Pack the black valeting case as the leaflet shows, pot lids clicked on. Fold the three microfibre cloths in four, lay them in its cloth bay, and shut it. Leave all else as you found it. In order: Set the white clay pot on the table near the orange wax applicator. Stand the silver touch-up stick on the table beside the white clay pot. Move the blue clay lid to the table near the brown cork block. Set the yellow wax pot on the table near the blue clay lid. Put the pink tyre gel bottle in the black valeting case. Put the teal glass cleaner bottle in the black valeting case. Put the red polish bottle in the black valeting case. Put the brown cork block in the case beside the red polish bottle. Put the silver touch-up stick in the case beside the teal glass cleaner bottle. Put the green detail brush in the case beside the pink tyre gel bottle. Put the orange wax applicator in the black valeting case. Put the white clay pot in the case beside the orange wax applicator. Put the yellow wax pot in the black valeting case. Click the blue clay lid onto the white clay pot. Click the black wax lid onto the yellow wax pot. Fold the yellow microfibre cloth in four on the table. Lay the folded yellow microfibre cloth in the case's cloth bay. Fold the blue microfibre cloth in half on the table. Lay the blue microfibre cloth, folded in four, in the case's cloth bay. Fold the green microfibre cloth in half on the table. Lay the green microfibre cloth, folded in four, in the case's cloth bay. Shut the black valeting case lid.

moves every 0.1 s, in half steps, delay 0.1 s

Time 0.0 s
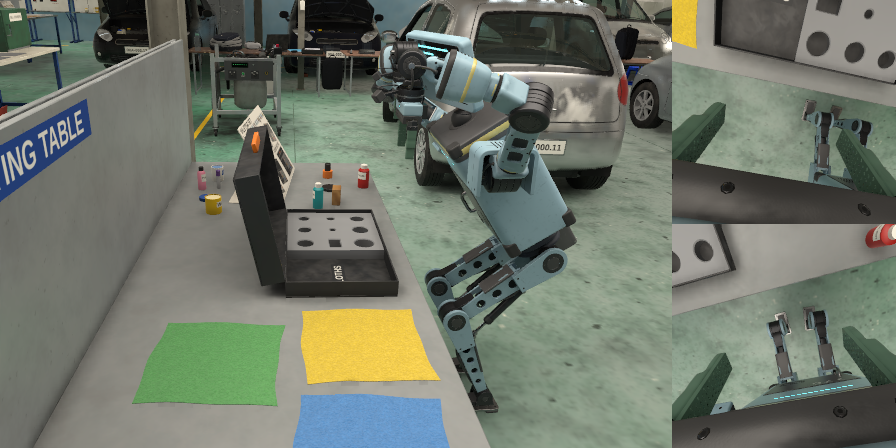C523 R562599694500600500494500600110e557581762 L553596592500600500495500600110e626563583

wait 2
B500497500
B500494500
B500492500
B500490499
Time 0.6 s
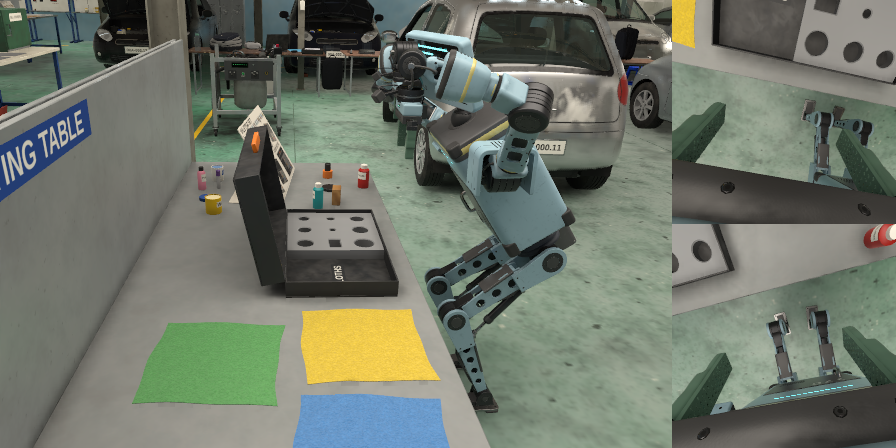C523 R561599697500600500494500600110e557581764 L553596594500600500494500600110e626563585

B500487499
B500485500
B500482500
B500480499
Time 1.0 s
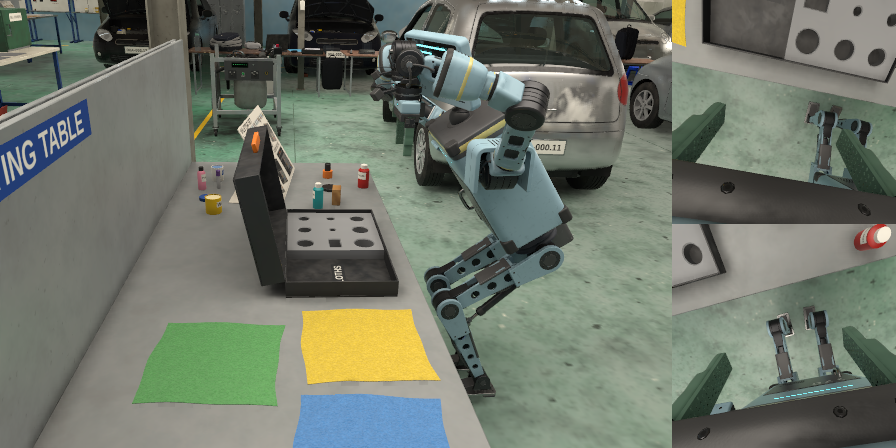C523 R561599702500600500495500600110e556581768 L552596600500600500495500600110e626563590

B500478499
B500476499
B500474499
B500472499
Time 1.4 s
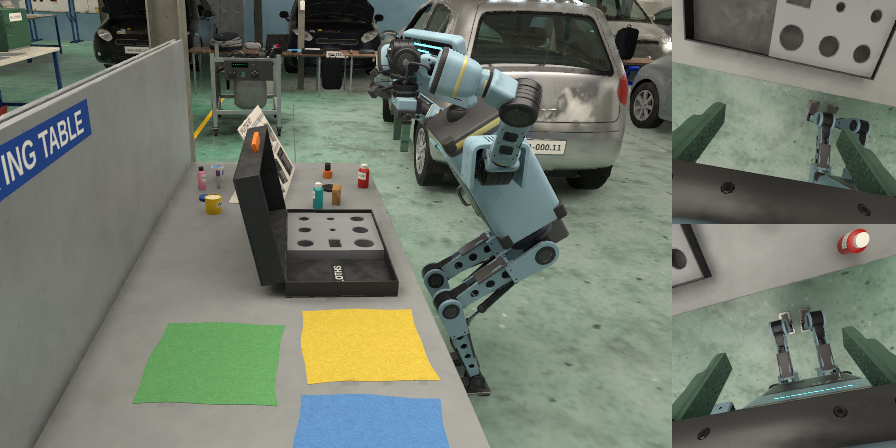C523 R561599712500600500495500600110e556581778 L552597610500600500495500600110e625563599

B500470499
B500469499
B500467499
B500466499
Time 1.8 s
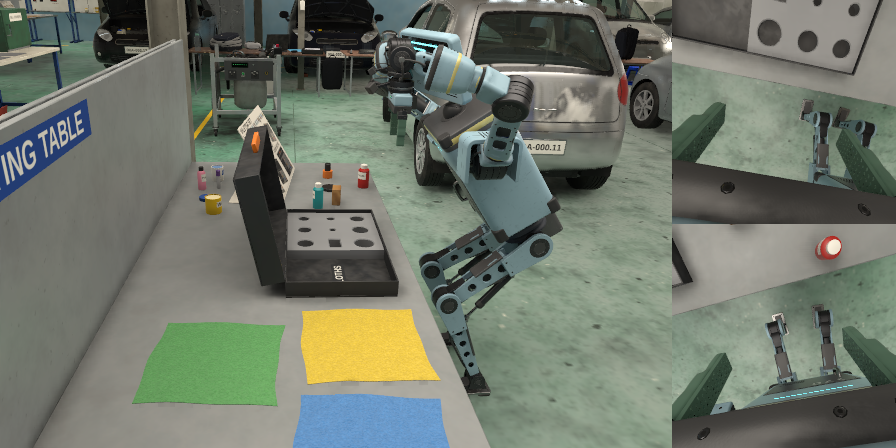C523 R560599728500600500495500600110e556581796 L550597626500600500495500600110e624563616

B500464499
B500463499
B500463499
B500462499
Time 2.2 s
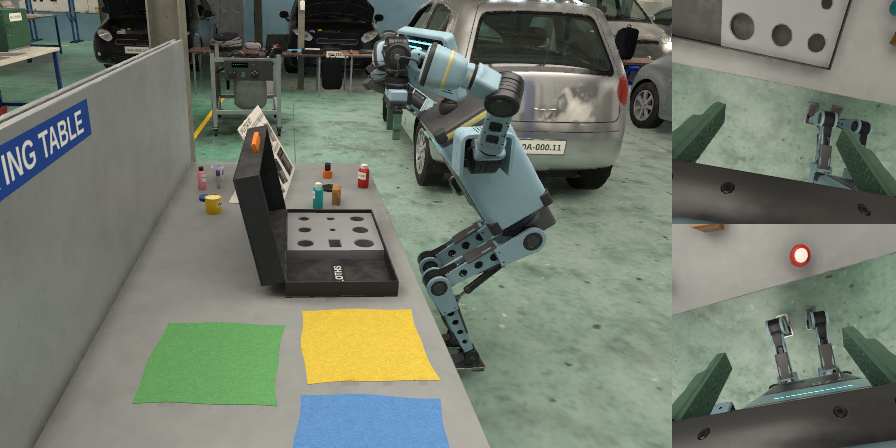C523 R559599745500600500496500600110e555581812 L549596643500600500496500600110e623563633

B500461498
B500461498
B500461499
B500461499
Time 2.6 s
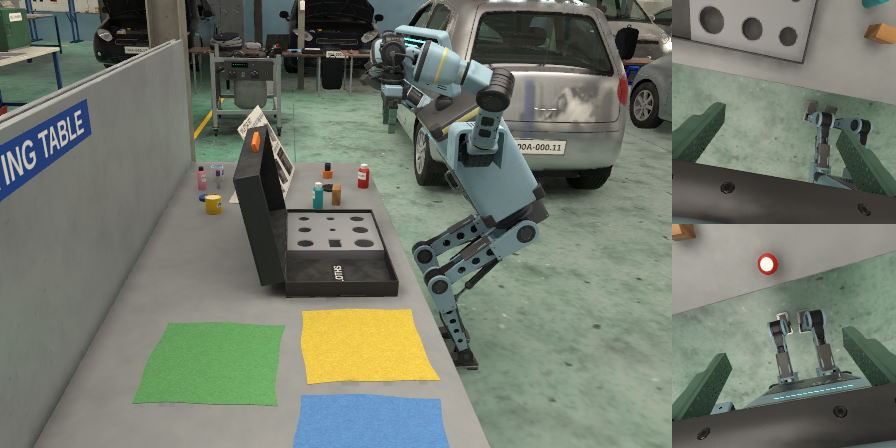C523 R558599760500600500496500600110e555581826 L548596658500600500496500600110e622563646

B500461499
B500461499
B500462499
B500463498
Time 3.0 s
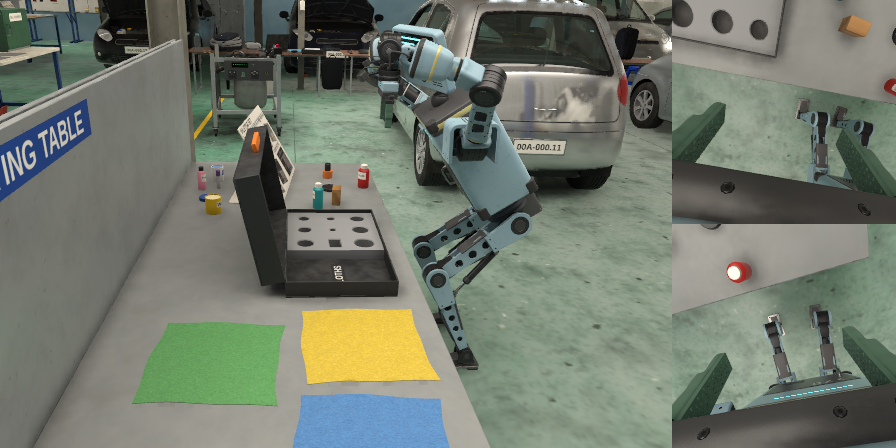C523 R558599780500600500496500600110e554581848 L547596678500600500496500600110e621563668

B500463498
B500464499
B500465499
B500467499
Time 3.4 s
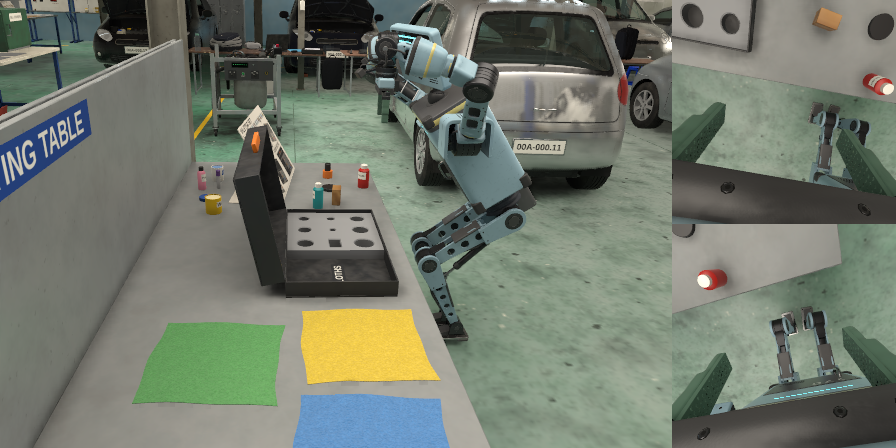C523 R557599795500600500497500600110e554581860 L546596693500600500497500600110e620563680

B500468499
B500470499
B500471499
B500473499
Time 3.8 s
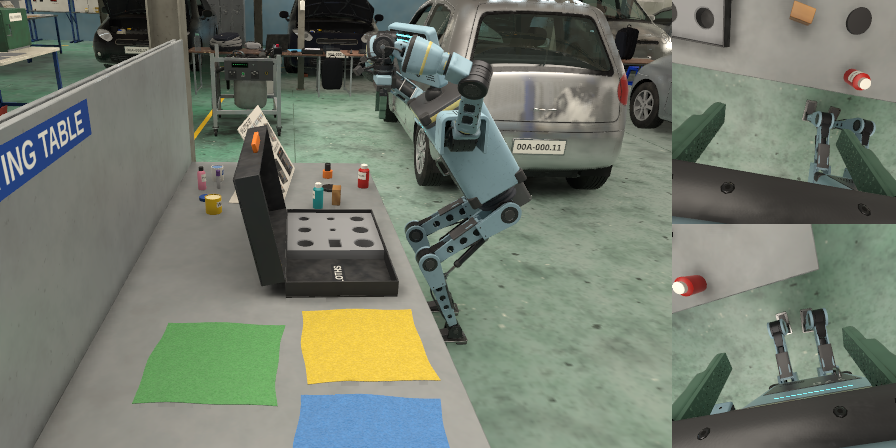C523 R557599811500600500497500600110e554581878 L546596708500600500497500600110e619563697

B500475499
B500478499
B500480499
B500481500
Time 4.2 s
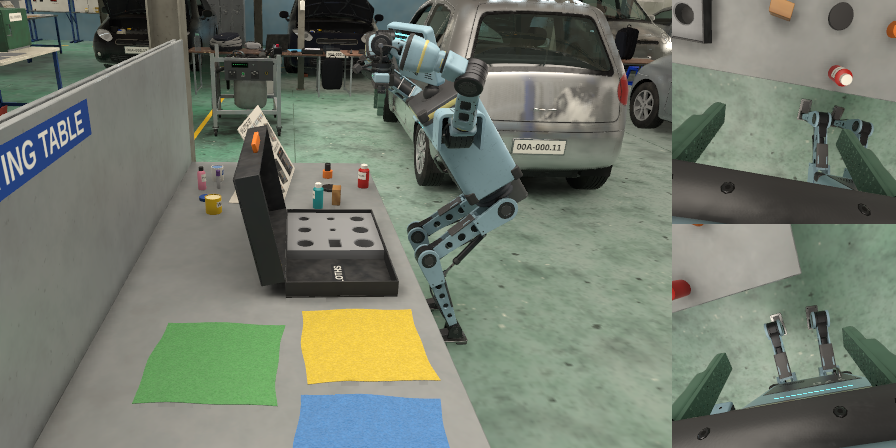C523 R557599820500600500497500600110e554581886 L545596718500600500497500600110e618563705

B500484500
B499486500
B499489499
B500491499
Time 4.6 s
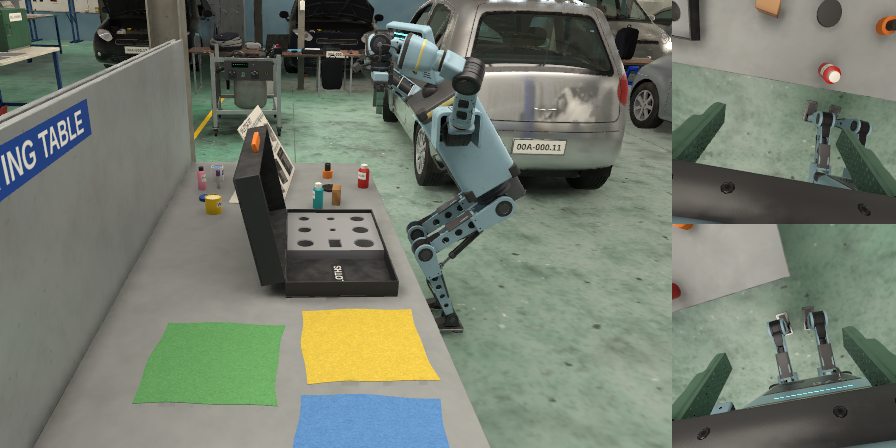C523 R557599827500600500497500600110e554581895 L545596725500600500498500600110e618563714

B501494500
B500497500
hold
B500498502
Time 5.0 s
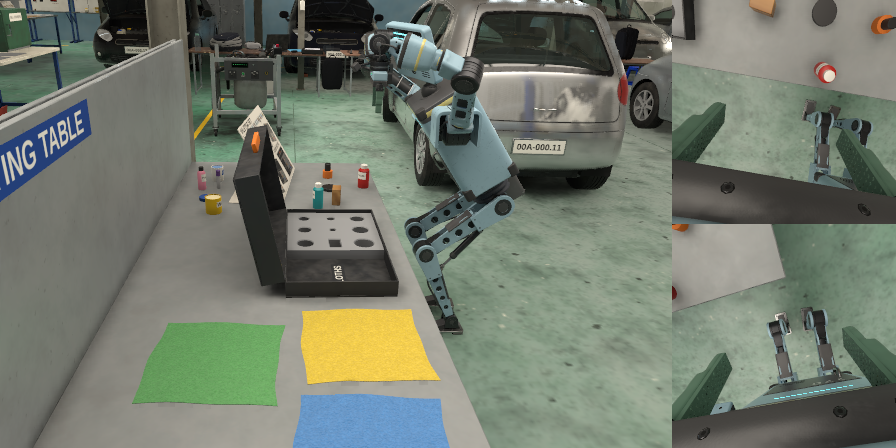C523 R557599829500600500498500600110e554581897 L545596727500600500498500600110e618563716

B500496505
B500494508
B500492511
B500490515
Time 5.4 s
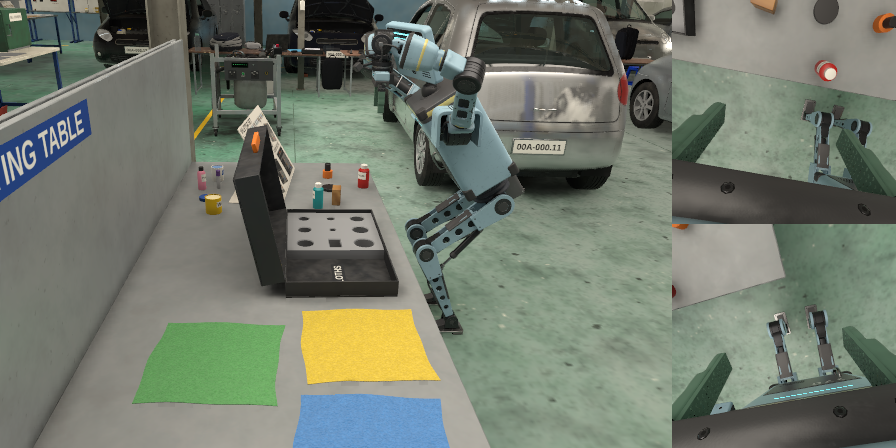C523 R557599829500600500495500600110e552581897 L547596727500600500495500600110e621563718

B500488517
B501485520
B501483523
B500482526
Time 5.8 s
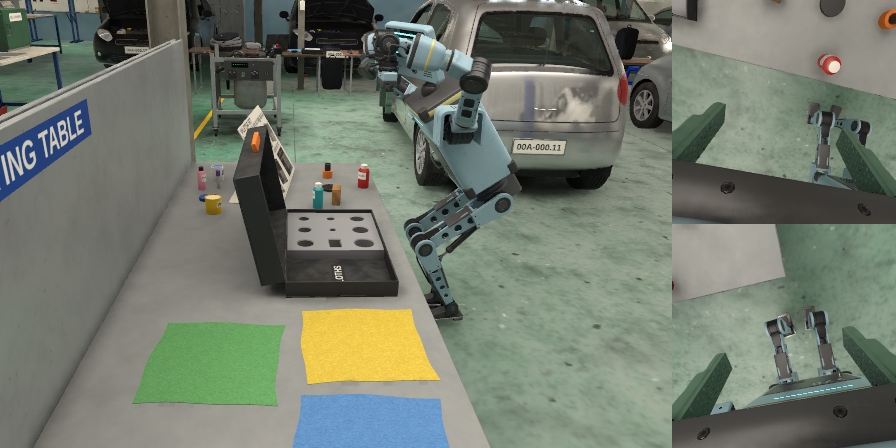C523 R557599830500600500489500599110e548581897 L554596727500600500489500599110e628563722

B500480528
B501478531
B501476534
B501474536
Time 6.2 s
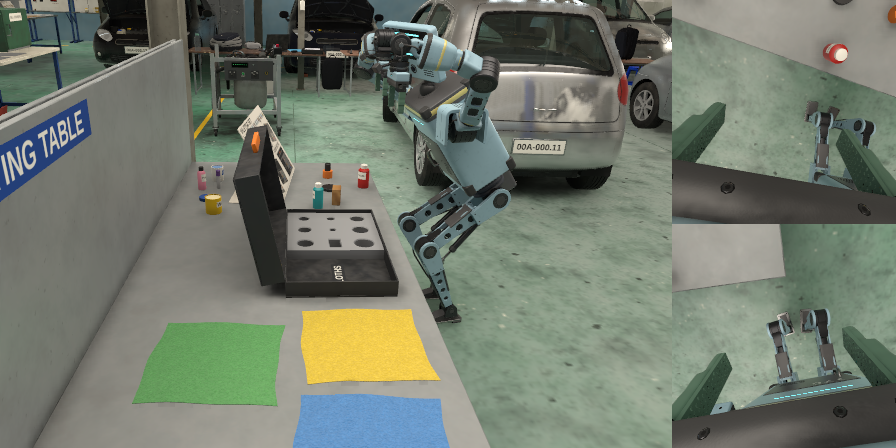C523 R557599831500600500481500598110e544581897 L562596728500600500481500598110e635563728

B501473538
B501472540
B501470542
B501468545
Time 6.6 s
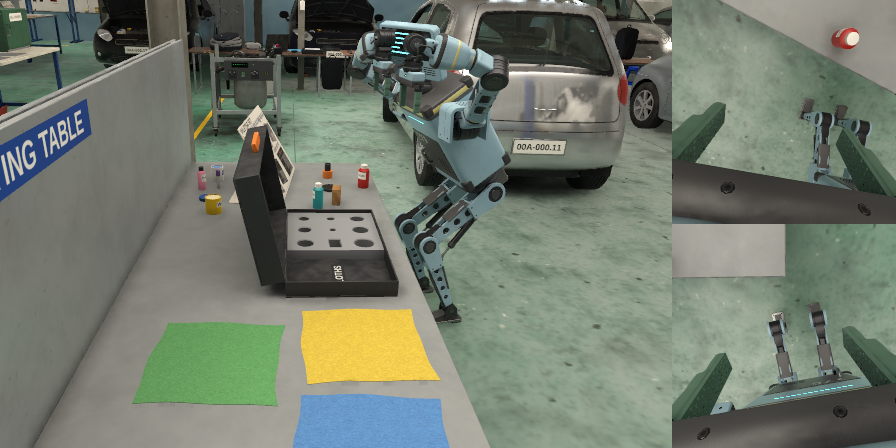C523 R557599832500600500469500595110e537581897 L575596731500600500469500595110e647563739

B501467547
B502466548
B502465549
B502464551
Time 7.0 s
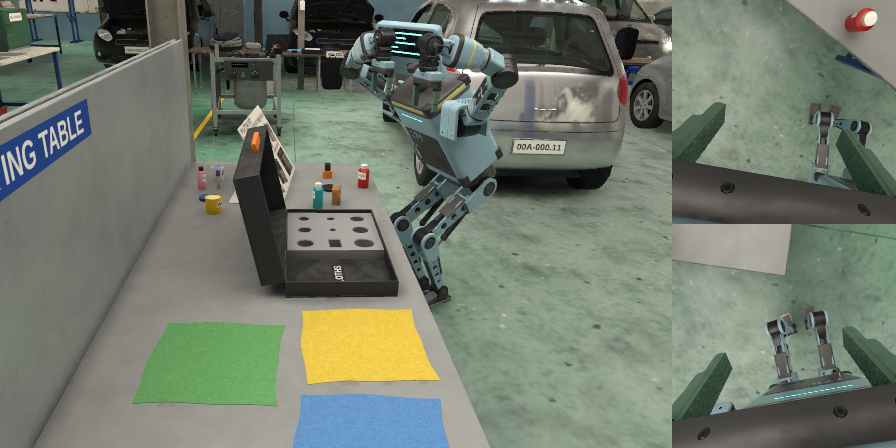C523 R557599834500600500454500589110e525581894 L591596737500600500454500589110e662563759

B502463552
B502462553
B501462553
B502461555
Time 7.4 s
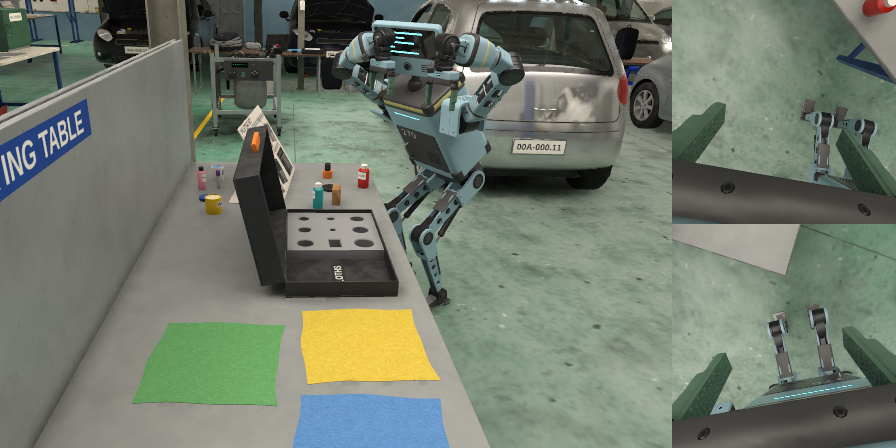C523 R557599836500600500440500580110e516581890 L606596746500600500440500580110e673563779

B502461555
B502461556
B502461556
B502460556
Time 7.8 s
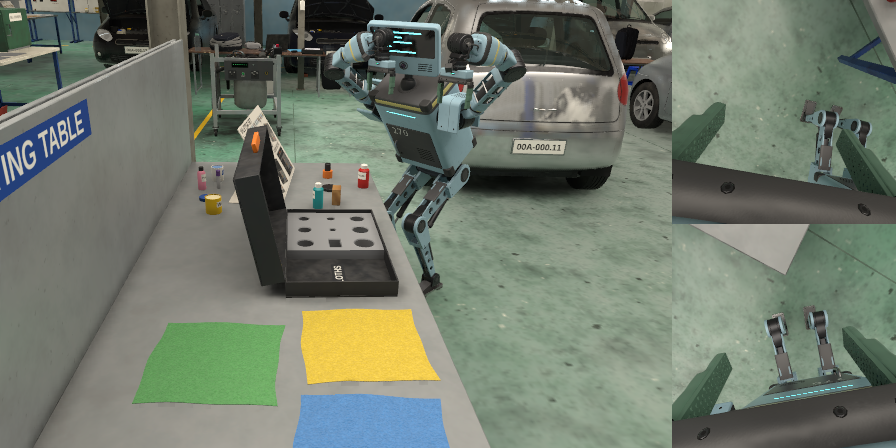C523 R556599838500600500427500569110e506581884 L621596758500600500427500569110e680563802

B502460555
B502460555
B502461555
B502462554
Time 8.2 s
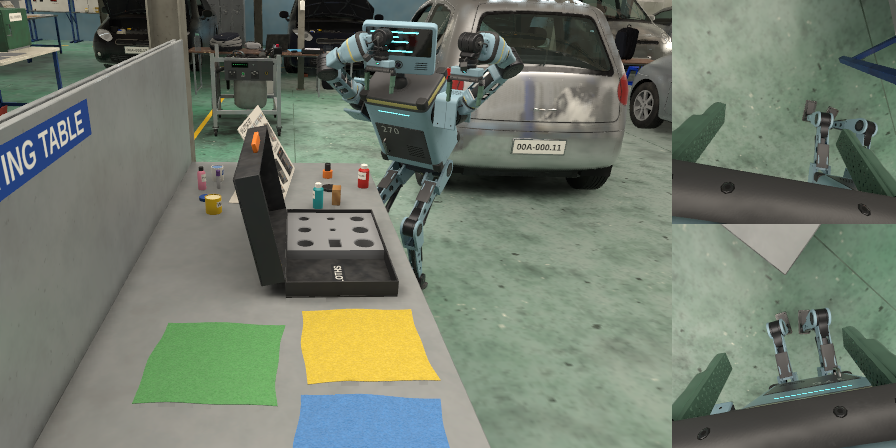C523 R555599840500600500417500555110e498581876 L632596772500600500417500555110e683563825

B502462554
B502463553
B502464551
B501464550
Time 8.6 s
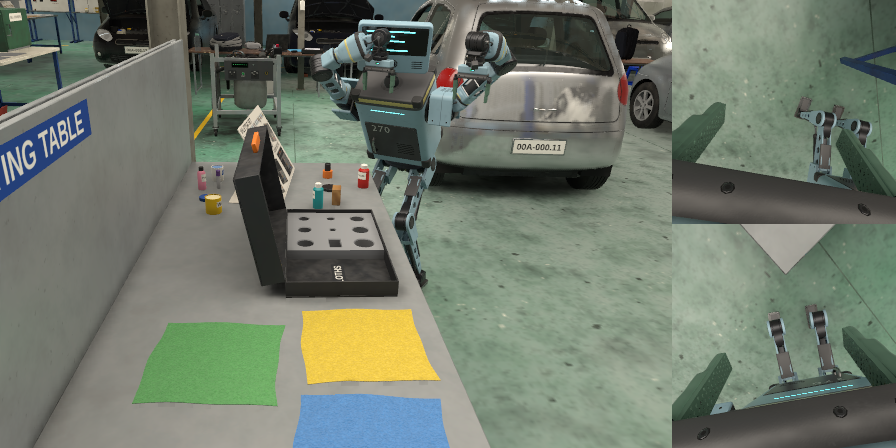C523 R554599841500600500409500541110e492581868 L641596787500600500409500541110e683563848

B501465549
B502467547
B502468545
B501469543
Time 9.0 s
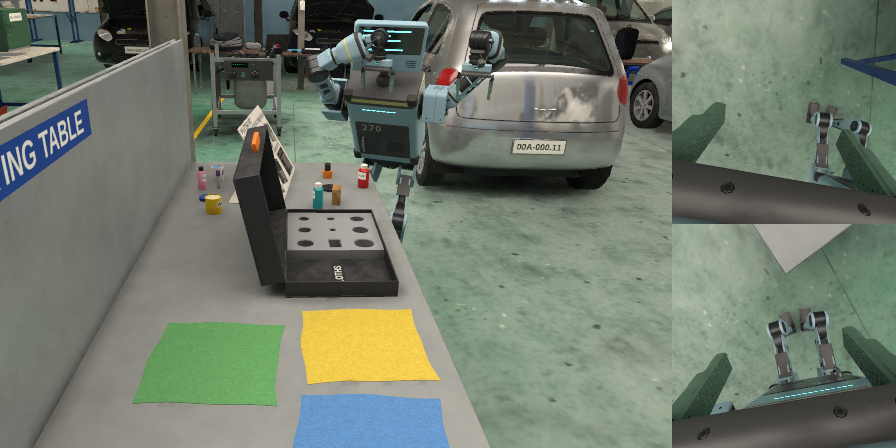C523 R553599842500600500404500529110e488581862 L646596800500600500404500529110e680563863

B501471541
B501472539
B501474537
B501475535
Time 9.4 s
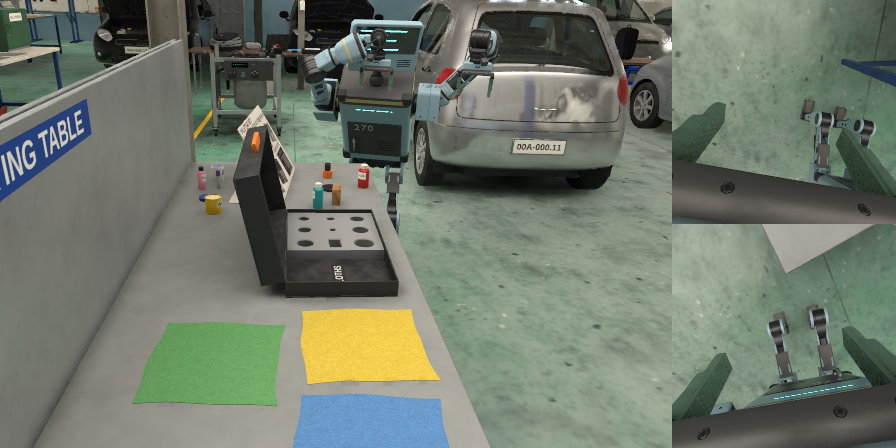C523 R552599843500600500401500516110e485581854 L649596812500600500401500517110e675563880

B500477532
B500479530
B501481527
B501483524
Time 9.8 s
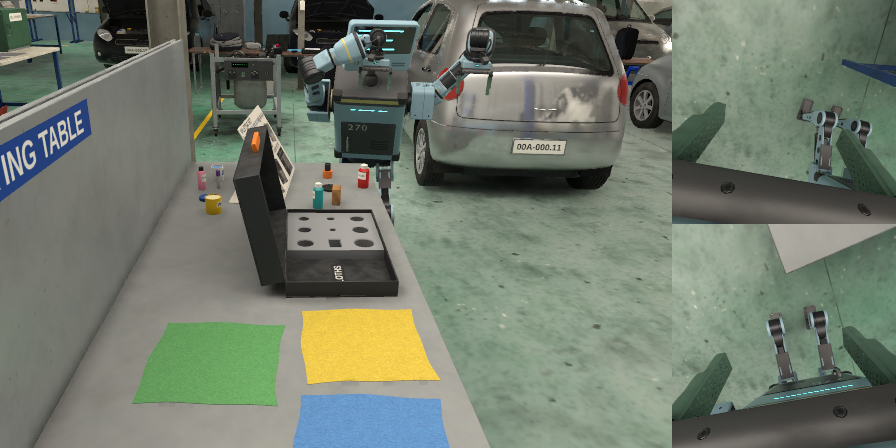C523 R551599844500600500400500507110e483581848 L651596823500600500400500507110e670563893

B500485521
B500487518
B500489516
B500491513
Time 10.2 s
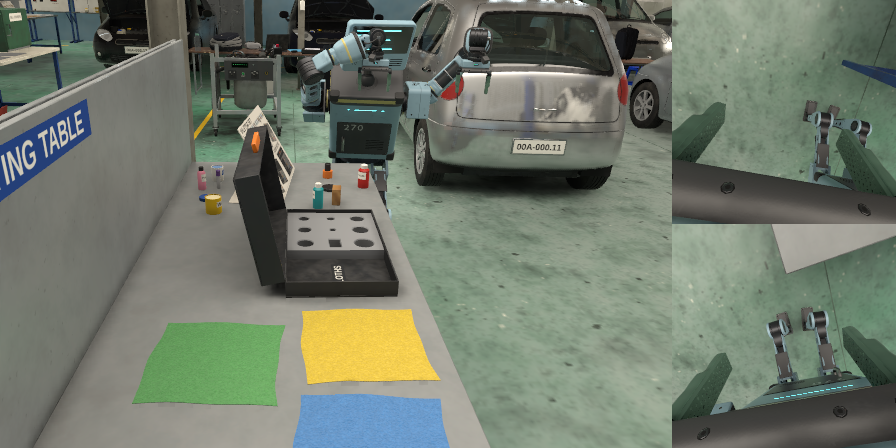C523 R550599844500600500400500500110e482581844 L651596829500600500400500501110e665563901

B500493509
B500496506
B500498503
B500498501
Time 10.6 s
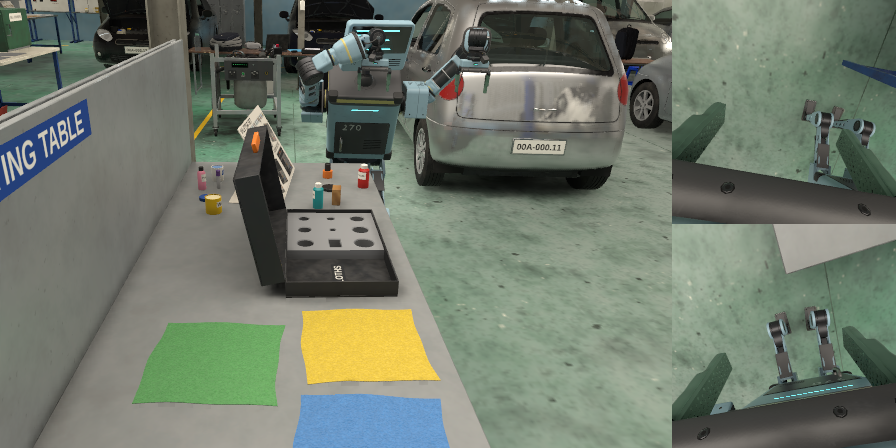C523 R550599844500600500400500498110e482581842 L651596832500600500400500498110e663563905

B501496500
B501493500
B501488500
B502484501
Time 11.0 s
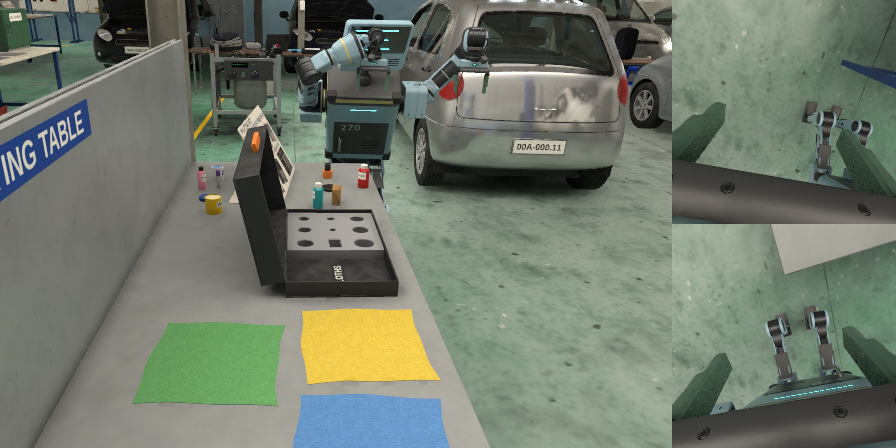C523 R547599844500600500400500498110e479581841 L649597832500600500400500498110e660563905

B503480501
B503477500
B503474500
B504472501
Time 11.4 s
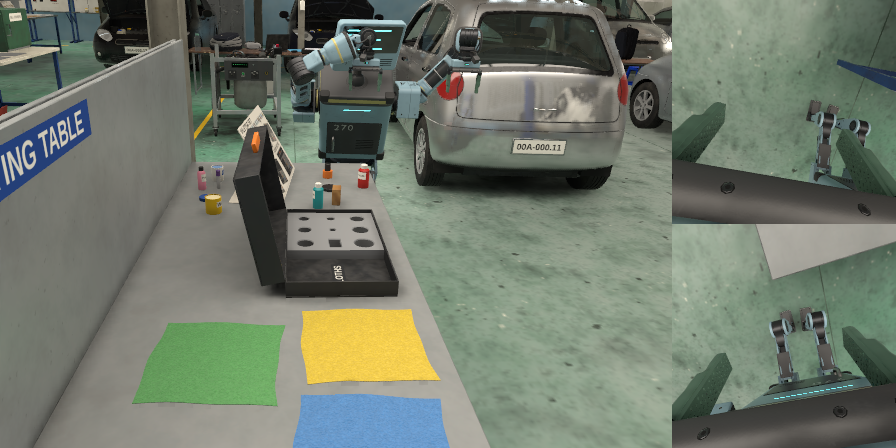C523 R538599842500600500400500498110e472581840 L640597830500600500400500498110e653563904

B504469501
B504467500
B505465500
B505464501
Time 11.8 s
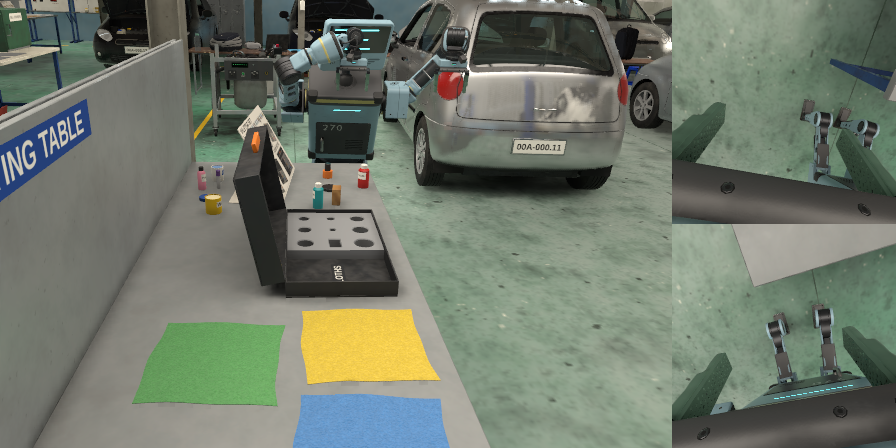C523 R525599840500600500400500497110e459581838 L627596829500600500400500498110e640563902

B505463501
B505463500
B505462500
B505463501
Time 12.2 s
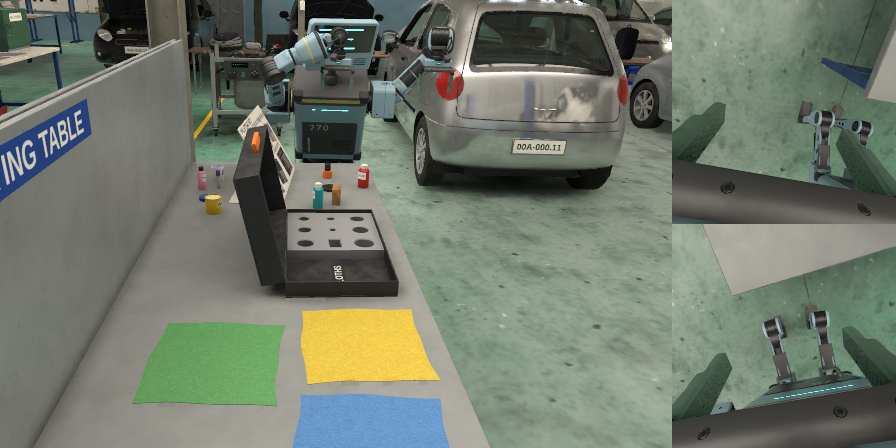C523 R506599837500600500400500497110e439581834 L608596826500600500400500497110e619563899

B505464501
B504466501
B504467501
B504469500
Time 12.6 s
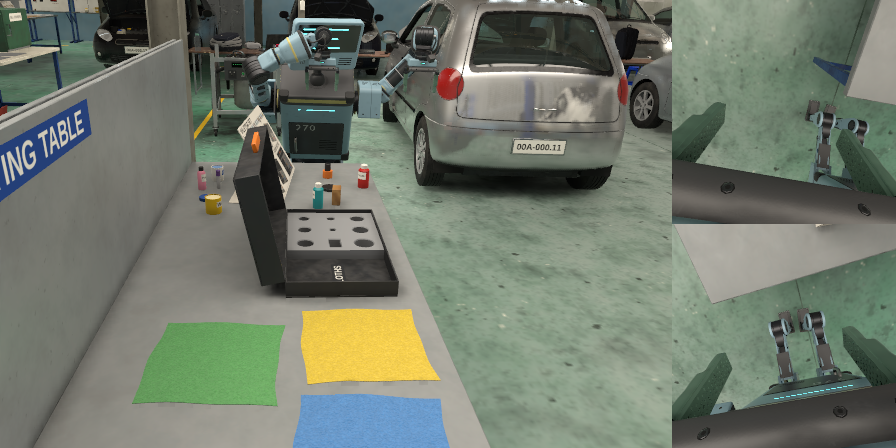C523 R493599835500600500400500497110e427581832 L595596824500600500400500497110e607563898

B504472500
B503475500
B503478501
B503482501
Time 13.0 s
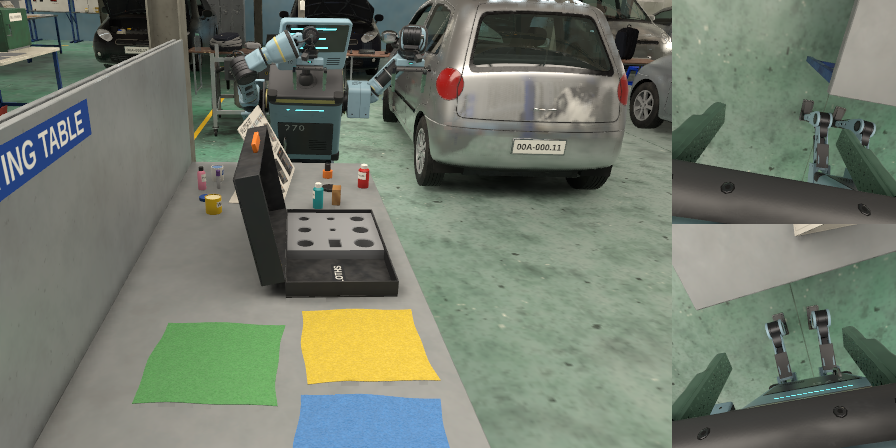C523 R479599833500600500400500497110e412581830 L581596822500600500400500497110e592563895

B502485500
B501489500
B501493500
hold
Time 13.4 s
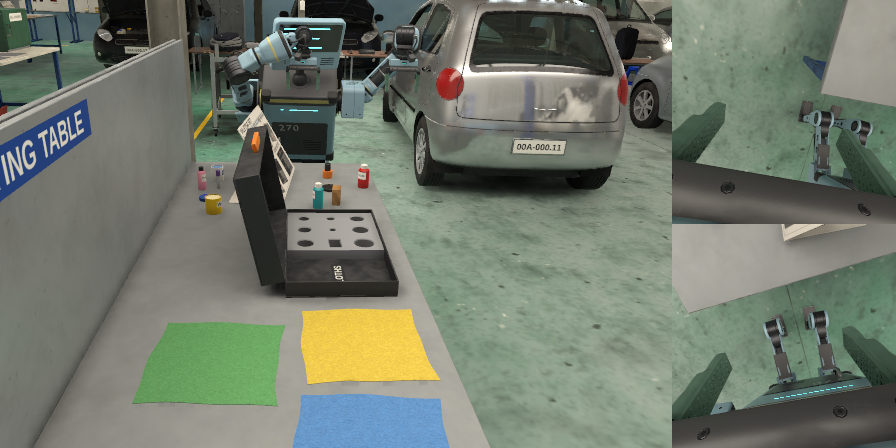C523 R474599832500600500400500497110e407581829 L576596821500600500400500497110e587563895

hold
hold
hold
hold
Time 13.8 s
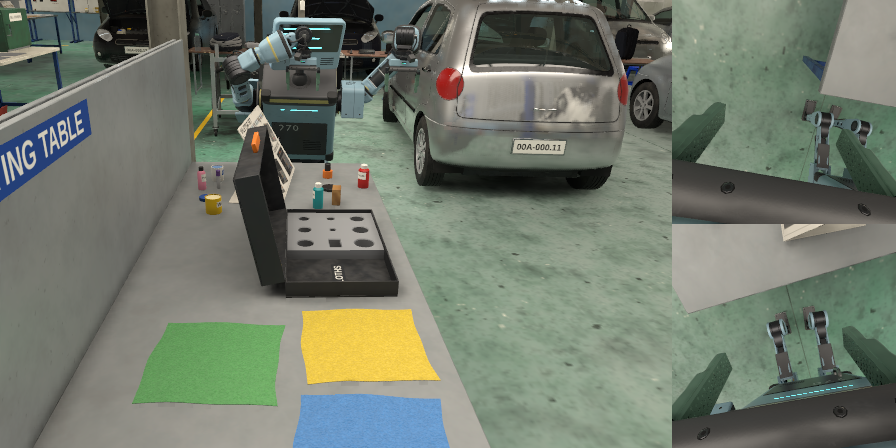C523 R475599832500600500400500497110e407581829 L577597821500600500400500497110e587563894

hold
hold
R496512502e488494503
R489526502e475494504
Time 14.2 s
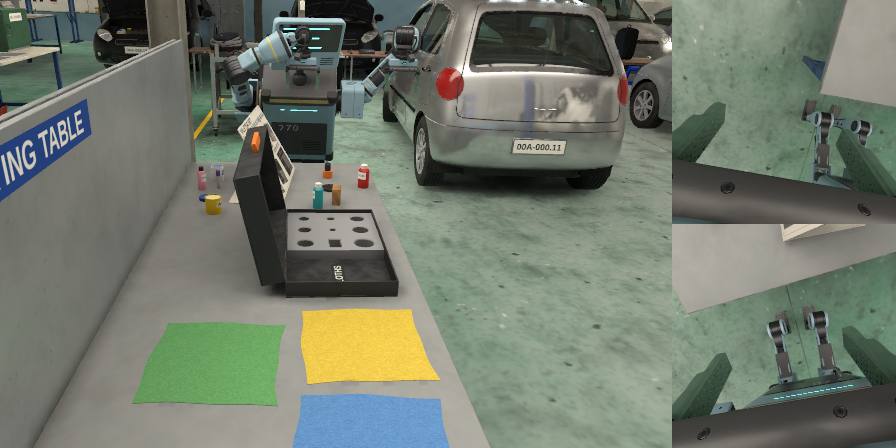C523 R474599832500600500400500497110e407581829 L577596821500600500400500497110e587563895

R483538502500498500500e470506497
R479548502
R470560503500498500500
R463568502
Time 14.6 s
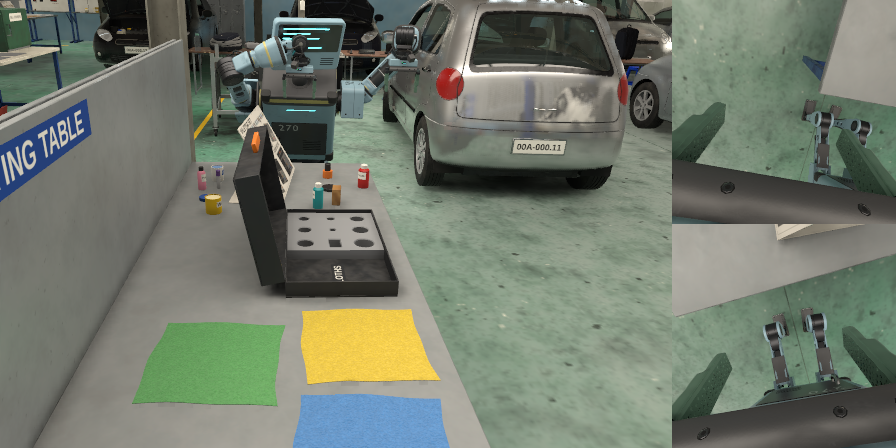C523 R470609833500600500400500496110e401582828 L576596821500600500400500497110e587563894

R452562501497498500500
R440548500496498499500
R428532499493500500500
R419520495490500500500
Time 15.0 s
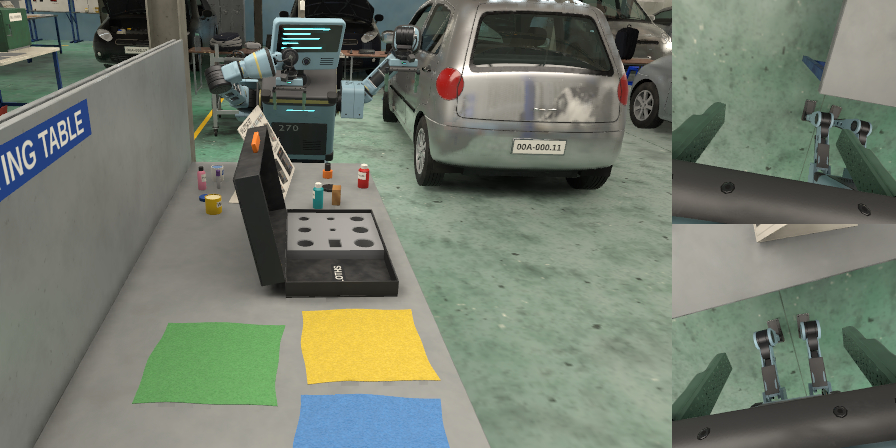C523 R459622833500600498400500495110e388590826 L577596821500600500400500497110e587563894

R413514493490500500500e406506532
R409510492490500500500e401498546
R409508492490500500500e407508548
R410506490490500500500e417522545
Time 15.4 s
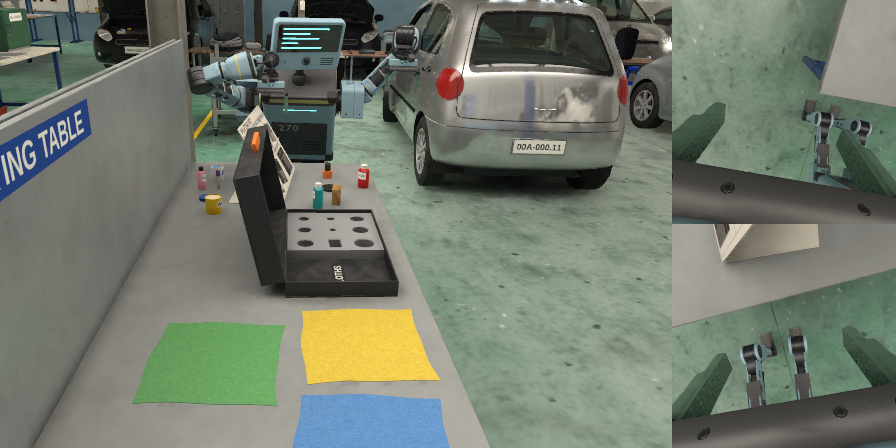C523 R439625832501599489400500495110e368593832 L576596821500600500400500497110e587563895

R412504484490500500500e418532546
R413500480490502500500e426528552
R415496474482504501500
R415492467472506501500
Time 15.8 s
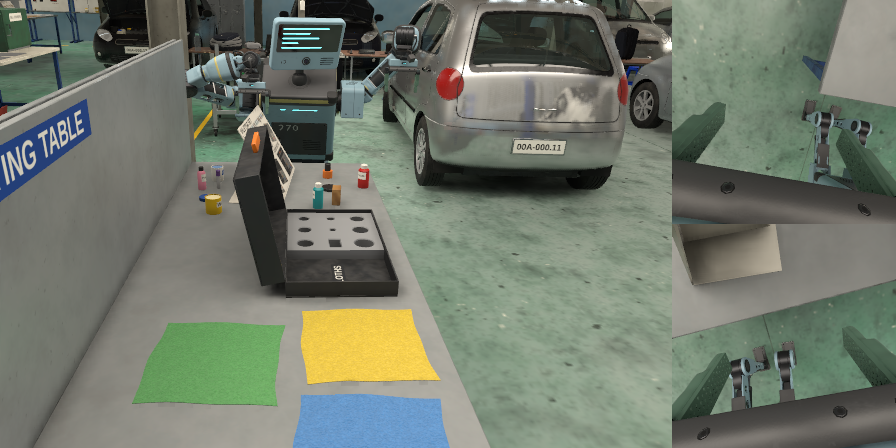C523 R417625827501598478400500496110e346600847 L576597821500600500400500497110e587563894

R417488461470508500500
R421484459473508500500
R433484463474506501500
R446486469479504502500
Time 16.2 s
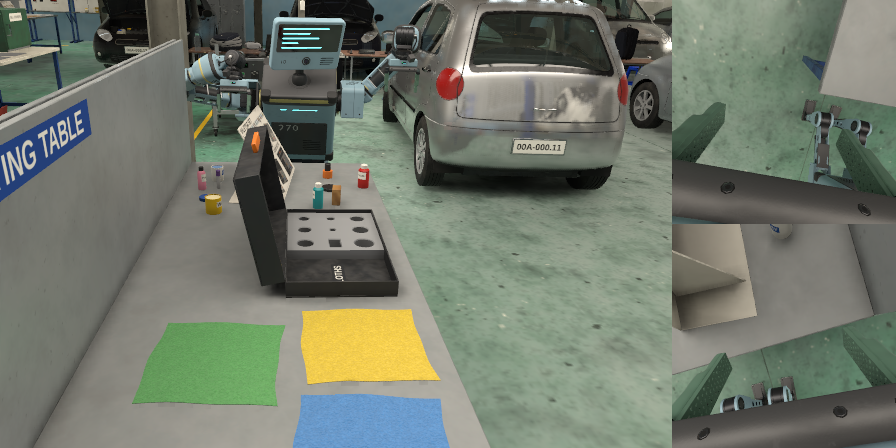C523 R402623820500592460400500501110e336606857 L576596821500600500400500497110e587563895

R460490477484504501500
R472494484490504500500
R484496491494502501500
hold
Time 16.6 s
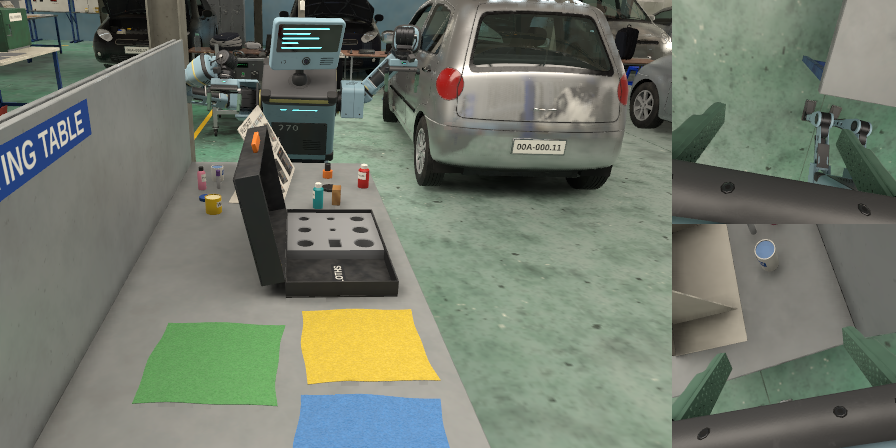C523 R393621815498587450400500503110e331610865 L576596821500600500400500497110e587563895

hold
hold
R502502501
Re497492508 L500502500
hold
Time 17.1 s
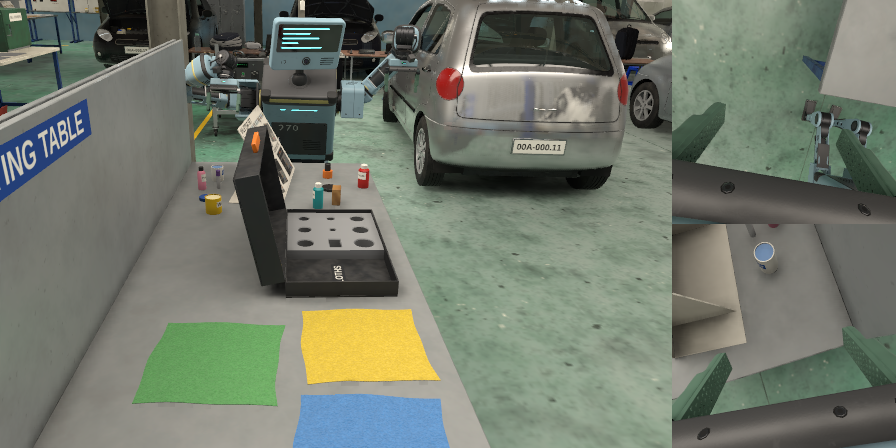C523 R393621815498587450400500504110e331609866 L576597821500600500400500497110e587563895

R500500500e497492508 Le504490501
Re497492508 Le506486502
Re496488509 Le506482502
Re494486511 Le508482503
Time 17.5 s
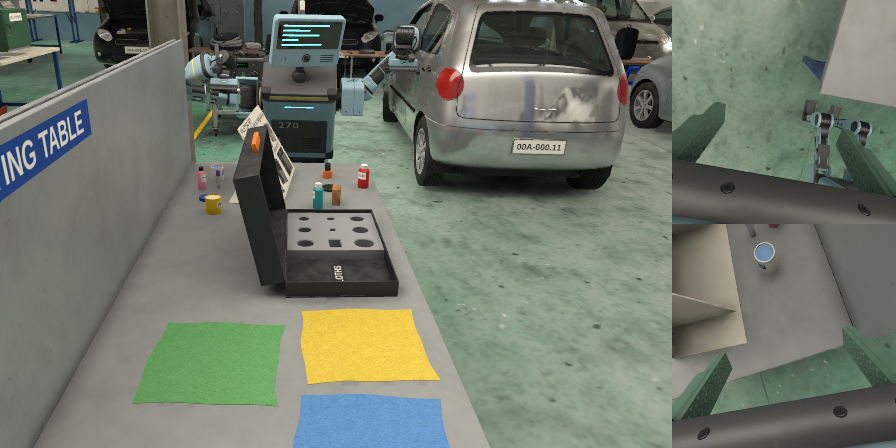C523 R393621815498587450400500504110e330607867 L576597821500600500400500497110e588560895

R500502500e495482514 L501502498e508480503
Re494480515 Le509478502
Re495480514 Le510476503
Re495476514 Le510474503
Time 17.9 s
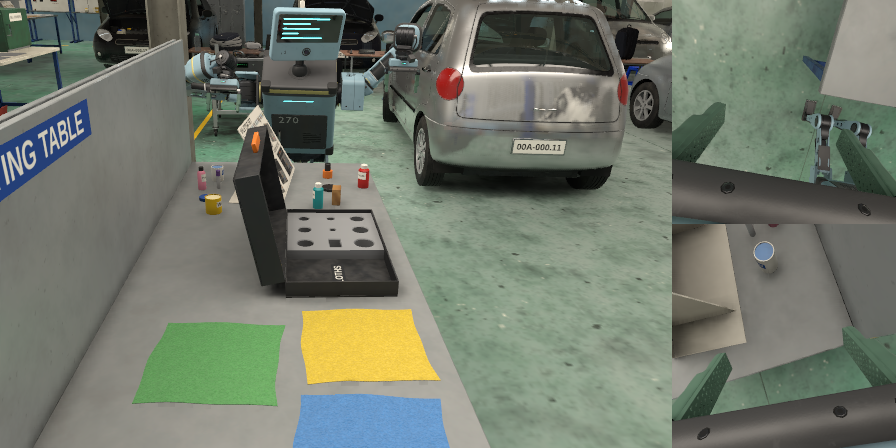C523 R393621815498587450400500504110e329603869 L577597821500600501400500497110e590557896

Re495476514 Le509472502
R500502500e495476514 Le509472502
Re495474514 L500502500e509472502
Re495472514 Le507472500
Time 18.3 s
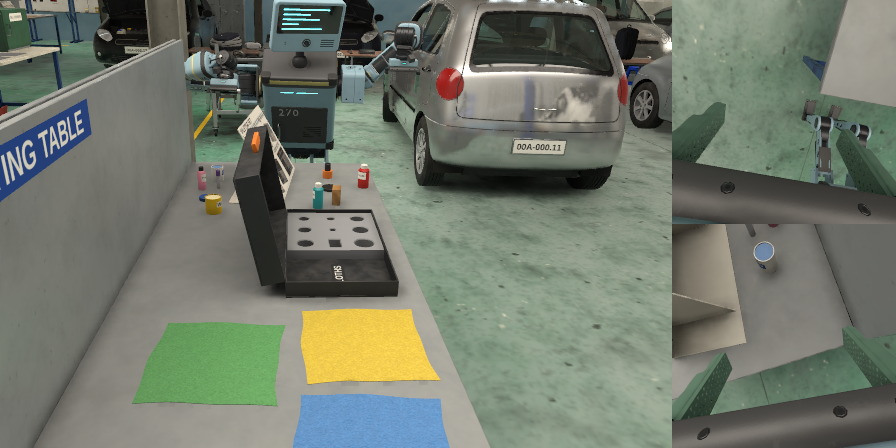C523 R393621815498587450400500504110e328596873 L577597821500600501400500497110e592549896

Re496474512 Le508472499
Re496472512 Le508470499
Re498470513 L498500499e507466498
Re498468513 Le505466496
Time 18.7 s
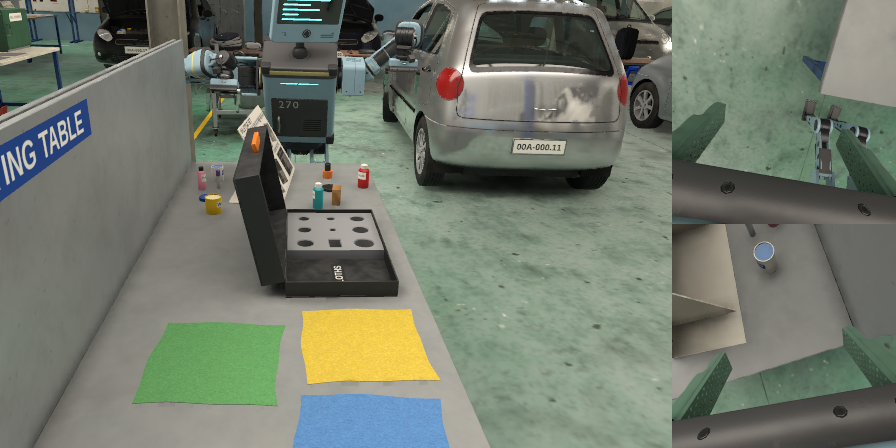C523 R393621815498587450400500504110e327592875 L577597821500600501400500497110e594544896

Re498468513 Le505466496
Re499466512 Le505466496
Re499466512 Le504466495
Re500470510 L501500498e502470497
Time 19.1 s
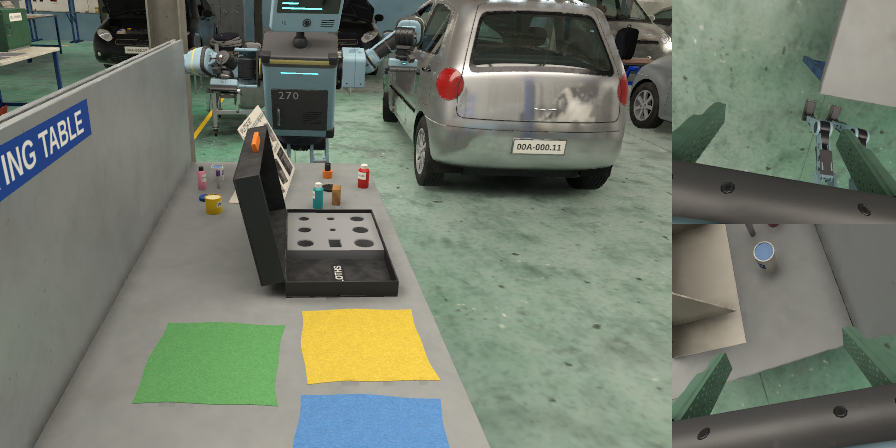C523 R393621815498587450400500504110e327584877 L576597821500600501400500497110e595536896

R500498500e500476507 Le502476497
Re501482506 L500498500e501480498
Le500484500
hold
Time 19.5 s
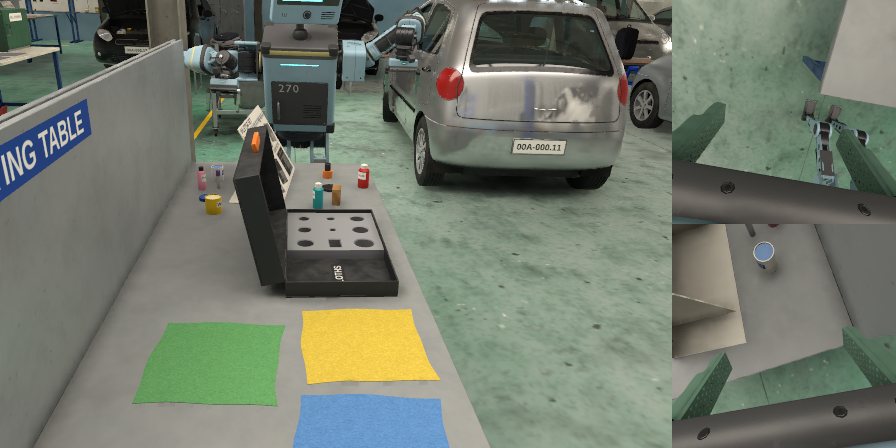C523 R393621815498587450400500504110e327579879 L576597821500600501400500497110e595531895

R500496500e499490504 L500496500e500492500
hold
L500496500
hold
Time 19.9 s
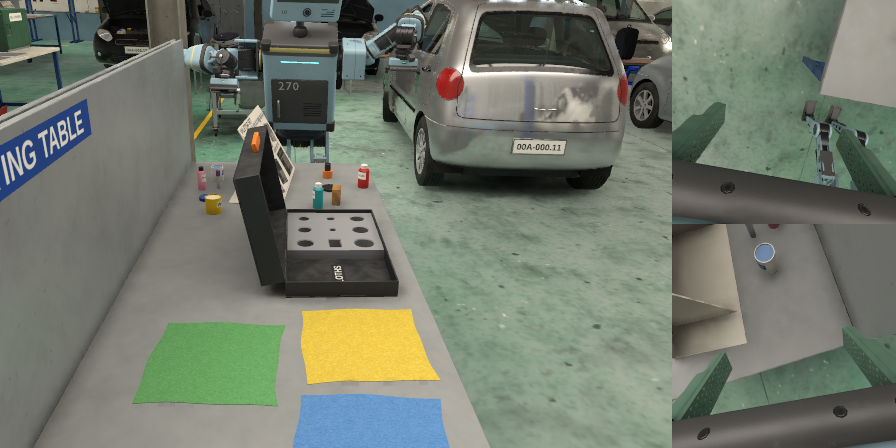C523 R393621815498587450400500504110e327577879 L576597821500600501400500497110e595529895

hold
hold
hold
R499500502 B500501500
R495500504 B501502500
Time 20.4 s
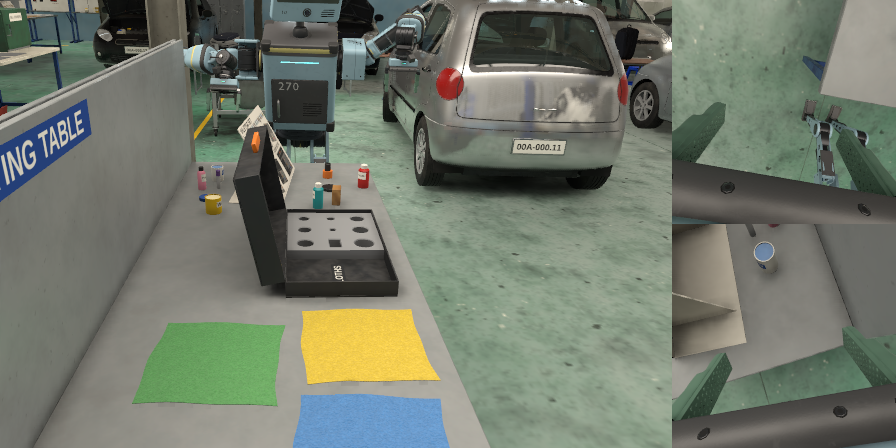C523 R393621815498587450400500504110e327577879 L577597821500600501400500497110e595529895

R492498504 B502504500
R489498504 B503506500
R487500508 B504507500
R483500510 B505508500
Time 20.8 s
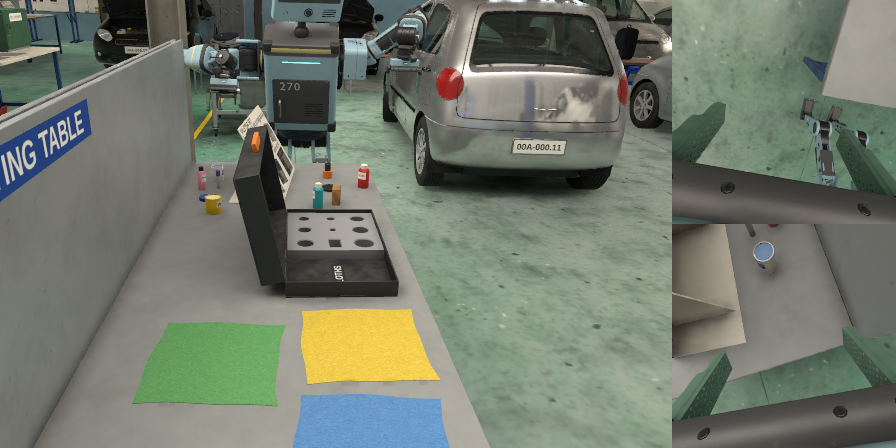C523 R393621815498587450400500504110e328577882 L579597820500600500400500497110e598529894

R480498510 B506510500
R477498510 B507511500
R476500512 B507512501
R475500514 B507513501
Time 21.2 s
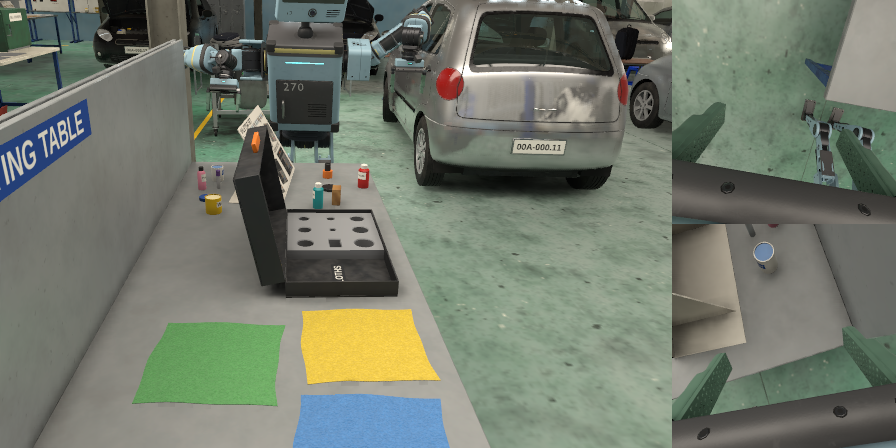C523 R393621815498587450400500504110e331578886 L584597817500600500400500497110e603529891

R474498515 B507514500
R472498514 B508514500
R472500514 B508513500
R473500512 B508513500
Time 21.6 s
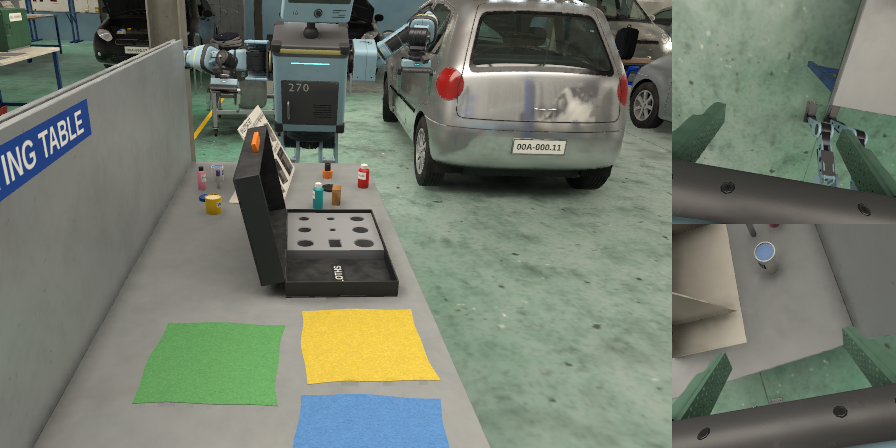C523 R394621815498587450400500504110e336578892 L590597814500600500400500497110e609529888

R473500512 B507513500
R475500514 B507512500
R478500513 B506511500
R479500512 B506511501
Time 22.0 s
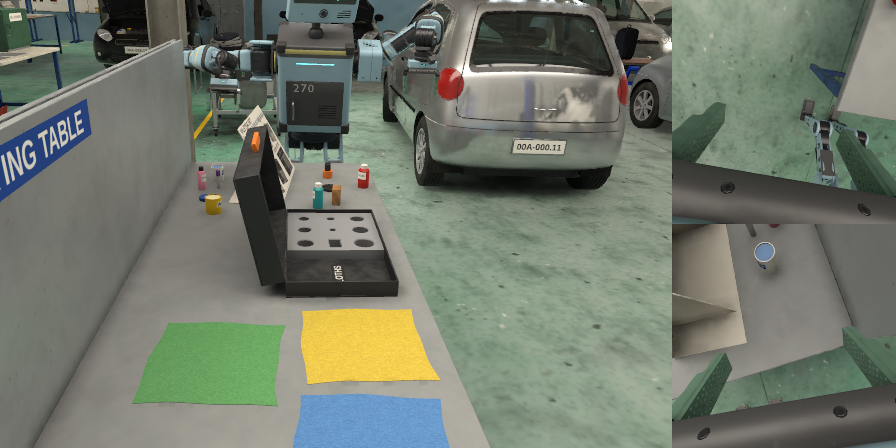C523 R394621815498587450400500504110e341579897 L596597811500600500400500497110e614529885

R480500510 B505510501
R484500508 B504508500
R485500506 B504506500
R488500506 B503505500
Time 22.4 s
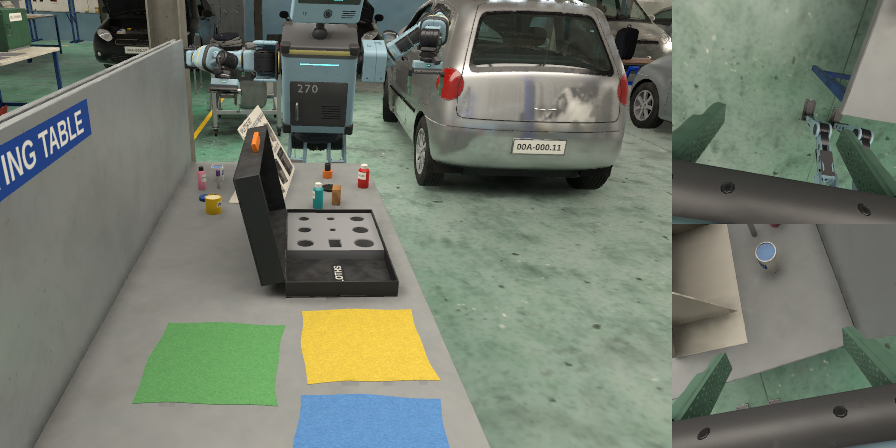C523 R394621815498587450400500503110e344579899 L600597810500600500400500497110e617529884

R493500502
B501501500
R498500503
R496500502 B501501500
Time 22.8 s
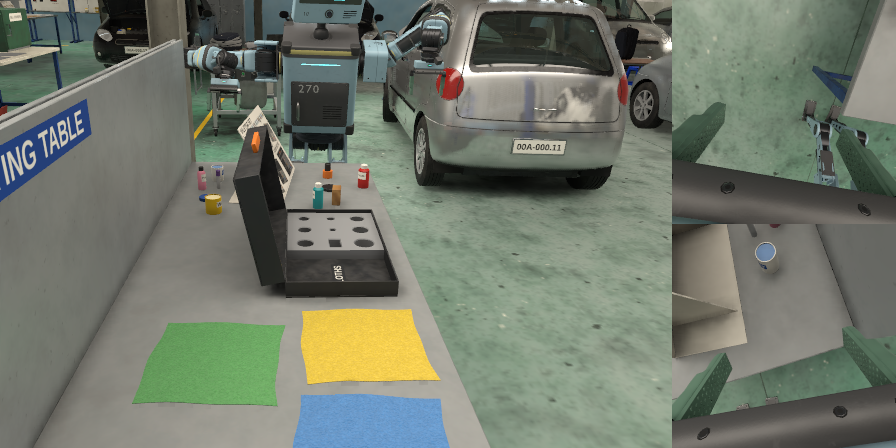C523 R394621815498587450400500503110e345579901 L600596809500600500400500497110e619529883

R496500502 B501502500
R496500502 B501503500
R493500502 B502504500
R492500504 B502504500
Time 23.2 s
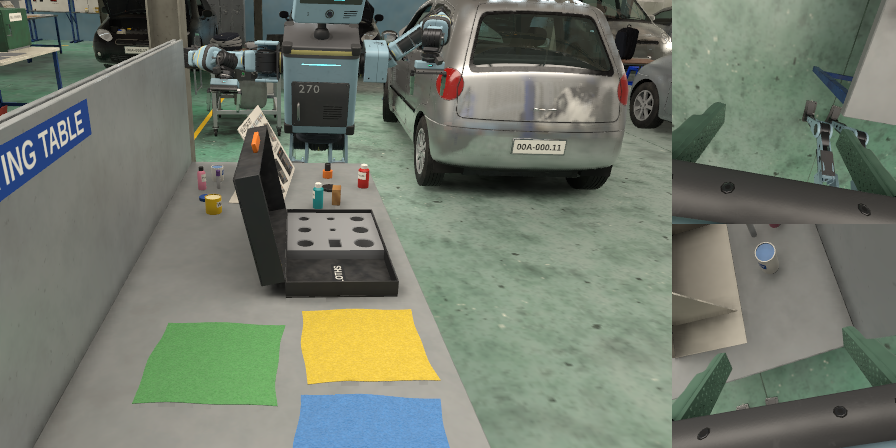C523 R394621815498587450400500503110e346579901 L601596809500600500400500497110e620529882

R489500504 B503505500
R488500506 B503505500
R488498506 B503506500
R487498508 B504507500
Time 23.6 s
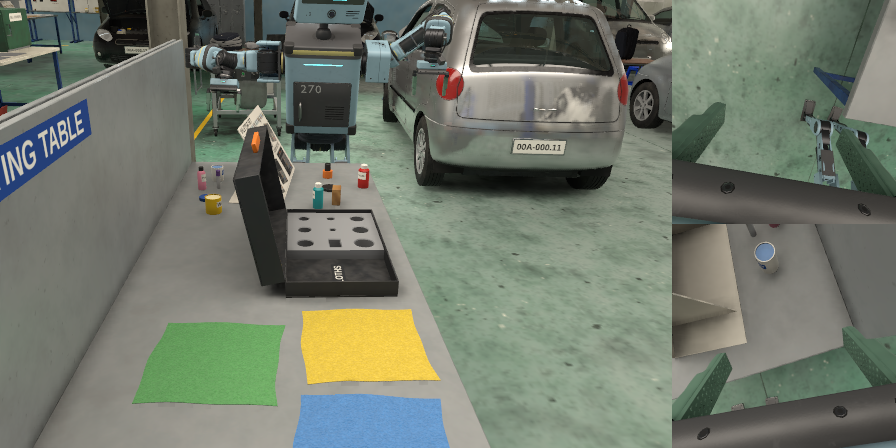C523 R394621815498587450400500503110e349579904 L604596807500600500400500497110e622529881

R487500508e501510518 B504507500
R485500506e502510521 B504508500
R482500507 B505508500
R483500510 B505508500
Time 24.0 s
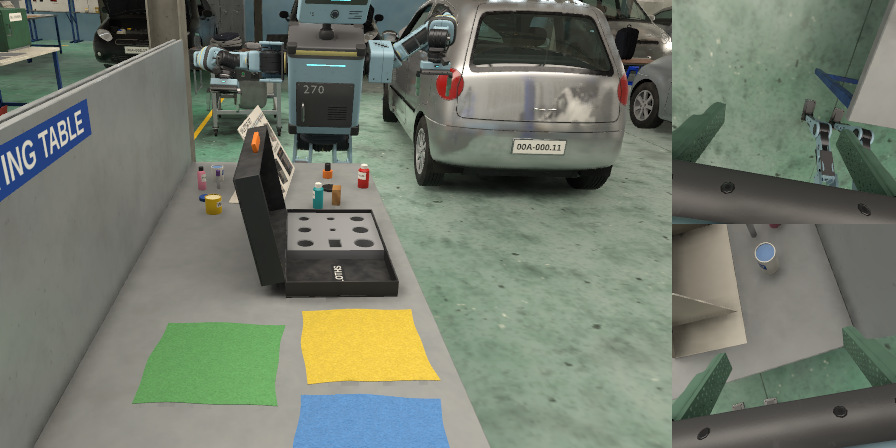C523 R394621815498587450400500503110e352580906 L607596806500600500400500497110e625529880

R483500510 B505509500
R483500510 B505509500
R483500510 B505509501
R480500510 B505509501
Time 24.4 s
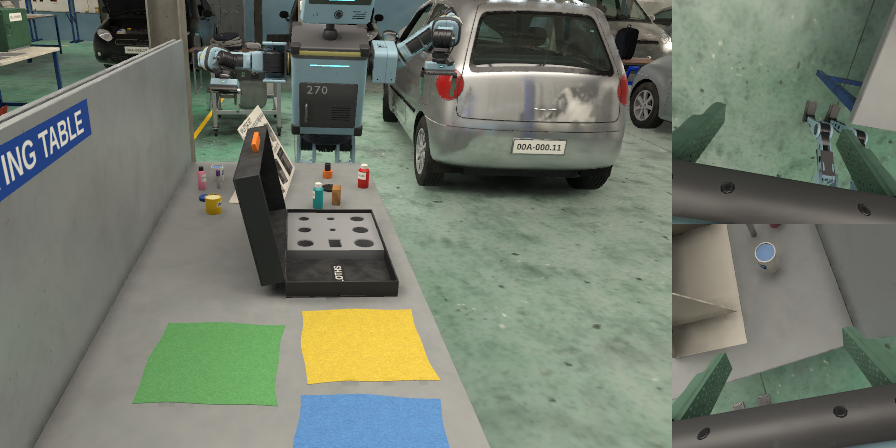C523 R394621815498587450400500503110e357581909 L611596804500600500400500497110e629529878

R480500510 B505509500
R481500508 B505509500
R481500508 B505509500
R483500510 B505509500
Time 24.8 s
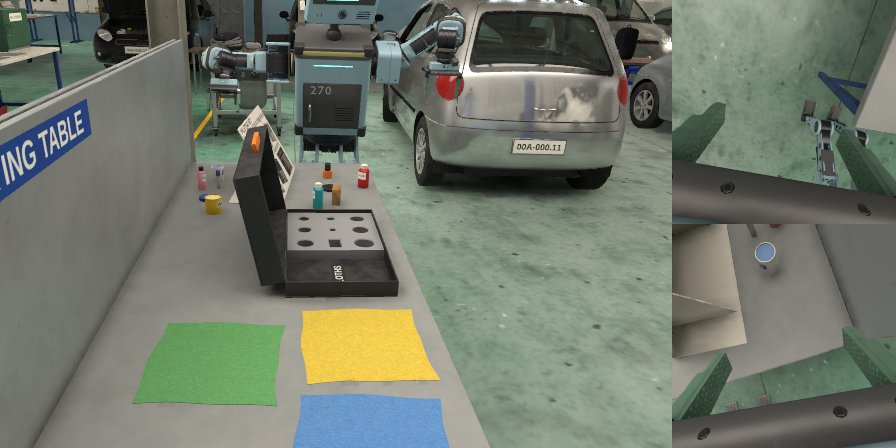C523 R394621815498587450400500503110e364581912 L616596801500600500400500497110e634529875

R483500510 B505509500
R484500508 B505508500
R484500508 B505508500
R484500508 B504507500
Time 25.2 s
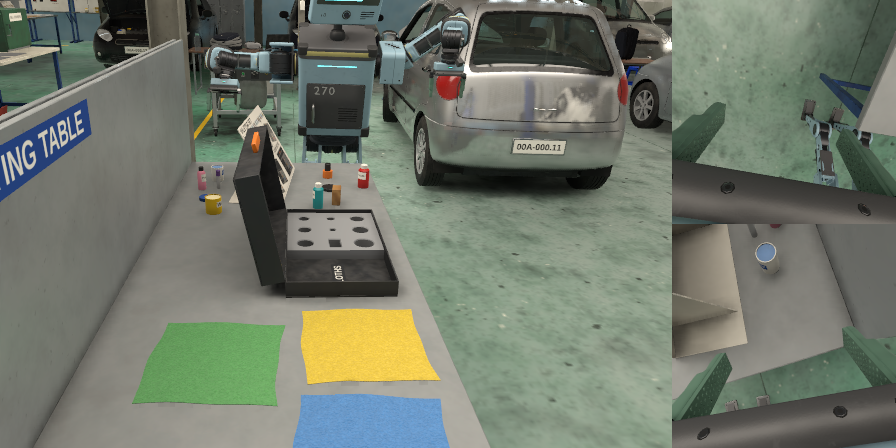C523 R394621815498587450400500503110e367581913 L619596799500600500400500497110e637529874

R487500508 B504507500
R487500508 B503506500
R488500506 B503505500
R491500506e504508505 B503505500
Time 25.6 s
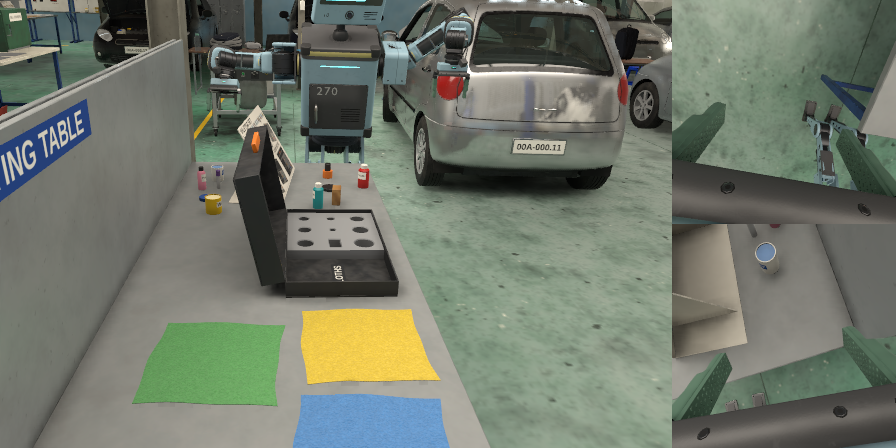C523 R394620815498587450400500503110e372581915 L622596798500600500400500497110e641529872

R492500504 B503505500
R493500502 B502504500
R495502504
R495500504 B501501500
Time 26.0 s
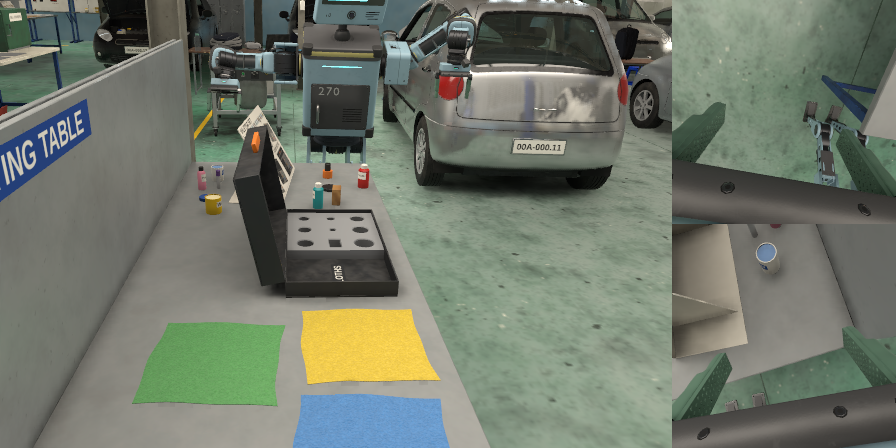C523 R395621814498587450400500503110e374582915 L624597797500600501400500497110e642529871

hold
R498500499
hold
hold
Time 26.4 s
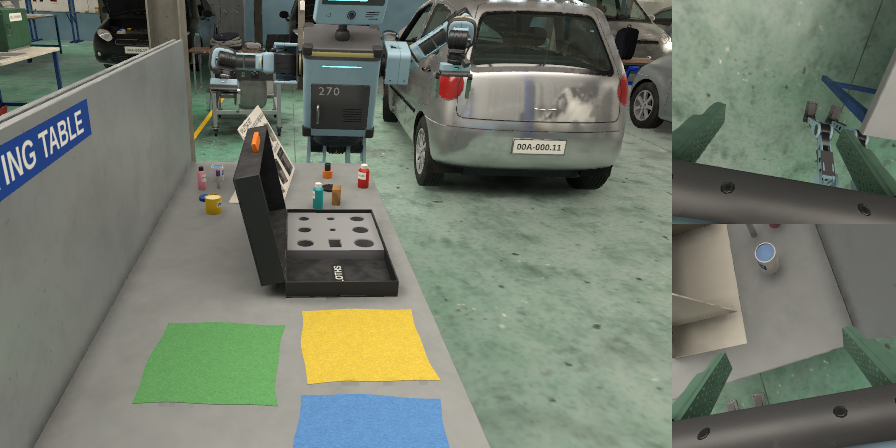C523 R394621814498587450400500503110e375582916 L624596797500600500400500497110e642529871

hold
hold
hold
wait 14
R502506491500502500500
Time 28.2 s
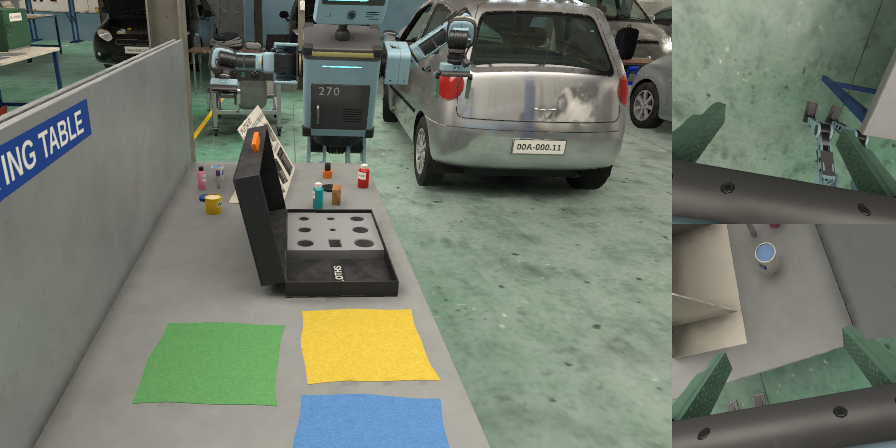C523 R394621815498587450400500503110e375582916 L624596797500600500400500497110e642529871

R504514481503504500494
R506524469503506500500
R507530460504506501494
R509536452506508499500
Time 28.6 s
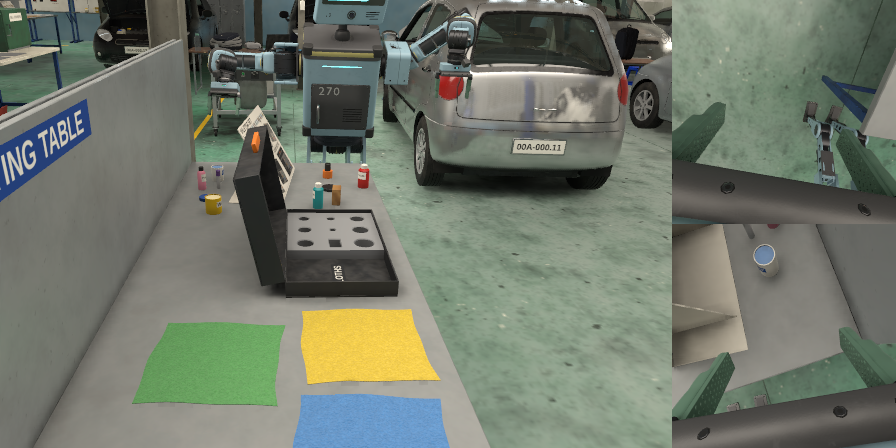C523 R395624809497587452400500507098e373581910 L624596797500600500400500497110e642529871

R510542443506512499494
R511546441506512499500
R511546441506510499495
R509538447506510499500
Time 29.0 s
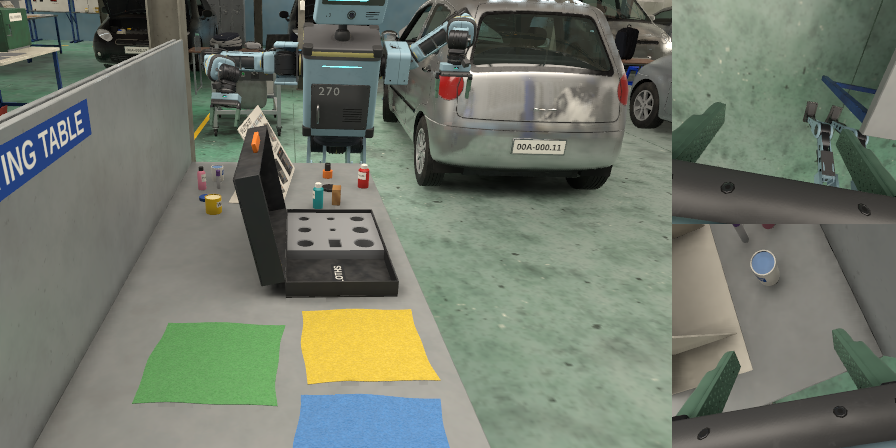C523 R397635795494590457401500516087e369580889 L624596797500600500400500497110e642529871

R508530459504508501500
R506524469503506500500
R504516478503504500500
R503508490
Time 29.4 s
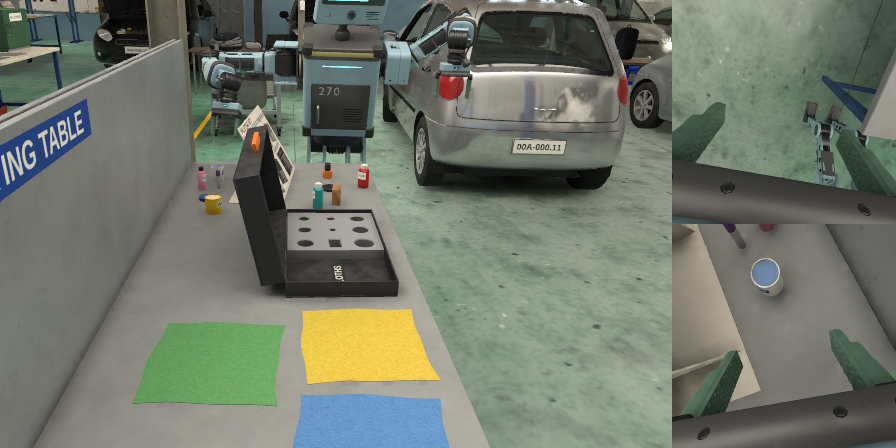C523 R399640788492591460402500520087e369580879 L624596797500600500400500497110e642529871

hold
hold
hold
R498506489500502500497
R498514476501504498500
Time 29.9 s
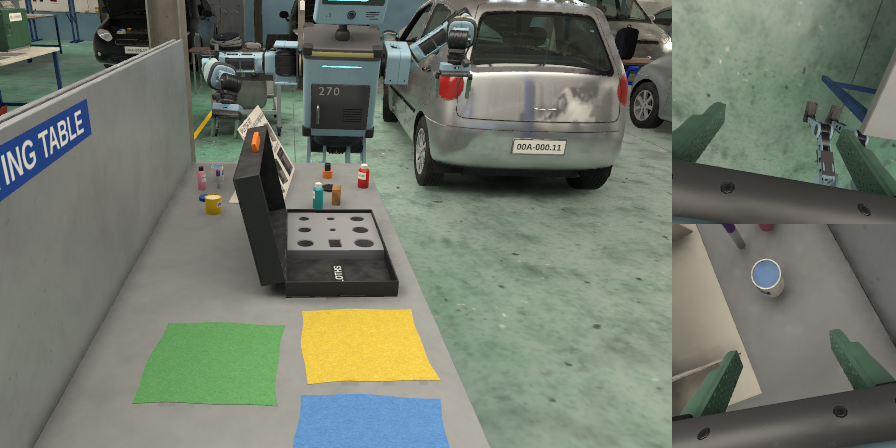C523 R399641787492591460402500521086e369580877 L624596797500600500400500497110e642529871

R499522464503506500500
R499528454503506500500
R496536442504508498500
R496542432506510499496e520506423
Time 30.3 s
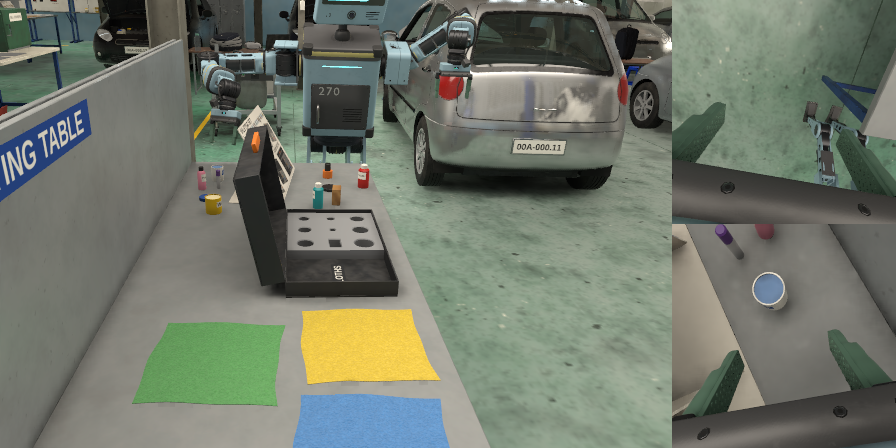C523 R398648777491593463404501526084e371582865 L624596797500600500400500497110e642529871

R496544432506510499500e525504419
R494544438503510500500e526510432
R495550454503506500500e523516445
R495550464
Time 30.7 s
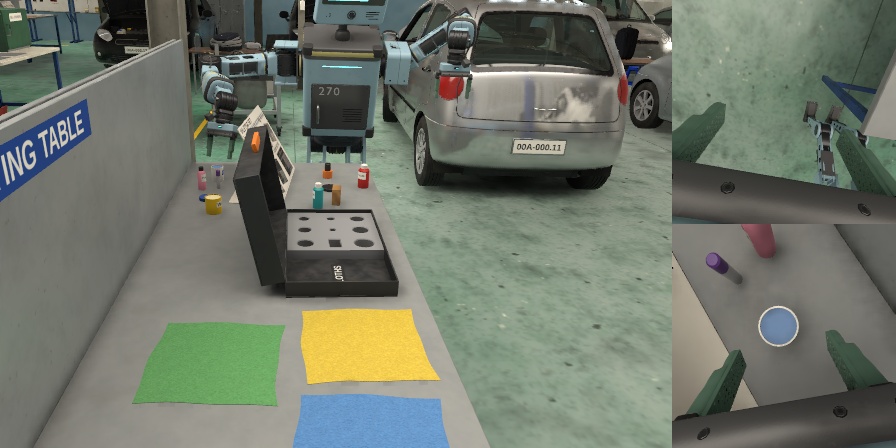C523 R397658763489594468405500533080e377584849 L624596797500600500400500497110e642529871

R494550475
R494544481
R495538486
R497532490
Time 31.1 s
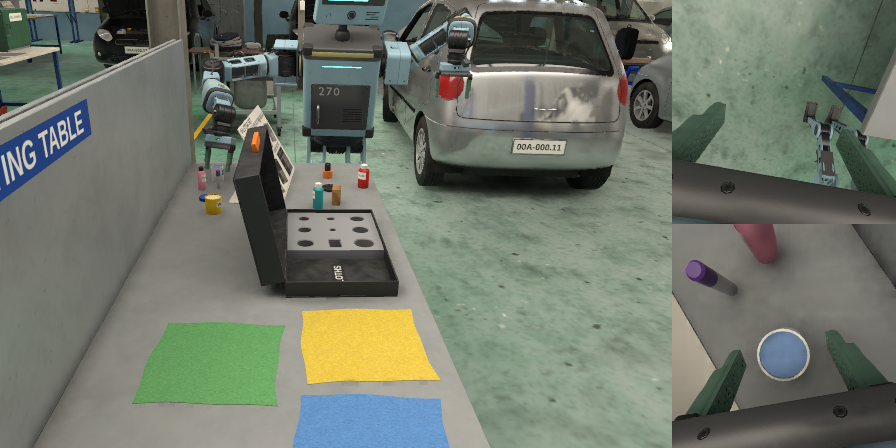C523 R396667759489594468405500533080e379587845 L624596797500600500400500497110e642529871

R498524493
R499518494
R498508496
hold
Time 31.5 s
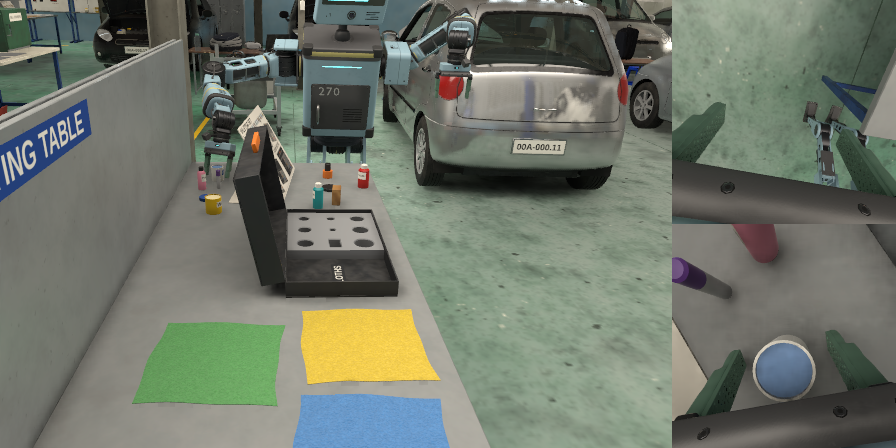C523 R395672757489594467405500532080e381589842 L624596797500600500400500497110e642529871

hold
hold
R500500500500500500497
hold
R500500500500500500497
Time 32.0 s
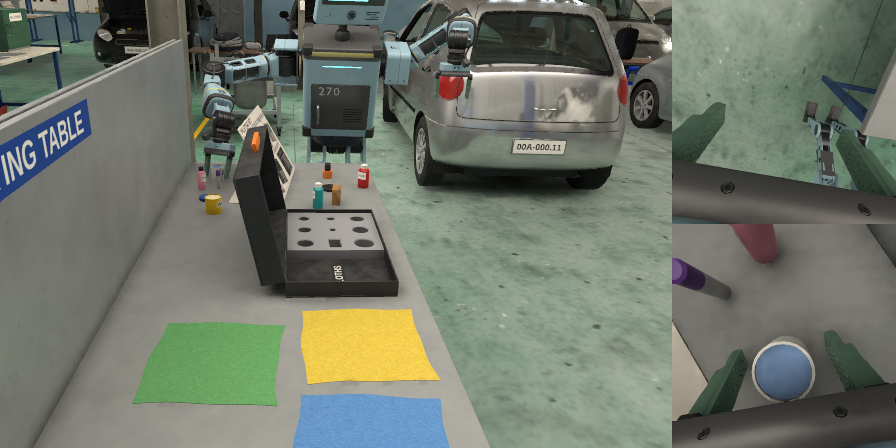C523 R395672757489594467405500533077e381589842 L624596797500600500400500497110e642529871

hold
R500500500500500500497
hold
R500500500500500500497
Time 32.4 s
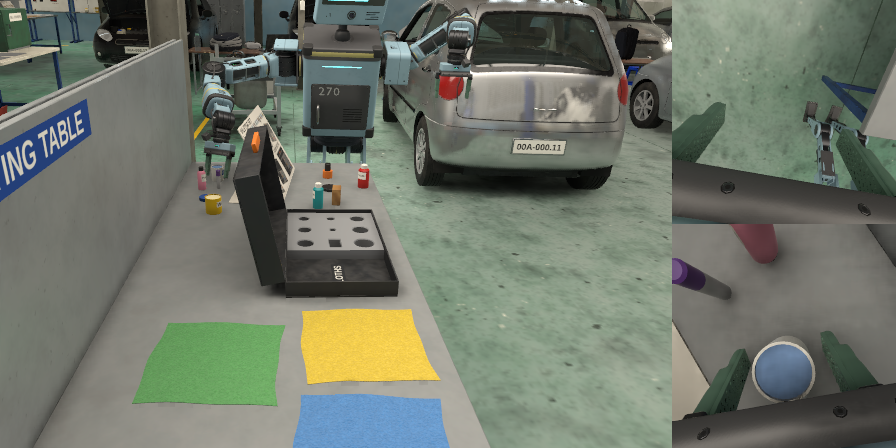C523 R395672757489594467405500533071e381589842 L624596797500600500400500497110e642529871

hold
R500500500500500500497
hold
R500500500500500500497
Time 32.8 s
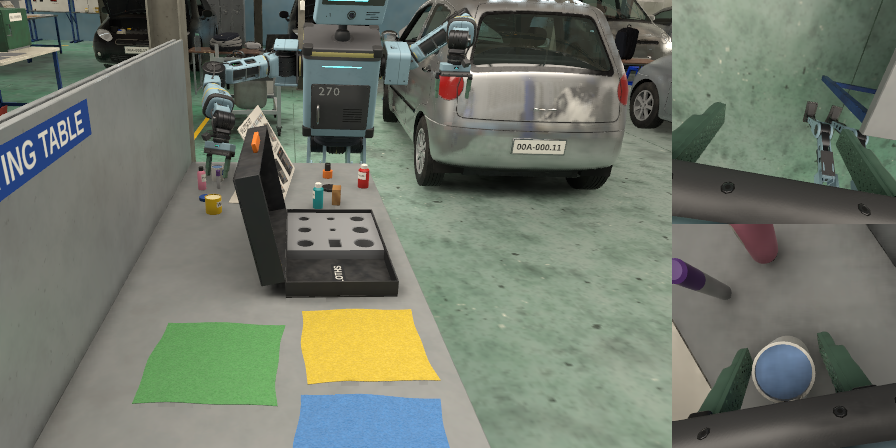C523 R395672757489594467405500533065e381589842 L624596797500600500400500497110e642529871

hold
R500500500500500500497
hold
R500500500500500500497
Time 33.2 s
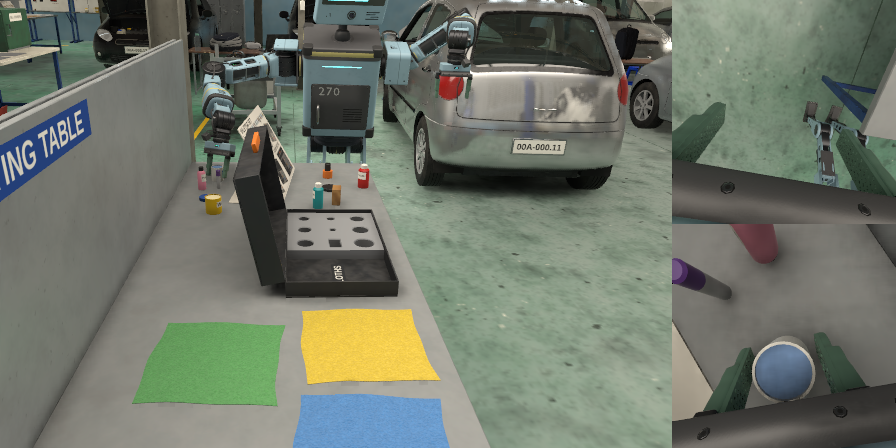C523 R395672757489594467405500533059e381589842 L624596797500600500400500497110e642529871

hold
R500500500500500500497
hold
R500500500500500500497
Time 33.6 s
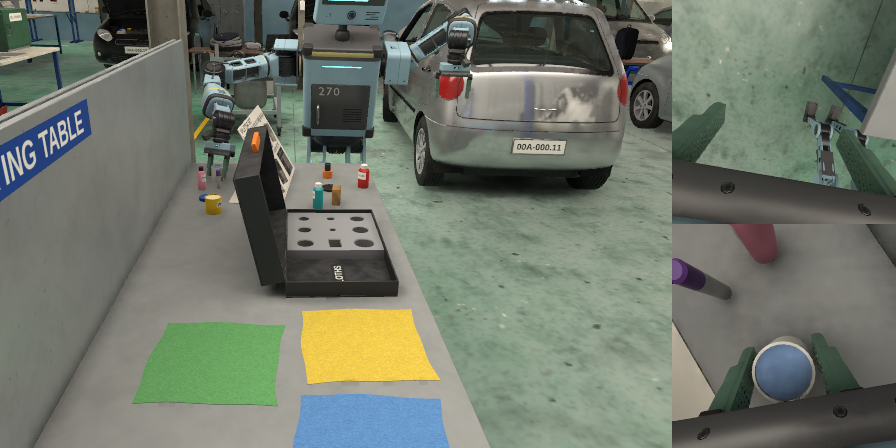C523 R395672757489594467405500533053e381589842 L624596797500600500400500497110e642529871

hold
R500500500500500500497
hold
R500500500500500500497
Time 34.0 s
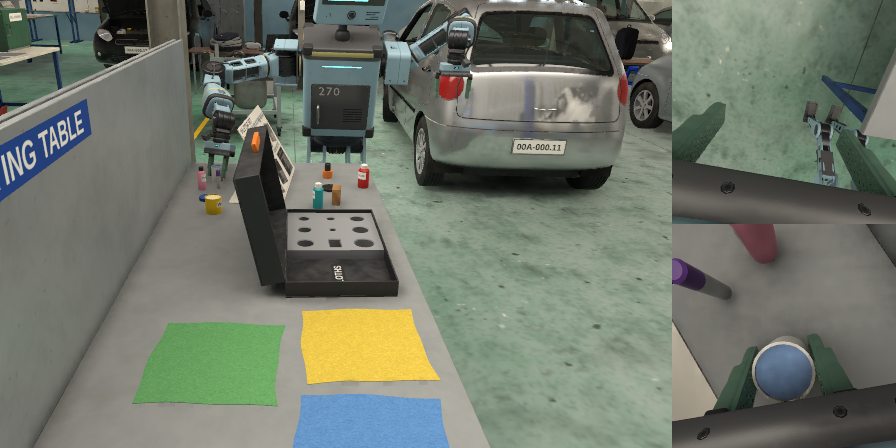C523 R395672757489594467405500533045e381589842 L624596797500600500400500497110e642529871

hold
R500500500500500500497
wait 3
R500486500
R500472500
R502454501
R503440502
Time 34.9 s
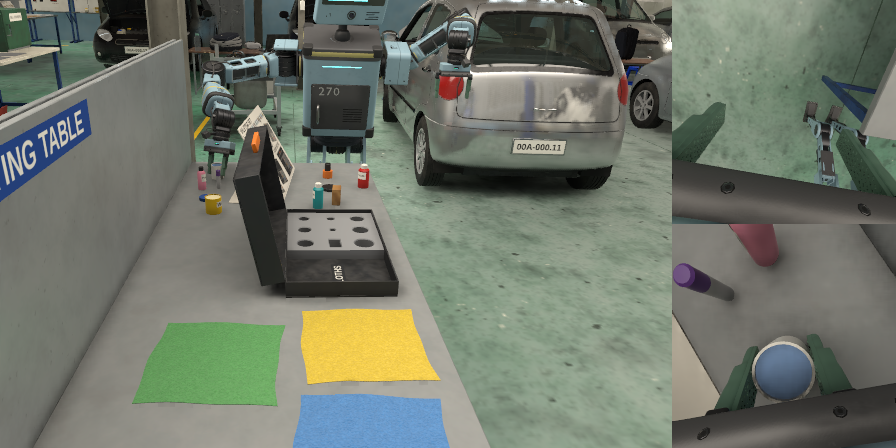C523 R395669757489594467405500533045e380588843 L624596797500600500400500497110e642529871

R502424501
R500412503e490468513
R502406501
R502404501500502500500
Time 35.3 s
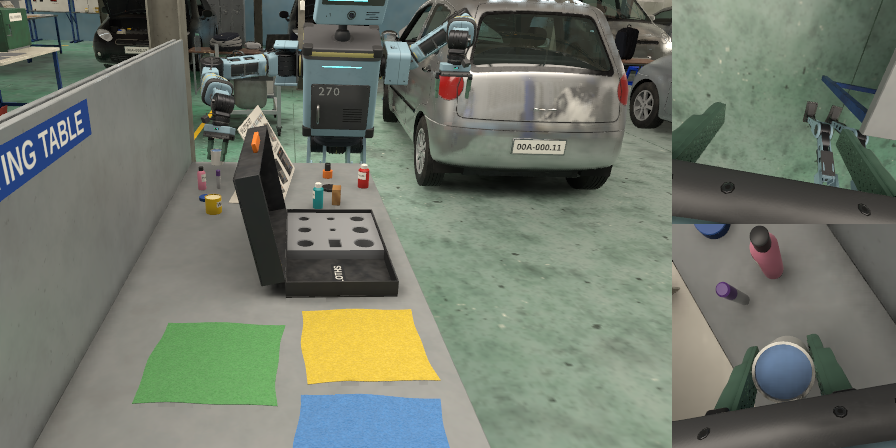C523 R396651758489594467405500532045e378581847 L624596797500600500400500497110e642529871

R503404502
R503404502
R500404503
R502404501
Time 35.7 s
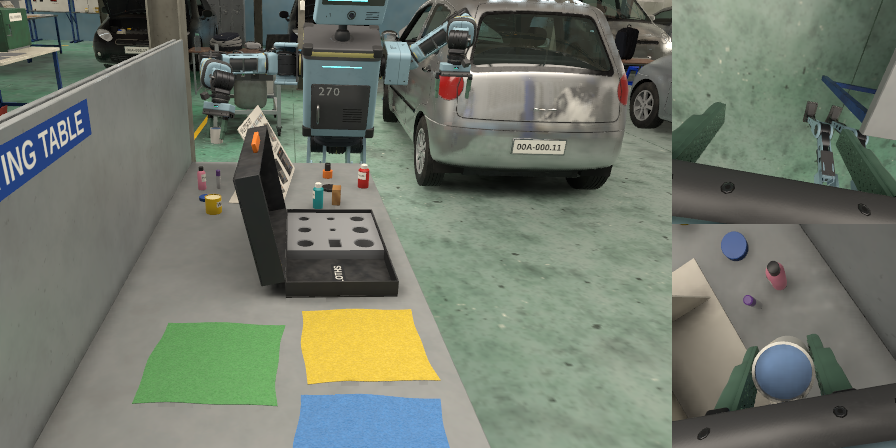C523 R396632758489594467406500533045e377578849 L624596797500600500400500497110e642529871

R502404501e505468494
R504406501
R511412506
R520424510
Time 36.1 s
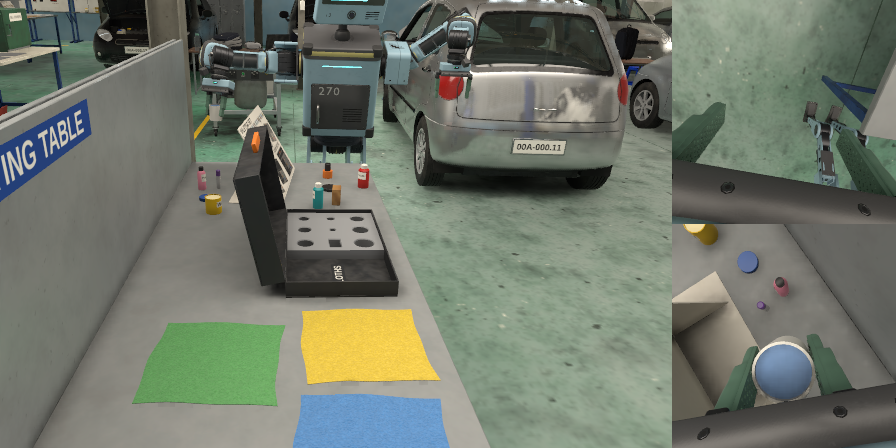C523 R397611759489594467406500533045e377572848 L624596797500600500400500497110e642529871

R533438512502496501500
R546452515502492501500
R562466521500490500500
R574480525500486500500
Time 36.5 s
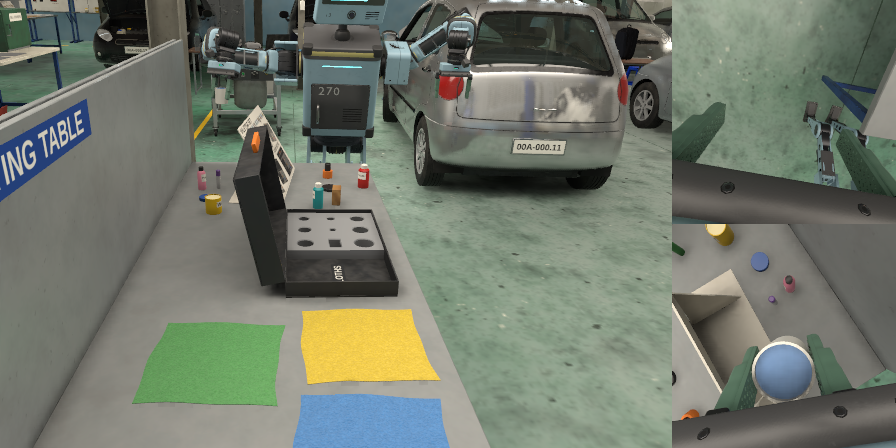C523 R405595762490594467404500529045e379567845 L624596797500600501400500497110e642529871

R584490528500486500500e507484490
R589498531501486498500
R593500532501484498500
R593502532501484498500
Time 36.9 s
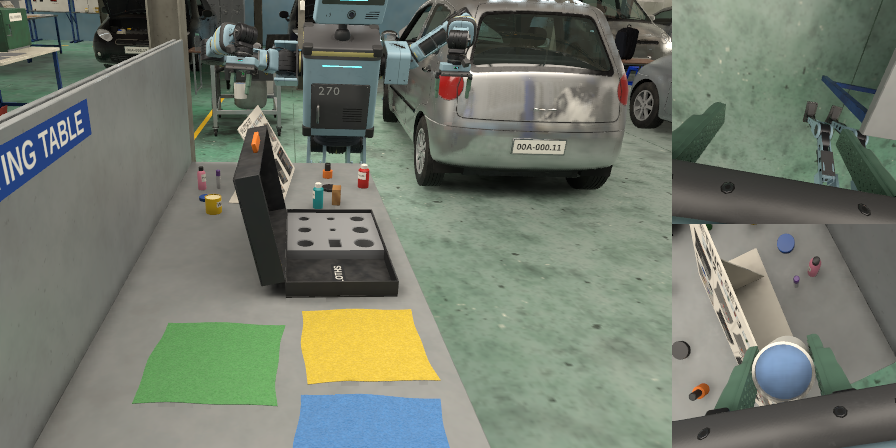C523 R424594768493594466402500518045e381565843 L624596797500600500400500497110e642528870

R592498531500486500500
R590500533500486500500e522482471
R593500532501484498500
R593498532501484498500
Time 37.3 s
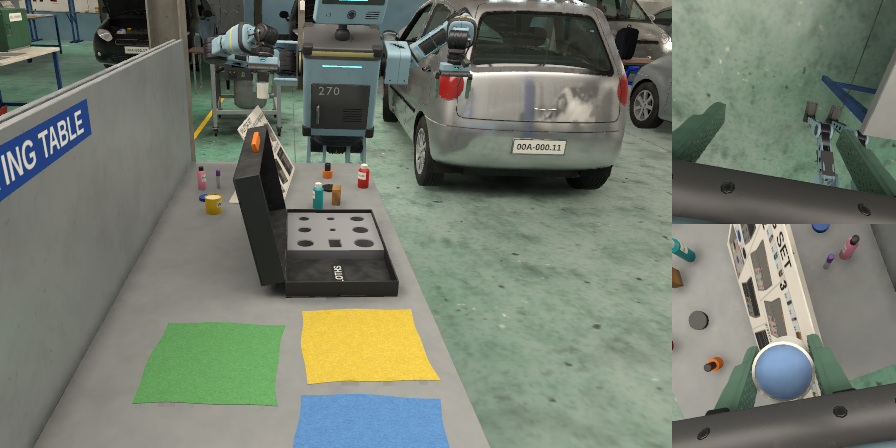C523 R445594776497594466400500507045e386562836 L624597797500600501400500497110e642529870

R593498532500484500500
R592502534500484500500
R592500534501484498500e545478459
R592498531501486498500e553476459
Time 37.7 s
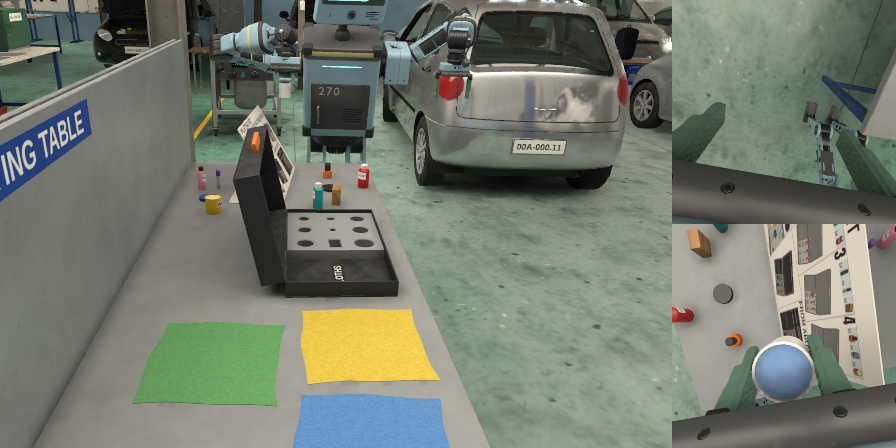C523 R463594782501594466400499496045e393559829 L624596797500600500400500497110e642529871

R592498531500486500500e558478459
R592500534500484500500e563478459
R592500534500484500500e567480460
R593500532500484497500e571482465
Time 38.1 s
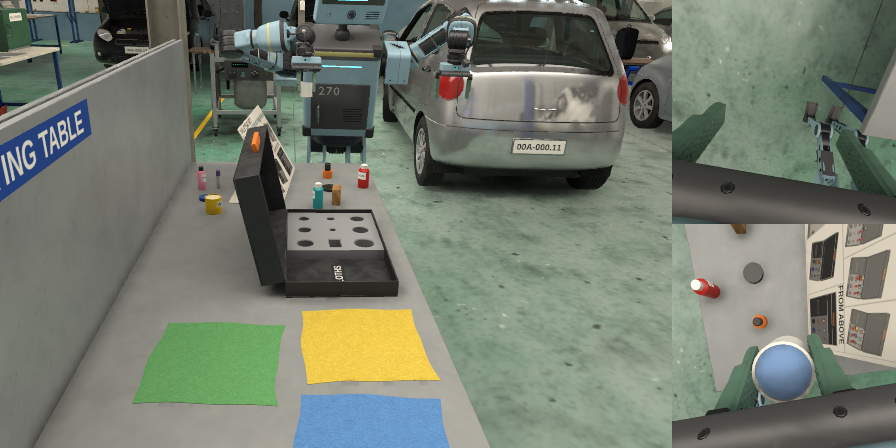C523 R483594789505594466401499485045e406554820 L624596797500600500400500497110e642528871

R590504533501484498500e571482468
R584506531500486500500
R580512527498486499500
R574520528500484500500
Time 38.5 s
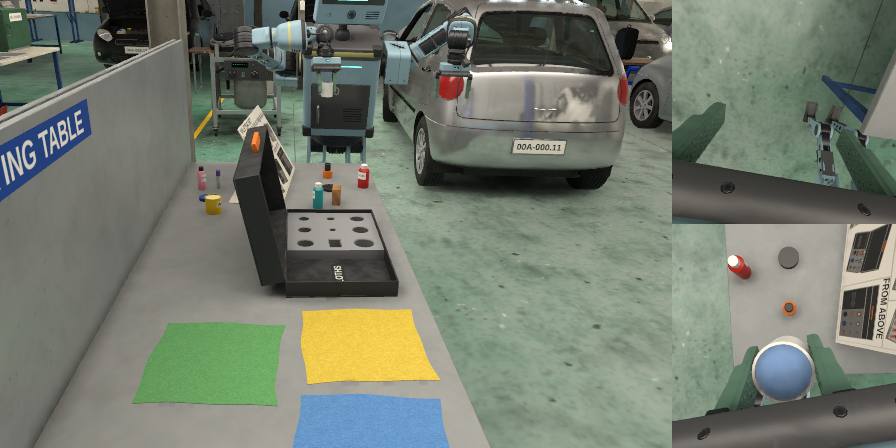C523 R505595797509594467404500472045e426550811 L624596797500600500400500497110e642528871

R565528526500484500500
R559536521501486498500
R551546518501492498500
R542556517e545518486
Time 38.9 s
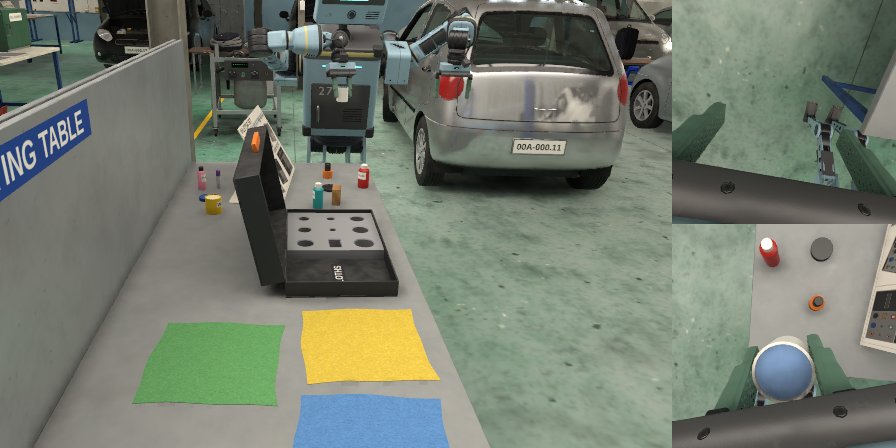C523 R518601801512594469407500463045e436552807 L624596797500600500400500497110e642528870

R536564515e540522487
R528570513e535534486
R520578510e530540487
R514586508e524544488
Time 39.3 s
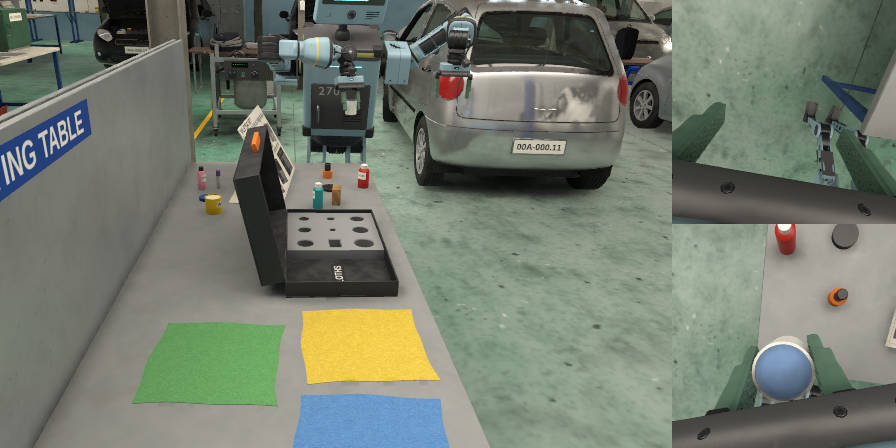C523 R527617805513594469408500462045e447560803 L624597797500600500400500497110e642529871

R511592506e518550489
R508594506e519554492
R508592506e518554493
R508588506500498500500e516554495
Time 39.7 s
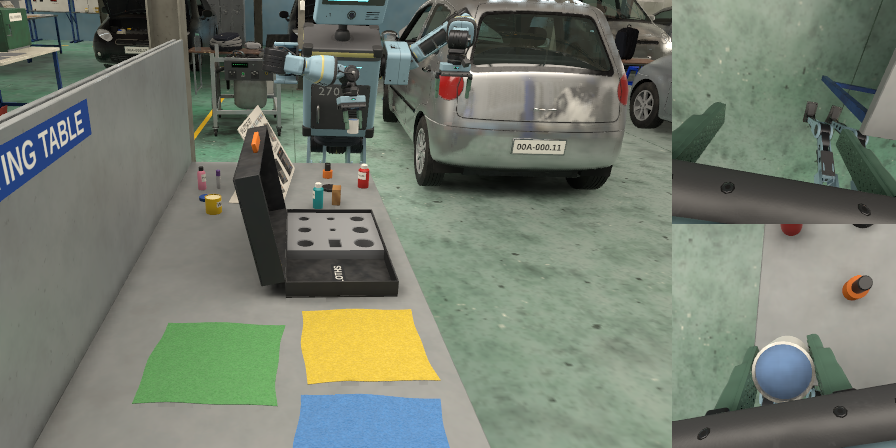C523 R529638806513594469407500462045e451572801 L624596797500600500400500497110e642529871

R506582505e517552498
R506576505e516548499
R505568504e514544501
R505560504e513540502
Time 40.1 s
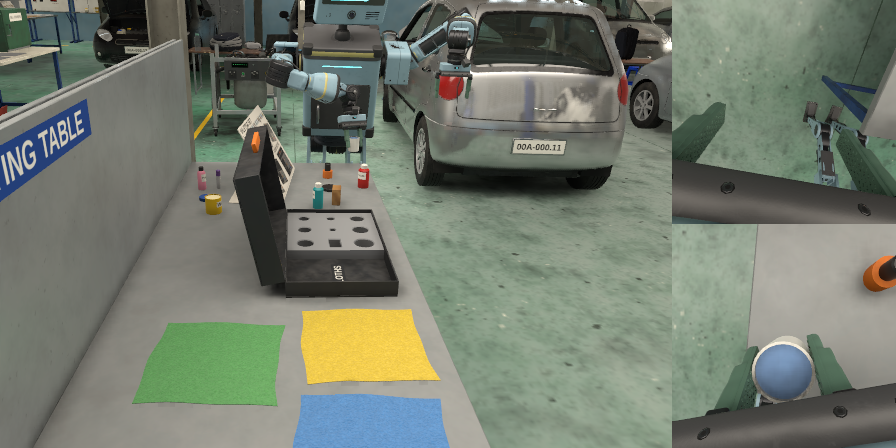C523 R531656807513594469408500461045e455583801 L624596797500600500400500497110e642529871

R505552504e510532503
R505546504e509530504
R503538502e508526503
R502532501e506520502
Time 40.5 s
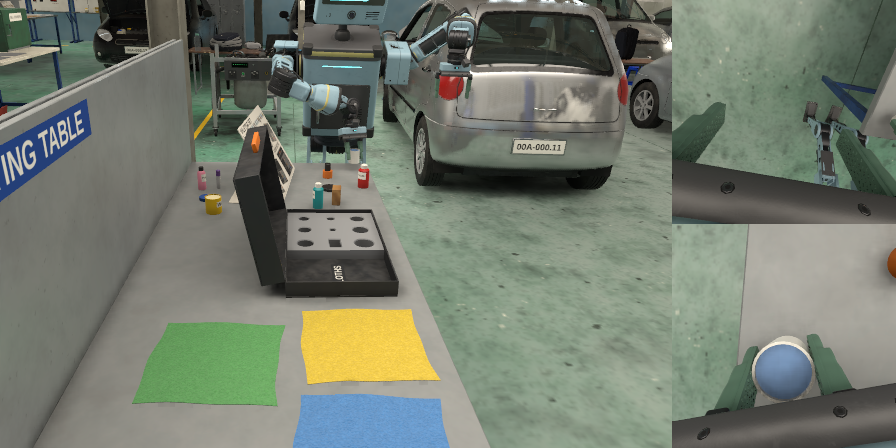C523 R532667808513594469408500461045e457589802 L624596797500600500400500497110e642529871

R502524501e504516501
R502514501e503508502
hold
R500500500
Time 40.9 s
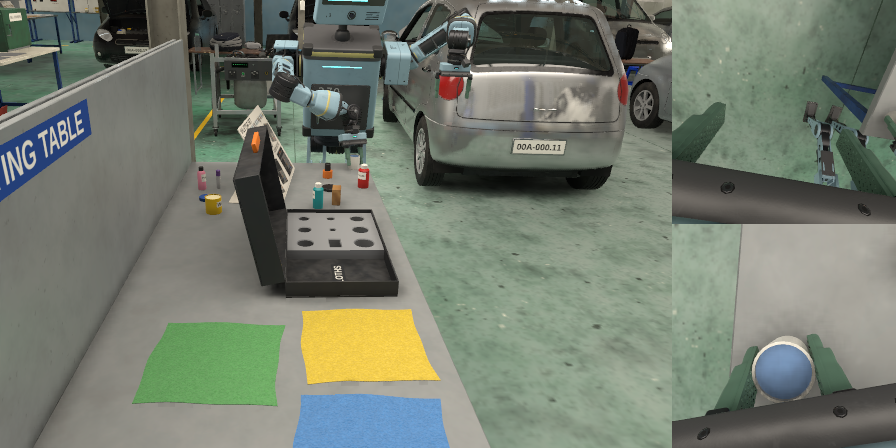C523 R532672808513594469408500461045e458592802 L624596797500600500400500497110e642529871

hold
R500500500
R500500500498500499527
hold
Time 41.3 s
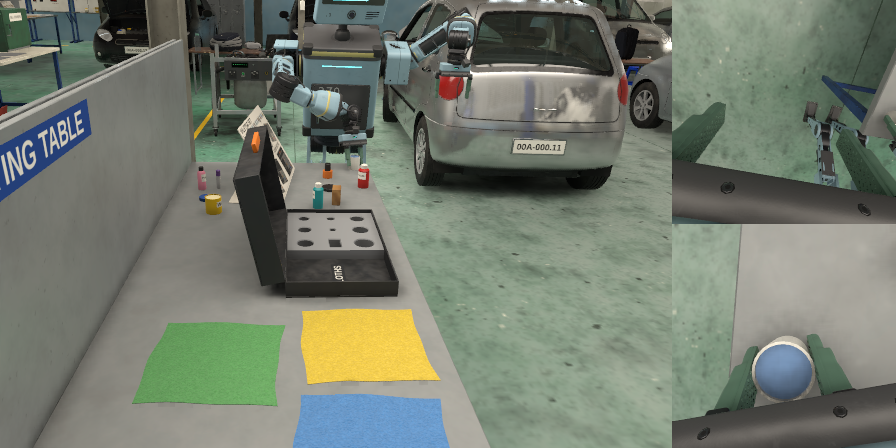C523 R532672808513594468408500461045e458592802 L624596797500600500400500497110e642529871

hold
hold
hold
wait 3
R498488503502500501500
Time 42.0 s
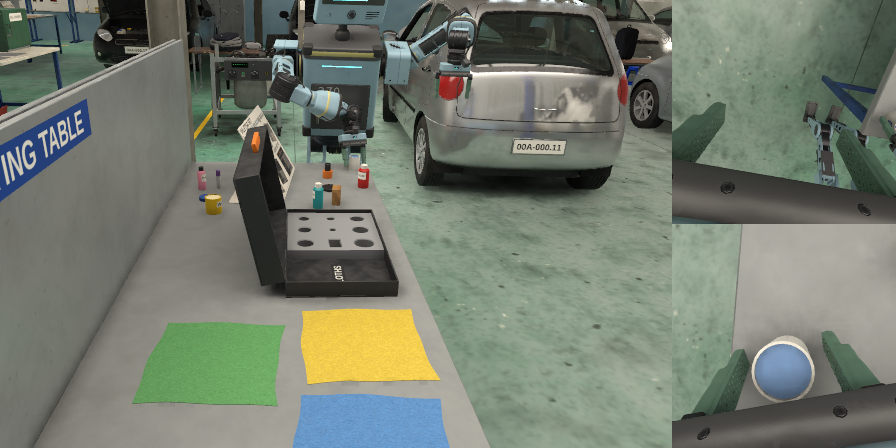C523 R532672808513594468408500461072e458592802 L624596797500600500400500497110e642529871

R497472508
R495458514
R491446518
R490430517e491452496
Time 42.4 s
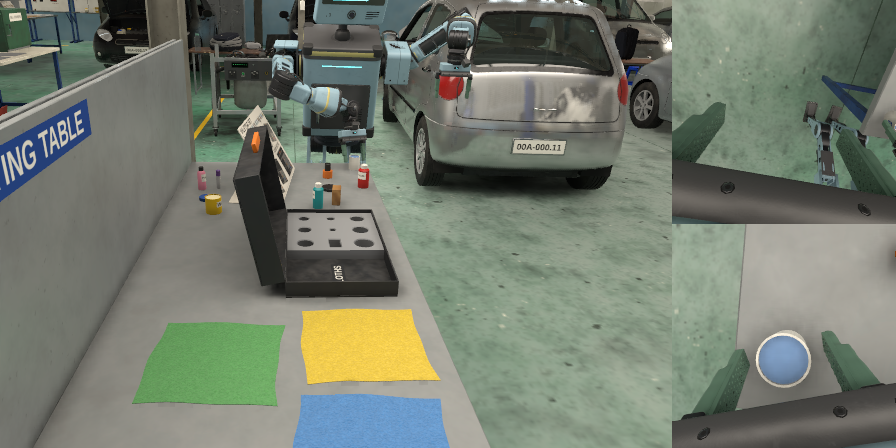C523 R531665810513594469408500461072e456587801 L624596797500600500400500497110e642529871

R488418513502500501497e488442496
R484412501e477442498
R482410491500500500500e467442500
R481408486e466440505
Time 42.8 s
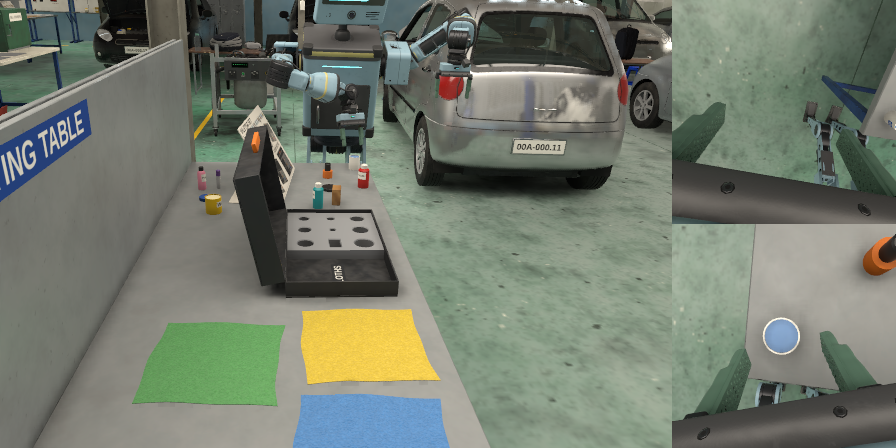C523 R529649812513594469408500461069e453578801 L624597797500600500400500497110e642529871

R481408486500500500497
R481408486
R479410484500500500497
R478414483
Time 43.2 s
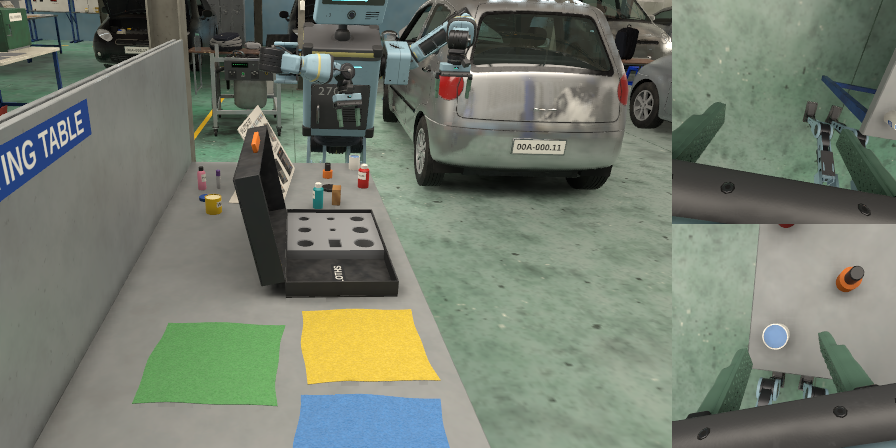C523 R524626809513594469408500461063e443563803 L624596797500600500400500497110e642529871

R473420480
R467428478e458460519
R460436477499500502497
R452446477499502502500
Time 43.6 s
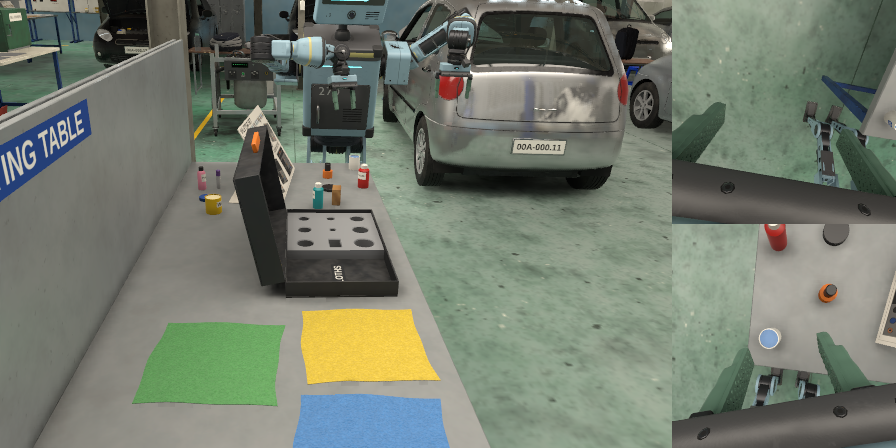C523 R517609804514594469408500461060e433554807 L624596797500600500400500497110e642529871

R448454473500506500500
R440462470500508500500
R434470468500510500496
R428478466500512500500
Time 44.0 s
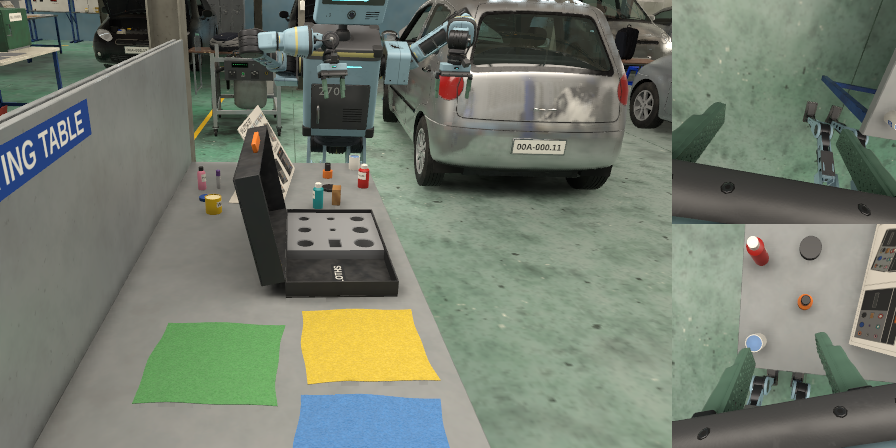C523 R505599798512594468406500465056e420553812 L624596797500600500400500497110e642529871

R422484464499512502500
R416492462499510502500e431510536
R412498461500510500500e432514541
R410500460500510500500e436518542
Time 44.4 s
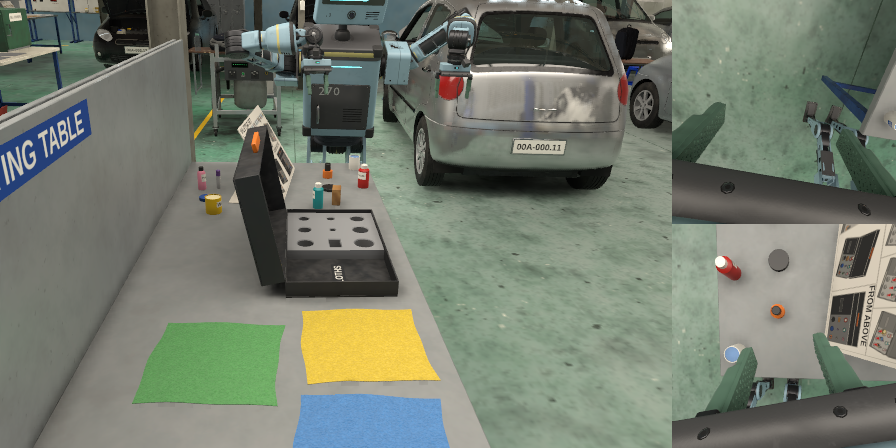C523 R489596792510594467404500472056e408555818 L624596797500600500400500497110e642529871

R412500461500510500496
R412500461500512500500
R412500461499512502500
R410500460500510503500
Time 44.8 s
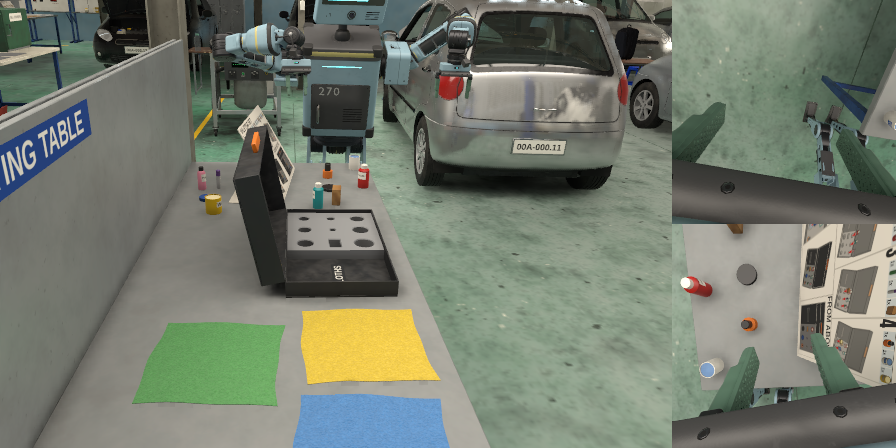C523 R467596782507594467402501481052e392561829 L624596797500600500400500497110e642529871

R412500461502510501500
R412500461500512500500e467510538
R410500460499512502496
R410500460499510502500
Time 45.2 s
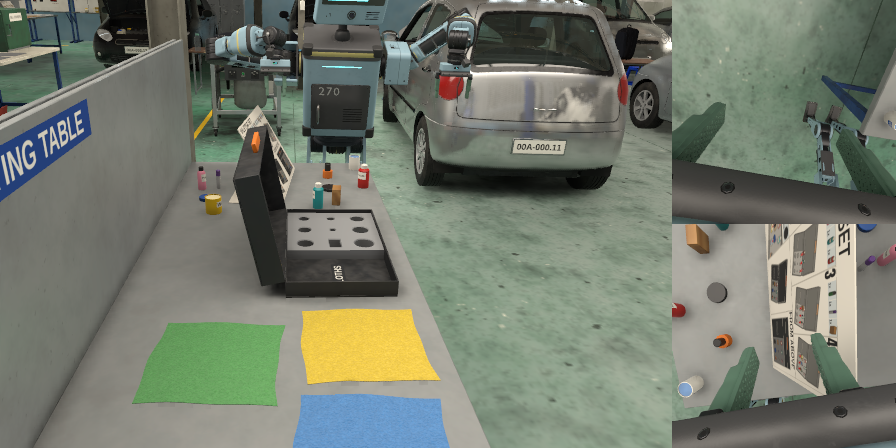C523 R450596775504594467401500488052e386563835 L624596797500600500400500497110e642529871

R412500461500510500500
R412500461500510500500
R410500463499512502500
R410500463499512502500e490500517
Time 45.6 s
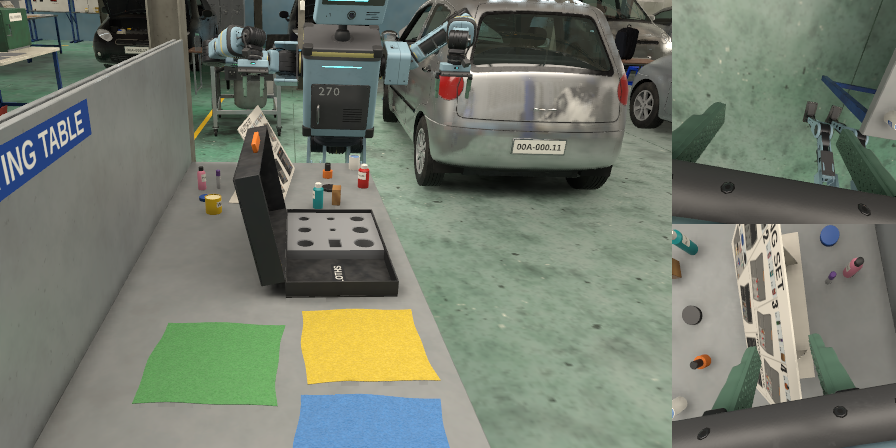C523 R430596766502594467400500496048e382566841 L624596797500600500400500497110e642529871

R413500463500510500496
R419506462500510500500
R426520465499510502500
R440528467499508502500
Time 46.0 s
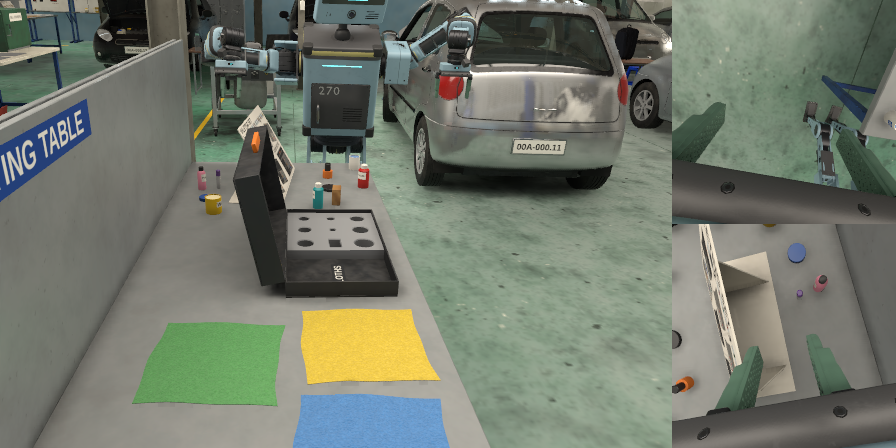C523 R410597758499594467400500504044e381567843 L624597797500600500400500497110e642528870

R454542471500506500500
R470558473
R484572475499500502500
R495582476499498502500
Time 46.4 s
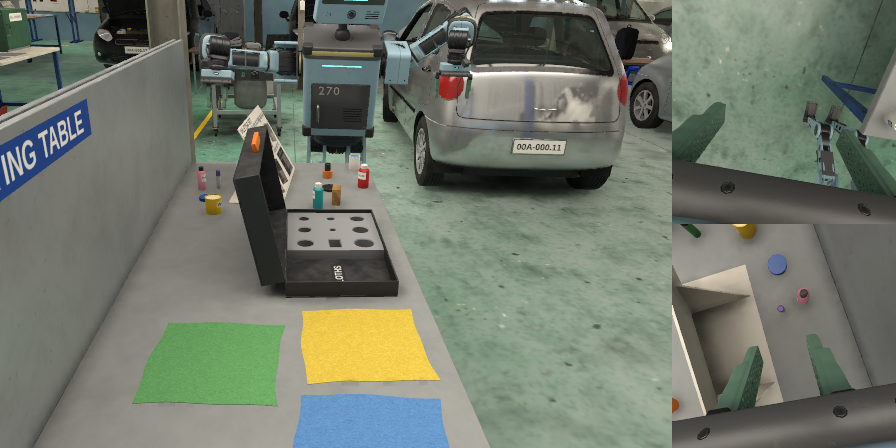C523 R400606751498594467400500508044e381570842 L624596797500600500400500497110e642528871

R502588477500496500500e504524491
R506592479e507522488
R507594480500498500497e509526484
R507590480497498500497e510526483
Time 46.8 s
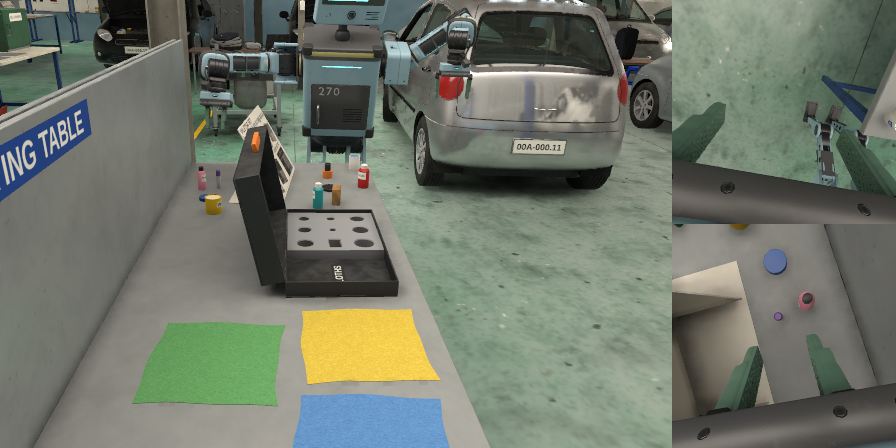C523 R399626746498594467400500506044e382576839 L624597797500600501400500497110e642529871

R506590482500496500500
R505574484
R504562488
R503546490
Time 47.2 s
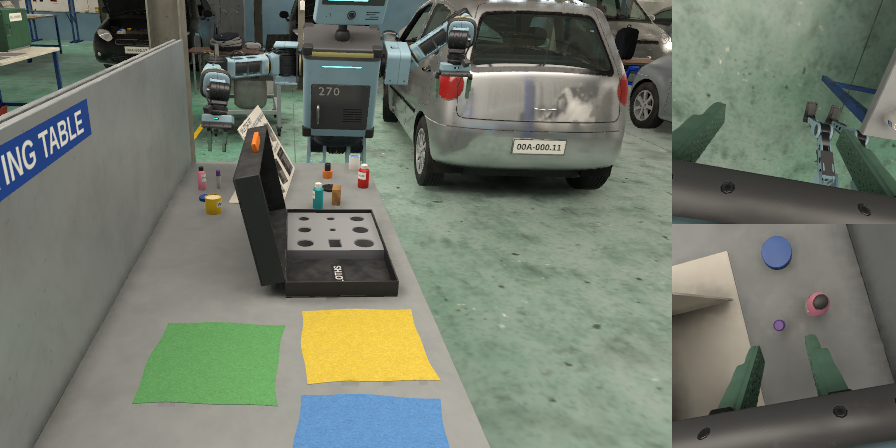C523 R401646742499594467400500504041e386583834 L624596797500600500400500497110e642529871

R503532492499498502500
R501516496
R500504500
hold
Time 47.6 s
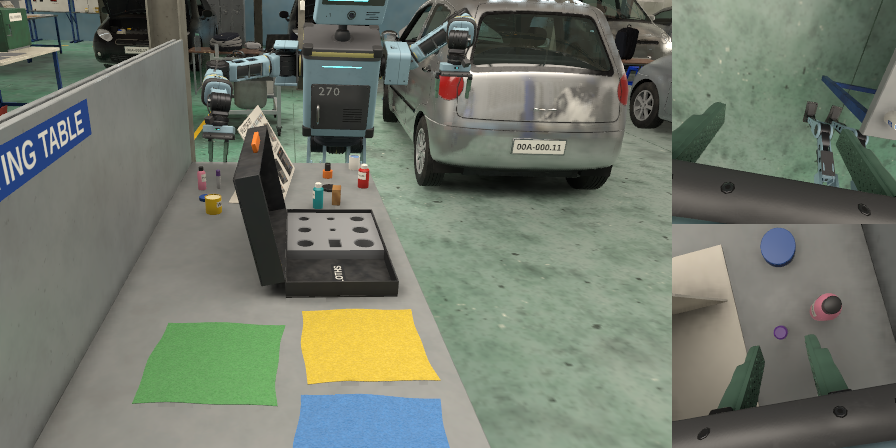C523 R401652740498594466400499503041e387585833 L624596797500600500400500497110e642529871

hold
R500512497
R500524493
R502536487500500497500
R503544482
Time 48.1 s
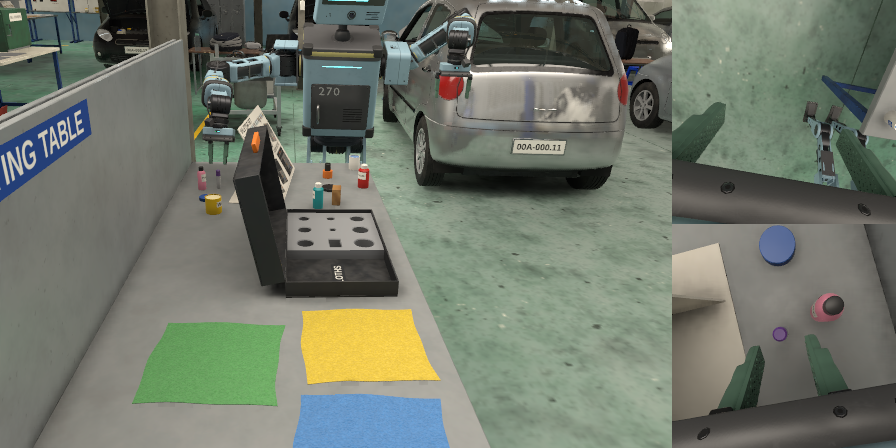C523 R401655740498594466400499503041e388587832 L624596797500600500400500497110e642529871

R502548484
R502542484
R501534486e520512483
R503530490e516508485
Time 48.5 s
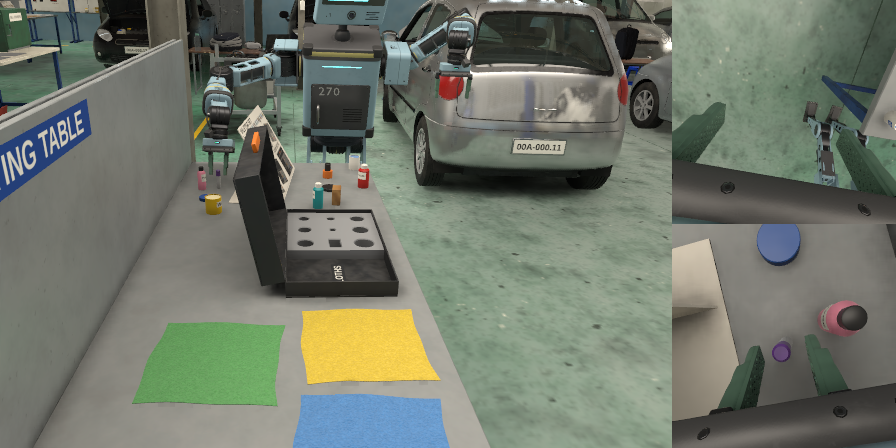C523 R402665735499594466400501504041e393592827 L624596797500600500400500497110e642529871

R502522491
R501516496
R500504497
hold
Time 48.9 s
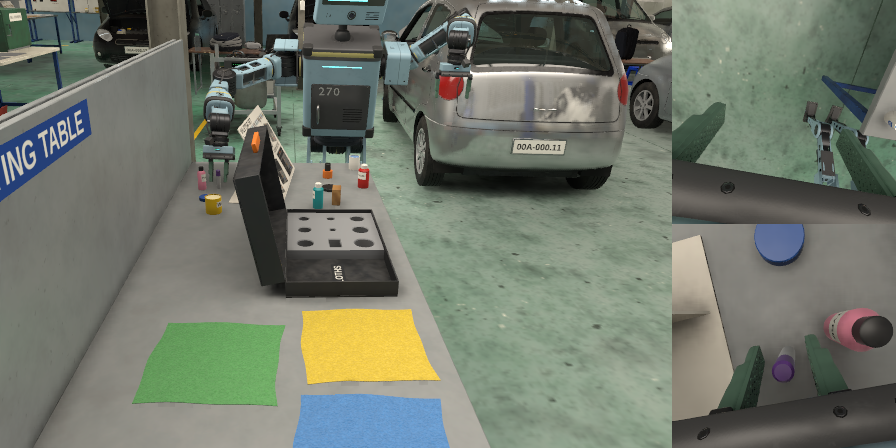C523 R402670734499594466400501504041e395594825 L624596797500600500400500497110e642529871

hold
hold
R500500500500500500497
hold
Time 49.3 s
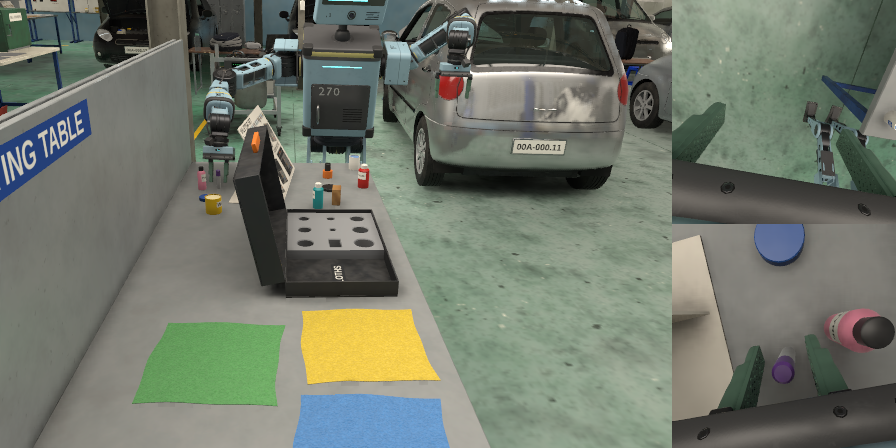C523 R402670734499594466400501504038e395594825 L624596797500600500400500497110e642529871

R500500500500500500497
hold
R500500500500500500497
hold
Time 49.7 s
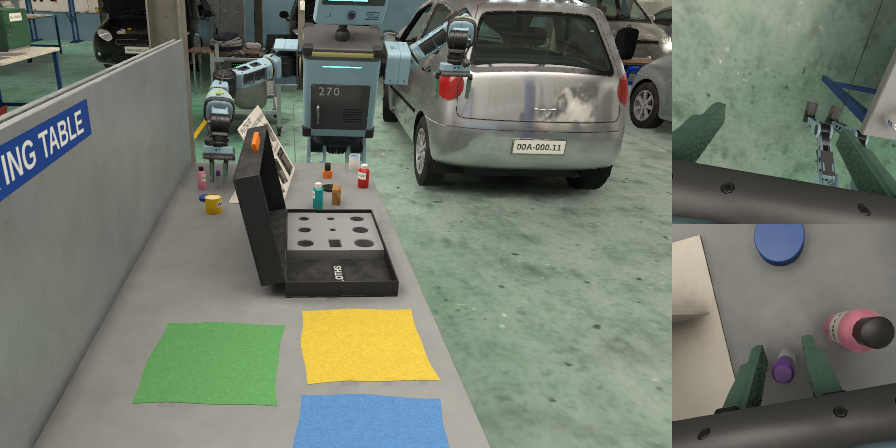C523 R402670734499594466400501504032e395594825 L624596797500600500400500497110e642529871

R500500500500500500497
hold
R500500500500500500497
hold
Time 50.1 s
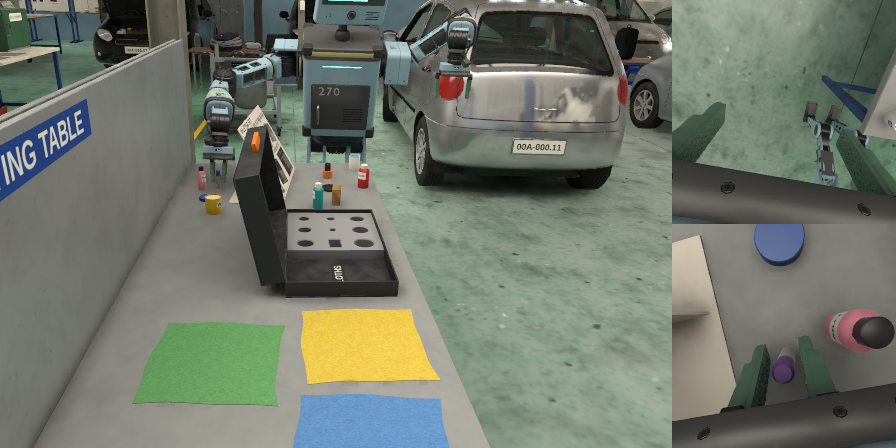C523 R402670734499594466400501504026e395594825 L624596797500600500400500497110e642529871

R500500500500500500497
hold
R500500500500500500497
hold
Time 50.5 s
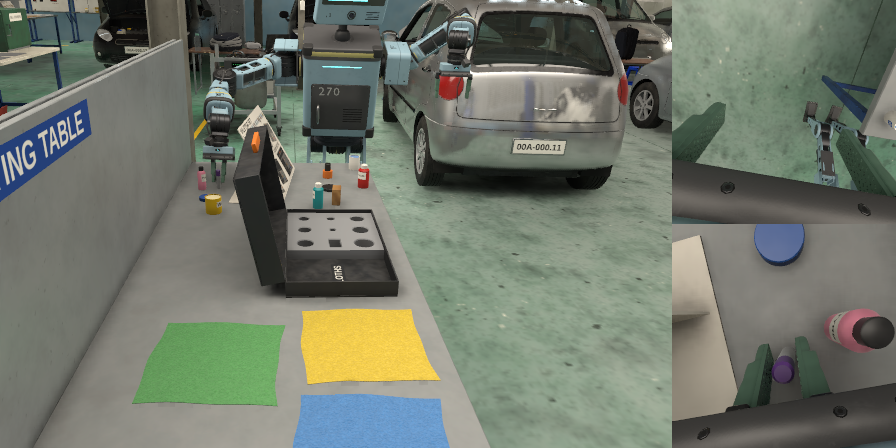C523 R402670734499594466400501504020e395594825 L624596797500600500400500497110e642529871

R500500500500500500497
hold
R500500500500500500497
hold
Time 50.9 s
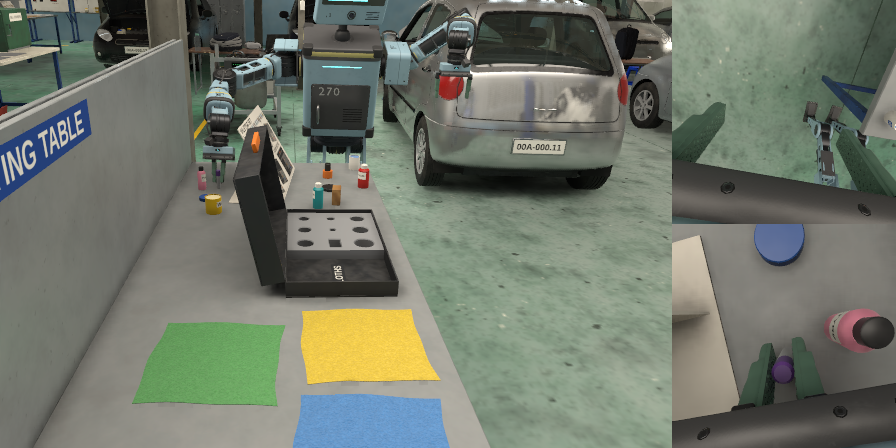C523 R402670734499594466400501504015e395594825 L624596797500600500400500497110e642529871

R500500500500500500497
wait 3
R499488502
R498472506
R496454509
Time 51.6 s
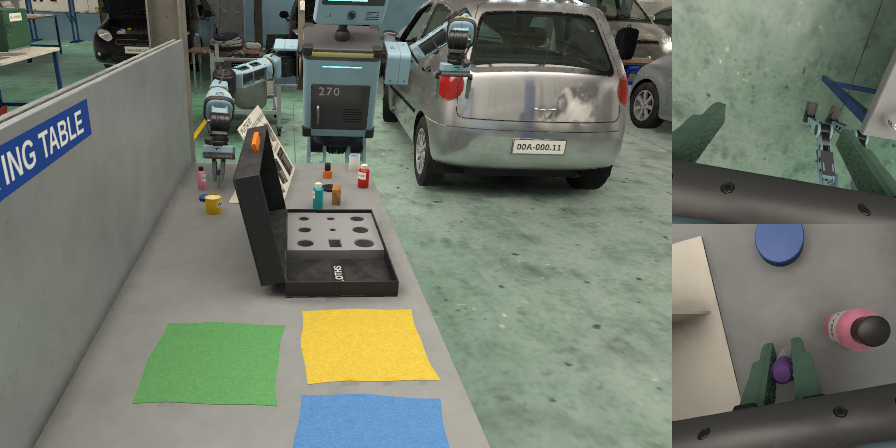C523 R402668734499594466400500504015e395593825 L624596797500600500400500497110e642529871

R493442512
R494428515
R492416517
R491408518500502500500e476458525
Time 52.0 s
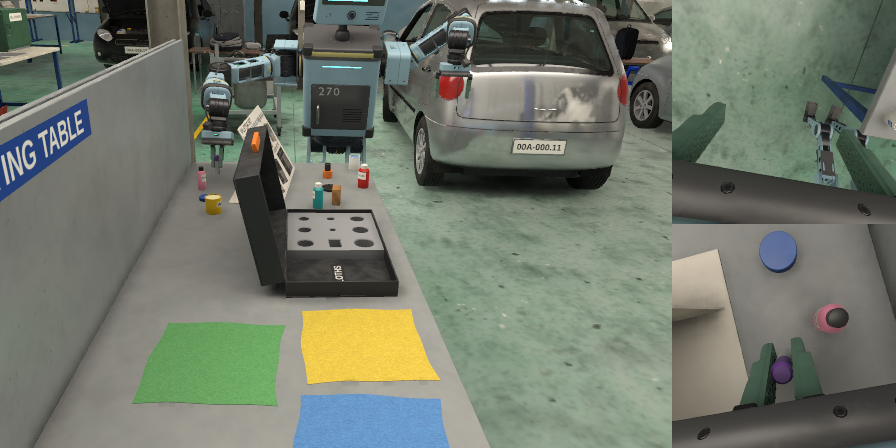C523 R400651738499594466400500504015e388586831 L624596797500600500400500497110e642529871

R492404521e477458528
R493404522e480464523
R495408524502500501500e484470521
R497406520e487468520
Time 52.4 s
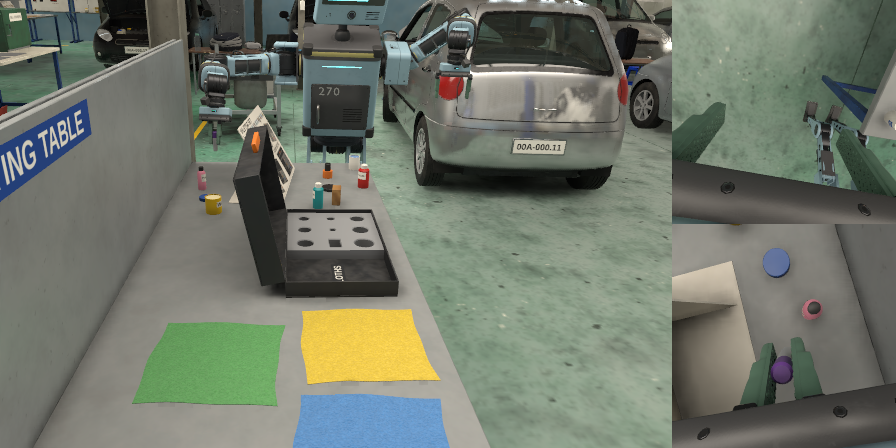C523 R399630743499594466400500504015e384577837 L624596797500600501400500497110e642529871

R498406523
R499408524
R499406524
R505414524
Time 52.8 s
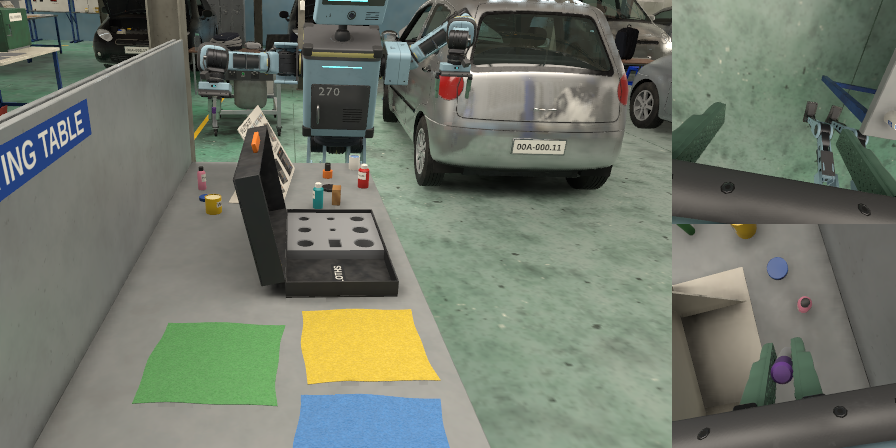C523 R398612747499594466400500504015e382573840 L624596797500600500400500497110e642529871

R515422524
R529436524500498500500
R542448524500496500500e501476506
R558464523500492500500
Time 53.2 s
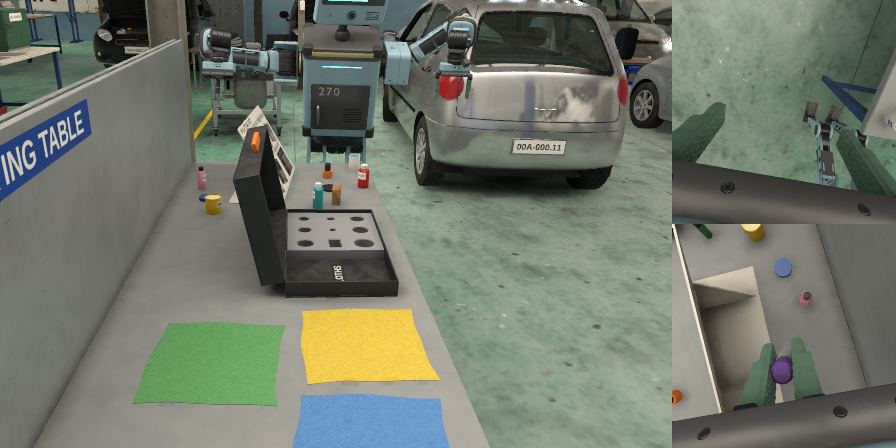C523 R403596753499594466400500503015e381568841 L624596797500600501400500497110e642529871

R572476524500490500500
R585492523502488501500
R593496522500488500500
R595500523501490498500
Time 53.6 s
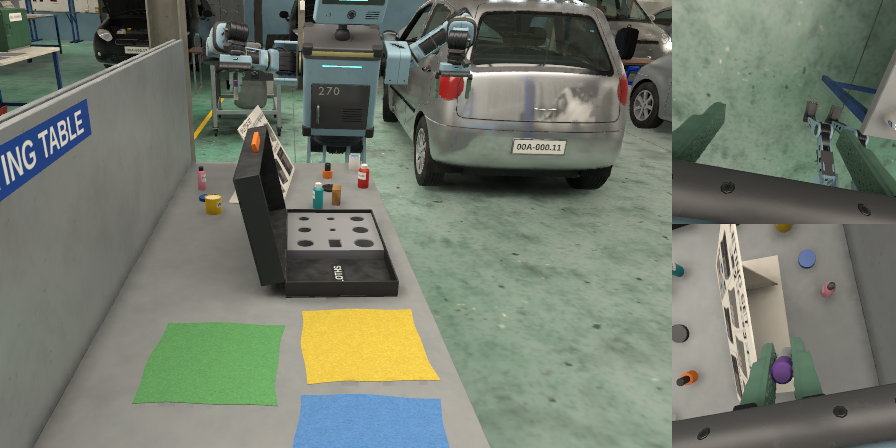C523 R420591758501594465400499495015e383565840 L624596797500600501400500497110e642528870

R595500523501490498500e517488478
R595500523500488500500e520486477
R596500525500488500500e527484470
R598498523501488498500
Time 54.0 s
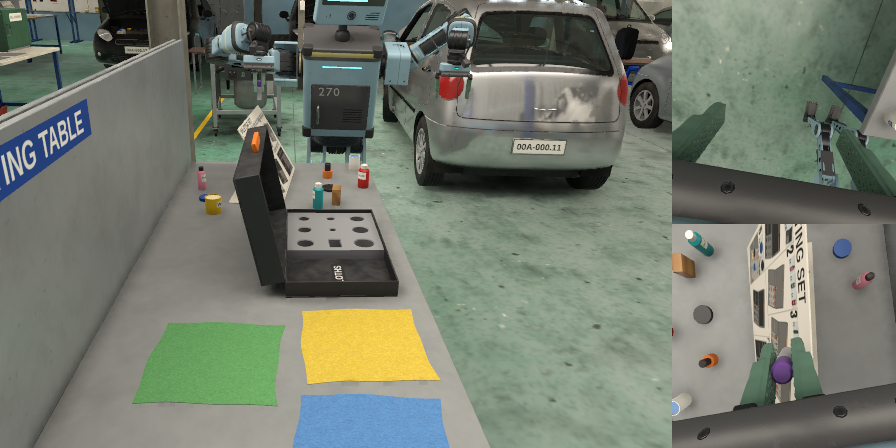C523 R441591763504594466401499487015e387563835 L624596797500600500400500497110e642529871

R596502522501488498500
R595504523500488500500
R596500525500488500500e542480464
R596498525501488498500
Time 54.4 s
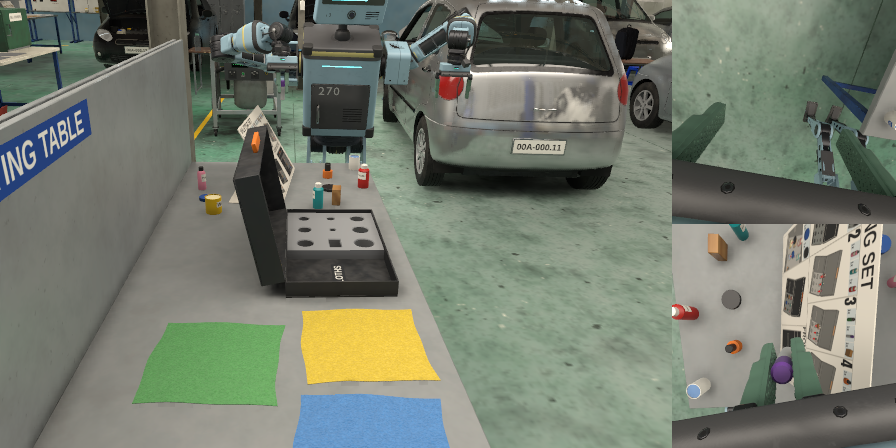C523 R465592769507594467403499477015e397559825 L624596797500600501400500497110e642529871

R596498525501488498500
R595500523498488499500
R595502523498488499500
R595500523500490500500e565480466
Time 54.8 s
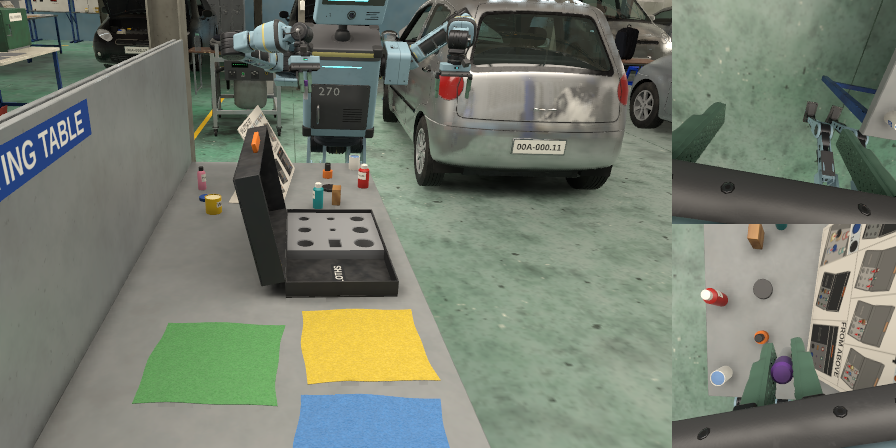C523 R484592774510594467405500469015e406556819 L624596797500600500400500497110e642529871

R595502523500490500500e567478470
R590506523500488500500
R584512521501488498500
R577520520501488498500
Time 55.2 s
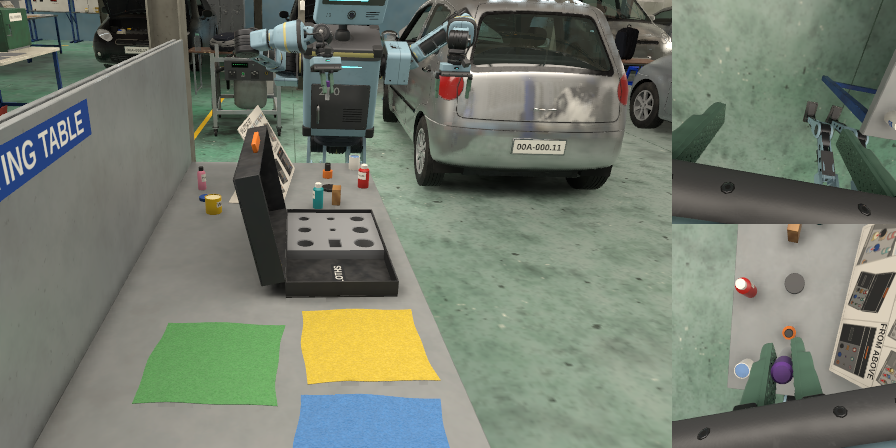C523 R504593779513594468408499461015e421553812 L624597797500600500400500497110e642529871

R570528517500488500500
R562536514498490499500
R555546513498494499500
R544556511e537516488
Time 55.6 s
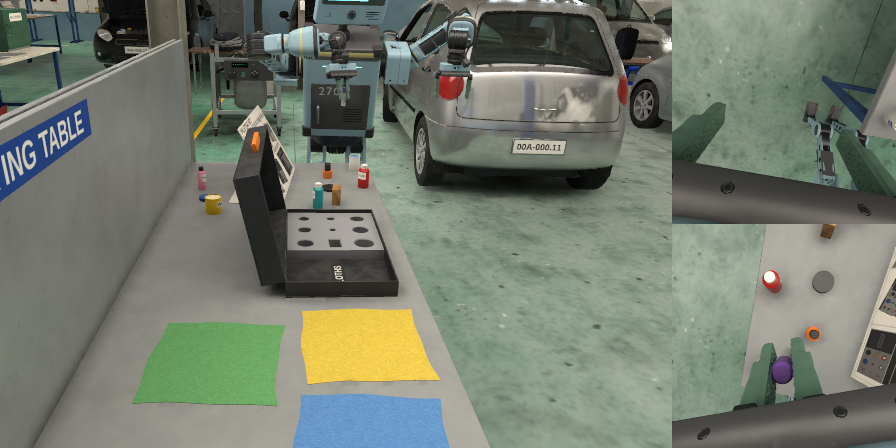C523 R519599782515594469411500454015e433555807 L624596797500600500400500497110e642529871

R537564508500498500500
R528572506
R521580506
R515588504
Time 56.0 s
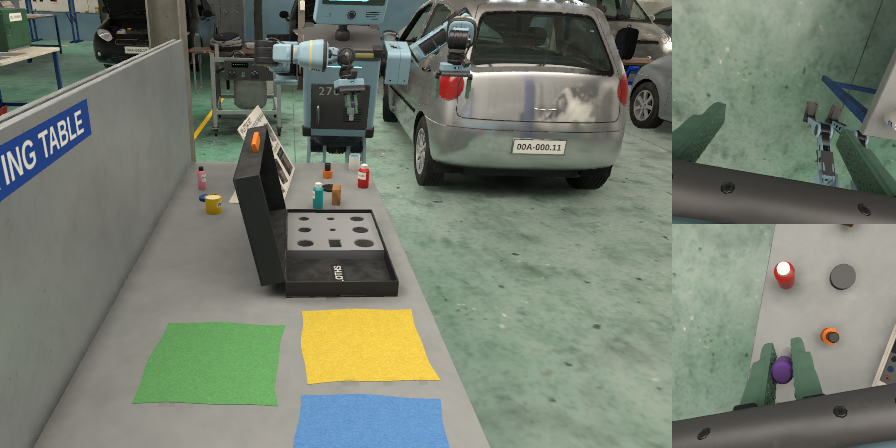C523 R527615784515594469411499454015e441560804 L624596797500600500400500497110e642529871

R510594503e512546491
R507594500e510546493
R507590500e512548494
R507586500e512548497
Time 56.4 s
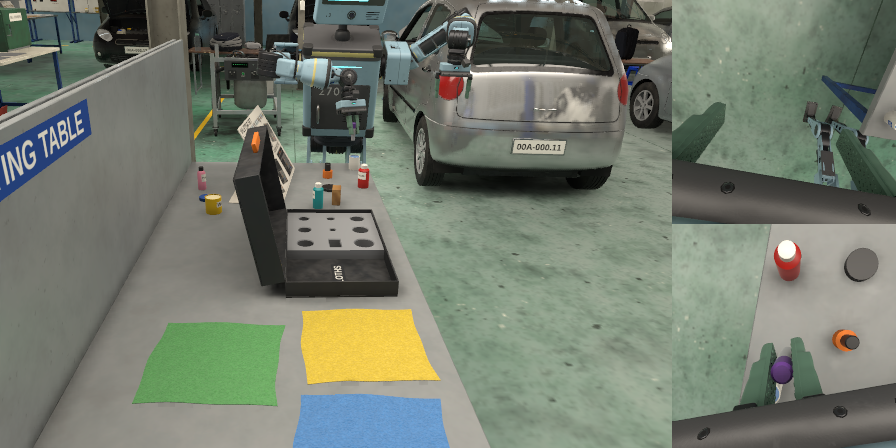C523 R529635784516594469411499454015e444571802 L624596797500600500400500497110e642529871

R507580500e511546498
R506572499e510542500
R504568501e510540500
R504558501e510534500
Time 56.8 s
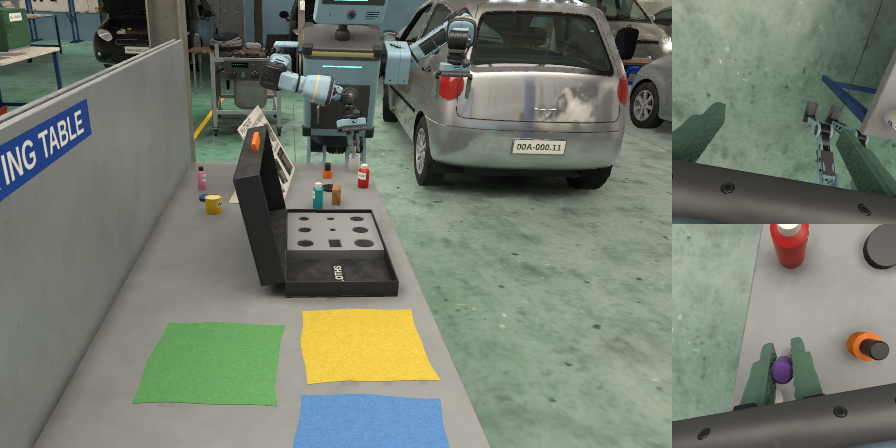C523 R531654784516594469411500454015e448583801 L624596797500600500400500497110e642529871

R503554502e509532502
R504546501e508528503
R503540500e508522503
R502536501
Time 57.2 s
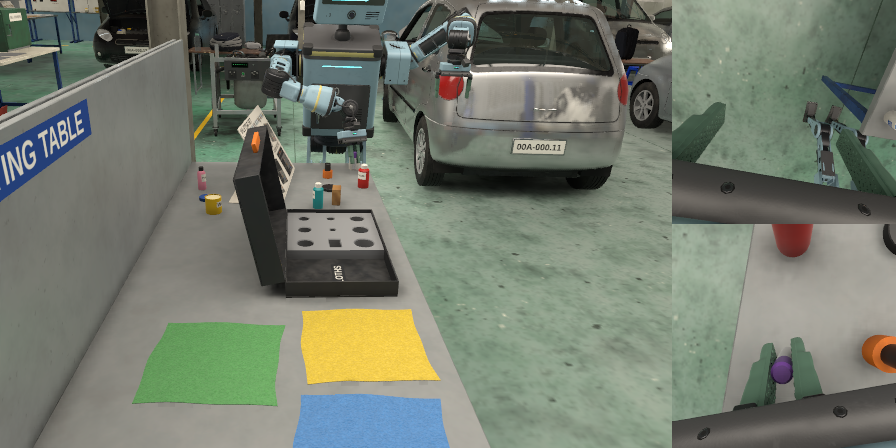C523 R531664784515594469411499454015e449588801 L624596797500600500400500497110e642529871

R503526500
R502520501
R501514498
hold
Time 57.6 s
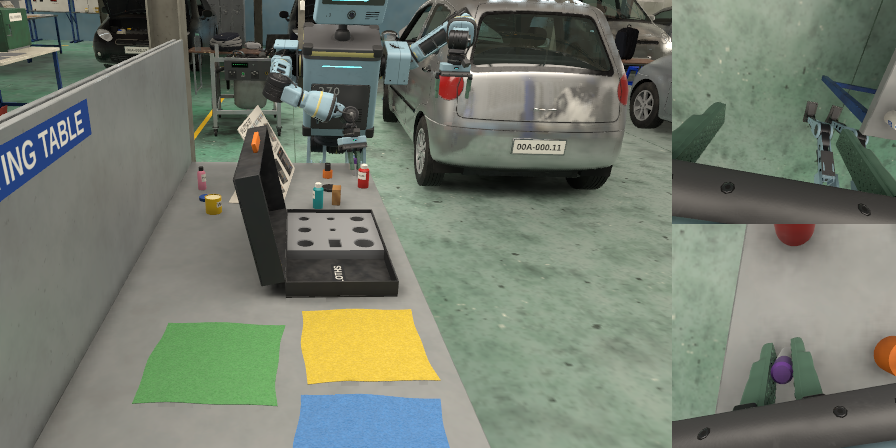C523 R532670784515594469411499454015e451592802 L624596797500600500400500497110e642529871

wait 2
R500502500
R500502500500500500507
hold
R500502500
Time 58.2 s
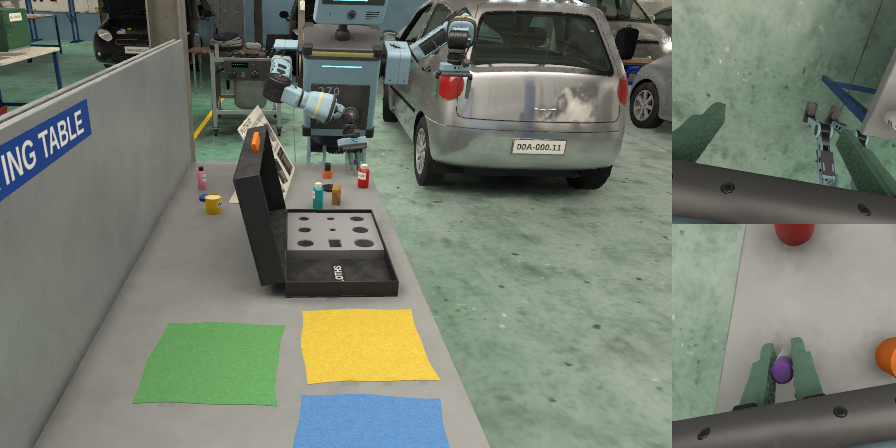C523 R532670784515594469411499454022e451593802 L624596797500600500400500497110e642529871

hold
R500500500501500498512
hold
R500500500500500500509
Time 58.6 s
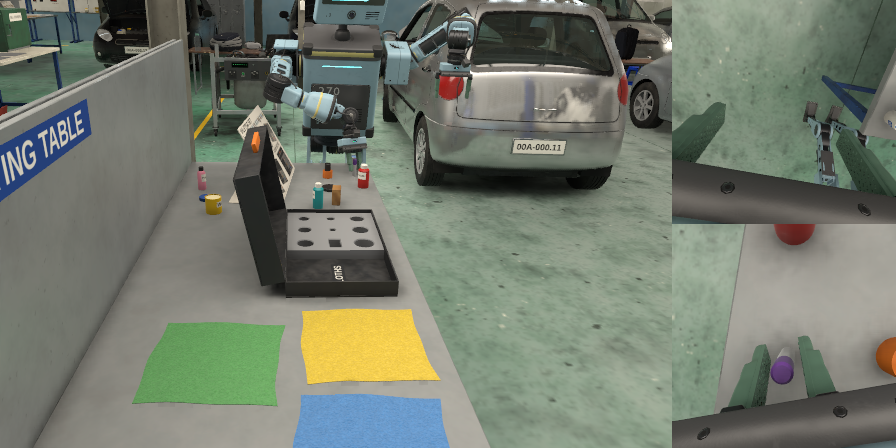C523 R532670784516594470411500454034e451593802 L624596797500600500400500497110e642529871

hold
hold
hold
R499488504
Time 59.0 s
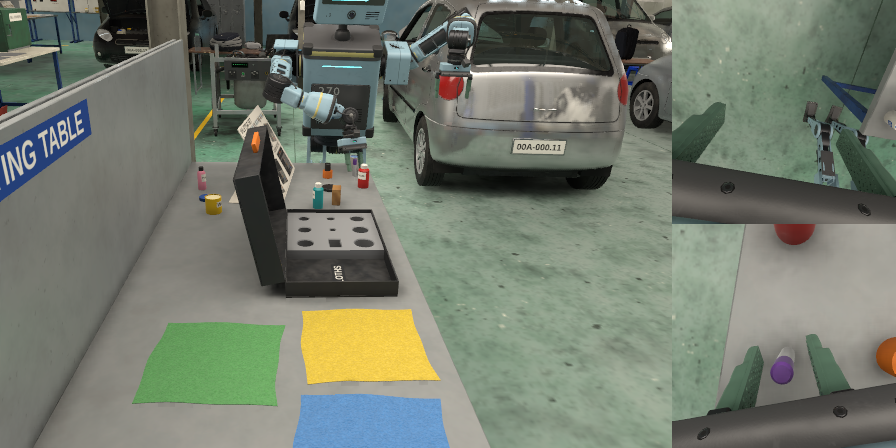C523 R532670784516594470411500454044e451593802 L624596797500600500400500497110e642529871

R496474509
R492458514
R491446516
R489432514e484454495
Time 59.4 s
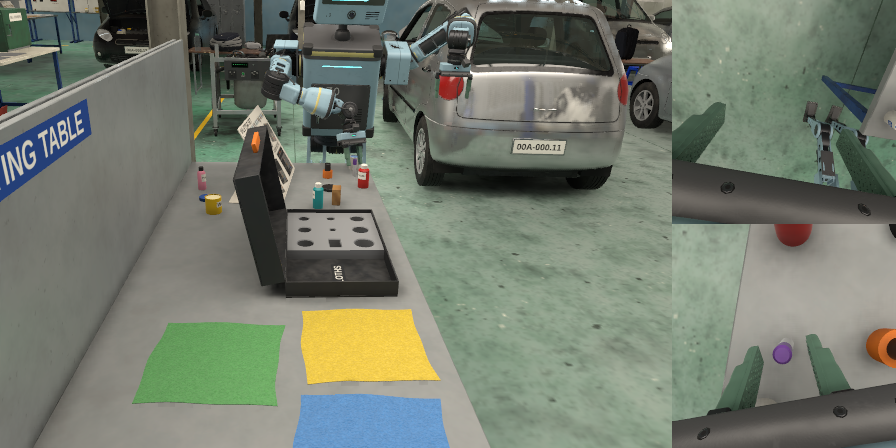C523 R530662787516594469411500454044e448589802 L624596797500600500400500497110e642529871

R486422512500500500503e482446497
R485414496500502500500e480446500
R486414482502504501503e482448501
R486414472502504501500e480450503
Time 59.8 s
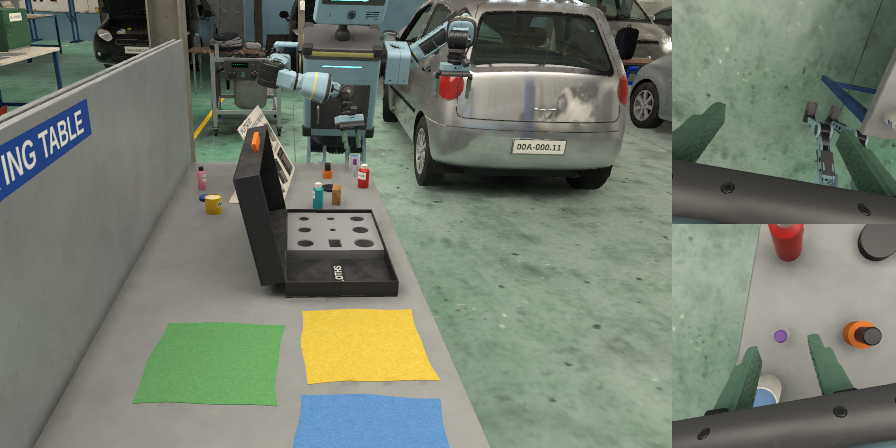C523 R527643787515594469411500455050e444577801 L624596797500600500400500497110e642529871

R488412469500504500500e484452505
R487410468e487450508
R486414469500504500505
R486414469
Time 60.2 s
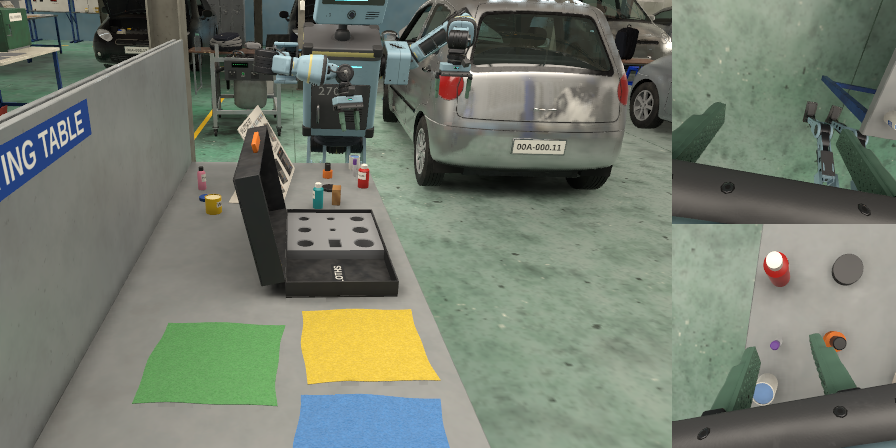C523 R525626781515594469410500457055e441568802 L624596797500600500400500497110e642529871

R487412468500504500503
R488414469
R487418470500504503500
R489428474e503462510
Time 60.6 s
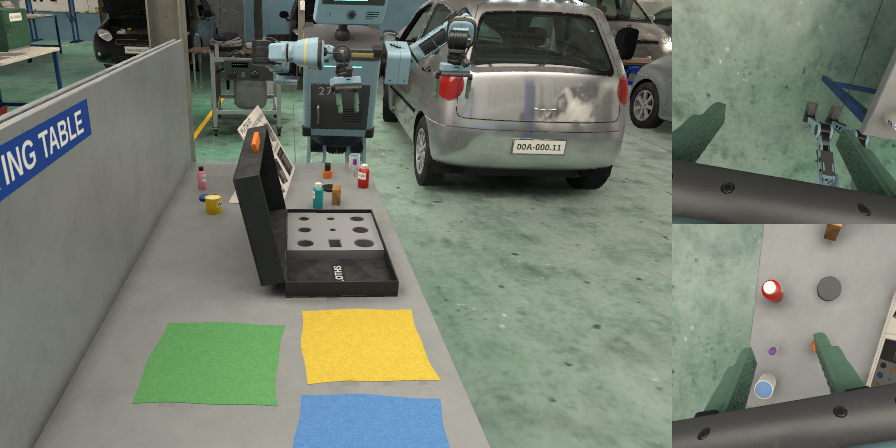C523 R522607774514594469409500459058e438560804 L624596797500600500400500497110e642529871

R493442480500502500500e501470508
R494458485e504480505
R494470488500502500503
R498484493
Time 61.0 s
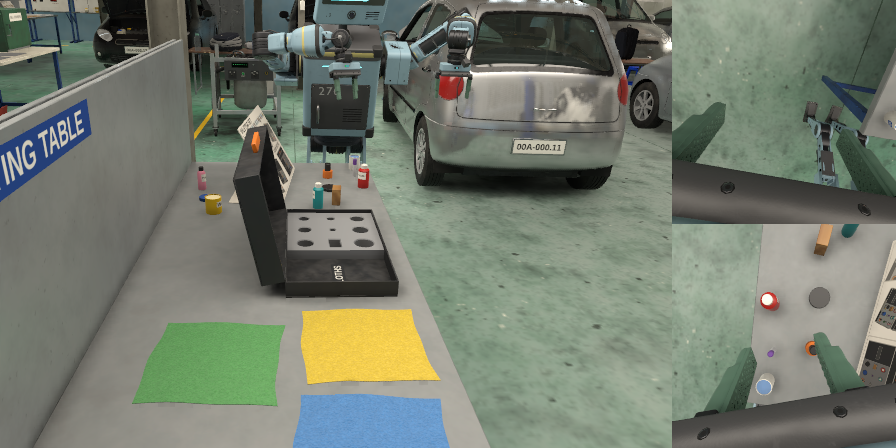C523 R520595770513594469408500461059e439554806 L624596797500600500400500497110e642529871

hold
hold
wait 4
R498500499 B500500501
R496500499500502500500 B500499503
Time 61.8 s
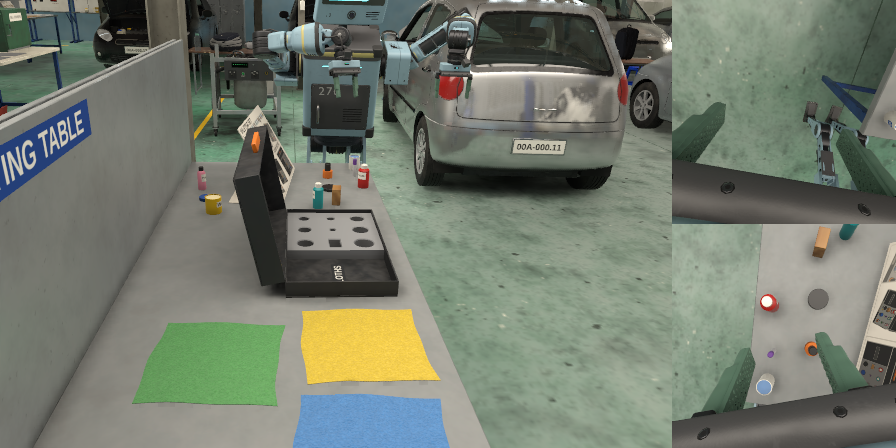C523 R520594769513594469408500461061e439553806 L624596797500600500400500497110e642529871

R494500498 B500499504
R491500498500502500500 B499499505
R491500498500502500500 B499498506
R490500500500504500500 B499498508
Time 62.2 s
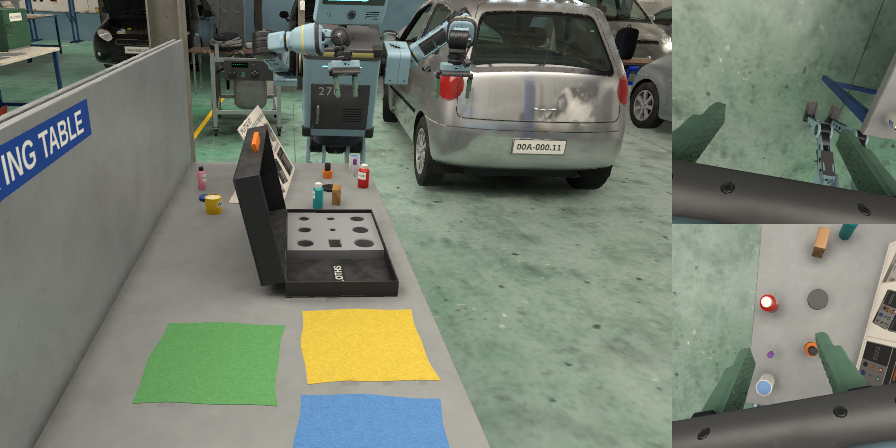C523 R520594769513594469408500461061e439553805 L625596799500600500400500495110e642529873

R487500498 B499498509
R485500496500504500500 B499498510
R485500496500504500500 B499497511
R485500496500506500500 B499497512
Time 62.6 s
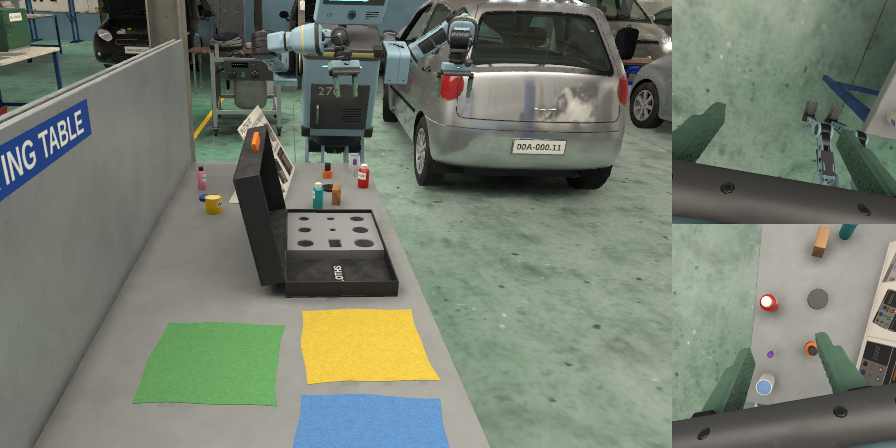C523 R519594769513594469408500461061e438553804 L627596802500600500400500492110e642529876

R482500497500506500500 B499496514
R480500497500506500500 B498496515
R478500496500506500500 B498496516
R478500496500506500500 B498496516
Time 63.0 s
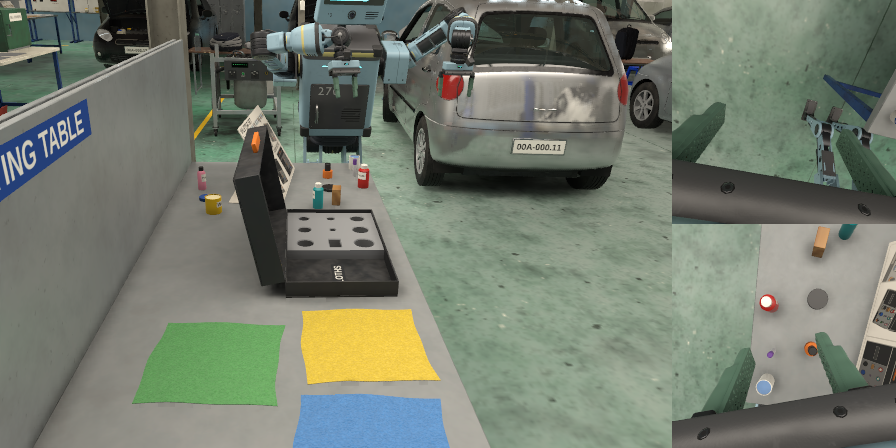C523 R519594769513594469408500461061e438553801 L630596808500600500401500487110e641529884

R476500495500508500500 B498496517
R475500494500508500500 B498496518
R475500496500508500500 B499495519
R474500495500508500500 B498495520
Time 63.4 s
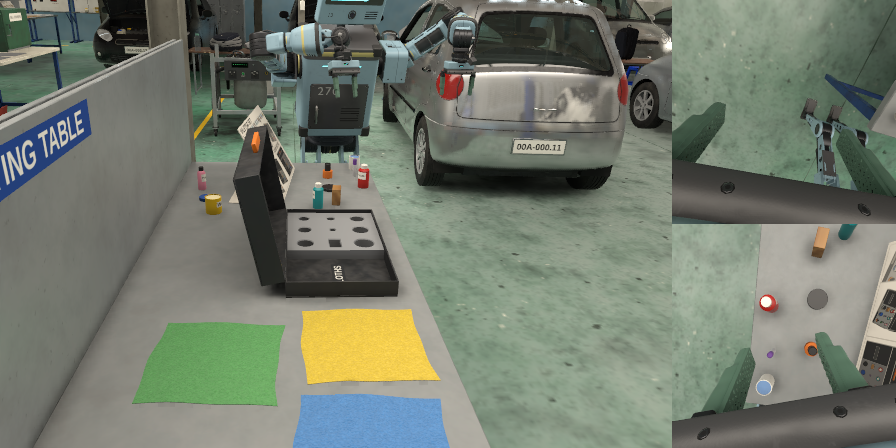C523 R519594769513594469408500462061e437554798 L632596816500600500402500482110e640529891

R472500494500508500500e478492506 B498495521
R471500496500508500500 B498494522
R471500496500508500500 B498494522
R469498494500510500500 B498494522
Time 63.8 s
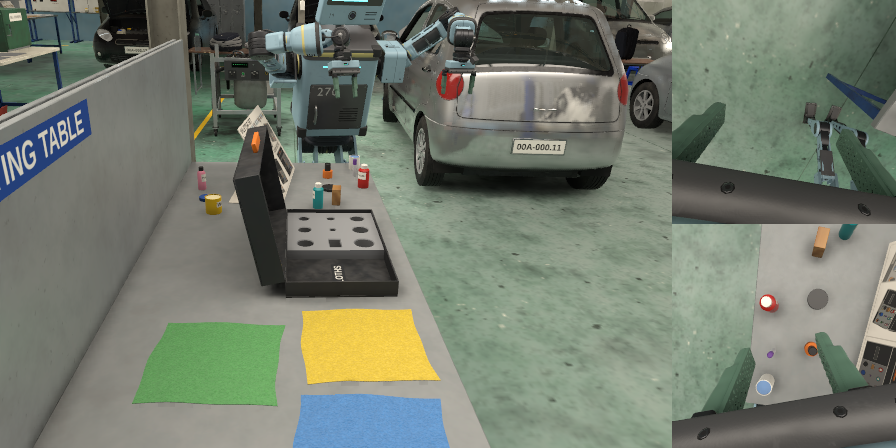C523 R519594769513594469408500461061e436553796 L635596823500600500403500476110e638529898

R469500494500510500500 B498494523
R469500494500510500500 B497494524
R469500494500510500500 B497495524
R468500493500510500500 B498494523
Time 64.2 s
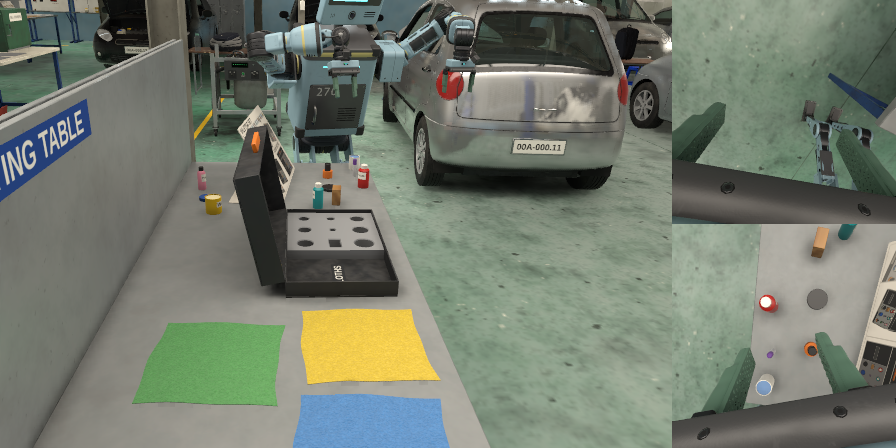C523 R519594769513594469408500462061e436553792 L637596833500600500405500469110e635529908

R468500493500508500500 B498494524
R466502492500510500500 B498494525
R466500495500510500500 B497494524
R468500496500510500500 B497494524
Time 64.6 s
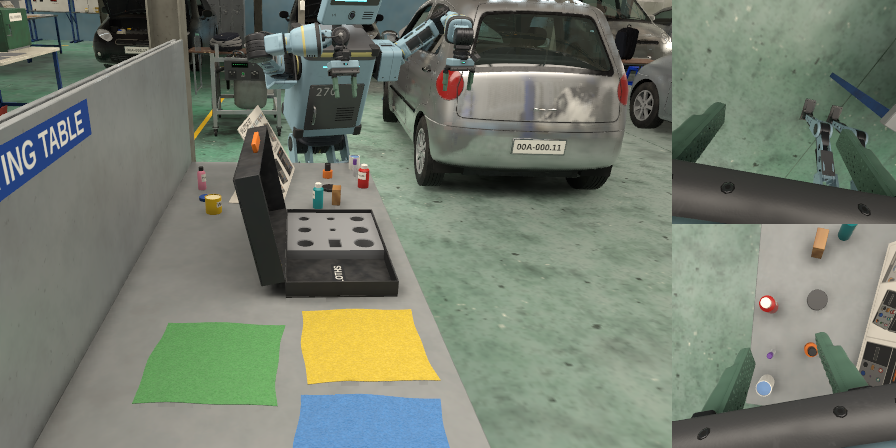C523 R519594769513594468408500462061e436554788 L639596843500600500407500462110e631529918

R468500496500510500500 B498494524
R469500494500510503500e476494505 B498494524
R469500492502510501500 B498494524
R469500494500510500500 B498494524
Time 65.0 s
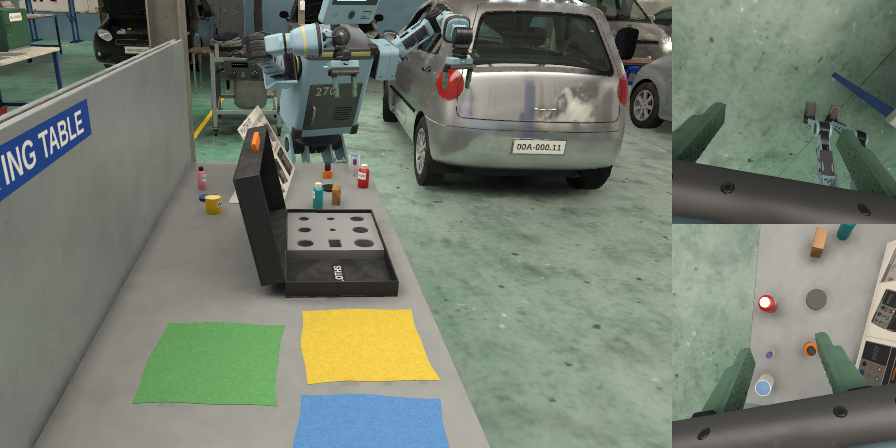C523 R519593769513594468408500462061e436554784 L640596854500600500411500455110e627529928

R468502496500508500500 B497494523
R469500494500508500500 B497494523
R469500494500510500500 B498494522
R472500494500510500500 B498494522
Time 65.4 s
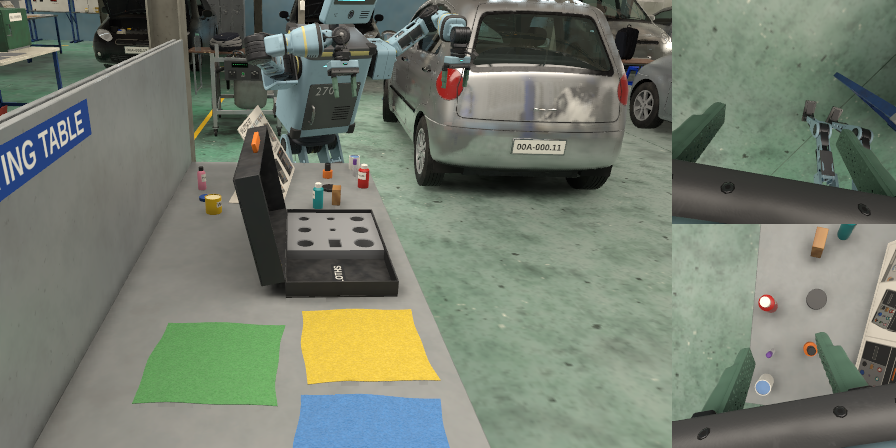C523 R518594769513594468408500462061e436555779 L640596865500600500414500448110e620529938

R473500492500508500500 B498495521
R474500495500508500500 B498495521
R475498496500508500500 B498495520
R475500496500508500500 B498495519
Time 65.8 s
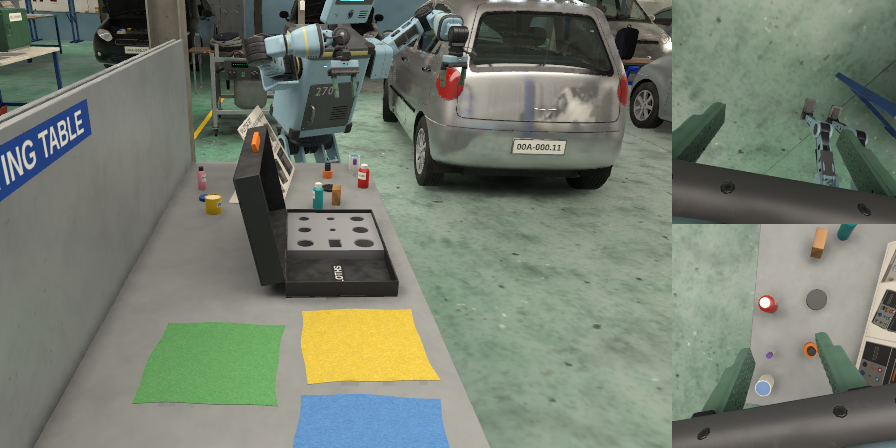C523 R518594769513594468408500462061e436555776 L640596873500600500418500443110e616529944

R474500495500508500500 B498496518
R476500495500506500500 B498496517
R480500497500506500500 B498496516
R480500497500506500500e484494505 B499496515
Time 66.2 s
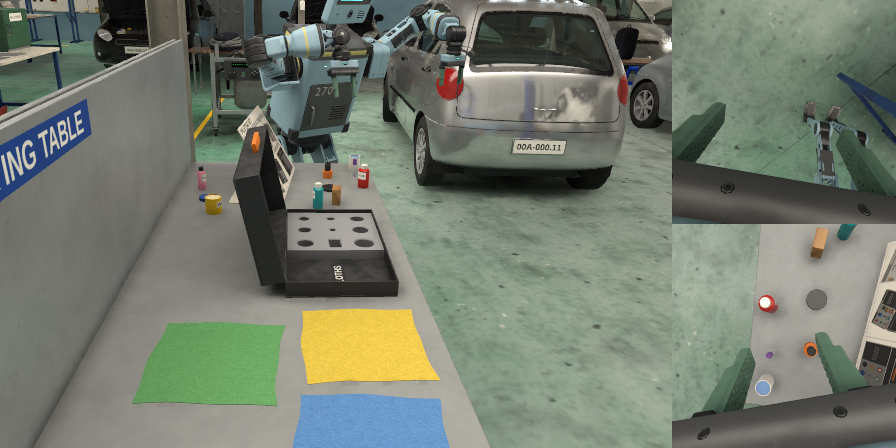C523 R518594769513594468408500462061e437556772 L639596882500600500421500439110e610529952

R481500496500506500500 B499496514
R484500495502506501500 B499497513
R485500496 B499497512
R487498498500504500500 B499497511
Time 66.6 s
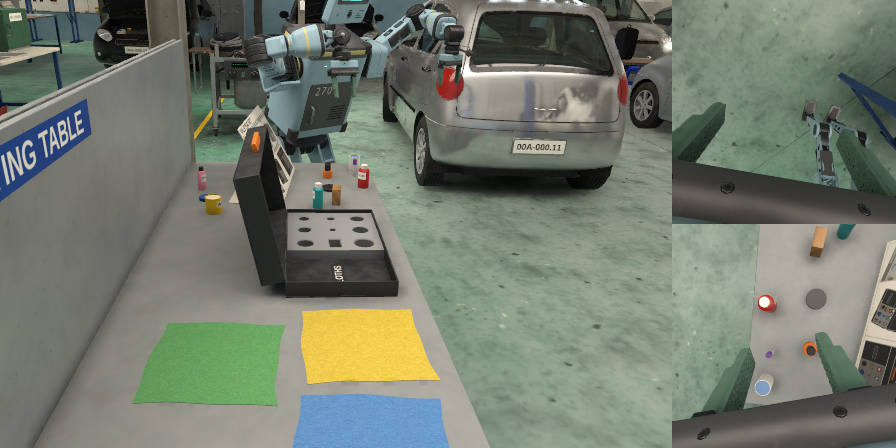C523 R518594769513594469408500461061e437556770 L638596887500600500424500435110e607529956

R487500498 B499498510
R490500497500504500500 B499498508
R491500498 B499498507
R493500500499502502500 B499498506
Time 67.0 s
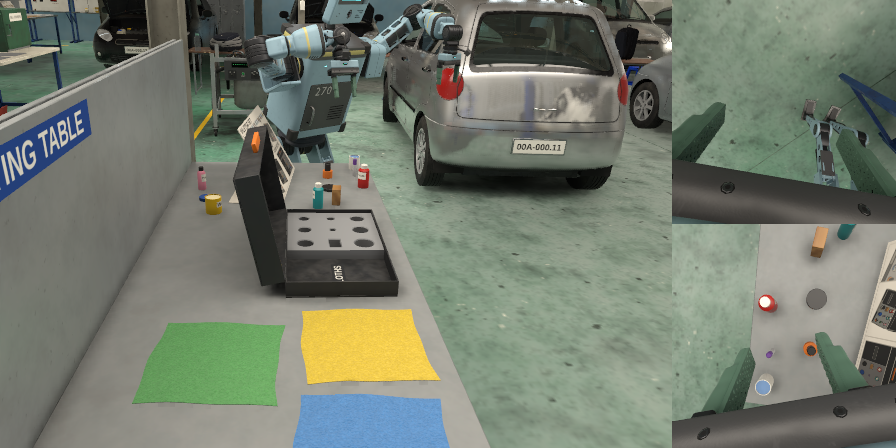C523 R518594769513594469408500462061e438556769 L637596890500600500425500434110e605529959

R494500498500502500500 B499499505
R496500499500502500500 B500499503
B500500502
hold
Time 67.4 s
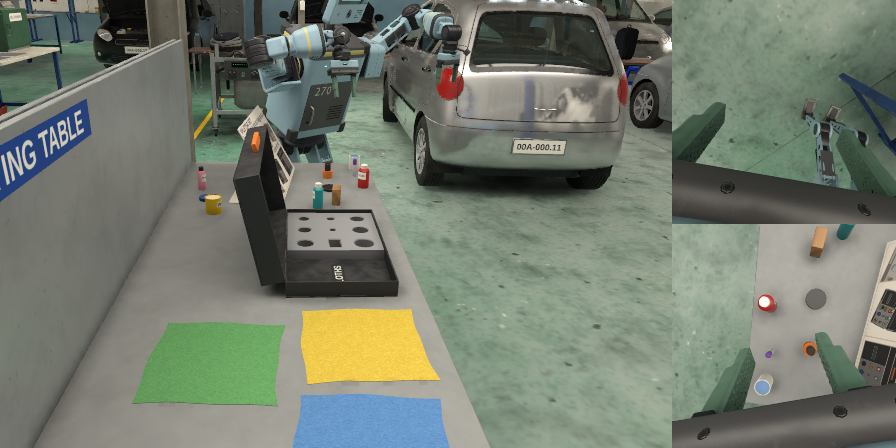C523 R518594769513594469408500462061e438556768 L637596892500600500426500433110e603529960

hold
hold
hold
R491500488
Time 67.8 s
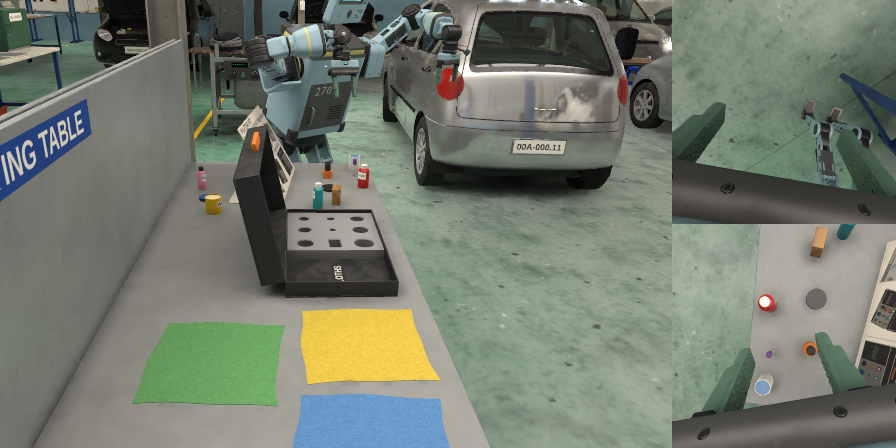C523 R518594769513594469408500461061e438556768 L637596892500600500426500433110e603529960

R481502478502502501500
R471502466
R461502456503504500500
R450502443504506501500
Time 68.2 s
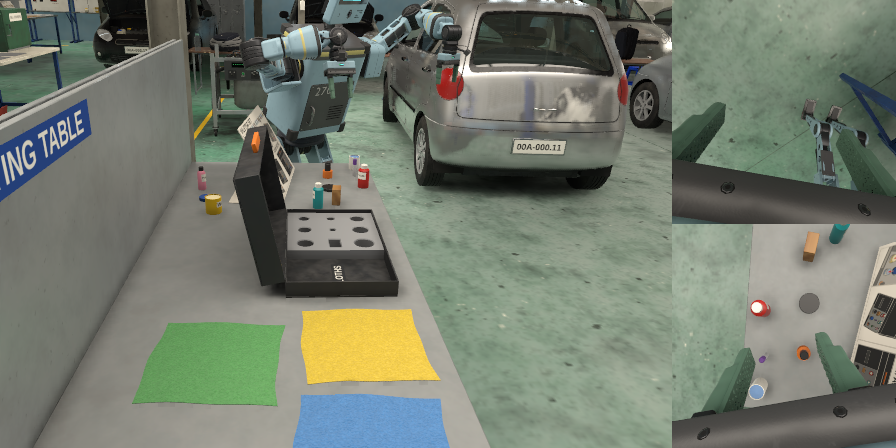C523 R513594763512594469407500463061e434558768 L637596892500600500426500433110e603529960

R443504433504506501500
R438504426503506502500
R435504427505506504500e454514511
R435504427506506502500e459512512
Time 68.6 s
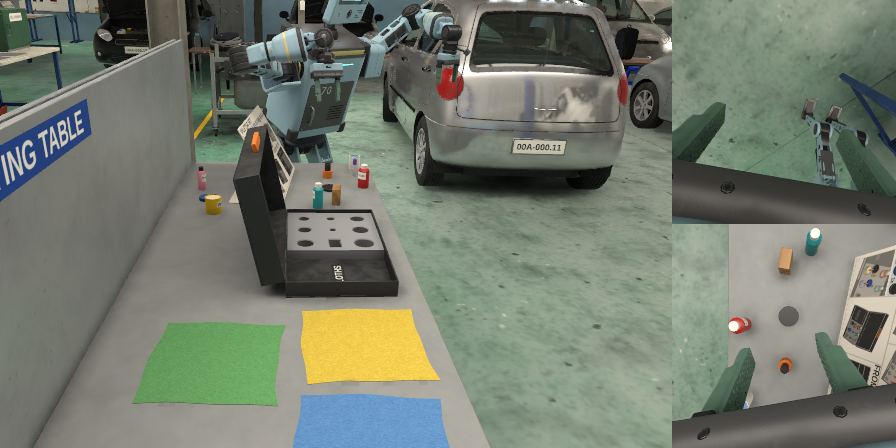C523 R499595746509596473405500467061e421564771 L637596892500600500426500432110e603528960

R436504425504506501500e464514511
R435504427503506502500e471514508
R435502429503506502500e477510508
R432502434503506502500e478508509
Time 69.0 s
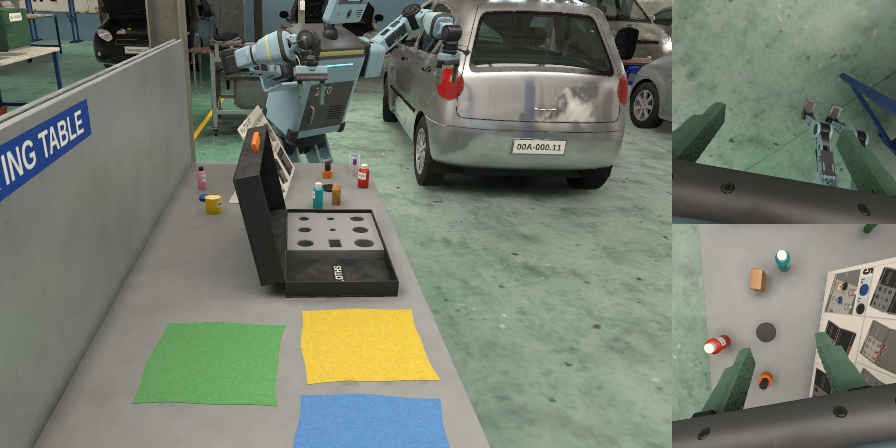C523 R484596730507597476404500472061e414567773 L637596892500600500426500432110e603528960

R428502439503508502500e480508507
R426502445504508501500e481508508
R424504451504506501500e481508508
R422502457502506501500e480506510
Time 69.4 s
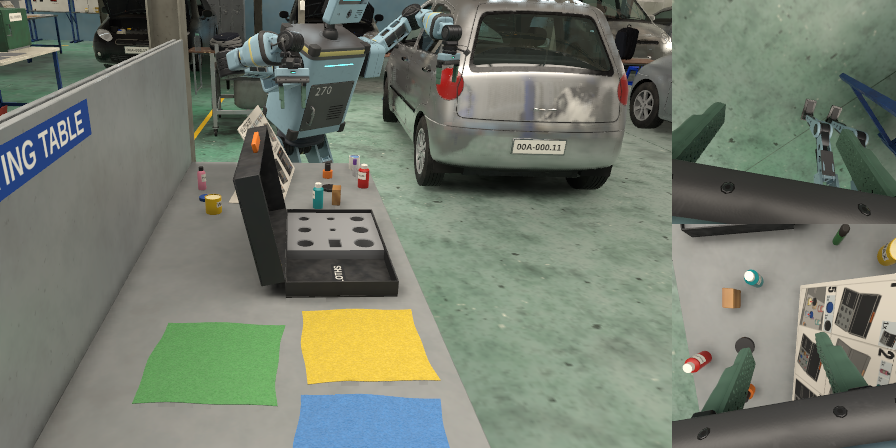C523 R470596719506598479403501476061e410568774 L637596892500600500426500433110e603529960

R419500462502508501500e479506514
R417500468502508501500e478506513
R412502471502510501500
R408500479502510501500
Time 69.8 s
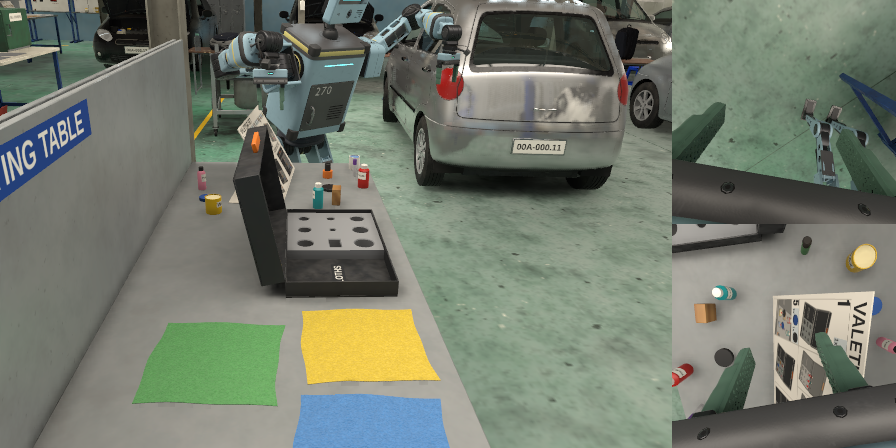C523 R452597711504598481402500482061e405569777 L637596892500600500426500433110e603528960

R406500485502508501500
R406500489502508501500
R403500493502510501500
R402502494502510501500
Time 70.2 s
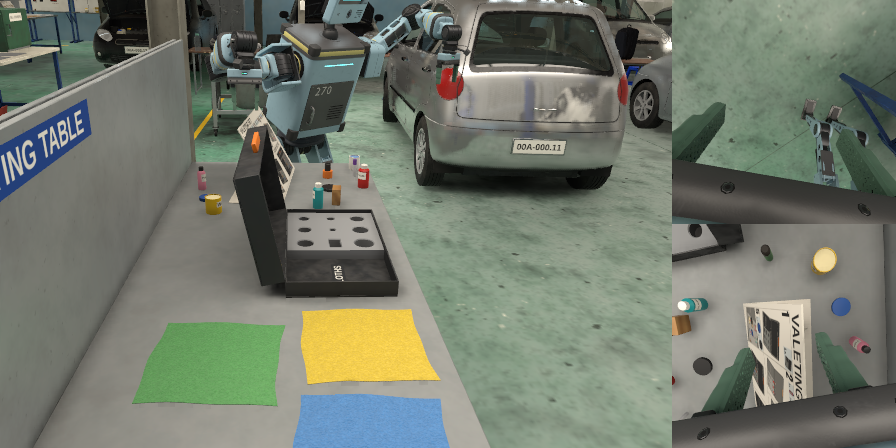C523 R428597708502598482401500489061e398573782 L637596892500600500426500432110e603528960

R405504497502510501500
R414512495502510501500
R425524497502508501500
R437538498502506501500
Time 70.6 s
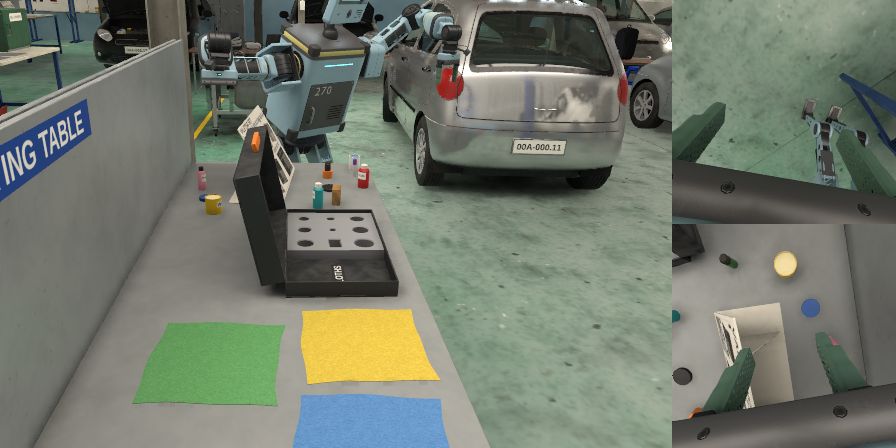C523 R411599707501599484400500496061e395574785 L637596892500600500426500432110e603528960

R450548497502504501505
R463564500
R474576501500500500508
R483586502
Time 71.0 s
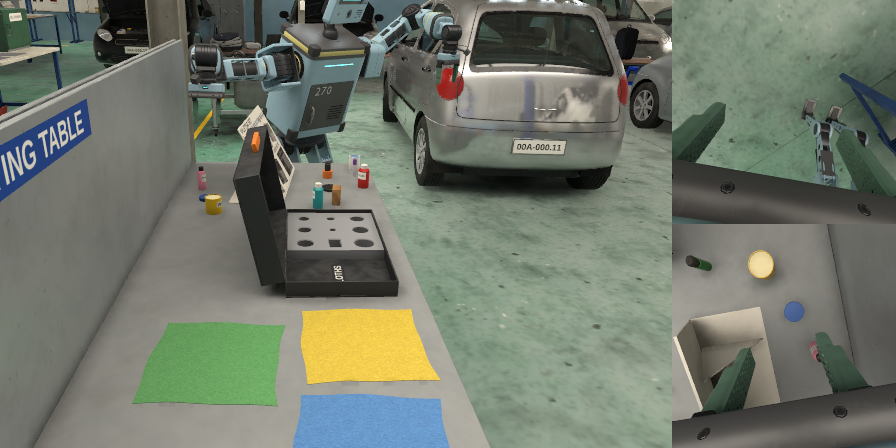C523 R400613707500599485400500498066e390578789 L637596892500600500426500432110e603528960

R490594503500500500506
R493596502e490516513
R493596502500500500503e494516511
R493594502e498510506
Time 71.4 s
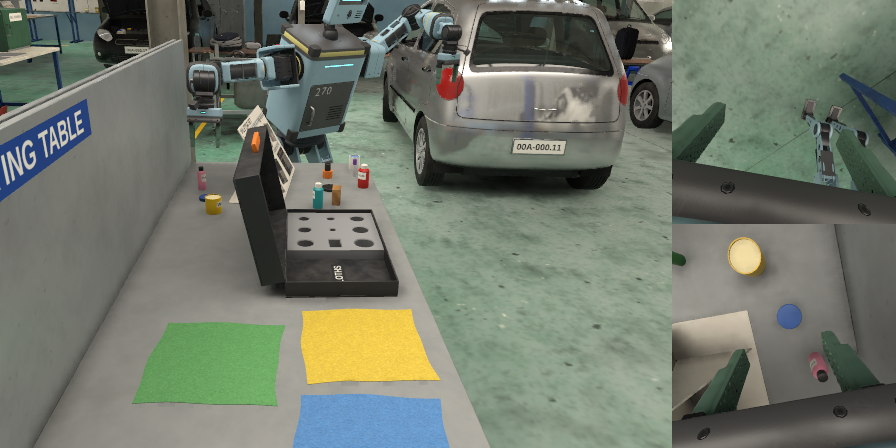C523 R398635707500599485400500498075e387581792 L637597892500600500426500432110e603529960

R494590501e502504501
R496580502e504504498
R496566502500500500503
R497548500
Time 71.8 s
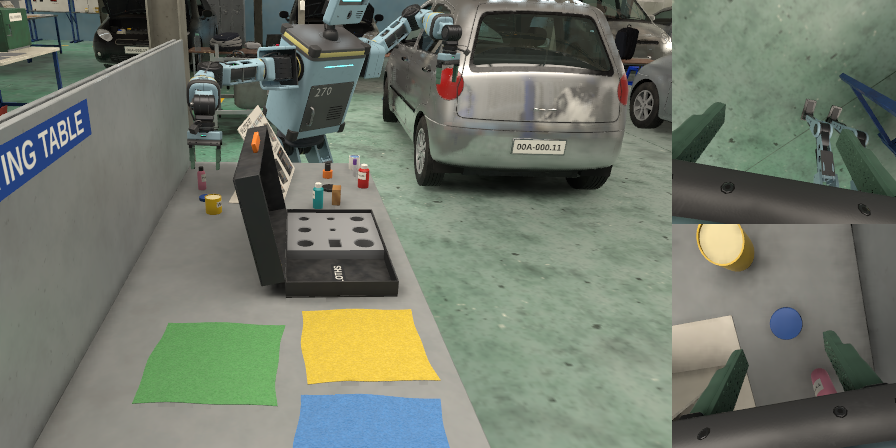C523 R397652708500599485400500499078e388582791 L637596892500600500426500433110e603529961

R499532502
R499516502
hold
R500500500
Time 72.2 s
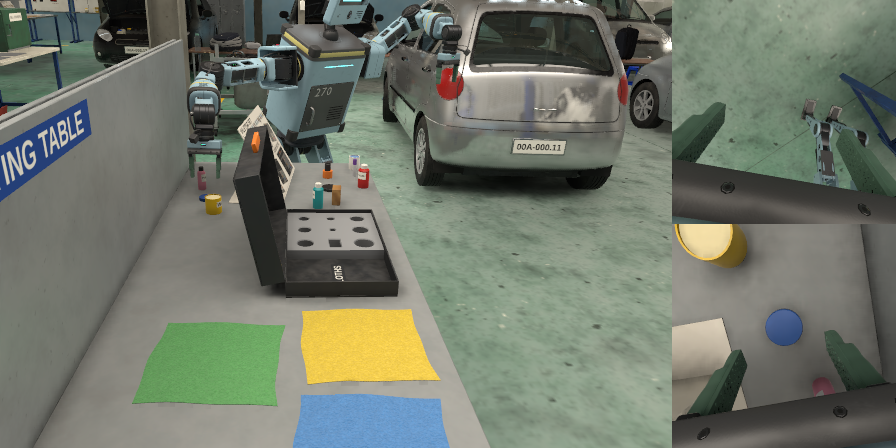C523 R397657708500599485400500499078e389582790 L637596892500600500426500432110e603529961

hold
R500502500
R501512498
R501526496500498500497
R501540496
R501550496
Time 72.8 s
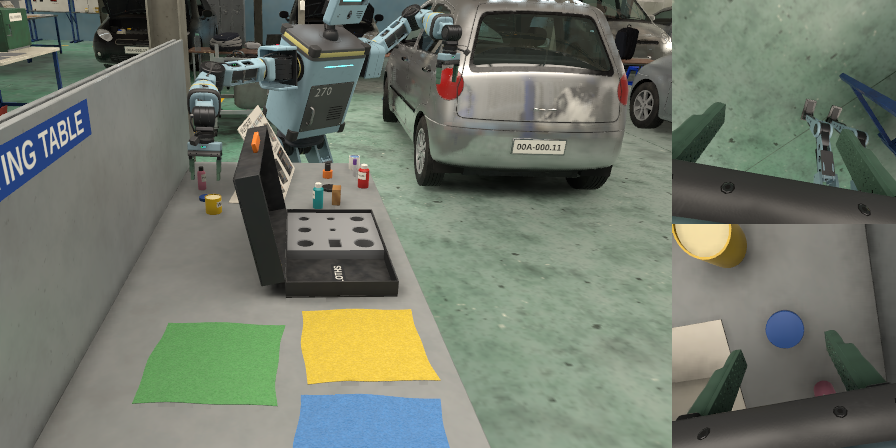C523 R397661707500599485400500498075e391583788 L637596892500600500426500432110e603529961

R501550496
R501544496498500499500
R501536496
R500530497500500500497
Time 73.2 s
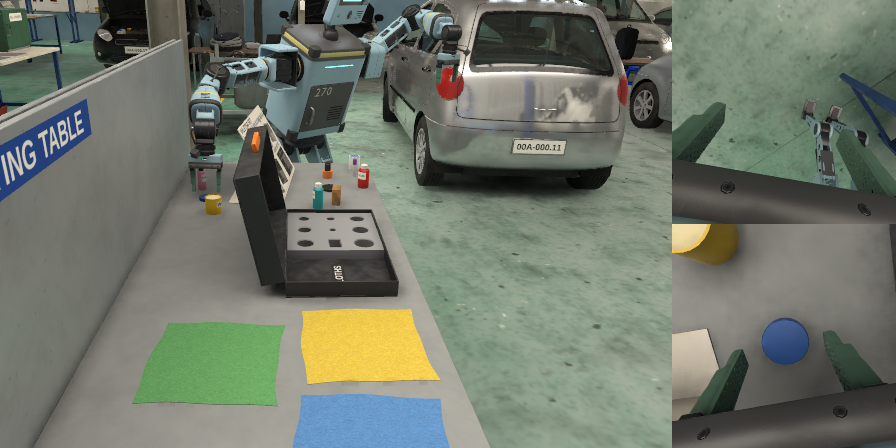C523 R397671706501599484400500498075e395584784 L637596892500600500426500433110e603529961

R501522498
R500514500
R498506499
R498502499
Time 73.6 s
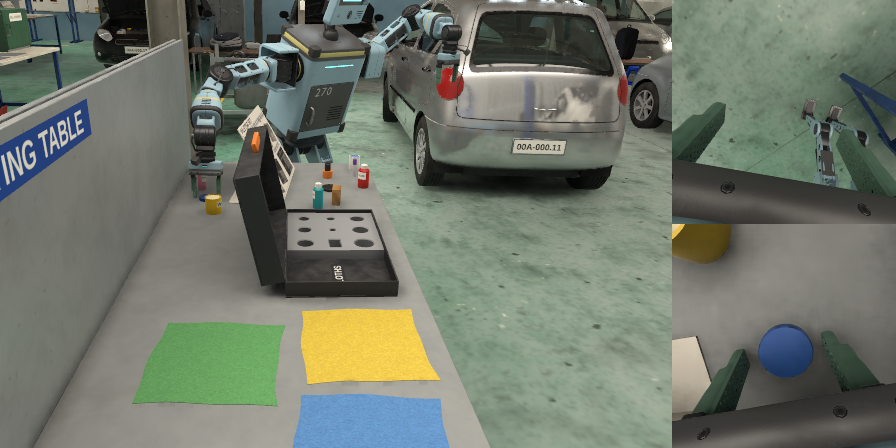C523 R397675706501599484400500498072e397585783 L637596892500600500426500432110e603529961

hold
hold
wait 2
R500500500500500500497
hold
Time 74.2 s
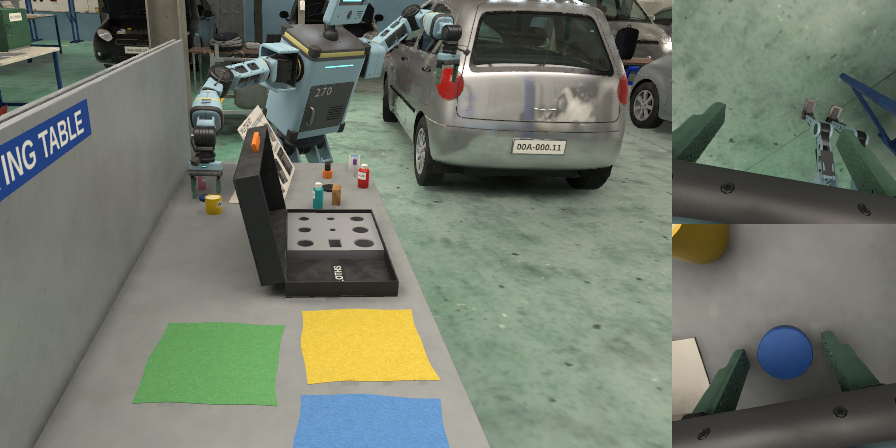C523 R397676706501599484400500498069e397585782 L637596892500600500426500432110e603529961

R500500500500500500497
hold
R500500500500500500497
hold
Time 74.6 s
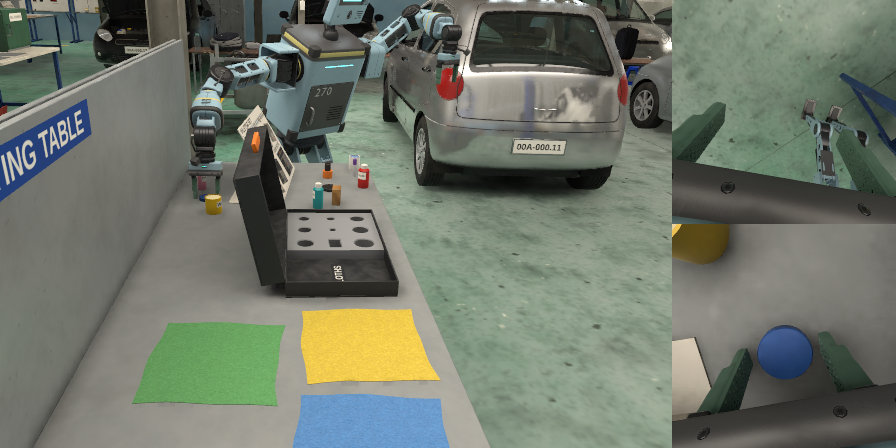C523 R397676706501599484400500498063e397585782 L637596892500600500426500432110e603529961

R500500500500500500497
hold
R500500500500500500497
hold
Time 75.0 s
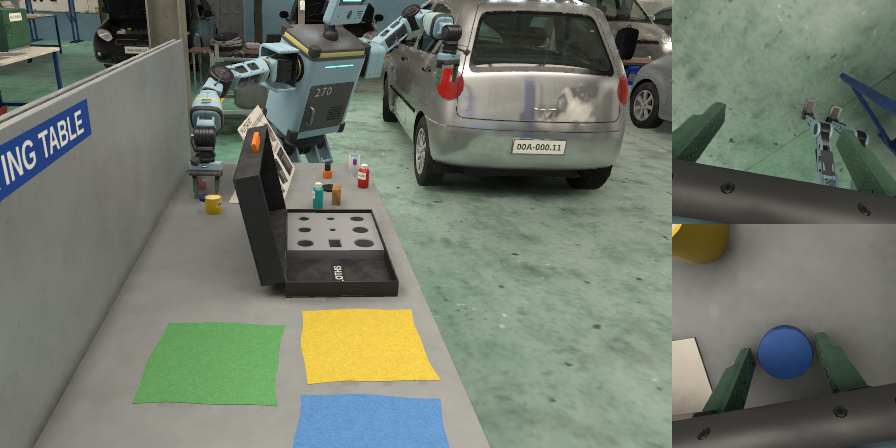C523 R397676706501599484400500498057e397585782 L637596892500600500426500432110e603529961

R500500500500500500497
hold
R500500500500500500497
hold
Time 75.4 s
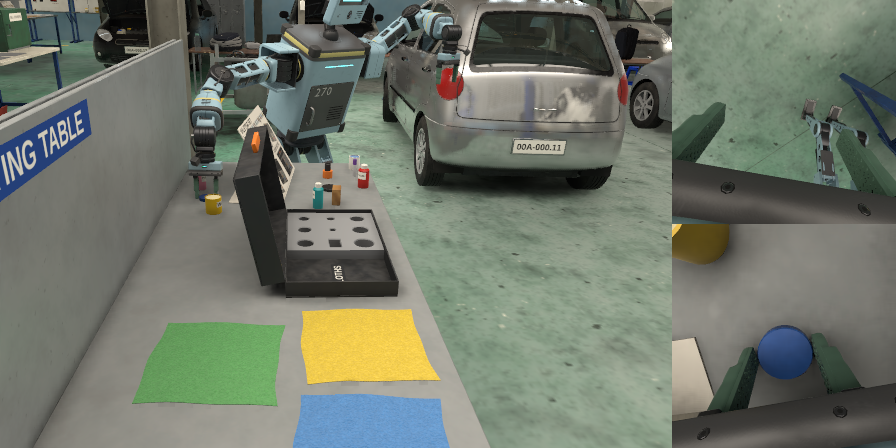C523 R397676706501599484400500498051e397585782 L637596892500600500426500432110e603529961

R500500500500500500497
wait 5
R502486501
R502472501
R500454500
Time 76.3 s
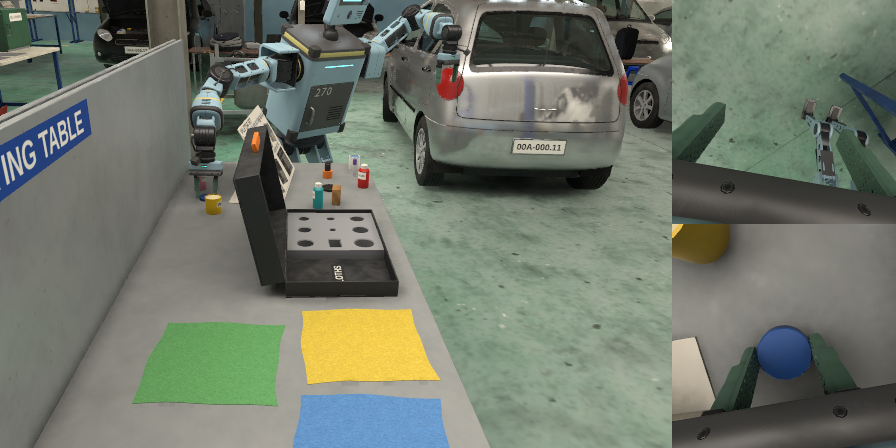C523 R397675706500599484400500498050e397585783 L637596892500600500426500432110e603529961

R503440500
R502424501
R502412501
R503406502
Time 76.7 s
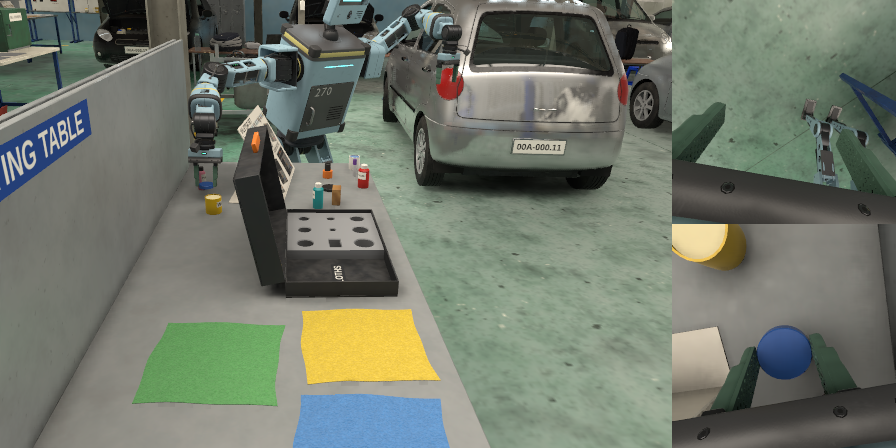C523 R397659706501599484400500498050e390582789 L637596892500600500426500432110e603529961

R504402501
R503402500
R504404501500502500500
R504404501
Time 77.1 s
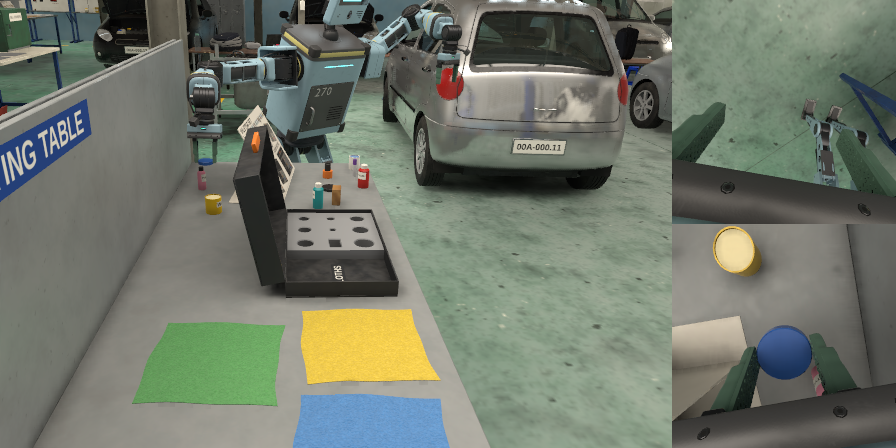C523 R398637706501599484400500498050e388580791 L637596892500600500426500432110e603529961

R504402501
R504404501
R507408500
R516418502
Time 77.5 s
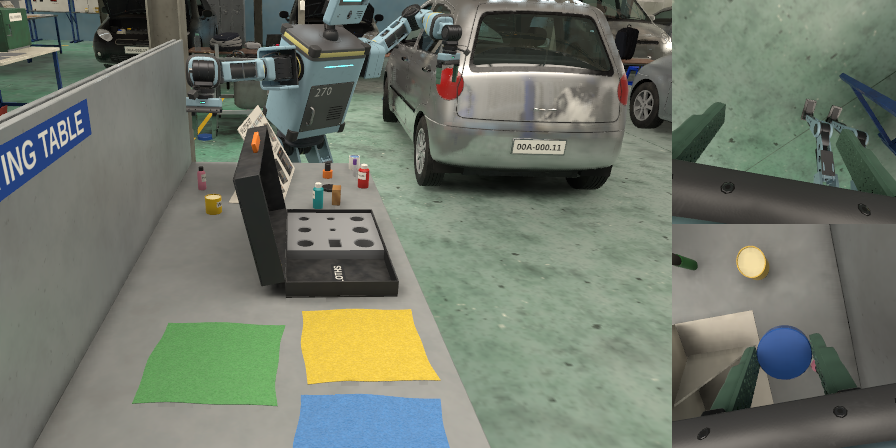C523 R399618707501599484400500498050e389579790 L637596892500600500426500432110e603529961

R529428502
R542440501500498500500
R553452502500494500500
R566468505502492501500
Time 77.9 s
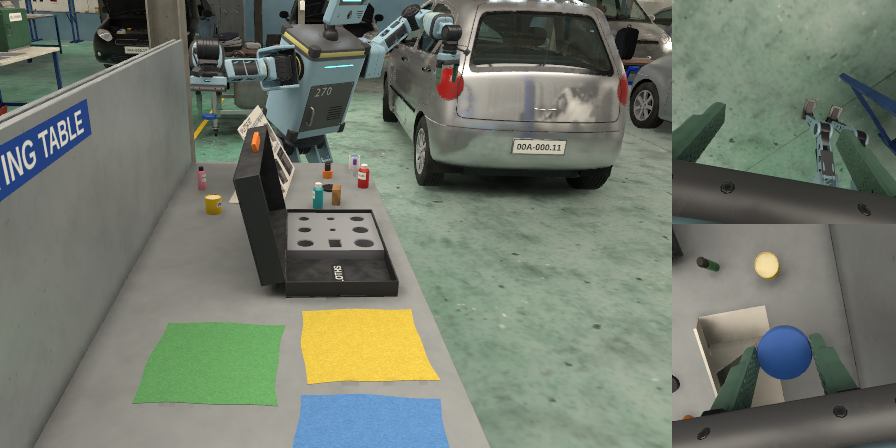C523 R406600707501599484400500497050e394576785 L637596892500600500426500432110e603529961

R578480506502490501500
R589490504500490500500e520490483
R596498505500490500500e521486486 Le498496499
R601502505500490500500
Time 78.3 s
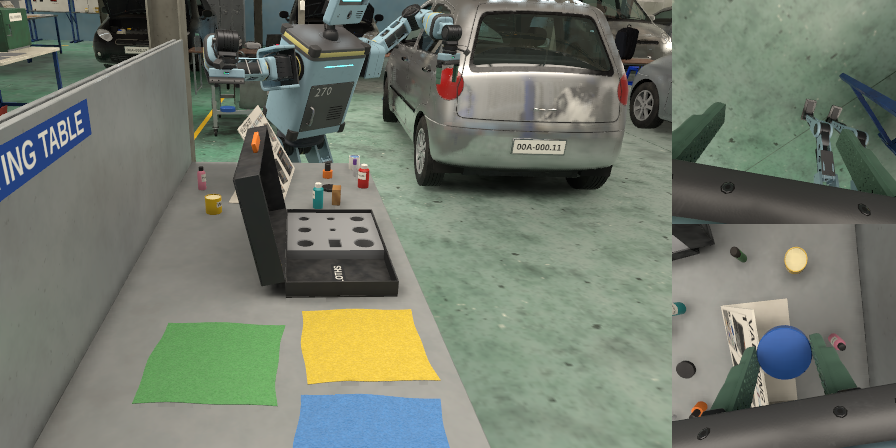C523 R424596708501599484401500490050e399573782 L637596892500600500426500433110e603528960

R598502506498490499500
R598502506501488498500
R597506507501488498500
R597510507500490500500
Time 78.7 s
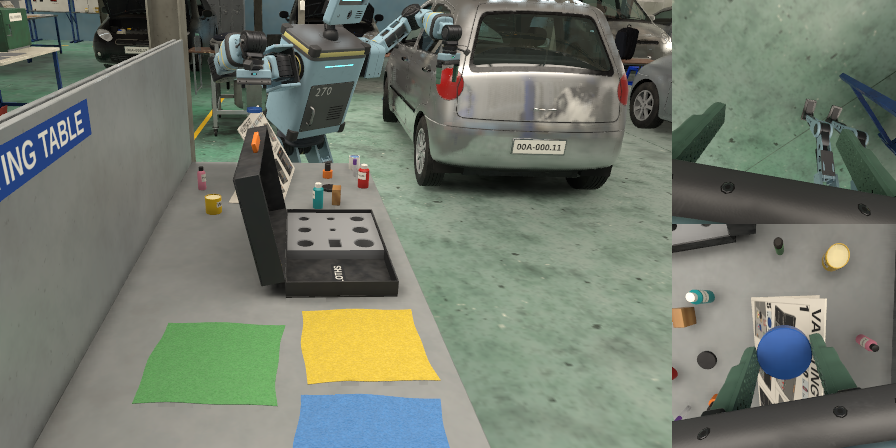C523 R446597710503599485402500481050e406572776 L637596892500600500426500433110e603529960

R596510509500490500500
R596512512500490500500
R594516511498490499500e543488479
R594520511500488497500
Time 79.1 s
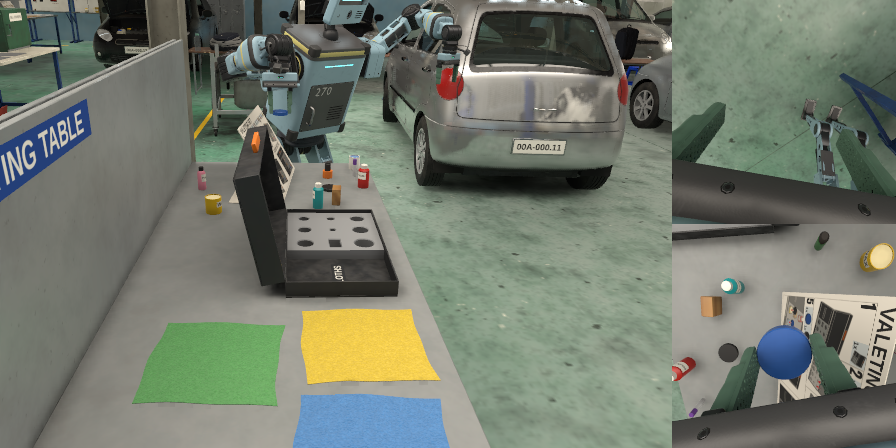C523 R467600712503599485403499474050e416570771 L637596892500600500426500433110e603529960

R593520512501488498500
R595524513500488500500
R594528515500488500500
R591530515500488500500
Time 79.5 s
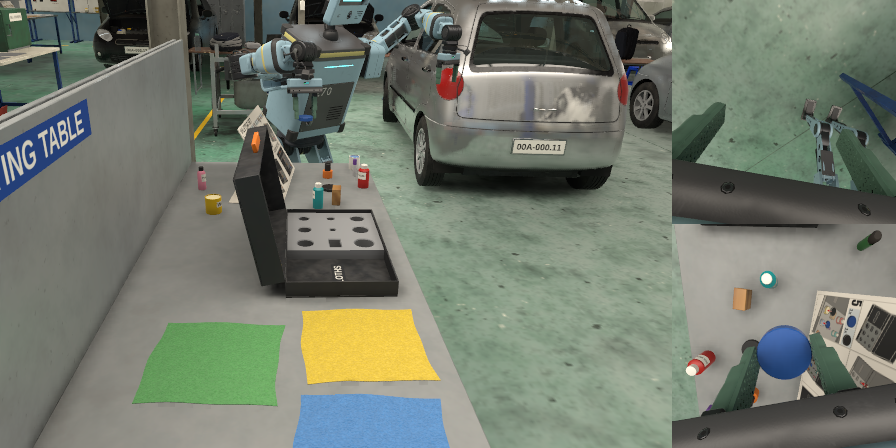C523 R486604714505599485406500466050e425569768 L637596892500600500426500432110e603529960

R591532515500488500500
R591532515498488499500
R588534516498488499500e562504491
R582540514500488500500e558506496
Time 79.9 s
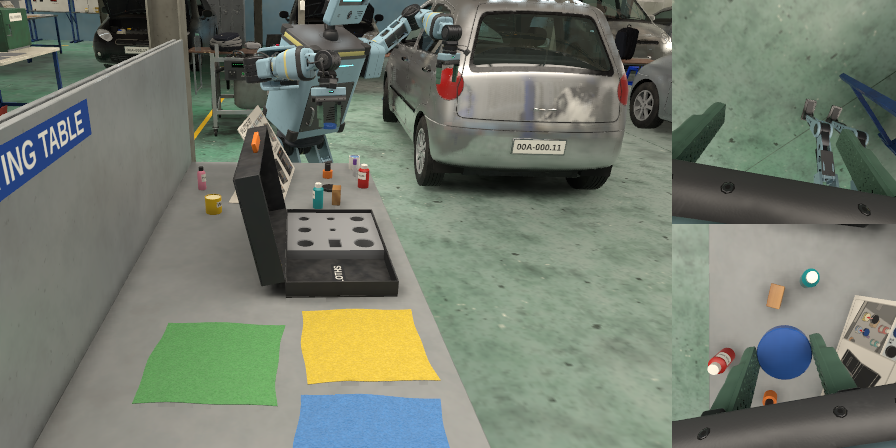C523 R509612718506599485410500457050e442571765 L637596892500600500426500432110e603529960

R575546513500488500500e554512498
R563554512500490500500
R553562509500492500500
R542570507
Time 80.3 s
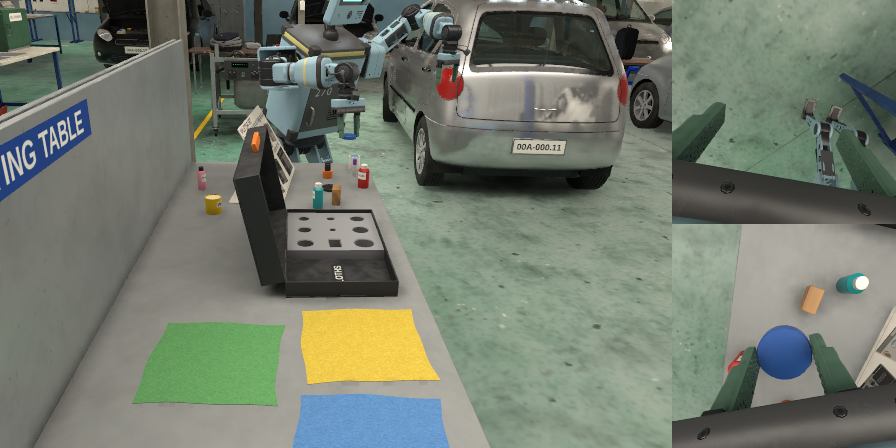C523 R523621720507599486413499450050e451574764 L637596892500600500426500432110e603529960

R534578505
R523584502
R516586502
R509584502e512532504
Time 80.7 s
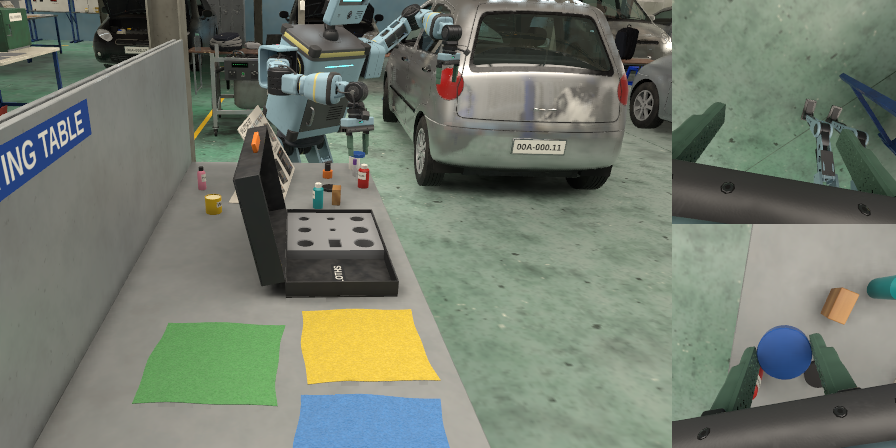C523 R531641721507599486414499449050e459584764 L637596892500600500426500433110e603529960

R506580502e512530504
R506572499e512530504
R504570501e514532505
R506560499
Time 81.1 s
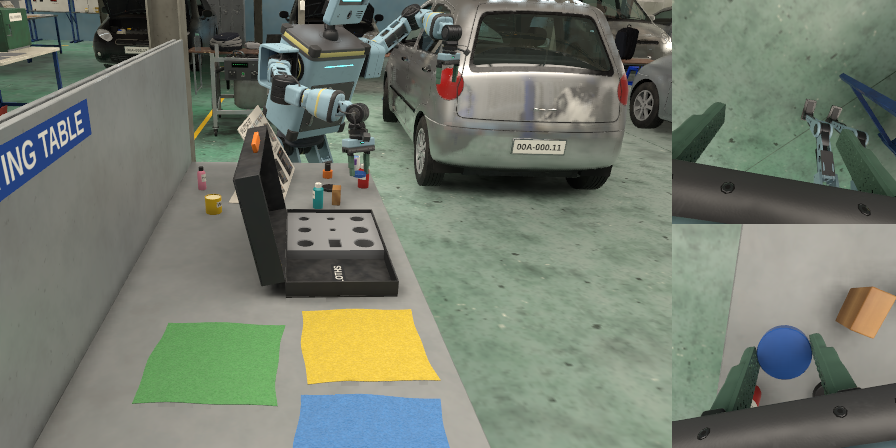C523 R532656722507599486414499449050e462589765 L637597892500600500426500432110e603529960

R506552499
R504548501
R502540501
R502534501
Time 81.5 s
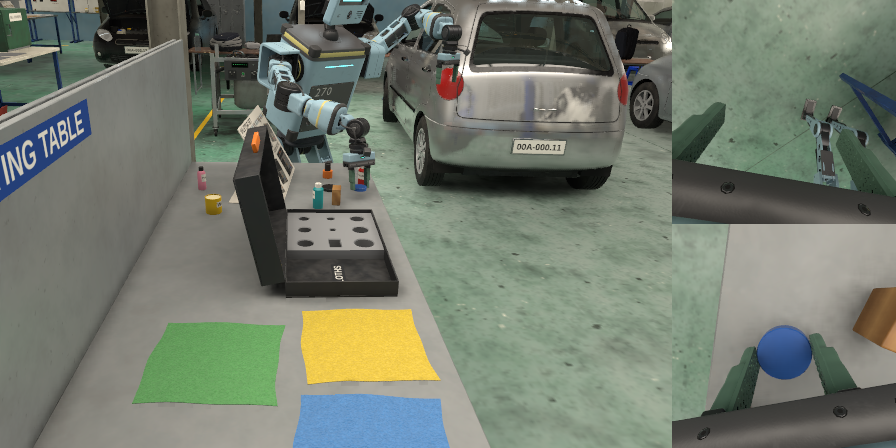C523 R533670721507599486414499449050e465596767 L637596892500600500426500432110e603529960

R503528500
R503520500
R500514500
R500506500
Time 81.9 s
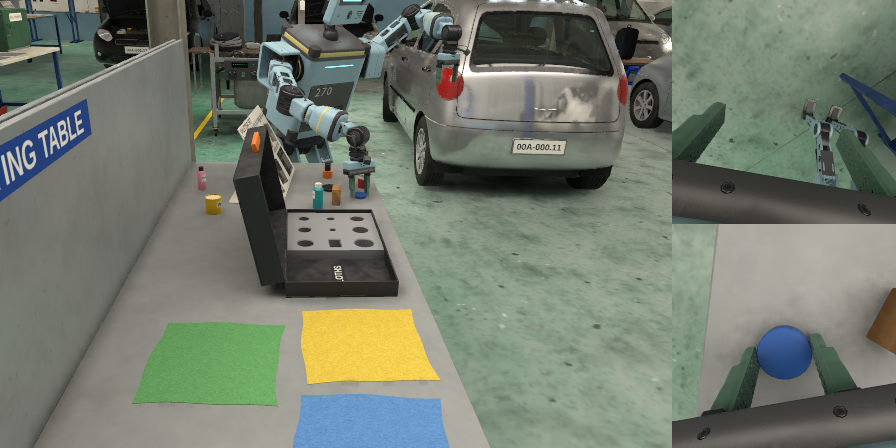C523 R534675721508599486414499449050e467599768 L637596892500600500426500432110e603529960

hold
R500502500500498500500
hold
hold
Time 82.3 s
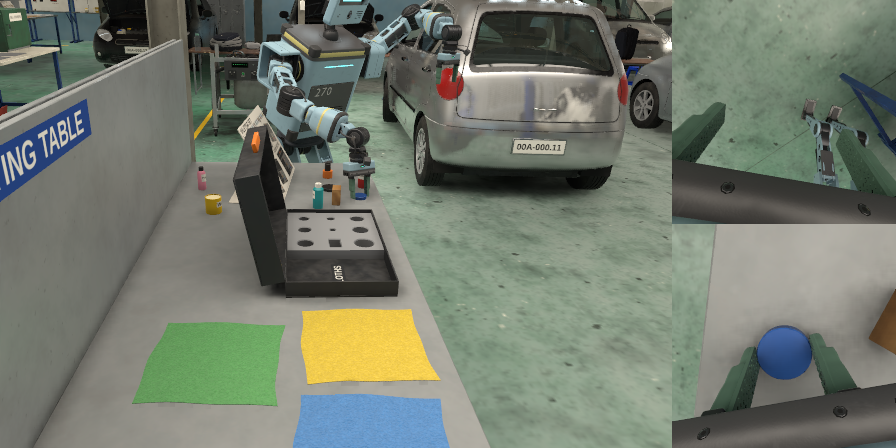C523 R534676721508599486414500448050e467599768 L637596892500600500426500433110e603529960

R500502500500500500522
hold
hold
hold
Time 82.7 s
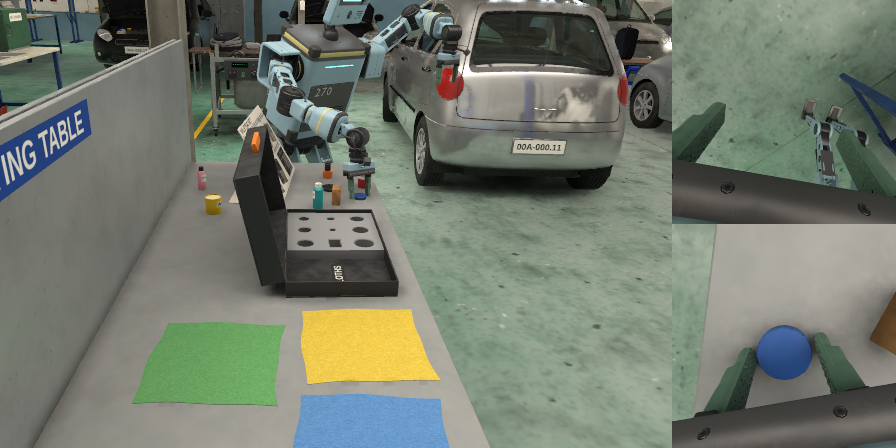C523 R534676721508599486414500448072e467599768 L637596892500600500426500433110e603529960

hold
hold
R500484500
R498468499
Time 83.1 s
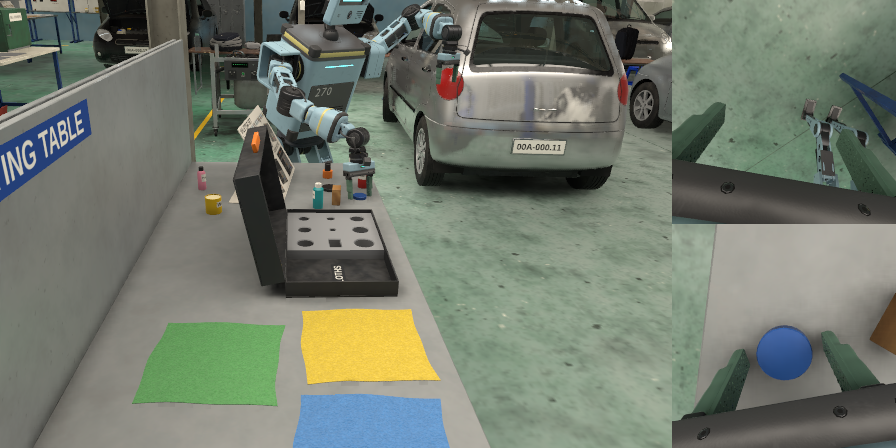C523 R534675722508599486415500448072e467599768 L637596892500600500426500432110e603529960

R497452500
R496442502e483466490
R496428502e483458490
R496414502e480456490
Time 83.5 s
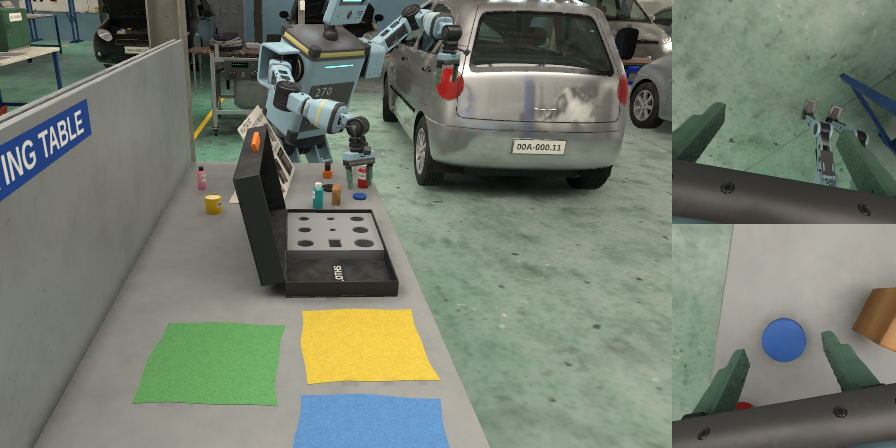C523 R533662722508599486415499448072e463592766 L637596892500600500426500432110e603529960

R496408502e480456493
R492408501
R488408499
R481416498500502500500
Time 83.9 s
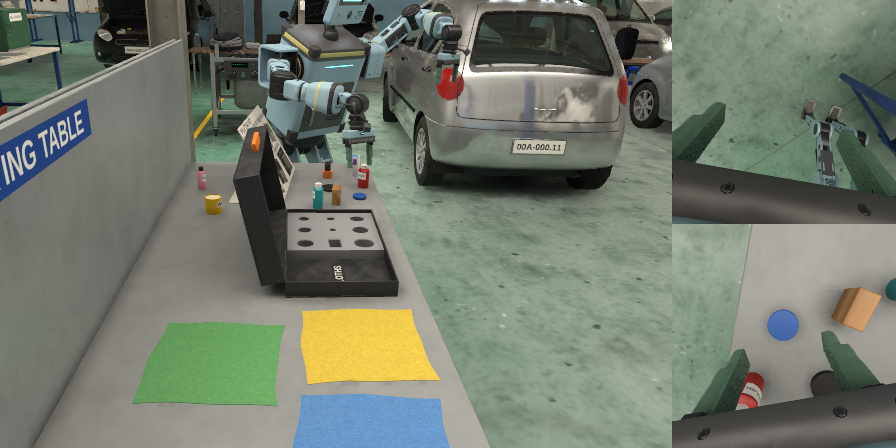C523 R531641722508599486415500448072e458583764 L637596892500600500426500432110e603529960

R472422494
R463428490500502500500
R452436487498506499500e454468501
R445440484494510498500
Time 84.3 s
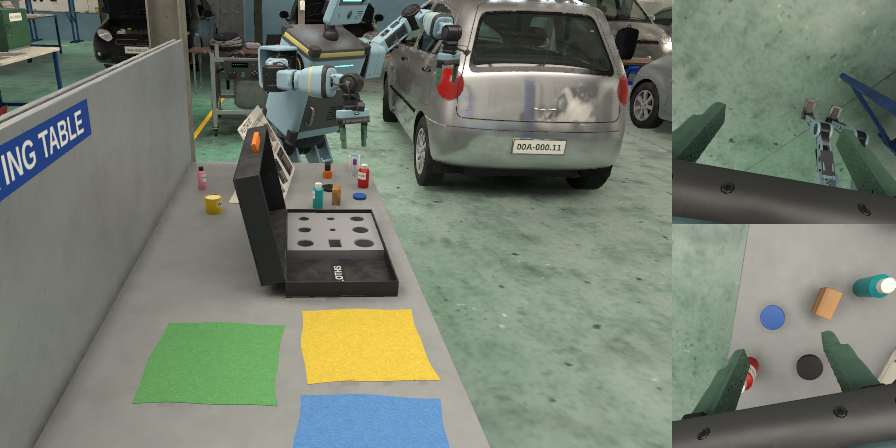C523 R525627721508599485414500450072e453578764 L637596892500600500426500432110e603529960

R434448481494510498500
R426456479494510498500
R421458476492512497500
R416460475492512497500
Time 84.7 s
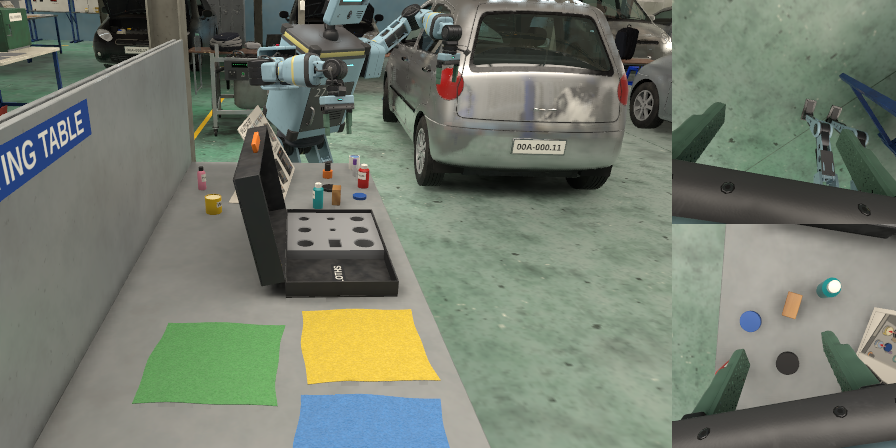C523 R507615716509597479409499458072e437572765 L637596892500600500426500432110e603529960

R416462475495510496500
R416464475495510496500
R416464475494510498500e445490517
R414466475494512498500
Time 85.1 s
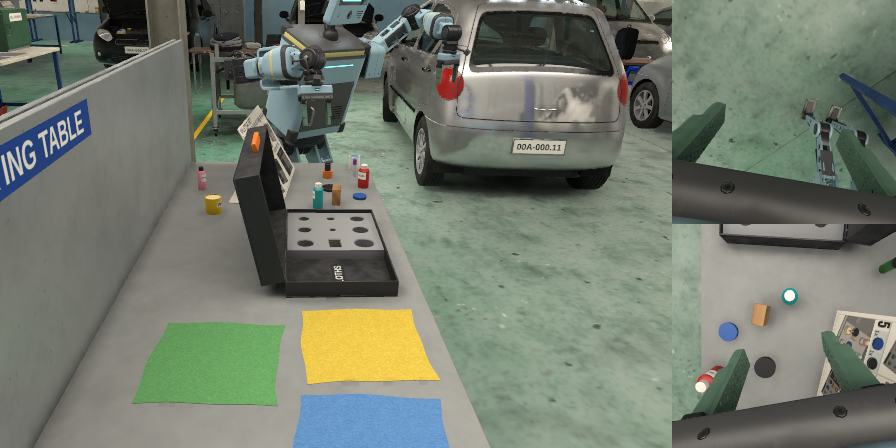C523 R491607711510596474407500464072e426572768 L637596892500600500426500432110e603529960

R412470477494512498500
R412474477494510498500
R412476477494510498500
R411480479493510500500
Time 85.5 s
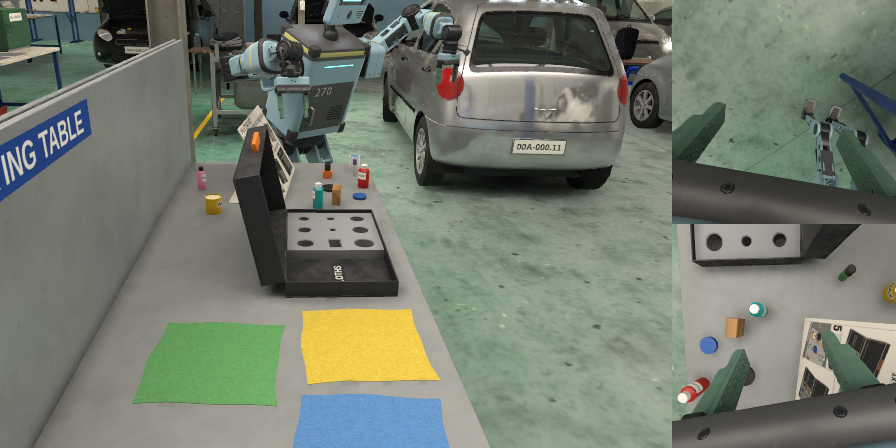C523 R471601706509595469404500472072e414572772 L637596892500600500426500432110e603529960

R410482477491508498500
R410484477491508498500
R408488479493508500500
R408492479493506500500
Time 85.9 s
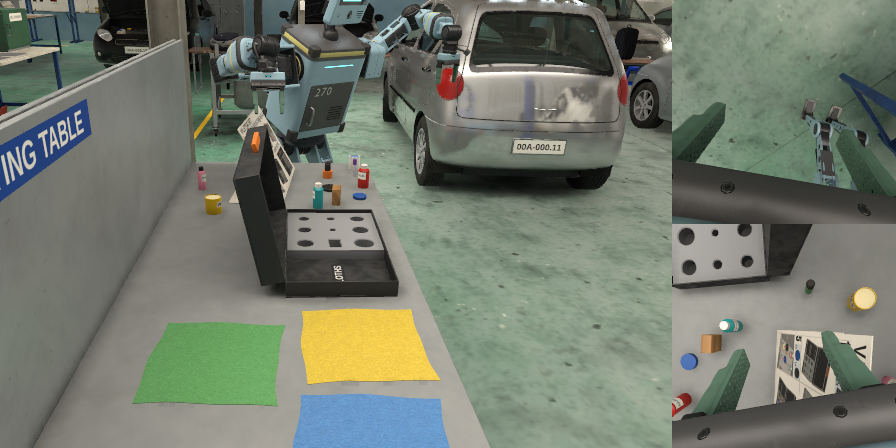C523 R451597701508592462402500479072e404573778 L637596892500600500426500432110e603529960

R407494481494506498500
R407496481494508498500
R407498481493508500500
R406500482493508500500
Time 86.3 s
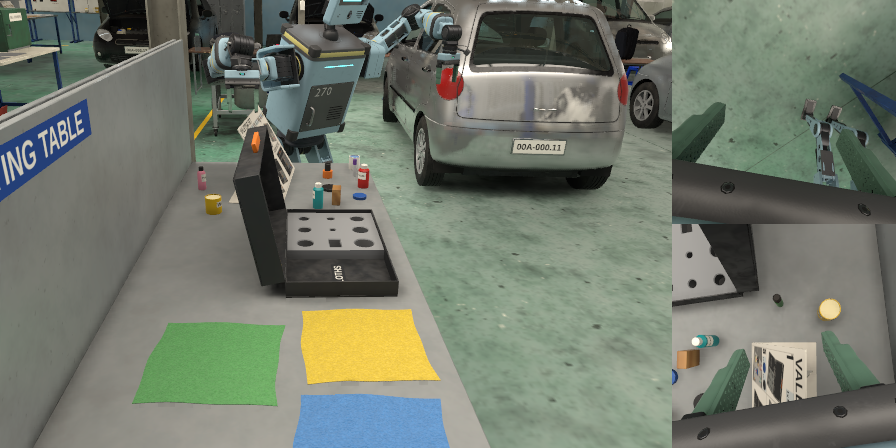C523 R431596697507590458401500484072e396575783 L637596892500600500426500432110e603529960

R409502482493508500500
R412506481493506500500
R423516483493506500500
R436528485493508500503
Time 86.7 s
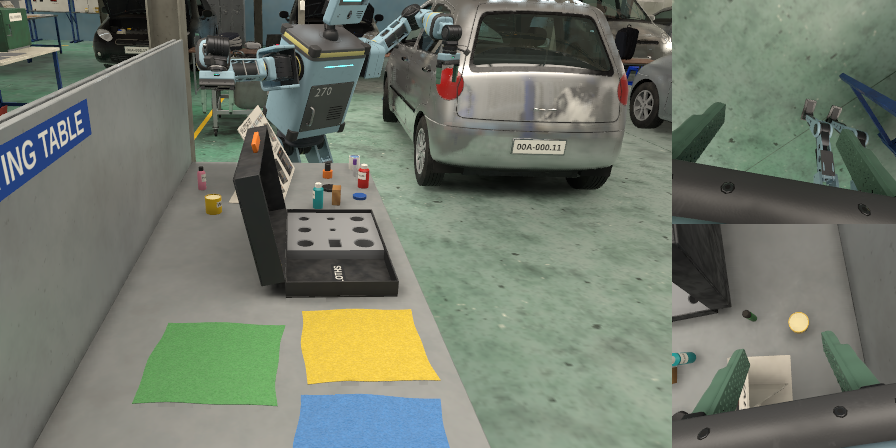C523 R409598692505588452401500490072e390577789 L637596892500600500426500433110e603529960

R454542485493504500500
R468556486493502500500e485514514
R484572488494500501500e486518515 Le502506501
R498582489494500501504
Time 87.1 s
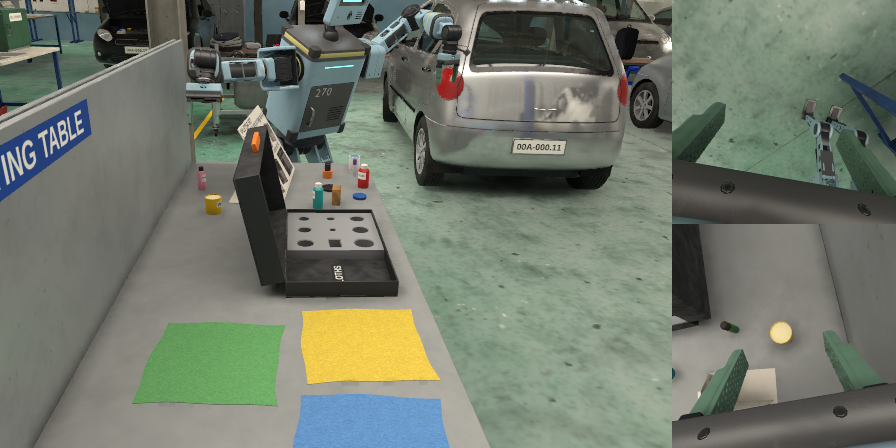C523 R401610689504585448400499492075e387580792 L637597892500600500426500432110e603530961

R507586490494500498500
R509596492494500498500
R510594490493500500500
R509594492493500500505
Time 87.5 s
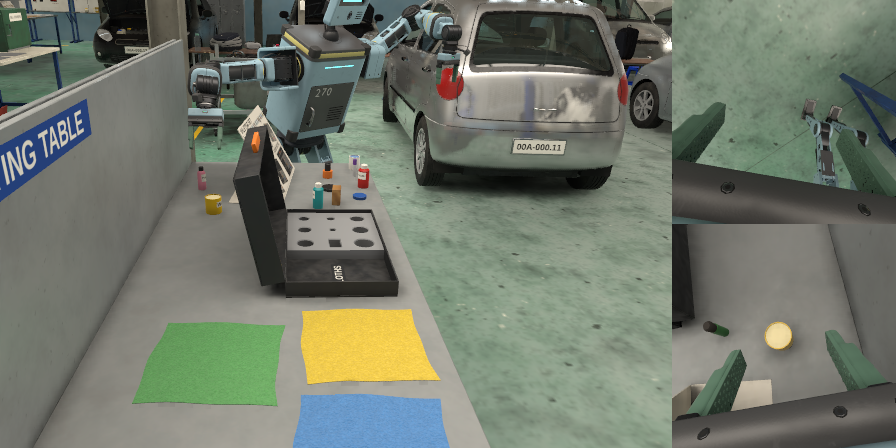C523 R403630687504582444400500492079e386581793 L637596892500600500426500432110e603530961

R509592492494498498500
R507586490496498499500
R506574492496500499500
R508562493496500499500
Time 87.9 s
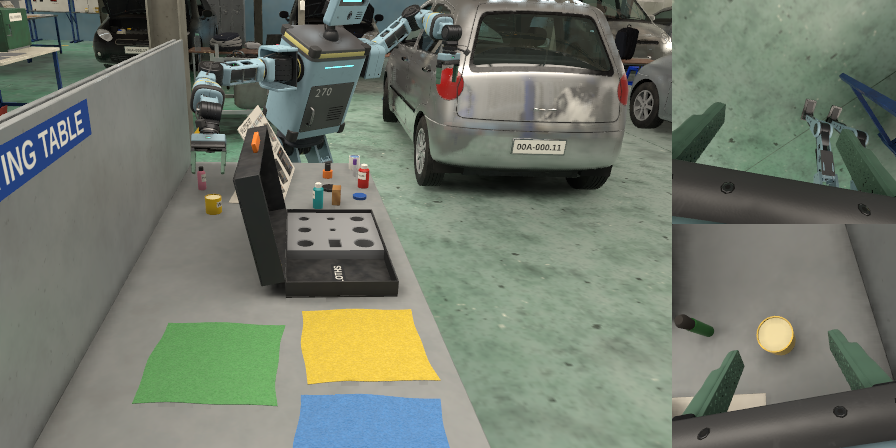C523 R405649685505580440400500492084e389582790 L637596892500600500426500432110e603530961

R505546496
R504532498497500500503
R501516498
hold
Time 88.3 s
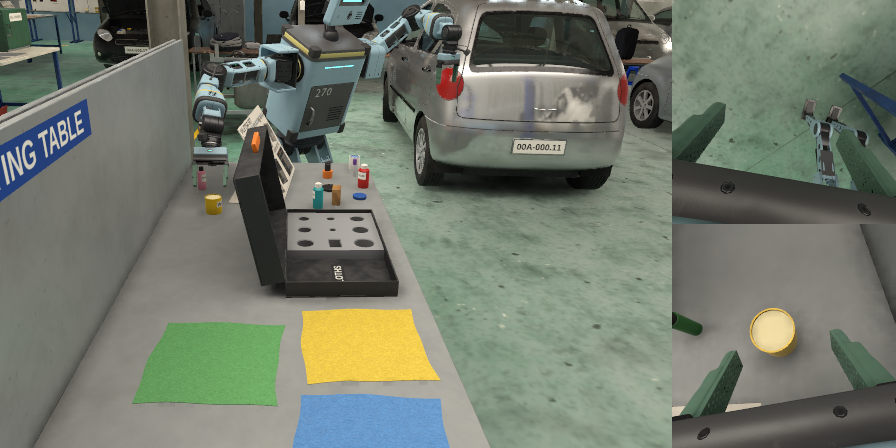C523 R405657684505579439400500492087e391583788 L637596892500600500426500433110e603530961

R500500500
hold
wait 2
R505510494
R511520486
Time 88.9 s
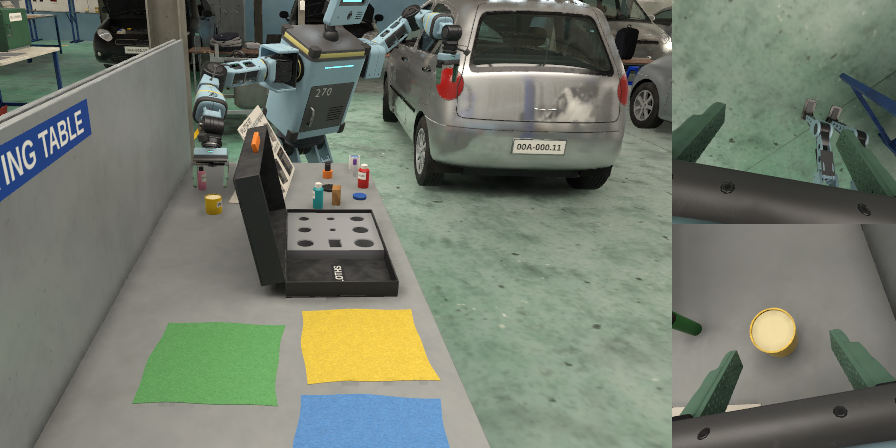C523 R406658684505579439400500492087e392583787 L637596892500600500426500433110e603530961

R514530478
R516536472
R513540470500498500500
R506538472
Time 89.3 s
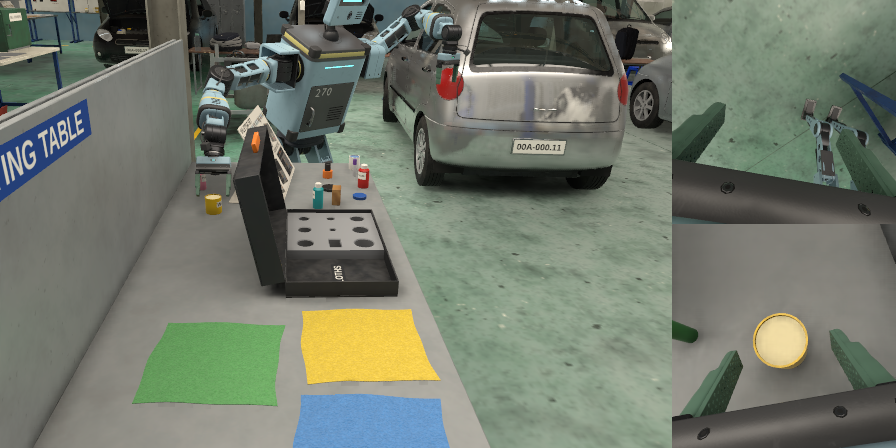C523 R408664679505579439400500492087e398586782 L637596892500600500426500432110e603530961

R504532475
R503526480
R502520484
R500514490
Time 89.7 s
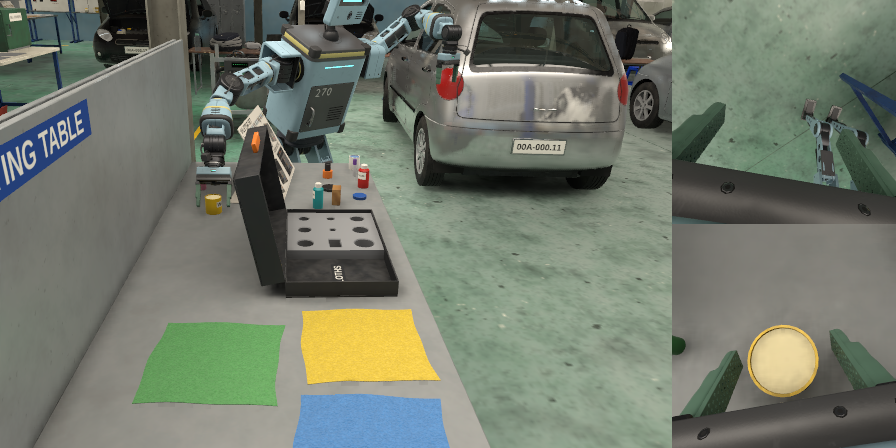C523 R409671673506579439400500491087e409593775 L637596892500600500426500433110e603530961

R499506494
R498502499
hold
hold
R500500500500500500497
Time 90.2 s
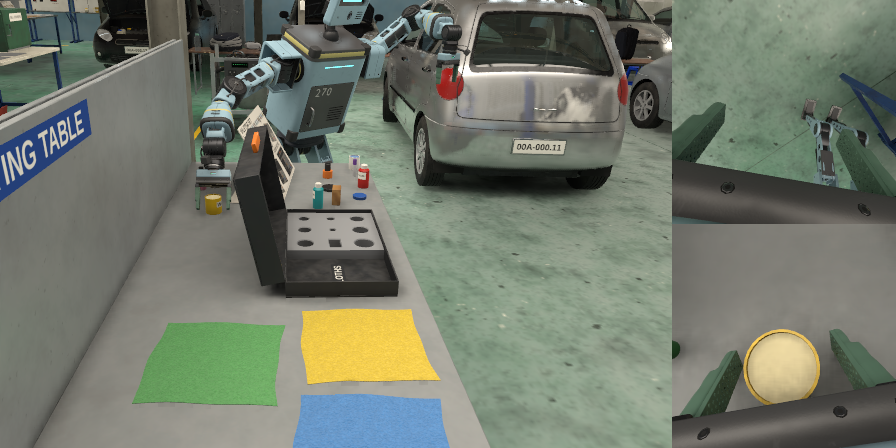C523 R409672673506579439400500491087e410594775 L637596892500600500426500433110e603530961

hold
R500500500500500500497
hold
R500500500500500500497
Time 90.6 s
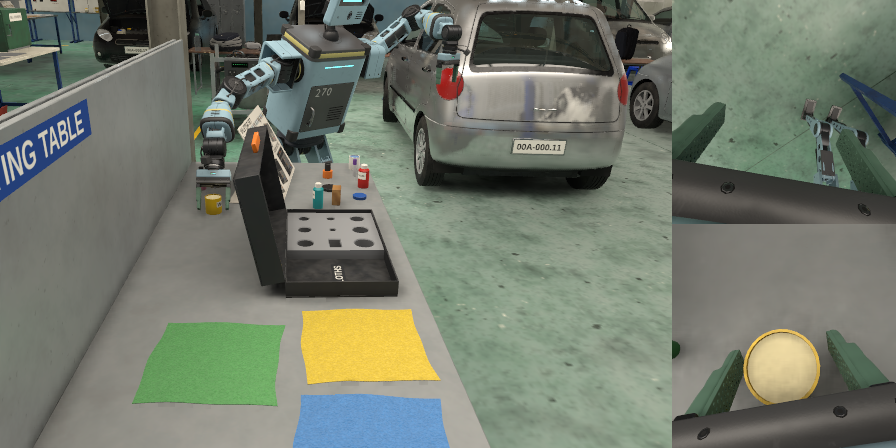C523 R409672673506579439400500491081e410594775 L637596892500600500426500432110e603530961

hold
R500500500500500500497
hold
R500500500500500500497
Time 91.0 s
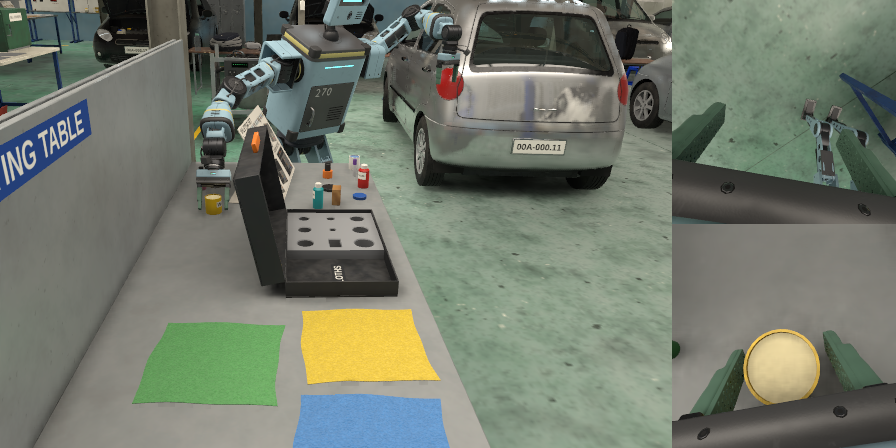C523 R409672673506579439400500491075e410594775 L637596892500600500426500432110e603530961

hold
R500500500500500500497
hold
R500500500500500500497
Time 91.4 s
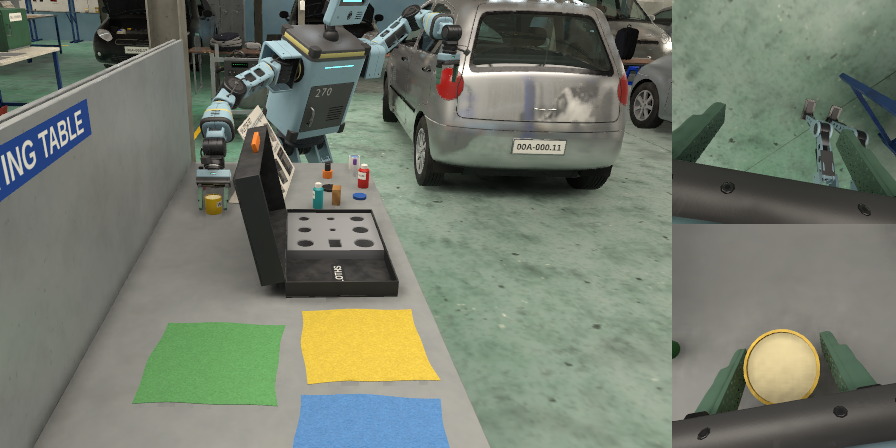C523 R409672673506579439400500491069e410594775 L637596892500600500426500432110e603530961

hold
R500500500500500500497
hold
R500500500500500500497
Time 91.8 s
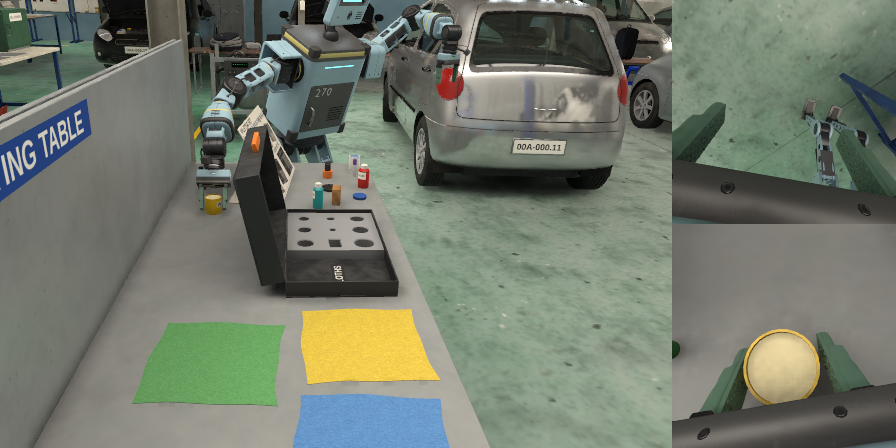C523 R409672673506579439400500491063e410594775 L637596892500600500426500432110e603530961

hold
R500500500500500500497
hold
R500500500500500500497
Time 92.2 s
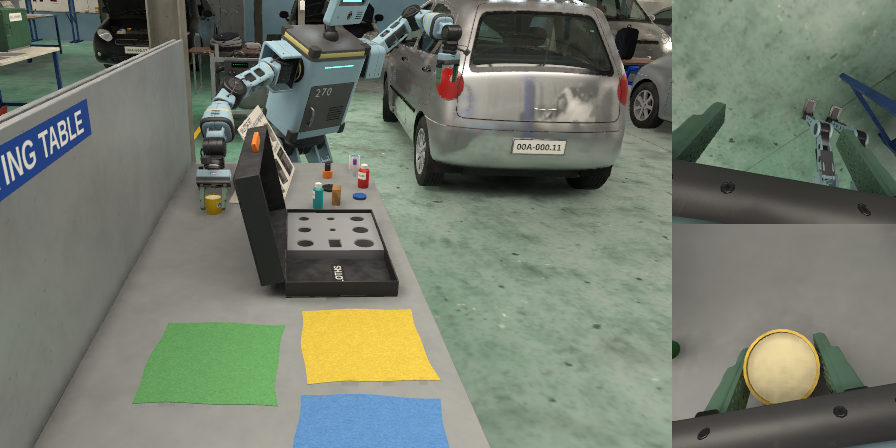C523 R409672673506579439400500491057e410594775 L637596892500600500426500432110e603530961

hold
R500500500500500500497
hold
R500500500500500500497
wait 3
R498488503
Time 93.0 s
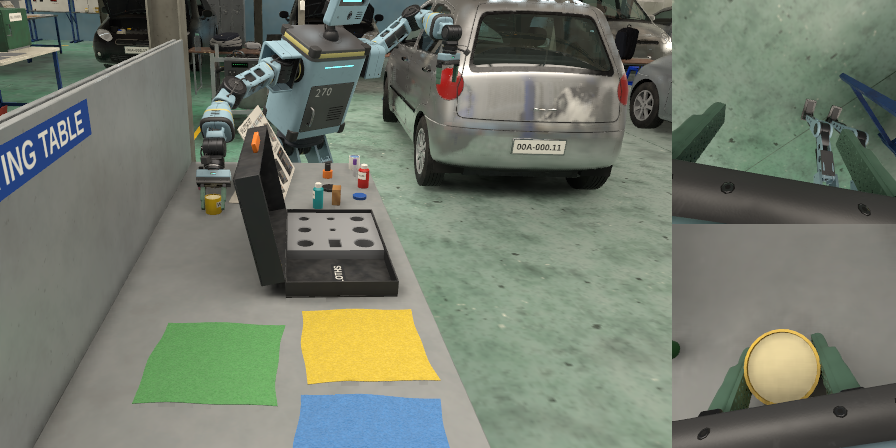C523 R409672673506579439400500491053e410594775 L637596892500600500426500432110e603530961

R495472506
R488454509500502500500
R488442513
R485428516
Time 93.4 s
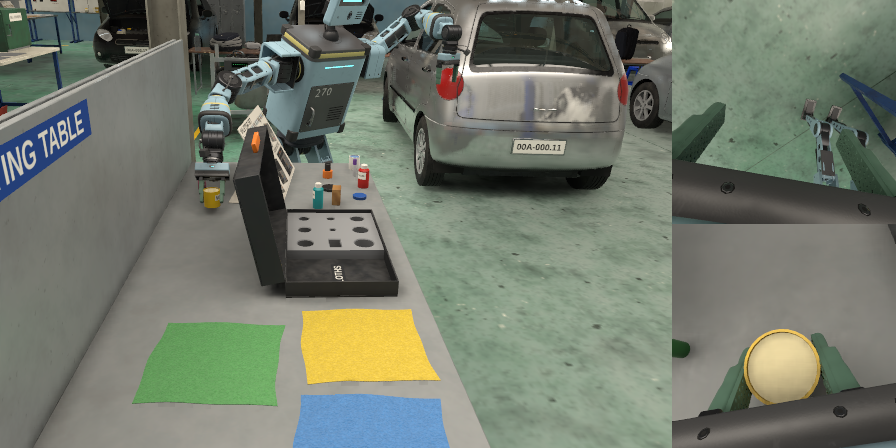C523 R408665674505579439400500492053e406590777 L637596892500600500426500432110e603530961

R484416518
R485408516
R486406515
R489404514
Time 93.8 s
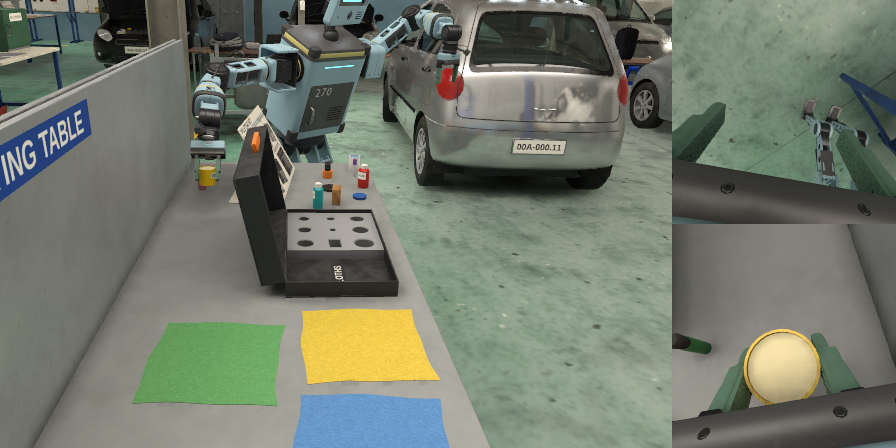C523 R404646678505579439400500492053e395583784 L637596892500600500426500432110e603530961

R492404514
R493406512
R492406511
R492406511
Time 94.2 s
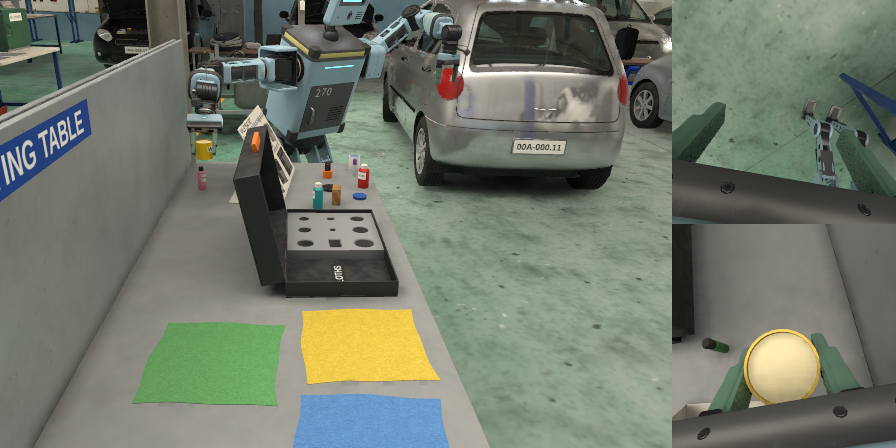C523 R402622681505579439400500491053e388580791 L637596892500600500426500432110e603530961

R493406512e495500504
R500412513e498500499
R510420513e502496497
R524432511e504492491
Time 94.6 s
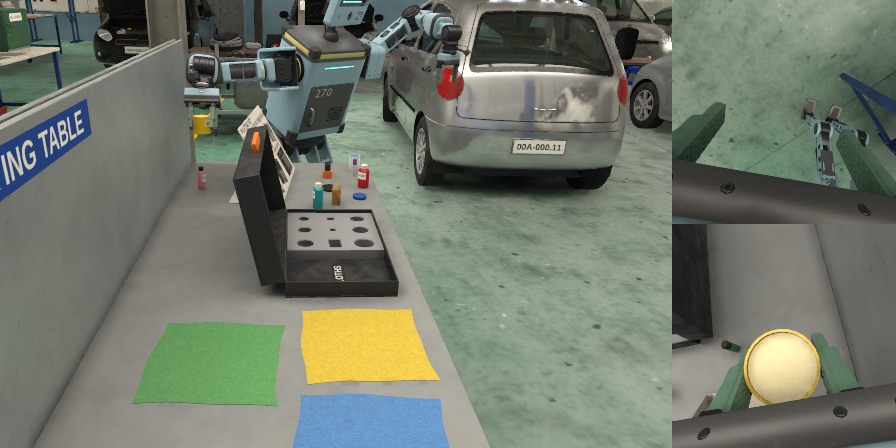C523 R402603684506579439400500491053e388580791 L637596892500600500426500433110e603530961

R537448510e508494489
R553460509500496500500e511496488
R566470509500494500500
R578482509500492500500
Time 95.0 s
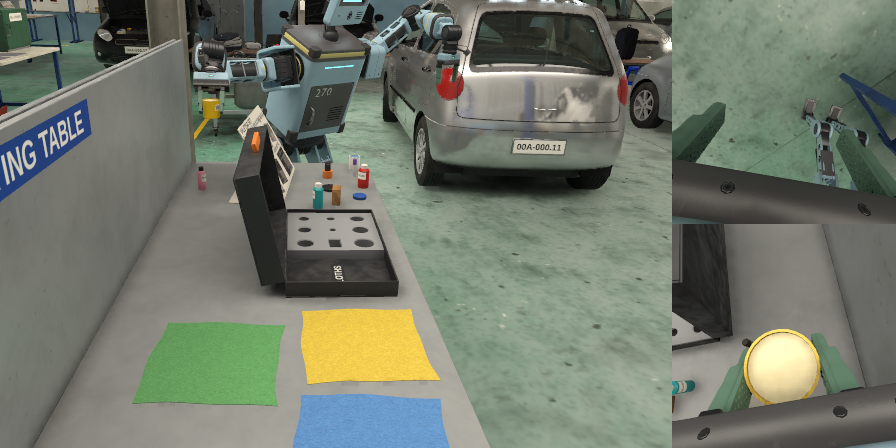C523 R413593687507579439401500489053e390578789 L637597892500600500426500432110e603530961

R591492508500492500500
R596498509498494499500
R598500509498492499500
R597502507500492500500
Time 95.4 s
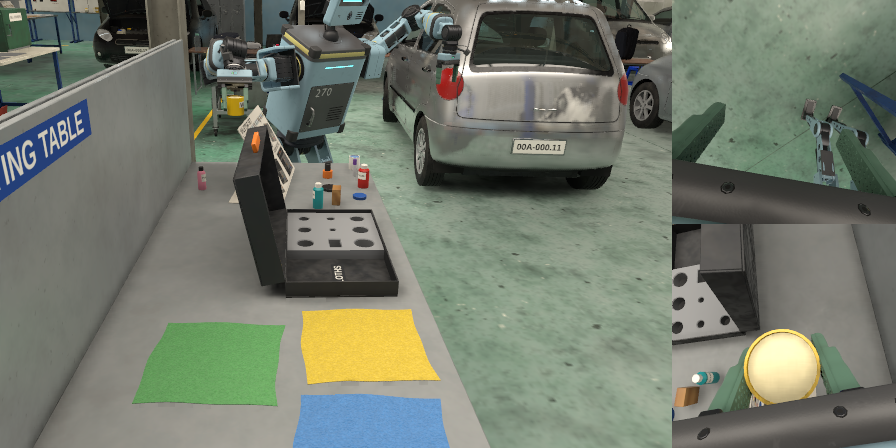C523 R431593688510579439401500484053e393577786 L637596892500600500426500432110e603530961

R597502507500492500500
R597506507500492500500
R597508507501492498500e535490474
R595510506501492498500e538488473
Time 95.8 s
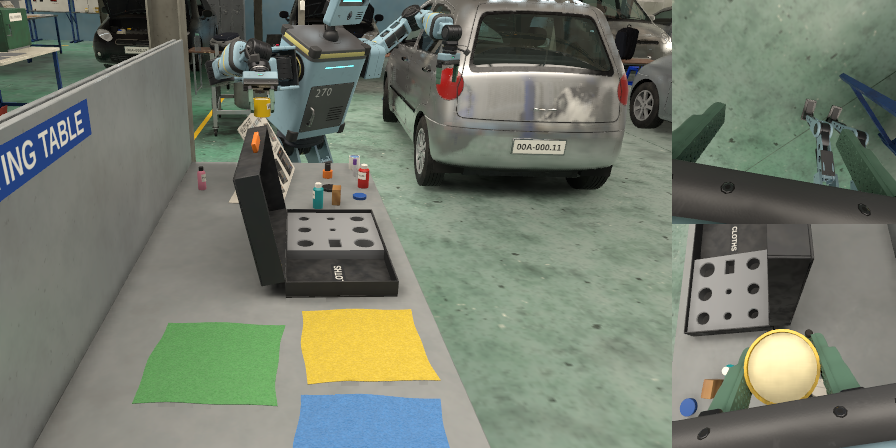C523 R452594690513579440402500478053e399576781 L637596892500600500426500432110e603530961

R594510505500494500500e543488472
R595516503500492500500e545492473
R595516503500490500500
R592522504500490500500
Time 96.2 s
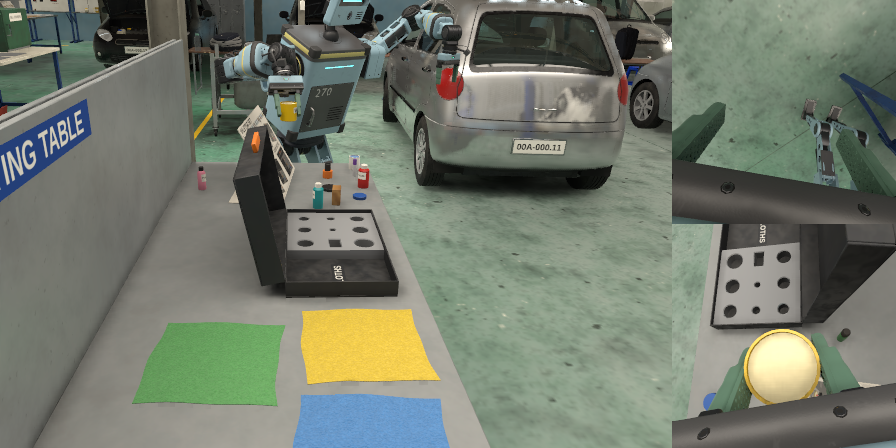C523 R474597691517579441404500473053e409574775 L637597892500600500426500432110e603530961

R593524502500490500500
R593526502500490500500
R594528501498490499500
R593530499500490500500
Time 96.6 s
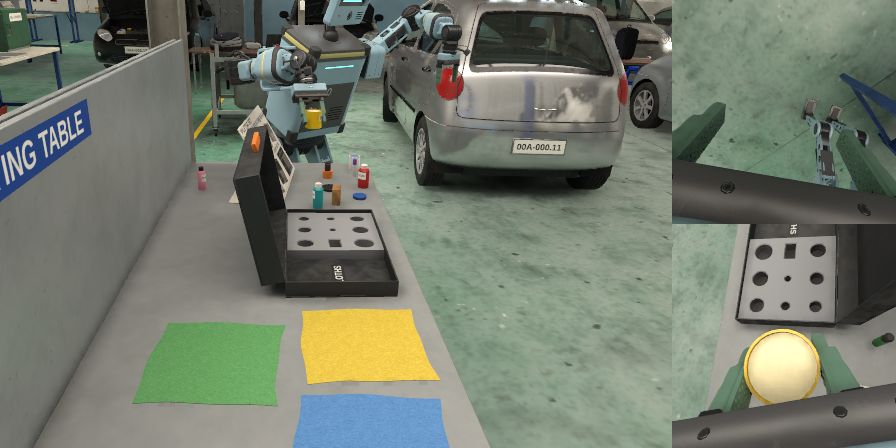C523 R497603691522579442406500465053e425574768 L637596892500600500426500432110e603530961

R590532500500490500500
R590532500500490500500e568502486
R588534499498492499500e568502489
R583538499498490499500
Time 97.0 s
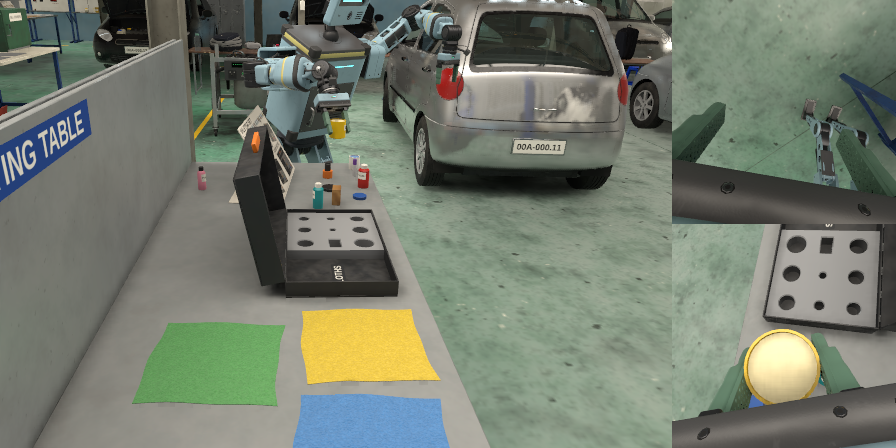C523 R517610690526579444409500458053e440575764 L637596892500600500426500433110e603530961

R574546501500490500500
R566550499500492500500
R556560499500494500500
R544568501500496500500
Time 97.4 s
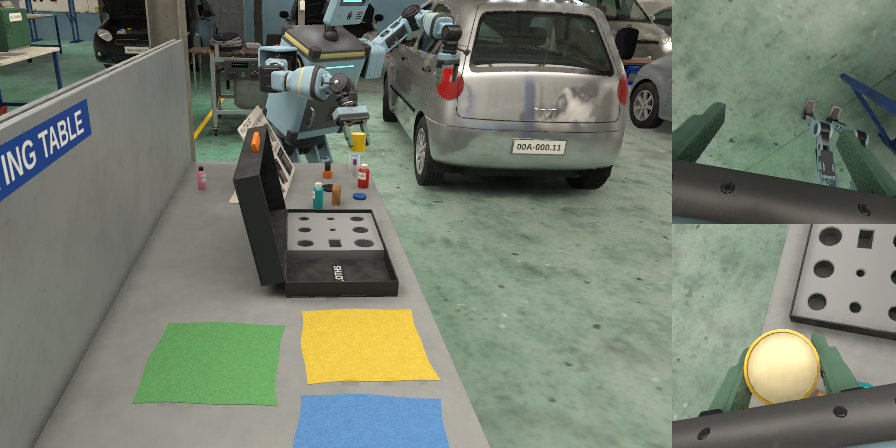C523 R532622690529579446412500453053e453580764 L637596892500600500426500433110e603530961

R536574499
R526580499
R518582499e528532506
R511582498e522530507
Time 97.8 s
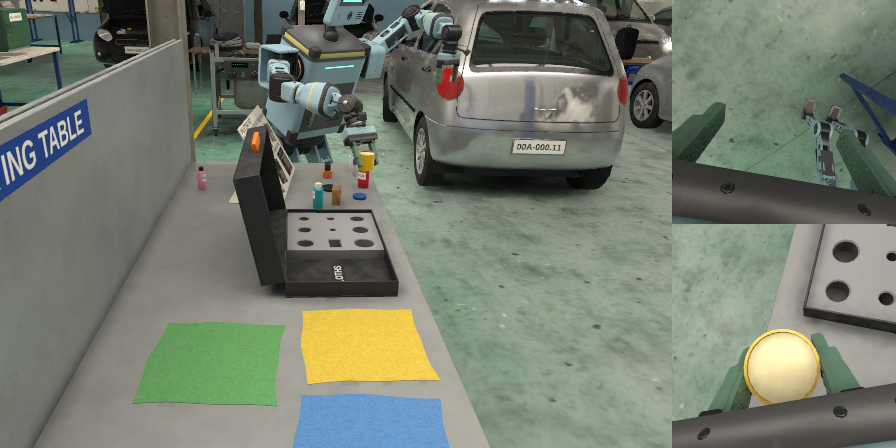C523 R538640690530579446412500452053e461588765 L637596892500600500426500433110e603530961

R506578499
R504574501
R506562499
R506558499
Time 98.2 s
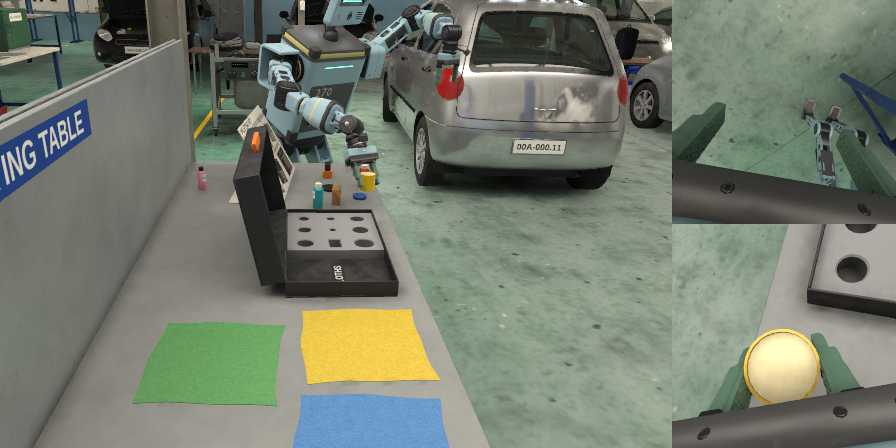C523 R540655689530579446412500452053e464594766 L637596892500600500426500433110e603530961

R506552499
R504546501
R504540501
R503532500
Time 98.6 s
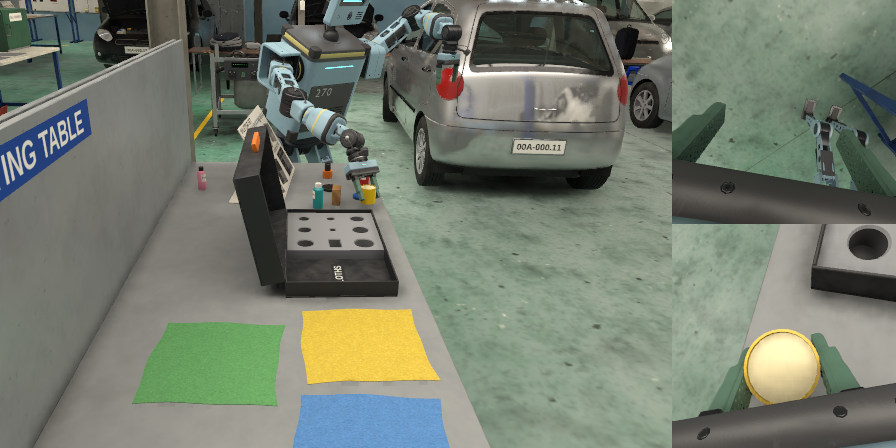C523 R541667689530579446412500452053e471602769 L637596892500600500426500432110e603530961

R503526500
R501518498
R502514501
hold
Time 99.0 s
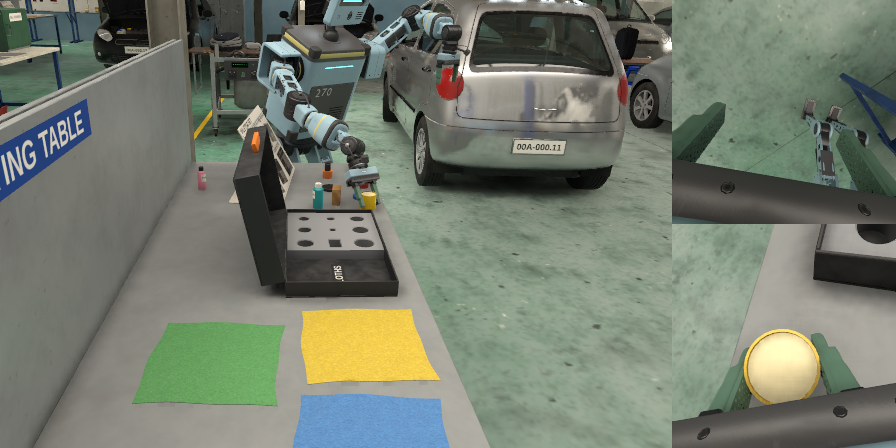C523 R541672689530579446412500452053e473604771 L637596892500600500426500432110e603530961

hold
hold
hold
R500500500500500500527
hold
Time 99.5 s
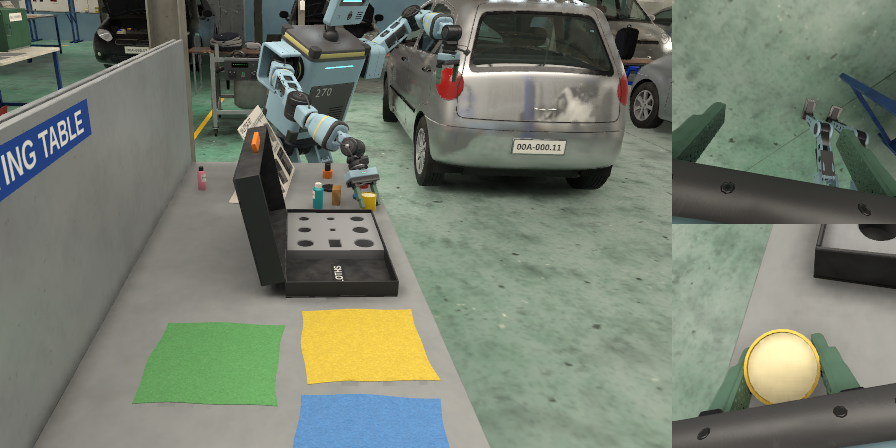C523 R541672689530579446412500452055e474605771 L637596892500600500426500433110e603530961

hold
hold
hold
hold
R495490506
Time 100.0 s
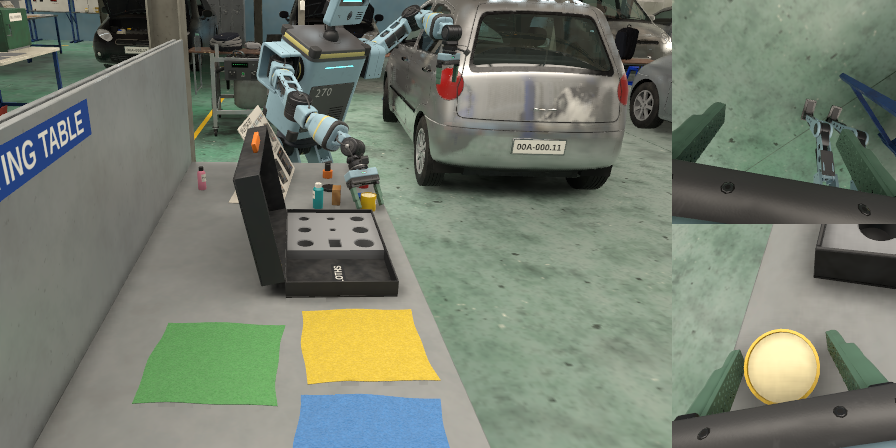C523 R541672689530579446412500452080e474605771 L637596892500600500426500432110e603530961

R491478516
R485464524e446468479
R482456531e438462479
R476442539e430460480
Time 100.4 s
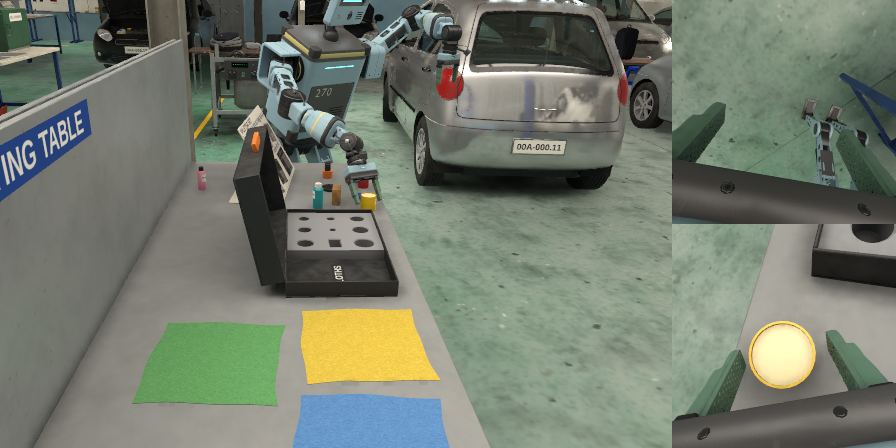C523 R540668692530579446412500452080e466601768 L637596892500600500426500432110e603530961

R471436548502502501497e429460485
R469426549504508501500
R465428551506510502500
R465426551506512502500
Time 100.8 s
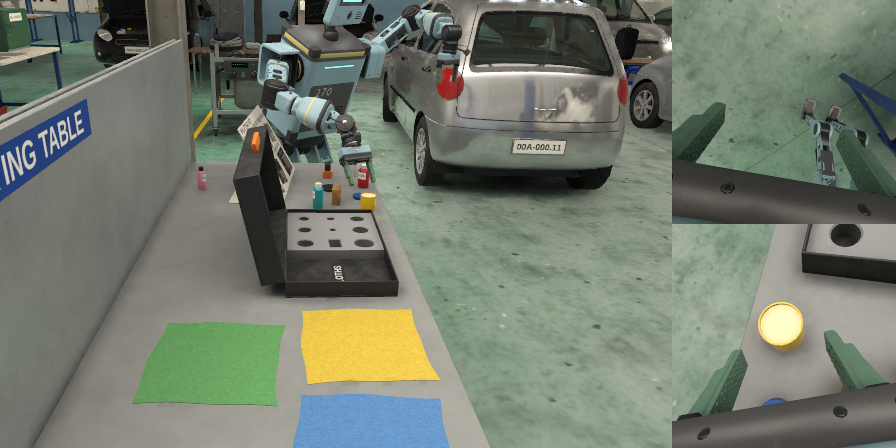C523 R532651704527580446410500455077e448590764 L637596892500600500426500432110e603530961

R463426552506512502500
R465426554506512502500
R463428552506512502496e463464502
R465426551508512503500e468462503
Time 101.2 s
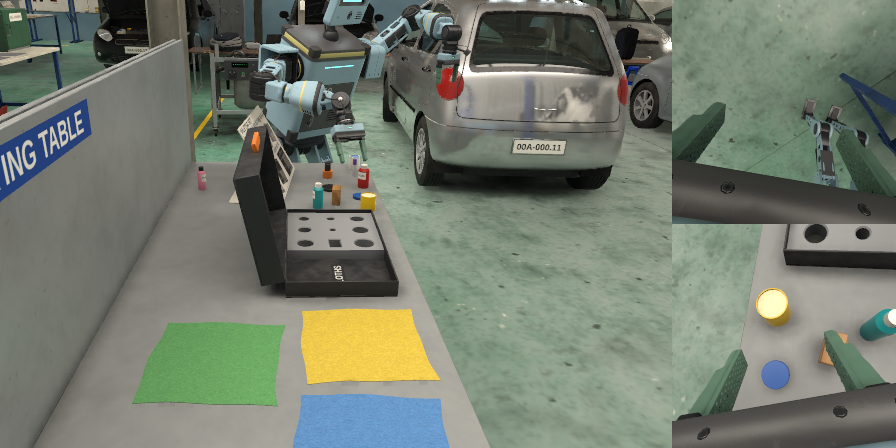C523 R524635716521582447407501464077e438583765 L637596892500600500426500432110e603530961

R463426552508512503497
R466428552508512503500
R467430550505510504500
R471440543505510504500
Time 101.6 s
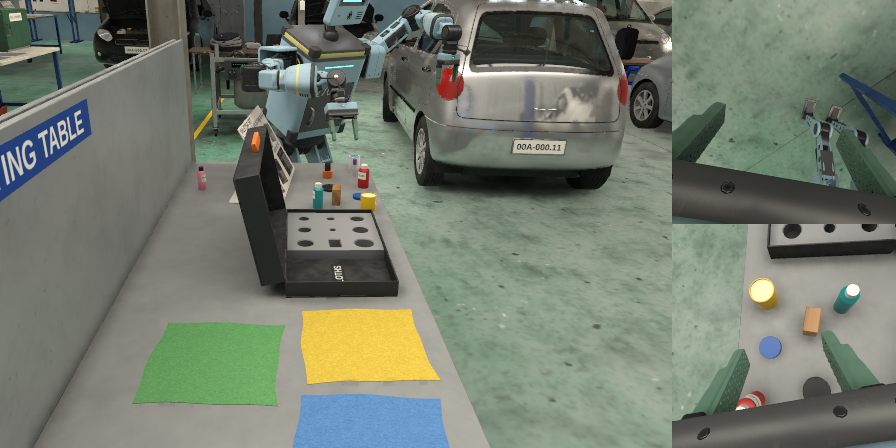C523 R517621726516584449404501471072e433578765 L637596892500600500426500432110e603530961

R476450535504508501500
R484462525504506501500
R487474518503504502497
R494486511502502501500
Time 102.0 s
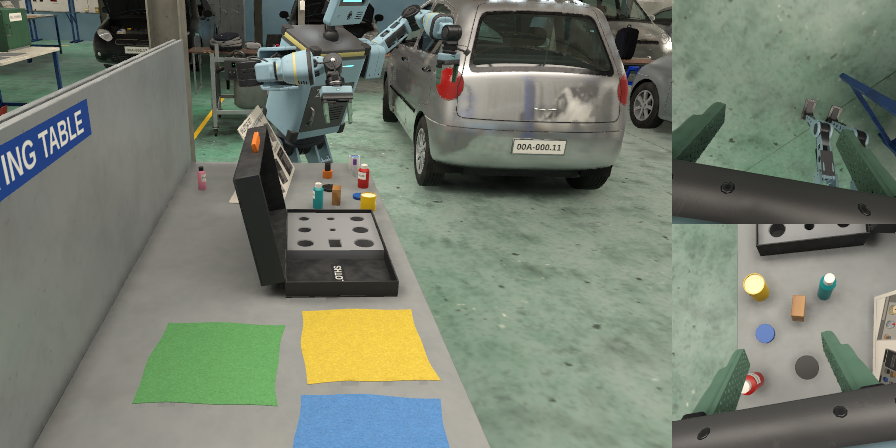C523 R512610734512586450403500477072e430574766 L637596892500600500426500432110e603530961

hold
hold
hold
hold
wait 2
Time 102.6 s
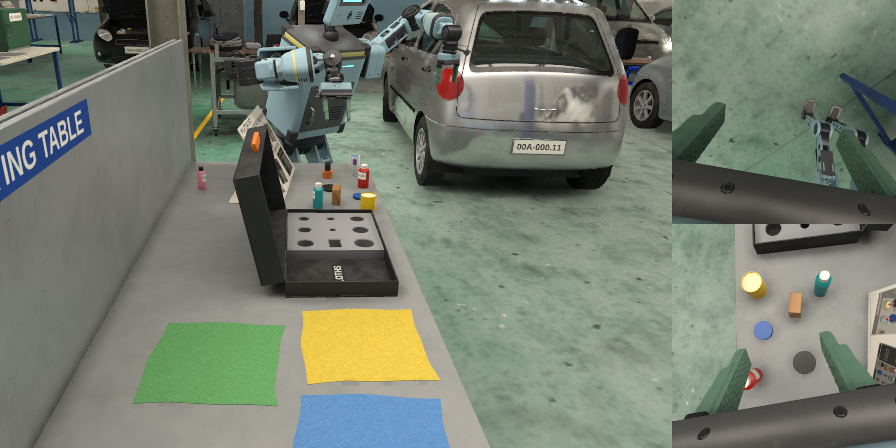C523 R511608735511586451403500478069e429574766 L637596892500600500426500432110e603530961

R503500500 B500501498
R506500499500498500500 B501502496
R507500500 B502503494
R510500500500496500500 B502504492
R511500498500496500500 B503505490
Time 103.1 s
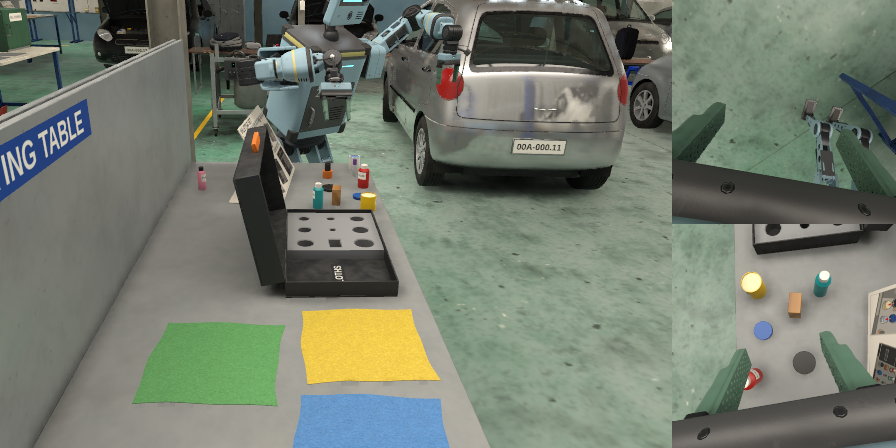C523 R511608735511586451402500478069e430574767 L638596891500600500425500433110e604530960

R513500500500496500500e508492499 B503506488
R516500499500494500500 B504507487
R517500500500494500500 B504508485
R519500502500494500500 B504509484
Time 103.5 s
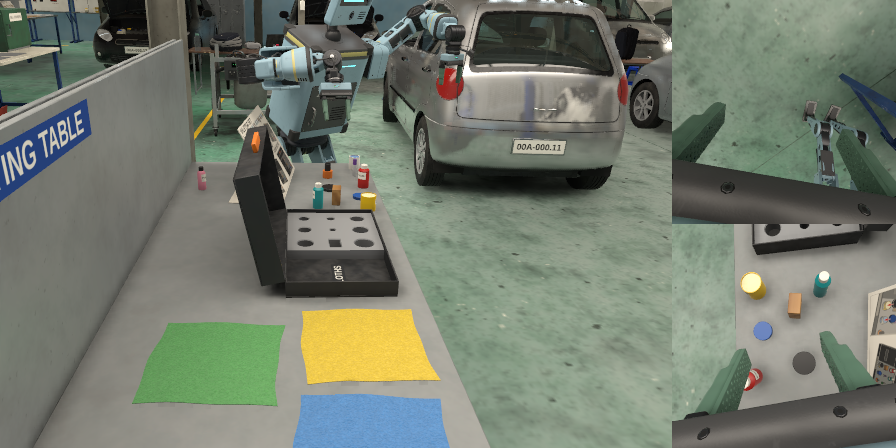C523 R511608735511586451403500478069e429573770 L640596886500600500423500436110e609529956

R520500500500492500500 B505510482
R522500501500492500500 B505510481
R523500500500492500500 B505510480
R523500500500492500500 B506511479
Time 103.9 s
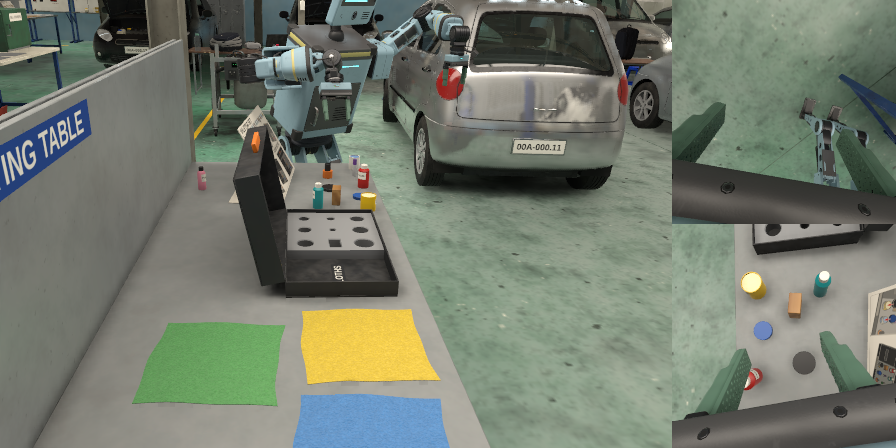C523 R511608735511586451403500478069e430573773 L644596879500600500420500440110e617529951

R524500501500490500500 B506512478
R527502500500490500500 B506512477
R527500500500492500500 B507512477
R524500501500492500500 B507512477
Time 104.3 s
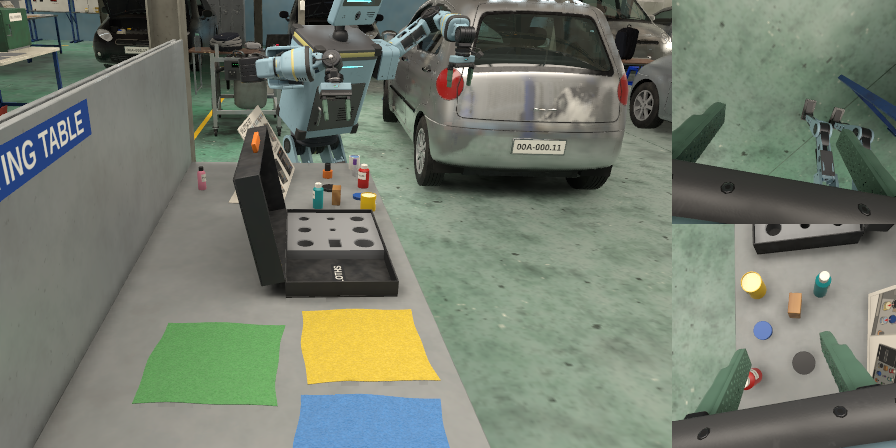C523 R511608735511586451403500478069e431573779 L648596869500600500415500447110e628529941

R526500499500490500500 B506512477
R527500500500490500500 B506512476
R524498501500490500500 B506512476
R524500501500490500500 B506512477
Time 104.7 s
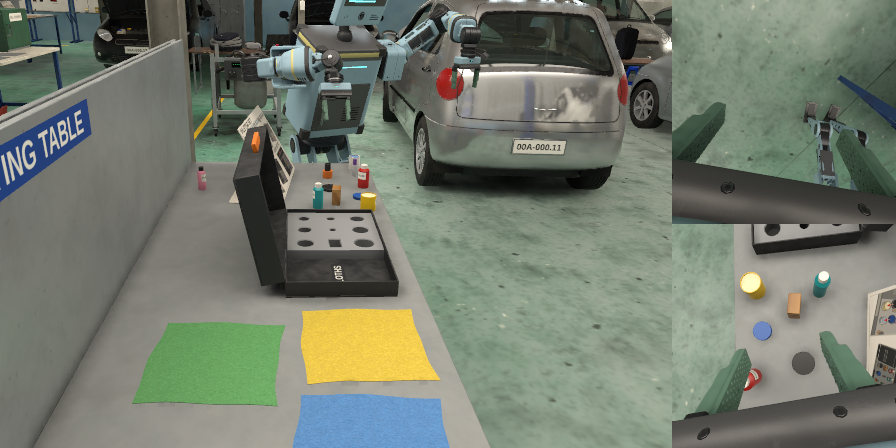C523 R511608735511586451403500478069e432573782 L651596860500600501412500452110e634529934

R524500501500492500500 B506511478
R524500501500492500500 B506511479
R523500500500492500500 B506511479
R521500498500492500500e510494497 B506510480
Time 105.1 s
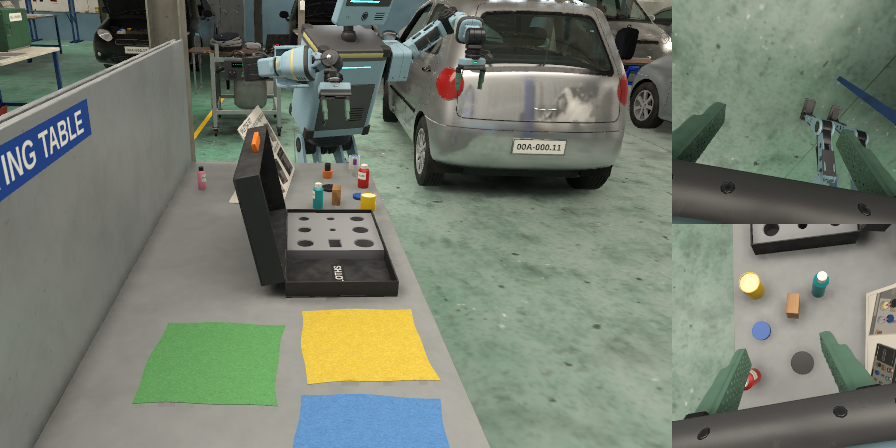C523 R510608735511587451403500478069e433573787 L654596849500600501409500459110e644529923

R520500500500492500500 B505510482
R517500500500494500500 B504509483
R517500500500494500500 B504508484
R516500499498494499500 B504507486
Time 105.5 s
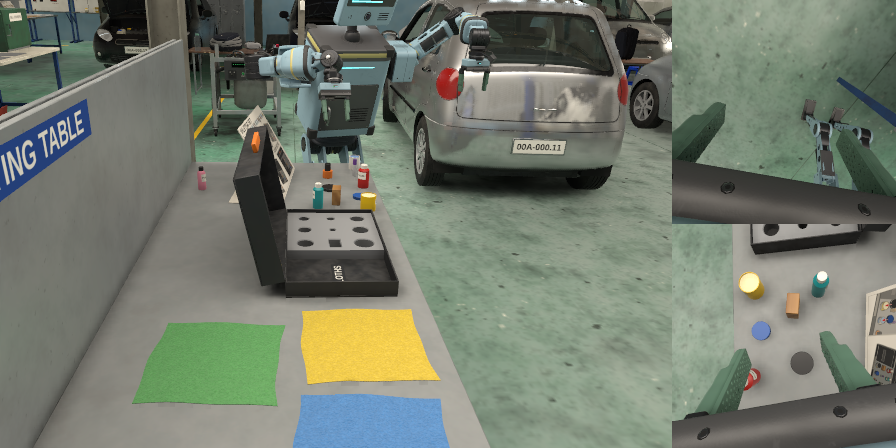C523 R510608735511587451402500478069e434572791 L656596841500600501407500464110e649529916

R513502500500494500500 B504506488
R510500500 B503506490
R510498500500498500500 B502505491
R509498502500498500500 B502503493
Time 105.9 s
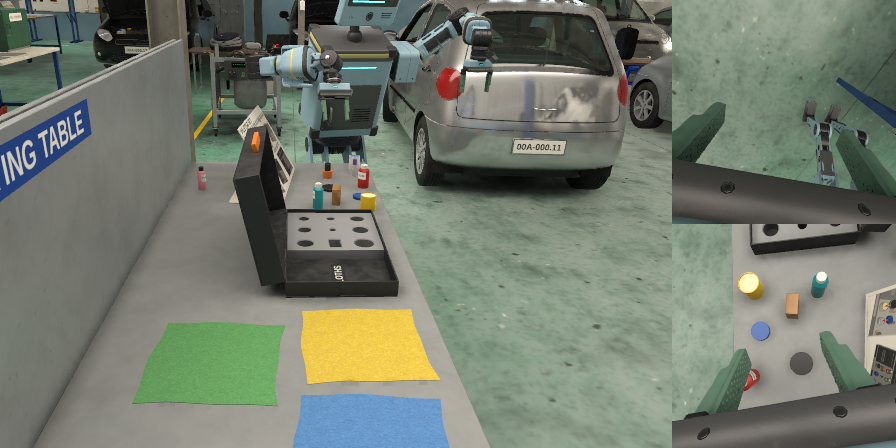C523 R510609734511587451402500478069e435572793 L657596836500600501405500468110e653529911

R504500501500498500500 B501502495
hold
hold
hold
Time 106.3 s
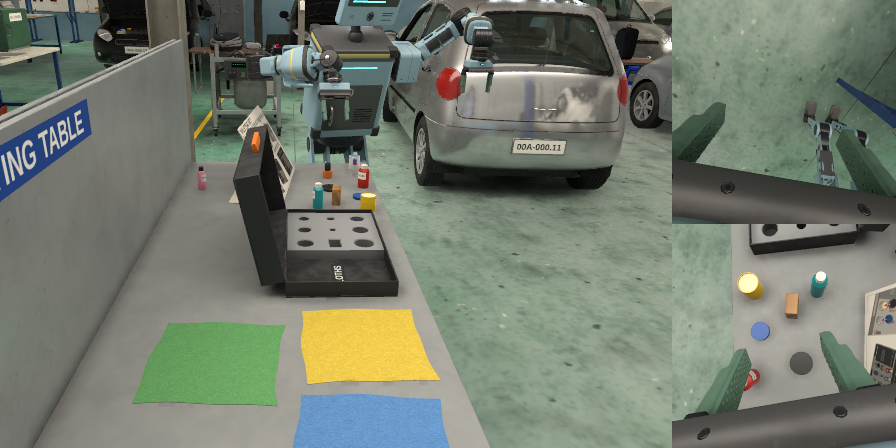C523 R510609735511587451402500478069e435572793 L657596834500600501405500469110e653529910

hold
hold
R487496500502502501500
R471492498503504500500
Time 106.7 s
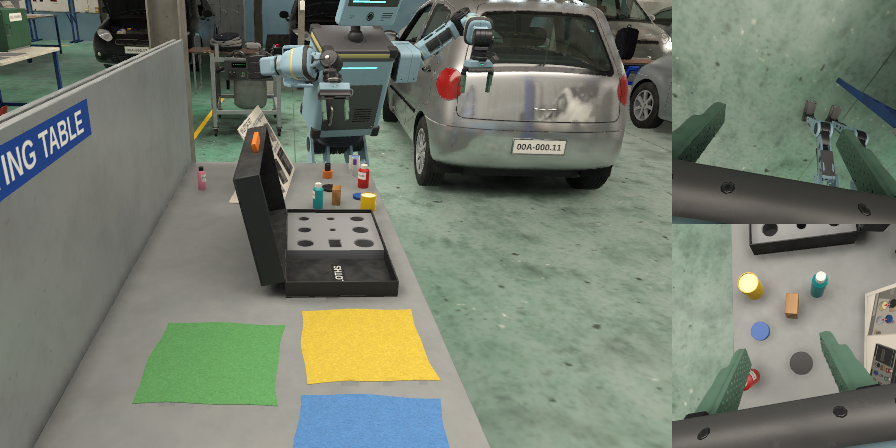C523 R509608735511587451402500478069e434572793 L657596834500600500405500469110e653529910

R457486498504506501500
R444484498507508500500
R427478498507512500500
R412476497507514500500
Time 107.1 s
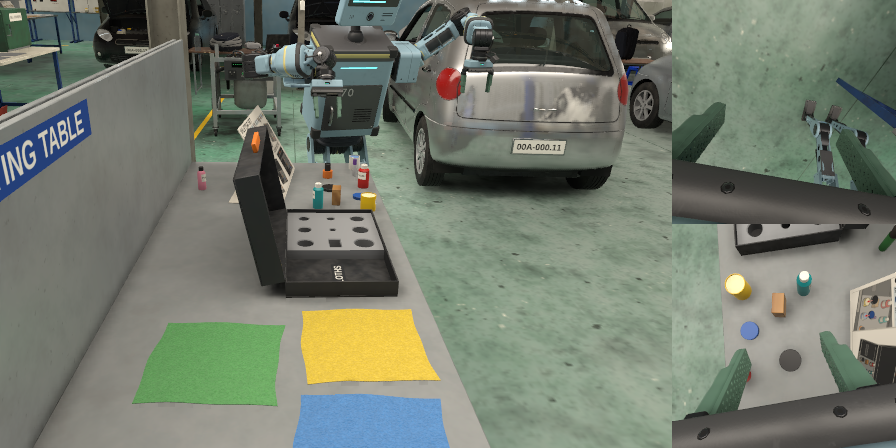C523 R501606734508588454402500482069e430572796 L657596834500600500405500469110e653529910

R406472495509514502500e458490526
R405474497512514501500e458486529
R406476499510514500500
R404480498509514502500
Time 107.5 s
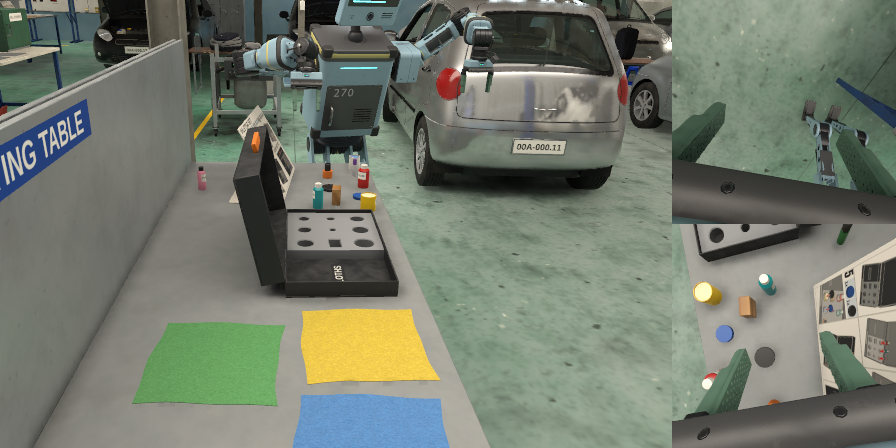C523 R481600734504591459400501493069e420570801 L656596834500600500405500469110e653529910

R404482498509514502500
R404486498509516502500
R403488500506516502500
R403490500503514500500
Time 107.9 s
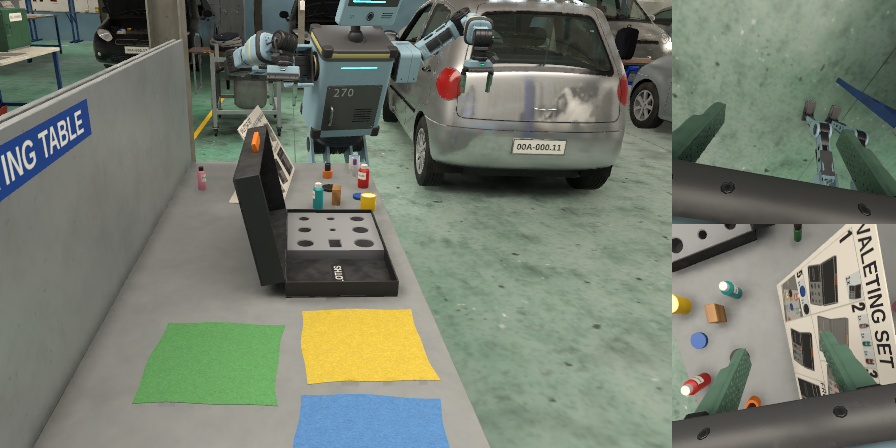C523 R457596734498594466400500505069e411570809 L657596834500600500405500469110e653529910

R401494499500514500500
R400500500502514501500e469500532
R402502501502514501500
R402502501500514500500
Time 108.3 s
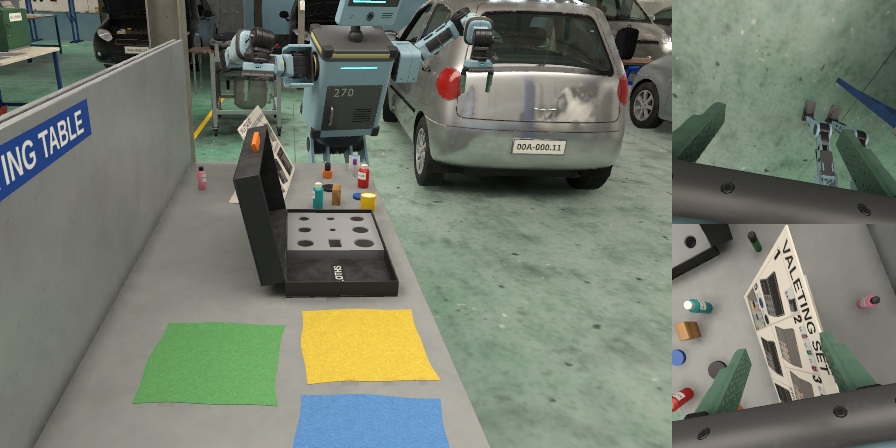C523 R435595734495594468401500516069e404571816 L656596834500600500405500469110e653530910

R402504504502514501500
R402506504503514500500
R404508501503514500500
R410512500502514501500
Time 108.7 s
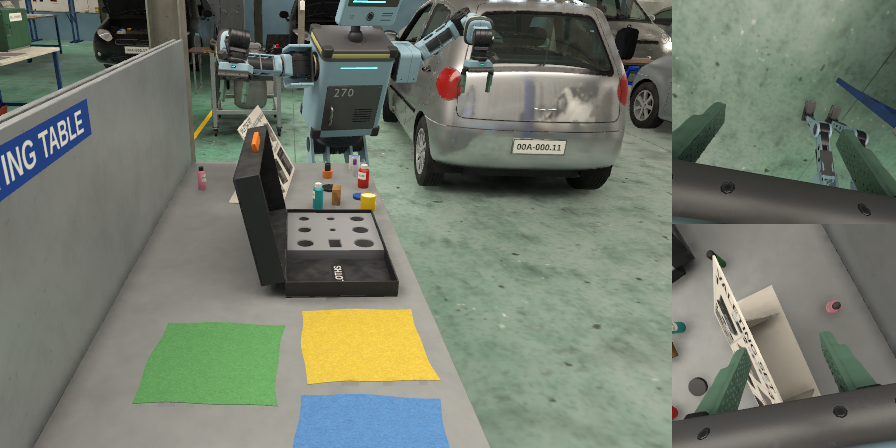C523 R416595735492595469403500525069e400572820 L657596834500600500405500469110e653530910

R422524501500514500500
R433536503500512500497
R446548502
R459560502500502500497
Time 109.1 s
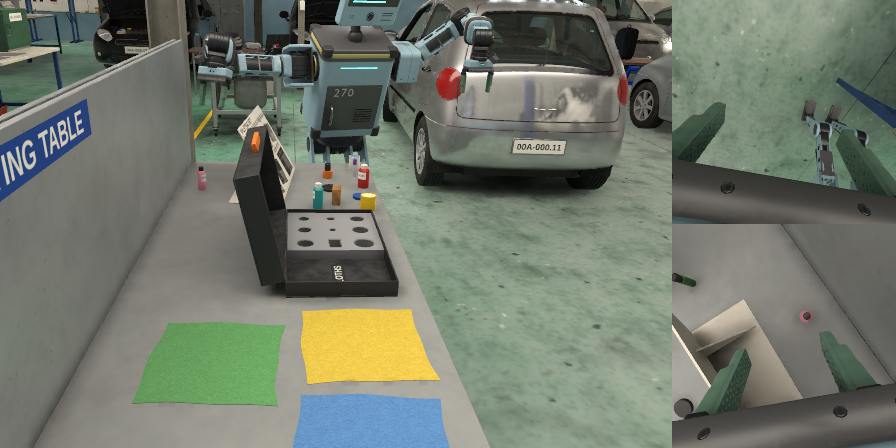C523 R398601735490595471406500535067e398574823 L657596834500600500405500469110e653530910

R472574501
R482584501499500502496
R490592503
R493596502500500500497
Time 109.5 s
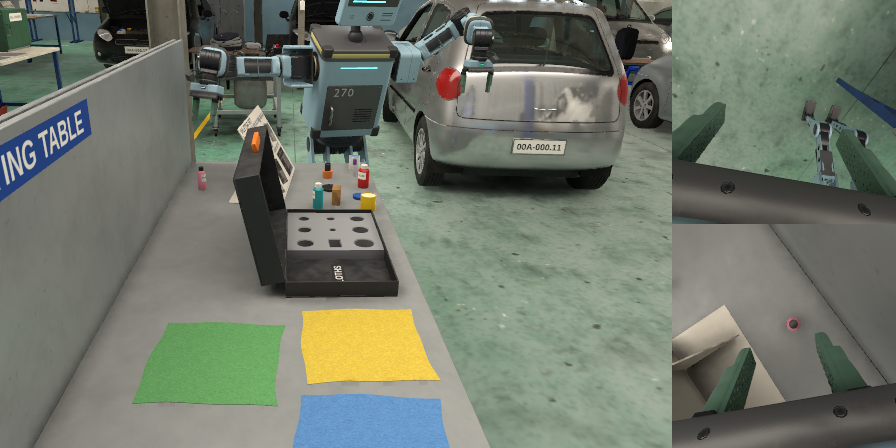C523 R391619735489595471407500536060e395579828 L656596834500600500405500469110e653530910

R496596502
R496590502
R496578502
R496564502500500500497e502506494
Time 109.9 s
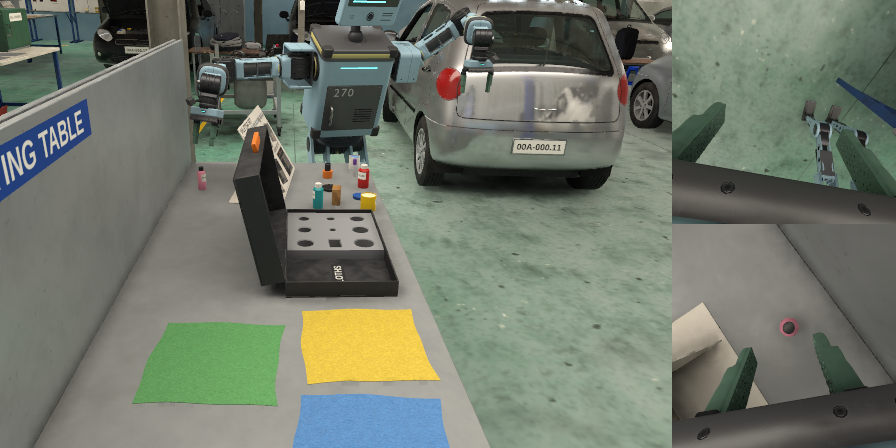C523 R389640736489595471407500536057e395582828 L657596834500600500405500469110e653530910

R497548500e504500495
R498534499
R500518500
hold
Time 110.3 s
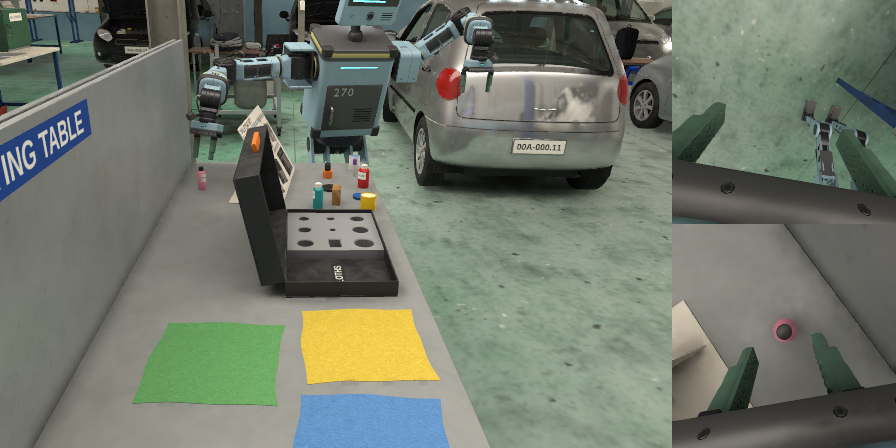C523 R389650736489595471407500536054e395583827 L657596834500600500405500469110e653529910

hold
hold
R500512497
R498524493
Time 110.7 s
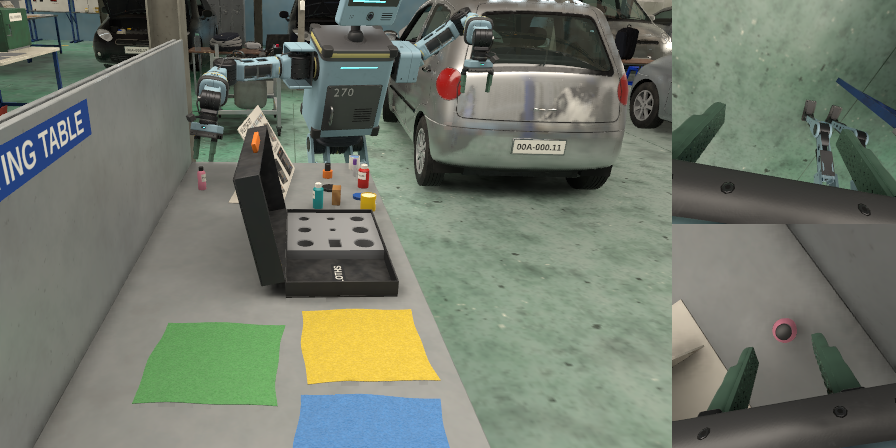C523 R389650736489595471407500536054e395583827 L657596834500600500405500469110e653529910

R496536489
R492544487
R494548485
R494544488
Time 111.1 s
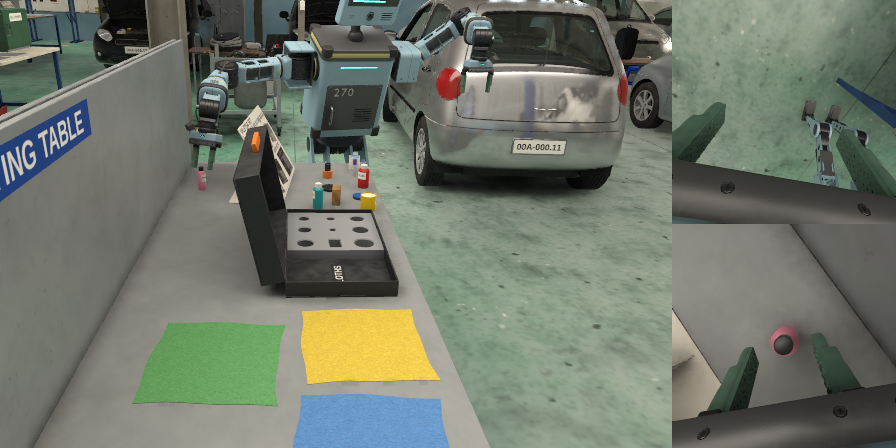C523 R387660733489595471407500536054e399586822 L656596834500600500405500469110e653529910

R496536489
R496530492
R498522493
R498516496
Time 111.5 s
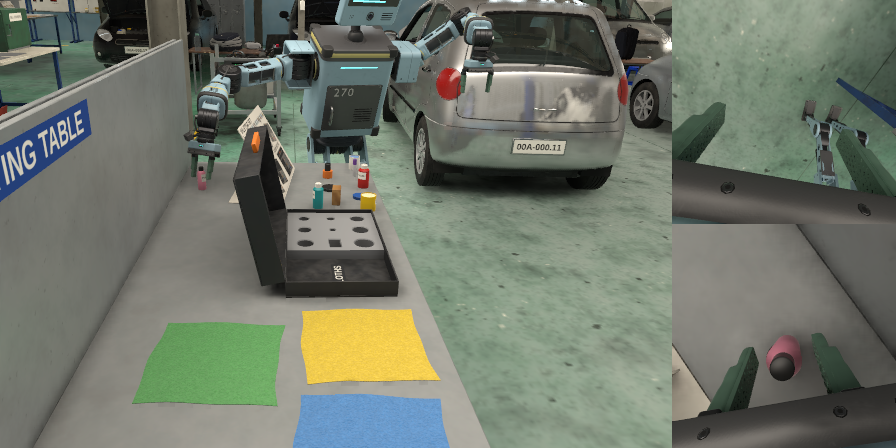C523 R387667731489595471407500536054e402589819 L656596834500600500405500469110e653529910

hold
R500502500
hold
hold
R500500500500500500497
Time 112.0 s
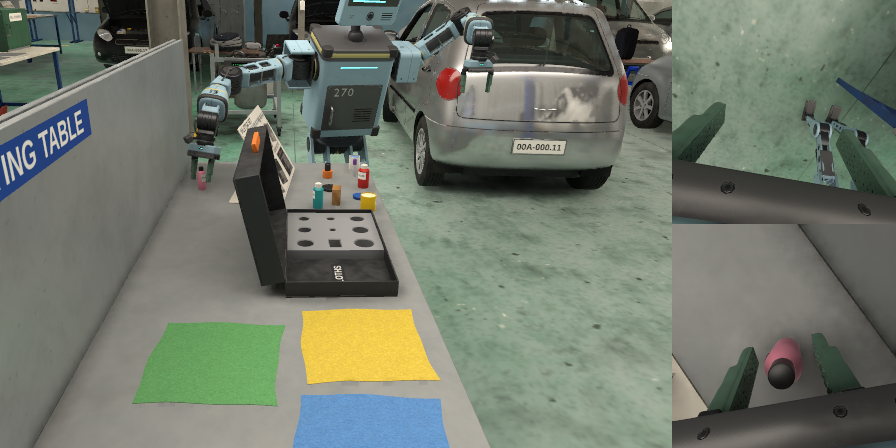C523 R386668731489595471407500536054e402589818 L657596834500600500405500469110e653529910

hold
R500500500500500500497
hold
R500500500500500500497
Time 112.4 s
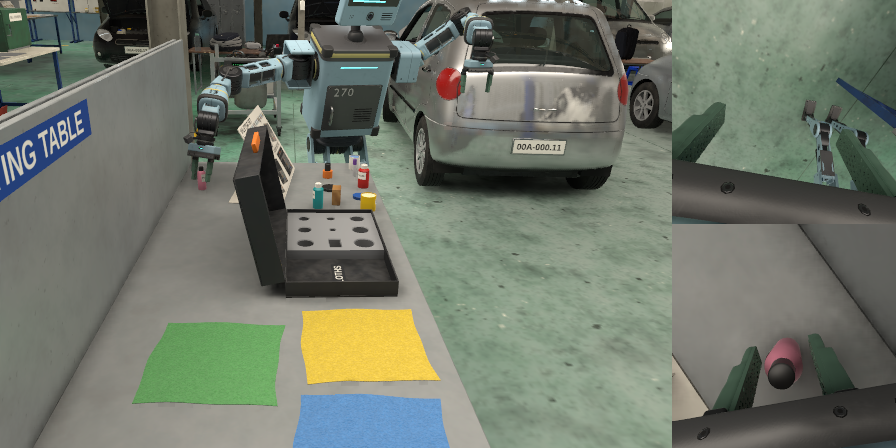C523 R386668731489595471407500536048e402589818 L657596834500600500405500469110e653529910

hold
R500500500500500500497
hold
R500500500500500500497
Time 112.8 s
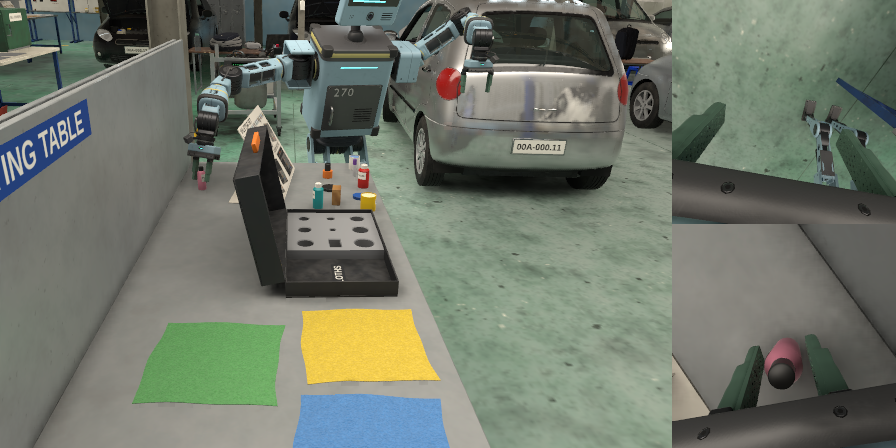C523 R386668731489595471407500536042e402589818 L657596834500600500405500469110e653529910

hold
R500500500500500500497
hold
R500500500500500500497
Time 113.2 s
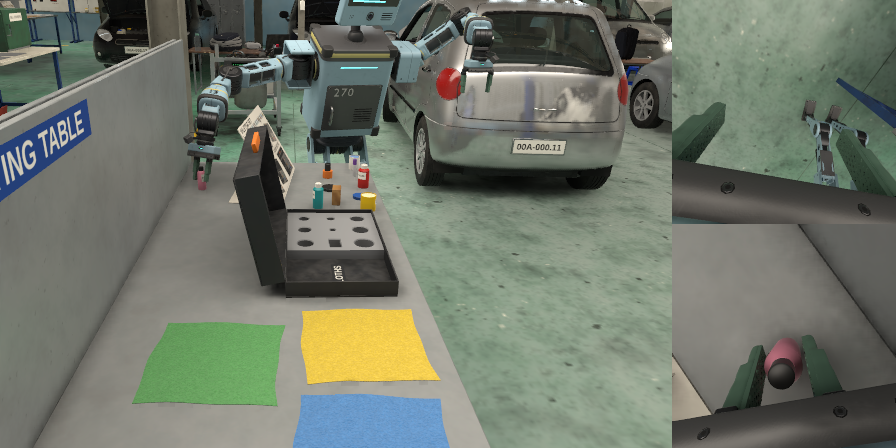C523 R386668731489595471407500536036e402589818 L657596834500600500405500469110e653529910

hold
R500500500500500500497
hold
R500500500500500500497
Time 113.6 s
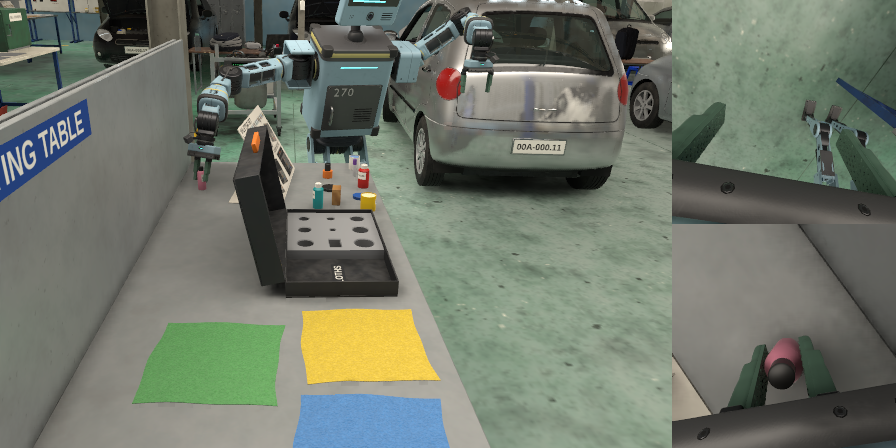C523 R386668731489595471407500536030e402589818 L657596834500600500405500469110e653529910

hold
R500500500500500500497
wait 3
R500486500500500500497
R502472501
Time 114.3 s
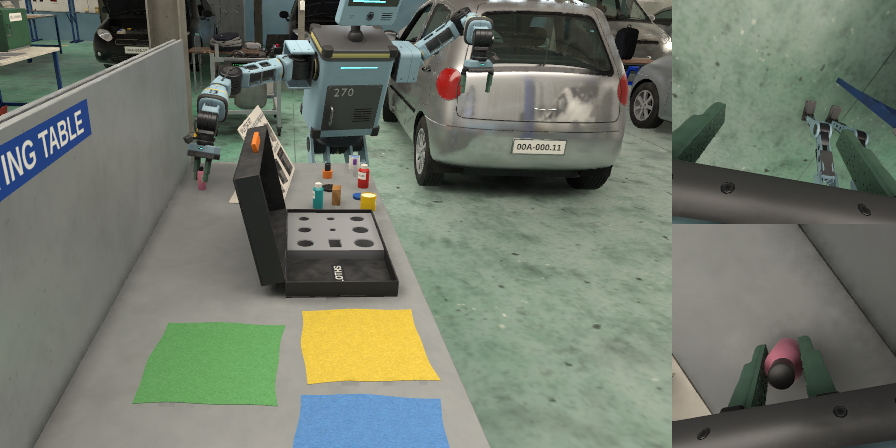C523 R386667731489595471407500536029e402589819 L656596834500600500405500469110e653529910

R502454501
R502440501
R503426502
R502414504
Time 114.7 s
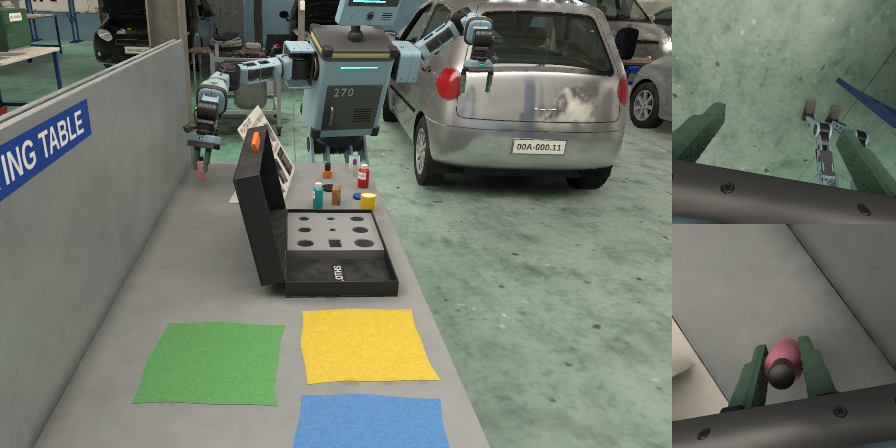C523 R387656731489595471407500536029e400586821 L656596834500600500405500469110e653529910

R502406504
R504406505
R505406504
R503406502e498478503
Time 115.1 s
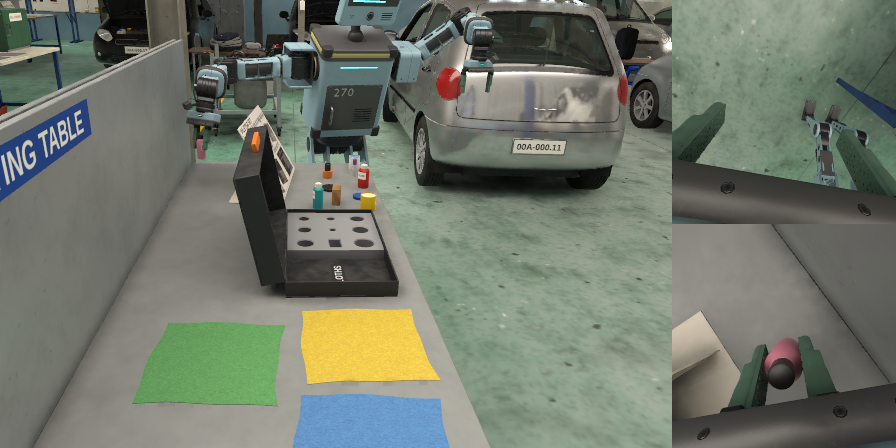C523 R388635732489595471407500536029e397582825 L656596834500600500405500469110e653529910

R503404502e501474498
R505404504
R505406504
R505408504
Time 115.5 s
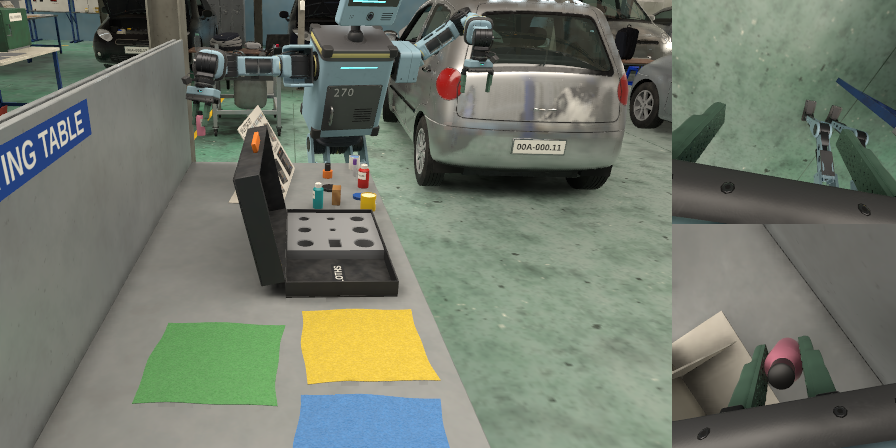C523 R389612733489595471407500536029e397576824 L656596834500600500405500469110e653529910

R514416505
R525426506
R536438509500498500500
R547450510
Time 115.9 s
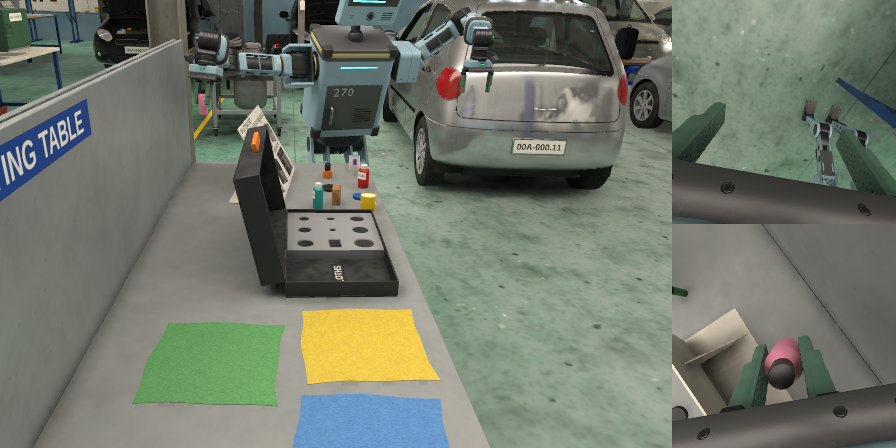C523 R394595735489595471406500535029e399572822 L657596834500600500405500469110e653529910

R559464511500496500500
R570474513500494500500
R582486514501494498500e500494497
R591496515501494498500e501494496
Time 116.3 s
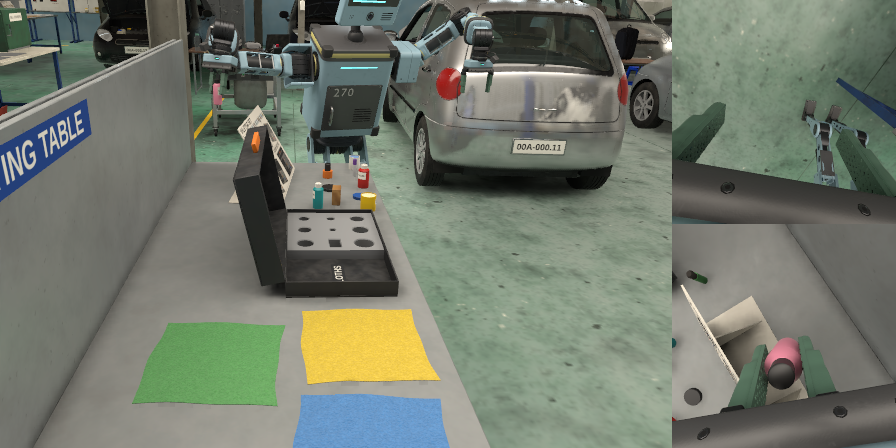C523 R409589737490595471405500532029e400570821 L656596834500600500405500469110e653529910

R594500515500494500500e503498492
R594500518500494500500e510498487
R596498519501494498500e511496486
R594500518501494498500e513494482
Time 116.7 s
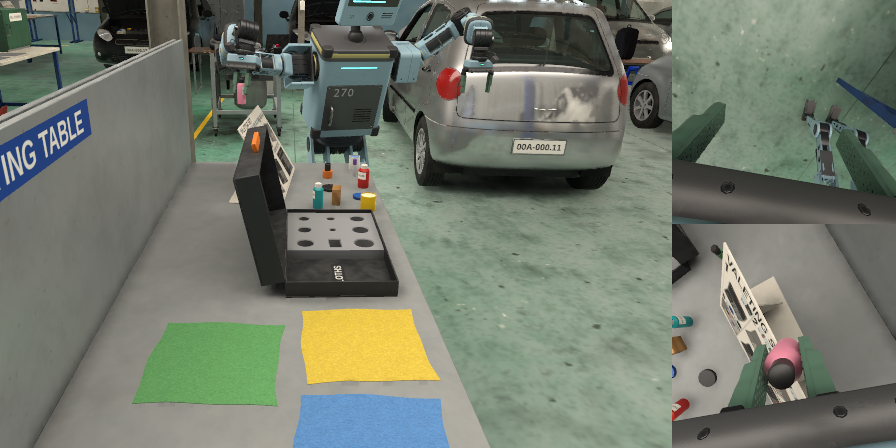C523 R427589741491595470404500528029e401570820 L657596834500600501405500469110e653529910

R594504518500494500500e517492480
R593508519500492500500e518492479
R590510523501492498500
R589514524501494498500
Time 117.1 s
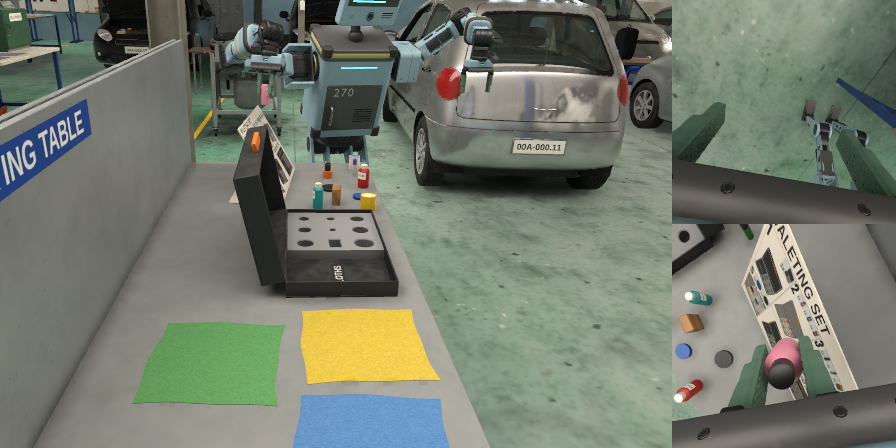C523 R448590745493595470403500523029e405568815 L657596834500600500405500469110e653529910

R590516527498494499500
R588518529
R586522529501496498500e529490474
R586524529501496498500
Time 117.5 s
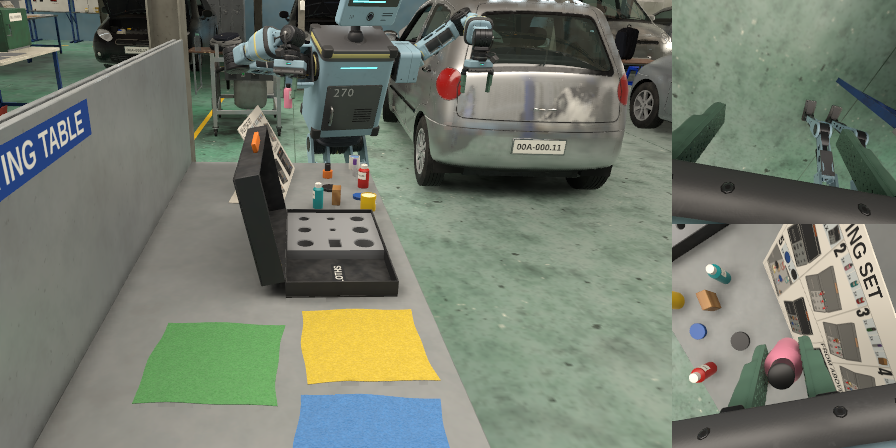C523 R467594751494595469402500519029e410568810 L656596834500600500405500469110e653529910

R583526532500496500500
R584532535500496500500
R584532535501496498500
R584534535501496498500
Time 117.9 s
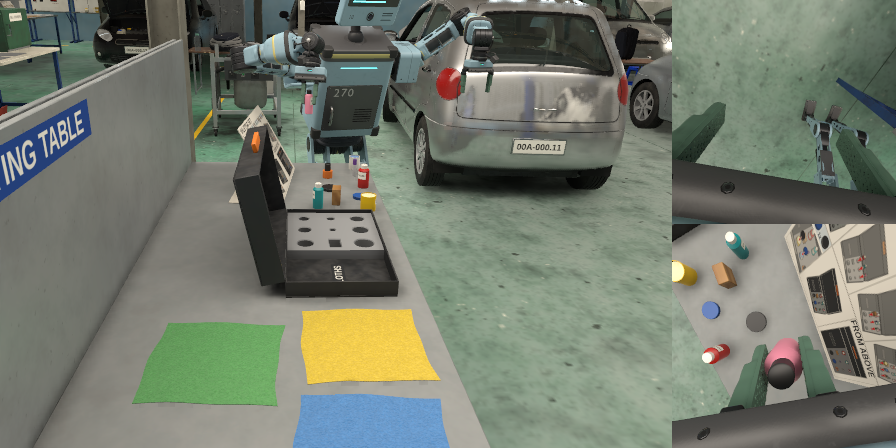C523 R488601759495595469401500516029e421567801 L656596834500600500405500469110e653530910

R581534535500494500500e550498470
R576532535
R566526529500496500500
R555524523
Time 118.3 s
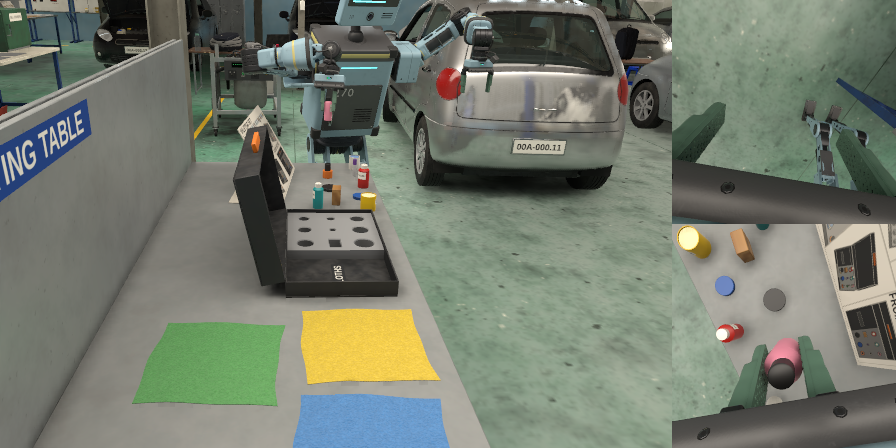C523 R505608766496595469401500513029e432568795 L657596834500600500405500469110e653529910

R541518518501498498500
R528512513
R514506508
hold
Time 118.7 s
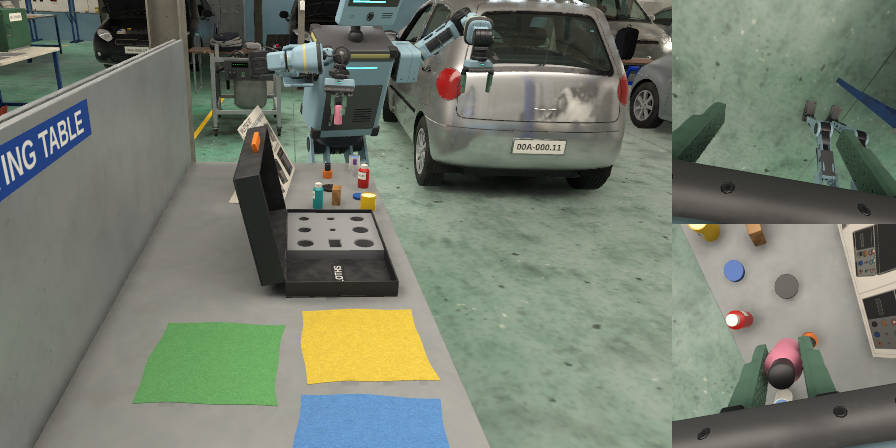C523 R512611769497595469401500512029e438569792 L657596834500600500405500469110e653529910

R500500500
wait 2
B500502497
B499505493
B499509488
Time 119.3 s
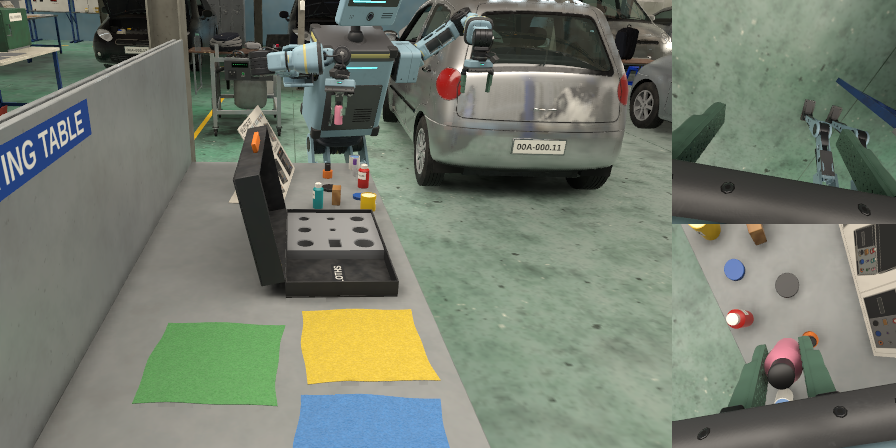C523 R512611769497595470401501512029e438569793 L656596834500600500405500469110e654529910

B499513483
B498516478
B498519473
B498522468
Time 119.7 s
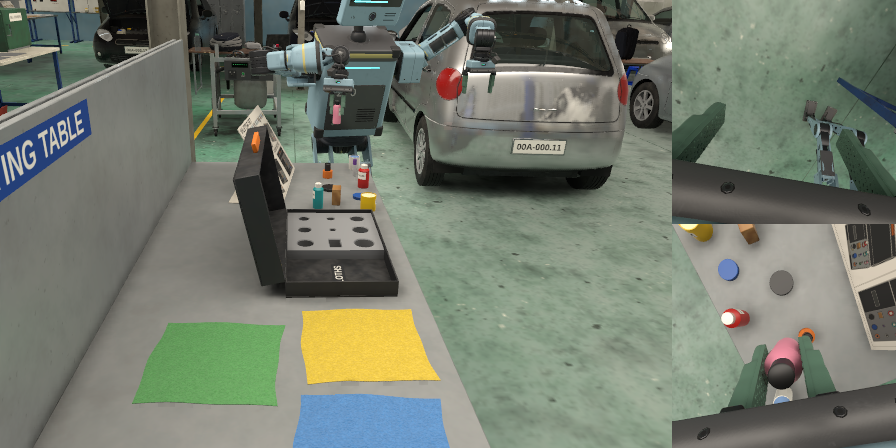C523 R510611773495595470402501518029e437569802 L658596828500600501403500475110e661529903

B497525465
B497528461
B497531458
B497533455
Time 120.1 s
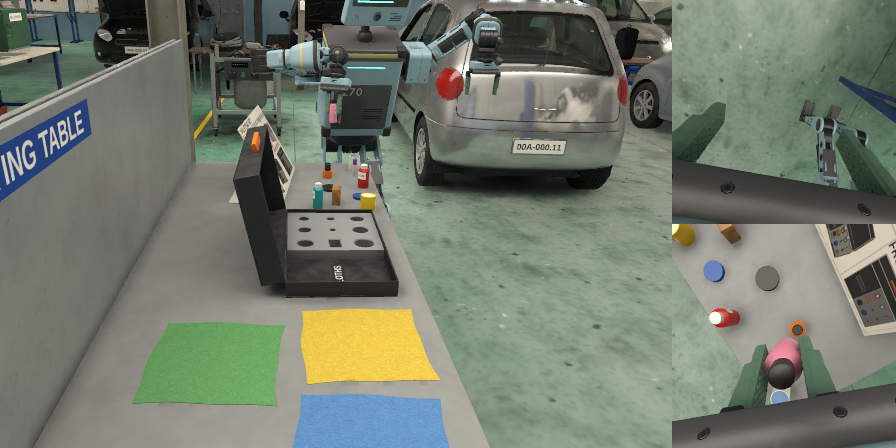C523 R506611780492595471404501530029e437569818 L660596818500600500401500486110e672529892

B497534453
B497536450
B497537449
B497538448
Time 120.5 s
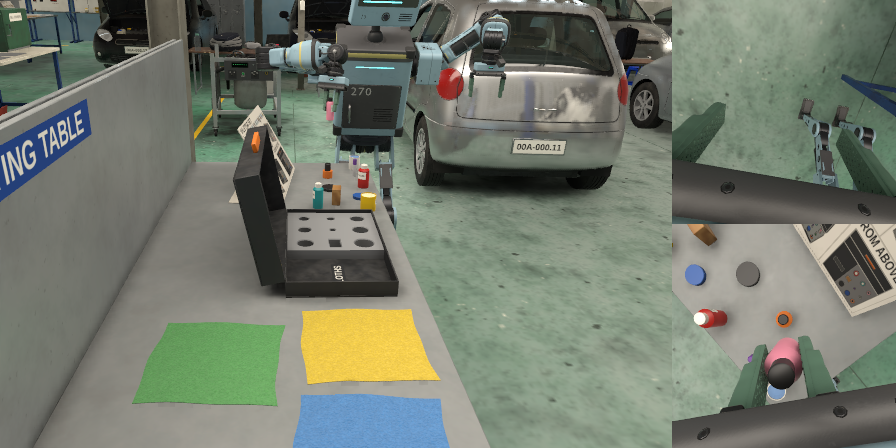C523 R503611788488595472409501542029e439569832 L660596806500600501400500499110e680529880

B497538447
B497538447
B497537447
B497537448
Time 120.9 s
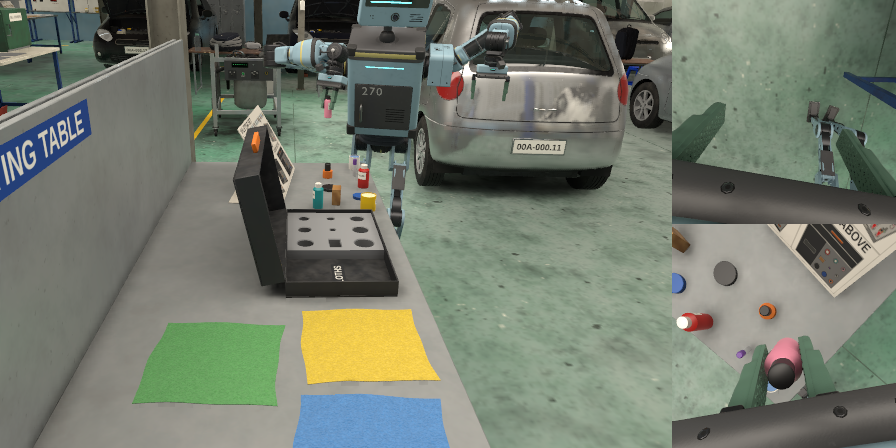C523 R501611800483595475418501558029e447569858 L659596789500600501402500517110e693529855

B497536450
B497535452
B497533454
B497531457
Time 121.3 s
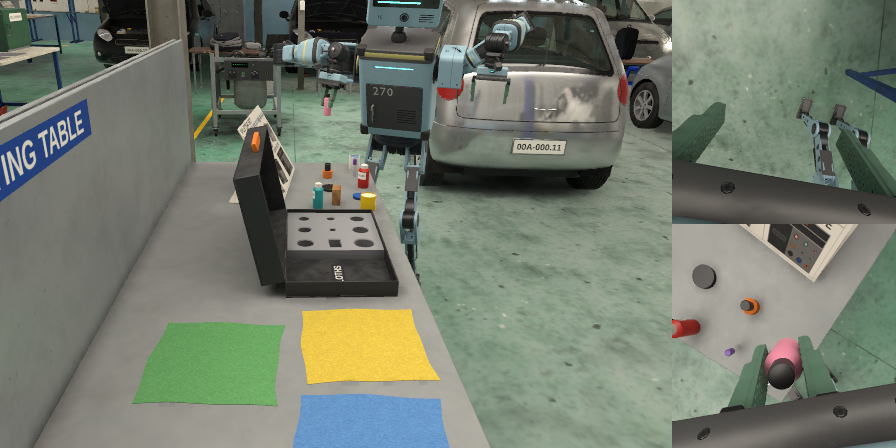C523 R500611810479595477427501568029e454569872 L655596777500600500405500531110e697529840

B497529460
B498526464
B498523468
B498520472
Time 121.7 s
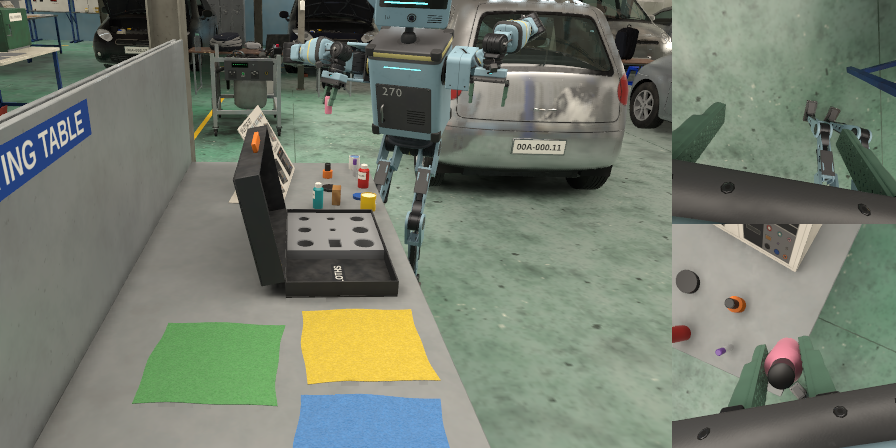C523 R501611819476595480437501578029e465569888 L650596765500600500410500543110e701529821

B498517476
B498514481
B499510486
B499506491
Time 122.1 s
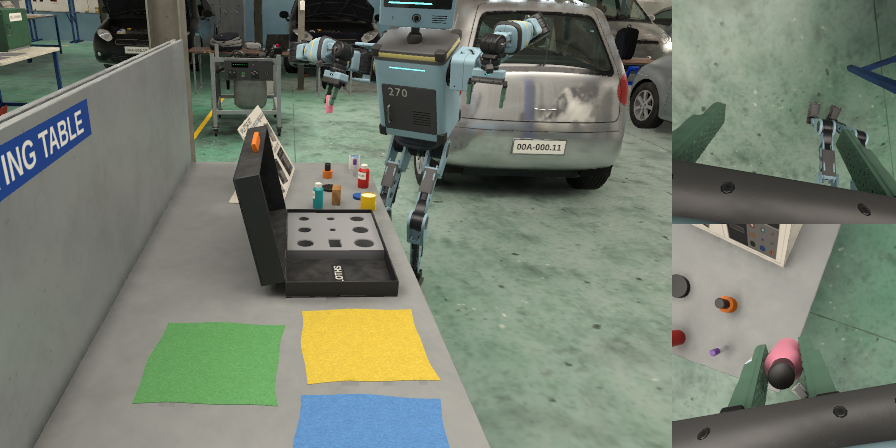C523 R502611823475595482442500582029e470569894 L647596760500600500413500549110e701529812

hold
B501502498
B502505496
B504509492
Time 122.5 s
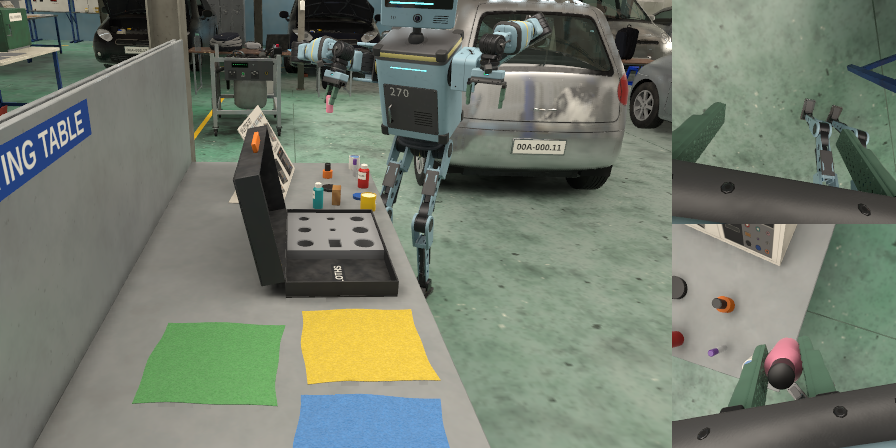C523 R502611824475595482444501583029e471569895 L646596759500600500414500551110e702529810

B506512488
B508516485
B509520482
B510523479
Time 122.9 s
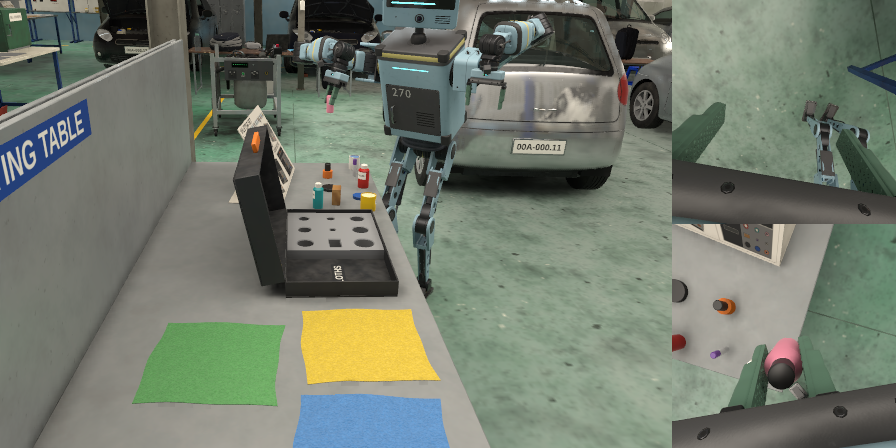C523 R503611823474595483446501584029e473569895 L645596753500600500415500553110e701529803

B512525476
B514528474
B515531472
R500500497 B516532470
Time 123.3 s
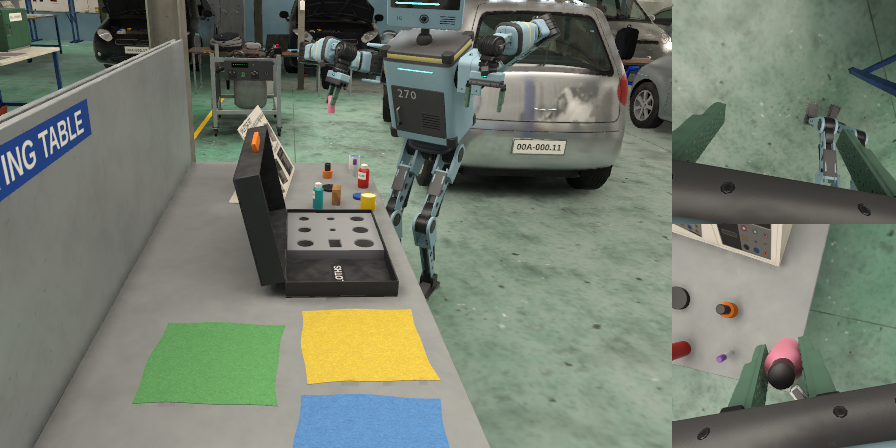C523 R504611821473595485452501588029e480569894 L641596740500600500420500559110e701529787

B517534468
B517536466
B518536465
B518537465
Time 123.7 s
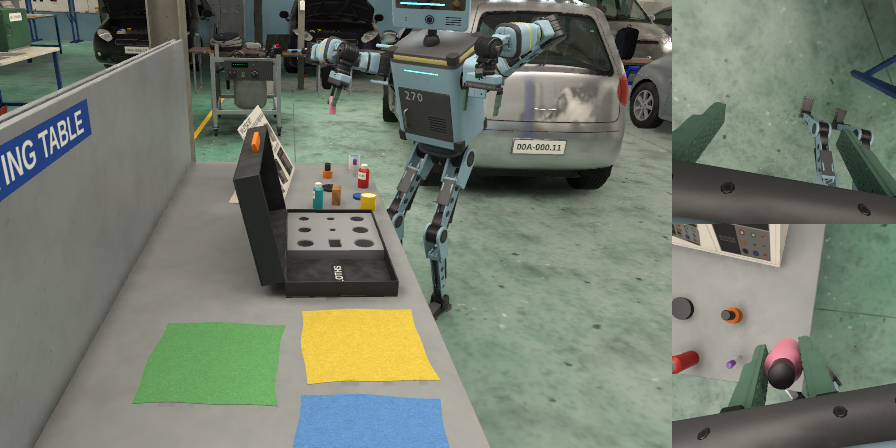C523 R505611817472595488463501593029e491569892 L632596721500600500427500568110e697529758

B518537465
B518537465
B518536466
B518536467
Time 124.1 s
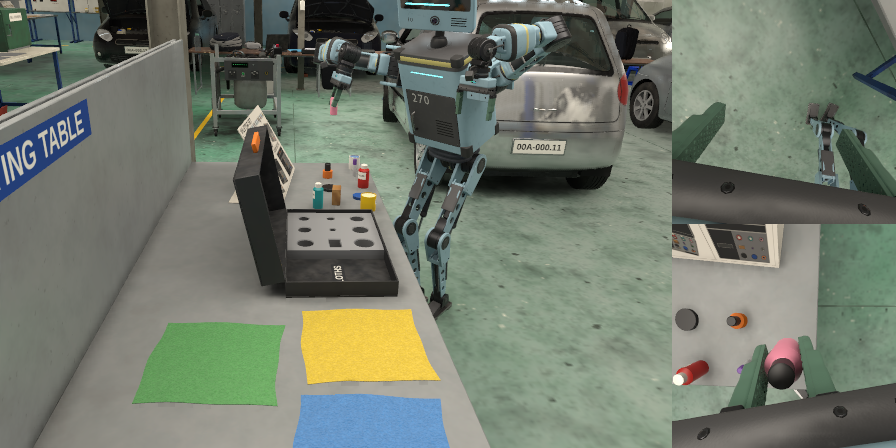C523 R507611813471595491473501596029e500569889 L622596704500600500434500576110e690529734

B517534468
B516532470
B515530472
B513529473
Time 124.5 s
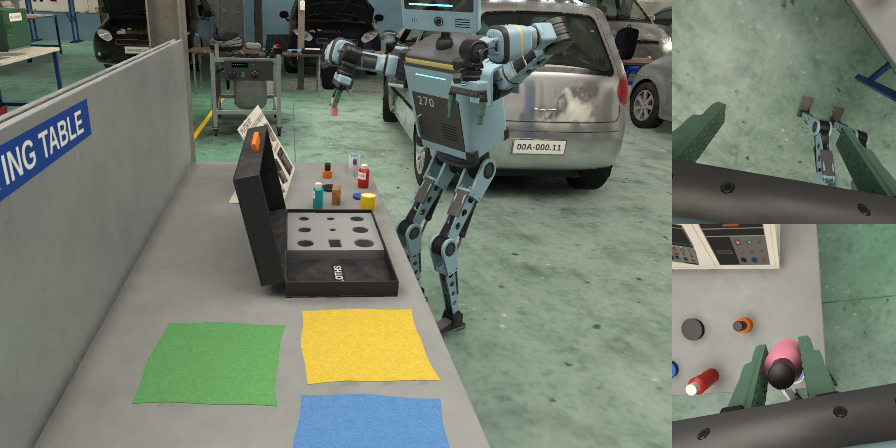C523 R507611809470595494481500598029e506569887 L613597691500600500441500581110e684529718

B512526475
B511523479
B509519482
B508516485
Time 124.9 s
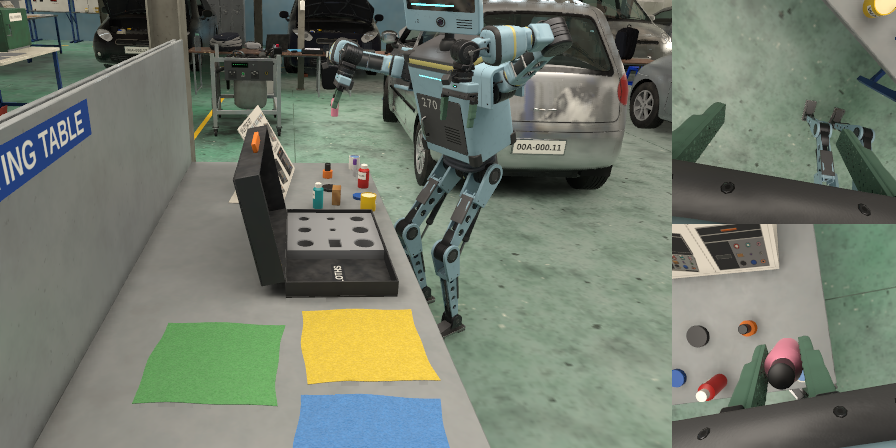C523 R507611806470595496489500599029e513569884 L604597680500600500448500585110e677529701

B506513488
B504509491
B502505495
hold
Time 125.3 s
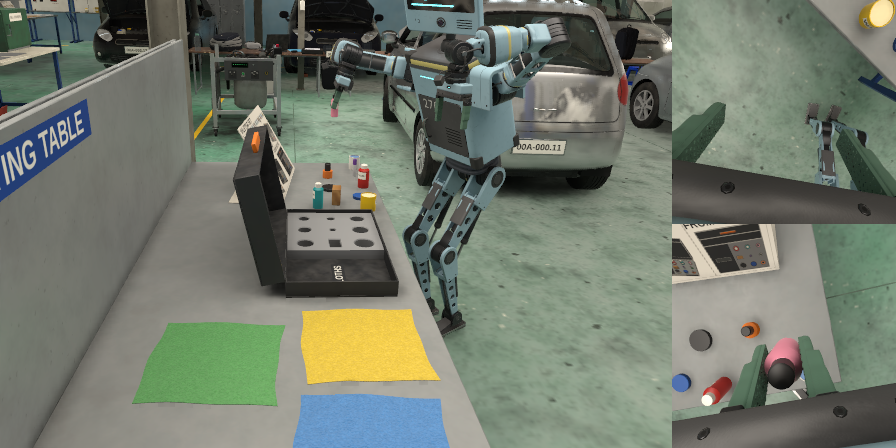C523 R507611805470595497493500600029e516569882 L599597675500600500451500587110e673529693

B501502500
B502504500
B503506500
B504509500
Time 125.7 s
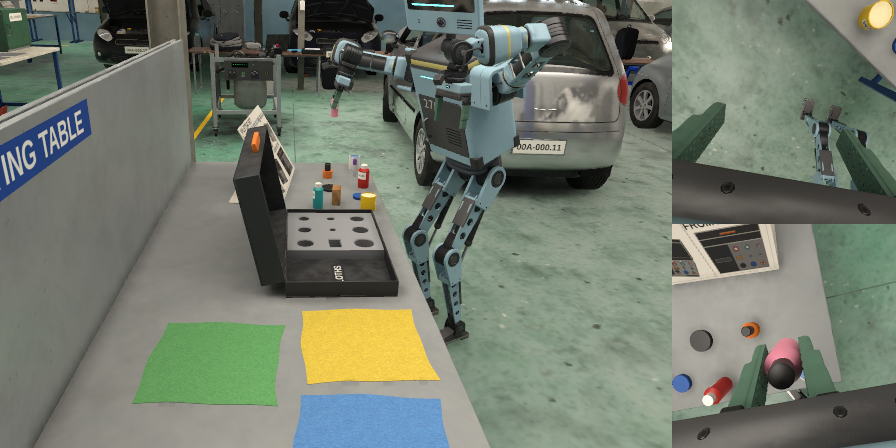C523 R507611804470595497493501600029e516569880 L599596674500600500451500587110e673529691

B505512500
B506514500
B508515500
B509517500
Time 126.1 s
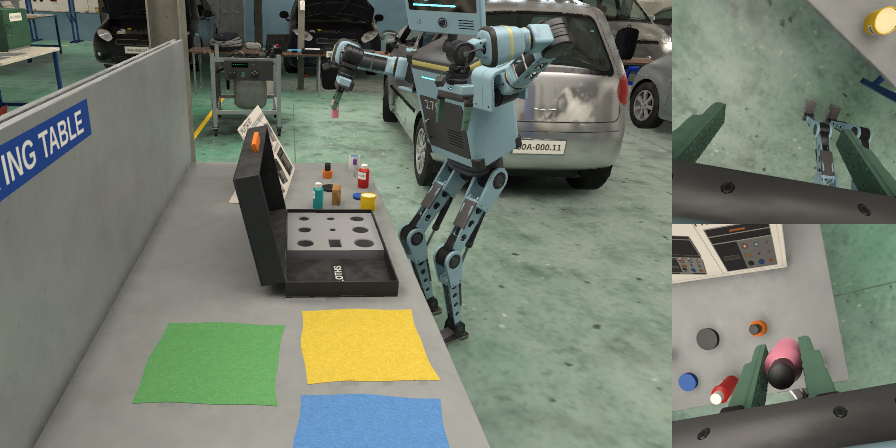C523 R508611798469595497493501600029e516569874 L599596668500600500451500587110e673529685

B509520500
B510522500
B511524500
B512526500
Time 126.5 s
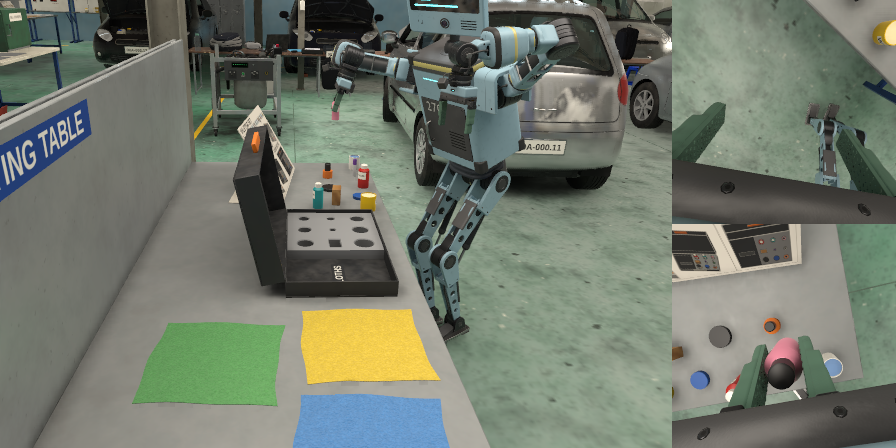C523 R508611788469595497493501600029e517569863 L600596658500600500451500587110e674529674

B513527500
B514529500
B514531500
B515532500
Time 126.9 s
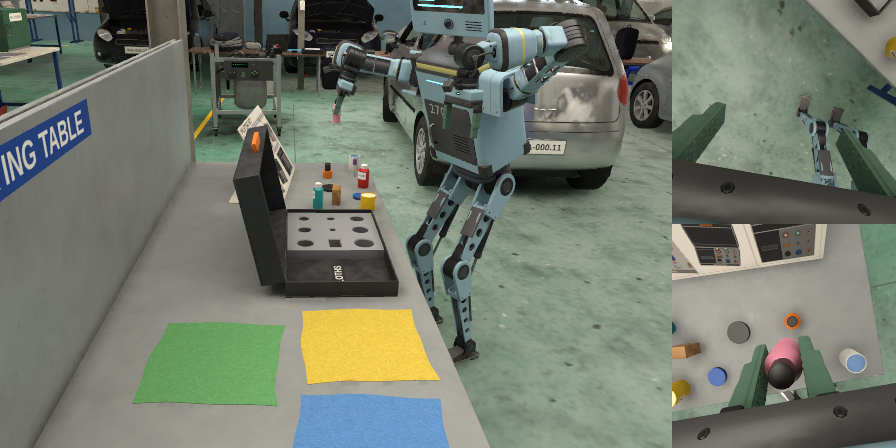C523 R509611774470595497493501600029e518569849 L600596645500600500451500587110e675529660

B516533500
B516534500
B517536500
B517537500
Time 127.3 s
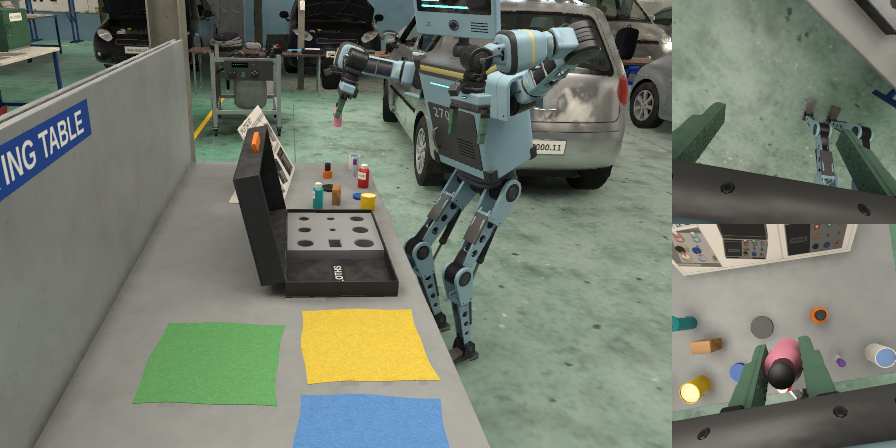C523 R510611760470595497493501600029e519569837 L601596630500600500451500587110e676529648

B518538500
B518538500
B518538501
B518539501
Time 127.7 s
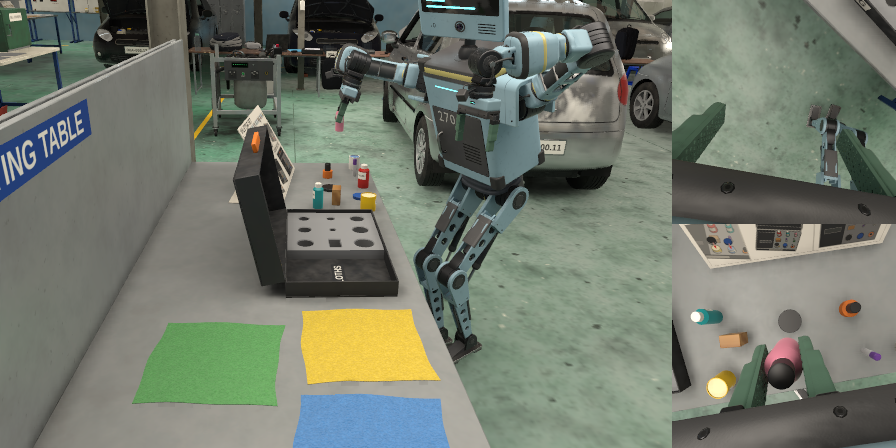C523 R512611739470595497493500600029e520569813 L603596609500600500451500587110e677529625

B518540500
B519540500
B519539500
B518539500
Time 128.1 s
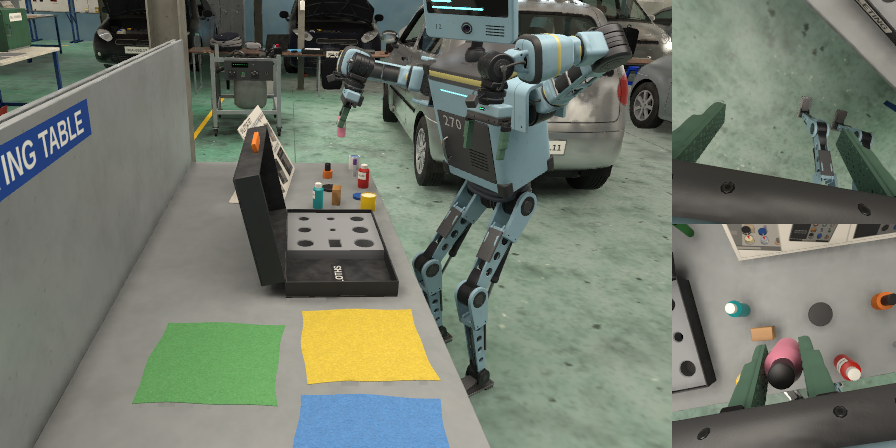C523 R513611719469595497493500600029e522569794 L605596590500600500451500587110e679529605

B518539500
B518538500
B518538500
B518537500
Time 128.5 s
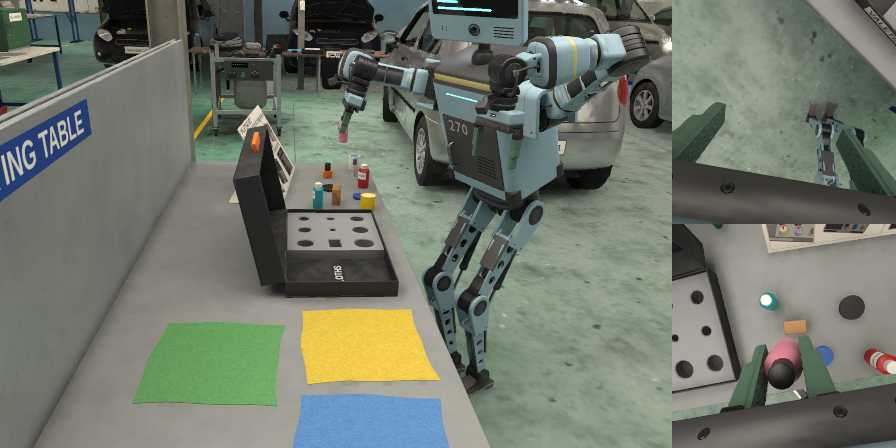C523 R515611700469595497493500600029e523569775 L606596571500600500451500587110e680529586

B517536500
B516535500
B516534500
B516533500
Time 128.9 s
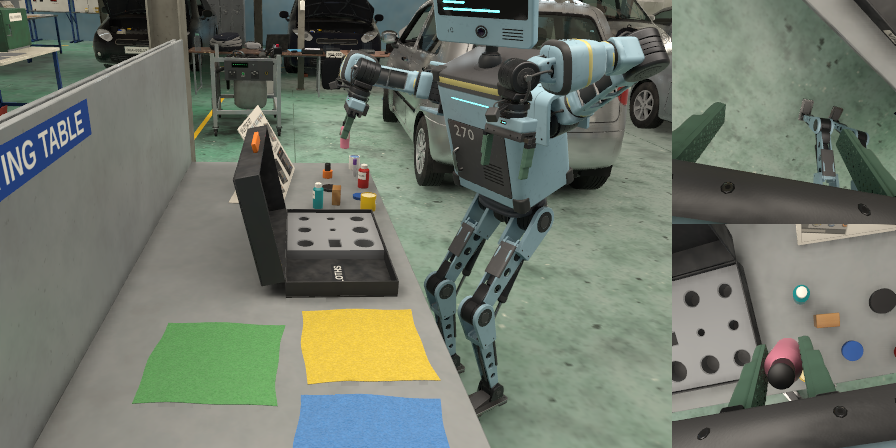C523 R516611683470595497493500600029e524569758 L607596553500600500451500587110e681529569

B515532500
B514530500
B513528500
B512526500
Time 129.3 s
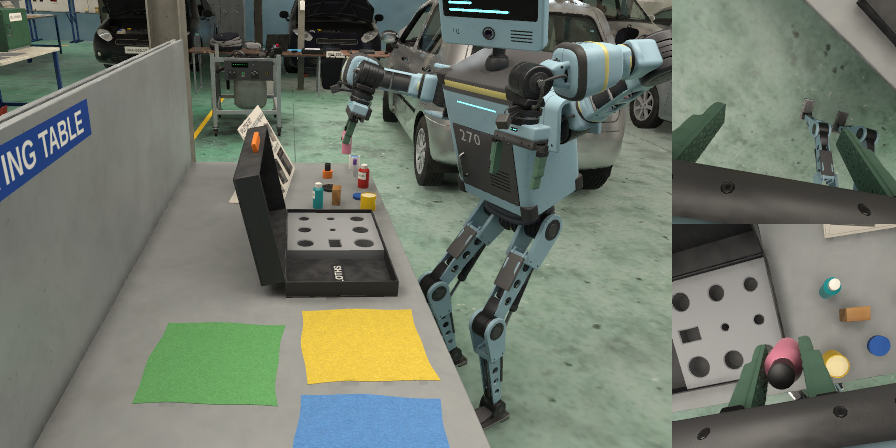C523 R516611669470595497493500600029e525569746 L608597539500600500451500587110e682529557

B512525500
B511523500
B510521500
B509519500
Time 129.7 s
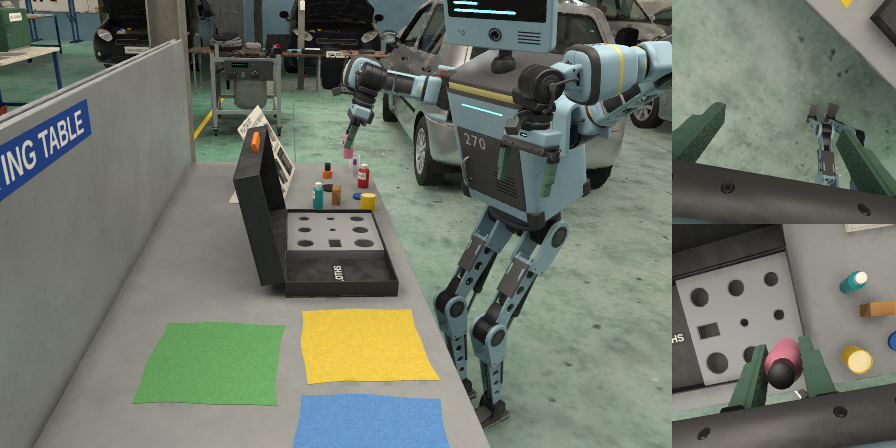C523 R517611655470595497493500600029e526569731 L609597526500600500451500587110e683529543

B508517500
B506514500
B505512500
B505510500
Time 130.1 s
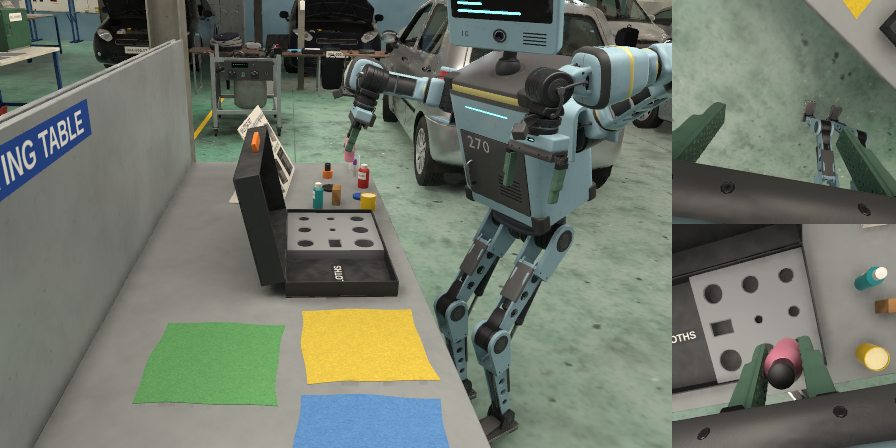C523 R518611648470595497493500600029e527569725 L610597519500600500451500587110e684529537

B504507500
B502505500
B501503500
hold
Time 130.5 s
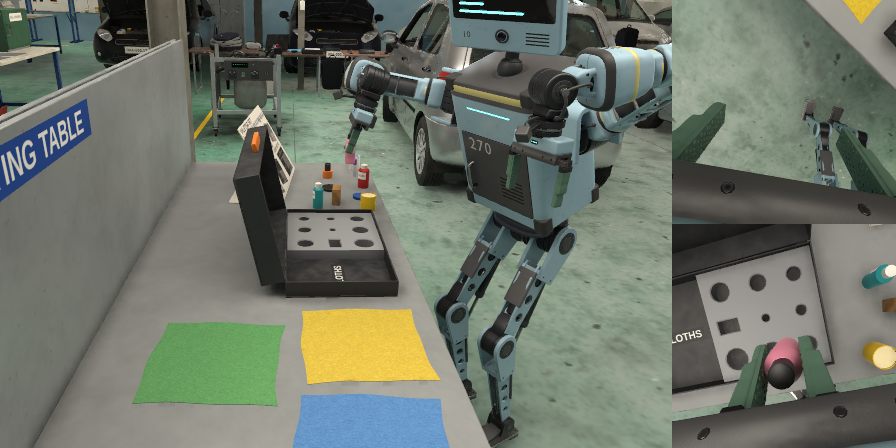C523 R518611644470595497493500600029e527569722 L610597515500600500451500587110e684529533

hold
hold
hold
hold
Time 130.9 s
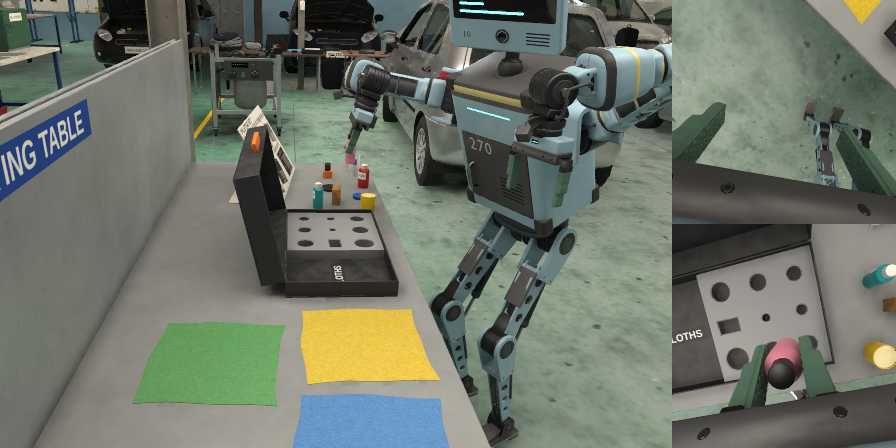C523 R518611644470595497493500600029e527569721 L610596515500600500451500587110e684529533

R492508501500498500500
R479518504
R468528506500496500500
R458536509500494500500
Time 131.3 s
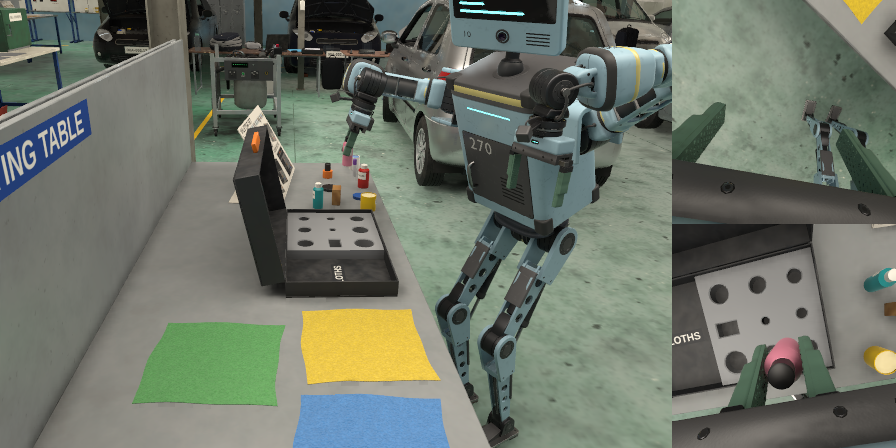C523 R515614645470595497491500600029e527570722 L610596515500600500451500587110e684529533

R447546511500492500500
R439554512502492501500
R433558513502492501500
R433560513499490502500
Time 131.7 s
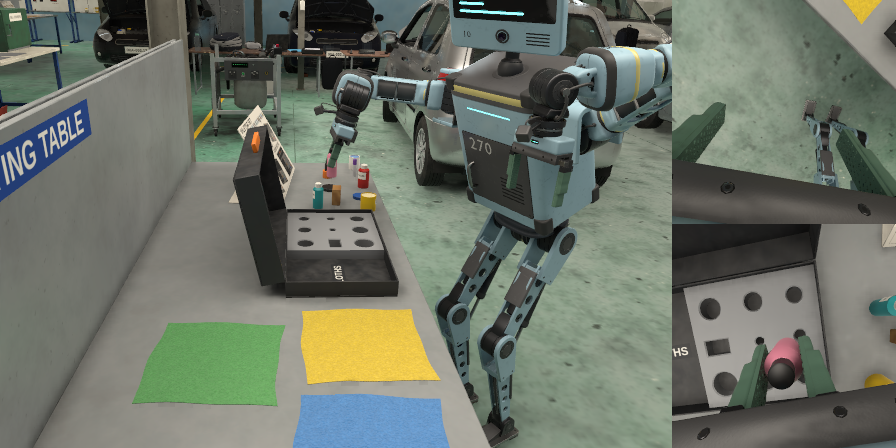C523 R503624647470595496486500599029e527575725 L610596515500600500451500587110e684529533

R433562513499490502500e501522508
R439562512500492500500
R451562509502494501500
R465562504500496503500
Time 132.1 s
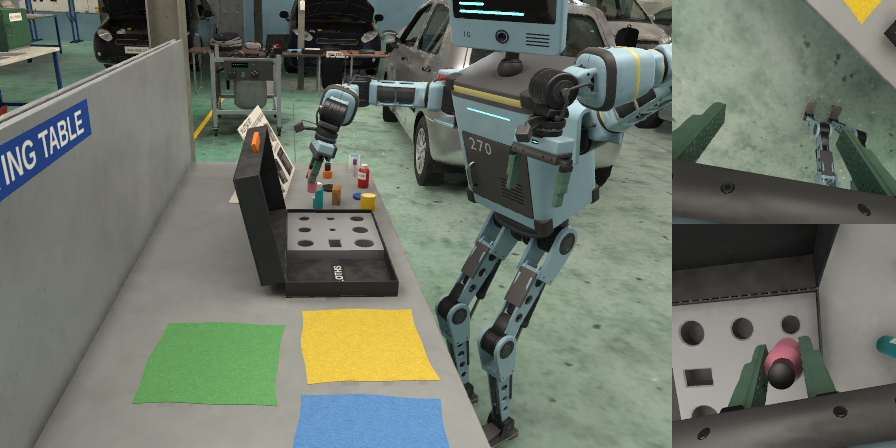C523 R488640650470595494479500598029e527583727 L610596515500600500451500587110e684530533

R479558502499498502500
R489554502
R493546500
R496538499
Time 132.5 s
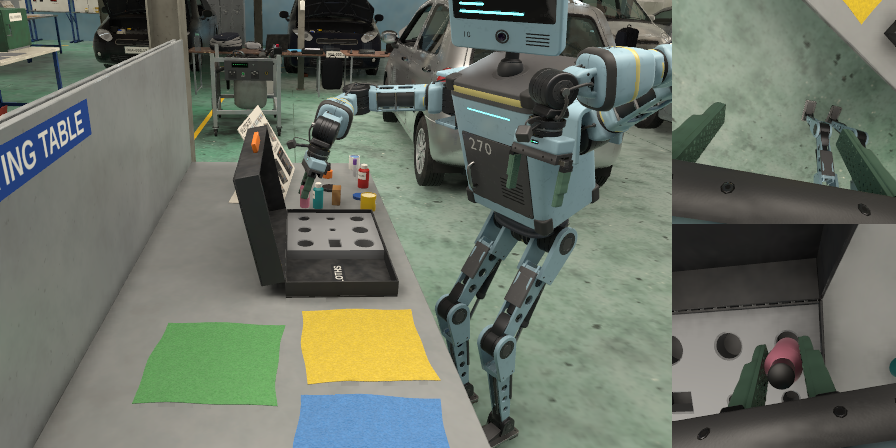C523 R485652650470595493478500598029e527588725 L610596515500600500451500587110e684530533

R496528499
R497520500e499502494
R500510500
R500502500
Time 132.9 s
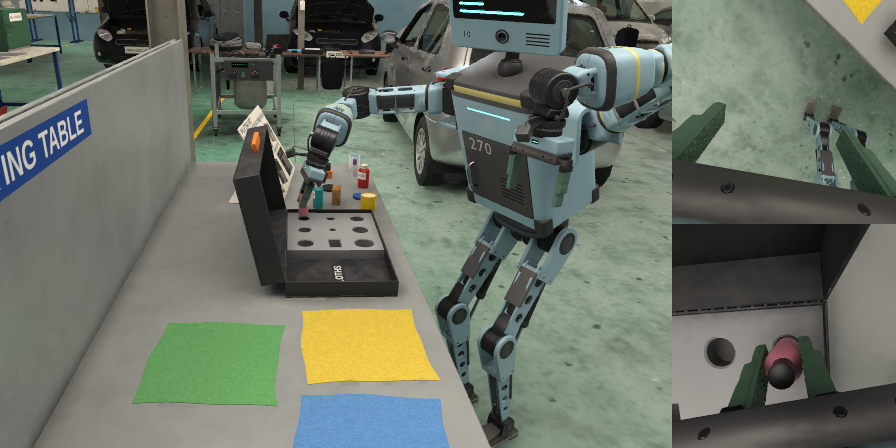C523 R484657650469595493478500598029e527590724 L610596515500600500451500587110e684529533

hold
hold
R500504500
R501510498
R501516498
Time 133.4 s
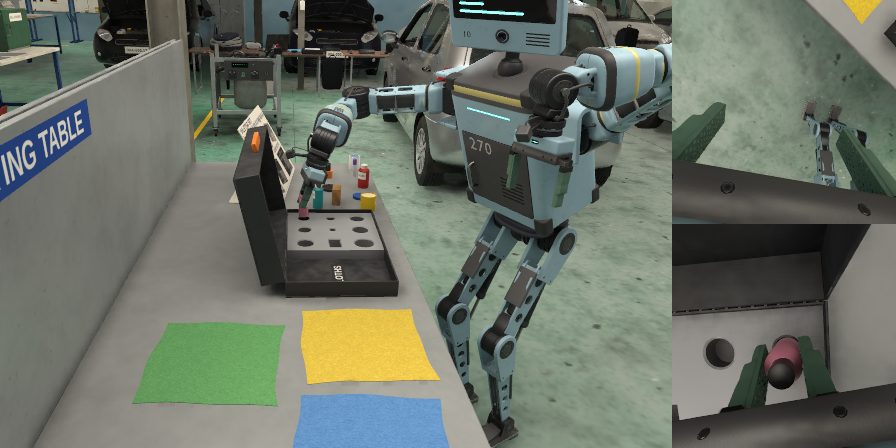C523 R484658650469595493478500598029e527590724 L610596515500600500451500587110e684529533

R501518498
R501520498500498500500
R500520500
R500520500
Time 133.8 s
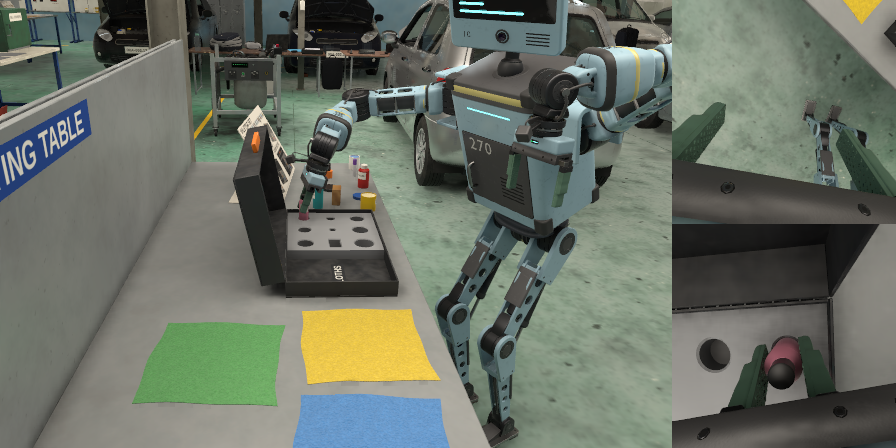C523 R484662650470595493477500597029e527592724 L610596515500600500451500587110e684529533

R500518500
R500516500
R500512500
hold
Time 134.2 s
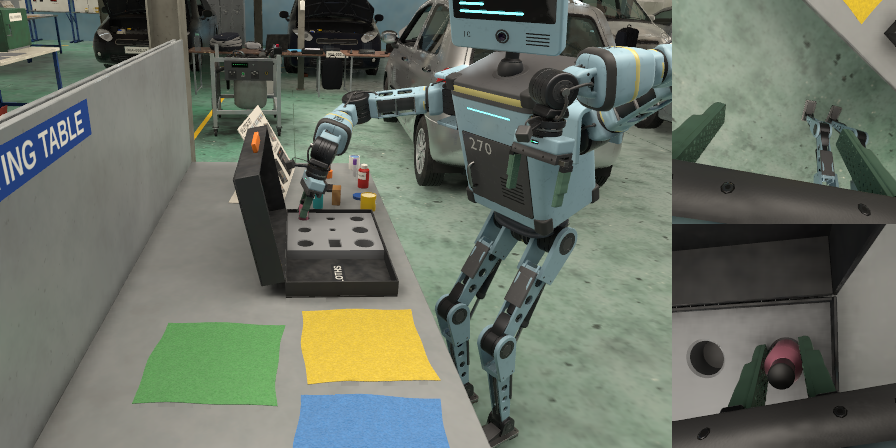C523 R484666650470595493477500597029e527594723 L610596515500600500451500587110e684529533

R500502500
hold
hold
R502502501500500500506
R502502501500500500515
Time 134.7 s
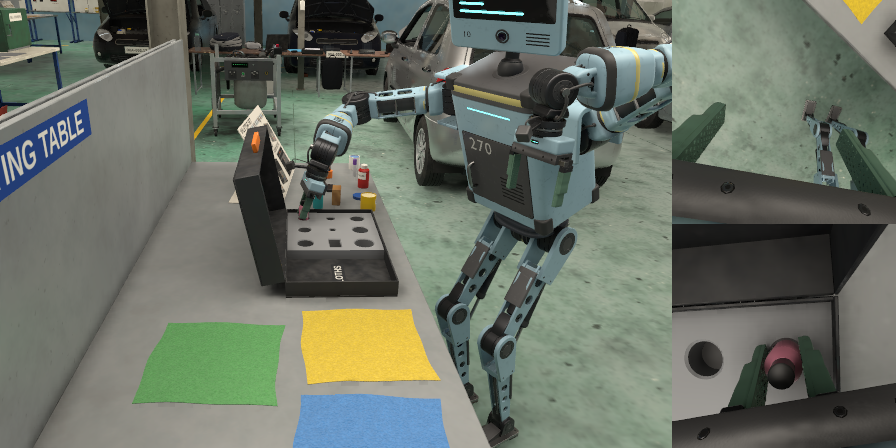C523 R484666650470595493477500597033e528594723 L610596515500600500451500587110e684529533

R500502500
R500500500500500500508
R500500500
hold
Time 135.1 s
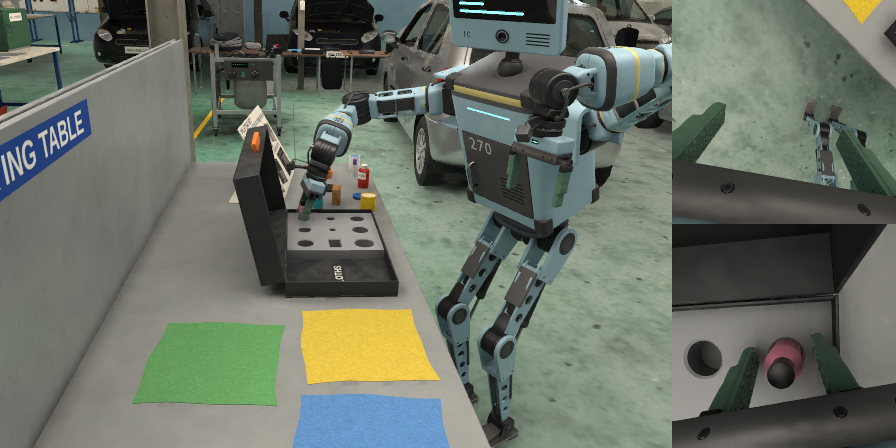C523 R484667650470595493477500597052e528594723 L610596515500600500451500587110e684529533

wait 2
R503490500
R507476500
R512462501
R515452504
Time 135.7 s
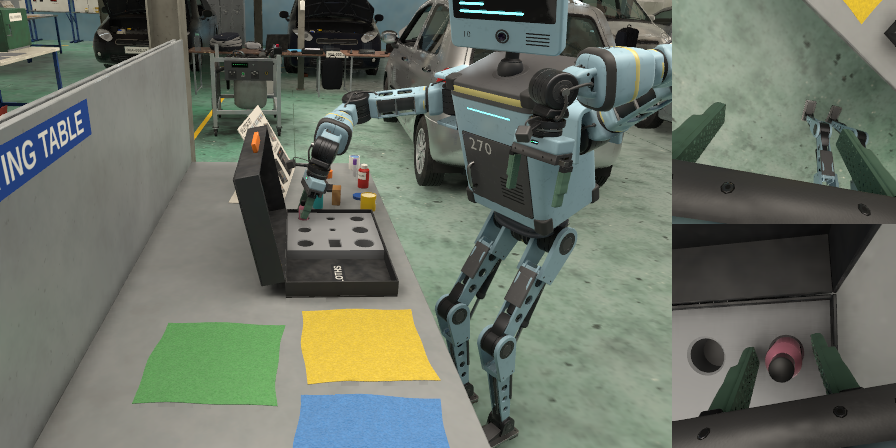C523 R485664650470595493477500597052e528593724 L610596515500600500451500587110e684529533

R518440509e500468520
R521438518e502464527
R522448534501500496500
R520462550502498494503
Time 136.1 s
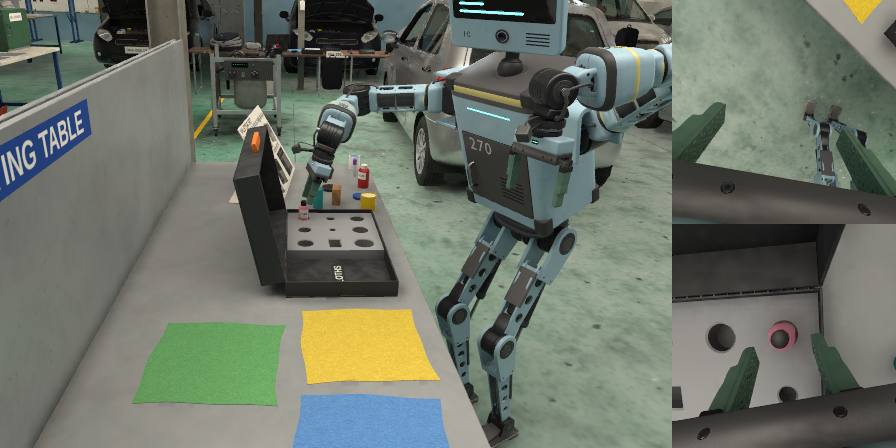C523 R490650653470595493477500597052e528586731 L610596515500600500451500587110e684529533

R517480568502496494500
R516494579503496492500
R515500586502496491500
R515500586502494491504
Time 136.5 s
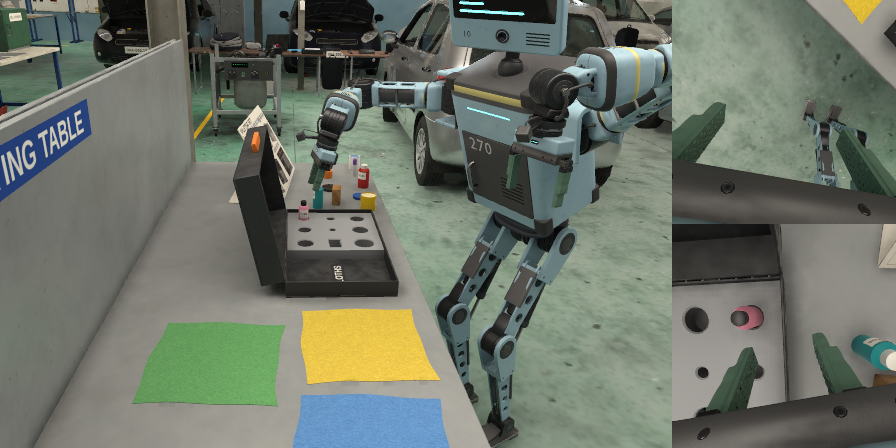C523 R494647669475597494475500597055e534584746 L610596515500600500451500587110e684529533

R517500585503494492500
R513500582503496492500
R512500571502498494500
R510500557502498494500
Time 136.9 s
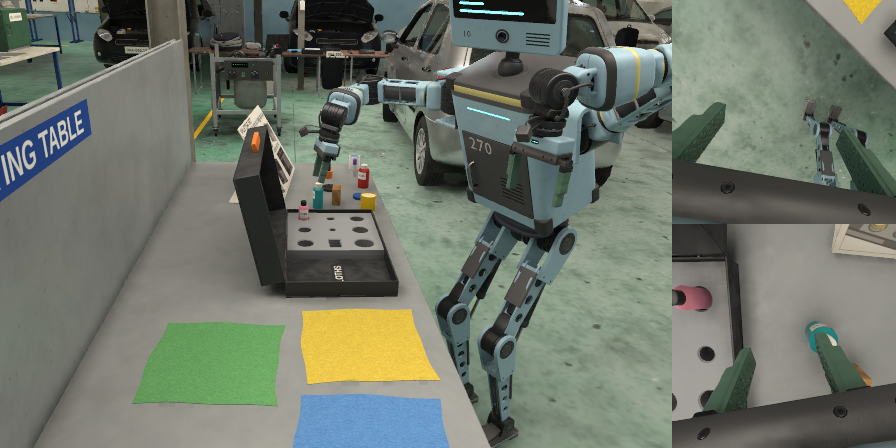C523 R497646685480598494471500596059e541584757 L610596515500600500451500587110e684529533

R508500543
R504500531502498497503
R502500517
hold
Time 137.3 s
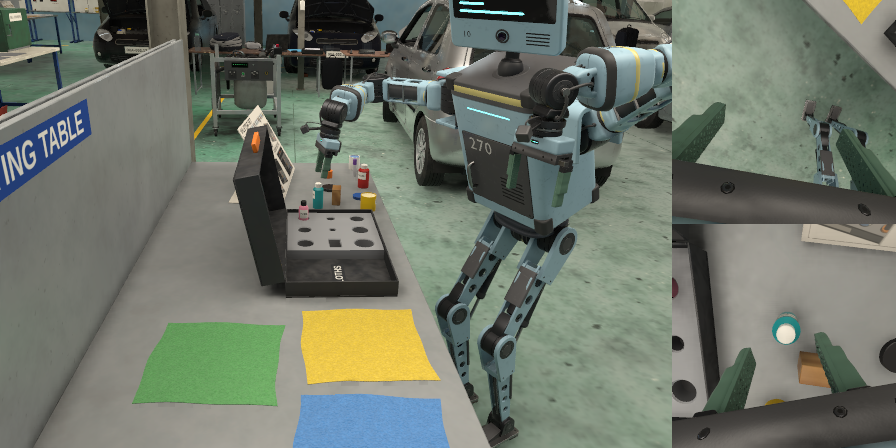C523 R498646696483598495469500595062e547583764 L610596515500600500451500587110e684529533

hold
hold
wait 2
R497514498
R495528496498500499500
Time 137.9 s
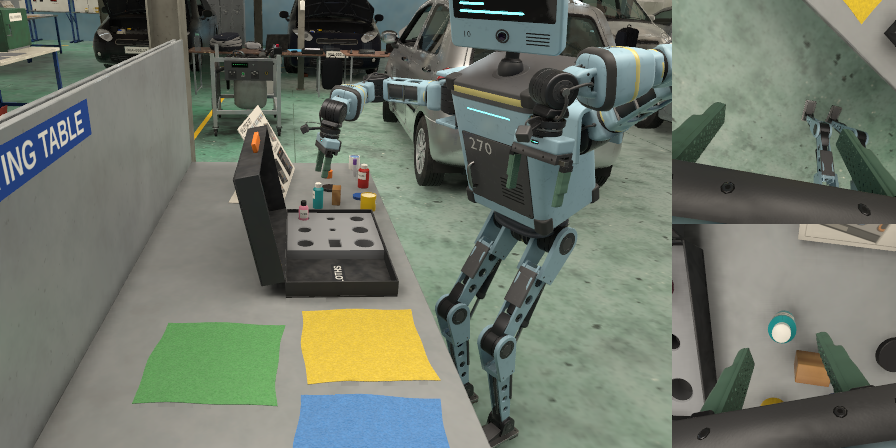C523 R498646696483599495469500595062e547583764 L610596515500600500451500587110e684529533

R494542495
R492552494e490506487
R492556494
R491550496499500502500
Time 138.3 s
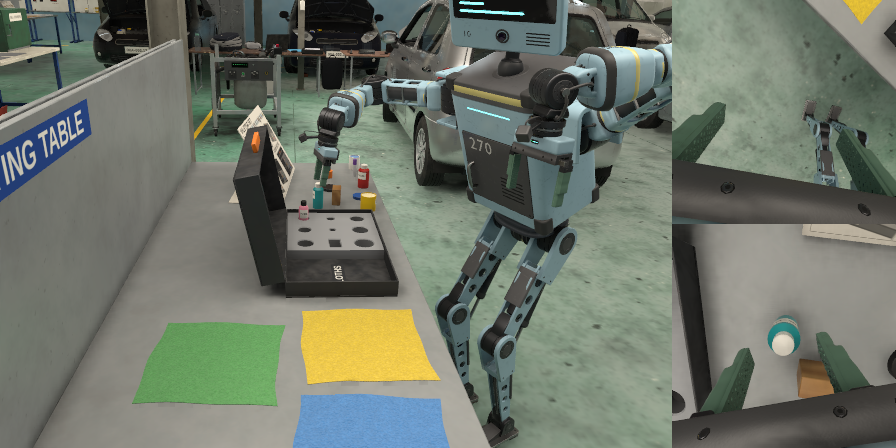C523 R497657695484599495470500595062e544585761 L610596515500600500451500587110e684529533

R494544498
R494534498
R496526499
R497518500
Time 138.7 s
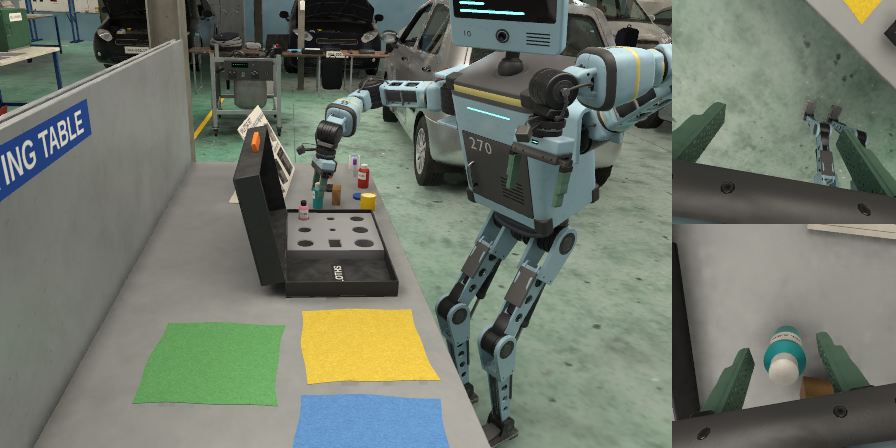C523 R495666694484599494470501595062e543588759 L610596515500600500451500587110e684529533

R498508499
hold
hold
R500500500500500500497
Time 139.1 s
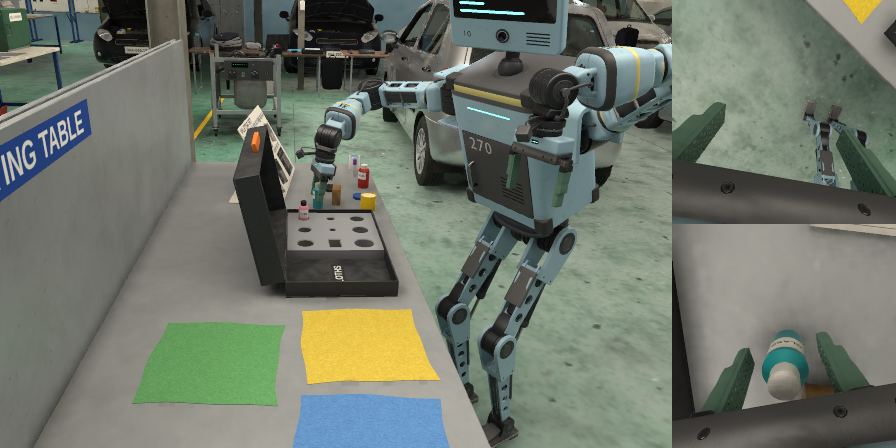C523 R495667694484598494470501595062e543588759 L610596515500600500451500587110e684529533

hold
R500500500500500500497
hold
R500500500500500500497
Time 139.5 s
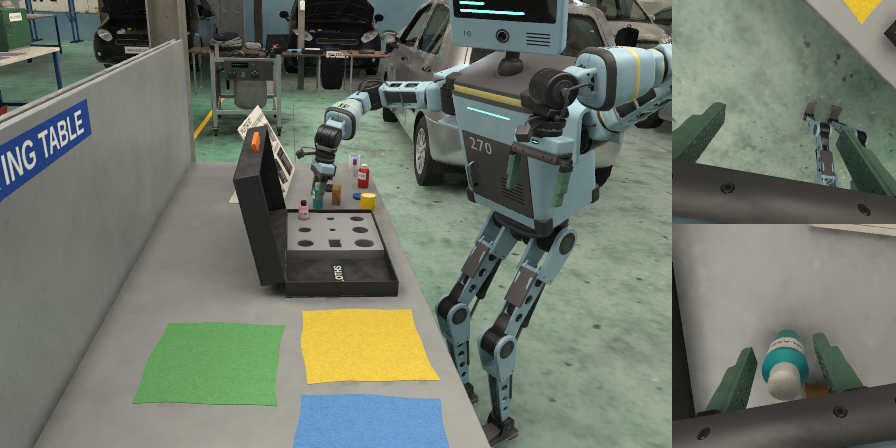C523 R495667694484598494470501595056e543588759 L610596515500600500451500587110e684529533

hold
R500500500500500500497
hold
R500500500500500500497
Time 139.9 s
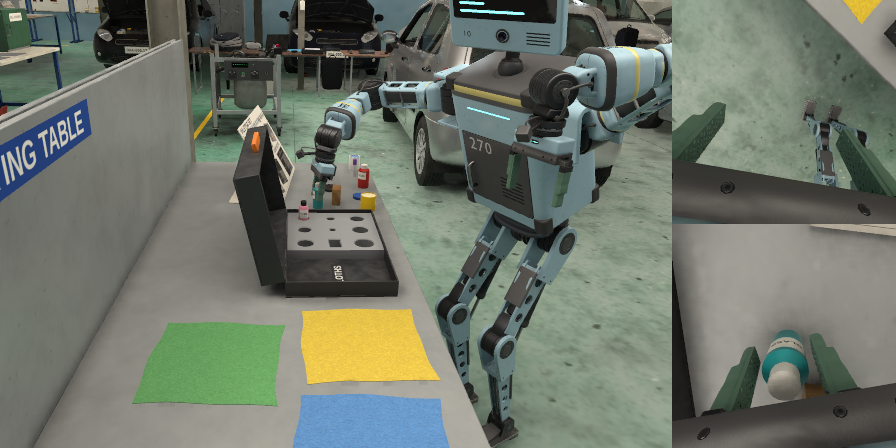C523 R495667694484598494470501595050e543588759 L610596515500600500451500587110e684529533

hold
R500500500500500500497
hold
R500500500500500500497
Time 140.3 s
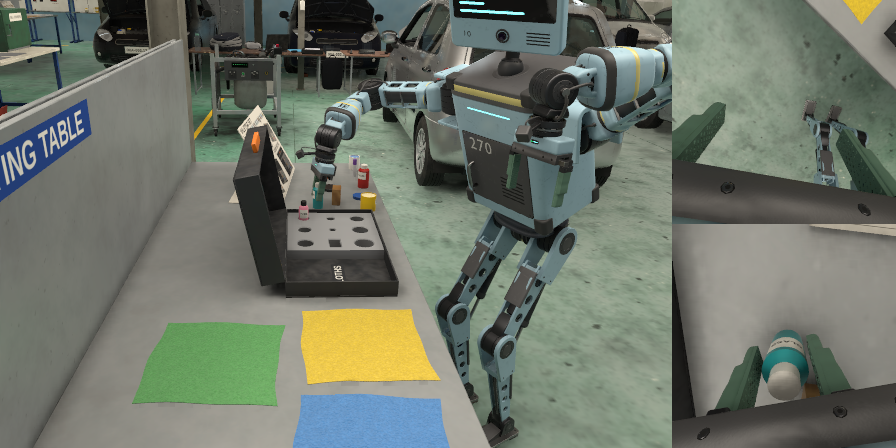C523 R495667694484598494470501595044e543588759 L610596515500600500451500587110e684529533

hold
R500500500500500500497
hold
R500500500500500500497
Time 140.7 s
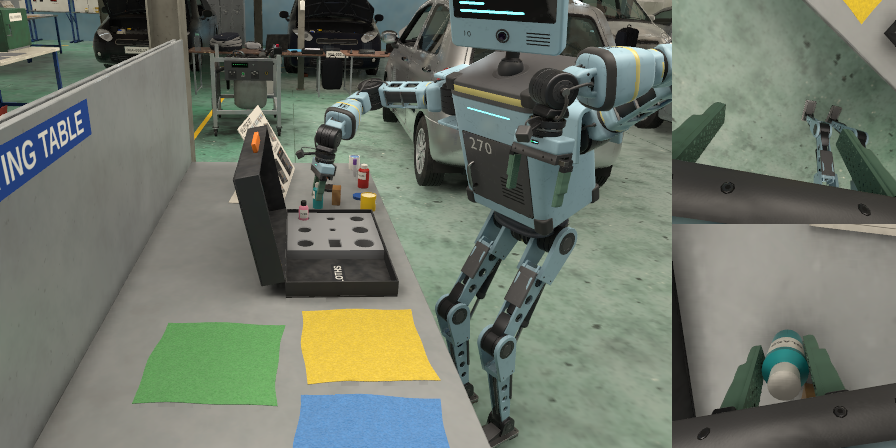C523 R495667694484598494470501595038e543588759 L610596515500600500451500587110e684529533

hold
R500500500500500500497
hold
R500500500500500500497
hold
R500500500500500500497
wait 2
R500488500
R500472500
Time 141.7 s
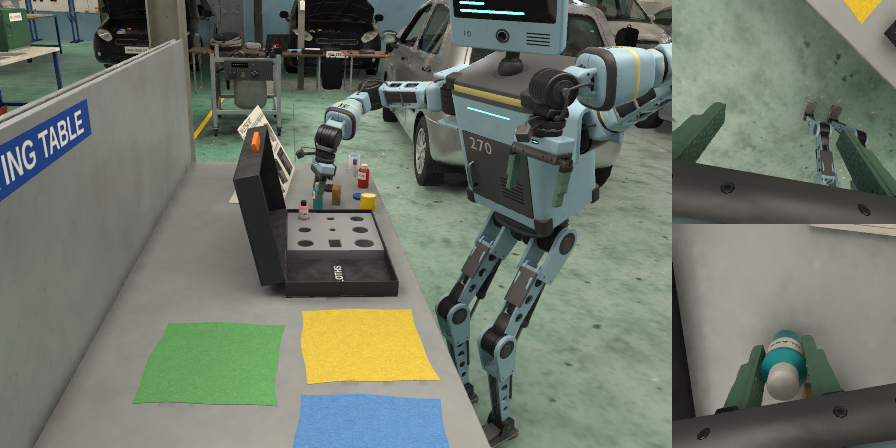C523 R495667694484599494470500595035e543588759 L610596515500600500451500587110e684529533

R500454500
R500442500
R500428500
R500418497
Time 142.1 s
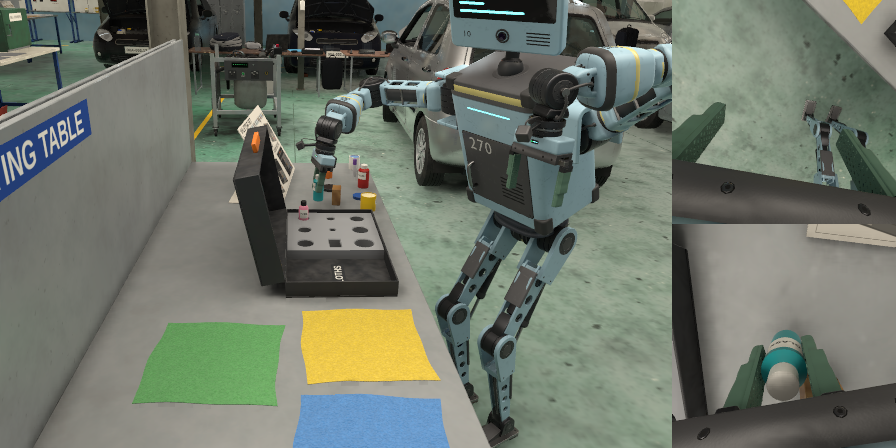C523 R495656694484598494469501595035e544585761 L610596515500600500451500587110e684529533

R498420489
R496434475e486480485
R493456450500498500500e472484464
R491478428500496500500e461492446
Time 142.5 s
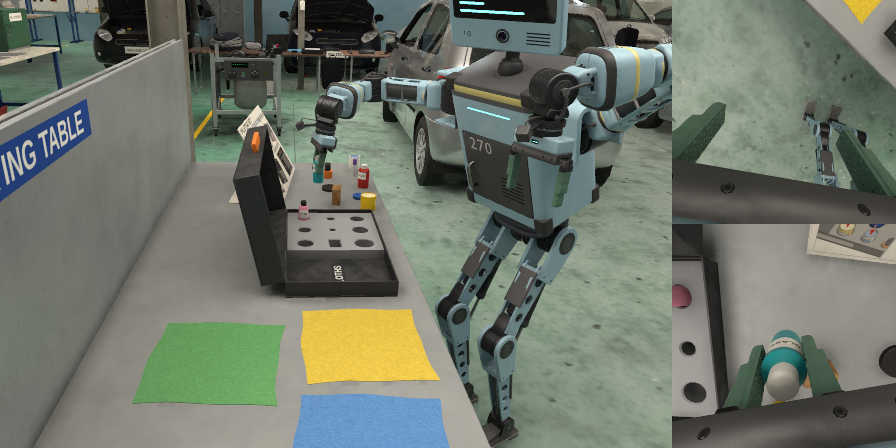C523 R494641690484598494469501595035e542581758 L610597515500600500451500587110e684529533

R489492414500496500500
R488500409502496501500
R488498406500496500500
R489500407500496500500
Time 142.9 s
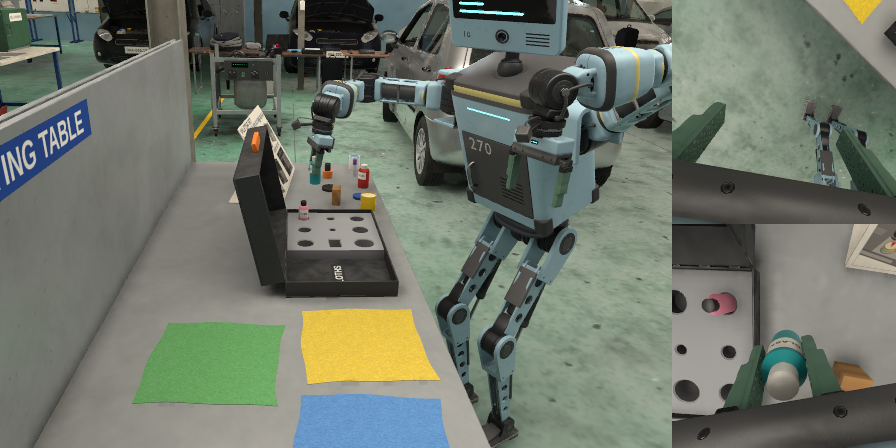C523 R492639671484598494466500594035e532581742 L610596515500600500451500587110e684529533

R489500407
R489500407499496502500
R488500409500496500500e480496413
R488500409500496500500e484494411
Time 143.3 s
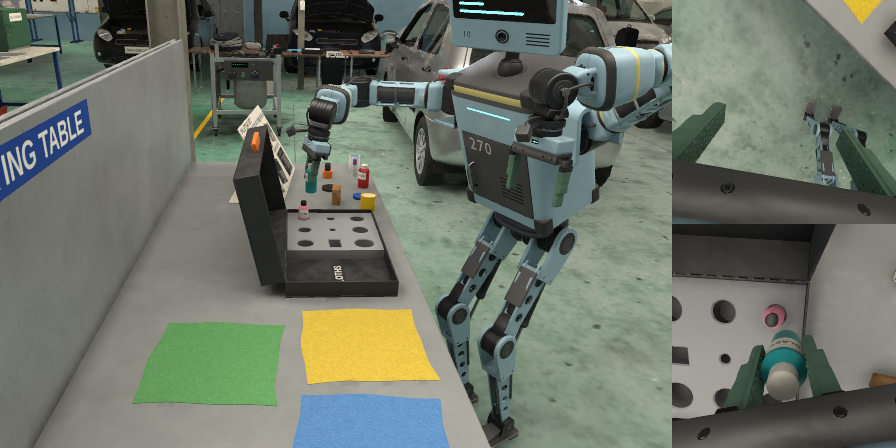C523 R490639653484598494464500593035e527582728 L610596515500600500451500587110e684529533

R489500412499496502500e490500413
R491510418e495506419
R492522437499498502500
R496540462500498500500
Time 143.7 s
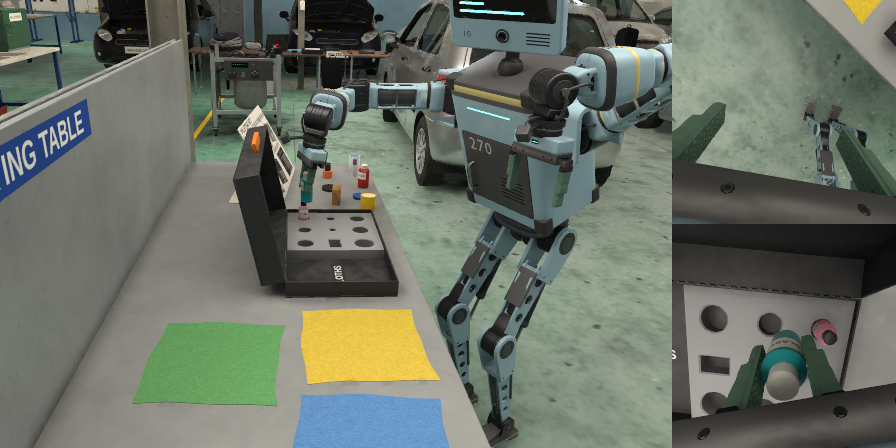C523 R487640632484598493461500592035e525583705 L610596515500600500451500587110e684529533

R496546482
R498550493
R501548498
R500540500
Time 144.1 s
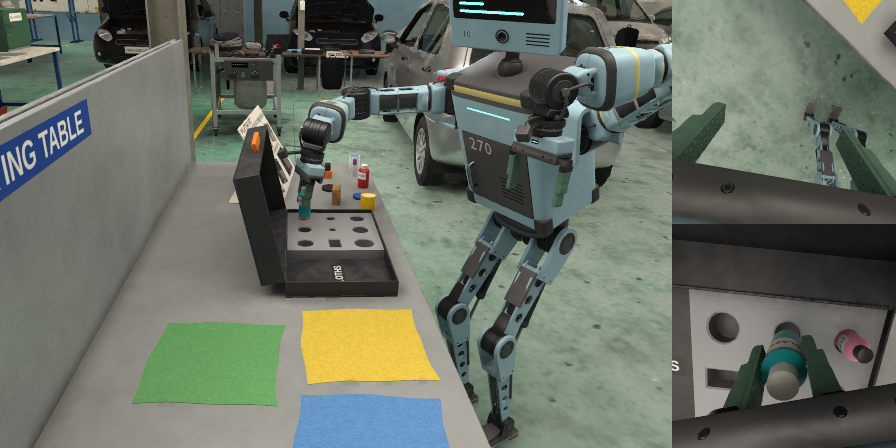C523 R486650628484599493461500592035e525587701 L610596515500600500451500587110e684529533

R500528500
R502520501
R500510500
hold
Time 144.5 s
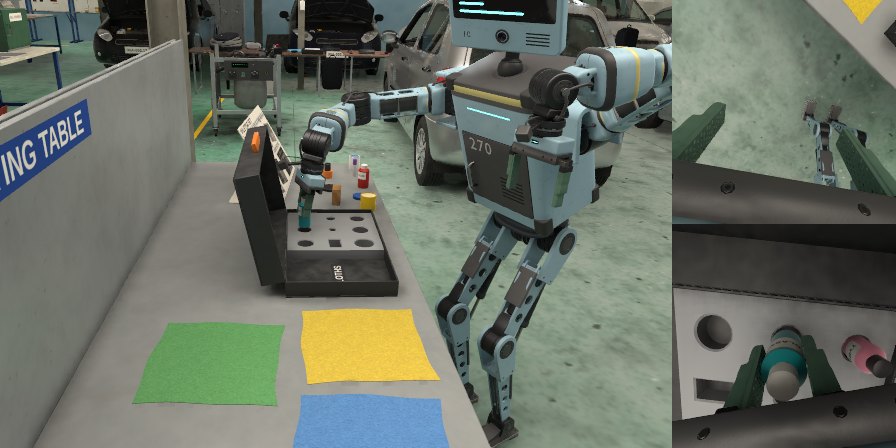C523 R486657628484598493461500592035e526591701 L610596515500600500451500587110e684529533

hold
hold
R500504503
R499510502
R499516502
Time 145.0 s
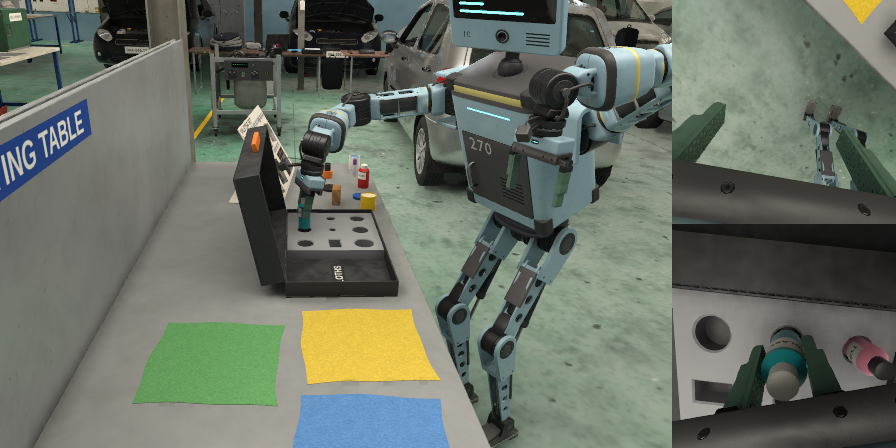C523 R486657628484598493461500592035e526591701 L610596515500600500451500587110e684529533

R500518500
R500520500
R500520500
R500520500e501502496
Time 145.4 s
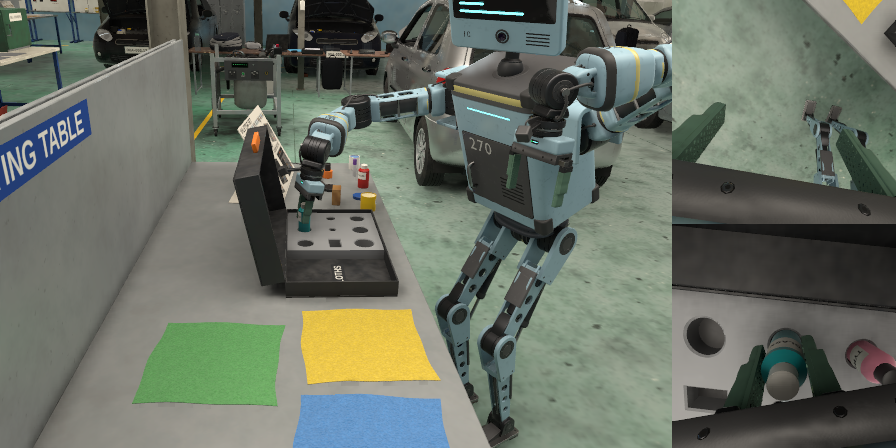C523 R486661628484599493461500592035e526593701 L610596515500600500451500587110e684529533

R501520498
R500516500
R500512500
R500506500
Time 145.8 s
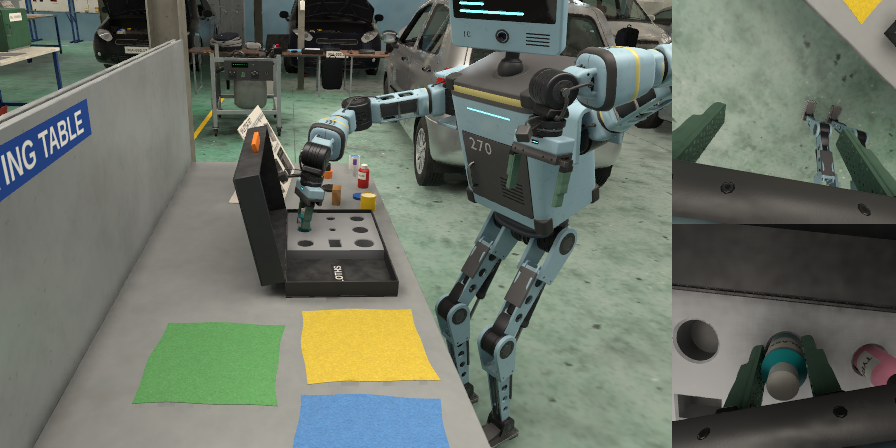C523 R486666628484599493461500592035e527595700 L610596515500600500451500587110e684529533

hold
hold
R500502500500498500506
R500504500500500500516
R500504500500500500500
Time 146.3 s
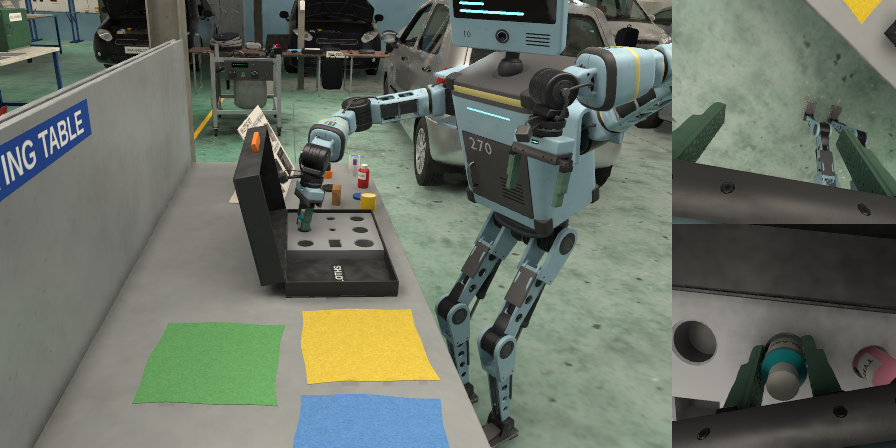C523 R486666628484598493461500592035e527595700 L610596515500600500451500587110e684529533

hold
hold
R500498500500500500507
hold
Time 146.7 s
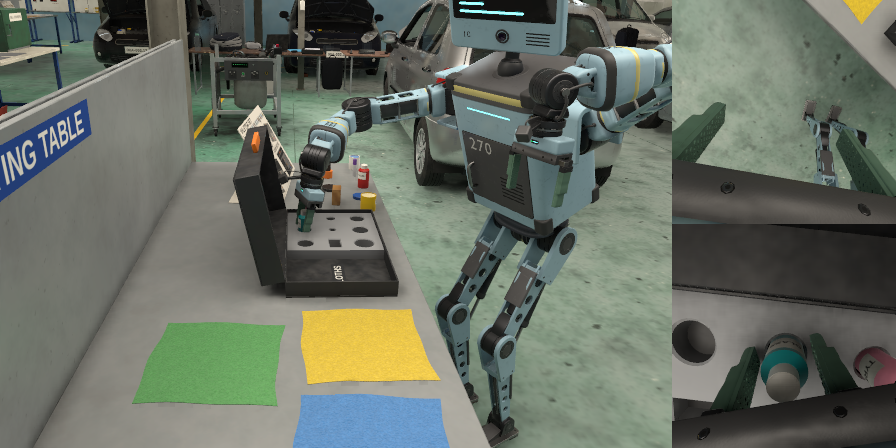C523 R486667628484598493460500592057e527595700 L610596515500600500451500587110e684529533

R500500500
hold
hold
R502486501
R503470502500502500500
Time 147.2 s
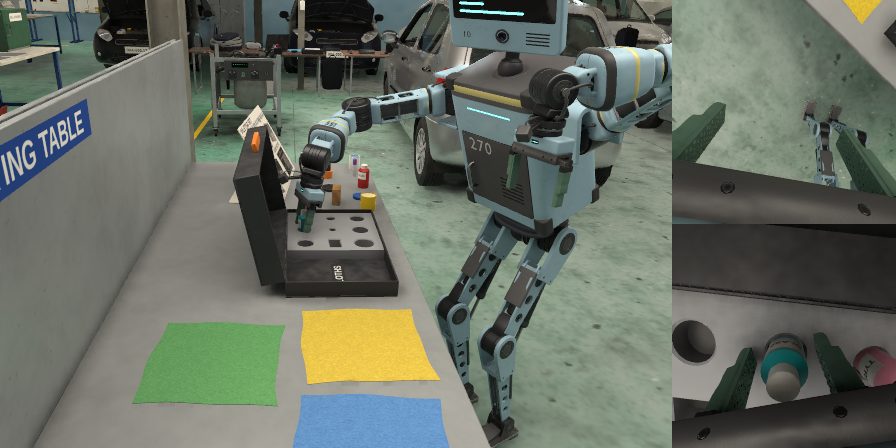C523 R486666628484598493460500592058e527595700 L610596515500600500451500587110e684529533

R505454504
R511444506
R513430510
R516426515e495460526
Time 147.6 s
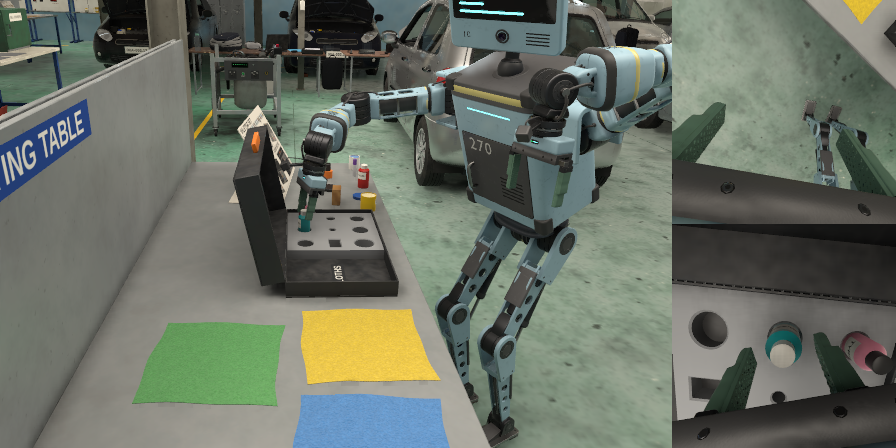C523 R488655629484598493461500592058e526591702 L610596515500600500451500587110e684529533

R520436527500502500500e496462539
R524454545500506500500
R531478566501508498500
R534488578500510500503
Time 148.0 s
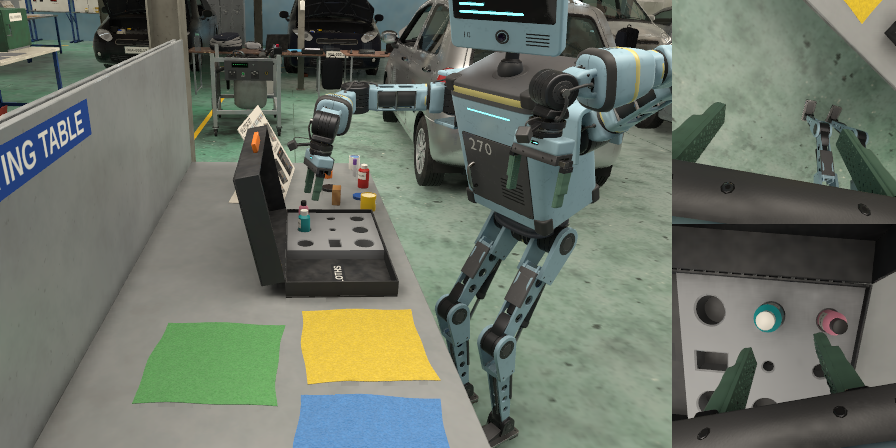C523 R493643637483598494464500593058e525584712 L610597515500600500451500587110e684530533

R535500586500512500500
R537504588500512500500
R537504588500510500500e525494586
R536504589500510500500
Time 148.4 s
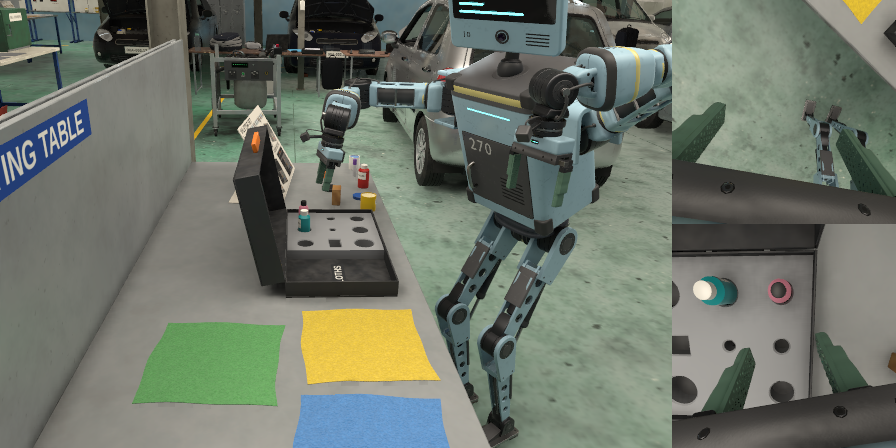C523 R502643658482598495473500596061e530583736 L610596515500600500451500587110e684530533

R536504589500510500500
R537506588501510498503
R537504588501512498500
R536504589500512500500
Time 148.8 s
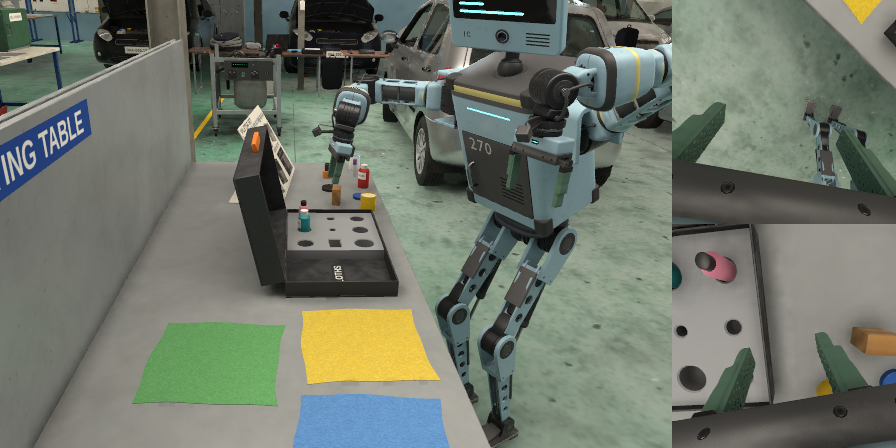C523 R509644675481598496480500598061e536583750 L610596515500600500451500587110e684530533

R536502589500510500500
R537502588500510500505
R537504588500512500500
R536504589500512500500
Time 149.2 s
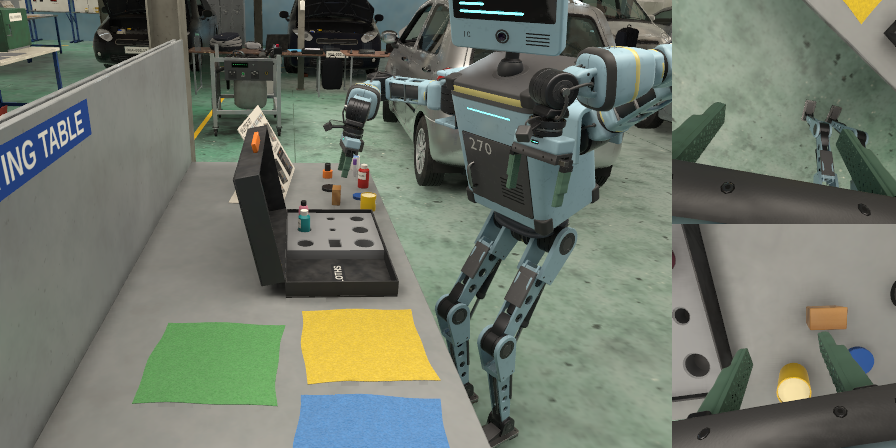C523 R519644698481598498489500599066e554582771 L610596515500600500451500587110e684530533

R536504589500510500500
R536504589500510500500
R539504589503512500500e595494551
R537502588503512500503e599496544
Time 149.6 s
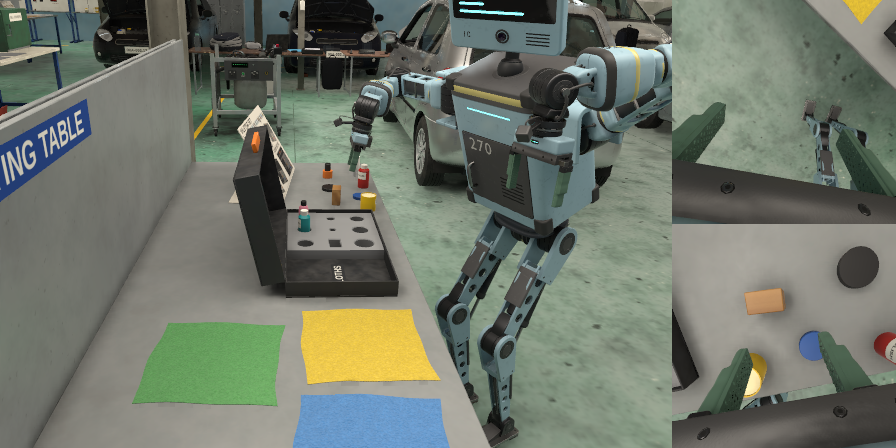C523 R526645715480598499497500600066e569580781 L610596515500600500451500587110e684530533

R537502588500510500500e607492537
R536502589500510500500e610490530
R537506588500510500500
R535504584500510500500
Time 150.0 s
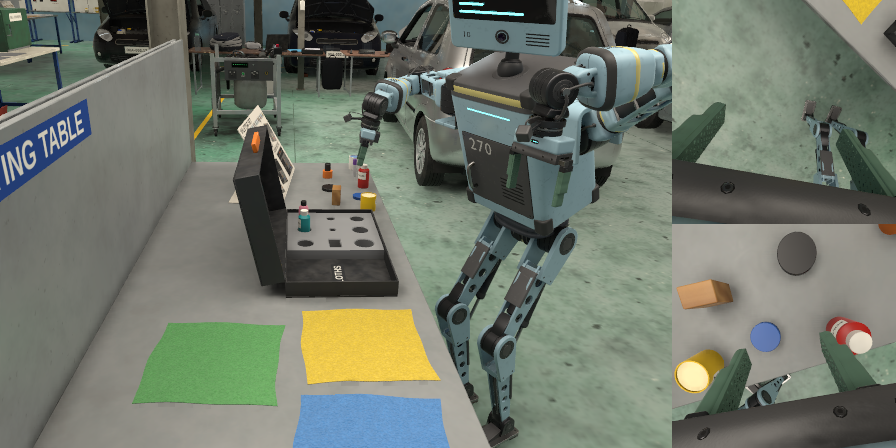C523 R535646737480598501506500600069e599578790 L610597515500600500451500587110e684530533

R531502573500510500500
R525502561502508501500e567494500
R517502545502506501500
R512502531500504500500
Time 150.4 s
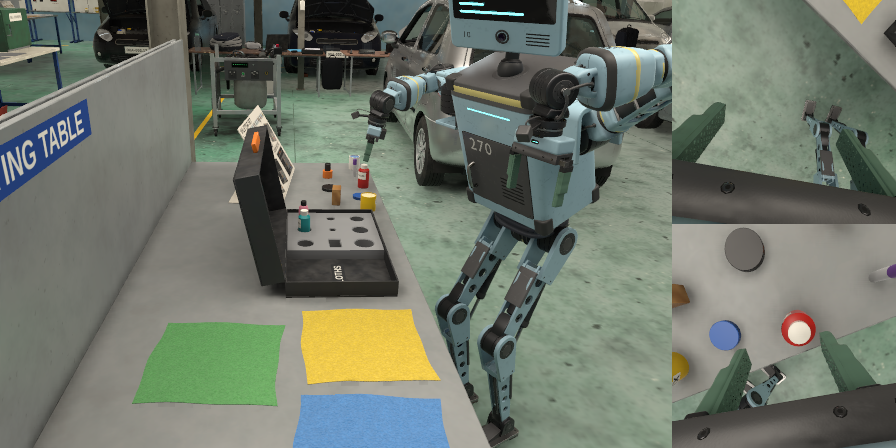C523 R541646750479598502512500599069e615576791 L610596515500600500451500587110e684529533

R507502518
hold
hold
hold
R497512500
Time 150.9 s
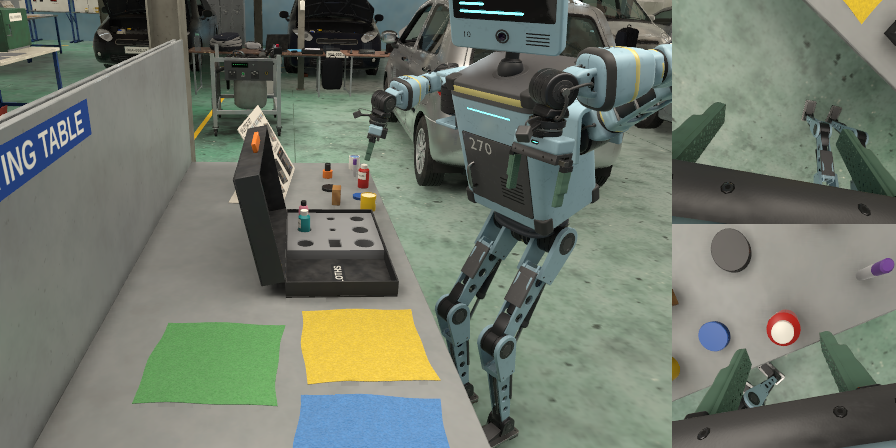C523 R542647753479598502513500599069e617575791 L610596515500600500451500587110e684530533

R494526501
R492542501
R490552500e472510501
R489554502e472516501
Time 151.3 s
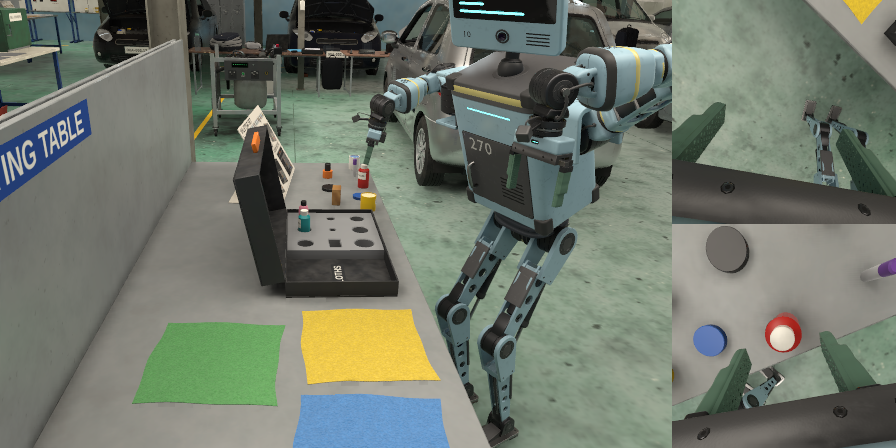C523 R541652753479598502513500599069e614576791 L610596515500600500451500587110e684529533

R490550500e470512500
R492542501e477510500
R493534500
R494526501
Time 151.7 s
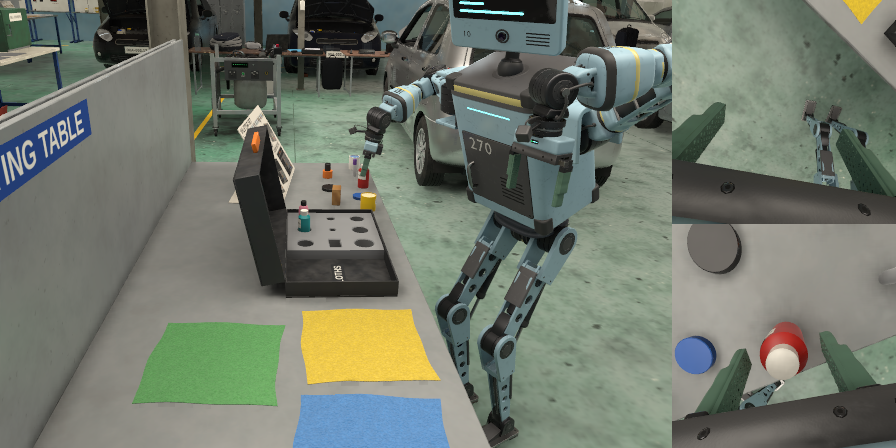C523 R538664753480598503513500599069e607579791 L610597515500600500451500587110e684529533

R496518502
R497508500
hold
hold
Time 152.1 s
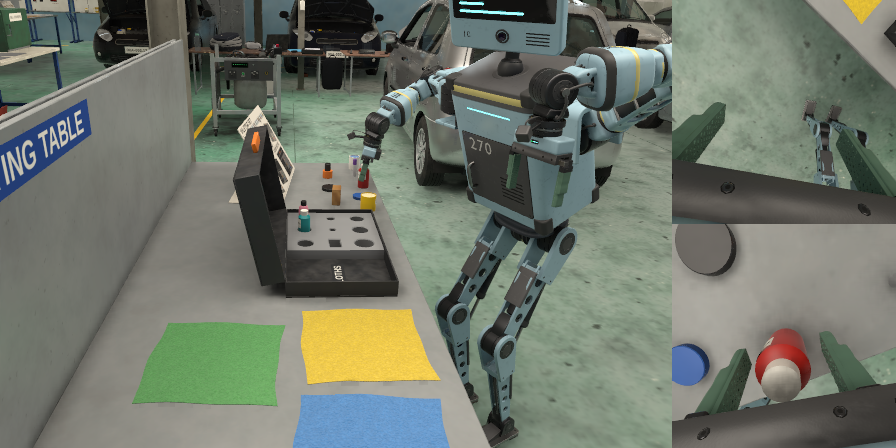C523 R537667753479598502513500599069e605579791 L610596515500600500451500587110e684529533

R500500500500500500496
hold
R500500500500500500496
hold
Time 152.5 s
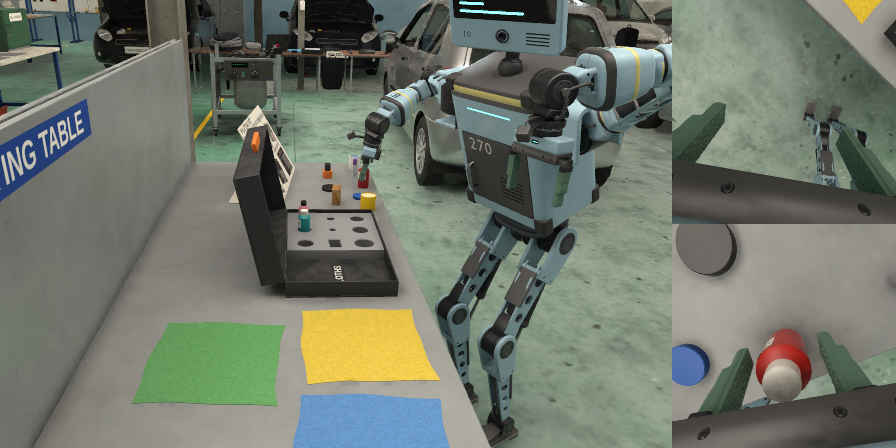C523 R537667753479598503513500599060e605579791 L610596515500600500451500587110e684529533

R501500498500500500496
hold
R502500501500500500496
hold
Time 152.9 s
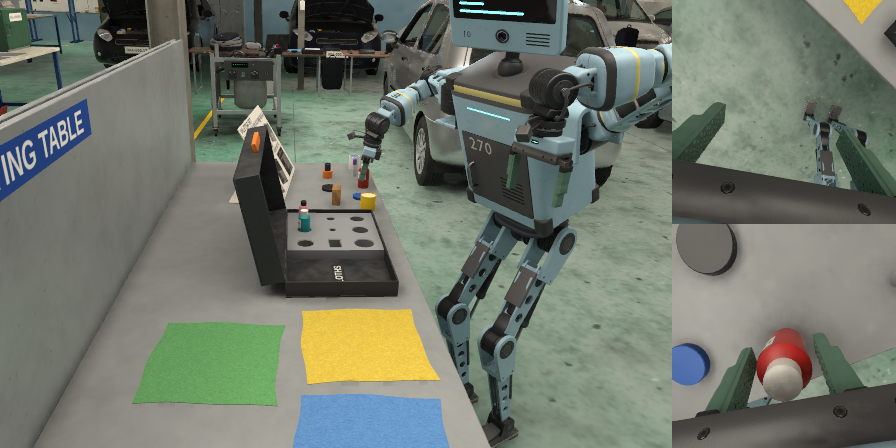C523 R537667753479598503513500599053e605579791 L610596515500600500451500587110e684529533

R500500500500500500496
hold
R500500500500500500496
hold
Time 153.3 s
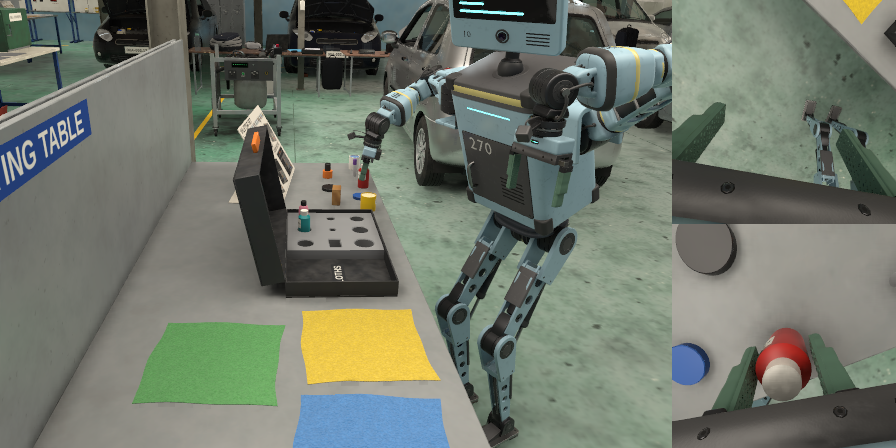C523 R537667753479598503513500599044e605579791 L610596515500600500451500587110e684529533

R500500500500500500496
hold
R500500500500500500496
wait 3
R500488500
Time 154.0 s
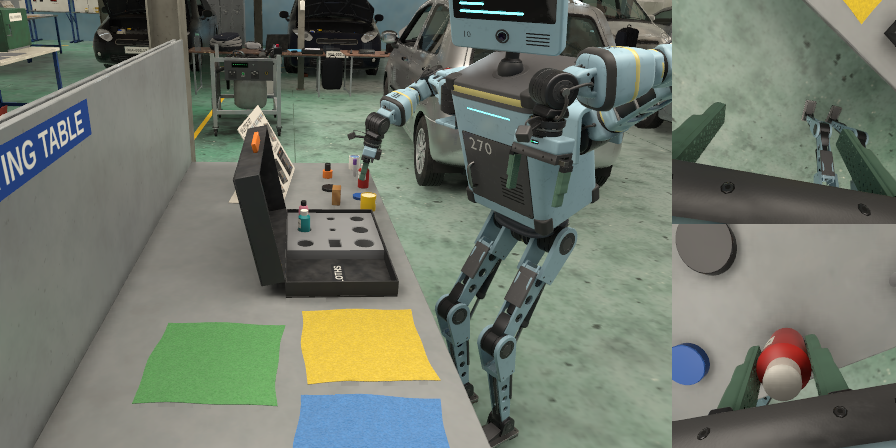C523 R537667753479598503513500599042e605579791 L610596515500600500451500587110e684529533

R500472500
R500456500e520496500
R500442500e521496498
R498426499e526494499
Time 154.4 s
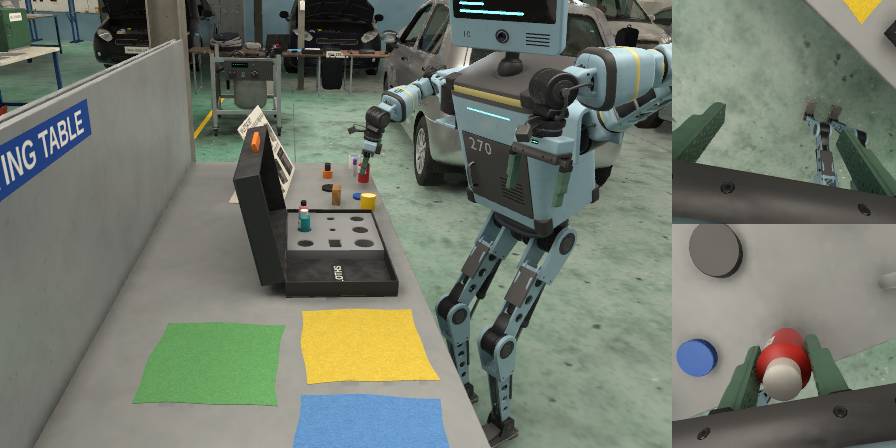C523 R538660753479598503513500599042e608578791 L610596515500600500451500587110e684529533

R498418496e523492500
R494424481500498500500e503494500
R491440466e480498500
R483464442500494500500e448502499
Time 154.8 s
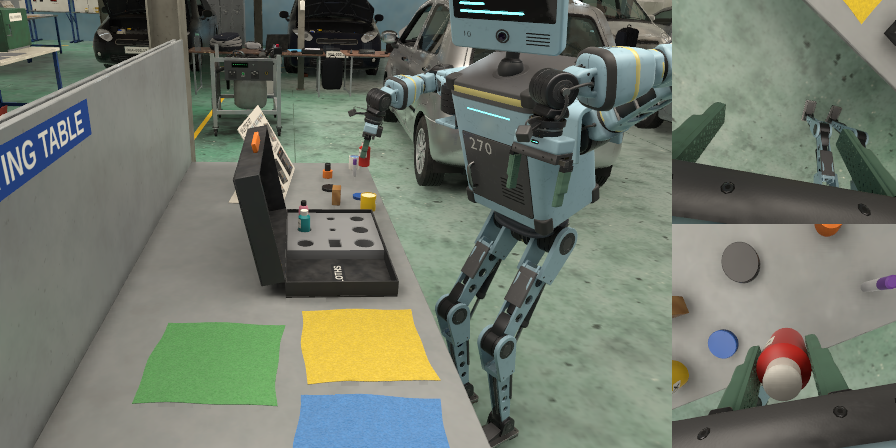C523 R537642749479598502512500599042e610577791 L610596515500600500451500587110e684529533

R477484423500490500500e425506497
R475496414500490500500e409506492
R475500409500492500500e401508486
R475498406500490500500e397510478
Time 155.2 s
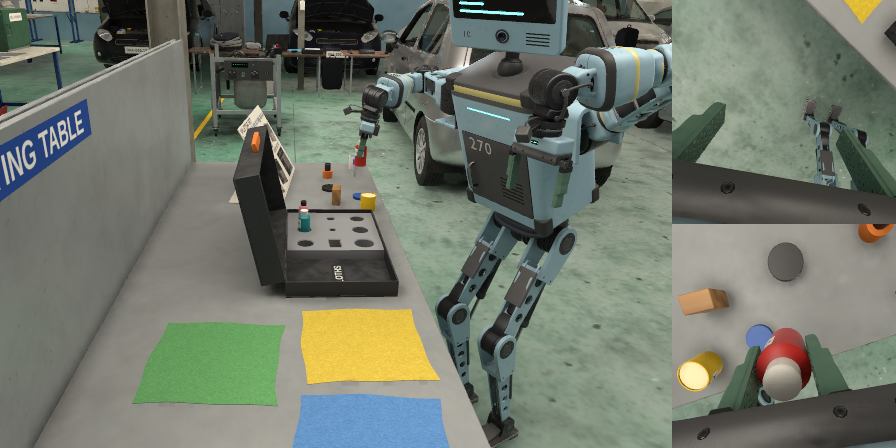C523 R531640731479598501505500600042e591578789 L610596515500600500451500587110e684529533

R475500406500490500500
R475500406500490500500
R475500406499490502500
R475500406499490502500
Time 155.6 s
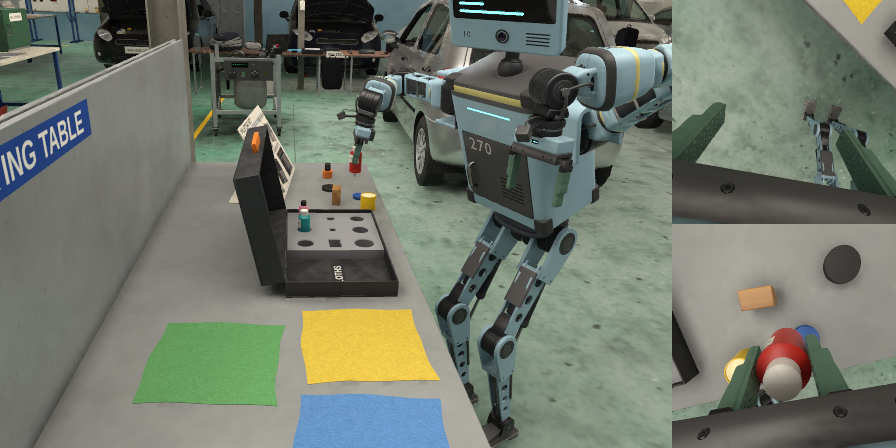C523 R525640710479598500497499600042e567580780 L610596515500600500451500587110e684529533

R477500408500490500500
R477500408498490499500
R474500408498492499500
R474498408500492500500
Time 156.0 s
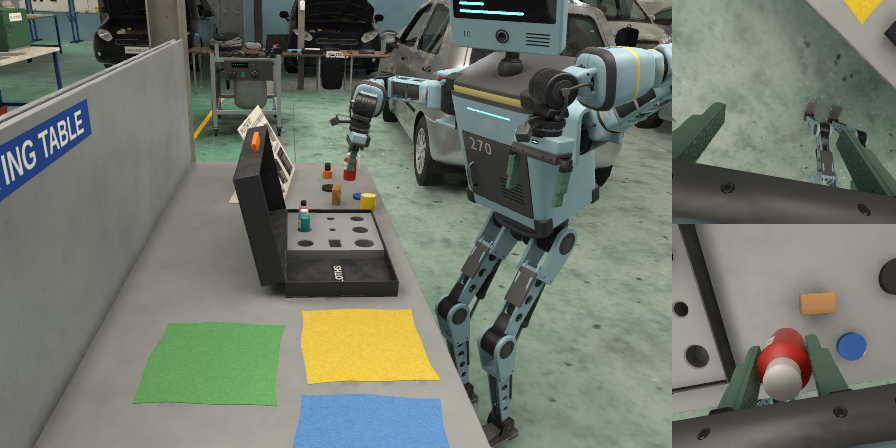C523 R521640692480598498491500600042e552582770 L610596515500600500451500587110e684529533

R477498408499490502500e435502417
R475500406499490502500e442498417
R473500410500490500500e449500417
R473500410500490500500e456502415
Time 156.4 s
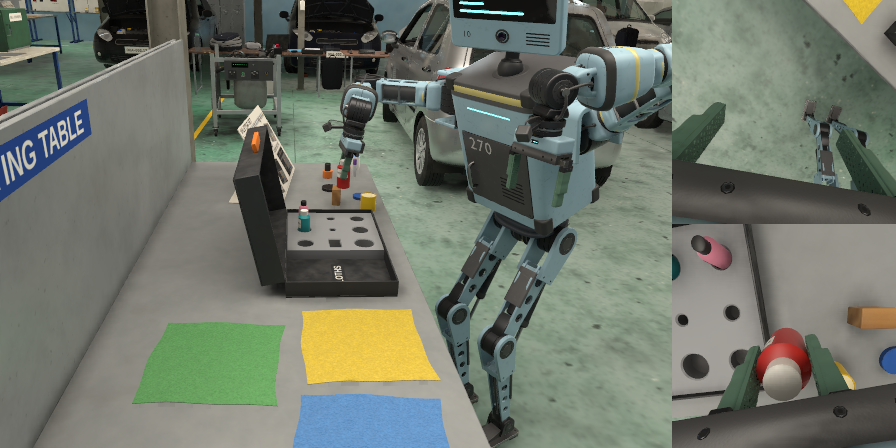C523 R515640672480598497484500599042e538583752 L610596515500600500451500587110e684529533

R470498410499490502500
R470498410499488502500
R470500410500484500500
R467500410500482500500
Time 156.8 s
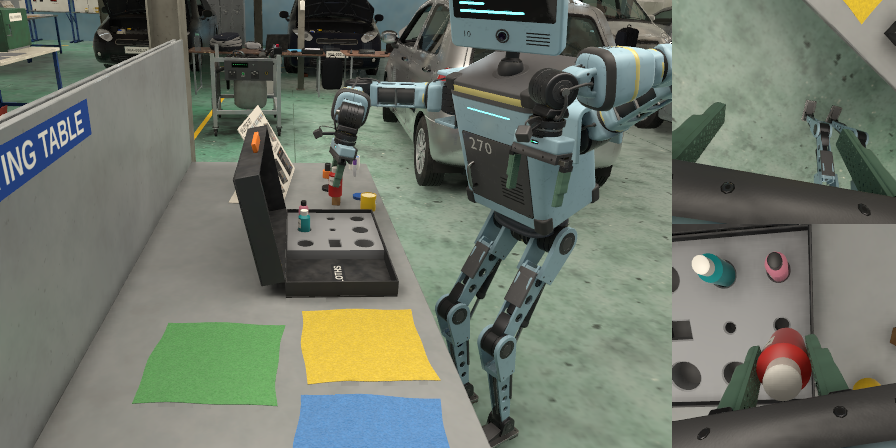C523 R508640652480598495475500597042e529584733 L610596515500600500451500587110e684529533

R464500411499482502500
R464500411499484502500e489496414
R463498412499484502500
R463498412499482502500
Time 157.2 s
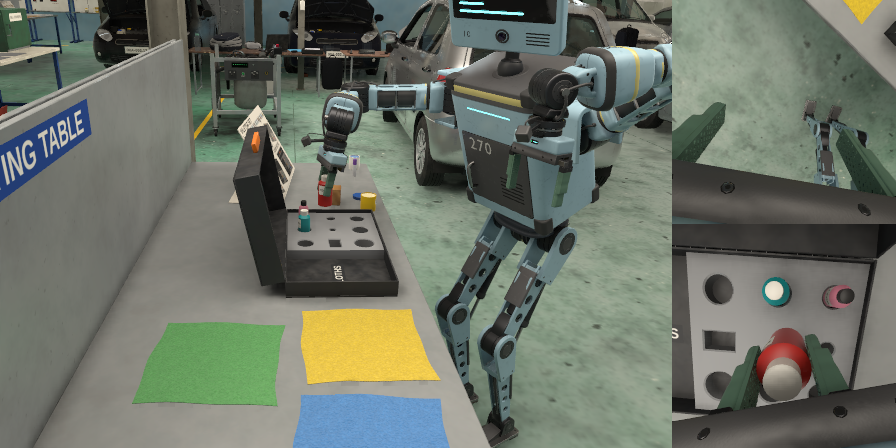C523 R500641632481598493462500593042e525584713 L610597515501600500451500587110e684529533

R463500412500482500500
R462502414500484500500
R465504419499484502500
R472516437499486502500
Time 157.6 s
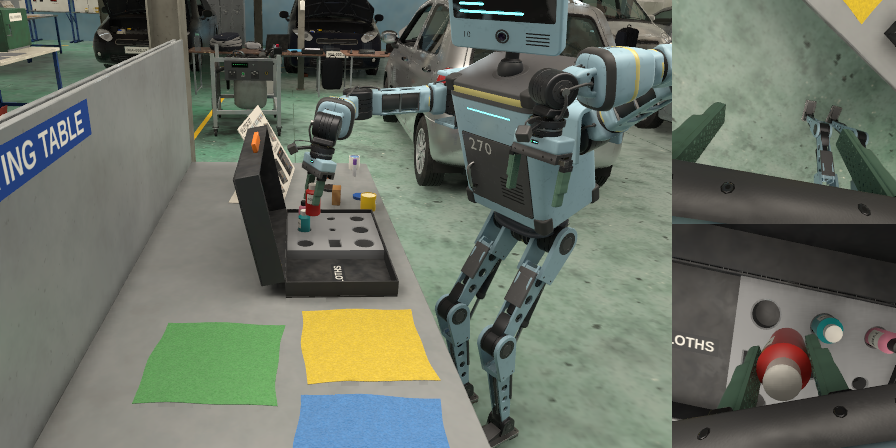C523 R492641612483598490451500587042e526585693 L610596515500600500451500587110e684529533

R481532458500490503500
R488544479
R493550492
R496546499e506518492
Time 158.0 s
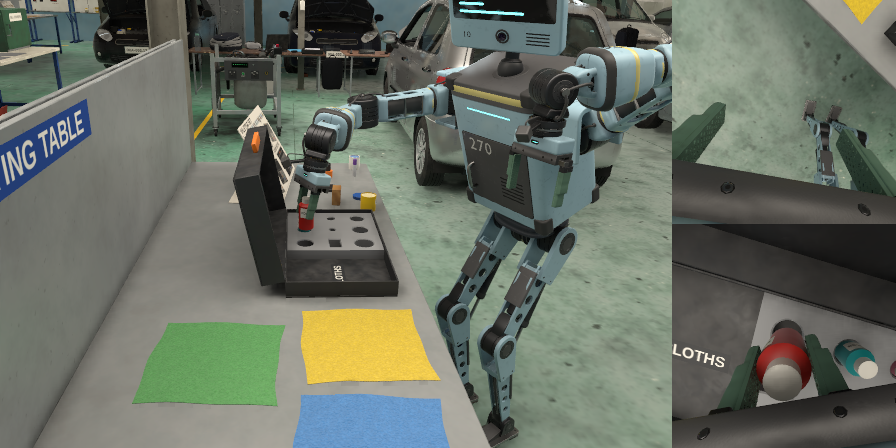C523 R488649604482598489445499584042e530588680 L610596515500600500451500587110e684529533

R500540500e504514495
R500528500e502512497
R502522501e501512498
R500508500e501504498
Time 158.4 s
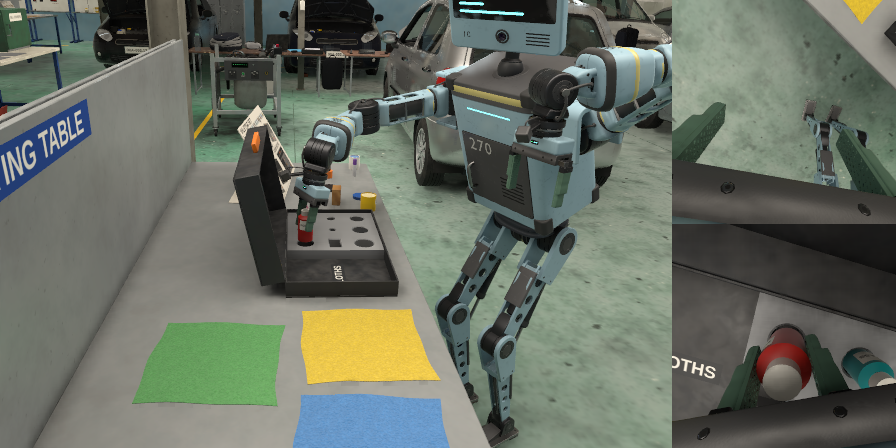C523 R488657604482598489446499584042e531593678 L610596515500600500451500587110e684529533

hold
hold
hold
R499504502
R499510502
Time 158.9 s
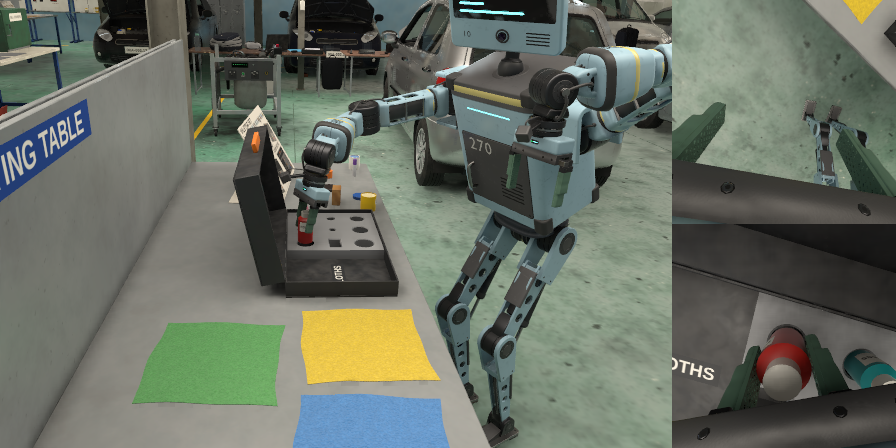C523 R488658604482598489446499584042e531593678 L610596515500600500451500587110e684529533

R500514500
R500516500
R500518500
R501520498
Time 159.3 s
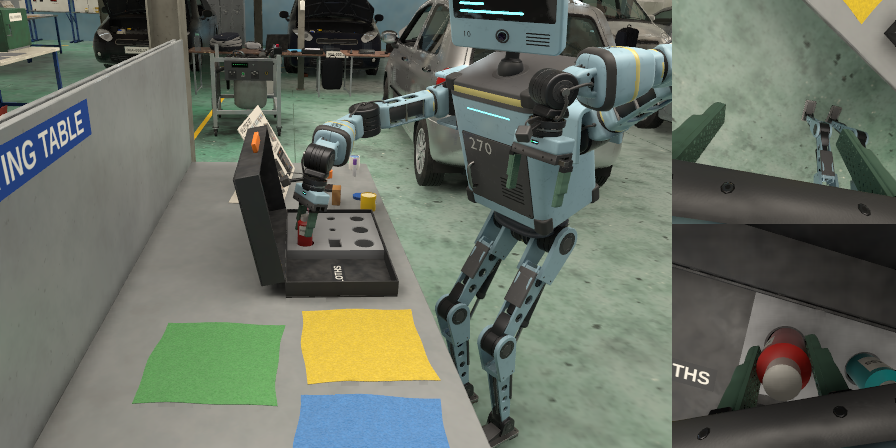C523 R488662604482598489446499584042e532595678 L610596515500600500451500587110e684529533

R501520498
R500518500
R500514500
R502510501
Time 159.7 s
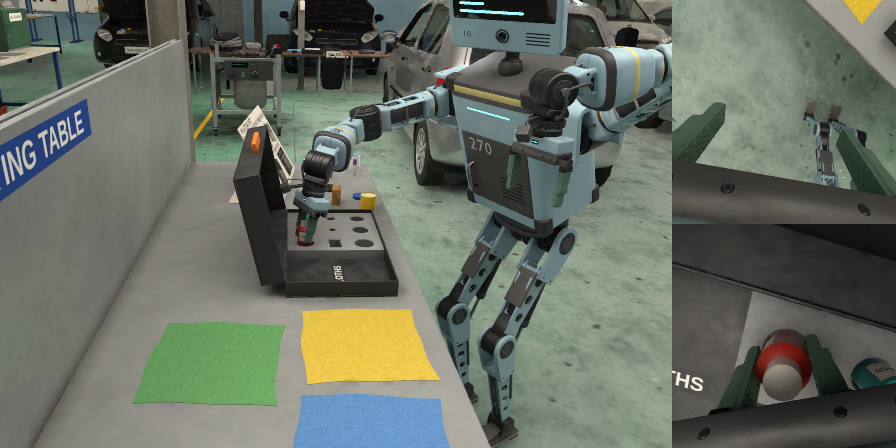C523 R488665604482598489446499584042e533597677 L610596515500600500451500587110e684529533

R502506501
hold
R500502500501500498500
hold
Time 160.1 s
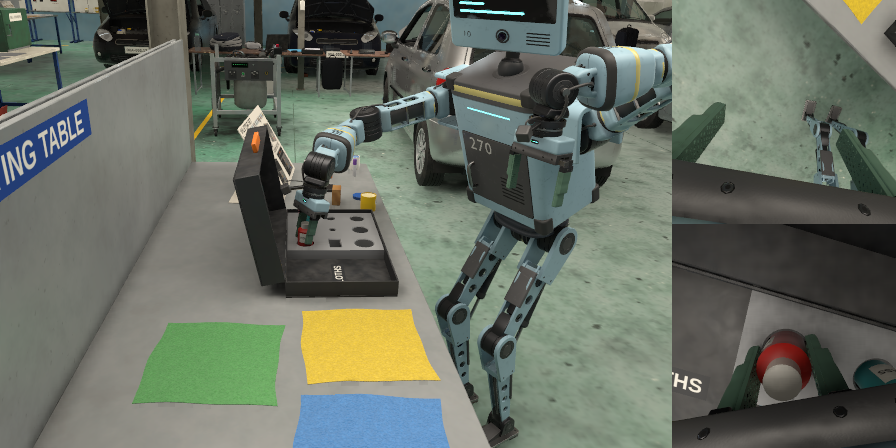C523 R488666604482598489446500584042e533598677 L610596515500600500451500587110e684529533

hold
R500504500500500500510
R500506500500500500515
hold
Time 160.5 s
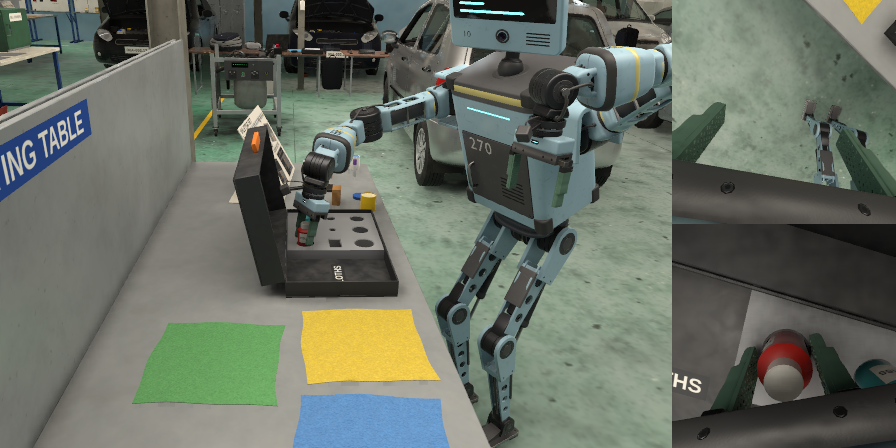C523 R488667604483598489446500584057e533598676 L610597515500600500451500587110e684529533

R499498502500500500507
hold
hold
hold
R503486500
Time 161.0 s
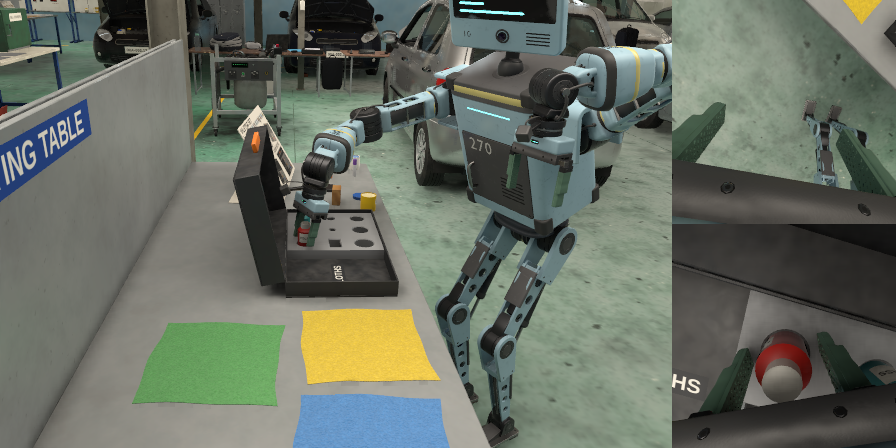C523 R488667604483598489446500584064e533598677 L610596515500600500451500587110e684529533

R504470501
R508454503
R511446508e485466524
R512434514
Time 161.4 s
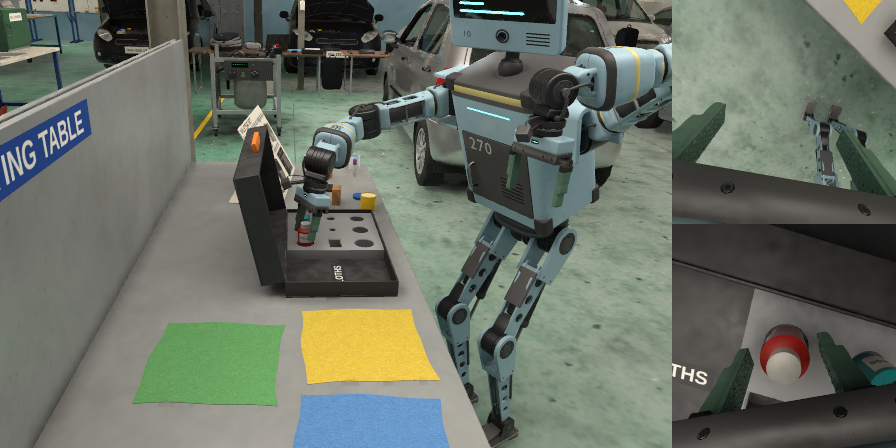C523 R489659605482598489446500584064e531593680 L610596515500600500451500587110e684529533

R514430521
R515440536500504497500
R517460555501510496503
R518480573502514494500
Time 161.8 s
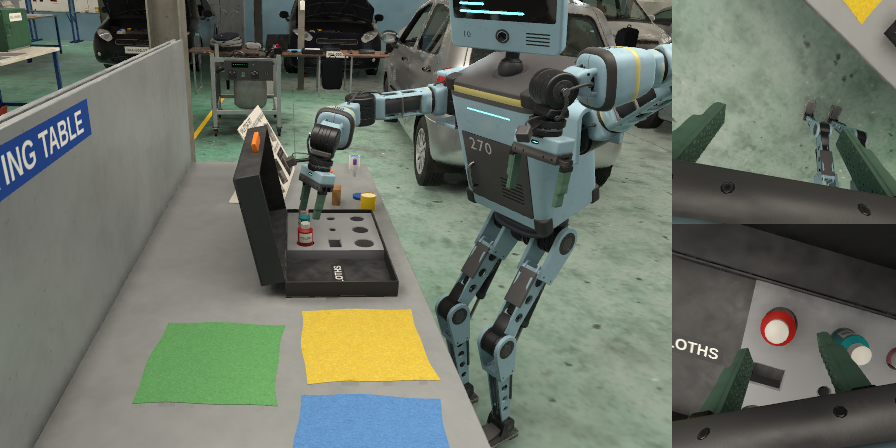C523 R492646611483598490448500585064e527587691 L610596515500600500451500587110e684529533

R518496586502516494500
R518504593502518494500e493496590
R518506593502518494500e499494589
R518506593500516493500e503498587
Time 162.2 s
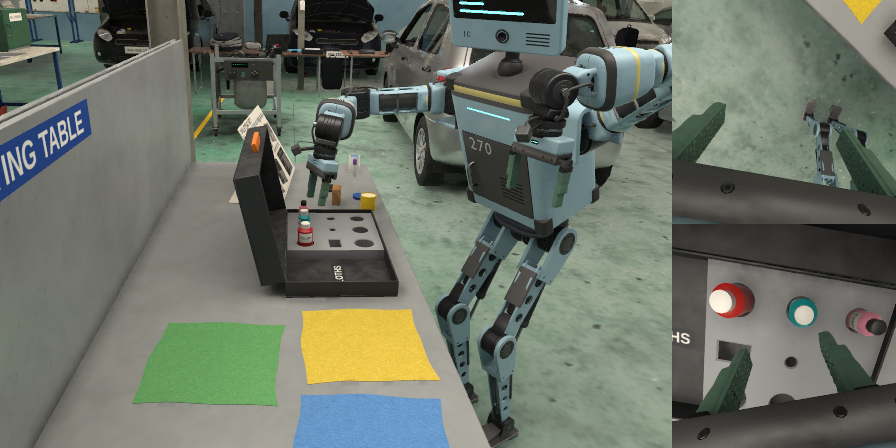C523 R496644628485599492457501590067e525586706 L610596515500600500451500587110e684529533

R519508594500516493503
R518506596502516494500
R517504595502516494500
R518506593503518492500
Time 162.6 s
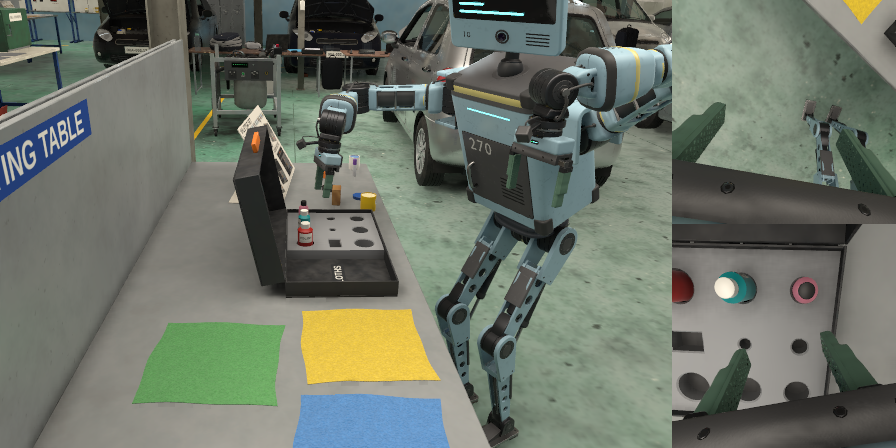C523 R501645651489599495470502596070e528586730 L610596515500600500451500587110e684530533

R518504593502518494500
R518504593502516494500
R517506595502516494504e537488578
R517506595502516494500
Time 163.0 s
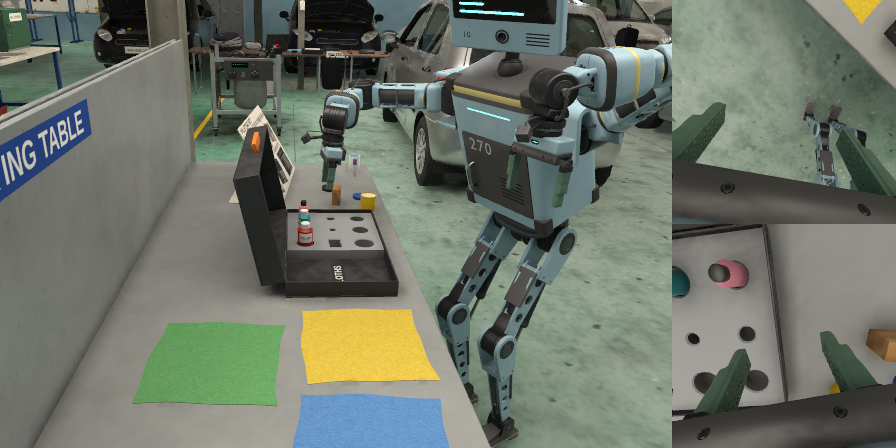C523 R505647672493600497483502599070e535585748 L610596515500600500451500587110e684530533

R518504593502518494505
R519506592502516494500
R519504589502516494500
R515504576502514494500
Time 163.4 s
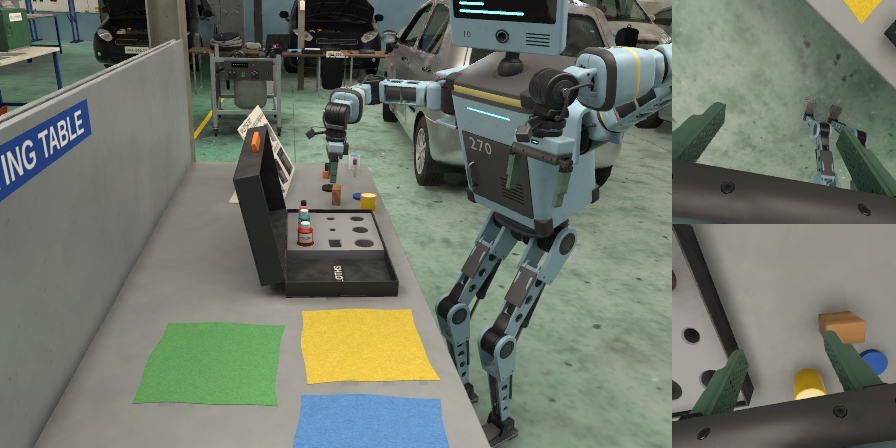C523 R508647690496600499495501600075e543584760 L610596515500600500451500587110e684529533

R512504564501512496500
R508502546502508497500
R506502532501506498500
R502502517
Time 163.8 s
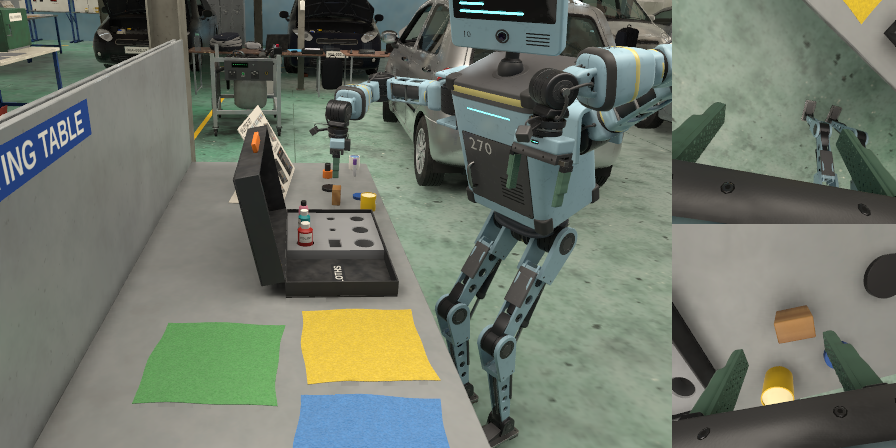C523 R512648706500600500504500600075e553583770 L610596515500600500451500587110e684529533

R501500506
hold
hold
R500512500
R500526500
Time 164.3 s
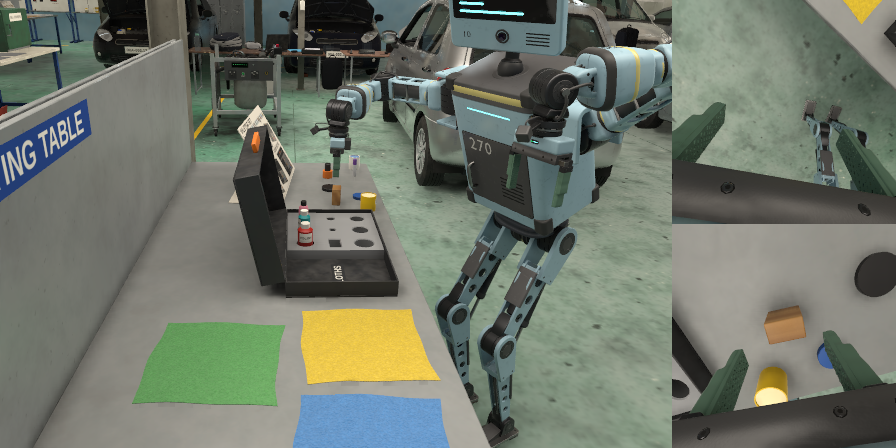C523 R512648707500600500505500600075e554583771 L610596515500600500451500587110e684529533

R499540502501500498500
R499550502
R500552500
R500548500
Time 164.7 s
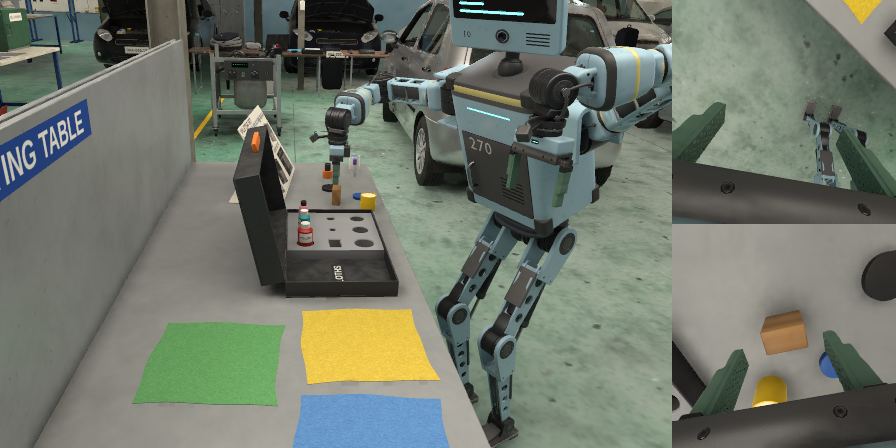C523 R512658707501600500505499600075e552585769 L610596515500600500451500587110e684529533

R502540501
R500534500
R500524500
R500516500
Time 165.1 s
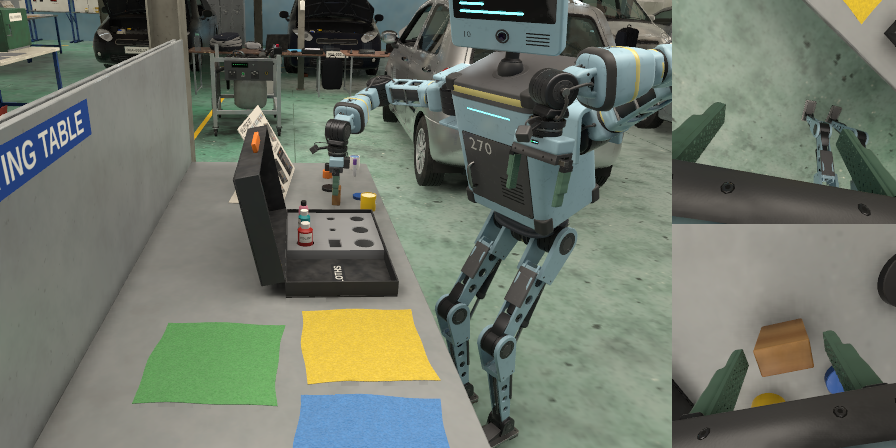C523 R512666707500600500505500600075e551587768 L610596515500600500451500587110e684529533

R500508500
hold
R500500500
hold
R500500500500500500497
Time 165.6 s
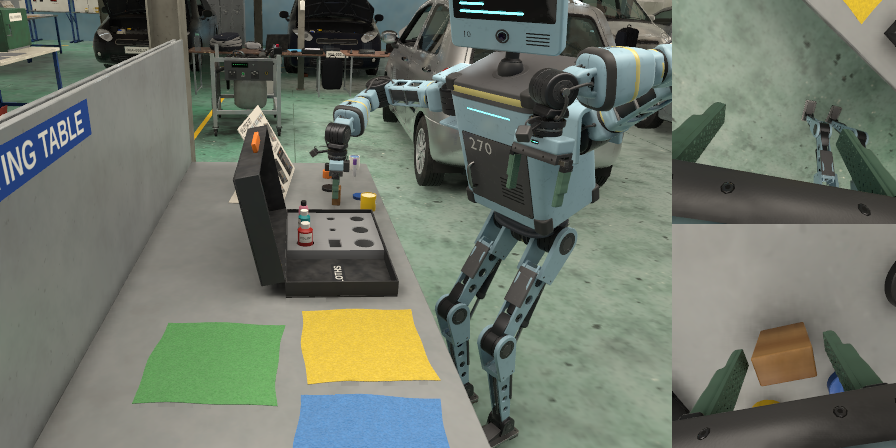C523 R512668707500600500505500600075e551587768 L610596515500600500451500587110e684529533

hold
hold
R500500500500500500497
hold
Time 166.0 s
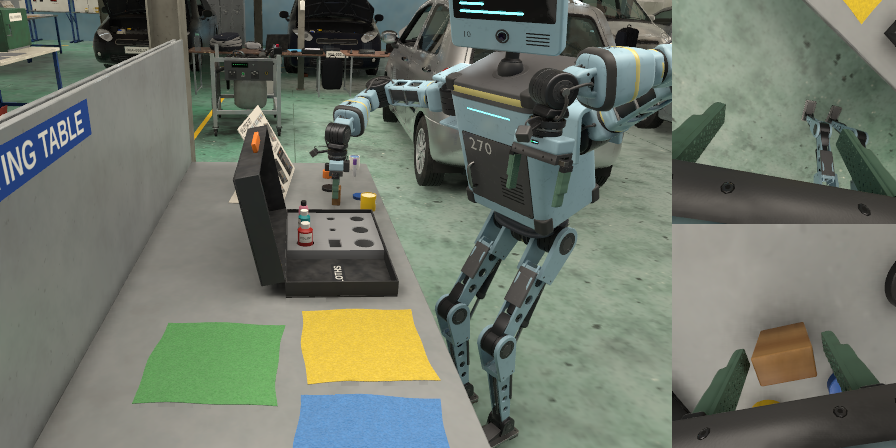C523 R512668707500600500505500600069e551587768 L610596515500600500451500587110e684529533

R500500500500500500497
hold
R500500500500500500497
hold
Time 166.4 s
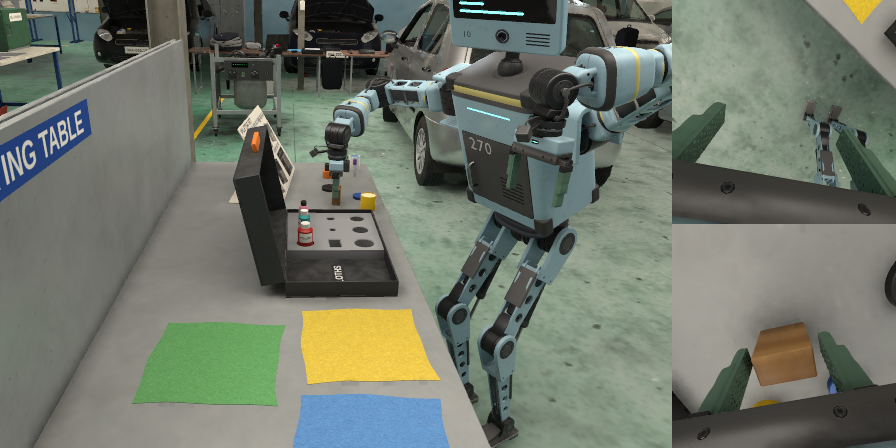C523 R512668707500600500505500600063e551587768 L610596515500600500451500587110e684529533

R500500500500500500497
hold
R500500500500500500497
hold
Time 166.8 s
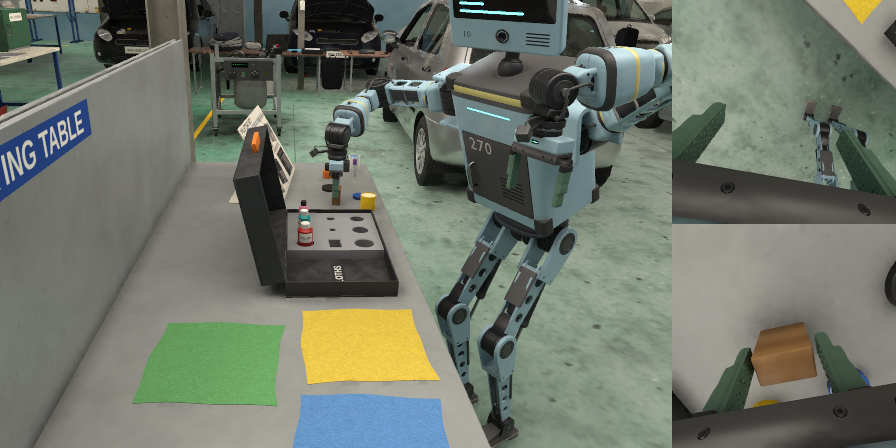C523 R512668707500600500505500600057e551587768 L610596515500600500451500587110e684529533

R500500500500500500497
hold
R500500500500500500497
hold
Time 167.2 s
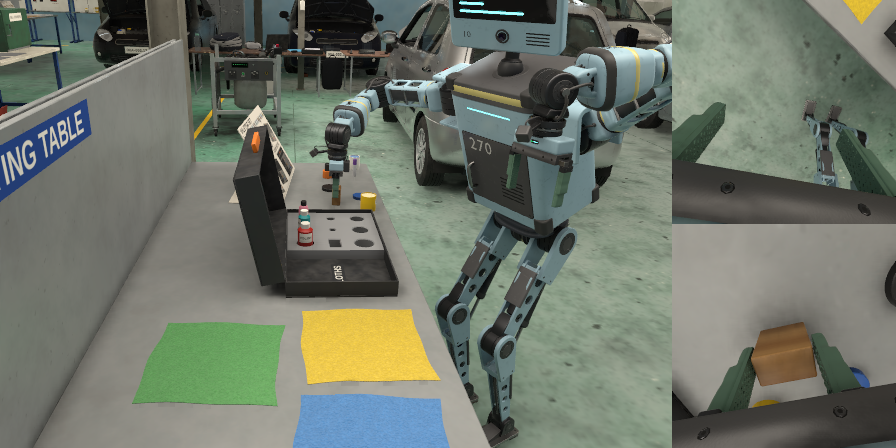C523 R512668707500600500505500600051e551587768 L610596515500600500451500587110e684529533

R500500500500500500497
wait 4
R500486500
R500472500
R500456500
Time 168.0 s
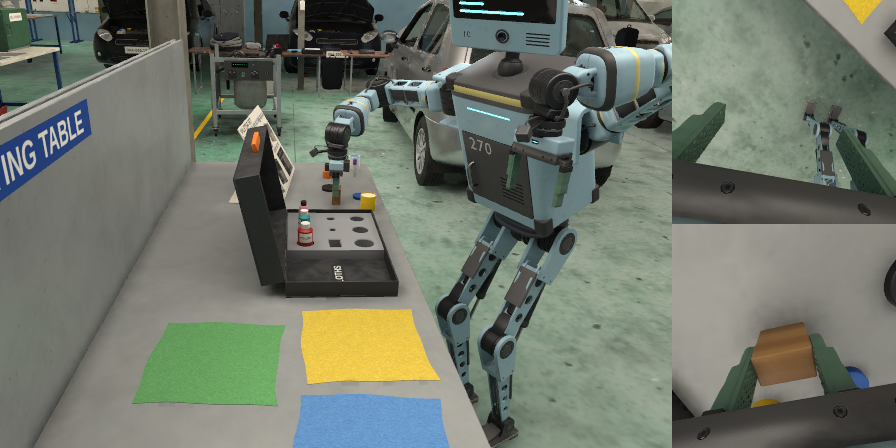C523 R512667707500600500505500600050e551587768 L610596515500600500451500587110e684529533

R501444498
R500438487
R499442472
R498458446500498500500e468494469
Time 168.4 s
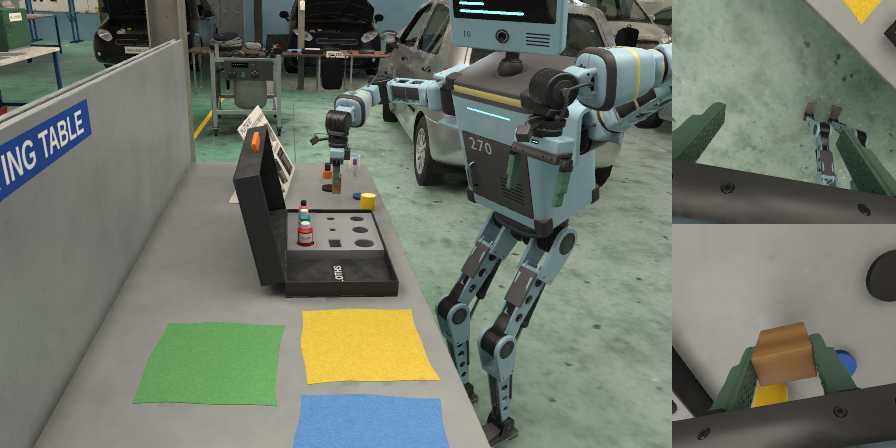C523 R512654705500600500505500600050e551585769 L610596515500600500451500587110e684529533

R499478424500496500500e455498454
R499492412500496500500e449504442
R501500406500496500500
R497500403500496500500
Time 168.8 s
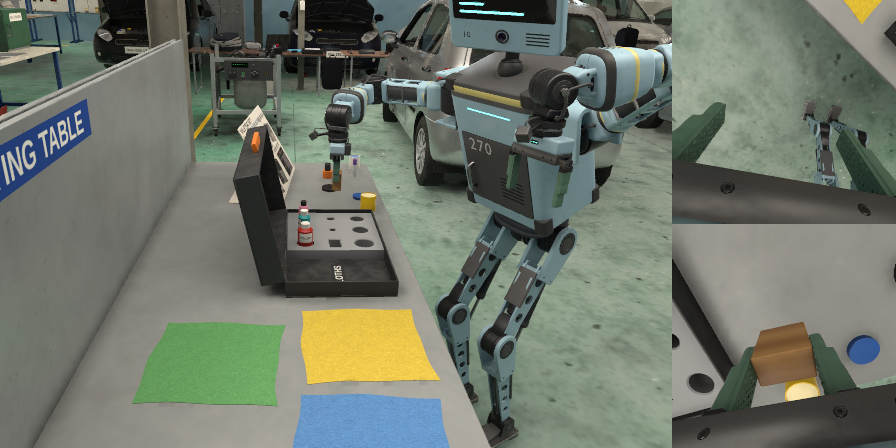C523 R511649688500600500503500600050e540585756 L610596515500600500451500587110e684529533

R499500404
R499500404500496500500
R500500403e462504417
R499500402497496500500e467502413
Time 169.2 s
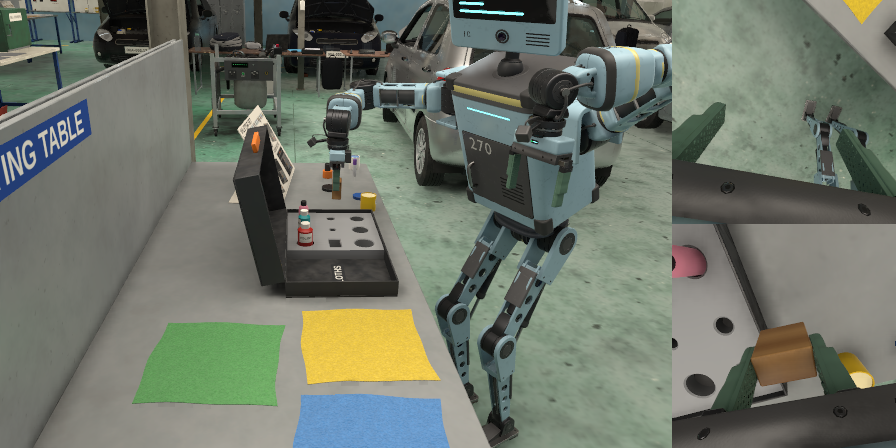C523 R511650667500600501500499600050e531587738 L610596515500600500451500587110e684530533

R497500403e475504414
R499500404500496500500e480504410
R499500404500496500500e484504408
R499500404499496502500
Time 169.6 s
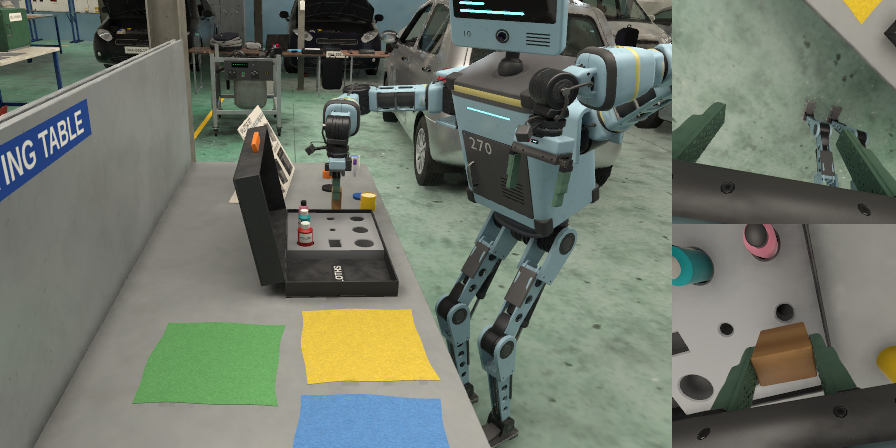C523 R511649648501600500498500600050e527588723 L610596515500600500451500587110e684529533

R499500404
R499500404500496500500
R499500407500496500500
R499500412
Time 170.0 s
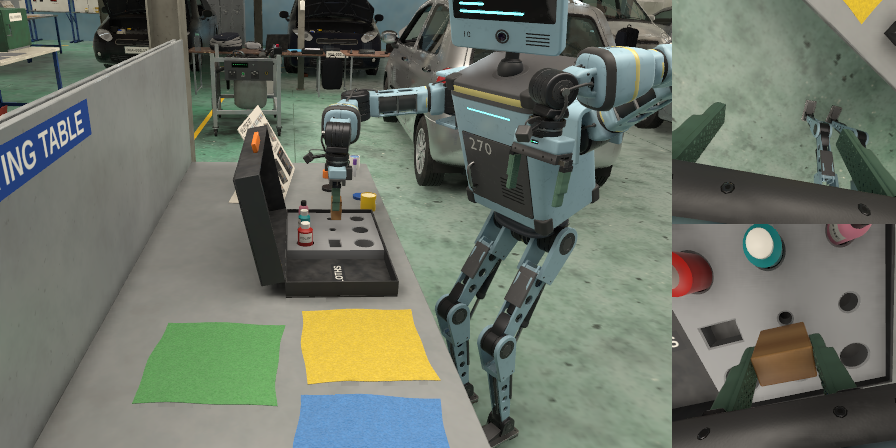C523 R510650627501600500495500600050e526589702 L610596515500600500451500587110e684529533

R500500420499498502500e517496418
R499506437499496502500e516498435
R499514454e516504452
R499526474
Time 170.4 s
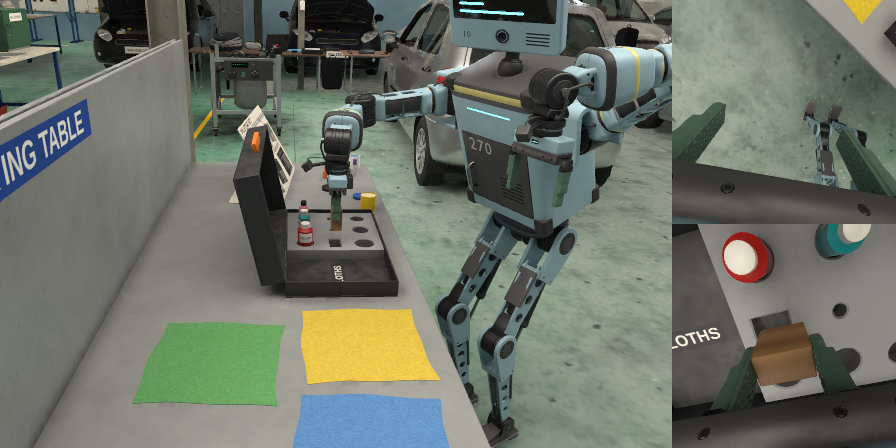C523 R510650609500600500493500600050e529589683 L610596515500600500451500587110e684529533

R498530489
R500530500
R500520500
R500512500
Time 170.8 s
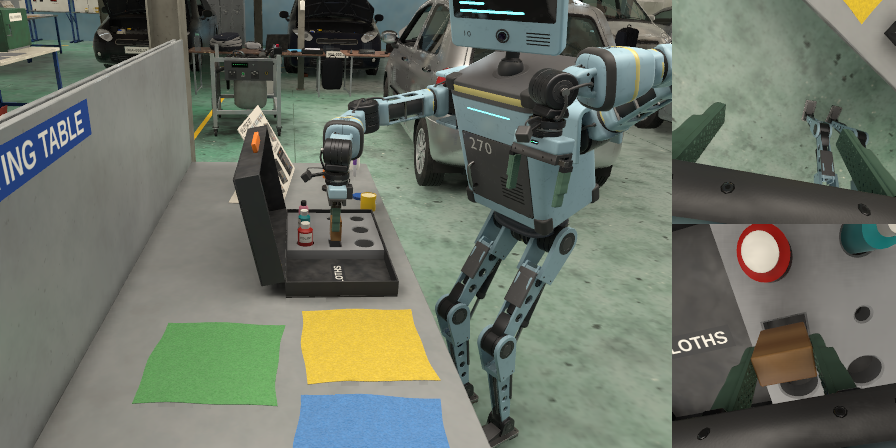C523 R510657606500600500492500600050e531593679 L610596515500600500451500587110e684529533

R500504500
hold
hold
hold
R499504502
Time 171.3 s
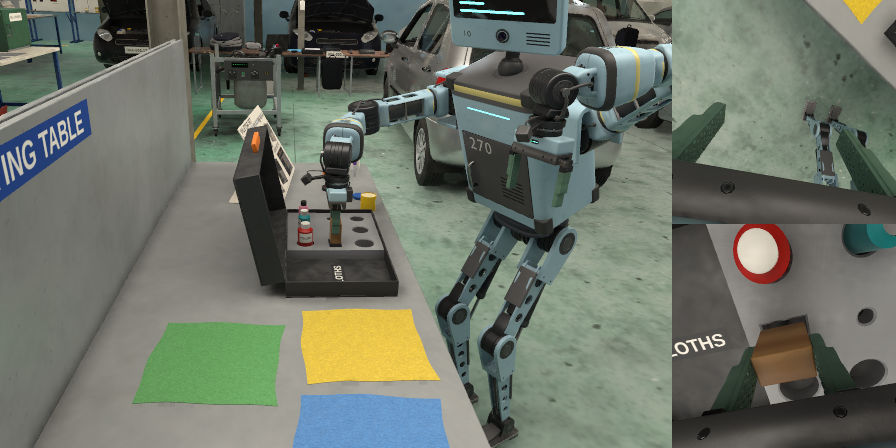C523 R510658606500600500492500600050e531593679 L610596515500600500451500587110e684529533

R500510503
R500516503
R499518502
R499520502
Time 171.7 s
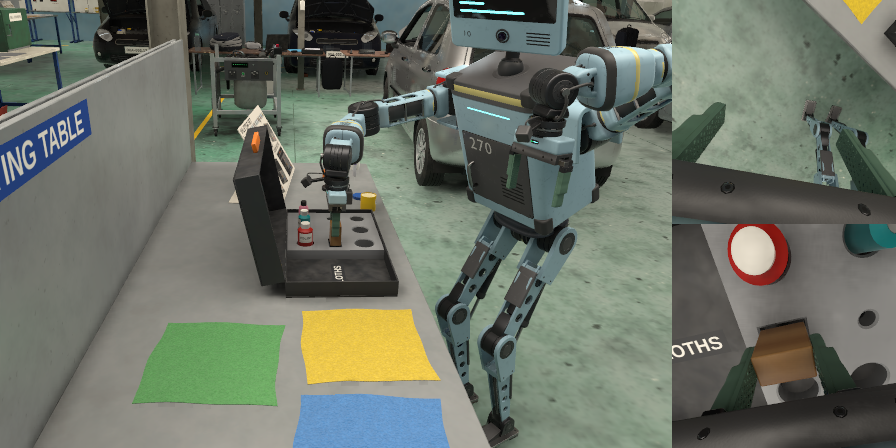C523 R510661606500600500492500600050e531595679 L610596515500600500451500587110e684529533

R500522500
R500522500
R500520500
R500516500
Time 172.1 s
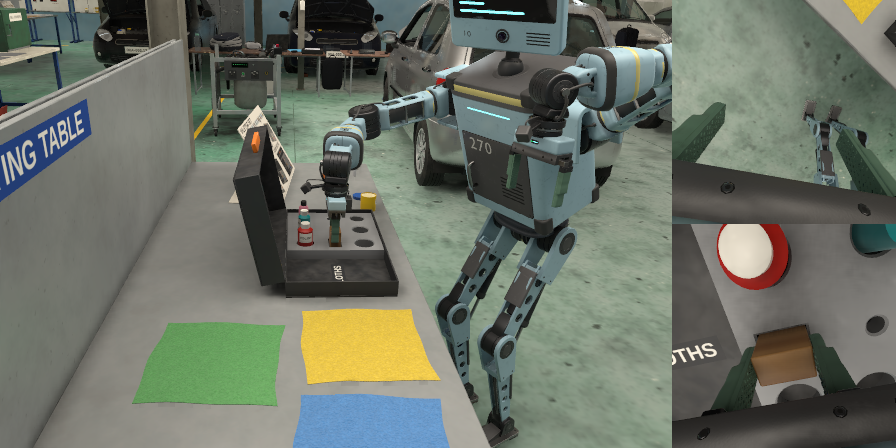C523 R510665607500600500492500600050e532597679 L610596515500600500451500587110e684529533

R500512500
R500506500
hold
hold
R500502500500500500506
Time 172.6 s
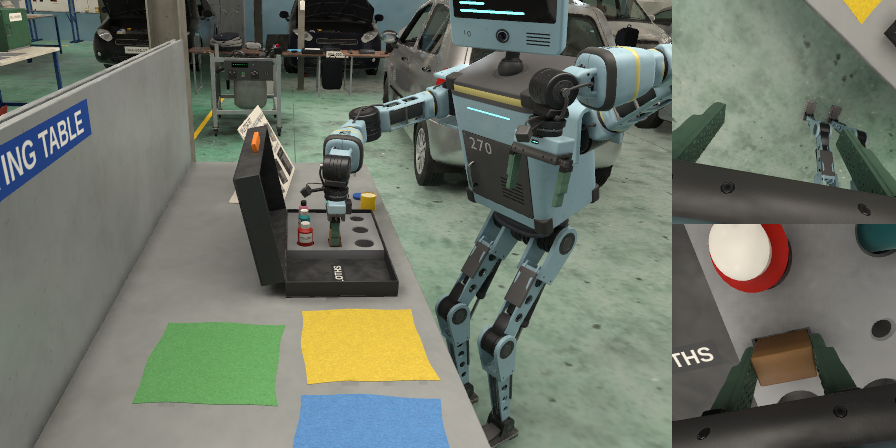C523 R510667607500600500493500600050e532598679 L610596515500600500451500587110e684529533

hold
hold
R500500500
R500500500500500500509
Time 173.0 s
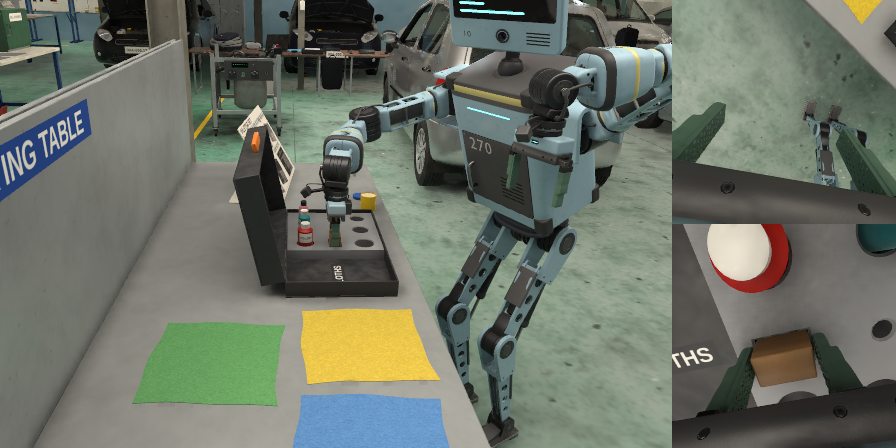C523 R510667607500600500493500600056e532598679 L610596515500600500451500587110e684529533

hold
hold
hold
R500500500500500500507
hold
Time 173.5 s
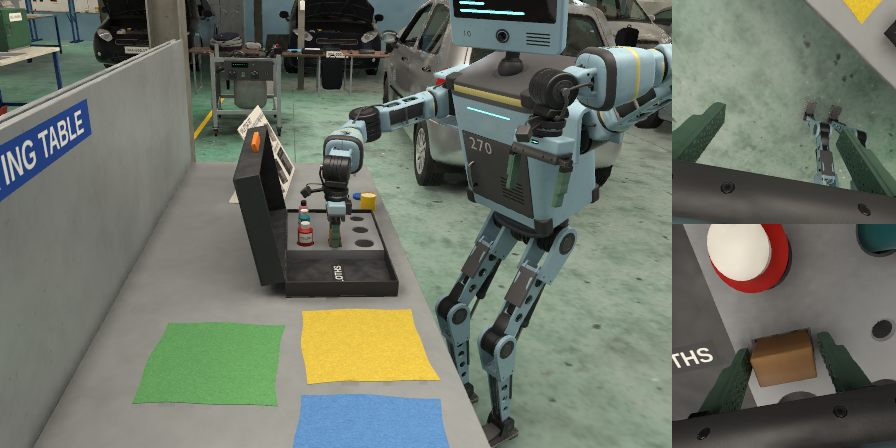C523 R510667607500600500493500600071e532598679 L610596515500600500451500587110e684529533

hold
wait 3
R500486500
R500470500
R500454500
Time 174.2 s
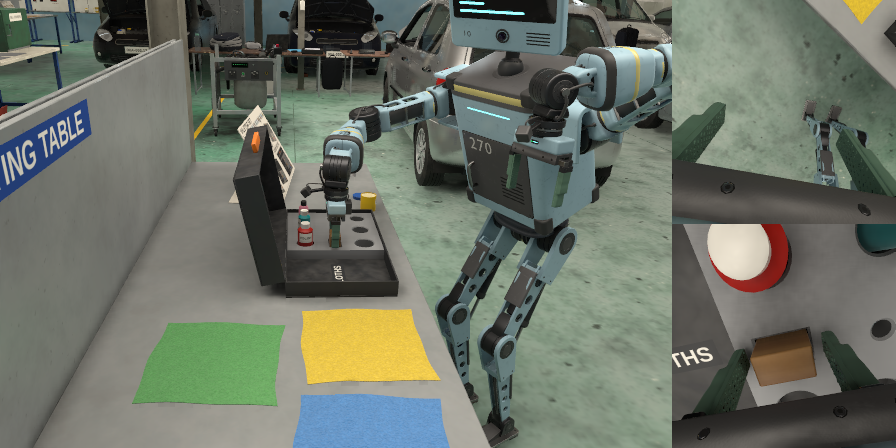C523 R510666607500600500492500600072e532598679 L610596515500600500451500587110e684529533

R500446503e490466507
R502438511
R503438522
R504452545500502500500
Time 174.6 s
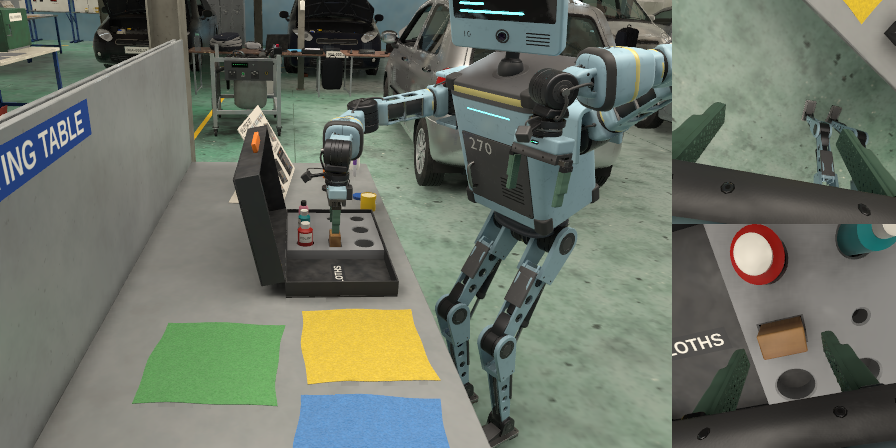C523 R510653608500600500492500600072e529590683 L610597515500600500451500587110e684529533

R507472568500504500497
R509490584500506500500
R510496590500506500500e488494593
R512502594502506501500e492492594
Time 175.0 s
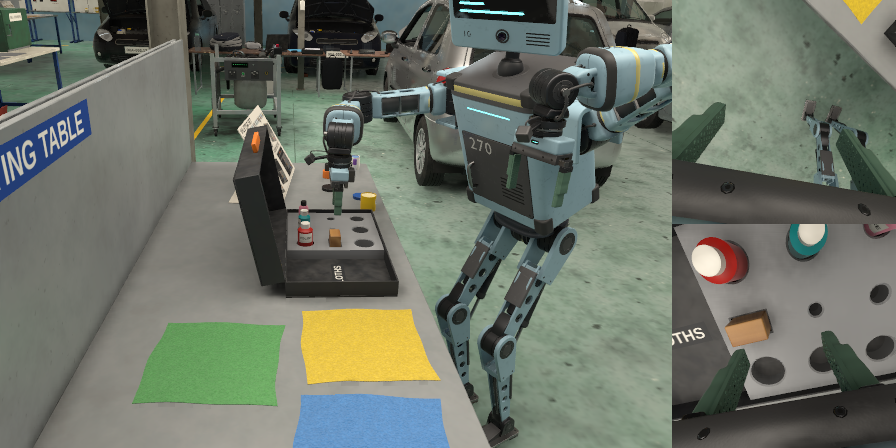C523 R512647624499600500496500600072e525588702 L610596515500600500451500587110e684529533

R511502596502506501500
R511502596500506500497
R509498594500506500500
R511502596503506500497
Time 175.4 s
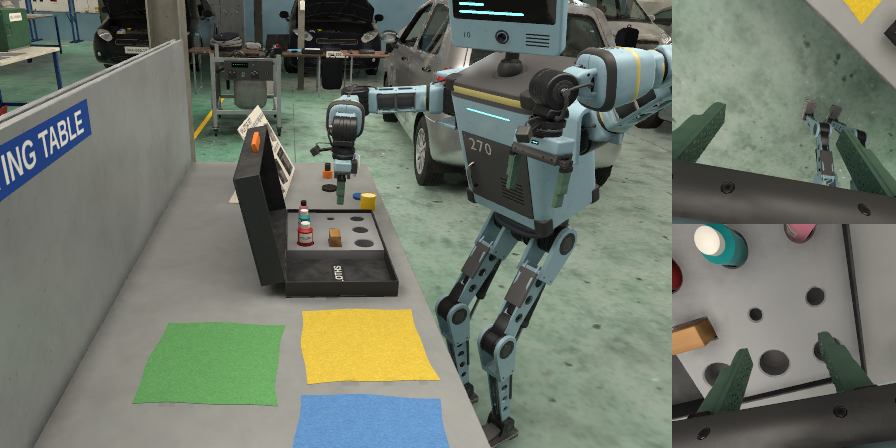C523 R514647645498600499500501600066e527587724 L610596515500600500451500587110e684530533

R512502594502506501500
R512500594500506500500e530490590
R511500596500506500497e536488589
R511500596e541490585
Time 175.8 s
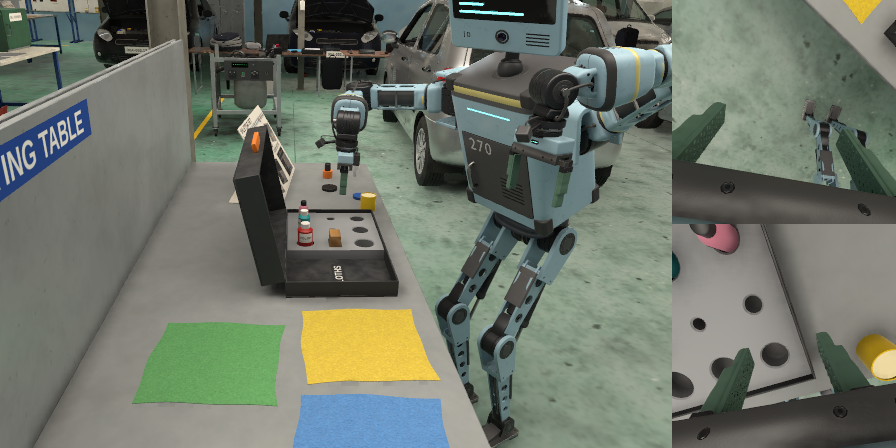C523 R517647666497600500505500600060e533586744 L610596515500600500451500587110e684529533

R511502596502504501500
R509500594502506501500
R511502596500506500497
R511500596500506500500
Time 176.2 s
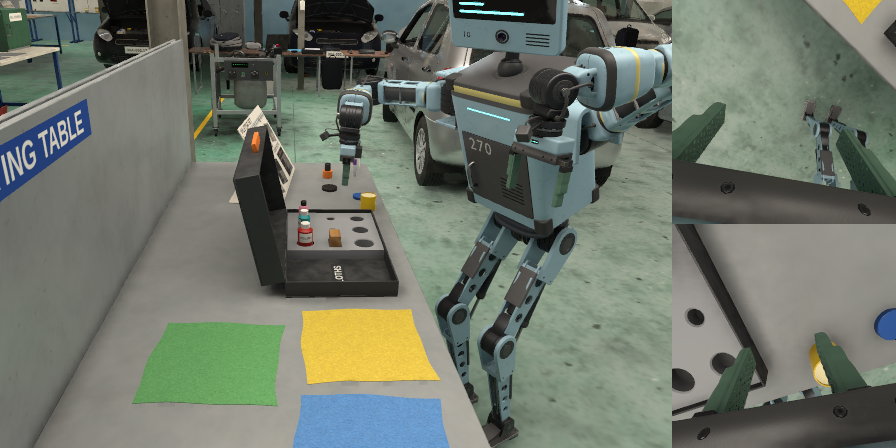C523 R519648685496600500508500600060e542585758 L610596515500600500451500587110e684530533

R511500596502506501500
R512502594502506501500
R512502594502506501497
R511500596502506501500
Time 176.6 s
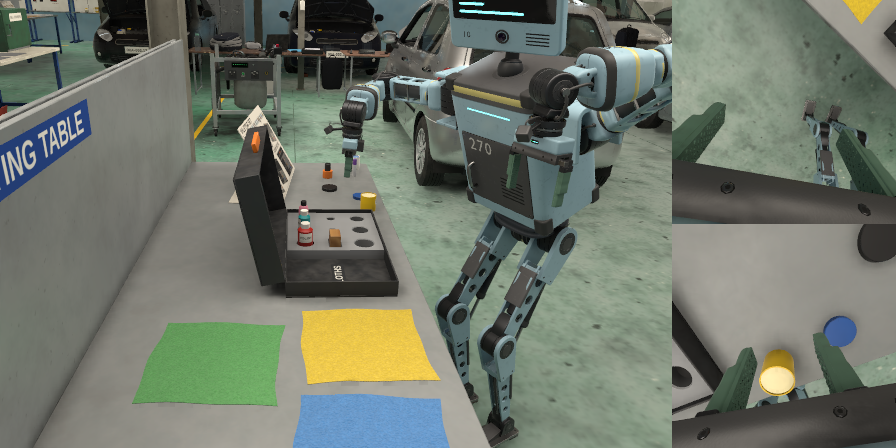C523 R522648708495600501513500599054e562581777 L610596515500600500451500587110e684530533

R511500596500506500497
R511500596500506500500
R509500594502506501500e581490535
R511500596502506501500e578492529
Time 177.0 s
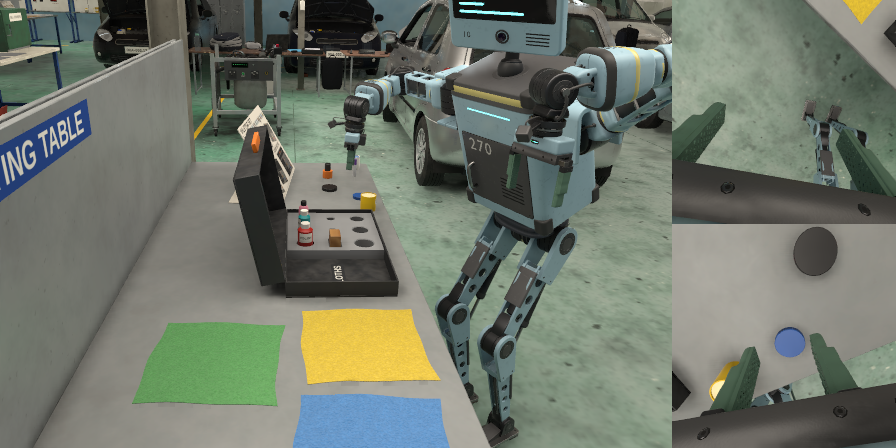C523 R525648727495600501517500599051e576578784 L610596515500600500451500587110e684530533

R511500596500506503497e576490522
R511502596500506503500e572488517
R511502596500506500500e562492511
R511500596500506500500e558492509
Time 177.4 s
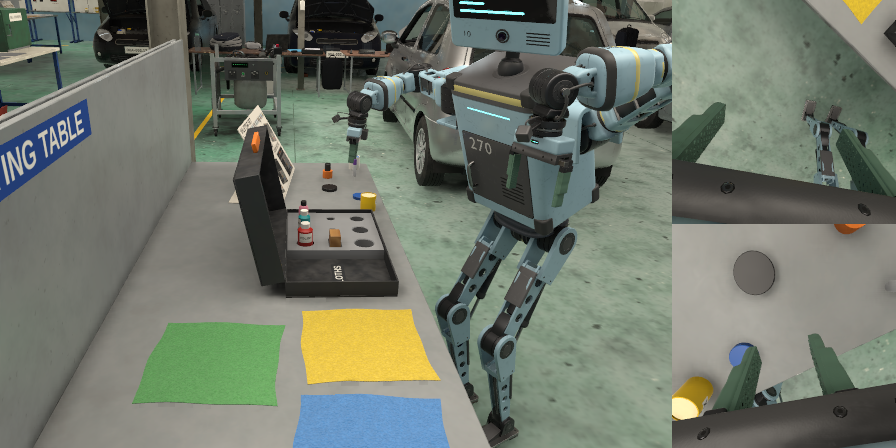C523 R527648748493600501522500598048e593576790 L610597515500600500451500587110e684530533

R509500594502506501497e555492506
R512502594502504501500e548494503
R511500588502504501500e539496502
R509500579502506501500e532498501
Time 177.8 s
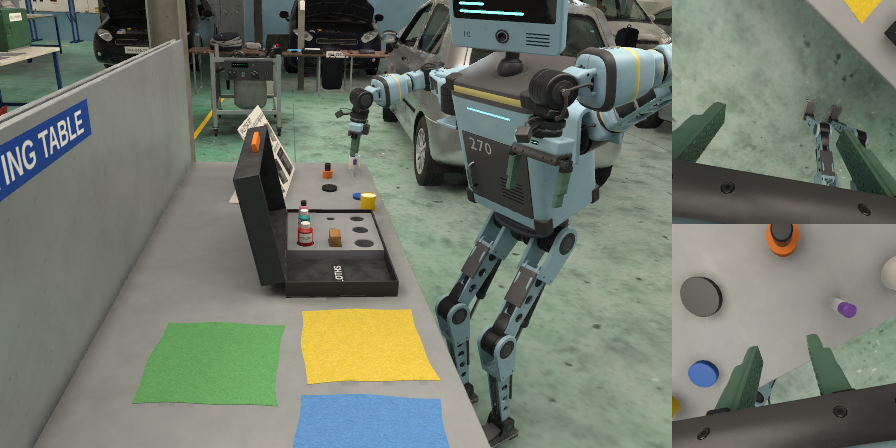C523 R530648771492600502526500597045e607574791 L610596515500600500451500587110e684529533

R508500563502504501497
R505500546500502500500
R505500534500502500500
R501500518
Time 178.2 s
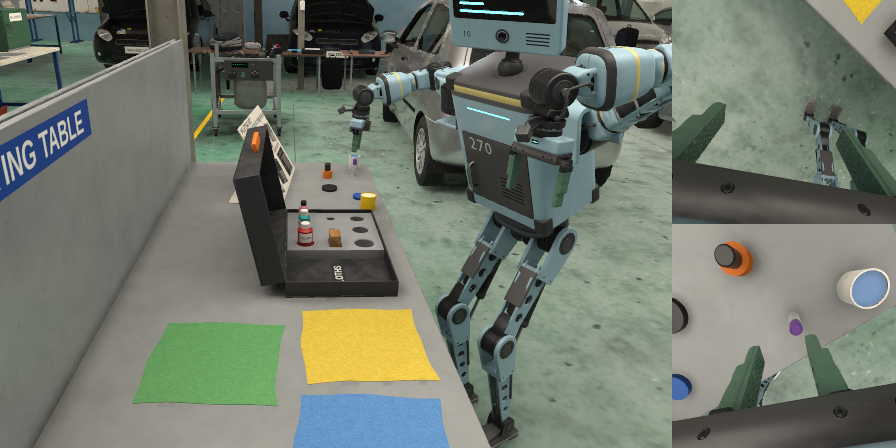C523 R532648784492600502528500596042e610574791 L610596515500600500451500587110e684529533

hold
hold
hold
hold
R500512500
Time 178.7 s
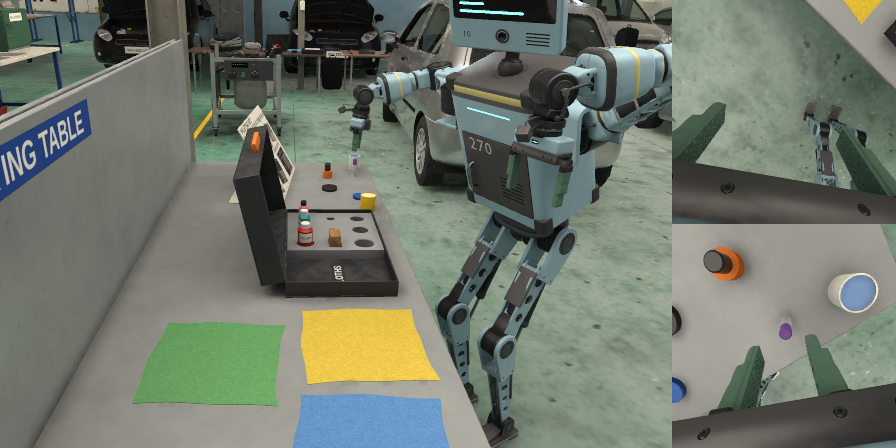C523 R532648786492600502529500596042e610574791 L610596515500600500451500587110e684529533

R499526502
R497540500502502501500
R496548502e484514501
R496550502e480516500
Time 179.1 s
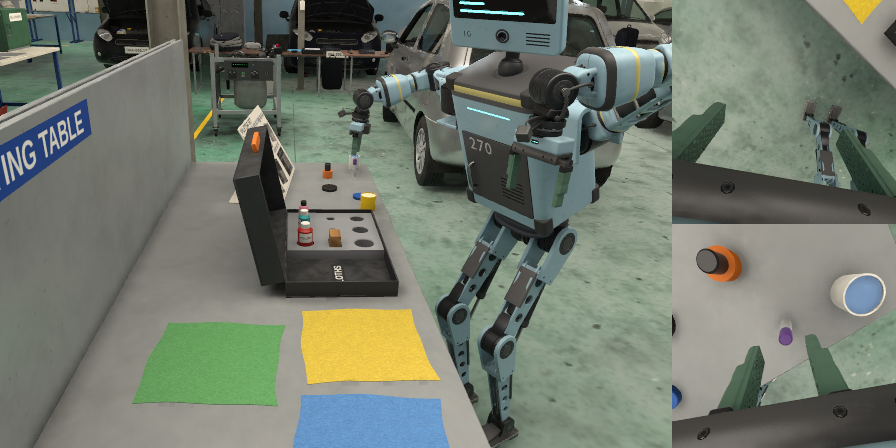C523 R532655786492600503530500596042e608576791 L610596515500600500451500587110e684529533

R497548500e483512500
R497540500
R497532500500500500500
R497524500
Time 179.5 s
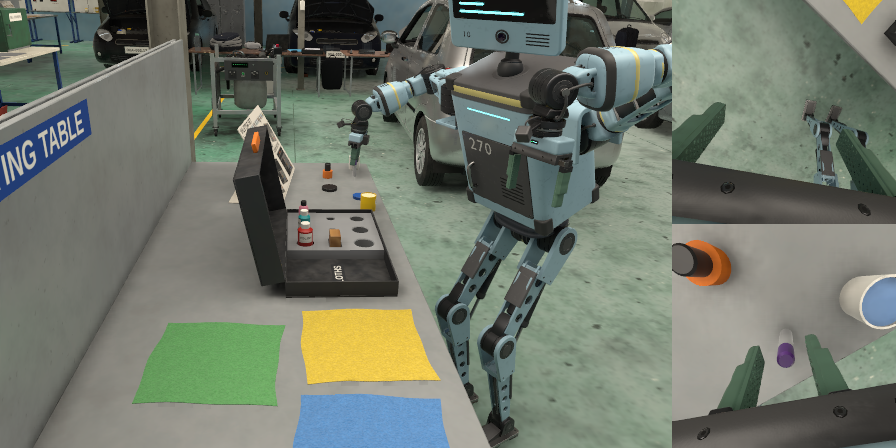C523 R531665786491600503530500595042e604578791 L610596515500600500451500587110e684530533

R499516502
R500508500
hold
R500500500
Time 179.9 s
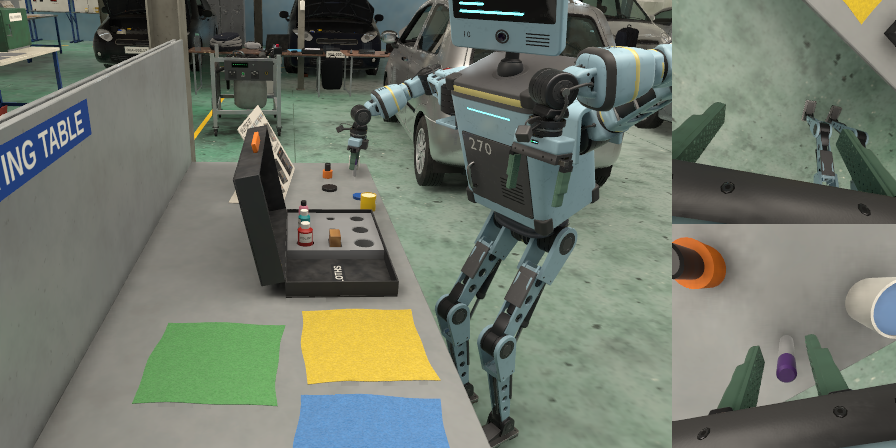C523 R530668786492600503530500595042e603578791 L610596515500600500451500587110e684530533

hold
R500500500500500500497
hold
R500500500500500500497
hold
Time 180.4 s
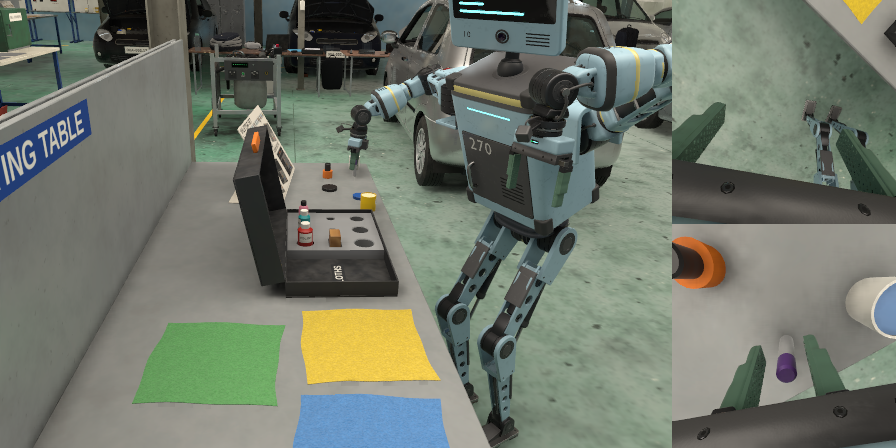C523 R530668786492600503530500595039e603578791 L610596515500600500451500587110e684530533

R500500500500500500497
hold
R500500500500500500497
hold
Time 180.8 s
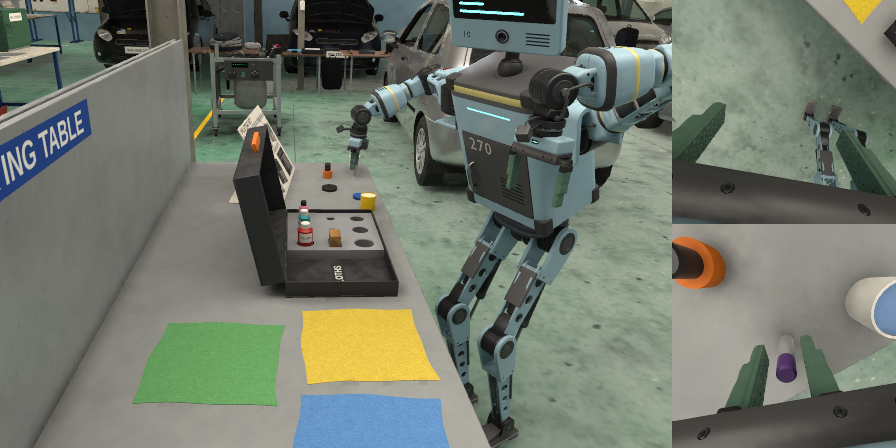C523 R530668786492600503530500595033e603578791 L610596515500600500451500587110e684530533

R500500500500500500497
hold
R500500500500500500497
hold
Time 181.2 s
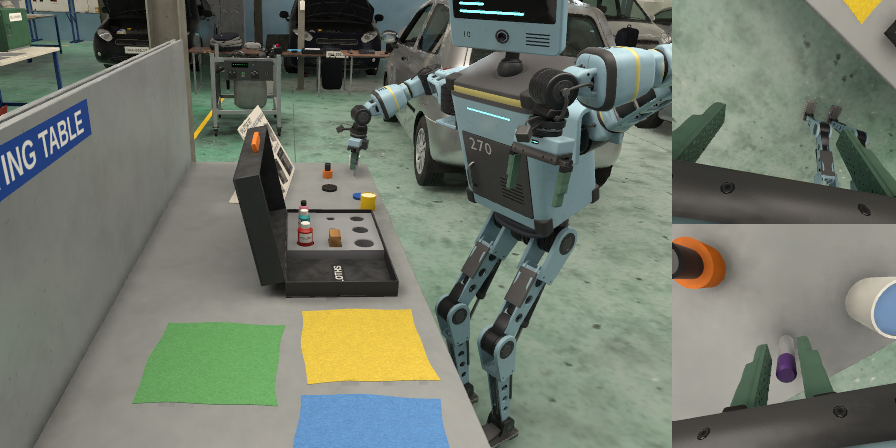C523 R530668786492600503530500595024e603578791 L610596515500600500451500587110e684530533

R500500500500500500497
hold
R500500500500500500497
hold
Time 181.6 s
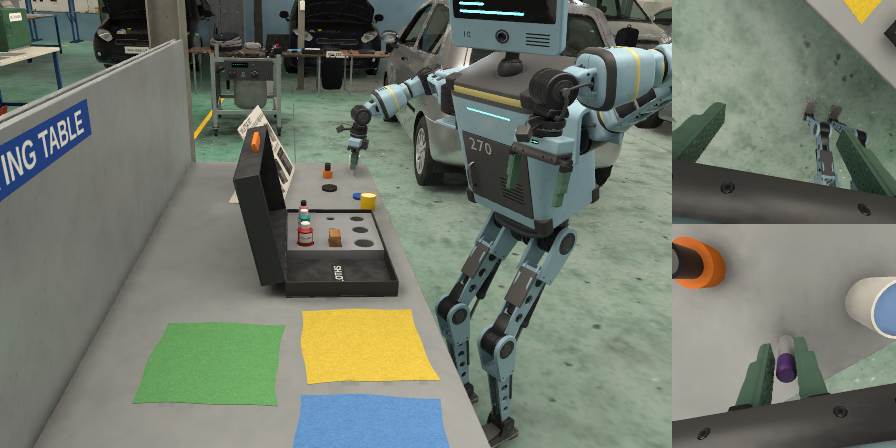C523 R530668786492600503530500595021e603578791 L610596515500600500451500587110e684530533

R500500500500500500497
hold
R500500500500500500497
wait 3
R500486500
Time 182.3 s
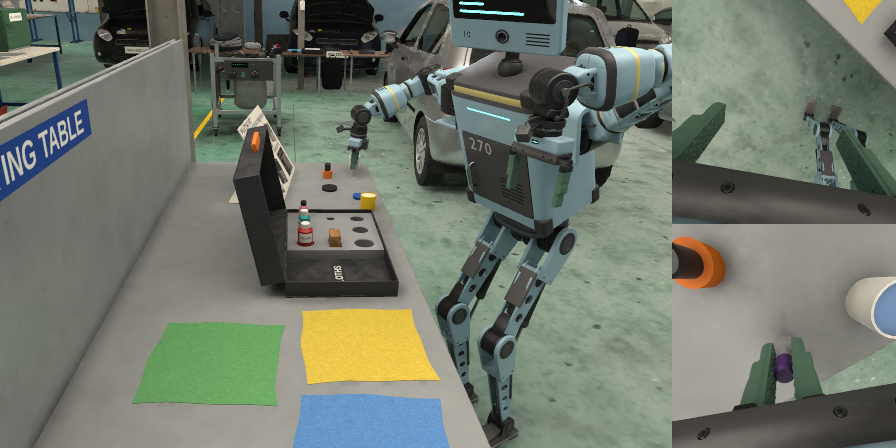C523 R530668786492600503530500595015e603578791 L610596515500600500451500587110e684530533

R500472500
R500456500
R500444500e517494500
R499432494e524494501
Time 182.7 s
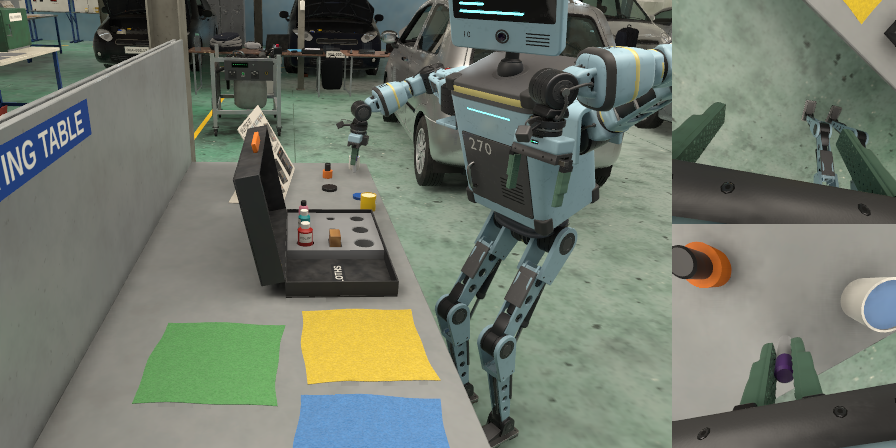C523 R530660786492600503530500595015e606576791 L610596515500600500451500587110e684529533

R496428485
R494442465500498500500
R487464443500494500500
R483482422500492500500
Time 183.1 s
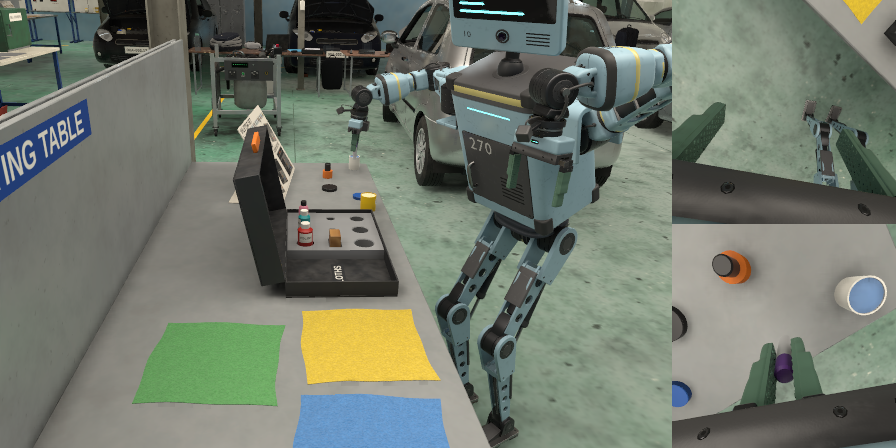C523 R529647781491600503528500596015e607574791 L610596515500600500451500587110e684529533

R480494410498492499500e463506500
R481500406498492499500e452510497
R481500406500492500500e446508495
R482500404500492500500e443508493
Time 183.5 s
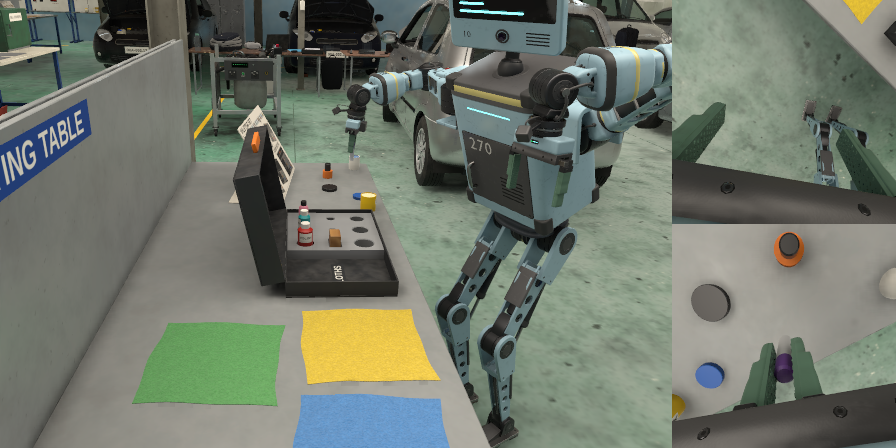C523 R525645761492600502522500597015e597576790 L610597515501600500451500587110e684529533

R482500404500492500500
R481502406500492500500
R481498406497492500500
R482500404497492500500
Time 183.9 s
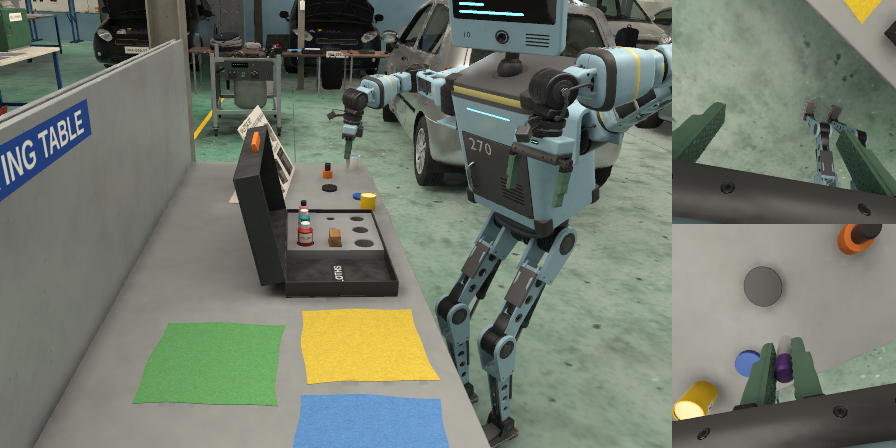C523 R521645740491600502516499599015e582577787 L610596515500600500451500587110e684530533

R482500404500492500500
R482500404500492500500
R482500404500492500500
R483500405500492500500
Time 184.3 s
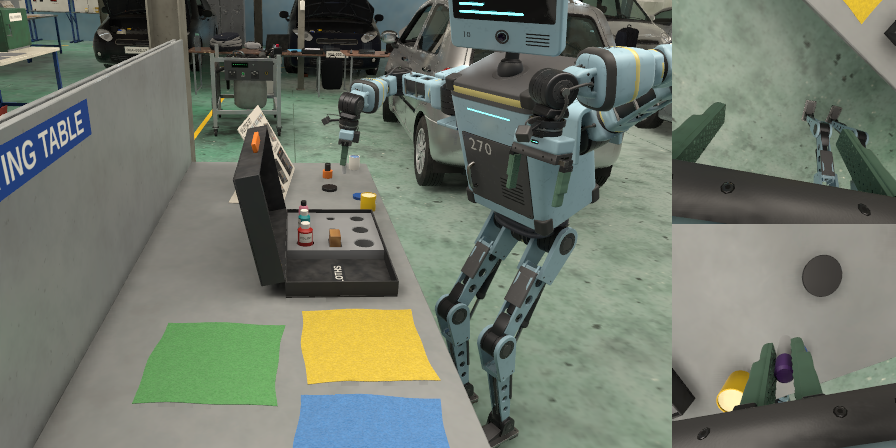C523 R517645719491600501510500599015e564581778 L610596515500600500451500587110e684530533

R486500405497492500500
R486500405497492500500e430508440
R486498405500492500500
R486498405500490500500
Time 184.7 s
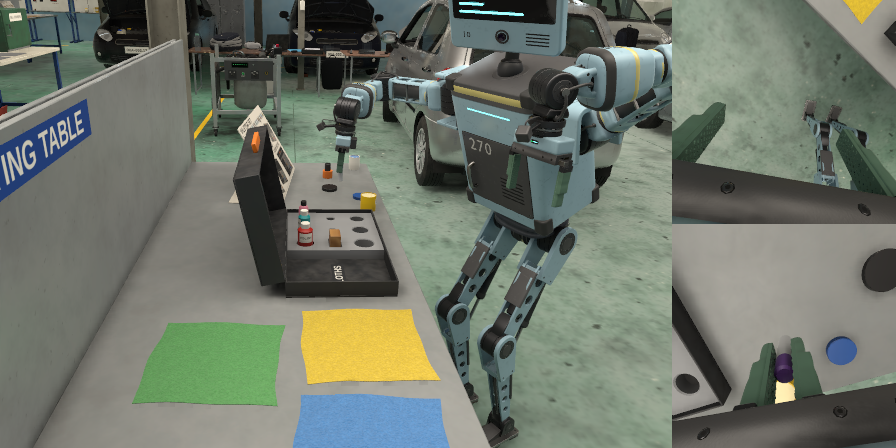C523 R514645700491600500505500600015e552583769 L610596515500600500451500587110e684530533

R489502404500488500500
R492500404499488502500
R493498405499490502500
R493498405500490500500
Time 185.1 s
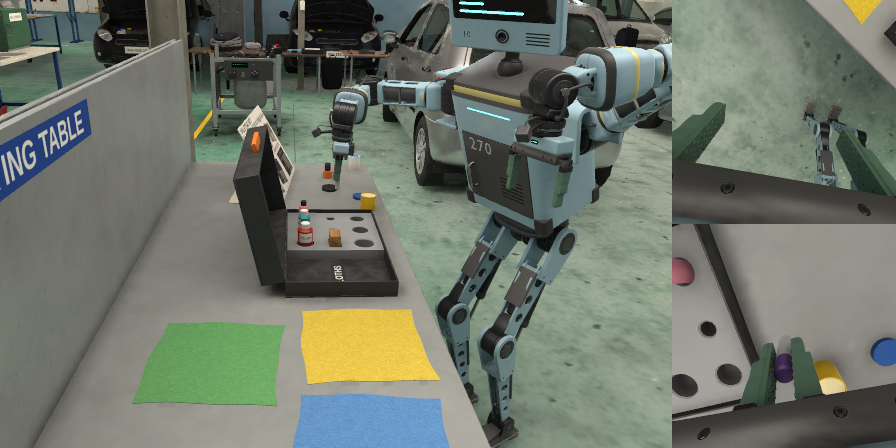C523 R511645679491600500497500600015e538585752 L610596515501600500451500587110e684529533

R495500404500488500500e460500413
R495500404499488502500
R495500404499490502500
R495500404500490500500
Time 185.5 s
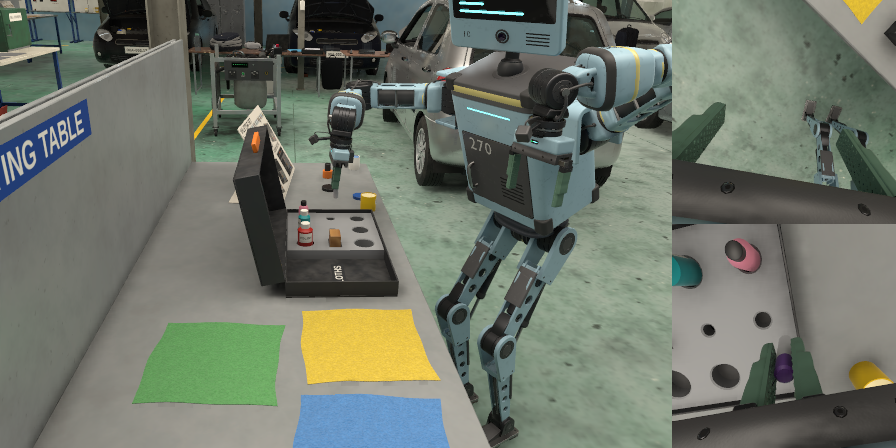C523 R510645658491600499488500599015e529586733 L610596515500600500451500587110e684529533

R495500406500488500500
R496504415500488500500
R497510428499492502500e495502429
R497522453497494500500e499504454
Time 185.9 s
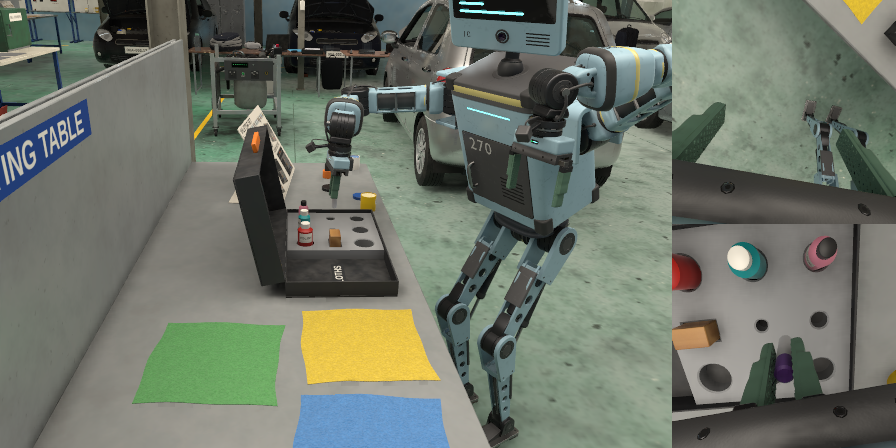C523 R508645637492600499480500598015e525588714 L610596515500600500451500587110e684529533

R499532474
R500540490
R500538497
R497530500
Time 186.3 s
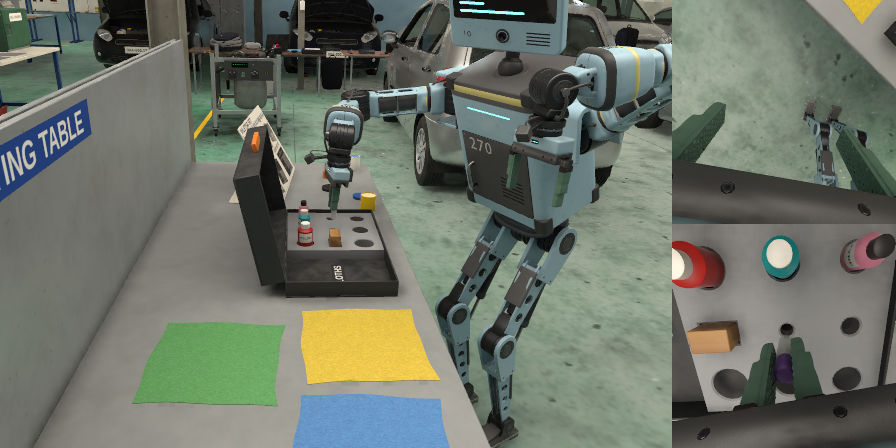C523 R508653630492600497477501597015e526591706 L610596515500600500451500587110e684529533

R500522500
R500510500
hold
R500500500
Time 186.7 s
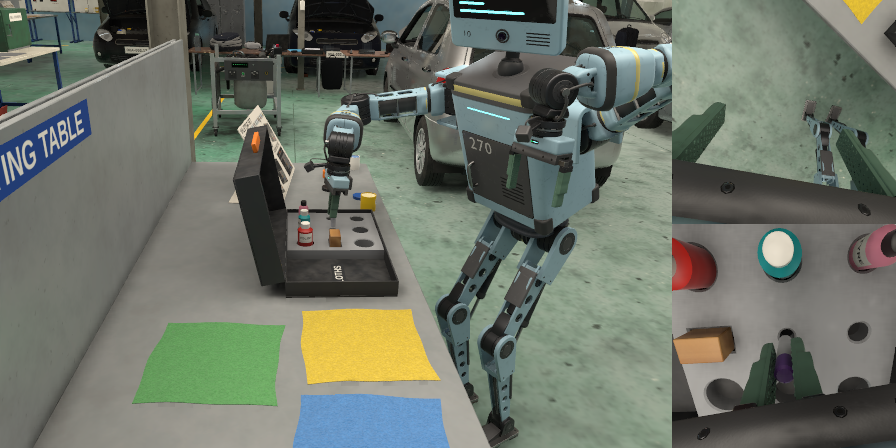C523 R508657630492600497477501597015e526593706 L610596515500600500451500587110e684529533

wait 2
R499506502
R498510503
R498516503
R499520502
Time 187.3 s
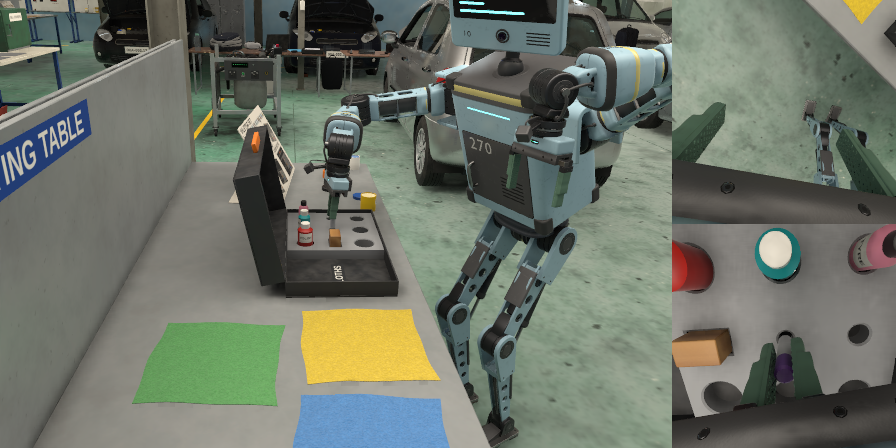C523 R508659630491600497477501597015e526594706 L610596515500600500451500587110e684529533

R500522500
R500520500
R500522500
R500522500
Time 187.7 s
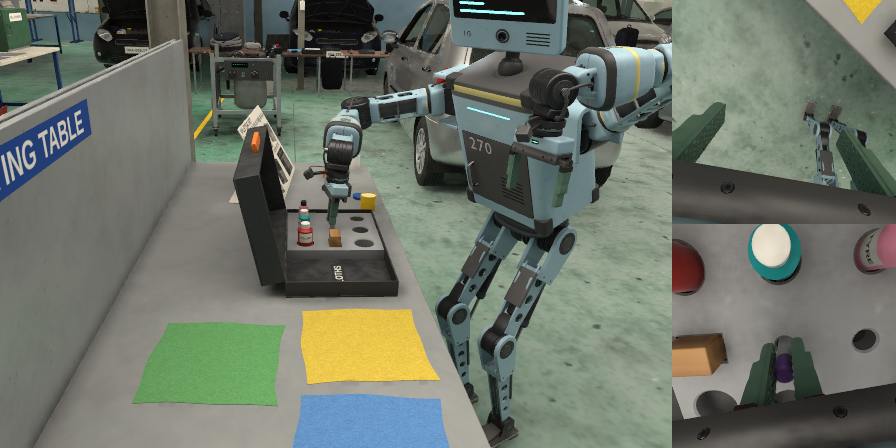C523 R508664630492600497477501597015e527596706 L610596515500600500451500587110e684529533

R500518500
R500512500
hold
hold
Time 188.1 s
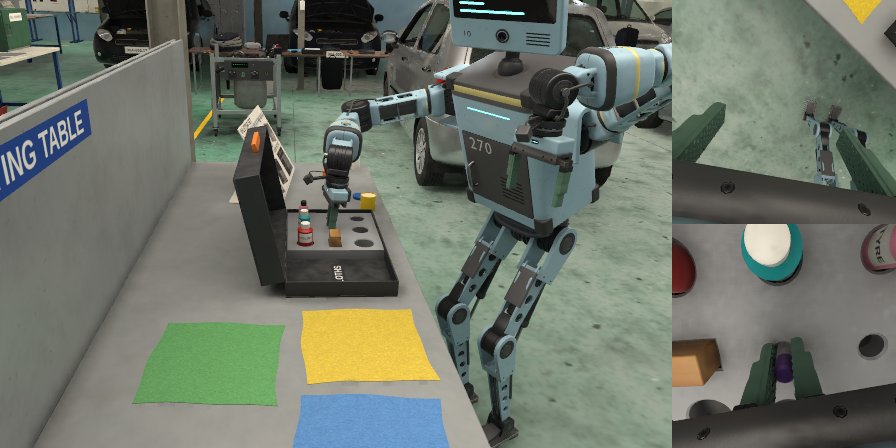C523 R507667630491600497477501597015e527598706 L610596515500600500451500587110e684529533

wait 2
R501504498500500500506
R501506498500500500516
R500504500
R499500502500500500509
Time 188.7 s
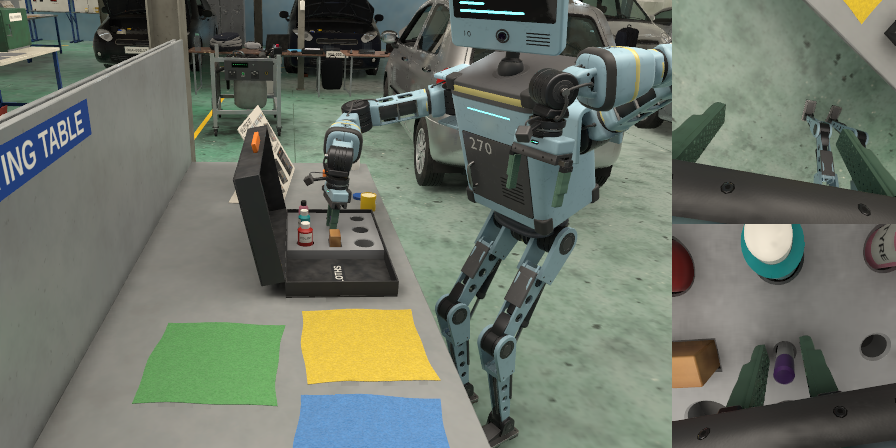C523 R508668630491600497477501597031e527598706 L610596515500600500451500587110e684529533

hold
hold
hold
R500498500
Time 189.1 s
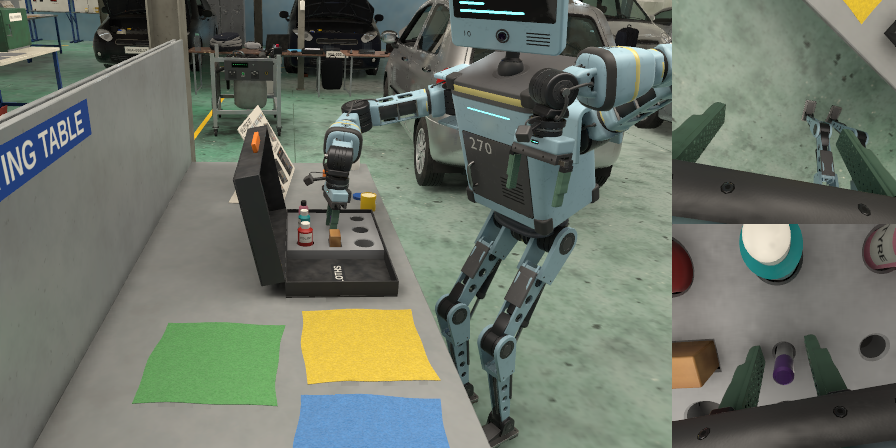C523 R508667630491600497477501597041e527598706 L610596515500600500451500587110e684529533

R500486500
R501470498
R503454500e493472502
R504442501
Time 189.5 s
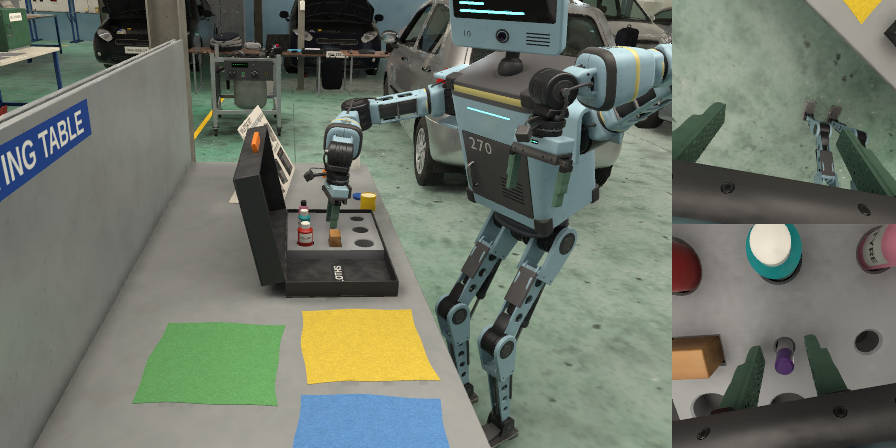C523 R508663630492600497477501597041e527597706 L610596515500600500451500587110e684529533

R504434505
R502432511
R493442520499494504500
R485456526496484509500
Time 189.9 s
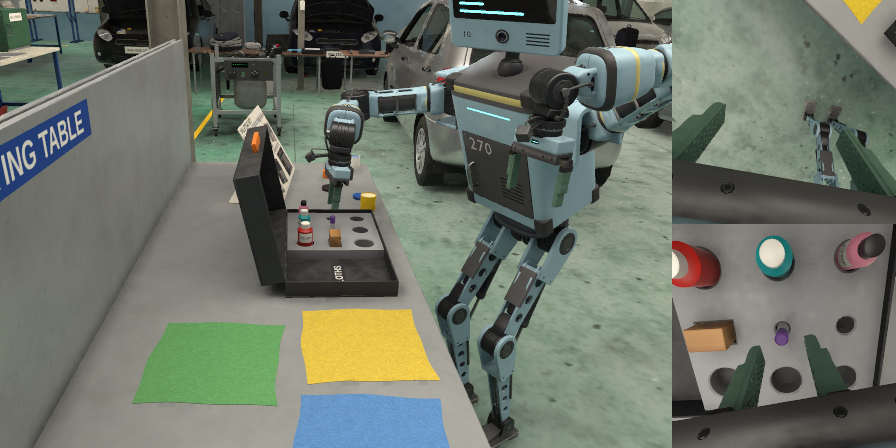C523 R508647633490599497475501597041e525588710 L610596515500600500451500587110e684529533

R476470535492478511500
R469482542492476511500
R465488546490476513500e510490567
R467490548490474513500
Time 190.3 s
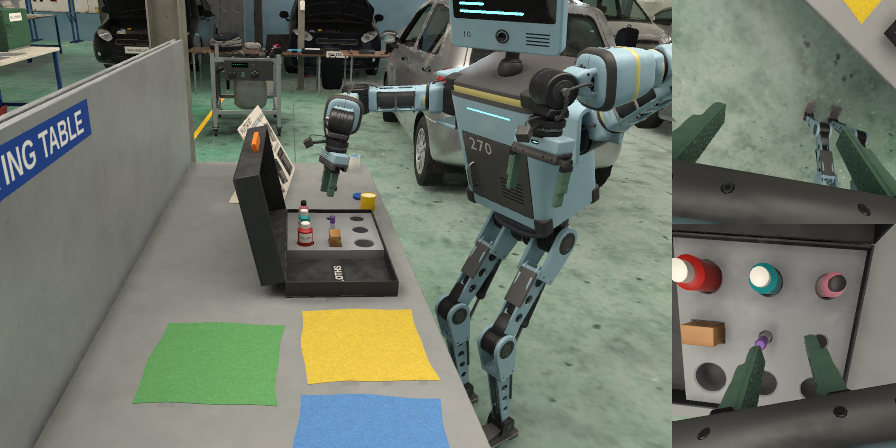C523 R502642641482598487458504591041e527586724 L610596515500600500451500587110e684529533

R468490546490474513500
R468492546490476513500
R467490548490476513500
R467490548490474513500
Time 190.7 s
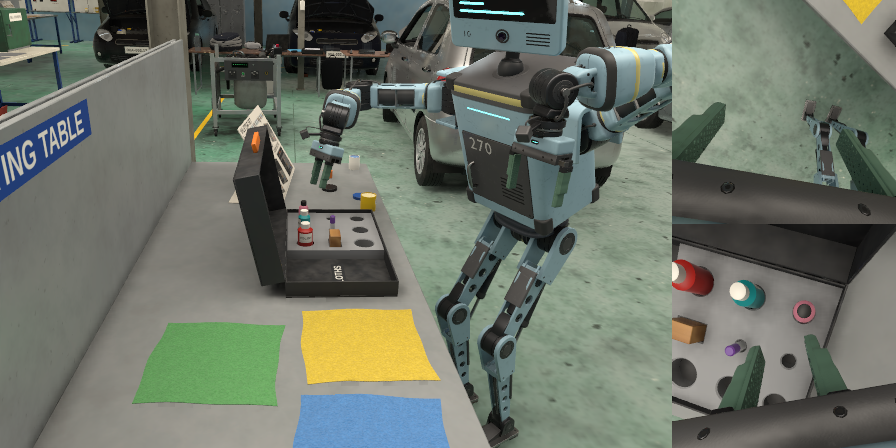C523 R494640652476594476441505581041e531586738 L610596515500600500451500587110e684529533

R468492546490474513500
R468492546490476513500
R468490546490476513500
R468490546490474513500
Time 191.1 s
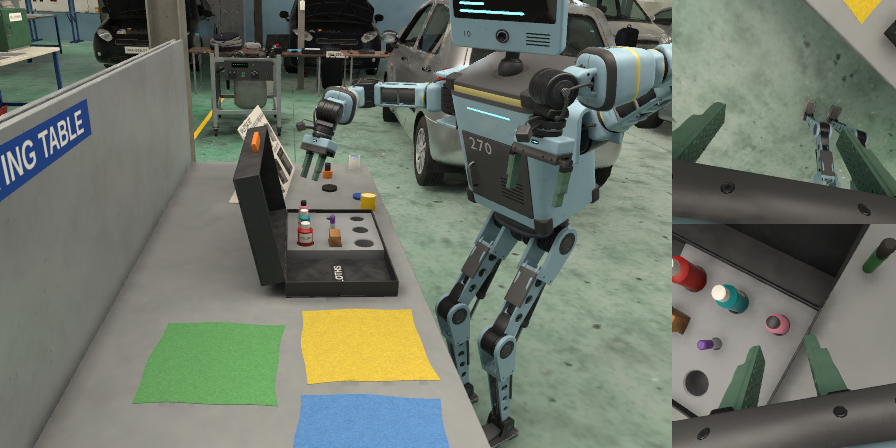C523 R487638662473589464426504567041e537586751 L610596515500600500451500587110e684529533

R468490546490474513500
R468488546490476513500
R460492537492480511500
R449498525493484510500e502496504
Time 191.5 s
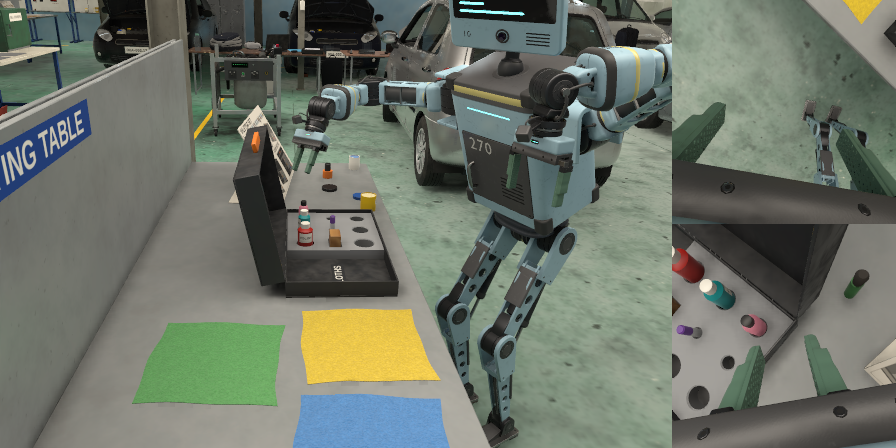C523 R480636672472584453415501553041e542586758 L610596515500600500451500587110e684529533

R446502509496490505500
R446504499
R455506497
R467504498
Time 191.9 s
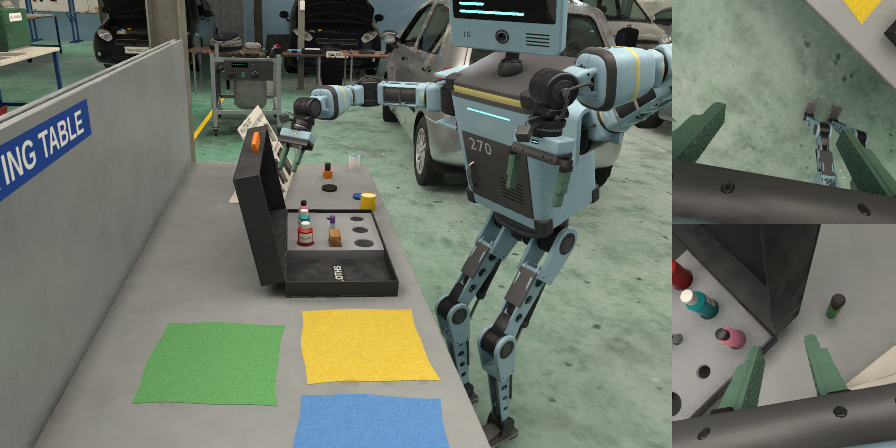C523 R469636673473582450413500549041e540586755 L610596515500600500451500587110e684530533

R482502497
R496500499
hold
hold
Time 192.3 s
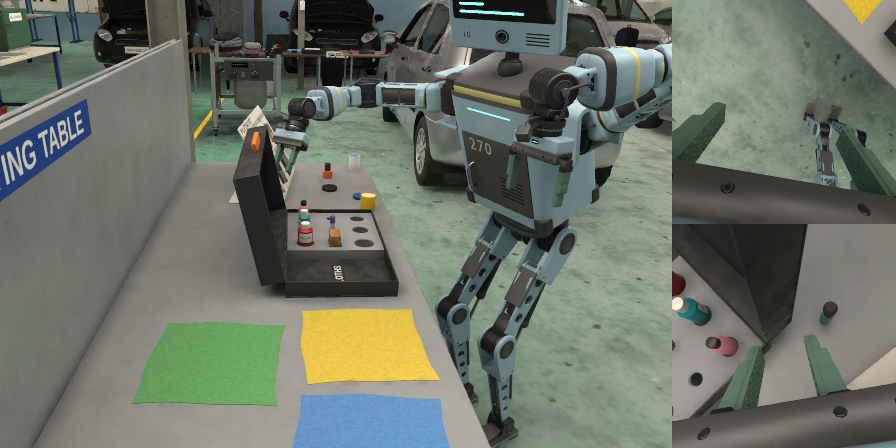C523 R466637673472582450413500549041e538587752 L610596515500600500451500587110e684530533

R487502498
R472504497503502500500
R464508495
R459508495503502500500
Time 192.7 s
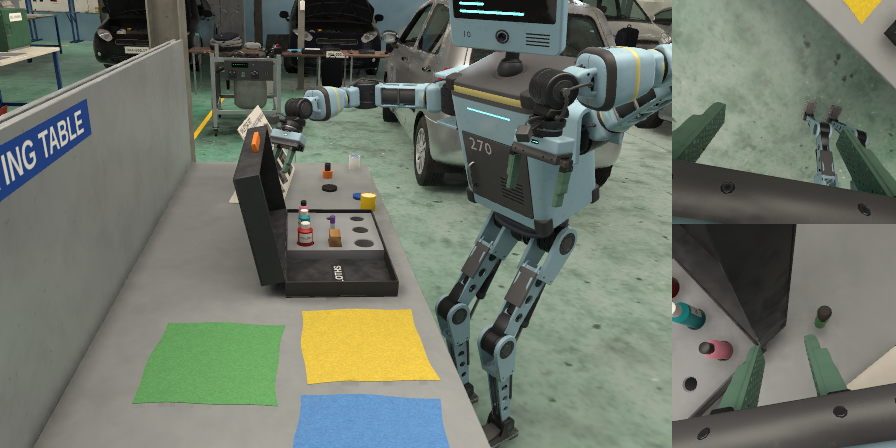C523 R462637672472583451413500549041e536587749 L610596515500600500451500587110e684530533

R456508495504502498500
R455506494504504498500
R458510493503504500500
R462516494503502500500
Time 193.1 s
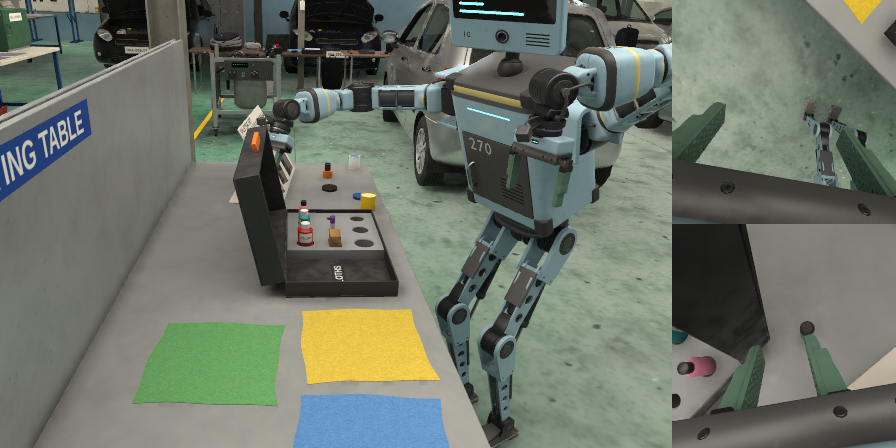C523 R451639671472584454414500551041e531589738 L610596515500600500451500587110e684530533

R468524493
R472528491
R476534489
R478538489
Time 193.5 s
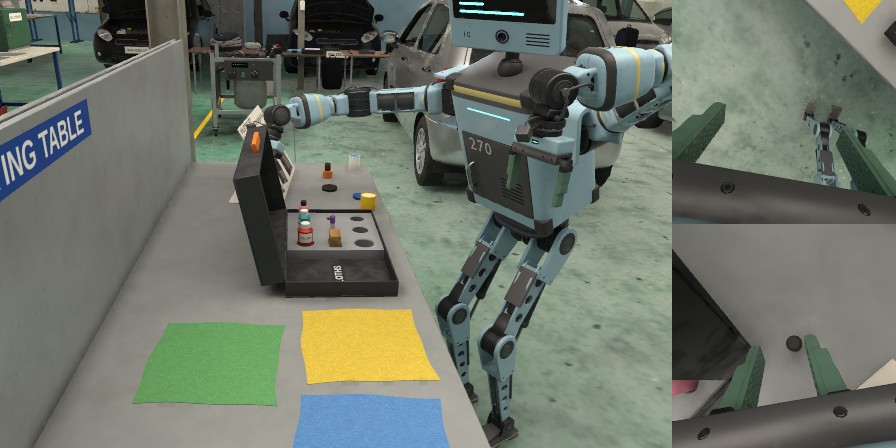C523 R445645669473585454414500551041e528592728 L610596515500600500451500587110e684530533

R483542490
R487542490
R492544494
R495544496e500514477
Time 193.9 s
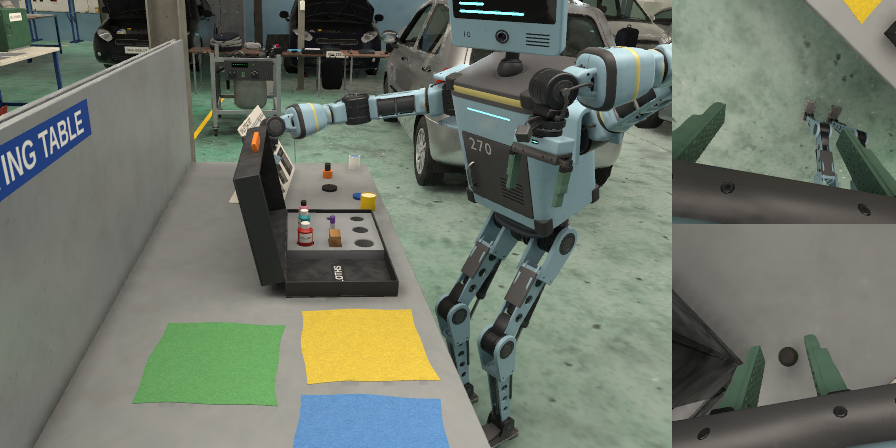C523 R442655667472585454414500551041e528597720 L610596515500600500451500587110e684530533

R500546497
R500544500
R500540500
R500530500
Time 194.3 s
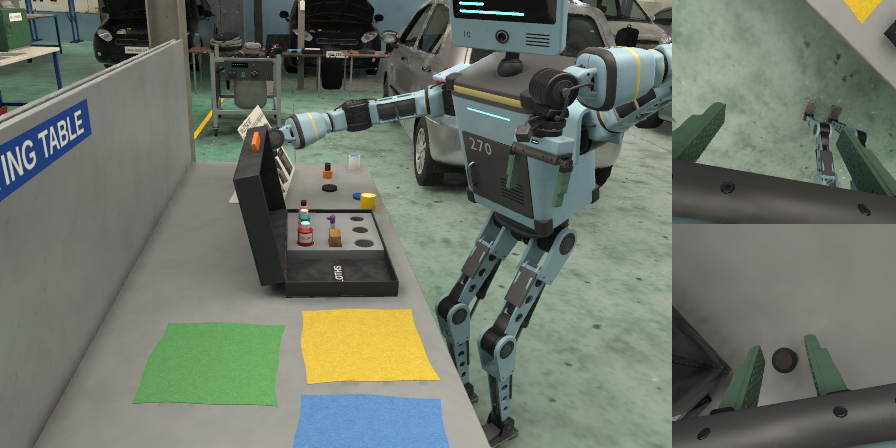C523 R442664667472585455414500552041e528600717 L610596515500600500451500587110e684530533

R500522500
R499516502
hold
R501502498
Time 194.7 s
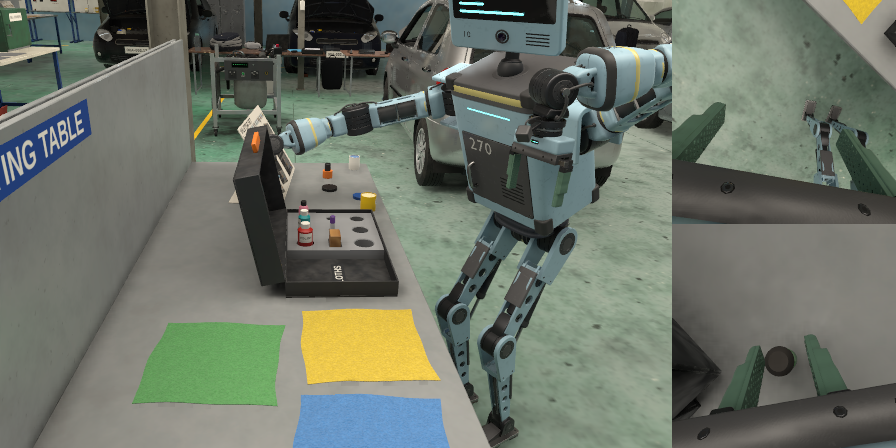C523 R442668667472585454414500552041e528603714 L610596515500600500451500587110e684530533

hold
hold
R500500500500500500497
hold
hold
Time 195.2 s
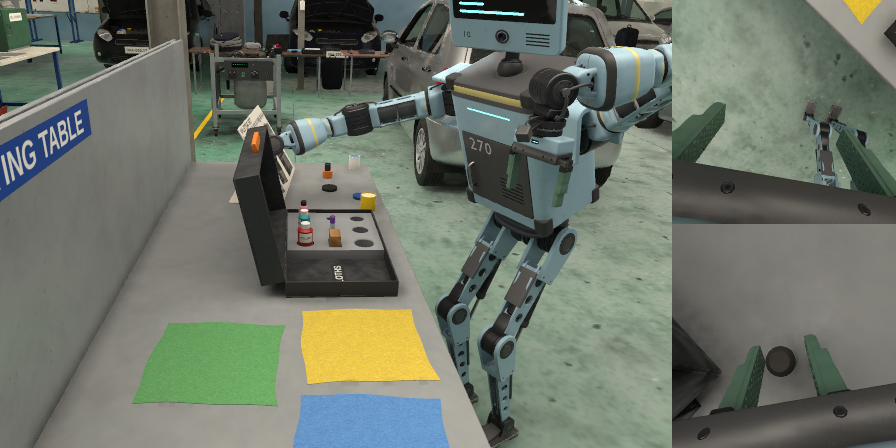C523 R442668667472585455414500552040e528603714 L610596515500600500451500587110e684530533

R500500500500500500497
hold
R500500500500500500497
hold
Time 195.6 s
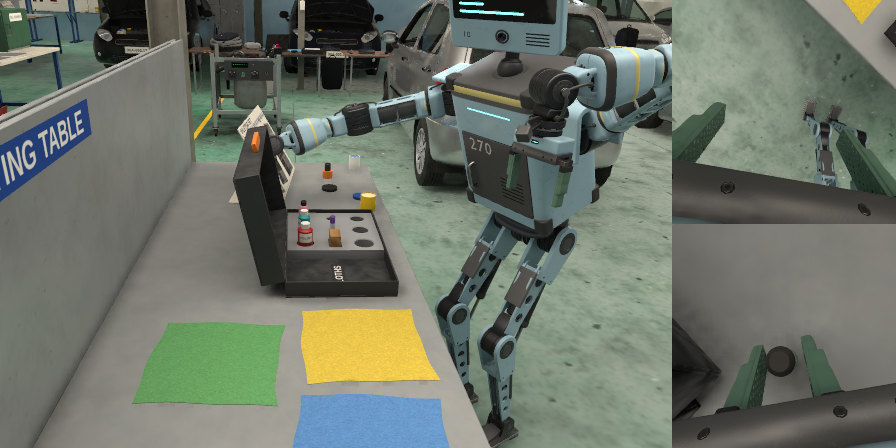C523 R442668667472585455414500552034e528603714 L610596515500600500451500587110e684530533

R500500500500500500497
hold
R500500500500500500497
hold
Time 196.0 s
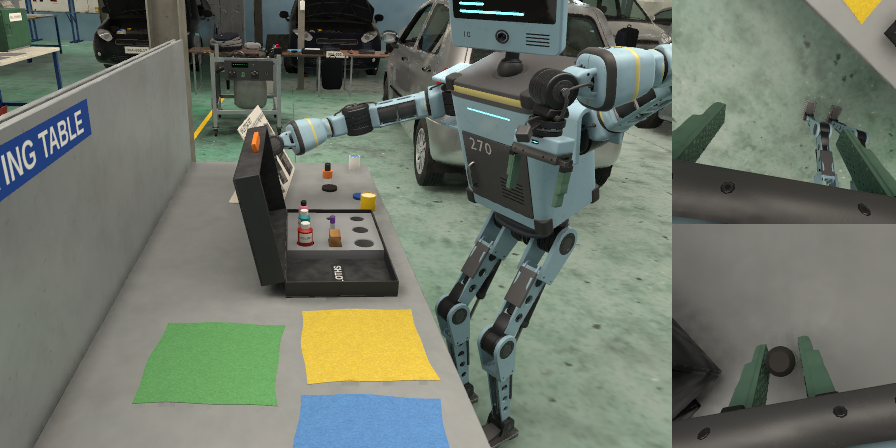C523 R442668667472585455414500552028e528603714 L610596515500600500451500587110e684530533

R500500500500500500497
hold
R500500500500500500497
hold
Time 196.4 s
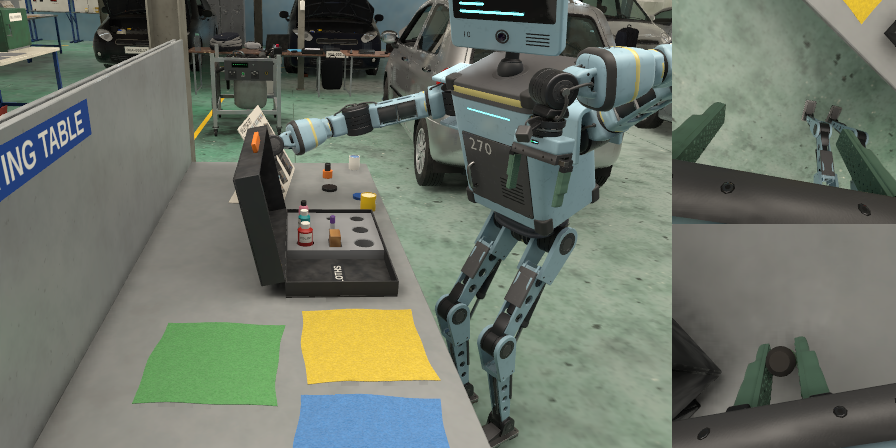C523 R442668667472585455414500552021e528603714 L610596515500600500451500587110e684530533

hold
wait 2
R500488500
R500472500
R500456500501500498497
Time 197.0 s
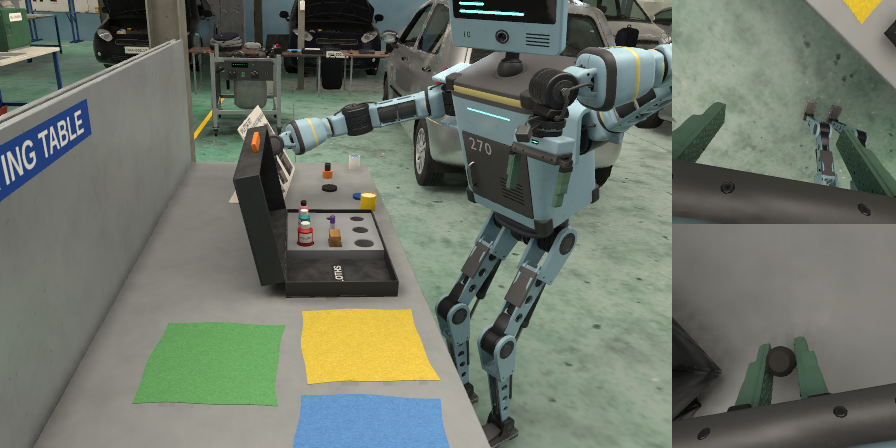C523 R442667667472585455414500552021e528602715 L610596515500600500451500587110e684530533

R502446501
R503438502
R507436508
R514436511e503464547
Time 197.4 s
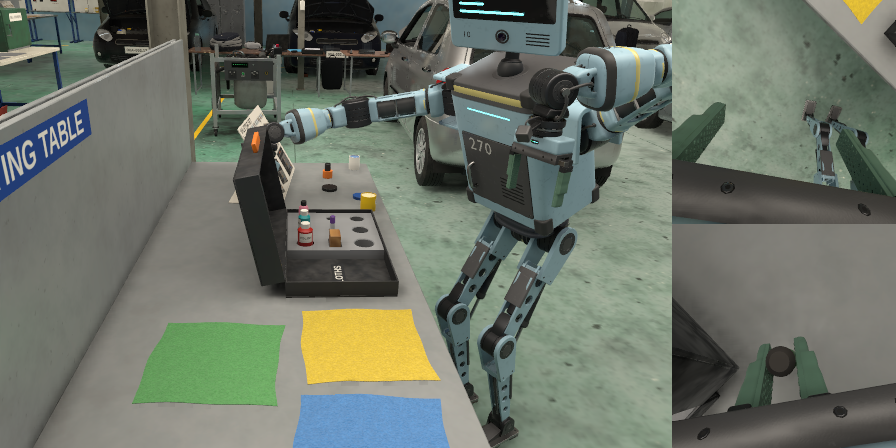C523 R442656667473585455414500552021e527597720 L610596515500600500451500587110e684530533

R523440512e508464553
R534450515
R539460514
R550478513
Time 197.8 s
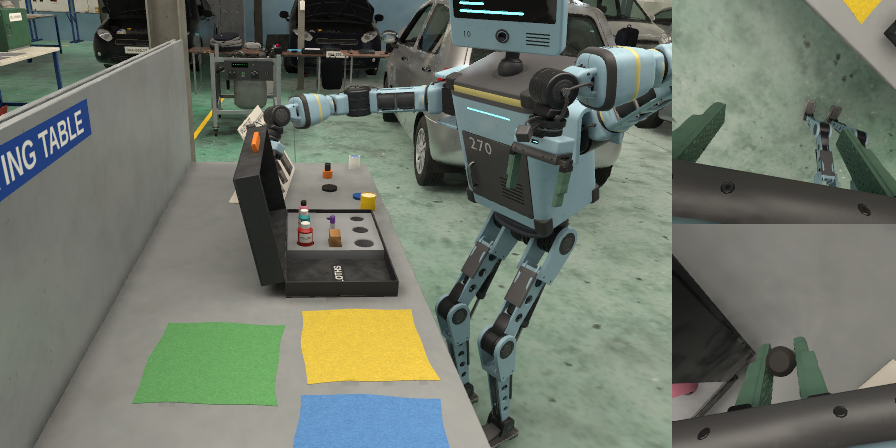C523 R448642670473585455414500552021e530589735 L610596515500600500451500587110e684529533

R560488510
R566496509
R567500507
R565502506498500499500
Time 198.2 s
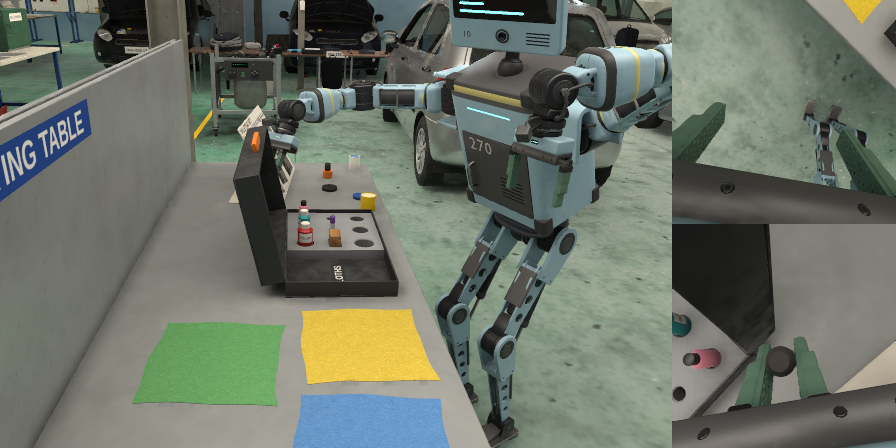C523 R462639672472585455414499552021e536587748 L610596515500600500451500587110e684529533

R563502502
R560502497e519488532
R557502490500502500500
R554502485500510500500
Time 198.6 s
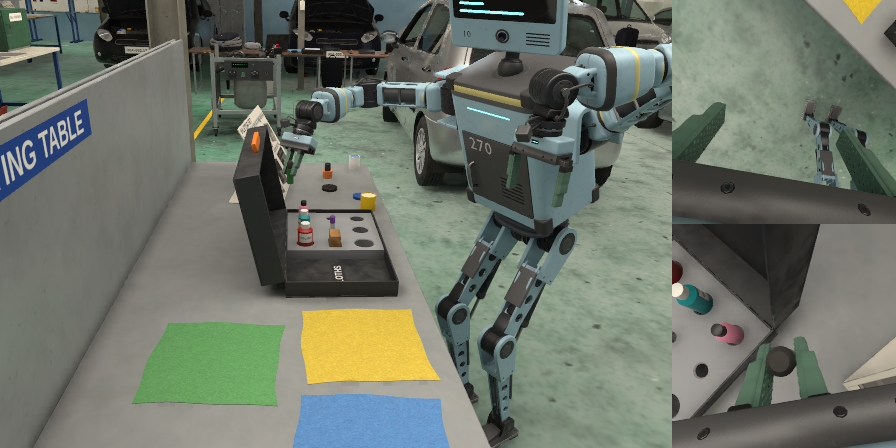C523 R475640672472585455415500552021e540586756 L610596515500600500451500587110e684529533

R549504481498520499500
R545506476500524500500
R543506469500522500500
R541506465498522499500
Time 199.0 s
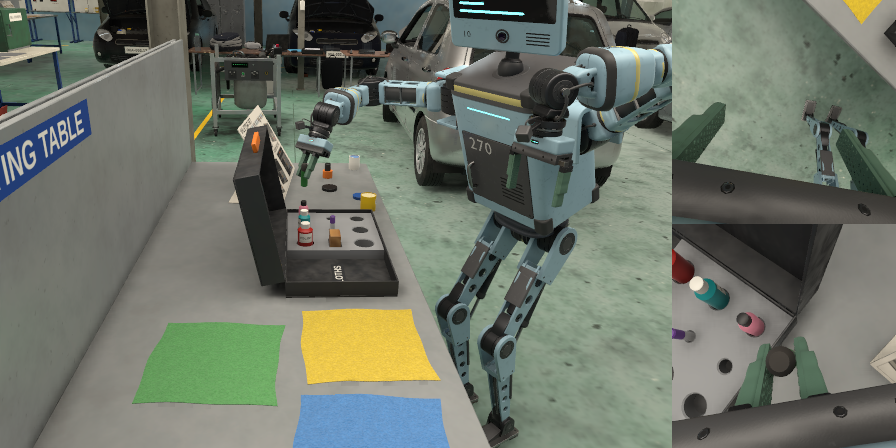C523 R485641669467585459422499563021e541586757 L610596515500600500451500587110e684529533

R540506463498524499500
R539508464500524500500
R539508464500524500500
R539508464500524500500
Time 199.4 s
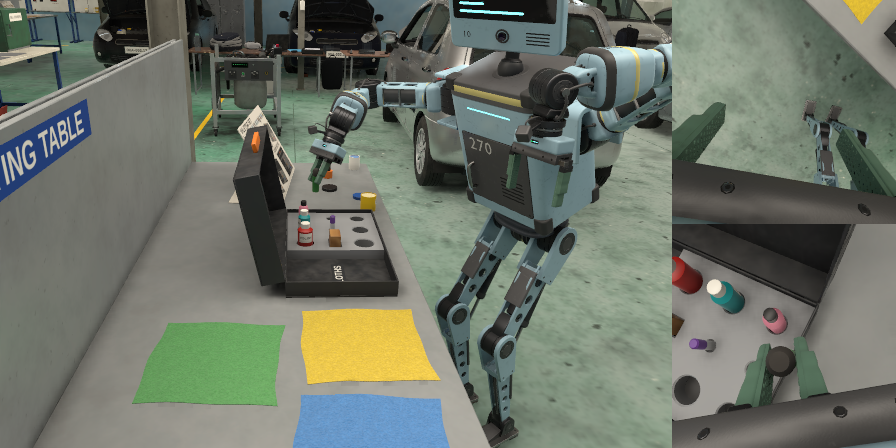C523 R494642661460585465434500575021e539588753 L610596515500600500451500587110e684529533

R539508464500524500500e478508459
R536514469500522500500e480508460
R528522476500520500500
R519538484
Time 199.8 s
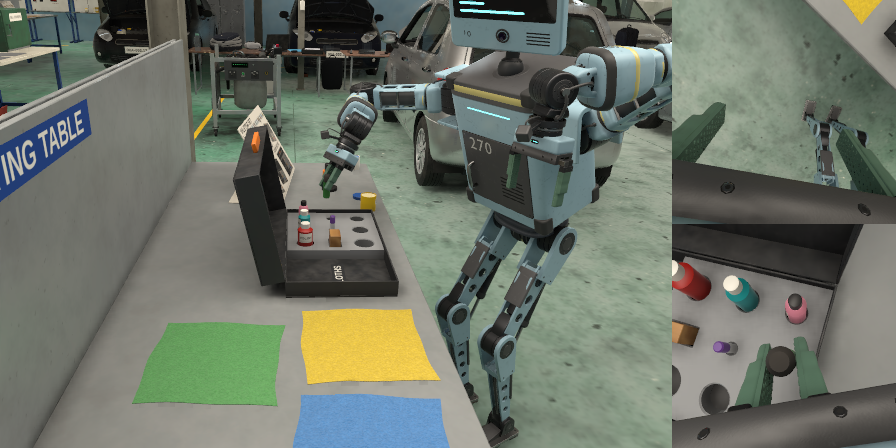C523 R503645653454585474450499587021e533591742 L610596515500600500451500587110e684529533

R510542490500504500500
R505544496
R502538501
R499530502
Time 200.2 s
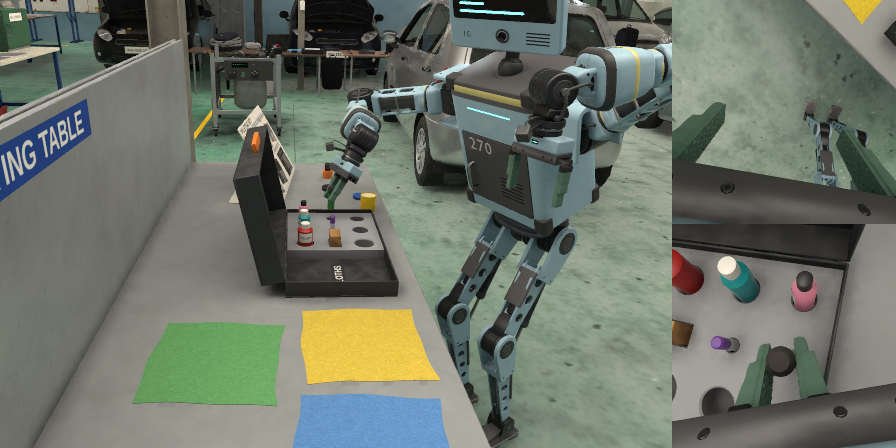C523 R505654651453585476454499589021e533596740 L610596515500600500451500587110e684529533

R500522500
hold
R500502500
hold
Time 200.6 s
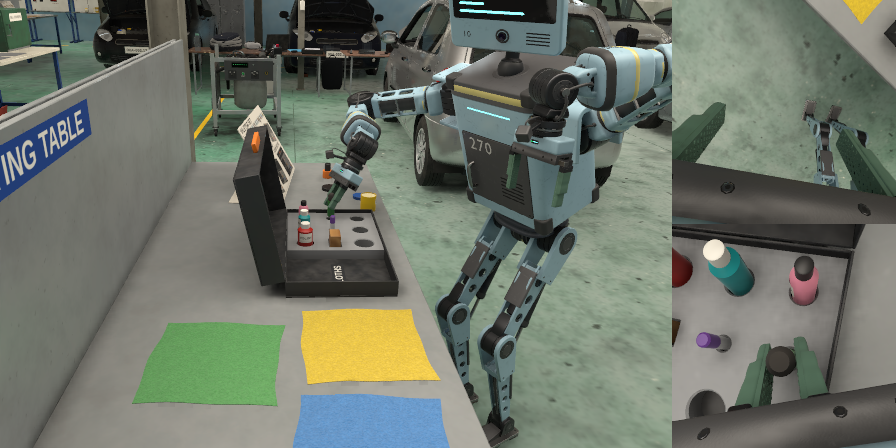C523 R505658651453585476453499589021e533597740 L610596515500600500451500587110e684529533

R500500500
hold
R500504500
R498510499
R498514499
R498518499
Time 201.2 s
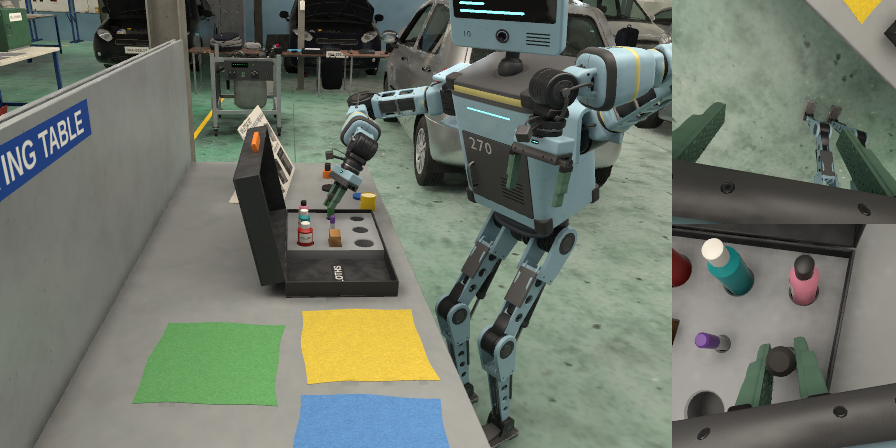C523 R505660651453585476453499589021e533598739 L610596515500600500451500587110e684529533

R500520500
R500518500
R500518500e500502497
R500518500e498500499
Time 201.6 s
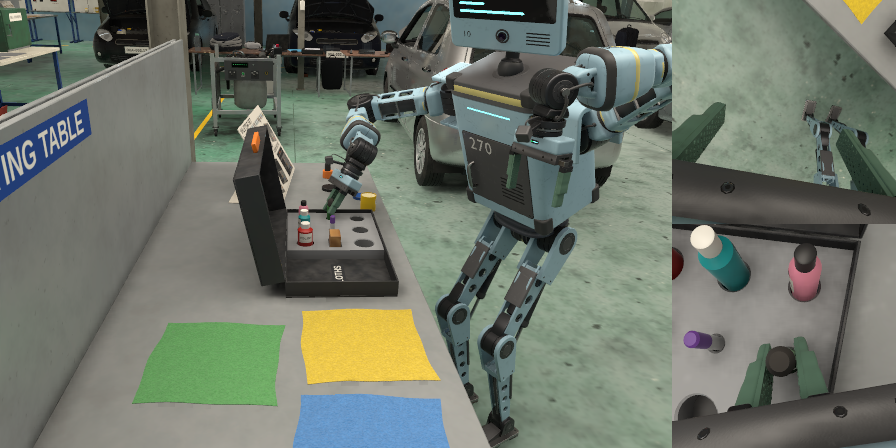C523 R505663651453585476453499588021e533599739 L610596515500600500451500587110e684529533

R500516500
R500512500
hold
hold
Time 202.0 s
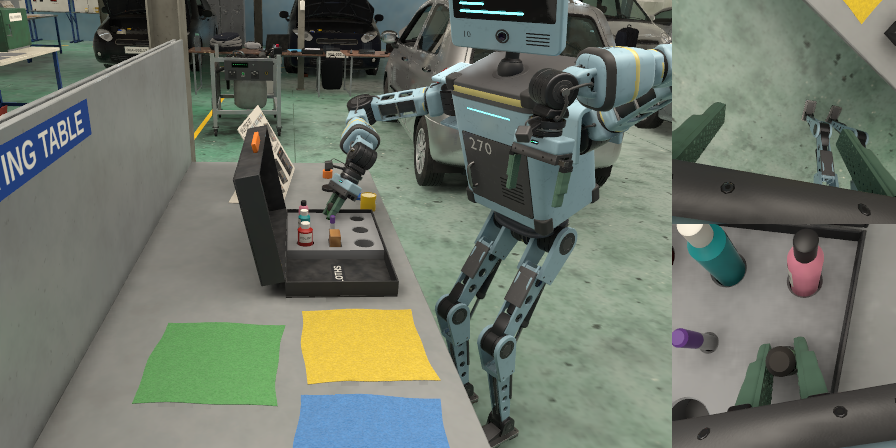C523 R505667651453585476454499589021e533600738 L610596515500600500451500587110e684529533

hold
R500502500500500500506
R500504500500500500516
hold
R500502500500500500507
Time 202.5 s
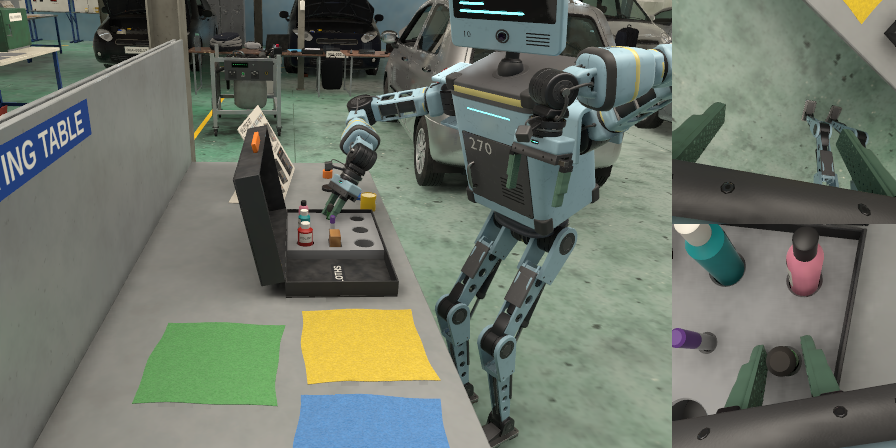C523 R505667651453585476454499589037e533600738 L610596515500600500451500587110e684529533

hold
hold
hold
R506490502
R514478505
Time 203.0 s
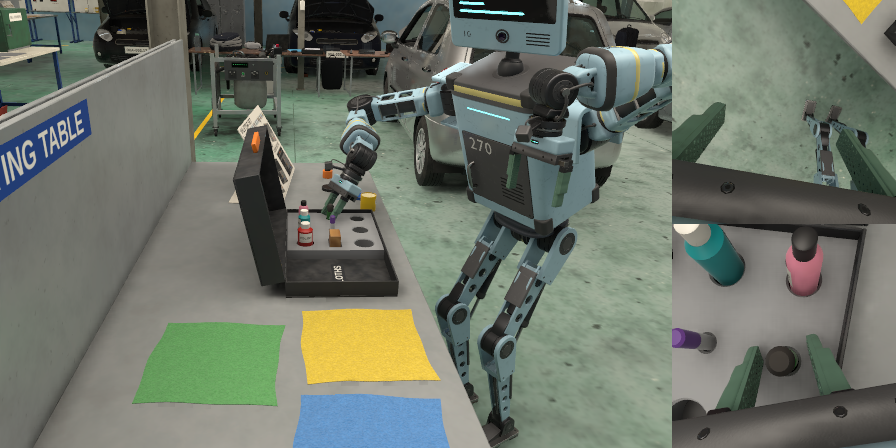C523 R505667651453585476454499589044e533600738 L610596515500600500451500587110e684529533

R520462510
R526452515
R532442521
R532440531
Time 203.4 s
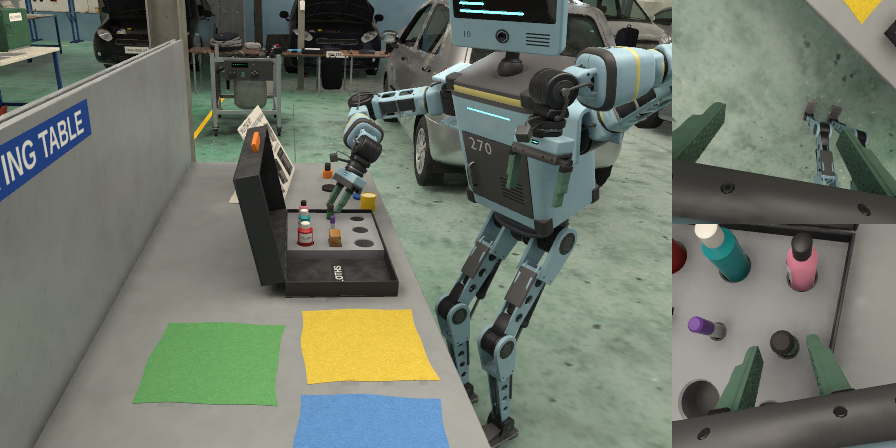C523 R510658653453585476453499589044e535596743 L610596515500600500451500587110e684529533

R525448544501504496500
R516464559500508493500
R504482575502512491500e533468562
R494494588501514488500
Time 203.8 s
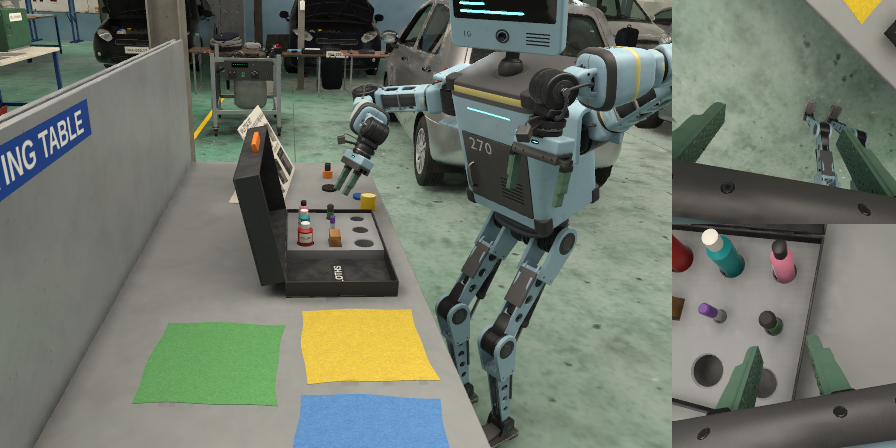C523 R515648662454586477456500590044e538592751 L610596515500600500451500587110e684529533

R489500594501516488500
R490504597502516487500
R491504596502514487500
R489504594501514488500
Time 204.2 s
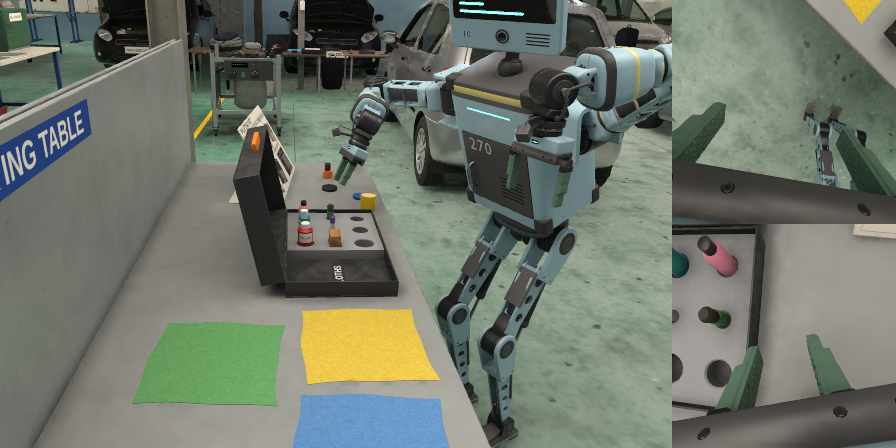C523 R513648686461590484468503595044e553585770 L610596515500600500451500587110e684530533

R489504594503516490500
R490504597503516490500
R491502596501516488500
R489502594501516488500
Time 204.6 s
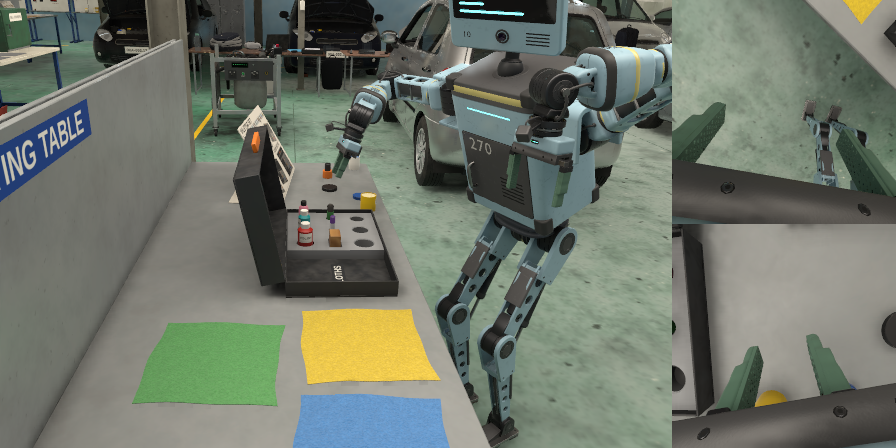C523 R511649704466593488478504598044e563581778 L610596515500600500451500587110e684530533

R489504594502516487500
R490504597504514488503e545490523
R491502596503514490500
R491502596501516488500
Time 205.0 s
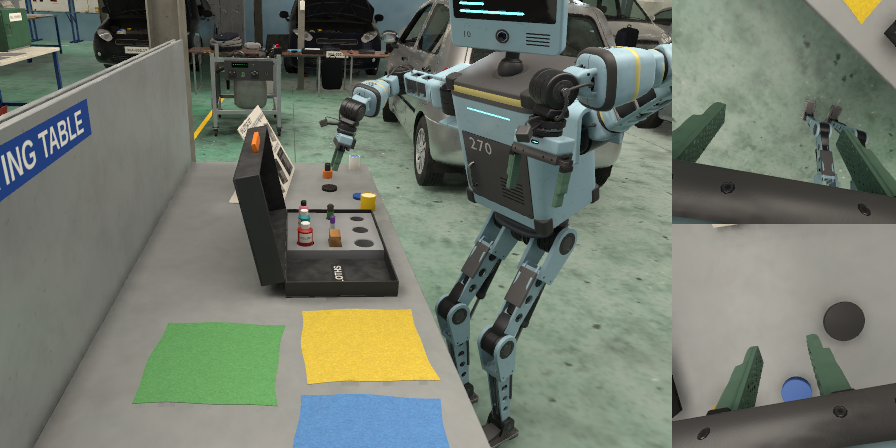C523 R509649728474596493492504600047e576577785 L610596515500600500451500587110e684529533

R491504596502516487500
R489502594503516490500
R491502593503516490500
R492502594503516490500
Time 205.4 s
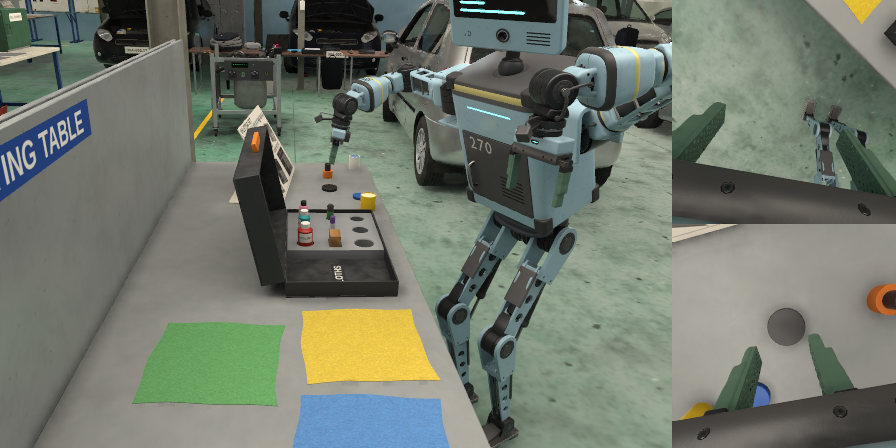C523 R507650746482598497503504600047e581576786 L610596515500600500451500587110e684529533

R492502594503514490500e506504502
R490502590501514488500e500508500
R491502578503512490500
R493502562503510492500
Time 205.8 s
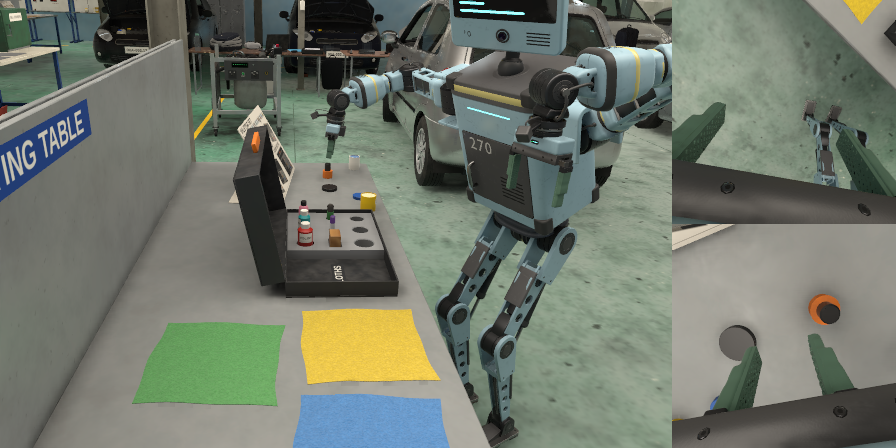C523 R505650769491600499515502599047e582576787 L610597515500600500451500587110e684530533

R495500546502508494500
R498500533501506496500
R500500517
hold
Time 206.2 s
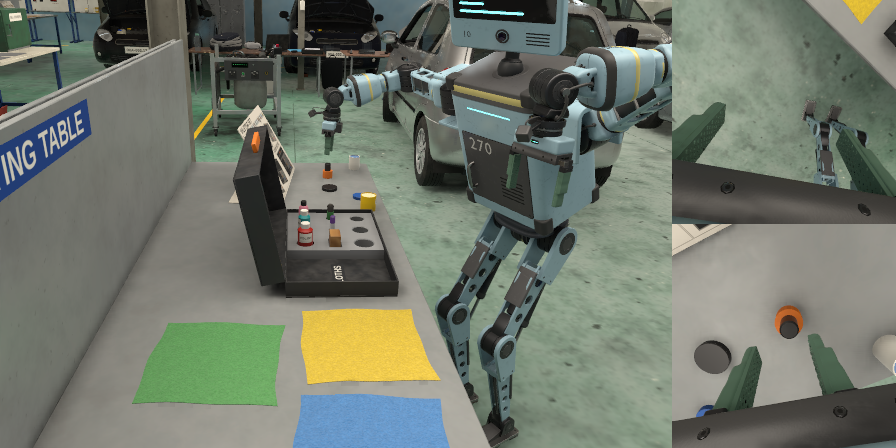C523 R504650778495600500520501598047e581576786 L610596515500600500451500587110e684529533

R500500500
hold
R500502500
R497512500
R497524500
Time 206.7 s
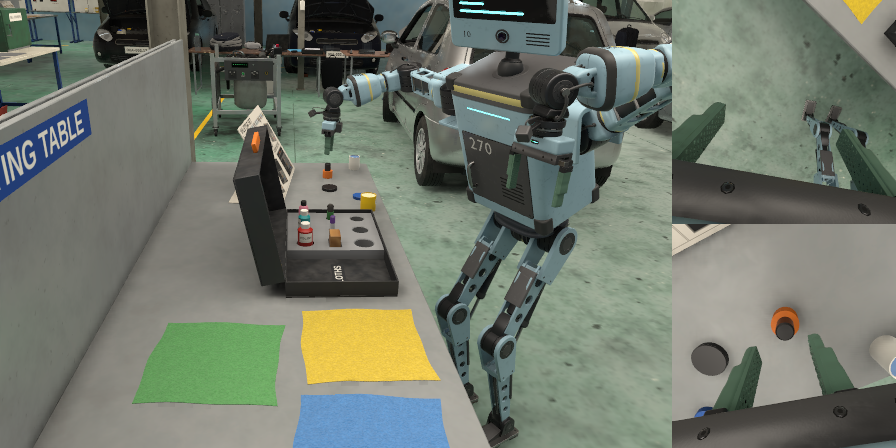C523 R504651778495600501521500598047e580576786 L610596515500600500451500587110e684529533

R497536500
R496546502502500501500
R496548502
R497544500
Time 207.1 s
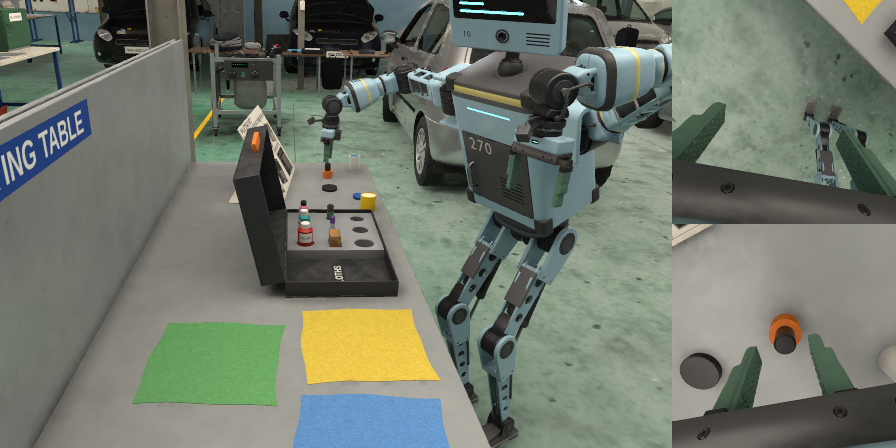C523 R503659779495600501521500598047e578577785 L610596515500600500451500587110e684529533

R498536499
R499530502
R499522502
R498516499
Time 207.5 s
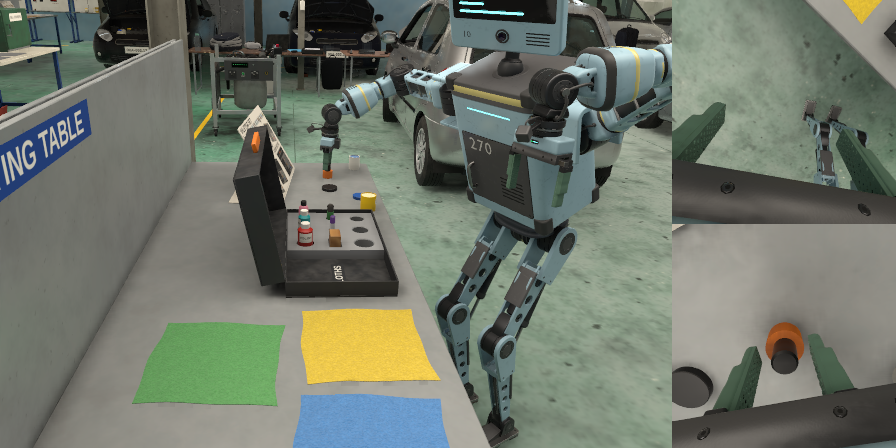C523 R503667779495600502521500598047e574578784 L610596515500600500451500587110e684529533

R500508500
R500502500
hold
R500500500
R500500500500500500497
hold
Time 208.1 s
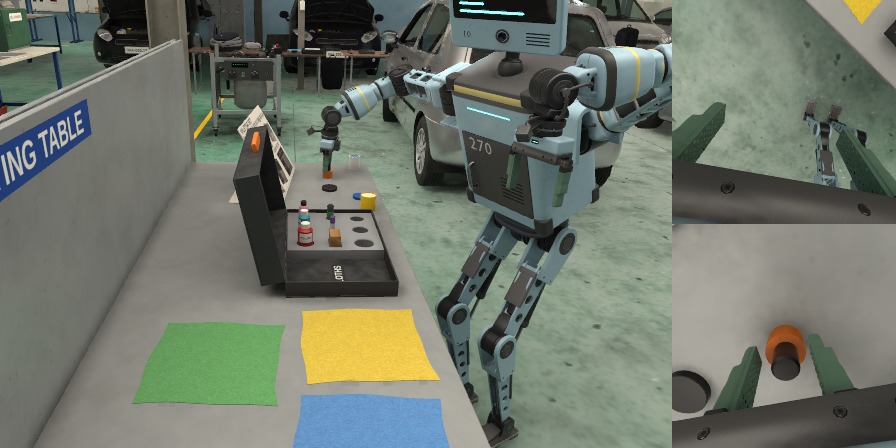C523 R503669779495600502521500598047e574578784 L610596515500600500451500587110e684529533

R500500500500500500497
R500500500500500500497
R500500500500500500497
R500500500500500500497
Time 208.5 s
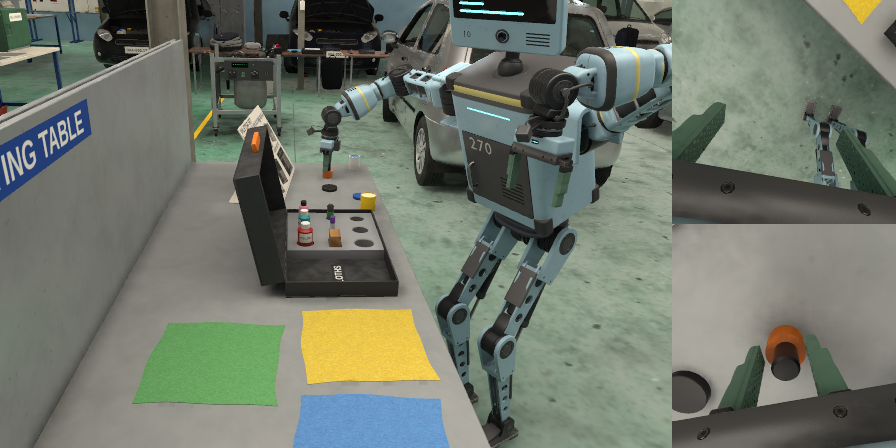C523 R503669779495600502521500598041e574578784 L610596515500600500451500587110e684529533

R500500500500500500497
R500500500500500500497
R500500500500500500497
R500500500500500500497
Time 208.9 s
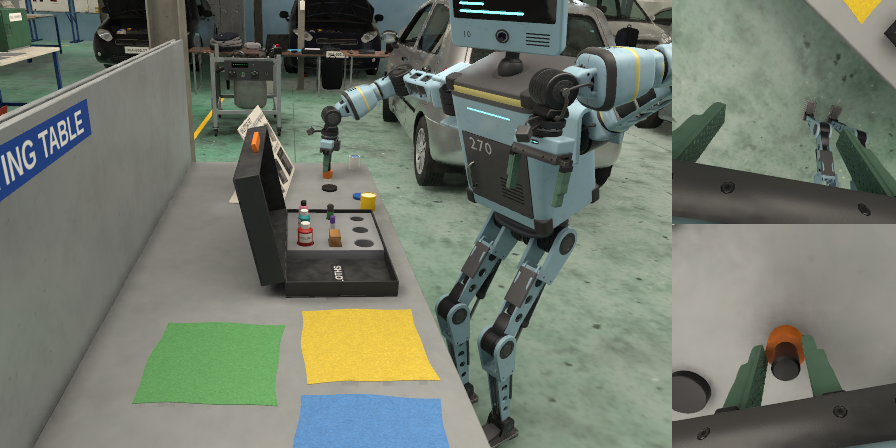C523 R503669779495600502521500598035e574578784 L610596515500600500451500587110e684529533

R500500500500500500497
R500500500500500500497
R500500500500500500497
R500500500500500500497
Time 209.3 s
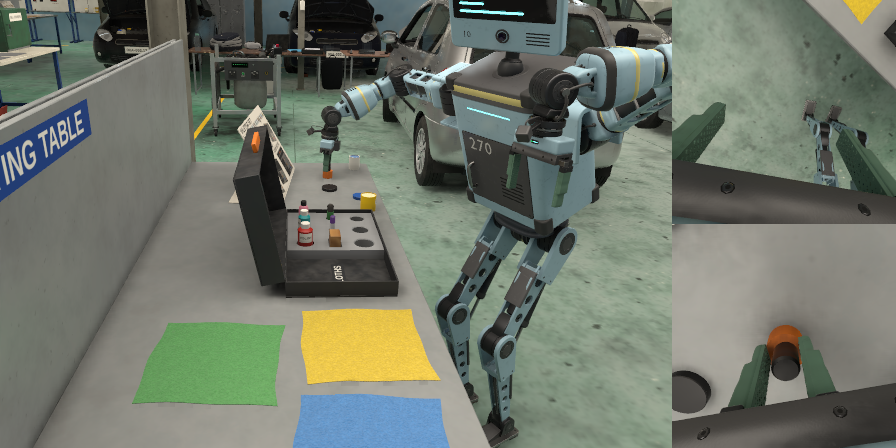C523 R503669779495600502521500598029e574578784 L610596515500600500451500587110e684529533

R500500500500500500497
R500500500500500500497
R500500500500500500497
hold
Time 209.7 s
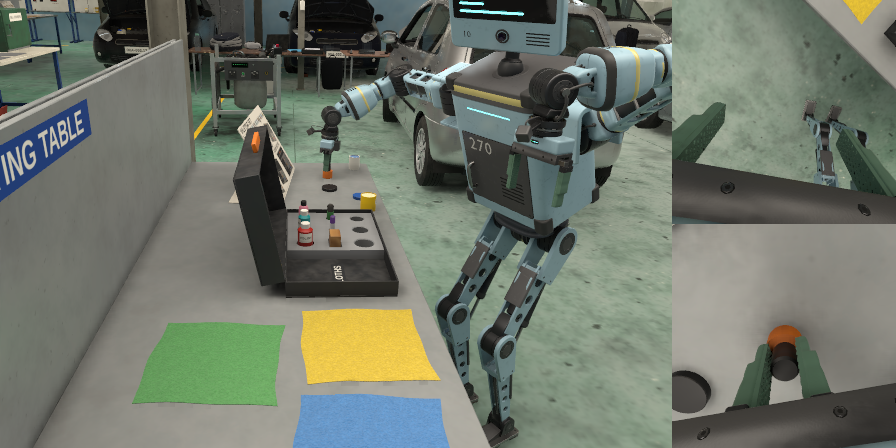C523 R503669779495600501521500598024e574578784 L610596515500600500451500587110e684529533

R500500500500500500497
hold
R500500500500500500497
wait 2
R500486500
R500472500
R500456500
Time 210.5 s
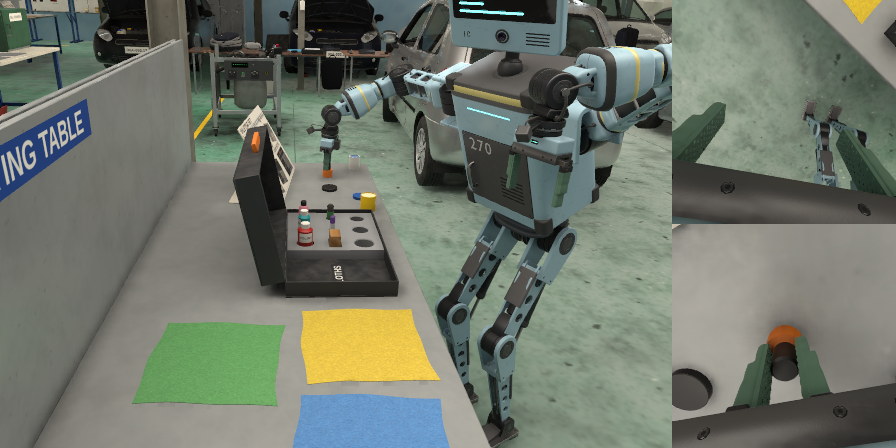C523 R503666779495600502521500598023e575578784 L610596515500600500451500587110e684529533

R500442500e523498510
R500434493
R503434480
R505448459500498500500
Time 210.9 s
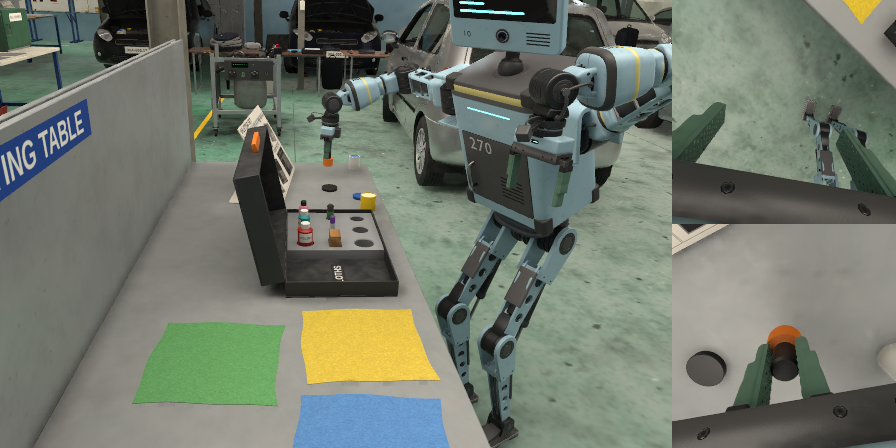C523 R503654778494600501521500598023e579577786 L610596515500600500451500587110e684529533

R505466436500496500500
R508484419500494500500
R509496407498492499500
R509500404498492499500
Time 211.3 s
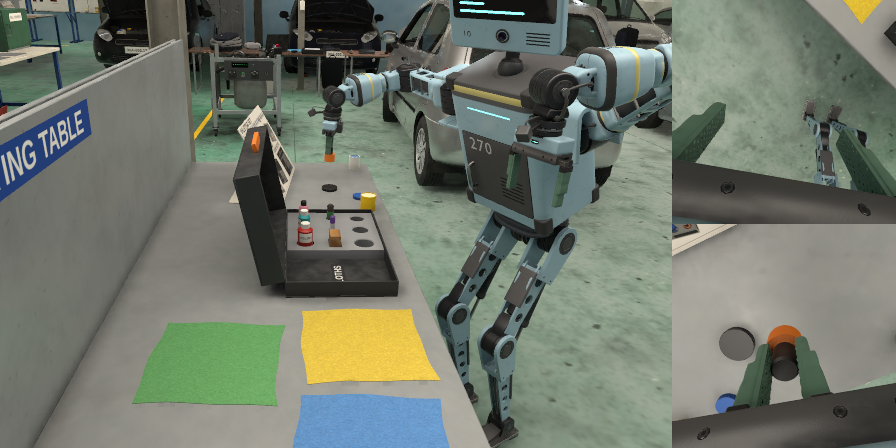C523 R505647760494600501516500599023e578576786 L610596515500600500451500587110e684529533

R509502404500492500500
R512502404500492500500
R510500403498494499500
R510500403498494499500
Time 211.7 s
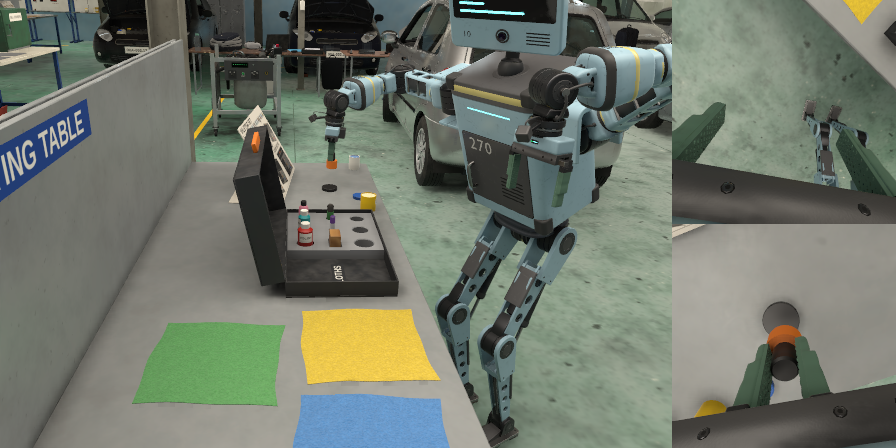C523 R507647741494600501511500599023e573577783 L610596515500600500451500587110e684529533

R512500404500492500500
R512500404500492500500
R512498404498492499500
R512498404498492499500
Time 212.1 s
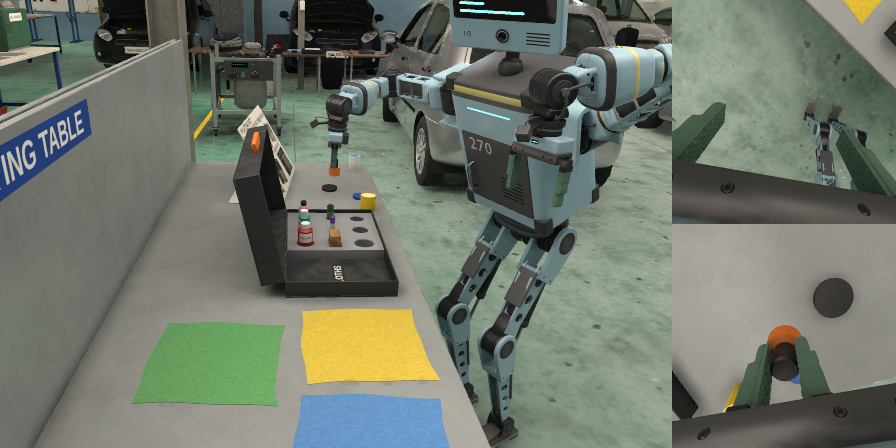C523 R509647720495600501506499600023e563580778 L610596515500600500451500587110e684529533

R513500405500492500500
R516500405499492502500e446514452
R521500406499492502500e447510448
R522498407498490499500
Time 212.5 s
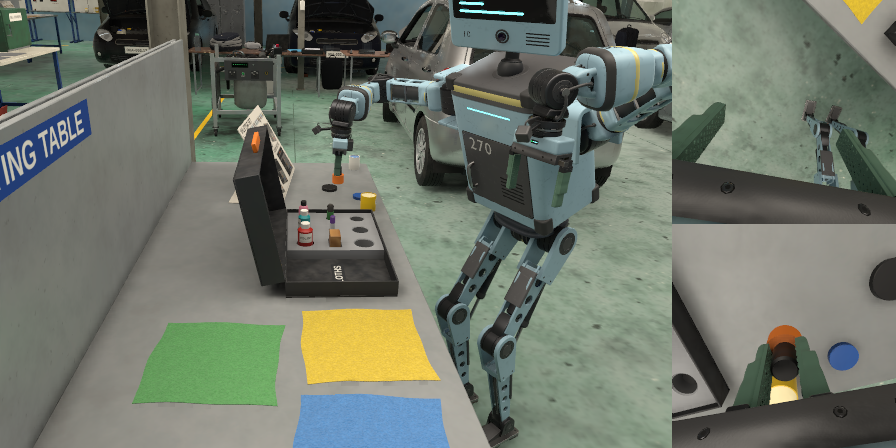C523 R513647696494600500499500600023e548585766 L610597515501600500451500587110e684530533

R525500406498488499500
R528500409500488500500
R531500408500486500500
R531500408500486500500
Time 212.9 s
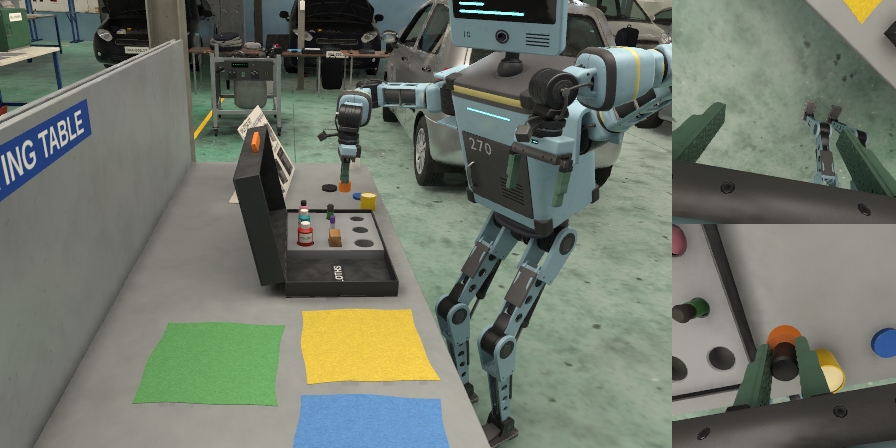C523 R519647676495600500489500599023e537589751 L610596515500600500451500587110e684530533

R533500410498486499500e461508421
R529500417497488500500e468504426
R525504429499490502500
R520518450500492500500
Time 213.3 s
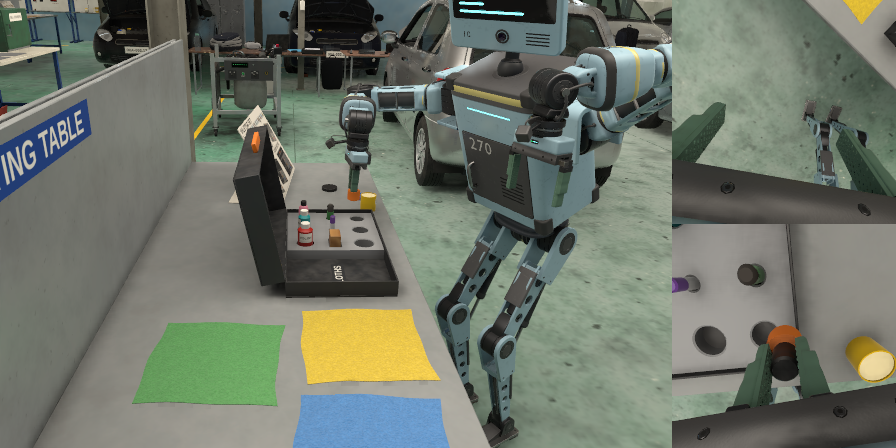C523 R525647659495600499481500598023e531590738 L610597515501600500451500587110e684529533

R510528470
R504536488
R502538497
R500530500
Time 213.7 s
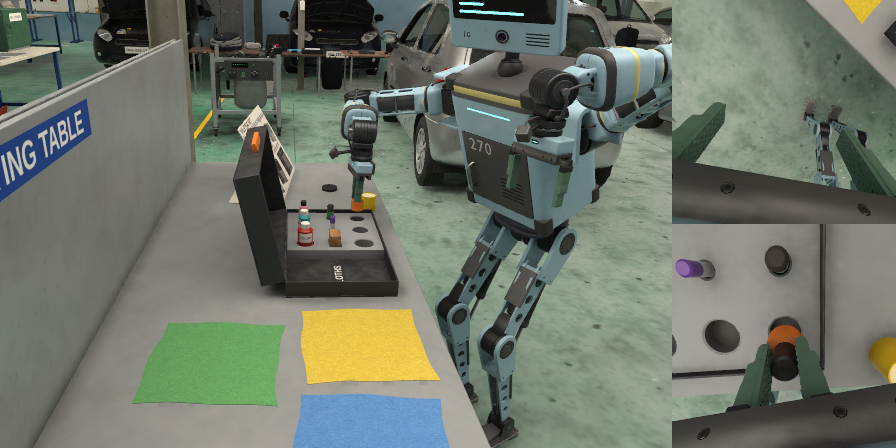C523 R527655653495600499478500598023e529595731 L610596515500600500451500587110e684530533

R500522500
R500512500
hold
hold
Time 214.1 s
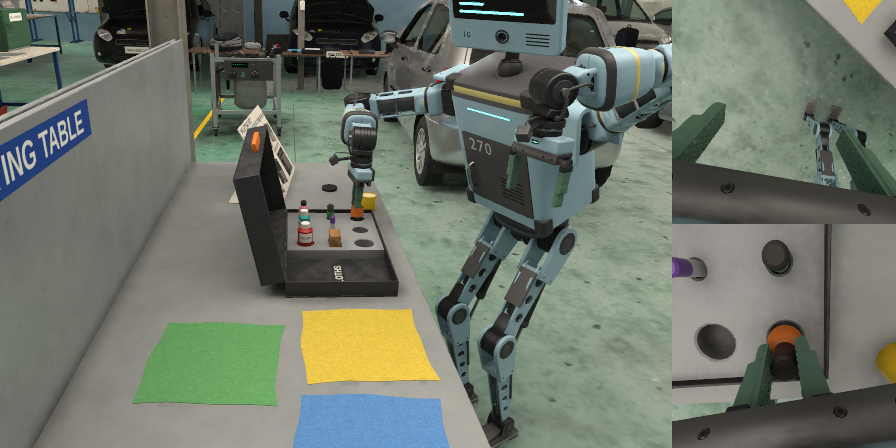C523 R527658653495600499478500598023e530596731 L610596515500600500451500587110e684530533

R500504500
R500510500
R502516501
R502518501
R500520500
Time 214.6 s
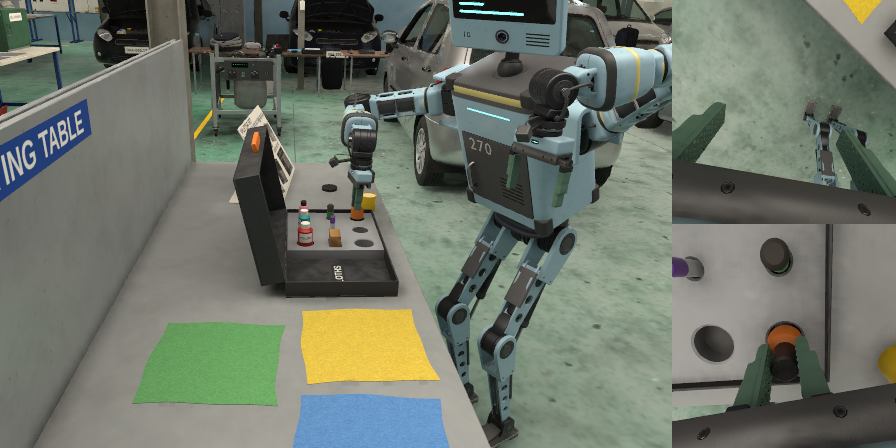C523 R527660653495600499478500598023e530597731 L610596515500600500451500587110e684530533

R500522500
R500522500
R500520500
R500516500
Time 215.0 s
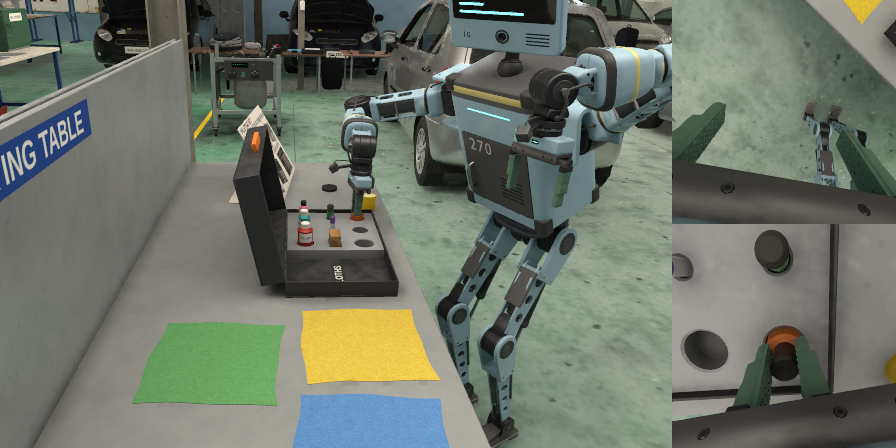C523 R527665653495600499478500598023e530600730 L610596515500600500451500587110e684530533

R500512500
R500508500e500496497
hold
hold
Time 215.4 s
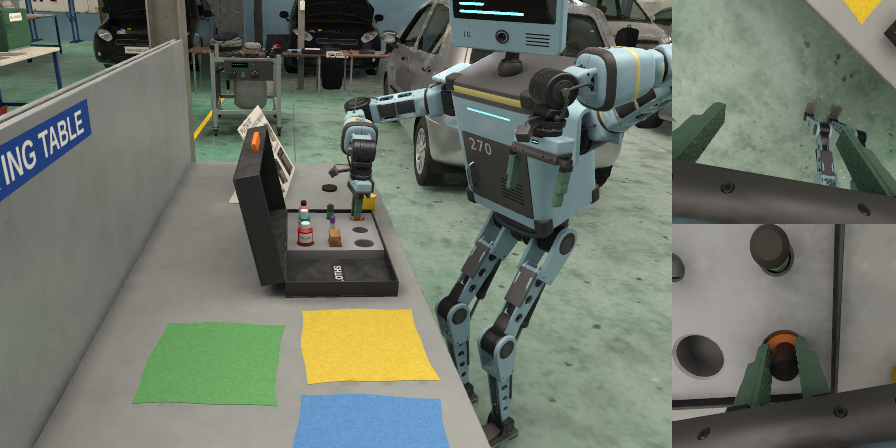C523 R527667653495600499478500598023e530600730 L610596515500600500451500587110e684529533

hold
R500502500500498500506
R500502500500498500515
R500502500500500500500
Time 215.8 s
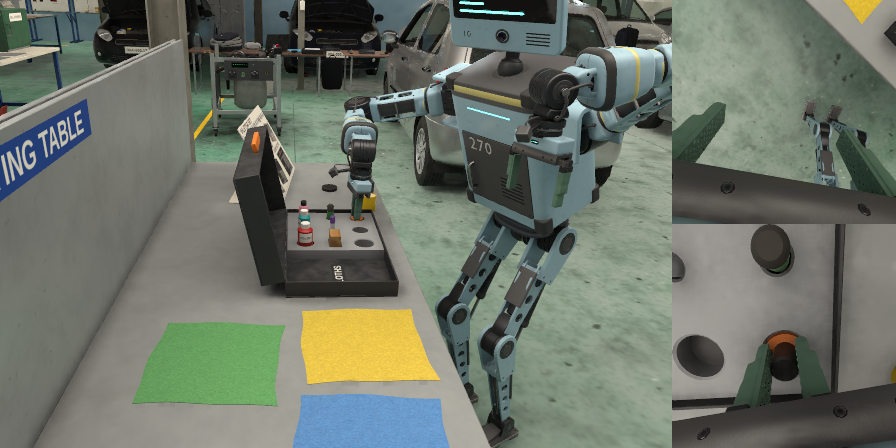C523 R527668653495600499478500598028e530600730 L610596515500600500451500587110e684529533

R500502500500500500508
hold
hold
hold
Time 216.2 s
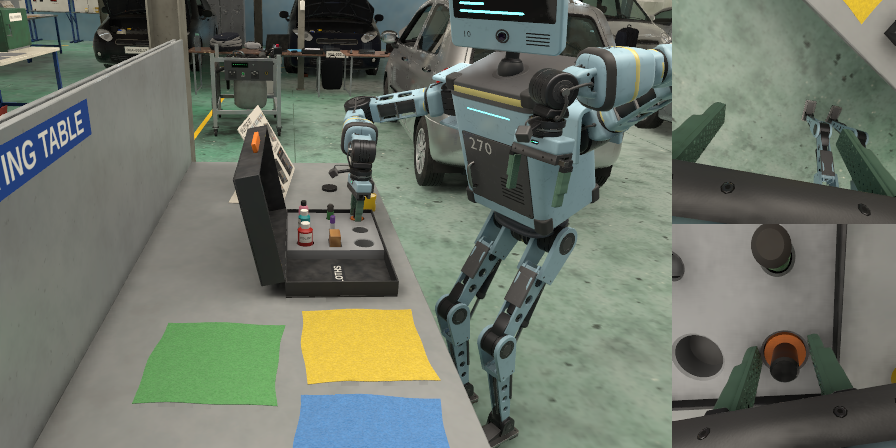C523 R527668653495600499478500597046e530600730 L610596515500600500451500587110e684529533

R500484500500502500500
R502468501
R502454501
R502444504500502500500
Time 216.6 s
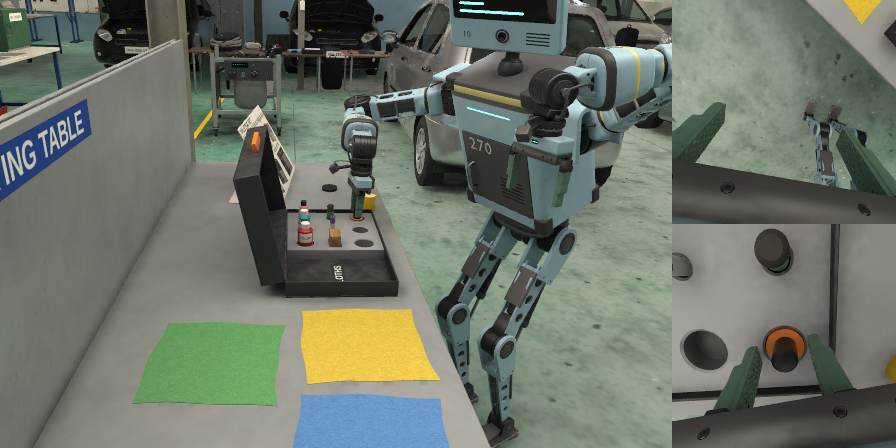C523 R527662653495600499478500598046e530597730 L610596515500600500451500587110e684529533

R502442517
R504446535500504500503
R505464561500506500500
R503484582500510500500
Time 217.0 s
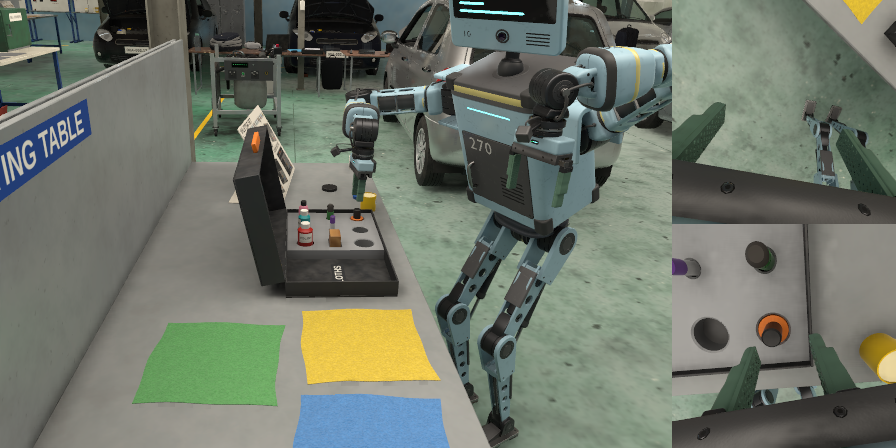C523 R528651659494600498481501598049e531593735 L610596515500600500451500587110e684529533

R503498597501512498500
R501500598501510498503
R501500598500510500500
R501502598500512500500
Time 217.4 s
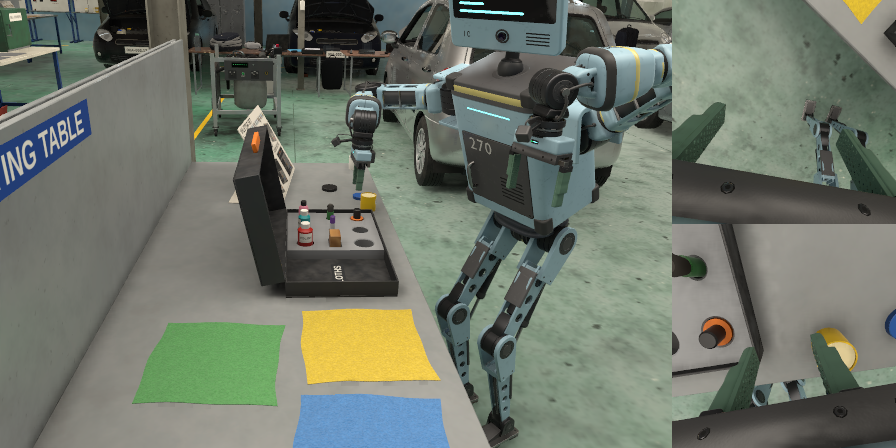C523 R529650683494600499490500599052e543589759 L610596515500600500451500587110e684529533

R501502598500512500500
R503502600500510500504
R503500600500510500500
R503500600501512498500
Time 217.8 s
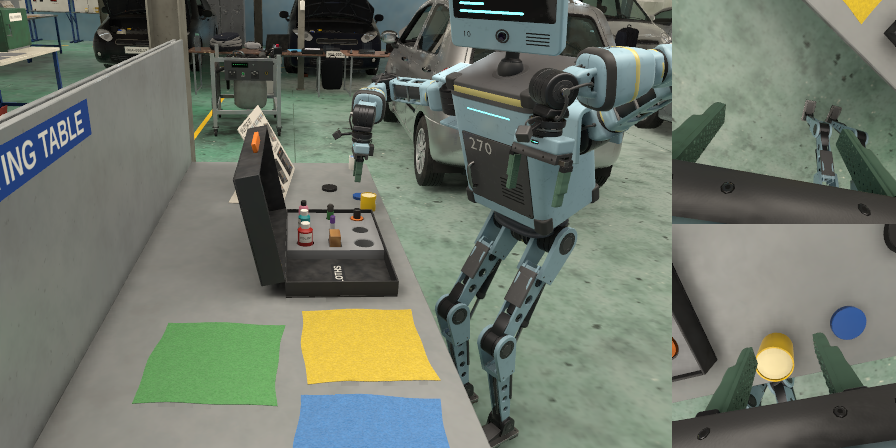C523 R529650705494600499498501600056e560582776 L610596515500600500451500587110e684529533

R503500597501512498500
R501502598500510500504e582476541
R501502598502510501500e581482535
R503500600502512501500
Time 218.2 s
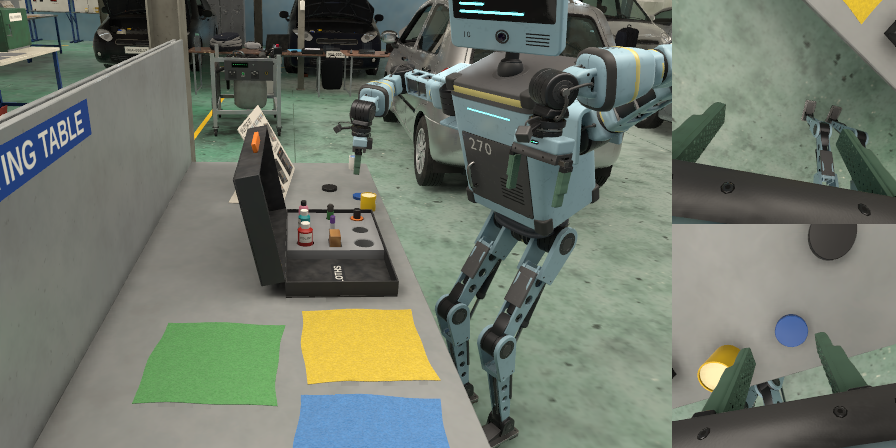C523 R530651726494600500507500600060e578576786 L610597515500600500451500587110e684530533

R503500600500512500500
R503502600501510498504
R501500598501510498500
R501500598500512500500e556488509
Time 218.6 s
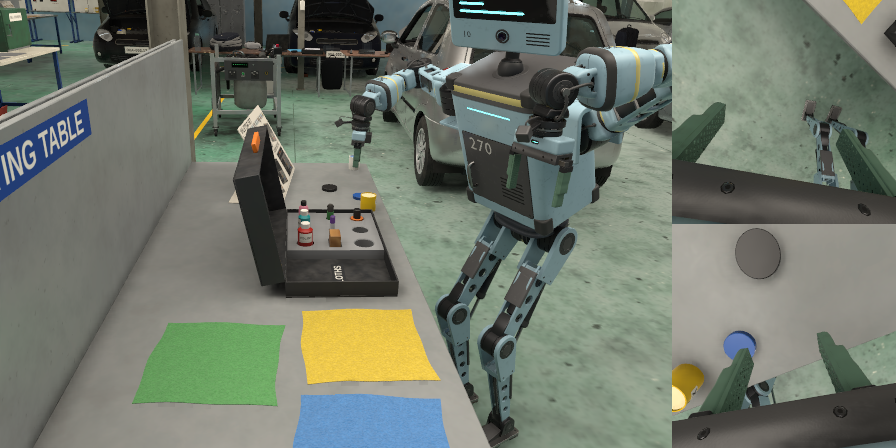C523 R531651748495600500515500599064e594571789 L610596515500600500451500587110e684529533

R503500600500512500500e552494507
R503500600502510501504e540494503
R503502600503510500500e533494502
R503500597501512498500e529494502
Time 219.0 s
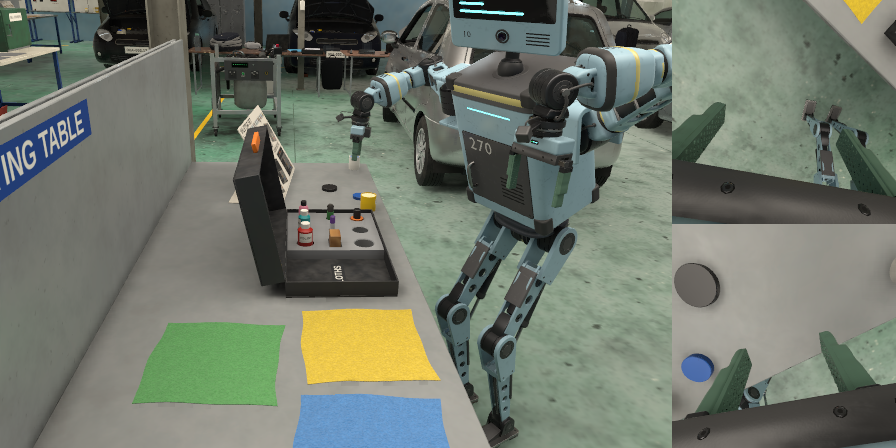C523 R532651770495600501523500597068e603569790 L610596515500600500451500587110e684529533

R504502598500512500500e520498500
R503502600502510501504e517502500
R503500597502510501500e509506502
R502500591501510498500e502508501
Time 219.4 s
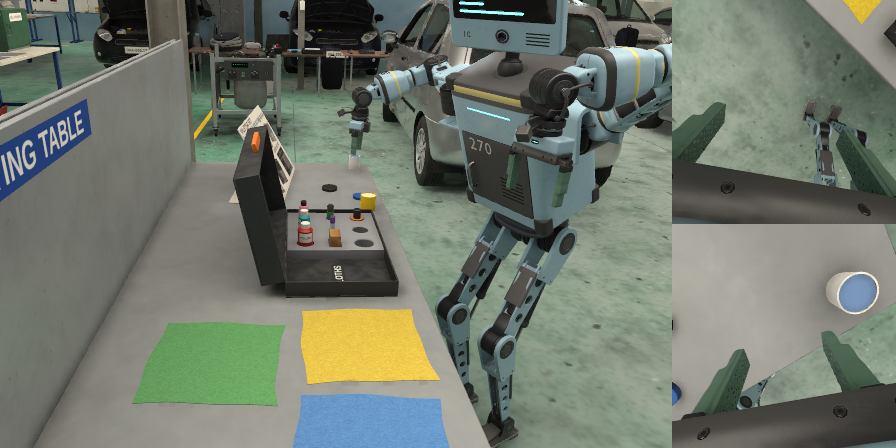C523 R532651790495600501530500595072e607569790 L610596515500600500451500587110e684530533

R502500581501510498500
R501500566500508500500
R501500548
R502500534502504501500
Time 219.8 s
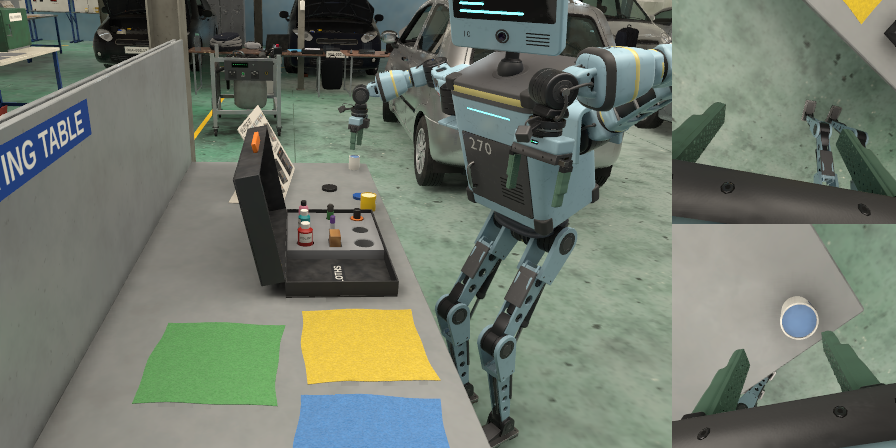C523 R533651806495600501537501593072e607571791 L610596515500600500451500587110e684529533

R500500517
hold
hold
R500500500
hold
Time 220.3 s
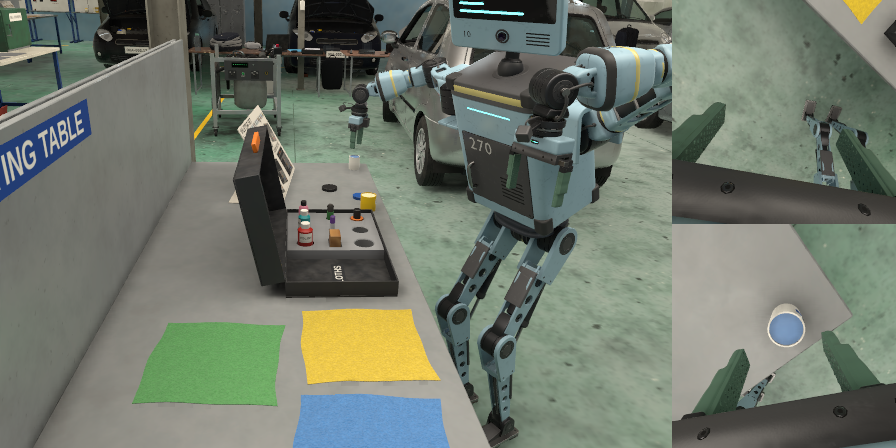C523 R533651809495600502538500593072e606571791 L610596515500600500451500587110e684529533

R498510503
R496522505
R495534504501500498500
R494544505
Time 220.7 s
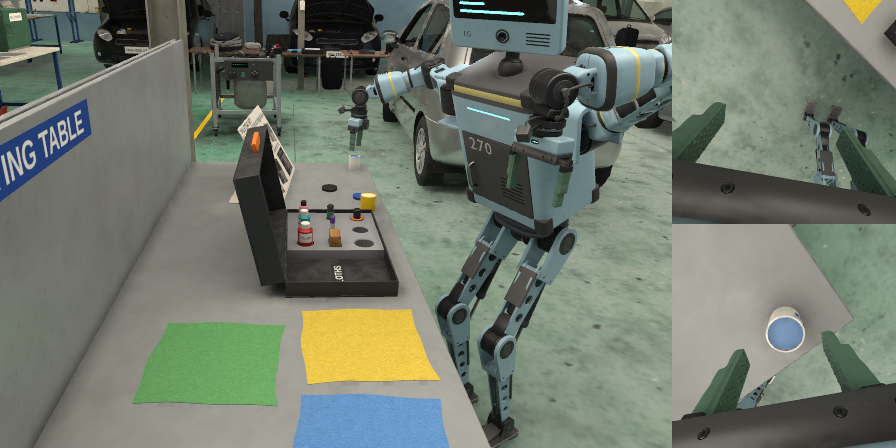C523 R532654810495600502538500593072e605572791 L610596515500600500451500587110e684529533

R496546505
R498542503
R499536502
R498530499500498500500
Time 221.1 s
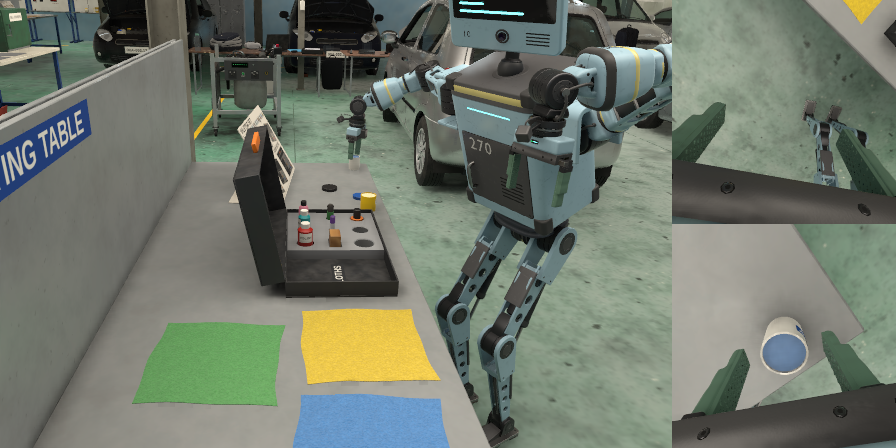C523 R531664811496600503538499592072e600575791 L610596515500600500451500587110e684529533

R498522499
R500514500e497512500
hold
R500502500
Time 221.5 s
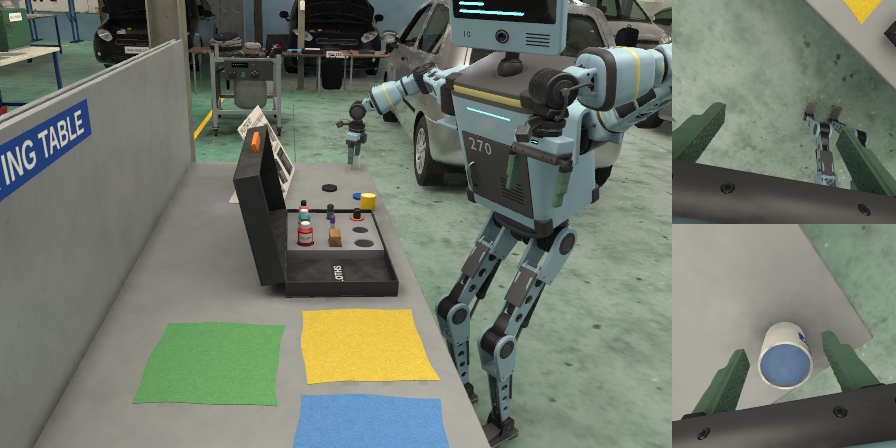C523 R531669811496600502537499593072e599577791 L610597515500600500451500587110e684530533

hold
hold
R500500500500500500497
hold
R500500500500500500497
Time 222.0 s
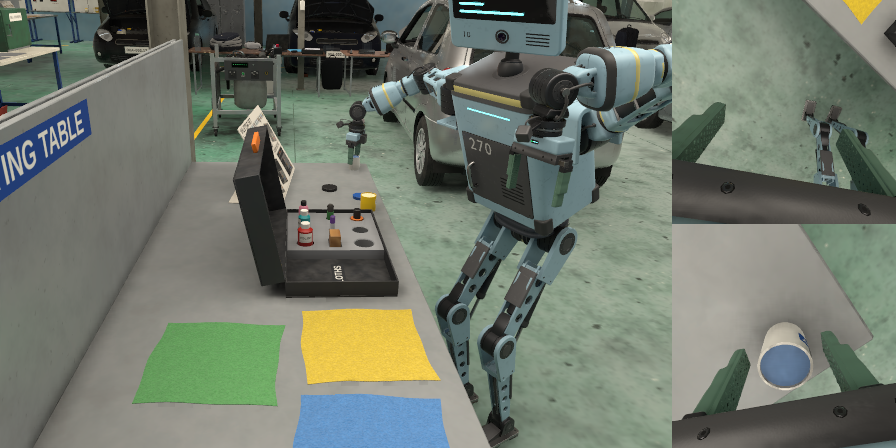C523 R531669811495600502537499593069e598577790 L610596515500600500451500587110e684530533

hold
R500500500500500500497
hold
R500500500500500500497
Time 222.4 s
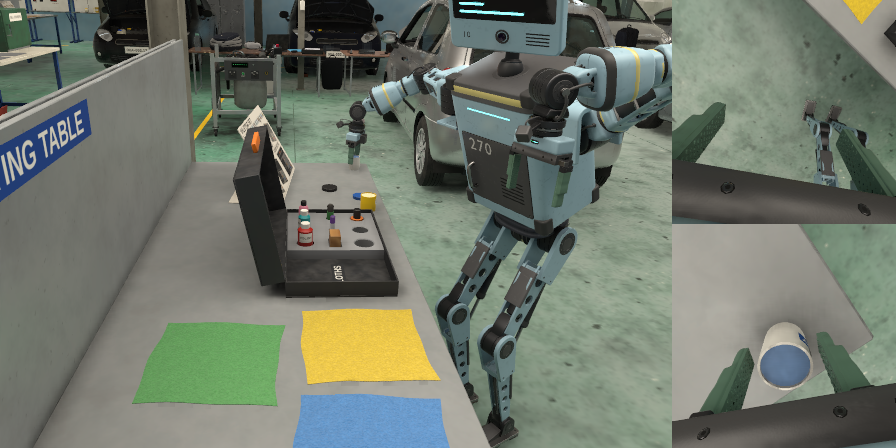C523 R531669811495600502537499593063e598577790 L610596515500600500451500587110e684530533

hold
R500500500500500500497
hold
R500500500500500500497
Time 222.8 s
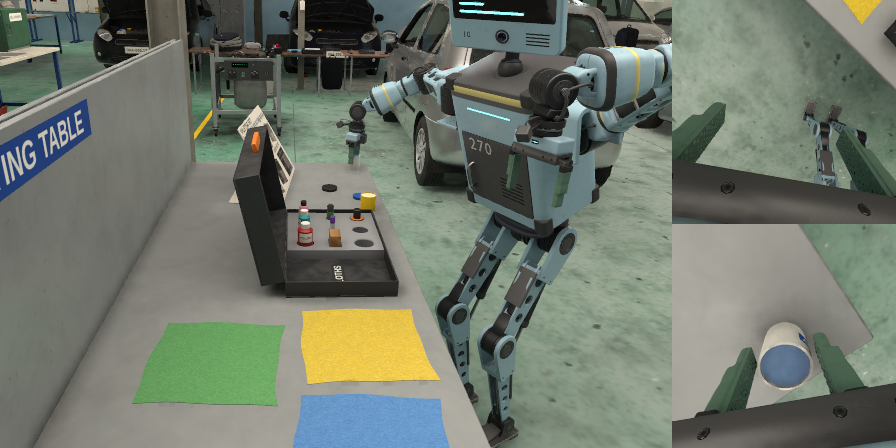C523 R531669811495600502537499593057e598577790 L610596515500600500451500587110e684530533

hold
R500500500500500500497
hold
R500500500500500500497
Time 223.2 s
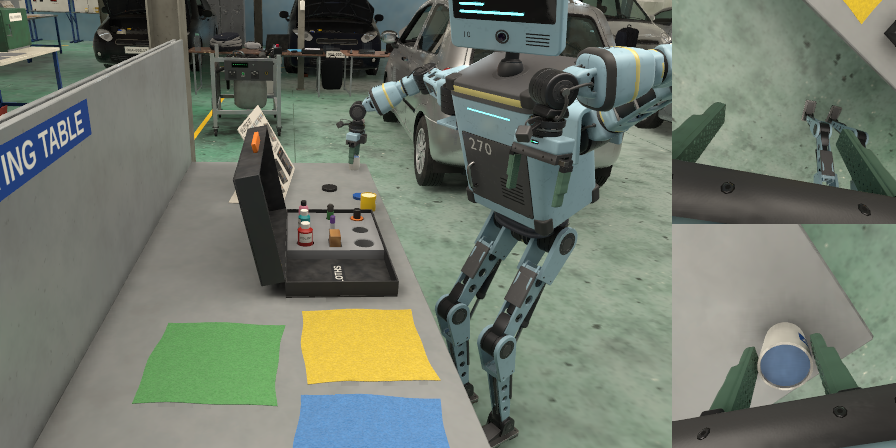C523 R531669811495600502537499593051e598577790 L610596515500600500451500587110e684530533

hold
R500500500500500500497
hold
R500500500500500500497
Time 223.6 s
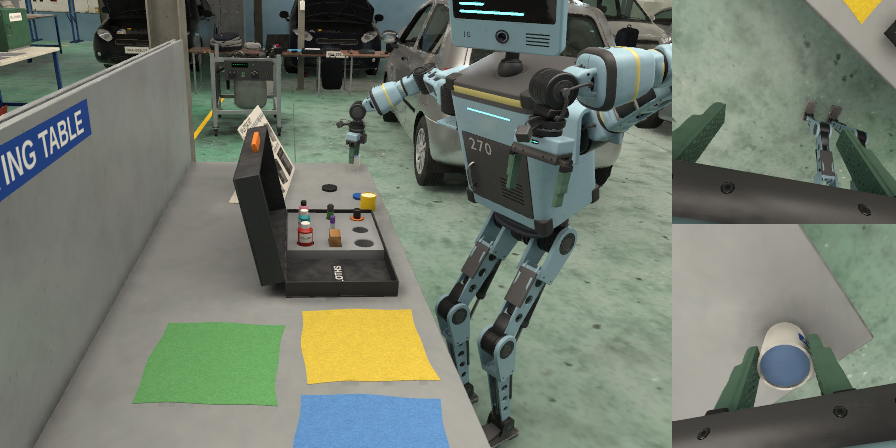C523 R531669811495600502537499593046e598577790 L610596515500600500451500587110e684530533

hold
R500500500500500500497
hold
R500500500500500500497
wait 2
R500486500
R500470500
R500454500
R501442498
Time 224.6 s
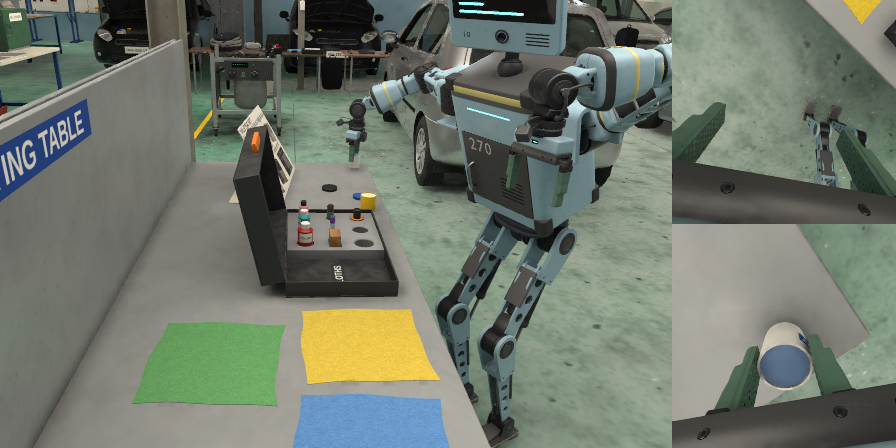C523 R531666811495600502537499593045e600576791 L610596515500600500451500587110e684530533

R499432494
R498428486
R495442464498498499500
R491462441498496499500
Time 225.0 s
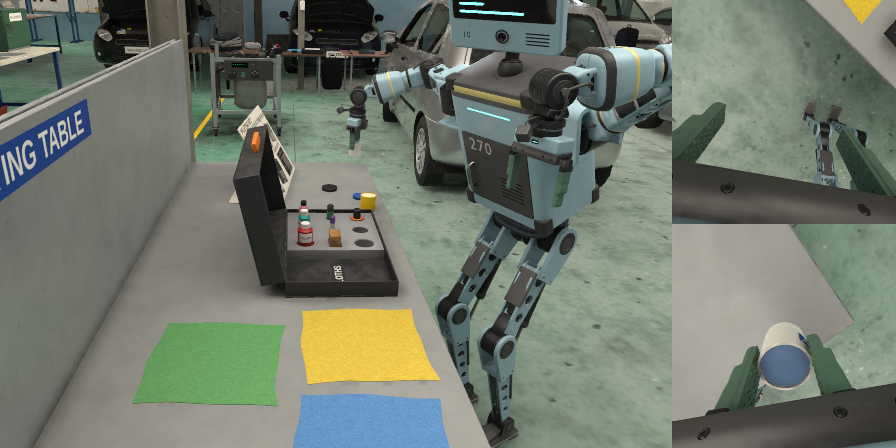C523 R531649808495600502537499593045e605570790 L610596515500600500451500587110e684530533

R489482422500494500500e503496500
R487494408500492500500e497500500
R485498404499490502500e490500500
R485500404500492500500
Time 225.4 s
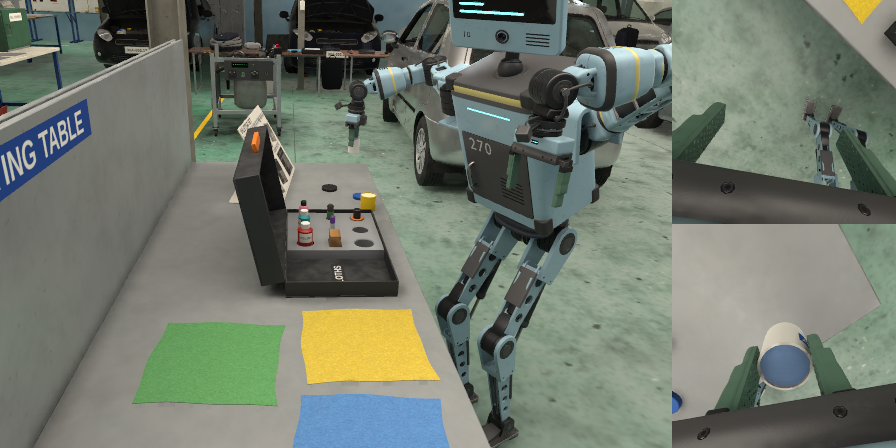C523 R528646790495600502532499595045e604569790 L610596515500600500451500587110e684529533

R486500402498492499500
R487500403498492499500
R487500403499492502500
R485500404499492502500e461512496
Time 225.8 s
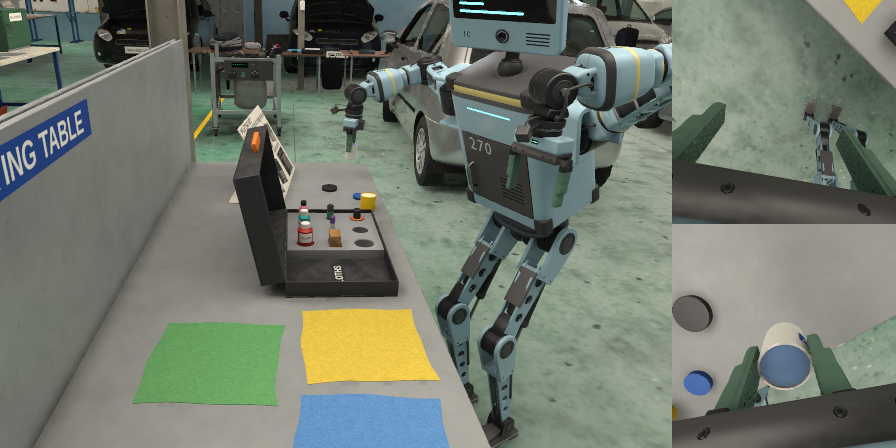C523 R525646771496600502527499596045e599569790 L610596515500600500451500587110e684529533

R485500404498492499500e452520494
R486500405498490499500
R487498403500490500500
R487498403500492500500
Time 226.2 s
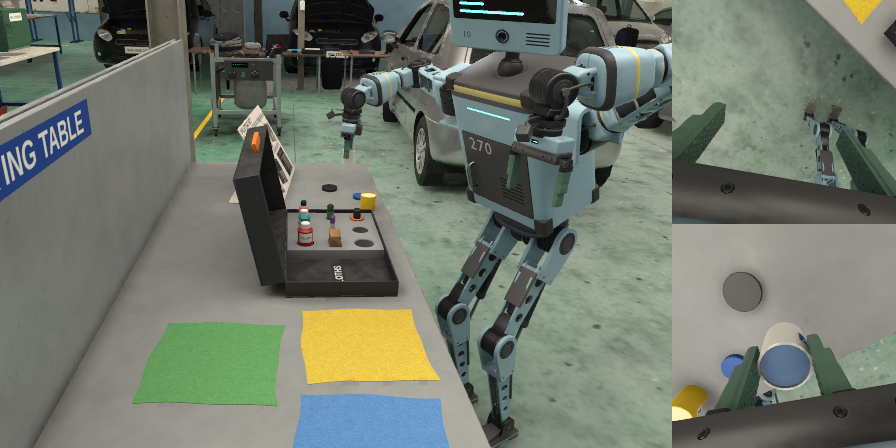C523 R522646750495600501520500598045e588572788 L610596515500600500451500587110e684529533

R489498402497492500500
R492500404499492502500
R495500404500492500500
R496500402498492499500
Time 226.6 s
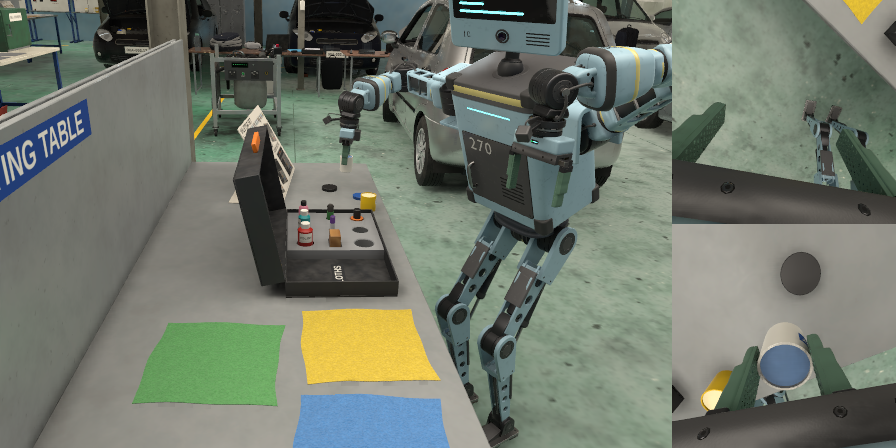C523 R520646729495600501514500599045e574576784 L610596515500600500451500587110e684529533

R497500403500492500500
R500498403500490500500
R503498402500490500500
R505498404499490502500
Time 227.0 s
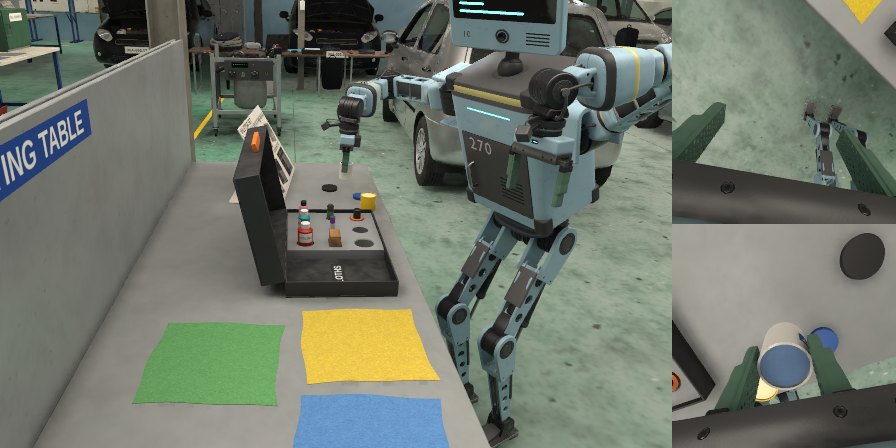C523 R519646707495600501507500600045e558583774 L610596515500600500451500587110e684529533

R507500403497488500500e438518436
R509500404498488499500e438514426
R509498404500490500500
R512500404500490500500
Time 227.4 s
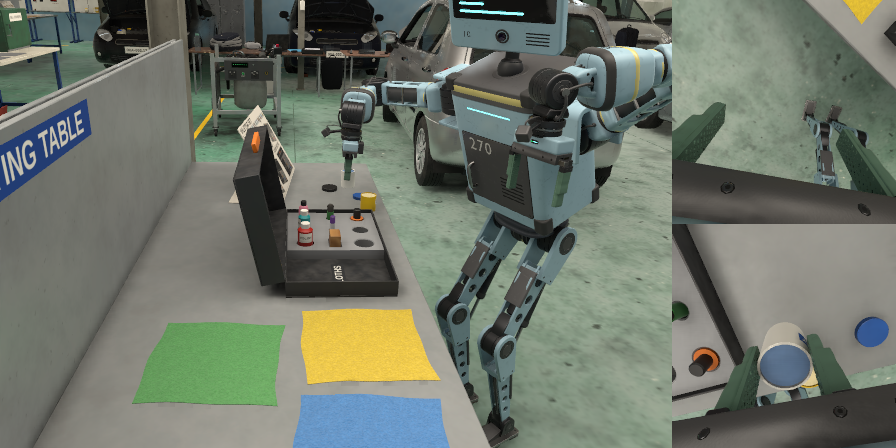C523 R521646683495600500498500600045e540588756 L610596515500600500451500587110e684529533

R515498404500488500500
R517498403499488502500
R517498403499490502500e463508412
R516500405500490500500
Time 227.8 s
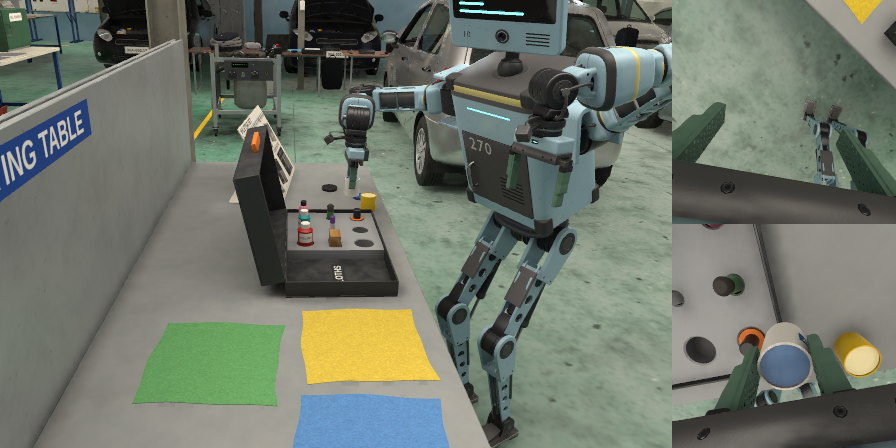C523 R524646662495600499489500599045e531592736 L610596515500600500451500587110e684529533

R516500405498490499500
R515500406498488499500
R513502415499490502500
R513508430499492502500
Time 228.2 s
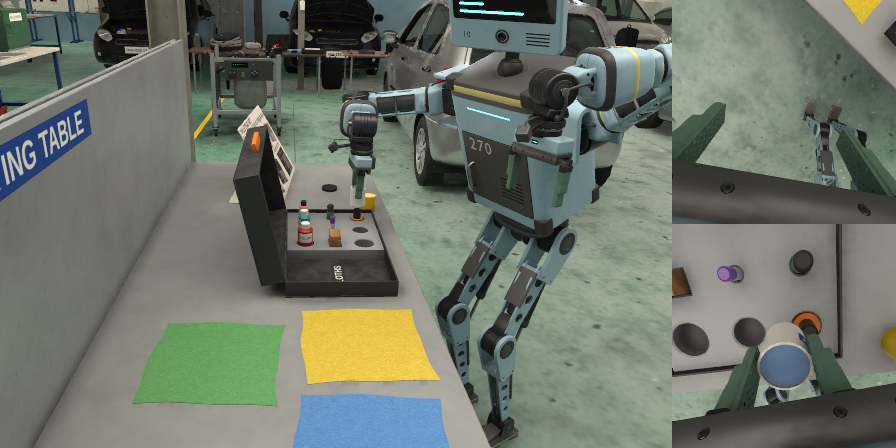C523 R527646643496600499482500598045e527594721 L610596515500600500451500587110e684529533

R509520452500494500500
R505532474e500510473
R503538490
R500538497
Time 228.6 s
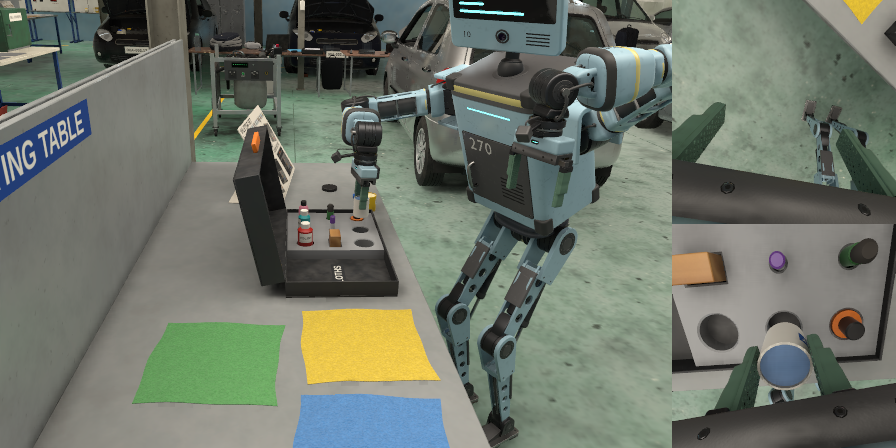C523 R529650632495600499478500598045e526596709 L610597515500600500451500587110e684530533

R500532500
R502522501
R502510501
hold
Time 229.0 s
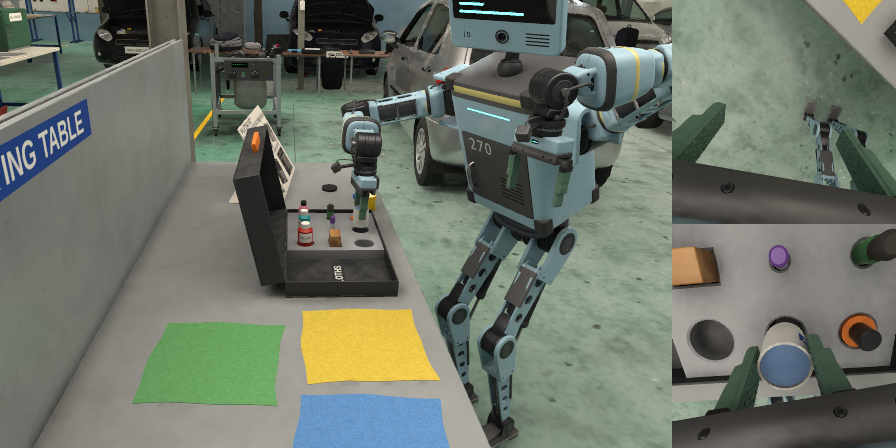C523 R529658631495600499478500598045e527600709 L610596515500600500451500587110e684530533

hold
R500504500
R500510500
R499516502
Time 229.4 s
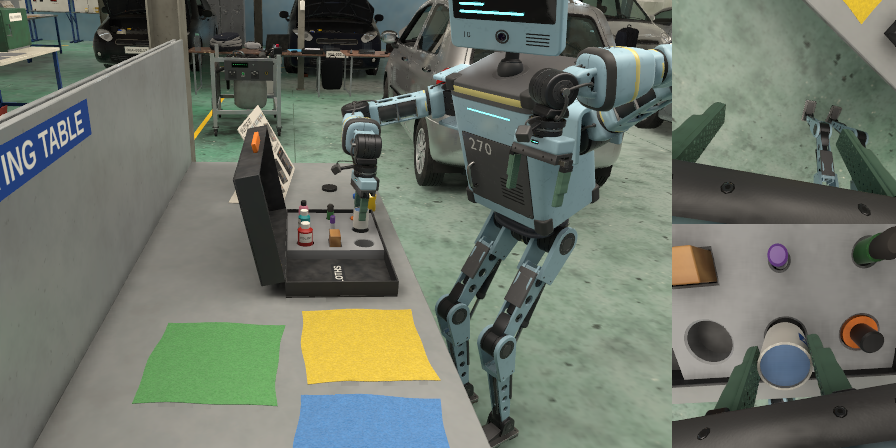C523 R529658632495600499478500598045e527600709 L610596515500600500451500587110e684530533

R499520502
R500522500
R500522500
R500522500
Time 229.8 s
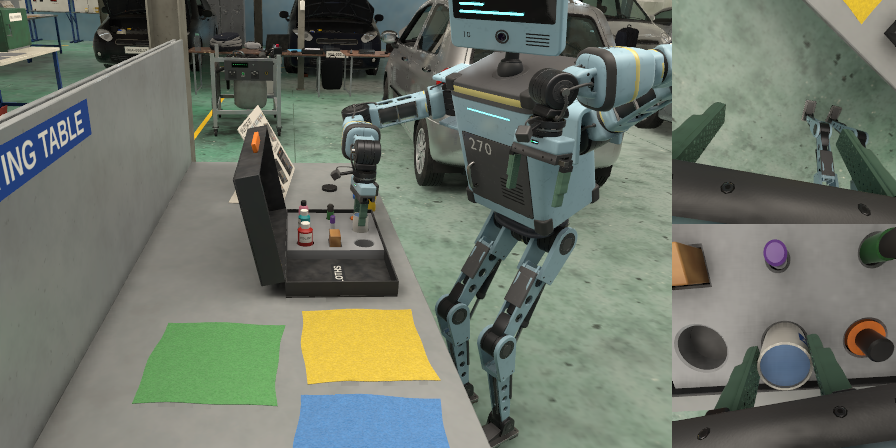C523 R529664632495600499478500598045e528603709 L610596515500600500451500587110e684530533

R500520500
R500516500
R500512500
R500508500
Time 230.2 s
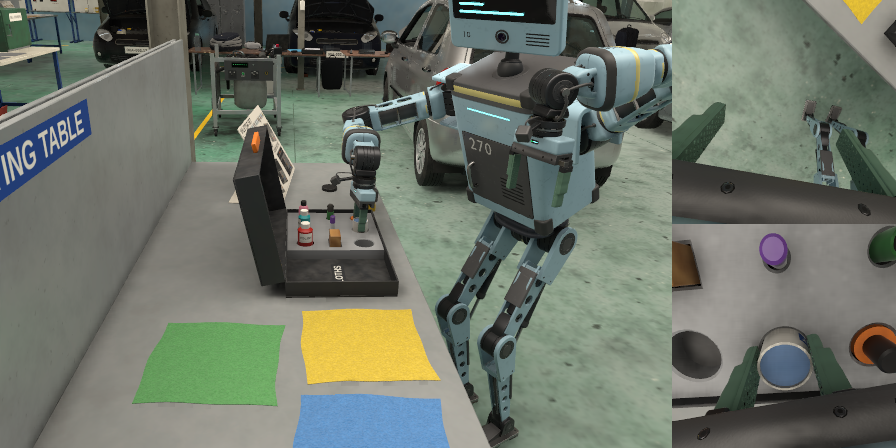C523 R529667632495600499478500598045e528605709 L610596515500600500451500587110e684530533

hold
hold
R500504500500500500506
R500504500500500500513
hold
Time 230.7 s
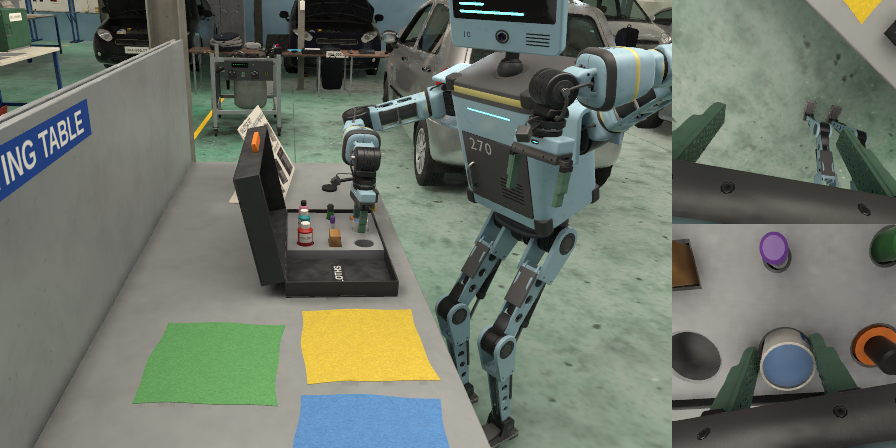C523 R529668632495600499478500598057e528605708 L610596515500600500451500587110e684530533

R500502500498500499506
hold
hold
hold
R500486500502500501500
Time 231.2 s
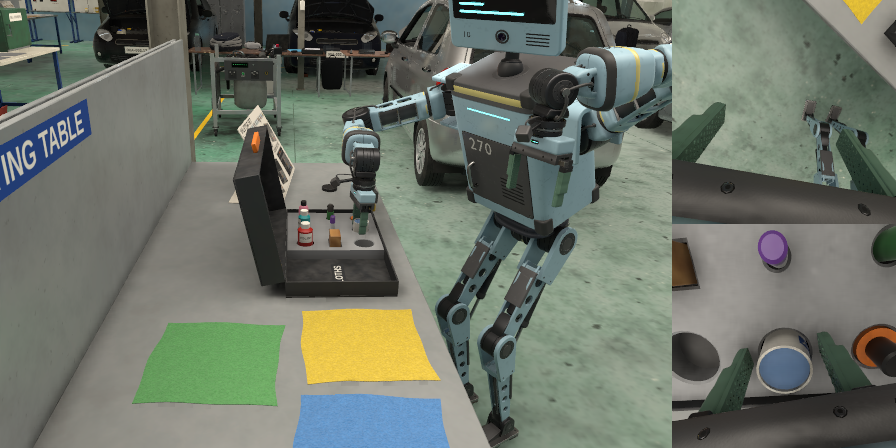C523 R529668632496600498478501598064e529605709 L610596515500600500451500587110e684530533

R502470501500500503500
R503456500e493474502
R503448502e492470504
R505446514e495472514
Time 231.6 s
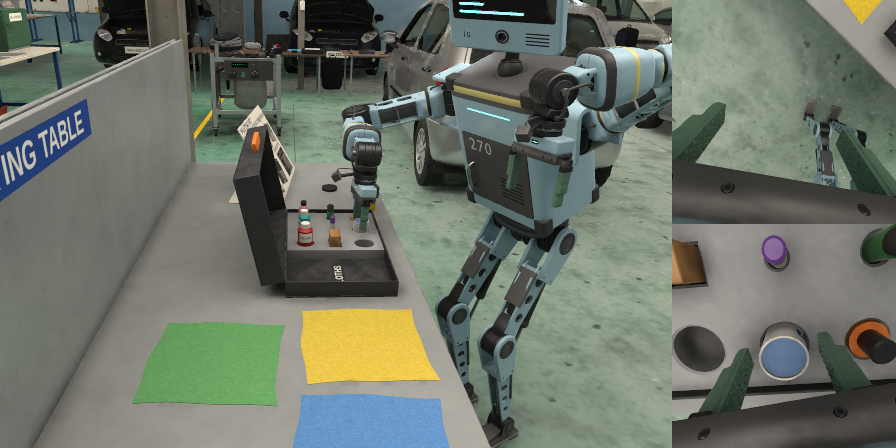C523 R529662632494600499478500598064e528602709 L610596515500600500451500587110e684530533

R507450530501502498503
R509466554501504498500
R513488572500506497500
R513496582500508497503
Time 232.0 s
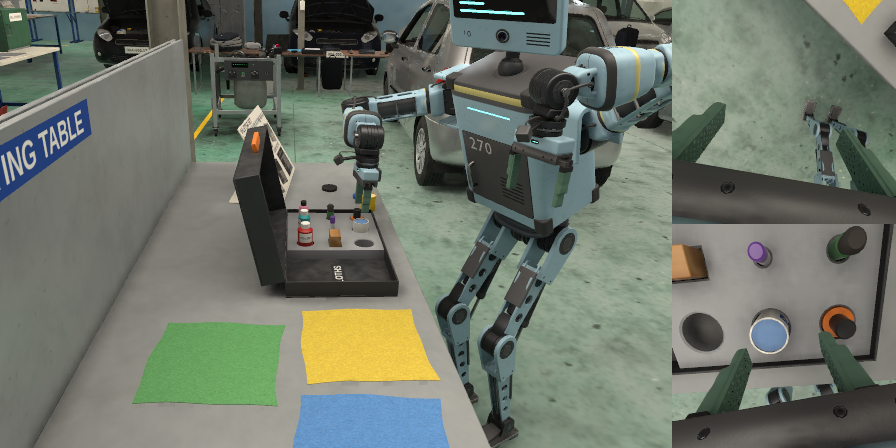C523 R531652641495600499480500598067e528597720 L610597515500600500451500587110e684529533

R513500587502508497505
R513502590502506497500
R514502588500506497503
R514502588500506497500e533480587
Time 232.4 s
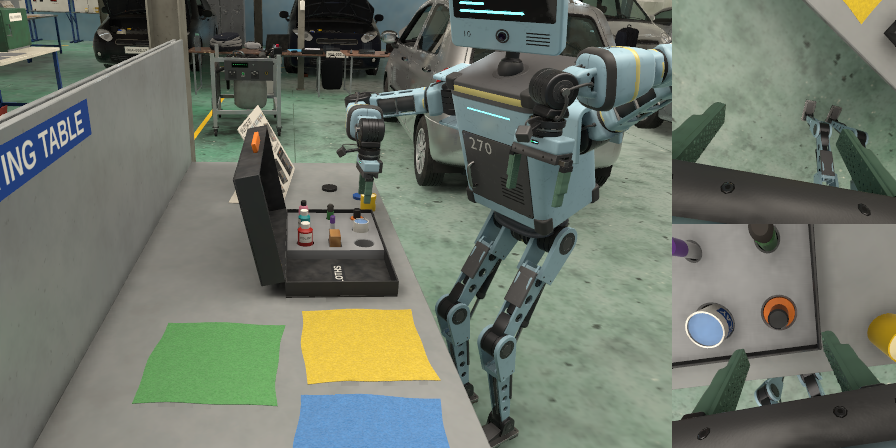C523 R534652657496600500485500599072e531596734 L610596515500600500451500587110e684529533

R514502588502508497500
R514502585502508497500
R512502584501506498504
R511502573501506498500
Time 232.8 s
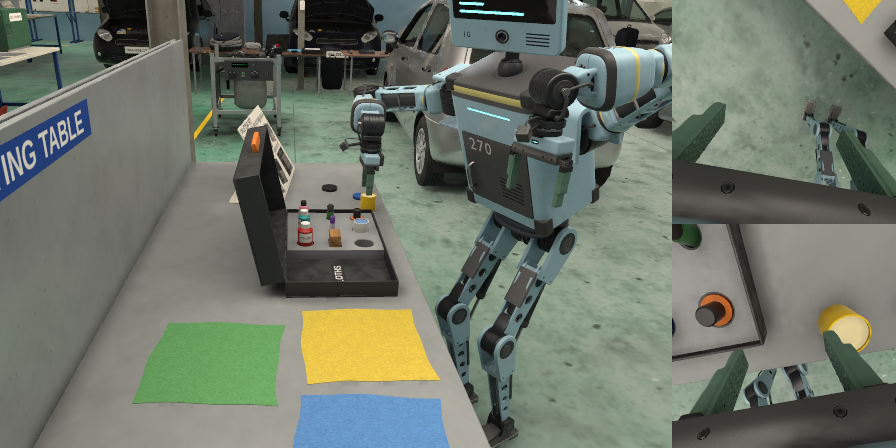C523 R537652677498600500490500600075e539592753 L610596515500600500451500587110e684530533

R509500559
R508500543500504497500
R504500531
R501500516
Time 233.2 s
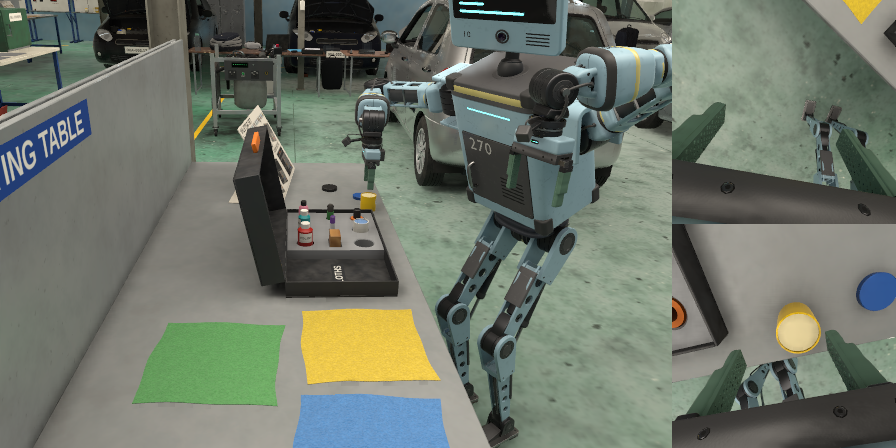C523 R539652690499600500494500600079e549588766 L610596515500600500451500587110e684530533

hold
hold
R500510503
R500522507
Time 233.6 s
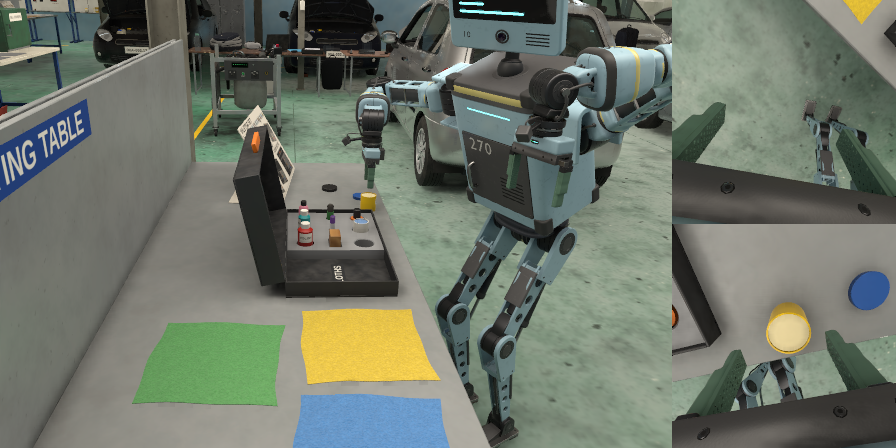C523 R539652692500600500494500600079e551587768 L610596515500600500451500587110e684530533

R500534510
R498540509502502501500
R499542504
R500540500500500500500
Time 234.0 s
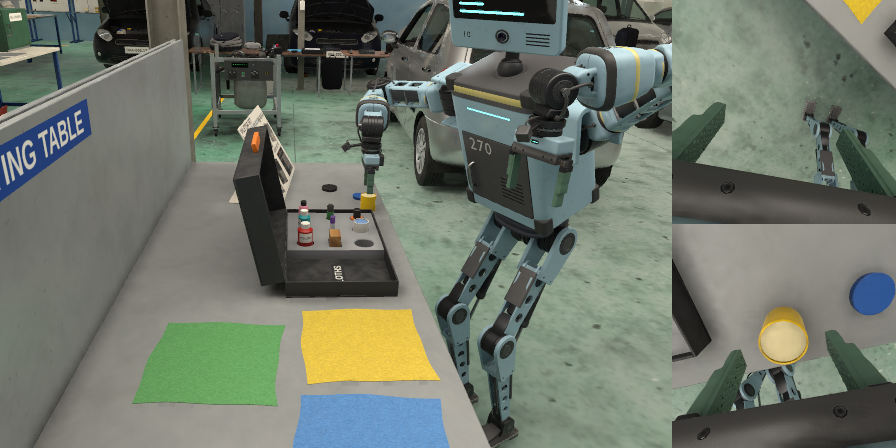C523 R539659694500600500495500600079e551589768 L610596515500600500451500587110e684530533

R500534500
R500528500
R500522500
R500516500
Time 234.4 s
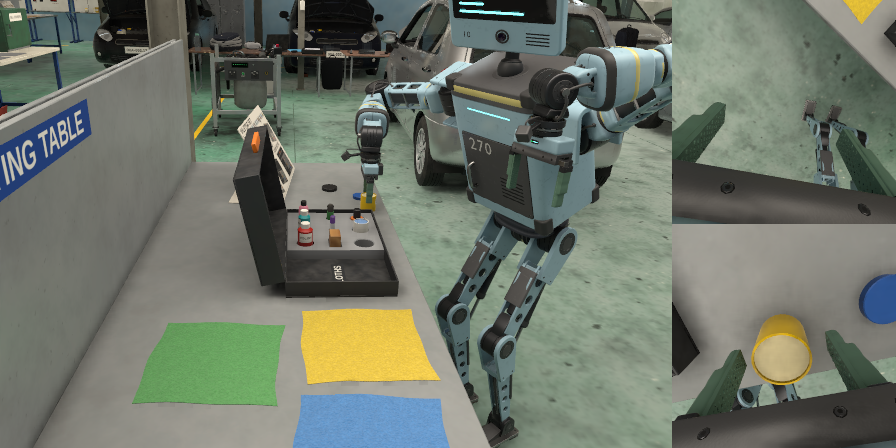C523 R539667694500600500495500600079e551592767 L610596515500600500451500587110e684530533

hold
hold
hold
R500500500500500500497
hold
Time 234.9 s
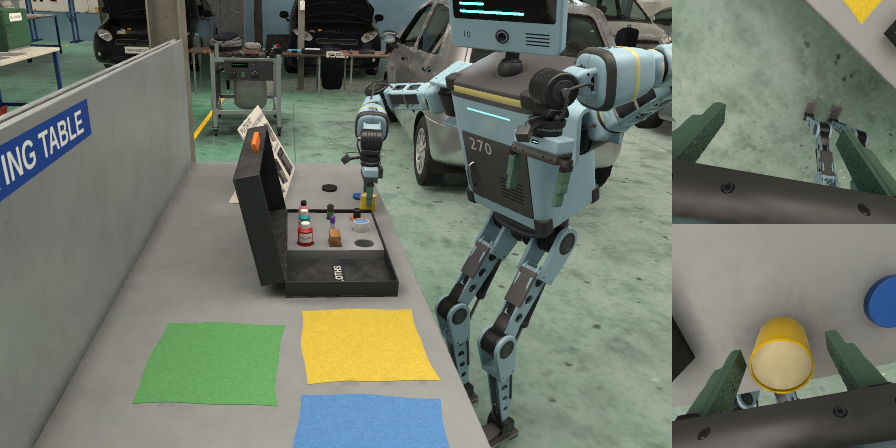C523 R539669694500600500495500600079e550592767 L610596515500600500451500587110e684530533

hold
R500500500500500500497
hold
R500500500500500500497
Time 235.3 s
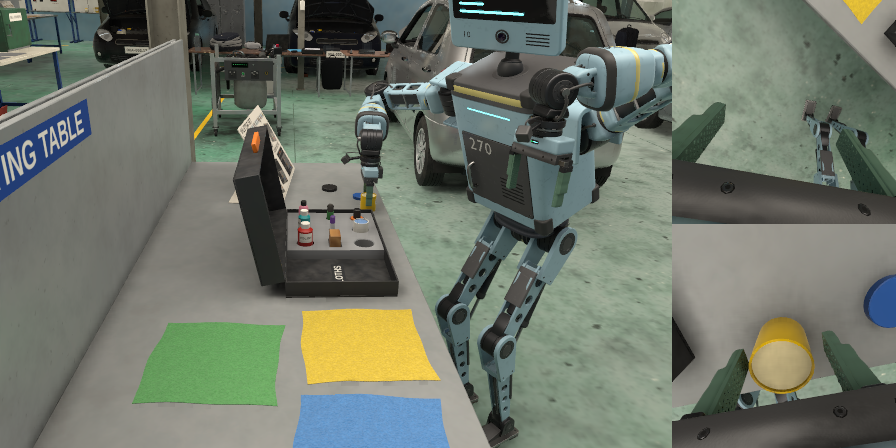C523 R539669694500600500495500600073e550592767 L610596515500600500451500587110e684530533

hold
R500500500500500500497
hold
R500500500500500500497
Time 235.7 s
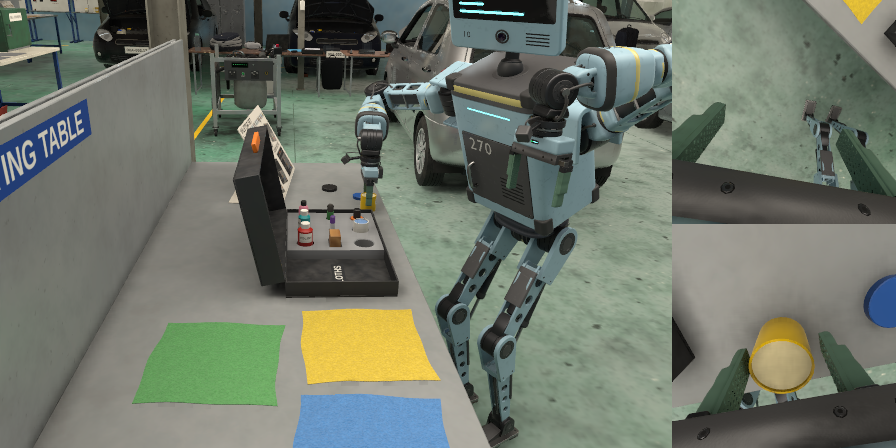C523 R539669694500600500495500600067e550592767 L610596515500600500451500587110e684530533

hold
R500500500500500500497
hold
R500500500500500500497
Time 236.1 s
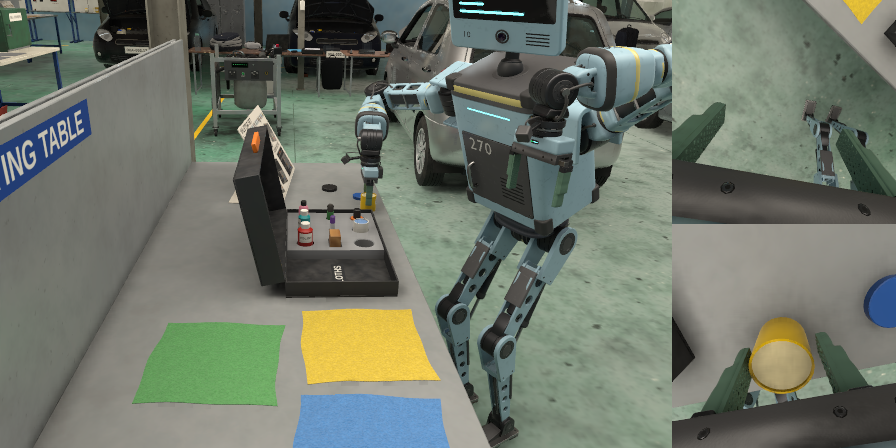C523 R539669694500600500495500600061e550592767 L610596515500600500451500587110e684530533

hold
R500500500500500500497
hold
R500500500500500500497
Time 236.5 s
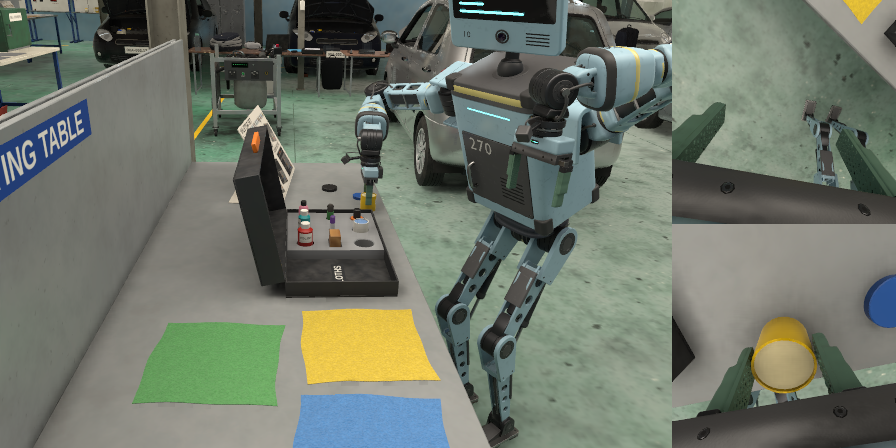C523 R539669694500600500495500600055e550592767 L610596515500600500451500587110e684530533

hold
R500500500500500500497
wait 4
R500486500
R500470500
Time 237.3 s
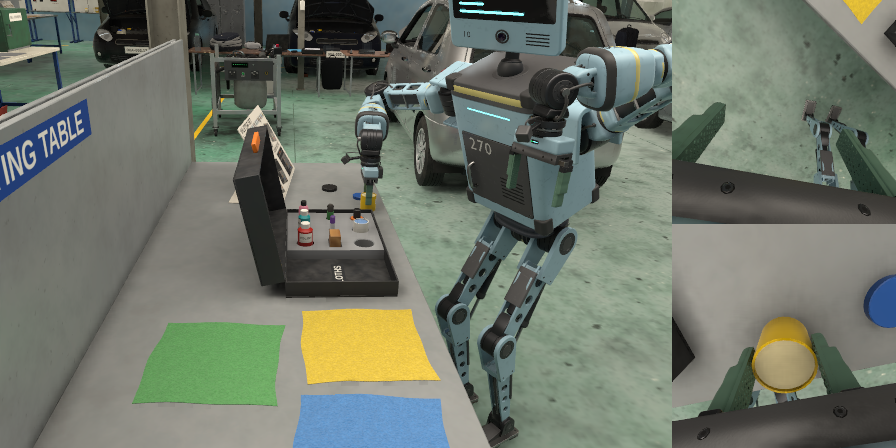C523 R539669694500600500495500600053e551592767 L610596515500600500451500587110e684530533

R500454500
R501440498
R498428493
R498428483
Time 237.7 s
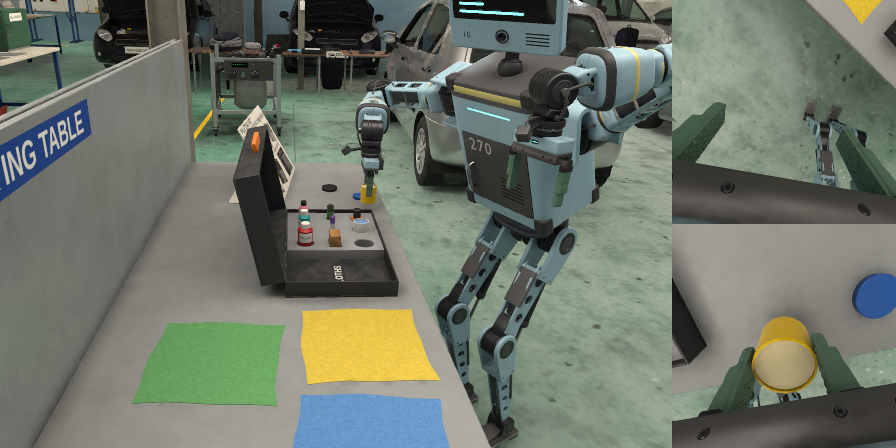C523 R539657694500600500495500600053e551588768 L610596515500600500451500587110e684530533

R495446459501498498500e467494468
R495468434501496498500
R492484417500496500500
R492496407500496500500
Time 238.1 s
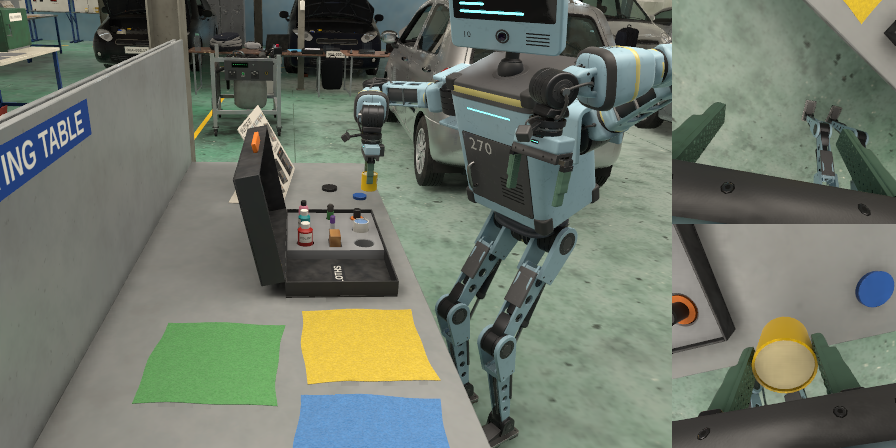C523 R538647683500600501493499600053e542589757 L610596515500600500451500587110e684529533

R491500401499496502500
R491500401499496502500
R491500401500494500500e460510400
R491500401e467506400
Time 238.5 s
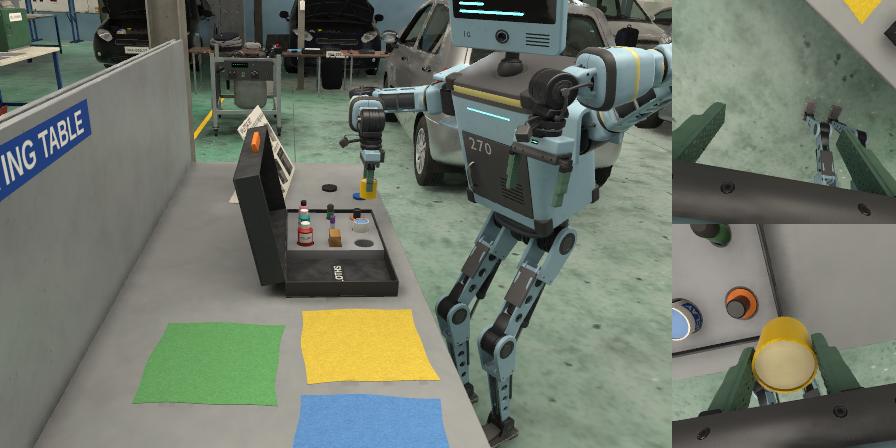C523 R536647662500600501490499599053e531593735 L610596515500600500451500587110e684529533

R491498401499496502500e476506402
R491500401497494500500e483506405
R490500403
R492500404500496500500
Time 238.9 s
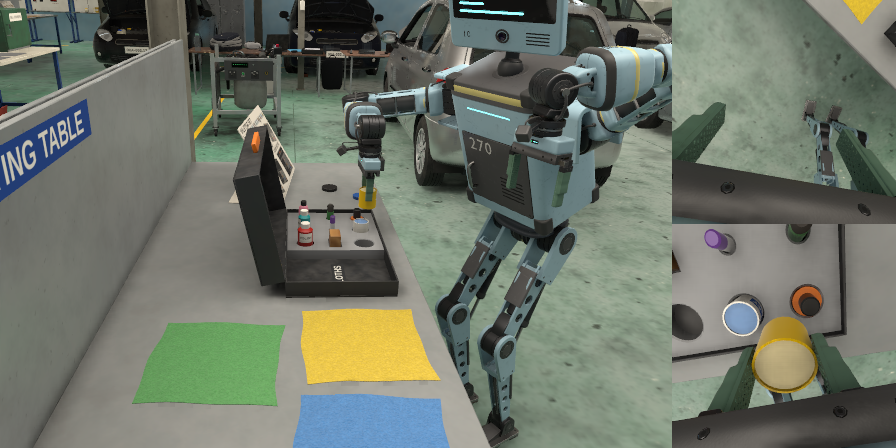C523 R534647640500600500486500599053e526595713 L610596515500600500451500587110e684529533

R493498402499494502500
R492500404499494502500
R492502414
R493506425500496500500
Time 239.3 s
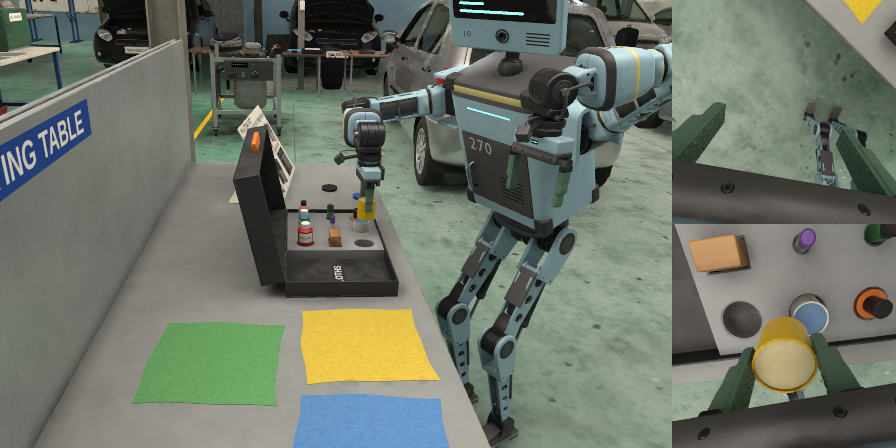C523 R532647621500600501483499599053e527595697 L610596515500600500451500587110e684529533

R494518448
R497532470
R498540489e504512491
R500538497
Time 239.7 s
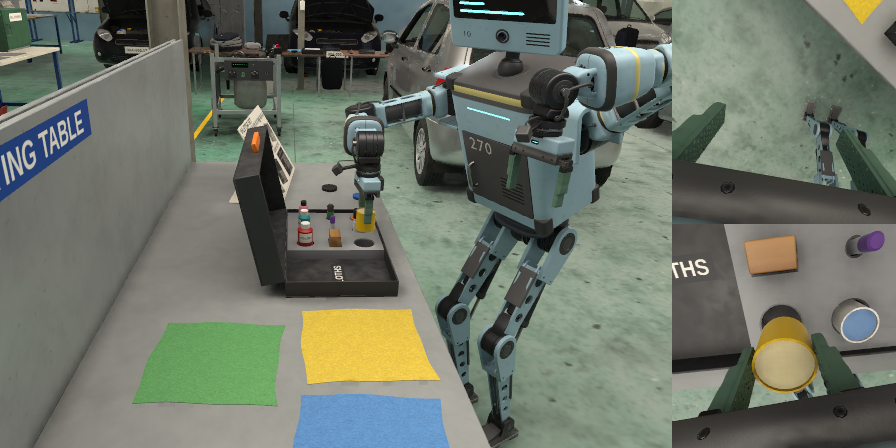C523 R531651608500600501481499598053e530597685 L610596515500600500451500587110e684529533

R500528500
R502520501
R500512500
hold
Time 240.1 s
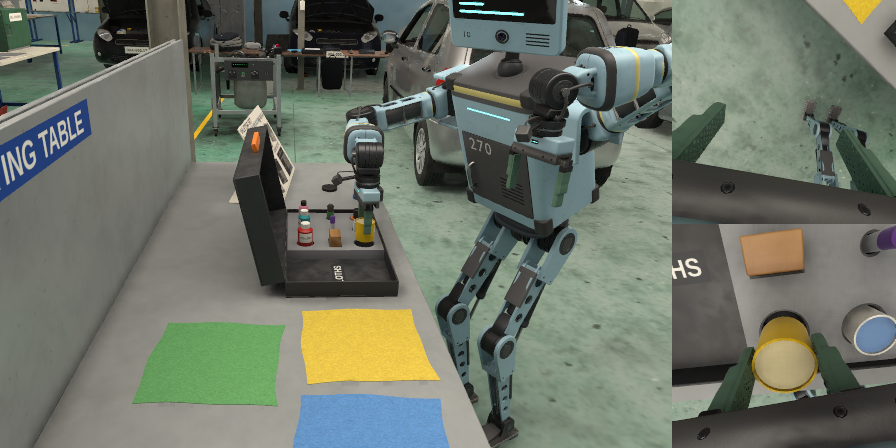C523 R531658608500600501481499598053e531600684 L610596515500600500451500587110e684530533

hold
hold
R500502500
R499508502
R500516500
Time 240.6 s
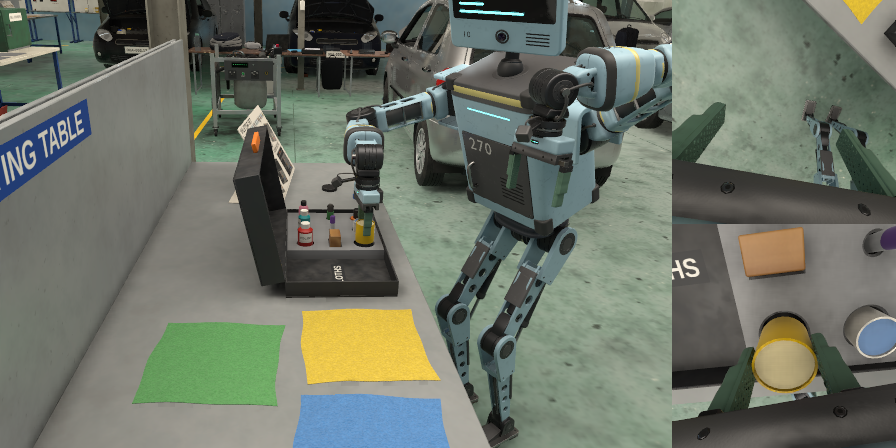C523 R531659608500600501481499598053e531600684 L610596515500600500451500587110e684530533

R500518500
R500518500
R500520500
R500520500
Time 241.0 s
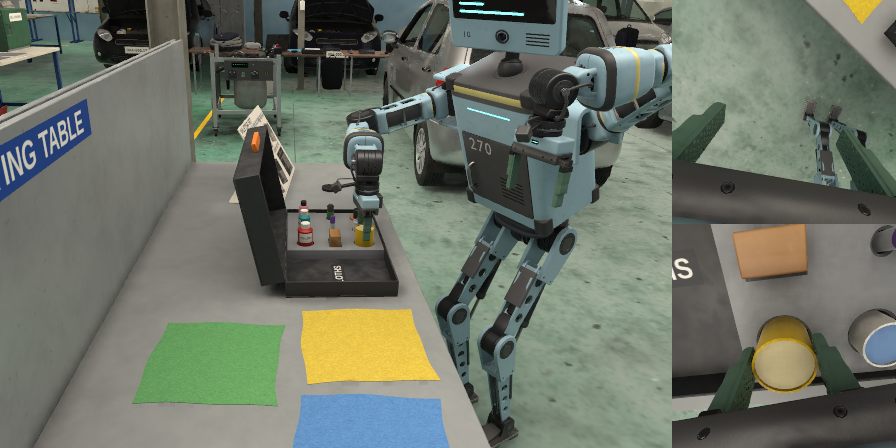C523 R531664608500600501481499598053e531603684 L610596515500600500451500587110e684530533

R500518500
R500514500
R500512500
hold
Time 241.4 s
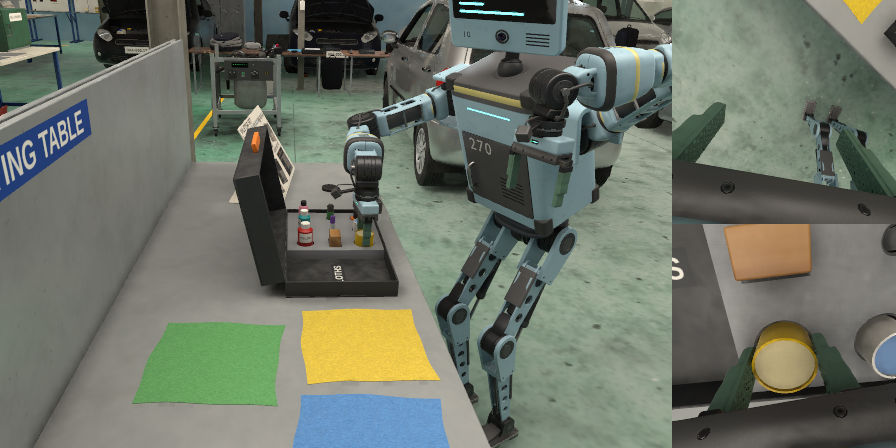C523 R531667608500600501481500598053e532604684 L610596515500600500451500587110e684530533

hold
hold
R500502500500500500510
R500502500500500500513
hold
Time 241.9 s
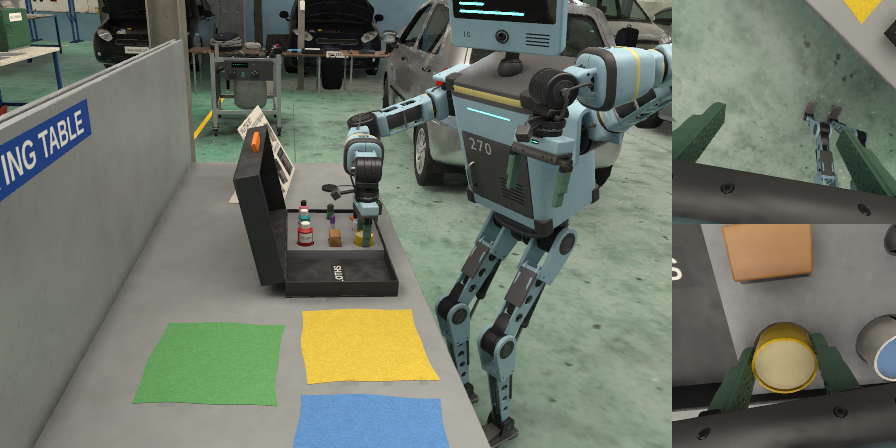C523 R531668608500600501481500598065e532605684 L610596515500600500451500587110e684530533

R500500500500500500506
hold
hold
hold
R500486500
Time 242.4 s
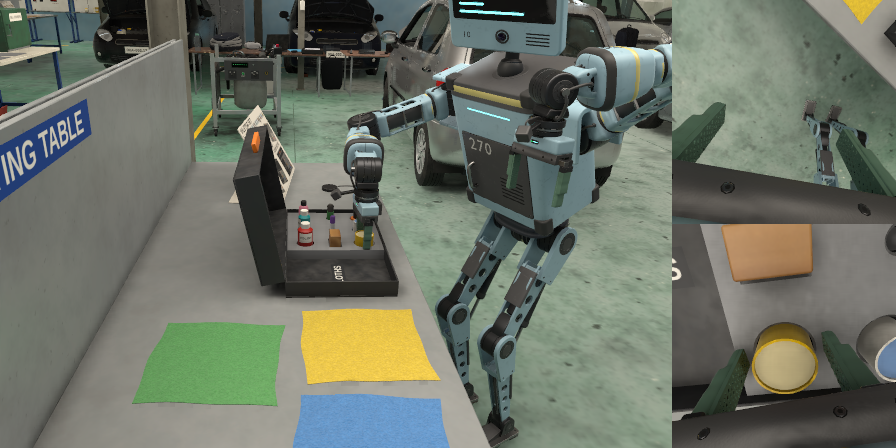C523 R531668608500600501481500598072e532605684 L610596515500600500451500587110e684530533

R500472500
R500456503
R501446506e490470510
R500448523e486470525
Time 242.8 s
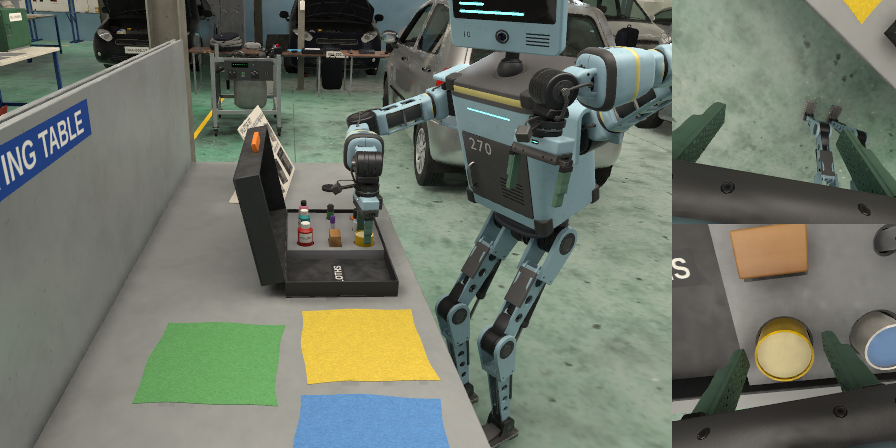C523 R531661608500600500481500598072e531600685 L610596515500600500451500587110e684530533

R501460546500502500500e484478545
R501480573
R500496590500502500500
R501504598500504500500
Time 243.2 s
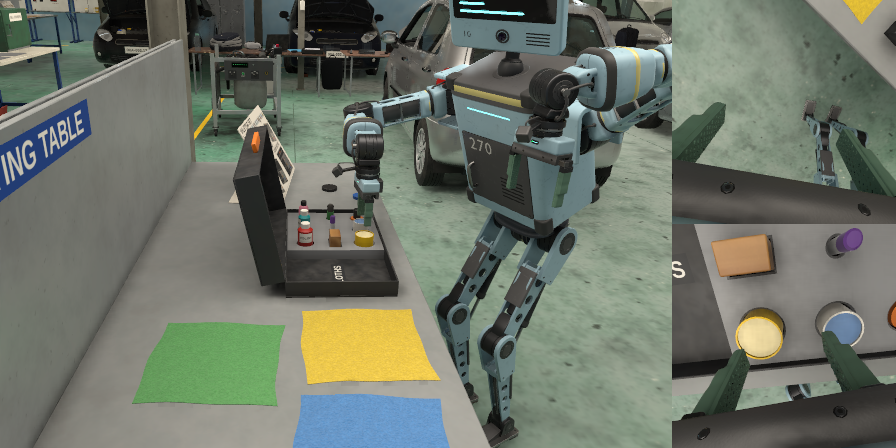C523 R531654618500600500482500598072e528598694 L610597515500600500451500587110e684529533

R501504598
R501504598501504498500
R503504597501504498500e508490596
R501504598501504498500
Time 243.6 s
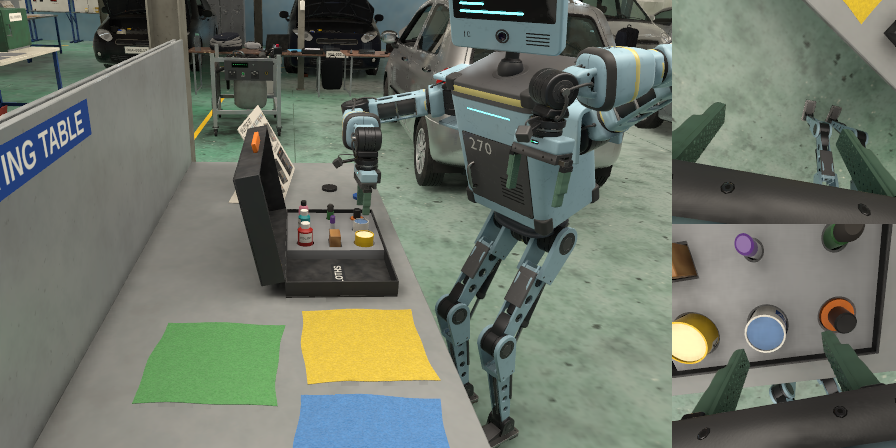C523 R532654642500600500485500599072e528597722 L610596515500600500451500587110e684530533

R501504598
R501506598500502500500
R500504597500504500500
R501504598
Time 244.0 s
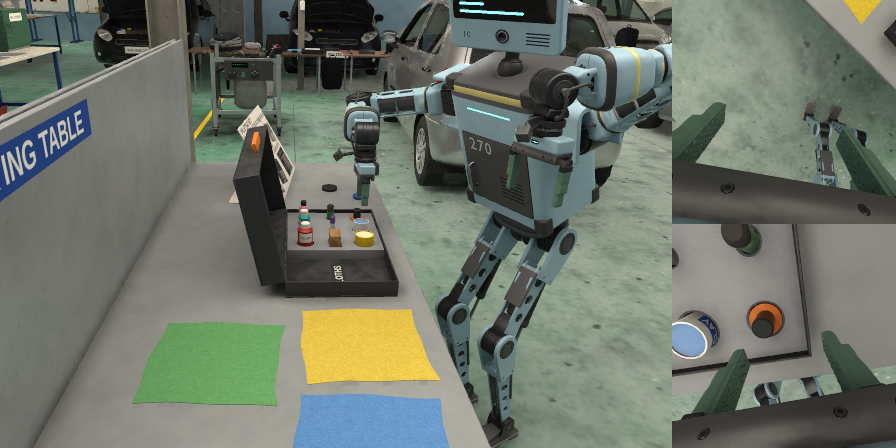C523 R532655664500600500487500599072e535595744 L610596515500600500451500587110e684530533

R501504598500504500500
R501504598500504500500
R501504598501504498500
R501504598501504498500
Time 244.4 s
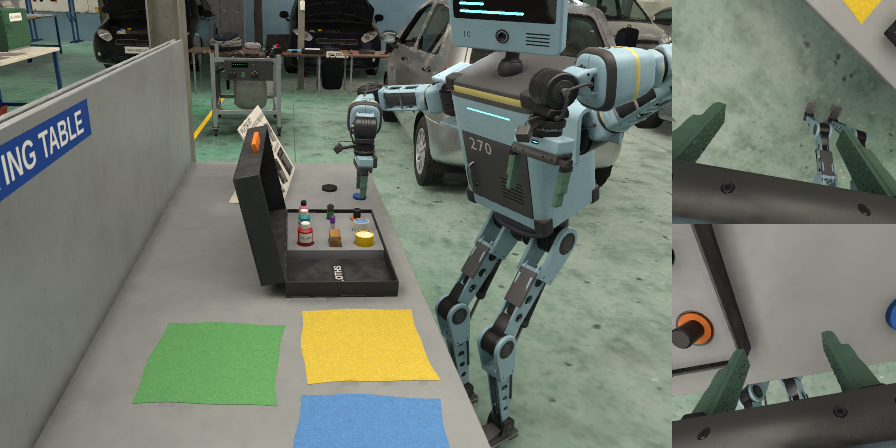C523 R532656684499600499490501599072e544591759 L610596515500600500451500587110e684530533

R501504598
R503504597500504500500
R501504593
R502504581
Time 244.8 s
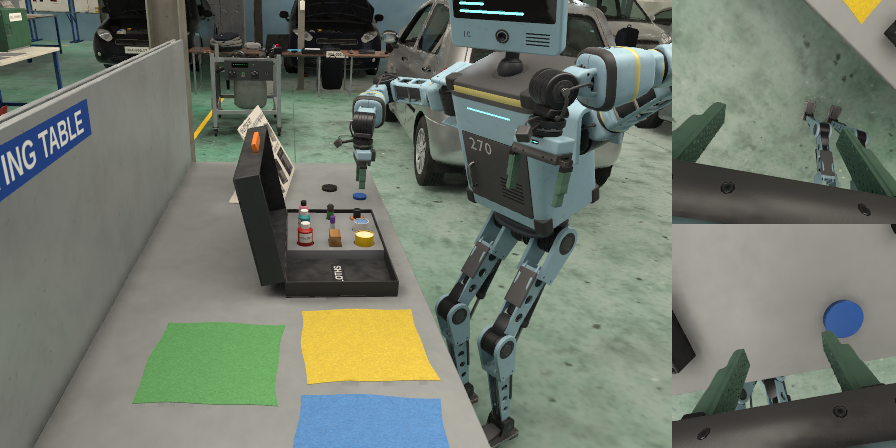C523 R533657705500600499493501600072e559584775 L610596515500600500451500587110e684530533

R501502566500502500500
R500502550
R499502534502502501500e528494516
R500500517
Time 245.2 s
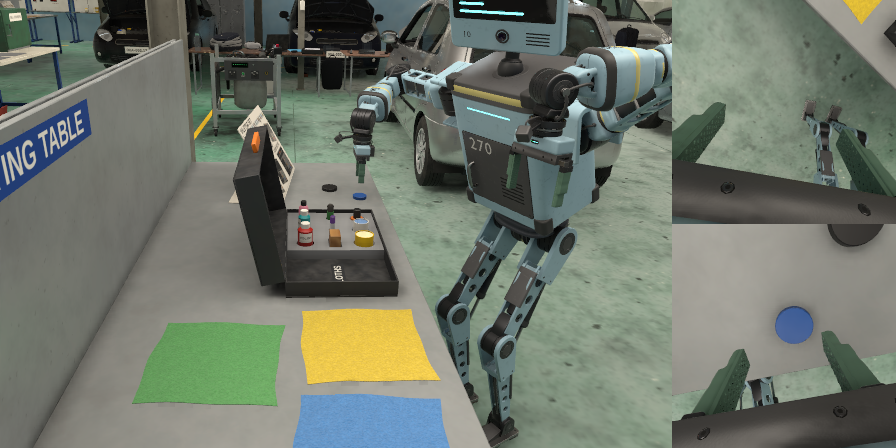C523 R533658721500600499494501600072e573577783 L610596515500600500451500587110e684529533

R499500504
R502502501501500498500
R500500500
R500502500
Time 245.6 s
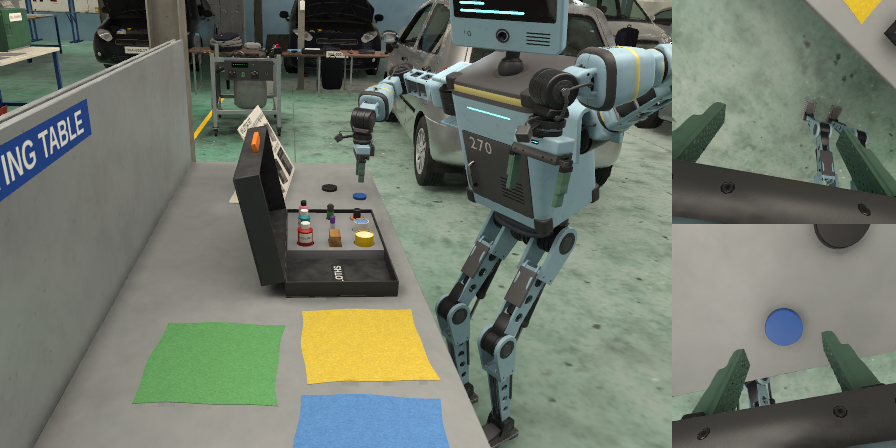C523 R533658723500600500494500600072e573577783 L610597515500600500451500587110e684529533

R500510500
R501522498
R503536500
R503546500
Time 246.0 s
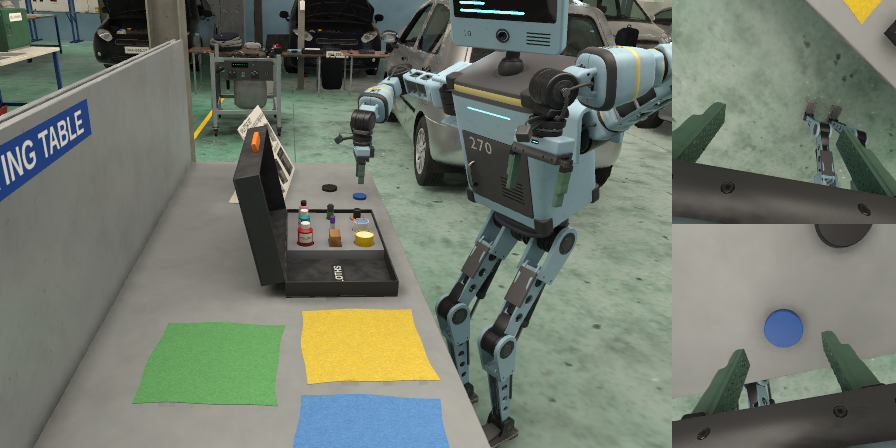C523 R534661722500600500494500600072e572578783 L610596515500600500451500587110e684529533

R501548498500502500500
R501544498
R500538500
R502530501
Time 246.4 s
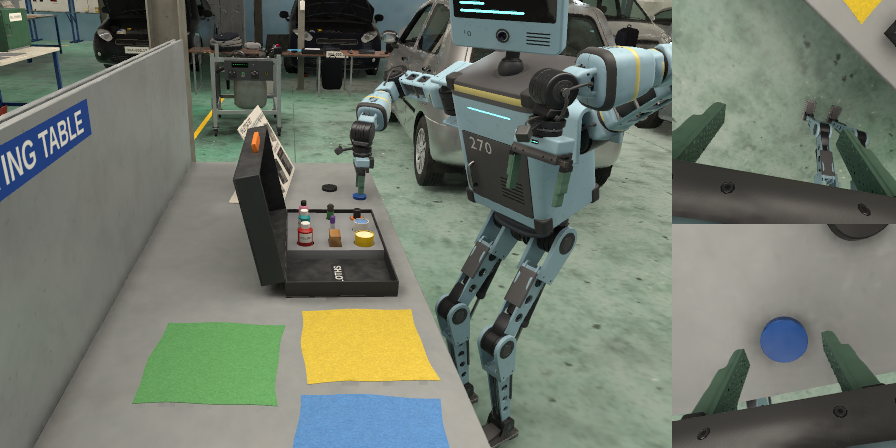C523 R534670722500600500495500600072e568580781 L610596515500600500451500587110e684529533

R500522500
R500516500
R500508500
hold
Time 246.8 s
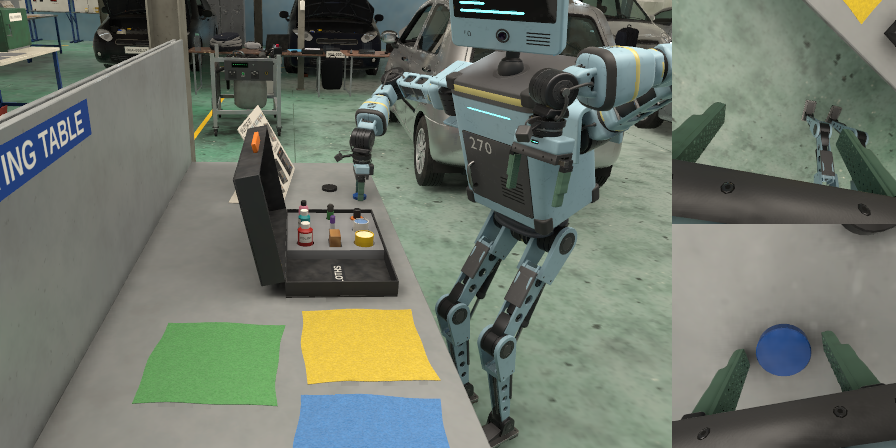C523 R534676722500600500495500600072e566582780 L610596515500600500451500587110e684529533

hold
R500500500498500499497
hold
R500500500500500500497
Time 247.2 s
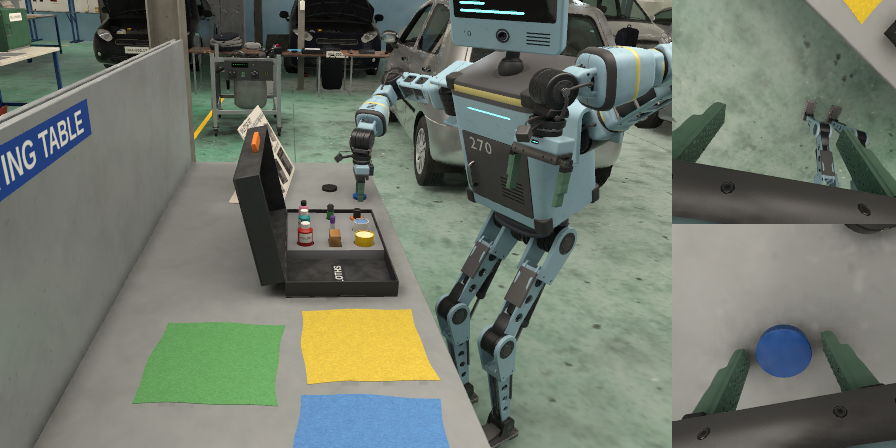C523 R534676722500600499495501600069e566581780 L610596515500600500451500587110e684529533

R500500500502500501497
hold
R500500500500500500497
hold
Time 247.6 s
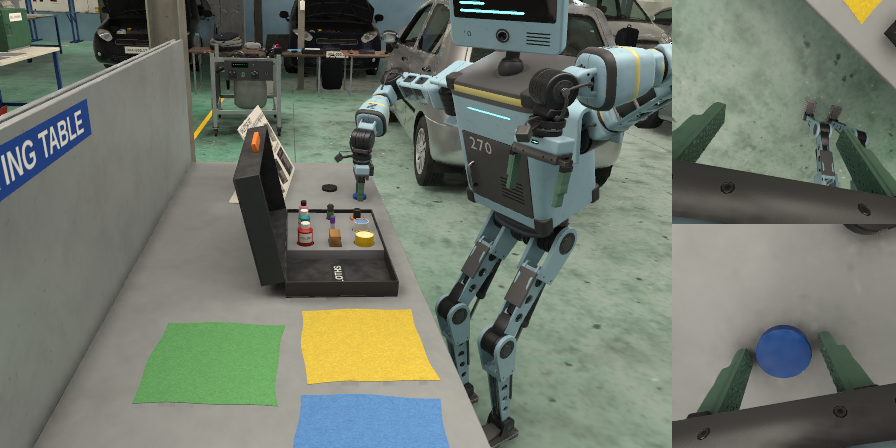C523 R534676722500600500495500600063e566581780 L610596515500600500451500587110e684529533

R500500500500500500497
hold
R500500500500500500497
hold
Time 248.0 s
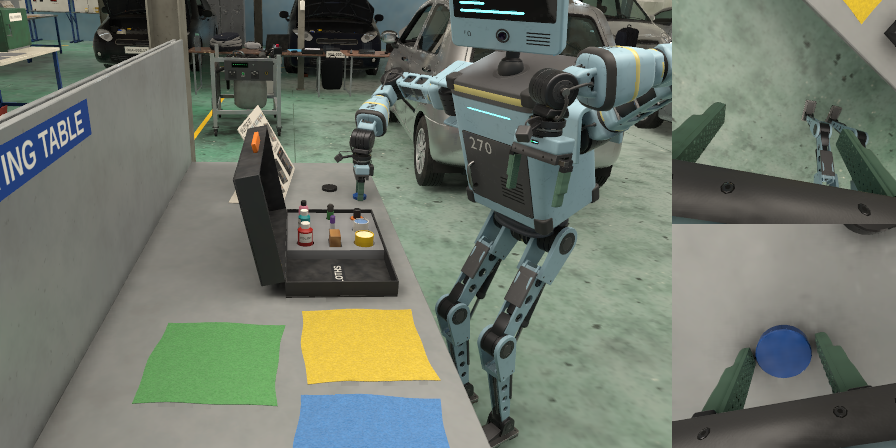C523 R534676722500600500495500600057e566581780 L610596515500600500451500587110e684529533

R500500500500500500497
hold
R500500500501500498497
hold
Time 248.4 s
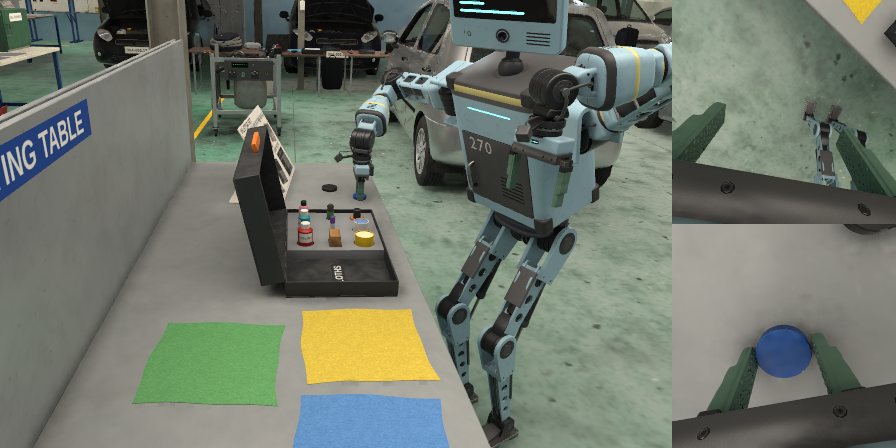C523 R534676722501600500495500600051e566582780 L610596515500600500451500587110e684529533

R500500500500500500497
hold
R500500500500500500497
hold
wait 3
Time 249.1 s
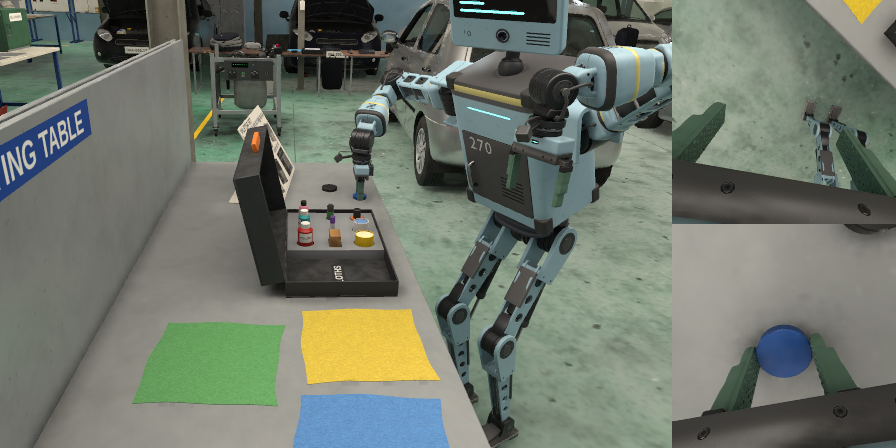C523 R534676722501600500495500600050e566582780 L610596515500600500451500587110e684529533

R500486500
R500472500
R500458500
R500444500
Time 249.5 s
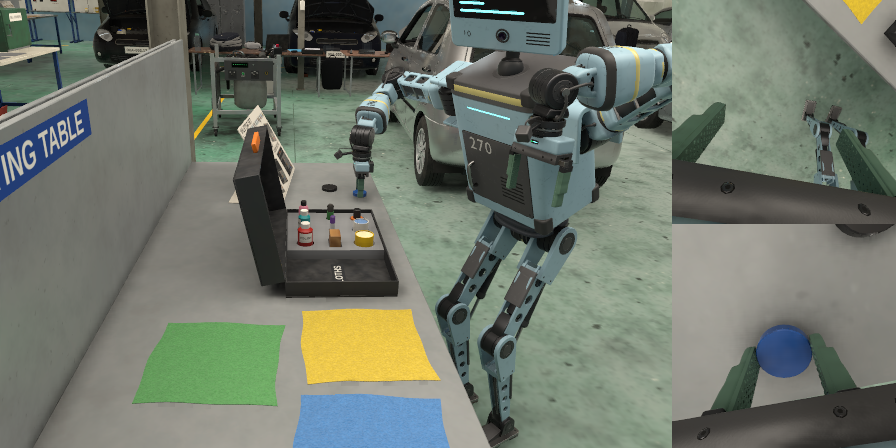C523 R534670722500600500495500600050e568580781 L610596515500600500451500587110e684529533

R500432497
R500428490
R499438472500498500500
R497452453
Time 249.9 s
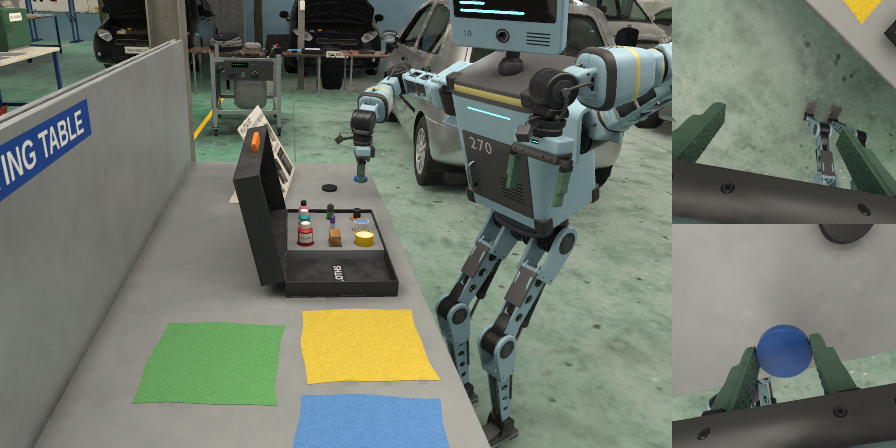C523 R534657721500600500495500600050e572577783 L610596515500600500451500587110e684529533

R497472433500498500500
R495488419500496500500
R495496409498494499500
R495500406
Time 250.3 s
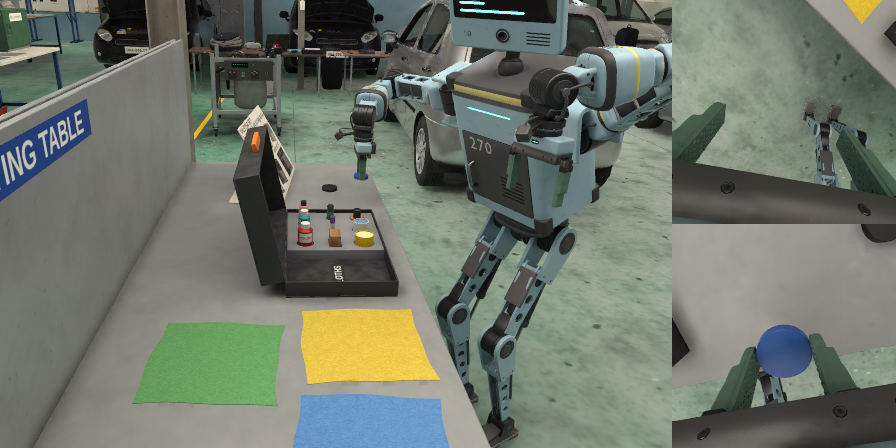C523 R533651702500600500492500600050e558583774 L610596515500600500451500587110e684529533

R495500406500496500500
R495500406500496500500e429528425
R496500405500496500500e434522418
R496500405499496502500e442522417
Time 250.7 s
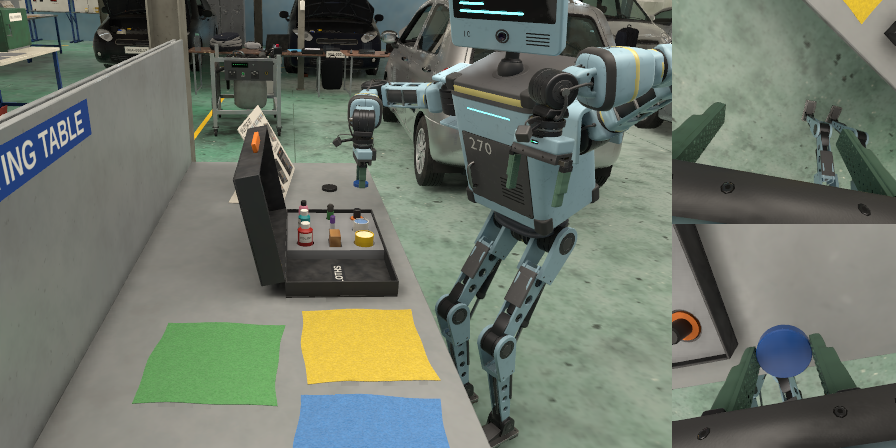C523 R532652684501600500489500599050e546589762 L610597515501600500451500587110e684529533

R497498408499496502500e450522413
R497500408500496500500e454520411
R495500406500496500500e461514408
R497500408498494499500
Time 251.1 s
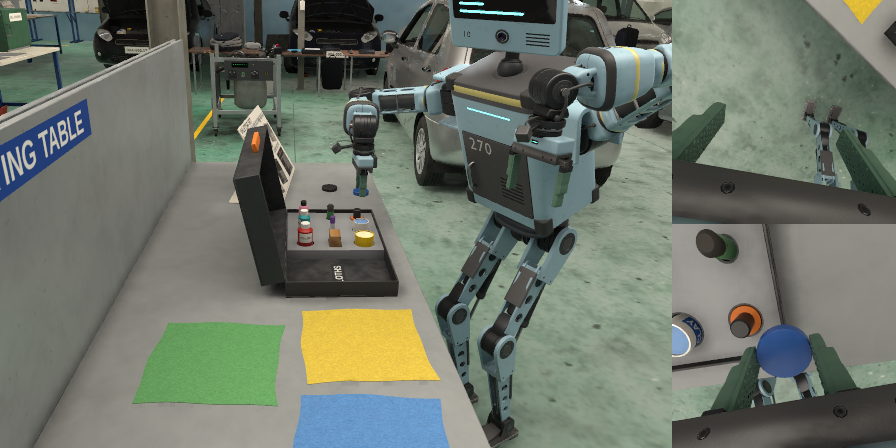C523 R531651663500600500486500599050e534594743 L610596515500600500451500587110e684529533

R497500410
R496500415499496502500
R496498422499496502500
R497500430
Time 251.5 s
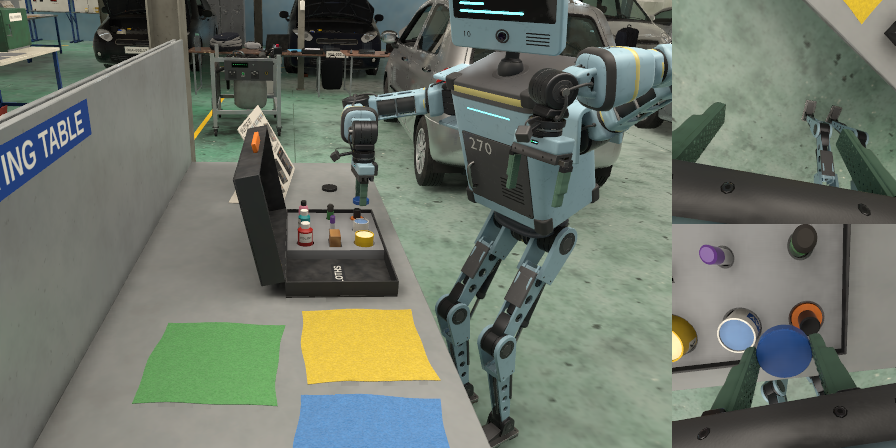C523 R530651642501600500482500598050e527597719 L610596515500600500451500587110e684529533

R497504443500498500500
R497508458
R498518476499498502500
R500526490
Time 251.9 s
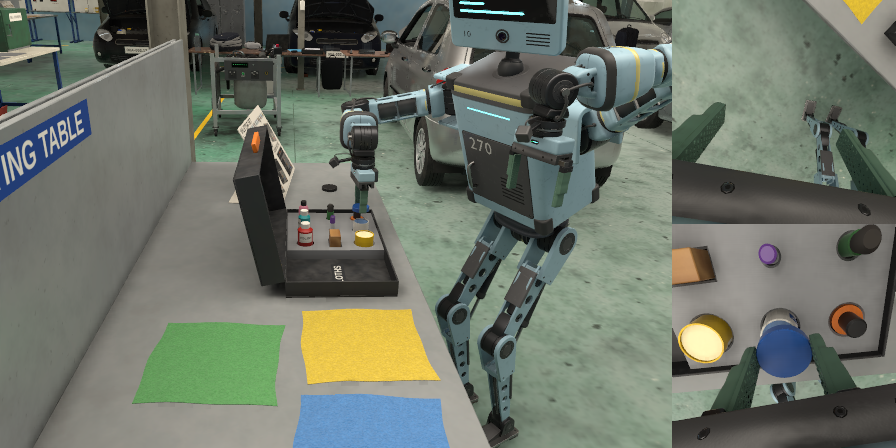C523 R529653632500600500481500598050e527598709 L610596515500600500451500587110e684529533

R501524498
R500518500e500502500
R500510500
hold
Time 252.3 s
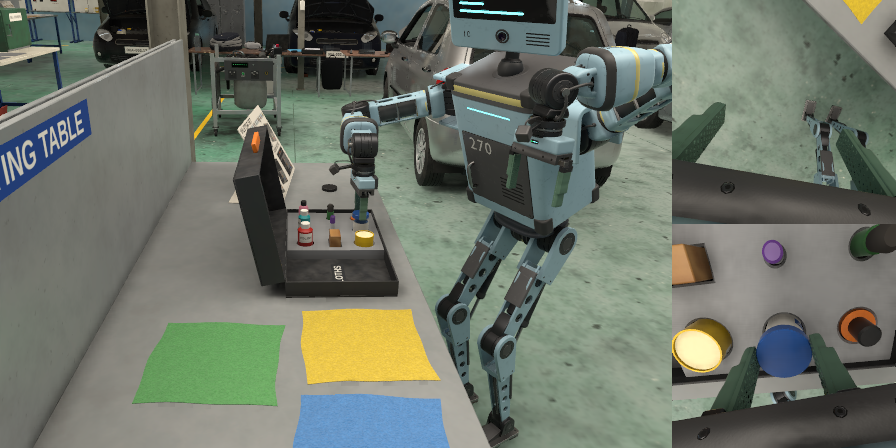C523 R529658632500600500481500598050e527600709 L610596515500600500451500587110e684529533

hold
R500504500
R502508501501500498500
R503510500
R503510500
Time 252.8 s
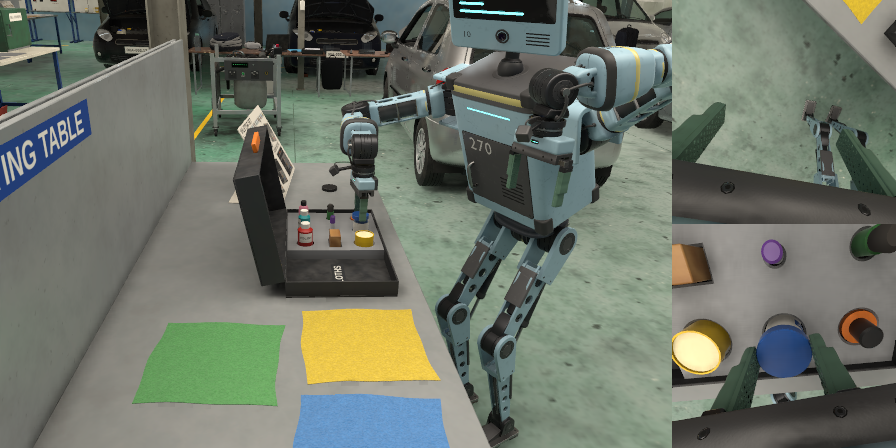C523 R529659632501600500481500598050e527600709 L610596515500600500451500587110e684529533

R500512500
R500512500
R500512500
R500510500
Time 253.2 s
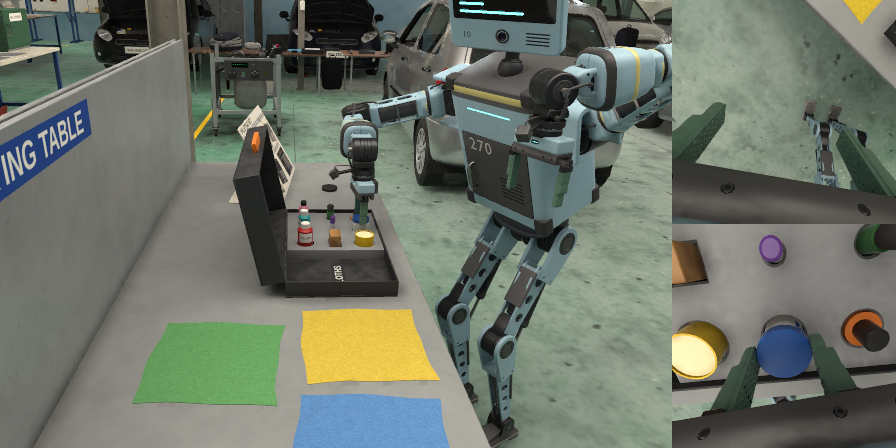C523 R530661632501600500481500598050e528601708 L610596515500600500451500587110e684529533

R500516500
R500518503
R500518503
R500510500
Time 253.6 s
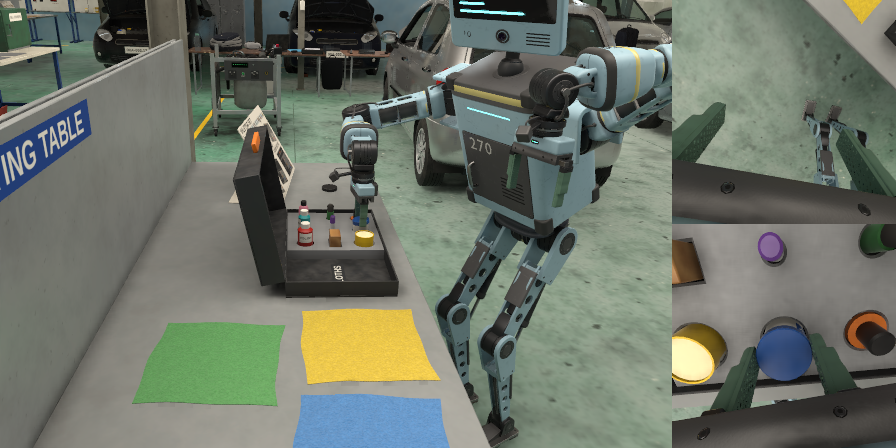C523 R530663632501600500481500598050e528603708 L610597515500600500451500587110e684530533

hold
hold
R499504502501500498506
R499502502501500498512
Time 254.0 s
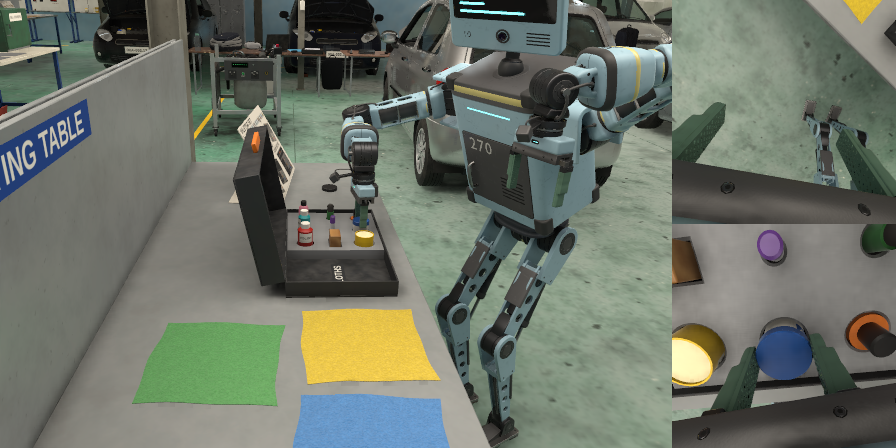C523 R530663632501600500481500598050e528603708 L610596515500600500451500587110e684529533

R499502502500500500500
R498496499
hold
hold
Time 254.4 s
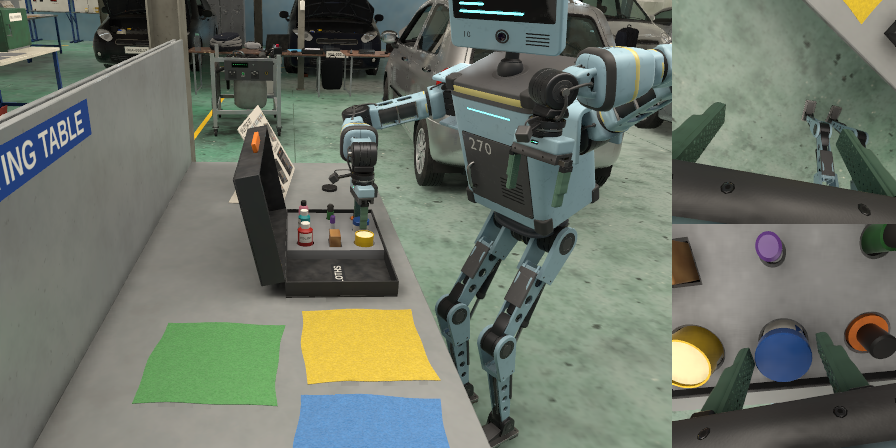C523 R530663632501600500481500598062e528603708 L610596515500600500451500587110e684529533

R498492499
R498484499500500500497
R498480499
R499482502500500500497
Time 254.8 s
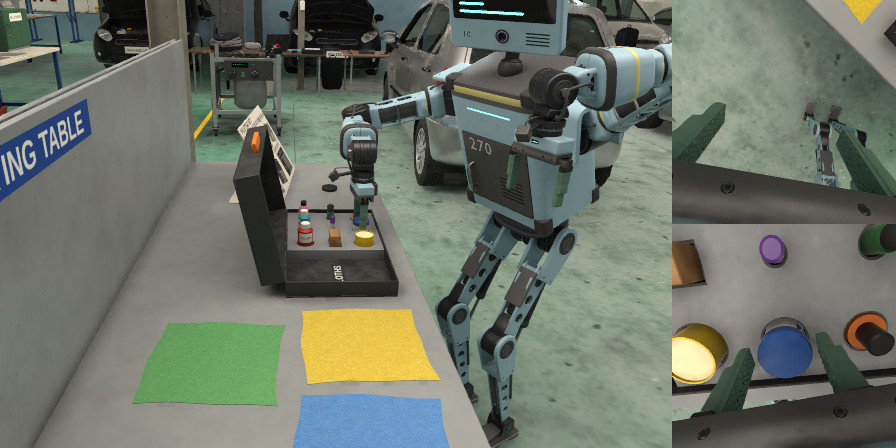C523 R529661632501600500481500598059e528601708 L610596515500600500451500587110e684529533

R500488500500500500497
R500494500
R500498500500500500497
hold
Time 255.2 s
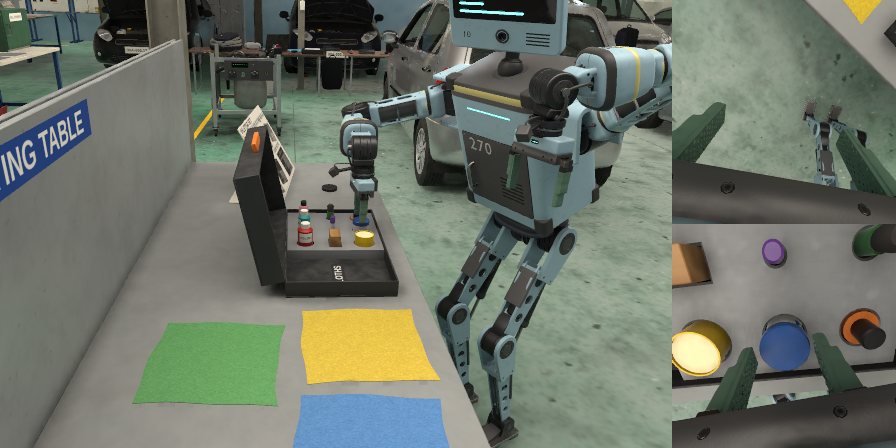C523 R529659632501600500481500598053e527601708 L610596515500600500451500587110e684529533

R500500500500500500497
hold
R500500500500500500497
hold
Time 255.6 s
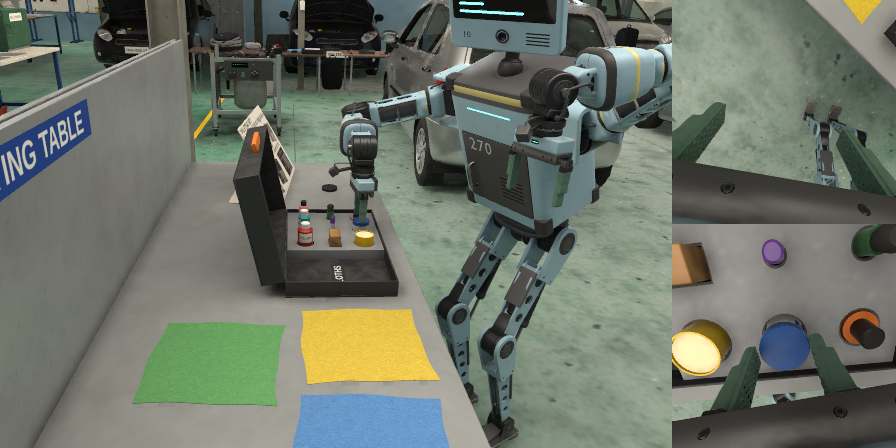C523 R529659632501600500481500598050e527601708 L610596515500600500451500587110e684529533

R500500500500500500497
hold
R500500500500500500497
hold
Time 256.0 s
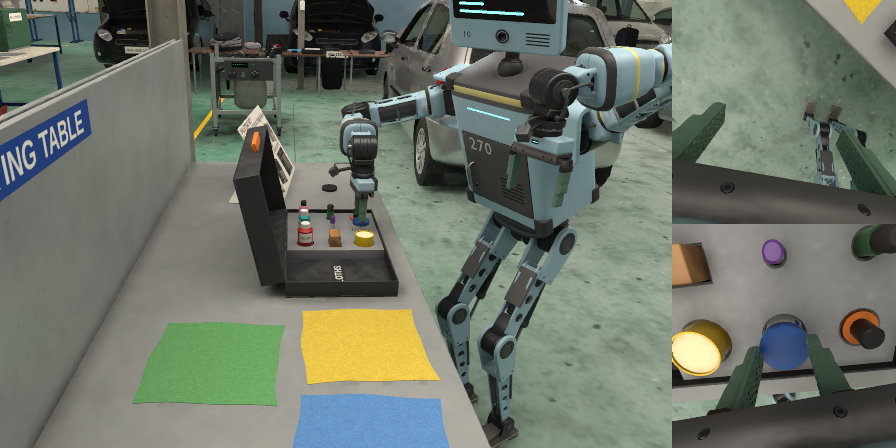C523 R529659632501600500481500598041e527601708 L610596515500600500451500587110e684529533

R500500500500500500497
hold
R500500500500500500497
hold
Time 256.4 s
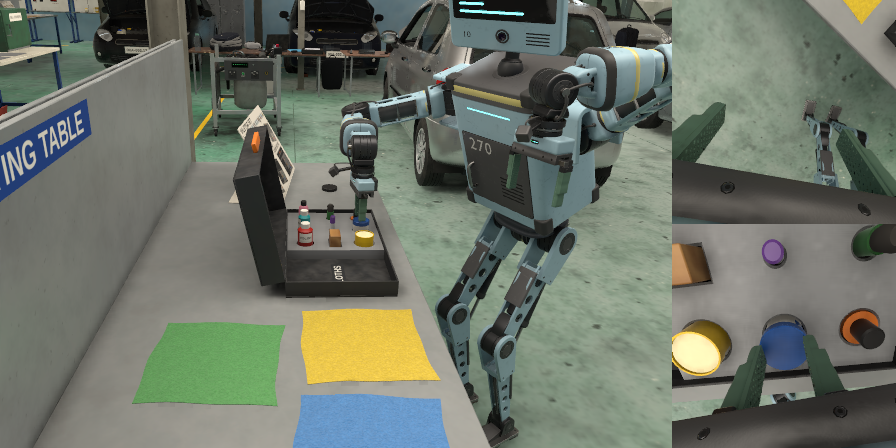C523 R529659632501600500481500598038e527601708 L610596515500600500451500587110e684529533

R500500500500500500497
hold
R500500500500500500497
hold
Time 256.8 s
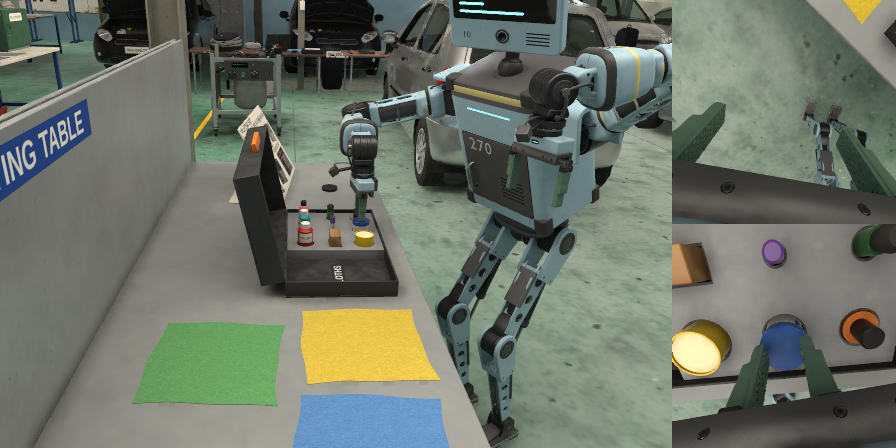C523 R529659632501600500481500598029e527601708 L610596515500600500451500587110e684529533

R500500500500500500497
hold
R500500500500500500497
hold
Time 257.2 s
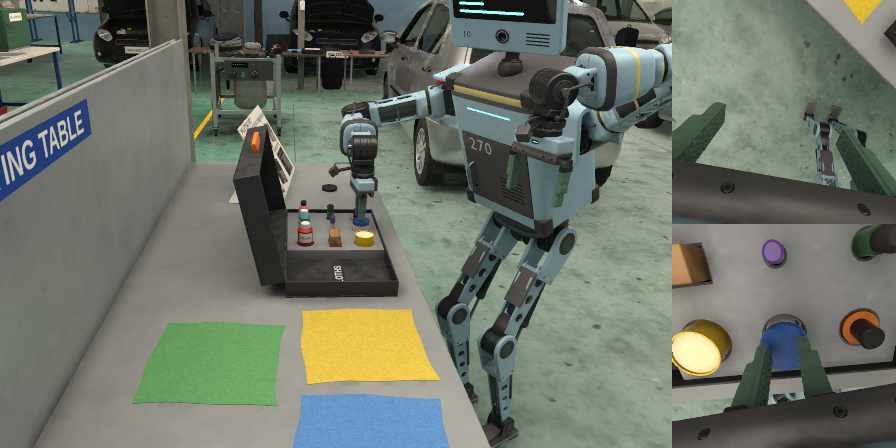C523 R529659632501600500481500598023e527601708 L610596515500600500451500587110e684529533

R500500500500500500497
R500502500
hold
hold
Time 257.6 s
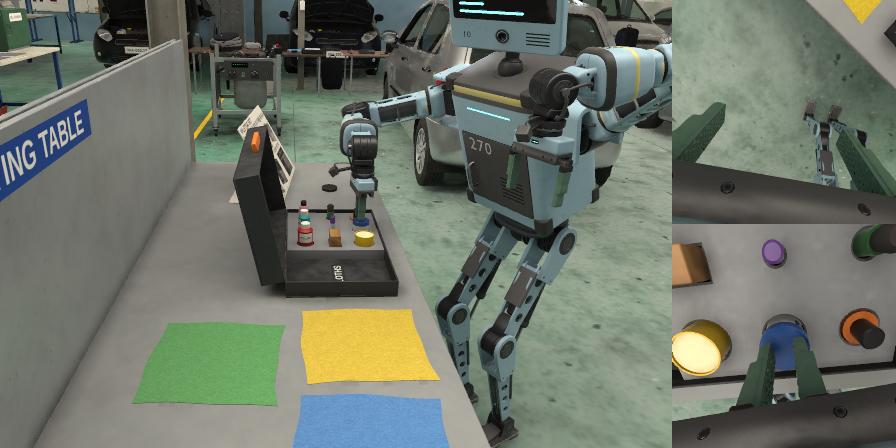C523 R529659632501600500481500598020e527601708 L610596515500600500451500587110e684529533

hold
R500506500
R500510500
R500510500
R500510500
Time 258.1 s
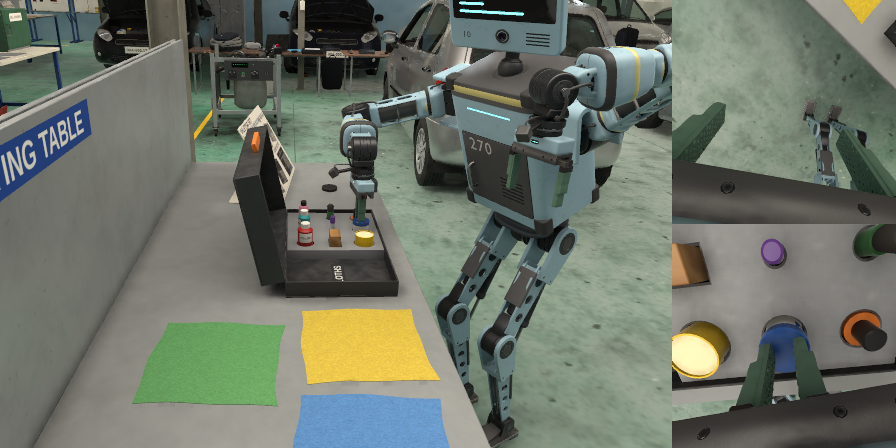C523 R529660632501600500481500598020e528601708 L610596515500600500451500587110e684529533

R500512500
R502516501
R502520501
R502522501
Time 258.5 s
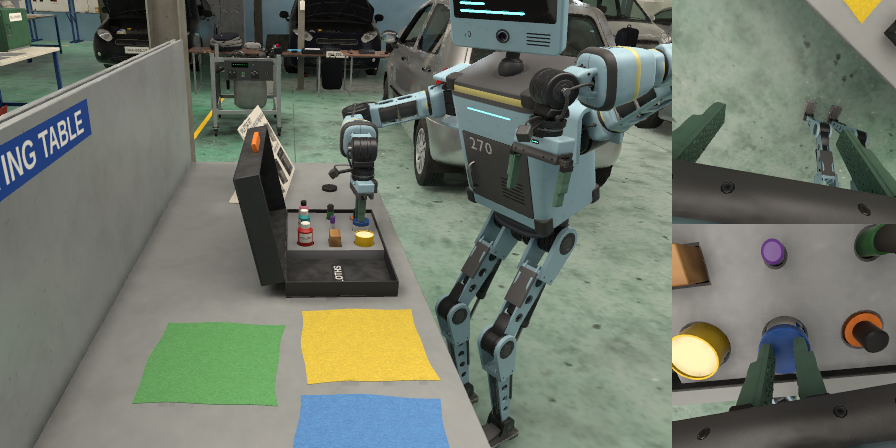C523 R529660632501600500481500598020e528602708 L610596515500600500451500587110e684529533

R500524500
R500528500
R502530501
R502534501
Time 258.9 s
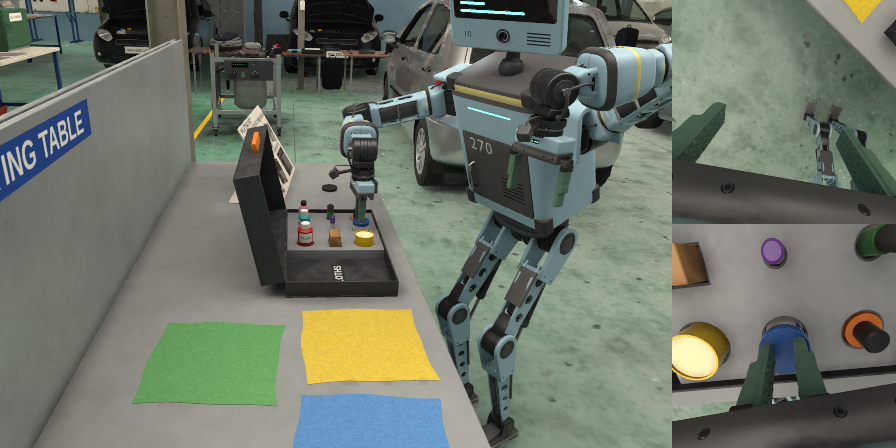C523 R529661632500600500481500598020e528602708 L610596515500600500451500587110e684529533

R502536501
R502538501
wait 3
R502528501e500504500
R503516502
R504506501
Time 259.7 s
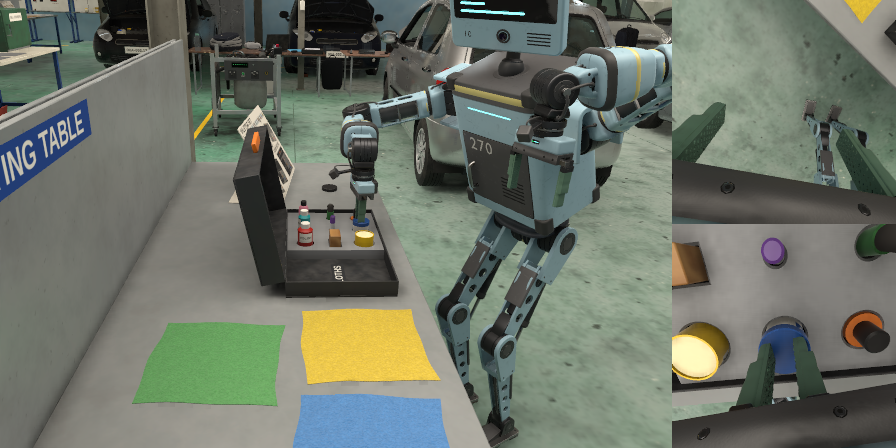C523 R529661632500600500481500598020e528601708 L610597515500600500451500587110e684530533

R503496500501500498524
R503492500
R500490500500500500535
hold
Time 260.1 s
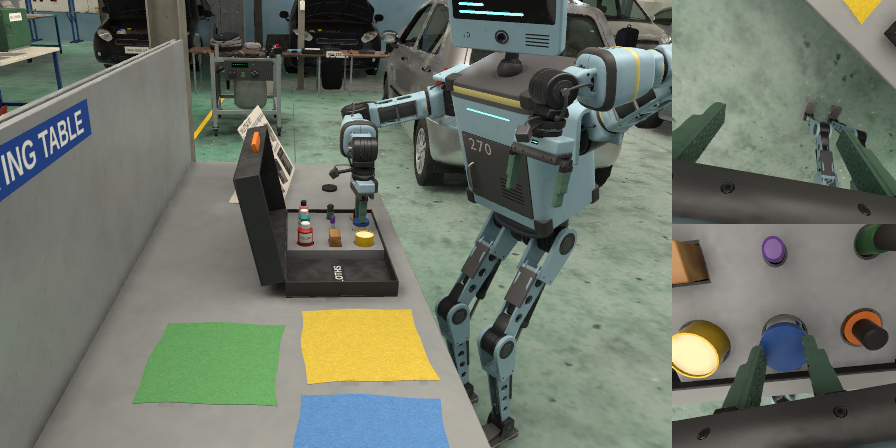C523 R530660632501600501481499598043e527601708 L610596515500600500451500587110e684530533

hold
hold
hold
R502502501
R502506501
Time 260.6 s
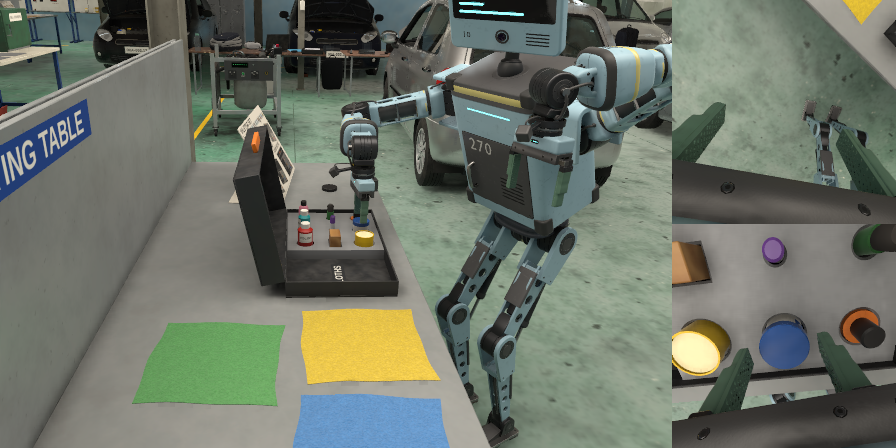C523 R530659632501600501481499598064e527600708 L610596515500600500451500587110e684530533

R500512500
R500516500
R500518500
R500516500
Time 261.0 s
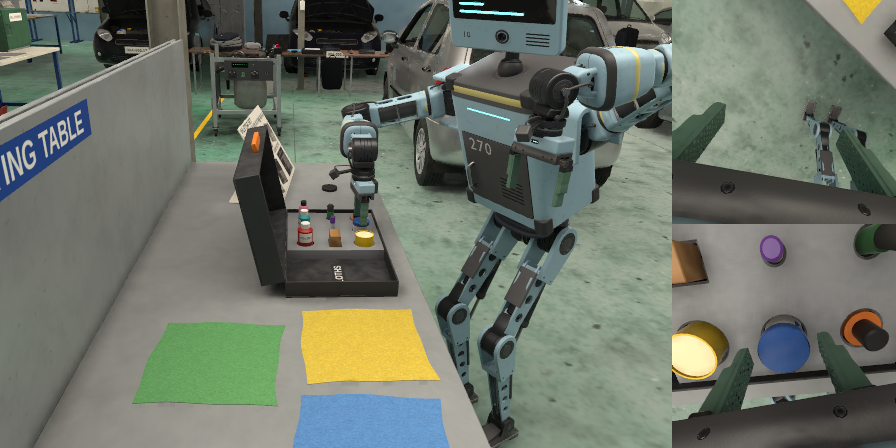C523 R530661632501600501481499598064e528602708 L610596515500600500451500587110e684530533

hold
R500504500
hold
hold
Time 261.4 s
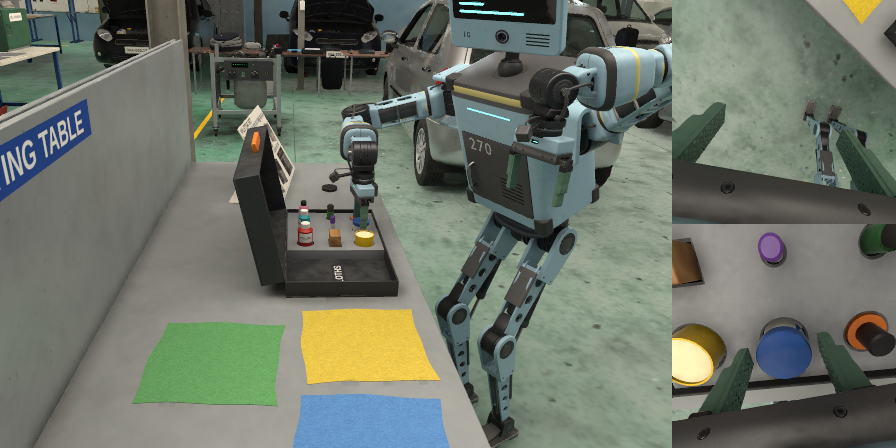C523 R530663632501600501481499598064e528602708 L610596515500600500451500587110e684530533

R500500500500500500497
hold
R500500500500500500497
hold
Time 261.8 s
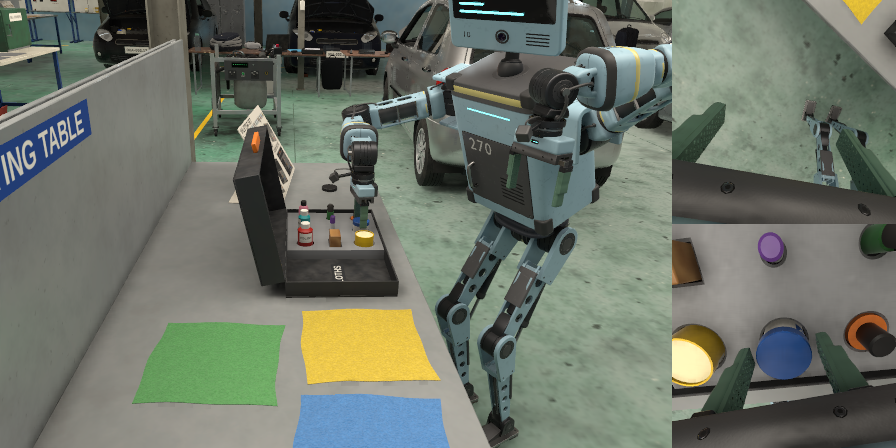C523 R530663632501600501481499598058e528602708 L610596515500600500451500587110e684530533

R500500500500500500497
hold
R500500500500500500497
hold
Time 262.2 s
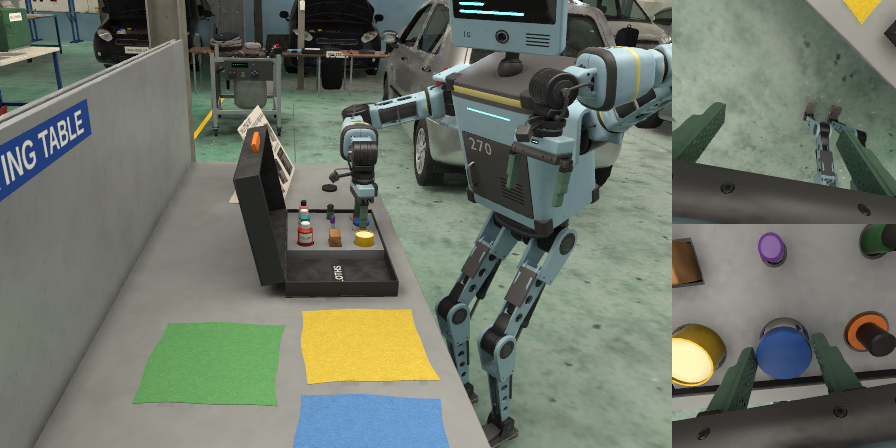C523 R530663632501600501481499598052e528602708 L610596515500600500451500587110e684530533

R500500500500500500497
hold
R500500500500500500497
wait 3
R500498500
R500494500
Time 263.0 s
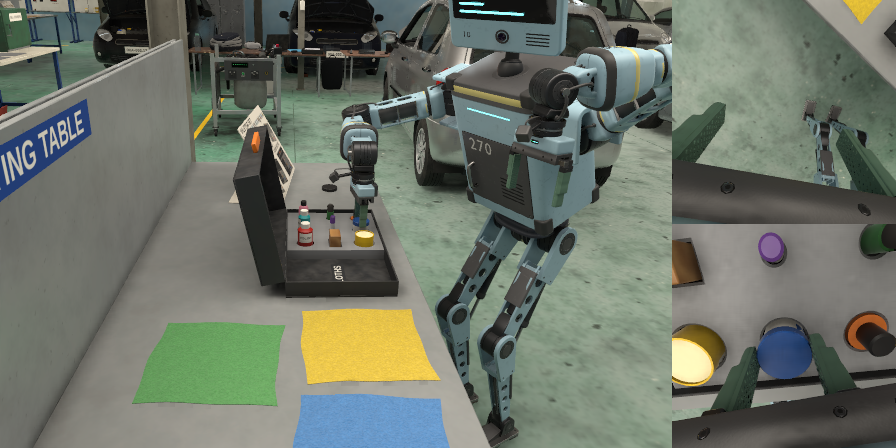C523 R530663632501600501481499598050e528602708 L610596515500600500451500587110e684530533

R500490500
R500488500
hold
hold
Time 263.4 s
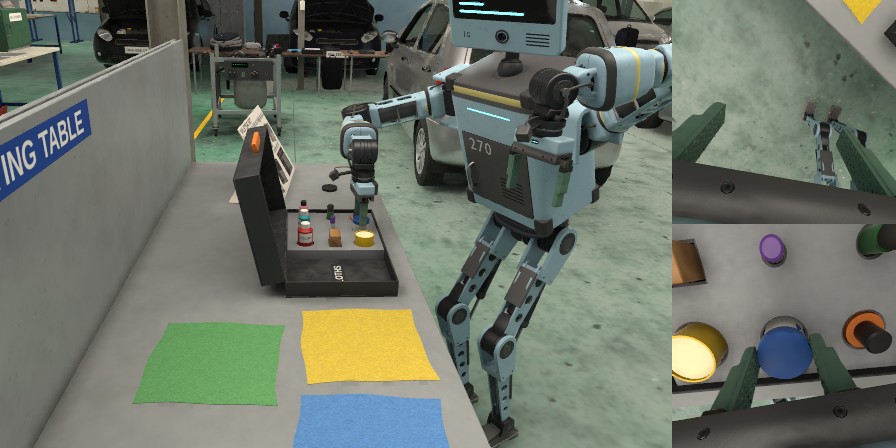C523 R530661632501600501481499598050e528601708 L610596515500600500451500587110e684530533

hold
R500504500
R500508500
R500510500
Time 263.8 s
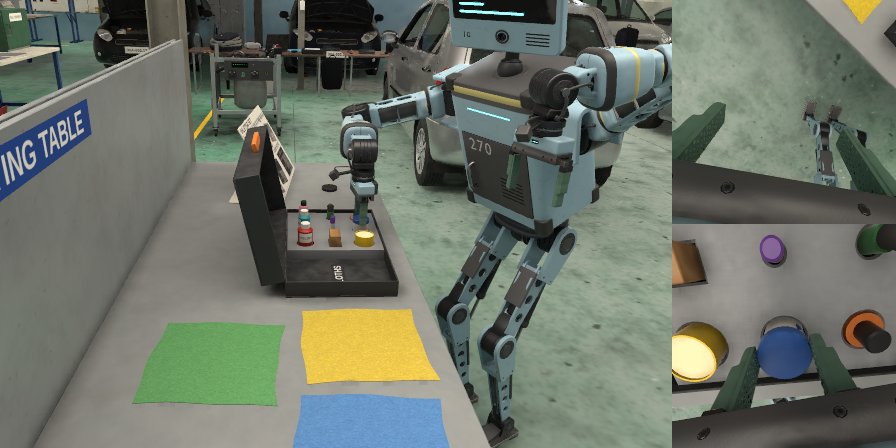C523 R530662632501600501481499598050e528602708 L610596515500600500451500587110e684530533

R500510500500500500508
hold
hold
hold
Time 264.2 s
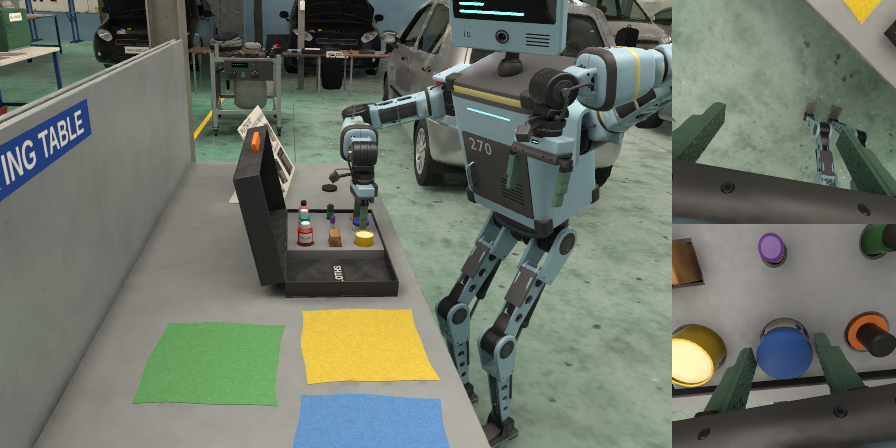C523 R530663632501600501481499598058e528603708 L610596515500600500451500587110e684530533

R500500500500500500508
hold
hold
hold
R500486500
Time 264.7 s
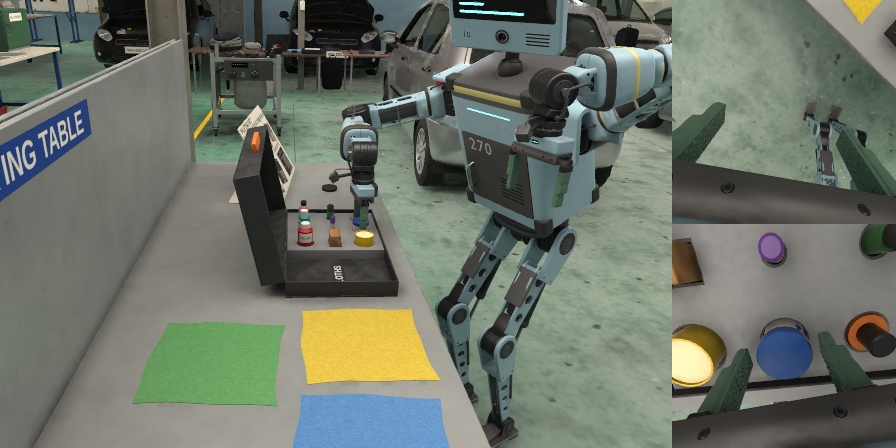C523 R530663632501600501481499598066e528603708 L610596515500600500451500587110e684530533

R500472500
R500458503
R498452509
R493458530e494472531
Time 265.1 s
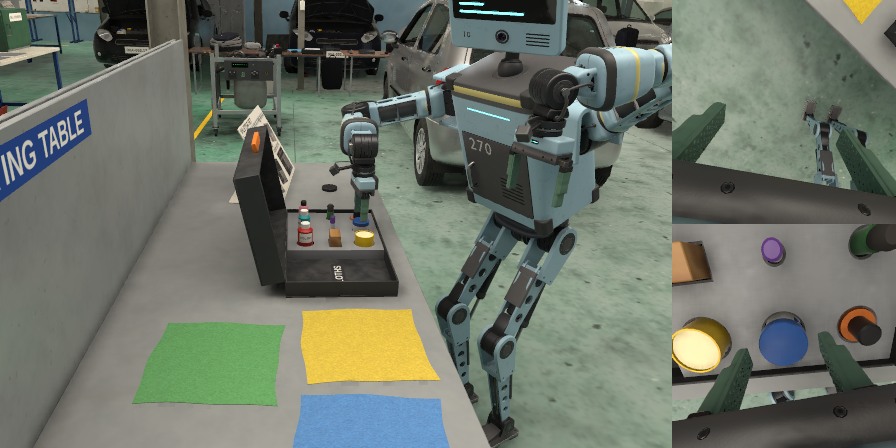C523 R530656632501600501481499598066e527600708 L610596515500600500451500587110e684530533

R488474553500502500503
R483490577500504500500
R480500590500504500500
R479506594
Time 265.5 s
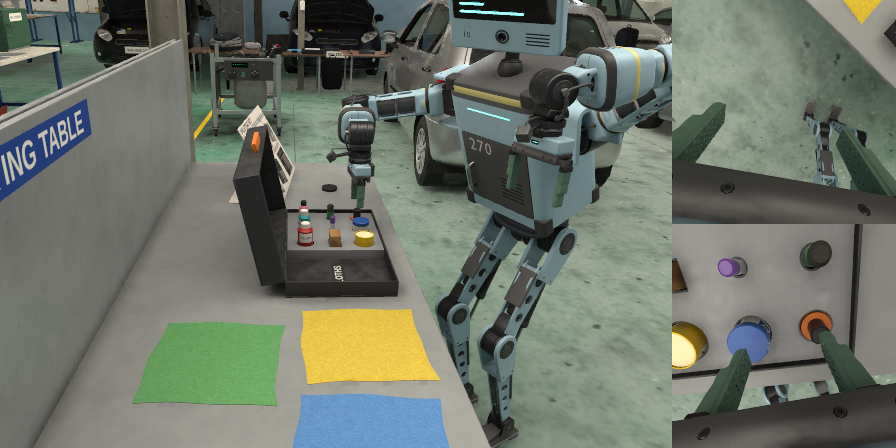C523 R526651648500600500483500599069e528596725 L610596515500600500451500587110e684530533

R479506592500504500503
R479506592
R478506593501504498500e532480584
R479506594
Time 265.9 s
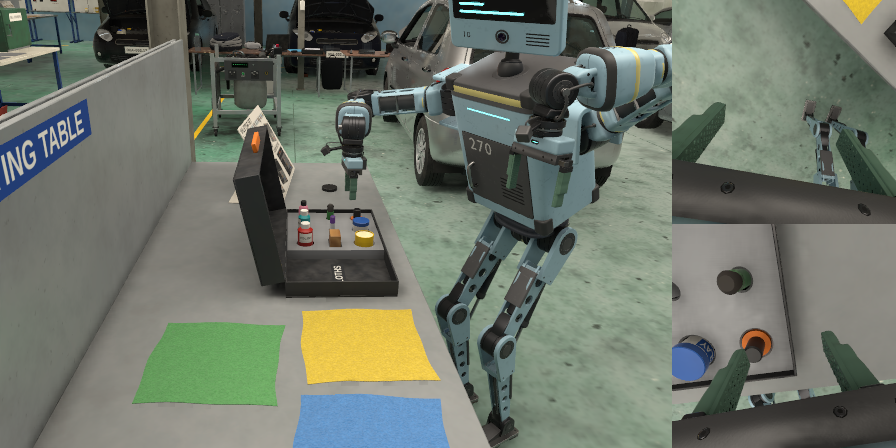C523 R521653669501600500486500599072e534593744 L610596515500600500451500587110e684530533

R479506594500502500503
R478506593500504500500
R478506593
R479506592502504501500
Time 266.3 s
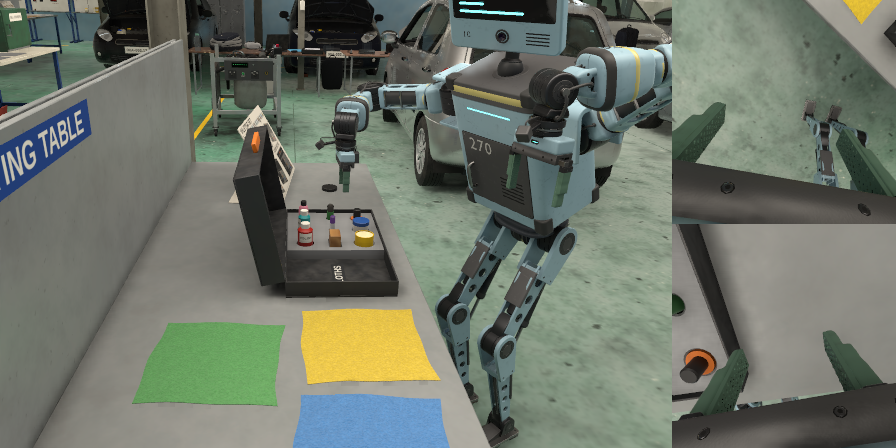C523 R517654690501600500488500599075e544589760 L610596515500600500451500587110e684530533

R479506594502504501503
R479506594500504500500
R479506594
R478506593500504500500
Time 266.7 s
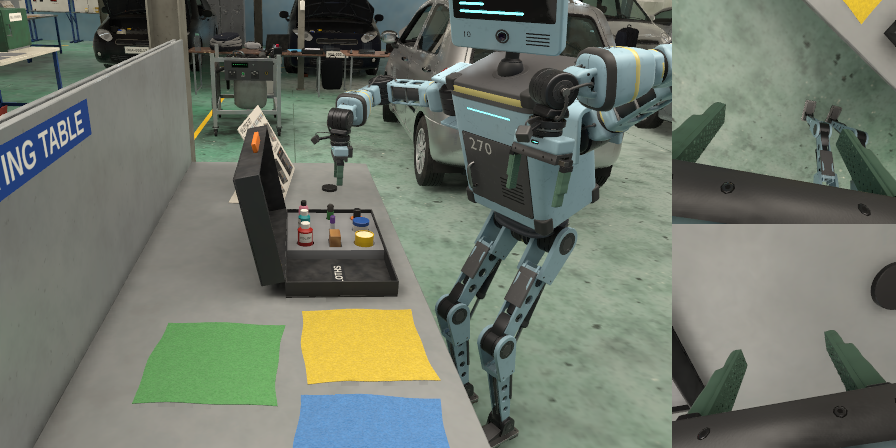C523 R512655711501600500491500600078e555585772 L610596515500600500451500587110e684530533

R478506593502504501503
R479506592
R480504587500504500500
R484504575
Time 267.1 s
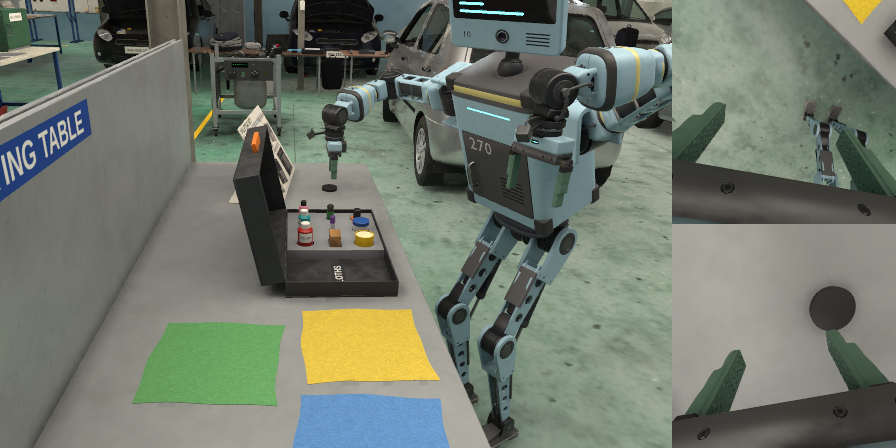C523 R508656731500600500493500600081e564581778 L610596515500600500451500587110e684529533

R485504564
R490502547502502501500
R493502532
R495502516
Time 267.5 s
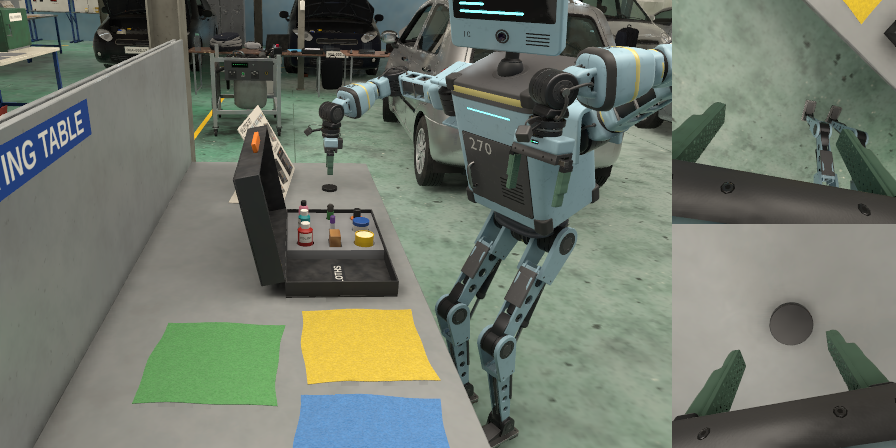C523 R506657742500600500495500600081e568579780 L610596515500600500451500587110e684529533

hold
R500500500
hold
hold
R500510500
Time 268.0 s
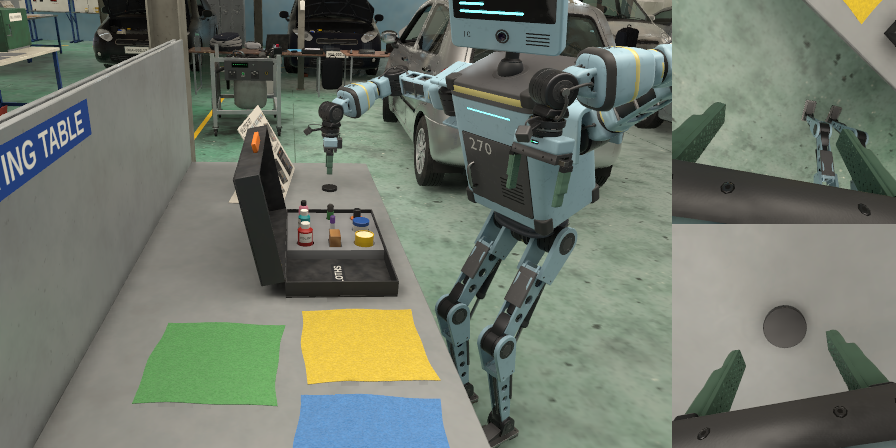C523 R505657742500600500495500600081e568579781 L610596515500600500451500587110e684529533

R503524500
R503538500498500499500
R503548500
R502550501
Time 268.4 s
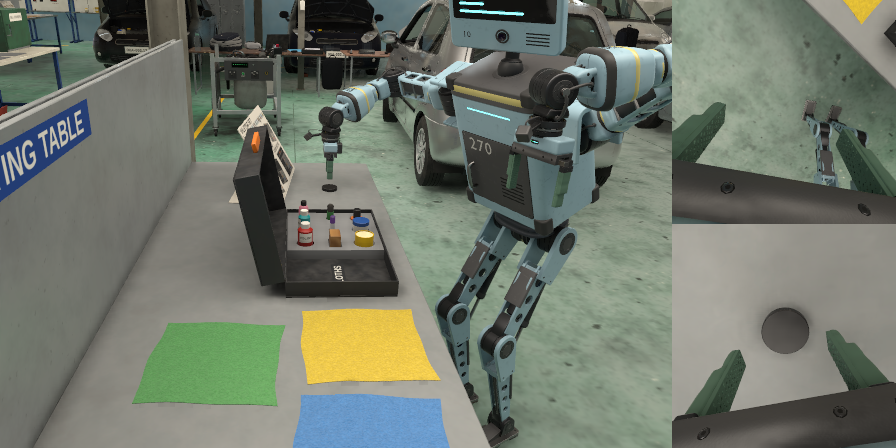C523 R506665742500600500495500600081e566580780 L610596515500600500451500587110e684529533

R502546501
R500538500
R500530500
R501522498
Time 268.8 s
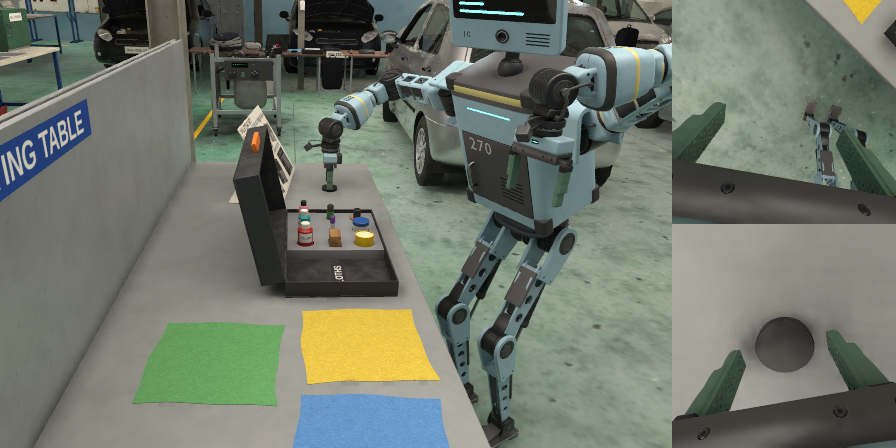C523 R506673743500600500495500600081e564582778 L610596515500600500451500587110e684529533

R500516500
R500508500
hold
R500500500
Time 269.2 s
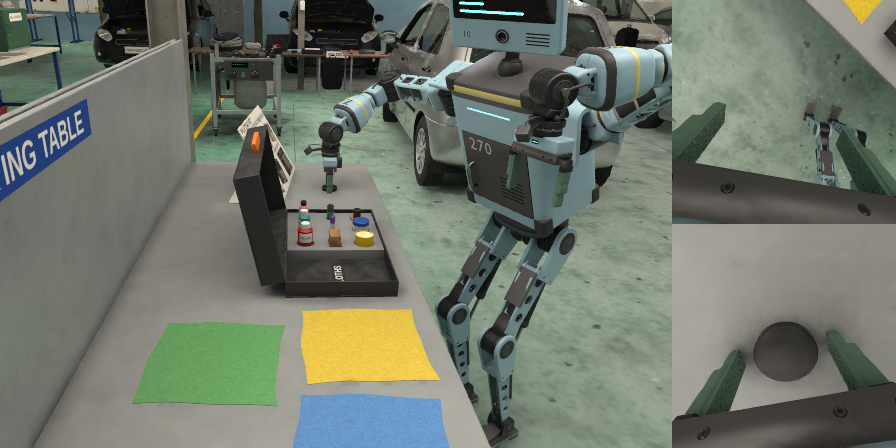C523 R506676742500600500495500600081e563583778 L610596515500600500451500587110e684529533

hold
R500500500500500500497
hold
R500500500500500500497
hold
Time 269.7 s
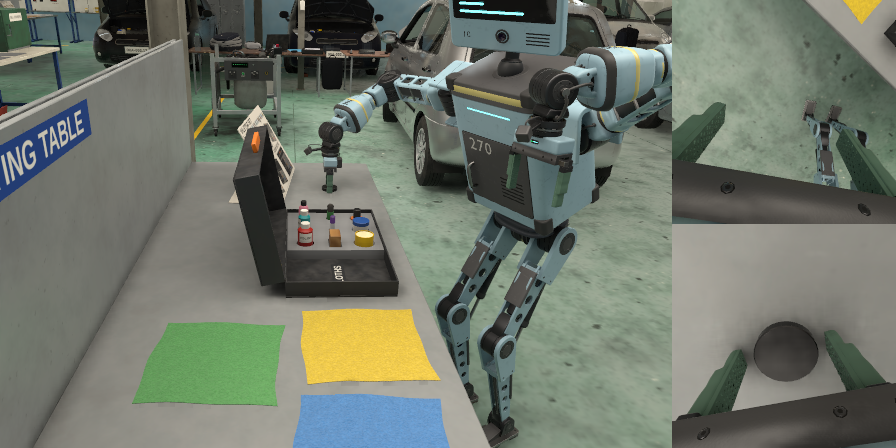C523 R506676742500600500495500600075e563583777 L610596515500600500451500587110e684529533

R499500502500500500497
hold
R500500500500500500497
hold
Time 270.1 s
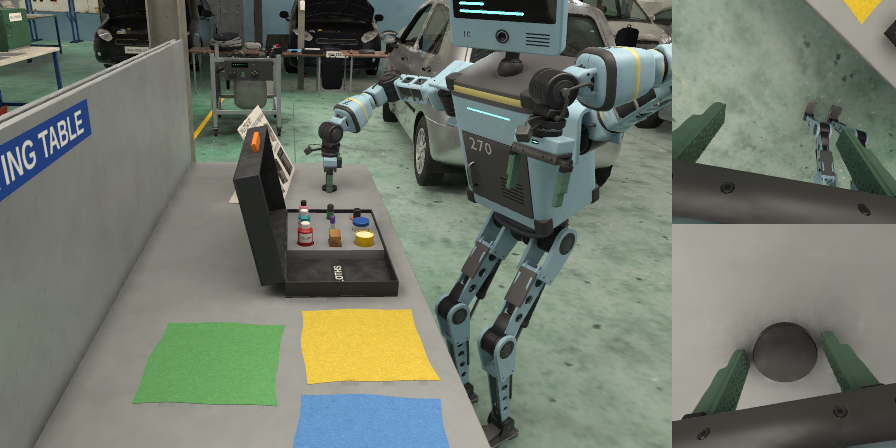C523 R506676743500600500495500600069e563583777 L610596515500600500451500587110e684529533

R500500500500500500497
hold
R500500500500500500497
hold
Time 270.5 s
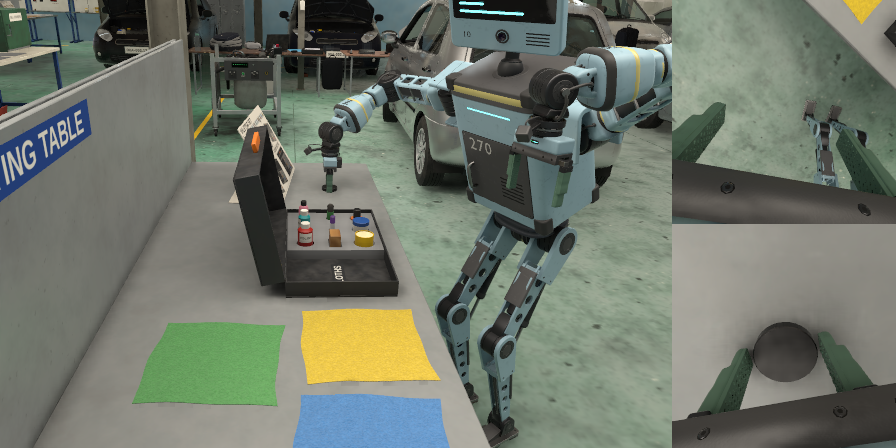C523 R506676743500600500495500600063e563583777 L610596515500600500451500587110e684529533

R500500500500500500497
hold
R500500500500500500497
hold
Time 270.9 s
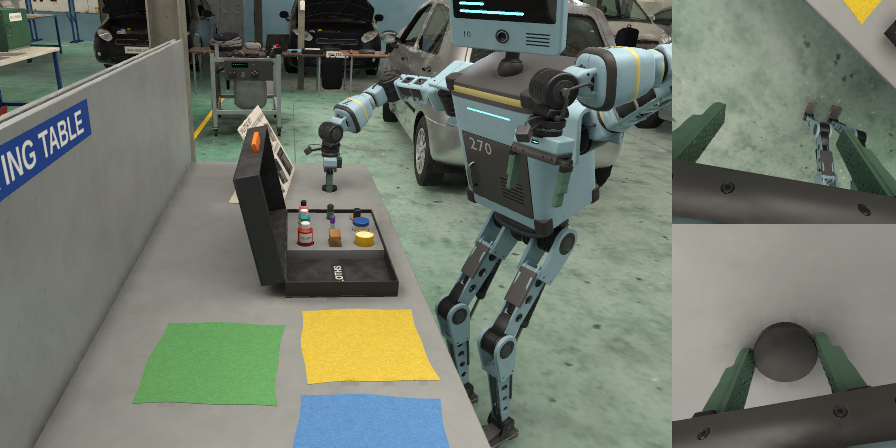C523 R506676742500600500495500600058e563583777 L610596515500600500451500587110e684529533

R500500500500500500497
hold
hold
R500500500500500500497
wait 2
R500486500
R500472500
R500456500
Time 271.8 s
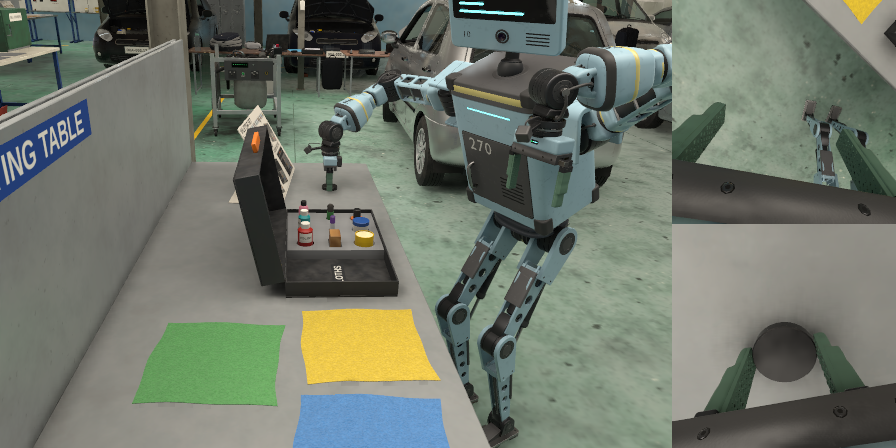C523 R506673743500600500495500600058e564582778 L610596515500600500451500587110e684529533

R501444498
R500430493
R502426487
R506436472
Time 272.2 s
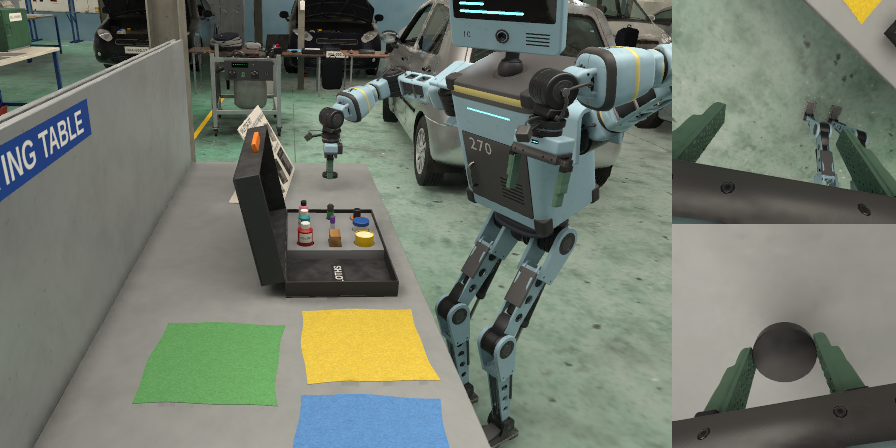C523 R506658741500600500495500600058e567579780 L610596515500600500451500587110e684529533

R509454452
R513474430501498498500
R515490416500496500500
R515496409
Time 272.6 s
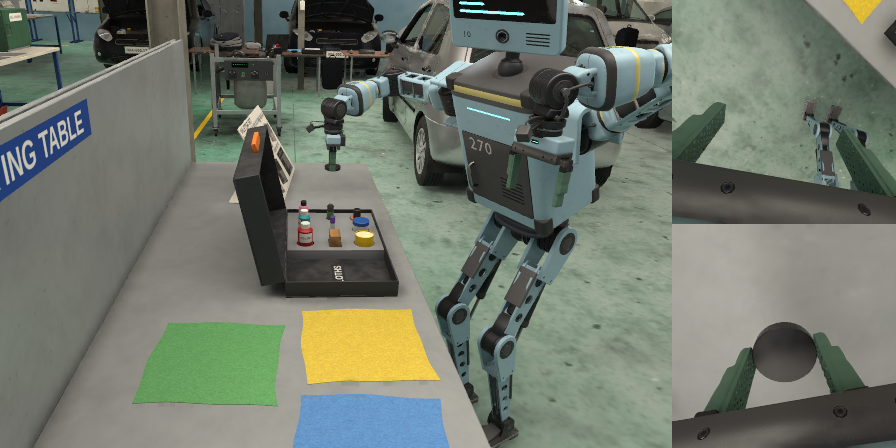C523 R508652729500600500494500600058e565579779 L610596515500600500451500587110e684529533

R518500406500498500500
R519500404500496500500e450520463
R519500404
R517498403500498500500
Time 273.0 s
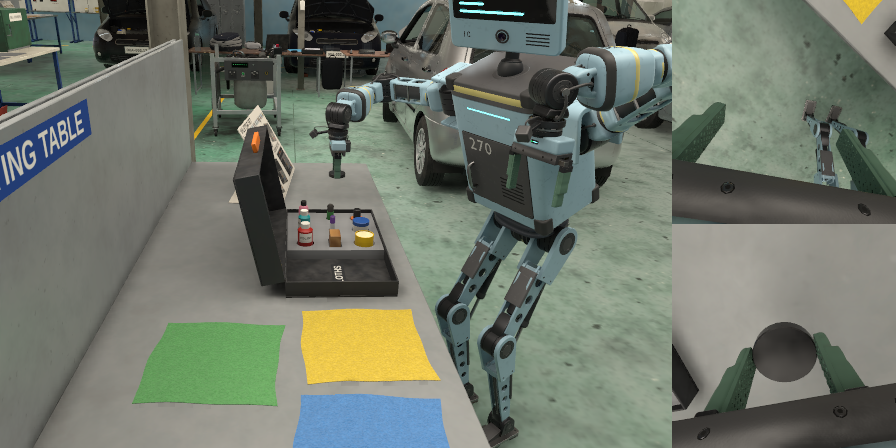C523 R512651706500600500491500600058e553585770 L610596515500600500451500587110e684530533

R519502404500496497500
R518502406
R518500406500498500500
R519500404499498502500e453516430
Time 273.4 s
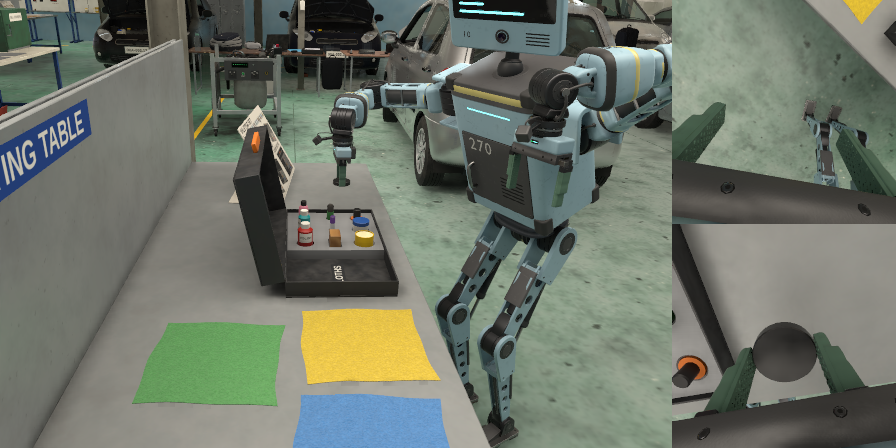C523 R516651685501600501489500599058e542590757 L610596515500600500451500587110e684529533

R519500404499496502500e455512427
R518500406
R518502406498498499500
R518500406498498499500
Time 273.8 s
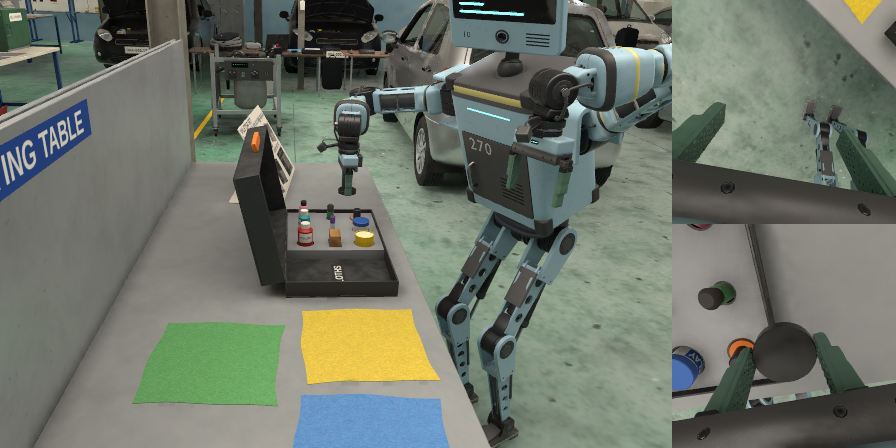C523 R520652666500600500487500599058e534593744 L610596515501600500451500587110e684530533

R519500404500496500500
R519500404
R518500406500498500500e484504408
R518500406500496500500e489500407
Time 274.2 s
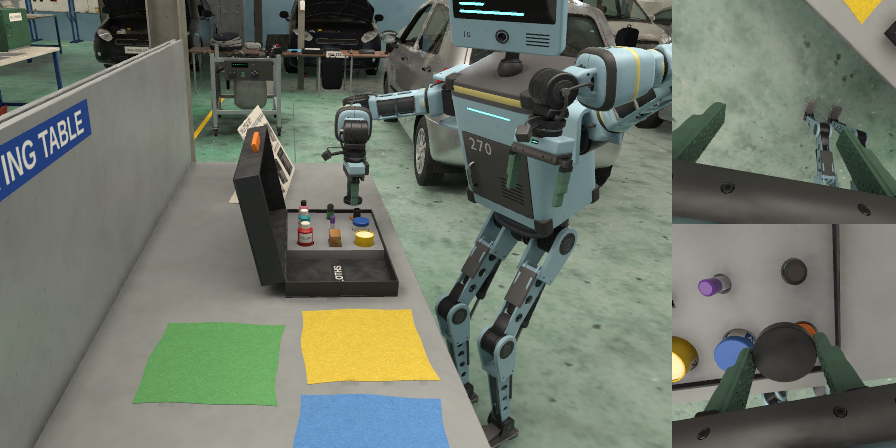C523 R524652643501600501485500599058e527597719 L610596515500600500451500587110e684529533

R518500406e494502408
R518500409499498502500
R517500413499498502500
R516498422
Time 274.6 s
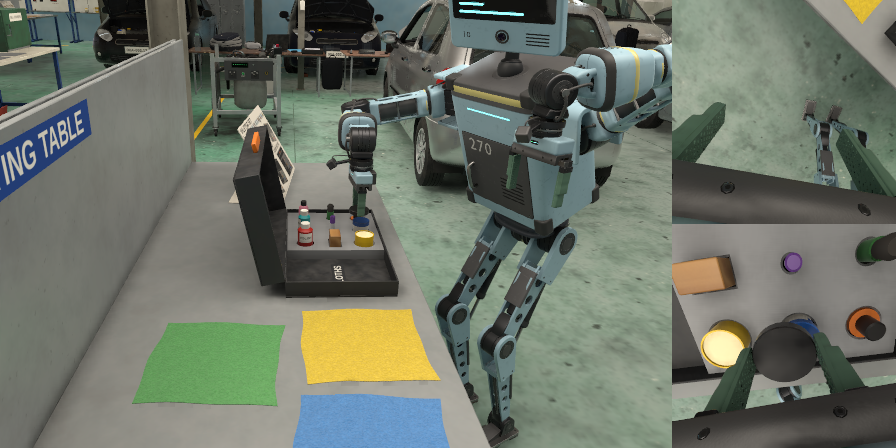C523 R528652622500600501483500599058e527597699 L610596515500600500451500587110e684530533

R513500432498496499500
R510504443
R509510454
R505518474
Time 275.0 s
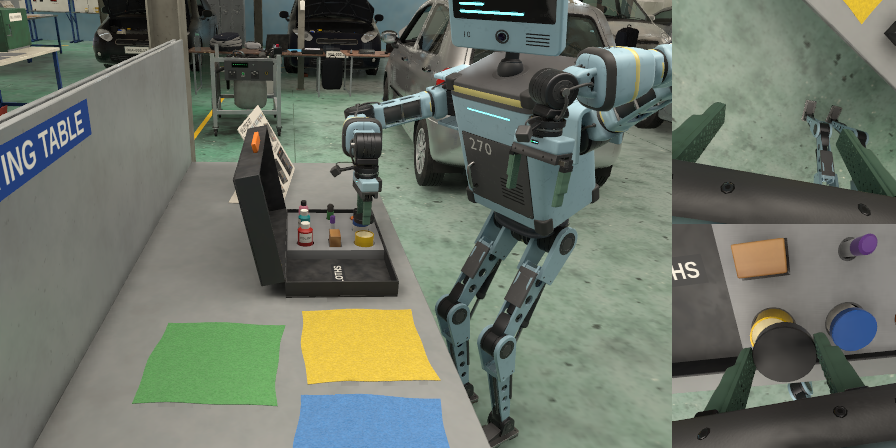C523 R530652610501600500481500598058e529598688 L610596515500600500451500587110e684530533

R503524490
R501524498
R500520500
hold
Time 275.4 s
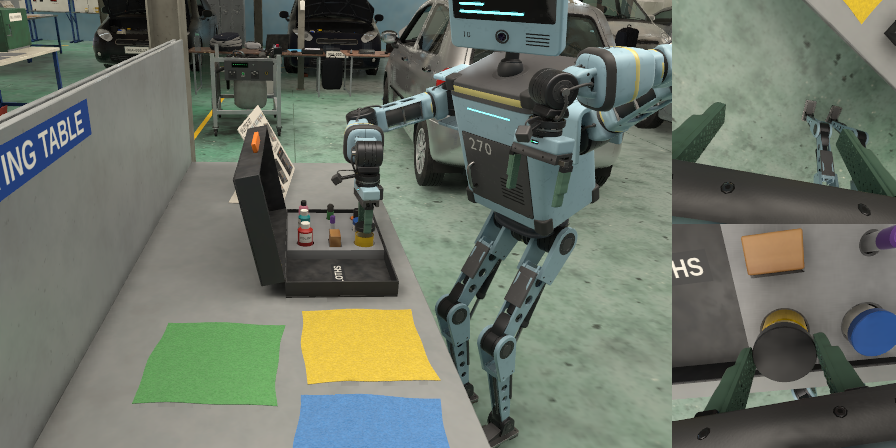C523 R531657608501600500481500598058e531600685 L610596515500600500451500587110e684530533

hold
R500500500
hold
R500502500502500501500
R499504502
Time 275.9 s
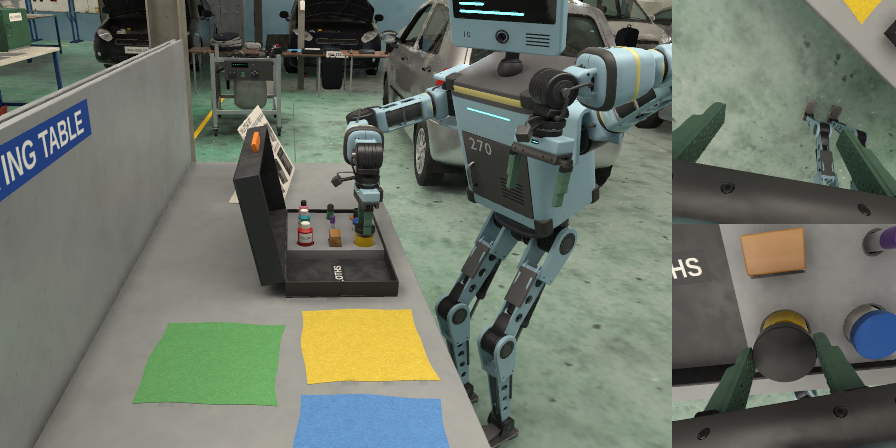C523 R531658608501600500481500598058e531601685 L610596515500600500451500587110e684530533

R499506502
R499510502e500496500
R499512502
R497510500
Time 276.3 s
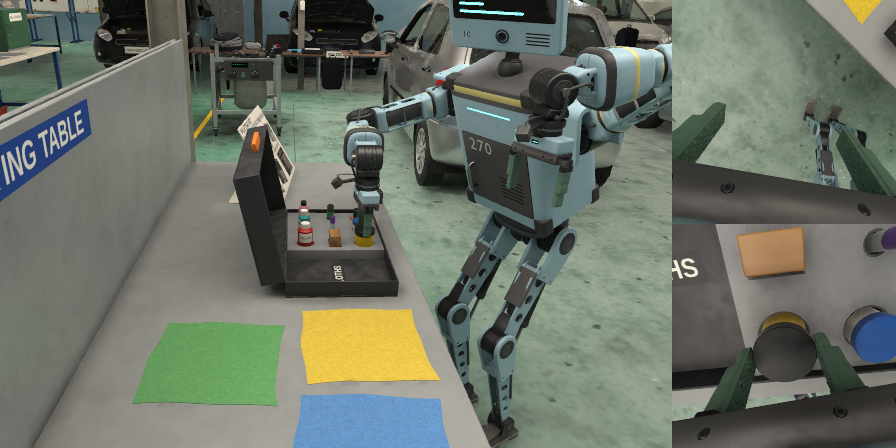C523 R531660608500600501481500598058e531601684 L610596515500600500451500587110e684529533

R500512500
R501512498
R500516500
R502518501
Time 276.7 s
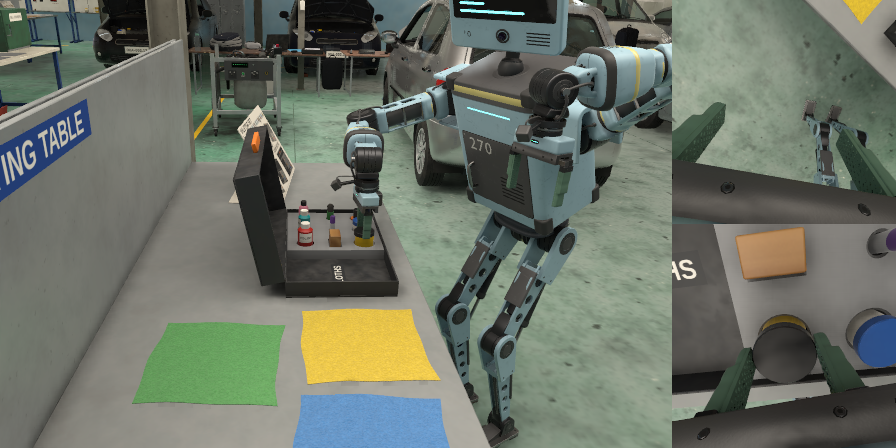C523 R531662608500600500481500598058e531602685 L610596515500600500451500587110e684529533

R502516501502500501500
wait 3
R502506501
R502504501
R503502500
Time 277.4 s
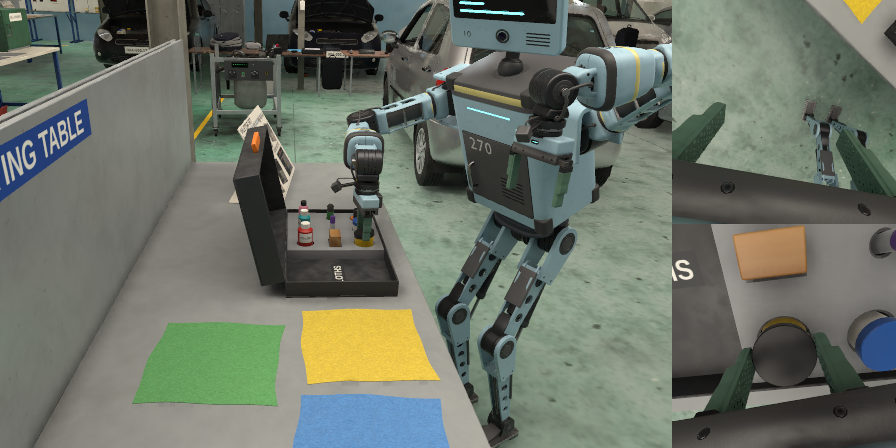C523 R531663608500600500481500598058e531602684 L610597515500600500451500587110e684529533

R504502501
hold
R503502500
R503504500
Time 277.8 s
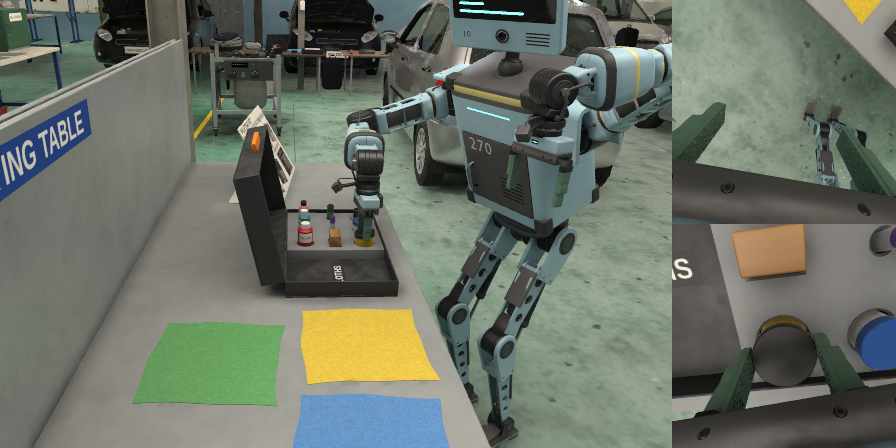C523 R531663608499600501481499598058e531602684 L610596515500600500451500587110e684529533

R503506500
R503506500
R500508500
hold
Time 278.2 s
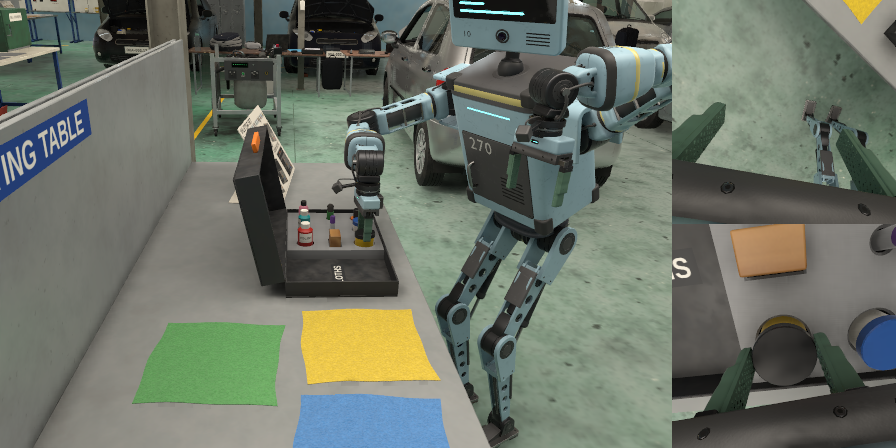C523 R531663608499600501481499598058e532603684 L610596515500600500451500587110e684529533

hold
R500504500
hold
R500504500498500499510
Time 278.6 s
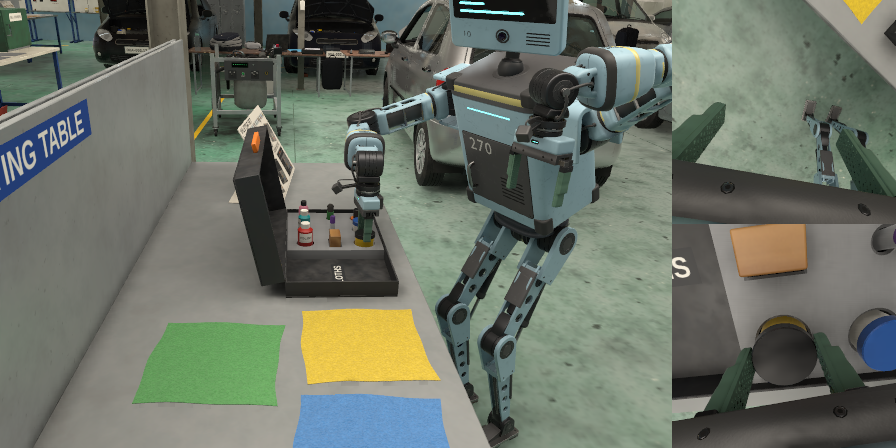C523 R531663608500600501481499598058e532603684 L610596515500600500451500587110e684529533

R500502500498500499506
R500500500500500500511
hold
R498496499
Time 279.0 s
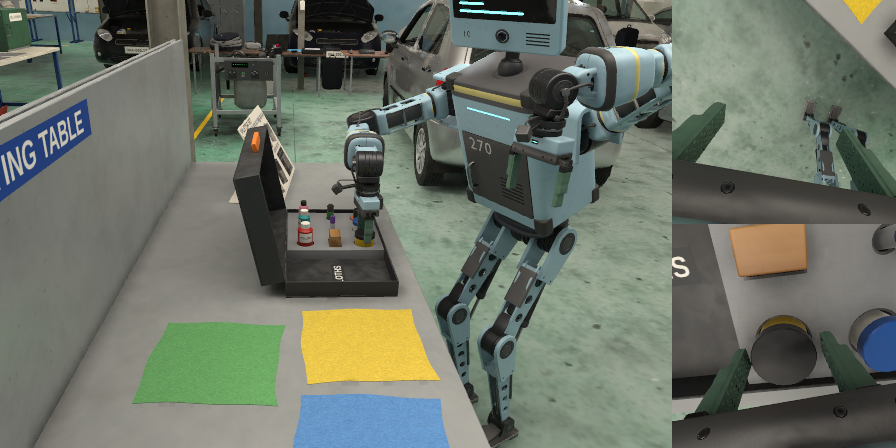C523 R531664608500600501481499598070e532603684 L610596515500600500451500587110e684529533

R497492500
R500484500
R500480500
R500482500500500500497
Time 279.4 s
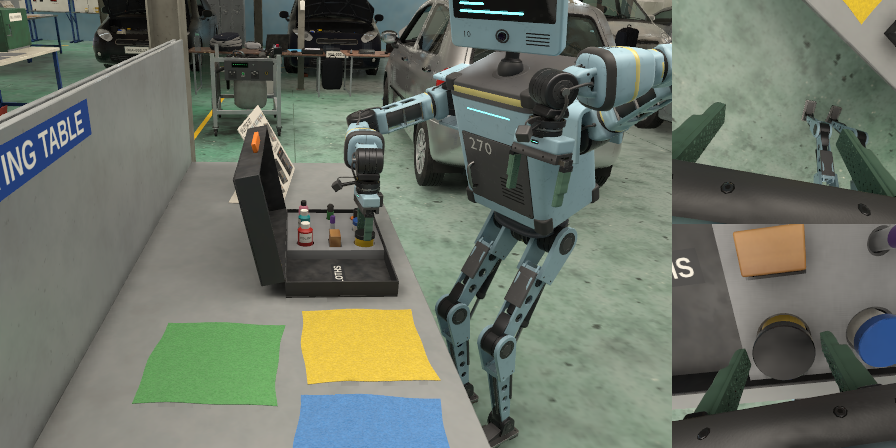C523 R531660608500600501481499598070e531601684 L610596515500600500451500587110e684529533

R500488500
R500494500500500500497
hold
R500500500500500500497
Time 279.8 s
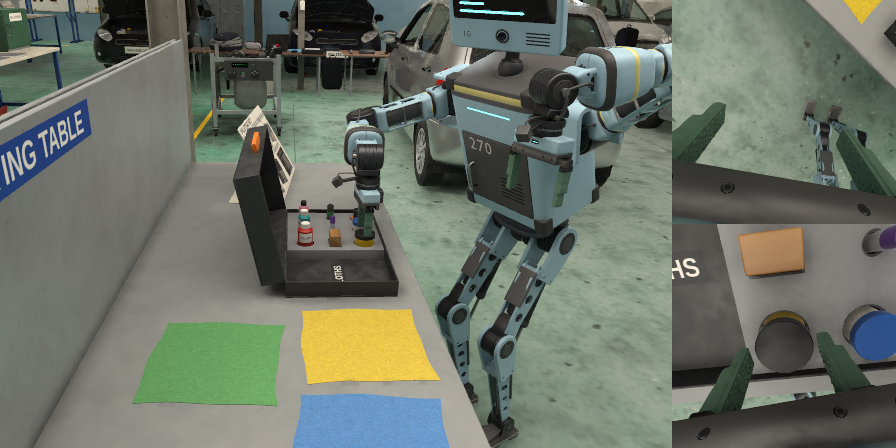C523 R531659608500600500481499598064e531601685 L610596515500600500451500587110e684529533

hold
R500500500500500500497
hold
R500500500500500500497
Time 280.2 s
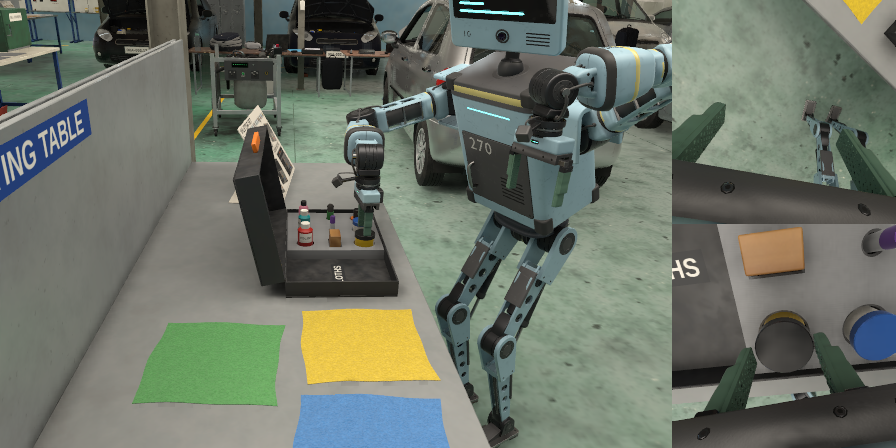C523 R531659608500600500481499598058e531601685 L610596515500600500451500587110e684529533

hold
R500500500500500500497
hold
R500500500500500500497
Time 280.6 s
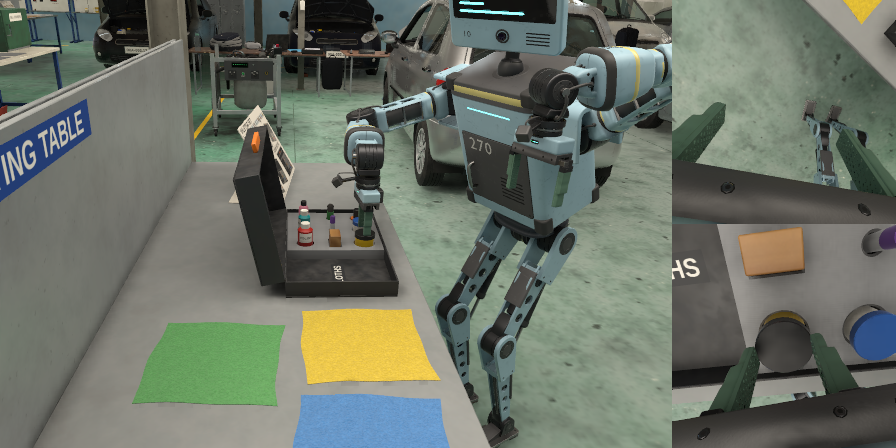C523 R531659608500600500481500598052e531601685 L610596515500600500451500587110e684529533

hold
R500500500500500500497
hold
R500500500500500500497
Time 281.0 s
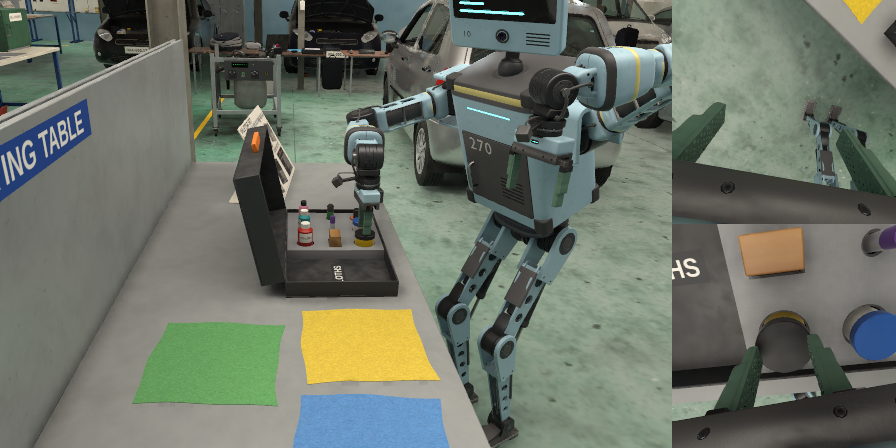C523 R531659608500600500481500598046e531601685 L610596515500600500451500587110e684529533

hold
R500500500500500500497
hold
R500502500500500500497
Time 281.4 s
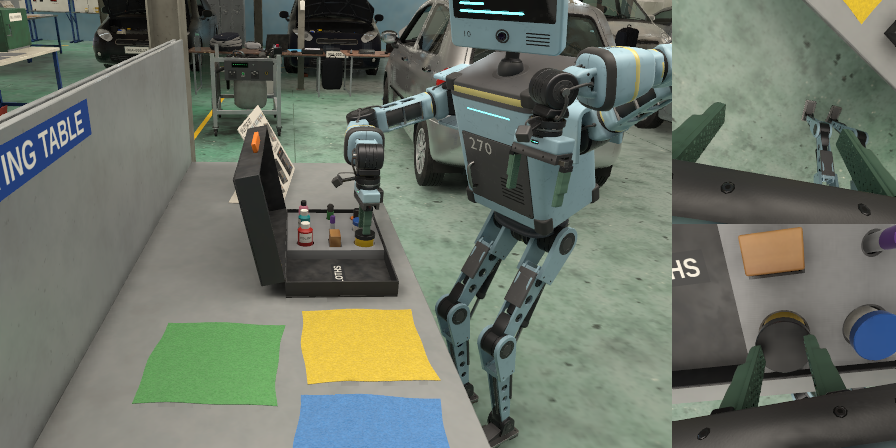C523 R531659608500600500481500598040e531601685 L610596515500600500451500587110e684529533

hold
R500500500500500500497
hold
R500500500500500500497
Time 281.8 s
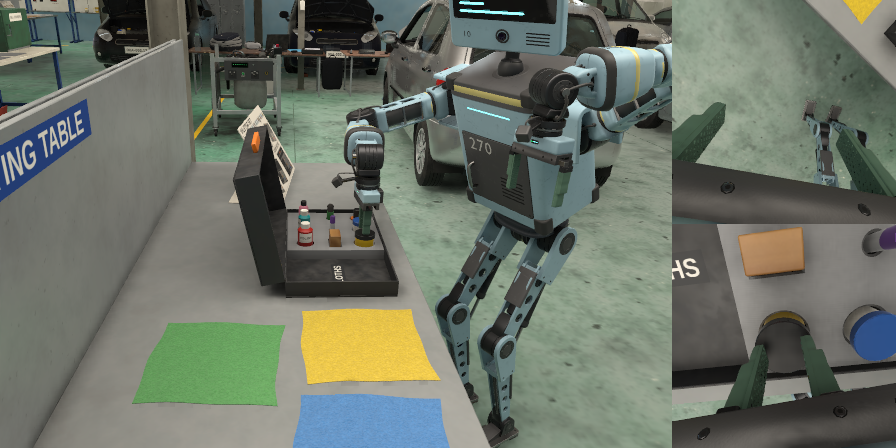C523 R531659608500600500481500598034e531601685 L610596515500600500451500587110e684529533

hold
R500500500500500500497
hold
hold
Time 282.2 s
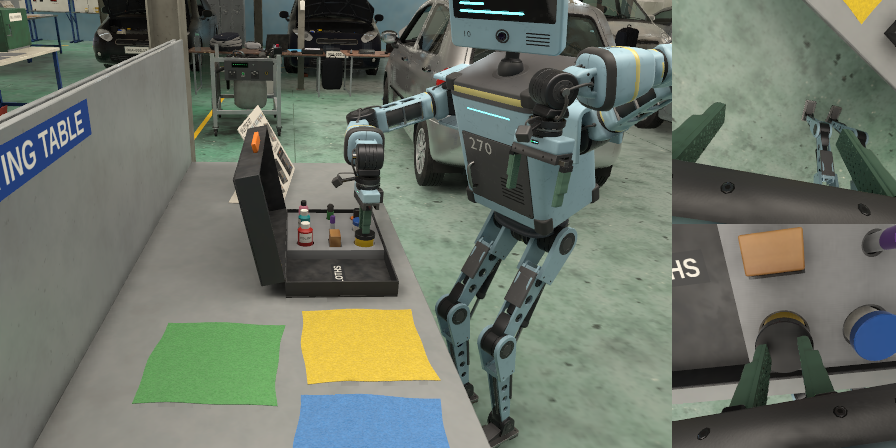C523 R531659608500600500481500598028e531601685 L610596515500600500451500587110e684529533

hold
R500502500
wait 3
R500506500
R500510500
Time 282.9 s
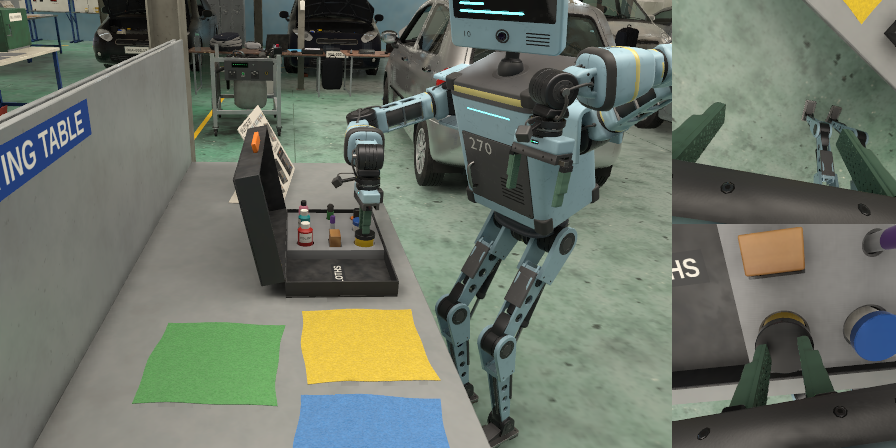C523 R531659608500600500481500598028e531601685 L610596515500600500451500587110e684529533

R500510500
R500510500
R499512502
R499516502
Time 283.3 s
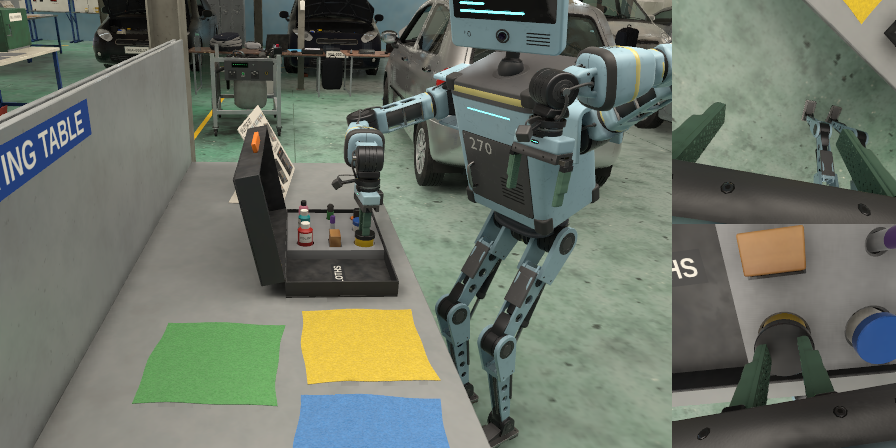C523 R531660608500600500481500598028e531602685 L610596515500600500451500587110e684529533

R499520502
R499524502
R499526502
R500528500
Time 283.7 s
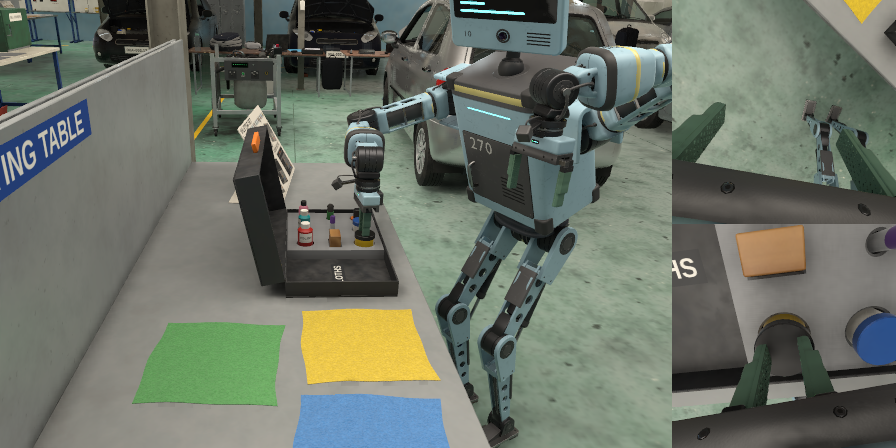C523 R531661608499600500481500598028e531602685 L610596515500600500451500587110e684529533

R500530500
R499532502
R499534502
R499536502
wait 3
R500526500
R502516501
R502504501
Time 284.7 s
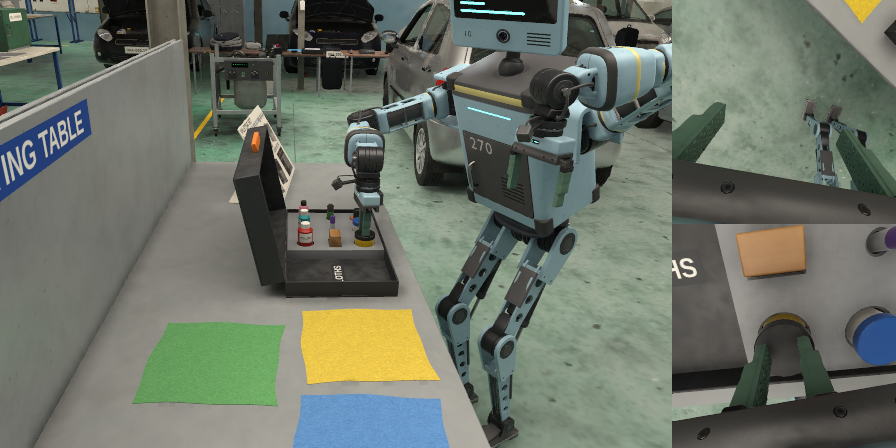C523 R531661608500600500481500598028e531602684 L610597515500600500451500587110e684529533

R500496500500500500522
R500492500e497488500
R500490500500500500540
R500494500500500500526
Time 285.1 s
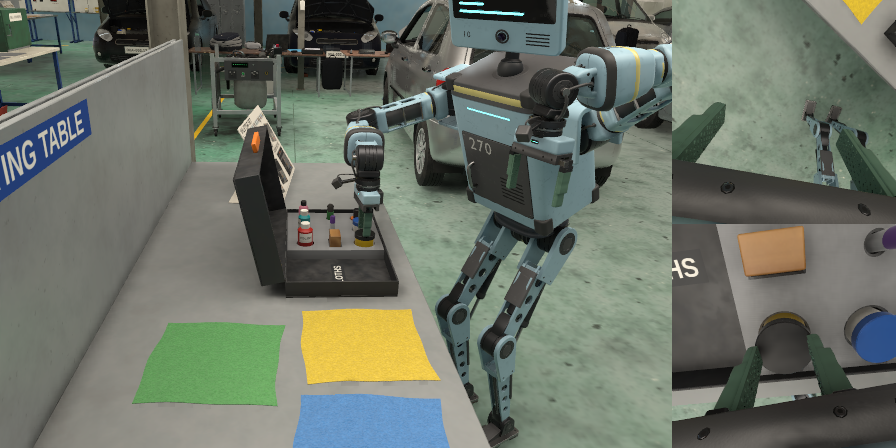C523 R531659608500600501481499598060e531601684 L610596515500600500451500587110e684529533

hold
hold
hold
R502504501
R500506500
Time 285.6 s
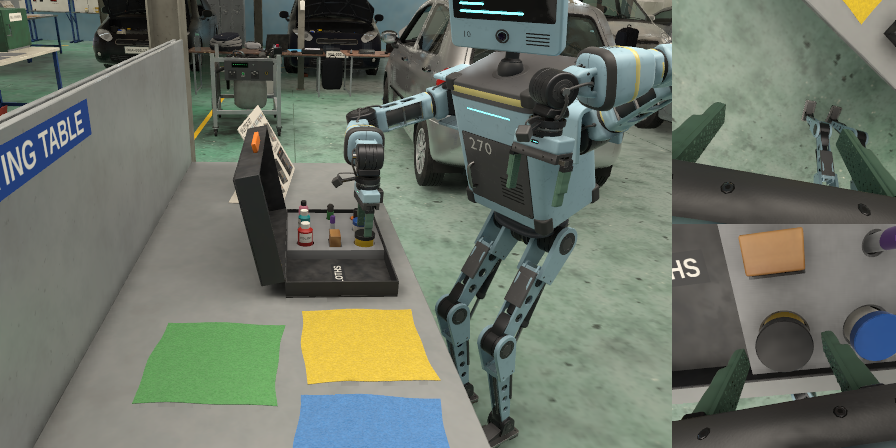C523 R531659608500600500481500598072e531600685 L610596515500600500451500587110e684529533

R500512500
R500516500
R500518500
R500516500
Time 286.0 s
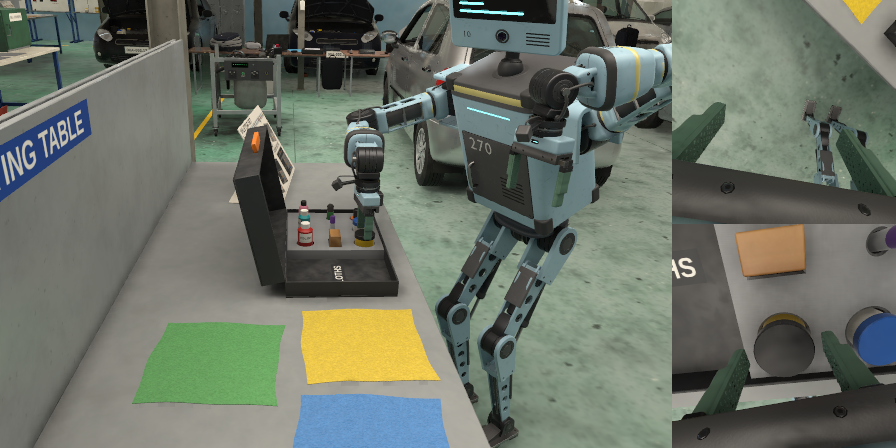C523 R531661608500600500481500598072e531601684 L610596515500600500451500587110e684529533

hold
R500504500
hold
hold
R500500500500500500497
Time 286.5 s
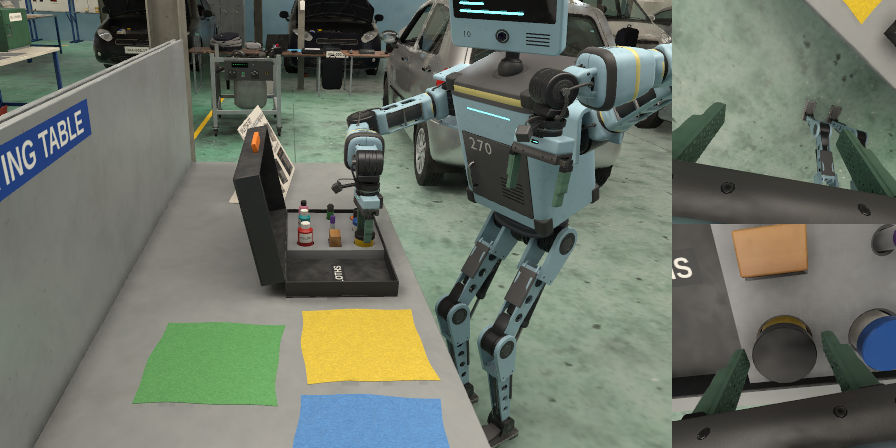C523 R531663608500600500481500598072e531603684 L610596515500600500451500587110e684529533

hold
R500500500500500500497
hold
R500500500500500500497
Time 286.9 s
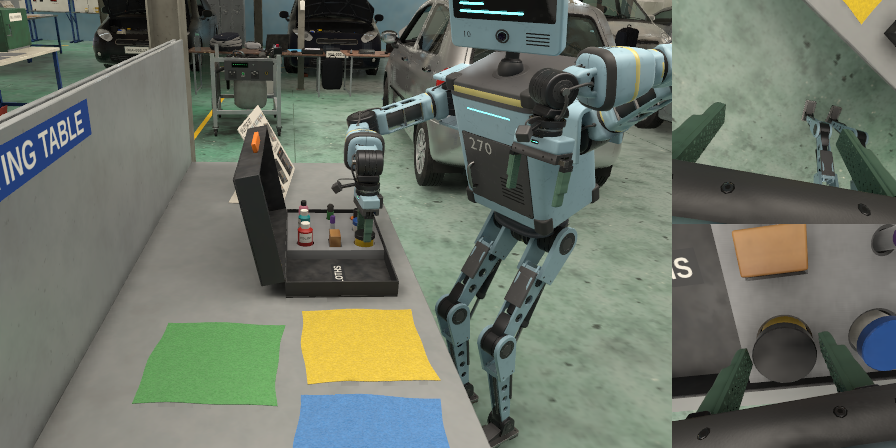C523 R531663608500600500481500598067e531603684 L610596515500600500451500587110e684529533

hold
R500500500500500500497
hold
R502502501500500500497
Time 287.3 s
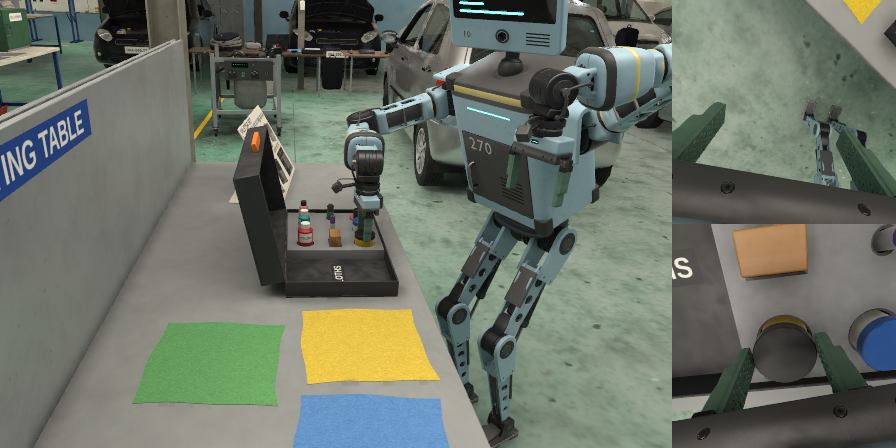C523 R531663608500600500481500598061e531603684 L610596515500600500451500587110e684529533

hold
R500502500500500500497
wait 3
R500498500
R500494500
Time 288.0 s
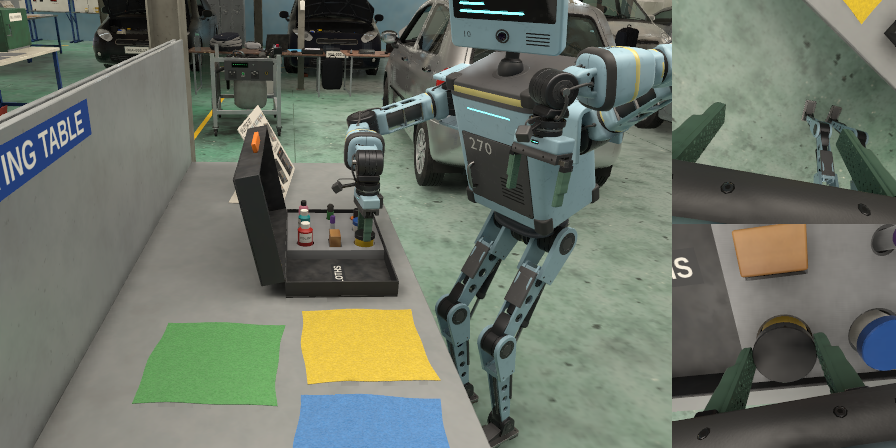C523 R531663608500600500481500598058e531603684 L610596515500600500451500587110e684529533

R500488500
R500486500
hold
R500496500
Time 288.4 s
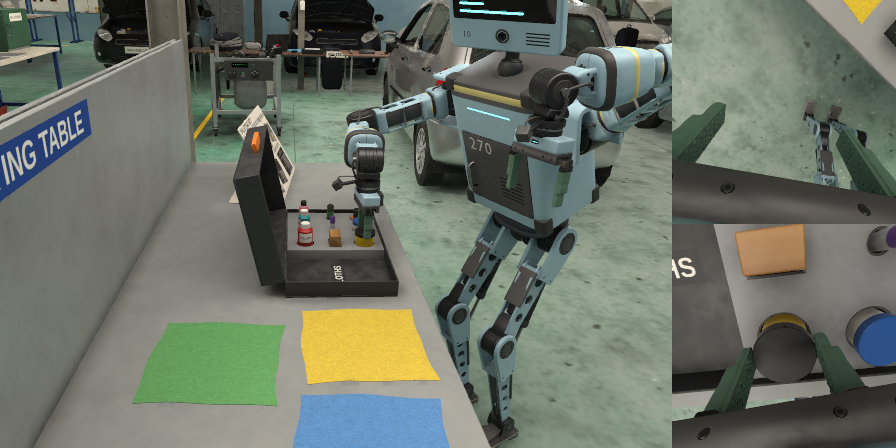C523 R531661608499600500481500598058e531602685 L610596515500600500451500587110e684529533

hold
hold
hold
R500506500
R500512500
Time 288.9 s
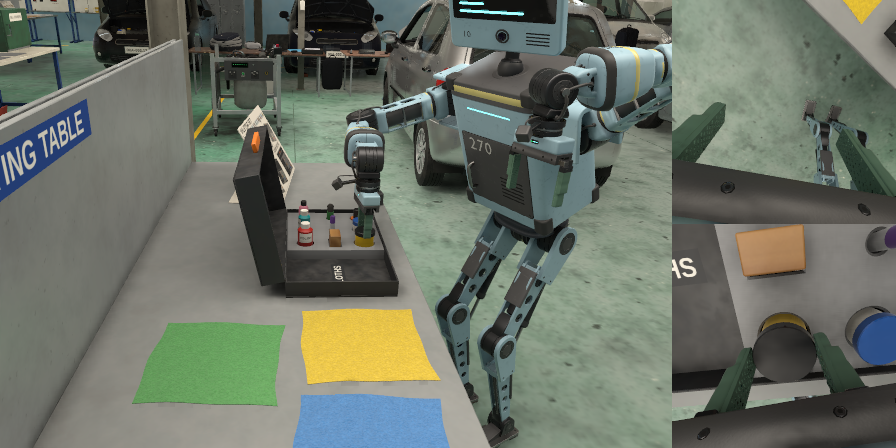C523 R531661608499600500481500598058e531602685 L610596515500600500451500587110e684529533

R500512500
R500508500500500500508
hold
hold
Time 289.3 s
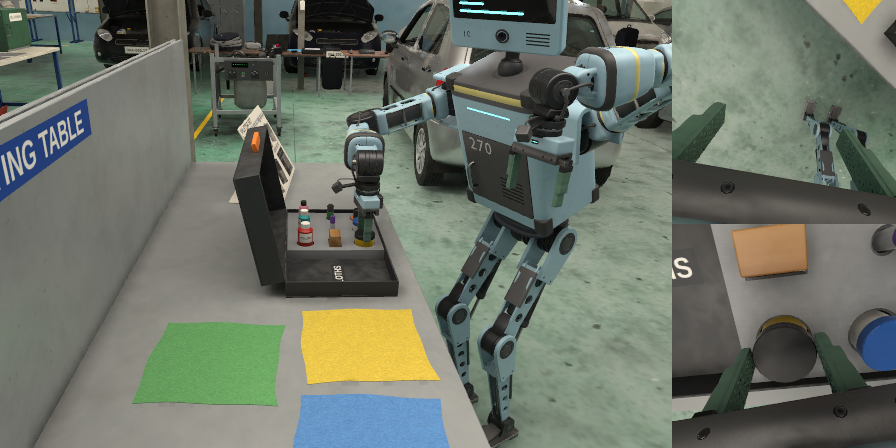C523 R531663608499600500481500598066e531603685 L610596515500600500451500587110e684529533

hold
R500500500501500498508
hold
R500498500500500500500
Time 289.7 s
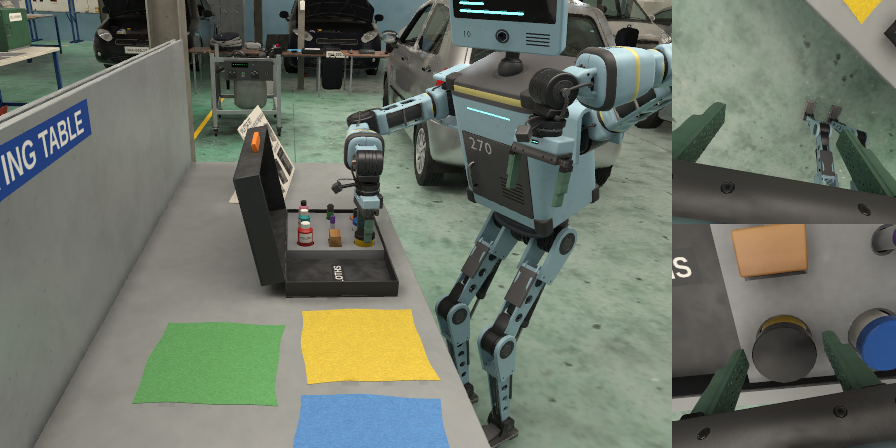C523 R531663608500600501481499598074e532603684 L610596515500600500451500587110e684529533

R500488500
R500474500
R500458500
R500446503500500500497
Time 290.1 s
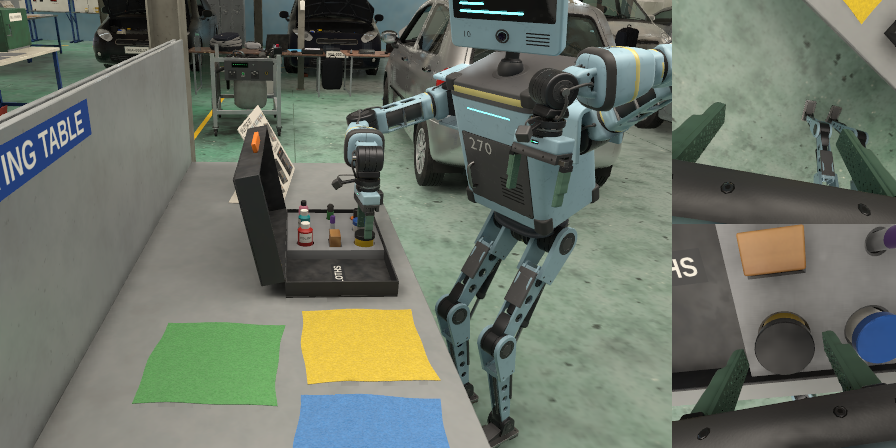C523 R531657608500600500481499598074e531600685 L610596515500600500451500587110e684529533

R499436512499498502497e489464512
R499428522499492504497e485458524
R498428539498486506500e483462540
R497434555497480508497e483468557
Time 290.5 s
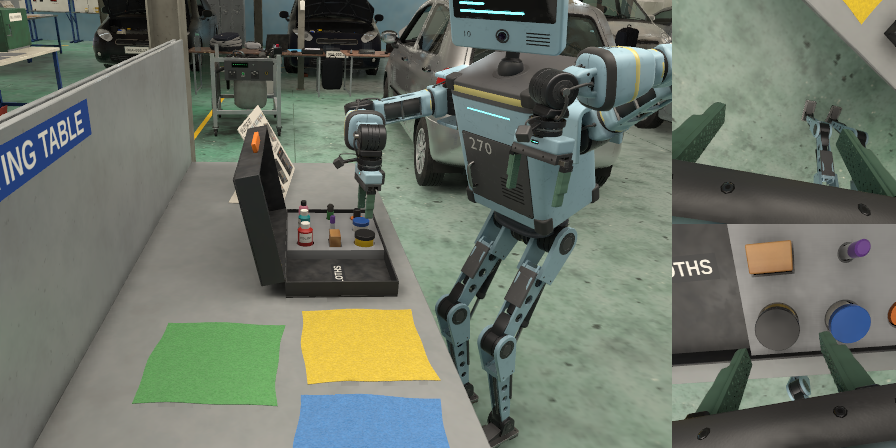C523 R531642613497600499475500597068e528592690 L610597515500600500451500587110e684529533

R495436561497476510500e485466564
R497442560498476509497
R498448553498480509500
R498458543498484506497
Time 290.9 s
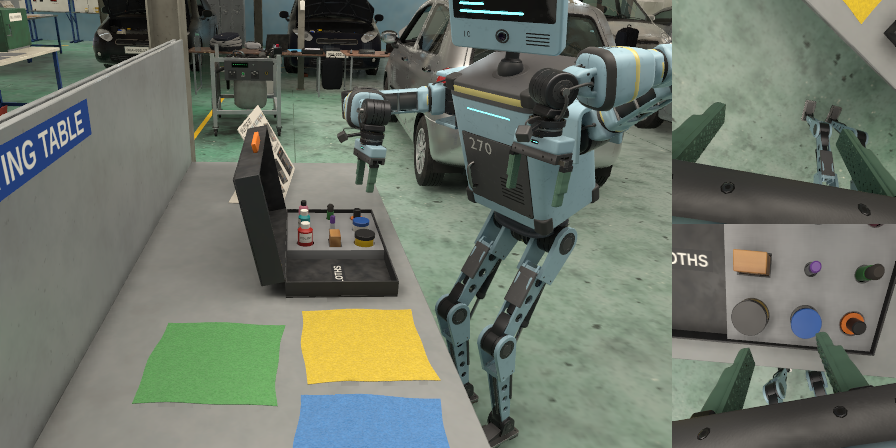C523 R530630625490599496460500592062e525587701 L610596515500600500451500587110e684529533

R499468532499488504500
R499478522500492503497
R499488512
R499496504500500500497
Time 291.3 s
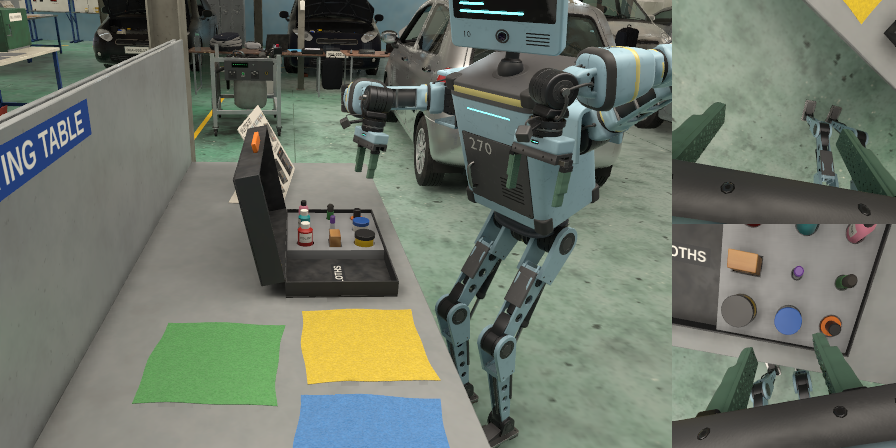C523 R530624631487599494453499588056e525583709 L610596515500600500451500587110e684529533

hold
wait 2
B501502499
B502505498
R500502497500500500497 B502507497
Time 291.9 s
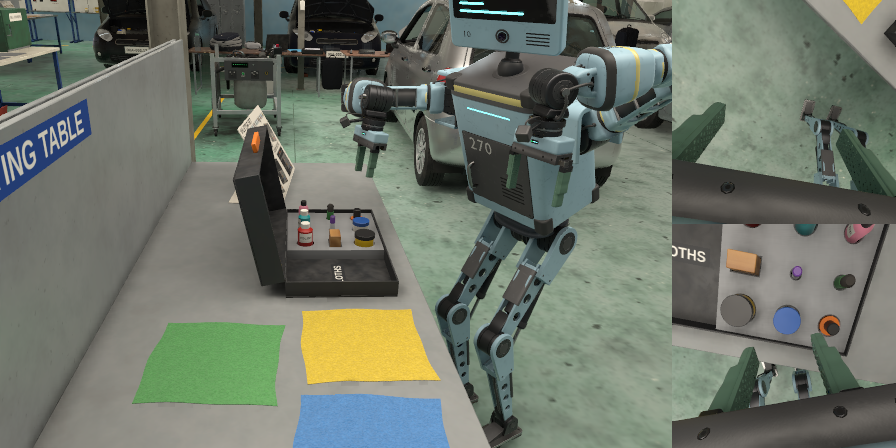C523 R530624631488599494453500588053e525583709 L610596515500600500451500587110e684529532

B503509496
B504512495
B505514494
B505516493
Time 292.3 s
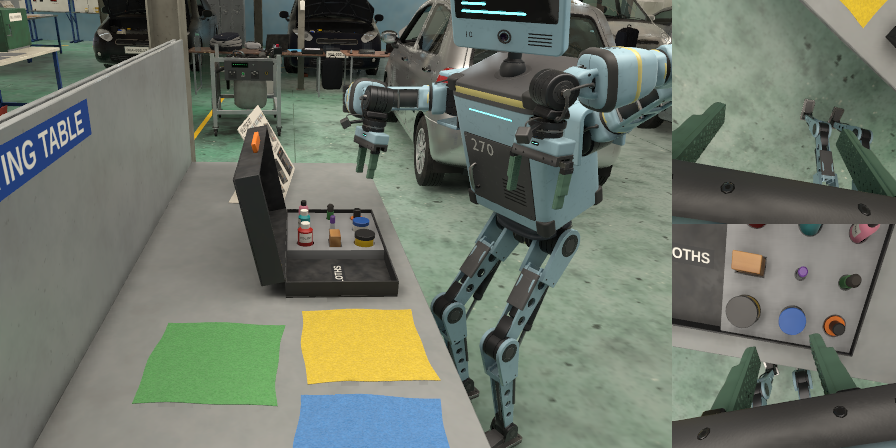C523 R530624629487599494454500589050e526584706 L609596511500600500452500588110e683529528

B506519492
B507521491
B508522491
B508524490
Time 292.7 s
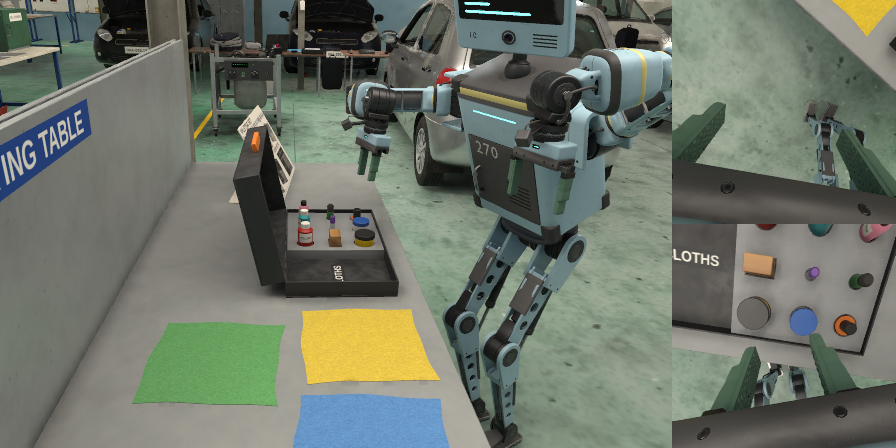C523 R531624623487599494457500590050e529584701 L607596504500600500454500589110e682529519

B509526489
B510528488
B510530488
B510531487
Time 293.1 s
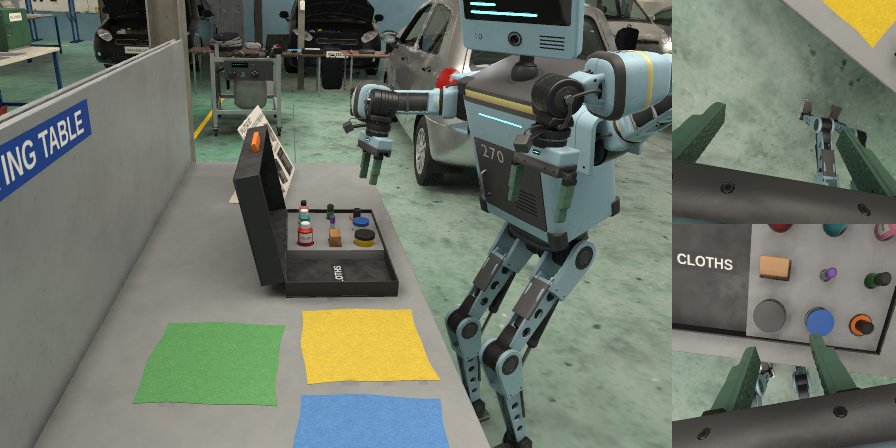C523 R532624614487599495460500592050e534584691 L603596492500600500458500591110e678529502

B511532486
B512534485
B512535485
B512536485
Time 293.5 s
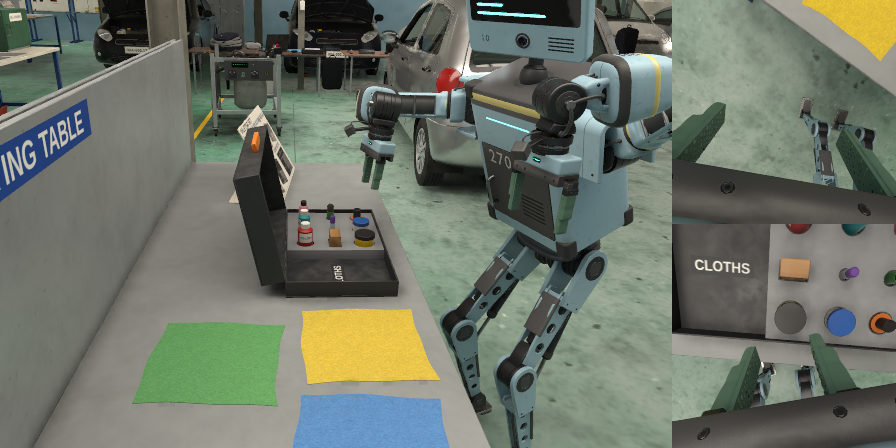C523 R533624605487599495464500593050e537584683 L599596481500600500461500592110e675529490

B513537485
B513538484
B513538484
B514538483
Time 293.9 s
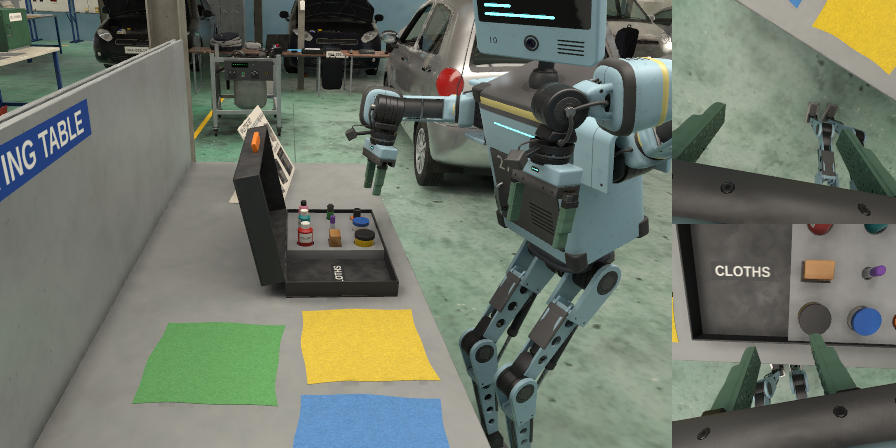C523 R534624592487599496469500595050e542584668 L593596464500600500466500594110e668529467

B514539483
B514539483
B513539484
B513539484
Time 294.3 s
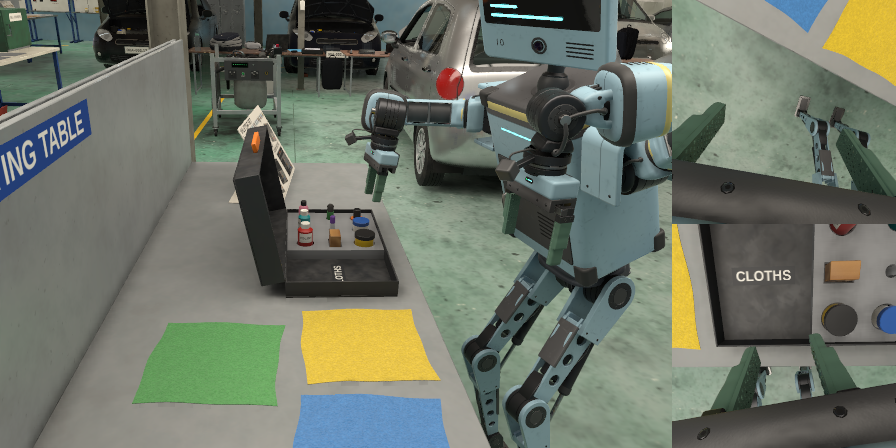C523 R533624582487599497473500596050e545584659 L586596451500600500471500596110e663529453

B514539483
B514539483
B513538484
B513537485
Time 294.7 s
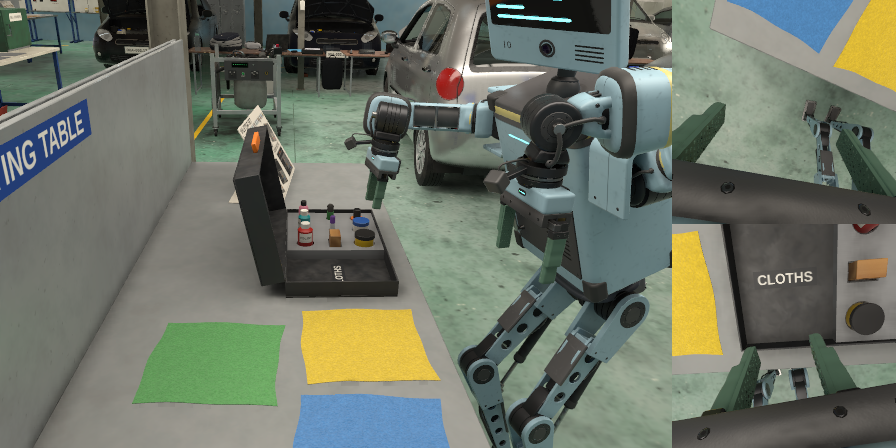C523 R532624568486599497479500598050e549584643 L578596435500600500476500597110e653529430

B513537485
B512536485
B512534485
B511533486
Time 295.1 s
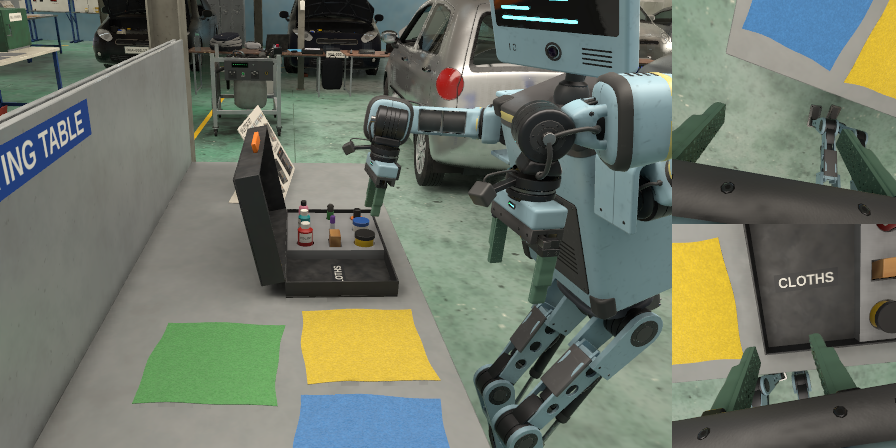C523 R531624557486599498483500599050e551584631 L570597421500600500481500598110e645529413

B511532486
B511531487
B510529488
B509527488
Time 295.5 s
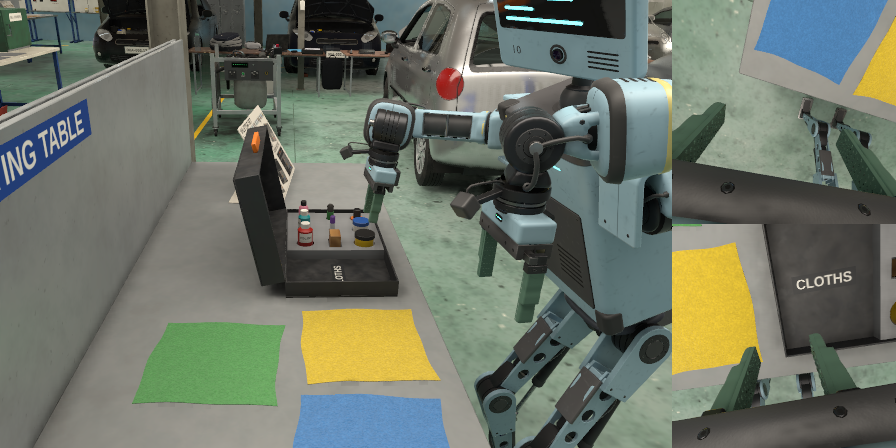C523 R529624547486599499487500599050e552584621 L563596410500600500485500599110e638529399

B509525489
B508524490
B507522491
B507519492
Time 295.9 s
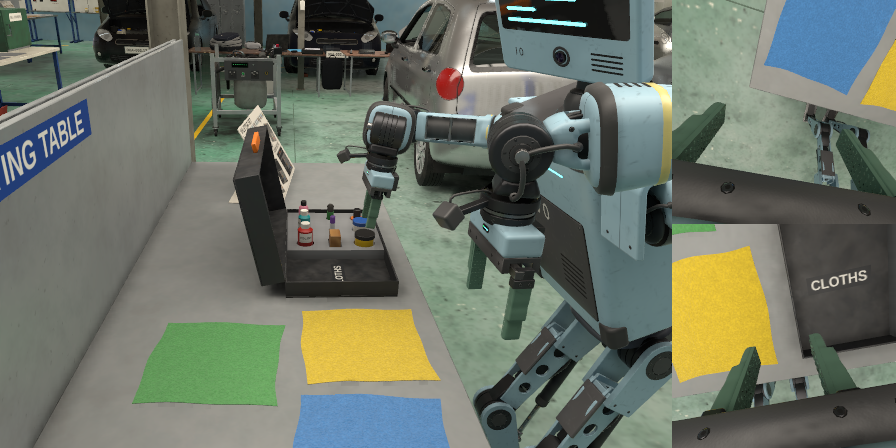C523 R528624540486599499491500600050e553584613 L557596402500600500488500599110e631529388

B506517493
B505516493
B504513494
B504511495
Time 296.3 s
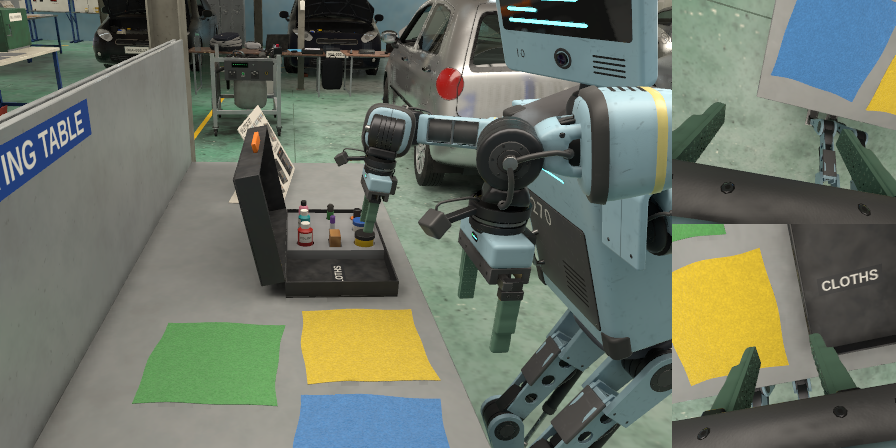C523 R526624535486599499493500600050e553584608 L552596396500600500490500600110e627529382

B503509497
B502506498
B501503498
hold
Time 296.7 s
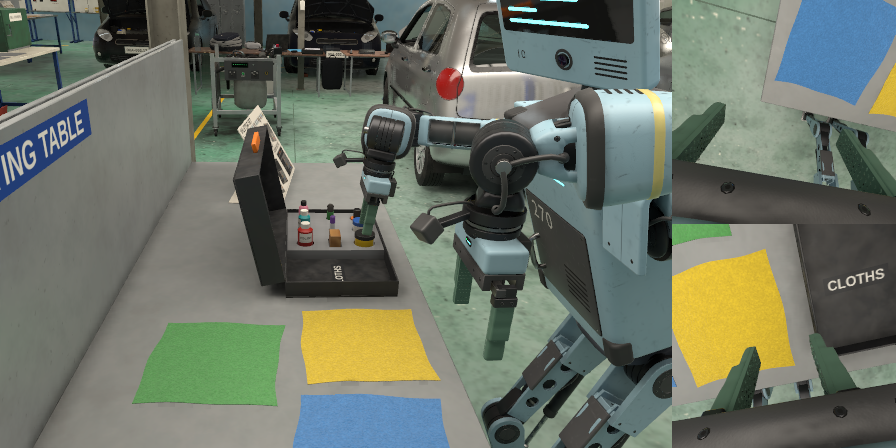C523 R526624532486599500494499600050e553584606 L551597393501600500491500600110e626529379

hold
hold
hold
hold
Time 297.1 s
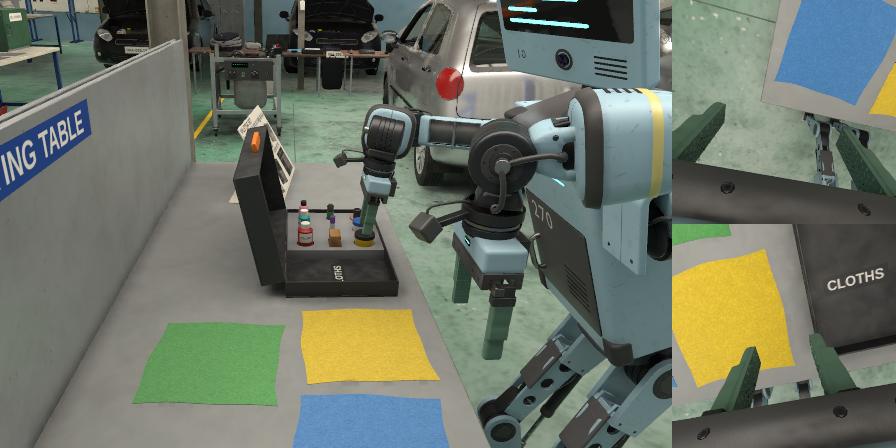C523 R526624533486599500494500600050e554584606 L550596393500600500491500600110e625529379

hold
L502500497
L504502491502498501500
L506506485502494501500
L510508477503492502500
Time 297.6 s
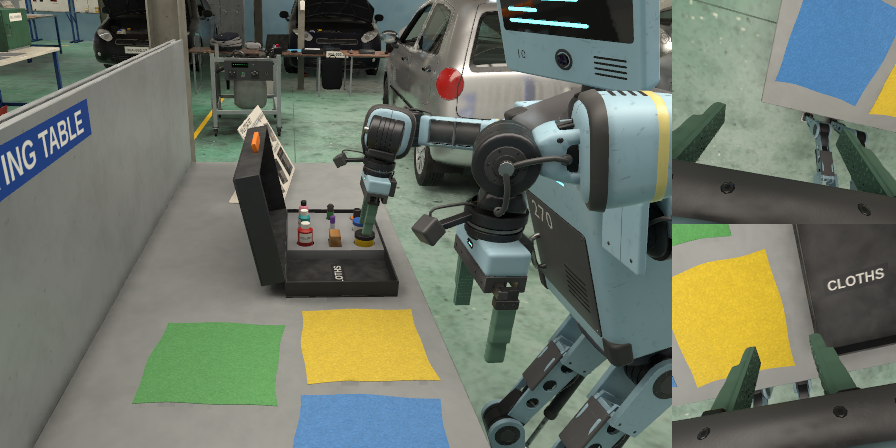C523 R526624533486599500494500600050e554584606 L551597392500600501489499599110e627531378

L512510471503492502500
L514514468503490502500e524528478
L517518468505488504500e528536473
L518524466506488505500e530542473
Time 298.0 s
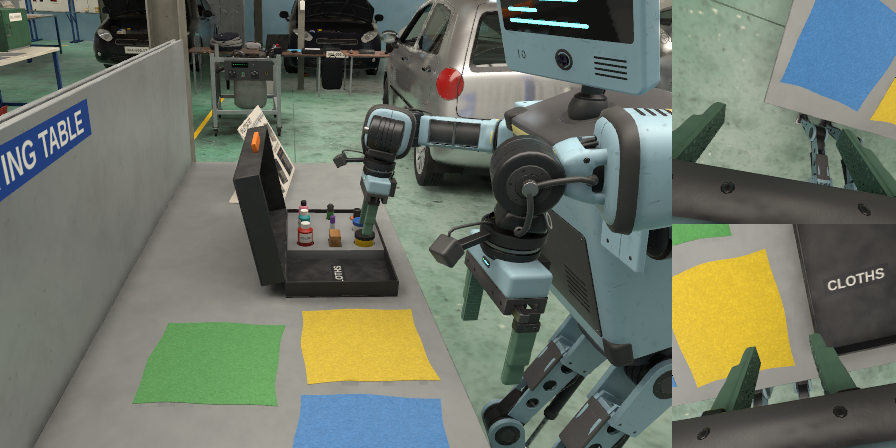C523 R526624533486599500494500600050e554584606 L554599386498600503483496598110e630534374

L518530466508488503500e529546472
L518538469509486502500e527554470
L516542472510486503500e526560472
L516552479510488503500e525570474
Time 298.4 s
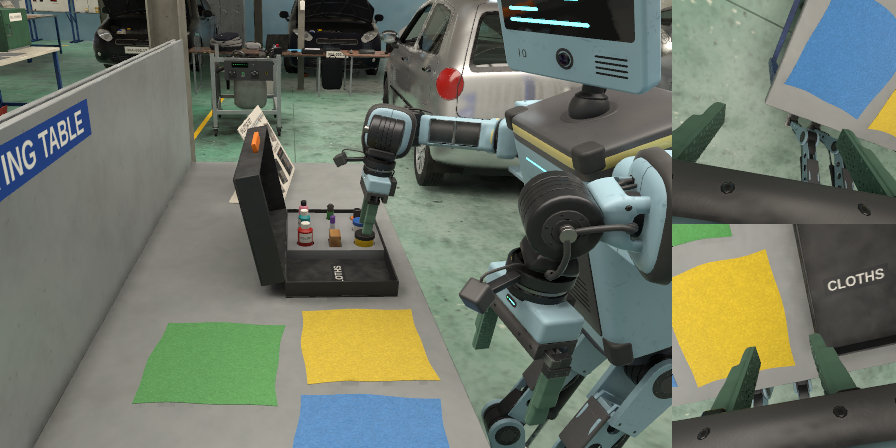C523 R526624533486599500494500600050e554583606 L558608378494599511472488595110e638549366

L512556487512490501500e518574476
L505562496513492500500e511578478
L498566506513492500500e502586481
L493570520513496500500e494592485
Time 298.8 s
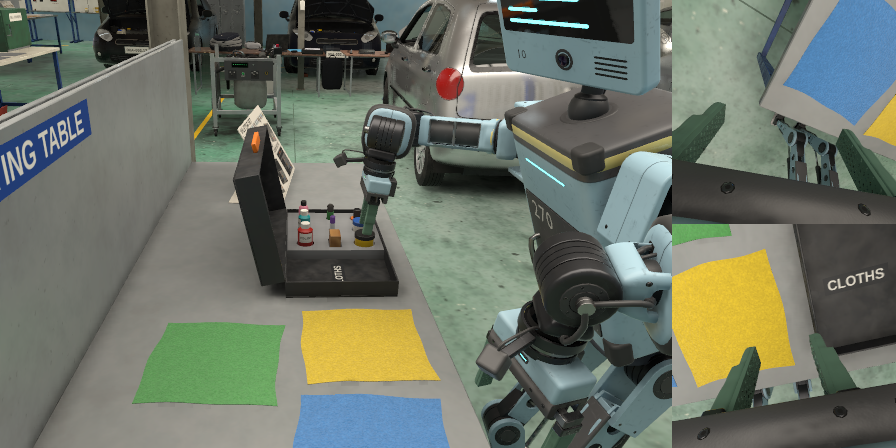C523 R526624533486599500494500600050e554584606 L560621377492598520466479592110e641566362

L485570534513498502500e486592489
Re498502499 L475570546513500502500e477594498
L467570558513502500500e462594504
L458568566514504498500e450590510
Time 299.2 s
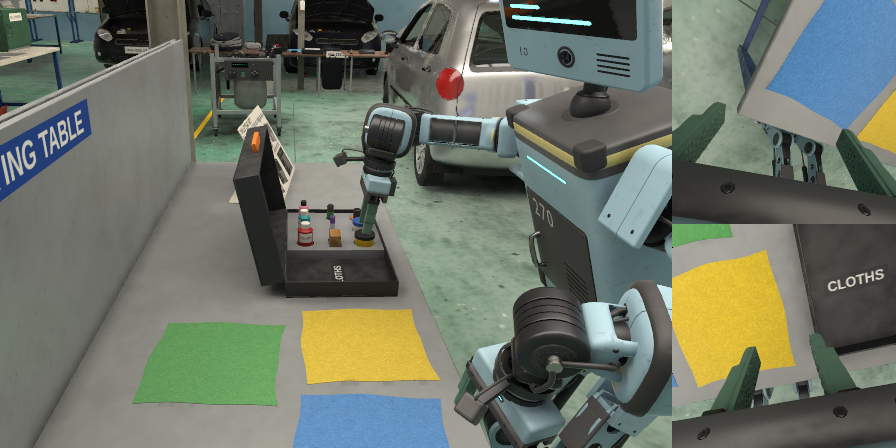C523 R526625533487599500494499600050e554583606 L556636385492595529466470589110e638582361

L447554568516502499500e442576517
L443564573516502495500e429572525
L437558578515502494500e422564531
L435552587510504493500e416554539
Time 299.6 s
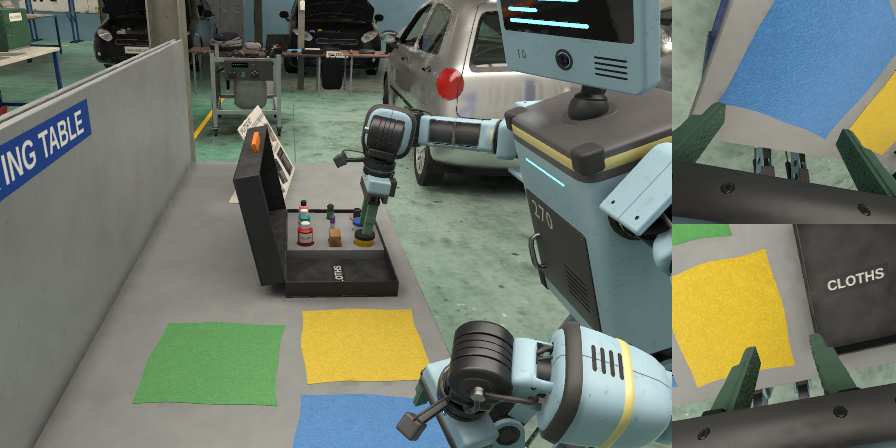C523 R526624532486599500494499600050e554584605 L542650403496591541466460585110e620604366

L435546594508506493500e412542544
L437534598502508494500e409530549
L441530599498510493500e408520553
L443518597495512496500e410506557
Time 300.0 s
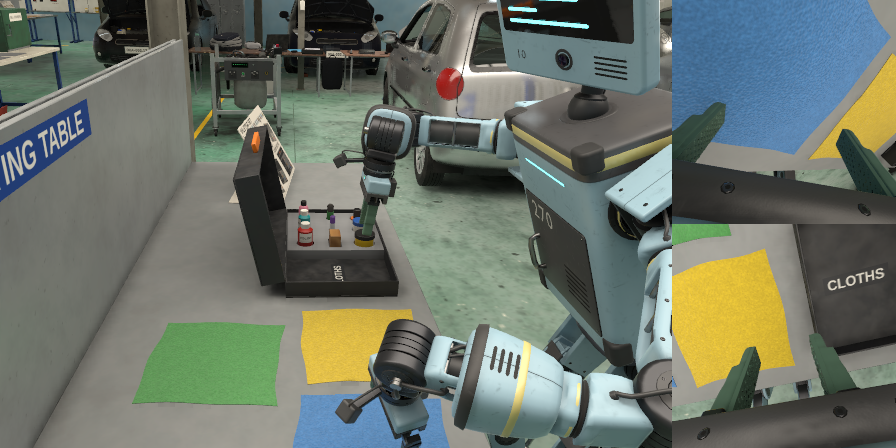C523 R526624533486599500494499600050e554584605 L530658422503590544469459586110e605610374

L445510594491514498500e413494560
L449506589488514499500e418486563
L453500583486512499500e423480563
L457494575483512502500e432472561
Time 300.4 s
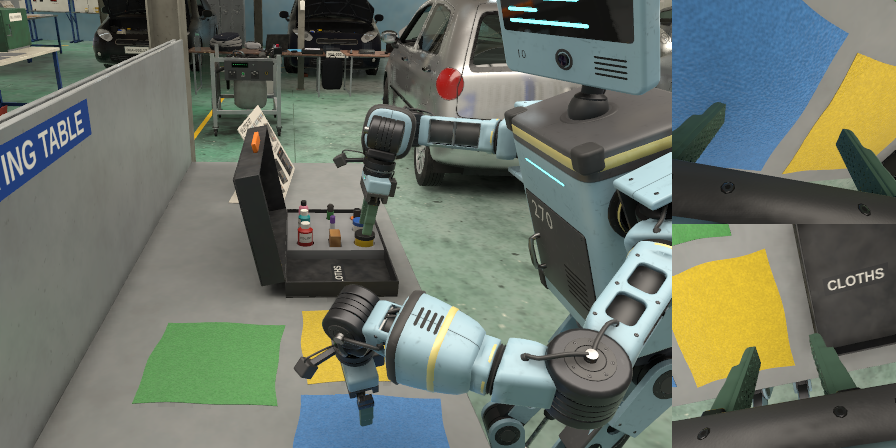C523 R526624533486599500494499600050e554584605 L517660444510593535478468592110e581608392

L463492567481512506500e440468560
L463486560480512507500e446464559
L466486549481510506500e453466557
L469482542481508506500e461466553
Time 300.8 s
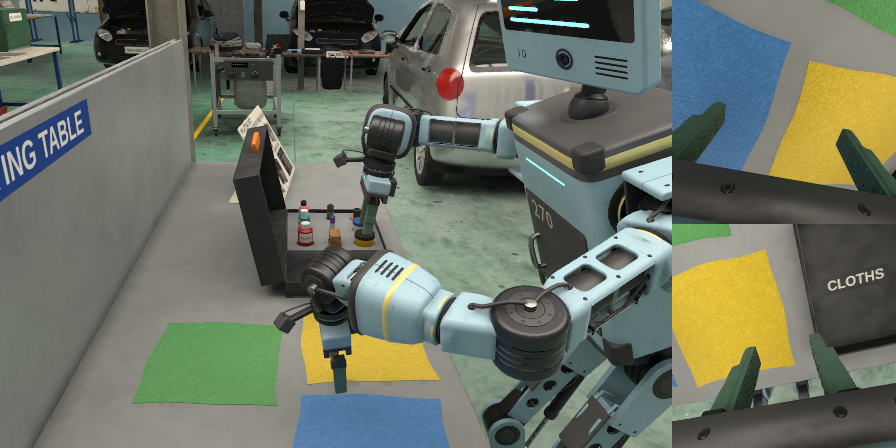C523 R526624533486599500494499600050e554584605 L509658458509598520488482598110e569601405

L471480536481506508500e468466546
L474482531484506508500e475468541
L479482524487506508500e478472536
L481482518487504508500e484476531
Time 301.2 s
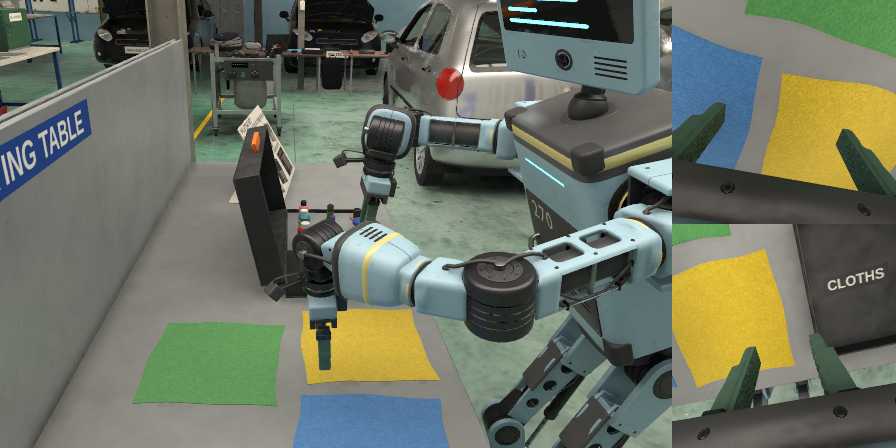C523 R526624533486599500494499600050e554584605 L504655464504600508493492599110e563596413

L485488514488502506500e488482526
L489490512492502504500e491486518
L492494507496502502500e494490511
L498496503
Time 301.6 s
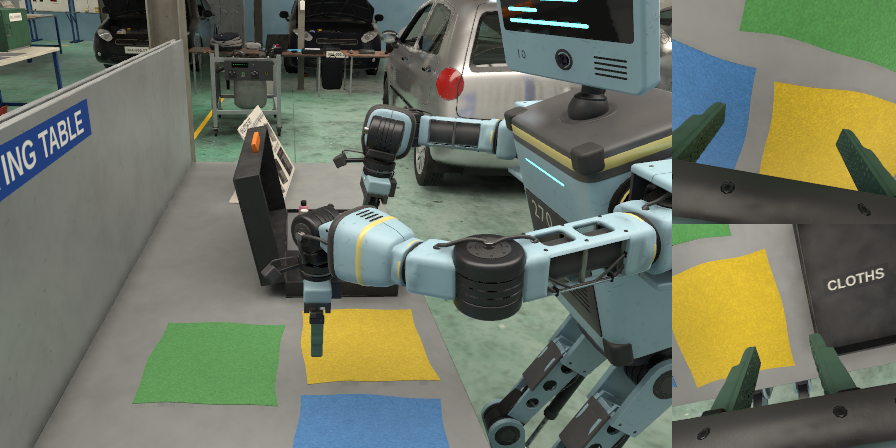C523 R526624533486599500494500600050e554584605 L501652467500600500495500600110e561591419

hold
hold
hold
R492510497 L500506500500500500492
R482522494500500497496 L497510500500500500477
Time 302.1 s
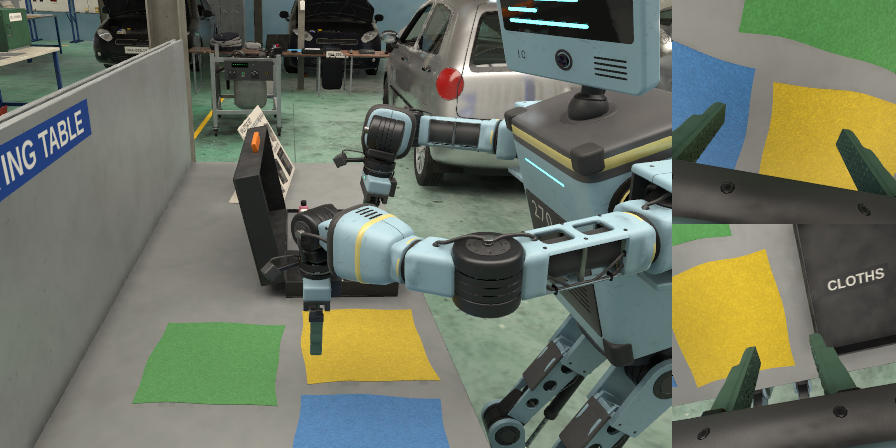C523 R526624532486599500494500600050e553584605 L500652467500600500495500600110e560591419

R472536491501500496500 L496516502
R464546488501500496497 L498522503500500500476
R458556483499500494500 L498528503
R449564482499500494496 L498530503499500502469
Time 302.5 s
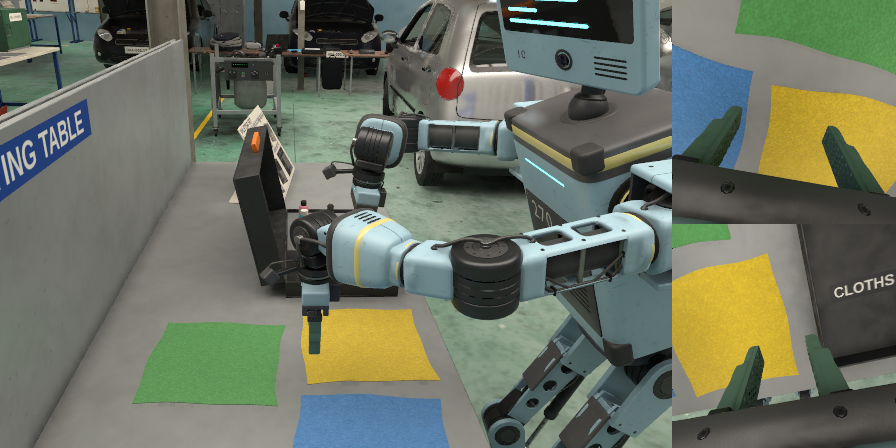C523 R520631531489599500494499600043e552587602 L500655468500600500495500600073e560592420

R446568482499500494500 L495530504
R444566481501500496496 L495532504500500500479
R446566482502500494500 L498532503
R447568481500500493497e491520446 L499530502
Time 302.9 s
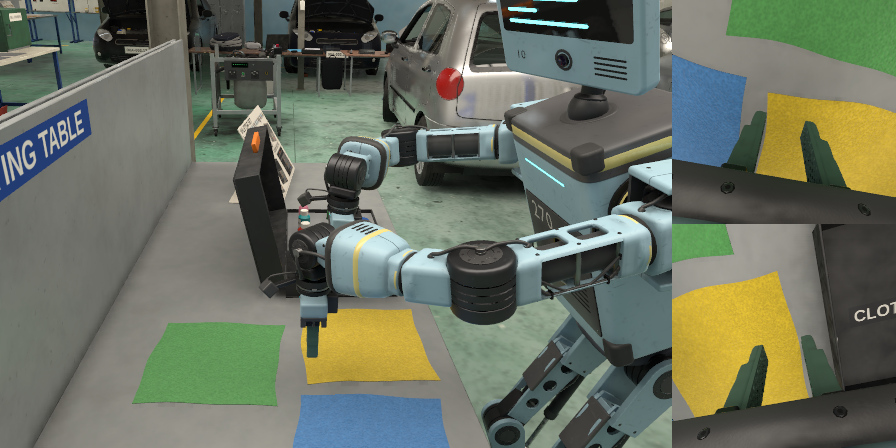C523 R507648526495600500494500600035e549595590 L499663468500600500495500600030e560597423

R449564482499500494500 L499530502
R452560484500502497500 L499528502
R462556487500502497500 L499524502
R474552491 L500522500
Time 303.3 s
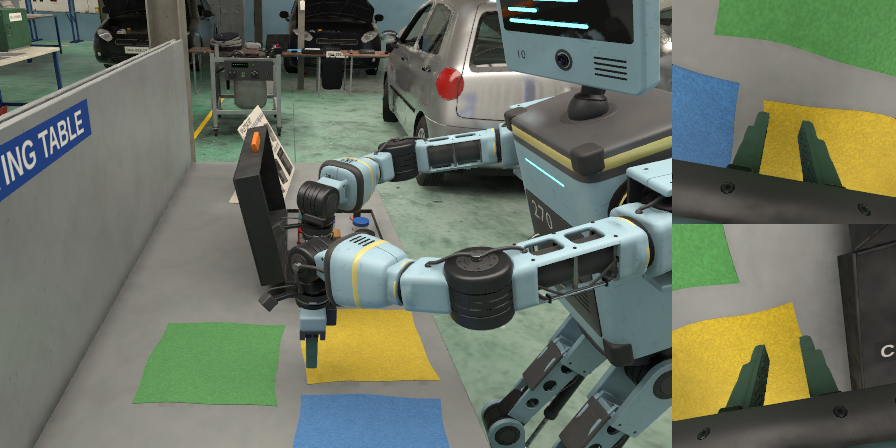C523 R497660523499600500495500600032e548599580 L499668469500600500495500600030e560599425

R488546496500500500500 L501520498
R497540498 L500514500
R498530499 L500510500
R500522500 L500508500
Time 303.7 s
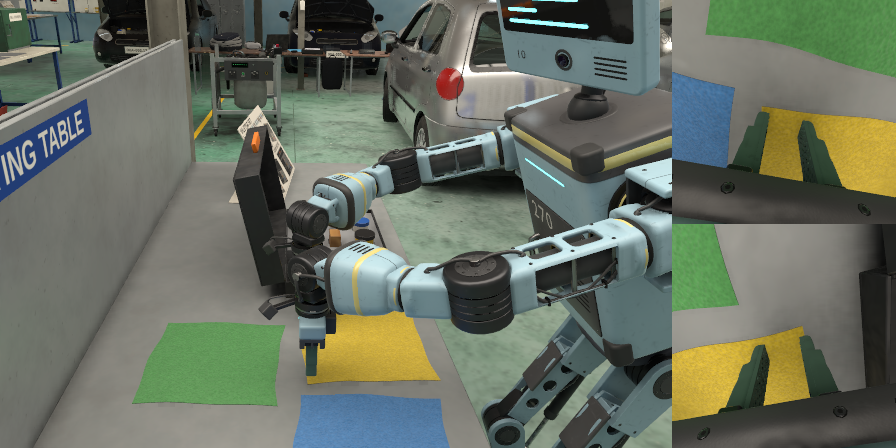C523 R494672522500600500495500600032e549604573 L499673469500600500495500600030e561602426

hold
R500504500
hold
hold
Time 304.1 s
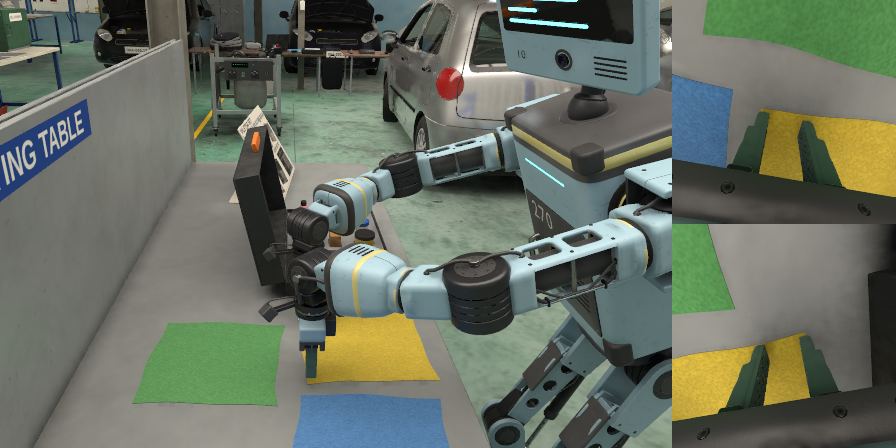C523 R494674522500600500495500600032e549605573 L499674469500600500495500600030e561602426

R500504500 L500506500
R500508500 L500510500
R500512500 L500512500
R500512500 L500510500
R500510500 L500510500
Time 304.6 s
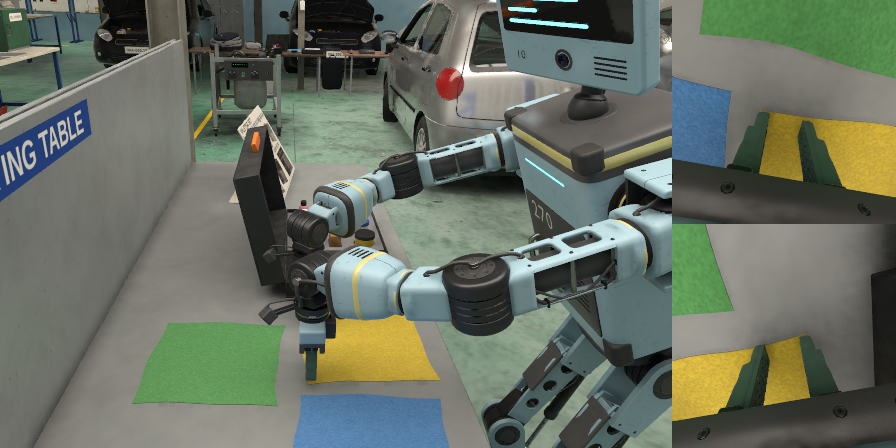C523 R494676522500600500495500600032e550606572 L499676469500600500495500600030e561603427

R500506500 L500506500
R500506500500500500497 L500504500
hold
hold
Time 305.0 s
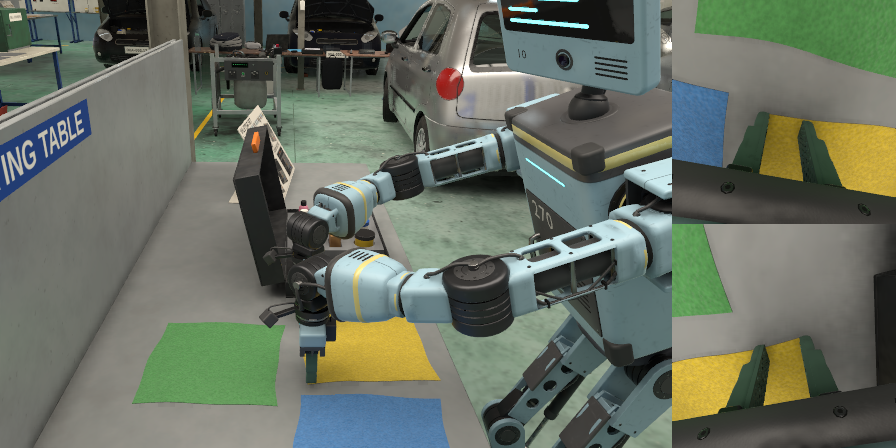C523 R494676522500600500495500600029e550606572 L499677469500600500495500600030e561604427

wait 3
L498502499
L498504499
R502504501 L500506500
L500506500
hold
hold
R500504500500500500496 L499506502500500500495
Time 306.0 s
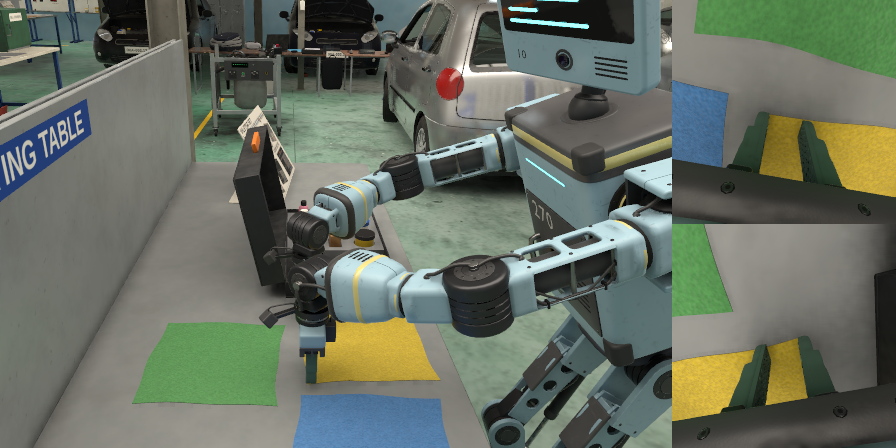C523 R494676522500600500495500600029e550606572 L499677469500600500495500600030e561604427

R500504497500500500490 L499504504500500500490
R501504496 L499504504
R501504496501498498496 L499504504500500500494
R500504493 L501504506
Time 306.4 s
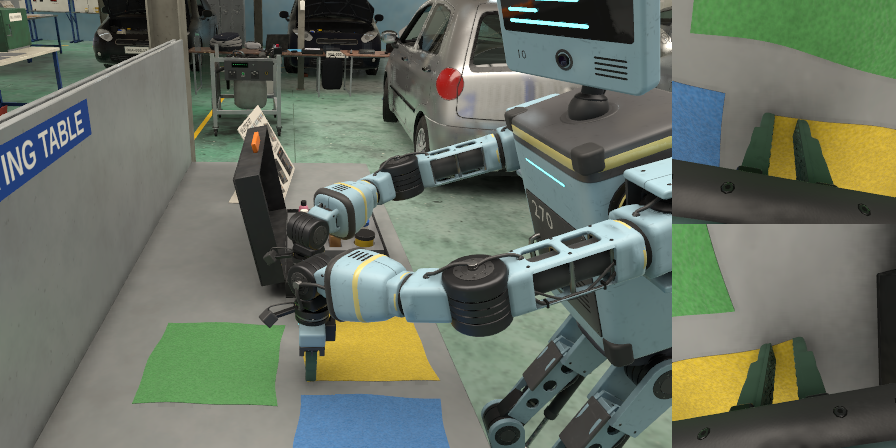C523 R494676521500600500495500600015e550606571 L499677470500600500495500600015e561604428

R500504493500500500494 L501504506500500500495
R500504493 L500504507
R501504496500500500495 L500504507500500500494
R500504493500500500495 L500504510500500500494
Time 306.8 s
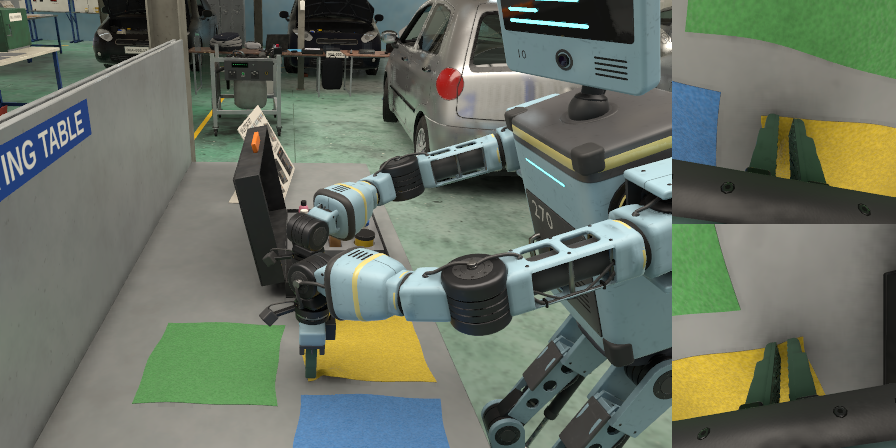C523 R494676520500600500495500600003e550606570 L499677471500600500495500600010e561604428

R500504493 L500504510500500500495
R500504493 L500504507500500500495
L500504503500500500495
Le498494503
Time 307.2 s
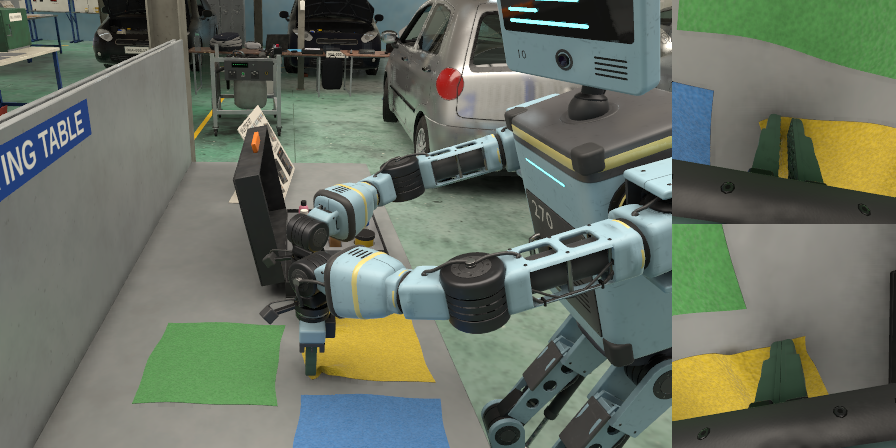C523 R494676518500600500495500600000e550606569 L499677472499600500495500600009e561604430

hold
hold
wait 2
R500500500 L500502500
R501496498500500500518 L500498500
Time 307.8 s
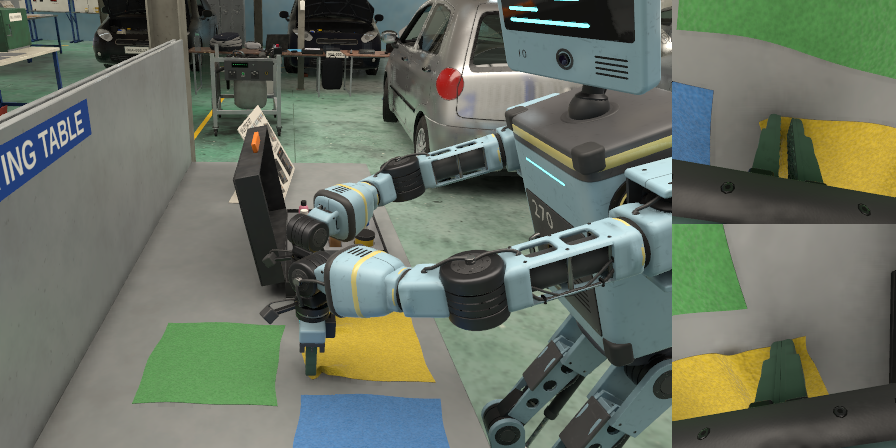C523 R494676518500600500495500600000e550606569 L499677472499600500495500600009e560603430

R501490496 L500492500
R503486492500500500540 L499486502
R505488486500500500540 L499484502
R506492482500500500540 L502486501
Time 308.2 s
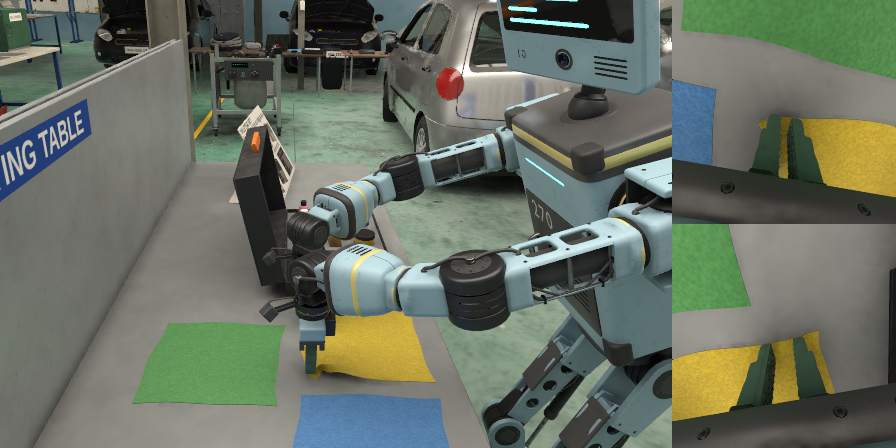C523 R494674517500600500495500600034e549605569 L498675472499600500495500600009e560602429

R505496484500500500529 L503488500
R504498488 L500492500
hold
hold
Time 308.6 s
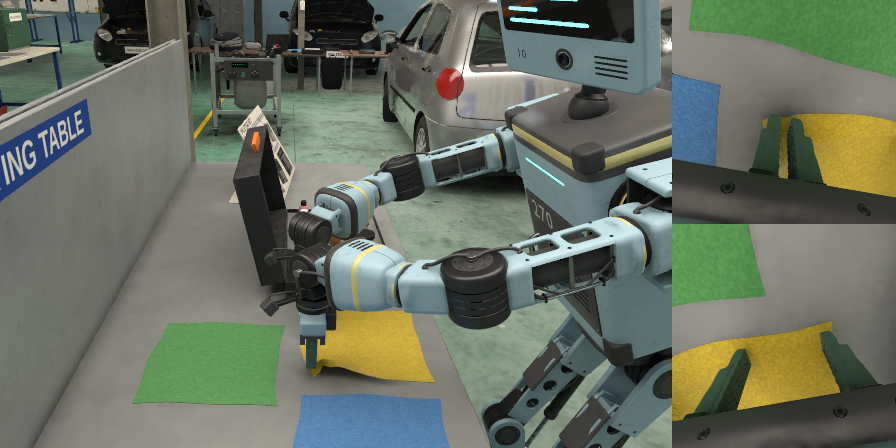C523 R495673514500600500495500600070e549605567 L499673472499600500495500600009e560601428

L500500500
hold
R500500500500500500497
R500502503
R499504504500500500491
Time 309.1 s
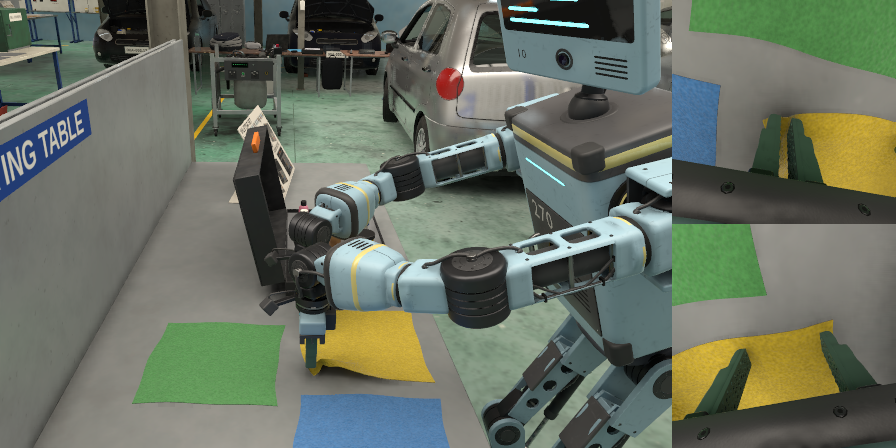C523 R495673514500600500495500600067e549605567 L499672472499600500495500600009e560601428

R501508506
R502510507
R501512506e499500504
R500512503e498498499
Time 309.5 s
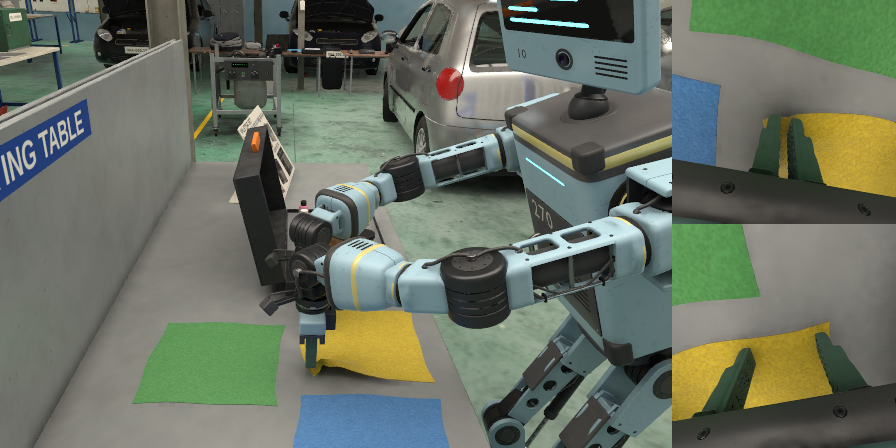C523 R495675515500600500495500600060e550606568 L499672472499600500495500600009e560601428

R500510500
R501508498
hold
R500506500500500500494
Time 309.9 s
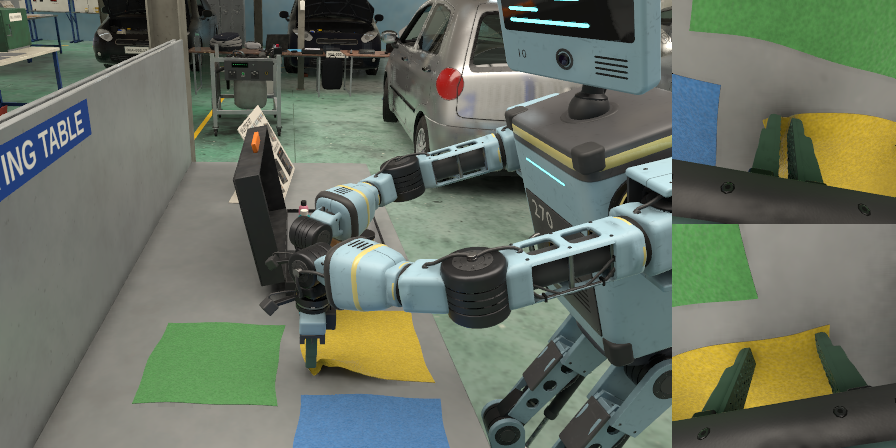C523 R495676516500600500495500600060e550606568 L499672472499600500495500600009e560601428

R501506498
R501506496501500498492
R502506494
R502506494500500500494
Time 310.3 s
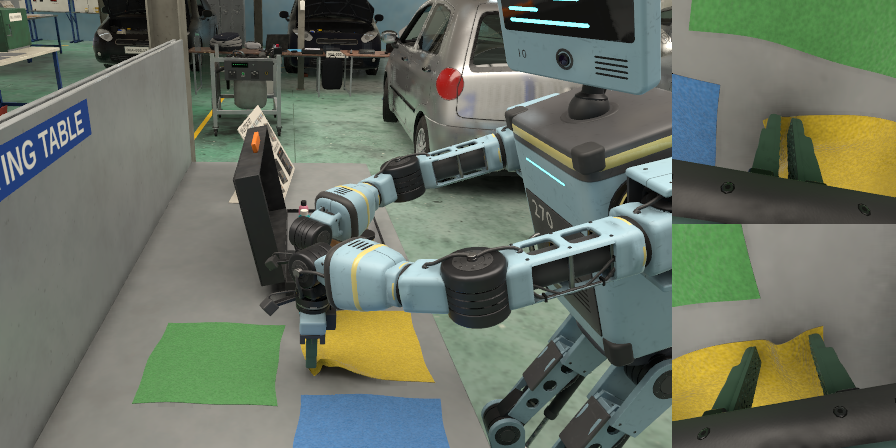C523 R495676515500600500495500600049e550606567 L499673472499600500495500600009e560601428

R502506494
R502506494500500500495
R500506493
R500506493500500500494
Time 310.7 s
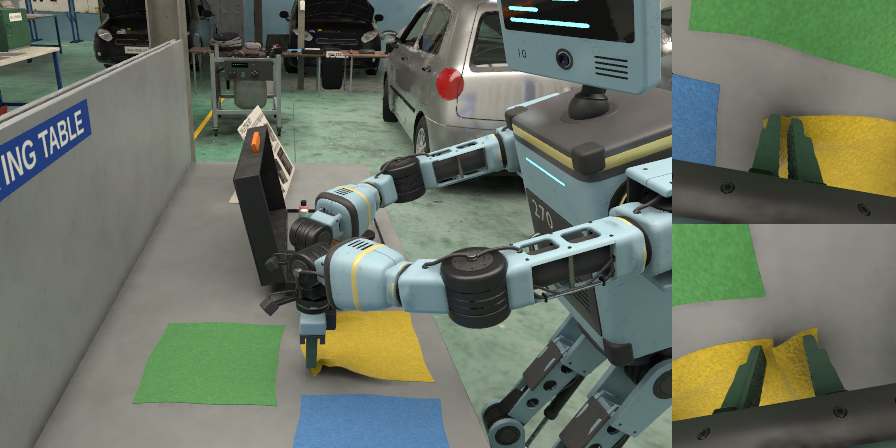C523 R495676514500600500495500600038e550606566 L499672472499600500495500600009e560601428

R500506493
R502506494501500498495
R502506494
R502506494500500500494
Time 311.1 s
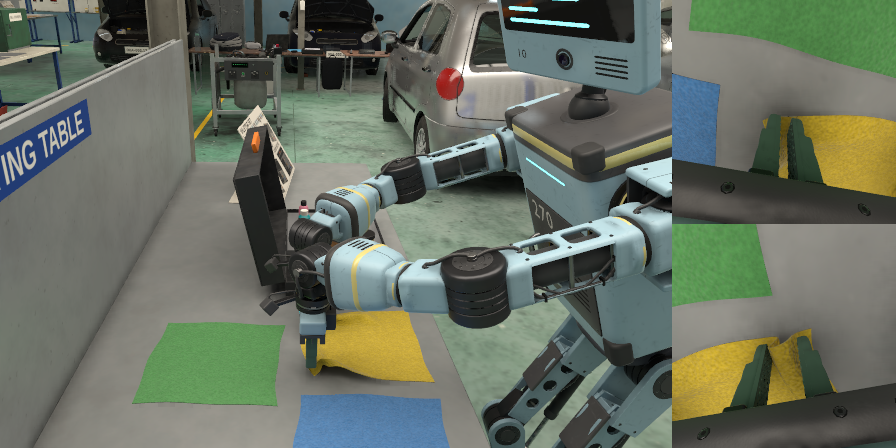C523 R496676512500600500495500600027e550606565 L499672472499600500495500600009e560601428

R502506494
R502506494500500500494
R500506493
R500506493500500500495
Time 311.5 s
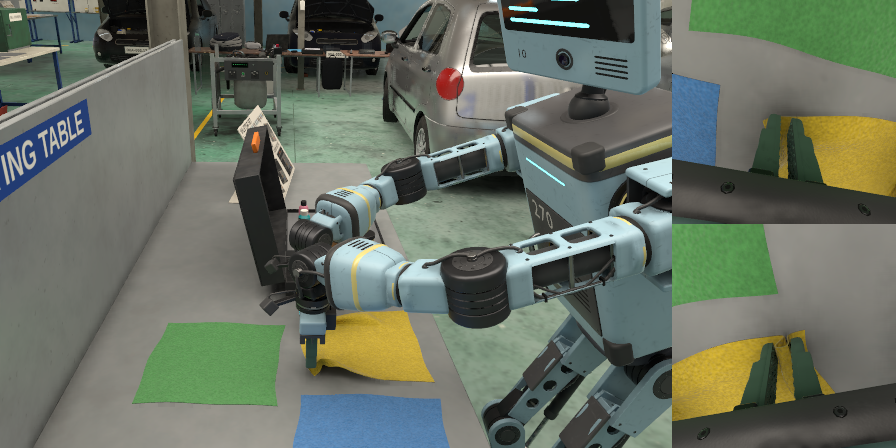C523 R496676511500600500495500600015e550606563 L499672472499600500495500600009e560601428

R500506493
R502506494498500499493
R502506494
R502506494
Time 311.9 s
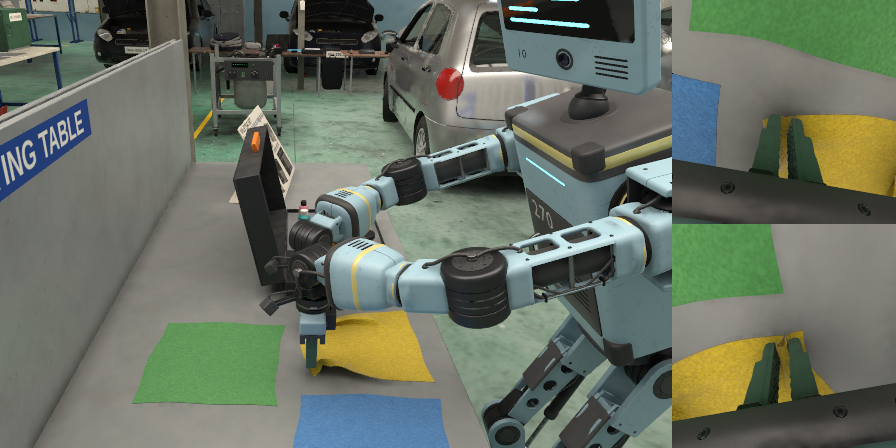C523 R496676510500600500495500600011e550606562 L499672472499600500495500600009e560601428

R502506494
hold
hold
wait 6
R503498500500500503500 L500494500500500503500
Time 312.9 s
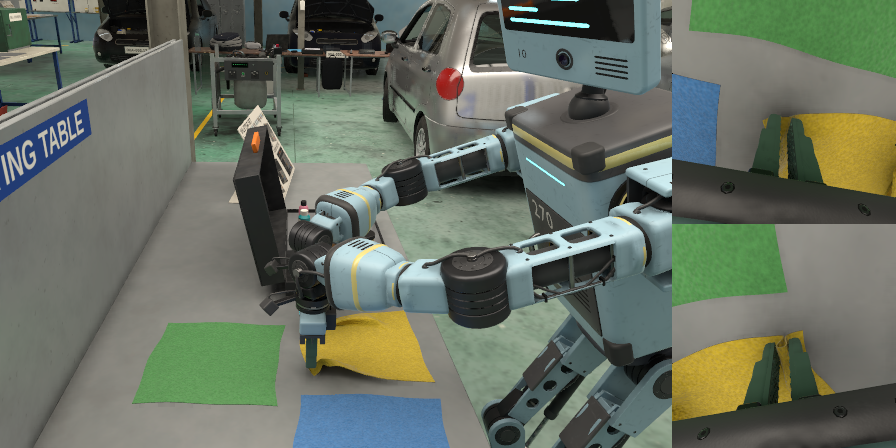C523 R496676509500600500495500600011e550606562 L499672472499600500495500600009e560601428

R506490499500500507500 L503486500500500507500
R506480499500500510500 L506480499499500512500
R507476500499500512500 L509480502499500512500
R509476502499500512500 L510480500499500512500
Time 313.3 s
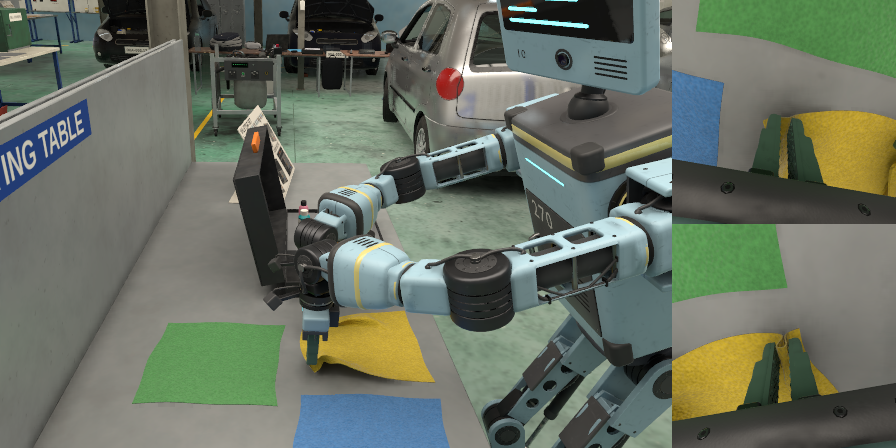C523 R496674509495600500494500600011e549605566 L499670472494600500495500600009e561600424

R512476501499500512500 L512478501499500512500
R514474501499500512500 L514476501500500513500
R519472502498500513500 L517476500500500513500
R520470503498500516500e496484535 L520476503499500514500
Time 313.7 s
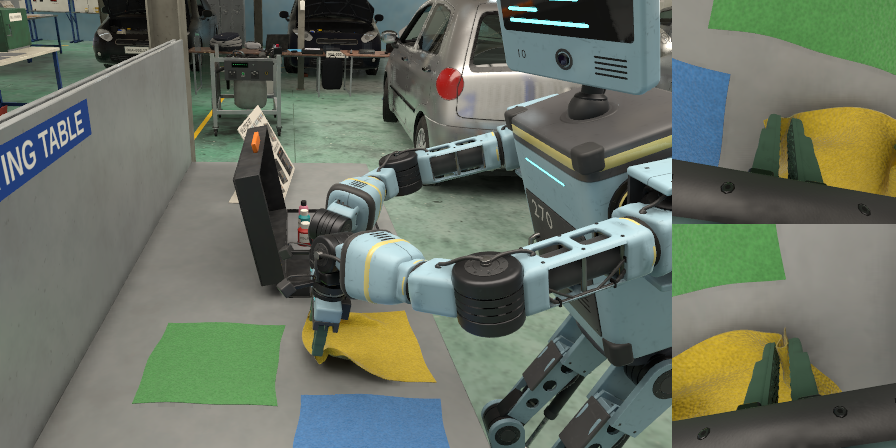C523 R499667509484599499494500600011e549603575 L502664472483599499495500600009e563597415

R522470501498500516500e497482530 L523476502498500516500e507482470
R524472501499500514500 L526478502498500516500
R528474503500500517500 L529478502500500517500
R532472504500500517500 L533478502500500517500
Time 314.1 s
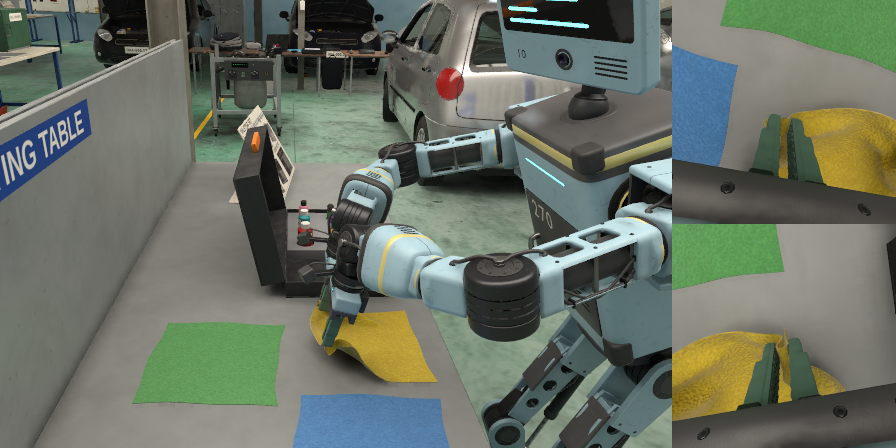C523 R504662510474596498494500600011e549600581 L507659473473596498495500600009e564594410

R535474504500500517500 L535480504500500517500
R538476503498502519500 L538482503498500519500
R540480503498500519500 L539484504498500519500
R542482504500500517500 L544488505498500519500
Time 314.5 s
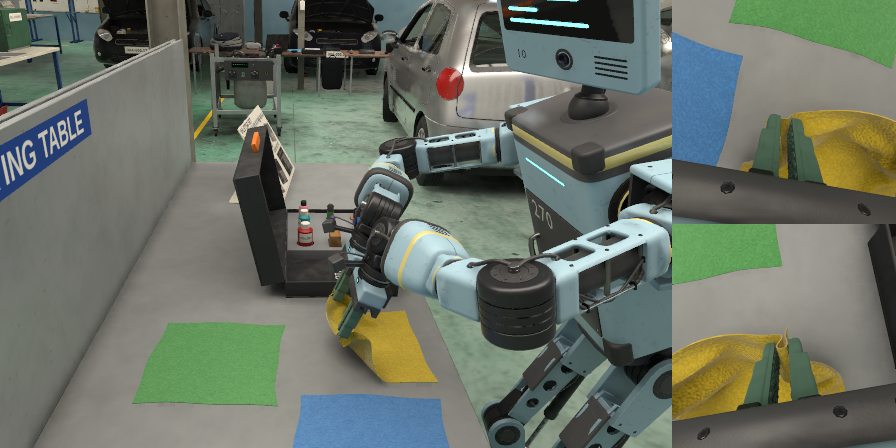C523 R513655511458591498495500600011e550599588 L516654474458591498495500600009e568594403

R544486505500500517500e502496511 L545492503498500519500e507500488
R545490503498500519500e501498508 L545494503498498519500
R545492503498500519500 L546496505498500519500
R546496505498500519500 L549502504498500519500
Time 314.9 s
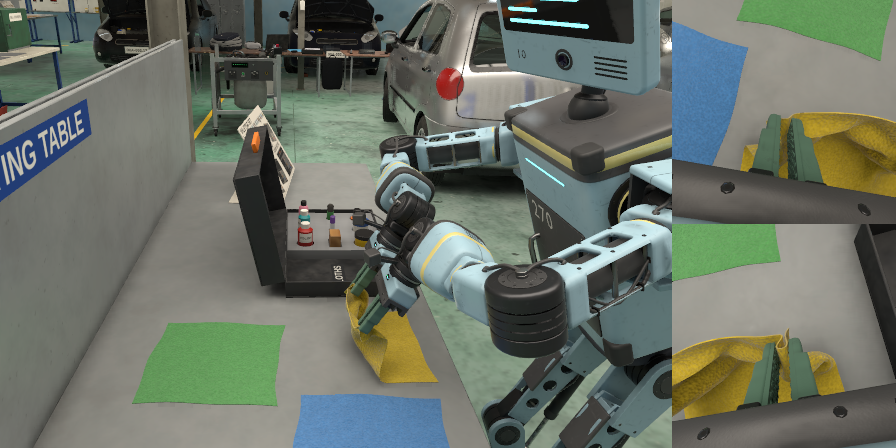C523 R521652511447585497495500600011e550599589 L525652474446584497495500600009e569594401

R545498503498500519500 L546504505498500519500
R545504503500500520500 L545506503498500519500
R542506504498500519500e501514486 L542508504498500519500
R526504502499500512500e500508490 L526506502
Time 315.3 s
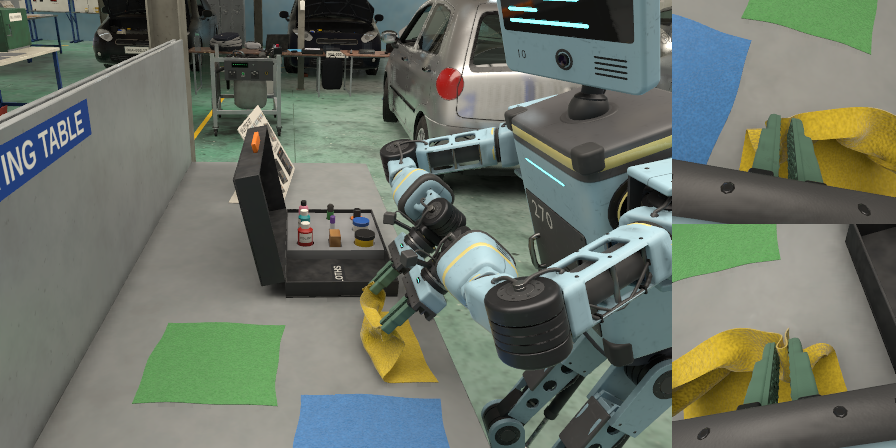C523 R531652512435576496495500600011e551602589 L535653475435576497495500600009e570599401

hold
L499500502500500500500
L499502502
hold
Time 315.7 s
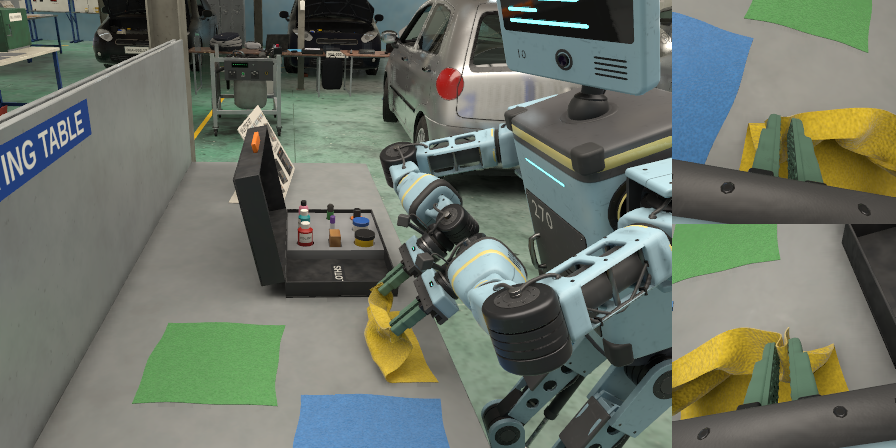C523 R535652513431572496495500600011e551603588 L539653476431572496495500600009e570601402

hold
hold
hold
hold
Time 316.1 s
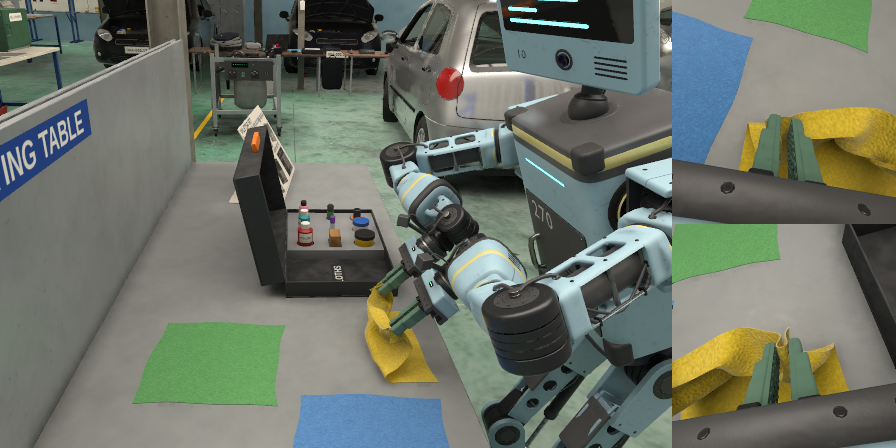C523 R535652513431572496495500600011e551603588 L539654476431572496495500600009e570601402

hold
hold
R518508503500500507500 L517508500498500509500e498508509
R535514504500500517500 L535514504498500516500e498524516
R540516503498500519500 L542518504498500519500e501534518
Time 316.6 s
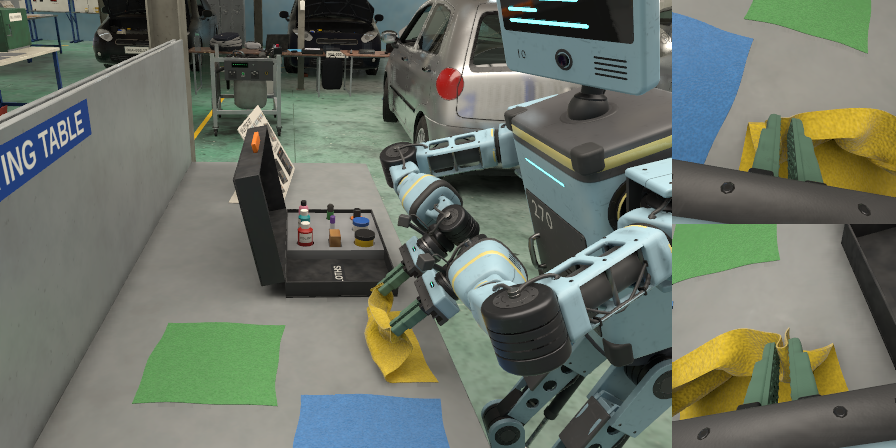C523 R537654513428570496495500600011e551606586 L541655476428569496495501600009e570603403

R538516503498500519500 L538520503498500519500e503536520
R533520502498500519500 L532522504498500519500e503536522
R530524503500500517500 L530524503500500517500e503538522
R526524502498500516500 L529524502500500517500e504536521
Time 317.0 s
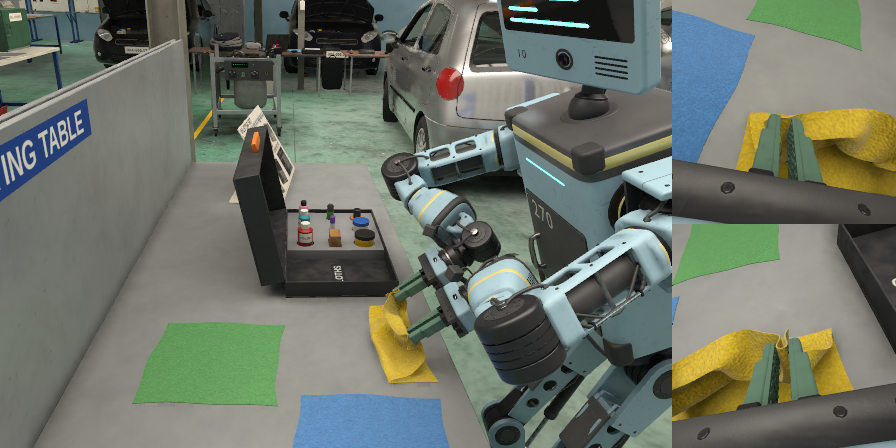C523 R544657514420560496495500600011e552611583 L548659477420560496495501600009e571609407

R524524501498500516500 L526524502500500517500
R519522502499500514500 L519520502499500514500e512534514
R515520496500500510500e530554507 L514520501499500512500e518536506
R511518498500500510500e560588537 L513520502500500510500e523538502
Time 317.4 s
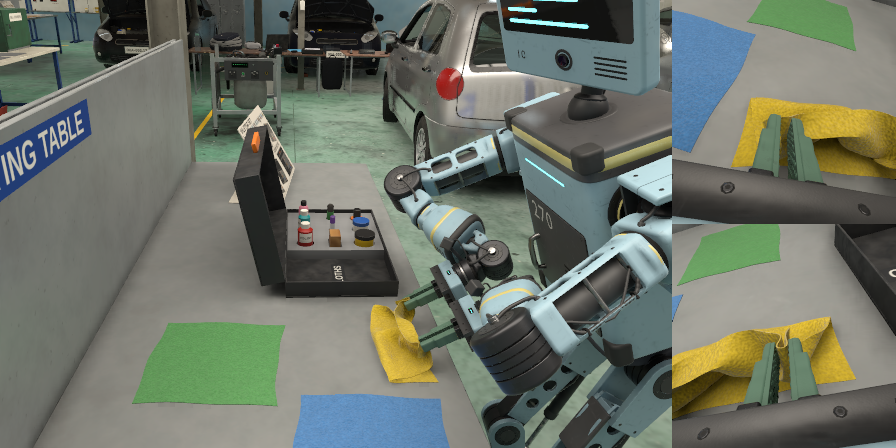C523 R550663514413549495494500600011e557621579 L554664477413548496495500600009e573619411

R511522506499500512500e561580535 L513522502499500512500e527542500
R511522506499500514500e541550518 L512522501498500513500e528542499
R509522502499500514500e529534504 L508522499499500512500e524534501
R508522499499500512500e522526501 L508520499500500510500e522528501
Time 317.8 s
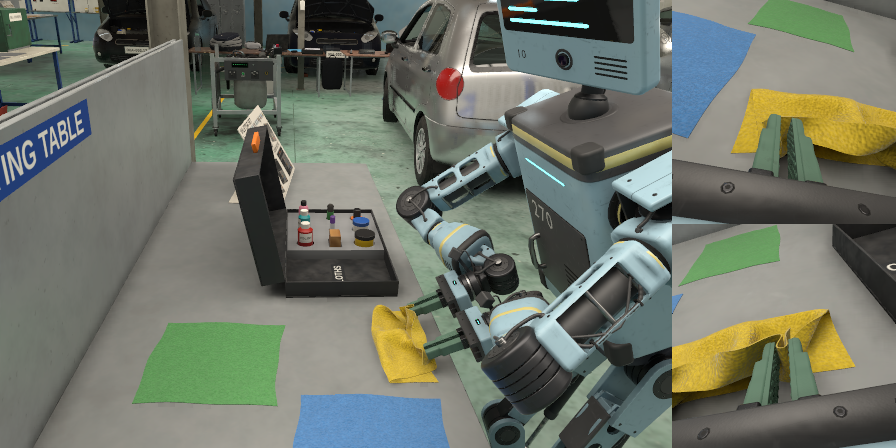C523 R552667514409541495495500600011e567634584 L557669477409540495495500600009e579628411

R507520500498500509500e519520502 L507518500500500510500e519524502
R504516501500500507500e516516502 L504514501498500509500e517520500
R503508500e510510503
L500502500
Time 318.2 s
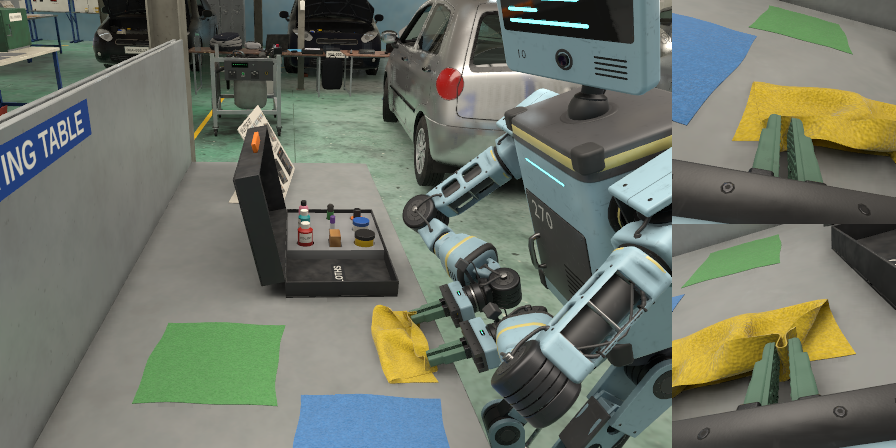C523 R553671514406535495495500600011e570637584 L558672477406534495495500600009e582631411

hold
hold
hold
R500500507500500500513 L501500496500500500511
R499500512500500500526e510504517 L500500493500500500521e512506487
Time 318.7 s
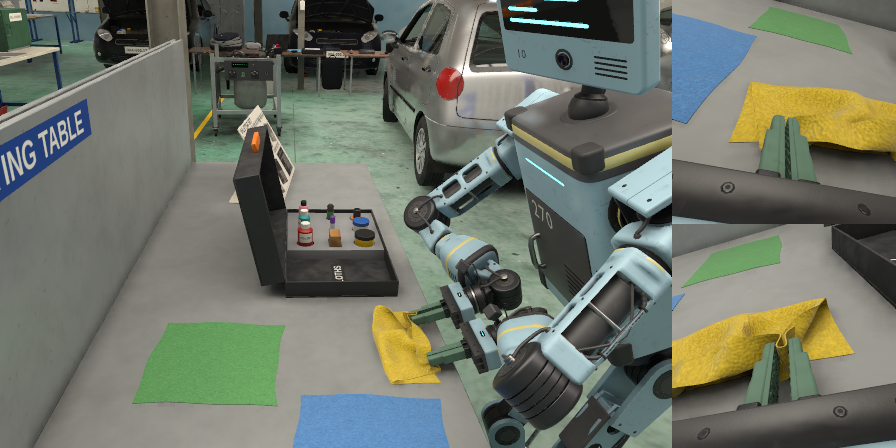C523 R553671514406535495495500600011e570638584 L558672477406534495495501600003e583632411

R500500513e514508521 L502500491e519510482
R500500513500500500519e514508521 L502502491500500500508e518508483
R500500513e514506521 L500500493e515506486
R500500513499500502513e513506520 L502500491500500500510e515506486
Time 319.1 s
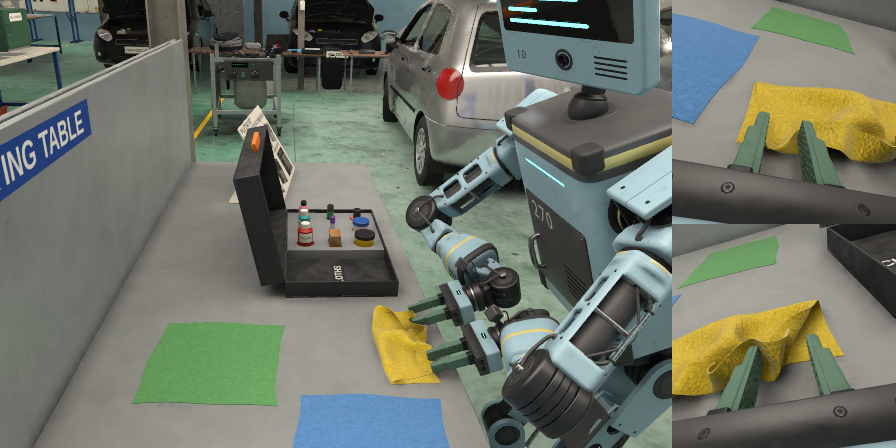C523 R553671517406535495495500600050e573639588 L558672476406534495495500600031e586633408

R500500513e513506520 L503500492e516506485
R500500513500500500512e514506521 L502500491500500500509e518506486
R499500512e514504521 L502500491e518504486
R502500511e514504518 L503500492e517504488
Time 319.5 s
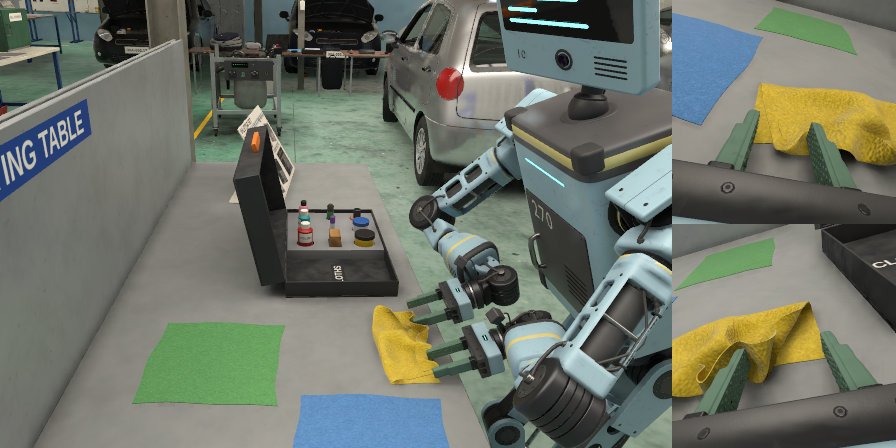C523 R554671520406534495495500600076e577641593 L559672474406534495495500600050e590635404

R507498508501500498500e515506514 L506498495500500497500e516506489
R510494503502500494500e514510511 L513494500500500493500e514508491
R514490501501500488500e514510508 L516490502503500490500e514508491
R517488500500500487500e514508508 L516490499502500487500e516506489
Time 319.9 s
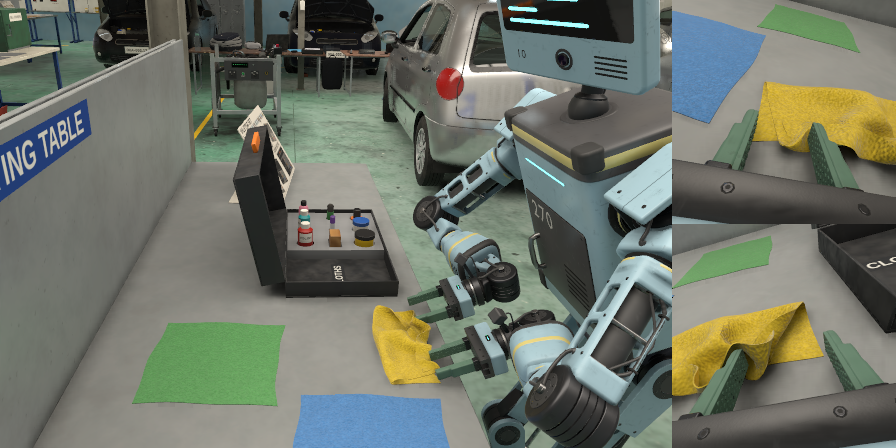C523 R555671521407537495495500600076e579642595 L560672473407537495495501600050e593636402

R511488498500500483500e518510509 L510490497500500483500e518502486
R502490497501500478500e522512507 L502490497500500480500
R498490496502500477500e518512503 L499490494501500476500
R498490496502500474500e505506496 L499488494500500473500
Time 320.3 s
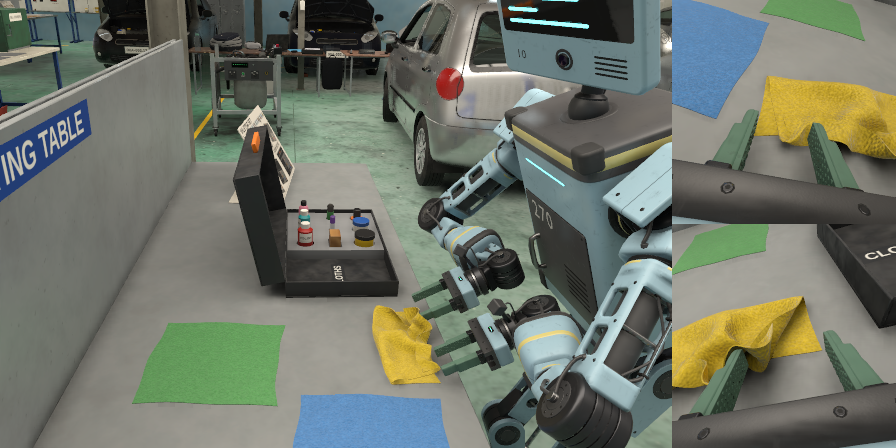C523 R557668521414551496495500600076e584645597 L562669472414550495495500600050e595635399

R499486494502500471500e494498491 L498486496502500471500
R498486493502500471500e490496487 L498486496502500471500
R498486493502500471500e488496486 L499488494502500471500
R499486494502500471503e488498483 L499488492502500471500
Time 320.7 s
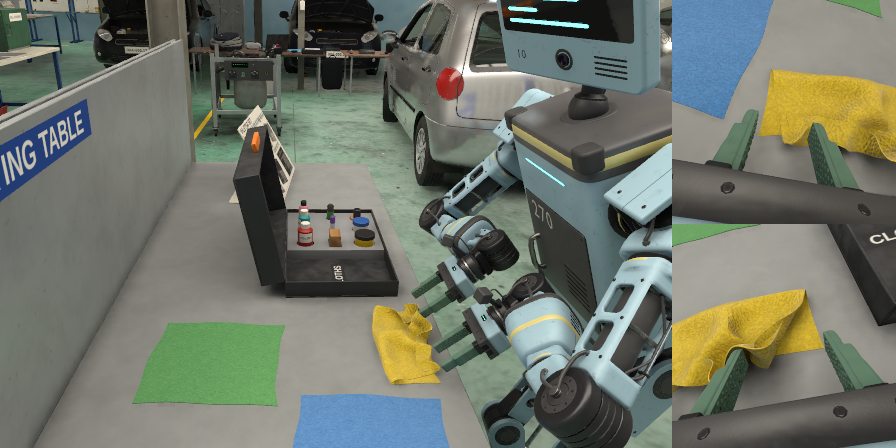C523 R557665520427568496495500600076e582644595 L562666471427568496495501600050e593631397

R498486489502500471500e485498476 L497484488502498471500
R496488482502500471500e481496468 L493484480502498471503
R493486480502500471500e463478470 L491486476502500471500
R492486477502500471504e443458473 L490486473502500471500
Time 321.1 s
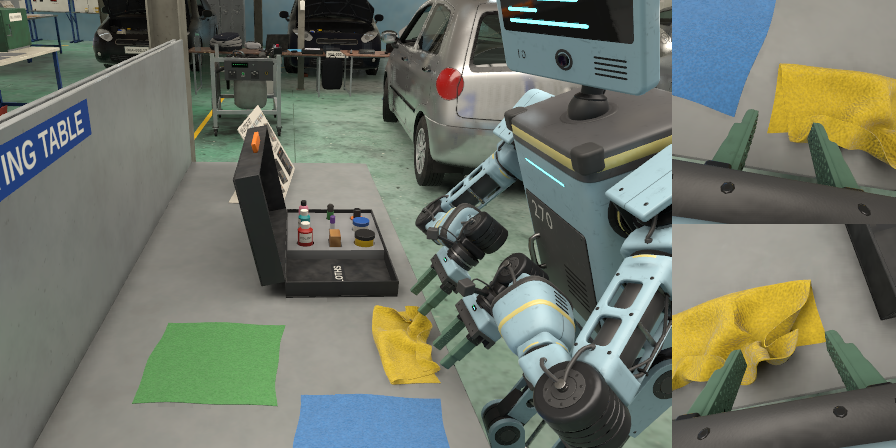C523 R556662517442581497495500600079e579644591 L561663469441581496494501600053e591626394

R492486477503500472500e445456474 L490484473503500470500
R494484478502500471500e459466475 L490484473503500470503
R494484478502500471500e469472474 L490482473502500471500
R494484478502500471504e472474474 L490482473502500471500
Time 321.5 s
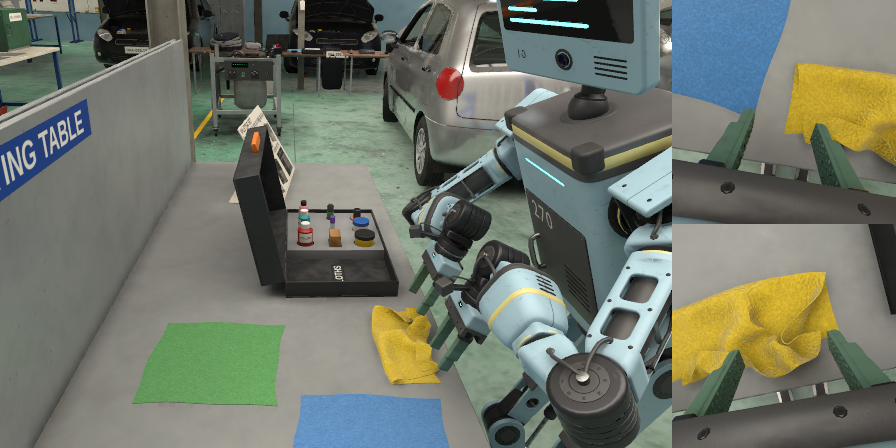C523 R555659512460592498495500600083e568635585 L559660463460592498495500600056e591619388

R495484476502500471500e475476474 L490482473502500471500
R495484476502500471500e478478473 L490482473502500471503
R496484479502500474500e477474478 L492482477502500474500
R495486484501500478503e476470485 L494486481502500477500
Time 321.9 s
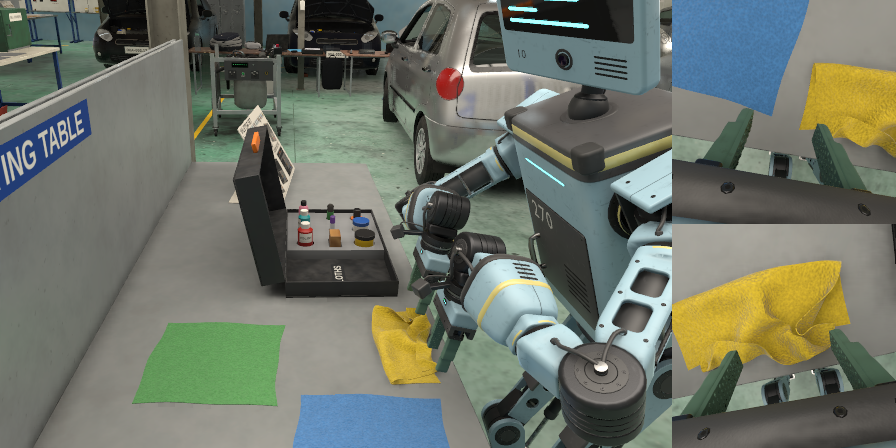C523 R553655507484599499495500600087e561628578 L556655456484599499495500600059e590611384

R498488486500500480500e480472490 L493488482502500481500
R498490489499500484500e484478491 L494490485501500486500
R497492490500500490500e488482493 L497492490500500490500
R498496493500500493500e491484496 L498494493499500492500
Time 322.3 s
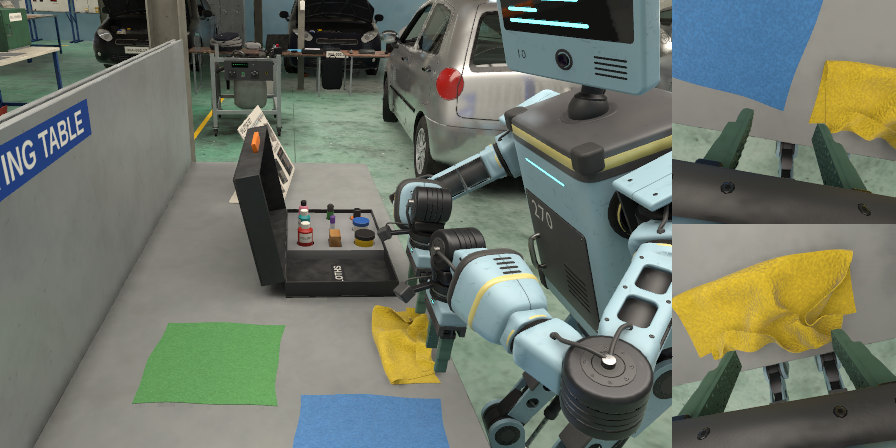C523 R553652504497600500495500600090e558624576 L555652453496600500495500600059e589609384

R500498497501500496500
L500500500
hold
hold
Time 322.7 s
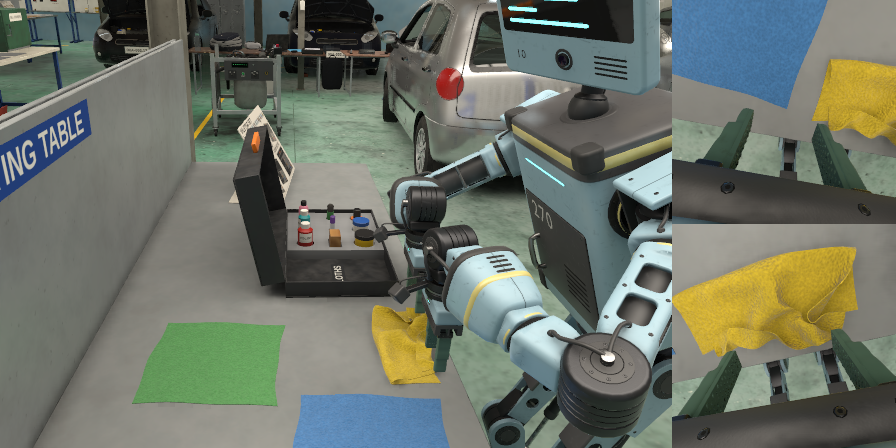C523 R552652503500600500495500600090e557622575 L555652452500600500495500600059e589609384

R497500500500496500500e495492504 L499502502500504500500
R496502502500490500497e490482510 L498502503500510500500
R494502505500484500500e486472515 L495502506500516500500
R494502505500480500496e485466516 L493502510500520500500
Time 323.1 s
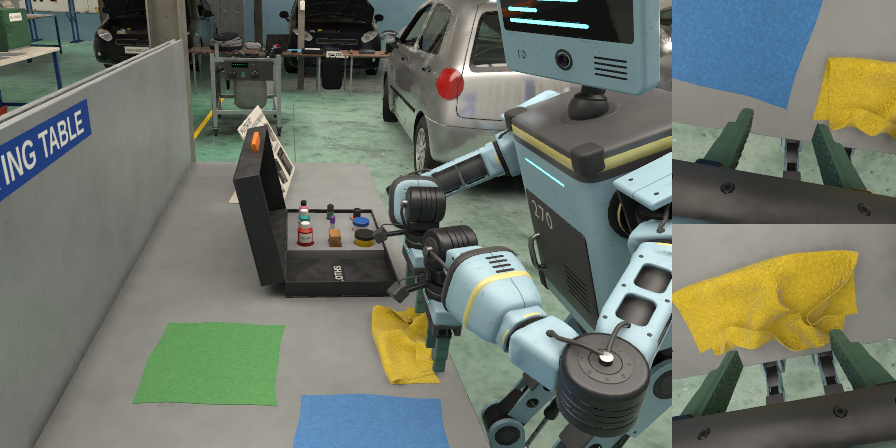C523 R552652503500600500488500599087e555618577 L554652452499600500502500600059e588609384

R491504506500474500500e484462515 L493504512500526500500
R490504507500468500496e484460518 L492504514500530500500
R490504507500466500500e485460516 L491504516500534500500
R488504506500466500497e488462513 L491504516500534500500
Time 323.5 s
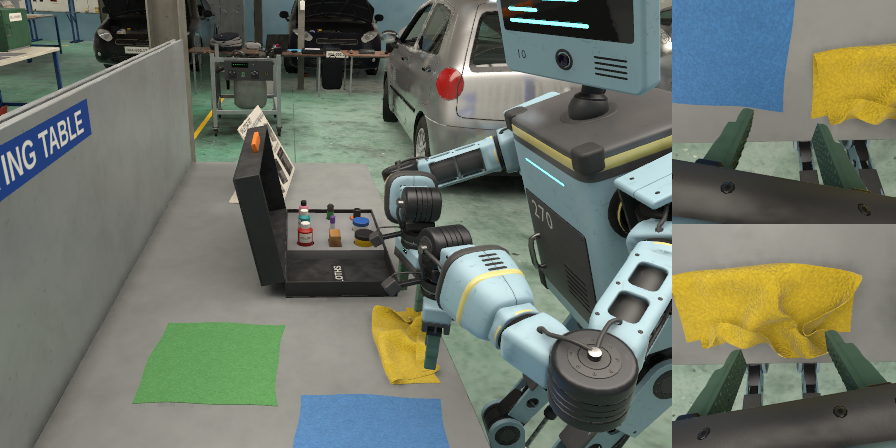C523 R550653505500600500465500594079e552610581 L553653456499600500525500597059e586609387

R487504508500466500500e493474512 L491504516500534500500
R488504509500466500496e497488510 L491504516500534500500
R490504507500466500500e498494509 L489504514500534500500
R490504507500466500496e498494509 L489504514500534500497
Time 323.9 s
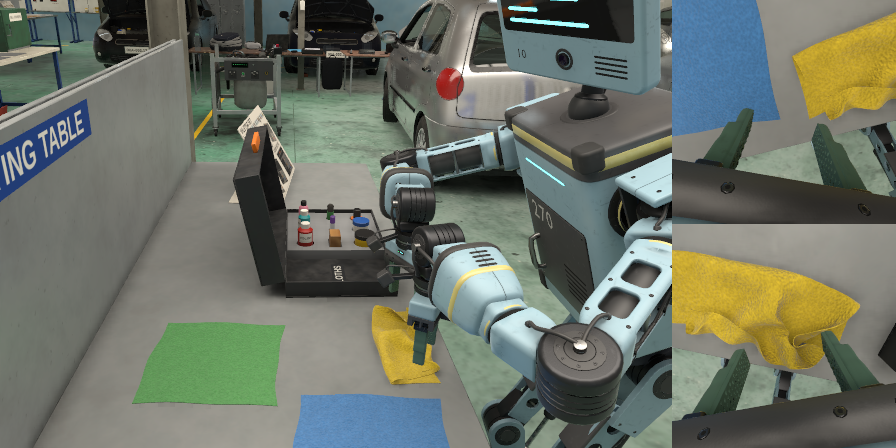C523 R547654507500600500442500582072e551606583 L550654459500600500549500587059e583609390

R488504509500466500500 L491502516500534500500
R488504509500466500496 L491504516500534500500
R488504506500466500500 L491504516500534500500
R488504506500466500496 L491506516500534500500
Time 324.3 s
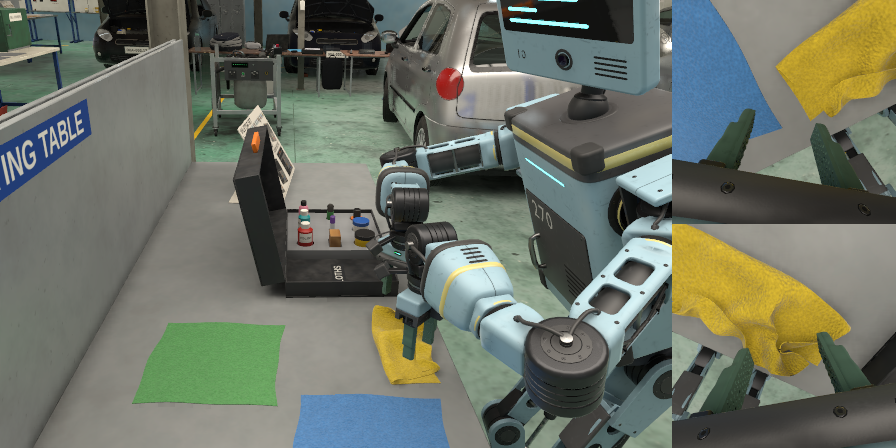C523 R545654508500600500425500566064e551605584 L549655462500600500568500573056e581608392

R488506506500466500500 L489506514500534500500
R488508506500466500500 L490508517500534500500
R488514503500466500500 L490514520500534500500
R490520500502466501500 L489520522499534502500
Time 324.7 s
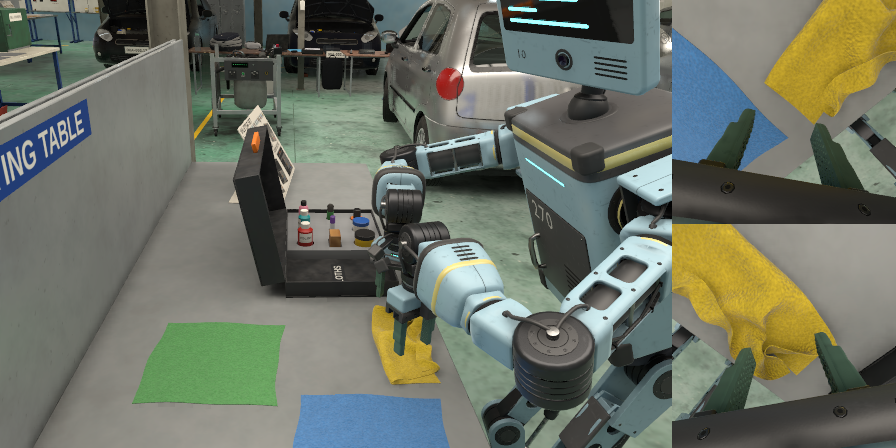C523 R542657509500600500409500541060e551604586 L546657466500600500587500550056e577609396

R490524497502466501500 L489522524499534502500
R487524498500466500497 L489522524500534500500
R487522498500466500500 L488524526500534500500
R488522499500468500500 L489522524500532500500
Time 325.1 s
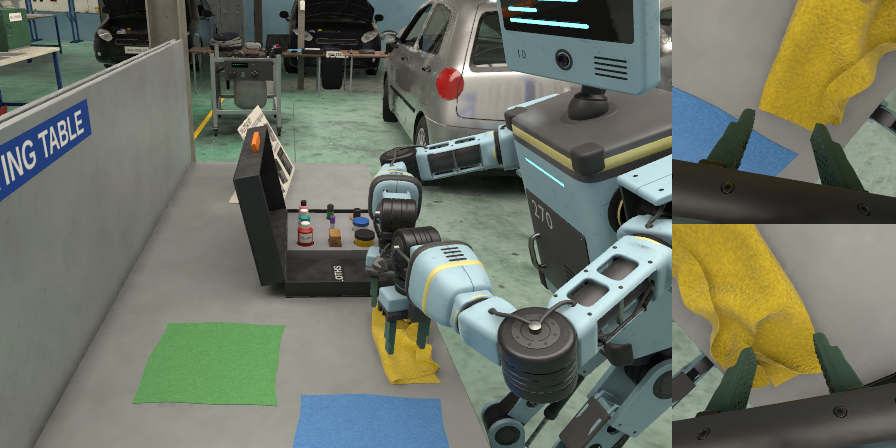C523 R540661509500600500402500519057e551605585 L544661471499600500596501529056e575610400

R491520498500472500500 L492520521500528500500
R491516498500476500500 L492516517500522500500
R494512498500482500500 L493512512500516500500
R496508499500488500500 L496508509500512500500
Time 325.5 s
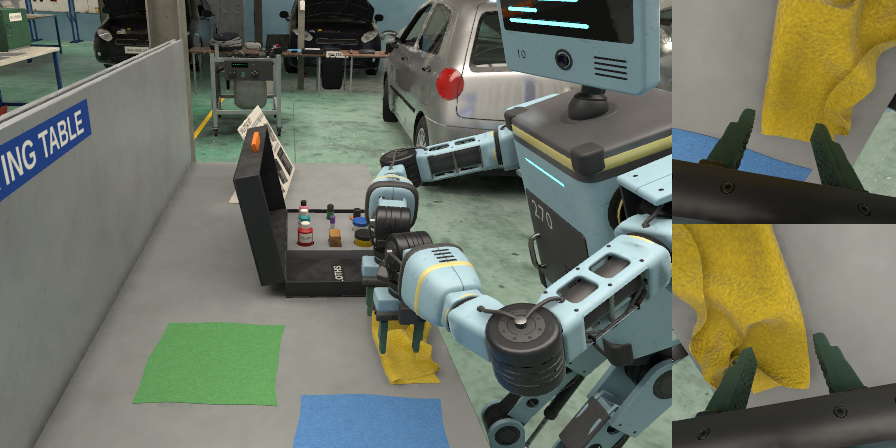C523 R537665509500600500400500498057e551606584 L542665475500600500600500509056e573611404

R498504499 L496504505500506500500
hold
hold
L501500498
hold
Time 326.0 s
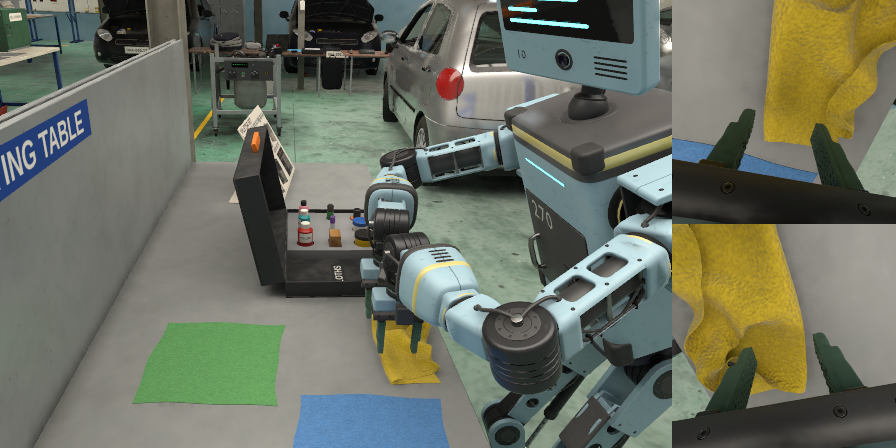C523 R537666508500600500400500495057e551606584 L541666476500600500600500505056e572611406

R500504500 L502504501
R500510500e499498502 L502510501
R500516500 L503516500e500500500
R500518500 L503520500500500500503
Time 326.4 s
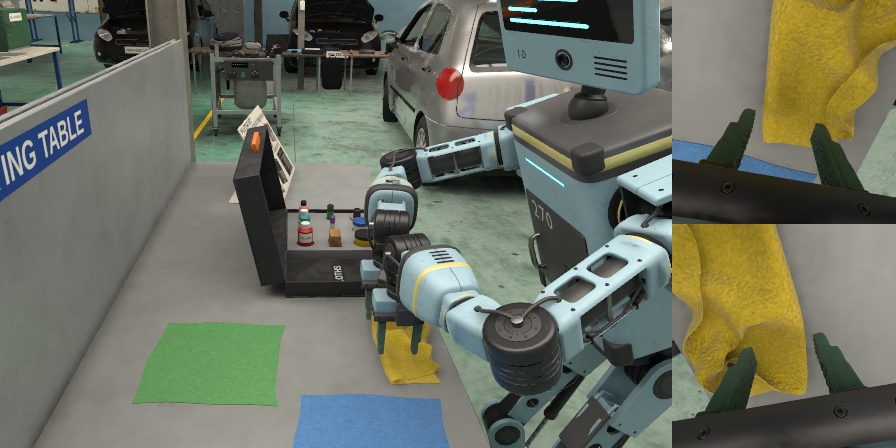C523 R537667508500600500400500495057e551606584 L542667476500600500600500505056e572612406

R502520501 L503520500
R502522501 L504522501
R500520500 L503518500
R501518498 L503518500
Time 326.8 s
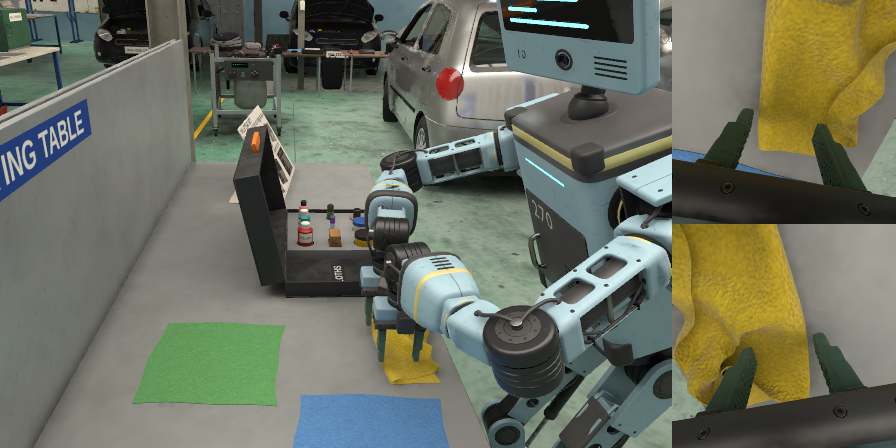C523 R537672509500600500400500495057e551608583 L543672476500600500600500505059e573614406

R500514500 L503516500
R500512500 L502514501
R500512500 L500512500
R502510501 L500510500
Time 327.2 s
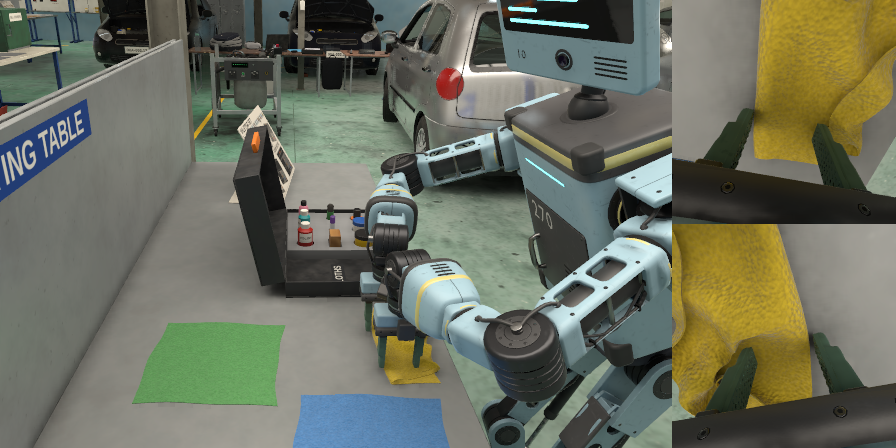C523 R537675508500600500400500495057e552609583 L543675476500600500600500505059e574615406

R500506500 L500506500
R500506500 L500504500
hold
hold
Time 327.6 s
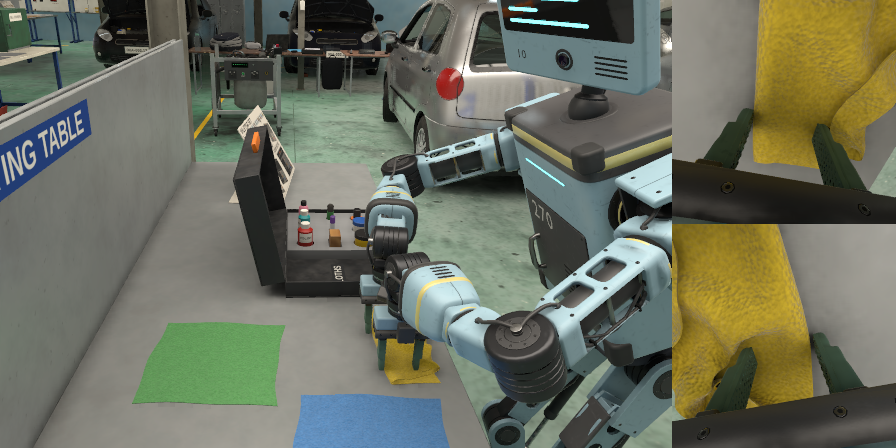C523 R537676508501600500400501495056e552610583 L543677476500600500600500505059e574615406

hold
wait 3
R497504500499500502494 L497504500500500500495
R494502501499500502489 L493504500500500500490
L493502500
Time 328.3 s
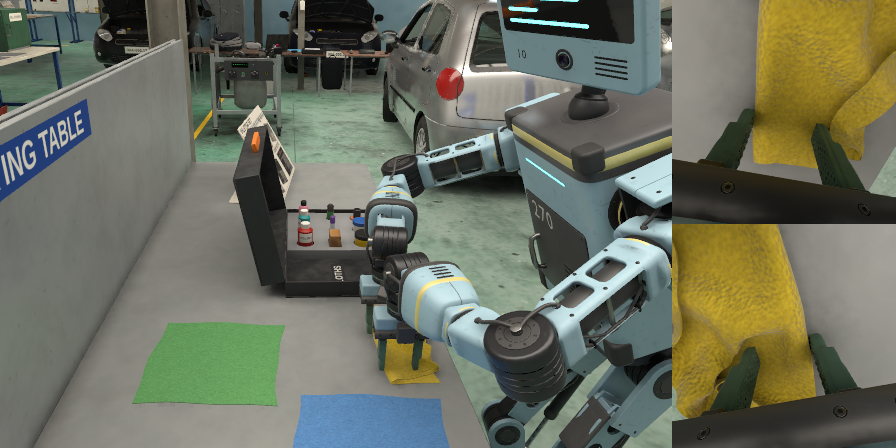C523 R537676508501600500400501495046e552610583 L543677476500600500600500505050e574615406

R493502500502500501495 L493502500499500502494
R492502501 L491502498
R493502500499500502494 L491502498502500501494
R493502500 L493502500
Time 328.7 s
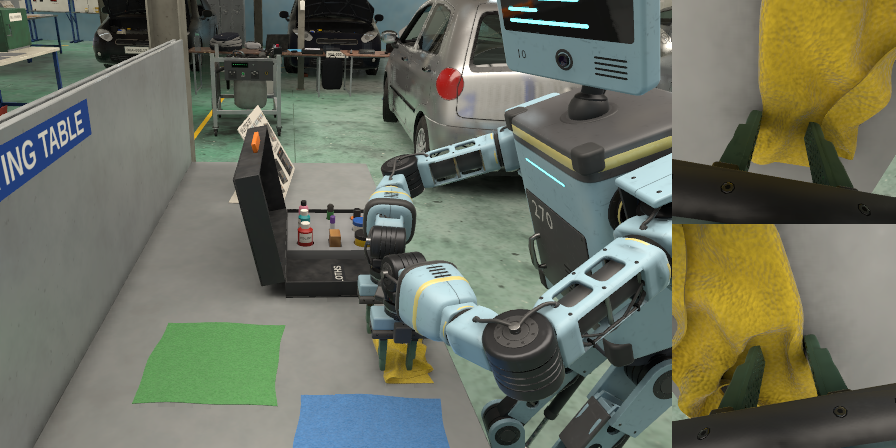C523 R536676508500600500400500495035e552610583 L541677476500600500600500505037e573615407

R493502500500500500495 L493504500499500502494
R493502500 L493504500
R493502500 L493502500
hold
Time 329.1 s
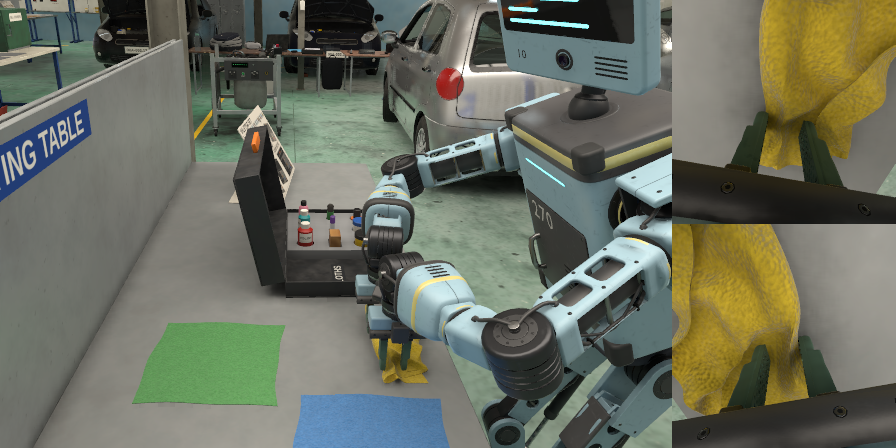C523 R535676508501600500400501495030e552610582 L540677476500600500600500505032e573615407

hold
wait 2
R496502499502500501495 L496504499500500500495
R494502501500500500490 L494502498500500500490
R494502501499500502500 L493502500
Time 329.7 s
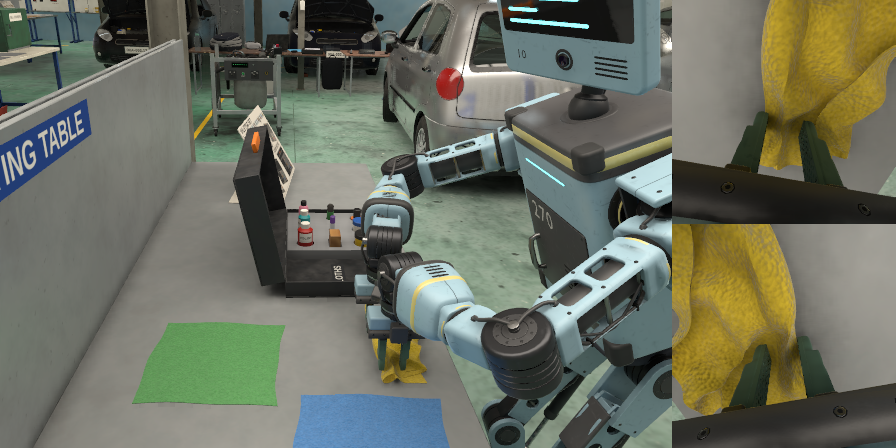C523 R534676508500600500400500494020e552610582 L539677476500600500600500505024e573615407

R493502500499500502494 L493502500500500500493
L493502500
R494502498500500500495 L493502500502500501495
R493502500 L493502500
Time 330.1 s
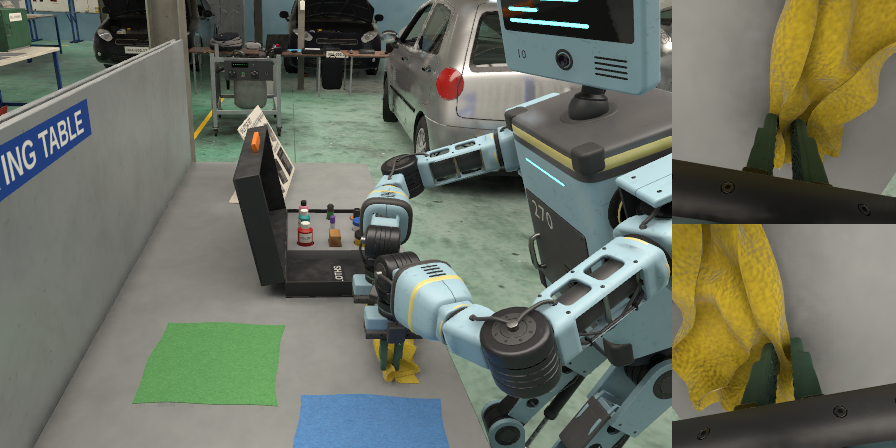C523 R533676508500600500400500494010e552609582 L538677476500600500600500505011e573615408

R493504500500500500497 L494502498500500500496
R493504500 L493502500
R496502499 L493502500
hold
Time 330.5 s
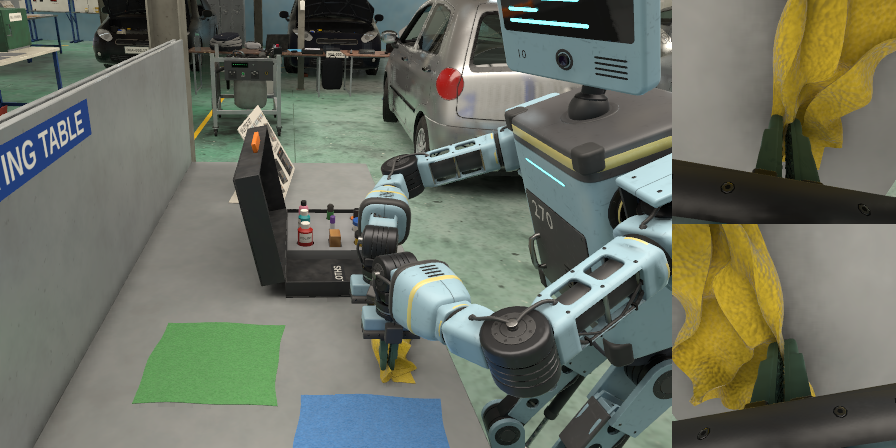C523 R532676508500600500400500494004e552609582 L537677476500600500600500505005e572615408

hold
R498502499500500500495
hold
hold
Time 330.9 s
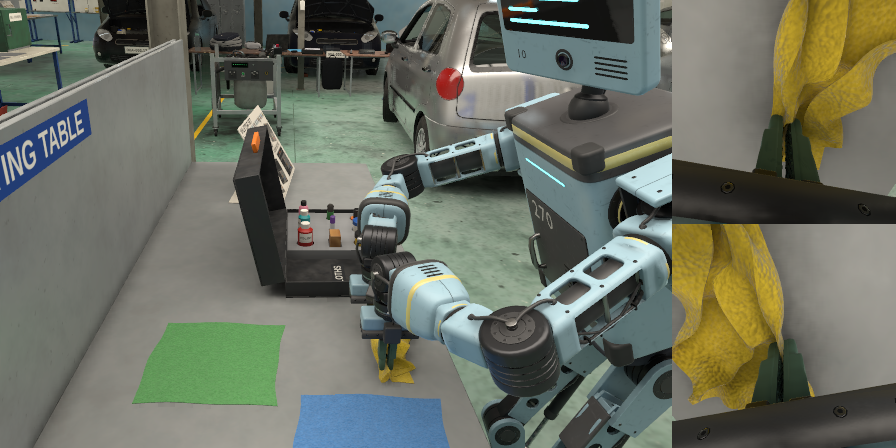C523 R532676508500600500400500494002e552609582 L537677476500600500600500505005e572615408

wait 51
R500496500 L498496499
R502488501 L501488498
R502476501 L501476498
R504466501 L503468500
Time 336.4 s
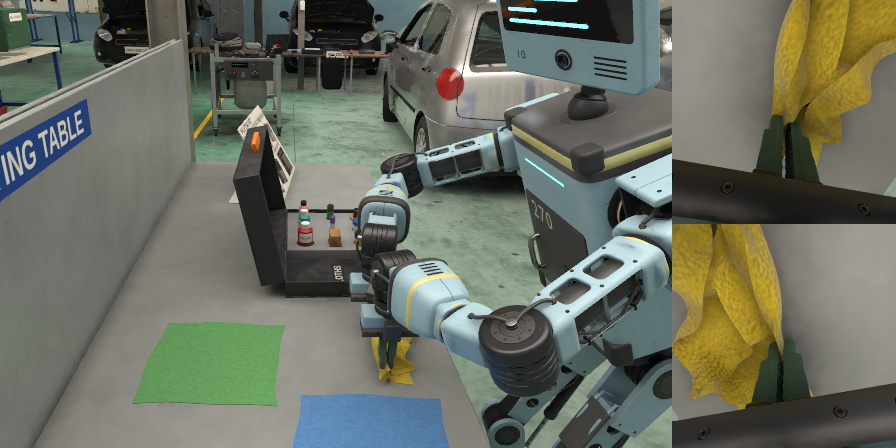C523 R532673508500600499400500494002e551608582 L537674476500600500600500505005e572613407

R508458503 L504460498
R510454503 L506454499
R510450503e492472507 L508450499
R513448502e492470504 L513448500
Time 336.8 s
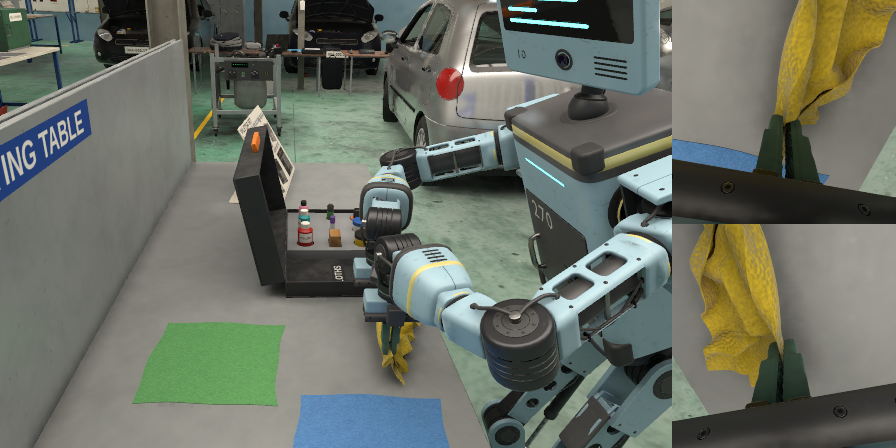C523 R534663509500600499400500494002e550603584 L538664476500600500600500505005e571610406

R518448503 L516448499
R519450502 L516450499
R519450502 L516450499
R519450502 L517450500
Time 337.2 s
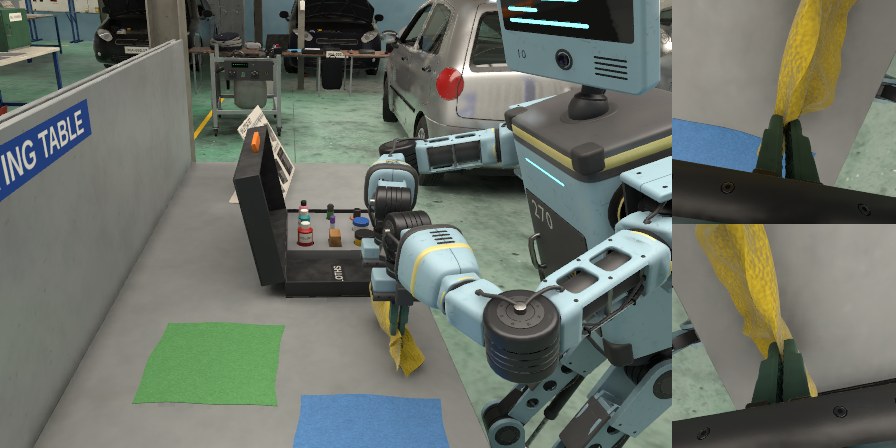C523 R537653509500600499400500494002e549599585 L541654475500600500600500505005e570606405

R518452503 L517450500e494472495
R518452503 L517454500
R516460502 L514460501
R513468502 L511468498e495472496
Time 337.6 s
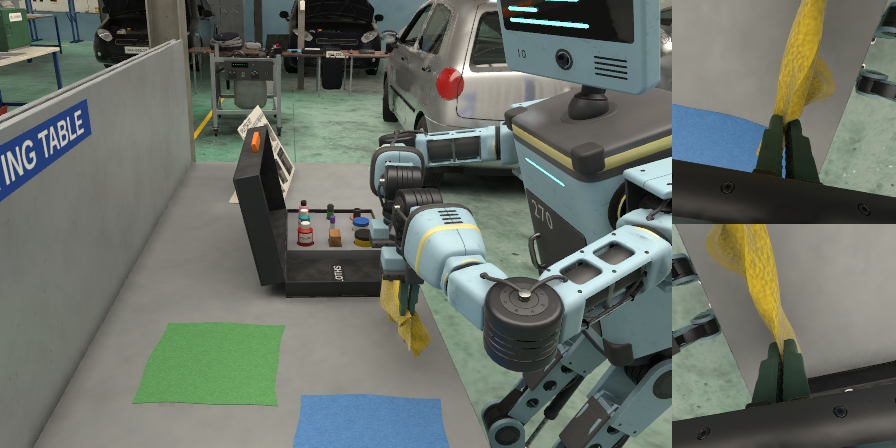C523 R541642510500600499400500494002e548595586 L545643476500600500600500505005e569601404

R509476502 L508476499e495466494
R506482502 L506484499e495474496
L503492500e498488499
R500496500
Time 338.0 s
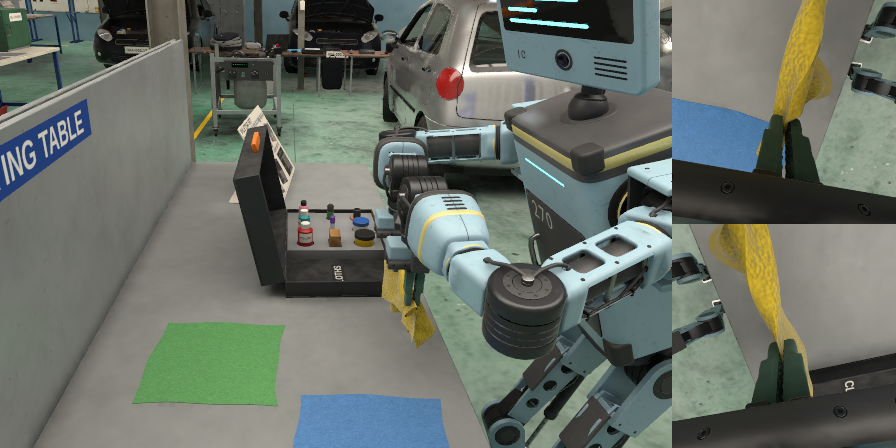C523 R543638510500600500400500494002e548592586 L546638476500600500600500505005e568595403

hold
R500502500
hold
hold
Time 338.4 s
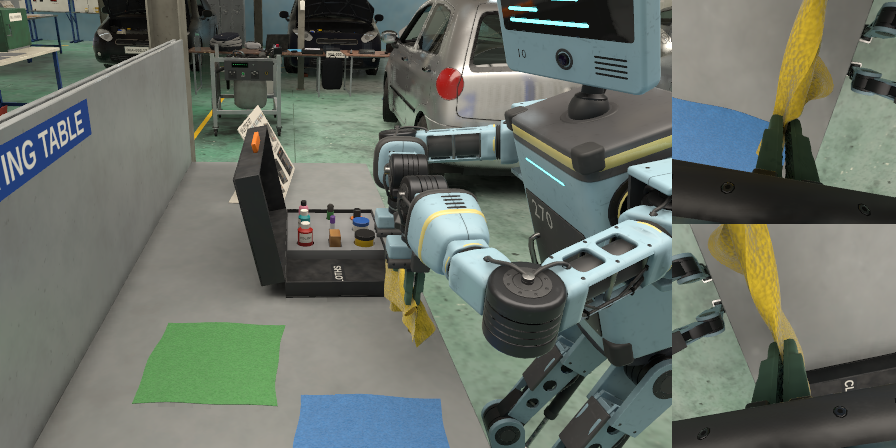C523 R543637510500600500400500494002e548592586 L546638476500600500600500505005e568594403

hold
hold
hold
hold
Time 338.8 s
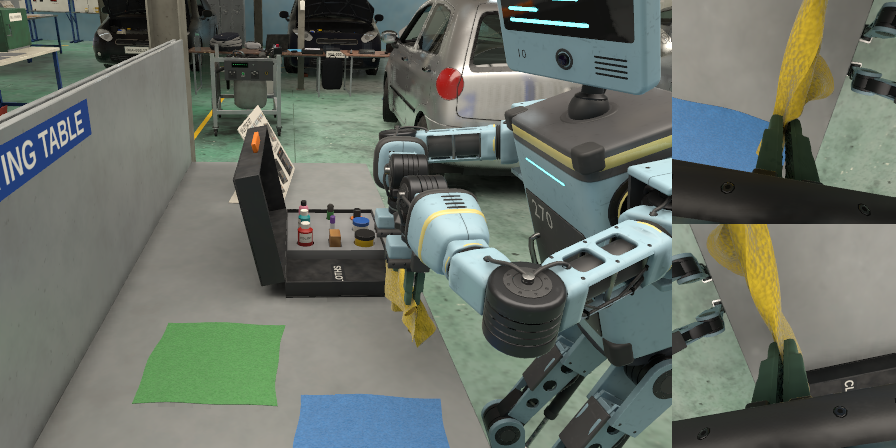C523 R543637510500600500400500494002e548592586 L546638476500600500600500505005e568594403

hold
hold
hold
hold
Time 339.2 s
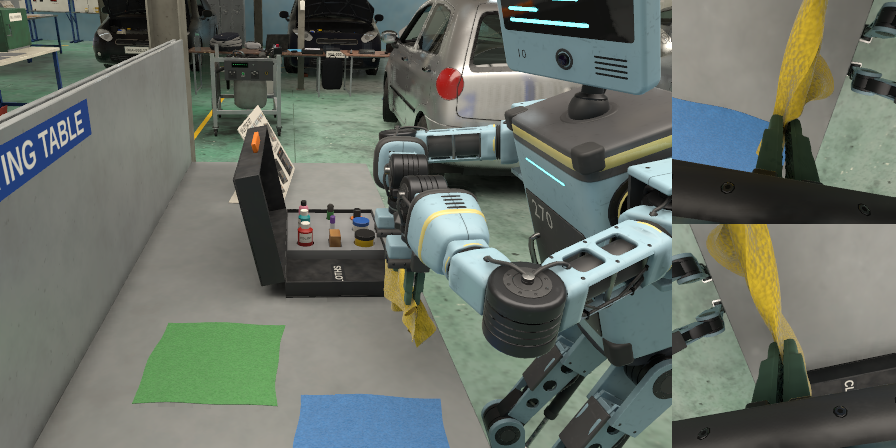C523 R543637510500600500400500494002e548592586 L546638476500600500600500505005e568594403

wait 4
R500508500 L498508499
R500516500 L497516498
R497526500 L492526497
R494532501 L488532499
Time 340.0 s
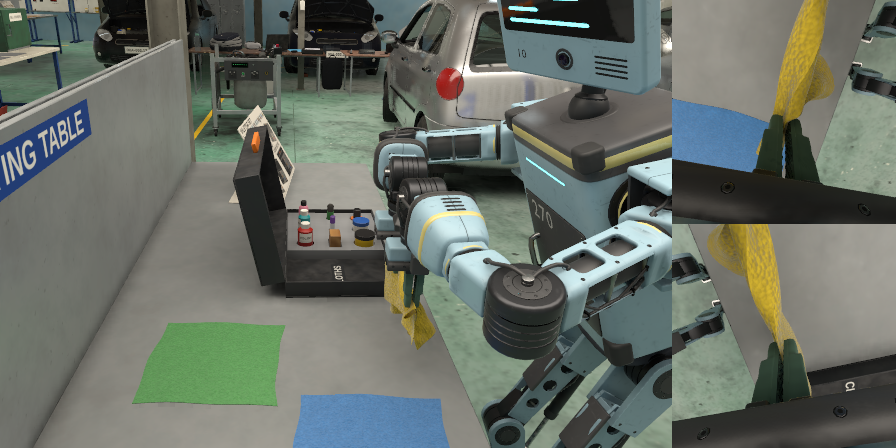C523 R543639510500600500400500494002e548593586 L546640476500600500600500505005e568595403

R484538501501502496500 L481538498500500497500
R476540499500502493500 L474540498500500493500
R470542500502500491500 L470540497500500490500
R467542500502500491500 L470542497500500490500
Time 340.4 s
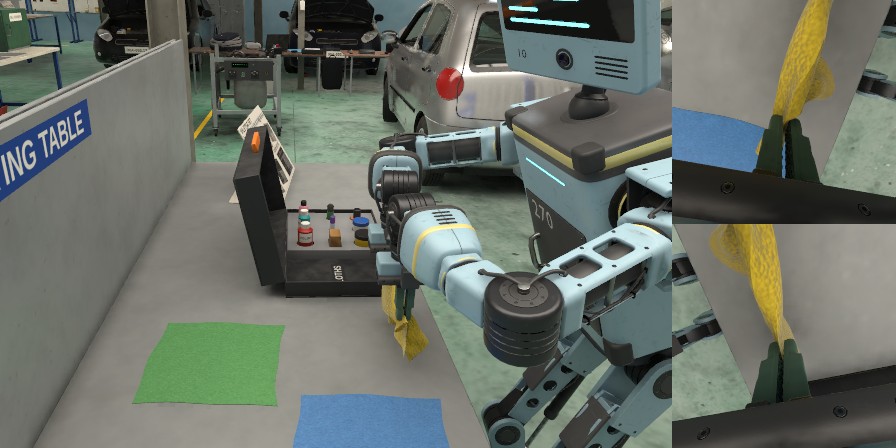C523 R539648509504600500400504495002e549598585 L541649475504600501600496505005e568600405

R468540499502500491500 L467540498499500492500
R468540499502500491500 L467540498499500492500
R466540499500500493500e499510484 L467540498500500490500
R466540499499500492500 L467540498502500491500
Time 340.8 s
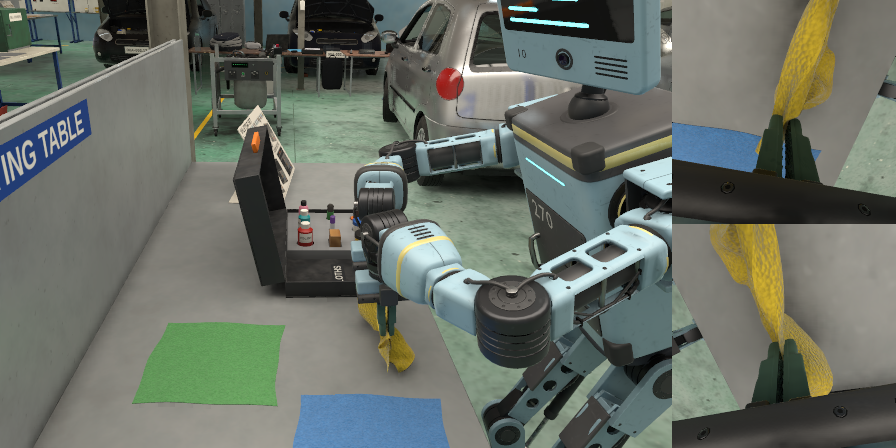C523 R532657509511599501401511495002e549601581 L534658475511599500599489505005e567604409

R466538499500500490500 L467538498502500491500
R466536499501500488500 L465536496500500490500
R463534500502500487500 L462536497500500487500
R461532498501500486500 L461532498499500484500
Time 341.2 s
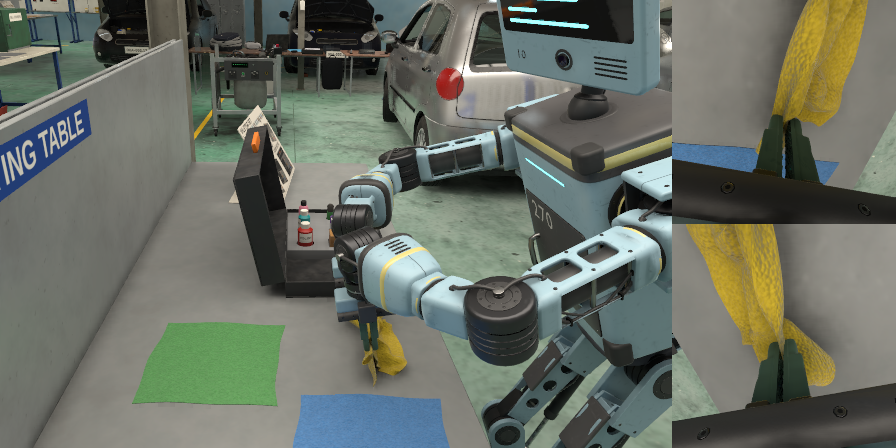C523 R525665509520598501402520495002e549604575 L526666474519598501598481505005e565606417

R466528499501500486500 L466528499501500486500
R468522499502500487500 L470522497500500487500
R473518500500500490500 L474518498500500490500
R478514499500500493500 L478514499502500491500
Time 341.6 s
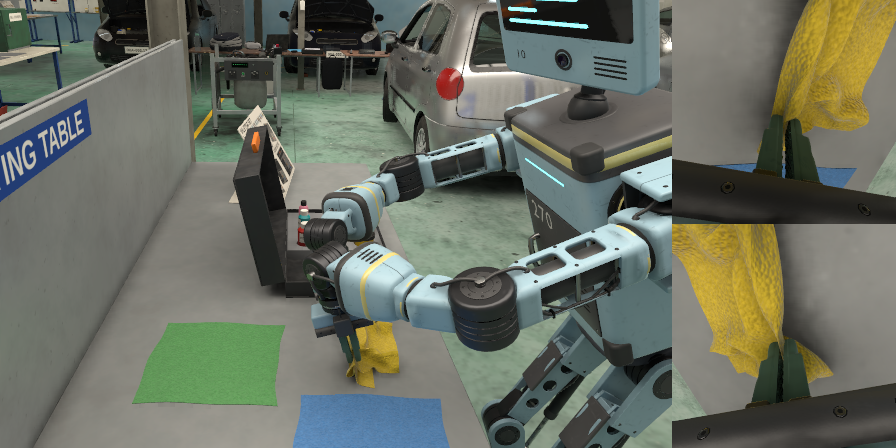C523 R518671508529596502404529495002e549606567 L520671474529596501596471505005e563607425

R484510501502500494500 L486512499500500493500
R490506500501500496500 L488508499
R494504501
L498500499500500500500
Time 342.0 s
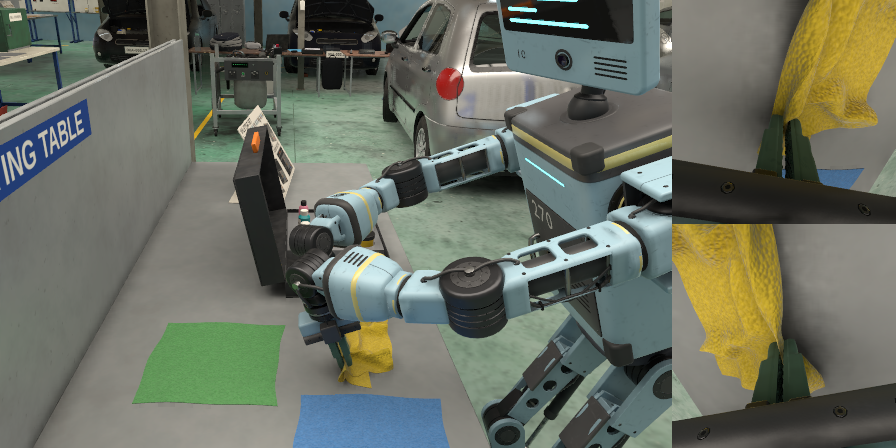C523 R514673508534594502406534495002e550606559 L516674474534594502594466505005e561608433

hold
hold
R493500500499500504514 L494500498499500504511
R487500500500500507525 L487500498498500509522
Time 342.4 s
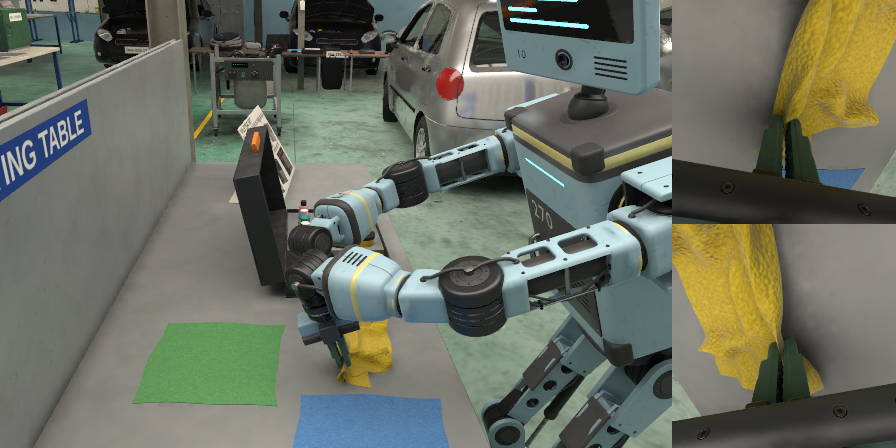C523 R514673508533595501406533495010e550606560 L515674474532595502594467505009e561607432

R486500499500500510500 L484500501499500512500
R485500496499500512513 L486500502499500512515
R484498498499500512500 L486500499500500510500
R486498499499498512511 L484500501500500510511
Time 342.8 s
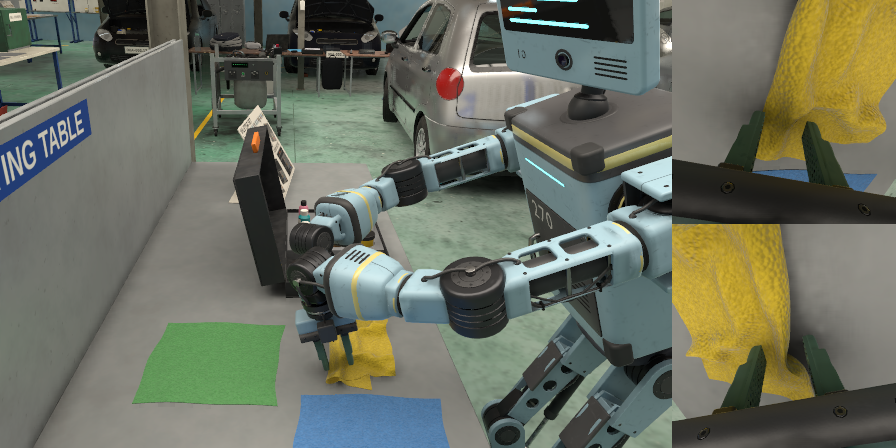C523 R511673508526597501404526495038e550606561 L512674474525597501597475505038e561607431

R487500498499498512500 L486500499499500512500e499490492
R486500499500500510511 L486500499499500512510
R484498498500502510500 L486498499500500510500
R486498499500500510500 L486498499500500510500
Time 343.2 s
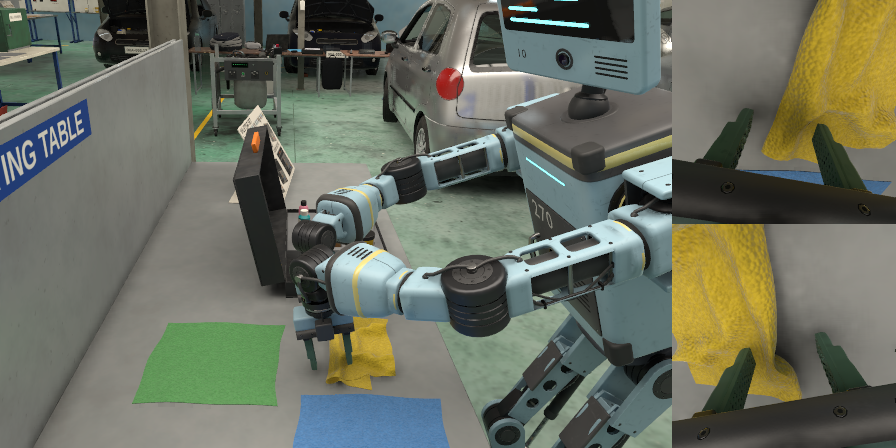C523 R507673508517599501402517495060e550605562 L509674474517599501598483505059e561606429

R487490500499500512500 L488490499499500512500
R493480500499500512500 L493480500499500512500
R493468500500500513500e494478525 L491468498499500514500
R494460501499500514500e492474531 L493460500499500514500
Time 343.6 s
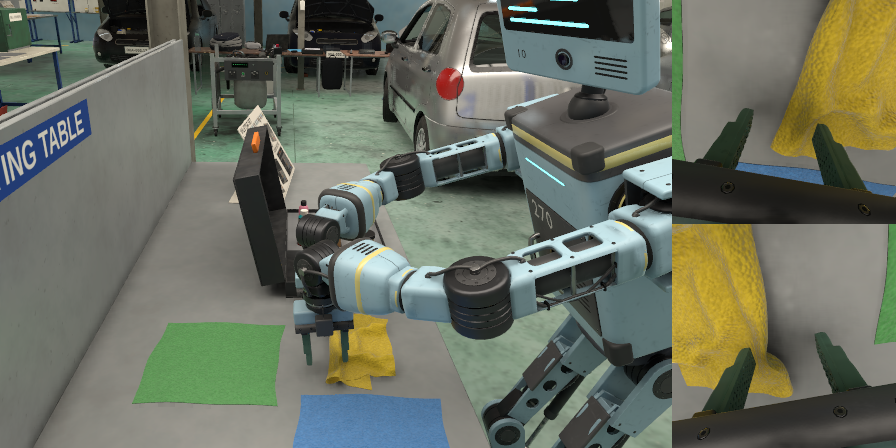C523 R505669508508600501400508495060e549602566 L506670473507600500600493505059e561604425

R514460505498500513500e494480545 L513458502500500513500
R536464512498500509496 L536462502500500510497
R557472517499500504500 L558470503
R571482518500500500497 L570480503500500500497
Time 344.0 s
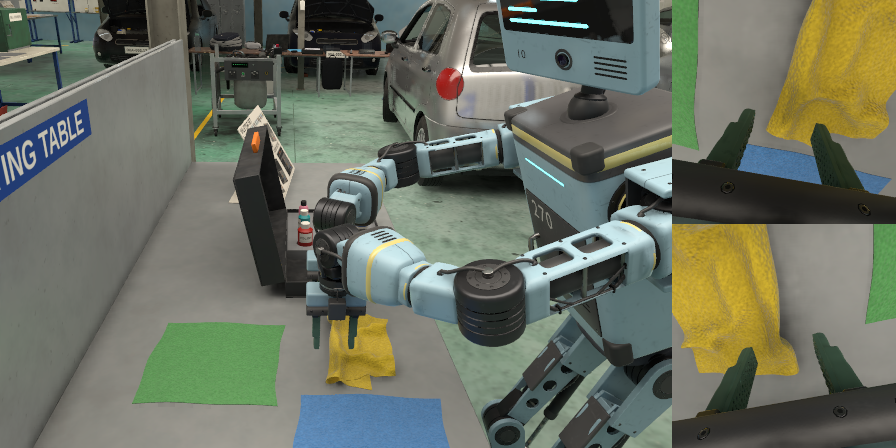C523 R512661510500600500400500495056e548599578 L513661474499600500600501505056e564601416

R576496519 L576494505
R573506519 L575506503e518506466
R567510517 L568512503e515506474
R555510513500500500497 L555512503498500499497
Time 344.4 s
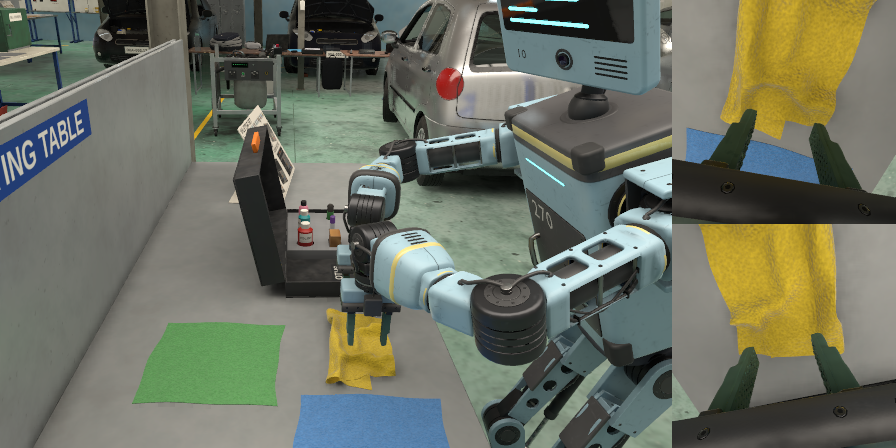C523 R528661514500600500400500495053e550601587 L529661475499600500600501505053e568602408

R540512510e506502519 L540512503
R527508508 L527506500
R515502504 L514502501
hold
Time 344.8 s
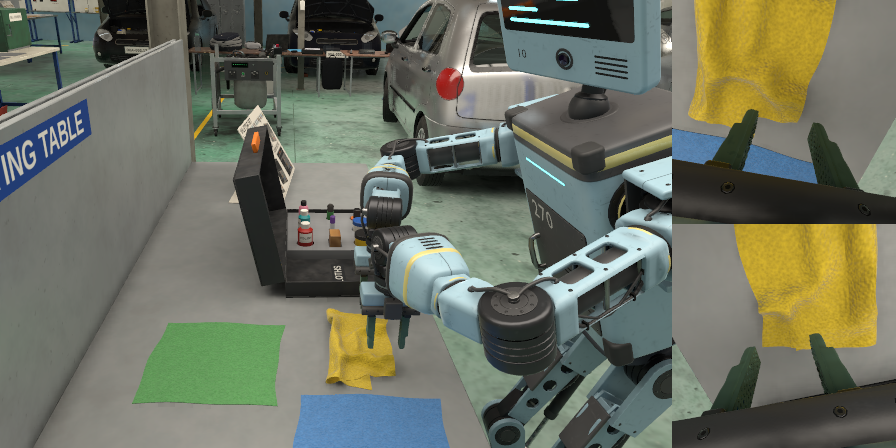C523 R534663516500600500400500495050e551601591 L536663475499600499600501506050e569604406

hold
hold
R501506498 L500508500
R503514500500500500495 L500514500
R506522499 L500522500
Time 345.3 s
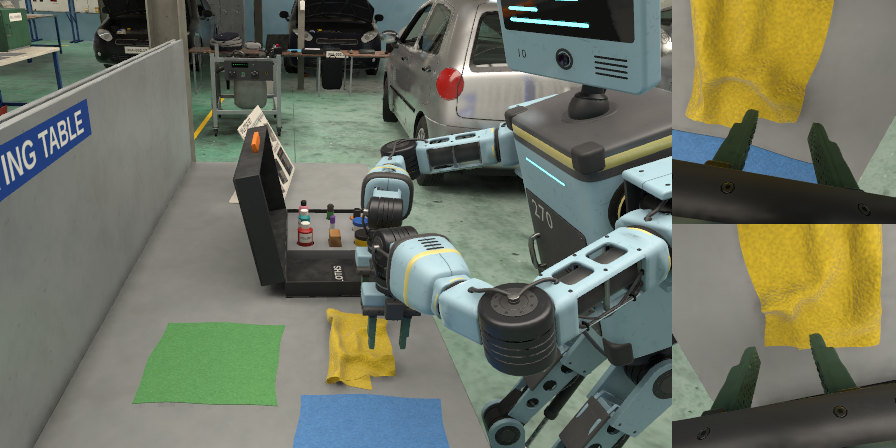C523 R535664516500600500400500495050e551602590 L536664475500600499600500505050e569605406

R506524499500500500494 L497526500
R507526498 L497530500
R508526499 L499528502
R507524500 L500524500
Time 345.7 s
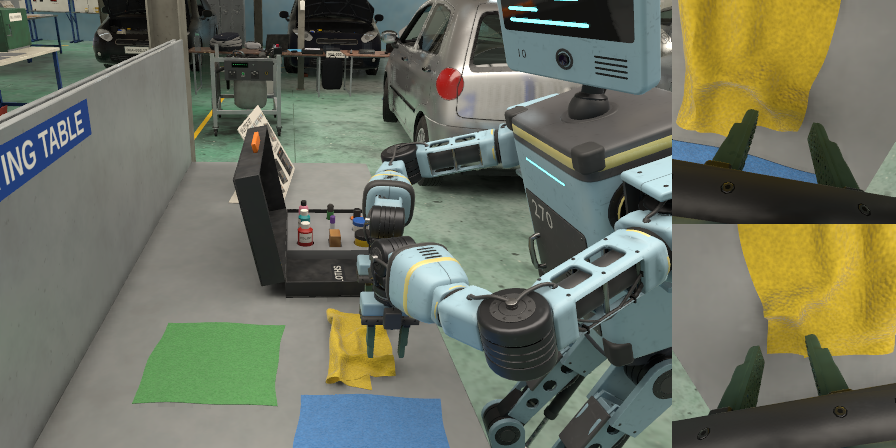C523 R536668516500600500400500495042e552604590 L536669475500600499600500505050e570607407

R506520499500500500497 L500522500
R503520500 L499520502
R503518500 L499516502
R501514498 L500514500
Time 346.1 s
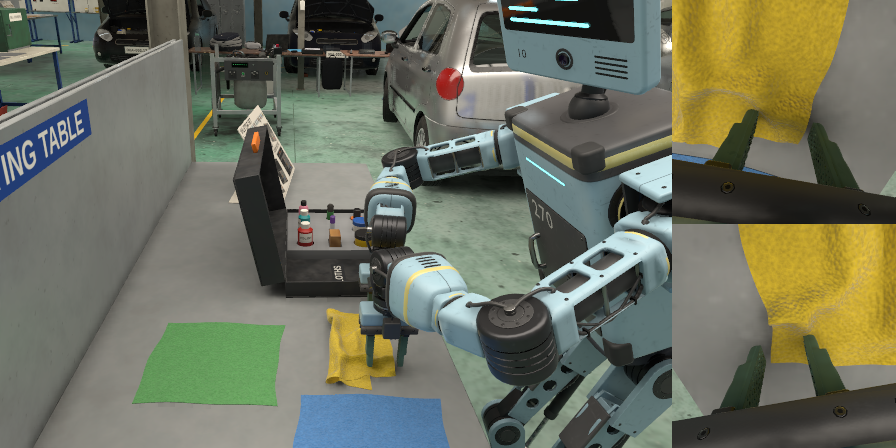C523 R537674516500600500400500495039e553608590 L536675475500600499600500505050e570610408

R500510500 L501512498
R500508500 L500508500
R500506500 L498506499
hold
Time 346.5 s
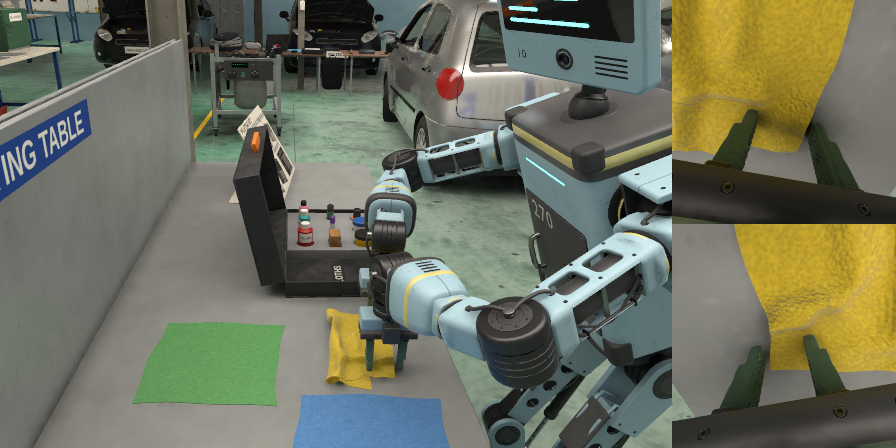C523 R537676516500600500400500495039e553608589 L536677475500600499600500505050e571611408

R500502500500500500496 L501502498500500500493
R502502501 L503504500
R504502501500500500496 L504504501501500498491
R507502500 L507502500
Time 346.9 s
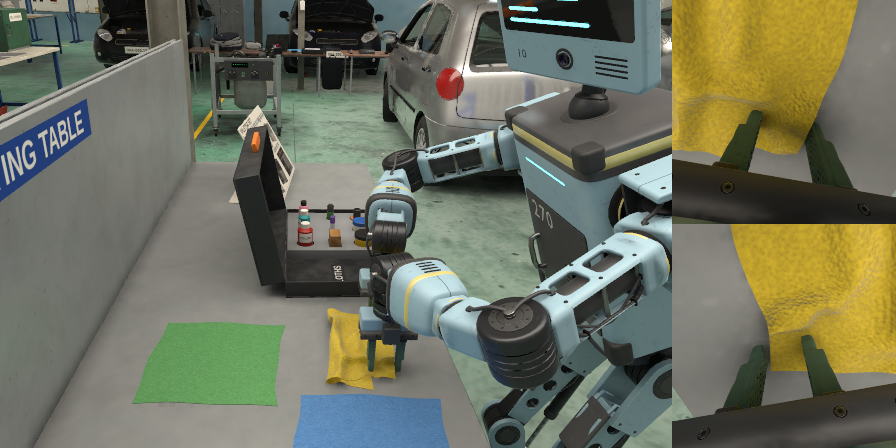C523 R537676516499600500400499495031e553608590 L536677475499600500600501505038e571611407

R507502500500500497495 L508502499500500500494
L508504499
R504502501500500500495 L507504500500500497494
R506502502 L507502500500500497500
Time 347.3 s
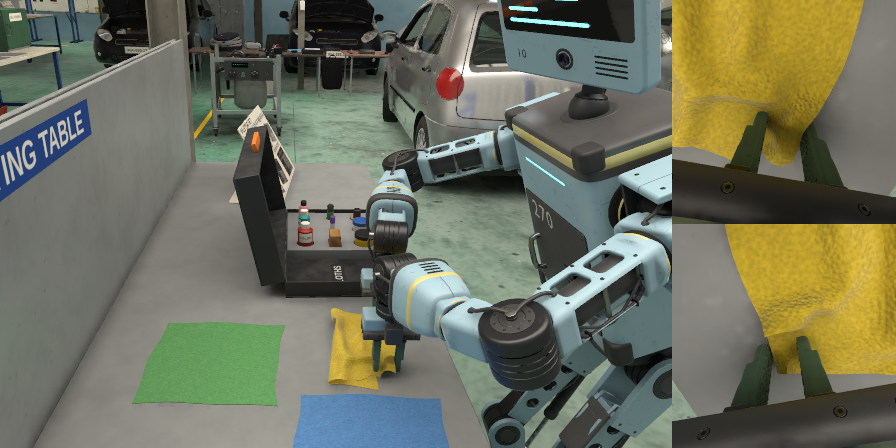C523 R538676516500600500400500495021e553609590 L537677475499600500600501505026e571611407

R506502502501500498496 L509504502500500500495
R504502501 L509504502
R506502499500500500495 L507504500500500497494
R506502499 L508504499
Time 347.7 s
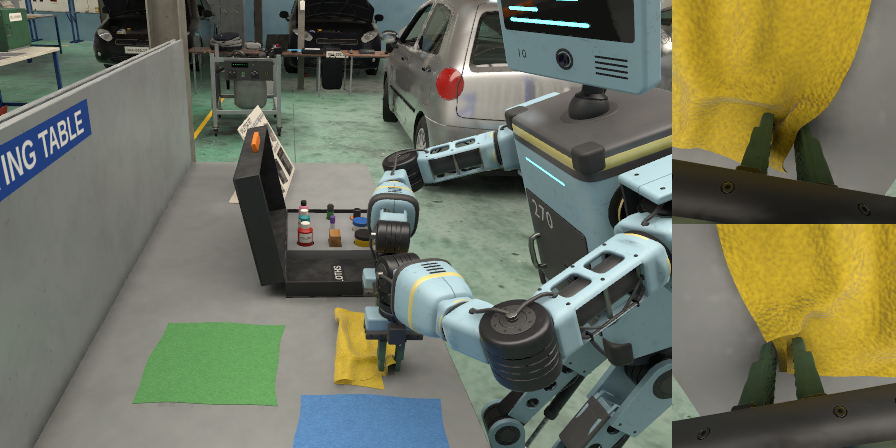C523 R539676516500600500400500495013e553609590 L538677475499600500600501505016e572611407

R504502501500500500497 L508504499501500498494
R504502501 L508504499
R504502501500500497497 L507504500498500499497
R506502502 L507504500498500499500
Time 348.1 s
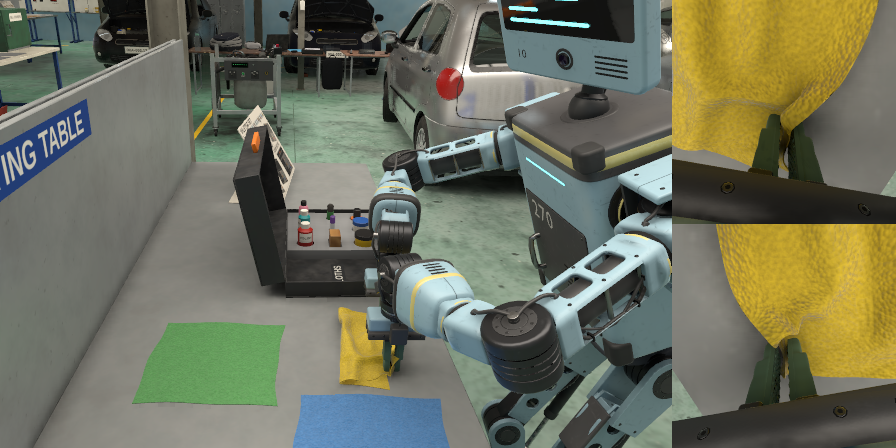C523 R540676516499600500400499495009e553609590 L540677475499600500600501505009e572611406

R504502501500500500500 L507504500
L506504499
hold
R502502501500500500495 L503504500501500498495
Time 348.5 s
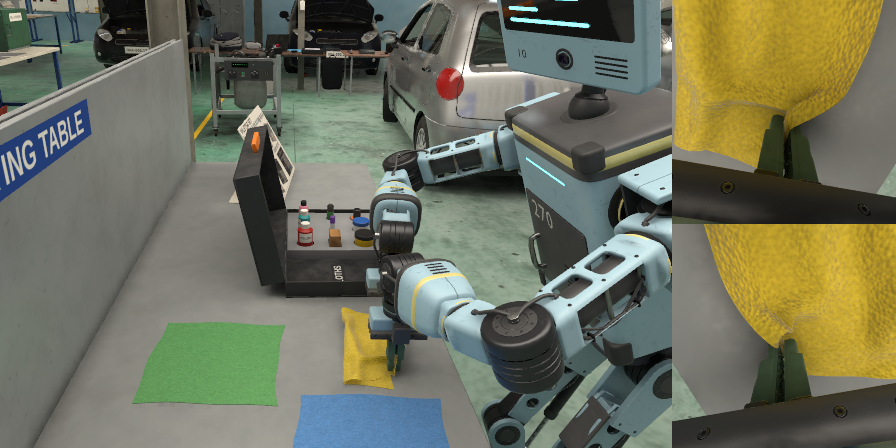C523 R541676516500600500400500495003e554609590 L541677476499600500600501505003e572611406

hold
hold
L503504500498500499500
hold
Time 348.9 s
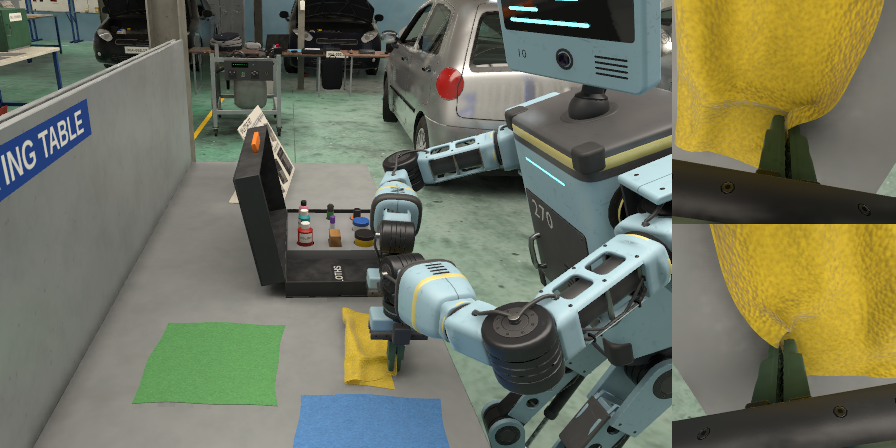C523 R541676516499600500400499495003e554609591 L541677476499600500600501505002e572611406

hold
hold
R497496500 L498496499
R494486501 L497488498
R492476501 L494474495
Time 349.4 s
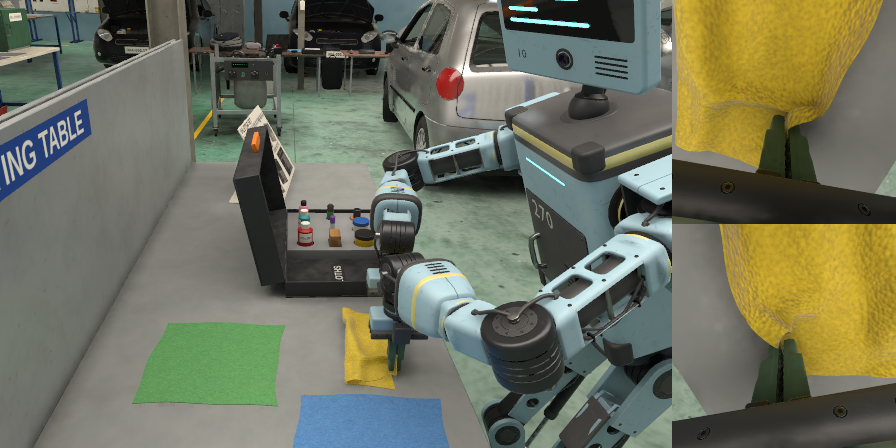C523 R541676516500600500400500495003e554609591 L541676475500600500600500505002e572611406

R490468500 L494464495
R489460502 L491456496e492472494
R486454502 L486452495
R482454501e490468500 L480452493
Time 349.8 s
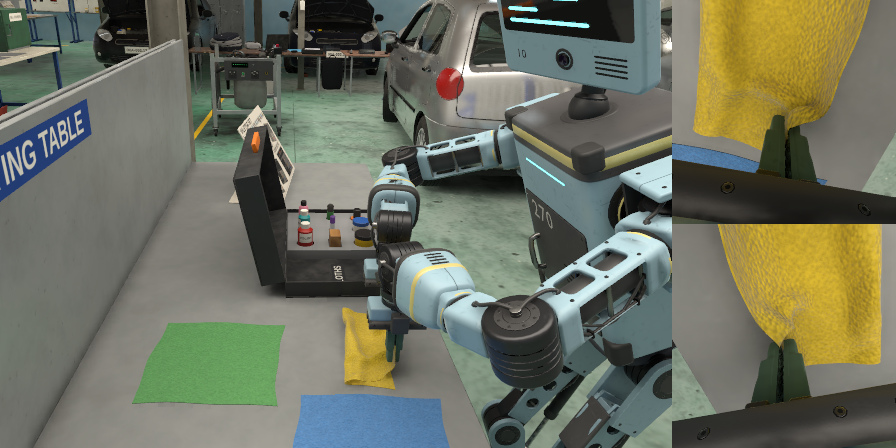C523 R539669516500600500400500495003e553606591 L539669474500600500600500505002e571607405

R479456502 L477456490
R472460501 L471460488
R466464502 L467462488
R463466502 L464466488
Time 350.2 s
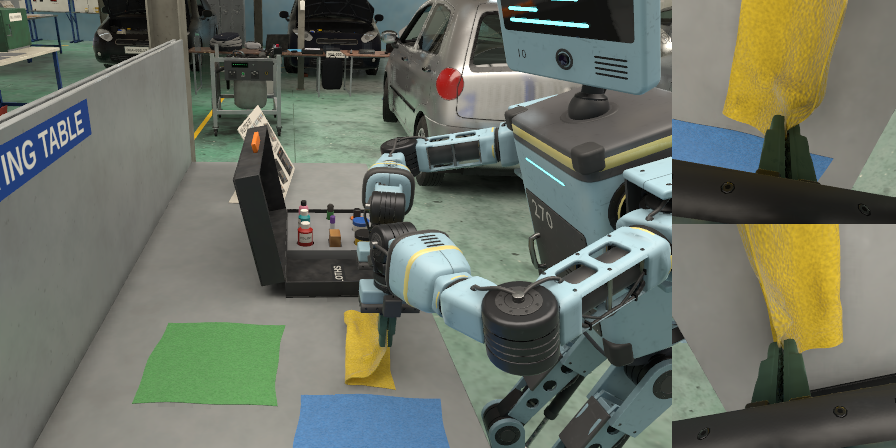C523 R533658516500600500400500495003e550598591 L533658472500600500600500505002e569601404

R463470502 L461468488
R460472503 L460474487
R458478503 L455484487
R455488504 L451494486
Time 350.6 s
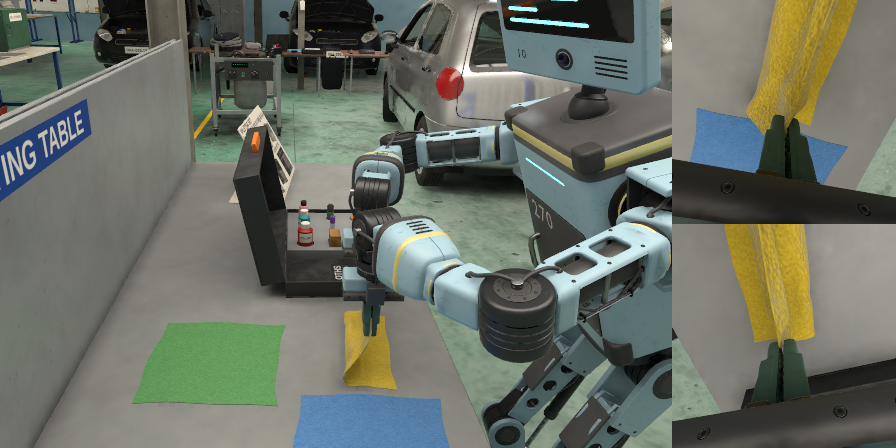C523 R526652517500600500400500495003e549595590 L525652470500600500600500505002e567598406

R452494501 L451502489
R449498502 L451508489
R450502503 L451512489
R458510503 L460518490
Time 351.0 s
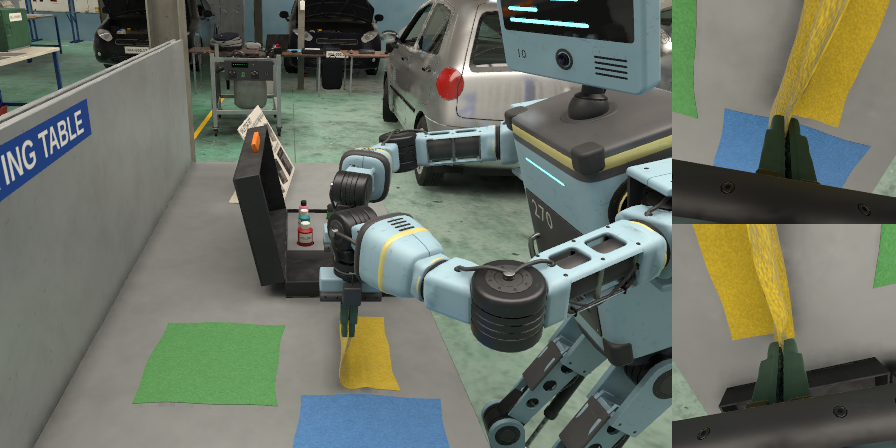C523 R515650517500600499400500495003e548594587 L515652468500600500600500505002e565597410

R465514504 L469522492
R475514504 L476520492
R484510505 L483516492
R491508506 Le499496502
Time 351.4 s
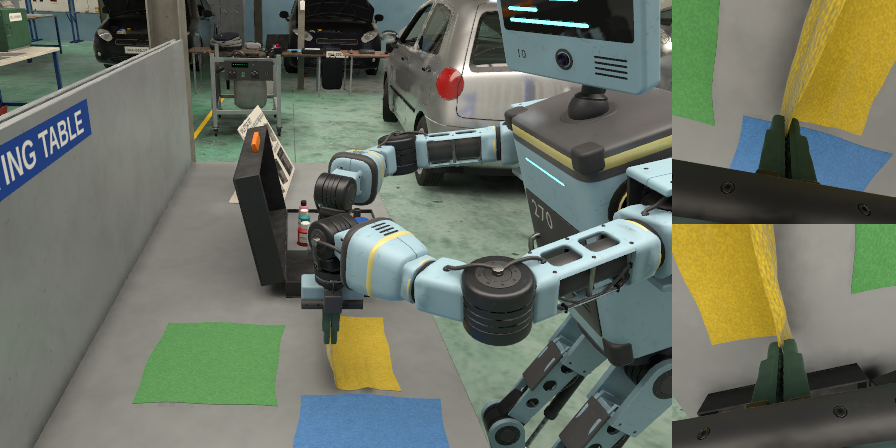C523 R508652517500600499400500495003e548595583 L507655467500600500600500505002e563598414

hold
R499502504503500500500
hold
hold
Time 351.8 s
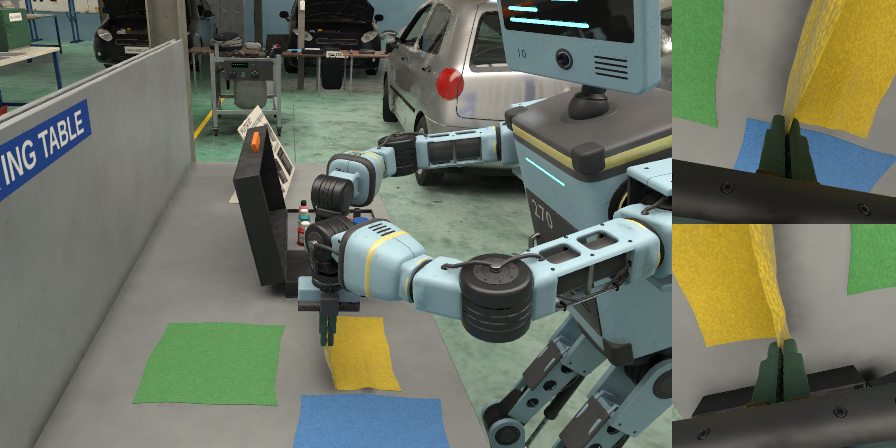C523 R506653517500600499400500494003e548595582 L506656467499600500600501505002e563597415

hold
hold
R508500503500500503500 L506500495498500503500
R516500502501500506500e501494516 L515498496498500506500
R527500500501502508500 L525498496498500509500
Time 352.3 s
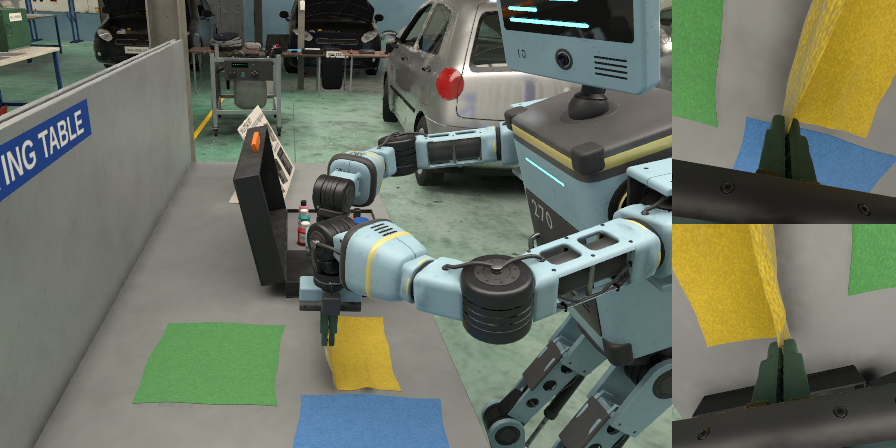C523 R507653517499600499400499494003e548595582 L507656467498600500600502505002e563597414

R533500500500502513500 L530500497499498512500
R534508498501500516500 L531506498498498516500
R534514498500500517500 L531512498498500519500
R533518500498500519500 L530516497498500519500
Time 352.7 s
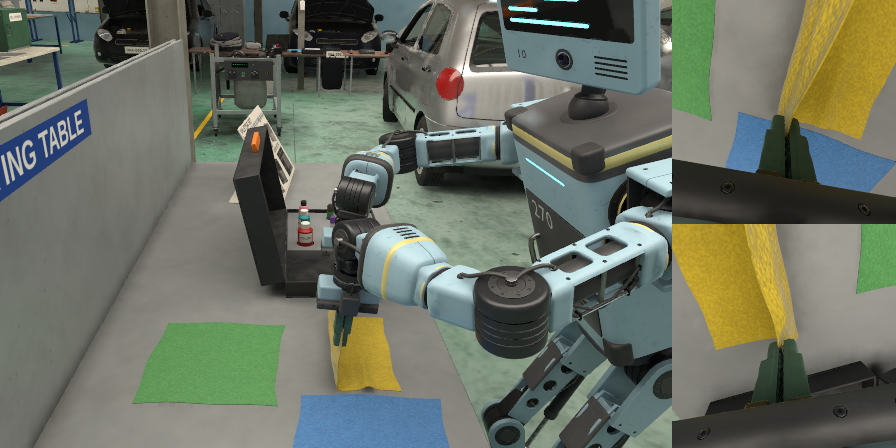C523 R514653516489599499401489495003e549595587 L513656467488599499599512505002e566598407

R530518500498500519500 L530516497500500517500
R530520497500500517500 L530518497500500517500
R528522499500500517500 L528520496498500519500
R527526500498500519500 L522524497498500519500
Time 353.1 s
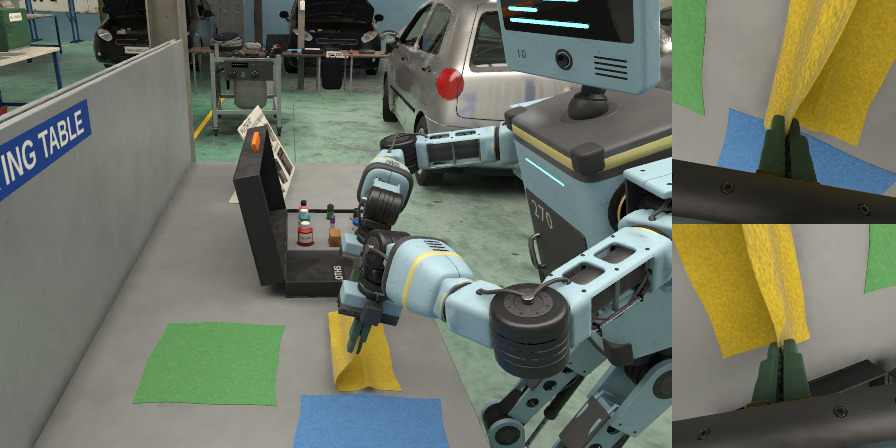C523 R521658516473596499404473495003e550598591 L520660466472596499596528505002e572602399

R524530501498500519500 L522528497498500519500
R523534500498500519500 L522528497498500519500
R523532500500500517500e506518499 L521530498497500518500
R521530498501500516500e504516498 L520528497498500516500
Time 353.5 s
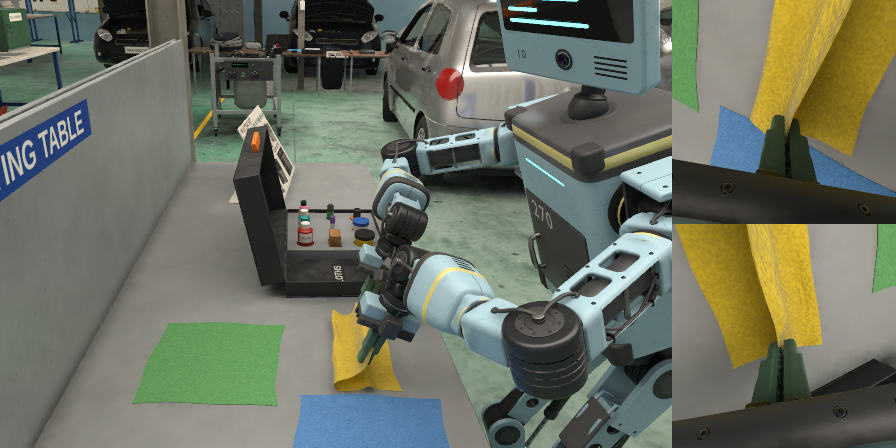C523 R526664515461592498408461496002e552602593 L524666466461592498592540505002e575605397

R517528498499500514500e505520496 L517526498499500514500
R513528500499500512500e505520496 L514524498500500510500
R510524500500500507500 L508522499500500507500
R507518500501500506500 L506518499498500506500
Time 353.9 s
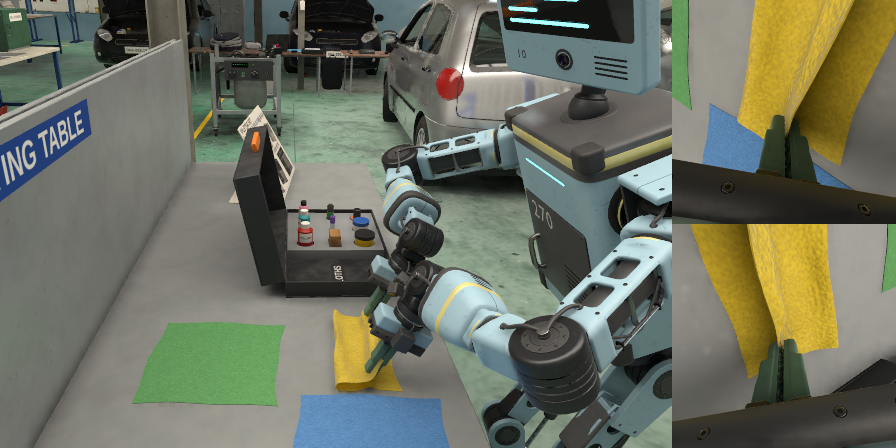C523 R529671515452588497412452496002e553606592 L528671465452588498588548504002e579610395

R504514501501500506500 L504512498499500504500
L503506500500500503500
R502502501 Le497496500
hold
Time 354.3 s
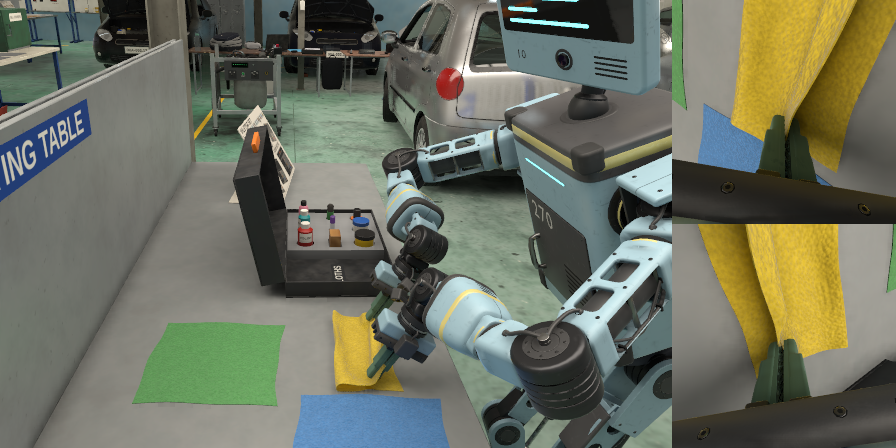C523 R530673515450586497414450496002e553608591 L529674465450586498586550504002e580612395

hold
L506500499
R500498500500500500511 L511500498500500500511
R504496501 L513498500
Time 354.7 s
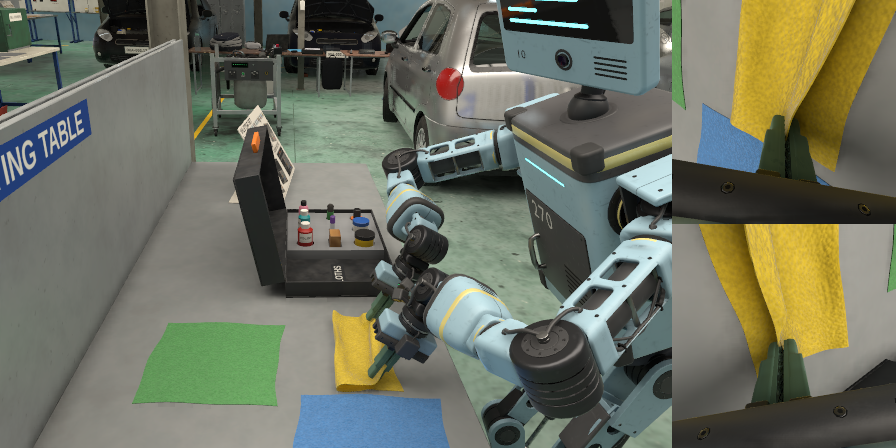C523 R530673515450587497414450496002e553609591 L530674465450587498586550504003e579611395

R510494500500500500519 L512494501500500500513
R512494501 L513494502
R513494500500500500510 L513494502500500500510
R513494500 L512494501
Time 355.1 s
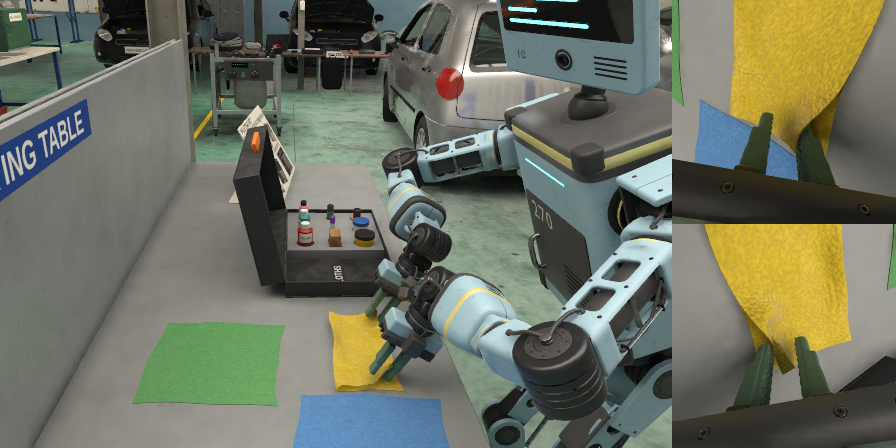C523 R533672515450586497414450496033e553608592 L533672466450587498586550504033e580611394

R513494500500500500510 L513494500500500500511
R512494501 L513494500
R512494501500500500511 L512494501500500500510
R513494500 L512494501
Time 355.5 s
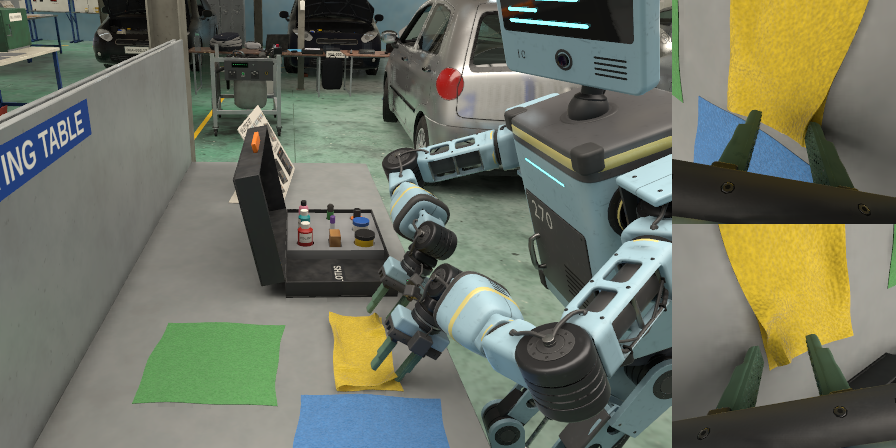C523 R535670516450586497414450496055e554608592 L536671466450586498586550504054e581611393

R514492501 L512494501
R514486501499500494500 L510494500
R517478500500500490500 L509492502500500497500
R522470501501500486500 L509488502499500494500
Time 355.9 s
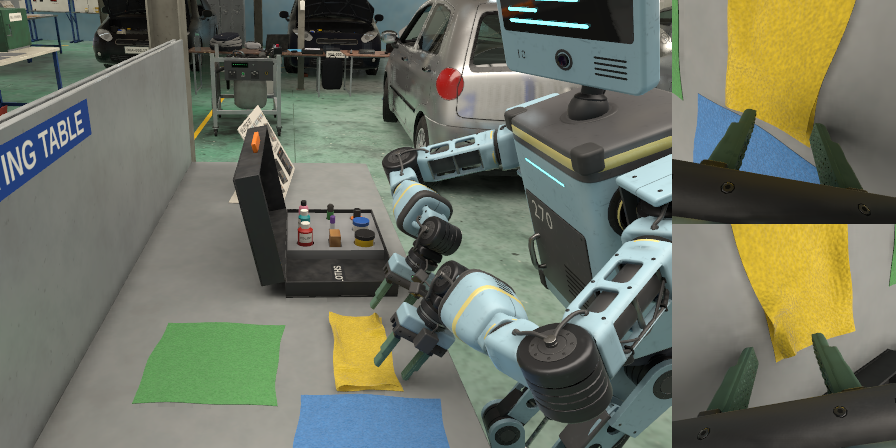C523 R539667516453588497412453496054e553607592 L538669466451587497587549504054e581611393

R523466500502504481505 L510484500500500493500
R512474497498514479500 L513482500500500493500
R502482491497520480500 L514480498502500491500
R496488492497524480500e495494486 L512480497500500490500
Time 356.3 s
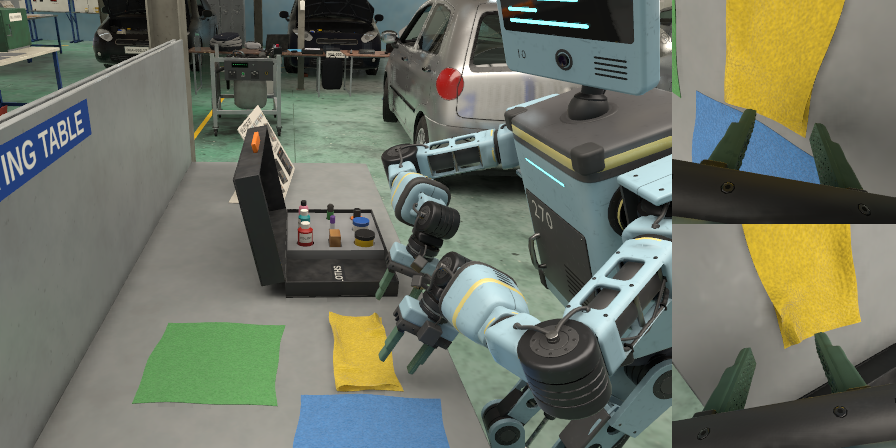C523 R542661515466594500406466504059e552605591 L541665466456590498590544504054e581609392

R494490491496524482505e496494489 L506482495500500490500
R494490491494524481500 L503484492500500490500
R496490492496524479500 L500488487500500490500
R494488491497524480500 L495488484500500490500
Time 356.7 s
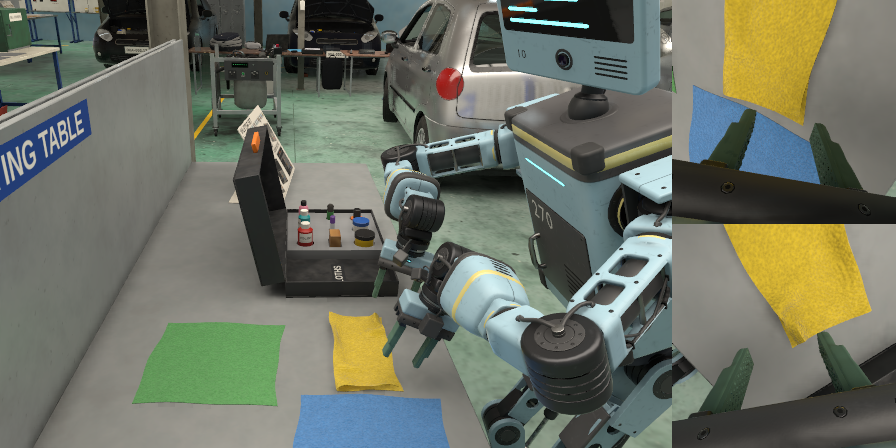C523 R541659513481598501404481523064e552605589 L541662464463593498593538504054e580605390

R496488489496524482505 L493490482502500491500
R496488489496524482500 L492490481502500491500
R496490489496524482500 L493490482500500490500
R492494487496526485500 L494488481500500490500
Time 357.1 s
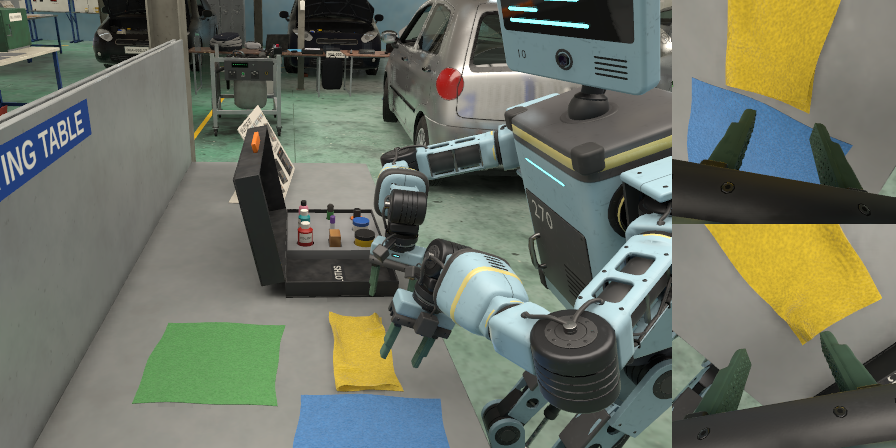C523 R540656511494600501408494539069e551605587 L540660460468595498595532504054e581603388

R489498484497528490504 L493488480500498490500
R489502482498530496500 L492488481500498490500
R488504479500530500503 L493490482500500490500
R487504480500530500500 L493490482502500491500e502482491
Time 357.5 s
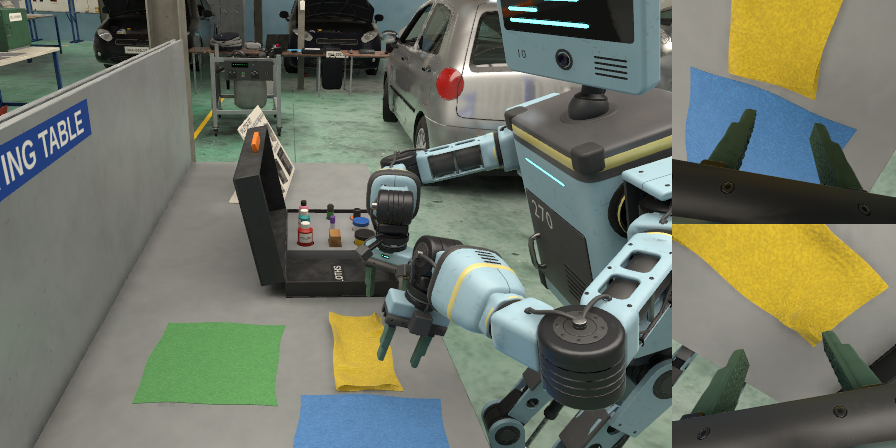C523 R537656506500600500420500560076e551607582 L538657456477597498597523505054e582600386

R486504479500532500500 L493490480502500491500
R486506479500532500500 L493490480500500490500
R487506480500530500504e498498479 L494490481500500490500
R487506480500530500500 L493492480502500491500
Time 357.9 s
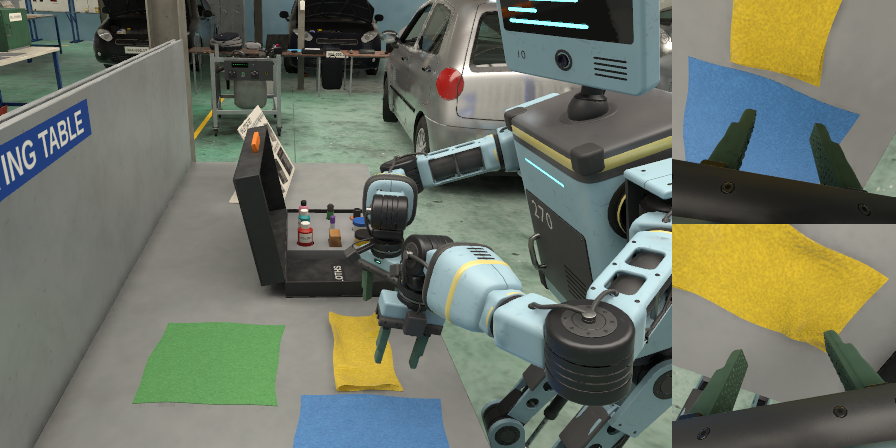C523 R535657502501600500435500576080e551608578 L537655452483599499598517505054e583597385

R488504479499532502500 L492492477502500491500
R488506479499532502500 L494494475500500493500
R487506480500530500505 L494494475500500493500
R487506480500530500500 L494494475500500493500
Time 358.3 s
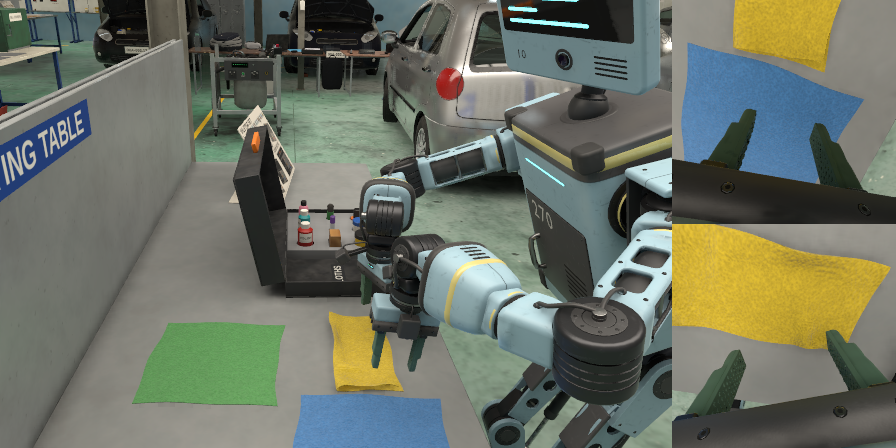C523 R531658497500600500458500591085e551609572 L535653446490600500599510505054e584595383

R486504479500530500500 L494496475500500493500
R486504479500530500500 L495496474500500493500
R487504480500530500504 L495494474500500493500
R489504482499528502500 L495494476500500493500
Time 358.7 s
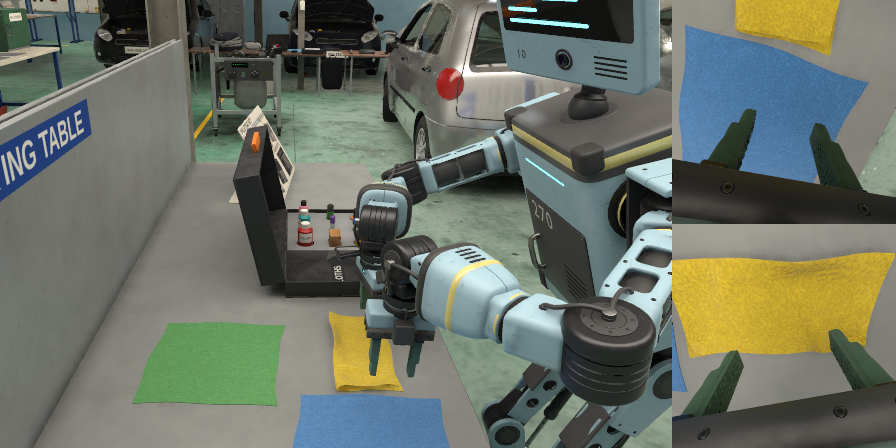C523 R528660493501600500480500598089e551610566 L534652440496600500600504505054e586594381

R491504486499524502500 L496496482499500494500
R493504490500516500500 L497498488501500496500
R496502492500512500500 L497500490500500497500
L499500494
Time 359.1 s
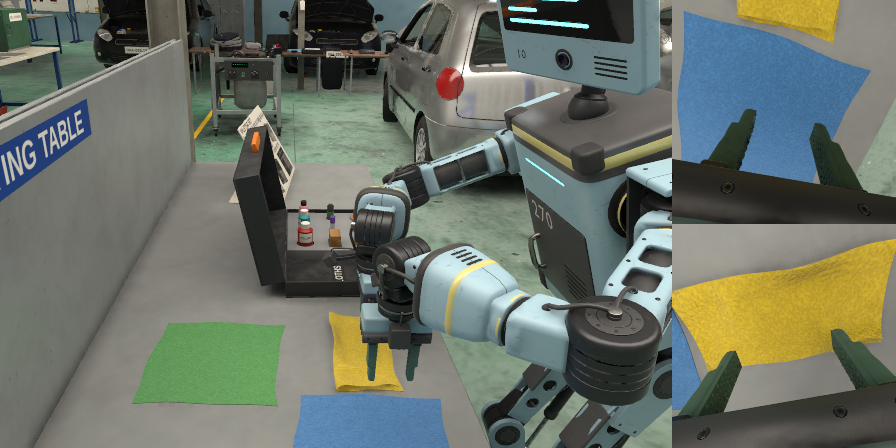C523 R527660490500600500494500600089e552611563 L533652437499600500600501505054e586594381

R498500499
L500500500
hold
hold
R499508502
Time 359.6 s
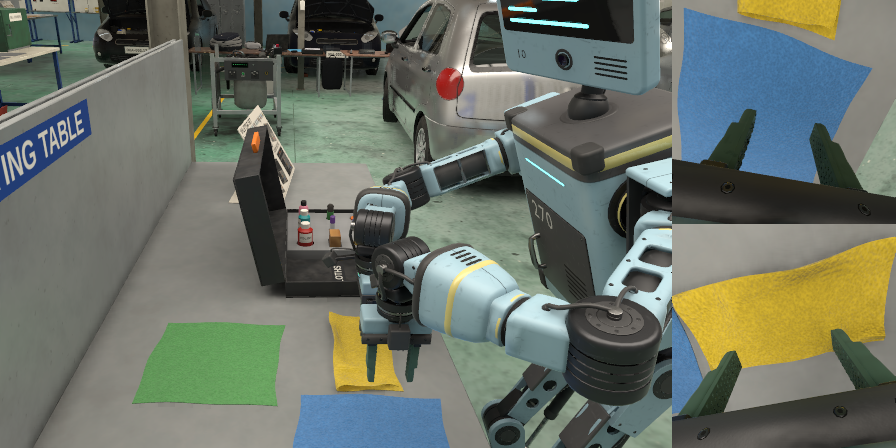C523 R527660490500600500495500600089e552611563 L533652437499600500600501505054e586594381

R496516502
R494524501
R494528501
R493532502
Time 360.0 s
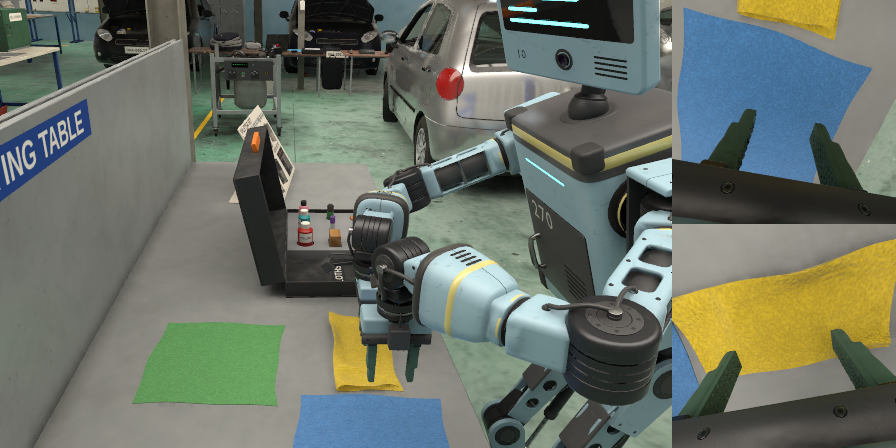C523 R526665490500600500495500600089e552613562 L533652437499600500600501505054e586594381

R493532502e502506497
R494530501
R494524501
R497522500
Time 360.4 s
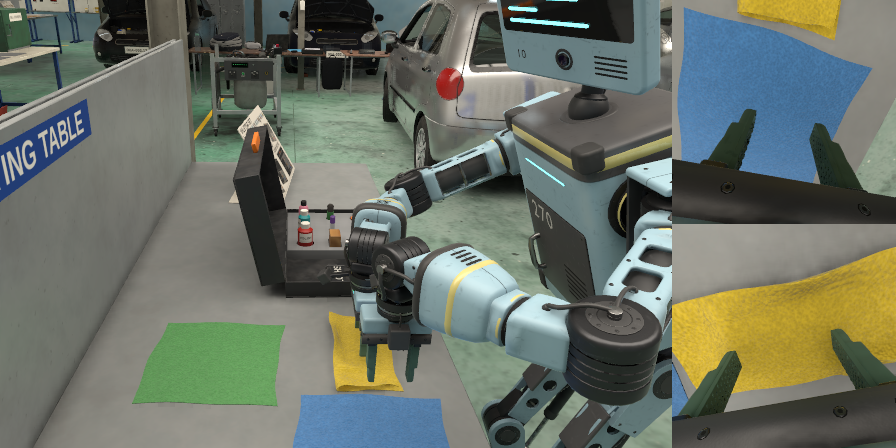C523 R524672491500600500495500600089e553615562 L533652437499600500600501505054e586594381

R497520500
R498518499
R500514500
R500510500
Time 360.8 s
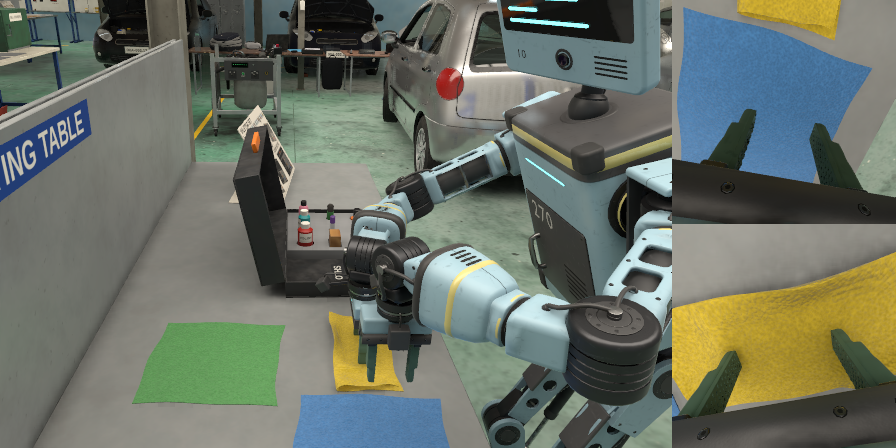C523 R524675491500600500495500600089e554616561 L533652437499600500600501505054e586594381

R500506500
hold
R500502500500500500493
hold
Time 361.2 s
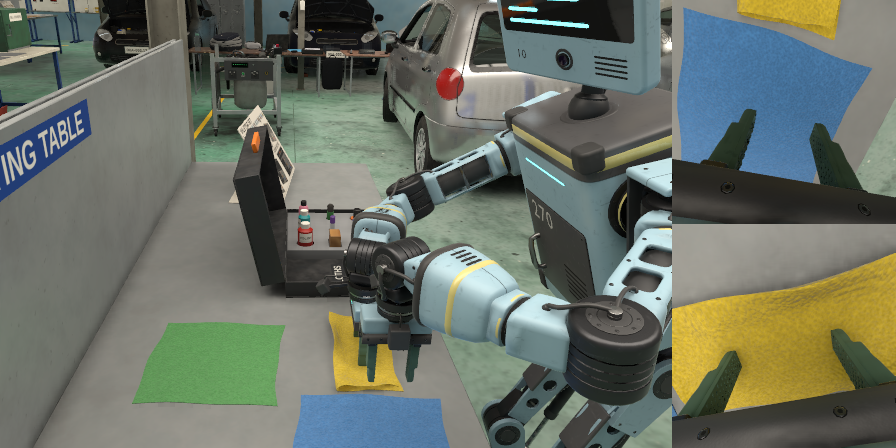C523 R524676491500600500495500600086e554616561 L533652437499600500600501505054e586594381

hold
hold
R500502500500500500493
hold
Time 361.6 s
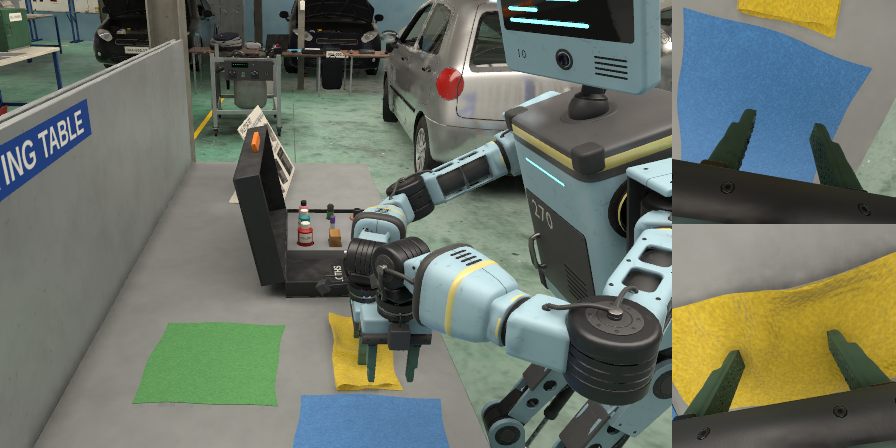C523 R524676491500600500495500600076e554616561 L533652437499600500600501505054e586594381

hold
hold
R500502500500500500493
hold
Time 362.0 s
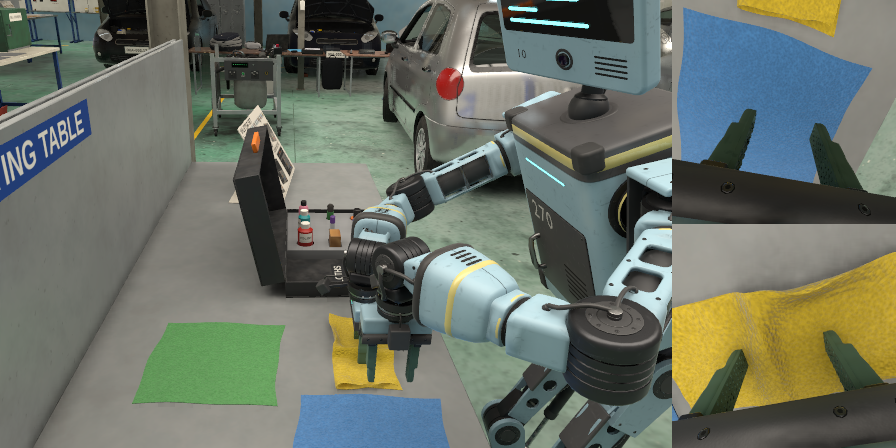C523 R524676491500600500495500600070e554616561 L533652437499600500600501505054e586594381

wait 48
R500502500500500500492
hold
hold
hold
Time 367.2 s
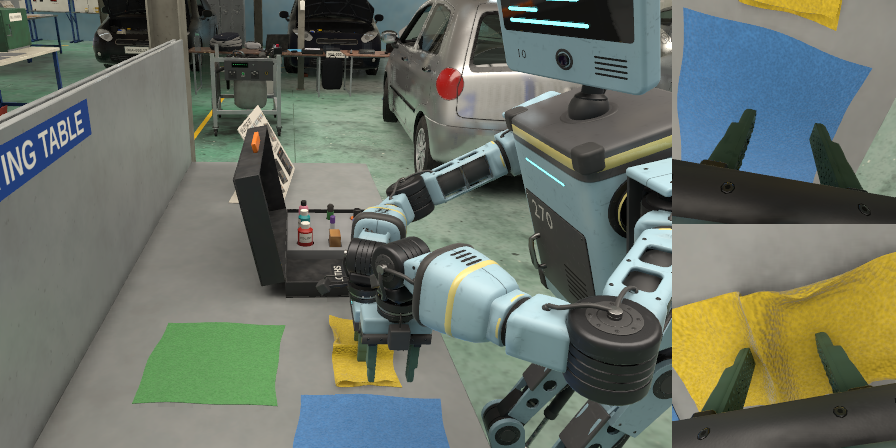C523 R524676491500600500495500600061e554616561 L533652437499600500600501505054e586594381

R500502500500500500493
hold
hold
hold
R500502500500500500493
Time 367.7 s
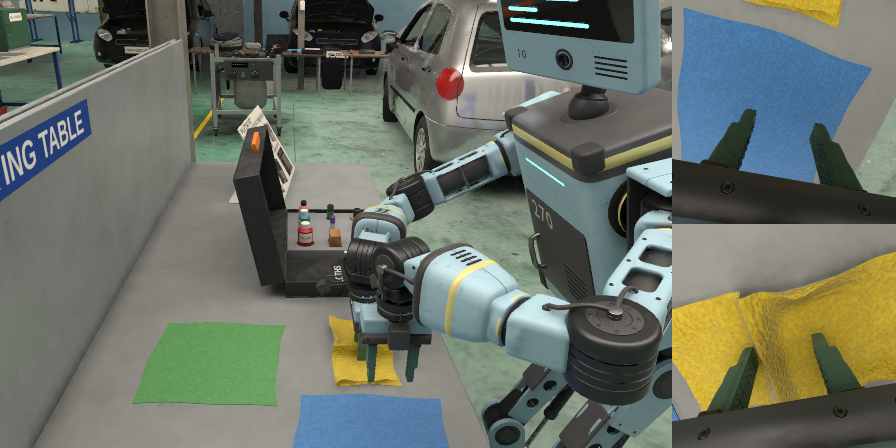C523 R524676491500600500495500600054e554616561 L533652437499600500600501505054e586594381

hold
hold
hold
R500502500500500500492
hold
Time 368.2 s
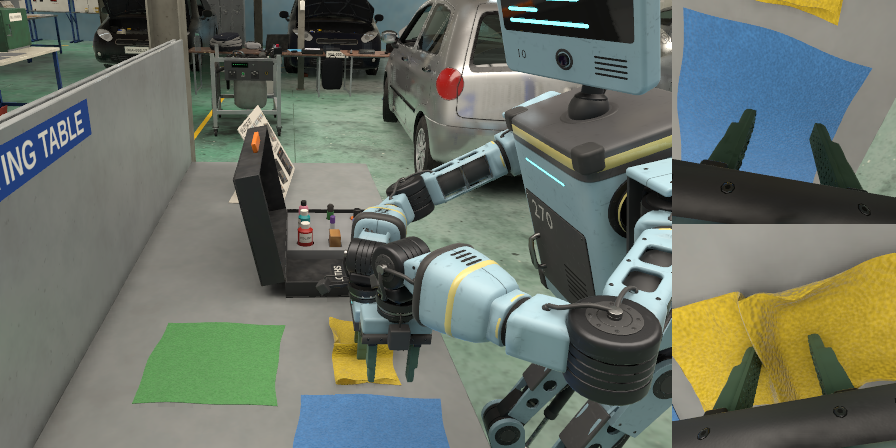C523 R524676491500600500495500600041e554616561 L533652437499600500600501505054e586594381

hold
hold
R500502500500500500493
hold
hold
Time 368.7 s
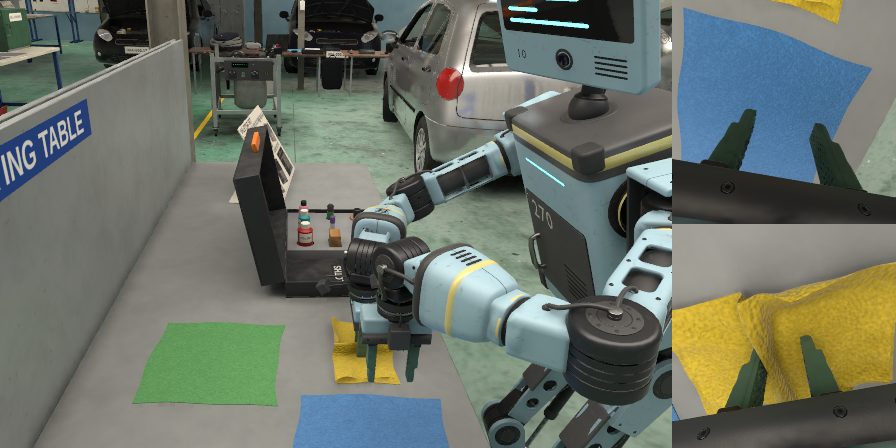C523 R524676491500600500495500600033e554616561 L533652437499600500600501505054e586594381

hold
R500502500500500500493
hold
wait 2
R500502500500500500492
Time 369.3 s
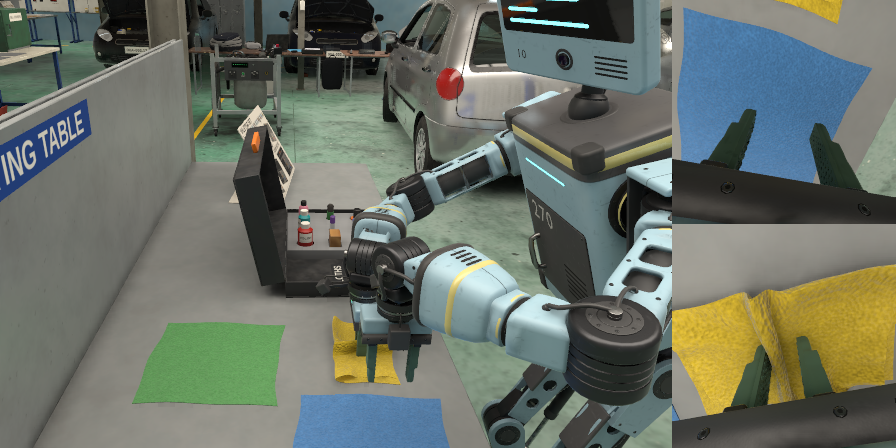C523 R524676491500600500495500600026e554616561 L533652437499600500600501505054e586594381

hold
hold
hold
R499502502500500500493
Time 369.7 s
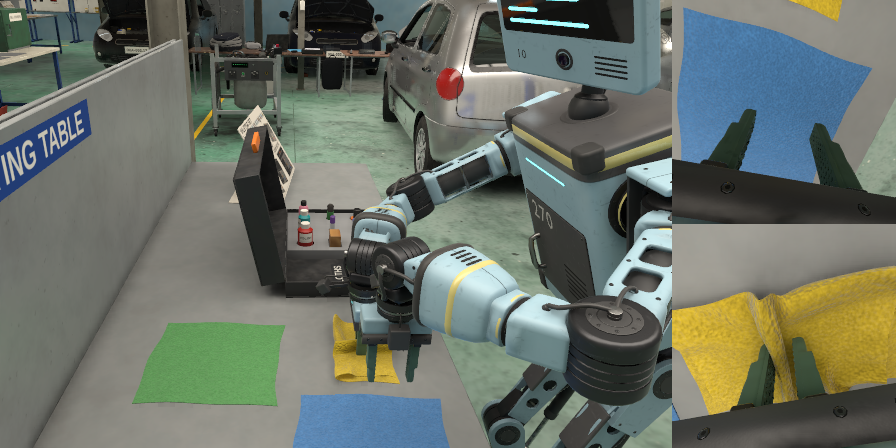C523 R524676491500600500495500600018e554616561 L533652437499600500600501505054e586594381

hold
R502502501500500500495
hold
hold
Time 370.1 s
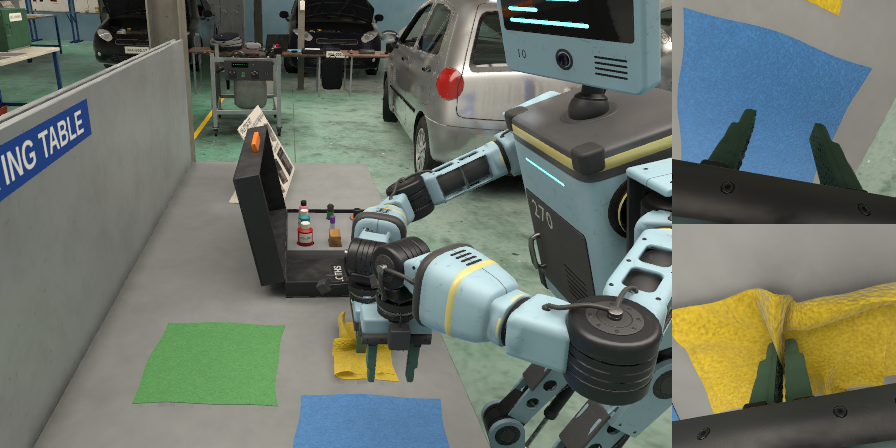C523 R524676491499600500495500600005e554617561 L533652437499600500600501505054e586594381

hold
R500502500501500498495
hold
hold
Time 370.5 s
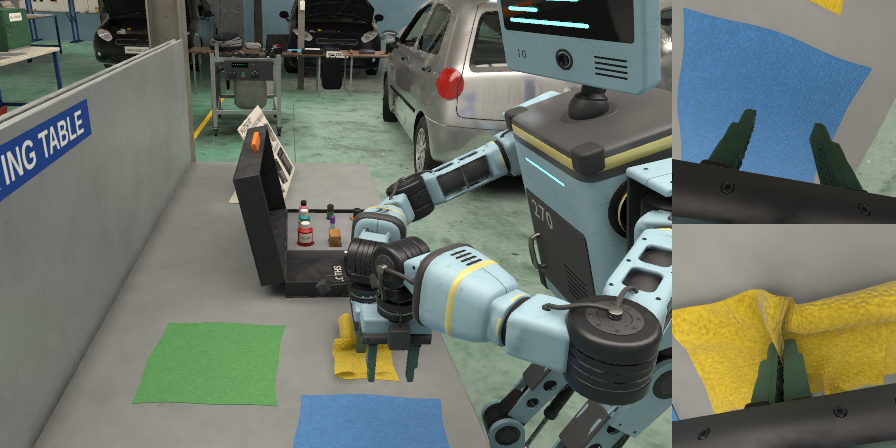C523 R524676491500600500495500600003e554616561 L533652437499600500600501505054e586594381

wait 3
R500498500 L500500500503500500500
R500490500 L498500499506500499500
R500480500 L498500499507500500500
R500474500 L498500499512500501500
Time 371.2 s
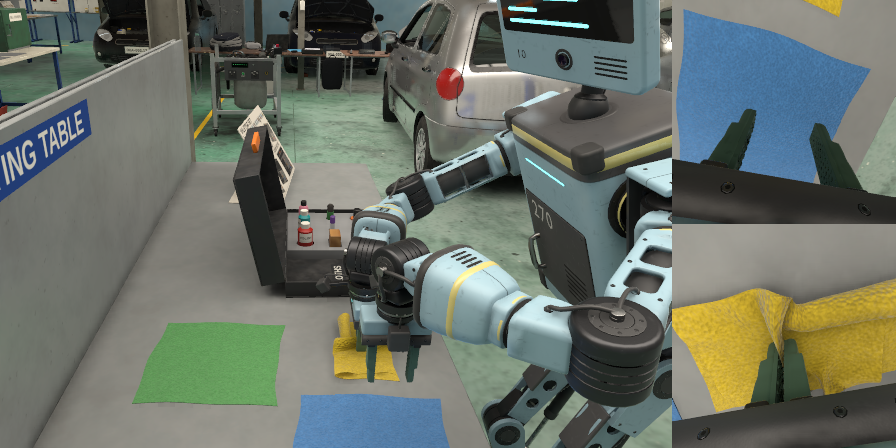C523 R524674491500600500495500600003e554616561 L533652437499600503600500505054e587594380

R500468500 L498502499514500501500
R500462500 L497502498517500500500
R499458502 L495502496519500502500
R499458502 L497500498519500502500
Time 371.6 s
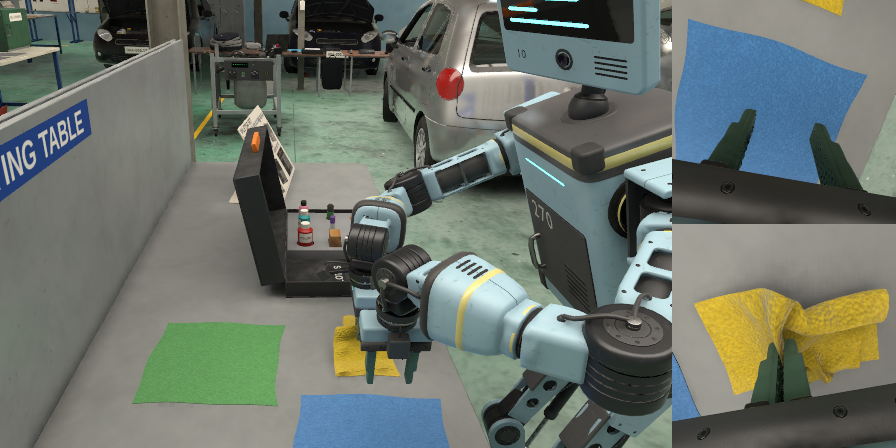C523 R524667491500600500495500600003e553613562 L532652436499599514600500505054e590595378

R500458503e490476507 L498502499519500502500
R499456504 L496502499519500502500
R499456504 L495500496519500502500
R499456504 L497500498519500502500
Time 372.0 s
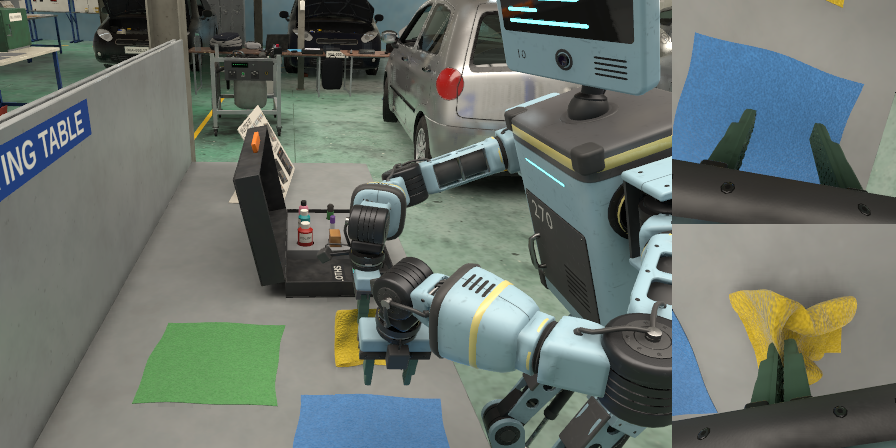C523 R524656492500600500495500600003e550608563 L531652436498595530600501505054e595596375

R500460503 L498500499519502502500
R500462503 L498500499517500500500
R500466503 L497500498514500501500
R500472503 L497500498512500501500
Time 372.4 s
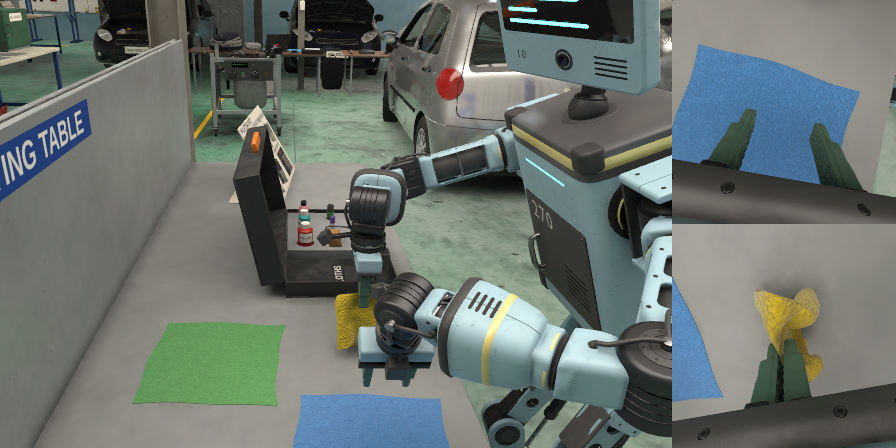C523 R524647492500600500495500600003e549604564 L531652435497591542600501505054e598598373

R500480503 L498502499510500500500
R499486502 L498500499507500500500
R499492502
hold
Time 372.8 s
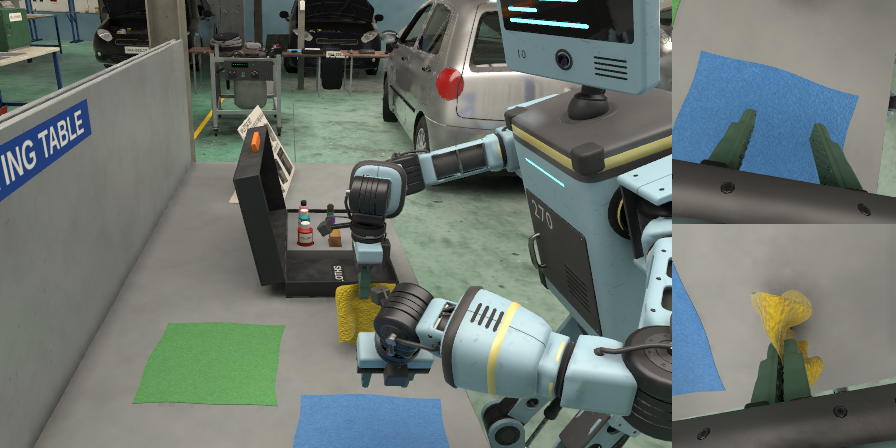C523 R524644493500600500495500600003e549603564 L530652435497588546600501505054e599598373

hold
hold
hold
hold
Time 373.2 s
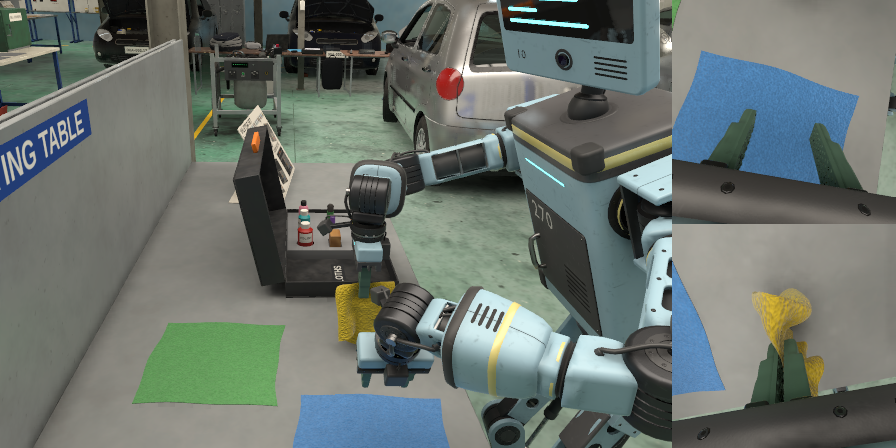C523 R524644493500600500495500600003e549603564 L530652435497589546600501505054e600598373

hold
hold
hold
hold
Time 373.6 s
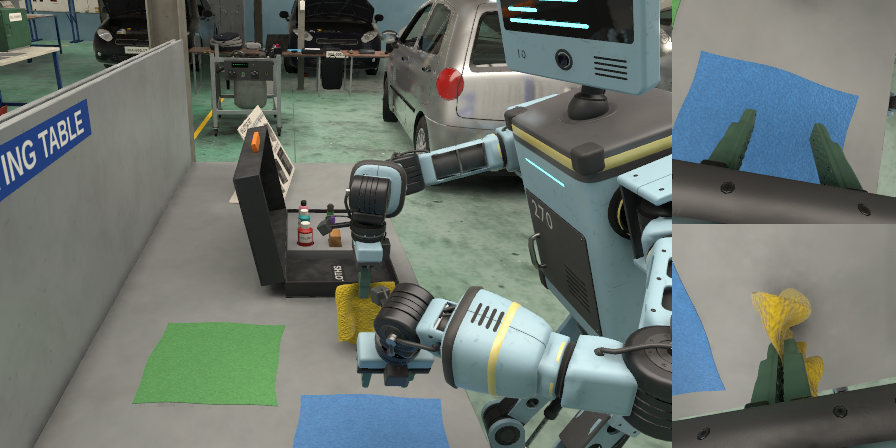C523 R524644493500600500495500600003e549603564 L530652435497589546600501505054e600598373

hold
hold
hold
hold
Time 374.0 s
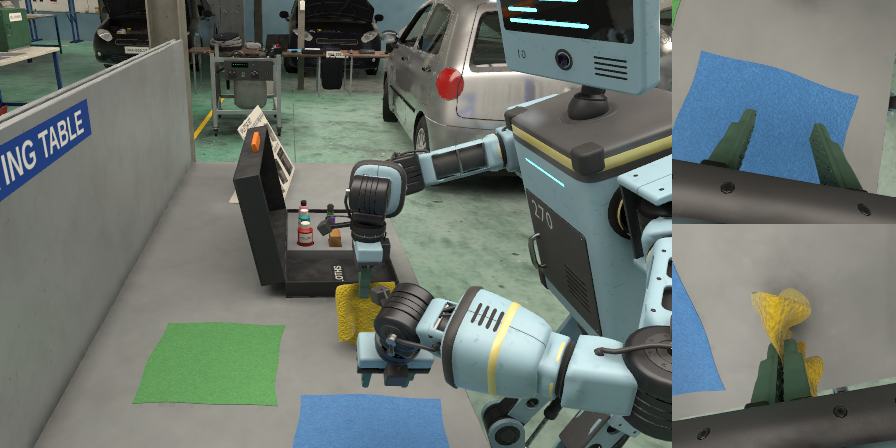C523 R524644493500600500495500600003e549603564 L530652435497589546600501505054e600598373

hold
hold
hold
hold
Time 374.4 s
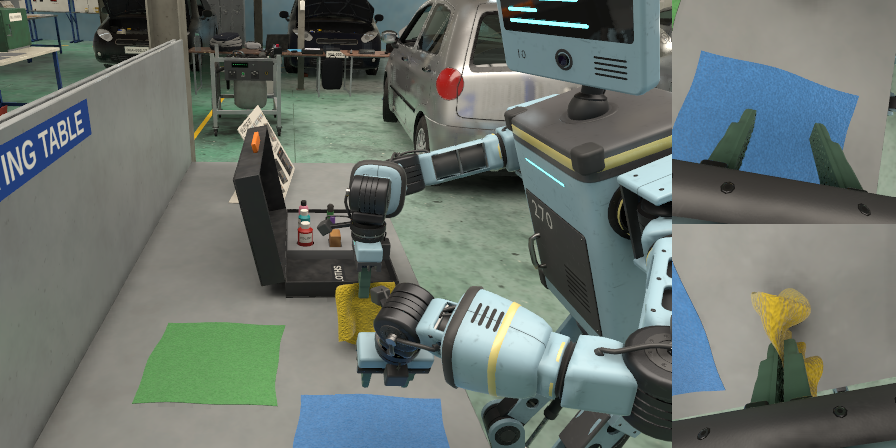C523 R524644493500600500495500600003e549603564 L530652435497589546600501505054e600598373

hold
hold
hold
hold
R500496500 L500498503504500501503
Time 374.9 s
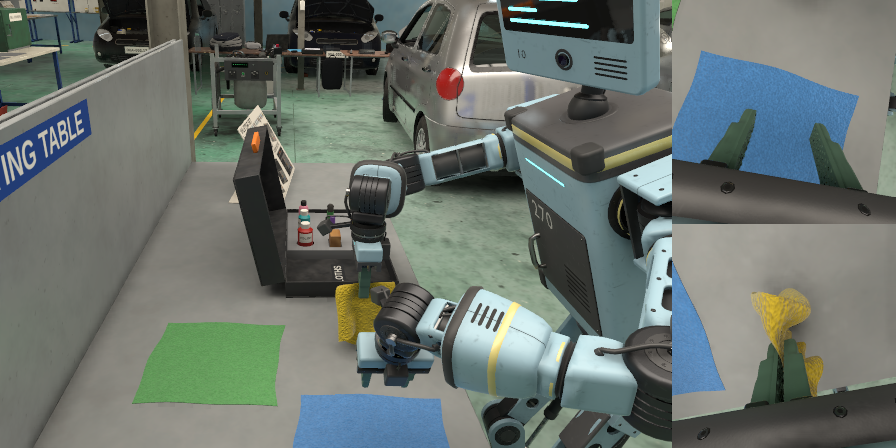C523 R524644493500600500495500600003e549603564 L530652435497589546600501505054e600598373

R500492503 L498496506510500500507e501496498
R499486504 L497492508513500500500
R498482506 L496490512516500502504
R500480507e494482511 L498490513519500502500
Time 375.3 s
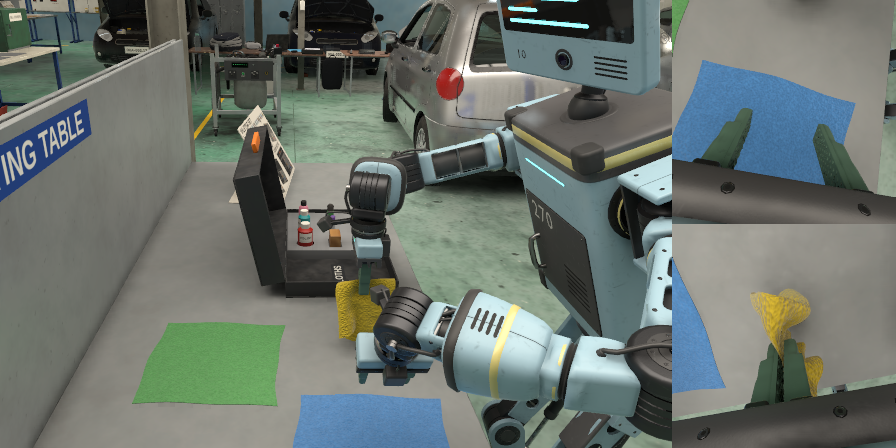C523 R524642493500600500494500600003e548602564 L530651437497585553600501505065e600598373

R500478507e493474512 L495486514522500501504
R500476507e494474511 L494484515524500501500
R500476507e494474511 L496486515524500501504
R500480507e494476511 L496488515522502501500
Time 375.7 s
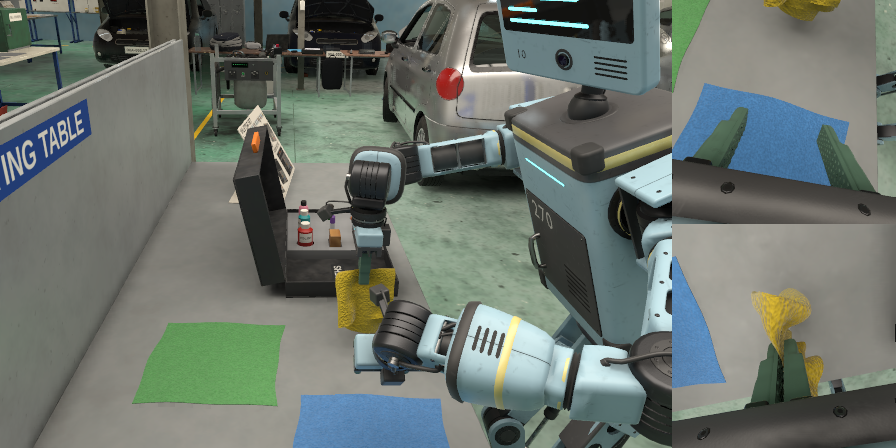C523 R524636495500600500494500600003e547596567 L529647440496573568600500505073e602601372

R500482507e496478509 L496488512519500502500
R499486504 L497490508514500501500
R500490503 L499494504509500502500
L499498504504500501500
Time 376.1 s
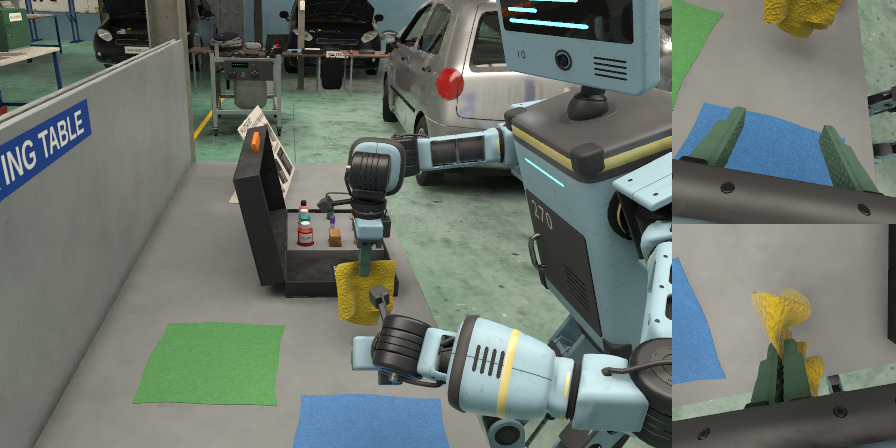C523 R524633496500600500494500600003e546593568 L528645442496565576600501505073e602602373

L499498502
hold
hold
hold
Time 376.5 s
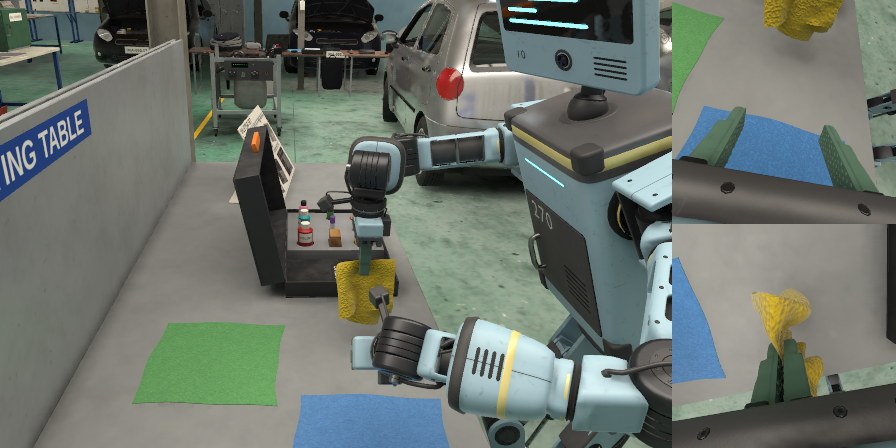C523 R524633496500600500495500600003e546592568 L528645442496565576600501505073e602603373

hold
hold
hold
hold
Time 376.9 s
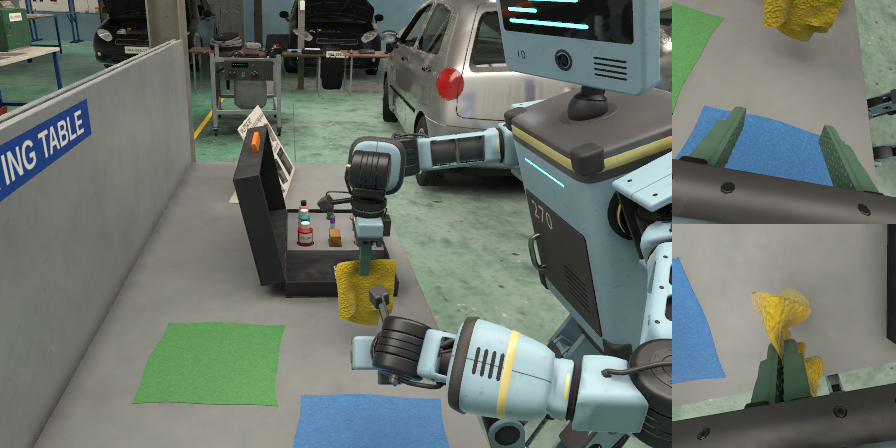C523 R524633496500600500495500600003e546592568 L528645442496565576600501505073e602603373

hold
hold
R499500502500496500500 L503502502500496500500
R497500500500492500500 L505504506500492500500
R496500499500488500500 L509506512498488499500
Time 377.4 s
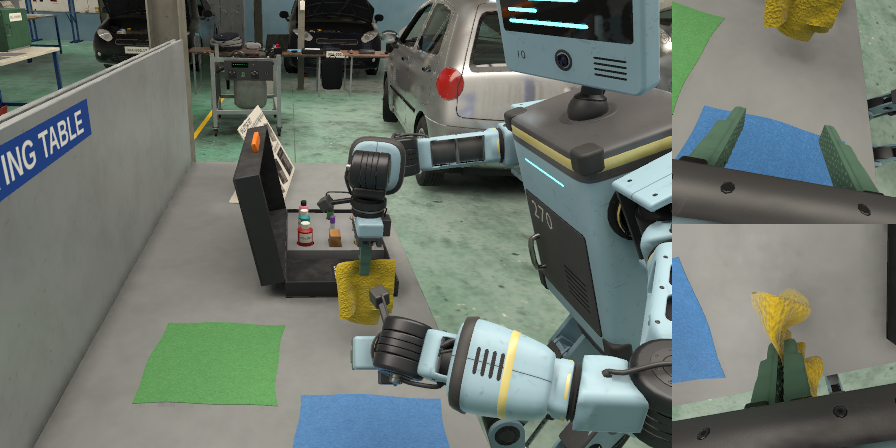C523 R523633497500600500493500600003e546592568 L528645443495565576600501506073e603603372

R494502498500482500500 L509506514498484499500
R492502497500476500500 L512508517498480499500
R492502497500474500500 L514510521498476499500
R491502498500472500500 L516510522496472499500
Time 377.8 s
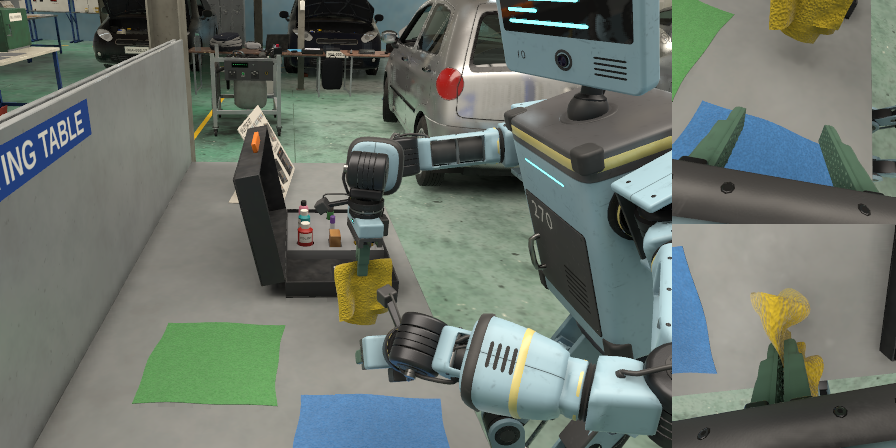C523 R522633496500600500480500598003e546592568 L531647446486566574598500518073e606602370

R490504497500468500500 L518510523496472499500
R490504497500468500500 L518508523498472499500
R490504497500468500500 L519512524498472499500
R490502497500468500500 L518512523497472498500
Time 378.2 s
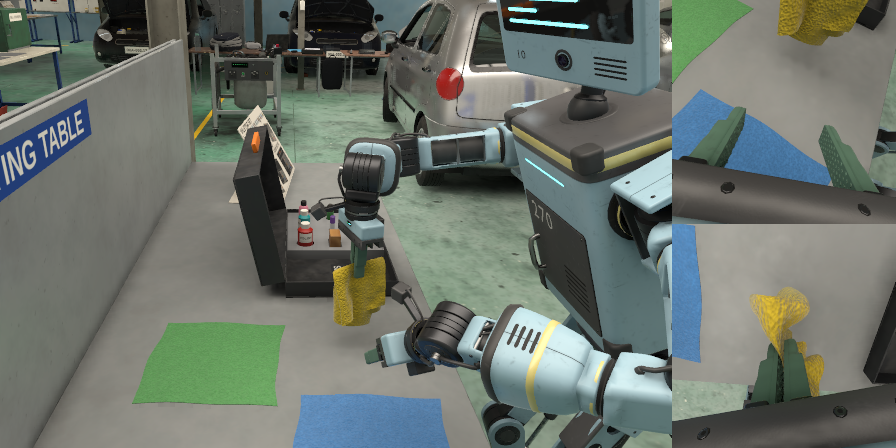C523 R520634496500600500455500590003e546592566 L535649451470568567591500541073e612600368

R490502497500470500500 L518510523497472498497
R490504497499470502500 L519510522498470499500
R490504497499468502500 L519510522498470499500e500508503
R491504498500468500500 L519510522497472498500
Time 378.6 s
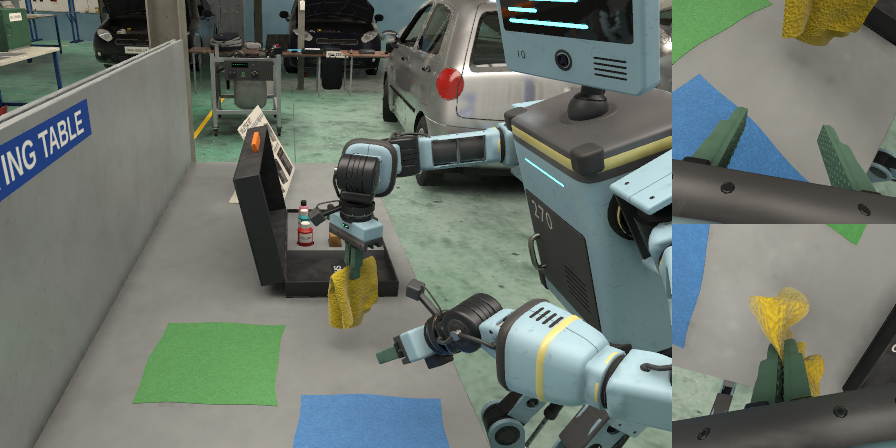C523 R518635495500600500438500578003e546591565 L539651456459569559582500557070e613601367

R490502497500468500500 L518510523497472498500
R490504497502468501500 L514512525497470500500
R490504497502470501500 L510512527499470502500
R490504497500470500500 L506512529500470500500
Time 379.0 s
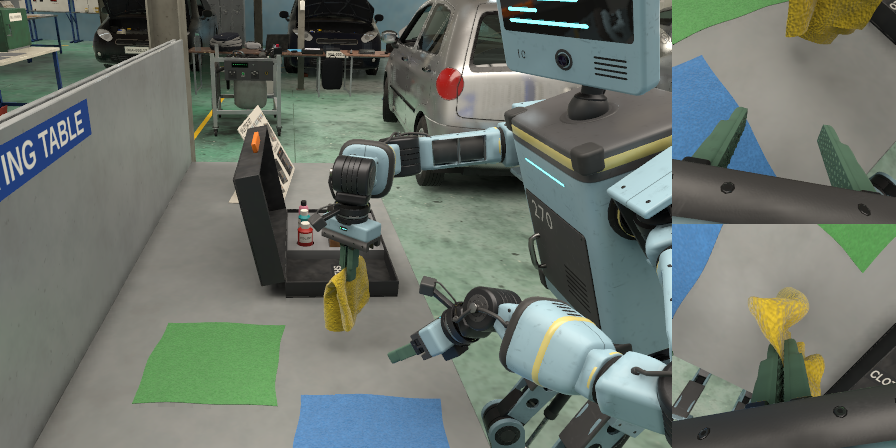C523 R516635494500600500420500561003e546591564 L543654461448571548568501574070e611606370

R490502497500468500500e499490494 L504514531500470500500
R491502498500468500500 L504514531500470500500
R490502497500470500500 L507514530500472500500
R490504497500468500500 L507514530500472500500
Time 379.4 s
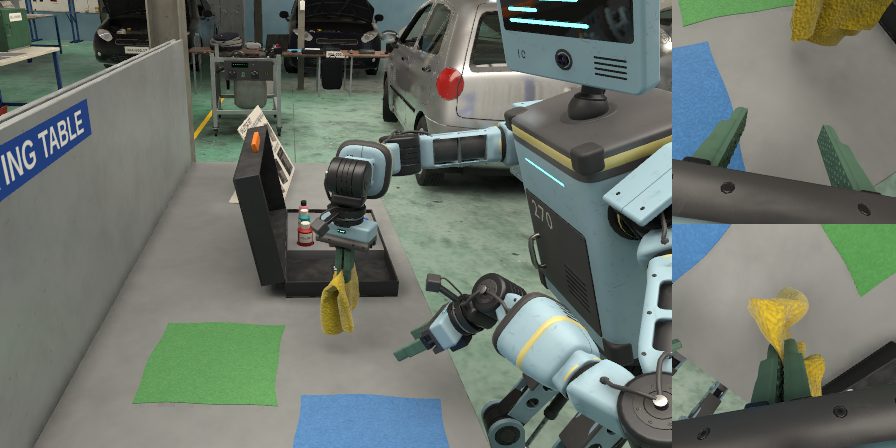C523 R513636494500600500407500537003e546589563 L544657469437571533547500588070e605622380

R490504497500468500500 L506516532500472500500
R491504498500470500500 L506516532500472500500
R491504498500470500500 L507514530500470500500
R490502497502468501500 L507514530500470500500e481546566
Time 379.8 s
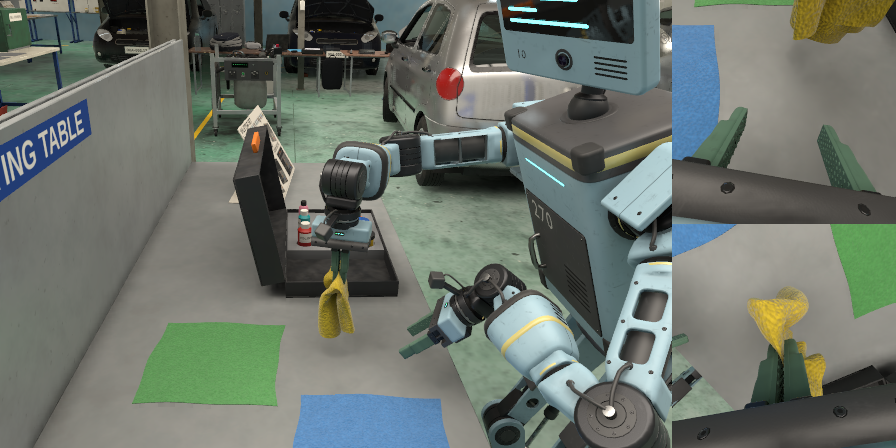C523 R511637493500600500401500514003e546589561 L546660476432571519527500596070e601634394

R491506496502470501500 L509516532500472500500e483542567
R499524494500480500500 L507514530499476502500
R511542496500490500500 L504514531499478502500
R523542500 L500512537500482500500
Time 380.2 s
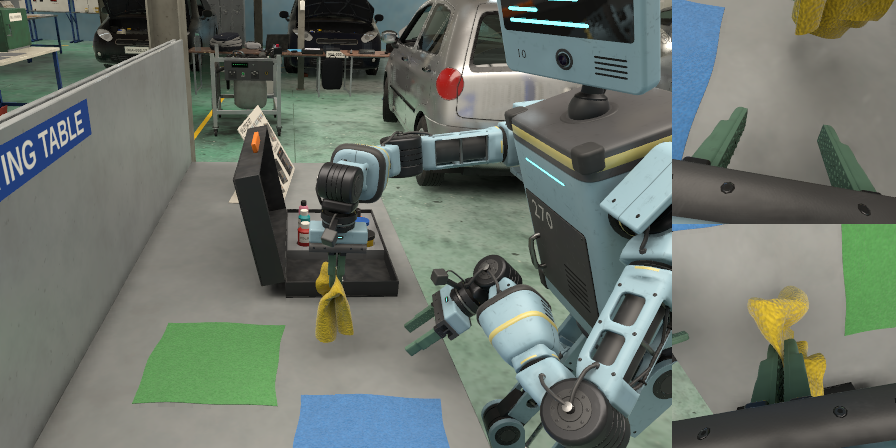C523 R510641492500600500400500496003e547591560 L547663483429570504506501600070e598643408

R533536502 L496514542500488500500
R534528501498500499500 L494514538500492500500
R532522501 L494510531500494500500
R524516501e499504512 L496508522500496500500
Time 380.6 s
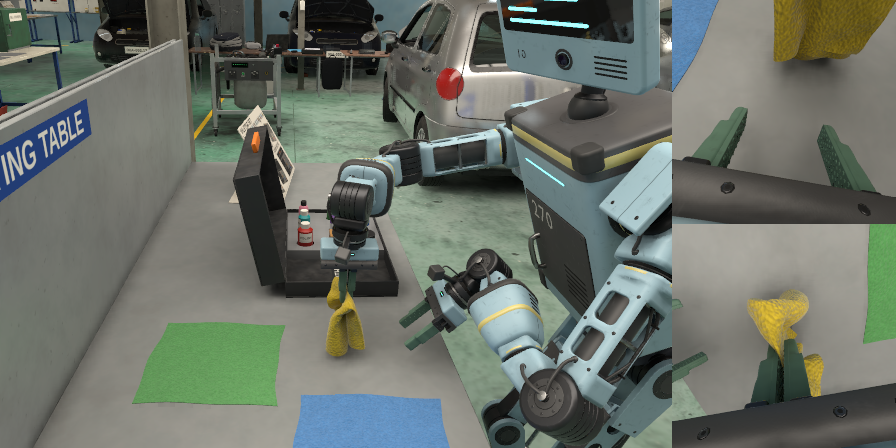C523 R517648492500600500400500495003e547596563 L546666491429570498497500600070e596647419

R517512500e500500507 L498506516500496500500e491502518
hold
hold
hold
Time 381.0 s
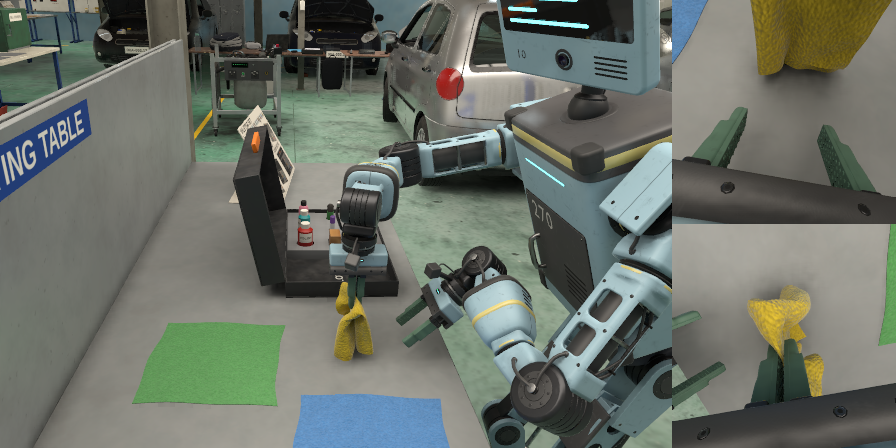C523 R520650493500600500400500495003e547596564 L546667494429570496495501600070e595647422

L500500500
hold
hold
hold
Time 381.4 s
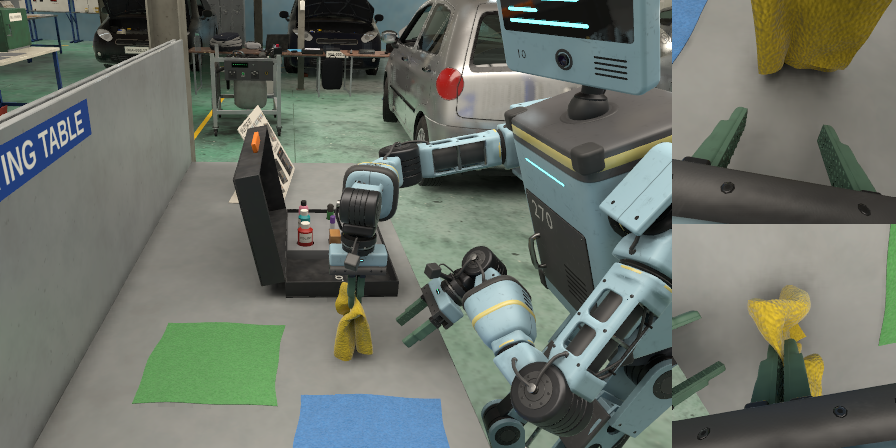C523 R520650493500600500400500495003e547596564 L546667494429570496495501600070e595647422

R497504500
R493508500
R488512499
R486514499
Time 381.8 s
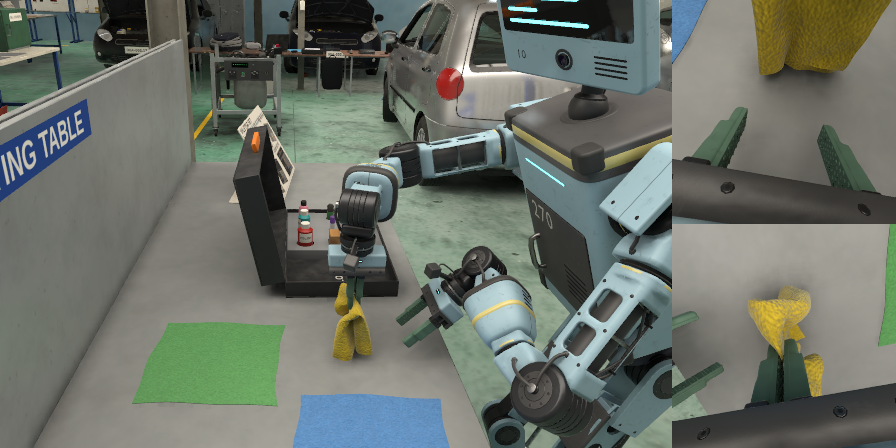C523 R519652493500600500400500495003e547597564 L546667494429570496495501600070e595647422

R484516498
R484516498
R483516500
R484516501
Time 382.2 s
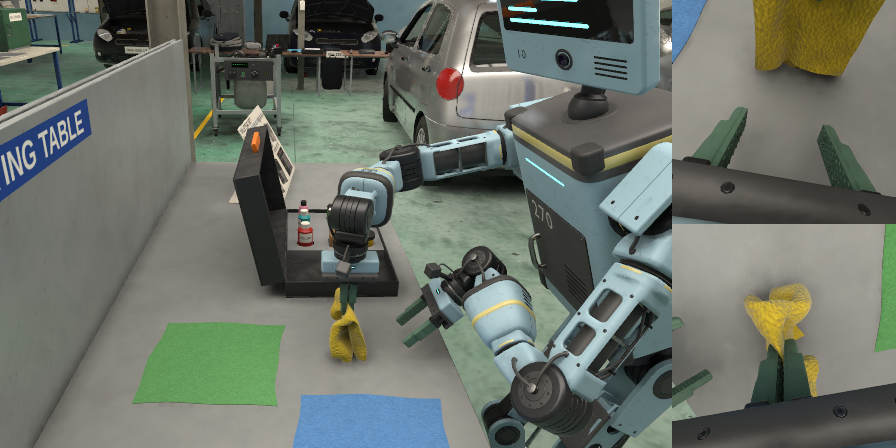C523 R516655492500600500400500495003e548598562 L546667494429570496495501600070e595647422

R488518499
R491520498
R496516499
R497512500
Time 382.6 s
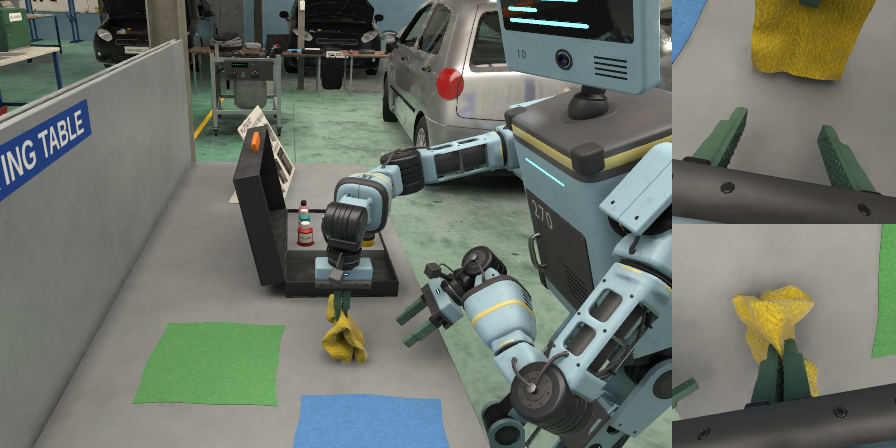C523 R513659492500600500400500495003e548600560 L546667494429570496495501600070e595647422

hold
hold
hold
R498500499
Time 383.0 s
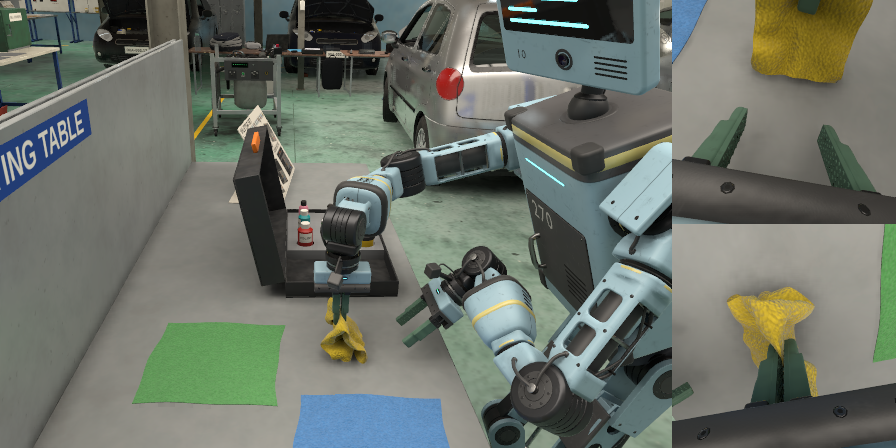C523 R512660492500600500400500495003e548600560 L546667494429570496495501600070e595647422

R493500500
R488500499
R483498500
R477498500
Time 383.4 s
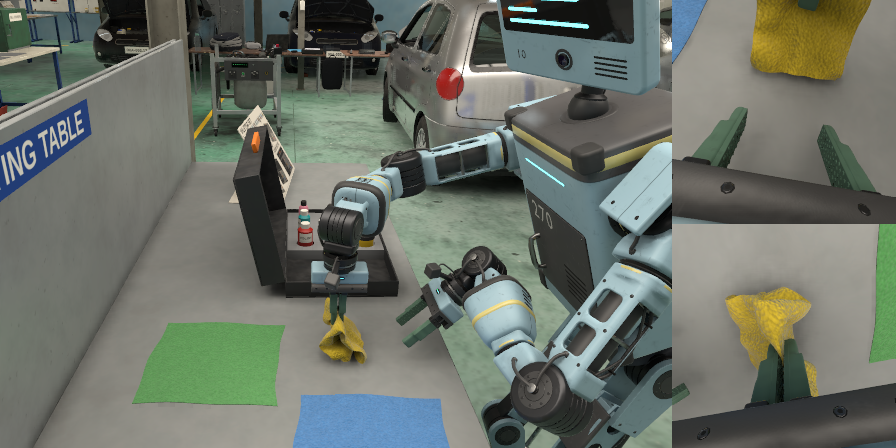C523 R511660492500600500400500495003e549600559 L546667494429570496495501600070e595647422

R474500498
R472504497
R472506497
R476506499
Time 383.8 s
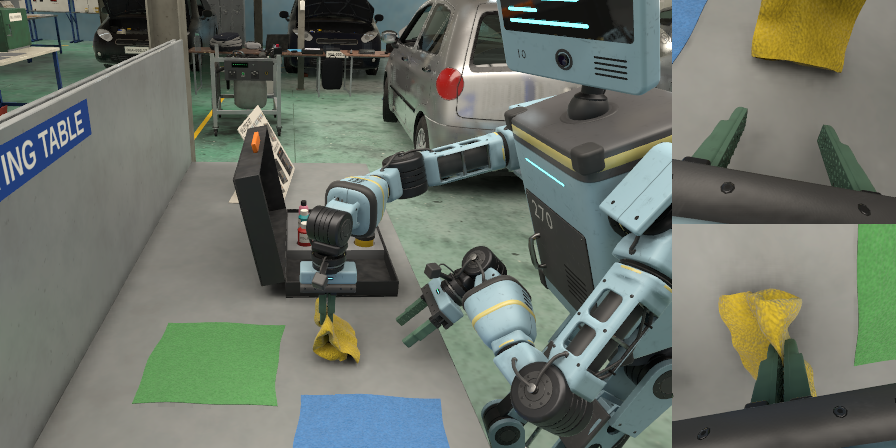C523 R504661492501600500400501495003e549599553 L546667494429570496495501600070e595647422

R480506500
R486504499
R493502500502498501500
hold
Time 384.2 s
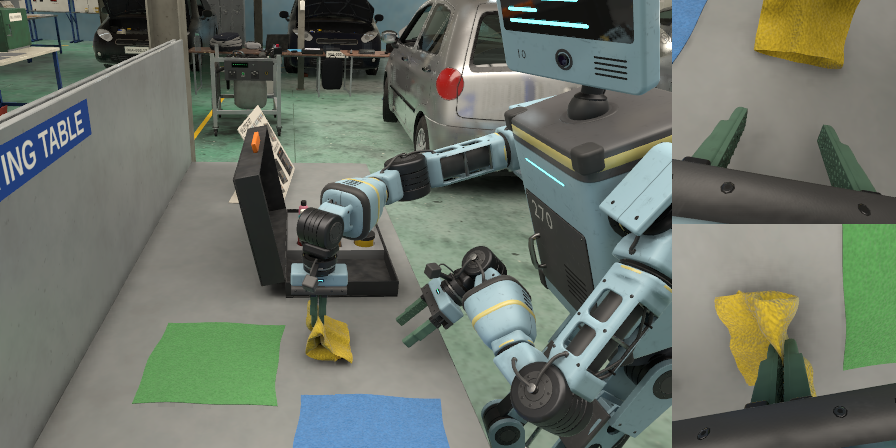C523 R501662492500600500400500495003e550599551 L546667494429570496495501600070e595647422

hold
hold
R504504501
R507508500
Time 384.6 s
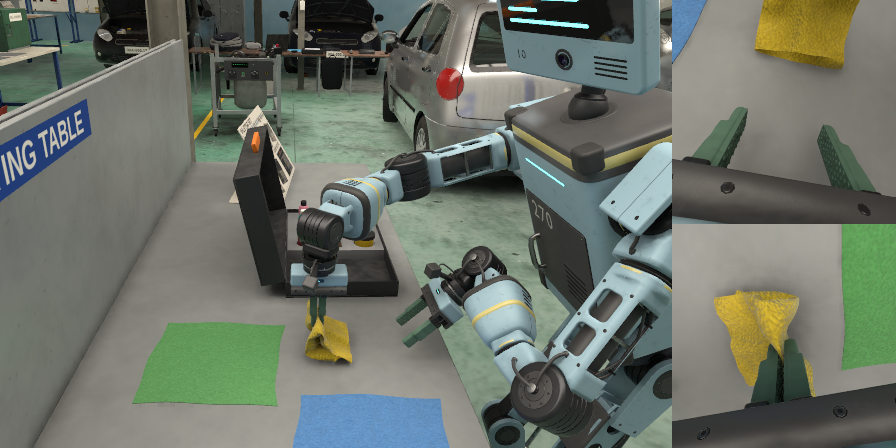C523 R501662492500600500400500494003e550599550 L546667494429570496495501600070e595647422

R510514500
R514516501
R519516502
R522514501
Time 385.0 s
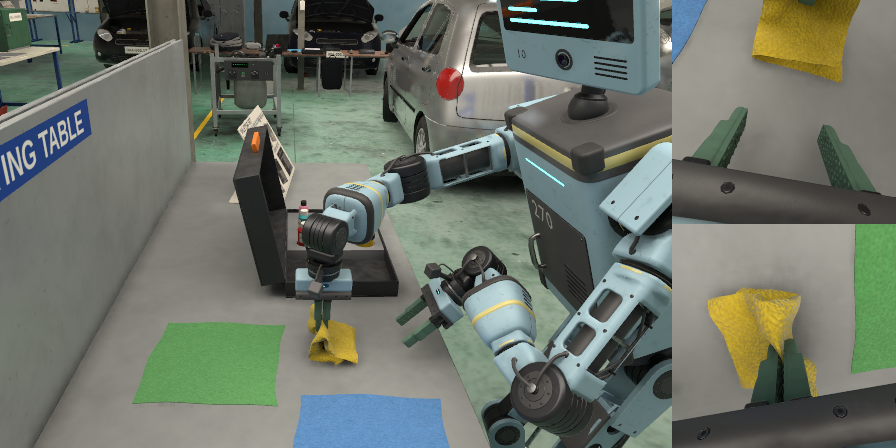C523 R504665492500600500400500494003e550601553 L546667494429570496495501600070e595647422

R522514501
R522512501
R522512501
R520512500
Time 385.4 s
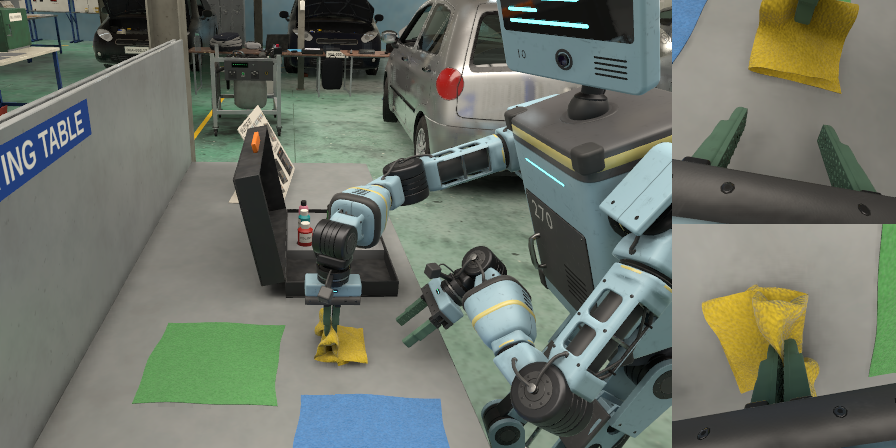C523 R509668492500600500400500494003e550604556 L546667494429570496495501600070e595647422

R516510502e499500512
R512506501
hold
hold
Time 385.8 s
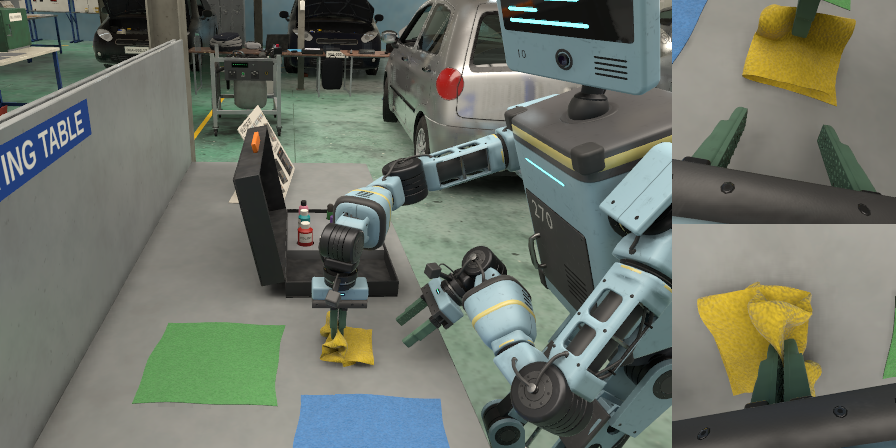C523 R511669492500600500400500494003e550604558 L546667494429570496495501600070e595647422

hold
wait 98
R504504501 L500498497500504497500
R510508500 L500498493501508496497
R514514501 L501496488500512493500
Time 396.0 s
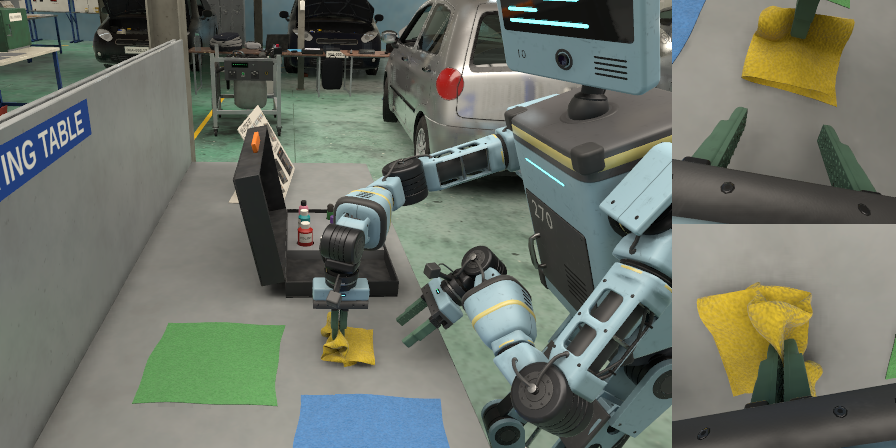C523 R512670492500600500400500495003e550605558 L546667493430572498498500600068e595647420

R517516500 L505494484498516489497
R514514501 L504490481497522488500
R509510502498500499513 L502490477496524485500
R500506500 L504490475498526483500
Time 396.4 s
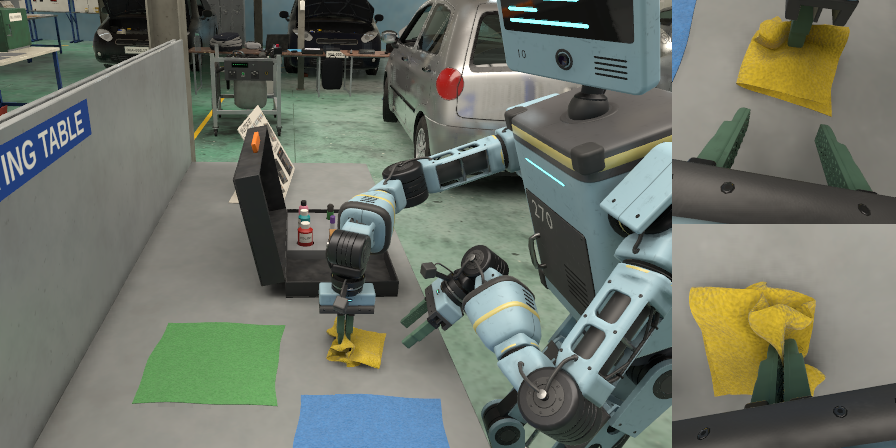C523 R515673492500600500400500494003e550606559 L547665489436577506511502599065e595644414

R490502500500500500525 L506490475496526485496
R486498499 L506490475498524486500
R486498499500500500514 L505490476499524484500e493464455
R486498499 L500492480496526485500
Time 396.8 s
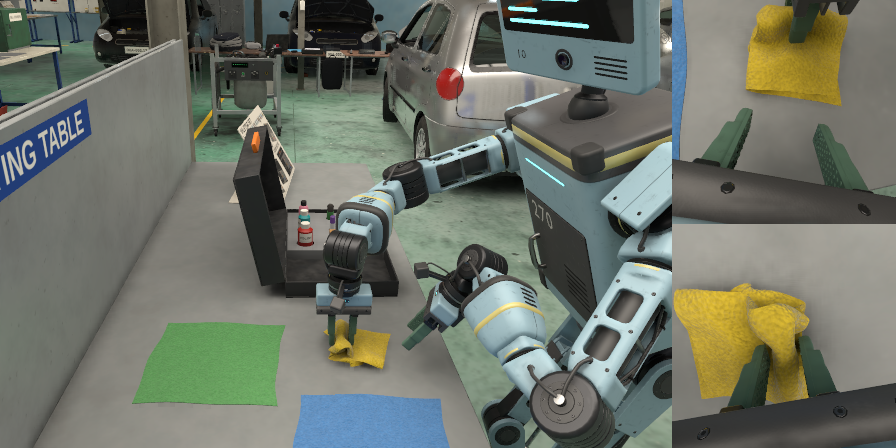C523 R513673492500600500400500495043e550606558 L548663483450585517532501595061e594636402

R484498498500500500514 L498494483492526487500
R484498498 L494496488491526488500
R486498499 L490498490492526491497
R488492499 L490498490490526490500
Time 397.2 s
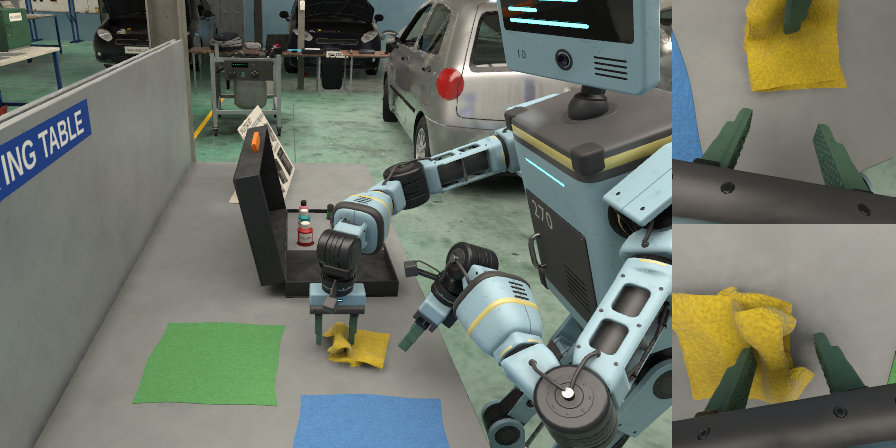C523 R510673492500600500400500495057e551606556 L547662480461590520551503586058e591630397

R491484498 L492498491490526490500
R490474500 L490498490490526490500
R487468500 L491498488490526490500
R489464502 L492498491492526491500
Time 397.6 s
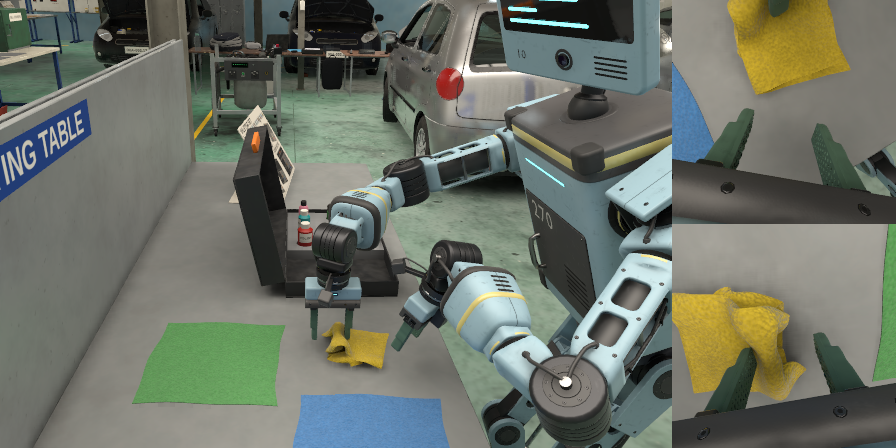C523 R507667492500600500400500494057e550603555 L545661478472594520568504573058e587625396

R492462504 L492498491492526491497
R500466510 L490498490490526490500
R510472517500500500497 L490498490490526490500
R519480524 L491498488490526490500
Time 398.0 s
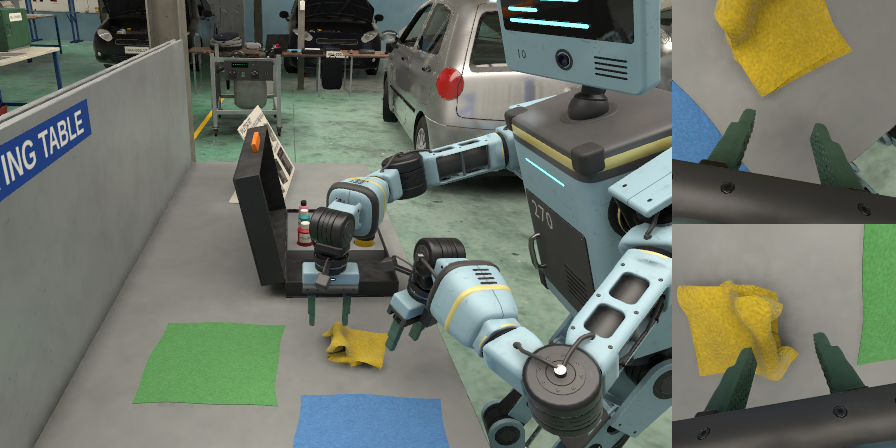C523 R507661493500600500400500494057e549600557 L543661476481597518580504560055e585622397

R528486529e494492548 L491498488490526490500
R534492528 L489498492490526490500
R536496525 L486500495490526490497
R542506521498500499500 L482504501492528494500
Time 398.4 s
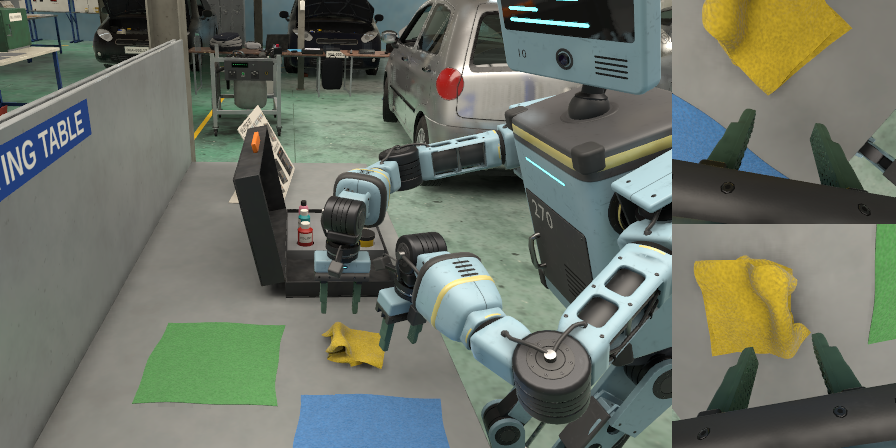C523 R514658500500600500400500494054e548599569 L540661474494599513592501540052e579617399

R540510517496500499497 L477508508494528498500
R539516514494500498500 L475510514494528498500
R540518513494500498500 L472510514494528498500
R537520510496500499500 L473508512496526499500
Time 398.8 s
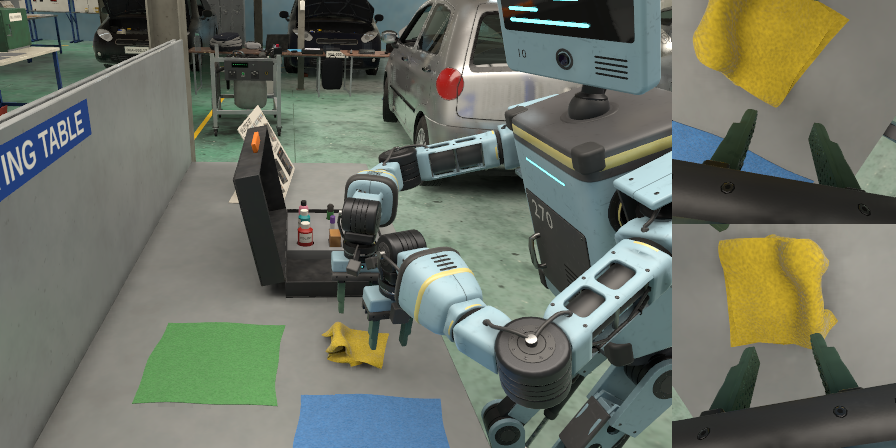C523 R522660503500600496400500495051e549602576 L536663476498599510598500521052e576616403

R534516508496500499500 L480508510496522499500
R526514505496500499500 L485506506497516500500
R516510505 L489504504497510500500
R510506503 L493502502
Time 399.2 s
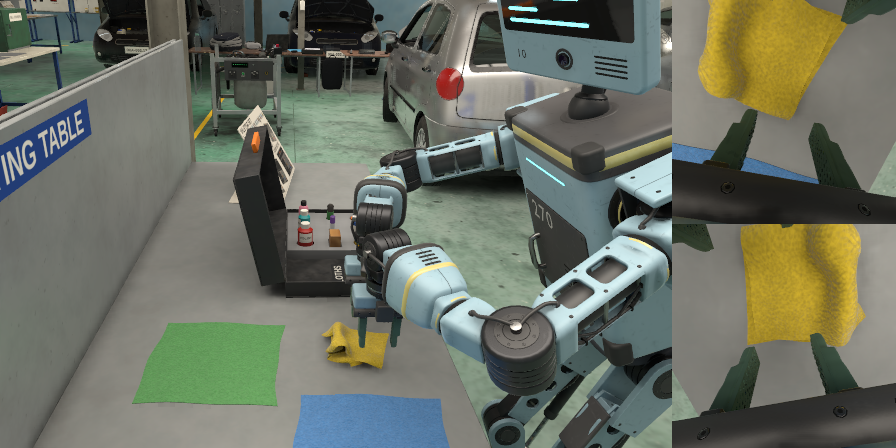C523 R529664505500600493400500495051e550606582 L531664478499600507600500506052e572615408

hold
hold
hold
R503502500500504500500 L500504500500504500497
R504506498500506500500 L500508500500506500496
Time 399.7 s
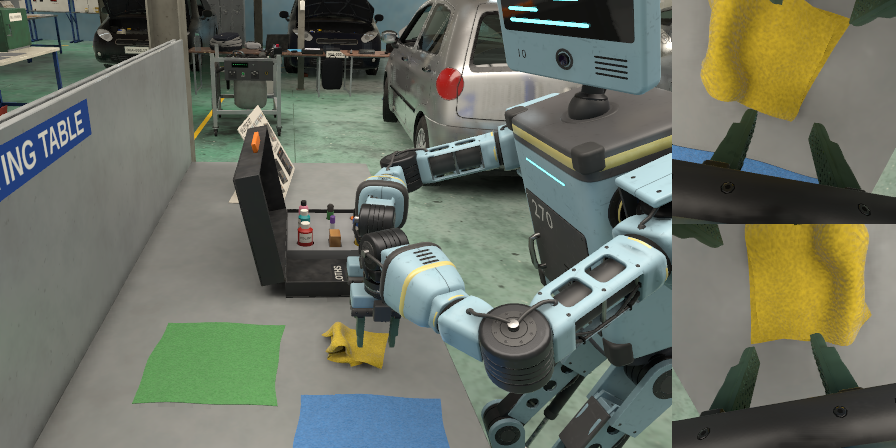C523 R530664505500600493400500495051e551606582 L531664478499600507600500505052e572614409

R507512498500508500500 L499514502500510500500
R510516497500512500500 L499516502500512500500
R510518497500514500500 L499518502500514500500
R511518496498516499500 L499520502500516500500
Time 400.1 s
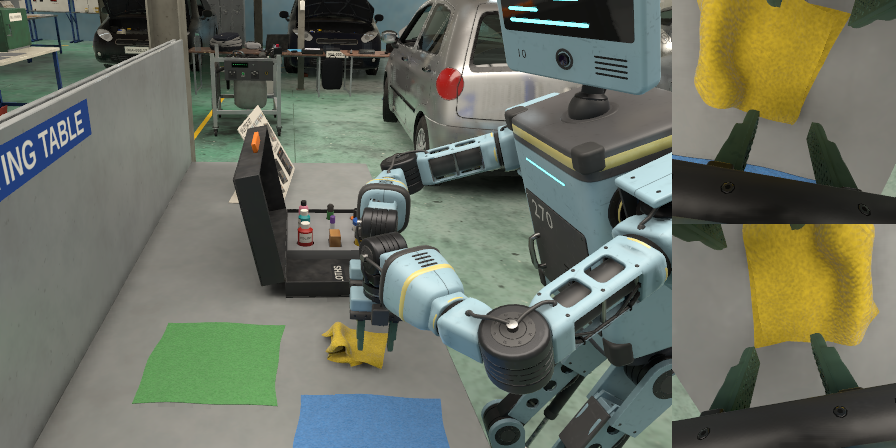C523 R531666504500600493400500501051e551608582 L531667478500600507600500498048e572615410

R511518496498514499500 L499520502500514500497
R510516497500512500500e500504500 L500516500500512500500
R510514497500512500500 L500514500500512500500
R507512498500512500500 L497514500500510500500
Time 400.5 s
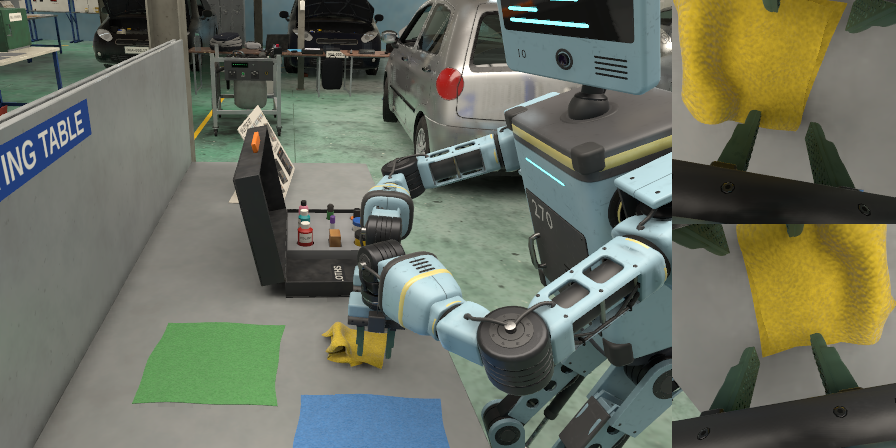C523 R533670504500600493401500512051e552610582 L531671479501600507599500487045e572616411

R506512499500508500500 L497514500500508500500
R504514501500504500500 L500514500500506500500e500498500
R503516500 L500514500
R500514500 L500514500
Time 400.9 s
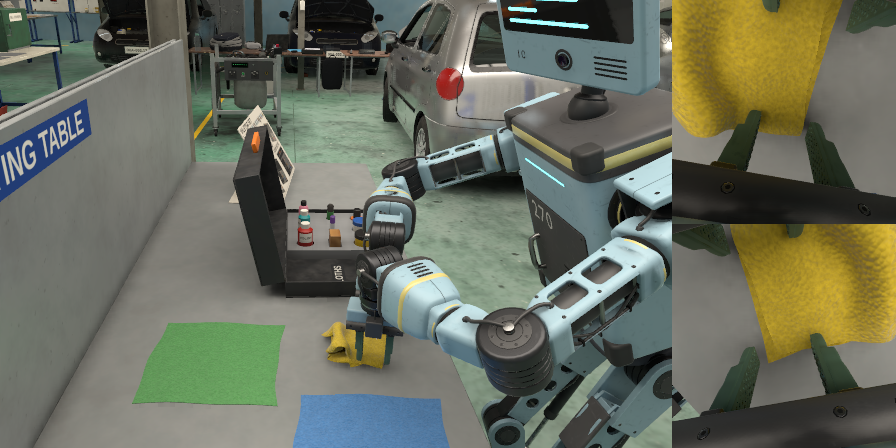C523 R535674503499600493402500519051e553612582 L530674479501600507598500481045e572617411

R500512500 L500514500
R498508499 L500508500
hold
hold
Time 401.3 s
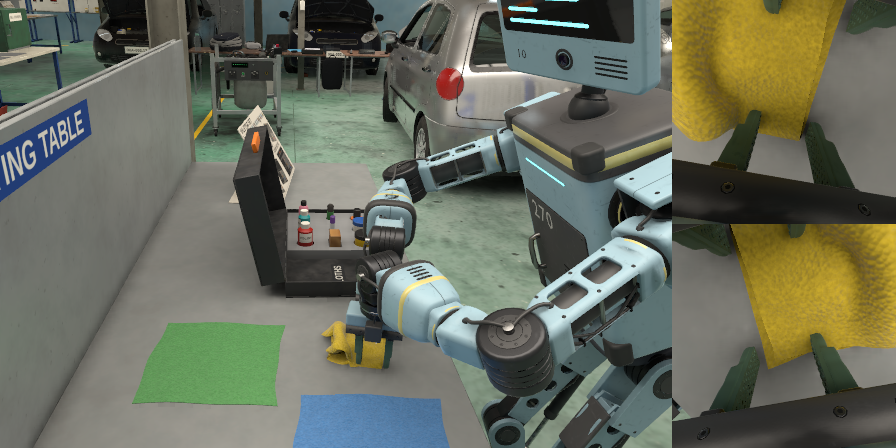C523 R535676503499600493402500519051e553613581 L530676479501600507598500481045e572617411

R499504502500500500493 L500506500500500500495
R502504501
L503504500500500497497
hold
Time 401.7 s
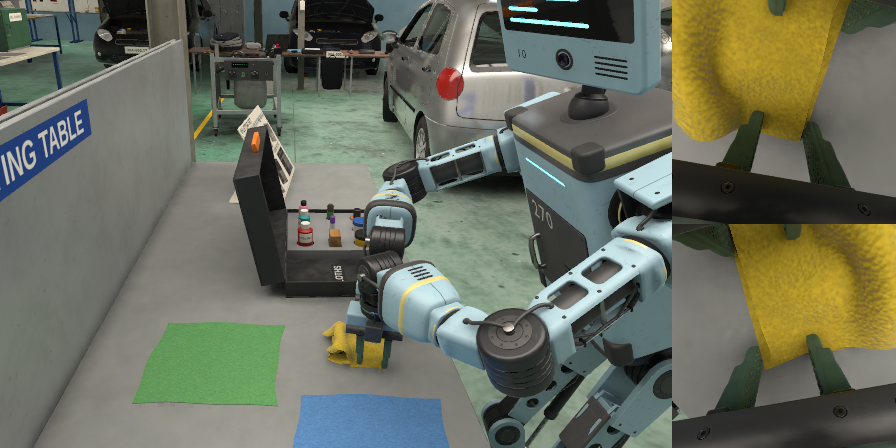C523 R535676503498600493402500519044e553613581 L530676479500600507598501481037e572617411

hold
R502502501501500498494 L503504500500500500497
L504504498
R503504500 L506504499
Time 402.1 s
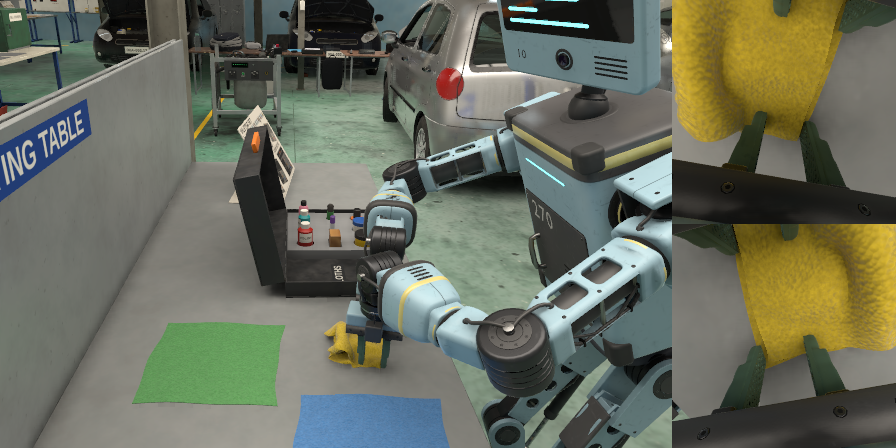C523 R535676503498600493402500519039e553613581 L530676479500600507598502481035e573618411

hold
L503504500500500497500
R502504501500500500494 L501504498500500497495
hold
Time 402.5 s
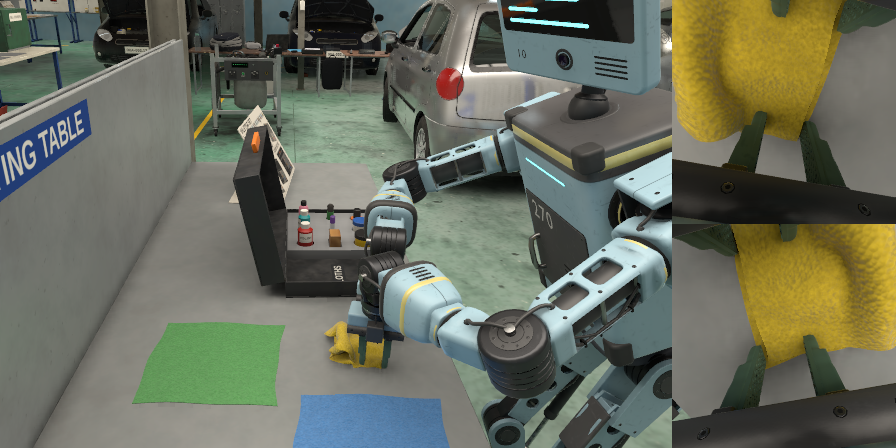C523 R535676503498600493402499519033e553613581 L531676479500600507598501481030e573618411

L503504500
R503502500
R503502500500500497494 L504504498498500499495
hold
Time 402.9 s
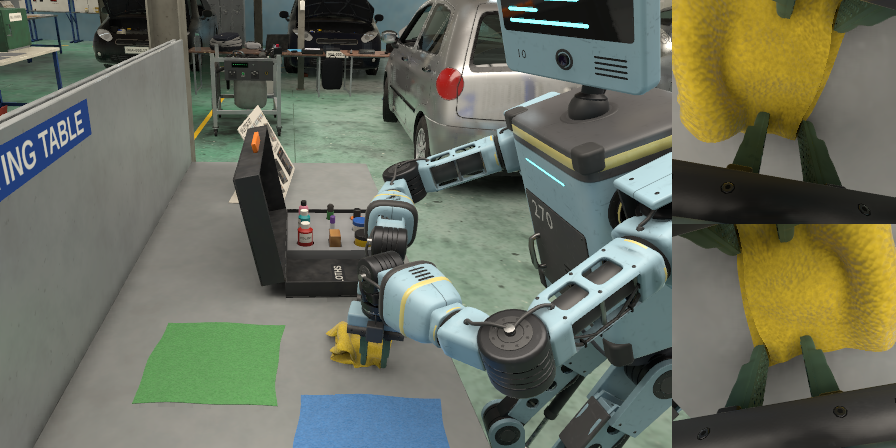C523 R535676503498600493402500519027e553613581 L531676479500600507598501480025e573618411

R503504502 L503504500501500498497
hold
hold
R502504501501500498494 L501504498498498499497
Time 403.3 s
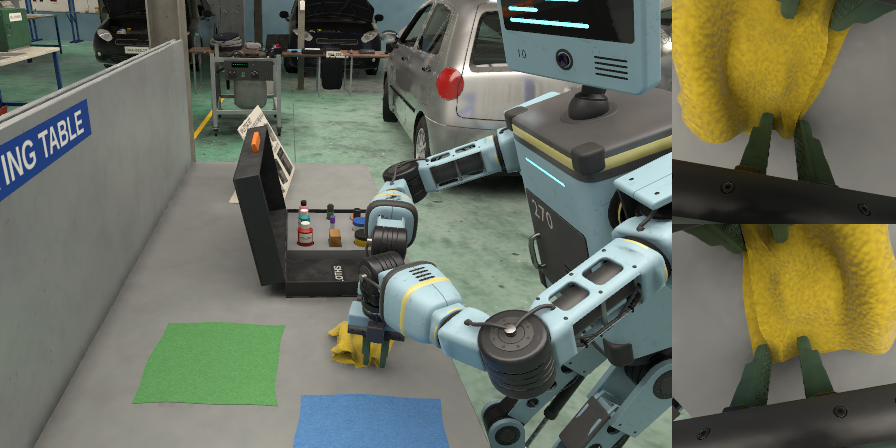C523 R536676503498600493402500519027e553613582 L531676479501600507598501480022e573618410

L503504500
R503504500 L503504500
hold
hold
R502504501500500500494 L503504500500500500494
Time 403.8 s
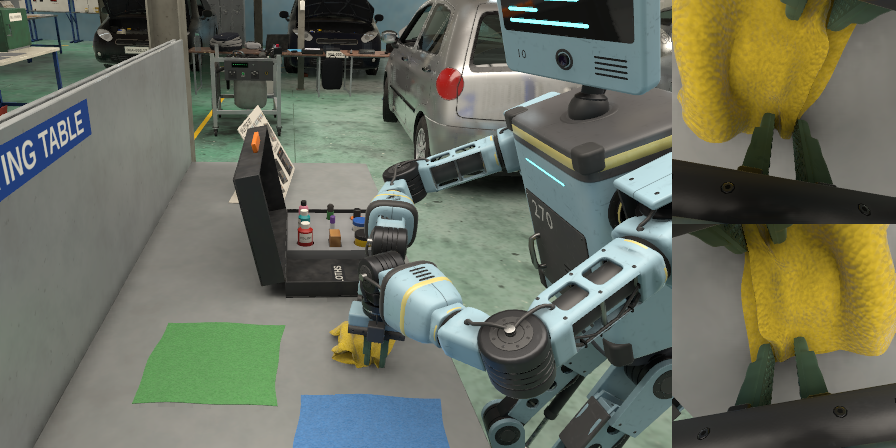C523 R536676503499600493402500519021e553613581 L531676479501600507598501481020e573618411

L504504498
R504504501
hold
hold
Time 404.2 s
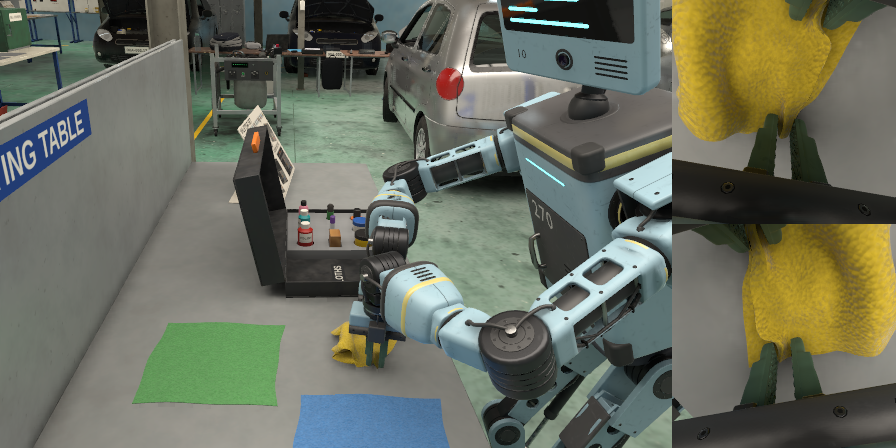C523 R536676503498600493402499519015e553614582 L531676479500600507598501481014e573618410

R502504501501500498495 L503504500500500497496
hold
R503504500501500498497 L503506500500500500497
hold
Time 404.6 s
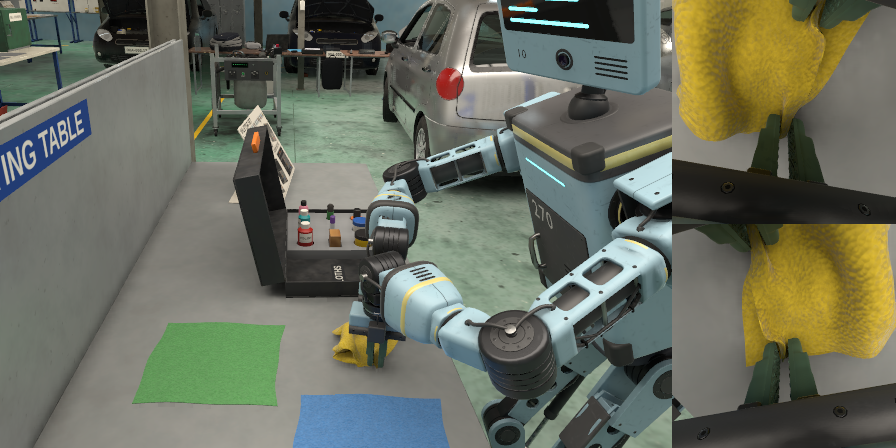C523 R536676503498600493402500519006e553614581 L532676479501600507598500481005e573618410

R502504501500500500504 L501504498500500500504
R502504501
hold
hold
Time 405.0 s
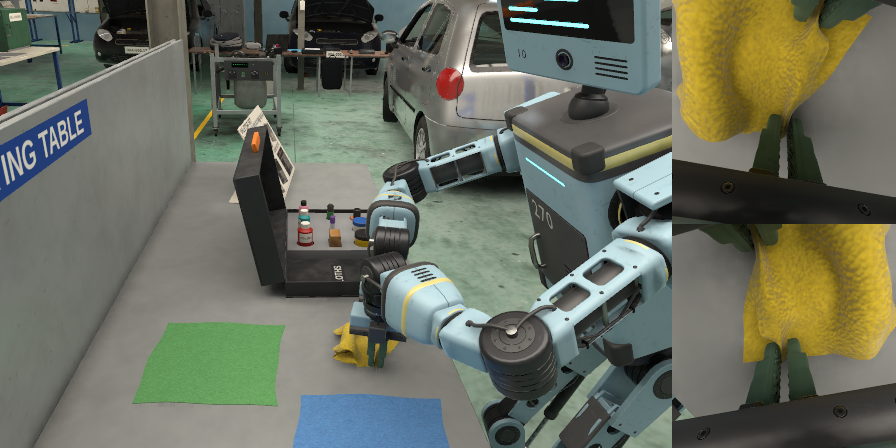C523 R536676503498600493402499519009e553614581 L532677479500600507598501481009e573618410

R502504501500500497497 L501502498498500499497
L503502500
R502504501501500498504
L503504500
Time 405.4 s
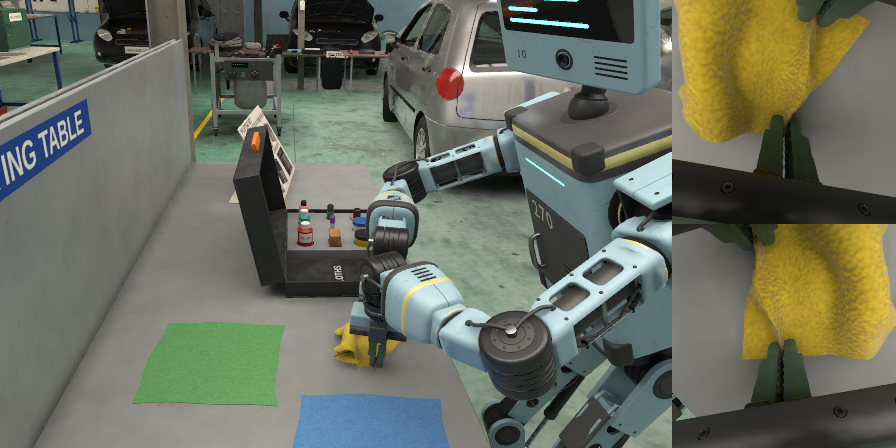C523 R536676503499600493402500519003e553614582 L532677478501600507598501481004e573618410

hold
R502504501500500500495
hold
hold
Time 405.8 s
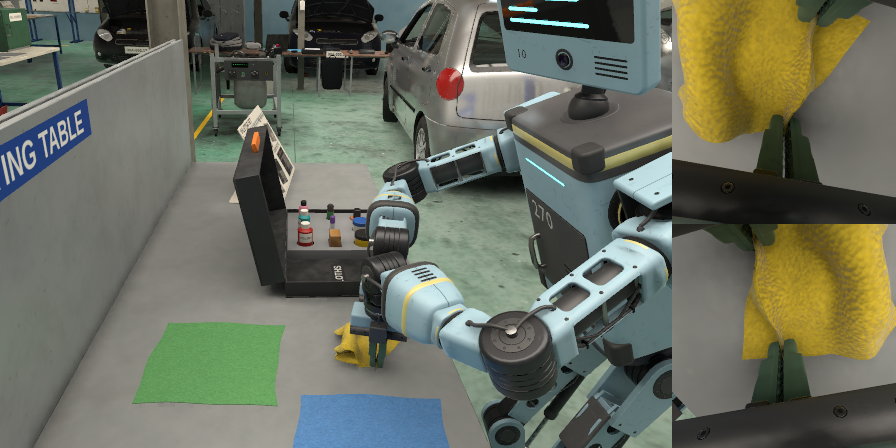C523 R537676503498600493402500519002e553614581 L532677478500600507598501481004e573618410

hold
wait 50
R502500501501500498510
R502496501504500498514 L500502500501500498500
R503492500506500499500
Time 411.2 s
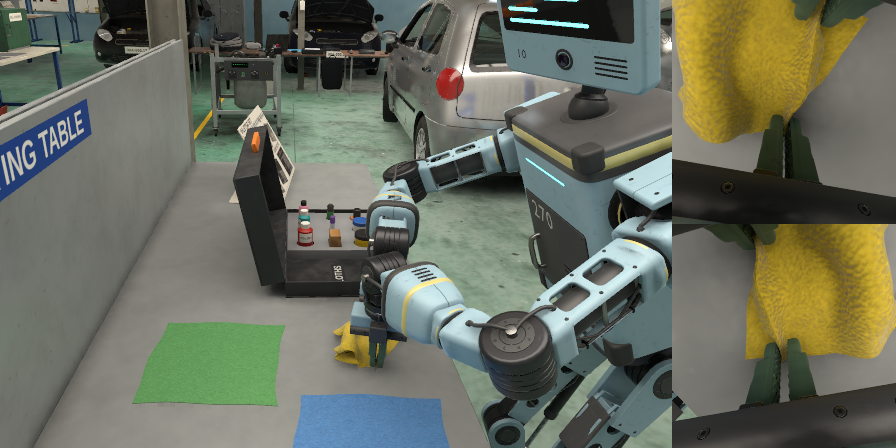C523 R537675503499600494402500519016e553613581 L532677479501600507598501481004e573618410

R504490498506500499514 L501502498504500498500
R510492497504500501500
R514496495504500501513 L500502500504500498500
R516500495 L502502501506500499500
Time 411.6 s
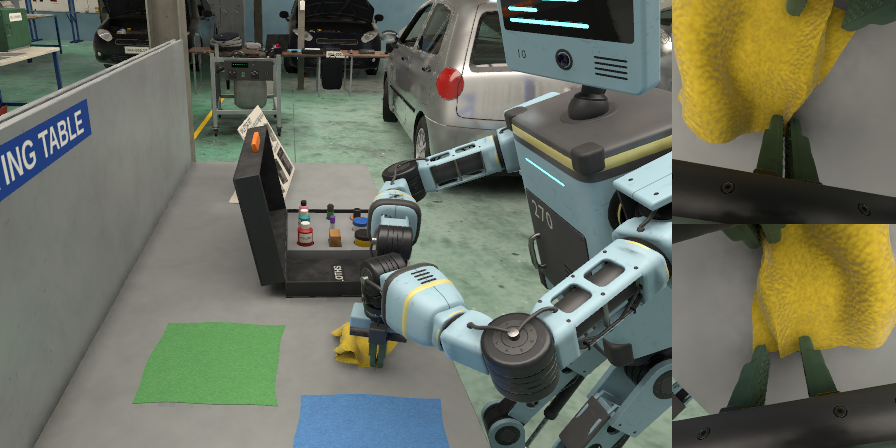C523 R539674502499600498402499519043e553613579 L532677478502600510598500481004e574618409

R516502492503500500511
R515504494 L500502500
R514504495503500502500
R507508498 L500502500501500498500
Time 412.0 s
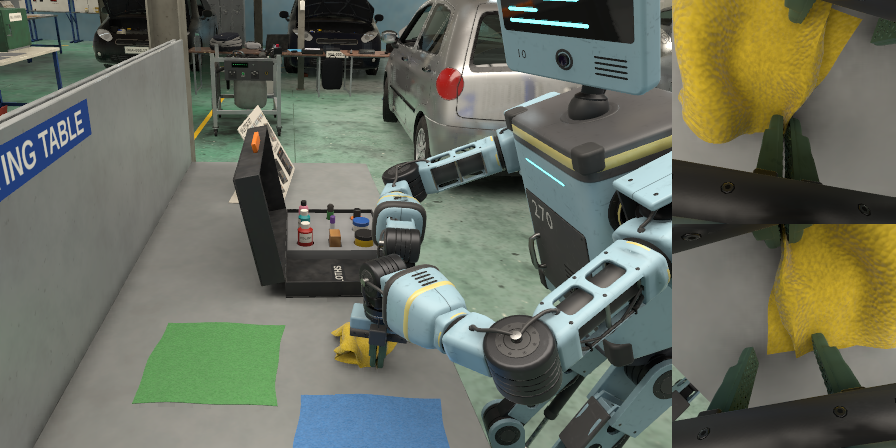C523 R542674501499600500402499519054e553613577 L532677478502599511598501481004e574618409

R503510500
R500510500
R500508500
hold
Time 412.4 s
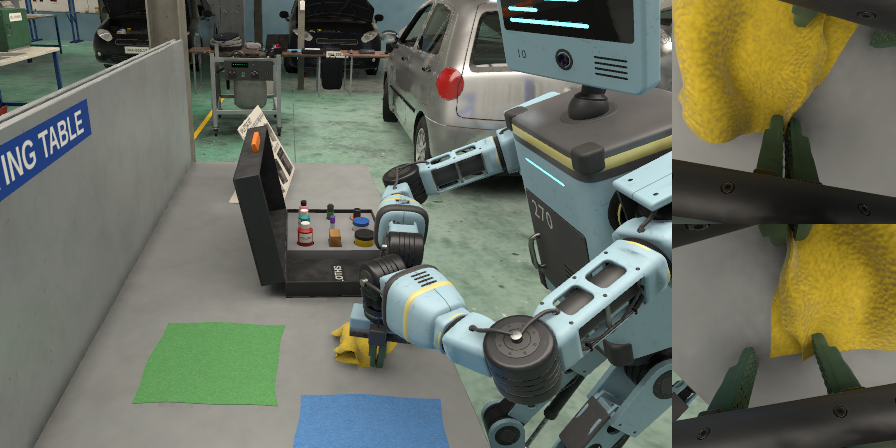C523 R542676501498600500402498519054e553614577 L532676478502599512598500481004e574619408

R500502500501500498494
R497502500
R494504501498500499493
R493504502
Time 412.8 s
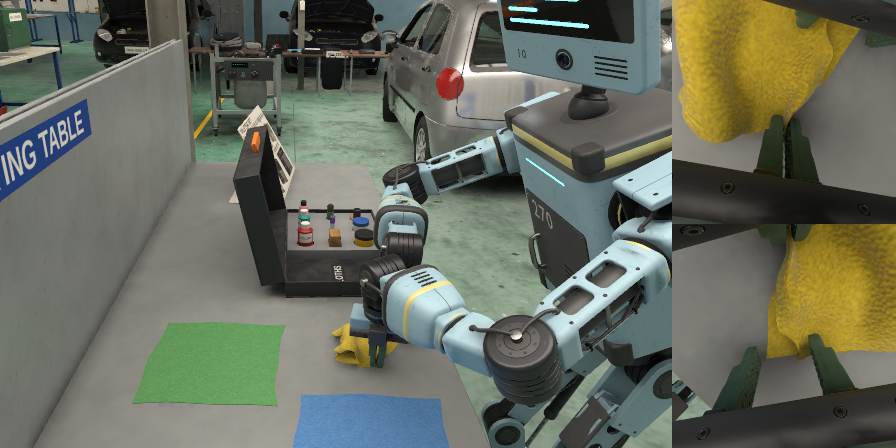C523 R542676501498600501402498519042e553614576 L532676478502599512598500481004e574619408

R493502502500500500494
R492504501
R492504501501500498494
R492502501
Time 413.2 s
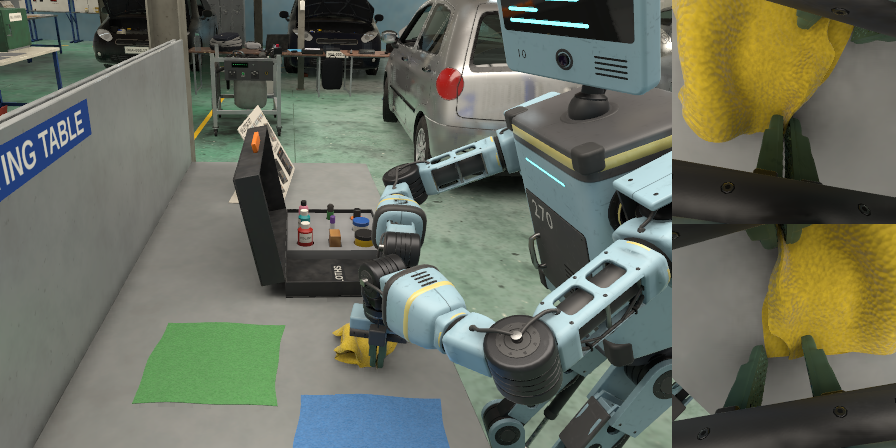C523 R540676501498600501402498519029e553614576 L532676478502599512598500481004e574619408

R493504502498500499494
R493504502
R493504502500500500494
R492504501
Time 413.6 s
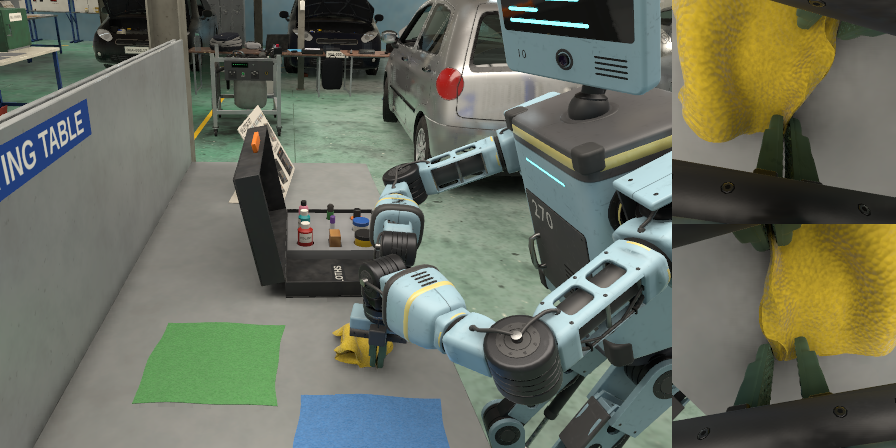C523 R539676502498600500402498519017e553614577 L532676478502599512598500481004e574619408

R492504501501500498494
R492504501
R493504502500500500497
R493504502
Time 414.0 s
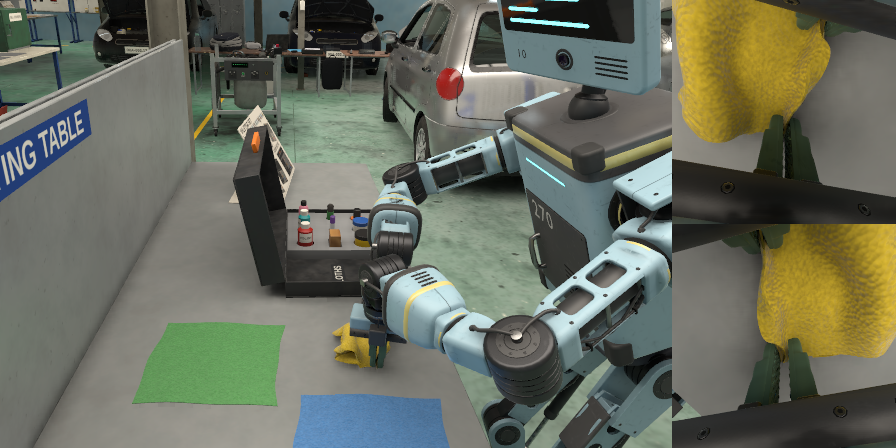C523 R537676502498600500402498519006e553613576 L532676478502599512598500481004e574619408

R493504502500500500497
R493504502
R496504502501500498503
hold
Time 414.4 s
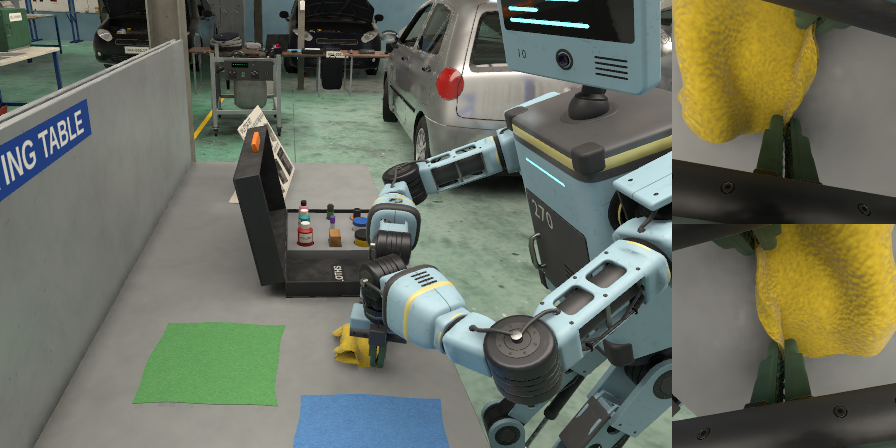C523 R537676502498600500402498519004e553613577 L532676478502599512598500481004e574619408

hold
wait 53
R497496500 L498494499
R496484502497500500500 L497482500499500502500
R494470501496498499500 L496468502499498502500
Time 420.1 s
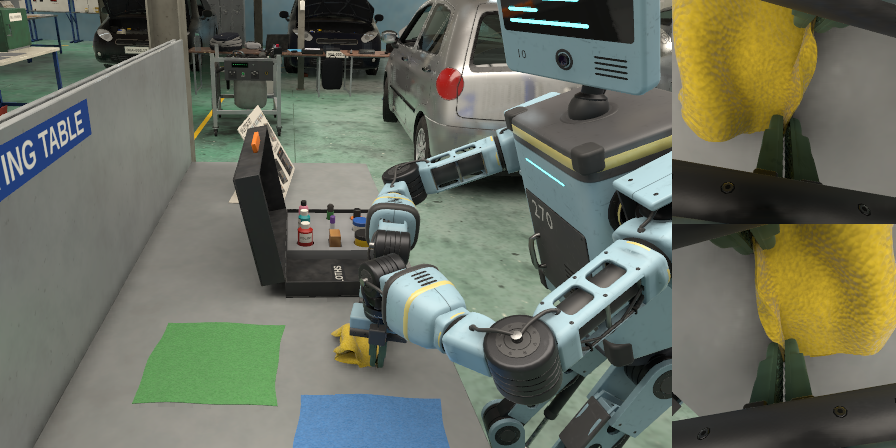C523 R536674502498600500402498519004e552613577 L532675478502599511598501481004e574618408

R494458501496498499500 L496458502497498500500
R493446502496498499500e490470513 L494448501497498500500
R492438504496496499500e489464514 L493440502497496500500
R488432506496494502500 L492434507496494502500
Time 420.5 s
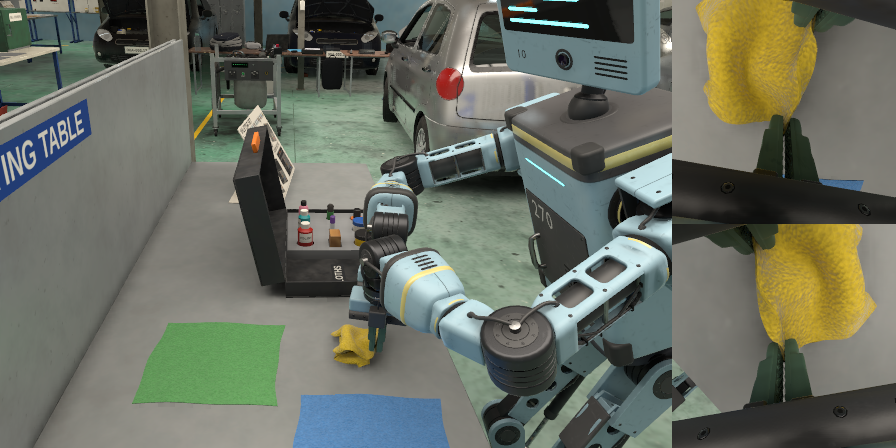C523 R535663503499600496401499516004e550607580 L531664479501600510599501484004e571613409

R486430509498492506500 L490430510498492506500
R482430514500490507500 L489428514501490508500
R481430516500488510500 L489430514500490510500
R478430516502490511500 L488430516500490510500
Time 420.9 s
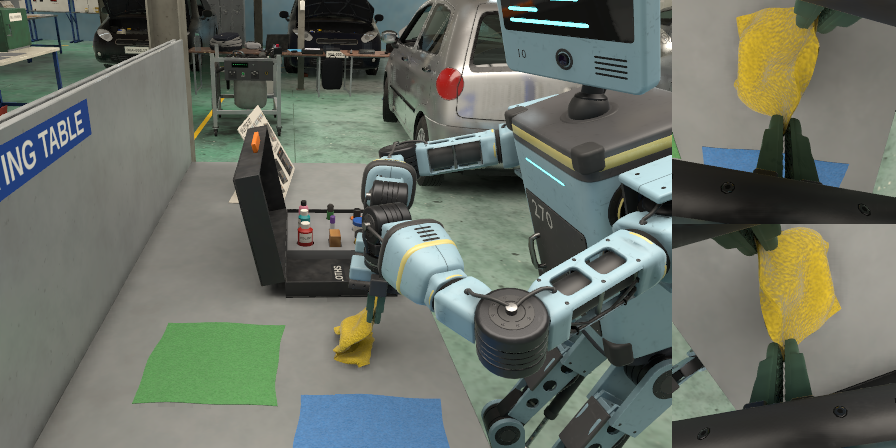C523 R531647505493600495401494509004e549599583 L528648481494599509599507490004e568607410

R477430518502490511500 L488430516502488511500e483462510
R478432519502490511500 L488430519502488511500
R477430520500490513500 L487430520500490513500
R478432523500490513500 L486432522499492514500
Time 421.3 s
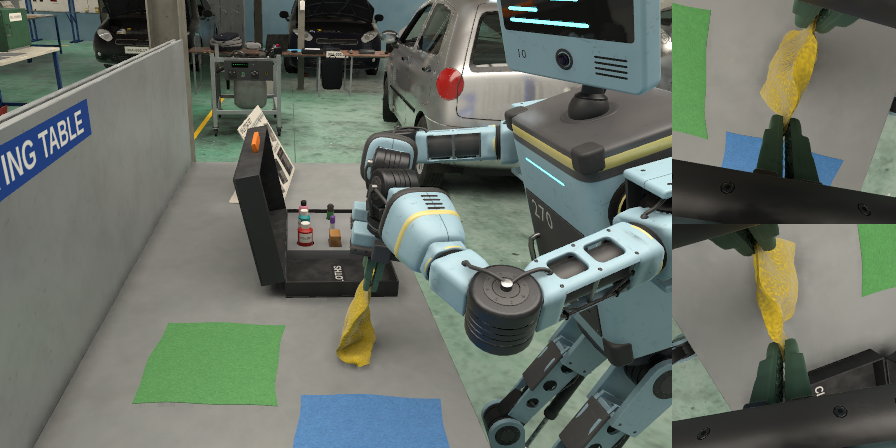C523 R527633509486599495401486502004e548592586 L526634485486599509599514498004e565600412

R478432523500492513500e500456523 L483432522499492514500
R479436522500494513500 L486436522500492513500e484444515
R480440520500494513500 L487440520500494513500e486438512
R482448517499494512500 L490448517500494510500e491456516
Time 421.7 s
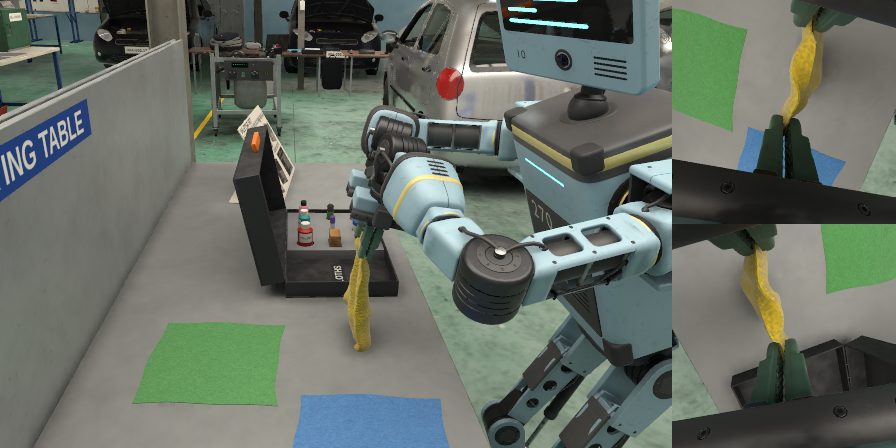C523 R522619514476597494403476496004e548583590 L523619490475596507597525504004e561591416

R486458515498494509500 L492458514500496507500
R490468510500496507500 L492468511500498507500
R492478507 L494480508501498506500
R495486504500500503500 L498488503500498503500
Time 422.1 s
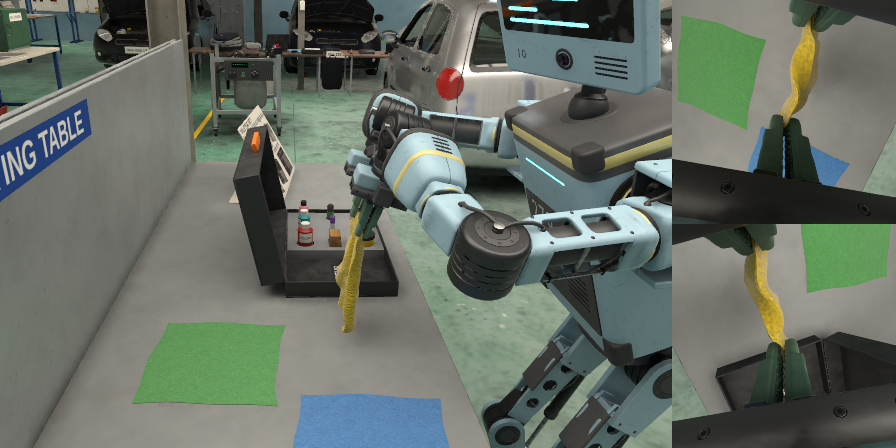C523 R519610517470595492405470493004e549578594 L521611493469595506595531506004e560583419

hold
hold
hold
hold
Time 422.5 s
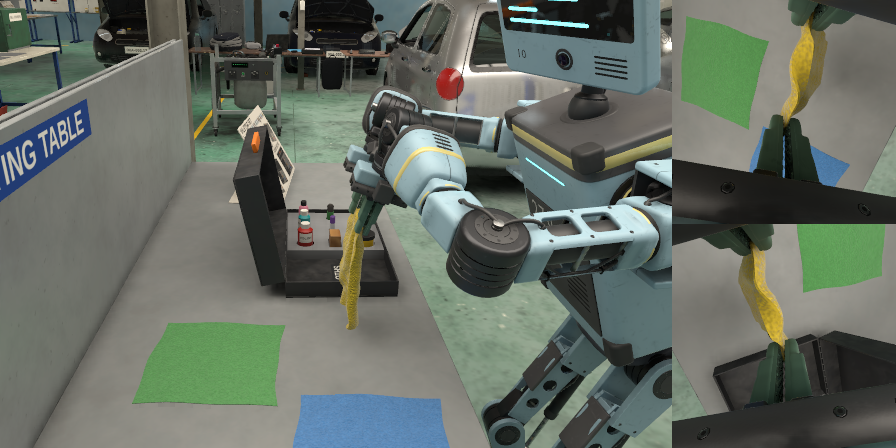C523 R519609517469595492405469493004e549577594 L521610493468595506595531507004e559583420

hold
hold
hold
hold
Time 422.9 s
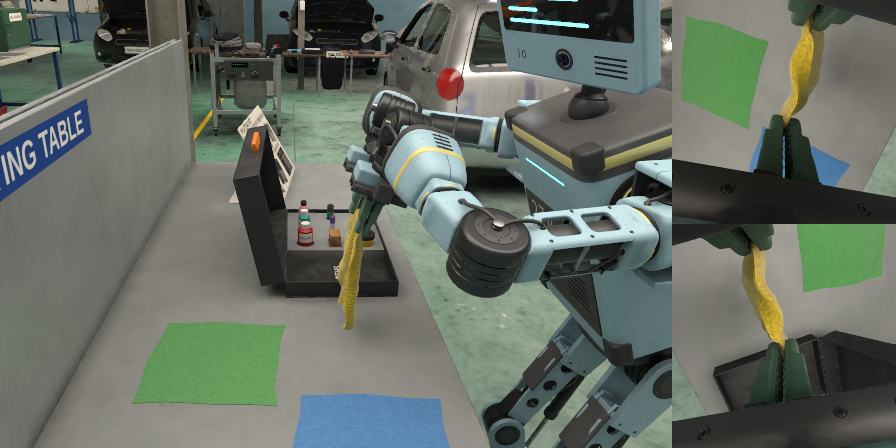C523 R519609517469595492405469493004e549577594 L521610493468595506595531507004e559583420

hold
hold
hold
hold
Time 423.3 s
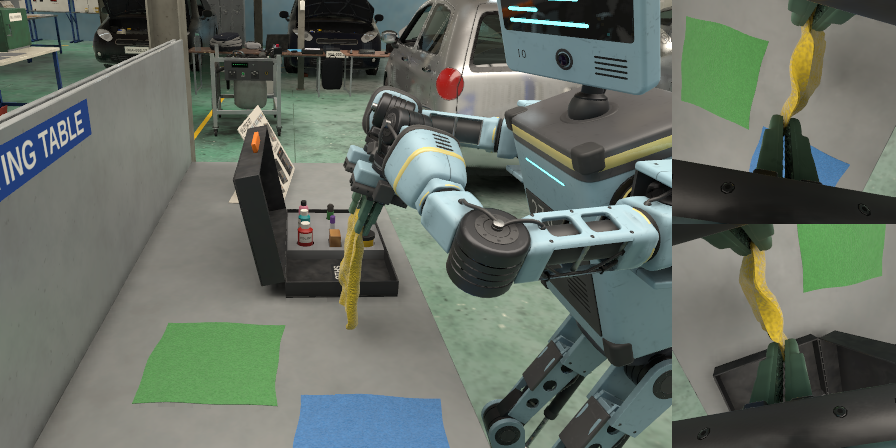C523 R519609517469595492405469493004e549577594 L521610493468595506595531507004e559583420

hold
hold
hold
hold
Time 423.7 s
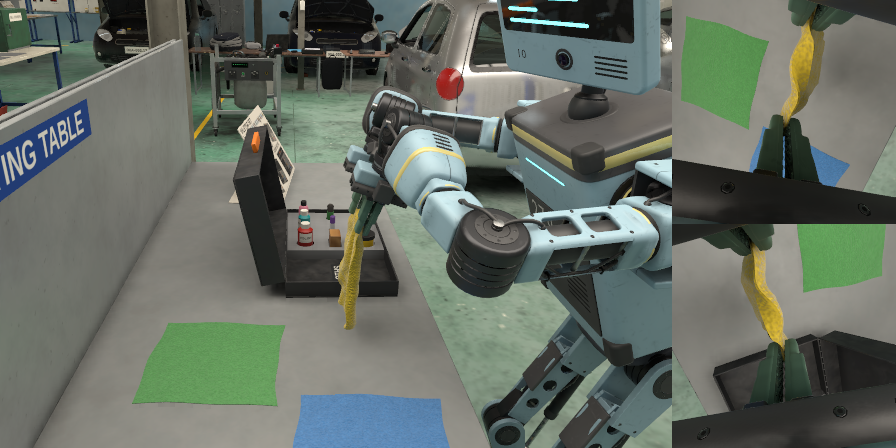C523 R519609517469595492405469493004e549577594 L521610493468595506595531507004e559583420

hold
hold
hold
hold
hold
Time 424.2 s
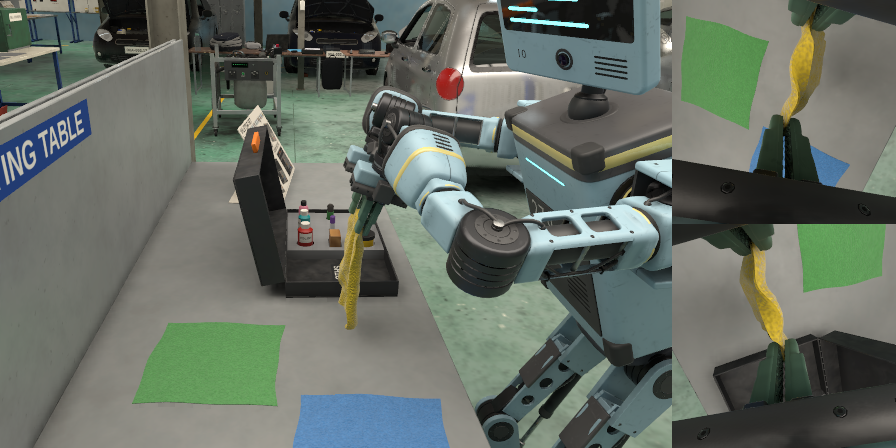C523 R519609517469595492405469493004e549577594 L521610493468595506595531507004e559583420

hold
hold
B500498500
B500494500
L499500502 B500489500
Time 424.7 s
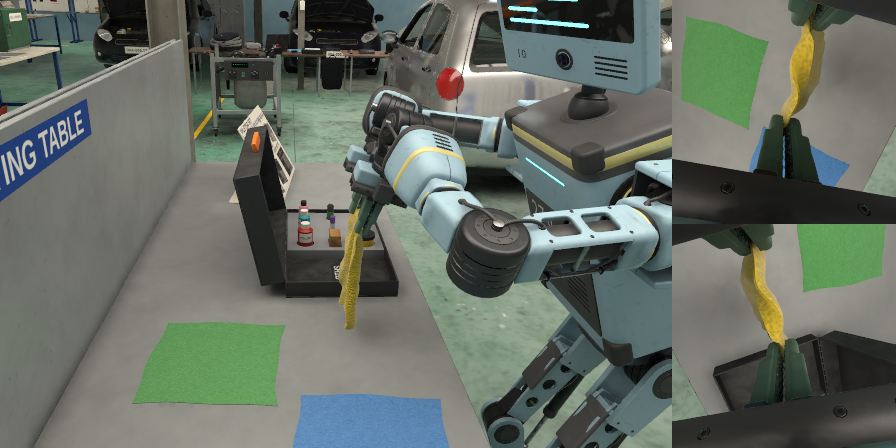C523 R519609518469595493405469493004e549577595 L521610494468595506595531507004e559583421

B500485500
B500481500
B500476500
B500473500
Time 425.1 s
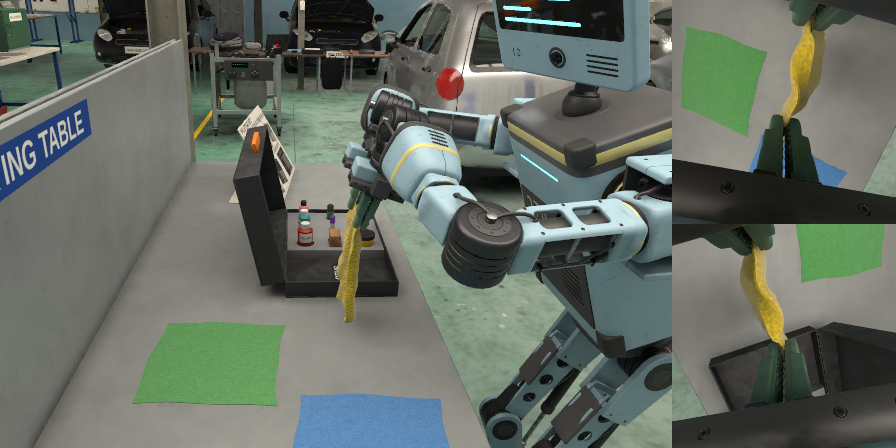C523 R518609526469595493405469493004e548577603 L520610502468595506595531507004e559583429

B500470500
B500468500
B500466500
B500464500
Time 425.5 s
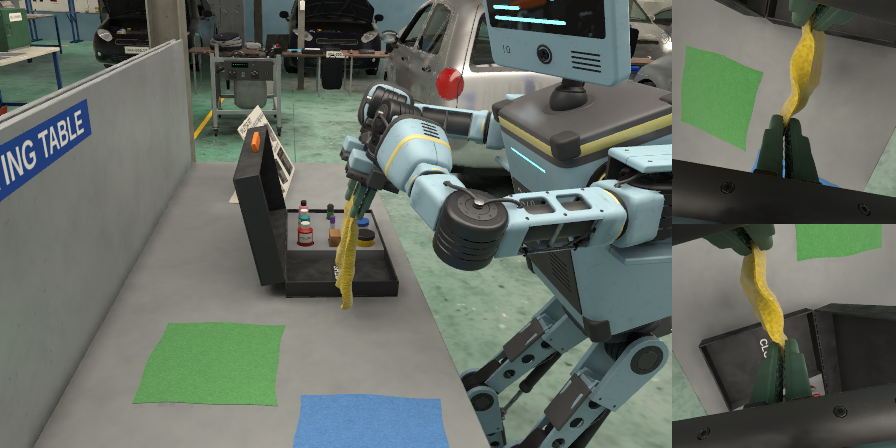C523 R517609539469595492405469493004e547577614 L519610514468595506595531507004e558583440

B500463500
B500464500
B500465500
B500465500
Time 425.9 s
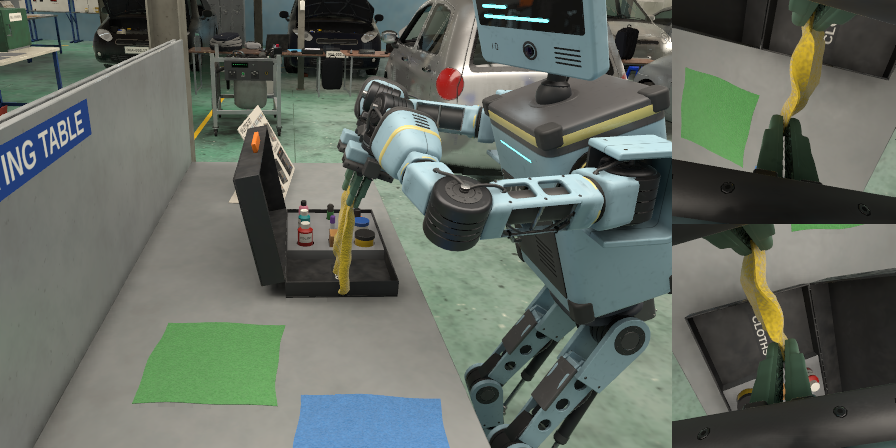C523 R515609555469595492405469493004e546577630 L517610531468595506595531507004e556583456

B500467500
B500470499
B500473499
B500476500
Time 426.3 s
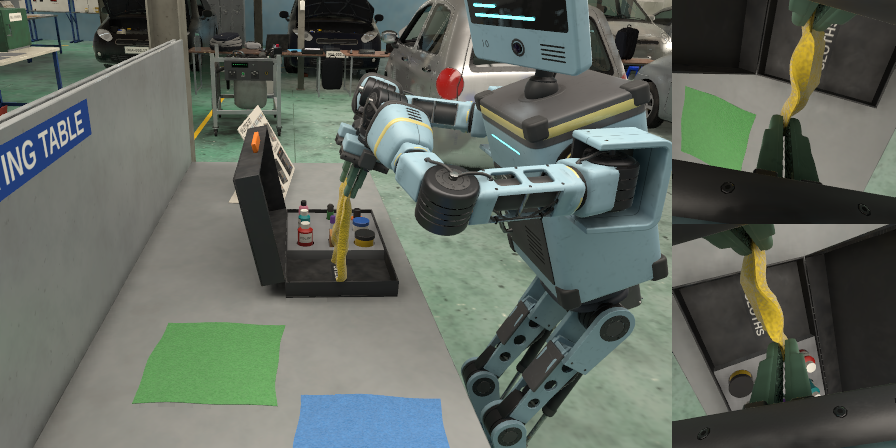C523 R514609569469595492405469493004e545577644 L516610545468595506595531507004e555583470

B500480501
B500484500
B500488500
B500493500
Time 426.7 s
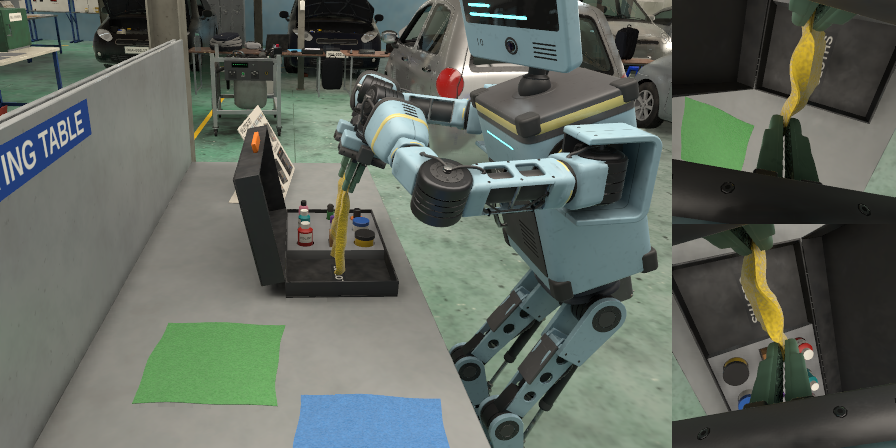C523 R514609578469595492405469493004e544577655 L516610554468595506595531507004e554583481

hold
hold
hold
hold
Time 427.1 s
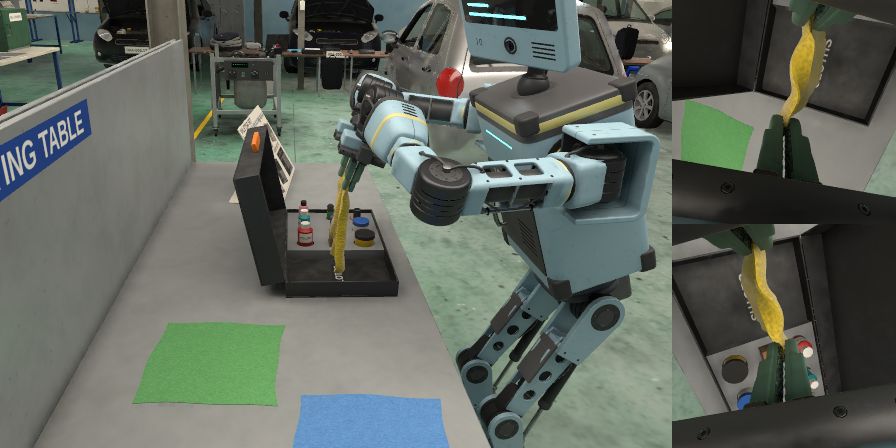C523 R514609578469595492405469493004e544577655 L516610554468595506595531507004e554583481

hold
hold
hold
hold
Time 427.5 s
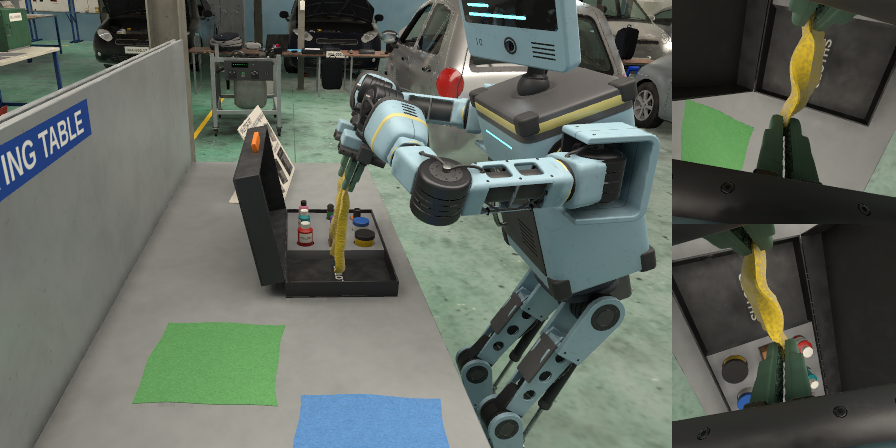C523 R514609578469595492405469493004e544577655 L516610554468595506595531507004e554583481

hold
hold
hold
R503506502 L503506502
R508514506 L508514506
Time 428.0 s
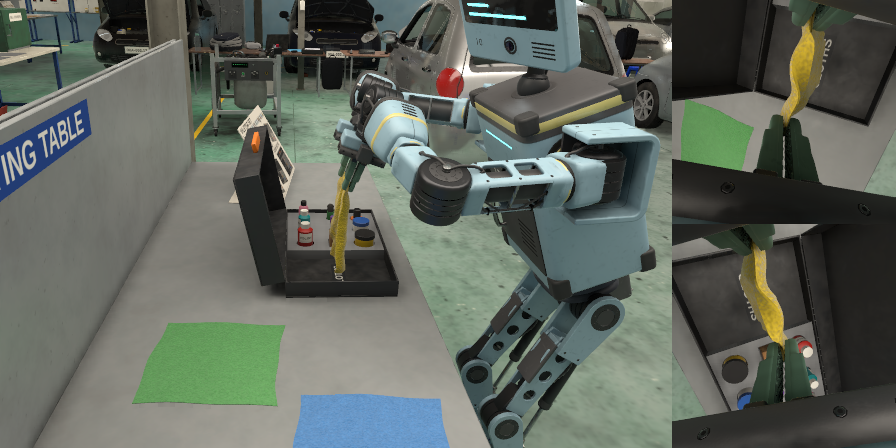C523 R514609579469595492405469493004e544577656 L516610554468595506595531507004e554583481

R513522510500500503500 L513522510500500503500
R514526511499500504500 L516526512499500504500
R516532512 L516534512
R513538512500500503500 L510536513500500503500
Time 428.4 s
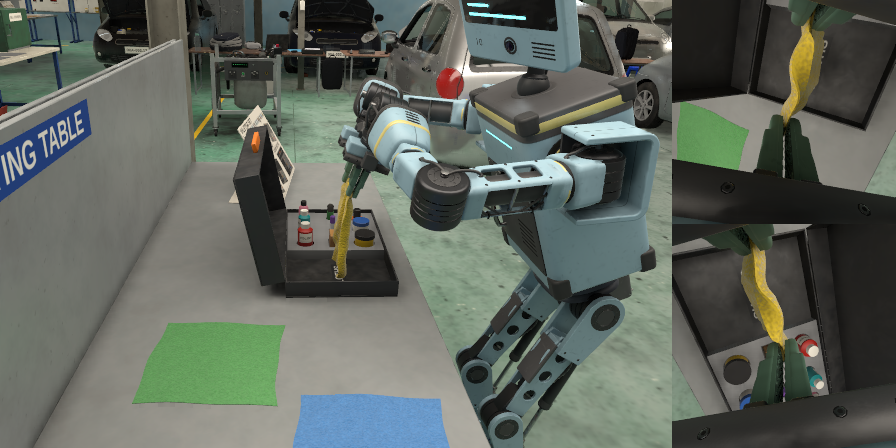C523 R517614581468594492406467493004e545580658 L519615556466594506594533507004e554585482

R498540509499500504500 L496538509499500504500
R482536504499500504500 L482536504499500504500
R470528500499498504500 L468528499501500506500
R460522497501500506500 L460522497501500506500
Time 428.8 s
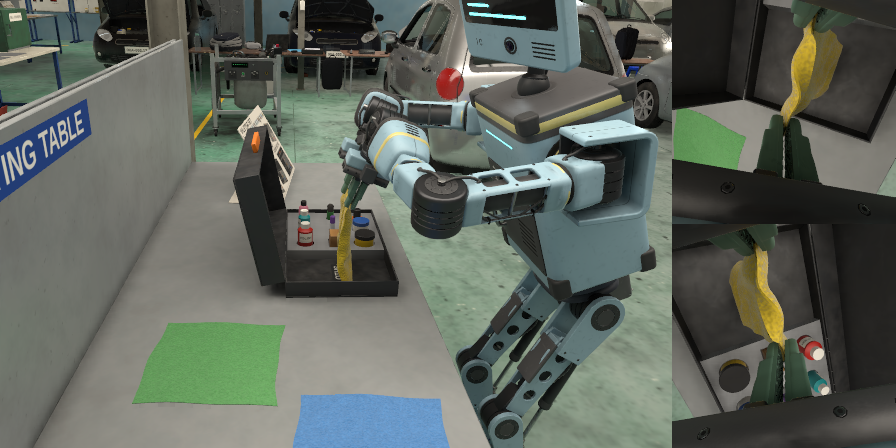C523 R514623582464593492407464493004e546585661 L516624558463593506593536507004e555591482

R455516497501500506500 L454516495501500506500
R452514497500500507500 L452514497498500506500
R455516497 L455516497498500506500
R457522498499500504500 L457520498501500506500
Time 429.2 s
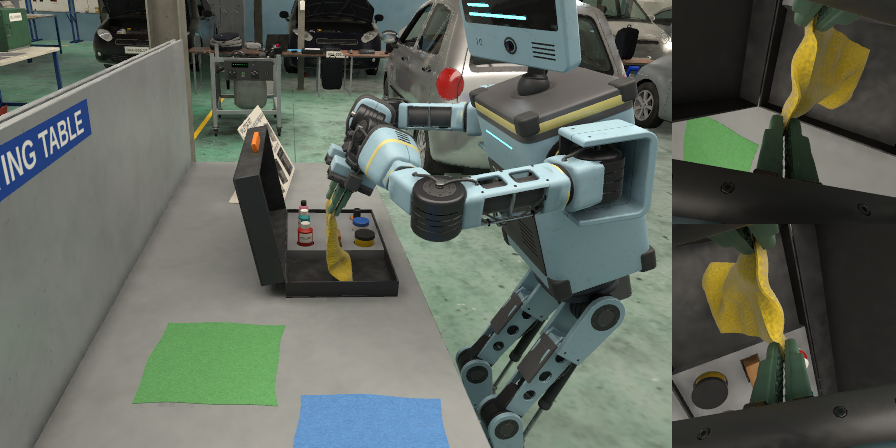C523 R504627581461592492408460493004e546587659 L505627557459591505591540506004e554592484

R460528497500500507500 L461526496501500506500
R464530495500500507500 L464530495500500507500
R468526496 L468528499
R471524498499500504500e499506494 L473524500499500504500
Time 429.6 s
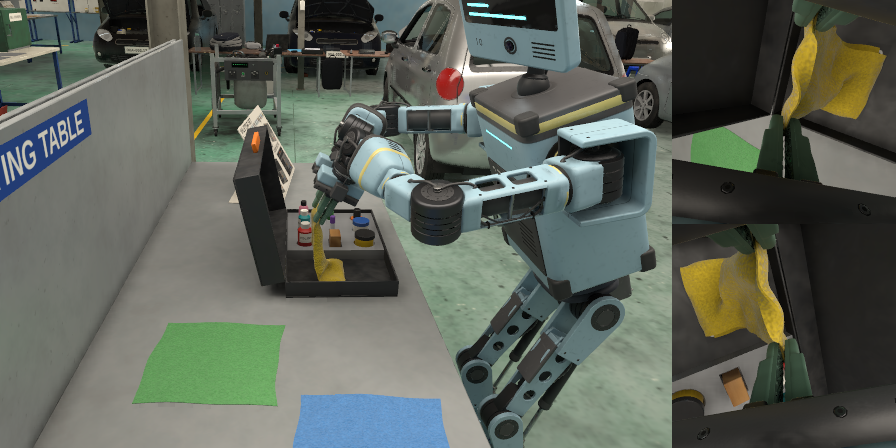C523 R496633581457590492410457493004e545591657 L497633557456590505590544507004e555595485

R478520499 L478520499
R486512499 L486514499500500503500
R493506500500500503500 L494506498
L498502499
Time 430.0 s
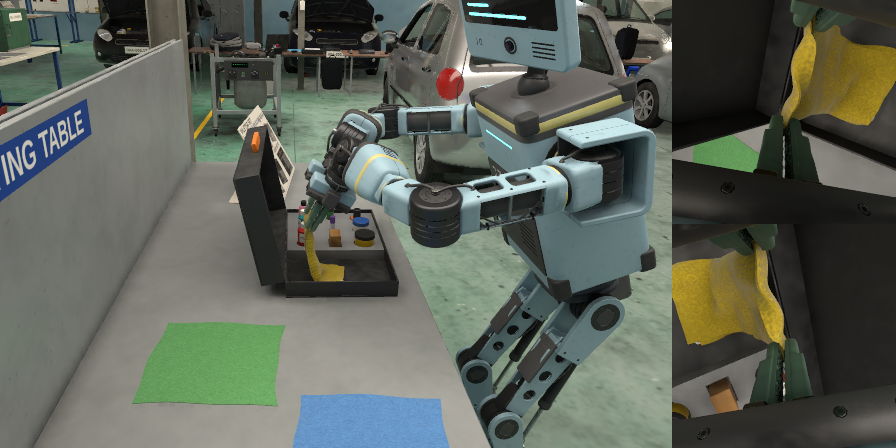C523 R492636581455589492411455493004e545591656 L494637556454589505589545507004e555596486

hold
hold
hold
R496506499 L496504499
R488512499 L488510499
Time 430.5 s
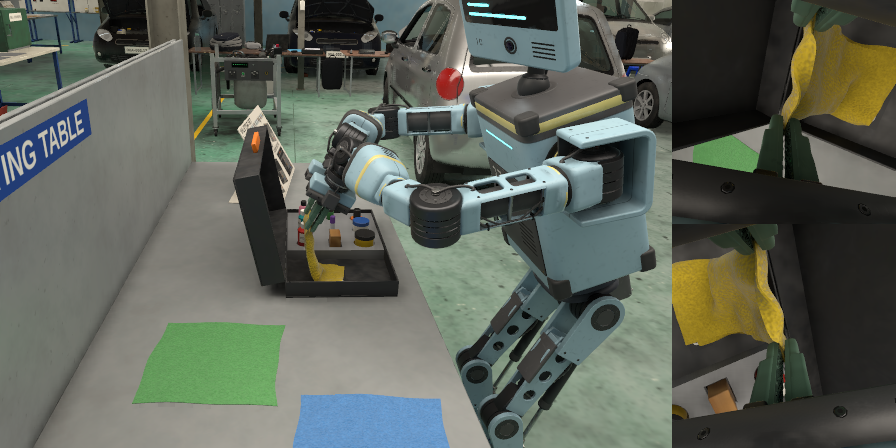C523 R492636580455589492411454493004e545592656 L494637556454589505589545507004e555596486

R482520497499500502500 L481518498500500503500
R480524497 L477524498499500504500
R477526498500500503500 L475528496
R474526498499500504500 L475528496500500503500
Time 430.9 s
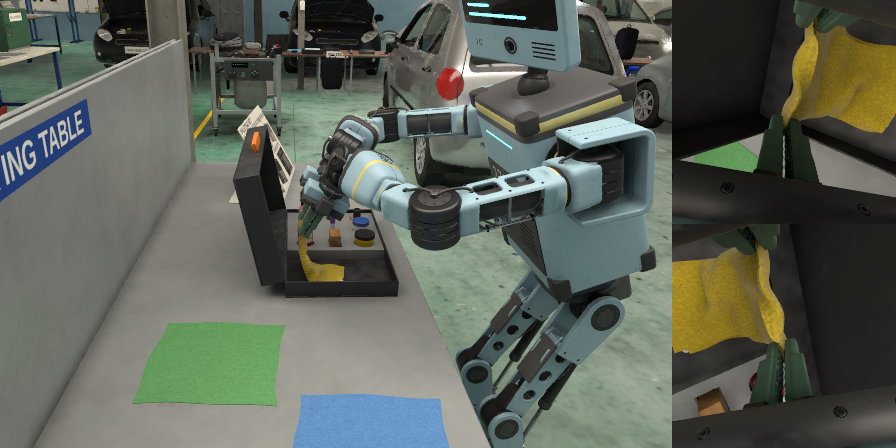C523 R488641580454588491412454494004e545594655 L489641556453588505588547506004e555598487

R474528498499500504500 L477528498500500503500
R477530498 L478530499499500504500e500506507
R482532497500498503500 L481532498
R487534498 L485534496500500503500
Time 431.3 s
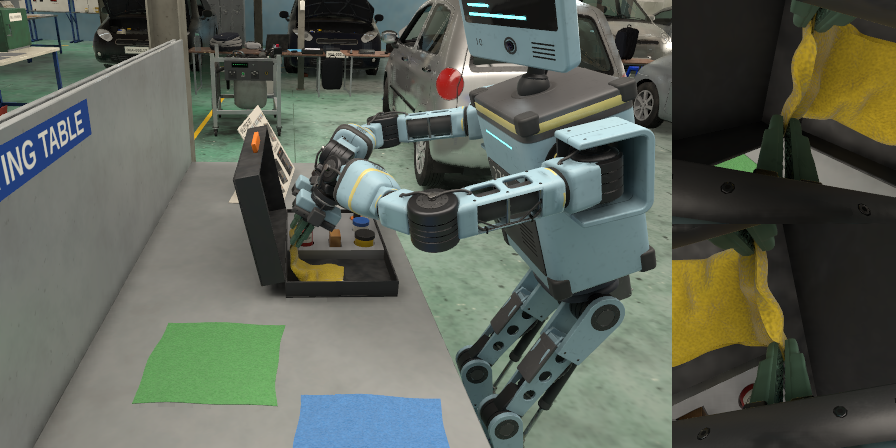C523 R482647579452587491413452494004e545597652 L484648555451587505587549506004e555600489

R498532499500500503500 L497530498500500503500
R508528499 L508526499
R519520502499500502500 L520520500
R526514502 L527516500
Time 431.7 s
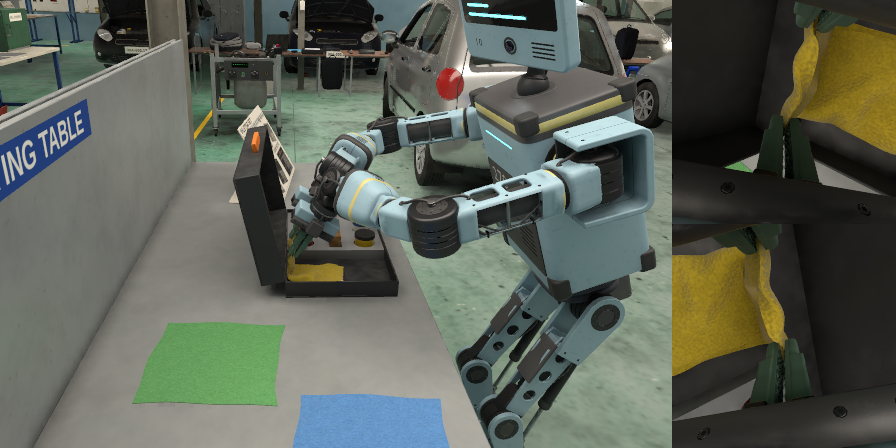C523 R483654579451586491414450493004e546601652 L485655555450586505586550506004e556604489

R526512502 L524512501
R519508502e502498507 L518508503
R510504500 L509504502
hold
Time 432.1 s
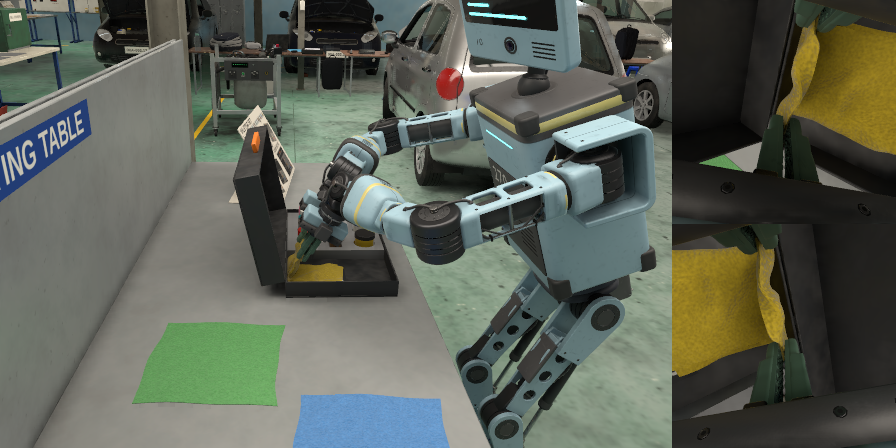C523 R488656580450586491414450493004e547601654 L489656555450586505586550507004e557605487

hold
L500500500
L502500501
R507502500 L507502500
R514504501 L514506501
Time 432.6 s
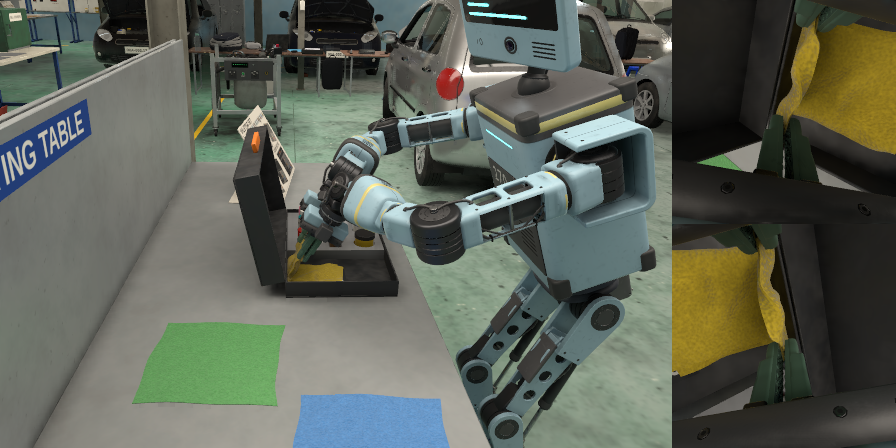C523 R488656579451586491414450493004e547602654 L490657555450586505586550507004e557606487

R524508501 L524508501
R532512501 L530512500
R534516501 L533516500
R532520501 L533520502
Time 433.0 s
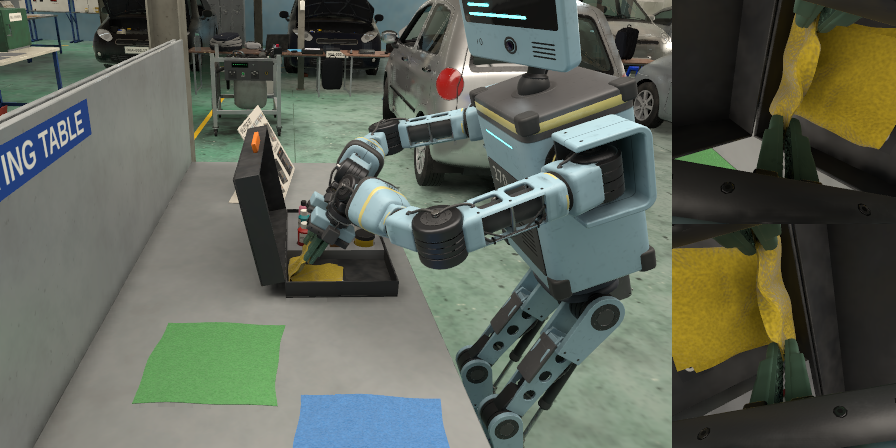C523 R493658580450586491414450493004e548603656 L494658555450586505586550507004e558607485

R530524500 L532524501
R529528502 L529528502
R528530503 L526530502
R526530502 L526532502
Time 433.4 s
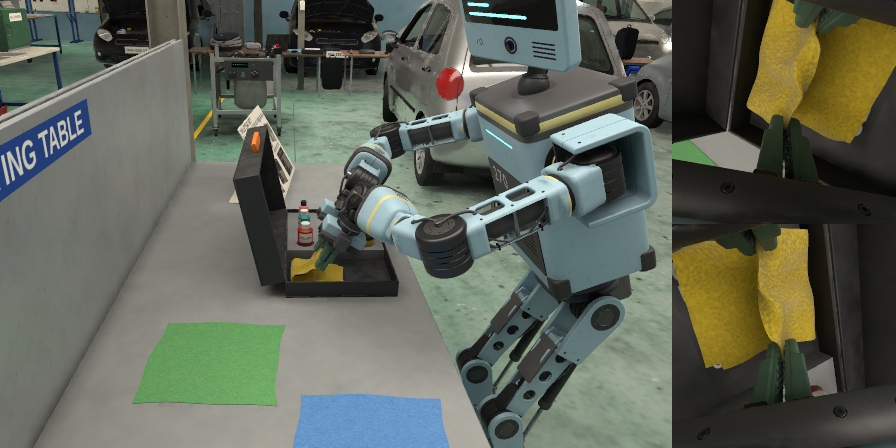C523 R500664580450586491414450493004e550607658 L502664556450586505586550507004e561612483

R520528500 L520528500
R514524501 L514524501
R512518501 L510518500
R508514499 L507512500e498500499
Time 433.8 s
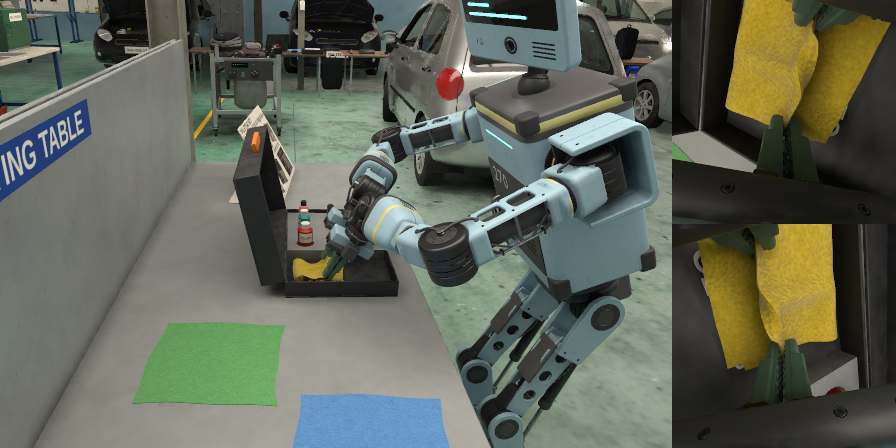C523 R504669580450586491414450493004e551610658 L506670556450586505586550507004e562615482

R503506500
L500502500
hold
R500500500
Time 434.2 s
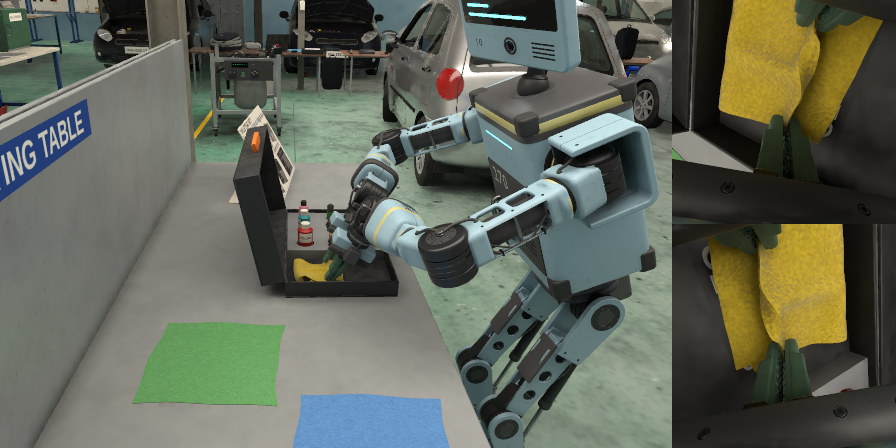C523 R505671580451586491414450493004e551611658 L507671556450586505586550507004e562615482

Re497494500
R504500501 L504500501
R507500500500500500509 L507500500500500500509
R512498501 L510498500
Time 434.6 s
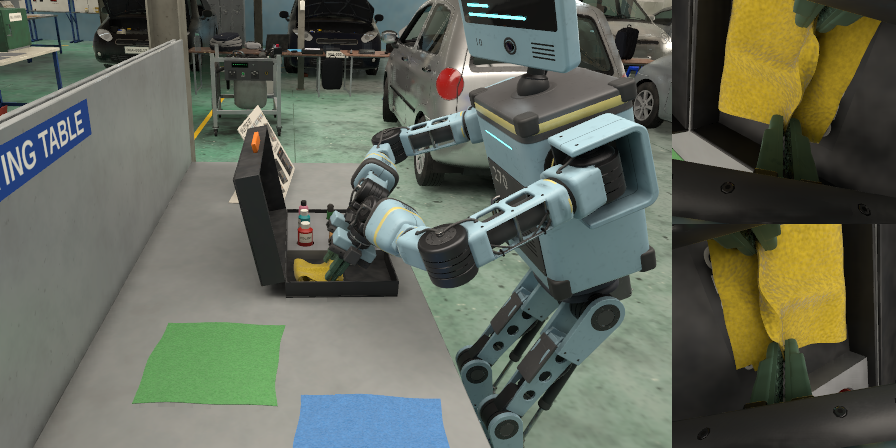C523 R506671580451586491414450493004e551610659 L508672556450586505586550507011e562615482

R513496500500500500519 L513494500500500500512
R513494500 L513492500
R512494501500500500510 L512494501500500500511
R512494501 L513494502
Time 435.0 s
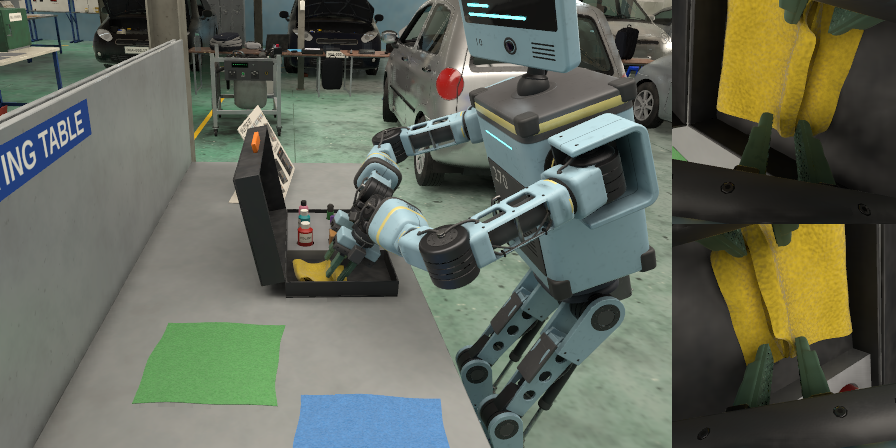C523 R509670580450586491414450493034e552610659 L510670556450586505586550507034e562615481

R512494501500500500510 L514496501500500500510
R512494501 L513494500
R512492501500500500510 L512494501500500500510
R514492501 L512494501
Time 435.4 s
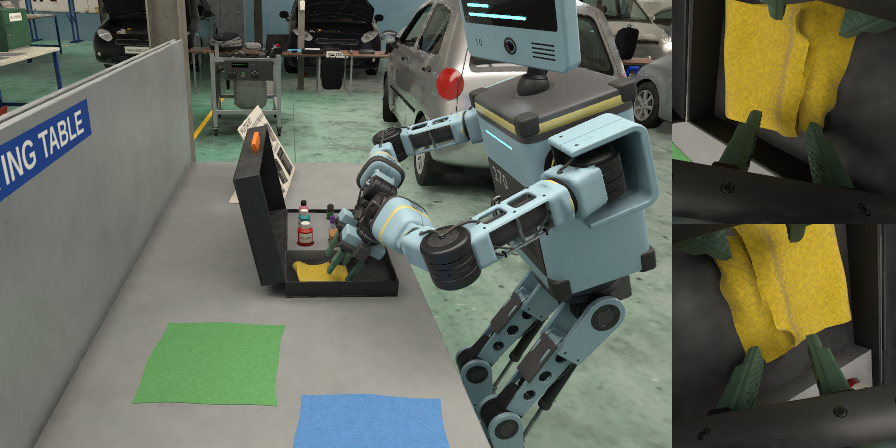C523 R511668580450586491414450493054e552610660 L513669556450586505586550507054e563615480

R513492500 L512492501
R513488500500502497500 L513486500500500497500
R513480502500504493500 L514480501499502494500
R518470503500504490500 L517470500500504490500
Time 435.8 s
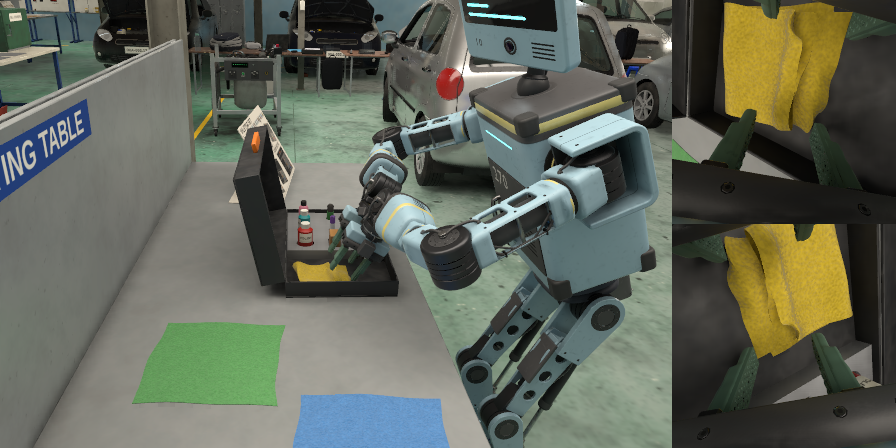C523 R514665581452587492413452494054e552609661 L516666557451587505587548506054e562614479

R520464503500504487503 L518464499501502486503
R514466505502506484500 L515466494503498482500
R507470508503508480500 L510472487503494480500
R503474510502510477500e489474494 L504476485504492478500
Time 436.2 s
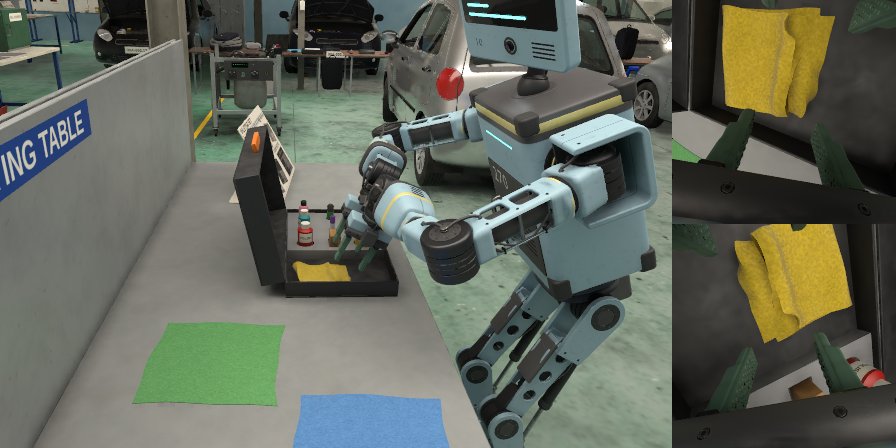C523 R518658582461592494408461497057e551606661 L519659555461592506592539507057e561611478

R500476510502510477500 L501476486504492478500
R500476510502508477500 L502476484502492477500
R500476510502508477497 L500476483502492477497
R501474508502510477500 L500476483504492478500
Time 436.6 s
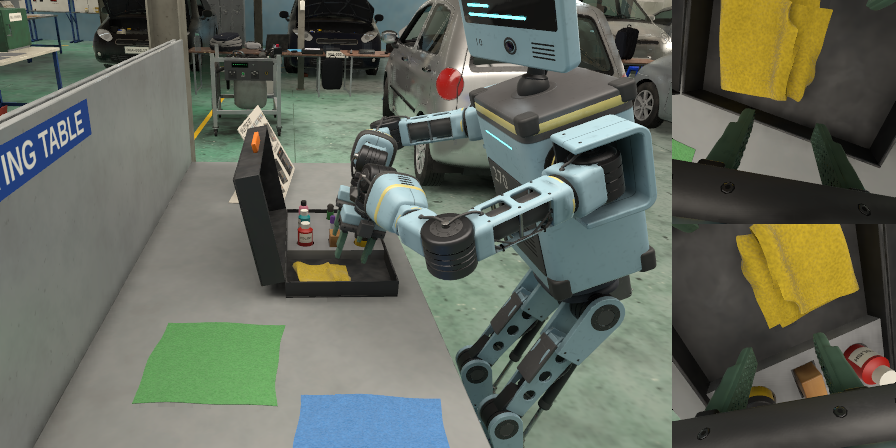C523 R518653584478597497403478504057e549602660 L520654552477597507597522513057e561608477

R501474508501510478500 L502476484504490478500
R500478510502508481500 L502478484503492480500
R501482508502506481500 L501480488500494483500
R501484506501506486500 L502484491502494487500
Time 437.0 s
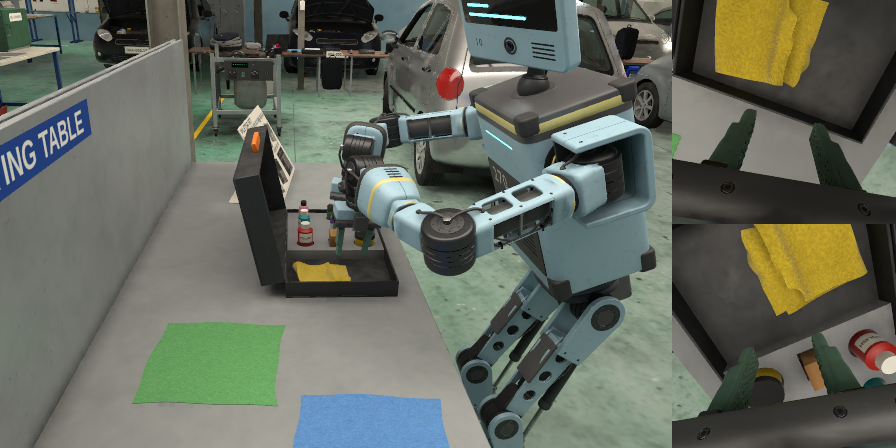C523 R518648586494600499401494510054e547599658 L520649548492599508598506520054e560605477

R499488504502504491500 L500490493502496491500e498488499
R499494502501502496500
R500498500
hold
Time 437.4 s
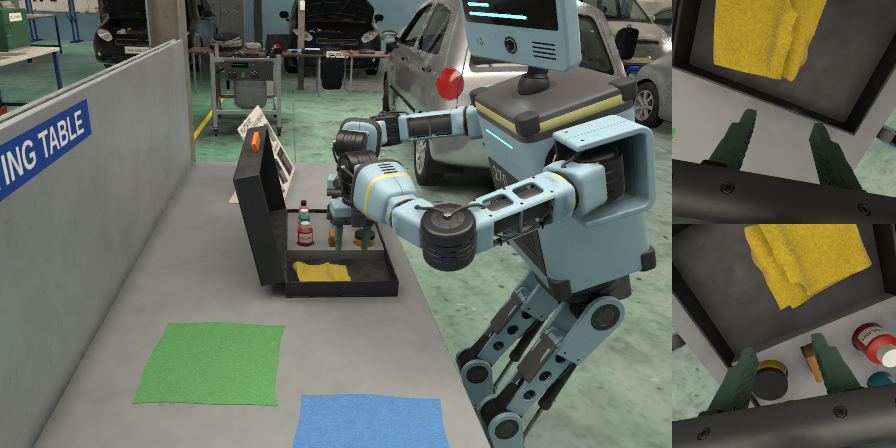C523 R518645586500600500401500512054e547597657 L520647547497600509597501522054e559603477

hold
R492508497500498500495 L500500497498502499500
R485518494500494500483 L496502495
R476530489500492500500 L493506490498504499500
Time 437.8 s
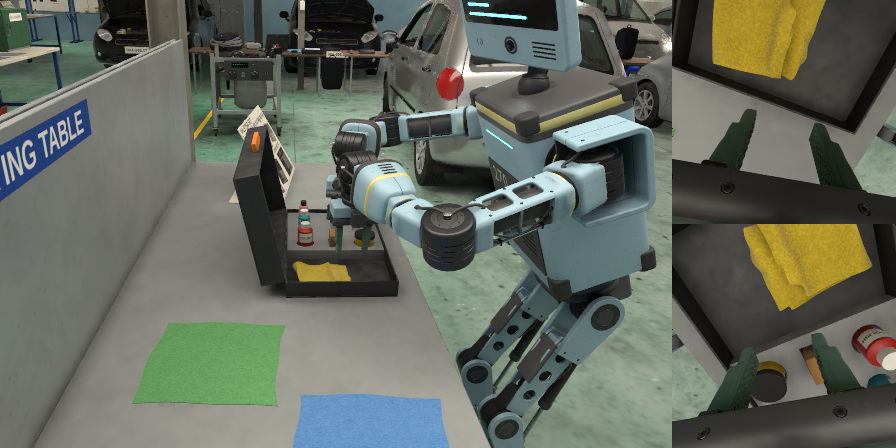C523 R517647586500600500401500511047e547598657 L520647547498600508598500521054e559603477

R468536486500490500483 L492508487498506499500
R462544484500488500500 L490510483496508499500
R459546485500486500487 L489510482496508499500
R462546484502486501500 L487510480496508499500
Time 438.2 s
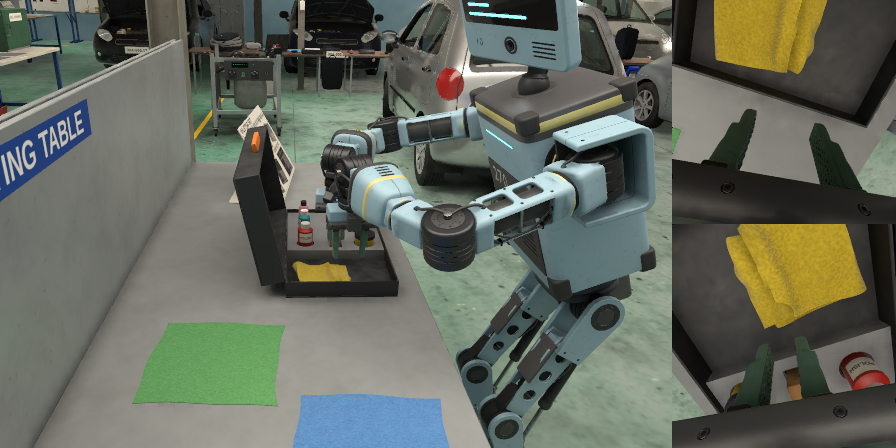C523 R508657583501600500400501501010e546602650 L518649543499600505599500516054e559603476

R465546484500488503500 L486510479496508499500
R474544488499492502500 L488512479496508499500
R483542492500496500497 L489512482494508501500
R490536493 L489510484496508502500
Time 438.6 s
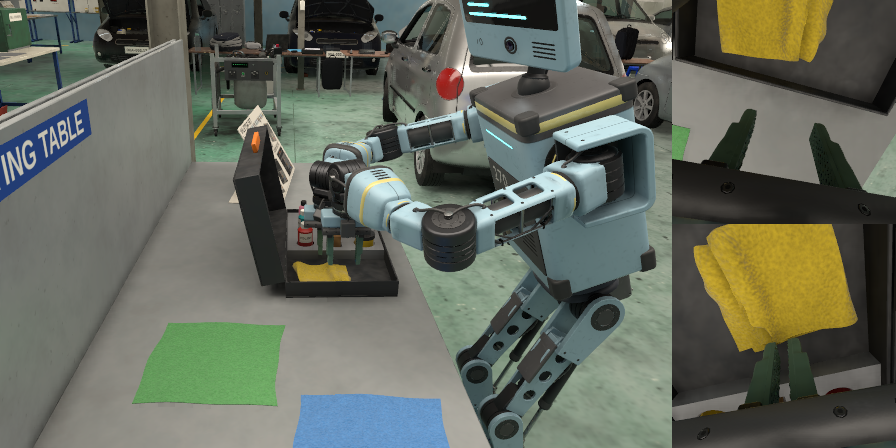C523 R502666580500600500400500495004e545605643 L515652539500600502600500510054e560603475

R495530494 L491506486497508500500
R495522496 L494504488
R498516499 L495504494498502499500
R508510499
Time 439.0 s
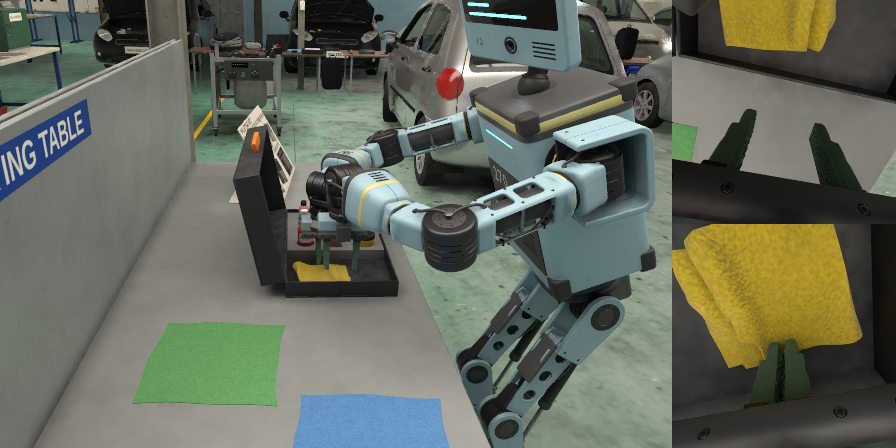C523 R501672579500600500400500495004e546608641 L513653536500600500600500506054e560602475

R517504500
R529500502
R538500503e502498524
R535494504
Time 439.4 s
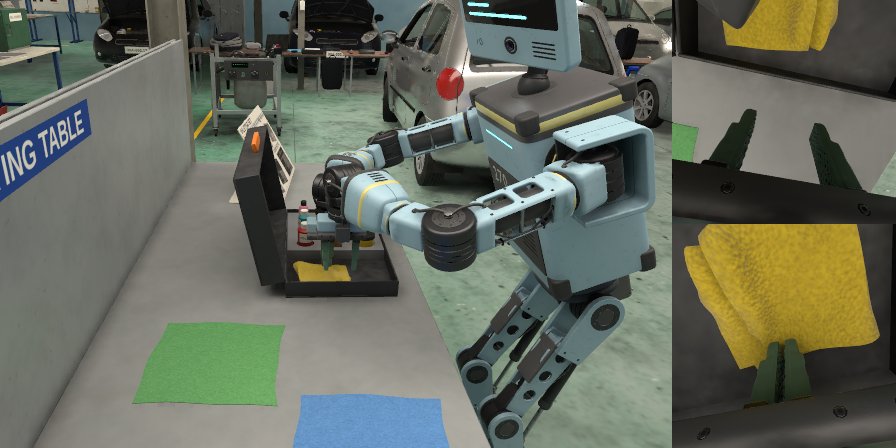C523 R506672579500600500400500495004e547609643 L513653536500600500600500506054e560602475

R526484505500500500505
R521474506
R515466506500500500509
R508462509
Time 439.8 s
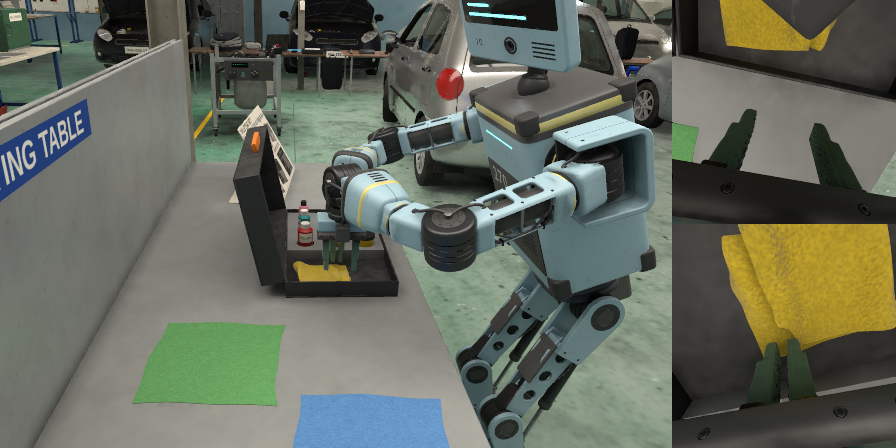C523 R512668580500600500400500495015e547607648 L513653536500600500600500506054e560602475

R503464512500500500514
R498466516
R494468518500500497515
R490466520
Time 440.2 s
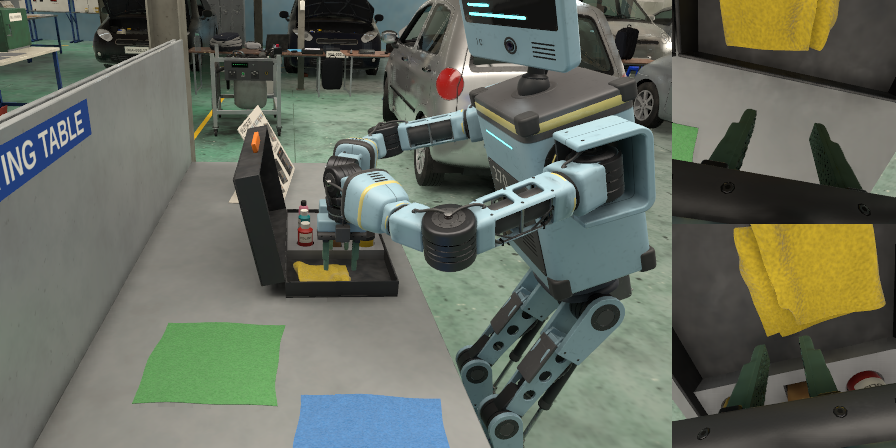C523 R512660583500600500400500495037e547604651 L513653536500600500600500506054e560603475

R490468520500500500507
R494474515
R496480509
R496490505
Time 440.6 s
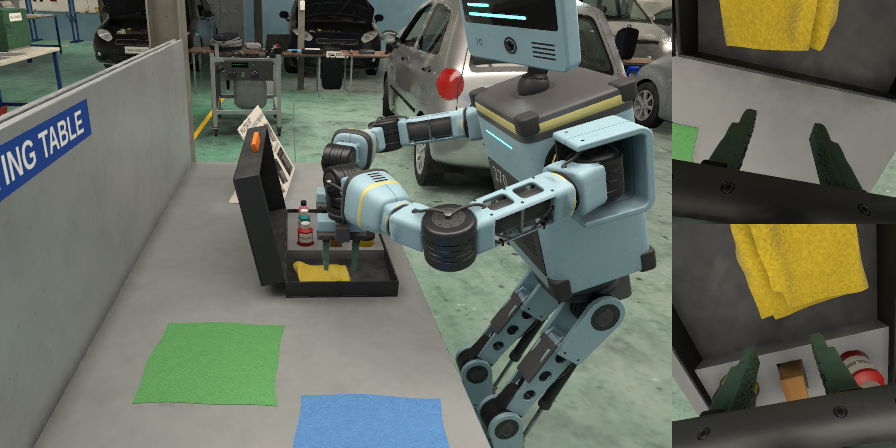C523 R511653587500600500400500495052e547600655 L513653536500600500600500506054e560603475

hold
hold
hold
B500501500
B500503500
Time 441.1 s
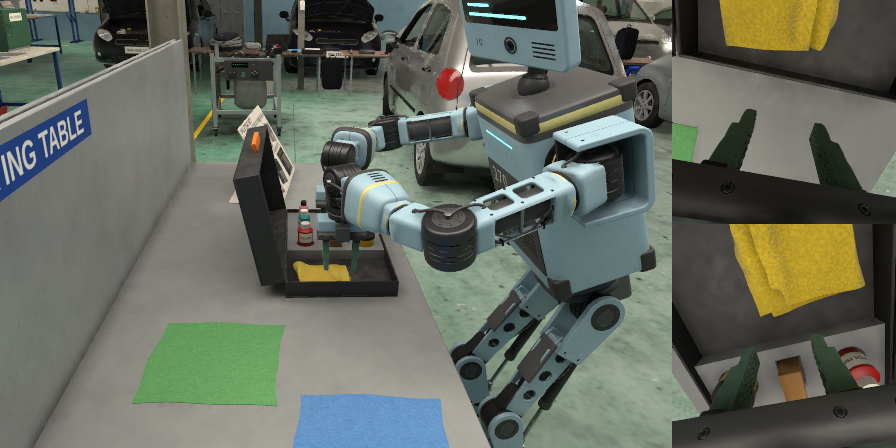C523 R510653587500600500400500495052e547600655 L513653536500600500600500506054e560603475

B500505500
B500507500
B500510500
B500512500
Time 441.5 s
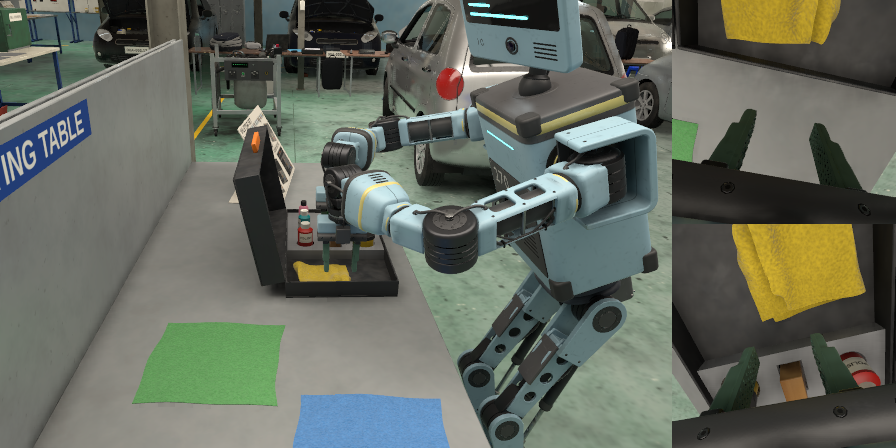C523 R511653584500600500400500495052e547600652 L513653533500600500600500506054e560602472

B500514500
B500517499
B500519499
B500521500
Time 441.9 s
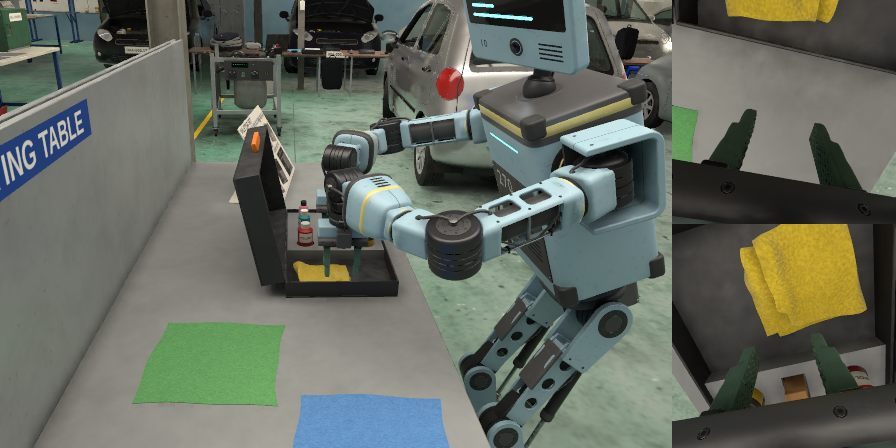C523 R511653578500600500400500495052e547600647 L514653527500600500600500505054e560602467

B500524500
B500526499
B500527499
B500528500
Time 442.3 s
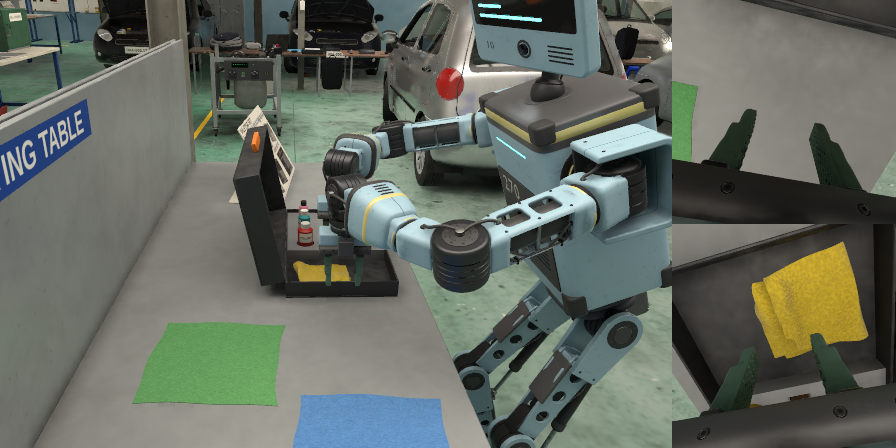C523 R512653566500600500400500495052e549600634 L515653515500600500600500505054e561603454

B500530500
B500532499
B500534499
B500535499
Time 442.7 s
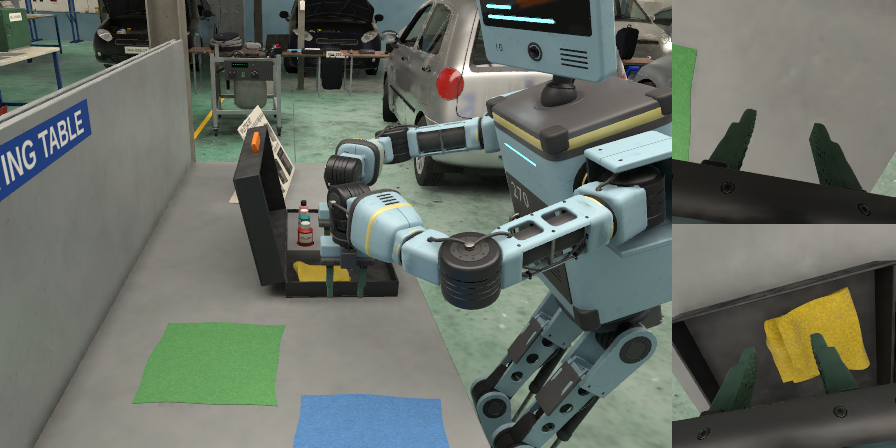C523 R513653552500600500400500495052e550600620 L516653501500600500600500505054e562603440

B500536500
B500537500
B500537499
B500538499
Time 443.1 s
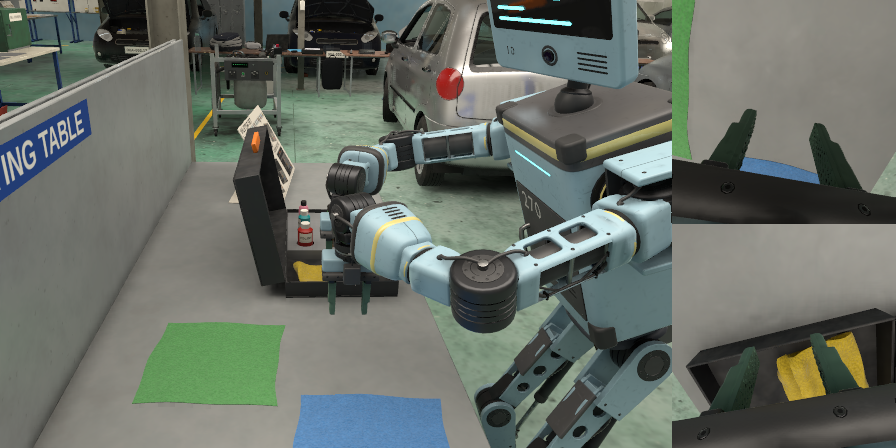C523 R515653536500600500400500495052e551600604 L517653485500600500600500505054e563603424

B500539499
B500539499
B500539499
L500500500 B500539500
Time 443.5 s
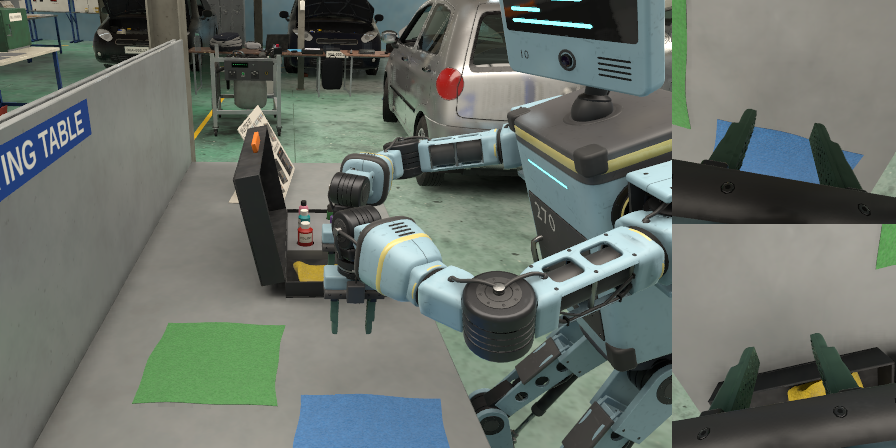C523 R516653521500600500400500496052e552600591 L518653470500600500600500505054e564603411

B500539500
B500539499
B500539499
B500538499
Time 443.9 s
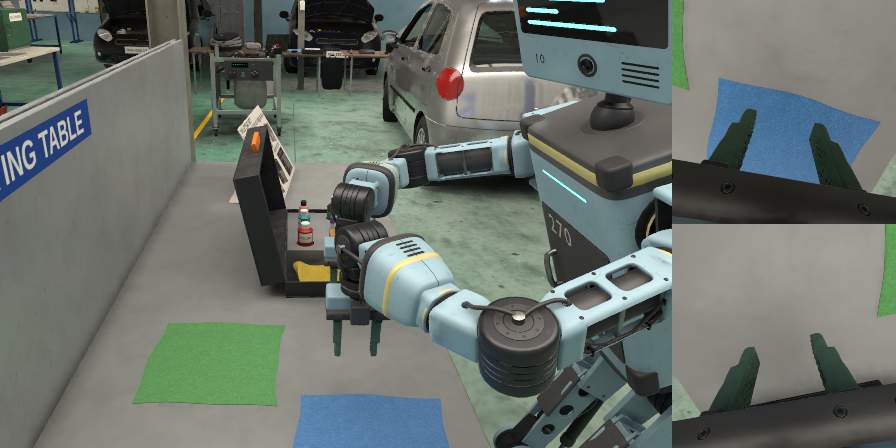C523 R517653502500600500400500496052e554600569 L519653451500600500600500504054e565603389

B500537499
B500536499
B500535500
B500534500
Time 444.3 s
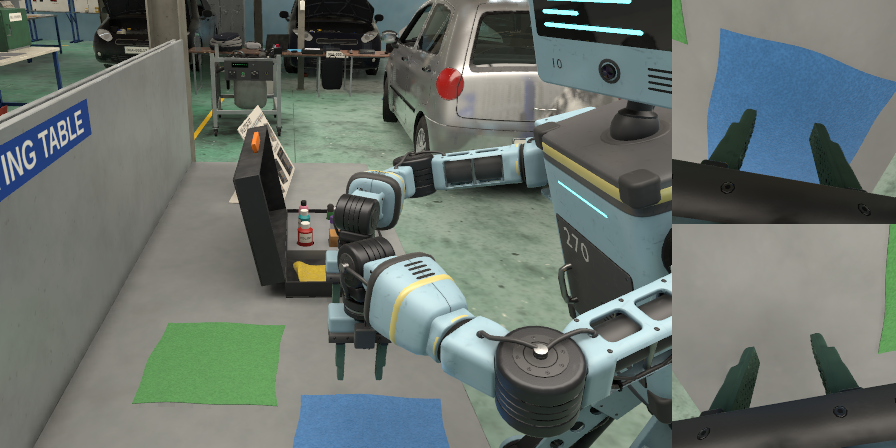C523 R518653488500600500400500496052e555600557 L520653437500600500600500504054e566603377

B500533499
B500531499
B500529499
B500528500
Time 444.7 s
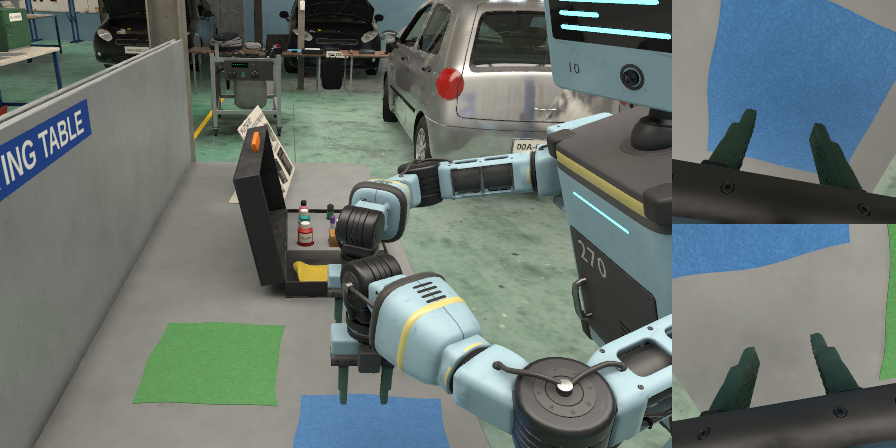C523 R519653472500600500400500496052e557600540 L521653421500600500600500504054e567603360

B500526500
B500524500
B500522499
B500520499
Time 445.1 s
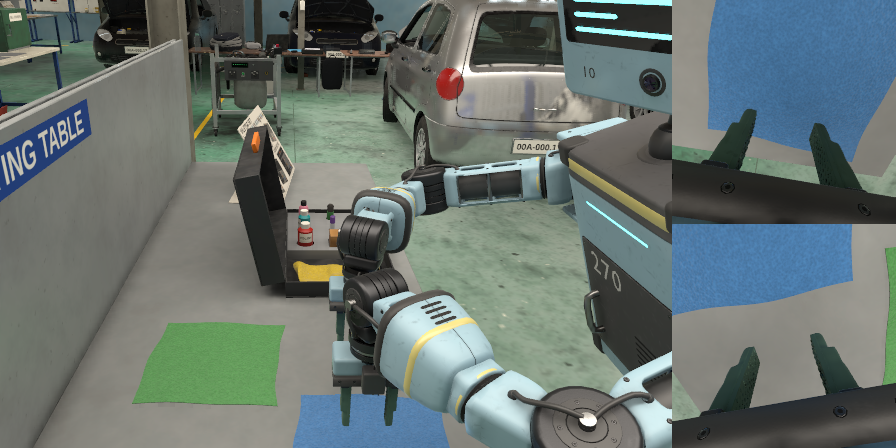C523 R520653463500600500400500496052e557600531 L522653412500600500600500504054e567603351

B500518500
B500516500
B500513500
B500511500
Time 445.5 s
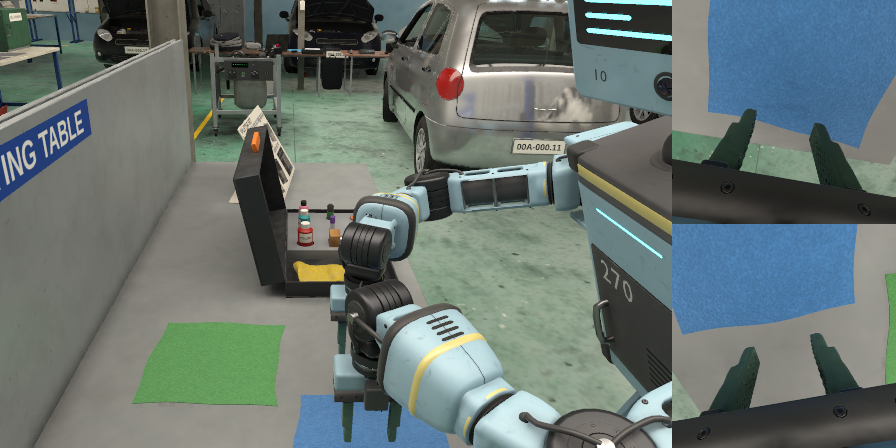C523 R521653455500600500400500496052e558600523 L522653404500600500600500504054e568603343

R500500503 B500508500
B500506499
hold
B500501500
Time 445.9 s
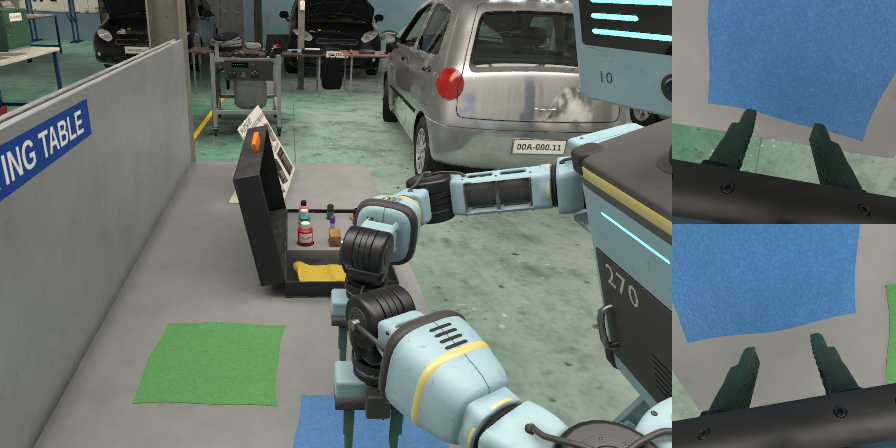C523 R521653452500600500400500496052e558600520 L523653401500600500600500504054e568603339

hold
hold
hold
R491506498 L490506497500500500497
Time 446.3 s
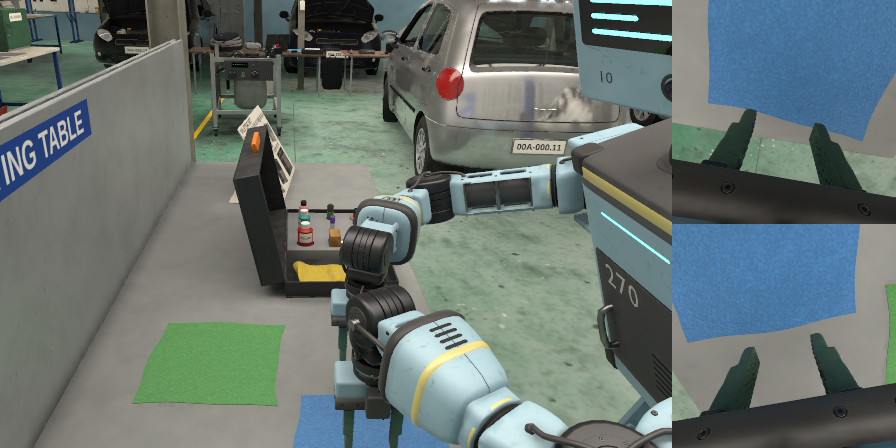C523 R521653452500600500400500496052e558600519 L523653401500600500600500504054e568603339

R481512498 L479514494
R470520497500502500500 L470522490500502500500
R459524495500502500497 L461526488
R455528494 L455528487500502500500
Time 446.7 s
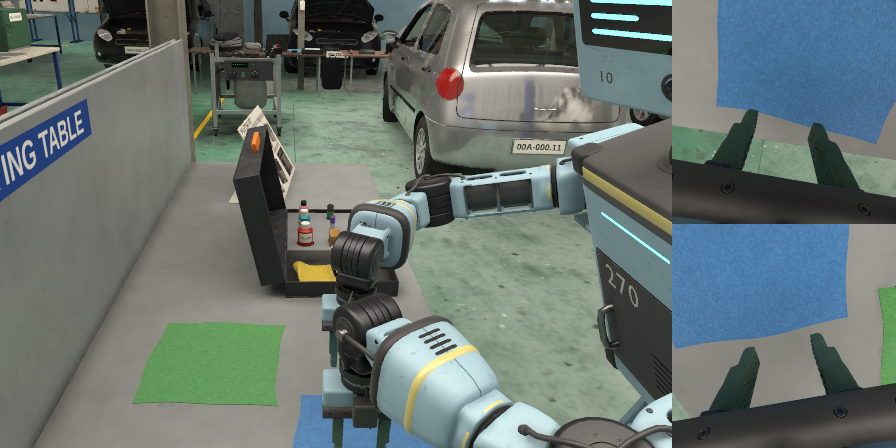C523 R515657452501600500400501497050e557601515 L516657399500600500600500503051e567603342

R452530494500502500500 L452530487500502500497
R454530495 L452530487500502500500
R458528496500502500500 L457530488500502500500
R467528498 L466530489
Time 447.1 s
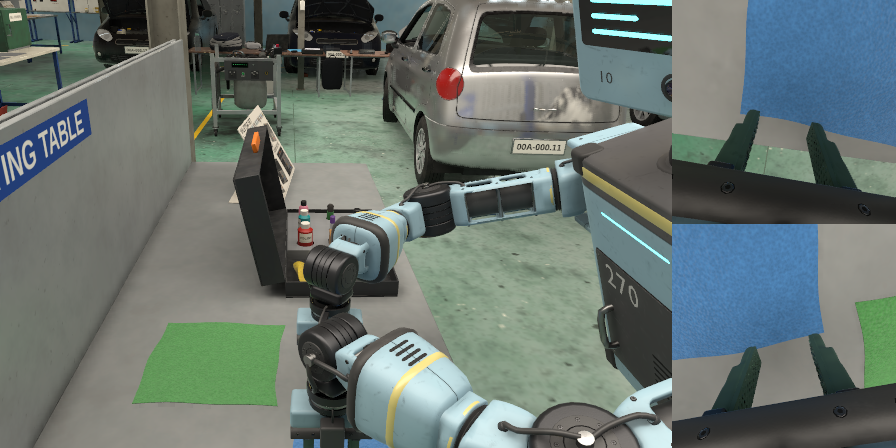C523 R504664451501600500400501499049e556603507 L506664396501600500600499501048e566604349

R475530496 L473530492
R482532497 L480532497
R488530499 L488532499
R492528501 L493530500
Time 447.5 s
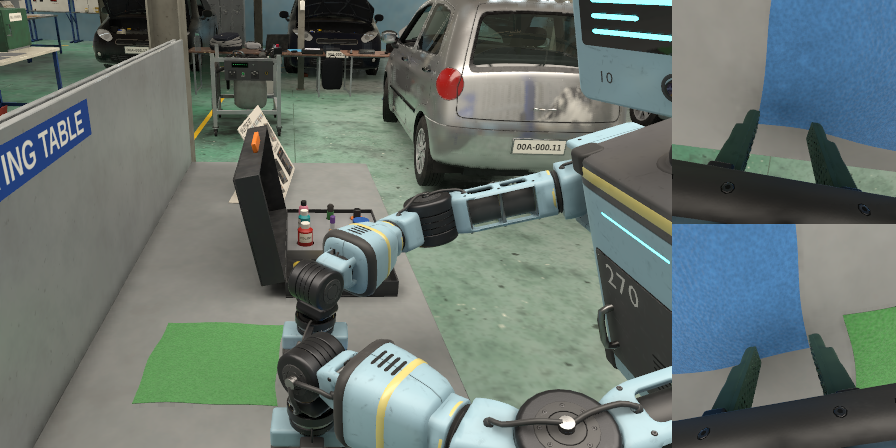C523 R500670450501600500400501499049e556605501 L501671395501600500600499501048e565606354

R496526499 L494526501
R500522500 L497522500
R500518500 L498518499
R500512500 L500514500
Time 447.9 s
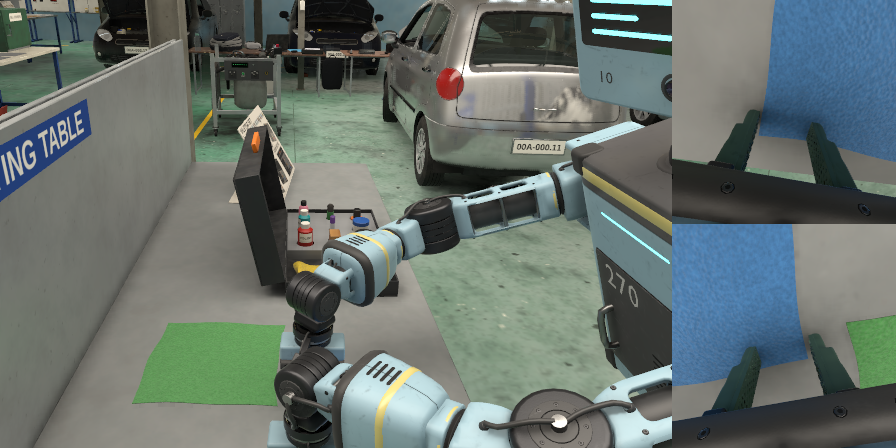C523 R500675450501600500400501499049e557608500 L500676395501600500600499501048e565608357

R500508500 L500510500
hold
R500504500500500500493 L500502500500500500494
R502504501 L502502501
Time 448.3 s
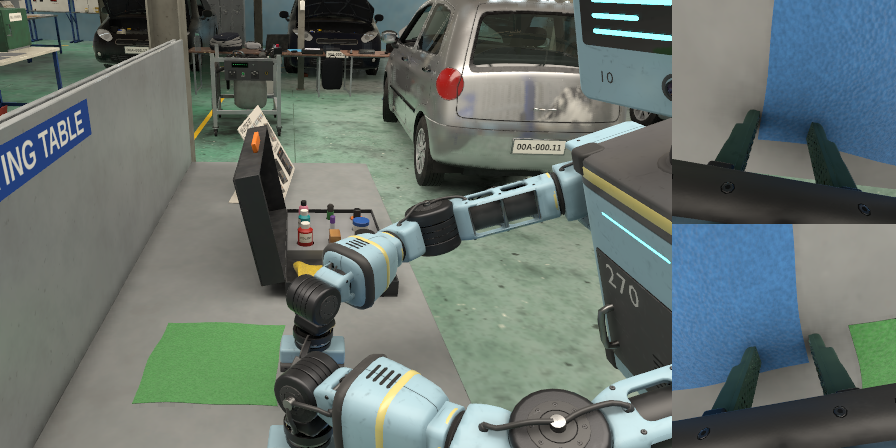C523 R500676450501600500400501499048e557608499 L501677395501600500600499501042e566609357

R504502501500500500488 L504502501500500500495
R506502499 L507502500
R507504500500500500495 L506502499500500500494
R507504500 L506502499
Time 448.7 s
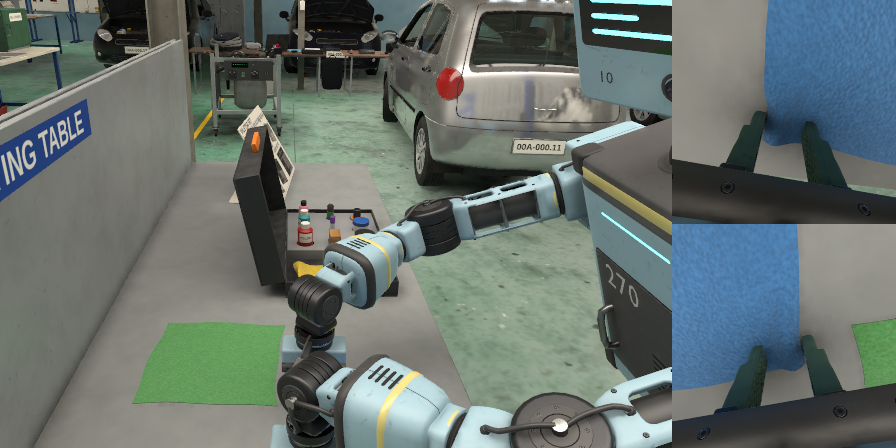C523 R501676450501600500400501499031e557608500 L502677395501600500600499501030e566609356

R506502502500500500495 L506502499500500500495
R506502502 L506502499
R506504502500500500494 L506502499500500500495
R507504500 L507502500
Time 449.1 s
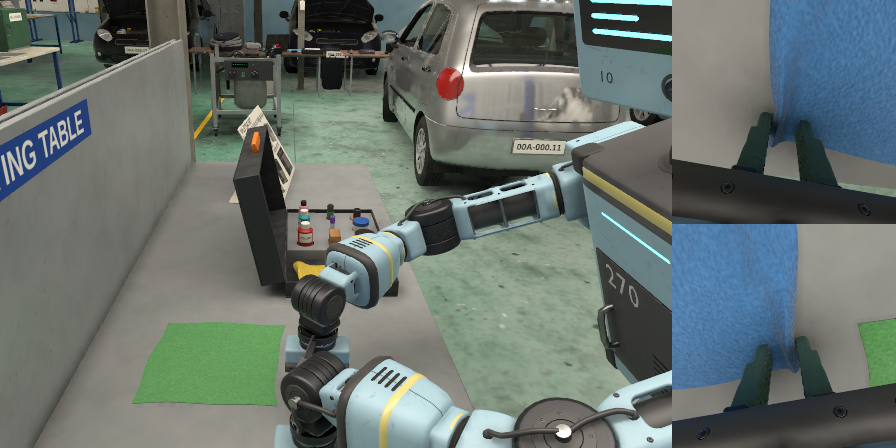C523 R502676450501600500400501499020e557609502 L503677395501600500600499501020e566609354

R507502500500500500495 L506502499500500500494
R507502500 L506502499
R504504501500500500495 L507502498500500500495
R506502499 L507502498
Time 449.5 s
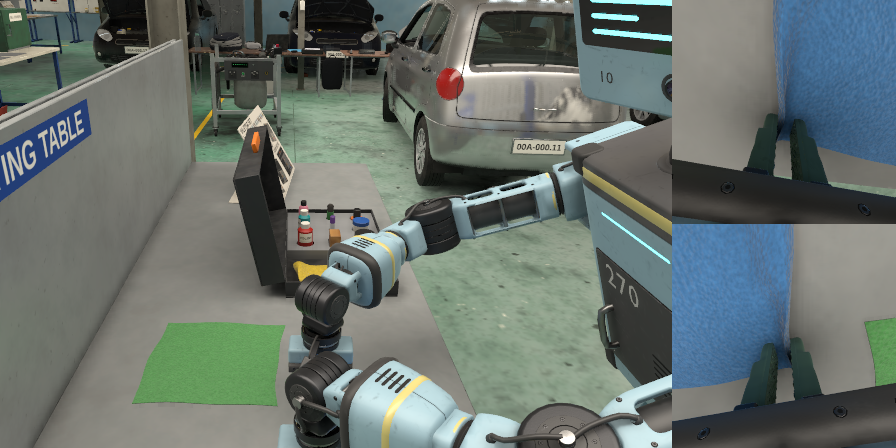C523 R503676450501600500400501499010e557609503 L504677396501600500600499501010e567610353

R507502500500500500497e498494506 L506502499500500500497
R507502500 L507502500
R504502501
R504502501 L503502500
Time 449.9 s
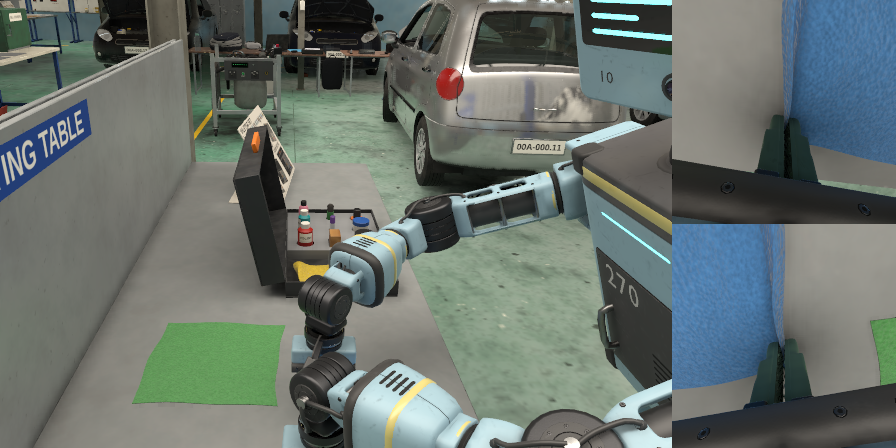C523 R505676450501600500400501499004e557608504 L506677395501600500600499501003e567610351

hold
hold
R500504500500500500495 L501502498500500500495
hold
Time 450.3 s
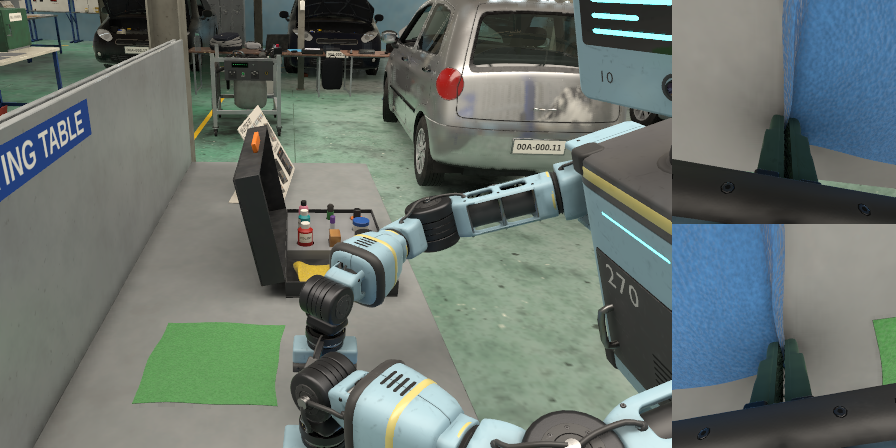C523 R505676450501600500400501499004e557608505 L506677395501600500600499501003e567610351

L500502500
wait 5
R503494500 L501494498
R504484501 L503484500e497488490
R504472501 L504470501e496482485
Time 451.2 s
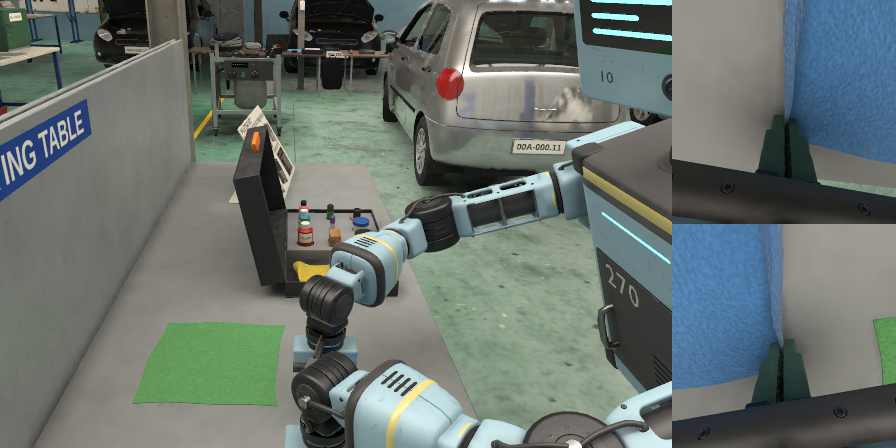C523 R505676450501600500400501499002e557608505 L506677395501600500600499501002e567610350

R508462499 L509462502
R516454499500500503500 L516456499499500502500
R523450500 L521452498500500503500
R531454498499500504500 L530452500501500506500
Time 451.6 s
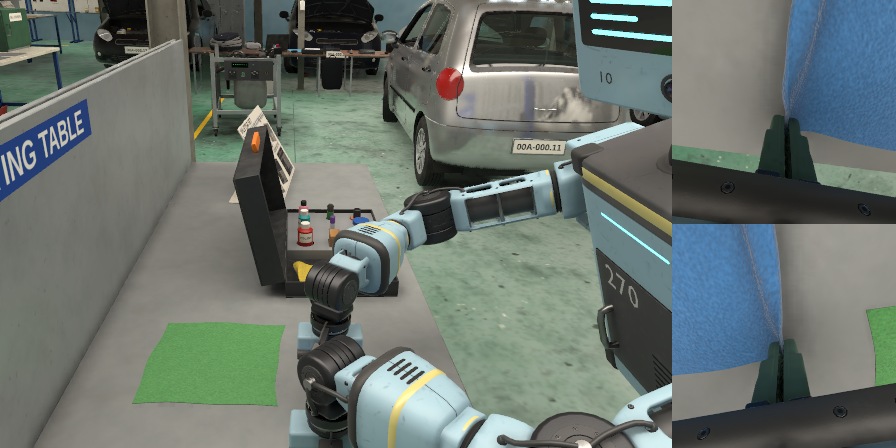C523 R508666450499600500400499499002e557604510 L509667395499600500600501501002e567606344

R538456499500500507500 L537456500500500507500
R543464499501502508500 L543462499500500507500
R544470501500500510500 L544470498500500510500
R546482499499500514500 L544482498499500514500
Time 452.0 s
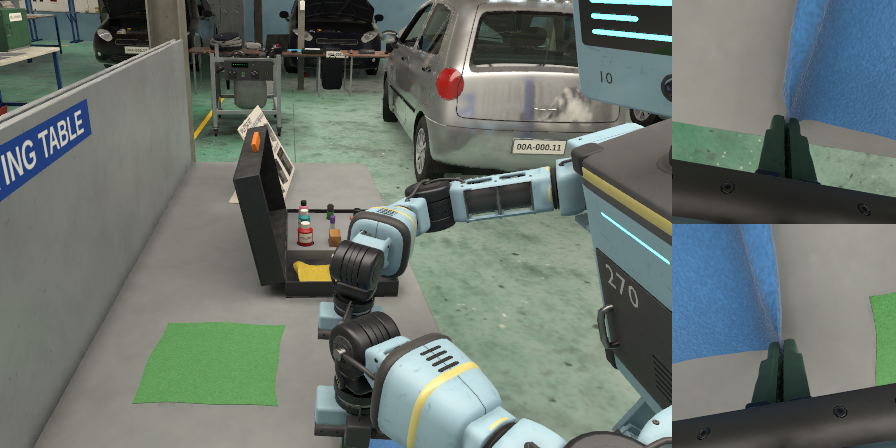C523 R517657450493600500400493499002e558602518 L517658395493600500600507501002e571604335

R546490499498500519500e510496533 L544492501500500520500
R548496499499500522500 L544496501499500522500
R546498499499500522500 L546498499499500522500
R543506499500500520500 L543506499500500520500e521506468
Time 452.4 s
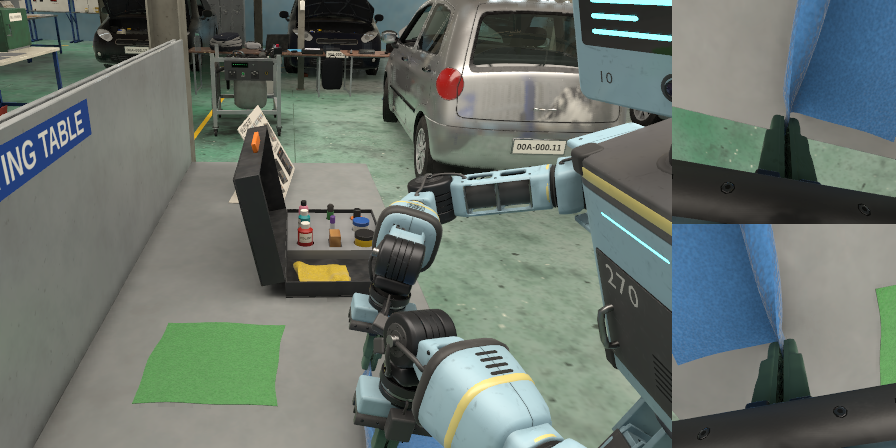C523 R527655450478598499402478499002e561602524 L527656395478598499598522501002e576606326

R540510500502500521500 L537512500500500520500
R538514499502500521500 L536516499499500522500
R537518500499500522500 L536518499499500522500
R537522500499500522500 L536520499499500522500
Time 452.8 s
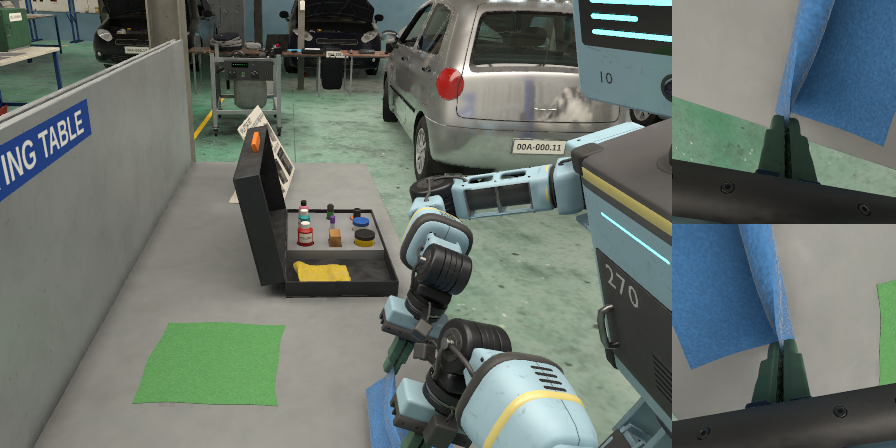C523 R535657450464593500407464499002e562605526 L535658395465594499594535501002e579608322

R537526500500500520500 L536526499500500520500
R536532499500500517500 L533532500501500518500
R531534498500500517500 L530536500500500517500
R527534498499500514500 L527536500499500514500
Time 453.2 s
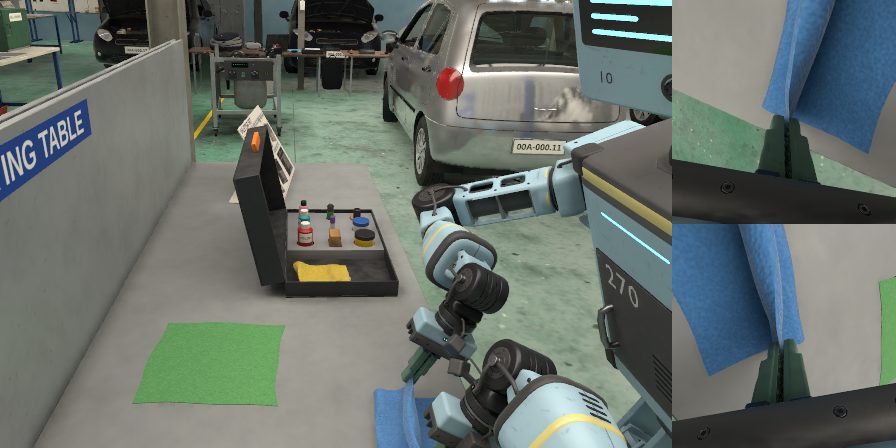C523 R544664450449586500414449500002e566613526 L544664395449586500586551501002e585615319

R523532500499500512500 L522532501499500512500
R517528500501500508500e506514495 L516528499500500510500
R513524500501500506500e502510494 L512522501
R508518499 L507518500500500503500
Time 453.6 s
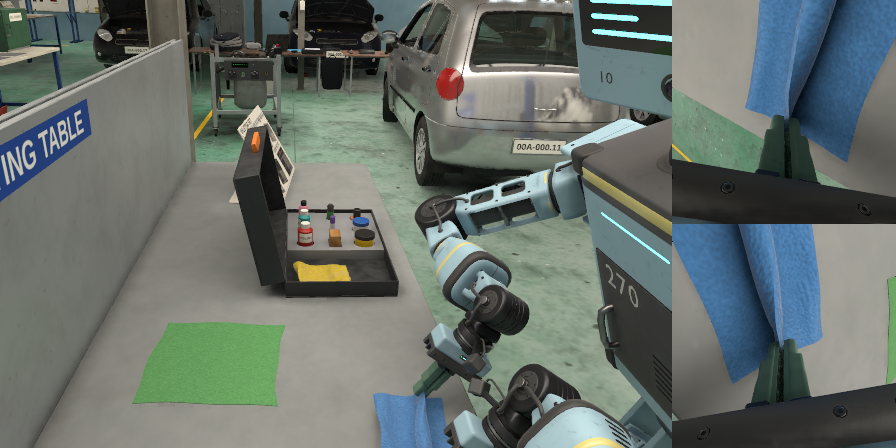C523 R548670449442582500418442499002e567617525 L548671395442582499582558501002e589620319

R504514501500500503500 L504514501
R502506501 L503506500
hold
hold
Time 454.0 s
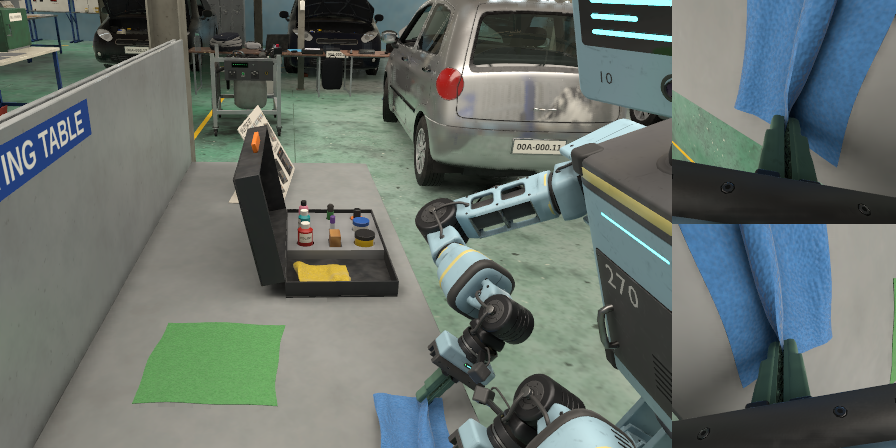C523 R550673450441581500419441499002e568618524 L549673395442581500581558501002e589621319

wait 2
L506500499
R502500501500500500511 L512500501499500502511
R506496499 L514498501
R510494500500500500513 L513494502500500500519
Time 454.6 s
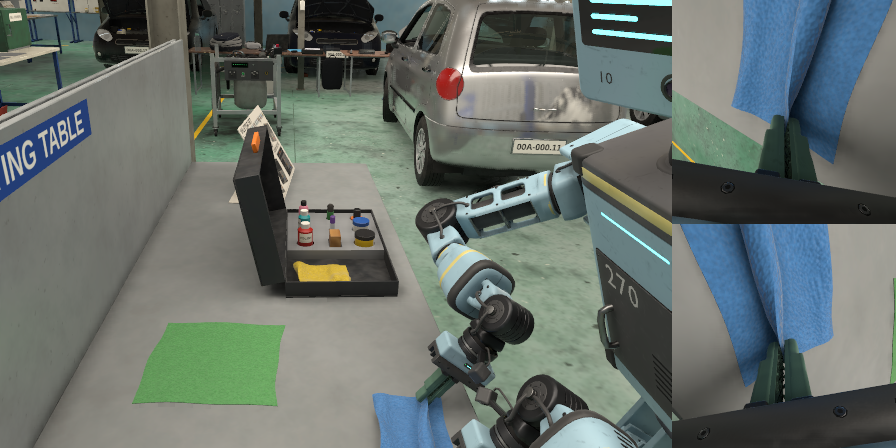C523 R550673450441581500419441499011e568618524 L551673395441581499581559501004e590621319

R513492500 L512492501
R512494501500500500510 L512492501500500500510
R512494501 L510494500
R512492501500500500510 L511494498500500500511
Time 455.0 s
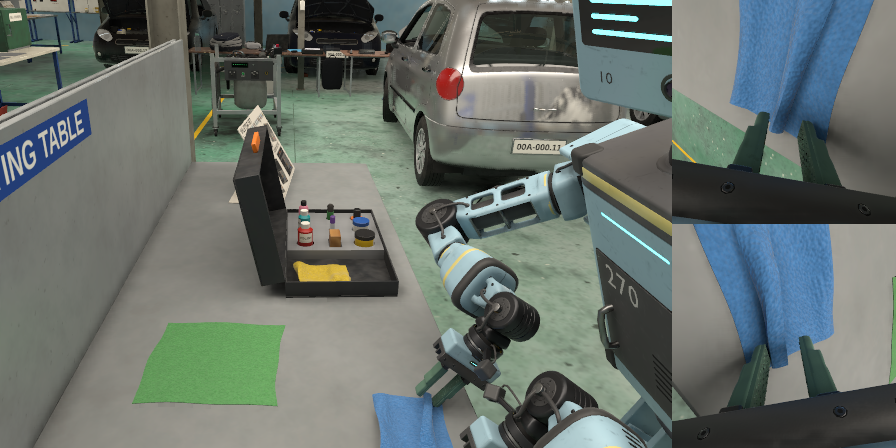C523 R552671450441581500419441499034e568619524 L554672395441581499581559501033e590622319

R513492500 L513492500
R512494501500500500510 L512492501500500500510
R512494501 L512494501
R510492500 L512494501e497494500
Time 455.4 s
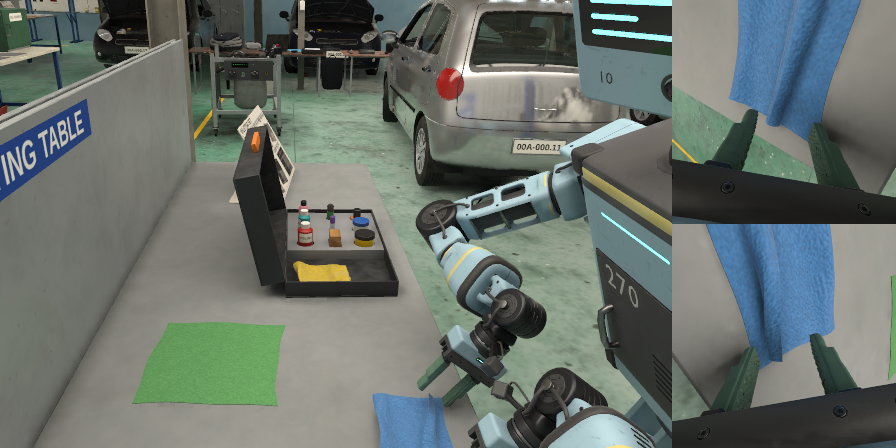C523 R555670450441581500419441499054e568619524 L556670395441581499581559501054e590622319

R508492499499500494500 L509492502501500496500
R507490500500500490500 L507488500500500490500
R509484502498500486500 L508484499499500484500
R510478500499500482500 L509478502497500480500
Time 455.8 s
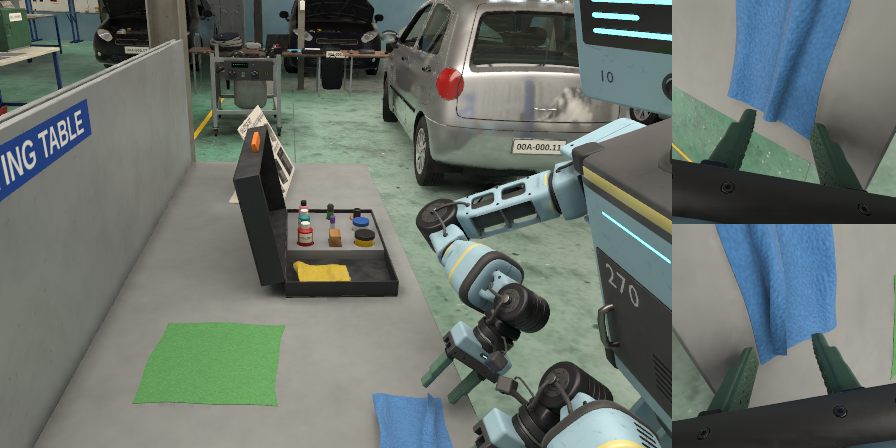C523 R557667450445584499416445499054e568618525 L558668395446584499584554501054e589619319

R509478502498504479500 L504476505497504478500
R508482503497510478500 L496478509496510475500
R502488504494516478500 L483484512495514474500
R497494508494522481500 L475490516496518475497
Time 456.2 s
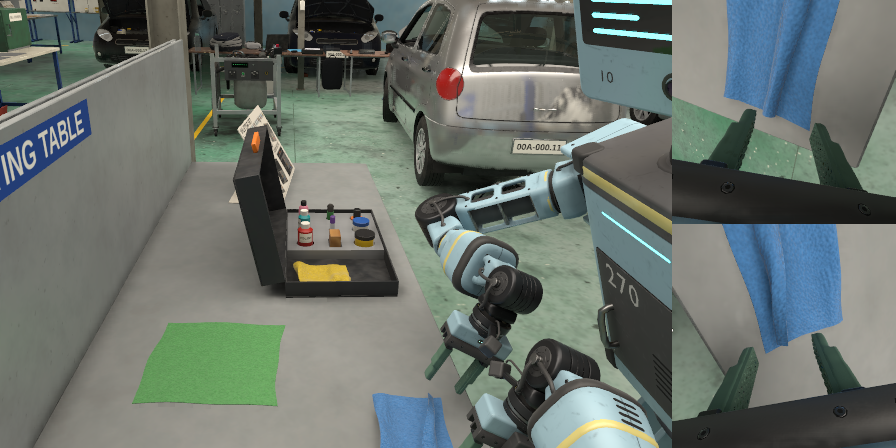C523 R559663450457591499410458504054e567616526 L559663396459591499591541496054e585616320

R494496508495526484500 L471490518498520476500
R495496506495526484497 L470488517498520476500
R495494506496524482500 L471490518496520475500
R495496506496524482500e498496503 L471490518496520475500
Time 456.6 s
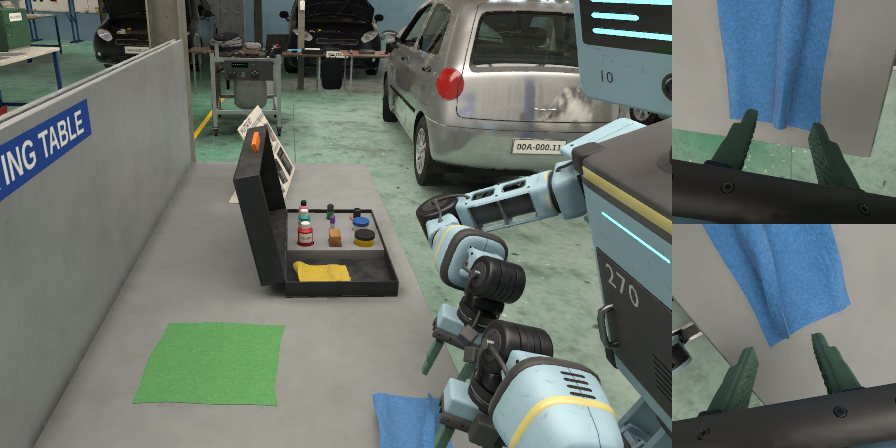C523 R558662452472596502407473524051e568616527 L552661400479598501596520480051e578610326

R495496506495524484500 L472488517497520478500
R495494506495524484500 L472488517498520479500
R496494505495524484500 L473492520499524482500
R495496504496524482500 L475498524500528487497
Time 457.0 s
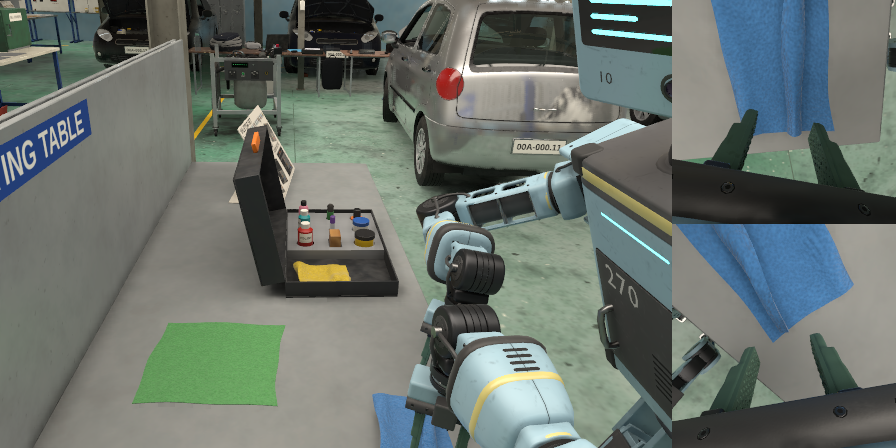C523 R557660453484599502410484540051e568616528 L546659404495600501594505466051e574608331

R495496504496524482500 L477500528499528494500
R498494503496526485500 L476502529501530498500
R498498503497526490500 L477504530503532500500
R497500500498528493497 L477504530503532500500
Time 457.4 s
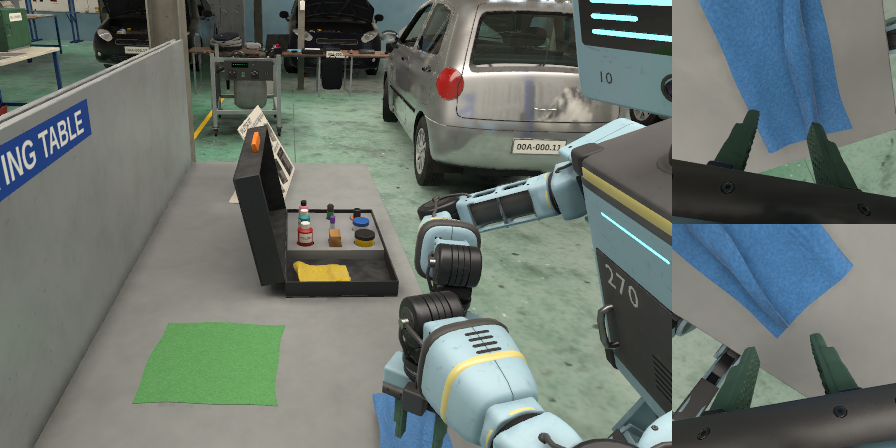C523 R556659454498600501420498559051e569617528 L540659411502600501583499444048e569606340

R500502497498530496500 L477504530501530498500
R500502497500530500500 L474502531501530498500
R500504497502530501500e496494499 L476502529504530498500e488488533
R501504496500530500500e492482501 L477504530504532498497
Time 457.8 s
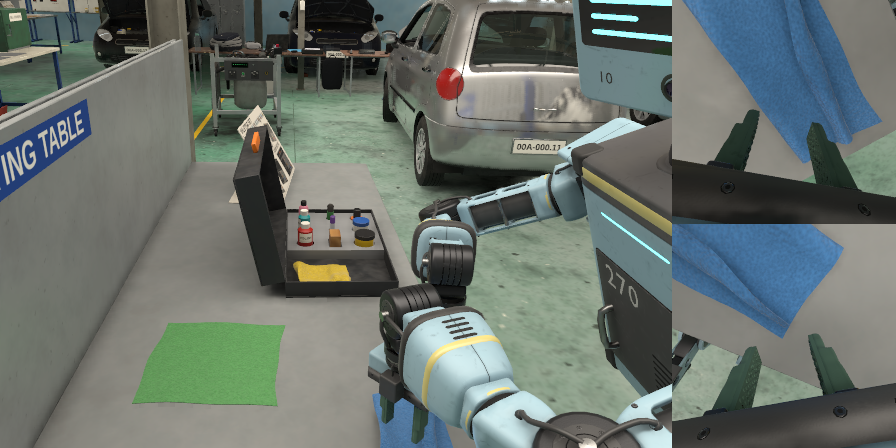C523 R556660454500600500435500576048e569618528 L535659418504600502567499426048e566604348

R501504496500530500500 L477504530503532500497
R500504497500530500500 L477504530501532498500
R500502497500530500500 L480502533501530498500
R501504496500530500500 L486504539501530498500
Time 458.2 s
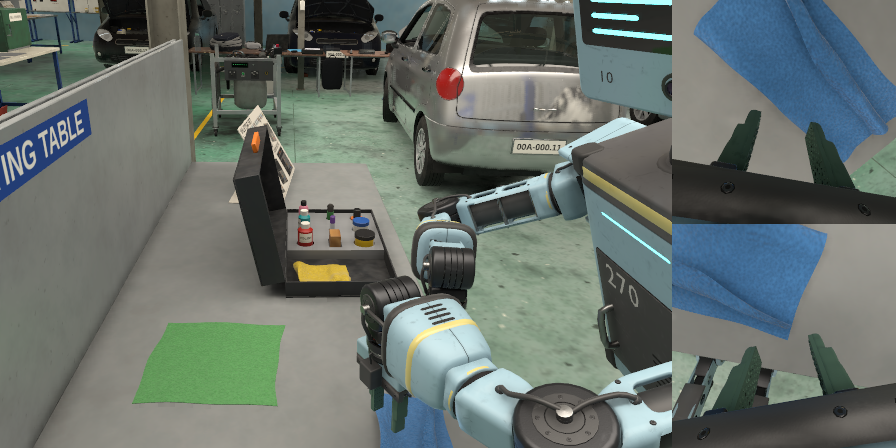C523 R556660453500600500454500589048e569618527 L530660424506600503547499412045e564603357

R501504496500530500500 L494506548502532497500
R500504497499530502497 L503508557502532497500
R500504497499530502500 L508508563501530496500
R501506496500528500500e501506496 L511508563501530496500
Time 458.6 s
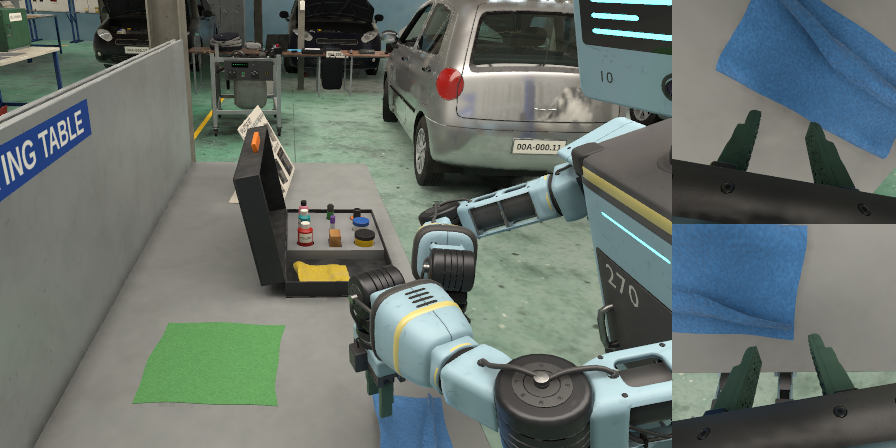C523 R556661452500600500474500596045e569620526 L529661434509600502527500404045e563603366

R500506493500526500500 L509506554501526498500
R500504493500522500500e494494498 L505506544501522498500
R501502496498516499500e492486501 L503504532501516498500
R498502499500510500500 L503502522500510500500
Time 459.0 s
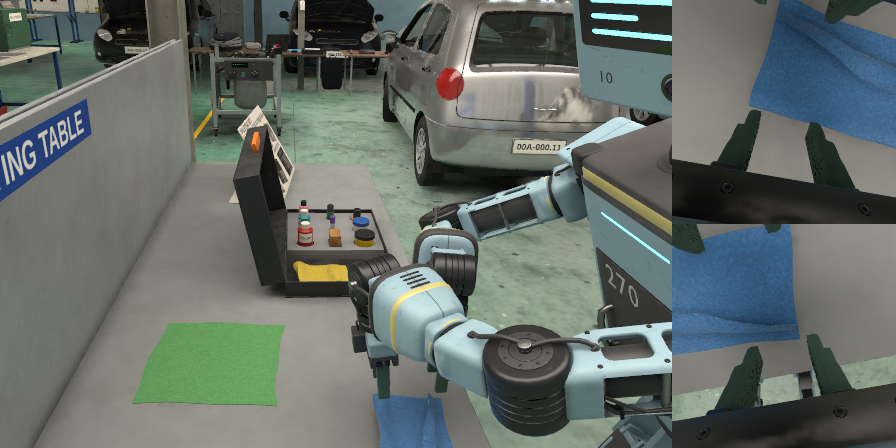C523 R556663451500600500495500600045e569619525 L531663447512599501505500400045e564603381

R501502498500504500500e497494500 L503502512500506500500
R501500498
hold
hold
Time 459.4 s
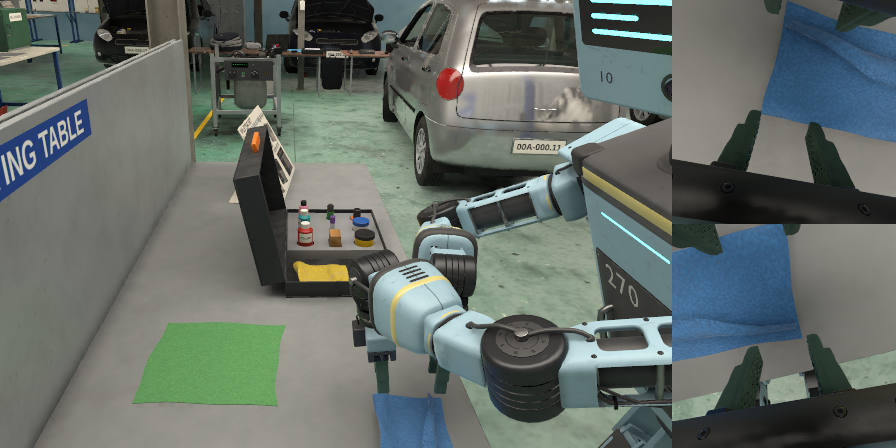C523 R556663450500600500498500600045e568618525 L531663449512599500501500400045e564603383

R496502499 L497500488500500503503
R491504498 L495500474499500504513
R488508496 L493502460499500504500
R485510496 L492502447500500507513
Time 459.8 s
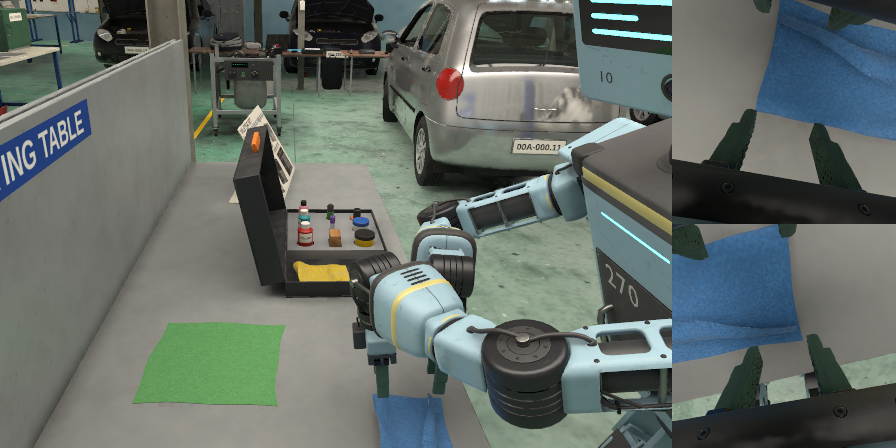C523 R555663450500600500498500600045e568618525 L531663446510599500501500400058e564603380

R481512498 L490502433500500510500e495498424
R477514498 L489504424500500510511e498496419
R477516498 L494506421500500510500e504500418
R477516498 L503510422500500507508e510504420
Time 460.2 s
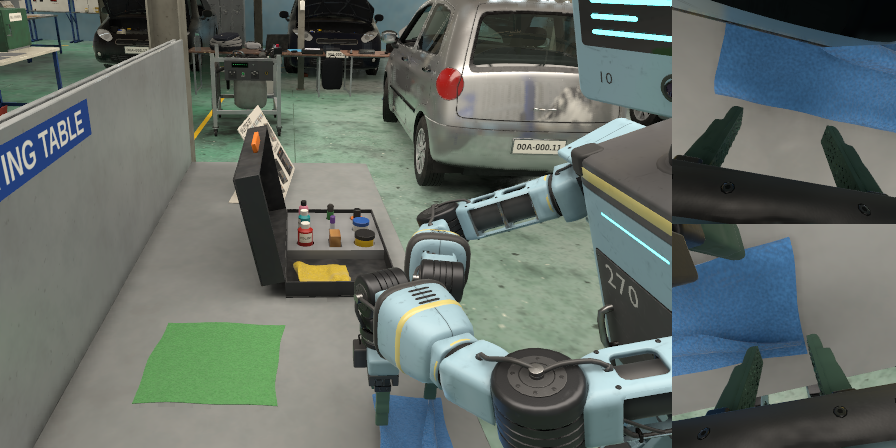C523 R550666450500600500498500600045e568619524 L529664430503600500501500400082e563603360

R480518500 L515518426e515508424
R483518500 L526522432500500500505e520510430
R487518500 L529524444
R493518500 L529524457
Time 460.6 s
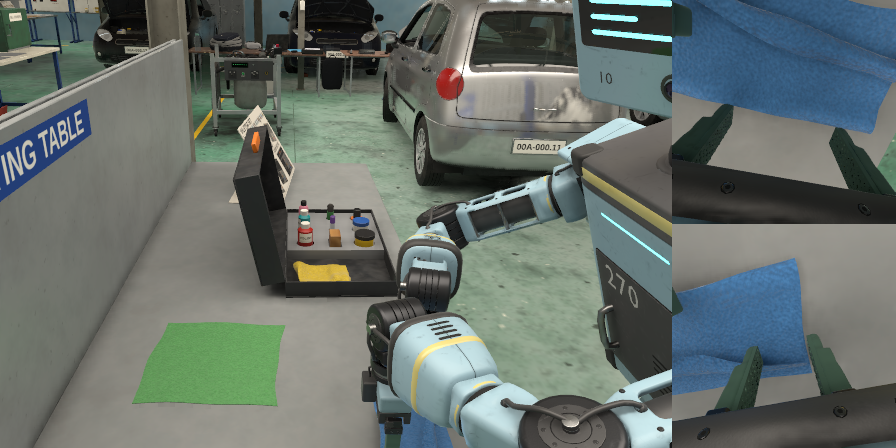C523 R547670449500600500498500600045e568620523 L532667416500600500501500400096e566604347

R498518499 L529528474
R500514500 L526526489
R500510500 L520522497
R502508501 L517516500
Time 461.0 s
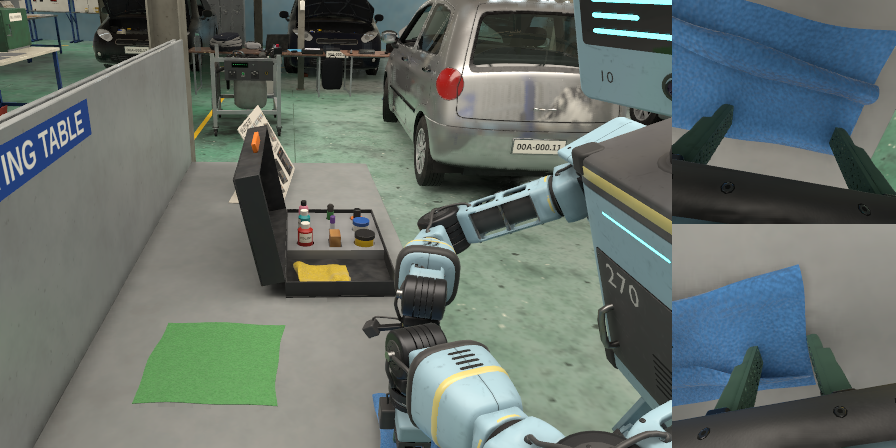C523 R546674449500600500498500600045e569621523 L539674410500600500501500400096e570608340

R507504500 L517508500
R514502501 L520502500
R520500500 L527500500
R524500501 L532500501
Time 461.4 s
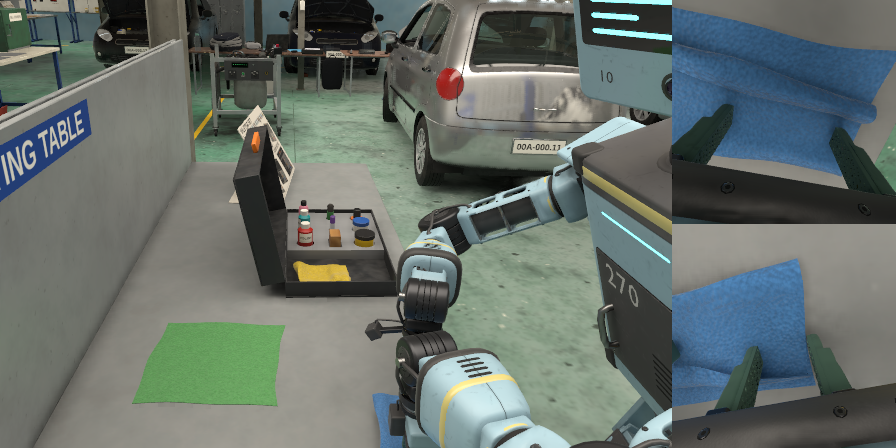C523 R548675449500600500498500600045e570622523 L543675410500600500501500400096e571609338

R527500500 L534500501
R529500502 L534500501
R528500503 L534500501
R526500502 L533500502
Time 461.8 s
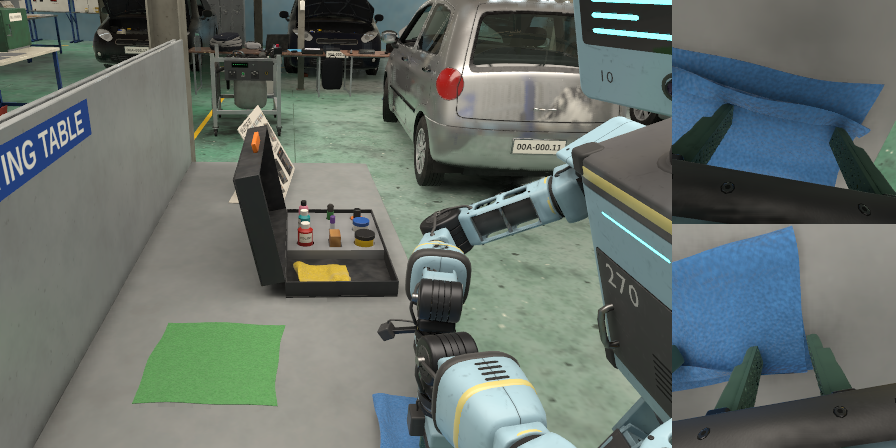C523 R554675450500600500498500600045e571623525 L550675410500600500501500400096e572610336

R524500501 L534502501500500500500
R524498501 L534502501
R517490500 L532498501
R509482502 L529492502
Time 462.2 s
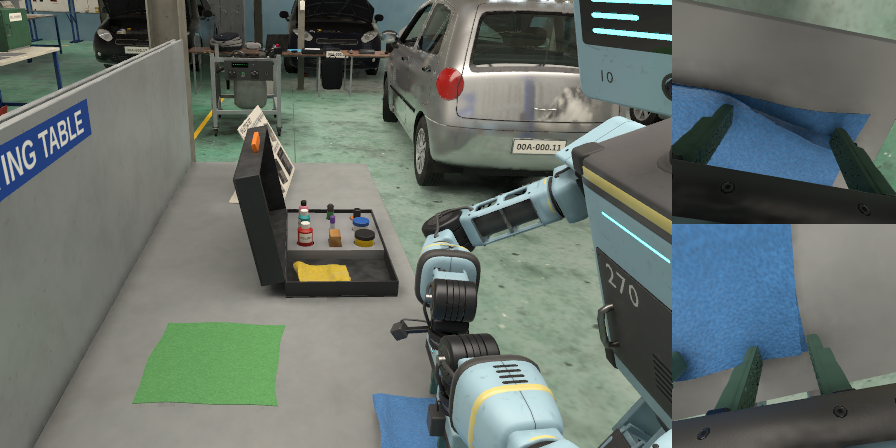C523 R559674450500600500498500600045e572624525 L557675410500600500501500400096e573611335

R504476501e490486503 L522482501
R503474500 L512474501
R500476500 L507474500
R500482500 L504478501
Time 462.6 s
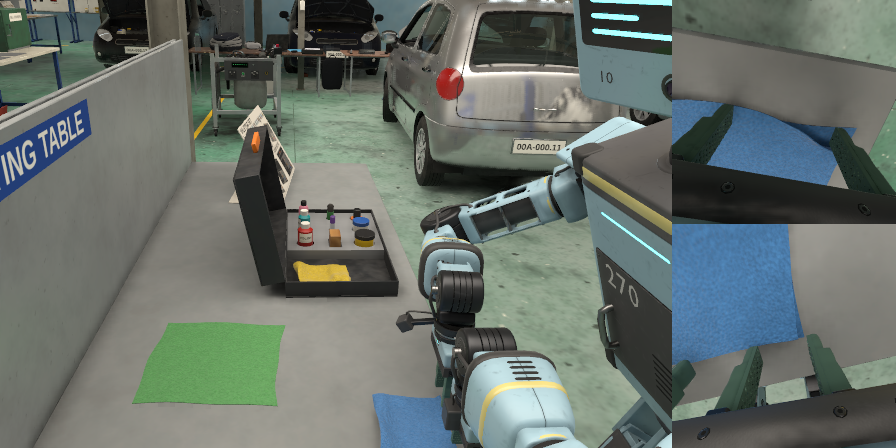C523 R560670450500600500498500600045e571622526 L562672410500600500501500400096e573611334

L503488500
R500498500
L500500500
hold
L497500500500500500497
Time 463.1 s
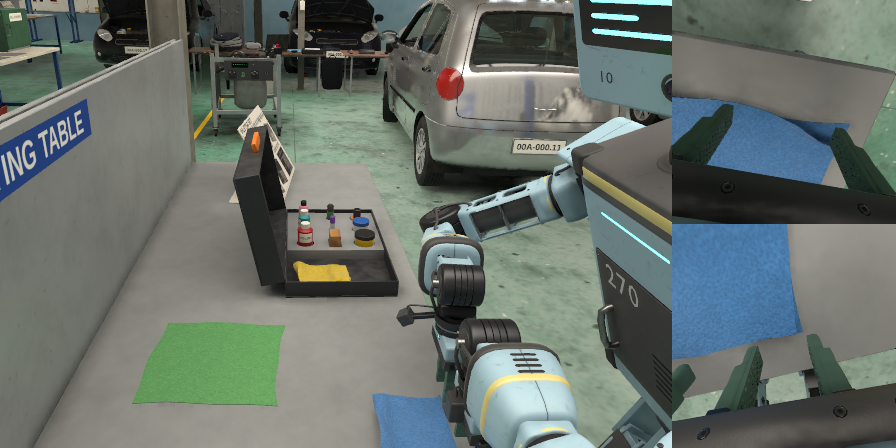C523 R560667450500600500498500600045e570621526 L563669410500600500501500400096e573610334

L487498500
R497502500500502500500 L476496499501500498496
R494504501 L463492500500500497500e491484506
R492504501498502499500 L448490499500500497493e487480510
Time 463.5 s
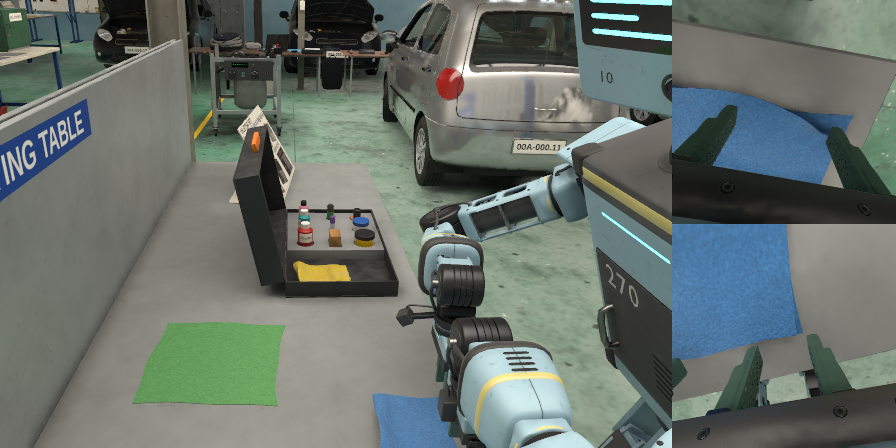C523 R560667450500600500499500600045e570621526 L559668410501600500502500400089e573609334

R490504503497502500500 L436488499501500496500
R490506503497504500503 L427488501500500493491
R492506501 L426490512500500493500
R492508501500502500500 L431494526499502494489
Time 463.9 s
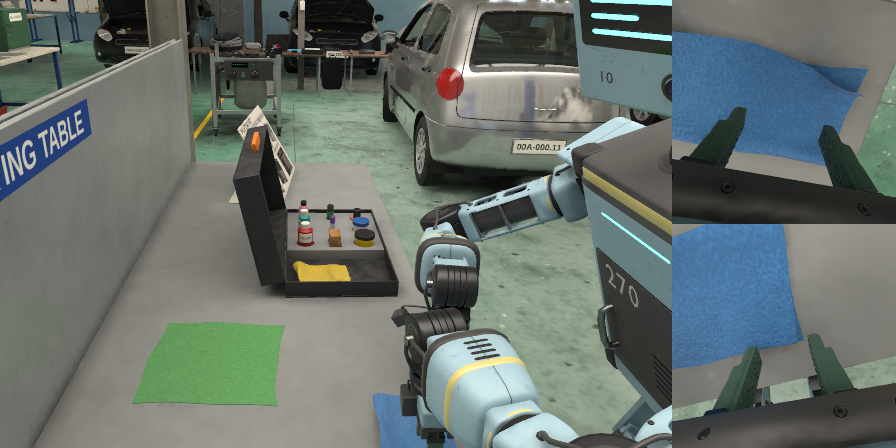C523 R557669450500600498501502600048e571621527 L542665411506600500501500400073e568605340

R493510500500502500500 L435494537499502494500
R494510501 L441496543499502494495
R497510500 L461502553501502496500
R497510500 L480504560501502498497
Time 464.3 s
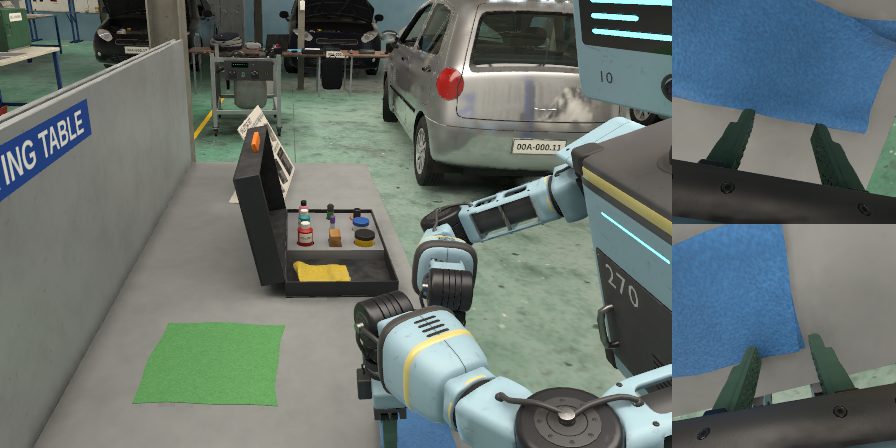C523 R556671451500600498502502600048e571622526 L530665419511599500500500400056e565603351

R498510499 L493506562
R498510499 L501508563500500500497
R498510499 L503508560498500499500
R500508500 L503506557
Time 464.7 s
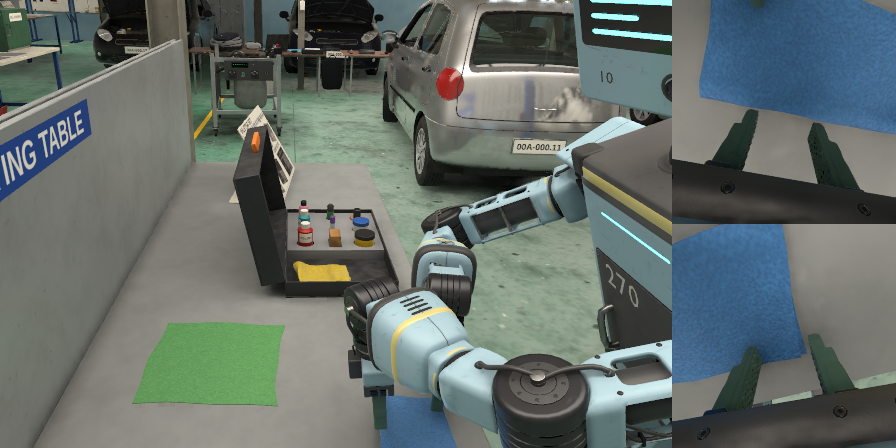C523 R556673450500600498502502600048e571623526 L529666433512599500499500400050e563604366

R500508500 L503506552500502500500
R499508502 L504508548500502500496
R500506500 L505512541e505496544
R500506500 L505514536
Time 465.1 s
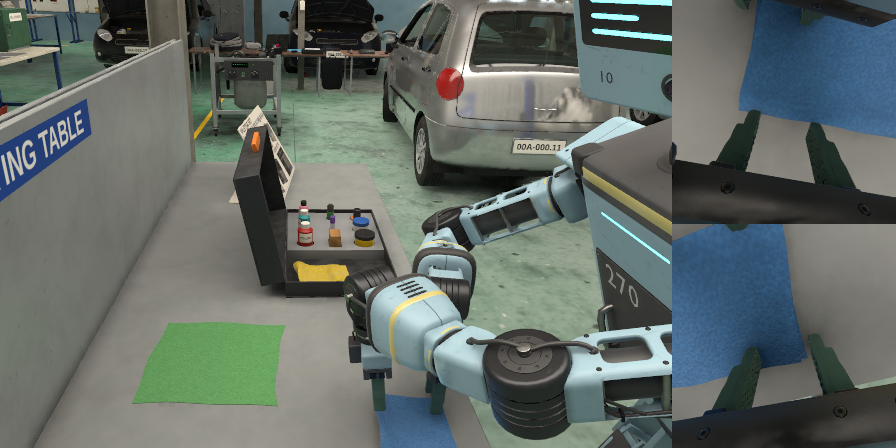C523 R556675450500600498502502600048e572623526 L530668444512599499498499400046e564605379

R500506500 L506516529
R500506500 L508522523
R500504500 L504522515
L503520510
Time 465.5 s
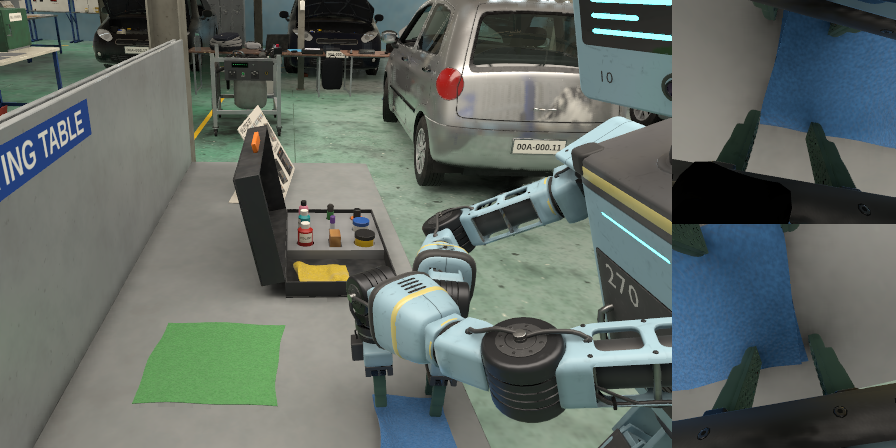C523 R556676451500600498502502600048e572624526 L531672450512599499498499400046e566605386

R500502500 L502518504
R500504500 L500516503
L500512500
R500504500 L500508500
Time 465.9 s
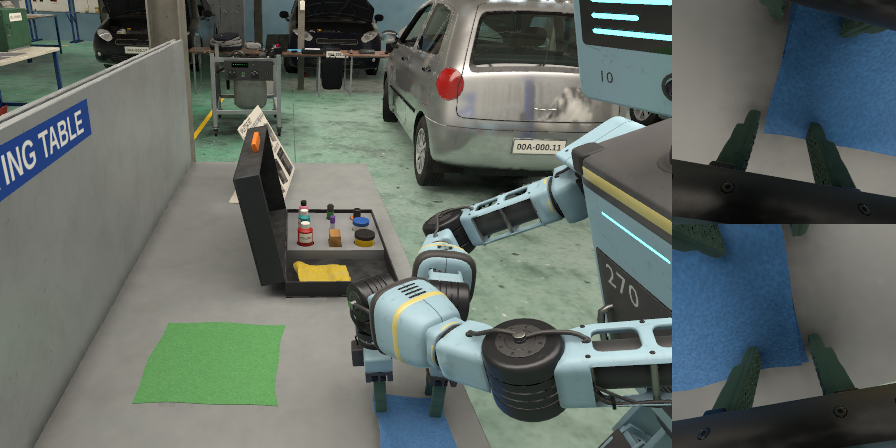C523 R556676450500600498502502600048e572624526 L532676451512599499498499400046e567607389

L500506500
R500504500500500500494 L500502500500500500495
R500504497 L500500497
R501504496502500501494 L499500494500500500495
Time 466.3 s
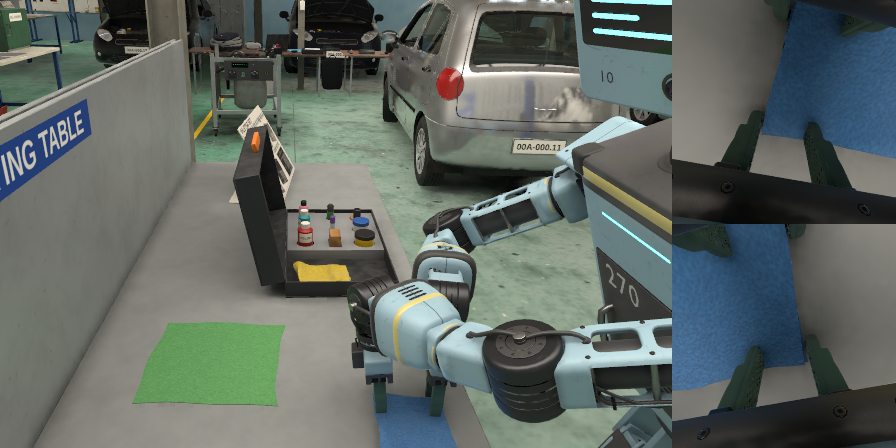C523 R556676450500600498502502600042e572624526 L532677451512599499498499400041e567608389

R501504496 L499500494
R501504496501500498495 L499500494500500500494
R500504493 L500500493
R500504493500500500495 L499502492500500500495
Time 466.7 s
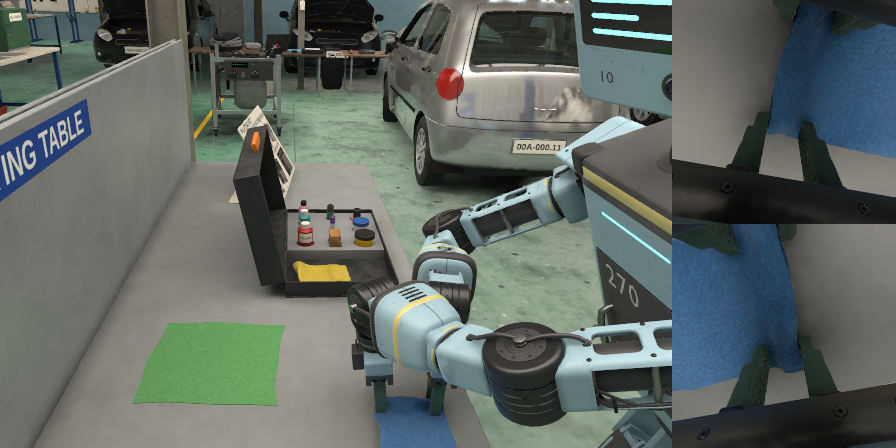C523 R556676449500600498502502600031e572624525 L532677450512599499498499400031e567608387

R500504493 L498502493
R501504496500500500495 L499500494500500500494
R499504494 L500500493
R499504494503500500494 L499502494500500500495
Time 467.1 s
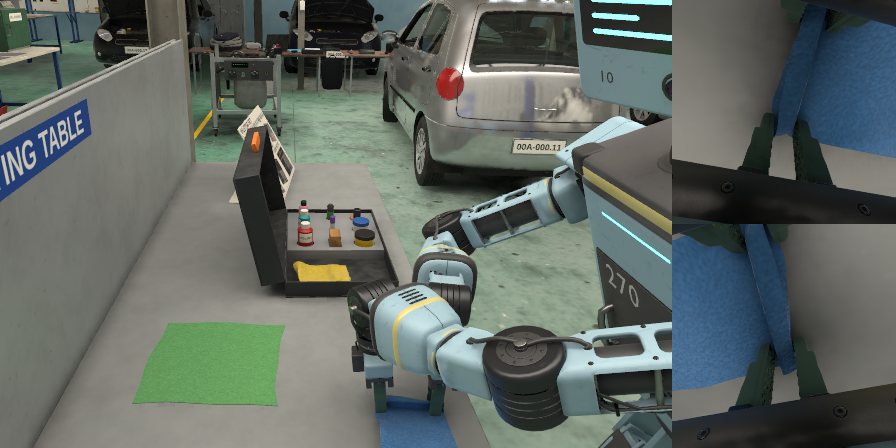C523 R556676448500600497502503600020e572625524 L532677448512599499498499400020e567608385

R500504493 L499502494
R502504494500500500495 L499500494500500500495
R502504494 L500500493
R500504493500500500496 L499500494500500500497
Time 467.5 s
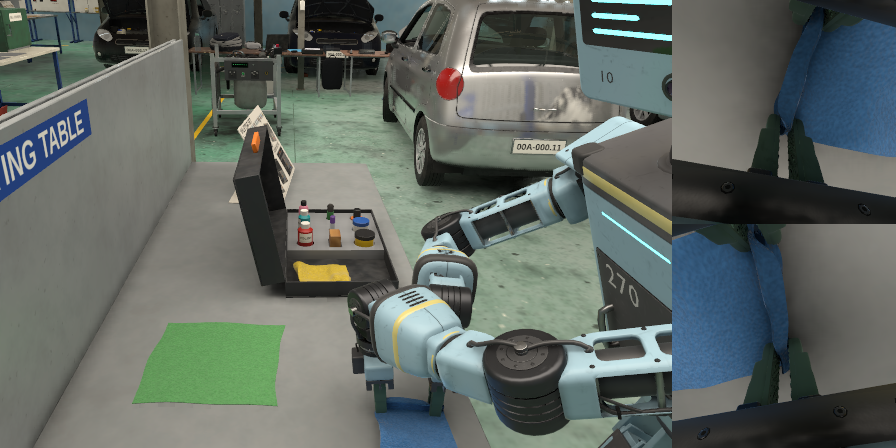C523 R556676446500600498502502600011e571625522 L532677447512599499498499400010e566608384

R500504493 L499500494
R501504496 L499502494
R500504497 L498502496
R501504498501500498497
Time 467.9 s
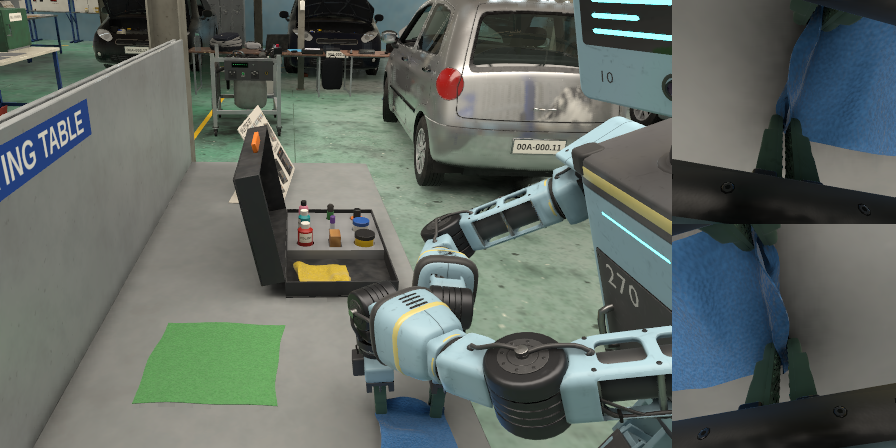C523 R556676445500600498502502600010e571625522 L532677446512599499498499400005e566608383

hold
R500504500500500500495
hold
hold
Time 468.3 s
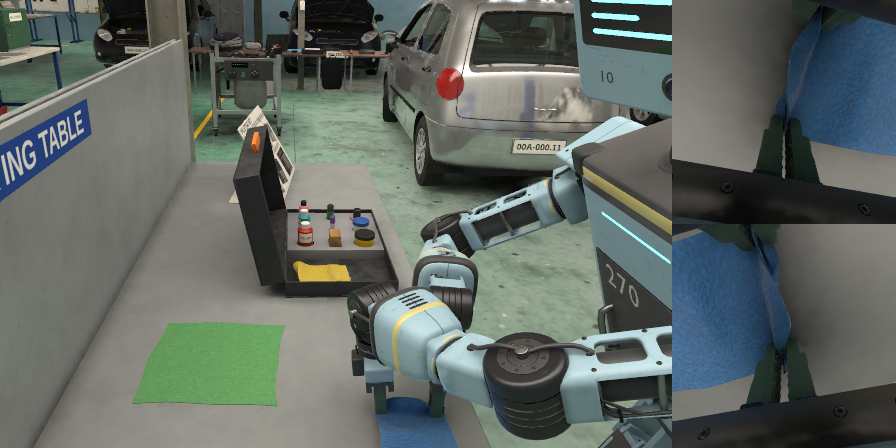C523 R555676445500600498502502600008e571625521 L532677446512599499498499400005e566608383

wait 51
R501496498 L500492497
R501484496502500501500 L499482494
R499470492 L498470493502500501495
R497460490502500501500 L496460492
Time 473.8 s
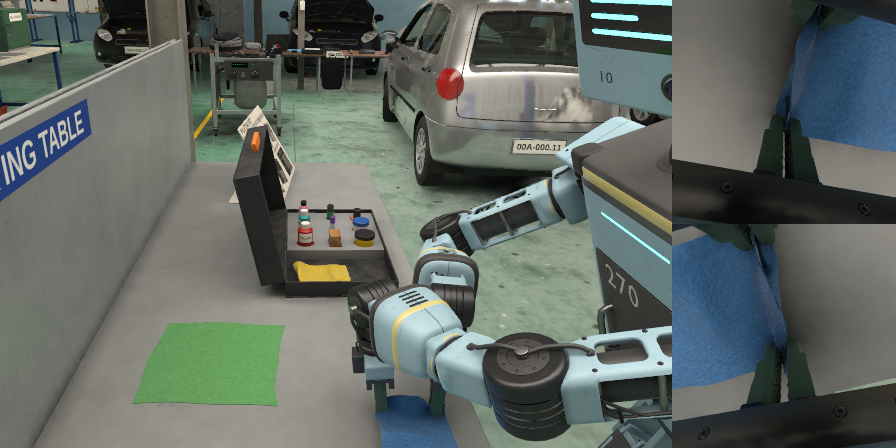C523 R555672444499600499502501600008e570624520 L531673445512599499498500400003e565607380

R496448489500500503500e480476487 L496448489
R495438486500500503500e474466485 L495440486e487466478
R490428483502498501500e464446481 L492428481500498500500
R488422479502496501500e458426479 L487422478500496503500
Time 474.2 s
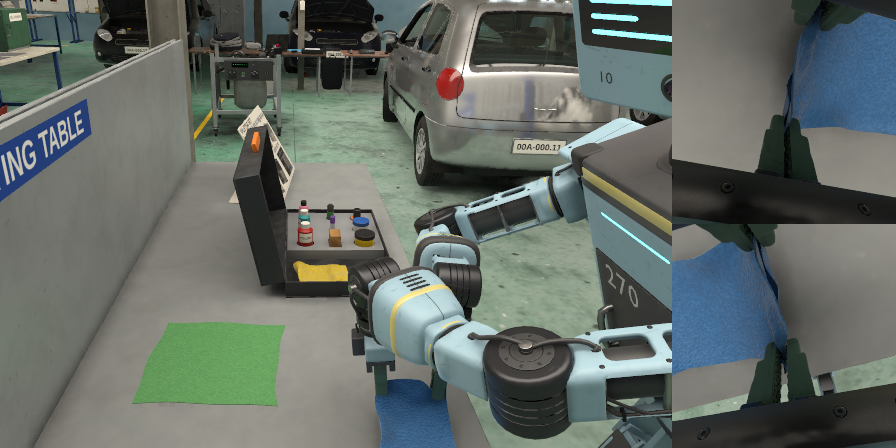C523 R554659441497600500501500600008e564616517 L530659442511599500499500400003e562600375

R484420478502492501500e461422478 L482420471502492501500
R480422480500488500500e467424480 L480422470500488500500
R476424482500484500500e473424482 L478424469498484499500
R475426484501480498500e480432483 L477426468498480499500
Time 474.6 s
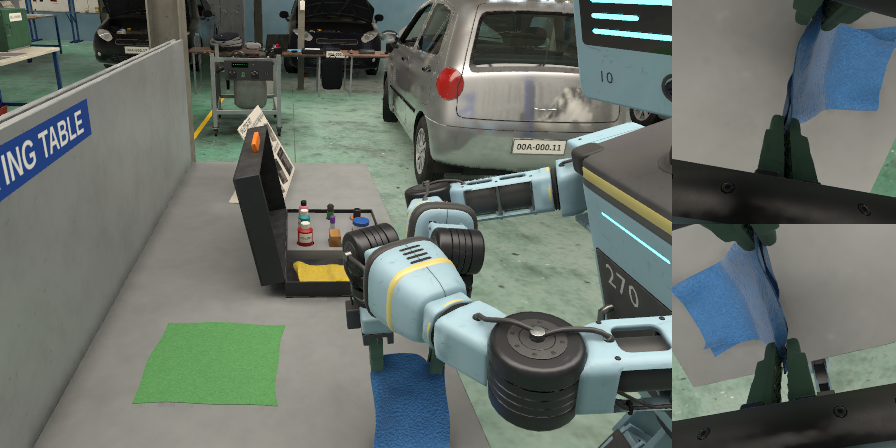C523 R550641437496600500493500600008e556599513 L526642435510599501507500400003e560591369

R476432489501474498500e484432488 L478432469502474501500
R478438496503470500500e489436494 L481440468503470500500
R479450502504468501500e494452495 L486450472504466501500
R480458503505466504500e496452495 L488456476506466502500
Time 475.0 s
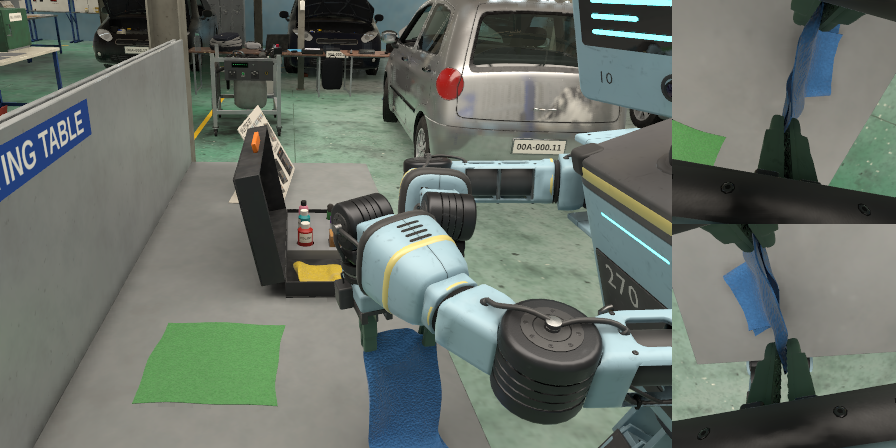C523 R544627435496600501471498596008e554585510 L521628428509599505530502405003e560585363

R482468504506466502500e498452496 L494470478506466502500
R482468504506466502500e500460497 L496470479505466504500
R484474505506466505500 L497474480505466504500
R482476507506466505500 L498478483506466502500
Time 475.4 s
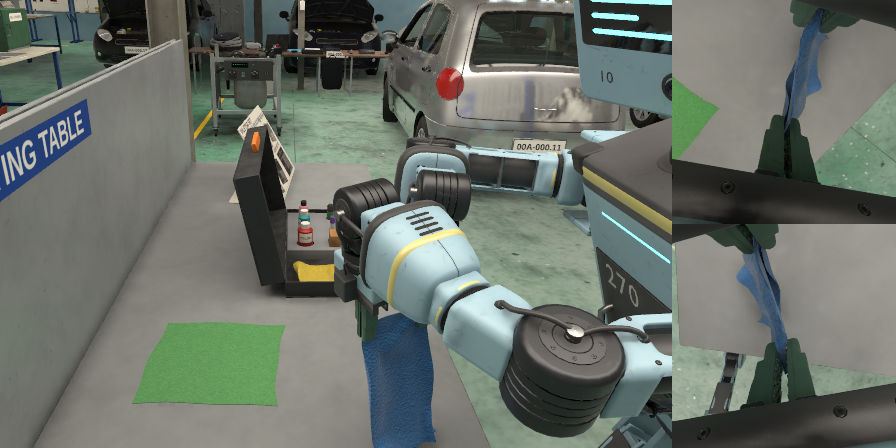C523 R541621436494600504450494586008e553578510 L520622424506599511550506414003e560583358

R482478507505466504500 L499478484505466504500
R482480507505466504500 L500480483505466504500
R482480507506466505500 L502480484505466504500
R482482504505466506500 L502482487504466505500
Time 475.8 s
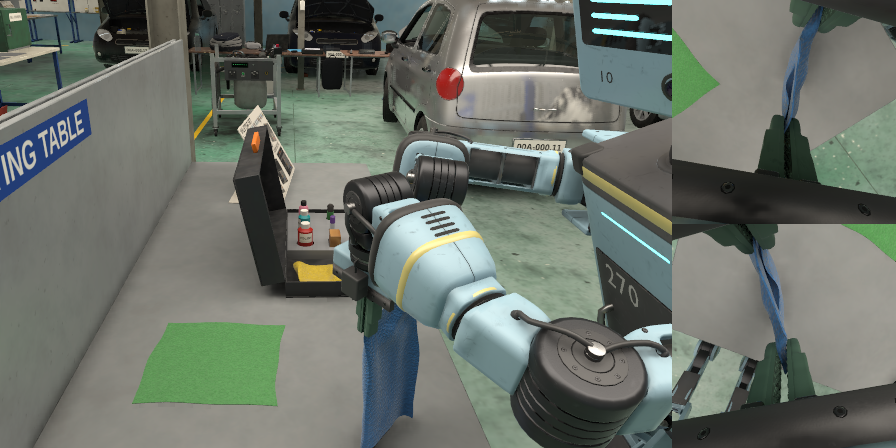C523 R537616438489599506427488567008e553574510 L520617420499599516573512433003e562583349

R482482504504466505500 L504484488504466505500
R481482506504466505500 L506482489504466505500
R479484504504466505500 L506484489504466505500
R480486503504468505500 L504484491504466505500
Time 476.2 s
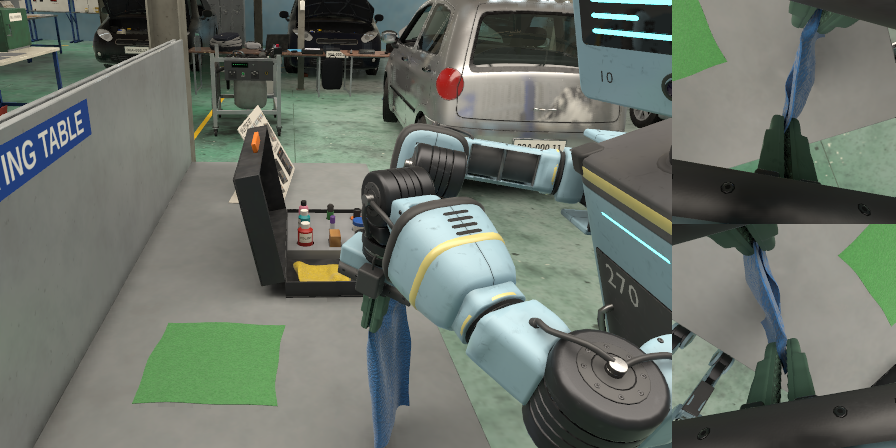C523 R533613439484599505414484548008e554572510 L521613418491598517586516451003e563582345

R480486503502468507500 L506486492502466507500e506488482
R480486503502466507500 L508488493502466507500
R482488501502466507500 L508490493501466506500
R483492500501468508500 L509492494501466506500
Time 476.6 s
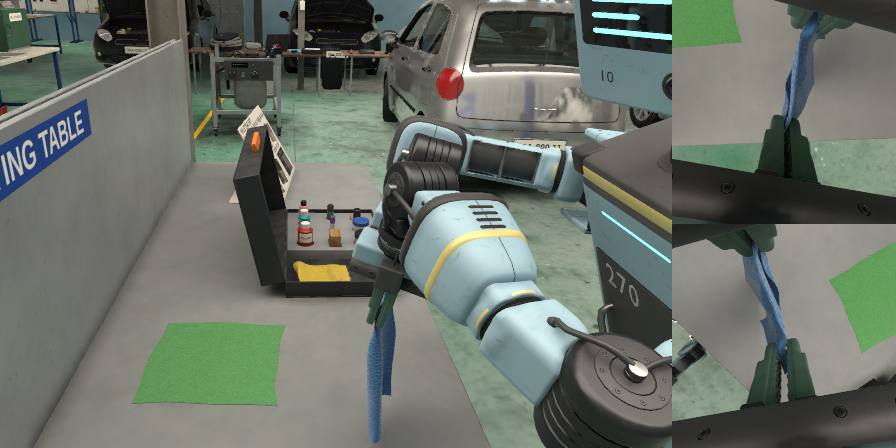C523 R529610439479598502405479524008e554571512 L523610416482597516595522476003e564580342

R484492501500472507500 L508494496501470506500
R487494500501474506500 L508496499501476506500
R490498500502480504500 L506496499499480504500
R492500501500484503500 L506498499500482503500
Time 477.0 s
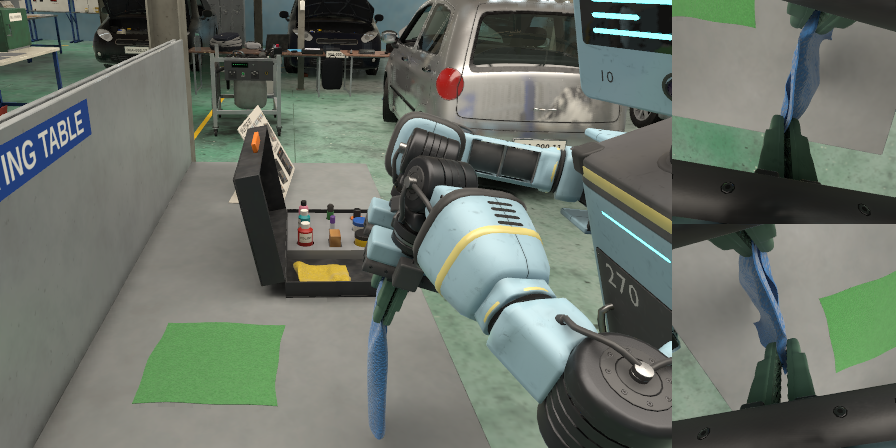C523 R525608439474596497404474502008e555571514 L525609415474596511597526498003e564579341

R494500501500486503500 L506500499500486503500
R496500499500490503500 L503500500499492502500
L501500498500496500500
L500500500500498500500
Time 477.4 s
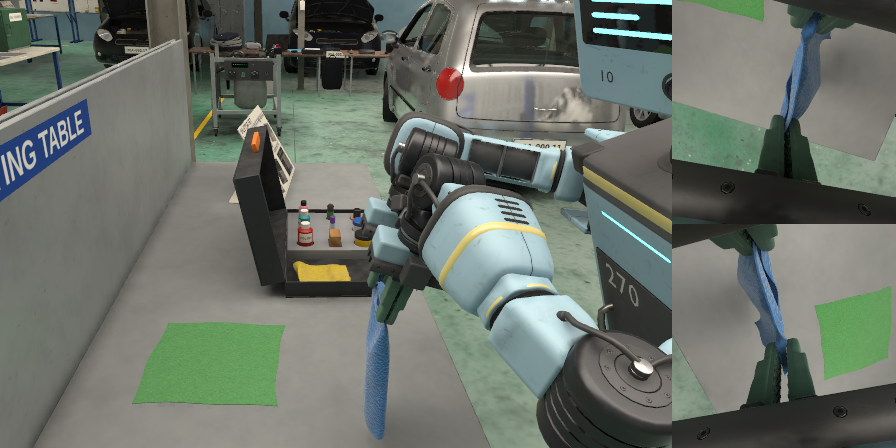C523 R524608439472596495404472495008e555571515 L525609415472596509596527504003e564579341

hold
hold
hold
hold
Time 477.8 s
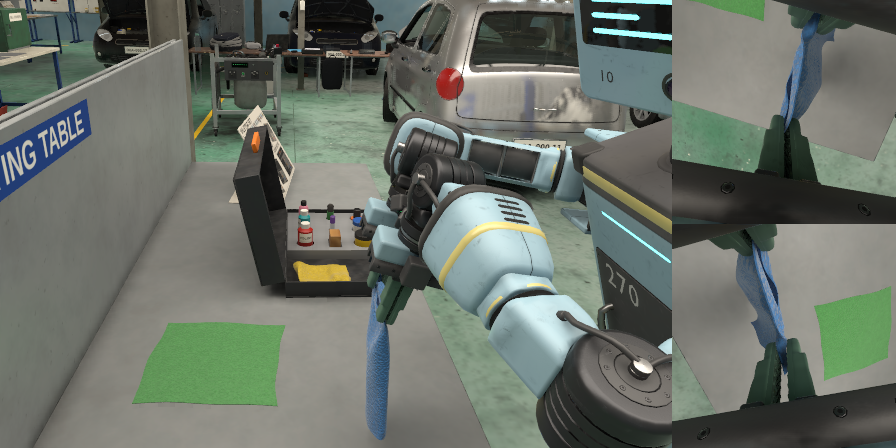C523 R524608439472596495404472495008e555571515 L525609415472596509596527505003e564579341

hold
hold
hold
hold
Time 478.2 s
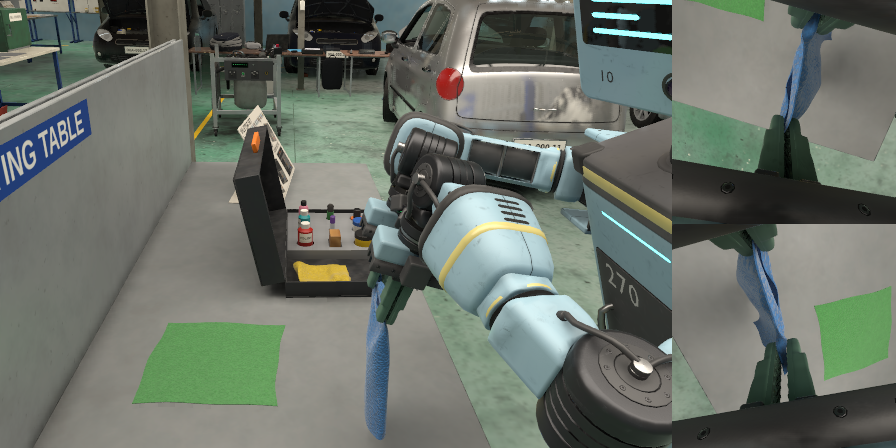C523 R524608439473596495404472495008e555571515 L525609415472596509596527505003e564579341

hold
hold
hold
hold
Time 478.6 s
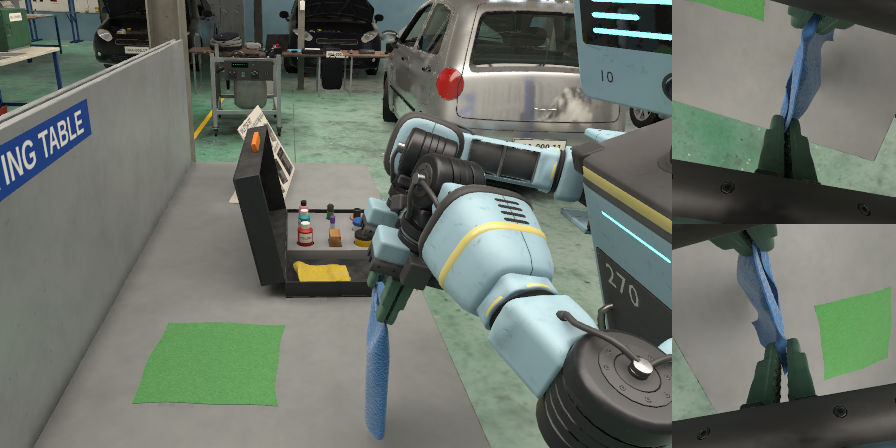C523 R524608439473596495404472495008e555571515 L525609415472596509596527505003e564579341

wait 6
B500498500
B500495500
B500493500
B500491500
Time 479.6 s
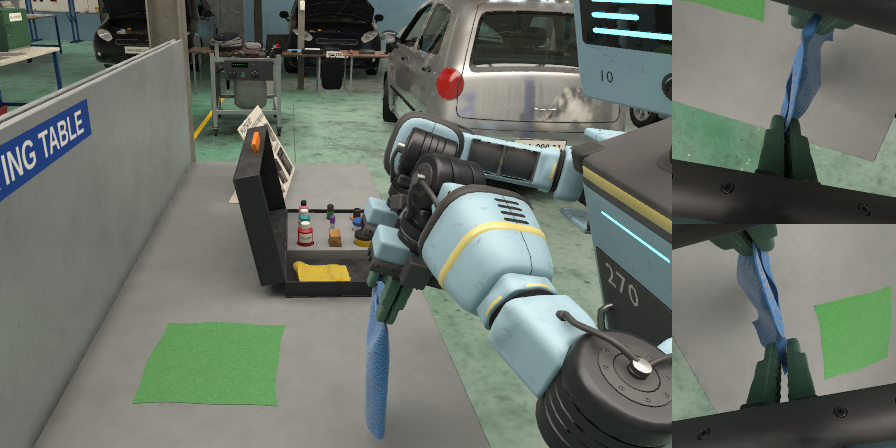C523 R524608440472596496404472495008e555571516 L525609416472596509596527505003e564579342

B500488500
B500486501
B500484501
B500482500
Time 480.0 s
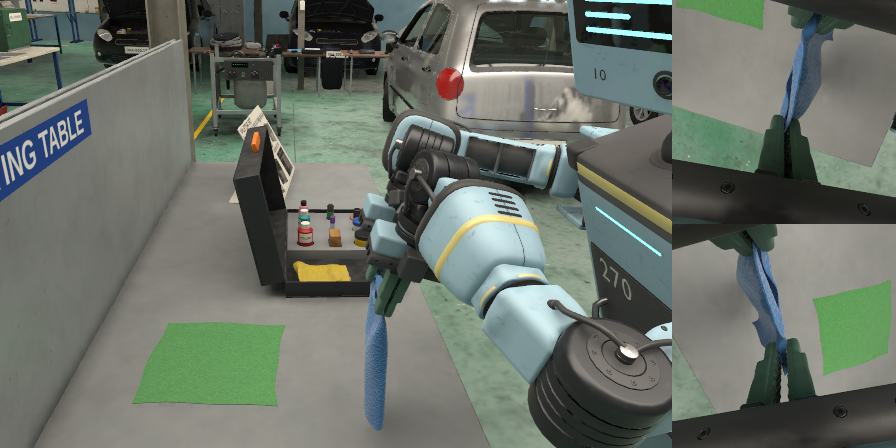C523 R524608446473596495404472495008e554571523 L525609422472596509596527505003e564579349

B500480500
B500478500
B501475501
B501473501
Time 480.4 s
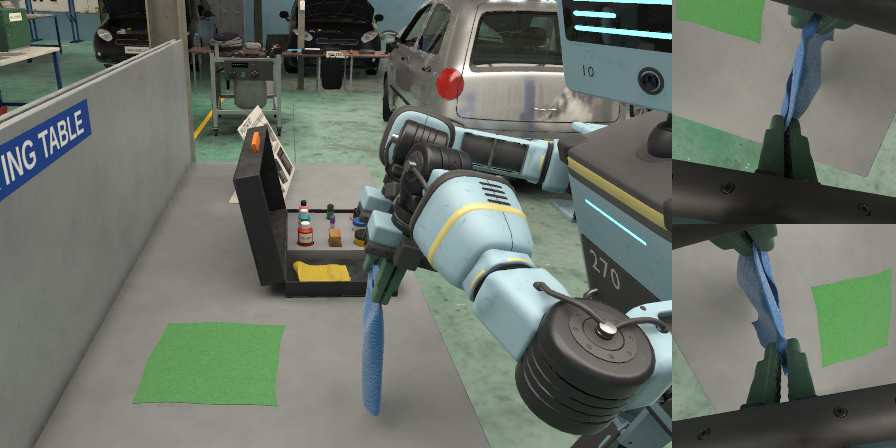C523 R523608455472596495404472495008e554571533 L524609431472596509596527505003e563579358

B500472501
B500471500
B500469500
B500468501
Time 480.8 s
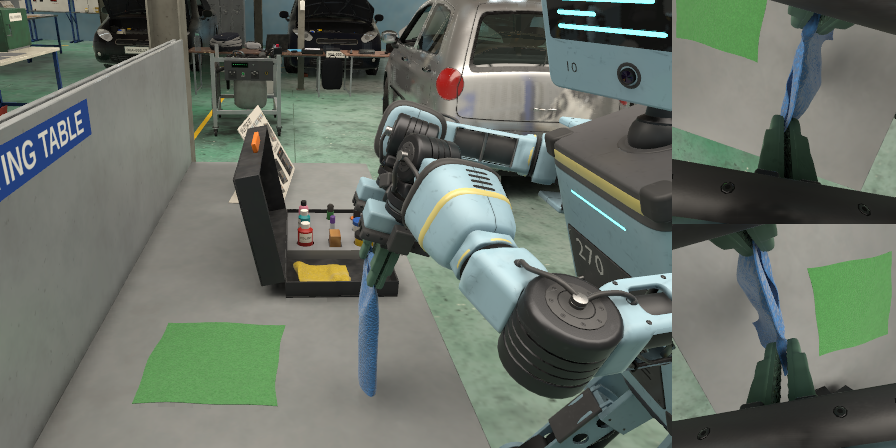C523 R522608468472596495404472495008e552571545 L523609444472596509596527505003e562579371

B500466501
B500465501
B501464501
B501463501
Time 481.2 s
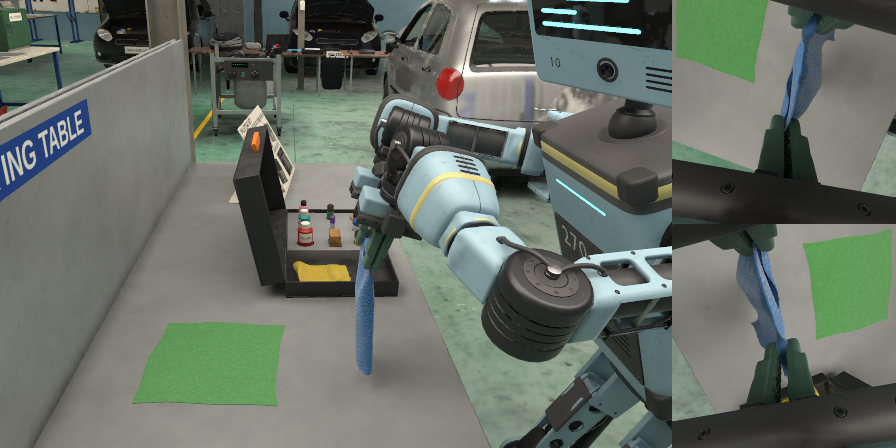C523 R521608480473596495404472494008e551571557 L522609457472596509596527505003e562579382

B500462500
B500462500
R502498501 B500461501
B500461501
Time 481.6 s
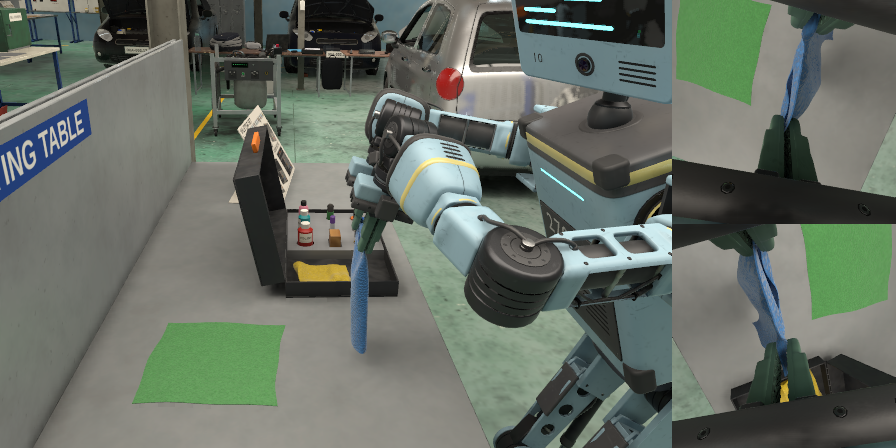C523 R520608497473596495404472494008e550571573 L521609473472596509596527506003e560579399

B500461501
B501460501
B501460501
B500461501
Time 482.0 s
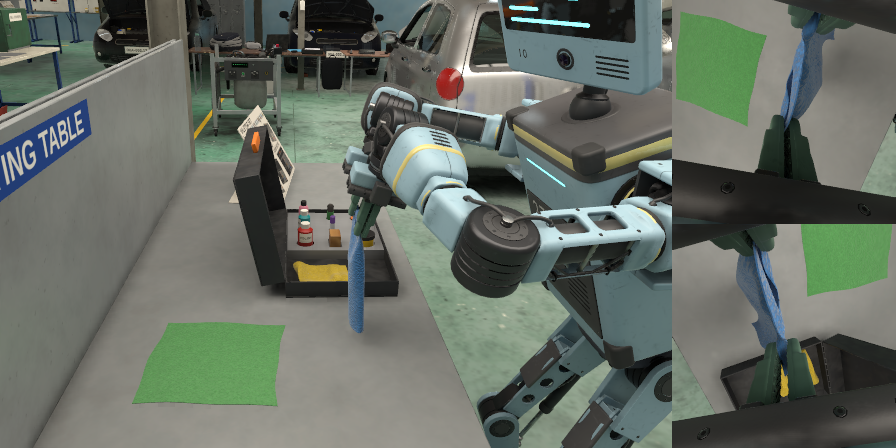C523 R518608516473596495404472494008e548571595 L520609492472596509596527506003e559579421

B500462501
B500462501
B500463500
B501463500
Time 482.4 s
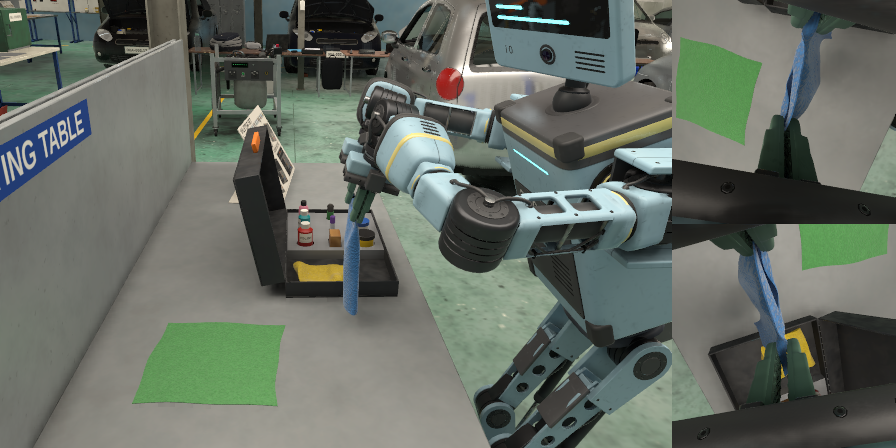C523 R517608531473596495404472494008e547571607 L519609507472596509596527506003e558579433

B501464501
B500465501
B500467501
B500468501
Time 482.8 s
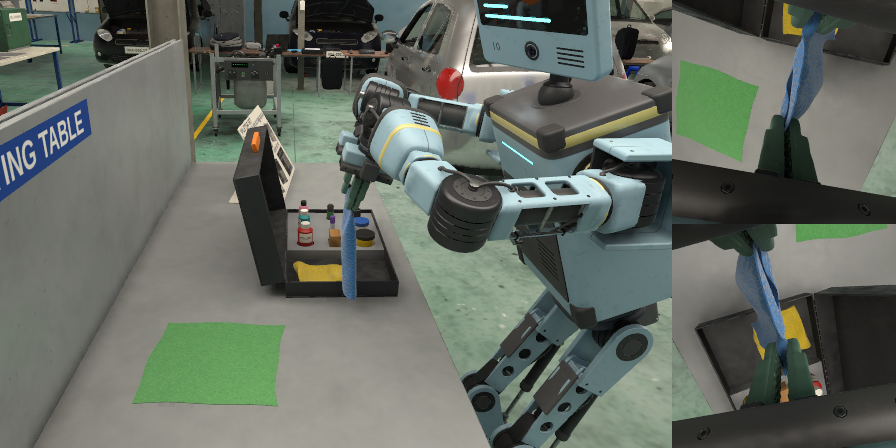C523 R515608549473596495404472494008e545571627 L517609525472596509596527506003e557579453

B500470500
B500471500
B500473501
B501475501
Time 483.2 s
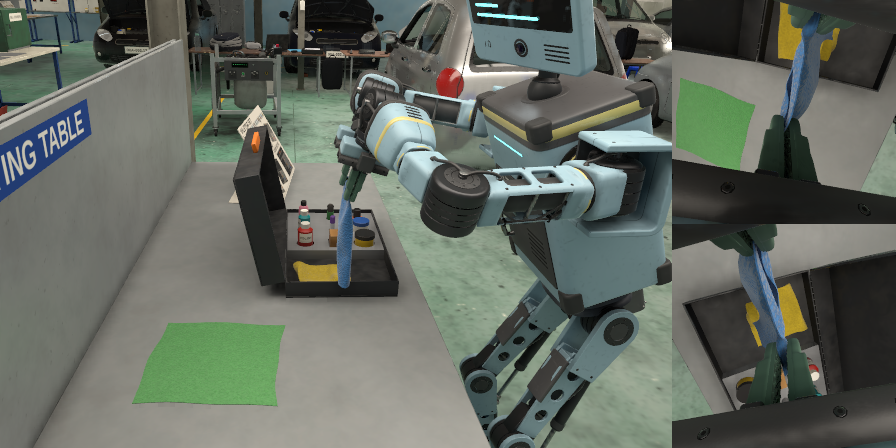C523 R514608560473596495404472493008e544571637 L516609536472596509596527506003e556579463

B501477500
B500478500
B500480501
B500483501
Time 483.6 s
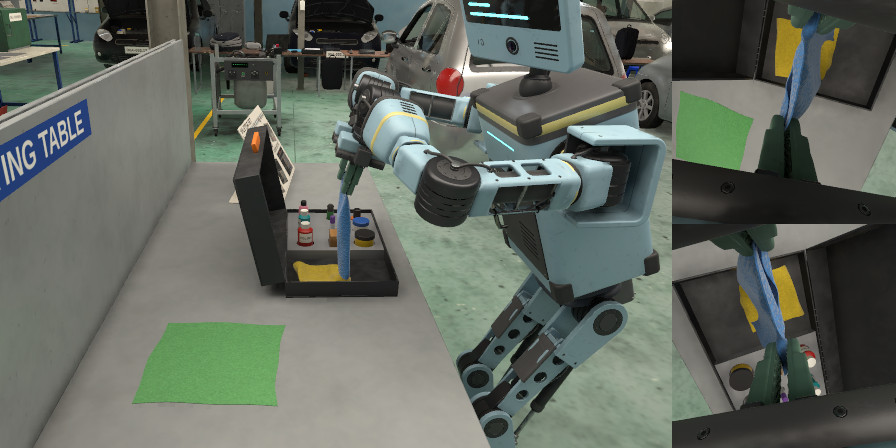C523 R513608570473596495404472493008e543571647 L515609547472596508596527507003e555579473

B500485500
B500487500
B500490500
B500492500
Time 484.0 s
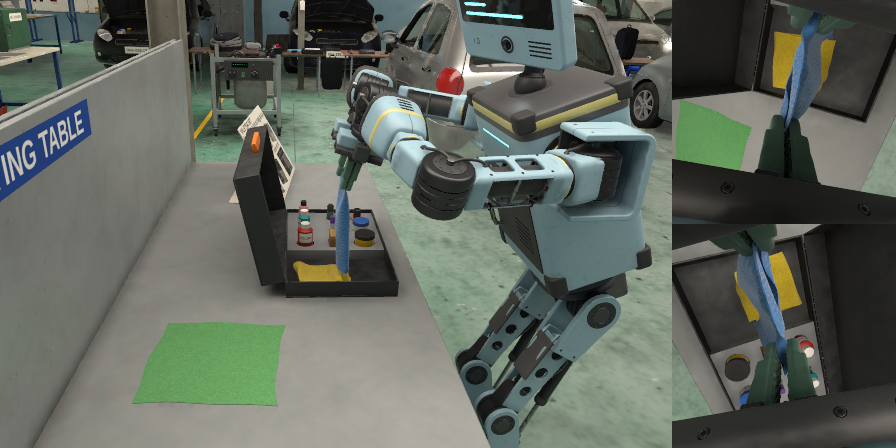C523 R513608577473596495404472493008e542571654 L514609553472596508596527507003e555579480

B500494500
hold
hold
hold
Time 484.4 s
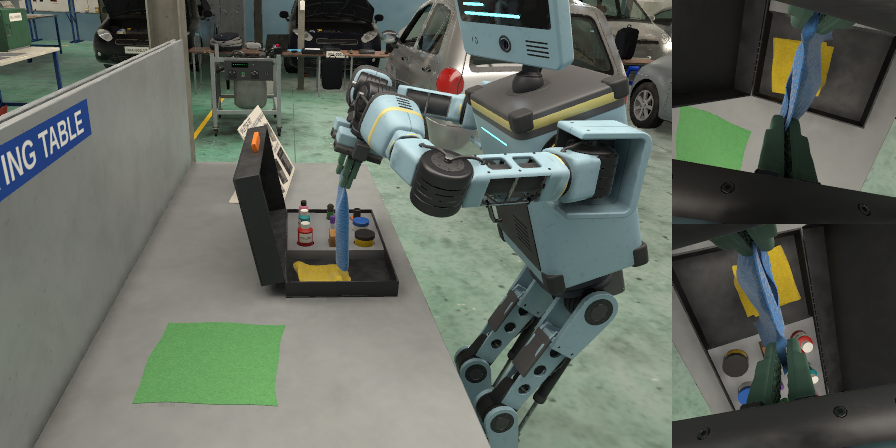C523 R512608580473596495404472493008e542571656 L514609556472596508596527507003e554579482

hold
hold
hold
hold
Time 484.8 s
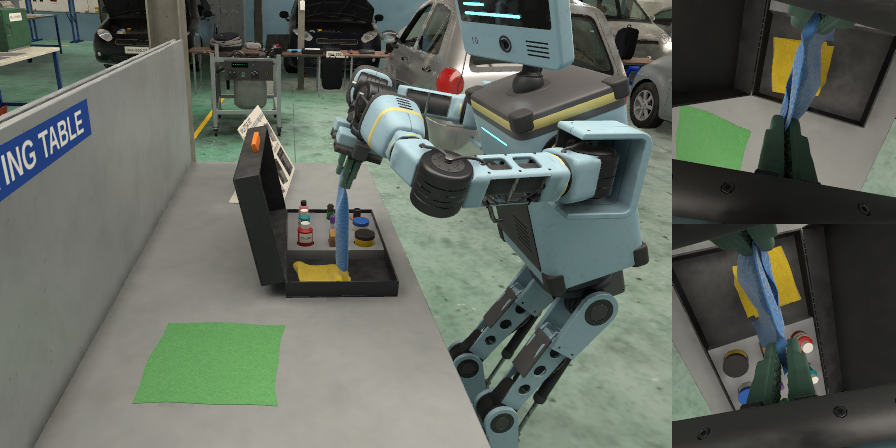C523 R513608580473596495404472493008e542571656 L514609556472596508596527507003e554579482

hold
hold
hold
R497506498 L497506498
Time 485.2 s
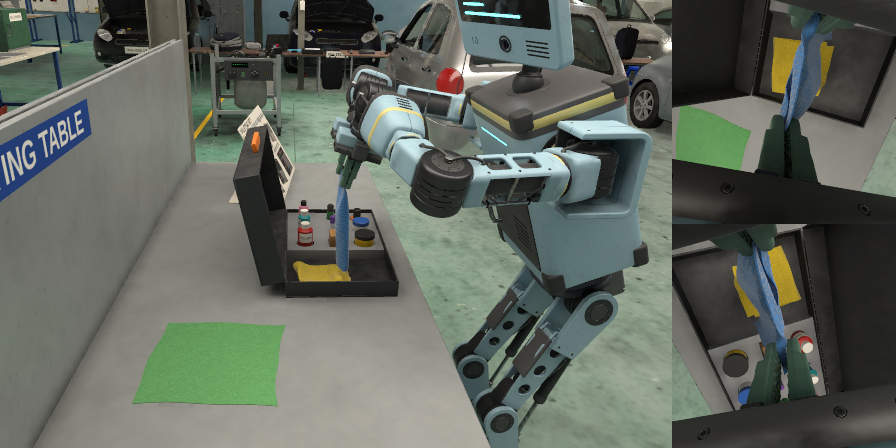C523 R513608580473596495404472493008e542571656 L514609556472596508596527507003e554579482

R494514495 L494514495
R490524493 L492524491
R493532492500498500500 L493532492500498500500
R504538495 L504538495
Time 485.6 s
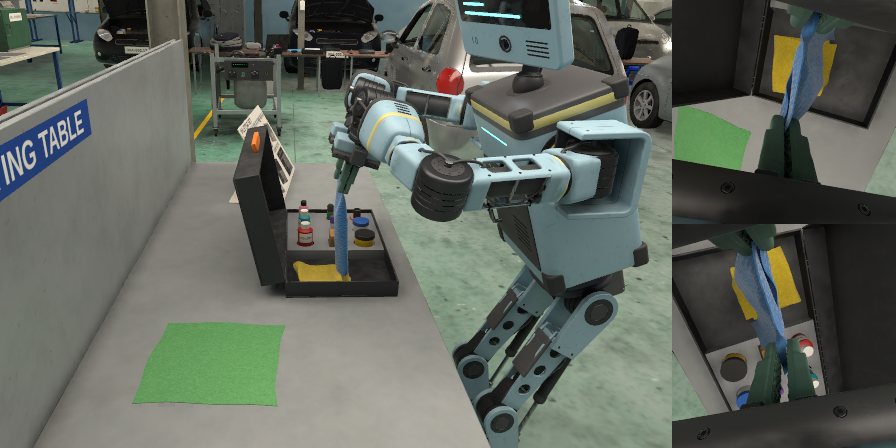C523 R511612579473596495404472493008e541573655 L513612555472596508596527507003e555581481

R516540499 L516540499
R530532503 L529532502
R540522503 L540522503
R546514502 L546514502
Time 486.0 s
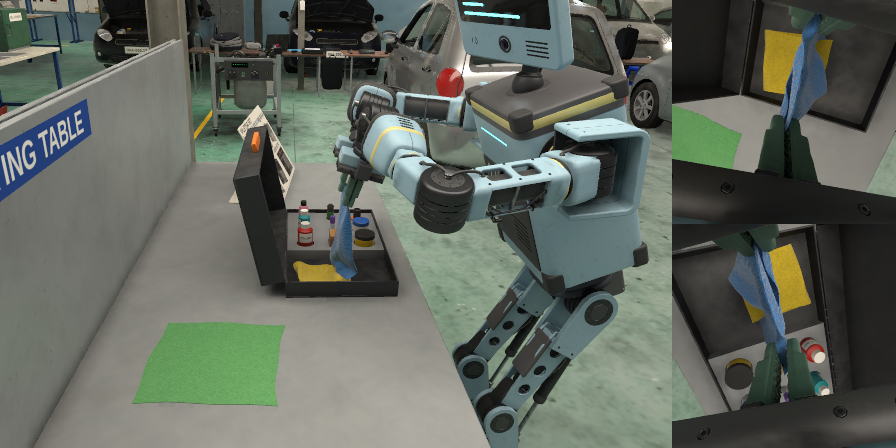C523 R517620578472596495404472492008e541578657 L519620555472596508596528507003e556586479

R548512503 L549514501
R546514505 L546514502
R545520503500500497500e502504507 L543518502
R540526503 L540526503
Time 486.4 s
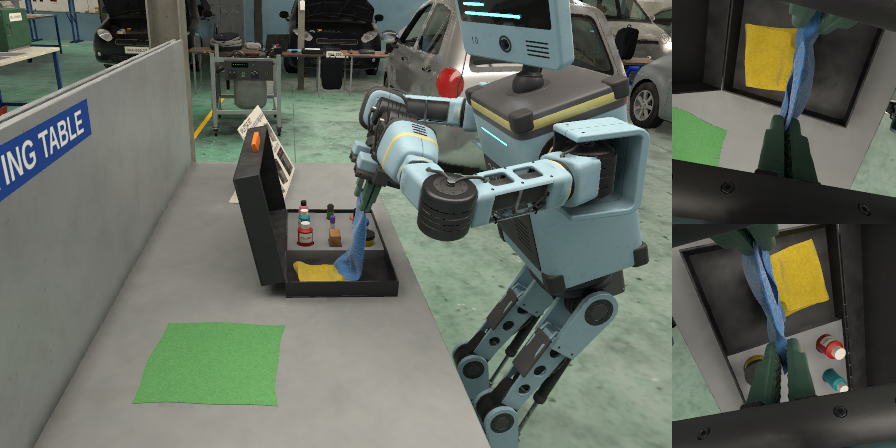C523 R527623579473596495404472492008e542579658 L529624555472596508596528507003e557589477

R536530502500500497500 L538530503500500497500
R530532503501500496500 L530530503501500496500
R523528502501500496500 L523528502501500496500
R517522500 L516524502
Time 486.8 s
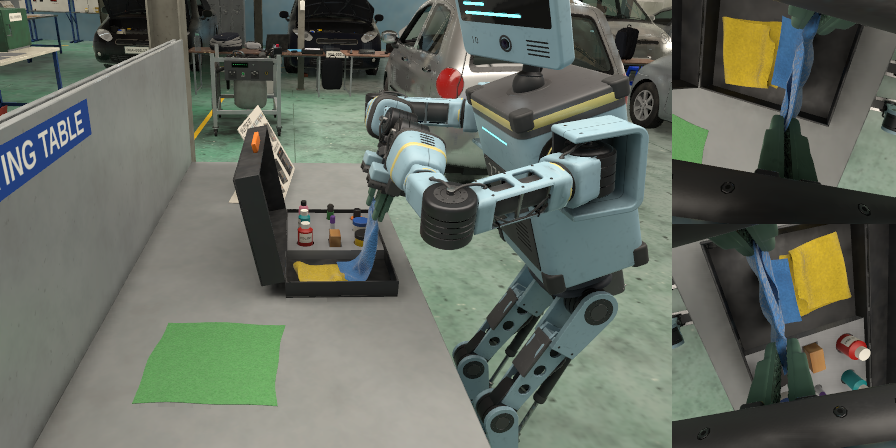C523 R533629580475597495404474492008e542582659 L535630556474596509596526507003e558592476

R512516501500500497500 L512518501500500497500
R507508500
hold
hold
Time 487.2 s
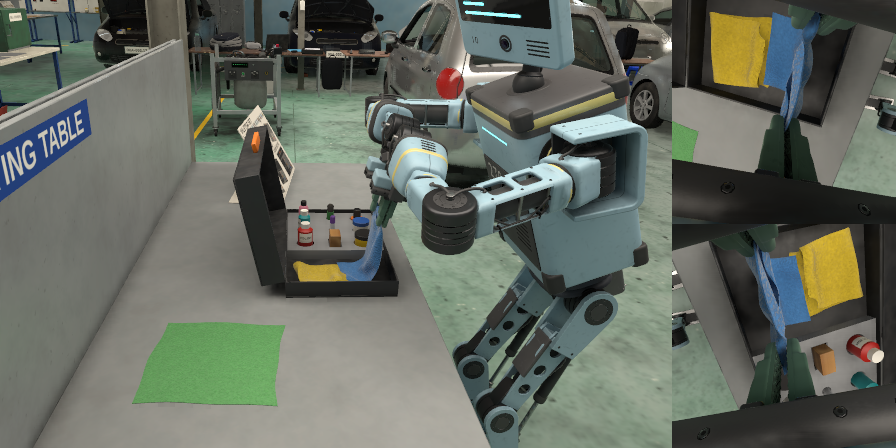C523 R536632580476597495403476493008e542584659 L537633556475597509597524507003e559594476

hold
L500500500
hold
R503504502 L503504500
R509510502 L507510500
R514518501501500498500 L514518501501500498500
R519524502501500496500 L520526503501500496500
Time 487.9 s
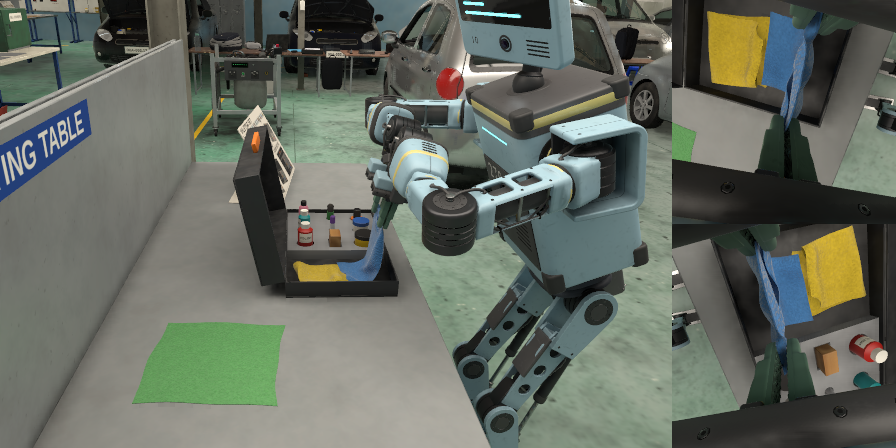C523 R537634580477597495403476493008e542585659 L539634556475597509597524507003e559595476

R522532504500500493500 L523532502500498493500
R524538505500500493500 L525538504502498491500e503516500
R522544504500500490500 L520544503500500490500
R516546502501500486500 L516546502500500487500
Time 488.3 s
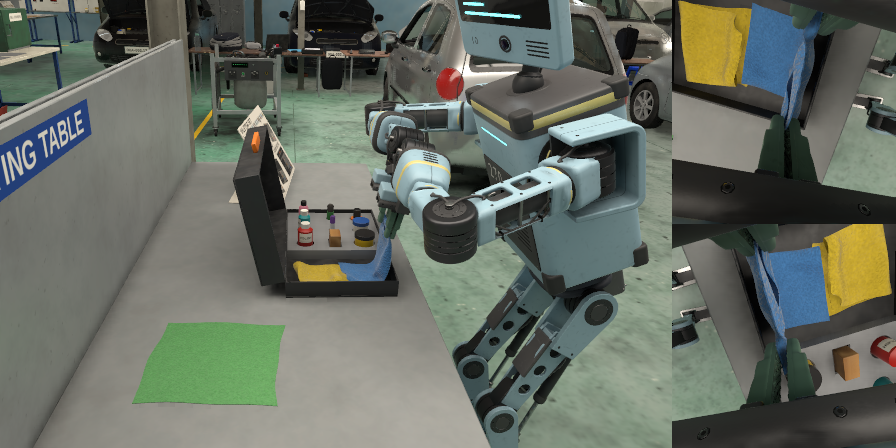C523 R542641581482598495402481493008e543589659 L544642557481598509598519508003e560599476

R509542502502500484500 L510542503502500484500
R506538502502500484500 L506538502503500482500
R497528500500500483500 L497528500502500481500
R487518500502500481500e501504498 L486518499502500481500
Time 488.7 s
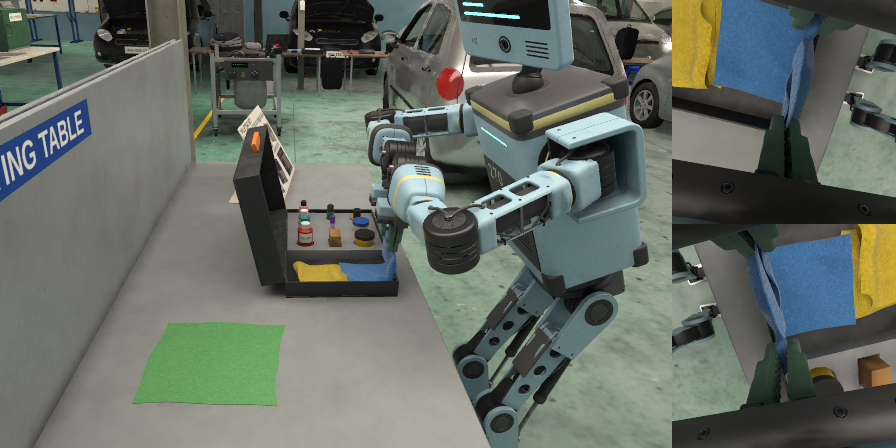C523 R544651581496600496400495492008e544596660 L545651557495599510600505508003e561605476

R477512500502500481500 L478512499502500481500
R471508498502500481500 L472508497502500481500
R471510498502500481500 L470510497502500481500
R471512498502500481500 L470512497502500481500
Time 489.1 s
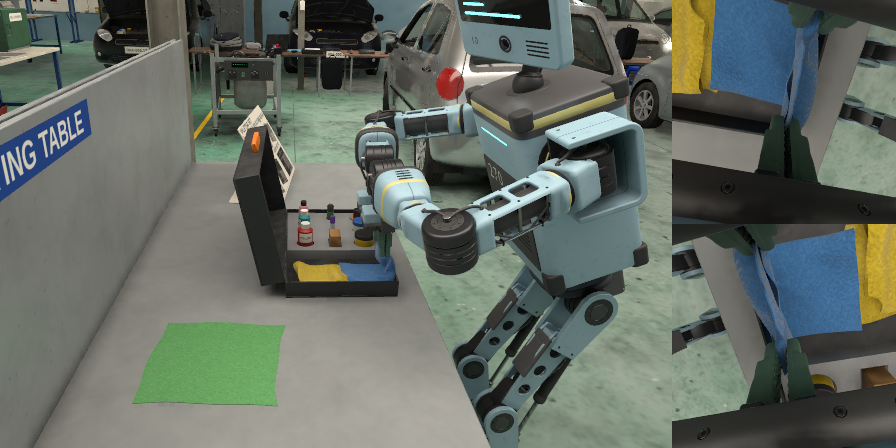C523 R539653581509600497401508492008e544597659 L540653557507599511599492507003e561605477

R468514499502500481500 L470514500502500481500
R468514499502500484500 L468514499502500481500
R468516499502500484500 L470516497502500481500
R468520499502500481500 L470518497500500483500
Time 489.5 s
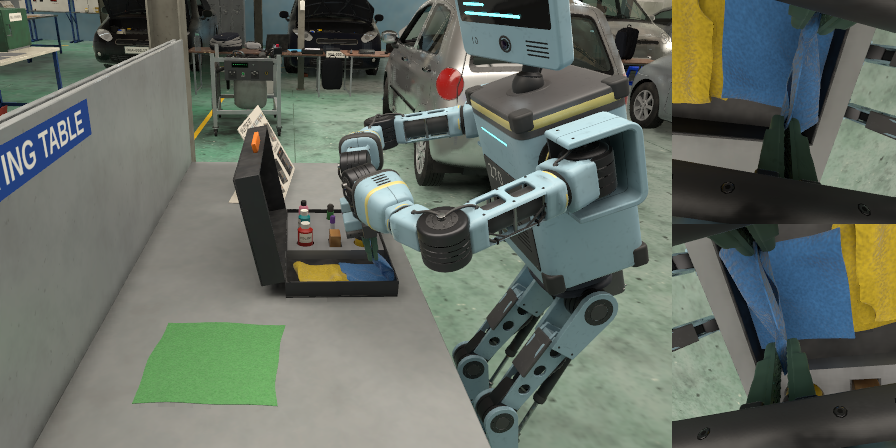C523 R532656580523597498403522492008e543599655 L533656557522597512597477507003e559606482

R471524498502500481500 L471522498500500483500
R473526500503500482500 L474526498502500481500
R476528499502500484500 L477528498500500483500
R481528498501500486500 L478528499501500486500
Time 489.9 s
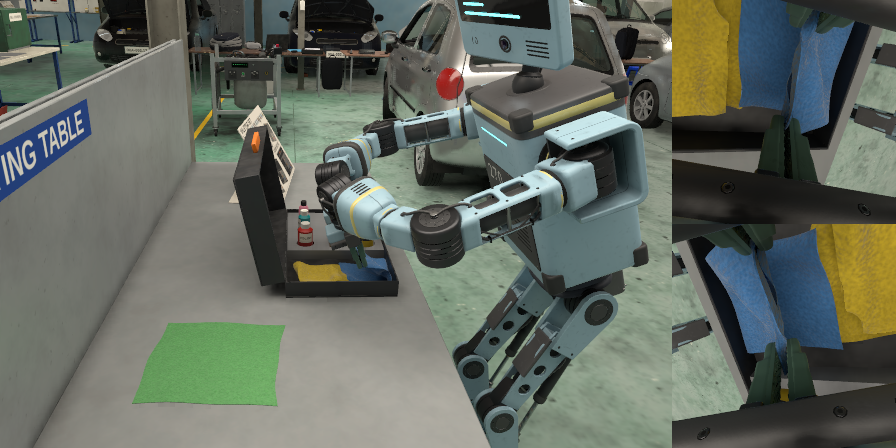C523 R525661580537593499407537493008e543602648 L527662556535593513593463507003e557608489

R484524498501500488500 L484526501501500488500
R487522500503500490500 L487522500500500490500
R490520500500500493500 L491518498502500491500
R493514500501500496490 L496514499500500493500
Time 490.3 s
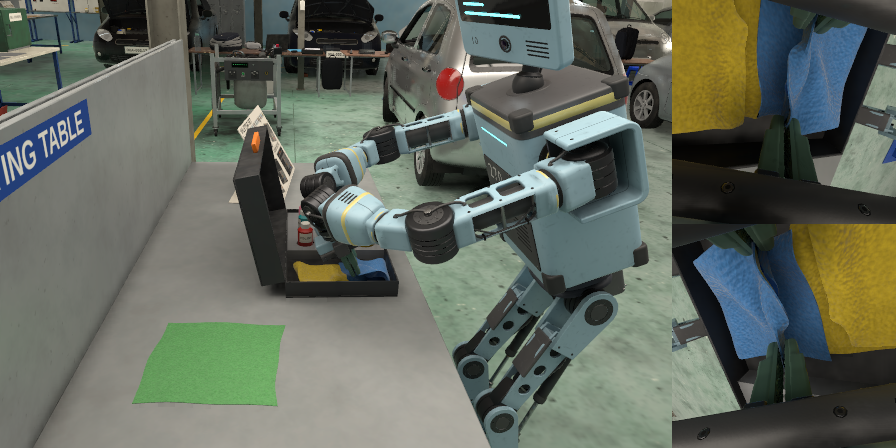C523 R522667580546589500411546493004e543605640 L524667556544589514589454506003e556610497

R497508500 L497508500
R500504500501500498500
hold
hold
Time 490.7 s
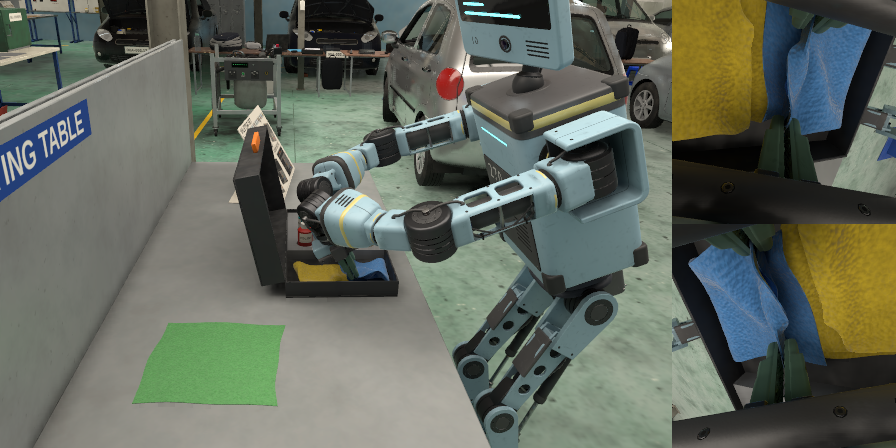C523 R521668580547588500412547494004e543606638 L523669556546588514588453506003e556610499

hold
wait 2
R494496501500500500510 L496498499500500500510
R490492500500500500519 L491494498500500500520
R488492499 L488492499
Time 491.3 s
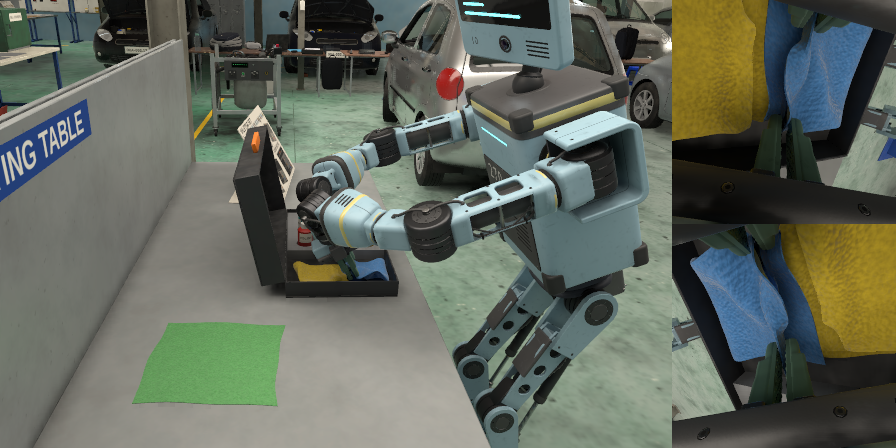C523 R520667580547588500412547494020e543605638 L522668556545588514588453507021e556610499

R488492499500500500513 L488492499501500498512
R488492499 L490492500
R490492500500500500511 L489492502500500500510
R490492500 L489492502
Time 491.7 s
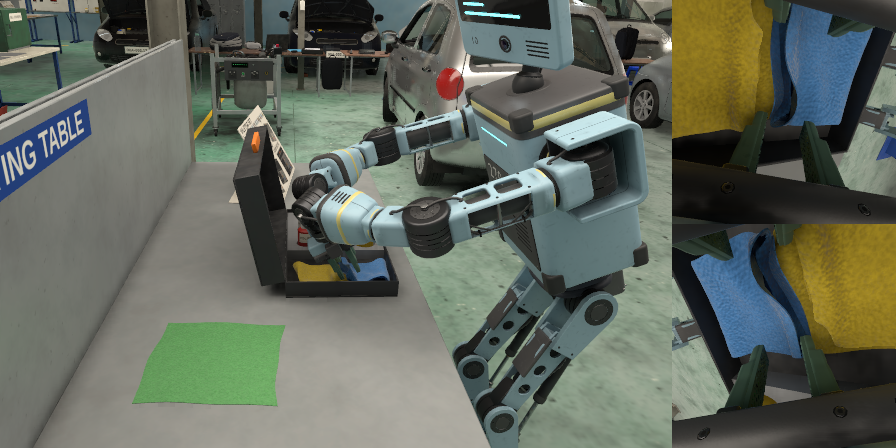C523 R518666580547588500412547494044e543604636 L520666556546588514588453506044e555608502

R490492500500500500510 L488492499500500500510
R490492497 L490492497
R490492497 L490492500499500502500
R490486500499500504500 L490486500499500504500
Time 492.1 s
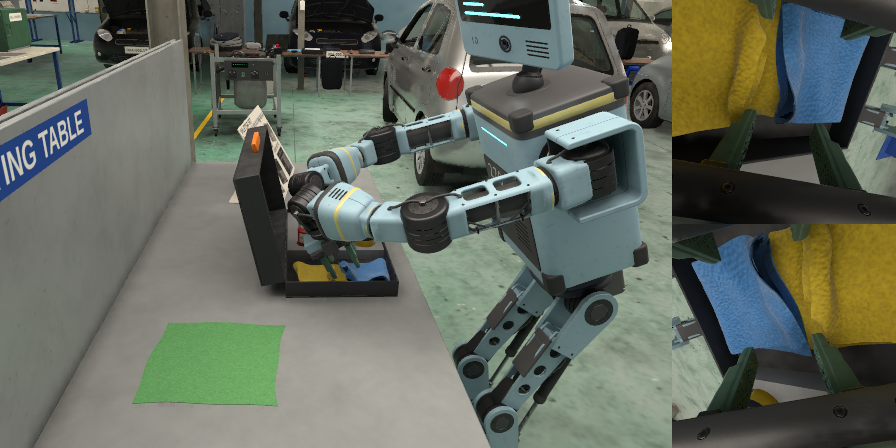C523 R516664579547588500412547494054e542603634 L517664556546588514588453506054e554607503

R489478502498502509500 L490478497498502509500
R486470502498504513500e494474525 L486470495499502514500
R486466505500504517500 L486466492500502517503
R490468510502506521500 L490470483497500520500e502478454
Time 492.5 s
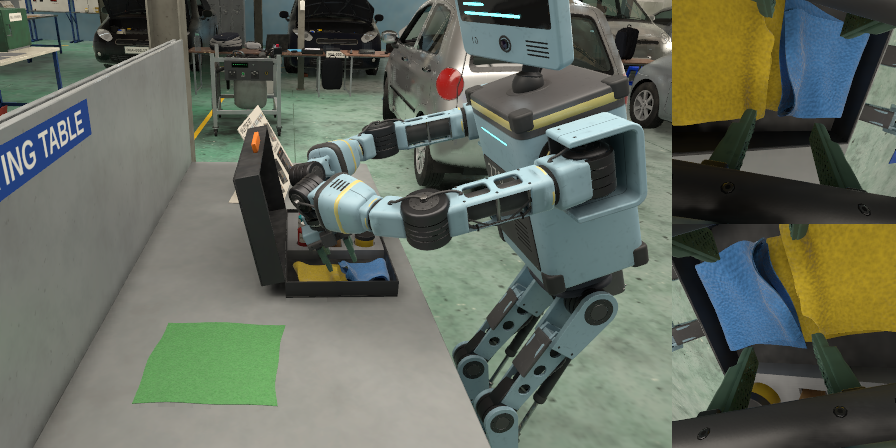C523 R513659580540592499408540495054e541600637 L515659555539591513592460506054e554604501

R495474514500508523500 L496474479496494522500
R498478516500508523500 L501478476496492522500
R500478517503508522500 L499478474498492523500
R498480519503508522500 L499480474498492523500
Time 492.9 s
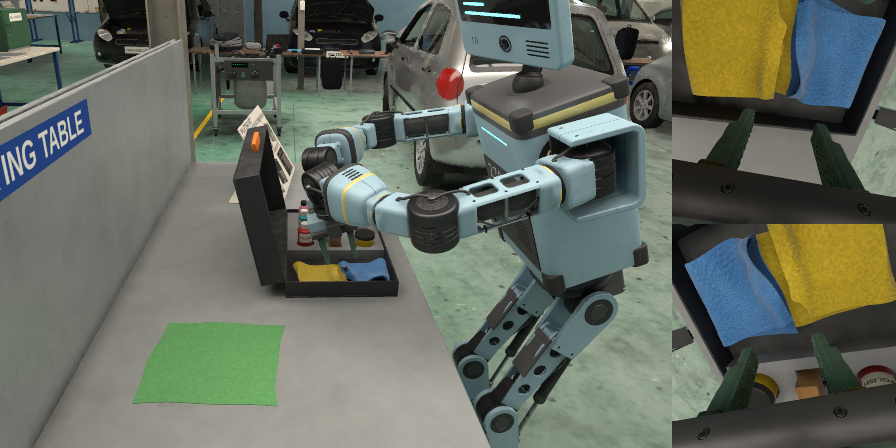C523 R512652583521598499402521501054e541594649 L514653550520597512597479511057e556600487

R497480518502508524500 L500480473496492522500
R498482516502506521500 L501482476494492521500
R499484514501506518500 L498484479496492519500
R499486512502506514500 L499488484498494513500
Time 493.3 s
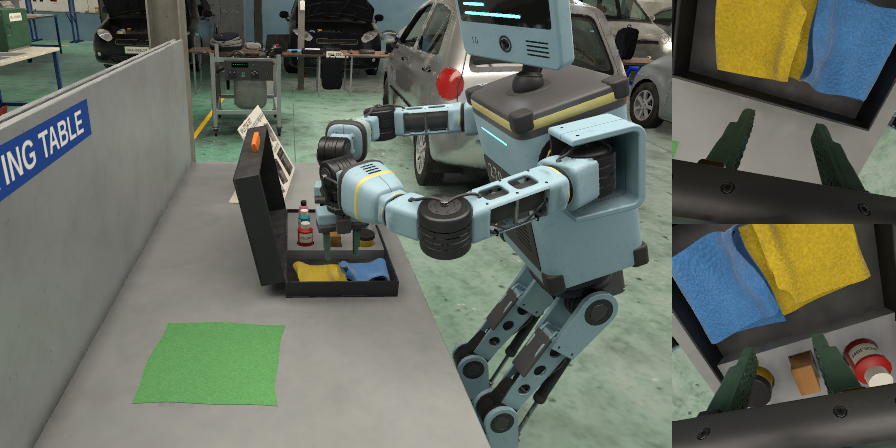C523 R512648587504600499400504507054e542591657 L514649544503600509598496517057e559598478

R500490507501504508500 L500492487498496509500
hold
hold
R500500500500500500500
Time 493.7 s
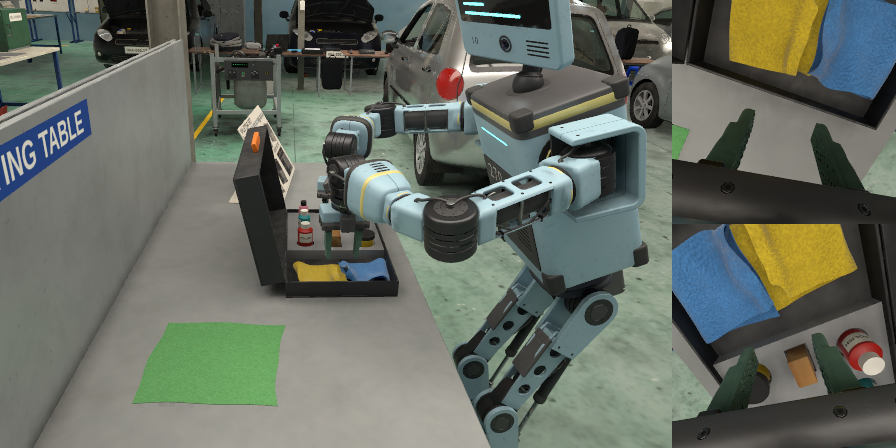C523 R512647588500600500400500509054e543590658 L514648543499600509598500519057e560598475

L500498500
hold
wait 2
B500503500
B500507500
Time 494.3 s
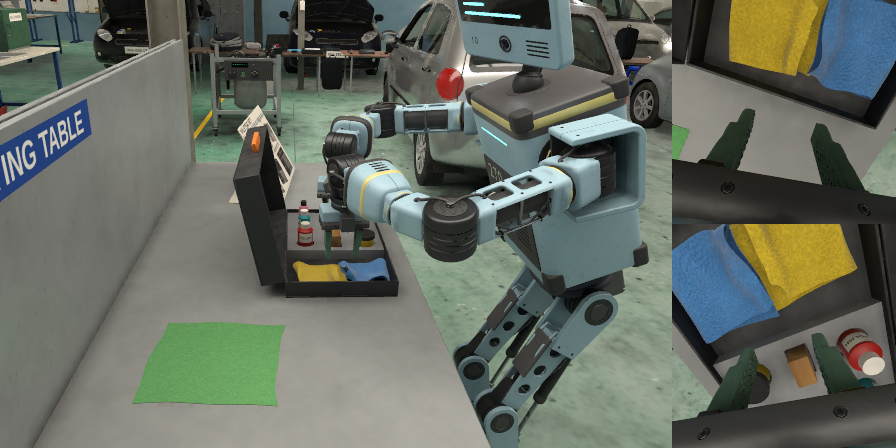C523 R512647588500600500400500509054e543590658 L514648543499600509598500519057e559598475

B500511499
B500515499
B500519499
B500522499
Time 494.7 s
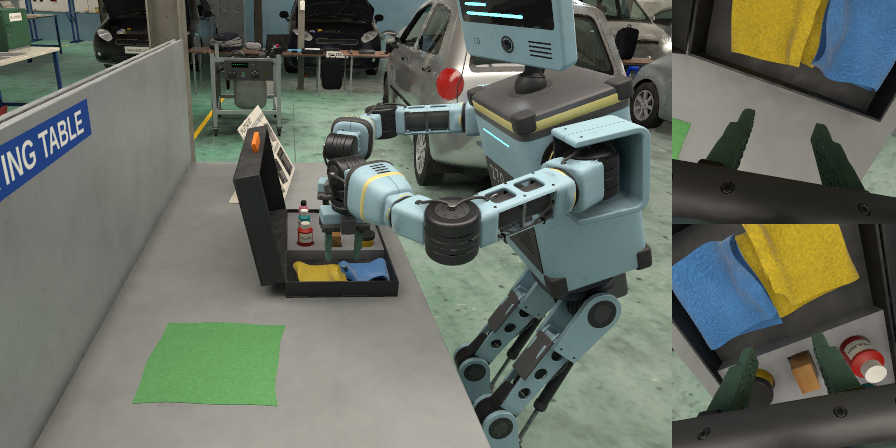C523 R512647583500600500400500509054e543590652 L514648537499600508598500519057e560598469

B500524499
B500527499
B500530499
B500532499
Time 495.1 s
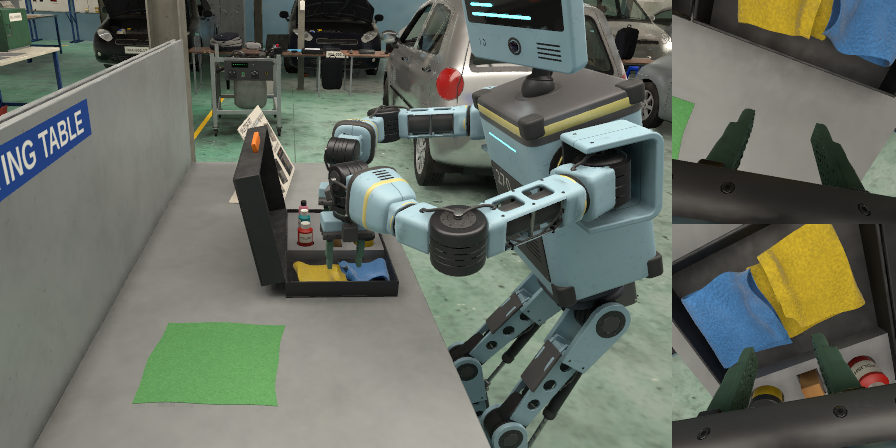C523 R513647572500600500400500510054e545590640 L515648527499600508598500519057e560598457

B500534499
B500535498
B500536498
B500537498
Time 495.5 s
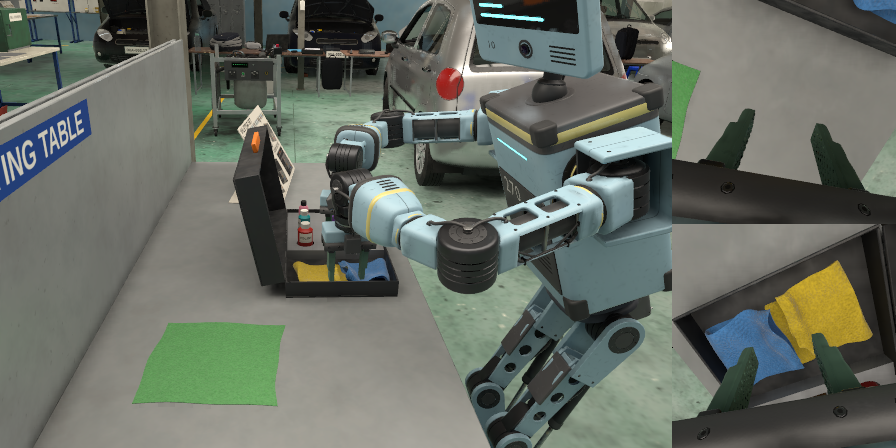C523 R514647559500600500400500510054e546590629 L516648514499600509598500518057e561598446

B501538498
B501538498
B500537499
B500537499
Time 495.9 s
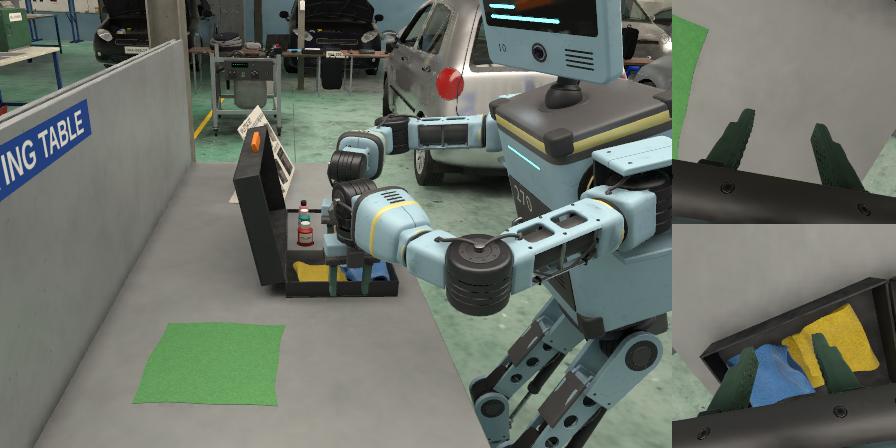C523 R515647543500600500401500511054e547590613 L517648498499600509598500518057e561598430

B500536499
B500534498
B500532498
B500530499
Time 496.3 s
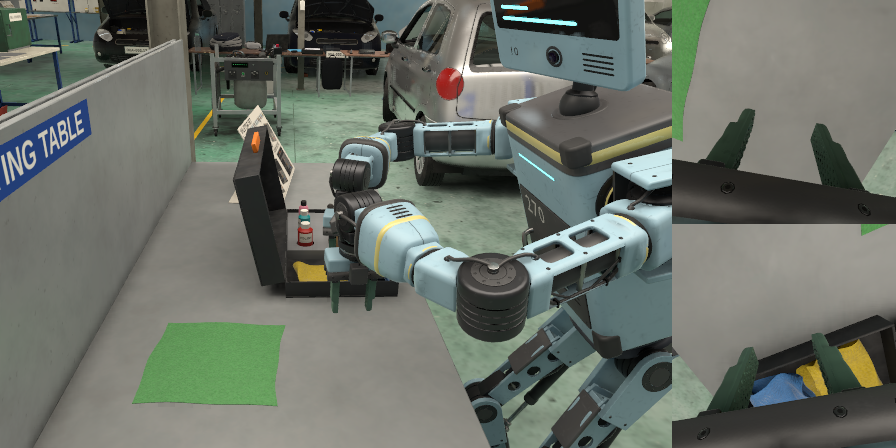C523 R517647526500600500401500511054e549590594 L518648480499600509599499517057e562598411

B500528499
B500526499
B500523499
B500519499
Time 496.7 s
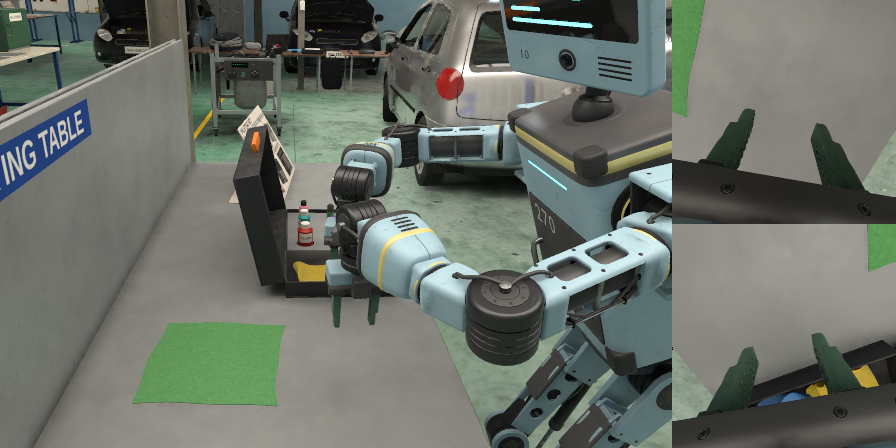C523 R517647516500600500401500511054e550590585 L519648470499600509599500517057e563598402

B500515499
B500512499
B500509500
B500505500
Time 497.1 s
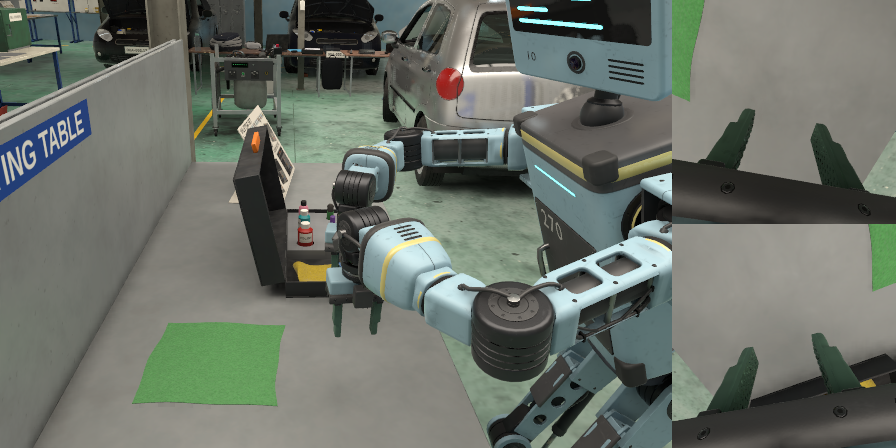C523 R518647508500600500401500512054e551590577 L519648463499600509599500517057e563598394

hold
hold
hold
hold
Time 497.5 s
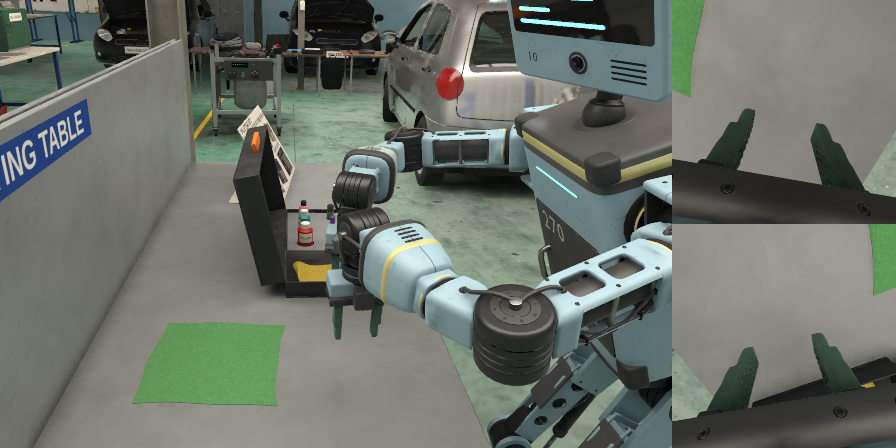C523 R518647508500600500401500512054e551590577 L519648462499600509599500517057e563598394

hold
R500504500e500510500 L500504500
R502520501501500498500e500544500 L502520501501500498500e500540503
R503540500500500497500e498580499 L503540500500500497500e499576504
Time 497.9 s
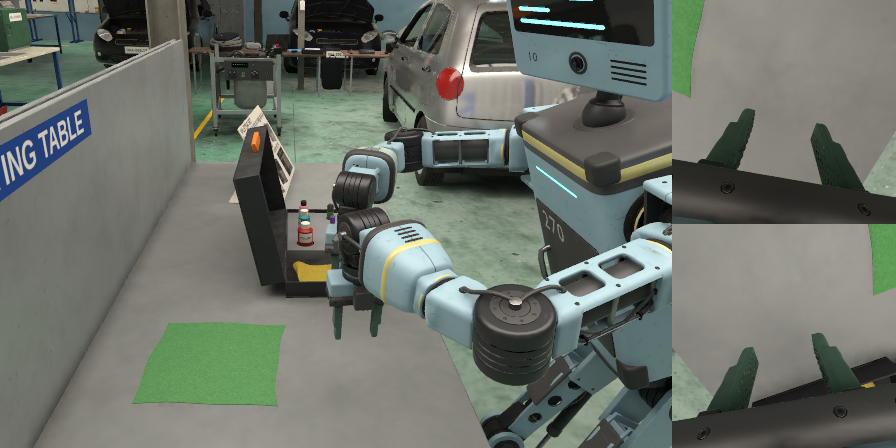C523 R518647508500600500401500512054e551591577 L519648462499600509599500517057e563598394

R503552500e496596499 L503552500e496590505
R500550500500500500500e497594498 L500552500500500500500e496586505
R500544500e498582496 L500546500e498576503
R498538499e498570496 L500538500e498564503
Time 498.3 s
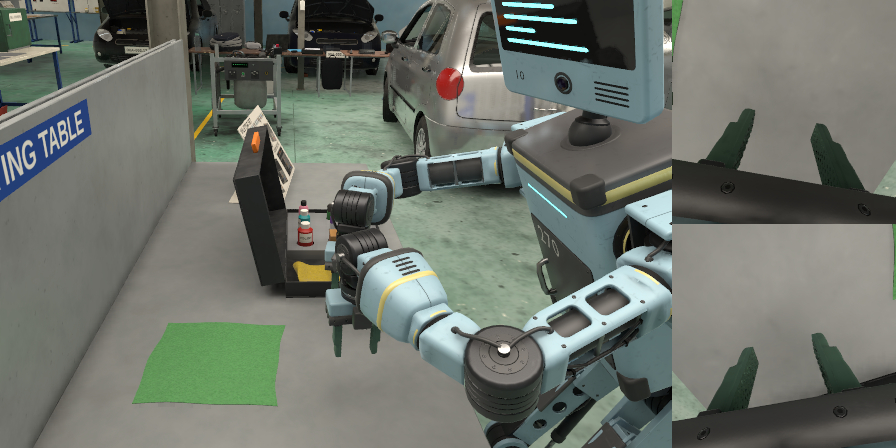C523 R519659508502600500401502511054e550615577 L520660462501600509599498517057e562620395

R498534499e498562496 L500534500e496558505
R500534500e498562496 L499534502e496558505
R500532500500500503500e499564494 L497532500e498560506
R497526500e498560493 L498524499500500503500e497556508
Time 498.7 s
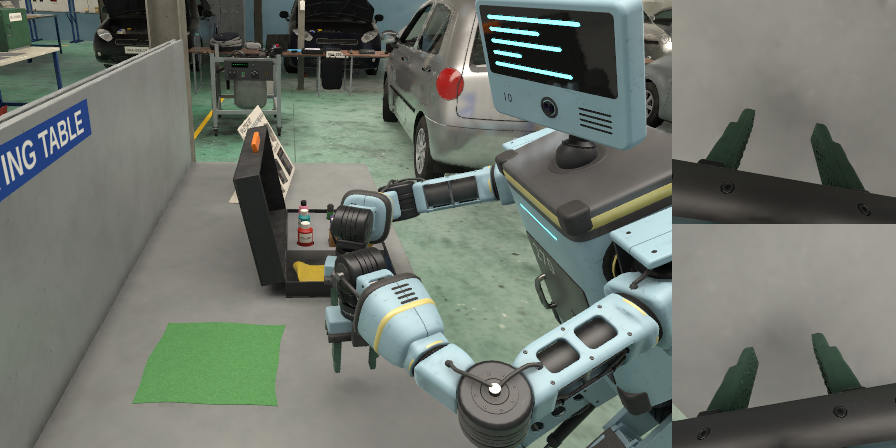C523 R518668508502600500401502511054e550629576 L519668462500600509599498517057e562633396

Re499544492 Le498540506
R498500499
L499498502
hold
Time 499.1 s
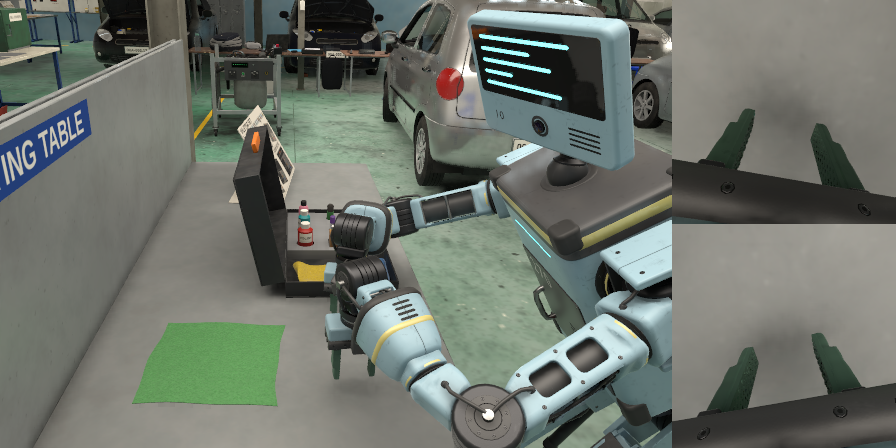C523 R518669507500600500401500511054e550635574 L519670462499600509599500517057e561638397

L500504500
L500502500500500500497
R492502501 L492502497
R482502501500498500497 L482502494497502500496e493486500
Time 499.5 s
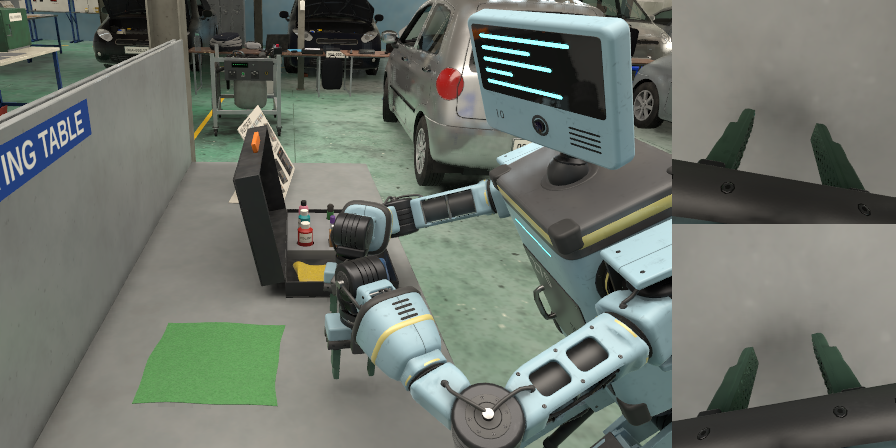C523 R518670507500600500401500511054e550635574 L519670462499600509599499517056e561638397

R467500500500494500500e490474497 L469502492496504499500e487470500
R454502501499492502500e485460496 L457502488496506499497e483462502
R443502500500492503500e484466488 L445502484497506500500e483464510
R436502499502492501495 L437502481494506501500
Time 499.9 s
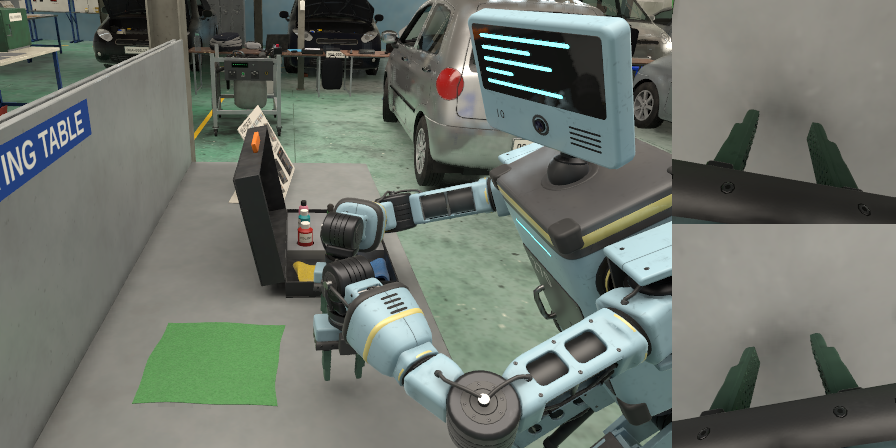C523 R511670508500600500400500508051e548630574 L512670460499600506599500514049e559633398

R434500501500490500500 L436502479494506501500
R437502501499490502500 L439502482494506501495
R443502500500492503500 L445502484494506501500
R446502499500492503497 L449500485496506502500
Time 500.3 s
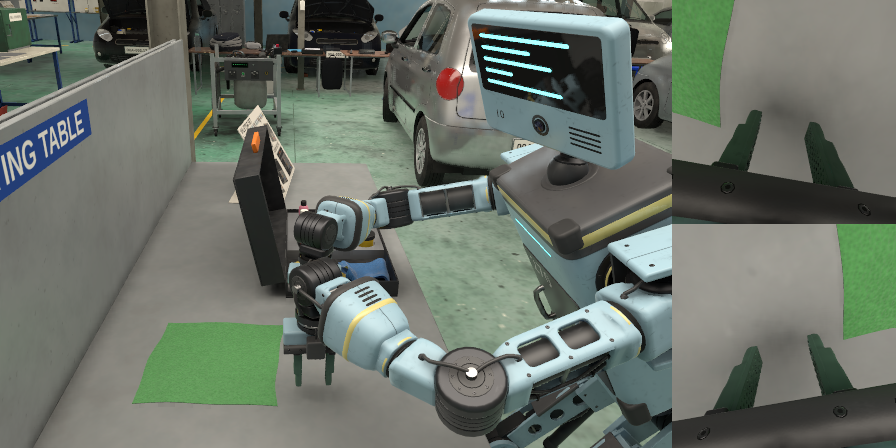C523 R497670508500600500400500501046e545625567 L499671456500600503600500509044e555627403

R450504500500494500500 L452504487497504500500
R456506499500496500500 L457506491497504500500
R461510498500496503500 L462510494
R466510499 L465510496
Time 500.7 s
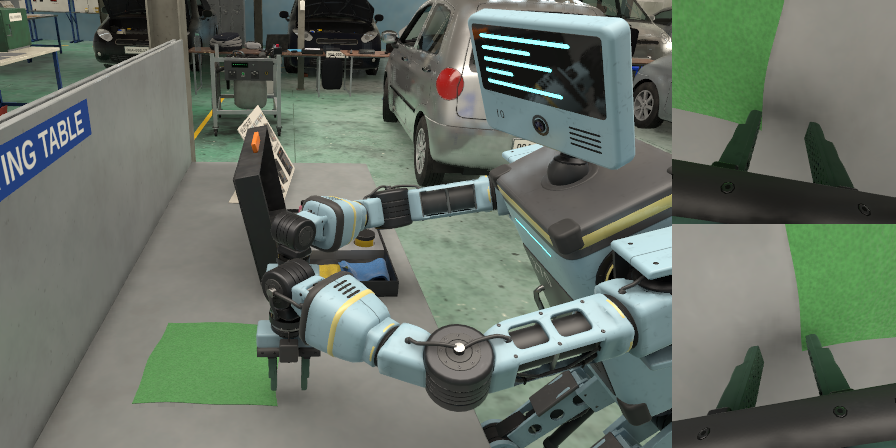C523 R486671508500600500400500496043e543622559 L488672453500600500600500505044e552623411

R471512498 L471512498
R478514499 L478514499
R488516499 L486516499
R496516499 L493516500
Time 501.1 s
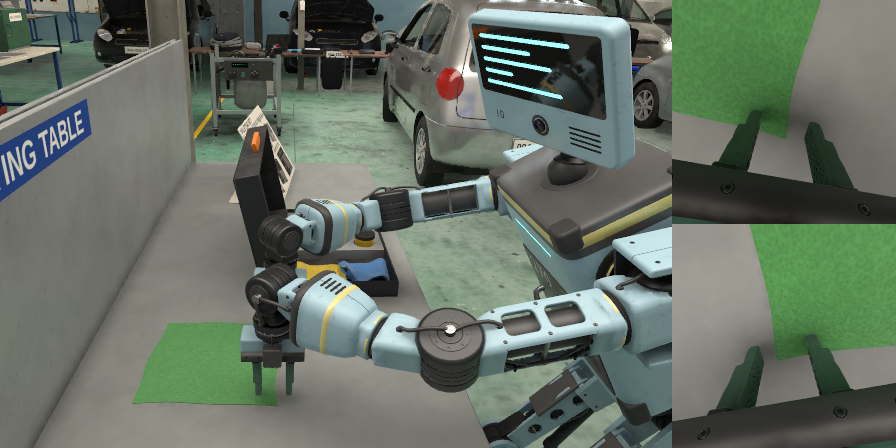C523 R479674507499600500400499495043e542621552 L481675452500600500600500505044e550621418

R499514502 L499514502
R500510500 L500510500
R500506500 L500506500
R500504500500500500495 L500506500500500500494
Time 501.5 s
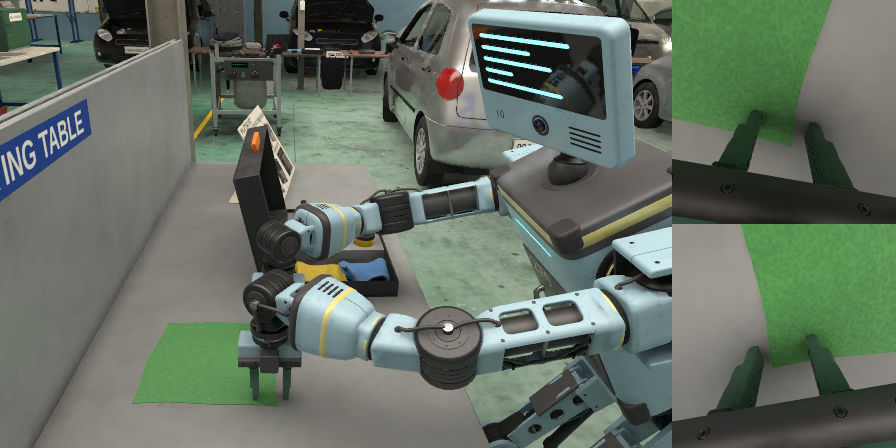C523 R479676507499600500400499495043e543622551 L480677453499600500600501505044e550622419

R501504498 L503506500
R503504500500500497495 L506506499500500500490
R507504500 L507506500
R507504500501500498495 L507506500500500497495
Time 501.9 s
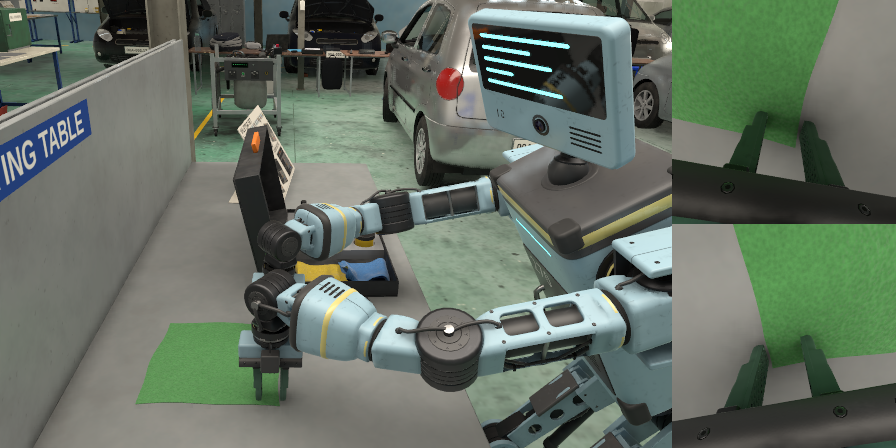C523 R479676507499600500400499495033e543622551 L481677453498600500600502505033e550623418

R507504500 L507506500
R507504500500500500495 L507506500500500497495
R506504502 L508506499
R506504502498502499495 L508506499501500498495
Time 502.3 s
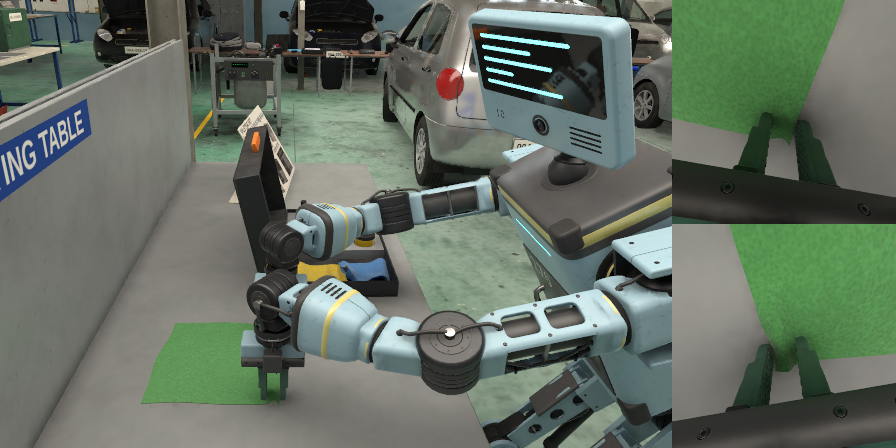C523 R480676507498600500400498495024e543623554 L482677453499600499600501505024e551623417

R507504500 L508506499
R507506500501500498495 L507506500500500500494
R507506500 L506506499
R507506500500500497495 L506506499500500497496
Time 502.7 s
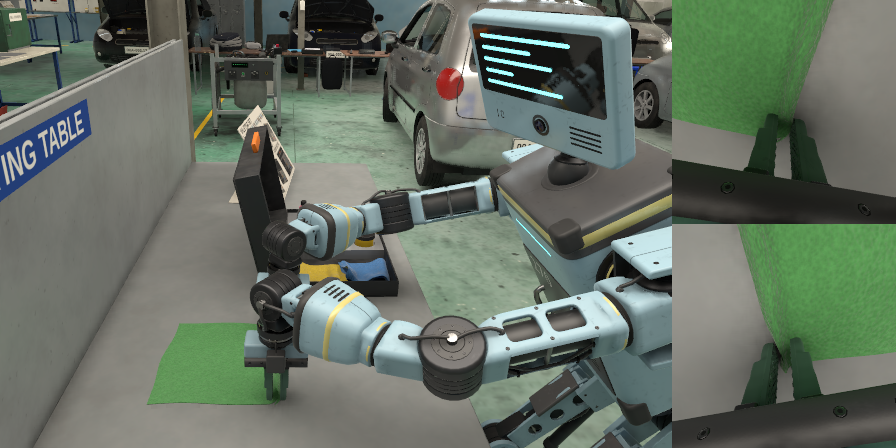C523 R481676507498600500400498495014e543624555 L483677453498600500600502505014e551624415

R506506502 L507506500
R506506502501500498497 L507506500501500498497
R508506503 L508506499
R509506502500500500504 L507506498498498499497
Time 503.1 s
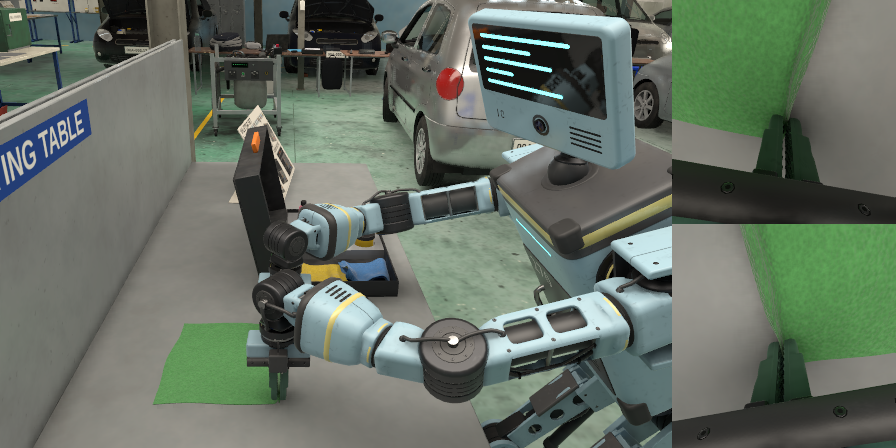C523 R483676507499600500400499495003e543624556 L485677453499600500600501505005e552625414

L506506499
L503506500498500499504
hold
R502506501500500497495 L501506498501500498495
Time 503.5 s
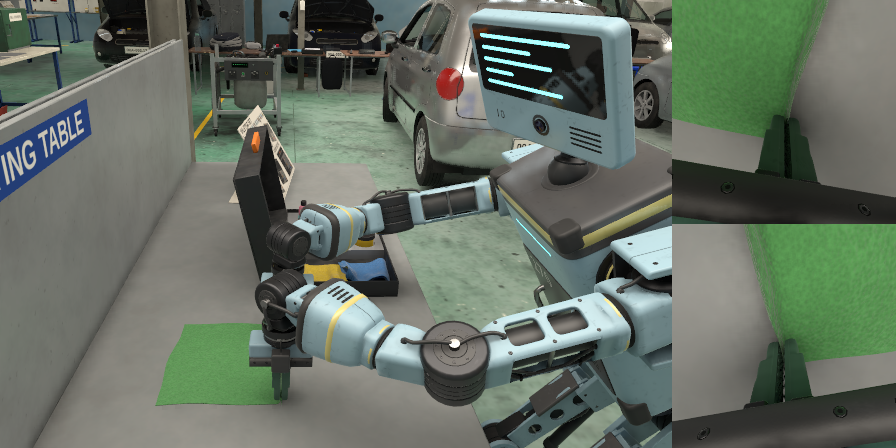C523 R483676507498600500400498495004e543624557 L485677453499600499600501505004e552625414

hold
hold
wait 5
R504496501 L506498499
R509486502501502498500 L510486500
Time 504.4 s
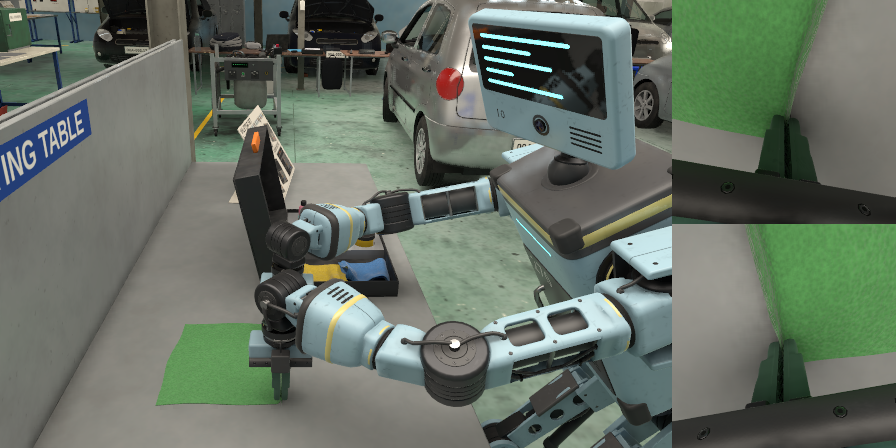C523 R484676507499600499400499495002e543624557 L485677453499600500600501505002e552625413

R513472502e498486519 L514472501500502500500
R520460503 L520460500e502486474
R529452502499502502500 L530452500499502502500e504484468
R534446501500502503500 L534446501e507486468
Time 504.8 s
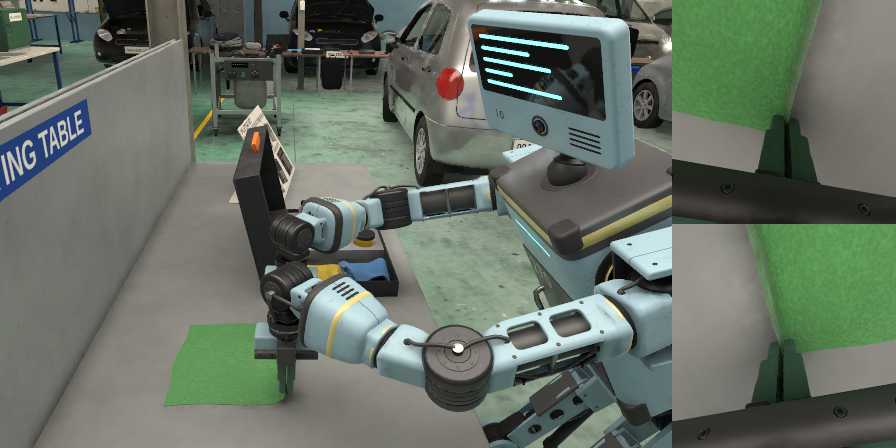C523 R487671508499600500400499496002e543622560 L488672453499600500600501504002e552624409

R543444502500500503500 L543444502500500503500e506488465
R548446503500500503500 L548444503500500503500e507480460
R550446503499500504500 L550446503499500504500e507464458
R552448504499500504500e502468537 L553448502499500504500e508452456
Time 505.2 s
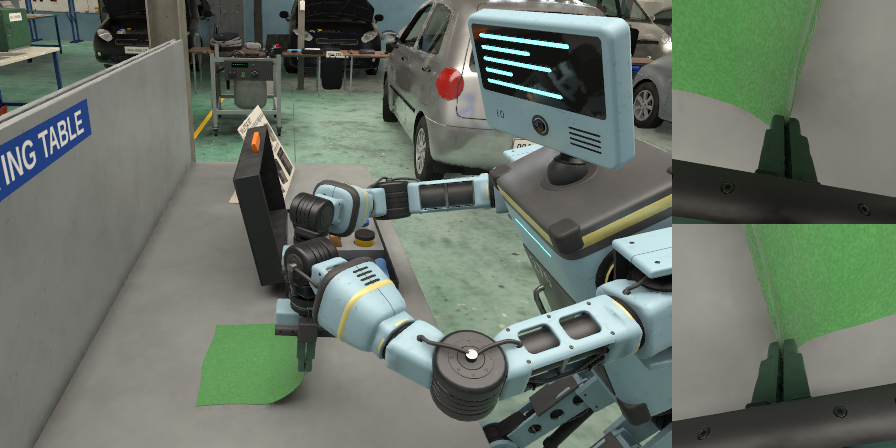C523 R497657508495600500400495496002e544619570 L499658454495600499600505504002e554618399

R552454504499500504500e503450540 L555454503500498503500e509450457
R552462504500498503500e504456535 L555462503500498503500e511460466
R546470502500498503500e504464528 L549470501499500504500e510476473
R539476502500500503500e503468522 L540476503499500504500e509478482
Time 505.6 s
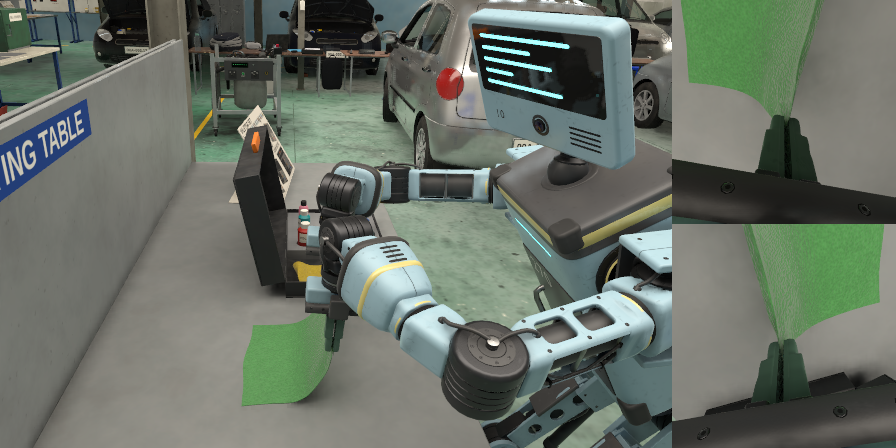C523 R508647509491600500400491496002e544609578 L511648454492600499600508504002e556610391

R529484502499500502500e504478515 L530482503e506476485
R520488503499498502500 L522486501e505478486
R512496501 L512496501500500500500
R503498500
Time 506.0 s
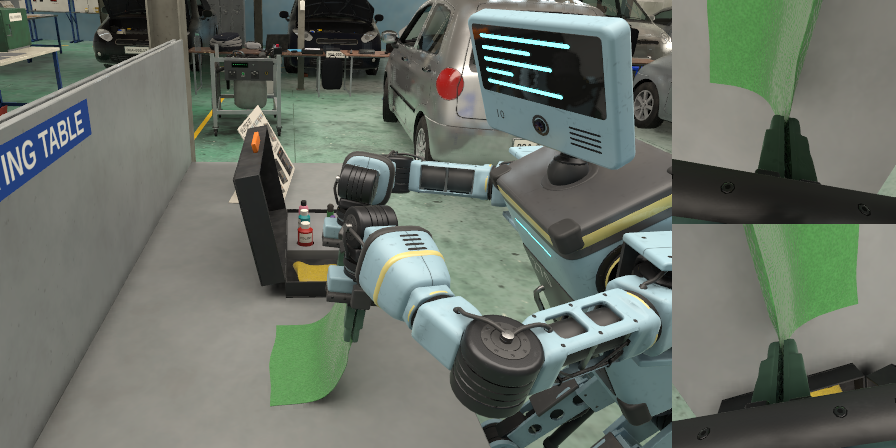C523 R514644509490599499401490495002e545607580 L517645454490600499599510505002e557606388

hold
hold
L500500500
R500498500 L500498500
R500488500e501502496 L500488500e500504503
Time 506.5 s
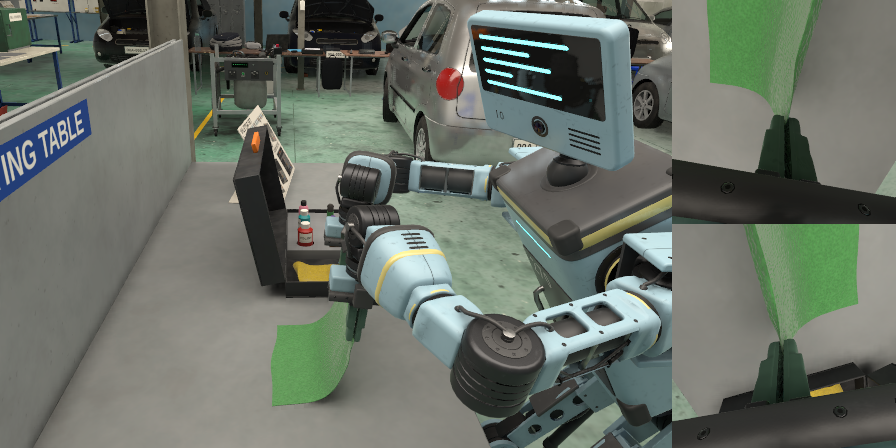C523 R514644509490599499401490495002e545607580 L517645455490599499599510505002e557606388

R500470500e503502490 L500470500500500503500e501504508
R500456500500500503500e504492488 L500456500e504494511
R500448500e505480486 L500448500e503482512
R500452500e506474489 L500452500e504476511
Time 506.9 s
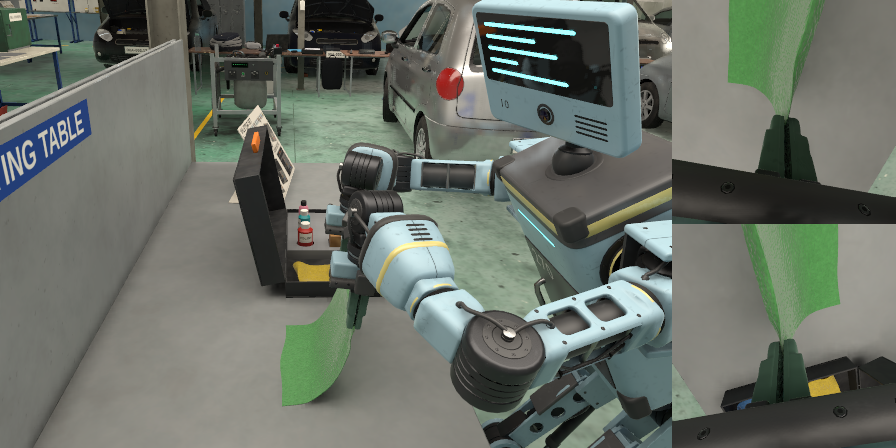C523 R514636509488599499401488495002e546606578 L517636455489599499599511505002e557605390

R500458500e507472490 L498458499499498502500e506474509
R500462500e509472492 L500462500e508474509
R500460500e510470493 L500460500e508470509
R500462500e510472493 L501462498e511472508
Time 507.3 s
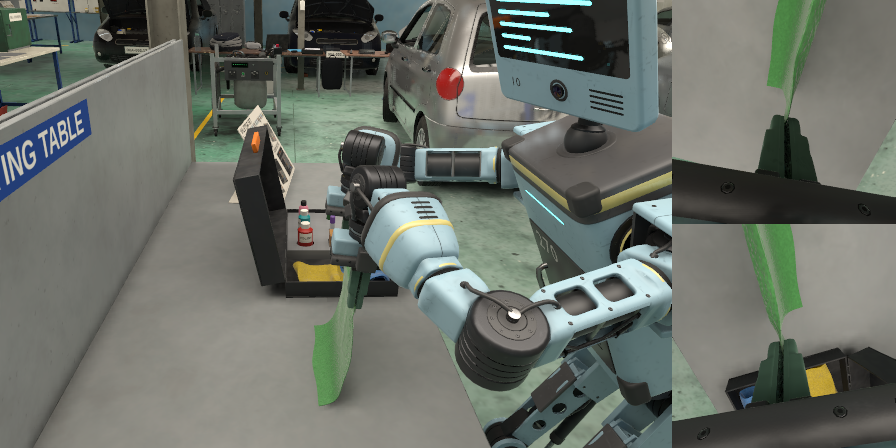C523 R514626509488599499401488495002e547600576 L517626455488599499599512505002e559599392

R500468500e514476491 L500468500e512476511
R500482500e518478493 L500482500501500498500e516480512
R500500500501500498500e513496492 L500500500500500497500e511498508
R500508500e505510494 Le504510505
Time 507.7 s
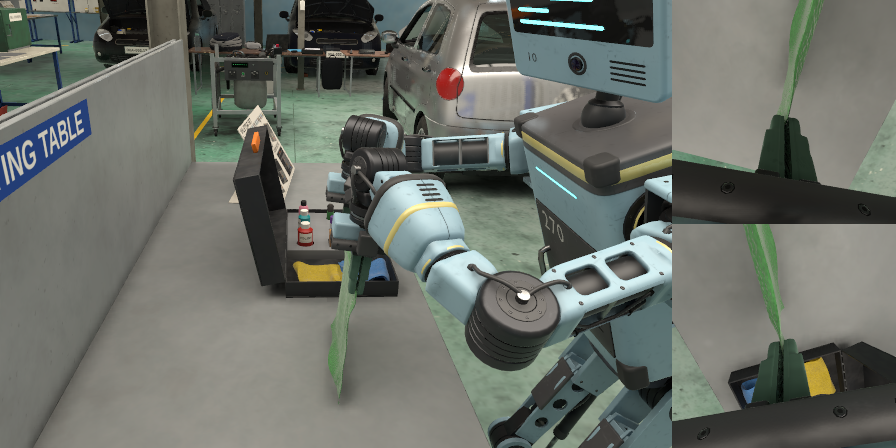C523 R514620509489599499401489495002e551594574 L517621455489599499599511505002e562594395

L500508500
hold
hold
hold
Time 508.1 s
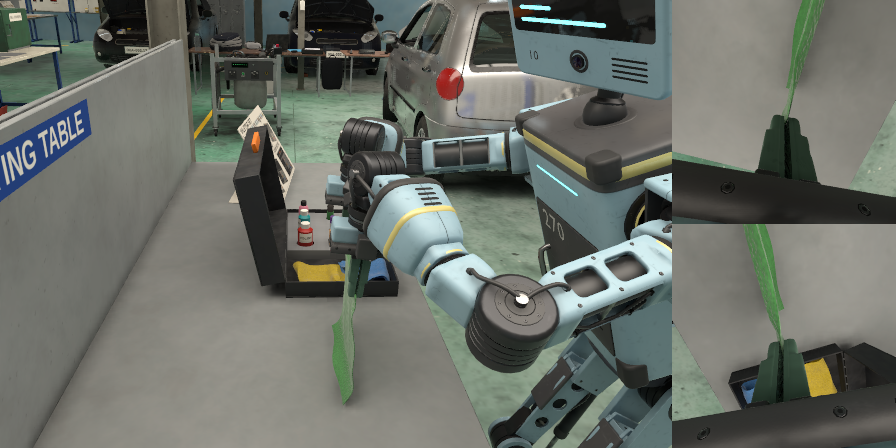C523 R514621509489599500401489495002e551595574 L517622455489599499599511505002e562595395

hold
R507496500 L507494500
R516492502499500502500e500488513 L517490500500502503500e504486485
R526488502499500504500e500476523 L526486499501502506500e506476475
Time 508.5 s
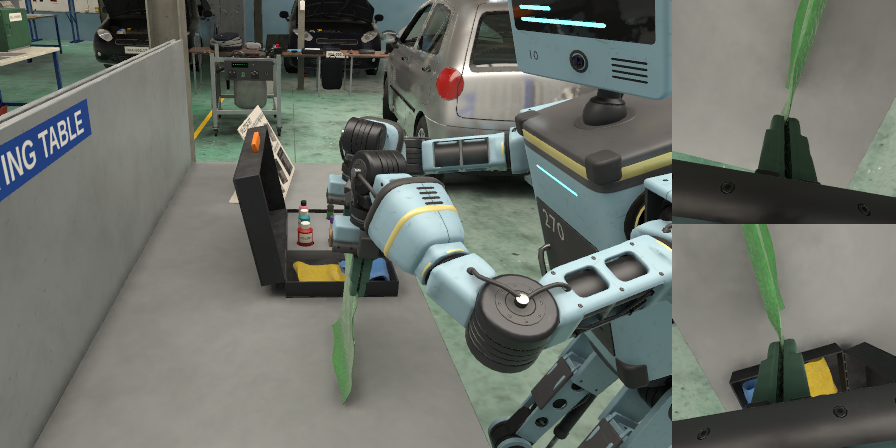C523 R516621509489599500401489495002e551595574 L518621455489599499599511505002e562595395

R534484501500500507500e502468527 L533484500501500506500e509470472
R543482502500500507500e504462528 L543482502500500507500e510462470
R550482503498500509500e506456532 L550482503500500510500e512454467
R556488502498500509500e507452530 L556488502501500508500e515454466
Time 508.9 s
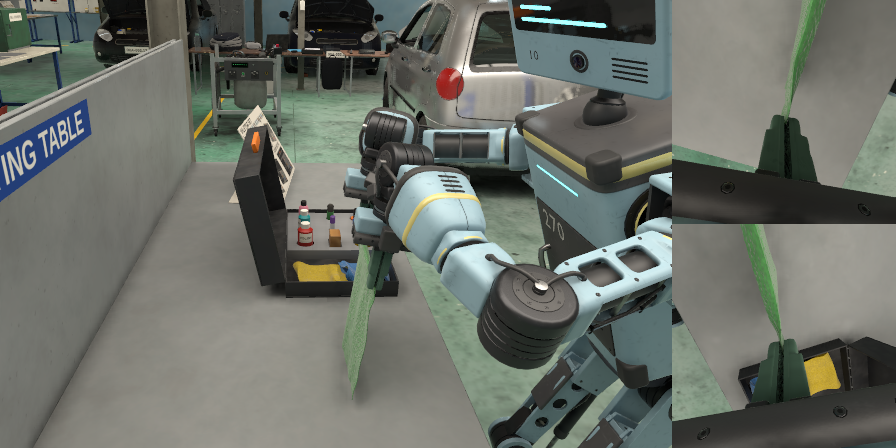C523 R524617509483599499402483495002e551588579 L527618455483599499598517504003e564588389

R559492501498500509500e508450529 L559490501501500508500e514452471
R559496504500500507500e508458523 L558494503498500509500e512458477
R556498505500500507500e505478514 L556500505500500507500e509478484
R548498503500500507500e504488505 L548500503500500507500
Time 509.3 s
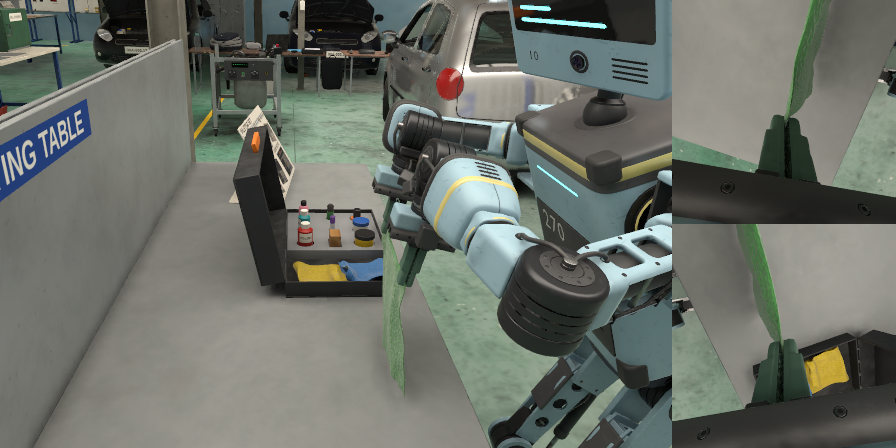C523 R537616510477597499403477495002e553579586 L540616455476597499597524504003e567578382

R539500502499500504500e503484502 L539500502499500504500
R529498502500500503500e502478504 L529498502499500504500
R522500501500500503500e502482501 L520500500
Re502488501 L510500500
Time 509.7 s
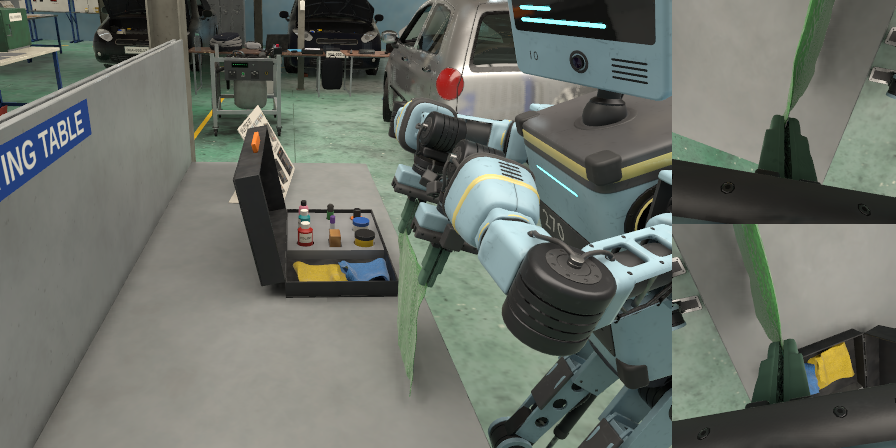C523 R545616510473596499404473496002e554574587 L548616456473596499596527504003e568577381

R503500500
hold
hold
L500498500
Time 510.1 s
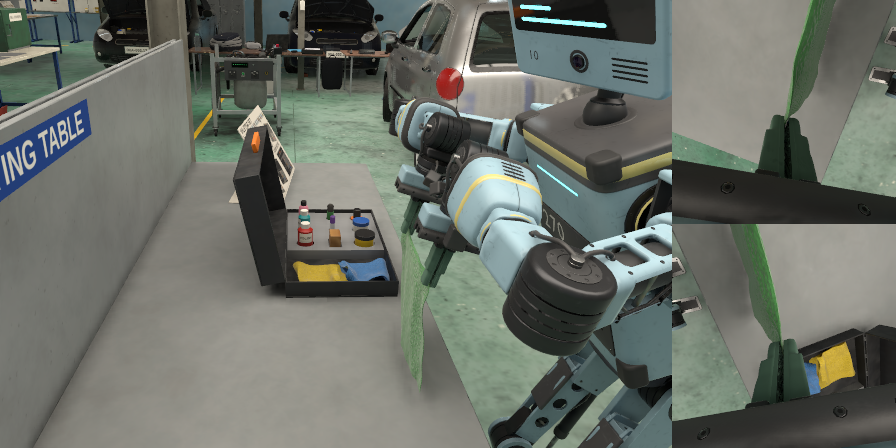C523 R546616510473596498404473496002e554573587 L548616456473596499596527504003e568577381

hold
hold
hold
hold
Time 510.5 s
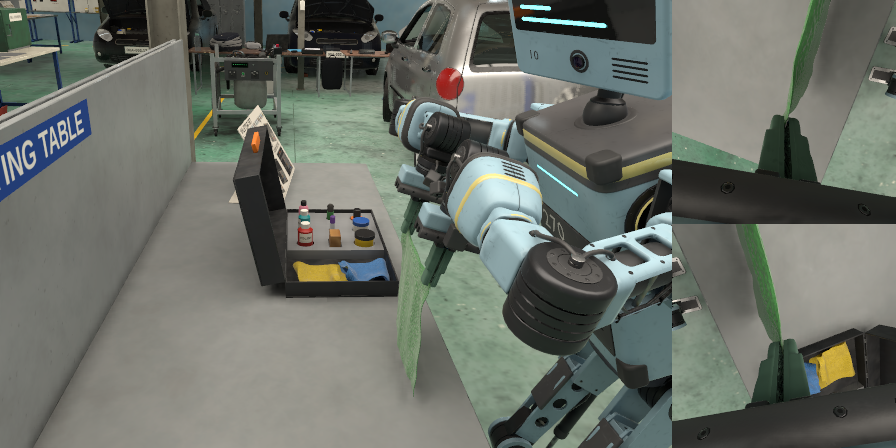C523 R546616510473596498404473496002e554573587 L548616456473596499596527504003e568577381

hold
R500508500 L500508500500500503500
R497518500500500503500 L497518500
R488524499499500504500 L488526499500500503500
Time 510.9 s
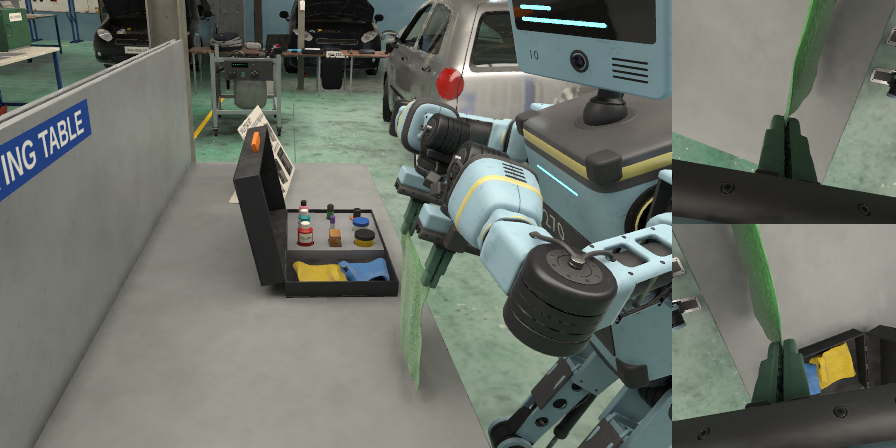C523 R545618510472596499404472495002e554575587 L548618456472596499596528504003e568578381

R477526498499500504500 L477526498499500504500
R461522498 L462522497
R450518497500500503500 L451518499500500503500
R447520498 L447520498
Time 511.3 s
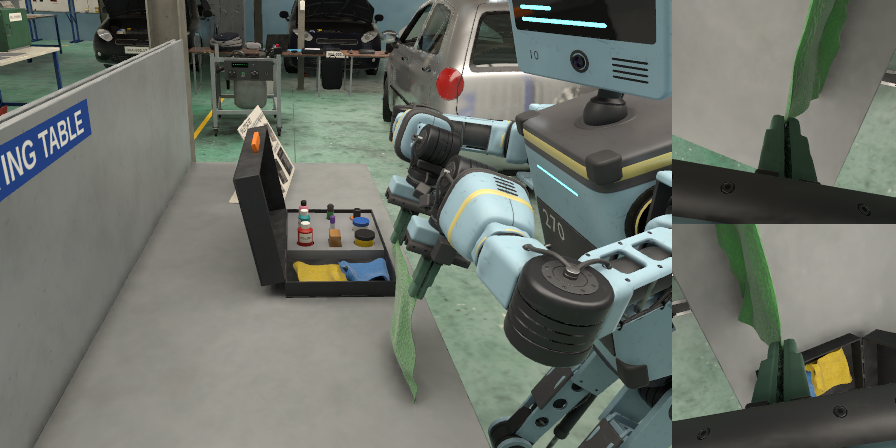C523 R538623510470595498405470496002e554578587 L541623456470595499595530504003e568581381

R450526497 L450526497
R454532498 L454532498
R460538497 L457538498
R461542498 L460542497
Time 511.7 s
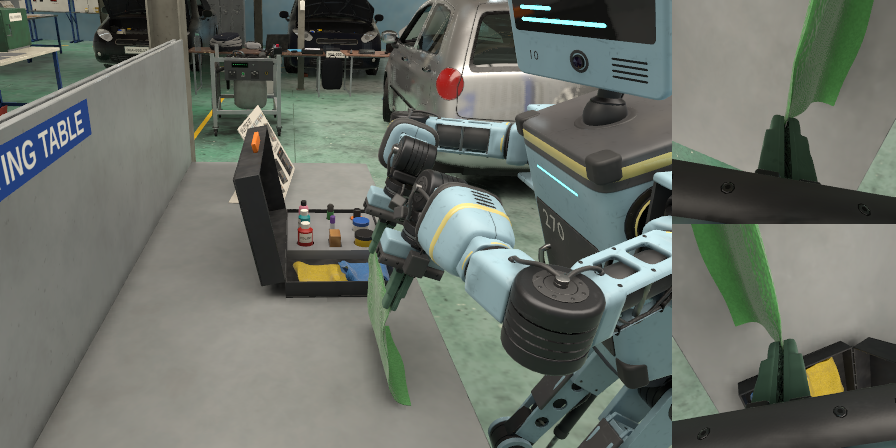C523 R527630510470595499405470496002e554582586 L530630455470595499595530504003e567585382

R461542498 L461542498
R461542498500500500500 L461542498500500500500
R461542498500500497500 L461542498500500497500
R464544498500500497500e497514488 L464544498501500496500
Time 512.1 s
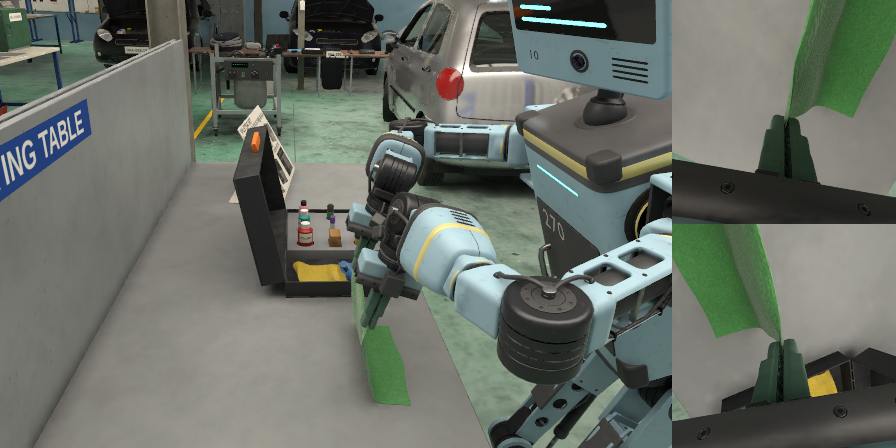C523 R519639509471596498404471496002e553587584 L521640455471596499596529504003e567590384

R470546497500500497500 L470544497
R478542499 L478544499500500500500
R486538499 L486538499500500500500
R493530500 L493530500
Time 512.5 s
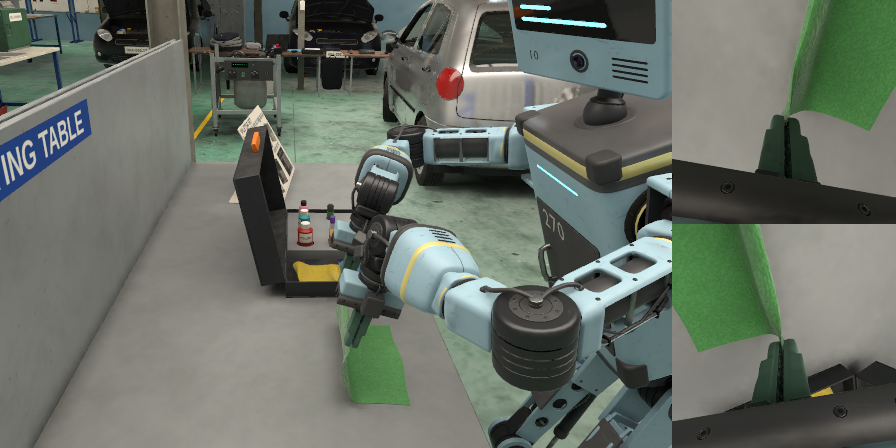C523 R513649509473596498404473496002e553591582 L516649454473596499596528504003e566594386

R496520499 L496520499
R498510499 L497510500
R500504500 L500504500
hold
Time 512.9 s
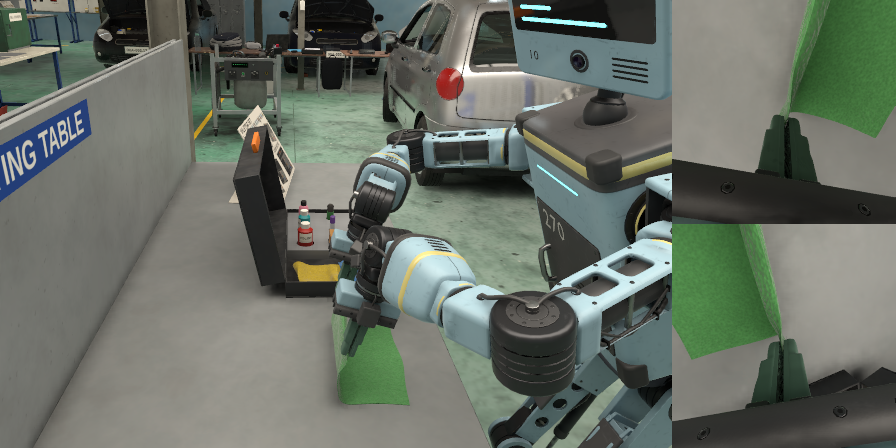C523 R513652509472596498404472496002e553592582 L515652454472596499596528504003e566596387

hold
hold
R507502500500500503500 L507502500500500503500e501494496
R517504500501500506500 L517504500501500506500
R527510500498500509500 L527508500498500509500
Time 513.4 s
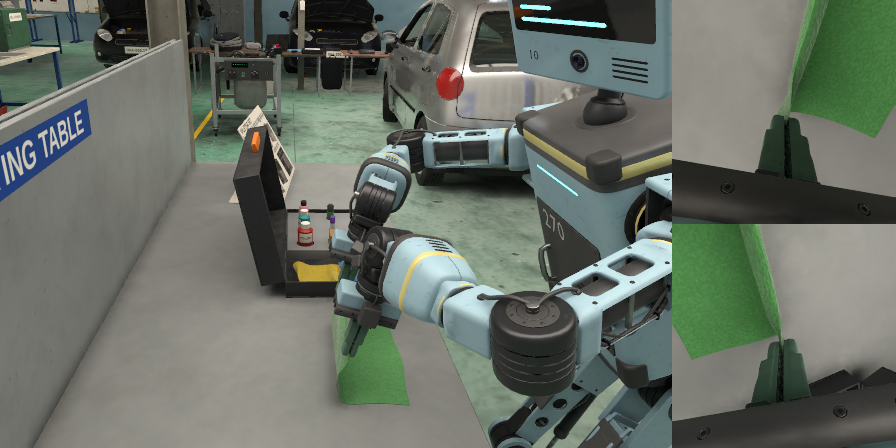C523 R513652509472596498404472496002e553593582 L516653454472596499596528504003e566595386

R534514501499500512500 L534514501499500512500
R539520502499500514500 L539520502499500514500
R540522500499500514500 L540522500498500516500
R540526500499500514500e505516506 L538528499498500516500
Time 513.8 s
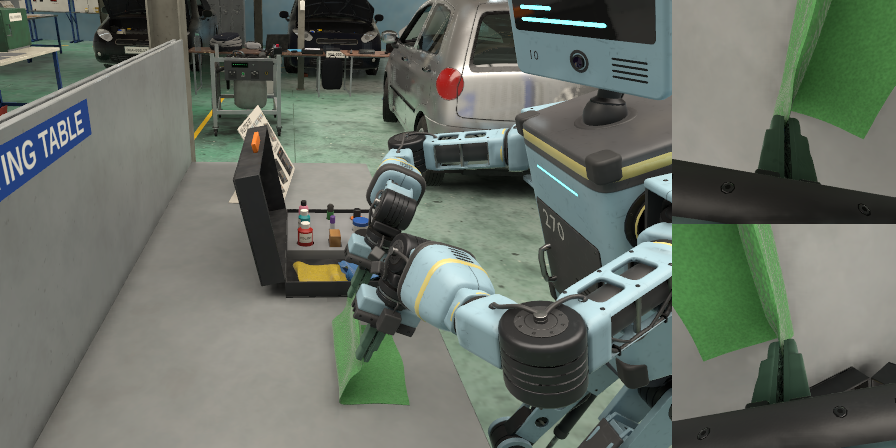C523 R520655509464593498407463496002e555595585 L523655455464593499593536504003e569598383

R539530502501500516500 L536530502499500514500
R534534501499500514500 L533534502499498514500
R530536500498500513500 L527536500499500514500
R524538501500500510500 L524538501500500510500
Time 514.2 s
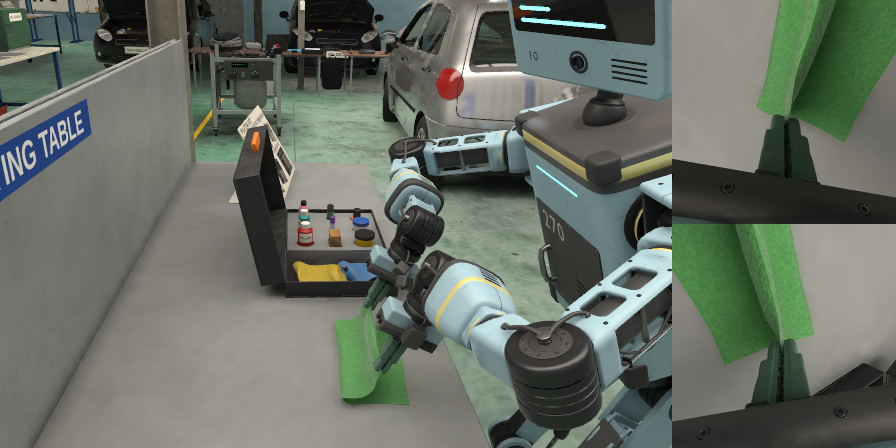C523 R529662509453588498412453496002e556600586 L531662455453588498588547504003e572604381

R517536500501500508500 L520536500500500507500
R513530500500500507500 L513532500500500507500
R510524500 L509526502501500506500
R507520500499500504500 L507518500499500504500e503506502
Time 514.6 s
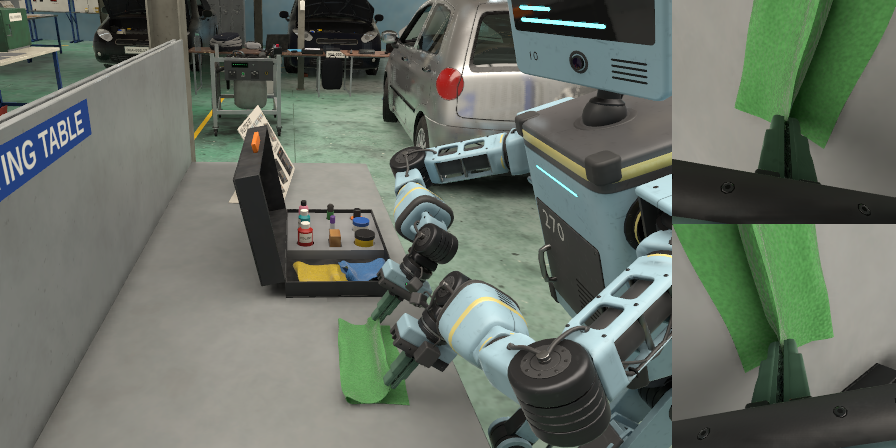C523 R533670509447585497415447496002e558607585 L536671455447585498585553504003e575610381

R504514501 L504514501
R503508500
hold
hold
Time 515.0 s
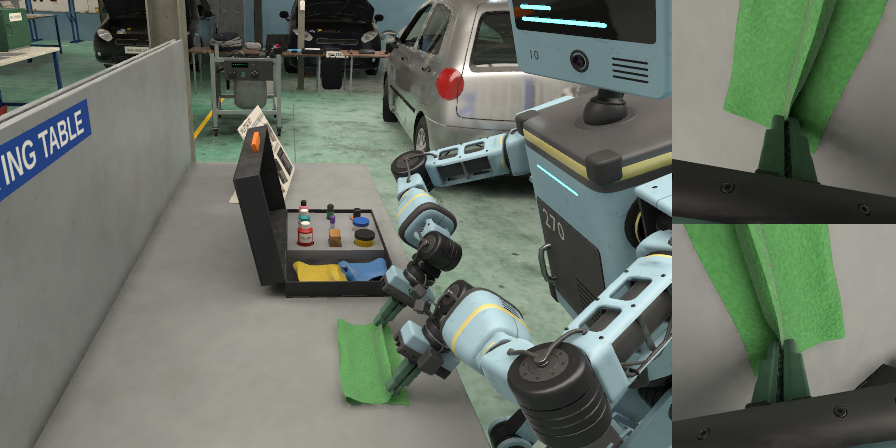C523 R534673509446584497416446496002e559609585 L537673455446584497584554504003e575611382

hold
R504496501500500500511 L506498499500500500511
R510494500500500500521 L511494498500500500521
R512492501 L513494500
R512494501500500500517 L512494501500500500531
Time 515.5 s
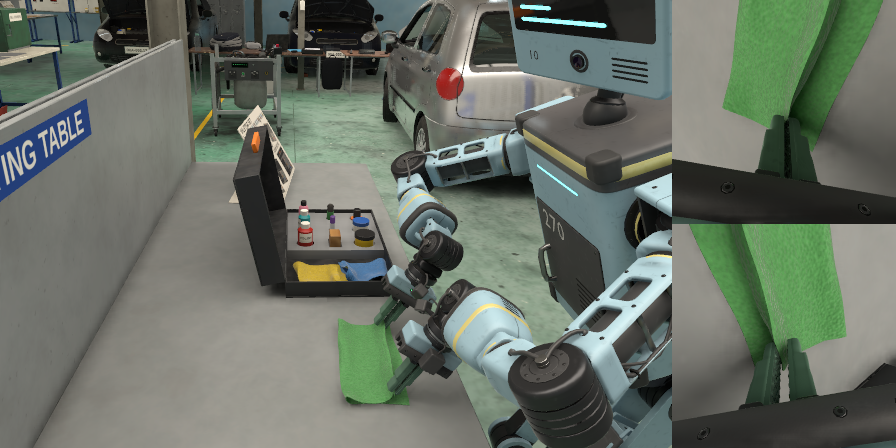C523 R535672509446584497416446496017e559608585 L538672455446584498584554504003e575611381

R512494501 L512494501
R513494500500500500510 L512494501500500500527
R513494500 L512494501
R513494500500500500510 L513494500500500500510
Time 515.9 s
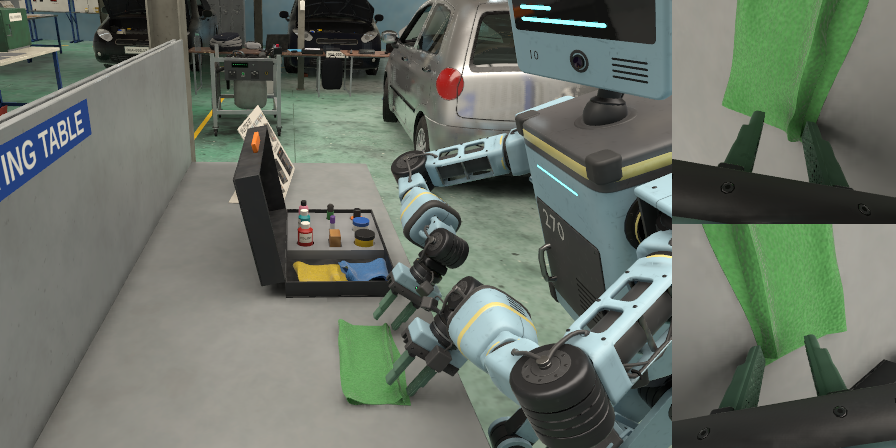C523 R538670509446584497416446496044e559609585 L541671455446584498584554504044e576611381

R512494501 L513494500
R512492501 L512494501
R512490501501500496500 L512490501501500496500
R512484501500500490500e493482502 L512482501502500491500
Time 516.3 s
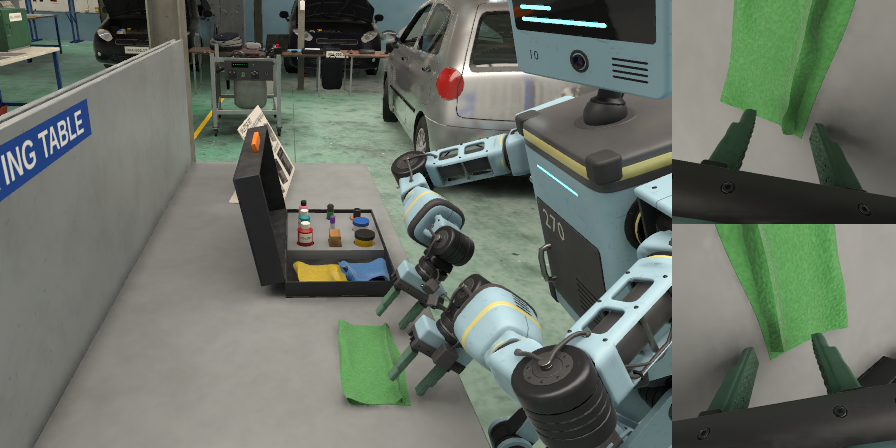C523 R541669509446584497416446496054e559609585 L543670455446584498584554504054e576611380

R512478501501500486500 L513476502501500486500
R514474501502502481500 L512472504500502480500
R510476503498510479500 L500474507498508476500
R504482505497518480500 L483480510496516475500
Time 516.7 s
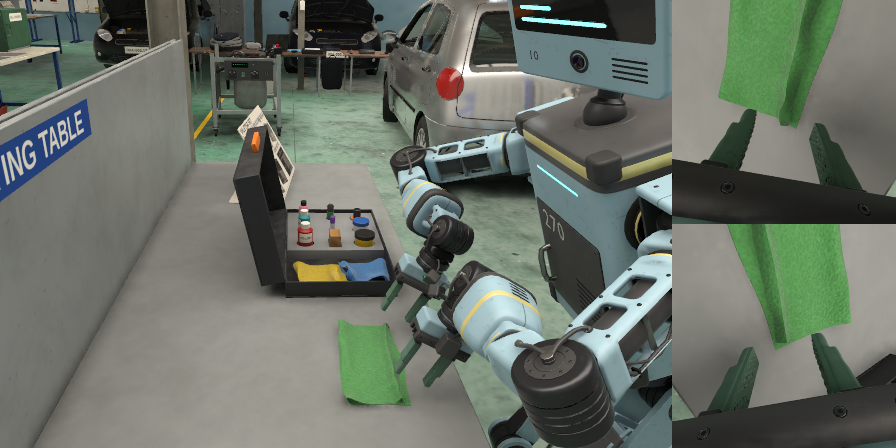C523 R544664509455589498411455496054e558605586 L546665456455589498589545504054e575608380

R498492506496524482500 L473488512496522475500
R495496504495526484500 L469490514497522478497e479468514
R494496505495526484500 L466490515497522478500
R494494505495526484497 L466488515497524478500
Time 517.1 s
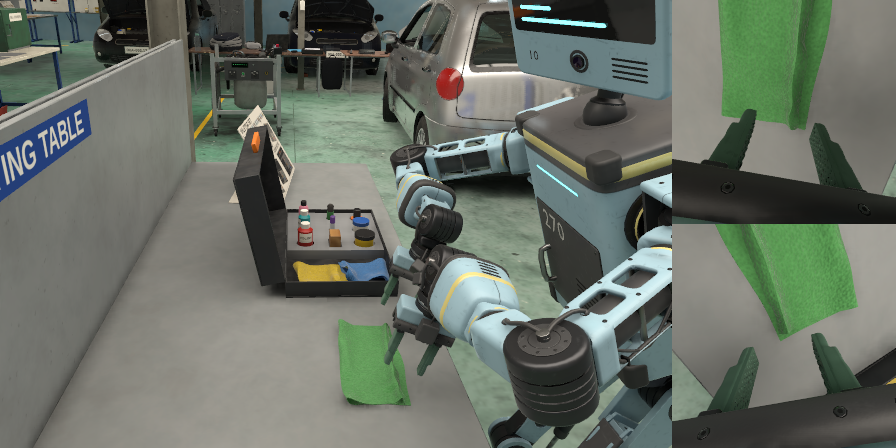C523 R544662510468595501406468513054e558604586 L541661458472596501595528489051e571601382

R494496505495526484500 L468490513497524478500
R495496504495526484500 L468488513495522476500
R495496504495526484500 L468490513495522476500
R493494502495526484500 L468490516497524480500
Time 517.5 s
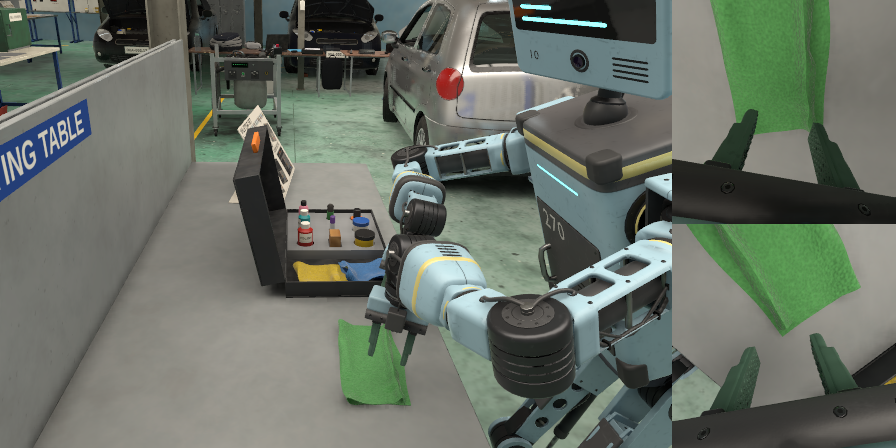C523 R543661512482598502408482536051e558605587 L533659462493600501595507469051e564596391

R493494502495526484500 L470496520500528487500
R495496504495526484500 L471500526502530494500
R495496504496528485500 L473502530501532498500
R494496501495528486500 L473502530501532498500
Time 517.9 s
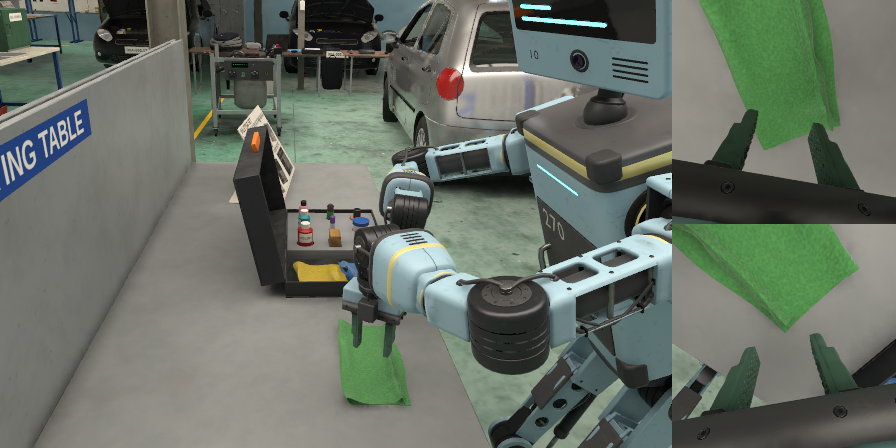C523 R541660512494600501415494552051e559605587 L527658466501600501588499452051e561596397

R497500498496528492500e498500499 L474502528501532498500
R497504498500530497500 L473504530503532500497
R495502496500532500500 L473504530503534500500
R496502495500532500500 L474502528501534498500
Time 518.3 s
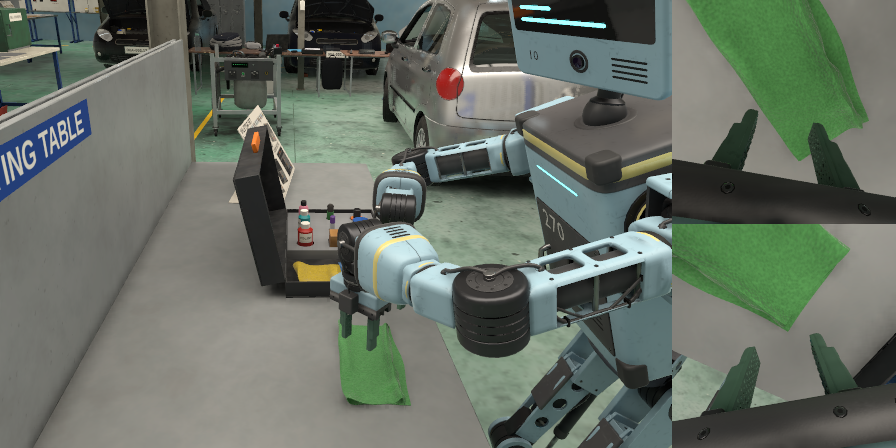C523 R540659512500600500428501570051e559606587 L521659472503600502573499432051e558596405

R498504496500530500500 L476502529501532498500
R498504496500530500497 L474504531504532498500
R497504498500532500497 L474504531504532498500
R497504498500532500500 L478504533501532498500
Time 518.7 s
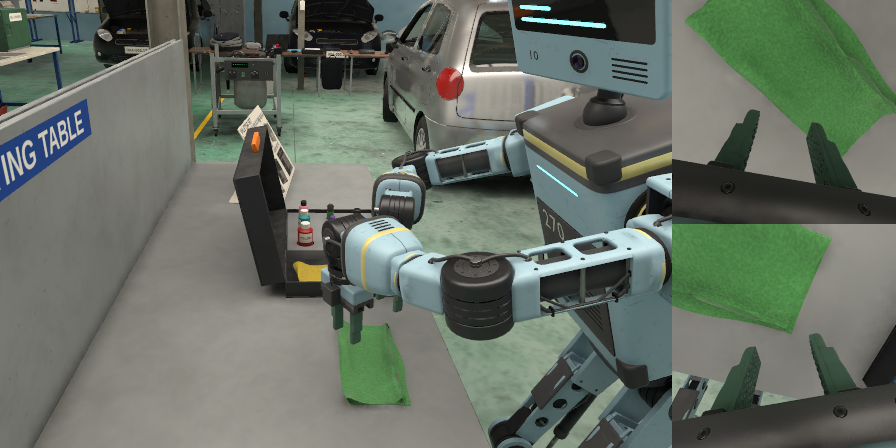C523 R540660511500600500450500587048e559608585 L514659480506600503551500414048e556596418

R498504496500532500500 L485506546501532498500e495494561
R498504496500530500500 L495508561502532497500
R498504496500530500500 L502508571502532497500
R496506495500530500500 L508510576501532496500
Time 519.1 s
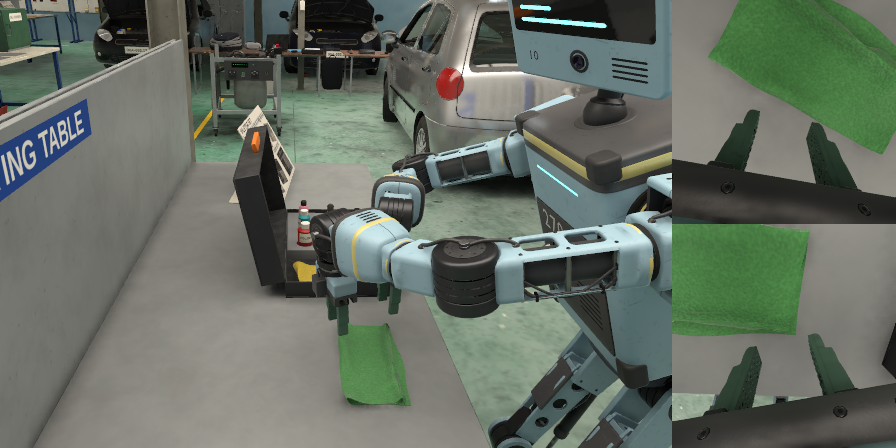C523 R539661510500600500472500596048e559610584 L512661491509600503528500404048e556596433

R496506495500528500500 L507508568500528497500
R498506496500522500500e500502497 L505506556501522498500
R498504496500516500500 L503506540501516498500
R498502496500512500500 L503504530501512498500
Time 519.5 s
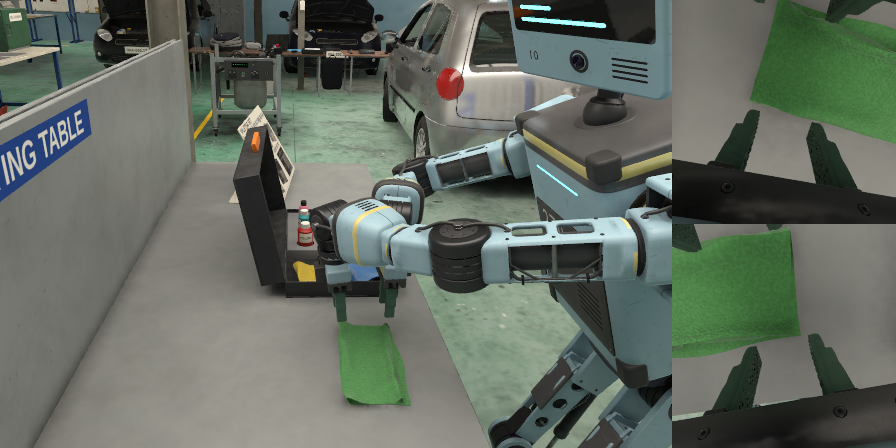C523 R538662509500600500490500599048e559611583 L513662504512599501510500401048e558596447

hold
hold
L500500500
hold
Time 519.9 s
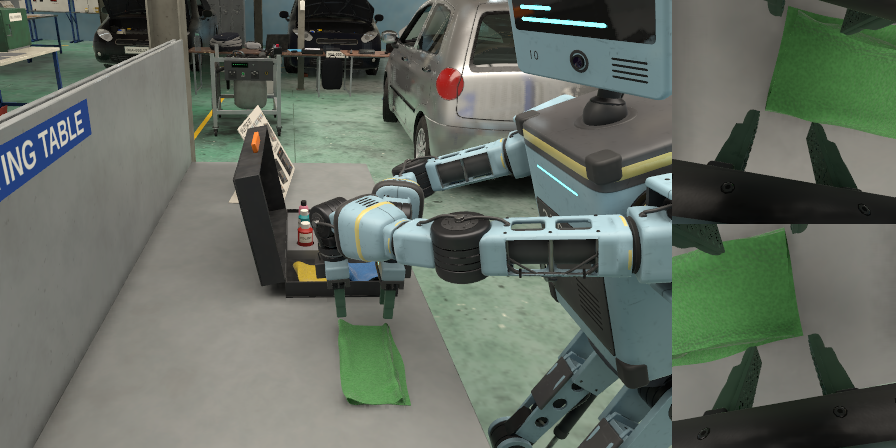C523 R538663509500600500495500600048e559611583 L514663508512599501505500400048e560596453

hold
hold
R501500498 L500500497 B500499500
R501500496 L499500494 B500498500
R502500491 L500500493 B500496500
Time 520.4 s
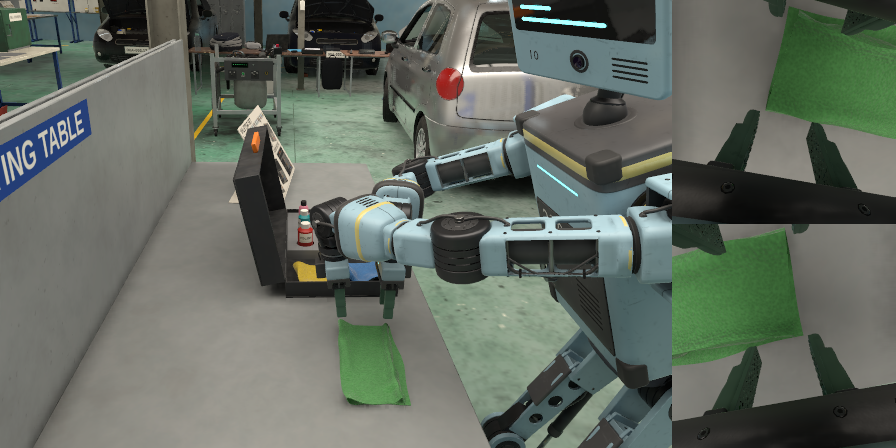C523 R538663509500600500495500600048e559611583 L514663508512599501505501400048e560596452

R501500486 L501500488 B500493500
R500500483 L500500483 B500491500
R500502483 L500500480 B500489501
R501502478 L501500476 B500488501
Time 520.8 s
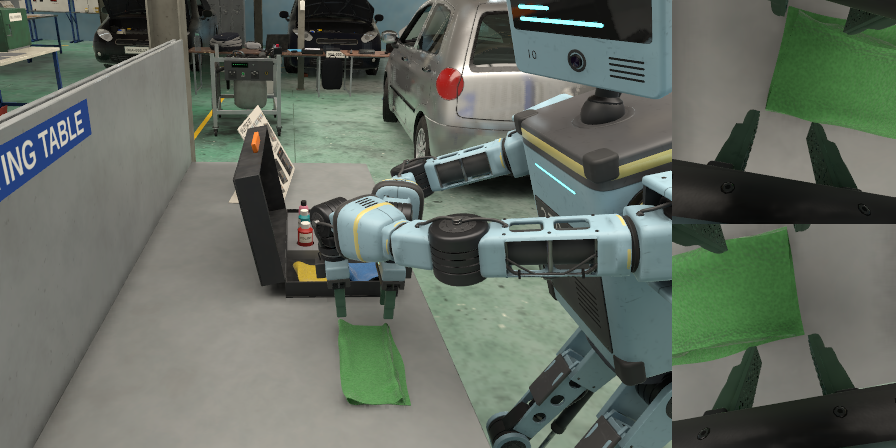C523 R538663509500600500495500600048e558612583 L514663508512599501505501400048e558597451

R502500474 L502500474500502500500 B500487501
R503498472 L503500472 B500486500
R503500470500502500500 L503500472e494494465 B500485500
R503500470 L502500471 B500484500
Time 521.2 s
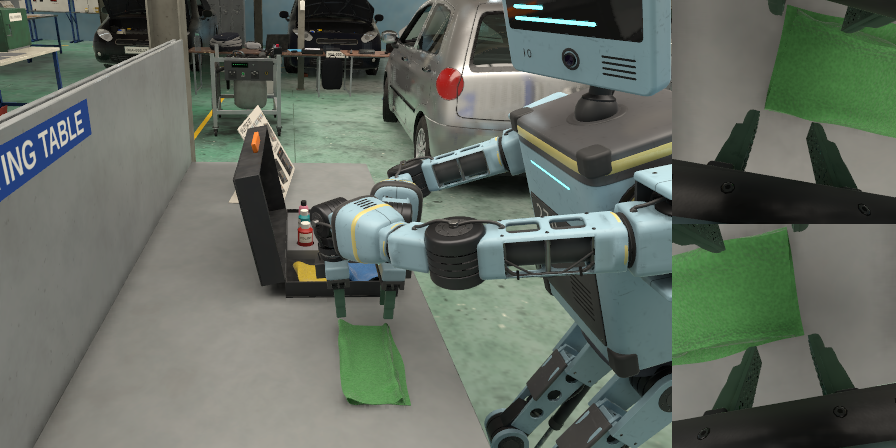C523 R538663509500600500495500600048e556613583 L514663508512599501504501400048e557597449

R503500472 L502500471 B500485501
R503500472 L502500471 B500485501
R502500471 L502500471 B500486501
R501500476 L501500476 B500487500
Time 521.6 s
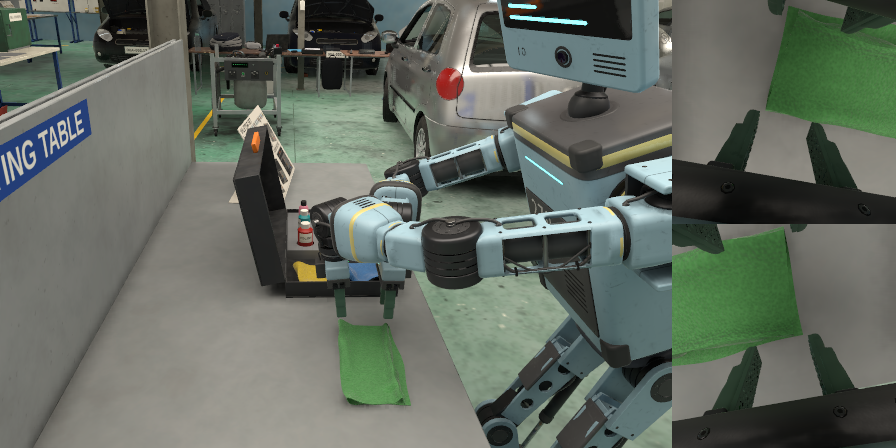C523 R538663509501600500495500600048e554613584 L514663508512599501505501400048e555597448

R501500478 L503500480 B500489500
R502500481 L502500481 B500491500
R502500484 L501500486 B500492501
R501500488 L501500488 B500494501
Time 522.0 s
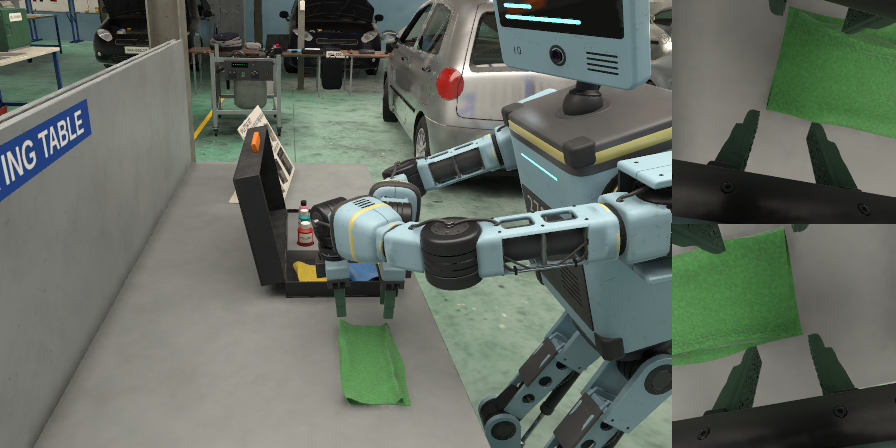C523 R538663509501600500495500600048e553614584 L514663508512599501505501400048e555597448

L500500493
R500500497 B500499499
hold
hold
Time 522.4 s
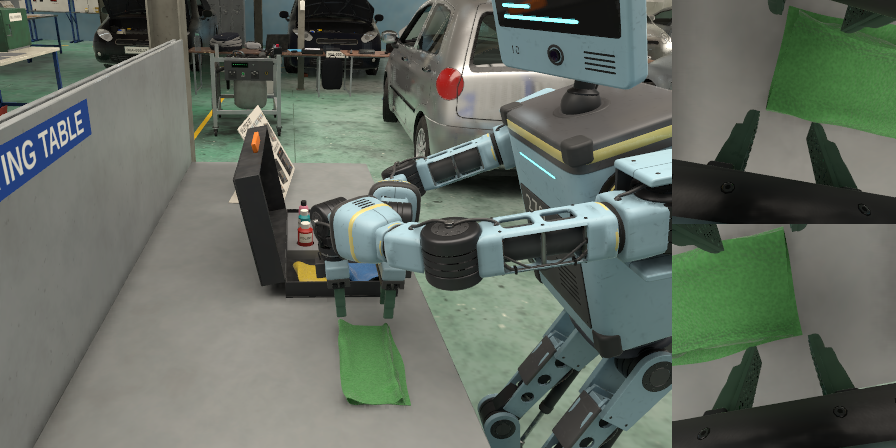C523 R538663509500600500495500600048e553614584 L514663508512599501505501400048e555597448

hold
R500508500 L502508501
R500516500500502500500 L502516501500502500500
R499526502497504500500 L503528502498504499500
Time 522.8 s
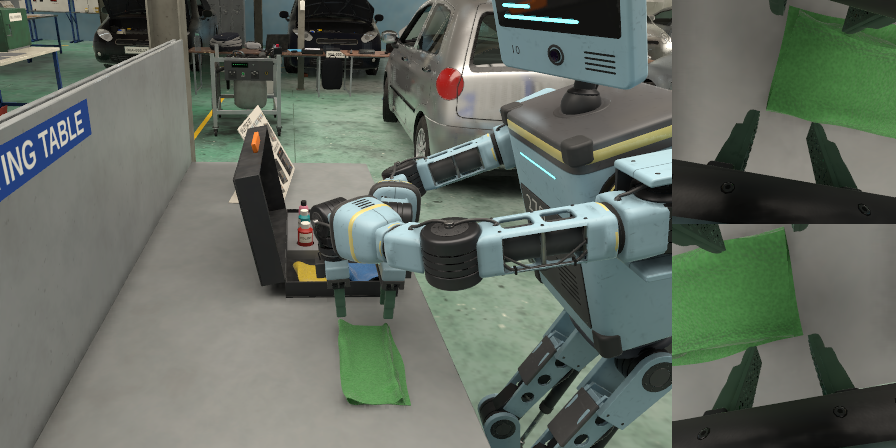C523 R538664509500600500496500600048e553614584 L514664508512599501504500400048e555598449

R499532502497504500500 L504534505497504500500
R500532503 L504534505
R500528500499502502500 L503528502500502500500
R500526500 L502526501500504500500
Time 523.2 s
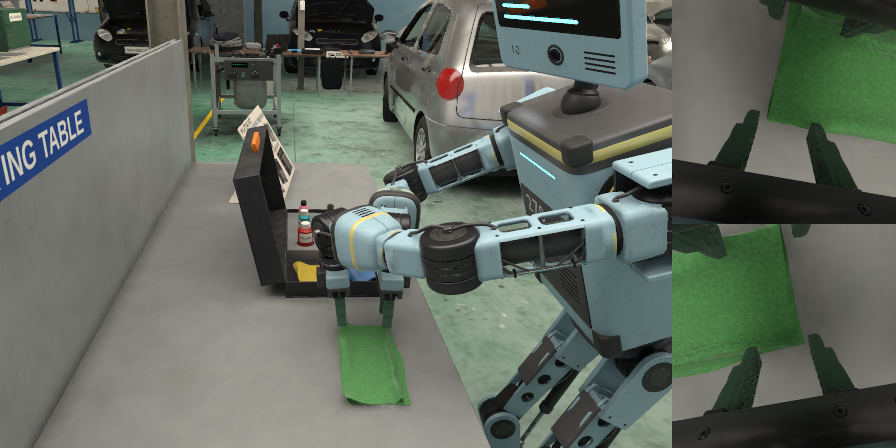C523 R538670509500600499498501600048e555617585 L514670509512599499502499400048e556601451

R499522502500502500500 L502522501
R499518502 L502520501
R500514500 L502516501
R500512500 L502512501
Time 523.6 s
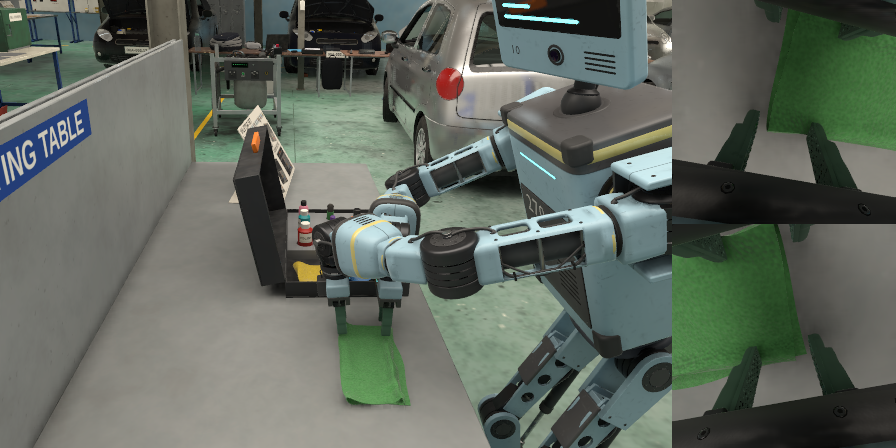C523 R538675509500600499499501600048e556619585 L515675509512599499500499400048e557603452

R500508500 L500508500
hold
R500504500500500500496 L498502499500500500494
R500504497 L500502497
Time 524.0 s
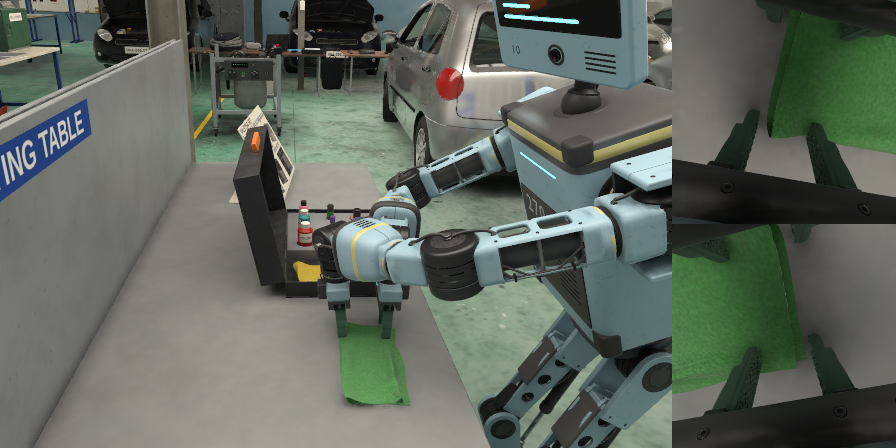C523 R538676509500600498499502600048e557620585 L515677509512599499500499400048e557604453

R501504496500500500493 L499502494500500500492
R499502494 L500502493
R499502494500500500495 L500502493500500500495
R500504493 L500502493
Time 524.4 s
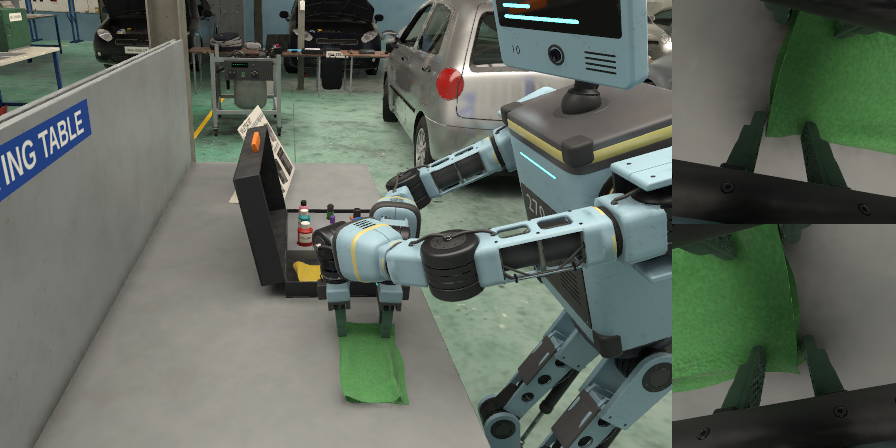C523 R538676508500600498499502600032e556620584 L515677508512599499500499400031e557604451

R500504493501500498494 L499502494500500500494
R500502493 L499502494
R499502494502502501495 L500502493501500498495
R499504494 L499502492
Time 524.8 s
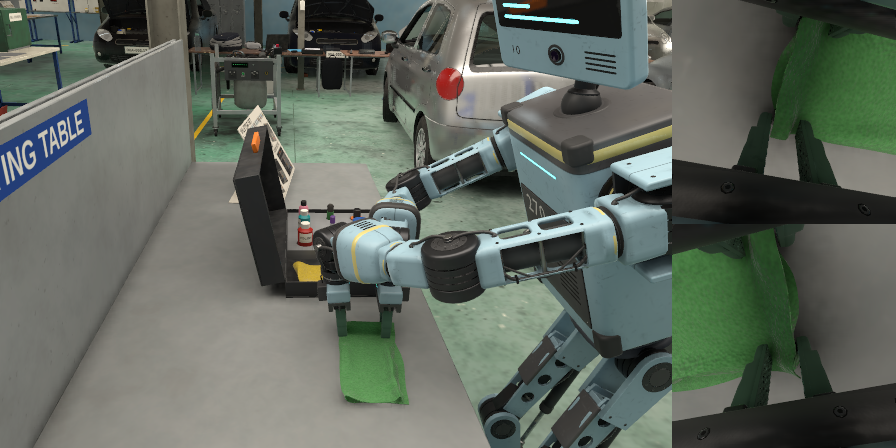C523 R538676507500600498499502600021e556620582 L515677507512599499500499400020e557604450

R499502494500500500494 L500502493500500500495
R500502493 L500502493
R500504493500500500495 L498502493500500500495
R500504493 L498502493
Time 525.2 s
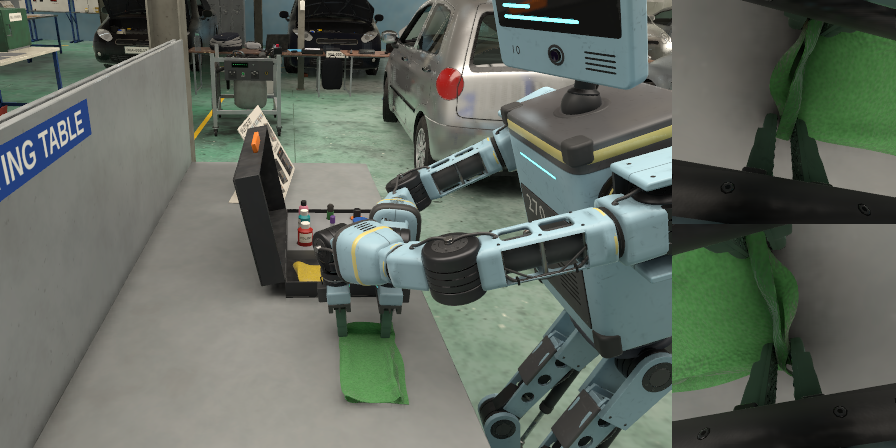C523 R538676506500600498499502600015e556620581 L515677506512599499500499400015e557604449

R502502494500500500497 L500502493500498500493
R500502493 L500502493
R499504494 L500502493
R500502497
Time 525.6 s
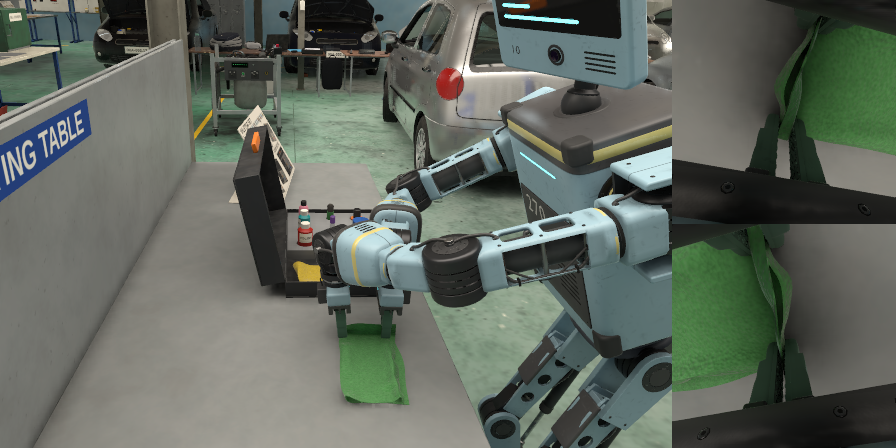C523 R538676504500600498499502600005e556620580 L515677504512599499501499400012e557605447

hold
R501504498500500500495
hold
R500502500
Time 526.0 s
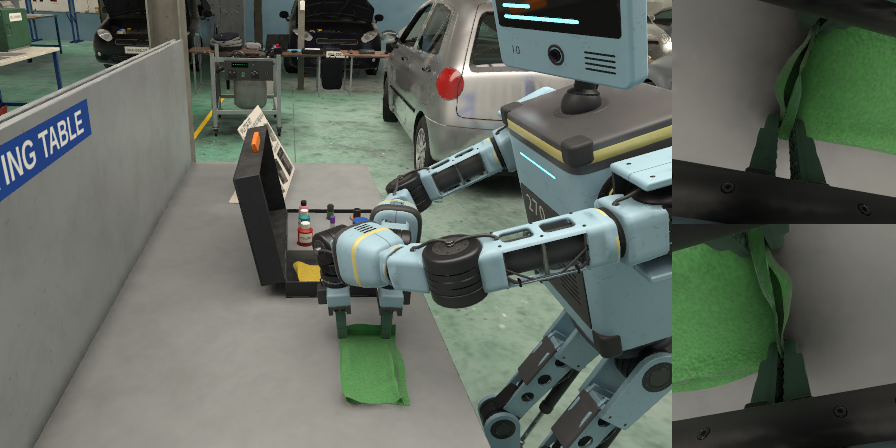C523 R538676504500600498499502600003e556620580 L515677504512599499501499400012e557605447

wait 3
R501494498502500501500 L500492497500502500500
R501484496 L499482494
R499470492502502501500 L498468493
R499460492502502501500e487476490 L500460493e494474481
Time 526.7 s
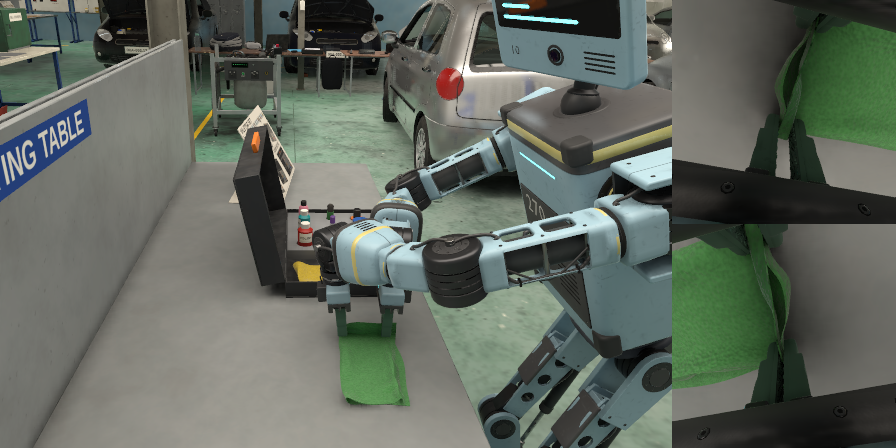C523 R538672503499600499500501600003e555619579 L515673503512599499500499400012e556603445

R500448490502500504500 L500450490502502501500e492468477
R500440487 L498440486
R499430484502500501500 L498428483
R496422485502498501500 L499422482501496498500
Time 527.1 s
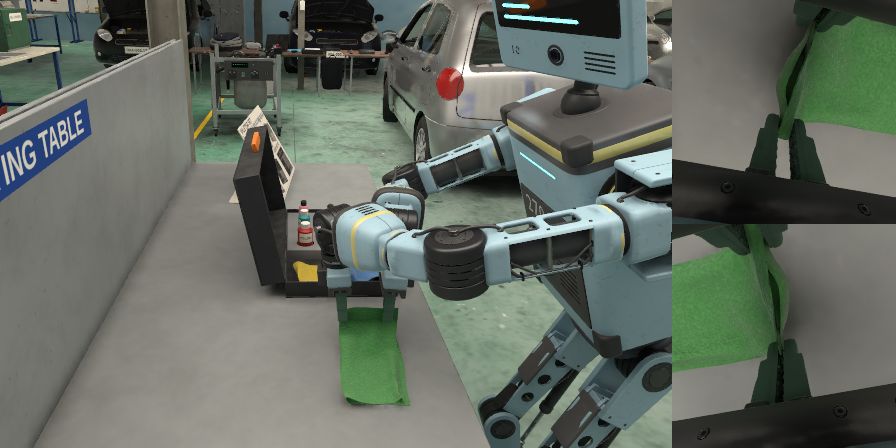C523 R538659500497600500500500600003e552613576 L515660500511599500499500400012e555595440

R495418484502492501500e482450481 L497420478500490500500
R495420486500486500500e477432488 L496420475500486500500
R494422491500482500500e478426493 L495420476500482500500
R492424497501476498500e481424498 L496424479501476498500
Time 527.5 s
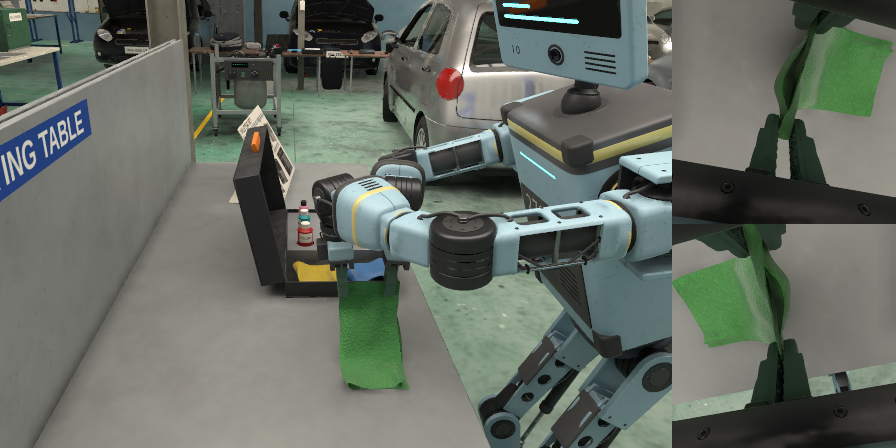C523 R537643498496600499492500600003e549603573 L514644496511599501508500400012e555589435

R491430506503472500500e488434503 L496430482501472498500
R490438513503468500500e491440508 L497438488503468500500
R491448516504466501500e493442512 L499450492504466501500
R491458518506466502500e496452512 L502458491504466501500
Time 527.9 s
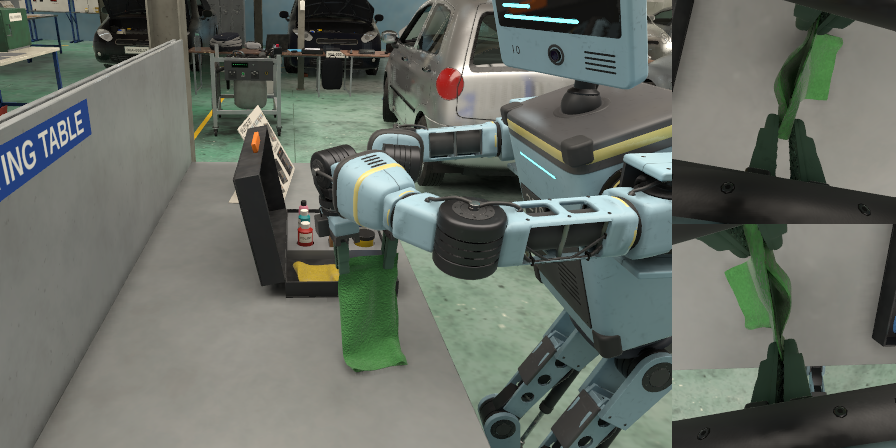C523 R535627499496600501467498594003e545585574 L513628492510599506533502406012e555581429

R491464518506466502500e498466509 L502464491503468502500
R490468517506466502500e500462510 L502466494505468504500
R488472516506466505500e500456513 L504472495506466502500
R488472516506468505500e502464511 L505474494506466502500
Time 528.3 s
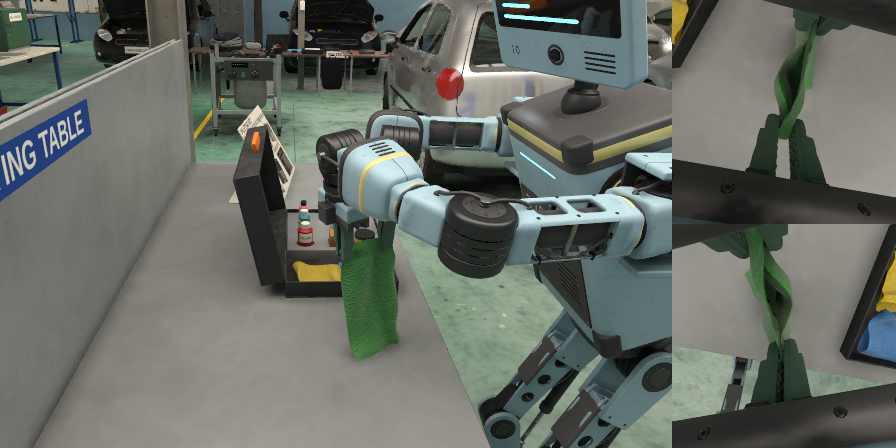C523 R533621503494600503446494584003e545579576 L513621490506599511553506416012e556578425

R488476516505468504500e502478511 L505478494506468505500
R488476516505466504500 L505478496505468506500
R488480516505466504500 L507482498505468504500
R486480515504466505500 L506478499505468504500e508484479
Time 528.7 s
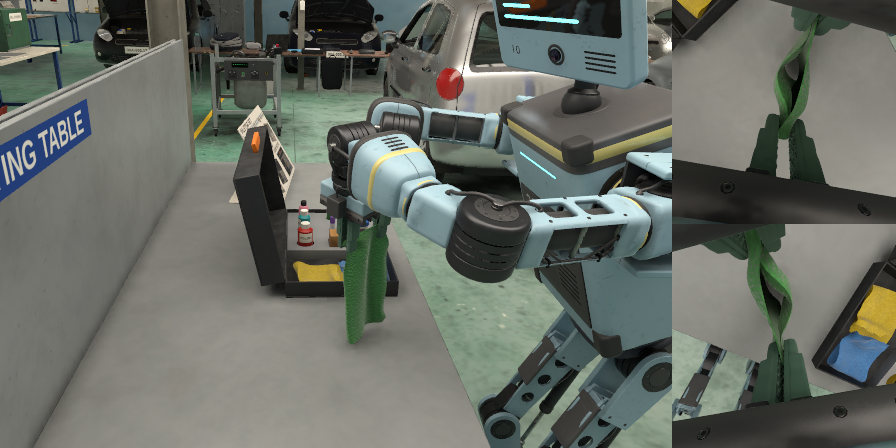C523 R530615506490599505427489567003e545572579 L515616489500599516573511432012e558577420

R485480514504466505500 L507480498504466505500e509482482
R485482514505468506500 L508482499504466505500
R485482514504468508500 L509480502504468505500
R485486514502466507500 L509486502501468506500
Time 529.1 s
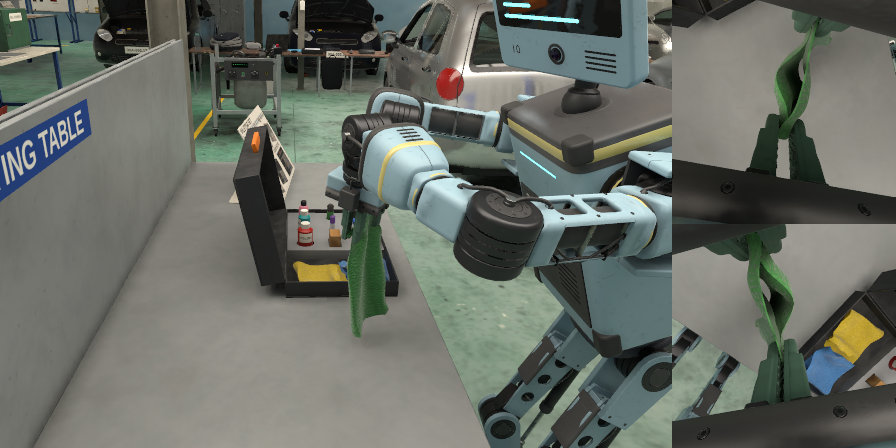C523 R527611510484599505413484547003e546569582 L516612489491598518587516454011e560574415

R485484514502466507500 L508484503502466507500
R485486514502466507500 L509486504502466507500
R483488512502468507500 L511488506502468507500
R484490511502470507500 L510490507501470506500
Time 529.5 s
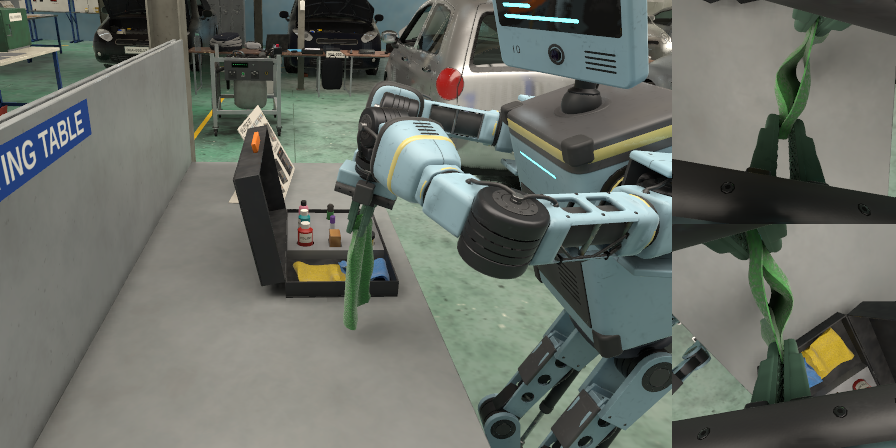C523 R524608513478598501405478522003e546568586 L518608490482597516595521477011e561572414

R487492510501472506500 L507494508501472506500
R488494509501474506500 L507496508501476506500
R490498507501480506500 L508496506499480504500
R492498504500484503500 L505498504499482504500
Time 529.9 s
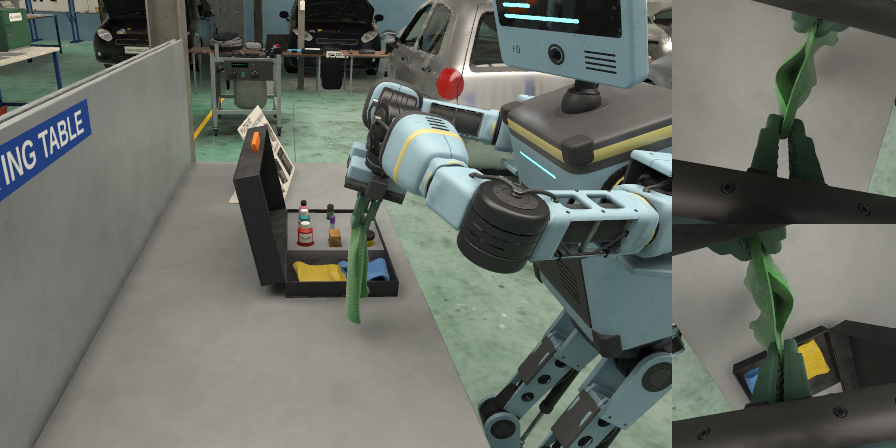C523 R521606515474596497403474502003e547568590 L520607492475596512597526497011e561570414

R493498502499486502500 L505500504500488503500
R496500502499490502500 L503500502500492500500
R499500502 L502500501500496500500
hold
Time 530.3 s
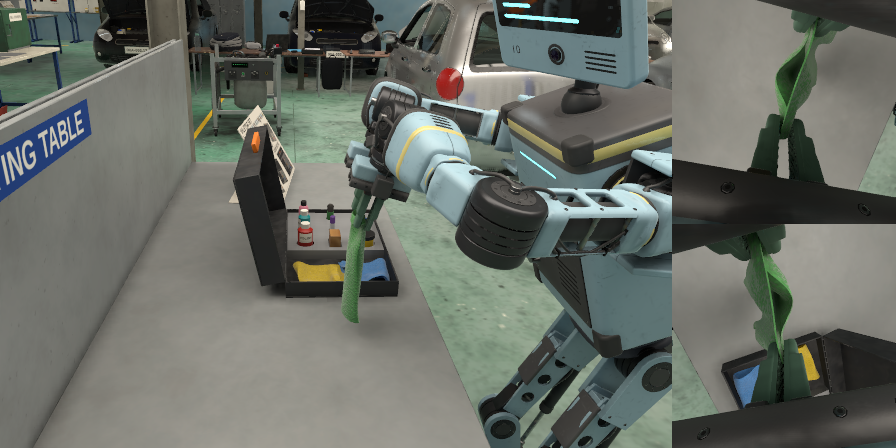C523 R520606515473596494404473494003e547569592 L521607492473596510596527506010e561570415

hold
hold
hold
hold
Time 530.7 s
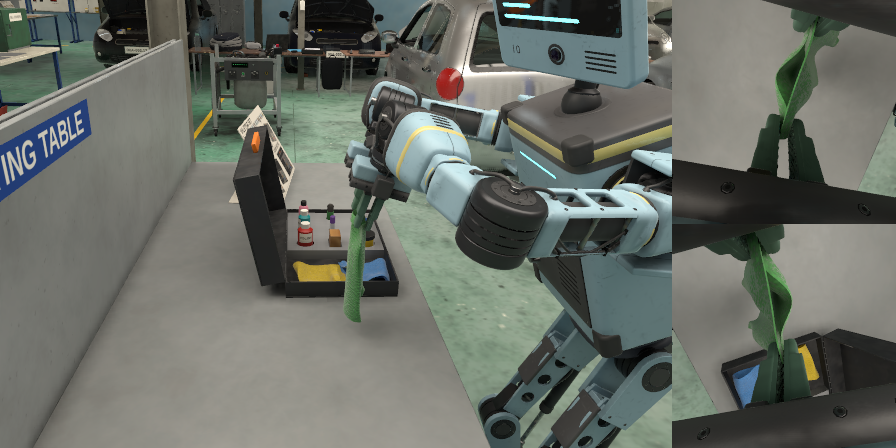C523 R520606515473596494404473494003e547569593 L521607492472596510596527506010e561570415

hold
hold
hold
hold
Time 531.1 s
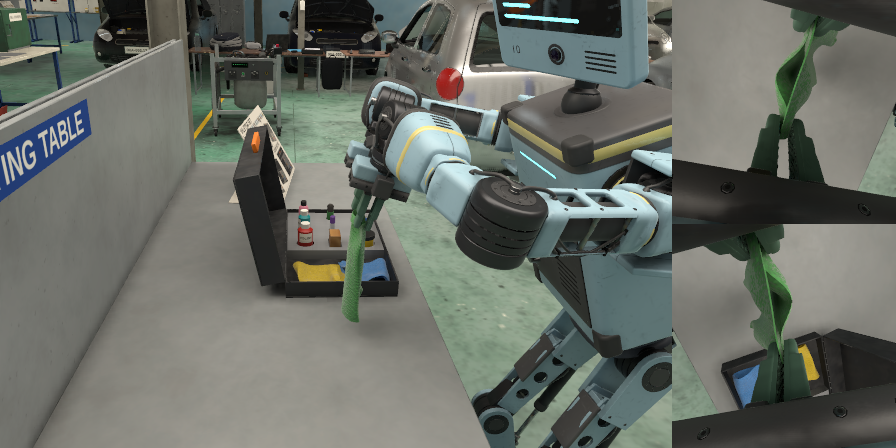C523 R520606515473596494404473494003e547569593 L521607492472596510596527506010e561570415

hold
B500496500
B500491500
B500487500
B500483501
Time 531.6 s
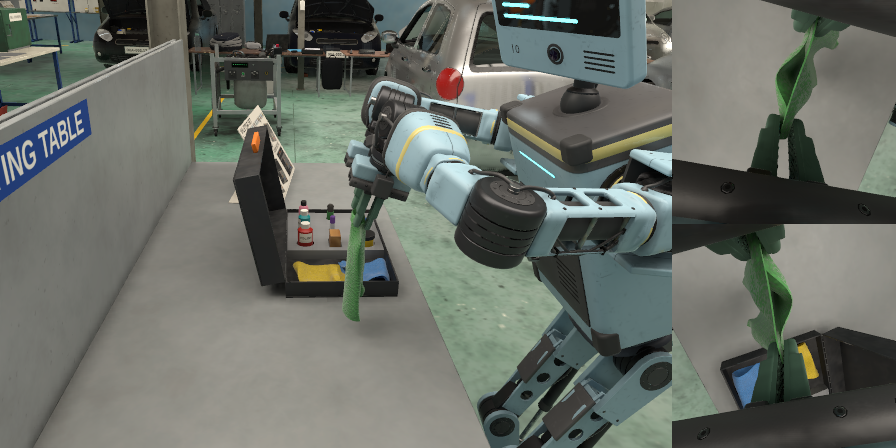C523 R520606519473596495404473494003e547569596 L521607495472596510596527506010e560570419

B500478501
B500474501
B500471501
B500468501
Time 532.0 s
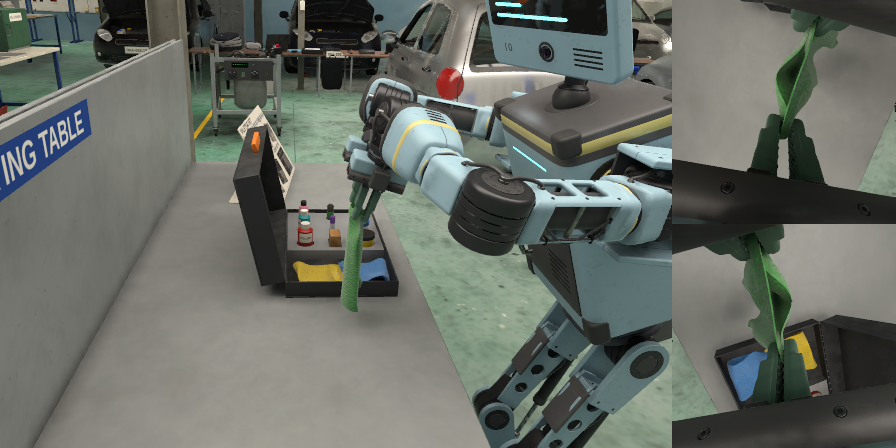C523 R519606529473596494404473494003e546569606 L520607506472596510596527506010e560570429

B500466501
B500465501
B500464501
B500464501
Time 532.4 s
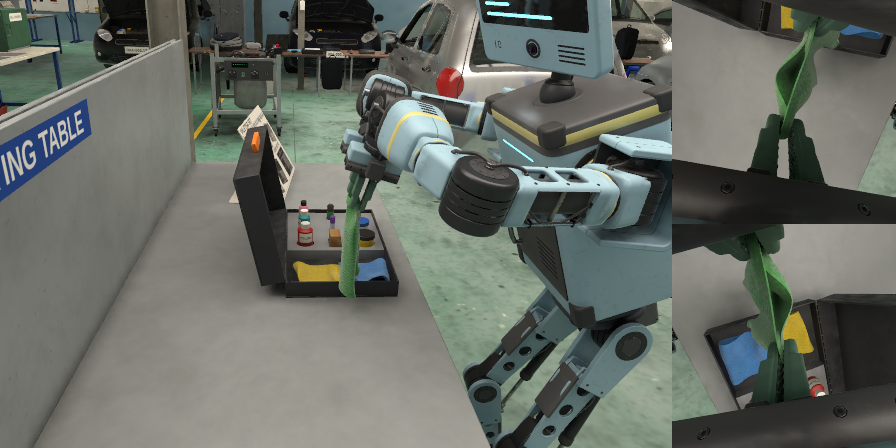C523 R518606544473596494404473494003e545569622 L519607521472596510596527506010e559570445

B500464501
B501465502
B501467502
L498500499 B500469501
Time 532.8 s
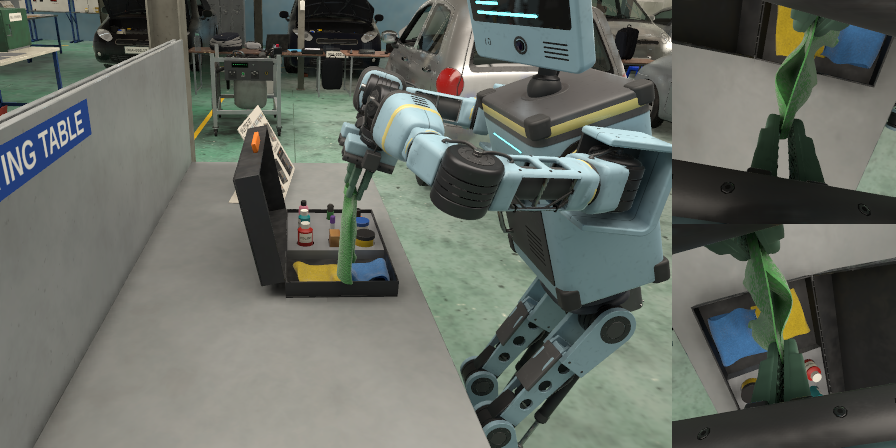C523 R517606558473596494404472493003e544569633 L518607535472596509596527507010e559570456

B500472500
B500475501
B500479501
B500484501
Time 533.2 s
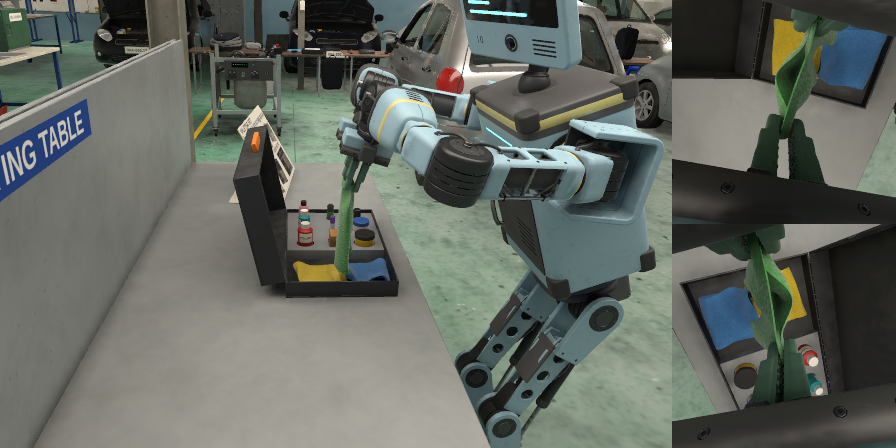C523 R516606571473596494404473493003e542569648 L517607547472596509596527507010e558569471

B500488500
R500500497 B500492500
hold
hold
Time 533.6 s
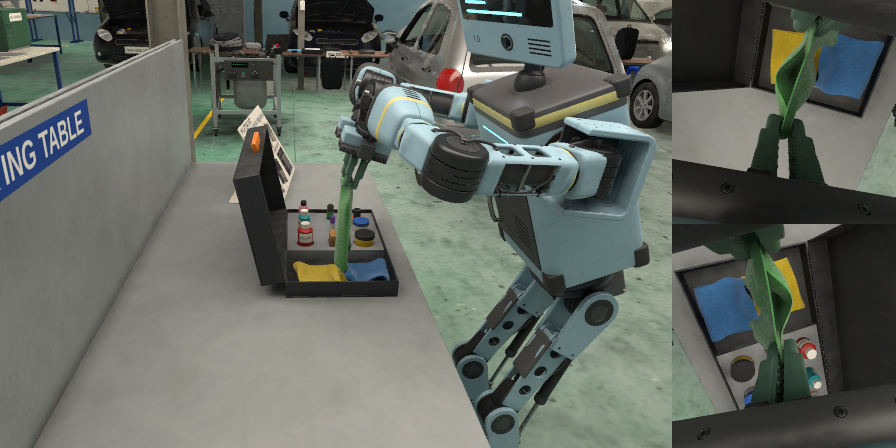C523 R515606574473596494404473493003e542569651 L517607551472596509596527507010e558570475

hold
hold
hold
hold
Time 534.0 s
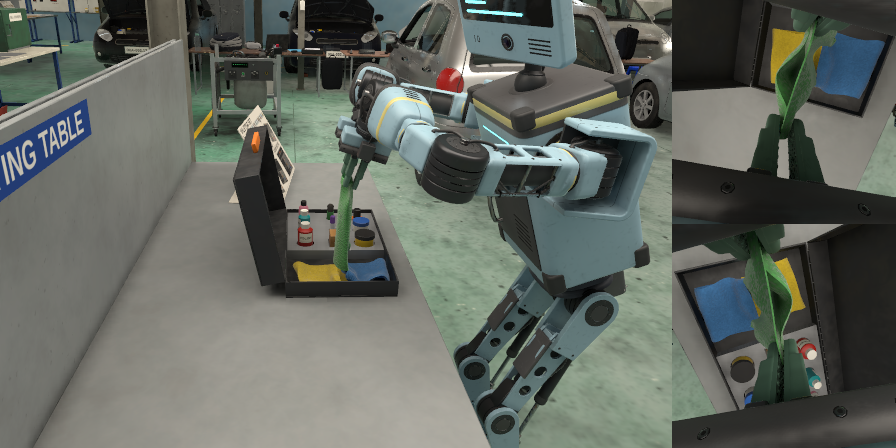C523 R515606574473596494404473493003e542569651 L517607550472596509596527507010e558570474

hold
hold
hold
hold
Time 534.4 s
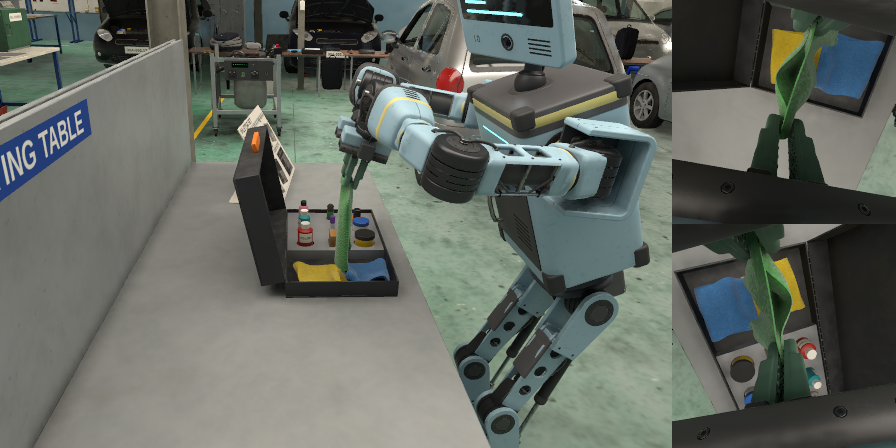C523 R515606574473596494404473493003e542569651 L517607551472596509596527507010e558570475

hold
hold
hold
hold
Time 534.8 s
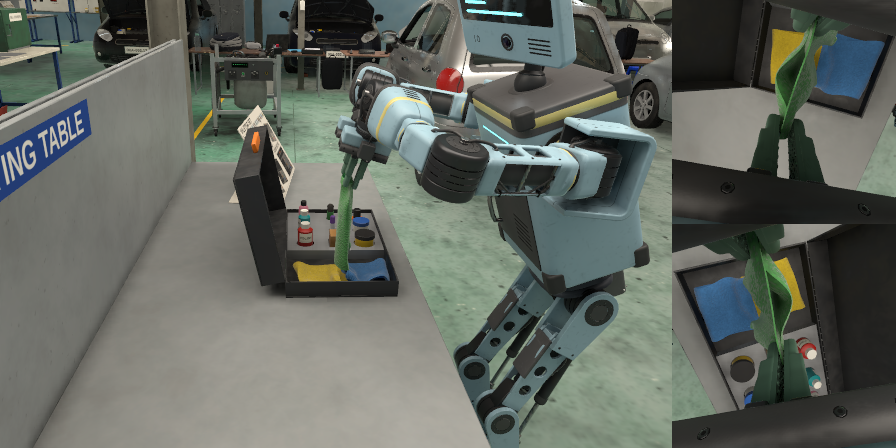C523 R515606574473596494404473493003e542569652 L517607551472596509596527507010e558570475

hold
hold
R496508502 L496508502
R491516506500502503500 L491516506500502503500
R486526509499504504500 L484526508499504504500
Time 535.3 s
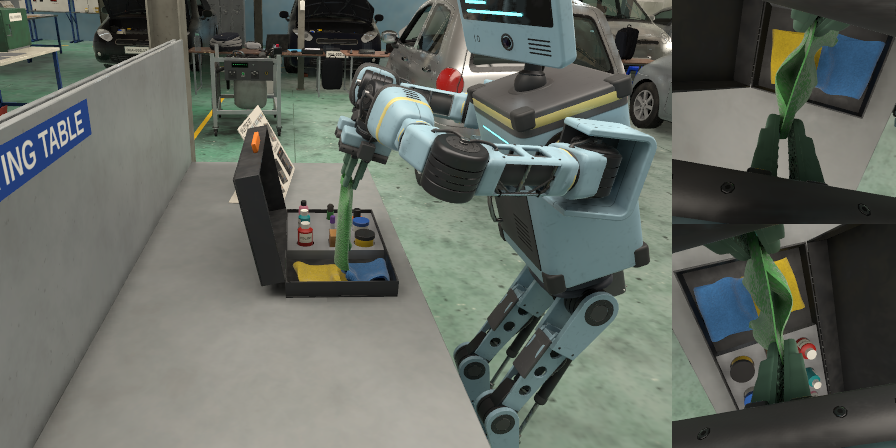C523 R515607574473596494404472493003e542570652 L516608551472595510596528507010e557571475

R483534510499502504500 L480532510499504504500
R481544508500500507500 L478542509500502507500
R477546508500500510500 L475546506500500510500
R468538503500500510500 L466540502500500510500
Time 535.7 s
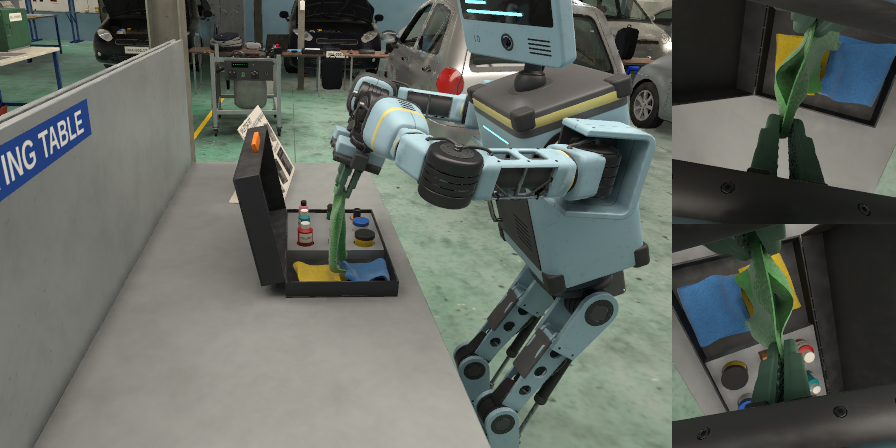C523 R511615576468595494405468495003e542575654 L512616553468594510595532505010e556575476

R456528499500500510500 L454528498499500512500
R450522497499500512500 L450522497499500512500
R447522498499500512500 L448520499500500510500
R450526497500500510500 L450526497500500510500
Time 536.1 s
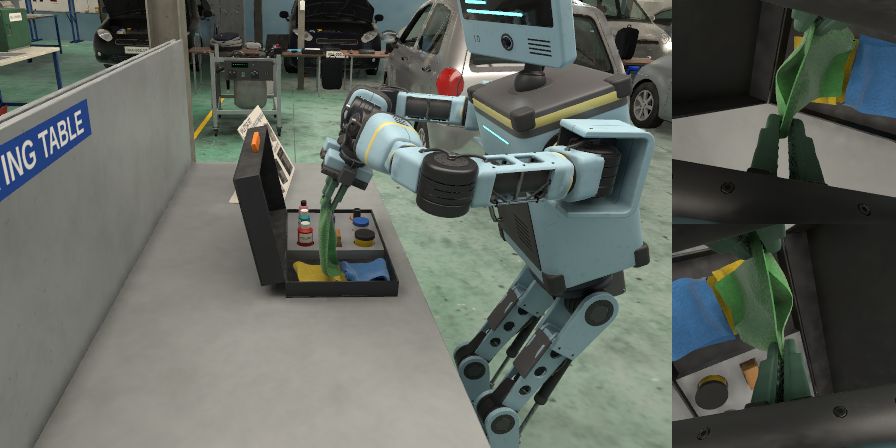C523 R502621576462592494408462495003e542577654 L503622553461592509592539504010e556578478

R455530497500500510500 L455532497500500510500
R462532497498500509500e498512493 L462532497500500507500e497510508
R470530497500500507500 L470530497500500507500
R478524499 L478524499
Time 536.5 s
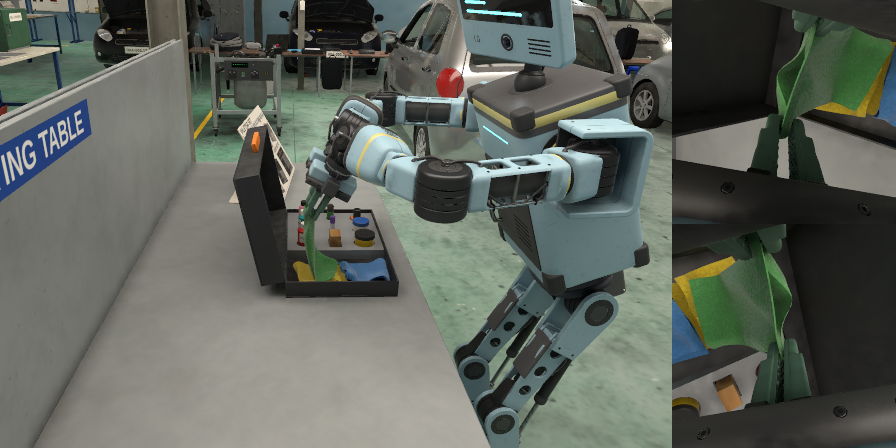C523 R491629576455589494411455496003e541581651 L492629552455589509589545504011e555582480

R486518499499500504500 L486518499500500503500
R493510500 L493508500
L498504499499500502500
L500500500
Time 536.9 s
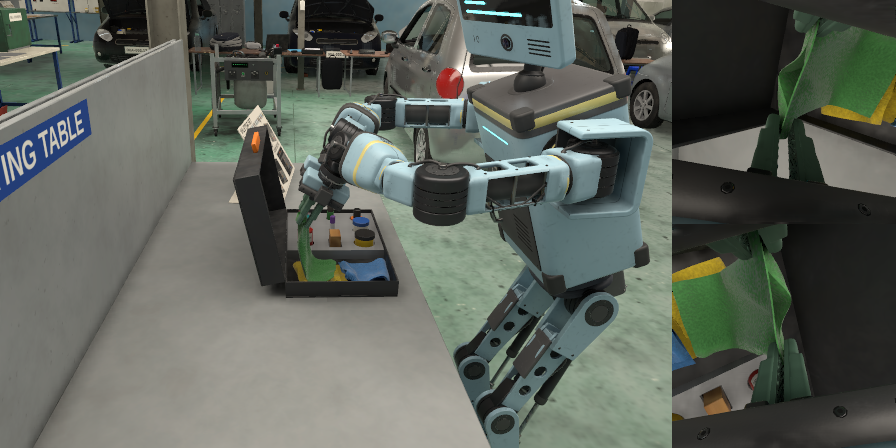C523 R489632576453588494412453496003e541583651 L490632552453588509588547505011e555584481

hold
hold
hold
hold
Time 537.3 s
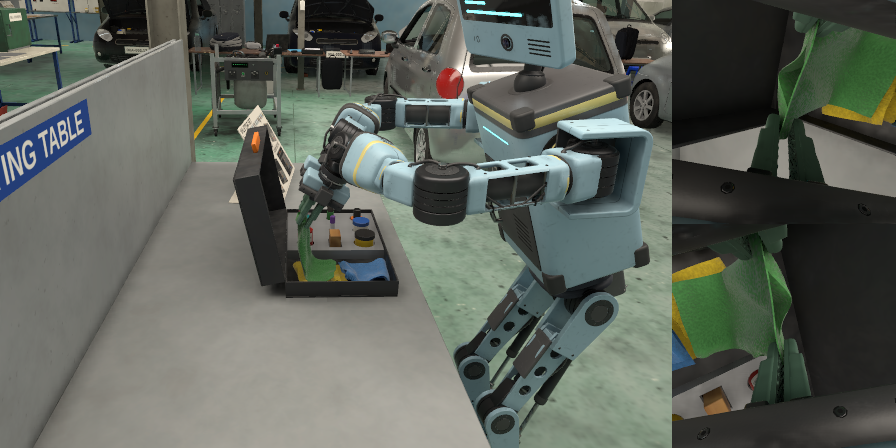C523 R489632576453588494412453496003e541583651 L490632552453588509588547504011e555584481

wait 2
R494506501 L494508501
R487514500500500503500 L488516499500500503500
R483526500499500504500 L483526500499502504500
R484534498499502504500 L480532500499502504500
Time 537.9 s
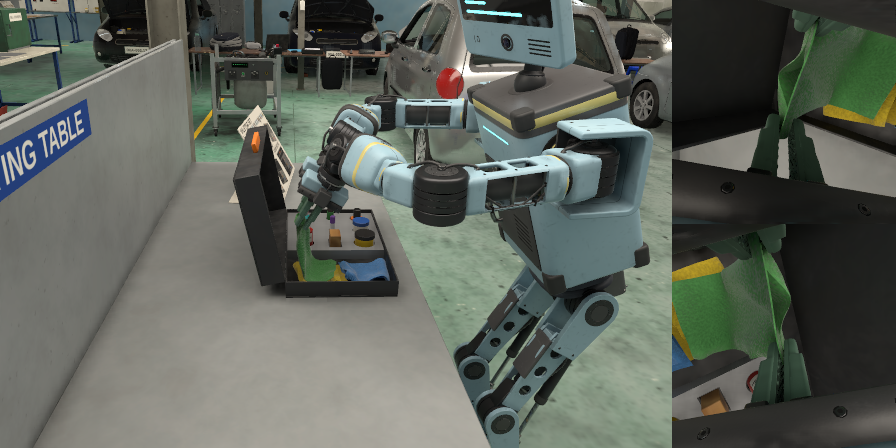C523 R487634576452588494412452496003e541585650 L488635552452587509587548504011e554585482

R488542499499502504500 L484540501500502503500
R494546501500502503500 L490546500500504503500
R499548502500504503500 L496550502
R504548501 L503548502500502500500
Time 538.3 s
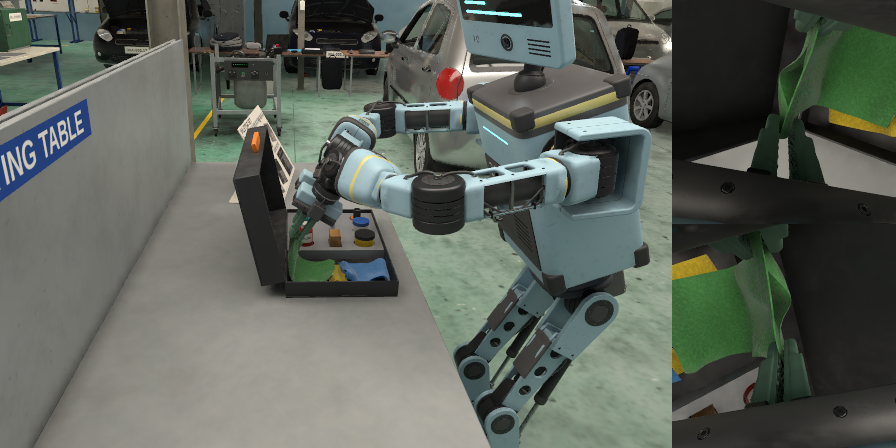C523 R485642576450587495413450497003e541589649 L485643552450586510587550502011e555590483

R518544503500504500500e504516501 L516542502500504500500
R529536504 L526538502
R536530505500502500500 L533532502500502500500
R542534504 L539532504
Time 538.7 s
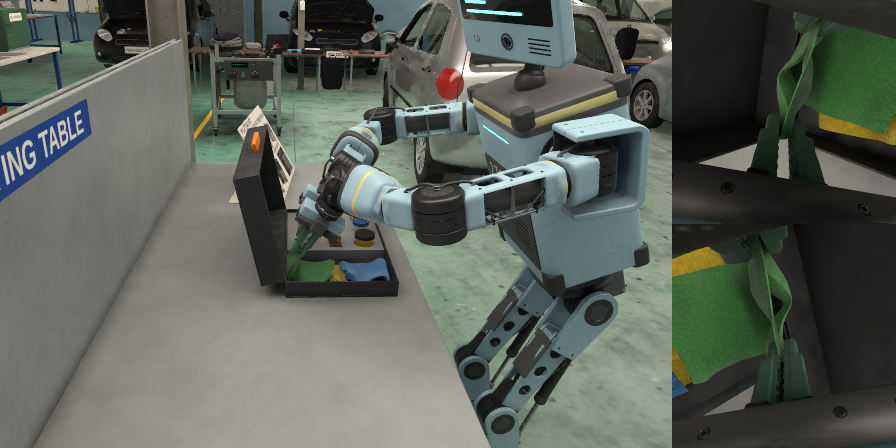C523 R488651576449586496414449499003e542593649 L488652553450586511586550501011e556594482

R538526503 L538526503
R533524502 L533524502
R528518503 L528518503e504506491
R520512503 L520512503e502500494
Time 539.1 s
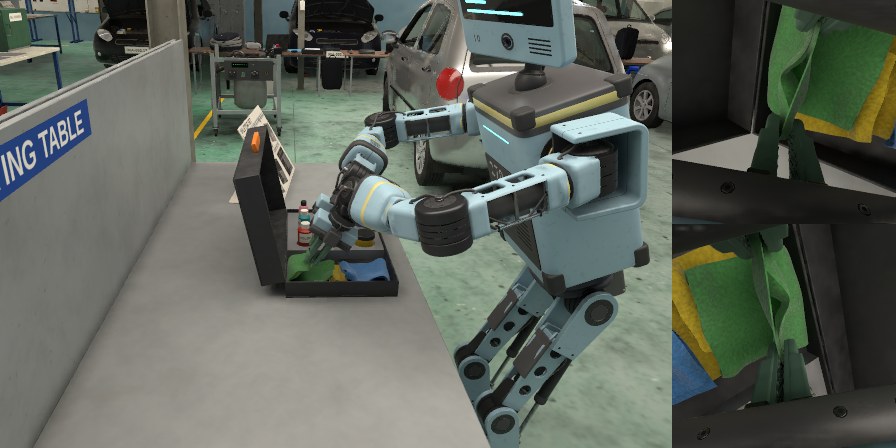C523 R496658577450586496414450500003e544597652 L496658554450586511587550500011e558598480

R510506500 L510506500
hold
L500502500
R500500500
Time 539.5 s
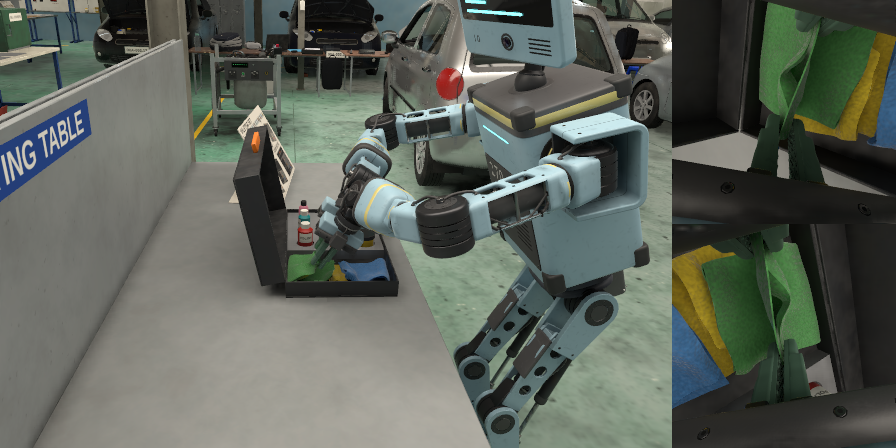C523 R499660577450586497414450500003e544598652 L499660554450586511587550500011e558599479

R502502501 L502500501
R507506500 L506506502502502501500
R512514501499502502500 L512514501500502503500
R516520502500502503500 L514522501
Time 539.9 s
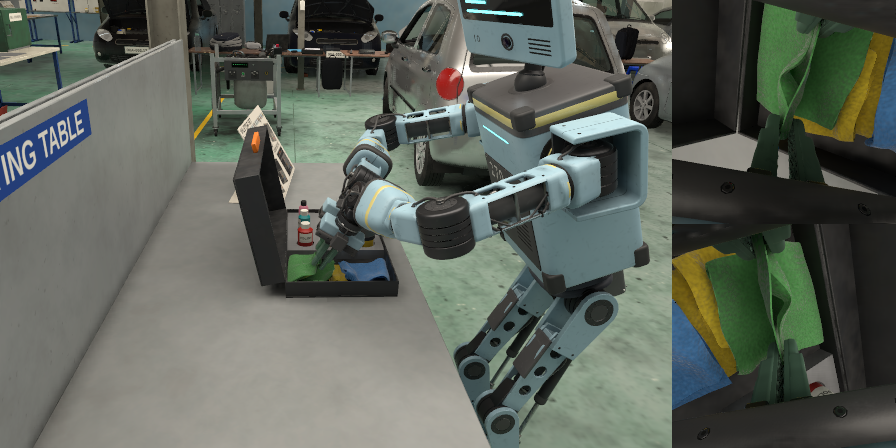C523 R501661577450586496414449500003e544599653 L500662554450586512586551500011e558600478

R518522503499502504500 L516524502499502504500
R516522502499502504500 L515522504
R513518502 L513516502500502503500
R507510500 L507508500
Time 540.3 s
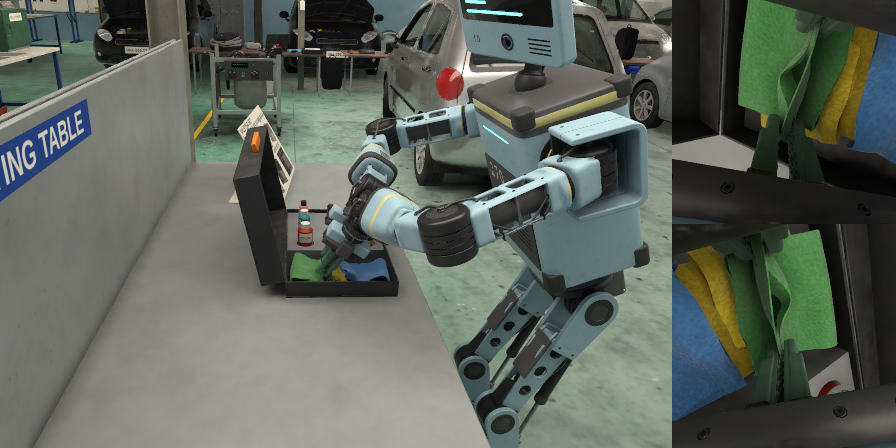C523 R504666578447585497415447502003e545602653 L504666555448584512585553498011e560603478

hold
R500500500 L499500502
hold
hold
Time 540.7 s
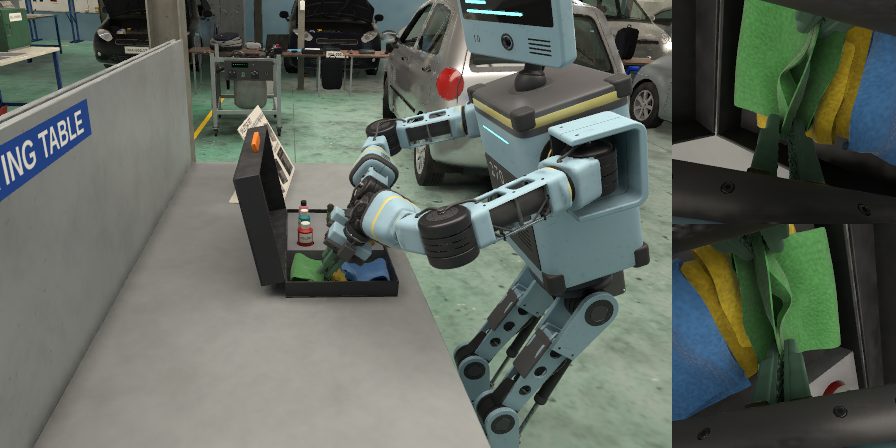C523 R504666578447585497415447502003e545603653 L504666555448584513585553498011e560603478

R504494501502500501510 L506496499500500500510
R510490500502500501520 L510492500500500500513
R513490500 L513488500
R512490501499500502510e498490506 L512488501500500500510
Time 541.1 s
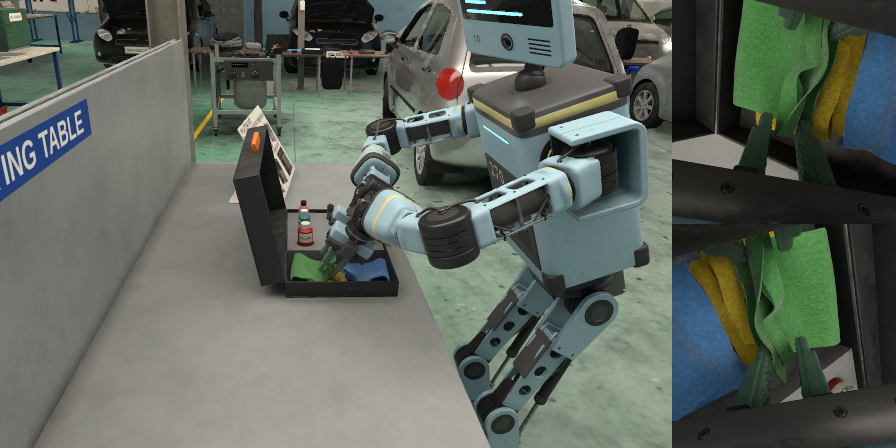C523 R506665578447585498415447501023e545602654 L506665555448584513585553498024e560603477

R512490501 L512490501
R512490501500500500510 L513490500500500500510
R512490501 L513490500
R512488501500500500511 L512490501500500500510
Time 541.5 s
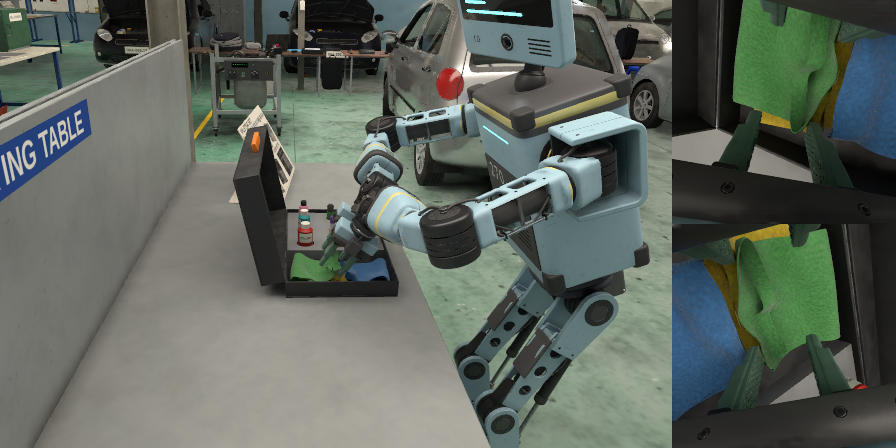C523 R509662578446584497416447501043e545600654 L508663555448584513585553498044e560602476

R512490501 L512490501
R512488501 L512488501
R510484500 L507484500
R506478499 L506478499
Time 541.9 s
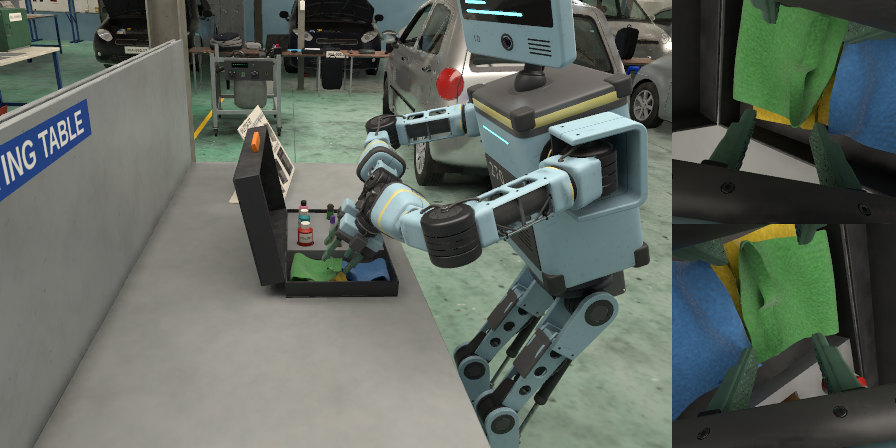C523 R511659578446584497416446501054e545599655 L511660555448584513585553498054e560601475

R506466499 L507466500
R507456500500500497500 L507456500e494472495
R510450503499500494500 L510450500501498496500e492466497
R509448504502498491500 L511448496500496490500
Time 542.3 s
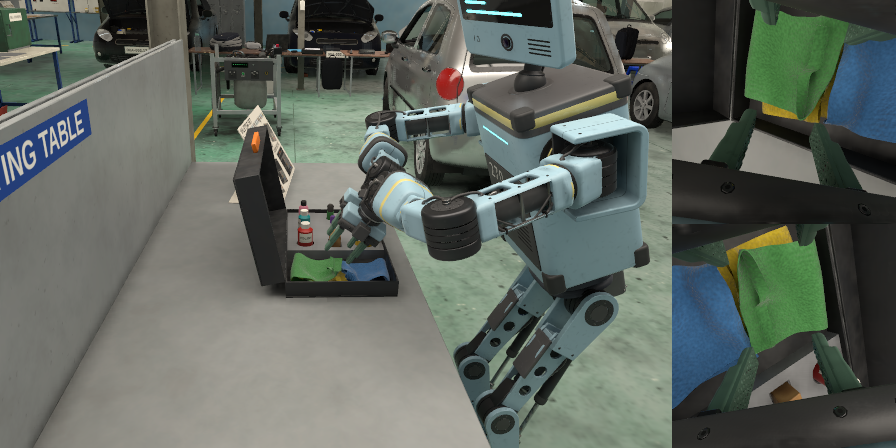C523 R513652578448585497415448501054e544597656 L512652555448584512585553498054e560597474

R508446506501496486500 L509446494501494486500
R508450509500494483500 L510450493500494483500
R510454507500494483500e499464512 L510454493499494482500
R508458506500494483500 L510458493500496483500
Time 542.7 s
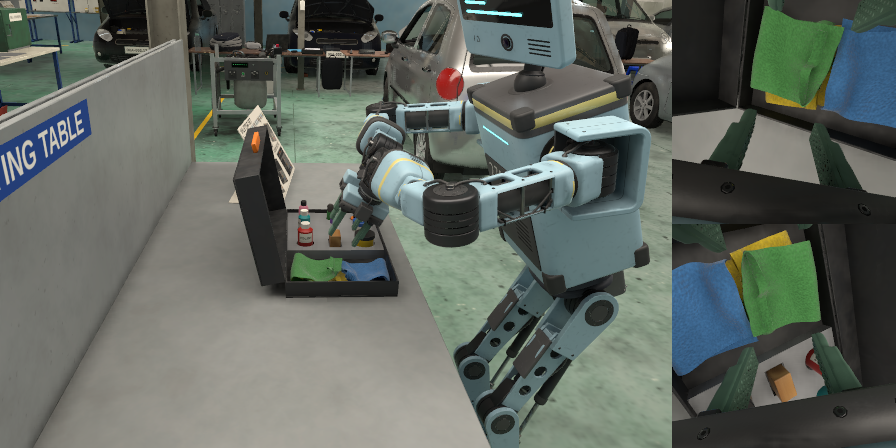C523 R515640580457590495410457498054e544590658 L514641553457590511590543502054e558590473

R506466505501496486500 L506466495501496486500
R505478504500498490500 L504478495500496490500
R502488501501498496500 L503488500
hold
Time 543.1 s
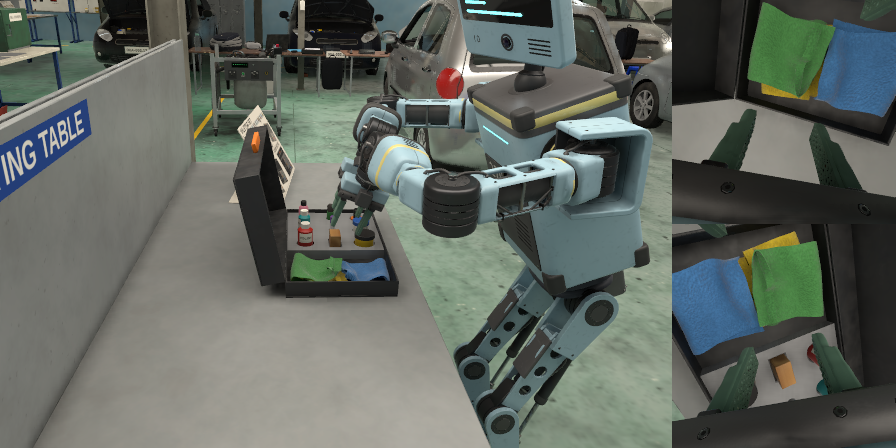C523 R516634581466594494406466495054e544585660 L516634552465593510594534505054e558586474

hold
hold
hold
R492510497500500497494 L504498488503502500505
R484520491500500493483 L508496476507502498514
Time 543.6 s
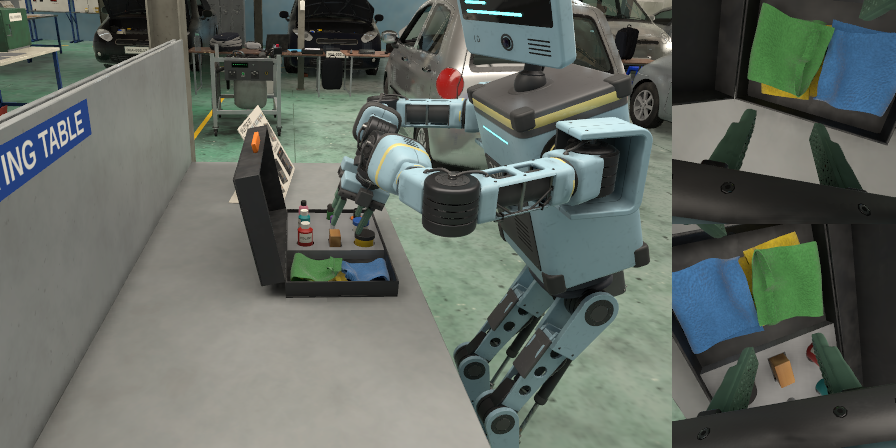C523 R515634580467594494406467495054e544585659 L516634552465593510594534505054e558585472

R479530482501500486500 L513496462511502498500
R472538477500500483483 L518494449516504499514
R466546472502500481500 L523492432520506497500
R463552470501500478486 L527490423522508494515e577502407
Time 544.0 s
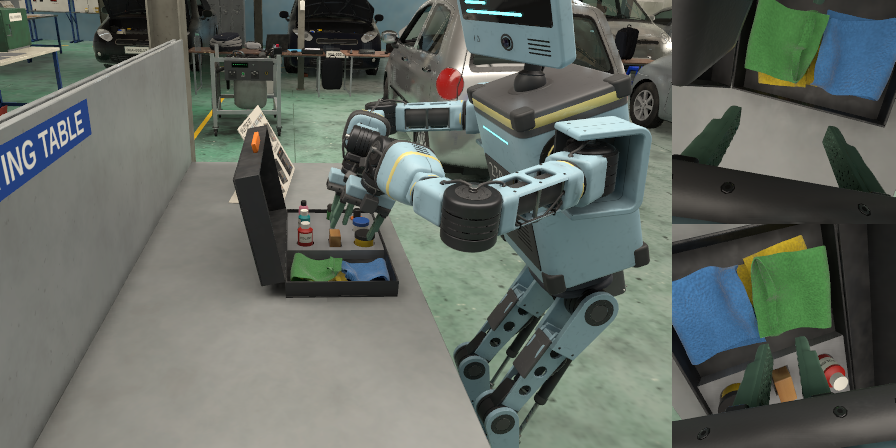C523 R509642576479598495402479495024e542589652 L520632541467592522595532506082e568587458

R462554467502500477500 L530492420524508495500e587500410
R466554469501500478497 L529490422524508495510e591500421
R471560476501500486500 L525492429521508496500
R478564483500500493500 L520492443517506498504
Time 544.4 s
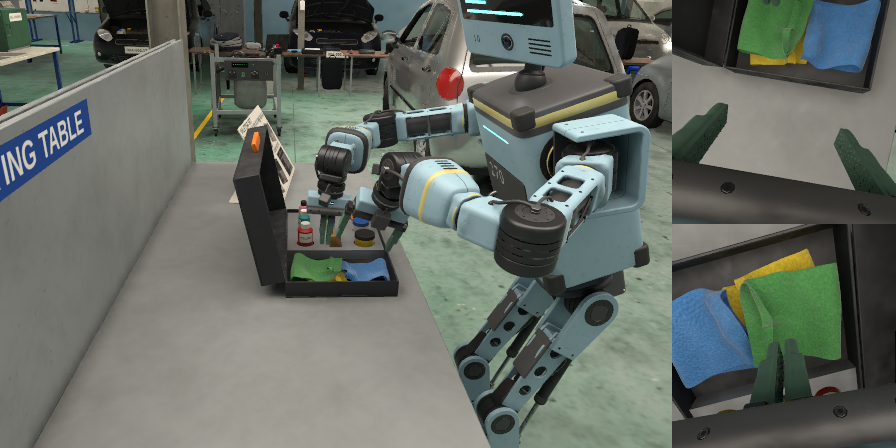C523 R502655569495600496400495495004e542595638 L526630523472588539596528505106e587587440

R487566490501500496500 L515496459512504497500
R492556494 L510496473507502498500
R497546498 L505498484504502498500
R501532498
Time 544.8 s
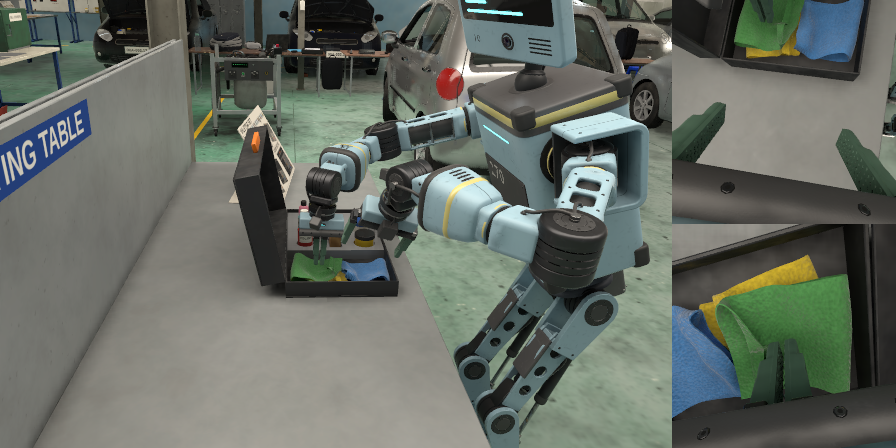C523 R500666567497600496400497495004e543600633 L529629517475585545596526505110e594587436

R507516500
R514506501
R520500503
R523498502
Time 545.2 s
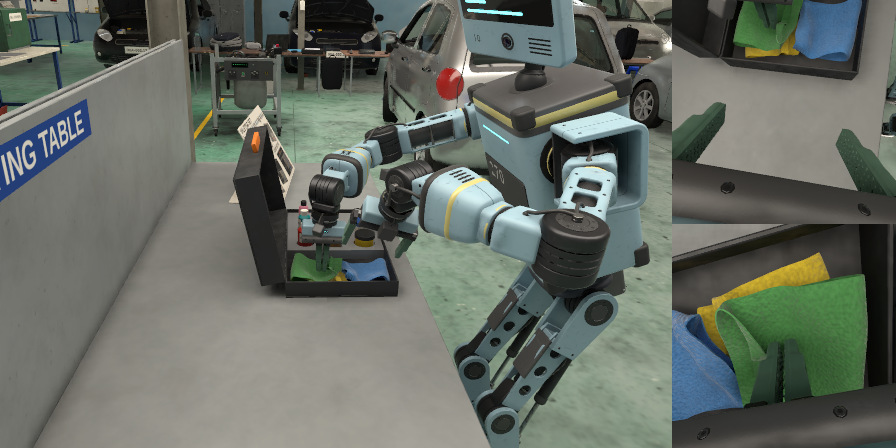C523 R503670567497600496400496495004e544603635 L529629516475585546597526505110e595587436

R526500502e497496518
R526500502
R524498501
R526496499
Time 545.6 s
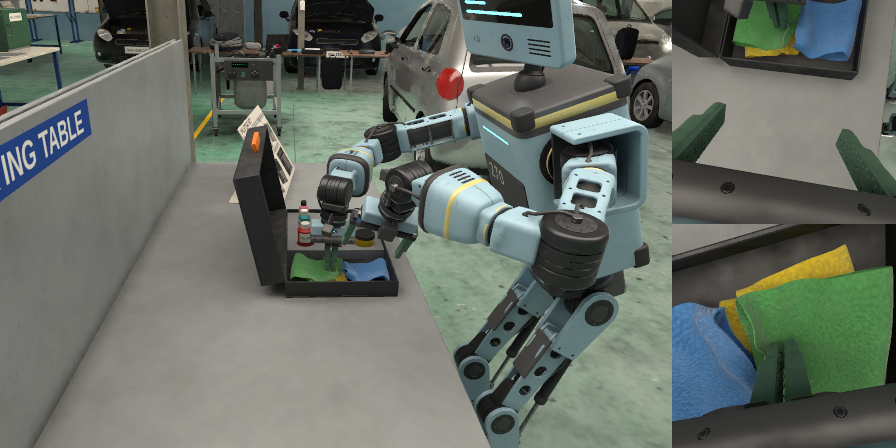C523 R508669568496600496400496495004e543602638 L529629517475585546597526505110e595588436

R527498500
R526498502
R525498504
R524496501
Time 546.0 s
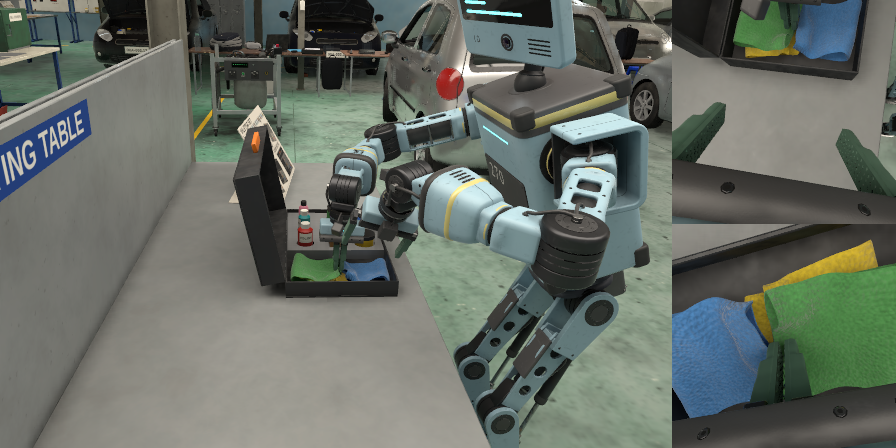C523 R514669568496600496400496495004e543603641 L529629517475585546597526505110e595588436

R522492501
R519486502
R514484501
R510484500
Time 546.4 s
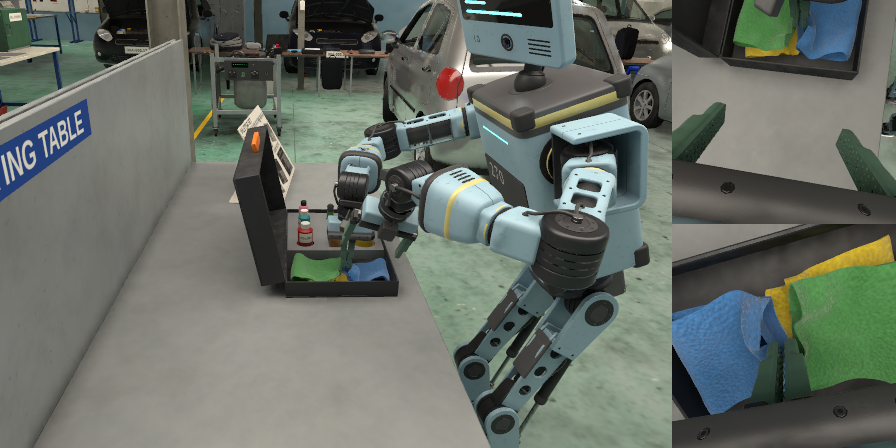C523 R518666568496600496400496495004e543602643 L529629517475585546597526505110e595588436

R504482501
R500474503500500500506
R498462506
R497450510499500502515
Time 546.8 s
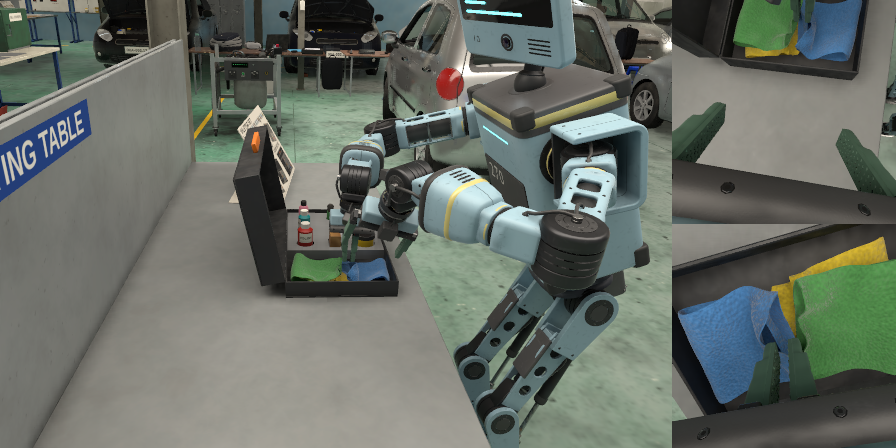C523 R519660569496600496400496495010e543599644 L529629516475585546597526505110e595588436

R491442518500500507500e495464524
R485436524499500514517e496458529
R478434529500500517500
R477436530500500517515
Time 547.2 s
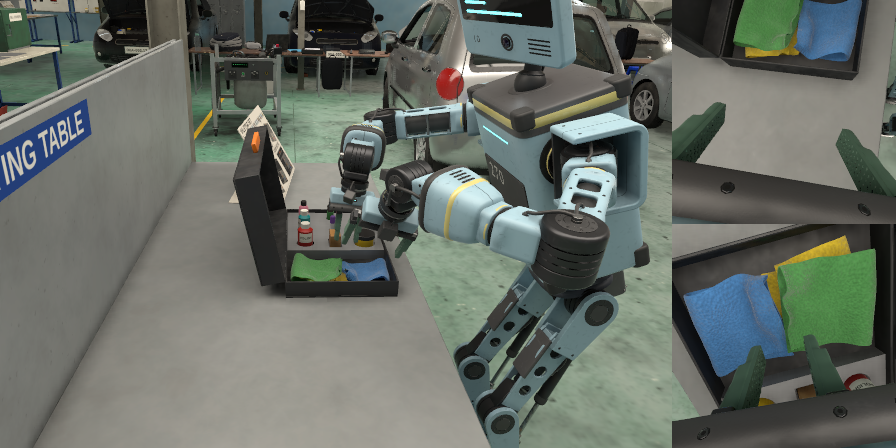C523 R517648573489599496401488495041e542593649 L529629517475585546597526505110e595588436

R480444530498500516500
R484452525499500514506
R486462519499502512500
R490472513500502507500
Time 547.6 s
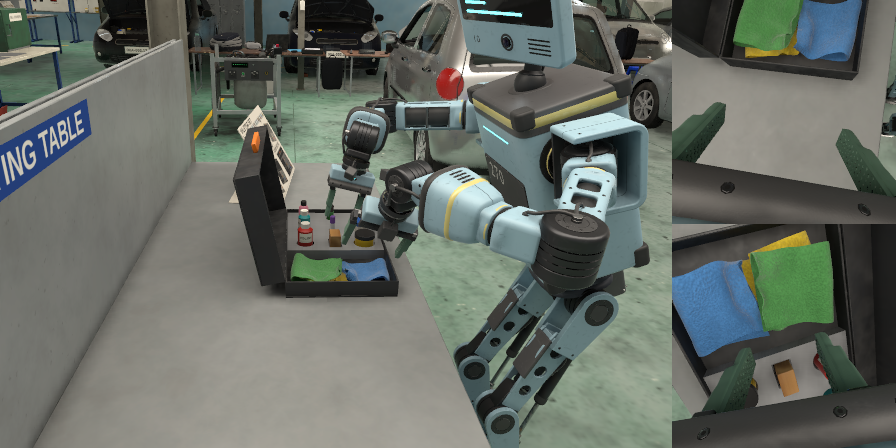C523 R512635580476597495403476495060e543586657 L529629517475585546597526505110e595588436

R495488506500500503500
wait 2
R500500500
R500498500
R494488505
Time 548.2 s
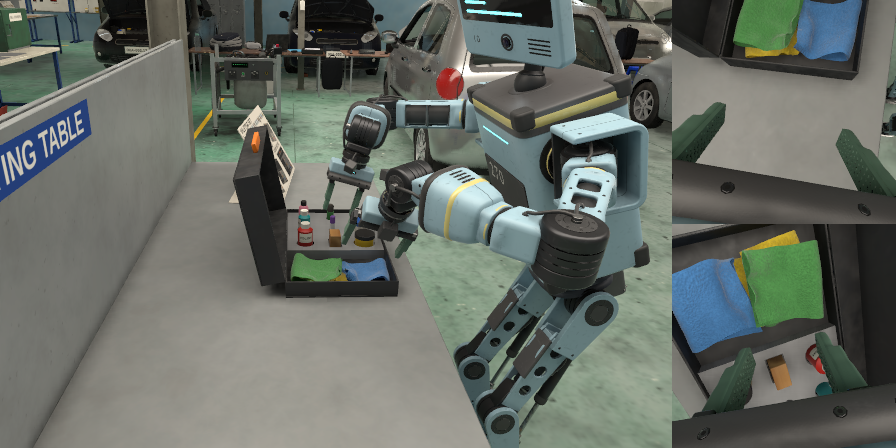C523 R511634580475597495403474495060e543585658 L529629517475585546597526505110e595588436

R488476509
R482462514500500503500
R477450518502498504500
R472436521502500504500e503460510
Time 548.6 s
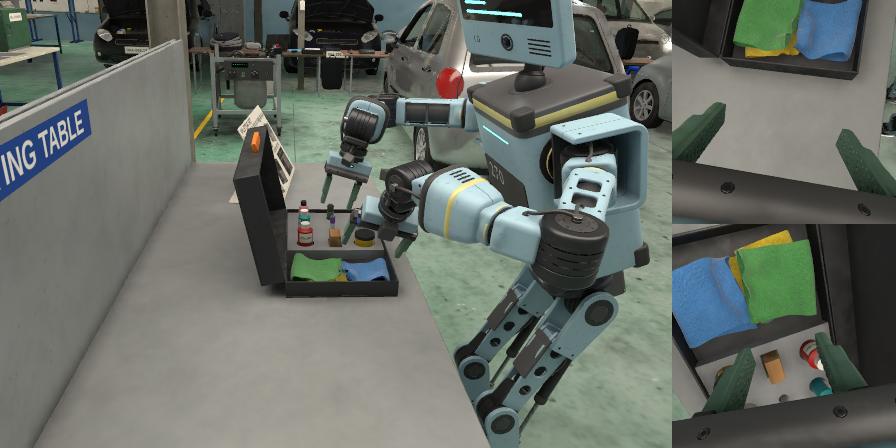C523 R508627583473596495404473495060e543581659 L529629517475585546597526505110e595588436

R468426523502500504500e502454507
R464420525502498504500e504456508
R462420527502500504497
R457422528502500504497
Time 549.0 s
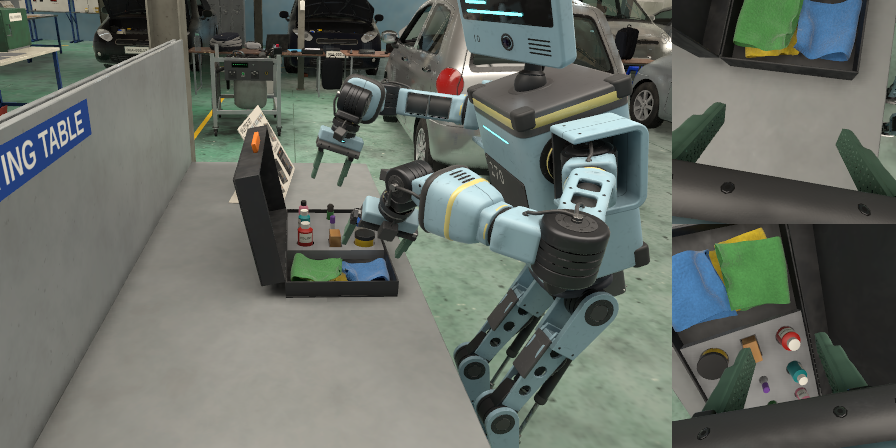C523 R502613587471596496405471494060e544574661 L529629517475585546597526505110e595588436

R452430527502498504500
R446440525502500504500
R441452526502500504500
R431464526
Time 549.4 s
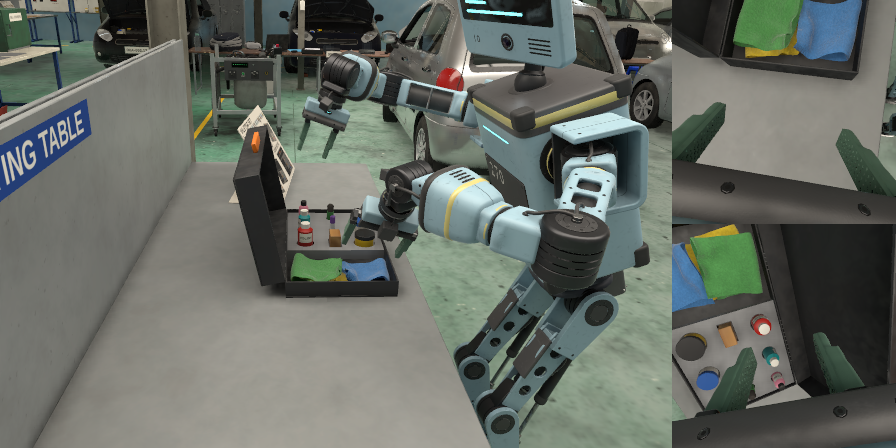C523 R492597593469595497405468493057e544566660 L529629517475585546597526505110e595587436

R424476528
R418486526
R418492526
R428494523
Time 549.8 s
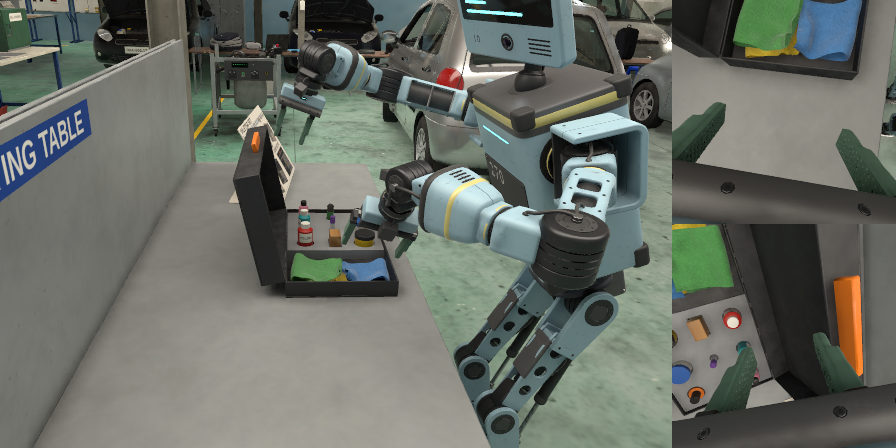C523 R473591600468595497406468493057e543563651 L529629517475585546597526505110e595587436

R440496517
R453498513
R468500509
R484500505
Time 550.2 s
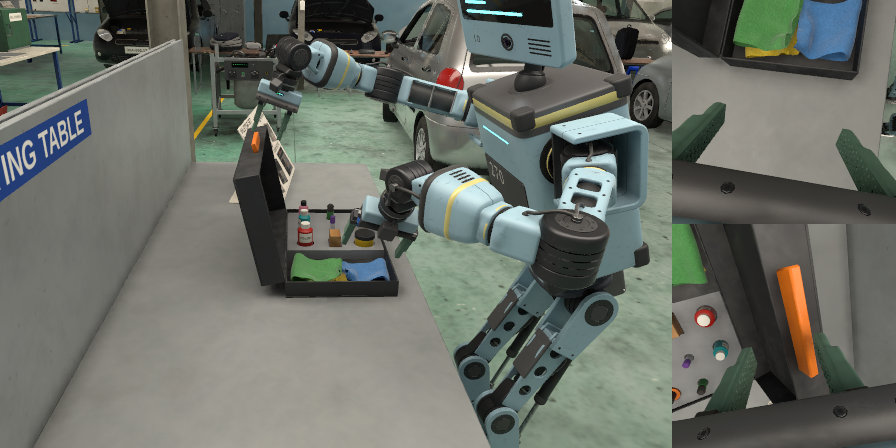C523 R461590604468595497406468493057e542562642 L529629517475585546597526505110e595587436

hold
hold
R500500500
hold
R497508500
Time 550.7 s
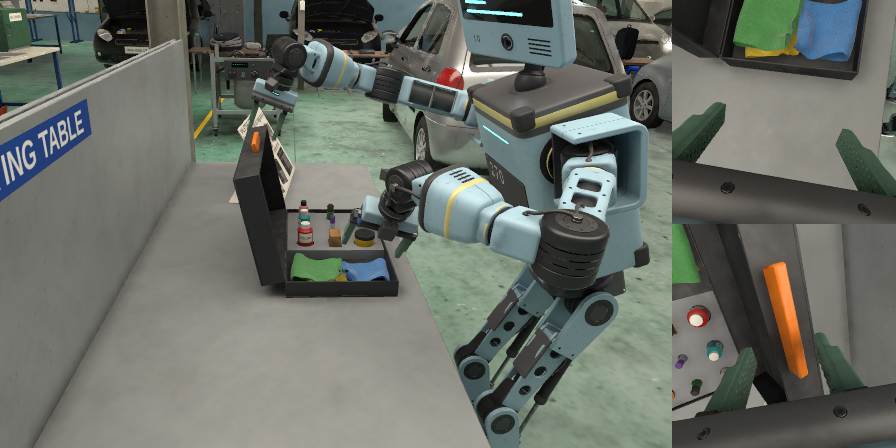C523 R460590604467595497406467493057e542562641 L529629517475585546597526505110e595587436

R497516500
R496526499
R494528501e498508503
R496526499
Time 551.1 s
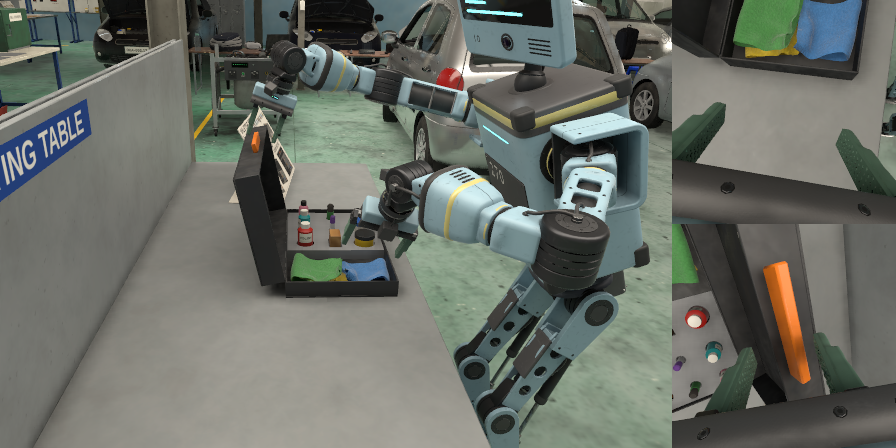C523 R459595604468595497406467493057e541564642 L529629517475585546597526505110e595587436

R497518498
R498512499
hold
hold
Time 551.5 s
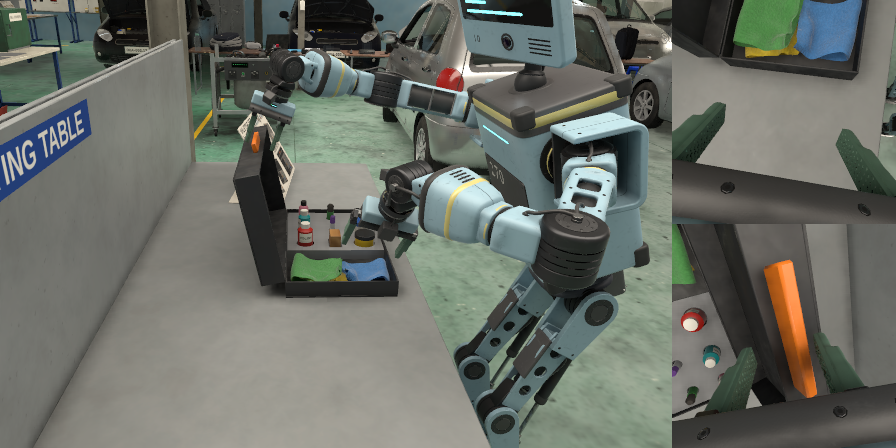C523 R458598604467594497406467493057e541565642 L529629516475585546597526505110e595587436

hold
R507502500
R514502501501500498500
R522498501
R529492502500500497500
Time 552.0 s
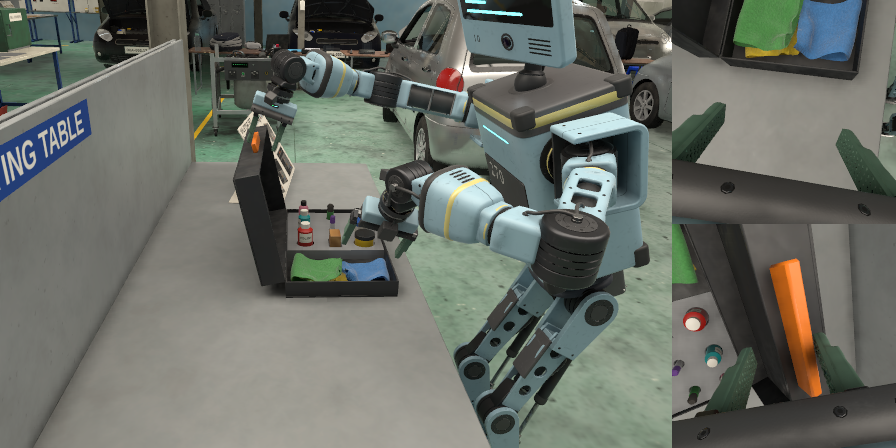C523 R460598604468595498406468493058e541565645 L529629517475585546597526505110e595587436

R538492503501500496500
R545492503501500496500
R545492503
R545494503499500494500
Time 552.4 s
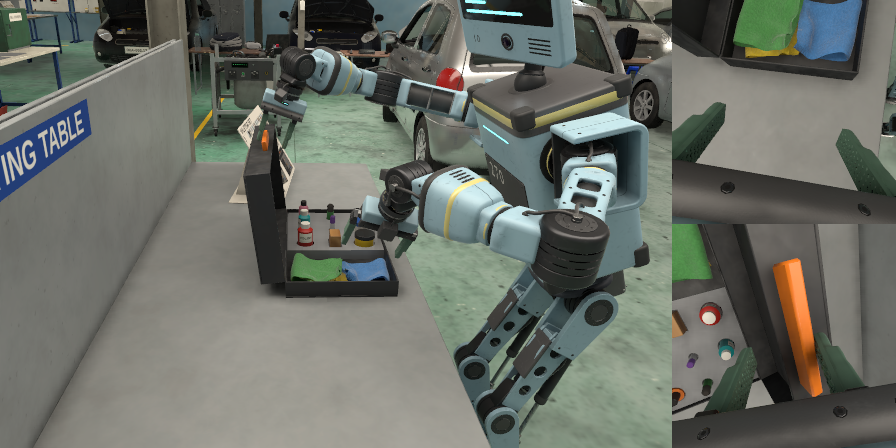C523 R469596605470595498405470493057e543565653 L529629517475585546597526505110e595587436

R545494503e509494532
R545496503501500496500
R545498503501500496500
R545498503499500494500
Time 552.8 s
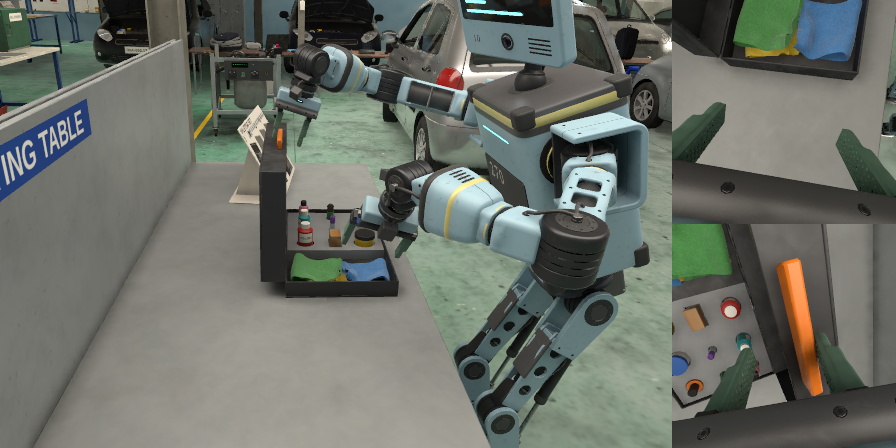C523 R478595606473596498404472493057e545565660 L529629516475585546597526505110e595587436

R539500504
R533500502500500497500
R526498502
R519496502500500497500
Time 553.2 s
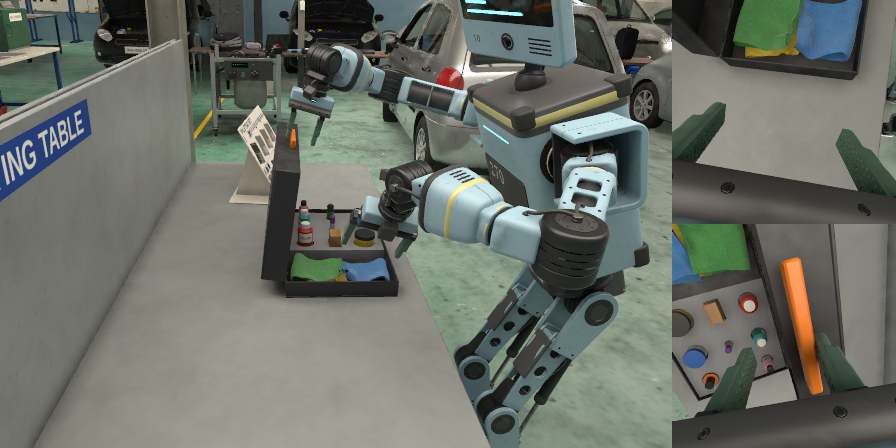C523 R487595606475597498404475493057e546566665 L529629517475585546597526505110e595587436

R510498500
hold
hold
R500500500500500500494
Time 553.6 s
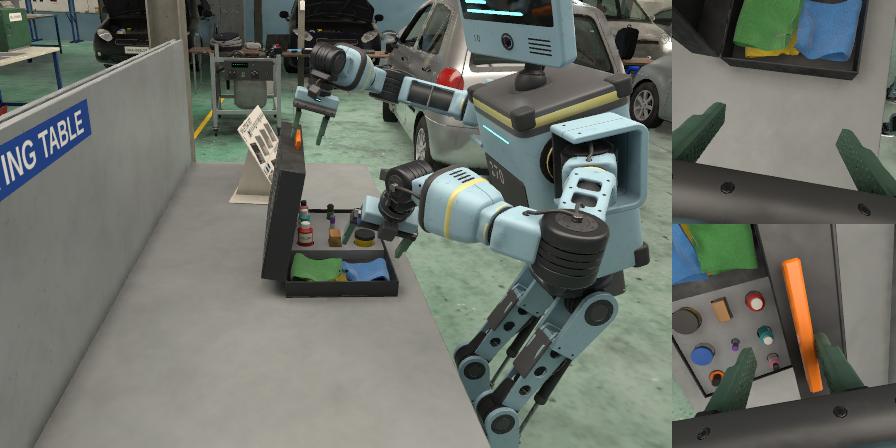C523 R488594606476597498403476493057e546566665 L529629517475585546597526505110e595587436

hold
R500500500500500500494
hold
R500500500500500500494
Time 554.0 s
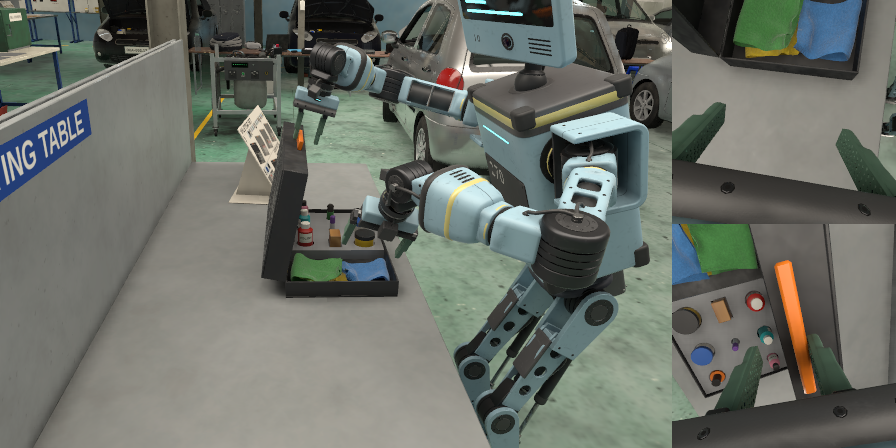C523 R488594606476597498403476493045e546566665 L529629517475585546597526505110e595587436

hold
R500500500500500500494
hold
R500500500500500500494
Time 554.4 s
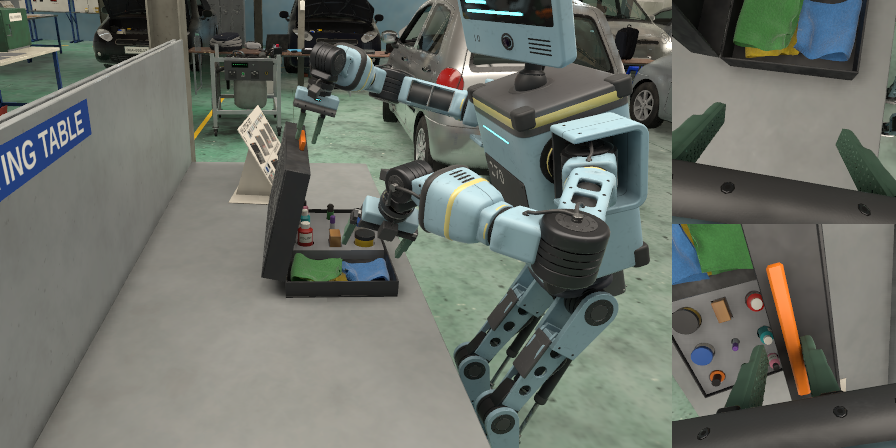C523 R488594606476597498403476493033e546565665 L529629517475585546597526505110e595587436

hold
R500500500500500500494
hold
R500500500500500500494
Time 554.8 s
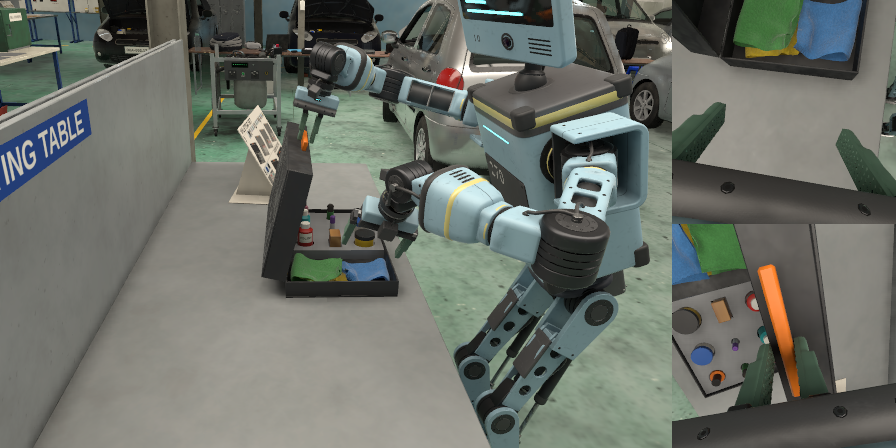C523 R488594606476597498403476493021e546565665 L529629517475585546597526505110e595587436

hold
R500502500500500500495
hold
R500500500500500500496
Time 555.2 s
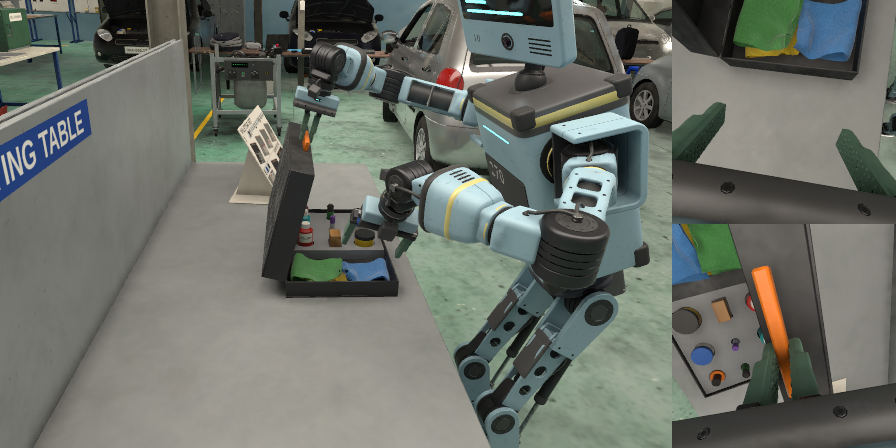C523 R489594606476597498403476493012e546565665 L529629517475585546597526505110e595587436

hold
hold
hold
R506502499500500503500
R514504501500500507500
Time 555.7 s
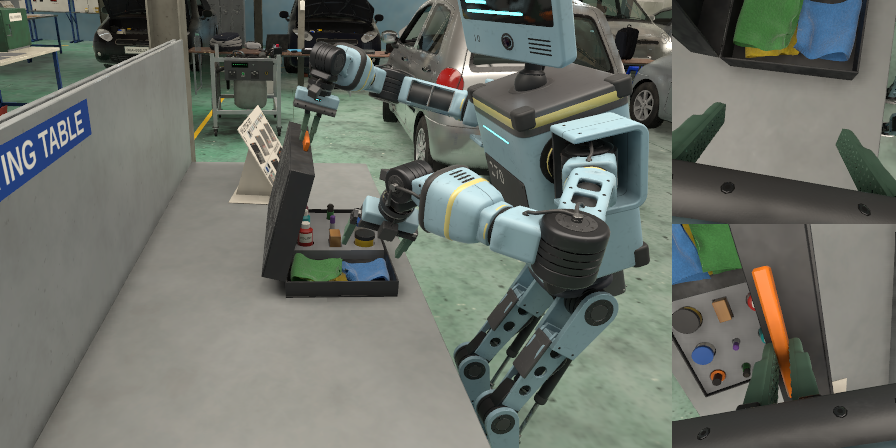C523 R489594606476597498403476493012e547566665 L529629517475585546597526505110e595587436

R522506501499500512500
R529508502499500514500
R536510502498500516500e519504542
R540514503498500519500
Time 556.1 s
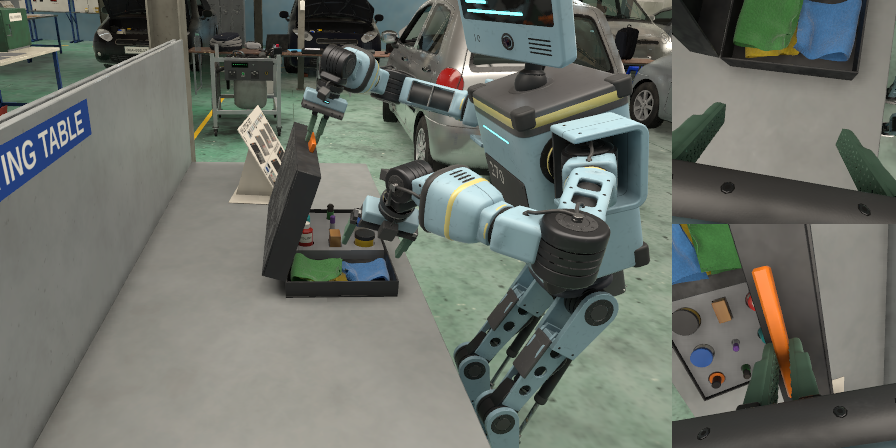C523 R493595607469595497405469493012e548567670 L529629517475585546597526505110e595587436

R546516502497500520500
R548520503499500522500
R546520502497500520500
R540520503497500520500
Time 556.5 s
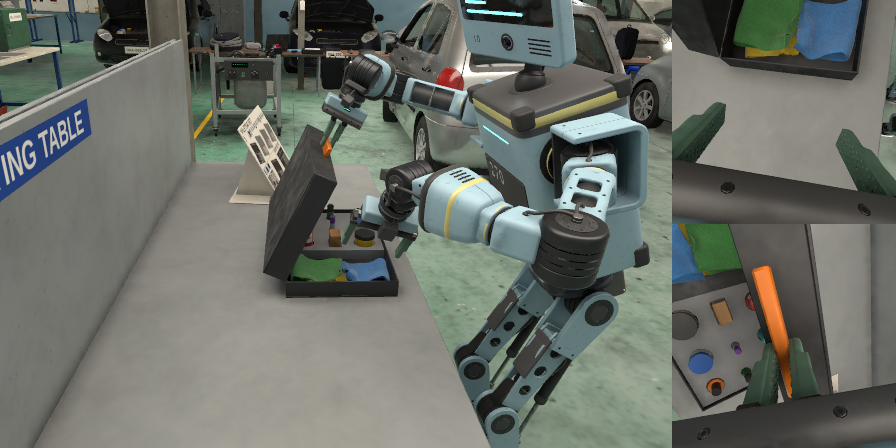C523 R503599608455589497411455493012e553569679 L529629517475585546597526505110e595587436

R534520501497500518500
R529518502499500514500
R520514500499500512500
R513510500498500509500
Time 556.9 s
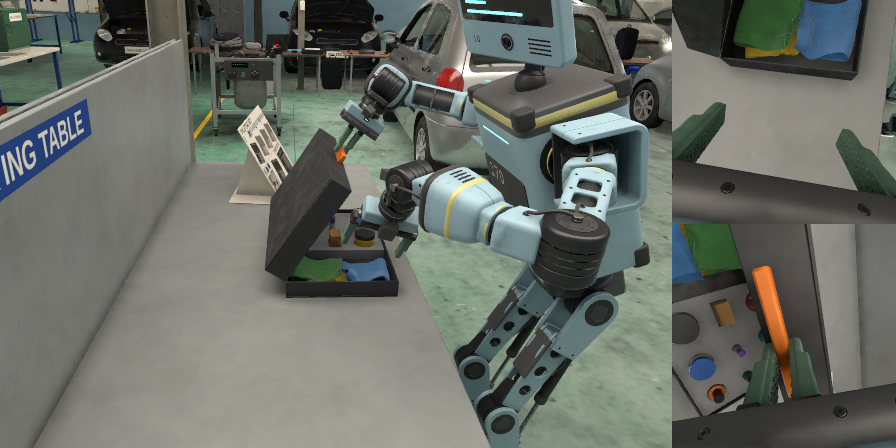C523 R512603608444582496418443494012e557572685 L529629517475585546597526505110e595587436

hold
hold
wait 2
R494500498 B499500500
R490500497 B497500500
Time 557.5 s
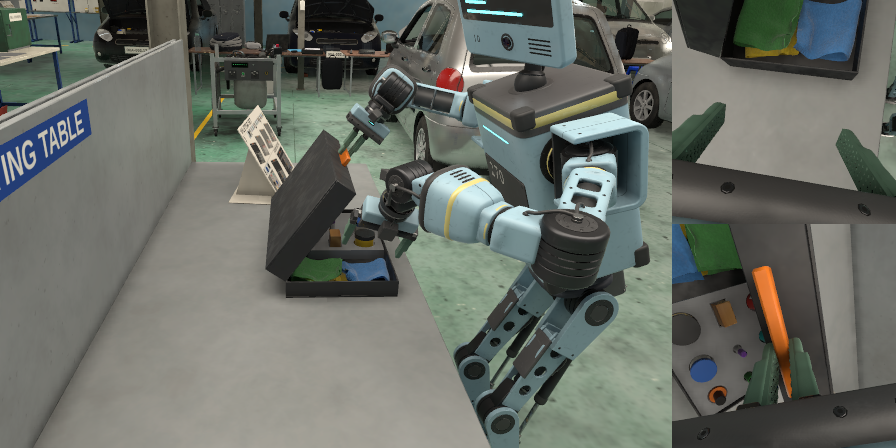C523 R514604608442581496419442494012e557573686 L529629517475585546597526505110e595587436

R487500498 B495500500
R484500498 L500500500 B494500500
R481500498 B493500500
R480500497 B491500500
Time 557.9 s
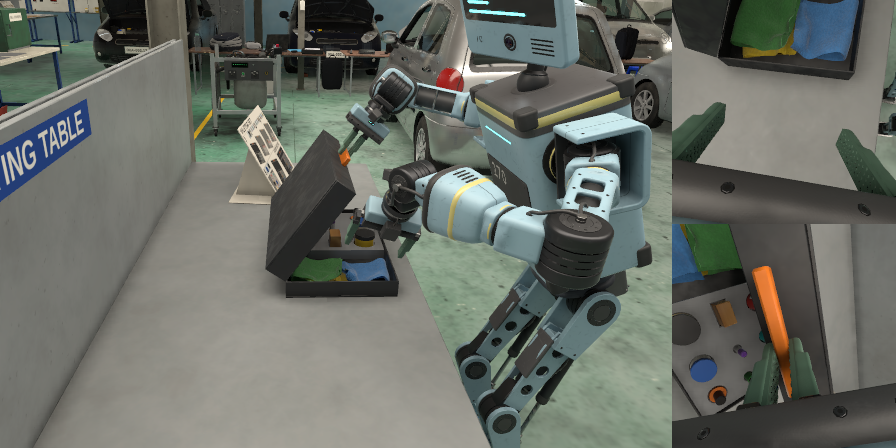C523 R514604608442581496419442494012e559573685 L531629517475585546597526505110e598587436

R477502498 B490500500
R475502496 B489500500
R472500497 B488500500
R470500497 B487500500
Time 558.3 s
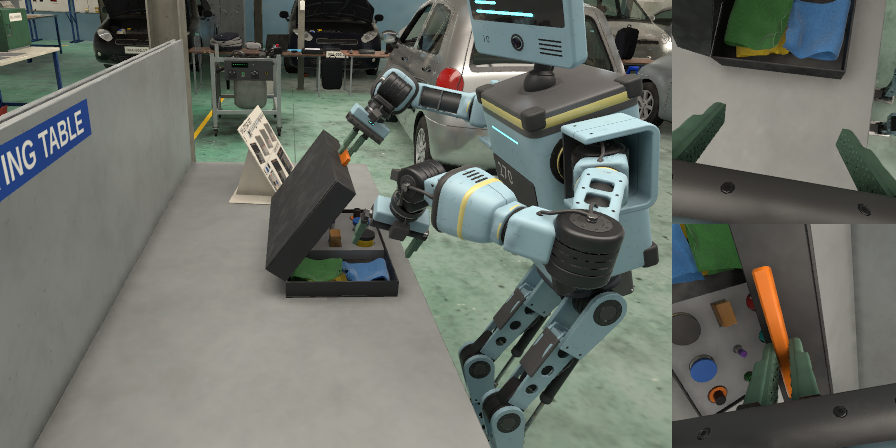C523 R514604608442581496419442494012e563573684 L536629517475585546597526505110e603587436

R468500496 B486500500
R468502496e496496495 B485500500
R468502496 B484500499
R467502498 B484500499
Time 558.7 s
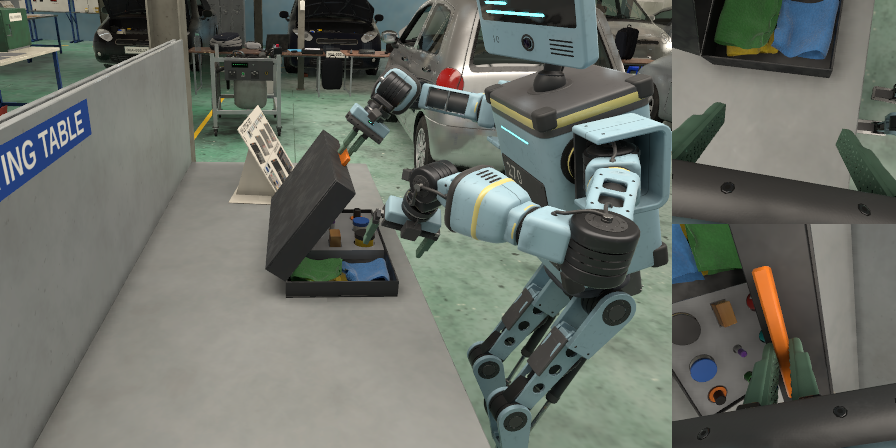C523 R514604608442581495419442494012e567573683 L541629518475585546597526505110e607587437

R467500498 B484500500
R466500499 B484500500
R464500498 B484500500
R467500498 B484500500
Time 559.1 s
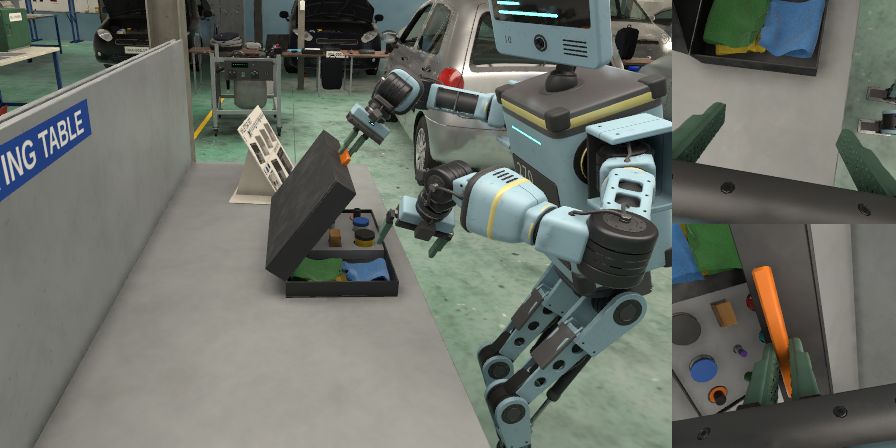C523 R514604608442581495419442494012e574573681 L549629518475585546597526504110e616587437

R467500498 B484500500
R468500499 B484500500
R470500497 B485500500
R471500498 B486500499
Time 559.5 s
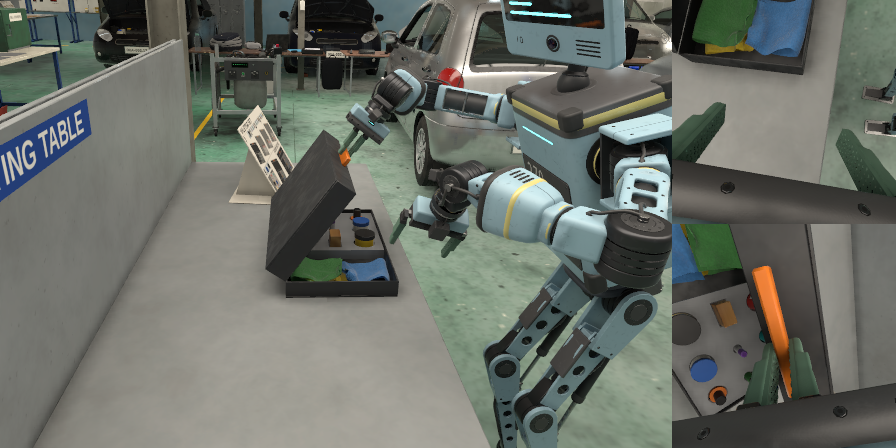C523 R514604608442581495419442494012e579574679 L556629519475585546597526504110e623587438

R474500498 B487500499
R476500499 B487500500
R477500500 B488500500
R480500500 B490500500
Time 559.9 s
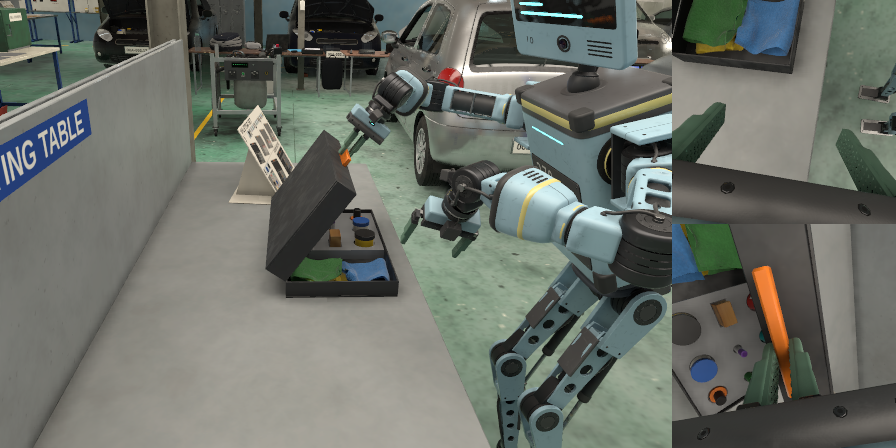C523 R514604608442581495419442494012e584574677 L562629519475585546597526504110e629587438

R482498501 B492500500
R484498501 B493500500
R487498500 B494500500
R490498500 B495500500
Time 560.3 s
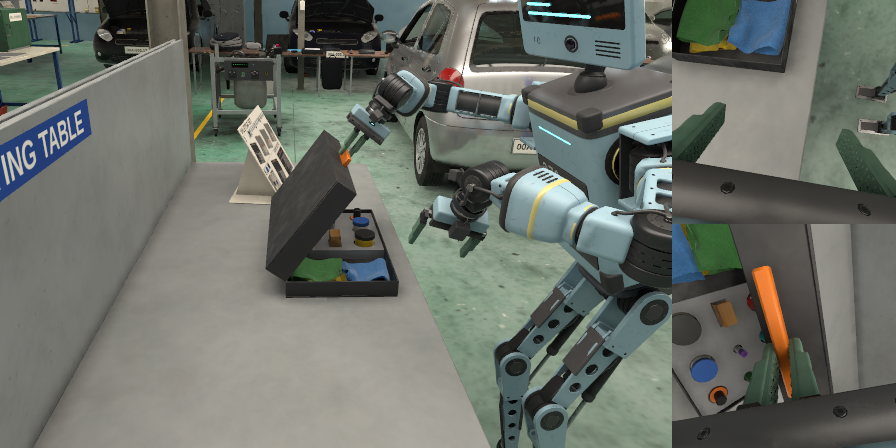C523 R514604608442581495419442494012e586574675 L565629520475585546597526504110e632587438

R493498502 B496500500
hold
R499498502
hold
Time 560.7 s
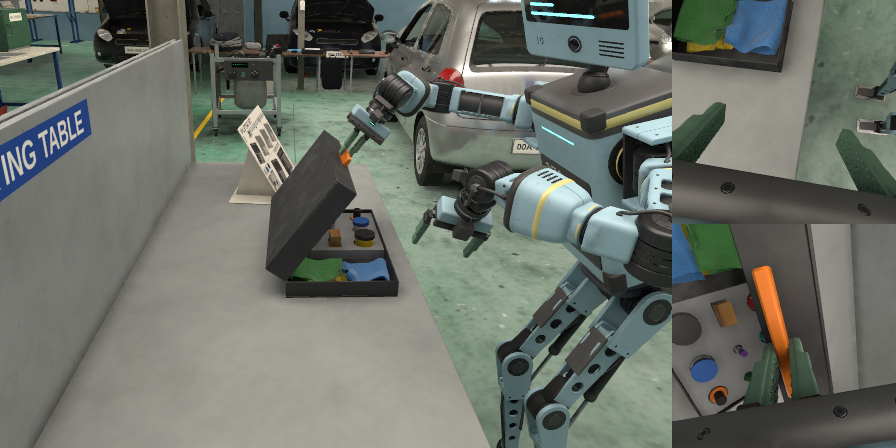C523 R514604608442581495419442494012e587574675 L567629520475585546597526504110e633587439

hold
hold
R504504498500500503500
R510508497500500507500
R517514498499500512500
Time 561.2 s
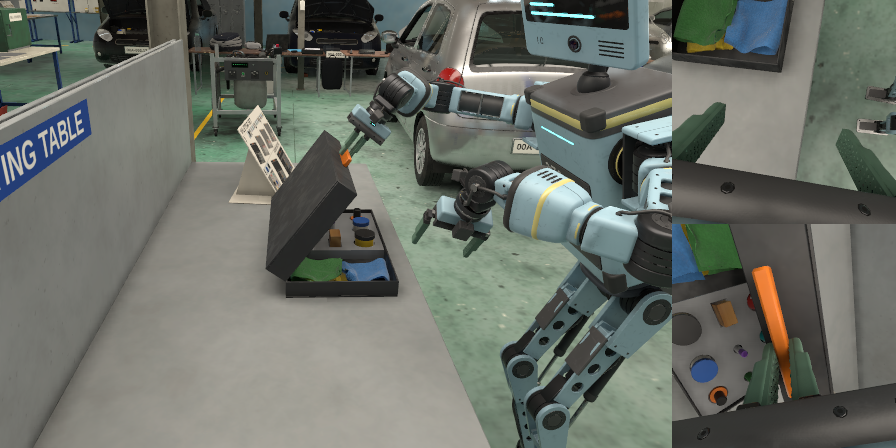C523 R515605608441581495420441494012e587574675 L567629520475585546597526504110e633587439

R523518500499500514500
R533526500498500519500
R537534500499500522500
R540538500498500523500
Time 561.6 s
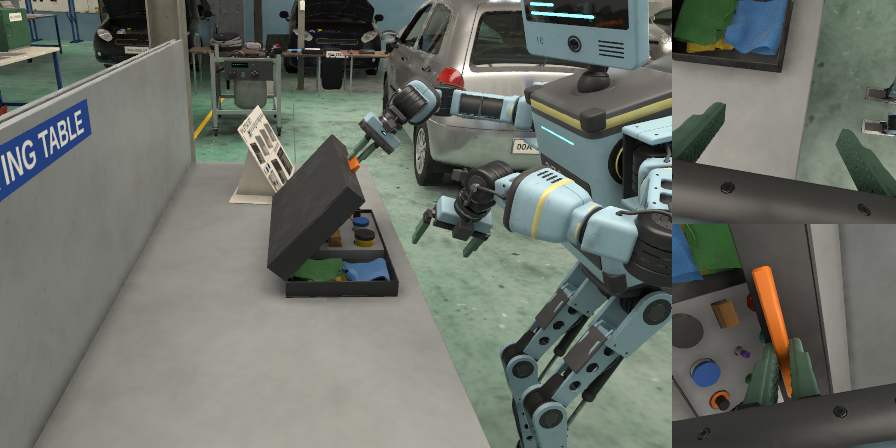C523 R521609609432573495427432495012e589578680 L567629520475585546597526504110e633587439

R540542500498498523500
R537546500498498526500
R536546499498498526500
R533548500498498523500
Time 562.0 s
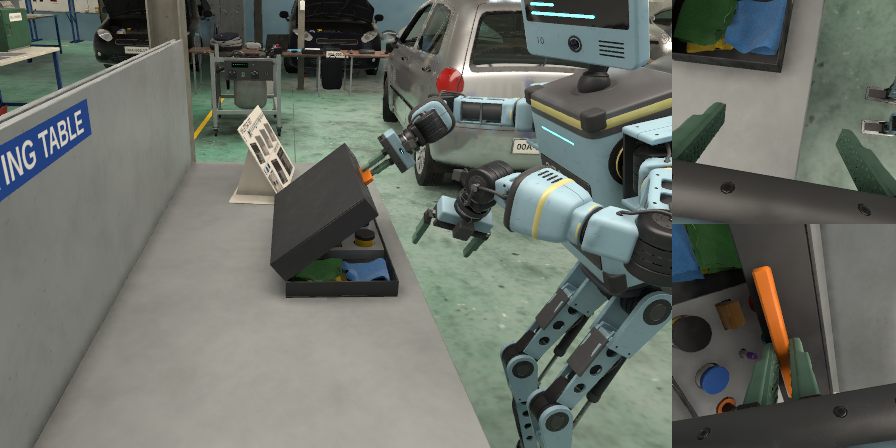C523 R531619610419558494442419496012e595587687 L567629520475585546597526504110e633587439

R530550500498498523500
R528552499498500526500e515544506
R526554499498500526500e513544502
R521554498498498526500
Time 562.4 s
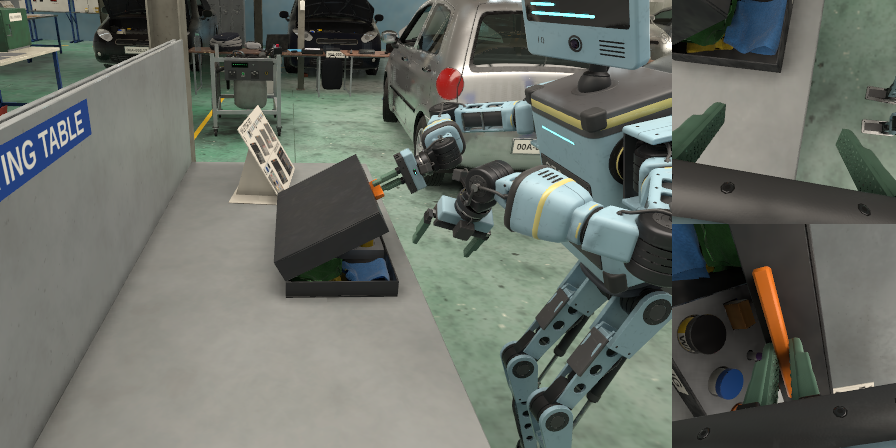C523 R538630610410543494457410497012e598597689 L567629520475585546596526504110e633587439

R520556497496498525500
R517556498496500525500
R514556498498500526500
R510552497498498523500
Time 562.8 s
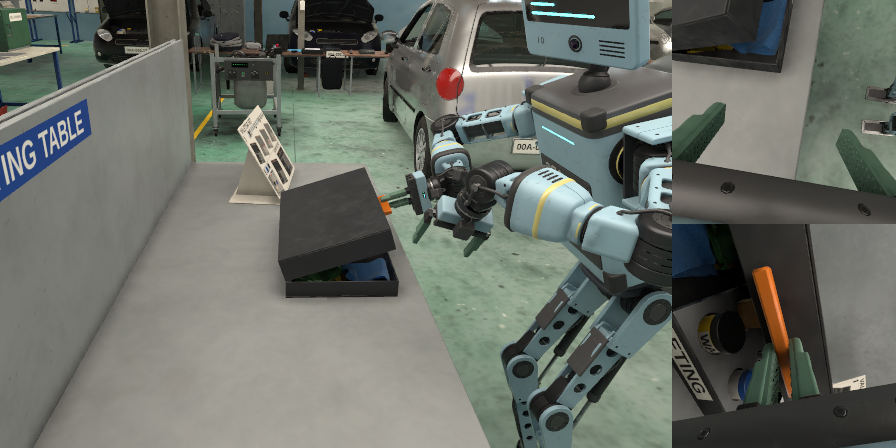C523 R543640611404529493472404498012e601605689 L567629520475585546597526504110e633587439

R507548498497498520500e508538486
R502544497497498520500e505532484
R501540496498500519500
R498532496498500516500
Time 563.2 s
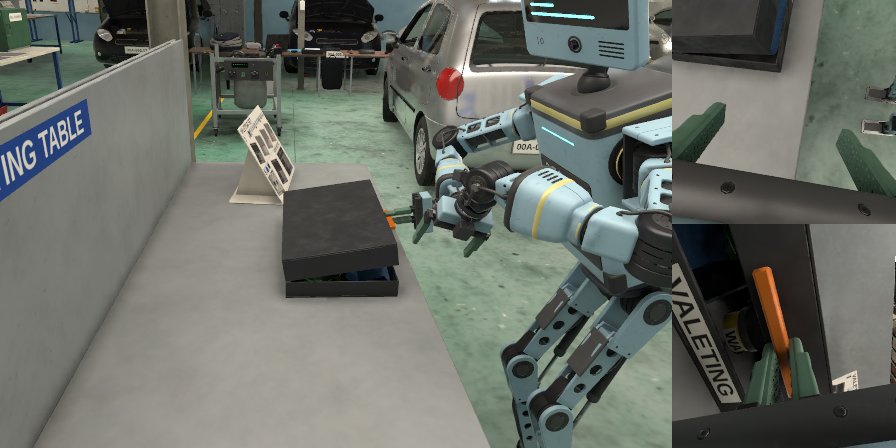C523 R546652611401512493488401499012e604616686 L567629520475585546596526504110e633587439

R498528496498498513500
R496522495499498512500
R495520496497498510500
R494514495498500509500
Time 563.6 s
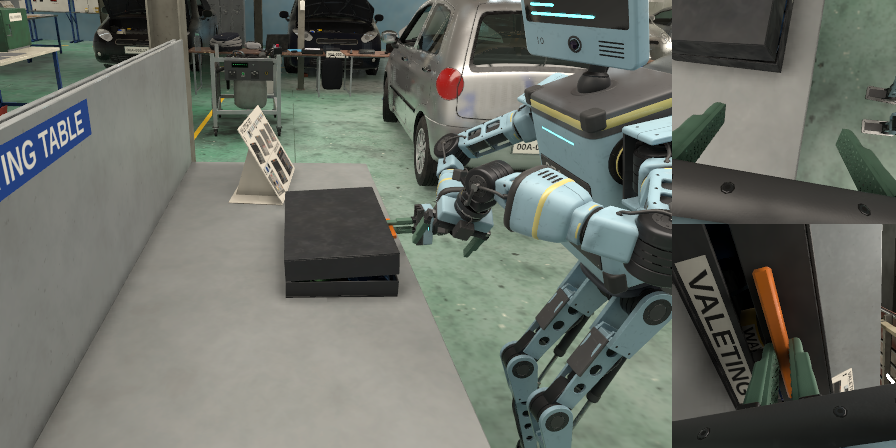C523 R547657611400505493495400499012e606620684 L567629520475585546597526504110e633587439

R494508495
hold
hold
hold
R494506495499500504500
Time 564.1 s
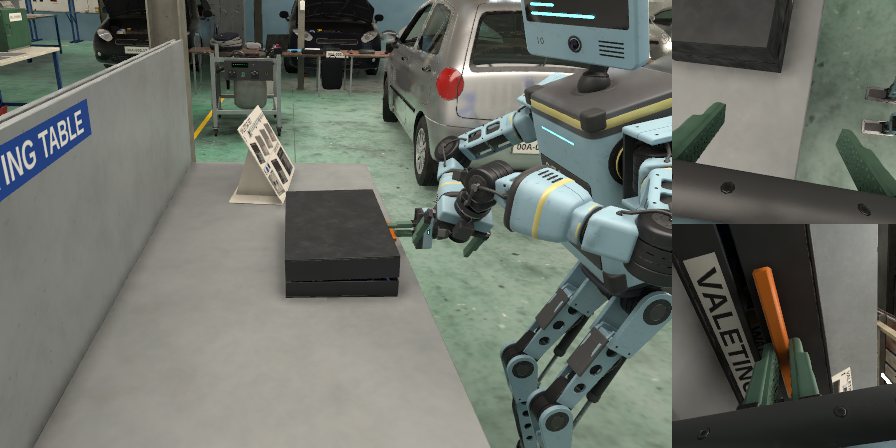C523 R547659611400503493497400499012e606622683 L567629520475585546597526504110e633587439

R495510496
R496510495499500504500
R498508496
R498504496499500502500
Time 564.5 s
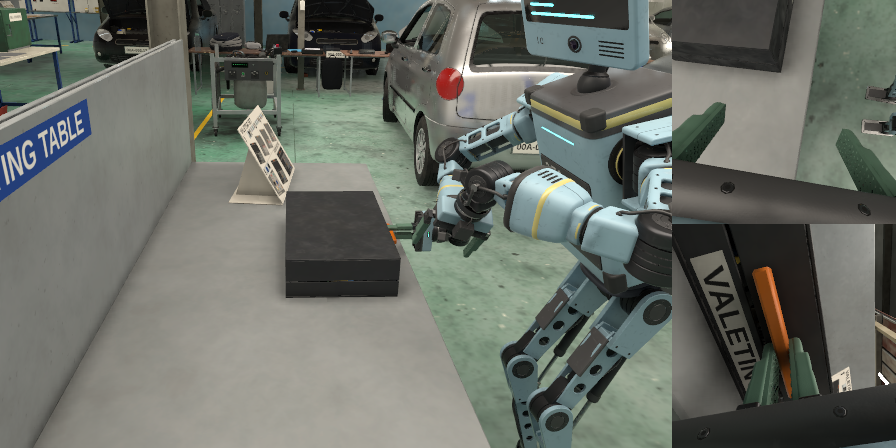C523 R547661611400501493499400500012e607623682 L567629520475585546597526504110e633588439

R498504496499500502500
R498506496
hold
hold
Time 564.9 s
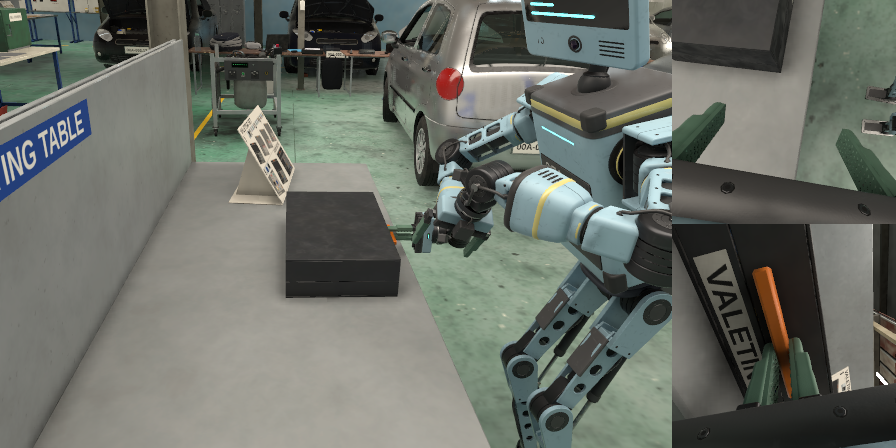C523 R547661611400500493500400500012e607624682 L567629520475585546597526504110e633587439

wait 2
R500504497499498502518
R500502497499498502533
R500500497
hold
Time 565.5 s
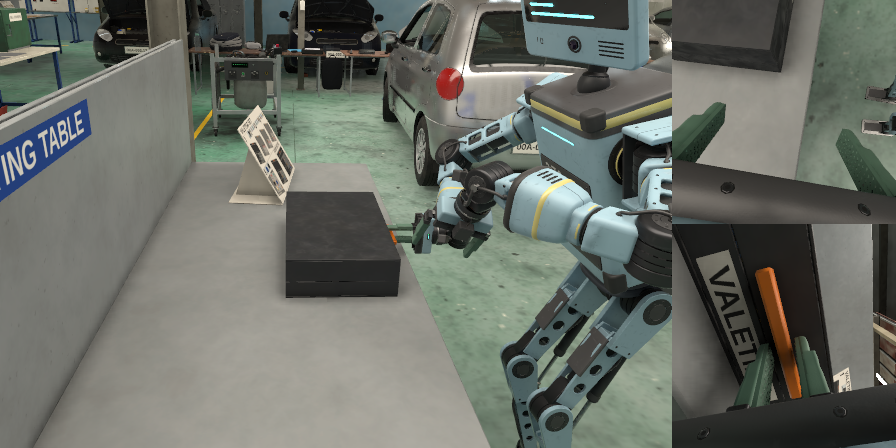C523 R547661611400499492501400500030e607624682 L567629520475585546597526504110e633588439

hold
R503500500500500500503
R512500501e500496500
R525498504500500500505e502498504
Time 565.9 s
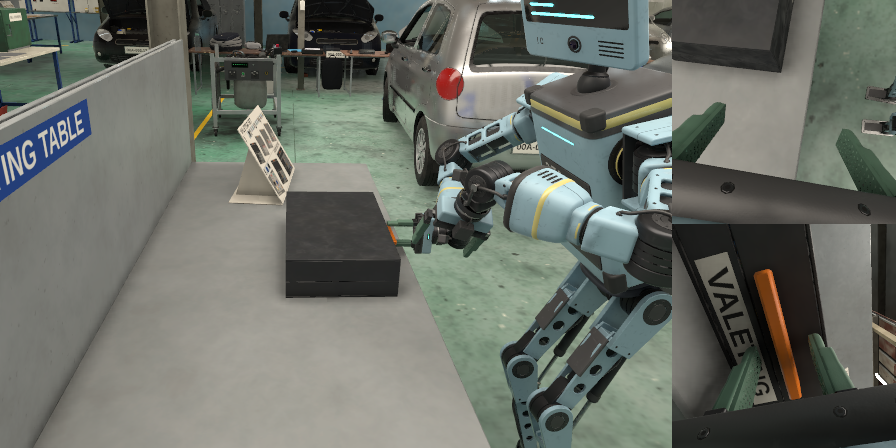C523 R547661611400499492501400500048e607624682 L567629520475585546597526504110e633587439

R541496505e510504510
R551496508500500497512e516506515
R548488513500498493500e516492525
R537480518500496487514
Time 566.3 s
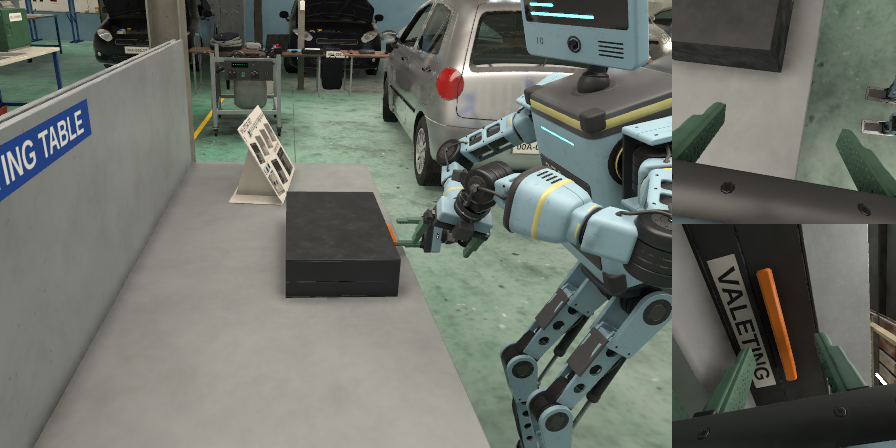C523 R557660612400501492499400500065e610623685 L567629520475585546597526504110e633587439

R523472522500494483500
R515468524501490478514
R512466524501490476500
R513466522501492476512
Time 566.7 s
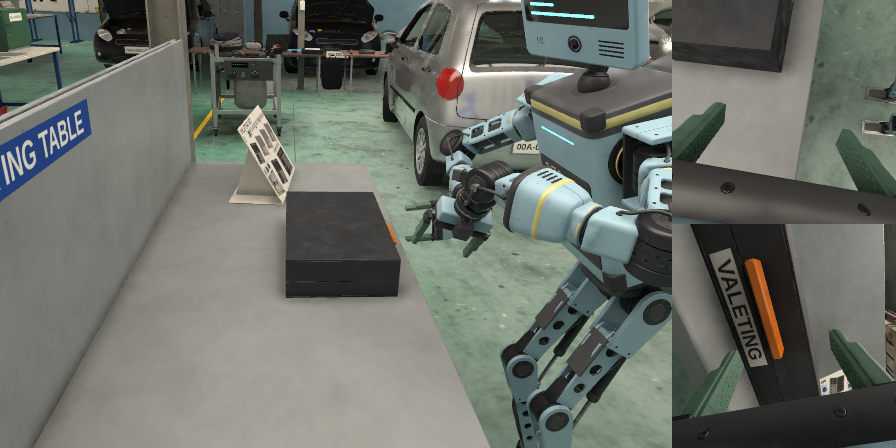C523 R562655616402513487487401500092e612617694 L567629520475585546597526504110e633587439

R513468522501492478500
R512472521500492483505
R508478516501494486500
R507484510498496489500
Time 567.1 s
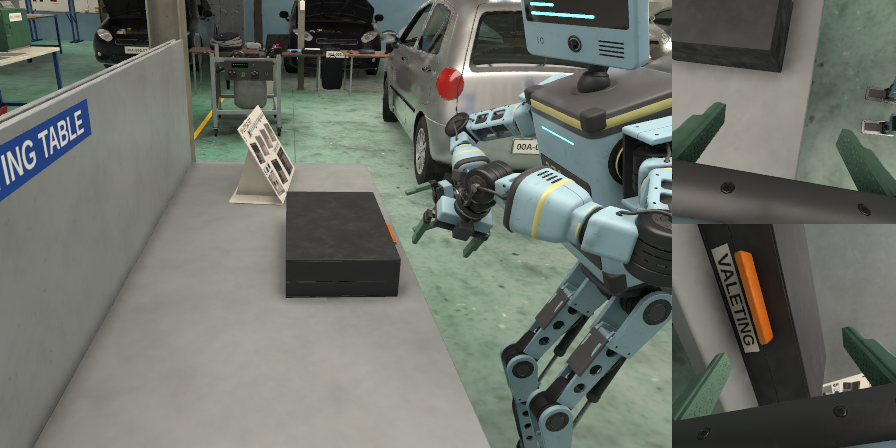C523 R565647622407530480470405498110e619604705 L567629520475585546597526504110e633587439

R504492505499498494500
hold
hold
hold
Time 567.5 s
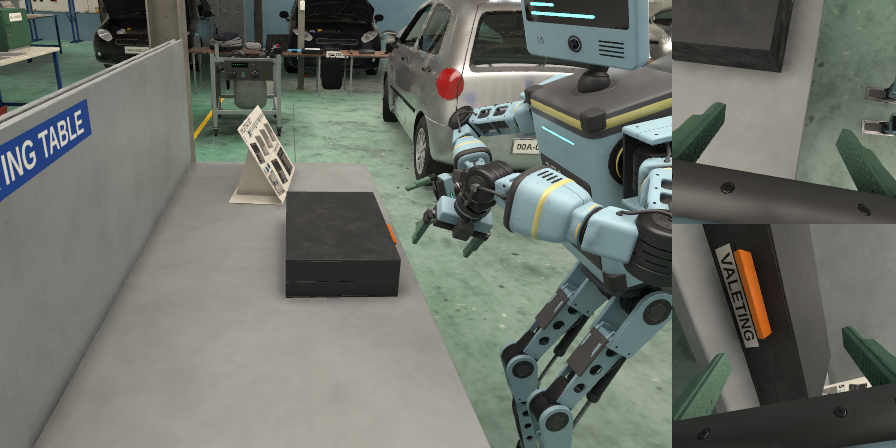C523 R566645622408534479466406497110e620602707 L567629520475585546597526504110e633587439

hold
hold
hold
hold
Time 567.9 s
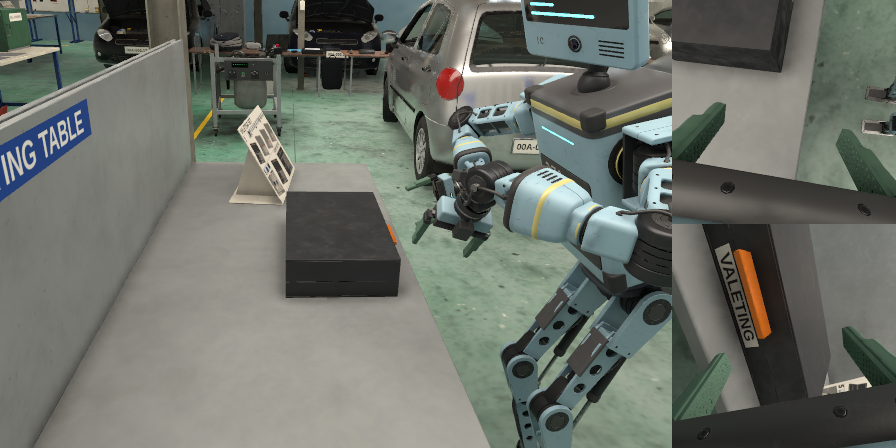C523 R566646623408534479466406498110e620602706 L567629520475585546597526504110e633587439

hold
hold
hold
hold
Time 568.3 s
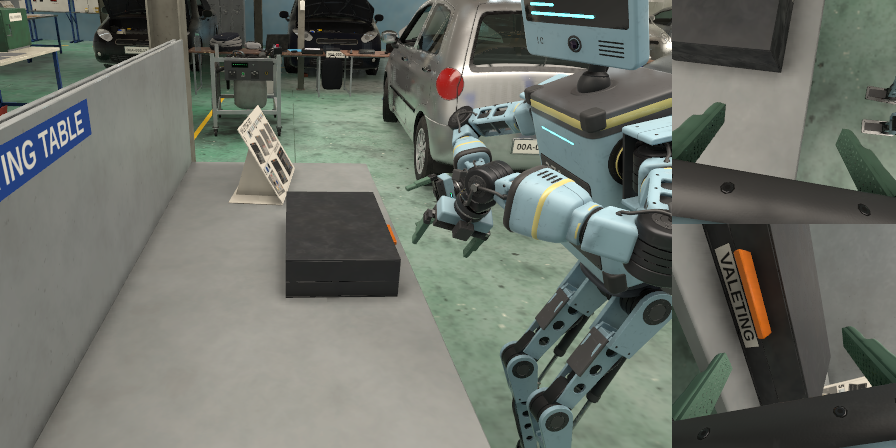C523 R566646623408534479466406498110e620602706 L567629520475585546597526504110e633587439

done
